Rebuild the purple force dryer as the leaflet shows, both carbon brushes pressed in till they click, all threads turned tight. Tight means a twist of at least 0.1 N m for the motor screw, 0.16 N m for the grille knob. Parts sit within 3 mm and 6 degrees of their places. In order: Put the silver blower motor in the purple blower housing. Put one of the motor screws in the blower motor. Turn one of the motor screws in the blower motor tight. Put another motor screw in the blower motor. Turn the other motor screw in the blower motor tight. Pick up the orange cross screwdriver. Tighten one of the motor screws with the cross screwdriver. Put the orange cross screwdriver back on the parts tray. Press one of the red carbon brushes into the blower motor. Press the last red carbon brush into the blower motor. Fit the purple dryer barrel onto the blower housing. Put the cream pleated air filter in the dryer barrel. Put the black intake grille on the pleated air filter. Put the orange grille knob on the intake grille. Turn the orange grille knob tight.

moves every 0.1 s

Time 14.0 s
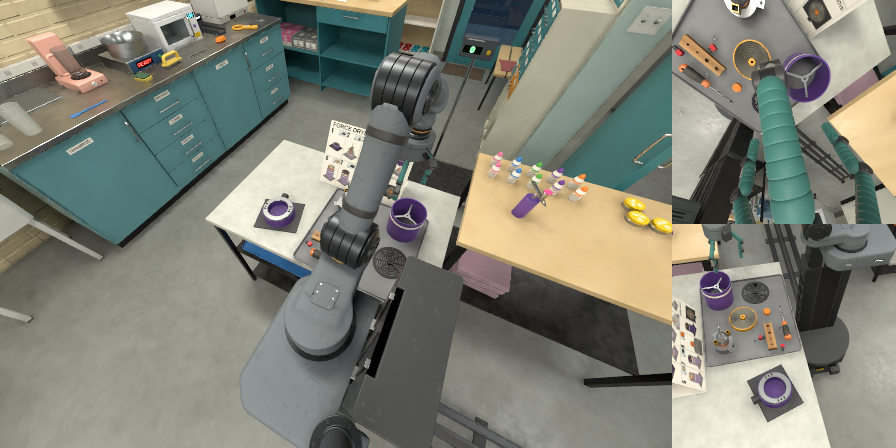C555 R556651396500600500543500590128e527552351

R500500500500500500472
R496502504500497500500
R490506510500492500500
R480512519500484500500
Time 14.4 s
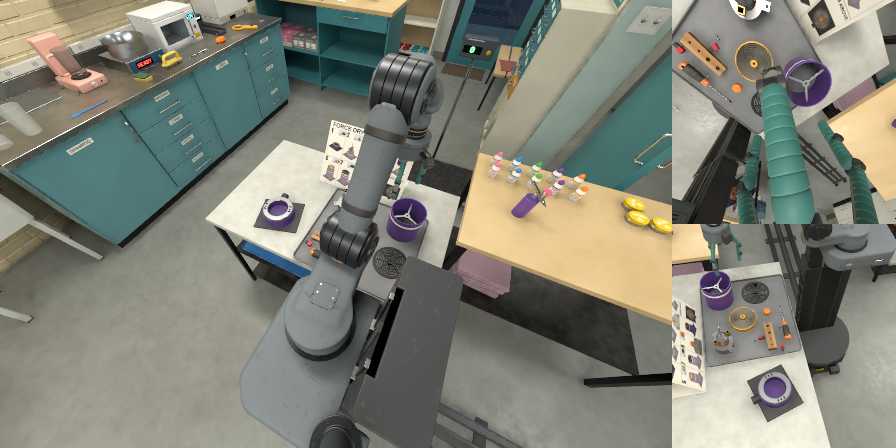C555 R554652398500600500538500593116e527553352

R469517529500476500500
R463520535500471500500
R461521537500470500500
R461522537501470500500
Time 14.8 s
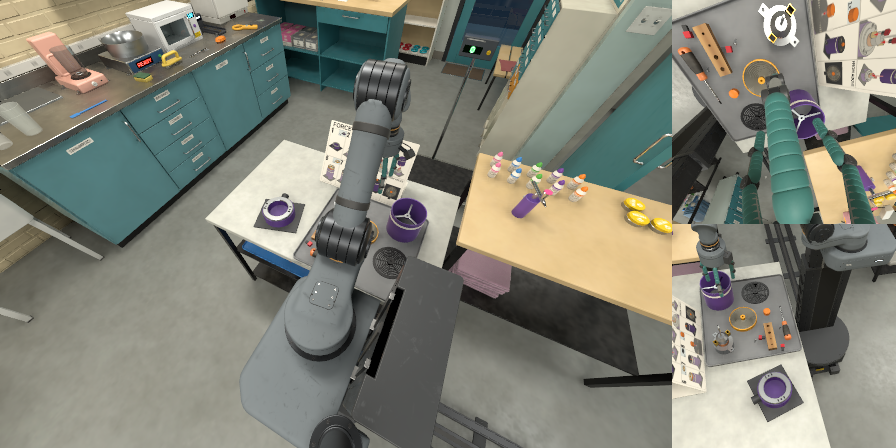C555 R537662413500600499492501600100e521559364

R461522537501469500500
R461521537501469500500
R462521537501469500500
R467525532501474501500
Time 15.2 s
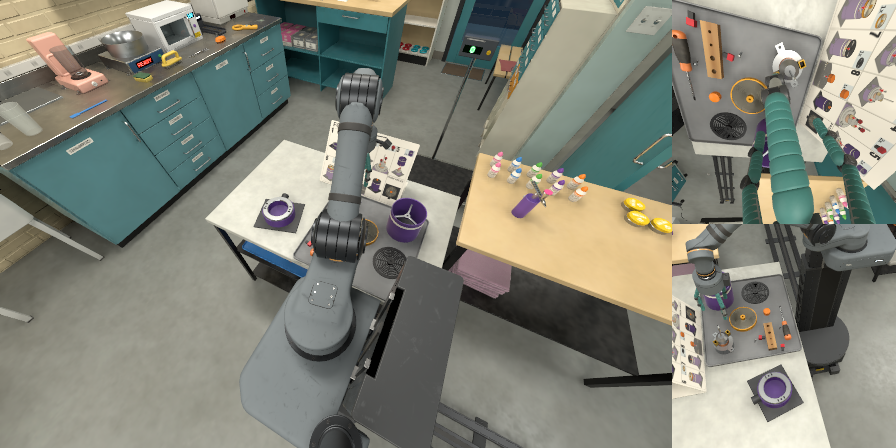C555 R522670427501600499453501588100e512569377

R475530524501480501500
R485535515502488500500
R495539507
R500534501
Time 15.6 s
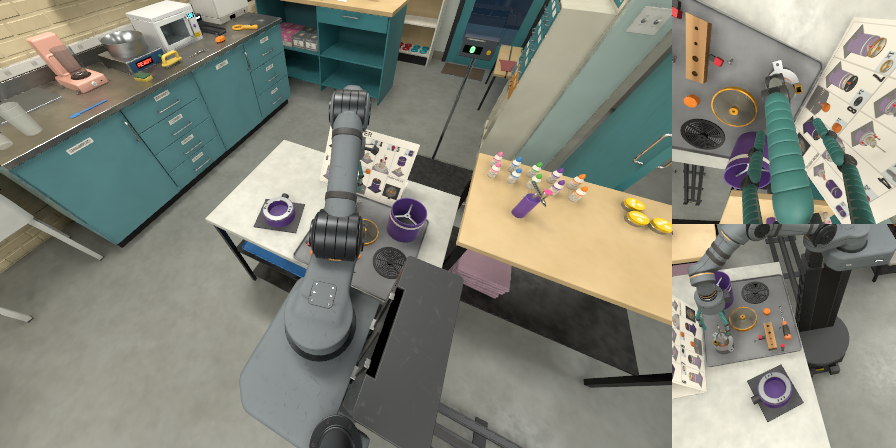C555 R514687434500600499436501577100e508581385

R502523500
R501511500
R501504499
hold
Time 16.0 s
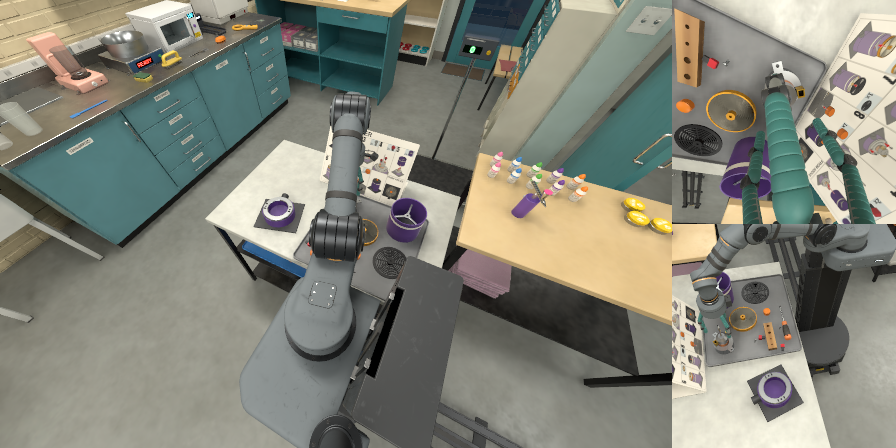C555 R514692434500600500437500577100e508584386

hold
hold
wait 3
R499505501500499500485
R499512502
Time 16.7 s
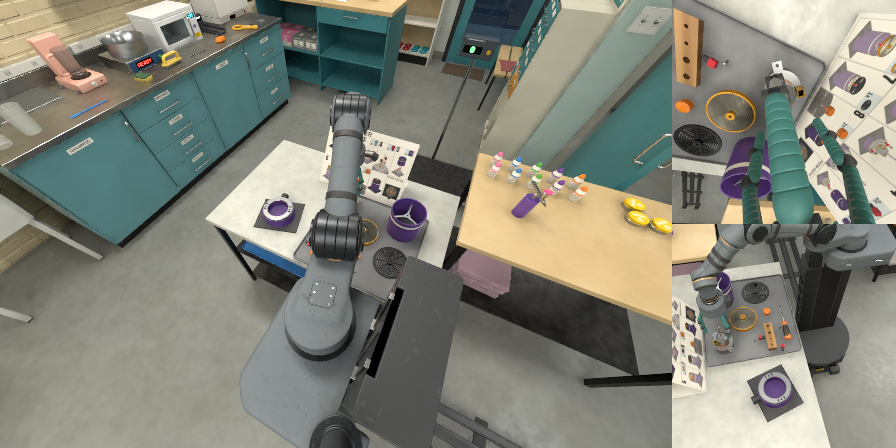C555 R514692434500600500437500577100e508585386

R498520503
R499525504
R499528503500500501500
R500528501
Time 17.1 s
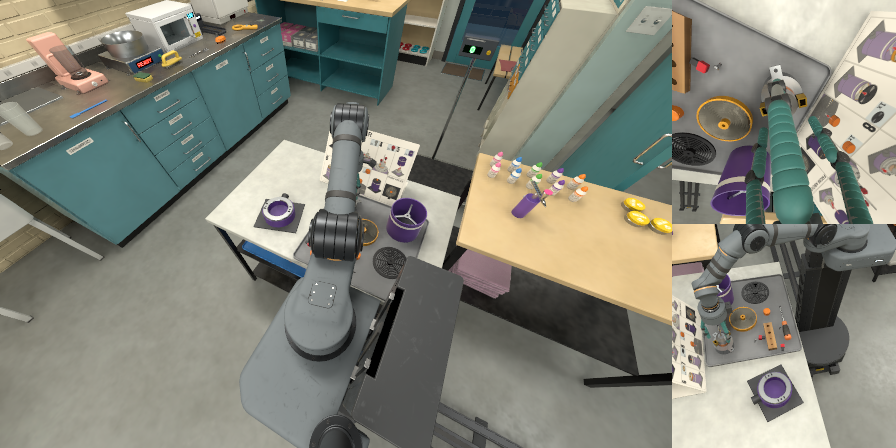C555 R514701435500600500436500577085e508593390

R501527500500500500500
R500524500
R499517500
R500510500
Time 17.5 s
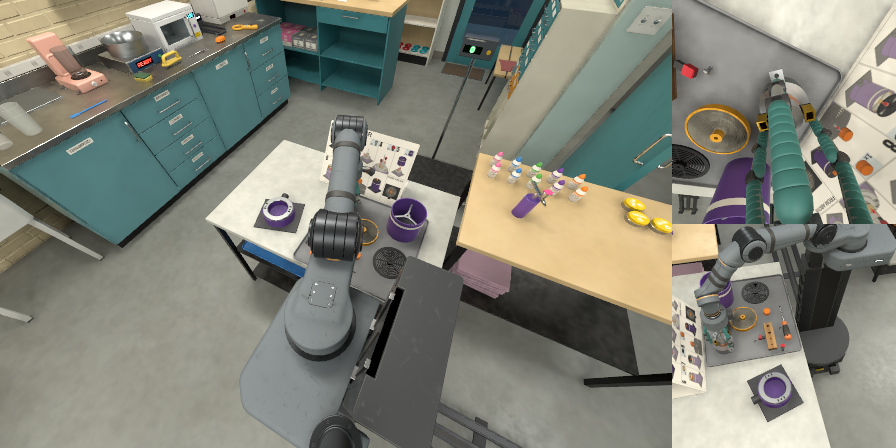C555 R514712435500600499436501577085e508601391

R500504500
R500501500
hold
hold
R500500500500500500460
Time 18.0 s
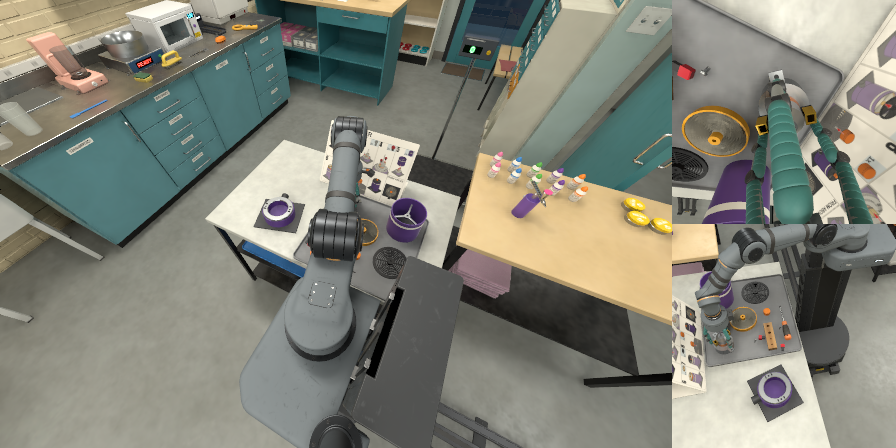C555 R514714435500600500436500577085e508601392

R500500500500500500460
R500500500500500500460
R500500500500500500460
hold
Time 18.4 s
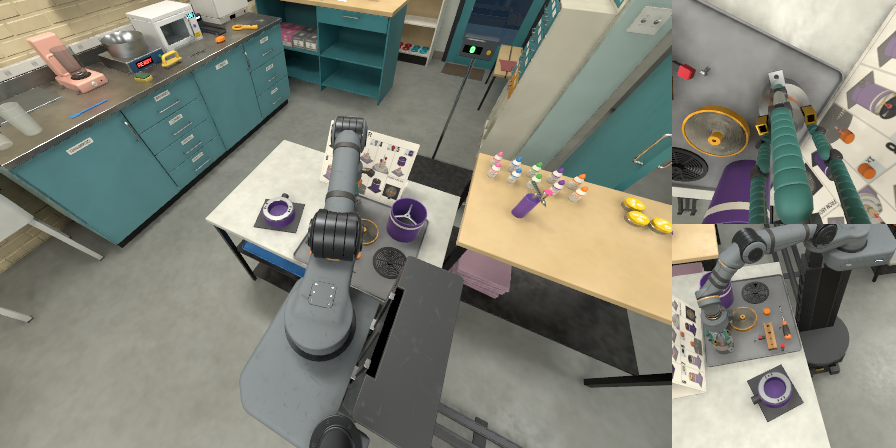C555 R514714435500600500436500577064e508602392

hold
hold
hold
hold
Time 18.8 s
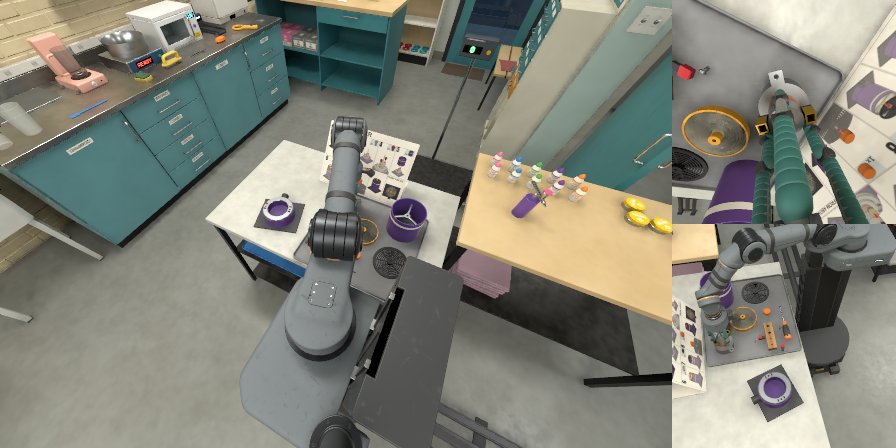C555 R514714435500600499436500577051e508602392

hold
hold
hold
hold
R500494500
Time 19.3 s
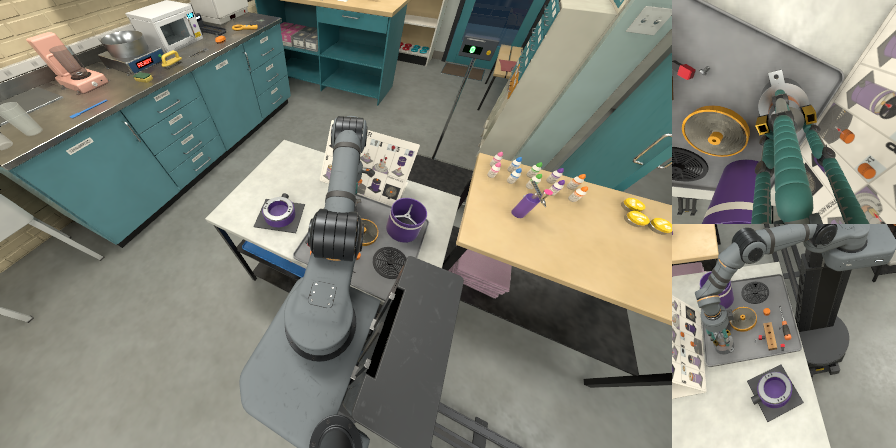C555 R514714435500600499436500577050e508602392

R500487500
R500473501
R499463500501502500500
R493463500501513500500
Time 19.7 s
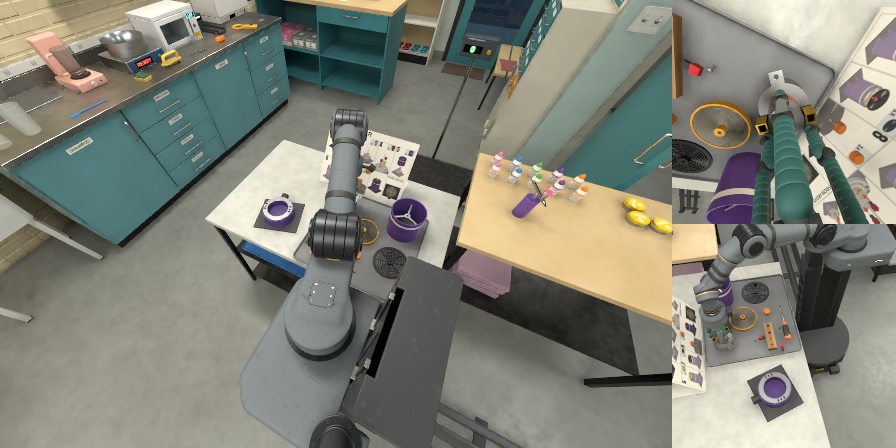C555 R513705435500600500437500578050e508594390

R485473500500525500500
R479485500499534500500
R477493500499539500500
R476495499500541500500
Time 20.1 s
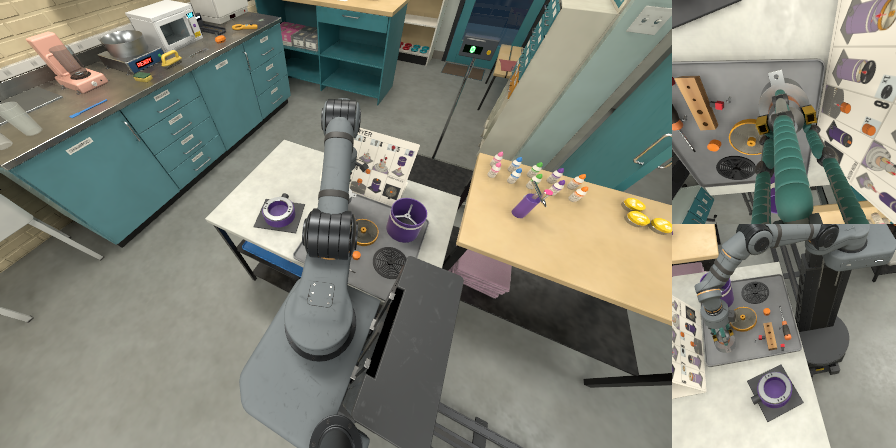C555 R506699435500600500480500598050e502589388

R477494499500541500500
R476494499500541500500
R476495500499541500500
R476496499500541500500
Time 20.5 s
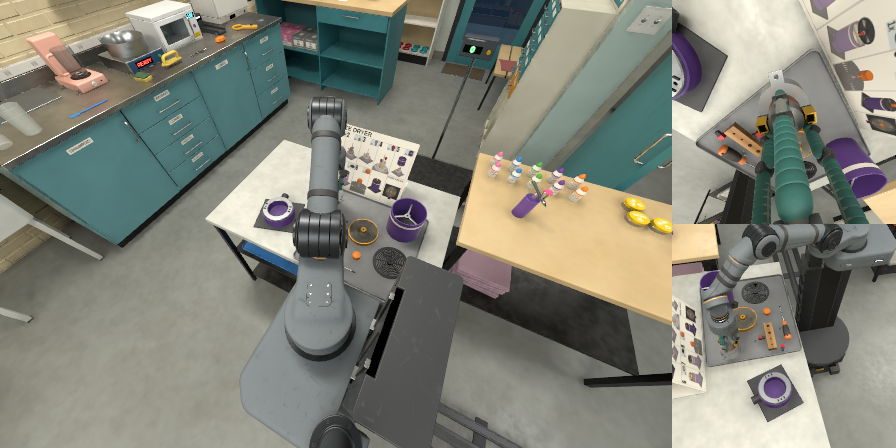C555 R495698435500600500541501591050e493588389

R477495499500542500500
R476494499500542500500
R476494500500541500500
R476495500500541500500
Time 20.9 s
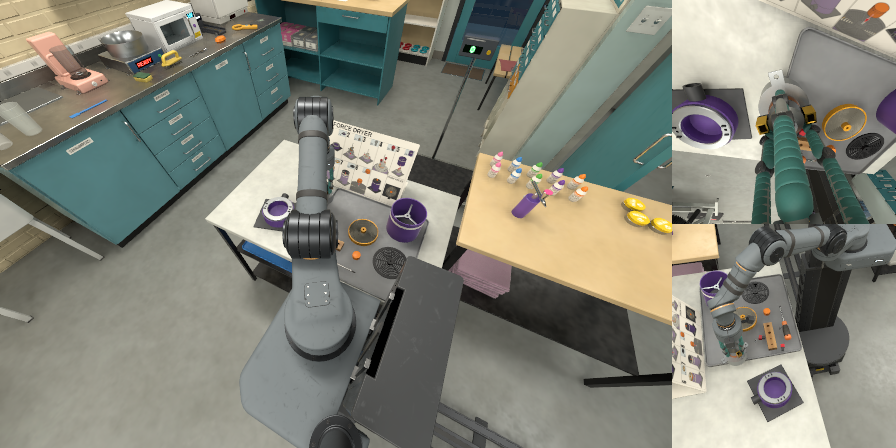C555 R486697435500600500583500556050e485587388

R477495499500541500500
R477495499500541499500
R476495499500542499500
R476495500501542500500
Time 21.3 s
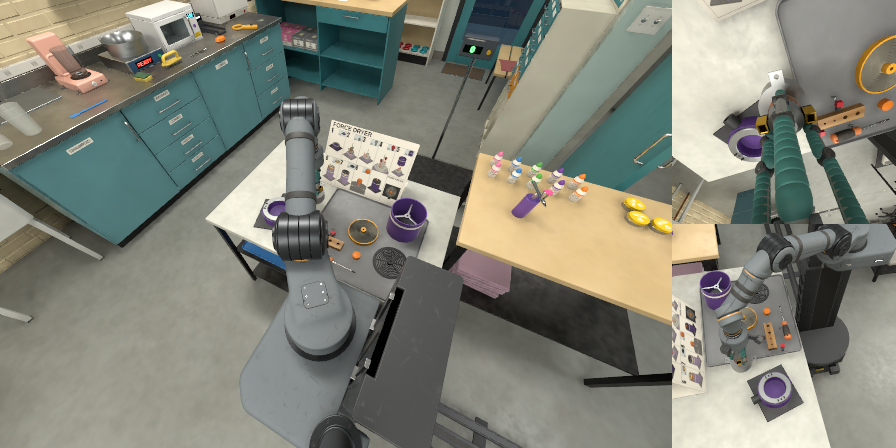C555 R474696435500600500599500488050e477588387

R476495499501541500500
R477495499500541500500e485501499
R476495499500541500500
R478495500501540500500
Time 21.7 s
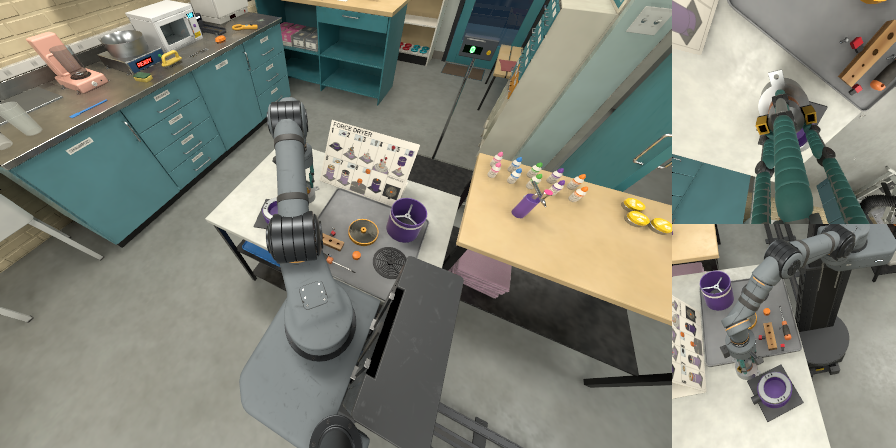C555 R464695434500600500573500432050e469589386

R479495499501537500500
R484495499501527500500
R491495500500517500500
R497496500500509500500
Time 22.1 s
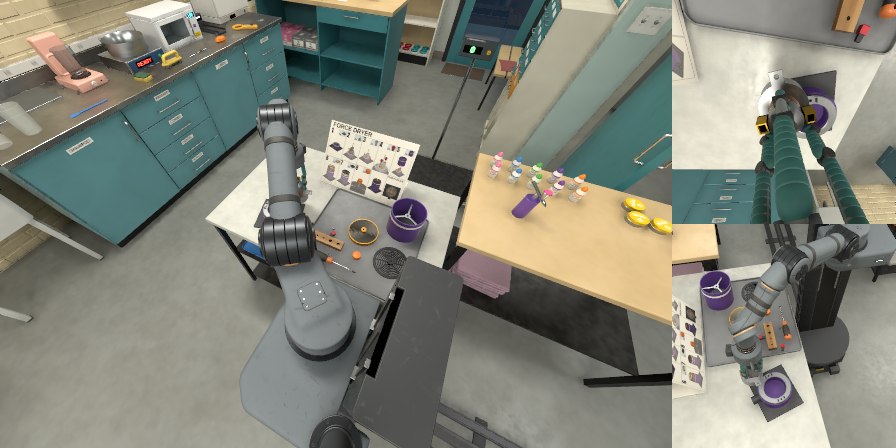C555 R457695434501600500539500408050e464590384

hold
hold
hold
hold
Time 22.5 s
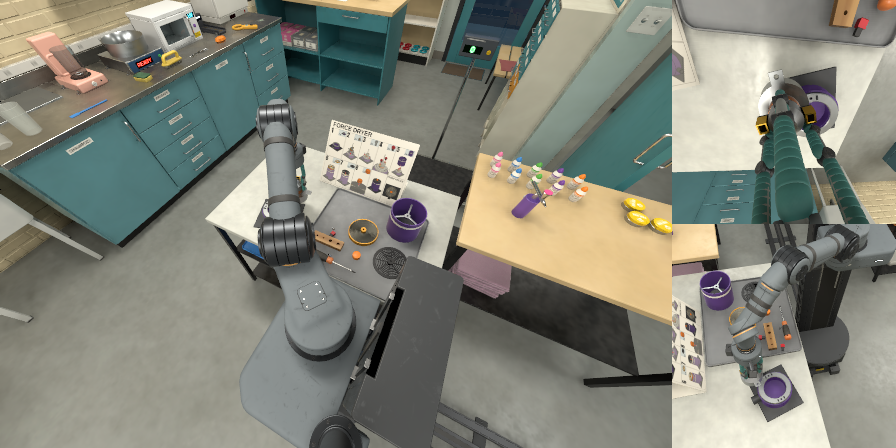C555 R457695434500600500536500407050e464590384

hold
R501496499
hold
hold
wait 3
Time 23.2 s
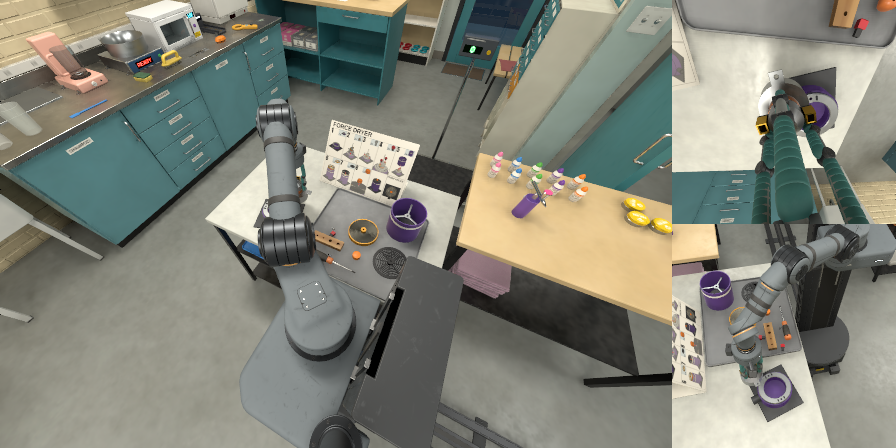C555 R457695434500600500536500407050e464590384

hold
R494497497
R487497493
R477497486
R470497482500501500500
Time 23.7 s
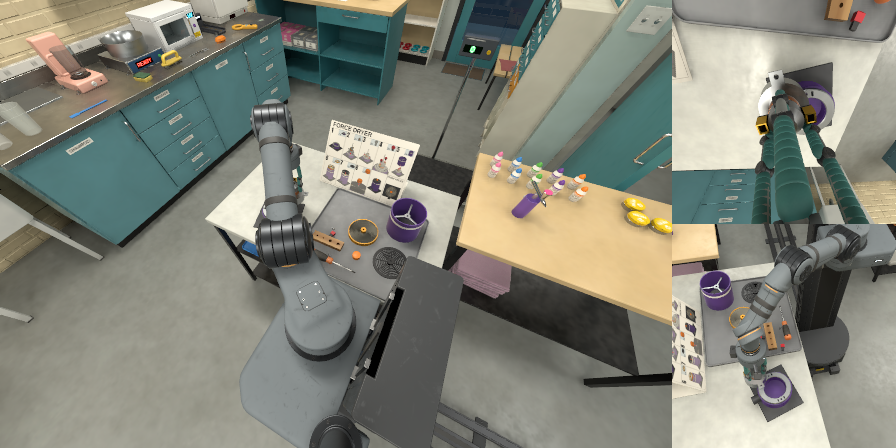C555 R452695431500600501536500407050e460588382

R464497480
R465498481499500500500
R471500484
R480503488
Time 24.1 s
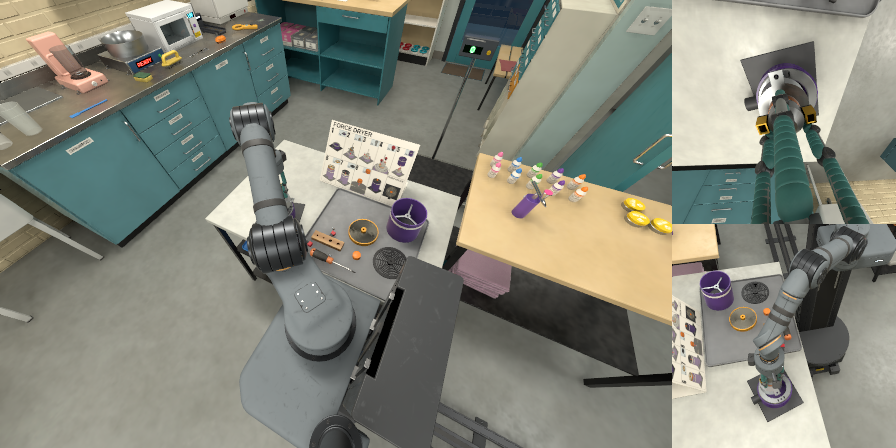C555 R437696424500600500536500407050e450587378

R490505493500500501500
R497504497
R501501500
hold
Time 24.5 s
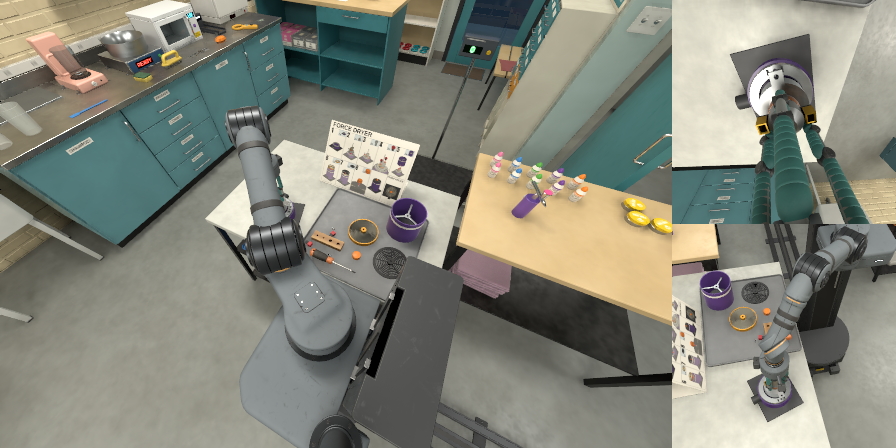C555 R434699422500600500536500407050e448588377

hold
hold
R501498499
R501500499
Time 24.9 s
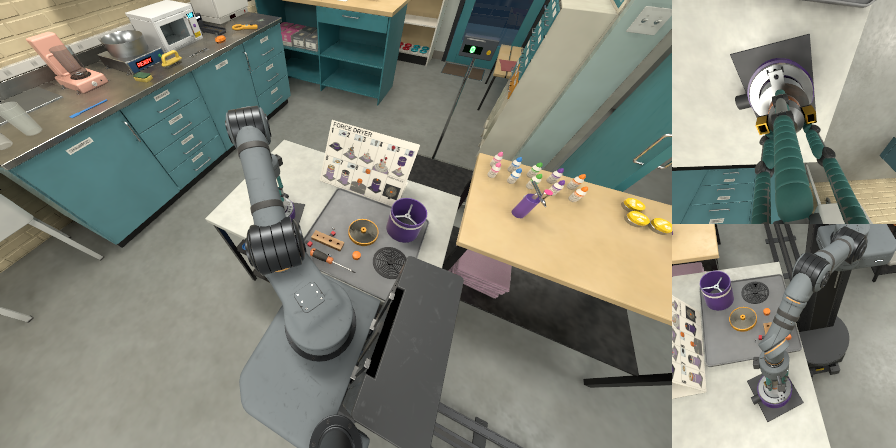C555 R434699422500600500536500407050e448588378

R501501499
R500501499
R500501500
R500501500
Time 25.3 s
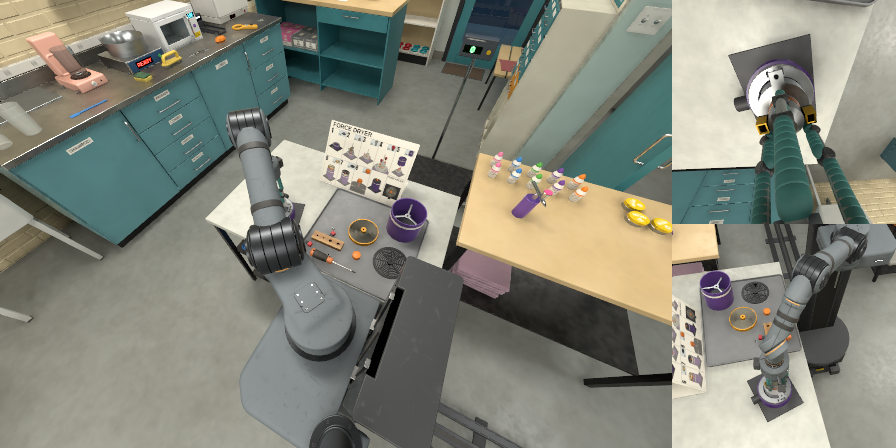C555 R434701422500600500536500407050e448590378

R501501500
R500502499
R500502499
R500502499
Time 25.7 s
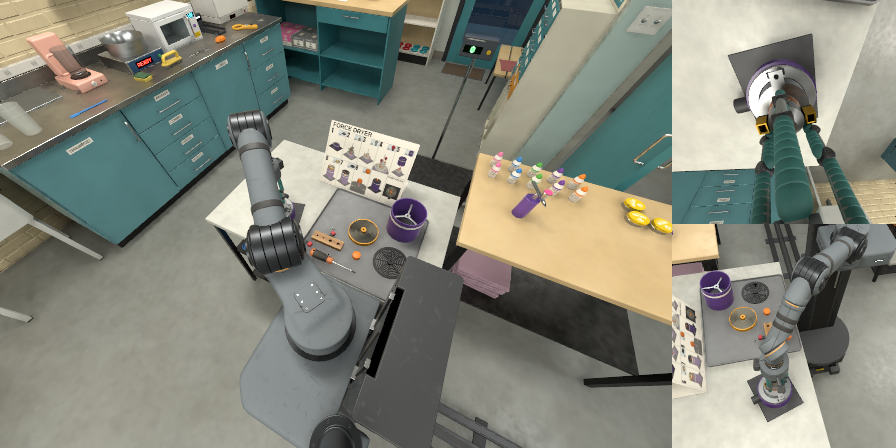C555 R434703422500600500536500407050e448591378

R500501499
R500501499
R500502499
R500502499
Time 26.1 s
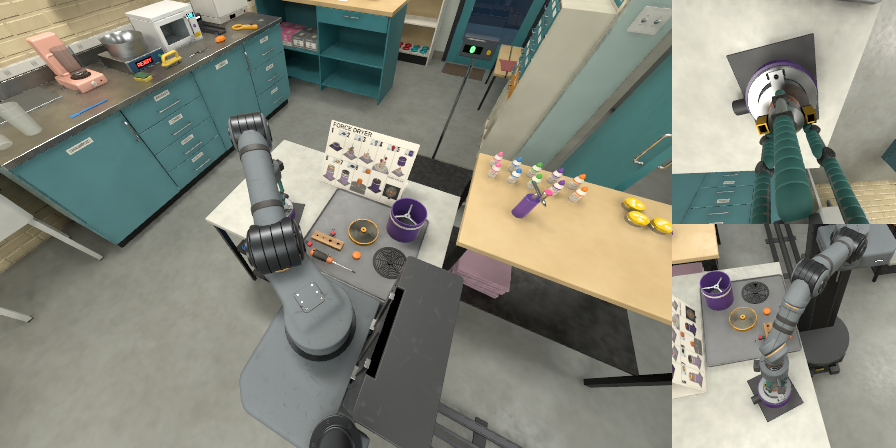C555 R434705422500600500536500407050e448593379

R500501499
R500501499
R500501499
R500502499
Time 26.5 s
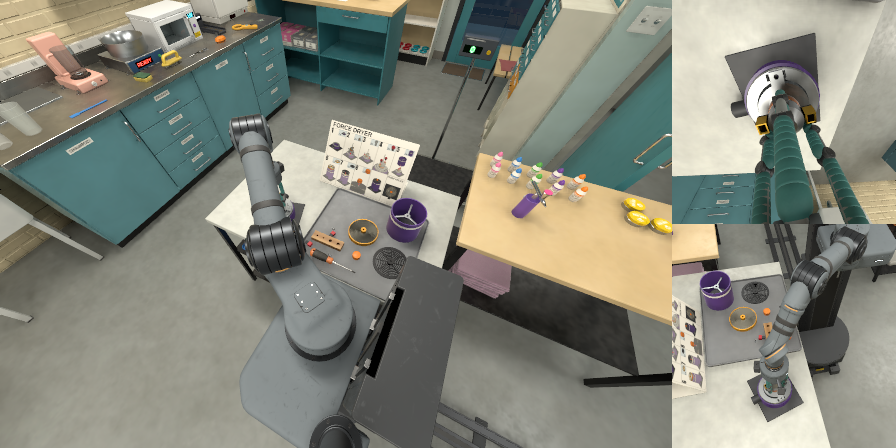C555 R434707422500600500536500407050e448594379

R500502499
R500502499
R500501499
R500503499
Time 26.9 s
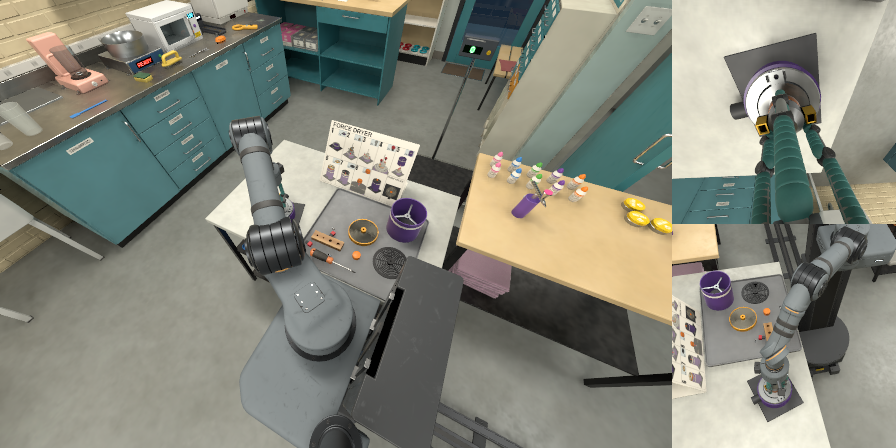C555 R434709422501600500536500407050e447596380

R501504499
R500497500500500500500
hold
hold
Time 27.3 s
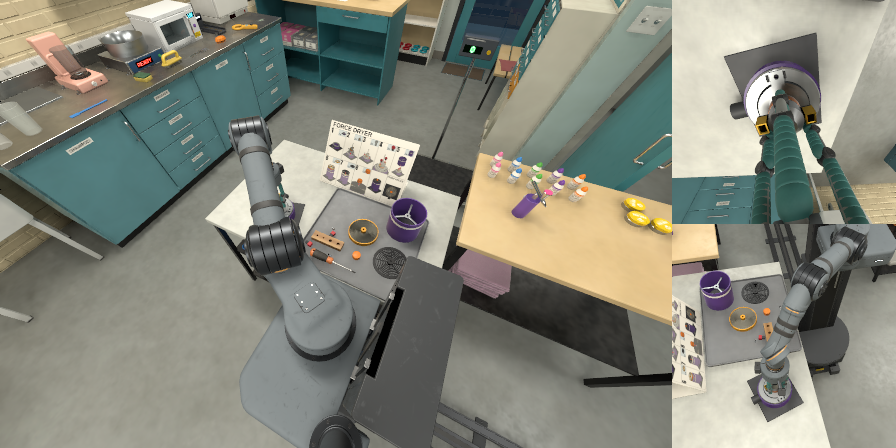C555 R434709422501600500536500407050e447595379

hold
hold
R500500500500500500529
hold
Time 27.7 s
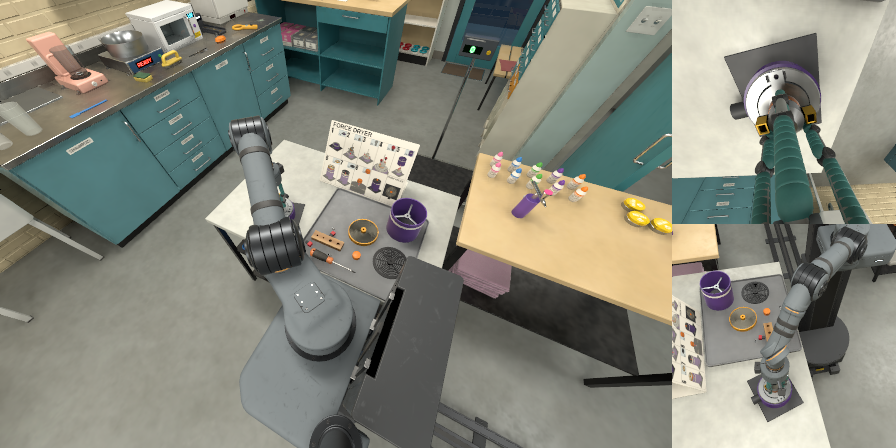C555 R434709422501600500536500407050e447596380

hold
hold
hold
hold
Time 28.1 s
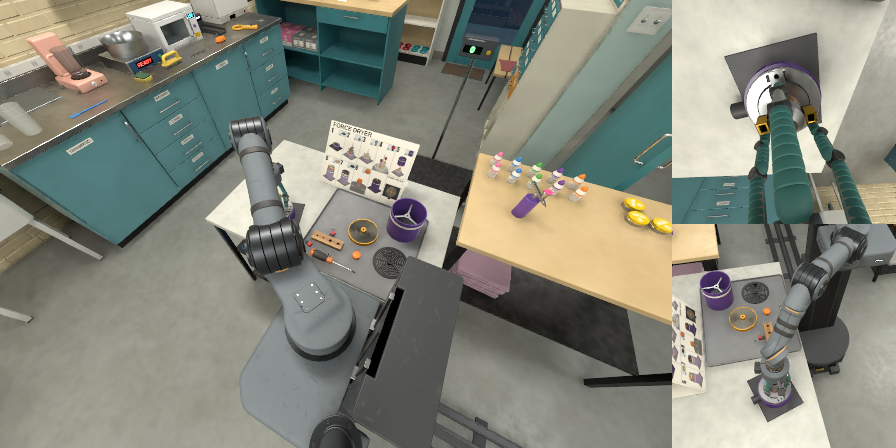C555 R434709422501600501536500407078e447596380

hold
hold
hold
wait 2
R500495500
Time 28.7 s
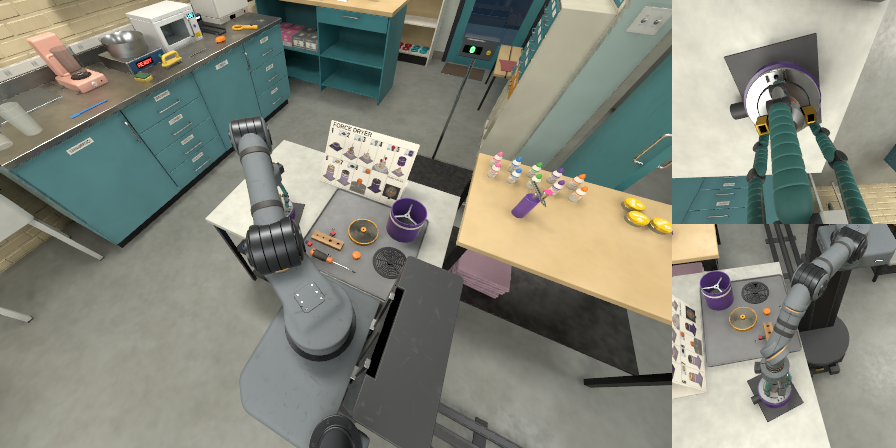C555 R434709422501600500536500407079e447596380

R500488500
R500479500
R500472500
R500468500
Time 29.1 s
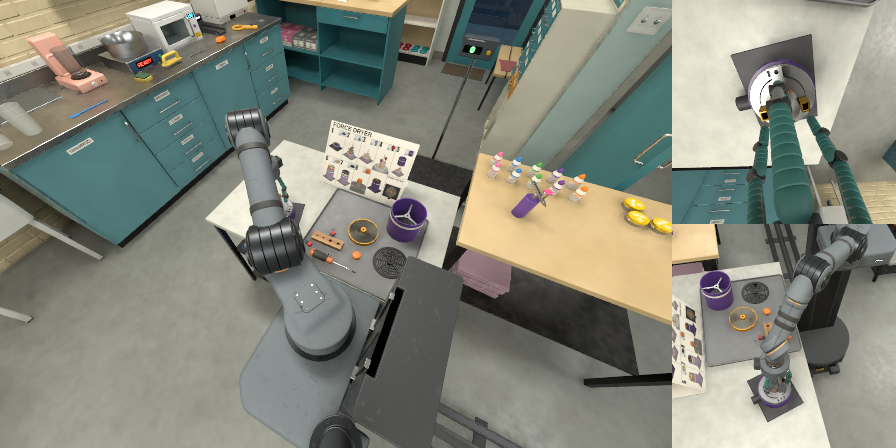C555 R434700422501600501536501407079e447589378

R500468500
R500468500
R501469499
R505473497
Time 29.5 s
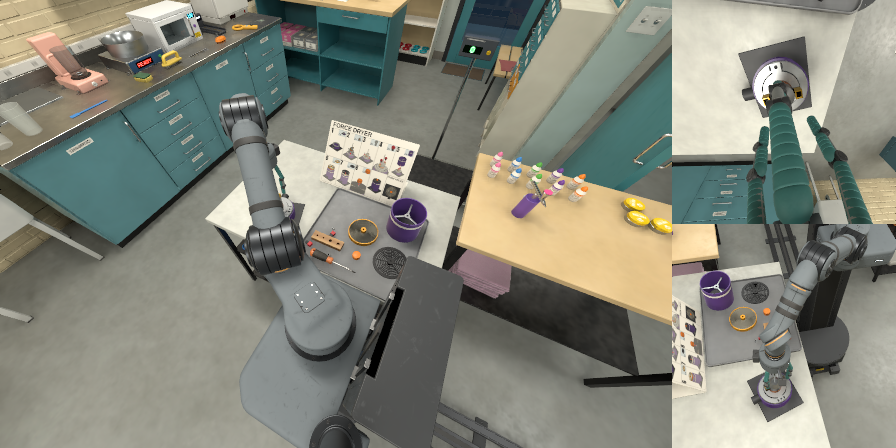C555 R435685422501600501536501407079e449580374

R510479495499502500520
R521490490499504500500
R532501484499505500500
R541510479500506500500
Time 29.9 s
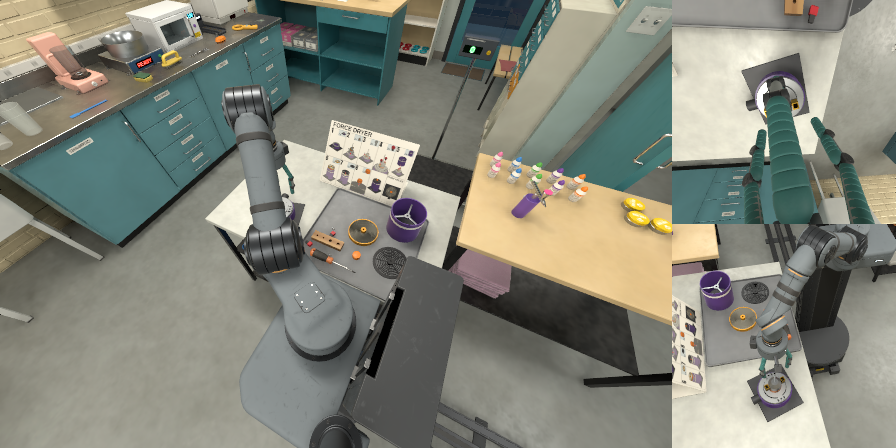C555 R445682417500600500530500405097e454573371

R547515477500507500500
R549517475499507500500
R550518475499507500500
R549518475499507499500
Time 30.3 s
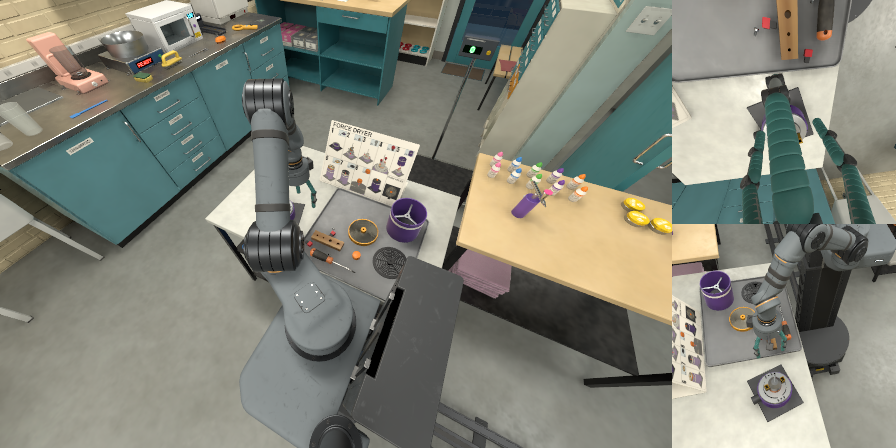C555 R464689408500600500521500402099e466569370

R549518475499507499500
R547518476500507500500
R544521478500507500500
R532528484499505499500
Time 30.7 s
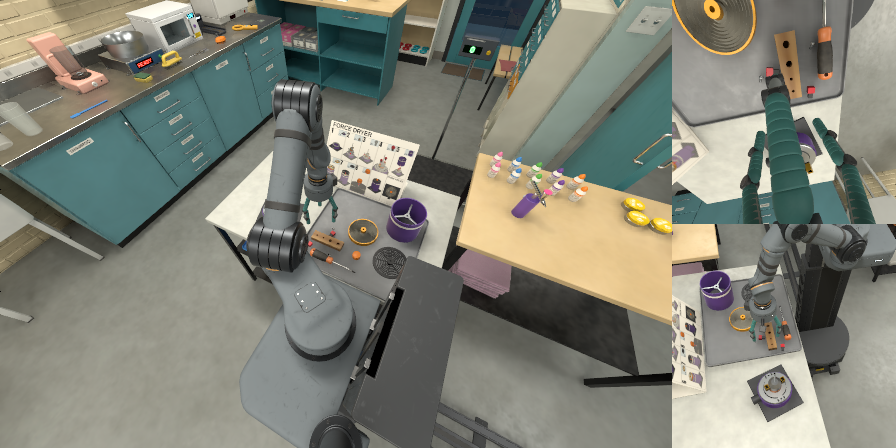C555 R487699397499600500510500400099e480570372

R518534490
R507530496500501499500
R502521499
R500511500
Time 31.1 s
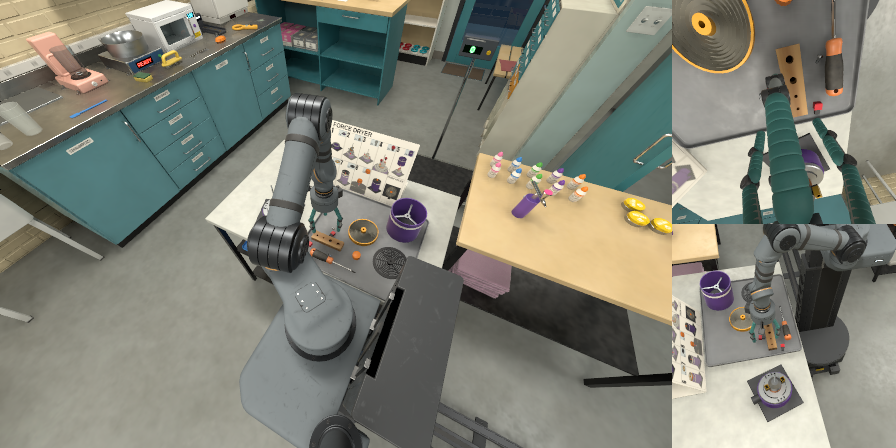C555 R490710395500600500508500400099e485580377

hold
hold
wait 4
R500500501
hold
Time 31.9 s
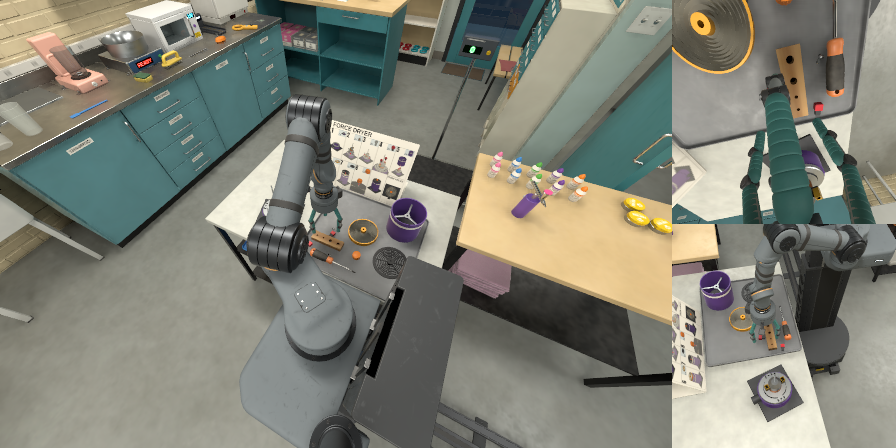C555 R490710395500600500508500400099e485581377

hold
hold
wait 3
R505503505500500500460
R512506510501500499460
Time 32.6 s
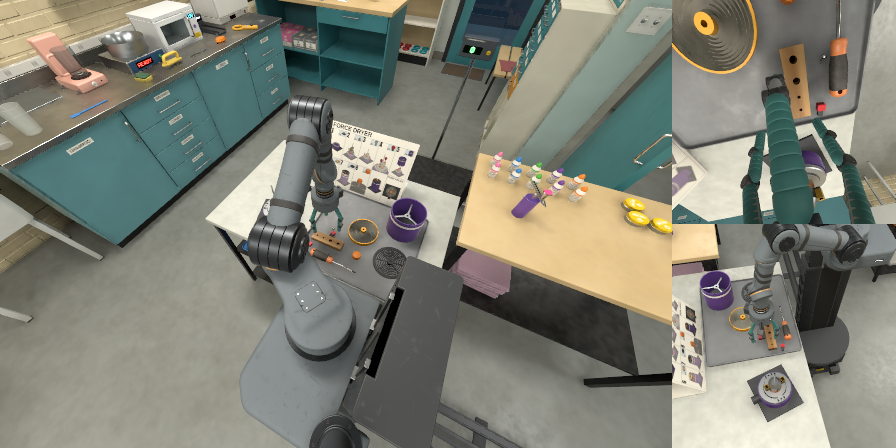C555 R492711397501600500508500400096e485581378

R520511518502500498460
R525514523502500497460
R522512520502500497460
R515507513502500498468
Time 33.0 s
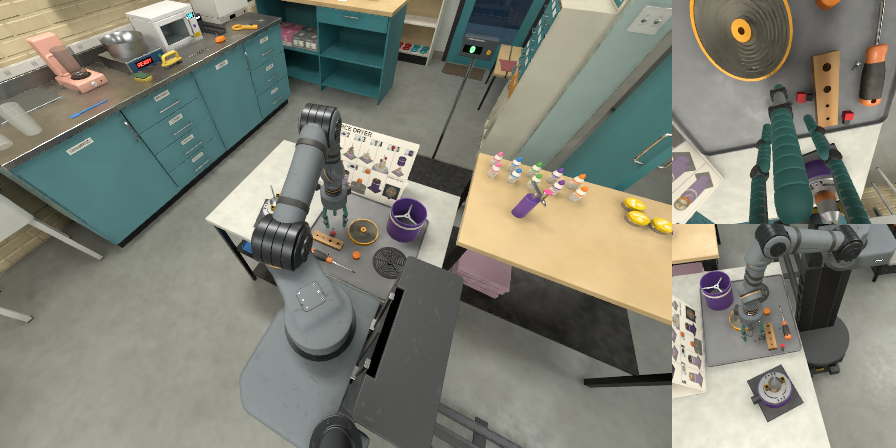C555 R500716405504600503509502400063e490588381

R507503506
hold
R500500500
hold
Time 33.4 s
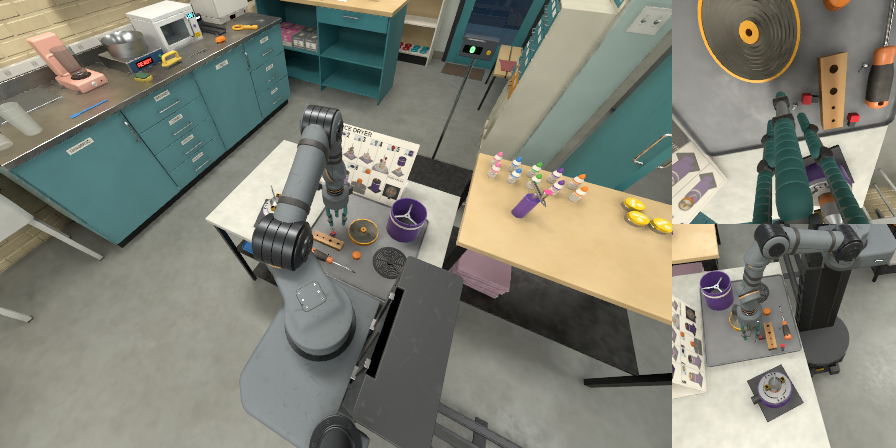C555 R502717406505600503508503400044e491589381

hold
hold
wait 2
R500507500
R501513500
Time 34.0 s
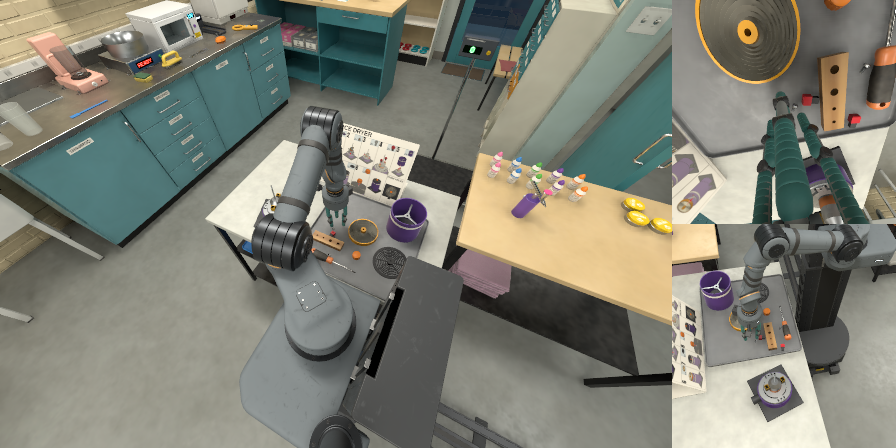C555 R502719406505600503508503400044e491590382

R501513500
R501509501
R500505500
hold
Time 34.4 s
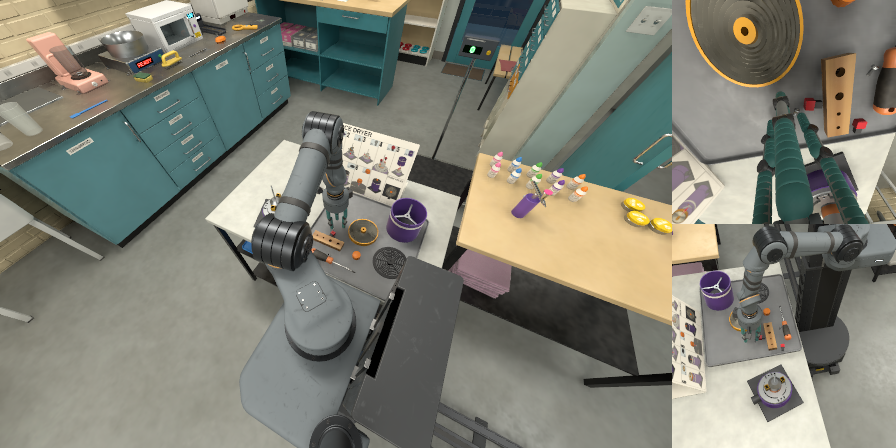C555 R502722406505600503508503400044e492594383

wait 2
R500501500
R500502500
R500502500
R500502500
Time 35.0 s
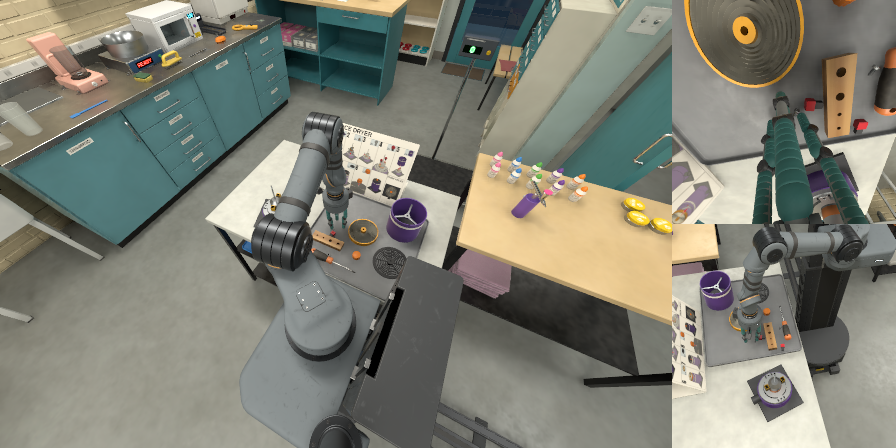C555 R502723406505600503508503400044e492594383

R500502500
R500502500
R500502500
R500502500
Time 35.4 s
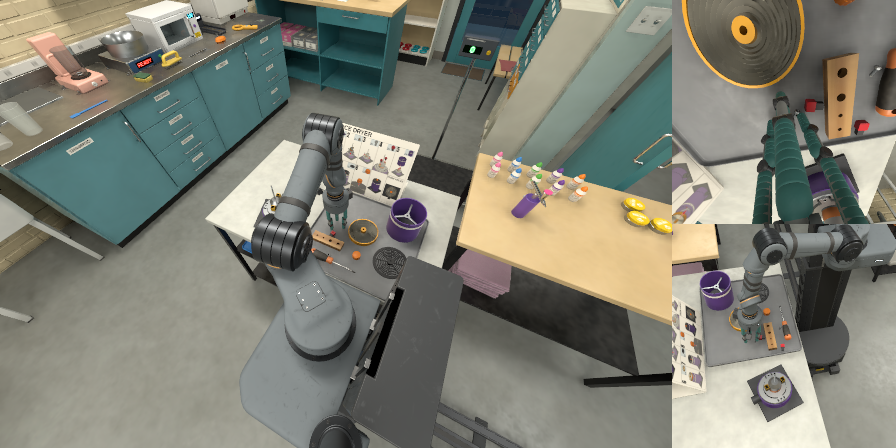C555 R502724406505600503508503400044e492595383

R500502500
R500500500
hold
hold
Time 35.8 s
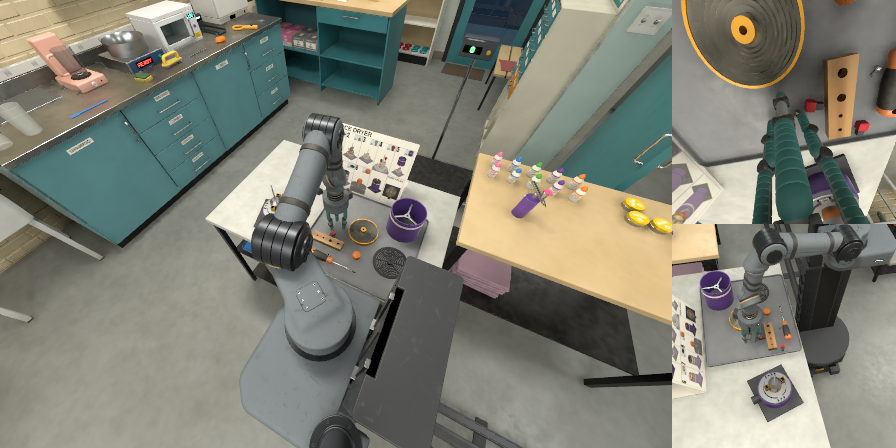C555 R502724406505600503508503400044e492595383

hold
hold
hold
hold
R500501500
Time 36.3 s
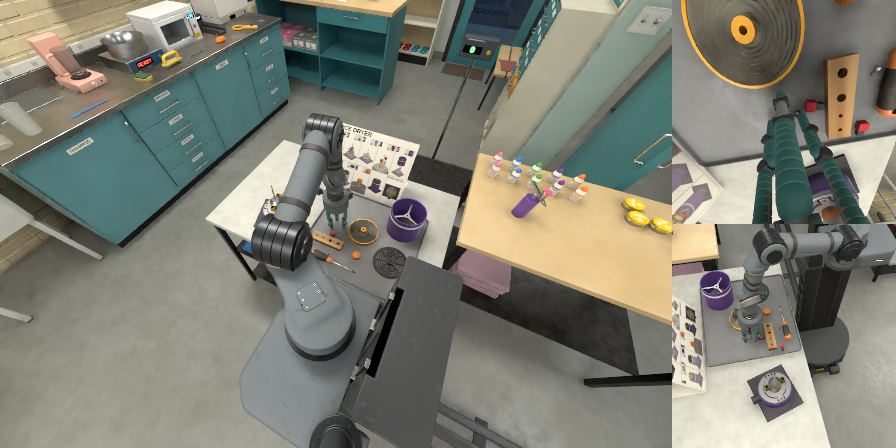C555 R502724406505600503508503400044e492595383

R502501501
R504501502
R505501504
R505501504
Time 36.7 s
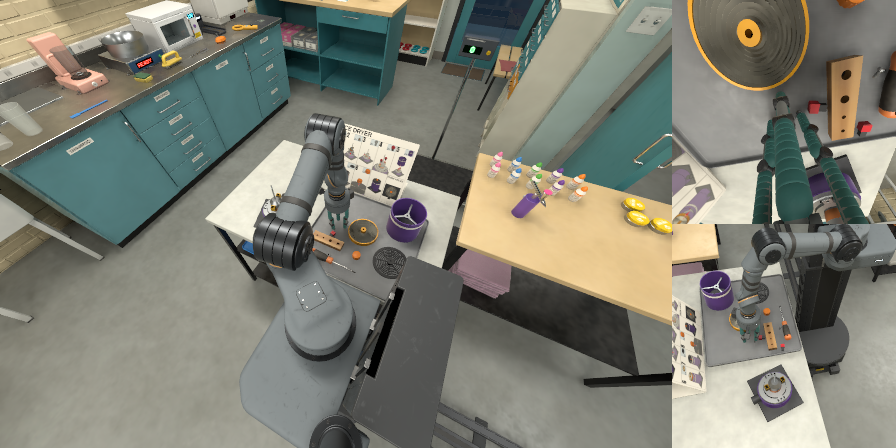C555 R503724407505600503508503400044e493595383

R505501504
R505501505
R504501506
R503501506
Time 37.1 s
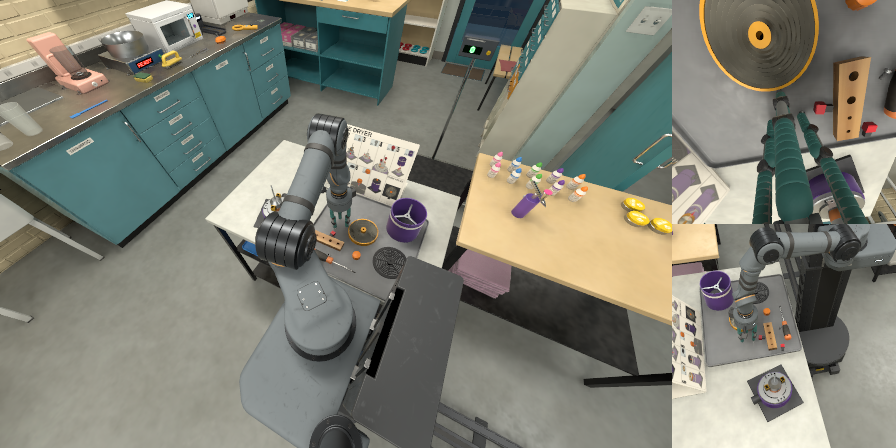C555 R505724409504600503508503400044e494596384

R502501506
R502502506
hold
hold
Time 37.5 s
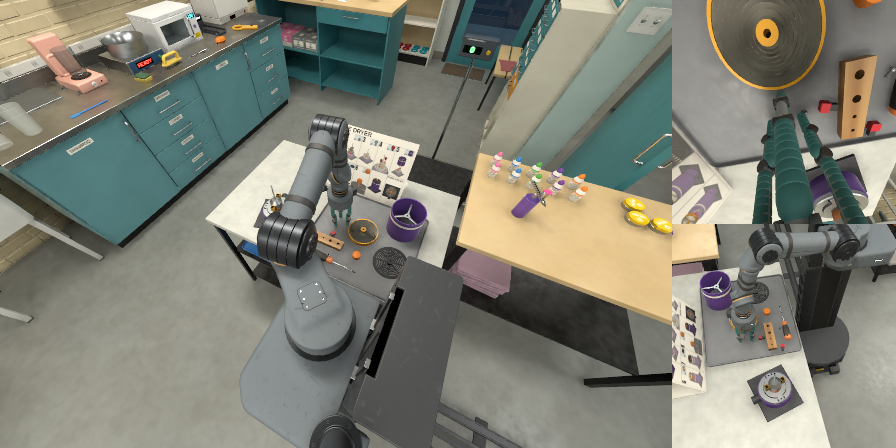C555 R506724411504600503508503400044e495597385

hold
hold
R499496501
R499491499
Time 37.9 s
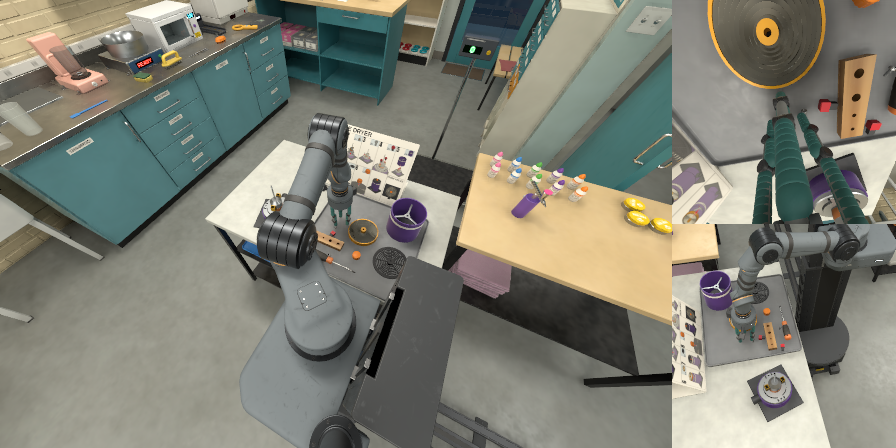C555 R506722411505600503508503400044e495596384

R497485496500500499500
R495483493
R496488494
hold
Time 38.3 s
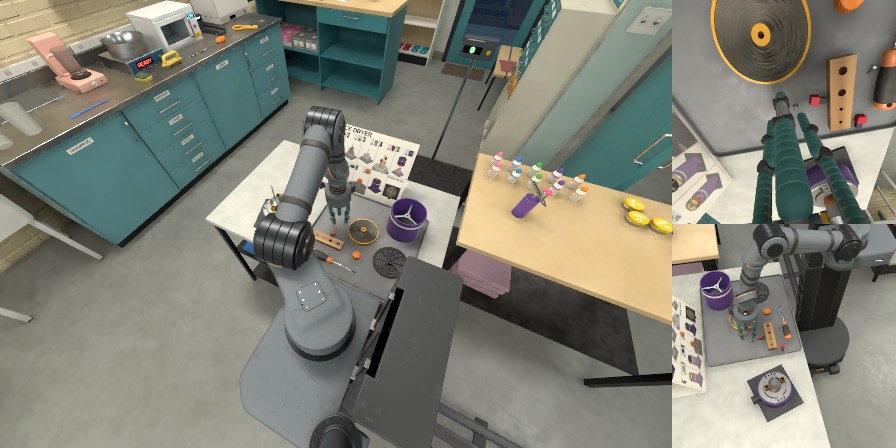C555 R505717409505600504508503400044e493590382

hold
hold
hold
hold
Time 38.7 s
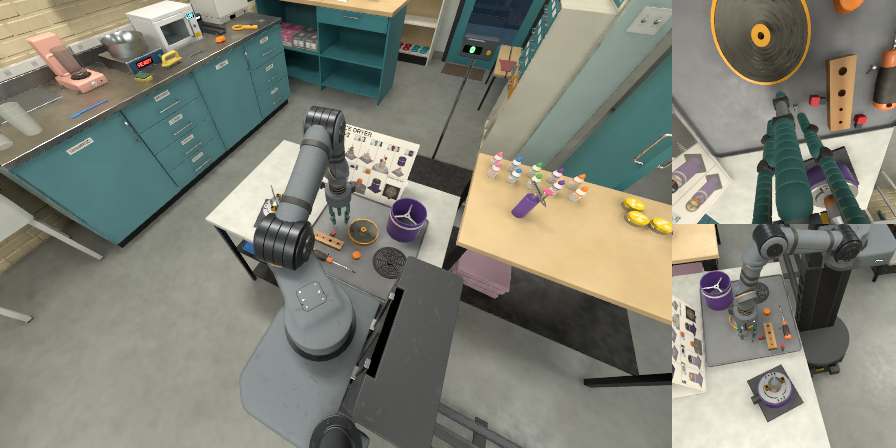C555 R505717409505600503508503400044e493590382

hold
R502507501
R504512502
R503512502
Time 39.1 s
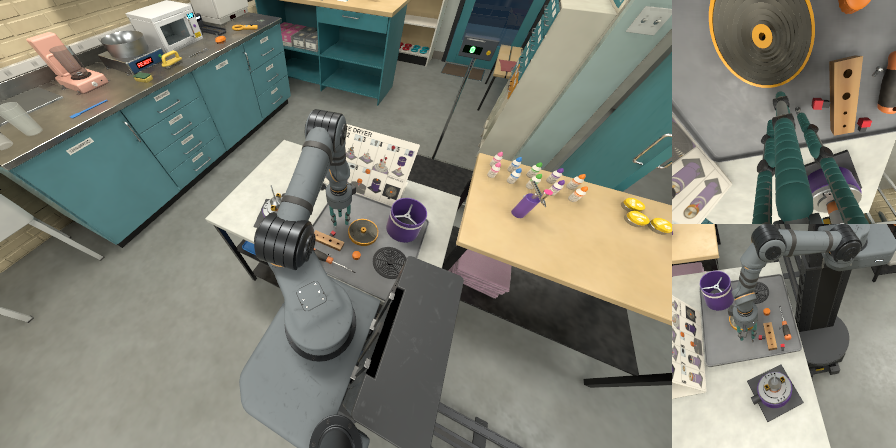C555 R506720409505600503508503400044e493593383

R501509501
R500505500
hold
R500500500
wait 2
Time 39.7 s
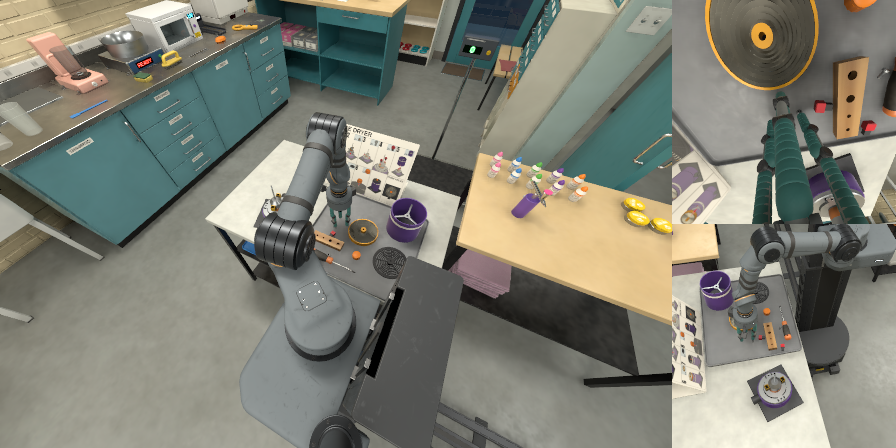C555 R506722409505600503508503400044e494595383

R500501500
R500502500
R500502500
R500502500
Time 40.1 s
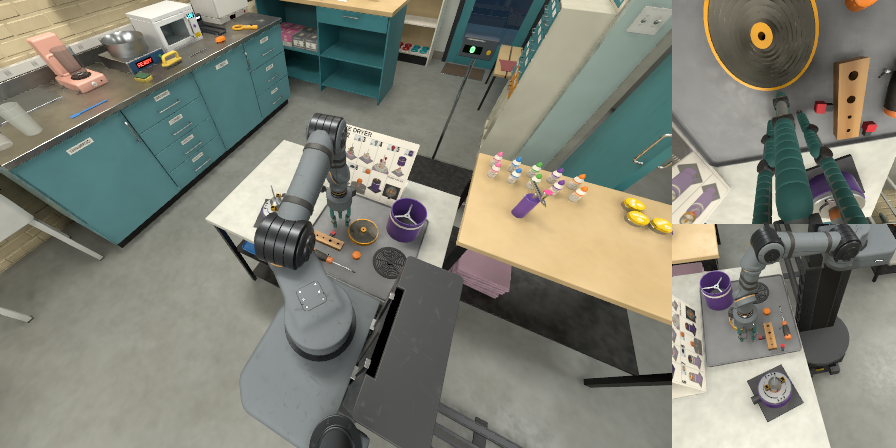C555 R506723409505600503508503400044e494595384

R500502500
R500502500
R500502500
R500502500
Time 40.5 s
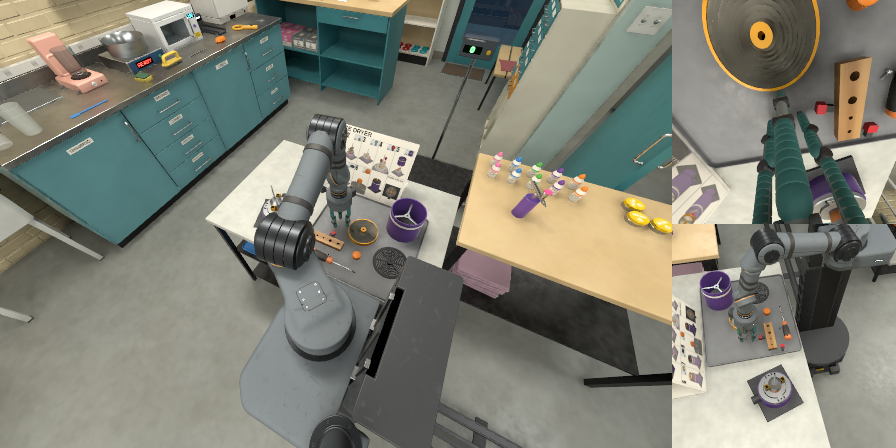C555 R506724409505600503508503400044e494596384

R500500500
hold
hold
hold
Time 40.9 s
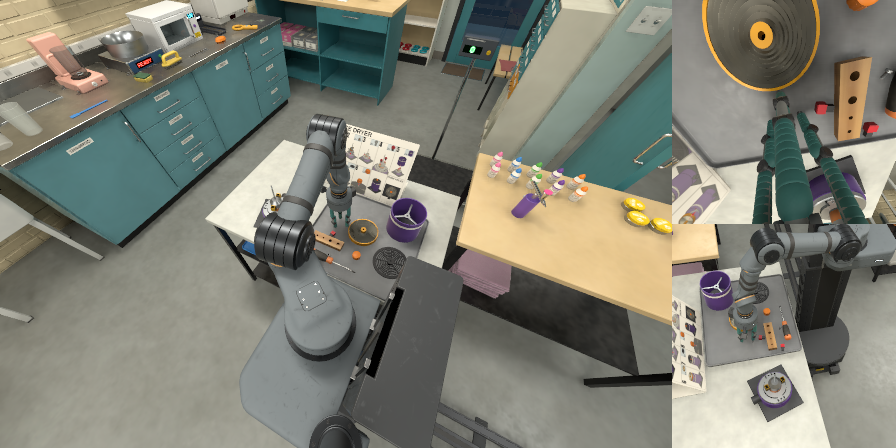C555 R506724409505600503508503400044e494596384

hold
hold
hold
R500501500
hold
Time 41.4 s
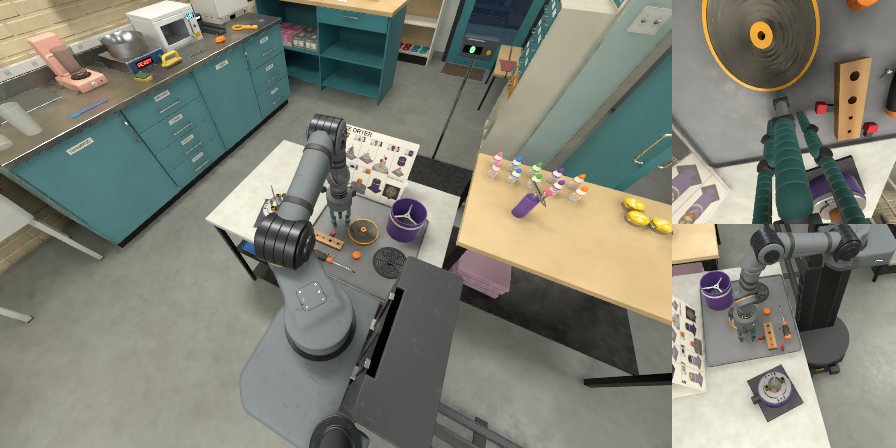C555 R506724409505600503508503400044e494596384

R500501501
hold
R501501502
hold
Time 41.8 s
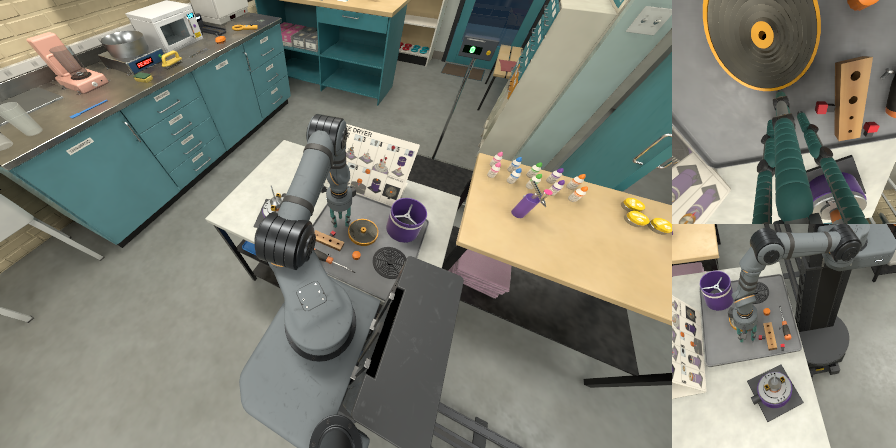C555 R506724410505600503508503400044e494596384

R500501502
R500501502
hold
R500501502
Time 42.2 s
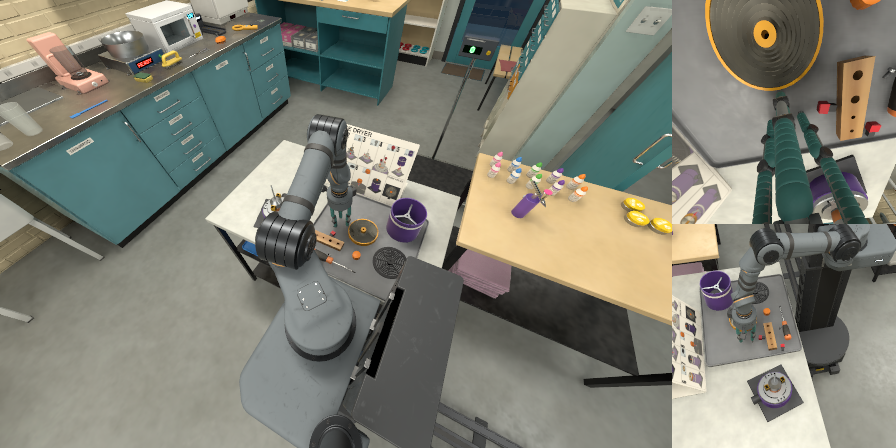C555 R506724410505600503508503400044e494597384

hold
R500501501
hold
hold
R500493500500497500500
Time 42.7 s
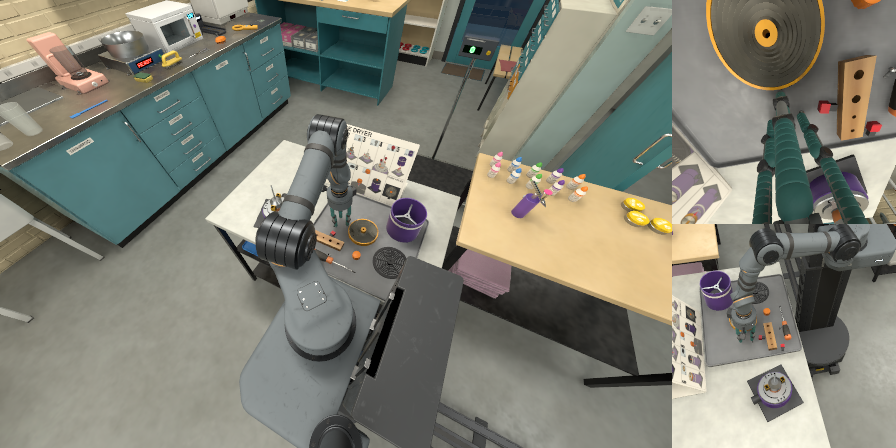C555 R506724410505600503508503400044e494597384

R499487500500491500494
R499489498499478500500
R498495496498466500500
R497498496498461500500
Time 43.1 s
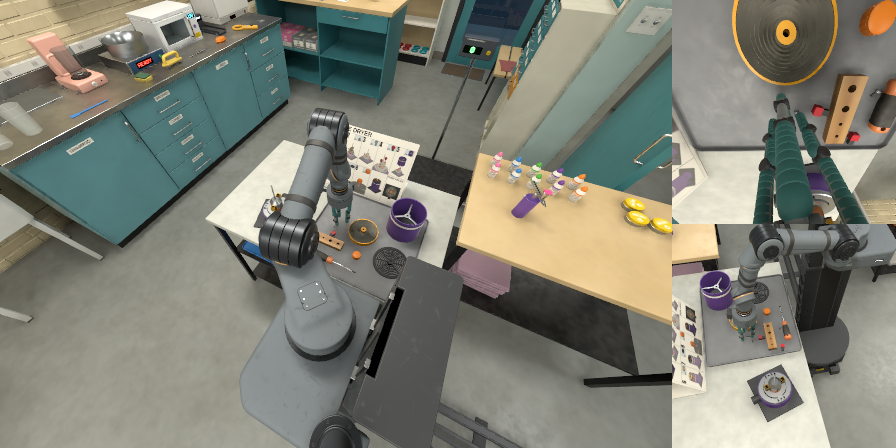C555 R506720410505600503532502405038e495592385

R496498496498461500500
R496498496498460500500
R497498496498460500500
R497498495498460500500
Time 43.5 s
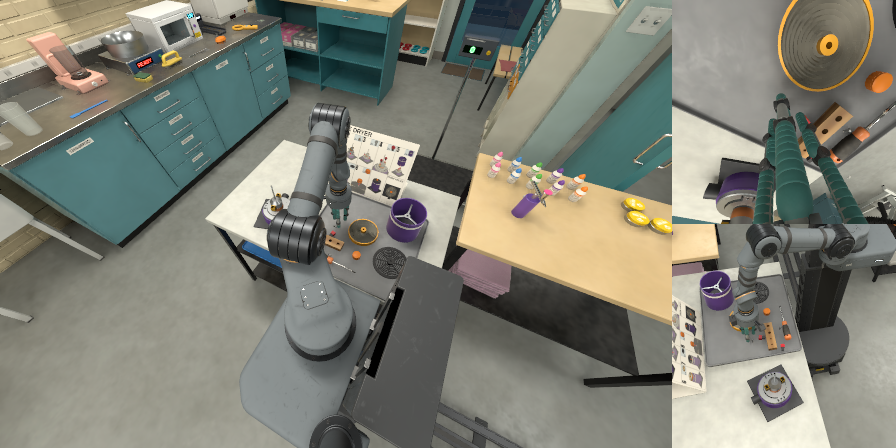C555 R504719408503600503584499446038e496590386

R497498495498460501500
R496498496498460501500
R497498496499460501500
R496498495499461501500
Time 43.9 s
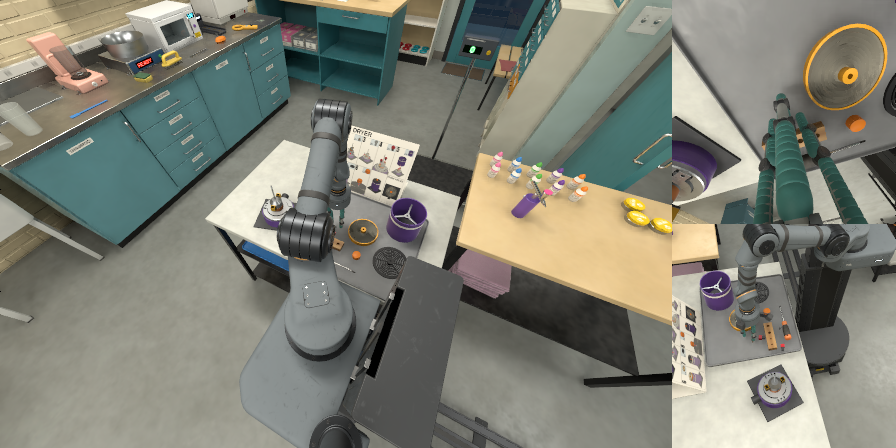C555 R502718406501600502600498504038e497588387

R497498495499461500500
R497498496499462500500
R497498497499465501500
R498499497499474501500
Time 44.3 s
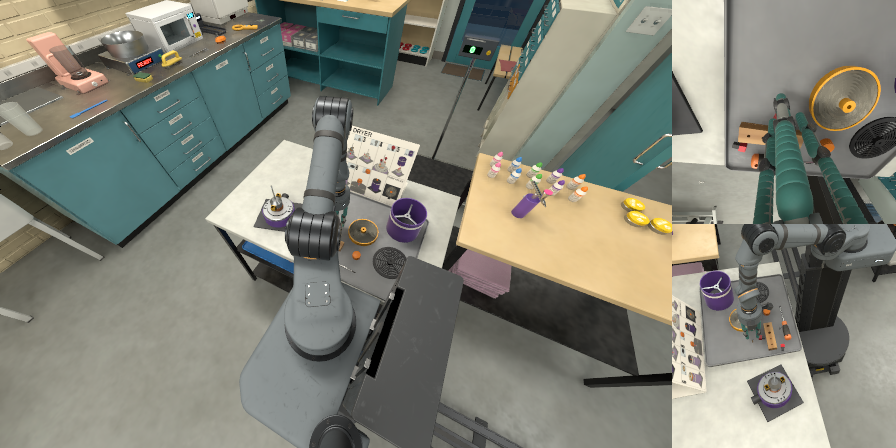C555 R501717404501600501586499552038e498586388

R499499498500484500500
R499500499500492500500
hold
R500500500
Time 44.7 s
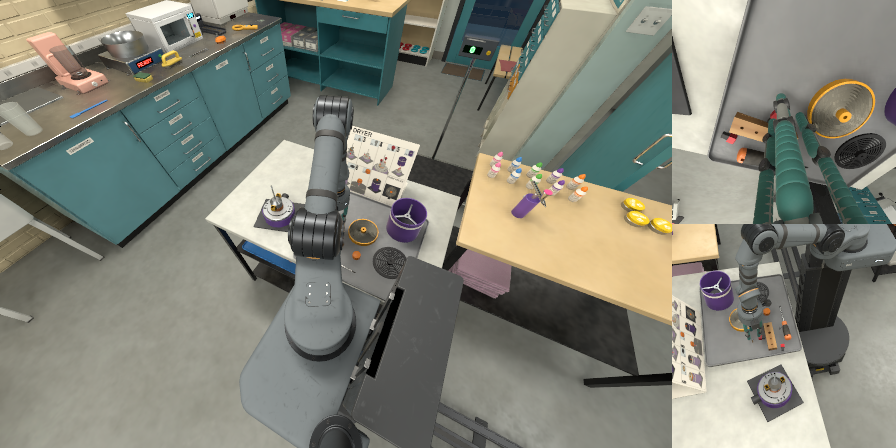C555 R501717404500600501572499569038e498586388

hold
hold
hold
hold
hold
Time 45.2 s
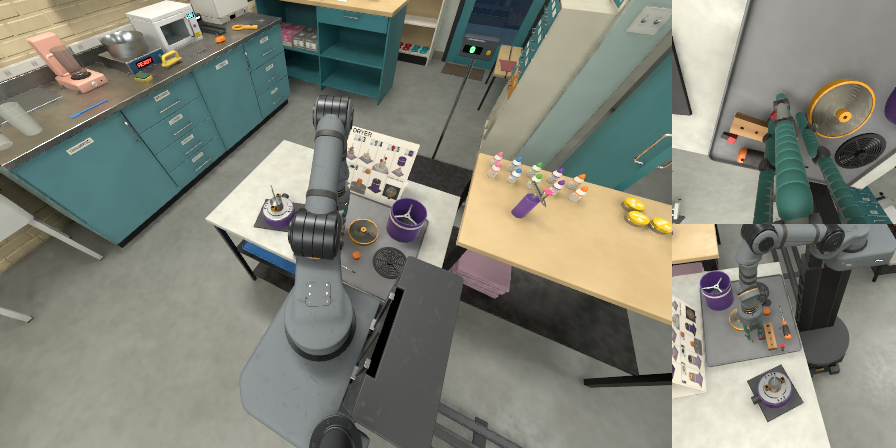C555 R501717404500600501572499569038e498586388

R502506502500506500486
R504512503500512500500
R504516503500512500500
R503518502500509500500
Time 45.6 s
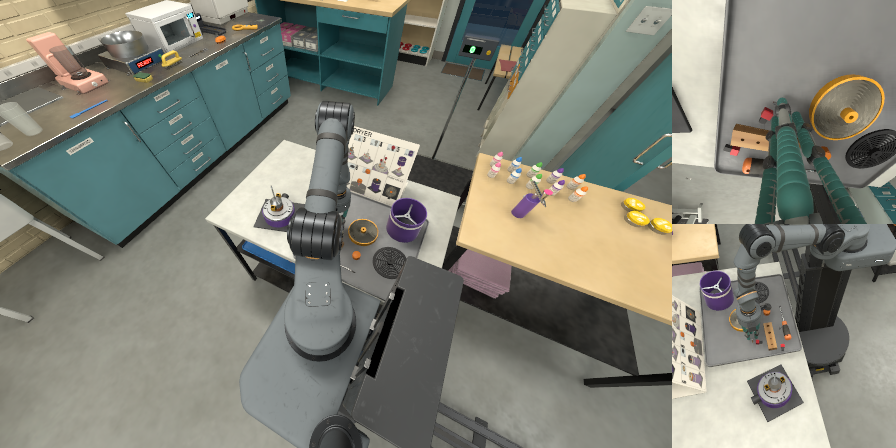C555 R502722405500600500582500558024e499590389

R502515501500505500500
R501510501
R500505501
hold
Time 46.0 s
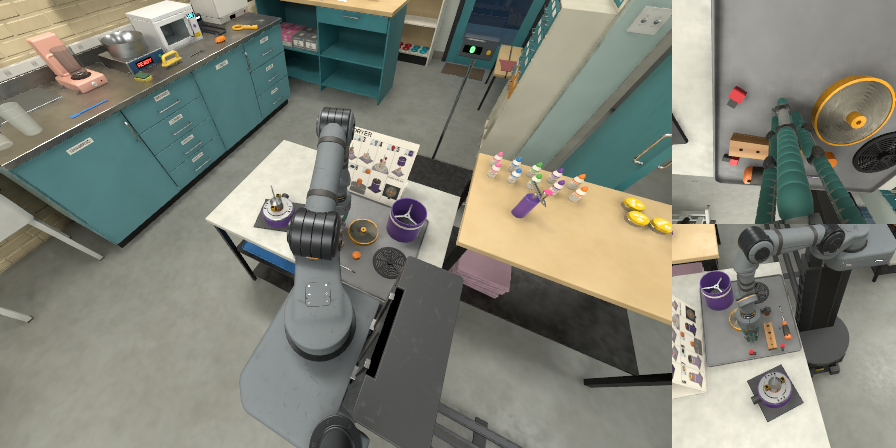C555 R502726405500600500583500555024e500595391

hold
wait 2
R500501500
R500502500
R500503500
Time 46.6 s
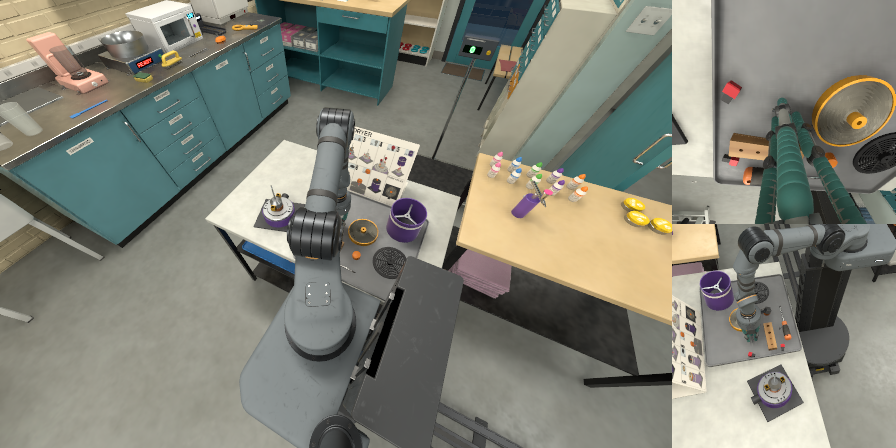C555 R502727405500600500583500555024e499595391

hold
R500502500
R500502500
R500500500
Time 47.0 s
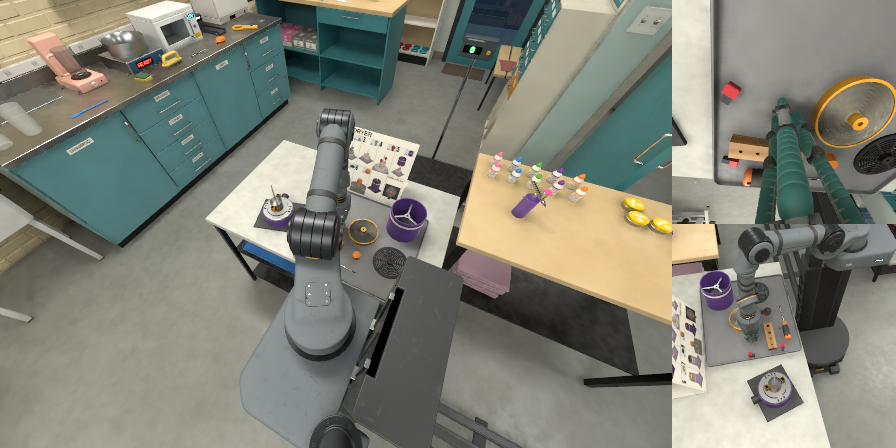C555 R502727405500600501583500555024e499596391

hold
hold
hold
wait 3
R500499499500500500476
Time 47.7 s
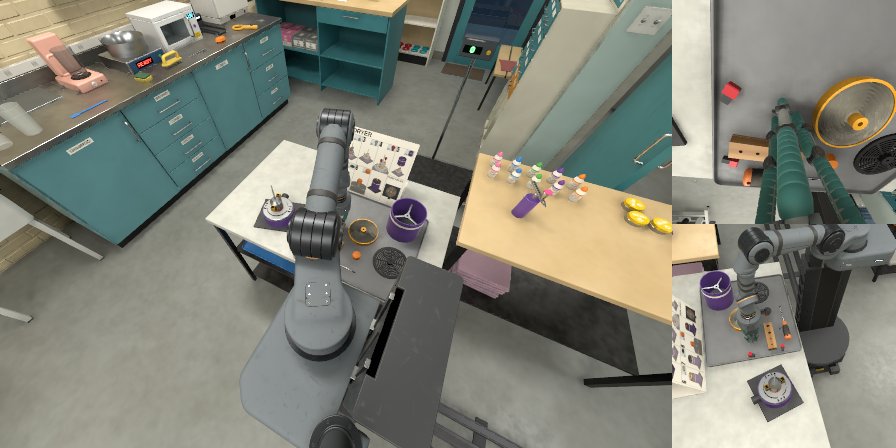C555 R502727405500600500583500555024e499596391

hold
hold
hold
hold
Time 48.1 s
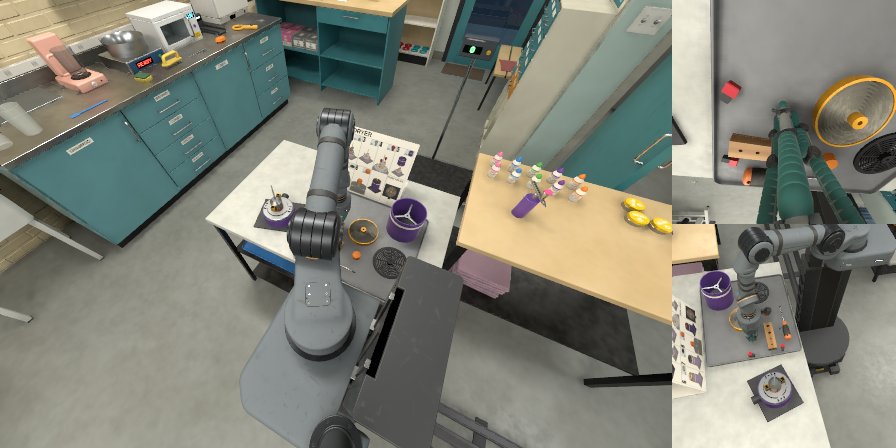C555 R502727405500600500583500555013e500596391

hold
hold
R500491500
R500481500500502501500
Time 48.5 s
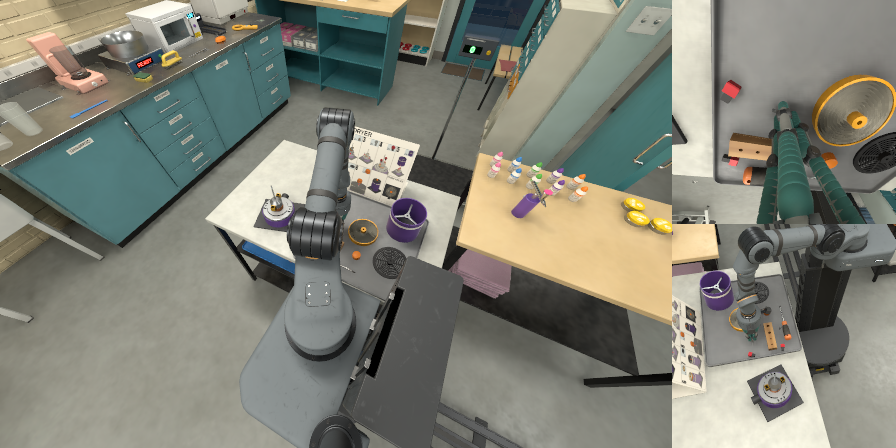C555 R502725405500600501583500555013e499594390

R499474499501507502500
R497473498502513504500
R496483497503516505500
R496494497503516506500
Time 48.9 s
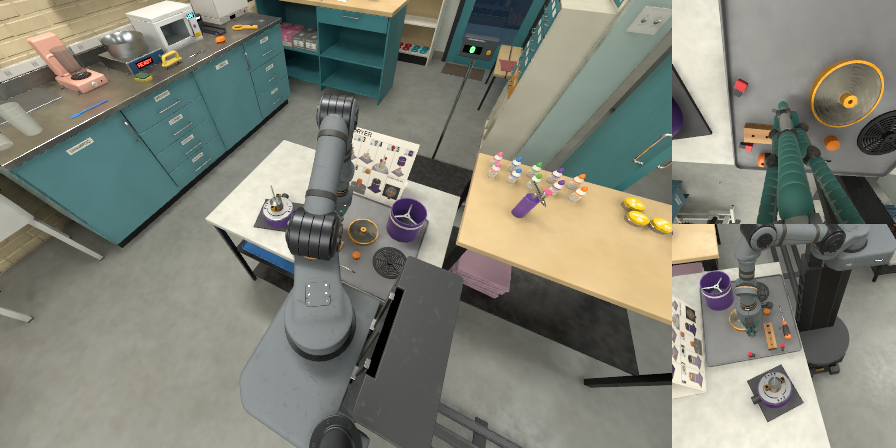C555 R501715404495600504591503541012e500585386

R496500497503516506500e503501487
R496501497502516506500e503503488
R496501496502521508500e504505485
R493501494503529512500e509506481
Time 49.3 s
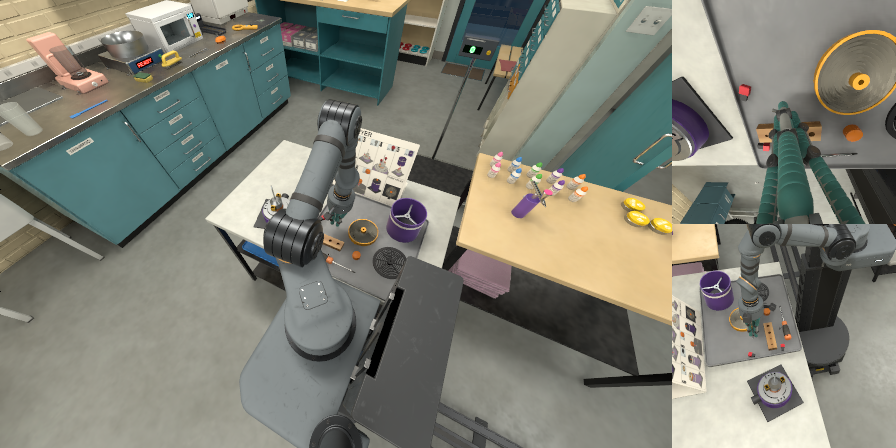C555 R500715403488599509598510520013e502586380

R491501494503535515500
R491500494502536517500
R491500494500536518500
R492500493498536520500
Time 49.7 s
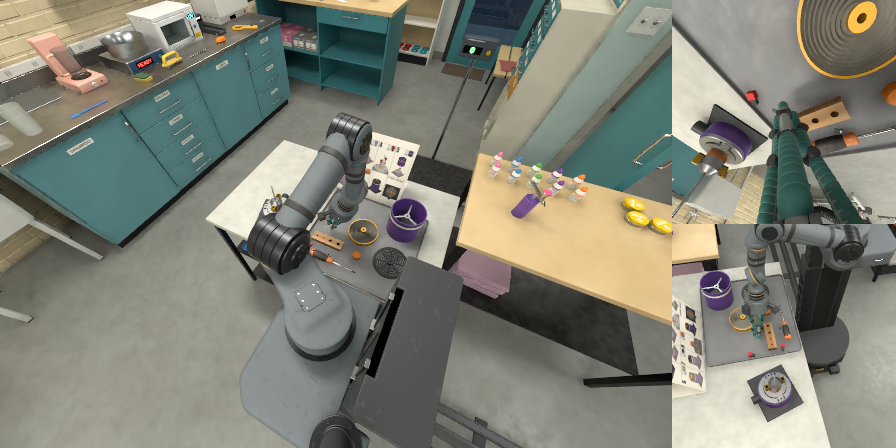C555 R496716400474594522590532470013e508590372

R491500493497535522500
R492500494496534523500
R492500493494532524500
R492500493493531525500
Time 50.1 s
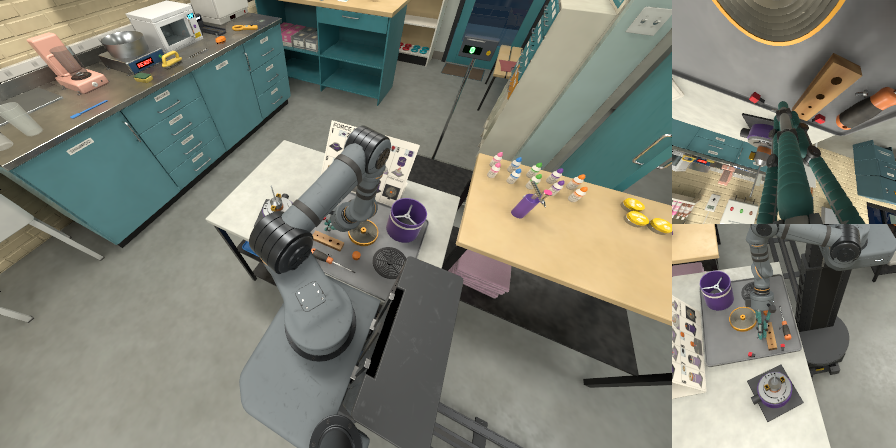C555 R492716397458583536542553426013e520596368

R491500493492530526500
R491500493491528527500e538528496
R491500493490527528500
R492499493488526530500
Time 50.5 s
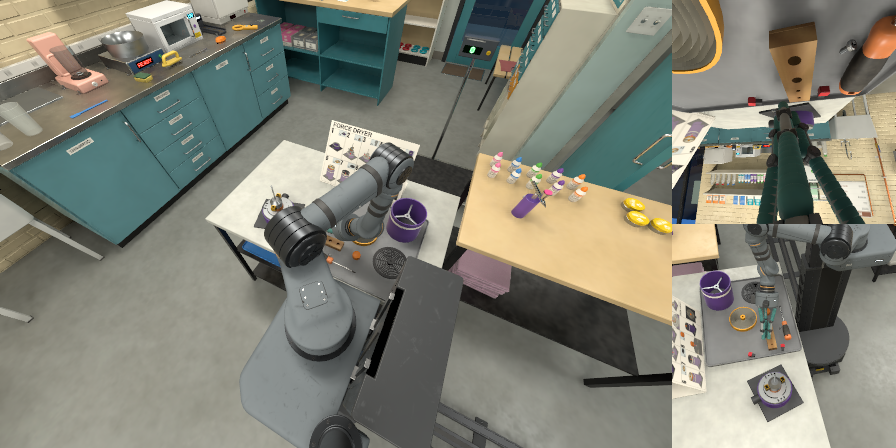C555 R489716394447571546491549413013e535606366

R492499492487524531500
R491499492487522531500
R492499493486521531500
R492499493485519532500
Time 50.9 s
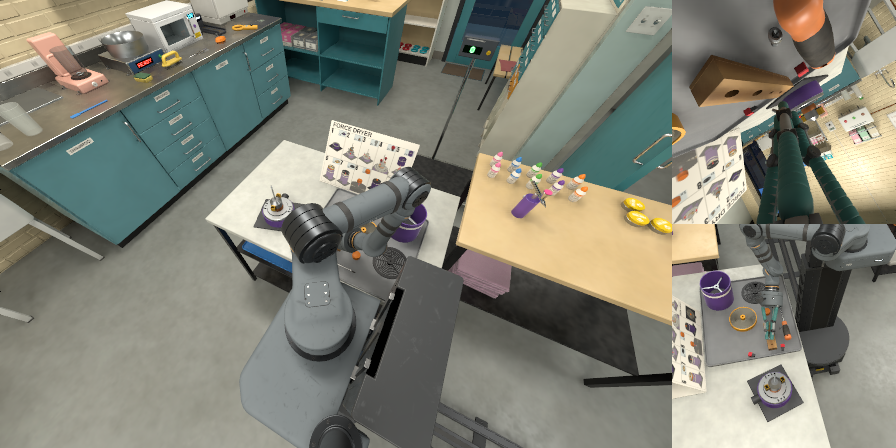C555 R485715391435554554444516418013e549622361

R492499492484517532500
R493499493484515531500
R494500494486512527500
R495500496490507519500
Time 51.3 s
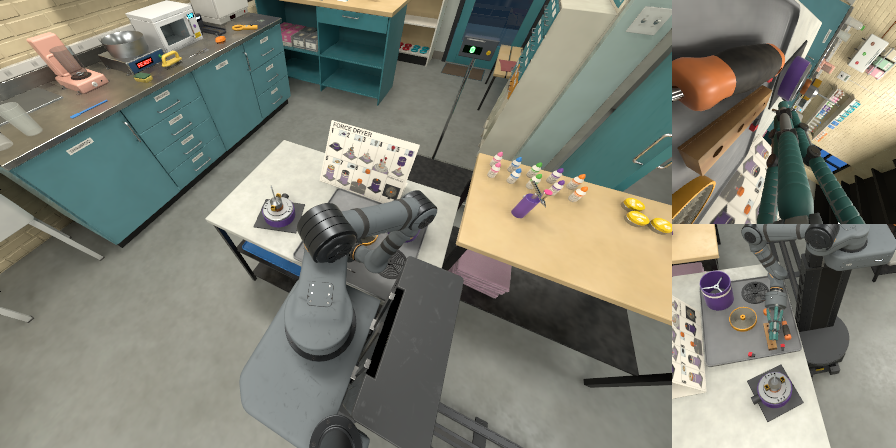C555 R481715388429535561430467437013e556637355

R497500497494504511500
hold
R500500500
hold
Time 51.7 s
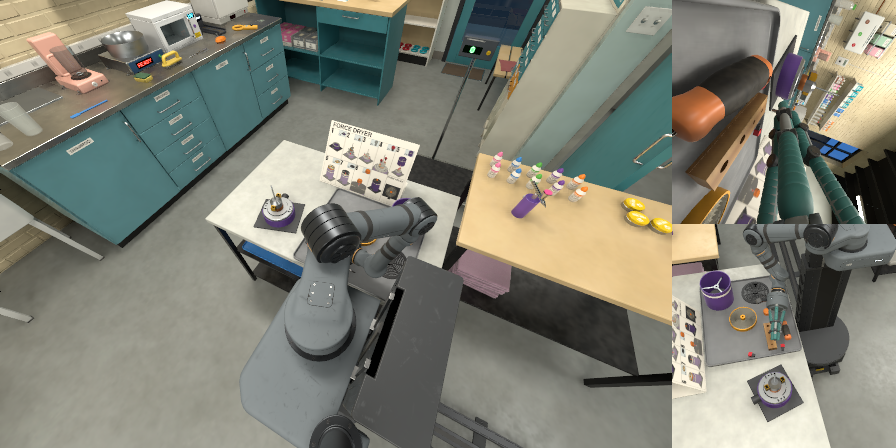C555 R481715387427529562433452444013e557640354

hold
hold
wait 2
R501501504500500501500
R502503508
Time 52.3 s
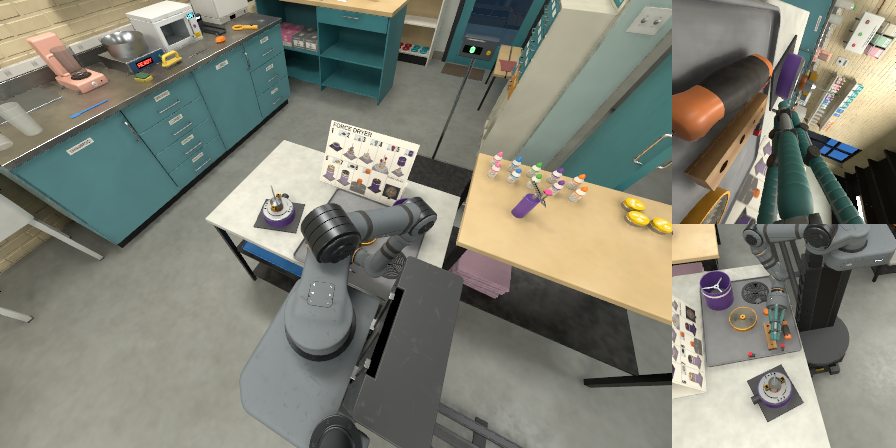C555 R481715388427529562433452444013e556640355

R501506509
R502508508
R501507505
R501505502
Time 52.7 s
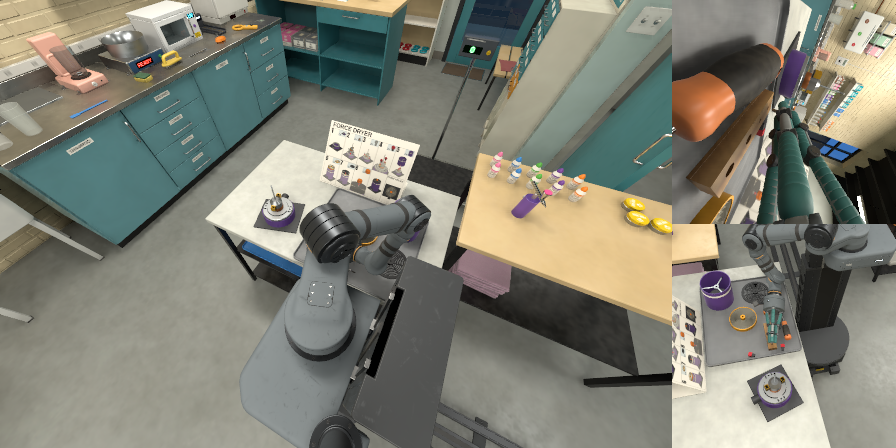C555 R481718391427528562433452443013e553642357

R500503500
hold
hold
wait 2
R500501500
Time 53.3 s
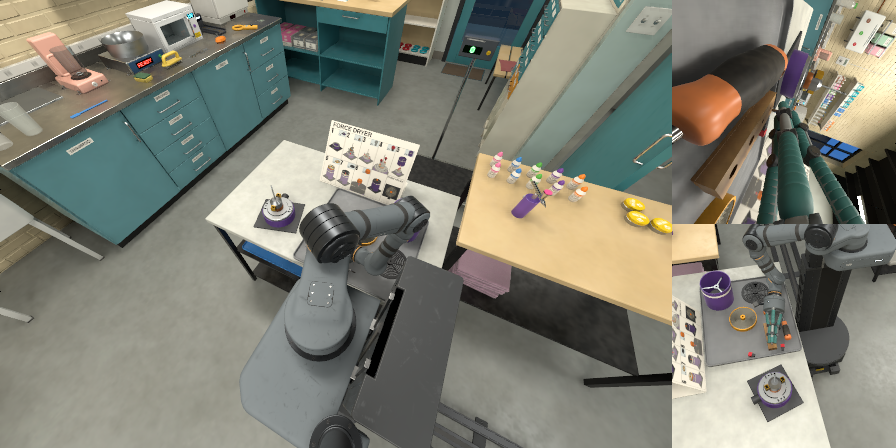C555 R481719391427529562433452444013e553643357

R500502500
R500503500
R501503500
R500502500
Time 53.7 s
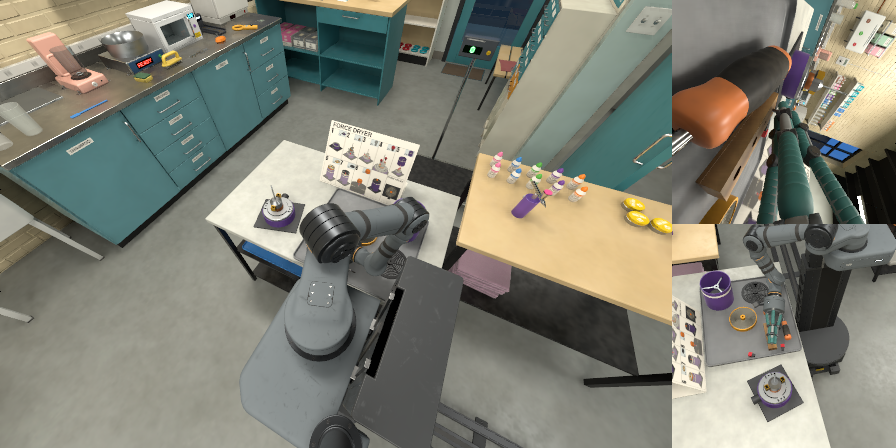C555 R481720391427529562433452443013e553644357

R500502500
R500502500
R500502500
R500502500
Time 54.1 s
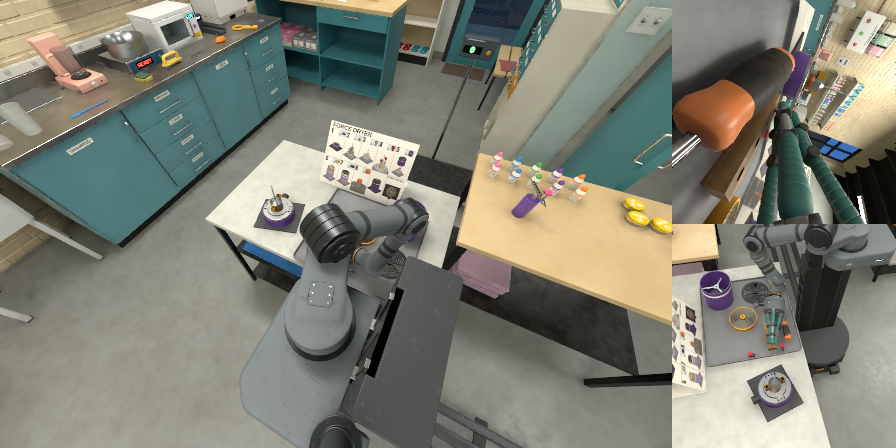C555 R481721391427529562433452443013e553644357

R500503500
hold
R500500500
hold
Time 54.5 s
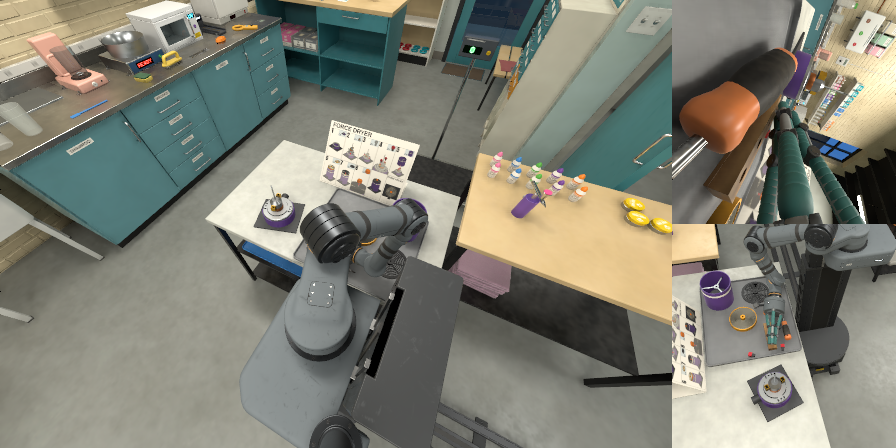C555 R481721391427529562433452443013e552645357

hold
hold
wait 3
R500500500500500500510
R500500500500500500509
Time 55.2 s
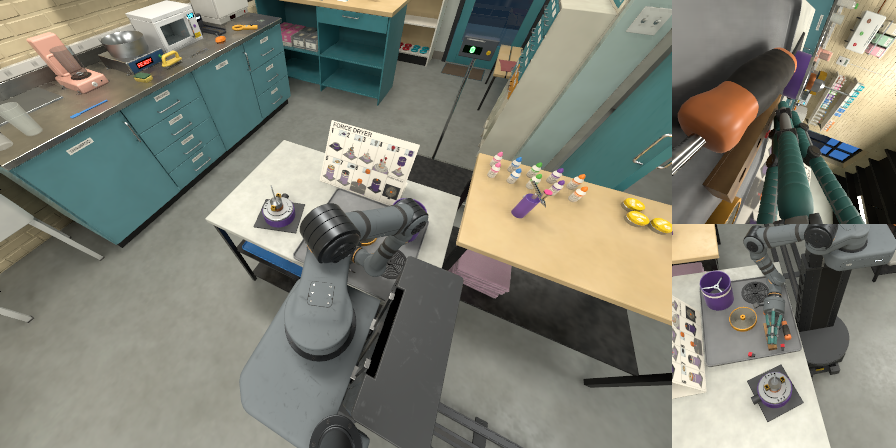C555 R481721391427529562433452443013e552645357

hold
hold
hold
hold
R500491500
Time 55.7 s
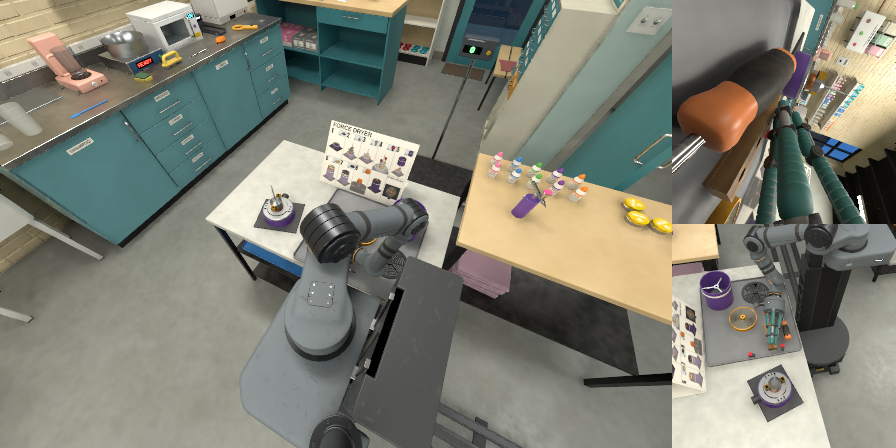C555 R481720391427529562433452443021e553645357

R500481499498500499512
R502476491493501496500
R503478480487502494500
R506488468480505491500
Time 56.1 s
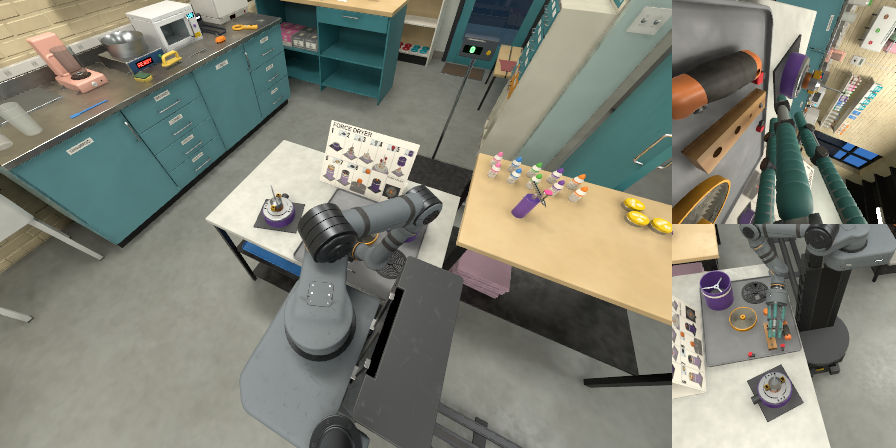C555 R482712387430539560429450450033e557631356

R507499460474506488500
R504503462471507487500
R502504471471509486500
R500505485472510485500
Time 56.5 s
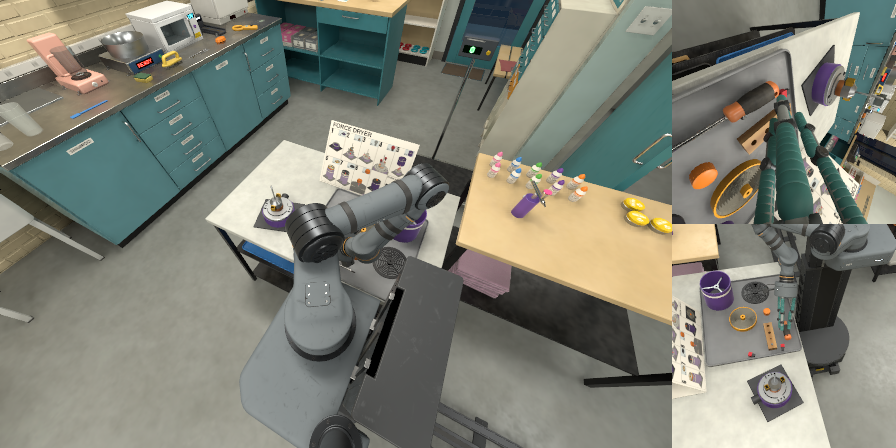C555 R485712372449573546415452481034e553611354

R499506500472511483500e400436551
R497506518473512482500e373433551
R493503533476513480500e369447545
R492502541479513480500e385466536
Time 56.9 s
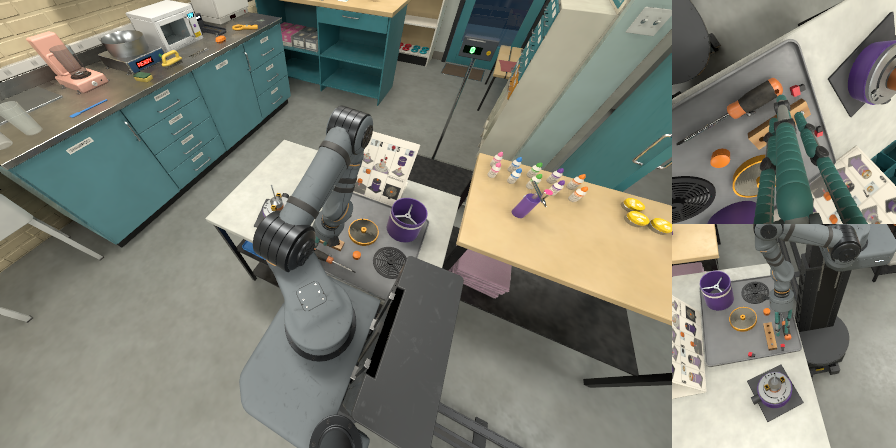C555 R484714377476595519404474512034e508586374

R491501543481513482500
R492499535487510485500
R495499524492506489500
R497499513497503494500
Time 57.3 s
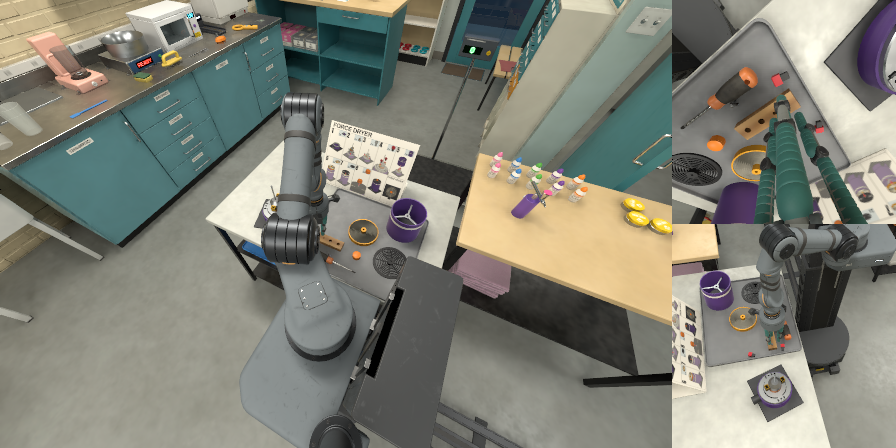C555 R481715391500600499405500530034e481582383

hold
hold
R499499502500500500500
R500500502
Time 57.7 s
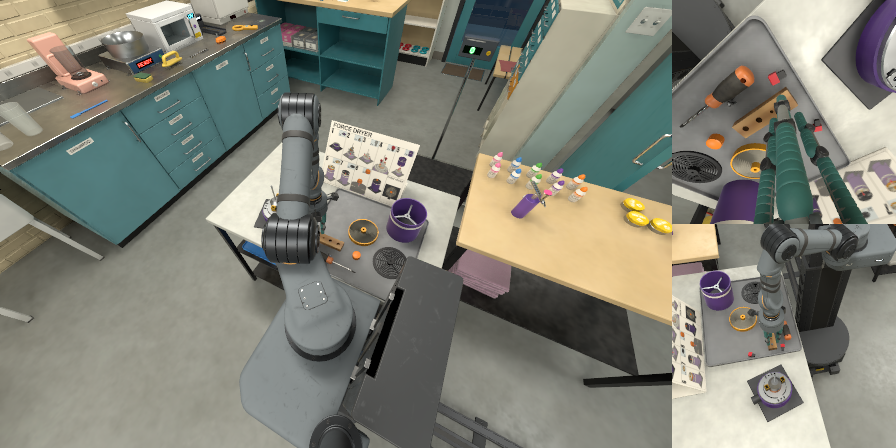C555 R480714392501600500405501530034e479582383

hold
hold
hold
hold
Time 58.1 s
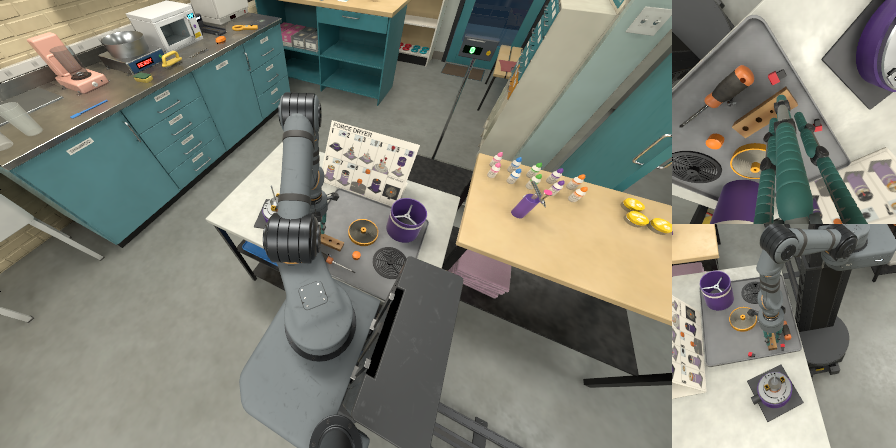C555 R480714392501600499405501530034e479582384

hold
R499507500500500500484
R498514500
R498515500501499500500
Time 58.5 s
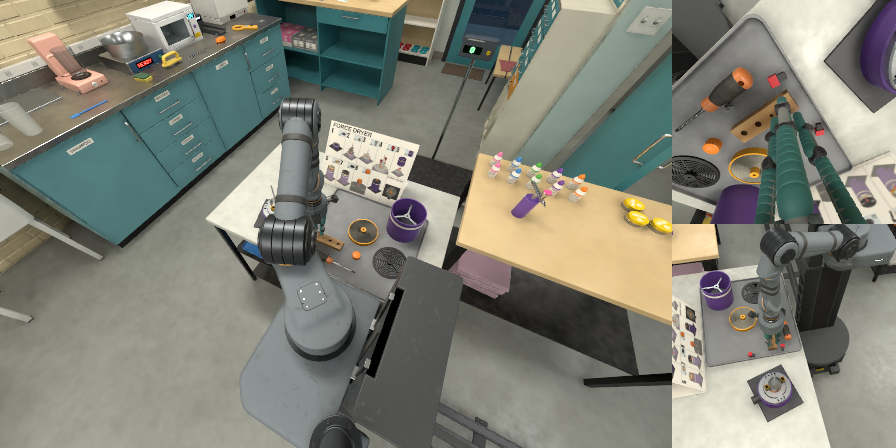C555 R480718392500600499405500530025e478585384

R499512501
R500507501
hold
hold
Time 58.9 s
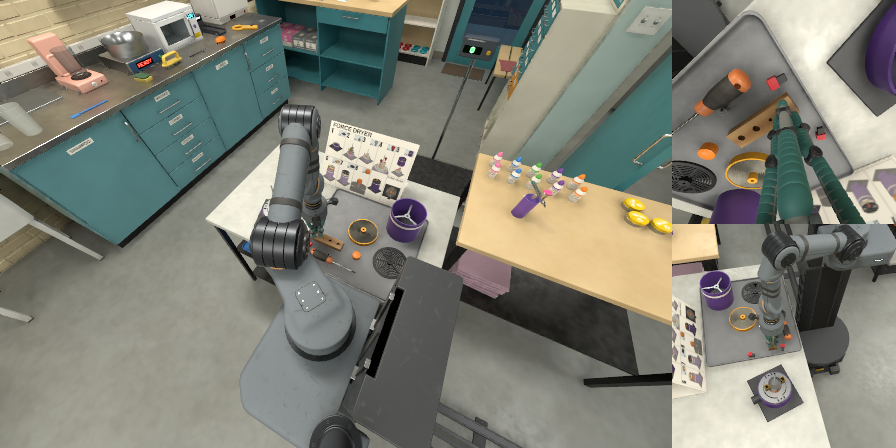C555 R480721392500600500404500530018e478589383

hold
hold
R500501500
R500502500
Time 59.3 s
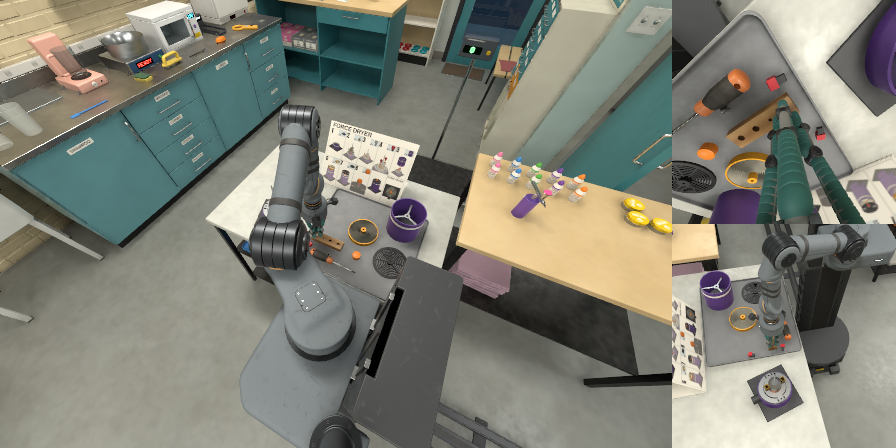C555 R480721392500600500404500530018e478589383

R499502500
R499502501
R500502500
R500503500
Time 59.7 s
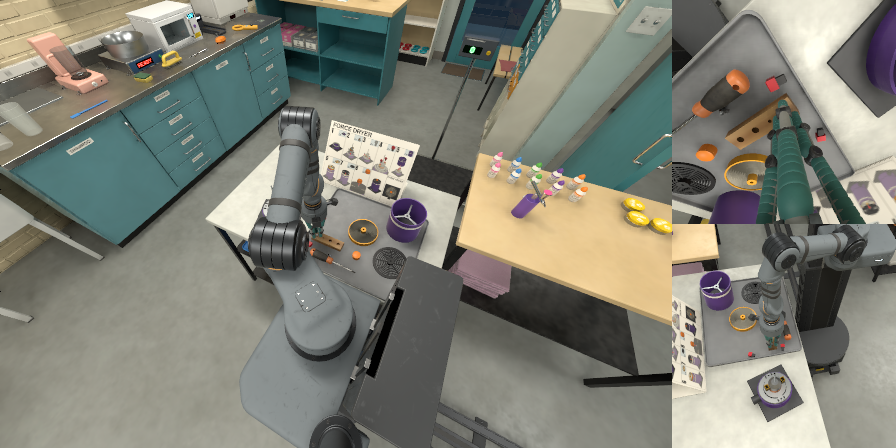C555 R480722392500600500405500530018e478590383

hold
R500502500
R500500500
hold
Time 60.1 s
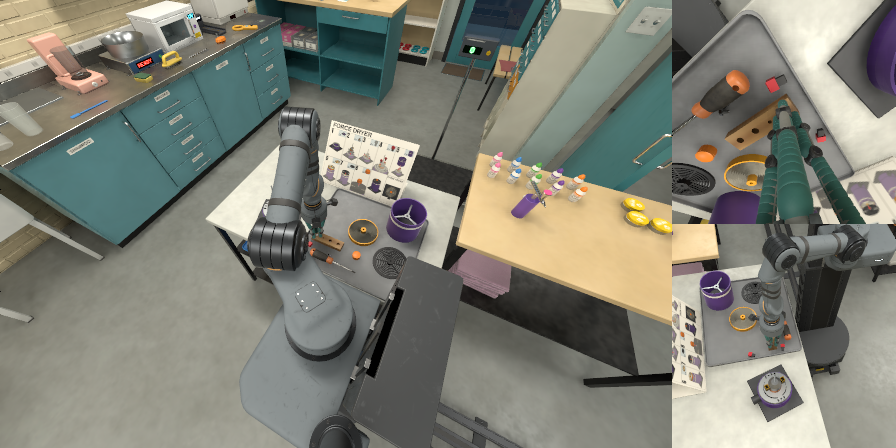C555 R479722392500600500404500530018e478590383

hold
hold
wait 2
R500500500500501501482
hold
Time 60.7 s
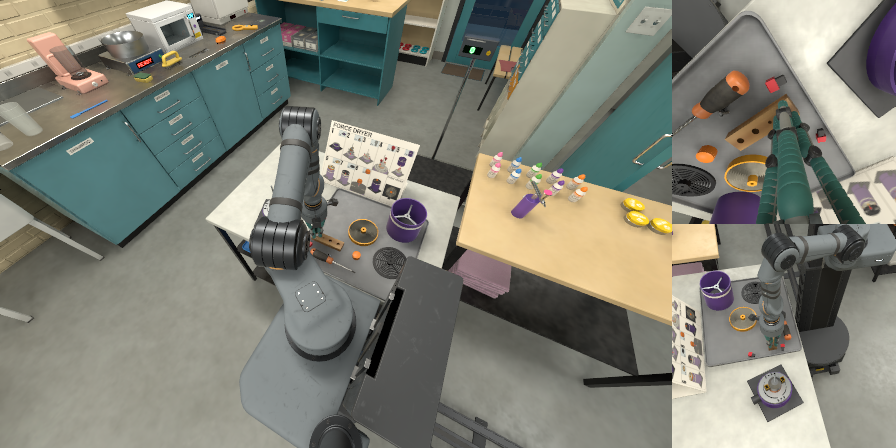C555 R480722392500600500405500530016e478590383

hold
hold
hold
hold
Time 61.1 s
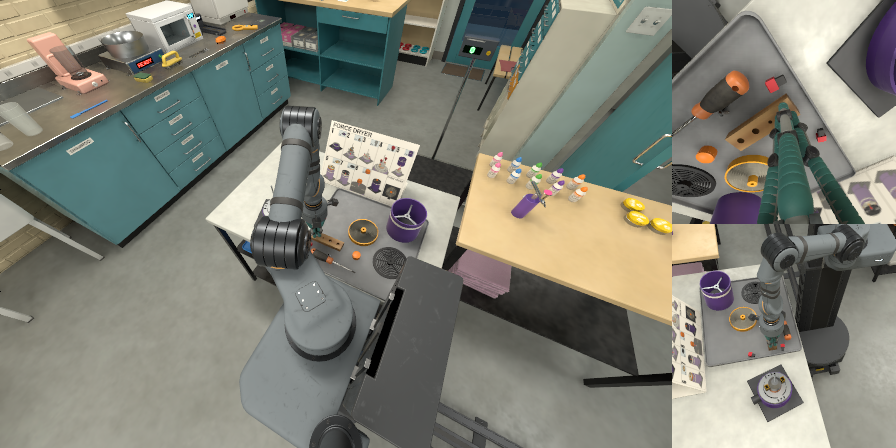C555 R480722392500600500405499530009e478590384

hold
hold
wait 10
R500500501
hold
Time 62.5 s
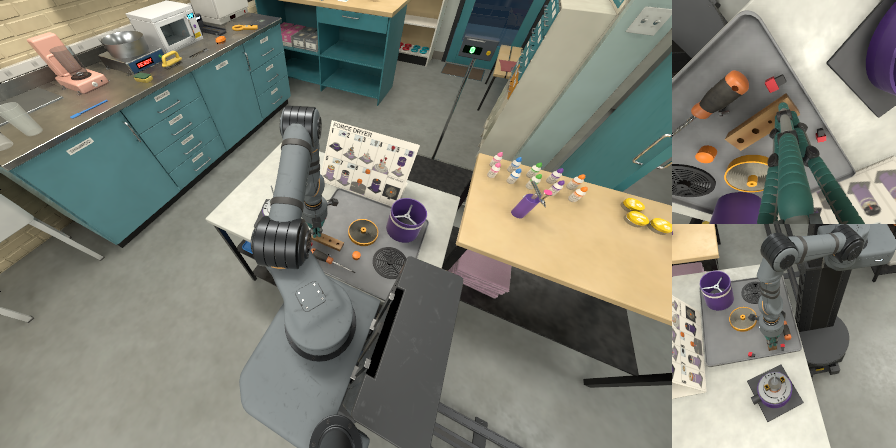C555 R479722392500600500405499530009e478590384

hold
R501492500
R500484500
R499482499500498500500
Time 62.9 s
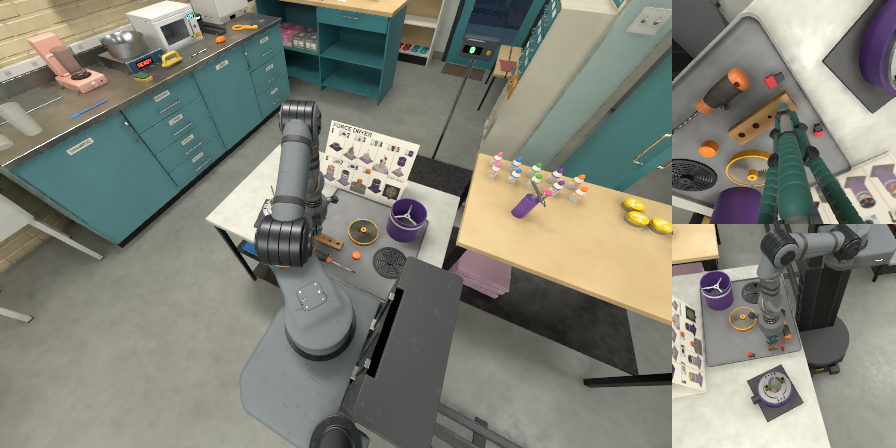C555 R479718393500600501405500530009e478587384

R498484499499497500500
R497485500499496500500
R497486500500496501500
R496487498500495501500
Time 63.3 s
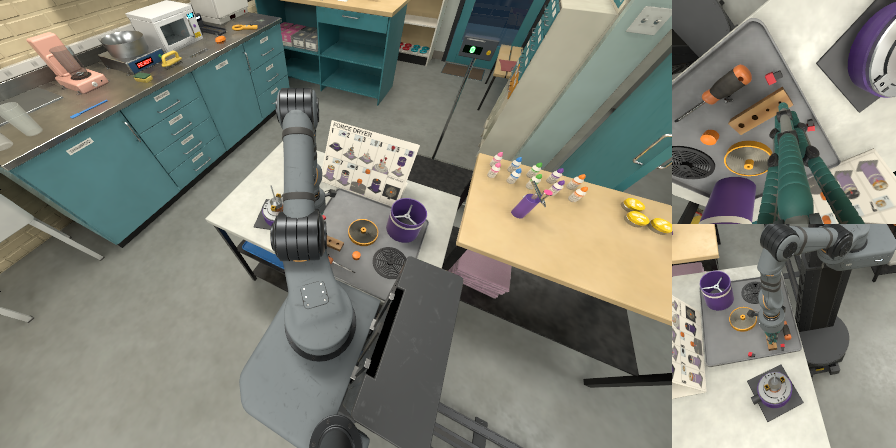C555 R478712393500600501403500525009e478580383

R493492498500491501500
R490498499499487501500
R489500500499486501500
R488500501499486501500
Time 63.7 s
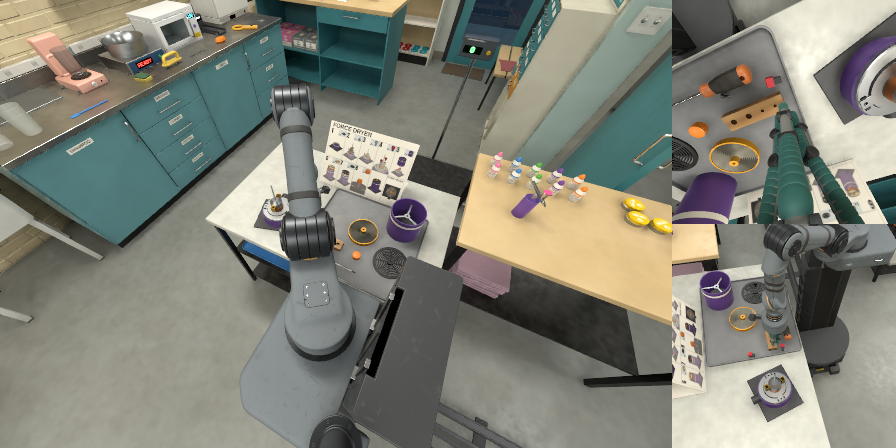C555 R474710393500600501400499506009e475578382

R488499501499486501500e491500496
R485498502499481500500
R476497502499470500500e479499488
R469495504500461500500
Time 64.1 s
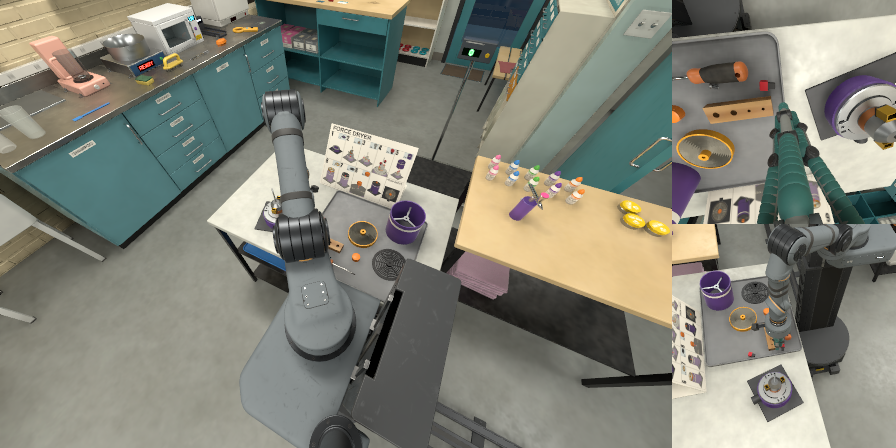C555 R466713393499600501404499474009e469581383

R464497502499454500500e471501484
R465496504499456499500e472502481
R463492502499449499500e472498479
R459483500500438496500e466490479
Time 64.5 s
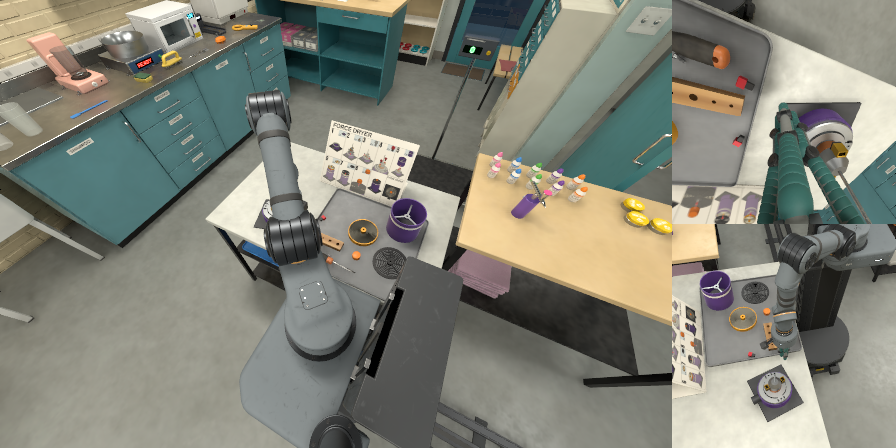C555 R453711393495600500425496434009e461580380

R458482501501432495500e464490481
R459488503501434496500e466496485
R464496503501450499500
R468499503500458501500
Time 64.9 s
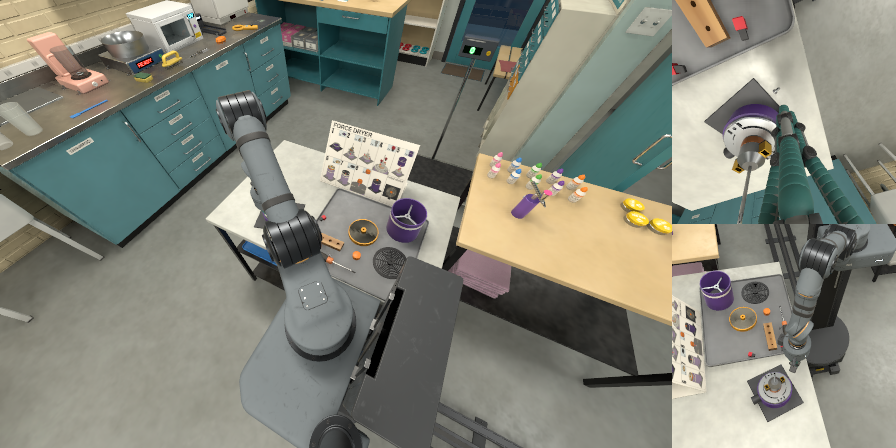C555 R437706394500600500501500400002e449578374

R469497503500458501500
R471496505500458501500
R481498505500472501500
R493500503500489501500
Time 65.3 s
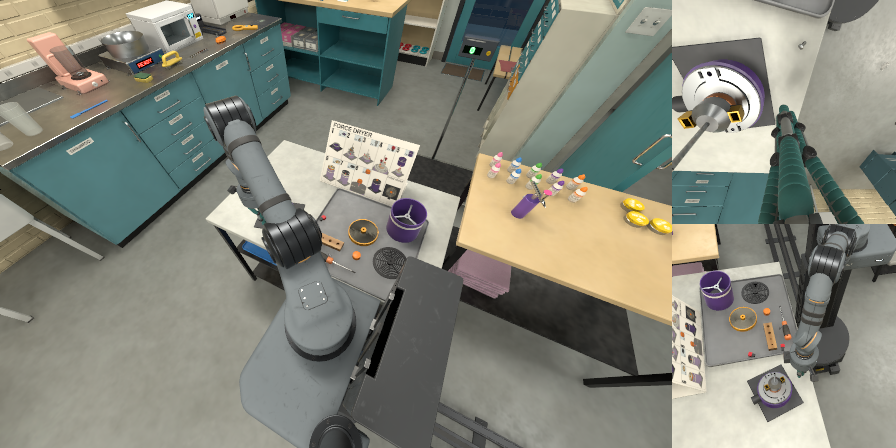C555 R427705396500600499548499412002e442580371

hold
hold
hold
hold
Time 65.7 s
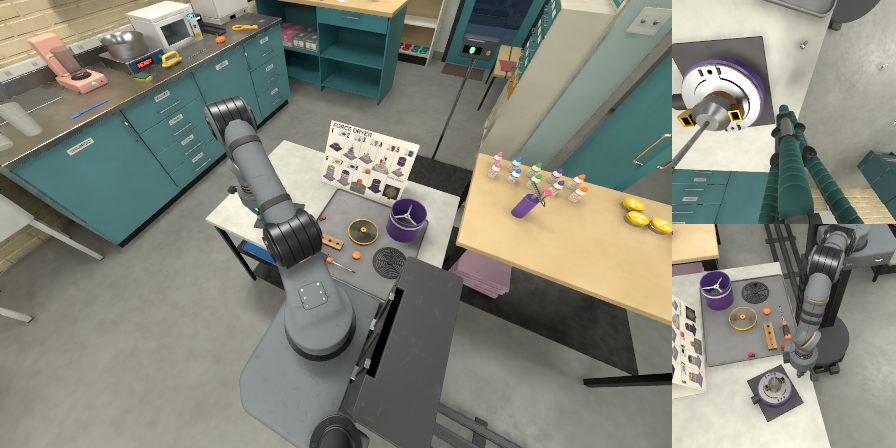C555 R427705396499600500549500413002e442580372

hold
R505500500500493500540
R511501500500485500540
R519502499500475500540
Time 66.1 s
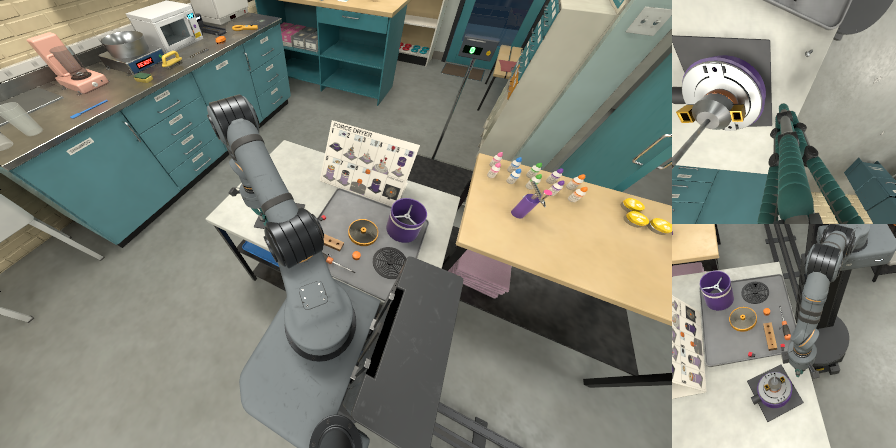C555 R430705396500600500562500421009e444580372

R525502499500466500540
R528502499500461500540
R528502499500460500540
R528502499500460500540
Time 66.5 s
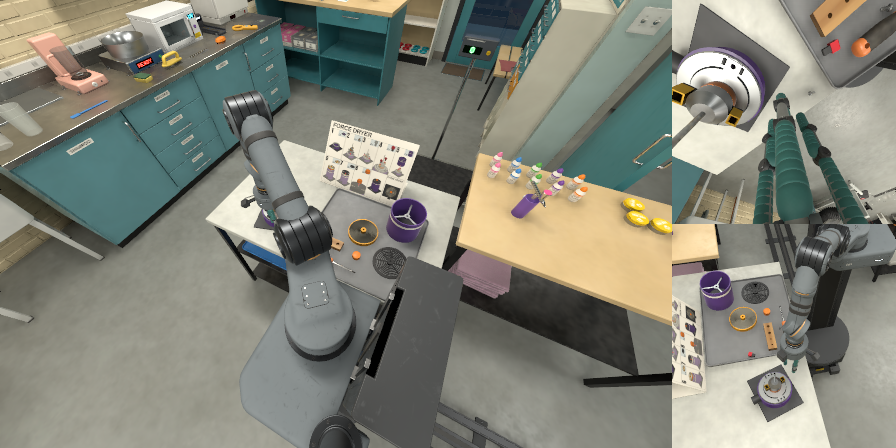C555 R440706396500600500592500461040e451578375

R528502499500460500540
R527502500500461500540
R525502500500465500540
R518502499500474500533
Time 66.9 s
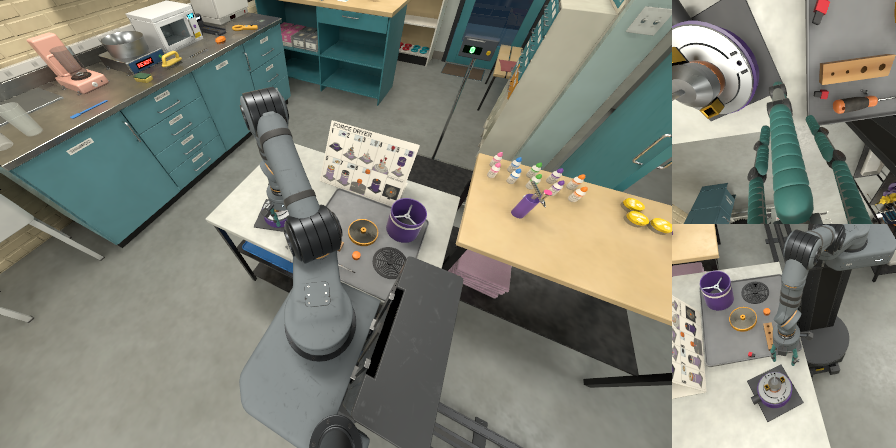C555 R453707396500600500597500522080e460578377

R511501499499484500500
R505501500499492499500
hold
hold
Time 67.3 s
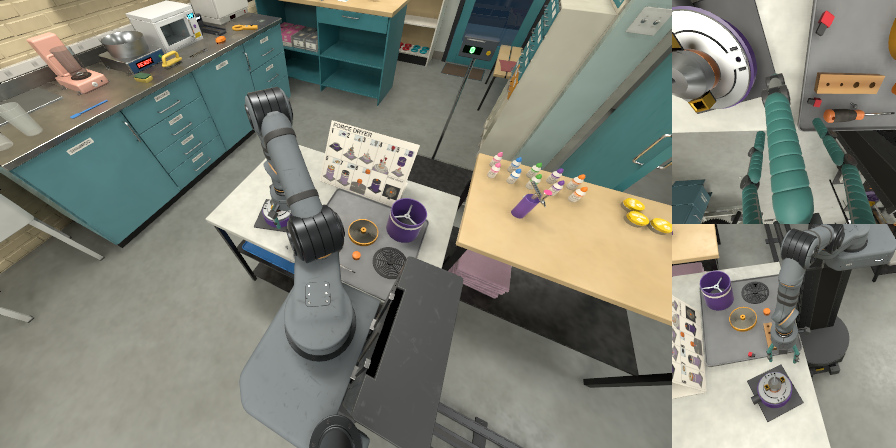C555 R455708396500600500594500533100e463578378

hold
hold
hold
hold
R498501497500507500460
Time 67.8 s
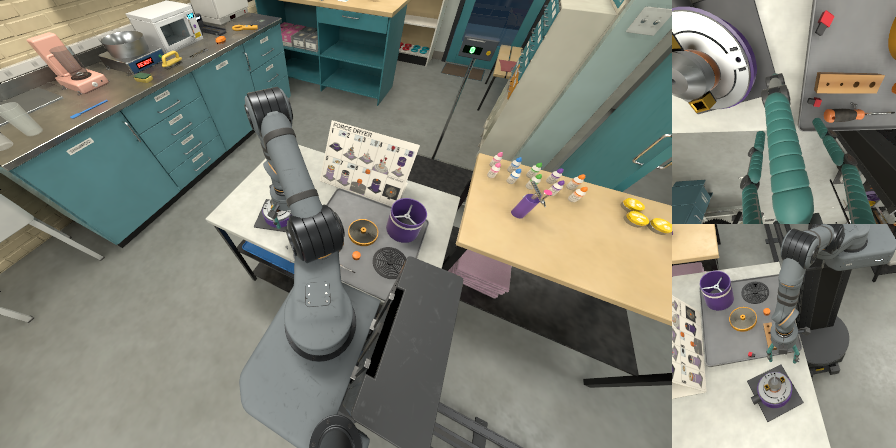C555 R455708395500600500595500531100e462578378

R496503494501515500460
R494506491501526500460
R492509489500535500460
R491510488500539500460
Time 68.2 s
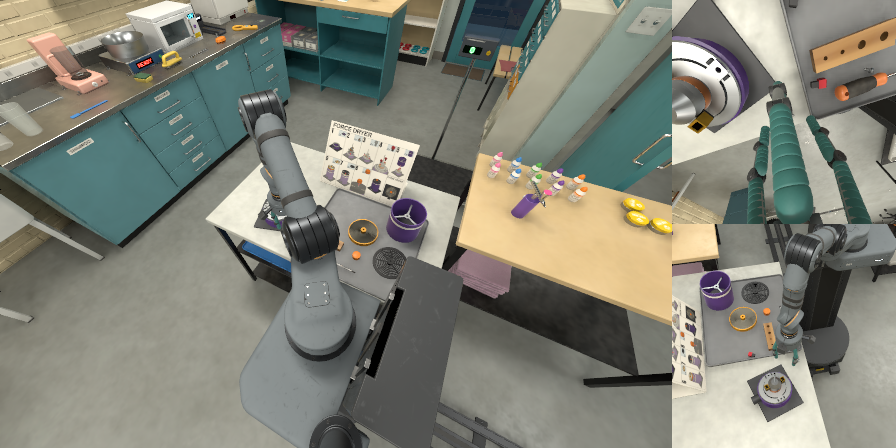C555 R452711391500600500599500489073e458579378

R491510486500540500461
R491509486500541500500
R491509487500541500500
R492509488501539500500e490508495
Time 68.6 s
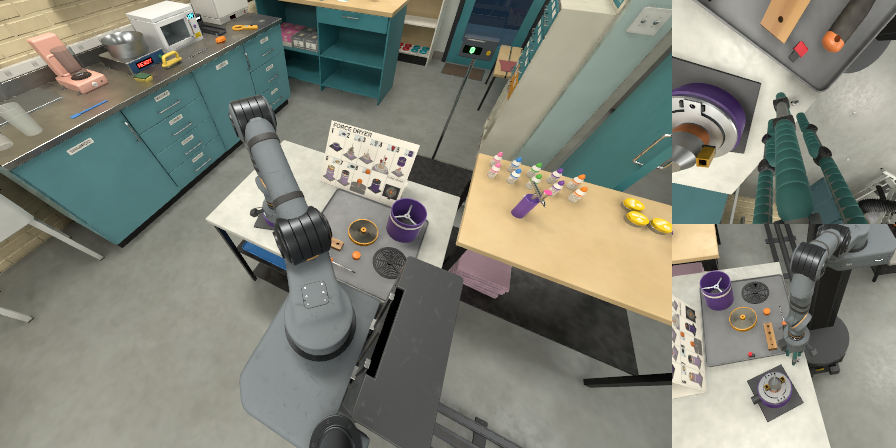C555 R448715385500600500574500433038e452582378

R493508488501535500500e496509490
R496506491500526500500
R496503495500516501500
R496501499500508501500
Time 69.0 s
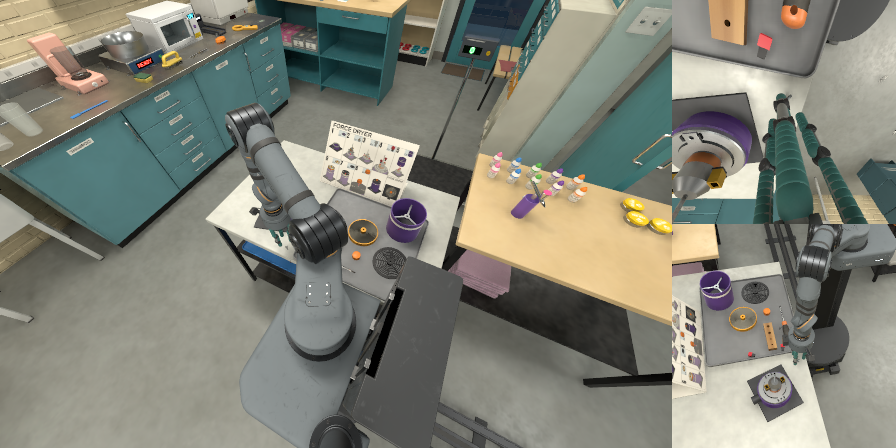C555 R446718382500600501547501412038e451585374

hold
hold
hold
hold
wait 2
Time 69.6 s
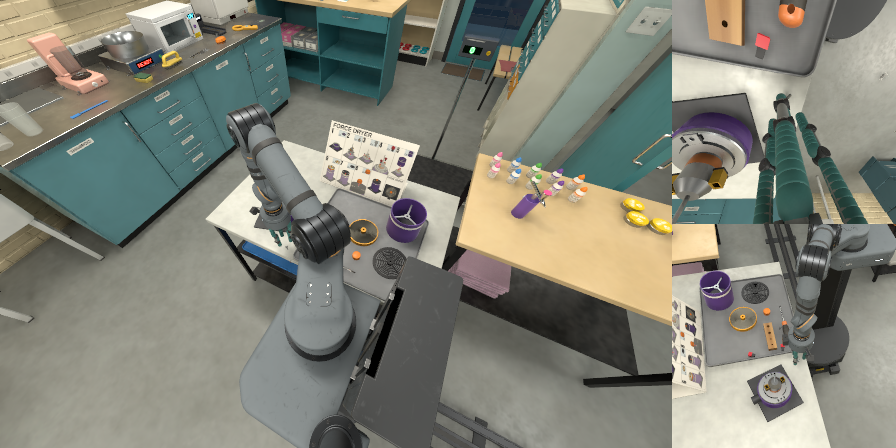C555 R446717382499600501547501412038e451585374

R498511500500497500486
R496521501500495500500
R498522501
R499517501
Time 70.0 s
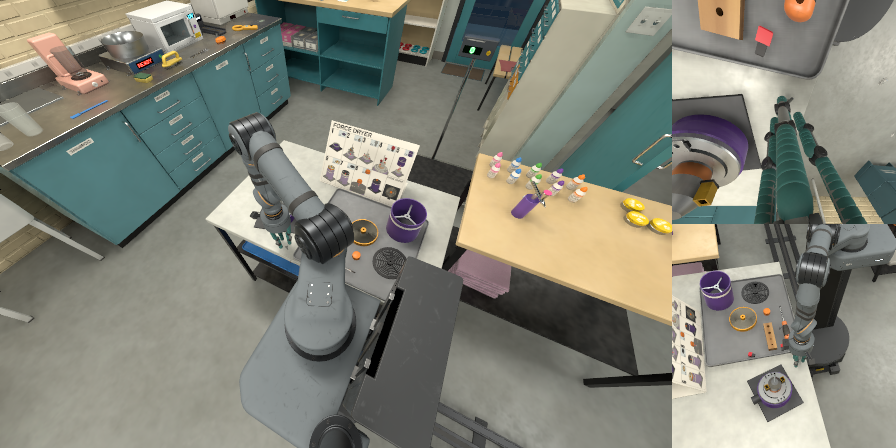C555 R445724382500600500550500414026e451592374

R500509500500500500500
hold
hold
hold
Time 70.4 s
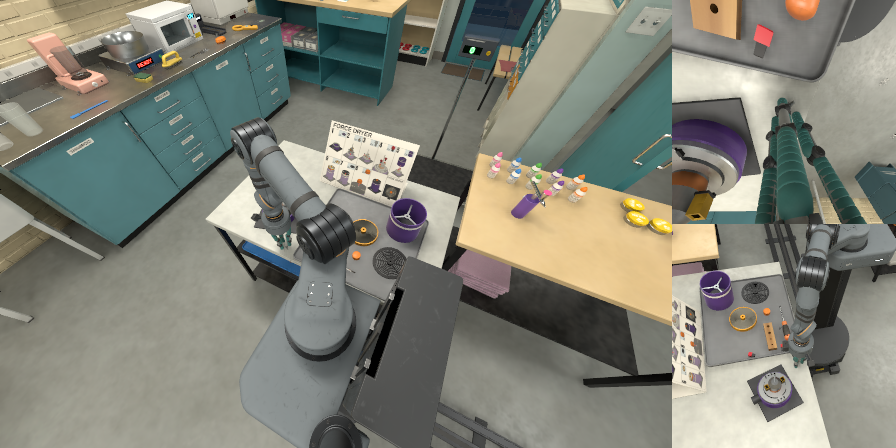C555 R445727382500600500551500414024e450594375

R500501500
R500502500
R500502500
R499502500
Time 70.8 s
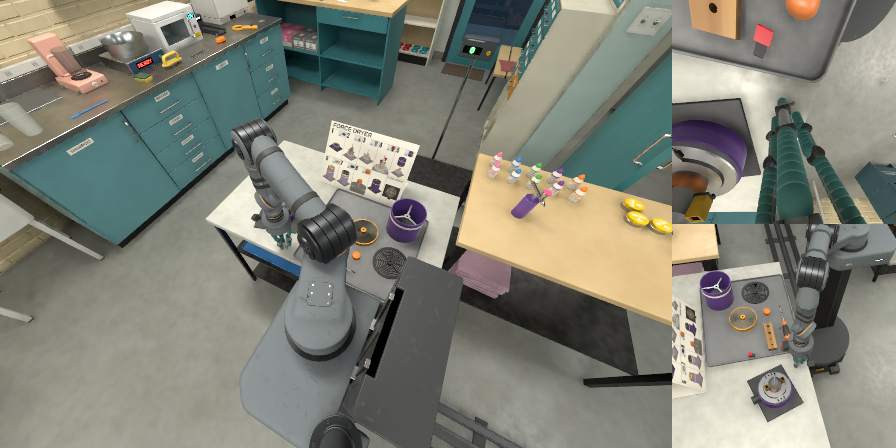C555 R445727382500600500551500414024e450595375

R500502500
R500503500
hold
R500502500
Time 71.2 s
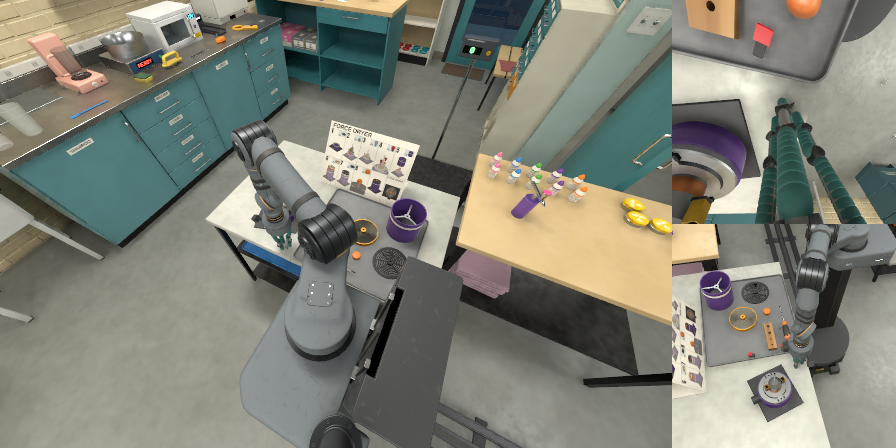C555 R445728382500600500550500414024e450596375

R500502500
R500503500
R500500500
hold
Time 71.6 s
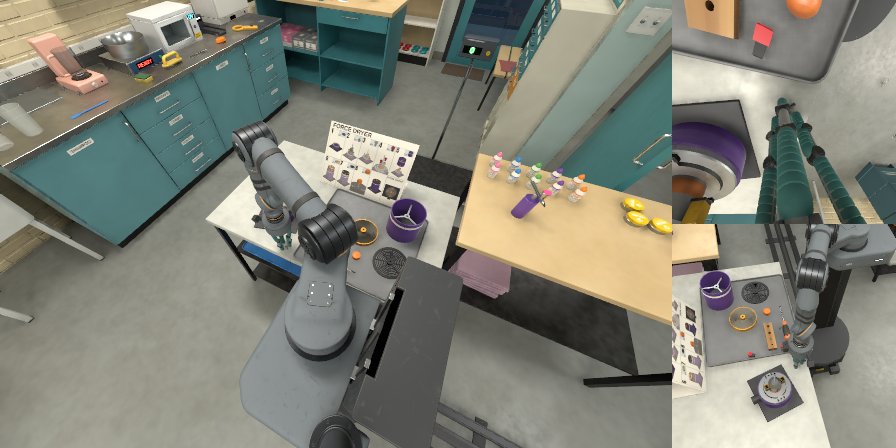C555 R445729382500600500550500414024e450597375

hold
hold
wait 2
R501500500
R502499500500500500476
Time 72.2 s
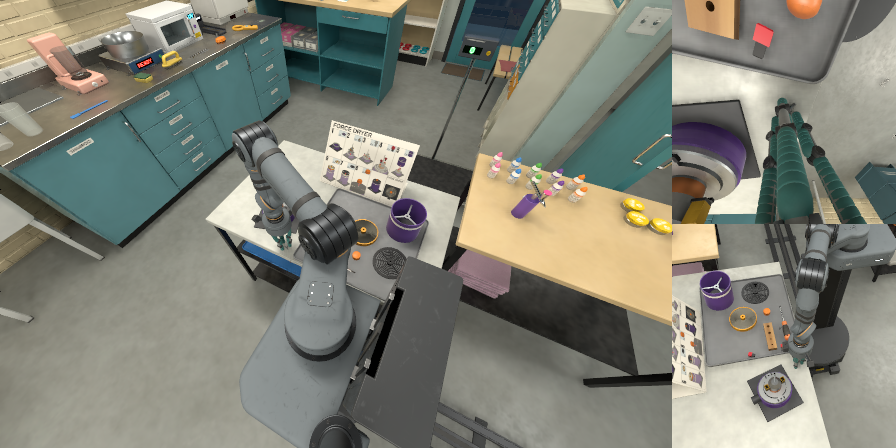C555 R445729382500600500551500414024e451596375

hold
hold
hold
hold
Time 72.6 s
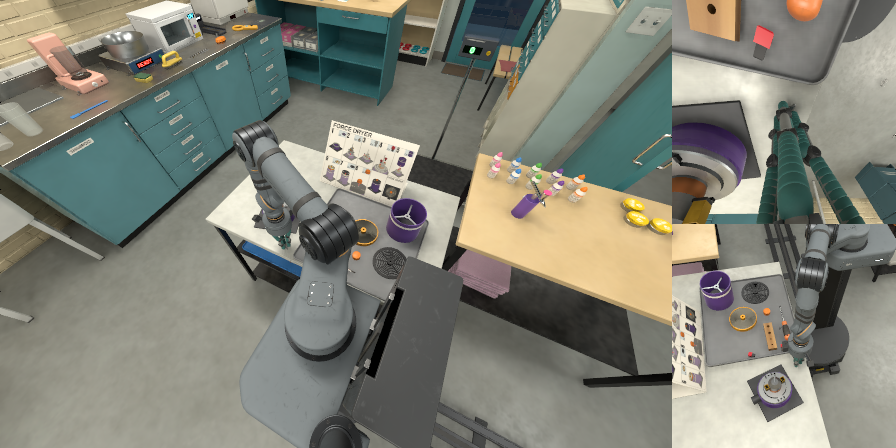C555 R445728382500600500551500414013e451596375

hold
hold
hold
hold
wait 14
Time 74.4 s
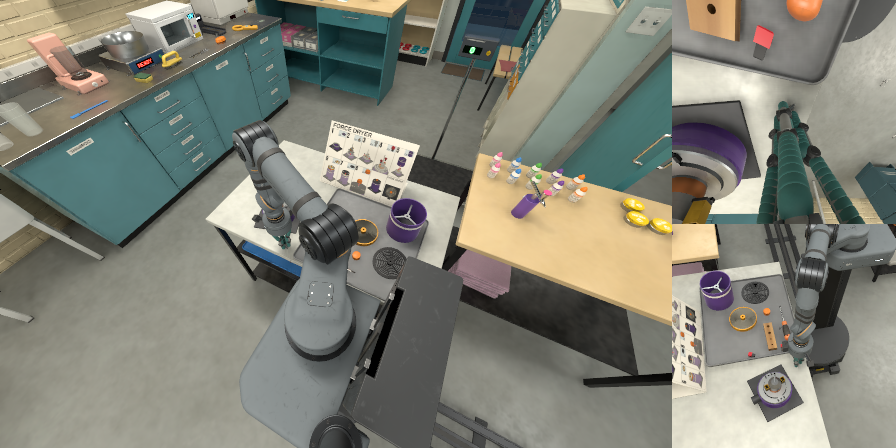C555 R445728382500600500551500414012e451596375

R500492500
R501484499500501499500
R505486496500505497500
R508494492501508495500
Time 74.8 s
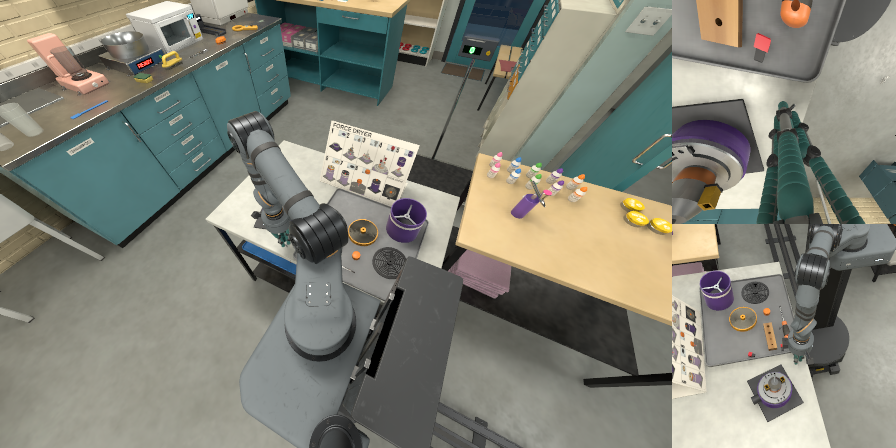C555 R446723382501600500548500412012e449591376

R510498489501509493500
R512497487501510492500
R512497486501510492500
R515497484502513491500
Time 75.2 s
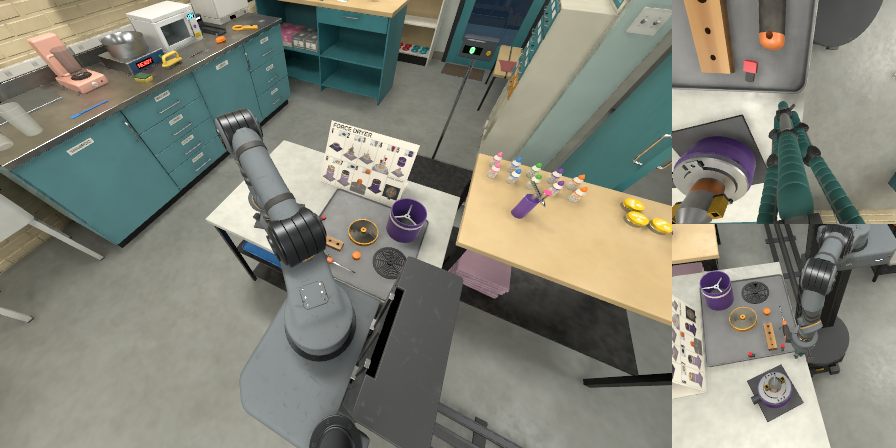C555 R451722378510599501534497406012e443589376

R525496477505521486500
R533494470509529481500
R536493467512531478500
R535492469513531478500
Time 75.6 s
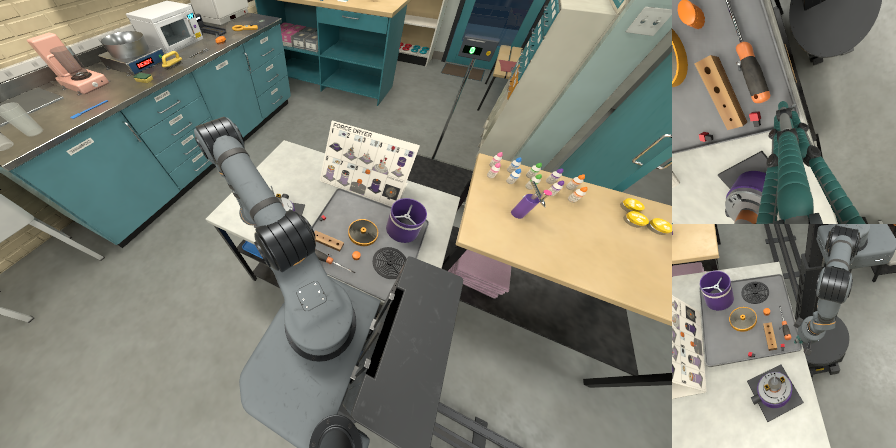C555 R465719365538593504491508401012e432592371

R533492477516530478500
R529492486518529478500
R524492496521527479500
R520492505523525480500
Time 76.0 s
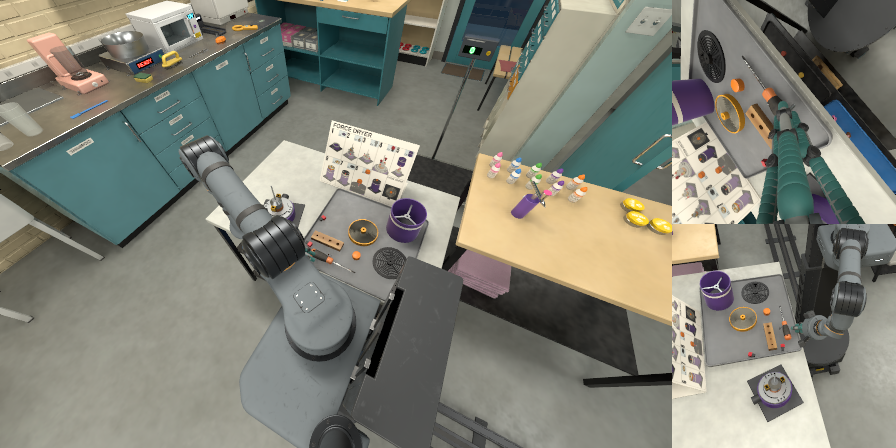C555 R476716361565576506458542420013e421601366

R516492515525524480500
R513492522527522480500
R510492526528519480500
R508492529530517480500
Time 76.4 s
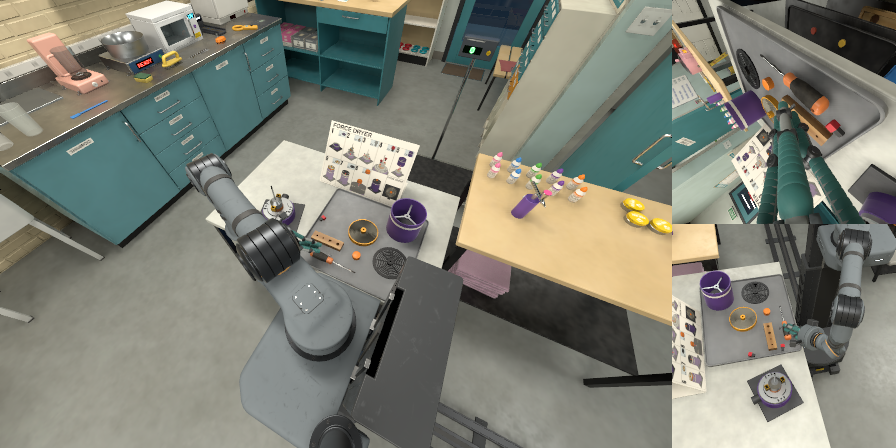C555 R482712371586551506455580460013e418613365

R508492531531514481500
R507497528529511483500
R505510518519506489500
R502518509509501494500
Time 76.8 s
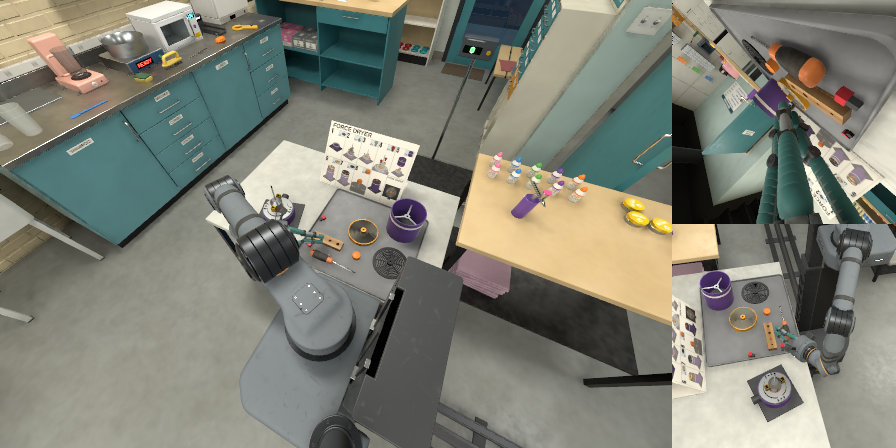C555 R484713380595530506470595495013e421632365

R501513504504499498500
hold
hold
hold
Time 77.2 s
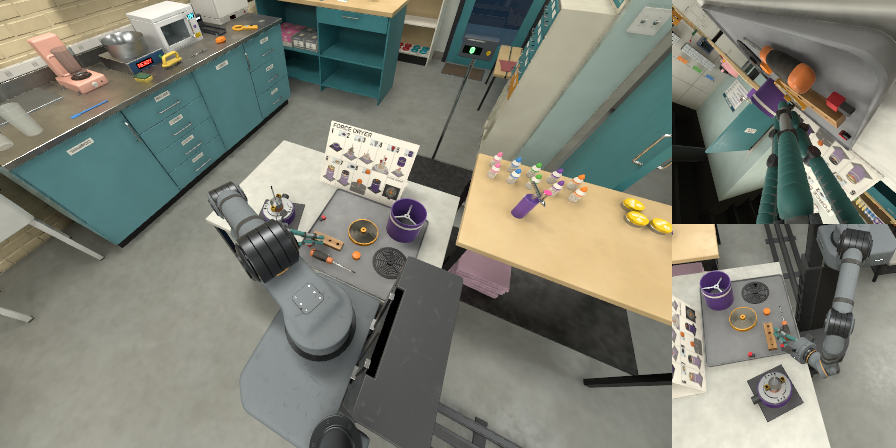C555 R484715381595529508471596497013e422637363

hold
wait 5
R500501505
R501503511
R502505517
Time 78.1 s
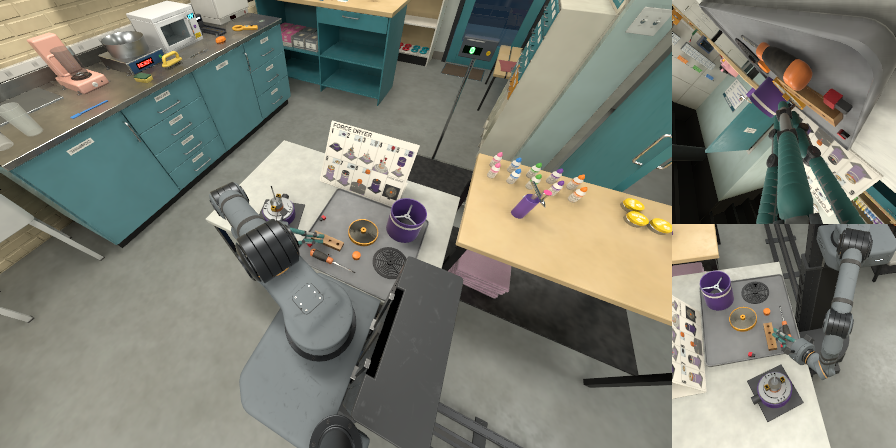C555 R484716382595529508471596497013e423638364

R502506521
R501508514
R500508505
R499505501
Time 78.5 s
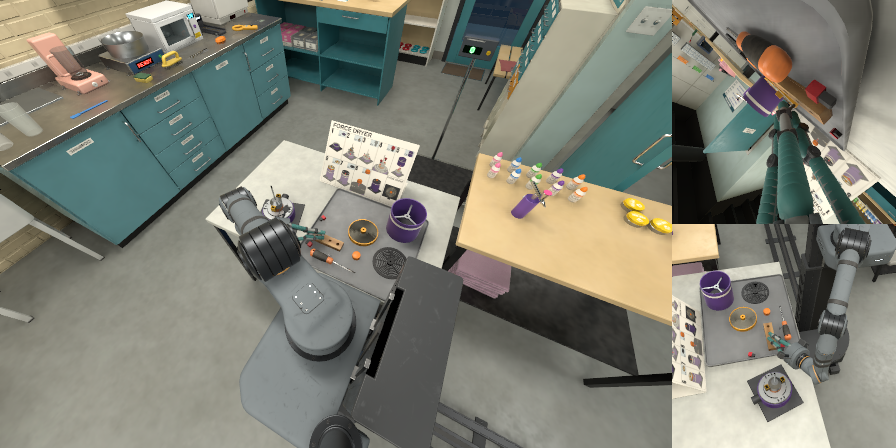C555 R485719389595529507471596497013e427643364

R499502500
hold
hold
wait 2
R500501500
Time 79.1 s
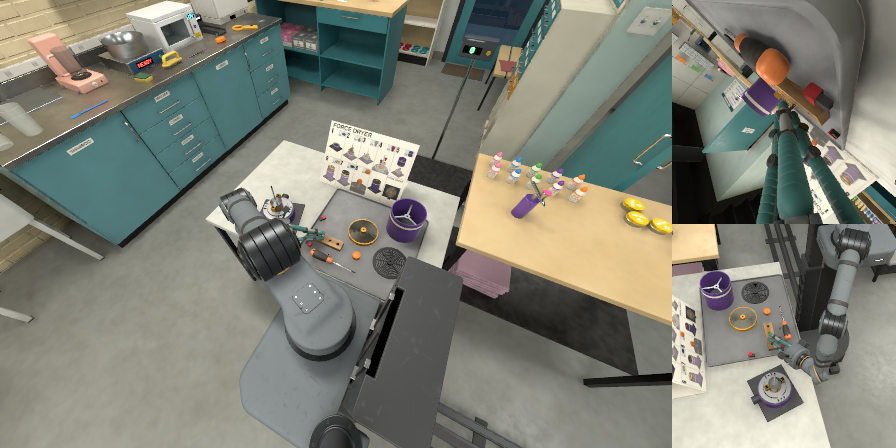C555 R485719389595529508471596497013e427644364

R500502500
R500503500
R500503500
R500502500
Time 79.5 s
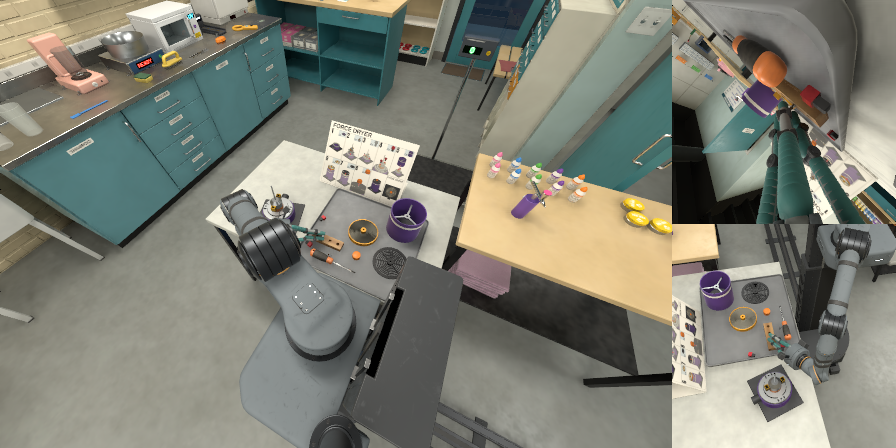C555 R484720389595529508471596498013e427645364

R500502500
R500502500
R500502500
R500502500
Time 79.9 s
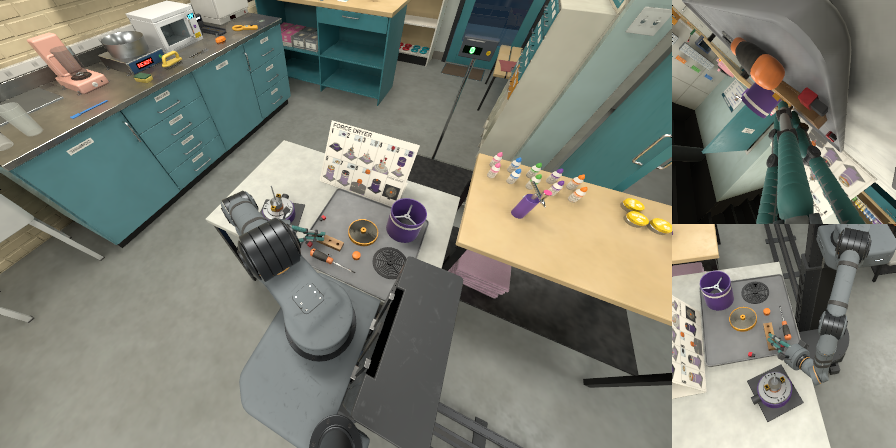C555 R485721389595529508471596497013e428646363

R500503500
R500503500
R500500500
hold
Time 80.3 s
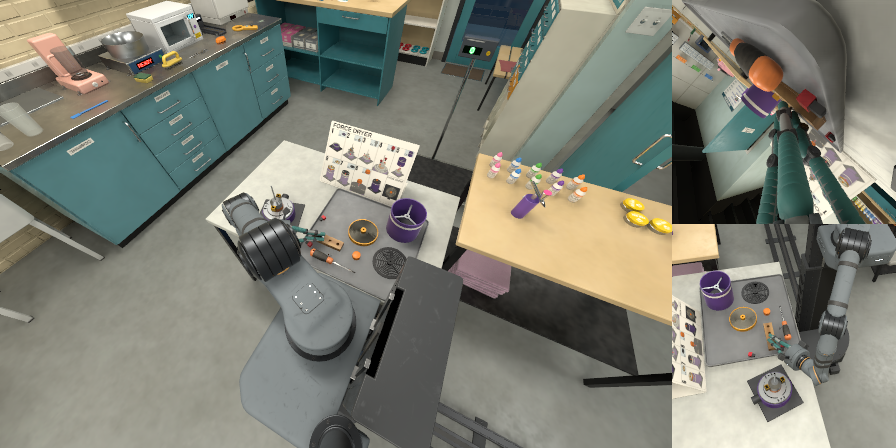C555 R484722389595529508471596498013e428647363

hold
hold
hold
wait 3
R500499500500500500510
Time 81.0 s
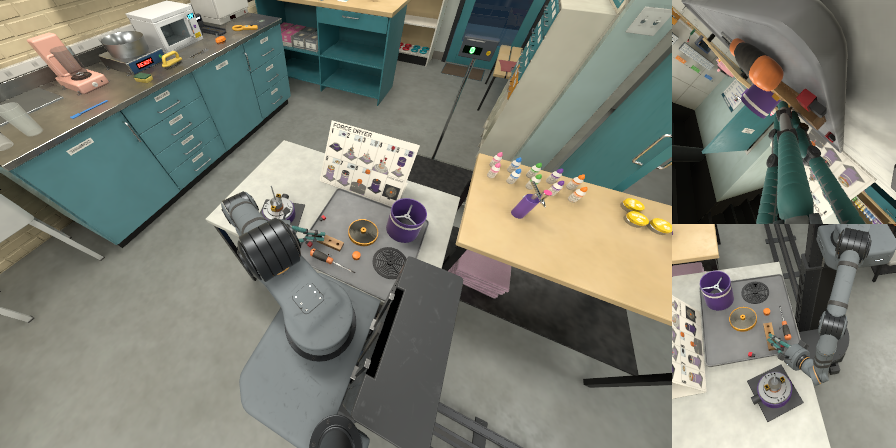C555 R484722389595529508471596498013e428647363

R500499500500500500509
hold
R500501500
hold
hold
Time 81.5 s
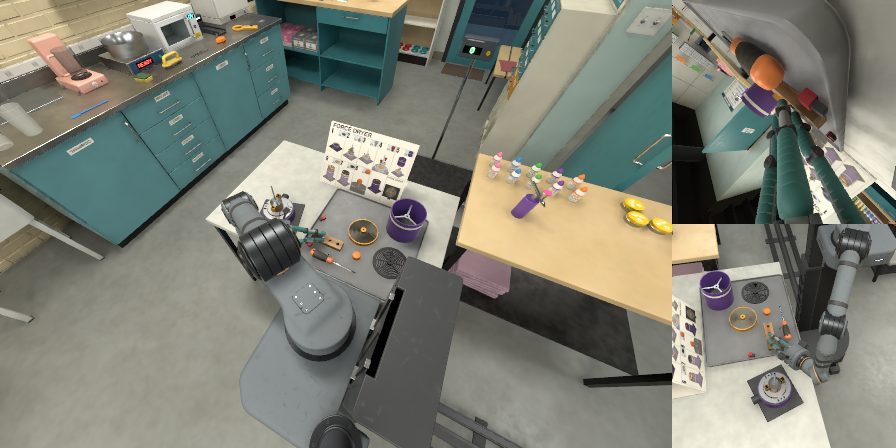C555 R485721389595529508471596497021e428646363

R500493500500500502500
R501486500501501505512
R502488501503502513500
R503494501505503521500
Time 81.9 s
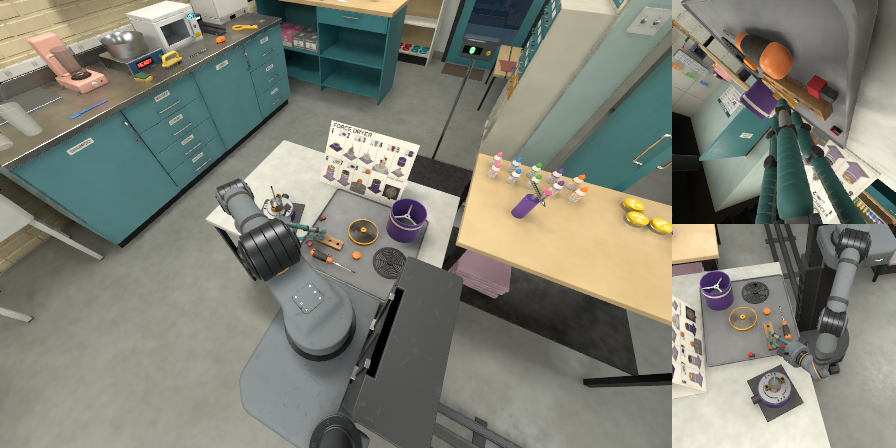C555 R485718389592538508462593500022e427633368

R504498500505504527500
R503499499505506530500
R503499498504508532500
R503499498503508533500
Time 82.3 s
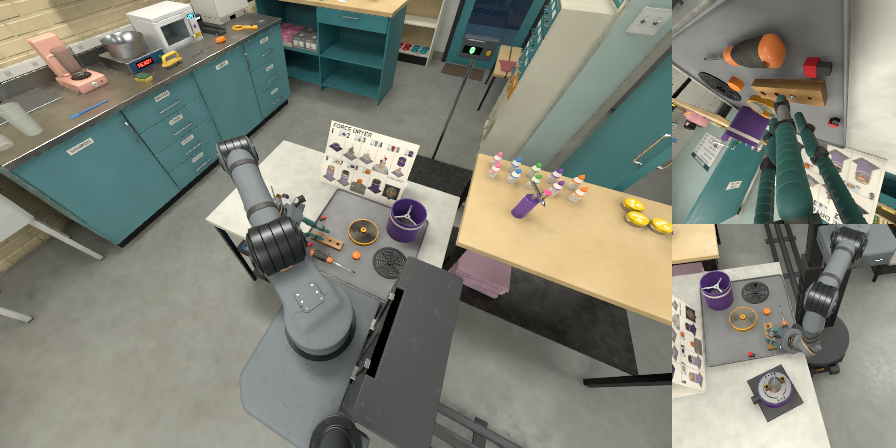C555 R486717390568573506427567510033e438604378

R503499498502509533500e564450510
R502499498502510533500
R500498498501509531500
R501498499499509530500
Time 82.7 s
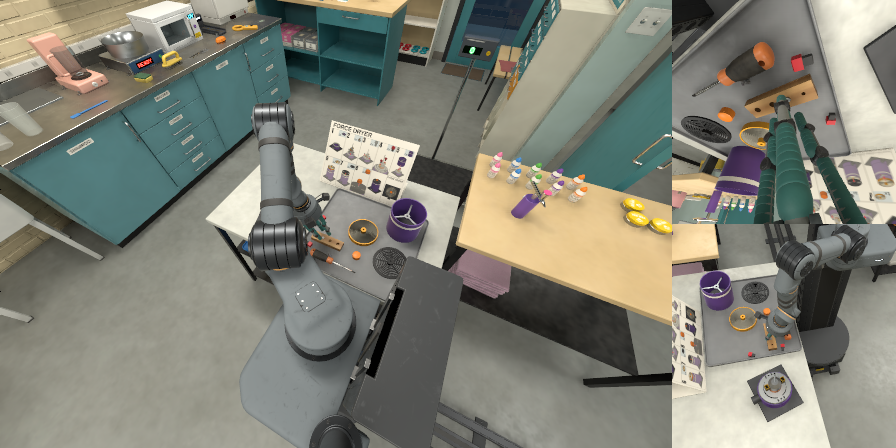C555 R487715389527596503406526522033e466586382

R502498500499508525500
R502499500500505517500
R500500500500503510500
R499500501
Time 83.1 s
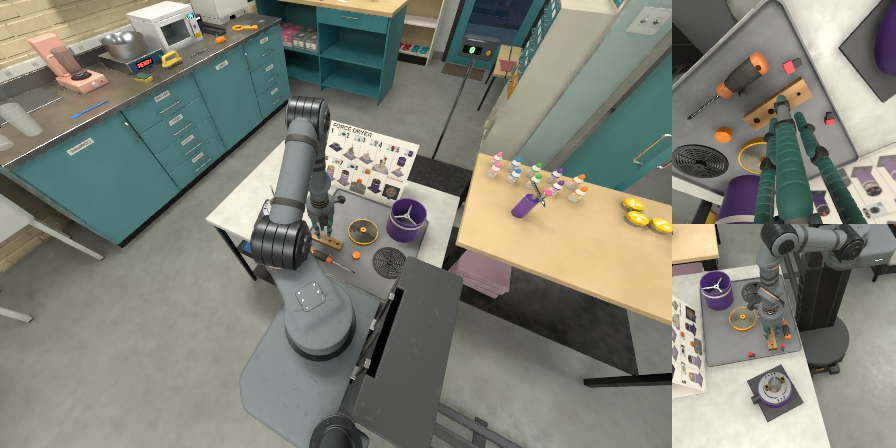C555 R487715389500600500405500530033e484583380

hold
hold
hold
hold
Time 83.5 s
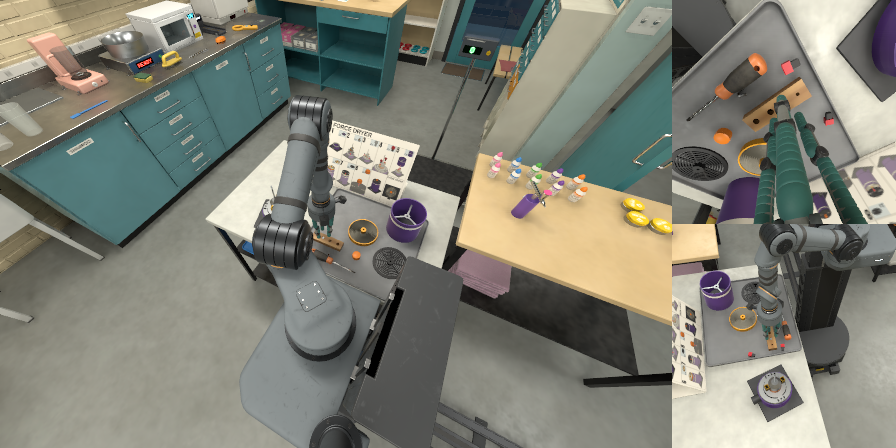C555 R487715389500600500405500530033e485583380

hold
hold
R499508499500500500484
R498515499
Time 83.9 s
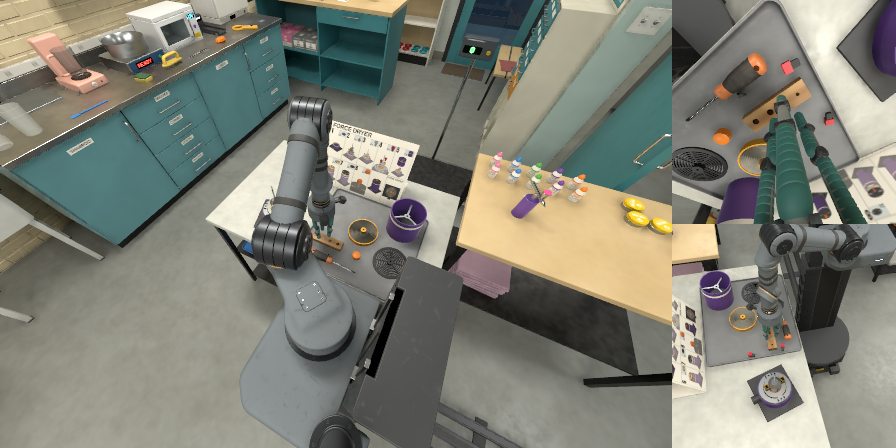C555 R487716389500600500405500530032e485584380

R498516500
R499513501500499499500
R500507500
R500502500500500500500
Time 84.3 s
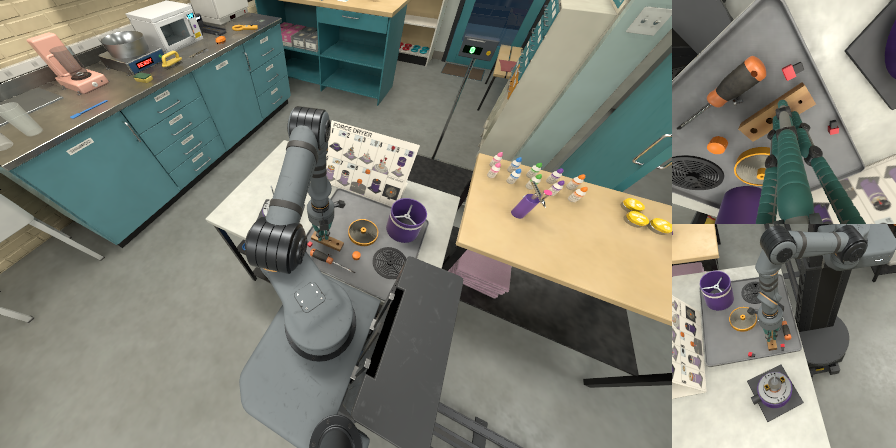C555 R486722389500600500404500530017e484589380

hold
hold
hold
hold
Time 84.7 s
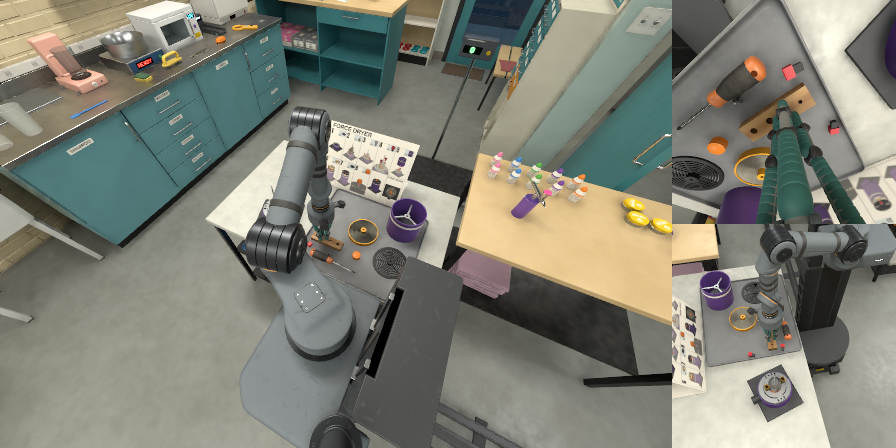C555 R486722389500600500405500530017e484589380

R499501501
R500502501
R500503500
hold
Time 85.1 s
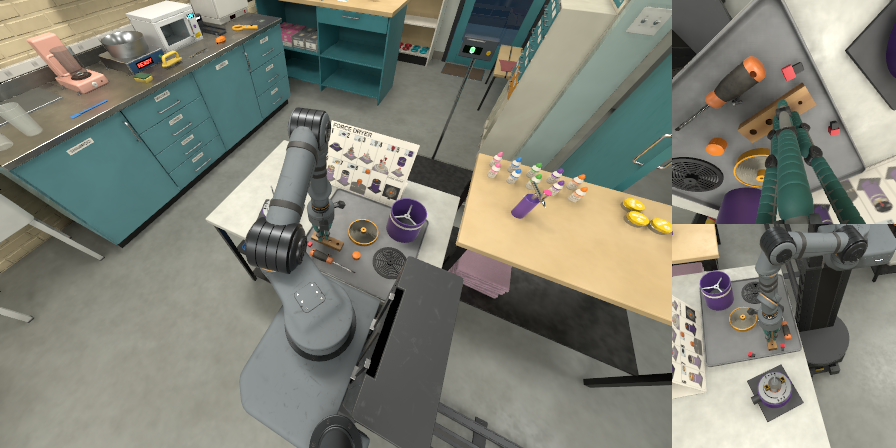C555 R486723389500600500405500530017e484590381

R500502500
R500502501
R500500500
hold
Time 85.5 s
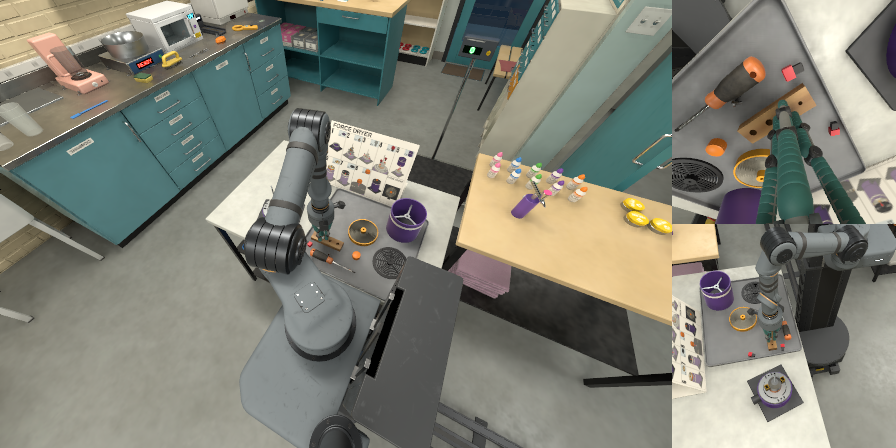C555 R486723389500600500405500530018e484590381

hold
hold
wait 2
R500500500500500500482
hold
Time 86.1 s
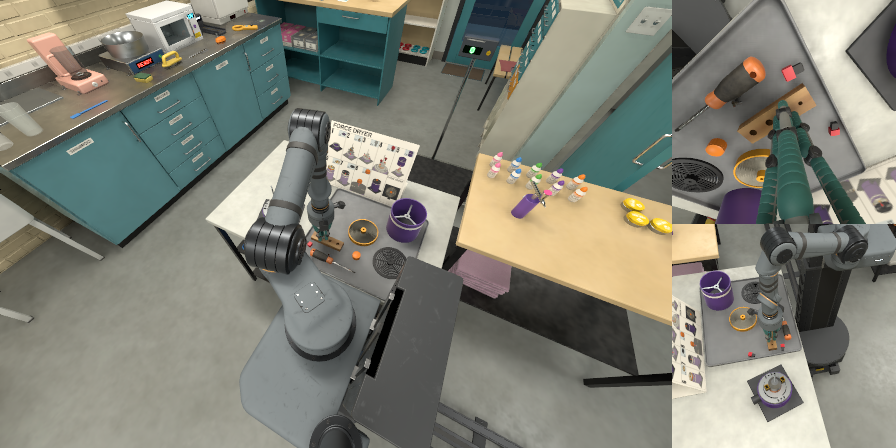C555 R486723389500600500405500530013e484590381

hold
hold
hold
hold
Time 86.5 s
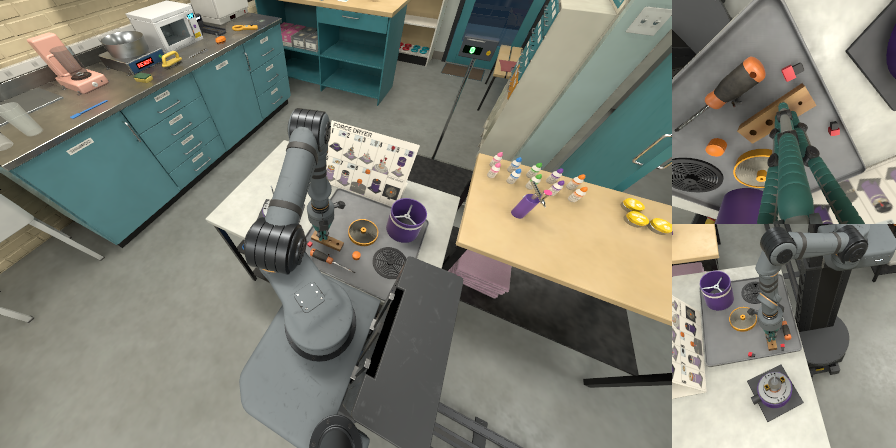C555 R486723389500600500405500530009e484590381

hold
hold
hold
R500502501
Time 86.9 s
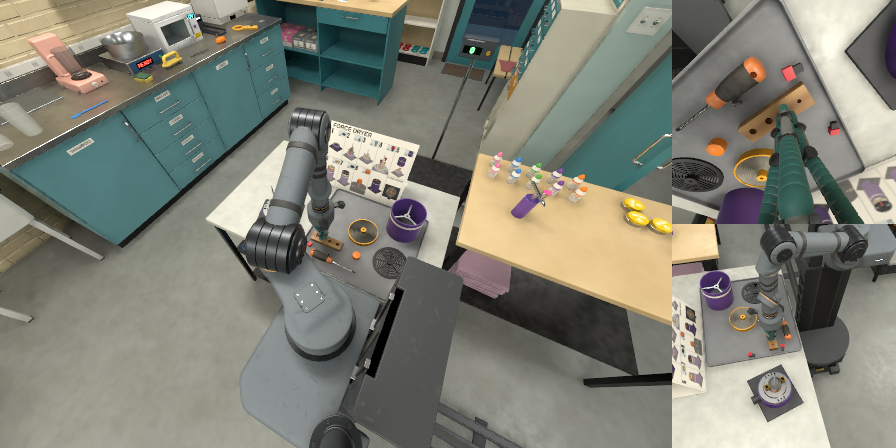C555 R486722389500600500405500530004e484590381

hold
hold
hold
R500494500
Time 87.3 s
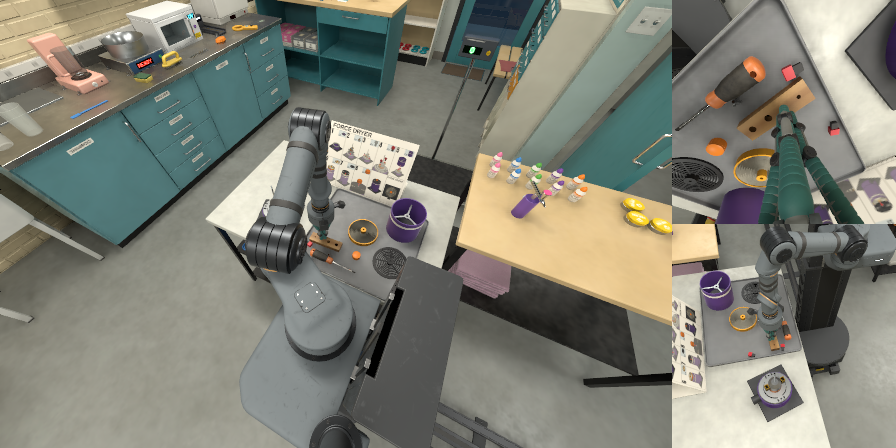C555 R486722389500600500405500530002e484590381

R500489500
hold
R500498500
hold
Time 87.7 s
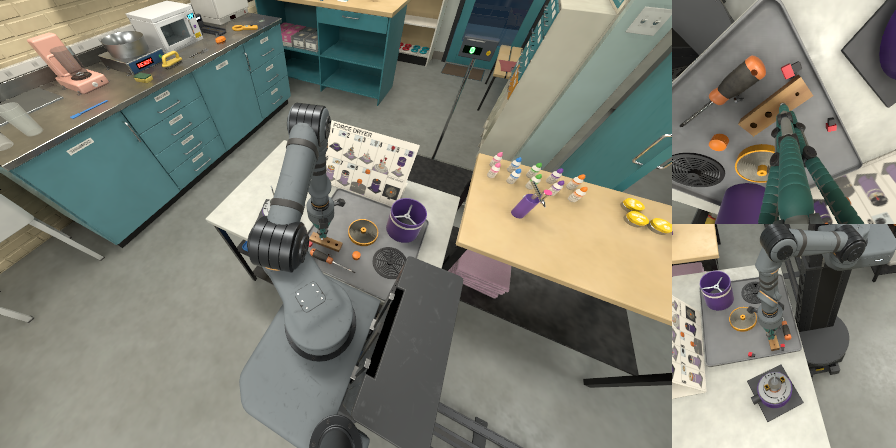C555 R486719389500600500405500530002e484587381

hold
R500500500500500500519
hold
hold
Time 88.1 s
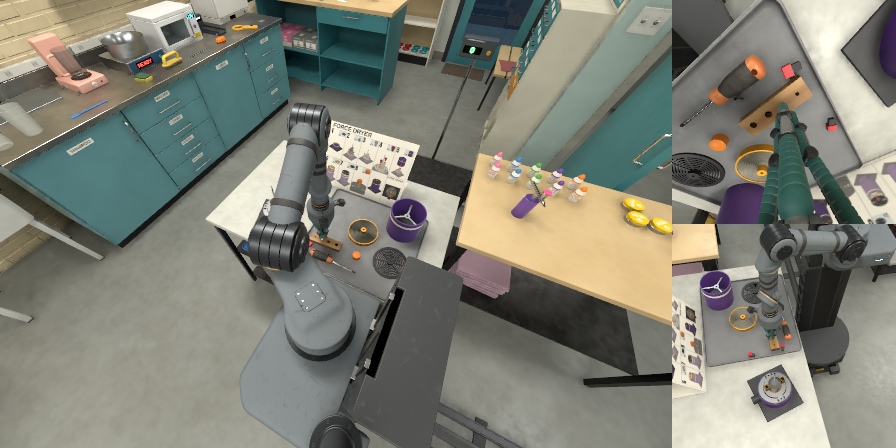C555 R486719389500600500405500530010e484587381

hold
hold
hold
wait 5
R499502498500500500497
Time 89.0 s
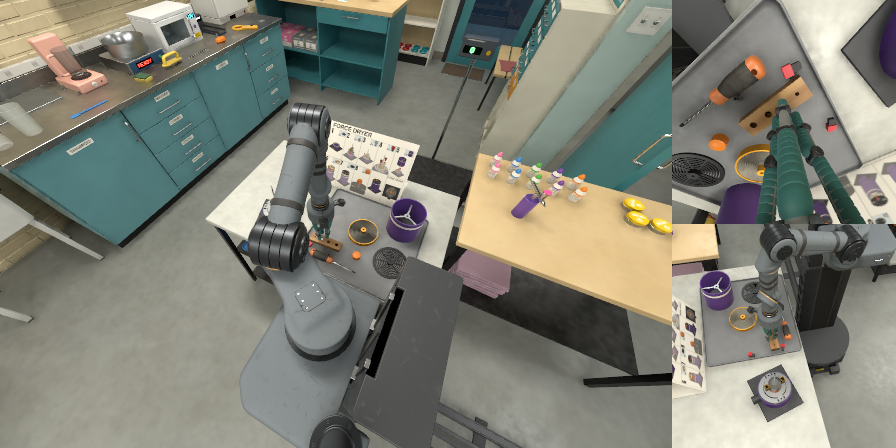C555 R486719389500600500405500530021e484587381

R497504497
R497504497
R497504497
R499503498501500500500
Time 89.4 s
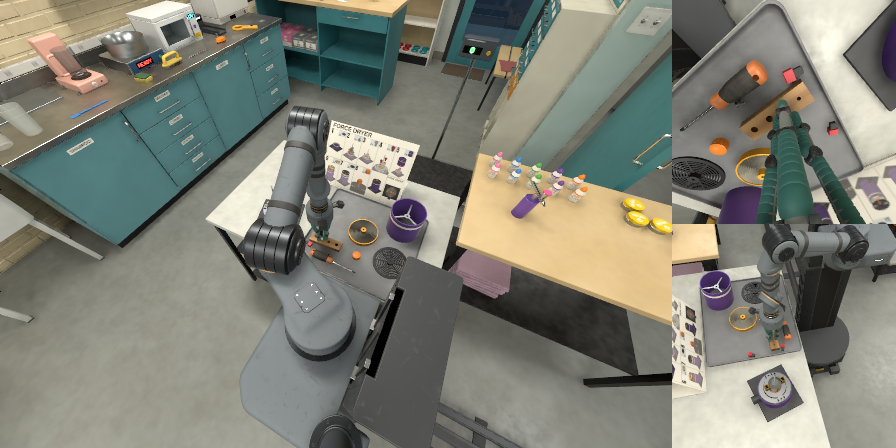C555 R485721388500600500405500530018e483589379

hold
hold
hold
hold
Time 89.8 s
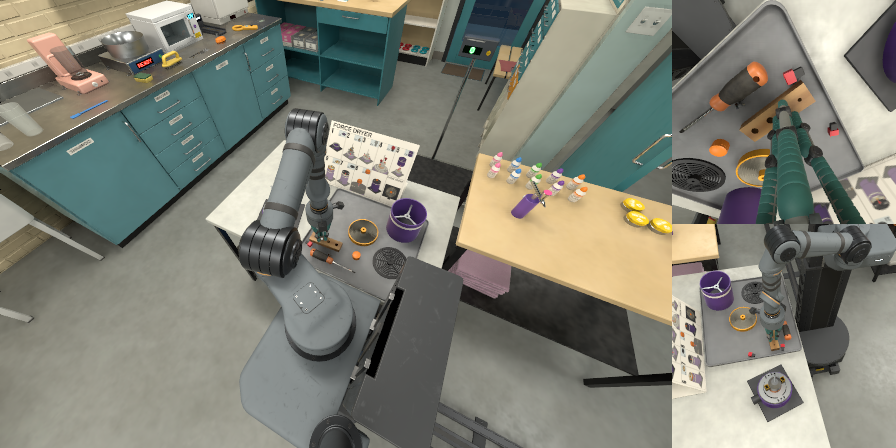C555 R485721387500600501405500530018e482589378

R499500500
R499501501
R499502501
R500502500
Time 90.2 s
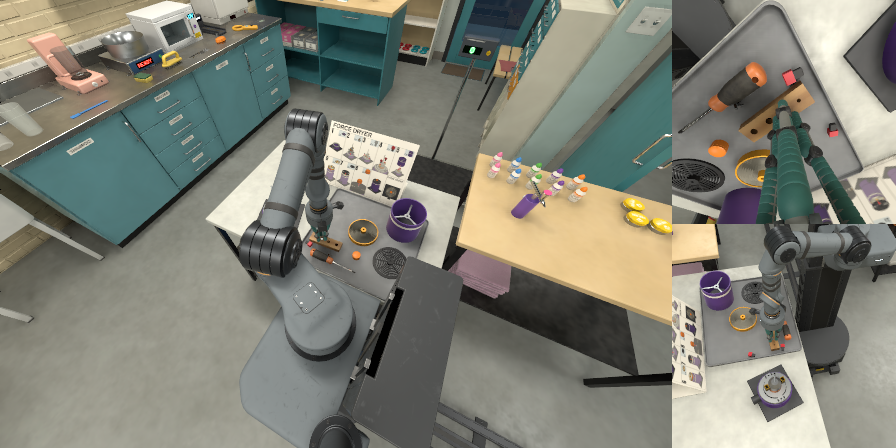C555 R485722388500600500405500530018e482590378

R500502500
R500502500
R500502500
R500502500
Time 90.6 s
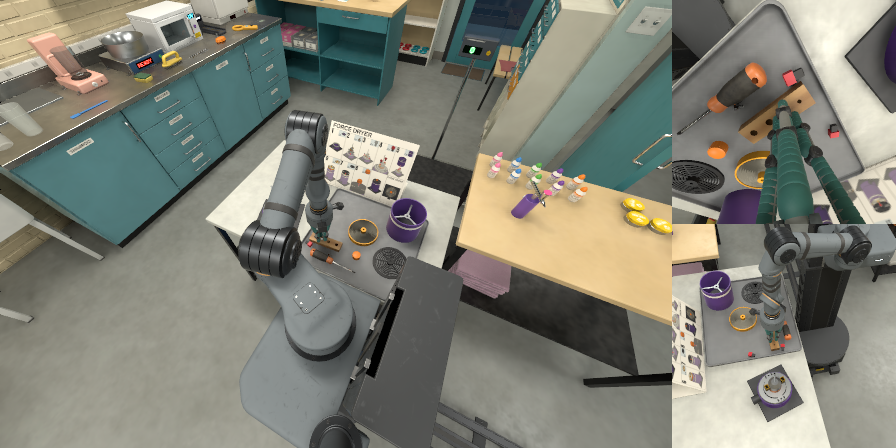C555 R485723388500600500405500530018e482591378

R500502500
R500500500
hold
hold
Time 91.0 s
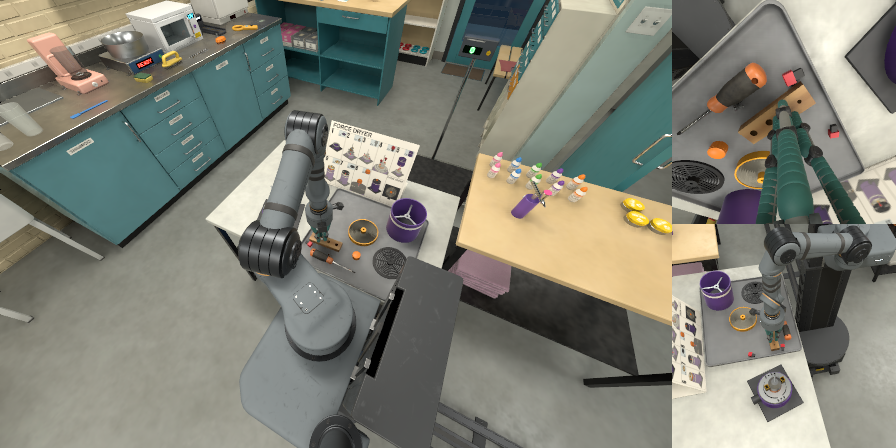C555 R485723387500600500405500530018e482591378

hold
hold
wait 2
R501501500499500500491
R501501500499500500491
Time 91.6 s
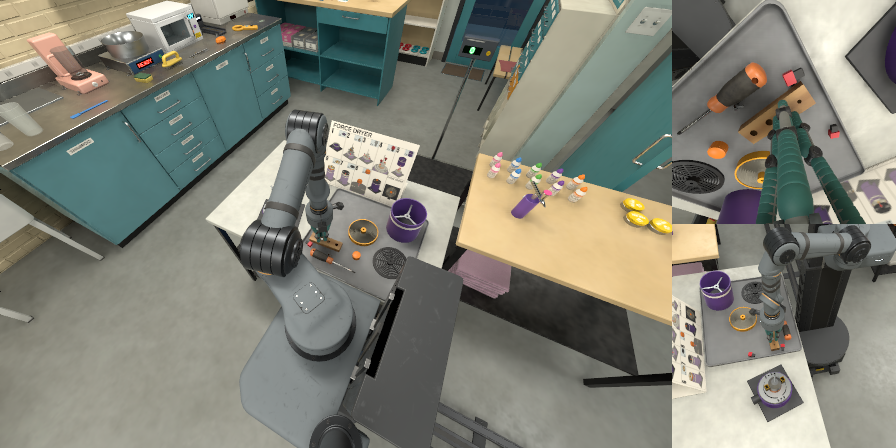C555 R485723388500600500405500530015e482591379

R501502500500500500482
R500501500500500500500
hold
hold
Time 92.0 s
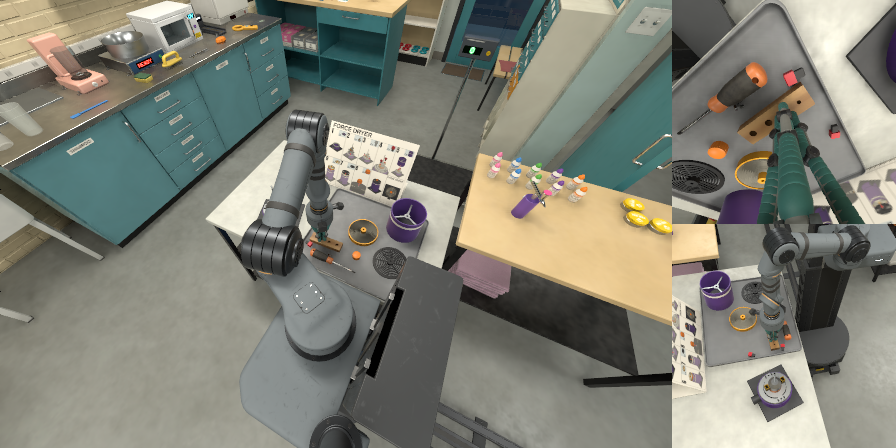C555 R485723387500600500405500530010e483591379

hold
hold
hold
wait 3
R500495500
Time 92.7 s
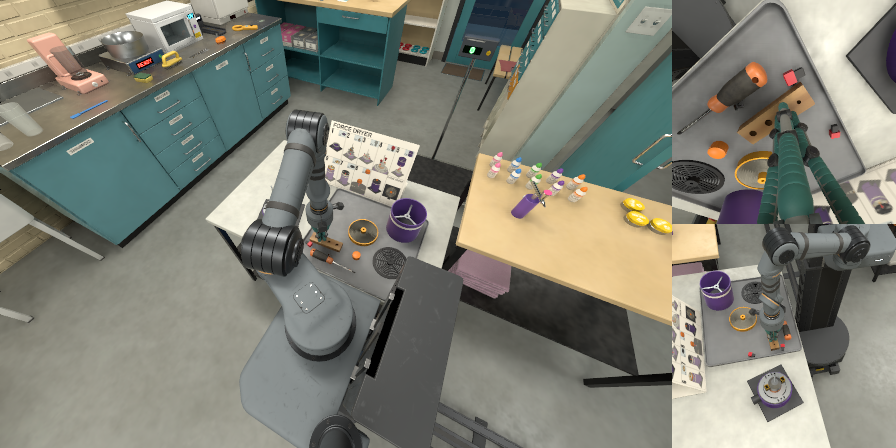C555 R485723388500600500405500530009e483591380

R500489501500499500500
R500484504500492500500
R501482507500485500500
R502486508499483500500
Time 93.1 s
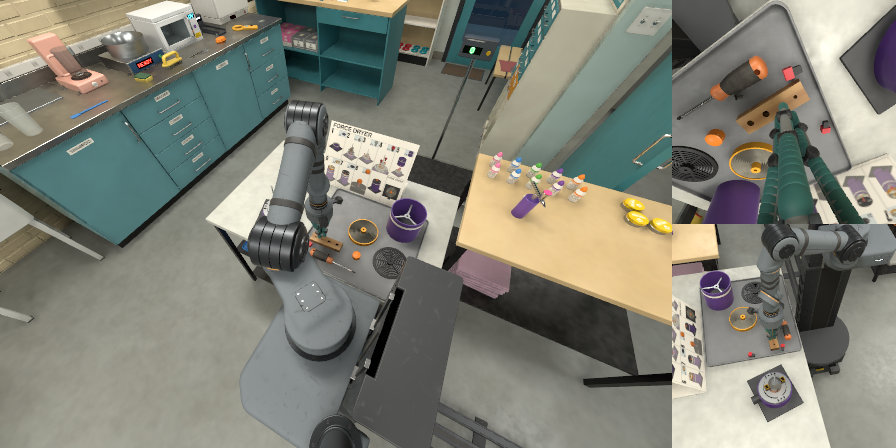C555 R485716389501600500402501519009e483584381

R502492509499483501500
R502495509500483501500
R501494510501483501500
R501494508501484501500
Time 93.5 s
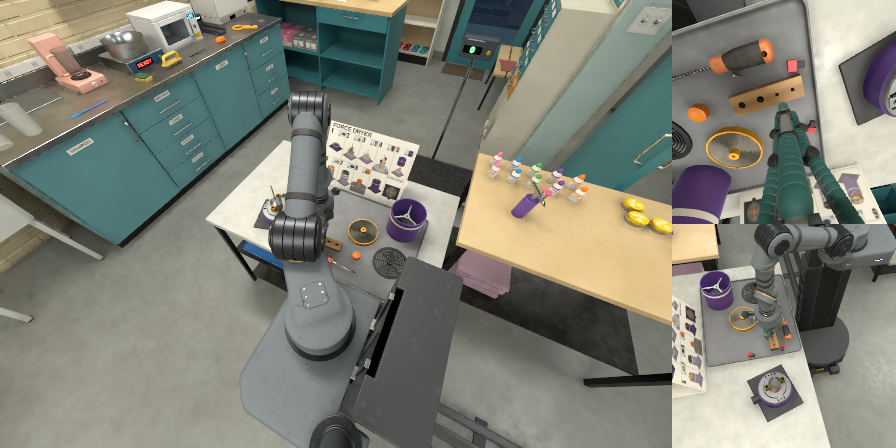C555 R486713393500600500400500493009e485581384

R500496506500487501500
R500497506500490500500
R501497506499492500500
R501497506499492500500e505498500
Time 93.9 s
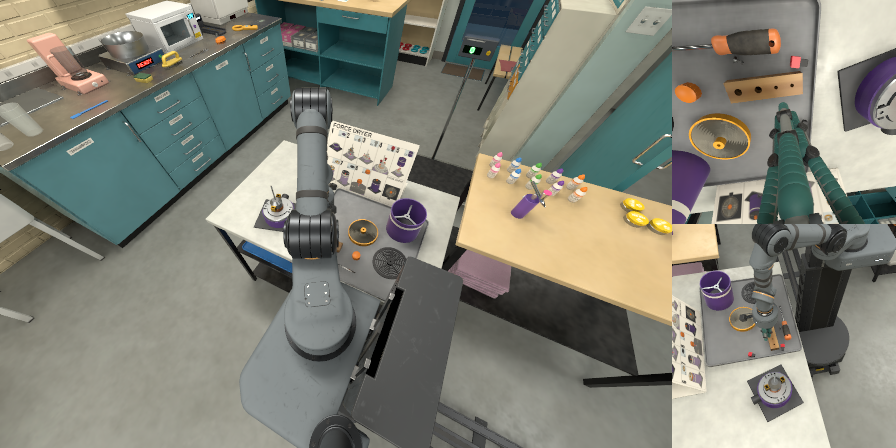C555 R486712395500600501403500478009e486580386

R501497507499492500500e501500496
R501497505499491500500e500499494
R503492505500490499500e500494494
R503494504500491499500e501495498
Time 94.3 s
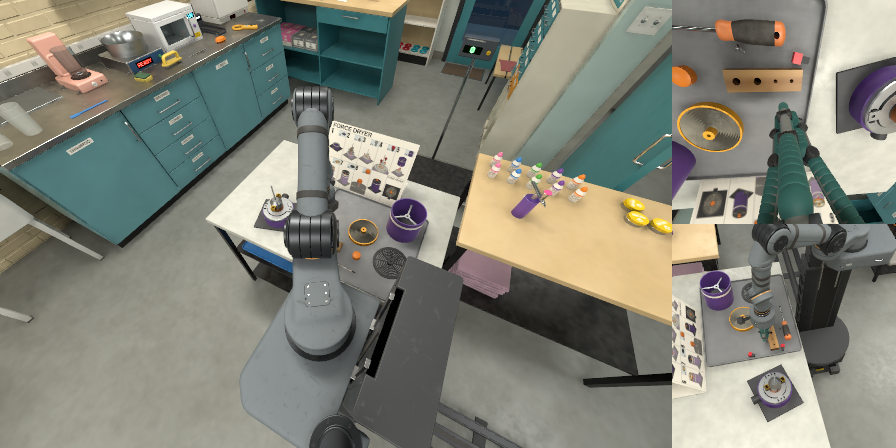C555 R487710398499600500407499464009e487579384

R502498503500492499500e501499500
R501498505500492500500
R500496507500485500500
R500492512500471500500
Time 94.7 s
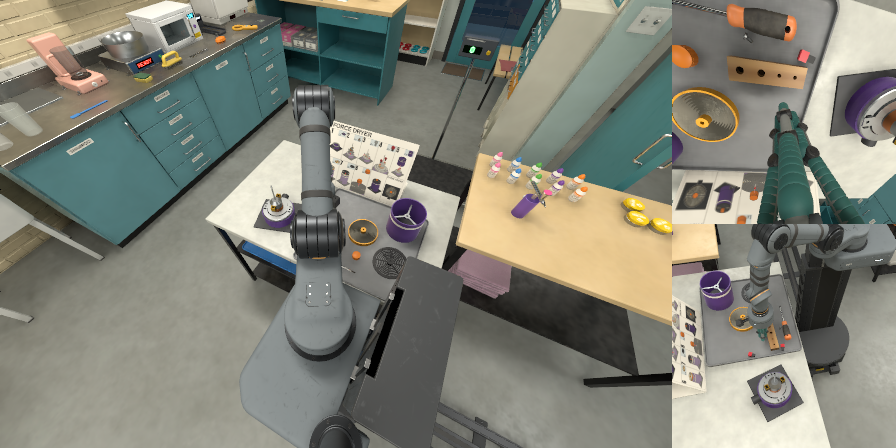C555 R487709400500600500413500450009e487578384

R499490516500461500500
R497492515500458501500
R494494512500457501500
R491496508500457501500
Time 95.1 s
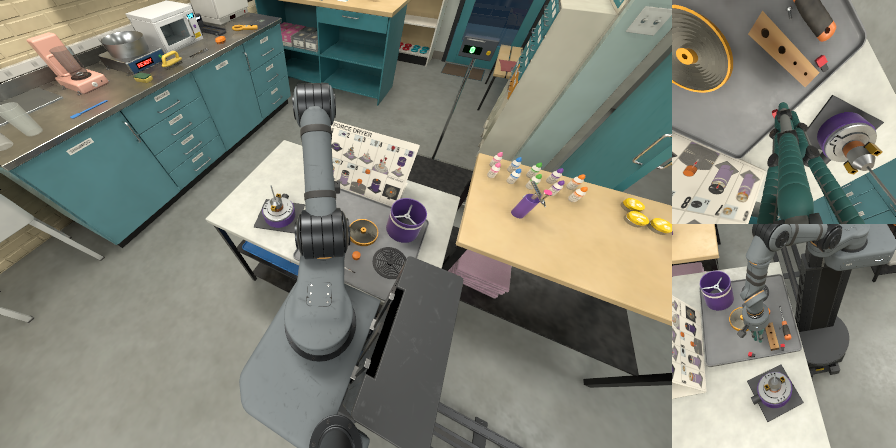C555 R485705406500600500458500409009e487577383

R488497506500458500500
R488498505501458500500
R487498505501457501500
R487498505500457501500
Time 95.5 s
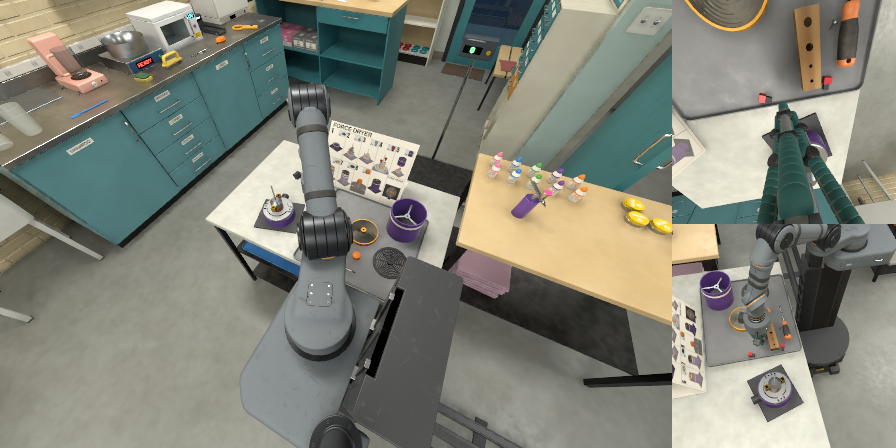C555 R481704408500600500513500401009e484577383

R488498505500457500500
R488499505500457500500
R487498505500458501500
R487498505500458501500
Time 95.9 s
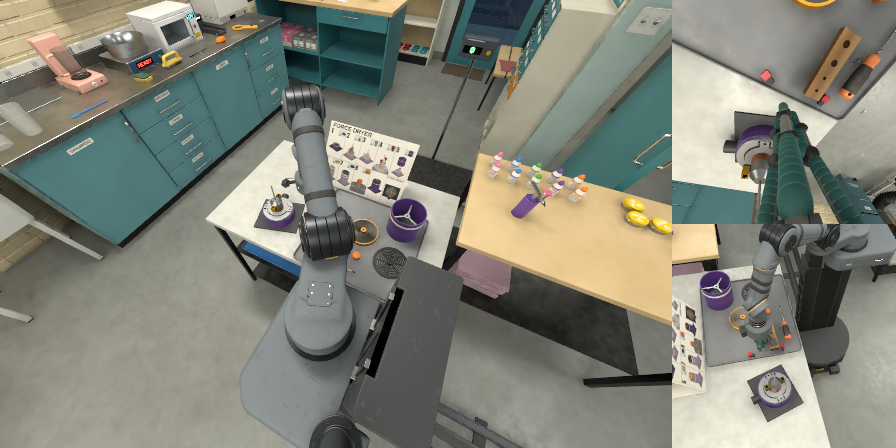C555 R475704410500600500576500435009e481578382

R488498504500457500500
R488498505500457500500
R488498505500457501500
R488498505500457501500
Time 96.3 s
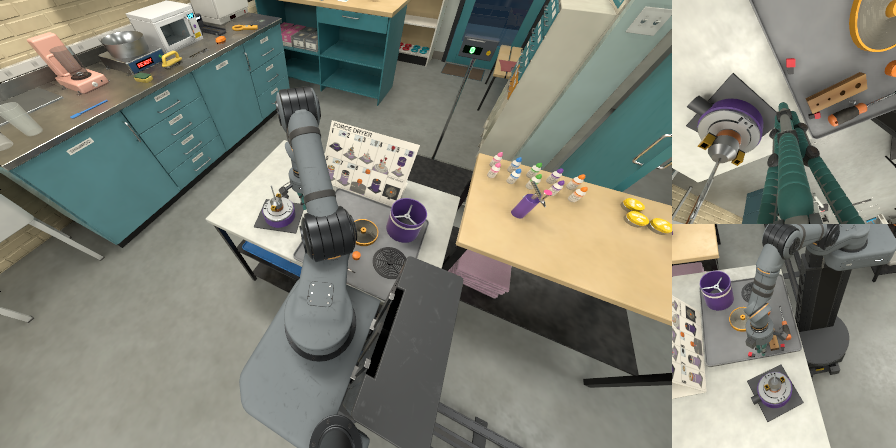C555 R469703412500600500600500494009e478579382

R488498505500457500500
R487498504500457500500
R486499505500457500500
R488499505500458500500e496505498
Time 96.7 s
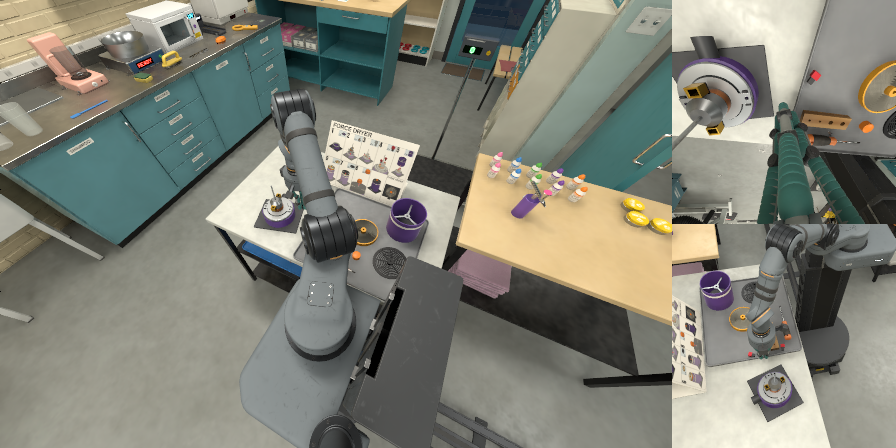C555 R464702414500600500583500556009e475580382

R488498505500458501500e497505499
R488498505500457501500e496504499
R487498504500457501500e494504500
R487498504500457500500e493504499
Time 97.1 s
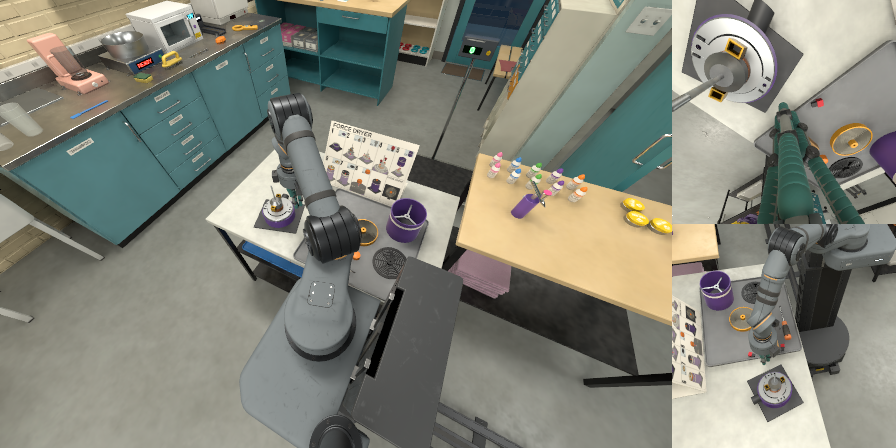C555 R458701416500600500532501595009e473582381

R487498505501457500500e494506499
R488498505501457500500e494505499
R489498505500458500500
R487499505500457501500
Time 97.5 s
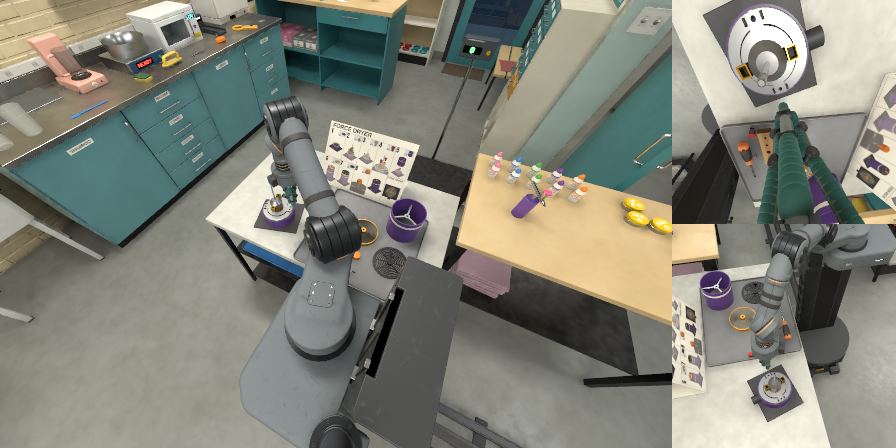C555 R453700418500600500469500595009e470584381

R487500505500459500500
R489504504500464500500
R493509503500473500500
R497515502501487500500
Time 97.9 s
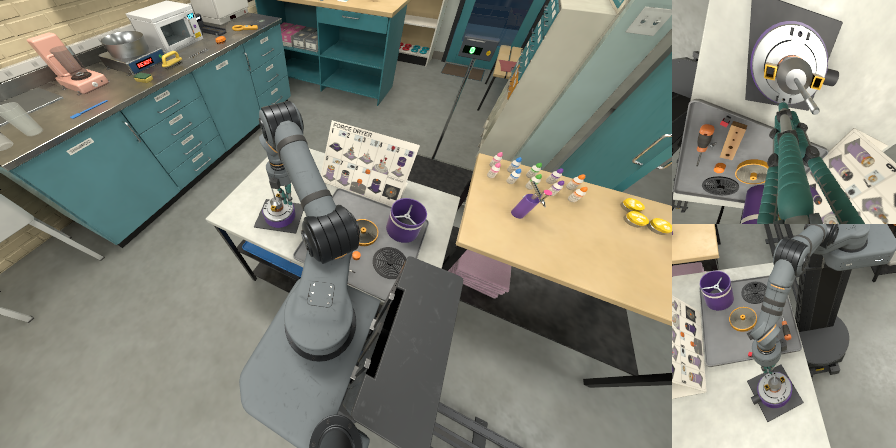C555 R448702420500600499425501566009e467588382

R499514501
R500508500500500501500
hold
R501499500500500500500
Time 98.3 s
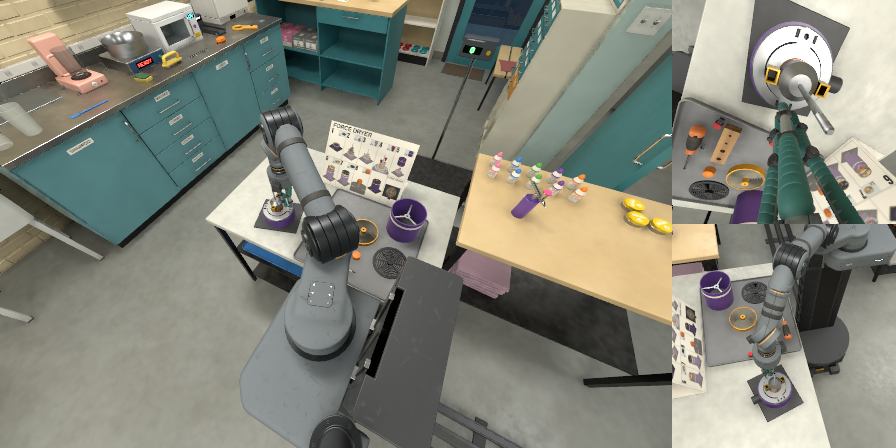C555 R448706420500600500423500564009e466591382

R500499500
hold
hold
hold
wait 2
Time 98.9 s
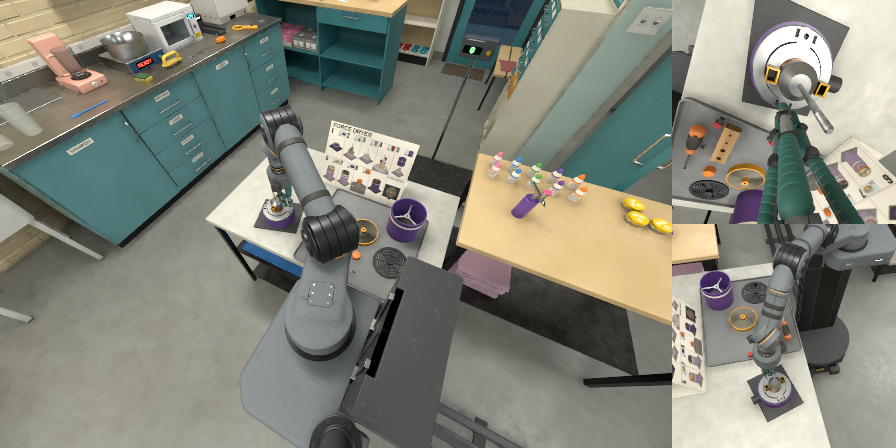C555 R448706420500600500423500564009e466591382

R500505500
R501510500
R501508500
hold
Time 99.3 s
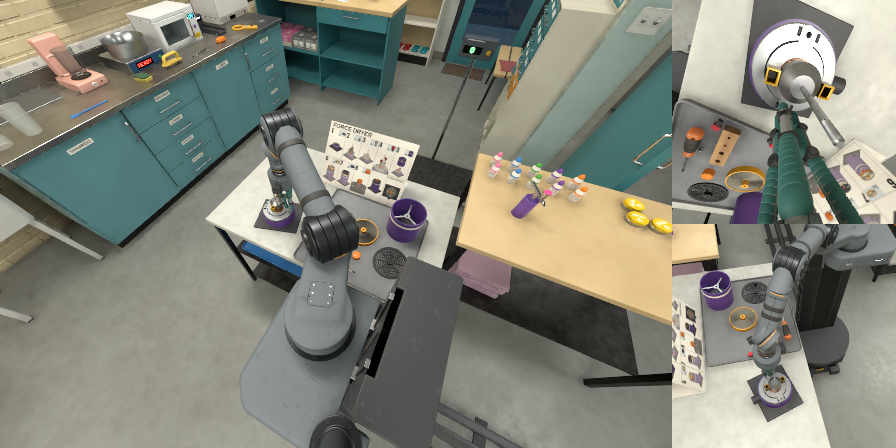C555 R448709420500600500423500564009e466593383

hold
hold
R499501500
R499503500
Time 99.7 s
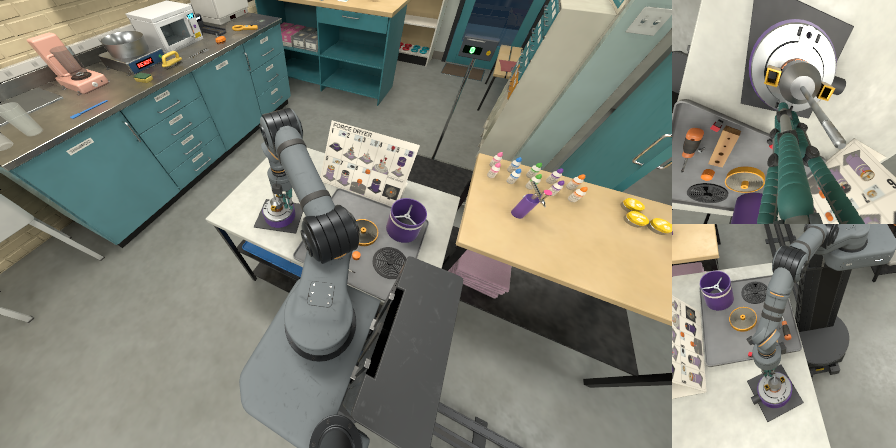C555 R448709420500600500423500564009e466593383

R499503500
R500503500
R500503500
R500503500
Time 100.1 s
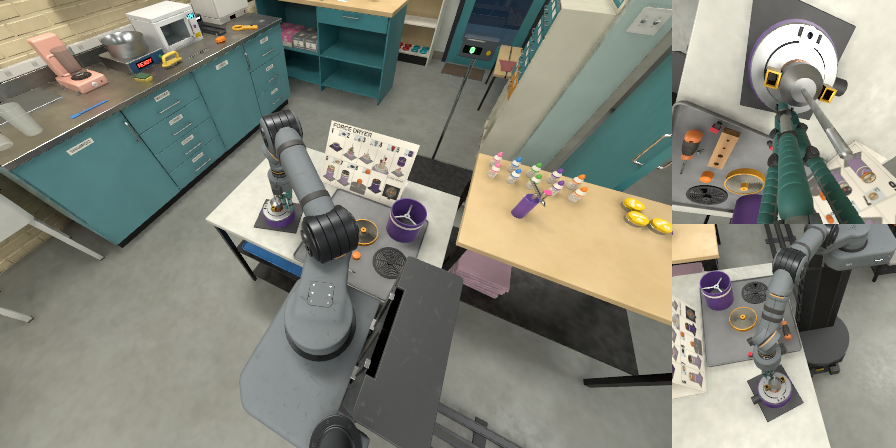C555 R448710420500600500423500564009e466594383

R500503500
R500503500
R500503500
R500503500
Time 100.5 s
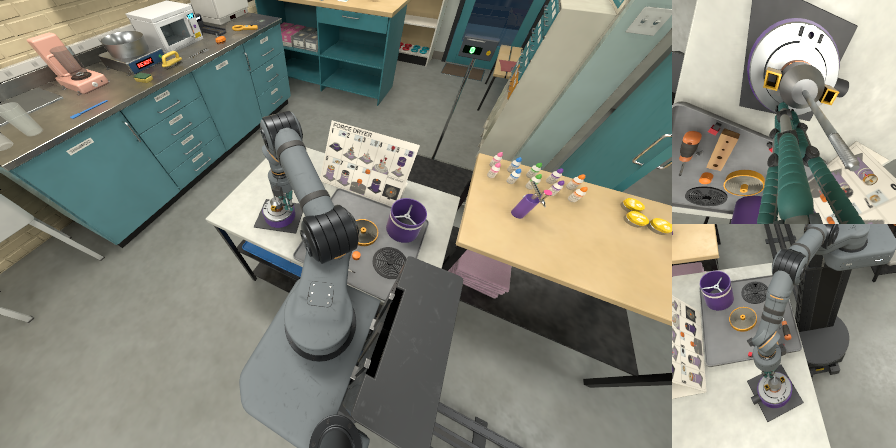C555 R448711420500600500423500564009e466595384

R500503500
R500500500
hold
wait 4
R500500500500503500500
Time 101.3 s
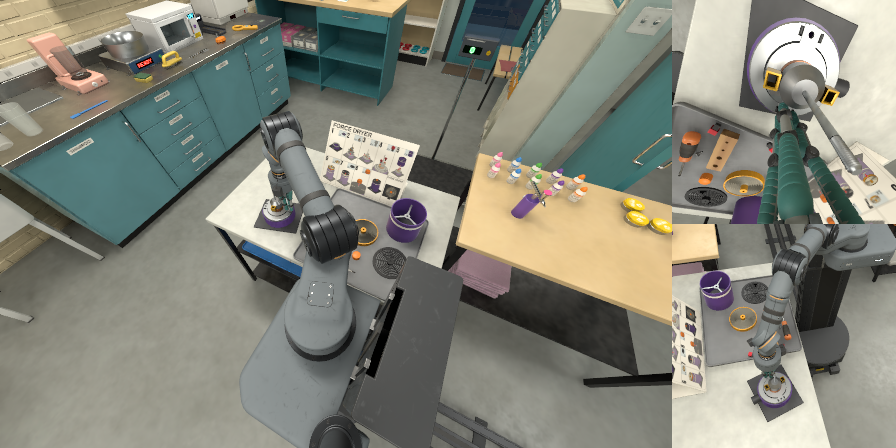C555 R448712420500600500423500564009e465595384

R500500500500522500500
R500500500500542500500
R500500500500551500500
R500500500500552500500
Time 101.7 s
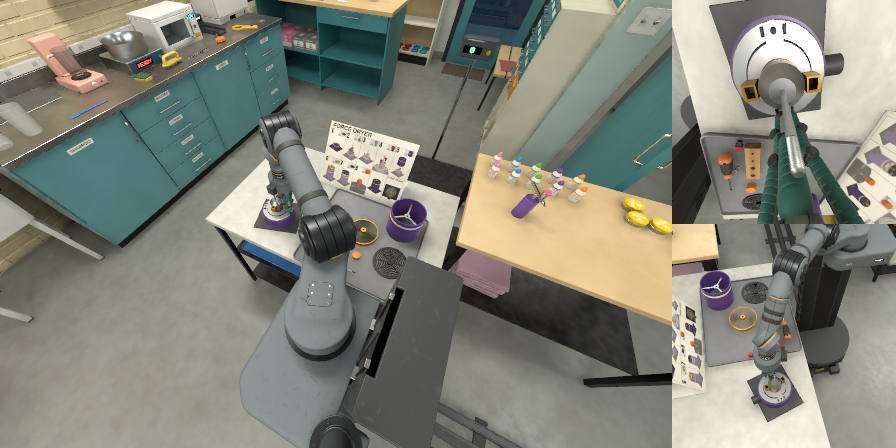C555 R448712420500600500465500594009e465594384

R500500500500552500500
R500500500500552500500
R500500500500553500500
R500500500500553500500
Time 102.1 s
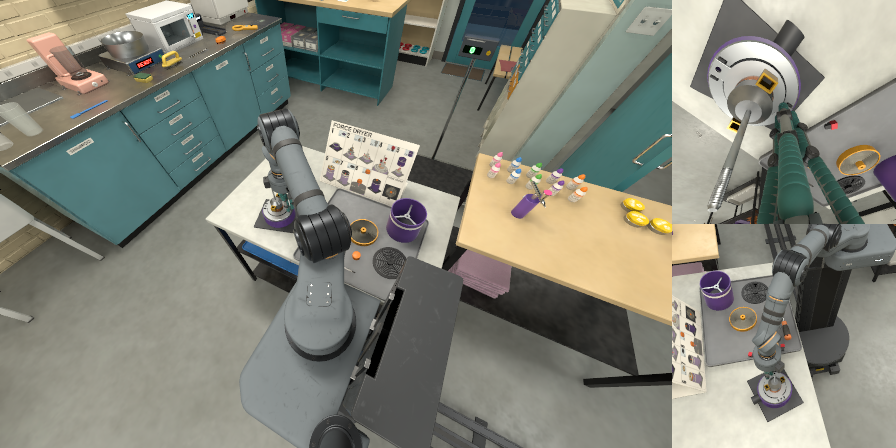C555 R448712420500600500532500595009e464594384

R500500500500552500500
R500500500500552500500
R500500500500553500500
R500500500500553500500e500500500
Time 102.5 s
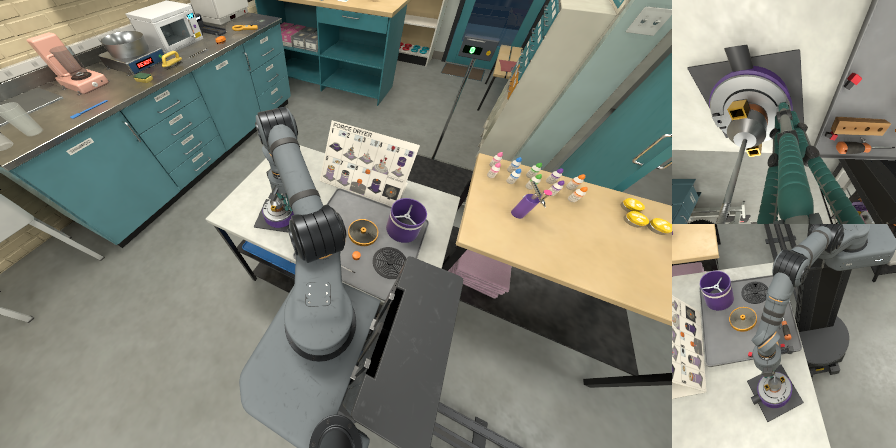C555 R448712420500600500590500543009e462593385

R500500500500553500500
R500500500500553500500
R500500500500552499500
R500500500500552499500
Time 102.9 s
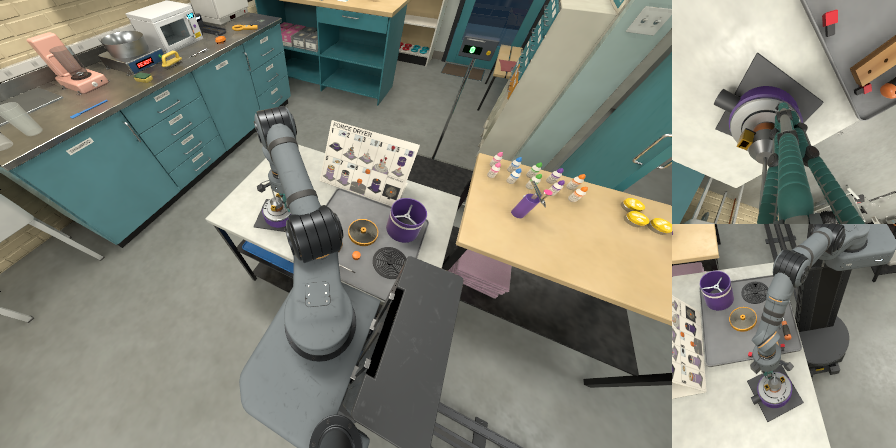C555 R448712420500600500590500456009e462592385

R500500500500553500500
R500500500500553500500
R500500500500553499500
R500500500500552499500
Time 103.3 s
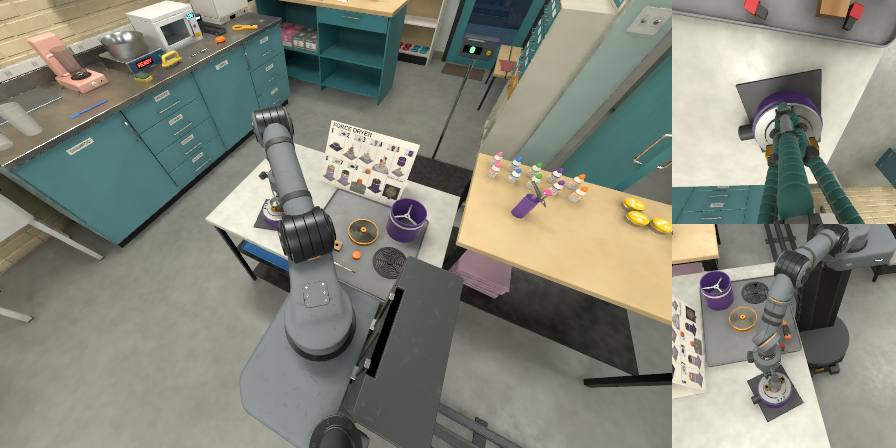C555 R448712420500600500532500405009e460592385

R500500500500552500500
R500500500500553500500
R500500500500553500500
R500500500500553500500e499501501
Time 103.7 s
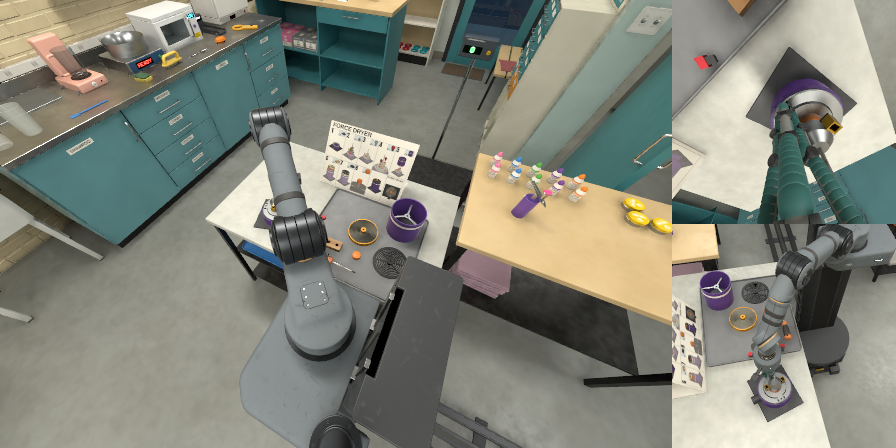C555 R448712420500600500454500411009e459592385

R500500500500553500500
R500500500500549500500
R500500500499530500500
R500500500499511500500
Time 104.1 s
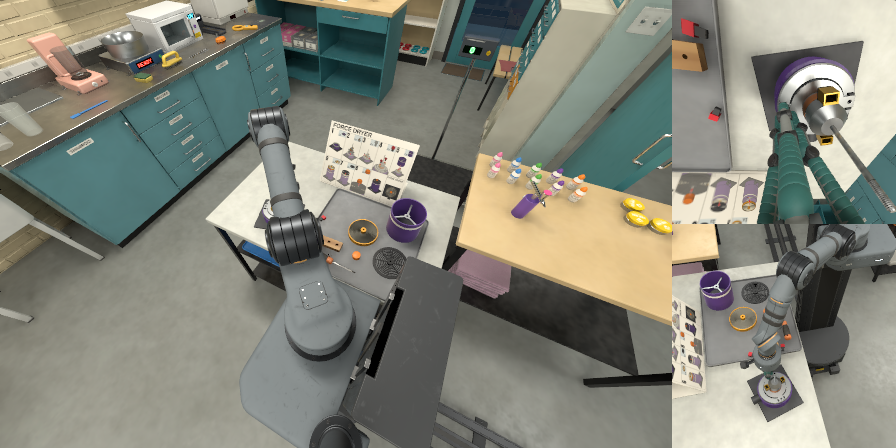C555 R448712420500600500410500457009e458592385

hold
hold
R500500500500500500510
R500500500500500500507
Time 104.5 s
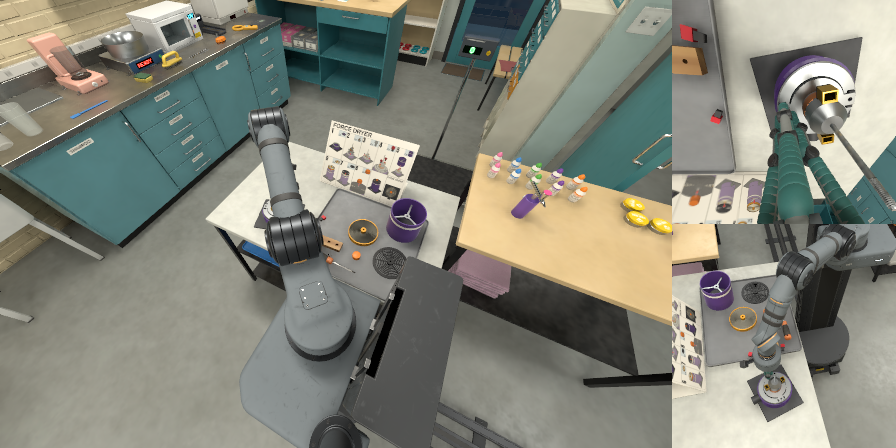C555 R448712420500600500409500459009e458592385

hold
hold
R500500500500496500500
R500500500500478500500
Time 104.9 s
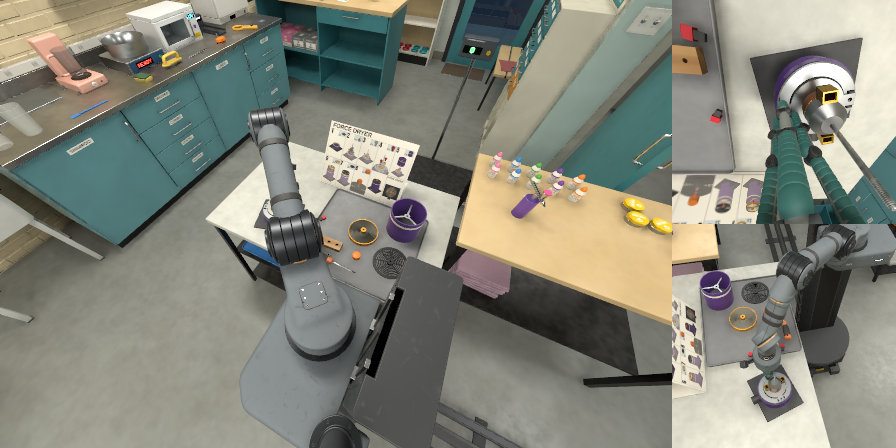C555 R448712420500600500410500457016e458592385

R500499500500458500500
R500499500500448500500
R500500500500446500500
R500500500500446501500
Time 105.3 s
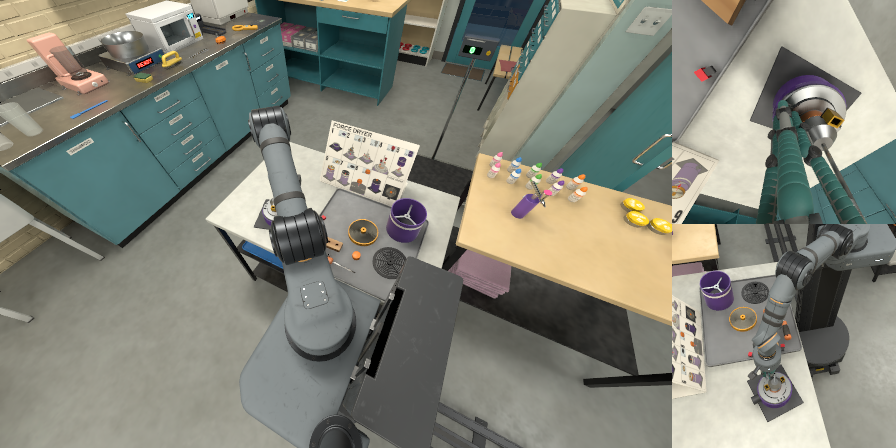C555 R448712420500600500450500413016e459592385

R500500500500447501500
R500500500500447500500
R500500500500446500500
R500500500500447501500e508501500
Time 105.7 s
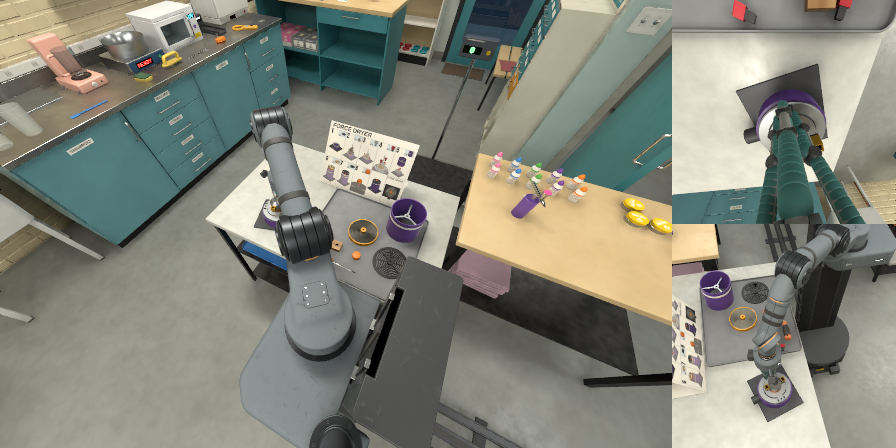C555 R448712420501600500538500408016e460592385

R500500500500447501500
R501500500500447500500
R500500500500447500500
R499500500500446500500
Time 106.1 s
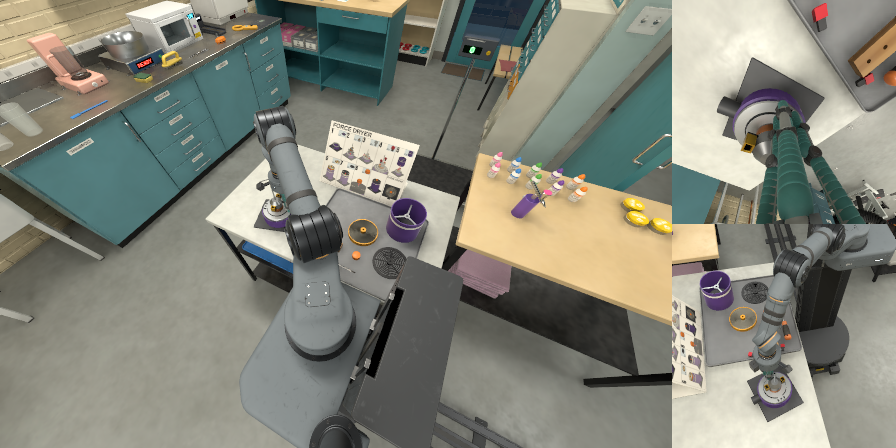C555 R448712420500600500593500463016e462592385

R500500500499446500500
R501500500499447500500
R500500500500447501500
R500500500500446501500
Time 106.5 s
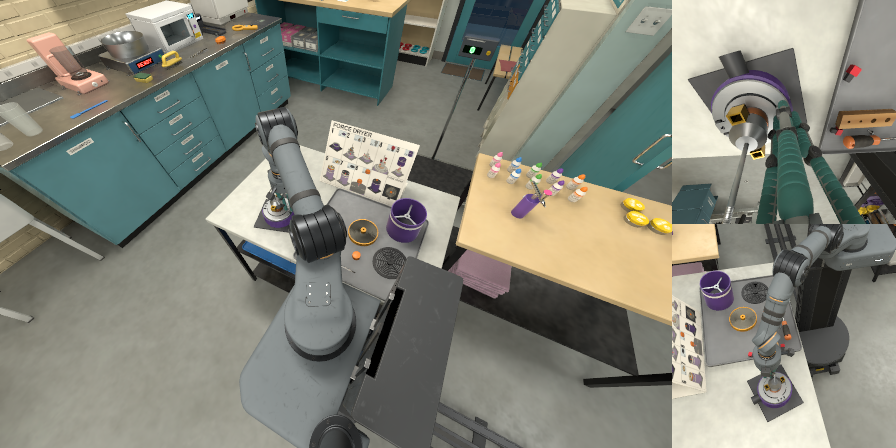C555 R448712420500600500595500533016e463593385

R500500500500446500500
R500500500500447500500
R500500500500447500500
R500500500500447500500
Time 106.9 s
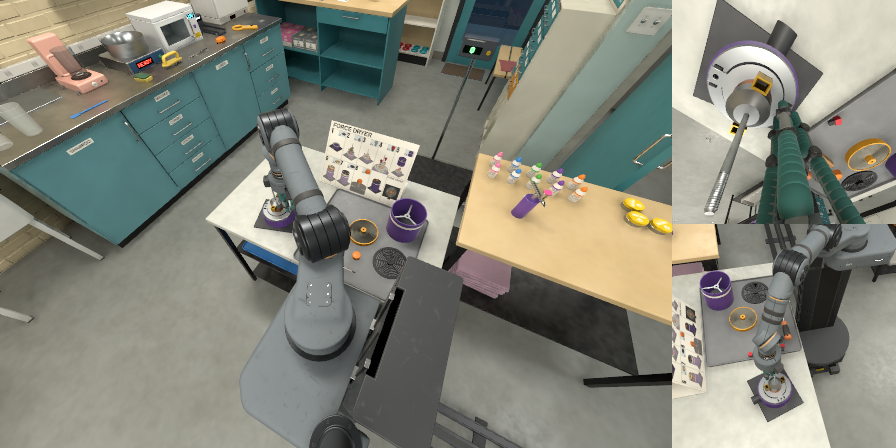C555 R448712420500600500532500595016e464593384

R500500500500447500500e506504497
R500500500500446500500
R501500500500446500500
R500500500500447500500
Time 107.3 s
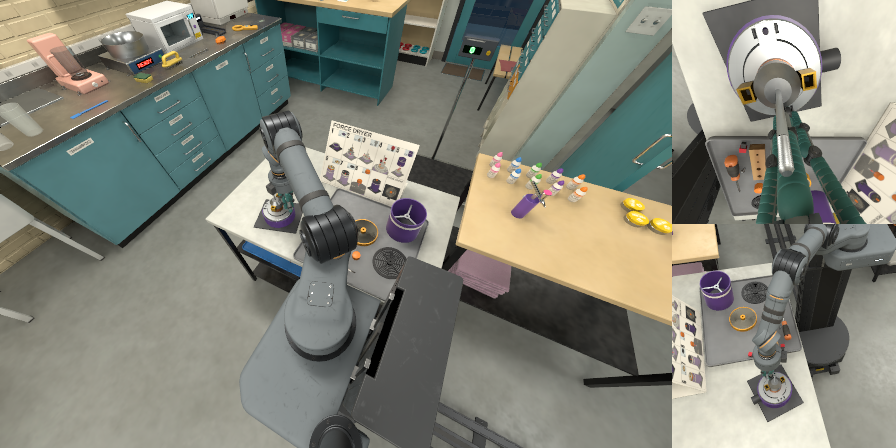C555 R448712420500600500463500593016e465595384

R499500500500447500500
R499501500500447500500
R500501500500450500500
R501501500500469500500
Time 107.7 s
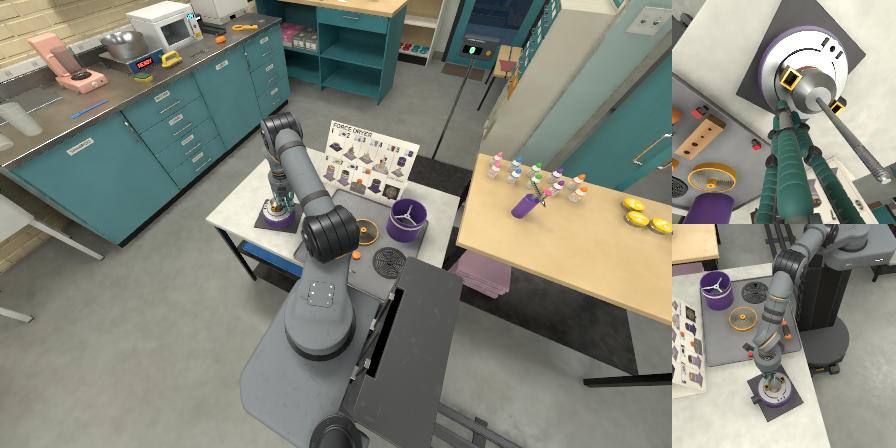C555 R448712420500600500405500530016e466595383

R500500500500489500500
hold
R499500500500500500492
R500500500
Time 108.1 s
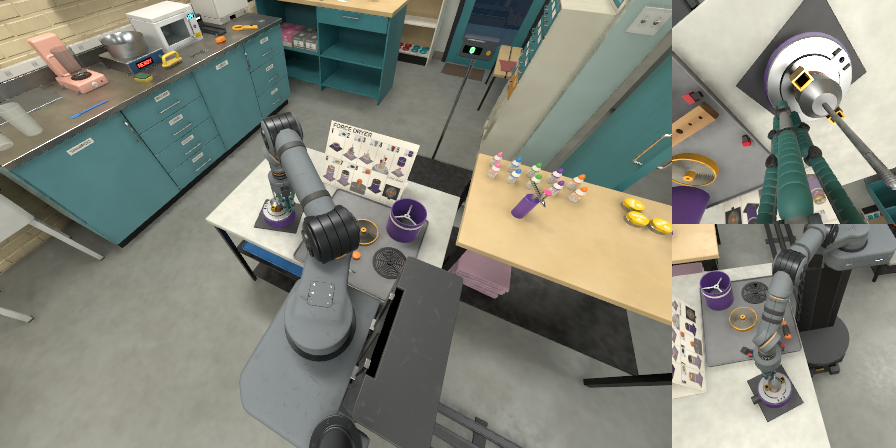C555 R448712420500600500402500520015e466595383

hold
hold
R500500500500504500500
R500500500500522500497
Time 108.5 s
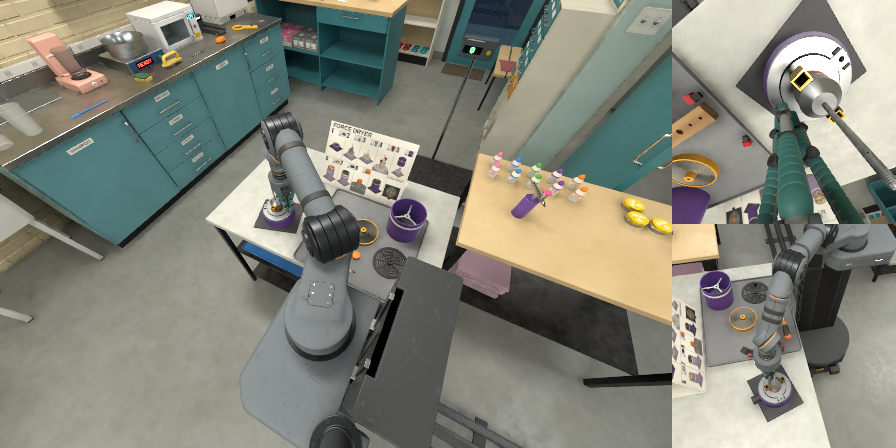C555 R448712420500600500402500521010e466595383

R500500500500541500500
R500500500500550500500
R500499500500552500500
R500499500499552500500
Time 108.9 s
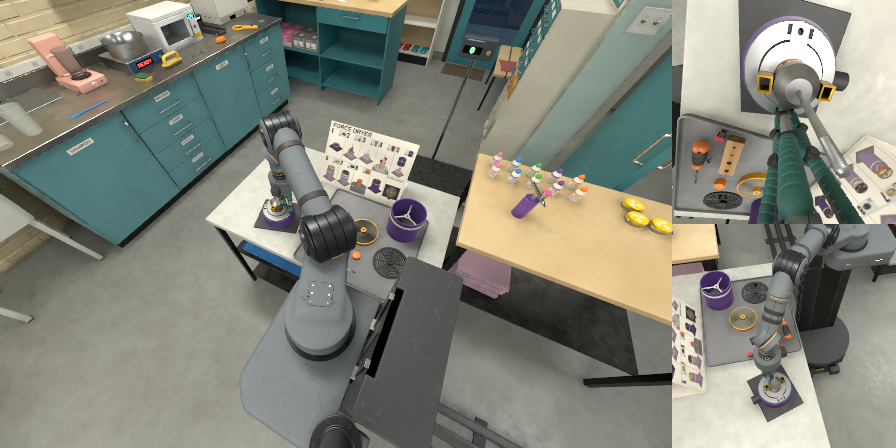C555 R448712420500600501439500579010e465595384

R500500500499552500500
R500499500500552500500e501501500
R500499500500552500500
R500499500500552500500
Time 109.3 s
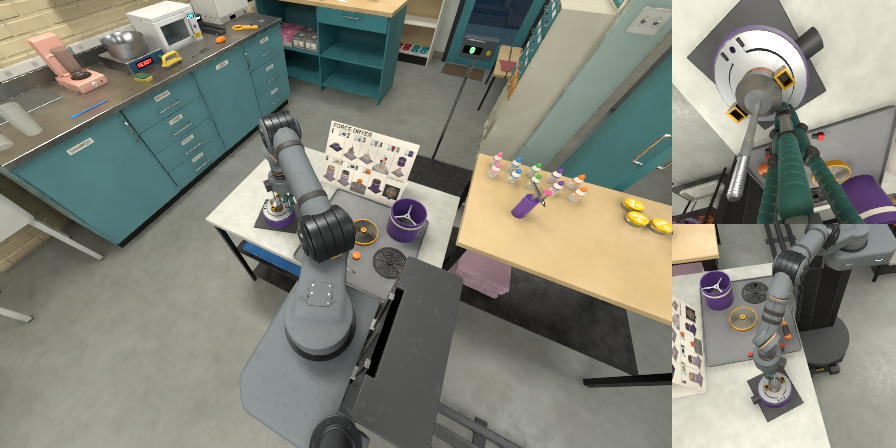C555 R448712420500600500513500599010e464595384

R500499500500552500500
R500500500500551500500
R500500500500551500500
R500499500500552500500
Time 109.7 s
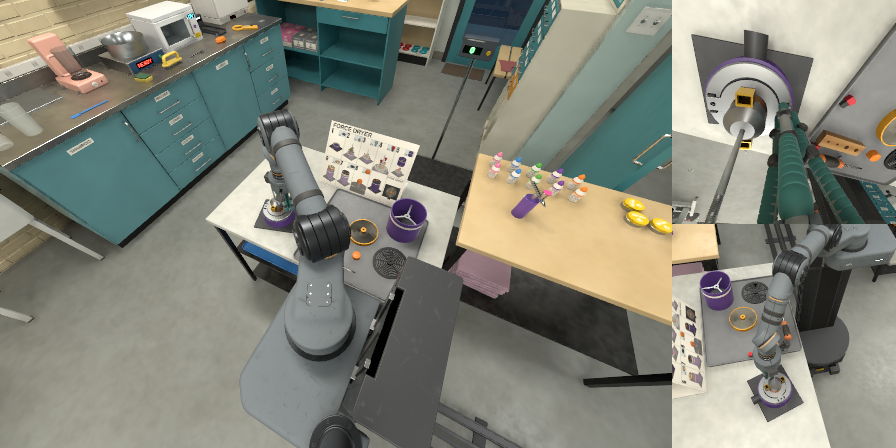C555 R448712420500600500579500561010e463594385

R500499500500552500500
R500499500500552500500
R500499500500552500500
R500500500500552500500
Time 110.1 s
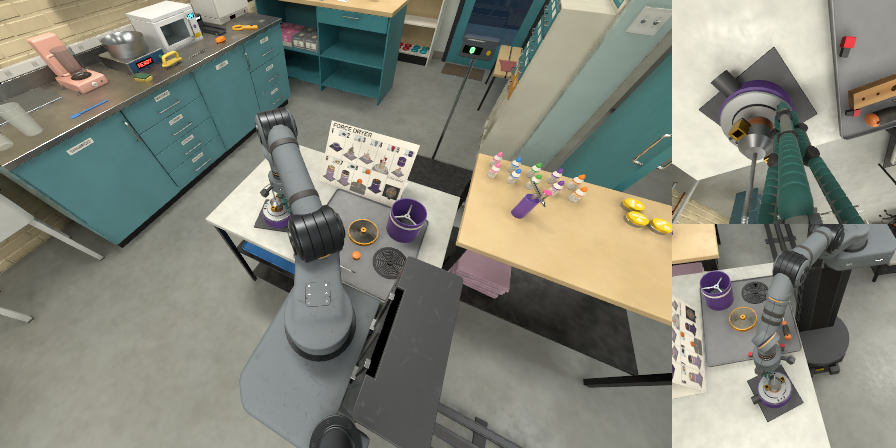C555 R448712420500600500599500487010e462593385

R500500500500552500500
R500499500500552500500
R500499500500551499500
R500499500500551499500
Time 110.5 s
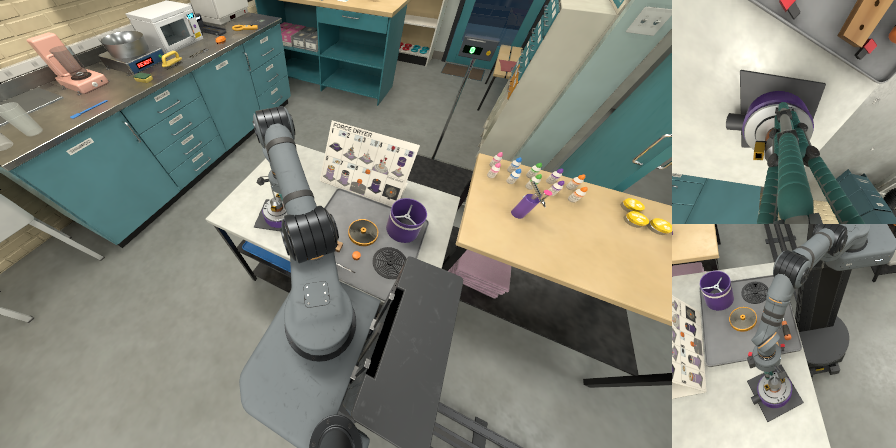C555 R448712420500600500562500421010e461593385

R500499500500552500500
R500499500500552500500
R500499500500552500500e500500500
R500499500500552499500
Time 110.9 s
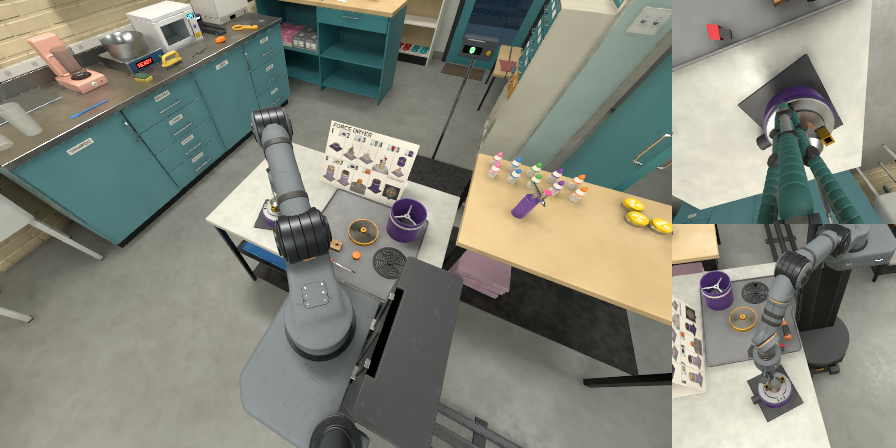C555 R448712420500600500488500401010e460592385

R500499500500551499500
R500500500500551500500
R500500500500548500500
R500500500500530500500
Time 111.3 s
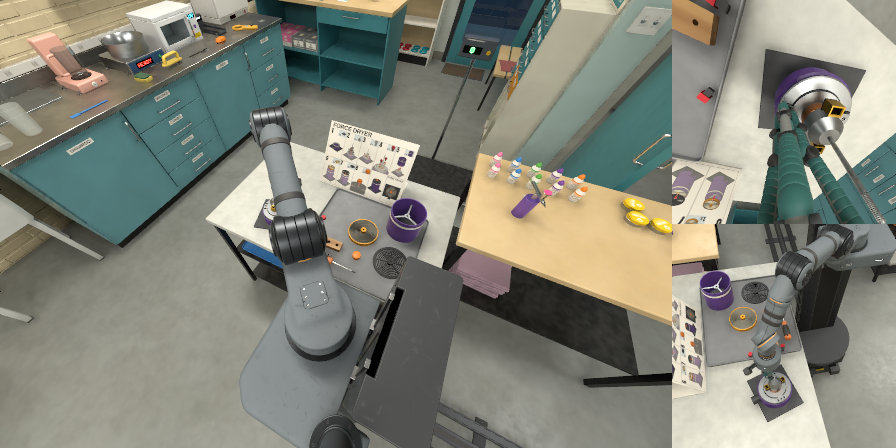C555 R448712420499600500423499436010e459592385

R500499500500511499500
hold
hold
R500500500500499500506
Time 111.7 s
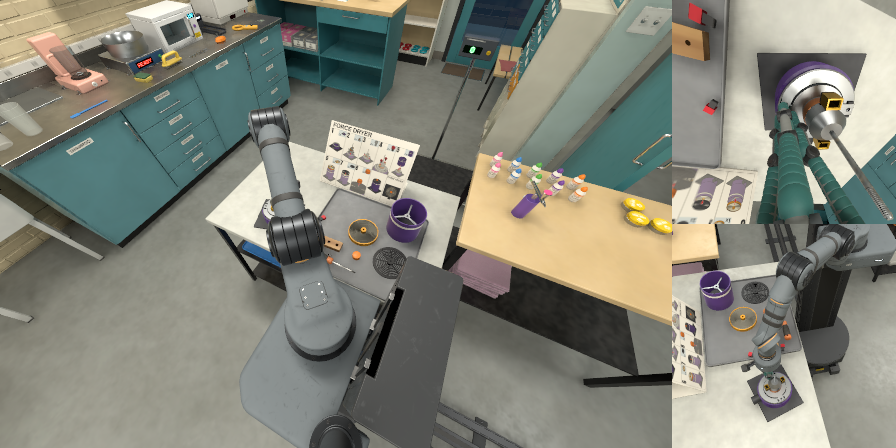C555 R448712420500600500417500444010e458592385

hold
hold
R500500500
R500500500500497500500
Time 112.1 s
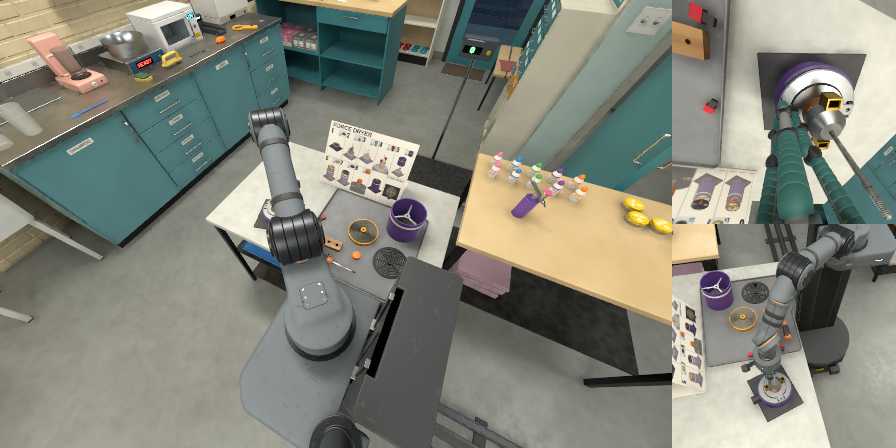C555 R448712420500600500417500444016e458592385

R500499500500479500500
R500499499500459501500
R500500499500449501500
R501500500500448500500
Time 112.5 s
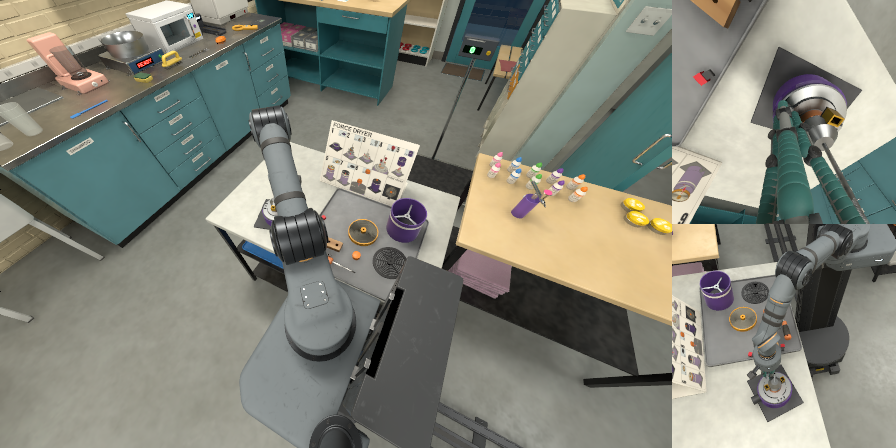C555 R448712420500600500447500415016e459592385

R500500500500448500500
R500500500500448500500
R500500500500448501500
R500500500500448501500
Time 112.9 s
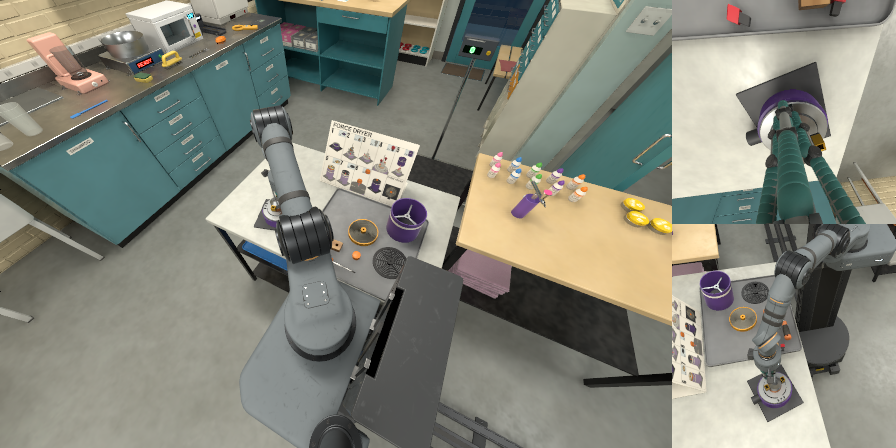C555 R448712420500600500523500403016e460592385

R500500500500448500500e507502499
R500500500500448500500
R501500500500448501500
R500500500500448501500
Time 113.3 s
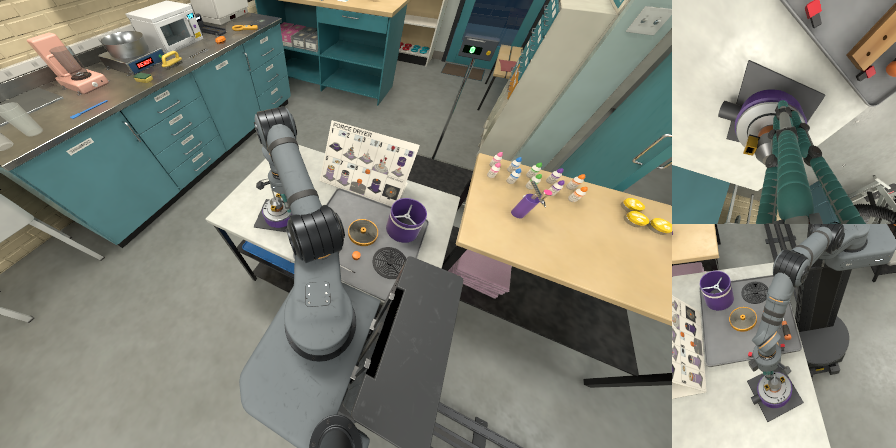C555 R448712420500600500590500456016e462593385

R499500500500448500500
R500500500500449500500
R500500500500449500500
R500500500500448500500
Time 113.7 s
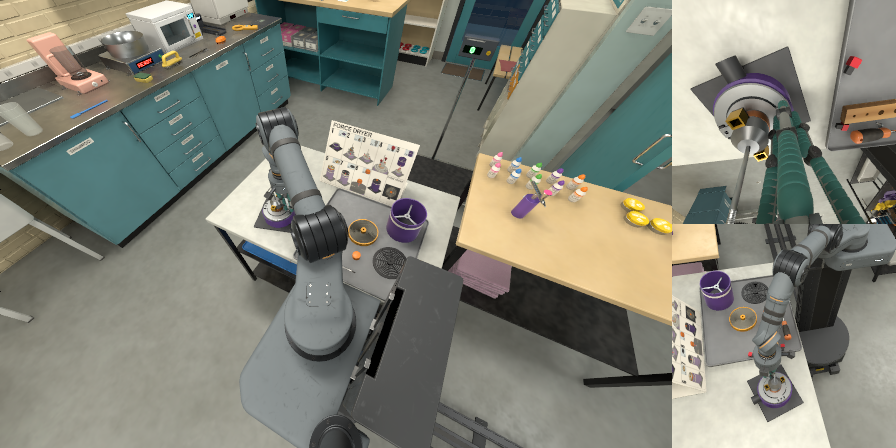C555 R448712420500600500595500532016e463593385

R500500500500448500500
R500500500500448500500
R500500500500448500500
R500500500499448500500
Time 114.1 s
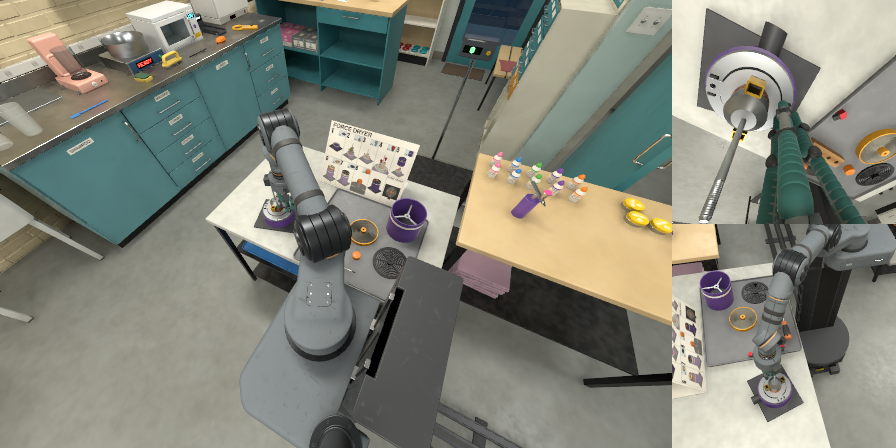C555 R448712420500600501544500590016e464593384

R500500500499448500500
R500500500500448500500
R500500500500448500500
R500500500500448500500
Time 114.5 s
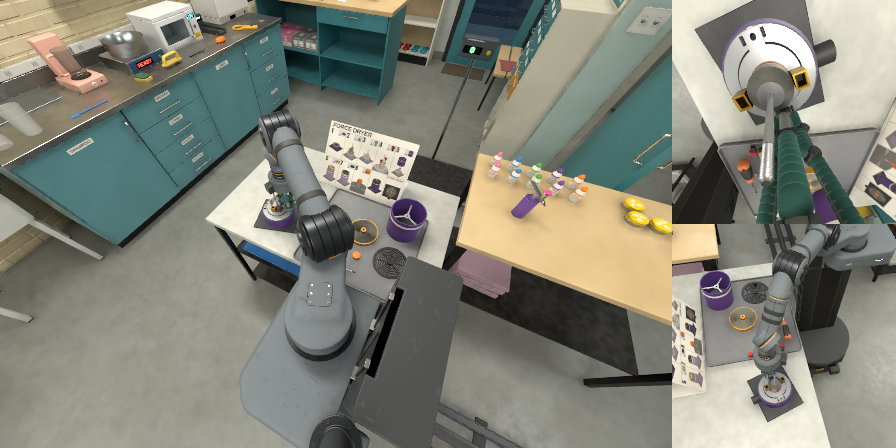C555 R448712420500600500468500595016e464594384

R500500500500448500500
R500500500500448500500
R500500500500448500500e504505498
R500501500500452501500
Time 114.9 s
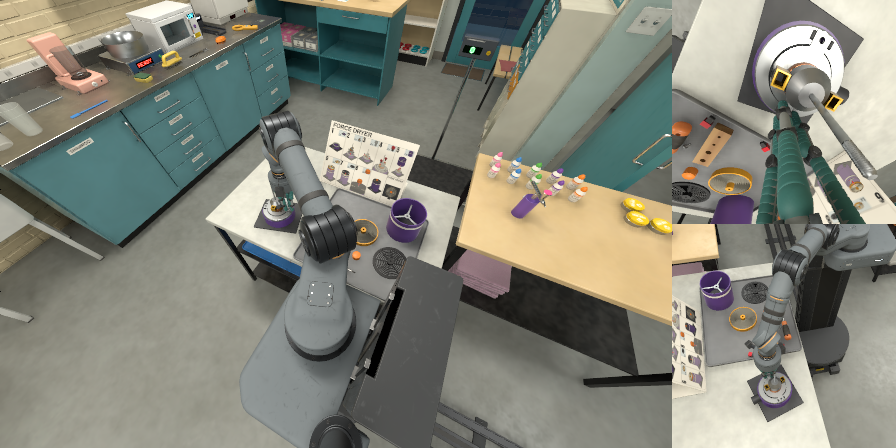C555 R448712420500600500410500544016e466595383

R501501500500470501500
R500500500500489500500
hold
R500500500500501500492
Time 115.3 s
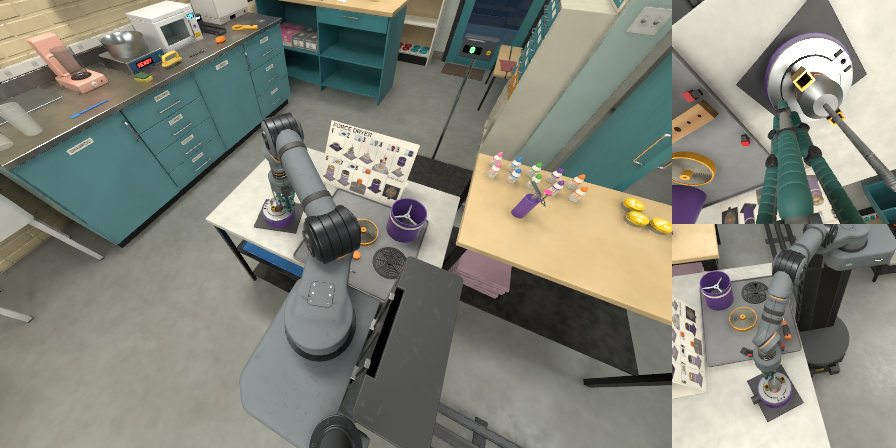C555 R448712420500600500402500518016e466596383

hold
hold
R500500500500500500500
hold
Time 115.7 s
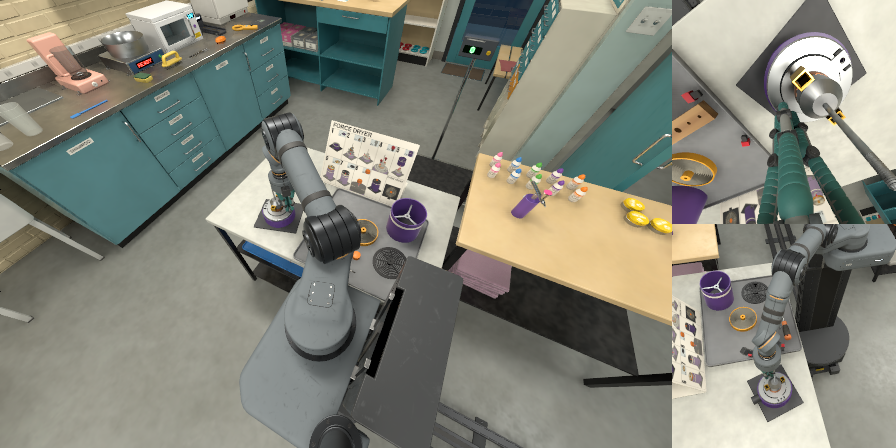C555 R448712420500600500402500519010e466596383

hold
R500500500500503500500
R500500500500522500500
R500500500500542500500
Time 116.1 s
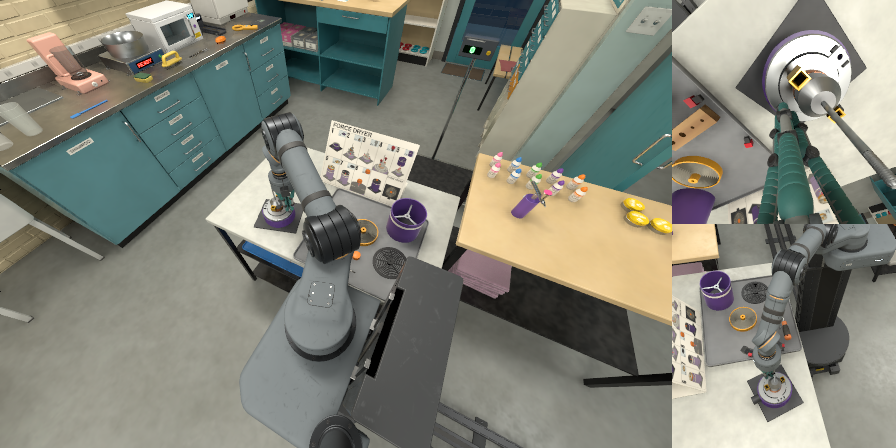C555 R448712420500600500403500525009e466596383

R500500500500550500500
R500500500500551500500
R500500500499552500500
R500500500499552500500
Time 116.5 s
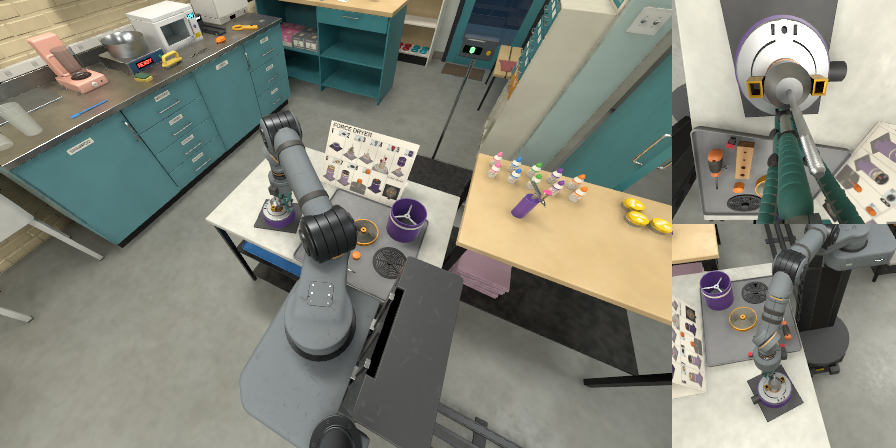C555 R448712420500600500445499584009e465595384

R500500500500552500500
R500500500500552500500
R500500500500552500500
R500500500500552500500
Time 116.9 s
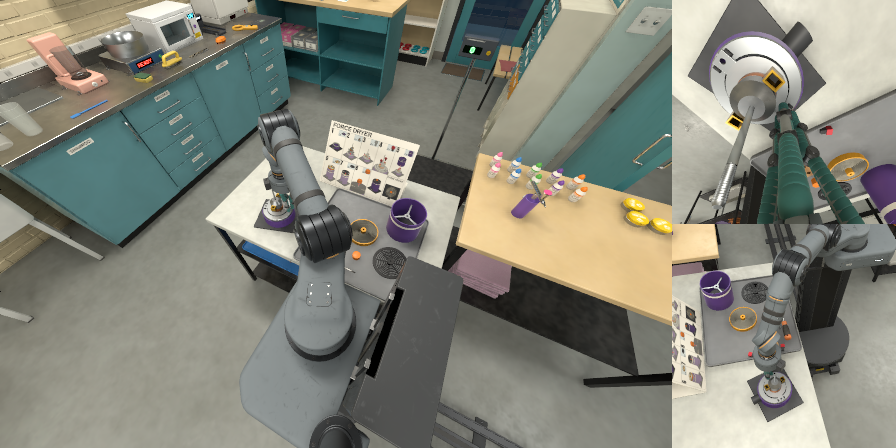C555 R448712420500600500530500595009e464594384

R500500500499552500500e500501501
R500500500499552500500
R500500500500552500500
R500500500500552500500
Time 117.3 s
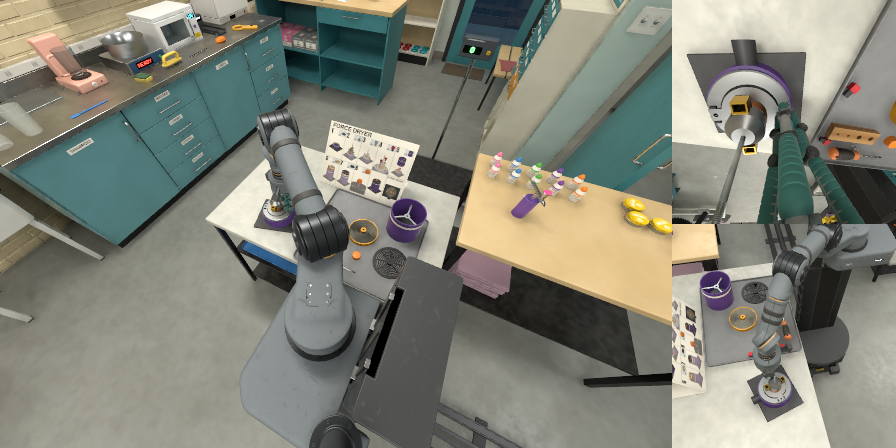C555 R448712420500600500589500546009e463594385

R500500500500552500500
R500500500500552500500
R500500500500551500500
R500500500500551500500
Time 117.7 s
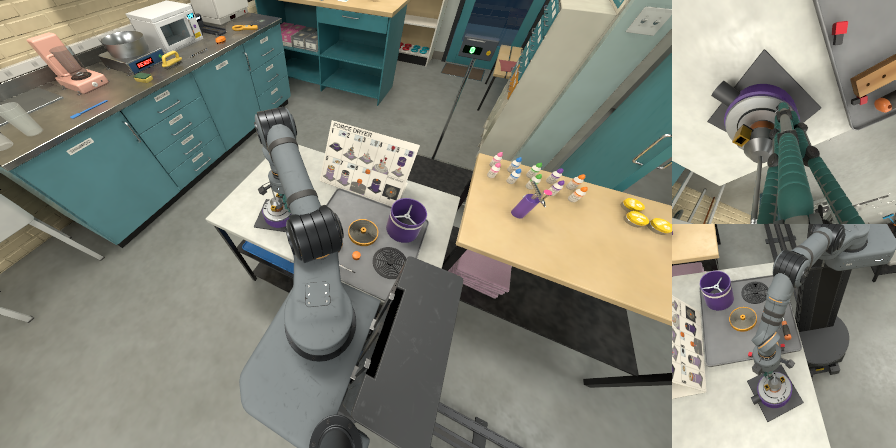C555 R448712420500600500598500479009e462593385

R500500500500552499500
R500500500500552499500
R500500500500552500500e501500500
R500500500500552500500
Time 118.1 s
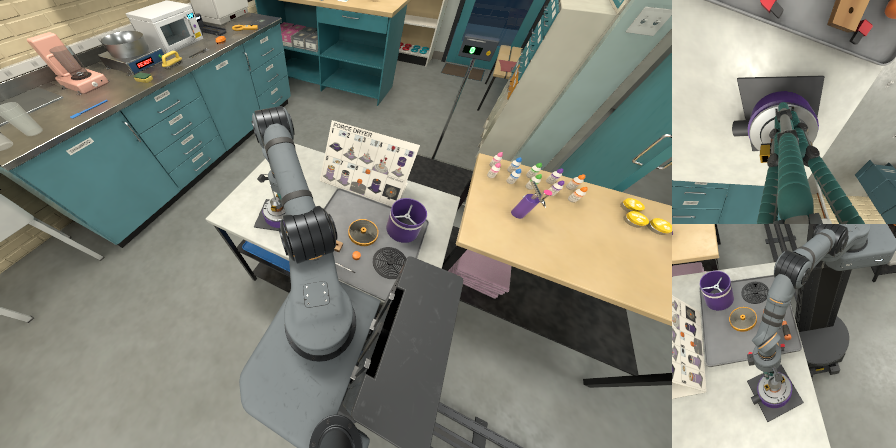C555 R448712420500600500546500411009e461593385

R500500500500552500500
R500500500500552500500
R500500500500552500500
R500500500500552500500
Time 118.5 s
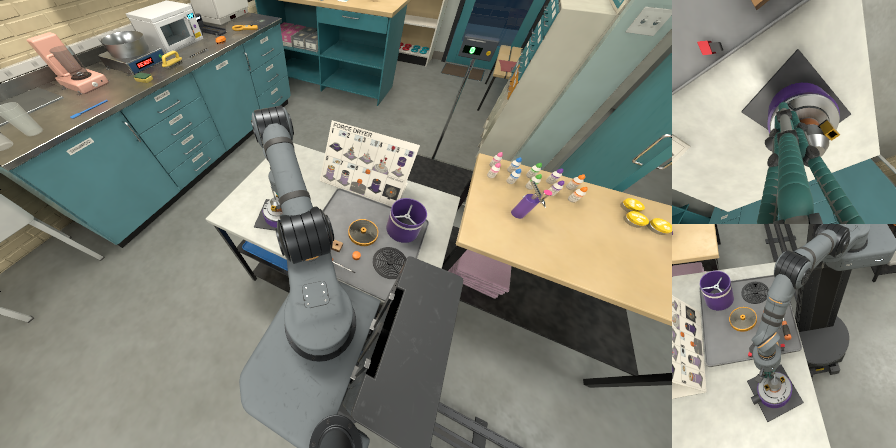C555 R448712420500600500479500402009e460592385

R500500500500551499500
R500500500500548499500
R500500500500530500500
R500500500500511500500
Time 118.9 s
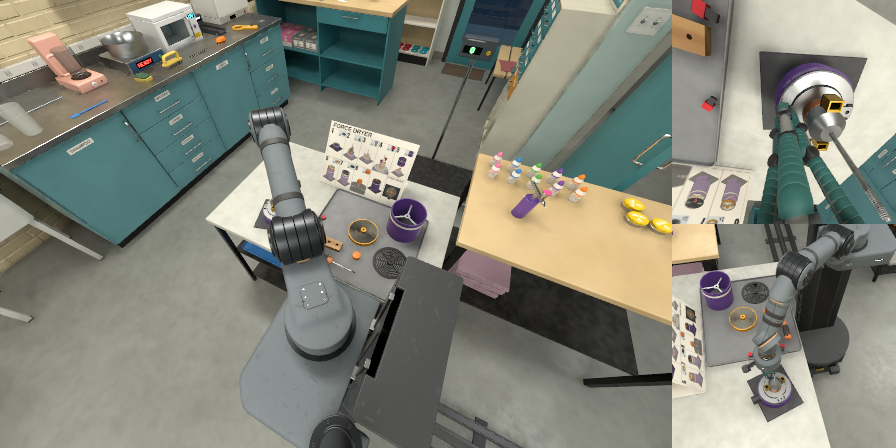C555 R448712420500600500418500442009e459592385

hold
hold
R500500500500499500506
hold
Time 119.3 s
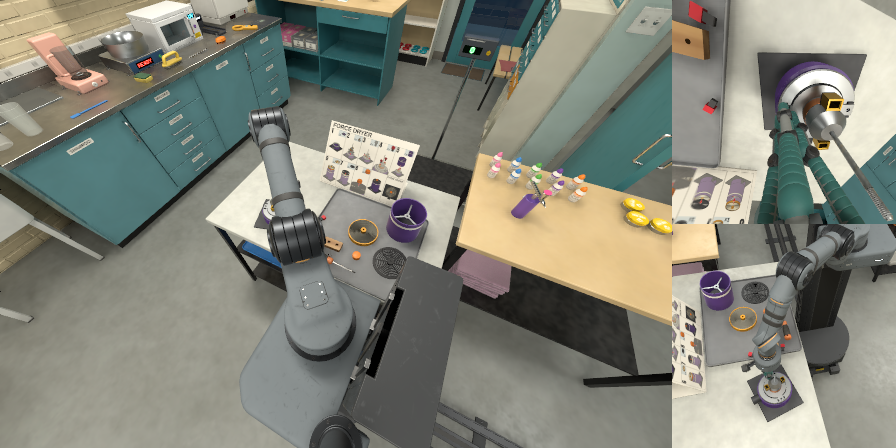C555 R448712420500600500418500443010e458592385

hold
hold
R500500499500497500500
R500500499500478500500
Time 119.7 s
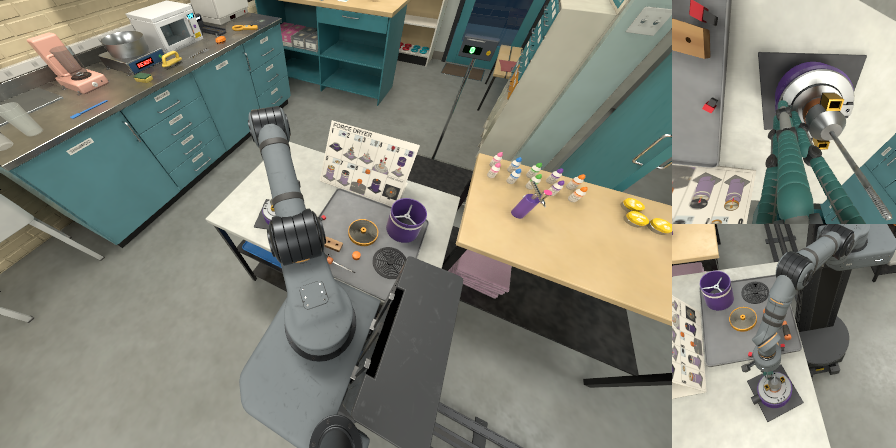C555 R448712420500600500419500442016e458592385

R500500500500458500500
R500500501500450500500
R500500501500449501500
R500500500500448501500
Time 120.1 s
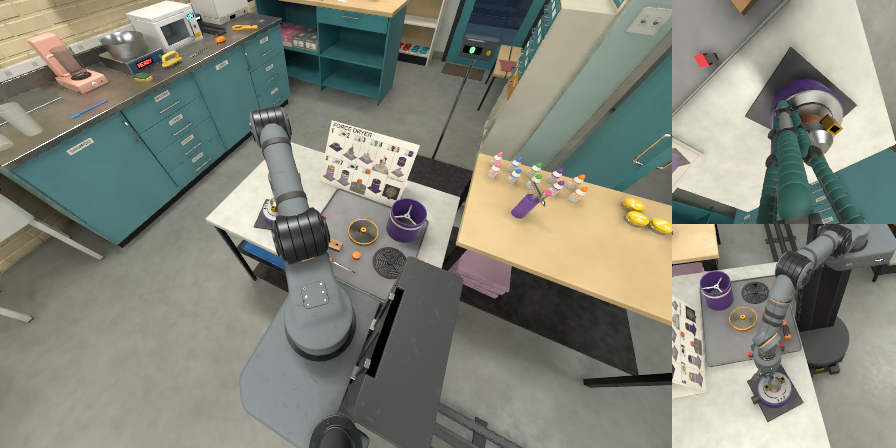C555 R448712420500600500475500403016e459592385

R500500499500448500500
R500500500500448500500
R500500500500448500500
R500500500500448500500e507502499
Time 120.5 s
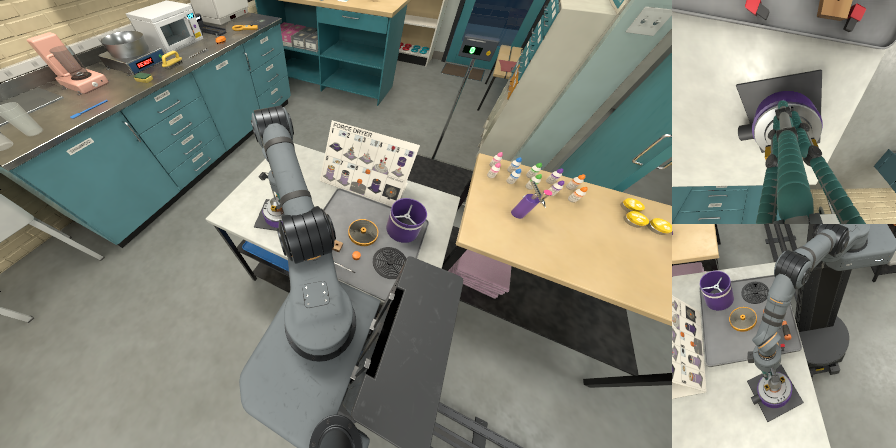C555 R448712420500600500551500414016e460592385

R500500500500448500500
R501500500499448501500
R500500500499448501500
R499500500500448500500
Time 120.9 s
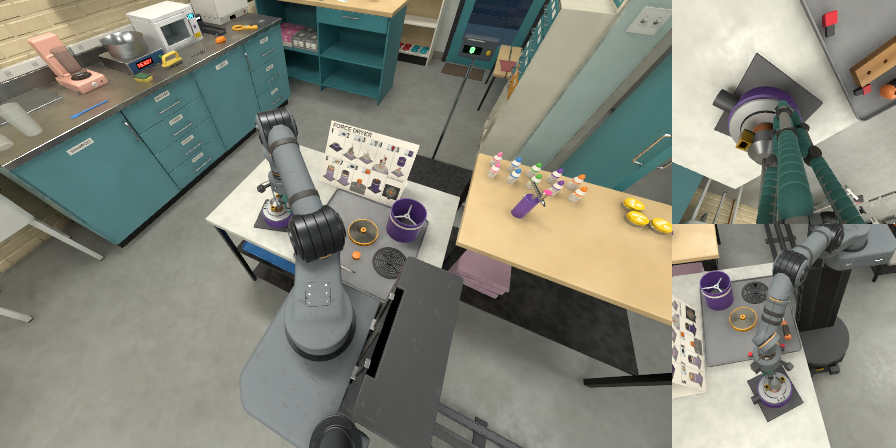C555 R448712420500600500594500466016e462593385

R500500501500448500500
R500500501500448500500
R500500500500448501500
R500500499500448501500
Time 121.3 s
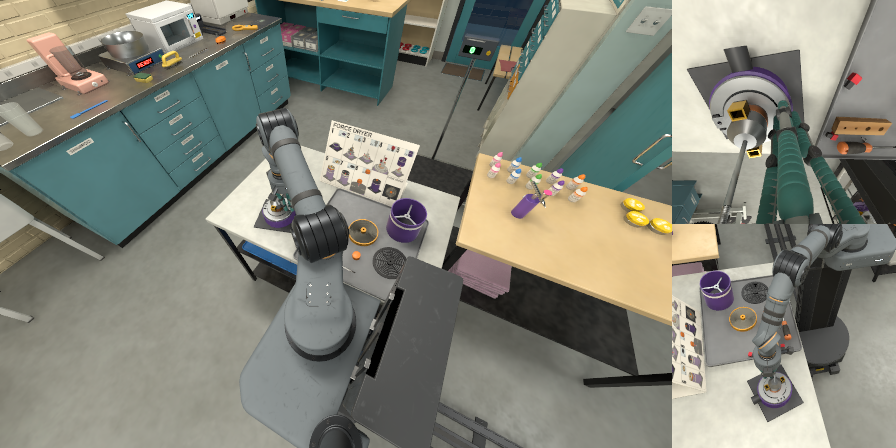C555 R448712420500600500591500542016e463594385

R500500500500448500500
R500500500500448500500
R500500500500448500500
R500500500500448500500
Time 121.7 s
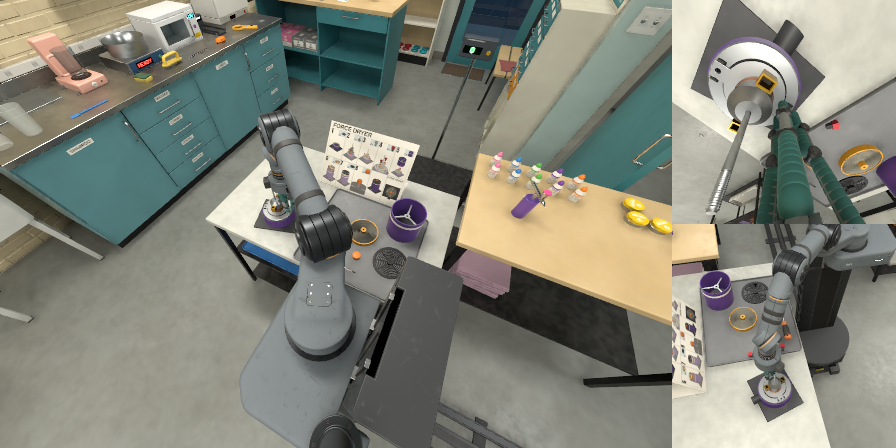C555 R448712420500600500525500597016e464594384

R500500500500448500500
R500500500500448500500
R500500500500448500500
R500500500500448500500e504504498
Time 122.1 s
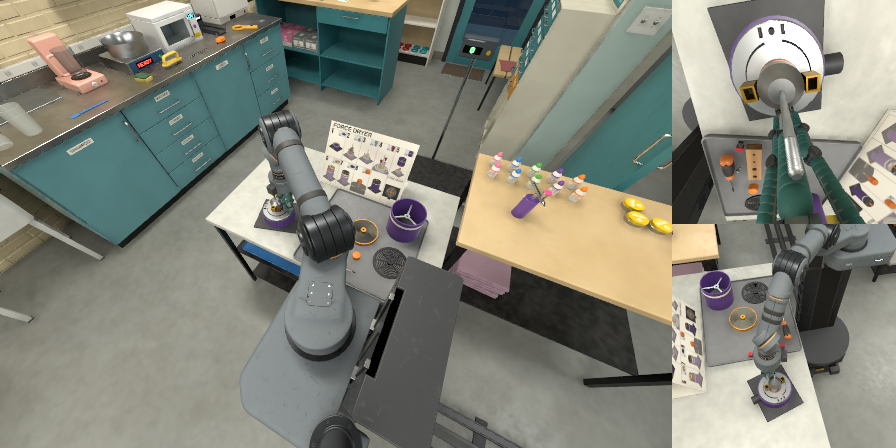C555 R448712420500600500458500591016e465594384

R500500500500448500500
R501500500500448500500
R500501500500452500500
R500501500500470500500
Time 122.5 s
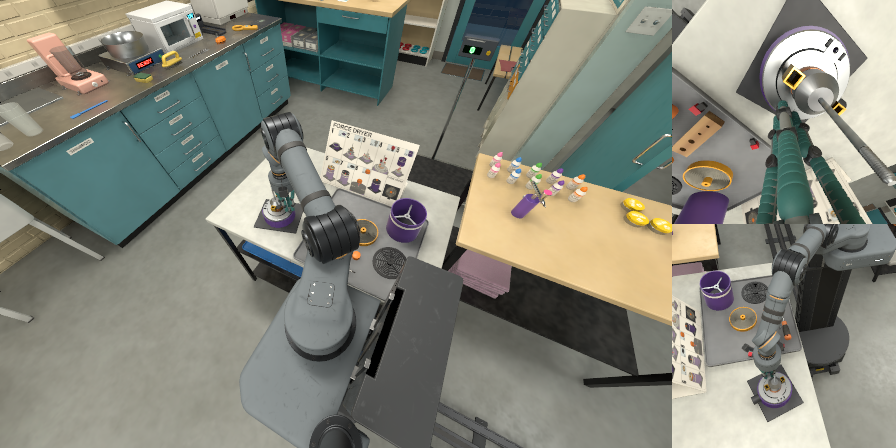C555 R448712420500600500404500527015e466596384

hold
hold
R499501500500500500493
hold
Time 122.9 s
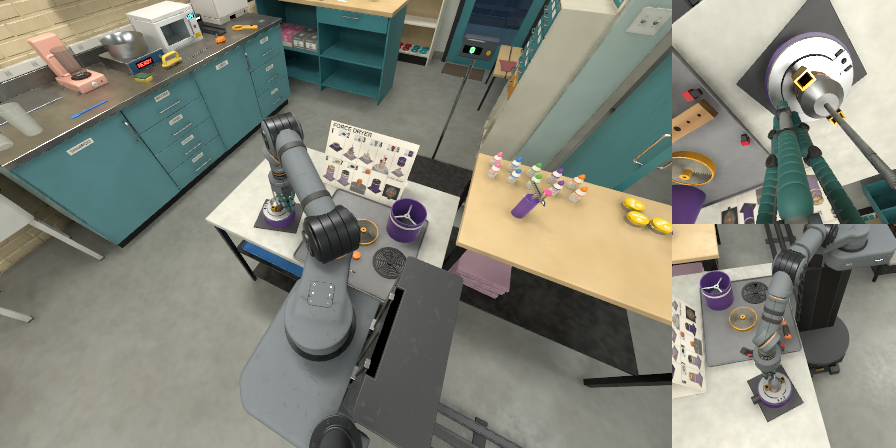C555 R448712420500600500402500518016e466596383

hold
hold
R500500500500504500500
R500500500500522500497
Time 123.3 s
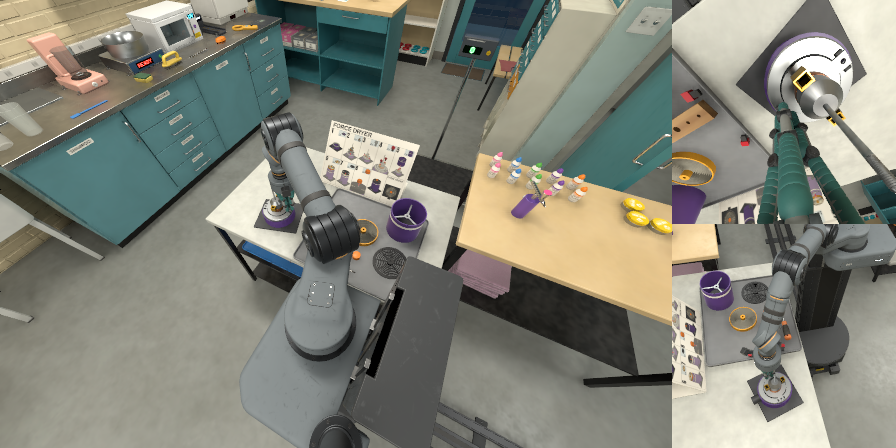C555 R448712420500600500402500520010e466596383

R500500500500541500500
R500500500500550500500
R500500500500552500500
R500500500500552500500
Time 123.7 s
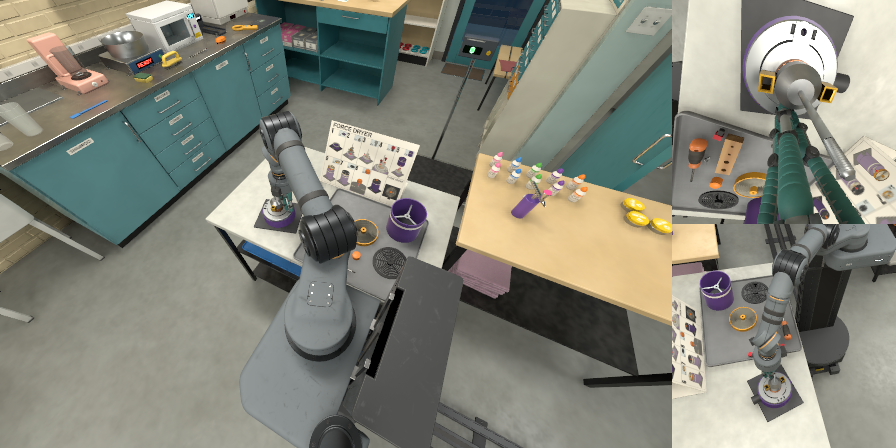C555 R448712420500600500429500571009e465595384

R500500500500552500500
R500500500500552500500
R500500500500552500500e502501499
R500500500500552500500
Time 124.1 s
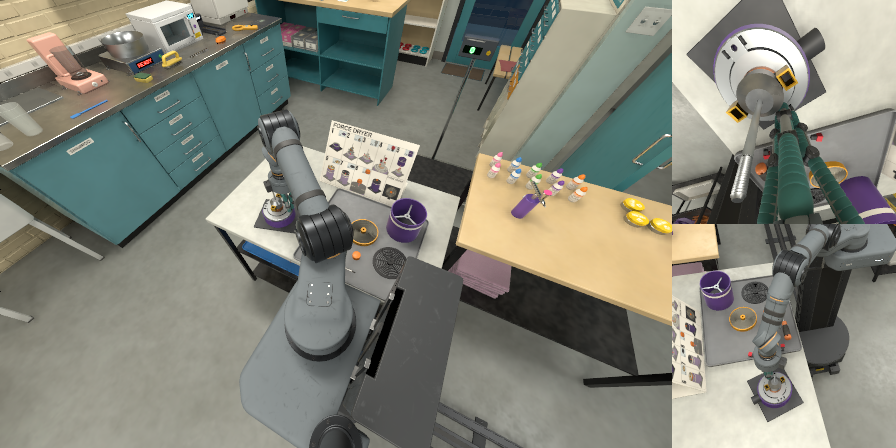C555 R448712420501600500510500599009e465595384

R500500500500552501500
R500500500500552501500
R500500500500552500500
R500500500500552500500
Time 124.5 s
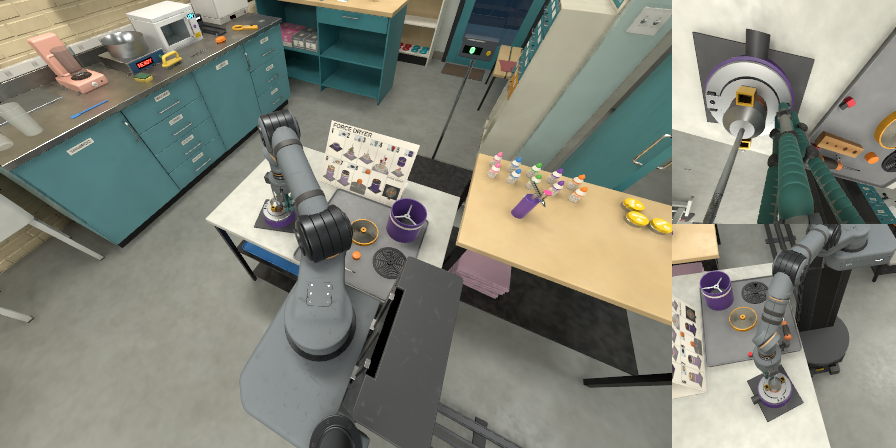C555 R448712420500600500577500563009e464594385

R500500500500552500500
R500500500500552500500
R500500500500552500500
R500500500499552500500
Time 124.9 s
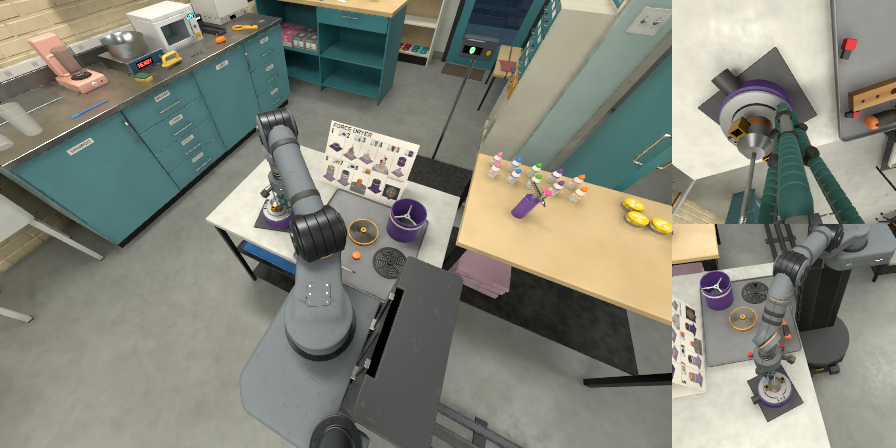C555 R448712420500600500600500500009e462593385

R500500500499552500500
R500500500500552500500
R500500500501552500500
R500500500500552500500
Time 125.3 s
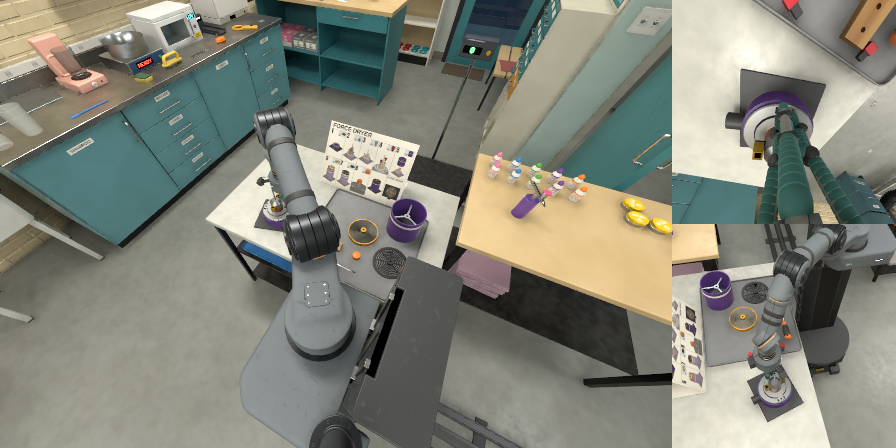C555 R448712420500600500563500422009e461593385

R500500500500551500500
R500500500500551499500
R500500500500552499500
R500500500500552500500
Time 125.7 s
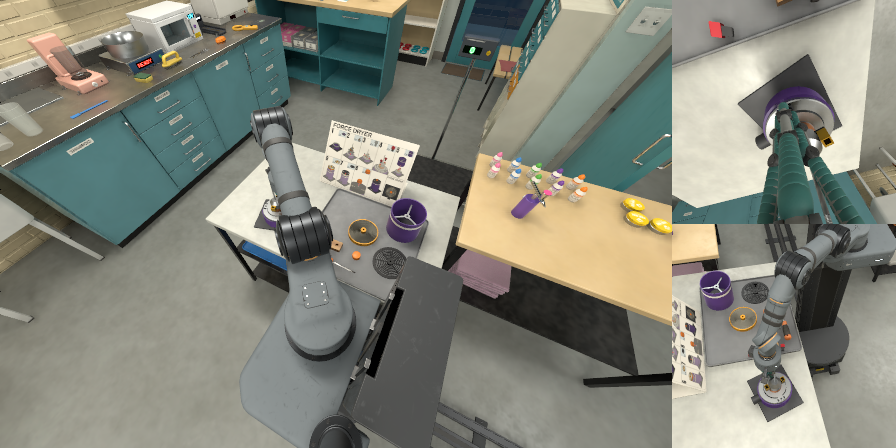C555 R448712420500600500490500400009e460592385

R500500500500552500500
R500500500499552500500e501501500
R500500500499548500500
R500500500500530500500
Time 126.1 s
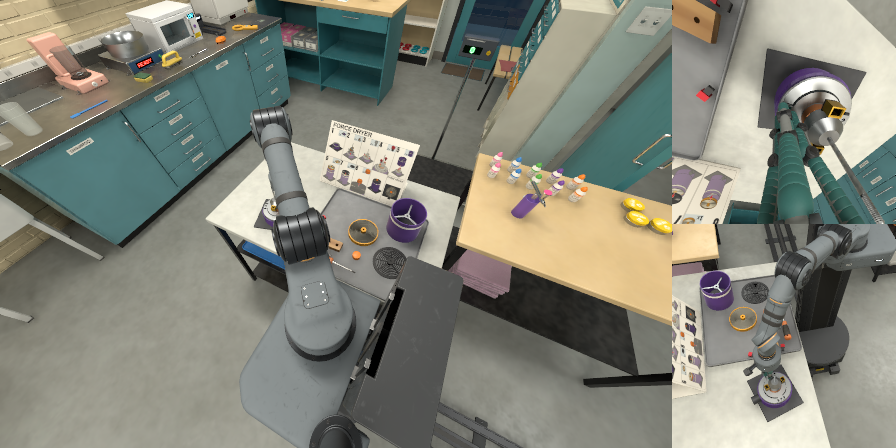C555 R448712420500600500424500435009e459592385

R500500500500511500500
hold
hold
R500500500500499500507
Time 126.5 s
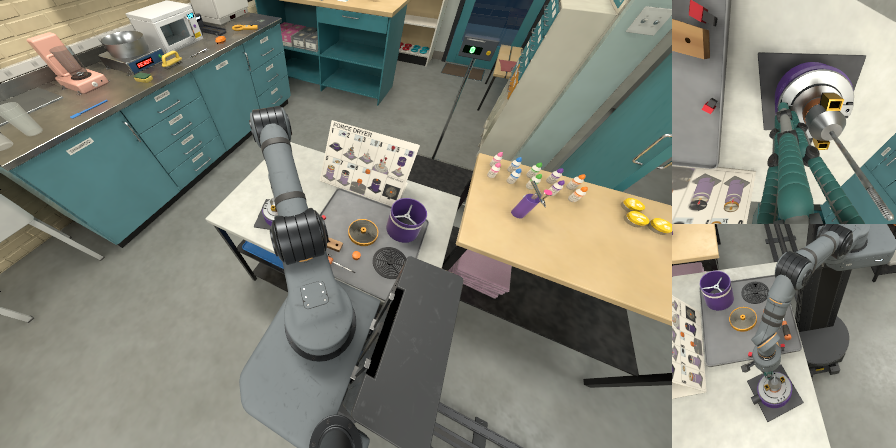C555 R448712420500600500418500443009e459592385

hold
hold
hold
R500500500500489500500
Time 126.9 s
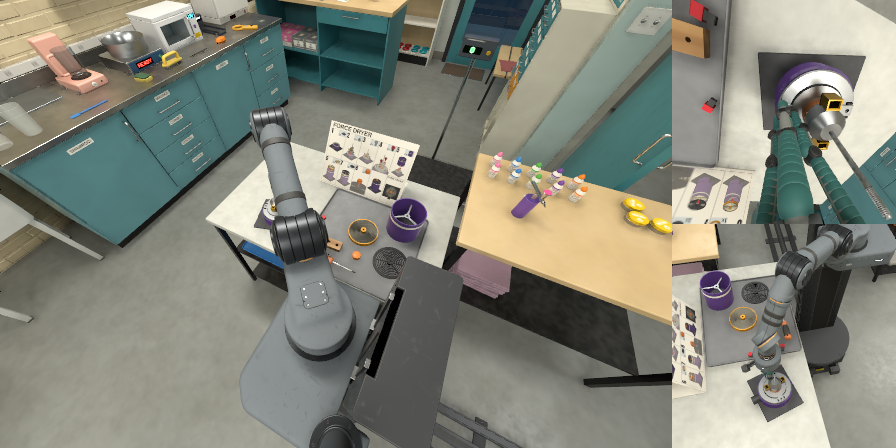C555 R448712420500600500419500442016e459592385

R500500500500469500500
R500500500500454500500
R500500500500449500500
R500500500500449500500
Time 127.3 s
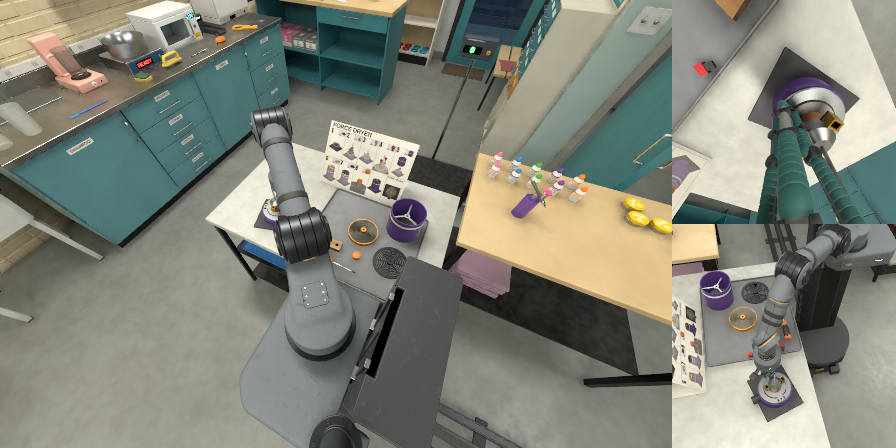C555 R448712420500600500466500406016e459592385

R500500500500449500500
R500500500500449501500
R500500500500450501500
R500500500500450501500
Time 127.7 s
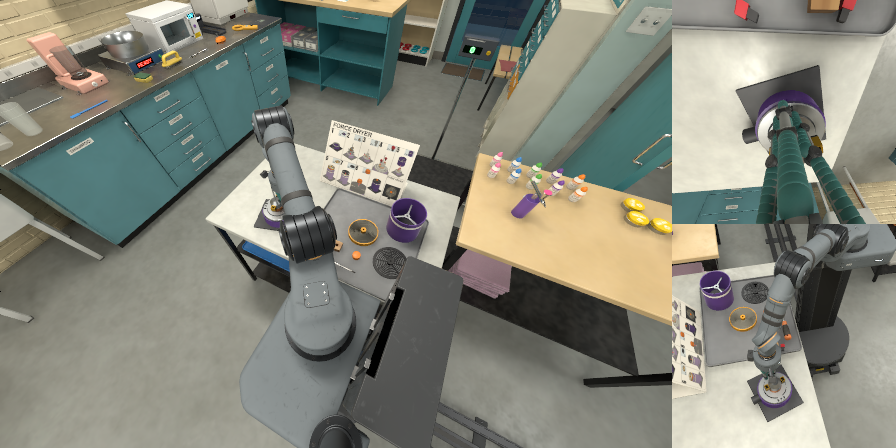C555 R448712420500600500540500408016e460592385

R500500500500449500500
R500500500500449500500
R500500500500449500500
R500500500500449500500
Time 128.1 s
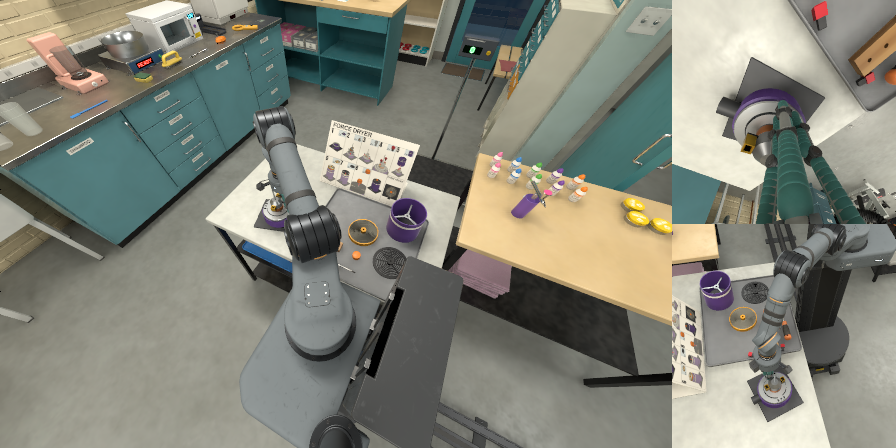C555 R448712420500600500589500453016e461592385

R500500500500449501500e507502499
R500500500499449501500
R501500500499450500500
R500500500500450500500
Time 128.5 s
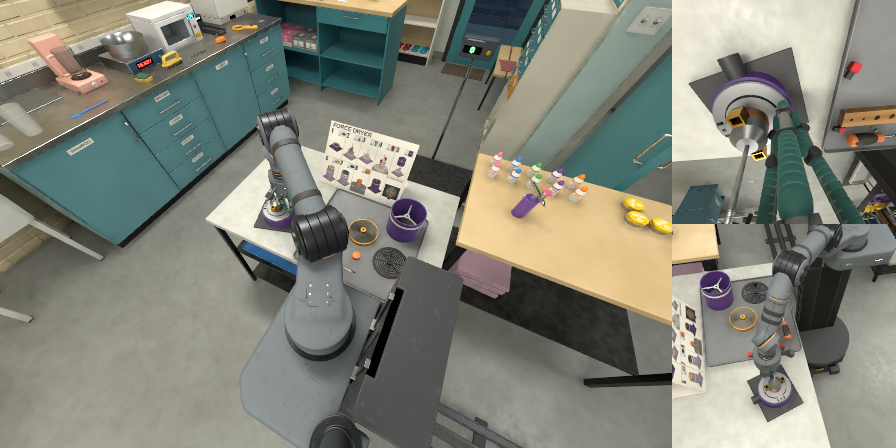C555 R448712420500600500593500537016e463594385

R499500499500449500500
R500500500500449500500
R501501500500449500500
R500501500500461501500
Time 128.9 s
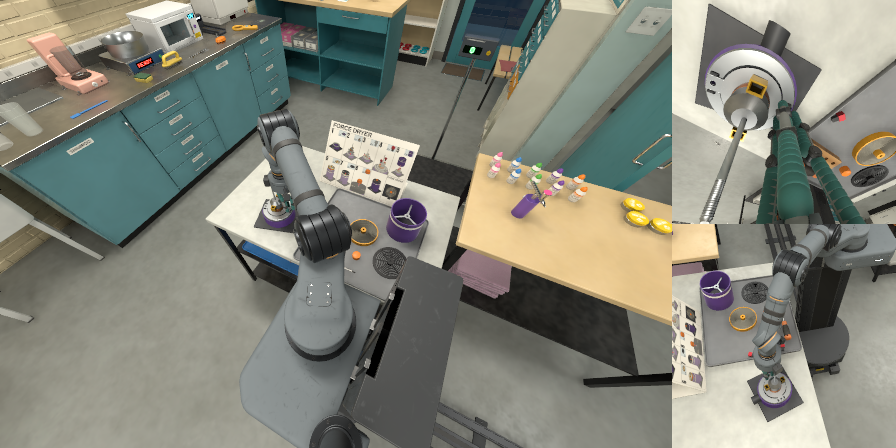C555 R448712420500600500550500587016e464594384

R500501500500481500500
hold
hold
R500501500500501500492
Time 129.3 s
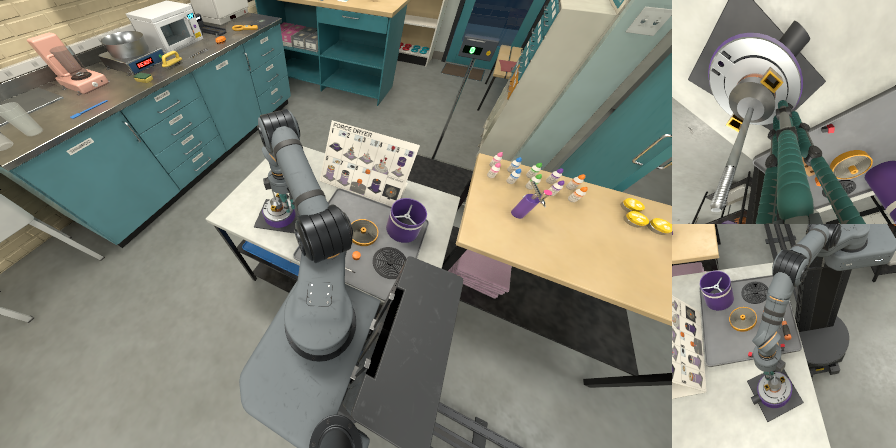C555 R448712420500600500525500597016e464594384

hold
R500501500500500500500
hold
hold
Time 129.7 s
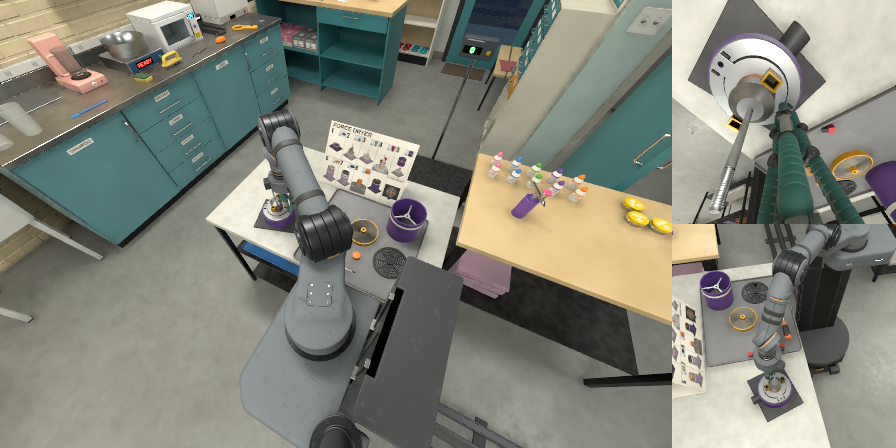C555 R448712420500600500525500597010e464594384

hold
R500500500500512500497
R500500500500532500500
R500500500500546500500
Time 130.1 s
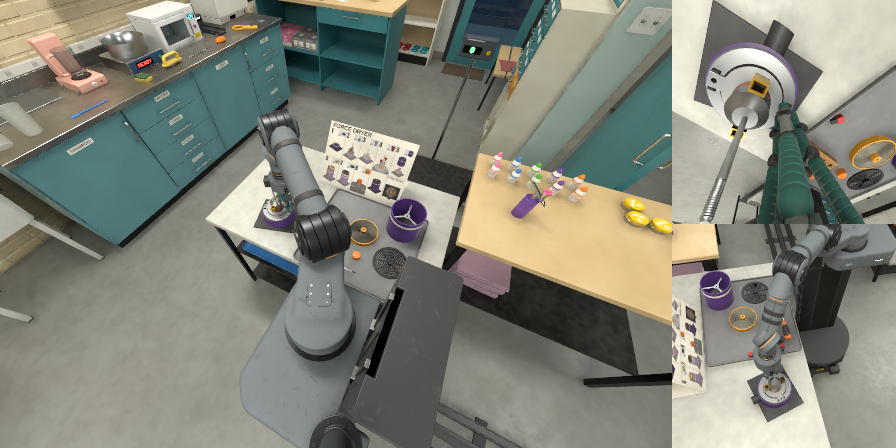C555 R448712420500600500554500584009e464594385

R500500500500551500500
R500500500500552500500e500500500
R500500500500552500500
R500500500500551500500
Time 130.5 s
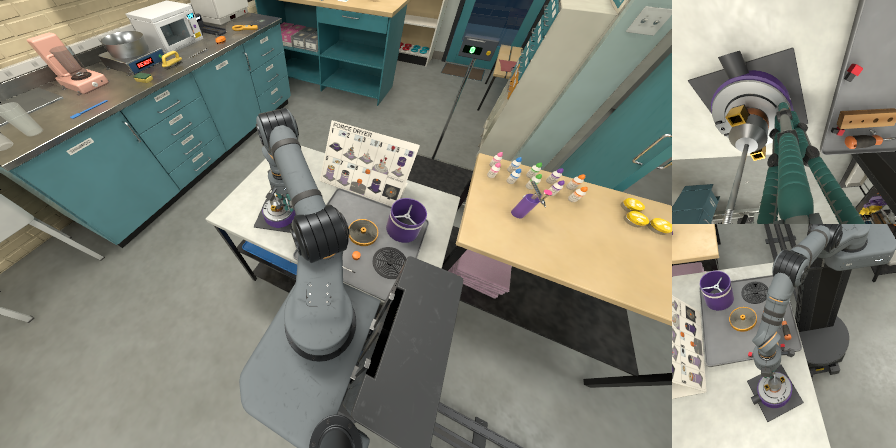C555 R448712420500600500595500531009e463594385

R500500500500551500500
R500500500500552500500
R500500500500552500500
R500500500500551500500
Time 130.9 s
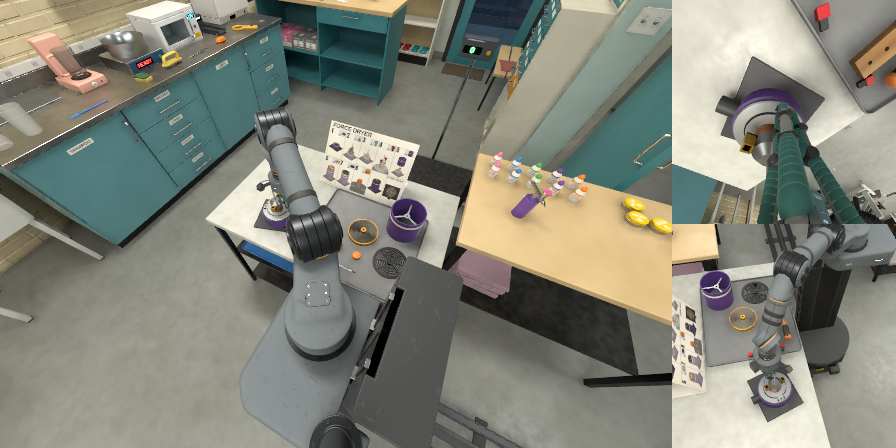C555 R448712420500600500585500447009e462593385

R500500500500551500500
R500500500500551500500
R500500500500551500500
R500500500500552500500
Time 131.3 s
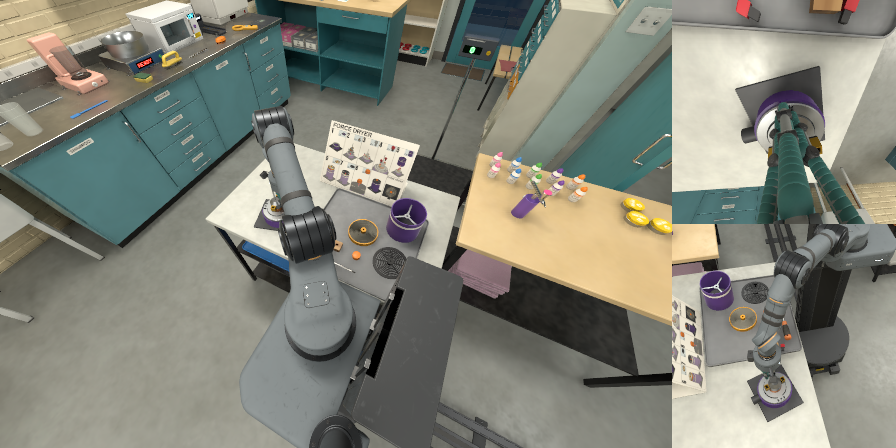C555 R448712420500600500524500403009e460592385

R500500500500552500500
R500500500500551500500
R500500500500551500500e500500500
R500500500499551499500
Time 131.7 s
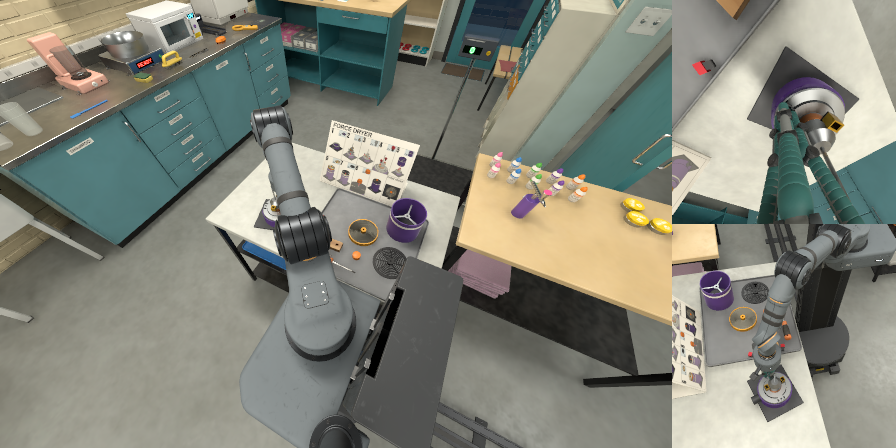C555 R448712420500600500449500414009e460592385

R500500500499551500500
R500500500500540500500
R500500500500520500500
hold
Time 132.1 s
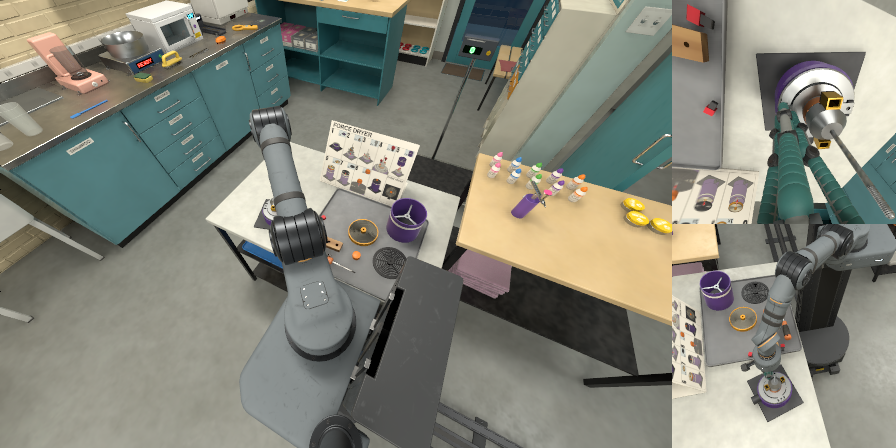C555 R448712420500600500416500446009e459592385

hold
R500500500500499499508
hold
R500500500500500500500
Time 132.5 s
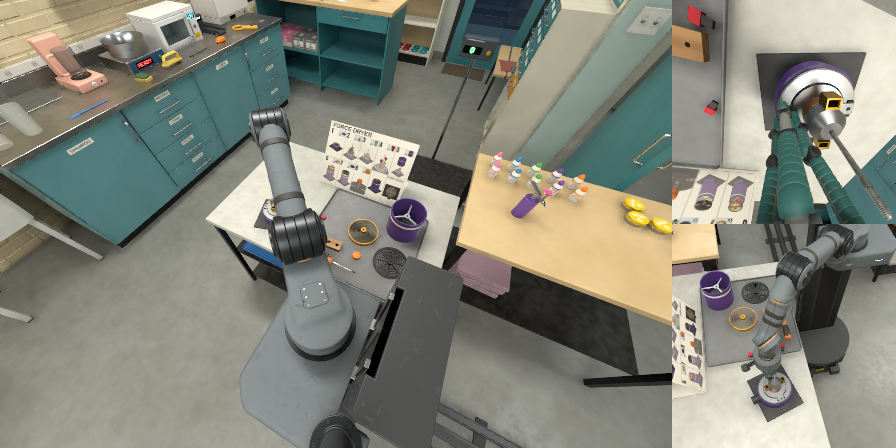C555 R448712420500600500416500445017e459592385

hold
hold
hold
R500494500
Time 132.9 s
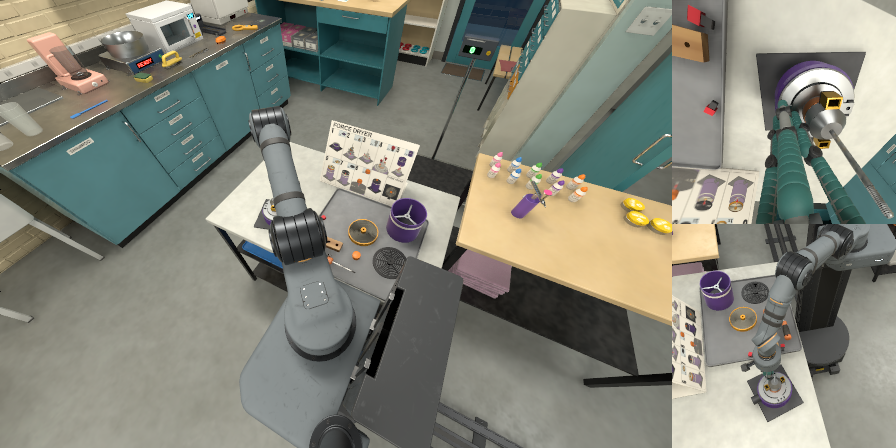C555 R448712420500600500416500446017e459592385

R500486500
R500473500
R500462499
R500450500
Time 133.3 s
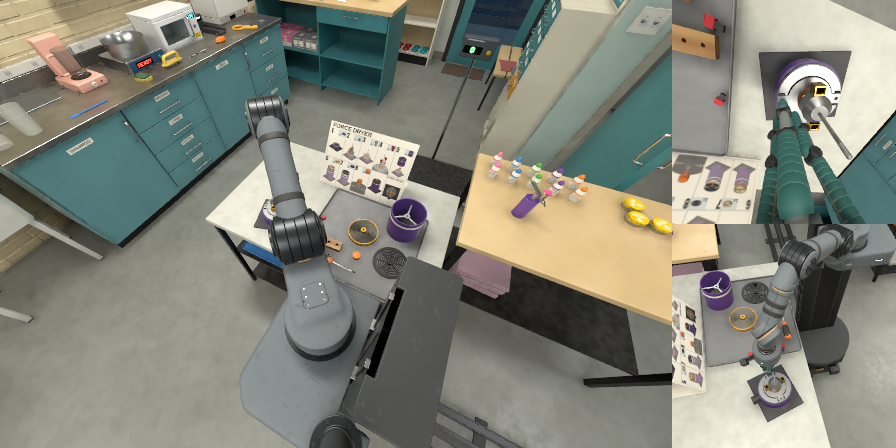C555 R448701420500600500416500446017e460584382

R500443500500499500500
R503445497500497500500
R507454494499492500540
R515476488499483500540
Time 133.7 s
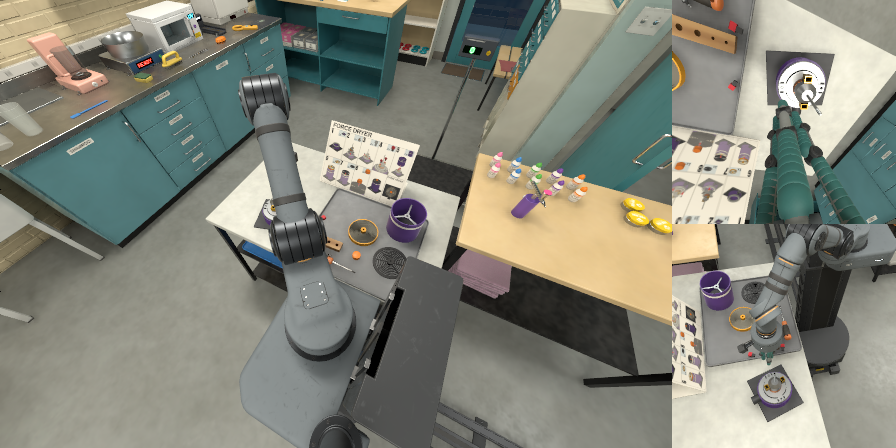C555 R450677419499600501421500438020e463569373

R524498482499473499540e519486493
R532518476499465499540
R537529472499459500540
R538533470499457500540
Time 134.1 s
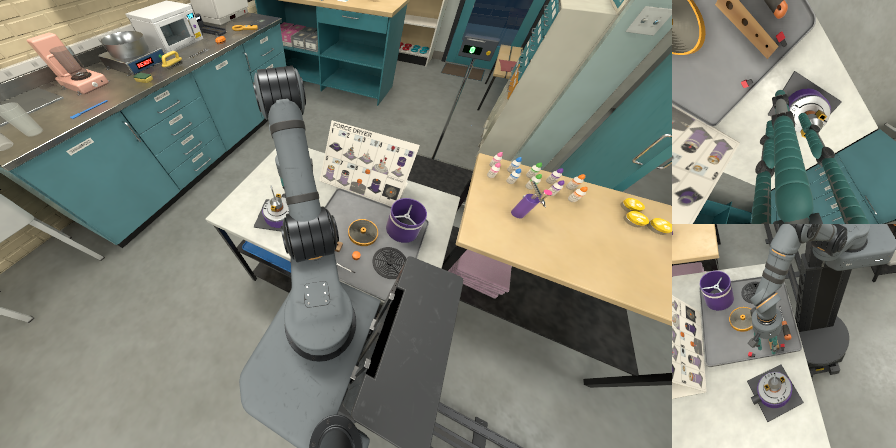C555 R462684409500600500457500409049e472565372

R538533470500457500500
R538533470500457500500
R539533470500457500500
R538534470499457500500
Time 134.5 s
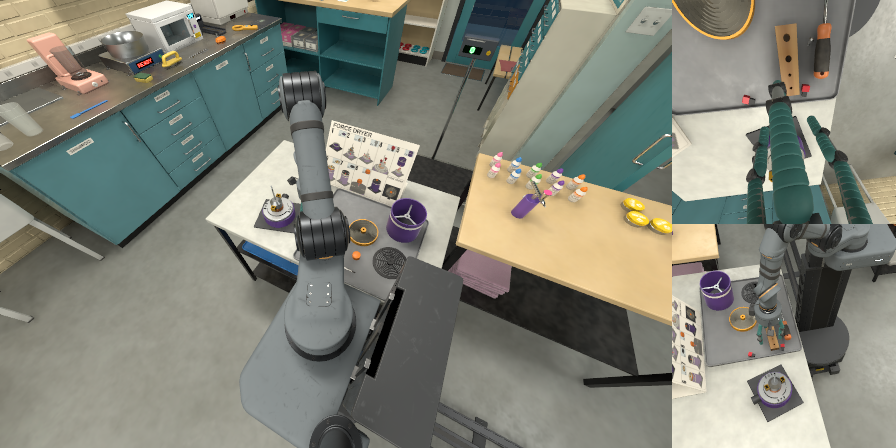C555 R481701395500600501529501404080e482569377

R535534472499460500500
R524533481500473500500
R512530490500486500500
R504518497
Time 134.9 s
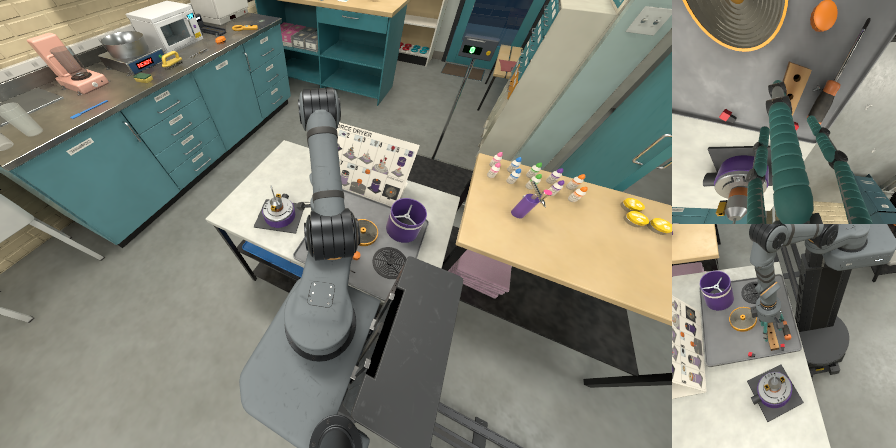C555 R490713388500600500560500420080e490580385

R500506500500499500500
hold
hold
hold
hold
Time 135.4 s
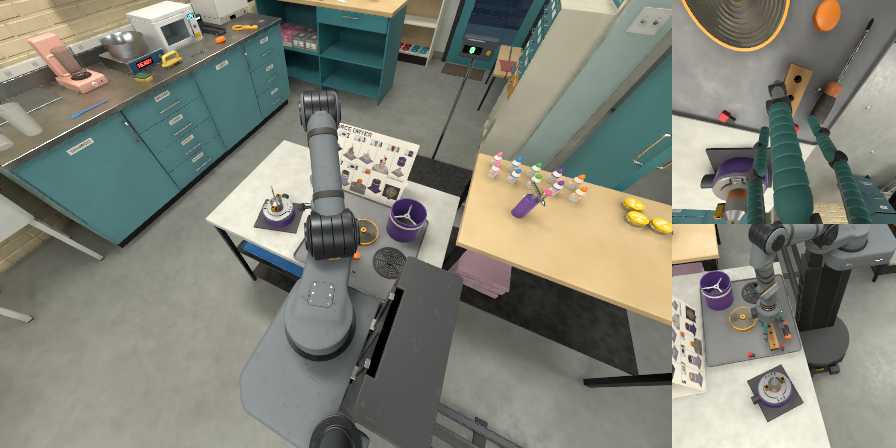C555 R490715388500600500561500421080e490582385

hold
R501507500500501500495
R502515499500502500500
R502521500
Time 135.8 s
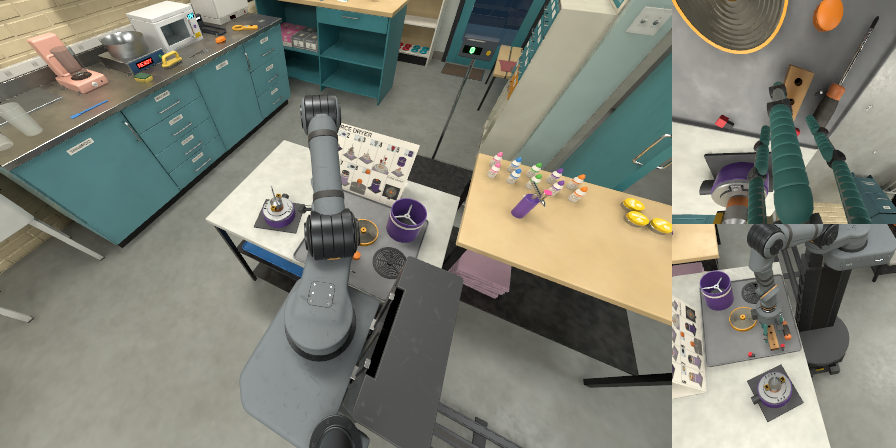C555 R491718387500600500560500420075e490585387

R501521500
R500517500
R499511500
R500505500
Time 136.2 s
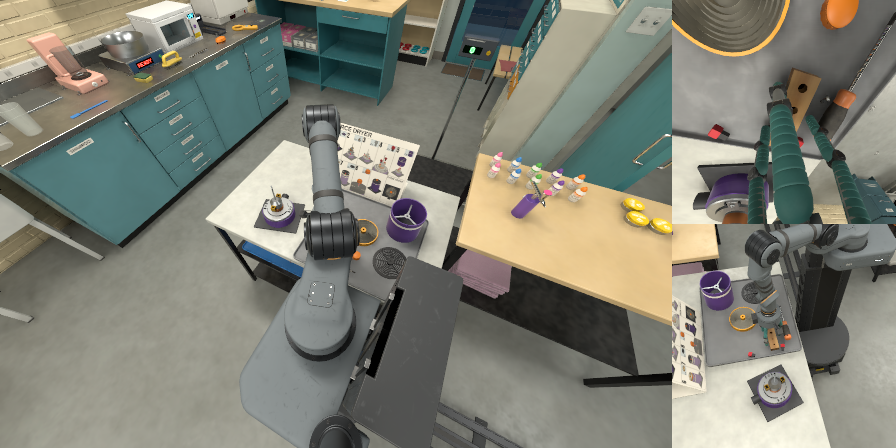C555 R491725387500600500559500420075e490593390

R500501500
hold
hold
R500500500500500499477
hold
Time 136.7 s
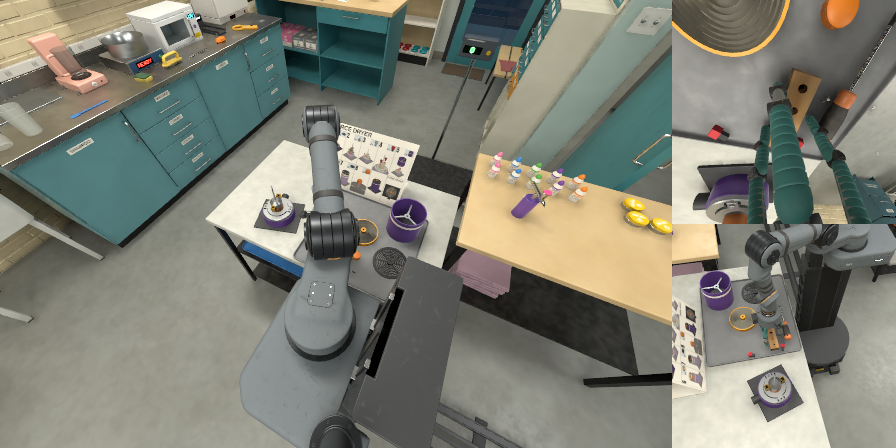C555 R491726387500600500559500420075e490593390

hold
hold
hold
hold
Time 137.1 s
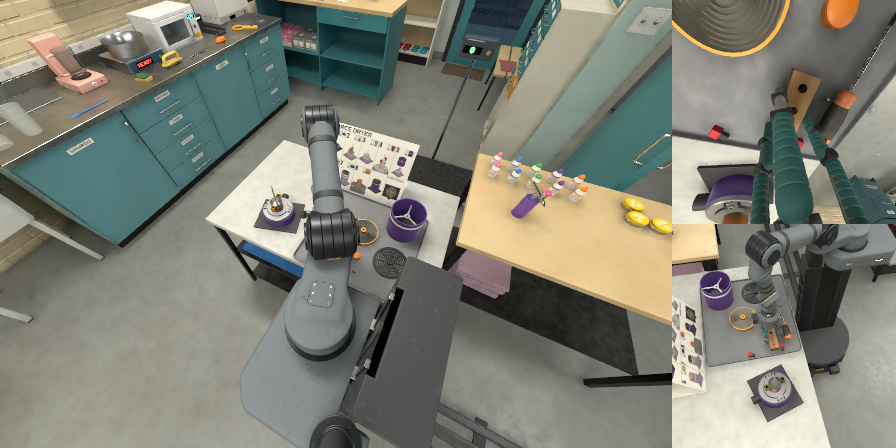C555 R491726387501600500559500420058e489593390

hold
R500500500500500500492
hold
hold
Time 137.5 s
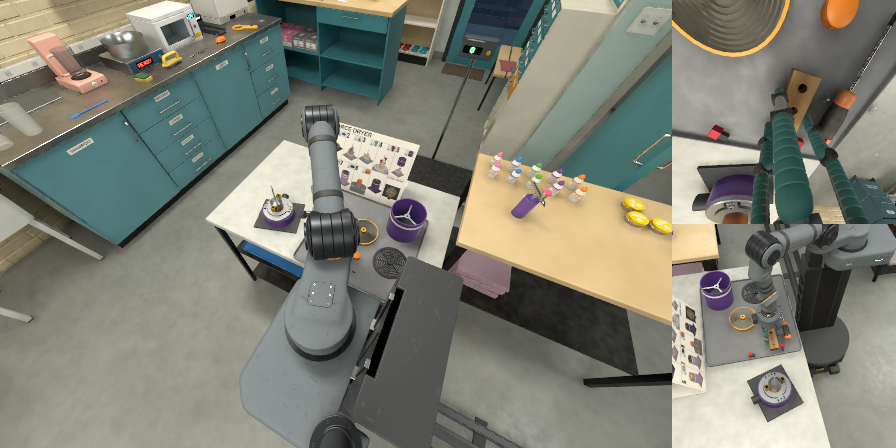C555 R491726387501600500559500420057e489593390

R500500500500500500504
hold
hold
R500492500
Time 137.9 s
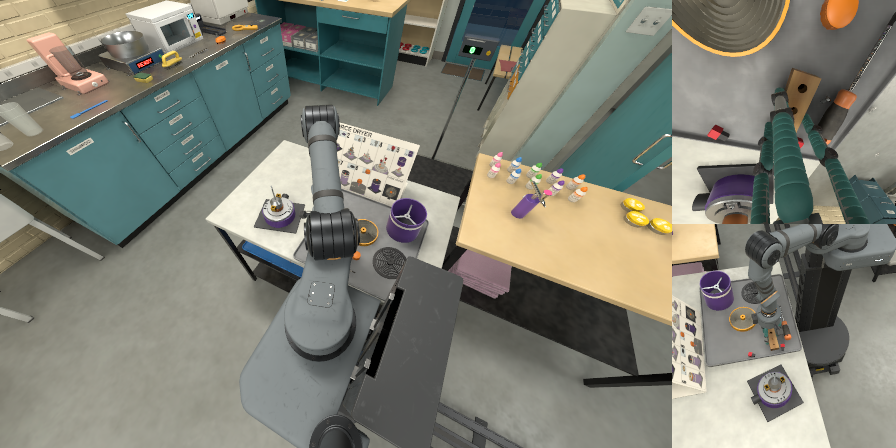C555 R491726387500600500559500420057e489593390

R501485502
R508488512500502501500
R514497521500504501500
R512506517
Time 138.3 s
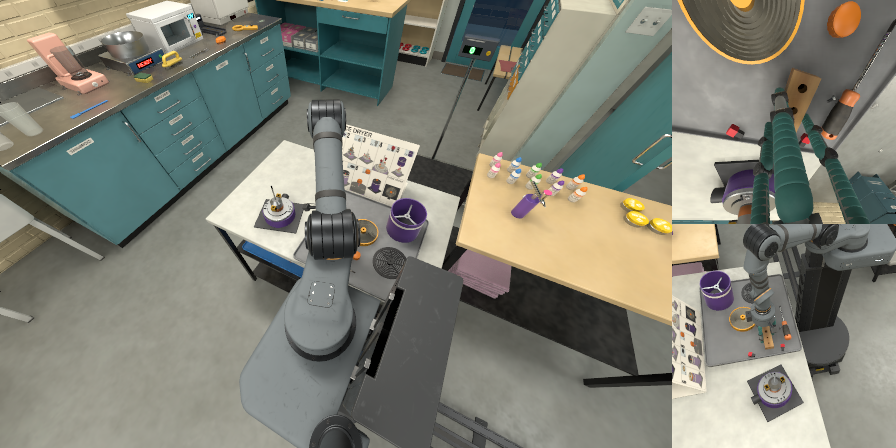C555 R495722393500600500557500418057e494589389

R504511507
R499508501
R499503500
hold
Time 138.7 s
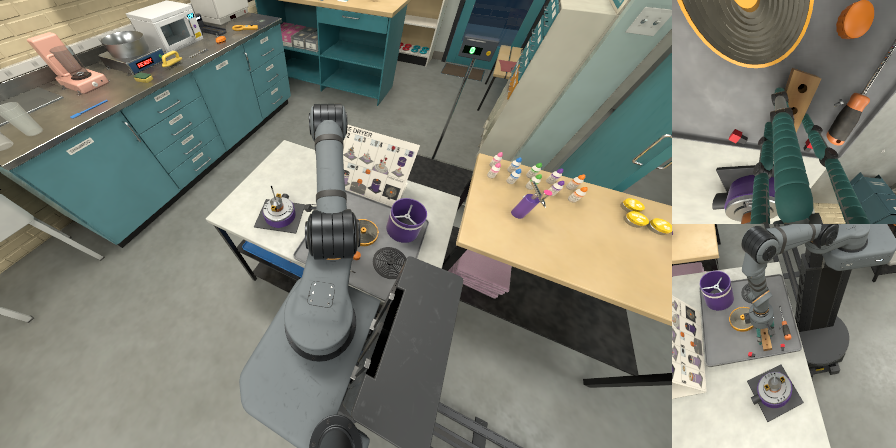C555 R495725394500600500557500418057e495592390

hold
hold
R500501500
R500502500
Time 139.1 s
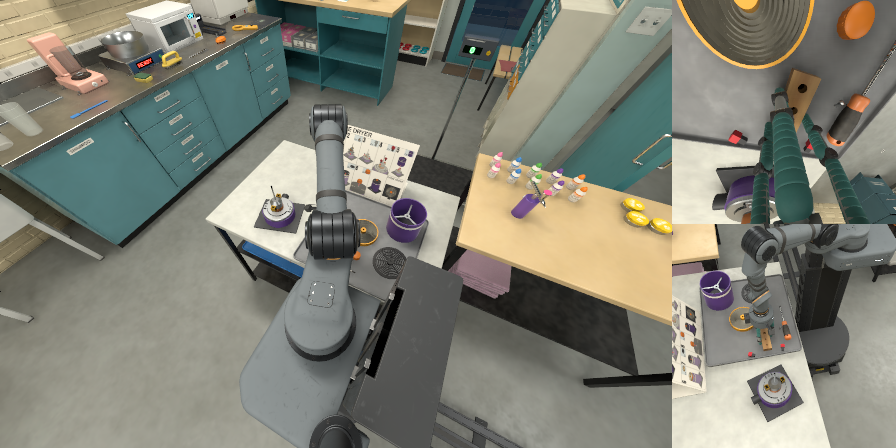C555 R495725394500600500557500418057e495592390

R500503500
R500503500
R500500500
R500499500
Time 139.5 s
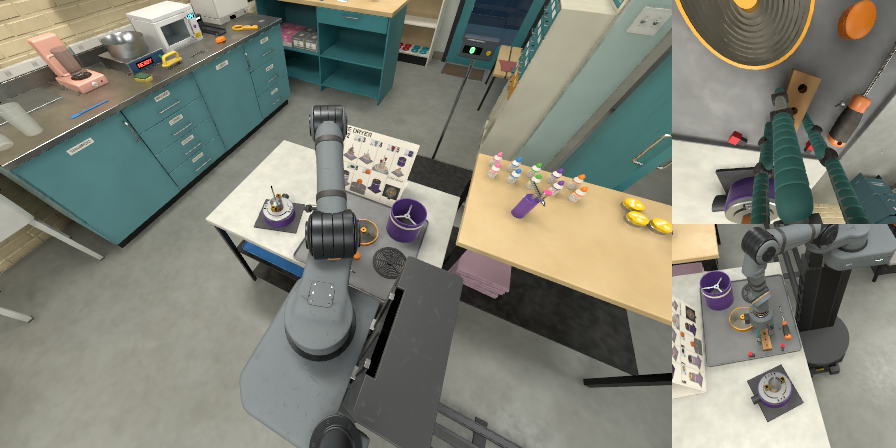C555 R495726394500600500557500418057e495593390

hold
hold
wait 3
R500500500500500500514
hold
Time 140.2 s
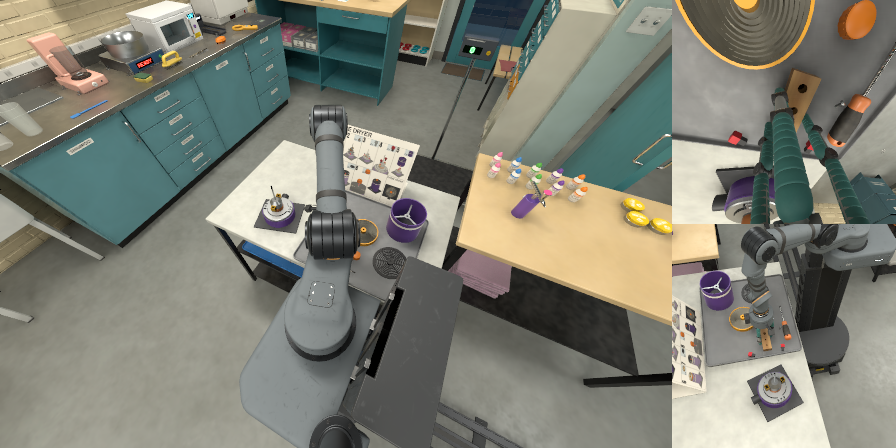C555 R495726394500600500557500418057e495593390

hold
hold
hold
hold
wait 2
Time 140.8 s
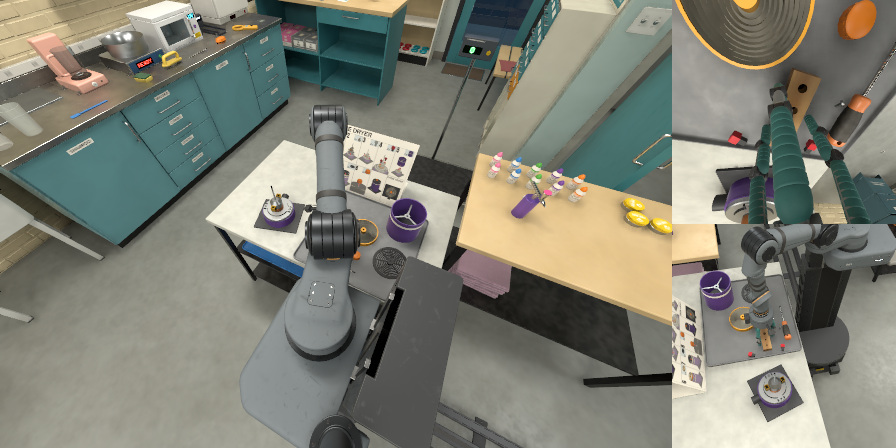C555 R495725394500600500557500418071e495593390

R500493500
R500483500
R500470500
R500459500
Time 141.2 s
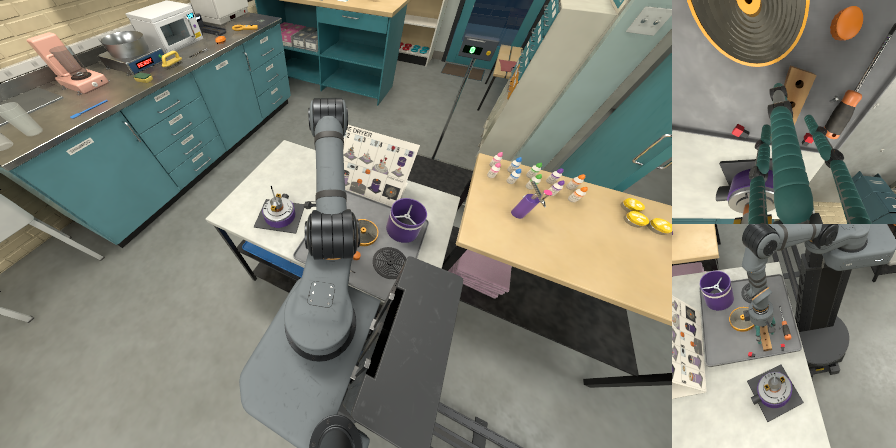C555 R495720394500600500557500418071e495586387

R500449500
R500445499
R500453496499497500500
R502465493498494500500
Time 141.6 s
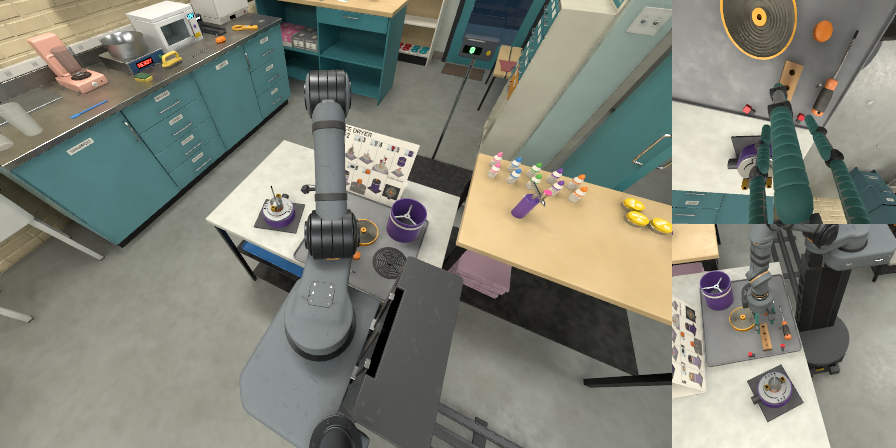C555 R495696394500600501558501419071e495566376

R501481495
R500494498499498500500
Re494500502
hold
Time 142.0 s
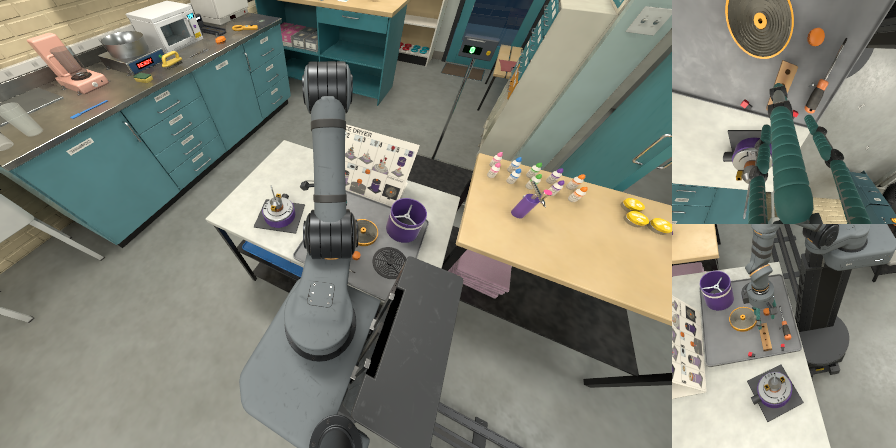C555 R495691392500600500561500421071e495562372

hold
Re492501499
hold
Re493501497
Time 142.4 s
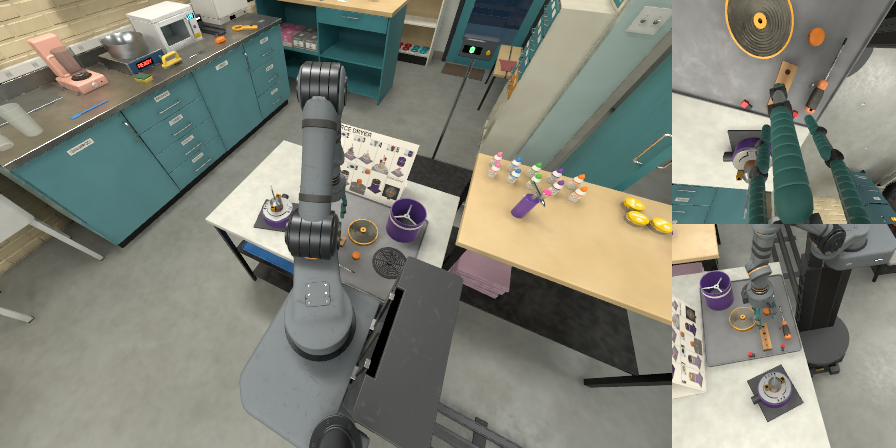C555 R495691392499600500561500421071e493562372

hold
Re492502495
R501500501
Re492504494
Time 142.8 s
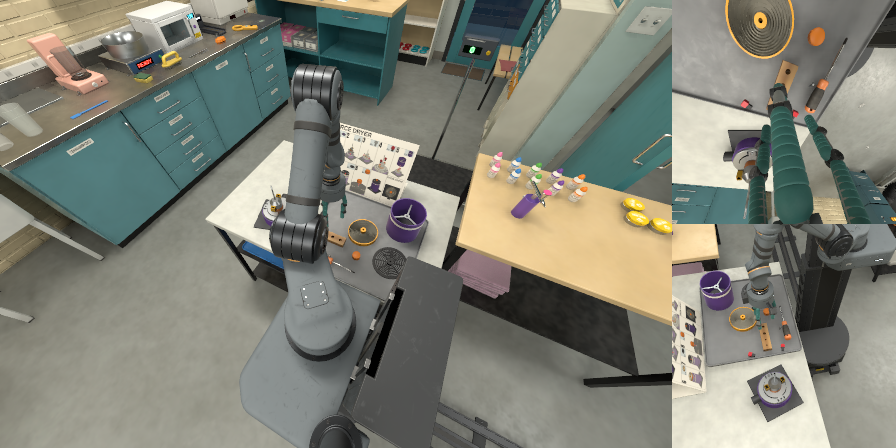C555 R496691392500600500561500421071e491563370

hold
Re491504491
R500500500500500499460
R501505492500494499460e495505494
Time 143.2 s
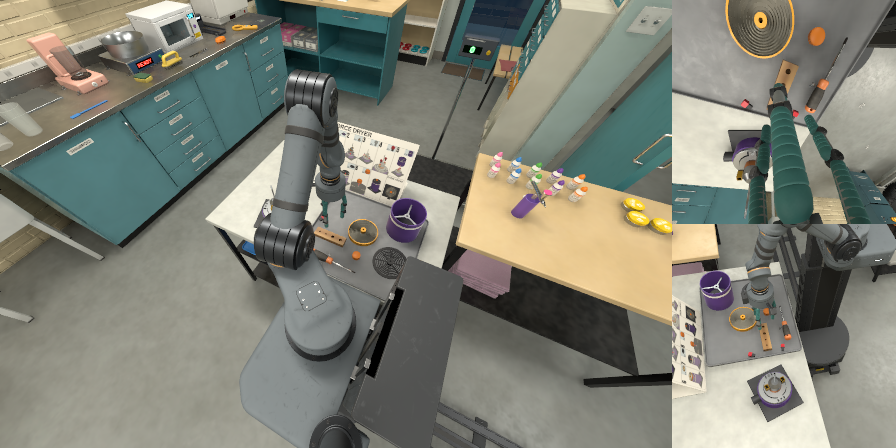C555 R495691392500600500561500421070e488565367

R505514481500484498460e502505499
R508523473499478498500e508511504
R509528472499477498500
R507532472499477498500
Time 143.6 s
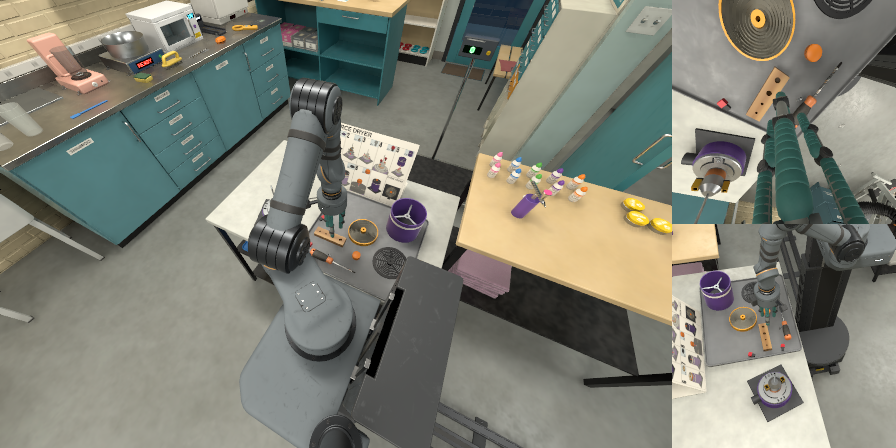C555 R498700382502600499581498442039e490570368

R505533472499476498500
R506534471498475498500
R507528475498479498500
R507520482499486498500
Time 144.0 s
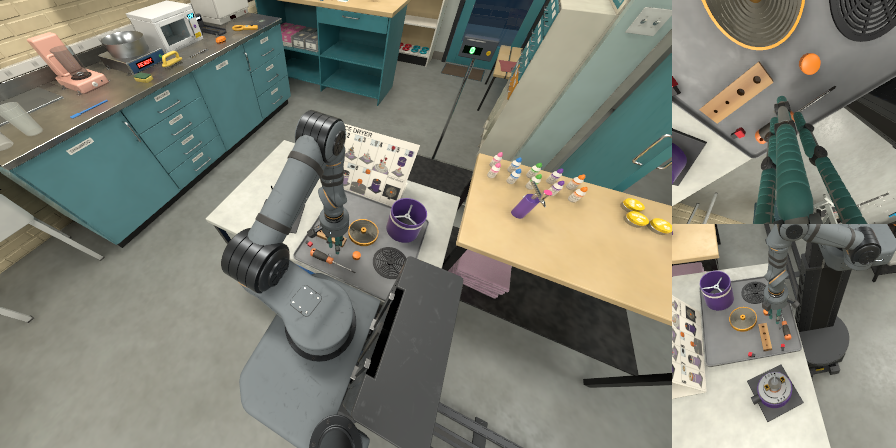C555 R501713371504600498595496470030e492583361

R504510491500492498500
hold
R500500501
hold
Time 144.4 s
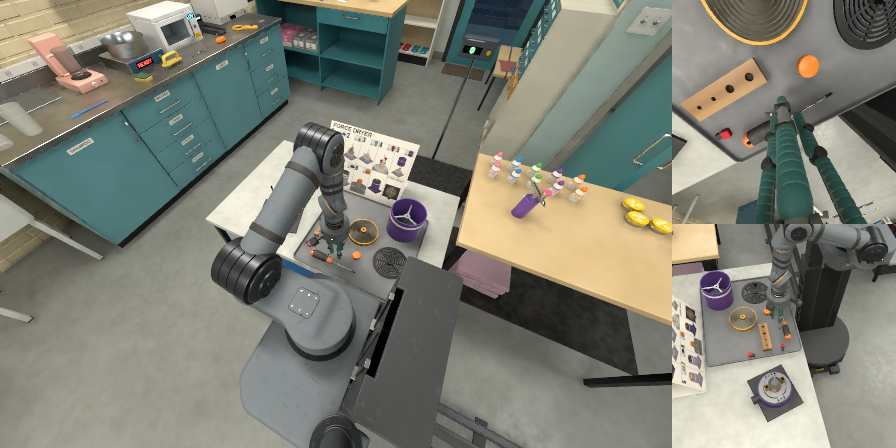C555 R502717368506600499598494480030e491586358

hold
hold
hold
hold
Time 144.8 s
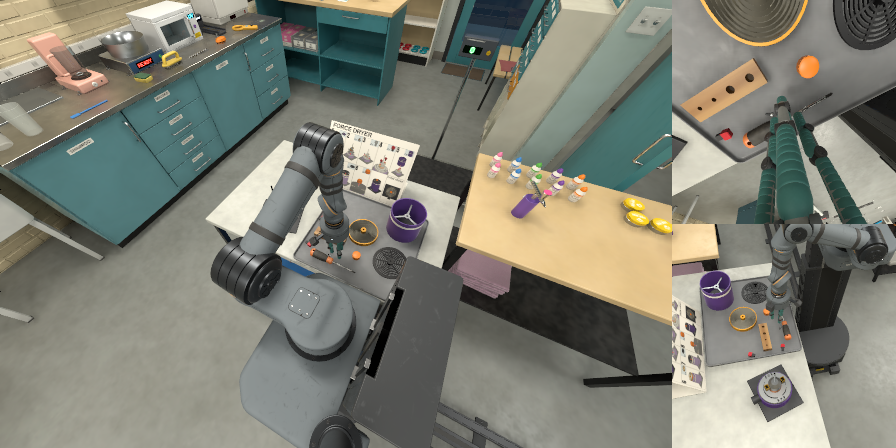C555 R502717368506600499598494480030e491586358

hold
R496507500
R493513500
R494513500
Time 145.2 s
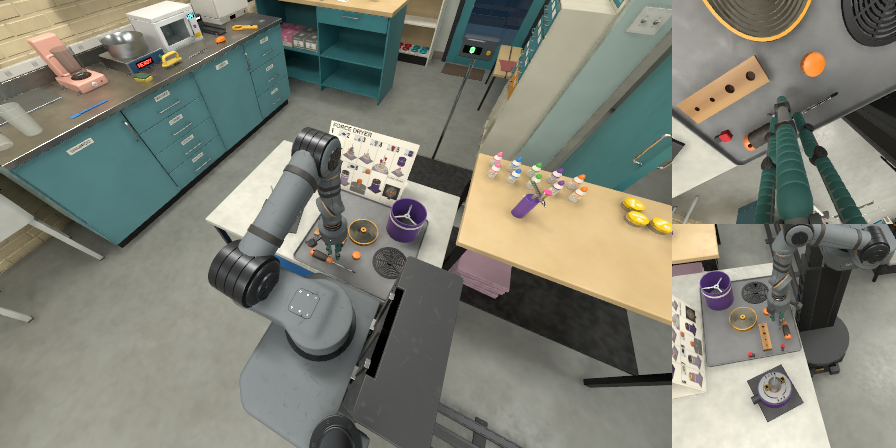C555 R500721368506600499598494480030e490589358

R498510500
R500506500
hold
hold
hold
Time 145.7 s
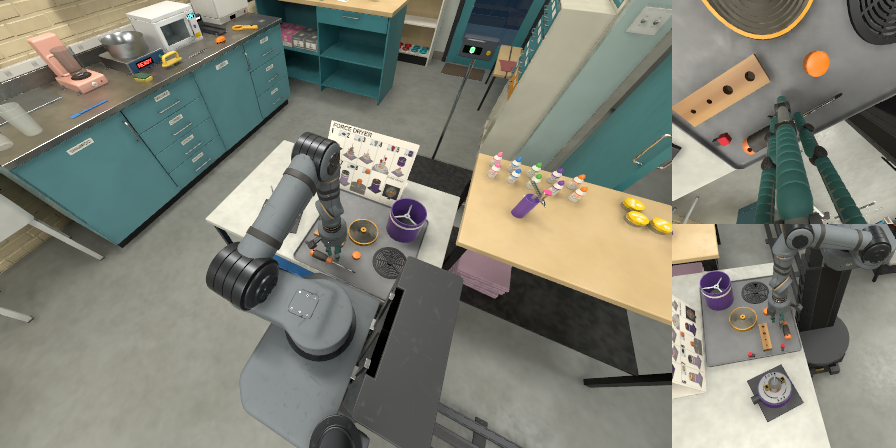C555 R500723368506600499598494480030e489592358

R500501500
R500502500
R500502500
R500502500
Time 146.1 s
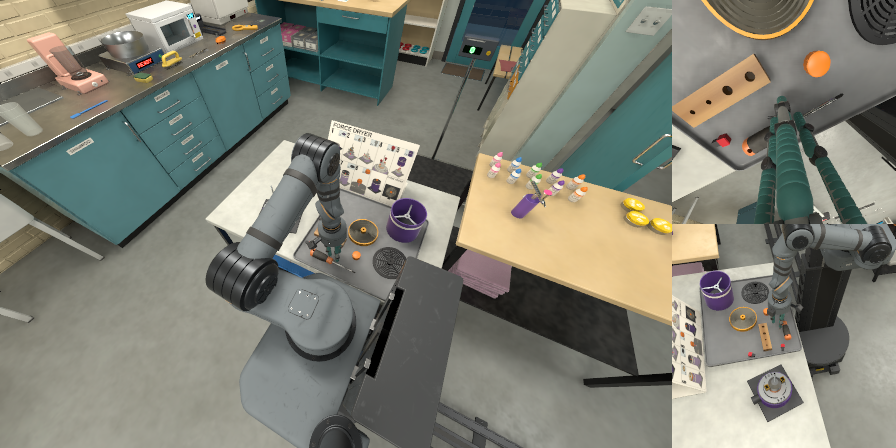C555 R500724368506600499598494480030e489592357

R500502500
R500502500
R500502500
R500500500
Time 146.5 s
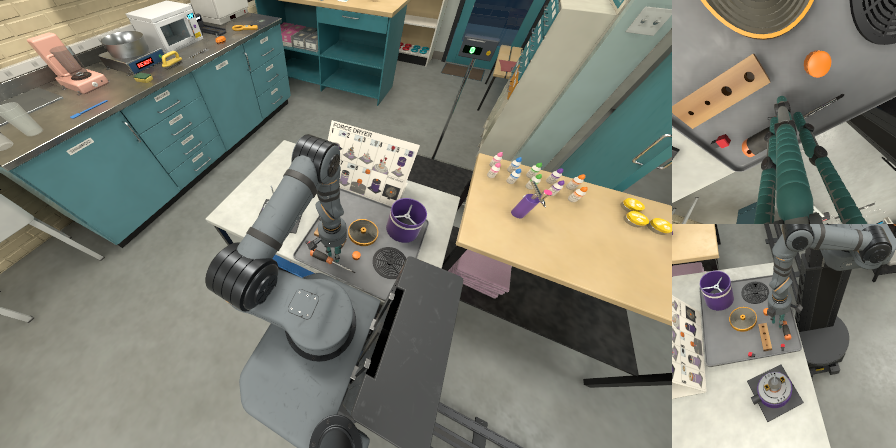C555 R500724368506600499598494480030e489593358

hold
hold
hold
hold
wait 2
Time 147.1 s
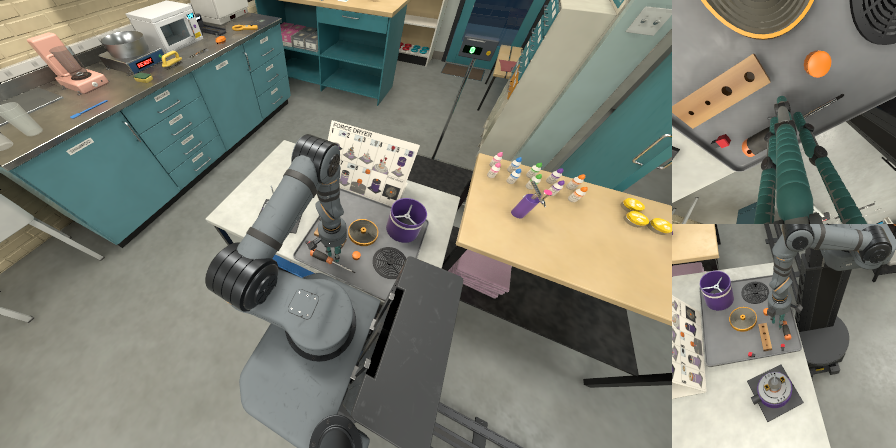C555 R500724368506600499598494480030e489593357

R500501501
R501501501
R502501502
R502501502
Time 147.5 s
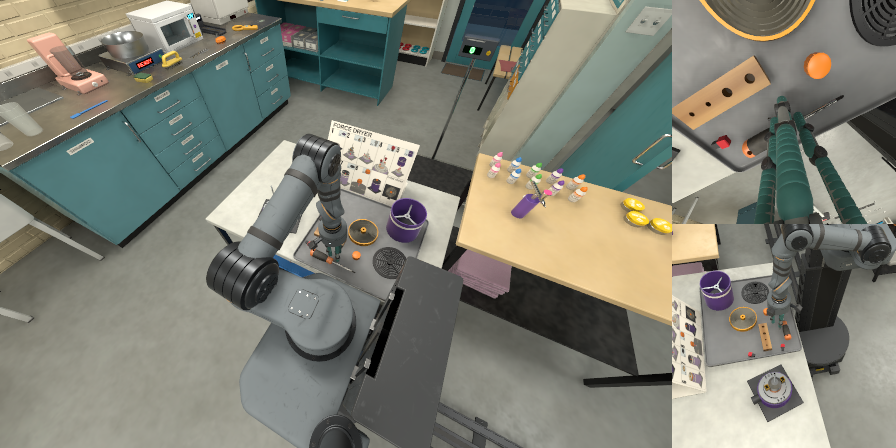C555 R501724368506600499598494480030e489593358

R502501503
R502501503
R502501502
R502501502
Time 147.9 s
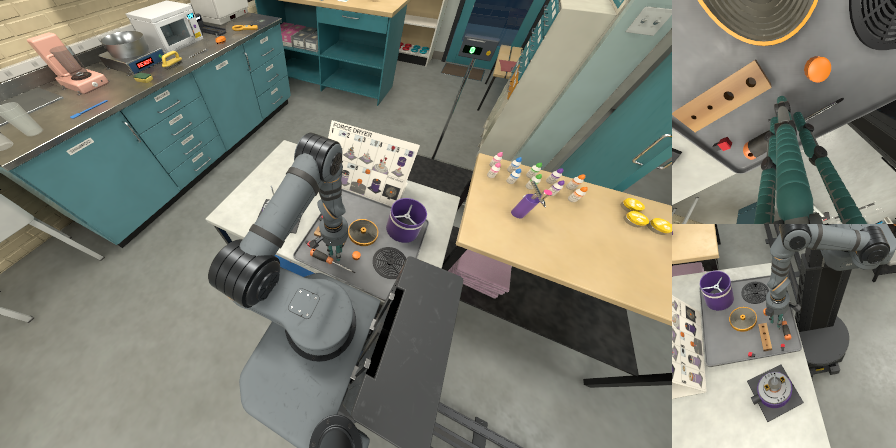C555 R501724369506600499598494480030e490593359

R502501503
R502501503
R501501503
hold
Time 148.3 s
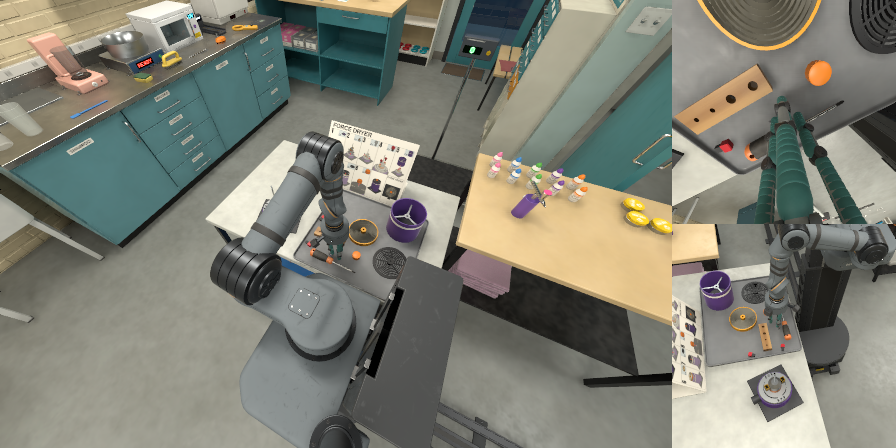C555 R502724370506600499598494480030e491593360

R500501501
hold
hold
R500500500
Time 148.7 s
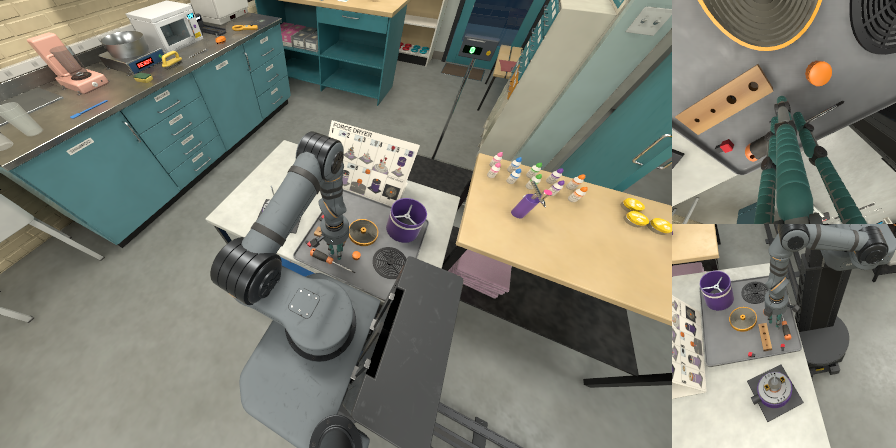C555 R502724370506600499598494480030e491593360

R500496500
R500491499
R500485494
R501483491
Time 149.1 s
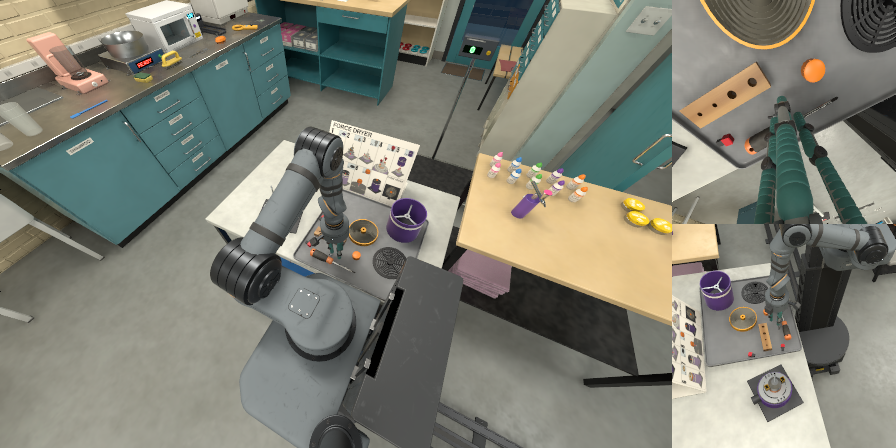C555 R502720369506600499598494480030e491589359

R500489493
hold
hold
hold
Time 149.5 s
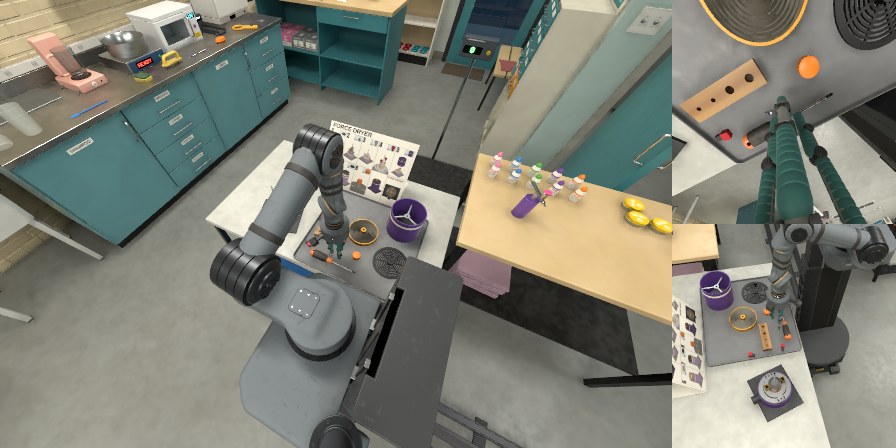C555 R502718368506600499598494480030e491587357

hold
hold
hold
R496506501
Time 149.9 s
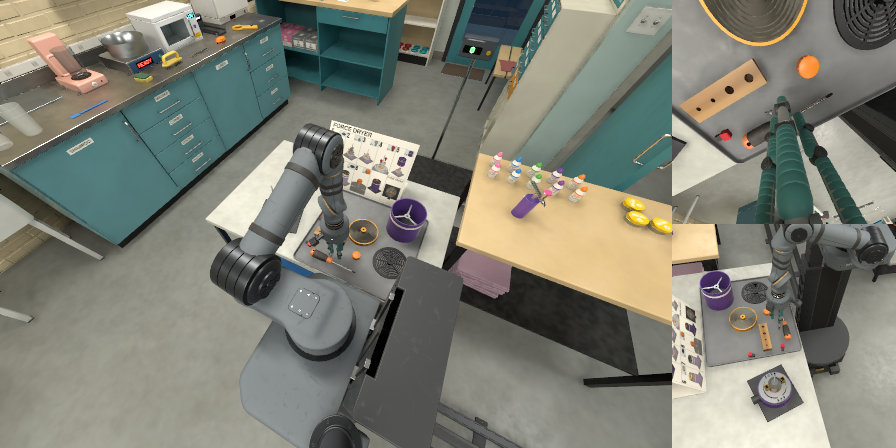C555 R502718368506600499598494480030e491587357

R493511501
R495512501
R498510500
R500506500
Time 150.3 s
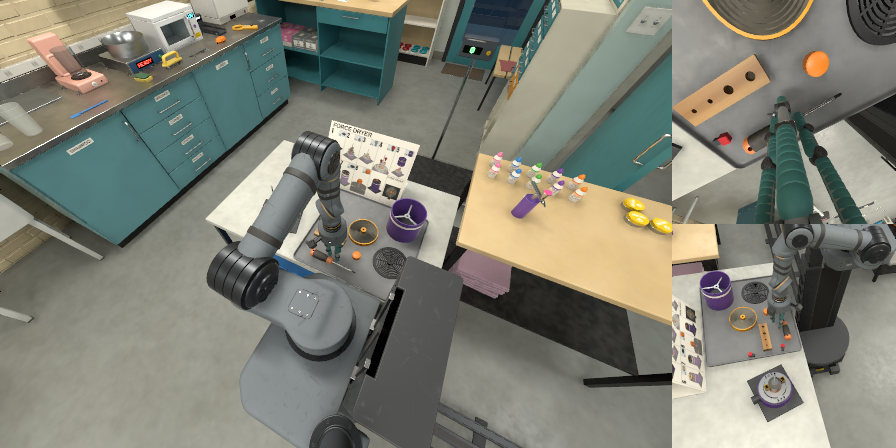C555 R500723368506600498598494480030e489591358

hold
hold
hold
R500501500
R499502501
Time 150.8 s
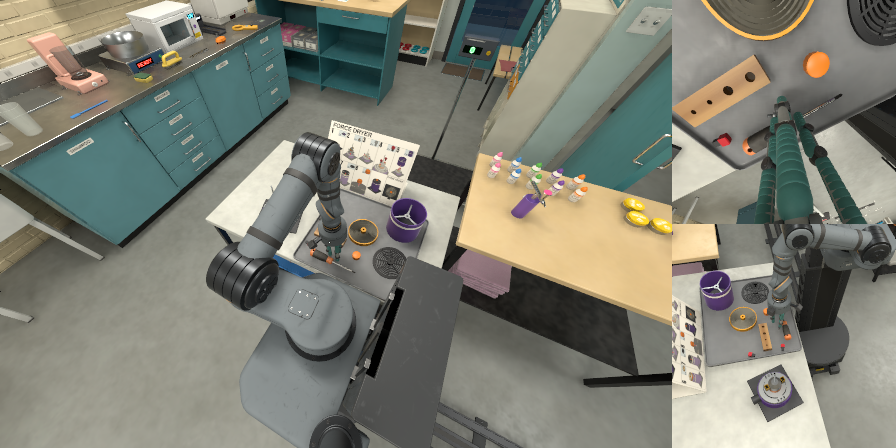C555 R500723368506600499598494480030e489592358

hold
R499502500
R500502500
R500502500
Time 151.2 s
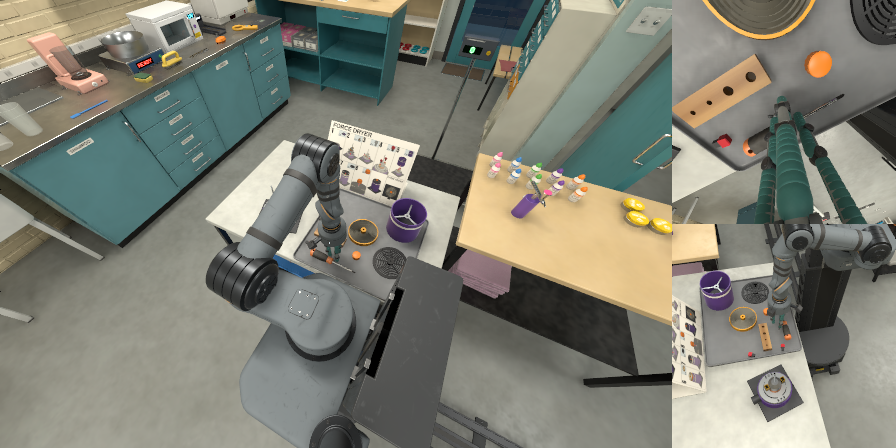C555 R500724368506600499598494480030e489593358

R500502500
R500502500
R500500500
hold
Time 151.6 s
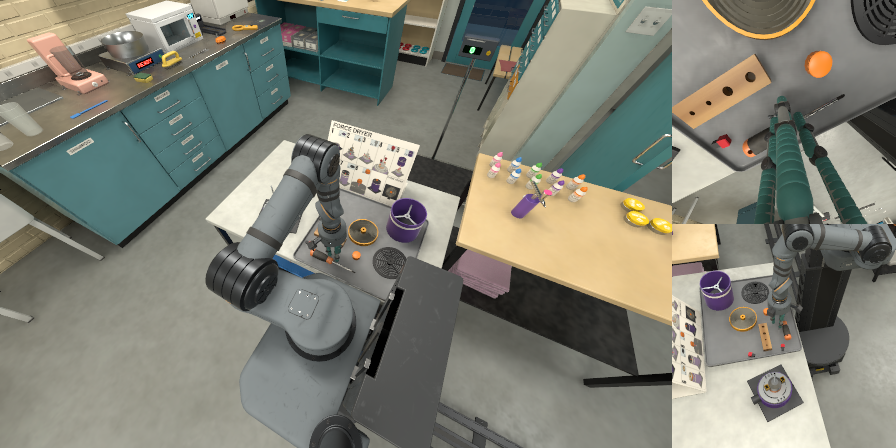C555 R500724368506600499598494480030e489593358

hold
hold
hold
hold
R501501500
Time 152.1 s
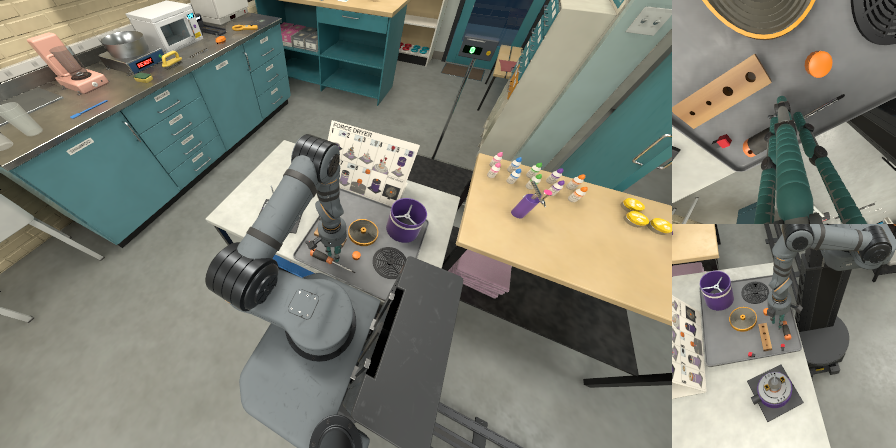C555 R500724368506600499598494480030e489593358

hold
R503501501
R504501503
R504501504
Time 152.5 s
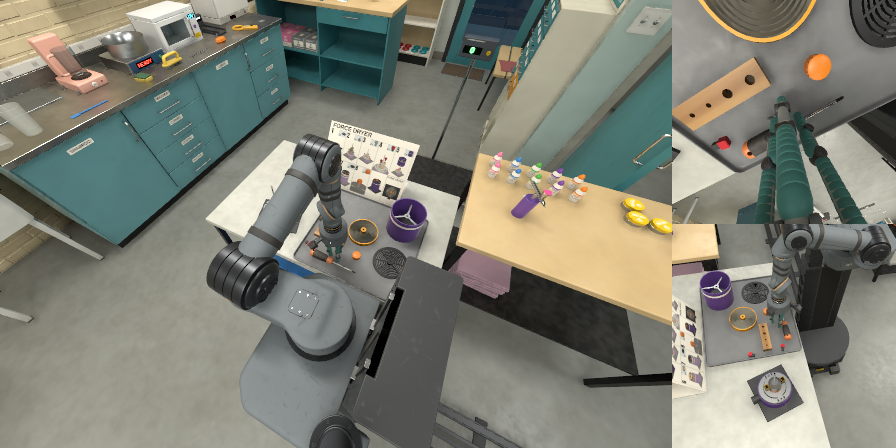C555 R501724369506600499598494480030e490593358

R503501504
R503501504
R503501505
R502501505
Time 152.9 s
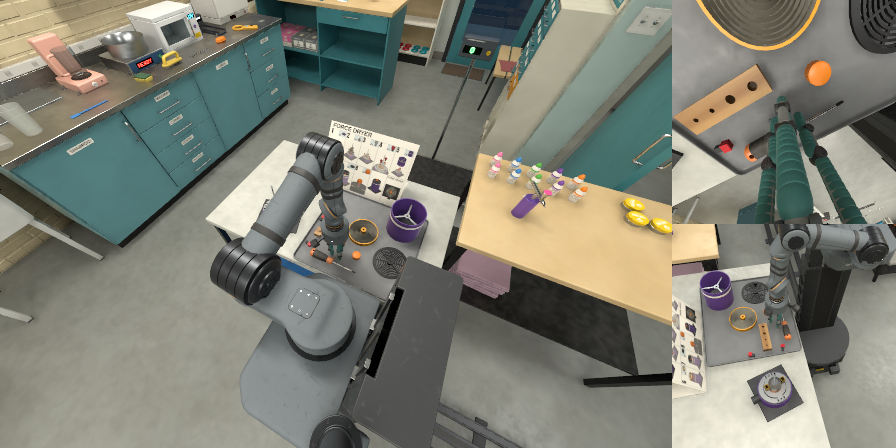C555 R502724371506600499598494480030e491593360

R502501505
R502501505
R501501506
hold
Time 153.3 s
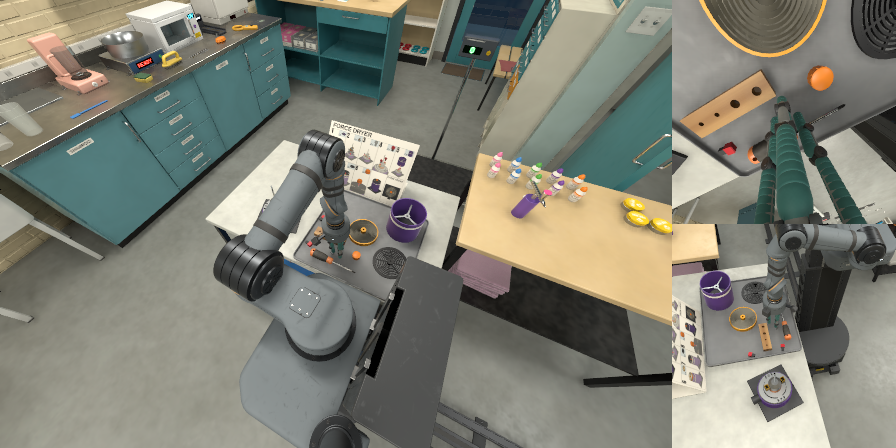C555 R503724373506600499598494480030e492593362

hold
hold
R500496500
R500490499
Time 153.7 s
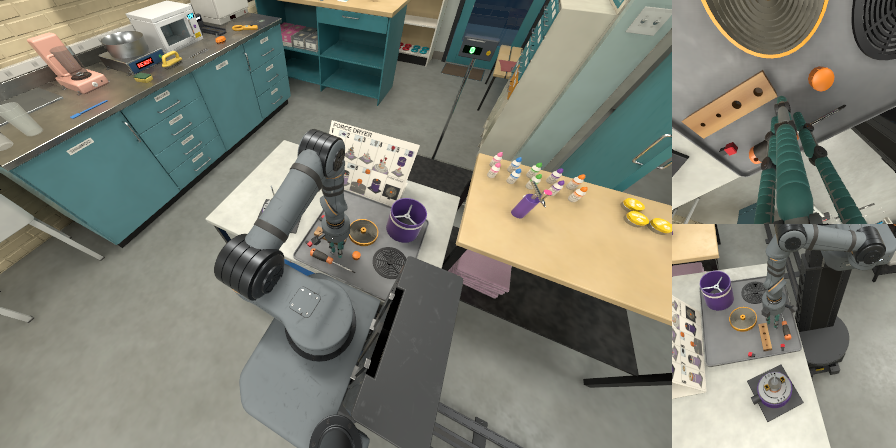C555 R503724373506600499598494480030e492593362

R502485495
R504483491
R503489492
hold
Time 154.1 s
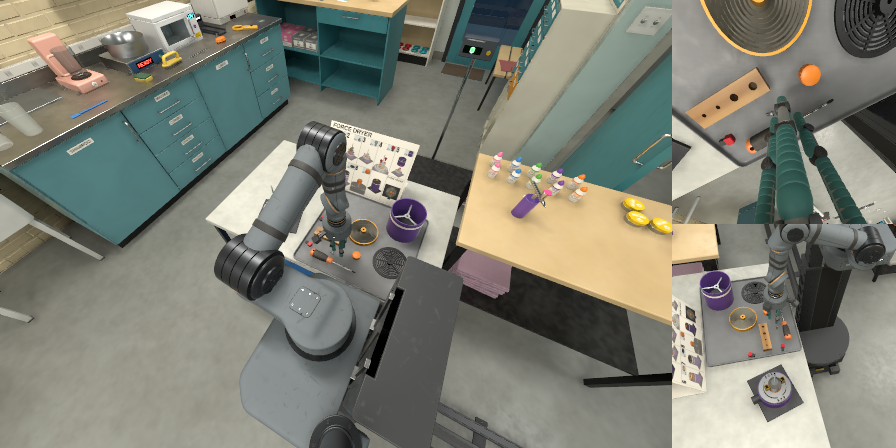C555 R504718371506600499598494480030e492587360

hold
R500500501
hold
hold
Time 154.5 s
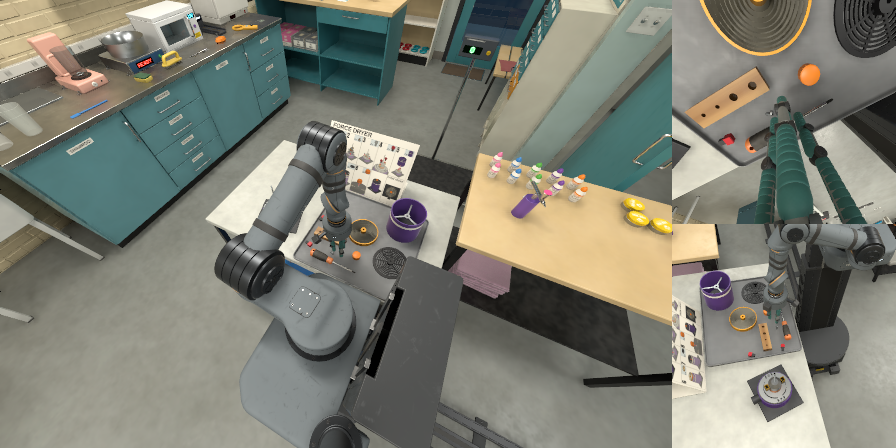C555 R504718370506600499598494480030e493587360

hold
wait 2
R496506500
R492512500
R493513500
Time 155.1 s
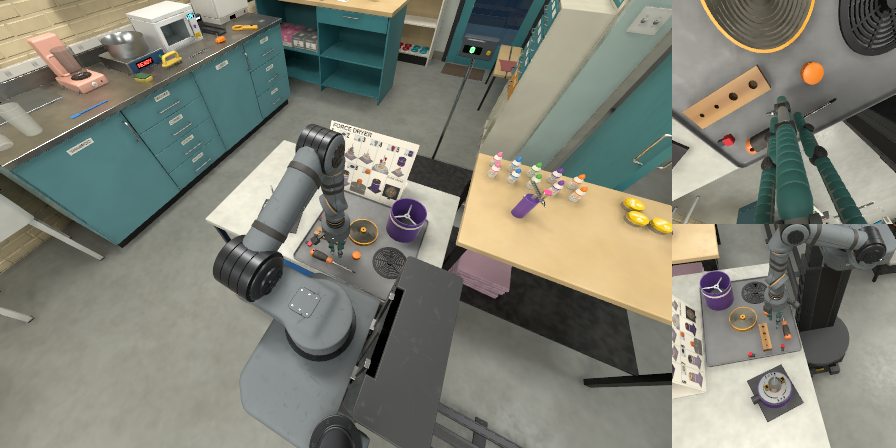C555 R502720370506600499598494480030e491589360

R498510500
R500506500
hold
hold
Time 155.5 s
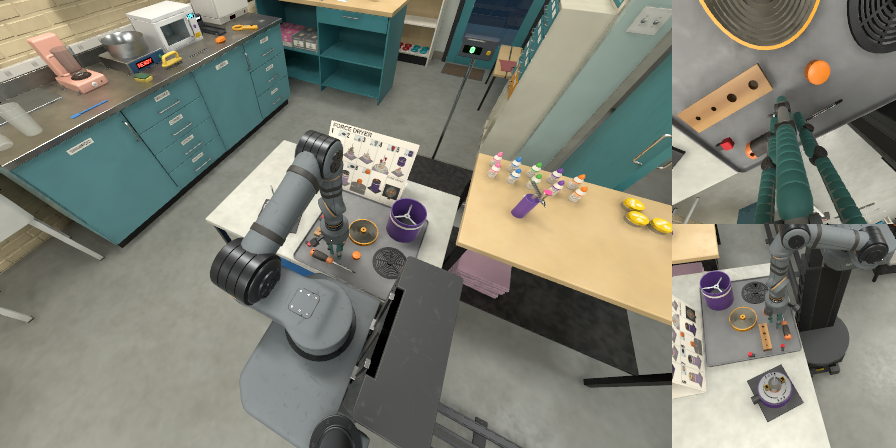C555 R502723370506600499598494480030e490592360

hold
hold
R500501500
R500502500
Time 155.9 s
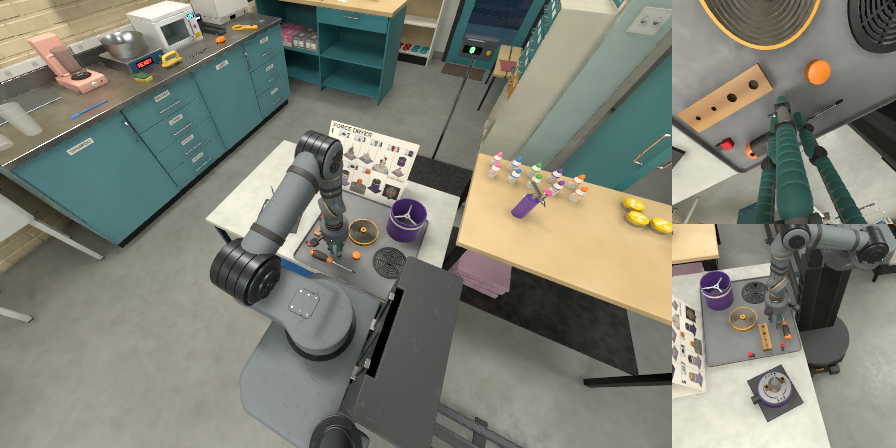C555 R502723370506600499598494480030e491592360

R500502500
R500502500
hold
R500501500
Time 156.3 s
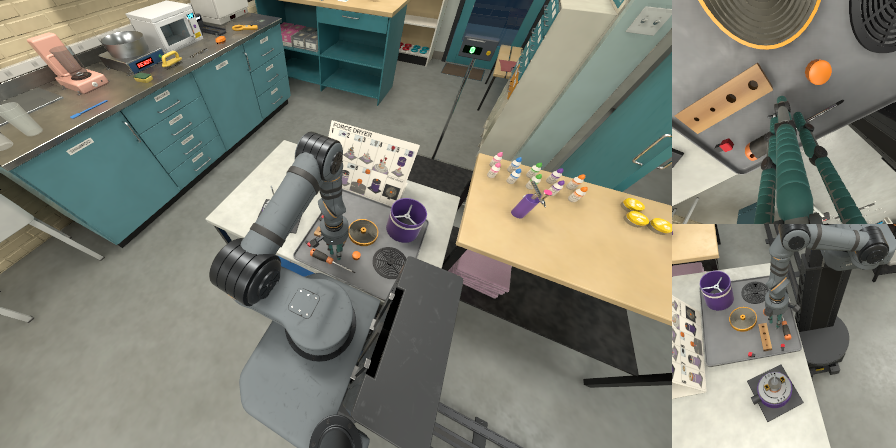C555 R502724370506600499598494480030e491593360

R500502500
R500502500
R500500500
hold
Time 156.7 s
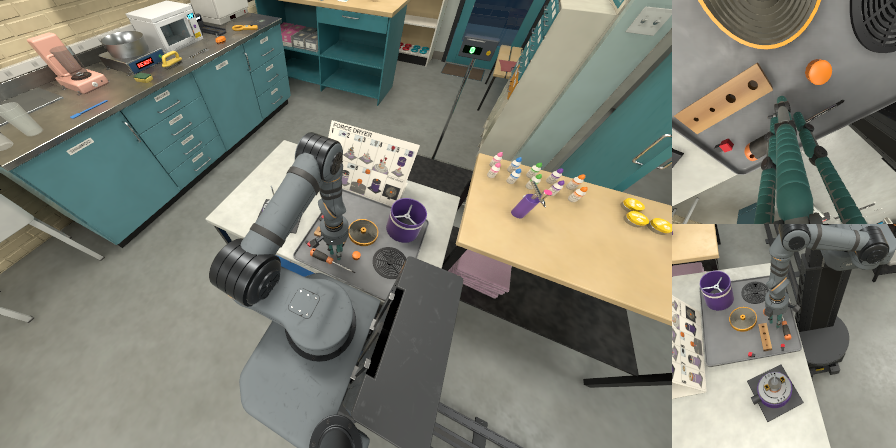C555 R502724370506600499598494480030e491593360

hold
hold
hold
hold
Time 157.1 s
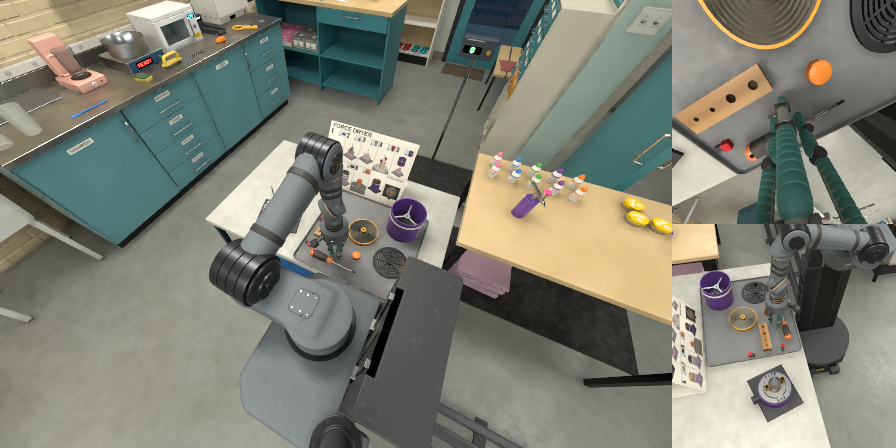C555 R502724370506600499598494480030e491593360

R501501500
R502501501
R502501502
R502501502
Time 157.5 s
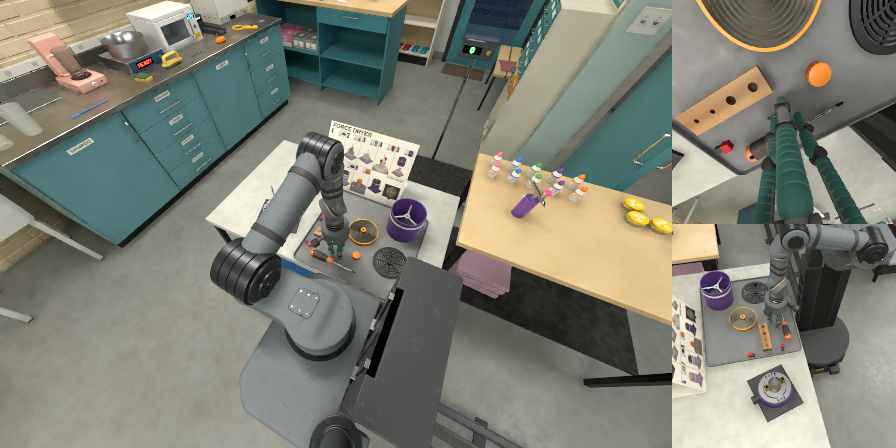C555 R503724371506600499598494480030e491593360

R502501502
R502501503
R502501503
R502501503
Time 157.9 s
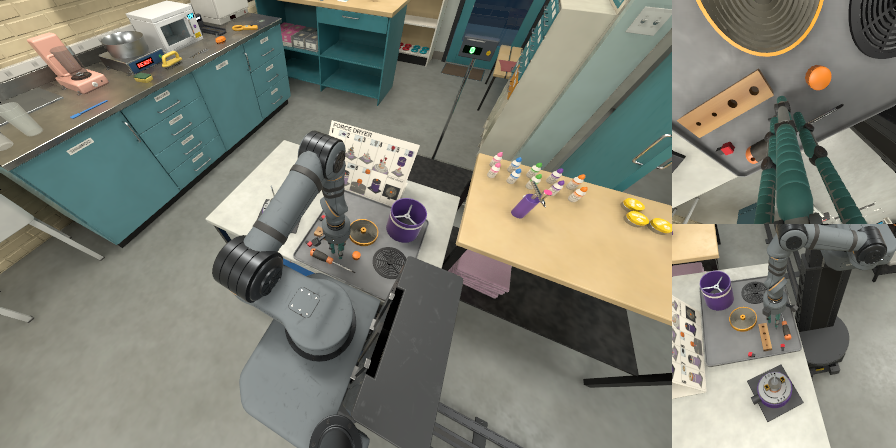C555 R503724372506600499598494480030e492593361

R502501503
R502501503
R501501503
R501501504
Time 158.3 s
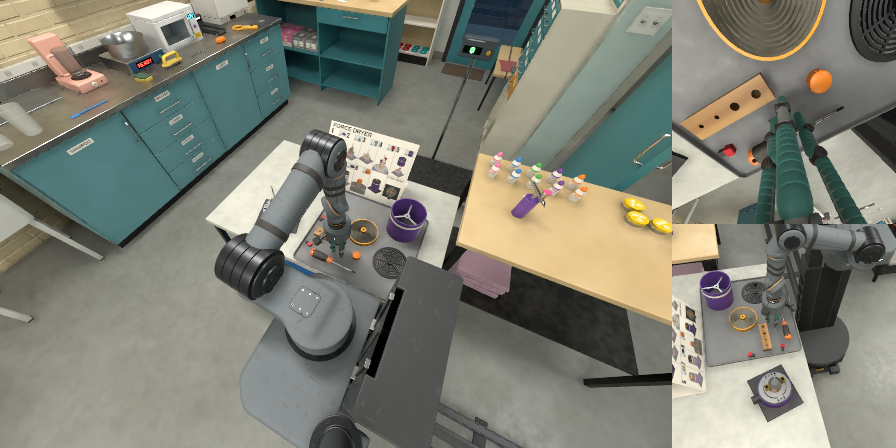C555 R504724373506600499598494480030e493593362

hold
hold
hold
R500489500
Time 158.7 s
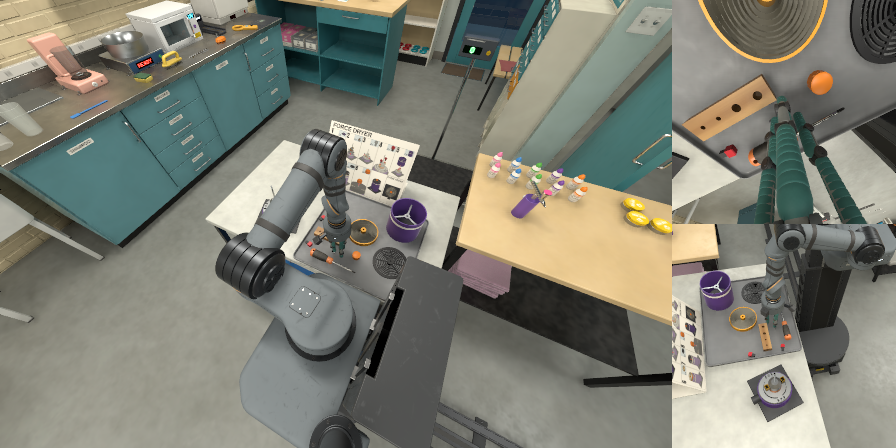C555 R504724373506600499598494480030e493593363

R499478500500499500508
R497478499500489501500
R494484497499478502500
R491493497499469503500
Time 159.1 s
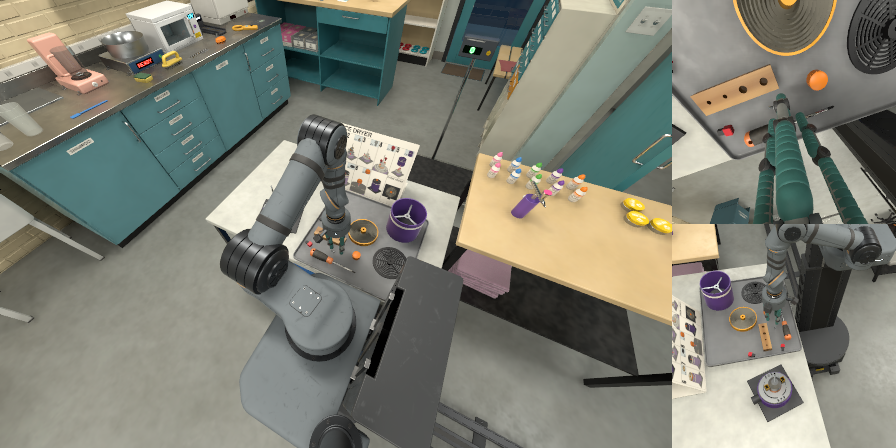C555 R502715373505600500600495502038e493585362

R490501497499464503500
R490505496499463503500
R490504496500466503500
R493503497500475502500
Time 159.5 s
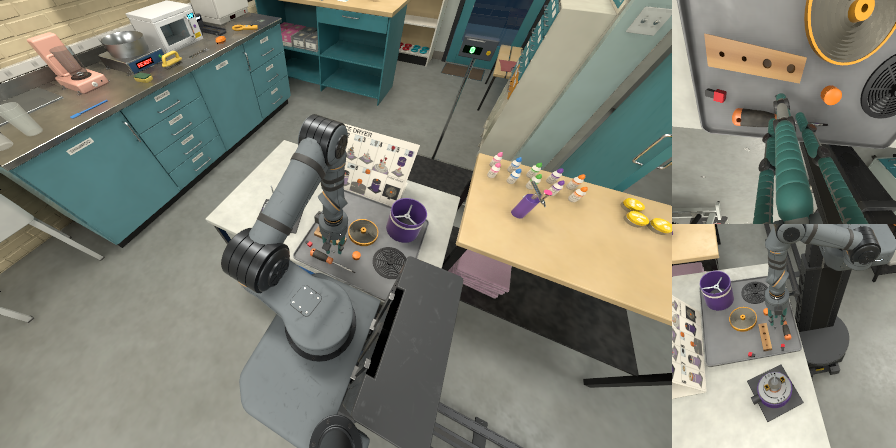C555 R499717371501600500588499548038e493585363

R496502498500485501500
R499501499500493500500
R500500500
hold
hold
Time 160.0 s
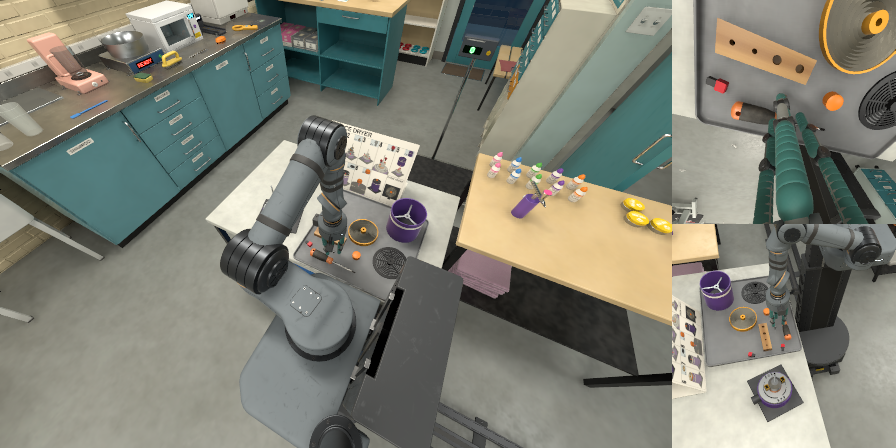C555 R498717371500600500580500560038e493585363

hold
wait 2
R503504502500507500486
R506510503500513500500
R507516504500514501500
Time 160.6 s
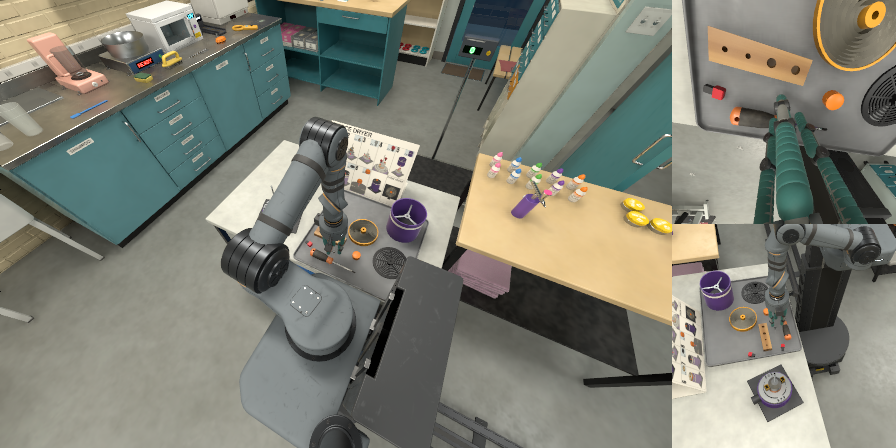C555 R499719372500600500585500552031e494587364

R506518503500513500500
R503516502500508500500
R500511501
R500506501
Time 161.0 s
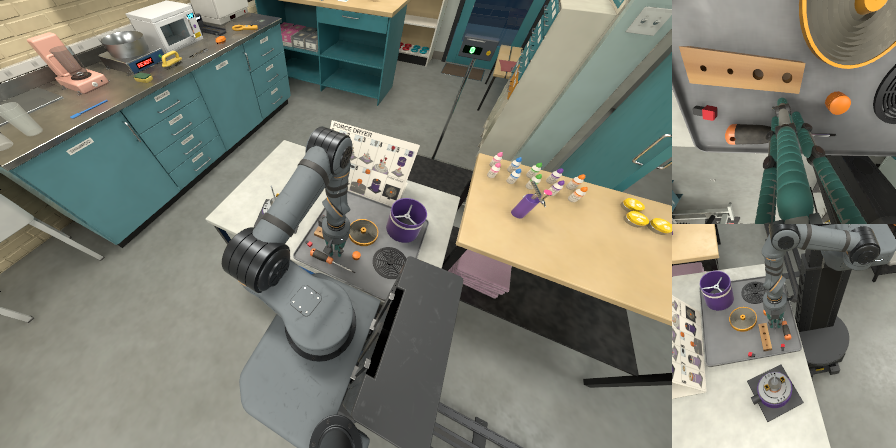C555 R500726372499600500591501541024e496594365

hold
hold
hold
hold
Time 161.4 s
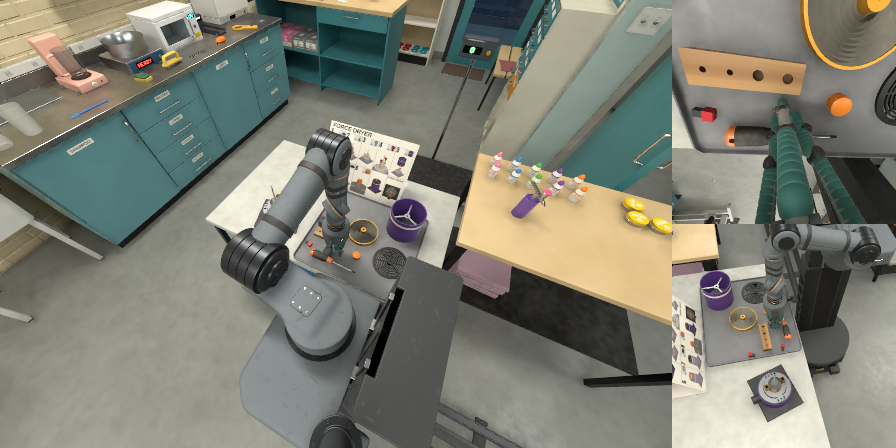C555 R500727372500600500591500542024e496595365

R500501500
R500502500
R500503500
hold
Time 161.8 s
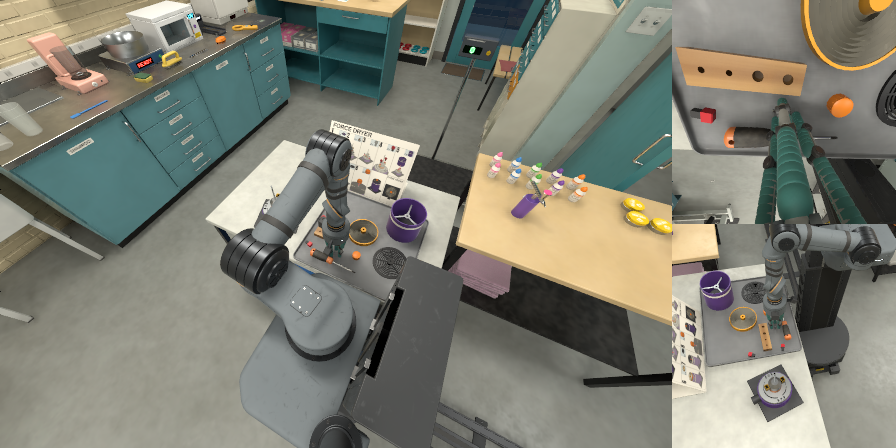C555 R500727373500600500591500542024e496595365

R500500500
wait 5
R501500500
R501499500500499500476
R501499500
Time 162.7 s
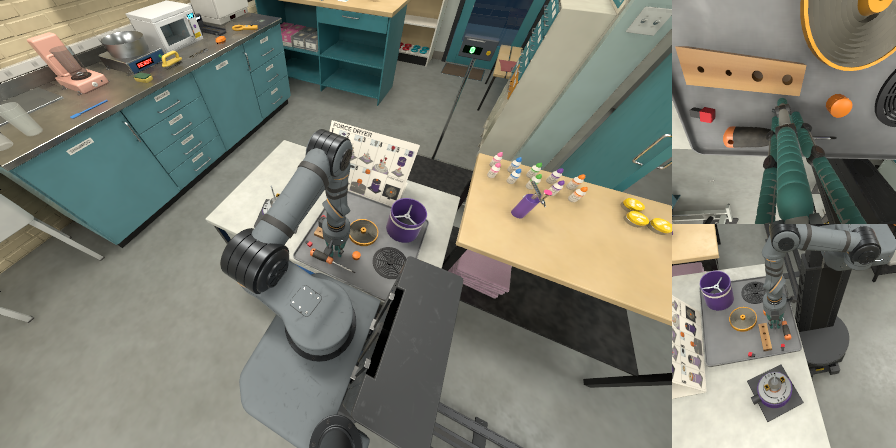C555 R501727372500600500591500542023e496595365

R501500500500500500500
hold
hold
hold
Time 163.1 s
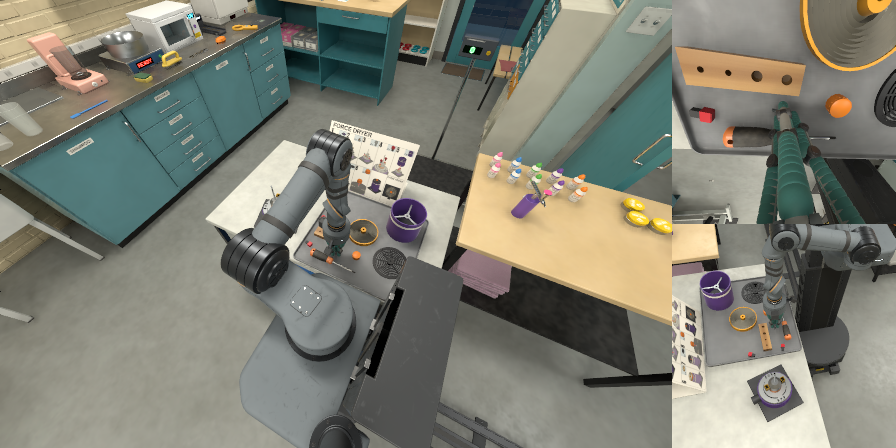C555 R501727372500600500591500542013e496595365

hold
hold
R500491500
R499481501
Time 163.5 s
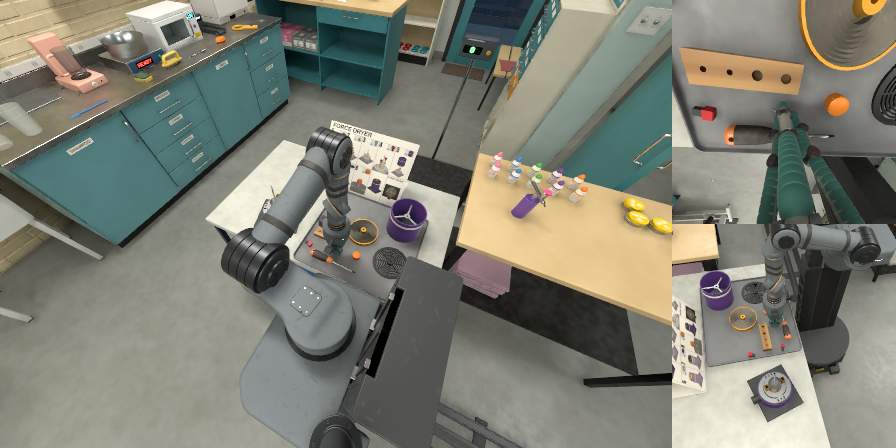C555 R501726372500600500591500542012e496594365

R498474502502494502500
R497473503504485504500
R495483505508475507500
R493495508511467509500
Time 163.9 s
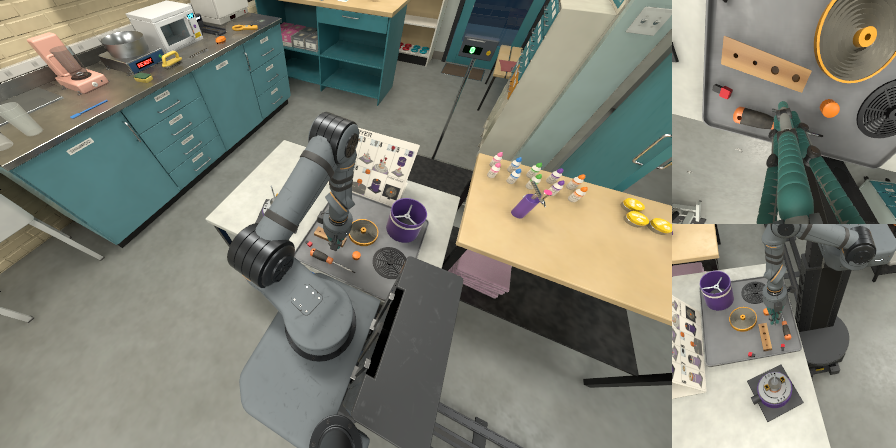C555 R500716374494600506580501560012e499584363

R491501509514463509500
R491502509517462507500
R492501509519464505500
R492500508520465504500
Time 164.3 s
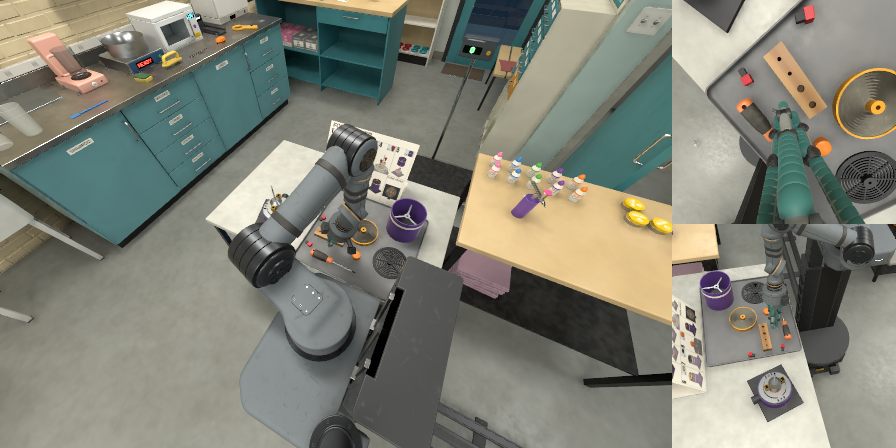C555 R496716378476595521536488593012e509587358

R492500509521465503500
R492500509523466501500
R492500509525468500500
R492499508526469498500
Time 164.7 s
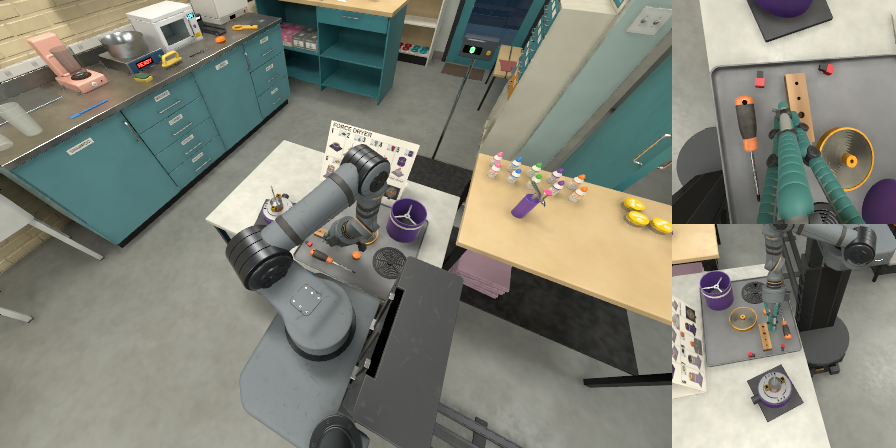C555 R492716382457583536482453586012e516595351

R493499509527470497500
R493500509528472496500
R493500509530473495500
R493499509532475494500
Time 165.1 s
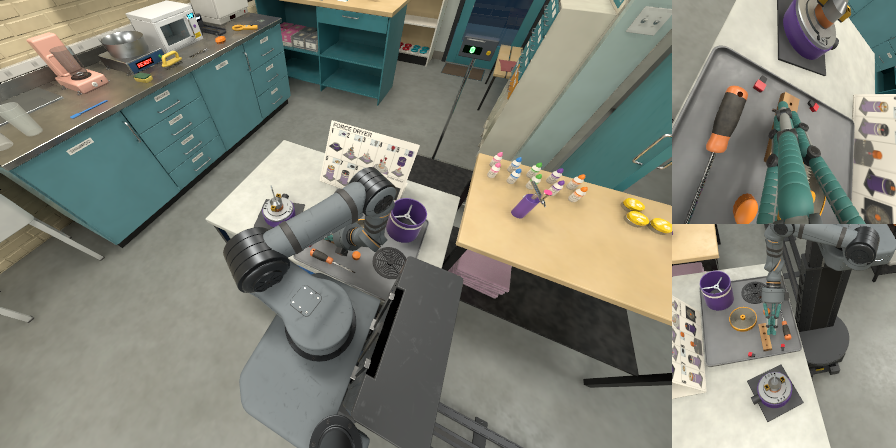C555 R488716386443567547449426543012e520607346

R493499508533477493500
R493500508533479492500
R493500509534480491500
R494499509535482490500
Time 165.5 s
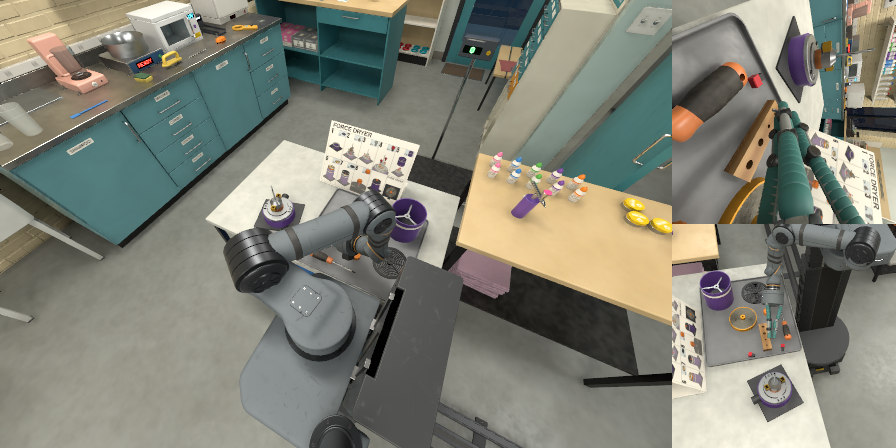C555 R485716389433548556434426485012e523621342

R494499508535485490500
R494499507533488490500
R496500505525492492500
R497500503515496495500
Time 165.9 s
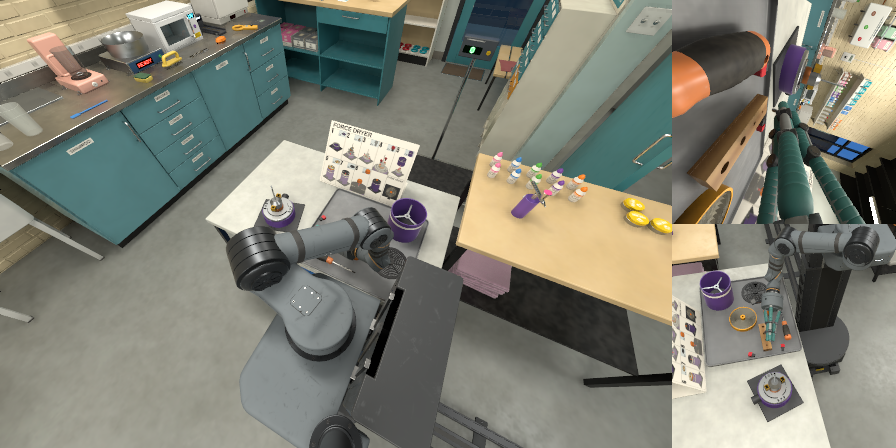C555 R483715392428532561432448448012e522635339

R499500502507498498500e495508497
hold
R500500500
hold
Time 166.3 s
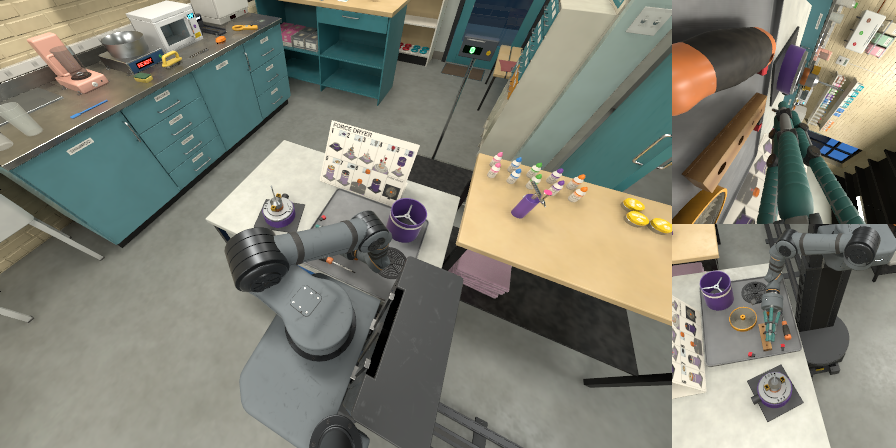C555 R483715392427530562433452444012e521637338

hold
hold
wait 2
R502503506
R504507512
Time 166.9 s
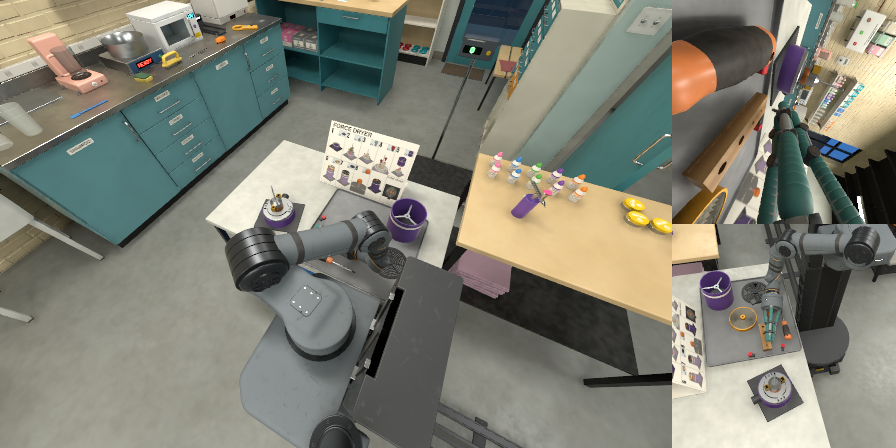C555 R483716393427530562433452444012e521638339

R503509510
R502508504
R500505500
hold
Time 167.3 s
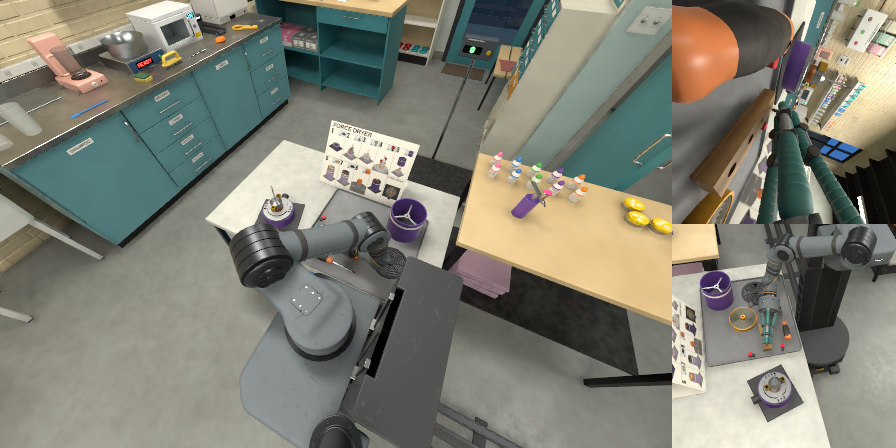C555 R484719396427530562433452444012e521641341

hold
hold
hold
R500501500
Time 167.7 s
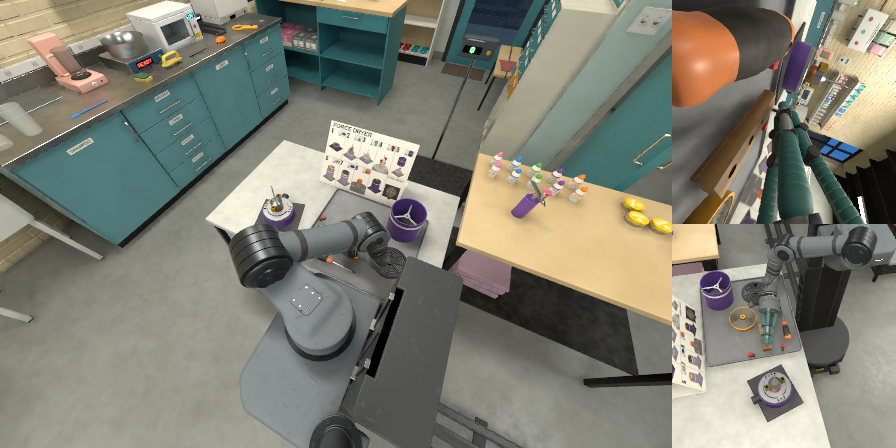C555 R484719396427530562432452444012e521641341

R501502500
R500503500
R500502500
R500502500
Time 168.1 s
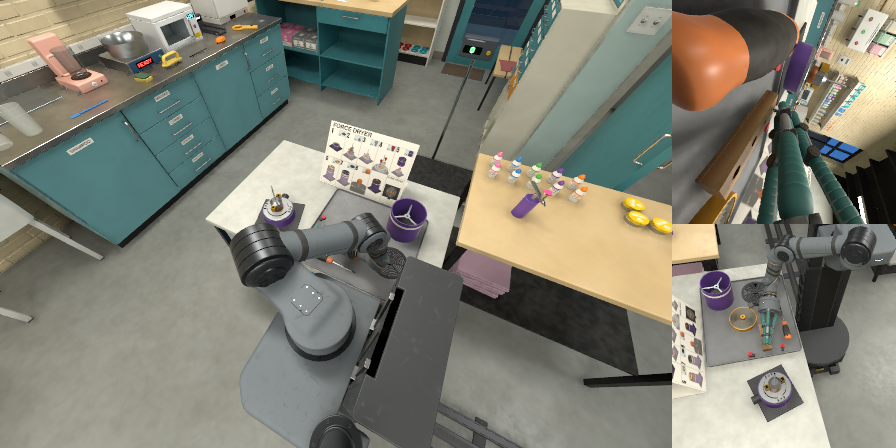C555 R484720396427530562433452444012e521642341

R500502500
R500503500
R500503500
R500500500
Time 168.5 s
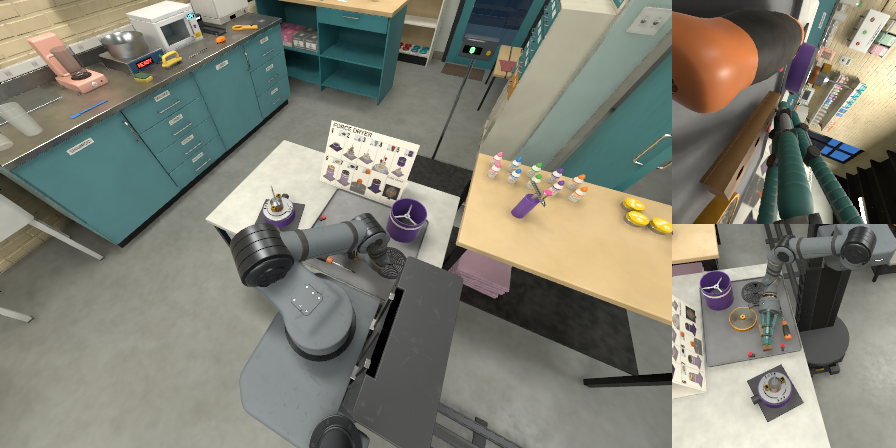C555 R484721396428531562432453444012e521643341

hold
hold
hold
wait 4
R500499500500500500510
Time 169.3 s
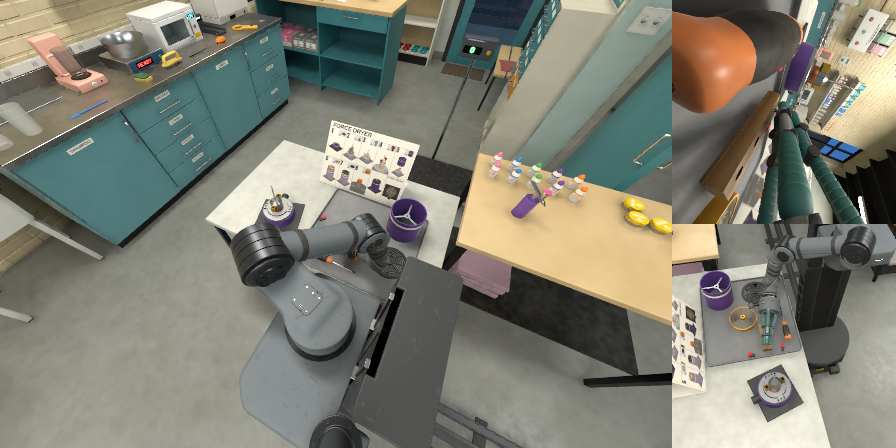C555 R484721396427530562433452444012e521643341

R500499500500500500509
R500500500
hold
hold
hold
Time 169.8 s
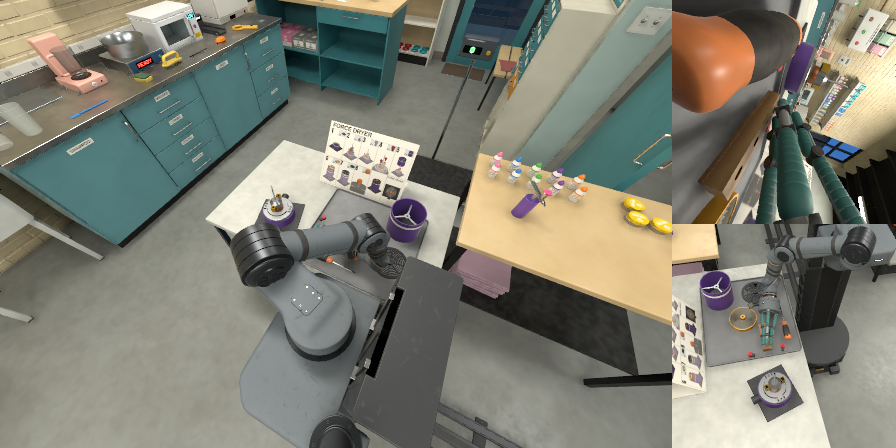C555 R484721396427530562433452444022e521643341

R500491500499501500500
R500484500496502499512
R500486501485508496500
R500492502475514494500
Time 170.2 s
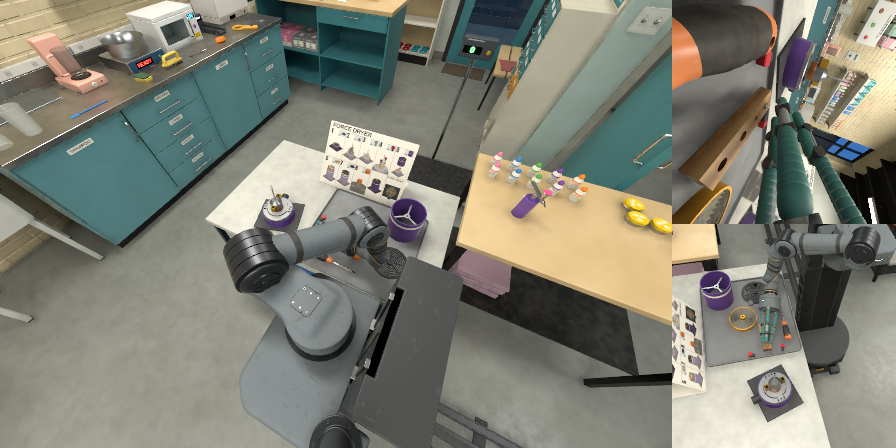C555 R484716396432538563428449453030e518632340

R500495501471518492500
R501496500471519492500
R501496499472521492500e464440516
R502496500474524491500
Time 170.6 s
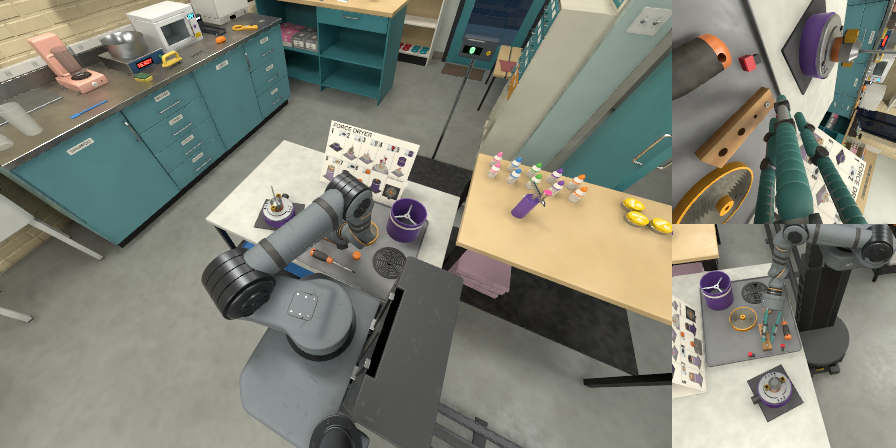C555 R485714396457570556415448499034e505605344

R501496500476525490500
R500495499477526490500
R500495500479528492500
R501497502482531494500
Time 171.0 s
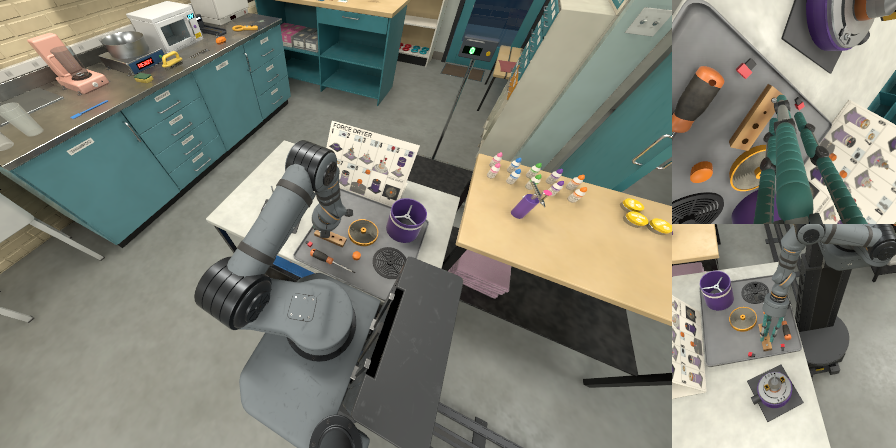C555 R485712396484589542417465542034e485589349

R501499502485533497500
R500499502488534499500
R499501502490536502500
R498503502492537506500
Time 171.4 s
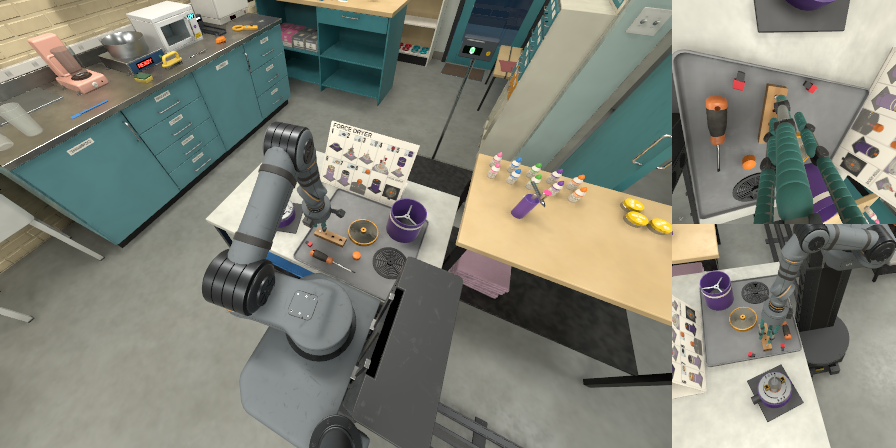C555 R485711396505597523455481587034e475584359

R498504503493538508500
R499504502494540508500
R499504501494540508500
R497504501494540507500
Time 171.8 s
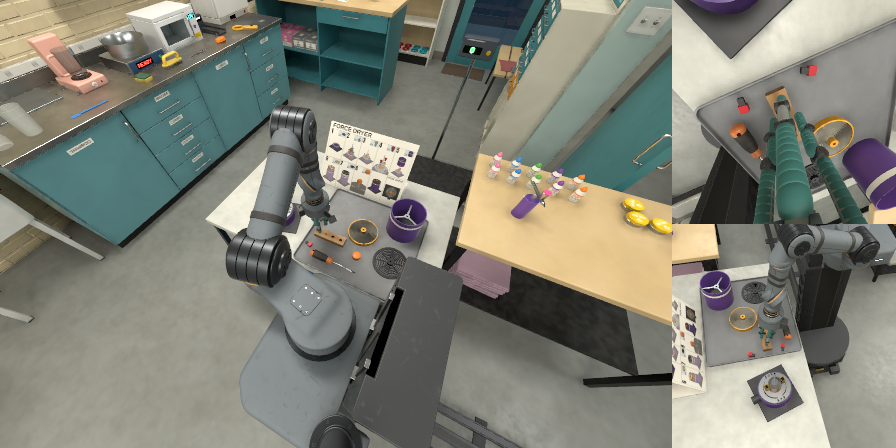C555 R484713397504599511514489598034e477583373

R499505502495538505500
R499505501495535504500
R498503500496526504500
R499503500497517503500e506502508
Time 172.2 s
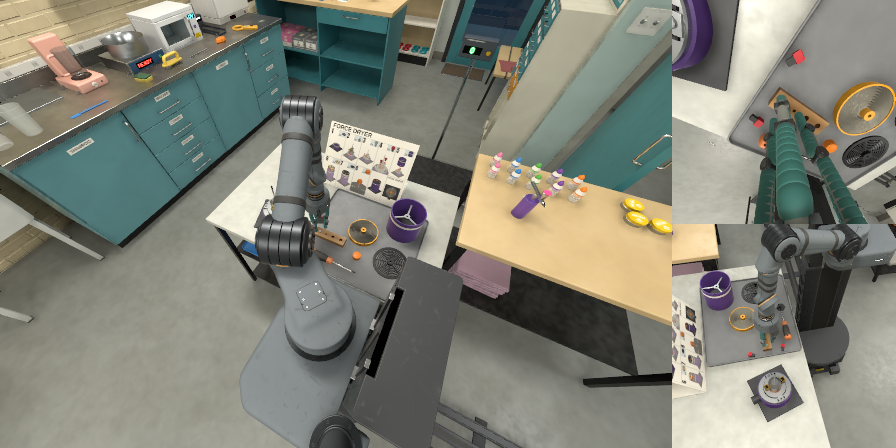C555 R483714397501600501561498579034e480583383

R500502499499508502500
R498500499500502501500
hold
hold
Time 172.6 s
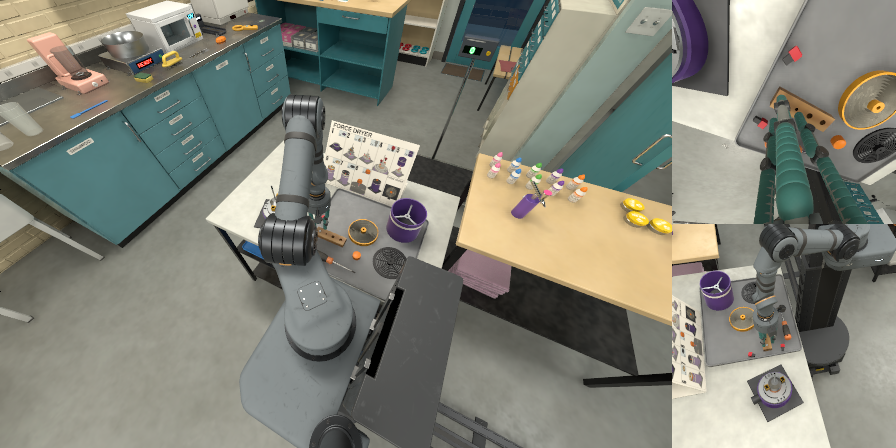C555 R483714397500600500567500574034e481583383

hold
hold
hold
hold
hold
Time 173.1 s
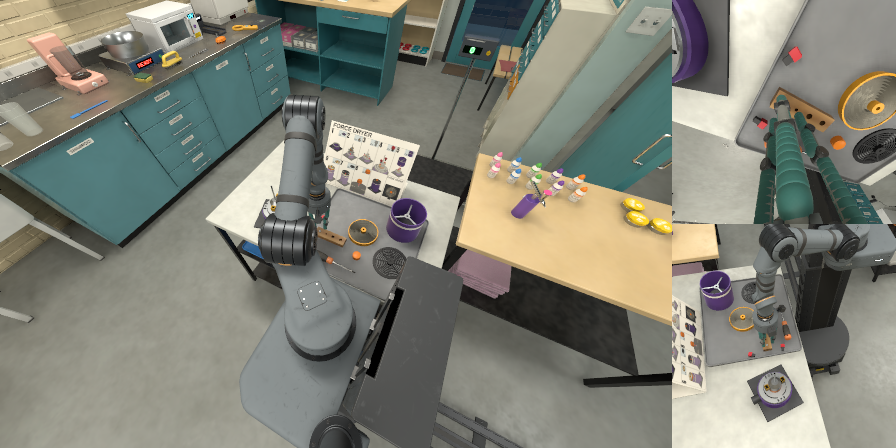C555 R483714397499600500567500574034e481583383

R501508500500500499484
R501515500
R500516500
R500513500
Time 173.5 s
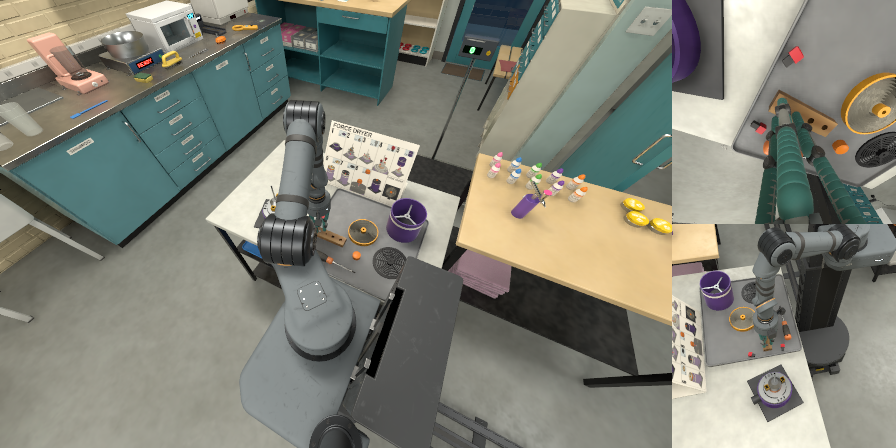C555 R483719397500600500567500574020e481588384

R500508500500500500500
hold
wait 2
R500500500
R500501500
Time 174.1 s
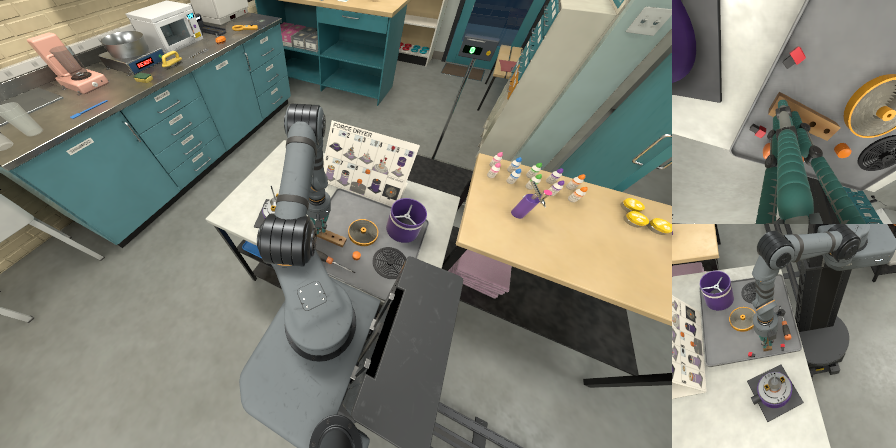C555 R483721397500600500567500574018e481590385

R500502500
R500502501
R500502501
R500502500
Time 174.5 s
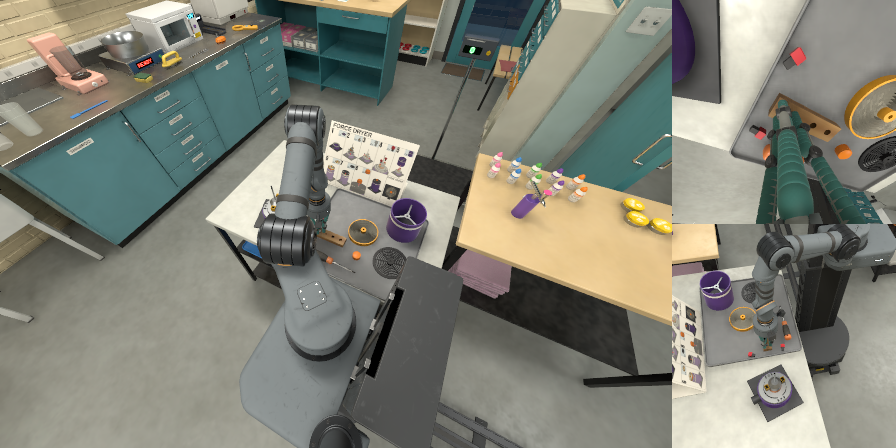C555 R483722397500600500567500574018e481591386

R500502500
R500502500
R500500500
hold
hold
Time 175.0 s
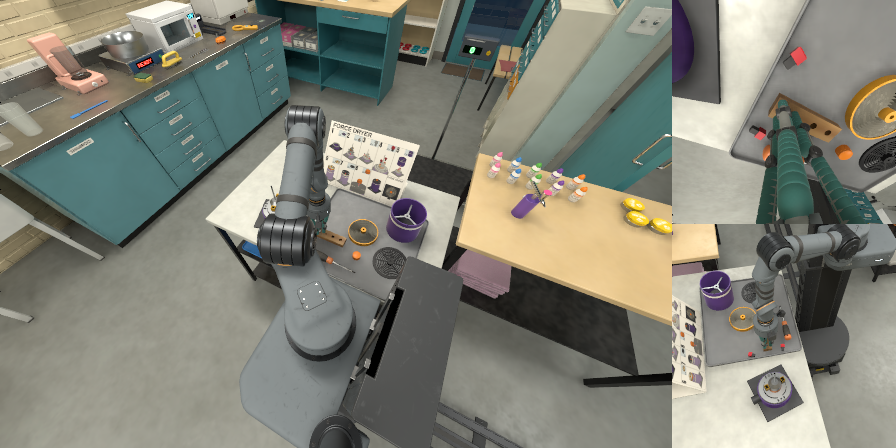C555 R483723397500600500567500574018e481591386

hold
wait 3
R500501500500500500482
hold
hold
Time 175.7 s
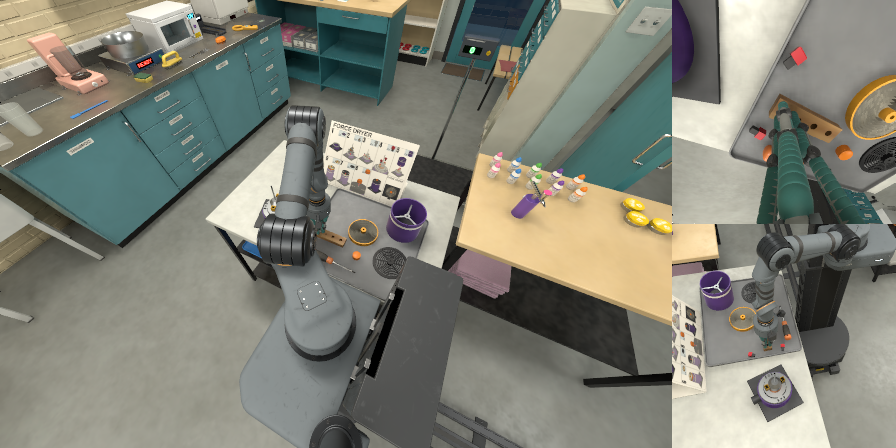C555 R483723397500600500567500574010e481591386

R500501500
hold
hold
hold
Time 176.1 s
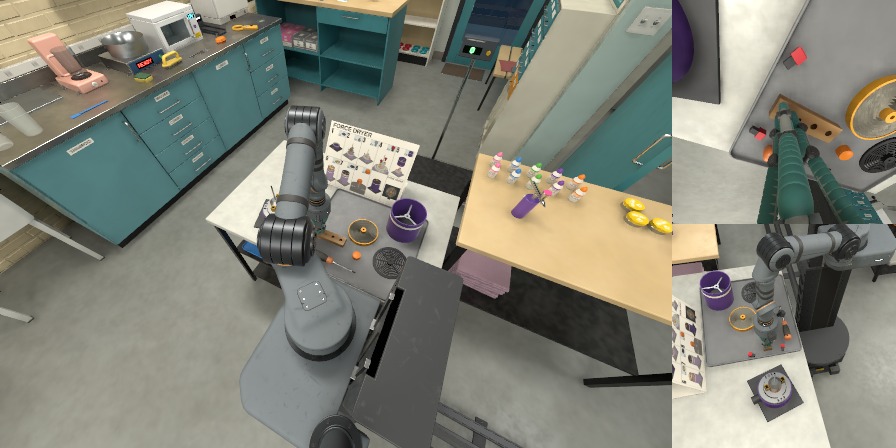C555 R483723397500600500567500574010e481591386

hold
R500493500
R499483500
R494472500499496500500
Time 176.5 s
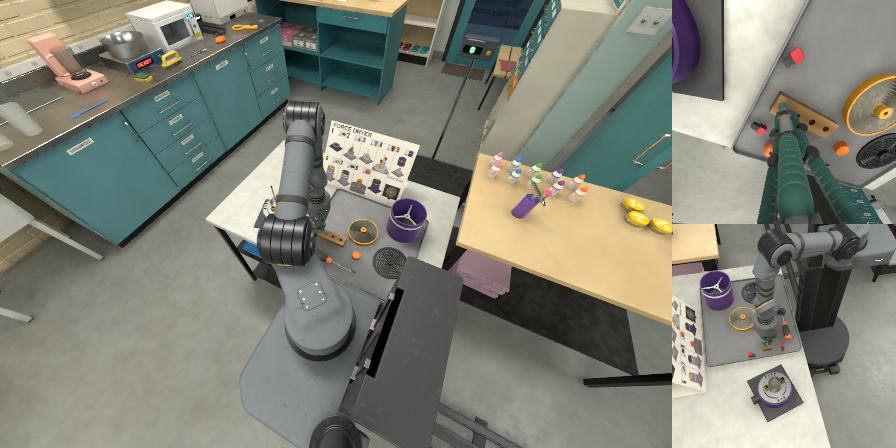C555 R482718397500600500567500575009e481588384

R485467499499490500500
R466475498499479500500
R448488498500468500500
R439495497500463500500
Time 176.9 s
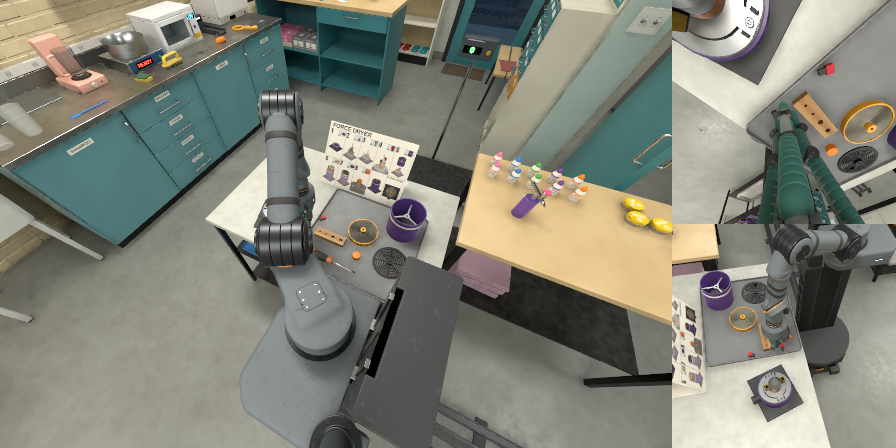C555 R469709397500600500542500591009e469579380

R438495498500462501500
R439494497499462501500
R441494498500463501500
R443495501500463501500
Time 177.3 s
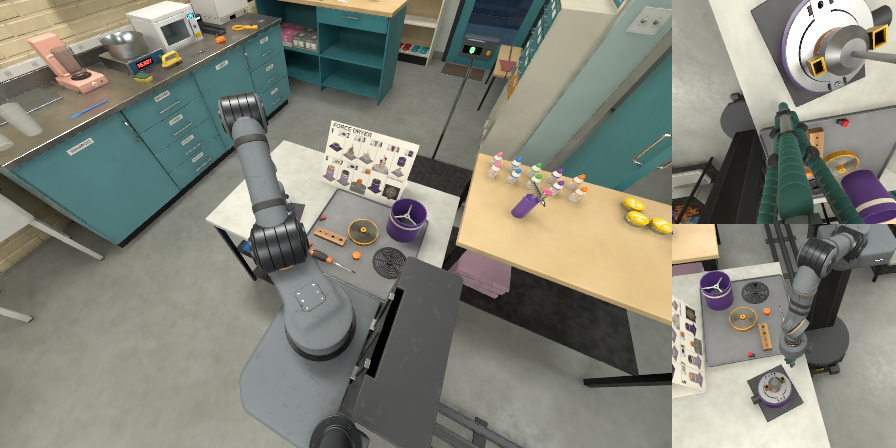C555 R439706395501600500479500598009e449578374

R447494506500464501500
R458493517500465501500
R470492529500465501500
R482492542500467502500
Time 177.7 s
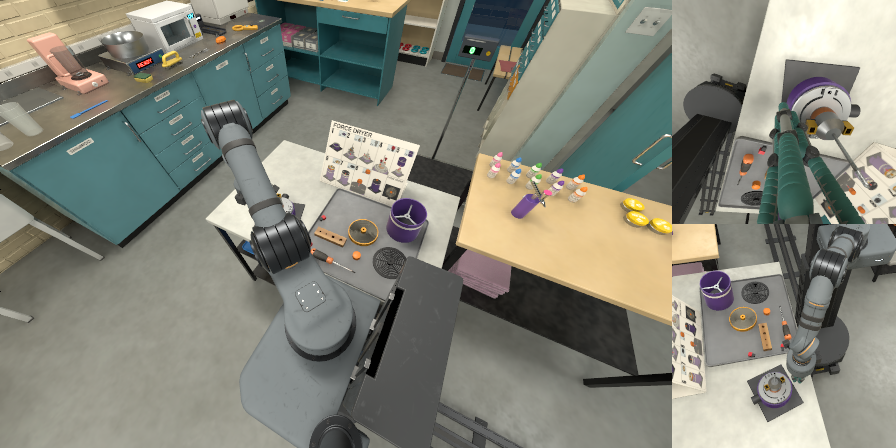C555 R423703404501600499432501573009e440582372

R491492551500469502500
R497495551500472501500
R498501544501476501500
R498509527502486501500
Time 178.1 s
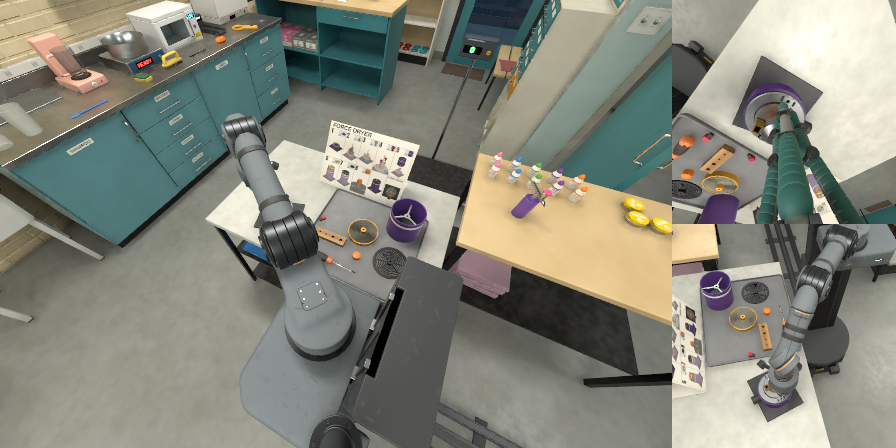C555 R421702423500600498409501542009e443595379

R499515510
R500511502
hold
hold
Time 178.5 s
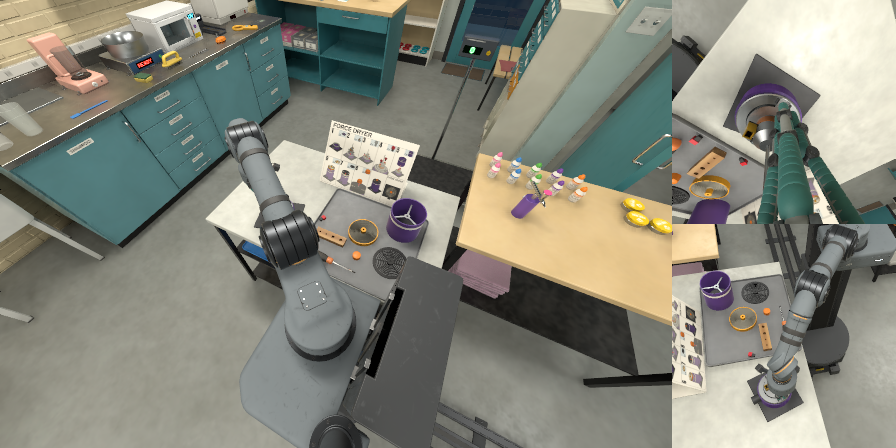C555 R421706425500600500409500541009e443600380

hold
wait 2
R499505500
R499509500
R500507500
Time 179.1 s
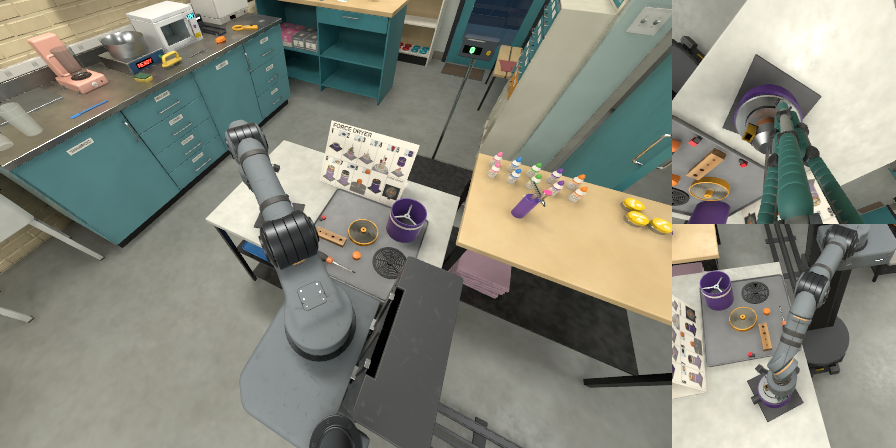C555 R421708425500600500409500541009e443601381

hold
R500500500
R500500500
hold
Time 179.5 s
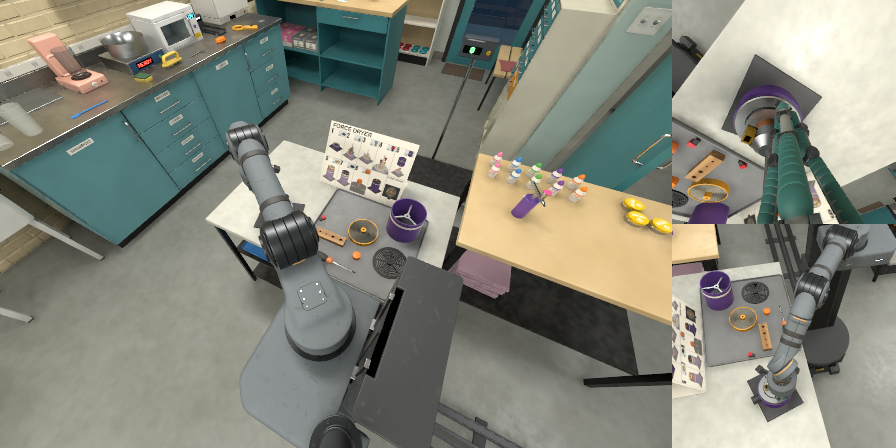C555 R421708425500600500409500541009e443602381

R500501500
R500503500
R500503500
R500503500
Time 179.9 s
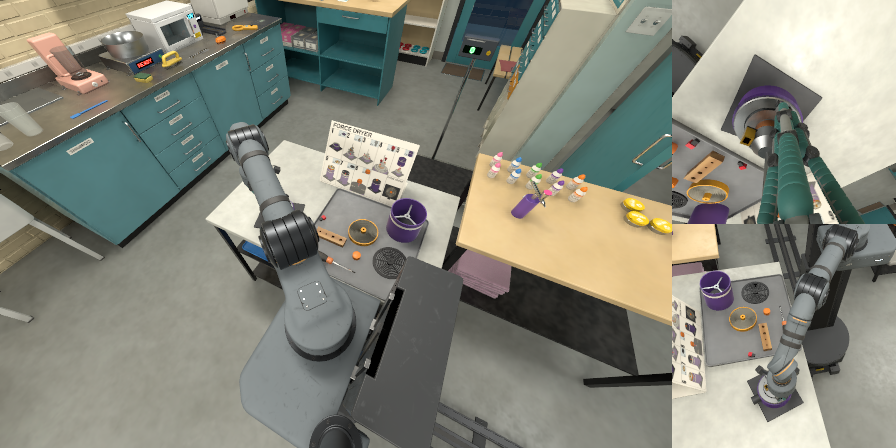C555 R421709425500600500409500541009e443602381

R500504500
R500504500
R500503500
R500503500
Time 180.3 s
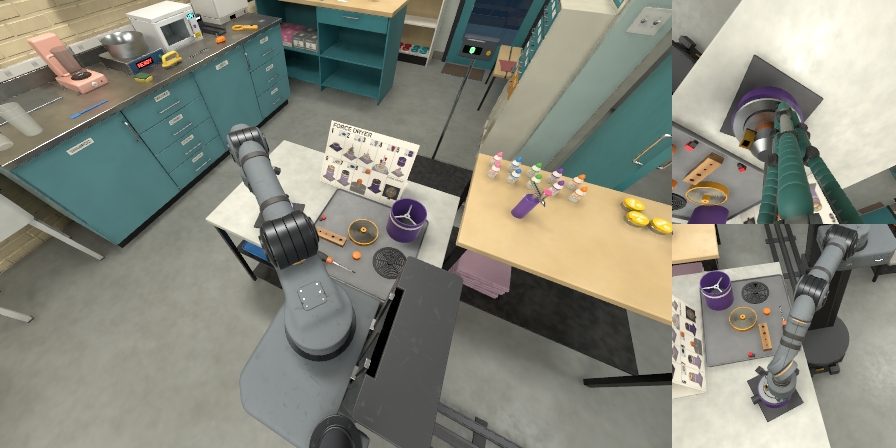C555 R421711425500600500409500541009e442604381

R500503500
R500503500
R501503501
R501503500
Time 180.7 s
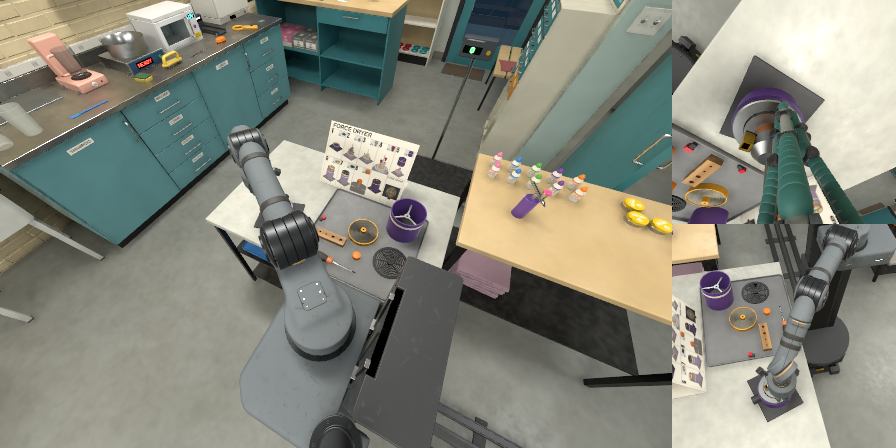C555 R420712425500600500409500541009e442605381

R500500500500500500500
hold
hold
hold
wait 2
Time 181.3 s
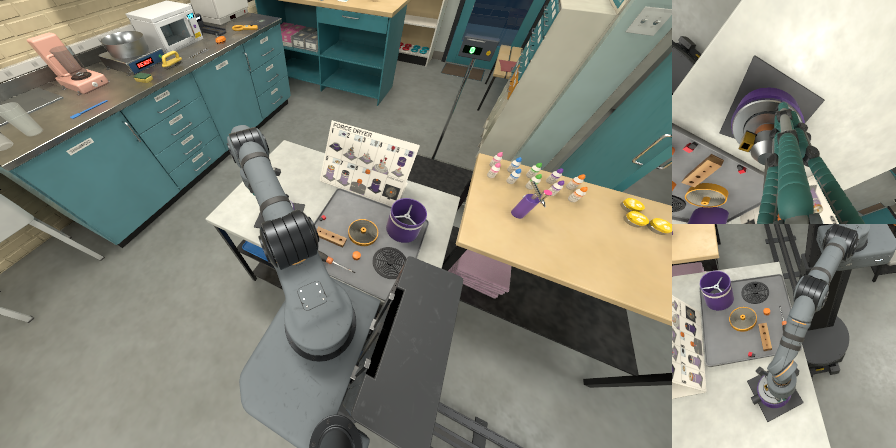C555 R420712425500600500409500541009e442605381

R501500501500522500500
R501500501500543499500
R501500501499551499500
R501500501499552500500
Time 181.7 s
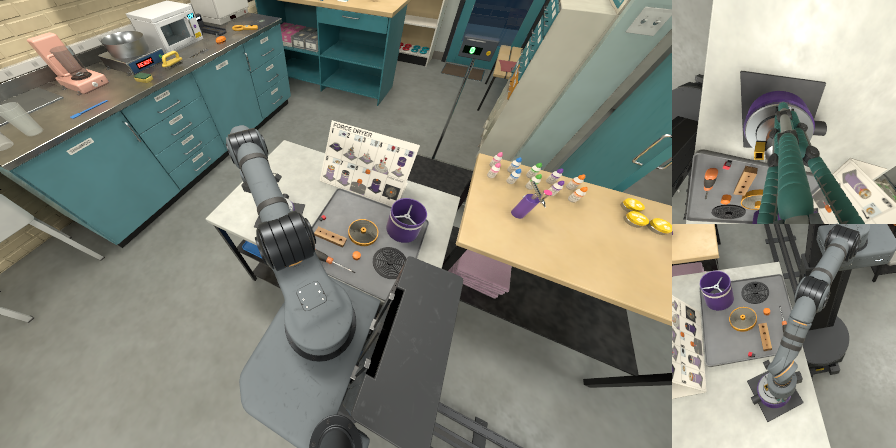C555 R421712425500600500433500574009e442605381

R501500501500552500500
R501500501500552499500
R501500501500552499500
R501500501500552499500
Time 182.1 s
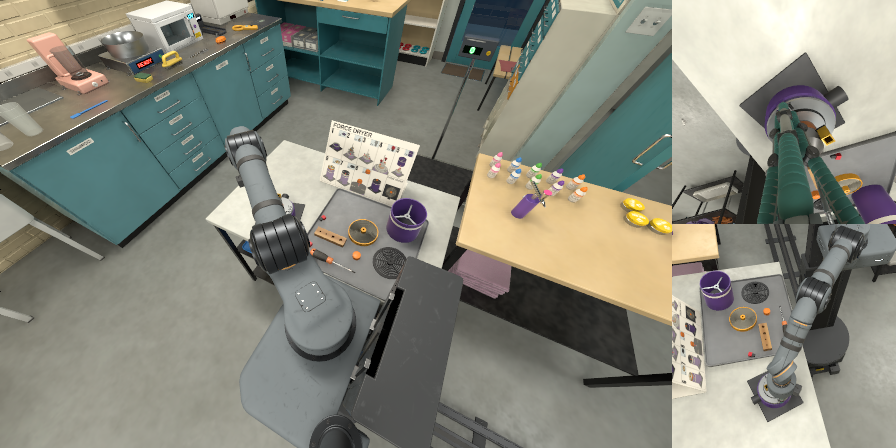C555 R421712425500600499515501599009e441606380

R501500501500552499500
R501500501500553499500
R501500501500553499500
R501500501501552499500
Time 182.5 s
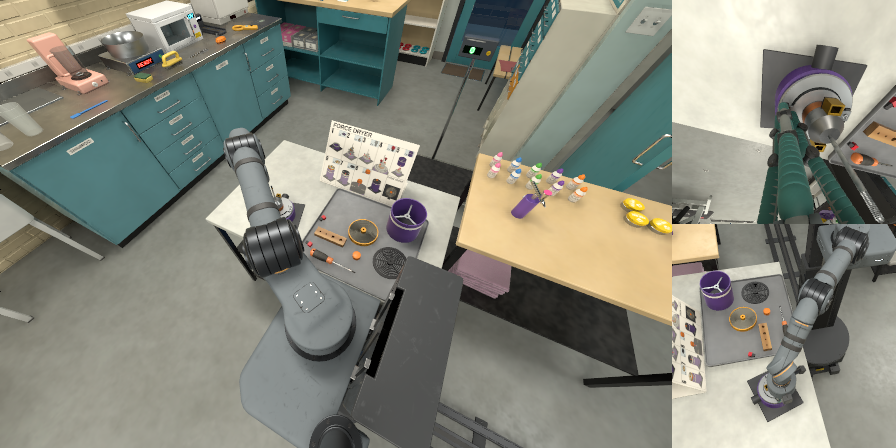C555 R421712425500600499575501566009e440607379

R501500501501552499500
R500500501500552500500
R500500501500552500500
R500500501500552499500
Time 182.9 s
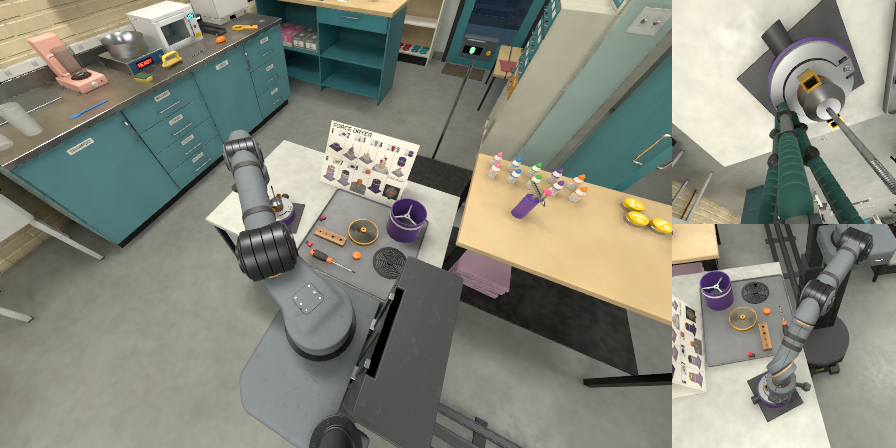C555 R421712425499600499599500483009e439609377

R500500501500552499500
R500500501500552499500
R500500501501552499500
R500500501501552499500
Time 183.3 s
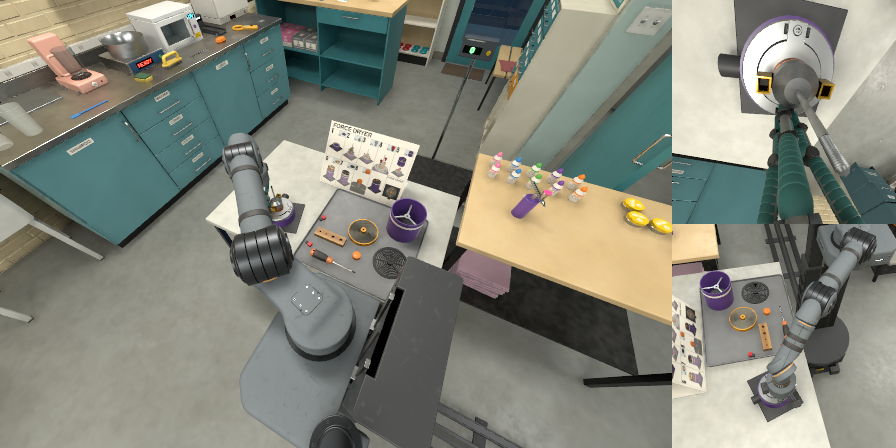C555 R421712425500600499558499418009e438611376

R500500501500552499500
R500500501500552500500
R500500501500552500500
R500500501500552499500
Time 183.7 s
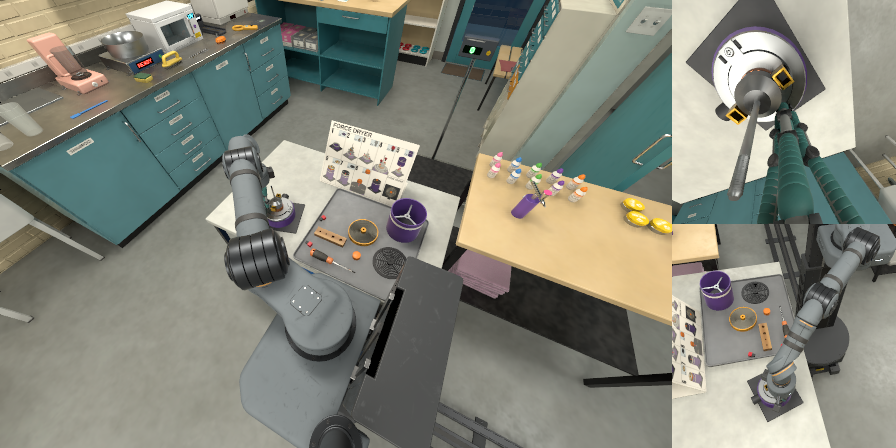C555 R421712424499600499493499400009e438614374

R500500501500552499500e499512494
R500500501501552499500
R500500501501552499500
R500500501500548499500
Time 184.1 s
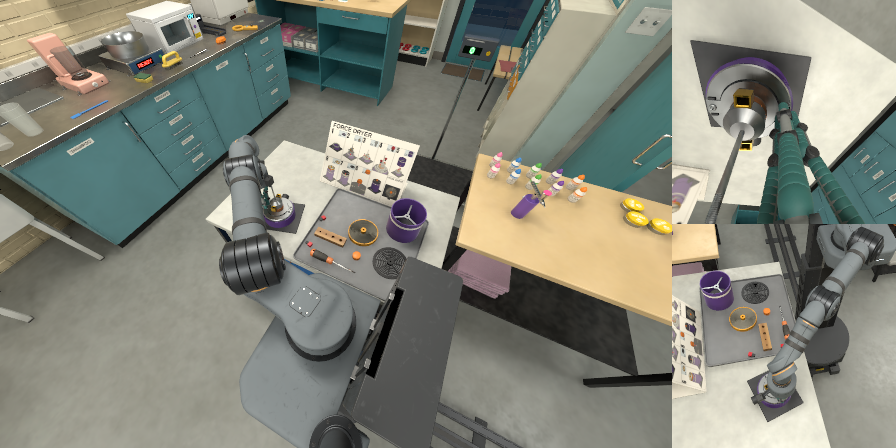C555 R421712425500600500418500443009e437619372

R500500501500530500500
R500500501500511500500
hold
hold
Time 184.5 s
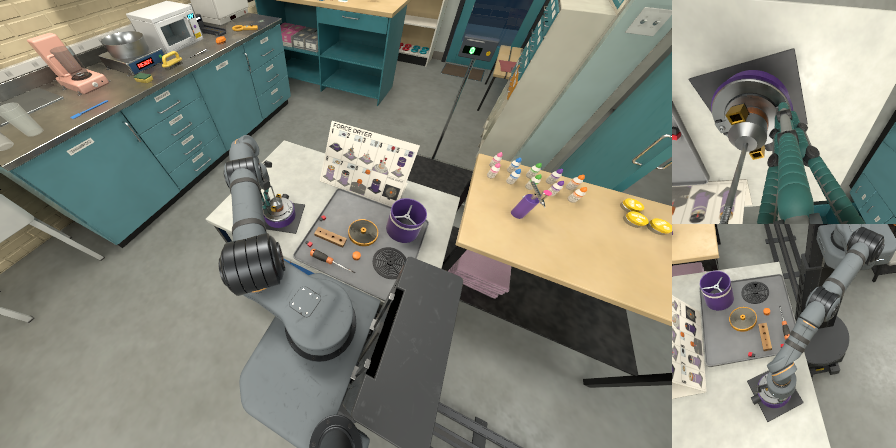C555 R421712425500600499406500467009e437620372

R500500501500499500510
R500500501500499500506
hold
hold
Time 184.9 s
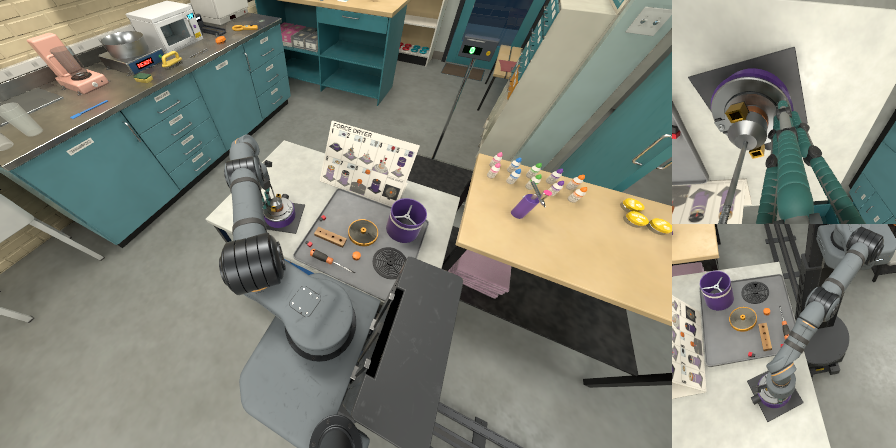C555 R421712425500600499406500467015e437620372

R499500499500496500500
R499500499500478500500
R500499499500459501500
R500499499500449501500
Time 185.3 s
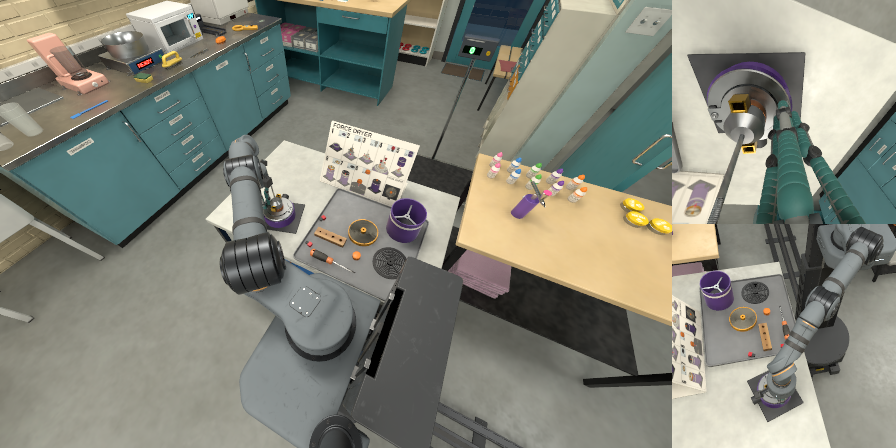C555 R421712425500600499416500446015e437618372

R500500499501448501500
R500500500501448500500
R500500500500447500500
R500500500500447500500
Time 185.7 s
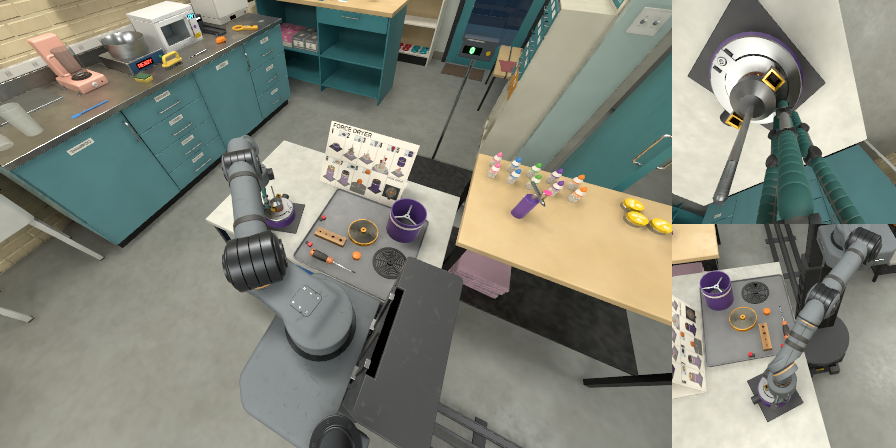C555 R421712425500600500489500401015e437614374

R501500500500448501500
R500499500500448501500
R500500500500448500500
R500500500500448500500
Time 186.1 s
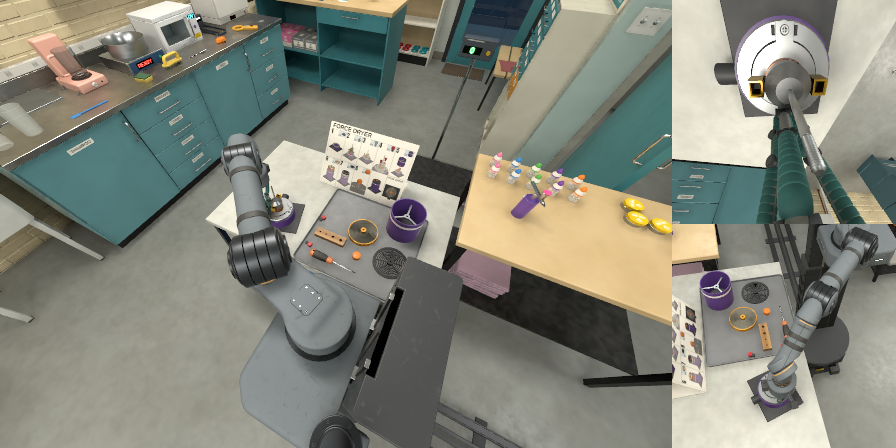C555 R421712424500600500555500416015e438611375

R500500500500448501500
R500500500500447501500
R500500500500447501500
R500499500500448500500
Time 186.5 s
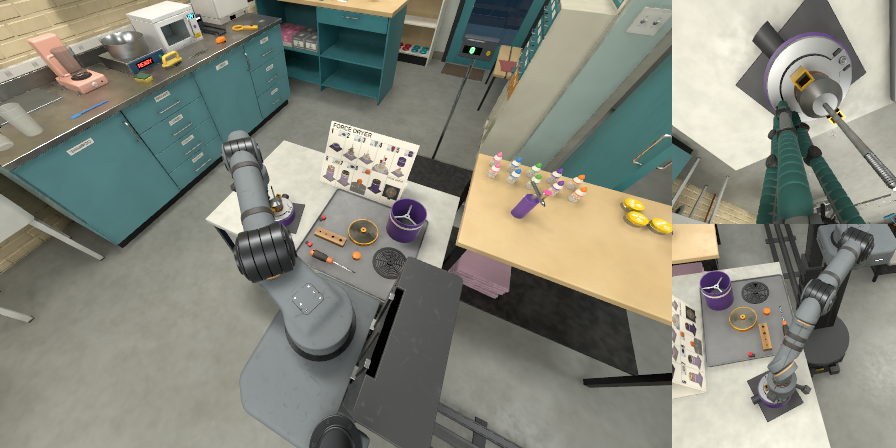C555 R421712424500600500598500481015e439608377

R501500500500448500500
R500500500500448500500
R500500500500448501500
R500500500499447501500
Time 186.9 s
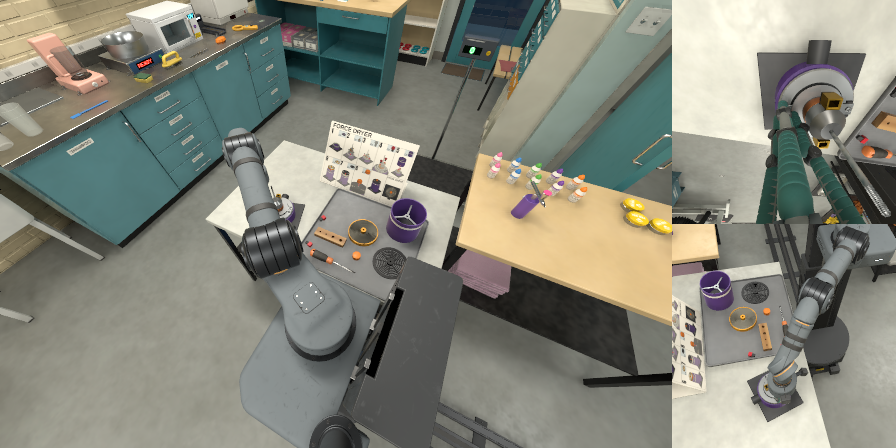C555 R421712424500600500583500556016e439606379

R501500500500447500500
R500500500500448500500
R499500500500448501500
R500500499500448501500
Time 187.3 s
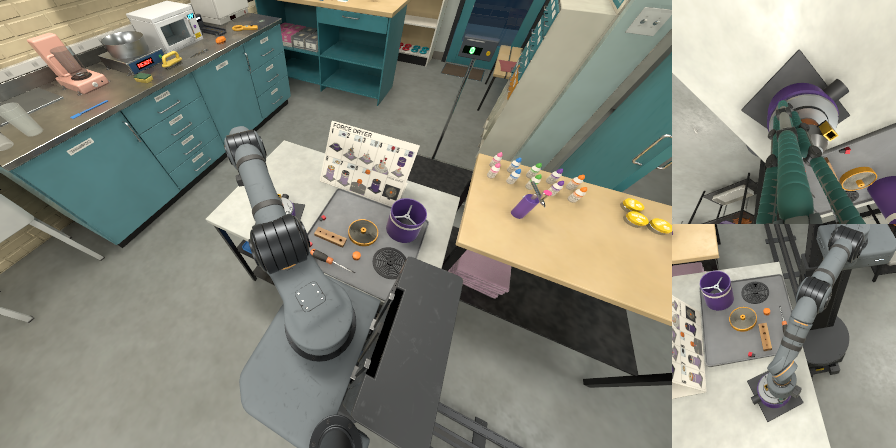C555 R421712425500600500518500598015e441605380

R501500500500448500500
R500500500500448500500
R500500500500447500500
R500500500500447501500
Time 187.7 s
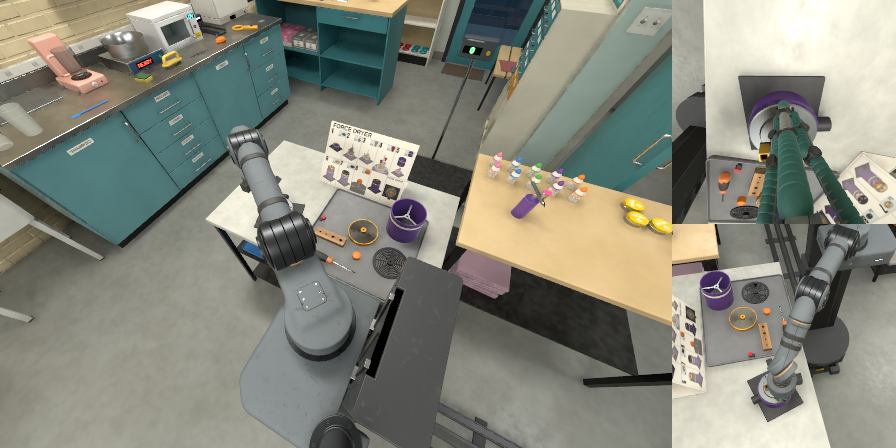C555 R421712424500600500443500582015e442605381

R500501500500451501500
R500501500500470500500
R500500500500490500500
hold
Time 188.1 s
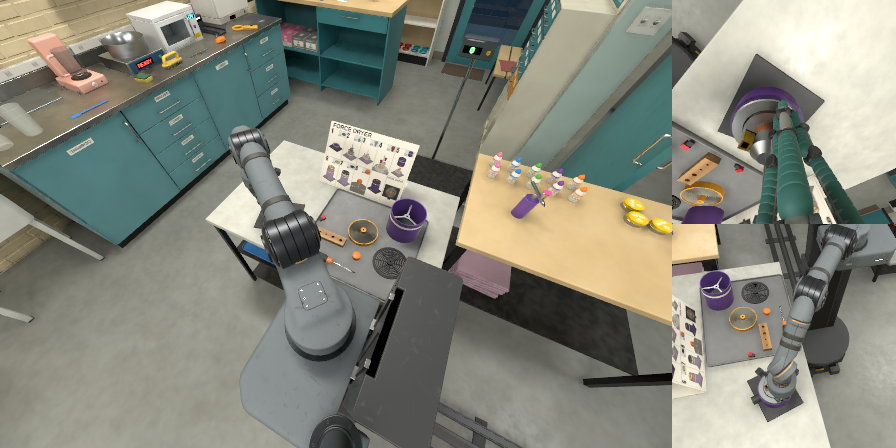C555 R421712424500600500408500538015e443605381

R500500500500500500493
hold
hold
hold
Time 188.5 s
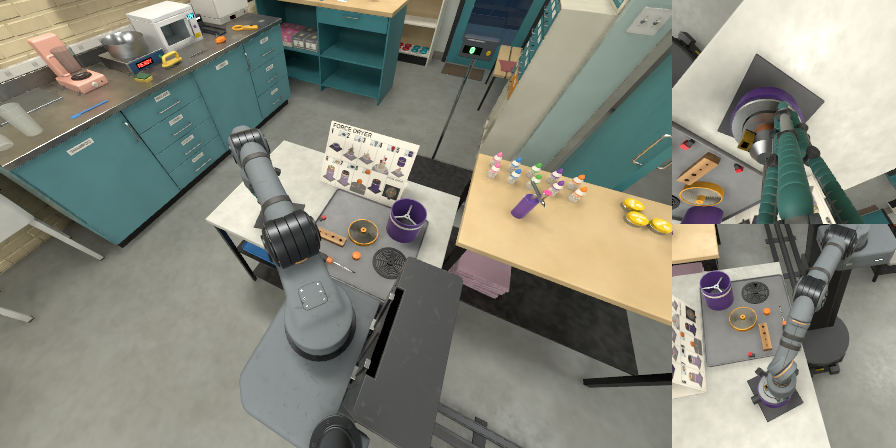C555 R421712424500600500407500538011e443605381

hold
R501500500500501500497
R501500500500504500500
R501500500500522500500
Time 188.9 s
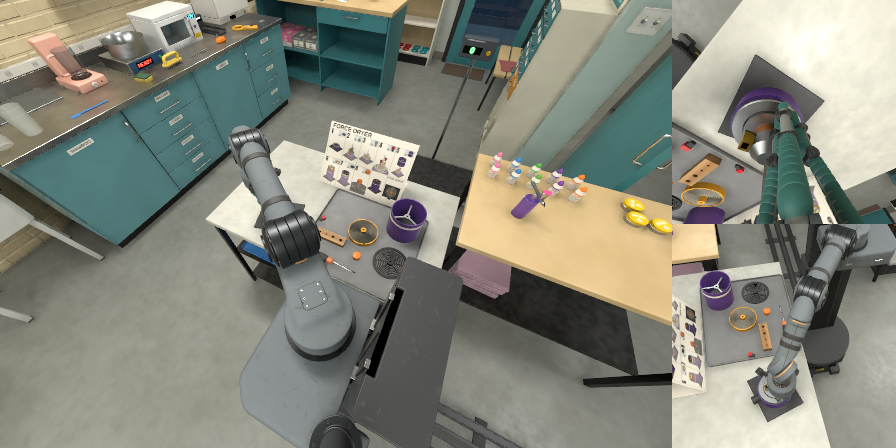C555 R421712425500600500408500540010e443605381

R500500500500541500500
R500500500499550499500
R500500500499552499500
R501500500500552500500
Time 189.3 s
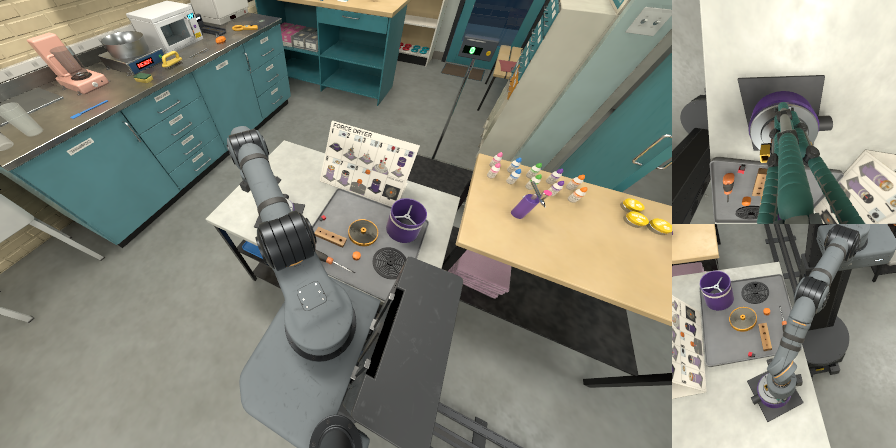C555 R421712424500600499455501589010e442606381

R501500500500552500500
R501500500500552499500
R500500500500552499500
R500500500500552500500
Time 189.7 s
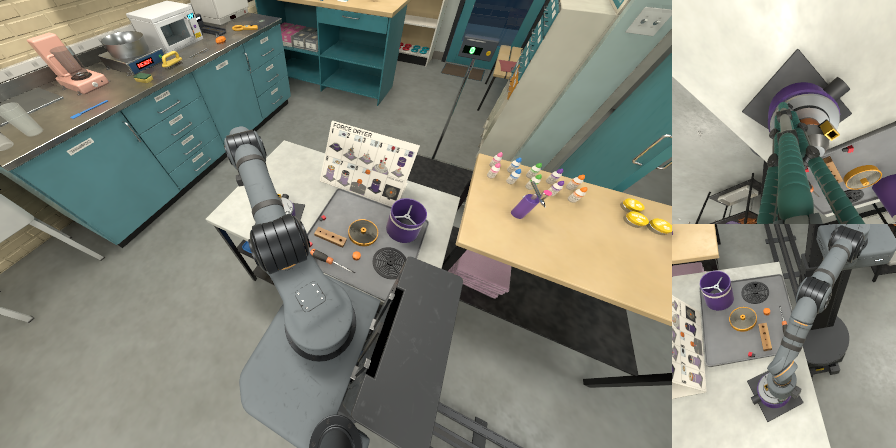C555 R421712424500600500531500595010e441606380

R500500500500551500500
R501500500499551499500e497506496
R501500500499552499500
R501500500500552500500
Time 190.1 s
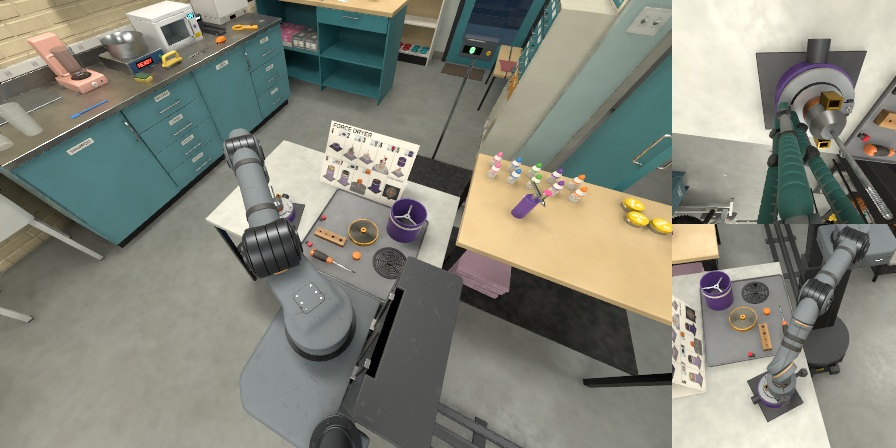C555 R421712424500600499584501554010e439608378

R500500500501552500500
R500500500500552499500
R500500500500552499500
R500500500500551499500
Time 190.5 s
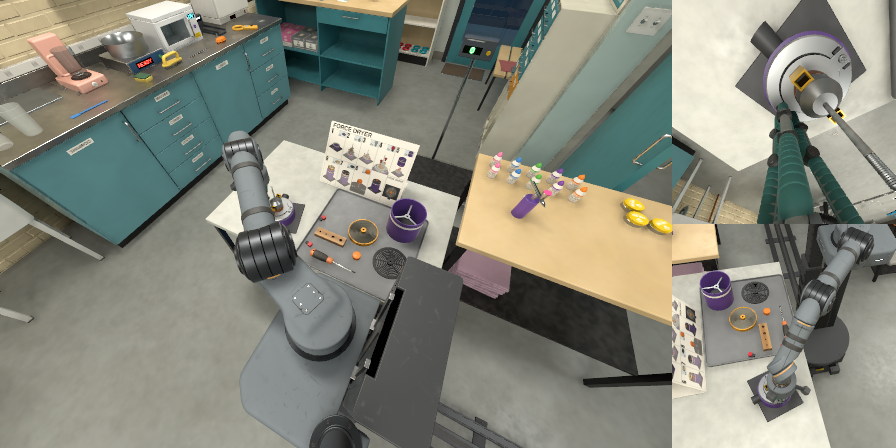C555 R421712424500600499598500478010e438609377

R500500500500551500500
R500500500500552500500e498508494
R500500500500552499500
R500500500500552499500
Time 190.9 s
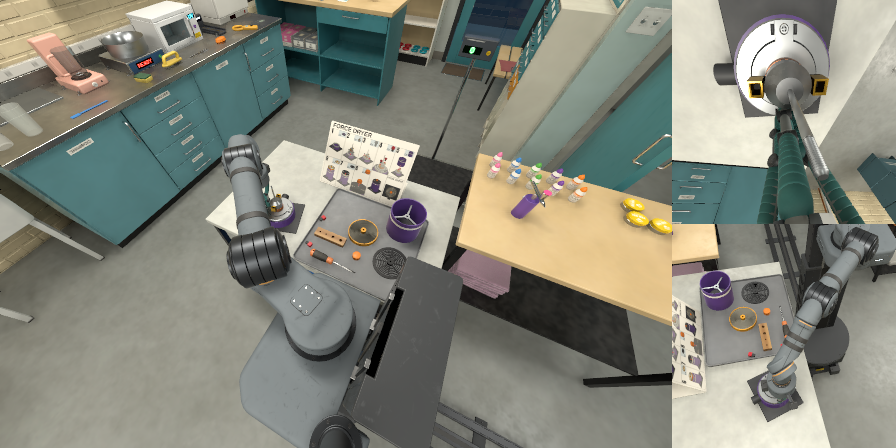C555 R421712424500600499554500416010e438612375

R500500500500552499500
R500500500500552500500
R500500500500551500500
R500500500500551499500
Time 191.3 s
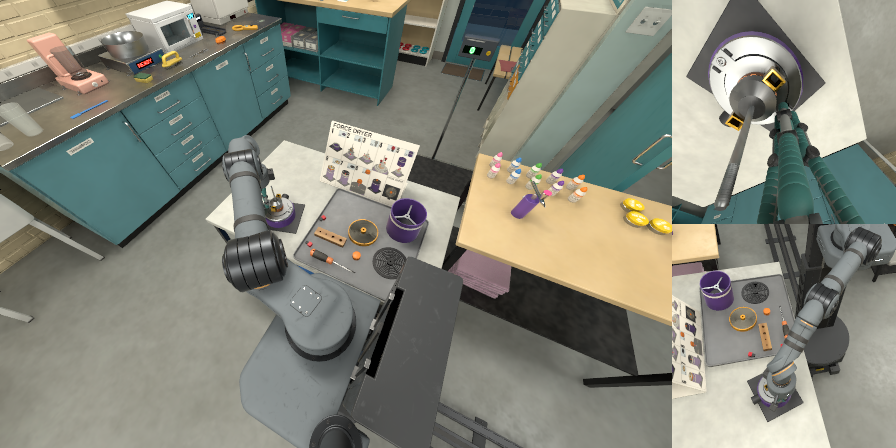C555 R421712424499600500479499402010e438615373

R500500500500552499500
R500500500500552499500
R500500500500548500500
R500500500500530500500
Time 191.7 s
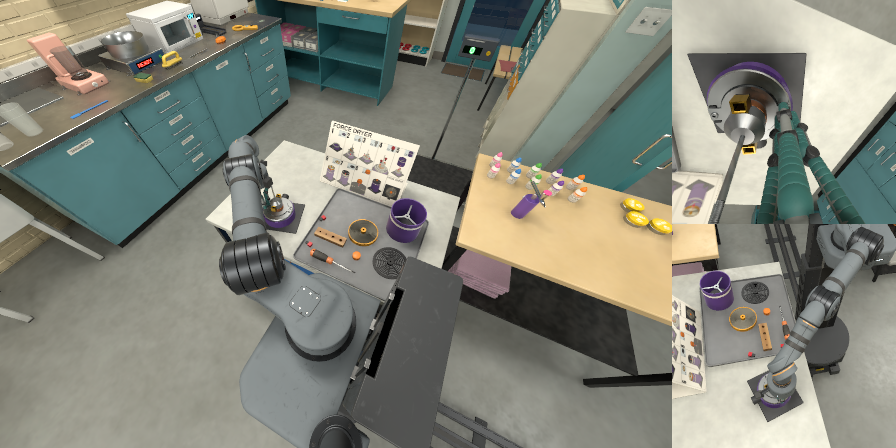C555 R421712424500600500412500452010e437618372

R500500500500511500500
hold
hold
R500500500500499500506
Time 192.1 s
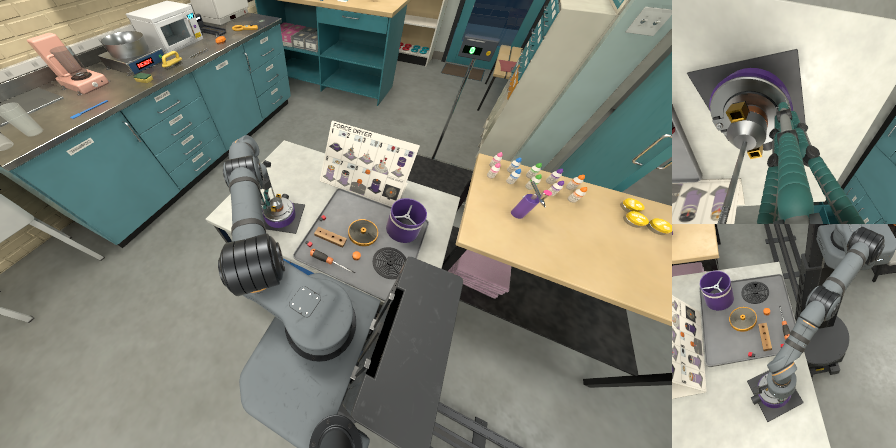C555 R421712424500600500408500461010e437619371

hold
hold
hold
R500500500500497500500
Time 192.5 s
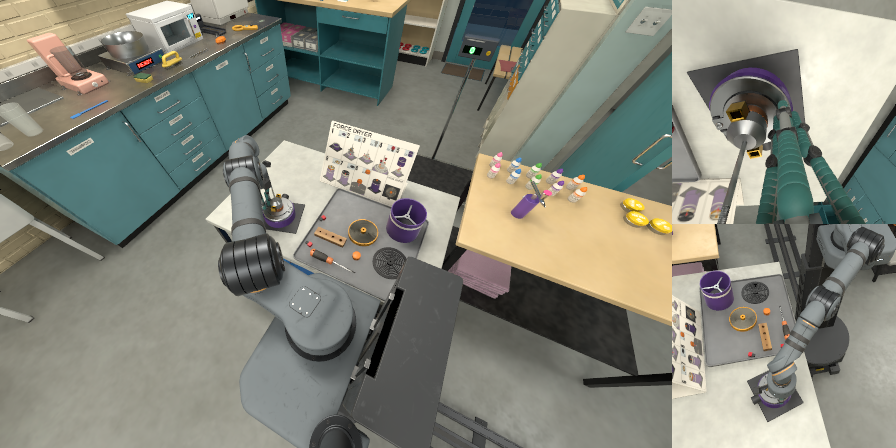C555 R421712424500600500408500461016e437619371

R500500500500478500500
R500500500500458500500e500496502
R501500500500450500500
R499500500500448501500
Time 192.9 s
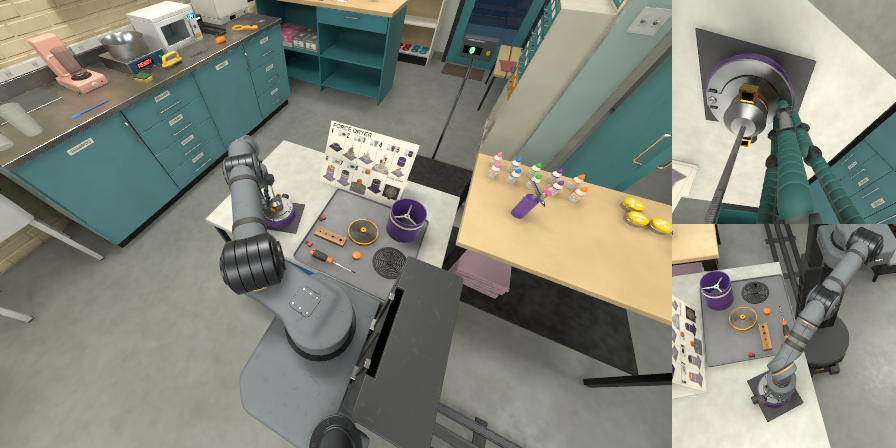C555 R421712425500600500432500427016e437617372

R499500500500448501500
R500500500500448500500
R500500500500448500500
R500500500500448501500
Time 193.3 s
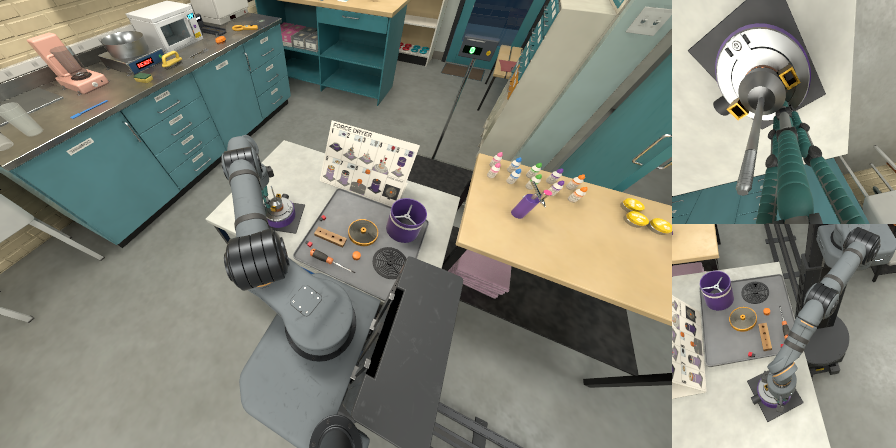C555 R421712425500600500514500401016e437613374

R499500500500448501500
R500500500500448501500
R501500500500449501500
R501499500500449501500
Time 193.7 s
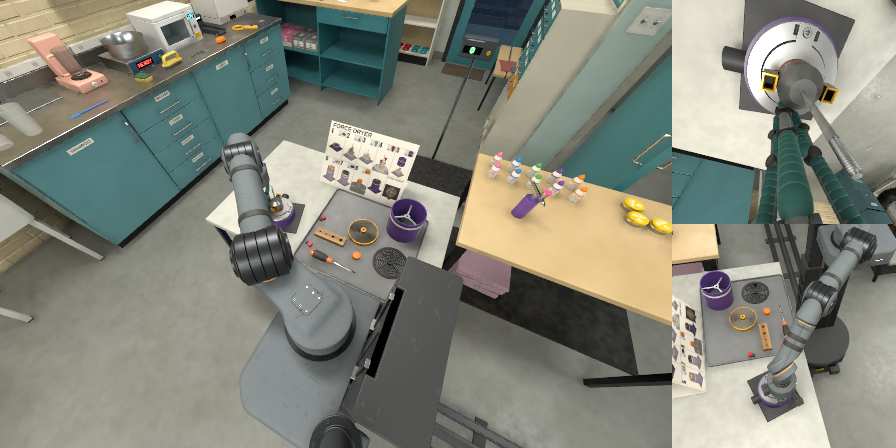C555 R421712424500600500579500439016e438610376

R500500500500448500500
R500500500500448500500
R500500500500448501500
R500500500500448501500
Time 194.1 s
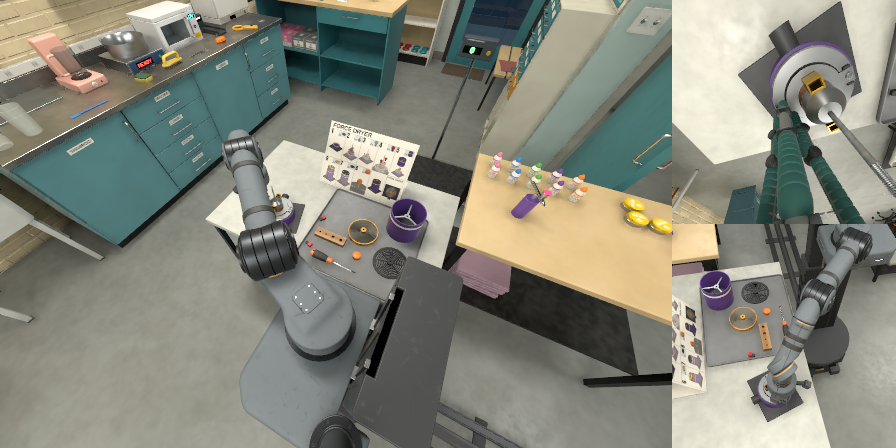C555 R421712424500600500599500513016e439608378

R500500500500448501500
R500500500500448500500
R500500500500448500500
R500500500500448501500
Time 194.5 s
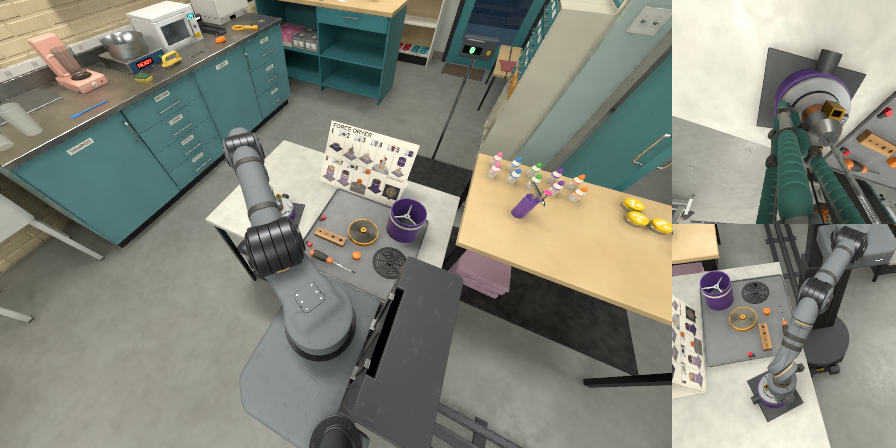C555 R421712424500600500560500580016e440606379

R500500500500449501500
R500500500500449500500
R500500500500448500500
R500500500500448500500
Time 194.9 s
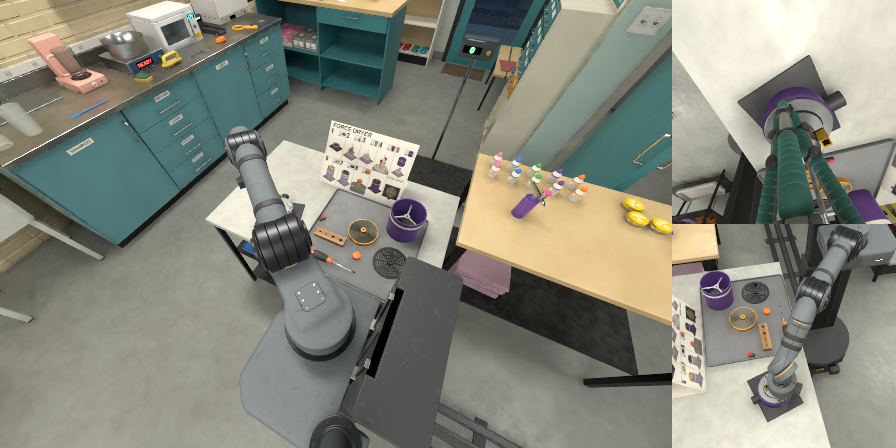C555 R421712425500600500487500599016e441605380

R500500500500448501500
R500500500500448501500
R501500500500448500500
R500501500500452500500
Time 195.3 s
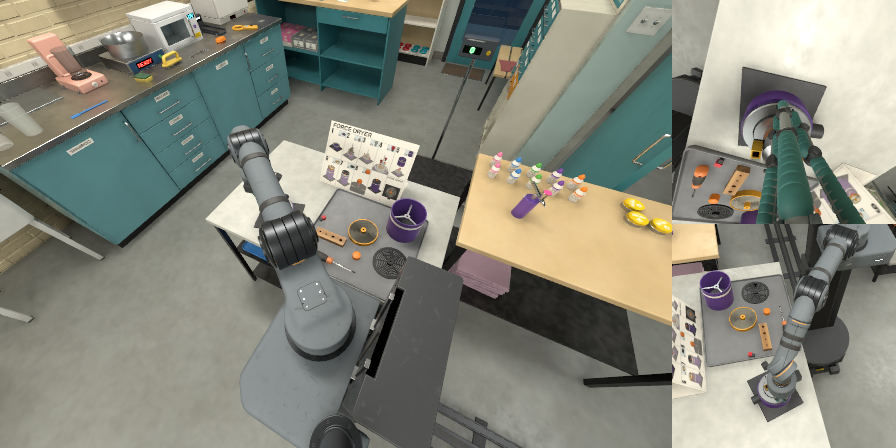C555 R421712424500600500420500561016e442605381

R500501500500470500500
hold
hold
R499500499500500500492
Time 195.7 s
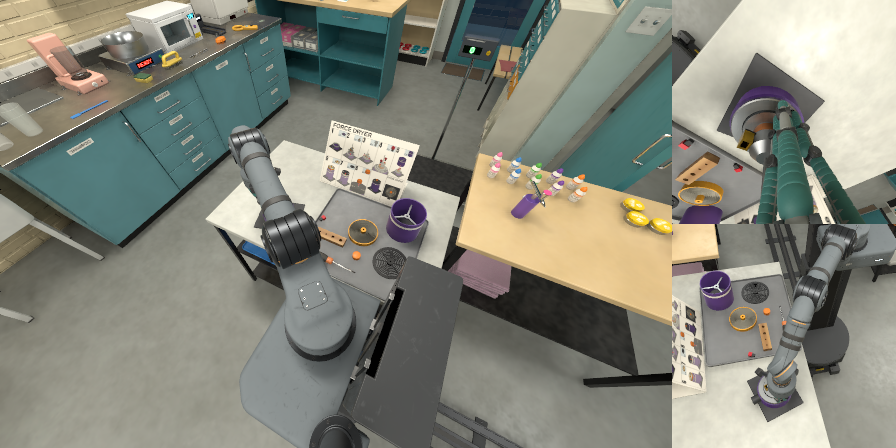C555 R421712425500600500407500537016e443605381

hold
hold
hold
R501500500499504500500
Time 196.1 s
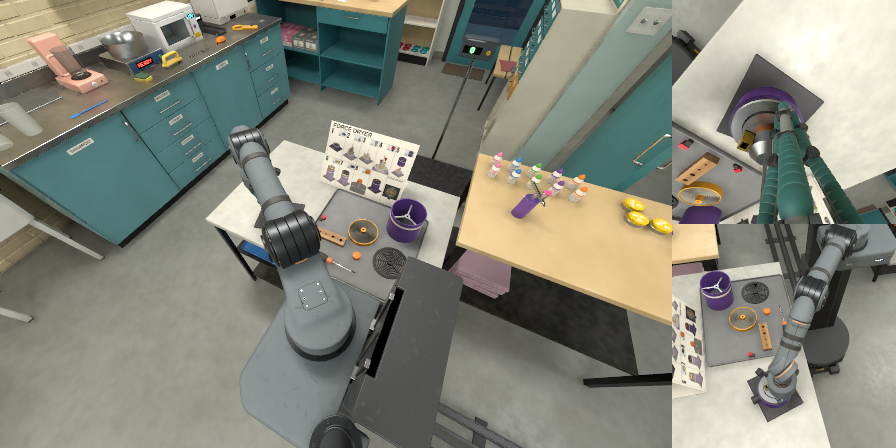C555 R421712424500600500407500537010e443605381

R501500500499522500500
R501500500500541500500
R501500500500550500500
R501500500500552499500
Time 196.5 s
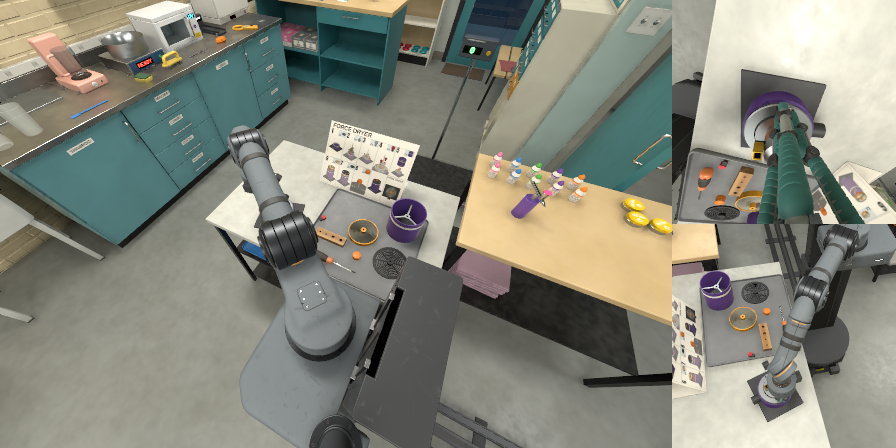C555 R421712425499600500430500571010e442605381

R501500500500552499500
R501500500500552499500
R501500500499552500500
R501500500499552500500
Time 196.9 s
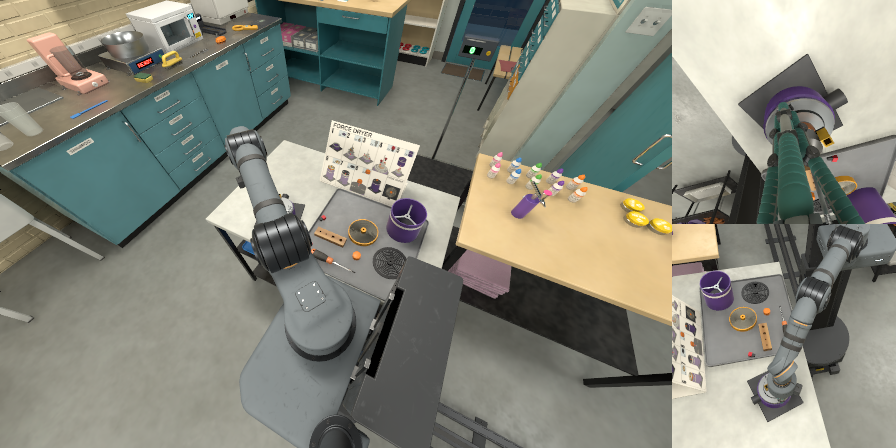C555 R421712425500600499511501599010e441606380

R500500500500552499500
R500500500500552499500
R500500500500552500500e497503495
R501500500500552500500
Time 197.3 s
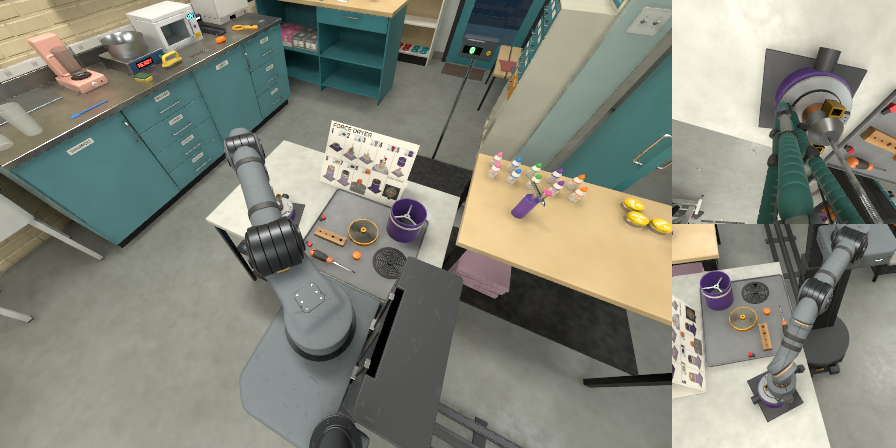C555 R421712424500600499578501562010e440607379

R500500500500552499500
R500500500500551499500
R500500500500551500500
R500501500500552500500
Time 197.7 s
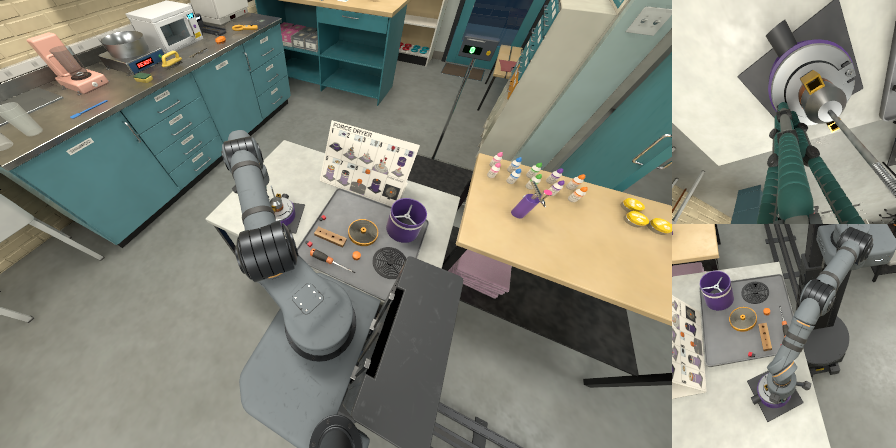C555 R421712424500600500599500489010e439608377

R500501500500552499500
R500501500500552499500
R500501500500552500500
R500501500500552500500
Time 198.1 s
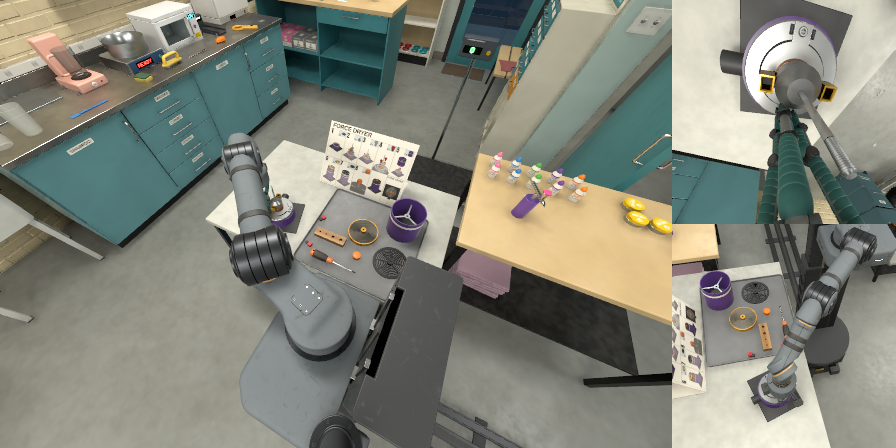C555 R421712425500600500570500429009e438611375

R500501500500552500500e498510494
R500501500500551499500
R500501500500551499500
R500501500500552500500
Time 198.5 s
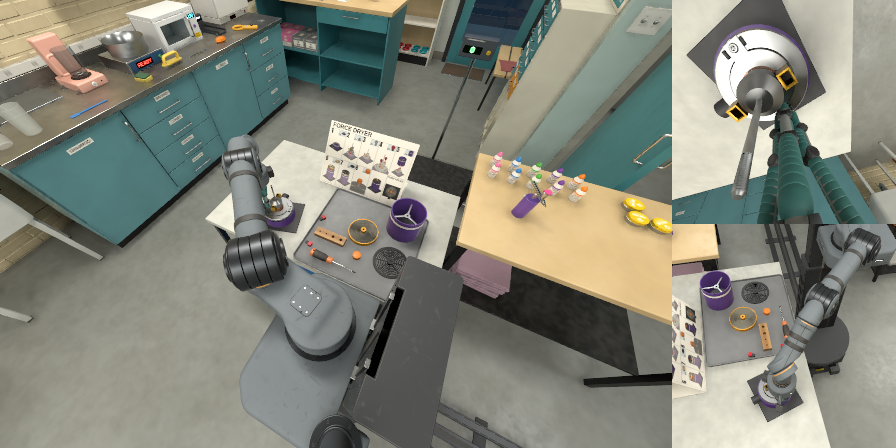C555 R421712424500600500490500401009e437614373

R500501500500552500500
R500501500499552499500
R500501500499552499500
R500501500500548499500
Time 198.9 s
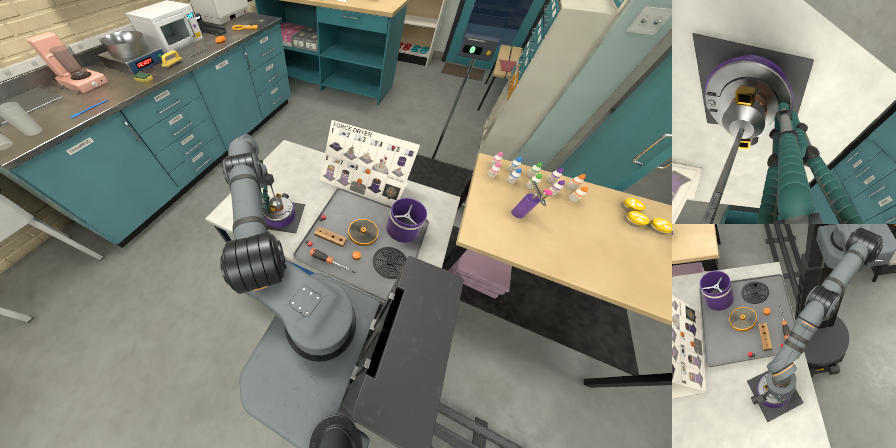C555 R421712424500600499422499437009e437617372

R500501500500530500500
R500501500500511500500
hold
hold
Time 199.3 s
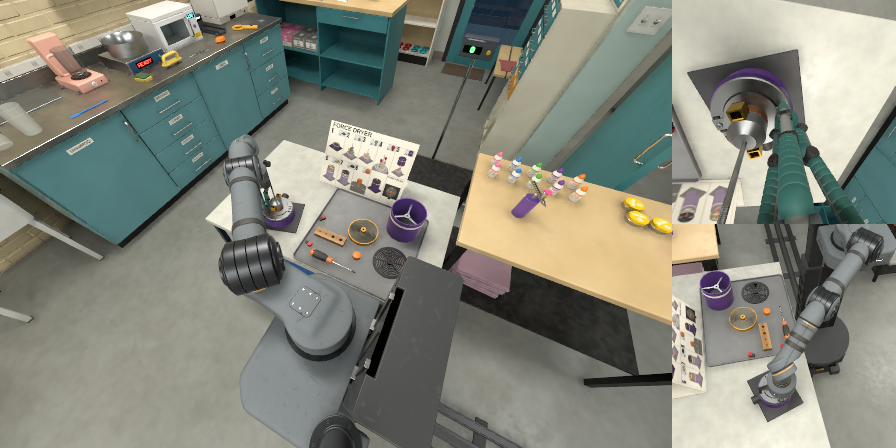C555 R421712424500600499408500461009e437618372

R500501500500499500506
hold
hold
R500501500
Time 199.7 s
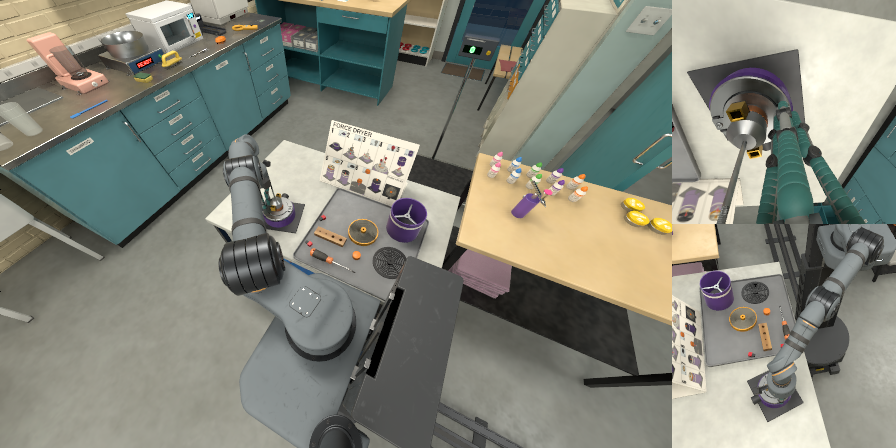C555 R421712425500600499408500460015e437618372

R500501500500496500500
R500500500500478500500
R500500500500459500500
R500500500500449500500
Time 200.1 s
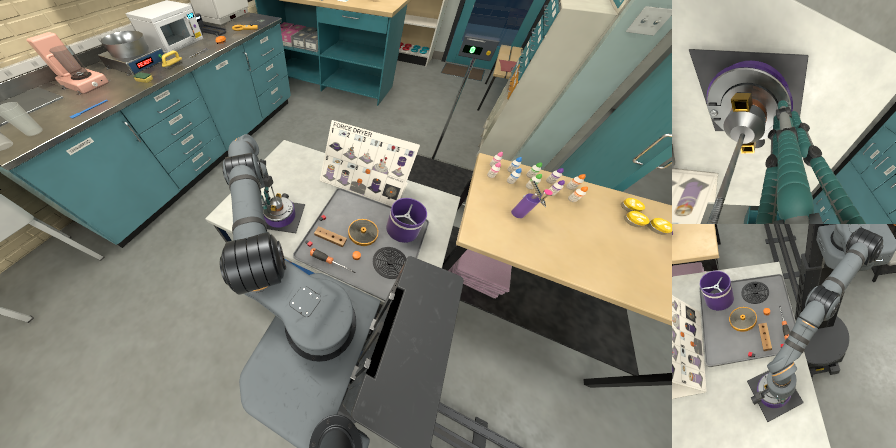C555 R421712424500600499419500441016e437617373

R499500501501447501500
R499500501501448501500e500494501
R499500500500448501500
R500500499500448500500
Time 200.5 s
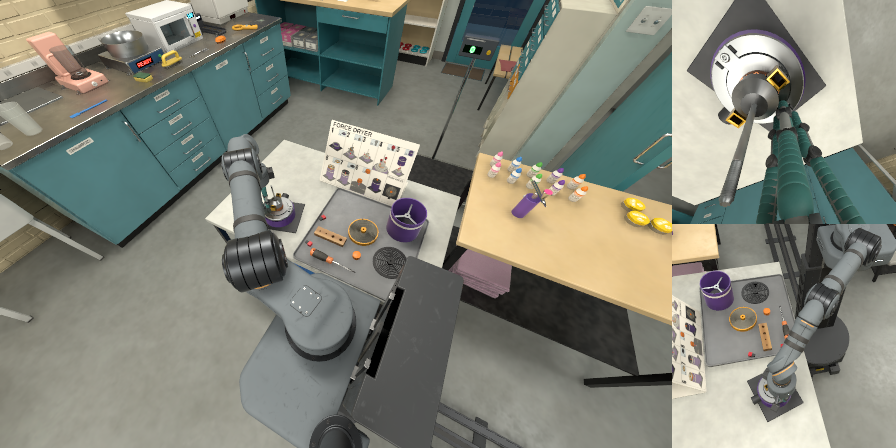C555 R421711425500600500494500400016e438613374

R500500500500448500500
R499500500500448501500
R500500500500448501500
R500500500500449501500
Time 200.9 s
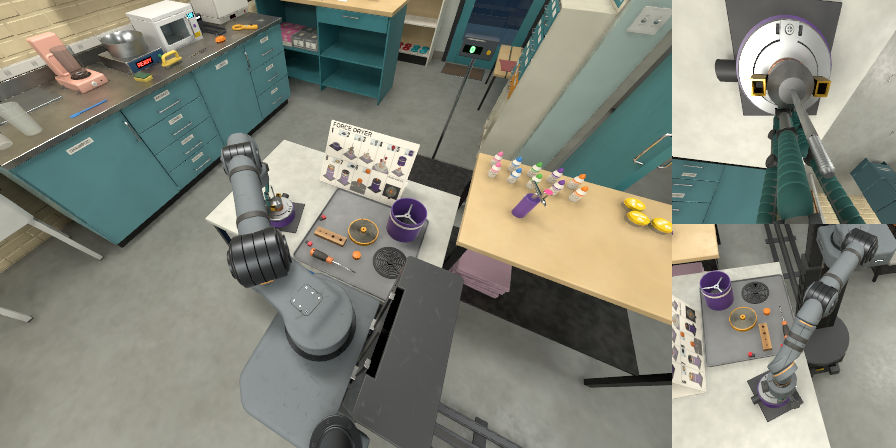C555 R421711424500600500567500426016e438610375

R500500501500449501500
R500500500500448500500
R501500500500448500500
R500500500500448501500
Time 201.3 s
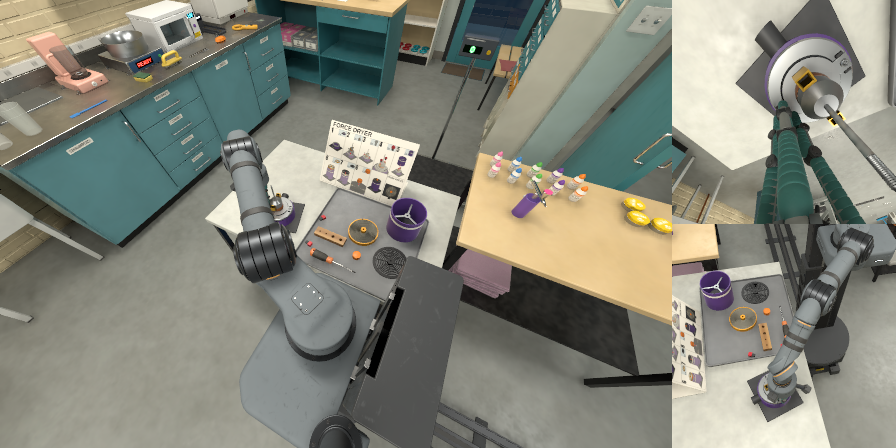C555 R421711424500600500599500484016e438608377

R501500500500448501500
R500500500500448500500
R500500500500449500500
R500500500500449501500
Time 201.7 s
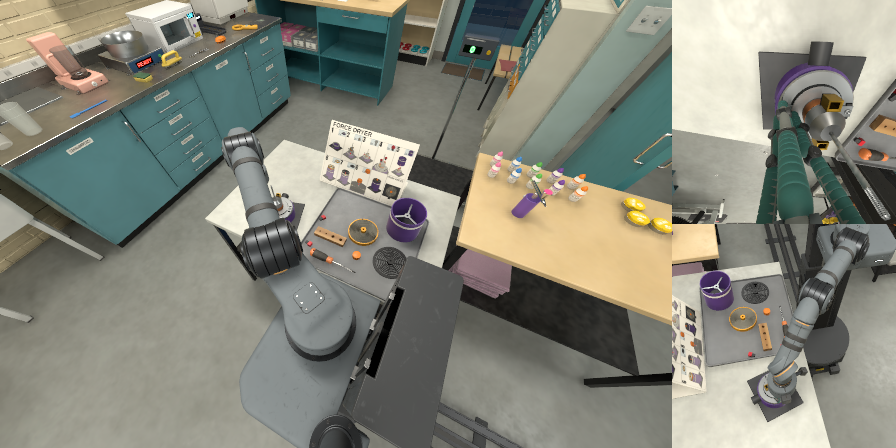C555 R421711424500600500581500559016e439606378

R500500500500448501500
R500500500500448500500
R500500500500448500500
R500500500500448500500
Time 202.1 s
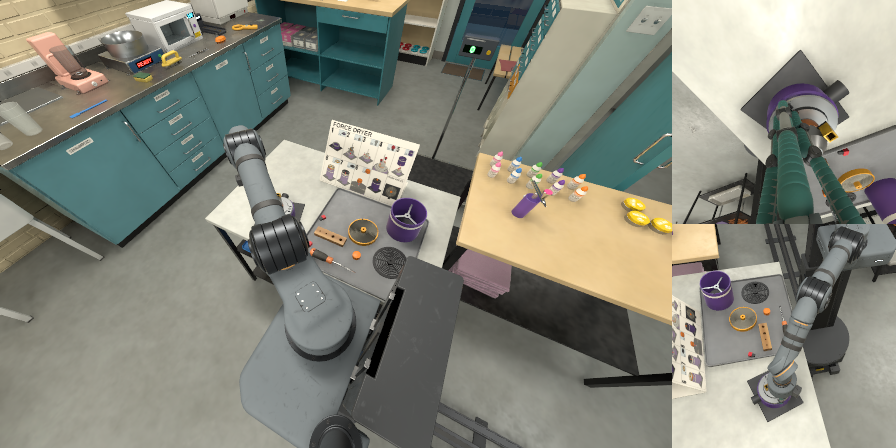C555 R421711424500600500506500600016e441604380

R500500500500448500500
R500500500500448501500
R500500500499449501500
R500501500500449500500
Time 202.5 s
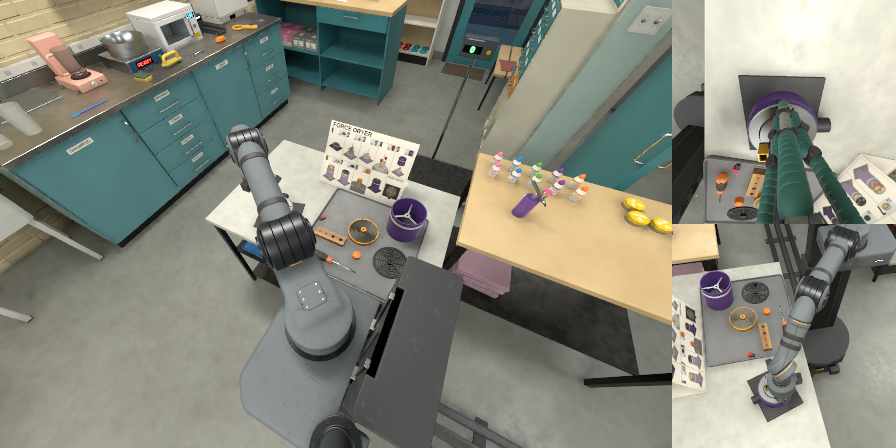C555 R421711425500600499434500575016e442604381

R500501500500452500500
R500501499500470500500
R500501500500489500500
hold
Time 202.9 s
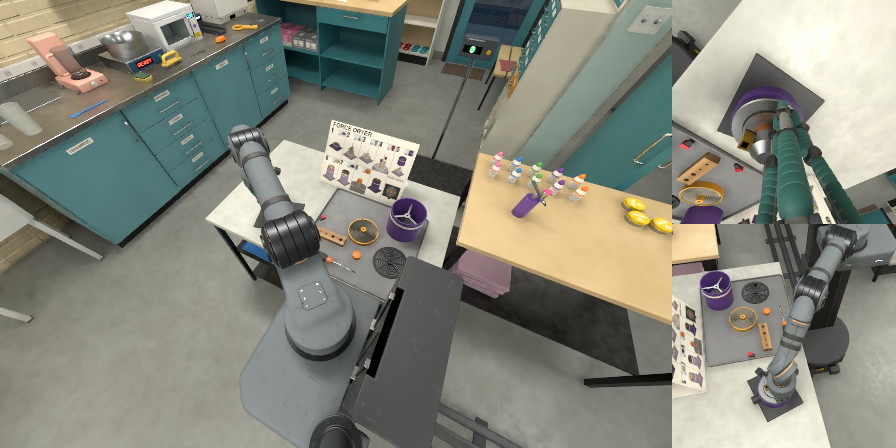C555 R421711425500600500407500537016e443604381

R499501500500500500493
hold
hold
hold
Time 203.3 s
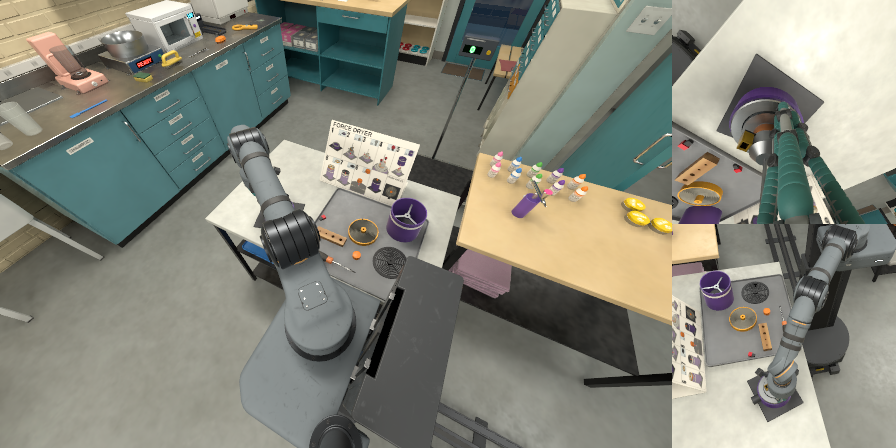C555 R421711425500600500407500537010e443605381

R501501499500504500500
R501501500499522500500
R501500500499542500497
R501501500500551500506
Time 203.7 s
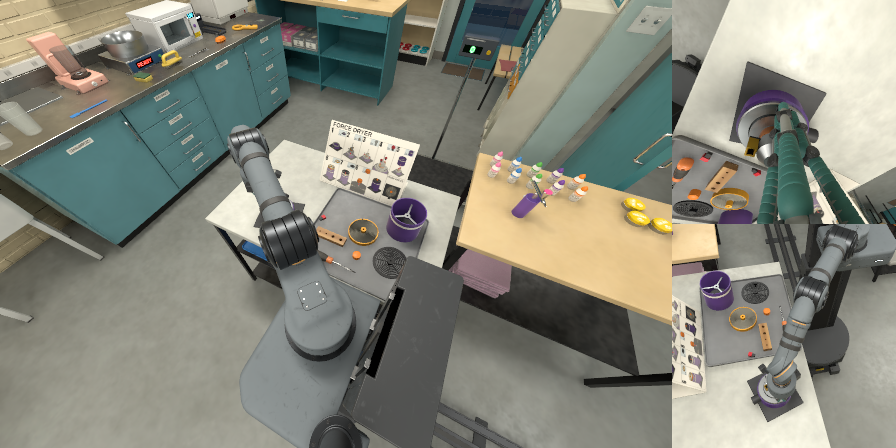C555 R421712425500600499424500565010e442605381

R501501499500552499500
R501501500499552499500
R501500500499552499500
R501500500500552500500
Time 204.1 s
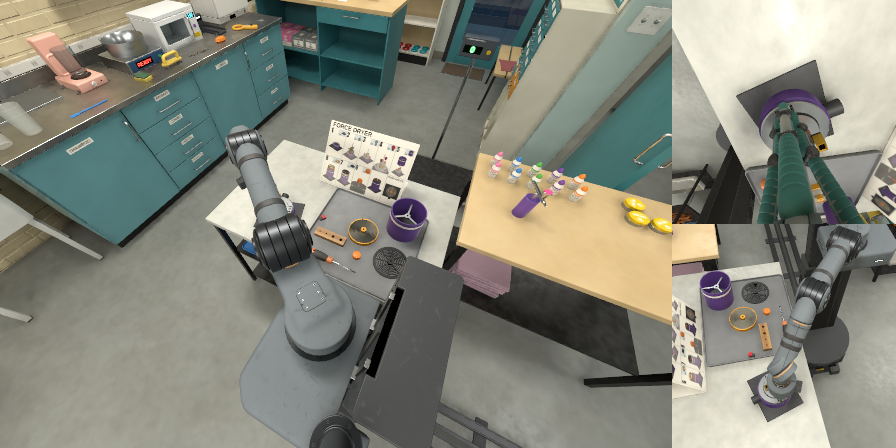C555 R421712425500600499482501598009e441605380

R500500500500552500500
R500500500500552500500
R500500500500552499500
R500500500500551499500
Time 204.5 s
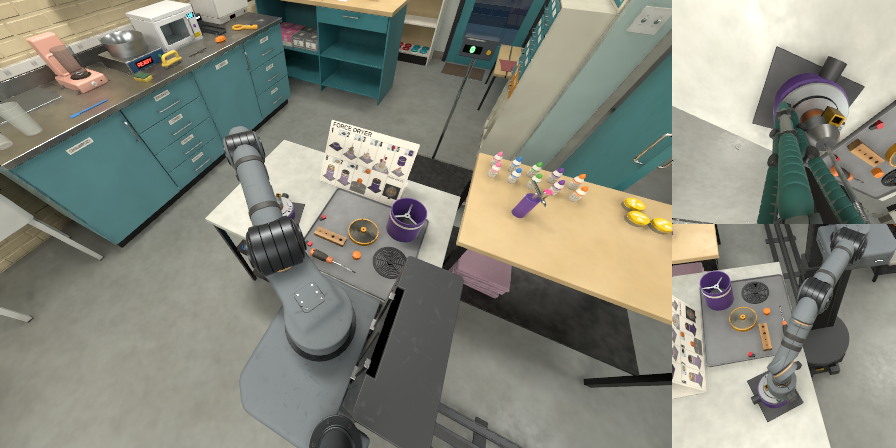C555 R421712424500600500565500576009e440606379

R500500500500551500500
R500501500500552500500
R500501500500552500500
R500501500500552500500e497506493
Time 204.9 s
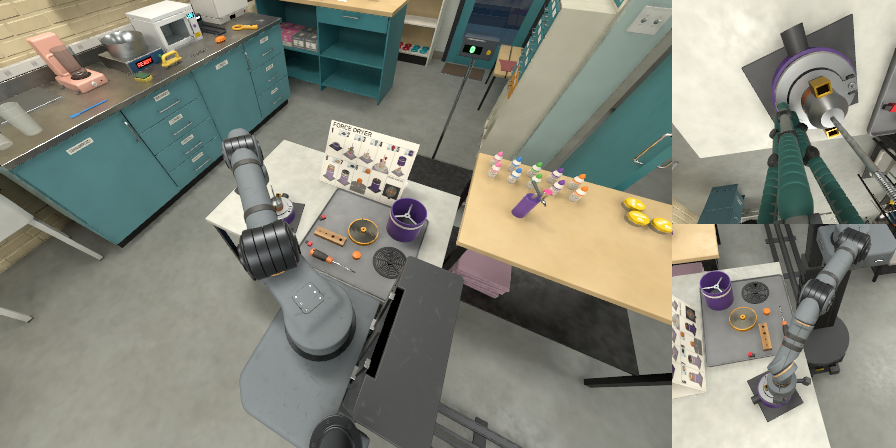C555 R421712425500600500600500509009e439607378

R500501500500552500500
R500501500500552499500
R500501500500552499500
R500501500500552500500
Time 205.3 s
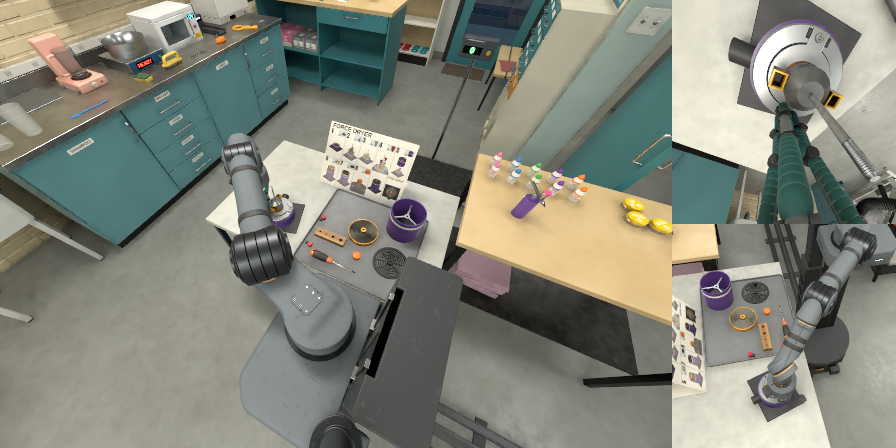C555 R421712424500600500576500435009e438611375

R500500500500551500500
R500500500500551500500
R500501500500552499500
R500501500499552499500
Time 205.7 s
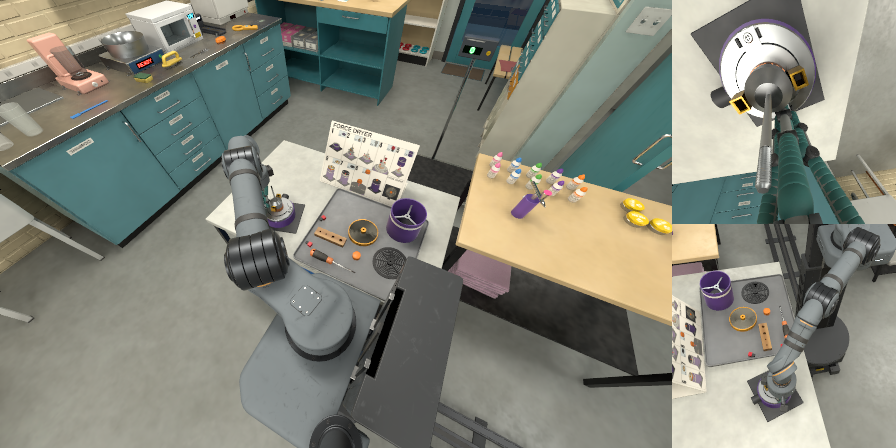C555 R421712424500600500509500400009e437614374

R500501500499552500500
R500501500500552500500
R500501500500552499500
R500501500500552499500
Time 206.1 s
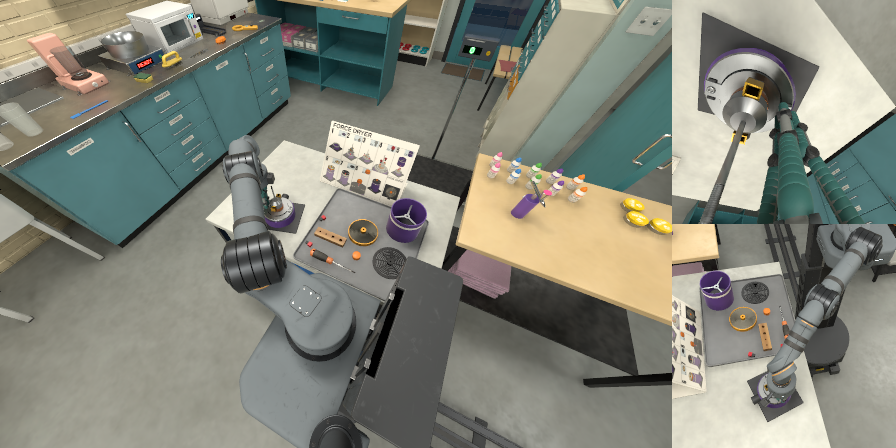C555 R421712425499600499443499418009e437617373

R500501500500548499500e499510494
R500501500500530500500
hold
hold
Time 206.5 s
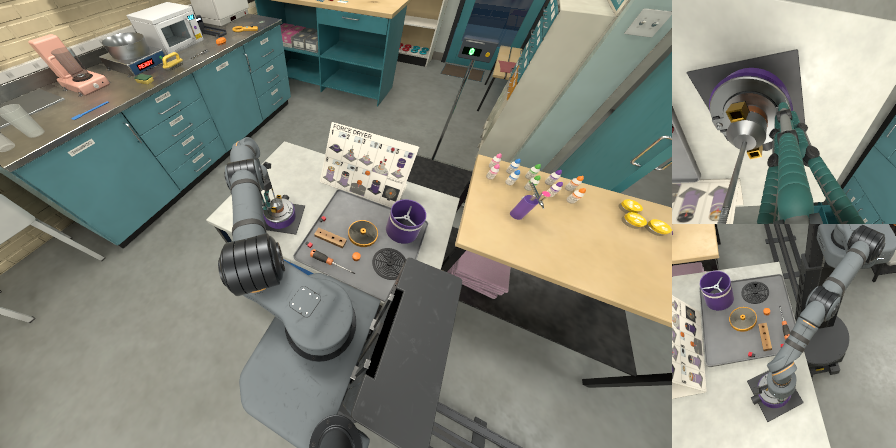C555 R421714425499600500408499460009e437621371

hold
R500501500500500499510
R500501500500500499506
hold
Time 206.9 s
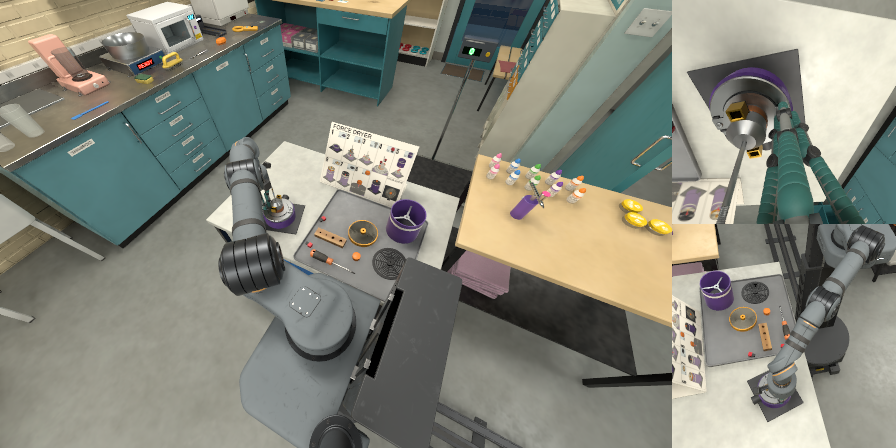C555 R421714425500600500408500461013e437621371

hold
R500501500500496500500
R500500500500478501500
R500500500500459501500
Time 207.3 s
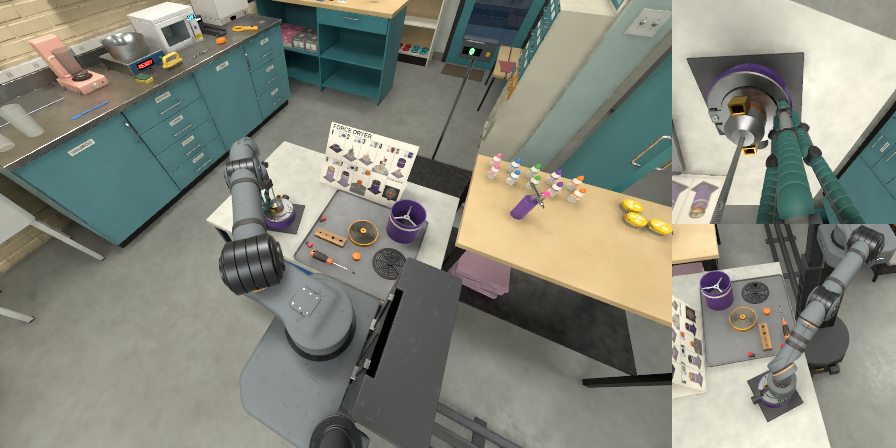C555 R421714424500600500414500448015e437620372

R501500500500450500500
R499500501500448500500
R499500501500448500500
R499500500500449501500
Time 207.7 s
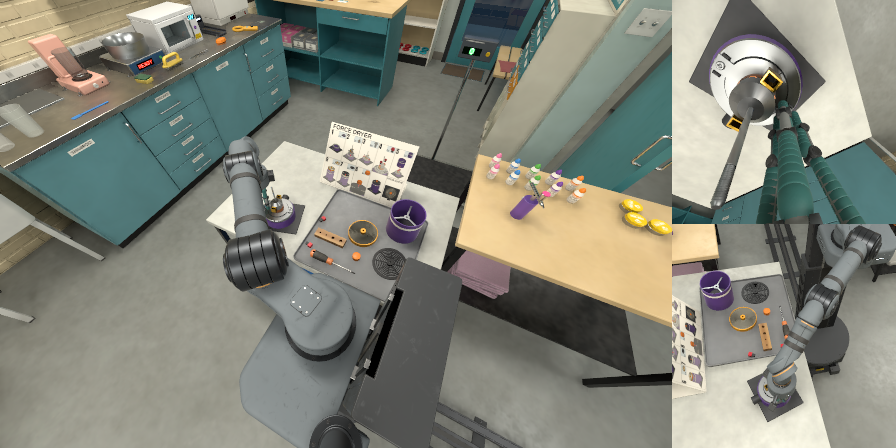C555 R421714424501600499474499404016e437617373

R499500500500449501500
R500500500500449501500
R500500500500449501500
R500500500500449501500
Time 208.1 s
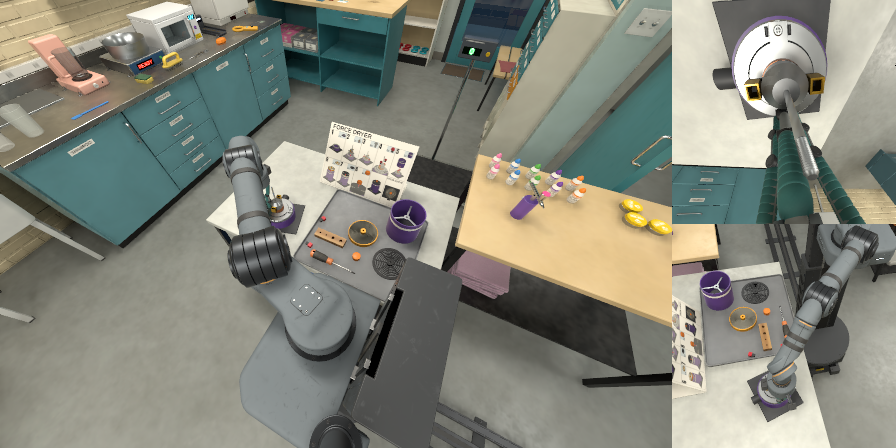C555 R421714424500600499548499413016e438613375

R500500500500449501500
R500500500500449501500
R500500500500449500500
R500500500500449500500
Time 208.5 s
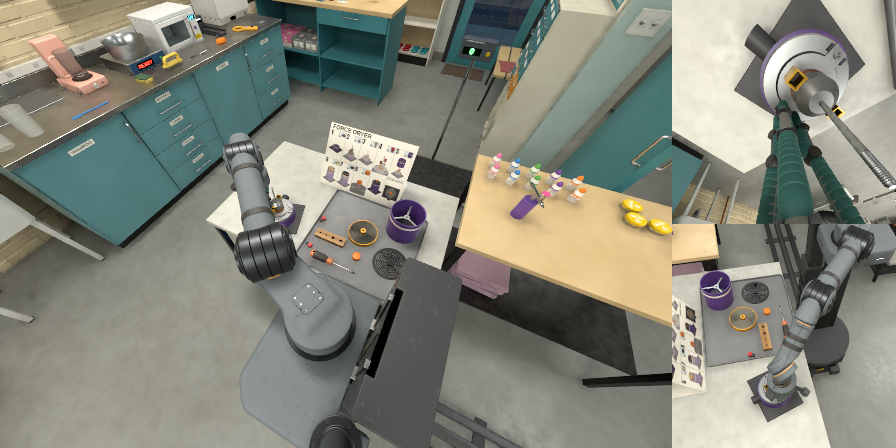C555 R421714424500600499596499471016e438610377

R499500501500449501500
R500501500500449501500
R500501500500449501500
R499501500500452501500
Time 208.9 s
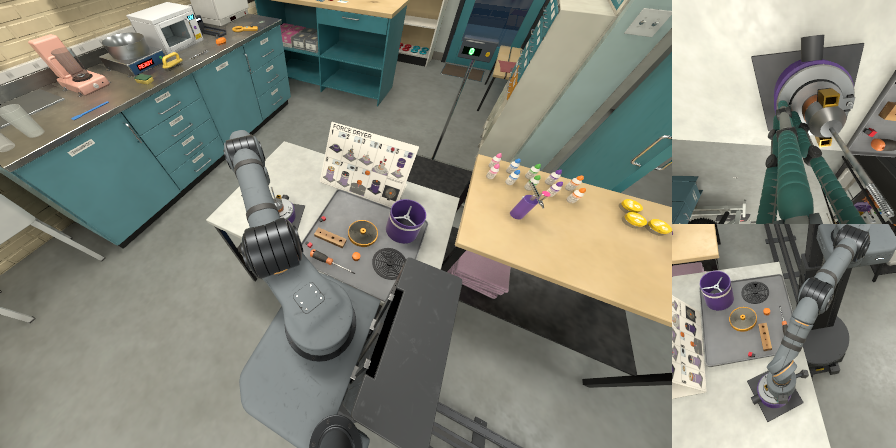C555 R421714425500600500584501554016e439608379

R499501500500470500500
hold
R499501499
R499501499500500500493
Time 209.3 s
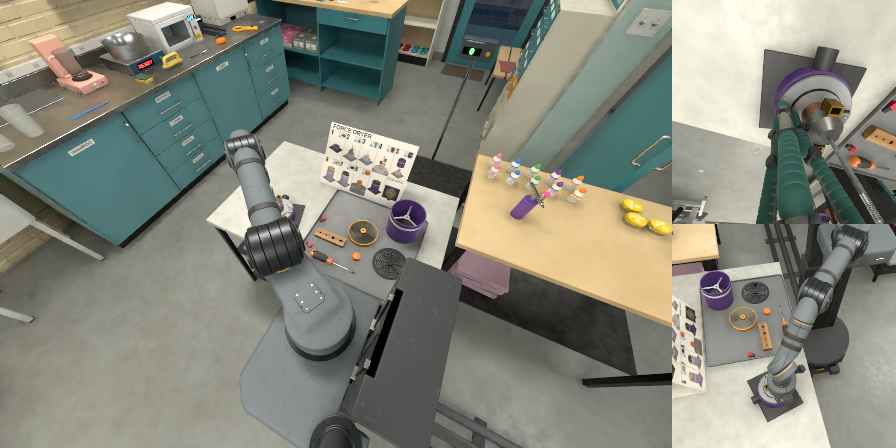C555 R421714425500600500573500568015e440608379

hold
hold
hold
hold
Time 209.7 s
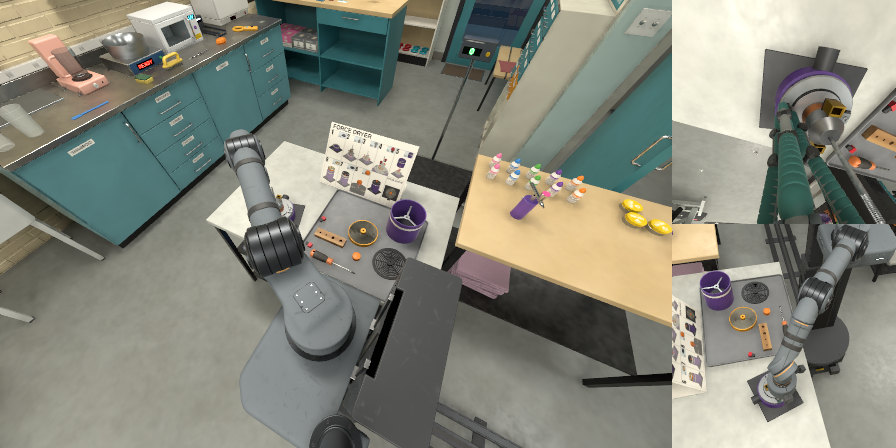C555 R420714425500600500573500568010e440608379

R501500500499500500497
R501500500499504500500
R501500500500522500500
R500501500500539499500
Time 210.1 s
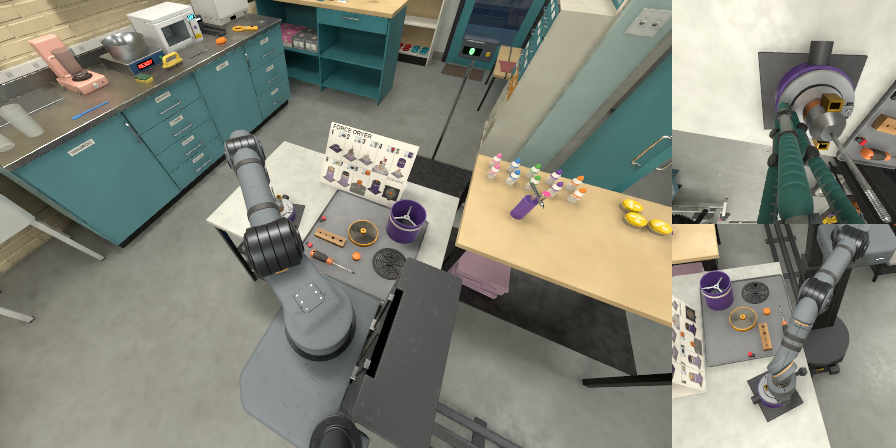C555 R421714424499600500586501551009e440608379

R500501500500536499500
R500501500500525500500e498504497
R501501500500518500500
R500501500500517500500
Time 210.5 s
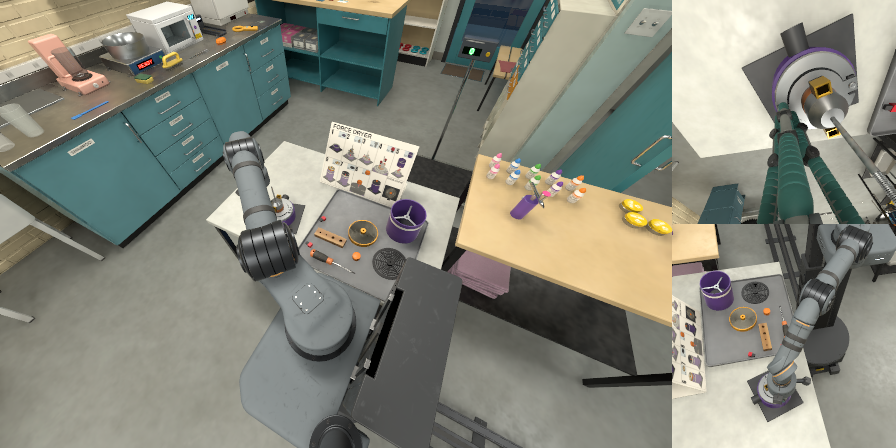C555 R421714425500600500598500518009e439609378

R500501500500517500500
R500501500500519500500
R500501500499531499500
R500501500499542499500
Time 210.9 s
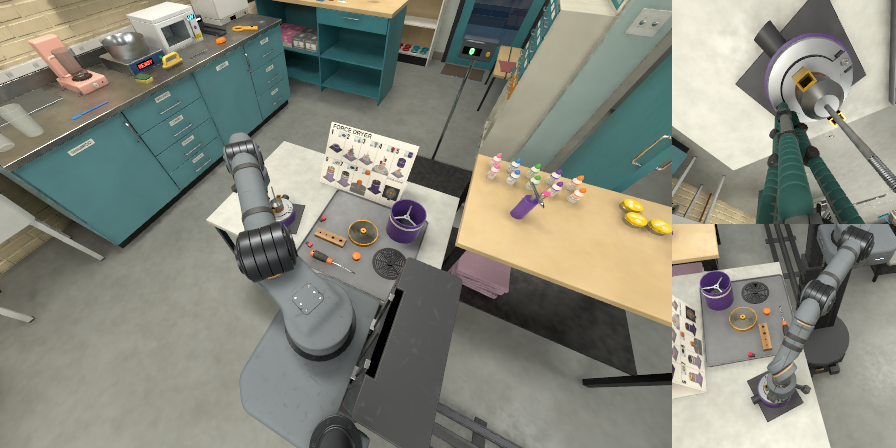C555 R421714425500600499597500475009e439611377

R500501500500536500500
R500501500501525500500
R500501500500519500500
R500501500500517500500
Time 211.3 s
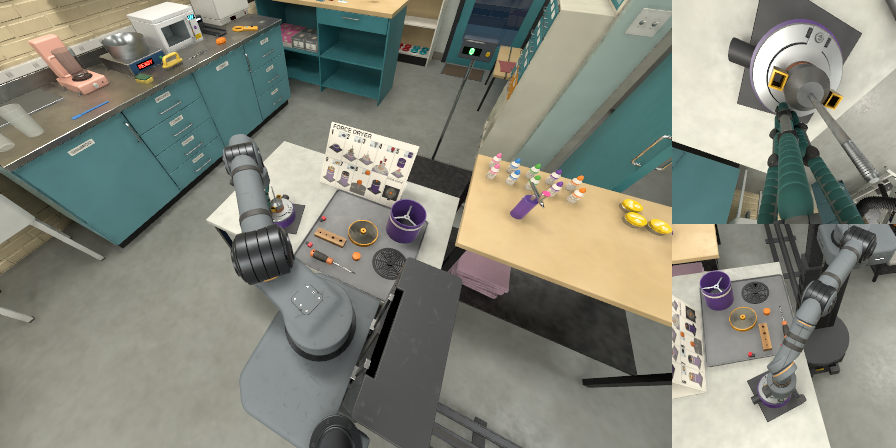C555 R421714425500600499580500440009e438612376

R500501500500517500500
R500500500500519500500
R500500500500531499500
R500500500500544499500
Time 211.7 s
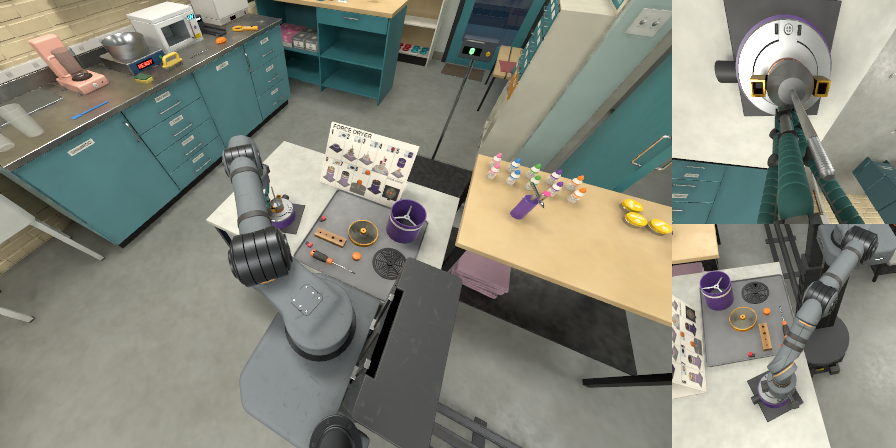C555 R421714424500600500558500418009e438612375

R500500500500551500500
R500501500500550500500
R500501500499537500500
R500501500499524500500
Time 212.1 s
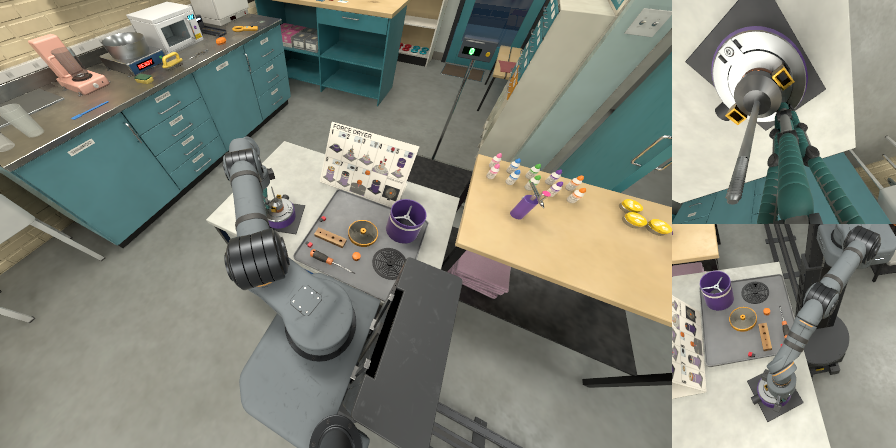C555 R421714425499600499489499401009e438615374

R500501500500518499500
R500501500500517499500
R500501500500517500500e500506496
R500501500500519500500
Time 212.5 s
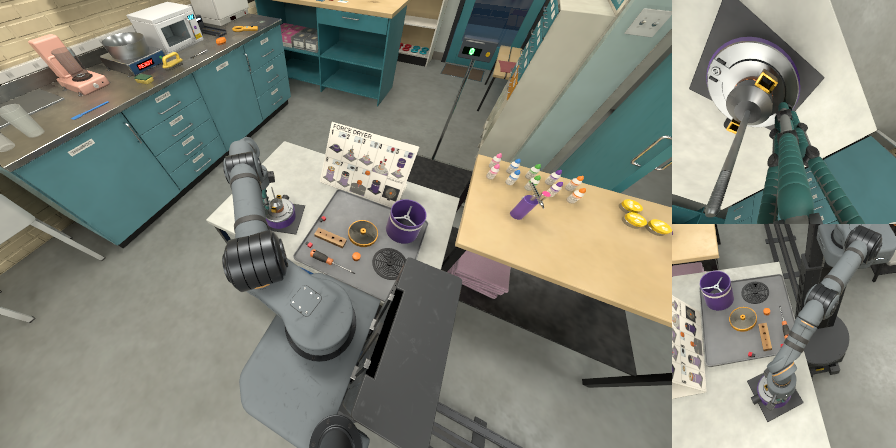C555 R421714424500600500463499407009e437617373

R500501500500532500500
R500501500500545500500
R500501500500550499500
R500501500499548499500
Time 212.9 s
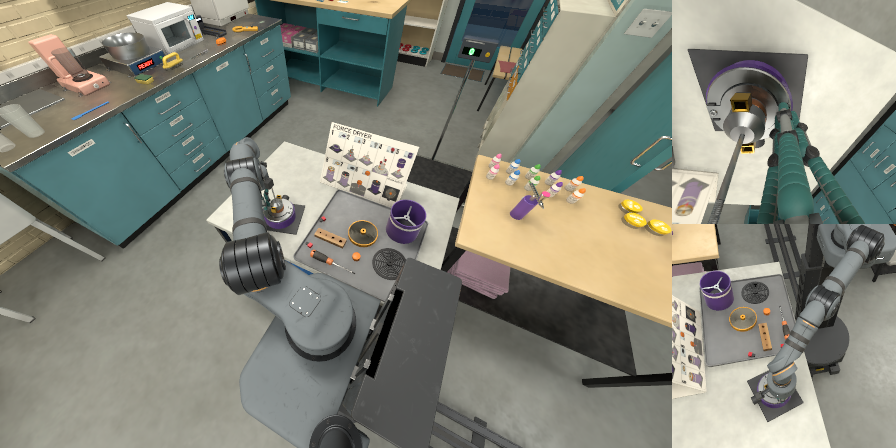C555 R421715425500600500419500441009e437620372

R500501500500530500500
R500501500500511500500
hold
hold
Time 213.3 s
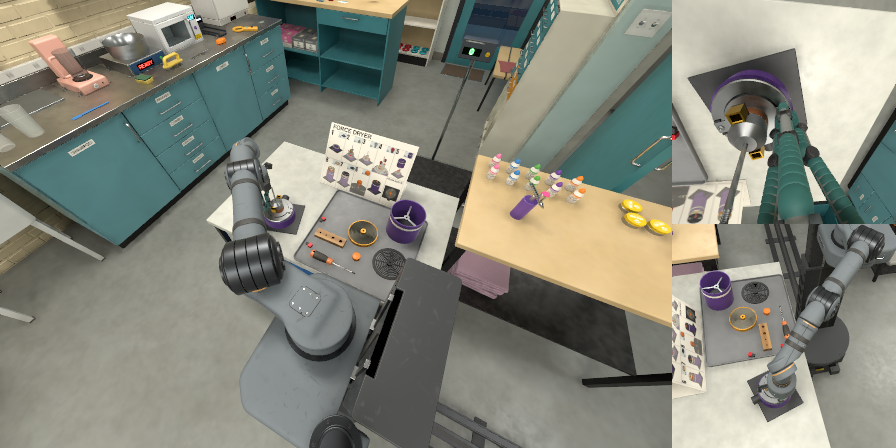C555 R421715425500600500406500466009e437621372

R500500500500499500509
hold
hold
hold
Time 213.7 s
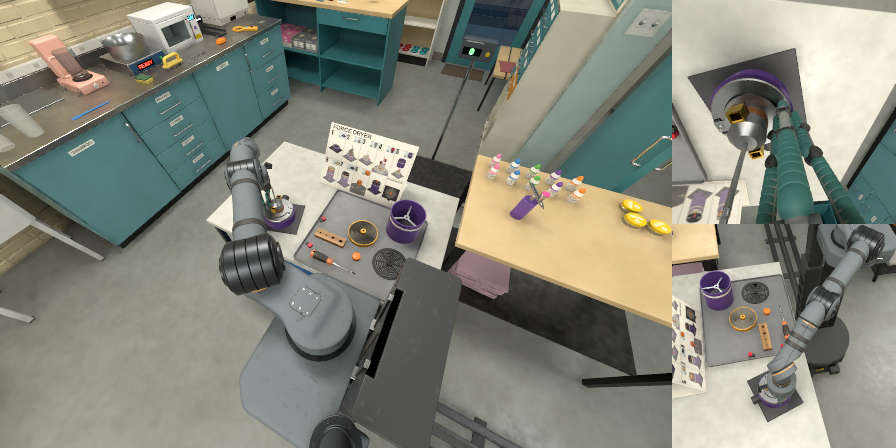C555 R421714425500600500406500465018e437621372

hold
hold
R500494500
R500486500
R500473500
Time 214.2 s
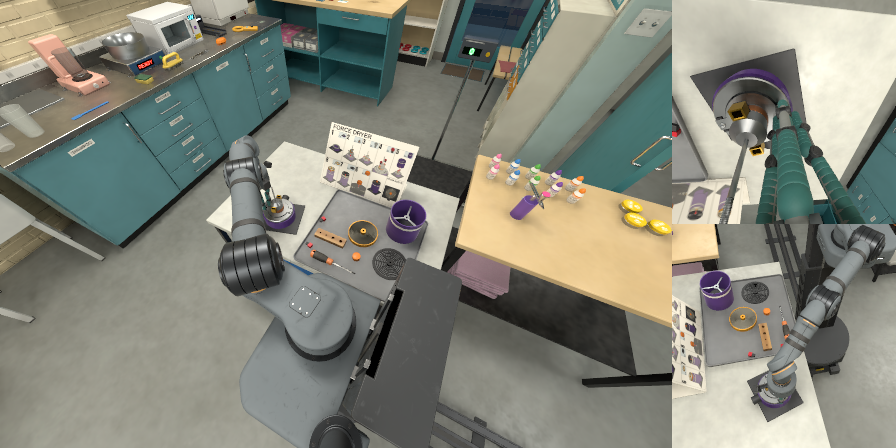C555 R421712424500600500406500465018e437619371

R500462500
R499452499500499500500
R499451495499495500528e499469492
R496468484499486499500e495473483
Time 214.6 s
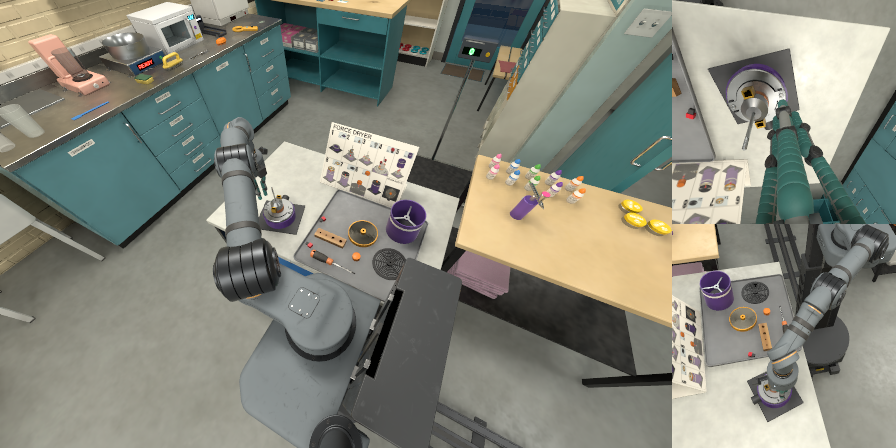C555 R420693424499600500407499462020e437606368

R493491471500476499500e491479475
R491513459500467499500e489488467
R493525454500462500500e491496466
R503529456499464500500
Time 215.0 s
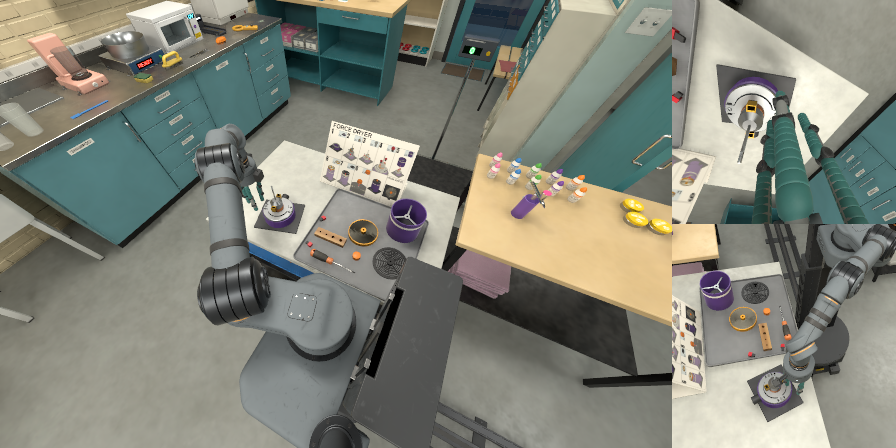C555 R418694408499600500434500425046e434599355

R517528463499470499500
R531525471500477499500
R542520476500483500500
R551518480500488500500
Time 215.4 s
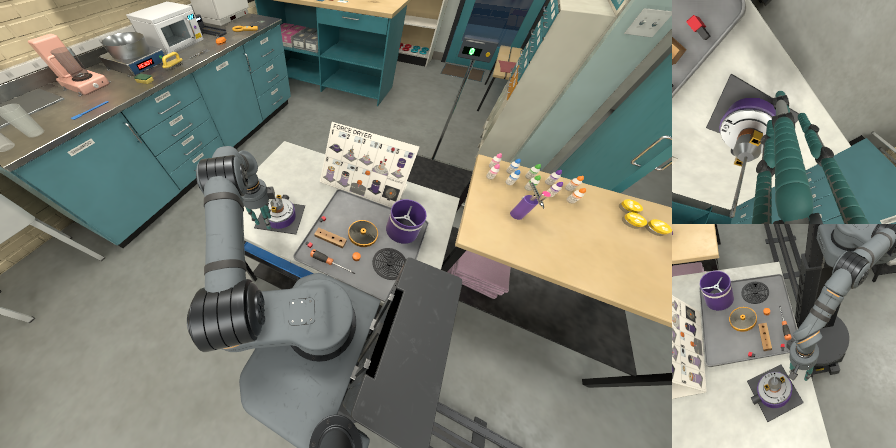C555 R430706394500600500466500406046e440598347

R556518483499490500500
R558517484499490499500
R558517484500490499500
R555516484500491499500
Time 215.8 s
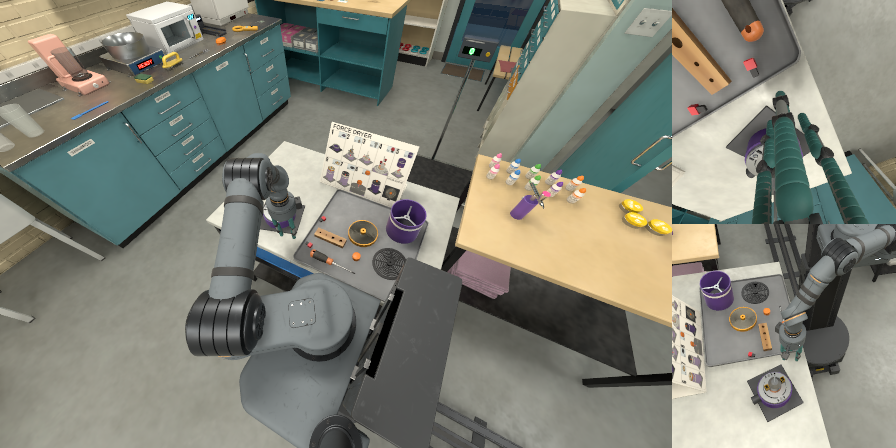C555 R452713388500600500479500402046e454598345

R551515485500492499500
R539512489499494500500
R525508493499496500500
R512504497e507504496
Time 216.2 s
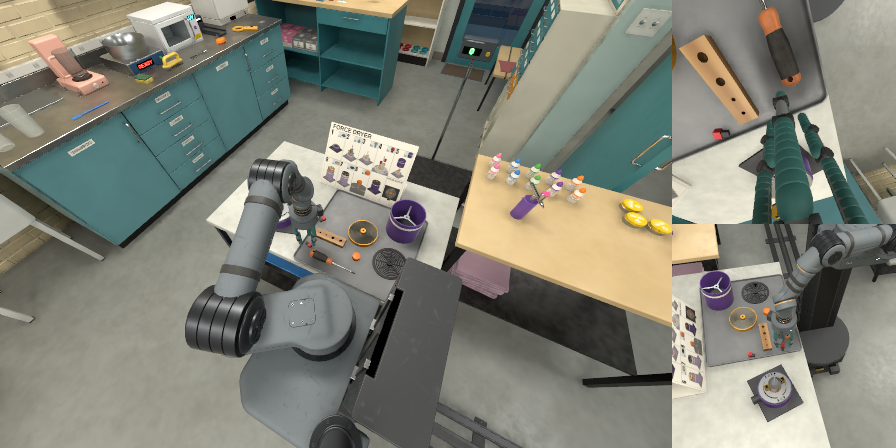C555 R472719382499600500490500400046e466599346

hold
hold
hold
hold
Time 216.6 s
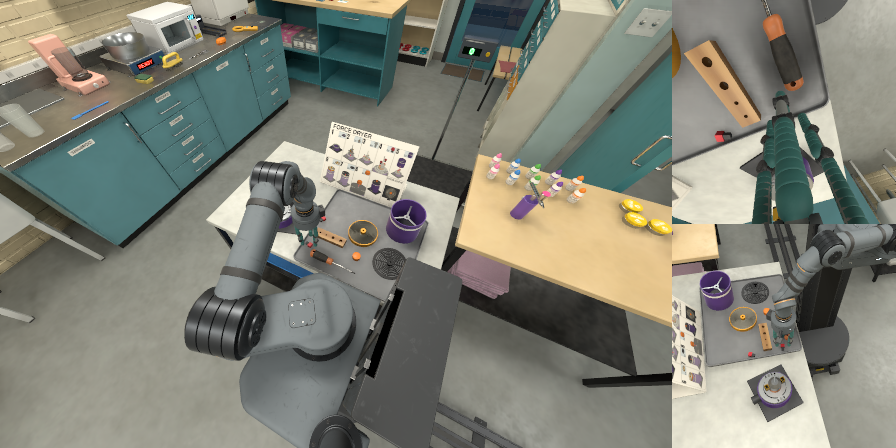C555 R473719382500600500491500400046e466600345

hold
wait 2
R500500500
hold
hold
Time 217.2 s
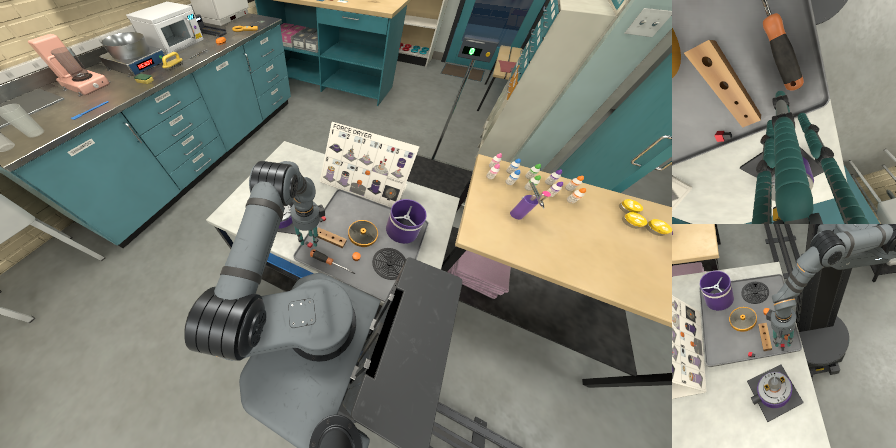C555 R473719382500600500491500400046e466600345

R501510499500500500486
R503520499
R502523499
R501518500
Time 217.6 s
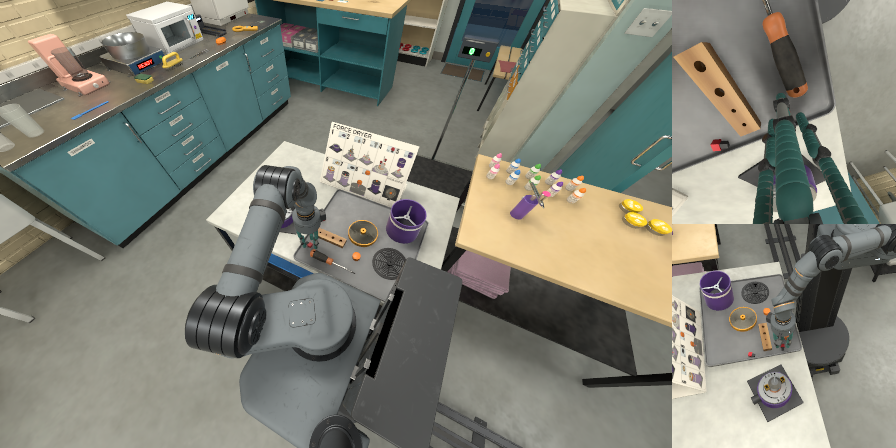C555 R474725382500600499491499400039e467605347

R500510500
hold
hold
hold
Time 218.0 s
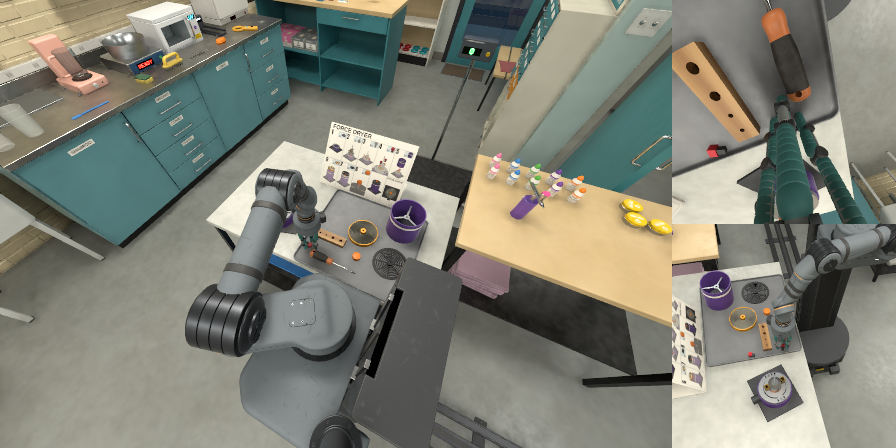C555 R473728382500600500491500400032e467607347

hold
R500501500
R500502500
R500503500
R500503500
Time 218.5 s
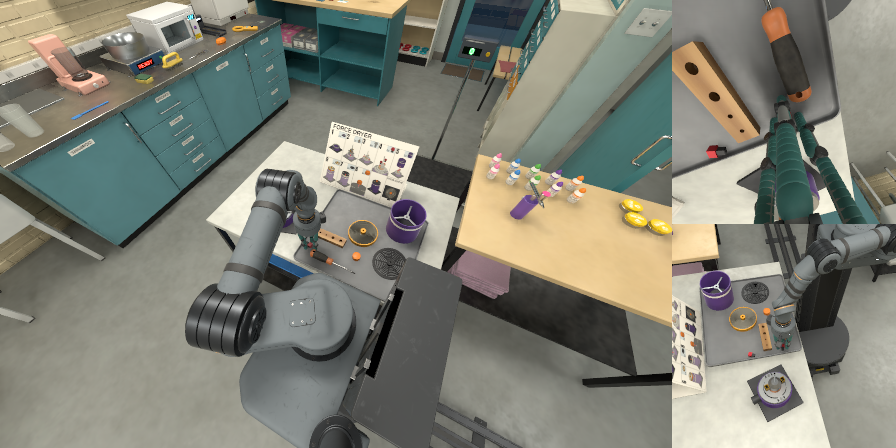C555 R473729382500600500491500400032e467608348

R500500500
hold
R500500500
hold
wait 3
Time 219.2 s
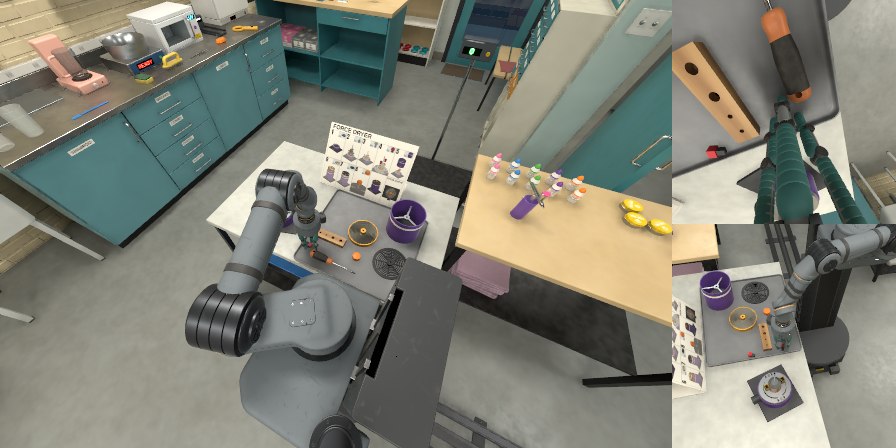C555 R473729382500600500491500400032e467608347

R500499500501500499468
hold
R500500499500500500500
hold
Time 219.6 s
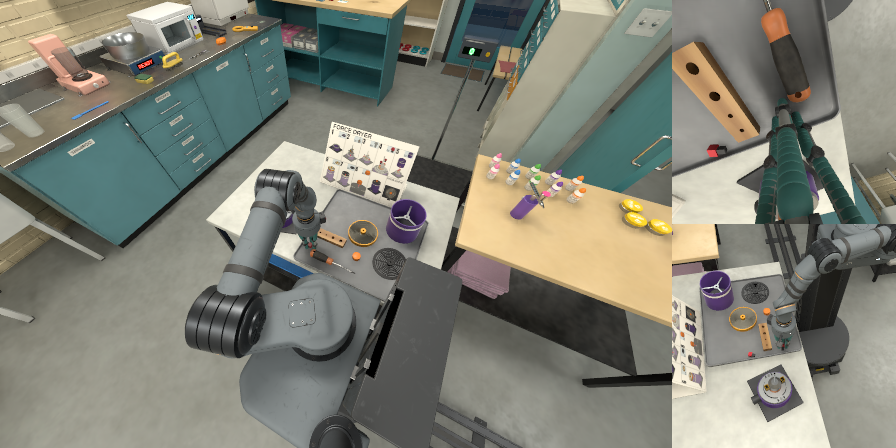C555 R474729382500600500491500400022e467607347

hold
hold
hold
hold
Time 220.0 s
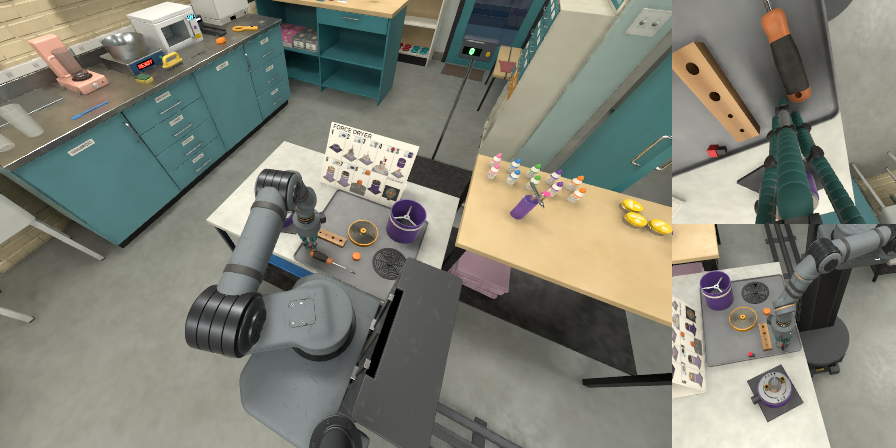C555 R474729382500600500491500400021e467607347

hold
R500491500
R501482502
R506475509
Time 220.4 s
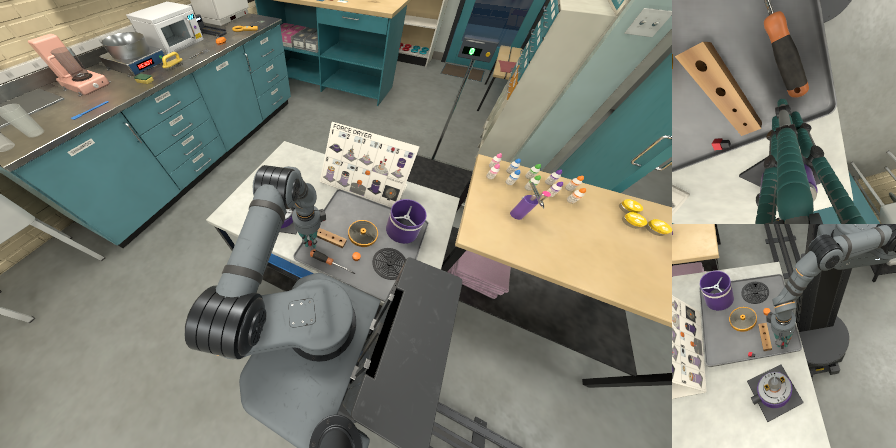C555 R474724383500600501491501400021e467604346

R514475518
R524487533
R533501544
R537508549
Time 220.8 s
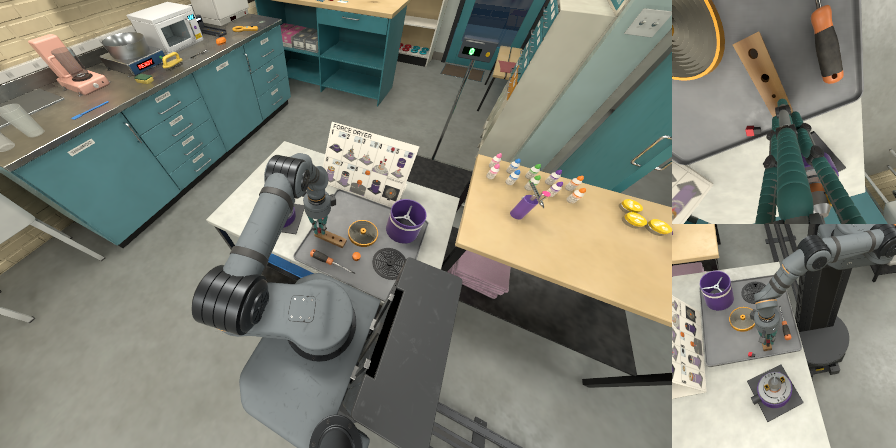C555 R485720397501600499491499400021e472604355

R536509548
R529512538
R521515526
R511515514
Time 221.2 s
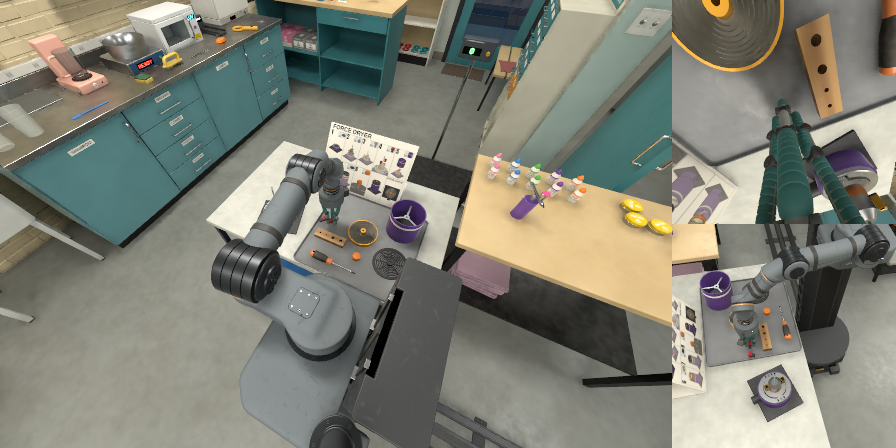C555 R496724411500600499491499400021e480614368

R503513505
R499508500
hold
hold
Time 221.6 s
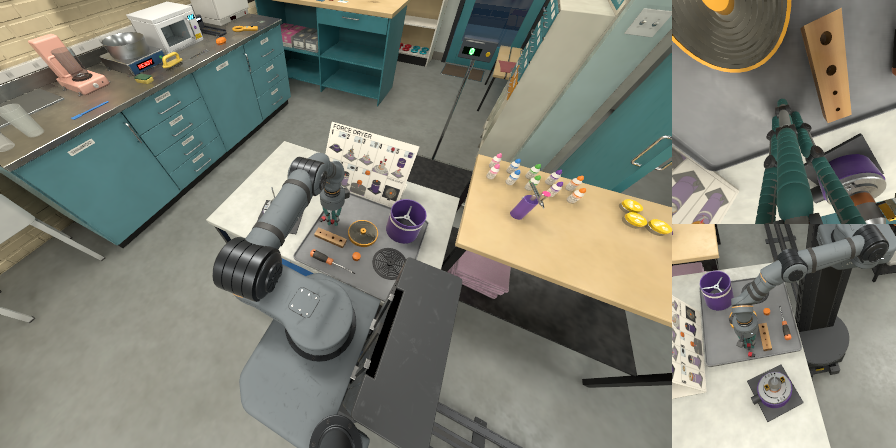C555 R497728413500600500491500400021e481617369

hold
hold
R499501500
R500502501
R500502501
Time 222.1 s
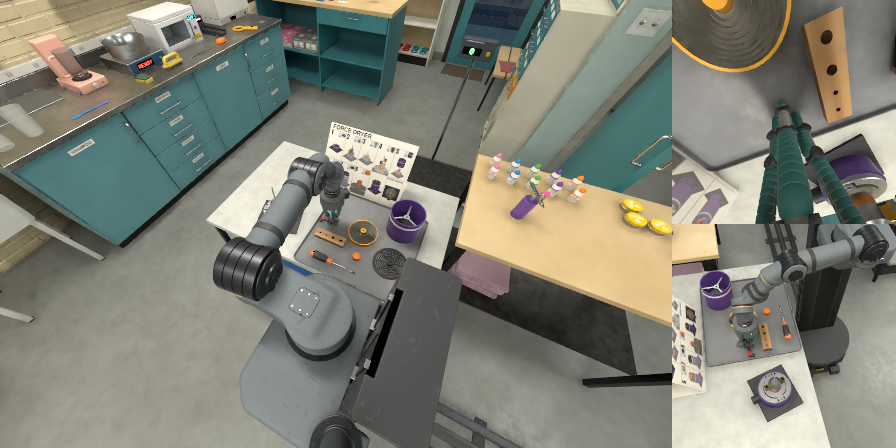C555 R497728413500600500491500400021e481618369

R500502500
R500502500
R500500500
hold
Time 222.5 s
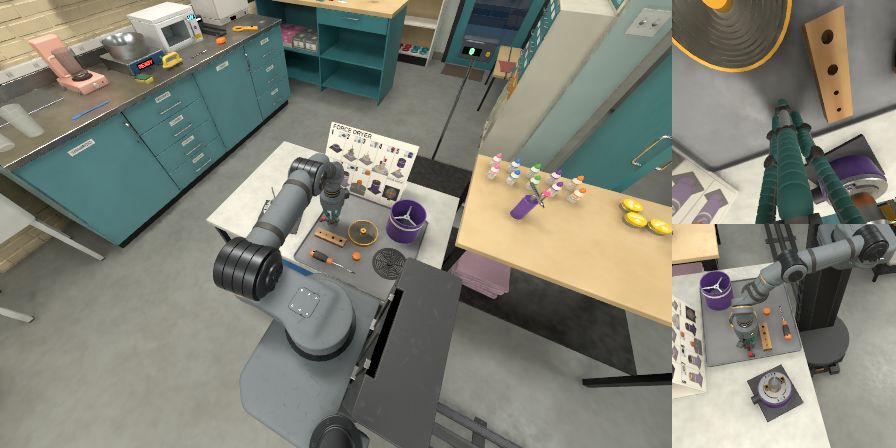C555 R497729413500600500491500400021e481618369

R500500500
hold
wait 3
R500499500500500500510
hold
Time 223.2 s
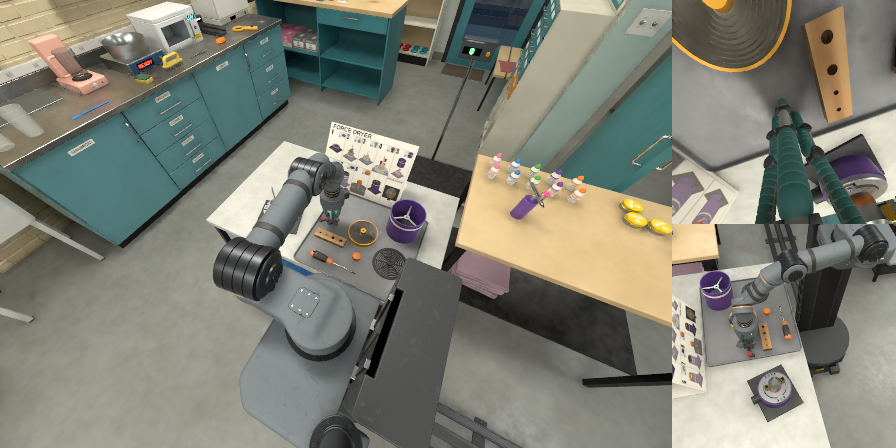C555 R497728413500600500491500400024e481618369

hold
hold
hold
hold
R500491500
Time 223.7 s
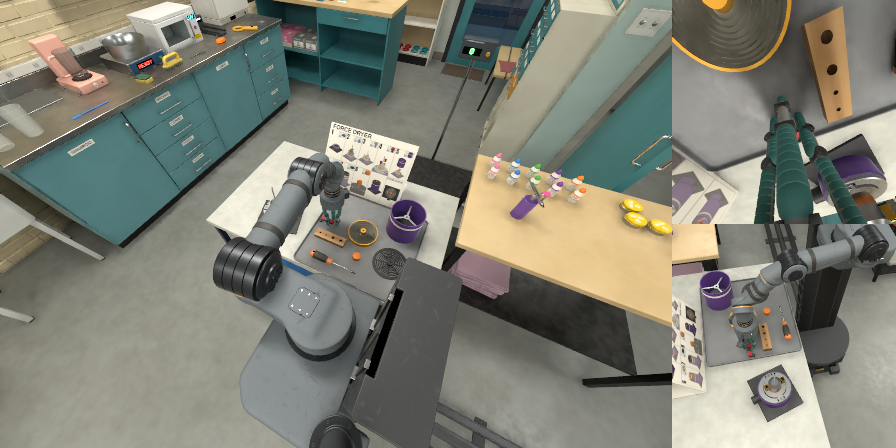C555 R496728413500600500491500400031e481618369

R500481499500499500529
R499473497499492498500
R497472494498484496500
R494480492496473493500
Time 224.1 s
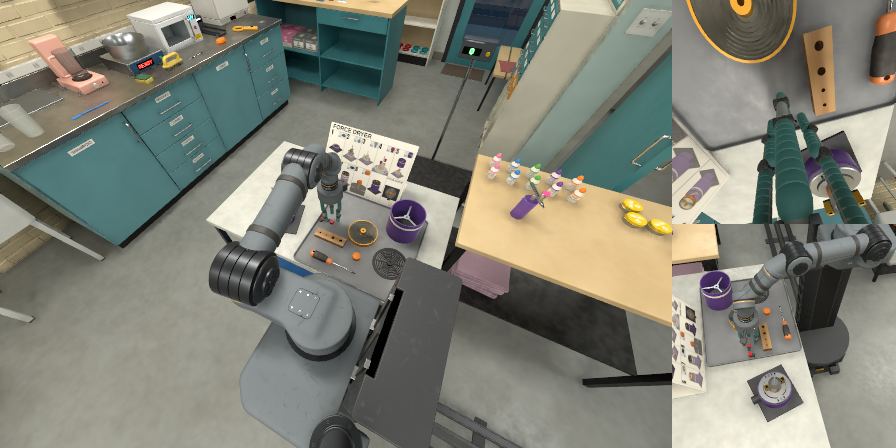C555 R496717411505600499508499400047e478609367

R494492489494464491500
R493498488492460491500
R493498487490460491500
R492498487488461491500
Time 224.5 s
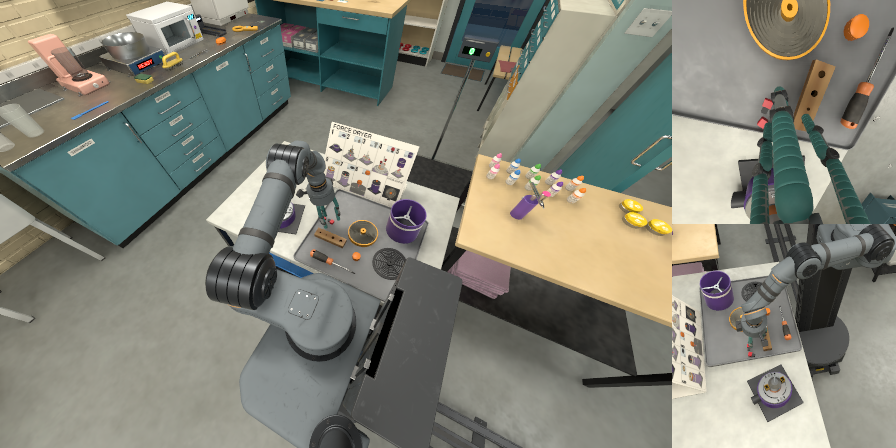C555 R493715406520598495561483423060e470605366

R492498487487461492500
R493497487486461492500
R493497487484462493500
R492497487482463493500
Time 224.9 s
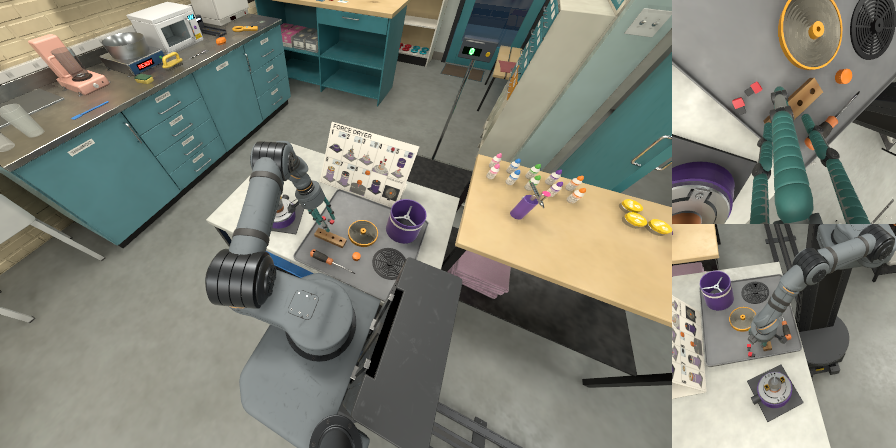C555 R490714400536593490589463475060e461603367

R493497488481464493500
R493497487480464494500
R493497487478465495500
R493497487477466495500e480506505
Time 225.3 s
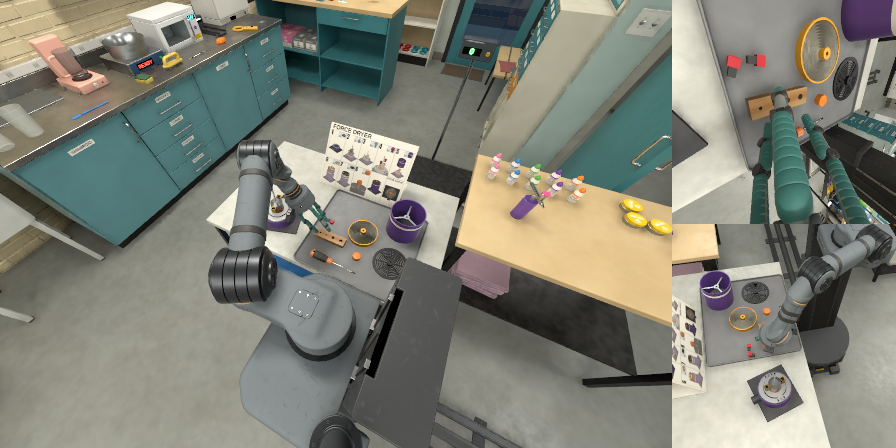C555 R486712395551585486582457537060e452603369

R493497487475467495500e479508503
R493497487474468496500
R492497488473469497500
R493498487471470497500
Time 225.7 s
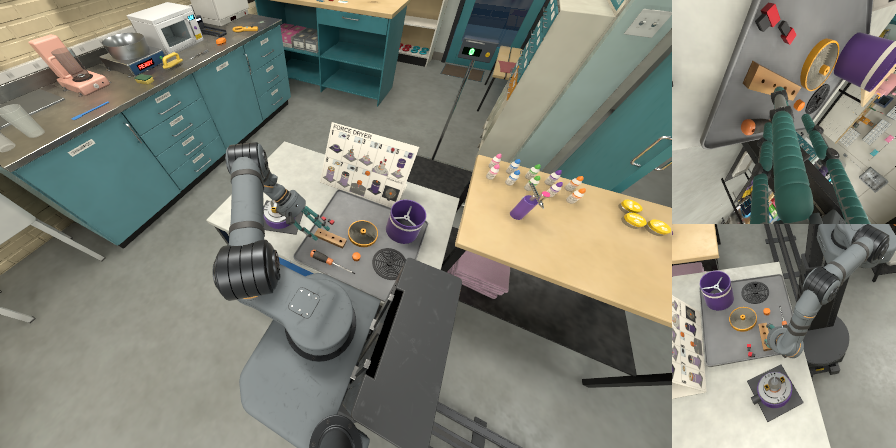C555 R484712390562576483555474579060e443607370

R493496488470471497500
R493497487469472497500
R493497487468473498500
R492497487467474498500
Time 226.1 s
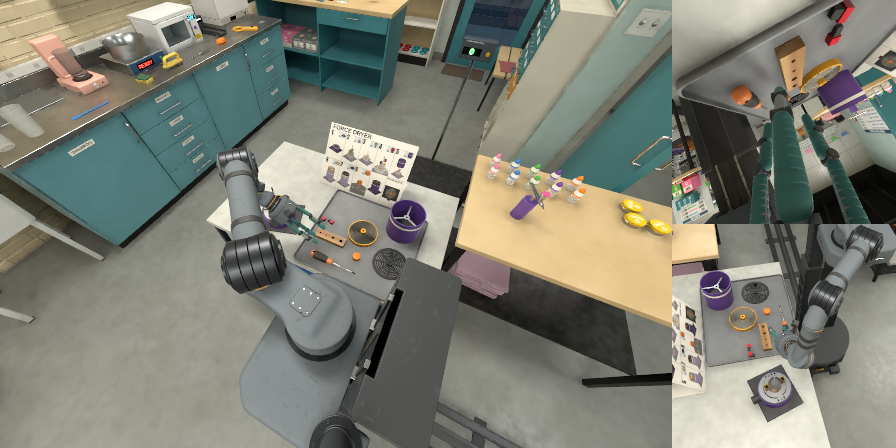C555 R480710384575562479510521597060e435612372

R492496488466476499500
R492496488465478499500
R493497488464479499500
R493497488463480499500
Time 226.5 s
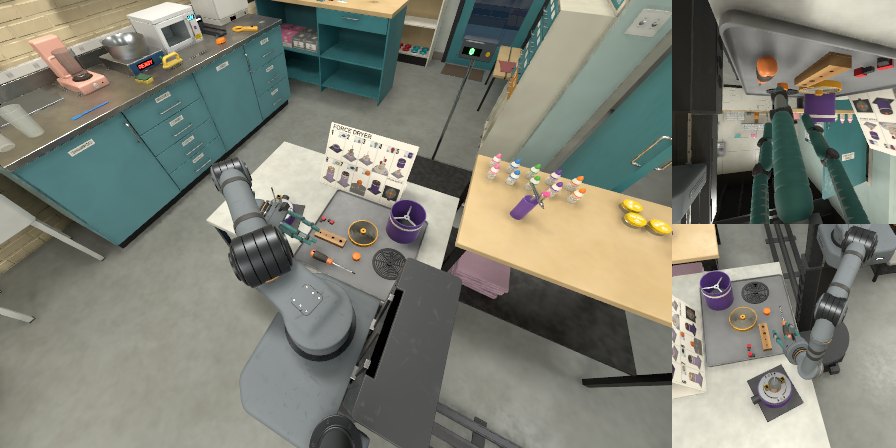C555 R477709378584548476481568571060e428621371

R493496487462481500500
R493497487462483500500
R493500489464485500500
R494513492472490500500
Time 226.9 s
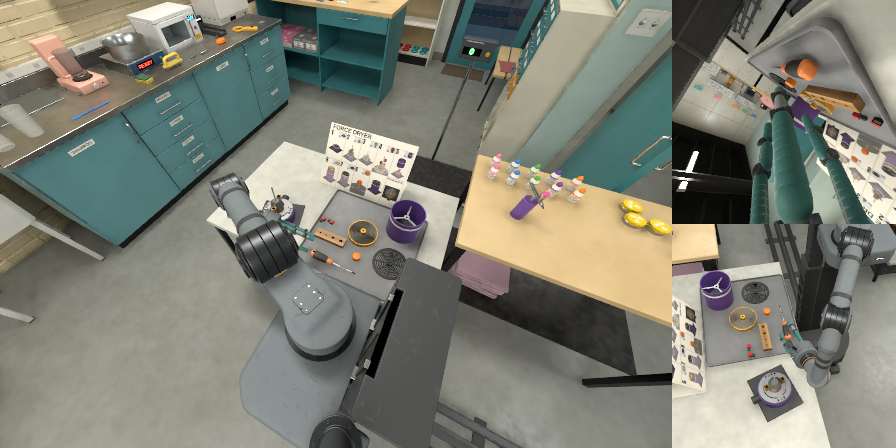C555 R473709373591534475470593520060e424631367

R497526495482494500500
R500528498492497500500
R500523500498499500500
R500514500
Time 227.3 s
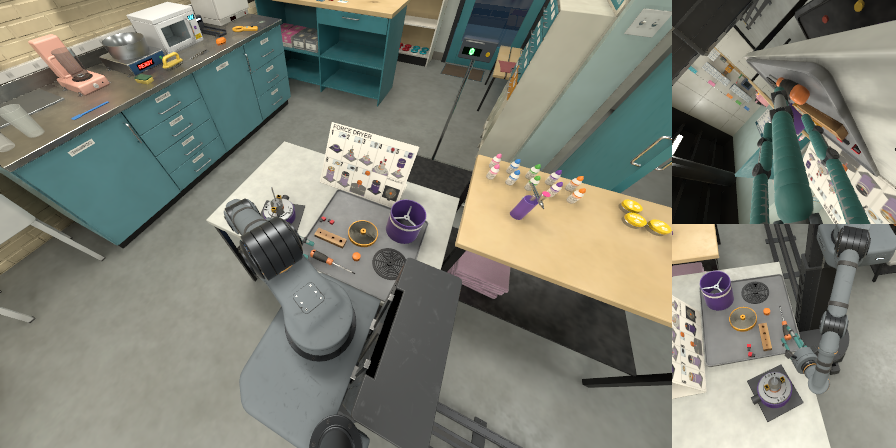C555 R473718372592530474471595508060e429652360

hold
hold
hold
hold
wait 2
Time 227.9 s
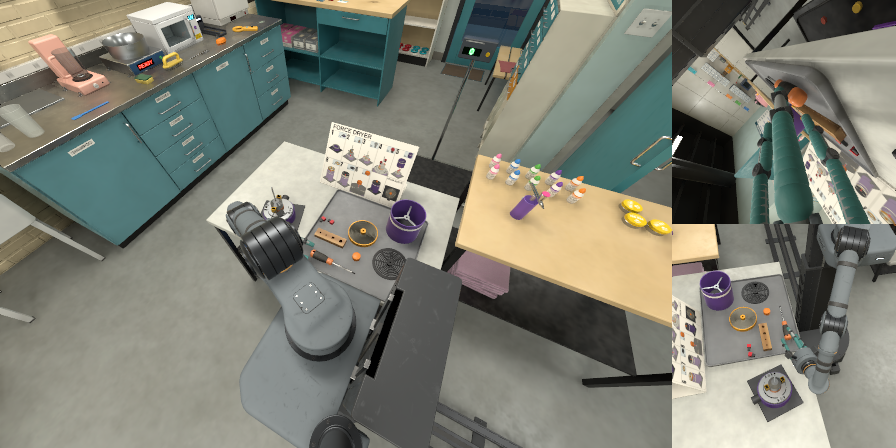C555 R473719372592531474470595508060e430654359

R507504499500500500488
R512507497
R511511497
R506513499e508514494
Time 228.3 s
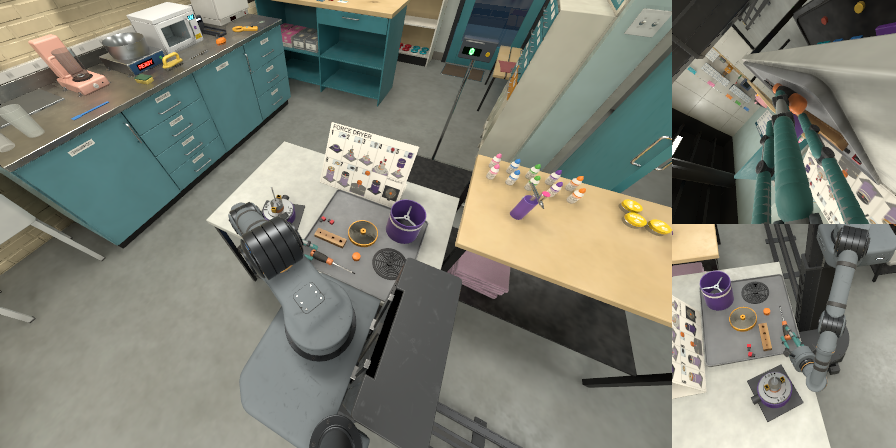C555 R477723371592531474470595508048e431655360

R502509500e506511494
R500503500e502504498
hold
hold
hold
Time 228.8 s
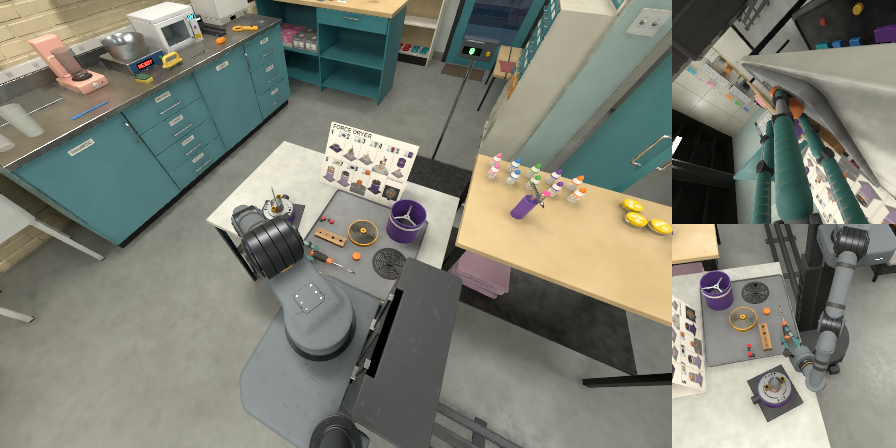C555 R477724371592531474470595508048e433657358

R499502500
R499503500e506512492
R500503500e507511491
R501503499e505508492
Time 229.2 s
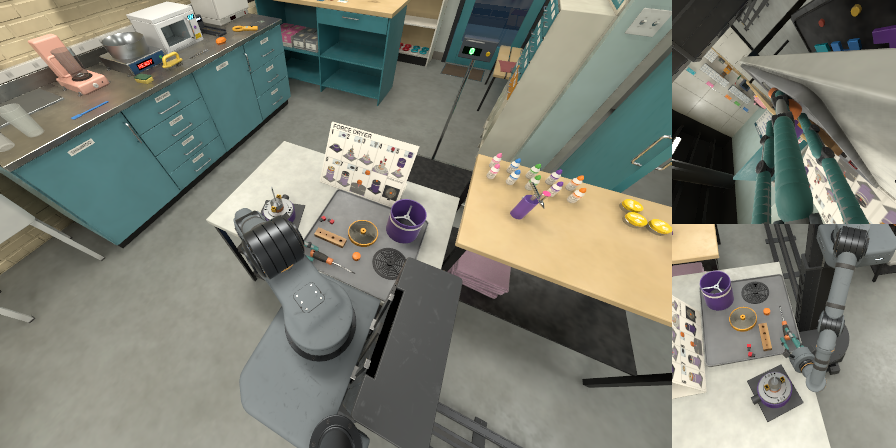C555 R477725371592531474470595508048e434661356

R501502499500500500500e502506495
R500501499e501503497
hold
hold
hold
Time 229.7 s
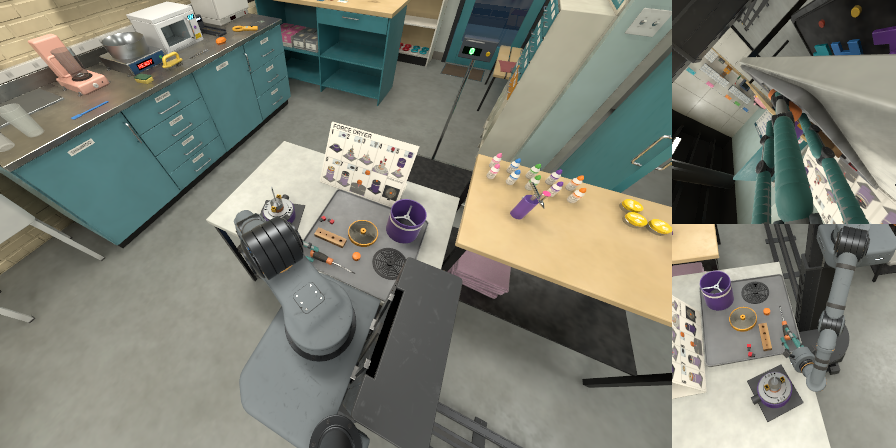C555 R477725371592531474470595508048e435663355

R500500500500500500493
hold
hold
hold
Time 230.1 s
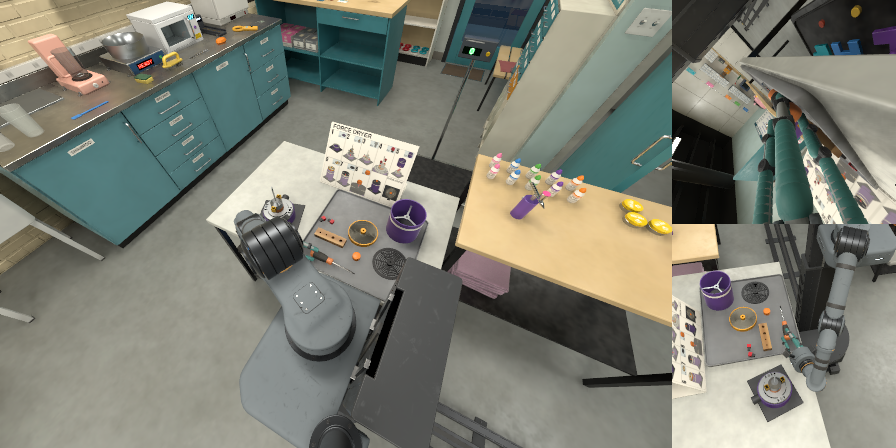C555 R477725371592531474470595508041e435663355

hold
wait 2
R500500500500500500460
hold
hold
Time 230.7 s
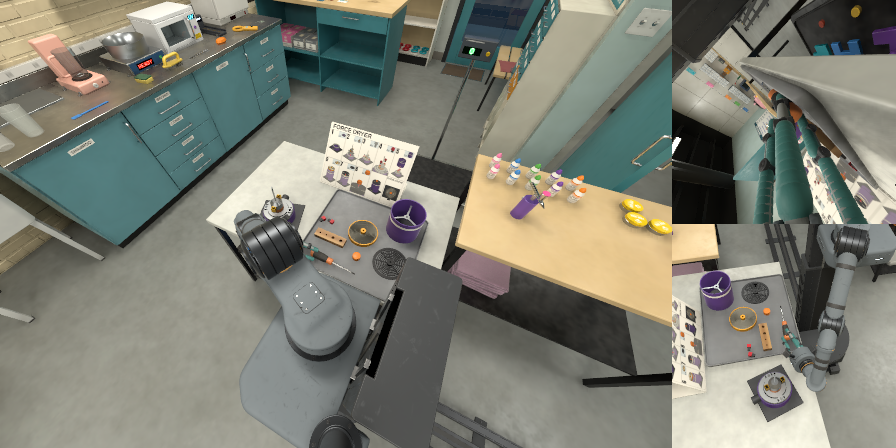C555 R477725371592531474470595508038e435663355

hold
hold
hold
hold
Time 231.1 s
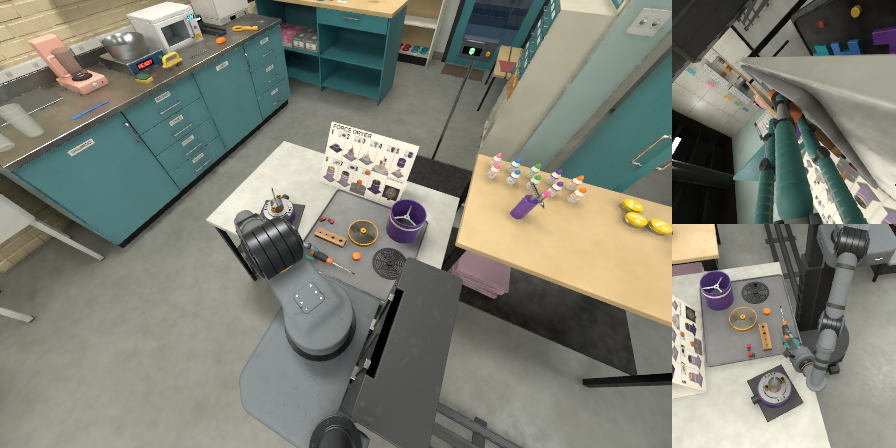C555 R477725371591531474470595508037e435663355

hold
hold
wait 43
R500500500500500500510
R499499500500500500504
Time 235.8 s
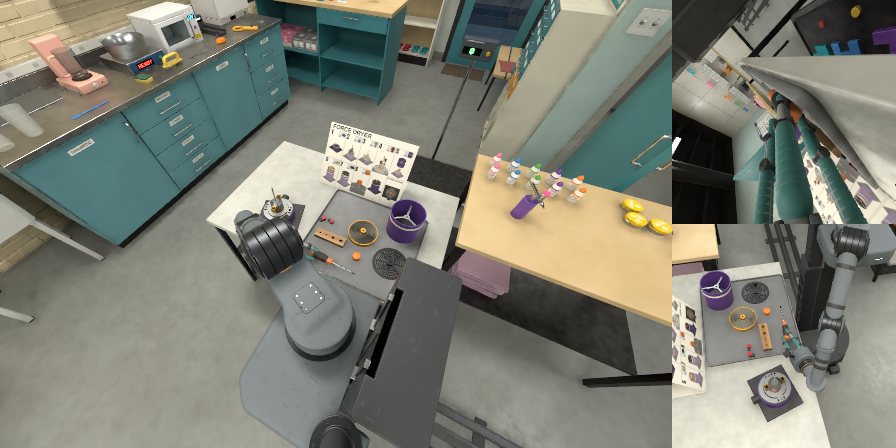C555 R477725371591531474470595508040e435663355

R497499500e502497502
R498499500e503499503
Re502500501
hold
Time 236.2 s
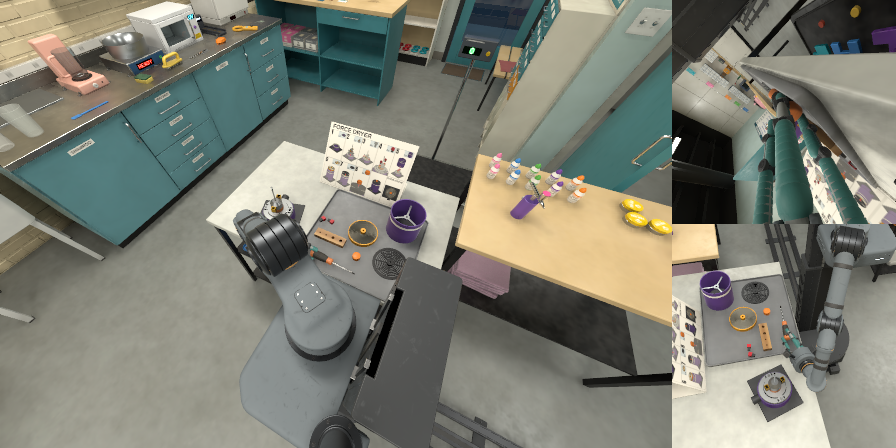C555 R476725371591531474470595508041e435662355

hold
hold
R500500500
R500500500500500500460
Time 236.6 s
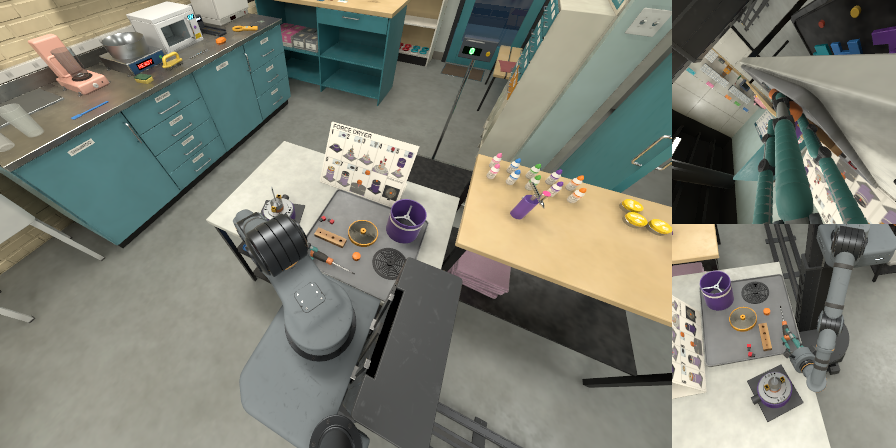C555 R476725371591531474470595508041e436662356

hold
hold
hold
hold
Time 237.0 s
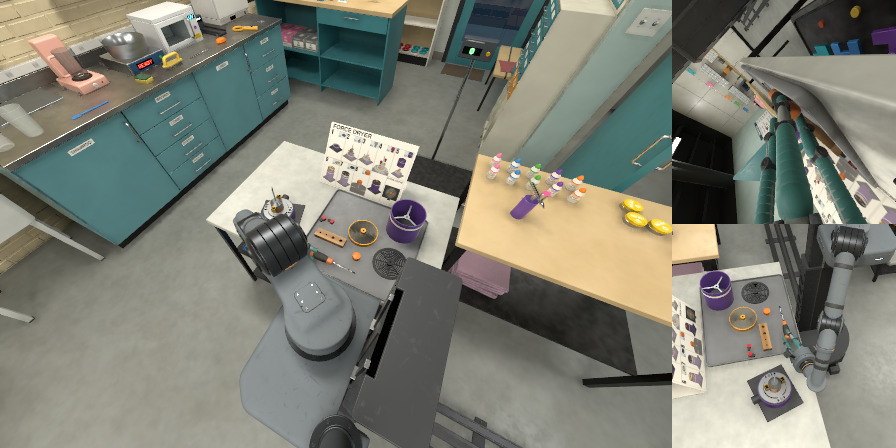C555 R476725371591531474470595508032e436662356

hold
hold
hold
hold
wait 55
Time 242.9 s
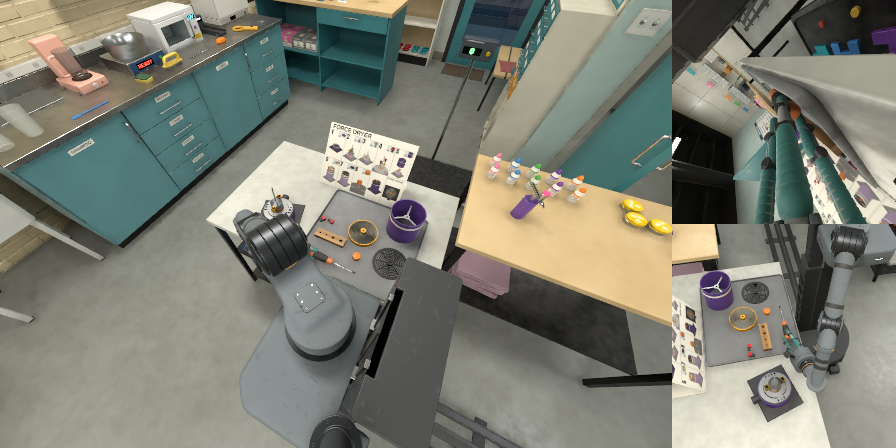C555 R476725371591531474470595508031e436662356

Re502504496
hold
Re497501496
Re494496499
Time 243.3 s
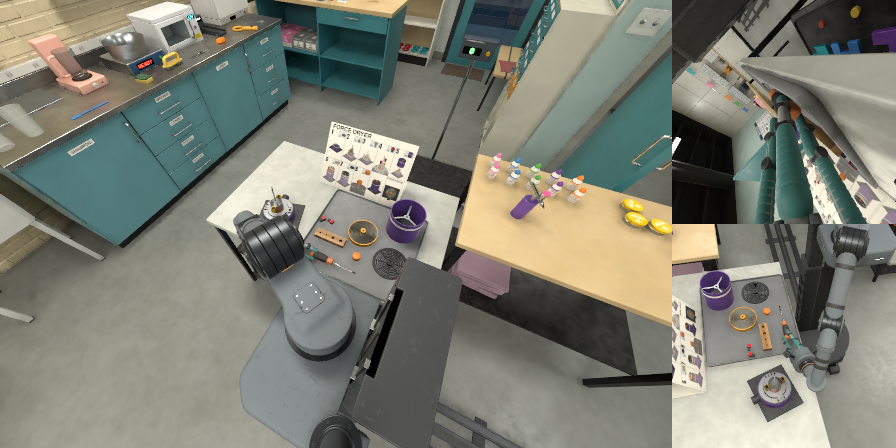C555 R476725371591531474470595508031e435663354

Re495492504
R499497501e491483510
R500491501e486470516
R499482500e483458521
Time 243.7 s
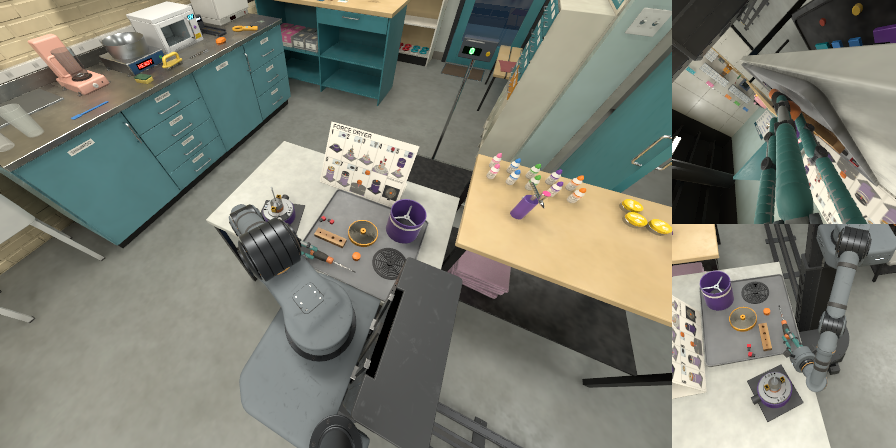C555 R476723371592531475470595508031e431656358

R499471499
R499461499
R500453499
R501452499502501500500
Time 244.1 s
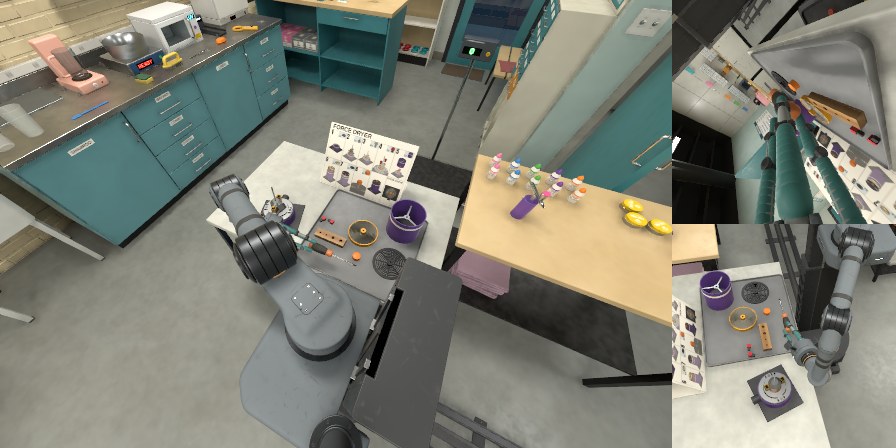C555 R476706371591533475468594509031e424632366

R501458500508502501500
R501467500515503503500
R502477499521505506500
R502484499526508508500
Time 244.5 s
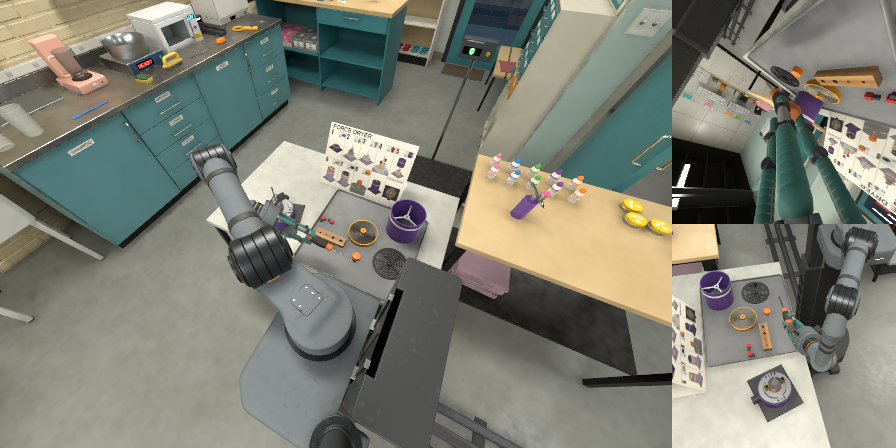C555 R477693371587546481462586535031e423607367

R502488499529510509500
R502490500529511511500
R501490499528513512500e517456483
R501490499527515512500e520458479
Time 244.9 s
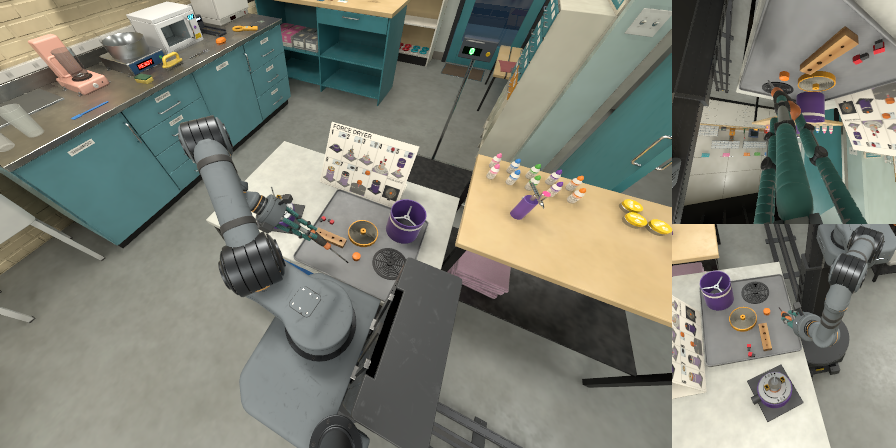C555 R478690370575565490458559569031e429585362

R501490499527516513500
R501490499525517514500
R502490500523518515500
R502490500522519516500
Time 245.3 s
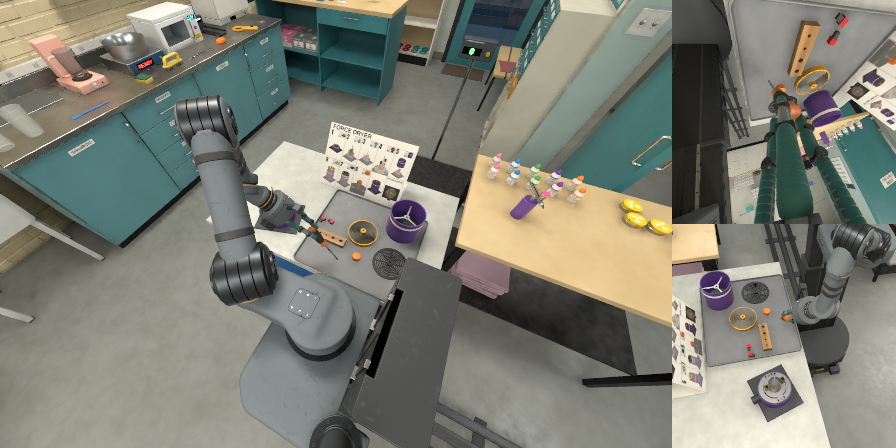C555 R478685370555584503473514595031e440569352

R501490499521520517500
R501490499519521518500
R501490499517522518500
R501492500515521518500
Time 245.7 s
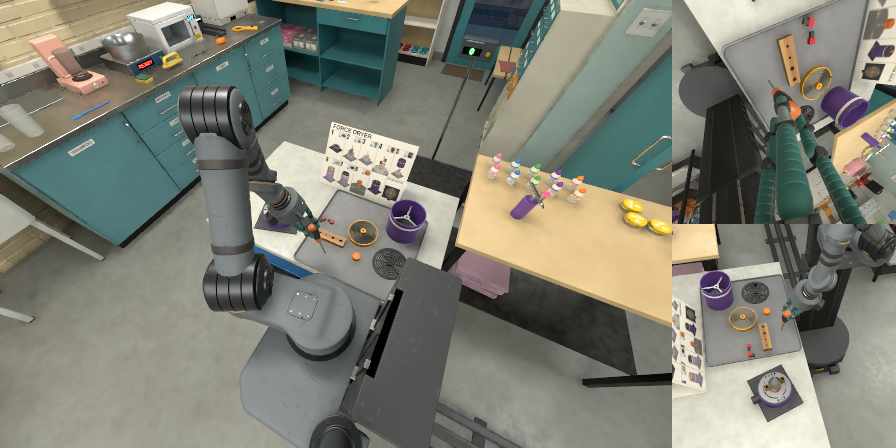C555 R479681370535593514500485599031e453558339

R501497500511517515500
R501503500507511510500
R500509500503506505500
R500509500
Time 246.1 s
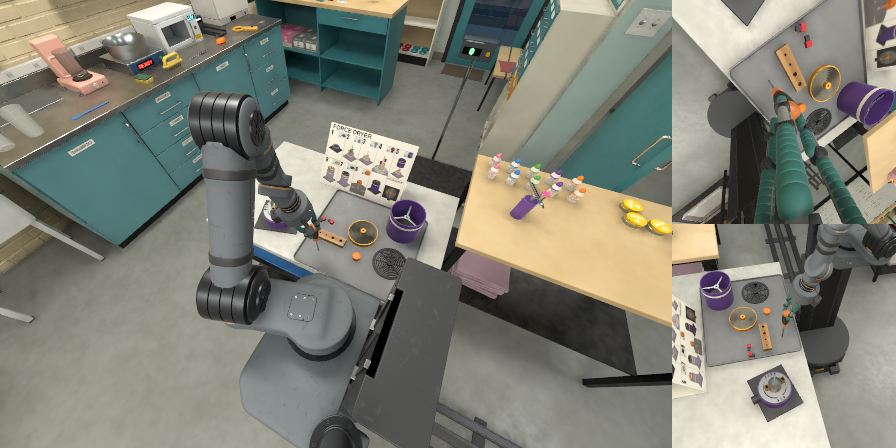C555 R479682370522596519521476595031e460557333

R500505500
hold
hold
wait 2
R500502500
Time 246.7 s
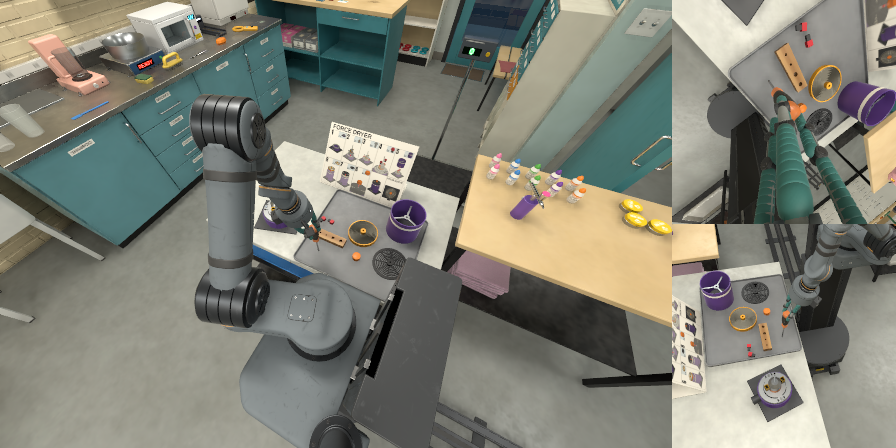C555 R479684370522596519521476595031e460558333

R500504500
R500504500
R500500500
hold
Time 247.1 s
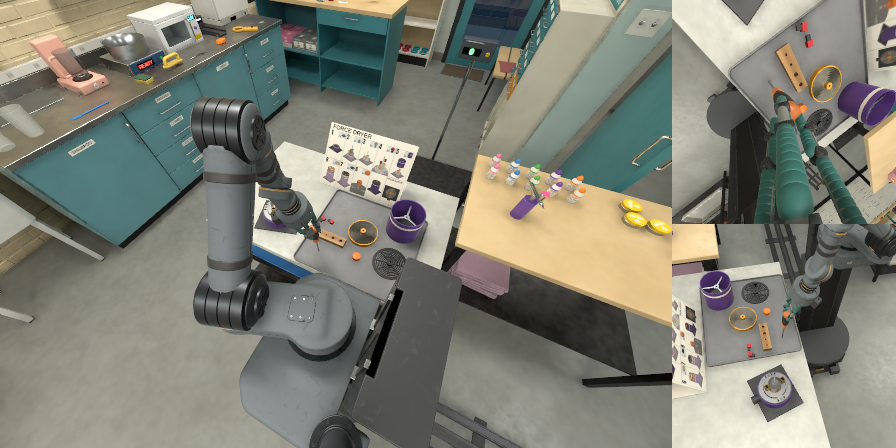C555 R479684370522596520521476595031e460559333

hold
hold
hold
hold
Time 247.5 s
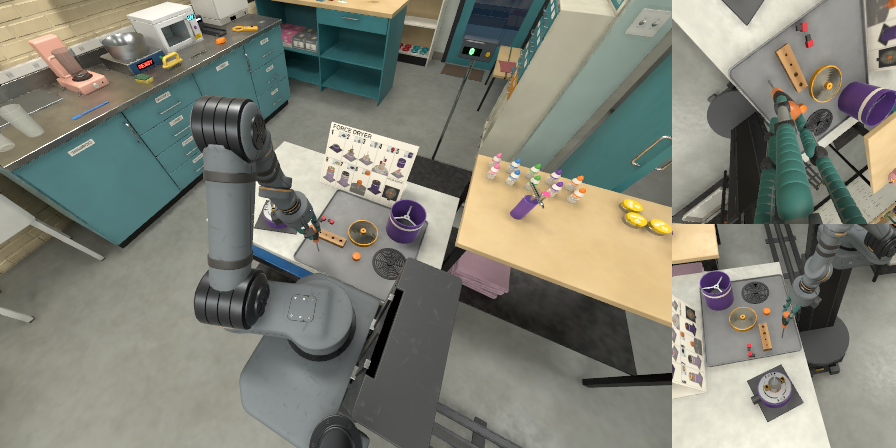C555 R479684370522596519521476595031e460559333

hold
hold
R500502500
R501504500
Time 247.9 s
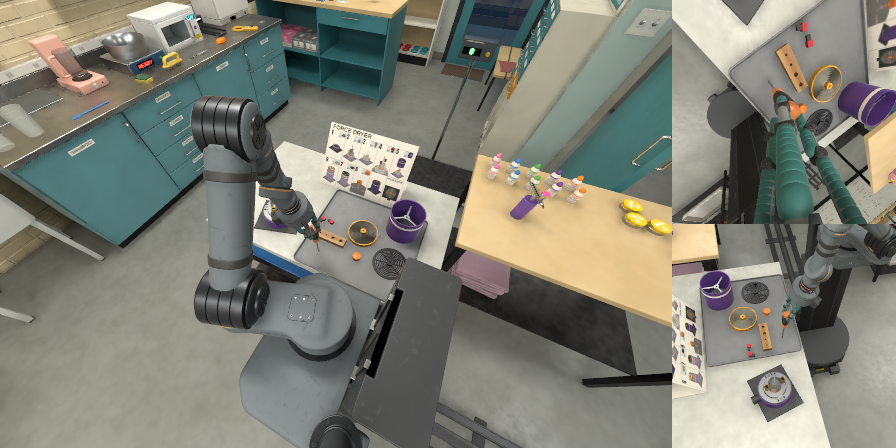C555 R479684370522596519521476595031e460559333

R501505501
R501505501499500500500
R500505501497500502500
R500505500496500504500
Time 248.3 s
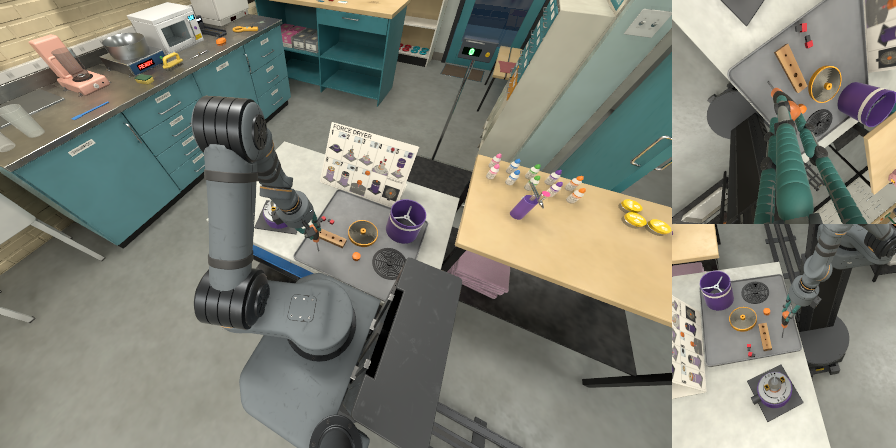C555 R479684371521596519521476595031e460559335

R500505500493500507500
R500506500491500509500
R502506502491500510500
R503506500491500510500
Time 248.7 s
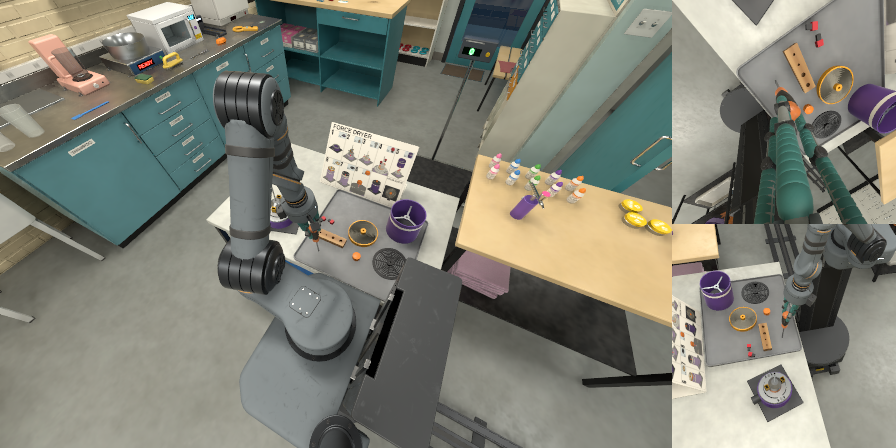C555 R479684371512599510523487596030e467555346

hold
hold
hold
hold
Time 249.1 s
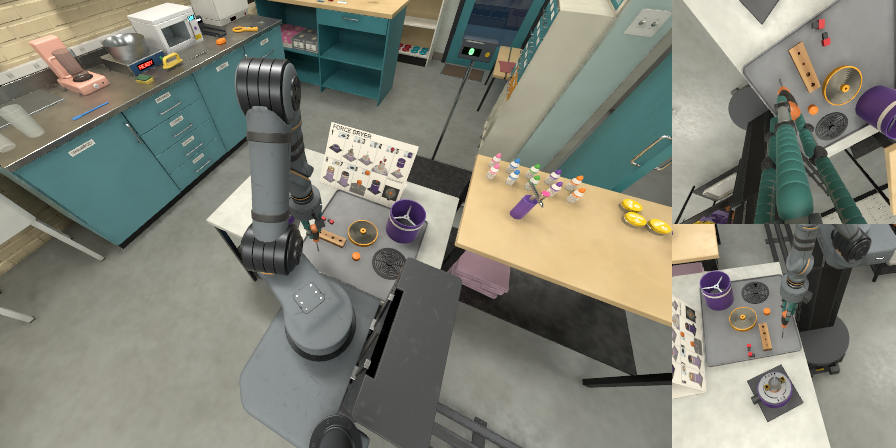C555 R480684371507600507523492597030e472553352

hold
hold
hold
hold
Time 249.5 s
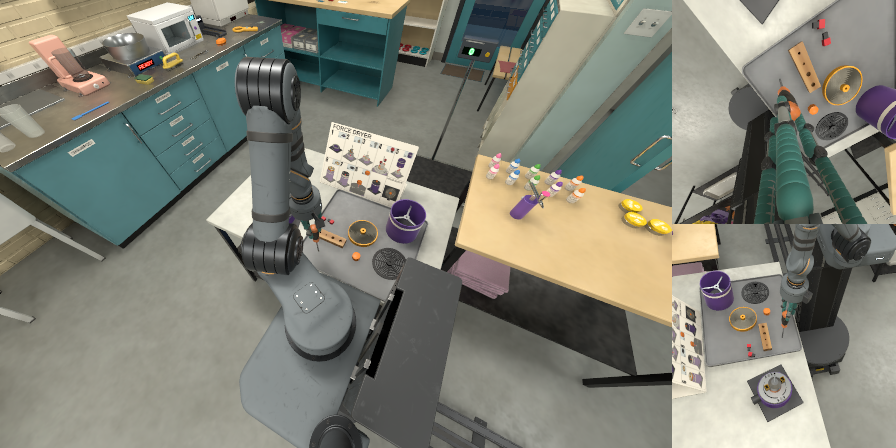C555 R480684371506600507523492597030e472553352

hold
hold
hold
hold
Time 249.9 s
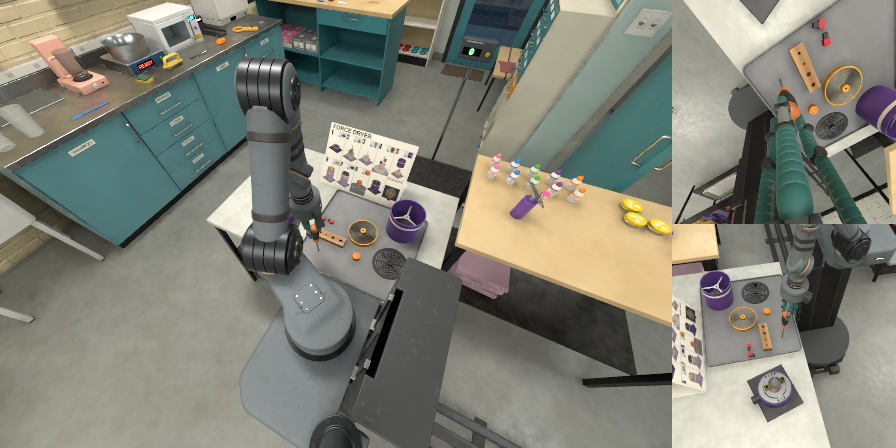C555 R480684371507600507523492597030e472553352

hold
hold
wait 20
R500504500
R499502500498500501510
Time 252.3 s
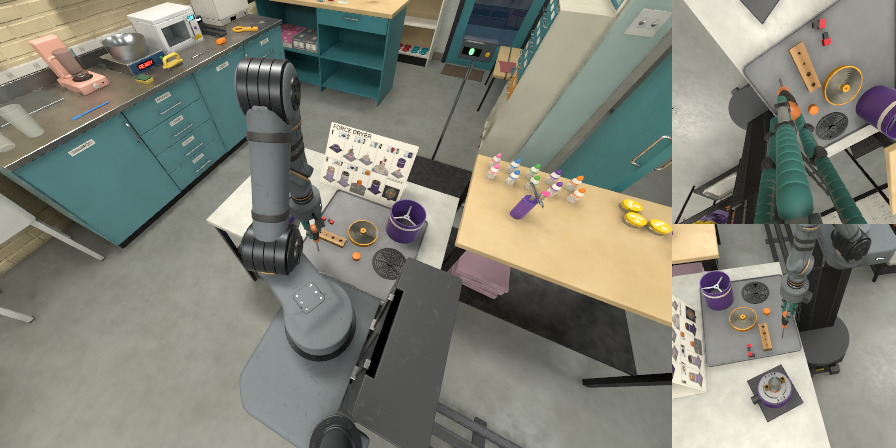C555 R480684371507600507523492597030e472553352

R499501500498500500506
hold
hold
hold
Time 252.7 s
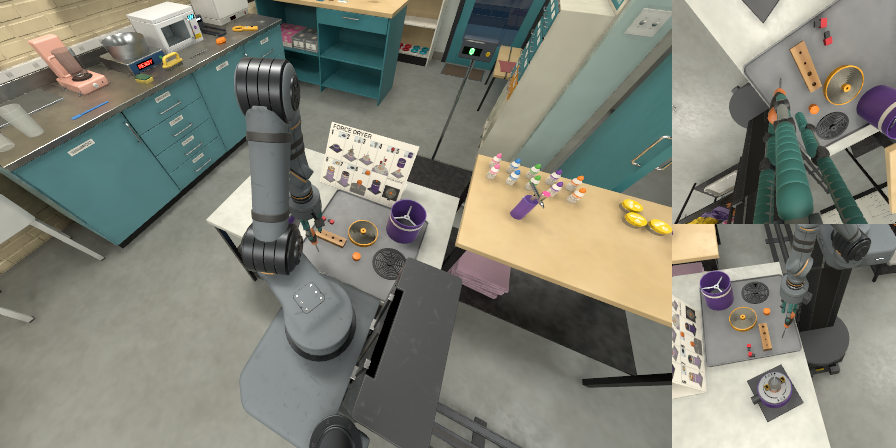C555 R480684371507600505523493597036e472553352

hold
R500500499500501501464
hold
R500500500
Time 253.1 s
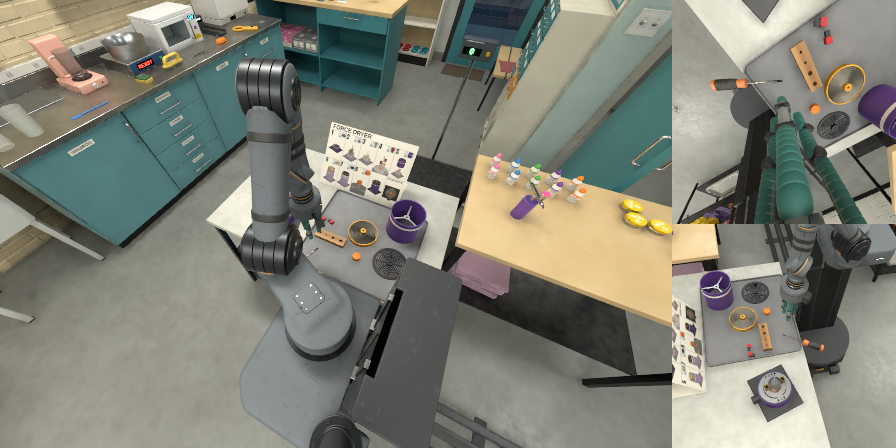C555 R480684370506600505524494597029e473553352

hold
hold
hold
hold
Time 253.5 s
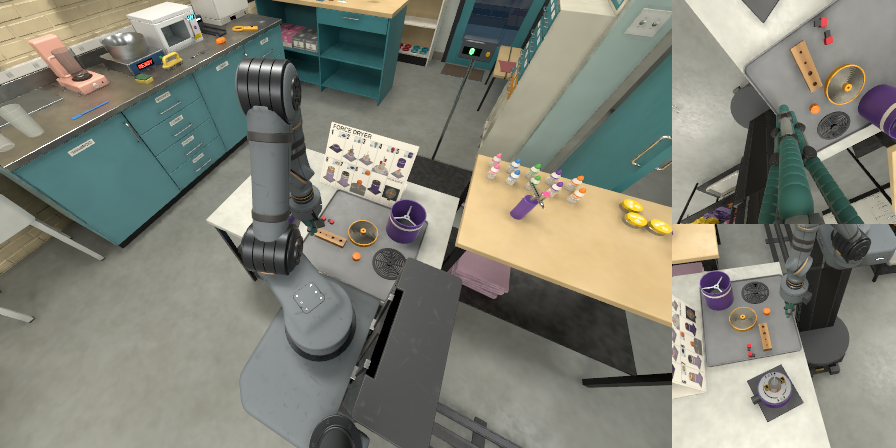C555 R480684370506600505524494597002e473553352

hold
hold
hold
hold
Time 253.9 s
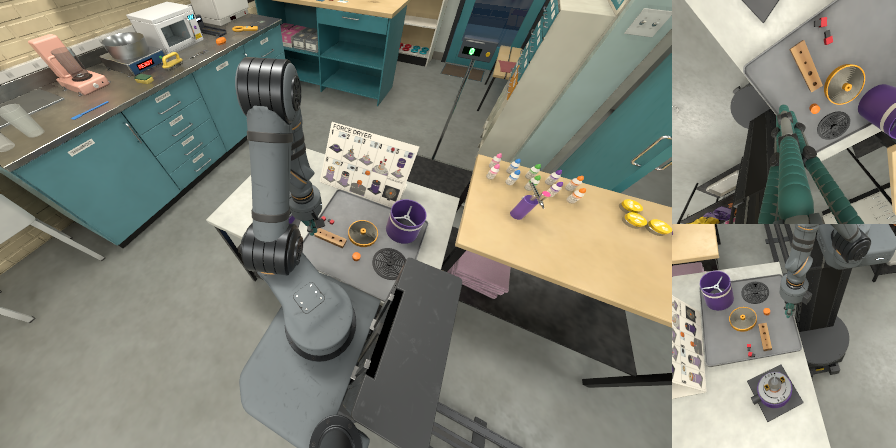C555 R480684370506600505524494597002e473553352

hold
hold
hold
hold
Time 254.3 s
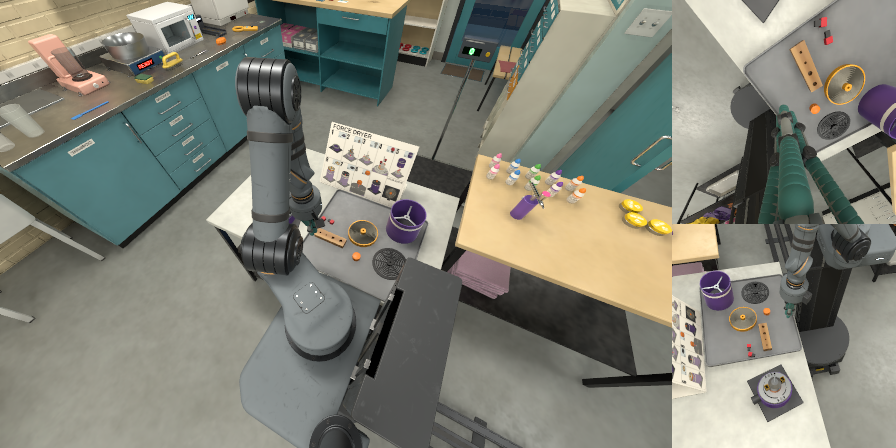C555 R480684370506600505524494597002e473553352

R500500500500500500540
R500500500500500500540
R500500500500501500540
R500500500500501500540
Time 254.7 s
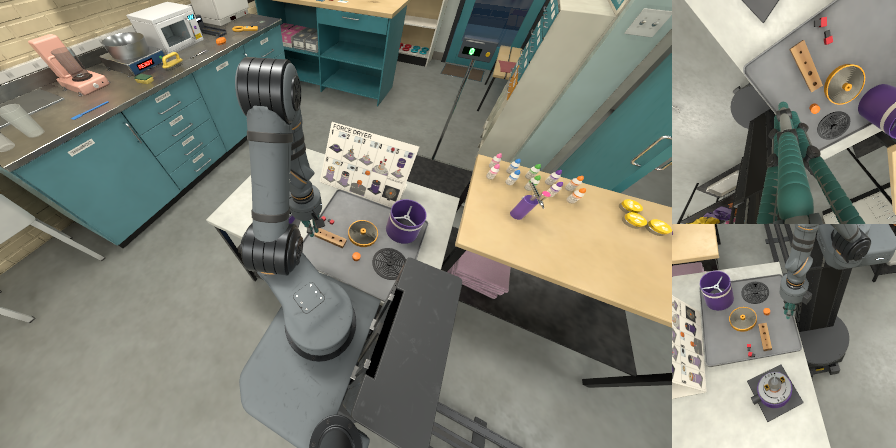C555 R480684370506600505524494597012e473553352

R500500500500500500540
R500500500500500500540
R500500500500500500540
R500500500500500500540
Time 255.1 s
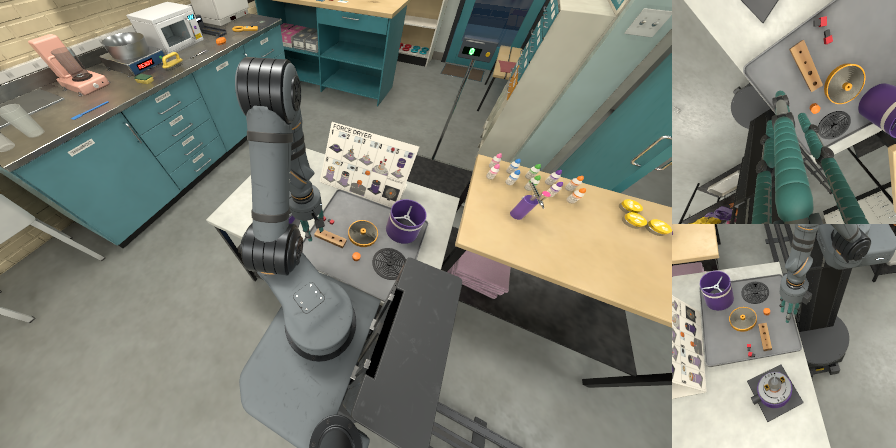C555 R480684370506600505525494597047e473553352

R500500500500500500540
R500500500500500500540
R500500500500500500540
R500500500500500500540
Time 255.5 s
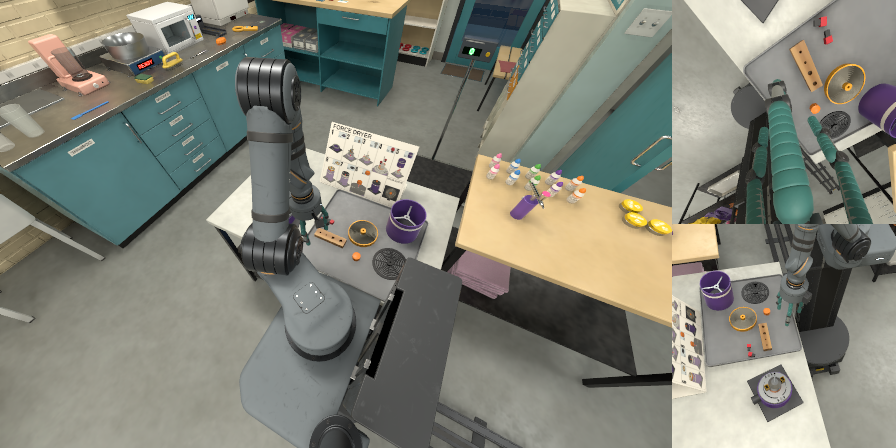C555 R480684370506600505525494597087e473553352

R500500500500500500533
hold
hold
hold
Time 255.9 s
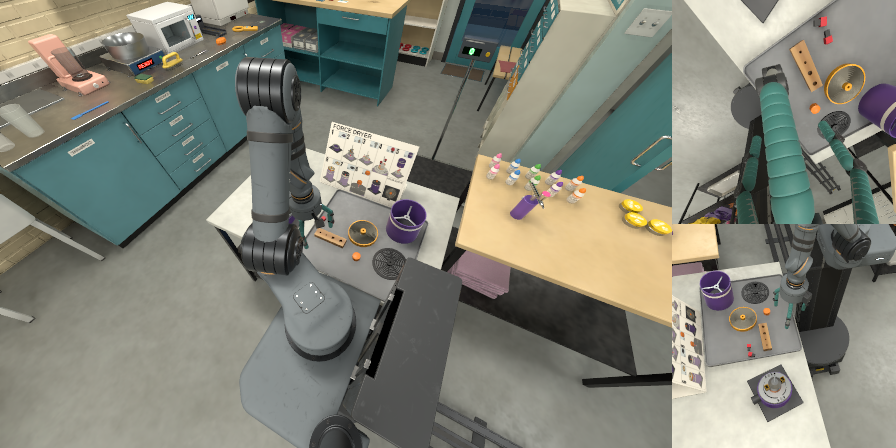C555 R480684370506600505525494597120e473553352

hold
R491499500500502500480
R480497499499504500500
R464495498499506501500e475497492
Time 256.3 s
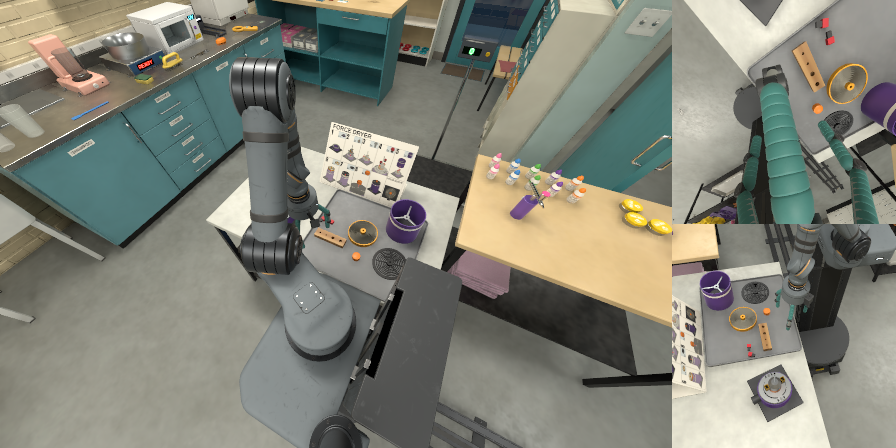C555 R475683370506600504528494596114e469553351

R451494499499507502500e466498486
R444493498499508503500e463500482
R443493497499509503500e465501482
R445494495499509503500e468502484
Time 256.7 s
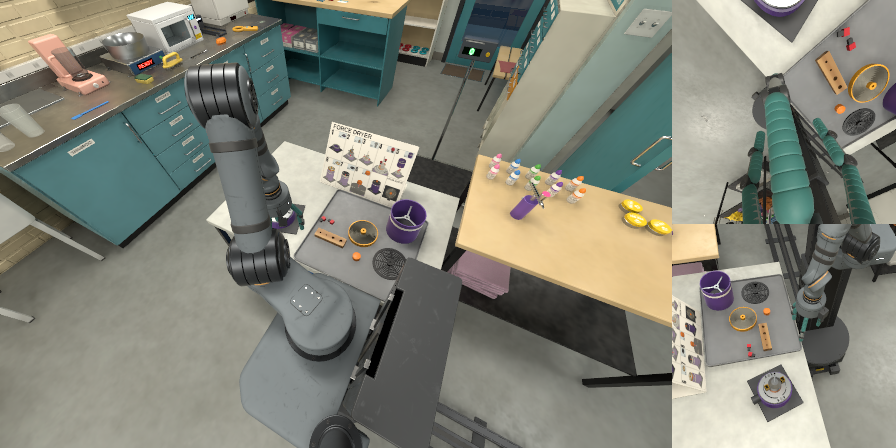C555 R453680369504600502540497592100e454553344

R447495492499509503500
R448496487499509502500
R450497482499509502500
R453498477500508502500
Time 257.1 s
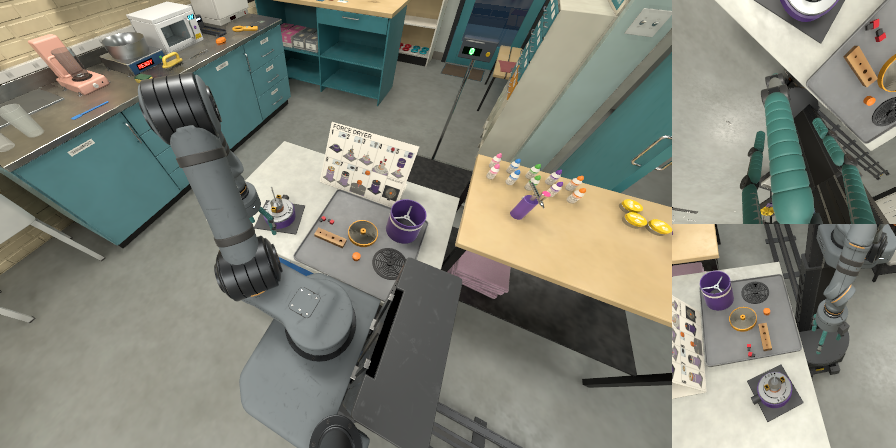C555 R432678364502600500551499586100e441554336

R456498474500508501500
R458499471500508501500
R458500469500508501500
R460500470500508501500
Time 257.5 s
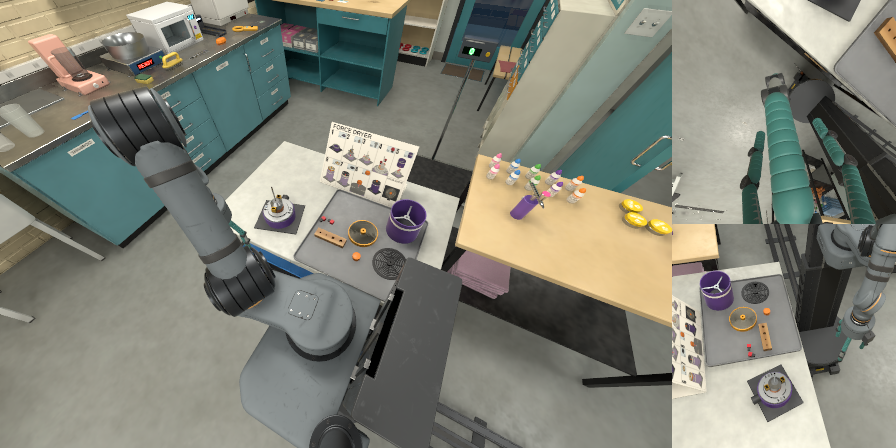C555 R411678351501600500563499578100e430554325

R464500473500507501500
R474500479500505500500
R483500487500503500500
R492500495
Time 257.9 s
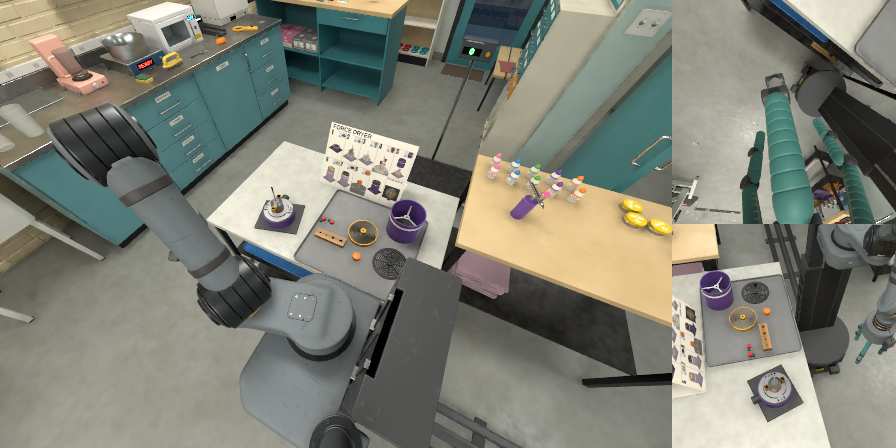C555 R399678341501600500569499572100e423556318

hold
hold
hold
B495500500
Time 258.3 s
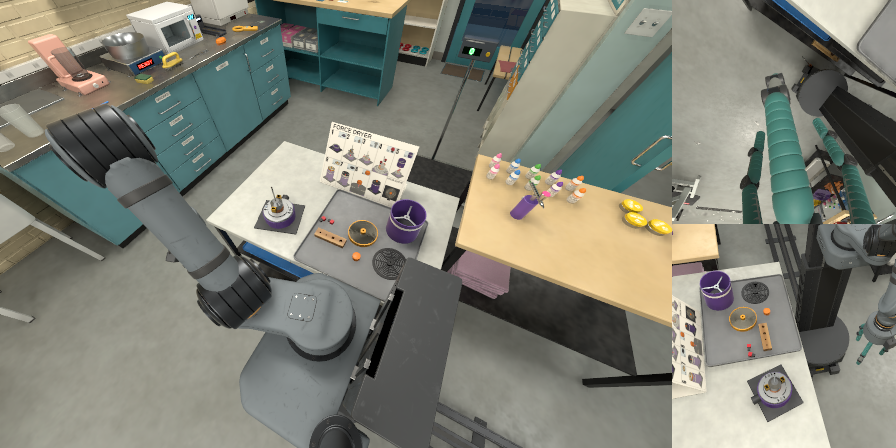C555 R399678341501600500569499572100e423556318

B486500500
B476500500
R503498498500500501500 B467500500
R502499499 B459500500
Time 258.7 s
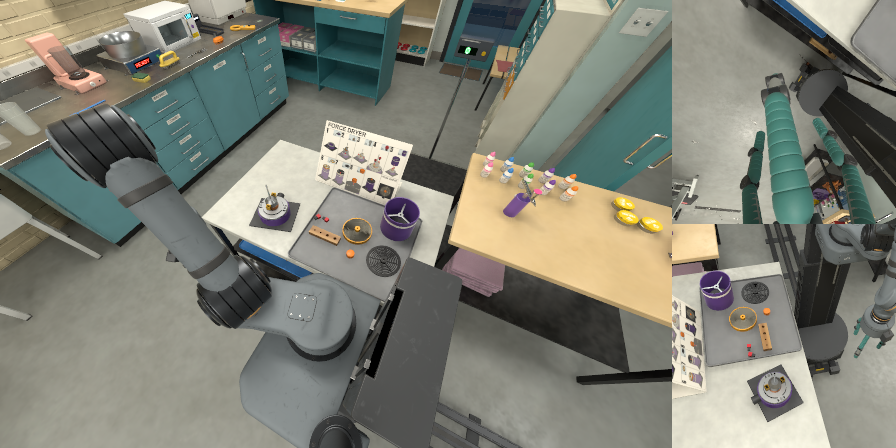C555 R399678341501600500569500572100e423556317

B451500500
B445500499
B439500499
R501499499 B435500500
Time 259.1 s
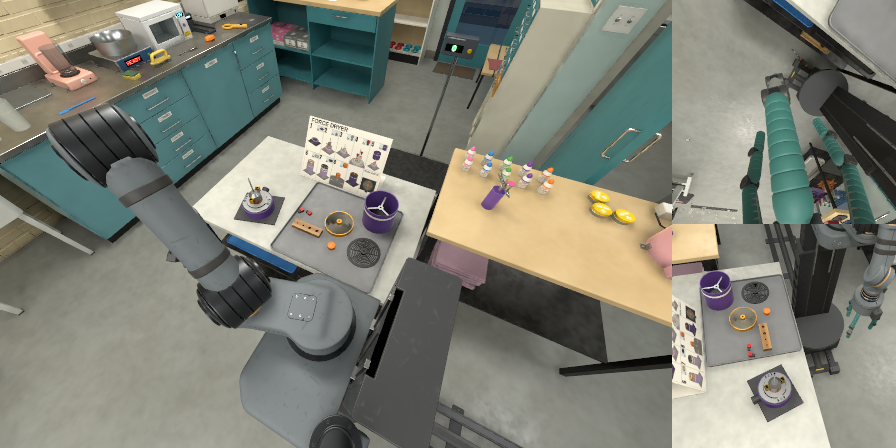C555 R399678341500600500569500572100e423556318

B433500500
B432501500
B432501499
B434499499
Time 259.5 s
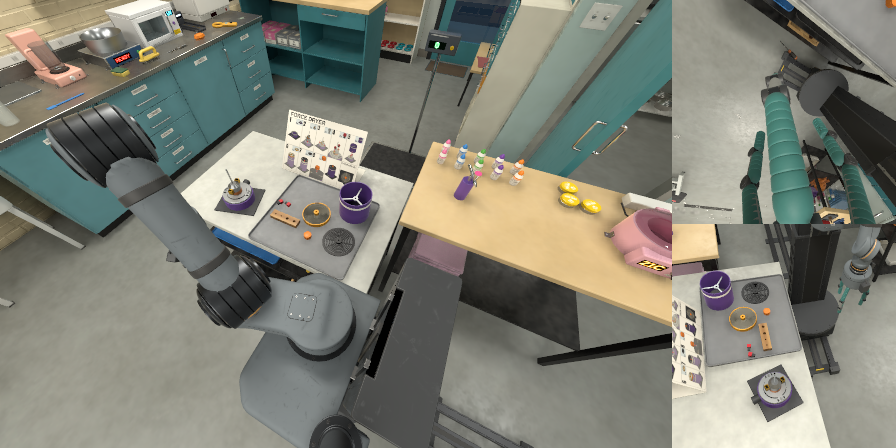C555 R399678341500600500569500572100e423556318

B437499500
B441501500
B446501500
B453500500
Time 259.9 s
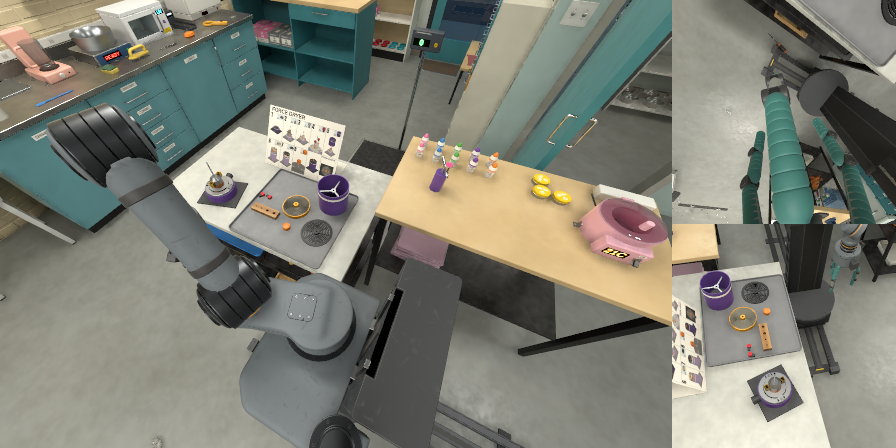C555 R399678341500600500569500572100e423555318

B461499500
B470500499
B479501499
B488500500
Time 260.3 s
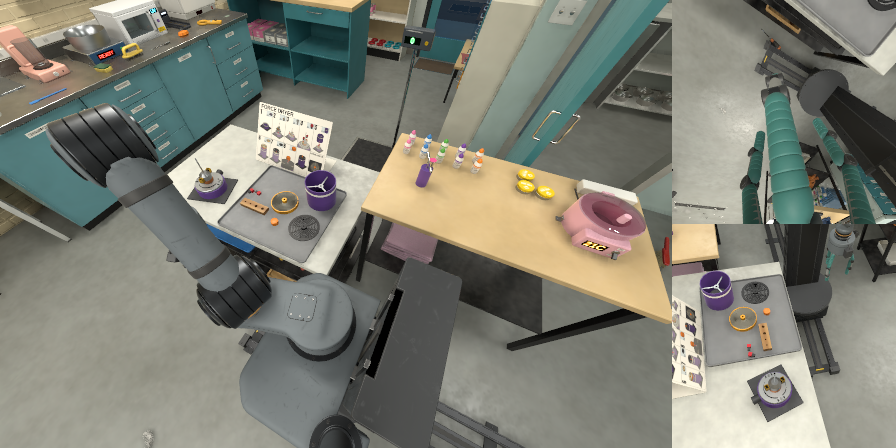C555 R398678341500600500569500572100e422555318

hold
hold
hold
hold
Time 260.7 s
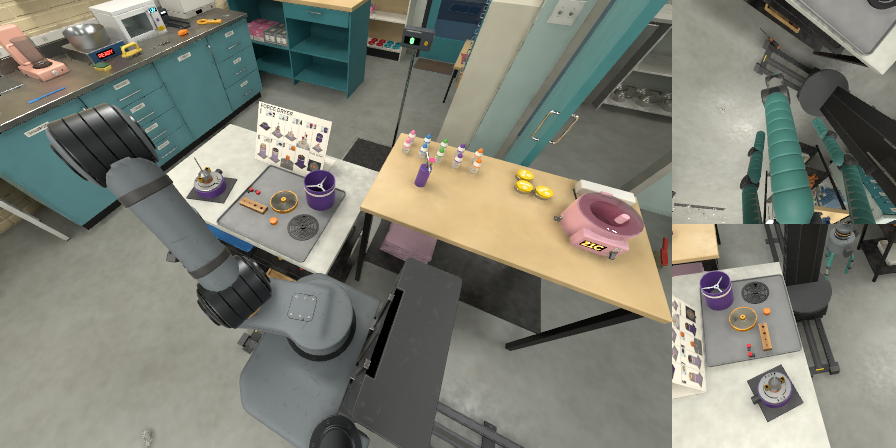C555 R399678341500600500569500572100e423556317

hold
hold
hold
hold
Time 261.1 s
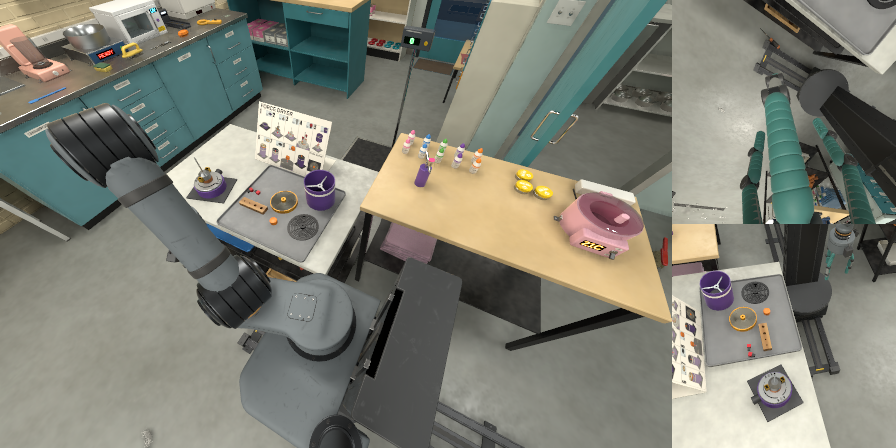C555 R399678341500600500569500572100e423556318

hold
hold
hold
hold
R500501500
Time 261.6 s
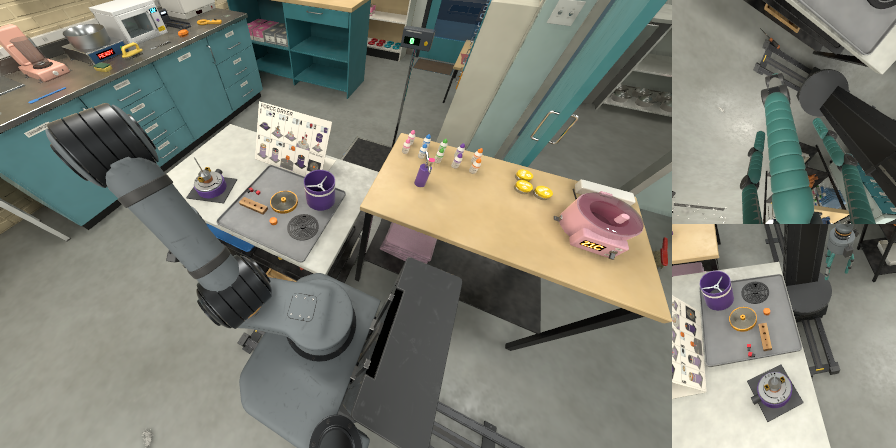C555 R399678341500600500569500572100e423556318

R500503500
R500506500e500506500
R500510500e501511499
R500513500e501514499
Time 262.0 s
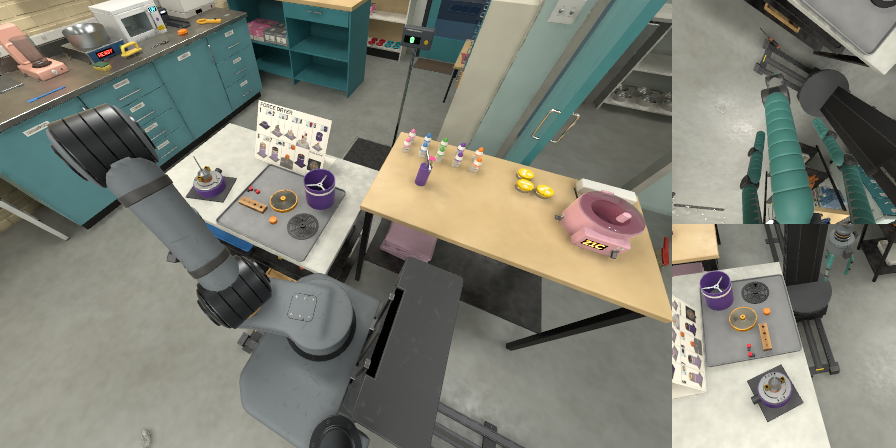C555 R399678341500600500569500572100e423556318

R500515500e501516499
R500518500e501519500
R500521500e500521500
R500524500e498523501
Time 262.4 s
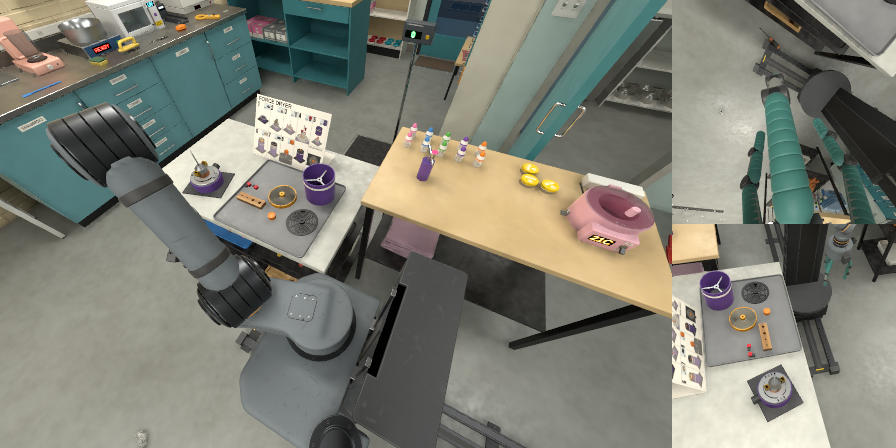C555 R399678341500600500569500572100e423556318

R500526500e497523502
R500524500e498522502
R500520500e500520500
R500519500e501519500
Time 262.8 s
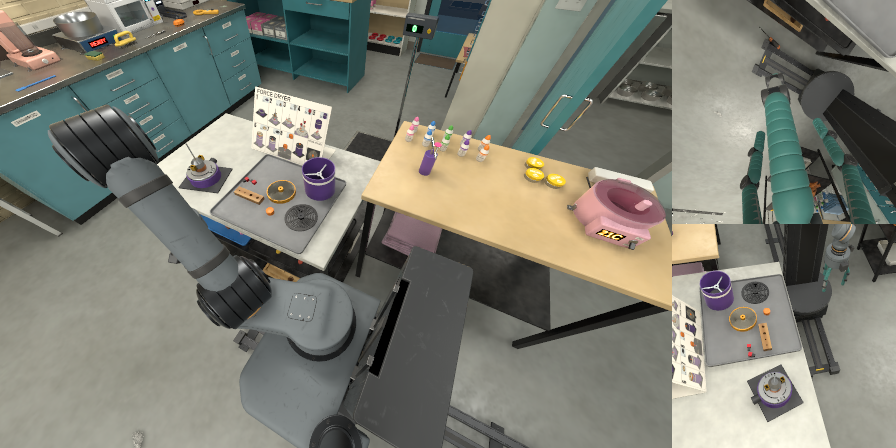C555 R399680341500600500569500572100e422557318

R500520500e500520500
R500520500e500520500
R499519500e500520499
R500520500e500520500
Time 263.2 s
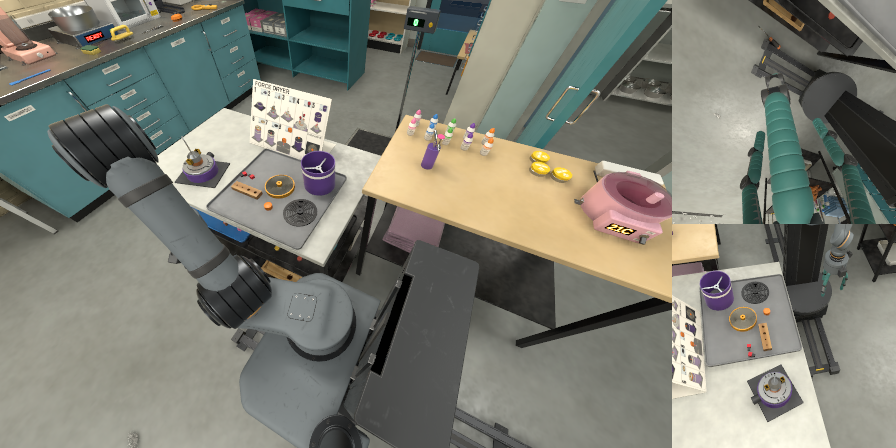C555 R399680341500600500569500572100e422556318

R500520500e500520500
R500521500e500520500
R500520500e500520500
R500519500e500520500
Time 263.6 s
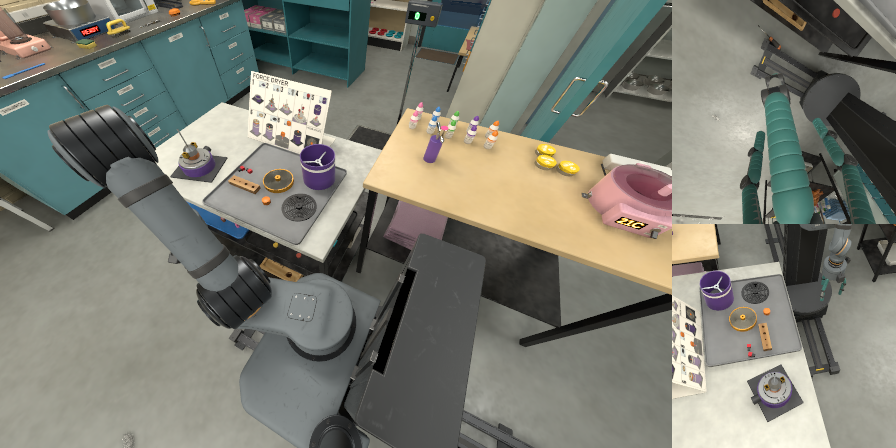C555 R399680341500600500569500572100e422557319

R500519500e501519500
R500520500e501520499
R500521500e500521500
R500521500e500521500
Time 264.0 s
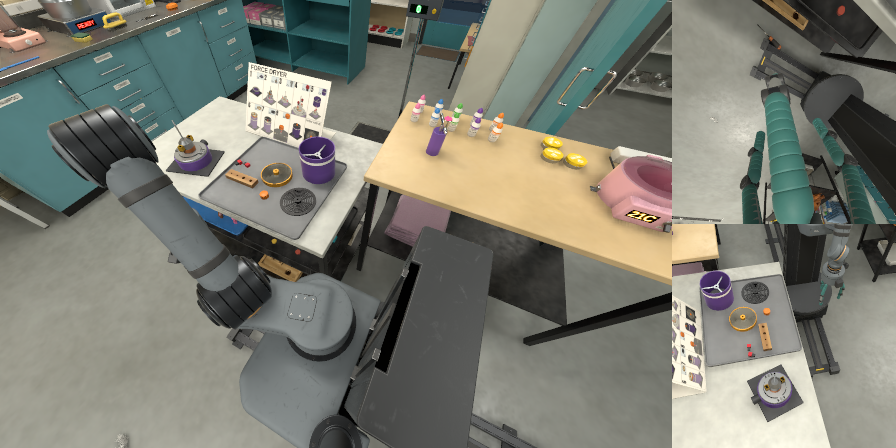C555 R399680341500600500569500572100e422558318

R500520500e500521500
R500520500e501520499
R500521500e500521500
R500521500e500521500
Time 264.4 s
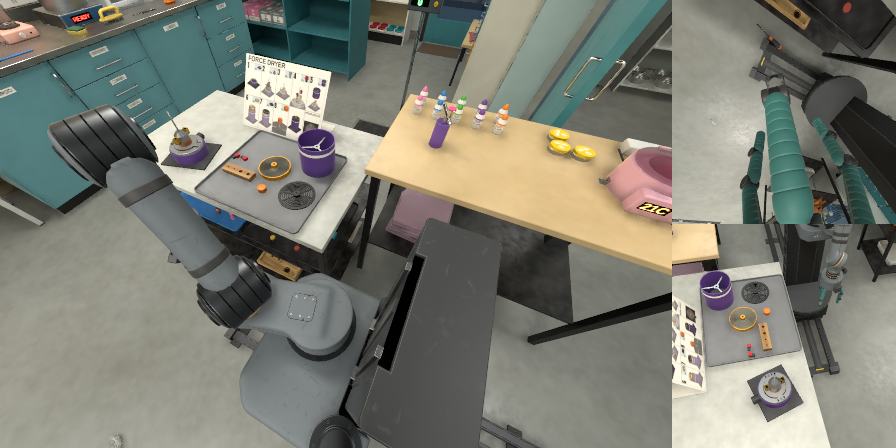C555 R399679341500600500569500572100e422558318

R500522500e500521500
R500522500e499522500
R500521500e500520500
R500519500e501519500
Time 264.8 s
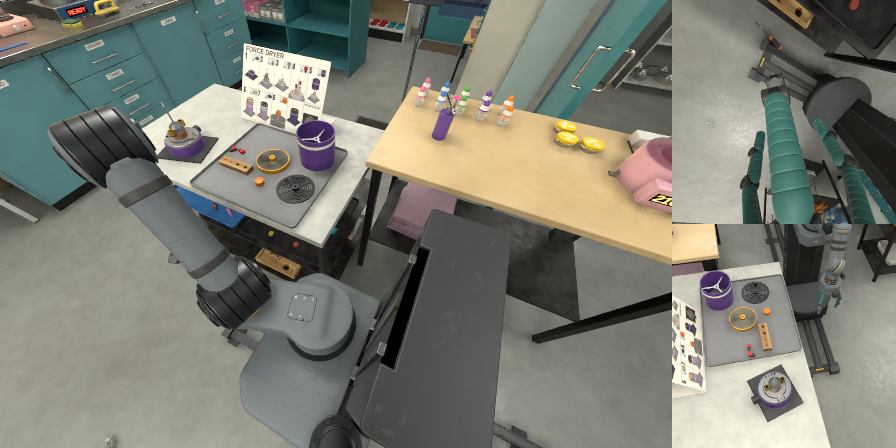C555 R399680341500600500569500572100e422557319

R500520500e501520500
R500521500e500521499
R500521500e500521500
R500520500e500520500
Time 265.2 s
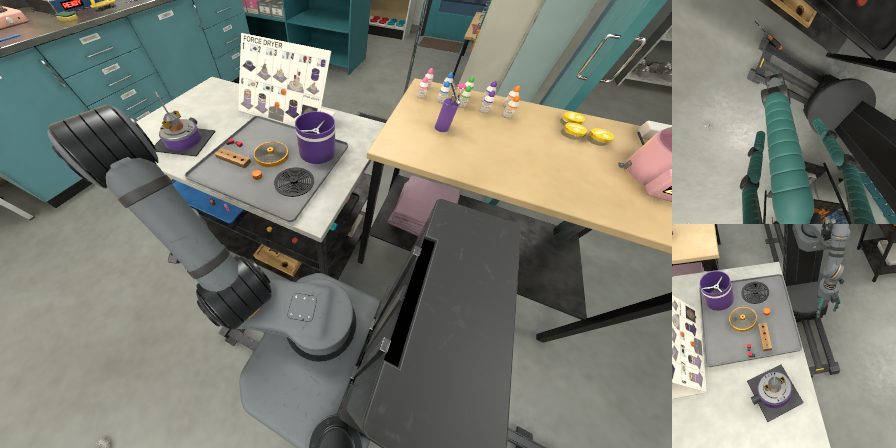C555 R399680341500600500569500572100e422556319

R500520500e500520500
R500520500e500520500
R500521500e500520500
R500520500e500520500
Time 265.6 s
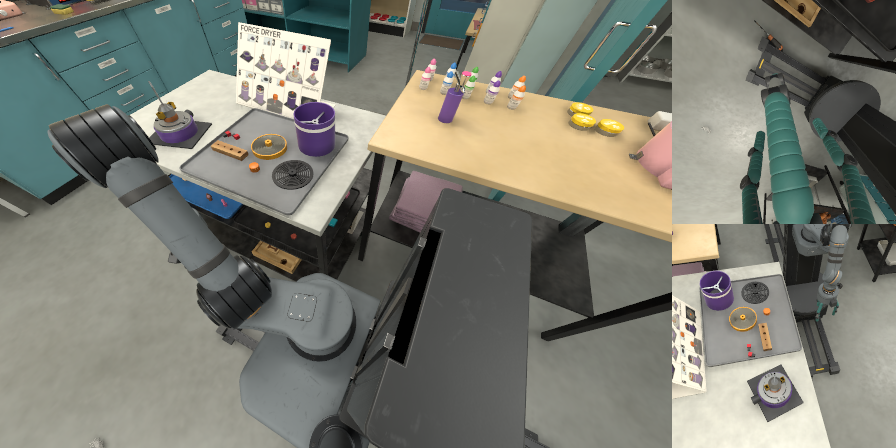C555 R399680341500600500569500572100e422557319

R500520500e500520500
R500519500e501520499
R500520500e501521499
R500519500e501520499
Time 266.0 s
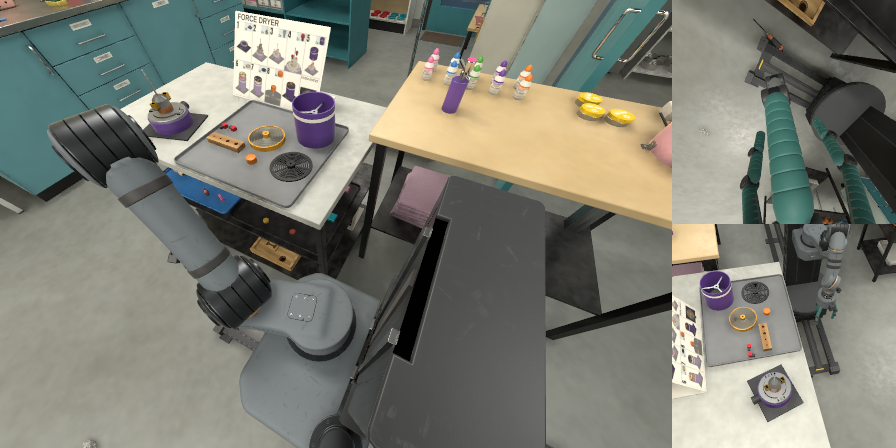C555 R399679341500600500569500572100e422556318

R500517500e502518499
R500514500e502516498
R500511500e501512498
R500507500e500508500
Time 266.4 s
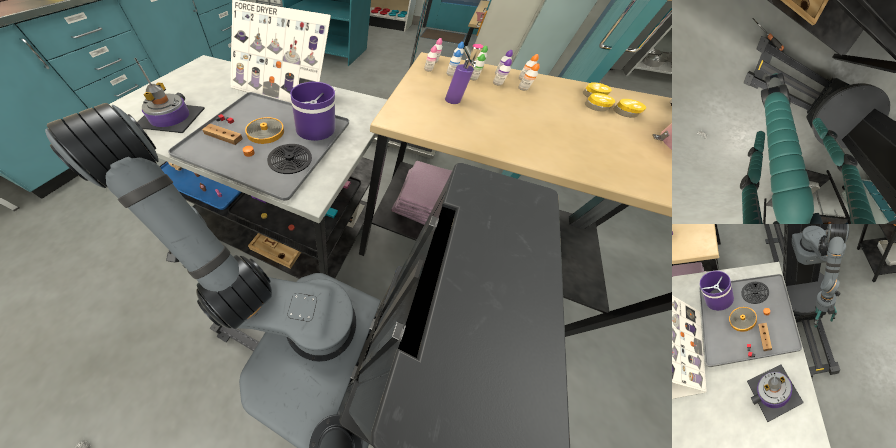C555 R399678341500600500569500572100e423556318

R500504500e500504501
hold
R500501500
hold
hold
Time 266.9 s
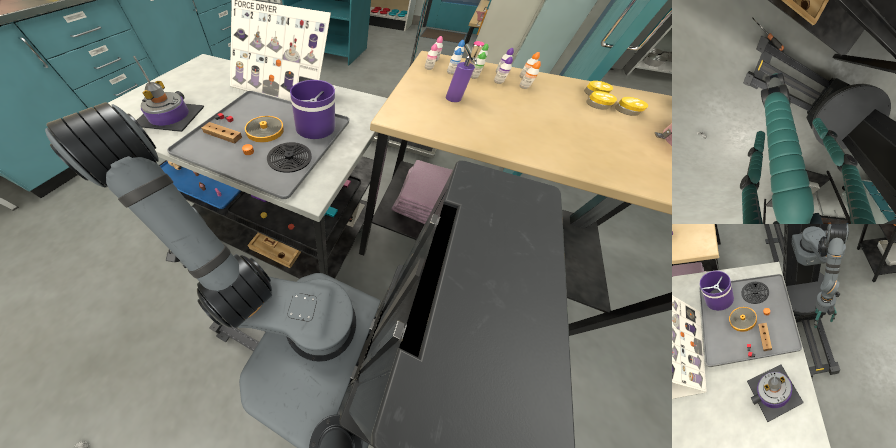C555 R399678341500600500569500572100e423555318

hold
R500501500
R500504500
R500507500e500507499
R500511500e501512498
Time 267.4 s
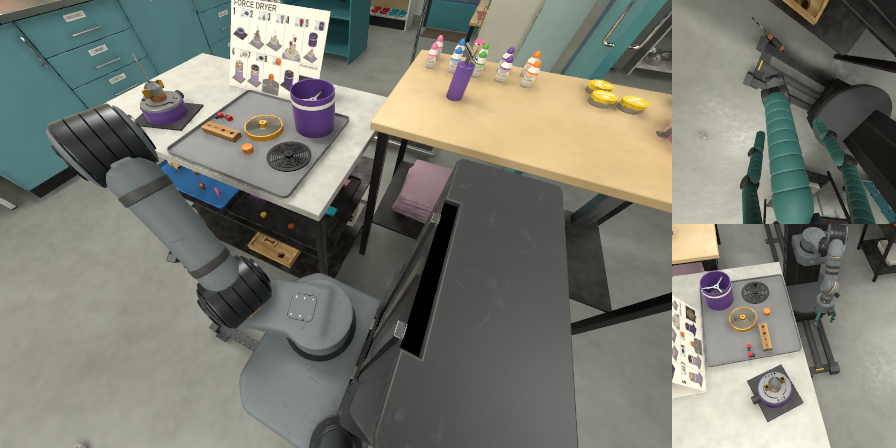C555 R399678341500600500569500572100e422555318

R500513500e501514499
R500516500e500516500
R500520500e499519501
R500524500e498522502
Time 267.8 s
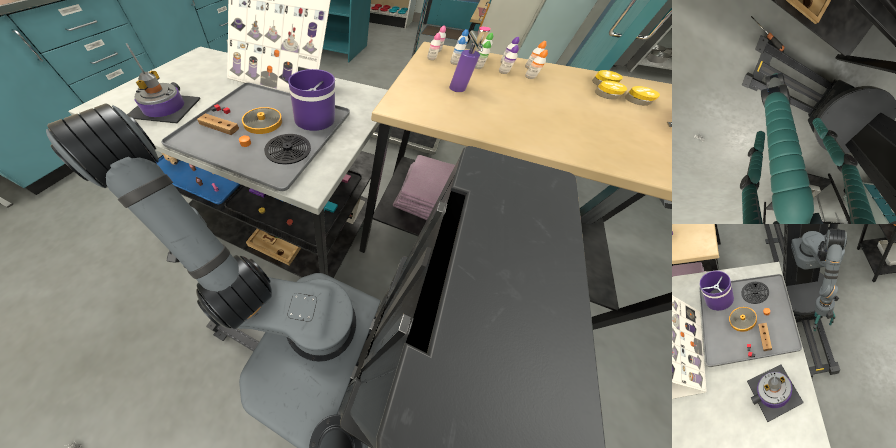C555 R399679341500600500569500572100e423555318

R500525500e498523502
R500523500e499522500
R500521500e500520500
R500520500e500520500
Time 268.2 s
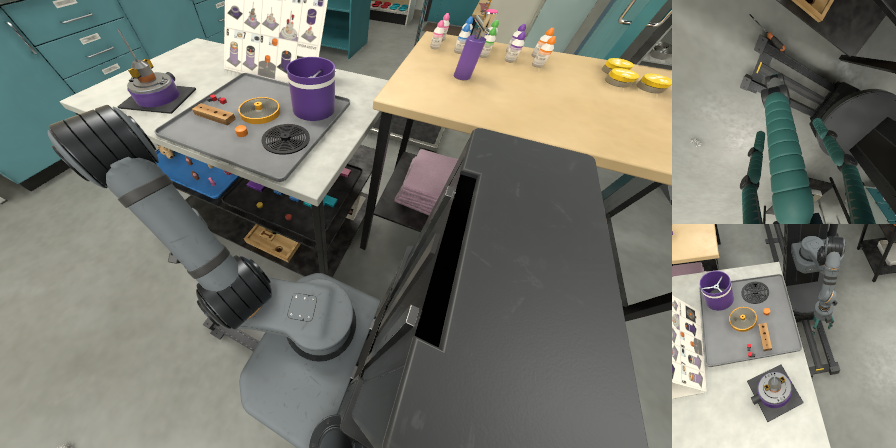C555 R399680341500600500569500572100e422555319

R500520500e500520500
R500520500e500520500
R500519500e501519500
R500520500e501520500
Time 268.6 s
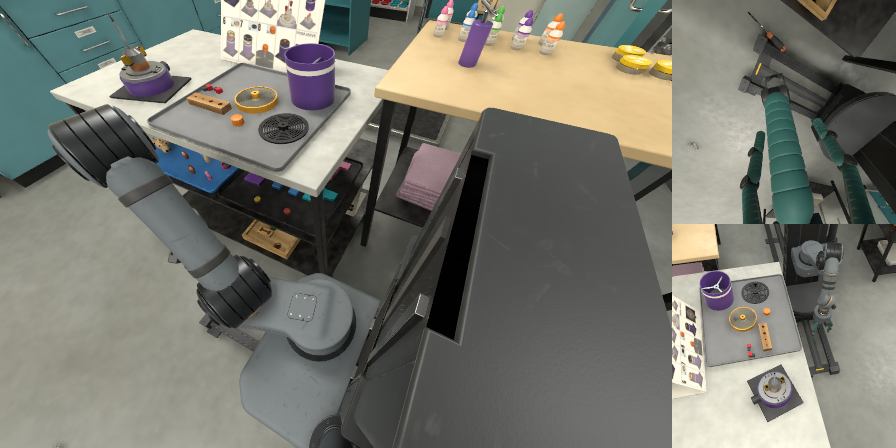C555 R399679341500600500569500572100e422555319

R500521500e500521500
R500521500e500521499
R500521500e500521500
R500521500e500521500
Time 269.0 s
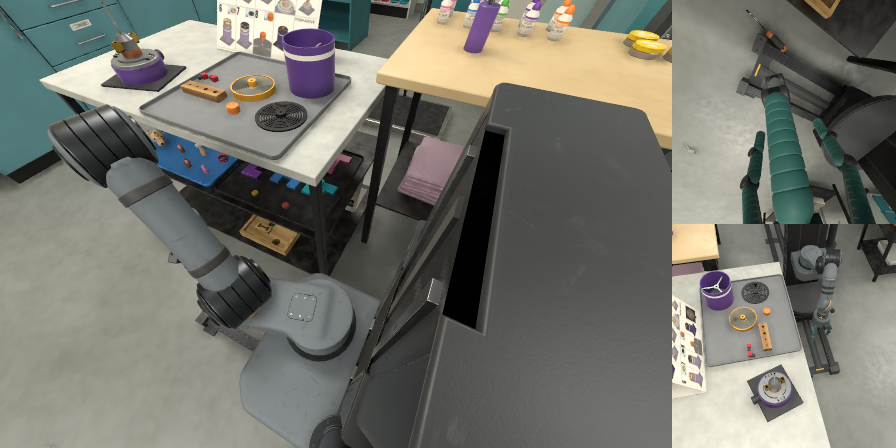C555 R399680341500600500569500572100e422555319

R500521500e500521500
R500521500e500521500
R500520500e500520499
R500519500e500519500
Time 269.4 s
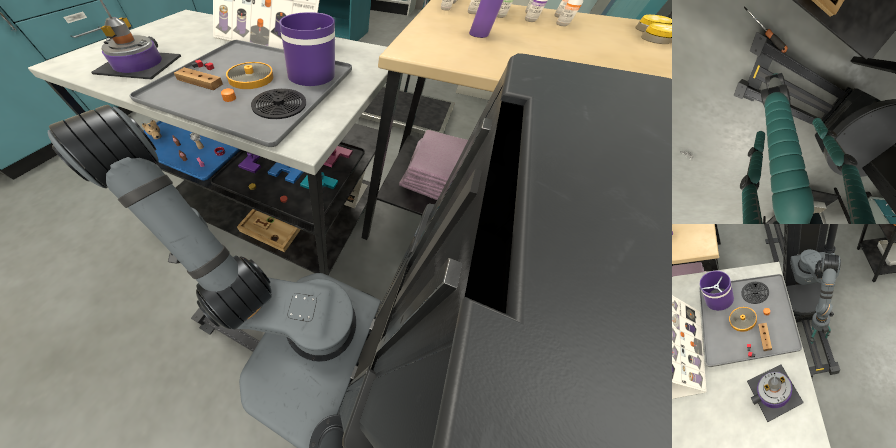C555 R399680341500600500569500572100e422557318

R500519500e500519500
R500520500e500520500
R500520500e500520500
R500519500e501519500
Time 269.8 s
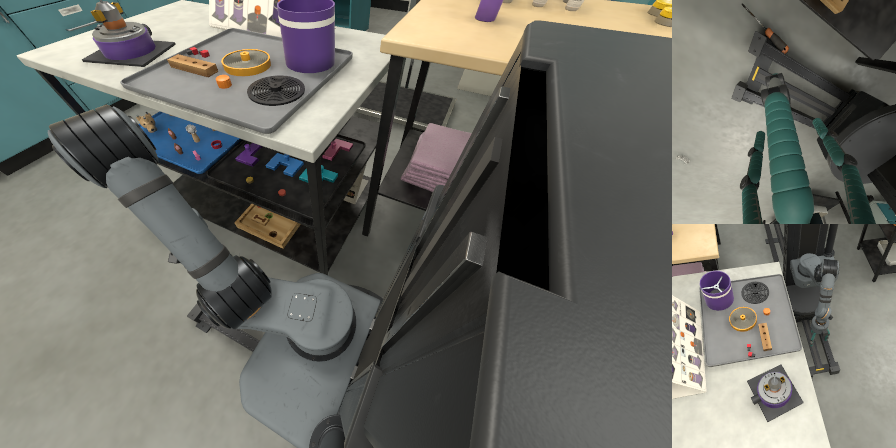C555 R399680341500600500569500572100e422557319

R500520500e500520500
R500520500e500520500
R500519500e500520499
R500520500e500520500
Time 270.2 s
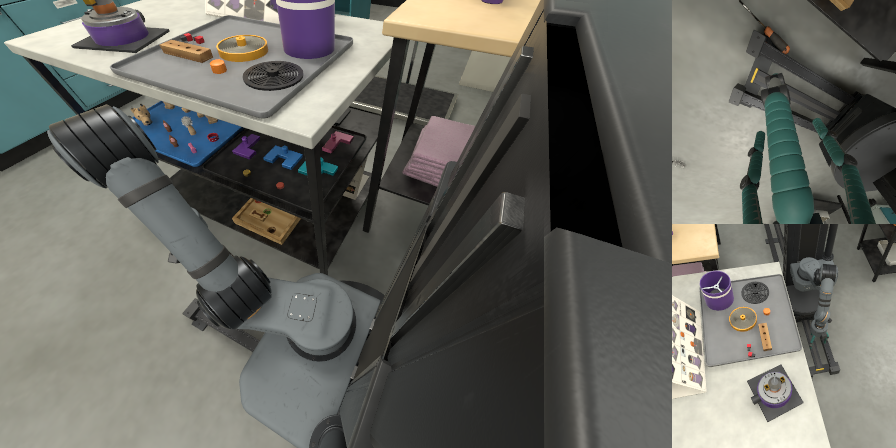C555 R399680341500600500569500572100e422556318

R500521500e500520501
R500521500e500521500
R500520500e501520499
R500520500e500521500
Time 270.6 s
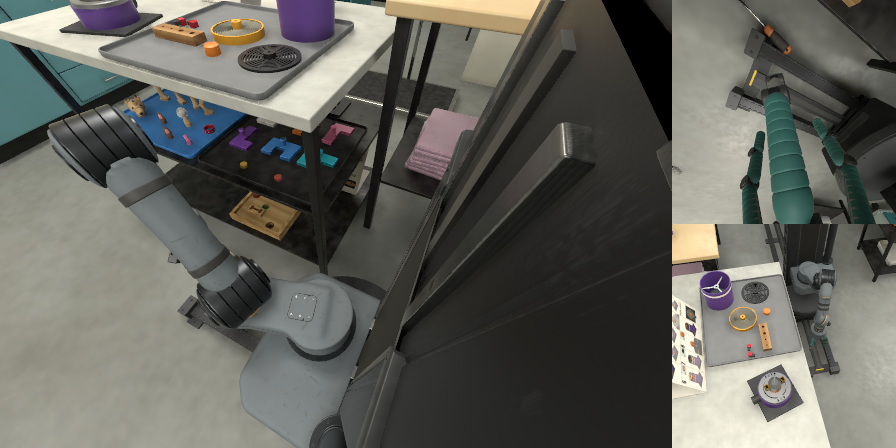C555 R399680341500600500569500572100e422555318

R500521500e500520500
R500521500e500520500
R500520500e500520500
R500519500e500520500
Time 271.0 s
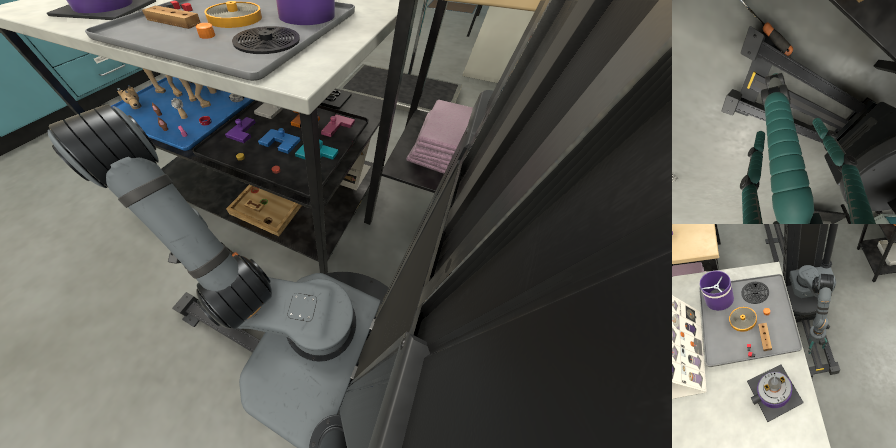C555 R399680341500600500569500572100e422557319

R500519500e500520499
R500519500e500519499
R500517500e501518499
R500514500e503516498
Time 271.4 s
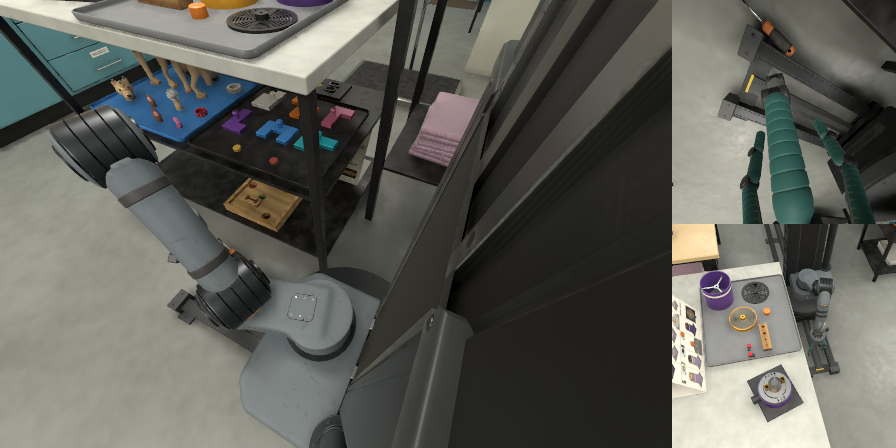C555 R399679341500600500569500572100e422555318

R500510500e503513498
R500507500e501508499
hold
hold
hold
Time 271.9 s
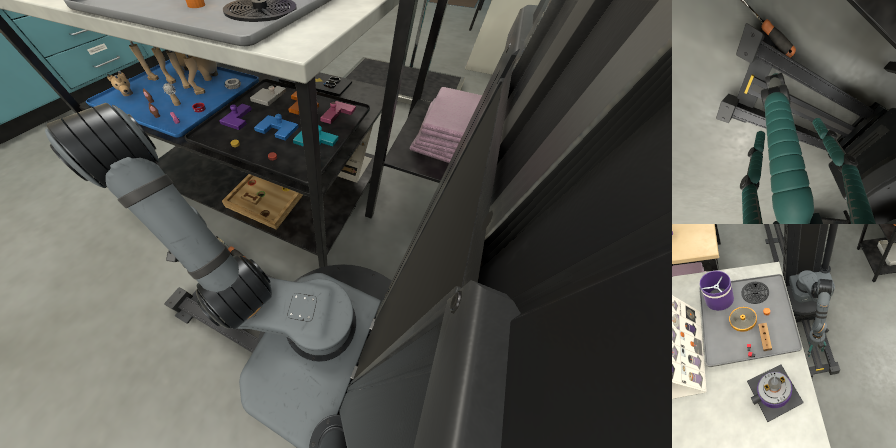C555 R399678341500600500569500572100e423555318

hold
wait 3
R497504504500500500460
R494508510500499500460
R490514519500498500460
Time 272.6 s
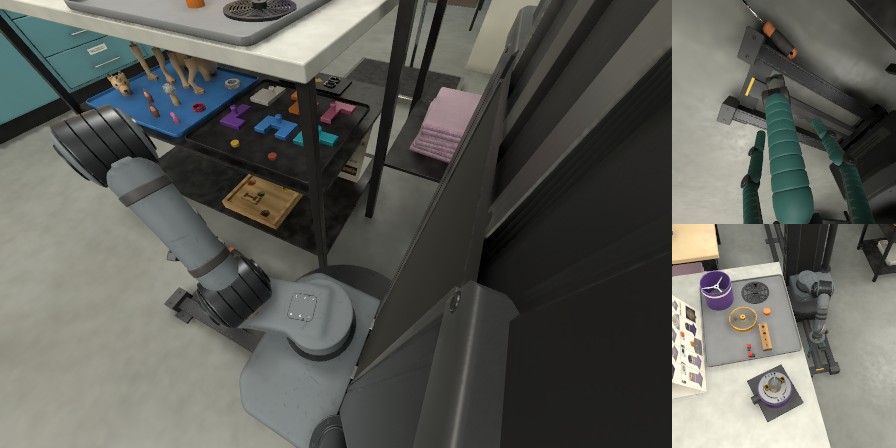C555 R397680343500600500569500573095e421557320

R486518526500497500460
R484521528500497500460
R484521529500497501460
R484521529501497501466
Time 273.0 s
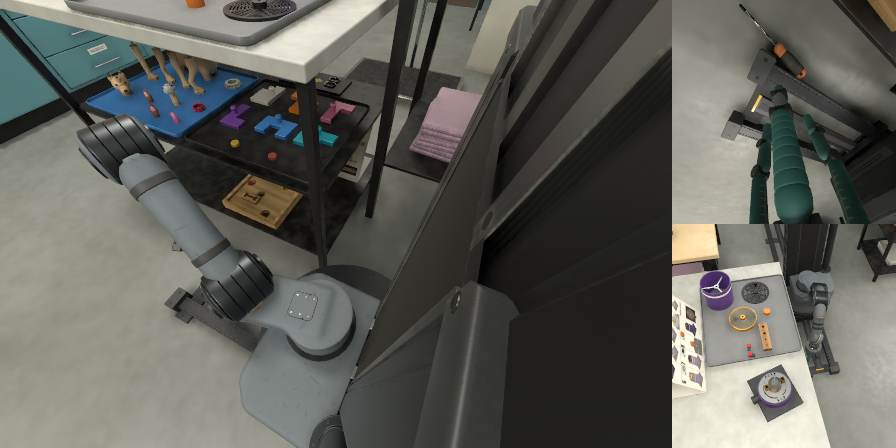C555 R392687353501600499566500575065e415567330

R483521529501497501500
R483521529501497501500
R483521529500497501500
R483520529500497501500
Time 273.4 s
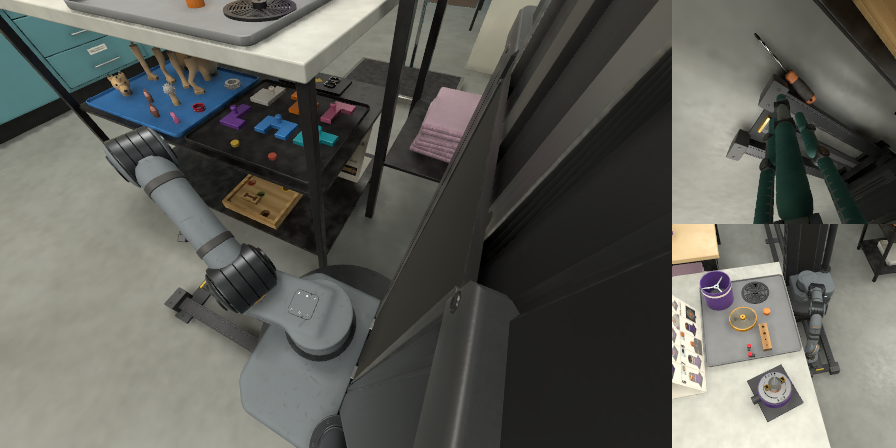C555 R385696365501600499562500578036e410579340

R484520529501497502500
R484520528501497502500
R485519526501498501500
R489514520501498501500
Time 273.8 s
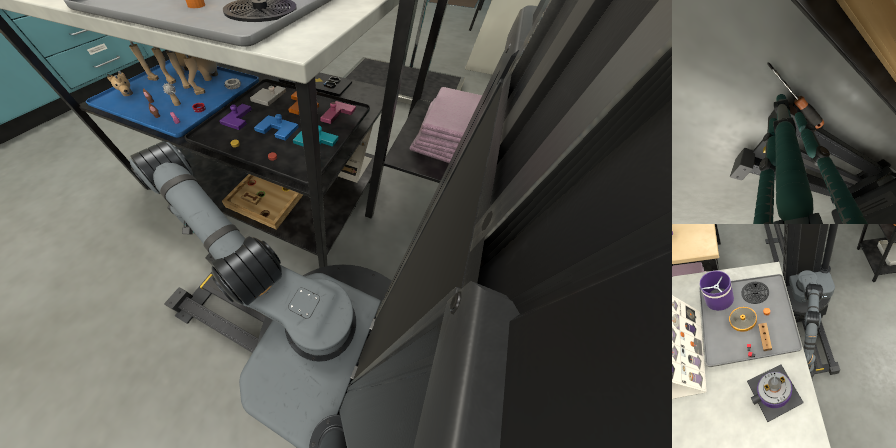C555 R377706379501600499559500581036e408593348

R493508512
R496503506
hold
hold
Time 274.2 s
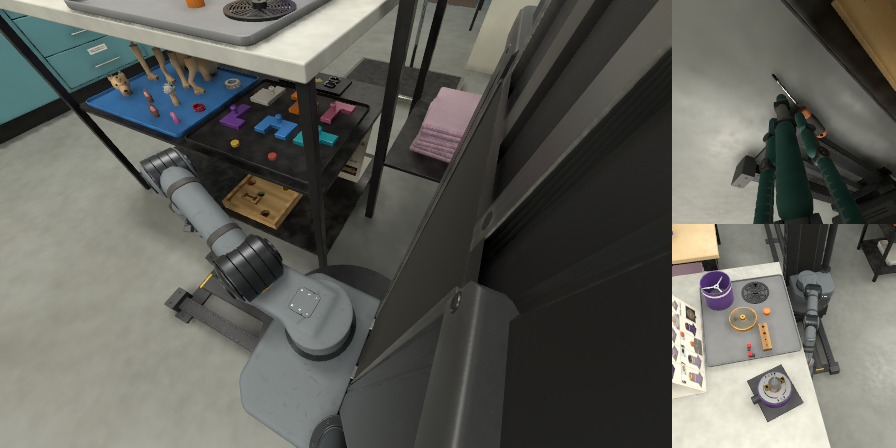C555 R375708382500600500558500582036e407597349

hold
hold
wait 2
R502503502
R505507504500501500500
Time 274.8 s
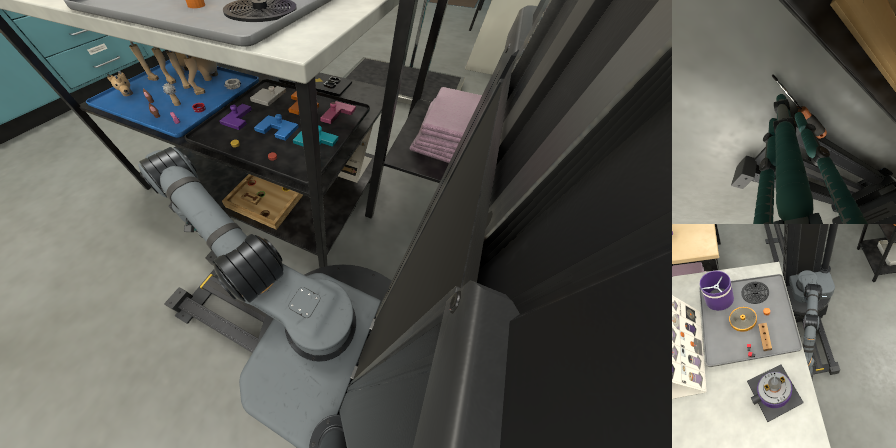C555 R375708382500600500558500582036e408597350

R509513506500503500500
R511516507500504500500
R509519505500503500500
R505520503500502500500
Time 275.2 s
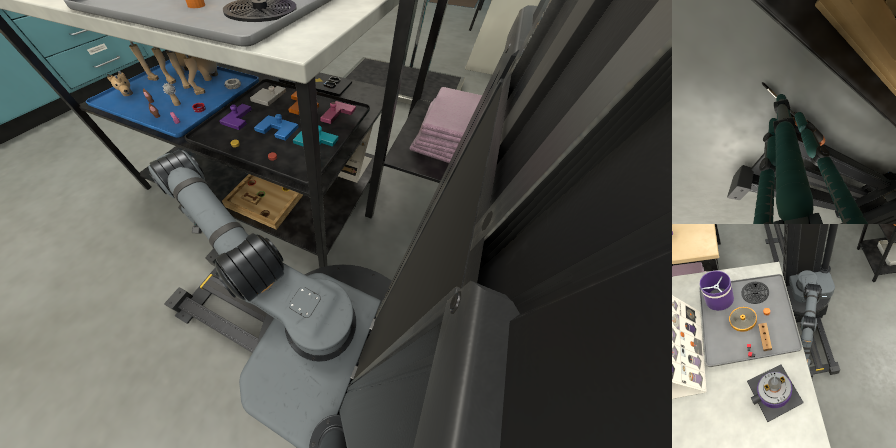C555 R379715385500600500562500579036e409602353

R502521500
R500519500
R500513500
R500508501
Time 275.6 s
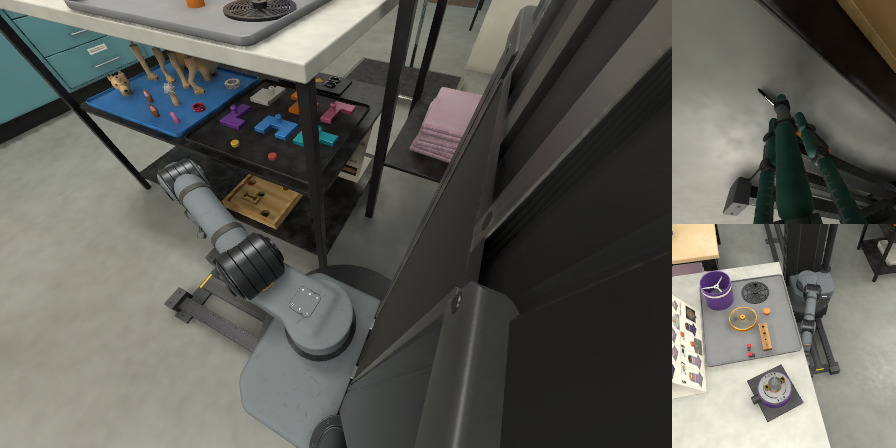C555 R380722385500600500562500578036e409609354

hold
hold
R500500500
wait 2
R500501499
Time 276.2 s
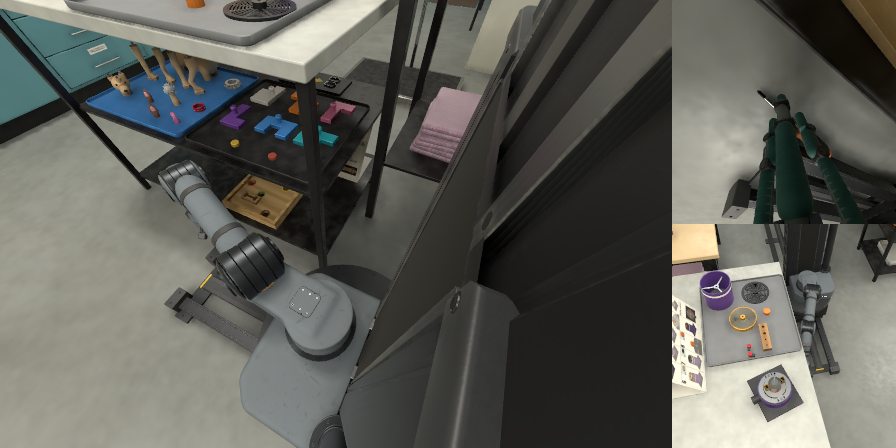C555 R380724385500600500562500578036e409609354

R500503499
R501504499
R500503500
R500503500
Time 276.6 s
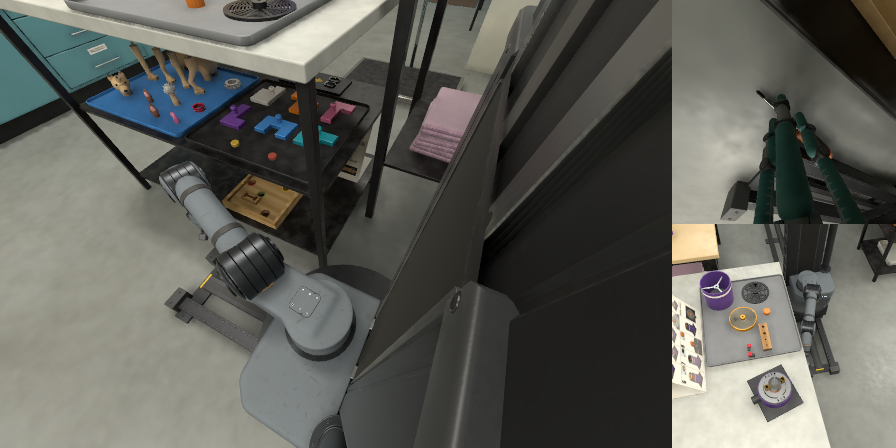C555 R380725385500600500562500578036e409610354

R500503500
R500503501
R500503501
R500504500
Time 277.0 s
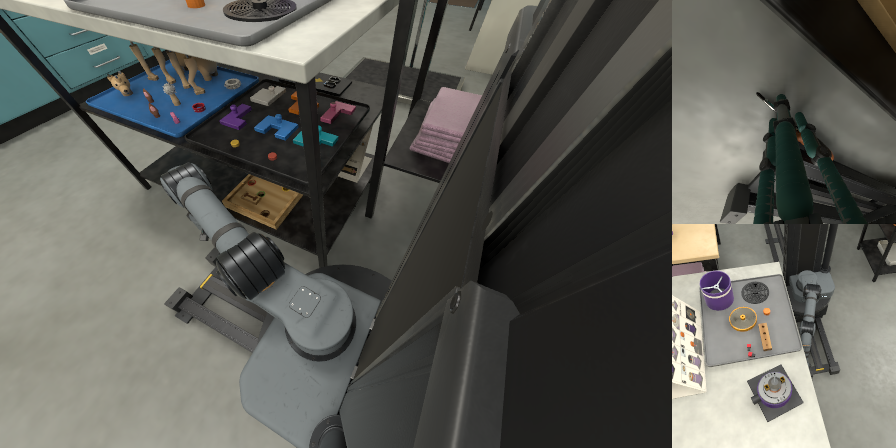C555 R380726385500600500562500578036e409612354

R500504499
R500503500
R500503500
R500503500
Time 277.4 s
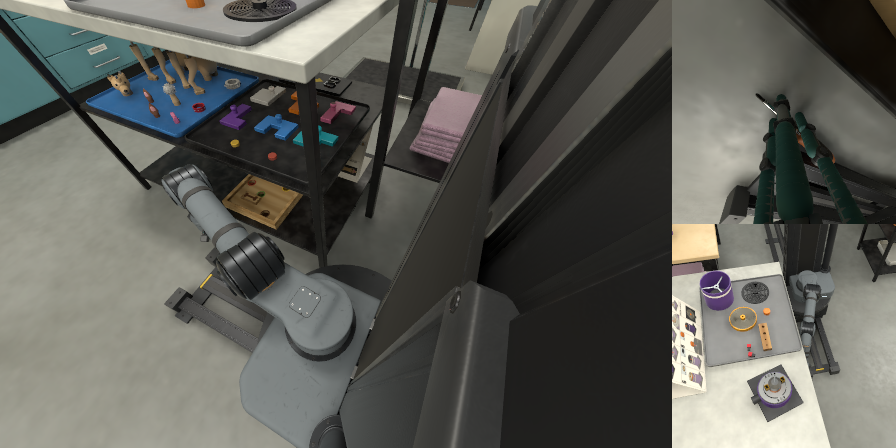C555 R380728385500600500562500578035e409613354

R500500500
hold
hold
hold
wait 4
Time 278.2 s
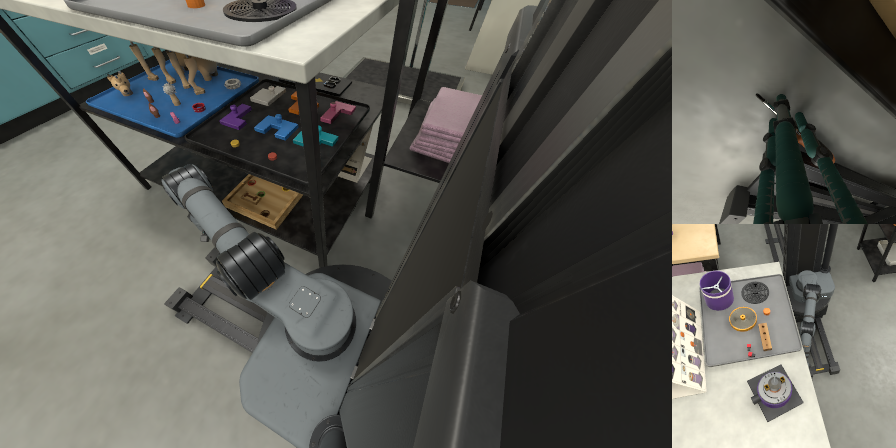C555 R380728385500600500562500578036e409613354

hold
R500500500500500500484
hold
hold
hold
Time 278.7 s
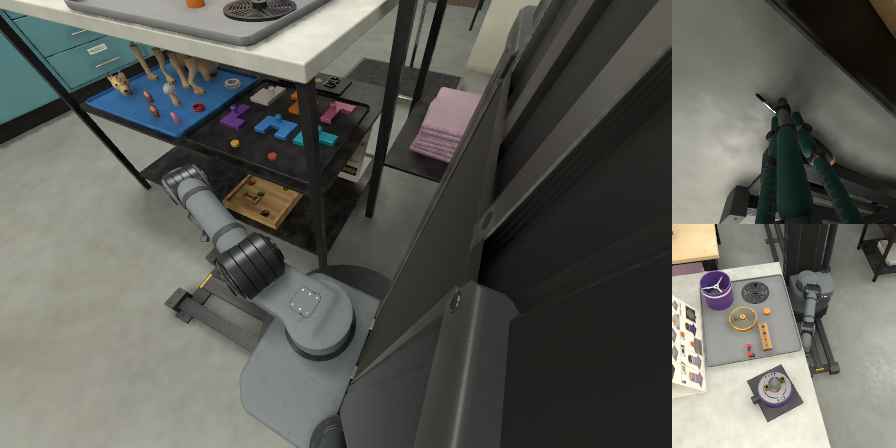C555 R380728385500600500562500578024e409613354

hold
hold
R500501500500500500480
hold
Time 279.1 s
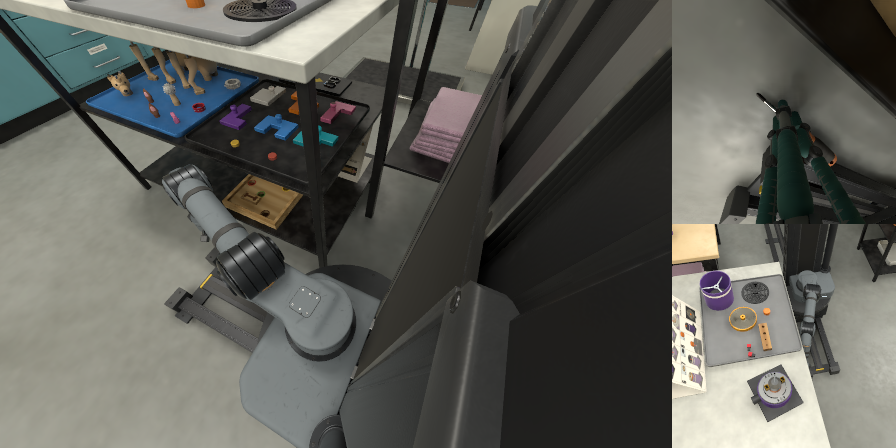C555 R380728385500600500562500578015e409613354

hold
hold
hold
hold
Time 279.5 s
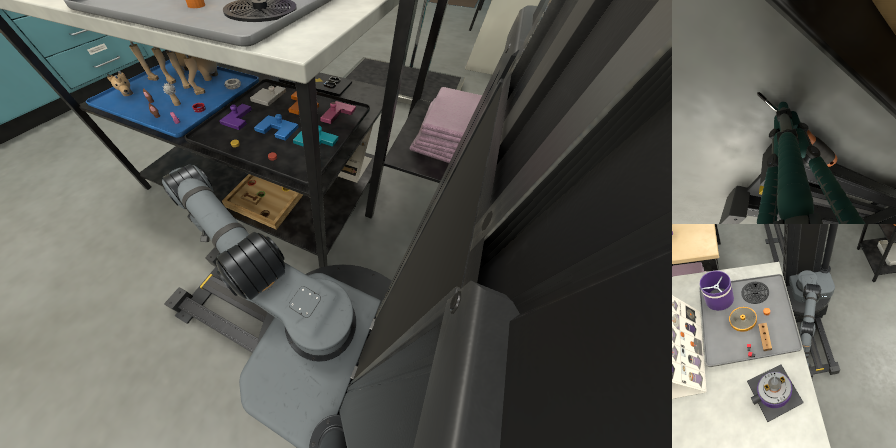C555 R380728385500600500562500578011e409613354

hold
R500498501500498500500
R501496502500495500500
R501493502500493500500
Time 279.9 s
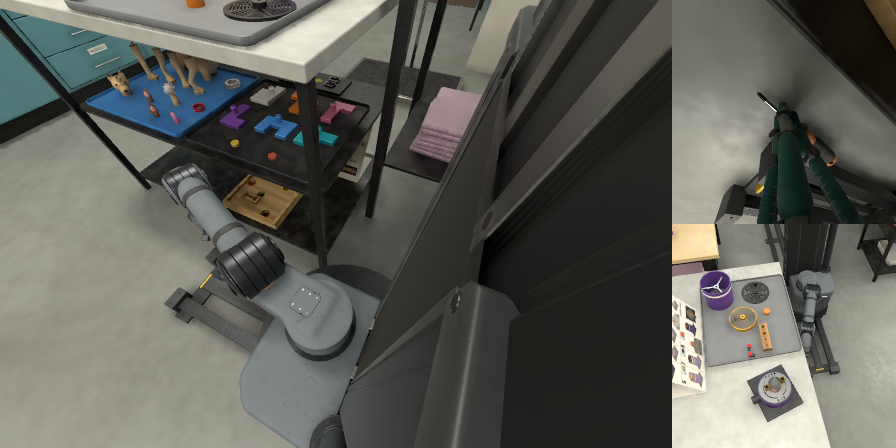C555 R380727386500600500558500581011e409612354

R501489501500493500500
R501485500
R500482501
R500482500499500499500
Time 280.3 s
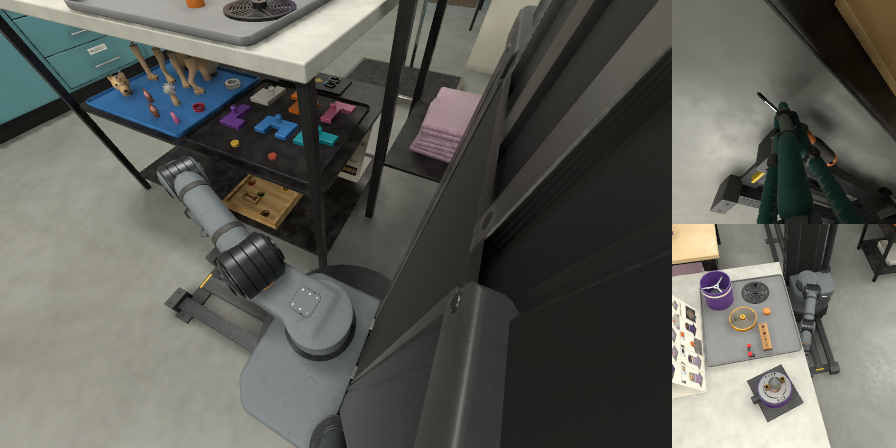C555 R380720386500600500554500584011e409607354

R500483499
R500488499
R500492500
hold
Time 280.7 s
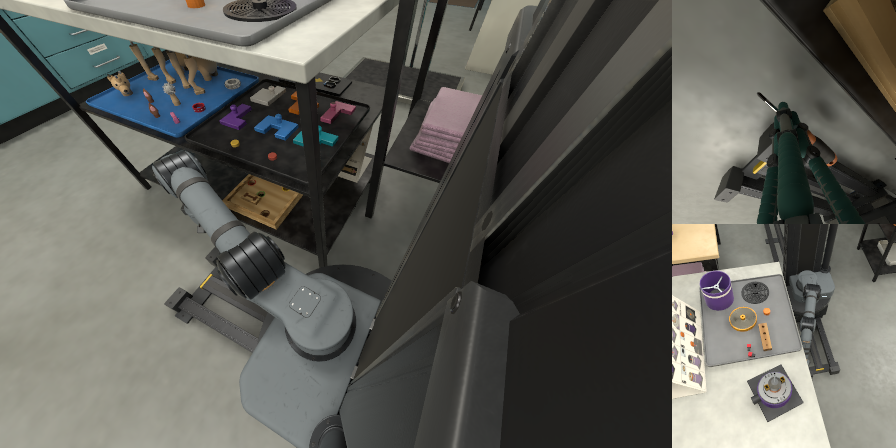C555 R380716386500600500554500584011e410602354

hold
hold
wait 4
R500493499
R500485497
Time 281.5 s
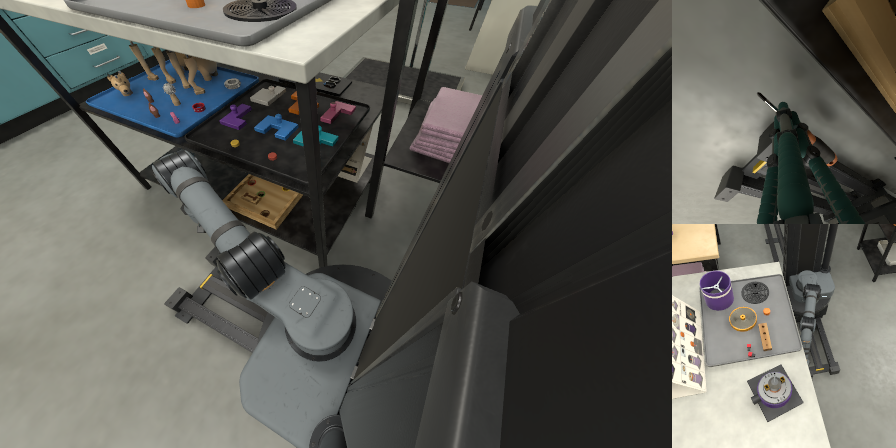C555 R380715385500600500554500584011e410601353

R500475495
R501469493
R504467487
R507471479
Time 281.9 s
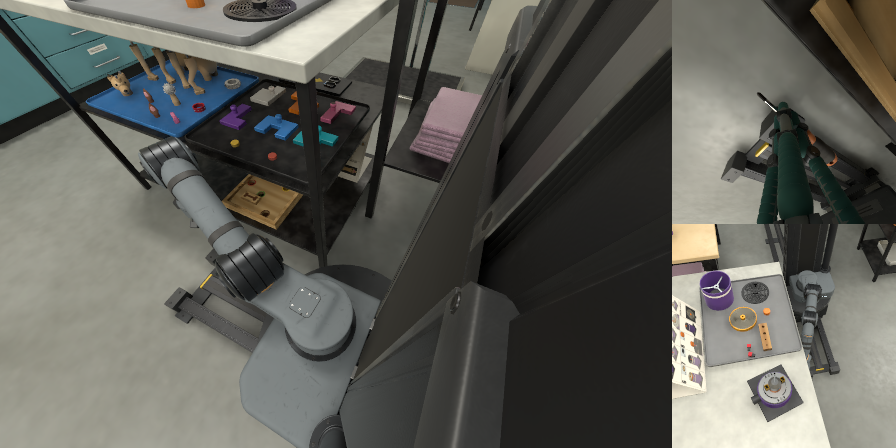C555 R381702382500600500554500584011e411589350

R511474471
R514477465
R515478463
R516478462
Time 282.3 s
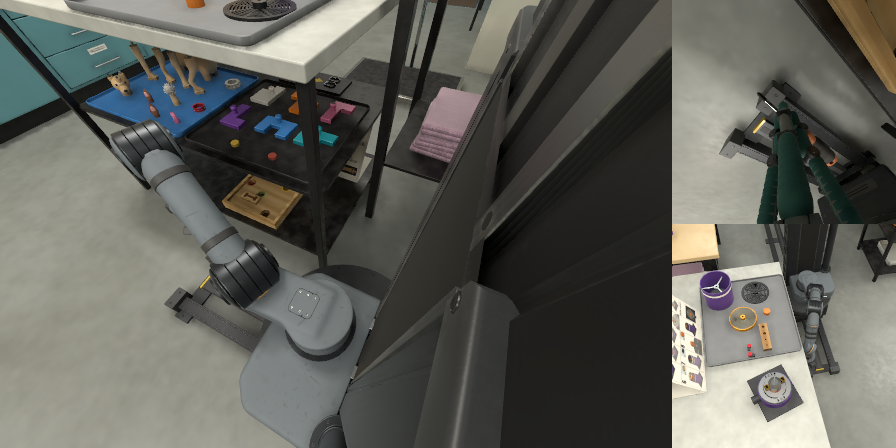C555 R386692368499600500554500584011e414574340

R516478462
R515479462
R515479464
R514481467
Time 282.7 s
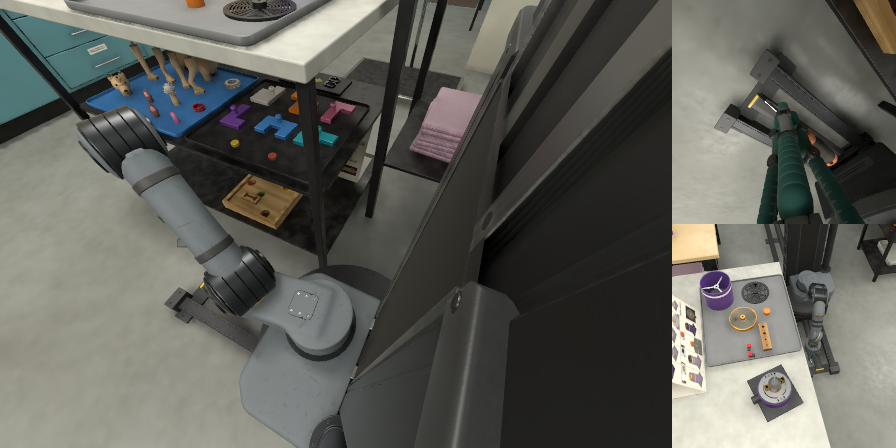C555 R393682352499600500554500584011e419561327

R510486475
R506491483
R503496492
hold
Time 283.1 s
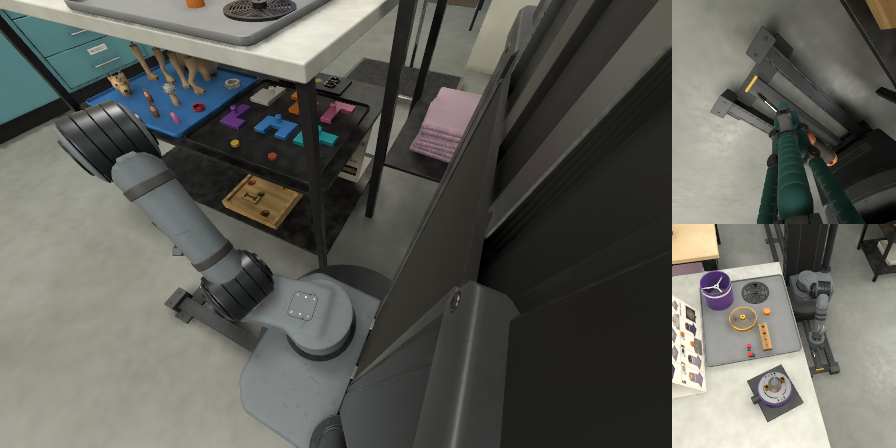C555 R396678344500600500554500584011e422556321

R500500500
hold
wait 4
R500499500
R500497500
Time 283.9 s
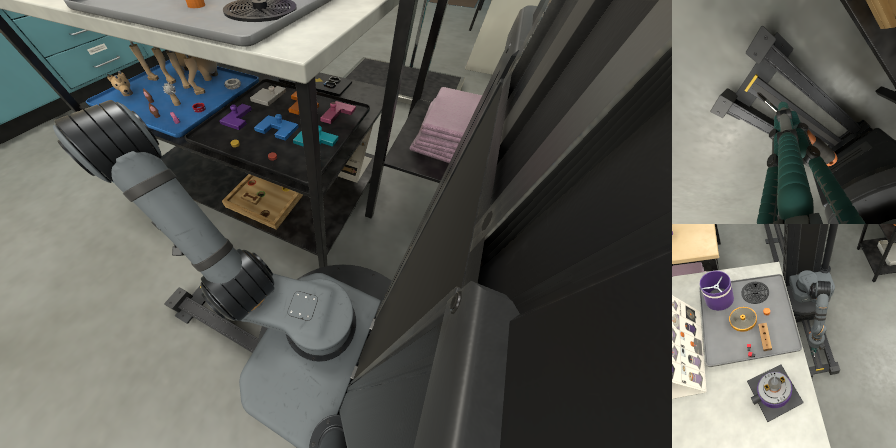C555 R396678344500600500554500584011e422556321

R500493500e500494498
R500490500e499489499
R500487500e499486500
R500485500e500484500
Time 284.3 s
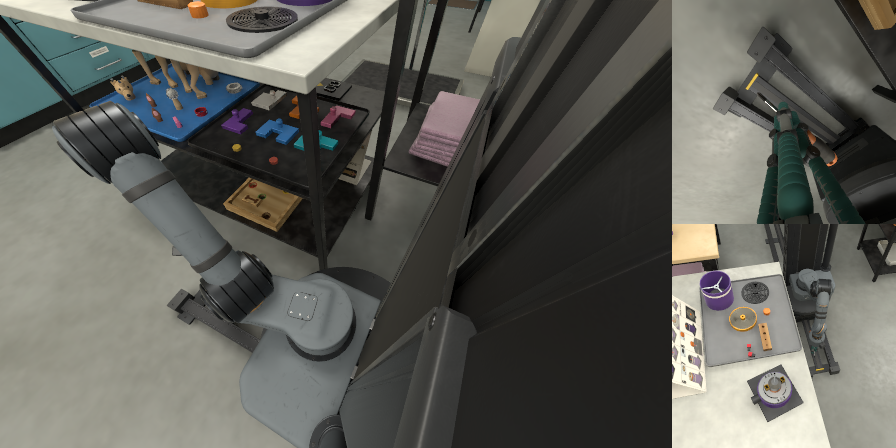C555 R396678344500600500554500584011e422556320

R500481500e500481499
R500478500e501478499
R500475500e502477499
R500475500e503477498
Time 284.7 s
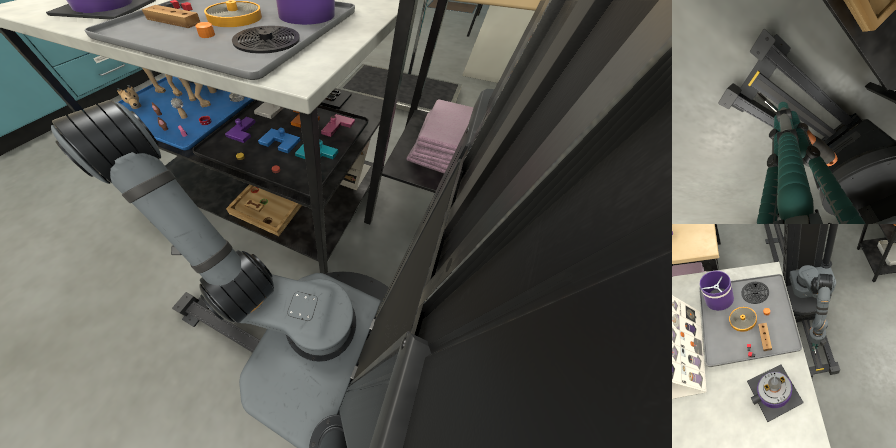C555 R396676344500600500554500584011e423557320

R500478500e501479499
R500481500e500480500
R500481500e500480500
R501480500e500480500
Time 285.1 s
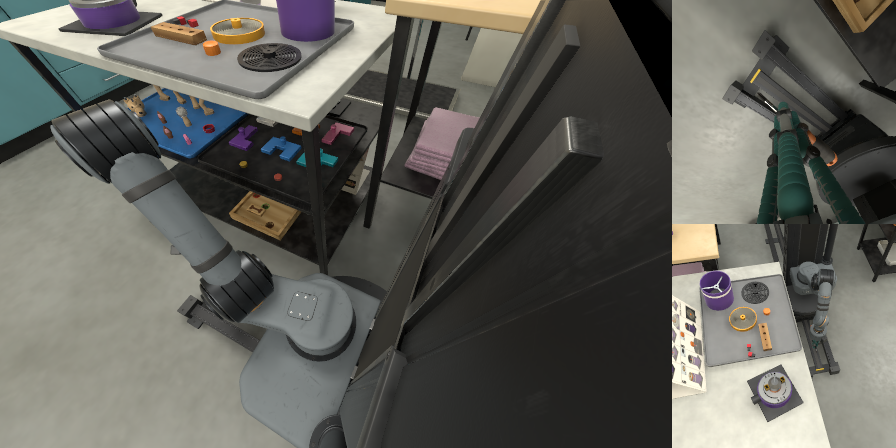C555 R396676344500600500554500584011e423556320

R500479500e500479500
R500479500e500479500
R500481500e500480500
R500481500e500481500
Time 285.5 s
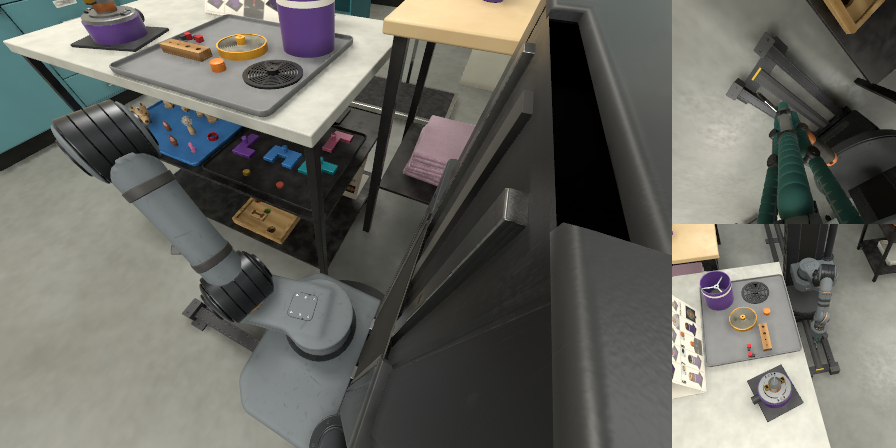C555 R396676344500600500554500584011e423557320

R500481500e500481500
R500481500e500480500
R500480500e500479500
R500479500e500479500
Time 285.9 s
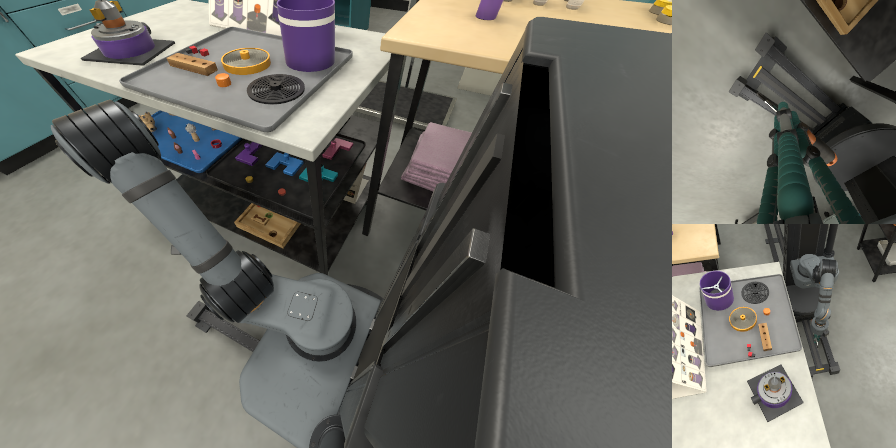C555 R396676344500600500554500584011e423557320

R500479500e500479500
R500479500e500479500
R500479500e500479500
R500480500e500479500
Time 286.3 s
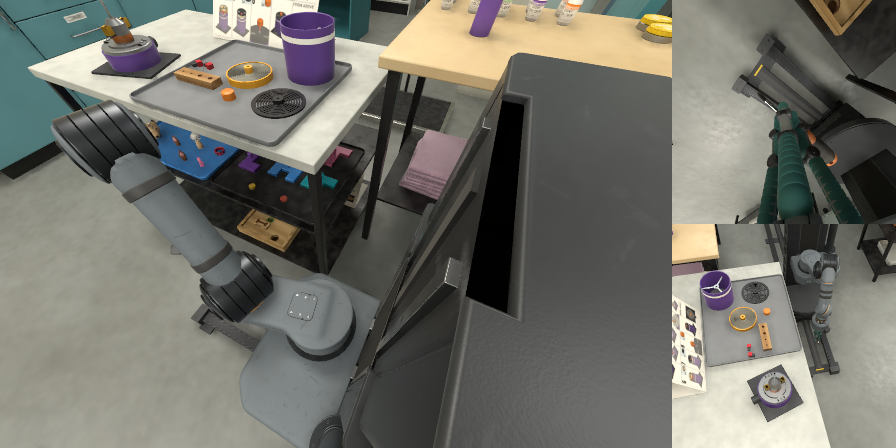C555 R396676344500600500554500584011e423557320

R500480500e500479500
R500479500e501479499
R500480500e500480500
R500480500e500479500
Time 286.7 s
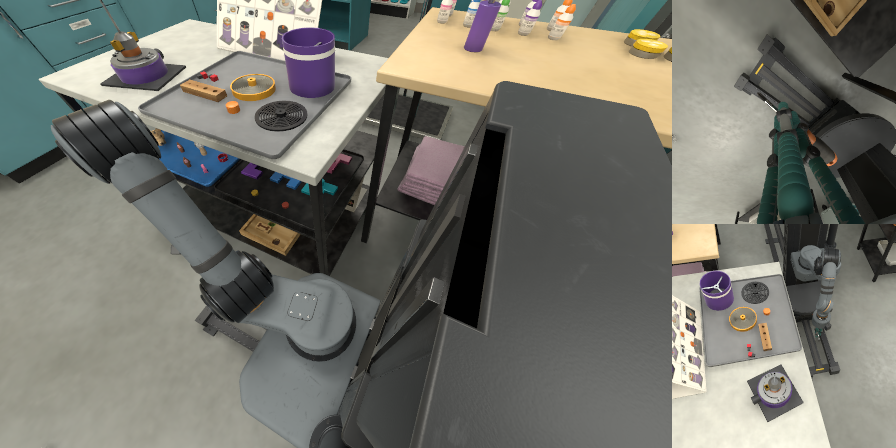C555 R396676344500600500554500584011e423557320

R500480500e500479500
R500480500e500480500
R500479500e501479500
R500480500e500479500
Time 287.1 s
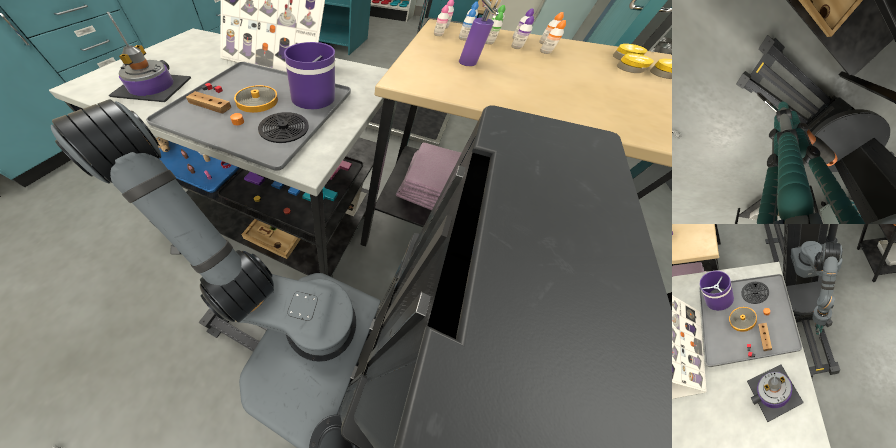C555 R396676344500600500554500584011e423557320

R501480500e500479500
R500479500e500479500
R500479500e500479500
R500479500e500479499
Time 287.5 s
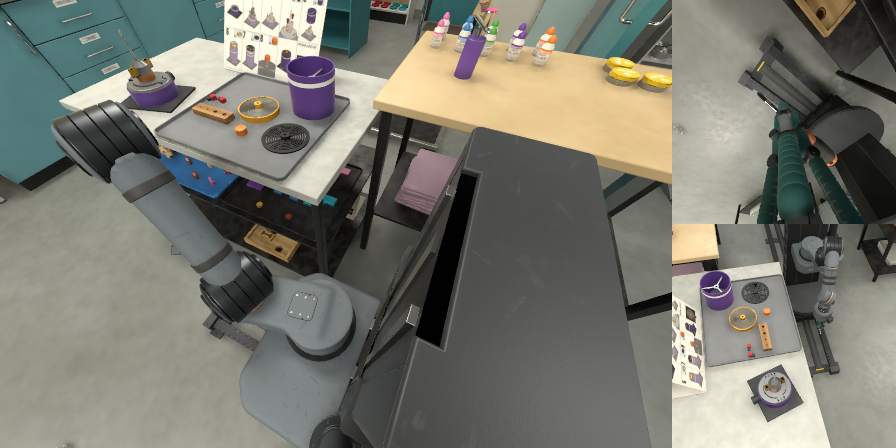C555 R396676344500600500554500584011e423557320

R500479500e500479500
R500479500e500479500
R500480500e500479500
R500480500e500479500
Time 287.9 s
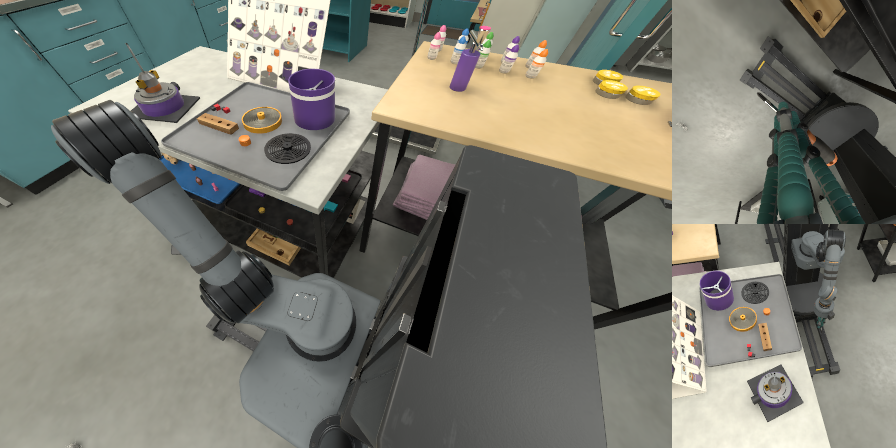C555 R396676344500600500554500584011e423557320

R500479500e500478500
R500478500e500478500
R500479500e500478500
R500482500e499480501
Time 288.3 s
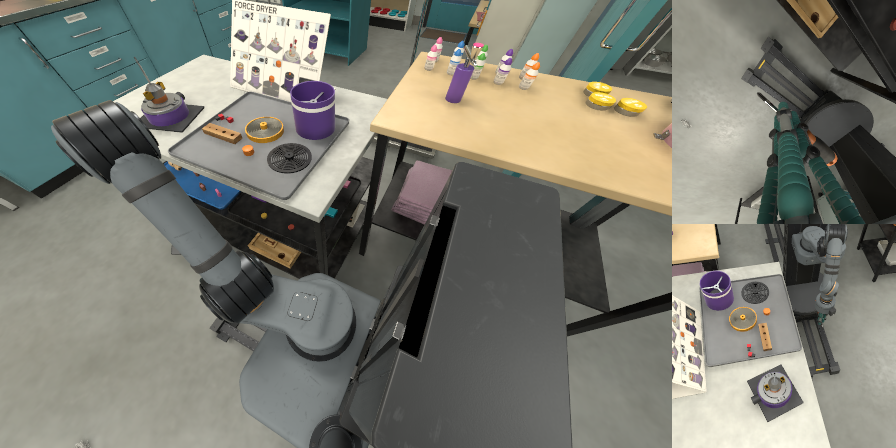C555 R396677344500600500554500584011e423557320

R500486500e497482502
R500489500e498487501
R500491500e500491500
Re501495499
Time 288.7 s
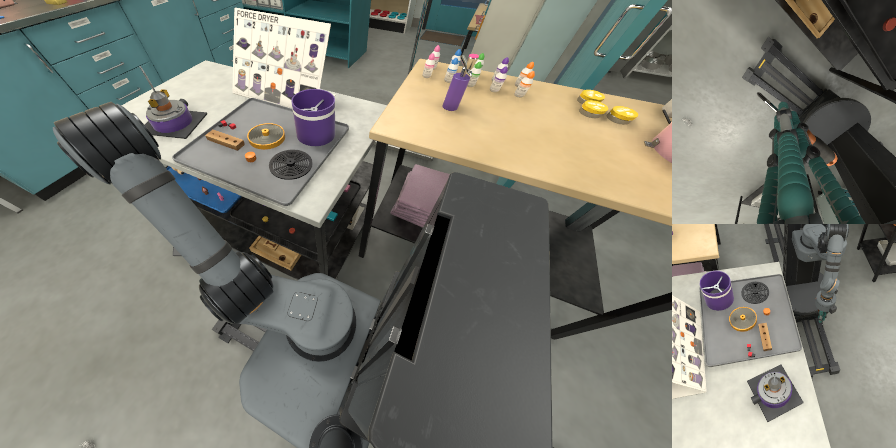C555 R397678344500600500554500584011e422557321

R500497500
hold
hold
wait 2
R500497500
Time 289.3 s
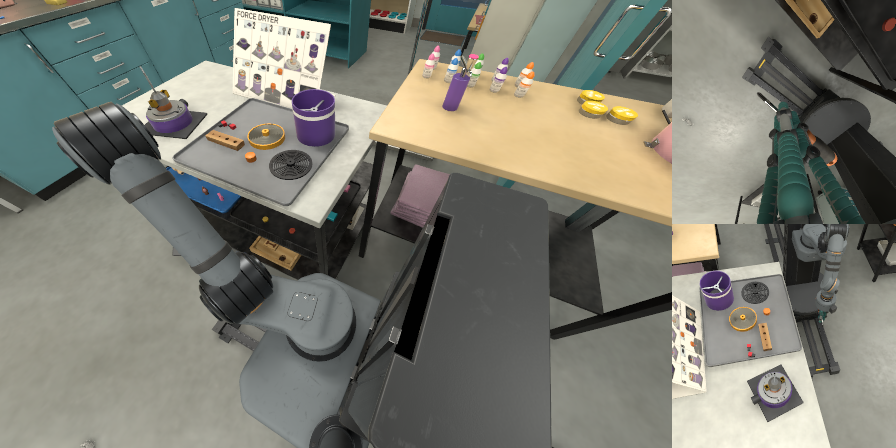C555 R396678344500600500554500584011e422557320

R500493500e501492500
R500488500e500487501
R500485500e499484501
R500482500e500482500
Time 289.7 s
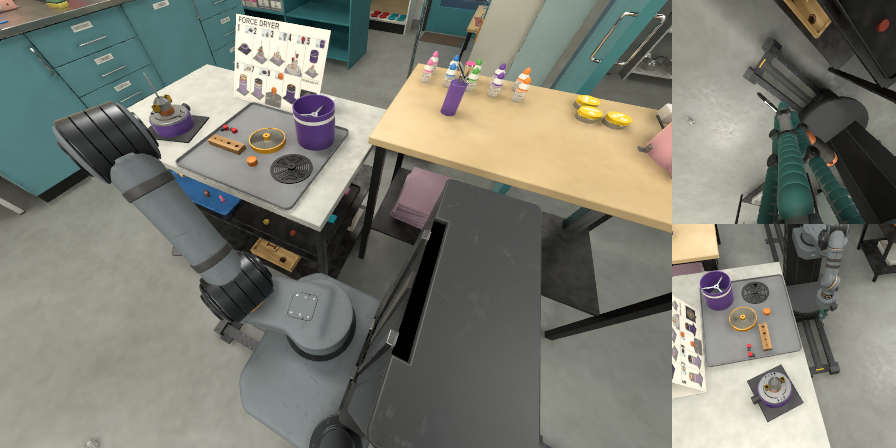C555 R396678344500600500554500584011e422557321

R500479500e501479499
R500475500e502477498
R500473500e503476497
R500477500e501478499
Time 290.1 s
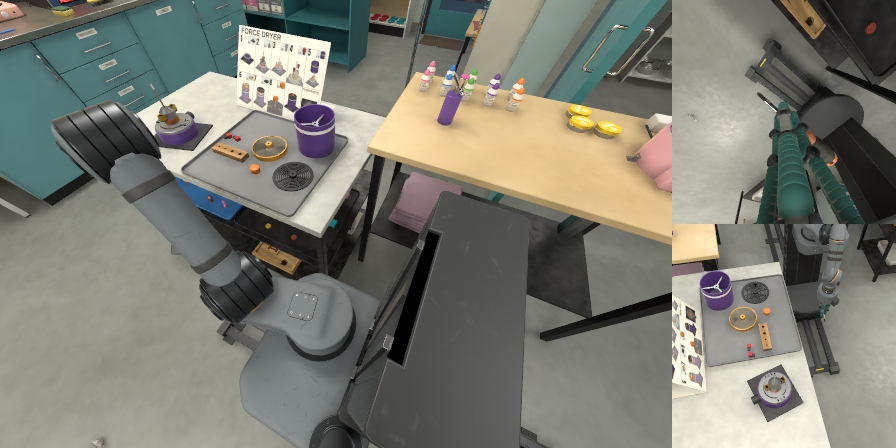C555 R396676344500600500554500584011e423556320

R500479499e500479500
R500479500e500479500
R501479500e500479500
R500479500e500478500
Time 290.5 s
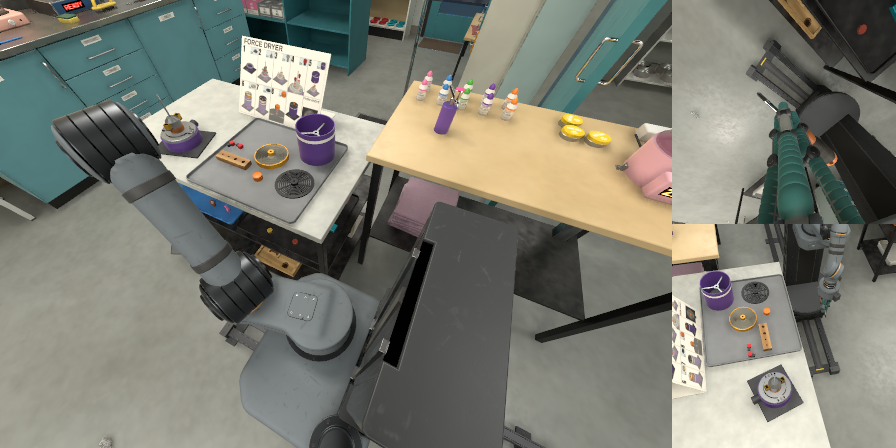C555 R397676344500600500554500584011e423557320

R500478500e500478500
R500479500e500478500
R500479500e500479500
R500480500e500479500
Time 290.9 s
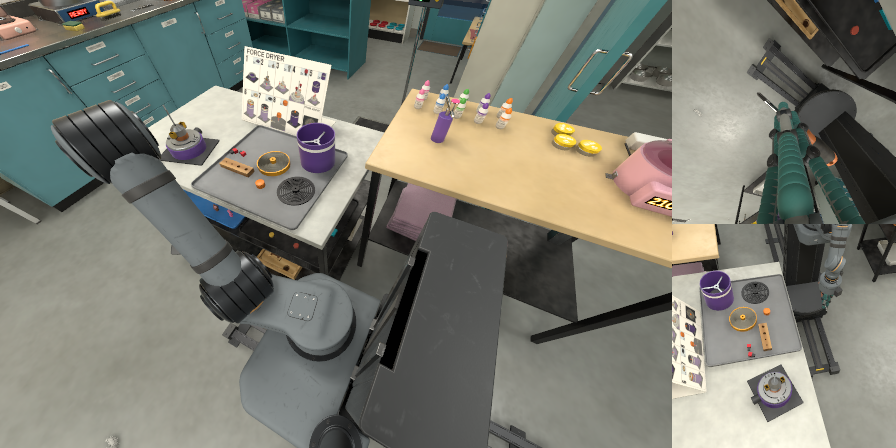C555 R396676344500600500554500584011e423557320

R500478500e501478500
R500479500e500479500
R500480500e500479500
R500479500e500479500
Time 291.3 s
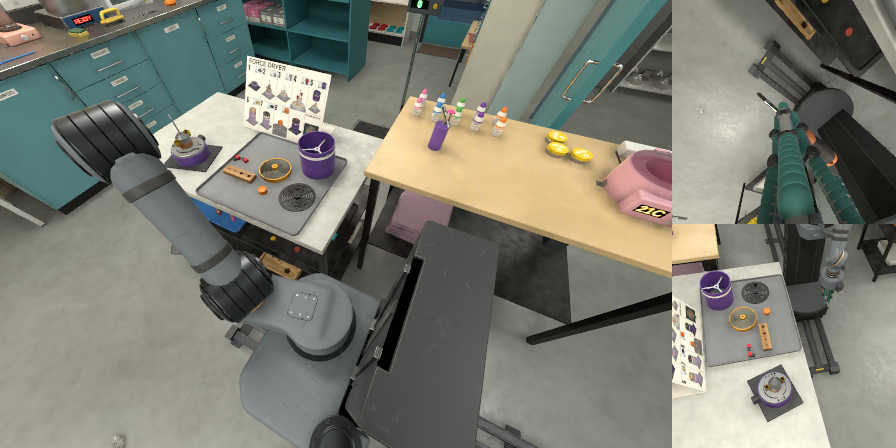C555 R396676344500600500554500584011e423557320

R500479500e500479500
R500479500e500479500
R500480500e500479500
R500479500e500479500
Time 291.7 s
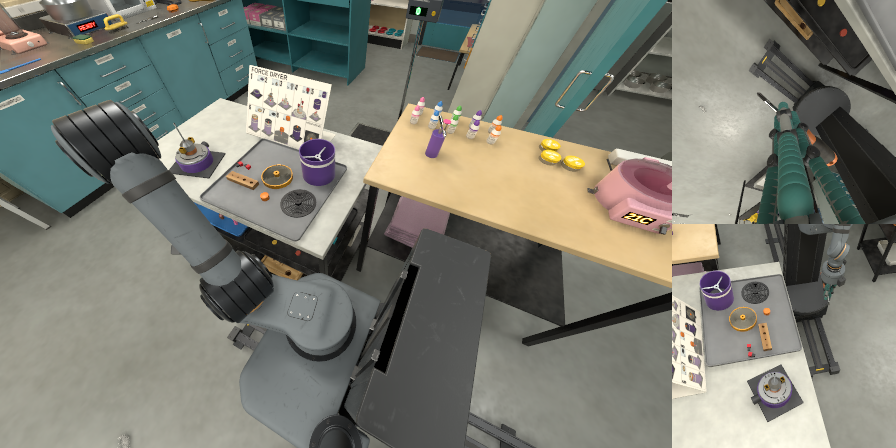C555 R396676344500600500554500584011e423557320

R500479500e500479500
R500479500e500479500
R500480500e500479500
R500479500e501479500
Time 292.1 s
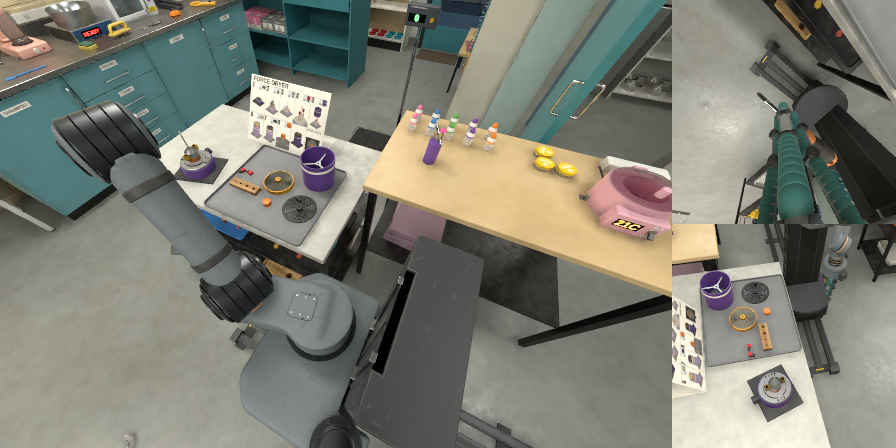C555 R396676344500600500554500584011e423557320

R500480500e501479499
R501480500e500480499
R500479500e500479500
R500480499e500479500
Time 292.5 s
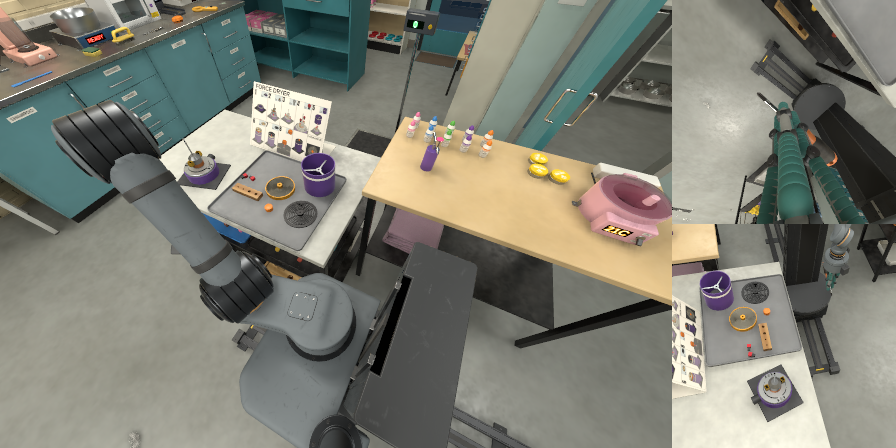C555 R396676344500600500554500584011e423557320

R500481500e500480500
R500482500e500481501
R500483500e499482501
R501487500e497484502
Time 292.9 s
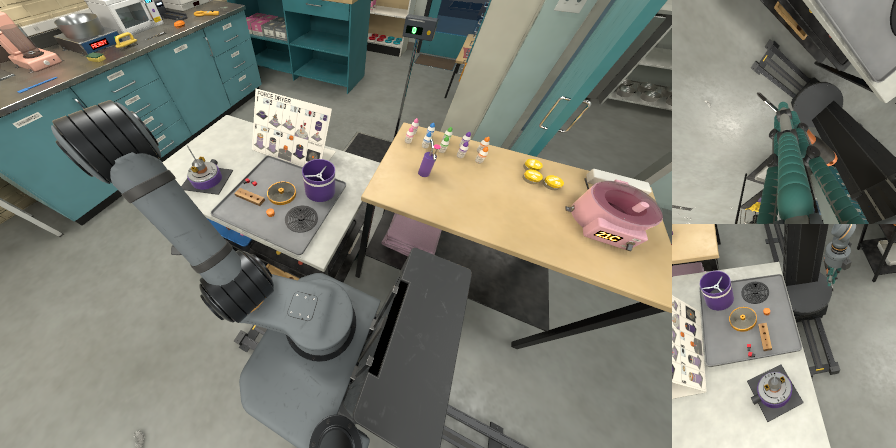C555 R396677344500600500554500584011e423557320

R500491500e498489502
R499495500e499494500
R500498500e501498499
hold
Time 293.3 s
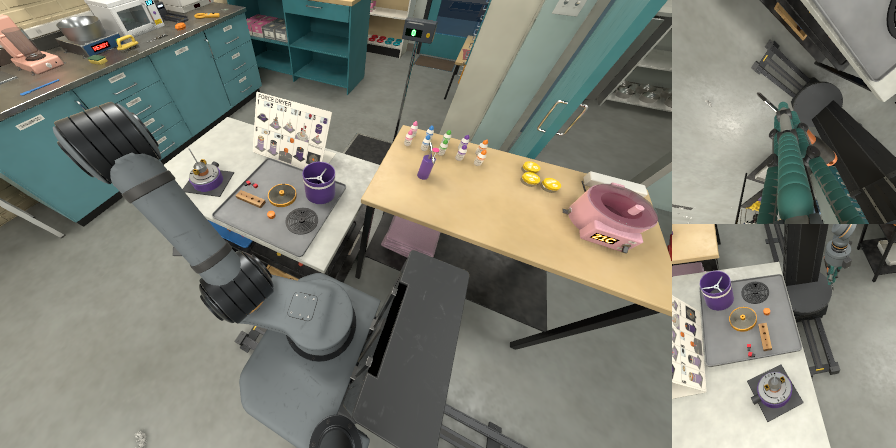C555 R396678344500600500554500584011e422557321

hold
hold
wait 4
R502501504500505500500
R504502508500512500500
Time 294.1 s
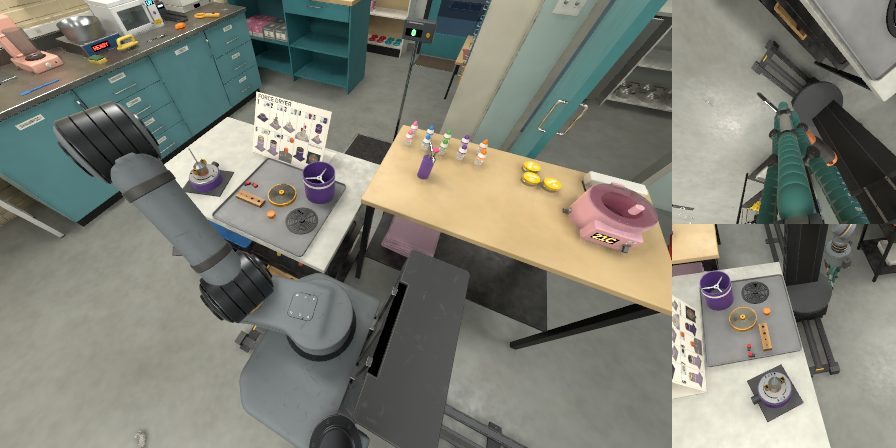C555 R397678345500600500557500582011e422557321

R507504514500521500500
R510506519500528500500
R511506521500532500500
R511506521501532500500
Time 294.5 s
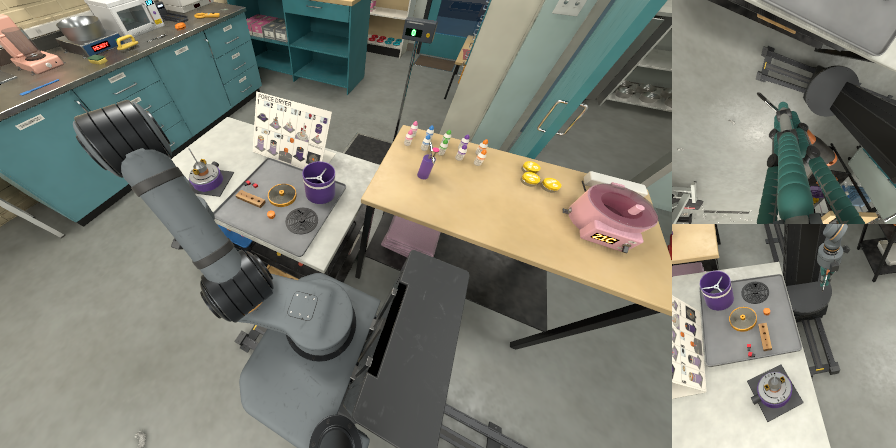C555 R400680351500600499580500560011e423559326

R511506521501532499500
R510506521500532499500
R510506522500532500500
R511507522501532500500
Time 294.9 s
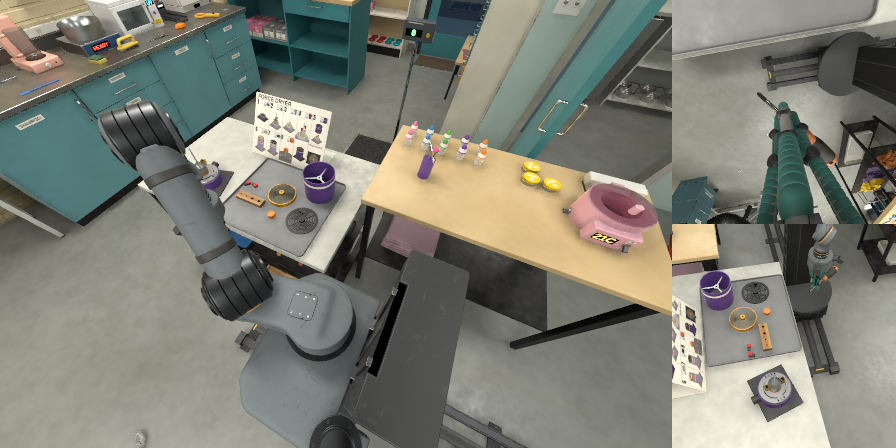C555 R405683362500600499600500509011e425562333

R511506521501532500500
R511506521501532500500
R510506522500532500500
R511507521500532500500
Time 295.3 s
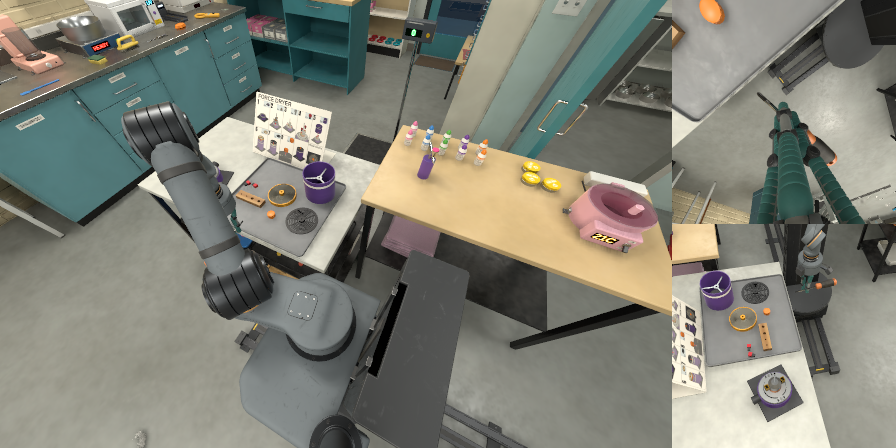C555 R410686371500600500592500461011e427566340

R511507521500532500500
R510506521501532500500
R510506521501532500500
R511506521500532500500
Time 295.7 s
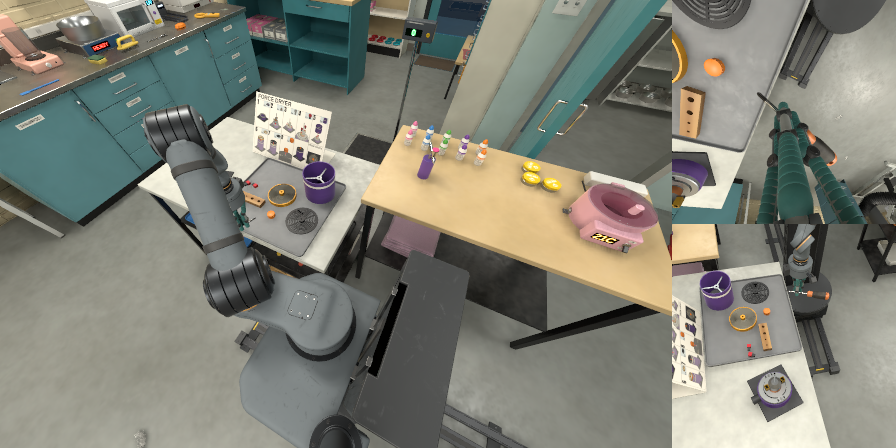C555 R414689380500600500562500422011e430571346

R511506521500532500500
R511506522501533500500
R510507521501532500500
R510507520500532500500
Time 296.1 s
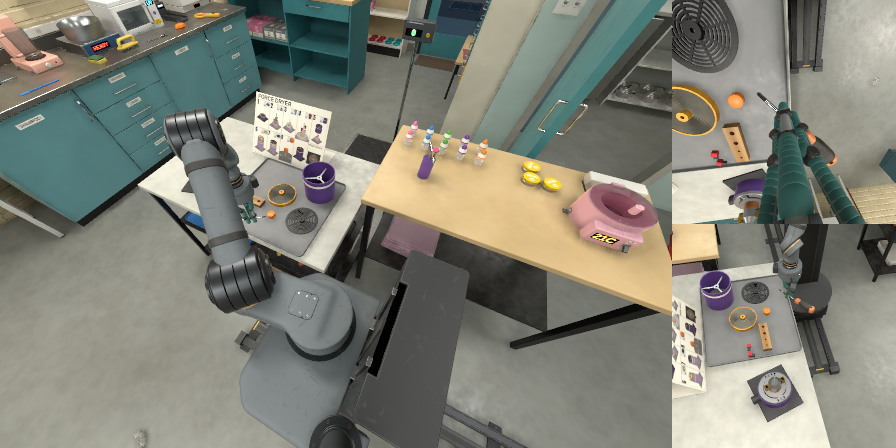C555 R418692389500600500523500403011e433576352

R510507521500531500500
R510508520501529501500
R508513516501524501500
R506518511501517500500
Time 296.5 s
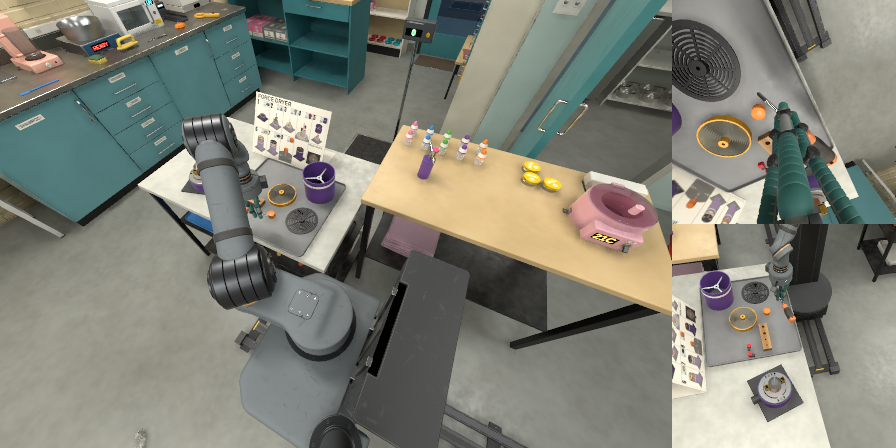C555 R422696397500600500479500402011e436582358

R502523506501509500500
R500525502501503500500
R500520500
R500512500
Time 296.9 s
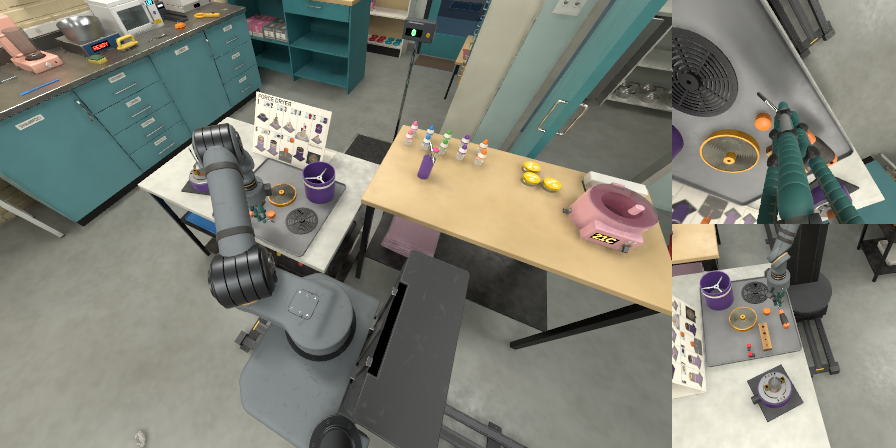C555 R424707400500600500467500406011e435589361

R500505500
hold
hold
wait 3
R500503500
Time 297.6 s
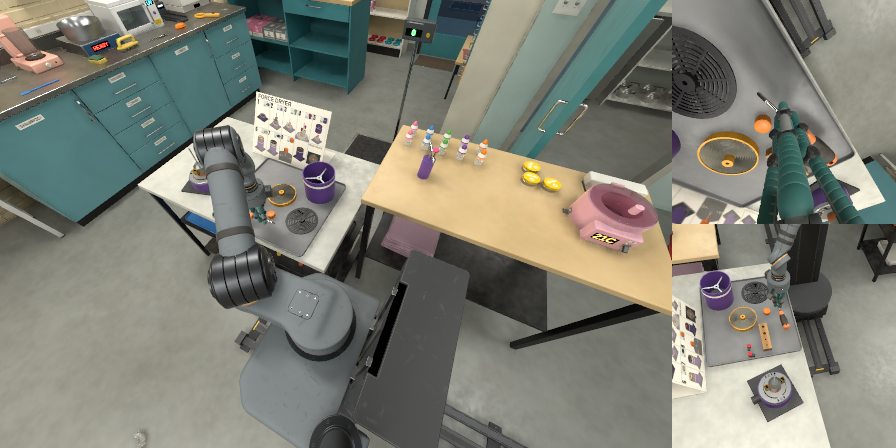C555 R424708400500600501467501406011e435590362

R500507500499501500500
R500511500
R500514500
R500513500
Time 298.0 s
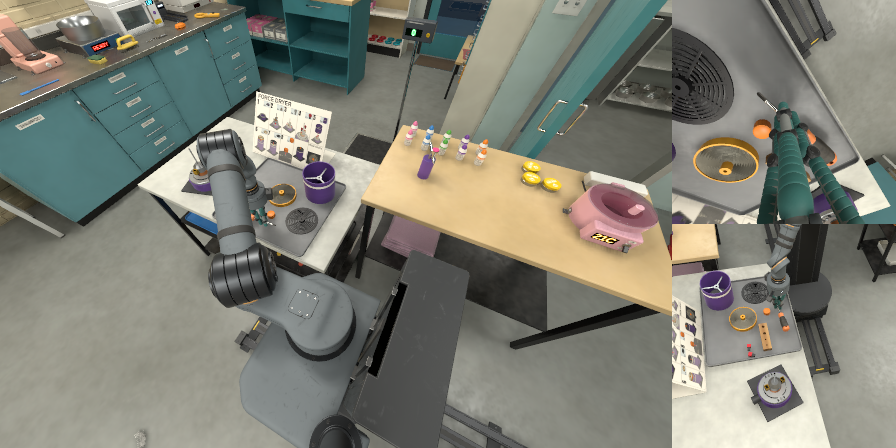C555 R424713399500600499466500406011e435594363

R500508500
R501503500500500501500
hold
hold
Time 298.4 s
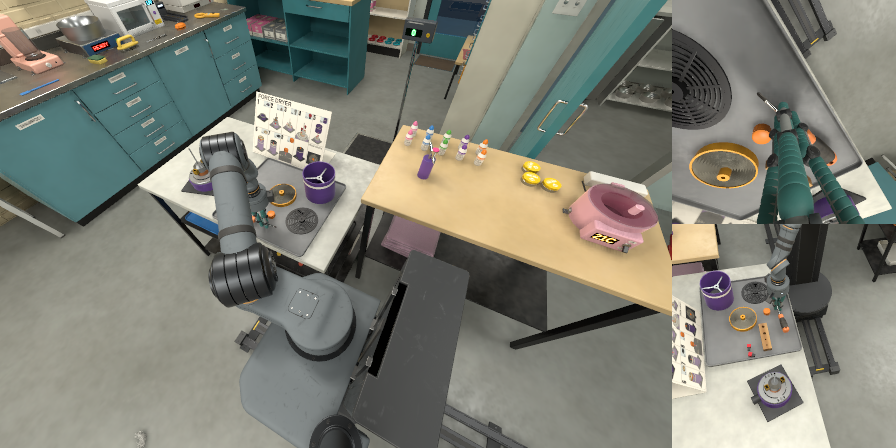C555 R424715399500600499466499406011e435596364

hold
R499500500
R499502500
R500503501
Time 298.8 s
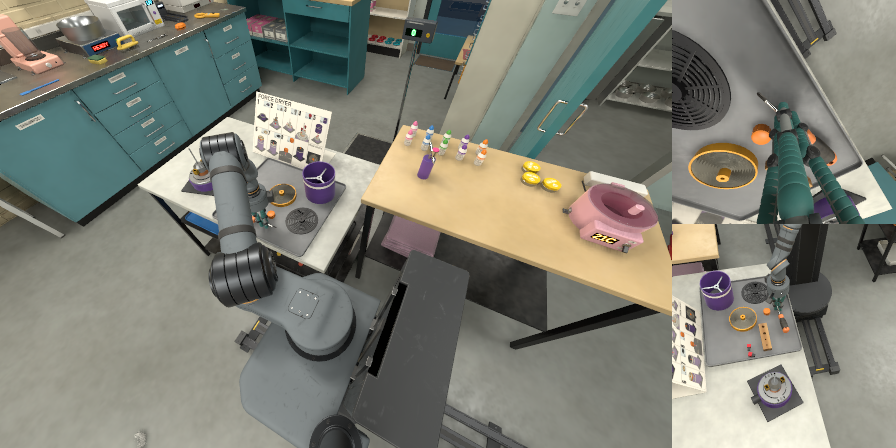C555 R424716399500600499466499406011e435596364

R500503501
R500502500
R500502499
R500503499
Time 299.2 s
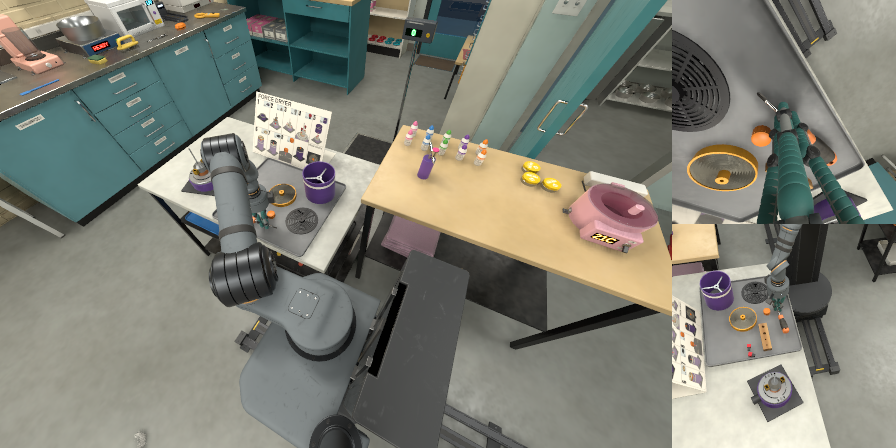C555 R424717400500600499466499406011e435597364

R500503500
R500499500
hold
hold
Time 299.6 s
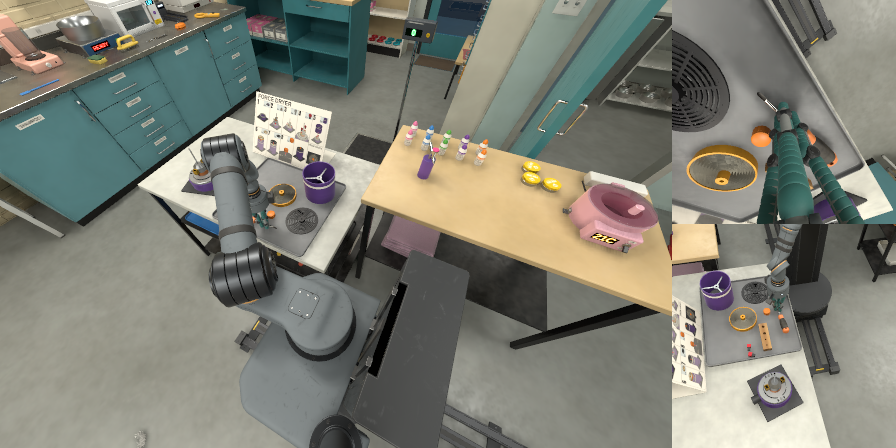C555 R424717399500600499466499406011e435597364

hold
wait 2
R500500500500500500516
hold
R500499500
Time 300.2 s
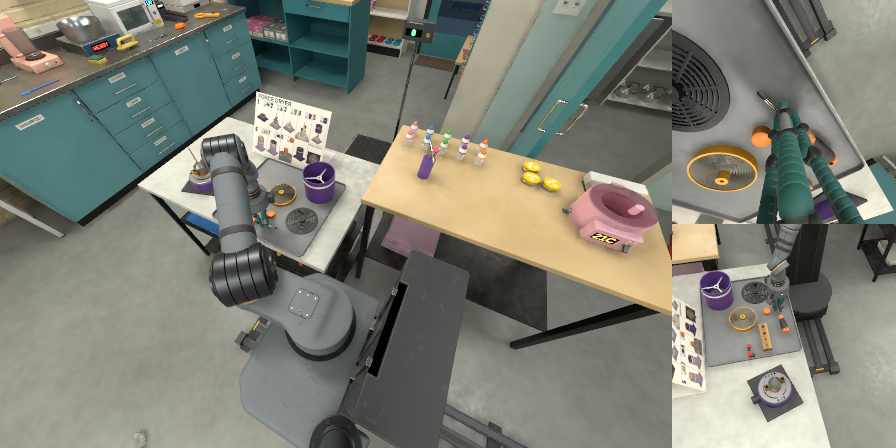C555 R424717400500600499466499406017e435597364

hold
R500500500
hold
hold
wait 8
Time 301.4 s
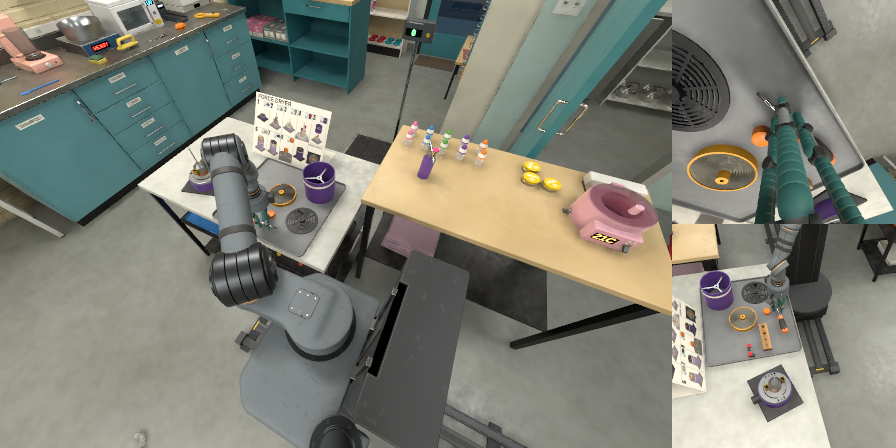C555 R424717400500600499466499406027e435597364

R500494500
R500487500
R500479499500498500500
R500475498500494500533
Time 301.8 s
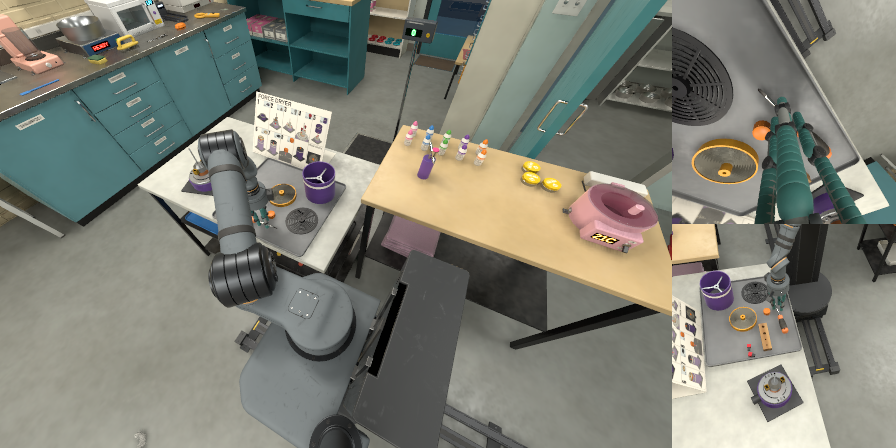C555 R424711399500600500467500406027e435593363

R500478495500481500500
R499484492500468500500
R499488491500461500500
R499490490500458500500
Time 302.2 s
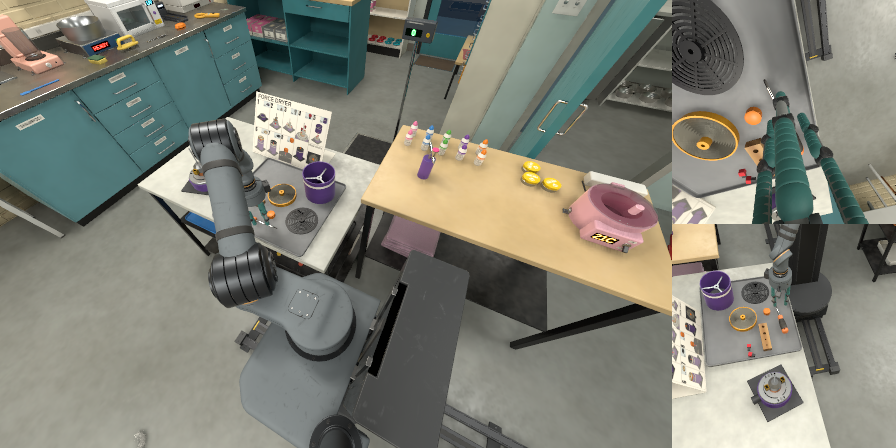C555 R423703397500600500508500400049e435585360

R499490489500457500500
R500490489500457500500
R500490490500457500500
R499490490499457500500
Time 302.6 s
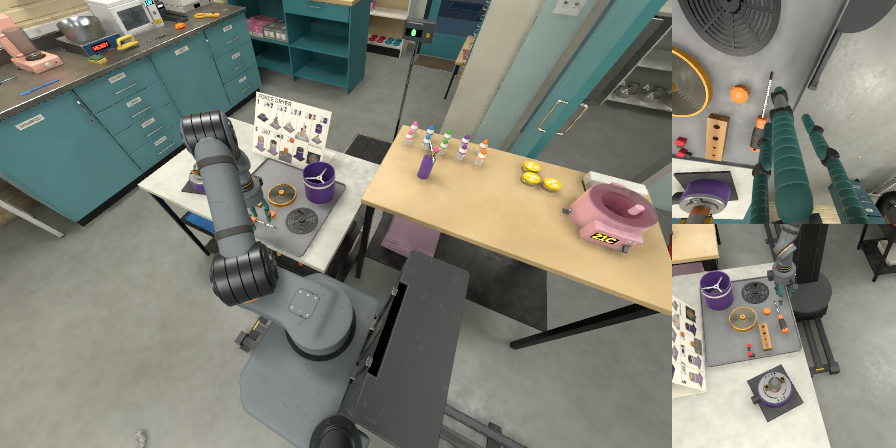C555 R423699392499600501567501426060e435578357

R499490490499457499500
R500490489500457499500
R500490489500457500500
R499490489499457500500
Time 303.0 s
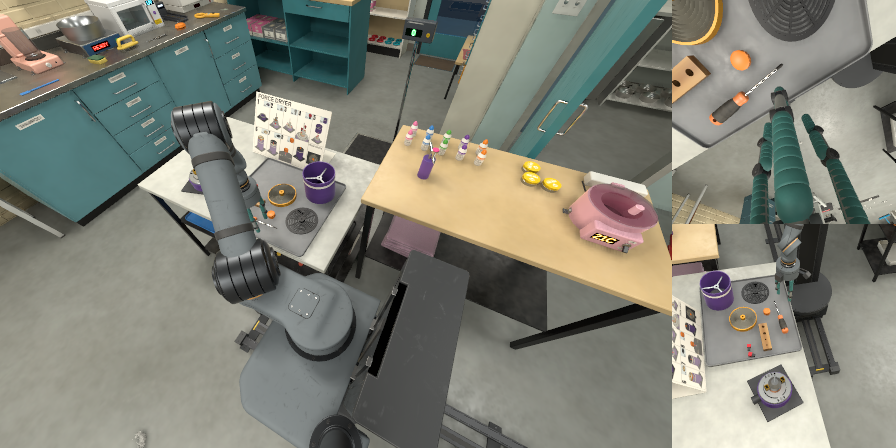C555 R423695387500600501598500482060e435573355

R499490490499458500500
R499491491500461500500
R500493493500471500500
R500496496499482500500
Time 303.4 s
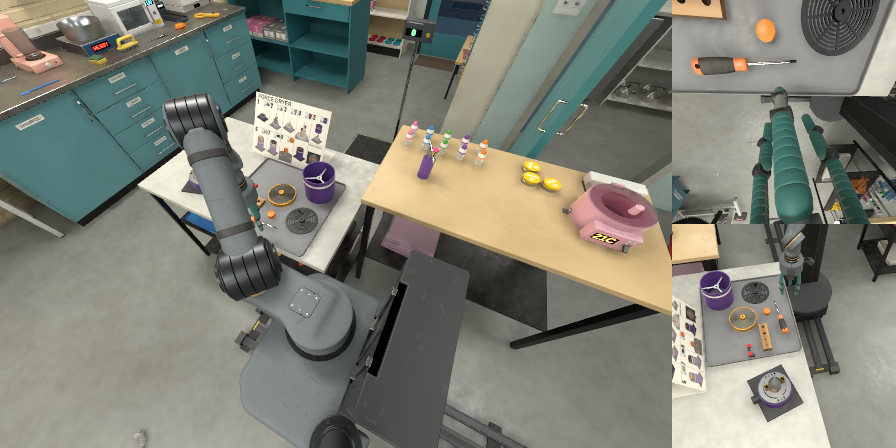C555 R423691383500600501593500537060e436568352

R500499498499491500500
hold
hold
hold
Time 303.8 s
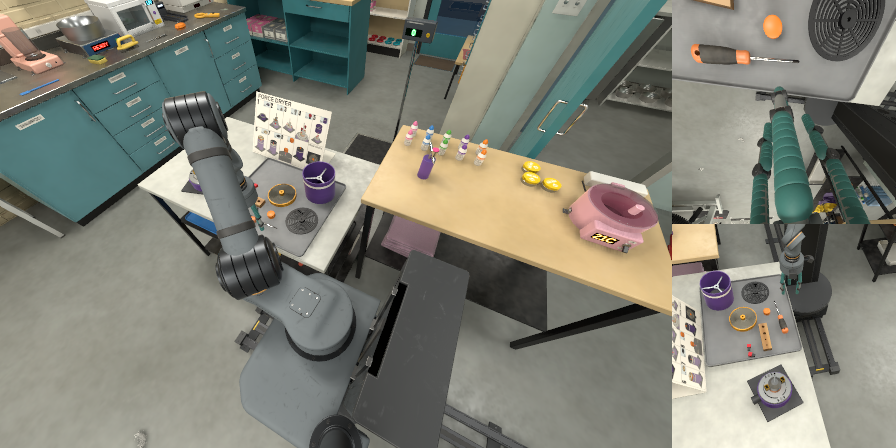C555 R423690383500600500589500545060e436568352

B502500500
B509500500
B519500500
B529500500
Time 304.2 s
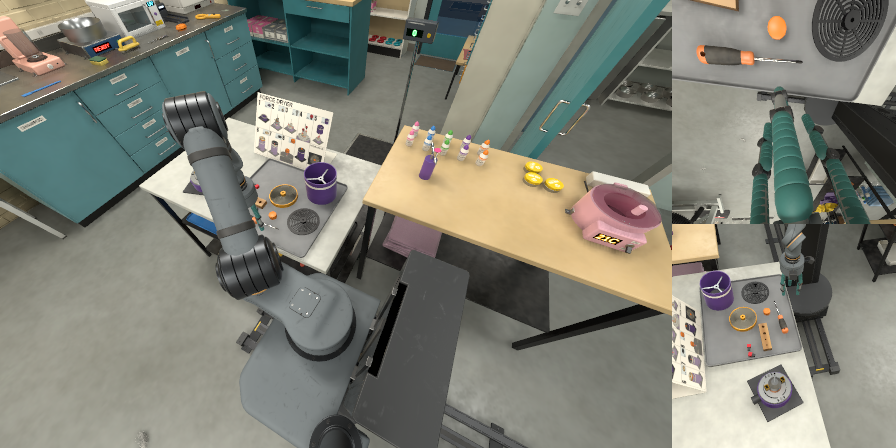C555 R422690383500600500589500545060e435568353

B538500500
B546500500
B553500500
B559500500
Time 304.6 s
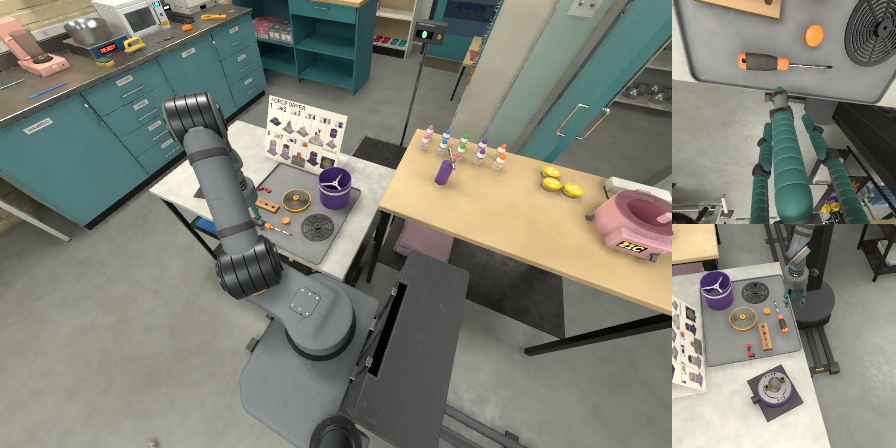C555 R422690383500600500590500545060e435568352

B563500499
B566500499
B567500500
B568500500
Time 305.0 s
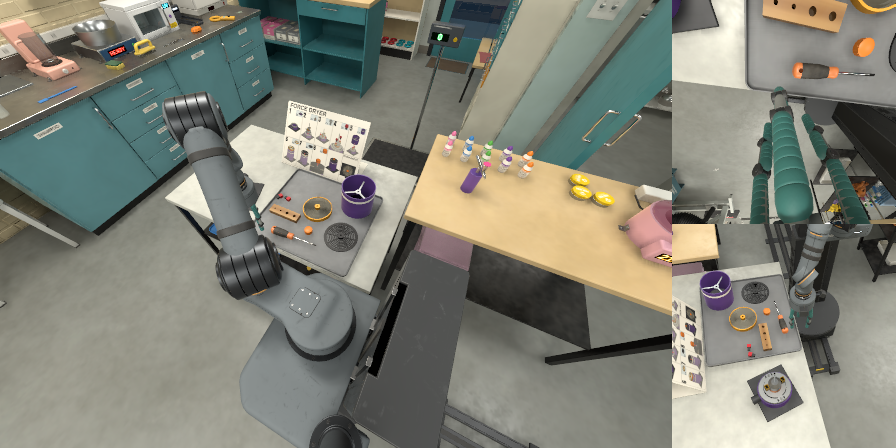C555 R423690383500600500590500545060e436568352

B567500500
B564500500
B559500500
B554500500
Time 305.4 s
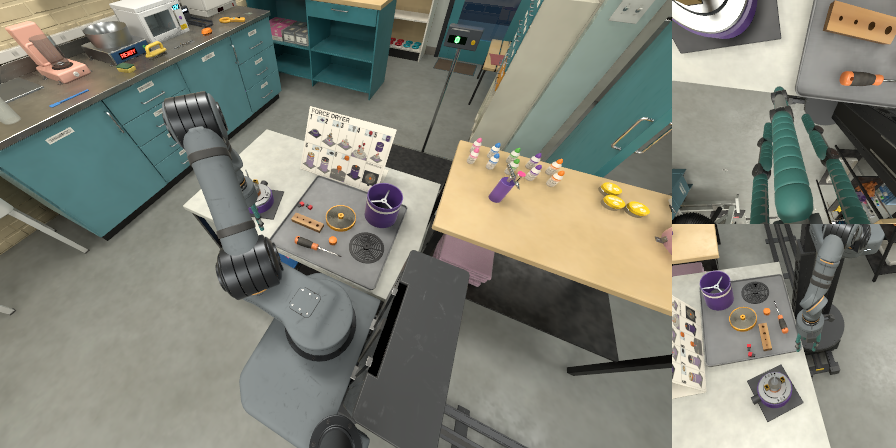C555 R423691383500600500590500545060e436568352

B548500500
B540500500
B531501500
B521501500
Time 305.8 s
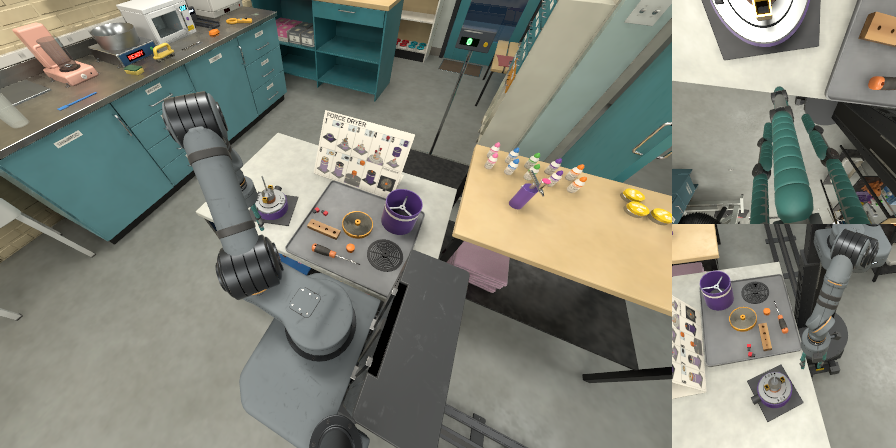C555 R423691383500600500590500545060e436568352

B512499500
hold
hold
hold
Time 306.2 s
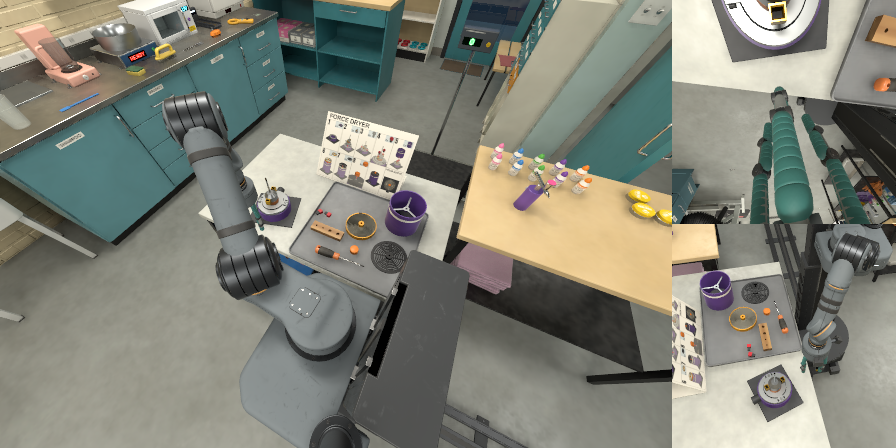C555 R423690383500600500590500545060e436568352

hold
hold
hold
hold
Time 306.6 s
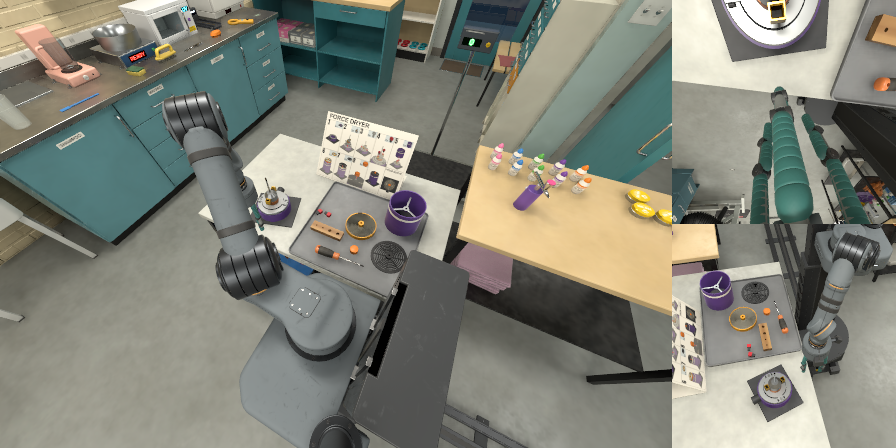C555 R423690383500600500590500545060e436568352

hold
R505502499499494497500
R512504498497486493500
R520507495493477489500
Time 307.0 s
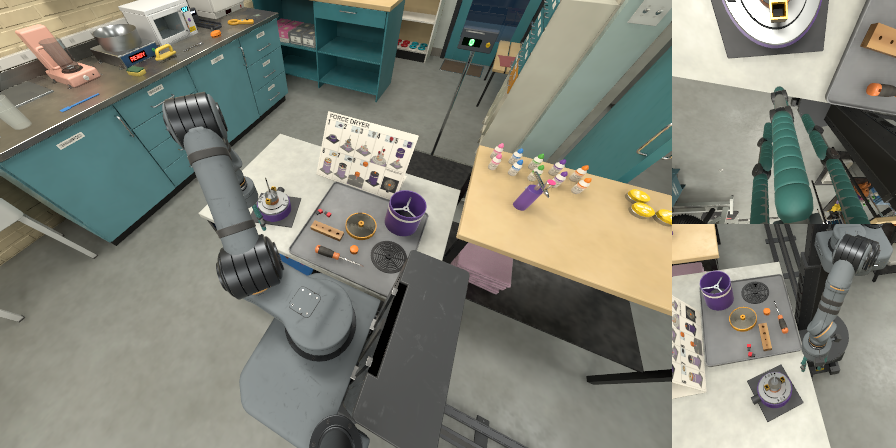C555 R424691383503600499586498550060e435569353

R527509493490469486500
R530509494487466485500
R530509494485466485500
R530509493483466486500
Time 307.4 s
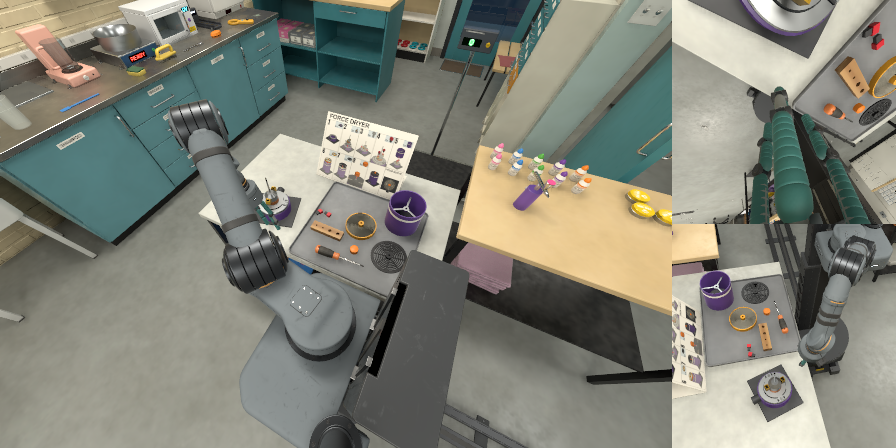C555 R436694380526596490554495584060e431576359

R530509493481467487500
R530509493478469488500
R530509493476470488500
R530509493474471489500
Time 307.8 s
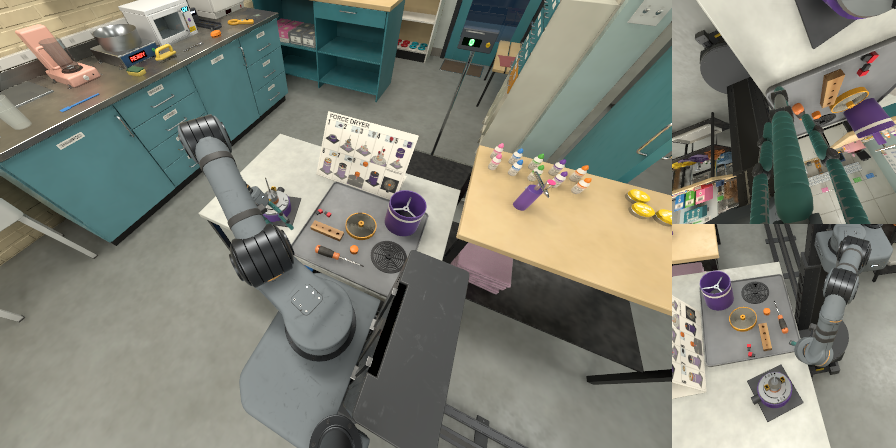C555 R451699377554582480504522597060e427588365

R530509493473473490500
R530508494471474491500
R529508494469476492500
R529508493467478493500
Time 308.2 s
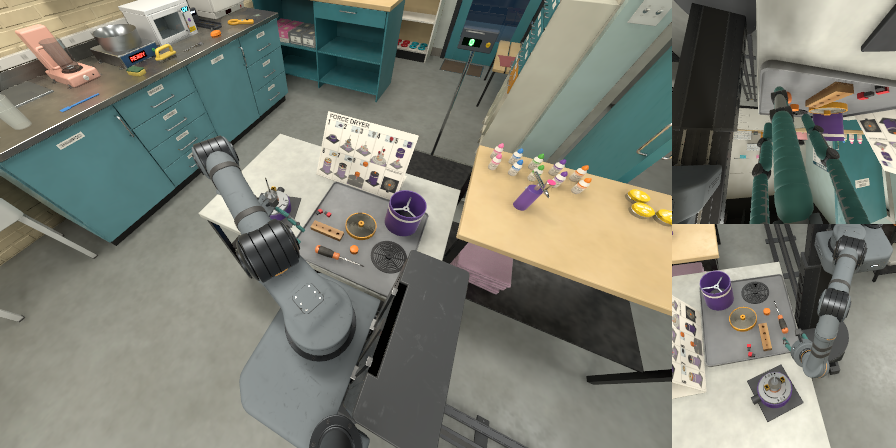C555 R462702375572565473477557579060e425606370

R529508493466480493500
R528508494466483493500
R526507494468486494500
R520505495475490496500
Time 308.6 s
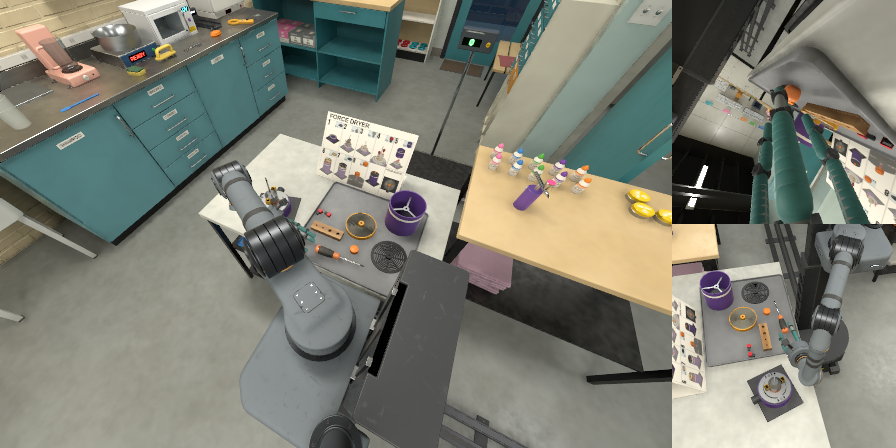C555 R474705372586541468470590532060e428626371

R512504497484494498500
R505502499492497499500
hold
hold
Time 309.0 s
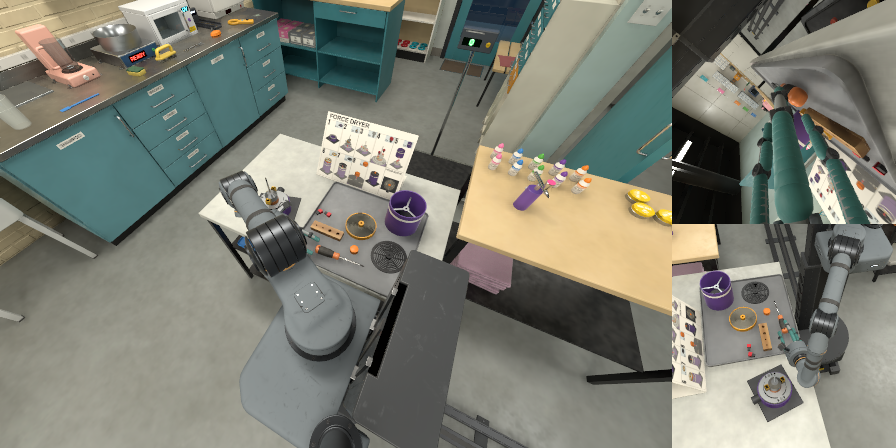C555 R479707371589531467471595510060e429633371

R500500500
hold
hold
R506503498500500500488
R512507495
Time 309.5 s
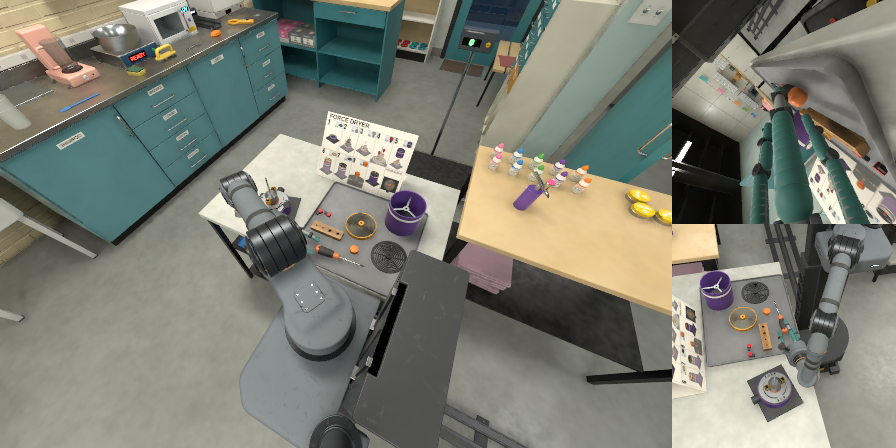C555 R480707371589531467471595510060e429633371

R511511495
R506513498501500500500
R502509500
hold
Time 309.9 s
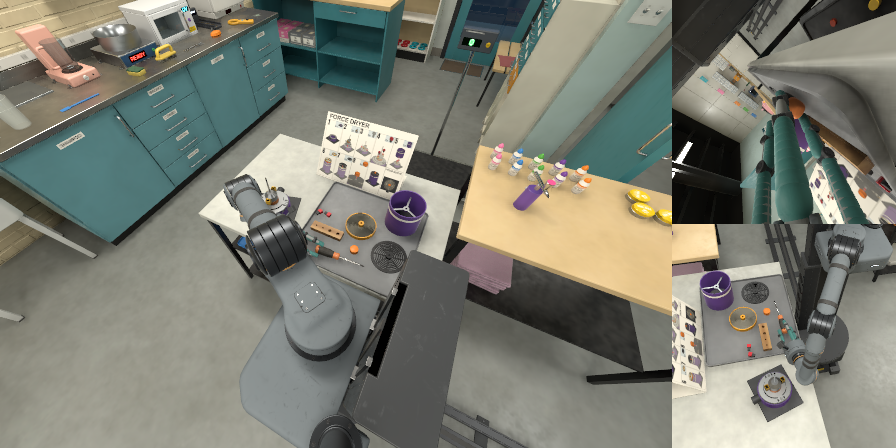C555 R483711369589531467471595511048e431636371

hold
hold
R500501500
R500503499
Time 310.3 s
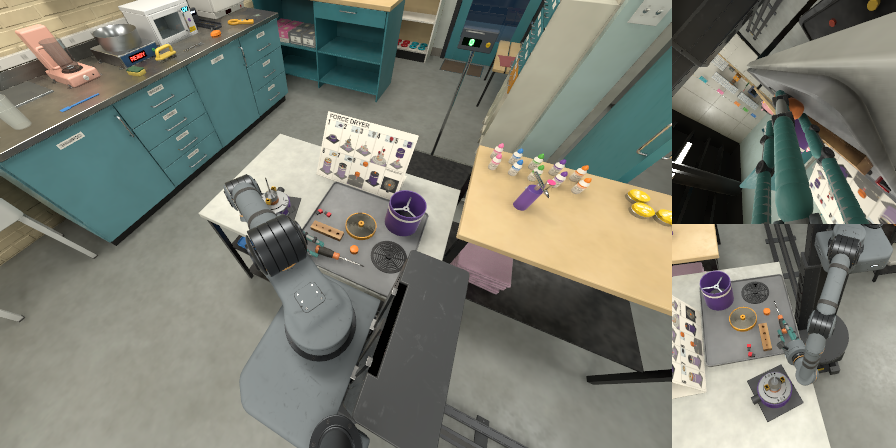C555 R483712369589531468471595511048e431636371

R500504499
R500504500
R500503501
R500503500
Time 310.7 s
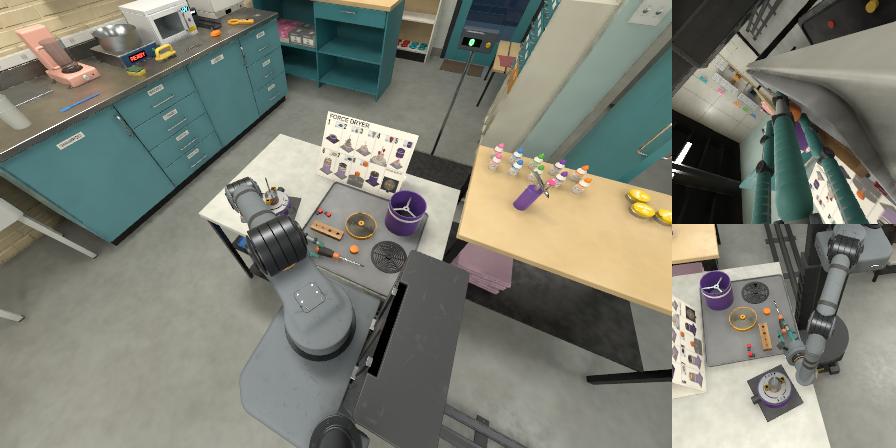C555 R483713369589531468471595511048e432638370

R500504500
R500500500
hold
hold
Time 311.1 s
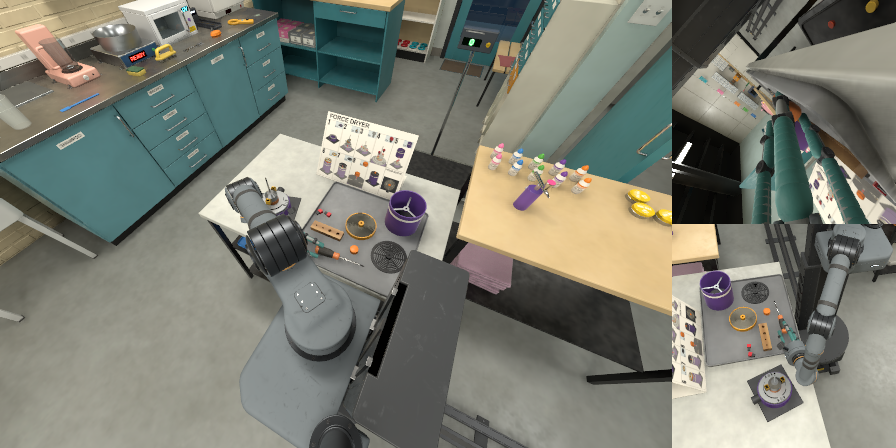C555 R483714369589531468471595511048e432639370

hold
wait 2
R499502501500500500493
R498503501
hold
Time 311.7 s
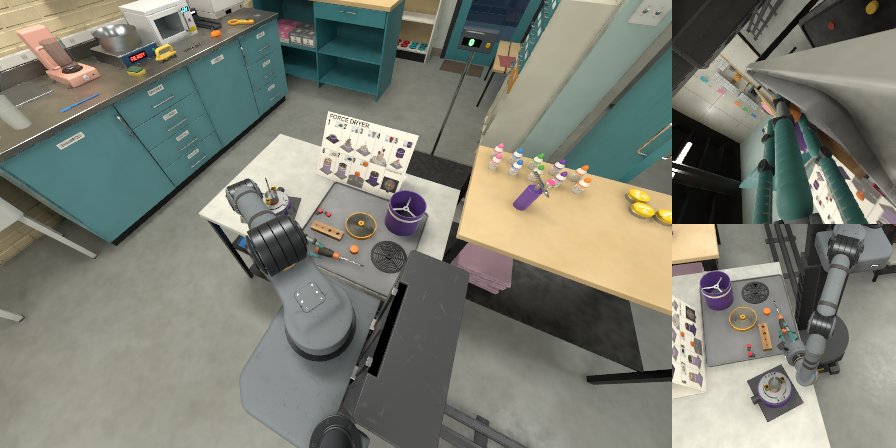C555 R483714369589531467471595511042e432640370

hold
R500502502
R500502502500500501460
hold
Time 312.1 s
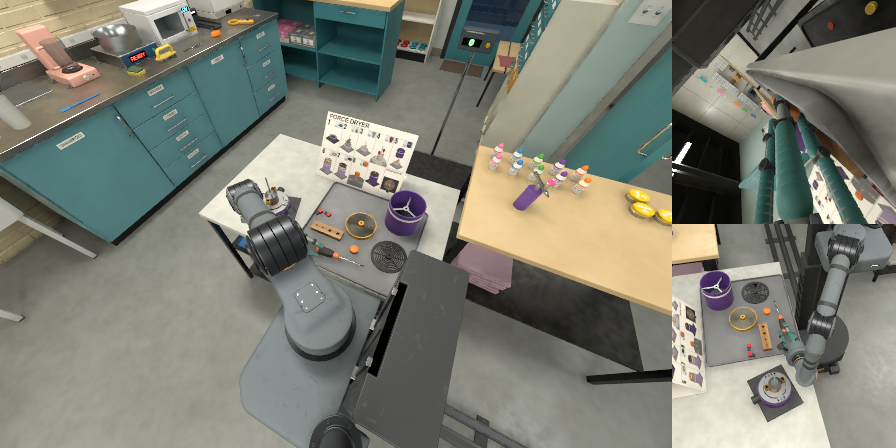C555 R483714370589531467471595510034e432640370

R500501500501500500500
hold
R500500500
hold
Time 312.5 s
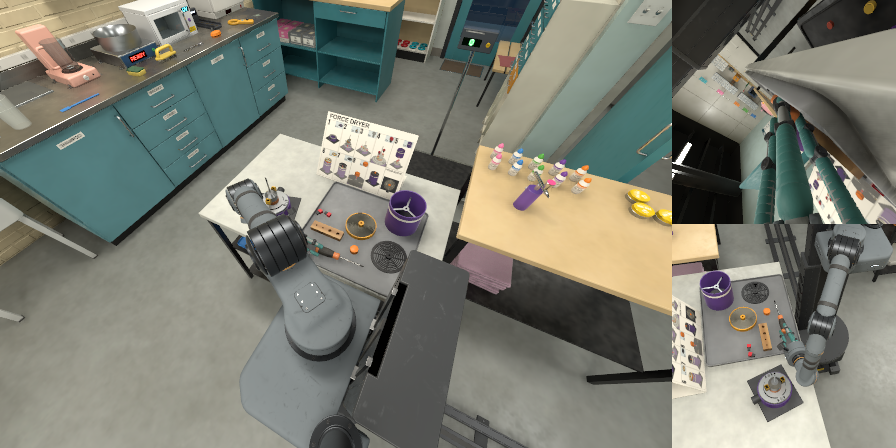C555 R483714369589531468471595511031e432640370

hold
hold
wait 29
R500494500
R500486500
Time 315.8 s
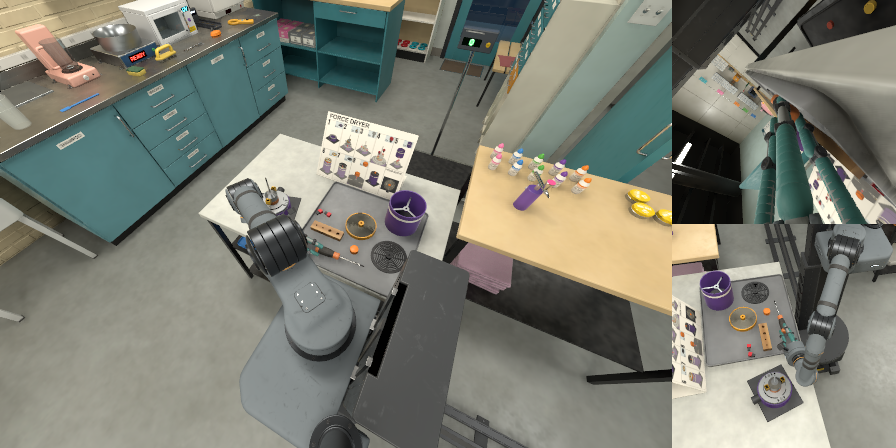C555 R483714369589531468471595511030e431638370

R500475500
R500465499
R500457500
R500453501501501499500
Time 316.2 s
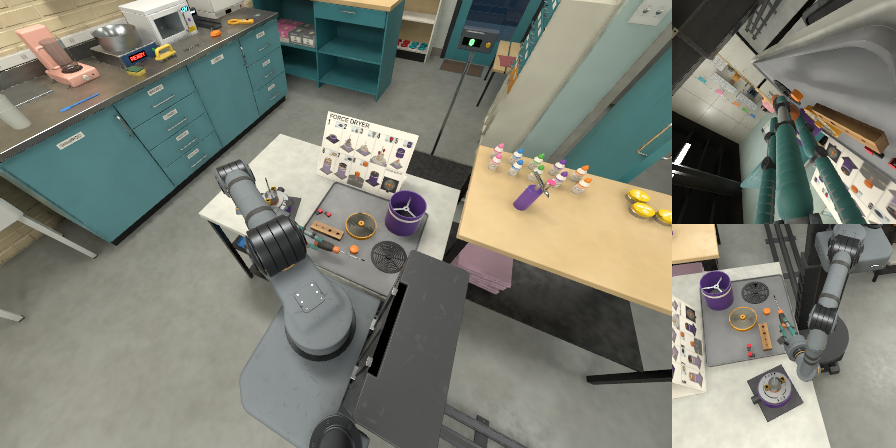C555 R483700370589532468470595512030e429622373

R502456505505502500500
R505462510510502502500
R509472518517504505500
R511480524523505507500
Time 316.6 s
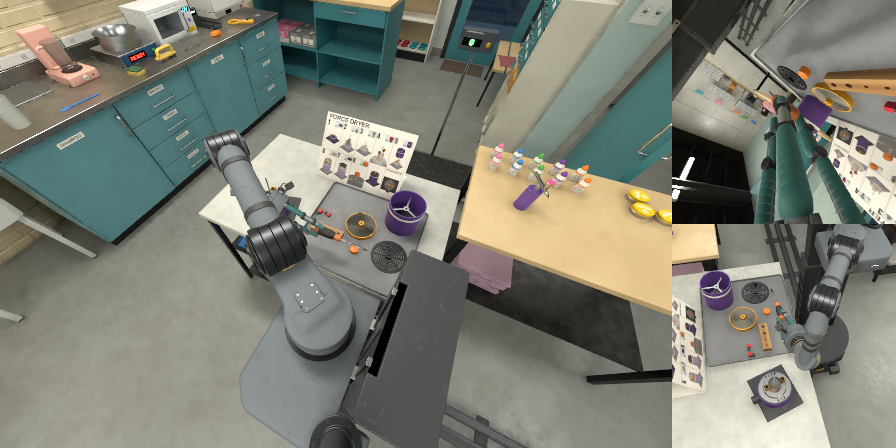C555 R485684374586542472465589528030e433599374

R513484529526507509500
R512486531528509511500
R512487531528511512500
R513487531527512513500
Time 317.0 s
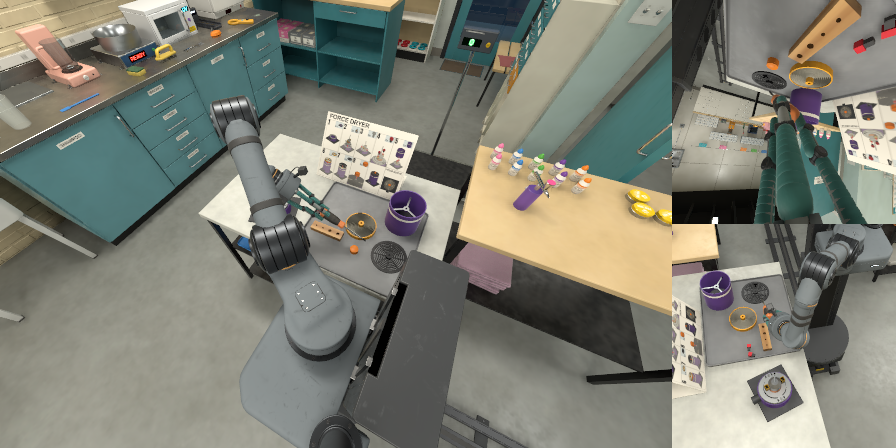C555 R490677388574566484458563565030e446578372

R512487531525513514500
R512487531524514515500
R512487532523515516500
R512486532522516517500
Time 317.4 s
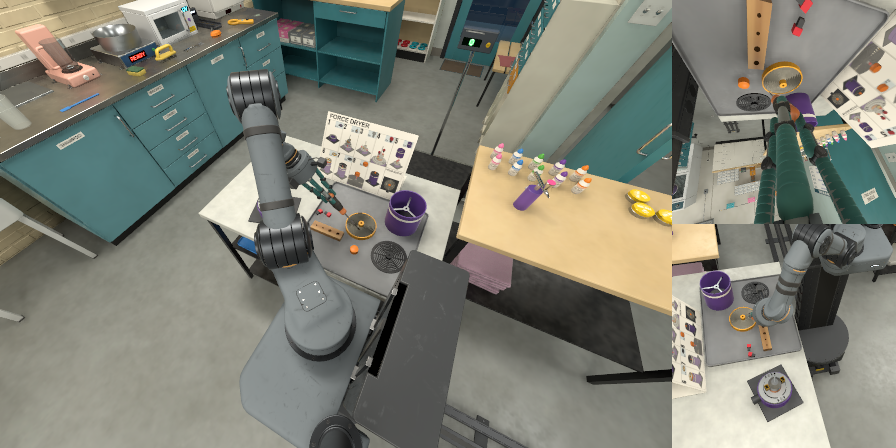C555 R495672401554584498465524590030e463563367

R512486531520517518500
R512486531518518520500
R512486532517519521500
R512486532516519521500
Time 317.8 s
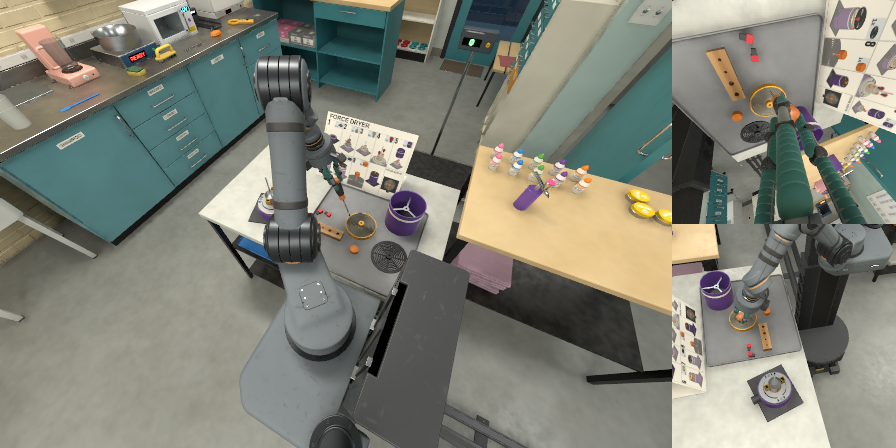C555 R500666415528595512490491599030e479556362

R511487532514518521500
R510491529511516520500
R506508519507510514500
R502524508503504506500
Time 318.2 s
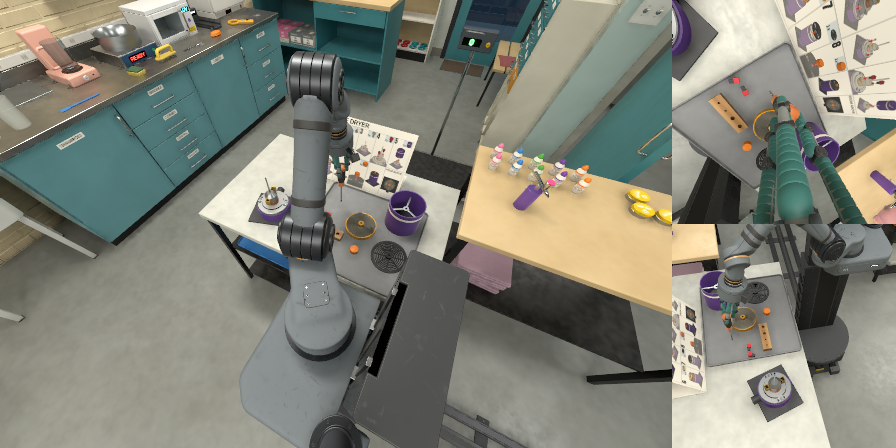C555 R504663426506597524517476595030e492556363

R499524501501501502500
R497516499
R499508499
hold
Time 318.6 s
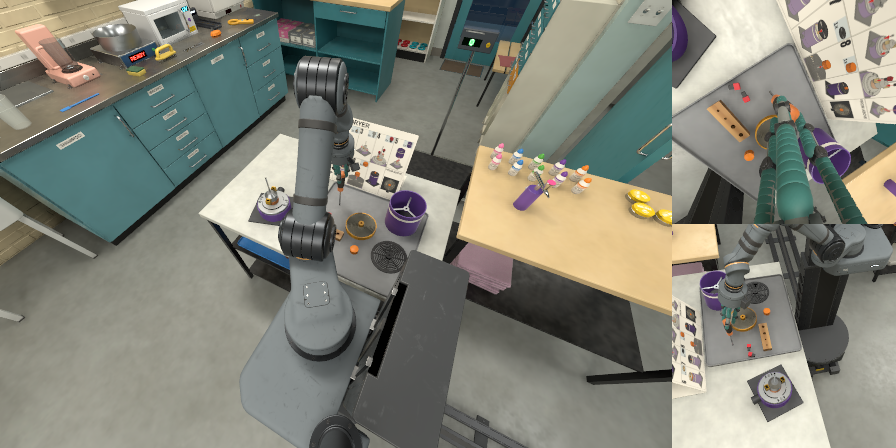C555 R504671427505597525519475595030e493559367

hold
hold
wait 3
R500502500
R500504500
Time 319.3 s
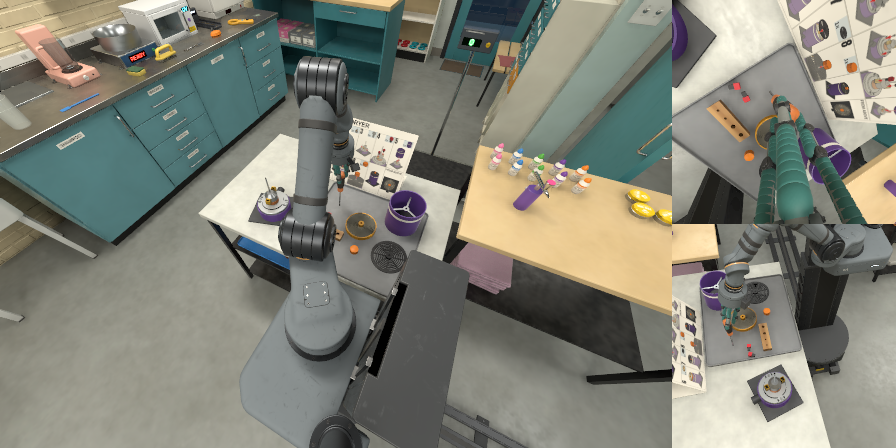C555 R504671427504597524518475595030e493559367

R500505500
R500500500
hold
R500500500
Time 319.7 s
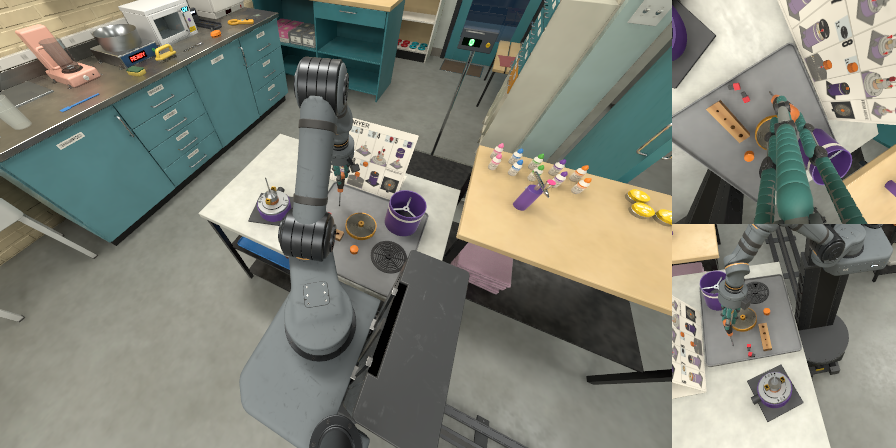C555 R504672427504597524519475595030e493559367

hold
hold
hold
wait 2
R500502500
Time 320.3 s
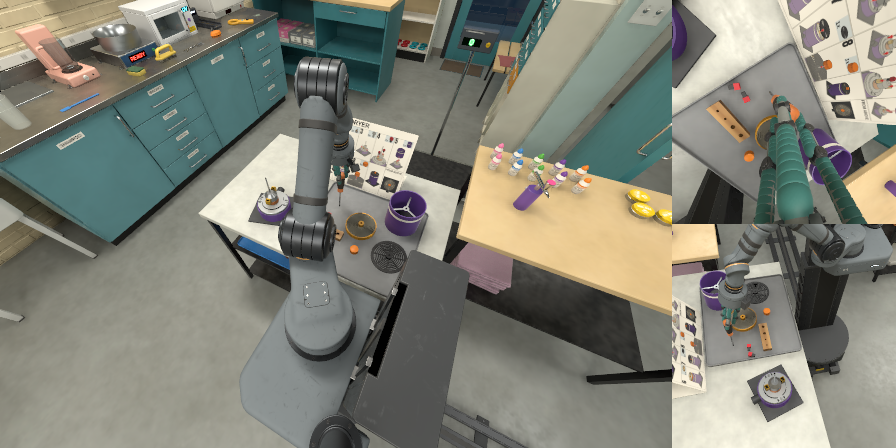C555 R504672427504597524518475595030e493559367

R500504501
R500506501
hold
R500506500498500500500
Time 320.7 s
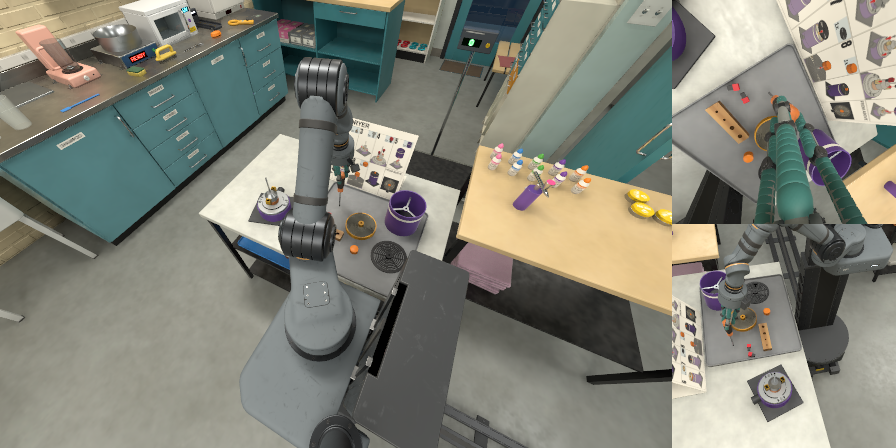C555 R504672428504597525518474595030e493559368

R500507500496500500500
R500507499493500501500
R500507498490500502500
R500508498487500502500
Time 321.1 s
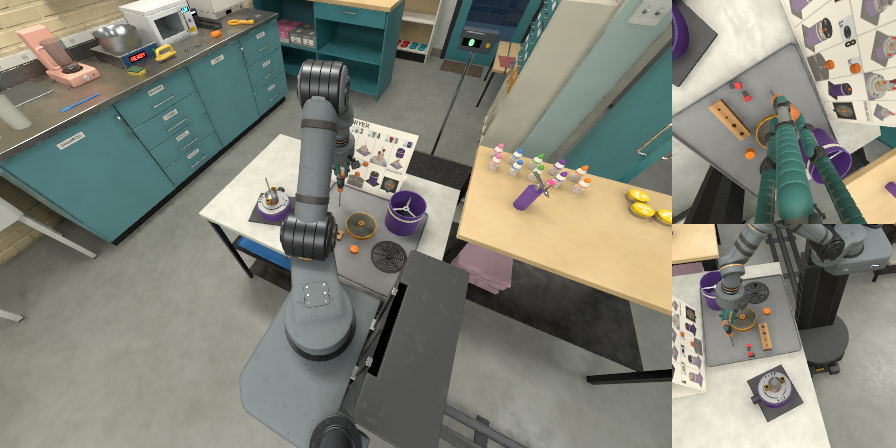C555 R505672428503598520519479596030e494561371

R500508498486500502500
R500509497486500502500
R500509497486500502500
R500509496489500501500
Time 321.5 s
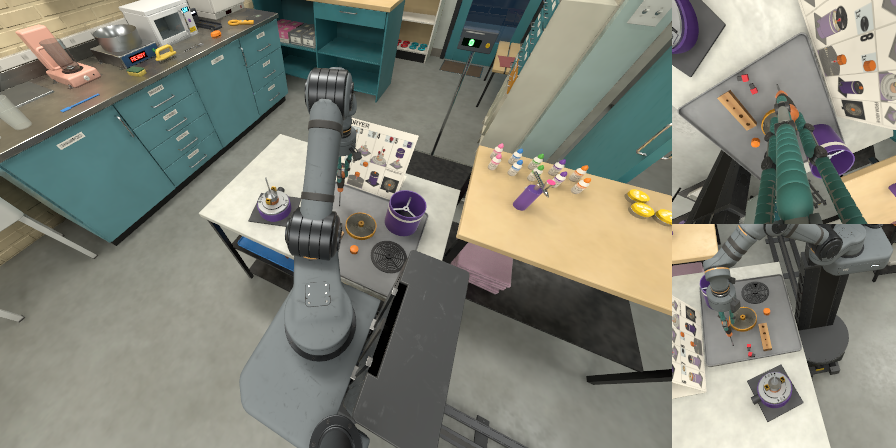C555 R504671429500600503519497598030e497568377

hold
hold
hold
hold
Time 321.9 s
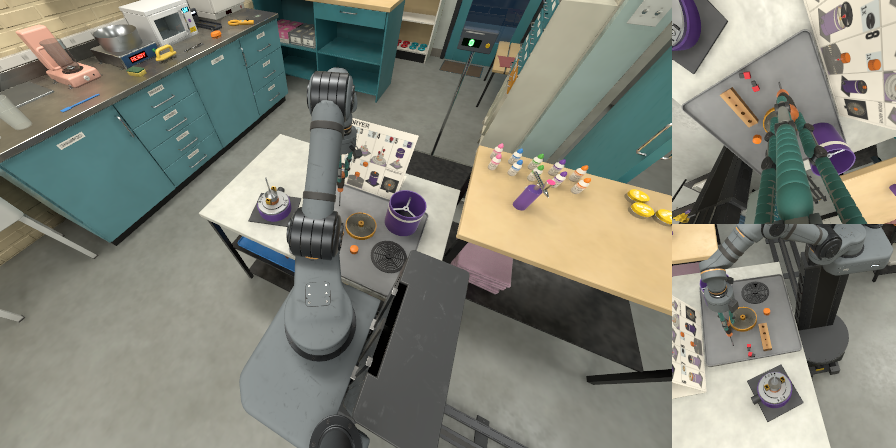C555 R505671429500600500519500598030e497569378

hold
hold
hold
hold
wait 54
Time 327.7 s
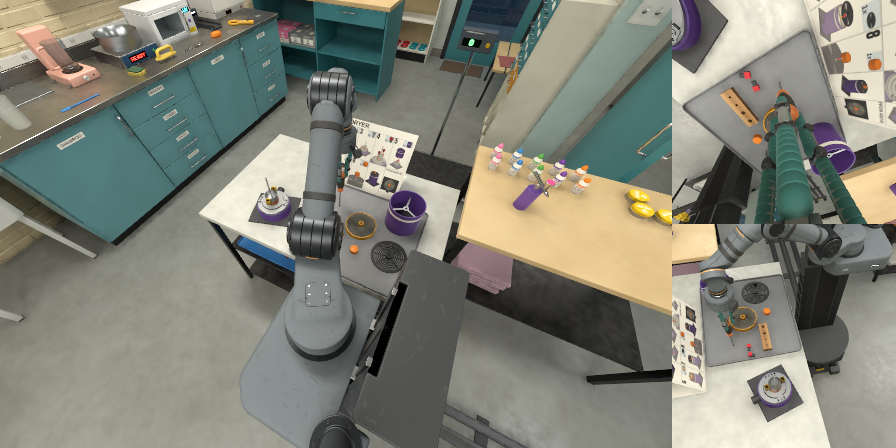C555 R505671429500600500519500598030e497569378

R500499497499500500500
R497488497500500500500
R485478496
R471475490
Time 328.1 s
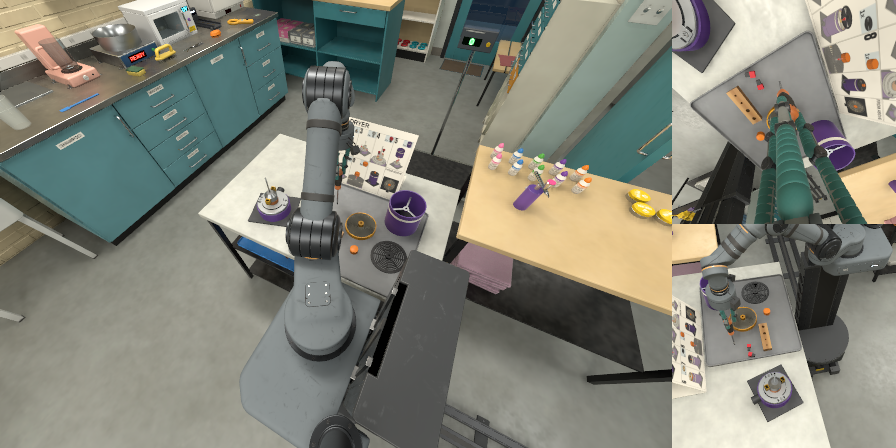C555 R500665426499600500519500598030e495565375

R458477486
R452479484
R449480483
R449480482
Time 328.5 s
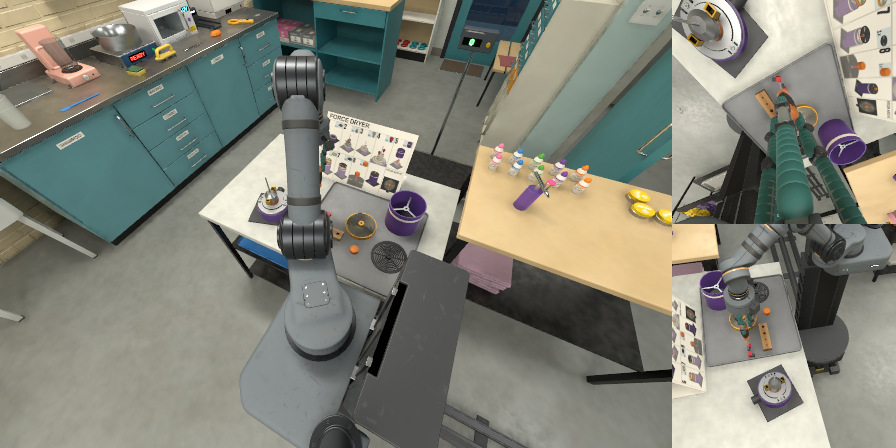C555 R480656419500600501519499598030e483558366

R449480482
R449480483
R449481484500499500500
R449481486500497500500
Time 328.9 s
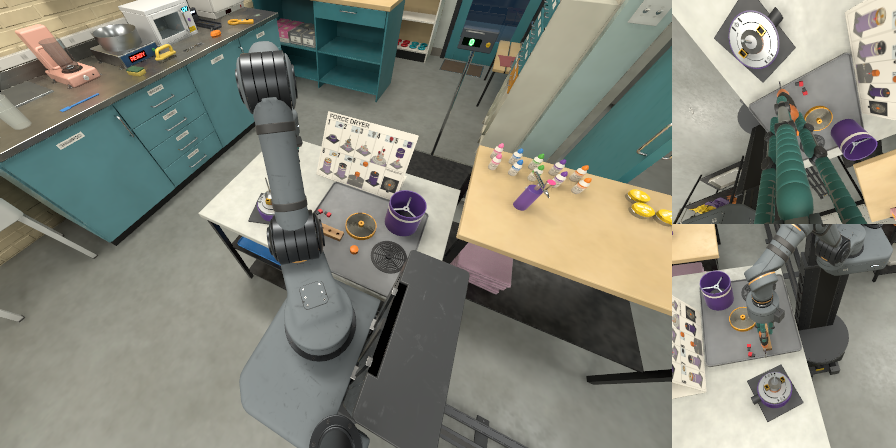C555 R457647411500600501518499598030e471553358

R450482493500492500500
R451484500499485500500
R453487510499478501500
R455489517500473501500
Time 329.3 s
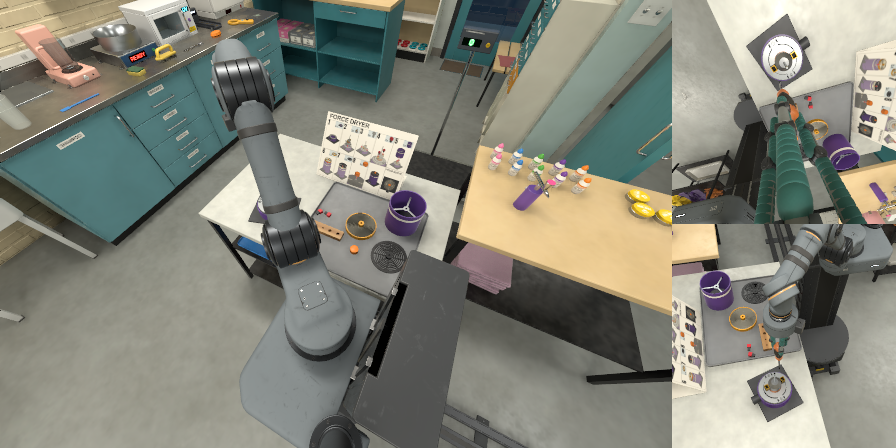C555 R436640413500600499492501600030e460556358

R461491521501471501500
R466492522501471502500
R470497522501472502500
R475508520501476501500
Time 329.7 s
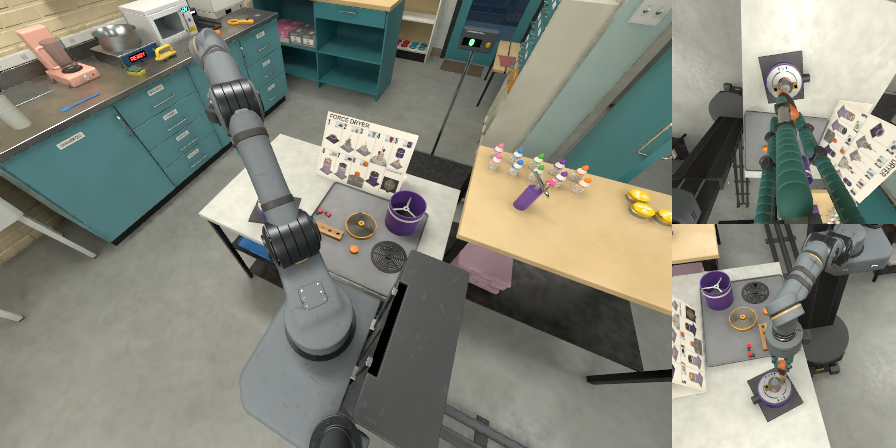C555 R421638421499600500452500588030e450569368

R481520515501482501500
R490531509501491501500
R498534503
R502526501
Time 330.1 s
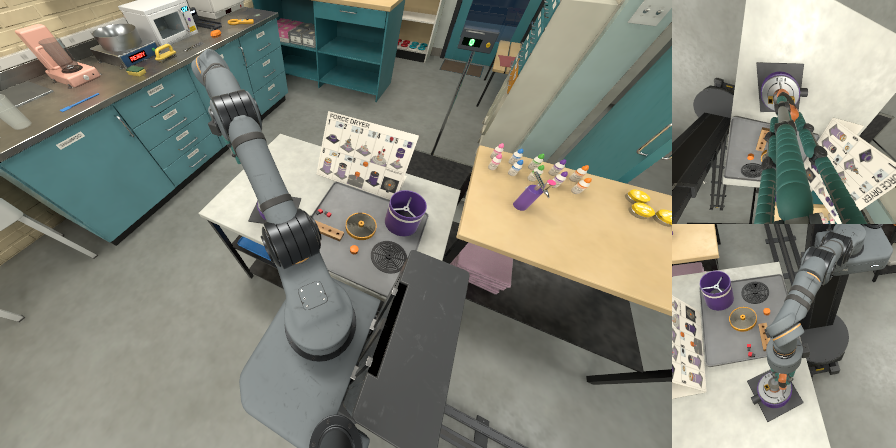C555 R417651423499600500442500581030e446577372

R502515501
R501506501
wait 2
R501500500
hold
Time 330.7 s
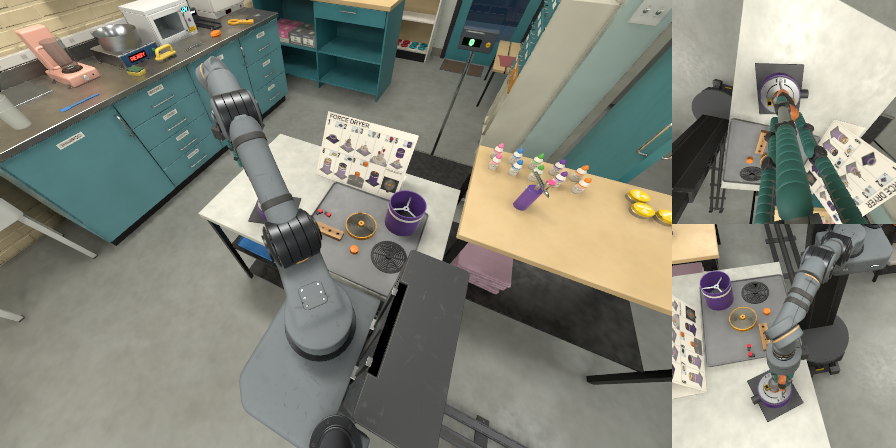C555 R418653424499600500442499581030e447576372

hold
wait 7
R500501502
R501502504
R500503504
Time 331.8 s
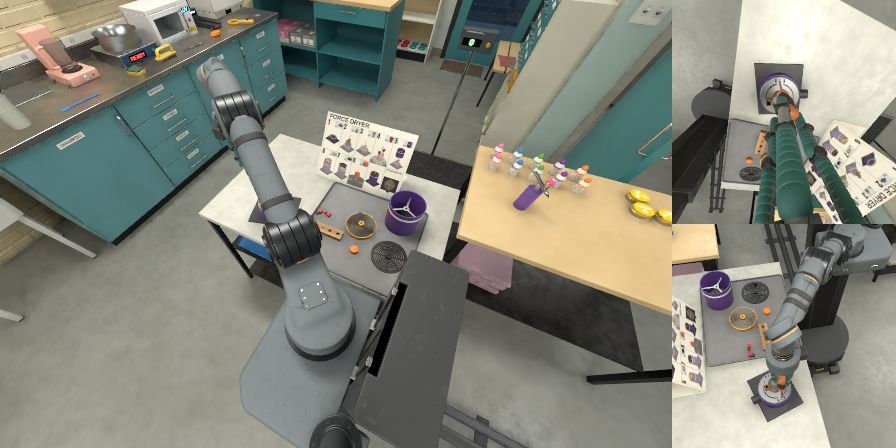C555 R418654425499600500442499581030e447577373

R499504502
hold
hold
hold
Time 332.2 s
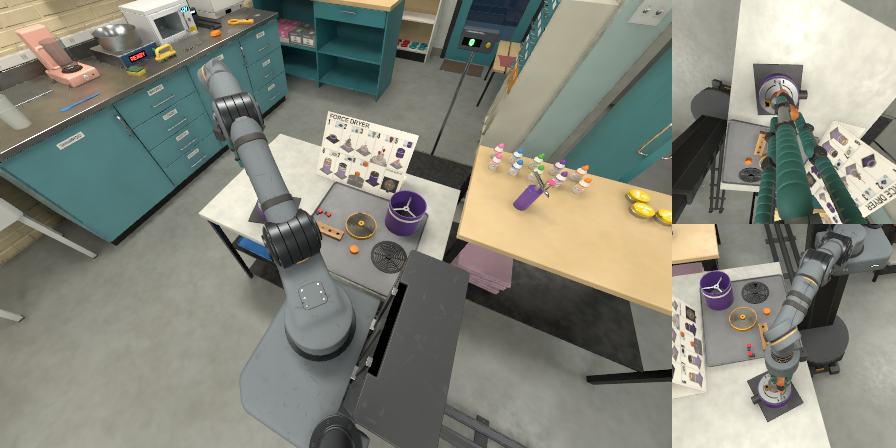C555 R418655425499600500442499581030e446578373

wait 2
R500501500
R500502499
R500503498
R500503499
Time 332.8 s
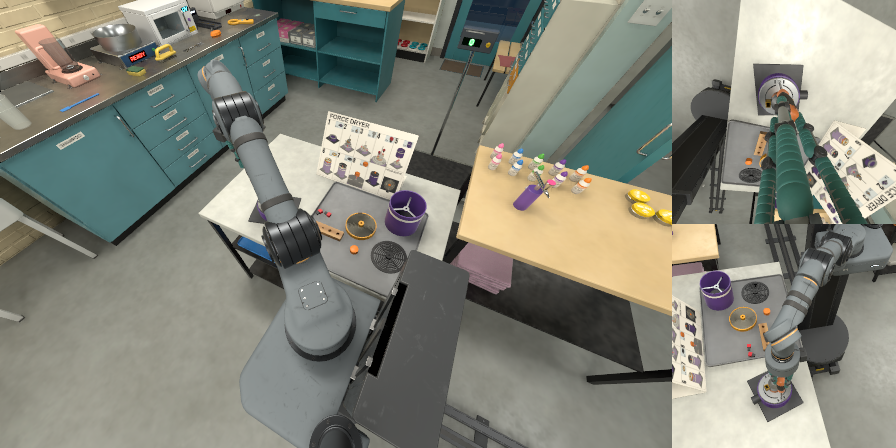C555 R418655425499600500442499582030e447578373

R499504500
R500500500500500500500
hold
hold
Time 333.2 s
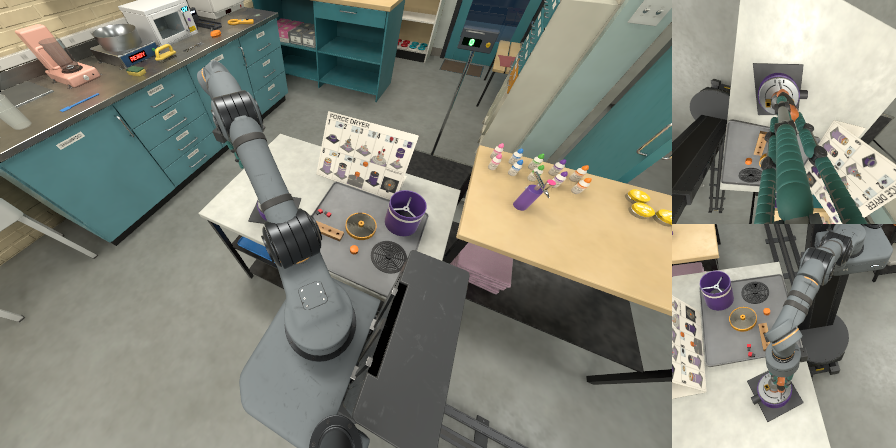C555 R418656425499600501442499581030e447577373

hold
hold
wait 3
R499502500499500500500
R499504500
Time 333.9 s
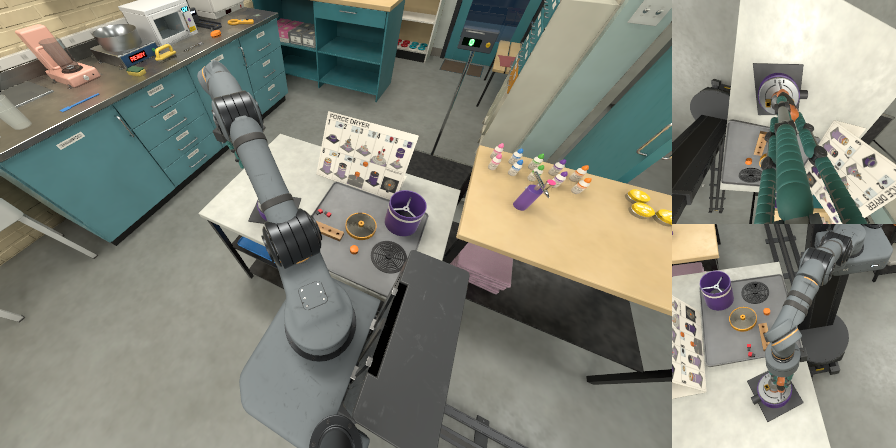C555 R418656425499600500442499581030e446578373

R499506500499506500500
R499506500500513500500
R499505500499517500500
R499505500499518500500
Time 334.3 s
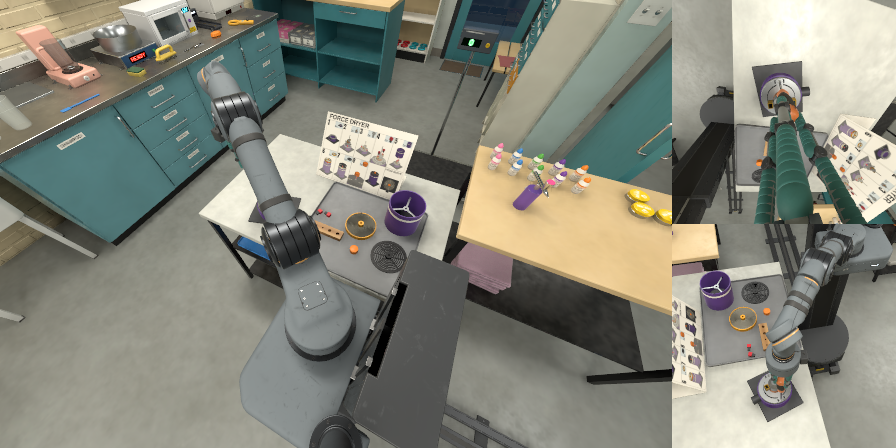C555 R417656425499600501456499590030e446578373

R499505500499518500500
R499505500500517500500
R499505500500517500500
R499505501499518500500
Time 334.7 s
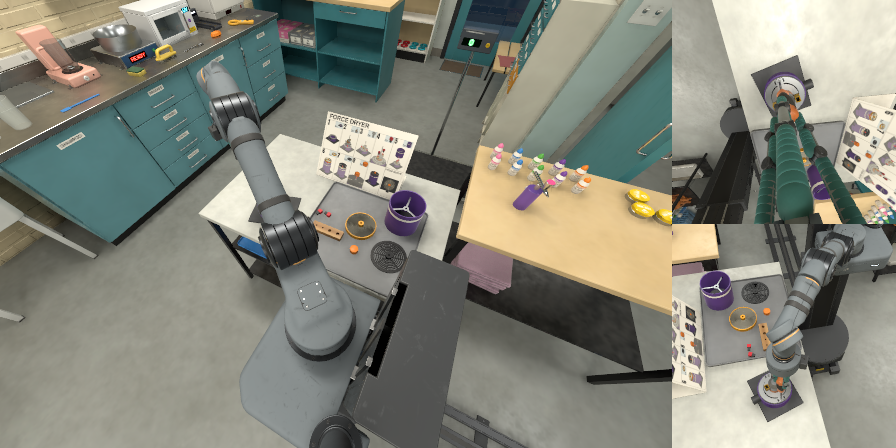C555 R417656425499600501480499598030e445578373

R499505501499518500500
R499505501500518500500
R499505500500518500500
R500505501499518500500
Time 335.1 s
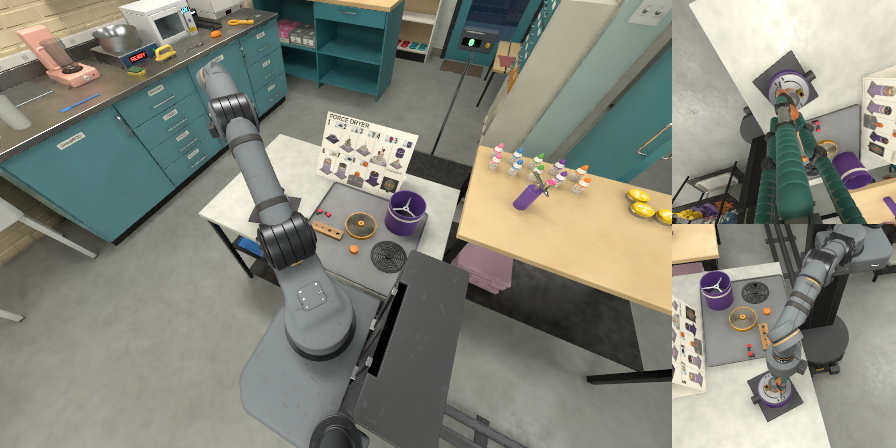C555 R417656425500600501507499600030e444578373

R499505501499518500500
R499505501500518500500
R499505500500518500500
R499504501500518500500
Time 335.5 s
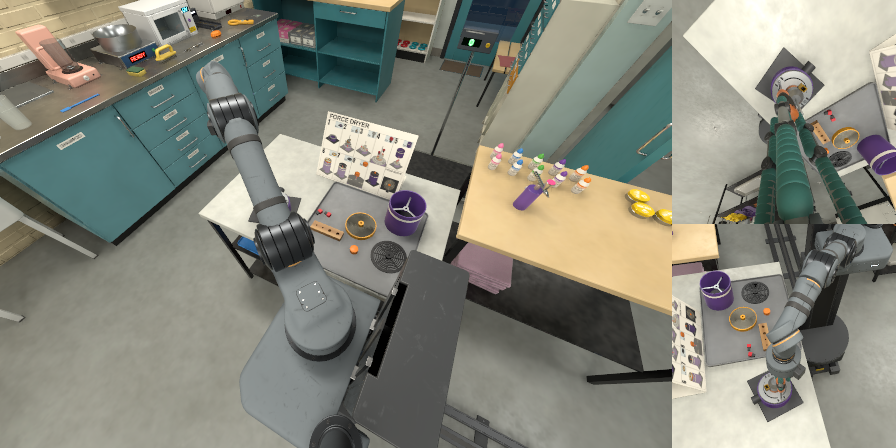C555 R417656425500600501530499595030e444578372

R499504501499518500500
R500505501499517500500
R500505501500518500500
R499505500500518500500
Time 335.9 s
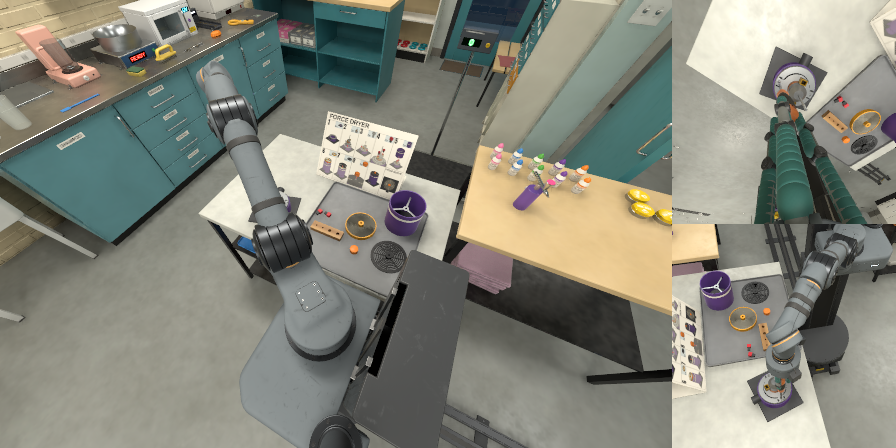C555 R417656425500600501554499584030e443579372

R499505501500518499500
R499505501499518499500
R500505501500514500500
R501505501500510500500
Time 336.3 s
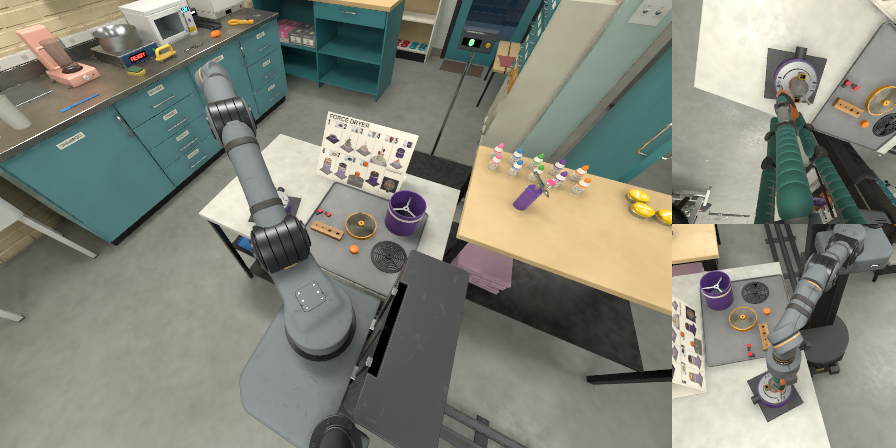C555 R417656425501600501574499567030e442580372

R500505501500508500500
R500505502499507500500
R499501501500500500500
hold
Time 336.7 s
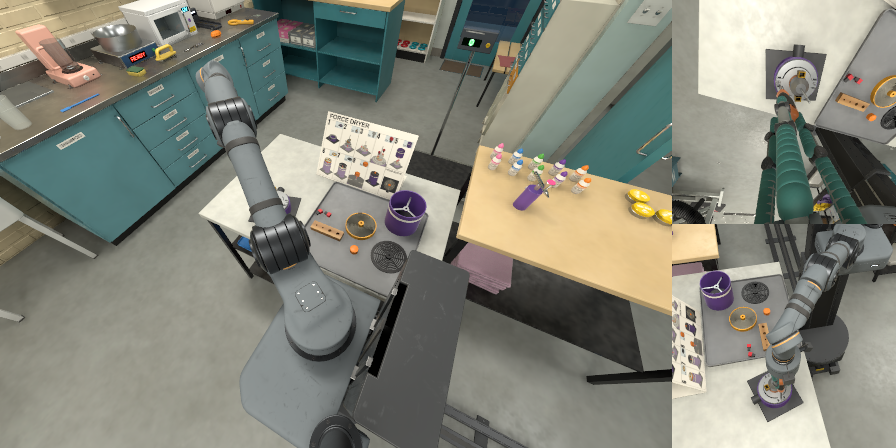C555 R417656426500600500579499561030e442580372

hold
hold
hold
R500501501
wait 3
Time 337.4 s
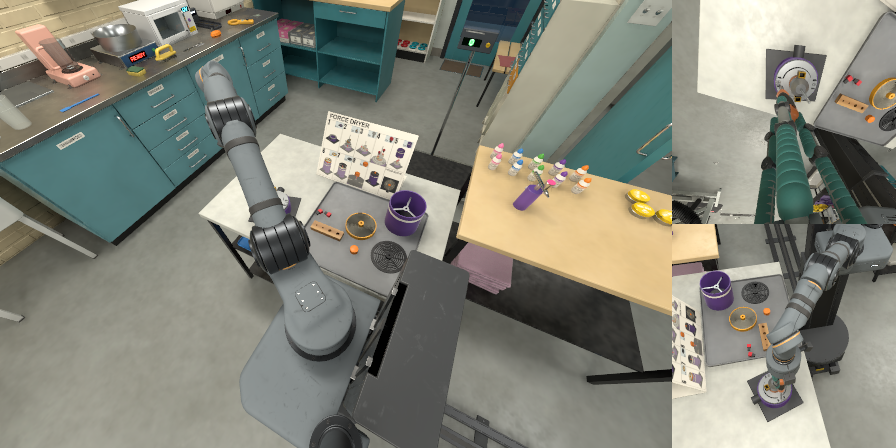C555 R417656425501600501578499563030e442580372

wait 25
R500493500
R501485497500498500500
R504485483500490500500
R508492469500483500500
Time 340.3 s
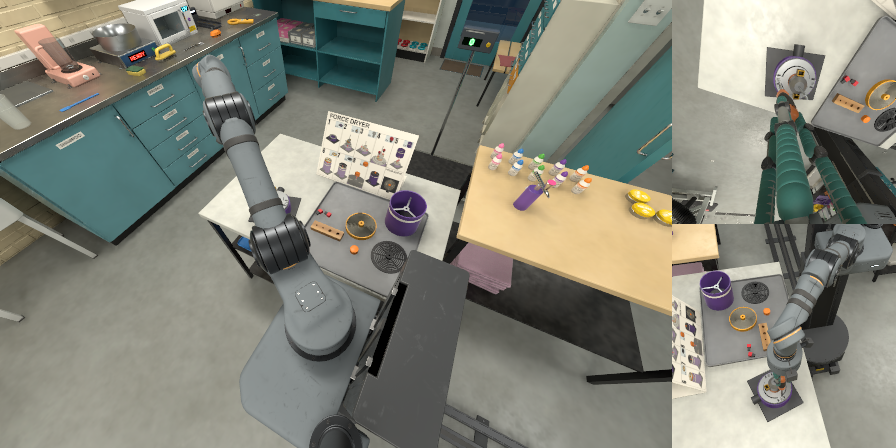C555 R418652422500600501573499568030e443575368

R509495460500479500500e504460464
R512496455500476500500
R515497456499474499500
R520497468499475499500
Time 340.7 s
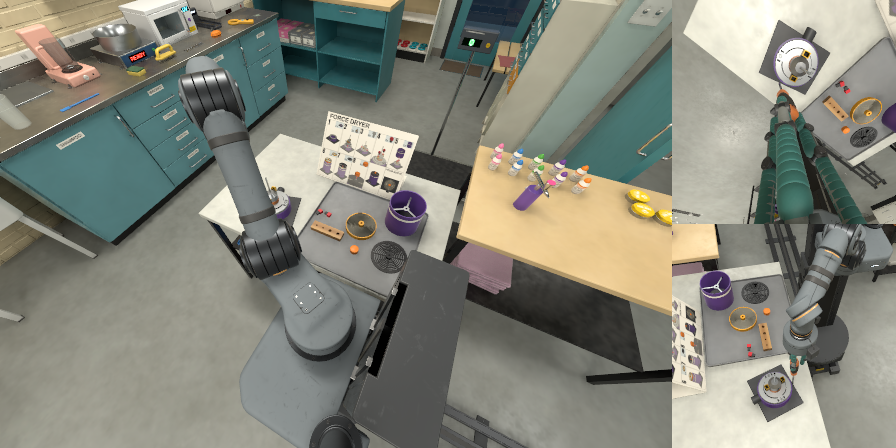C555 R422650407499600503550498587030e448557352

R523497484498477499500
R526497503498480499500
R528497519499483499500
R530497533500485500500
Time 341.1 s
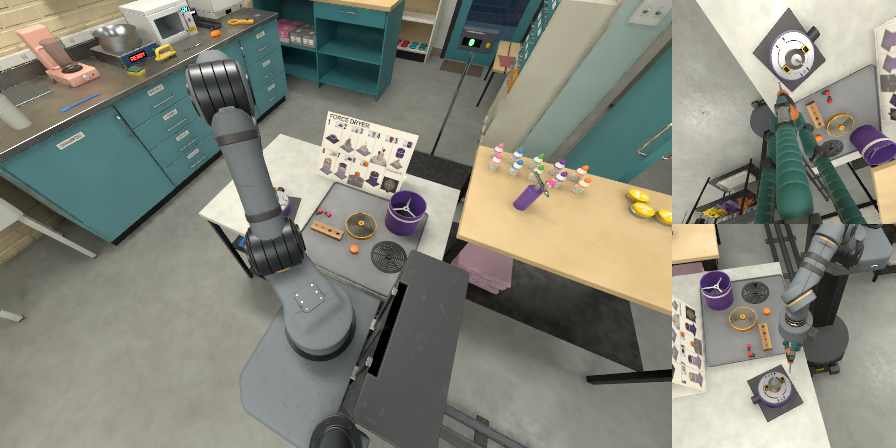C555 R434649405499600501516499599030e454554352

R530499540500487500500
R527503537500490500500
R520507528501493501500
R509510514
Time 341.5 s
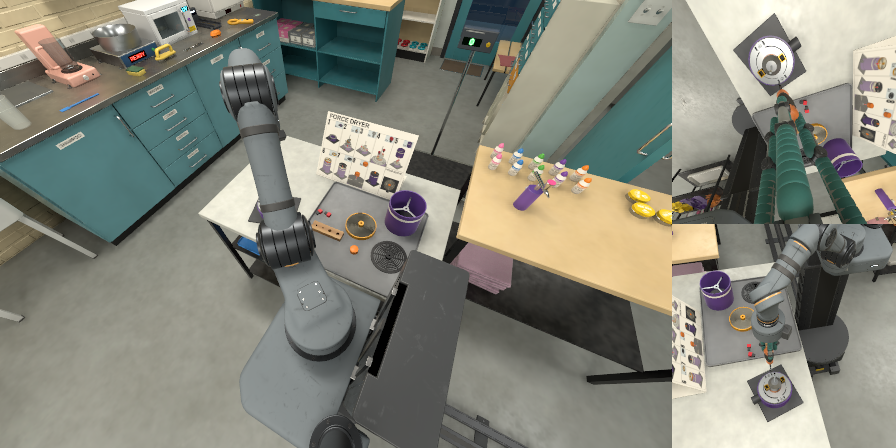C555 R445650419499600500500500600030e461561364

R502510503501499500500
R500506499
hold
hold
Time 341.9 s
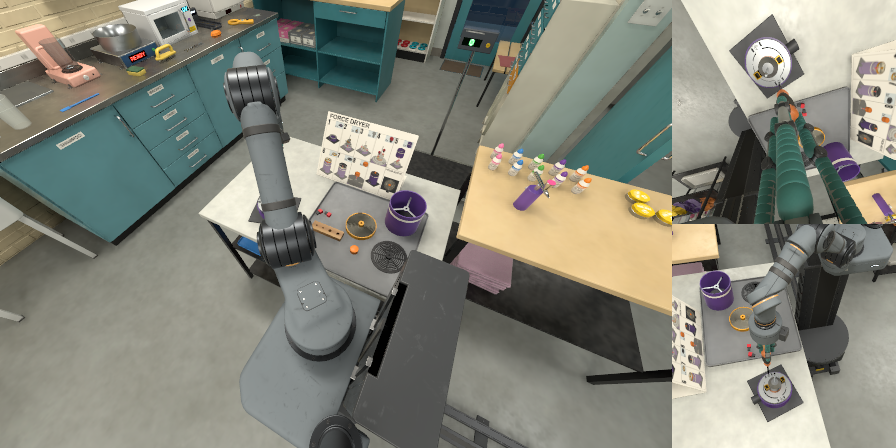C555 R445653421499600501499499600030e461562365

hold
hold
hold
hold
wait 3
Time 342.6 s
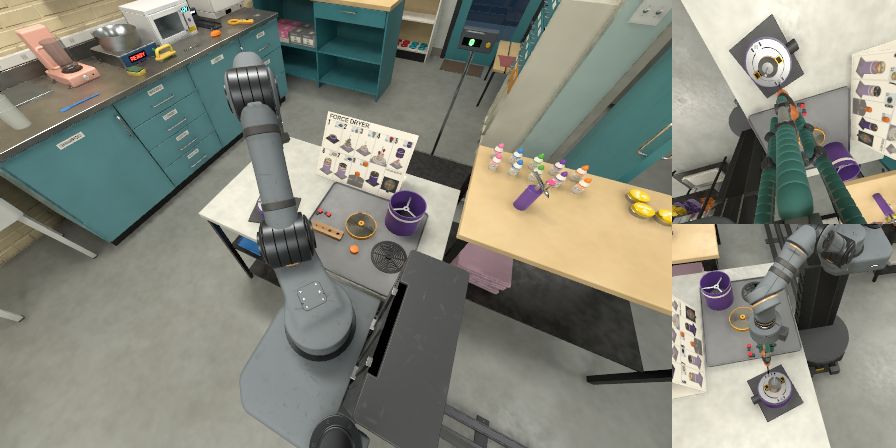C555 R445653421499600501499499600030e461562365

R500503500
R501505500
hold
R500501499
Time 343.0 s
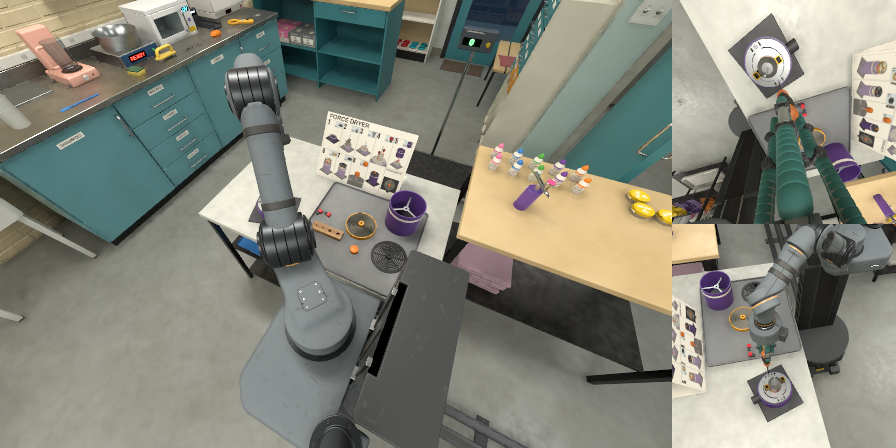C555 R446654421499600501499499600030e461562365

hold
hold
hold
R500500501
R499501501
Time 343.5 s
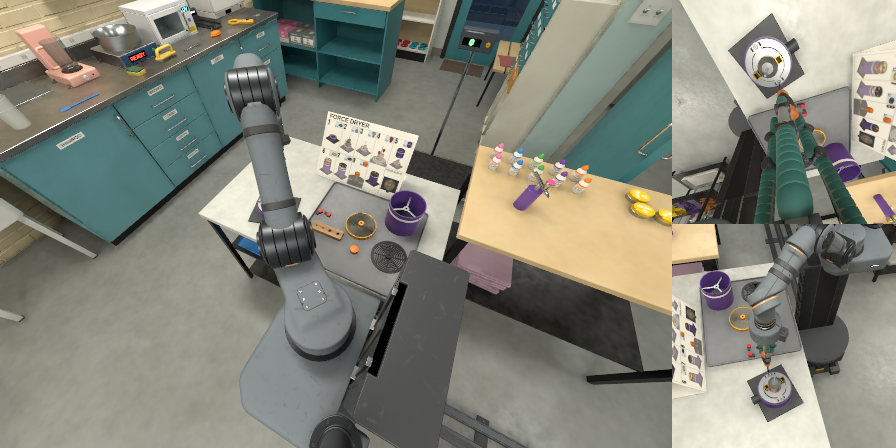C555 R445654420499600501499499600030e461562365

R499503501
R499503501
R500503501
R500503501
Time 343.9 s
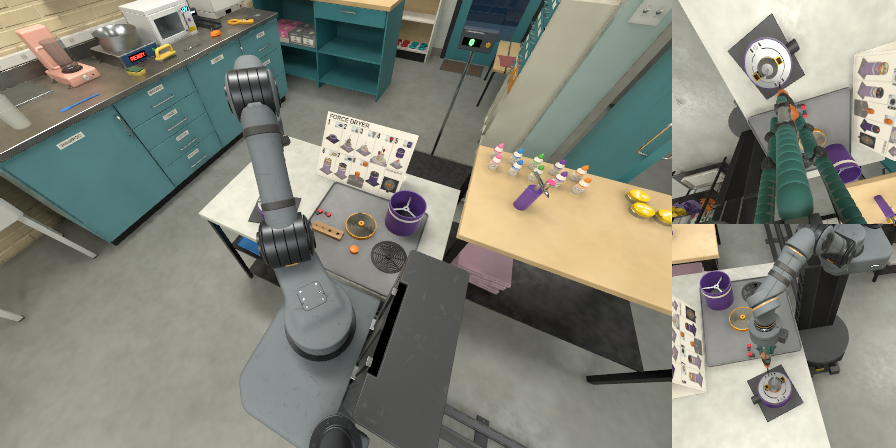C555 R445655421499600501499499600030e461563366

R499503501
R499504501
R500500500
hold
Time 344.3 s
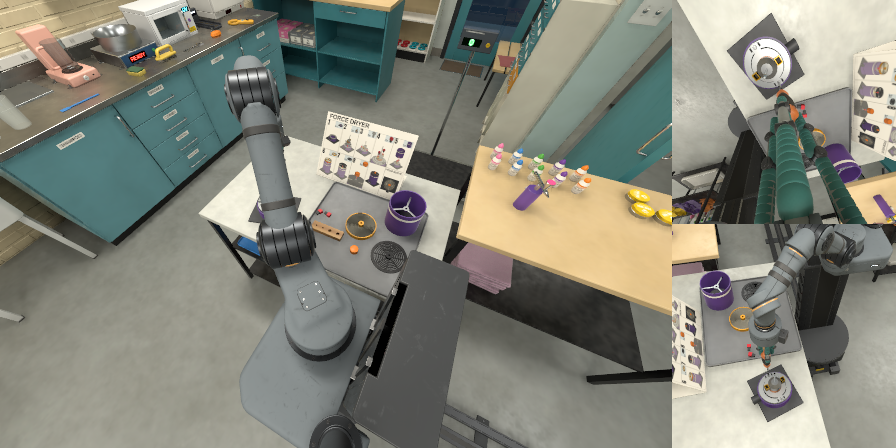C555 R445656421499600501499499600030e460563366

hold
hold
R499500500
hold
hold
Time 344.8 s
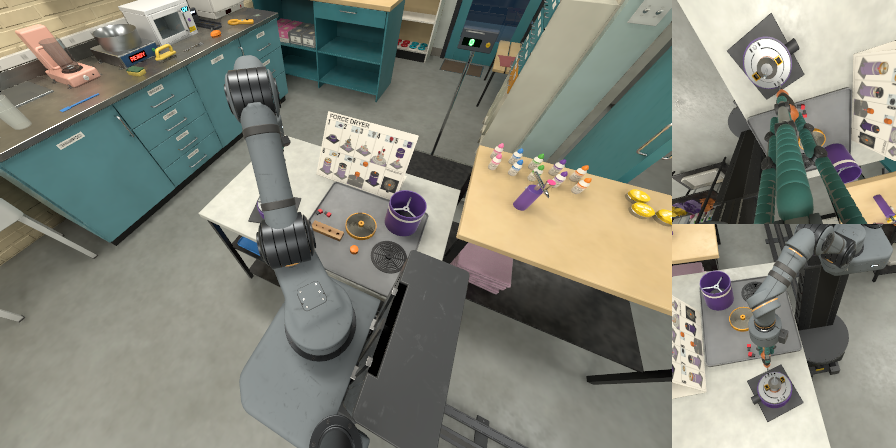C555 R445656421499600501499499600030e460563366

R499501500
R499502500
R499504500500504500500
R499505500500511501500
R500505500500516501500
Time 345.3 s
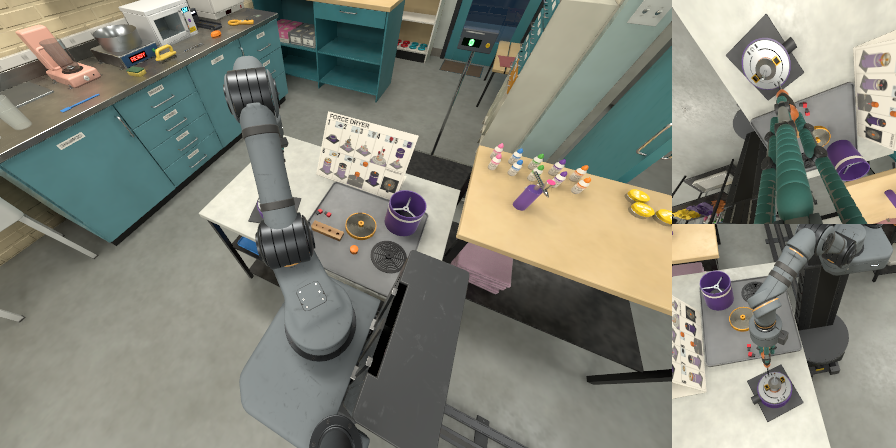C555 R445656421499600502507499600030e460563367

R499504501500518501500
R499504501500518500500
R499504501500518500500
R500504500500518501500
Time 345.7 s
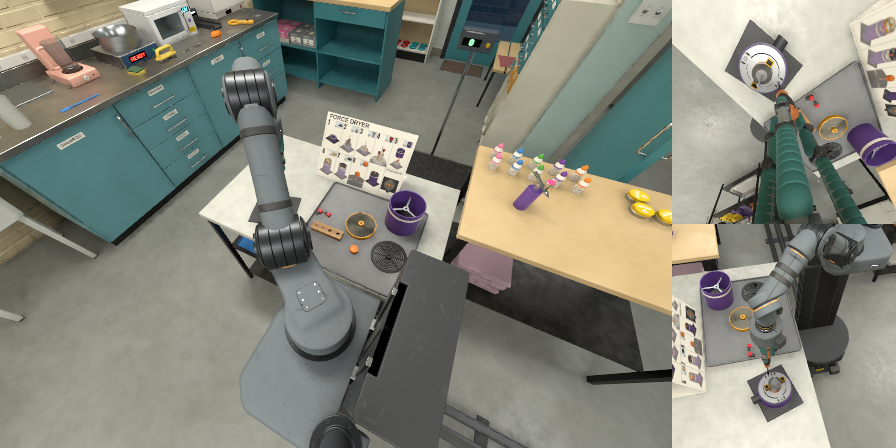C555 R445656421500600502536498593029e459563366

R500505501500518501500
R500504501500518501500
R499504501500518500500
R499505501500516500500
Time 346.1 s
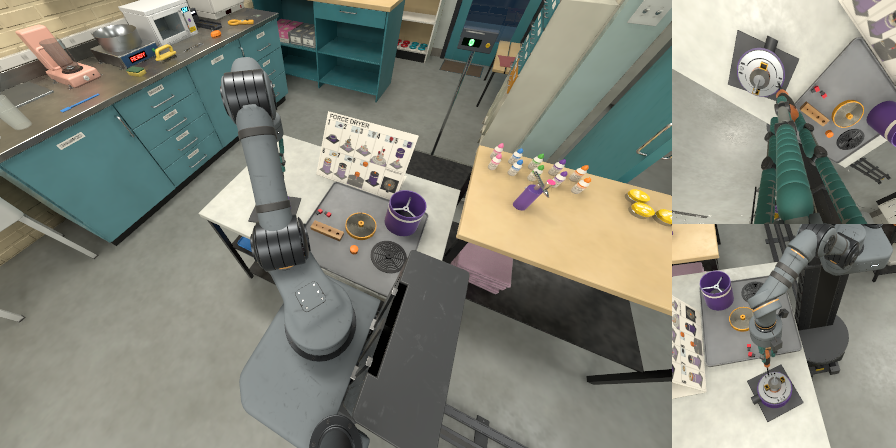C555 R445656421500600502558499582029e458564366

R499505501500511500500
R500504501501508501500
R500501501500499500500
hold
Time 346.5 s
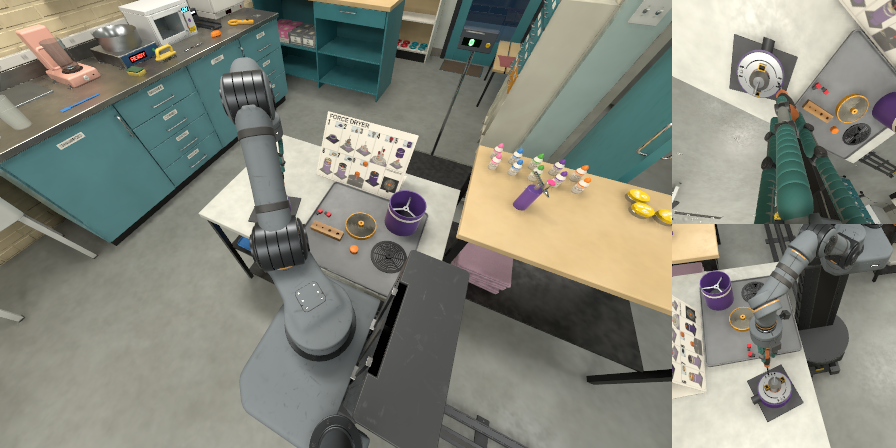C555 R445656421500600502562498578030e458564366

hold
hold
hold
hold
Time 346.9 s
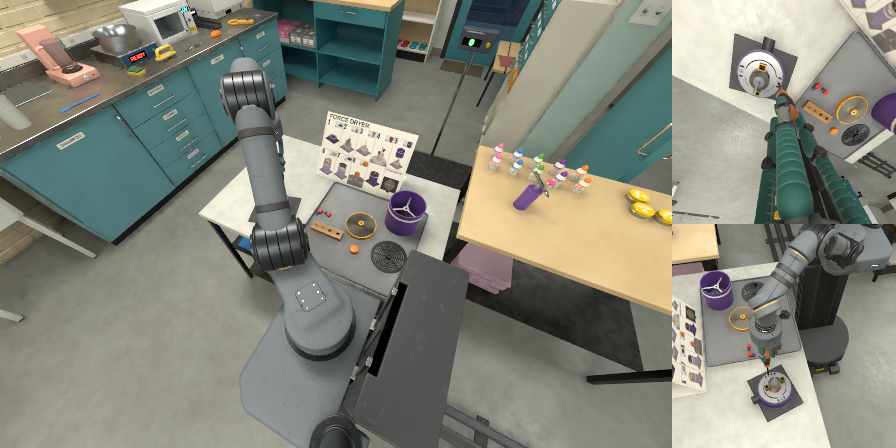C555 R445656421501600501561499579030e458564366

hold
hold
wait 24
R500493500500499499500
R502488497499496498500
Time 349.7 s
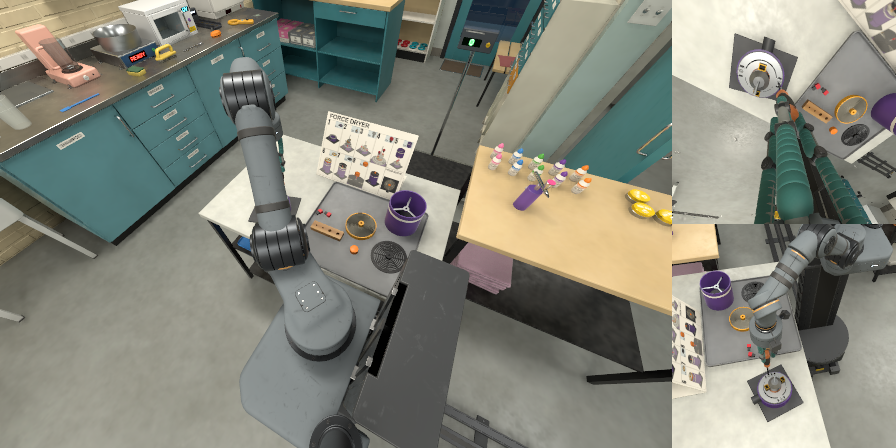C555 R445656421501600501561499579029e458564365

R507497489497487493500
R513511481495478487500
R515519476492473483500
R515520475490472483500
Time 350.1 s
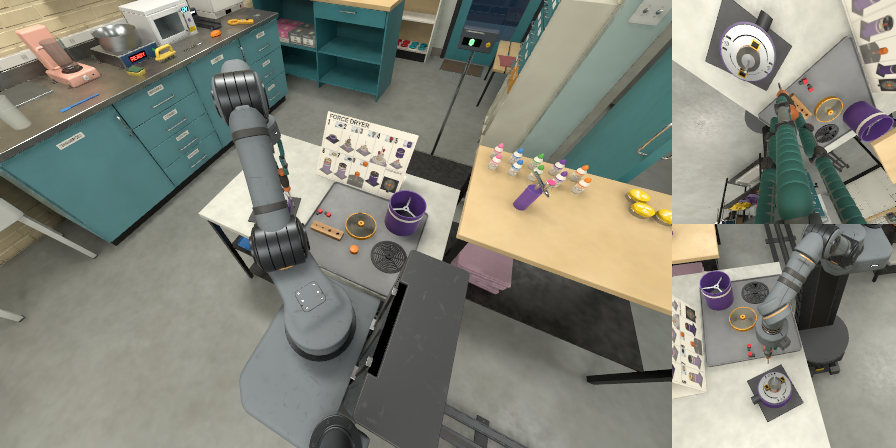C555 R450658414518598497535496593030e454564364

R515520475488472483500
R516520474486472484500
R516520474484473485500
R516520475482475485500
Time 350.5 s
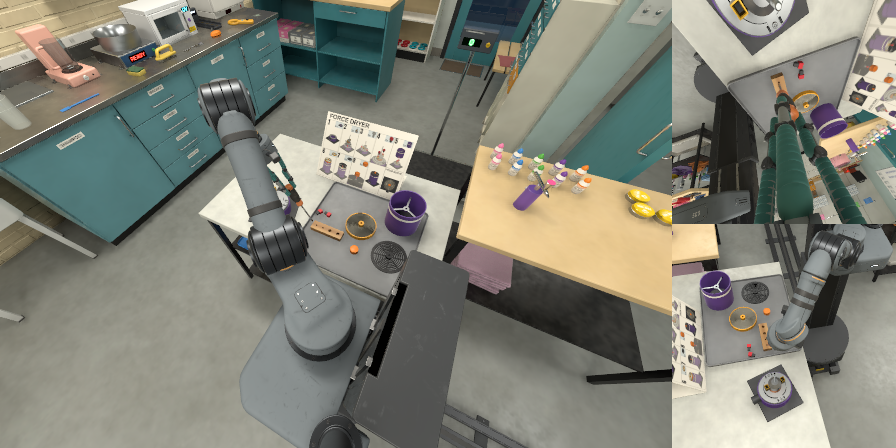C555 R457667403543590491495512599030e446568365

R515519475481476485500
R515519475480476486500
R515519475478477487500
R515518475476479487500
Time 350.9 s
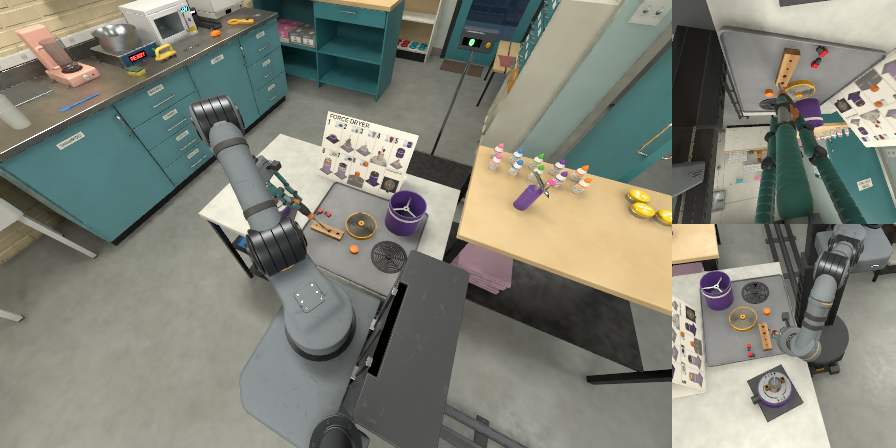C555 R463674394563576486470541586030e436579367

R515518476475481487500
R515519476474483488500
R514519475473484489500
R514518475472485489500
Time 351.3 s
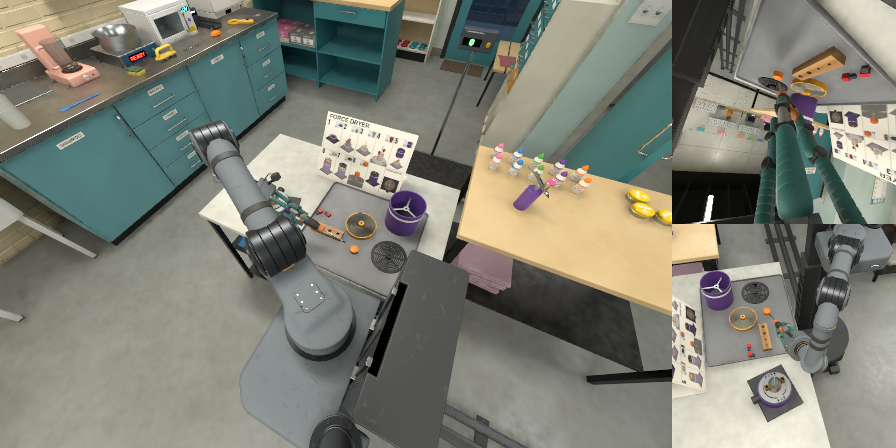C555 R470683382583553480461579548030e428595370

R514518476472487489500
R513520478473489490500
R509524486482493494500
R504526493492497497500
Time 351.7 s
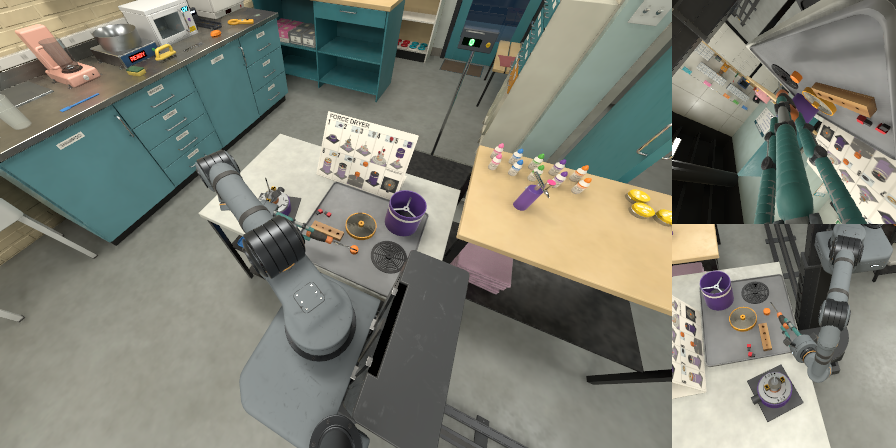C555 R475691373592533479469594511030e423616369

R502521498497500500500
R500516500499500501500
R500519500
R500525500
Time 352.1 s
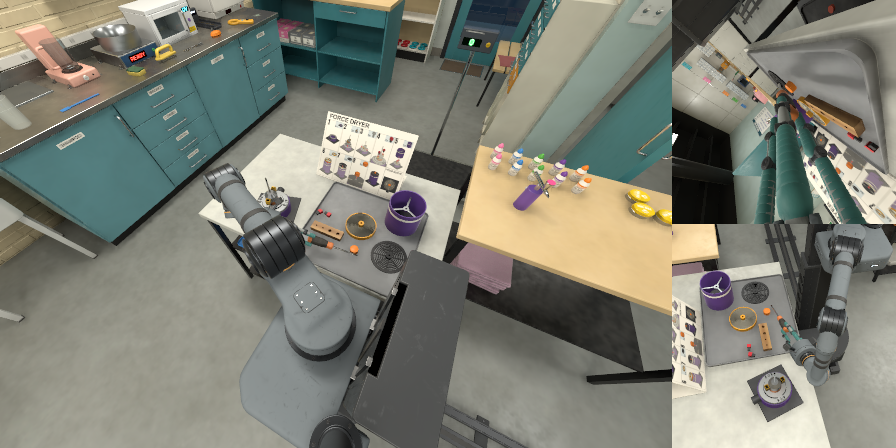C555 R476701372593531478470595507030e423626368

R500527500
R500525500
R500520501
R500513501
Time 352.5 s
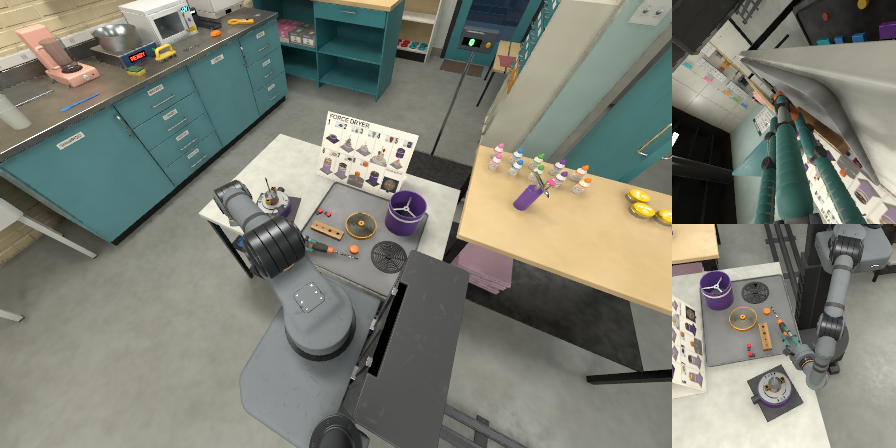C555 R476711372593530478471596507030e425638366

R500507501
hold
hold
hold
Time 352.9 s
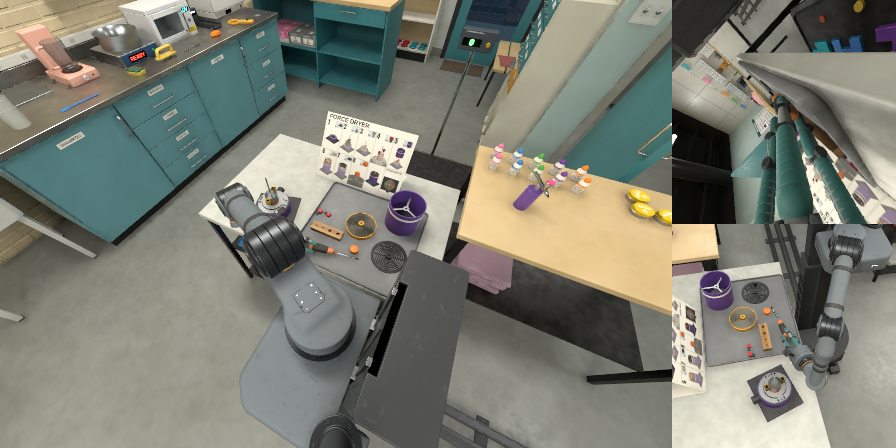C555 R476713372593530478470595507029e426640365

hold
R499501501
R499501502
hold
hold
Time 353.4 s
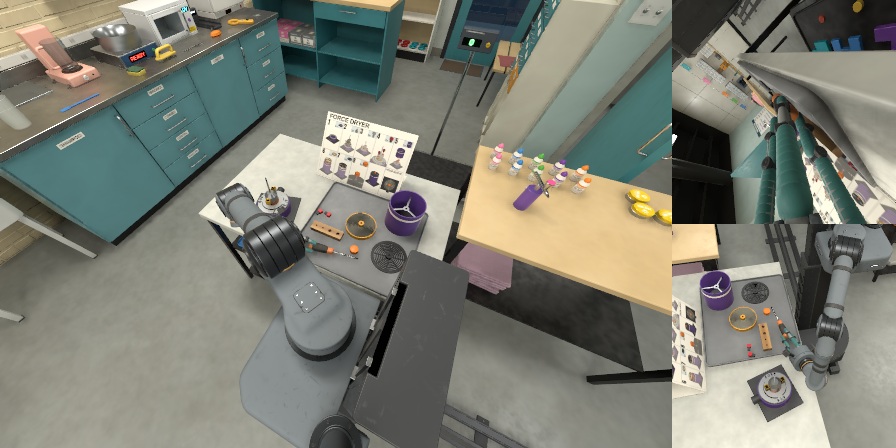C555 R476713373593531478470595507029e426640365

hold
R499501500
R499502500
R499503499
R499504499
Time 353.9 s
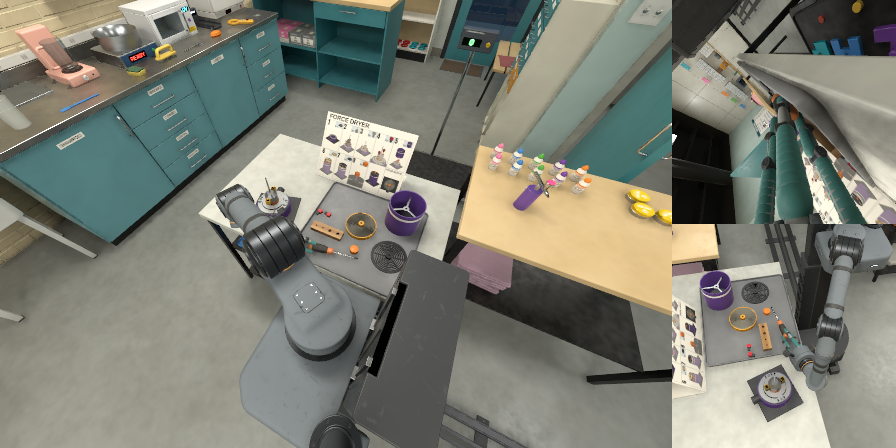C555 R476714372593530478470595507029e426641365

R500505499
R500505500
R500499500
hold
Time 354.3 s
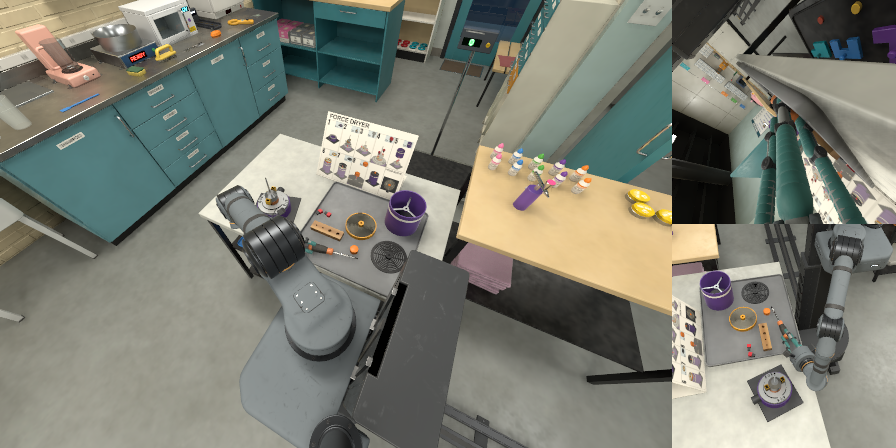C555 R476714372593531479470595507029e426641364

R500499500500500500500
hold
hold
hold
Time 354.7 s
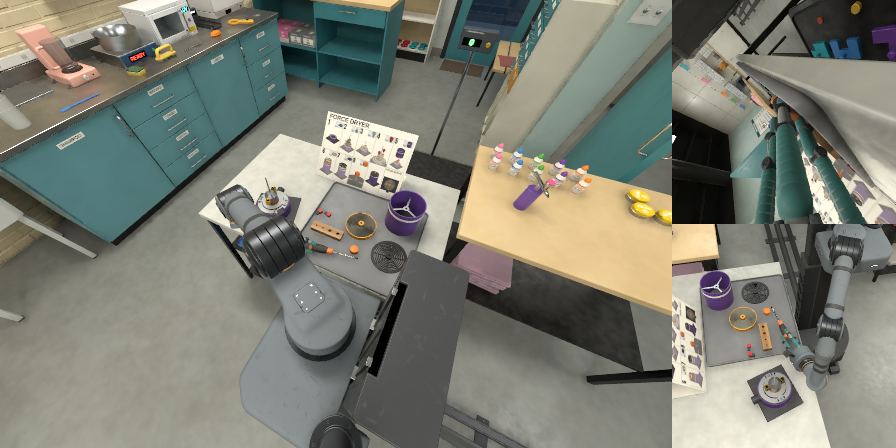C555 R476714372593531478470595507029e426641365

R500499500500500500511
R500498500
R501497500
hold
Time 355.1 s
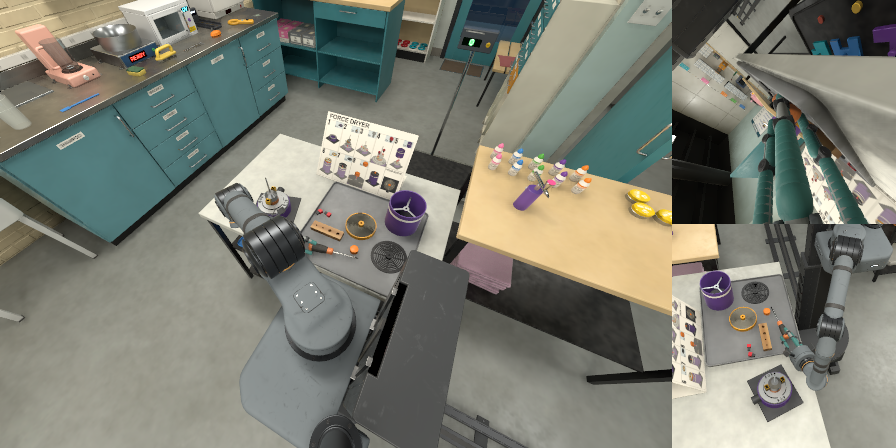C555 R476714372593531479470595507041e425640365

hold
hold
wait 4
R500493499
R500485499
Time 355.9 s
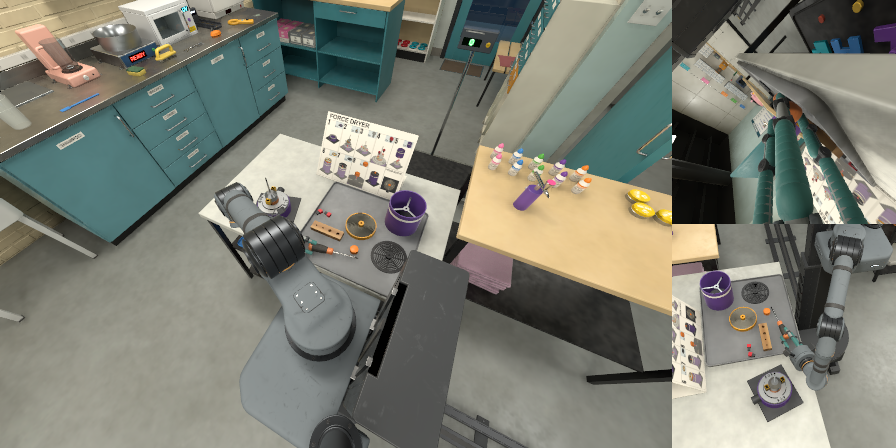C555 R476712372593531478470595507041e425638365

R500475500
R501468502501501501506
R505472511505502508500
R510482521509502516500
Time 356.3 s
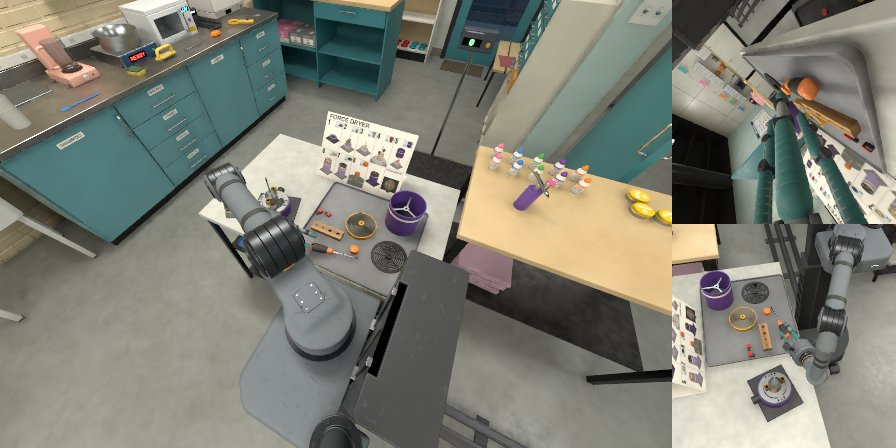C555 R477701374591537479465593510045e424620370

R514495530512504523500
R515505535515506528500
R516509538515508531500
R515510539515509532500
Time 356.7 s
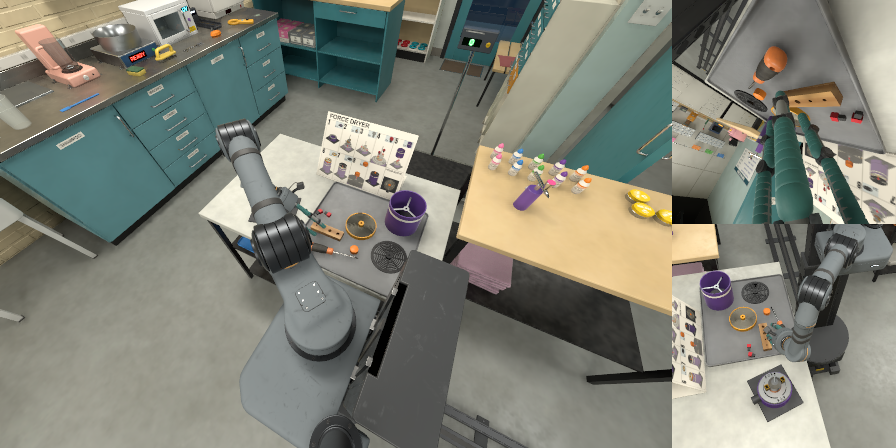C555 R482701386571568483437573528047e443594379

R514509539514509532500
R513508539512509532500
R512507537511508530500
R512506534509508527500
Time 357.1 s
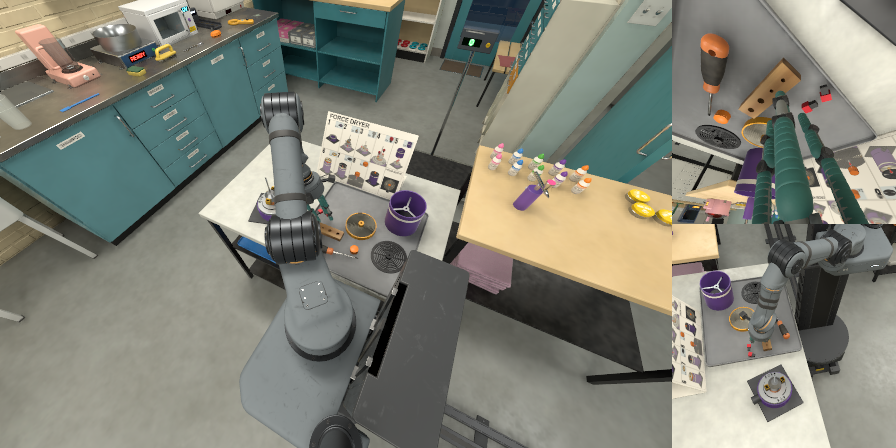C555 R489705405526596493417525550047e472581383

R510505528507507522500
R508504522506504516500
R503502512503502510500
R500501505
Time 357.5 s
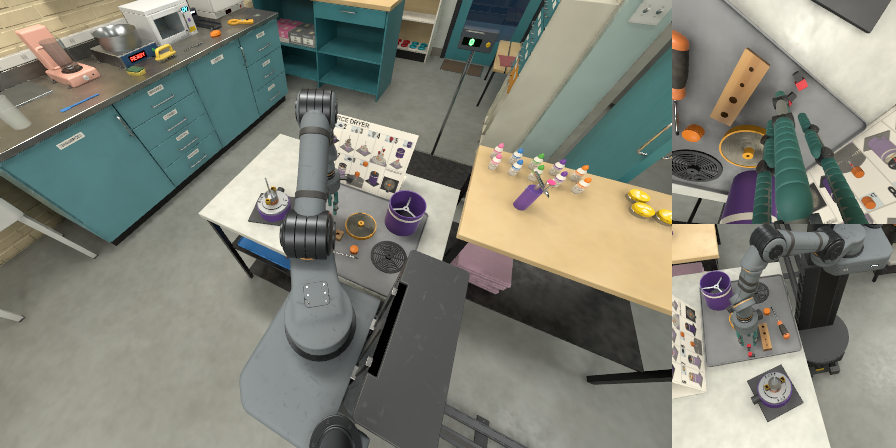C555 R492706414502600500419502558047e489581385

R498501501
hold
hold
hold
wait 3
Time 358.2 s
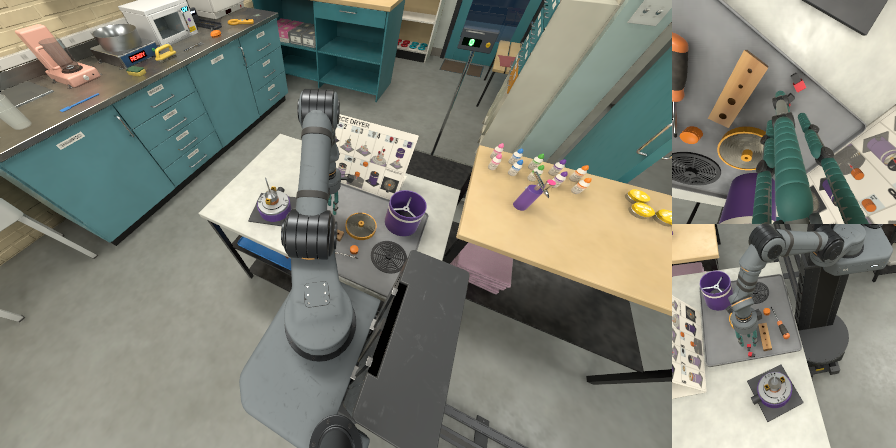C555 R492707414500600500418501558047e490581386

R501511499501499500486
R502521499
R502522499
R501517500
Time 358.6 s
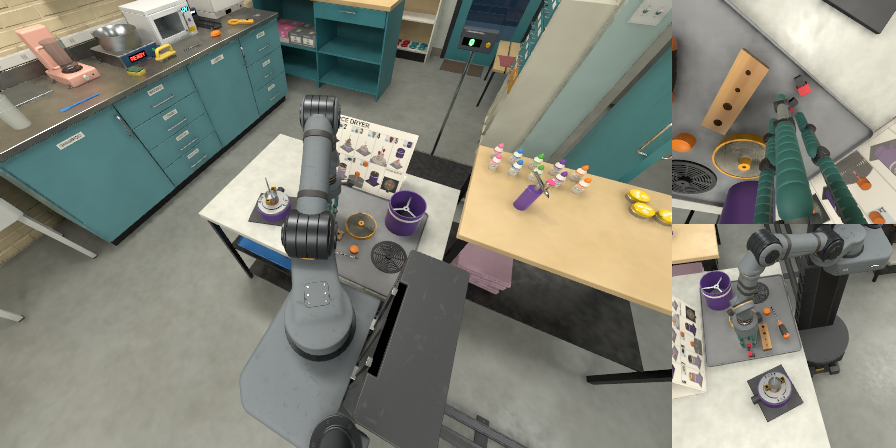C555 R493713414500600500418500557033e490586388

R500510500
hold
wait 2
R500500500
R500501500
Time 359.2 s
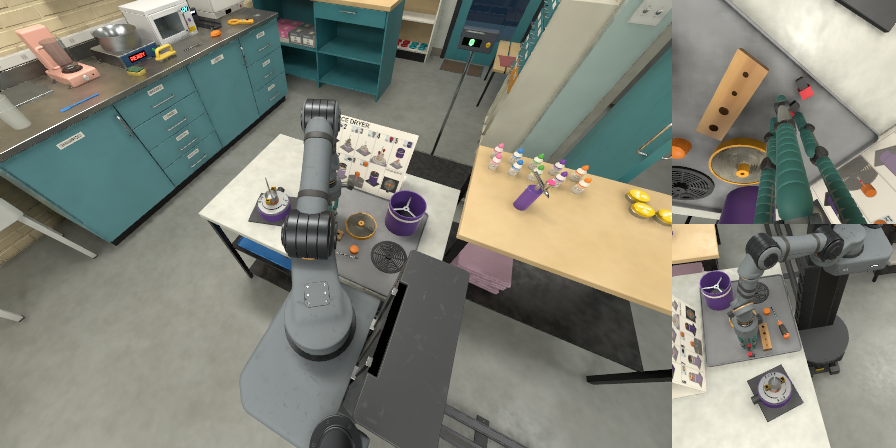C555 R493716414500600500418500557033e490589389

R500502500
R500502500
R500502500
R500503500
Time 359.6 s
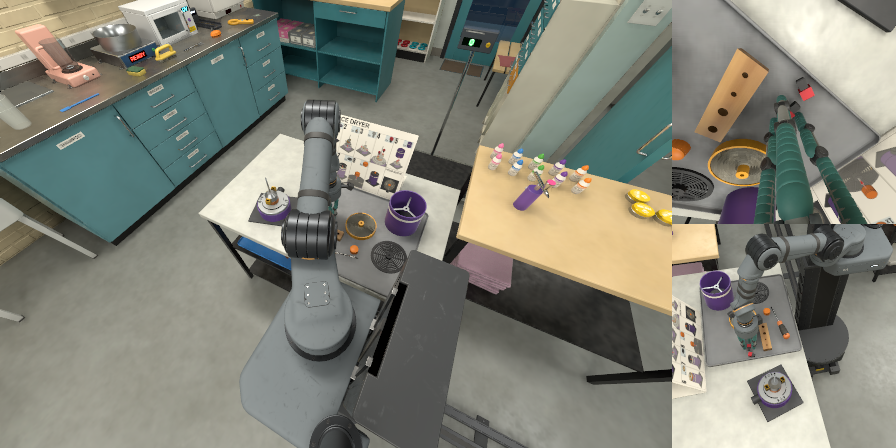C555 R493717414500600500418500557033e490589389

hold
R500500500
hold
hold
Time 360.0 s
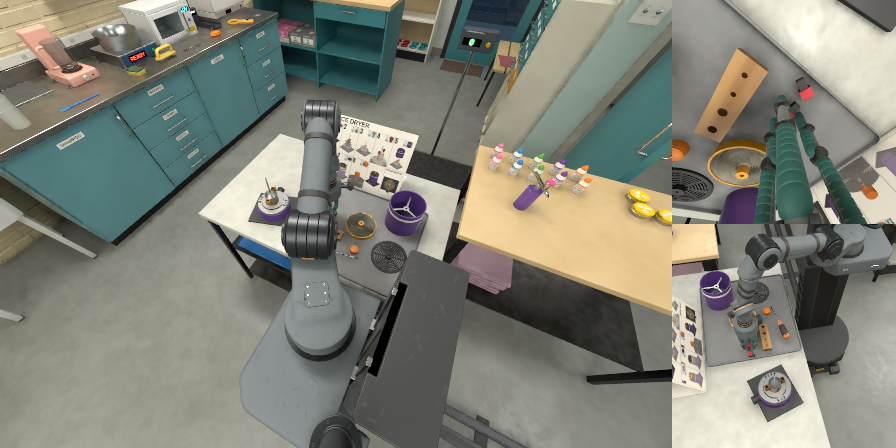C555 R493717414500600500418500557033e490589389

hold
hold
hold
R500500501499500501500
R500499501499500501467
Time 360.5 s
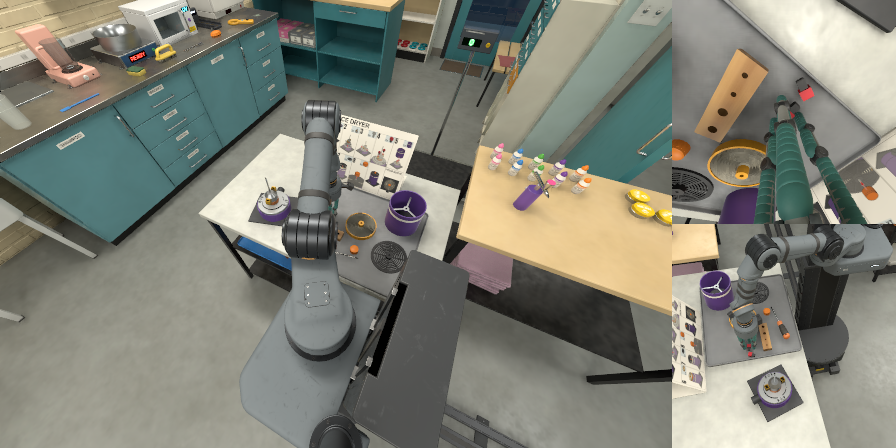C555 R493717414500600500418500557033e491589389

hold
hold
hold
hold
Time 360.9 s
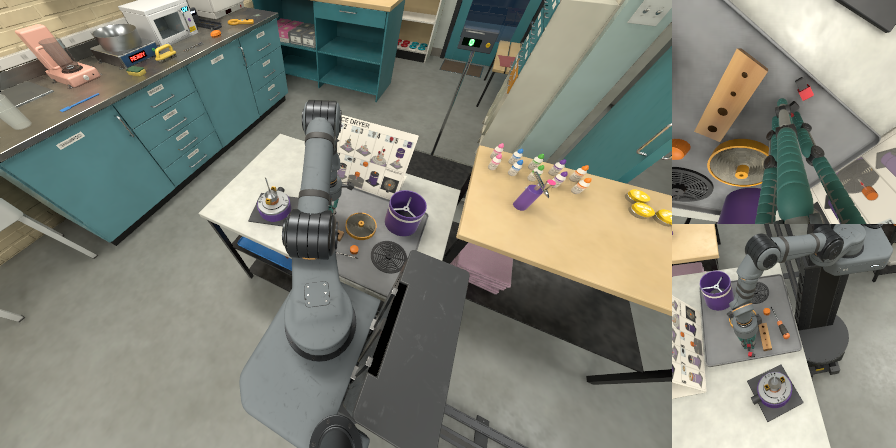C555 R493717414499600500418500557022e491589389

hold
hold
hold
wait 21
R500499500
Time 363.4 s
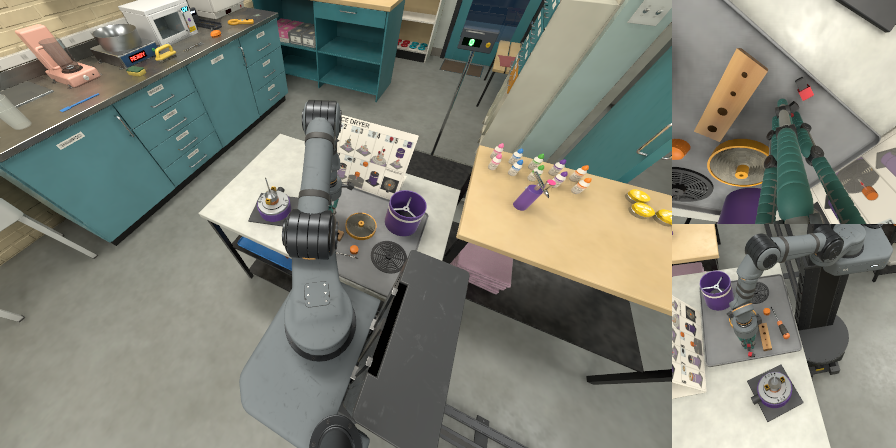C555 R493717414499600500418500557021e491589389

R500492500
R500485500500503500500
R502486502500515500500
R504492504500527500500
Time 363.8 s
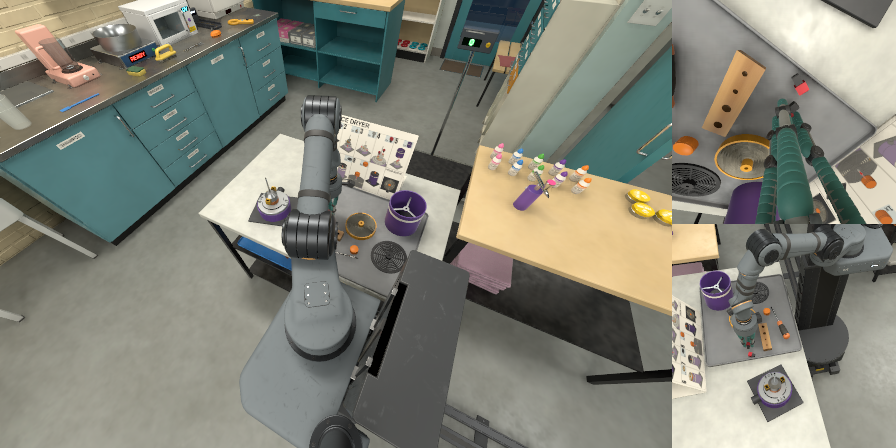C555 R493712414499600500421500561021e491586388

R505496505500535500500
R506498505500539499500
R506499505500540499500
R506499505500540500500
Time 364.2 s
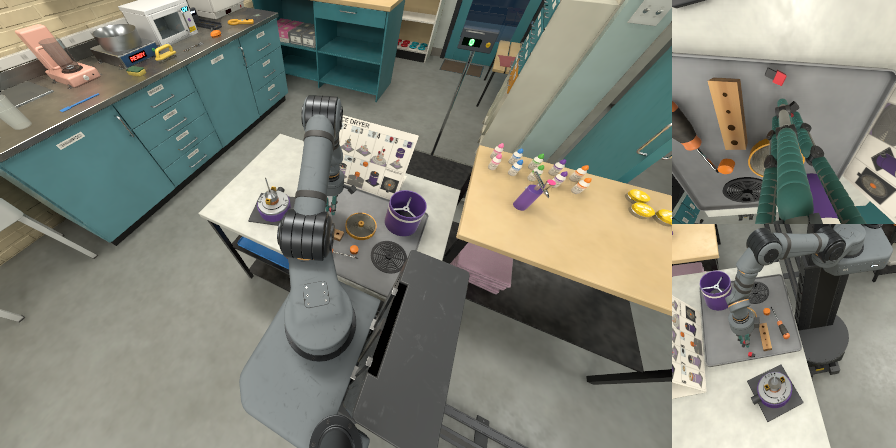C555 R496711417500600500471500596021e492586387

R506499506500540500500
R507499506500541500500
R507499505500541500500
R506499505500540500500
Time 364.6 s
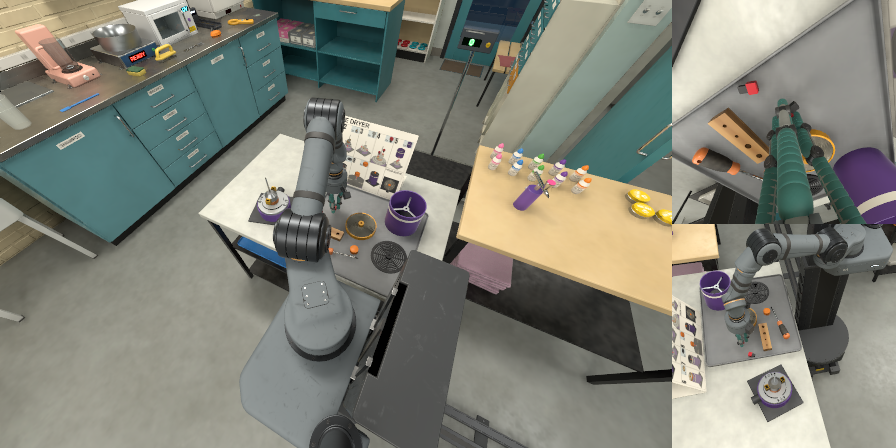C555 R498710419500600500524500597021e493587387

R506499505500540500500
R505500506501539500500
R504506504501531500500
R503511503500520500500
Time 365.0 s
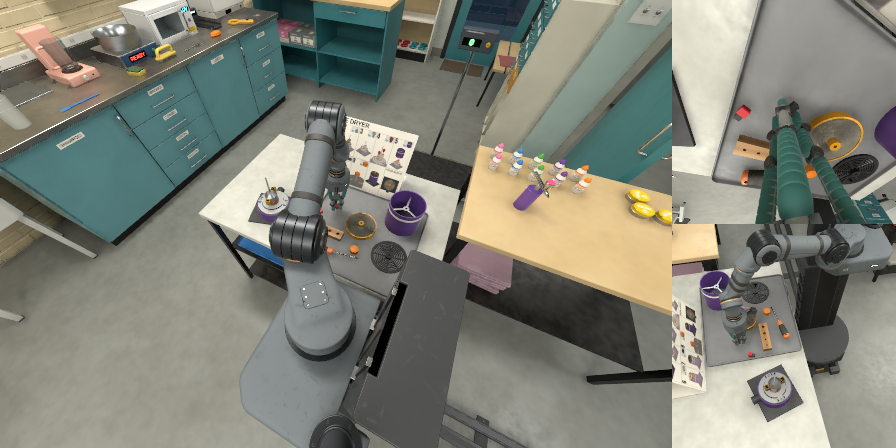C555 R501711421500600501577500564021e494589387

R502513502500510500500
R501512500
R500507500
R500502500
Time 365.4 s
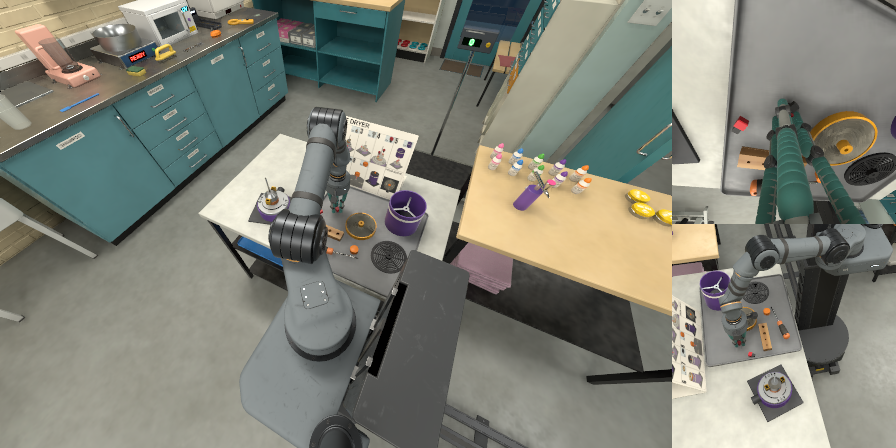C555 R501716421500600501582500557021e494594388

hold
hold
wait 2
R500501500
R500502500
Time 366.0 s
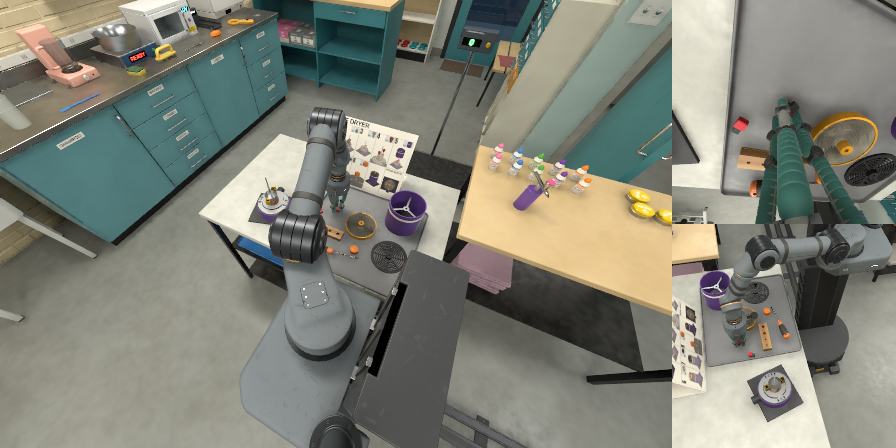C555 R501716421500600501582500557021e494594388

R500502500
R500502500
R500502500
R500503500
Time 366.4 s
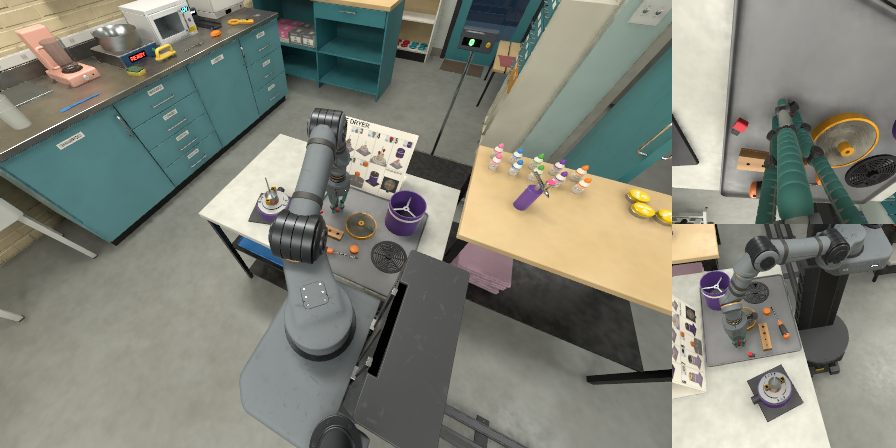C555 R501717422500600501582500557021e494594388

R500500500
hold
hold
hold
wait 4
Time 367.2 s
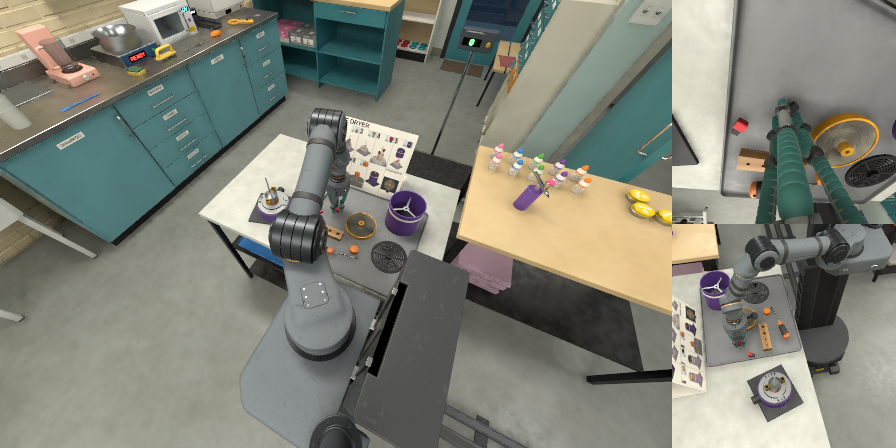C555 R501717421500600501582500557021e494594388

R500500500500500500510
R500499500500500500509
hold
R500500500
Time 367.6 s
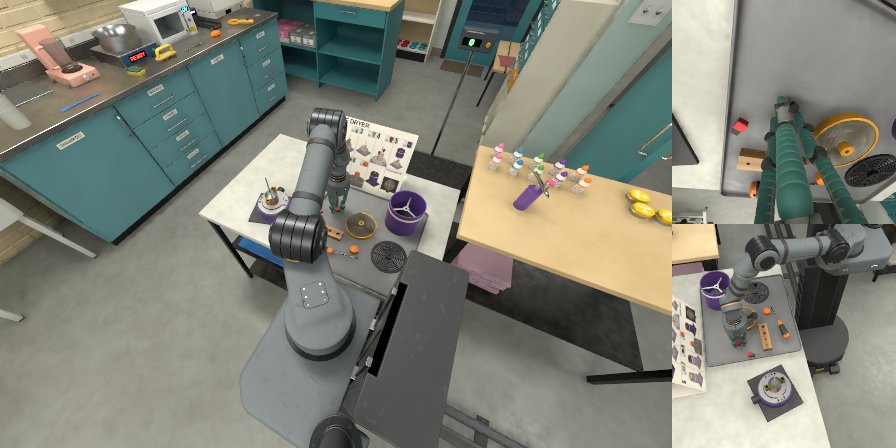C555 R501716421500600501582500557030e494594388

hold
hold
hold
R500492500
R499484499501498498516
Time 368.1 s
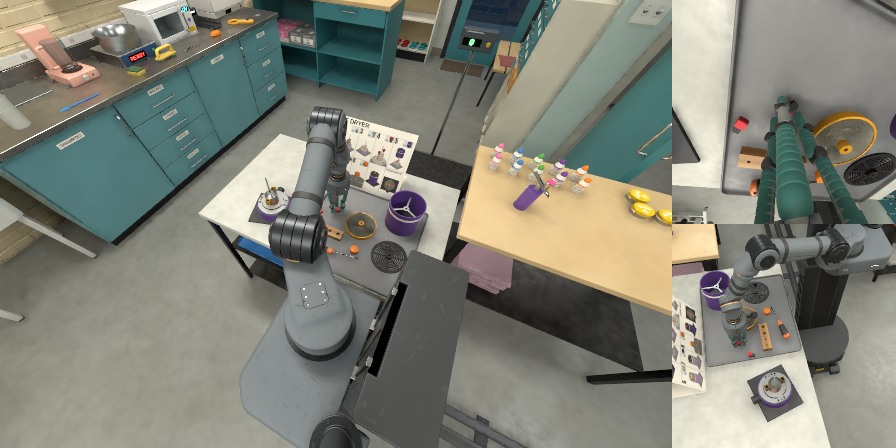C555 R501714421500600501582499558030e494593387

R497484497504491492500
R493489494507483485500
R489493494508480482500
R488496495507481482500
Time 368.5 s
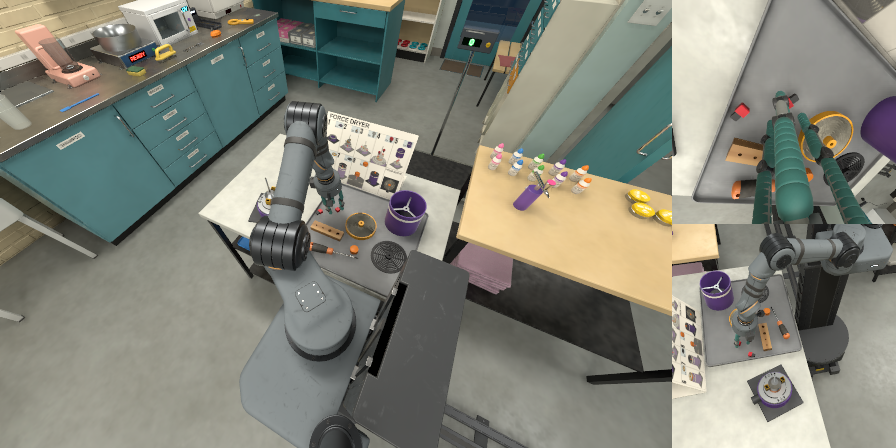C555 R498710419518597514563478574046e482587381

R490497495506482482500
R491496494505481479500
R491495492504480475500
R490494492503479472500
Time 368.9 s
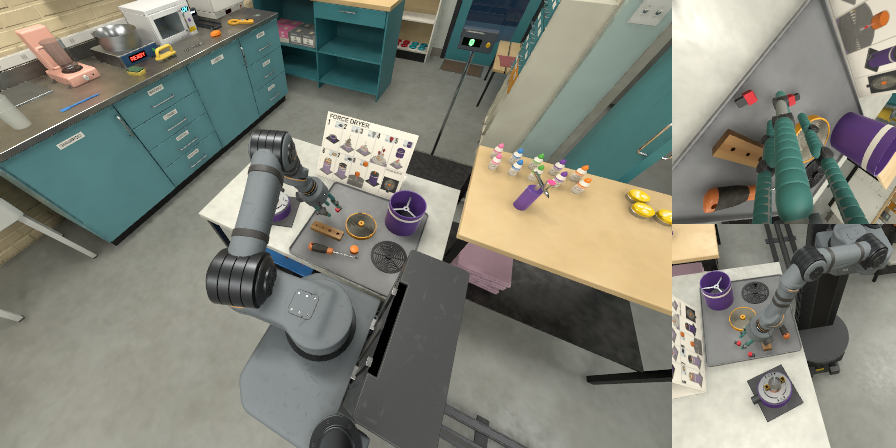C555 R494708416541587529529458586046e463593365

R489493493502479469500
R489493493501480468500
R488493493500481468500
R490494494499486473500
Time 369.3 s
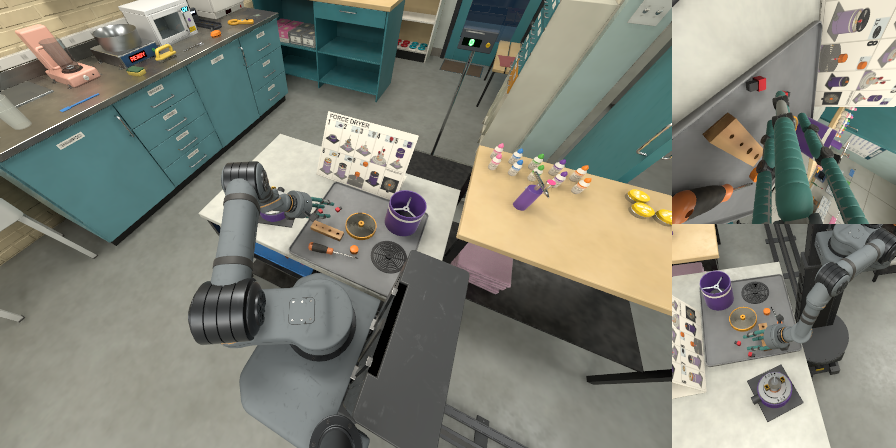C555 R489705413563563545483455588046e447606352

R492496497499491481500
R496498499500496489500
hold
hold
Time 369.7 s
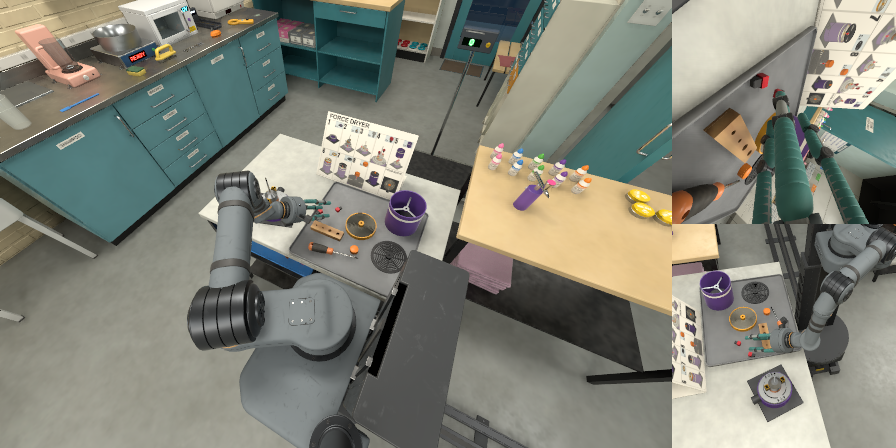C555 R488704412569554548473458586046e441612350

hold
hold
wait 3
R504503503500499500486
R510506507
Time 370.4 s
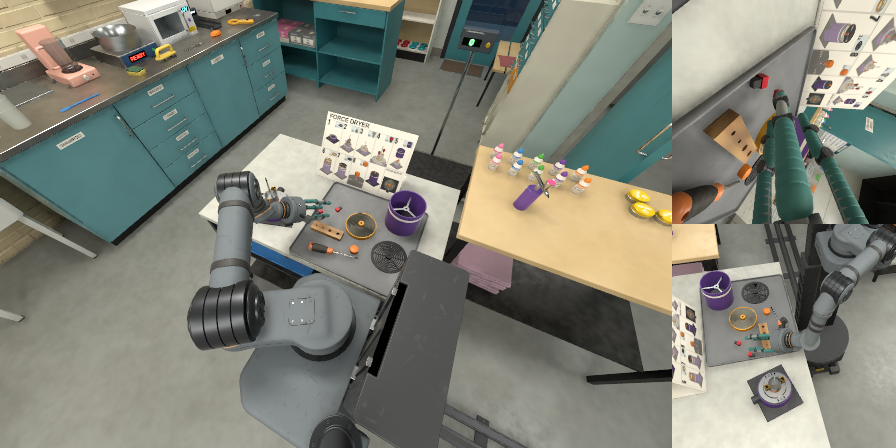C555 R488705413569554549472458586044e442612350

R517509512
R521511516500501500500
R522514516
R519514515
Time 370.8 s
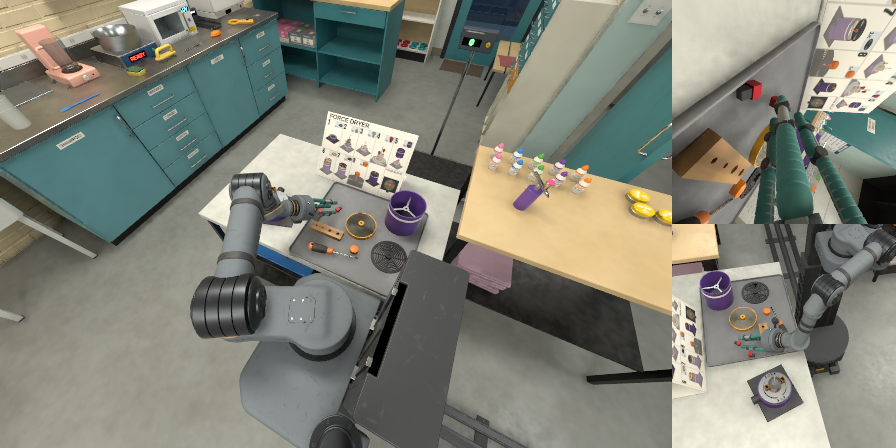C555 R497710419569554548473458587032e447618355

R514510510
R509507506
R504503503500499500500
hold
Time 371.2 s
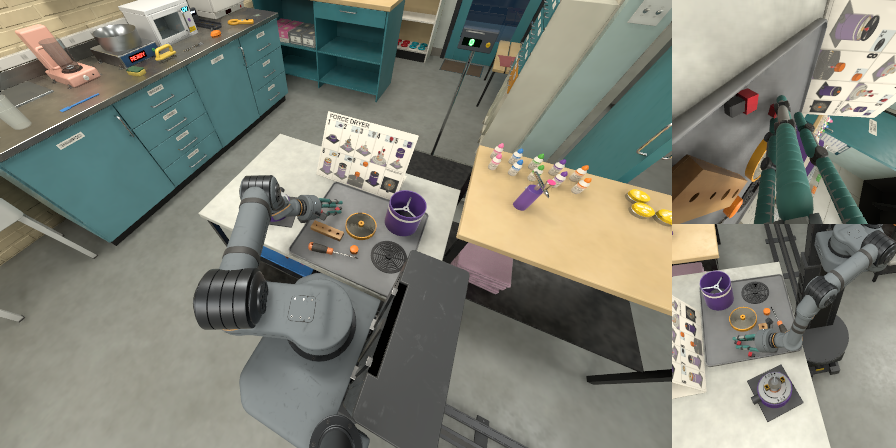C555 R501713422569554548473458587032e451622357

R500500500
hold
hold
R500501500
R500502500
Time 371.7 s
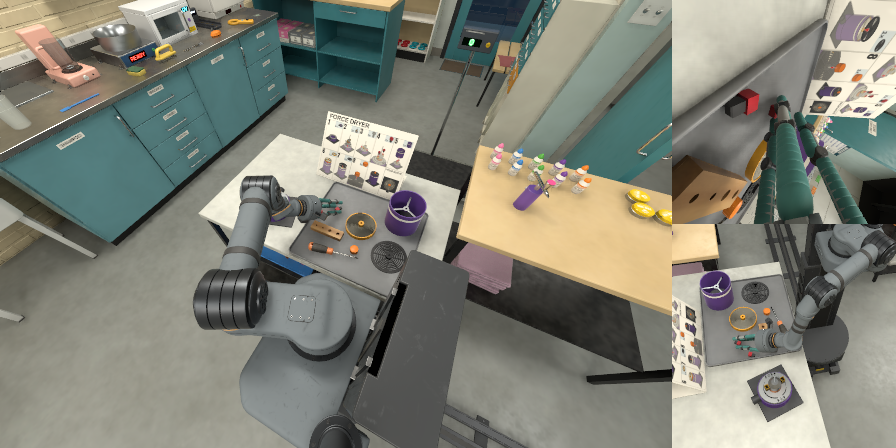C555 R501713422569554548473458587032e451622357

R500502500
R500502501
R500502501
R500502500
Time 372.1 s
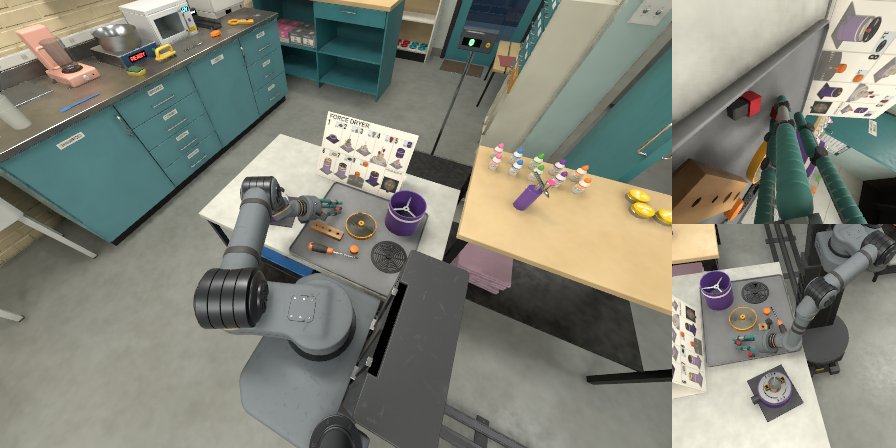C555 R501714422569554548473458587032e451623358

R500500500
hold
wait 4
R499500499
R499499499500500500490
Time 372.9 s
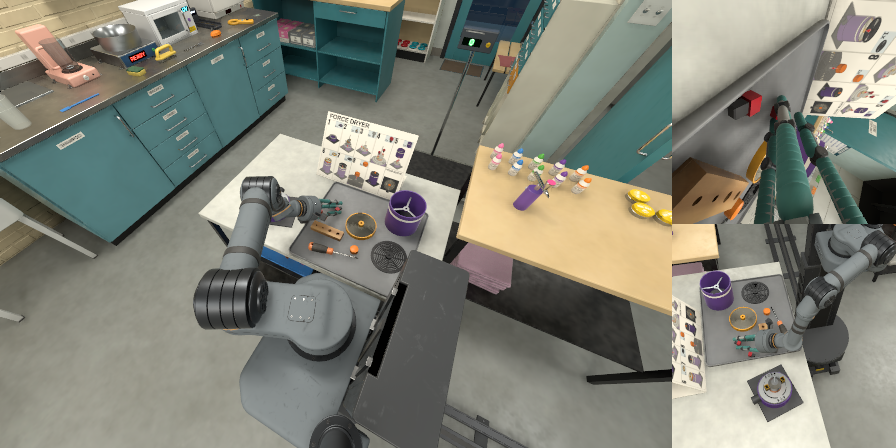C555 R501714422569554548473458587032e451623357

R499499499500500501468
hold
hold
hold
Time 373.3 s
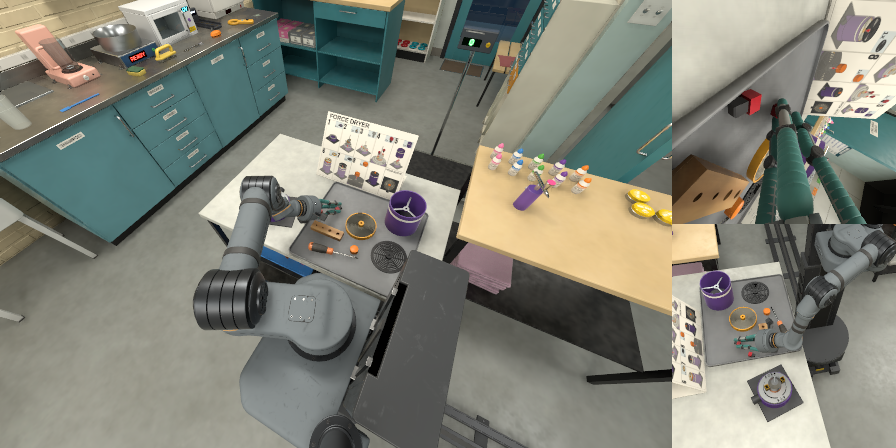C555 R501714422568555548473458587022e451622357

hold
hold
hold
R500492500
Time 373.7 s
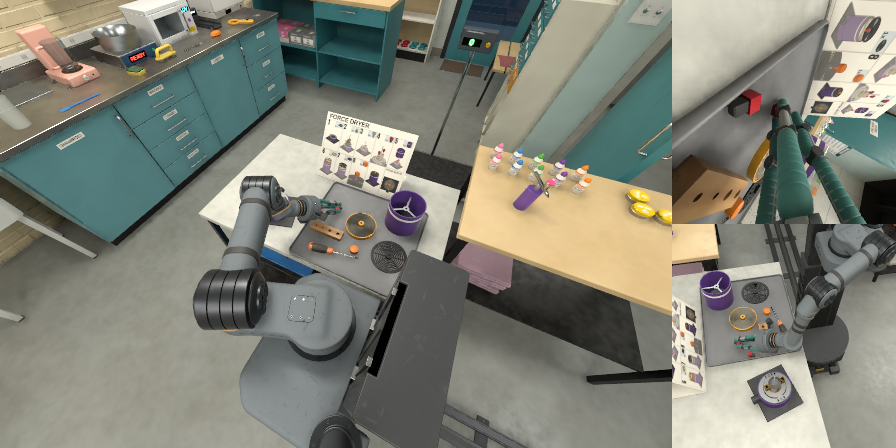C555 R501714422569555548473458587021e451622357

R498484499501501501500
R487480497508507510500
R474481495516512519500
R465483494521516524500
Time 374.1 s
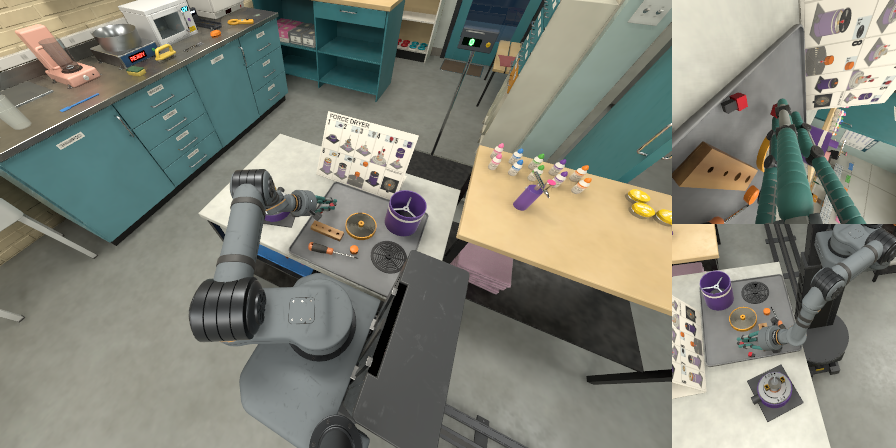C555 R493705420563560550493441580021e449613353

R463484493522518526500
R462484493521519528500
R462485493519520529500
R462485493518521529500
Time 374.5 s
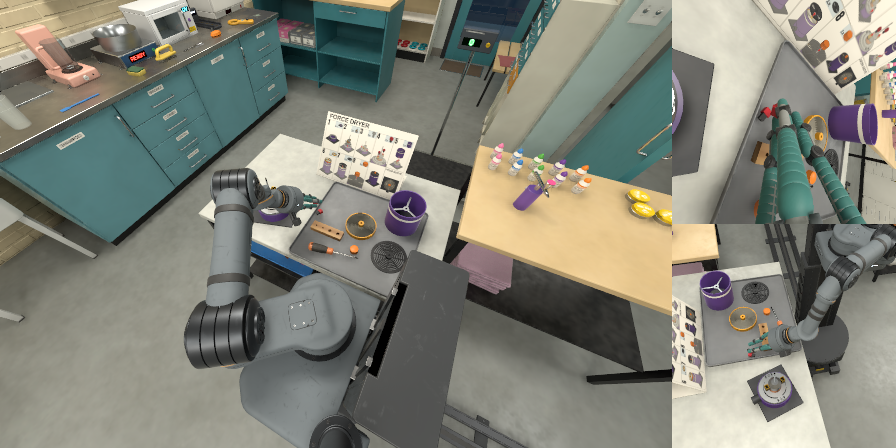C555 R479699417552567553536427558021e445603343

R461485494517522529500
R461484493515522529500
R462484493514523529500
R462484493513524529500
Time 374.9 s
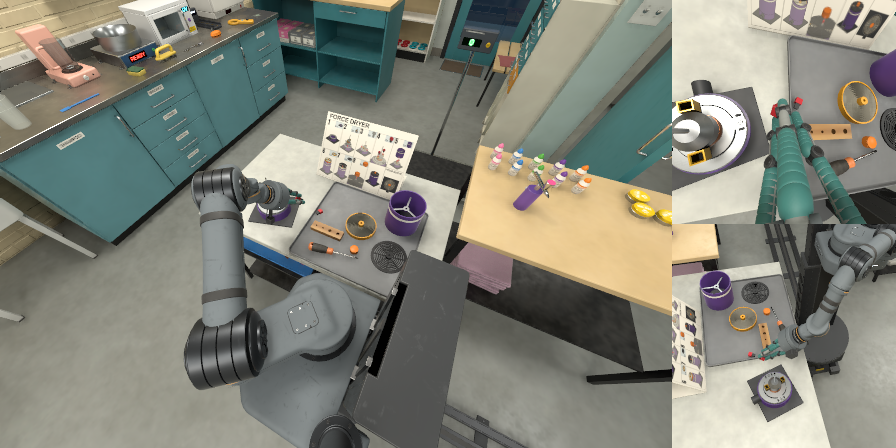C555 R460691413537575554584448516021e442595334

R462484494512524529500
R461484493510524530500
R462485493509525530500
R462485493507525530500
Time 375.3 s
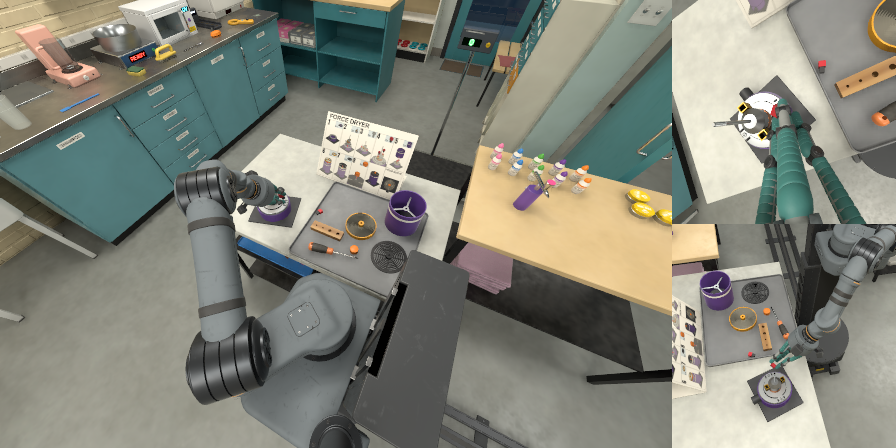C555 R443685410522581555597490476021e440588326

R462485494506525529500
R466488495504524527500
R471494497502520523500
R483504502501511514500
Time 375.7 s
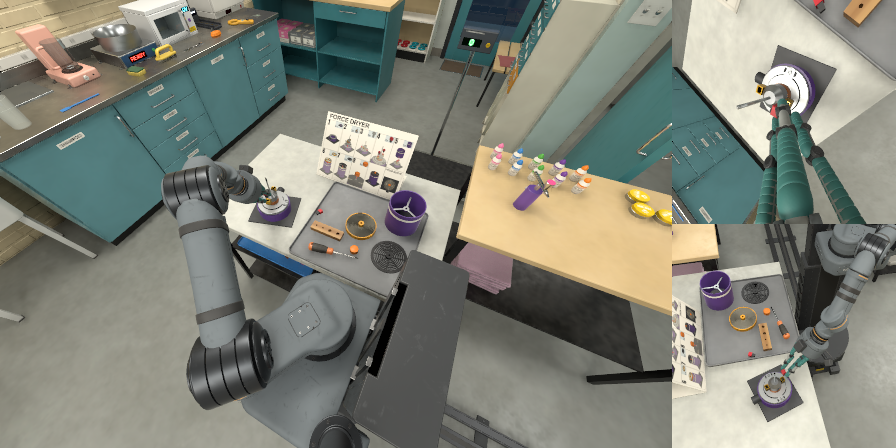C555 R429680408509584554581526447021e438585323

R495512506
R501510505
R501504502500500500500
hold
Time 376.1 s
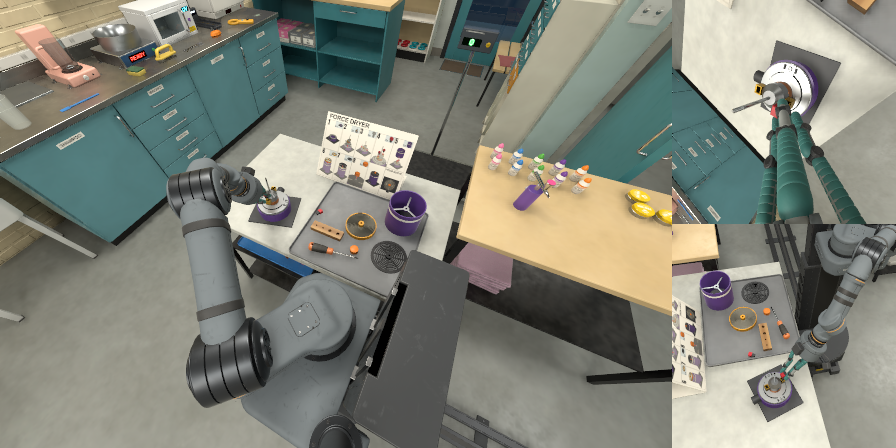C555 R429684410508584554579527446021e438587324

hold
hold
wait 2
R500502500
R500504499501500499500
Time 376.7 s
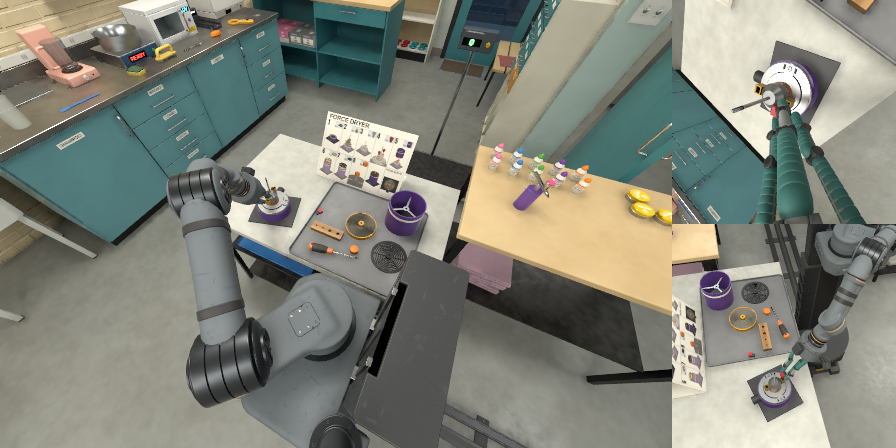C555 R429684410508584554579527446021e438588325

R500505499
R500505499
R500503500501500500500
hold
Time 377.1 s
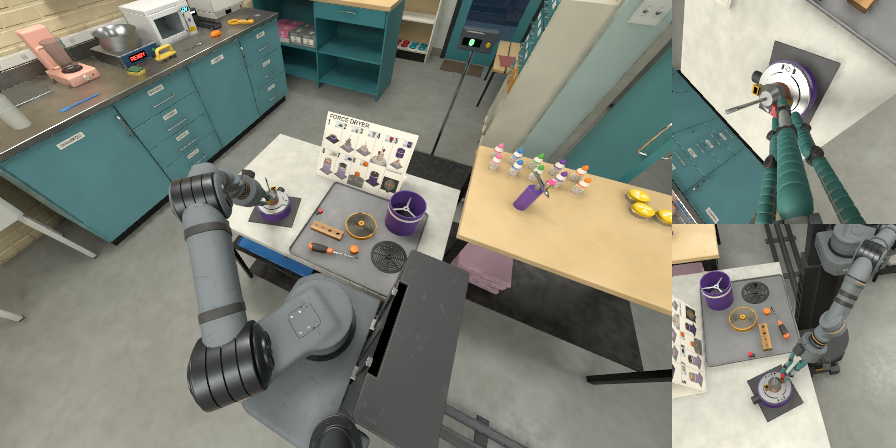C555 R429686410509583555580527446021e438590324

hold
R500499500
R500500500
R500502500
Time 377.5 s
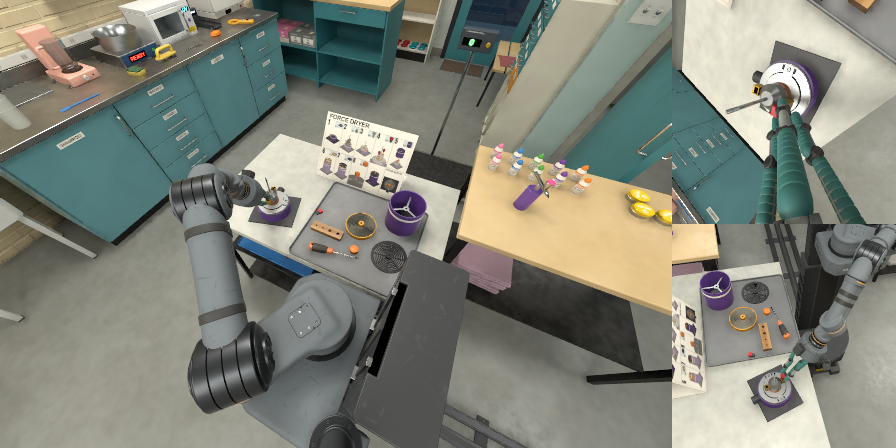C555 R429686410509583555580527446021e438590323

R500504500
R500504500
R500504500
R500504500
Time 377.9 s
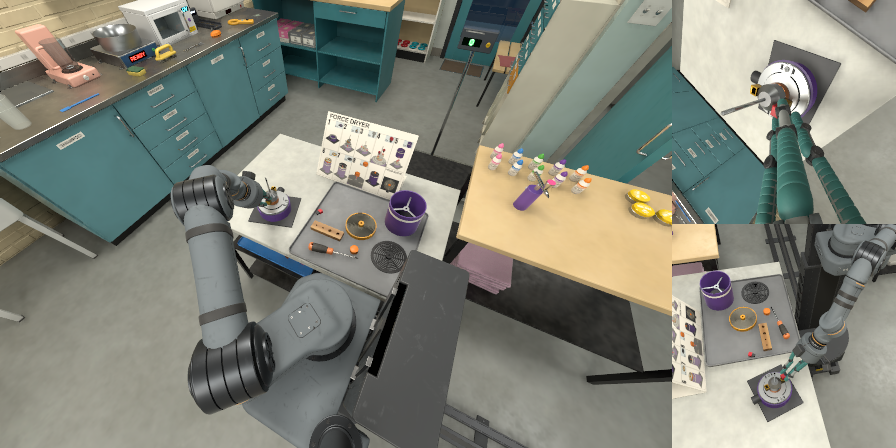C555 R429687410509583555580527446021e438591324

R500505500
R500507500
R500506500
R500504500
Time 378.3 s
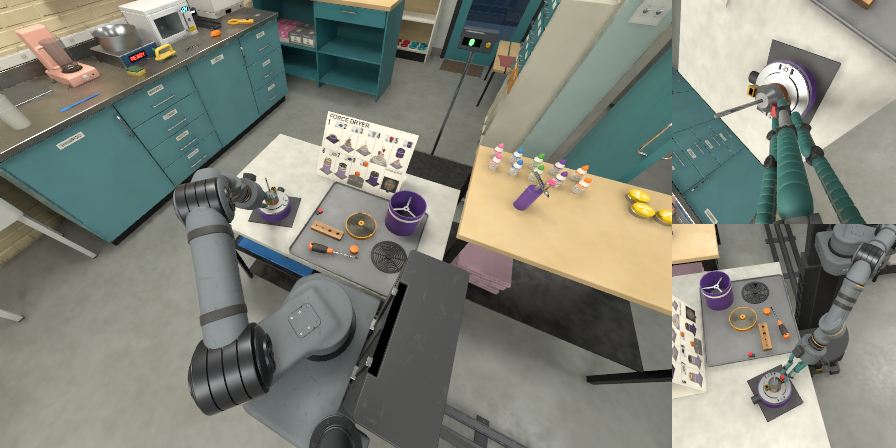C555 R429690410509583555580527446021e438593324

R500504500
R500504500
R500505499
R500506499
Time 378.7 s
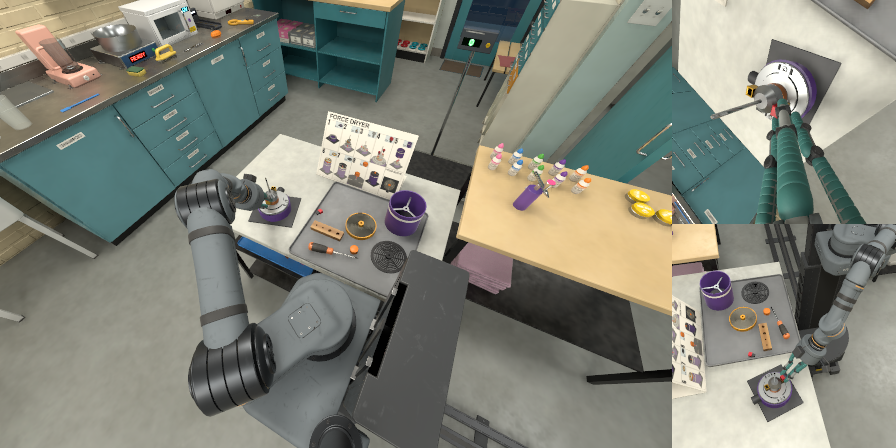C555 R429690410509583556580528446021e438595324

R500508500
R500510500
R500511500
hold
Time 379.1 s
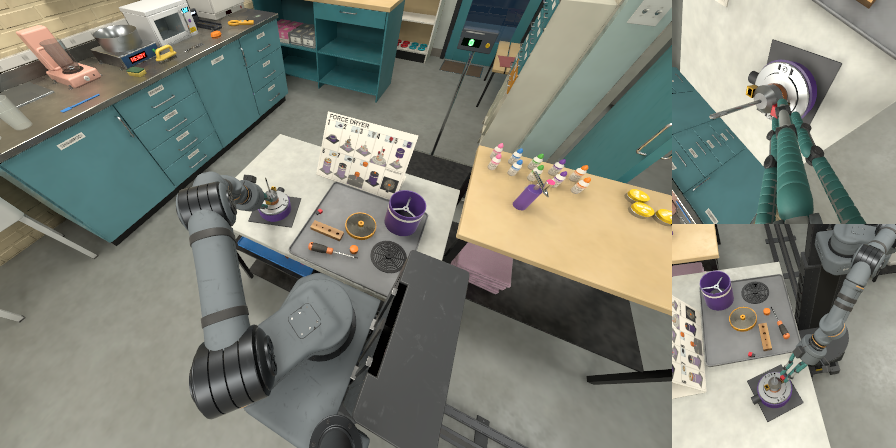C555 R429691410509582557580528447021e438596324

R500511499
hold
hold
R499501501500500500500
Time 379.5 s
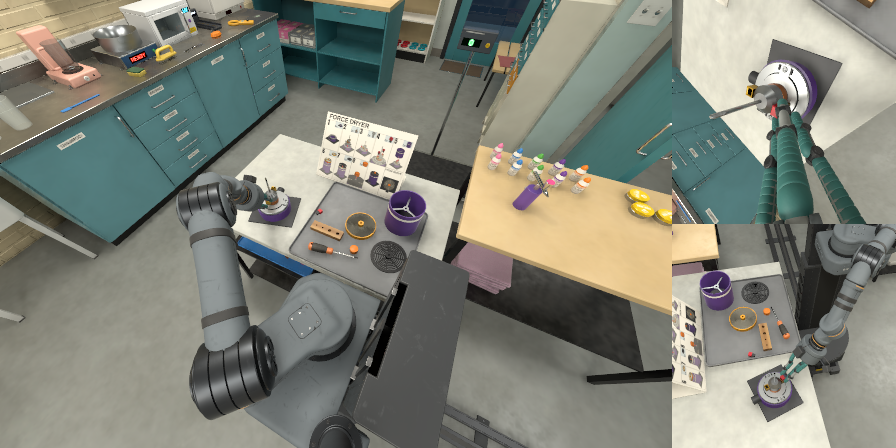C555 R429691411509582557580529447021e438596324

hold
hold
hold
R500500500
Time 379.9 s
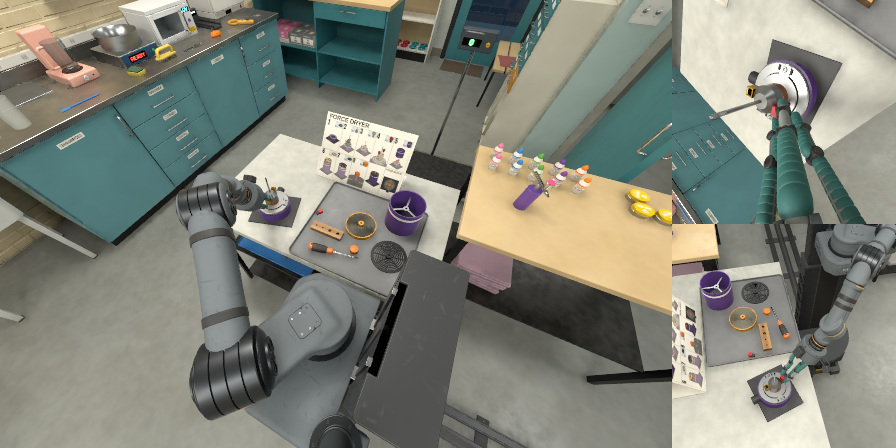C555 R429691410509582557580528447021e438595323

hold
hold
hold
R500500500500500500510
hold
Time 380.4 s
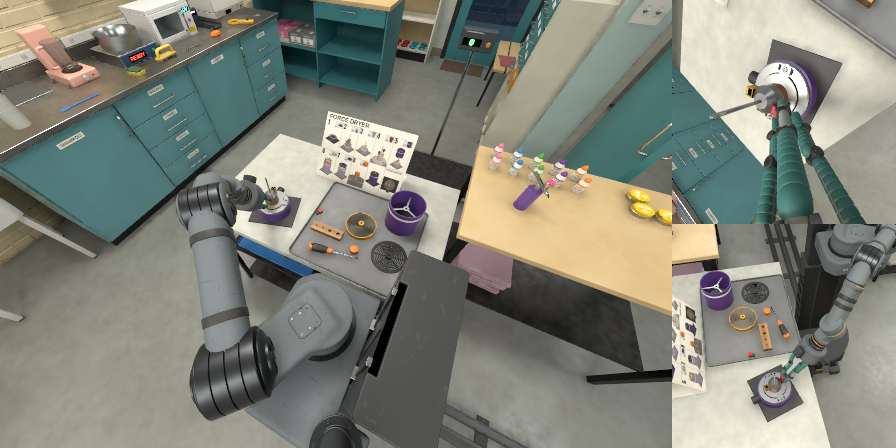C555 R429691410509582557580528447022e438595323

hold
hold
hold
hold
R500497500498500500500
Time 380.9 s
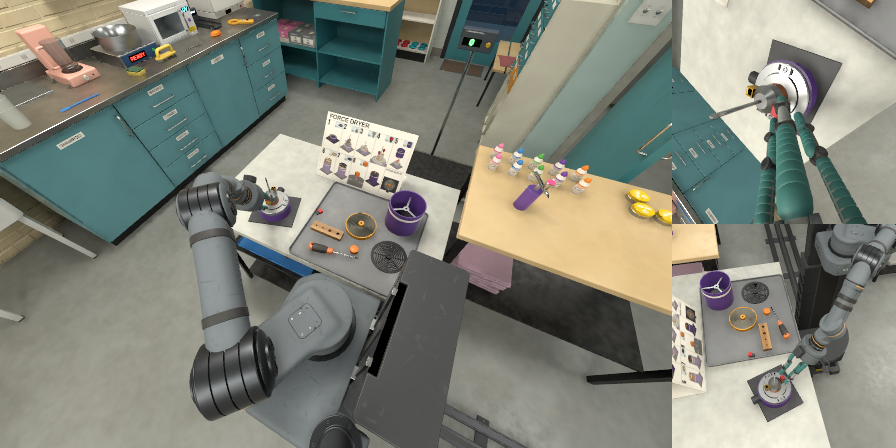C555 R429691410509582557580528447031e438595323

R499490500
R499472501
R501455500499500500500
R508448502497500500500
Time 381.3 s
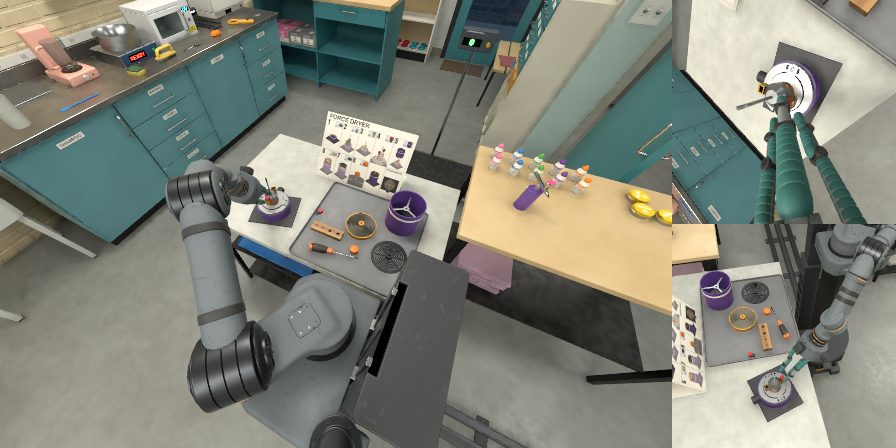C555 R429682410509583556580527446031e438585322

R517452505494499500531
R532463508488497500500
R545473510483495500500
R554479512480494501500
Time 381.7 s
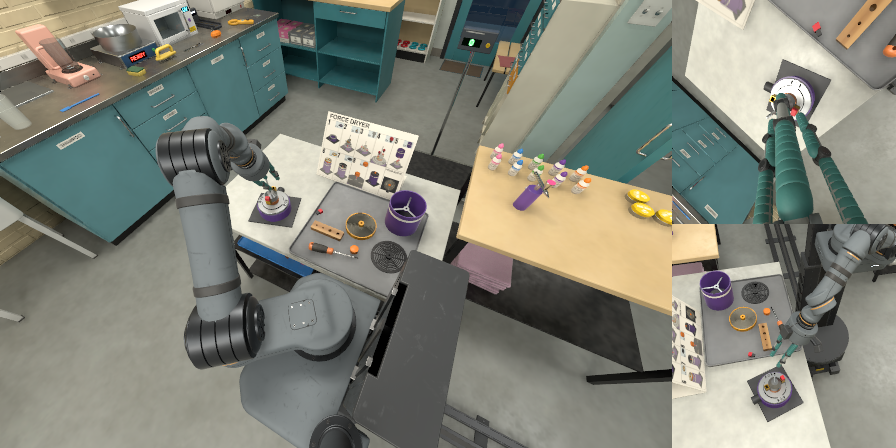C555 R442662413508590543582518446044e445568330

R556481512479494502500e534492546
R557481512479493503500e537502549
R556483512479493504500e541505553
R550491510482494503500e538509551
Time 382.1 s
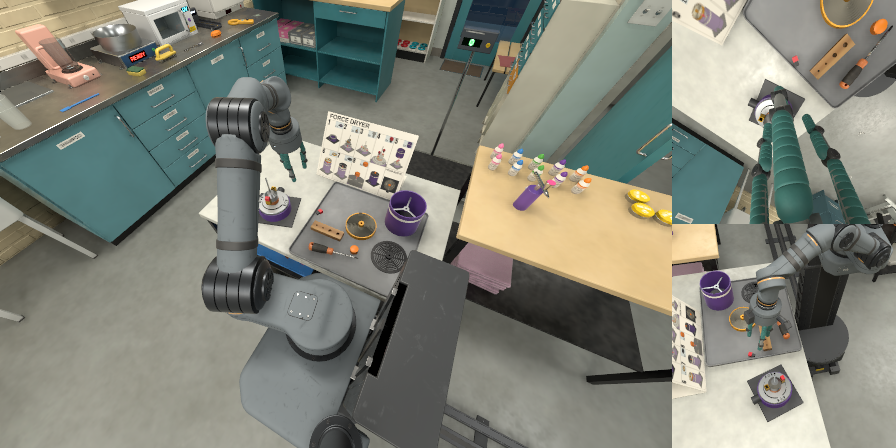C555 R463655417504598518586506450062e459567350

R542504508485496503500
R525520504491497502500
R513535501495498501500
R504544499
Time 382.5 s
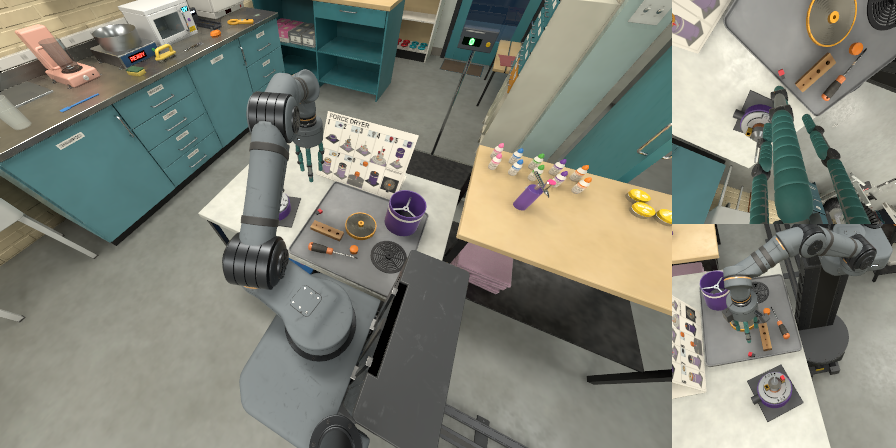C555 R477659420500600499589500455062e469574364

R502548500
R501550499
R500551499
R500551499
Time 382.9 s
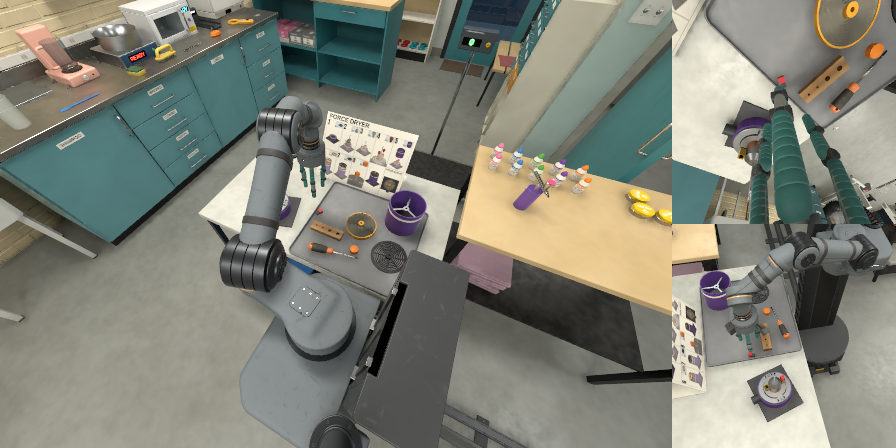C555 R478683420500600497589499455062e470585369

R500550499
R500548500
R500544500
R500534499
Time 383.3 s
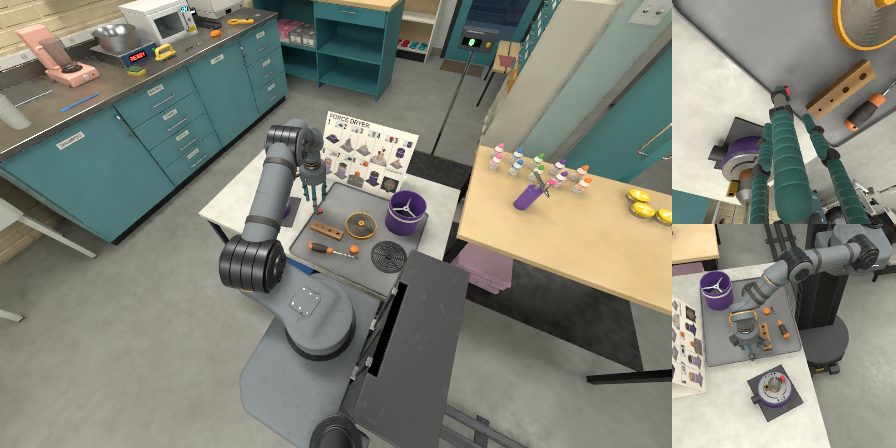C555 R478702419500600497589499455062e470597373

R500521500e499518499
R500509500e499510498
hold
hold
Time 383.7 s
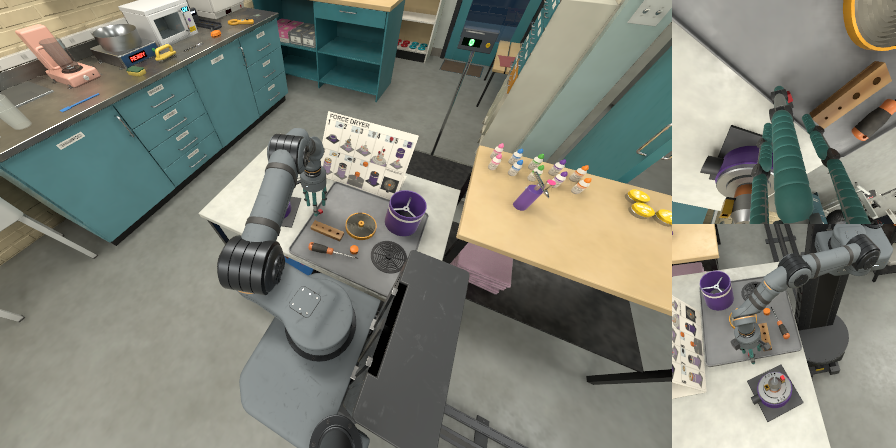C555 R478710419500600498589499455062e470602373

hold
hold
hold
hold
R501508501501502500486
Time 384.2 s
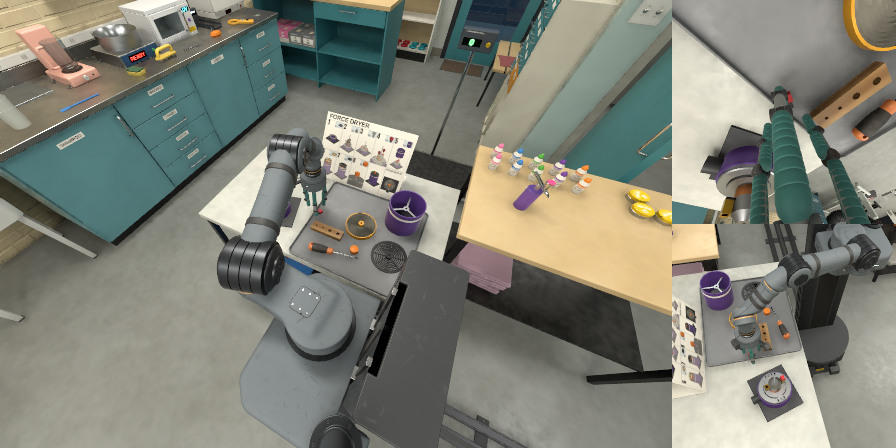C555 R478710419500600498589499455062e470602373

R503516502502503500500
R502516502502502500500
R501511501
R500506500
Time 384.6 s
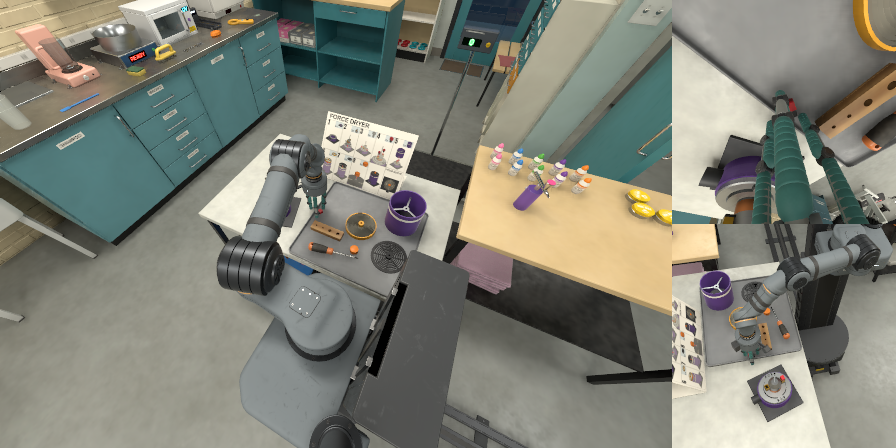C555 R479716420500600500588500453048e471606373

hold
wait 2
R501501500
R501502500
R500502500
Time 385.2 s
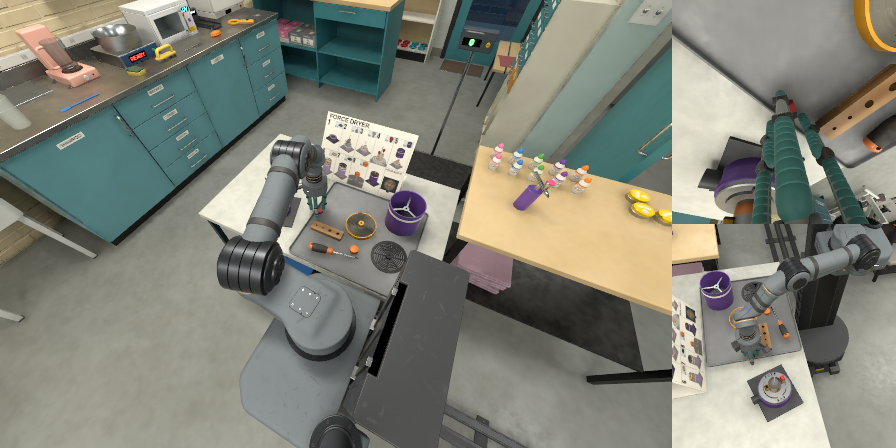C555 R479716420500600500588500452048e471607373

R499502500
R499503500
R500500500
hold
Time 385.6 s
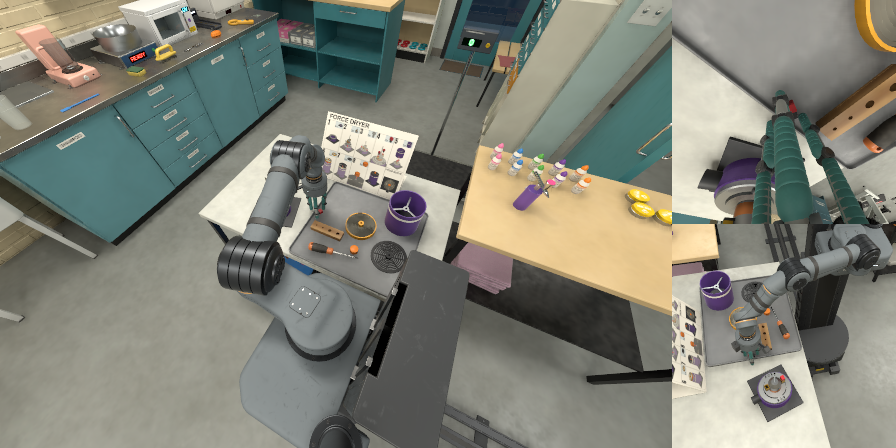C555 R479717420500600500588500453048e471607373

hold
hold
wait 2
R499500500
R499499500500500500460
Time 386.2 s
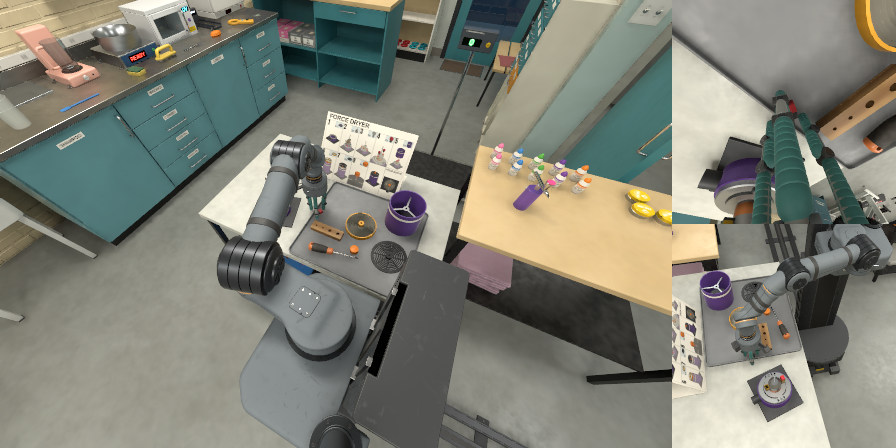C555 R479717420500600500588500453048e471607373

R499499500500500500460
R500500500500501500460
R500500500500501500460
hold
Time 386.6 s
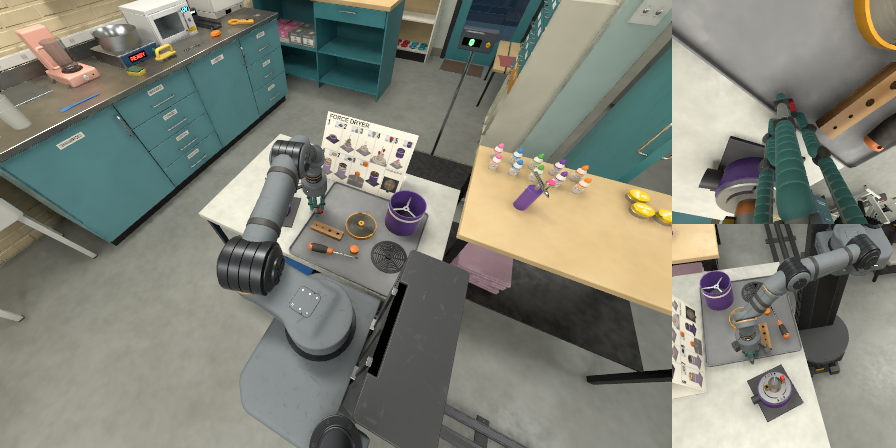C555 R479716420500600500588500452038e470607373

hold
hold
hold
hold
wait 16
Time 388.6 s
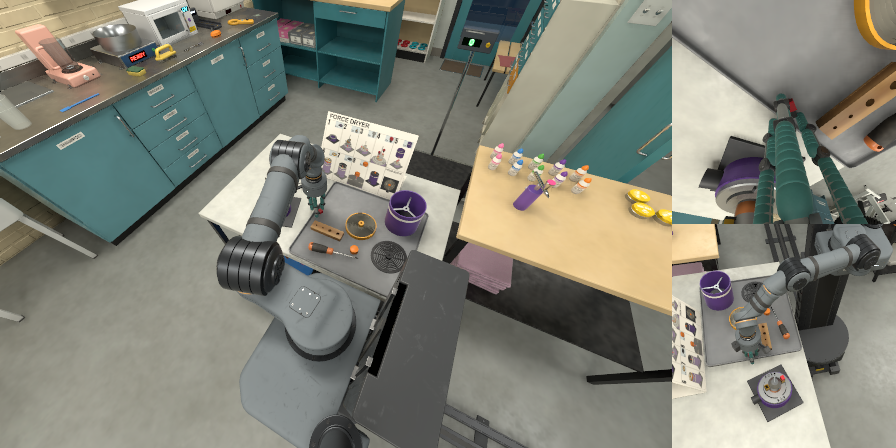C555 R479716420500600500588500452037e470607373

hold
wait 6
R501492500
R501485500500503500500
R505485500499515500500
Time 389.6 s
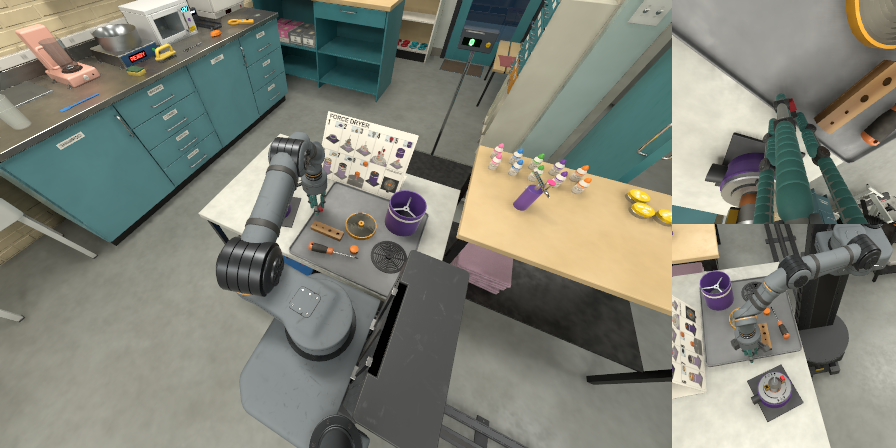C555 R479712420500600501585500448037e470604372

R509491498499528500500
R513495499500536500500
R514498499500539500500
R514498499500540499500
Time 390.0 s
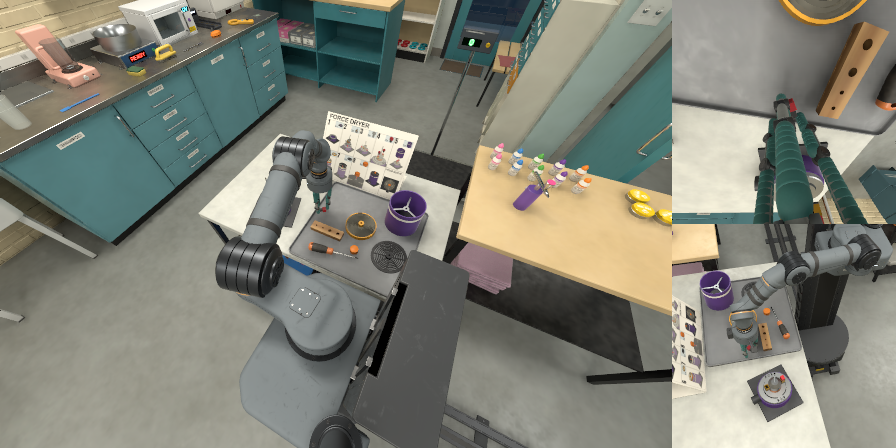C555 R484710419500600500552500415037e473603372

R514499498499541499500
R513499498500541500500
R513500499500539500500
R511505499500531500500
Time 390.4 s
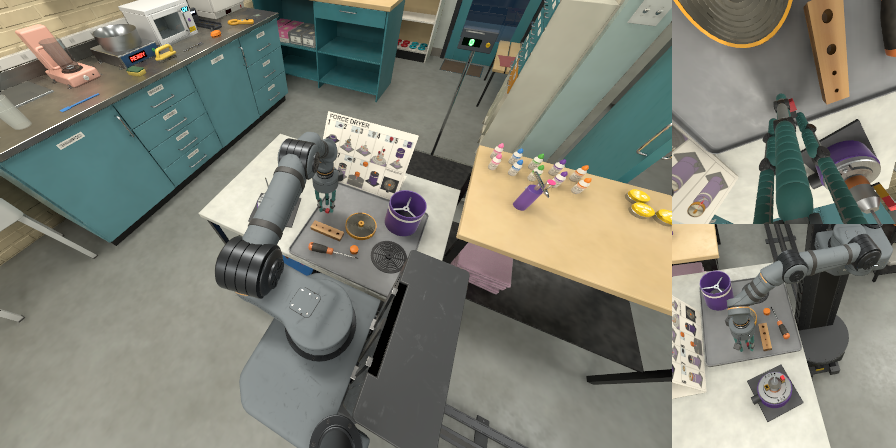C555 R490710419500600500494500400037e477605371

R508511499500521499500
R503513500500511499500
R501512500e499512499
R500507500
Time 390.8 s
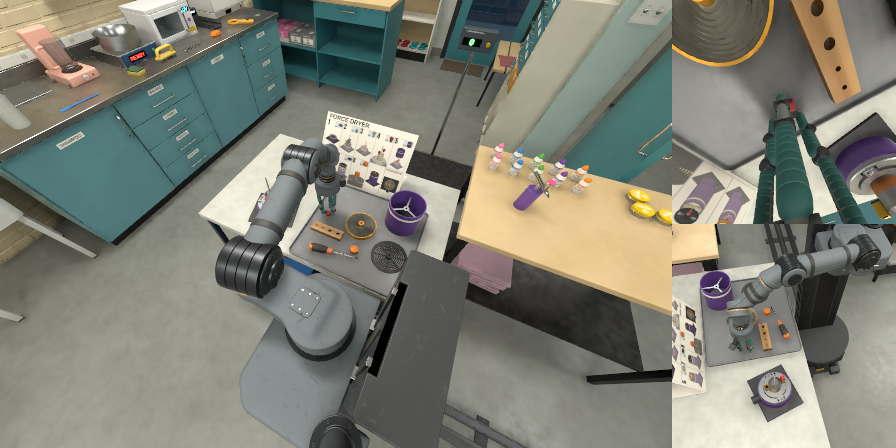C555 R492715418501600499474499404037e478609371

hold
hold
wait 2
R500501500
hold
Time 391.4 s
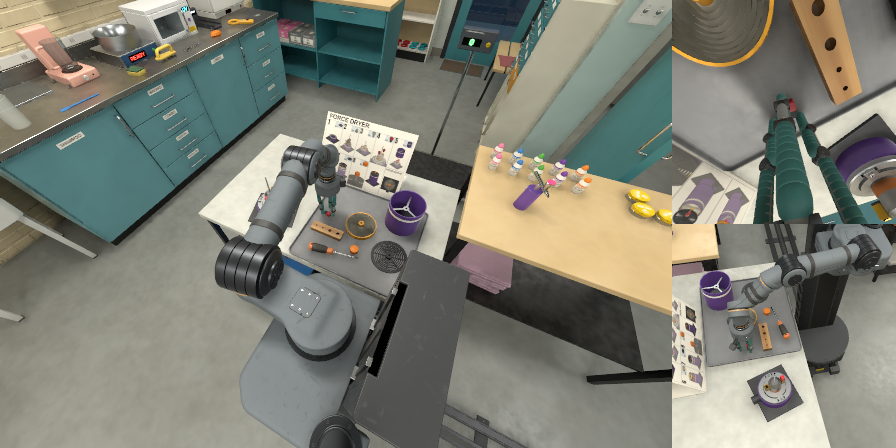C555 R492715419501600500474500403037e478610371

R500502500
R500502500
R500503500
hold
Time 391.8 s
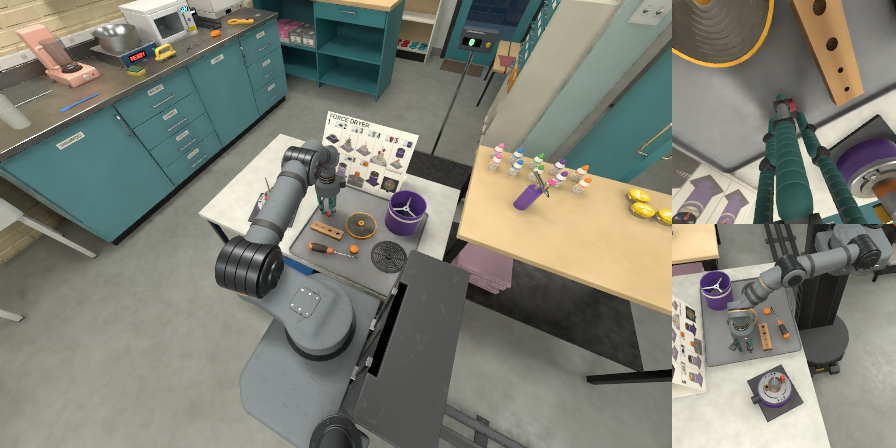C555 R492716419501600500474500403037e478610371

R500502500
R500500500
hold
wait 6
R500500500500500500510
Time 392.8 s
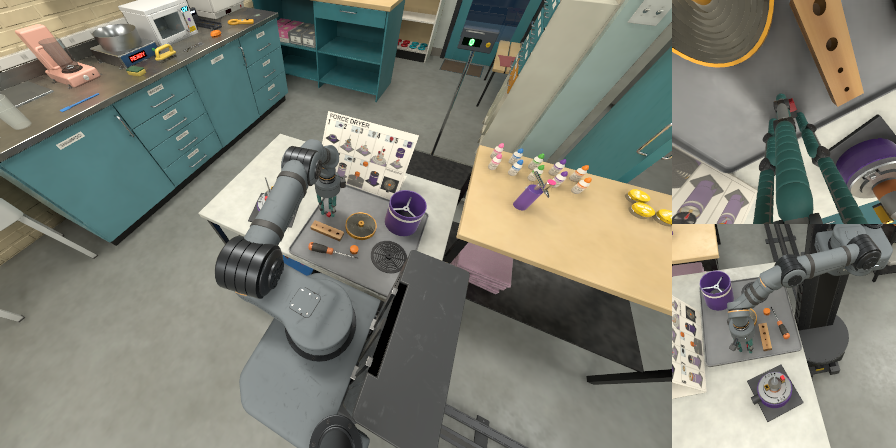C555 R492716419501600500474500403037e478610371

R500500500500500500509
hold
hold
hold
hold
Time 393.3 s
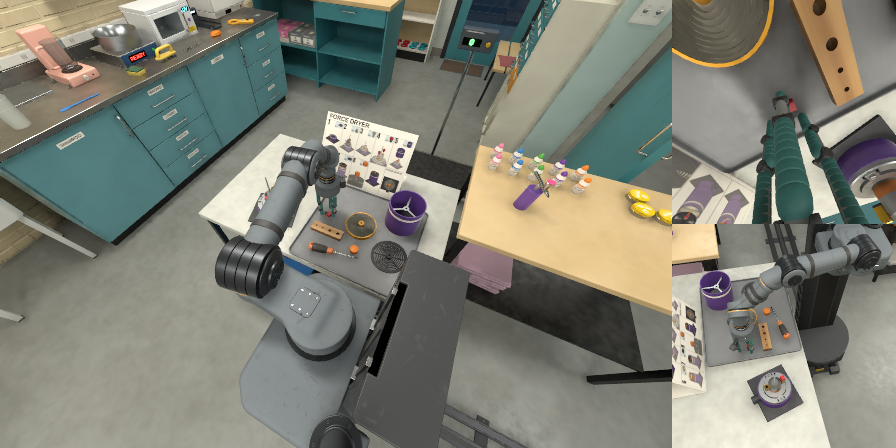C555 R492716419501600500474500403046e478610371

R500492500
R500485500501499501500
R501485497505491506500
R503490493509483511500
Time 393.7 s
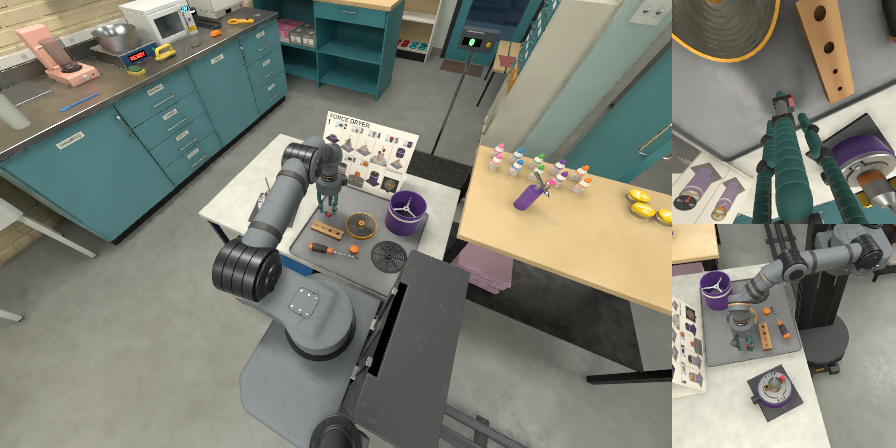C555 R492712418497600503479502402046e479606368

R506493491513477514500
R506496491516474515500
R506497491519474514500
R506497490521475513500
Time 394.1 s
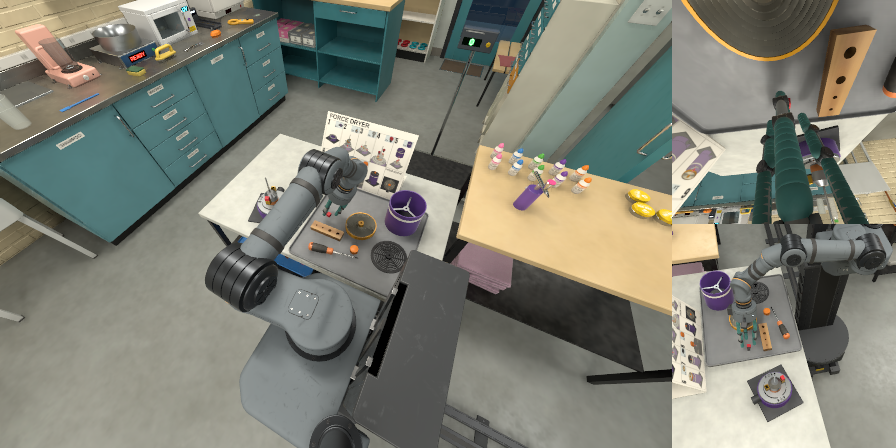C555 R495709413470593522517527405046e491604359

R506496491523476512500e531521474
R506496491525476511500
R506497491526477510500
R506496491527479509500
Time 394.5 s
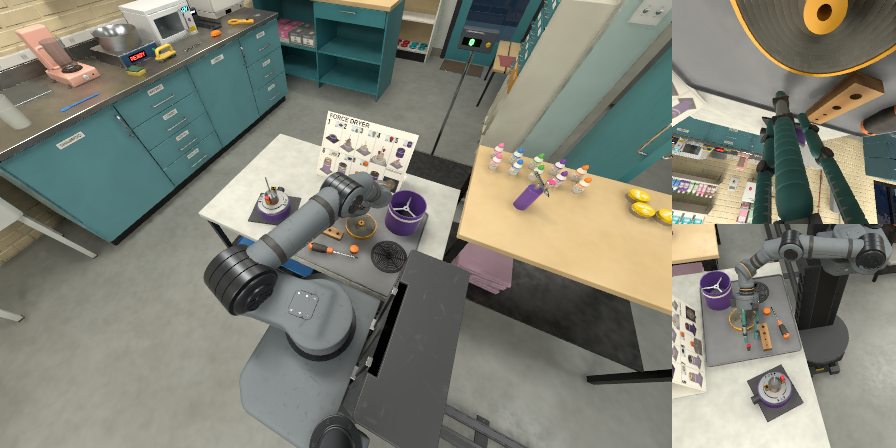C555 R497707410446575538540562433046e504613349

R506496491527482507500
R506496491526485506500
R504498493520489504500
R502499496512494503500
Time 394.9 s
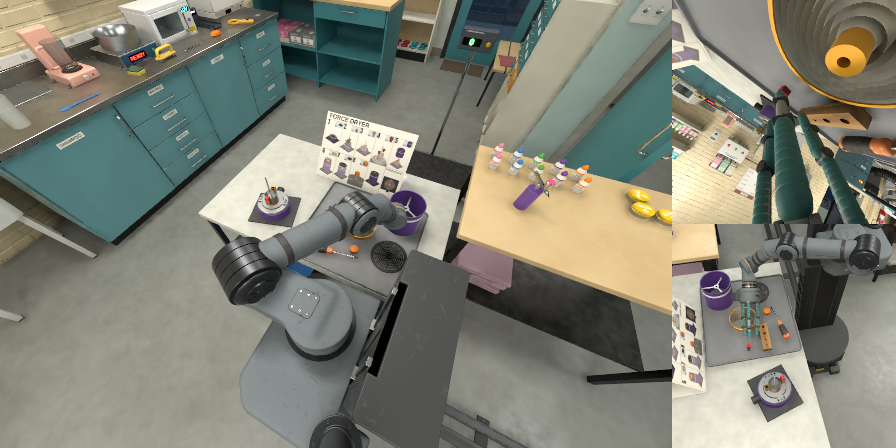C555 R499706406433556548545583466046e513625344

R500499499505497502500
R500500499
hold
R500500500500500500500
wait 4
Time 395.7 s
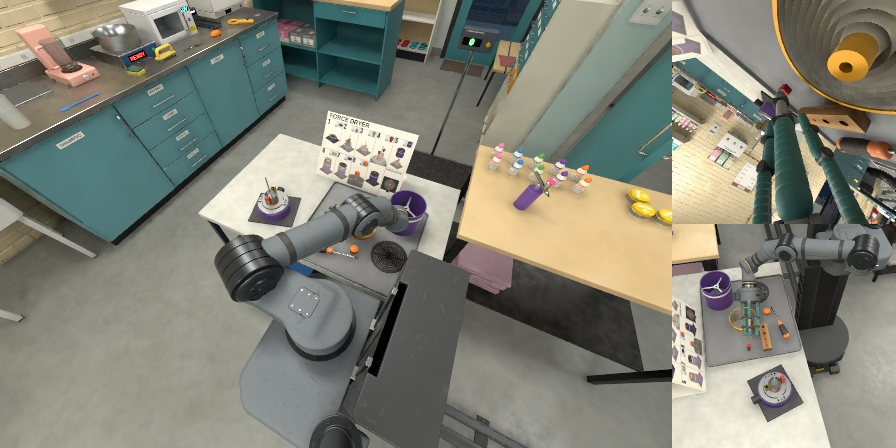C555 R499706406431554548544584469046e515627344

R498504507500500500486
R495509514
R491513516
R487513514
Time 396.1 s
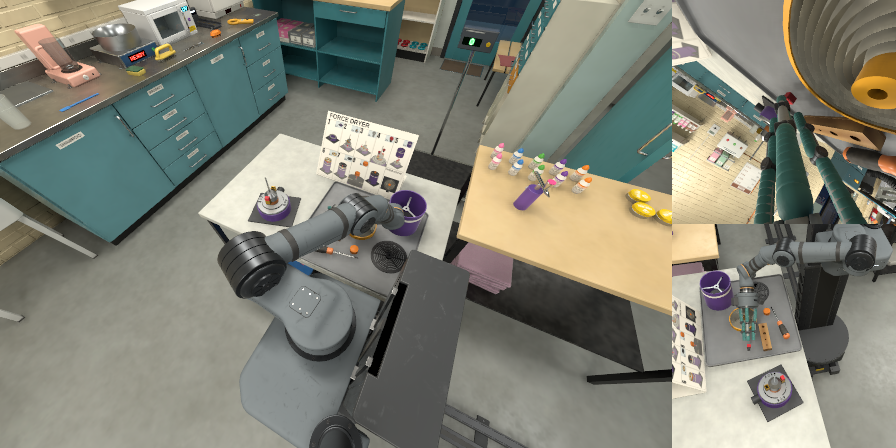C555 R496710411431554548544584469032e514630347

R488510510
R492507506500501499500
R497503503
R499501501
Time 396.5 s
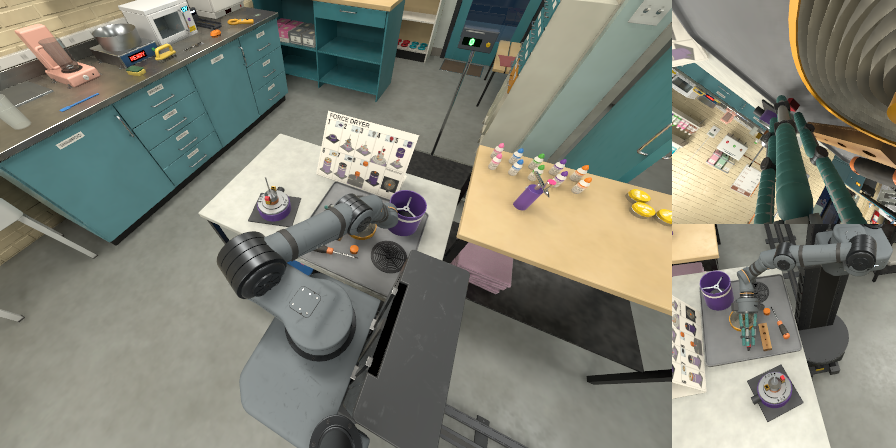C555 R493712414431555548544584468032e511633349

hold
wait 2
R500501500
R500502500
R500503500
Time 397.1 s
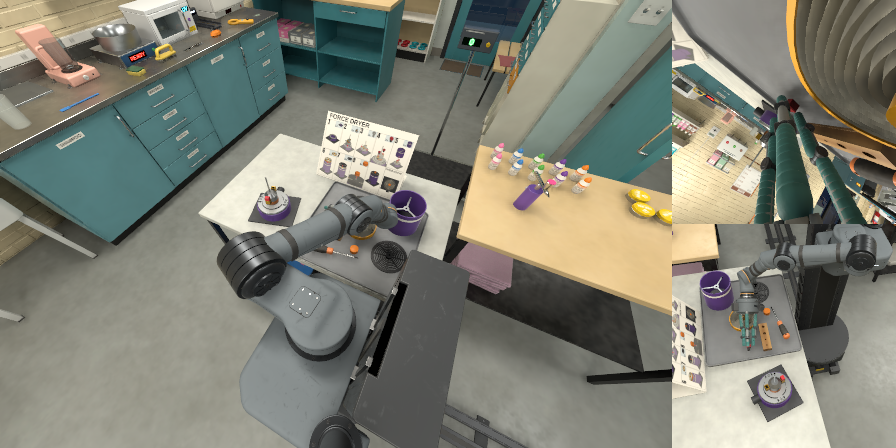C555 R493713414431555548544584468032e511633349

R500503500
R500502500
R500502500
R500502500
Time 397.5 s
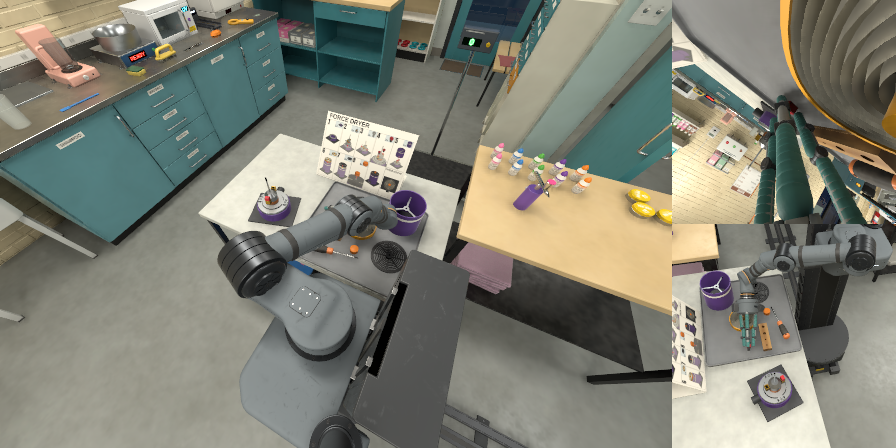C555 R493714414431555548544584468032e511634349

R500502500
R500500500
hold
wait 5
R500499501501500500468
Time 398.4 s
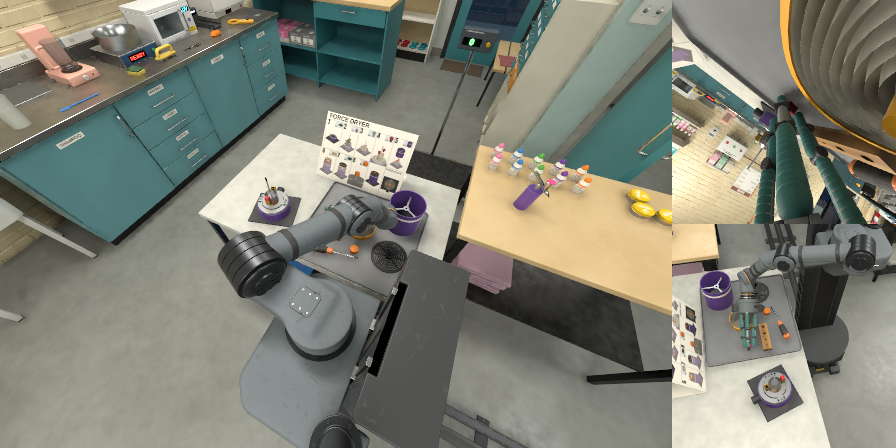C555 R493714414431555548544584468032e511634349

hold
R500500500500500500500
hold
hold
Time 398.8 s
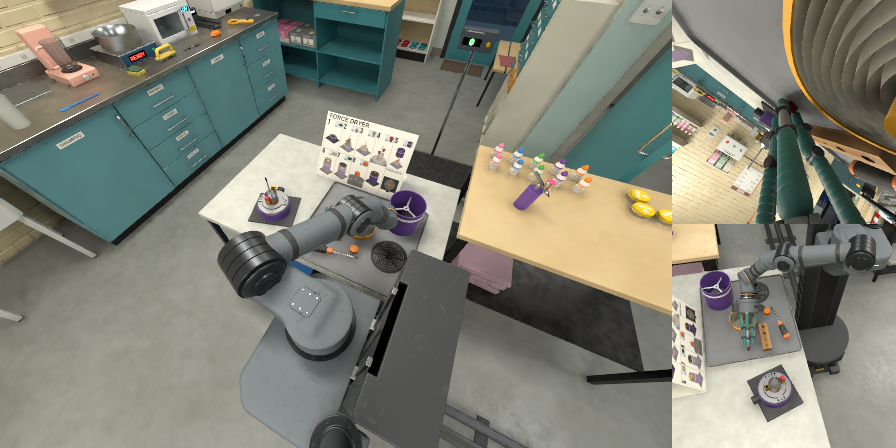C555 R493714414431554549544584469022e511634349

hold
hold
hold
hold
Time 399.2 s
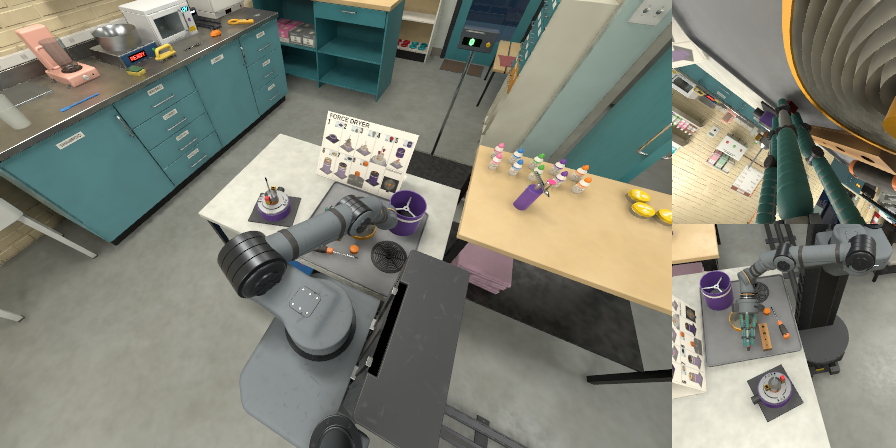C555 R493714414431554549544584469021e511634349

hold
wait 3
R500491500499500500500
R500483499497501501500
R502484494486503501500
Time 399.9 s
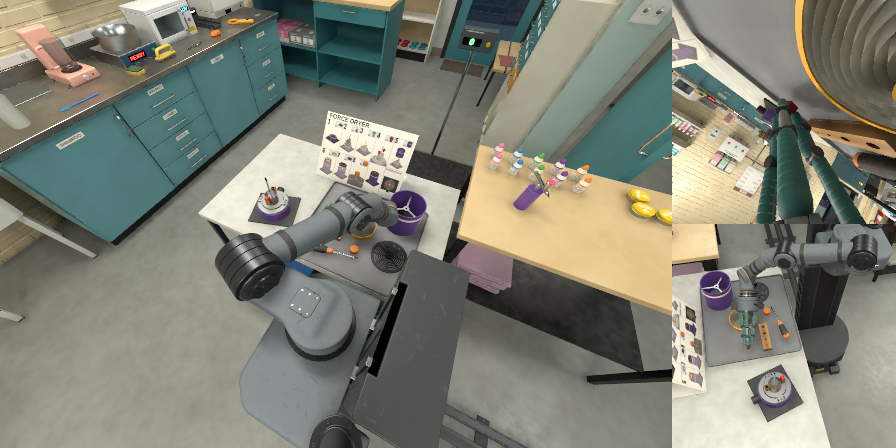C555 R494709413432556547543583464021e511630349

R504490490473505502500
R505494488466508502500
R506496487463510501500
R506496485463512498500
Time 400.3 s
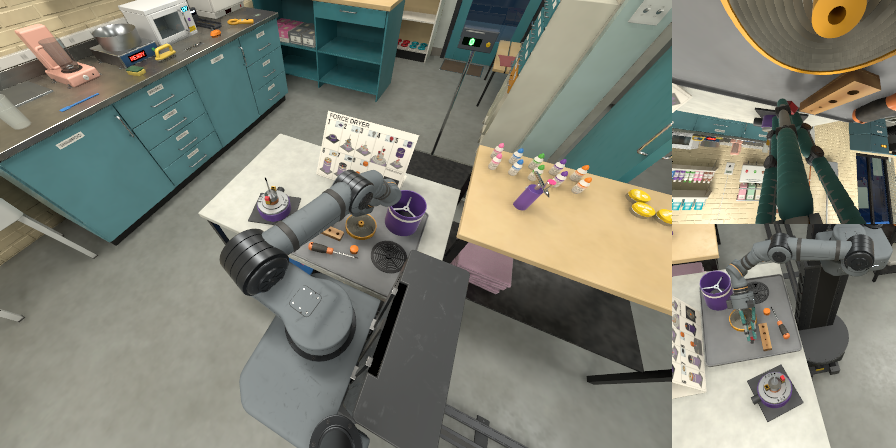C555 R496706408436573523534554423021e511618356

R506496485463513495500e494482522
R506496485464514493500e492487521
R507496485465515491500
R508496486466516488500
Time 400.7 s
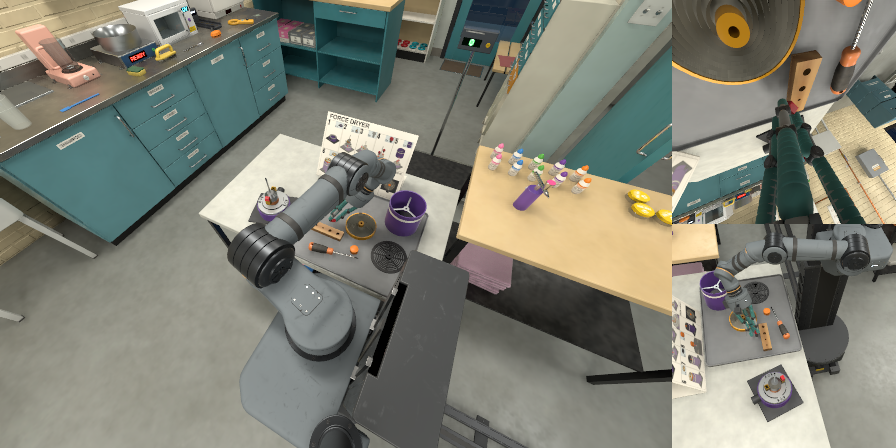C555 R499705401448585494517504402021e507611365

R507495486467516486500
R506494485469517484500
R507495485470517481500
R508495485472517479500
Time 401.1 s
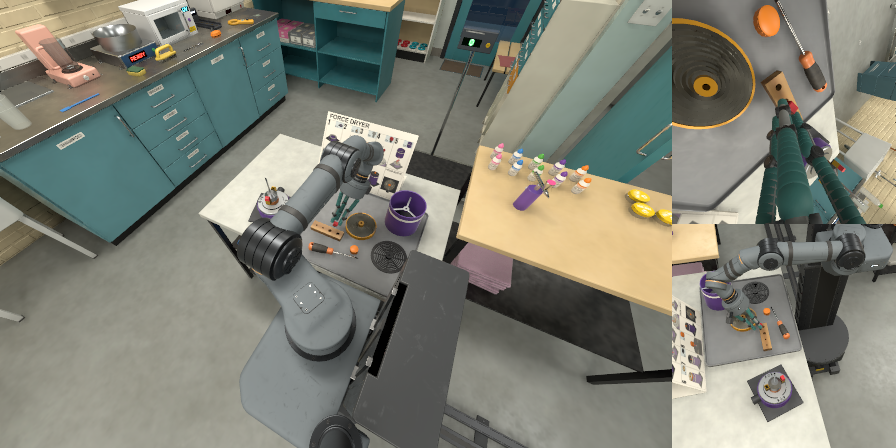C555 R502702395465587466486459410021e503609375

R507496487474515479500
R505504491482511484500
R502512495491506491500
R501510497497502497500
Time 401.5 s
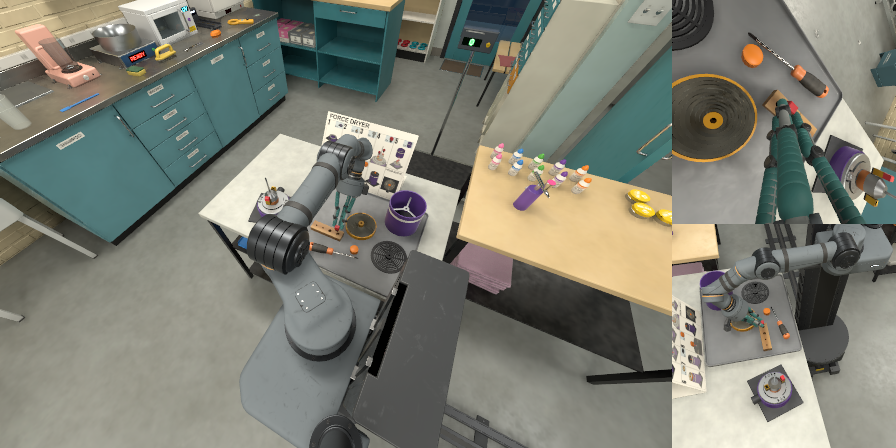C555 R504705392477584450464445424021e500614381

hold
hold
R499500500
hold
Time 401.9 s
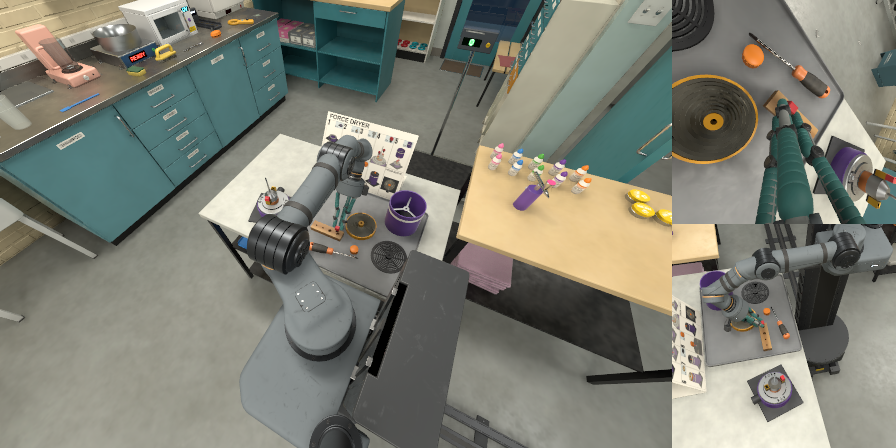C555 R504705392477584451464445424021e500615381

hold
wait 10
R500503500
R501506499
R501507499499501500500
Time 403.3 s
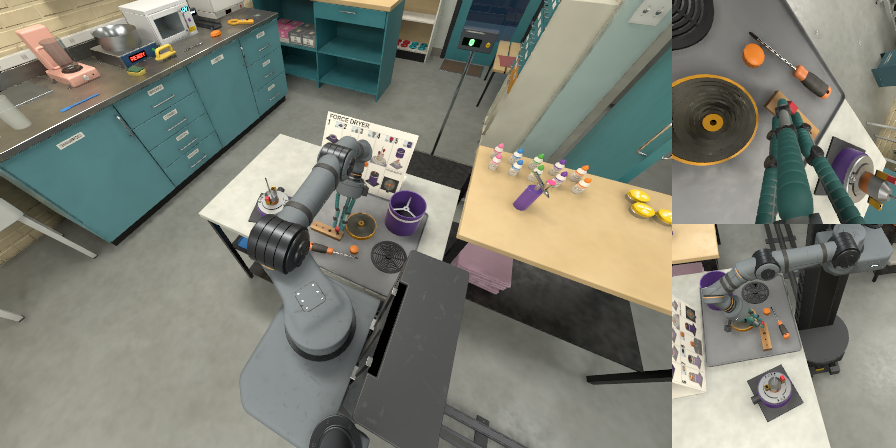C555 R504706392477584450465445424021e500616381

R501505499
R501503499
hold
hold
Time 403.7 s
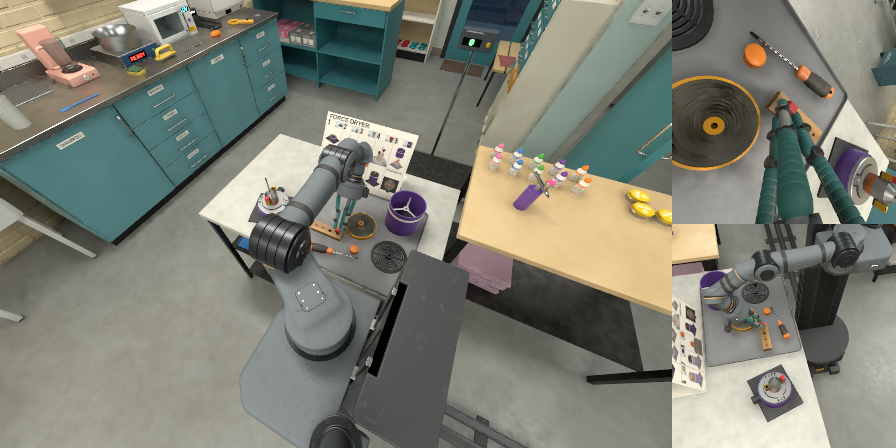C555 R504708391476583450464445425021e500617381

hold
hold
R500501500
R500503501
R500504501
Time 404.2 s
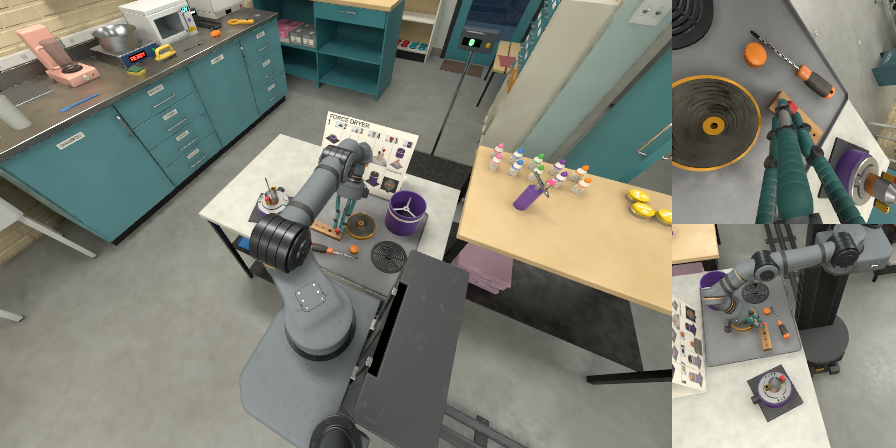C555 R504708391476583450464445425021e501618382

R500504500
R500504500
R500504500
R500504500
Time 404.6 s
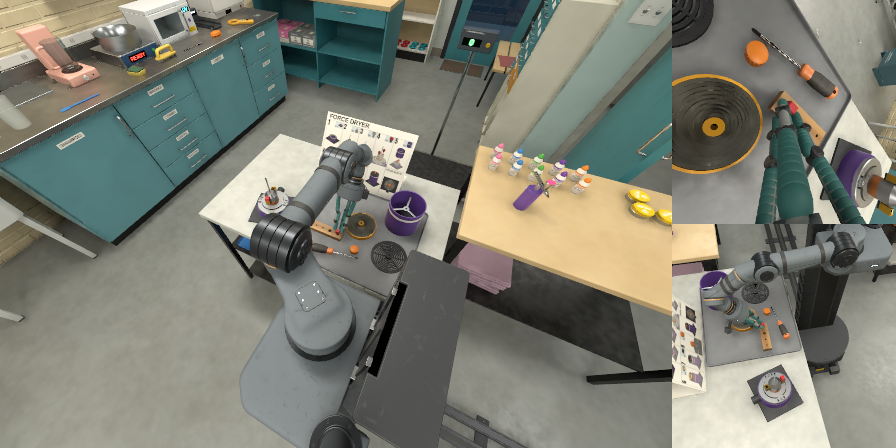C555 R504710391476583450464445425021e501619382

R500504500
R500504500
R500503500
R500502500
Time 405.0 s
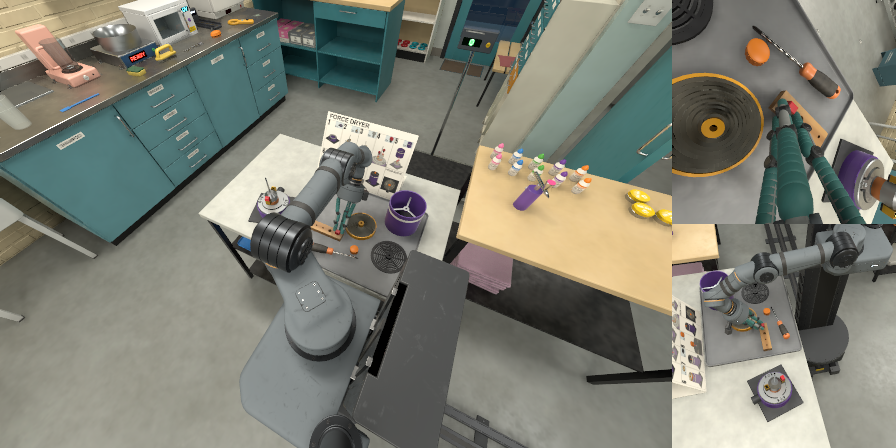C555 R504712391476583450464445425021e501620382

hold
hold
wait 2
R500500500500500500511
R500499500
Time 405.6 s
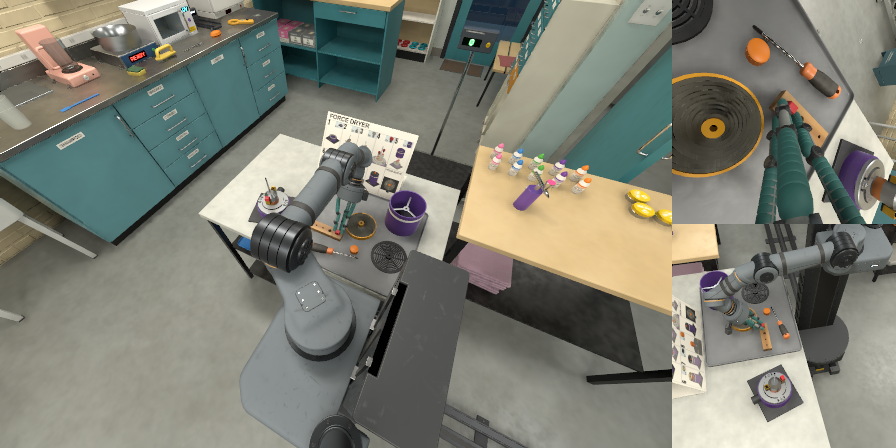C555 R504712391476583450464445425022e501620382

Re498502497
hold
hold
hold
hold
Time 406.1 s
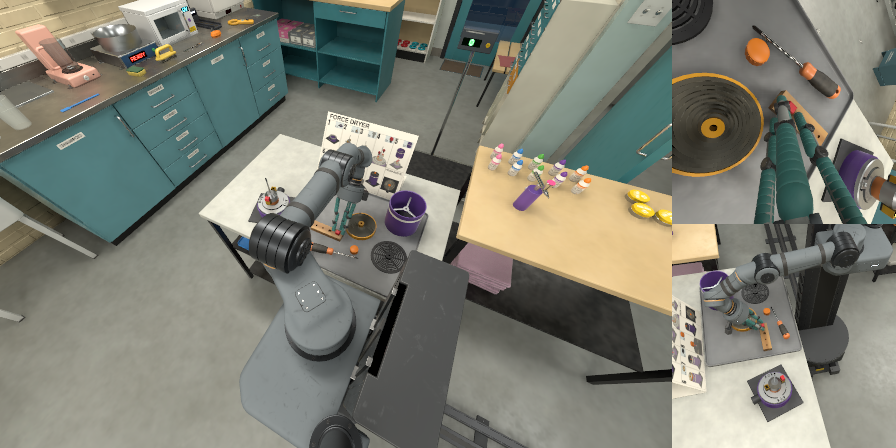C555 R504712391476584450464445425032e500621381

hold
R500493500
R500483501
R500469500
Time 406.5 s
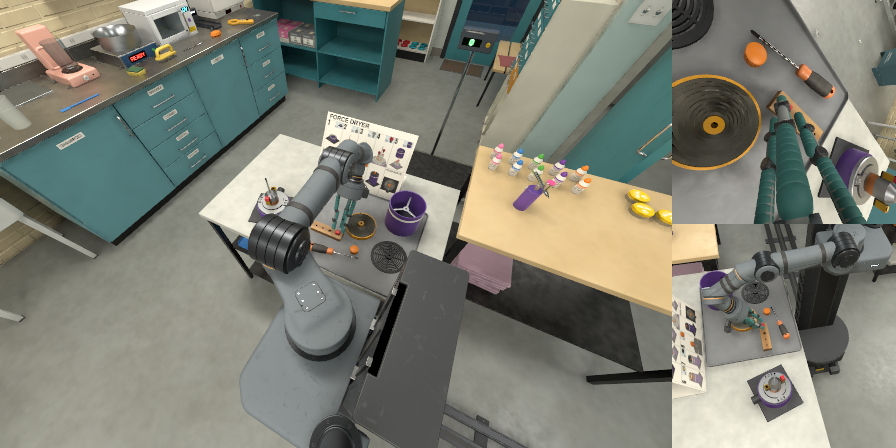C555 R504707391476584450464445425032e500618381

R500457500
R499448500
R500443500
R500440499
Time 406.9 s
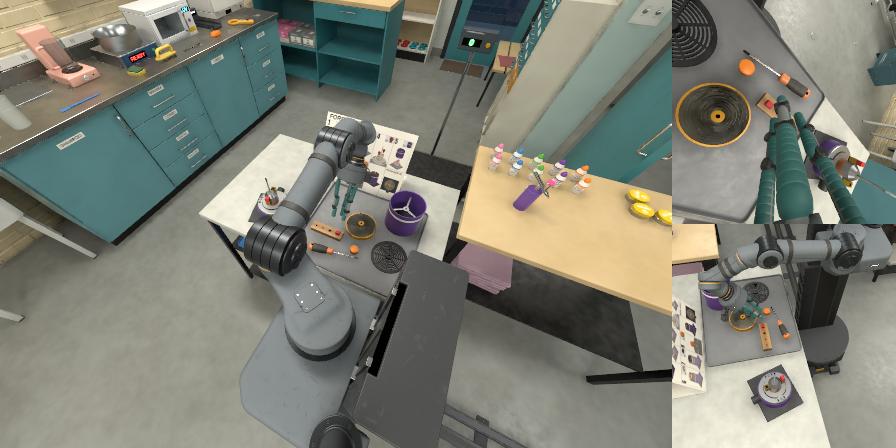C555 R504684391477584451464446424032e499601379

R500442499500500500500
R499454499502500499500
R499471499506499497514
R497499498513499493500
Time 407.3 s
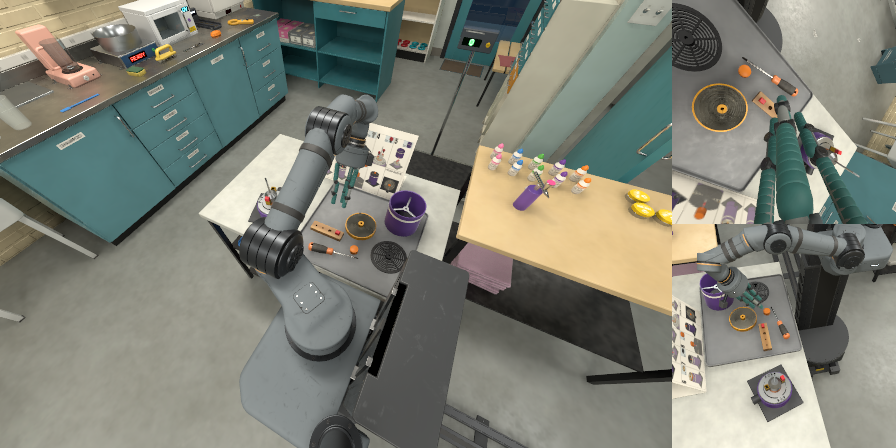C555 R504668391480589459462454420033e495586373

R496524497520500490500
R496539497523500489500
R498545498524500488500e475499450
R500548499520500489500
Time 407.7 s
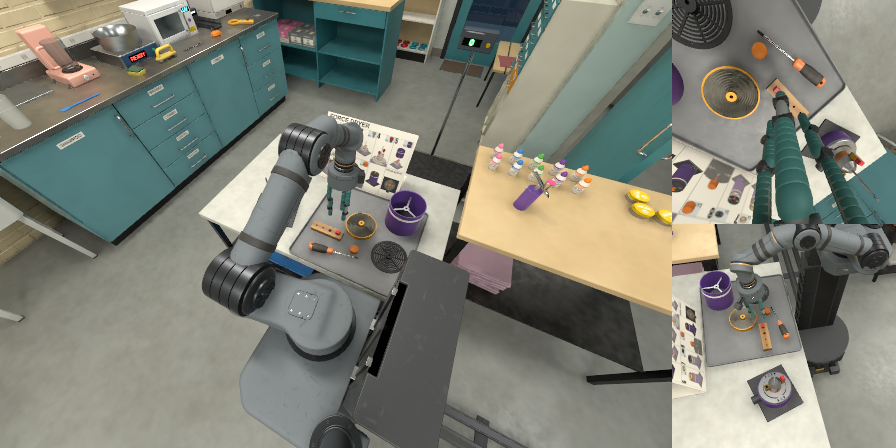C555 R503684390495599490458489410046e484583353

R500548499514500493500
R500540500508500496500
R500529501
R500517501
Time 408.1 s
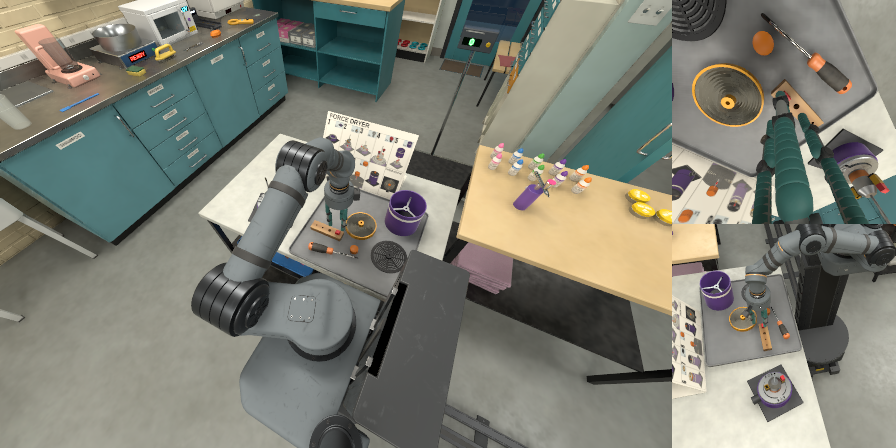C555 R503699390500600500457500410046e482590347

hold
hold
hold
hold
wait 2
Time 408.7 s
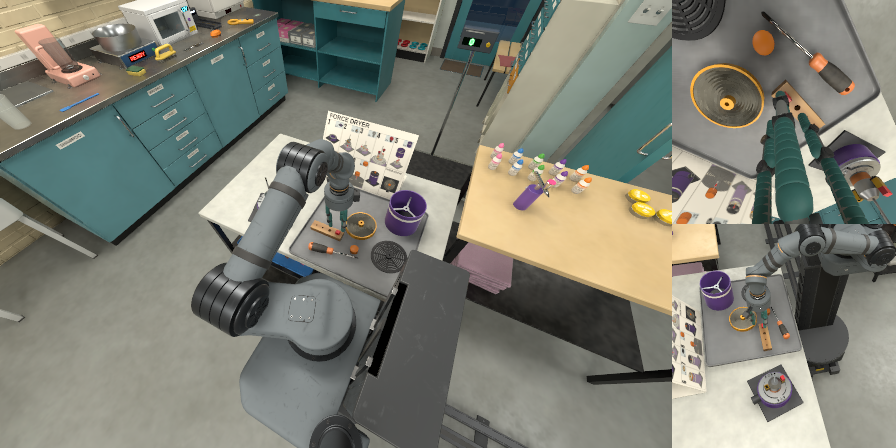C555 R503700390500600500458500409046e483591348

R501508499500500500486
R502515498500501500500
R502519499
R501518499
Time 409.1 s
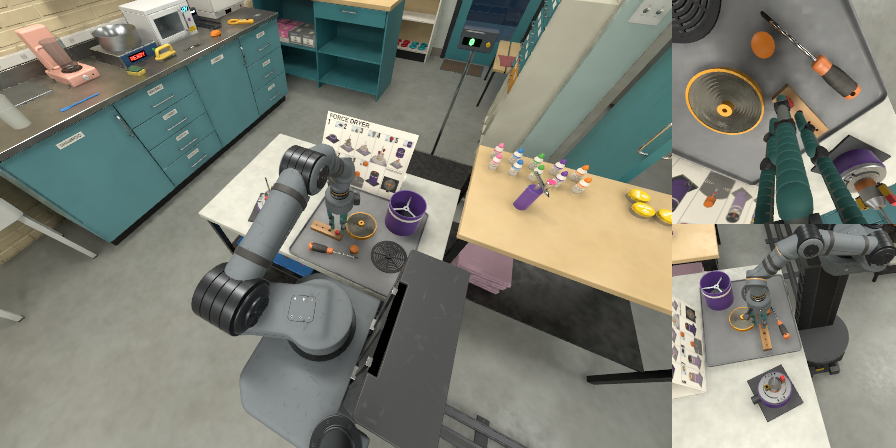C555 R504706389500600500457500410032e484594349

R500514500
R500509500
hold
R500501500
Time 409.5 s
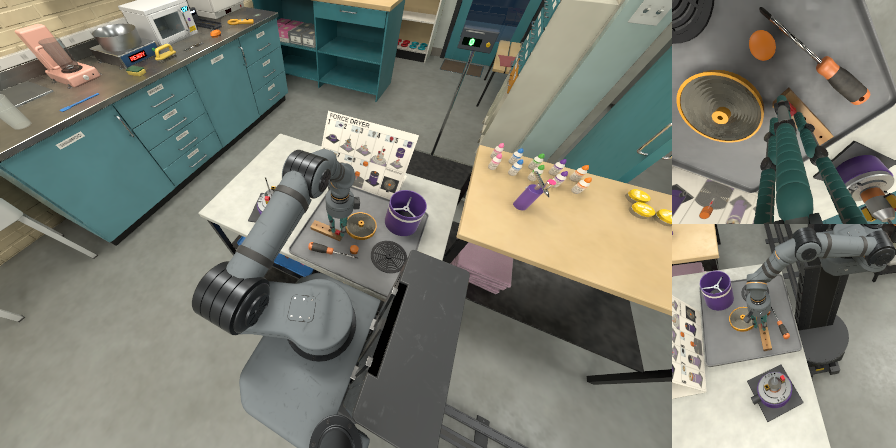C555 R504710389500600500457500410032e484597350

hold
hold
R500500500500500500468
hold
hold
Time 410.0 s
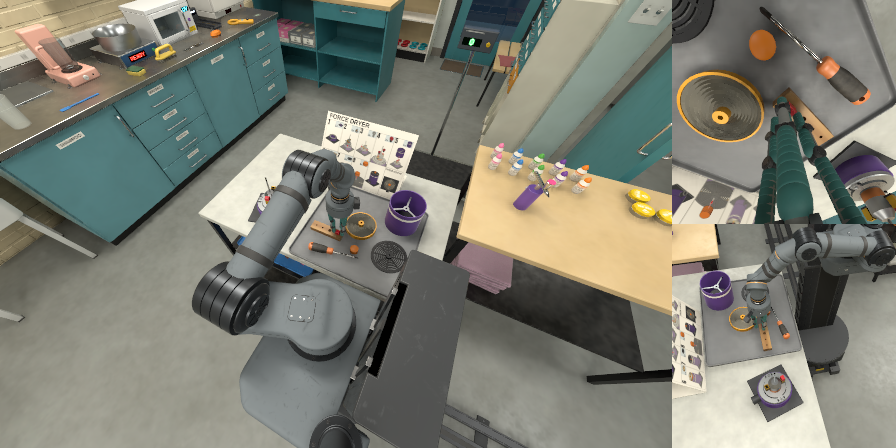C555 R504710389500600500457500410024e484597350

hold
hold
hold
hold
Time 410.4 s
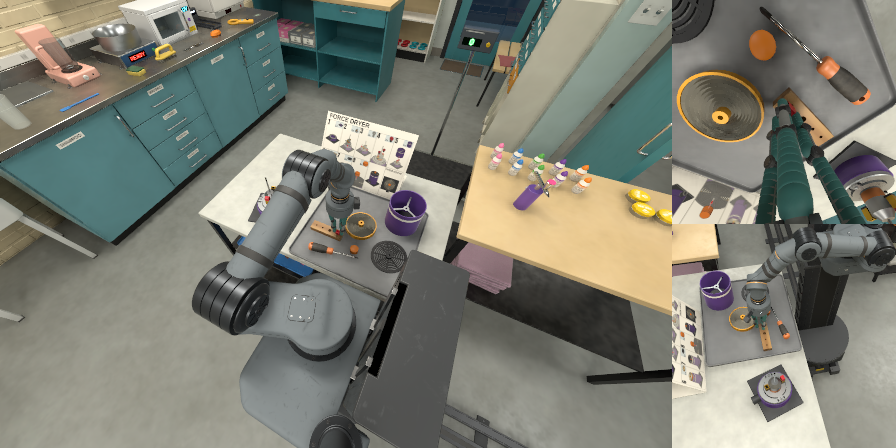C555 R504710389500600500457500410021e484597350

hold
hold
hold
R500491500
R497483502
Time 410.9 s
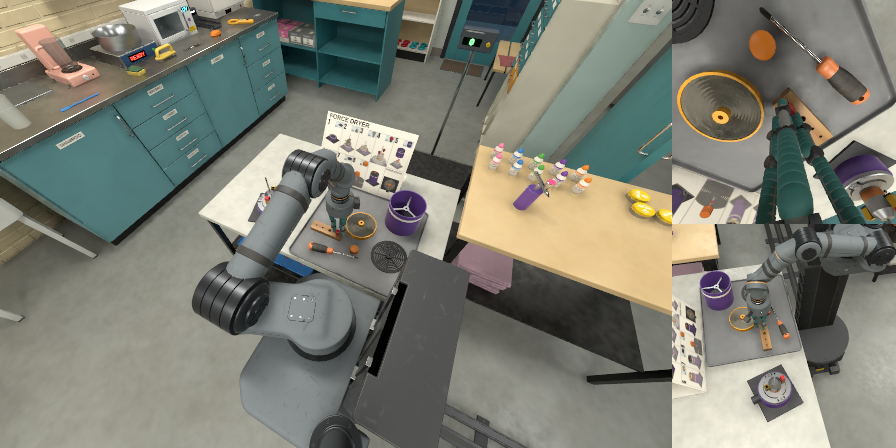C555 R504710389500600500457500410021e484596349

R484478510500499500500
R469478521500497500500
R458479529500495500500e473496511
R454481532499494500500e471500514
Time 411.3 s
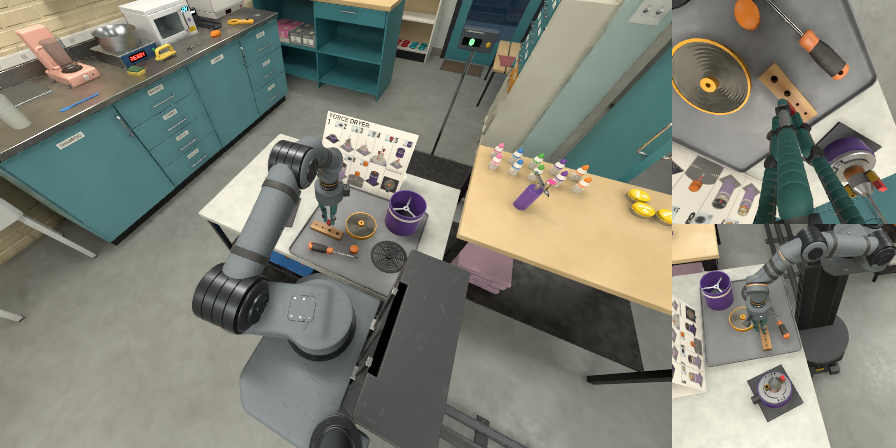C555 R492699397500600500460500408021e476591351

R452481533500494500500
R452481534501494500500
R451482534501494501500
R451481534500494501500
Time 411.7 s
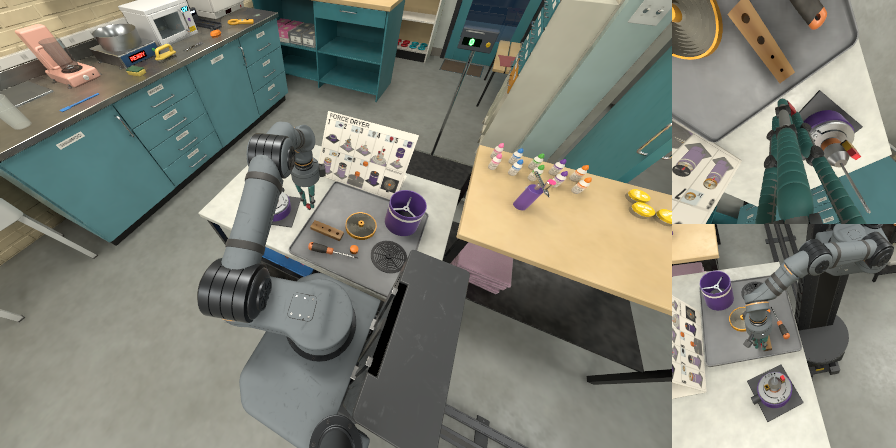C555 R471691412501600500469500405021e463592359

R452481533500494501500
R452482533501493501500
R451482533501493501500
R451482533501494501500
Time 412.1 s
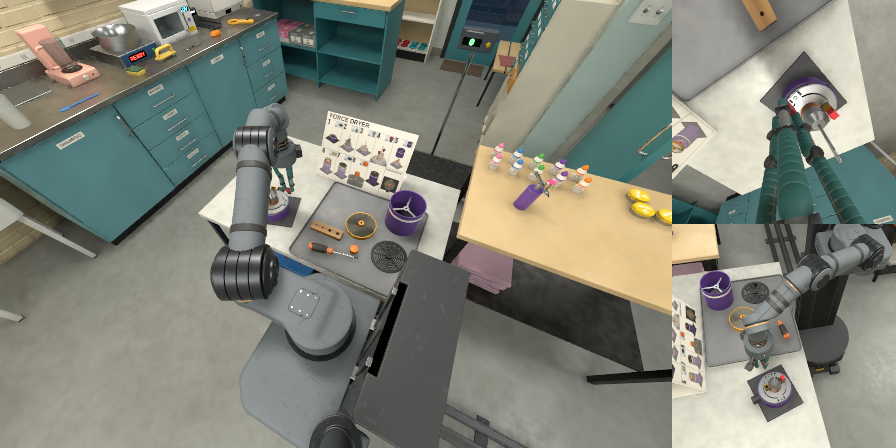C555 R449682426501600500478500402021e452593369

R455485531501495501500
R461490526500495501500e489524524
R475501513e493520512
R489512499e495508498
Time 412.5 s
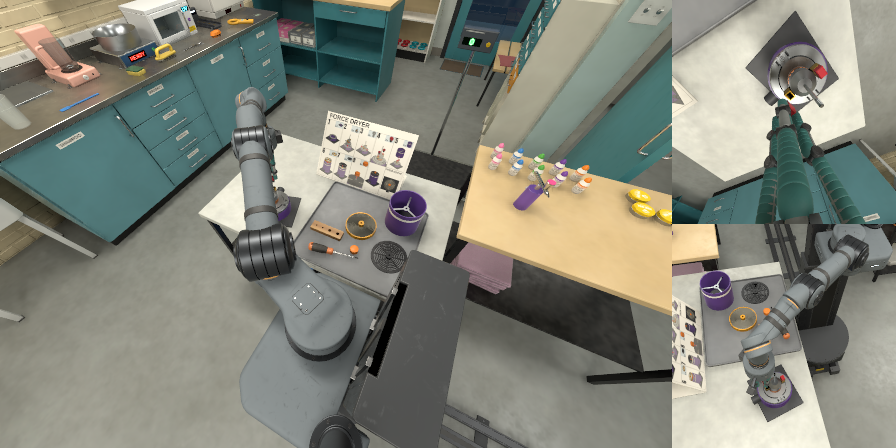C555 R434678435501600499484500401021e447601378

R497511495501499501500
hold
hold
hold
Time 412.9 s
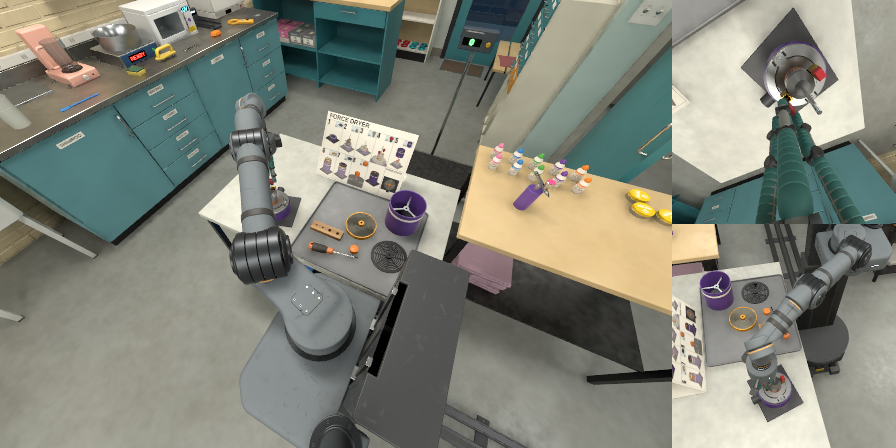C555 R433681434500600500485500401021e446601377

hold
hold
hold
hold
hold
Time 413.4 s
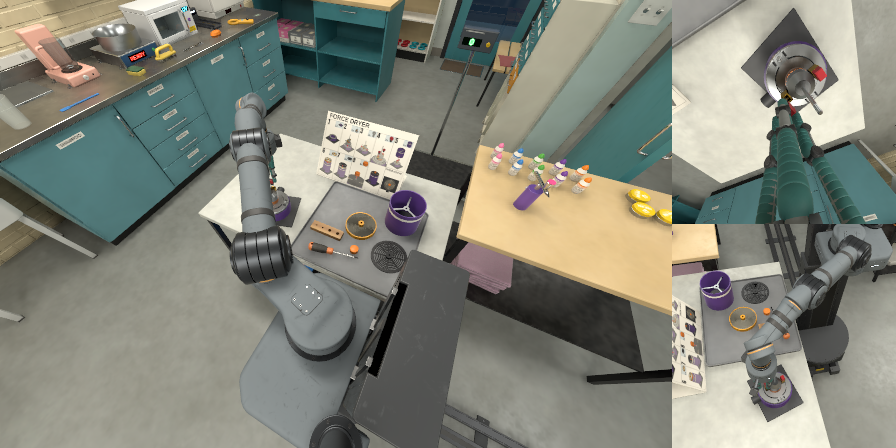C555 R433681434500600500485500401021e446601377

hold
R500502499
R500505499501500500500
R500506499
R499505499
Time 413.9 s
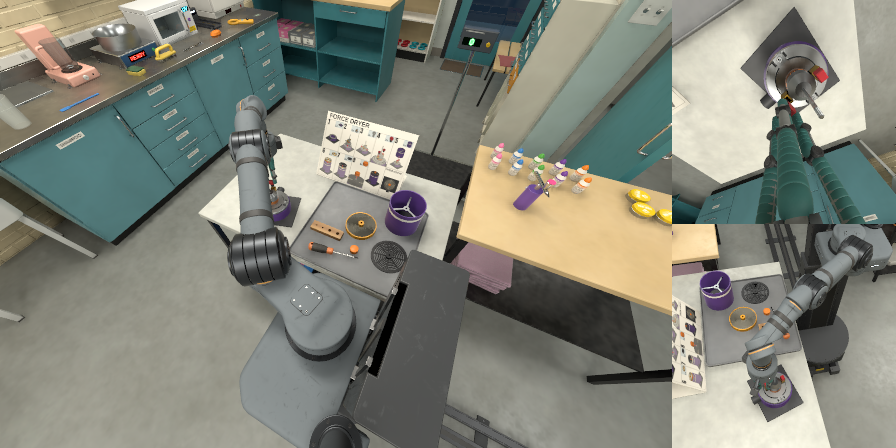C555 R433683434500600501485501401021e446602376

R500504499
hold
hold
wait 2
R500501500
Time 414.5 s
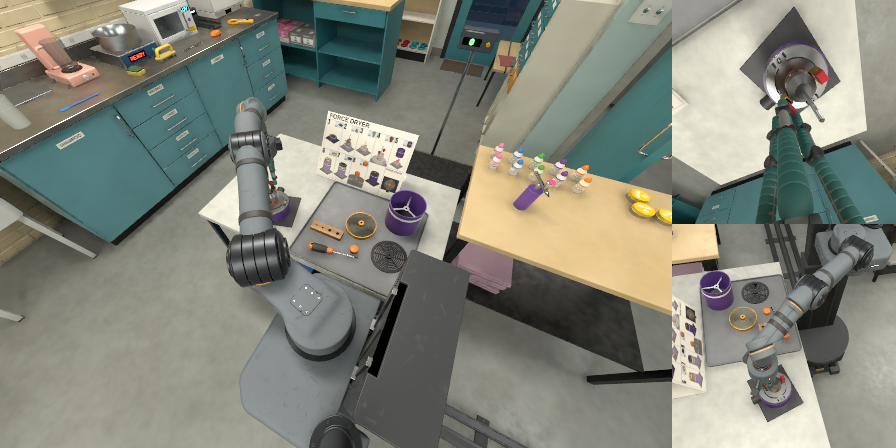C555 R433684434500600501485501401021e445602376

R500502500
R500504500
R499504500
R499504500
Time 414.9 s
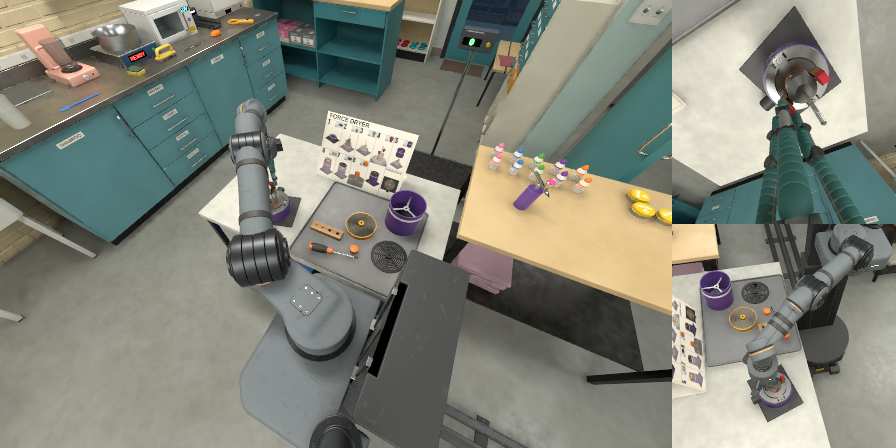C555 R433685434500600501485501401021e445603376

R500505500
R500507500
R499508500
R499510500
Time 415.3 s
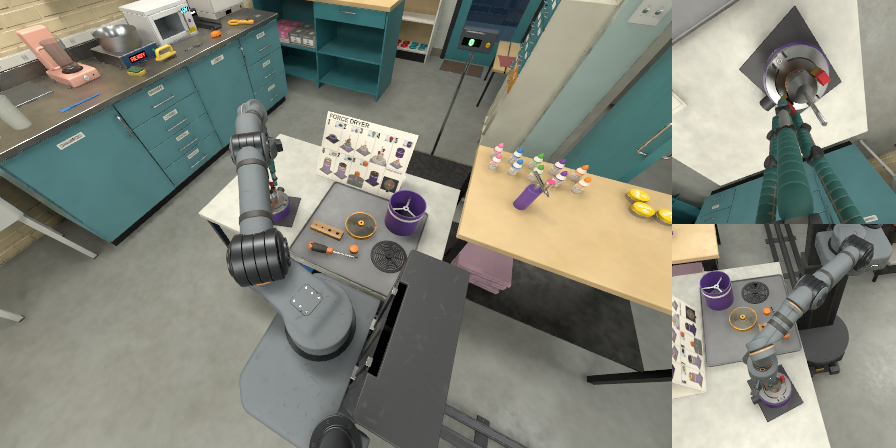C555 R432685434500600501485501401021e445603377

R499512500
R499502502
R499502501
hold
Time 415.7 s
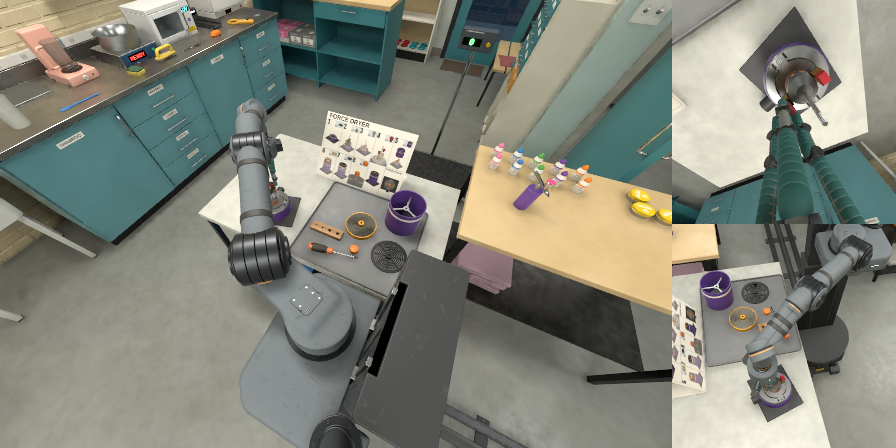C555 R433686434500600500485500401021e445603377

R499499500
hold
hold
hold
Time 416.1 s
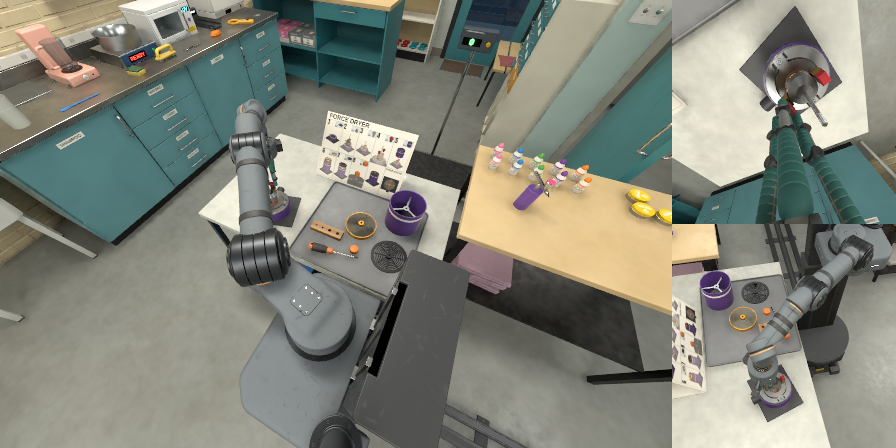C555 R433686434500600501485501401021e445603376

hold
R499499499
R499497499
hold
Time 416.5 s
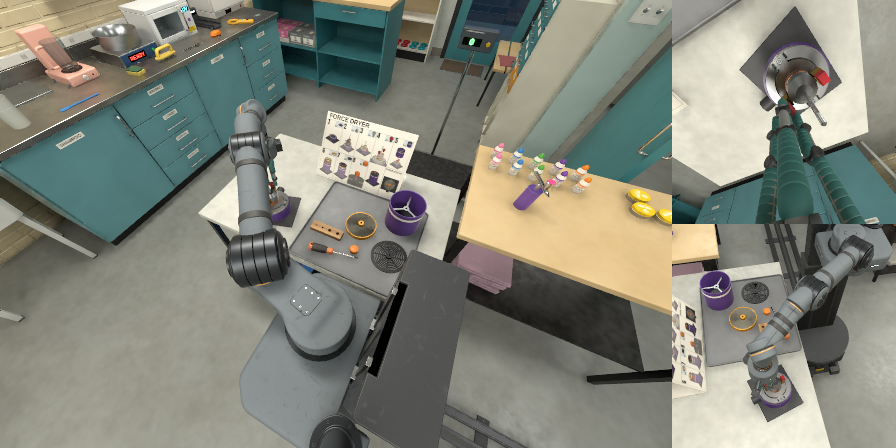C555 R433685434501600501485501401021e445603376

hold
hold
hold
hold
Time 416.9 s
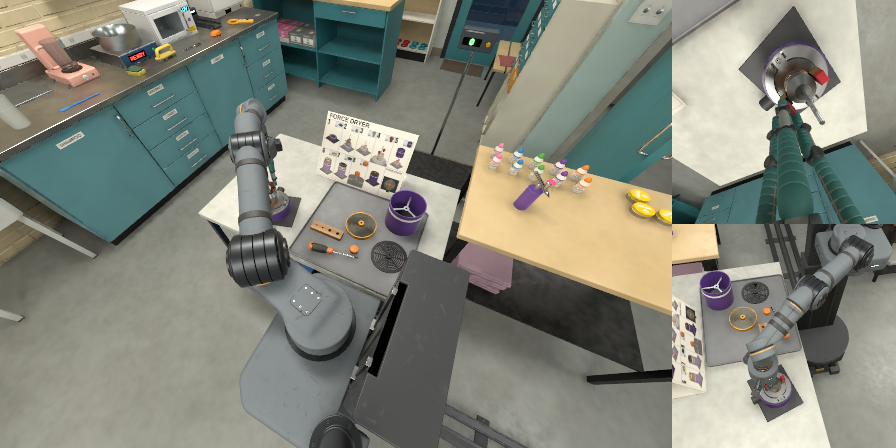C555 R432685433500600501485501401021e445603376

hold
R502498500
R502496501
R502497500
R501499500
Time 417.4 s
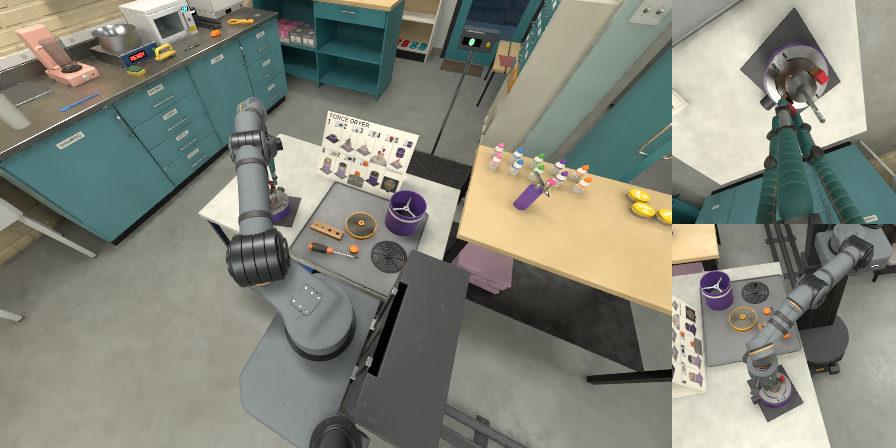C555 R433684434500600501485501401021e446602376

hold
hold
hold
R500501500
R499503500
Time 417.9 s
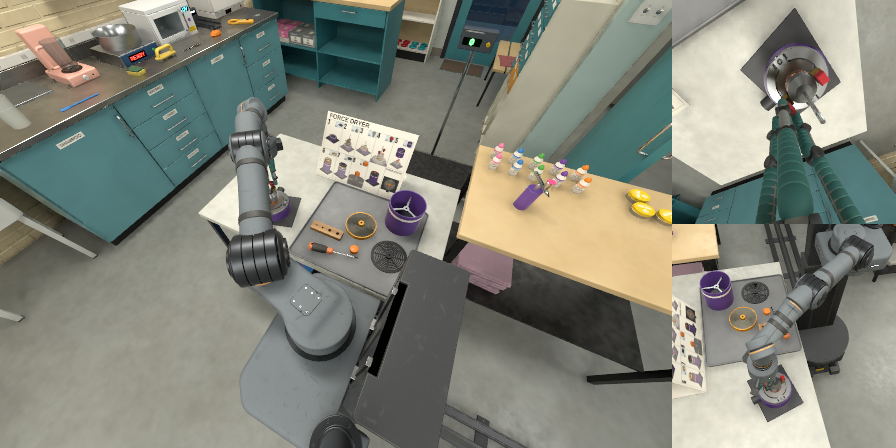C555 R433684434500600501485501401021e446602376

R499504500
R499504500
R500504500
R500505500
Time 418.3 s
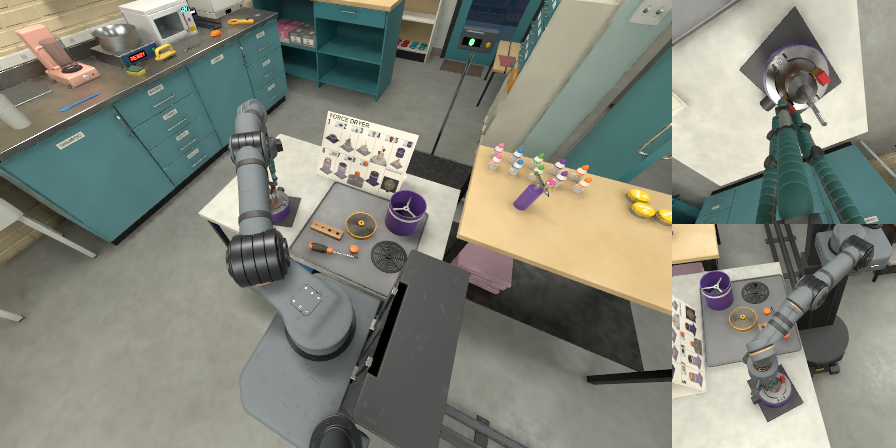C555 R433685434500600501485501401021e445603376

R500507500
R500508500
R500510500
R500505500
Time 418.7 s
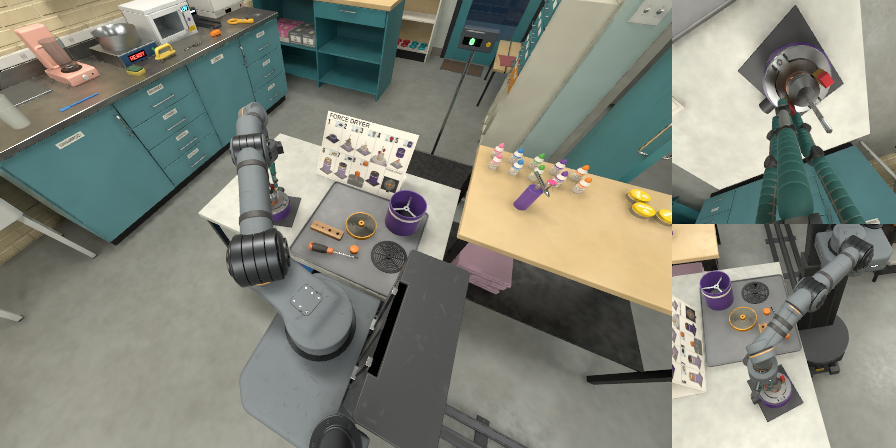C555 R433688433500600500485500401021e446604376

R500503500
R500504500
R500506500
R500508500
R500510500
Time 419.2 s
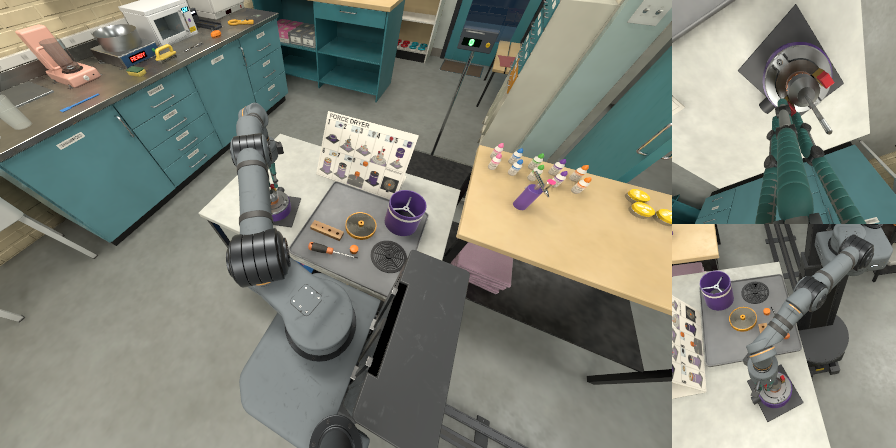C555 R433688434500600501485501401021e445605377

R500512500
hold
R500501501
hold
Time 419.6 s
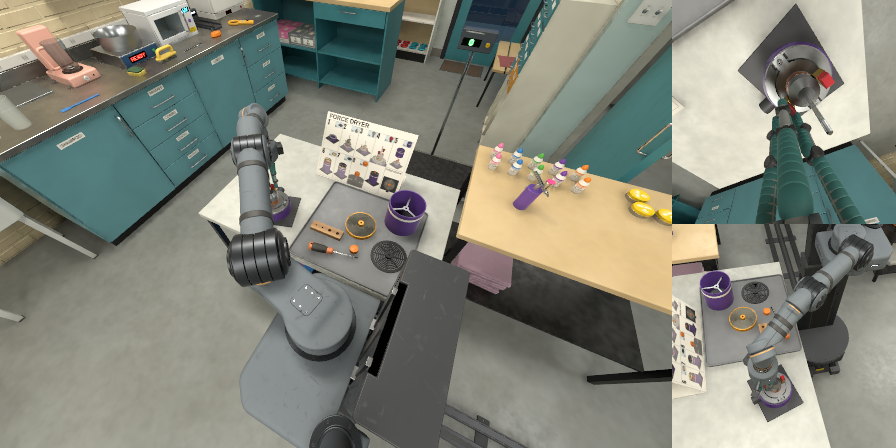C555 R432688434500600501485501401021e445605377

R500501500
hold
hold
hold
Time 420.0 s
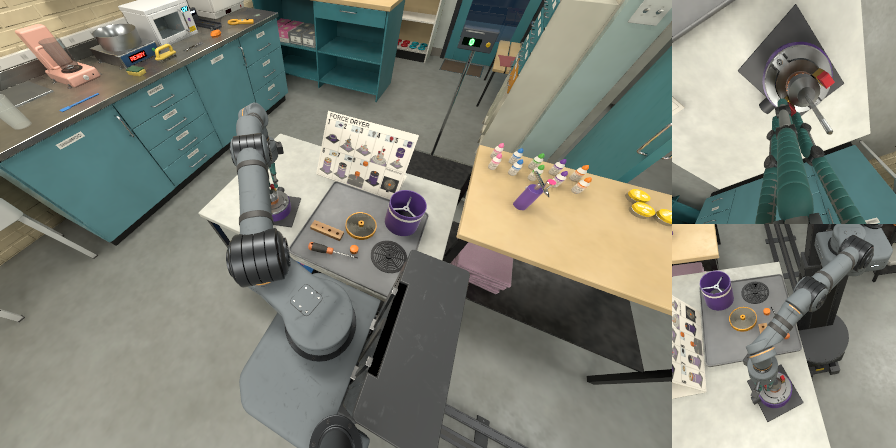C555 R433688434500600501485501401021e445605376

hold
R500501500500500500510
hold
hold
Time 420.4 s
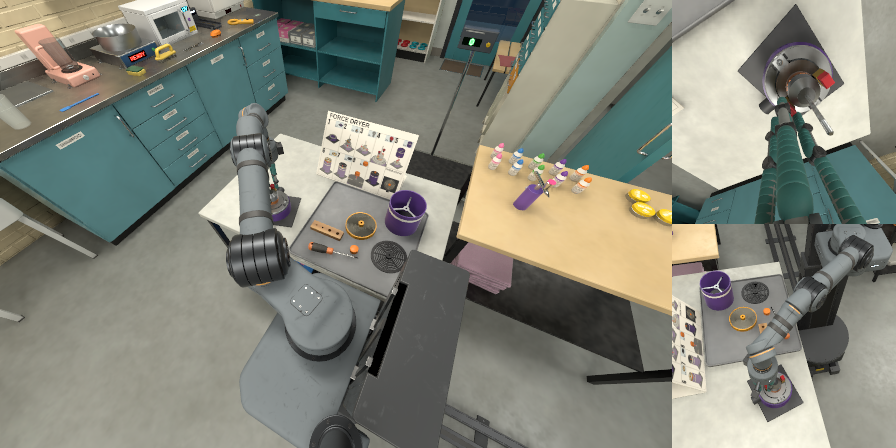C555 R433689434500600501485501401027e445605376

hold
hold
hold
R500492500
R500482500
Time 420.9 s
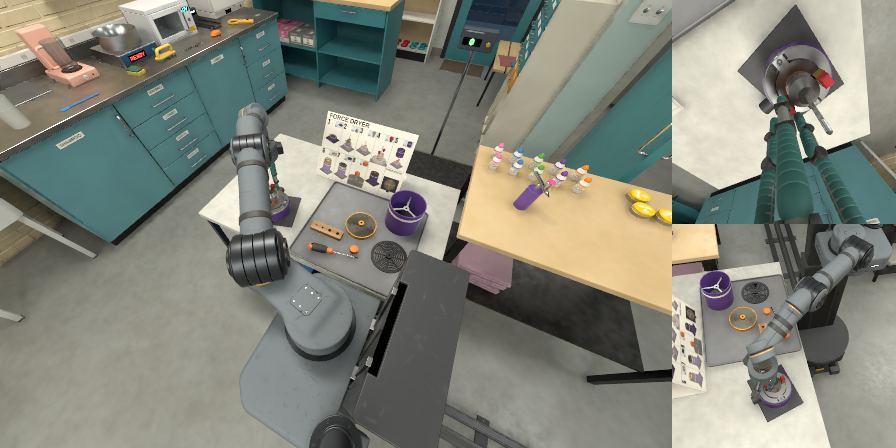C555 R433688434500600501485501401031e445604376

R500466500
R500453499
R500444499
R501443498499498500519
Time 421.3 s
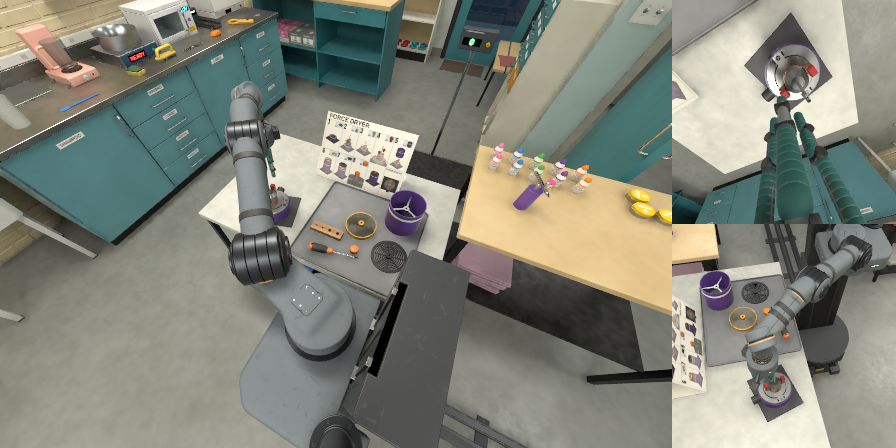C555 R433669434500600501485501401031e446593375

R499452494499493500500
R498464488499486500500
R495480478499476500500
R493495470500467500500
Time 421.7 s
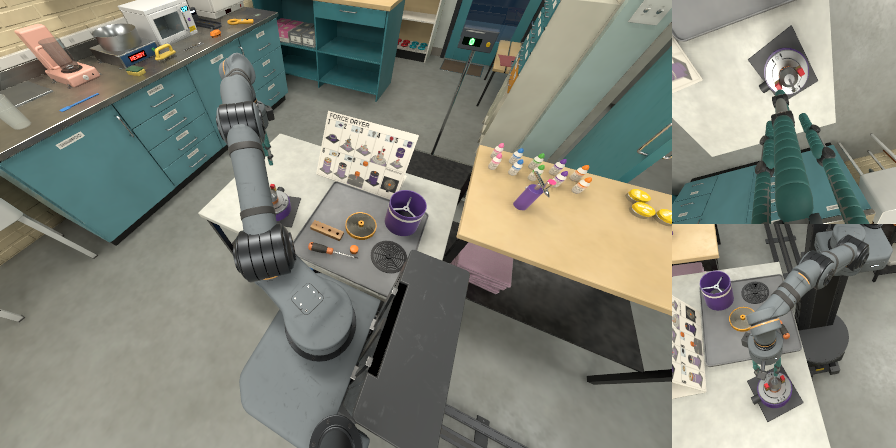C555 R432653428499600501507501400050e447580370

R492505465500462499500
R492508463500460499500
R493509463499458499500
R493509463499458499500
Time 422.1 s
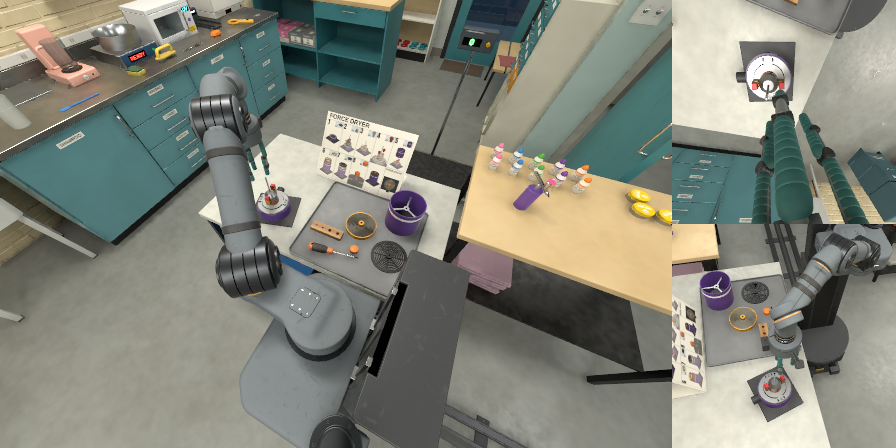C555 R429656413500600501563501422050e443570356

R493509464499459500500e493487472
R496510465499460500500
R504509470500464499500
R514508477500470499500
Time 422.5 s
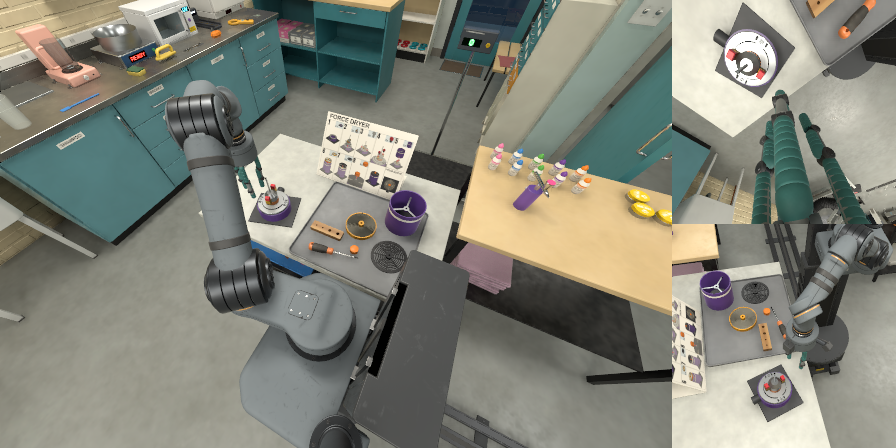C555 R427660400499600501594501465050e442564345

R528507485499476499500
R539506491499481500500
R550505498499486500500
R556504502499490500500
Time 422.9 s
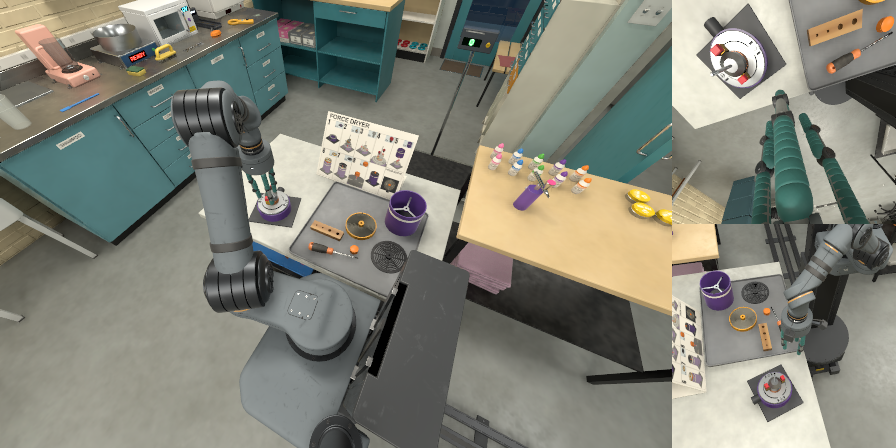C555 R444663394500600501600500501050e450560342

R560505505499492500500
R560505505499493499500
R560504505500492499500
R560504504500492499500
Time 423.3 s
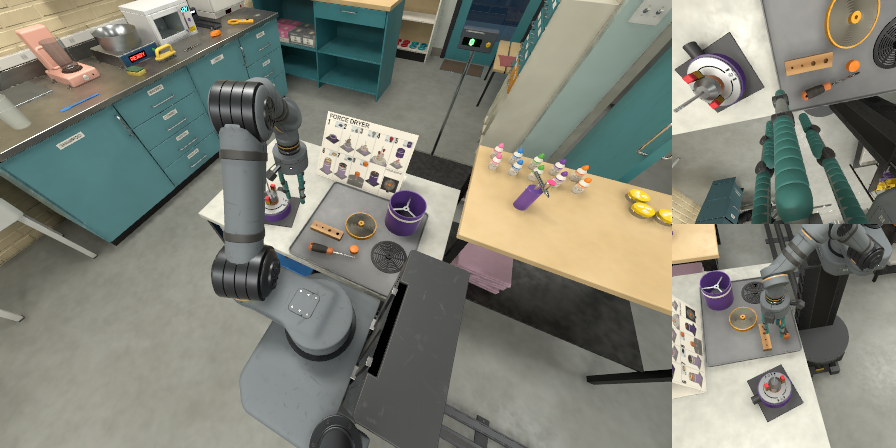C555 R470665396500600500599500513050e463559346

R560504504500492500500
R560505505500492500500
R560505505500492499500
R560505504500492499500
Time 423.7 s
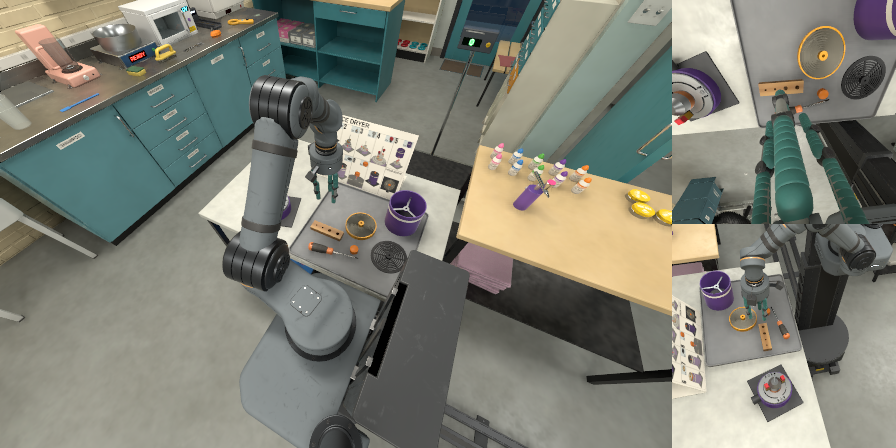C555 R496667398500600500597500525050e478561352

R560504505500492500500
R560504505500492500500
R560505505500492499500
R560505504501492499500
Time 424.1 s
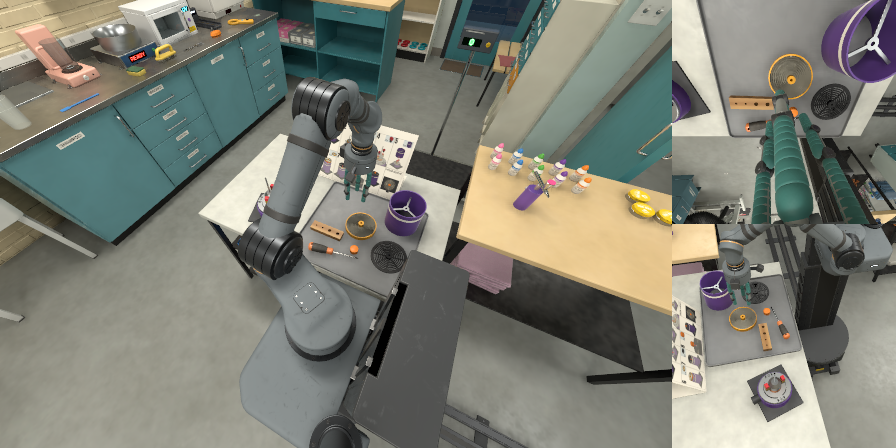C555 R522669400500600499593501537050e496565358

R560504504501492500500
R560504505501492500500
R560505505501492499500
R560505504501492499500
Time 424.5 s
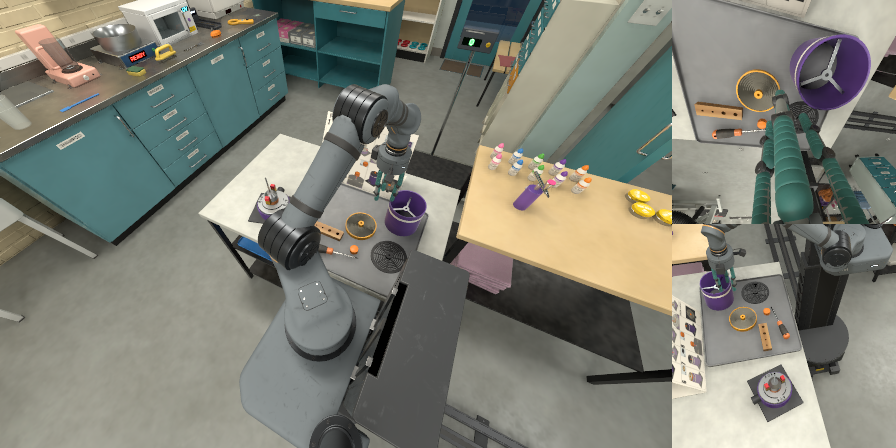C555 R545670402499600500588501547050e514570363

R559505504500492499500
R556507504500493500500e541523506
R538515503501495500500
R518522502
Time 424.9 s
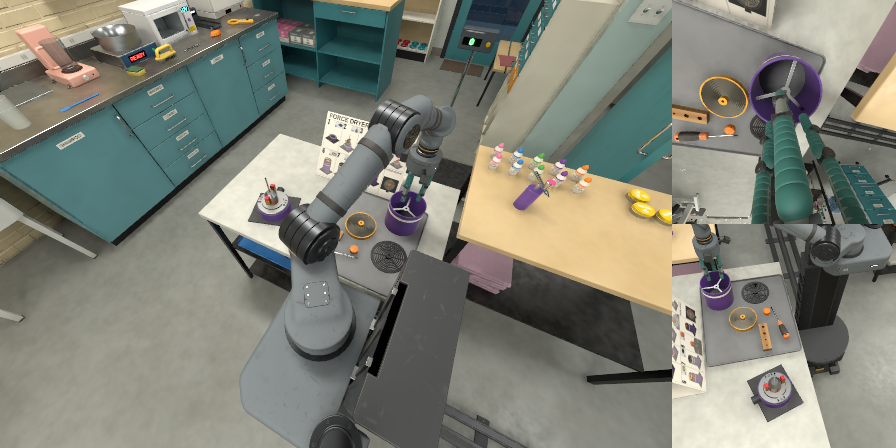C555 R571675404499600499582502557050e531580366

R504516502
hold
hold
hold
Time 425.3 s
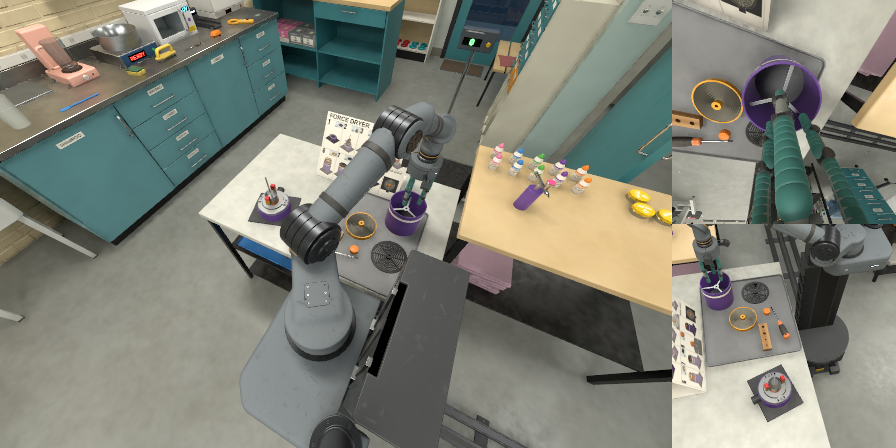C555 R572679405500600500582500558050e533582367

hold
hold
hold
hold
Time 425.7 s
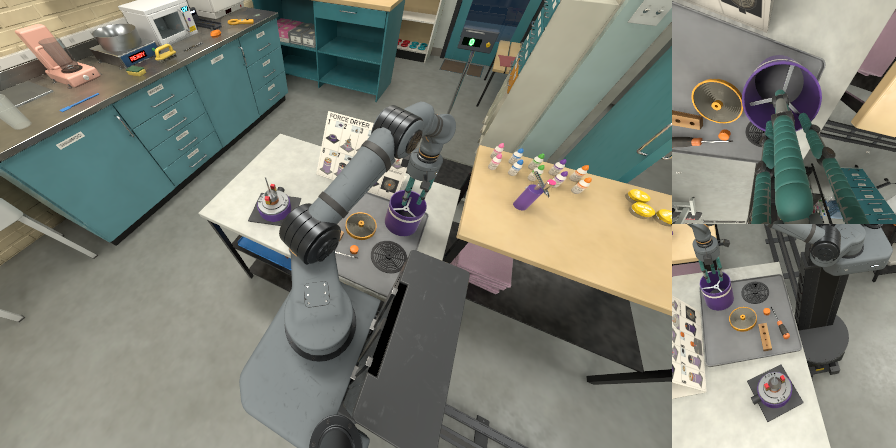C555 R572679405500600500582500557050e533582367

R500504500500494500490
R499510501500486500500
R499517502500477500500
R499522502500471500500
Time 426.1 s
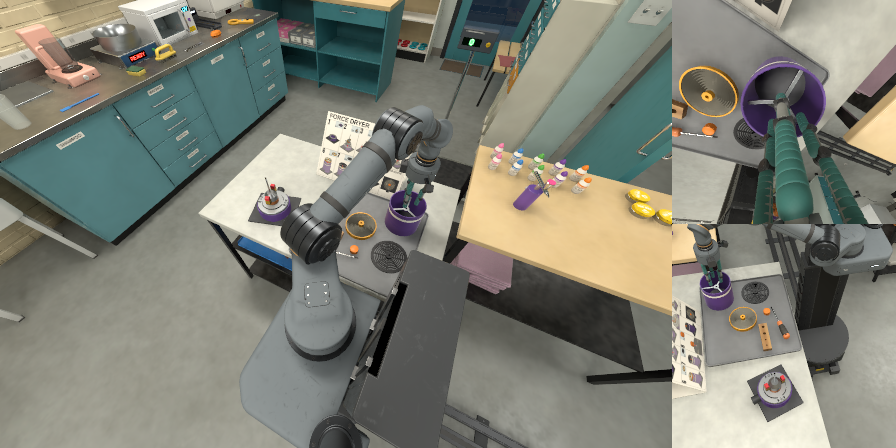C555 R572684405500600500564500577040e534584368

R499525501500473500500
R500525501501479499500
R500522501501488499500
R500516500500496500500
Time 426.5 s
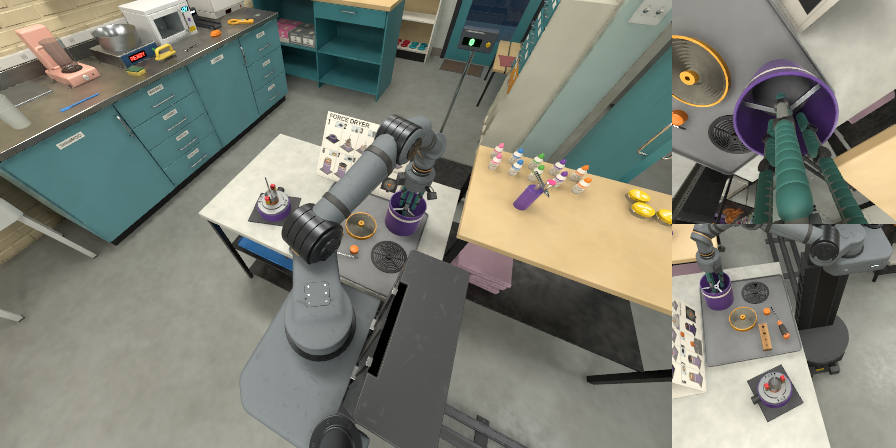C555 R572693406500600500542500591040e535589370

R500508500
hold
hold
hold
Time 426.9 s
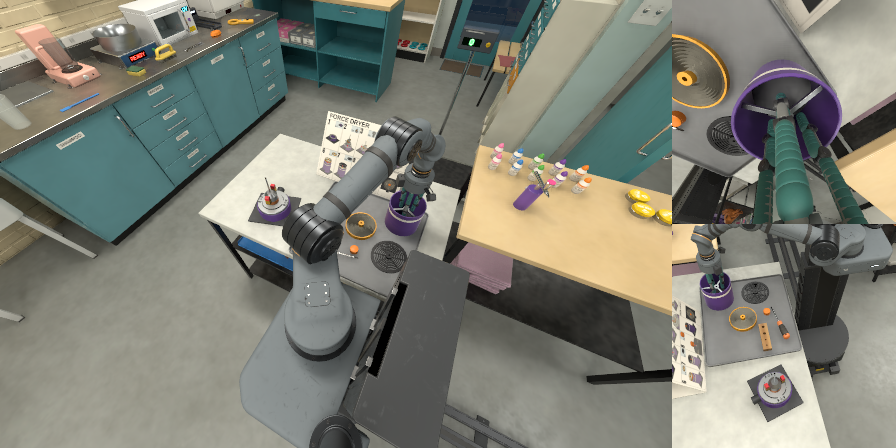C555 R572695406500600500542500591040e536591370

R500500500500500500460
hold
hold
hold
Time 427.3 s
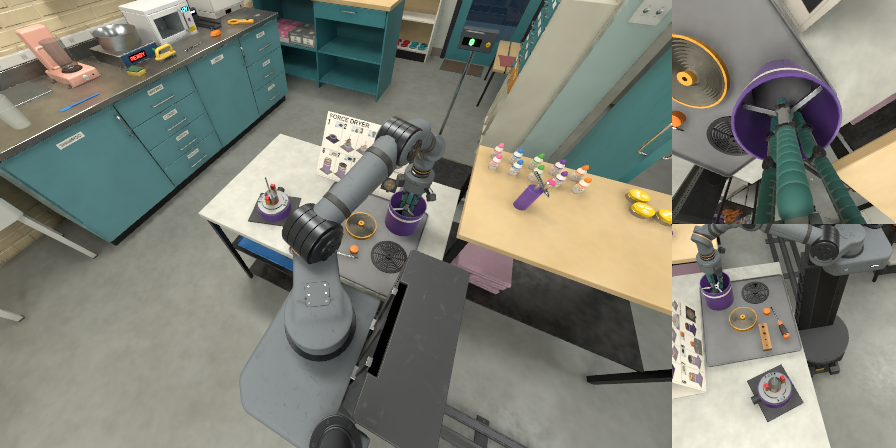C555 R572695406500600500542500591023e536590370

hold
hold
hold
hold
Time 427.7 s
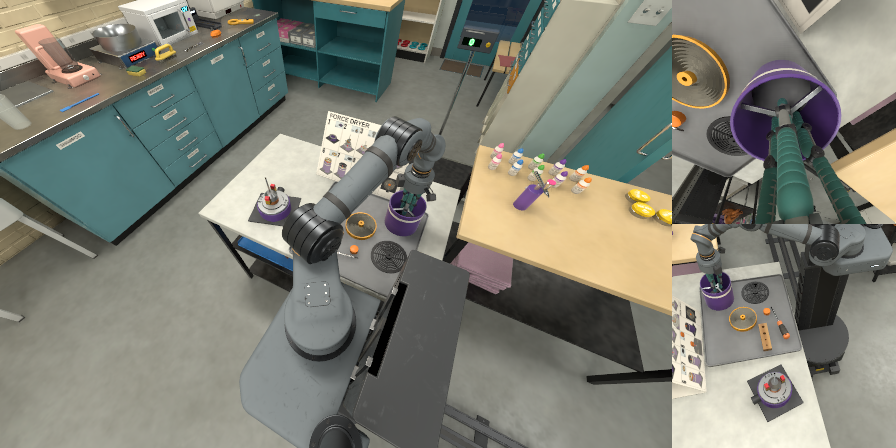C555 R572695406500600500542500591022e536590370

hold
hold
R500494500
R498486500
R491477502500501500500
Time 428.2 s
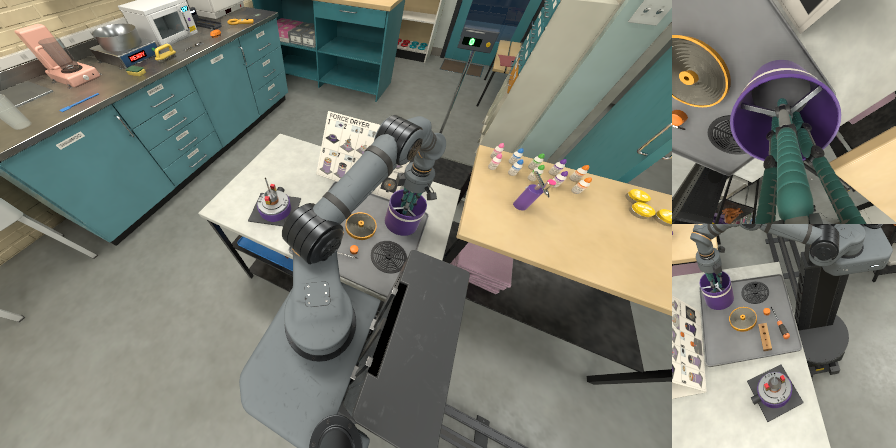C555 R572694405500600500542500591022e535589370

R479472502500503500500
R464473505500506499500
R450476507500508500500
R444478508499508500500
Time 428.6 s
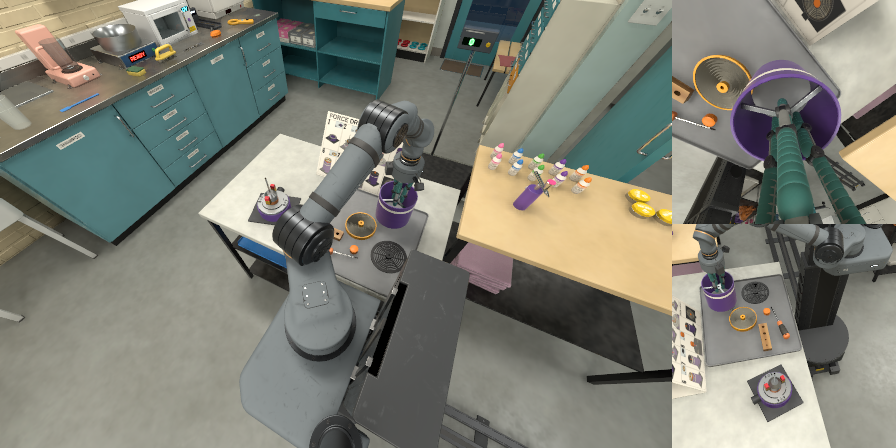C555 R560683407501600501548499588022e523579368

R445478507499508500500
R446478506499508501500
R445478506500508501500
R445478507500508501500
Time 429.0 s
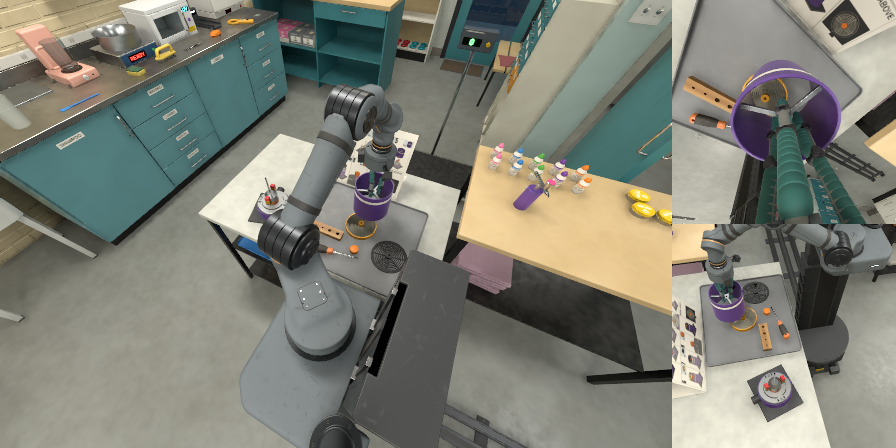C555 R533673410501600500560499580022e505570366

R445478507500508501500e462490494
R446478507499508500500
R446478507500508500500
R445478508500508500500
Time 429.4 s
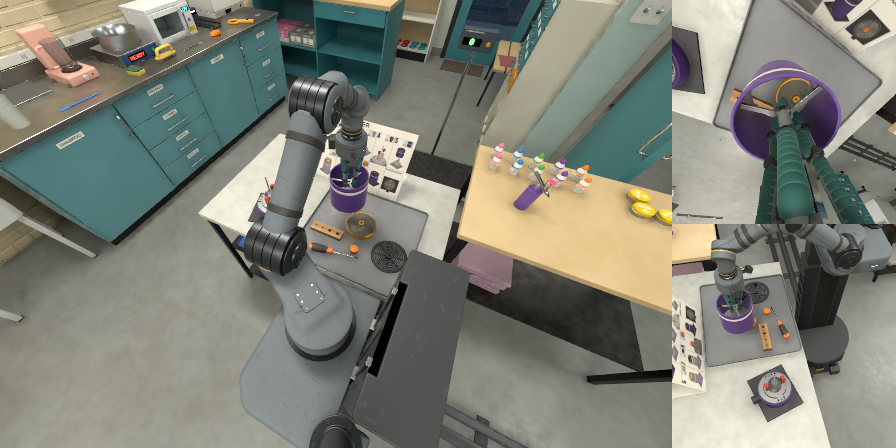C555 R512665413501600500568499573022e489565363

R445479507500508501500
R446479507500508501500
R446478507500508500500
R446478507500508500500
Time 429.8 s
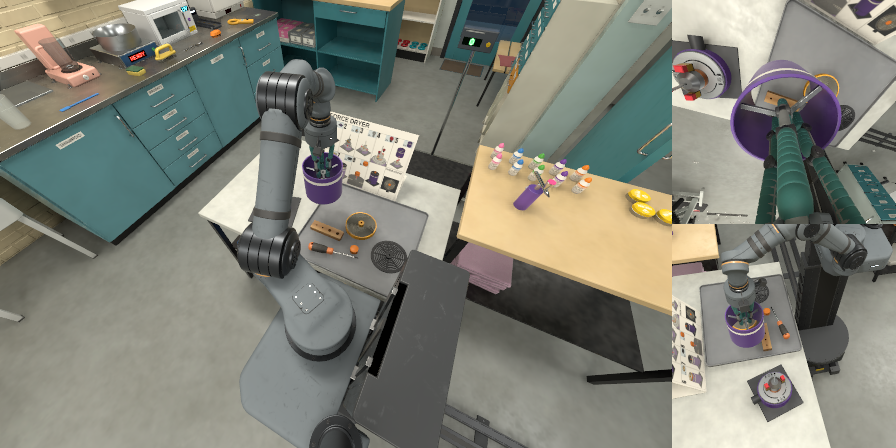C555 R485655416501600500578500562022e475562361

R446478508500508500500
R446479508500508501500
R446479507501508501500
R446479507501508501500
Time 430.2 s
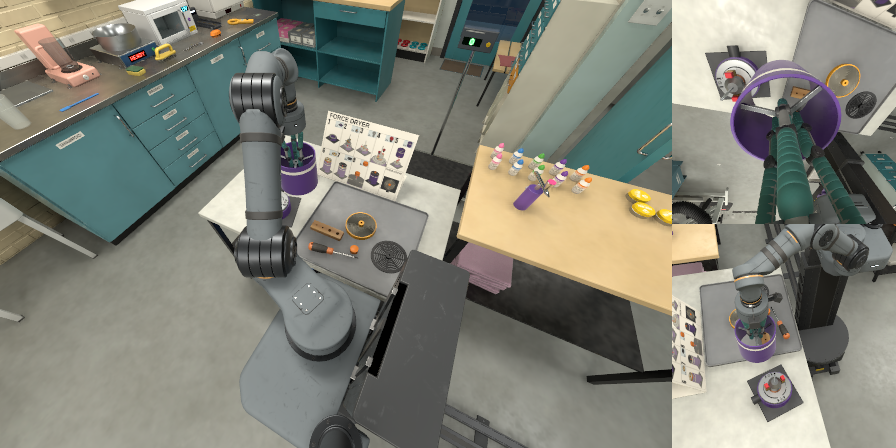C555 R462646419501600500586500552022e463563361

R445478507500508501500
R446479507500508500500
R449482508501507500500
R460496506501505501500
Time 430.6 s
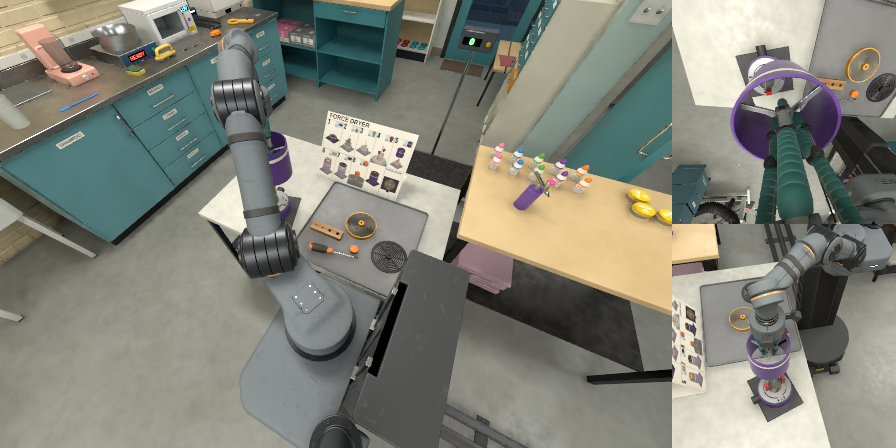C555 R438637422502600500591499541022e452568365

R473512504501504501500
R487529502
R497541500
R501545499500500501500
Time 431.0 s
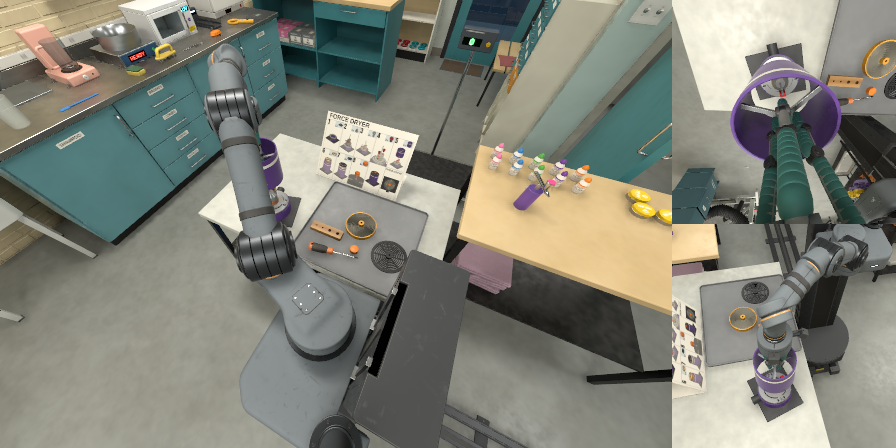C555 R431649423501600500593499537022e447573366

R502540499e494516500
R502530500e495515501
R501518500e498507501
R501507499
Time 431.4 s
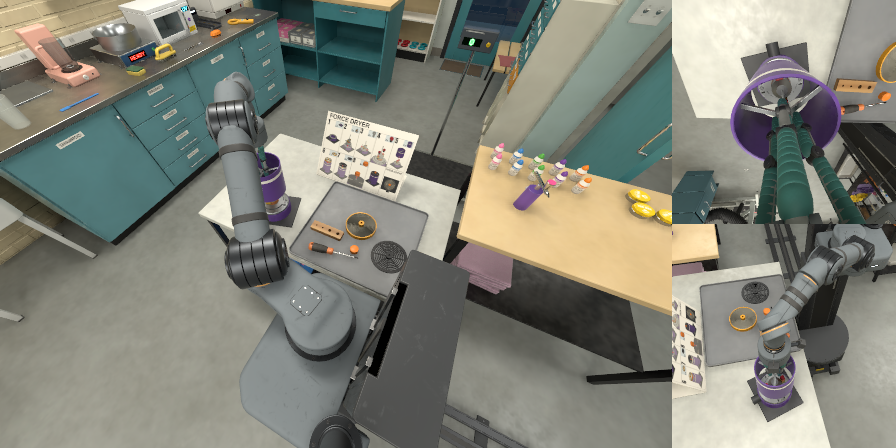C555 R431663423500600500593500537022e445578367

hold
hold
R500499500
hold
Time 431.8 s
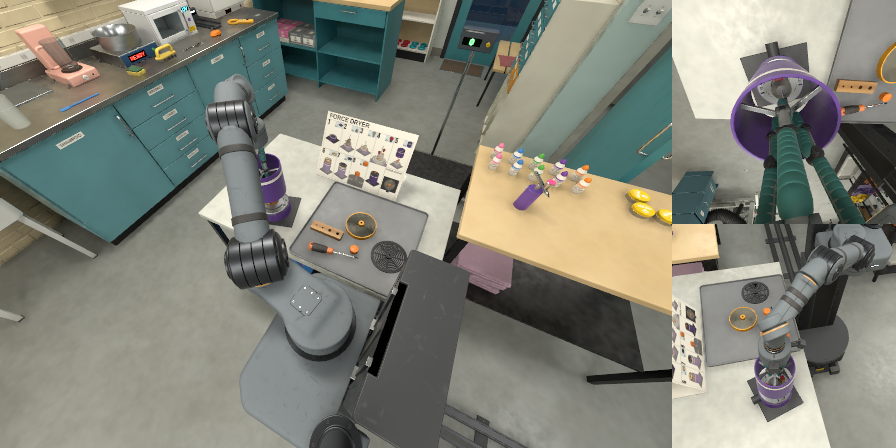C555 R431663423500600500593500537022e445578367

hold
hold
hold
hold
R501501499
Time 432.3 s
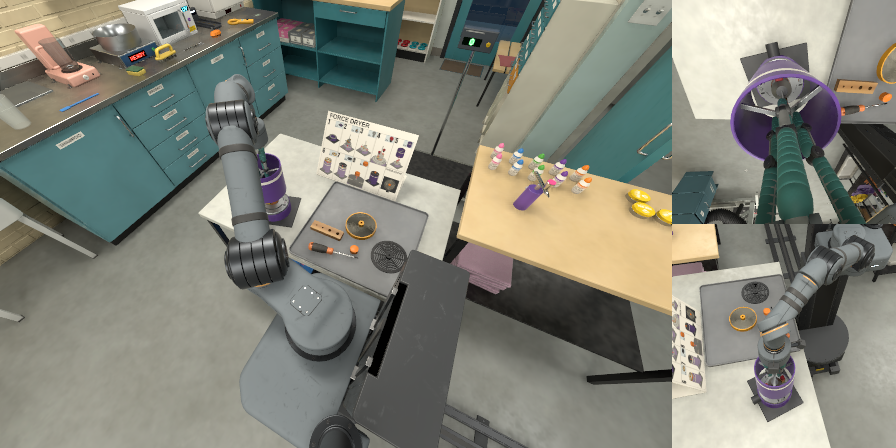C555 R431663423500600500593500537022e445578366

R501504499
R501506499
R501505499
R501503499
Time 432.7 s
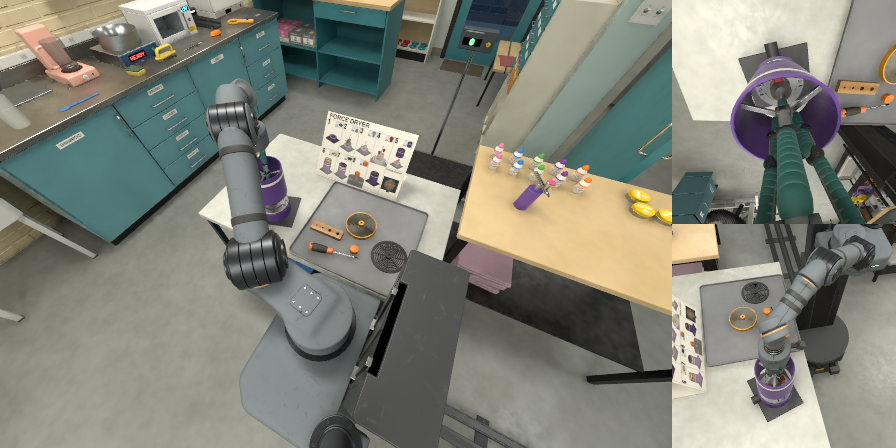C555 R431666423500600500593500537022e445579367

hold
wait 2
R500499500
R500501500
R500503500
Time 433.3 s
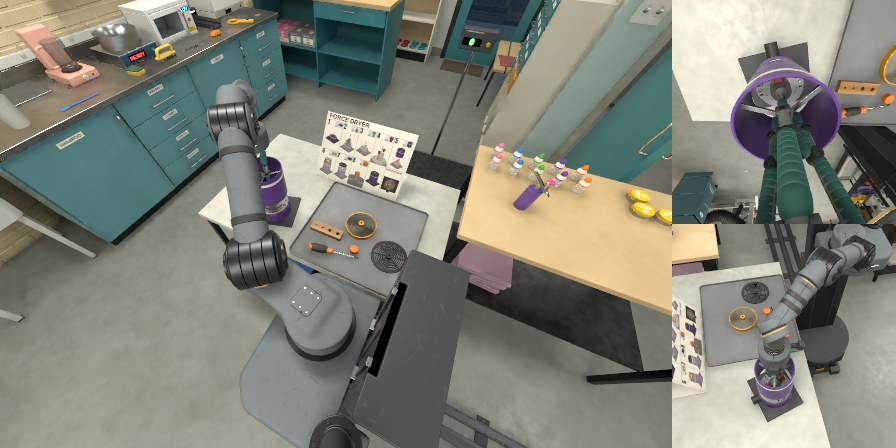C555 R431667423500600500593500537022e445580367

R500504500
R500504500
R501504500
R501503500
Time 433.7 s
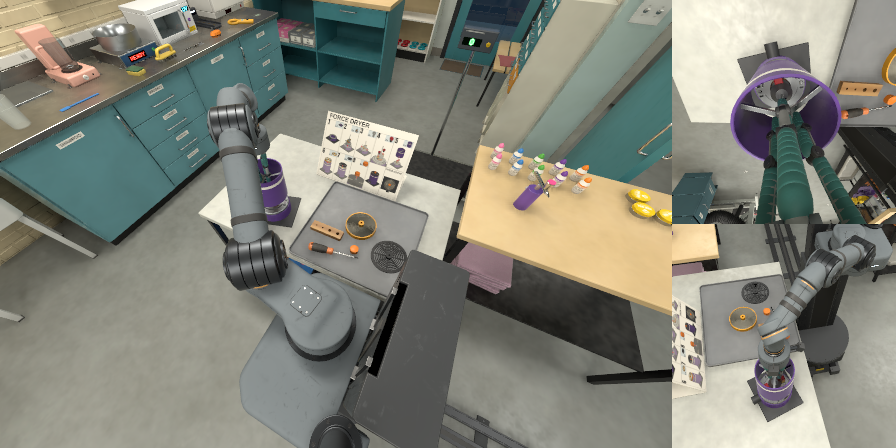C555 R431669423500600500593500537022e445581367

R500503499
R500503499
R500504500
R500504500
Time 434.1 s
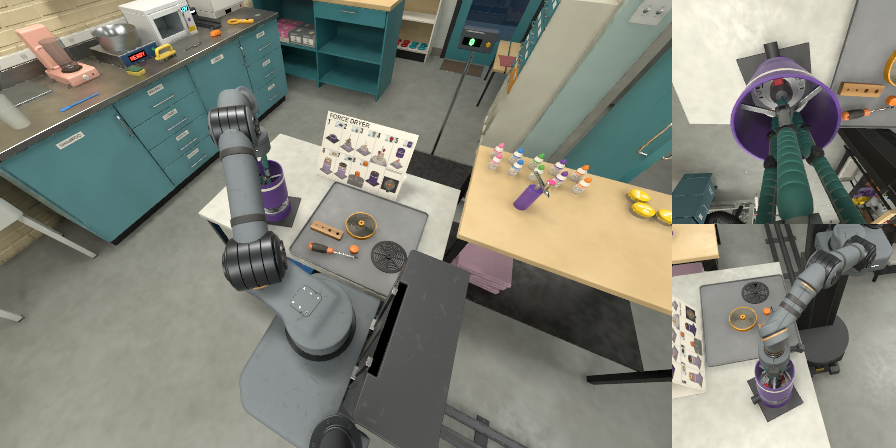C555 R431671423500600500593500537022e445582367

R500504500
R500503499
R500503499
R500503500
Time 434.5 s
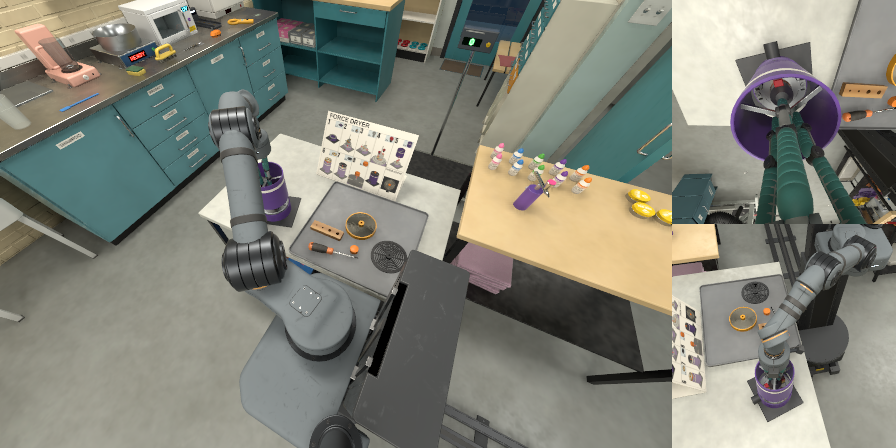C555 R431674423500600500593500537022e444583368

R500504500
R500504500
R500503499
R500503499
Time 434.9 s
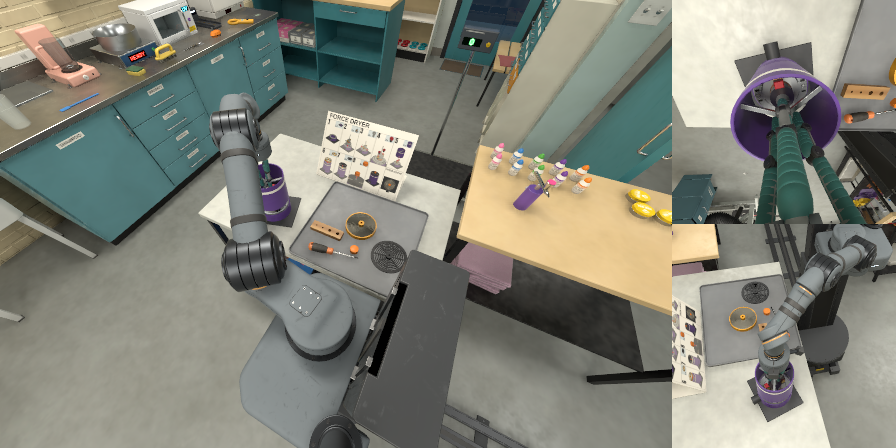C555 R431676423500600500593500537022e444584368

R501503499
R501504500
R500503500
R500503500
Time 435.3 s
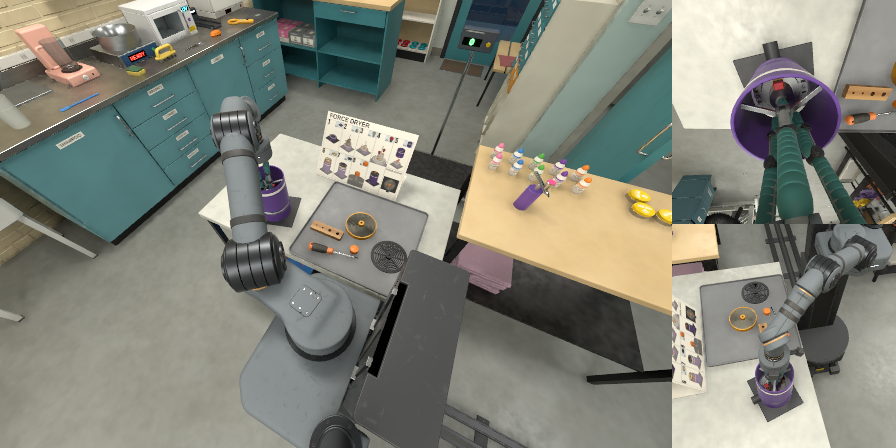C555 R431678423500600500593500537022e444585368

R500503500
R500504500
R500504500
R500504500
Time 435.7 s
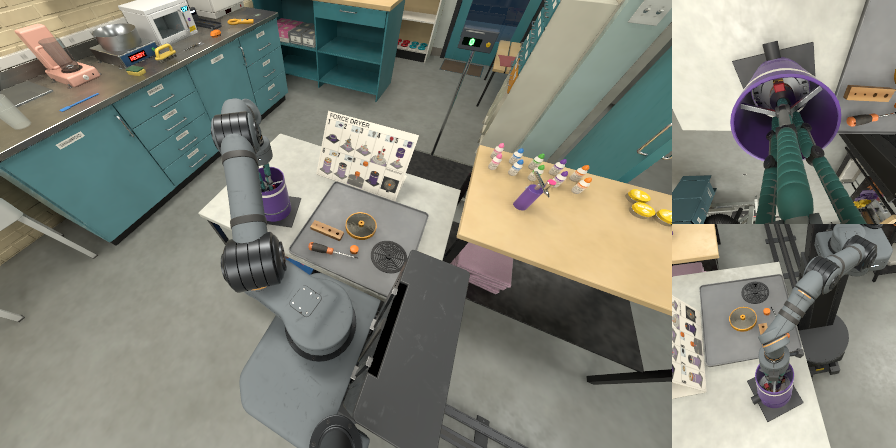C555 R431680423500600500593500537022e444586369

R501503499
R501503500
R500503500
R500504500
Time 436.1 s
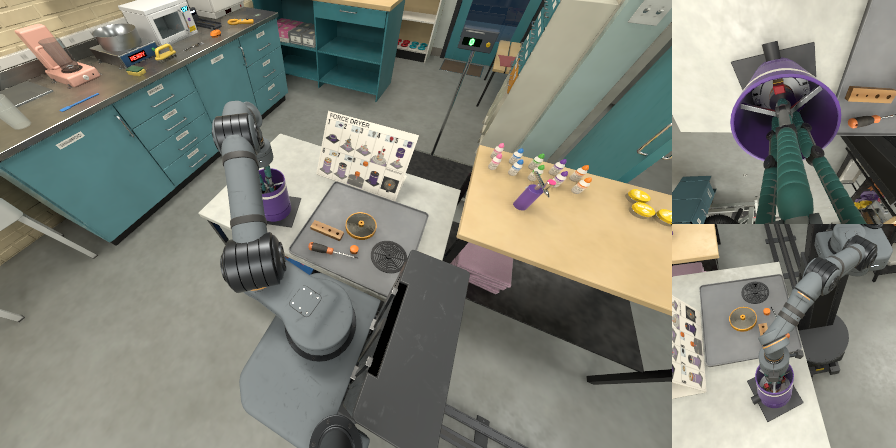C555 R431683423500600500593500537022e444587369

R500504499
R500503499
R500503499
R500504500
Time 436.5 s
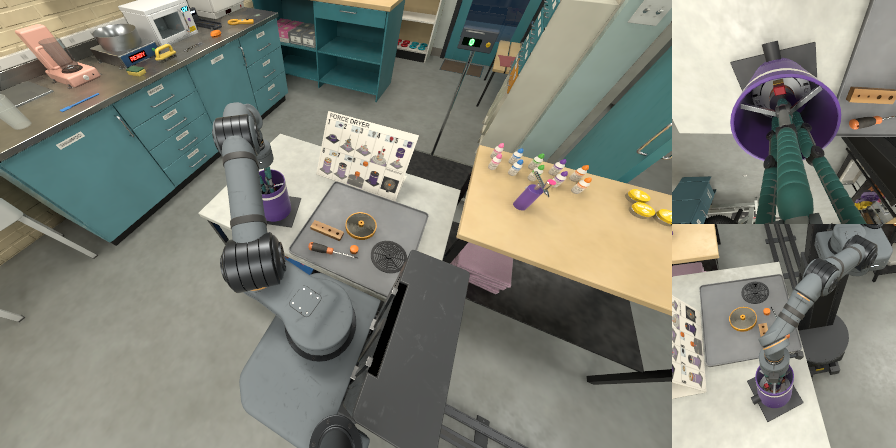C555 R431684423500600500593500537022e444588369

R500499500
hold
hold
hold
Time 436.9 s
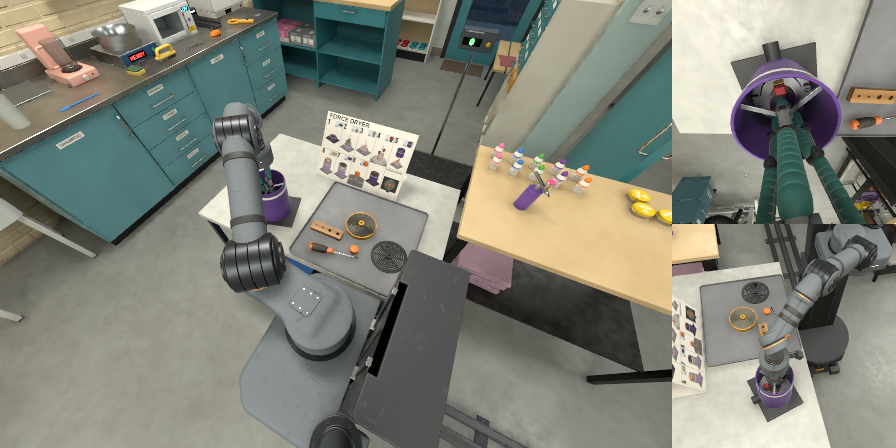C555 R431684423500600500593500537022e444588369

R500499500
R500500500500500500516
hold
hold
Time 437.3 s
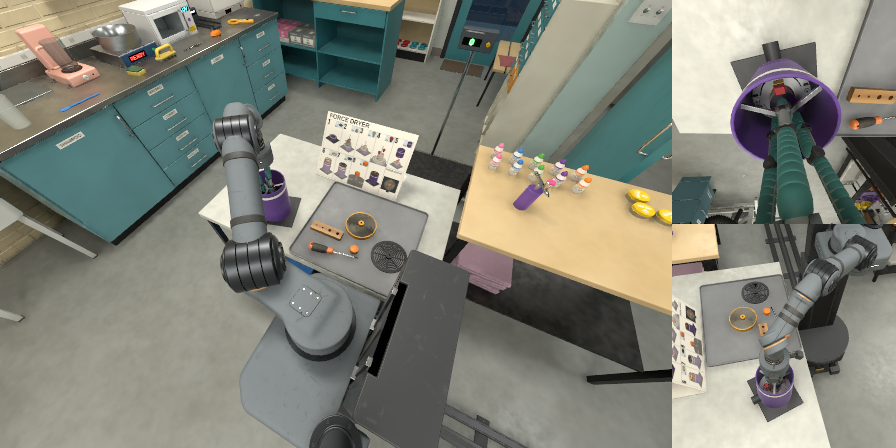C555 R431684423500600500593500537023e444588369

hold
hold
hold
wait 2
R500495500
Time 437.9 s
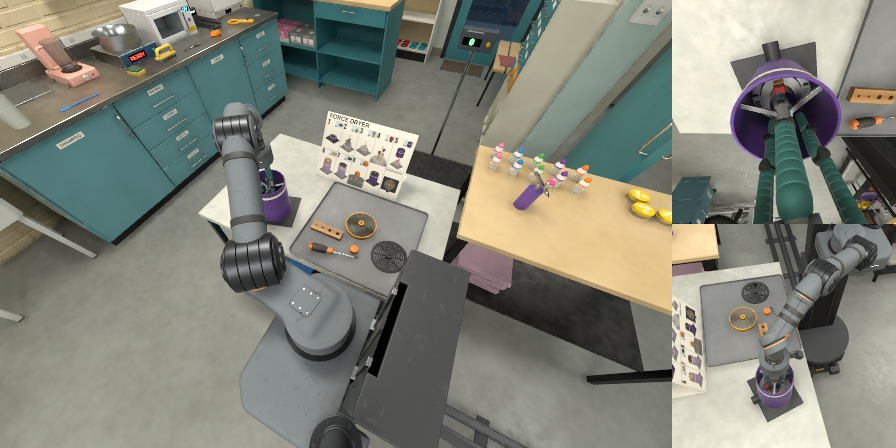C555 R431684423500600500593500537038e444588369

R500487500
R500478500
R500470500
R500467500
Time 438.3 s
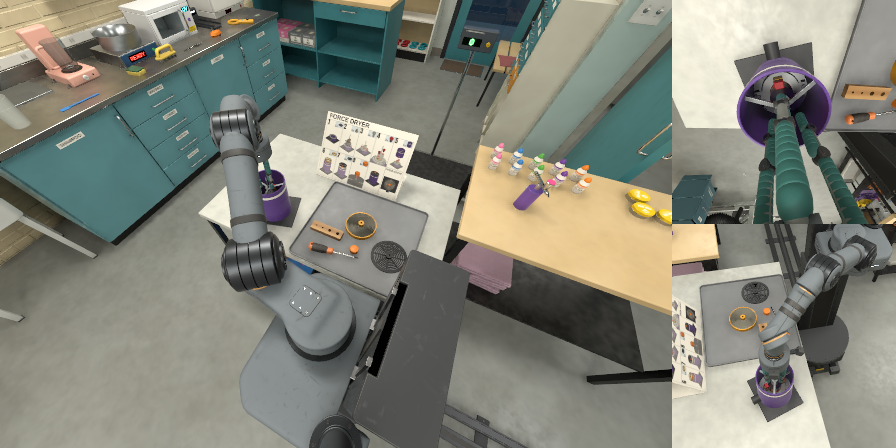C555 R431677423500600500593500537038e444583368

R500466500
R501464500
R506466499499498500512
R524486494499492500500
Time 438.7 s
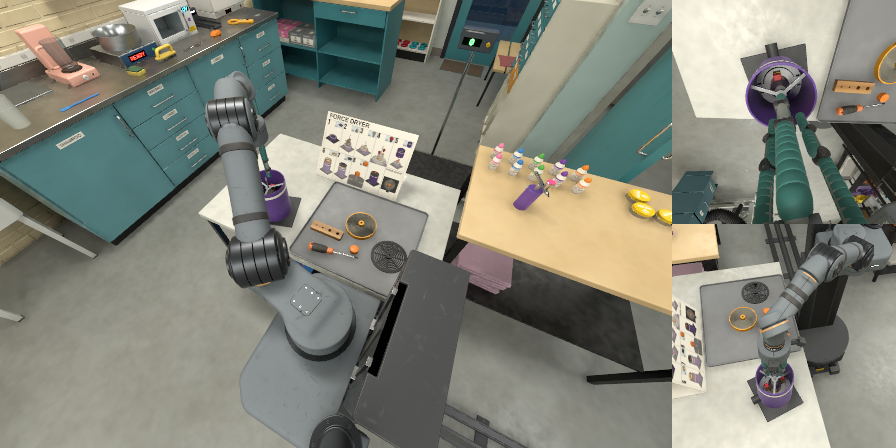C555 R432660423500600500592500538038e446576366

R542510490500487500500
R551523487500485500500
R553525486500483500500
R553526486499483500500
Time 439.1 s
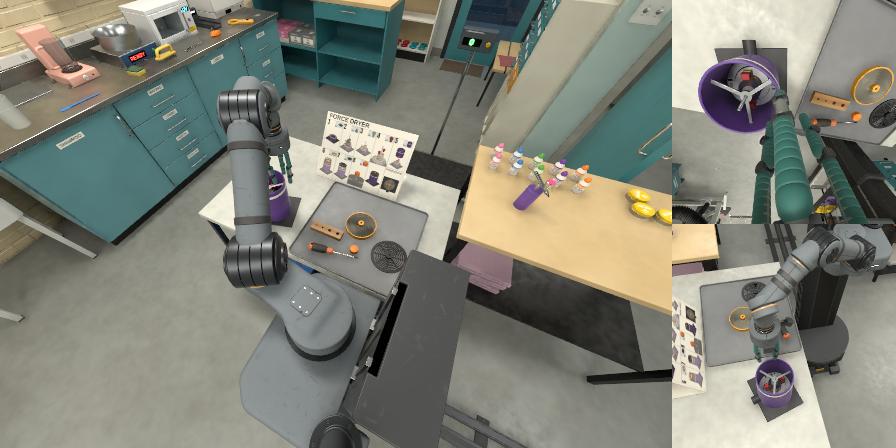C555 R452667418499600501581500558050e456571363

R553526487499484499500
R553526487500484499500e527503501
R553525486500483500500e529505500
R553525485500483499500e530506503
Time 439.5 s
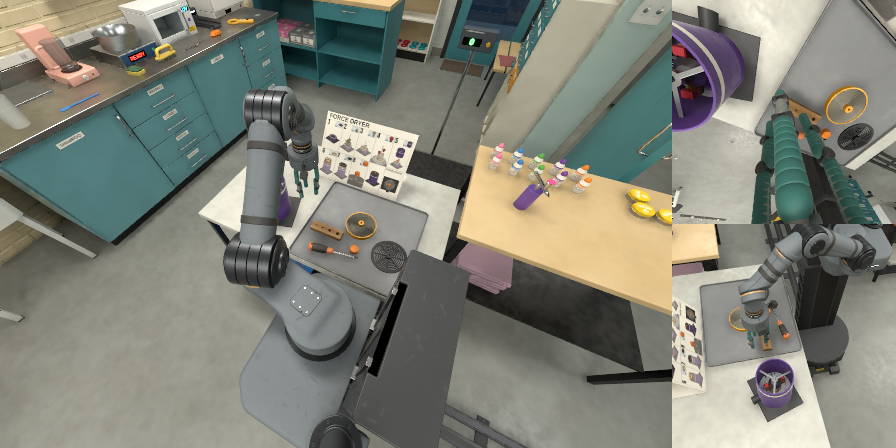C555 R476678412499600500564500577050e469571364

R553525486500484499500e531508503
R553526487500484499500
R553526487500484500500
R553525487500483500500
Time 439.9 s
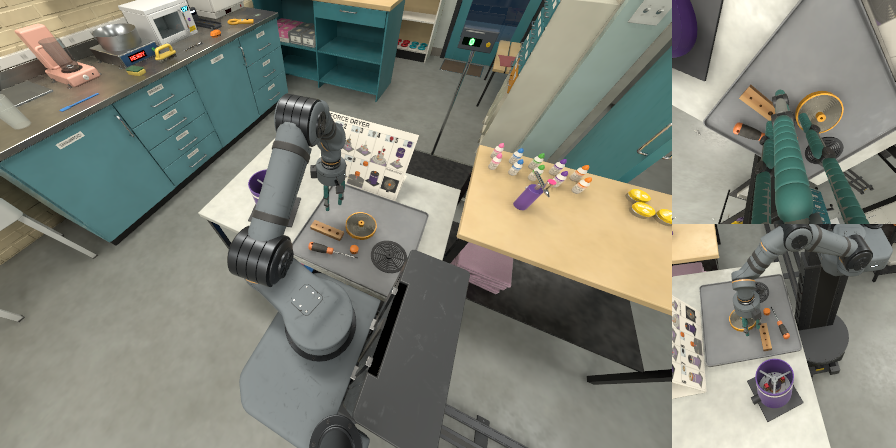C555 R499689407500600500543500590050e484576366

R553525487500483499500
R551524487500484499500
R546523488500486499500
R535517491500489499500
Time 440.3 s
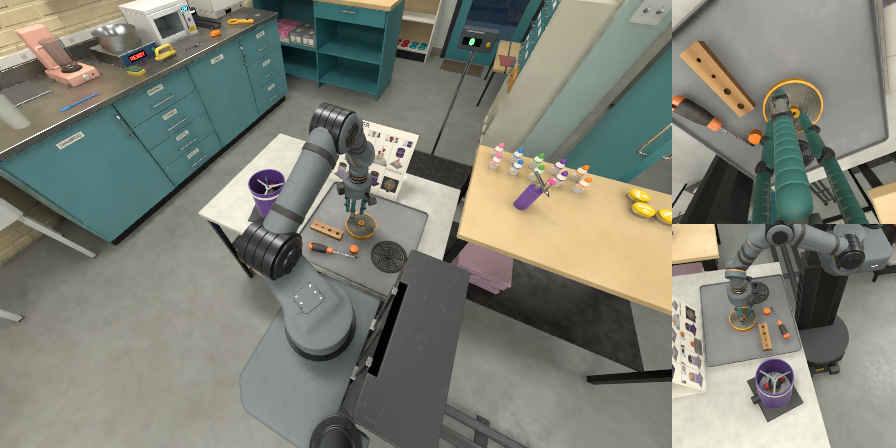C555 R521700401500600500520500598050e500582368

R522510495500493500500
R510504498
hold
R500500500500500499500
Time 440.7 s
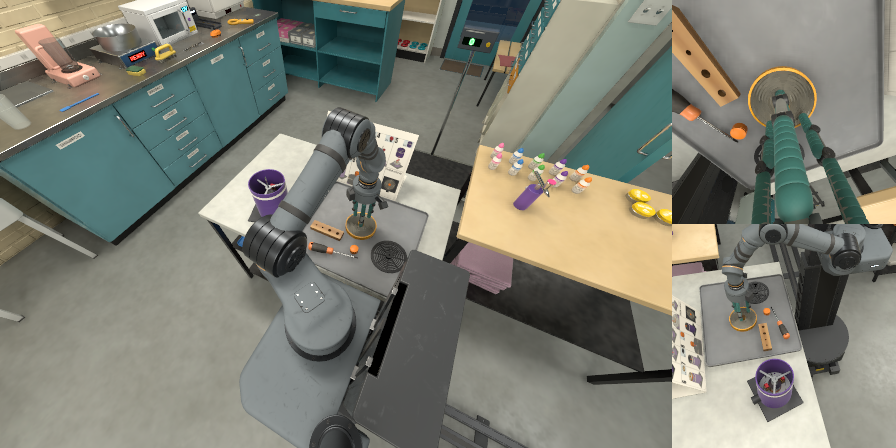C555 R527703400499600500514500599050e506584369

hold
hold
hold
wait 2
R500509499501500500490
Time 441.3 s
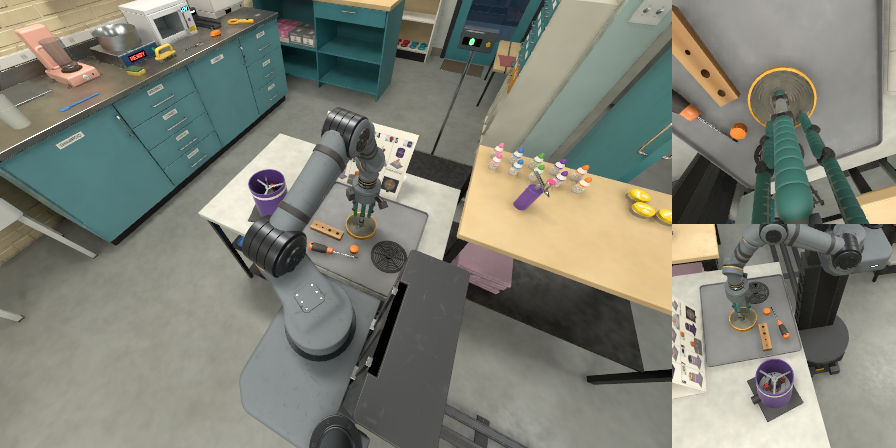C555 R527703400500600500514500599050e505584369

R501518498
R501518498
R501513499
R500507500
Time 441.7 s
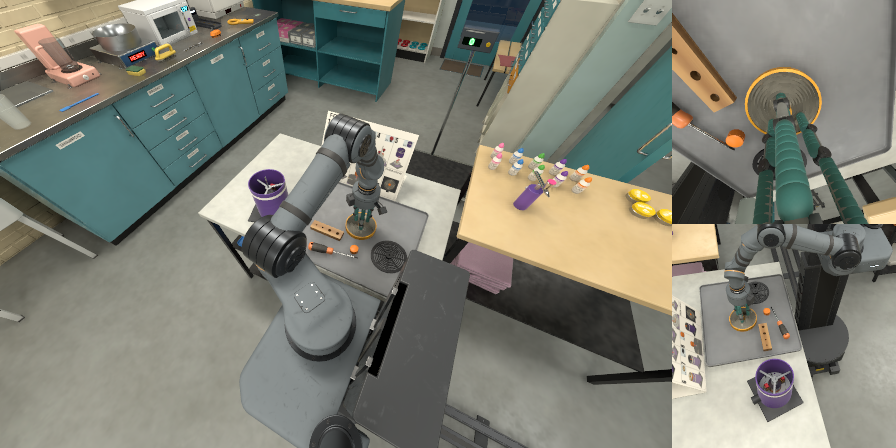C555 R527710399500600500514500599040e507589370

hold
hold
hold
R500500499500500500460
hold
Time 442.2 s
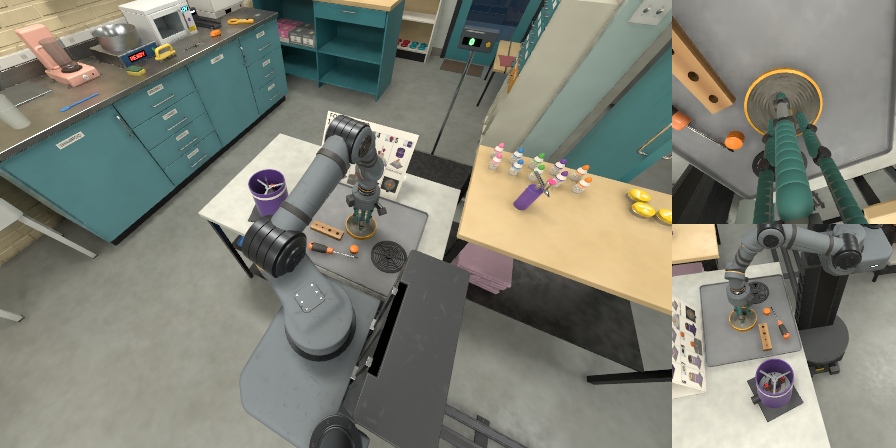C555 R527710399500600500514500599038e507589370

hold
hold
hold
hold
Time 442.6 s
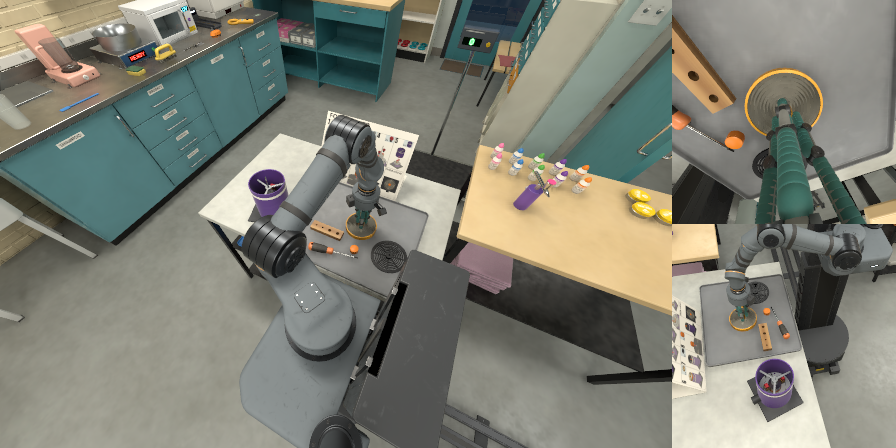C555 R527710399500600500514500599022e507589370

hold
hold
hold
hold
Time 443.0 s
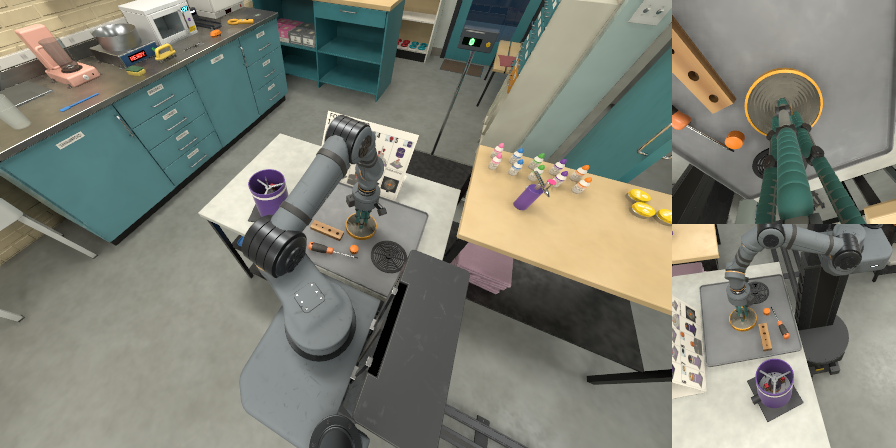C555 R527710399500600500514500599021e507589370

R500493501
R500484501
R500471500
R498461500
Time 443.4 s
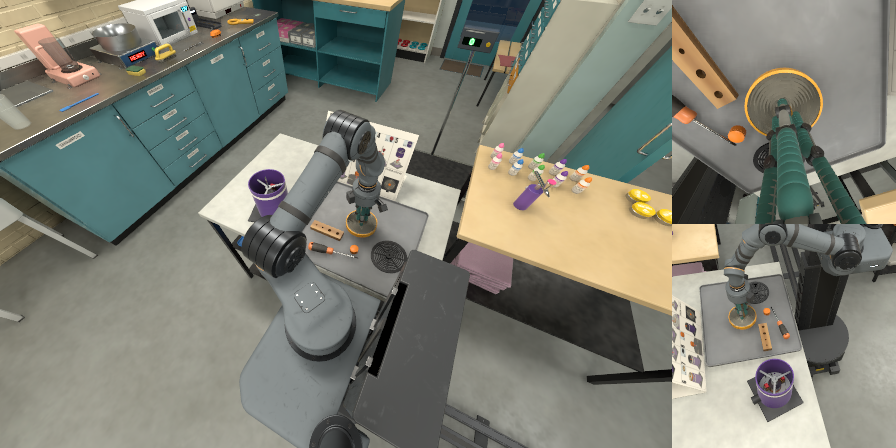C555 R527706399500600501514499599021e506584368

R489457502499506500500
R477459506499513501500
R462466510499521501500
R451474512499527500500
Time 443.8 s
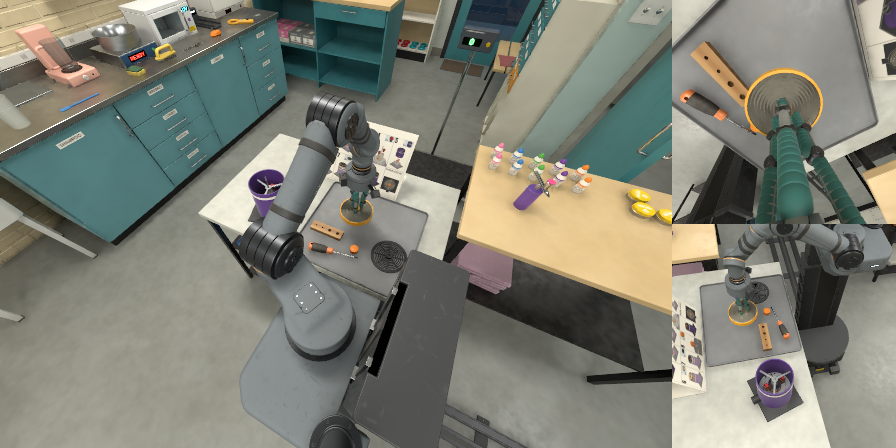C555 R518686402500600501532499595021e496572364

R446477514499530500500
R446477514500531500500
R447477514500531501500
R447477513500531501500
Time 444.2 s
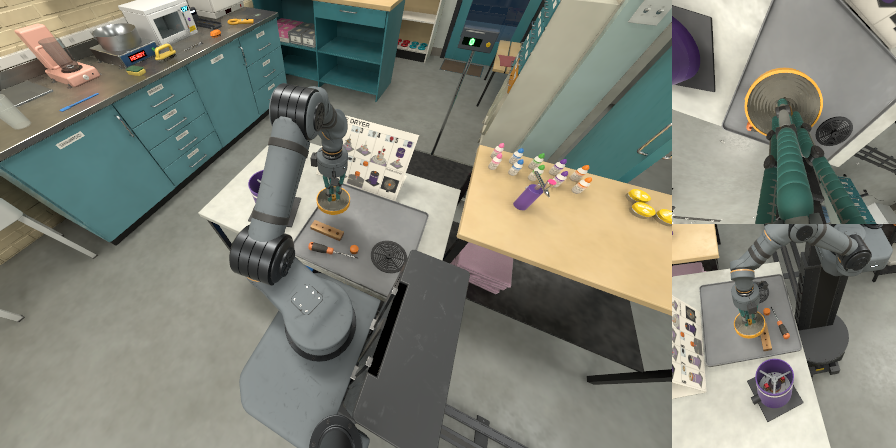C555 R495676407501600500571499570021e480568361

R446478514500531501500
R446478514500530500500
R447477514500530500500
R447477513500530501500
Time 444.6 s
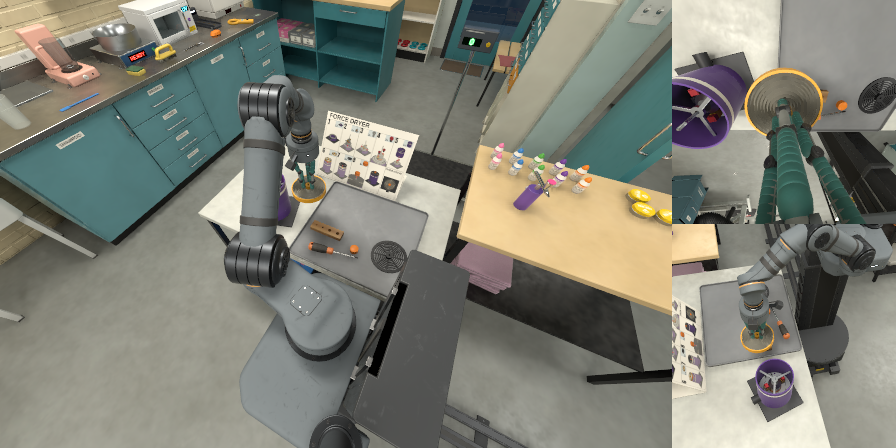C555 R474667412501600500593499537021e466566360

R449479513500530501500e473507501
R453481512500527500500
R465485509500520500500
R479491506500513501500
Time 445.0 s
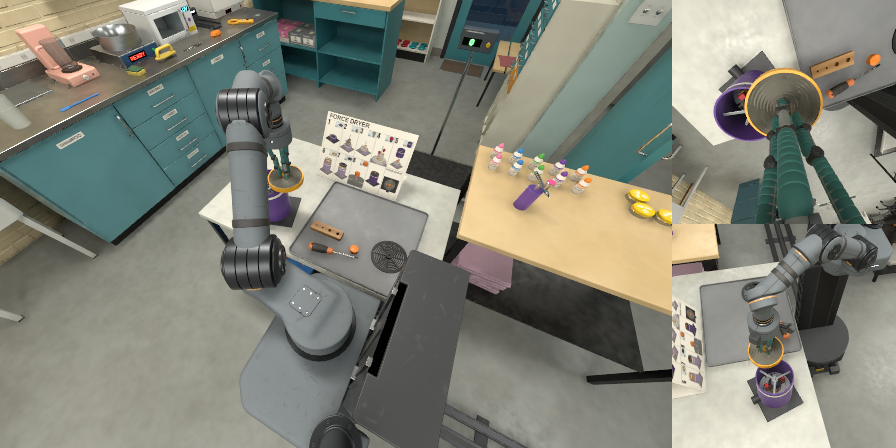C555 R452658418501600499600499493021e455569361

R492496503
R498499501
R500500500501500500500
R500500500
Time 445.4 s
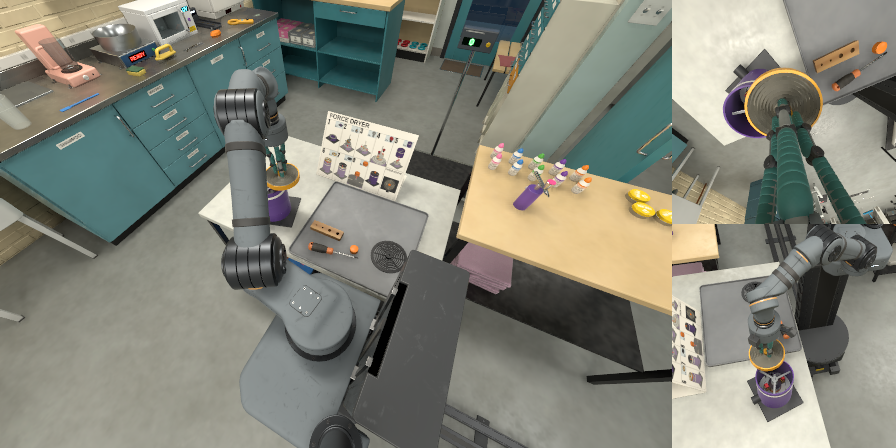C555 R449657418500600500599500488021e454570361

R500500500500500500500
hold
hold
hold
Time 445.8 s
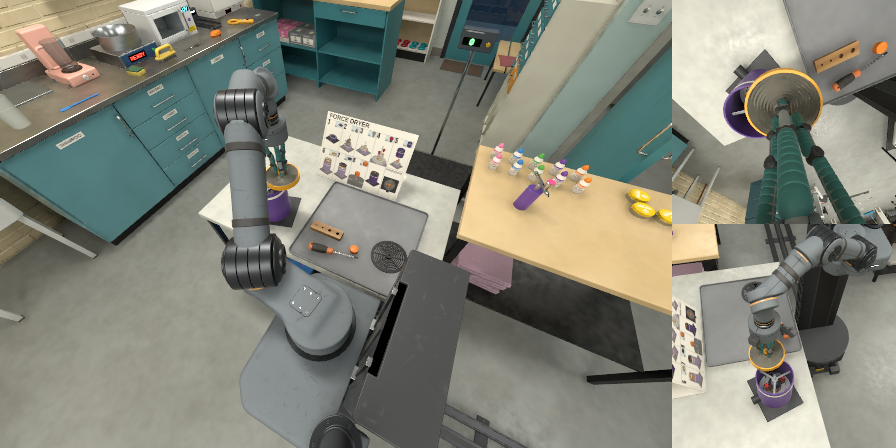C555 R449657418500600500599500487021e454570361

hold
hold
R495500501
R488500503
R479500505
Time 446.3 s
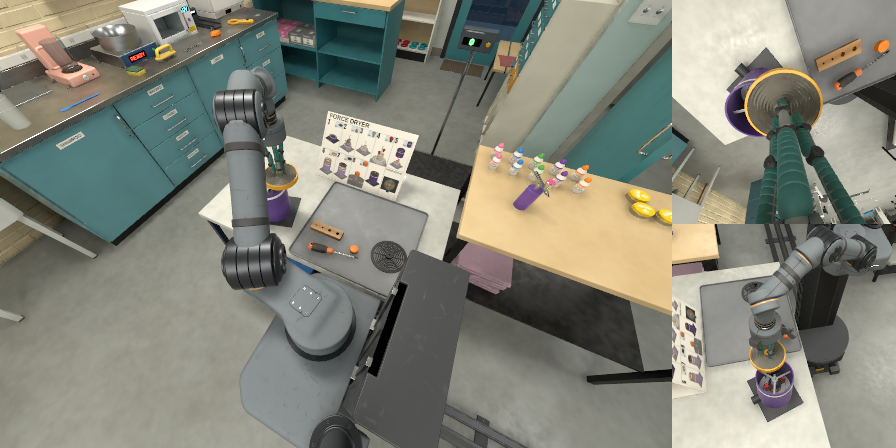C555 R447657419500600500599500487021e453570362

R471501507
R466501509
R468502508
R479505505
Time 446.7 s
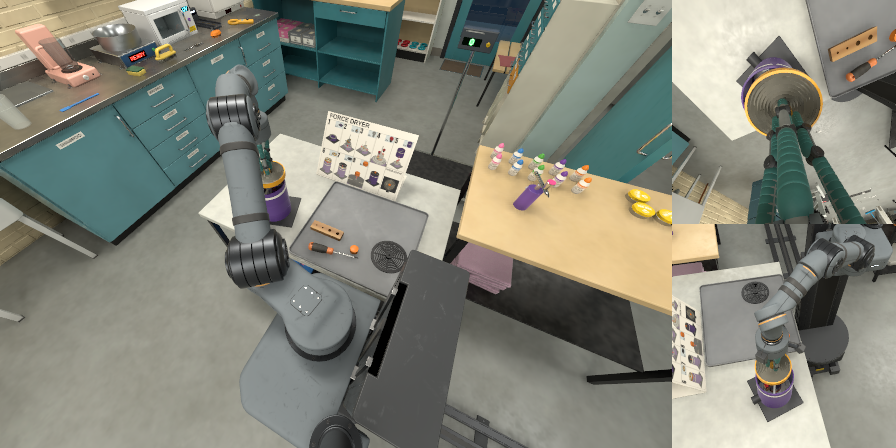C555 R433657422500600499599499487021e447575365

R491507503
hold
R500501500
hold
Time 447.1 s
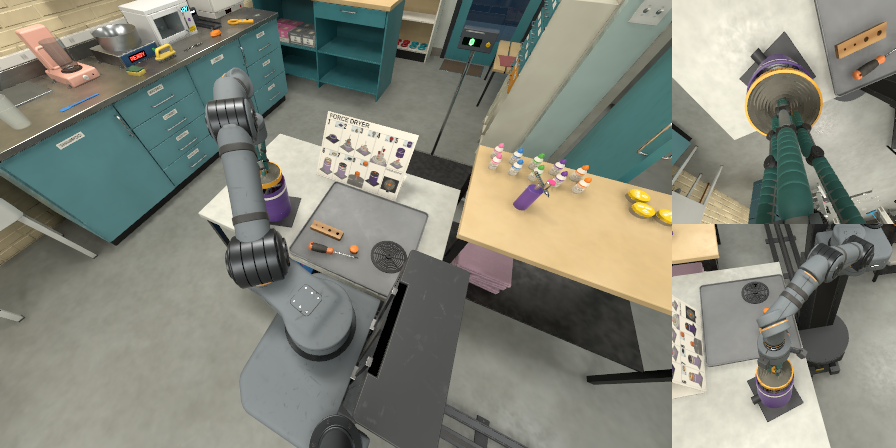C555 R431659423500600500599500487021e445577366

hold
hold
R500502500
R500504500
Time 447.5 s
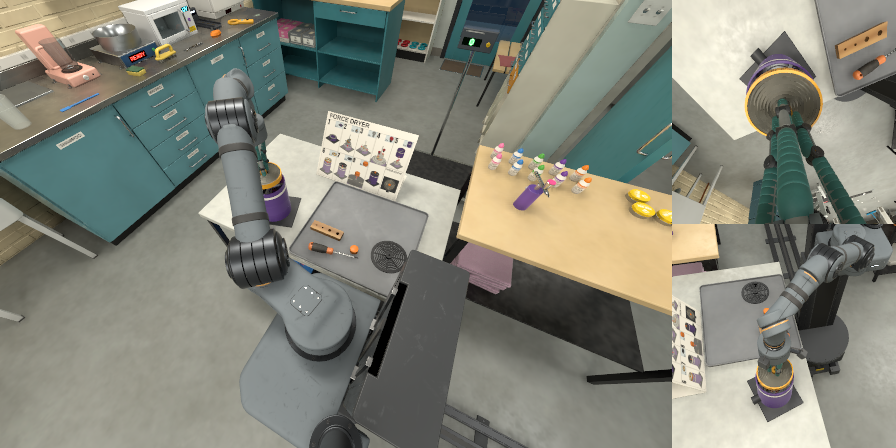C555 R431660423500600500599500487021e445577366

R500505500
R500505500
R501505500
R501505500
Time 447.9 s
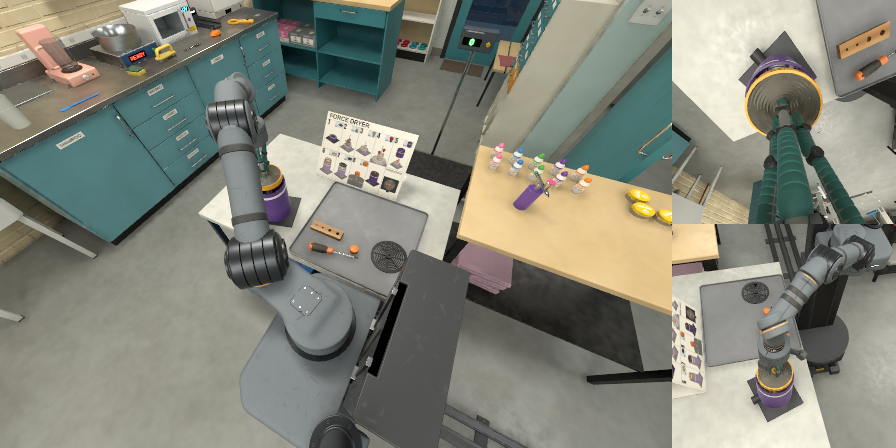C555 R431662423500600500599500487021e445578366

R500505500
R500505500
R500505500
R500504500
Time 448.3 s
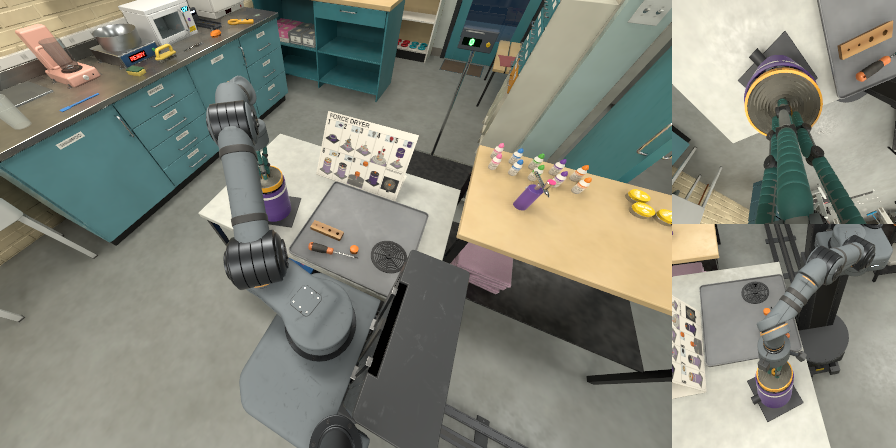C555 R431665423500600500599500487021e445579367

R500504500
R499505499
R499506499
R500505500
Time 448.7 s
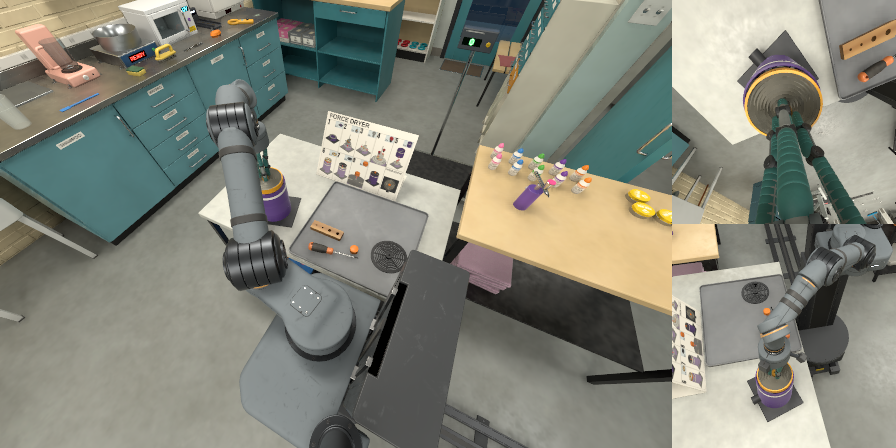C555 R431667423500600500599500487021e445580367

R500505500
R500505500
R500505500
R500504500
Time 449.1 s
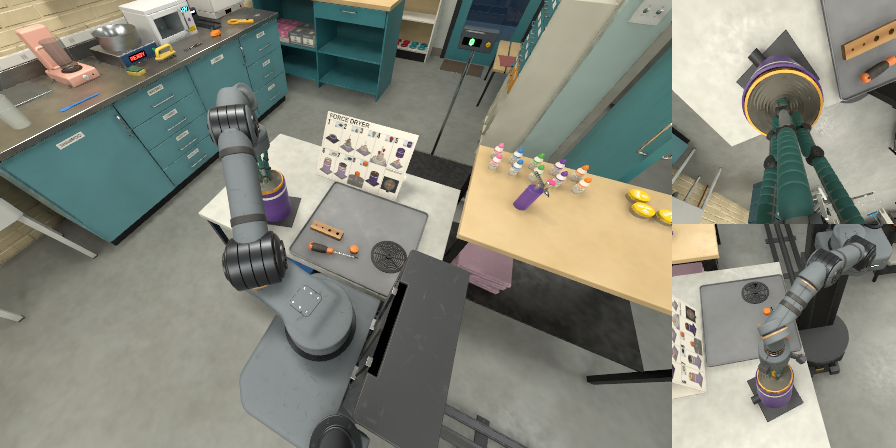C555 R431669423500600500599500487021e445581367

R500504500
R500505500
R500505500
R500505500
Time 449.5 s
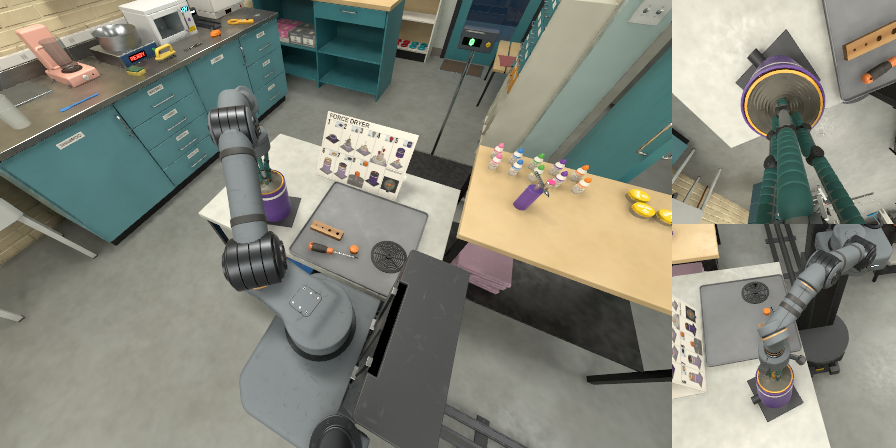C555 R431671423500600500599500487021e444582367

R500505500
R500505500
R500505500
R500505500
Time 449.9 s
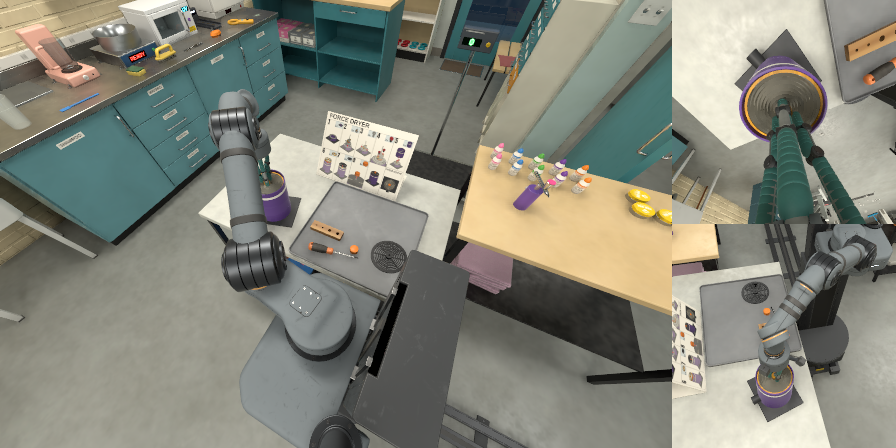C555 R431673423500600500599500487021e444583368

R500505500
R500505500
R500505500
R500505500
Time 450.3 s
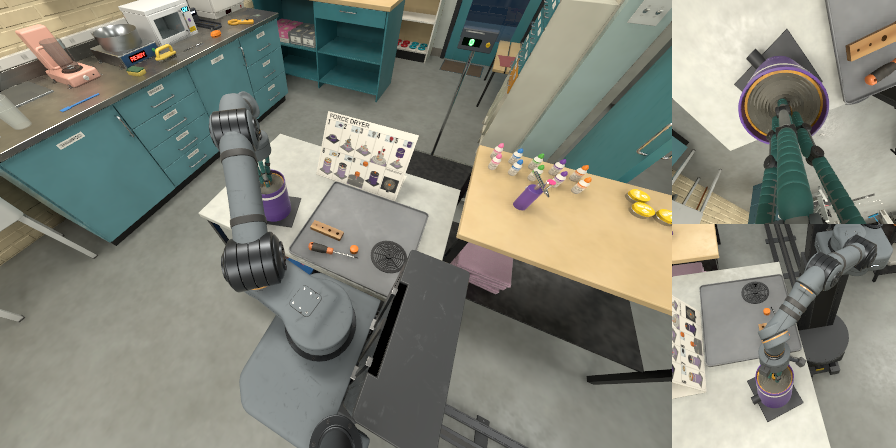C555 R431675423500600500599500487021e444584368

R500506500
R500501501
hold
hold
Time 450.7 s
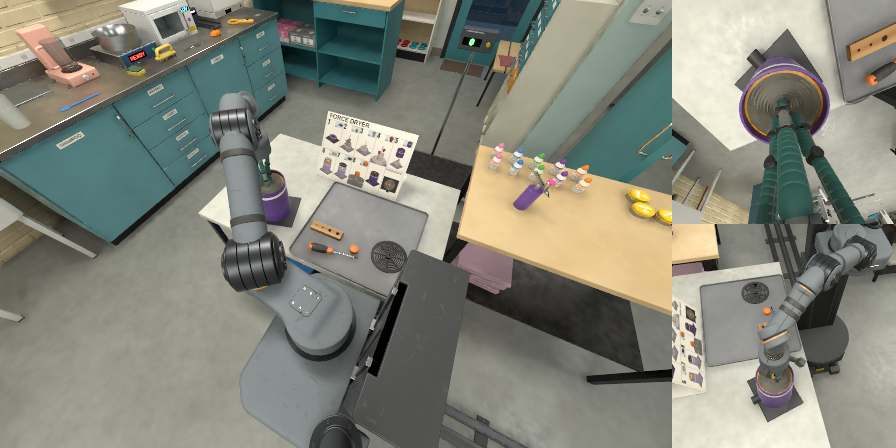C555 R431675423500600500599500487021e444584368

hold
hold
R500501500500500500516
hold
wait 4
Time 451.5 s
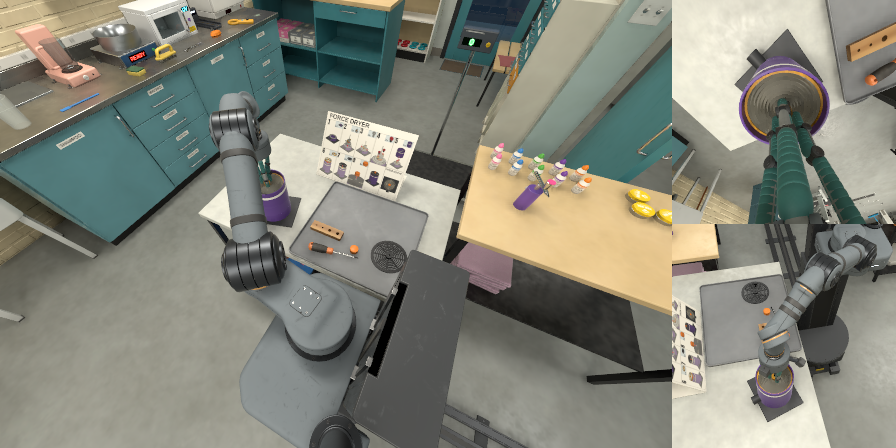C555 R431675423500600500599500487022e444584368

hold
hold
hold
hold
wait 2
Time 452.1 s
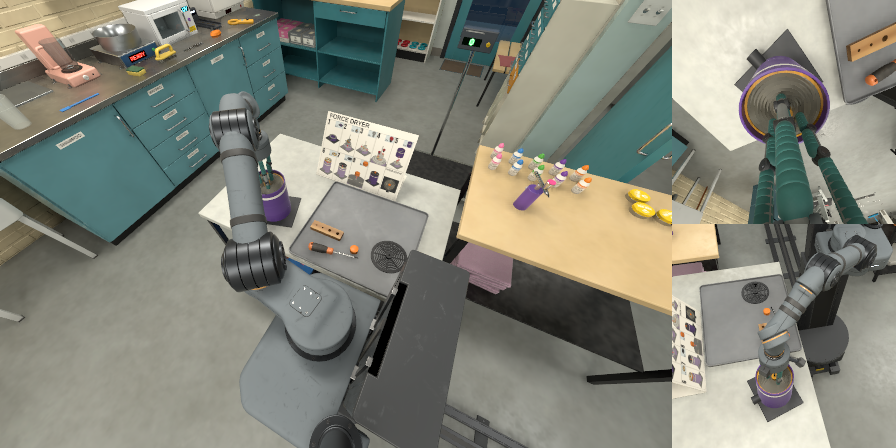C555 R431675423500600500599500487038e444584368

R500494500
R500488500
R500479500
R500472500
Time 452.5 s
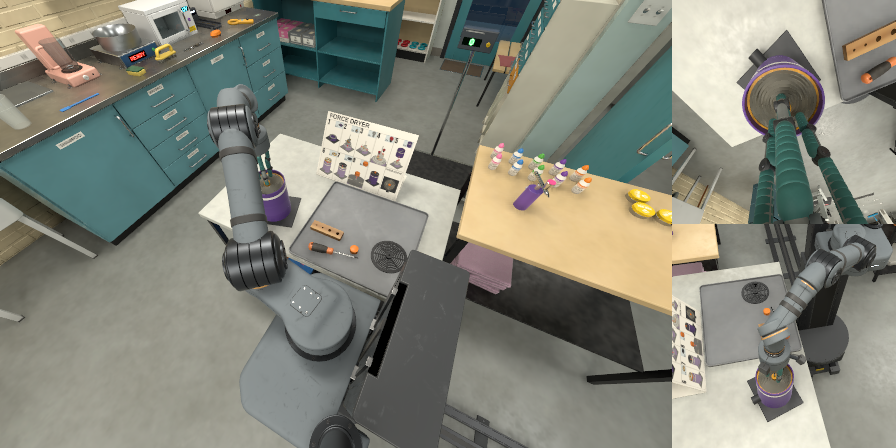C555 R431670423500600500599500487038e445581367

R504467498500499500500
R510469495500498500516
R525488487499494500500
R541509479499490500500
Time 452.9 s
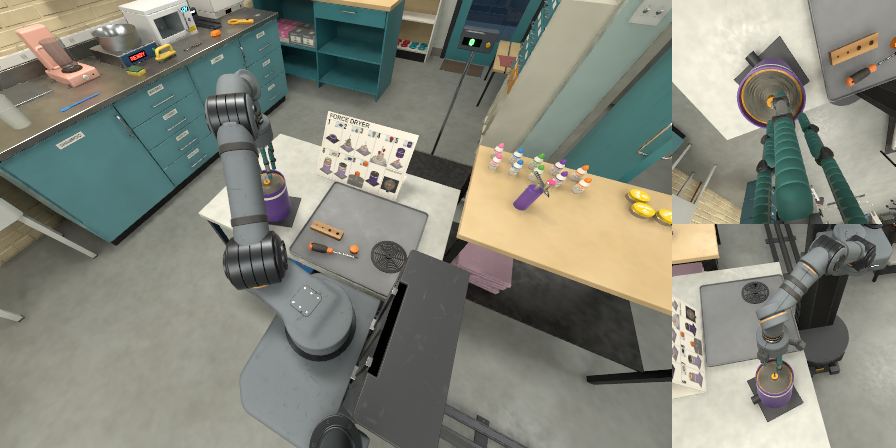C555 R439660419500600500600500494050e448573363

R548519476499488500500
R549520475500488500500
R548520475500488499500
R548520475499488499500
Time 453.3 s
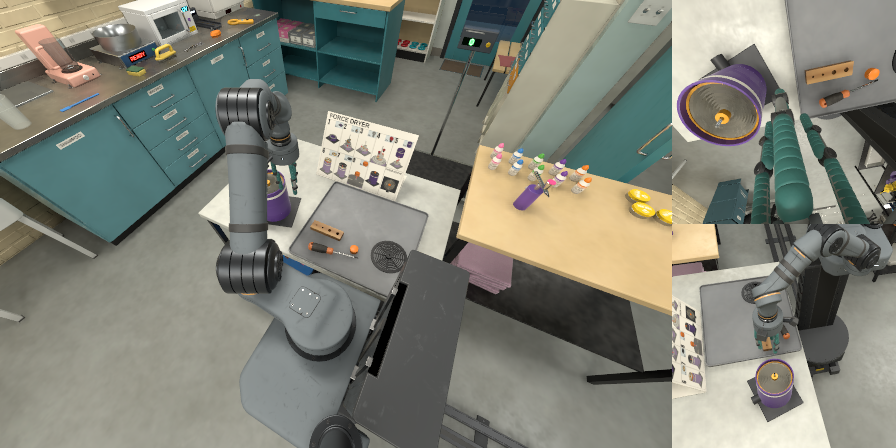C555 R457668410499600501599501510054e458567357

R549520475499488499500
R549521475500488499500
R548520475500488499500e525502495
R548519475499488499500e526503495
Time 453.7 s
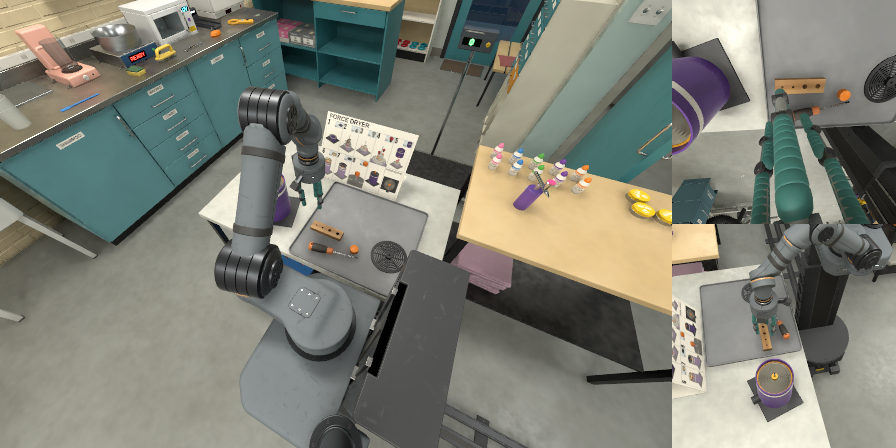C555 R481678398500600501595500531054e469566354

R549520476499489500500e530504497
R550521476499489500500
R549520475500488499500
R548520475500488499500
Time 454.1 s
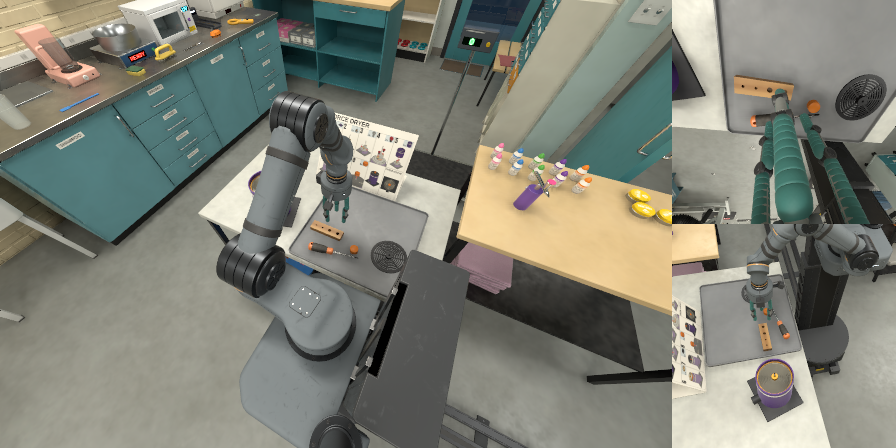C555 R503687387499600501588500548054e483568353

R547520475500488499500
R549520476500488499500
R549520476500488499500
R549520475499488500500
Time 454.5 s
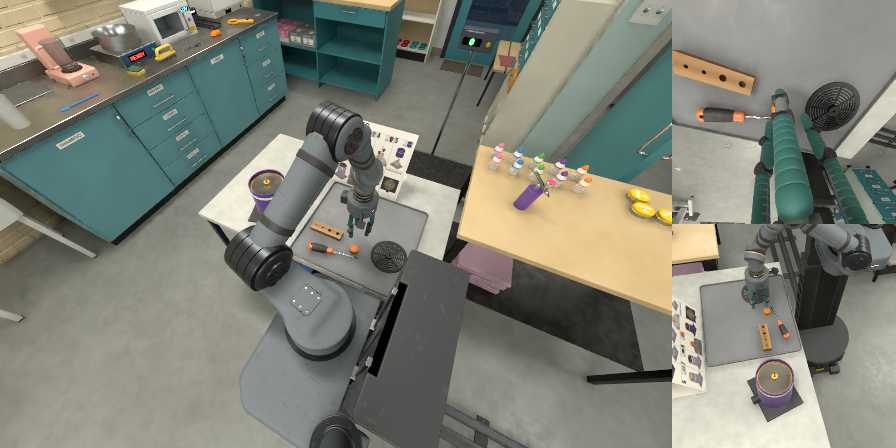C555 R524696377499600500578500563054e500572352

R549520475499488500500
R549520476500488499500
R546519477500489499500
R542517479500490499500
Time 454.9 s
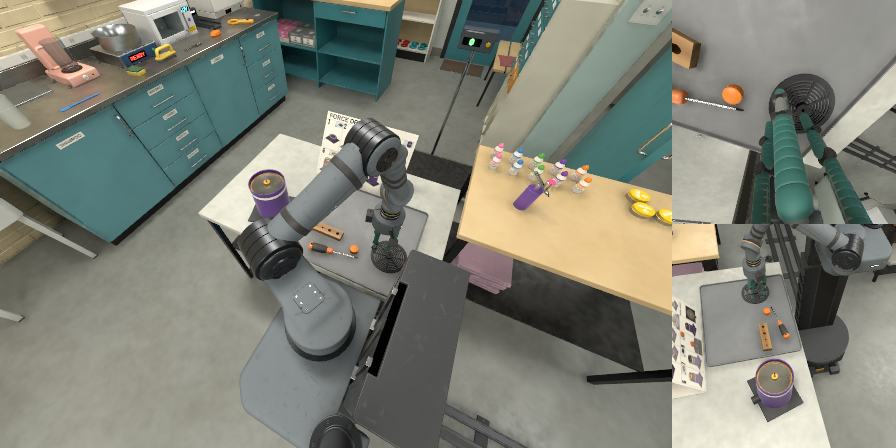C555 R545704367499600500566501575054e518579350

R532513484500492499500
R520508490500495499500
R508503496
R502500499
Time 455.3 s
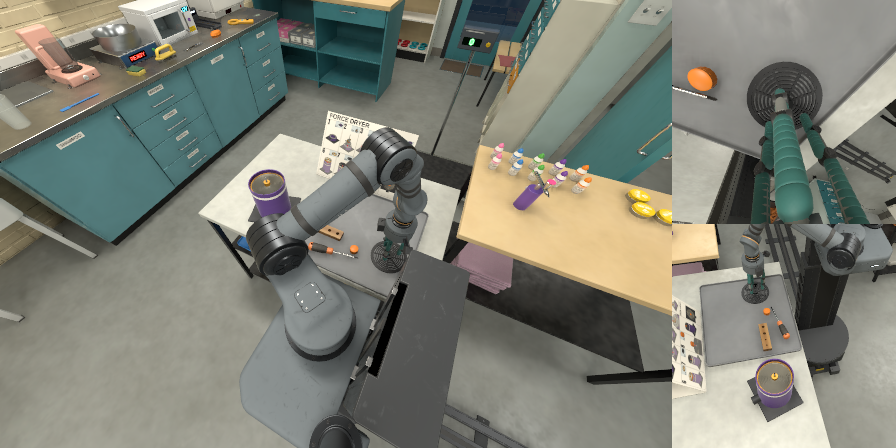C555 R552707363500600500561500579054e526583348

hold
hold
hold
hold
hold
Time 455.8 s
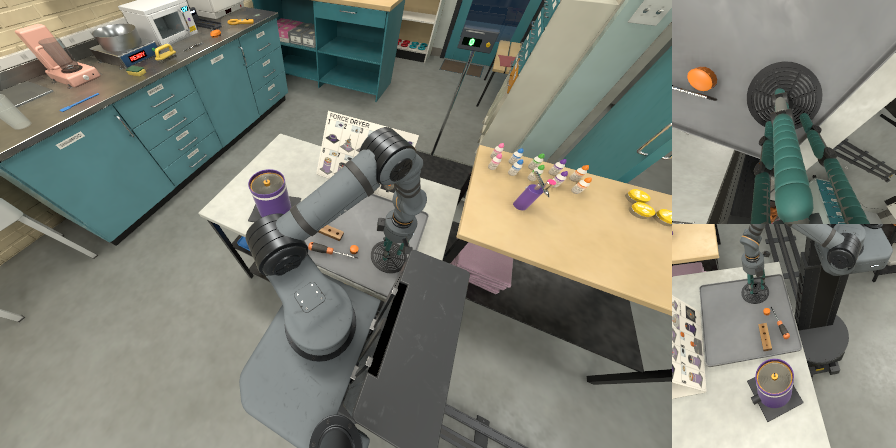C555 R553707363500600500561500579054e526583348

R502508501500499500490
R504516501
R503517501
R501512501
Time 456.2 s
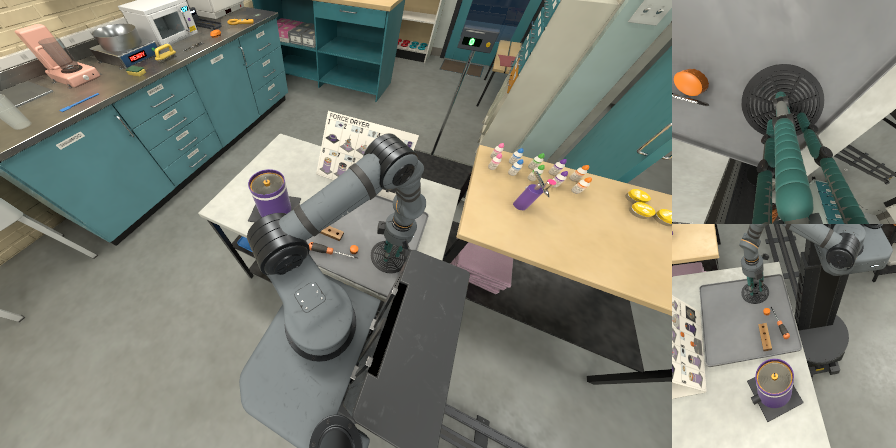C555 R553712363500600500560500580044e528587349

R500506500
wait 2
R500500500
hold
R500502500
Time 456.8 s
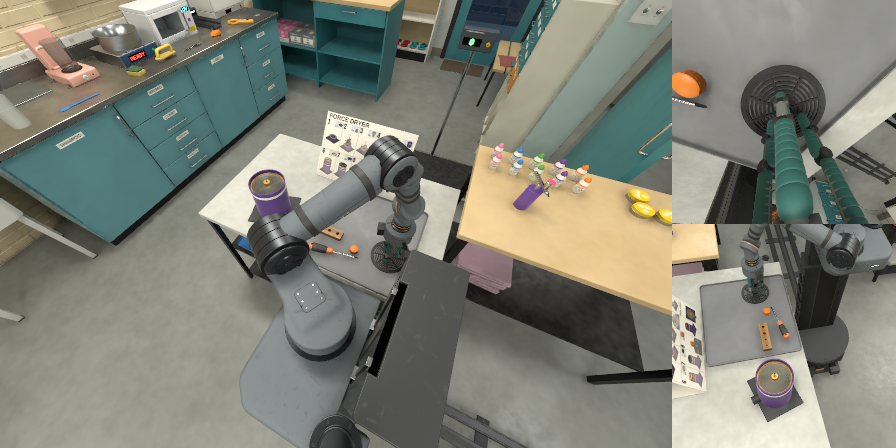C555 R554714363500600500560500580044e528589349

R500503499
R500503500
R500503500
R500503500
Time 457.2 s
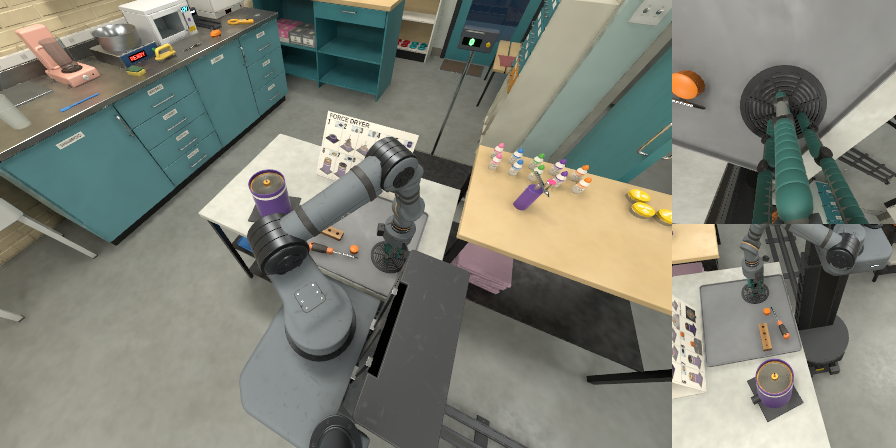C555 R554715363500600500560500580044e529590349

R500500500
hold
hold
hold
hold
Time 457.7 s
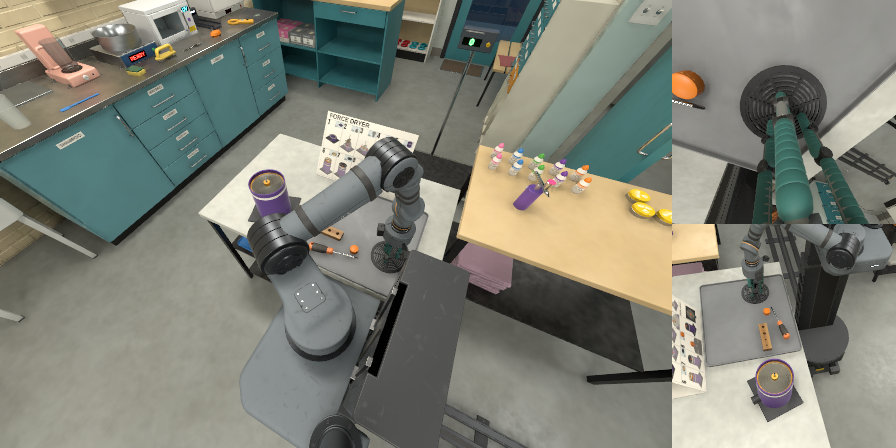C555 R554715363500600500560500580044e529589349

hold
R500500500500500500460
R500500500500500500460
R500500500500500500460
R500500500500500500463
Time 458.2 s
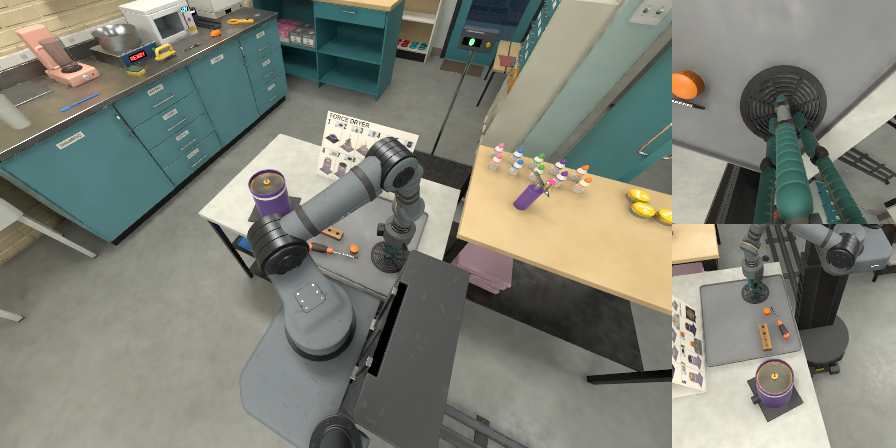C555 R554715363500600500560500580029e529590349

hold
hold
hold
hold
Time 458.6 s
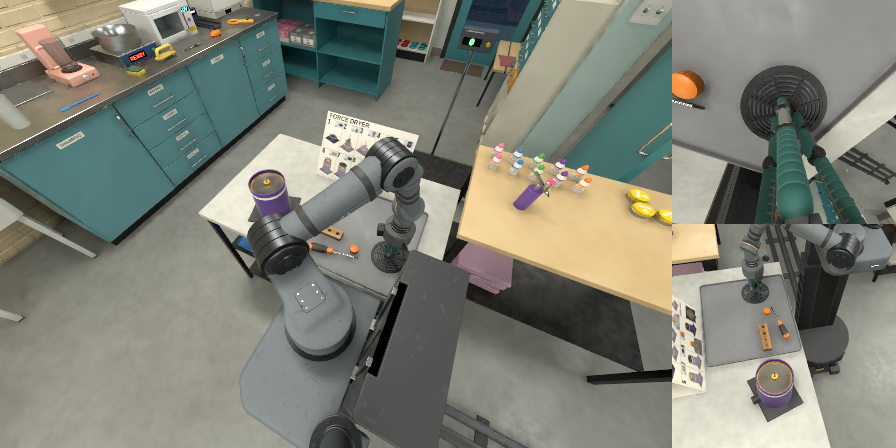C555 R554715363500600500560500580026e529590349

hold
hold
R500493500
R498485500500501500500
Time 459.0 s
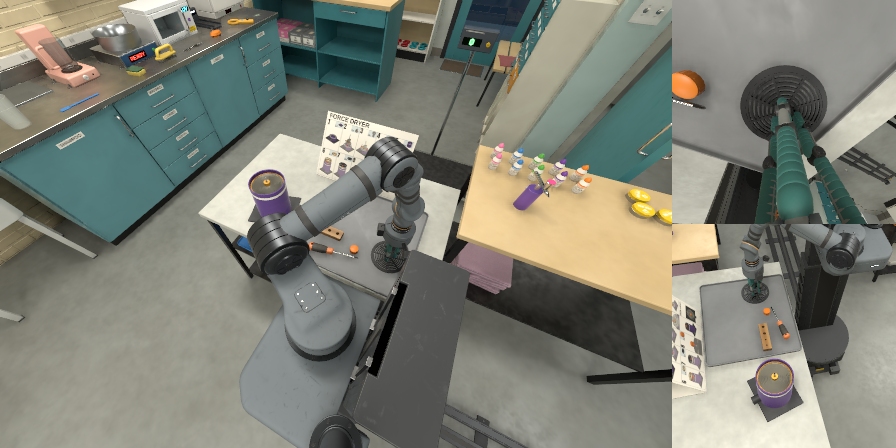C555 R554714363500600500560500580025e528589349

R490478504500506500500
R480475510500512500500
R466475517500520500500
R455477523500527501500
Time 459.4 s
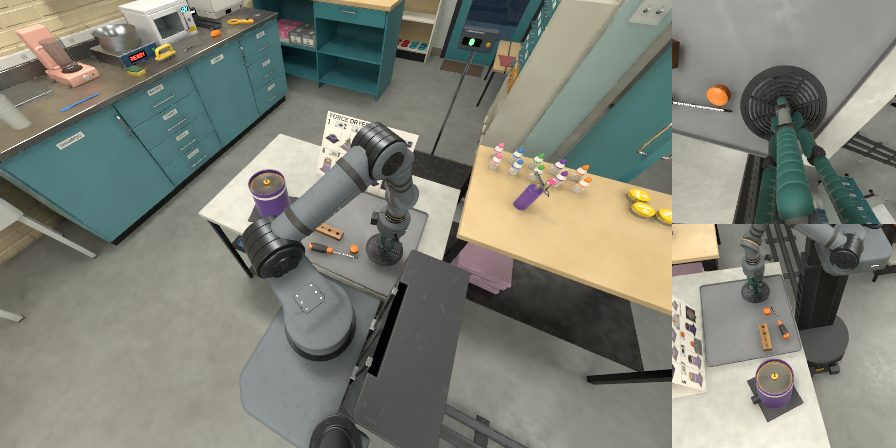C555 R545704367501600500574499568025e519580349

R450478525500530501500
R450478525500531501500
R451478524500531501500
R451478524500530501500
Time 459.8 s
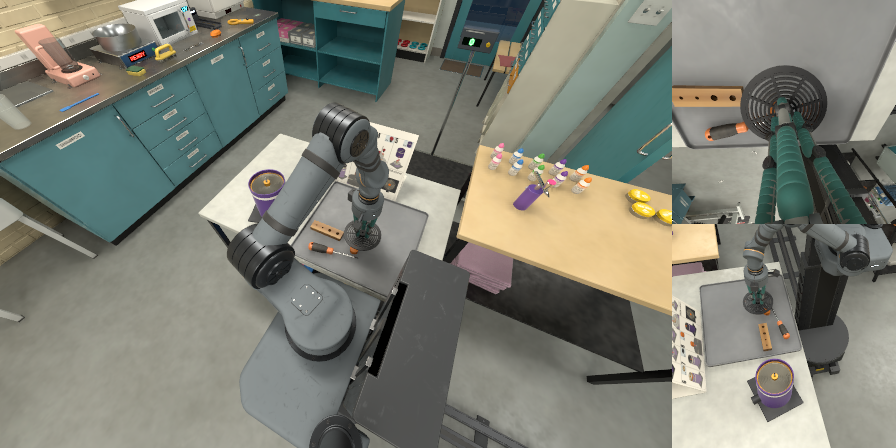C555 R523694378500600500596499528025e501572352

R450478525500530501500
R450478525500531501500
R450478525500531500500
R450478525500531500500
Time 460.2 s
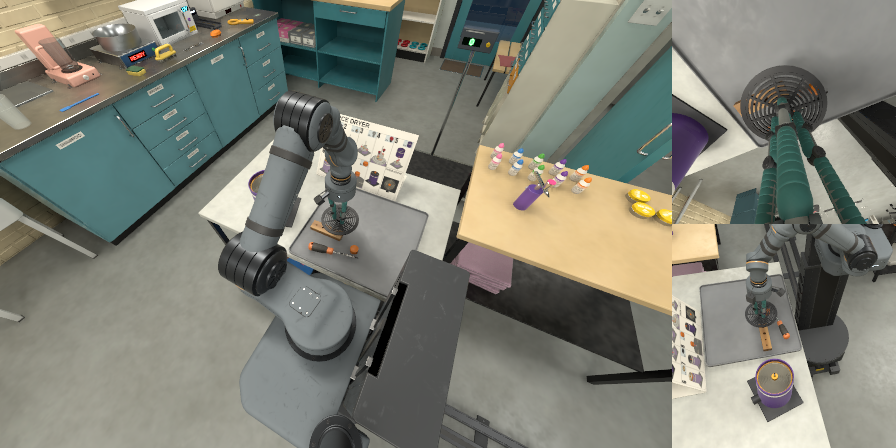C555 R501684388501600500598499482025e483567353

R451478525500530501500
R451479525501530501500
R451478526501531501500
R450478525500531501500
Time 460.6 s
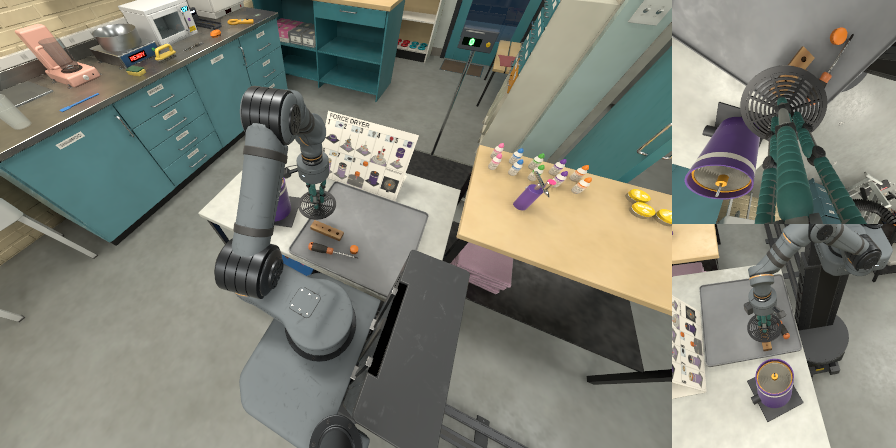C555 R482676398500600500583500445025e469565353

R450478525500530500500
R451479525501530500500
R453479524501530501500
R457481522501527501500
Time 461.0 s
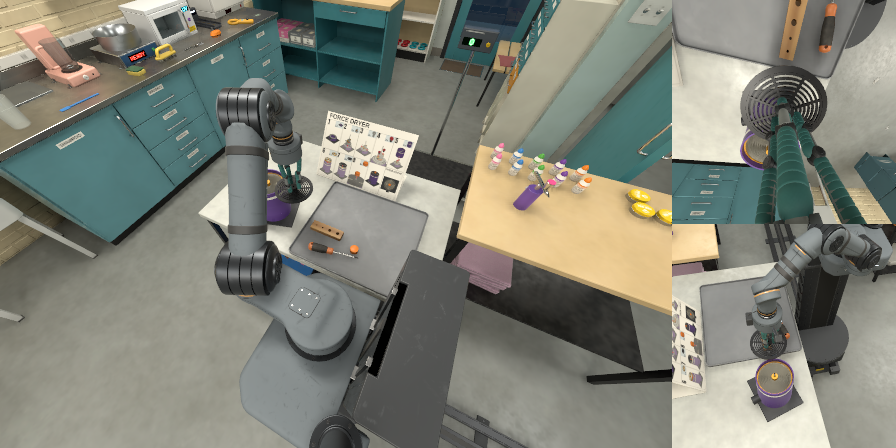C555 R458665410501600500545500411025e458567356

R468486517500520501500
R480491511500513501500
R491496505
hold
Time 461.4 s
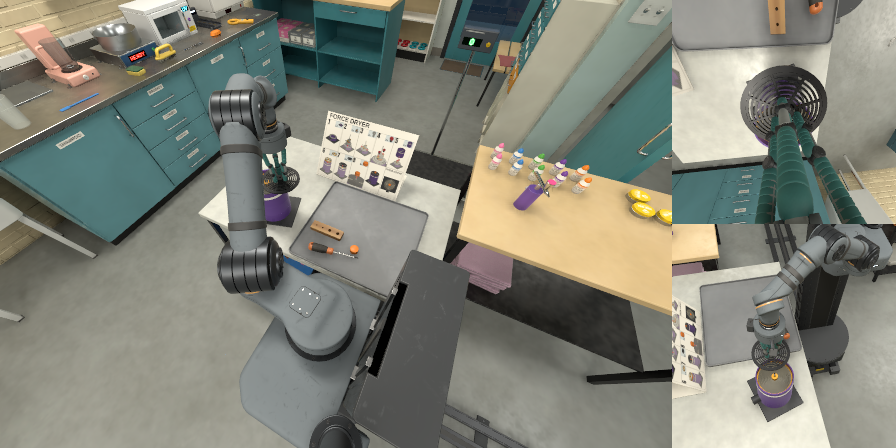C555 R448661415500600500525500403025e453569358

R500500500501500500500
hold
hold
hold
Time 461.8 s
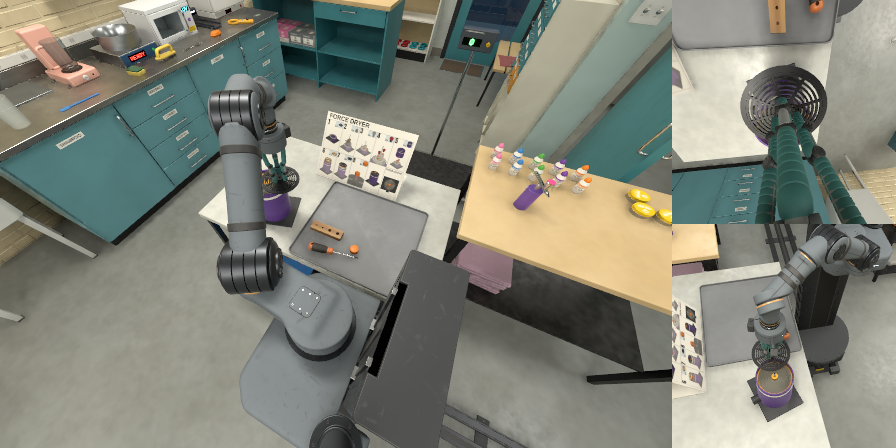C555 R448661415500600501525501403025e453569358

hold
hold
R496500502
R490500505
R480501510
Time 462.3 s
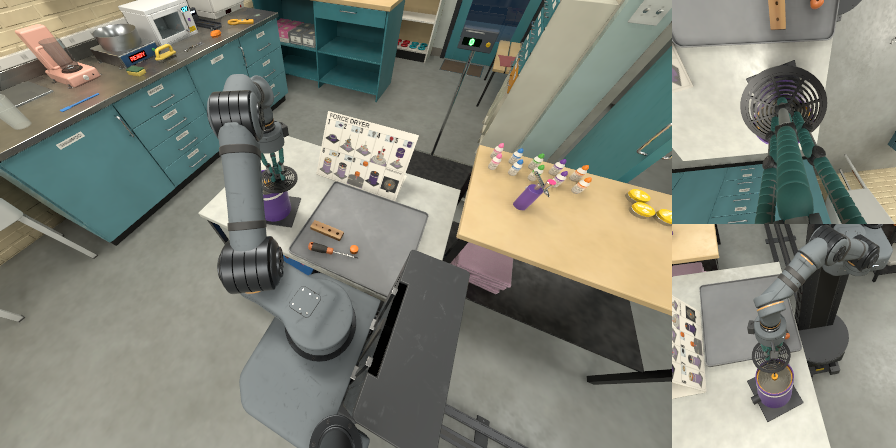C555 R445661416500600501525501403025e452570359

R472502514499500500500
R468502516
R470502516
R480505510
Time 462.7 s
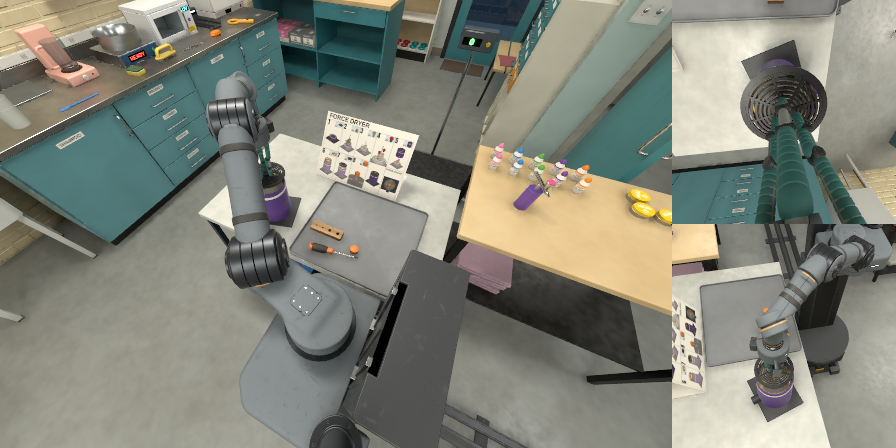C555 R432662422501600499525499403025e446577366

R492507504
R498505501
hold
hold
hold
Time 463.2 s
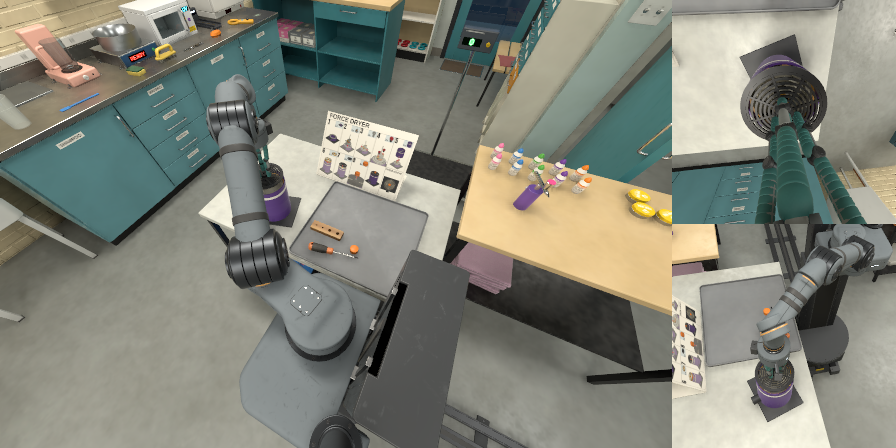C555 R431664423500600500525500403025e445579367

R500501500
R500503500
R500504500
R500505500
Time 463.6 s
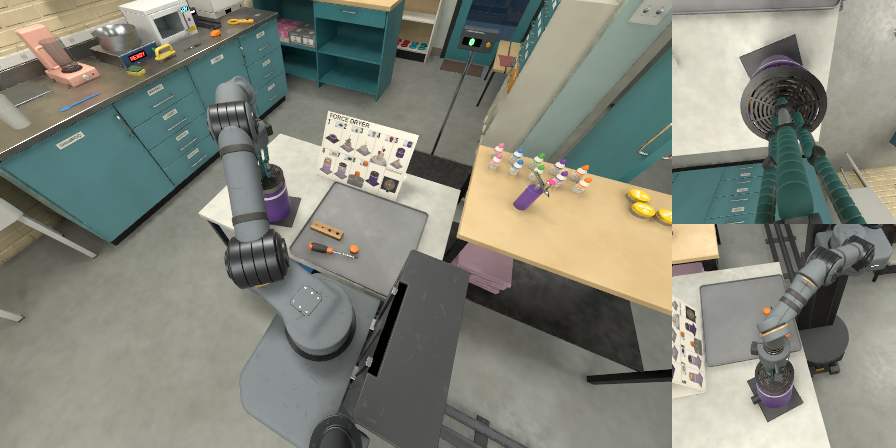C555 R431665423500600500525500403025e445579367

R500505500
R500505500
R500505500
R500505500
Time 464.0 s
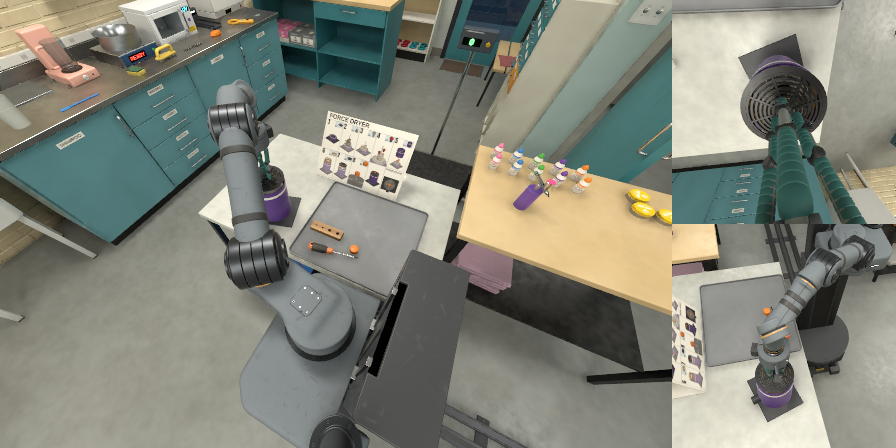C555 R431667423500600500525500403025e445580367

R500504500
R500504500
R500505500
R500505500
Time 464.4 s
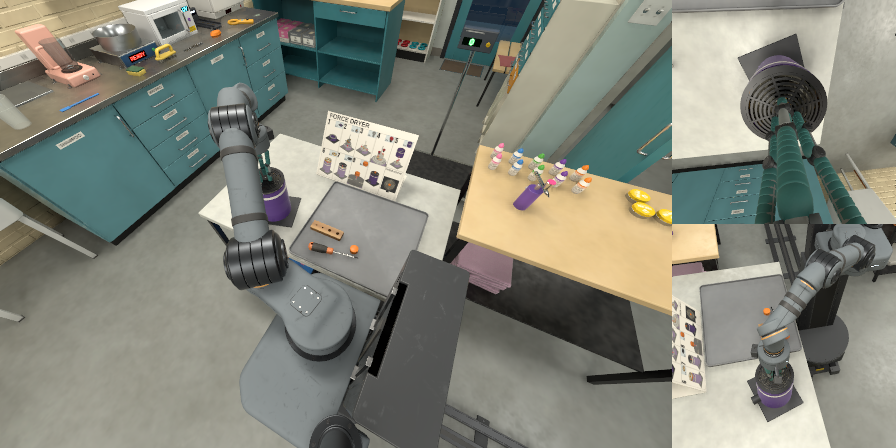C555 R431669423500600500525500403025e445581368

R500505500
R500505500
R500505500
R500505500
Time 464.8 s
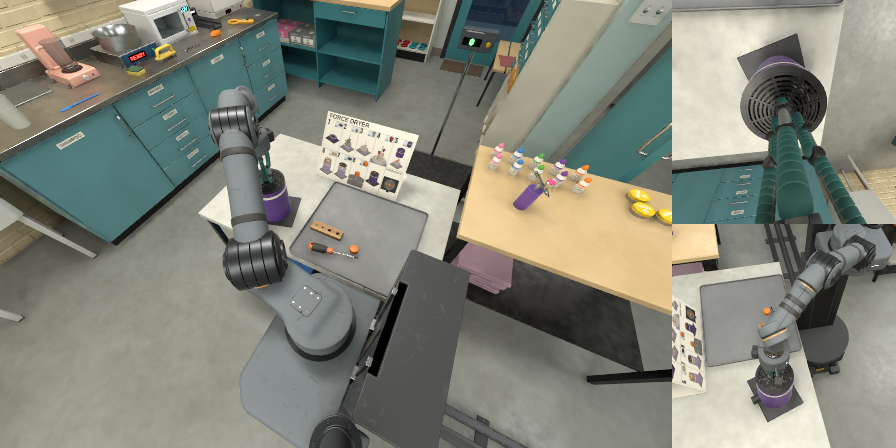C555 R431671423500600500525500403025e444582368

R500504500
hold
R500500501
hold
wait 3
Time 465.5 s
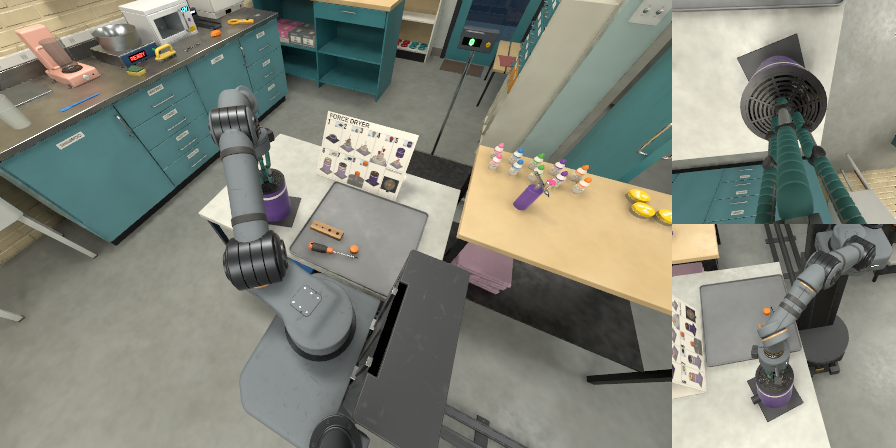C555 R431671423500600500525500403025e444582368

R500501501500500500516
hold
hold
hold
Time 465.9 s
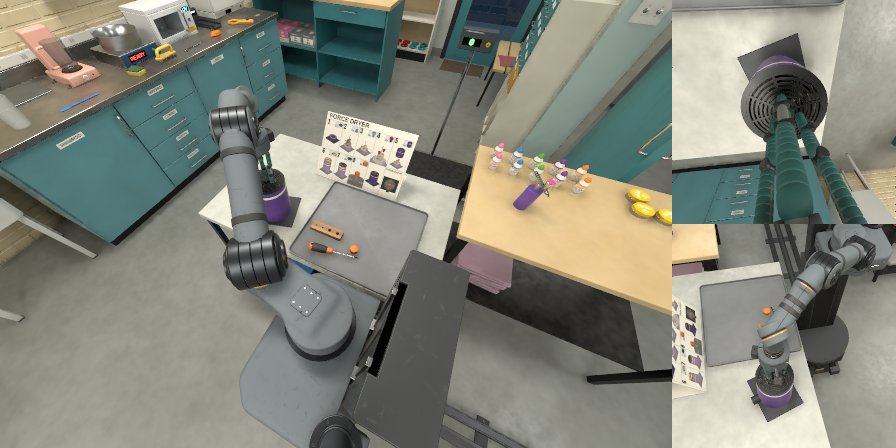C555 R431671423500600500525500403039e444582368

hold
hold
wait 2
R500494500
R500486500
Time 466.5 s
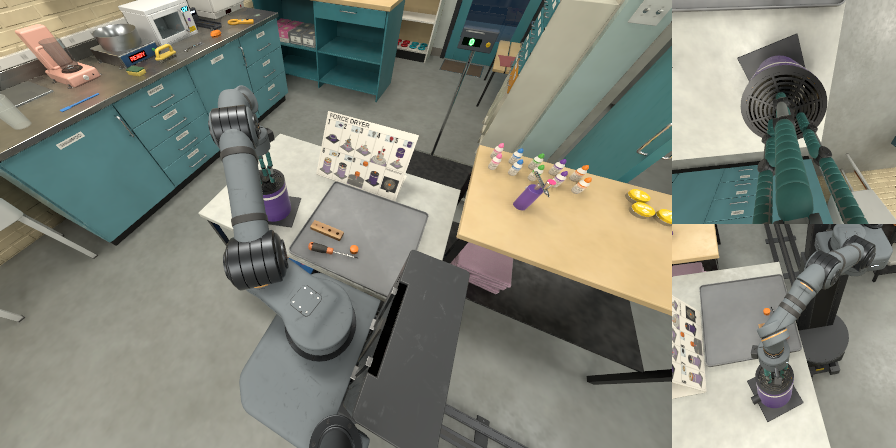C555 R431670423500600500525500403041e445582368

R500473500
R501464499500499500517
R507464495500496500500
R516473490500491500500
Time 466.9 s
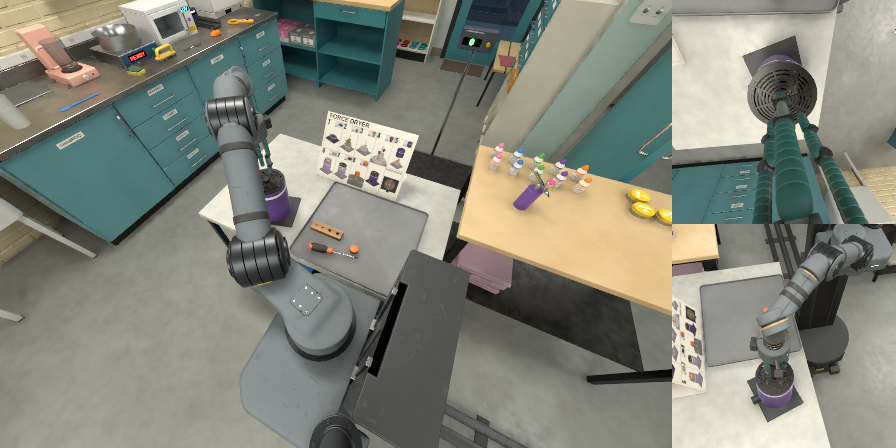C555 R431658423500600501526501404044e446575365

R529496482499484500500
R540518475499477500500
R546529472499474500500
R546529471500474500500
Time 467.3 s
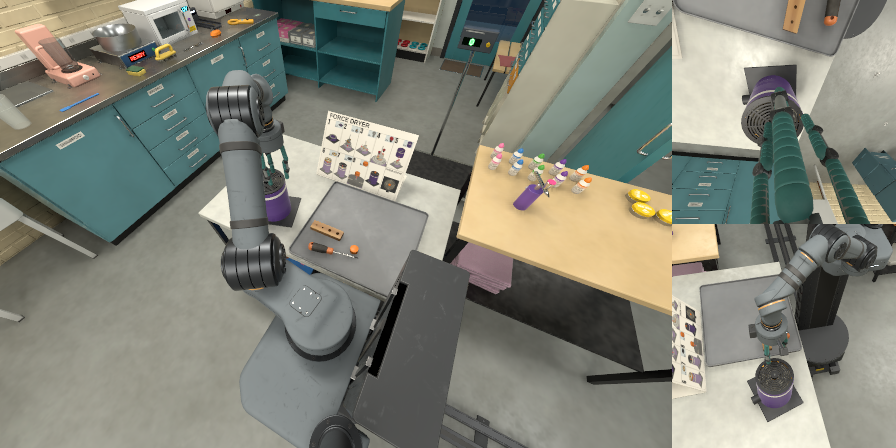C555 R448661413500600500556500417058e454567358

R546529471500474499500
R546529471500473499500
R546529471499473499500
R547529471499474500500
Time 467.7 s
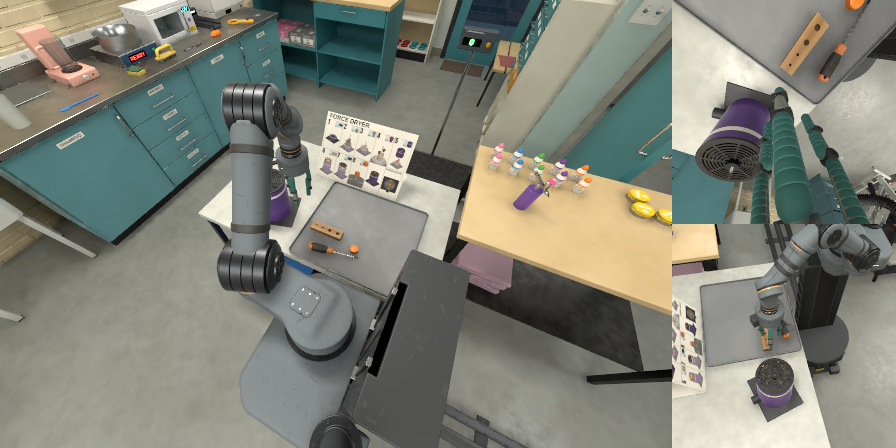C555 R468674401500600500584500446058e464564354

R547529472500474500500
R546529472500473499500
R546529471500473499500
R546529471499474499500
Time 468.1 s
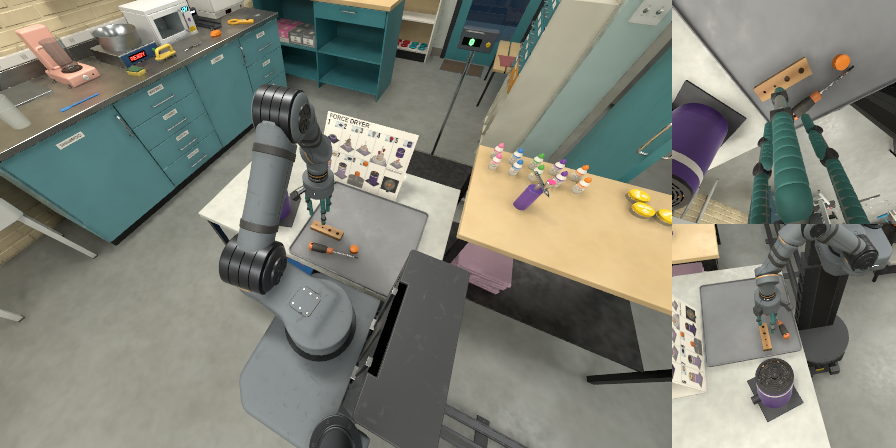C555 R489687389500600501599501483058e477566355

R546529471499474499500e535515501
R546529472500473500500
R544528472500474500500
R542526474500476499500
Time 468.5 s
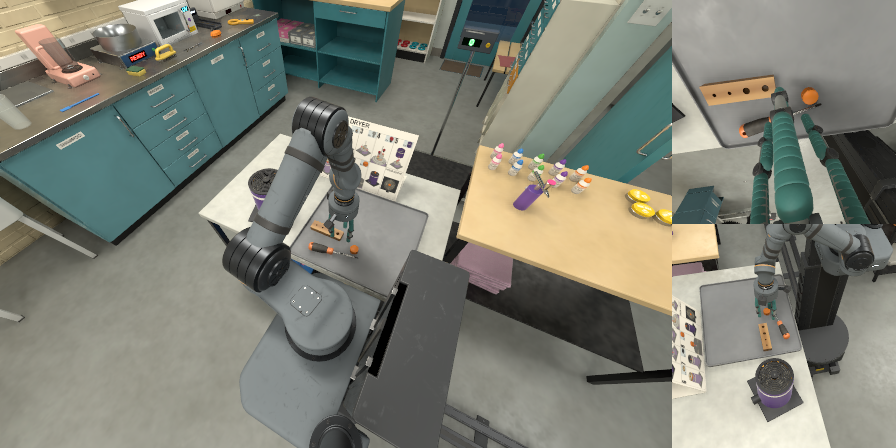C555 R509700376499600500597501523058e495573356

R531519481500482499500
R519512488499489499500
R509505494499494499500
hold
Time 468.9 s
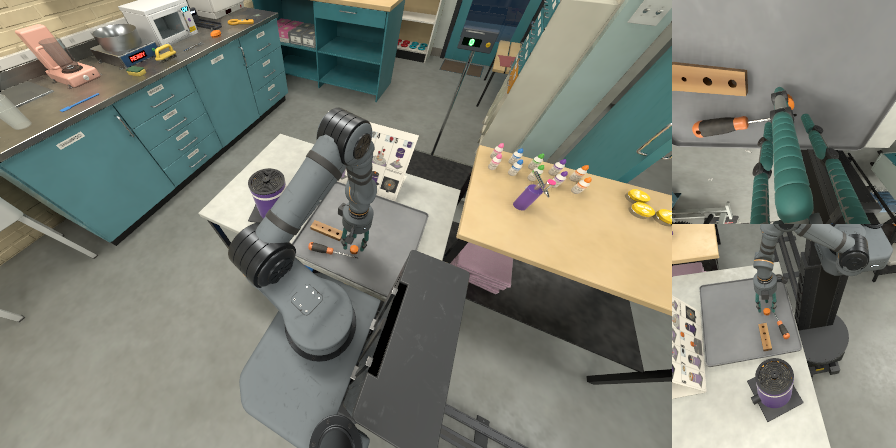C555 R519706370500600500591500541058e505577355

R500500500
hold
hold
hold
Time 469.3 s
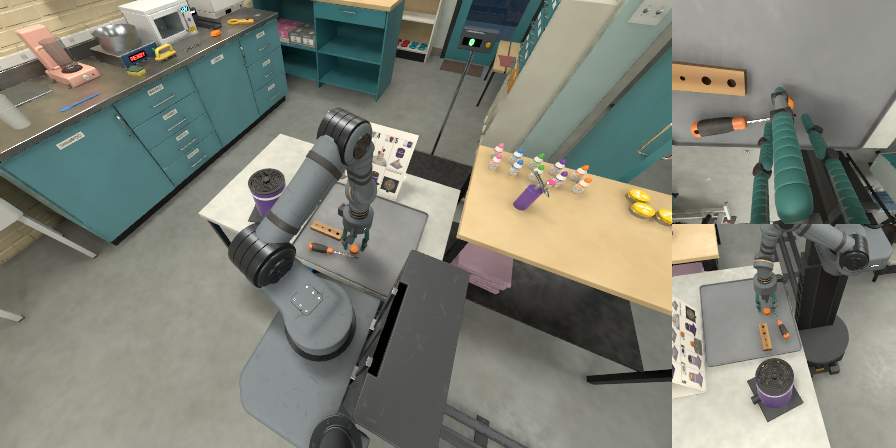C555 R519706370500600500591500542058e504577355

hold
hold
R500511499501500500490
R501522498
R501522498
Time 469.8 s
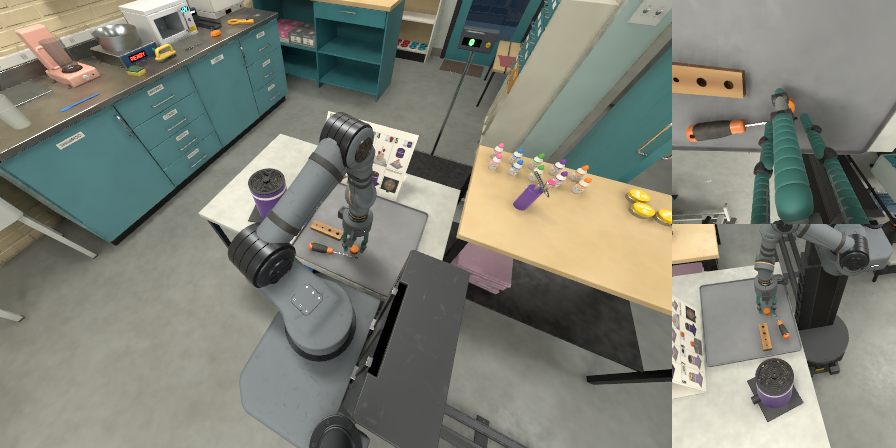C555 R519709370500600500591500541055e506581356

R501515500500501500500
R501507500
hold
hold
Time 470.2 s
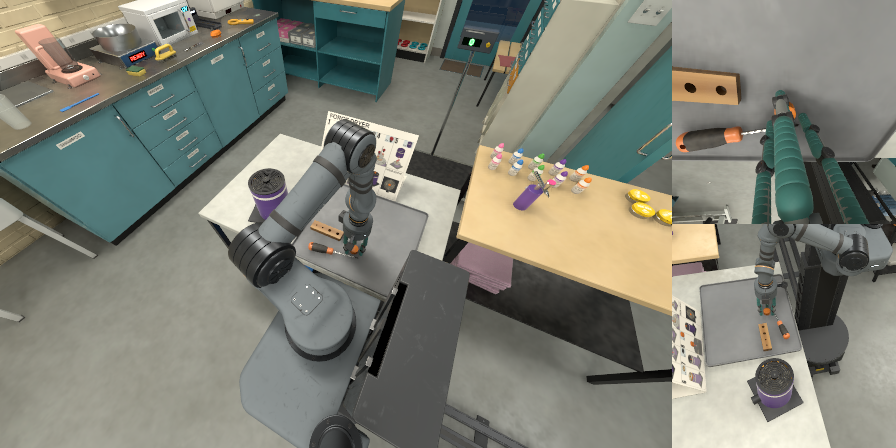C555 R519715370500600500591500541048e507584357

hold
R499500500500500500460
R500500500500500500460
R500500500500500500460
R500500500500500500460
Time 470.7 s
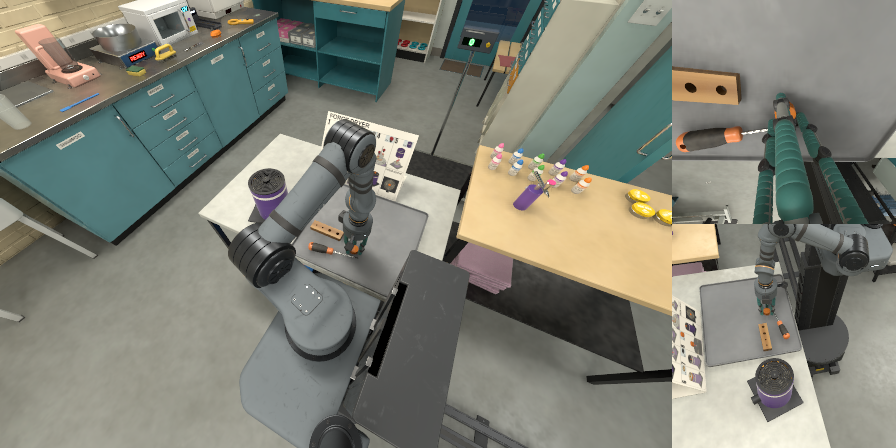C555 R519715370500600500591500541036e507584357

R500500500500500500464
hold
hold
hold
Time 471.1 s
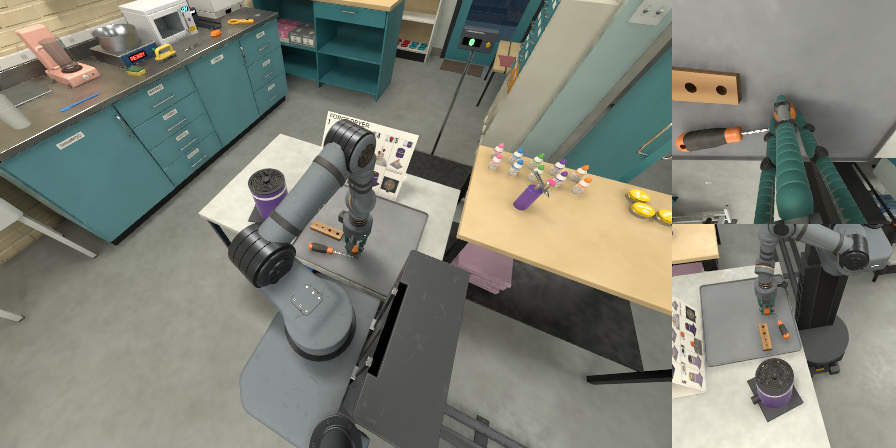C555 R519715370500600500591500541032e507584357

hold
hold
R500493500
R498485501500499500500
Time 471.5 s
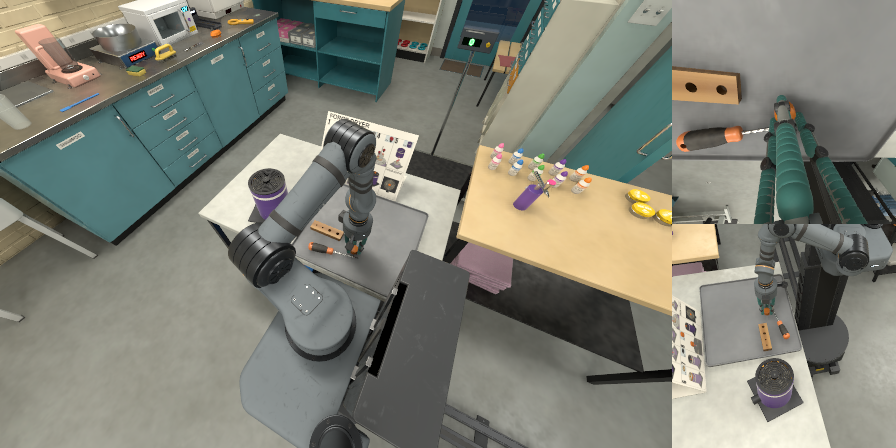C555 R519714370500600500591500541032e507583357

R490477505500493500500
R480472512500486500500
R467471520499478500500
R458472526499472500500
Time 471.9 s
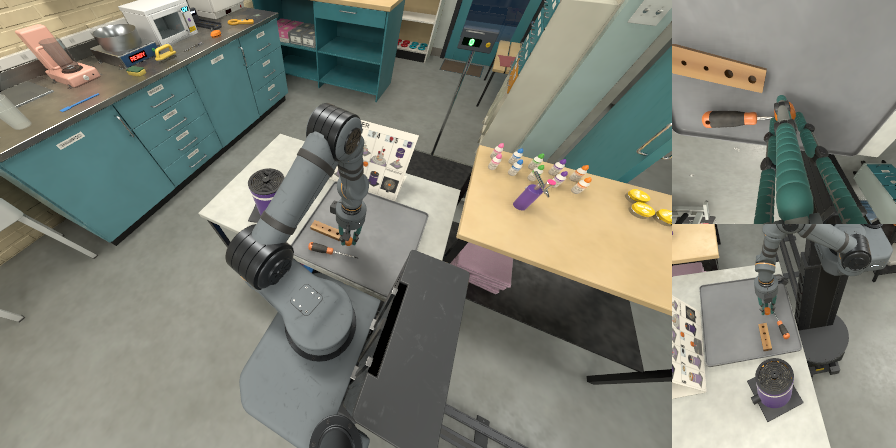C555 R513704373500600501584500554032e497574356

R454473529500469500500
R453473529500468500500
R453473529500468501500
R453473529500469501500
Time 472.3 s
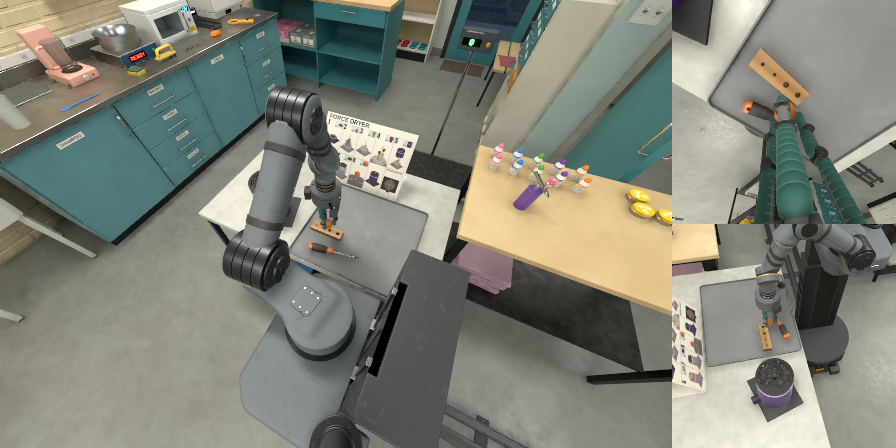C555 R490690387501600500546500589032e479567357

R454473529500469501500
R454473529500469501500
R453473529500469501500
R453473529501469501500
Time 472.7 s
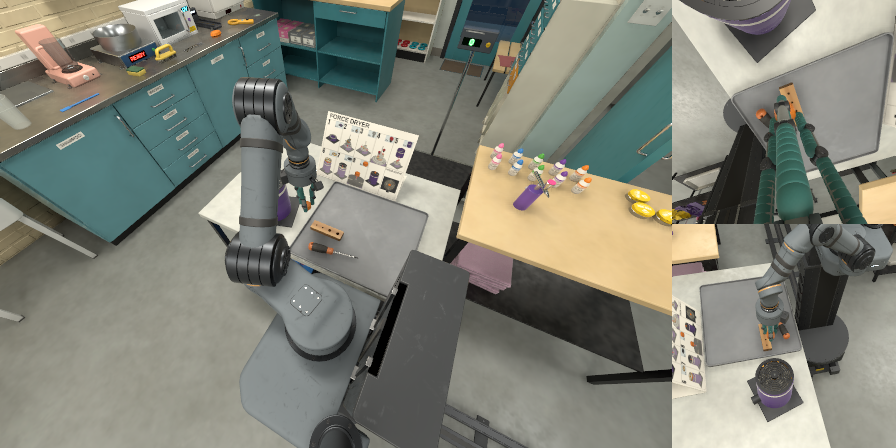C555 R472680398501600500506500600032e465563357

R454474529501468501500
R454473529500468501500
R454473530500469501500
R454474530500469501500
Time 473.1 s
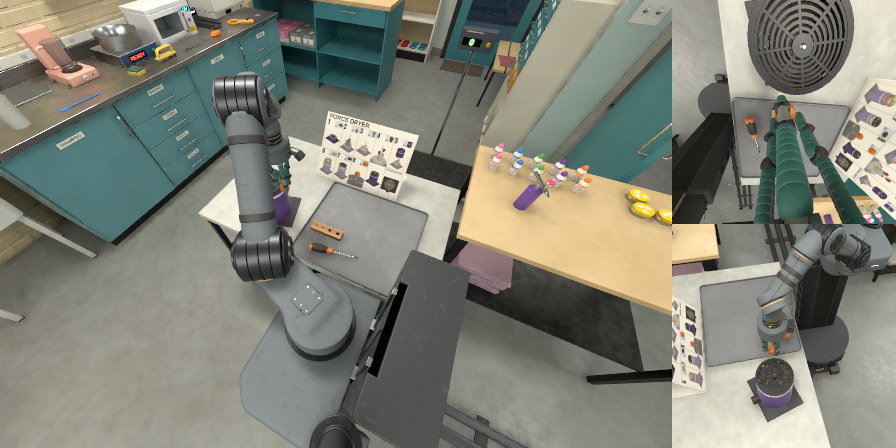C555 R449666411501600500454501589032e456563360

R455474529500469501500
R458478527500471501500
R471496519500480501500
R486513511501490501500
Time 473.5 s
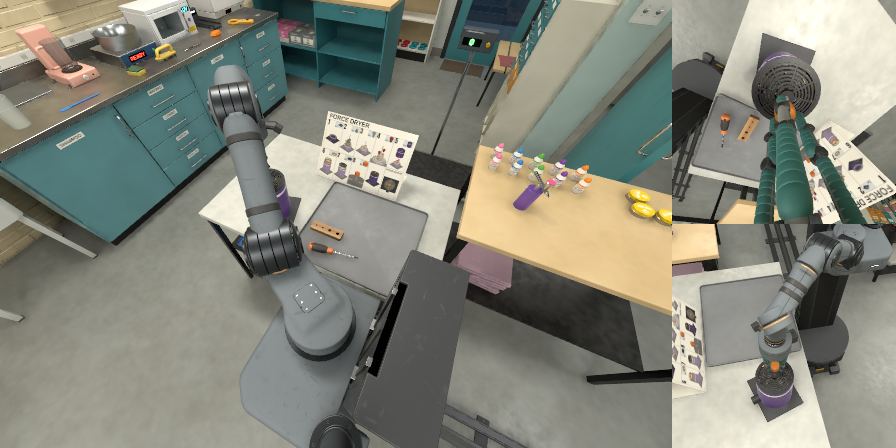C555 R432658421502600499423502563032e449571368

R496514505
hold
hold
hold
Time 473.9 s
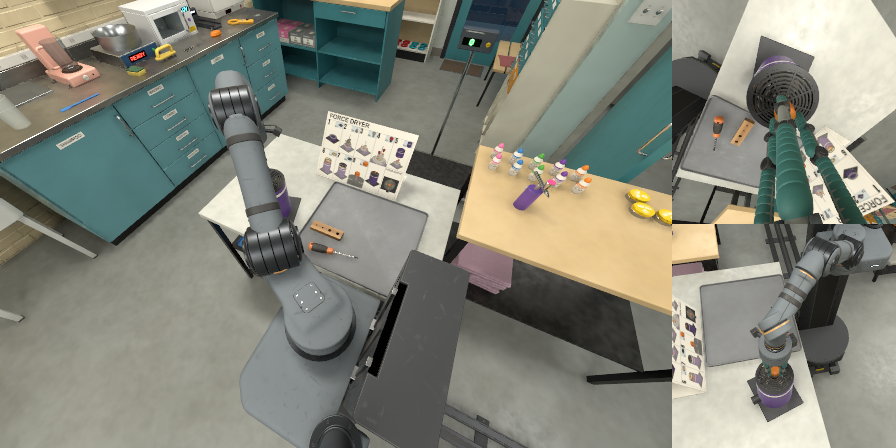C555 R431661423500600500421500561032e448572368

hold
hold
hold
R501502501
R501505501
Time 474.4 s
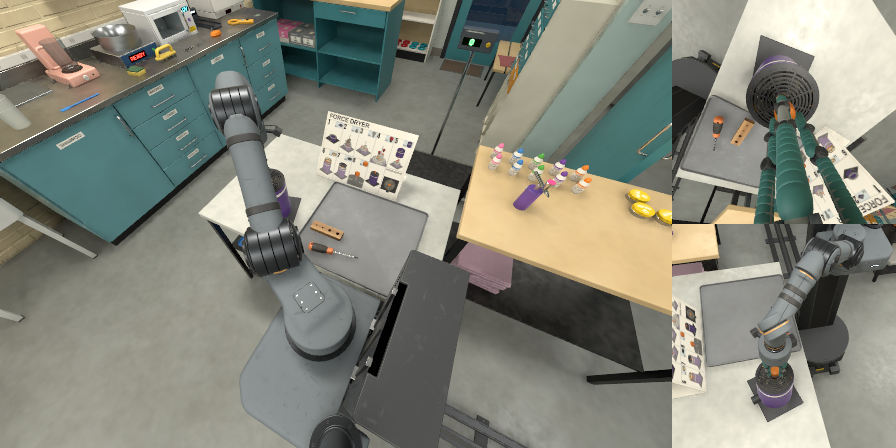C555 R431662423501600500421500561032e448572369

R501506502500500501500
R501505501
hold
R501501500
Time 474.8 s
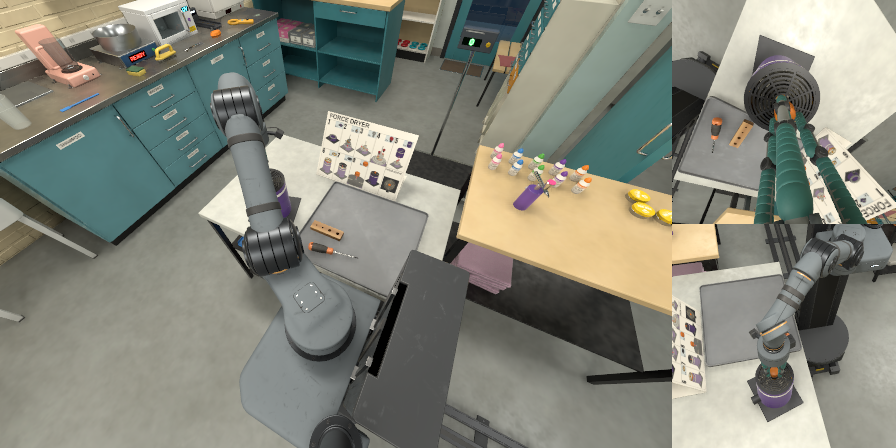C555 R431664423500600500421500561032e449573369

R500500500
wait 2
R500501500
R500503500
R500504500
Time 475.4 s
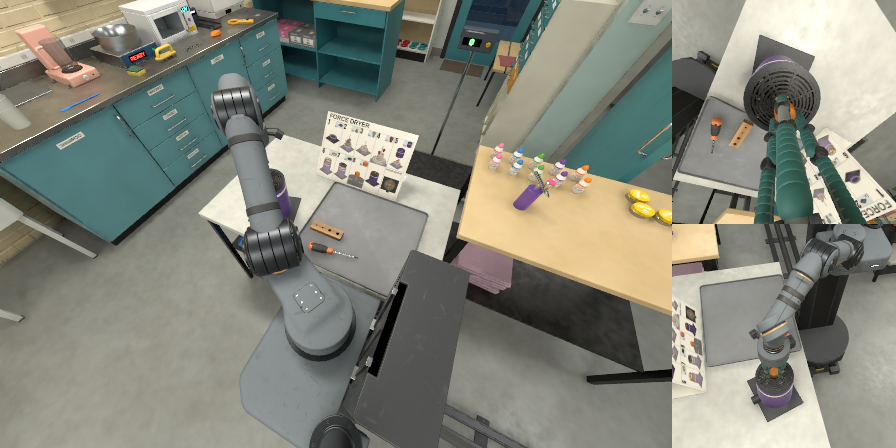C555 R431665423500600500421500561032e449573369

R500504500
R500504499
R500505500
R500506501
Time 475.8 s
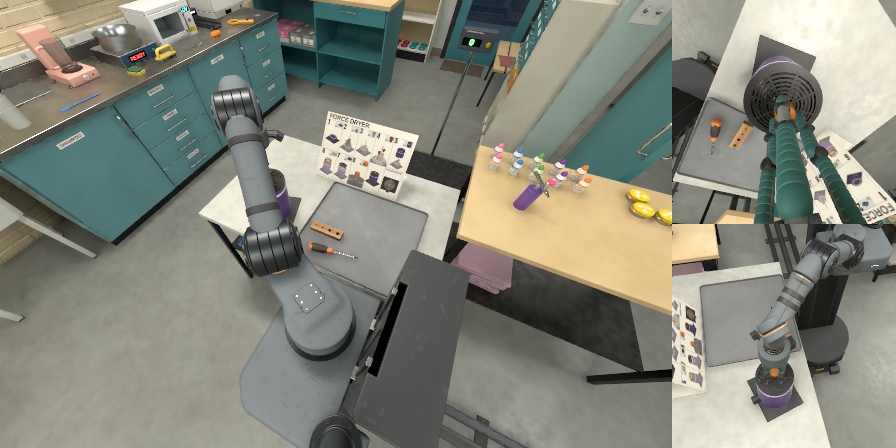C555 R431666423500600500421500561032e449574370

R500504501
R500500500
hold
hold
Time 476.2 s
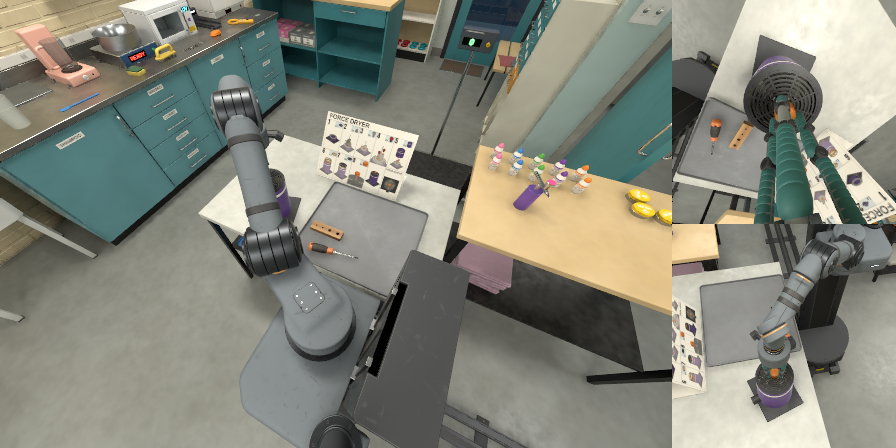C555 R431666423500600500421500561032e449574369

hold
hold
R500500500500511500500
R500501501500531500500
R500501501500545500500
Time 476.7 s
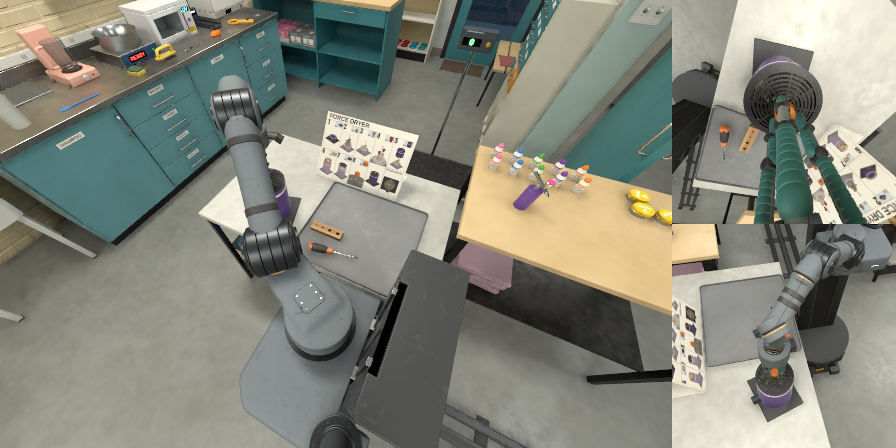C555 R431666423500600500436500577032e448574369

R500502501500550500500
R500501501500550500500
R500501501499550500500
R500501501499550500500
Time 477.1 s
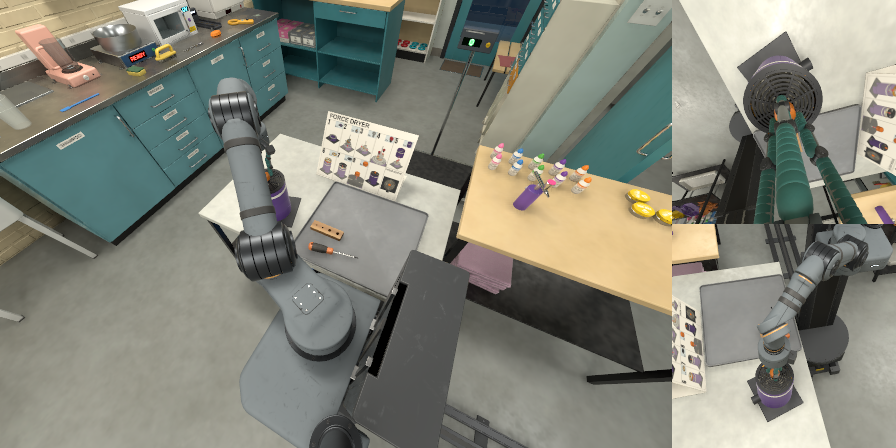C555 R431666423500600500506500600032e447576369

R500501501500550500500
R500501501500550500500
R500501501499550500500
R500502501499549500500
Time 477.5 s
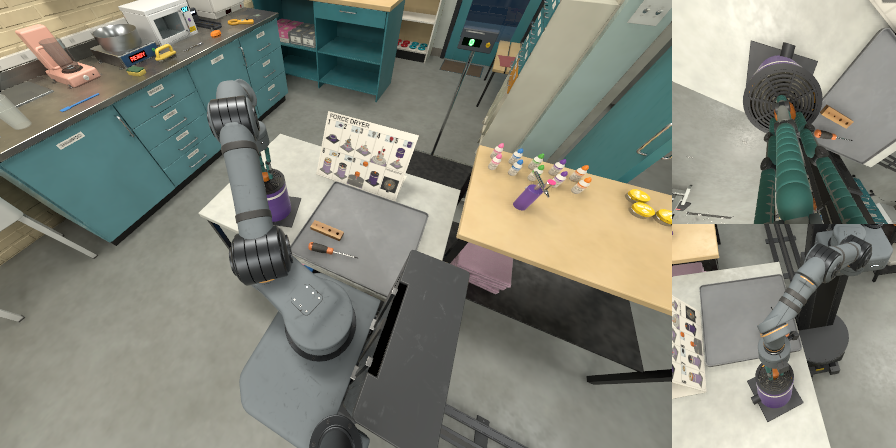C555 R431666423500600500573500569032e446577368

R500501501500549500500
R500501501500550500500
R500501501499550500500
R500501501499550500500
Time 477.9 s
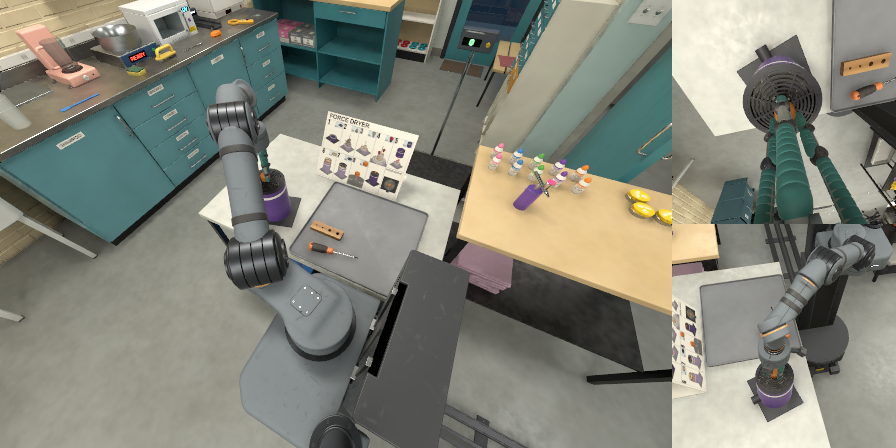C555 R431666423500600500599500510032e445579367

R500501501500550500500
R500502501500550500500
R500501501499550500500
R500501501499550500500
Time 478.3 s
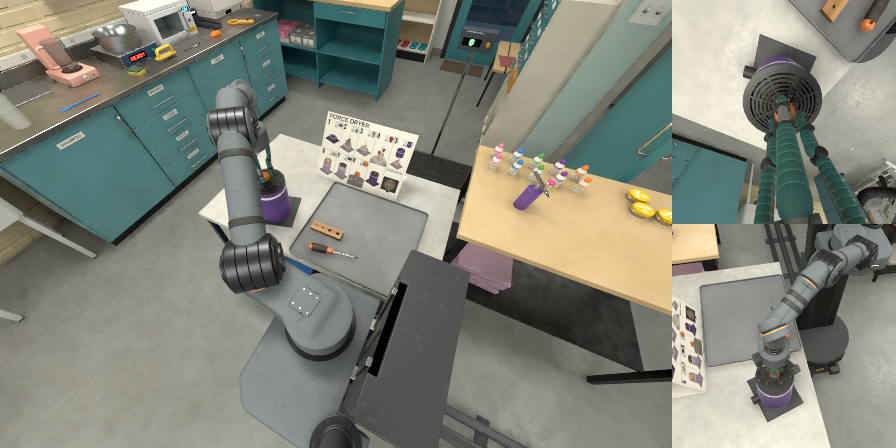C555 R431666423500600500573500432032e444582367

R500501501500549500500
R500501501500549500500
R500501501500550500500
R500502501500550500500
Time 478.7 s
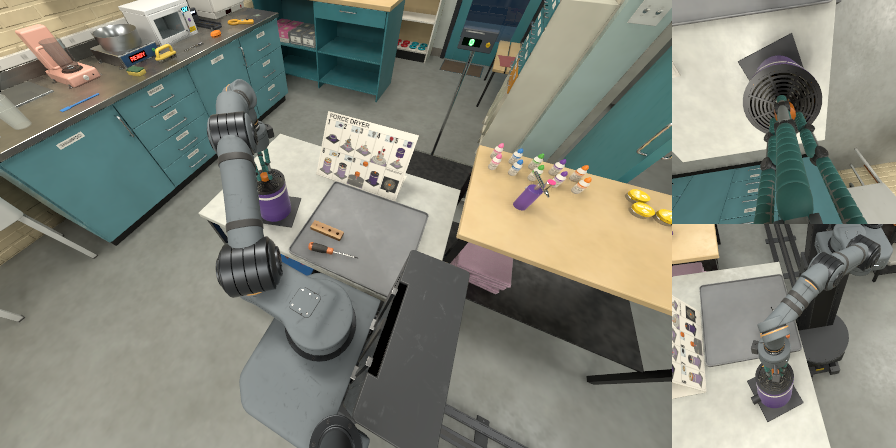C555 R431666423500600500507500400032e443585366

R500502501500550500500
R500501501500550500500
R500501501500550500500
R500501501500550500500
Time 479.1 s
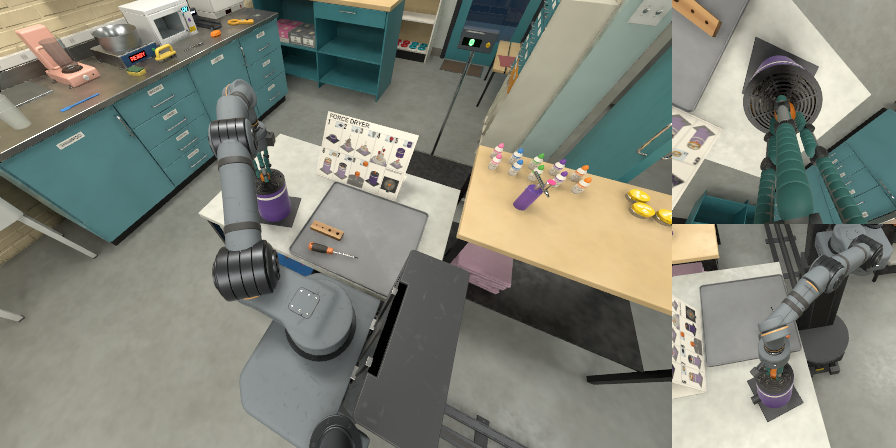C555 R431666423500600500444500417032e443588365

R500501501500549501500
R500501501500549501500
R500501501500545500500
R500501501500527500500
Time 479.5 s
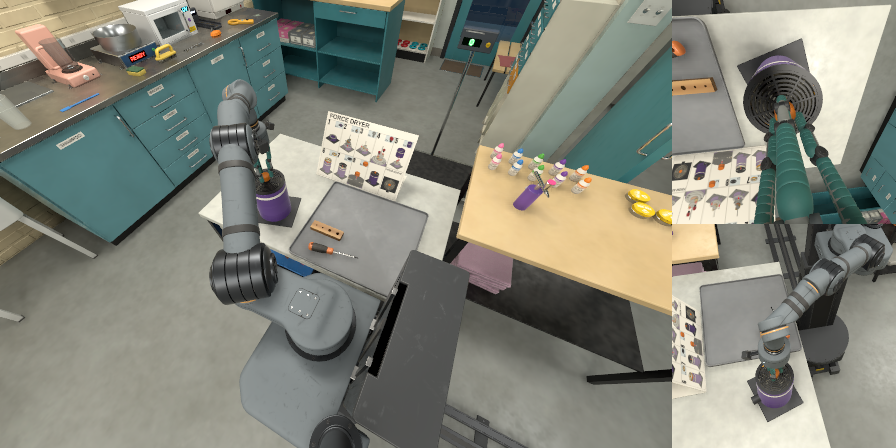C555 R431666423500600500401500484032e442591365

hold
R500501501500501500500
hold
R500501501500500500510
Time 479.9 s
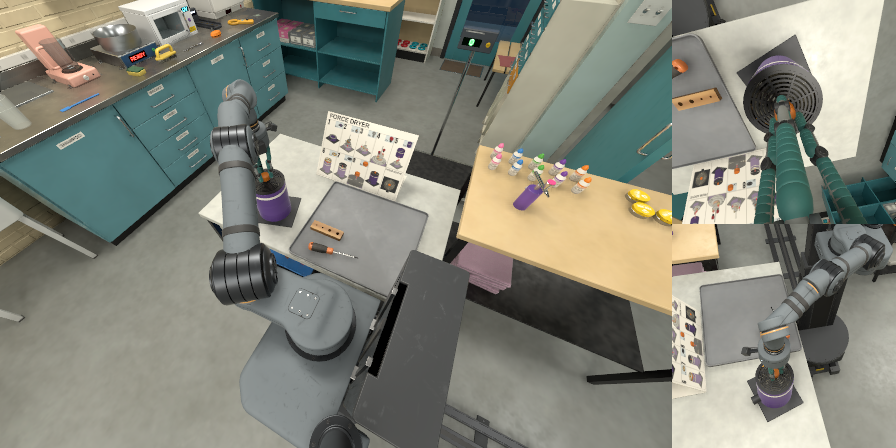C555 R431666423500600500400500492032e442591365

hold
R499500500500495500500
R499498499500475500500
R499498498500456500500
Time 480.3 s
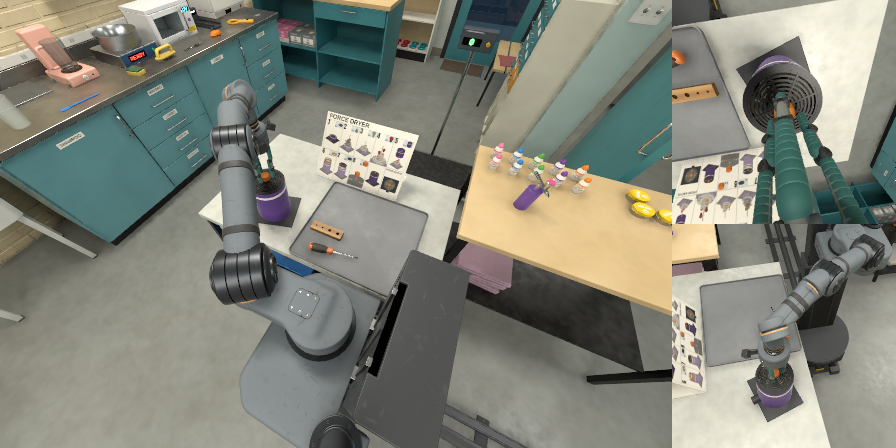C555 R431667423500600500401500484042e443590365

R500499499500449501500
R500500500500448501500
R501500500500448500500
R500500500501447500500
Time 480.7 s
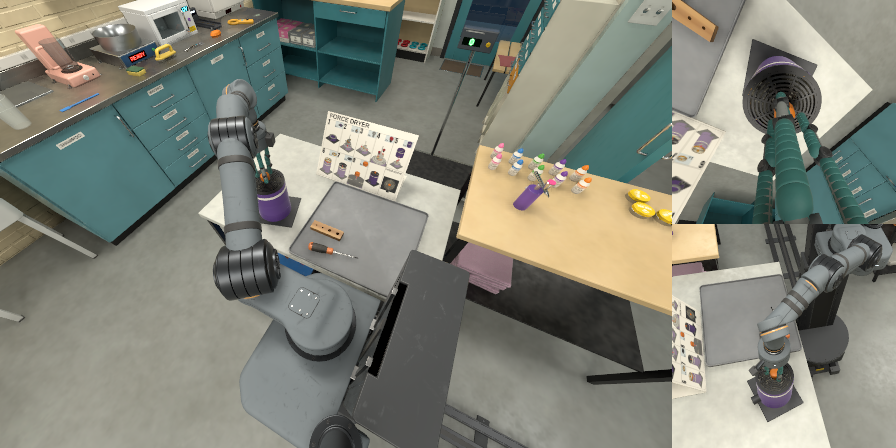C555 R431666422500600500448500415042e443586365

R500500500501447500500
R500500500500448500500e501496501
R500499500500448500500
R500500500500448501500
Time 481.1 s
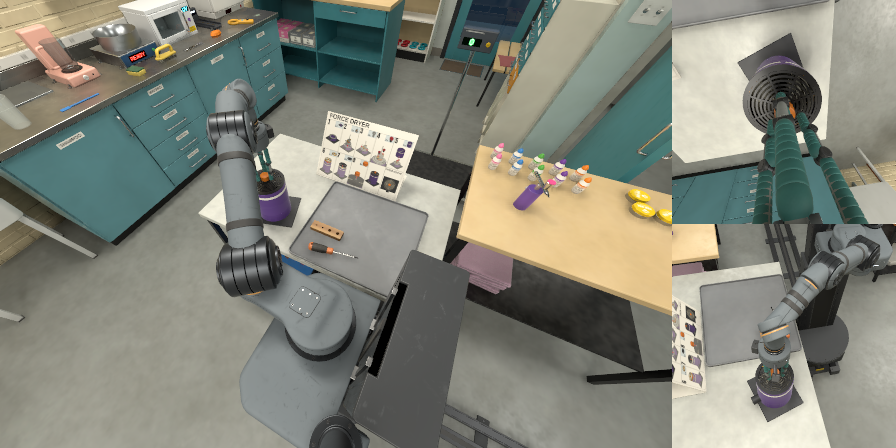C555 R431666423500600500525500403042e444583365

R500500500500448501500
R500500500500448500500
R500500500500448500500
R500500500500447500500
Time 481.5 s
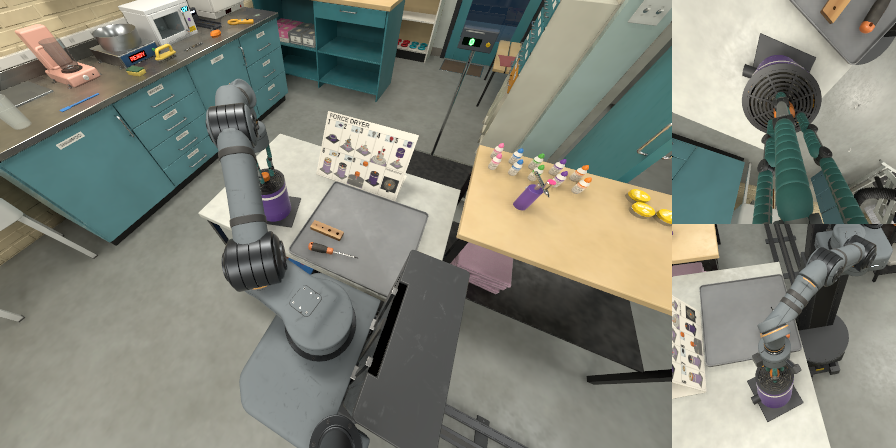C555 R431666423500600500586500449042e445580366

R500500500500447500500
R500500500500448501500
R500500500500448501500
R501500500500448500500
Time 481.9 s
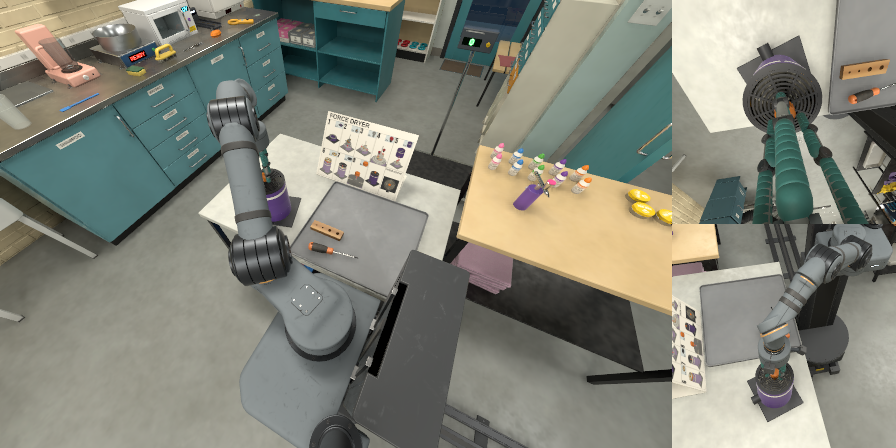C555 R431666423500600500597500526042e446577368

R500500500500448500500
R500499500500448500500
R500500500500448500500
R500500500500448501500
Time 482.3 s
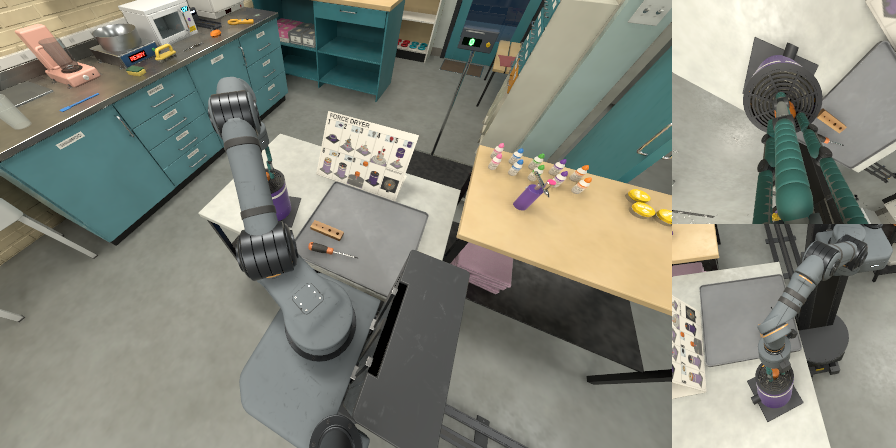C555 R431666423500600500558500582042e447575369

R500500500500447501500
R501500500500447500500
R500500500500448500500e501499501
R500500500500448500500
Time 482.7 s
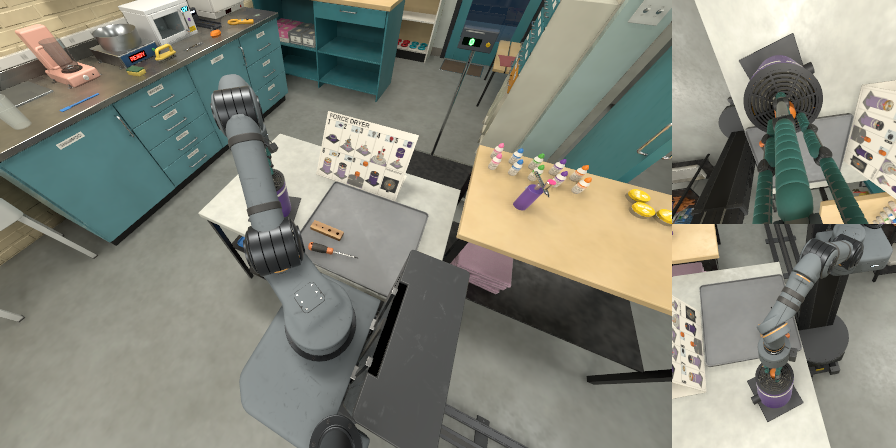C555 R431666423500600500472500596042e449573369

R500501499500448500500
R500501500500453500500
R500500500500472500500
R500500500500490500500
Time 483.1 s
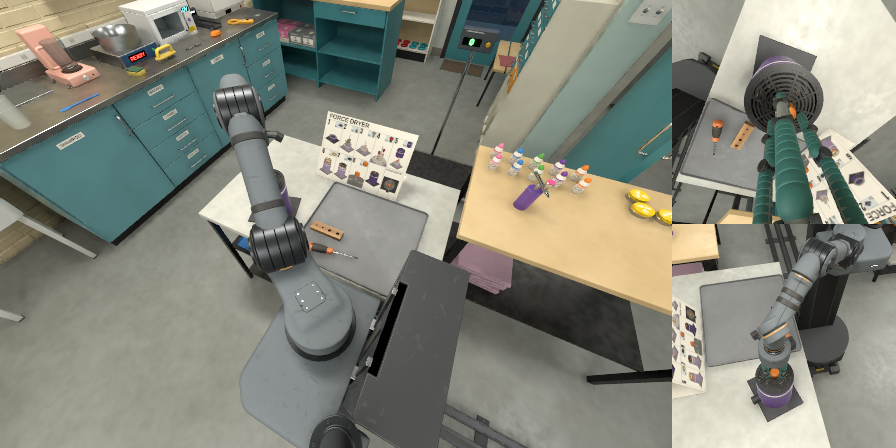C555 R431666422500600500421500561042e450573370

hold
R500500500500501501460
R500500500500501501460
R500500500500500500460
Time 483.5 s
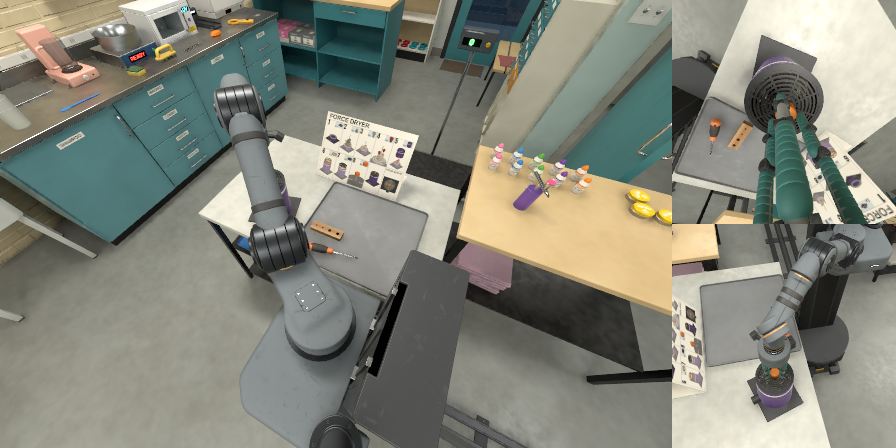C555 R431667422499600500420500560036e450573370

R500500500500500499464
hold
hold
hold
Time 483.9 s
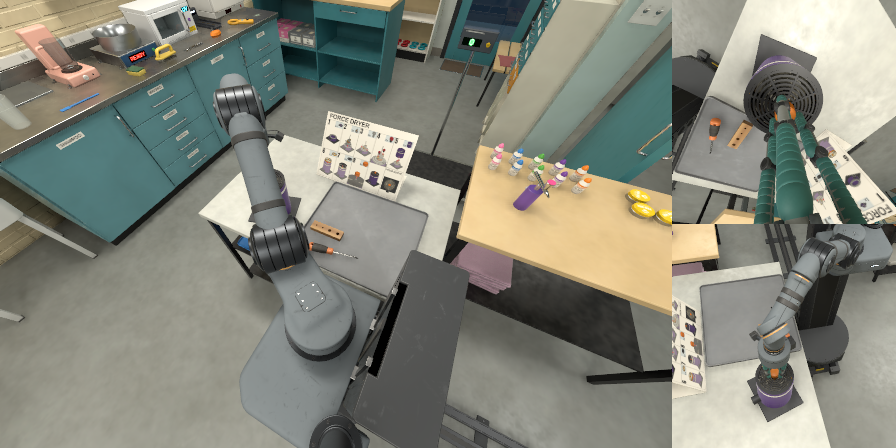C555 R431667423500600500420500560032e450573370

hold
R500500499500505500500
R500500499500524500500
R500500499500543500500
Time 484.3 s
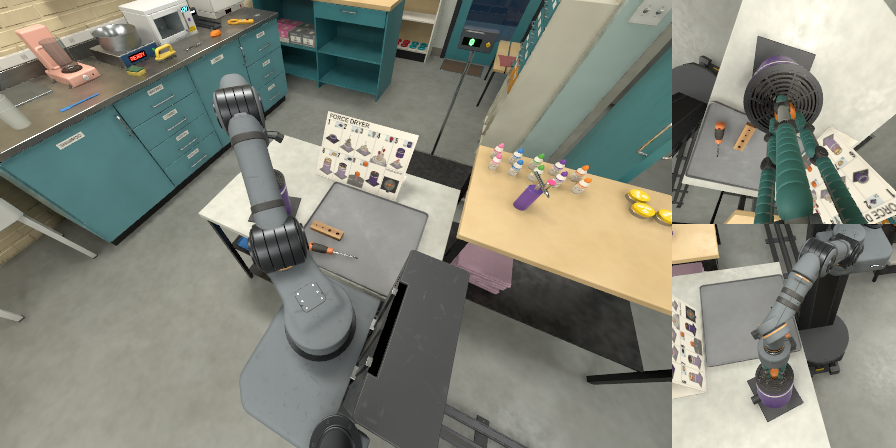C555 R431667423500600500430500571032e450573370

R500500499500551500500
R500500499500552500500
R500500499500552500500
R500500499500552500500
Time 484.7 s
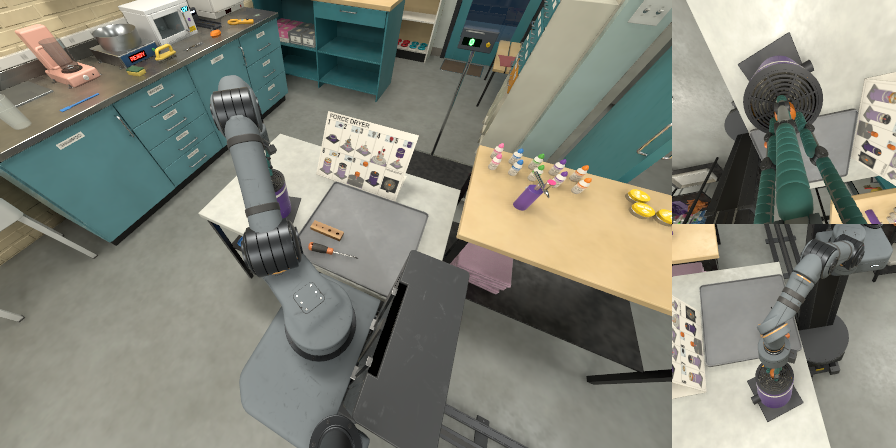C555 R431667423500600500490500599032e448574369

R500500499499552500500
R500500499499552500500
R500500499500552500500
R500500499499552500500e496508497
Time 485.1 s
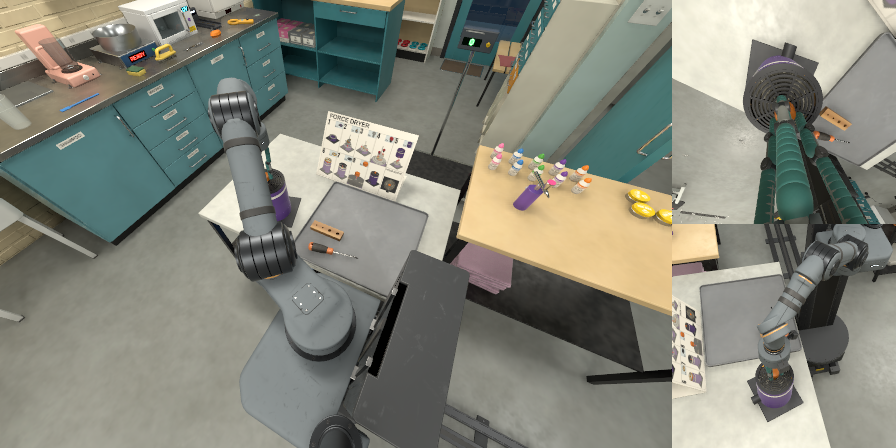C555 R431667423500600501570500571032e447575368

R500500499499552500500
R500500499500552500500
R500500499499552500500
R500500499499552500500
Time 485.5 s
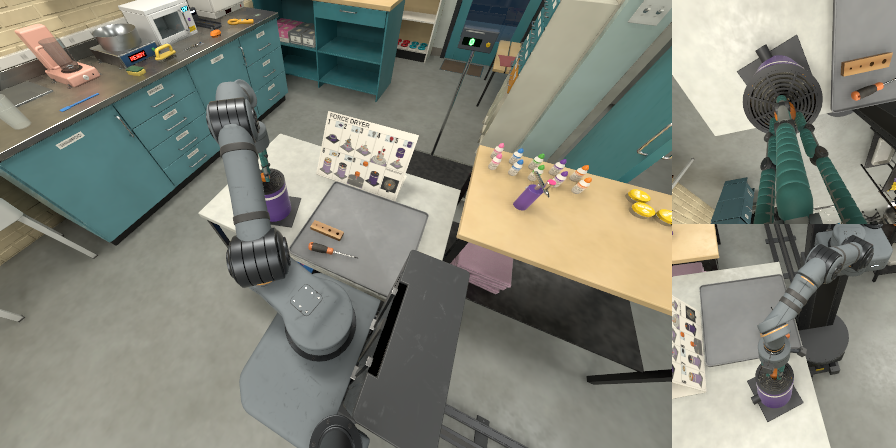C555 R431666423500600500600500501032e446578367

R500500499499552500500
R500500499499552500500
R500500499499551500500
R500500499499552500500
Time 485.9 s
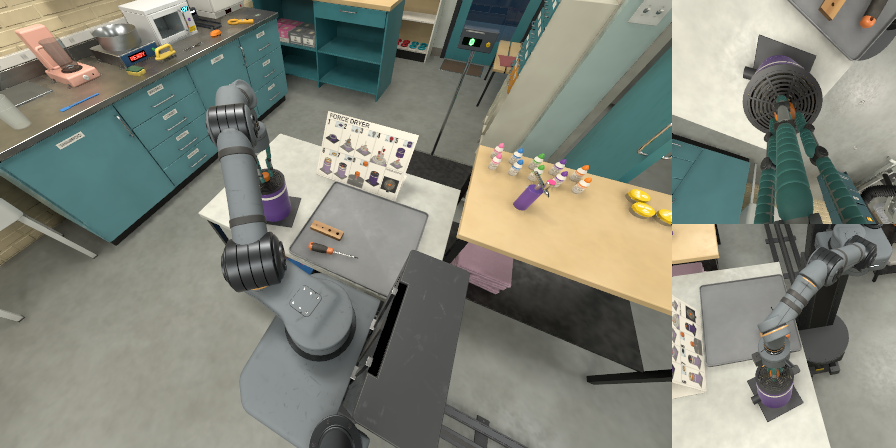C555 R431666423500600501572501430032e445580366

R500500499499552500500
R500500499499552500500
R500500499499552500500e498510499
R500500499499552501500
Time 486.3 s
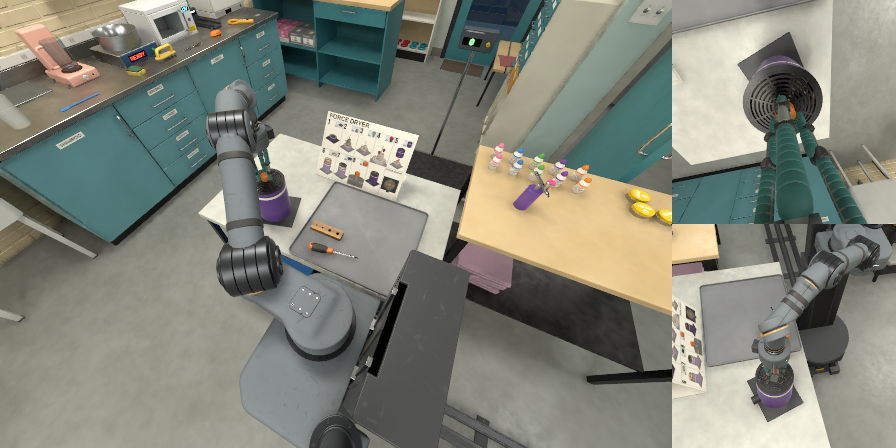C555 R431666423500600501511501401032e443584365

R500500499499552501500
R500500499499551501500
R499500499499551500500
R499500499499552500500
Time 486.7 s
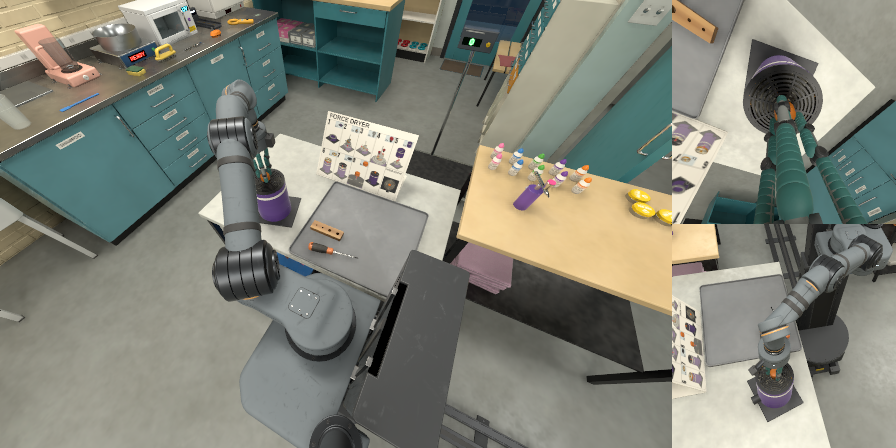C555 R431667423500600500438500422032e443587365

R500500499500552501500
R500500499500547500500e498512499
R500500500499528500500
hold
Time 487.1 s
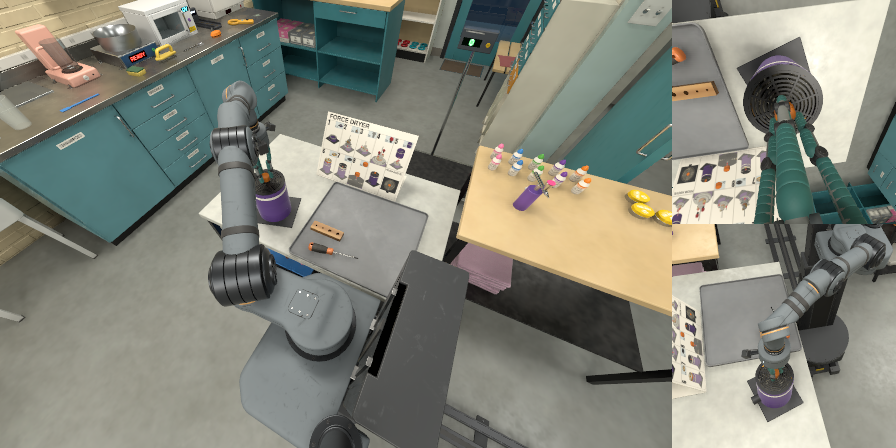C555 R431667423500600500401500484032e443592364

R500500500500501500500
hold
hold
R500500499500500500510
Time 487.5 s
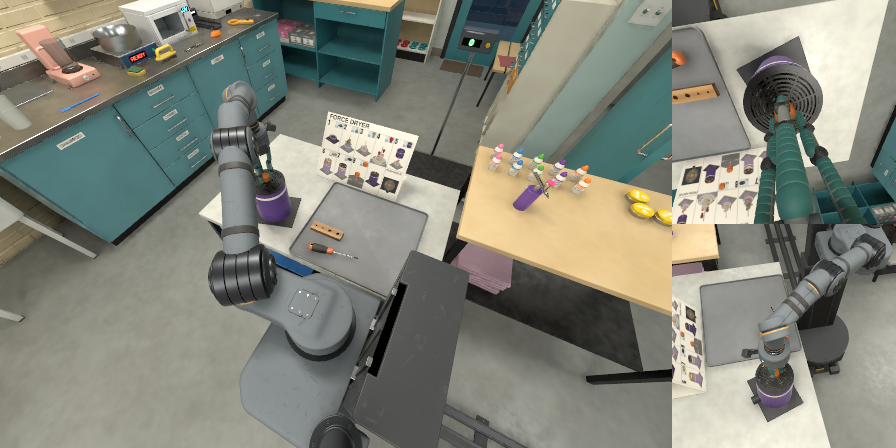C555 R431667423500600500401500485032e442592364

hold
hold
R500500501
R500500501500495500500
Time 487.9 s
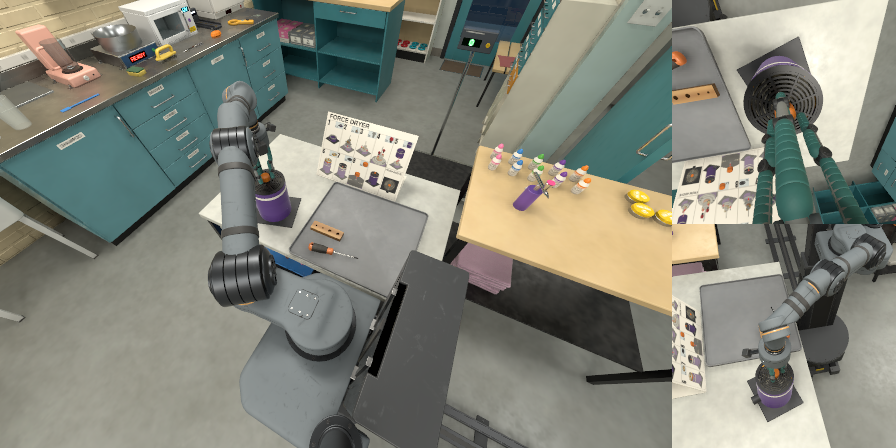C555 R431667422500600500401500485042e442592364

R500499500500476500500
R500499500500457501500
R500499500500449500500
R501500500500449500500
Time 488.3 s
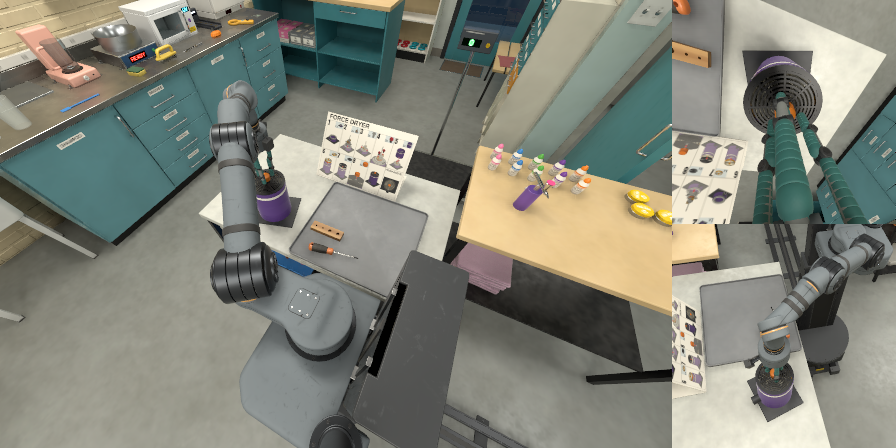C555 R431667423500600500423500436042e443589365

R499500500500448500500
R500500500500448500500
R500499500500448501500
R501500500500449501500
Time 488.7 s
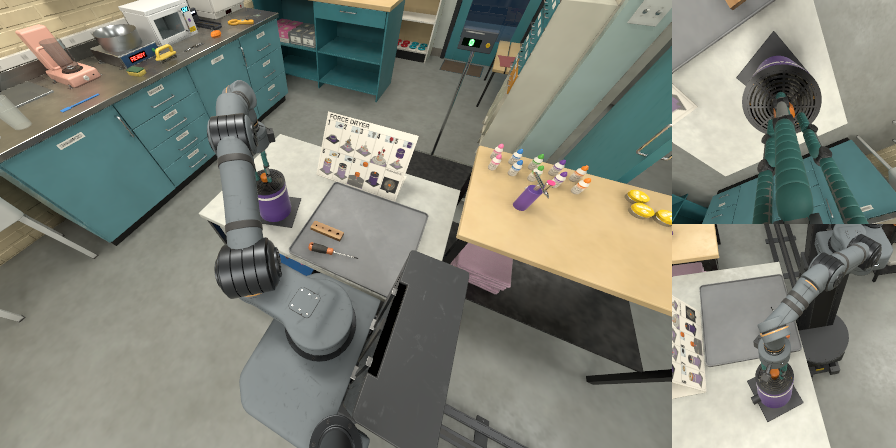C555 R431667423500600500491500400042e444585366

R500500500501449500500
R500500500501448500500
R500500500500448500500
R500500500500448500500
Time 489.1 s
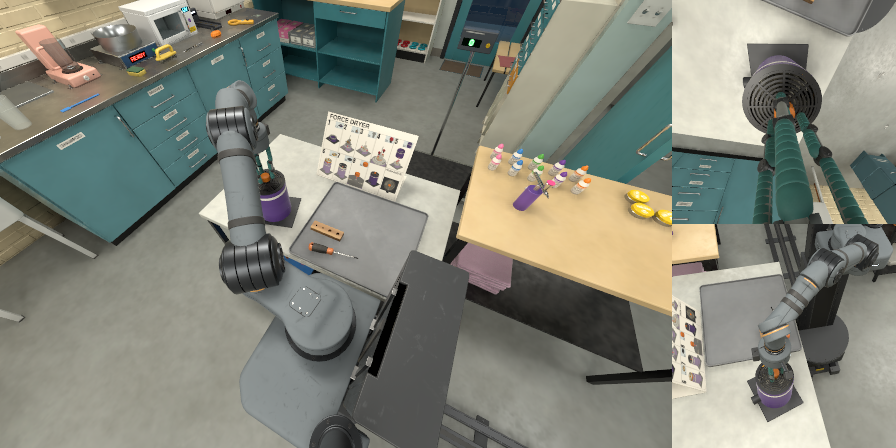C555 R431667423500600500564500423042e444581366

R500500500500449501500
R500499500500449501500e503497502
R500500500500448500500
R500500500500448500500
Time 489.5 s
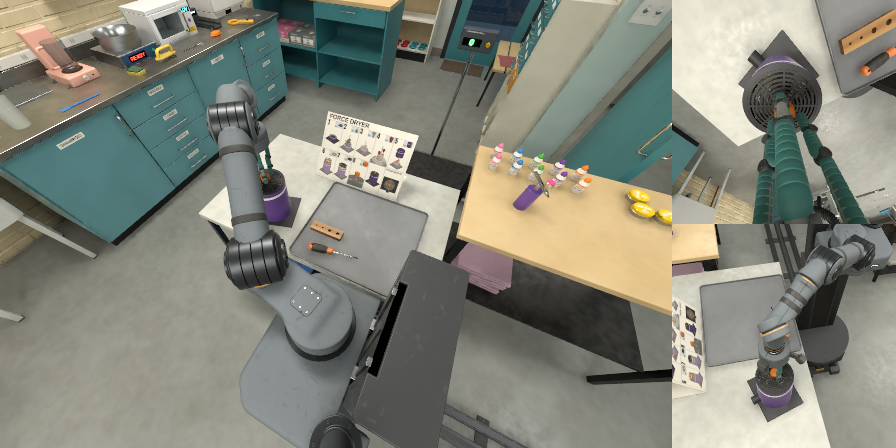C555 R431667423499600500598501480042e445579367

R500500500500448500500
R501500500500449500500
R500500500500449500500
R500500500500448500500
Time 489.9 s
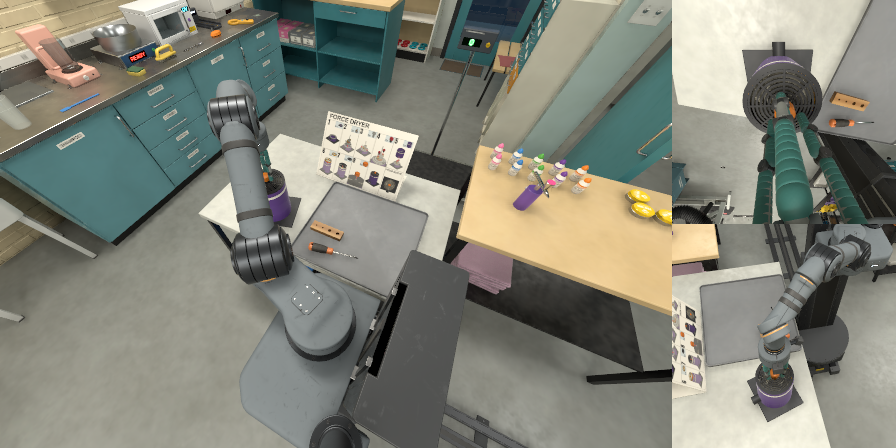C555 R431667423500600500578500563042e446576368

R500500500500448500500
R500500500500448501500
R500500499500448501500
R501500500500449500500
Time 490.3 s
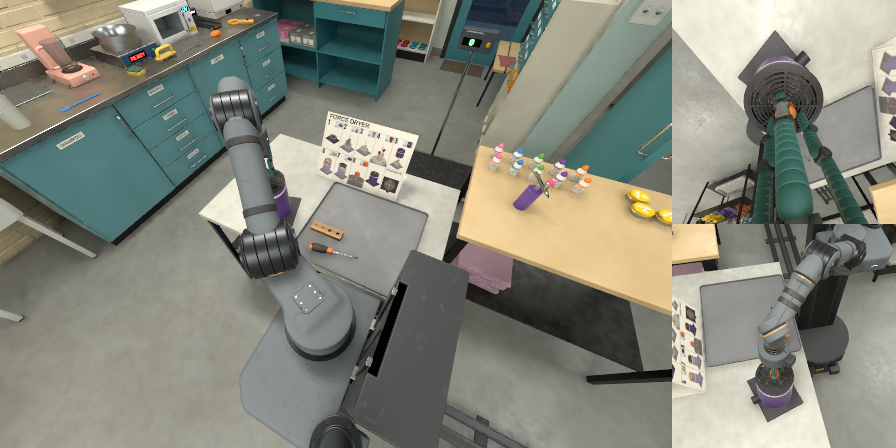C555 R431667423499600500519500598042e448574369

R500500500500449500500
R500500500500448500500
R500500500500448500500
R500500500500453500500
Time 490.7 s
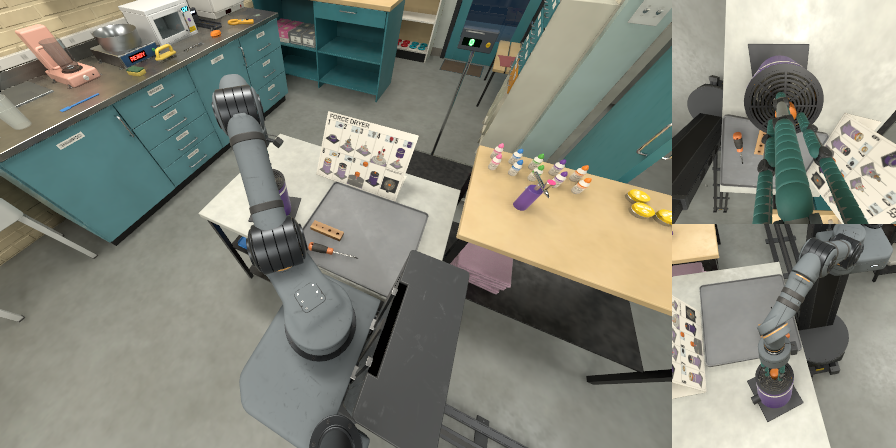C555 R431667423500600500437500577042e450573370

R500501500500472500500
hold
R500500500
R500500500500501501460
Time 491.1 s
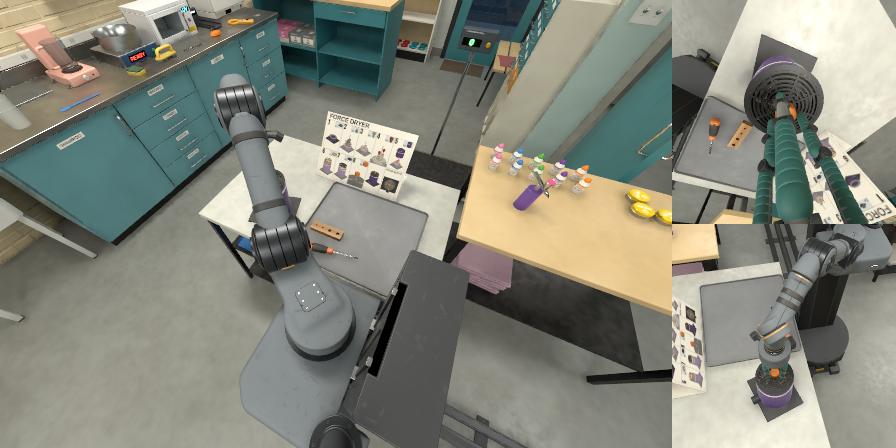C555 R431667423500600500420500559042e450573371

R500500500500500501460
R501500500500500500460
hold
hold
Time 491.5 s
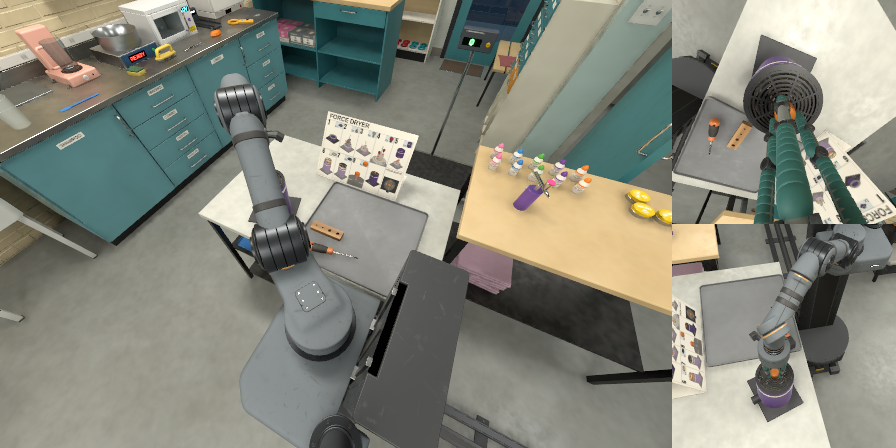C555 R431667423499600500420500559032e450573371

hold
R500499499500505500500
R500500499500524500500
R500500499500543500500
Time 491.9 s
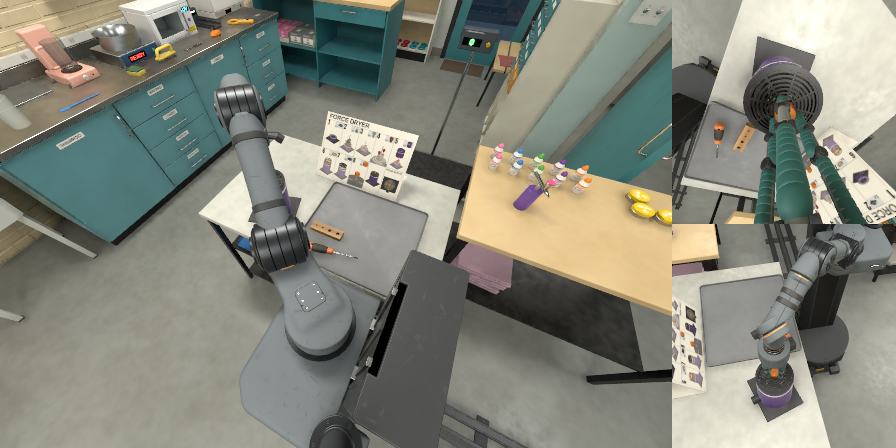C555 R431667423499600500424499565032e450573370

R500500499499551499500
R500500499499552500500e494506496
R500500499500552500500
R500500499499552499500
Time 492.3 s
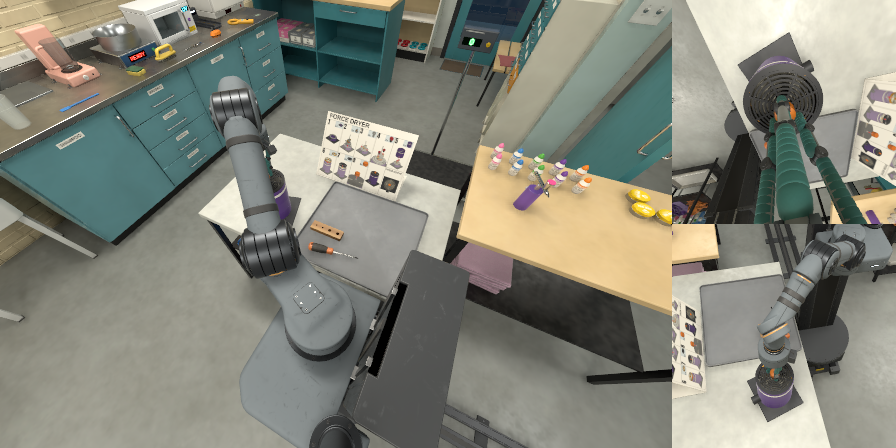C555 R431667423499600500490500599032e448574369

R500500499499552500500
R500500499500551500500
R500500499499552500500
R500500499499552500500
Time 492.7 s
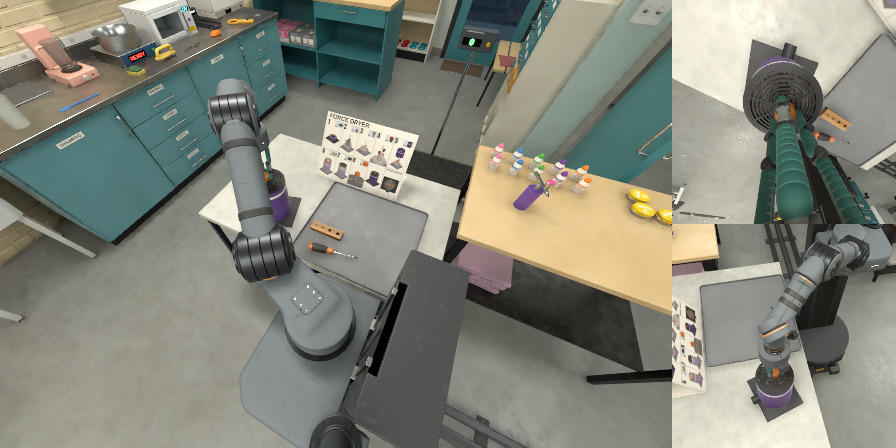C555 R431667423500600500570500571032e447576368

R500500499499552500500
R500500499499552500500
R500500499499552500500
R500500499499552500500
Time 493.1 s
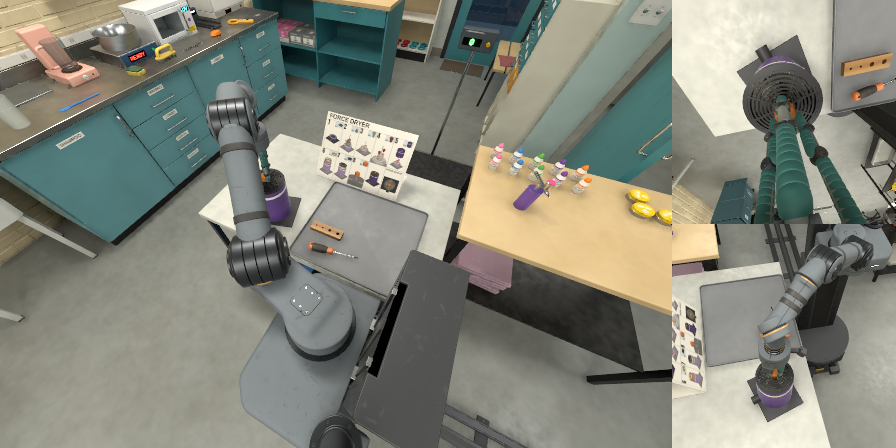C555 R431667423500600501600500501032e446578367

R500500499499552500500
R500500499499552500500
R500500499499552501500
R500500499499552501500e498511499
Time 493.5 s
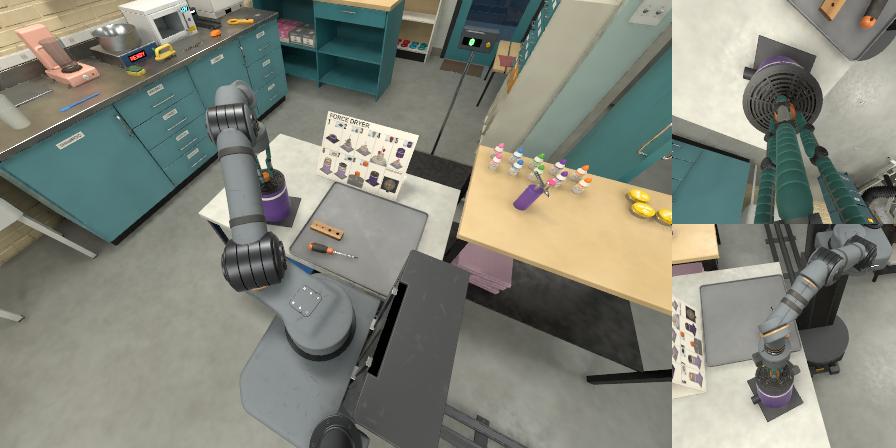C555 R431667423500600501571501430032e444580366

R500500499499552501500
R500500499499551501500
R500500499499551501500
R500500499499552501500
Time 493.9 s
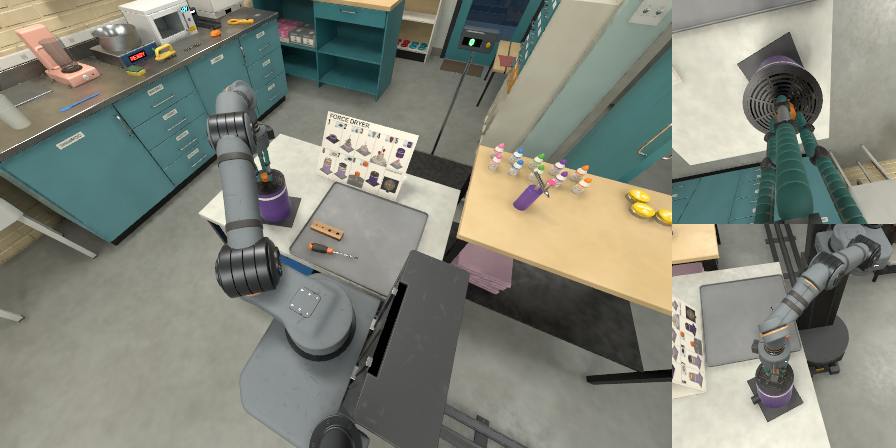C555 R431667423500600501501501400032e443584365

R500500499499552500500
R500500499499552500500
R500500499500552501500
R500500499500552501500
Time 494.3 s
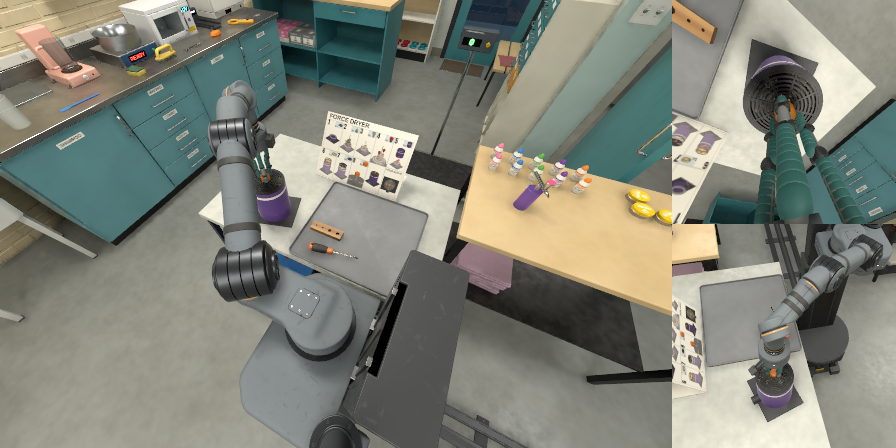C555 R431667423500600501430500429032e443587364

R499500499499552500500
R500500499499547500500
R500500499500528501500
hold
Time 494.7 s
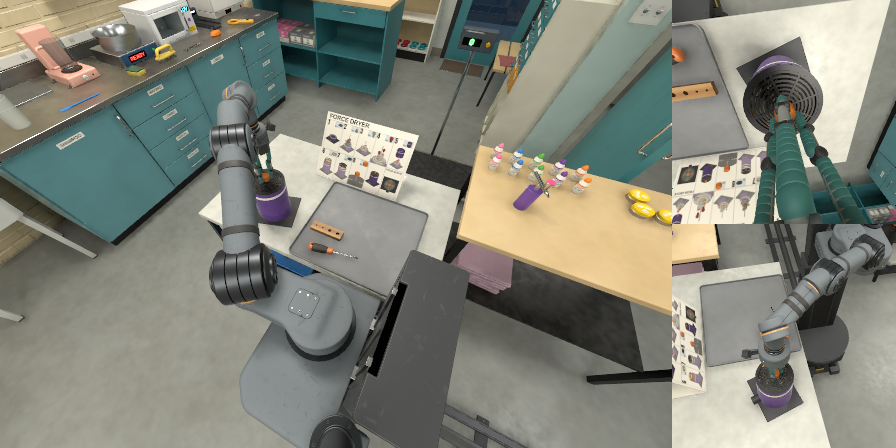C555 R431667423500600501402500482032e443590364

hold
R499500499499500500510
hold
hold
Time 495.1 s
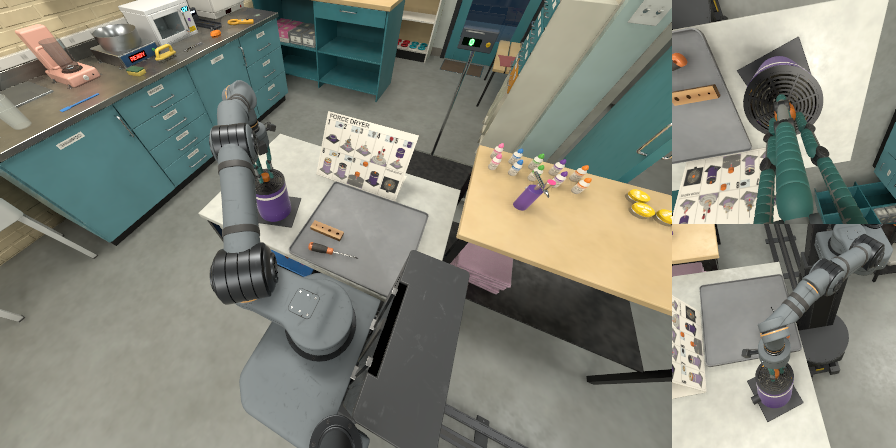C555 R431667422500600500401500486038e442590365

hold
R501499501
R501499501501486500500
R500499501501465500500e500496500
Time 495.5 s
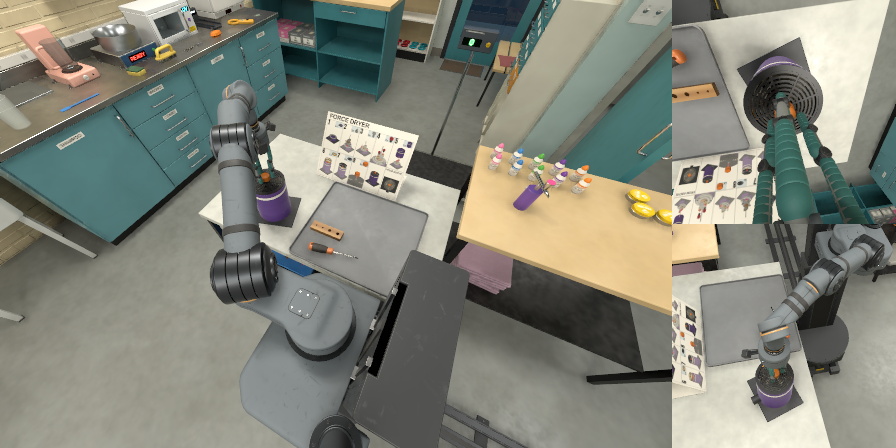C555 R431667423500600500403500477042e443590364

R500499500500451500500
R500500501500448500500
R501500501500448501500
R500500500500448501500
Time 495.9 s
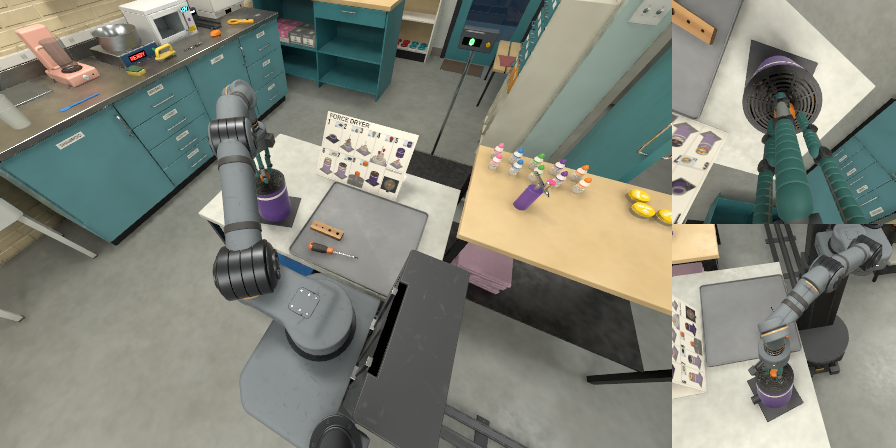C555 R431667423500600500445500417042e443586365

R500499500500448500500
R499500500500448500500
R500500500501448501500
R501500500500449501500
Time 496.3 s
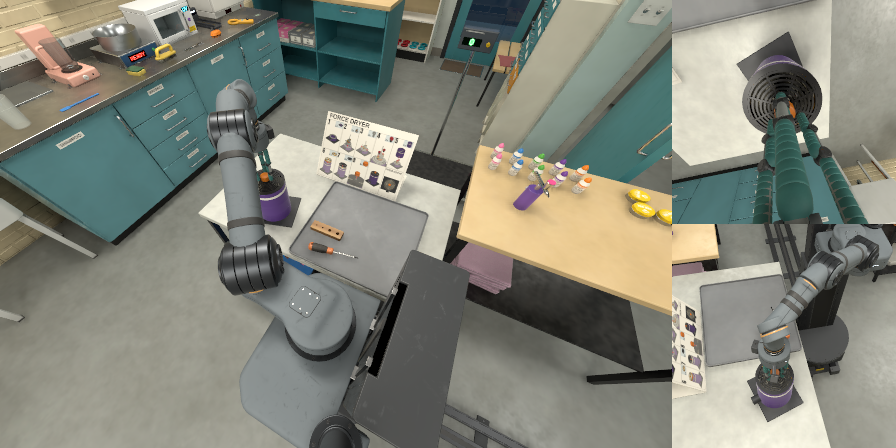C555 R431667423500600500511500401042e444582366

R500499500500449500500
R500500500500448500500e501496501
R500501500500448500500
R500500500500448500500
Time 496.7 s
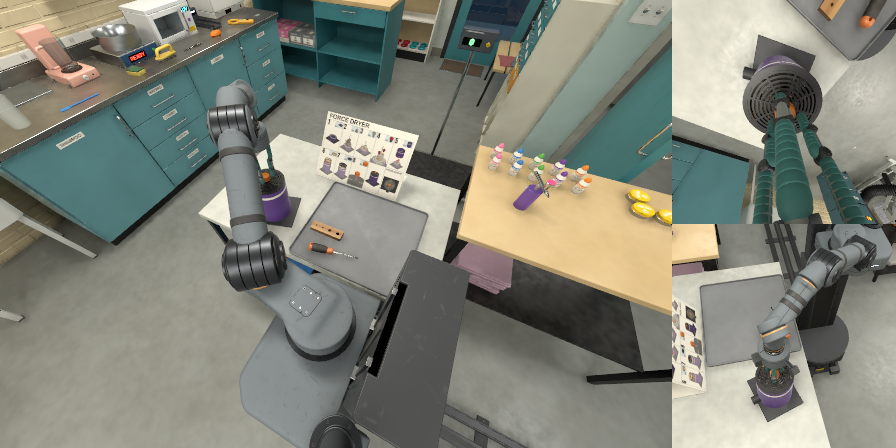C555 R431667423500600500583500445042e445580367

R500499500500448501500
R501500500500448501500
R501500500500448500500
R500500500500448500500
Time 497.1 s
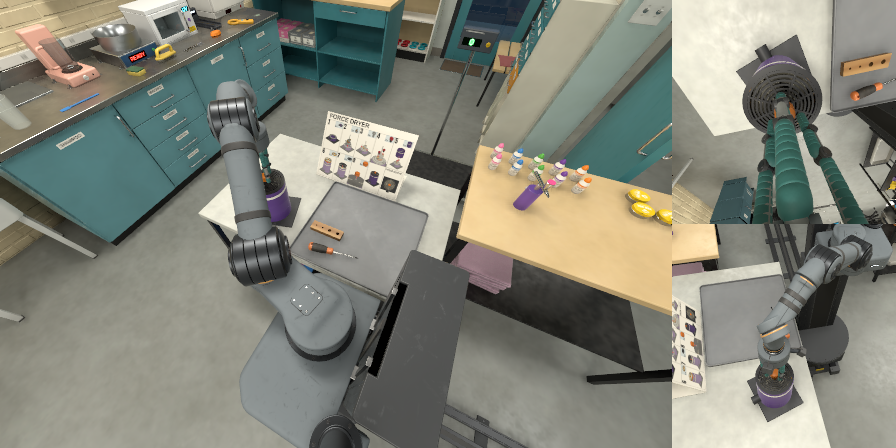C555 R431667423500600500598500520042e446577368

R499500500500448501500
R500500500500449501500
R500500500500449500500
R500500500501448500500
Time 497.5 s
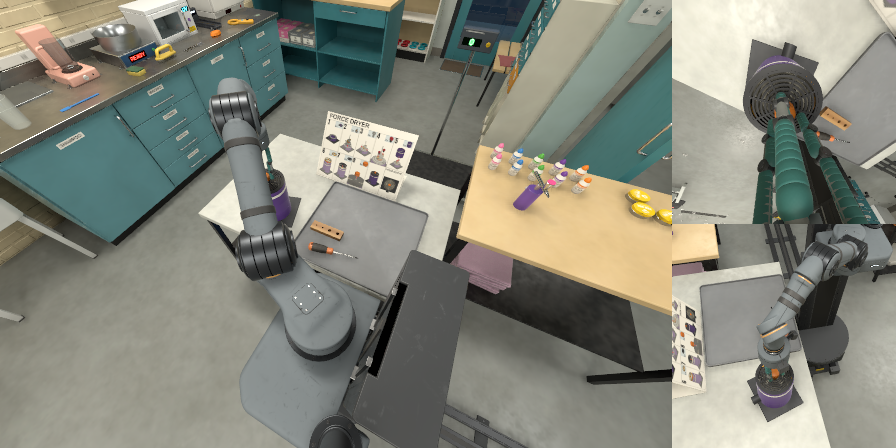C555 R431667423500600500555500583042e447575369

R500500500500448500500
R501500500500448500500
R501500500500448500500
R500500500500448500500
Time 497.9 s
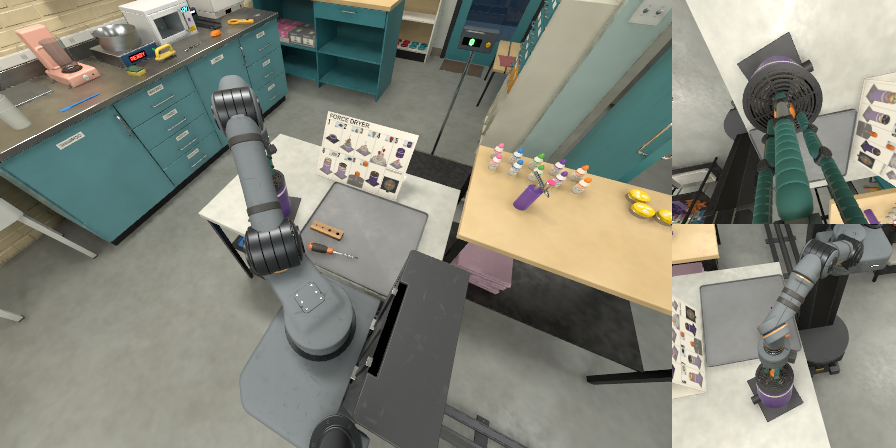C555 R431667423500600500479500598042e449573370

R499500500500448500500
R500501500500449501500
R500501500500462501500
R500500500500483500500
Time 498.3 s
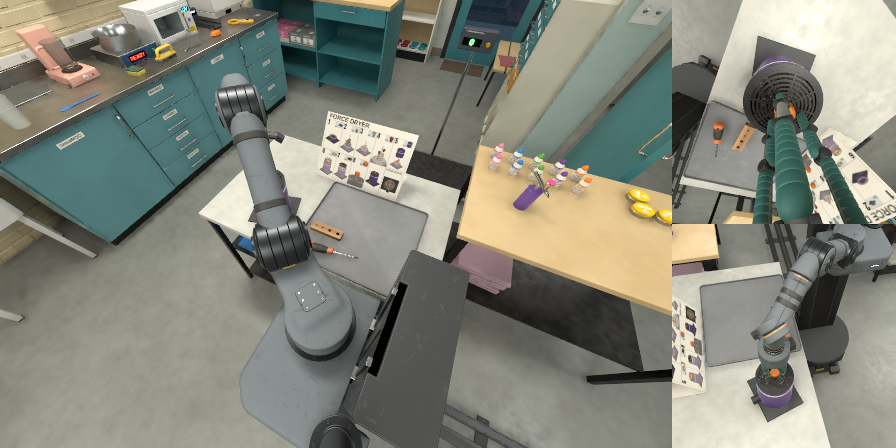C555 R431667423499600500421500561042e451573371

hold
R500500500500500500460
R501500500500500500460
R501500500500501500460
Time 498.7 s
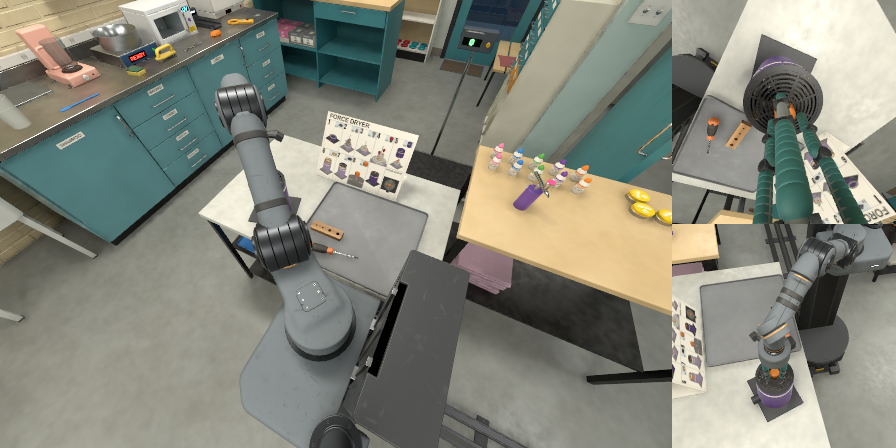C555 R431667423500600500418500558038e451573371

R500500500500501500461
hold
hold
hold
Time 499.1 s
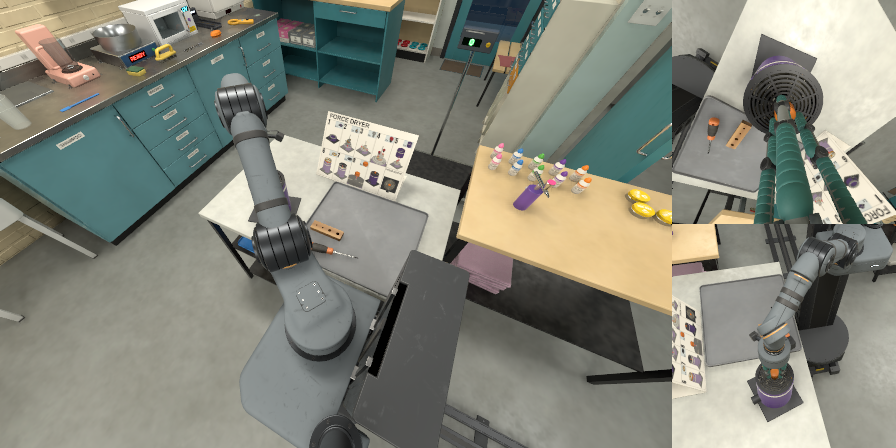C555 R431667423500600500419500559032e451573371

R500500500500514500500e496502498
R500500500500535500500
R500500500500547500500
R500500500499551500500
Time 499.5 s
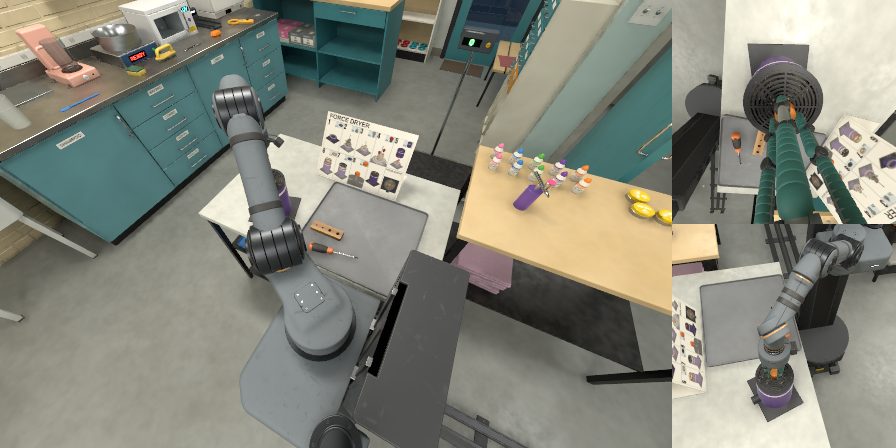C555 R431667423500600500443500582032e449573370

R500500500499552500500
R500500500500552500500
R500500500500552500500
R500500500499552500500
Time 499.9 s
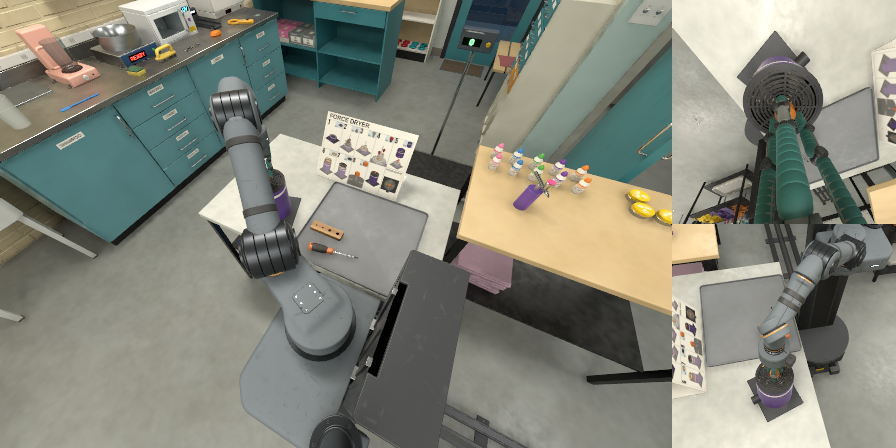C555 R431667423500600500527500596032e448575369

R500500500499552500500
R500500500499552500500
R500500500499551500500
R500500500499551500500
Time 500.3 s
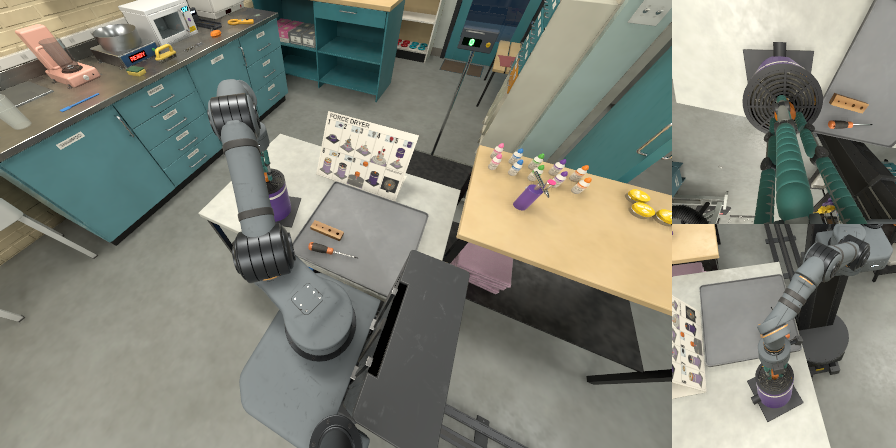C555 R431667423500600500587500549032e446576368

R500500500499552500500
R500500500499552500500
R500500500499552500500e497509497
R500500500499552500500
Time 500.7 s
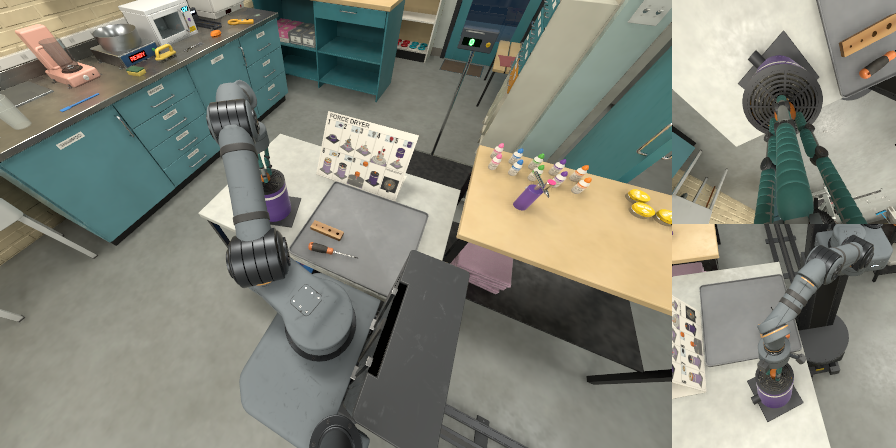C555 R431667423500600500596500473032e445579367

R500500500499552500500
R500500500500552500500
R500500500500552500500
R500500500499552500500
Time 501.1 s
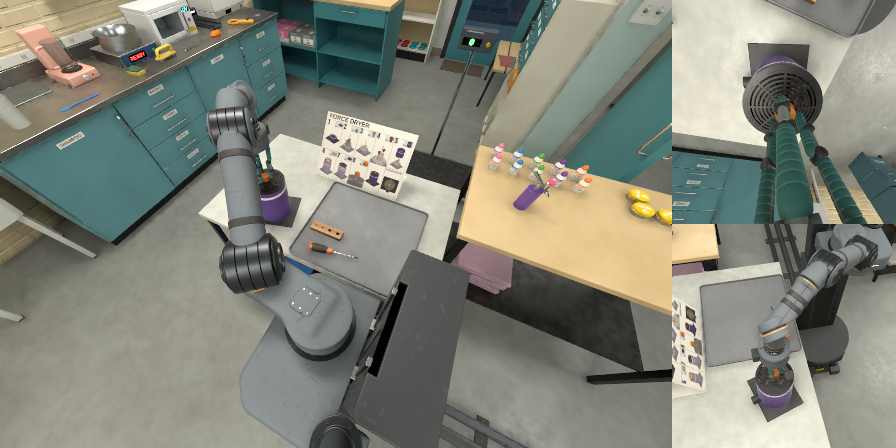C555 R431667423500600500549500413032e444582366

R500500500499551500500
R500500500500551500500
R500500500500552500500
R500500500500552500500
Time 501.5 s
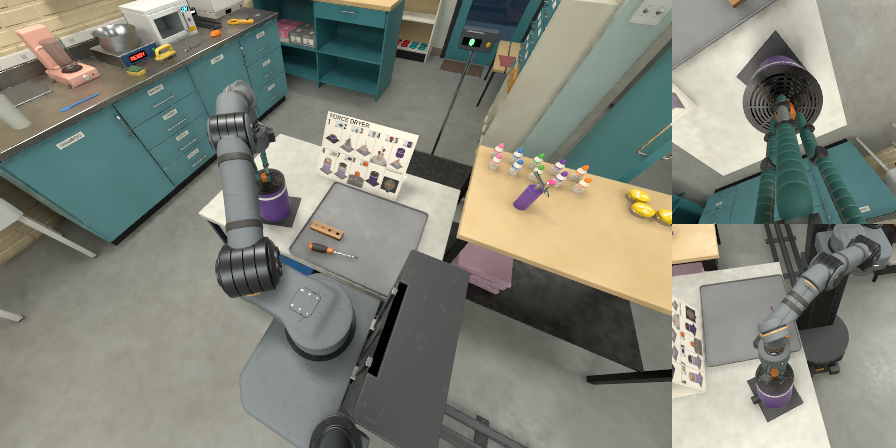C555 R431667423500600500473500404032e444585366

R500500500500552500500e498510498
R500500500500552501500
R500500500500552500500
R499500500499551500500
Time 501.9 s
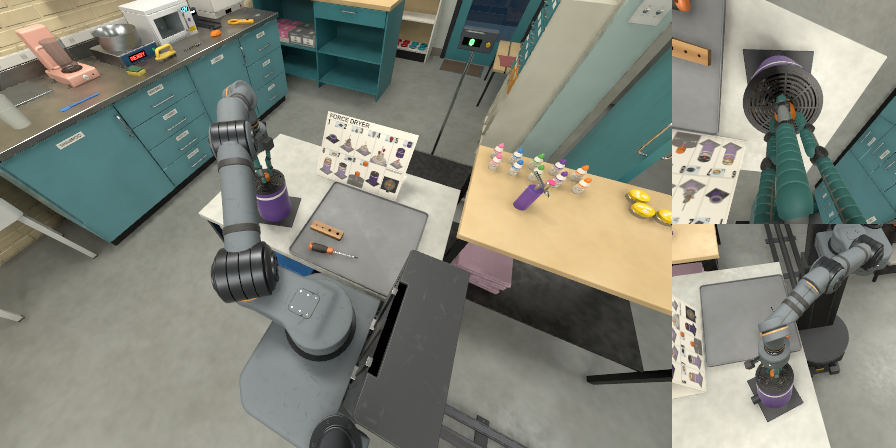C555 R431667423500600500413500451032e443589365

R500500500500538500500
R500500500500517500500
hold
hold
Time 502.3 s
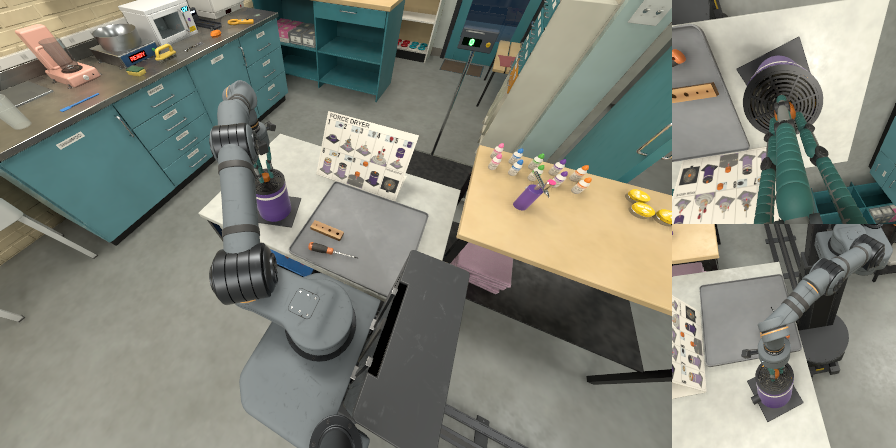C555 R431667423500600500401500483032e443590365

R500500500500500500510
hold
hold
hold
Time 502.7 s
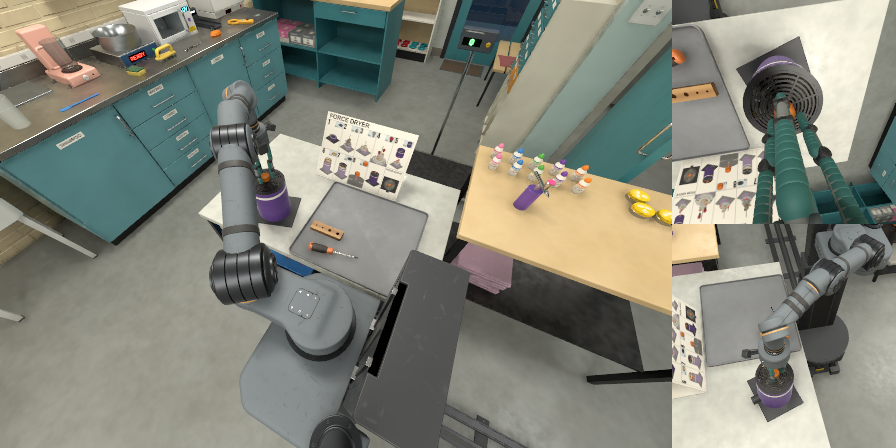C555 R431667423500600500401500483041e443590365

R500500500500495500500
R500500500500477500500
R500499500500458500500
R500499500500450500500
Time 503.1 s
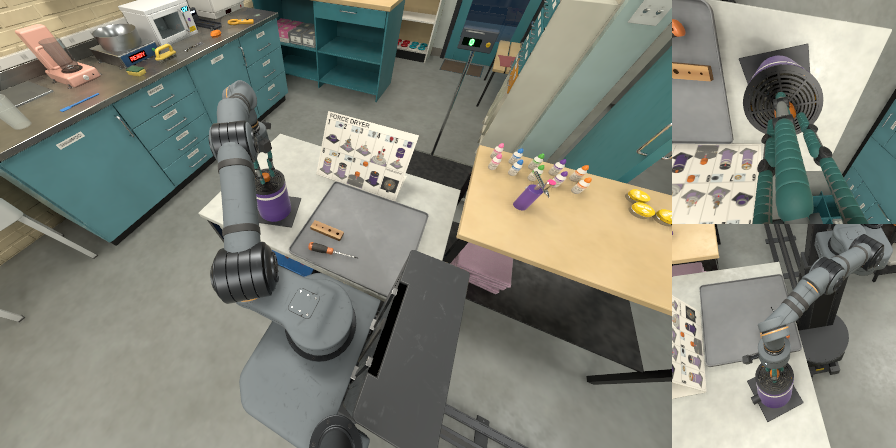C555 R431667423500600500408500461042e443588365

R500499500500450501500
R499500500500450501500e502494501
R500500500500450500500
R500500499500449500500
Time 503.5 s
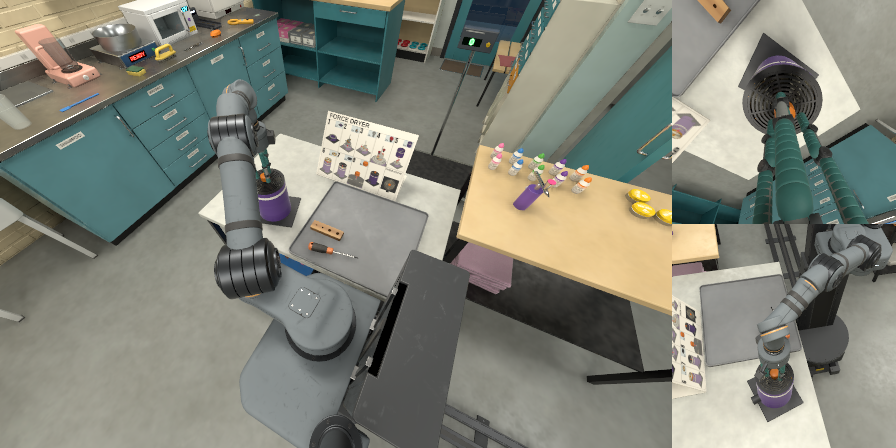C555 R431667423500600500461500408042e443585366

R500500500501449500500
R500500501501450501500
R500500500500450500500
R501499500500450500500
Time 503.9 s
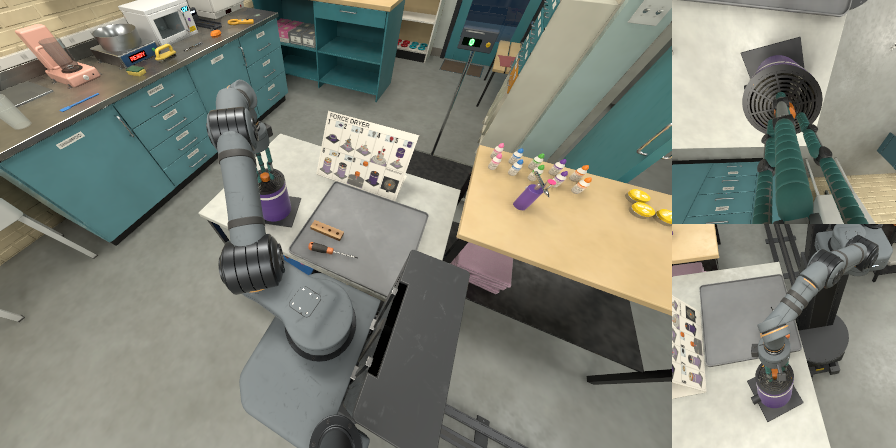C555 R431667423500600500544500410042e444581366

R500500500500449500500
R500500500500449500500
R500500500500450501500
R500500500500450501500e502497501
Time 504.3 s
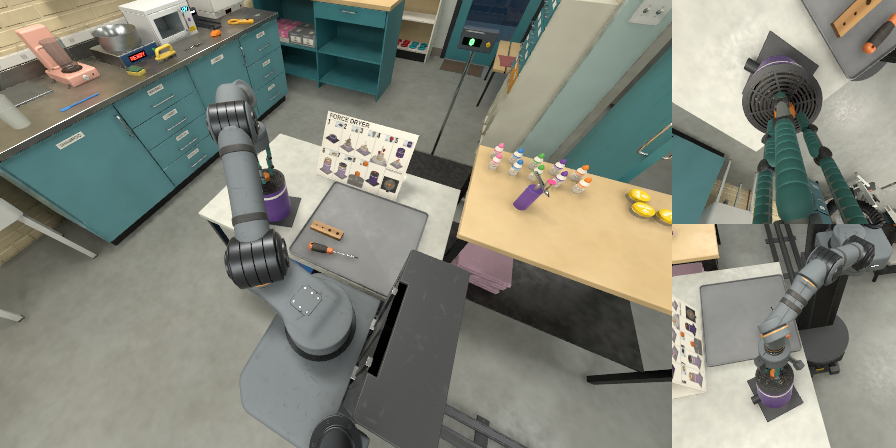C555 R431667423500600500591500458042e445578367

R500500500500450500500
R499500499500450500500
R500500500500449500500
R501500501500449500500
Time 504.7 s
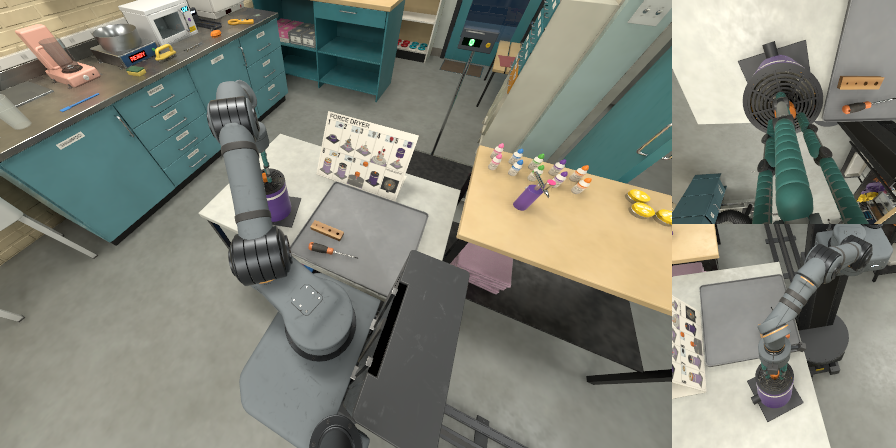C555 R431667423500600500595500532042e446577368

R501500500500450500500
R500499500500450500500
R500500500500449501500
R500501500500450501500
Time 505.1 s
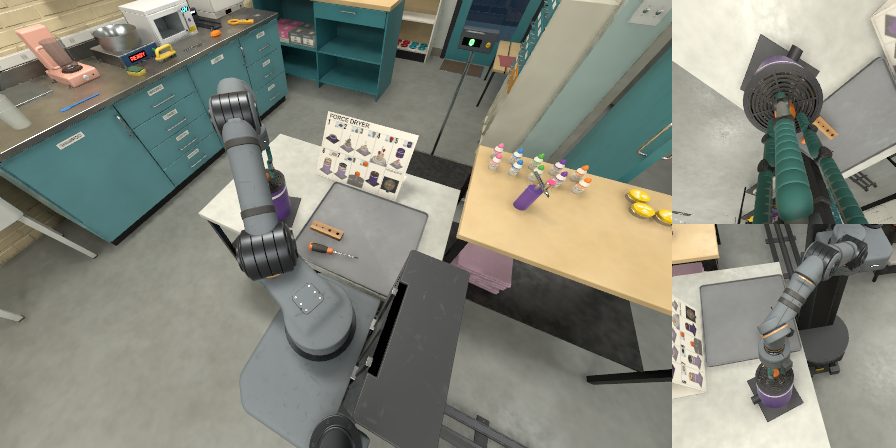C555 R431667423500600500537500593042e448575369

R501500500500450500500
R500500499500449500500
R500500500500454500500
R500501500500473500500
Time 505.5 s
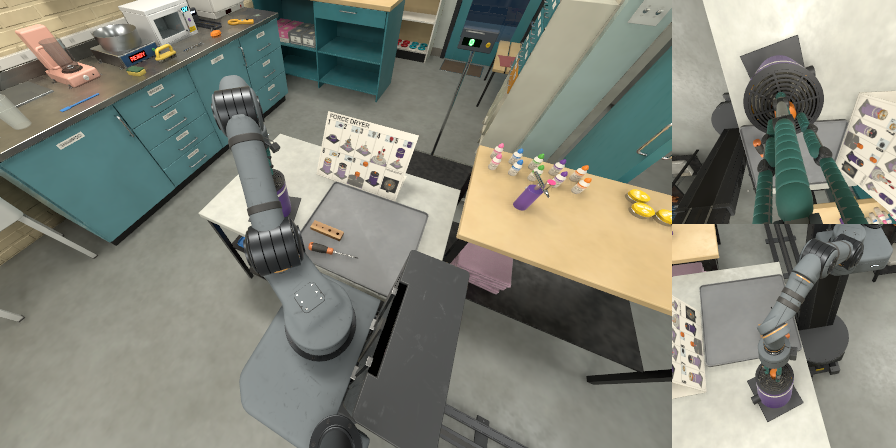C555 R431667423500600500465500594042e449573370

hold
hold
R500500500500500500460
R500500500500500500460
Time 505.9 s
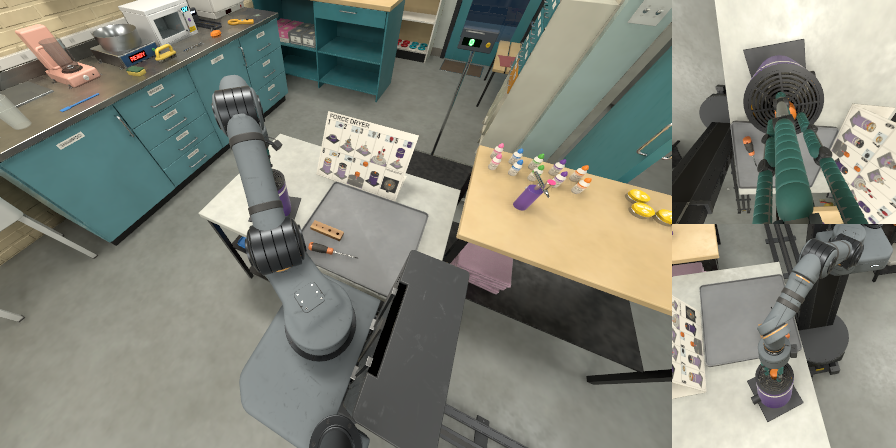C555 R431667423500600500458500591042e449573370

R500500500500501500460
R500500500500501500462
R500500500500500500500
hold
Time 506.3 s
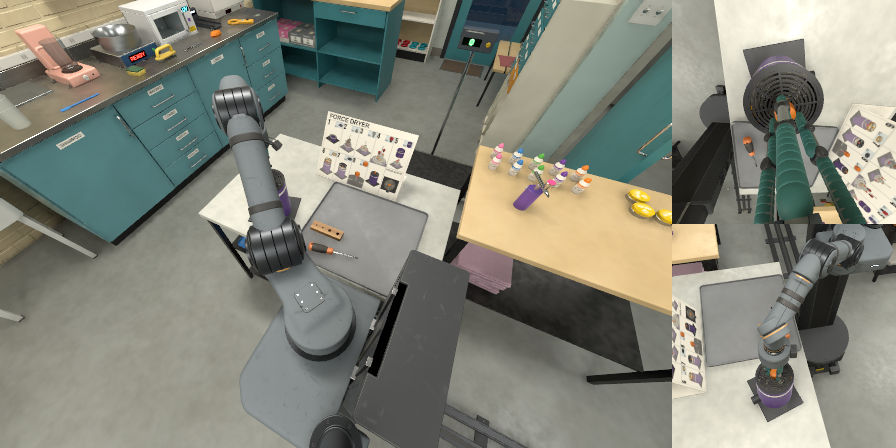C555 R431667423500600500458500591032e449573370

hold
hold
R500500500500505500500
R500500500500523500500
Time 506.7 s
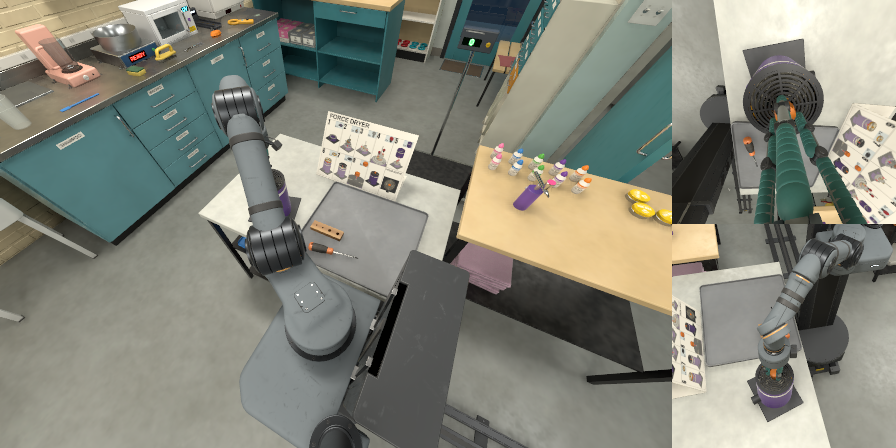C555 R431667423500600500461500592032e449573370

R500500500500542500500
R500500500500550500500
R500500500500550500500
R500500500500550500500
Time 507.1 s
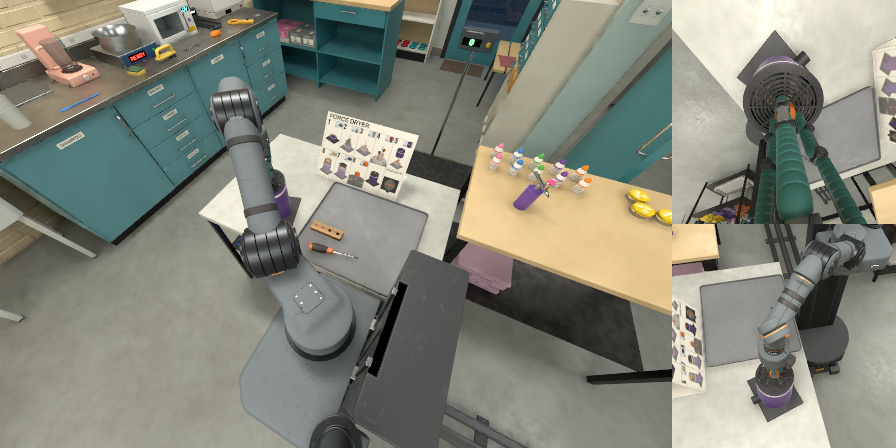C555 R431667423500600500528500596032e448574369

R500500500500551500500e495506496
R500500500499551500500
R500500500499551500500
R500500500500551500500
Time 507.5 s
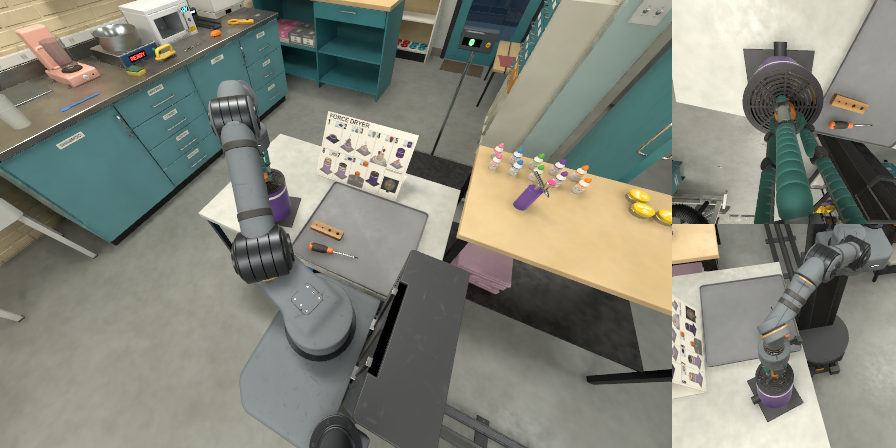C555 R431667423499600500587500549032e446577368

R500500500500550500500
R500500500499550500500
R500500500499551500500
R500500500499551500500
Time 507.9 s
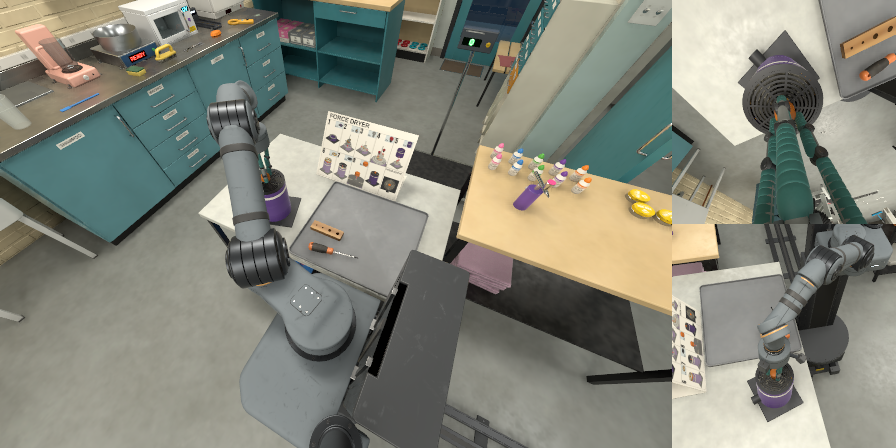C555 R431667423499600500597501475032e445579367

R500500500499551500500
R500500500499551500500
R500500500499551500500
R500500500499551500500e498510498
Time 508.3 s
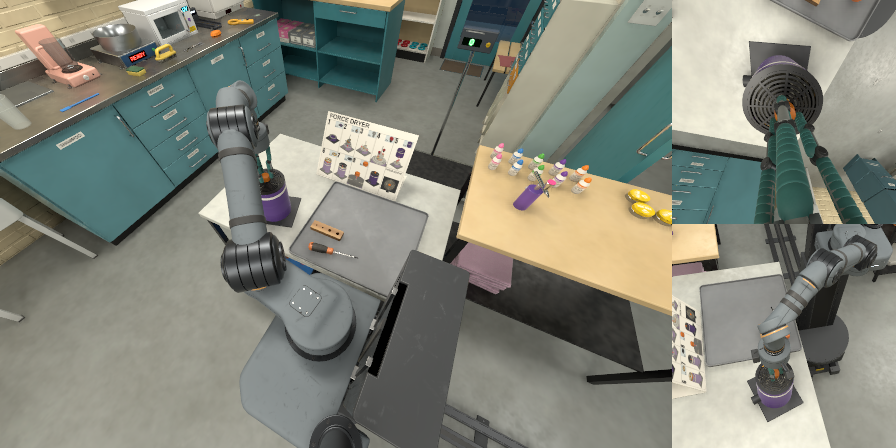C555 R431667423500600500553500415032e444581366

R500500500500548500500
R500500500500481500500
hold
R500500500500482500500
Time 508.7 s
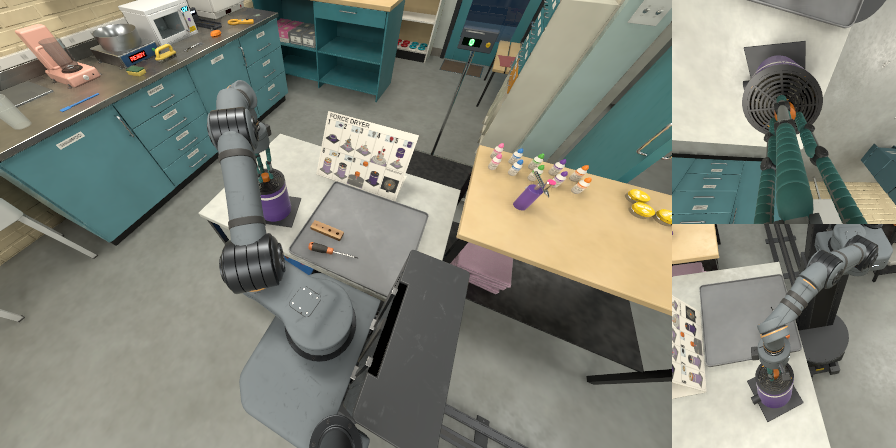C555 R431667423500600500551500414032e444582366

hold
hold
R500500500500504500500
R500500500500508500500
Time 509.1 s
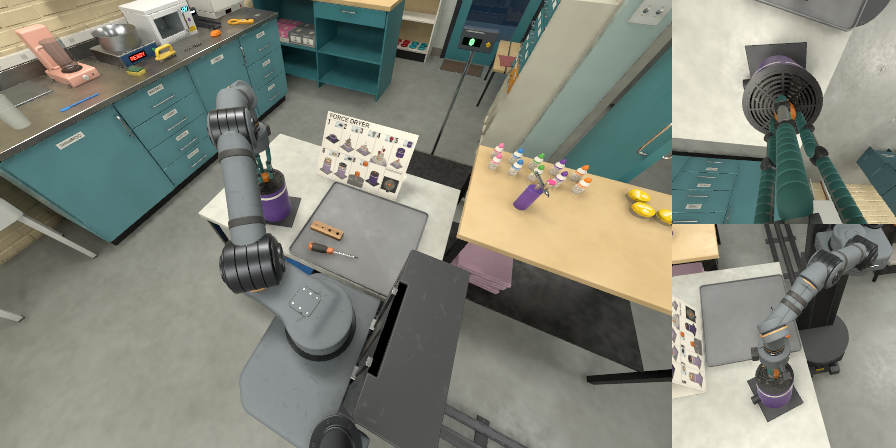C555 R431667423500600500551500414032e444582366

R500500500500510500500
R500500500500509500500
R500500500500507500500
R500500500500505500500
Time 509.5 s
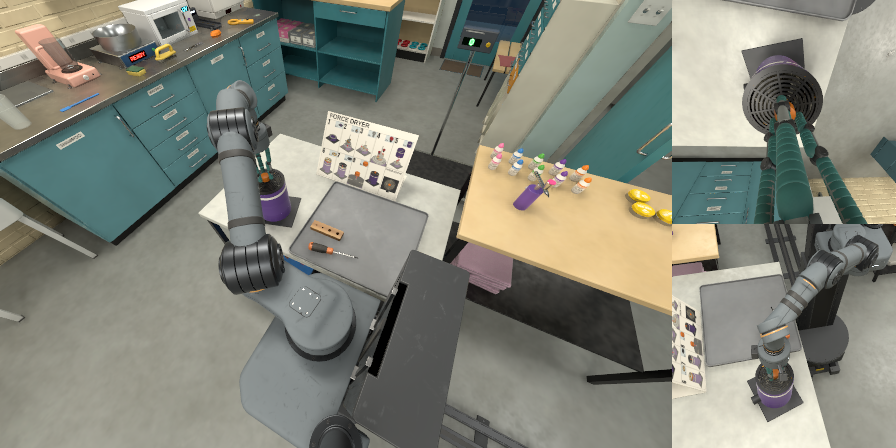C555 R431667423500600500539500408032e444582366

R500500500500504500500
R500500500500504500500
R500500500500504500500
R500500500500504500500
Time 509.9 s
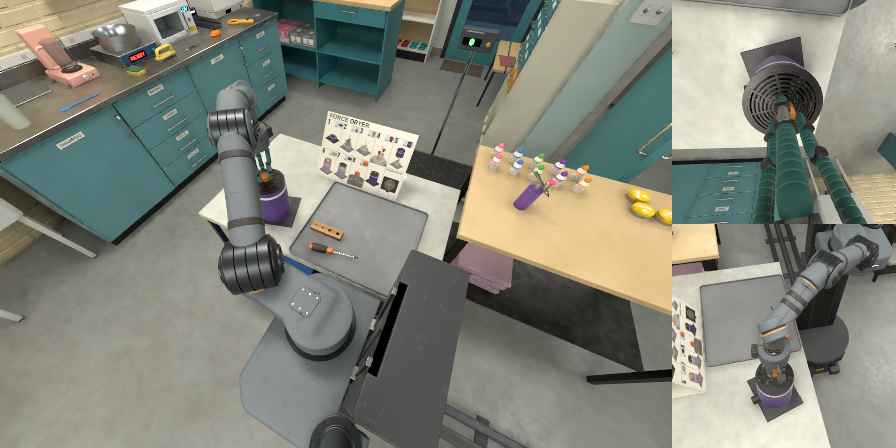C555 R431667423500600500535500406032e444582366

R500500500500504500500
R500500500500504500500
R500500500500504500500
R500500500500499500500
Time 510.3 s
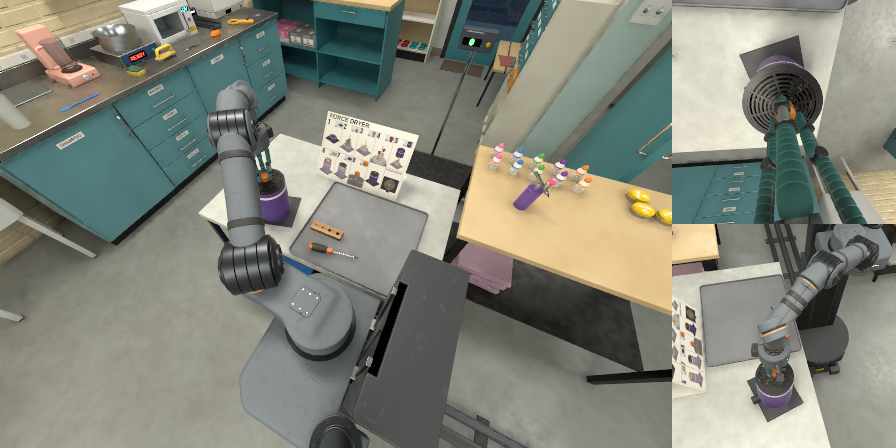C555 R431667423500600500531500405032e444583366

hold
hold
hold
hold
R500500500500499500514
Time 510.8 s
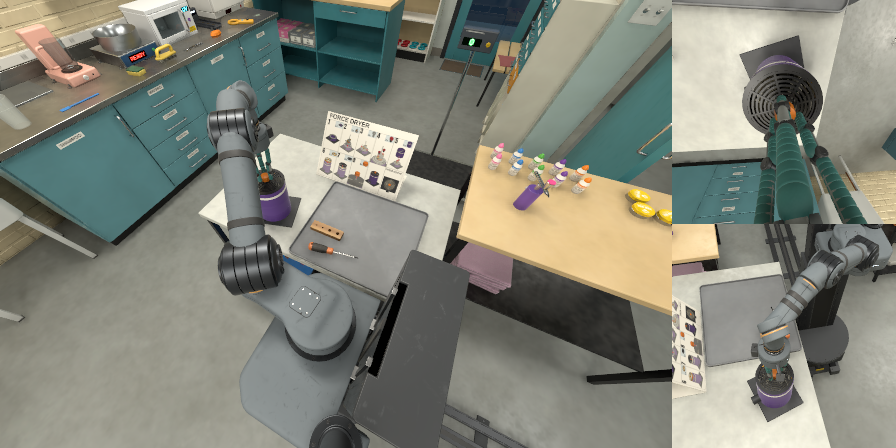C555 R431667423499600500531500405032e444582366

hold
hold
hold
hold
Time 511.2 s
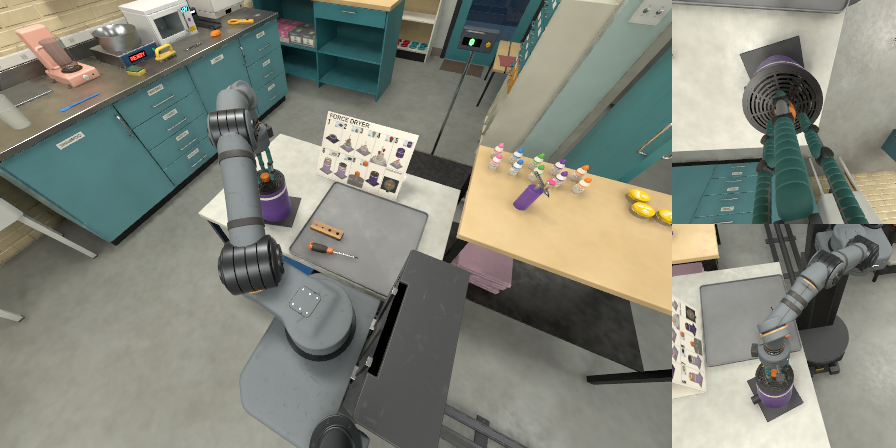C555 R431667423499600500532500405046e444582366

hold
R500498500500500500514
R500492500
R500483500
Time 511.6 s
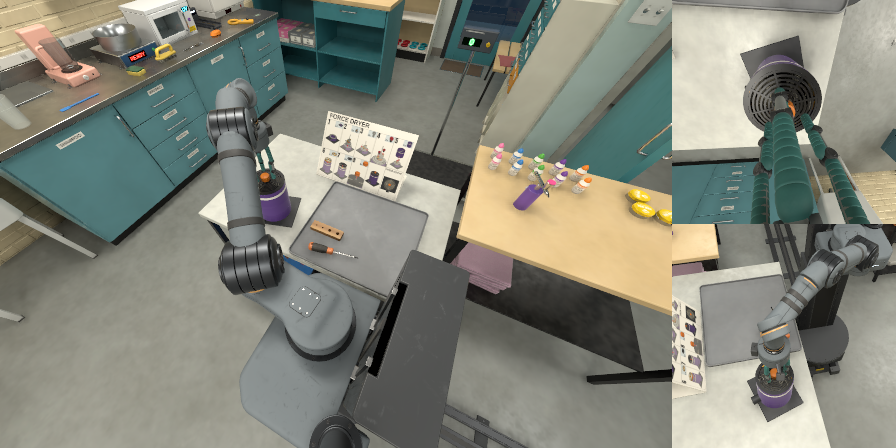C555 R431665423499600500532500405060e444582366

R501473499
R503467495
R506464488
R509465481
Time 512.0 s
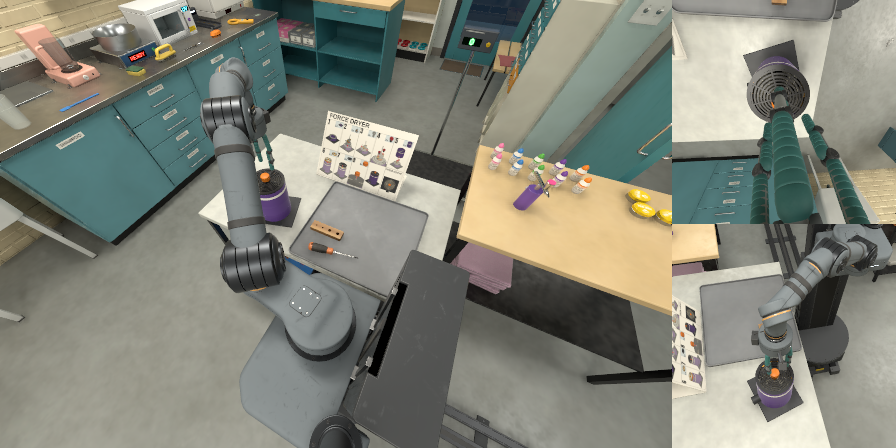C555 R432652420499600501532501405060e446574362

R511467478
R510473480
R508483486
R504491492
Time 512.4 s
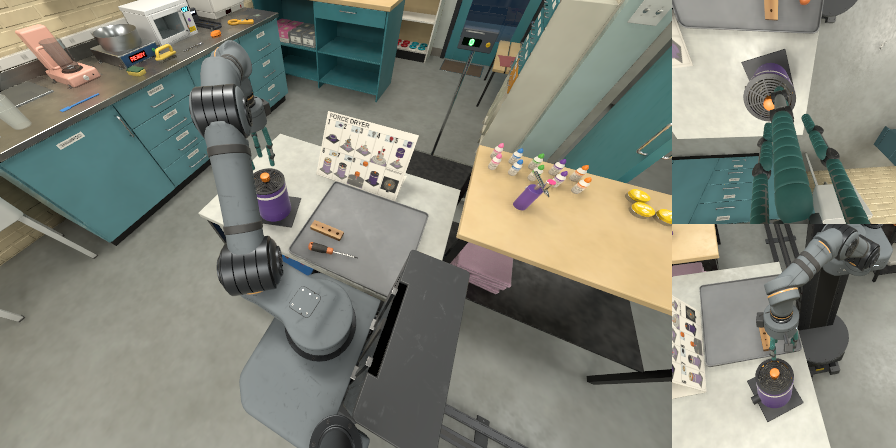C555 R437640412499600501532501405060e448565354

hold
hold
hold
hold
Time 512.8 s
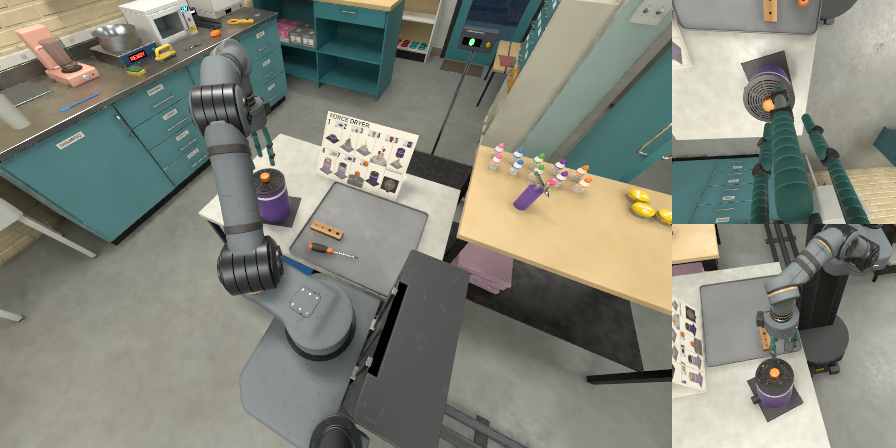C555 R437640412499600500532500405060e448564354

hold
hold
hold
hold
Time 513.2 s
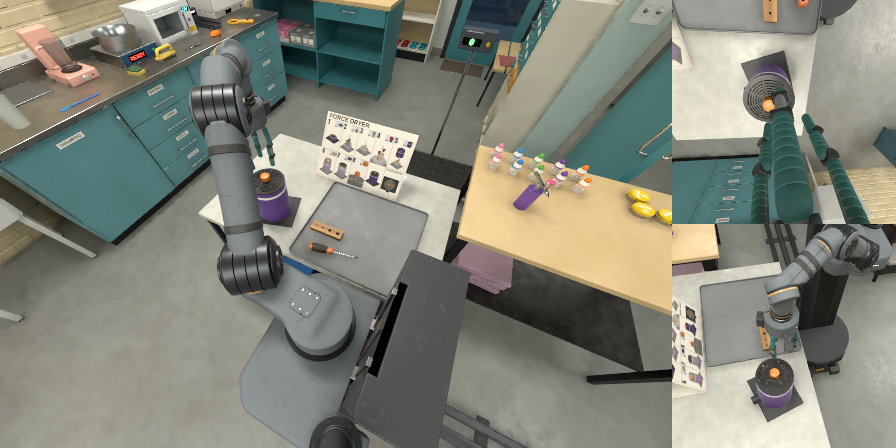C555 R437640412500600500532500405060e448564354

hold
hold
hold
hold
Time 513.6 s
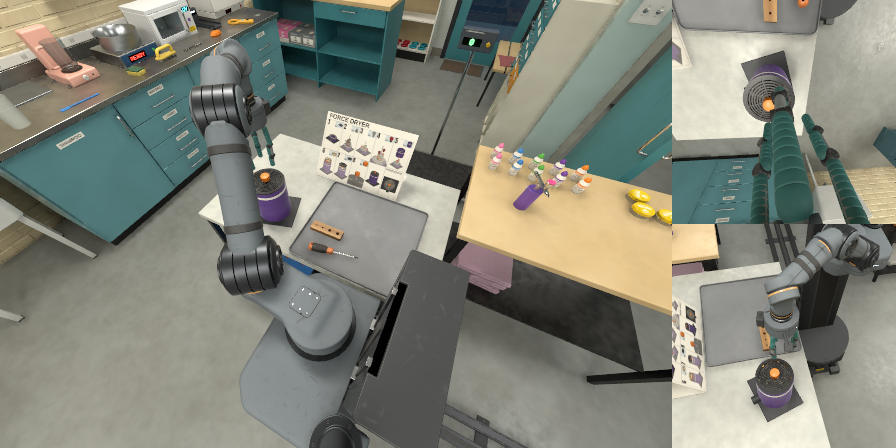C555 R437640412500600500532500405060e448564354

done
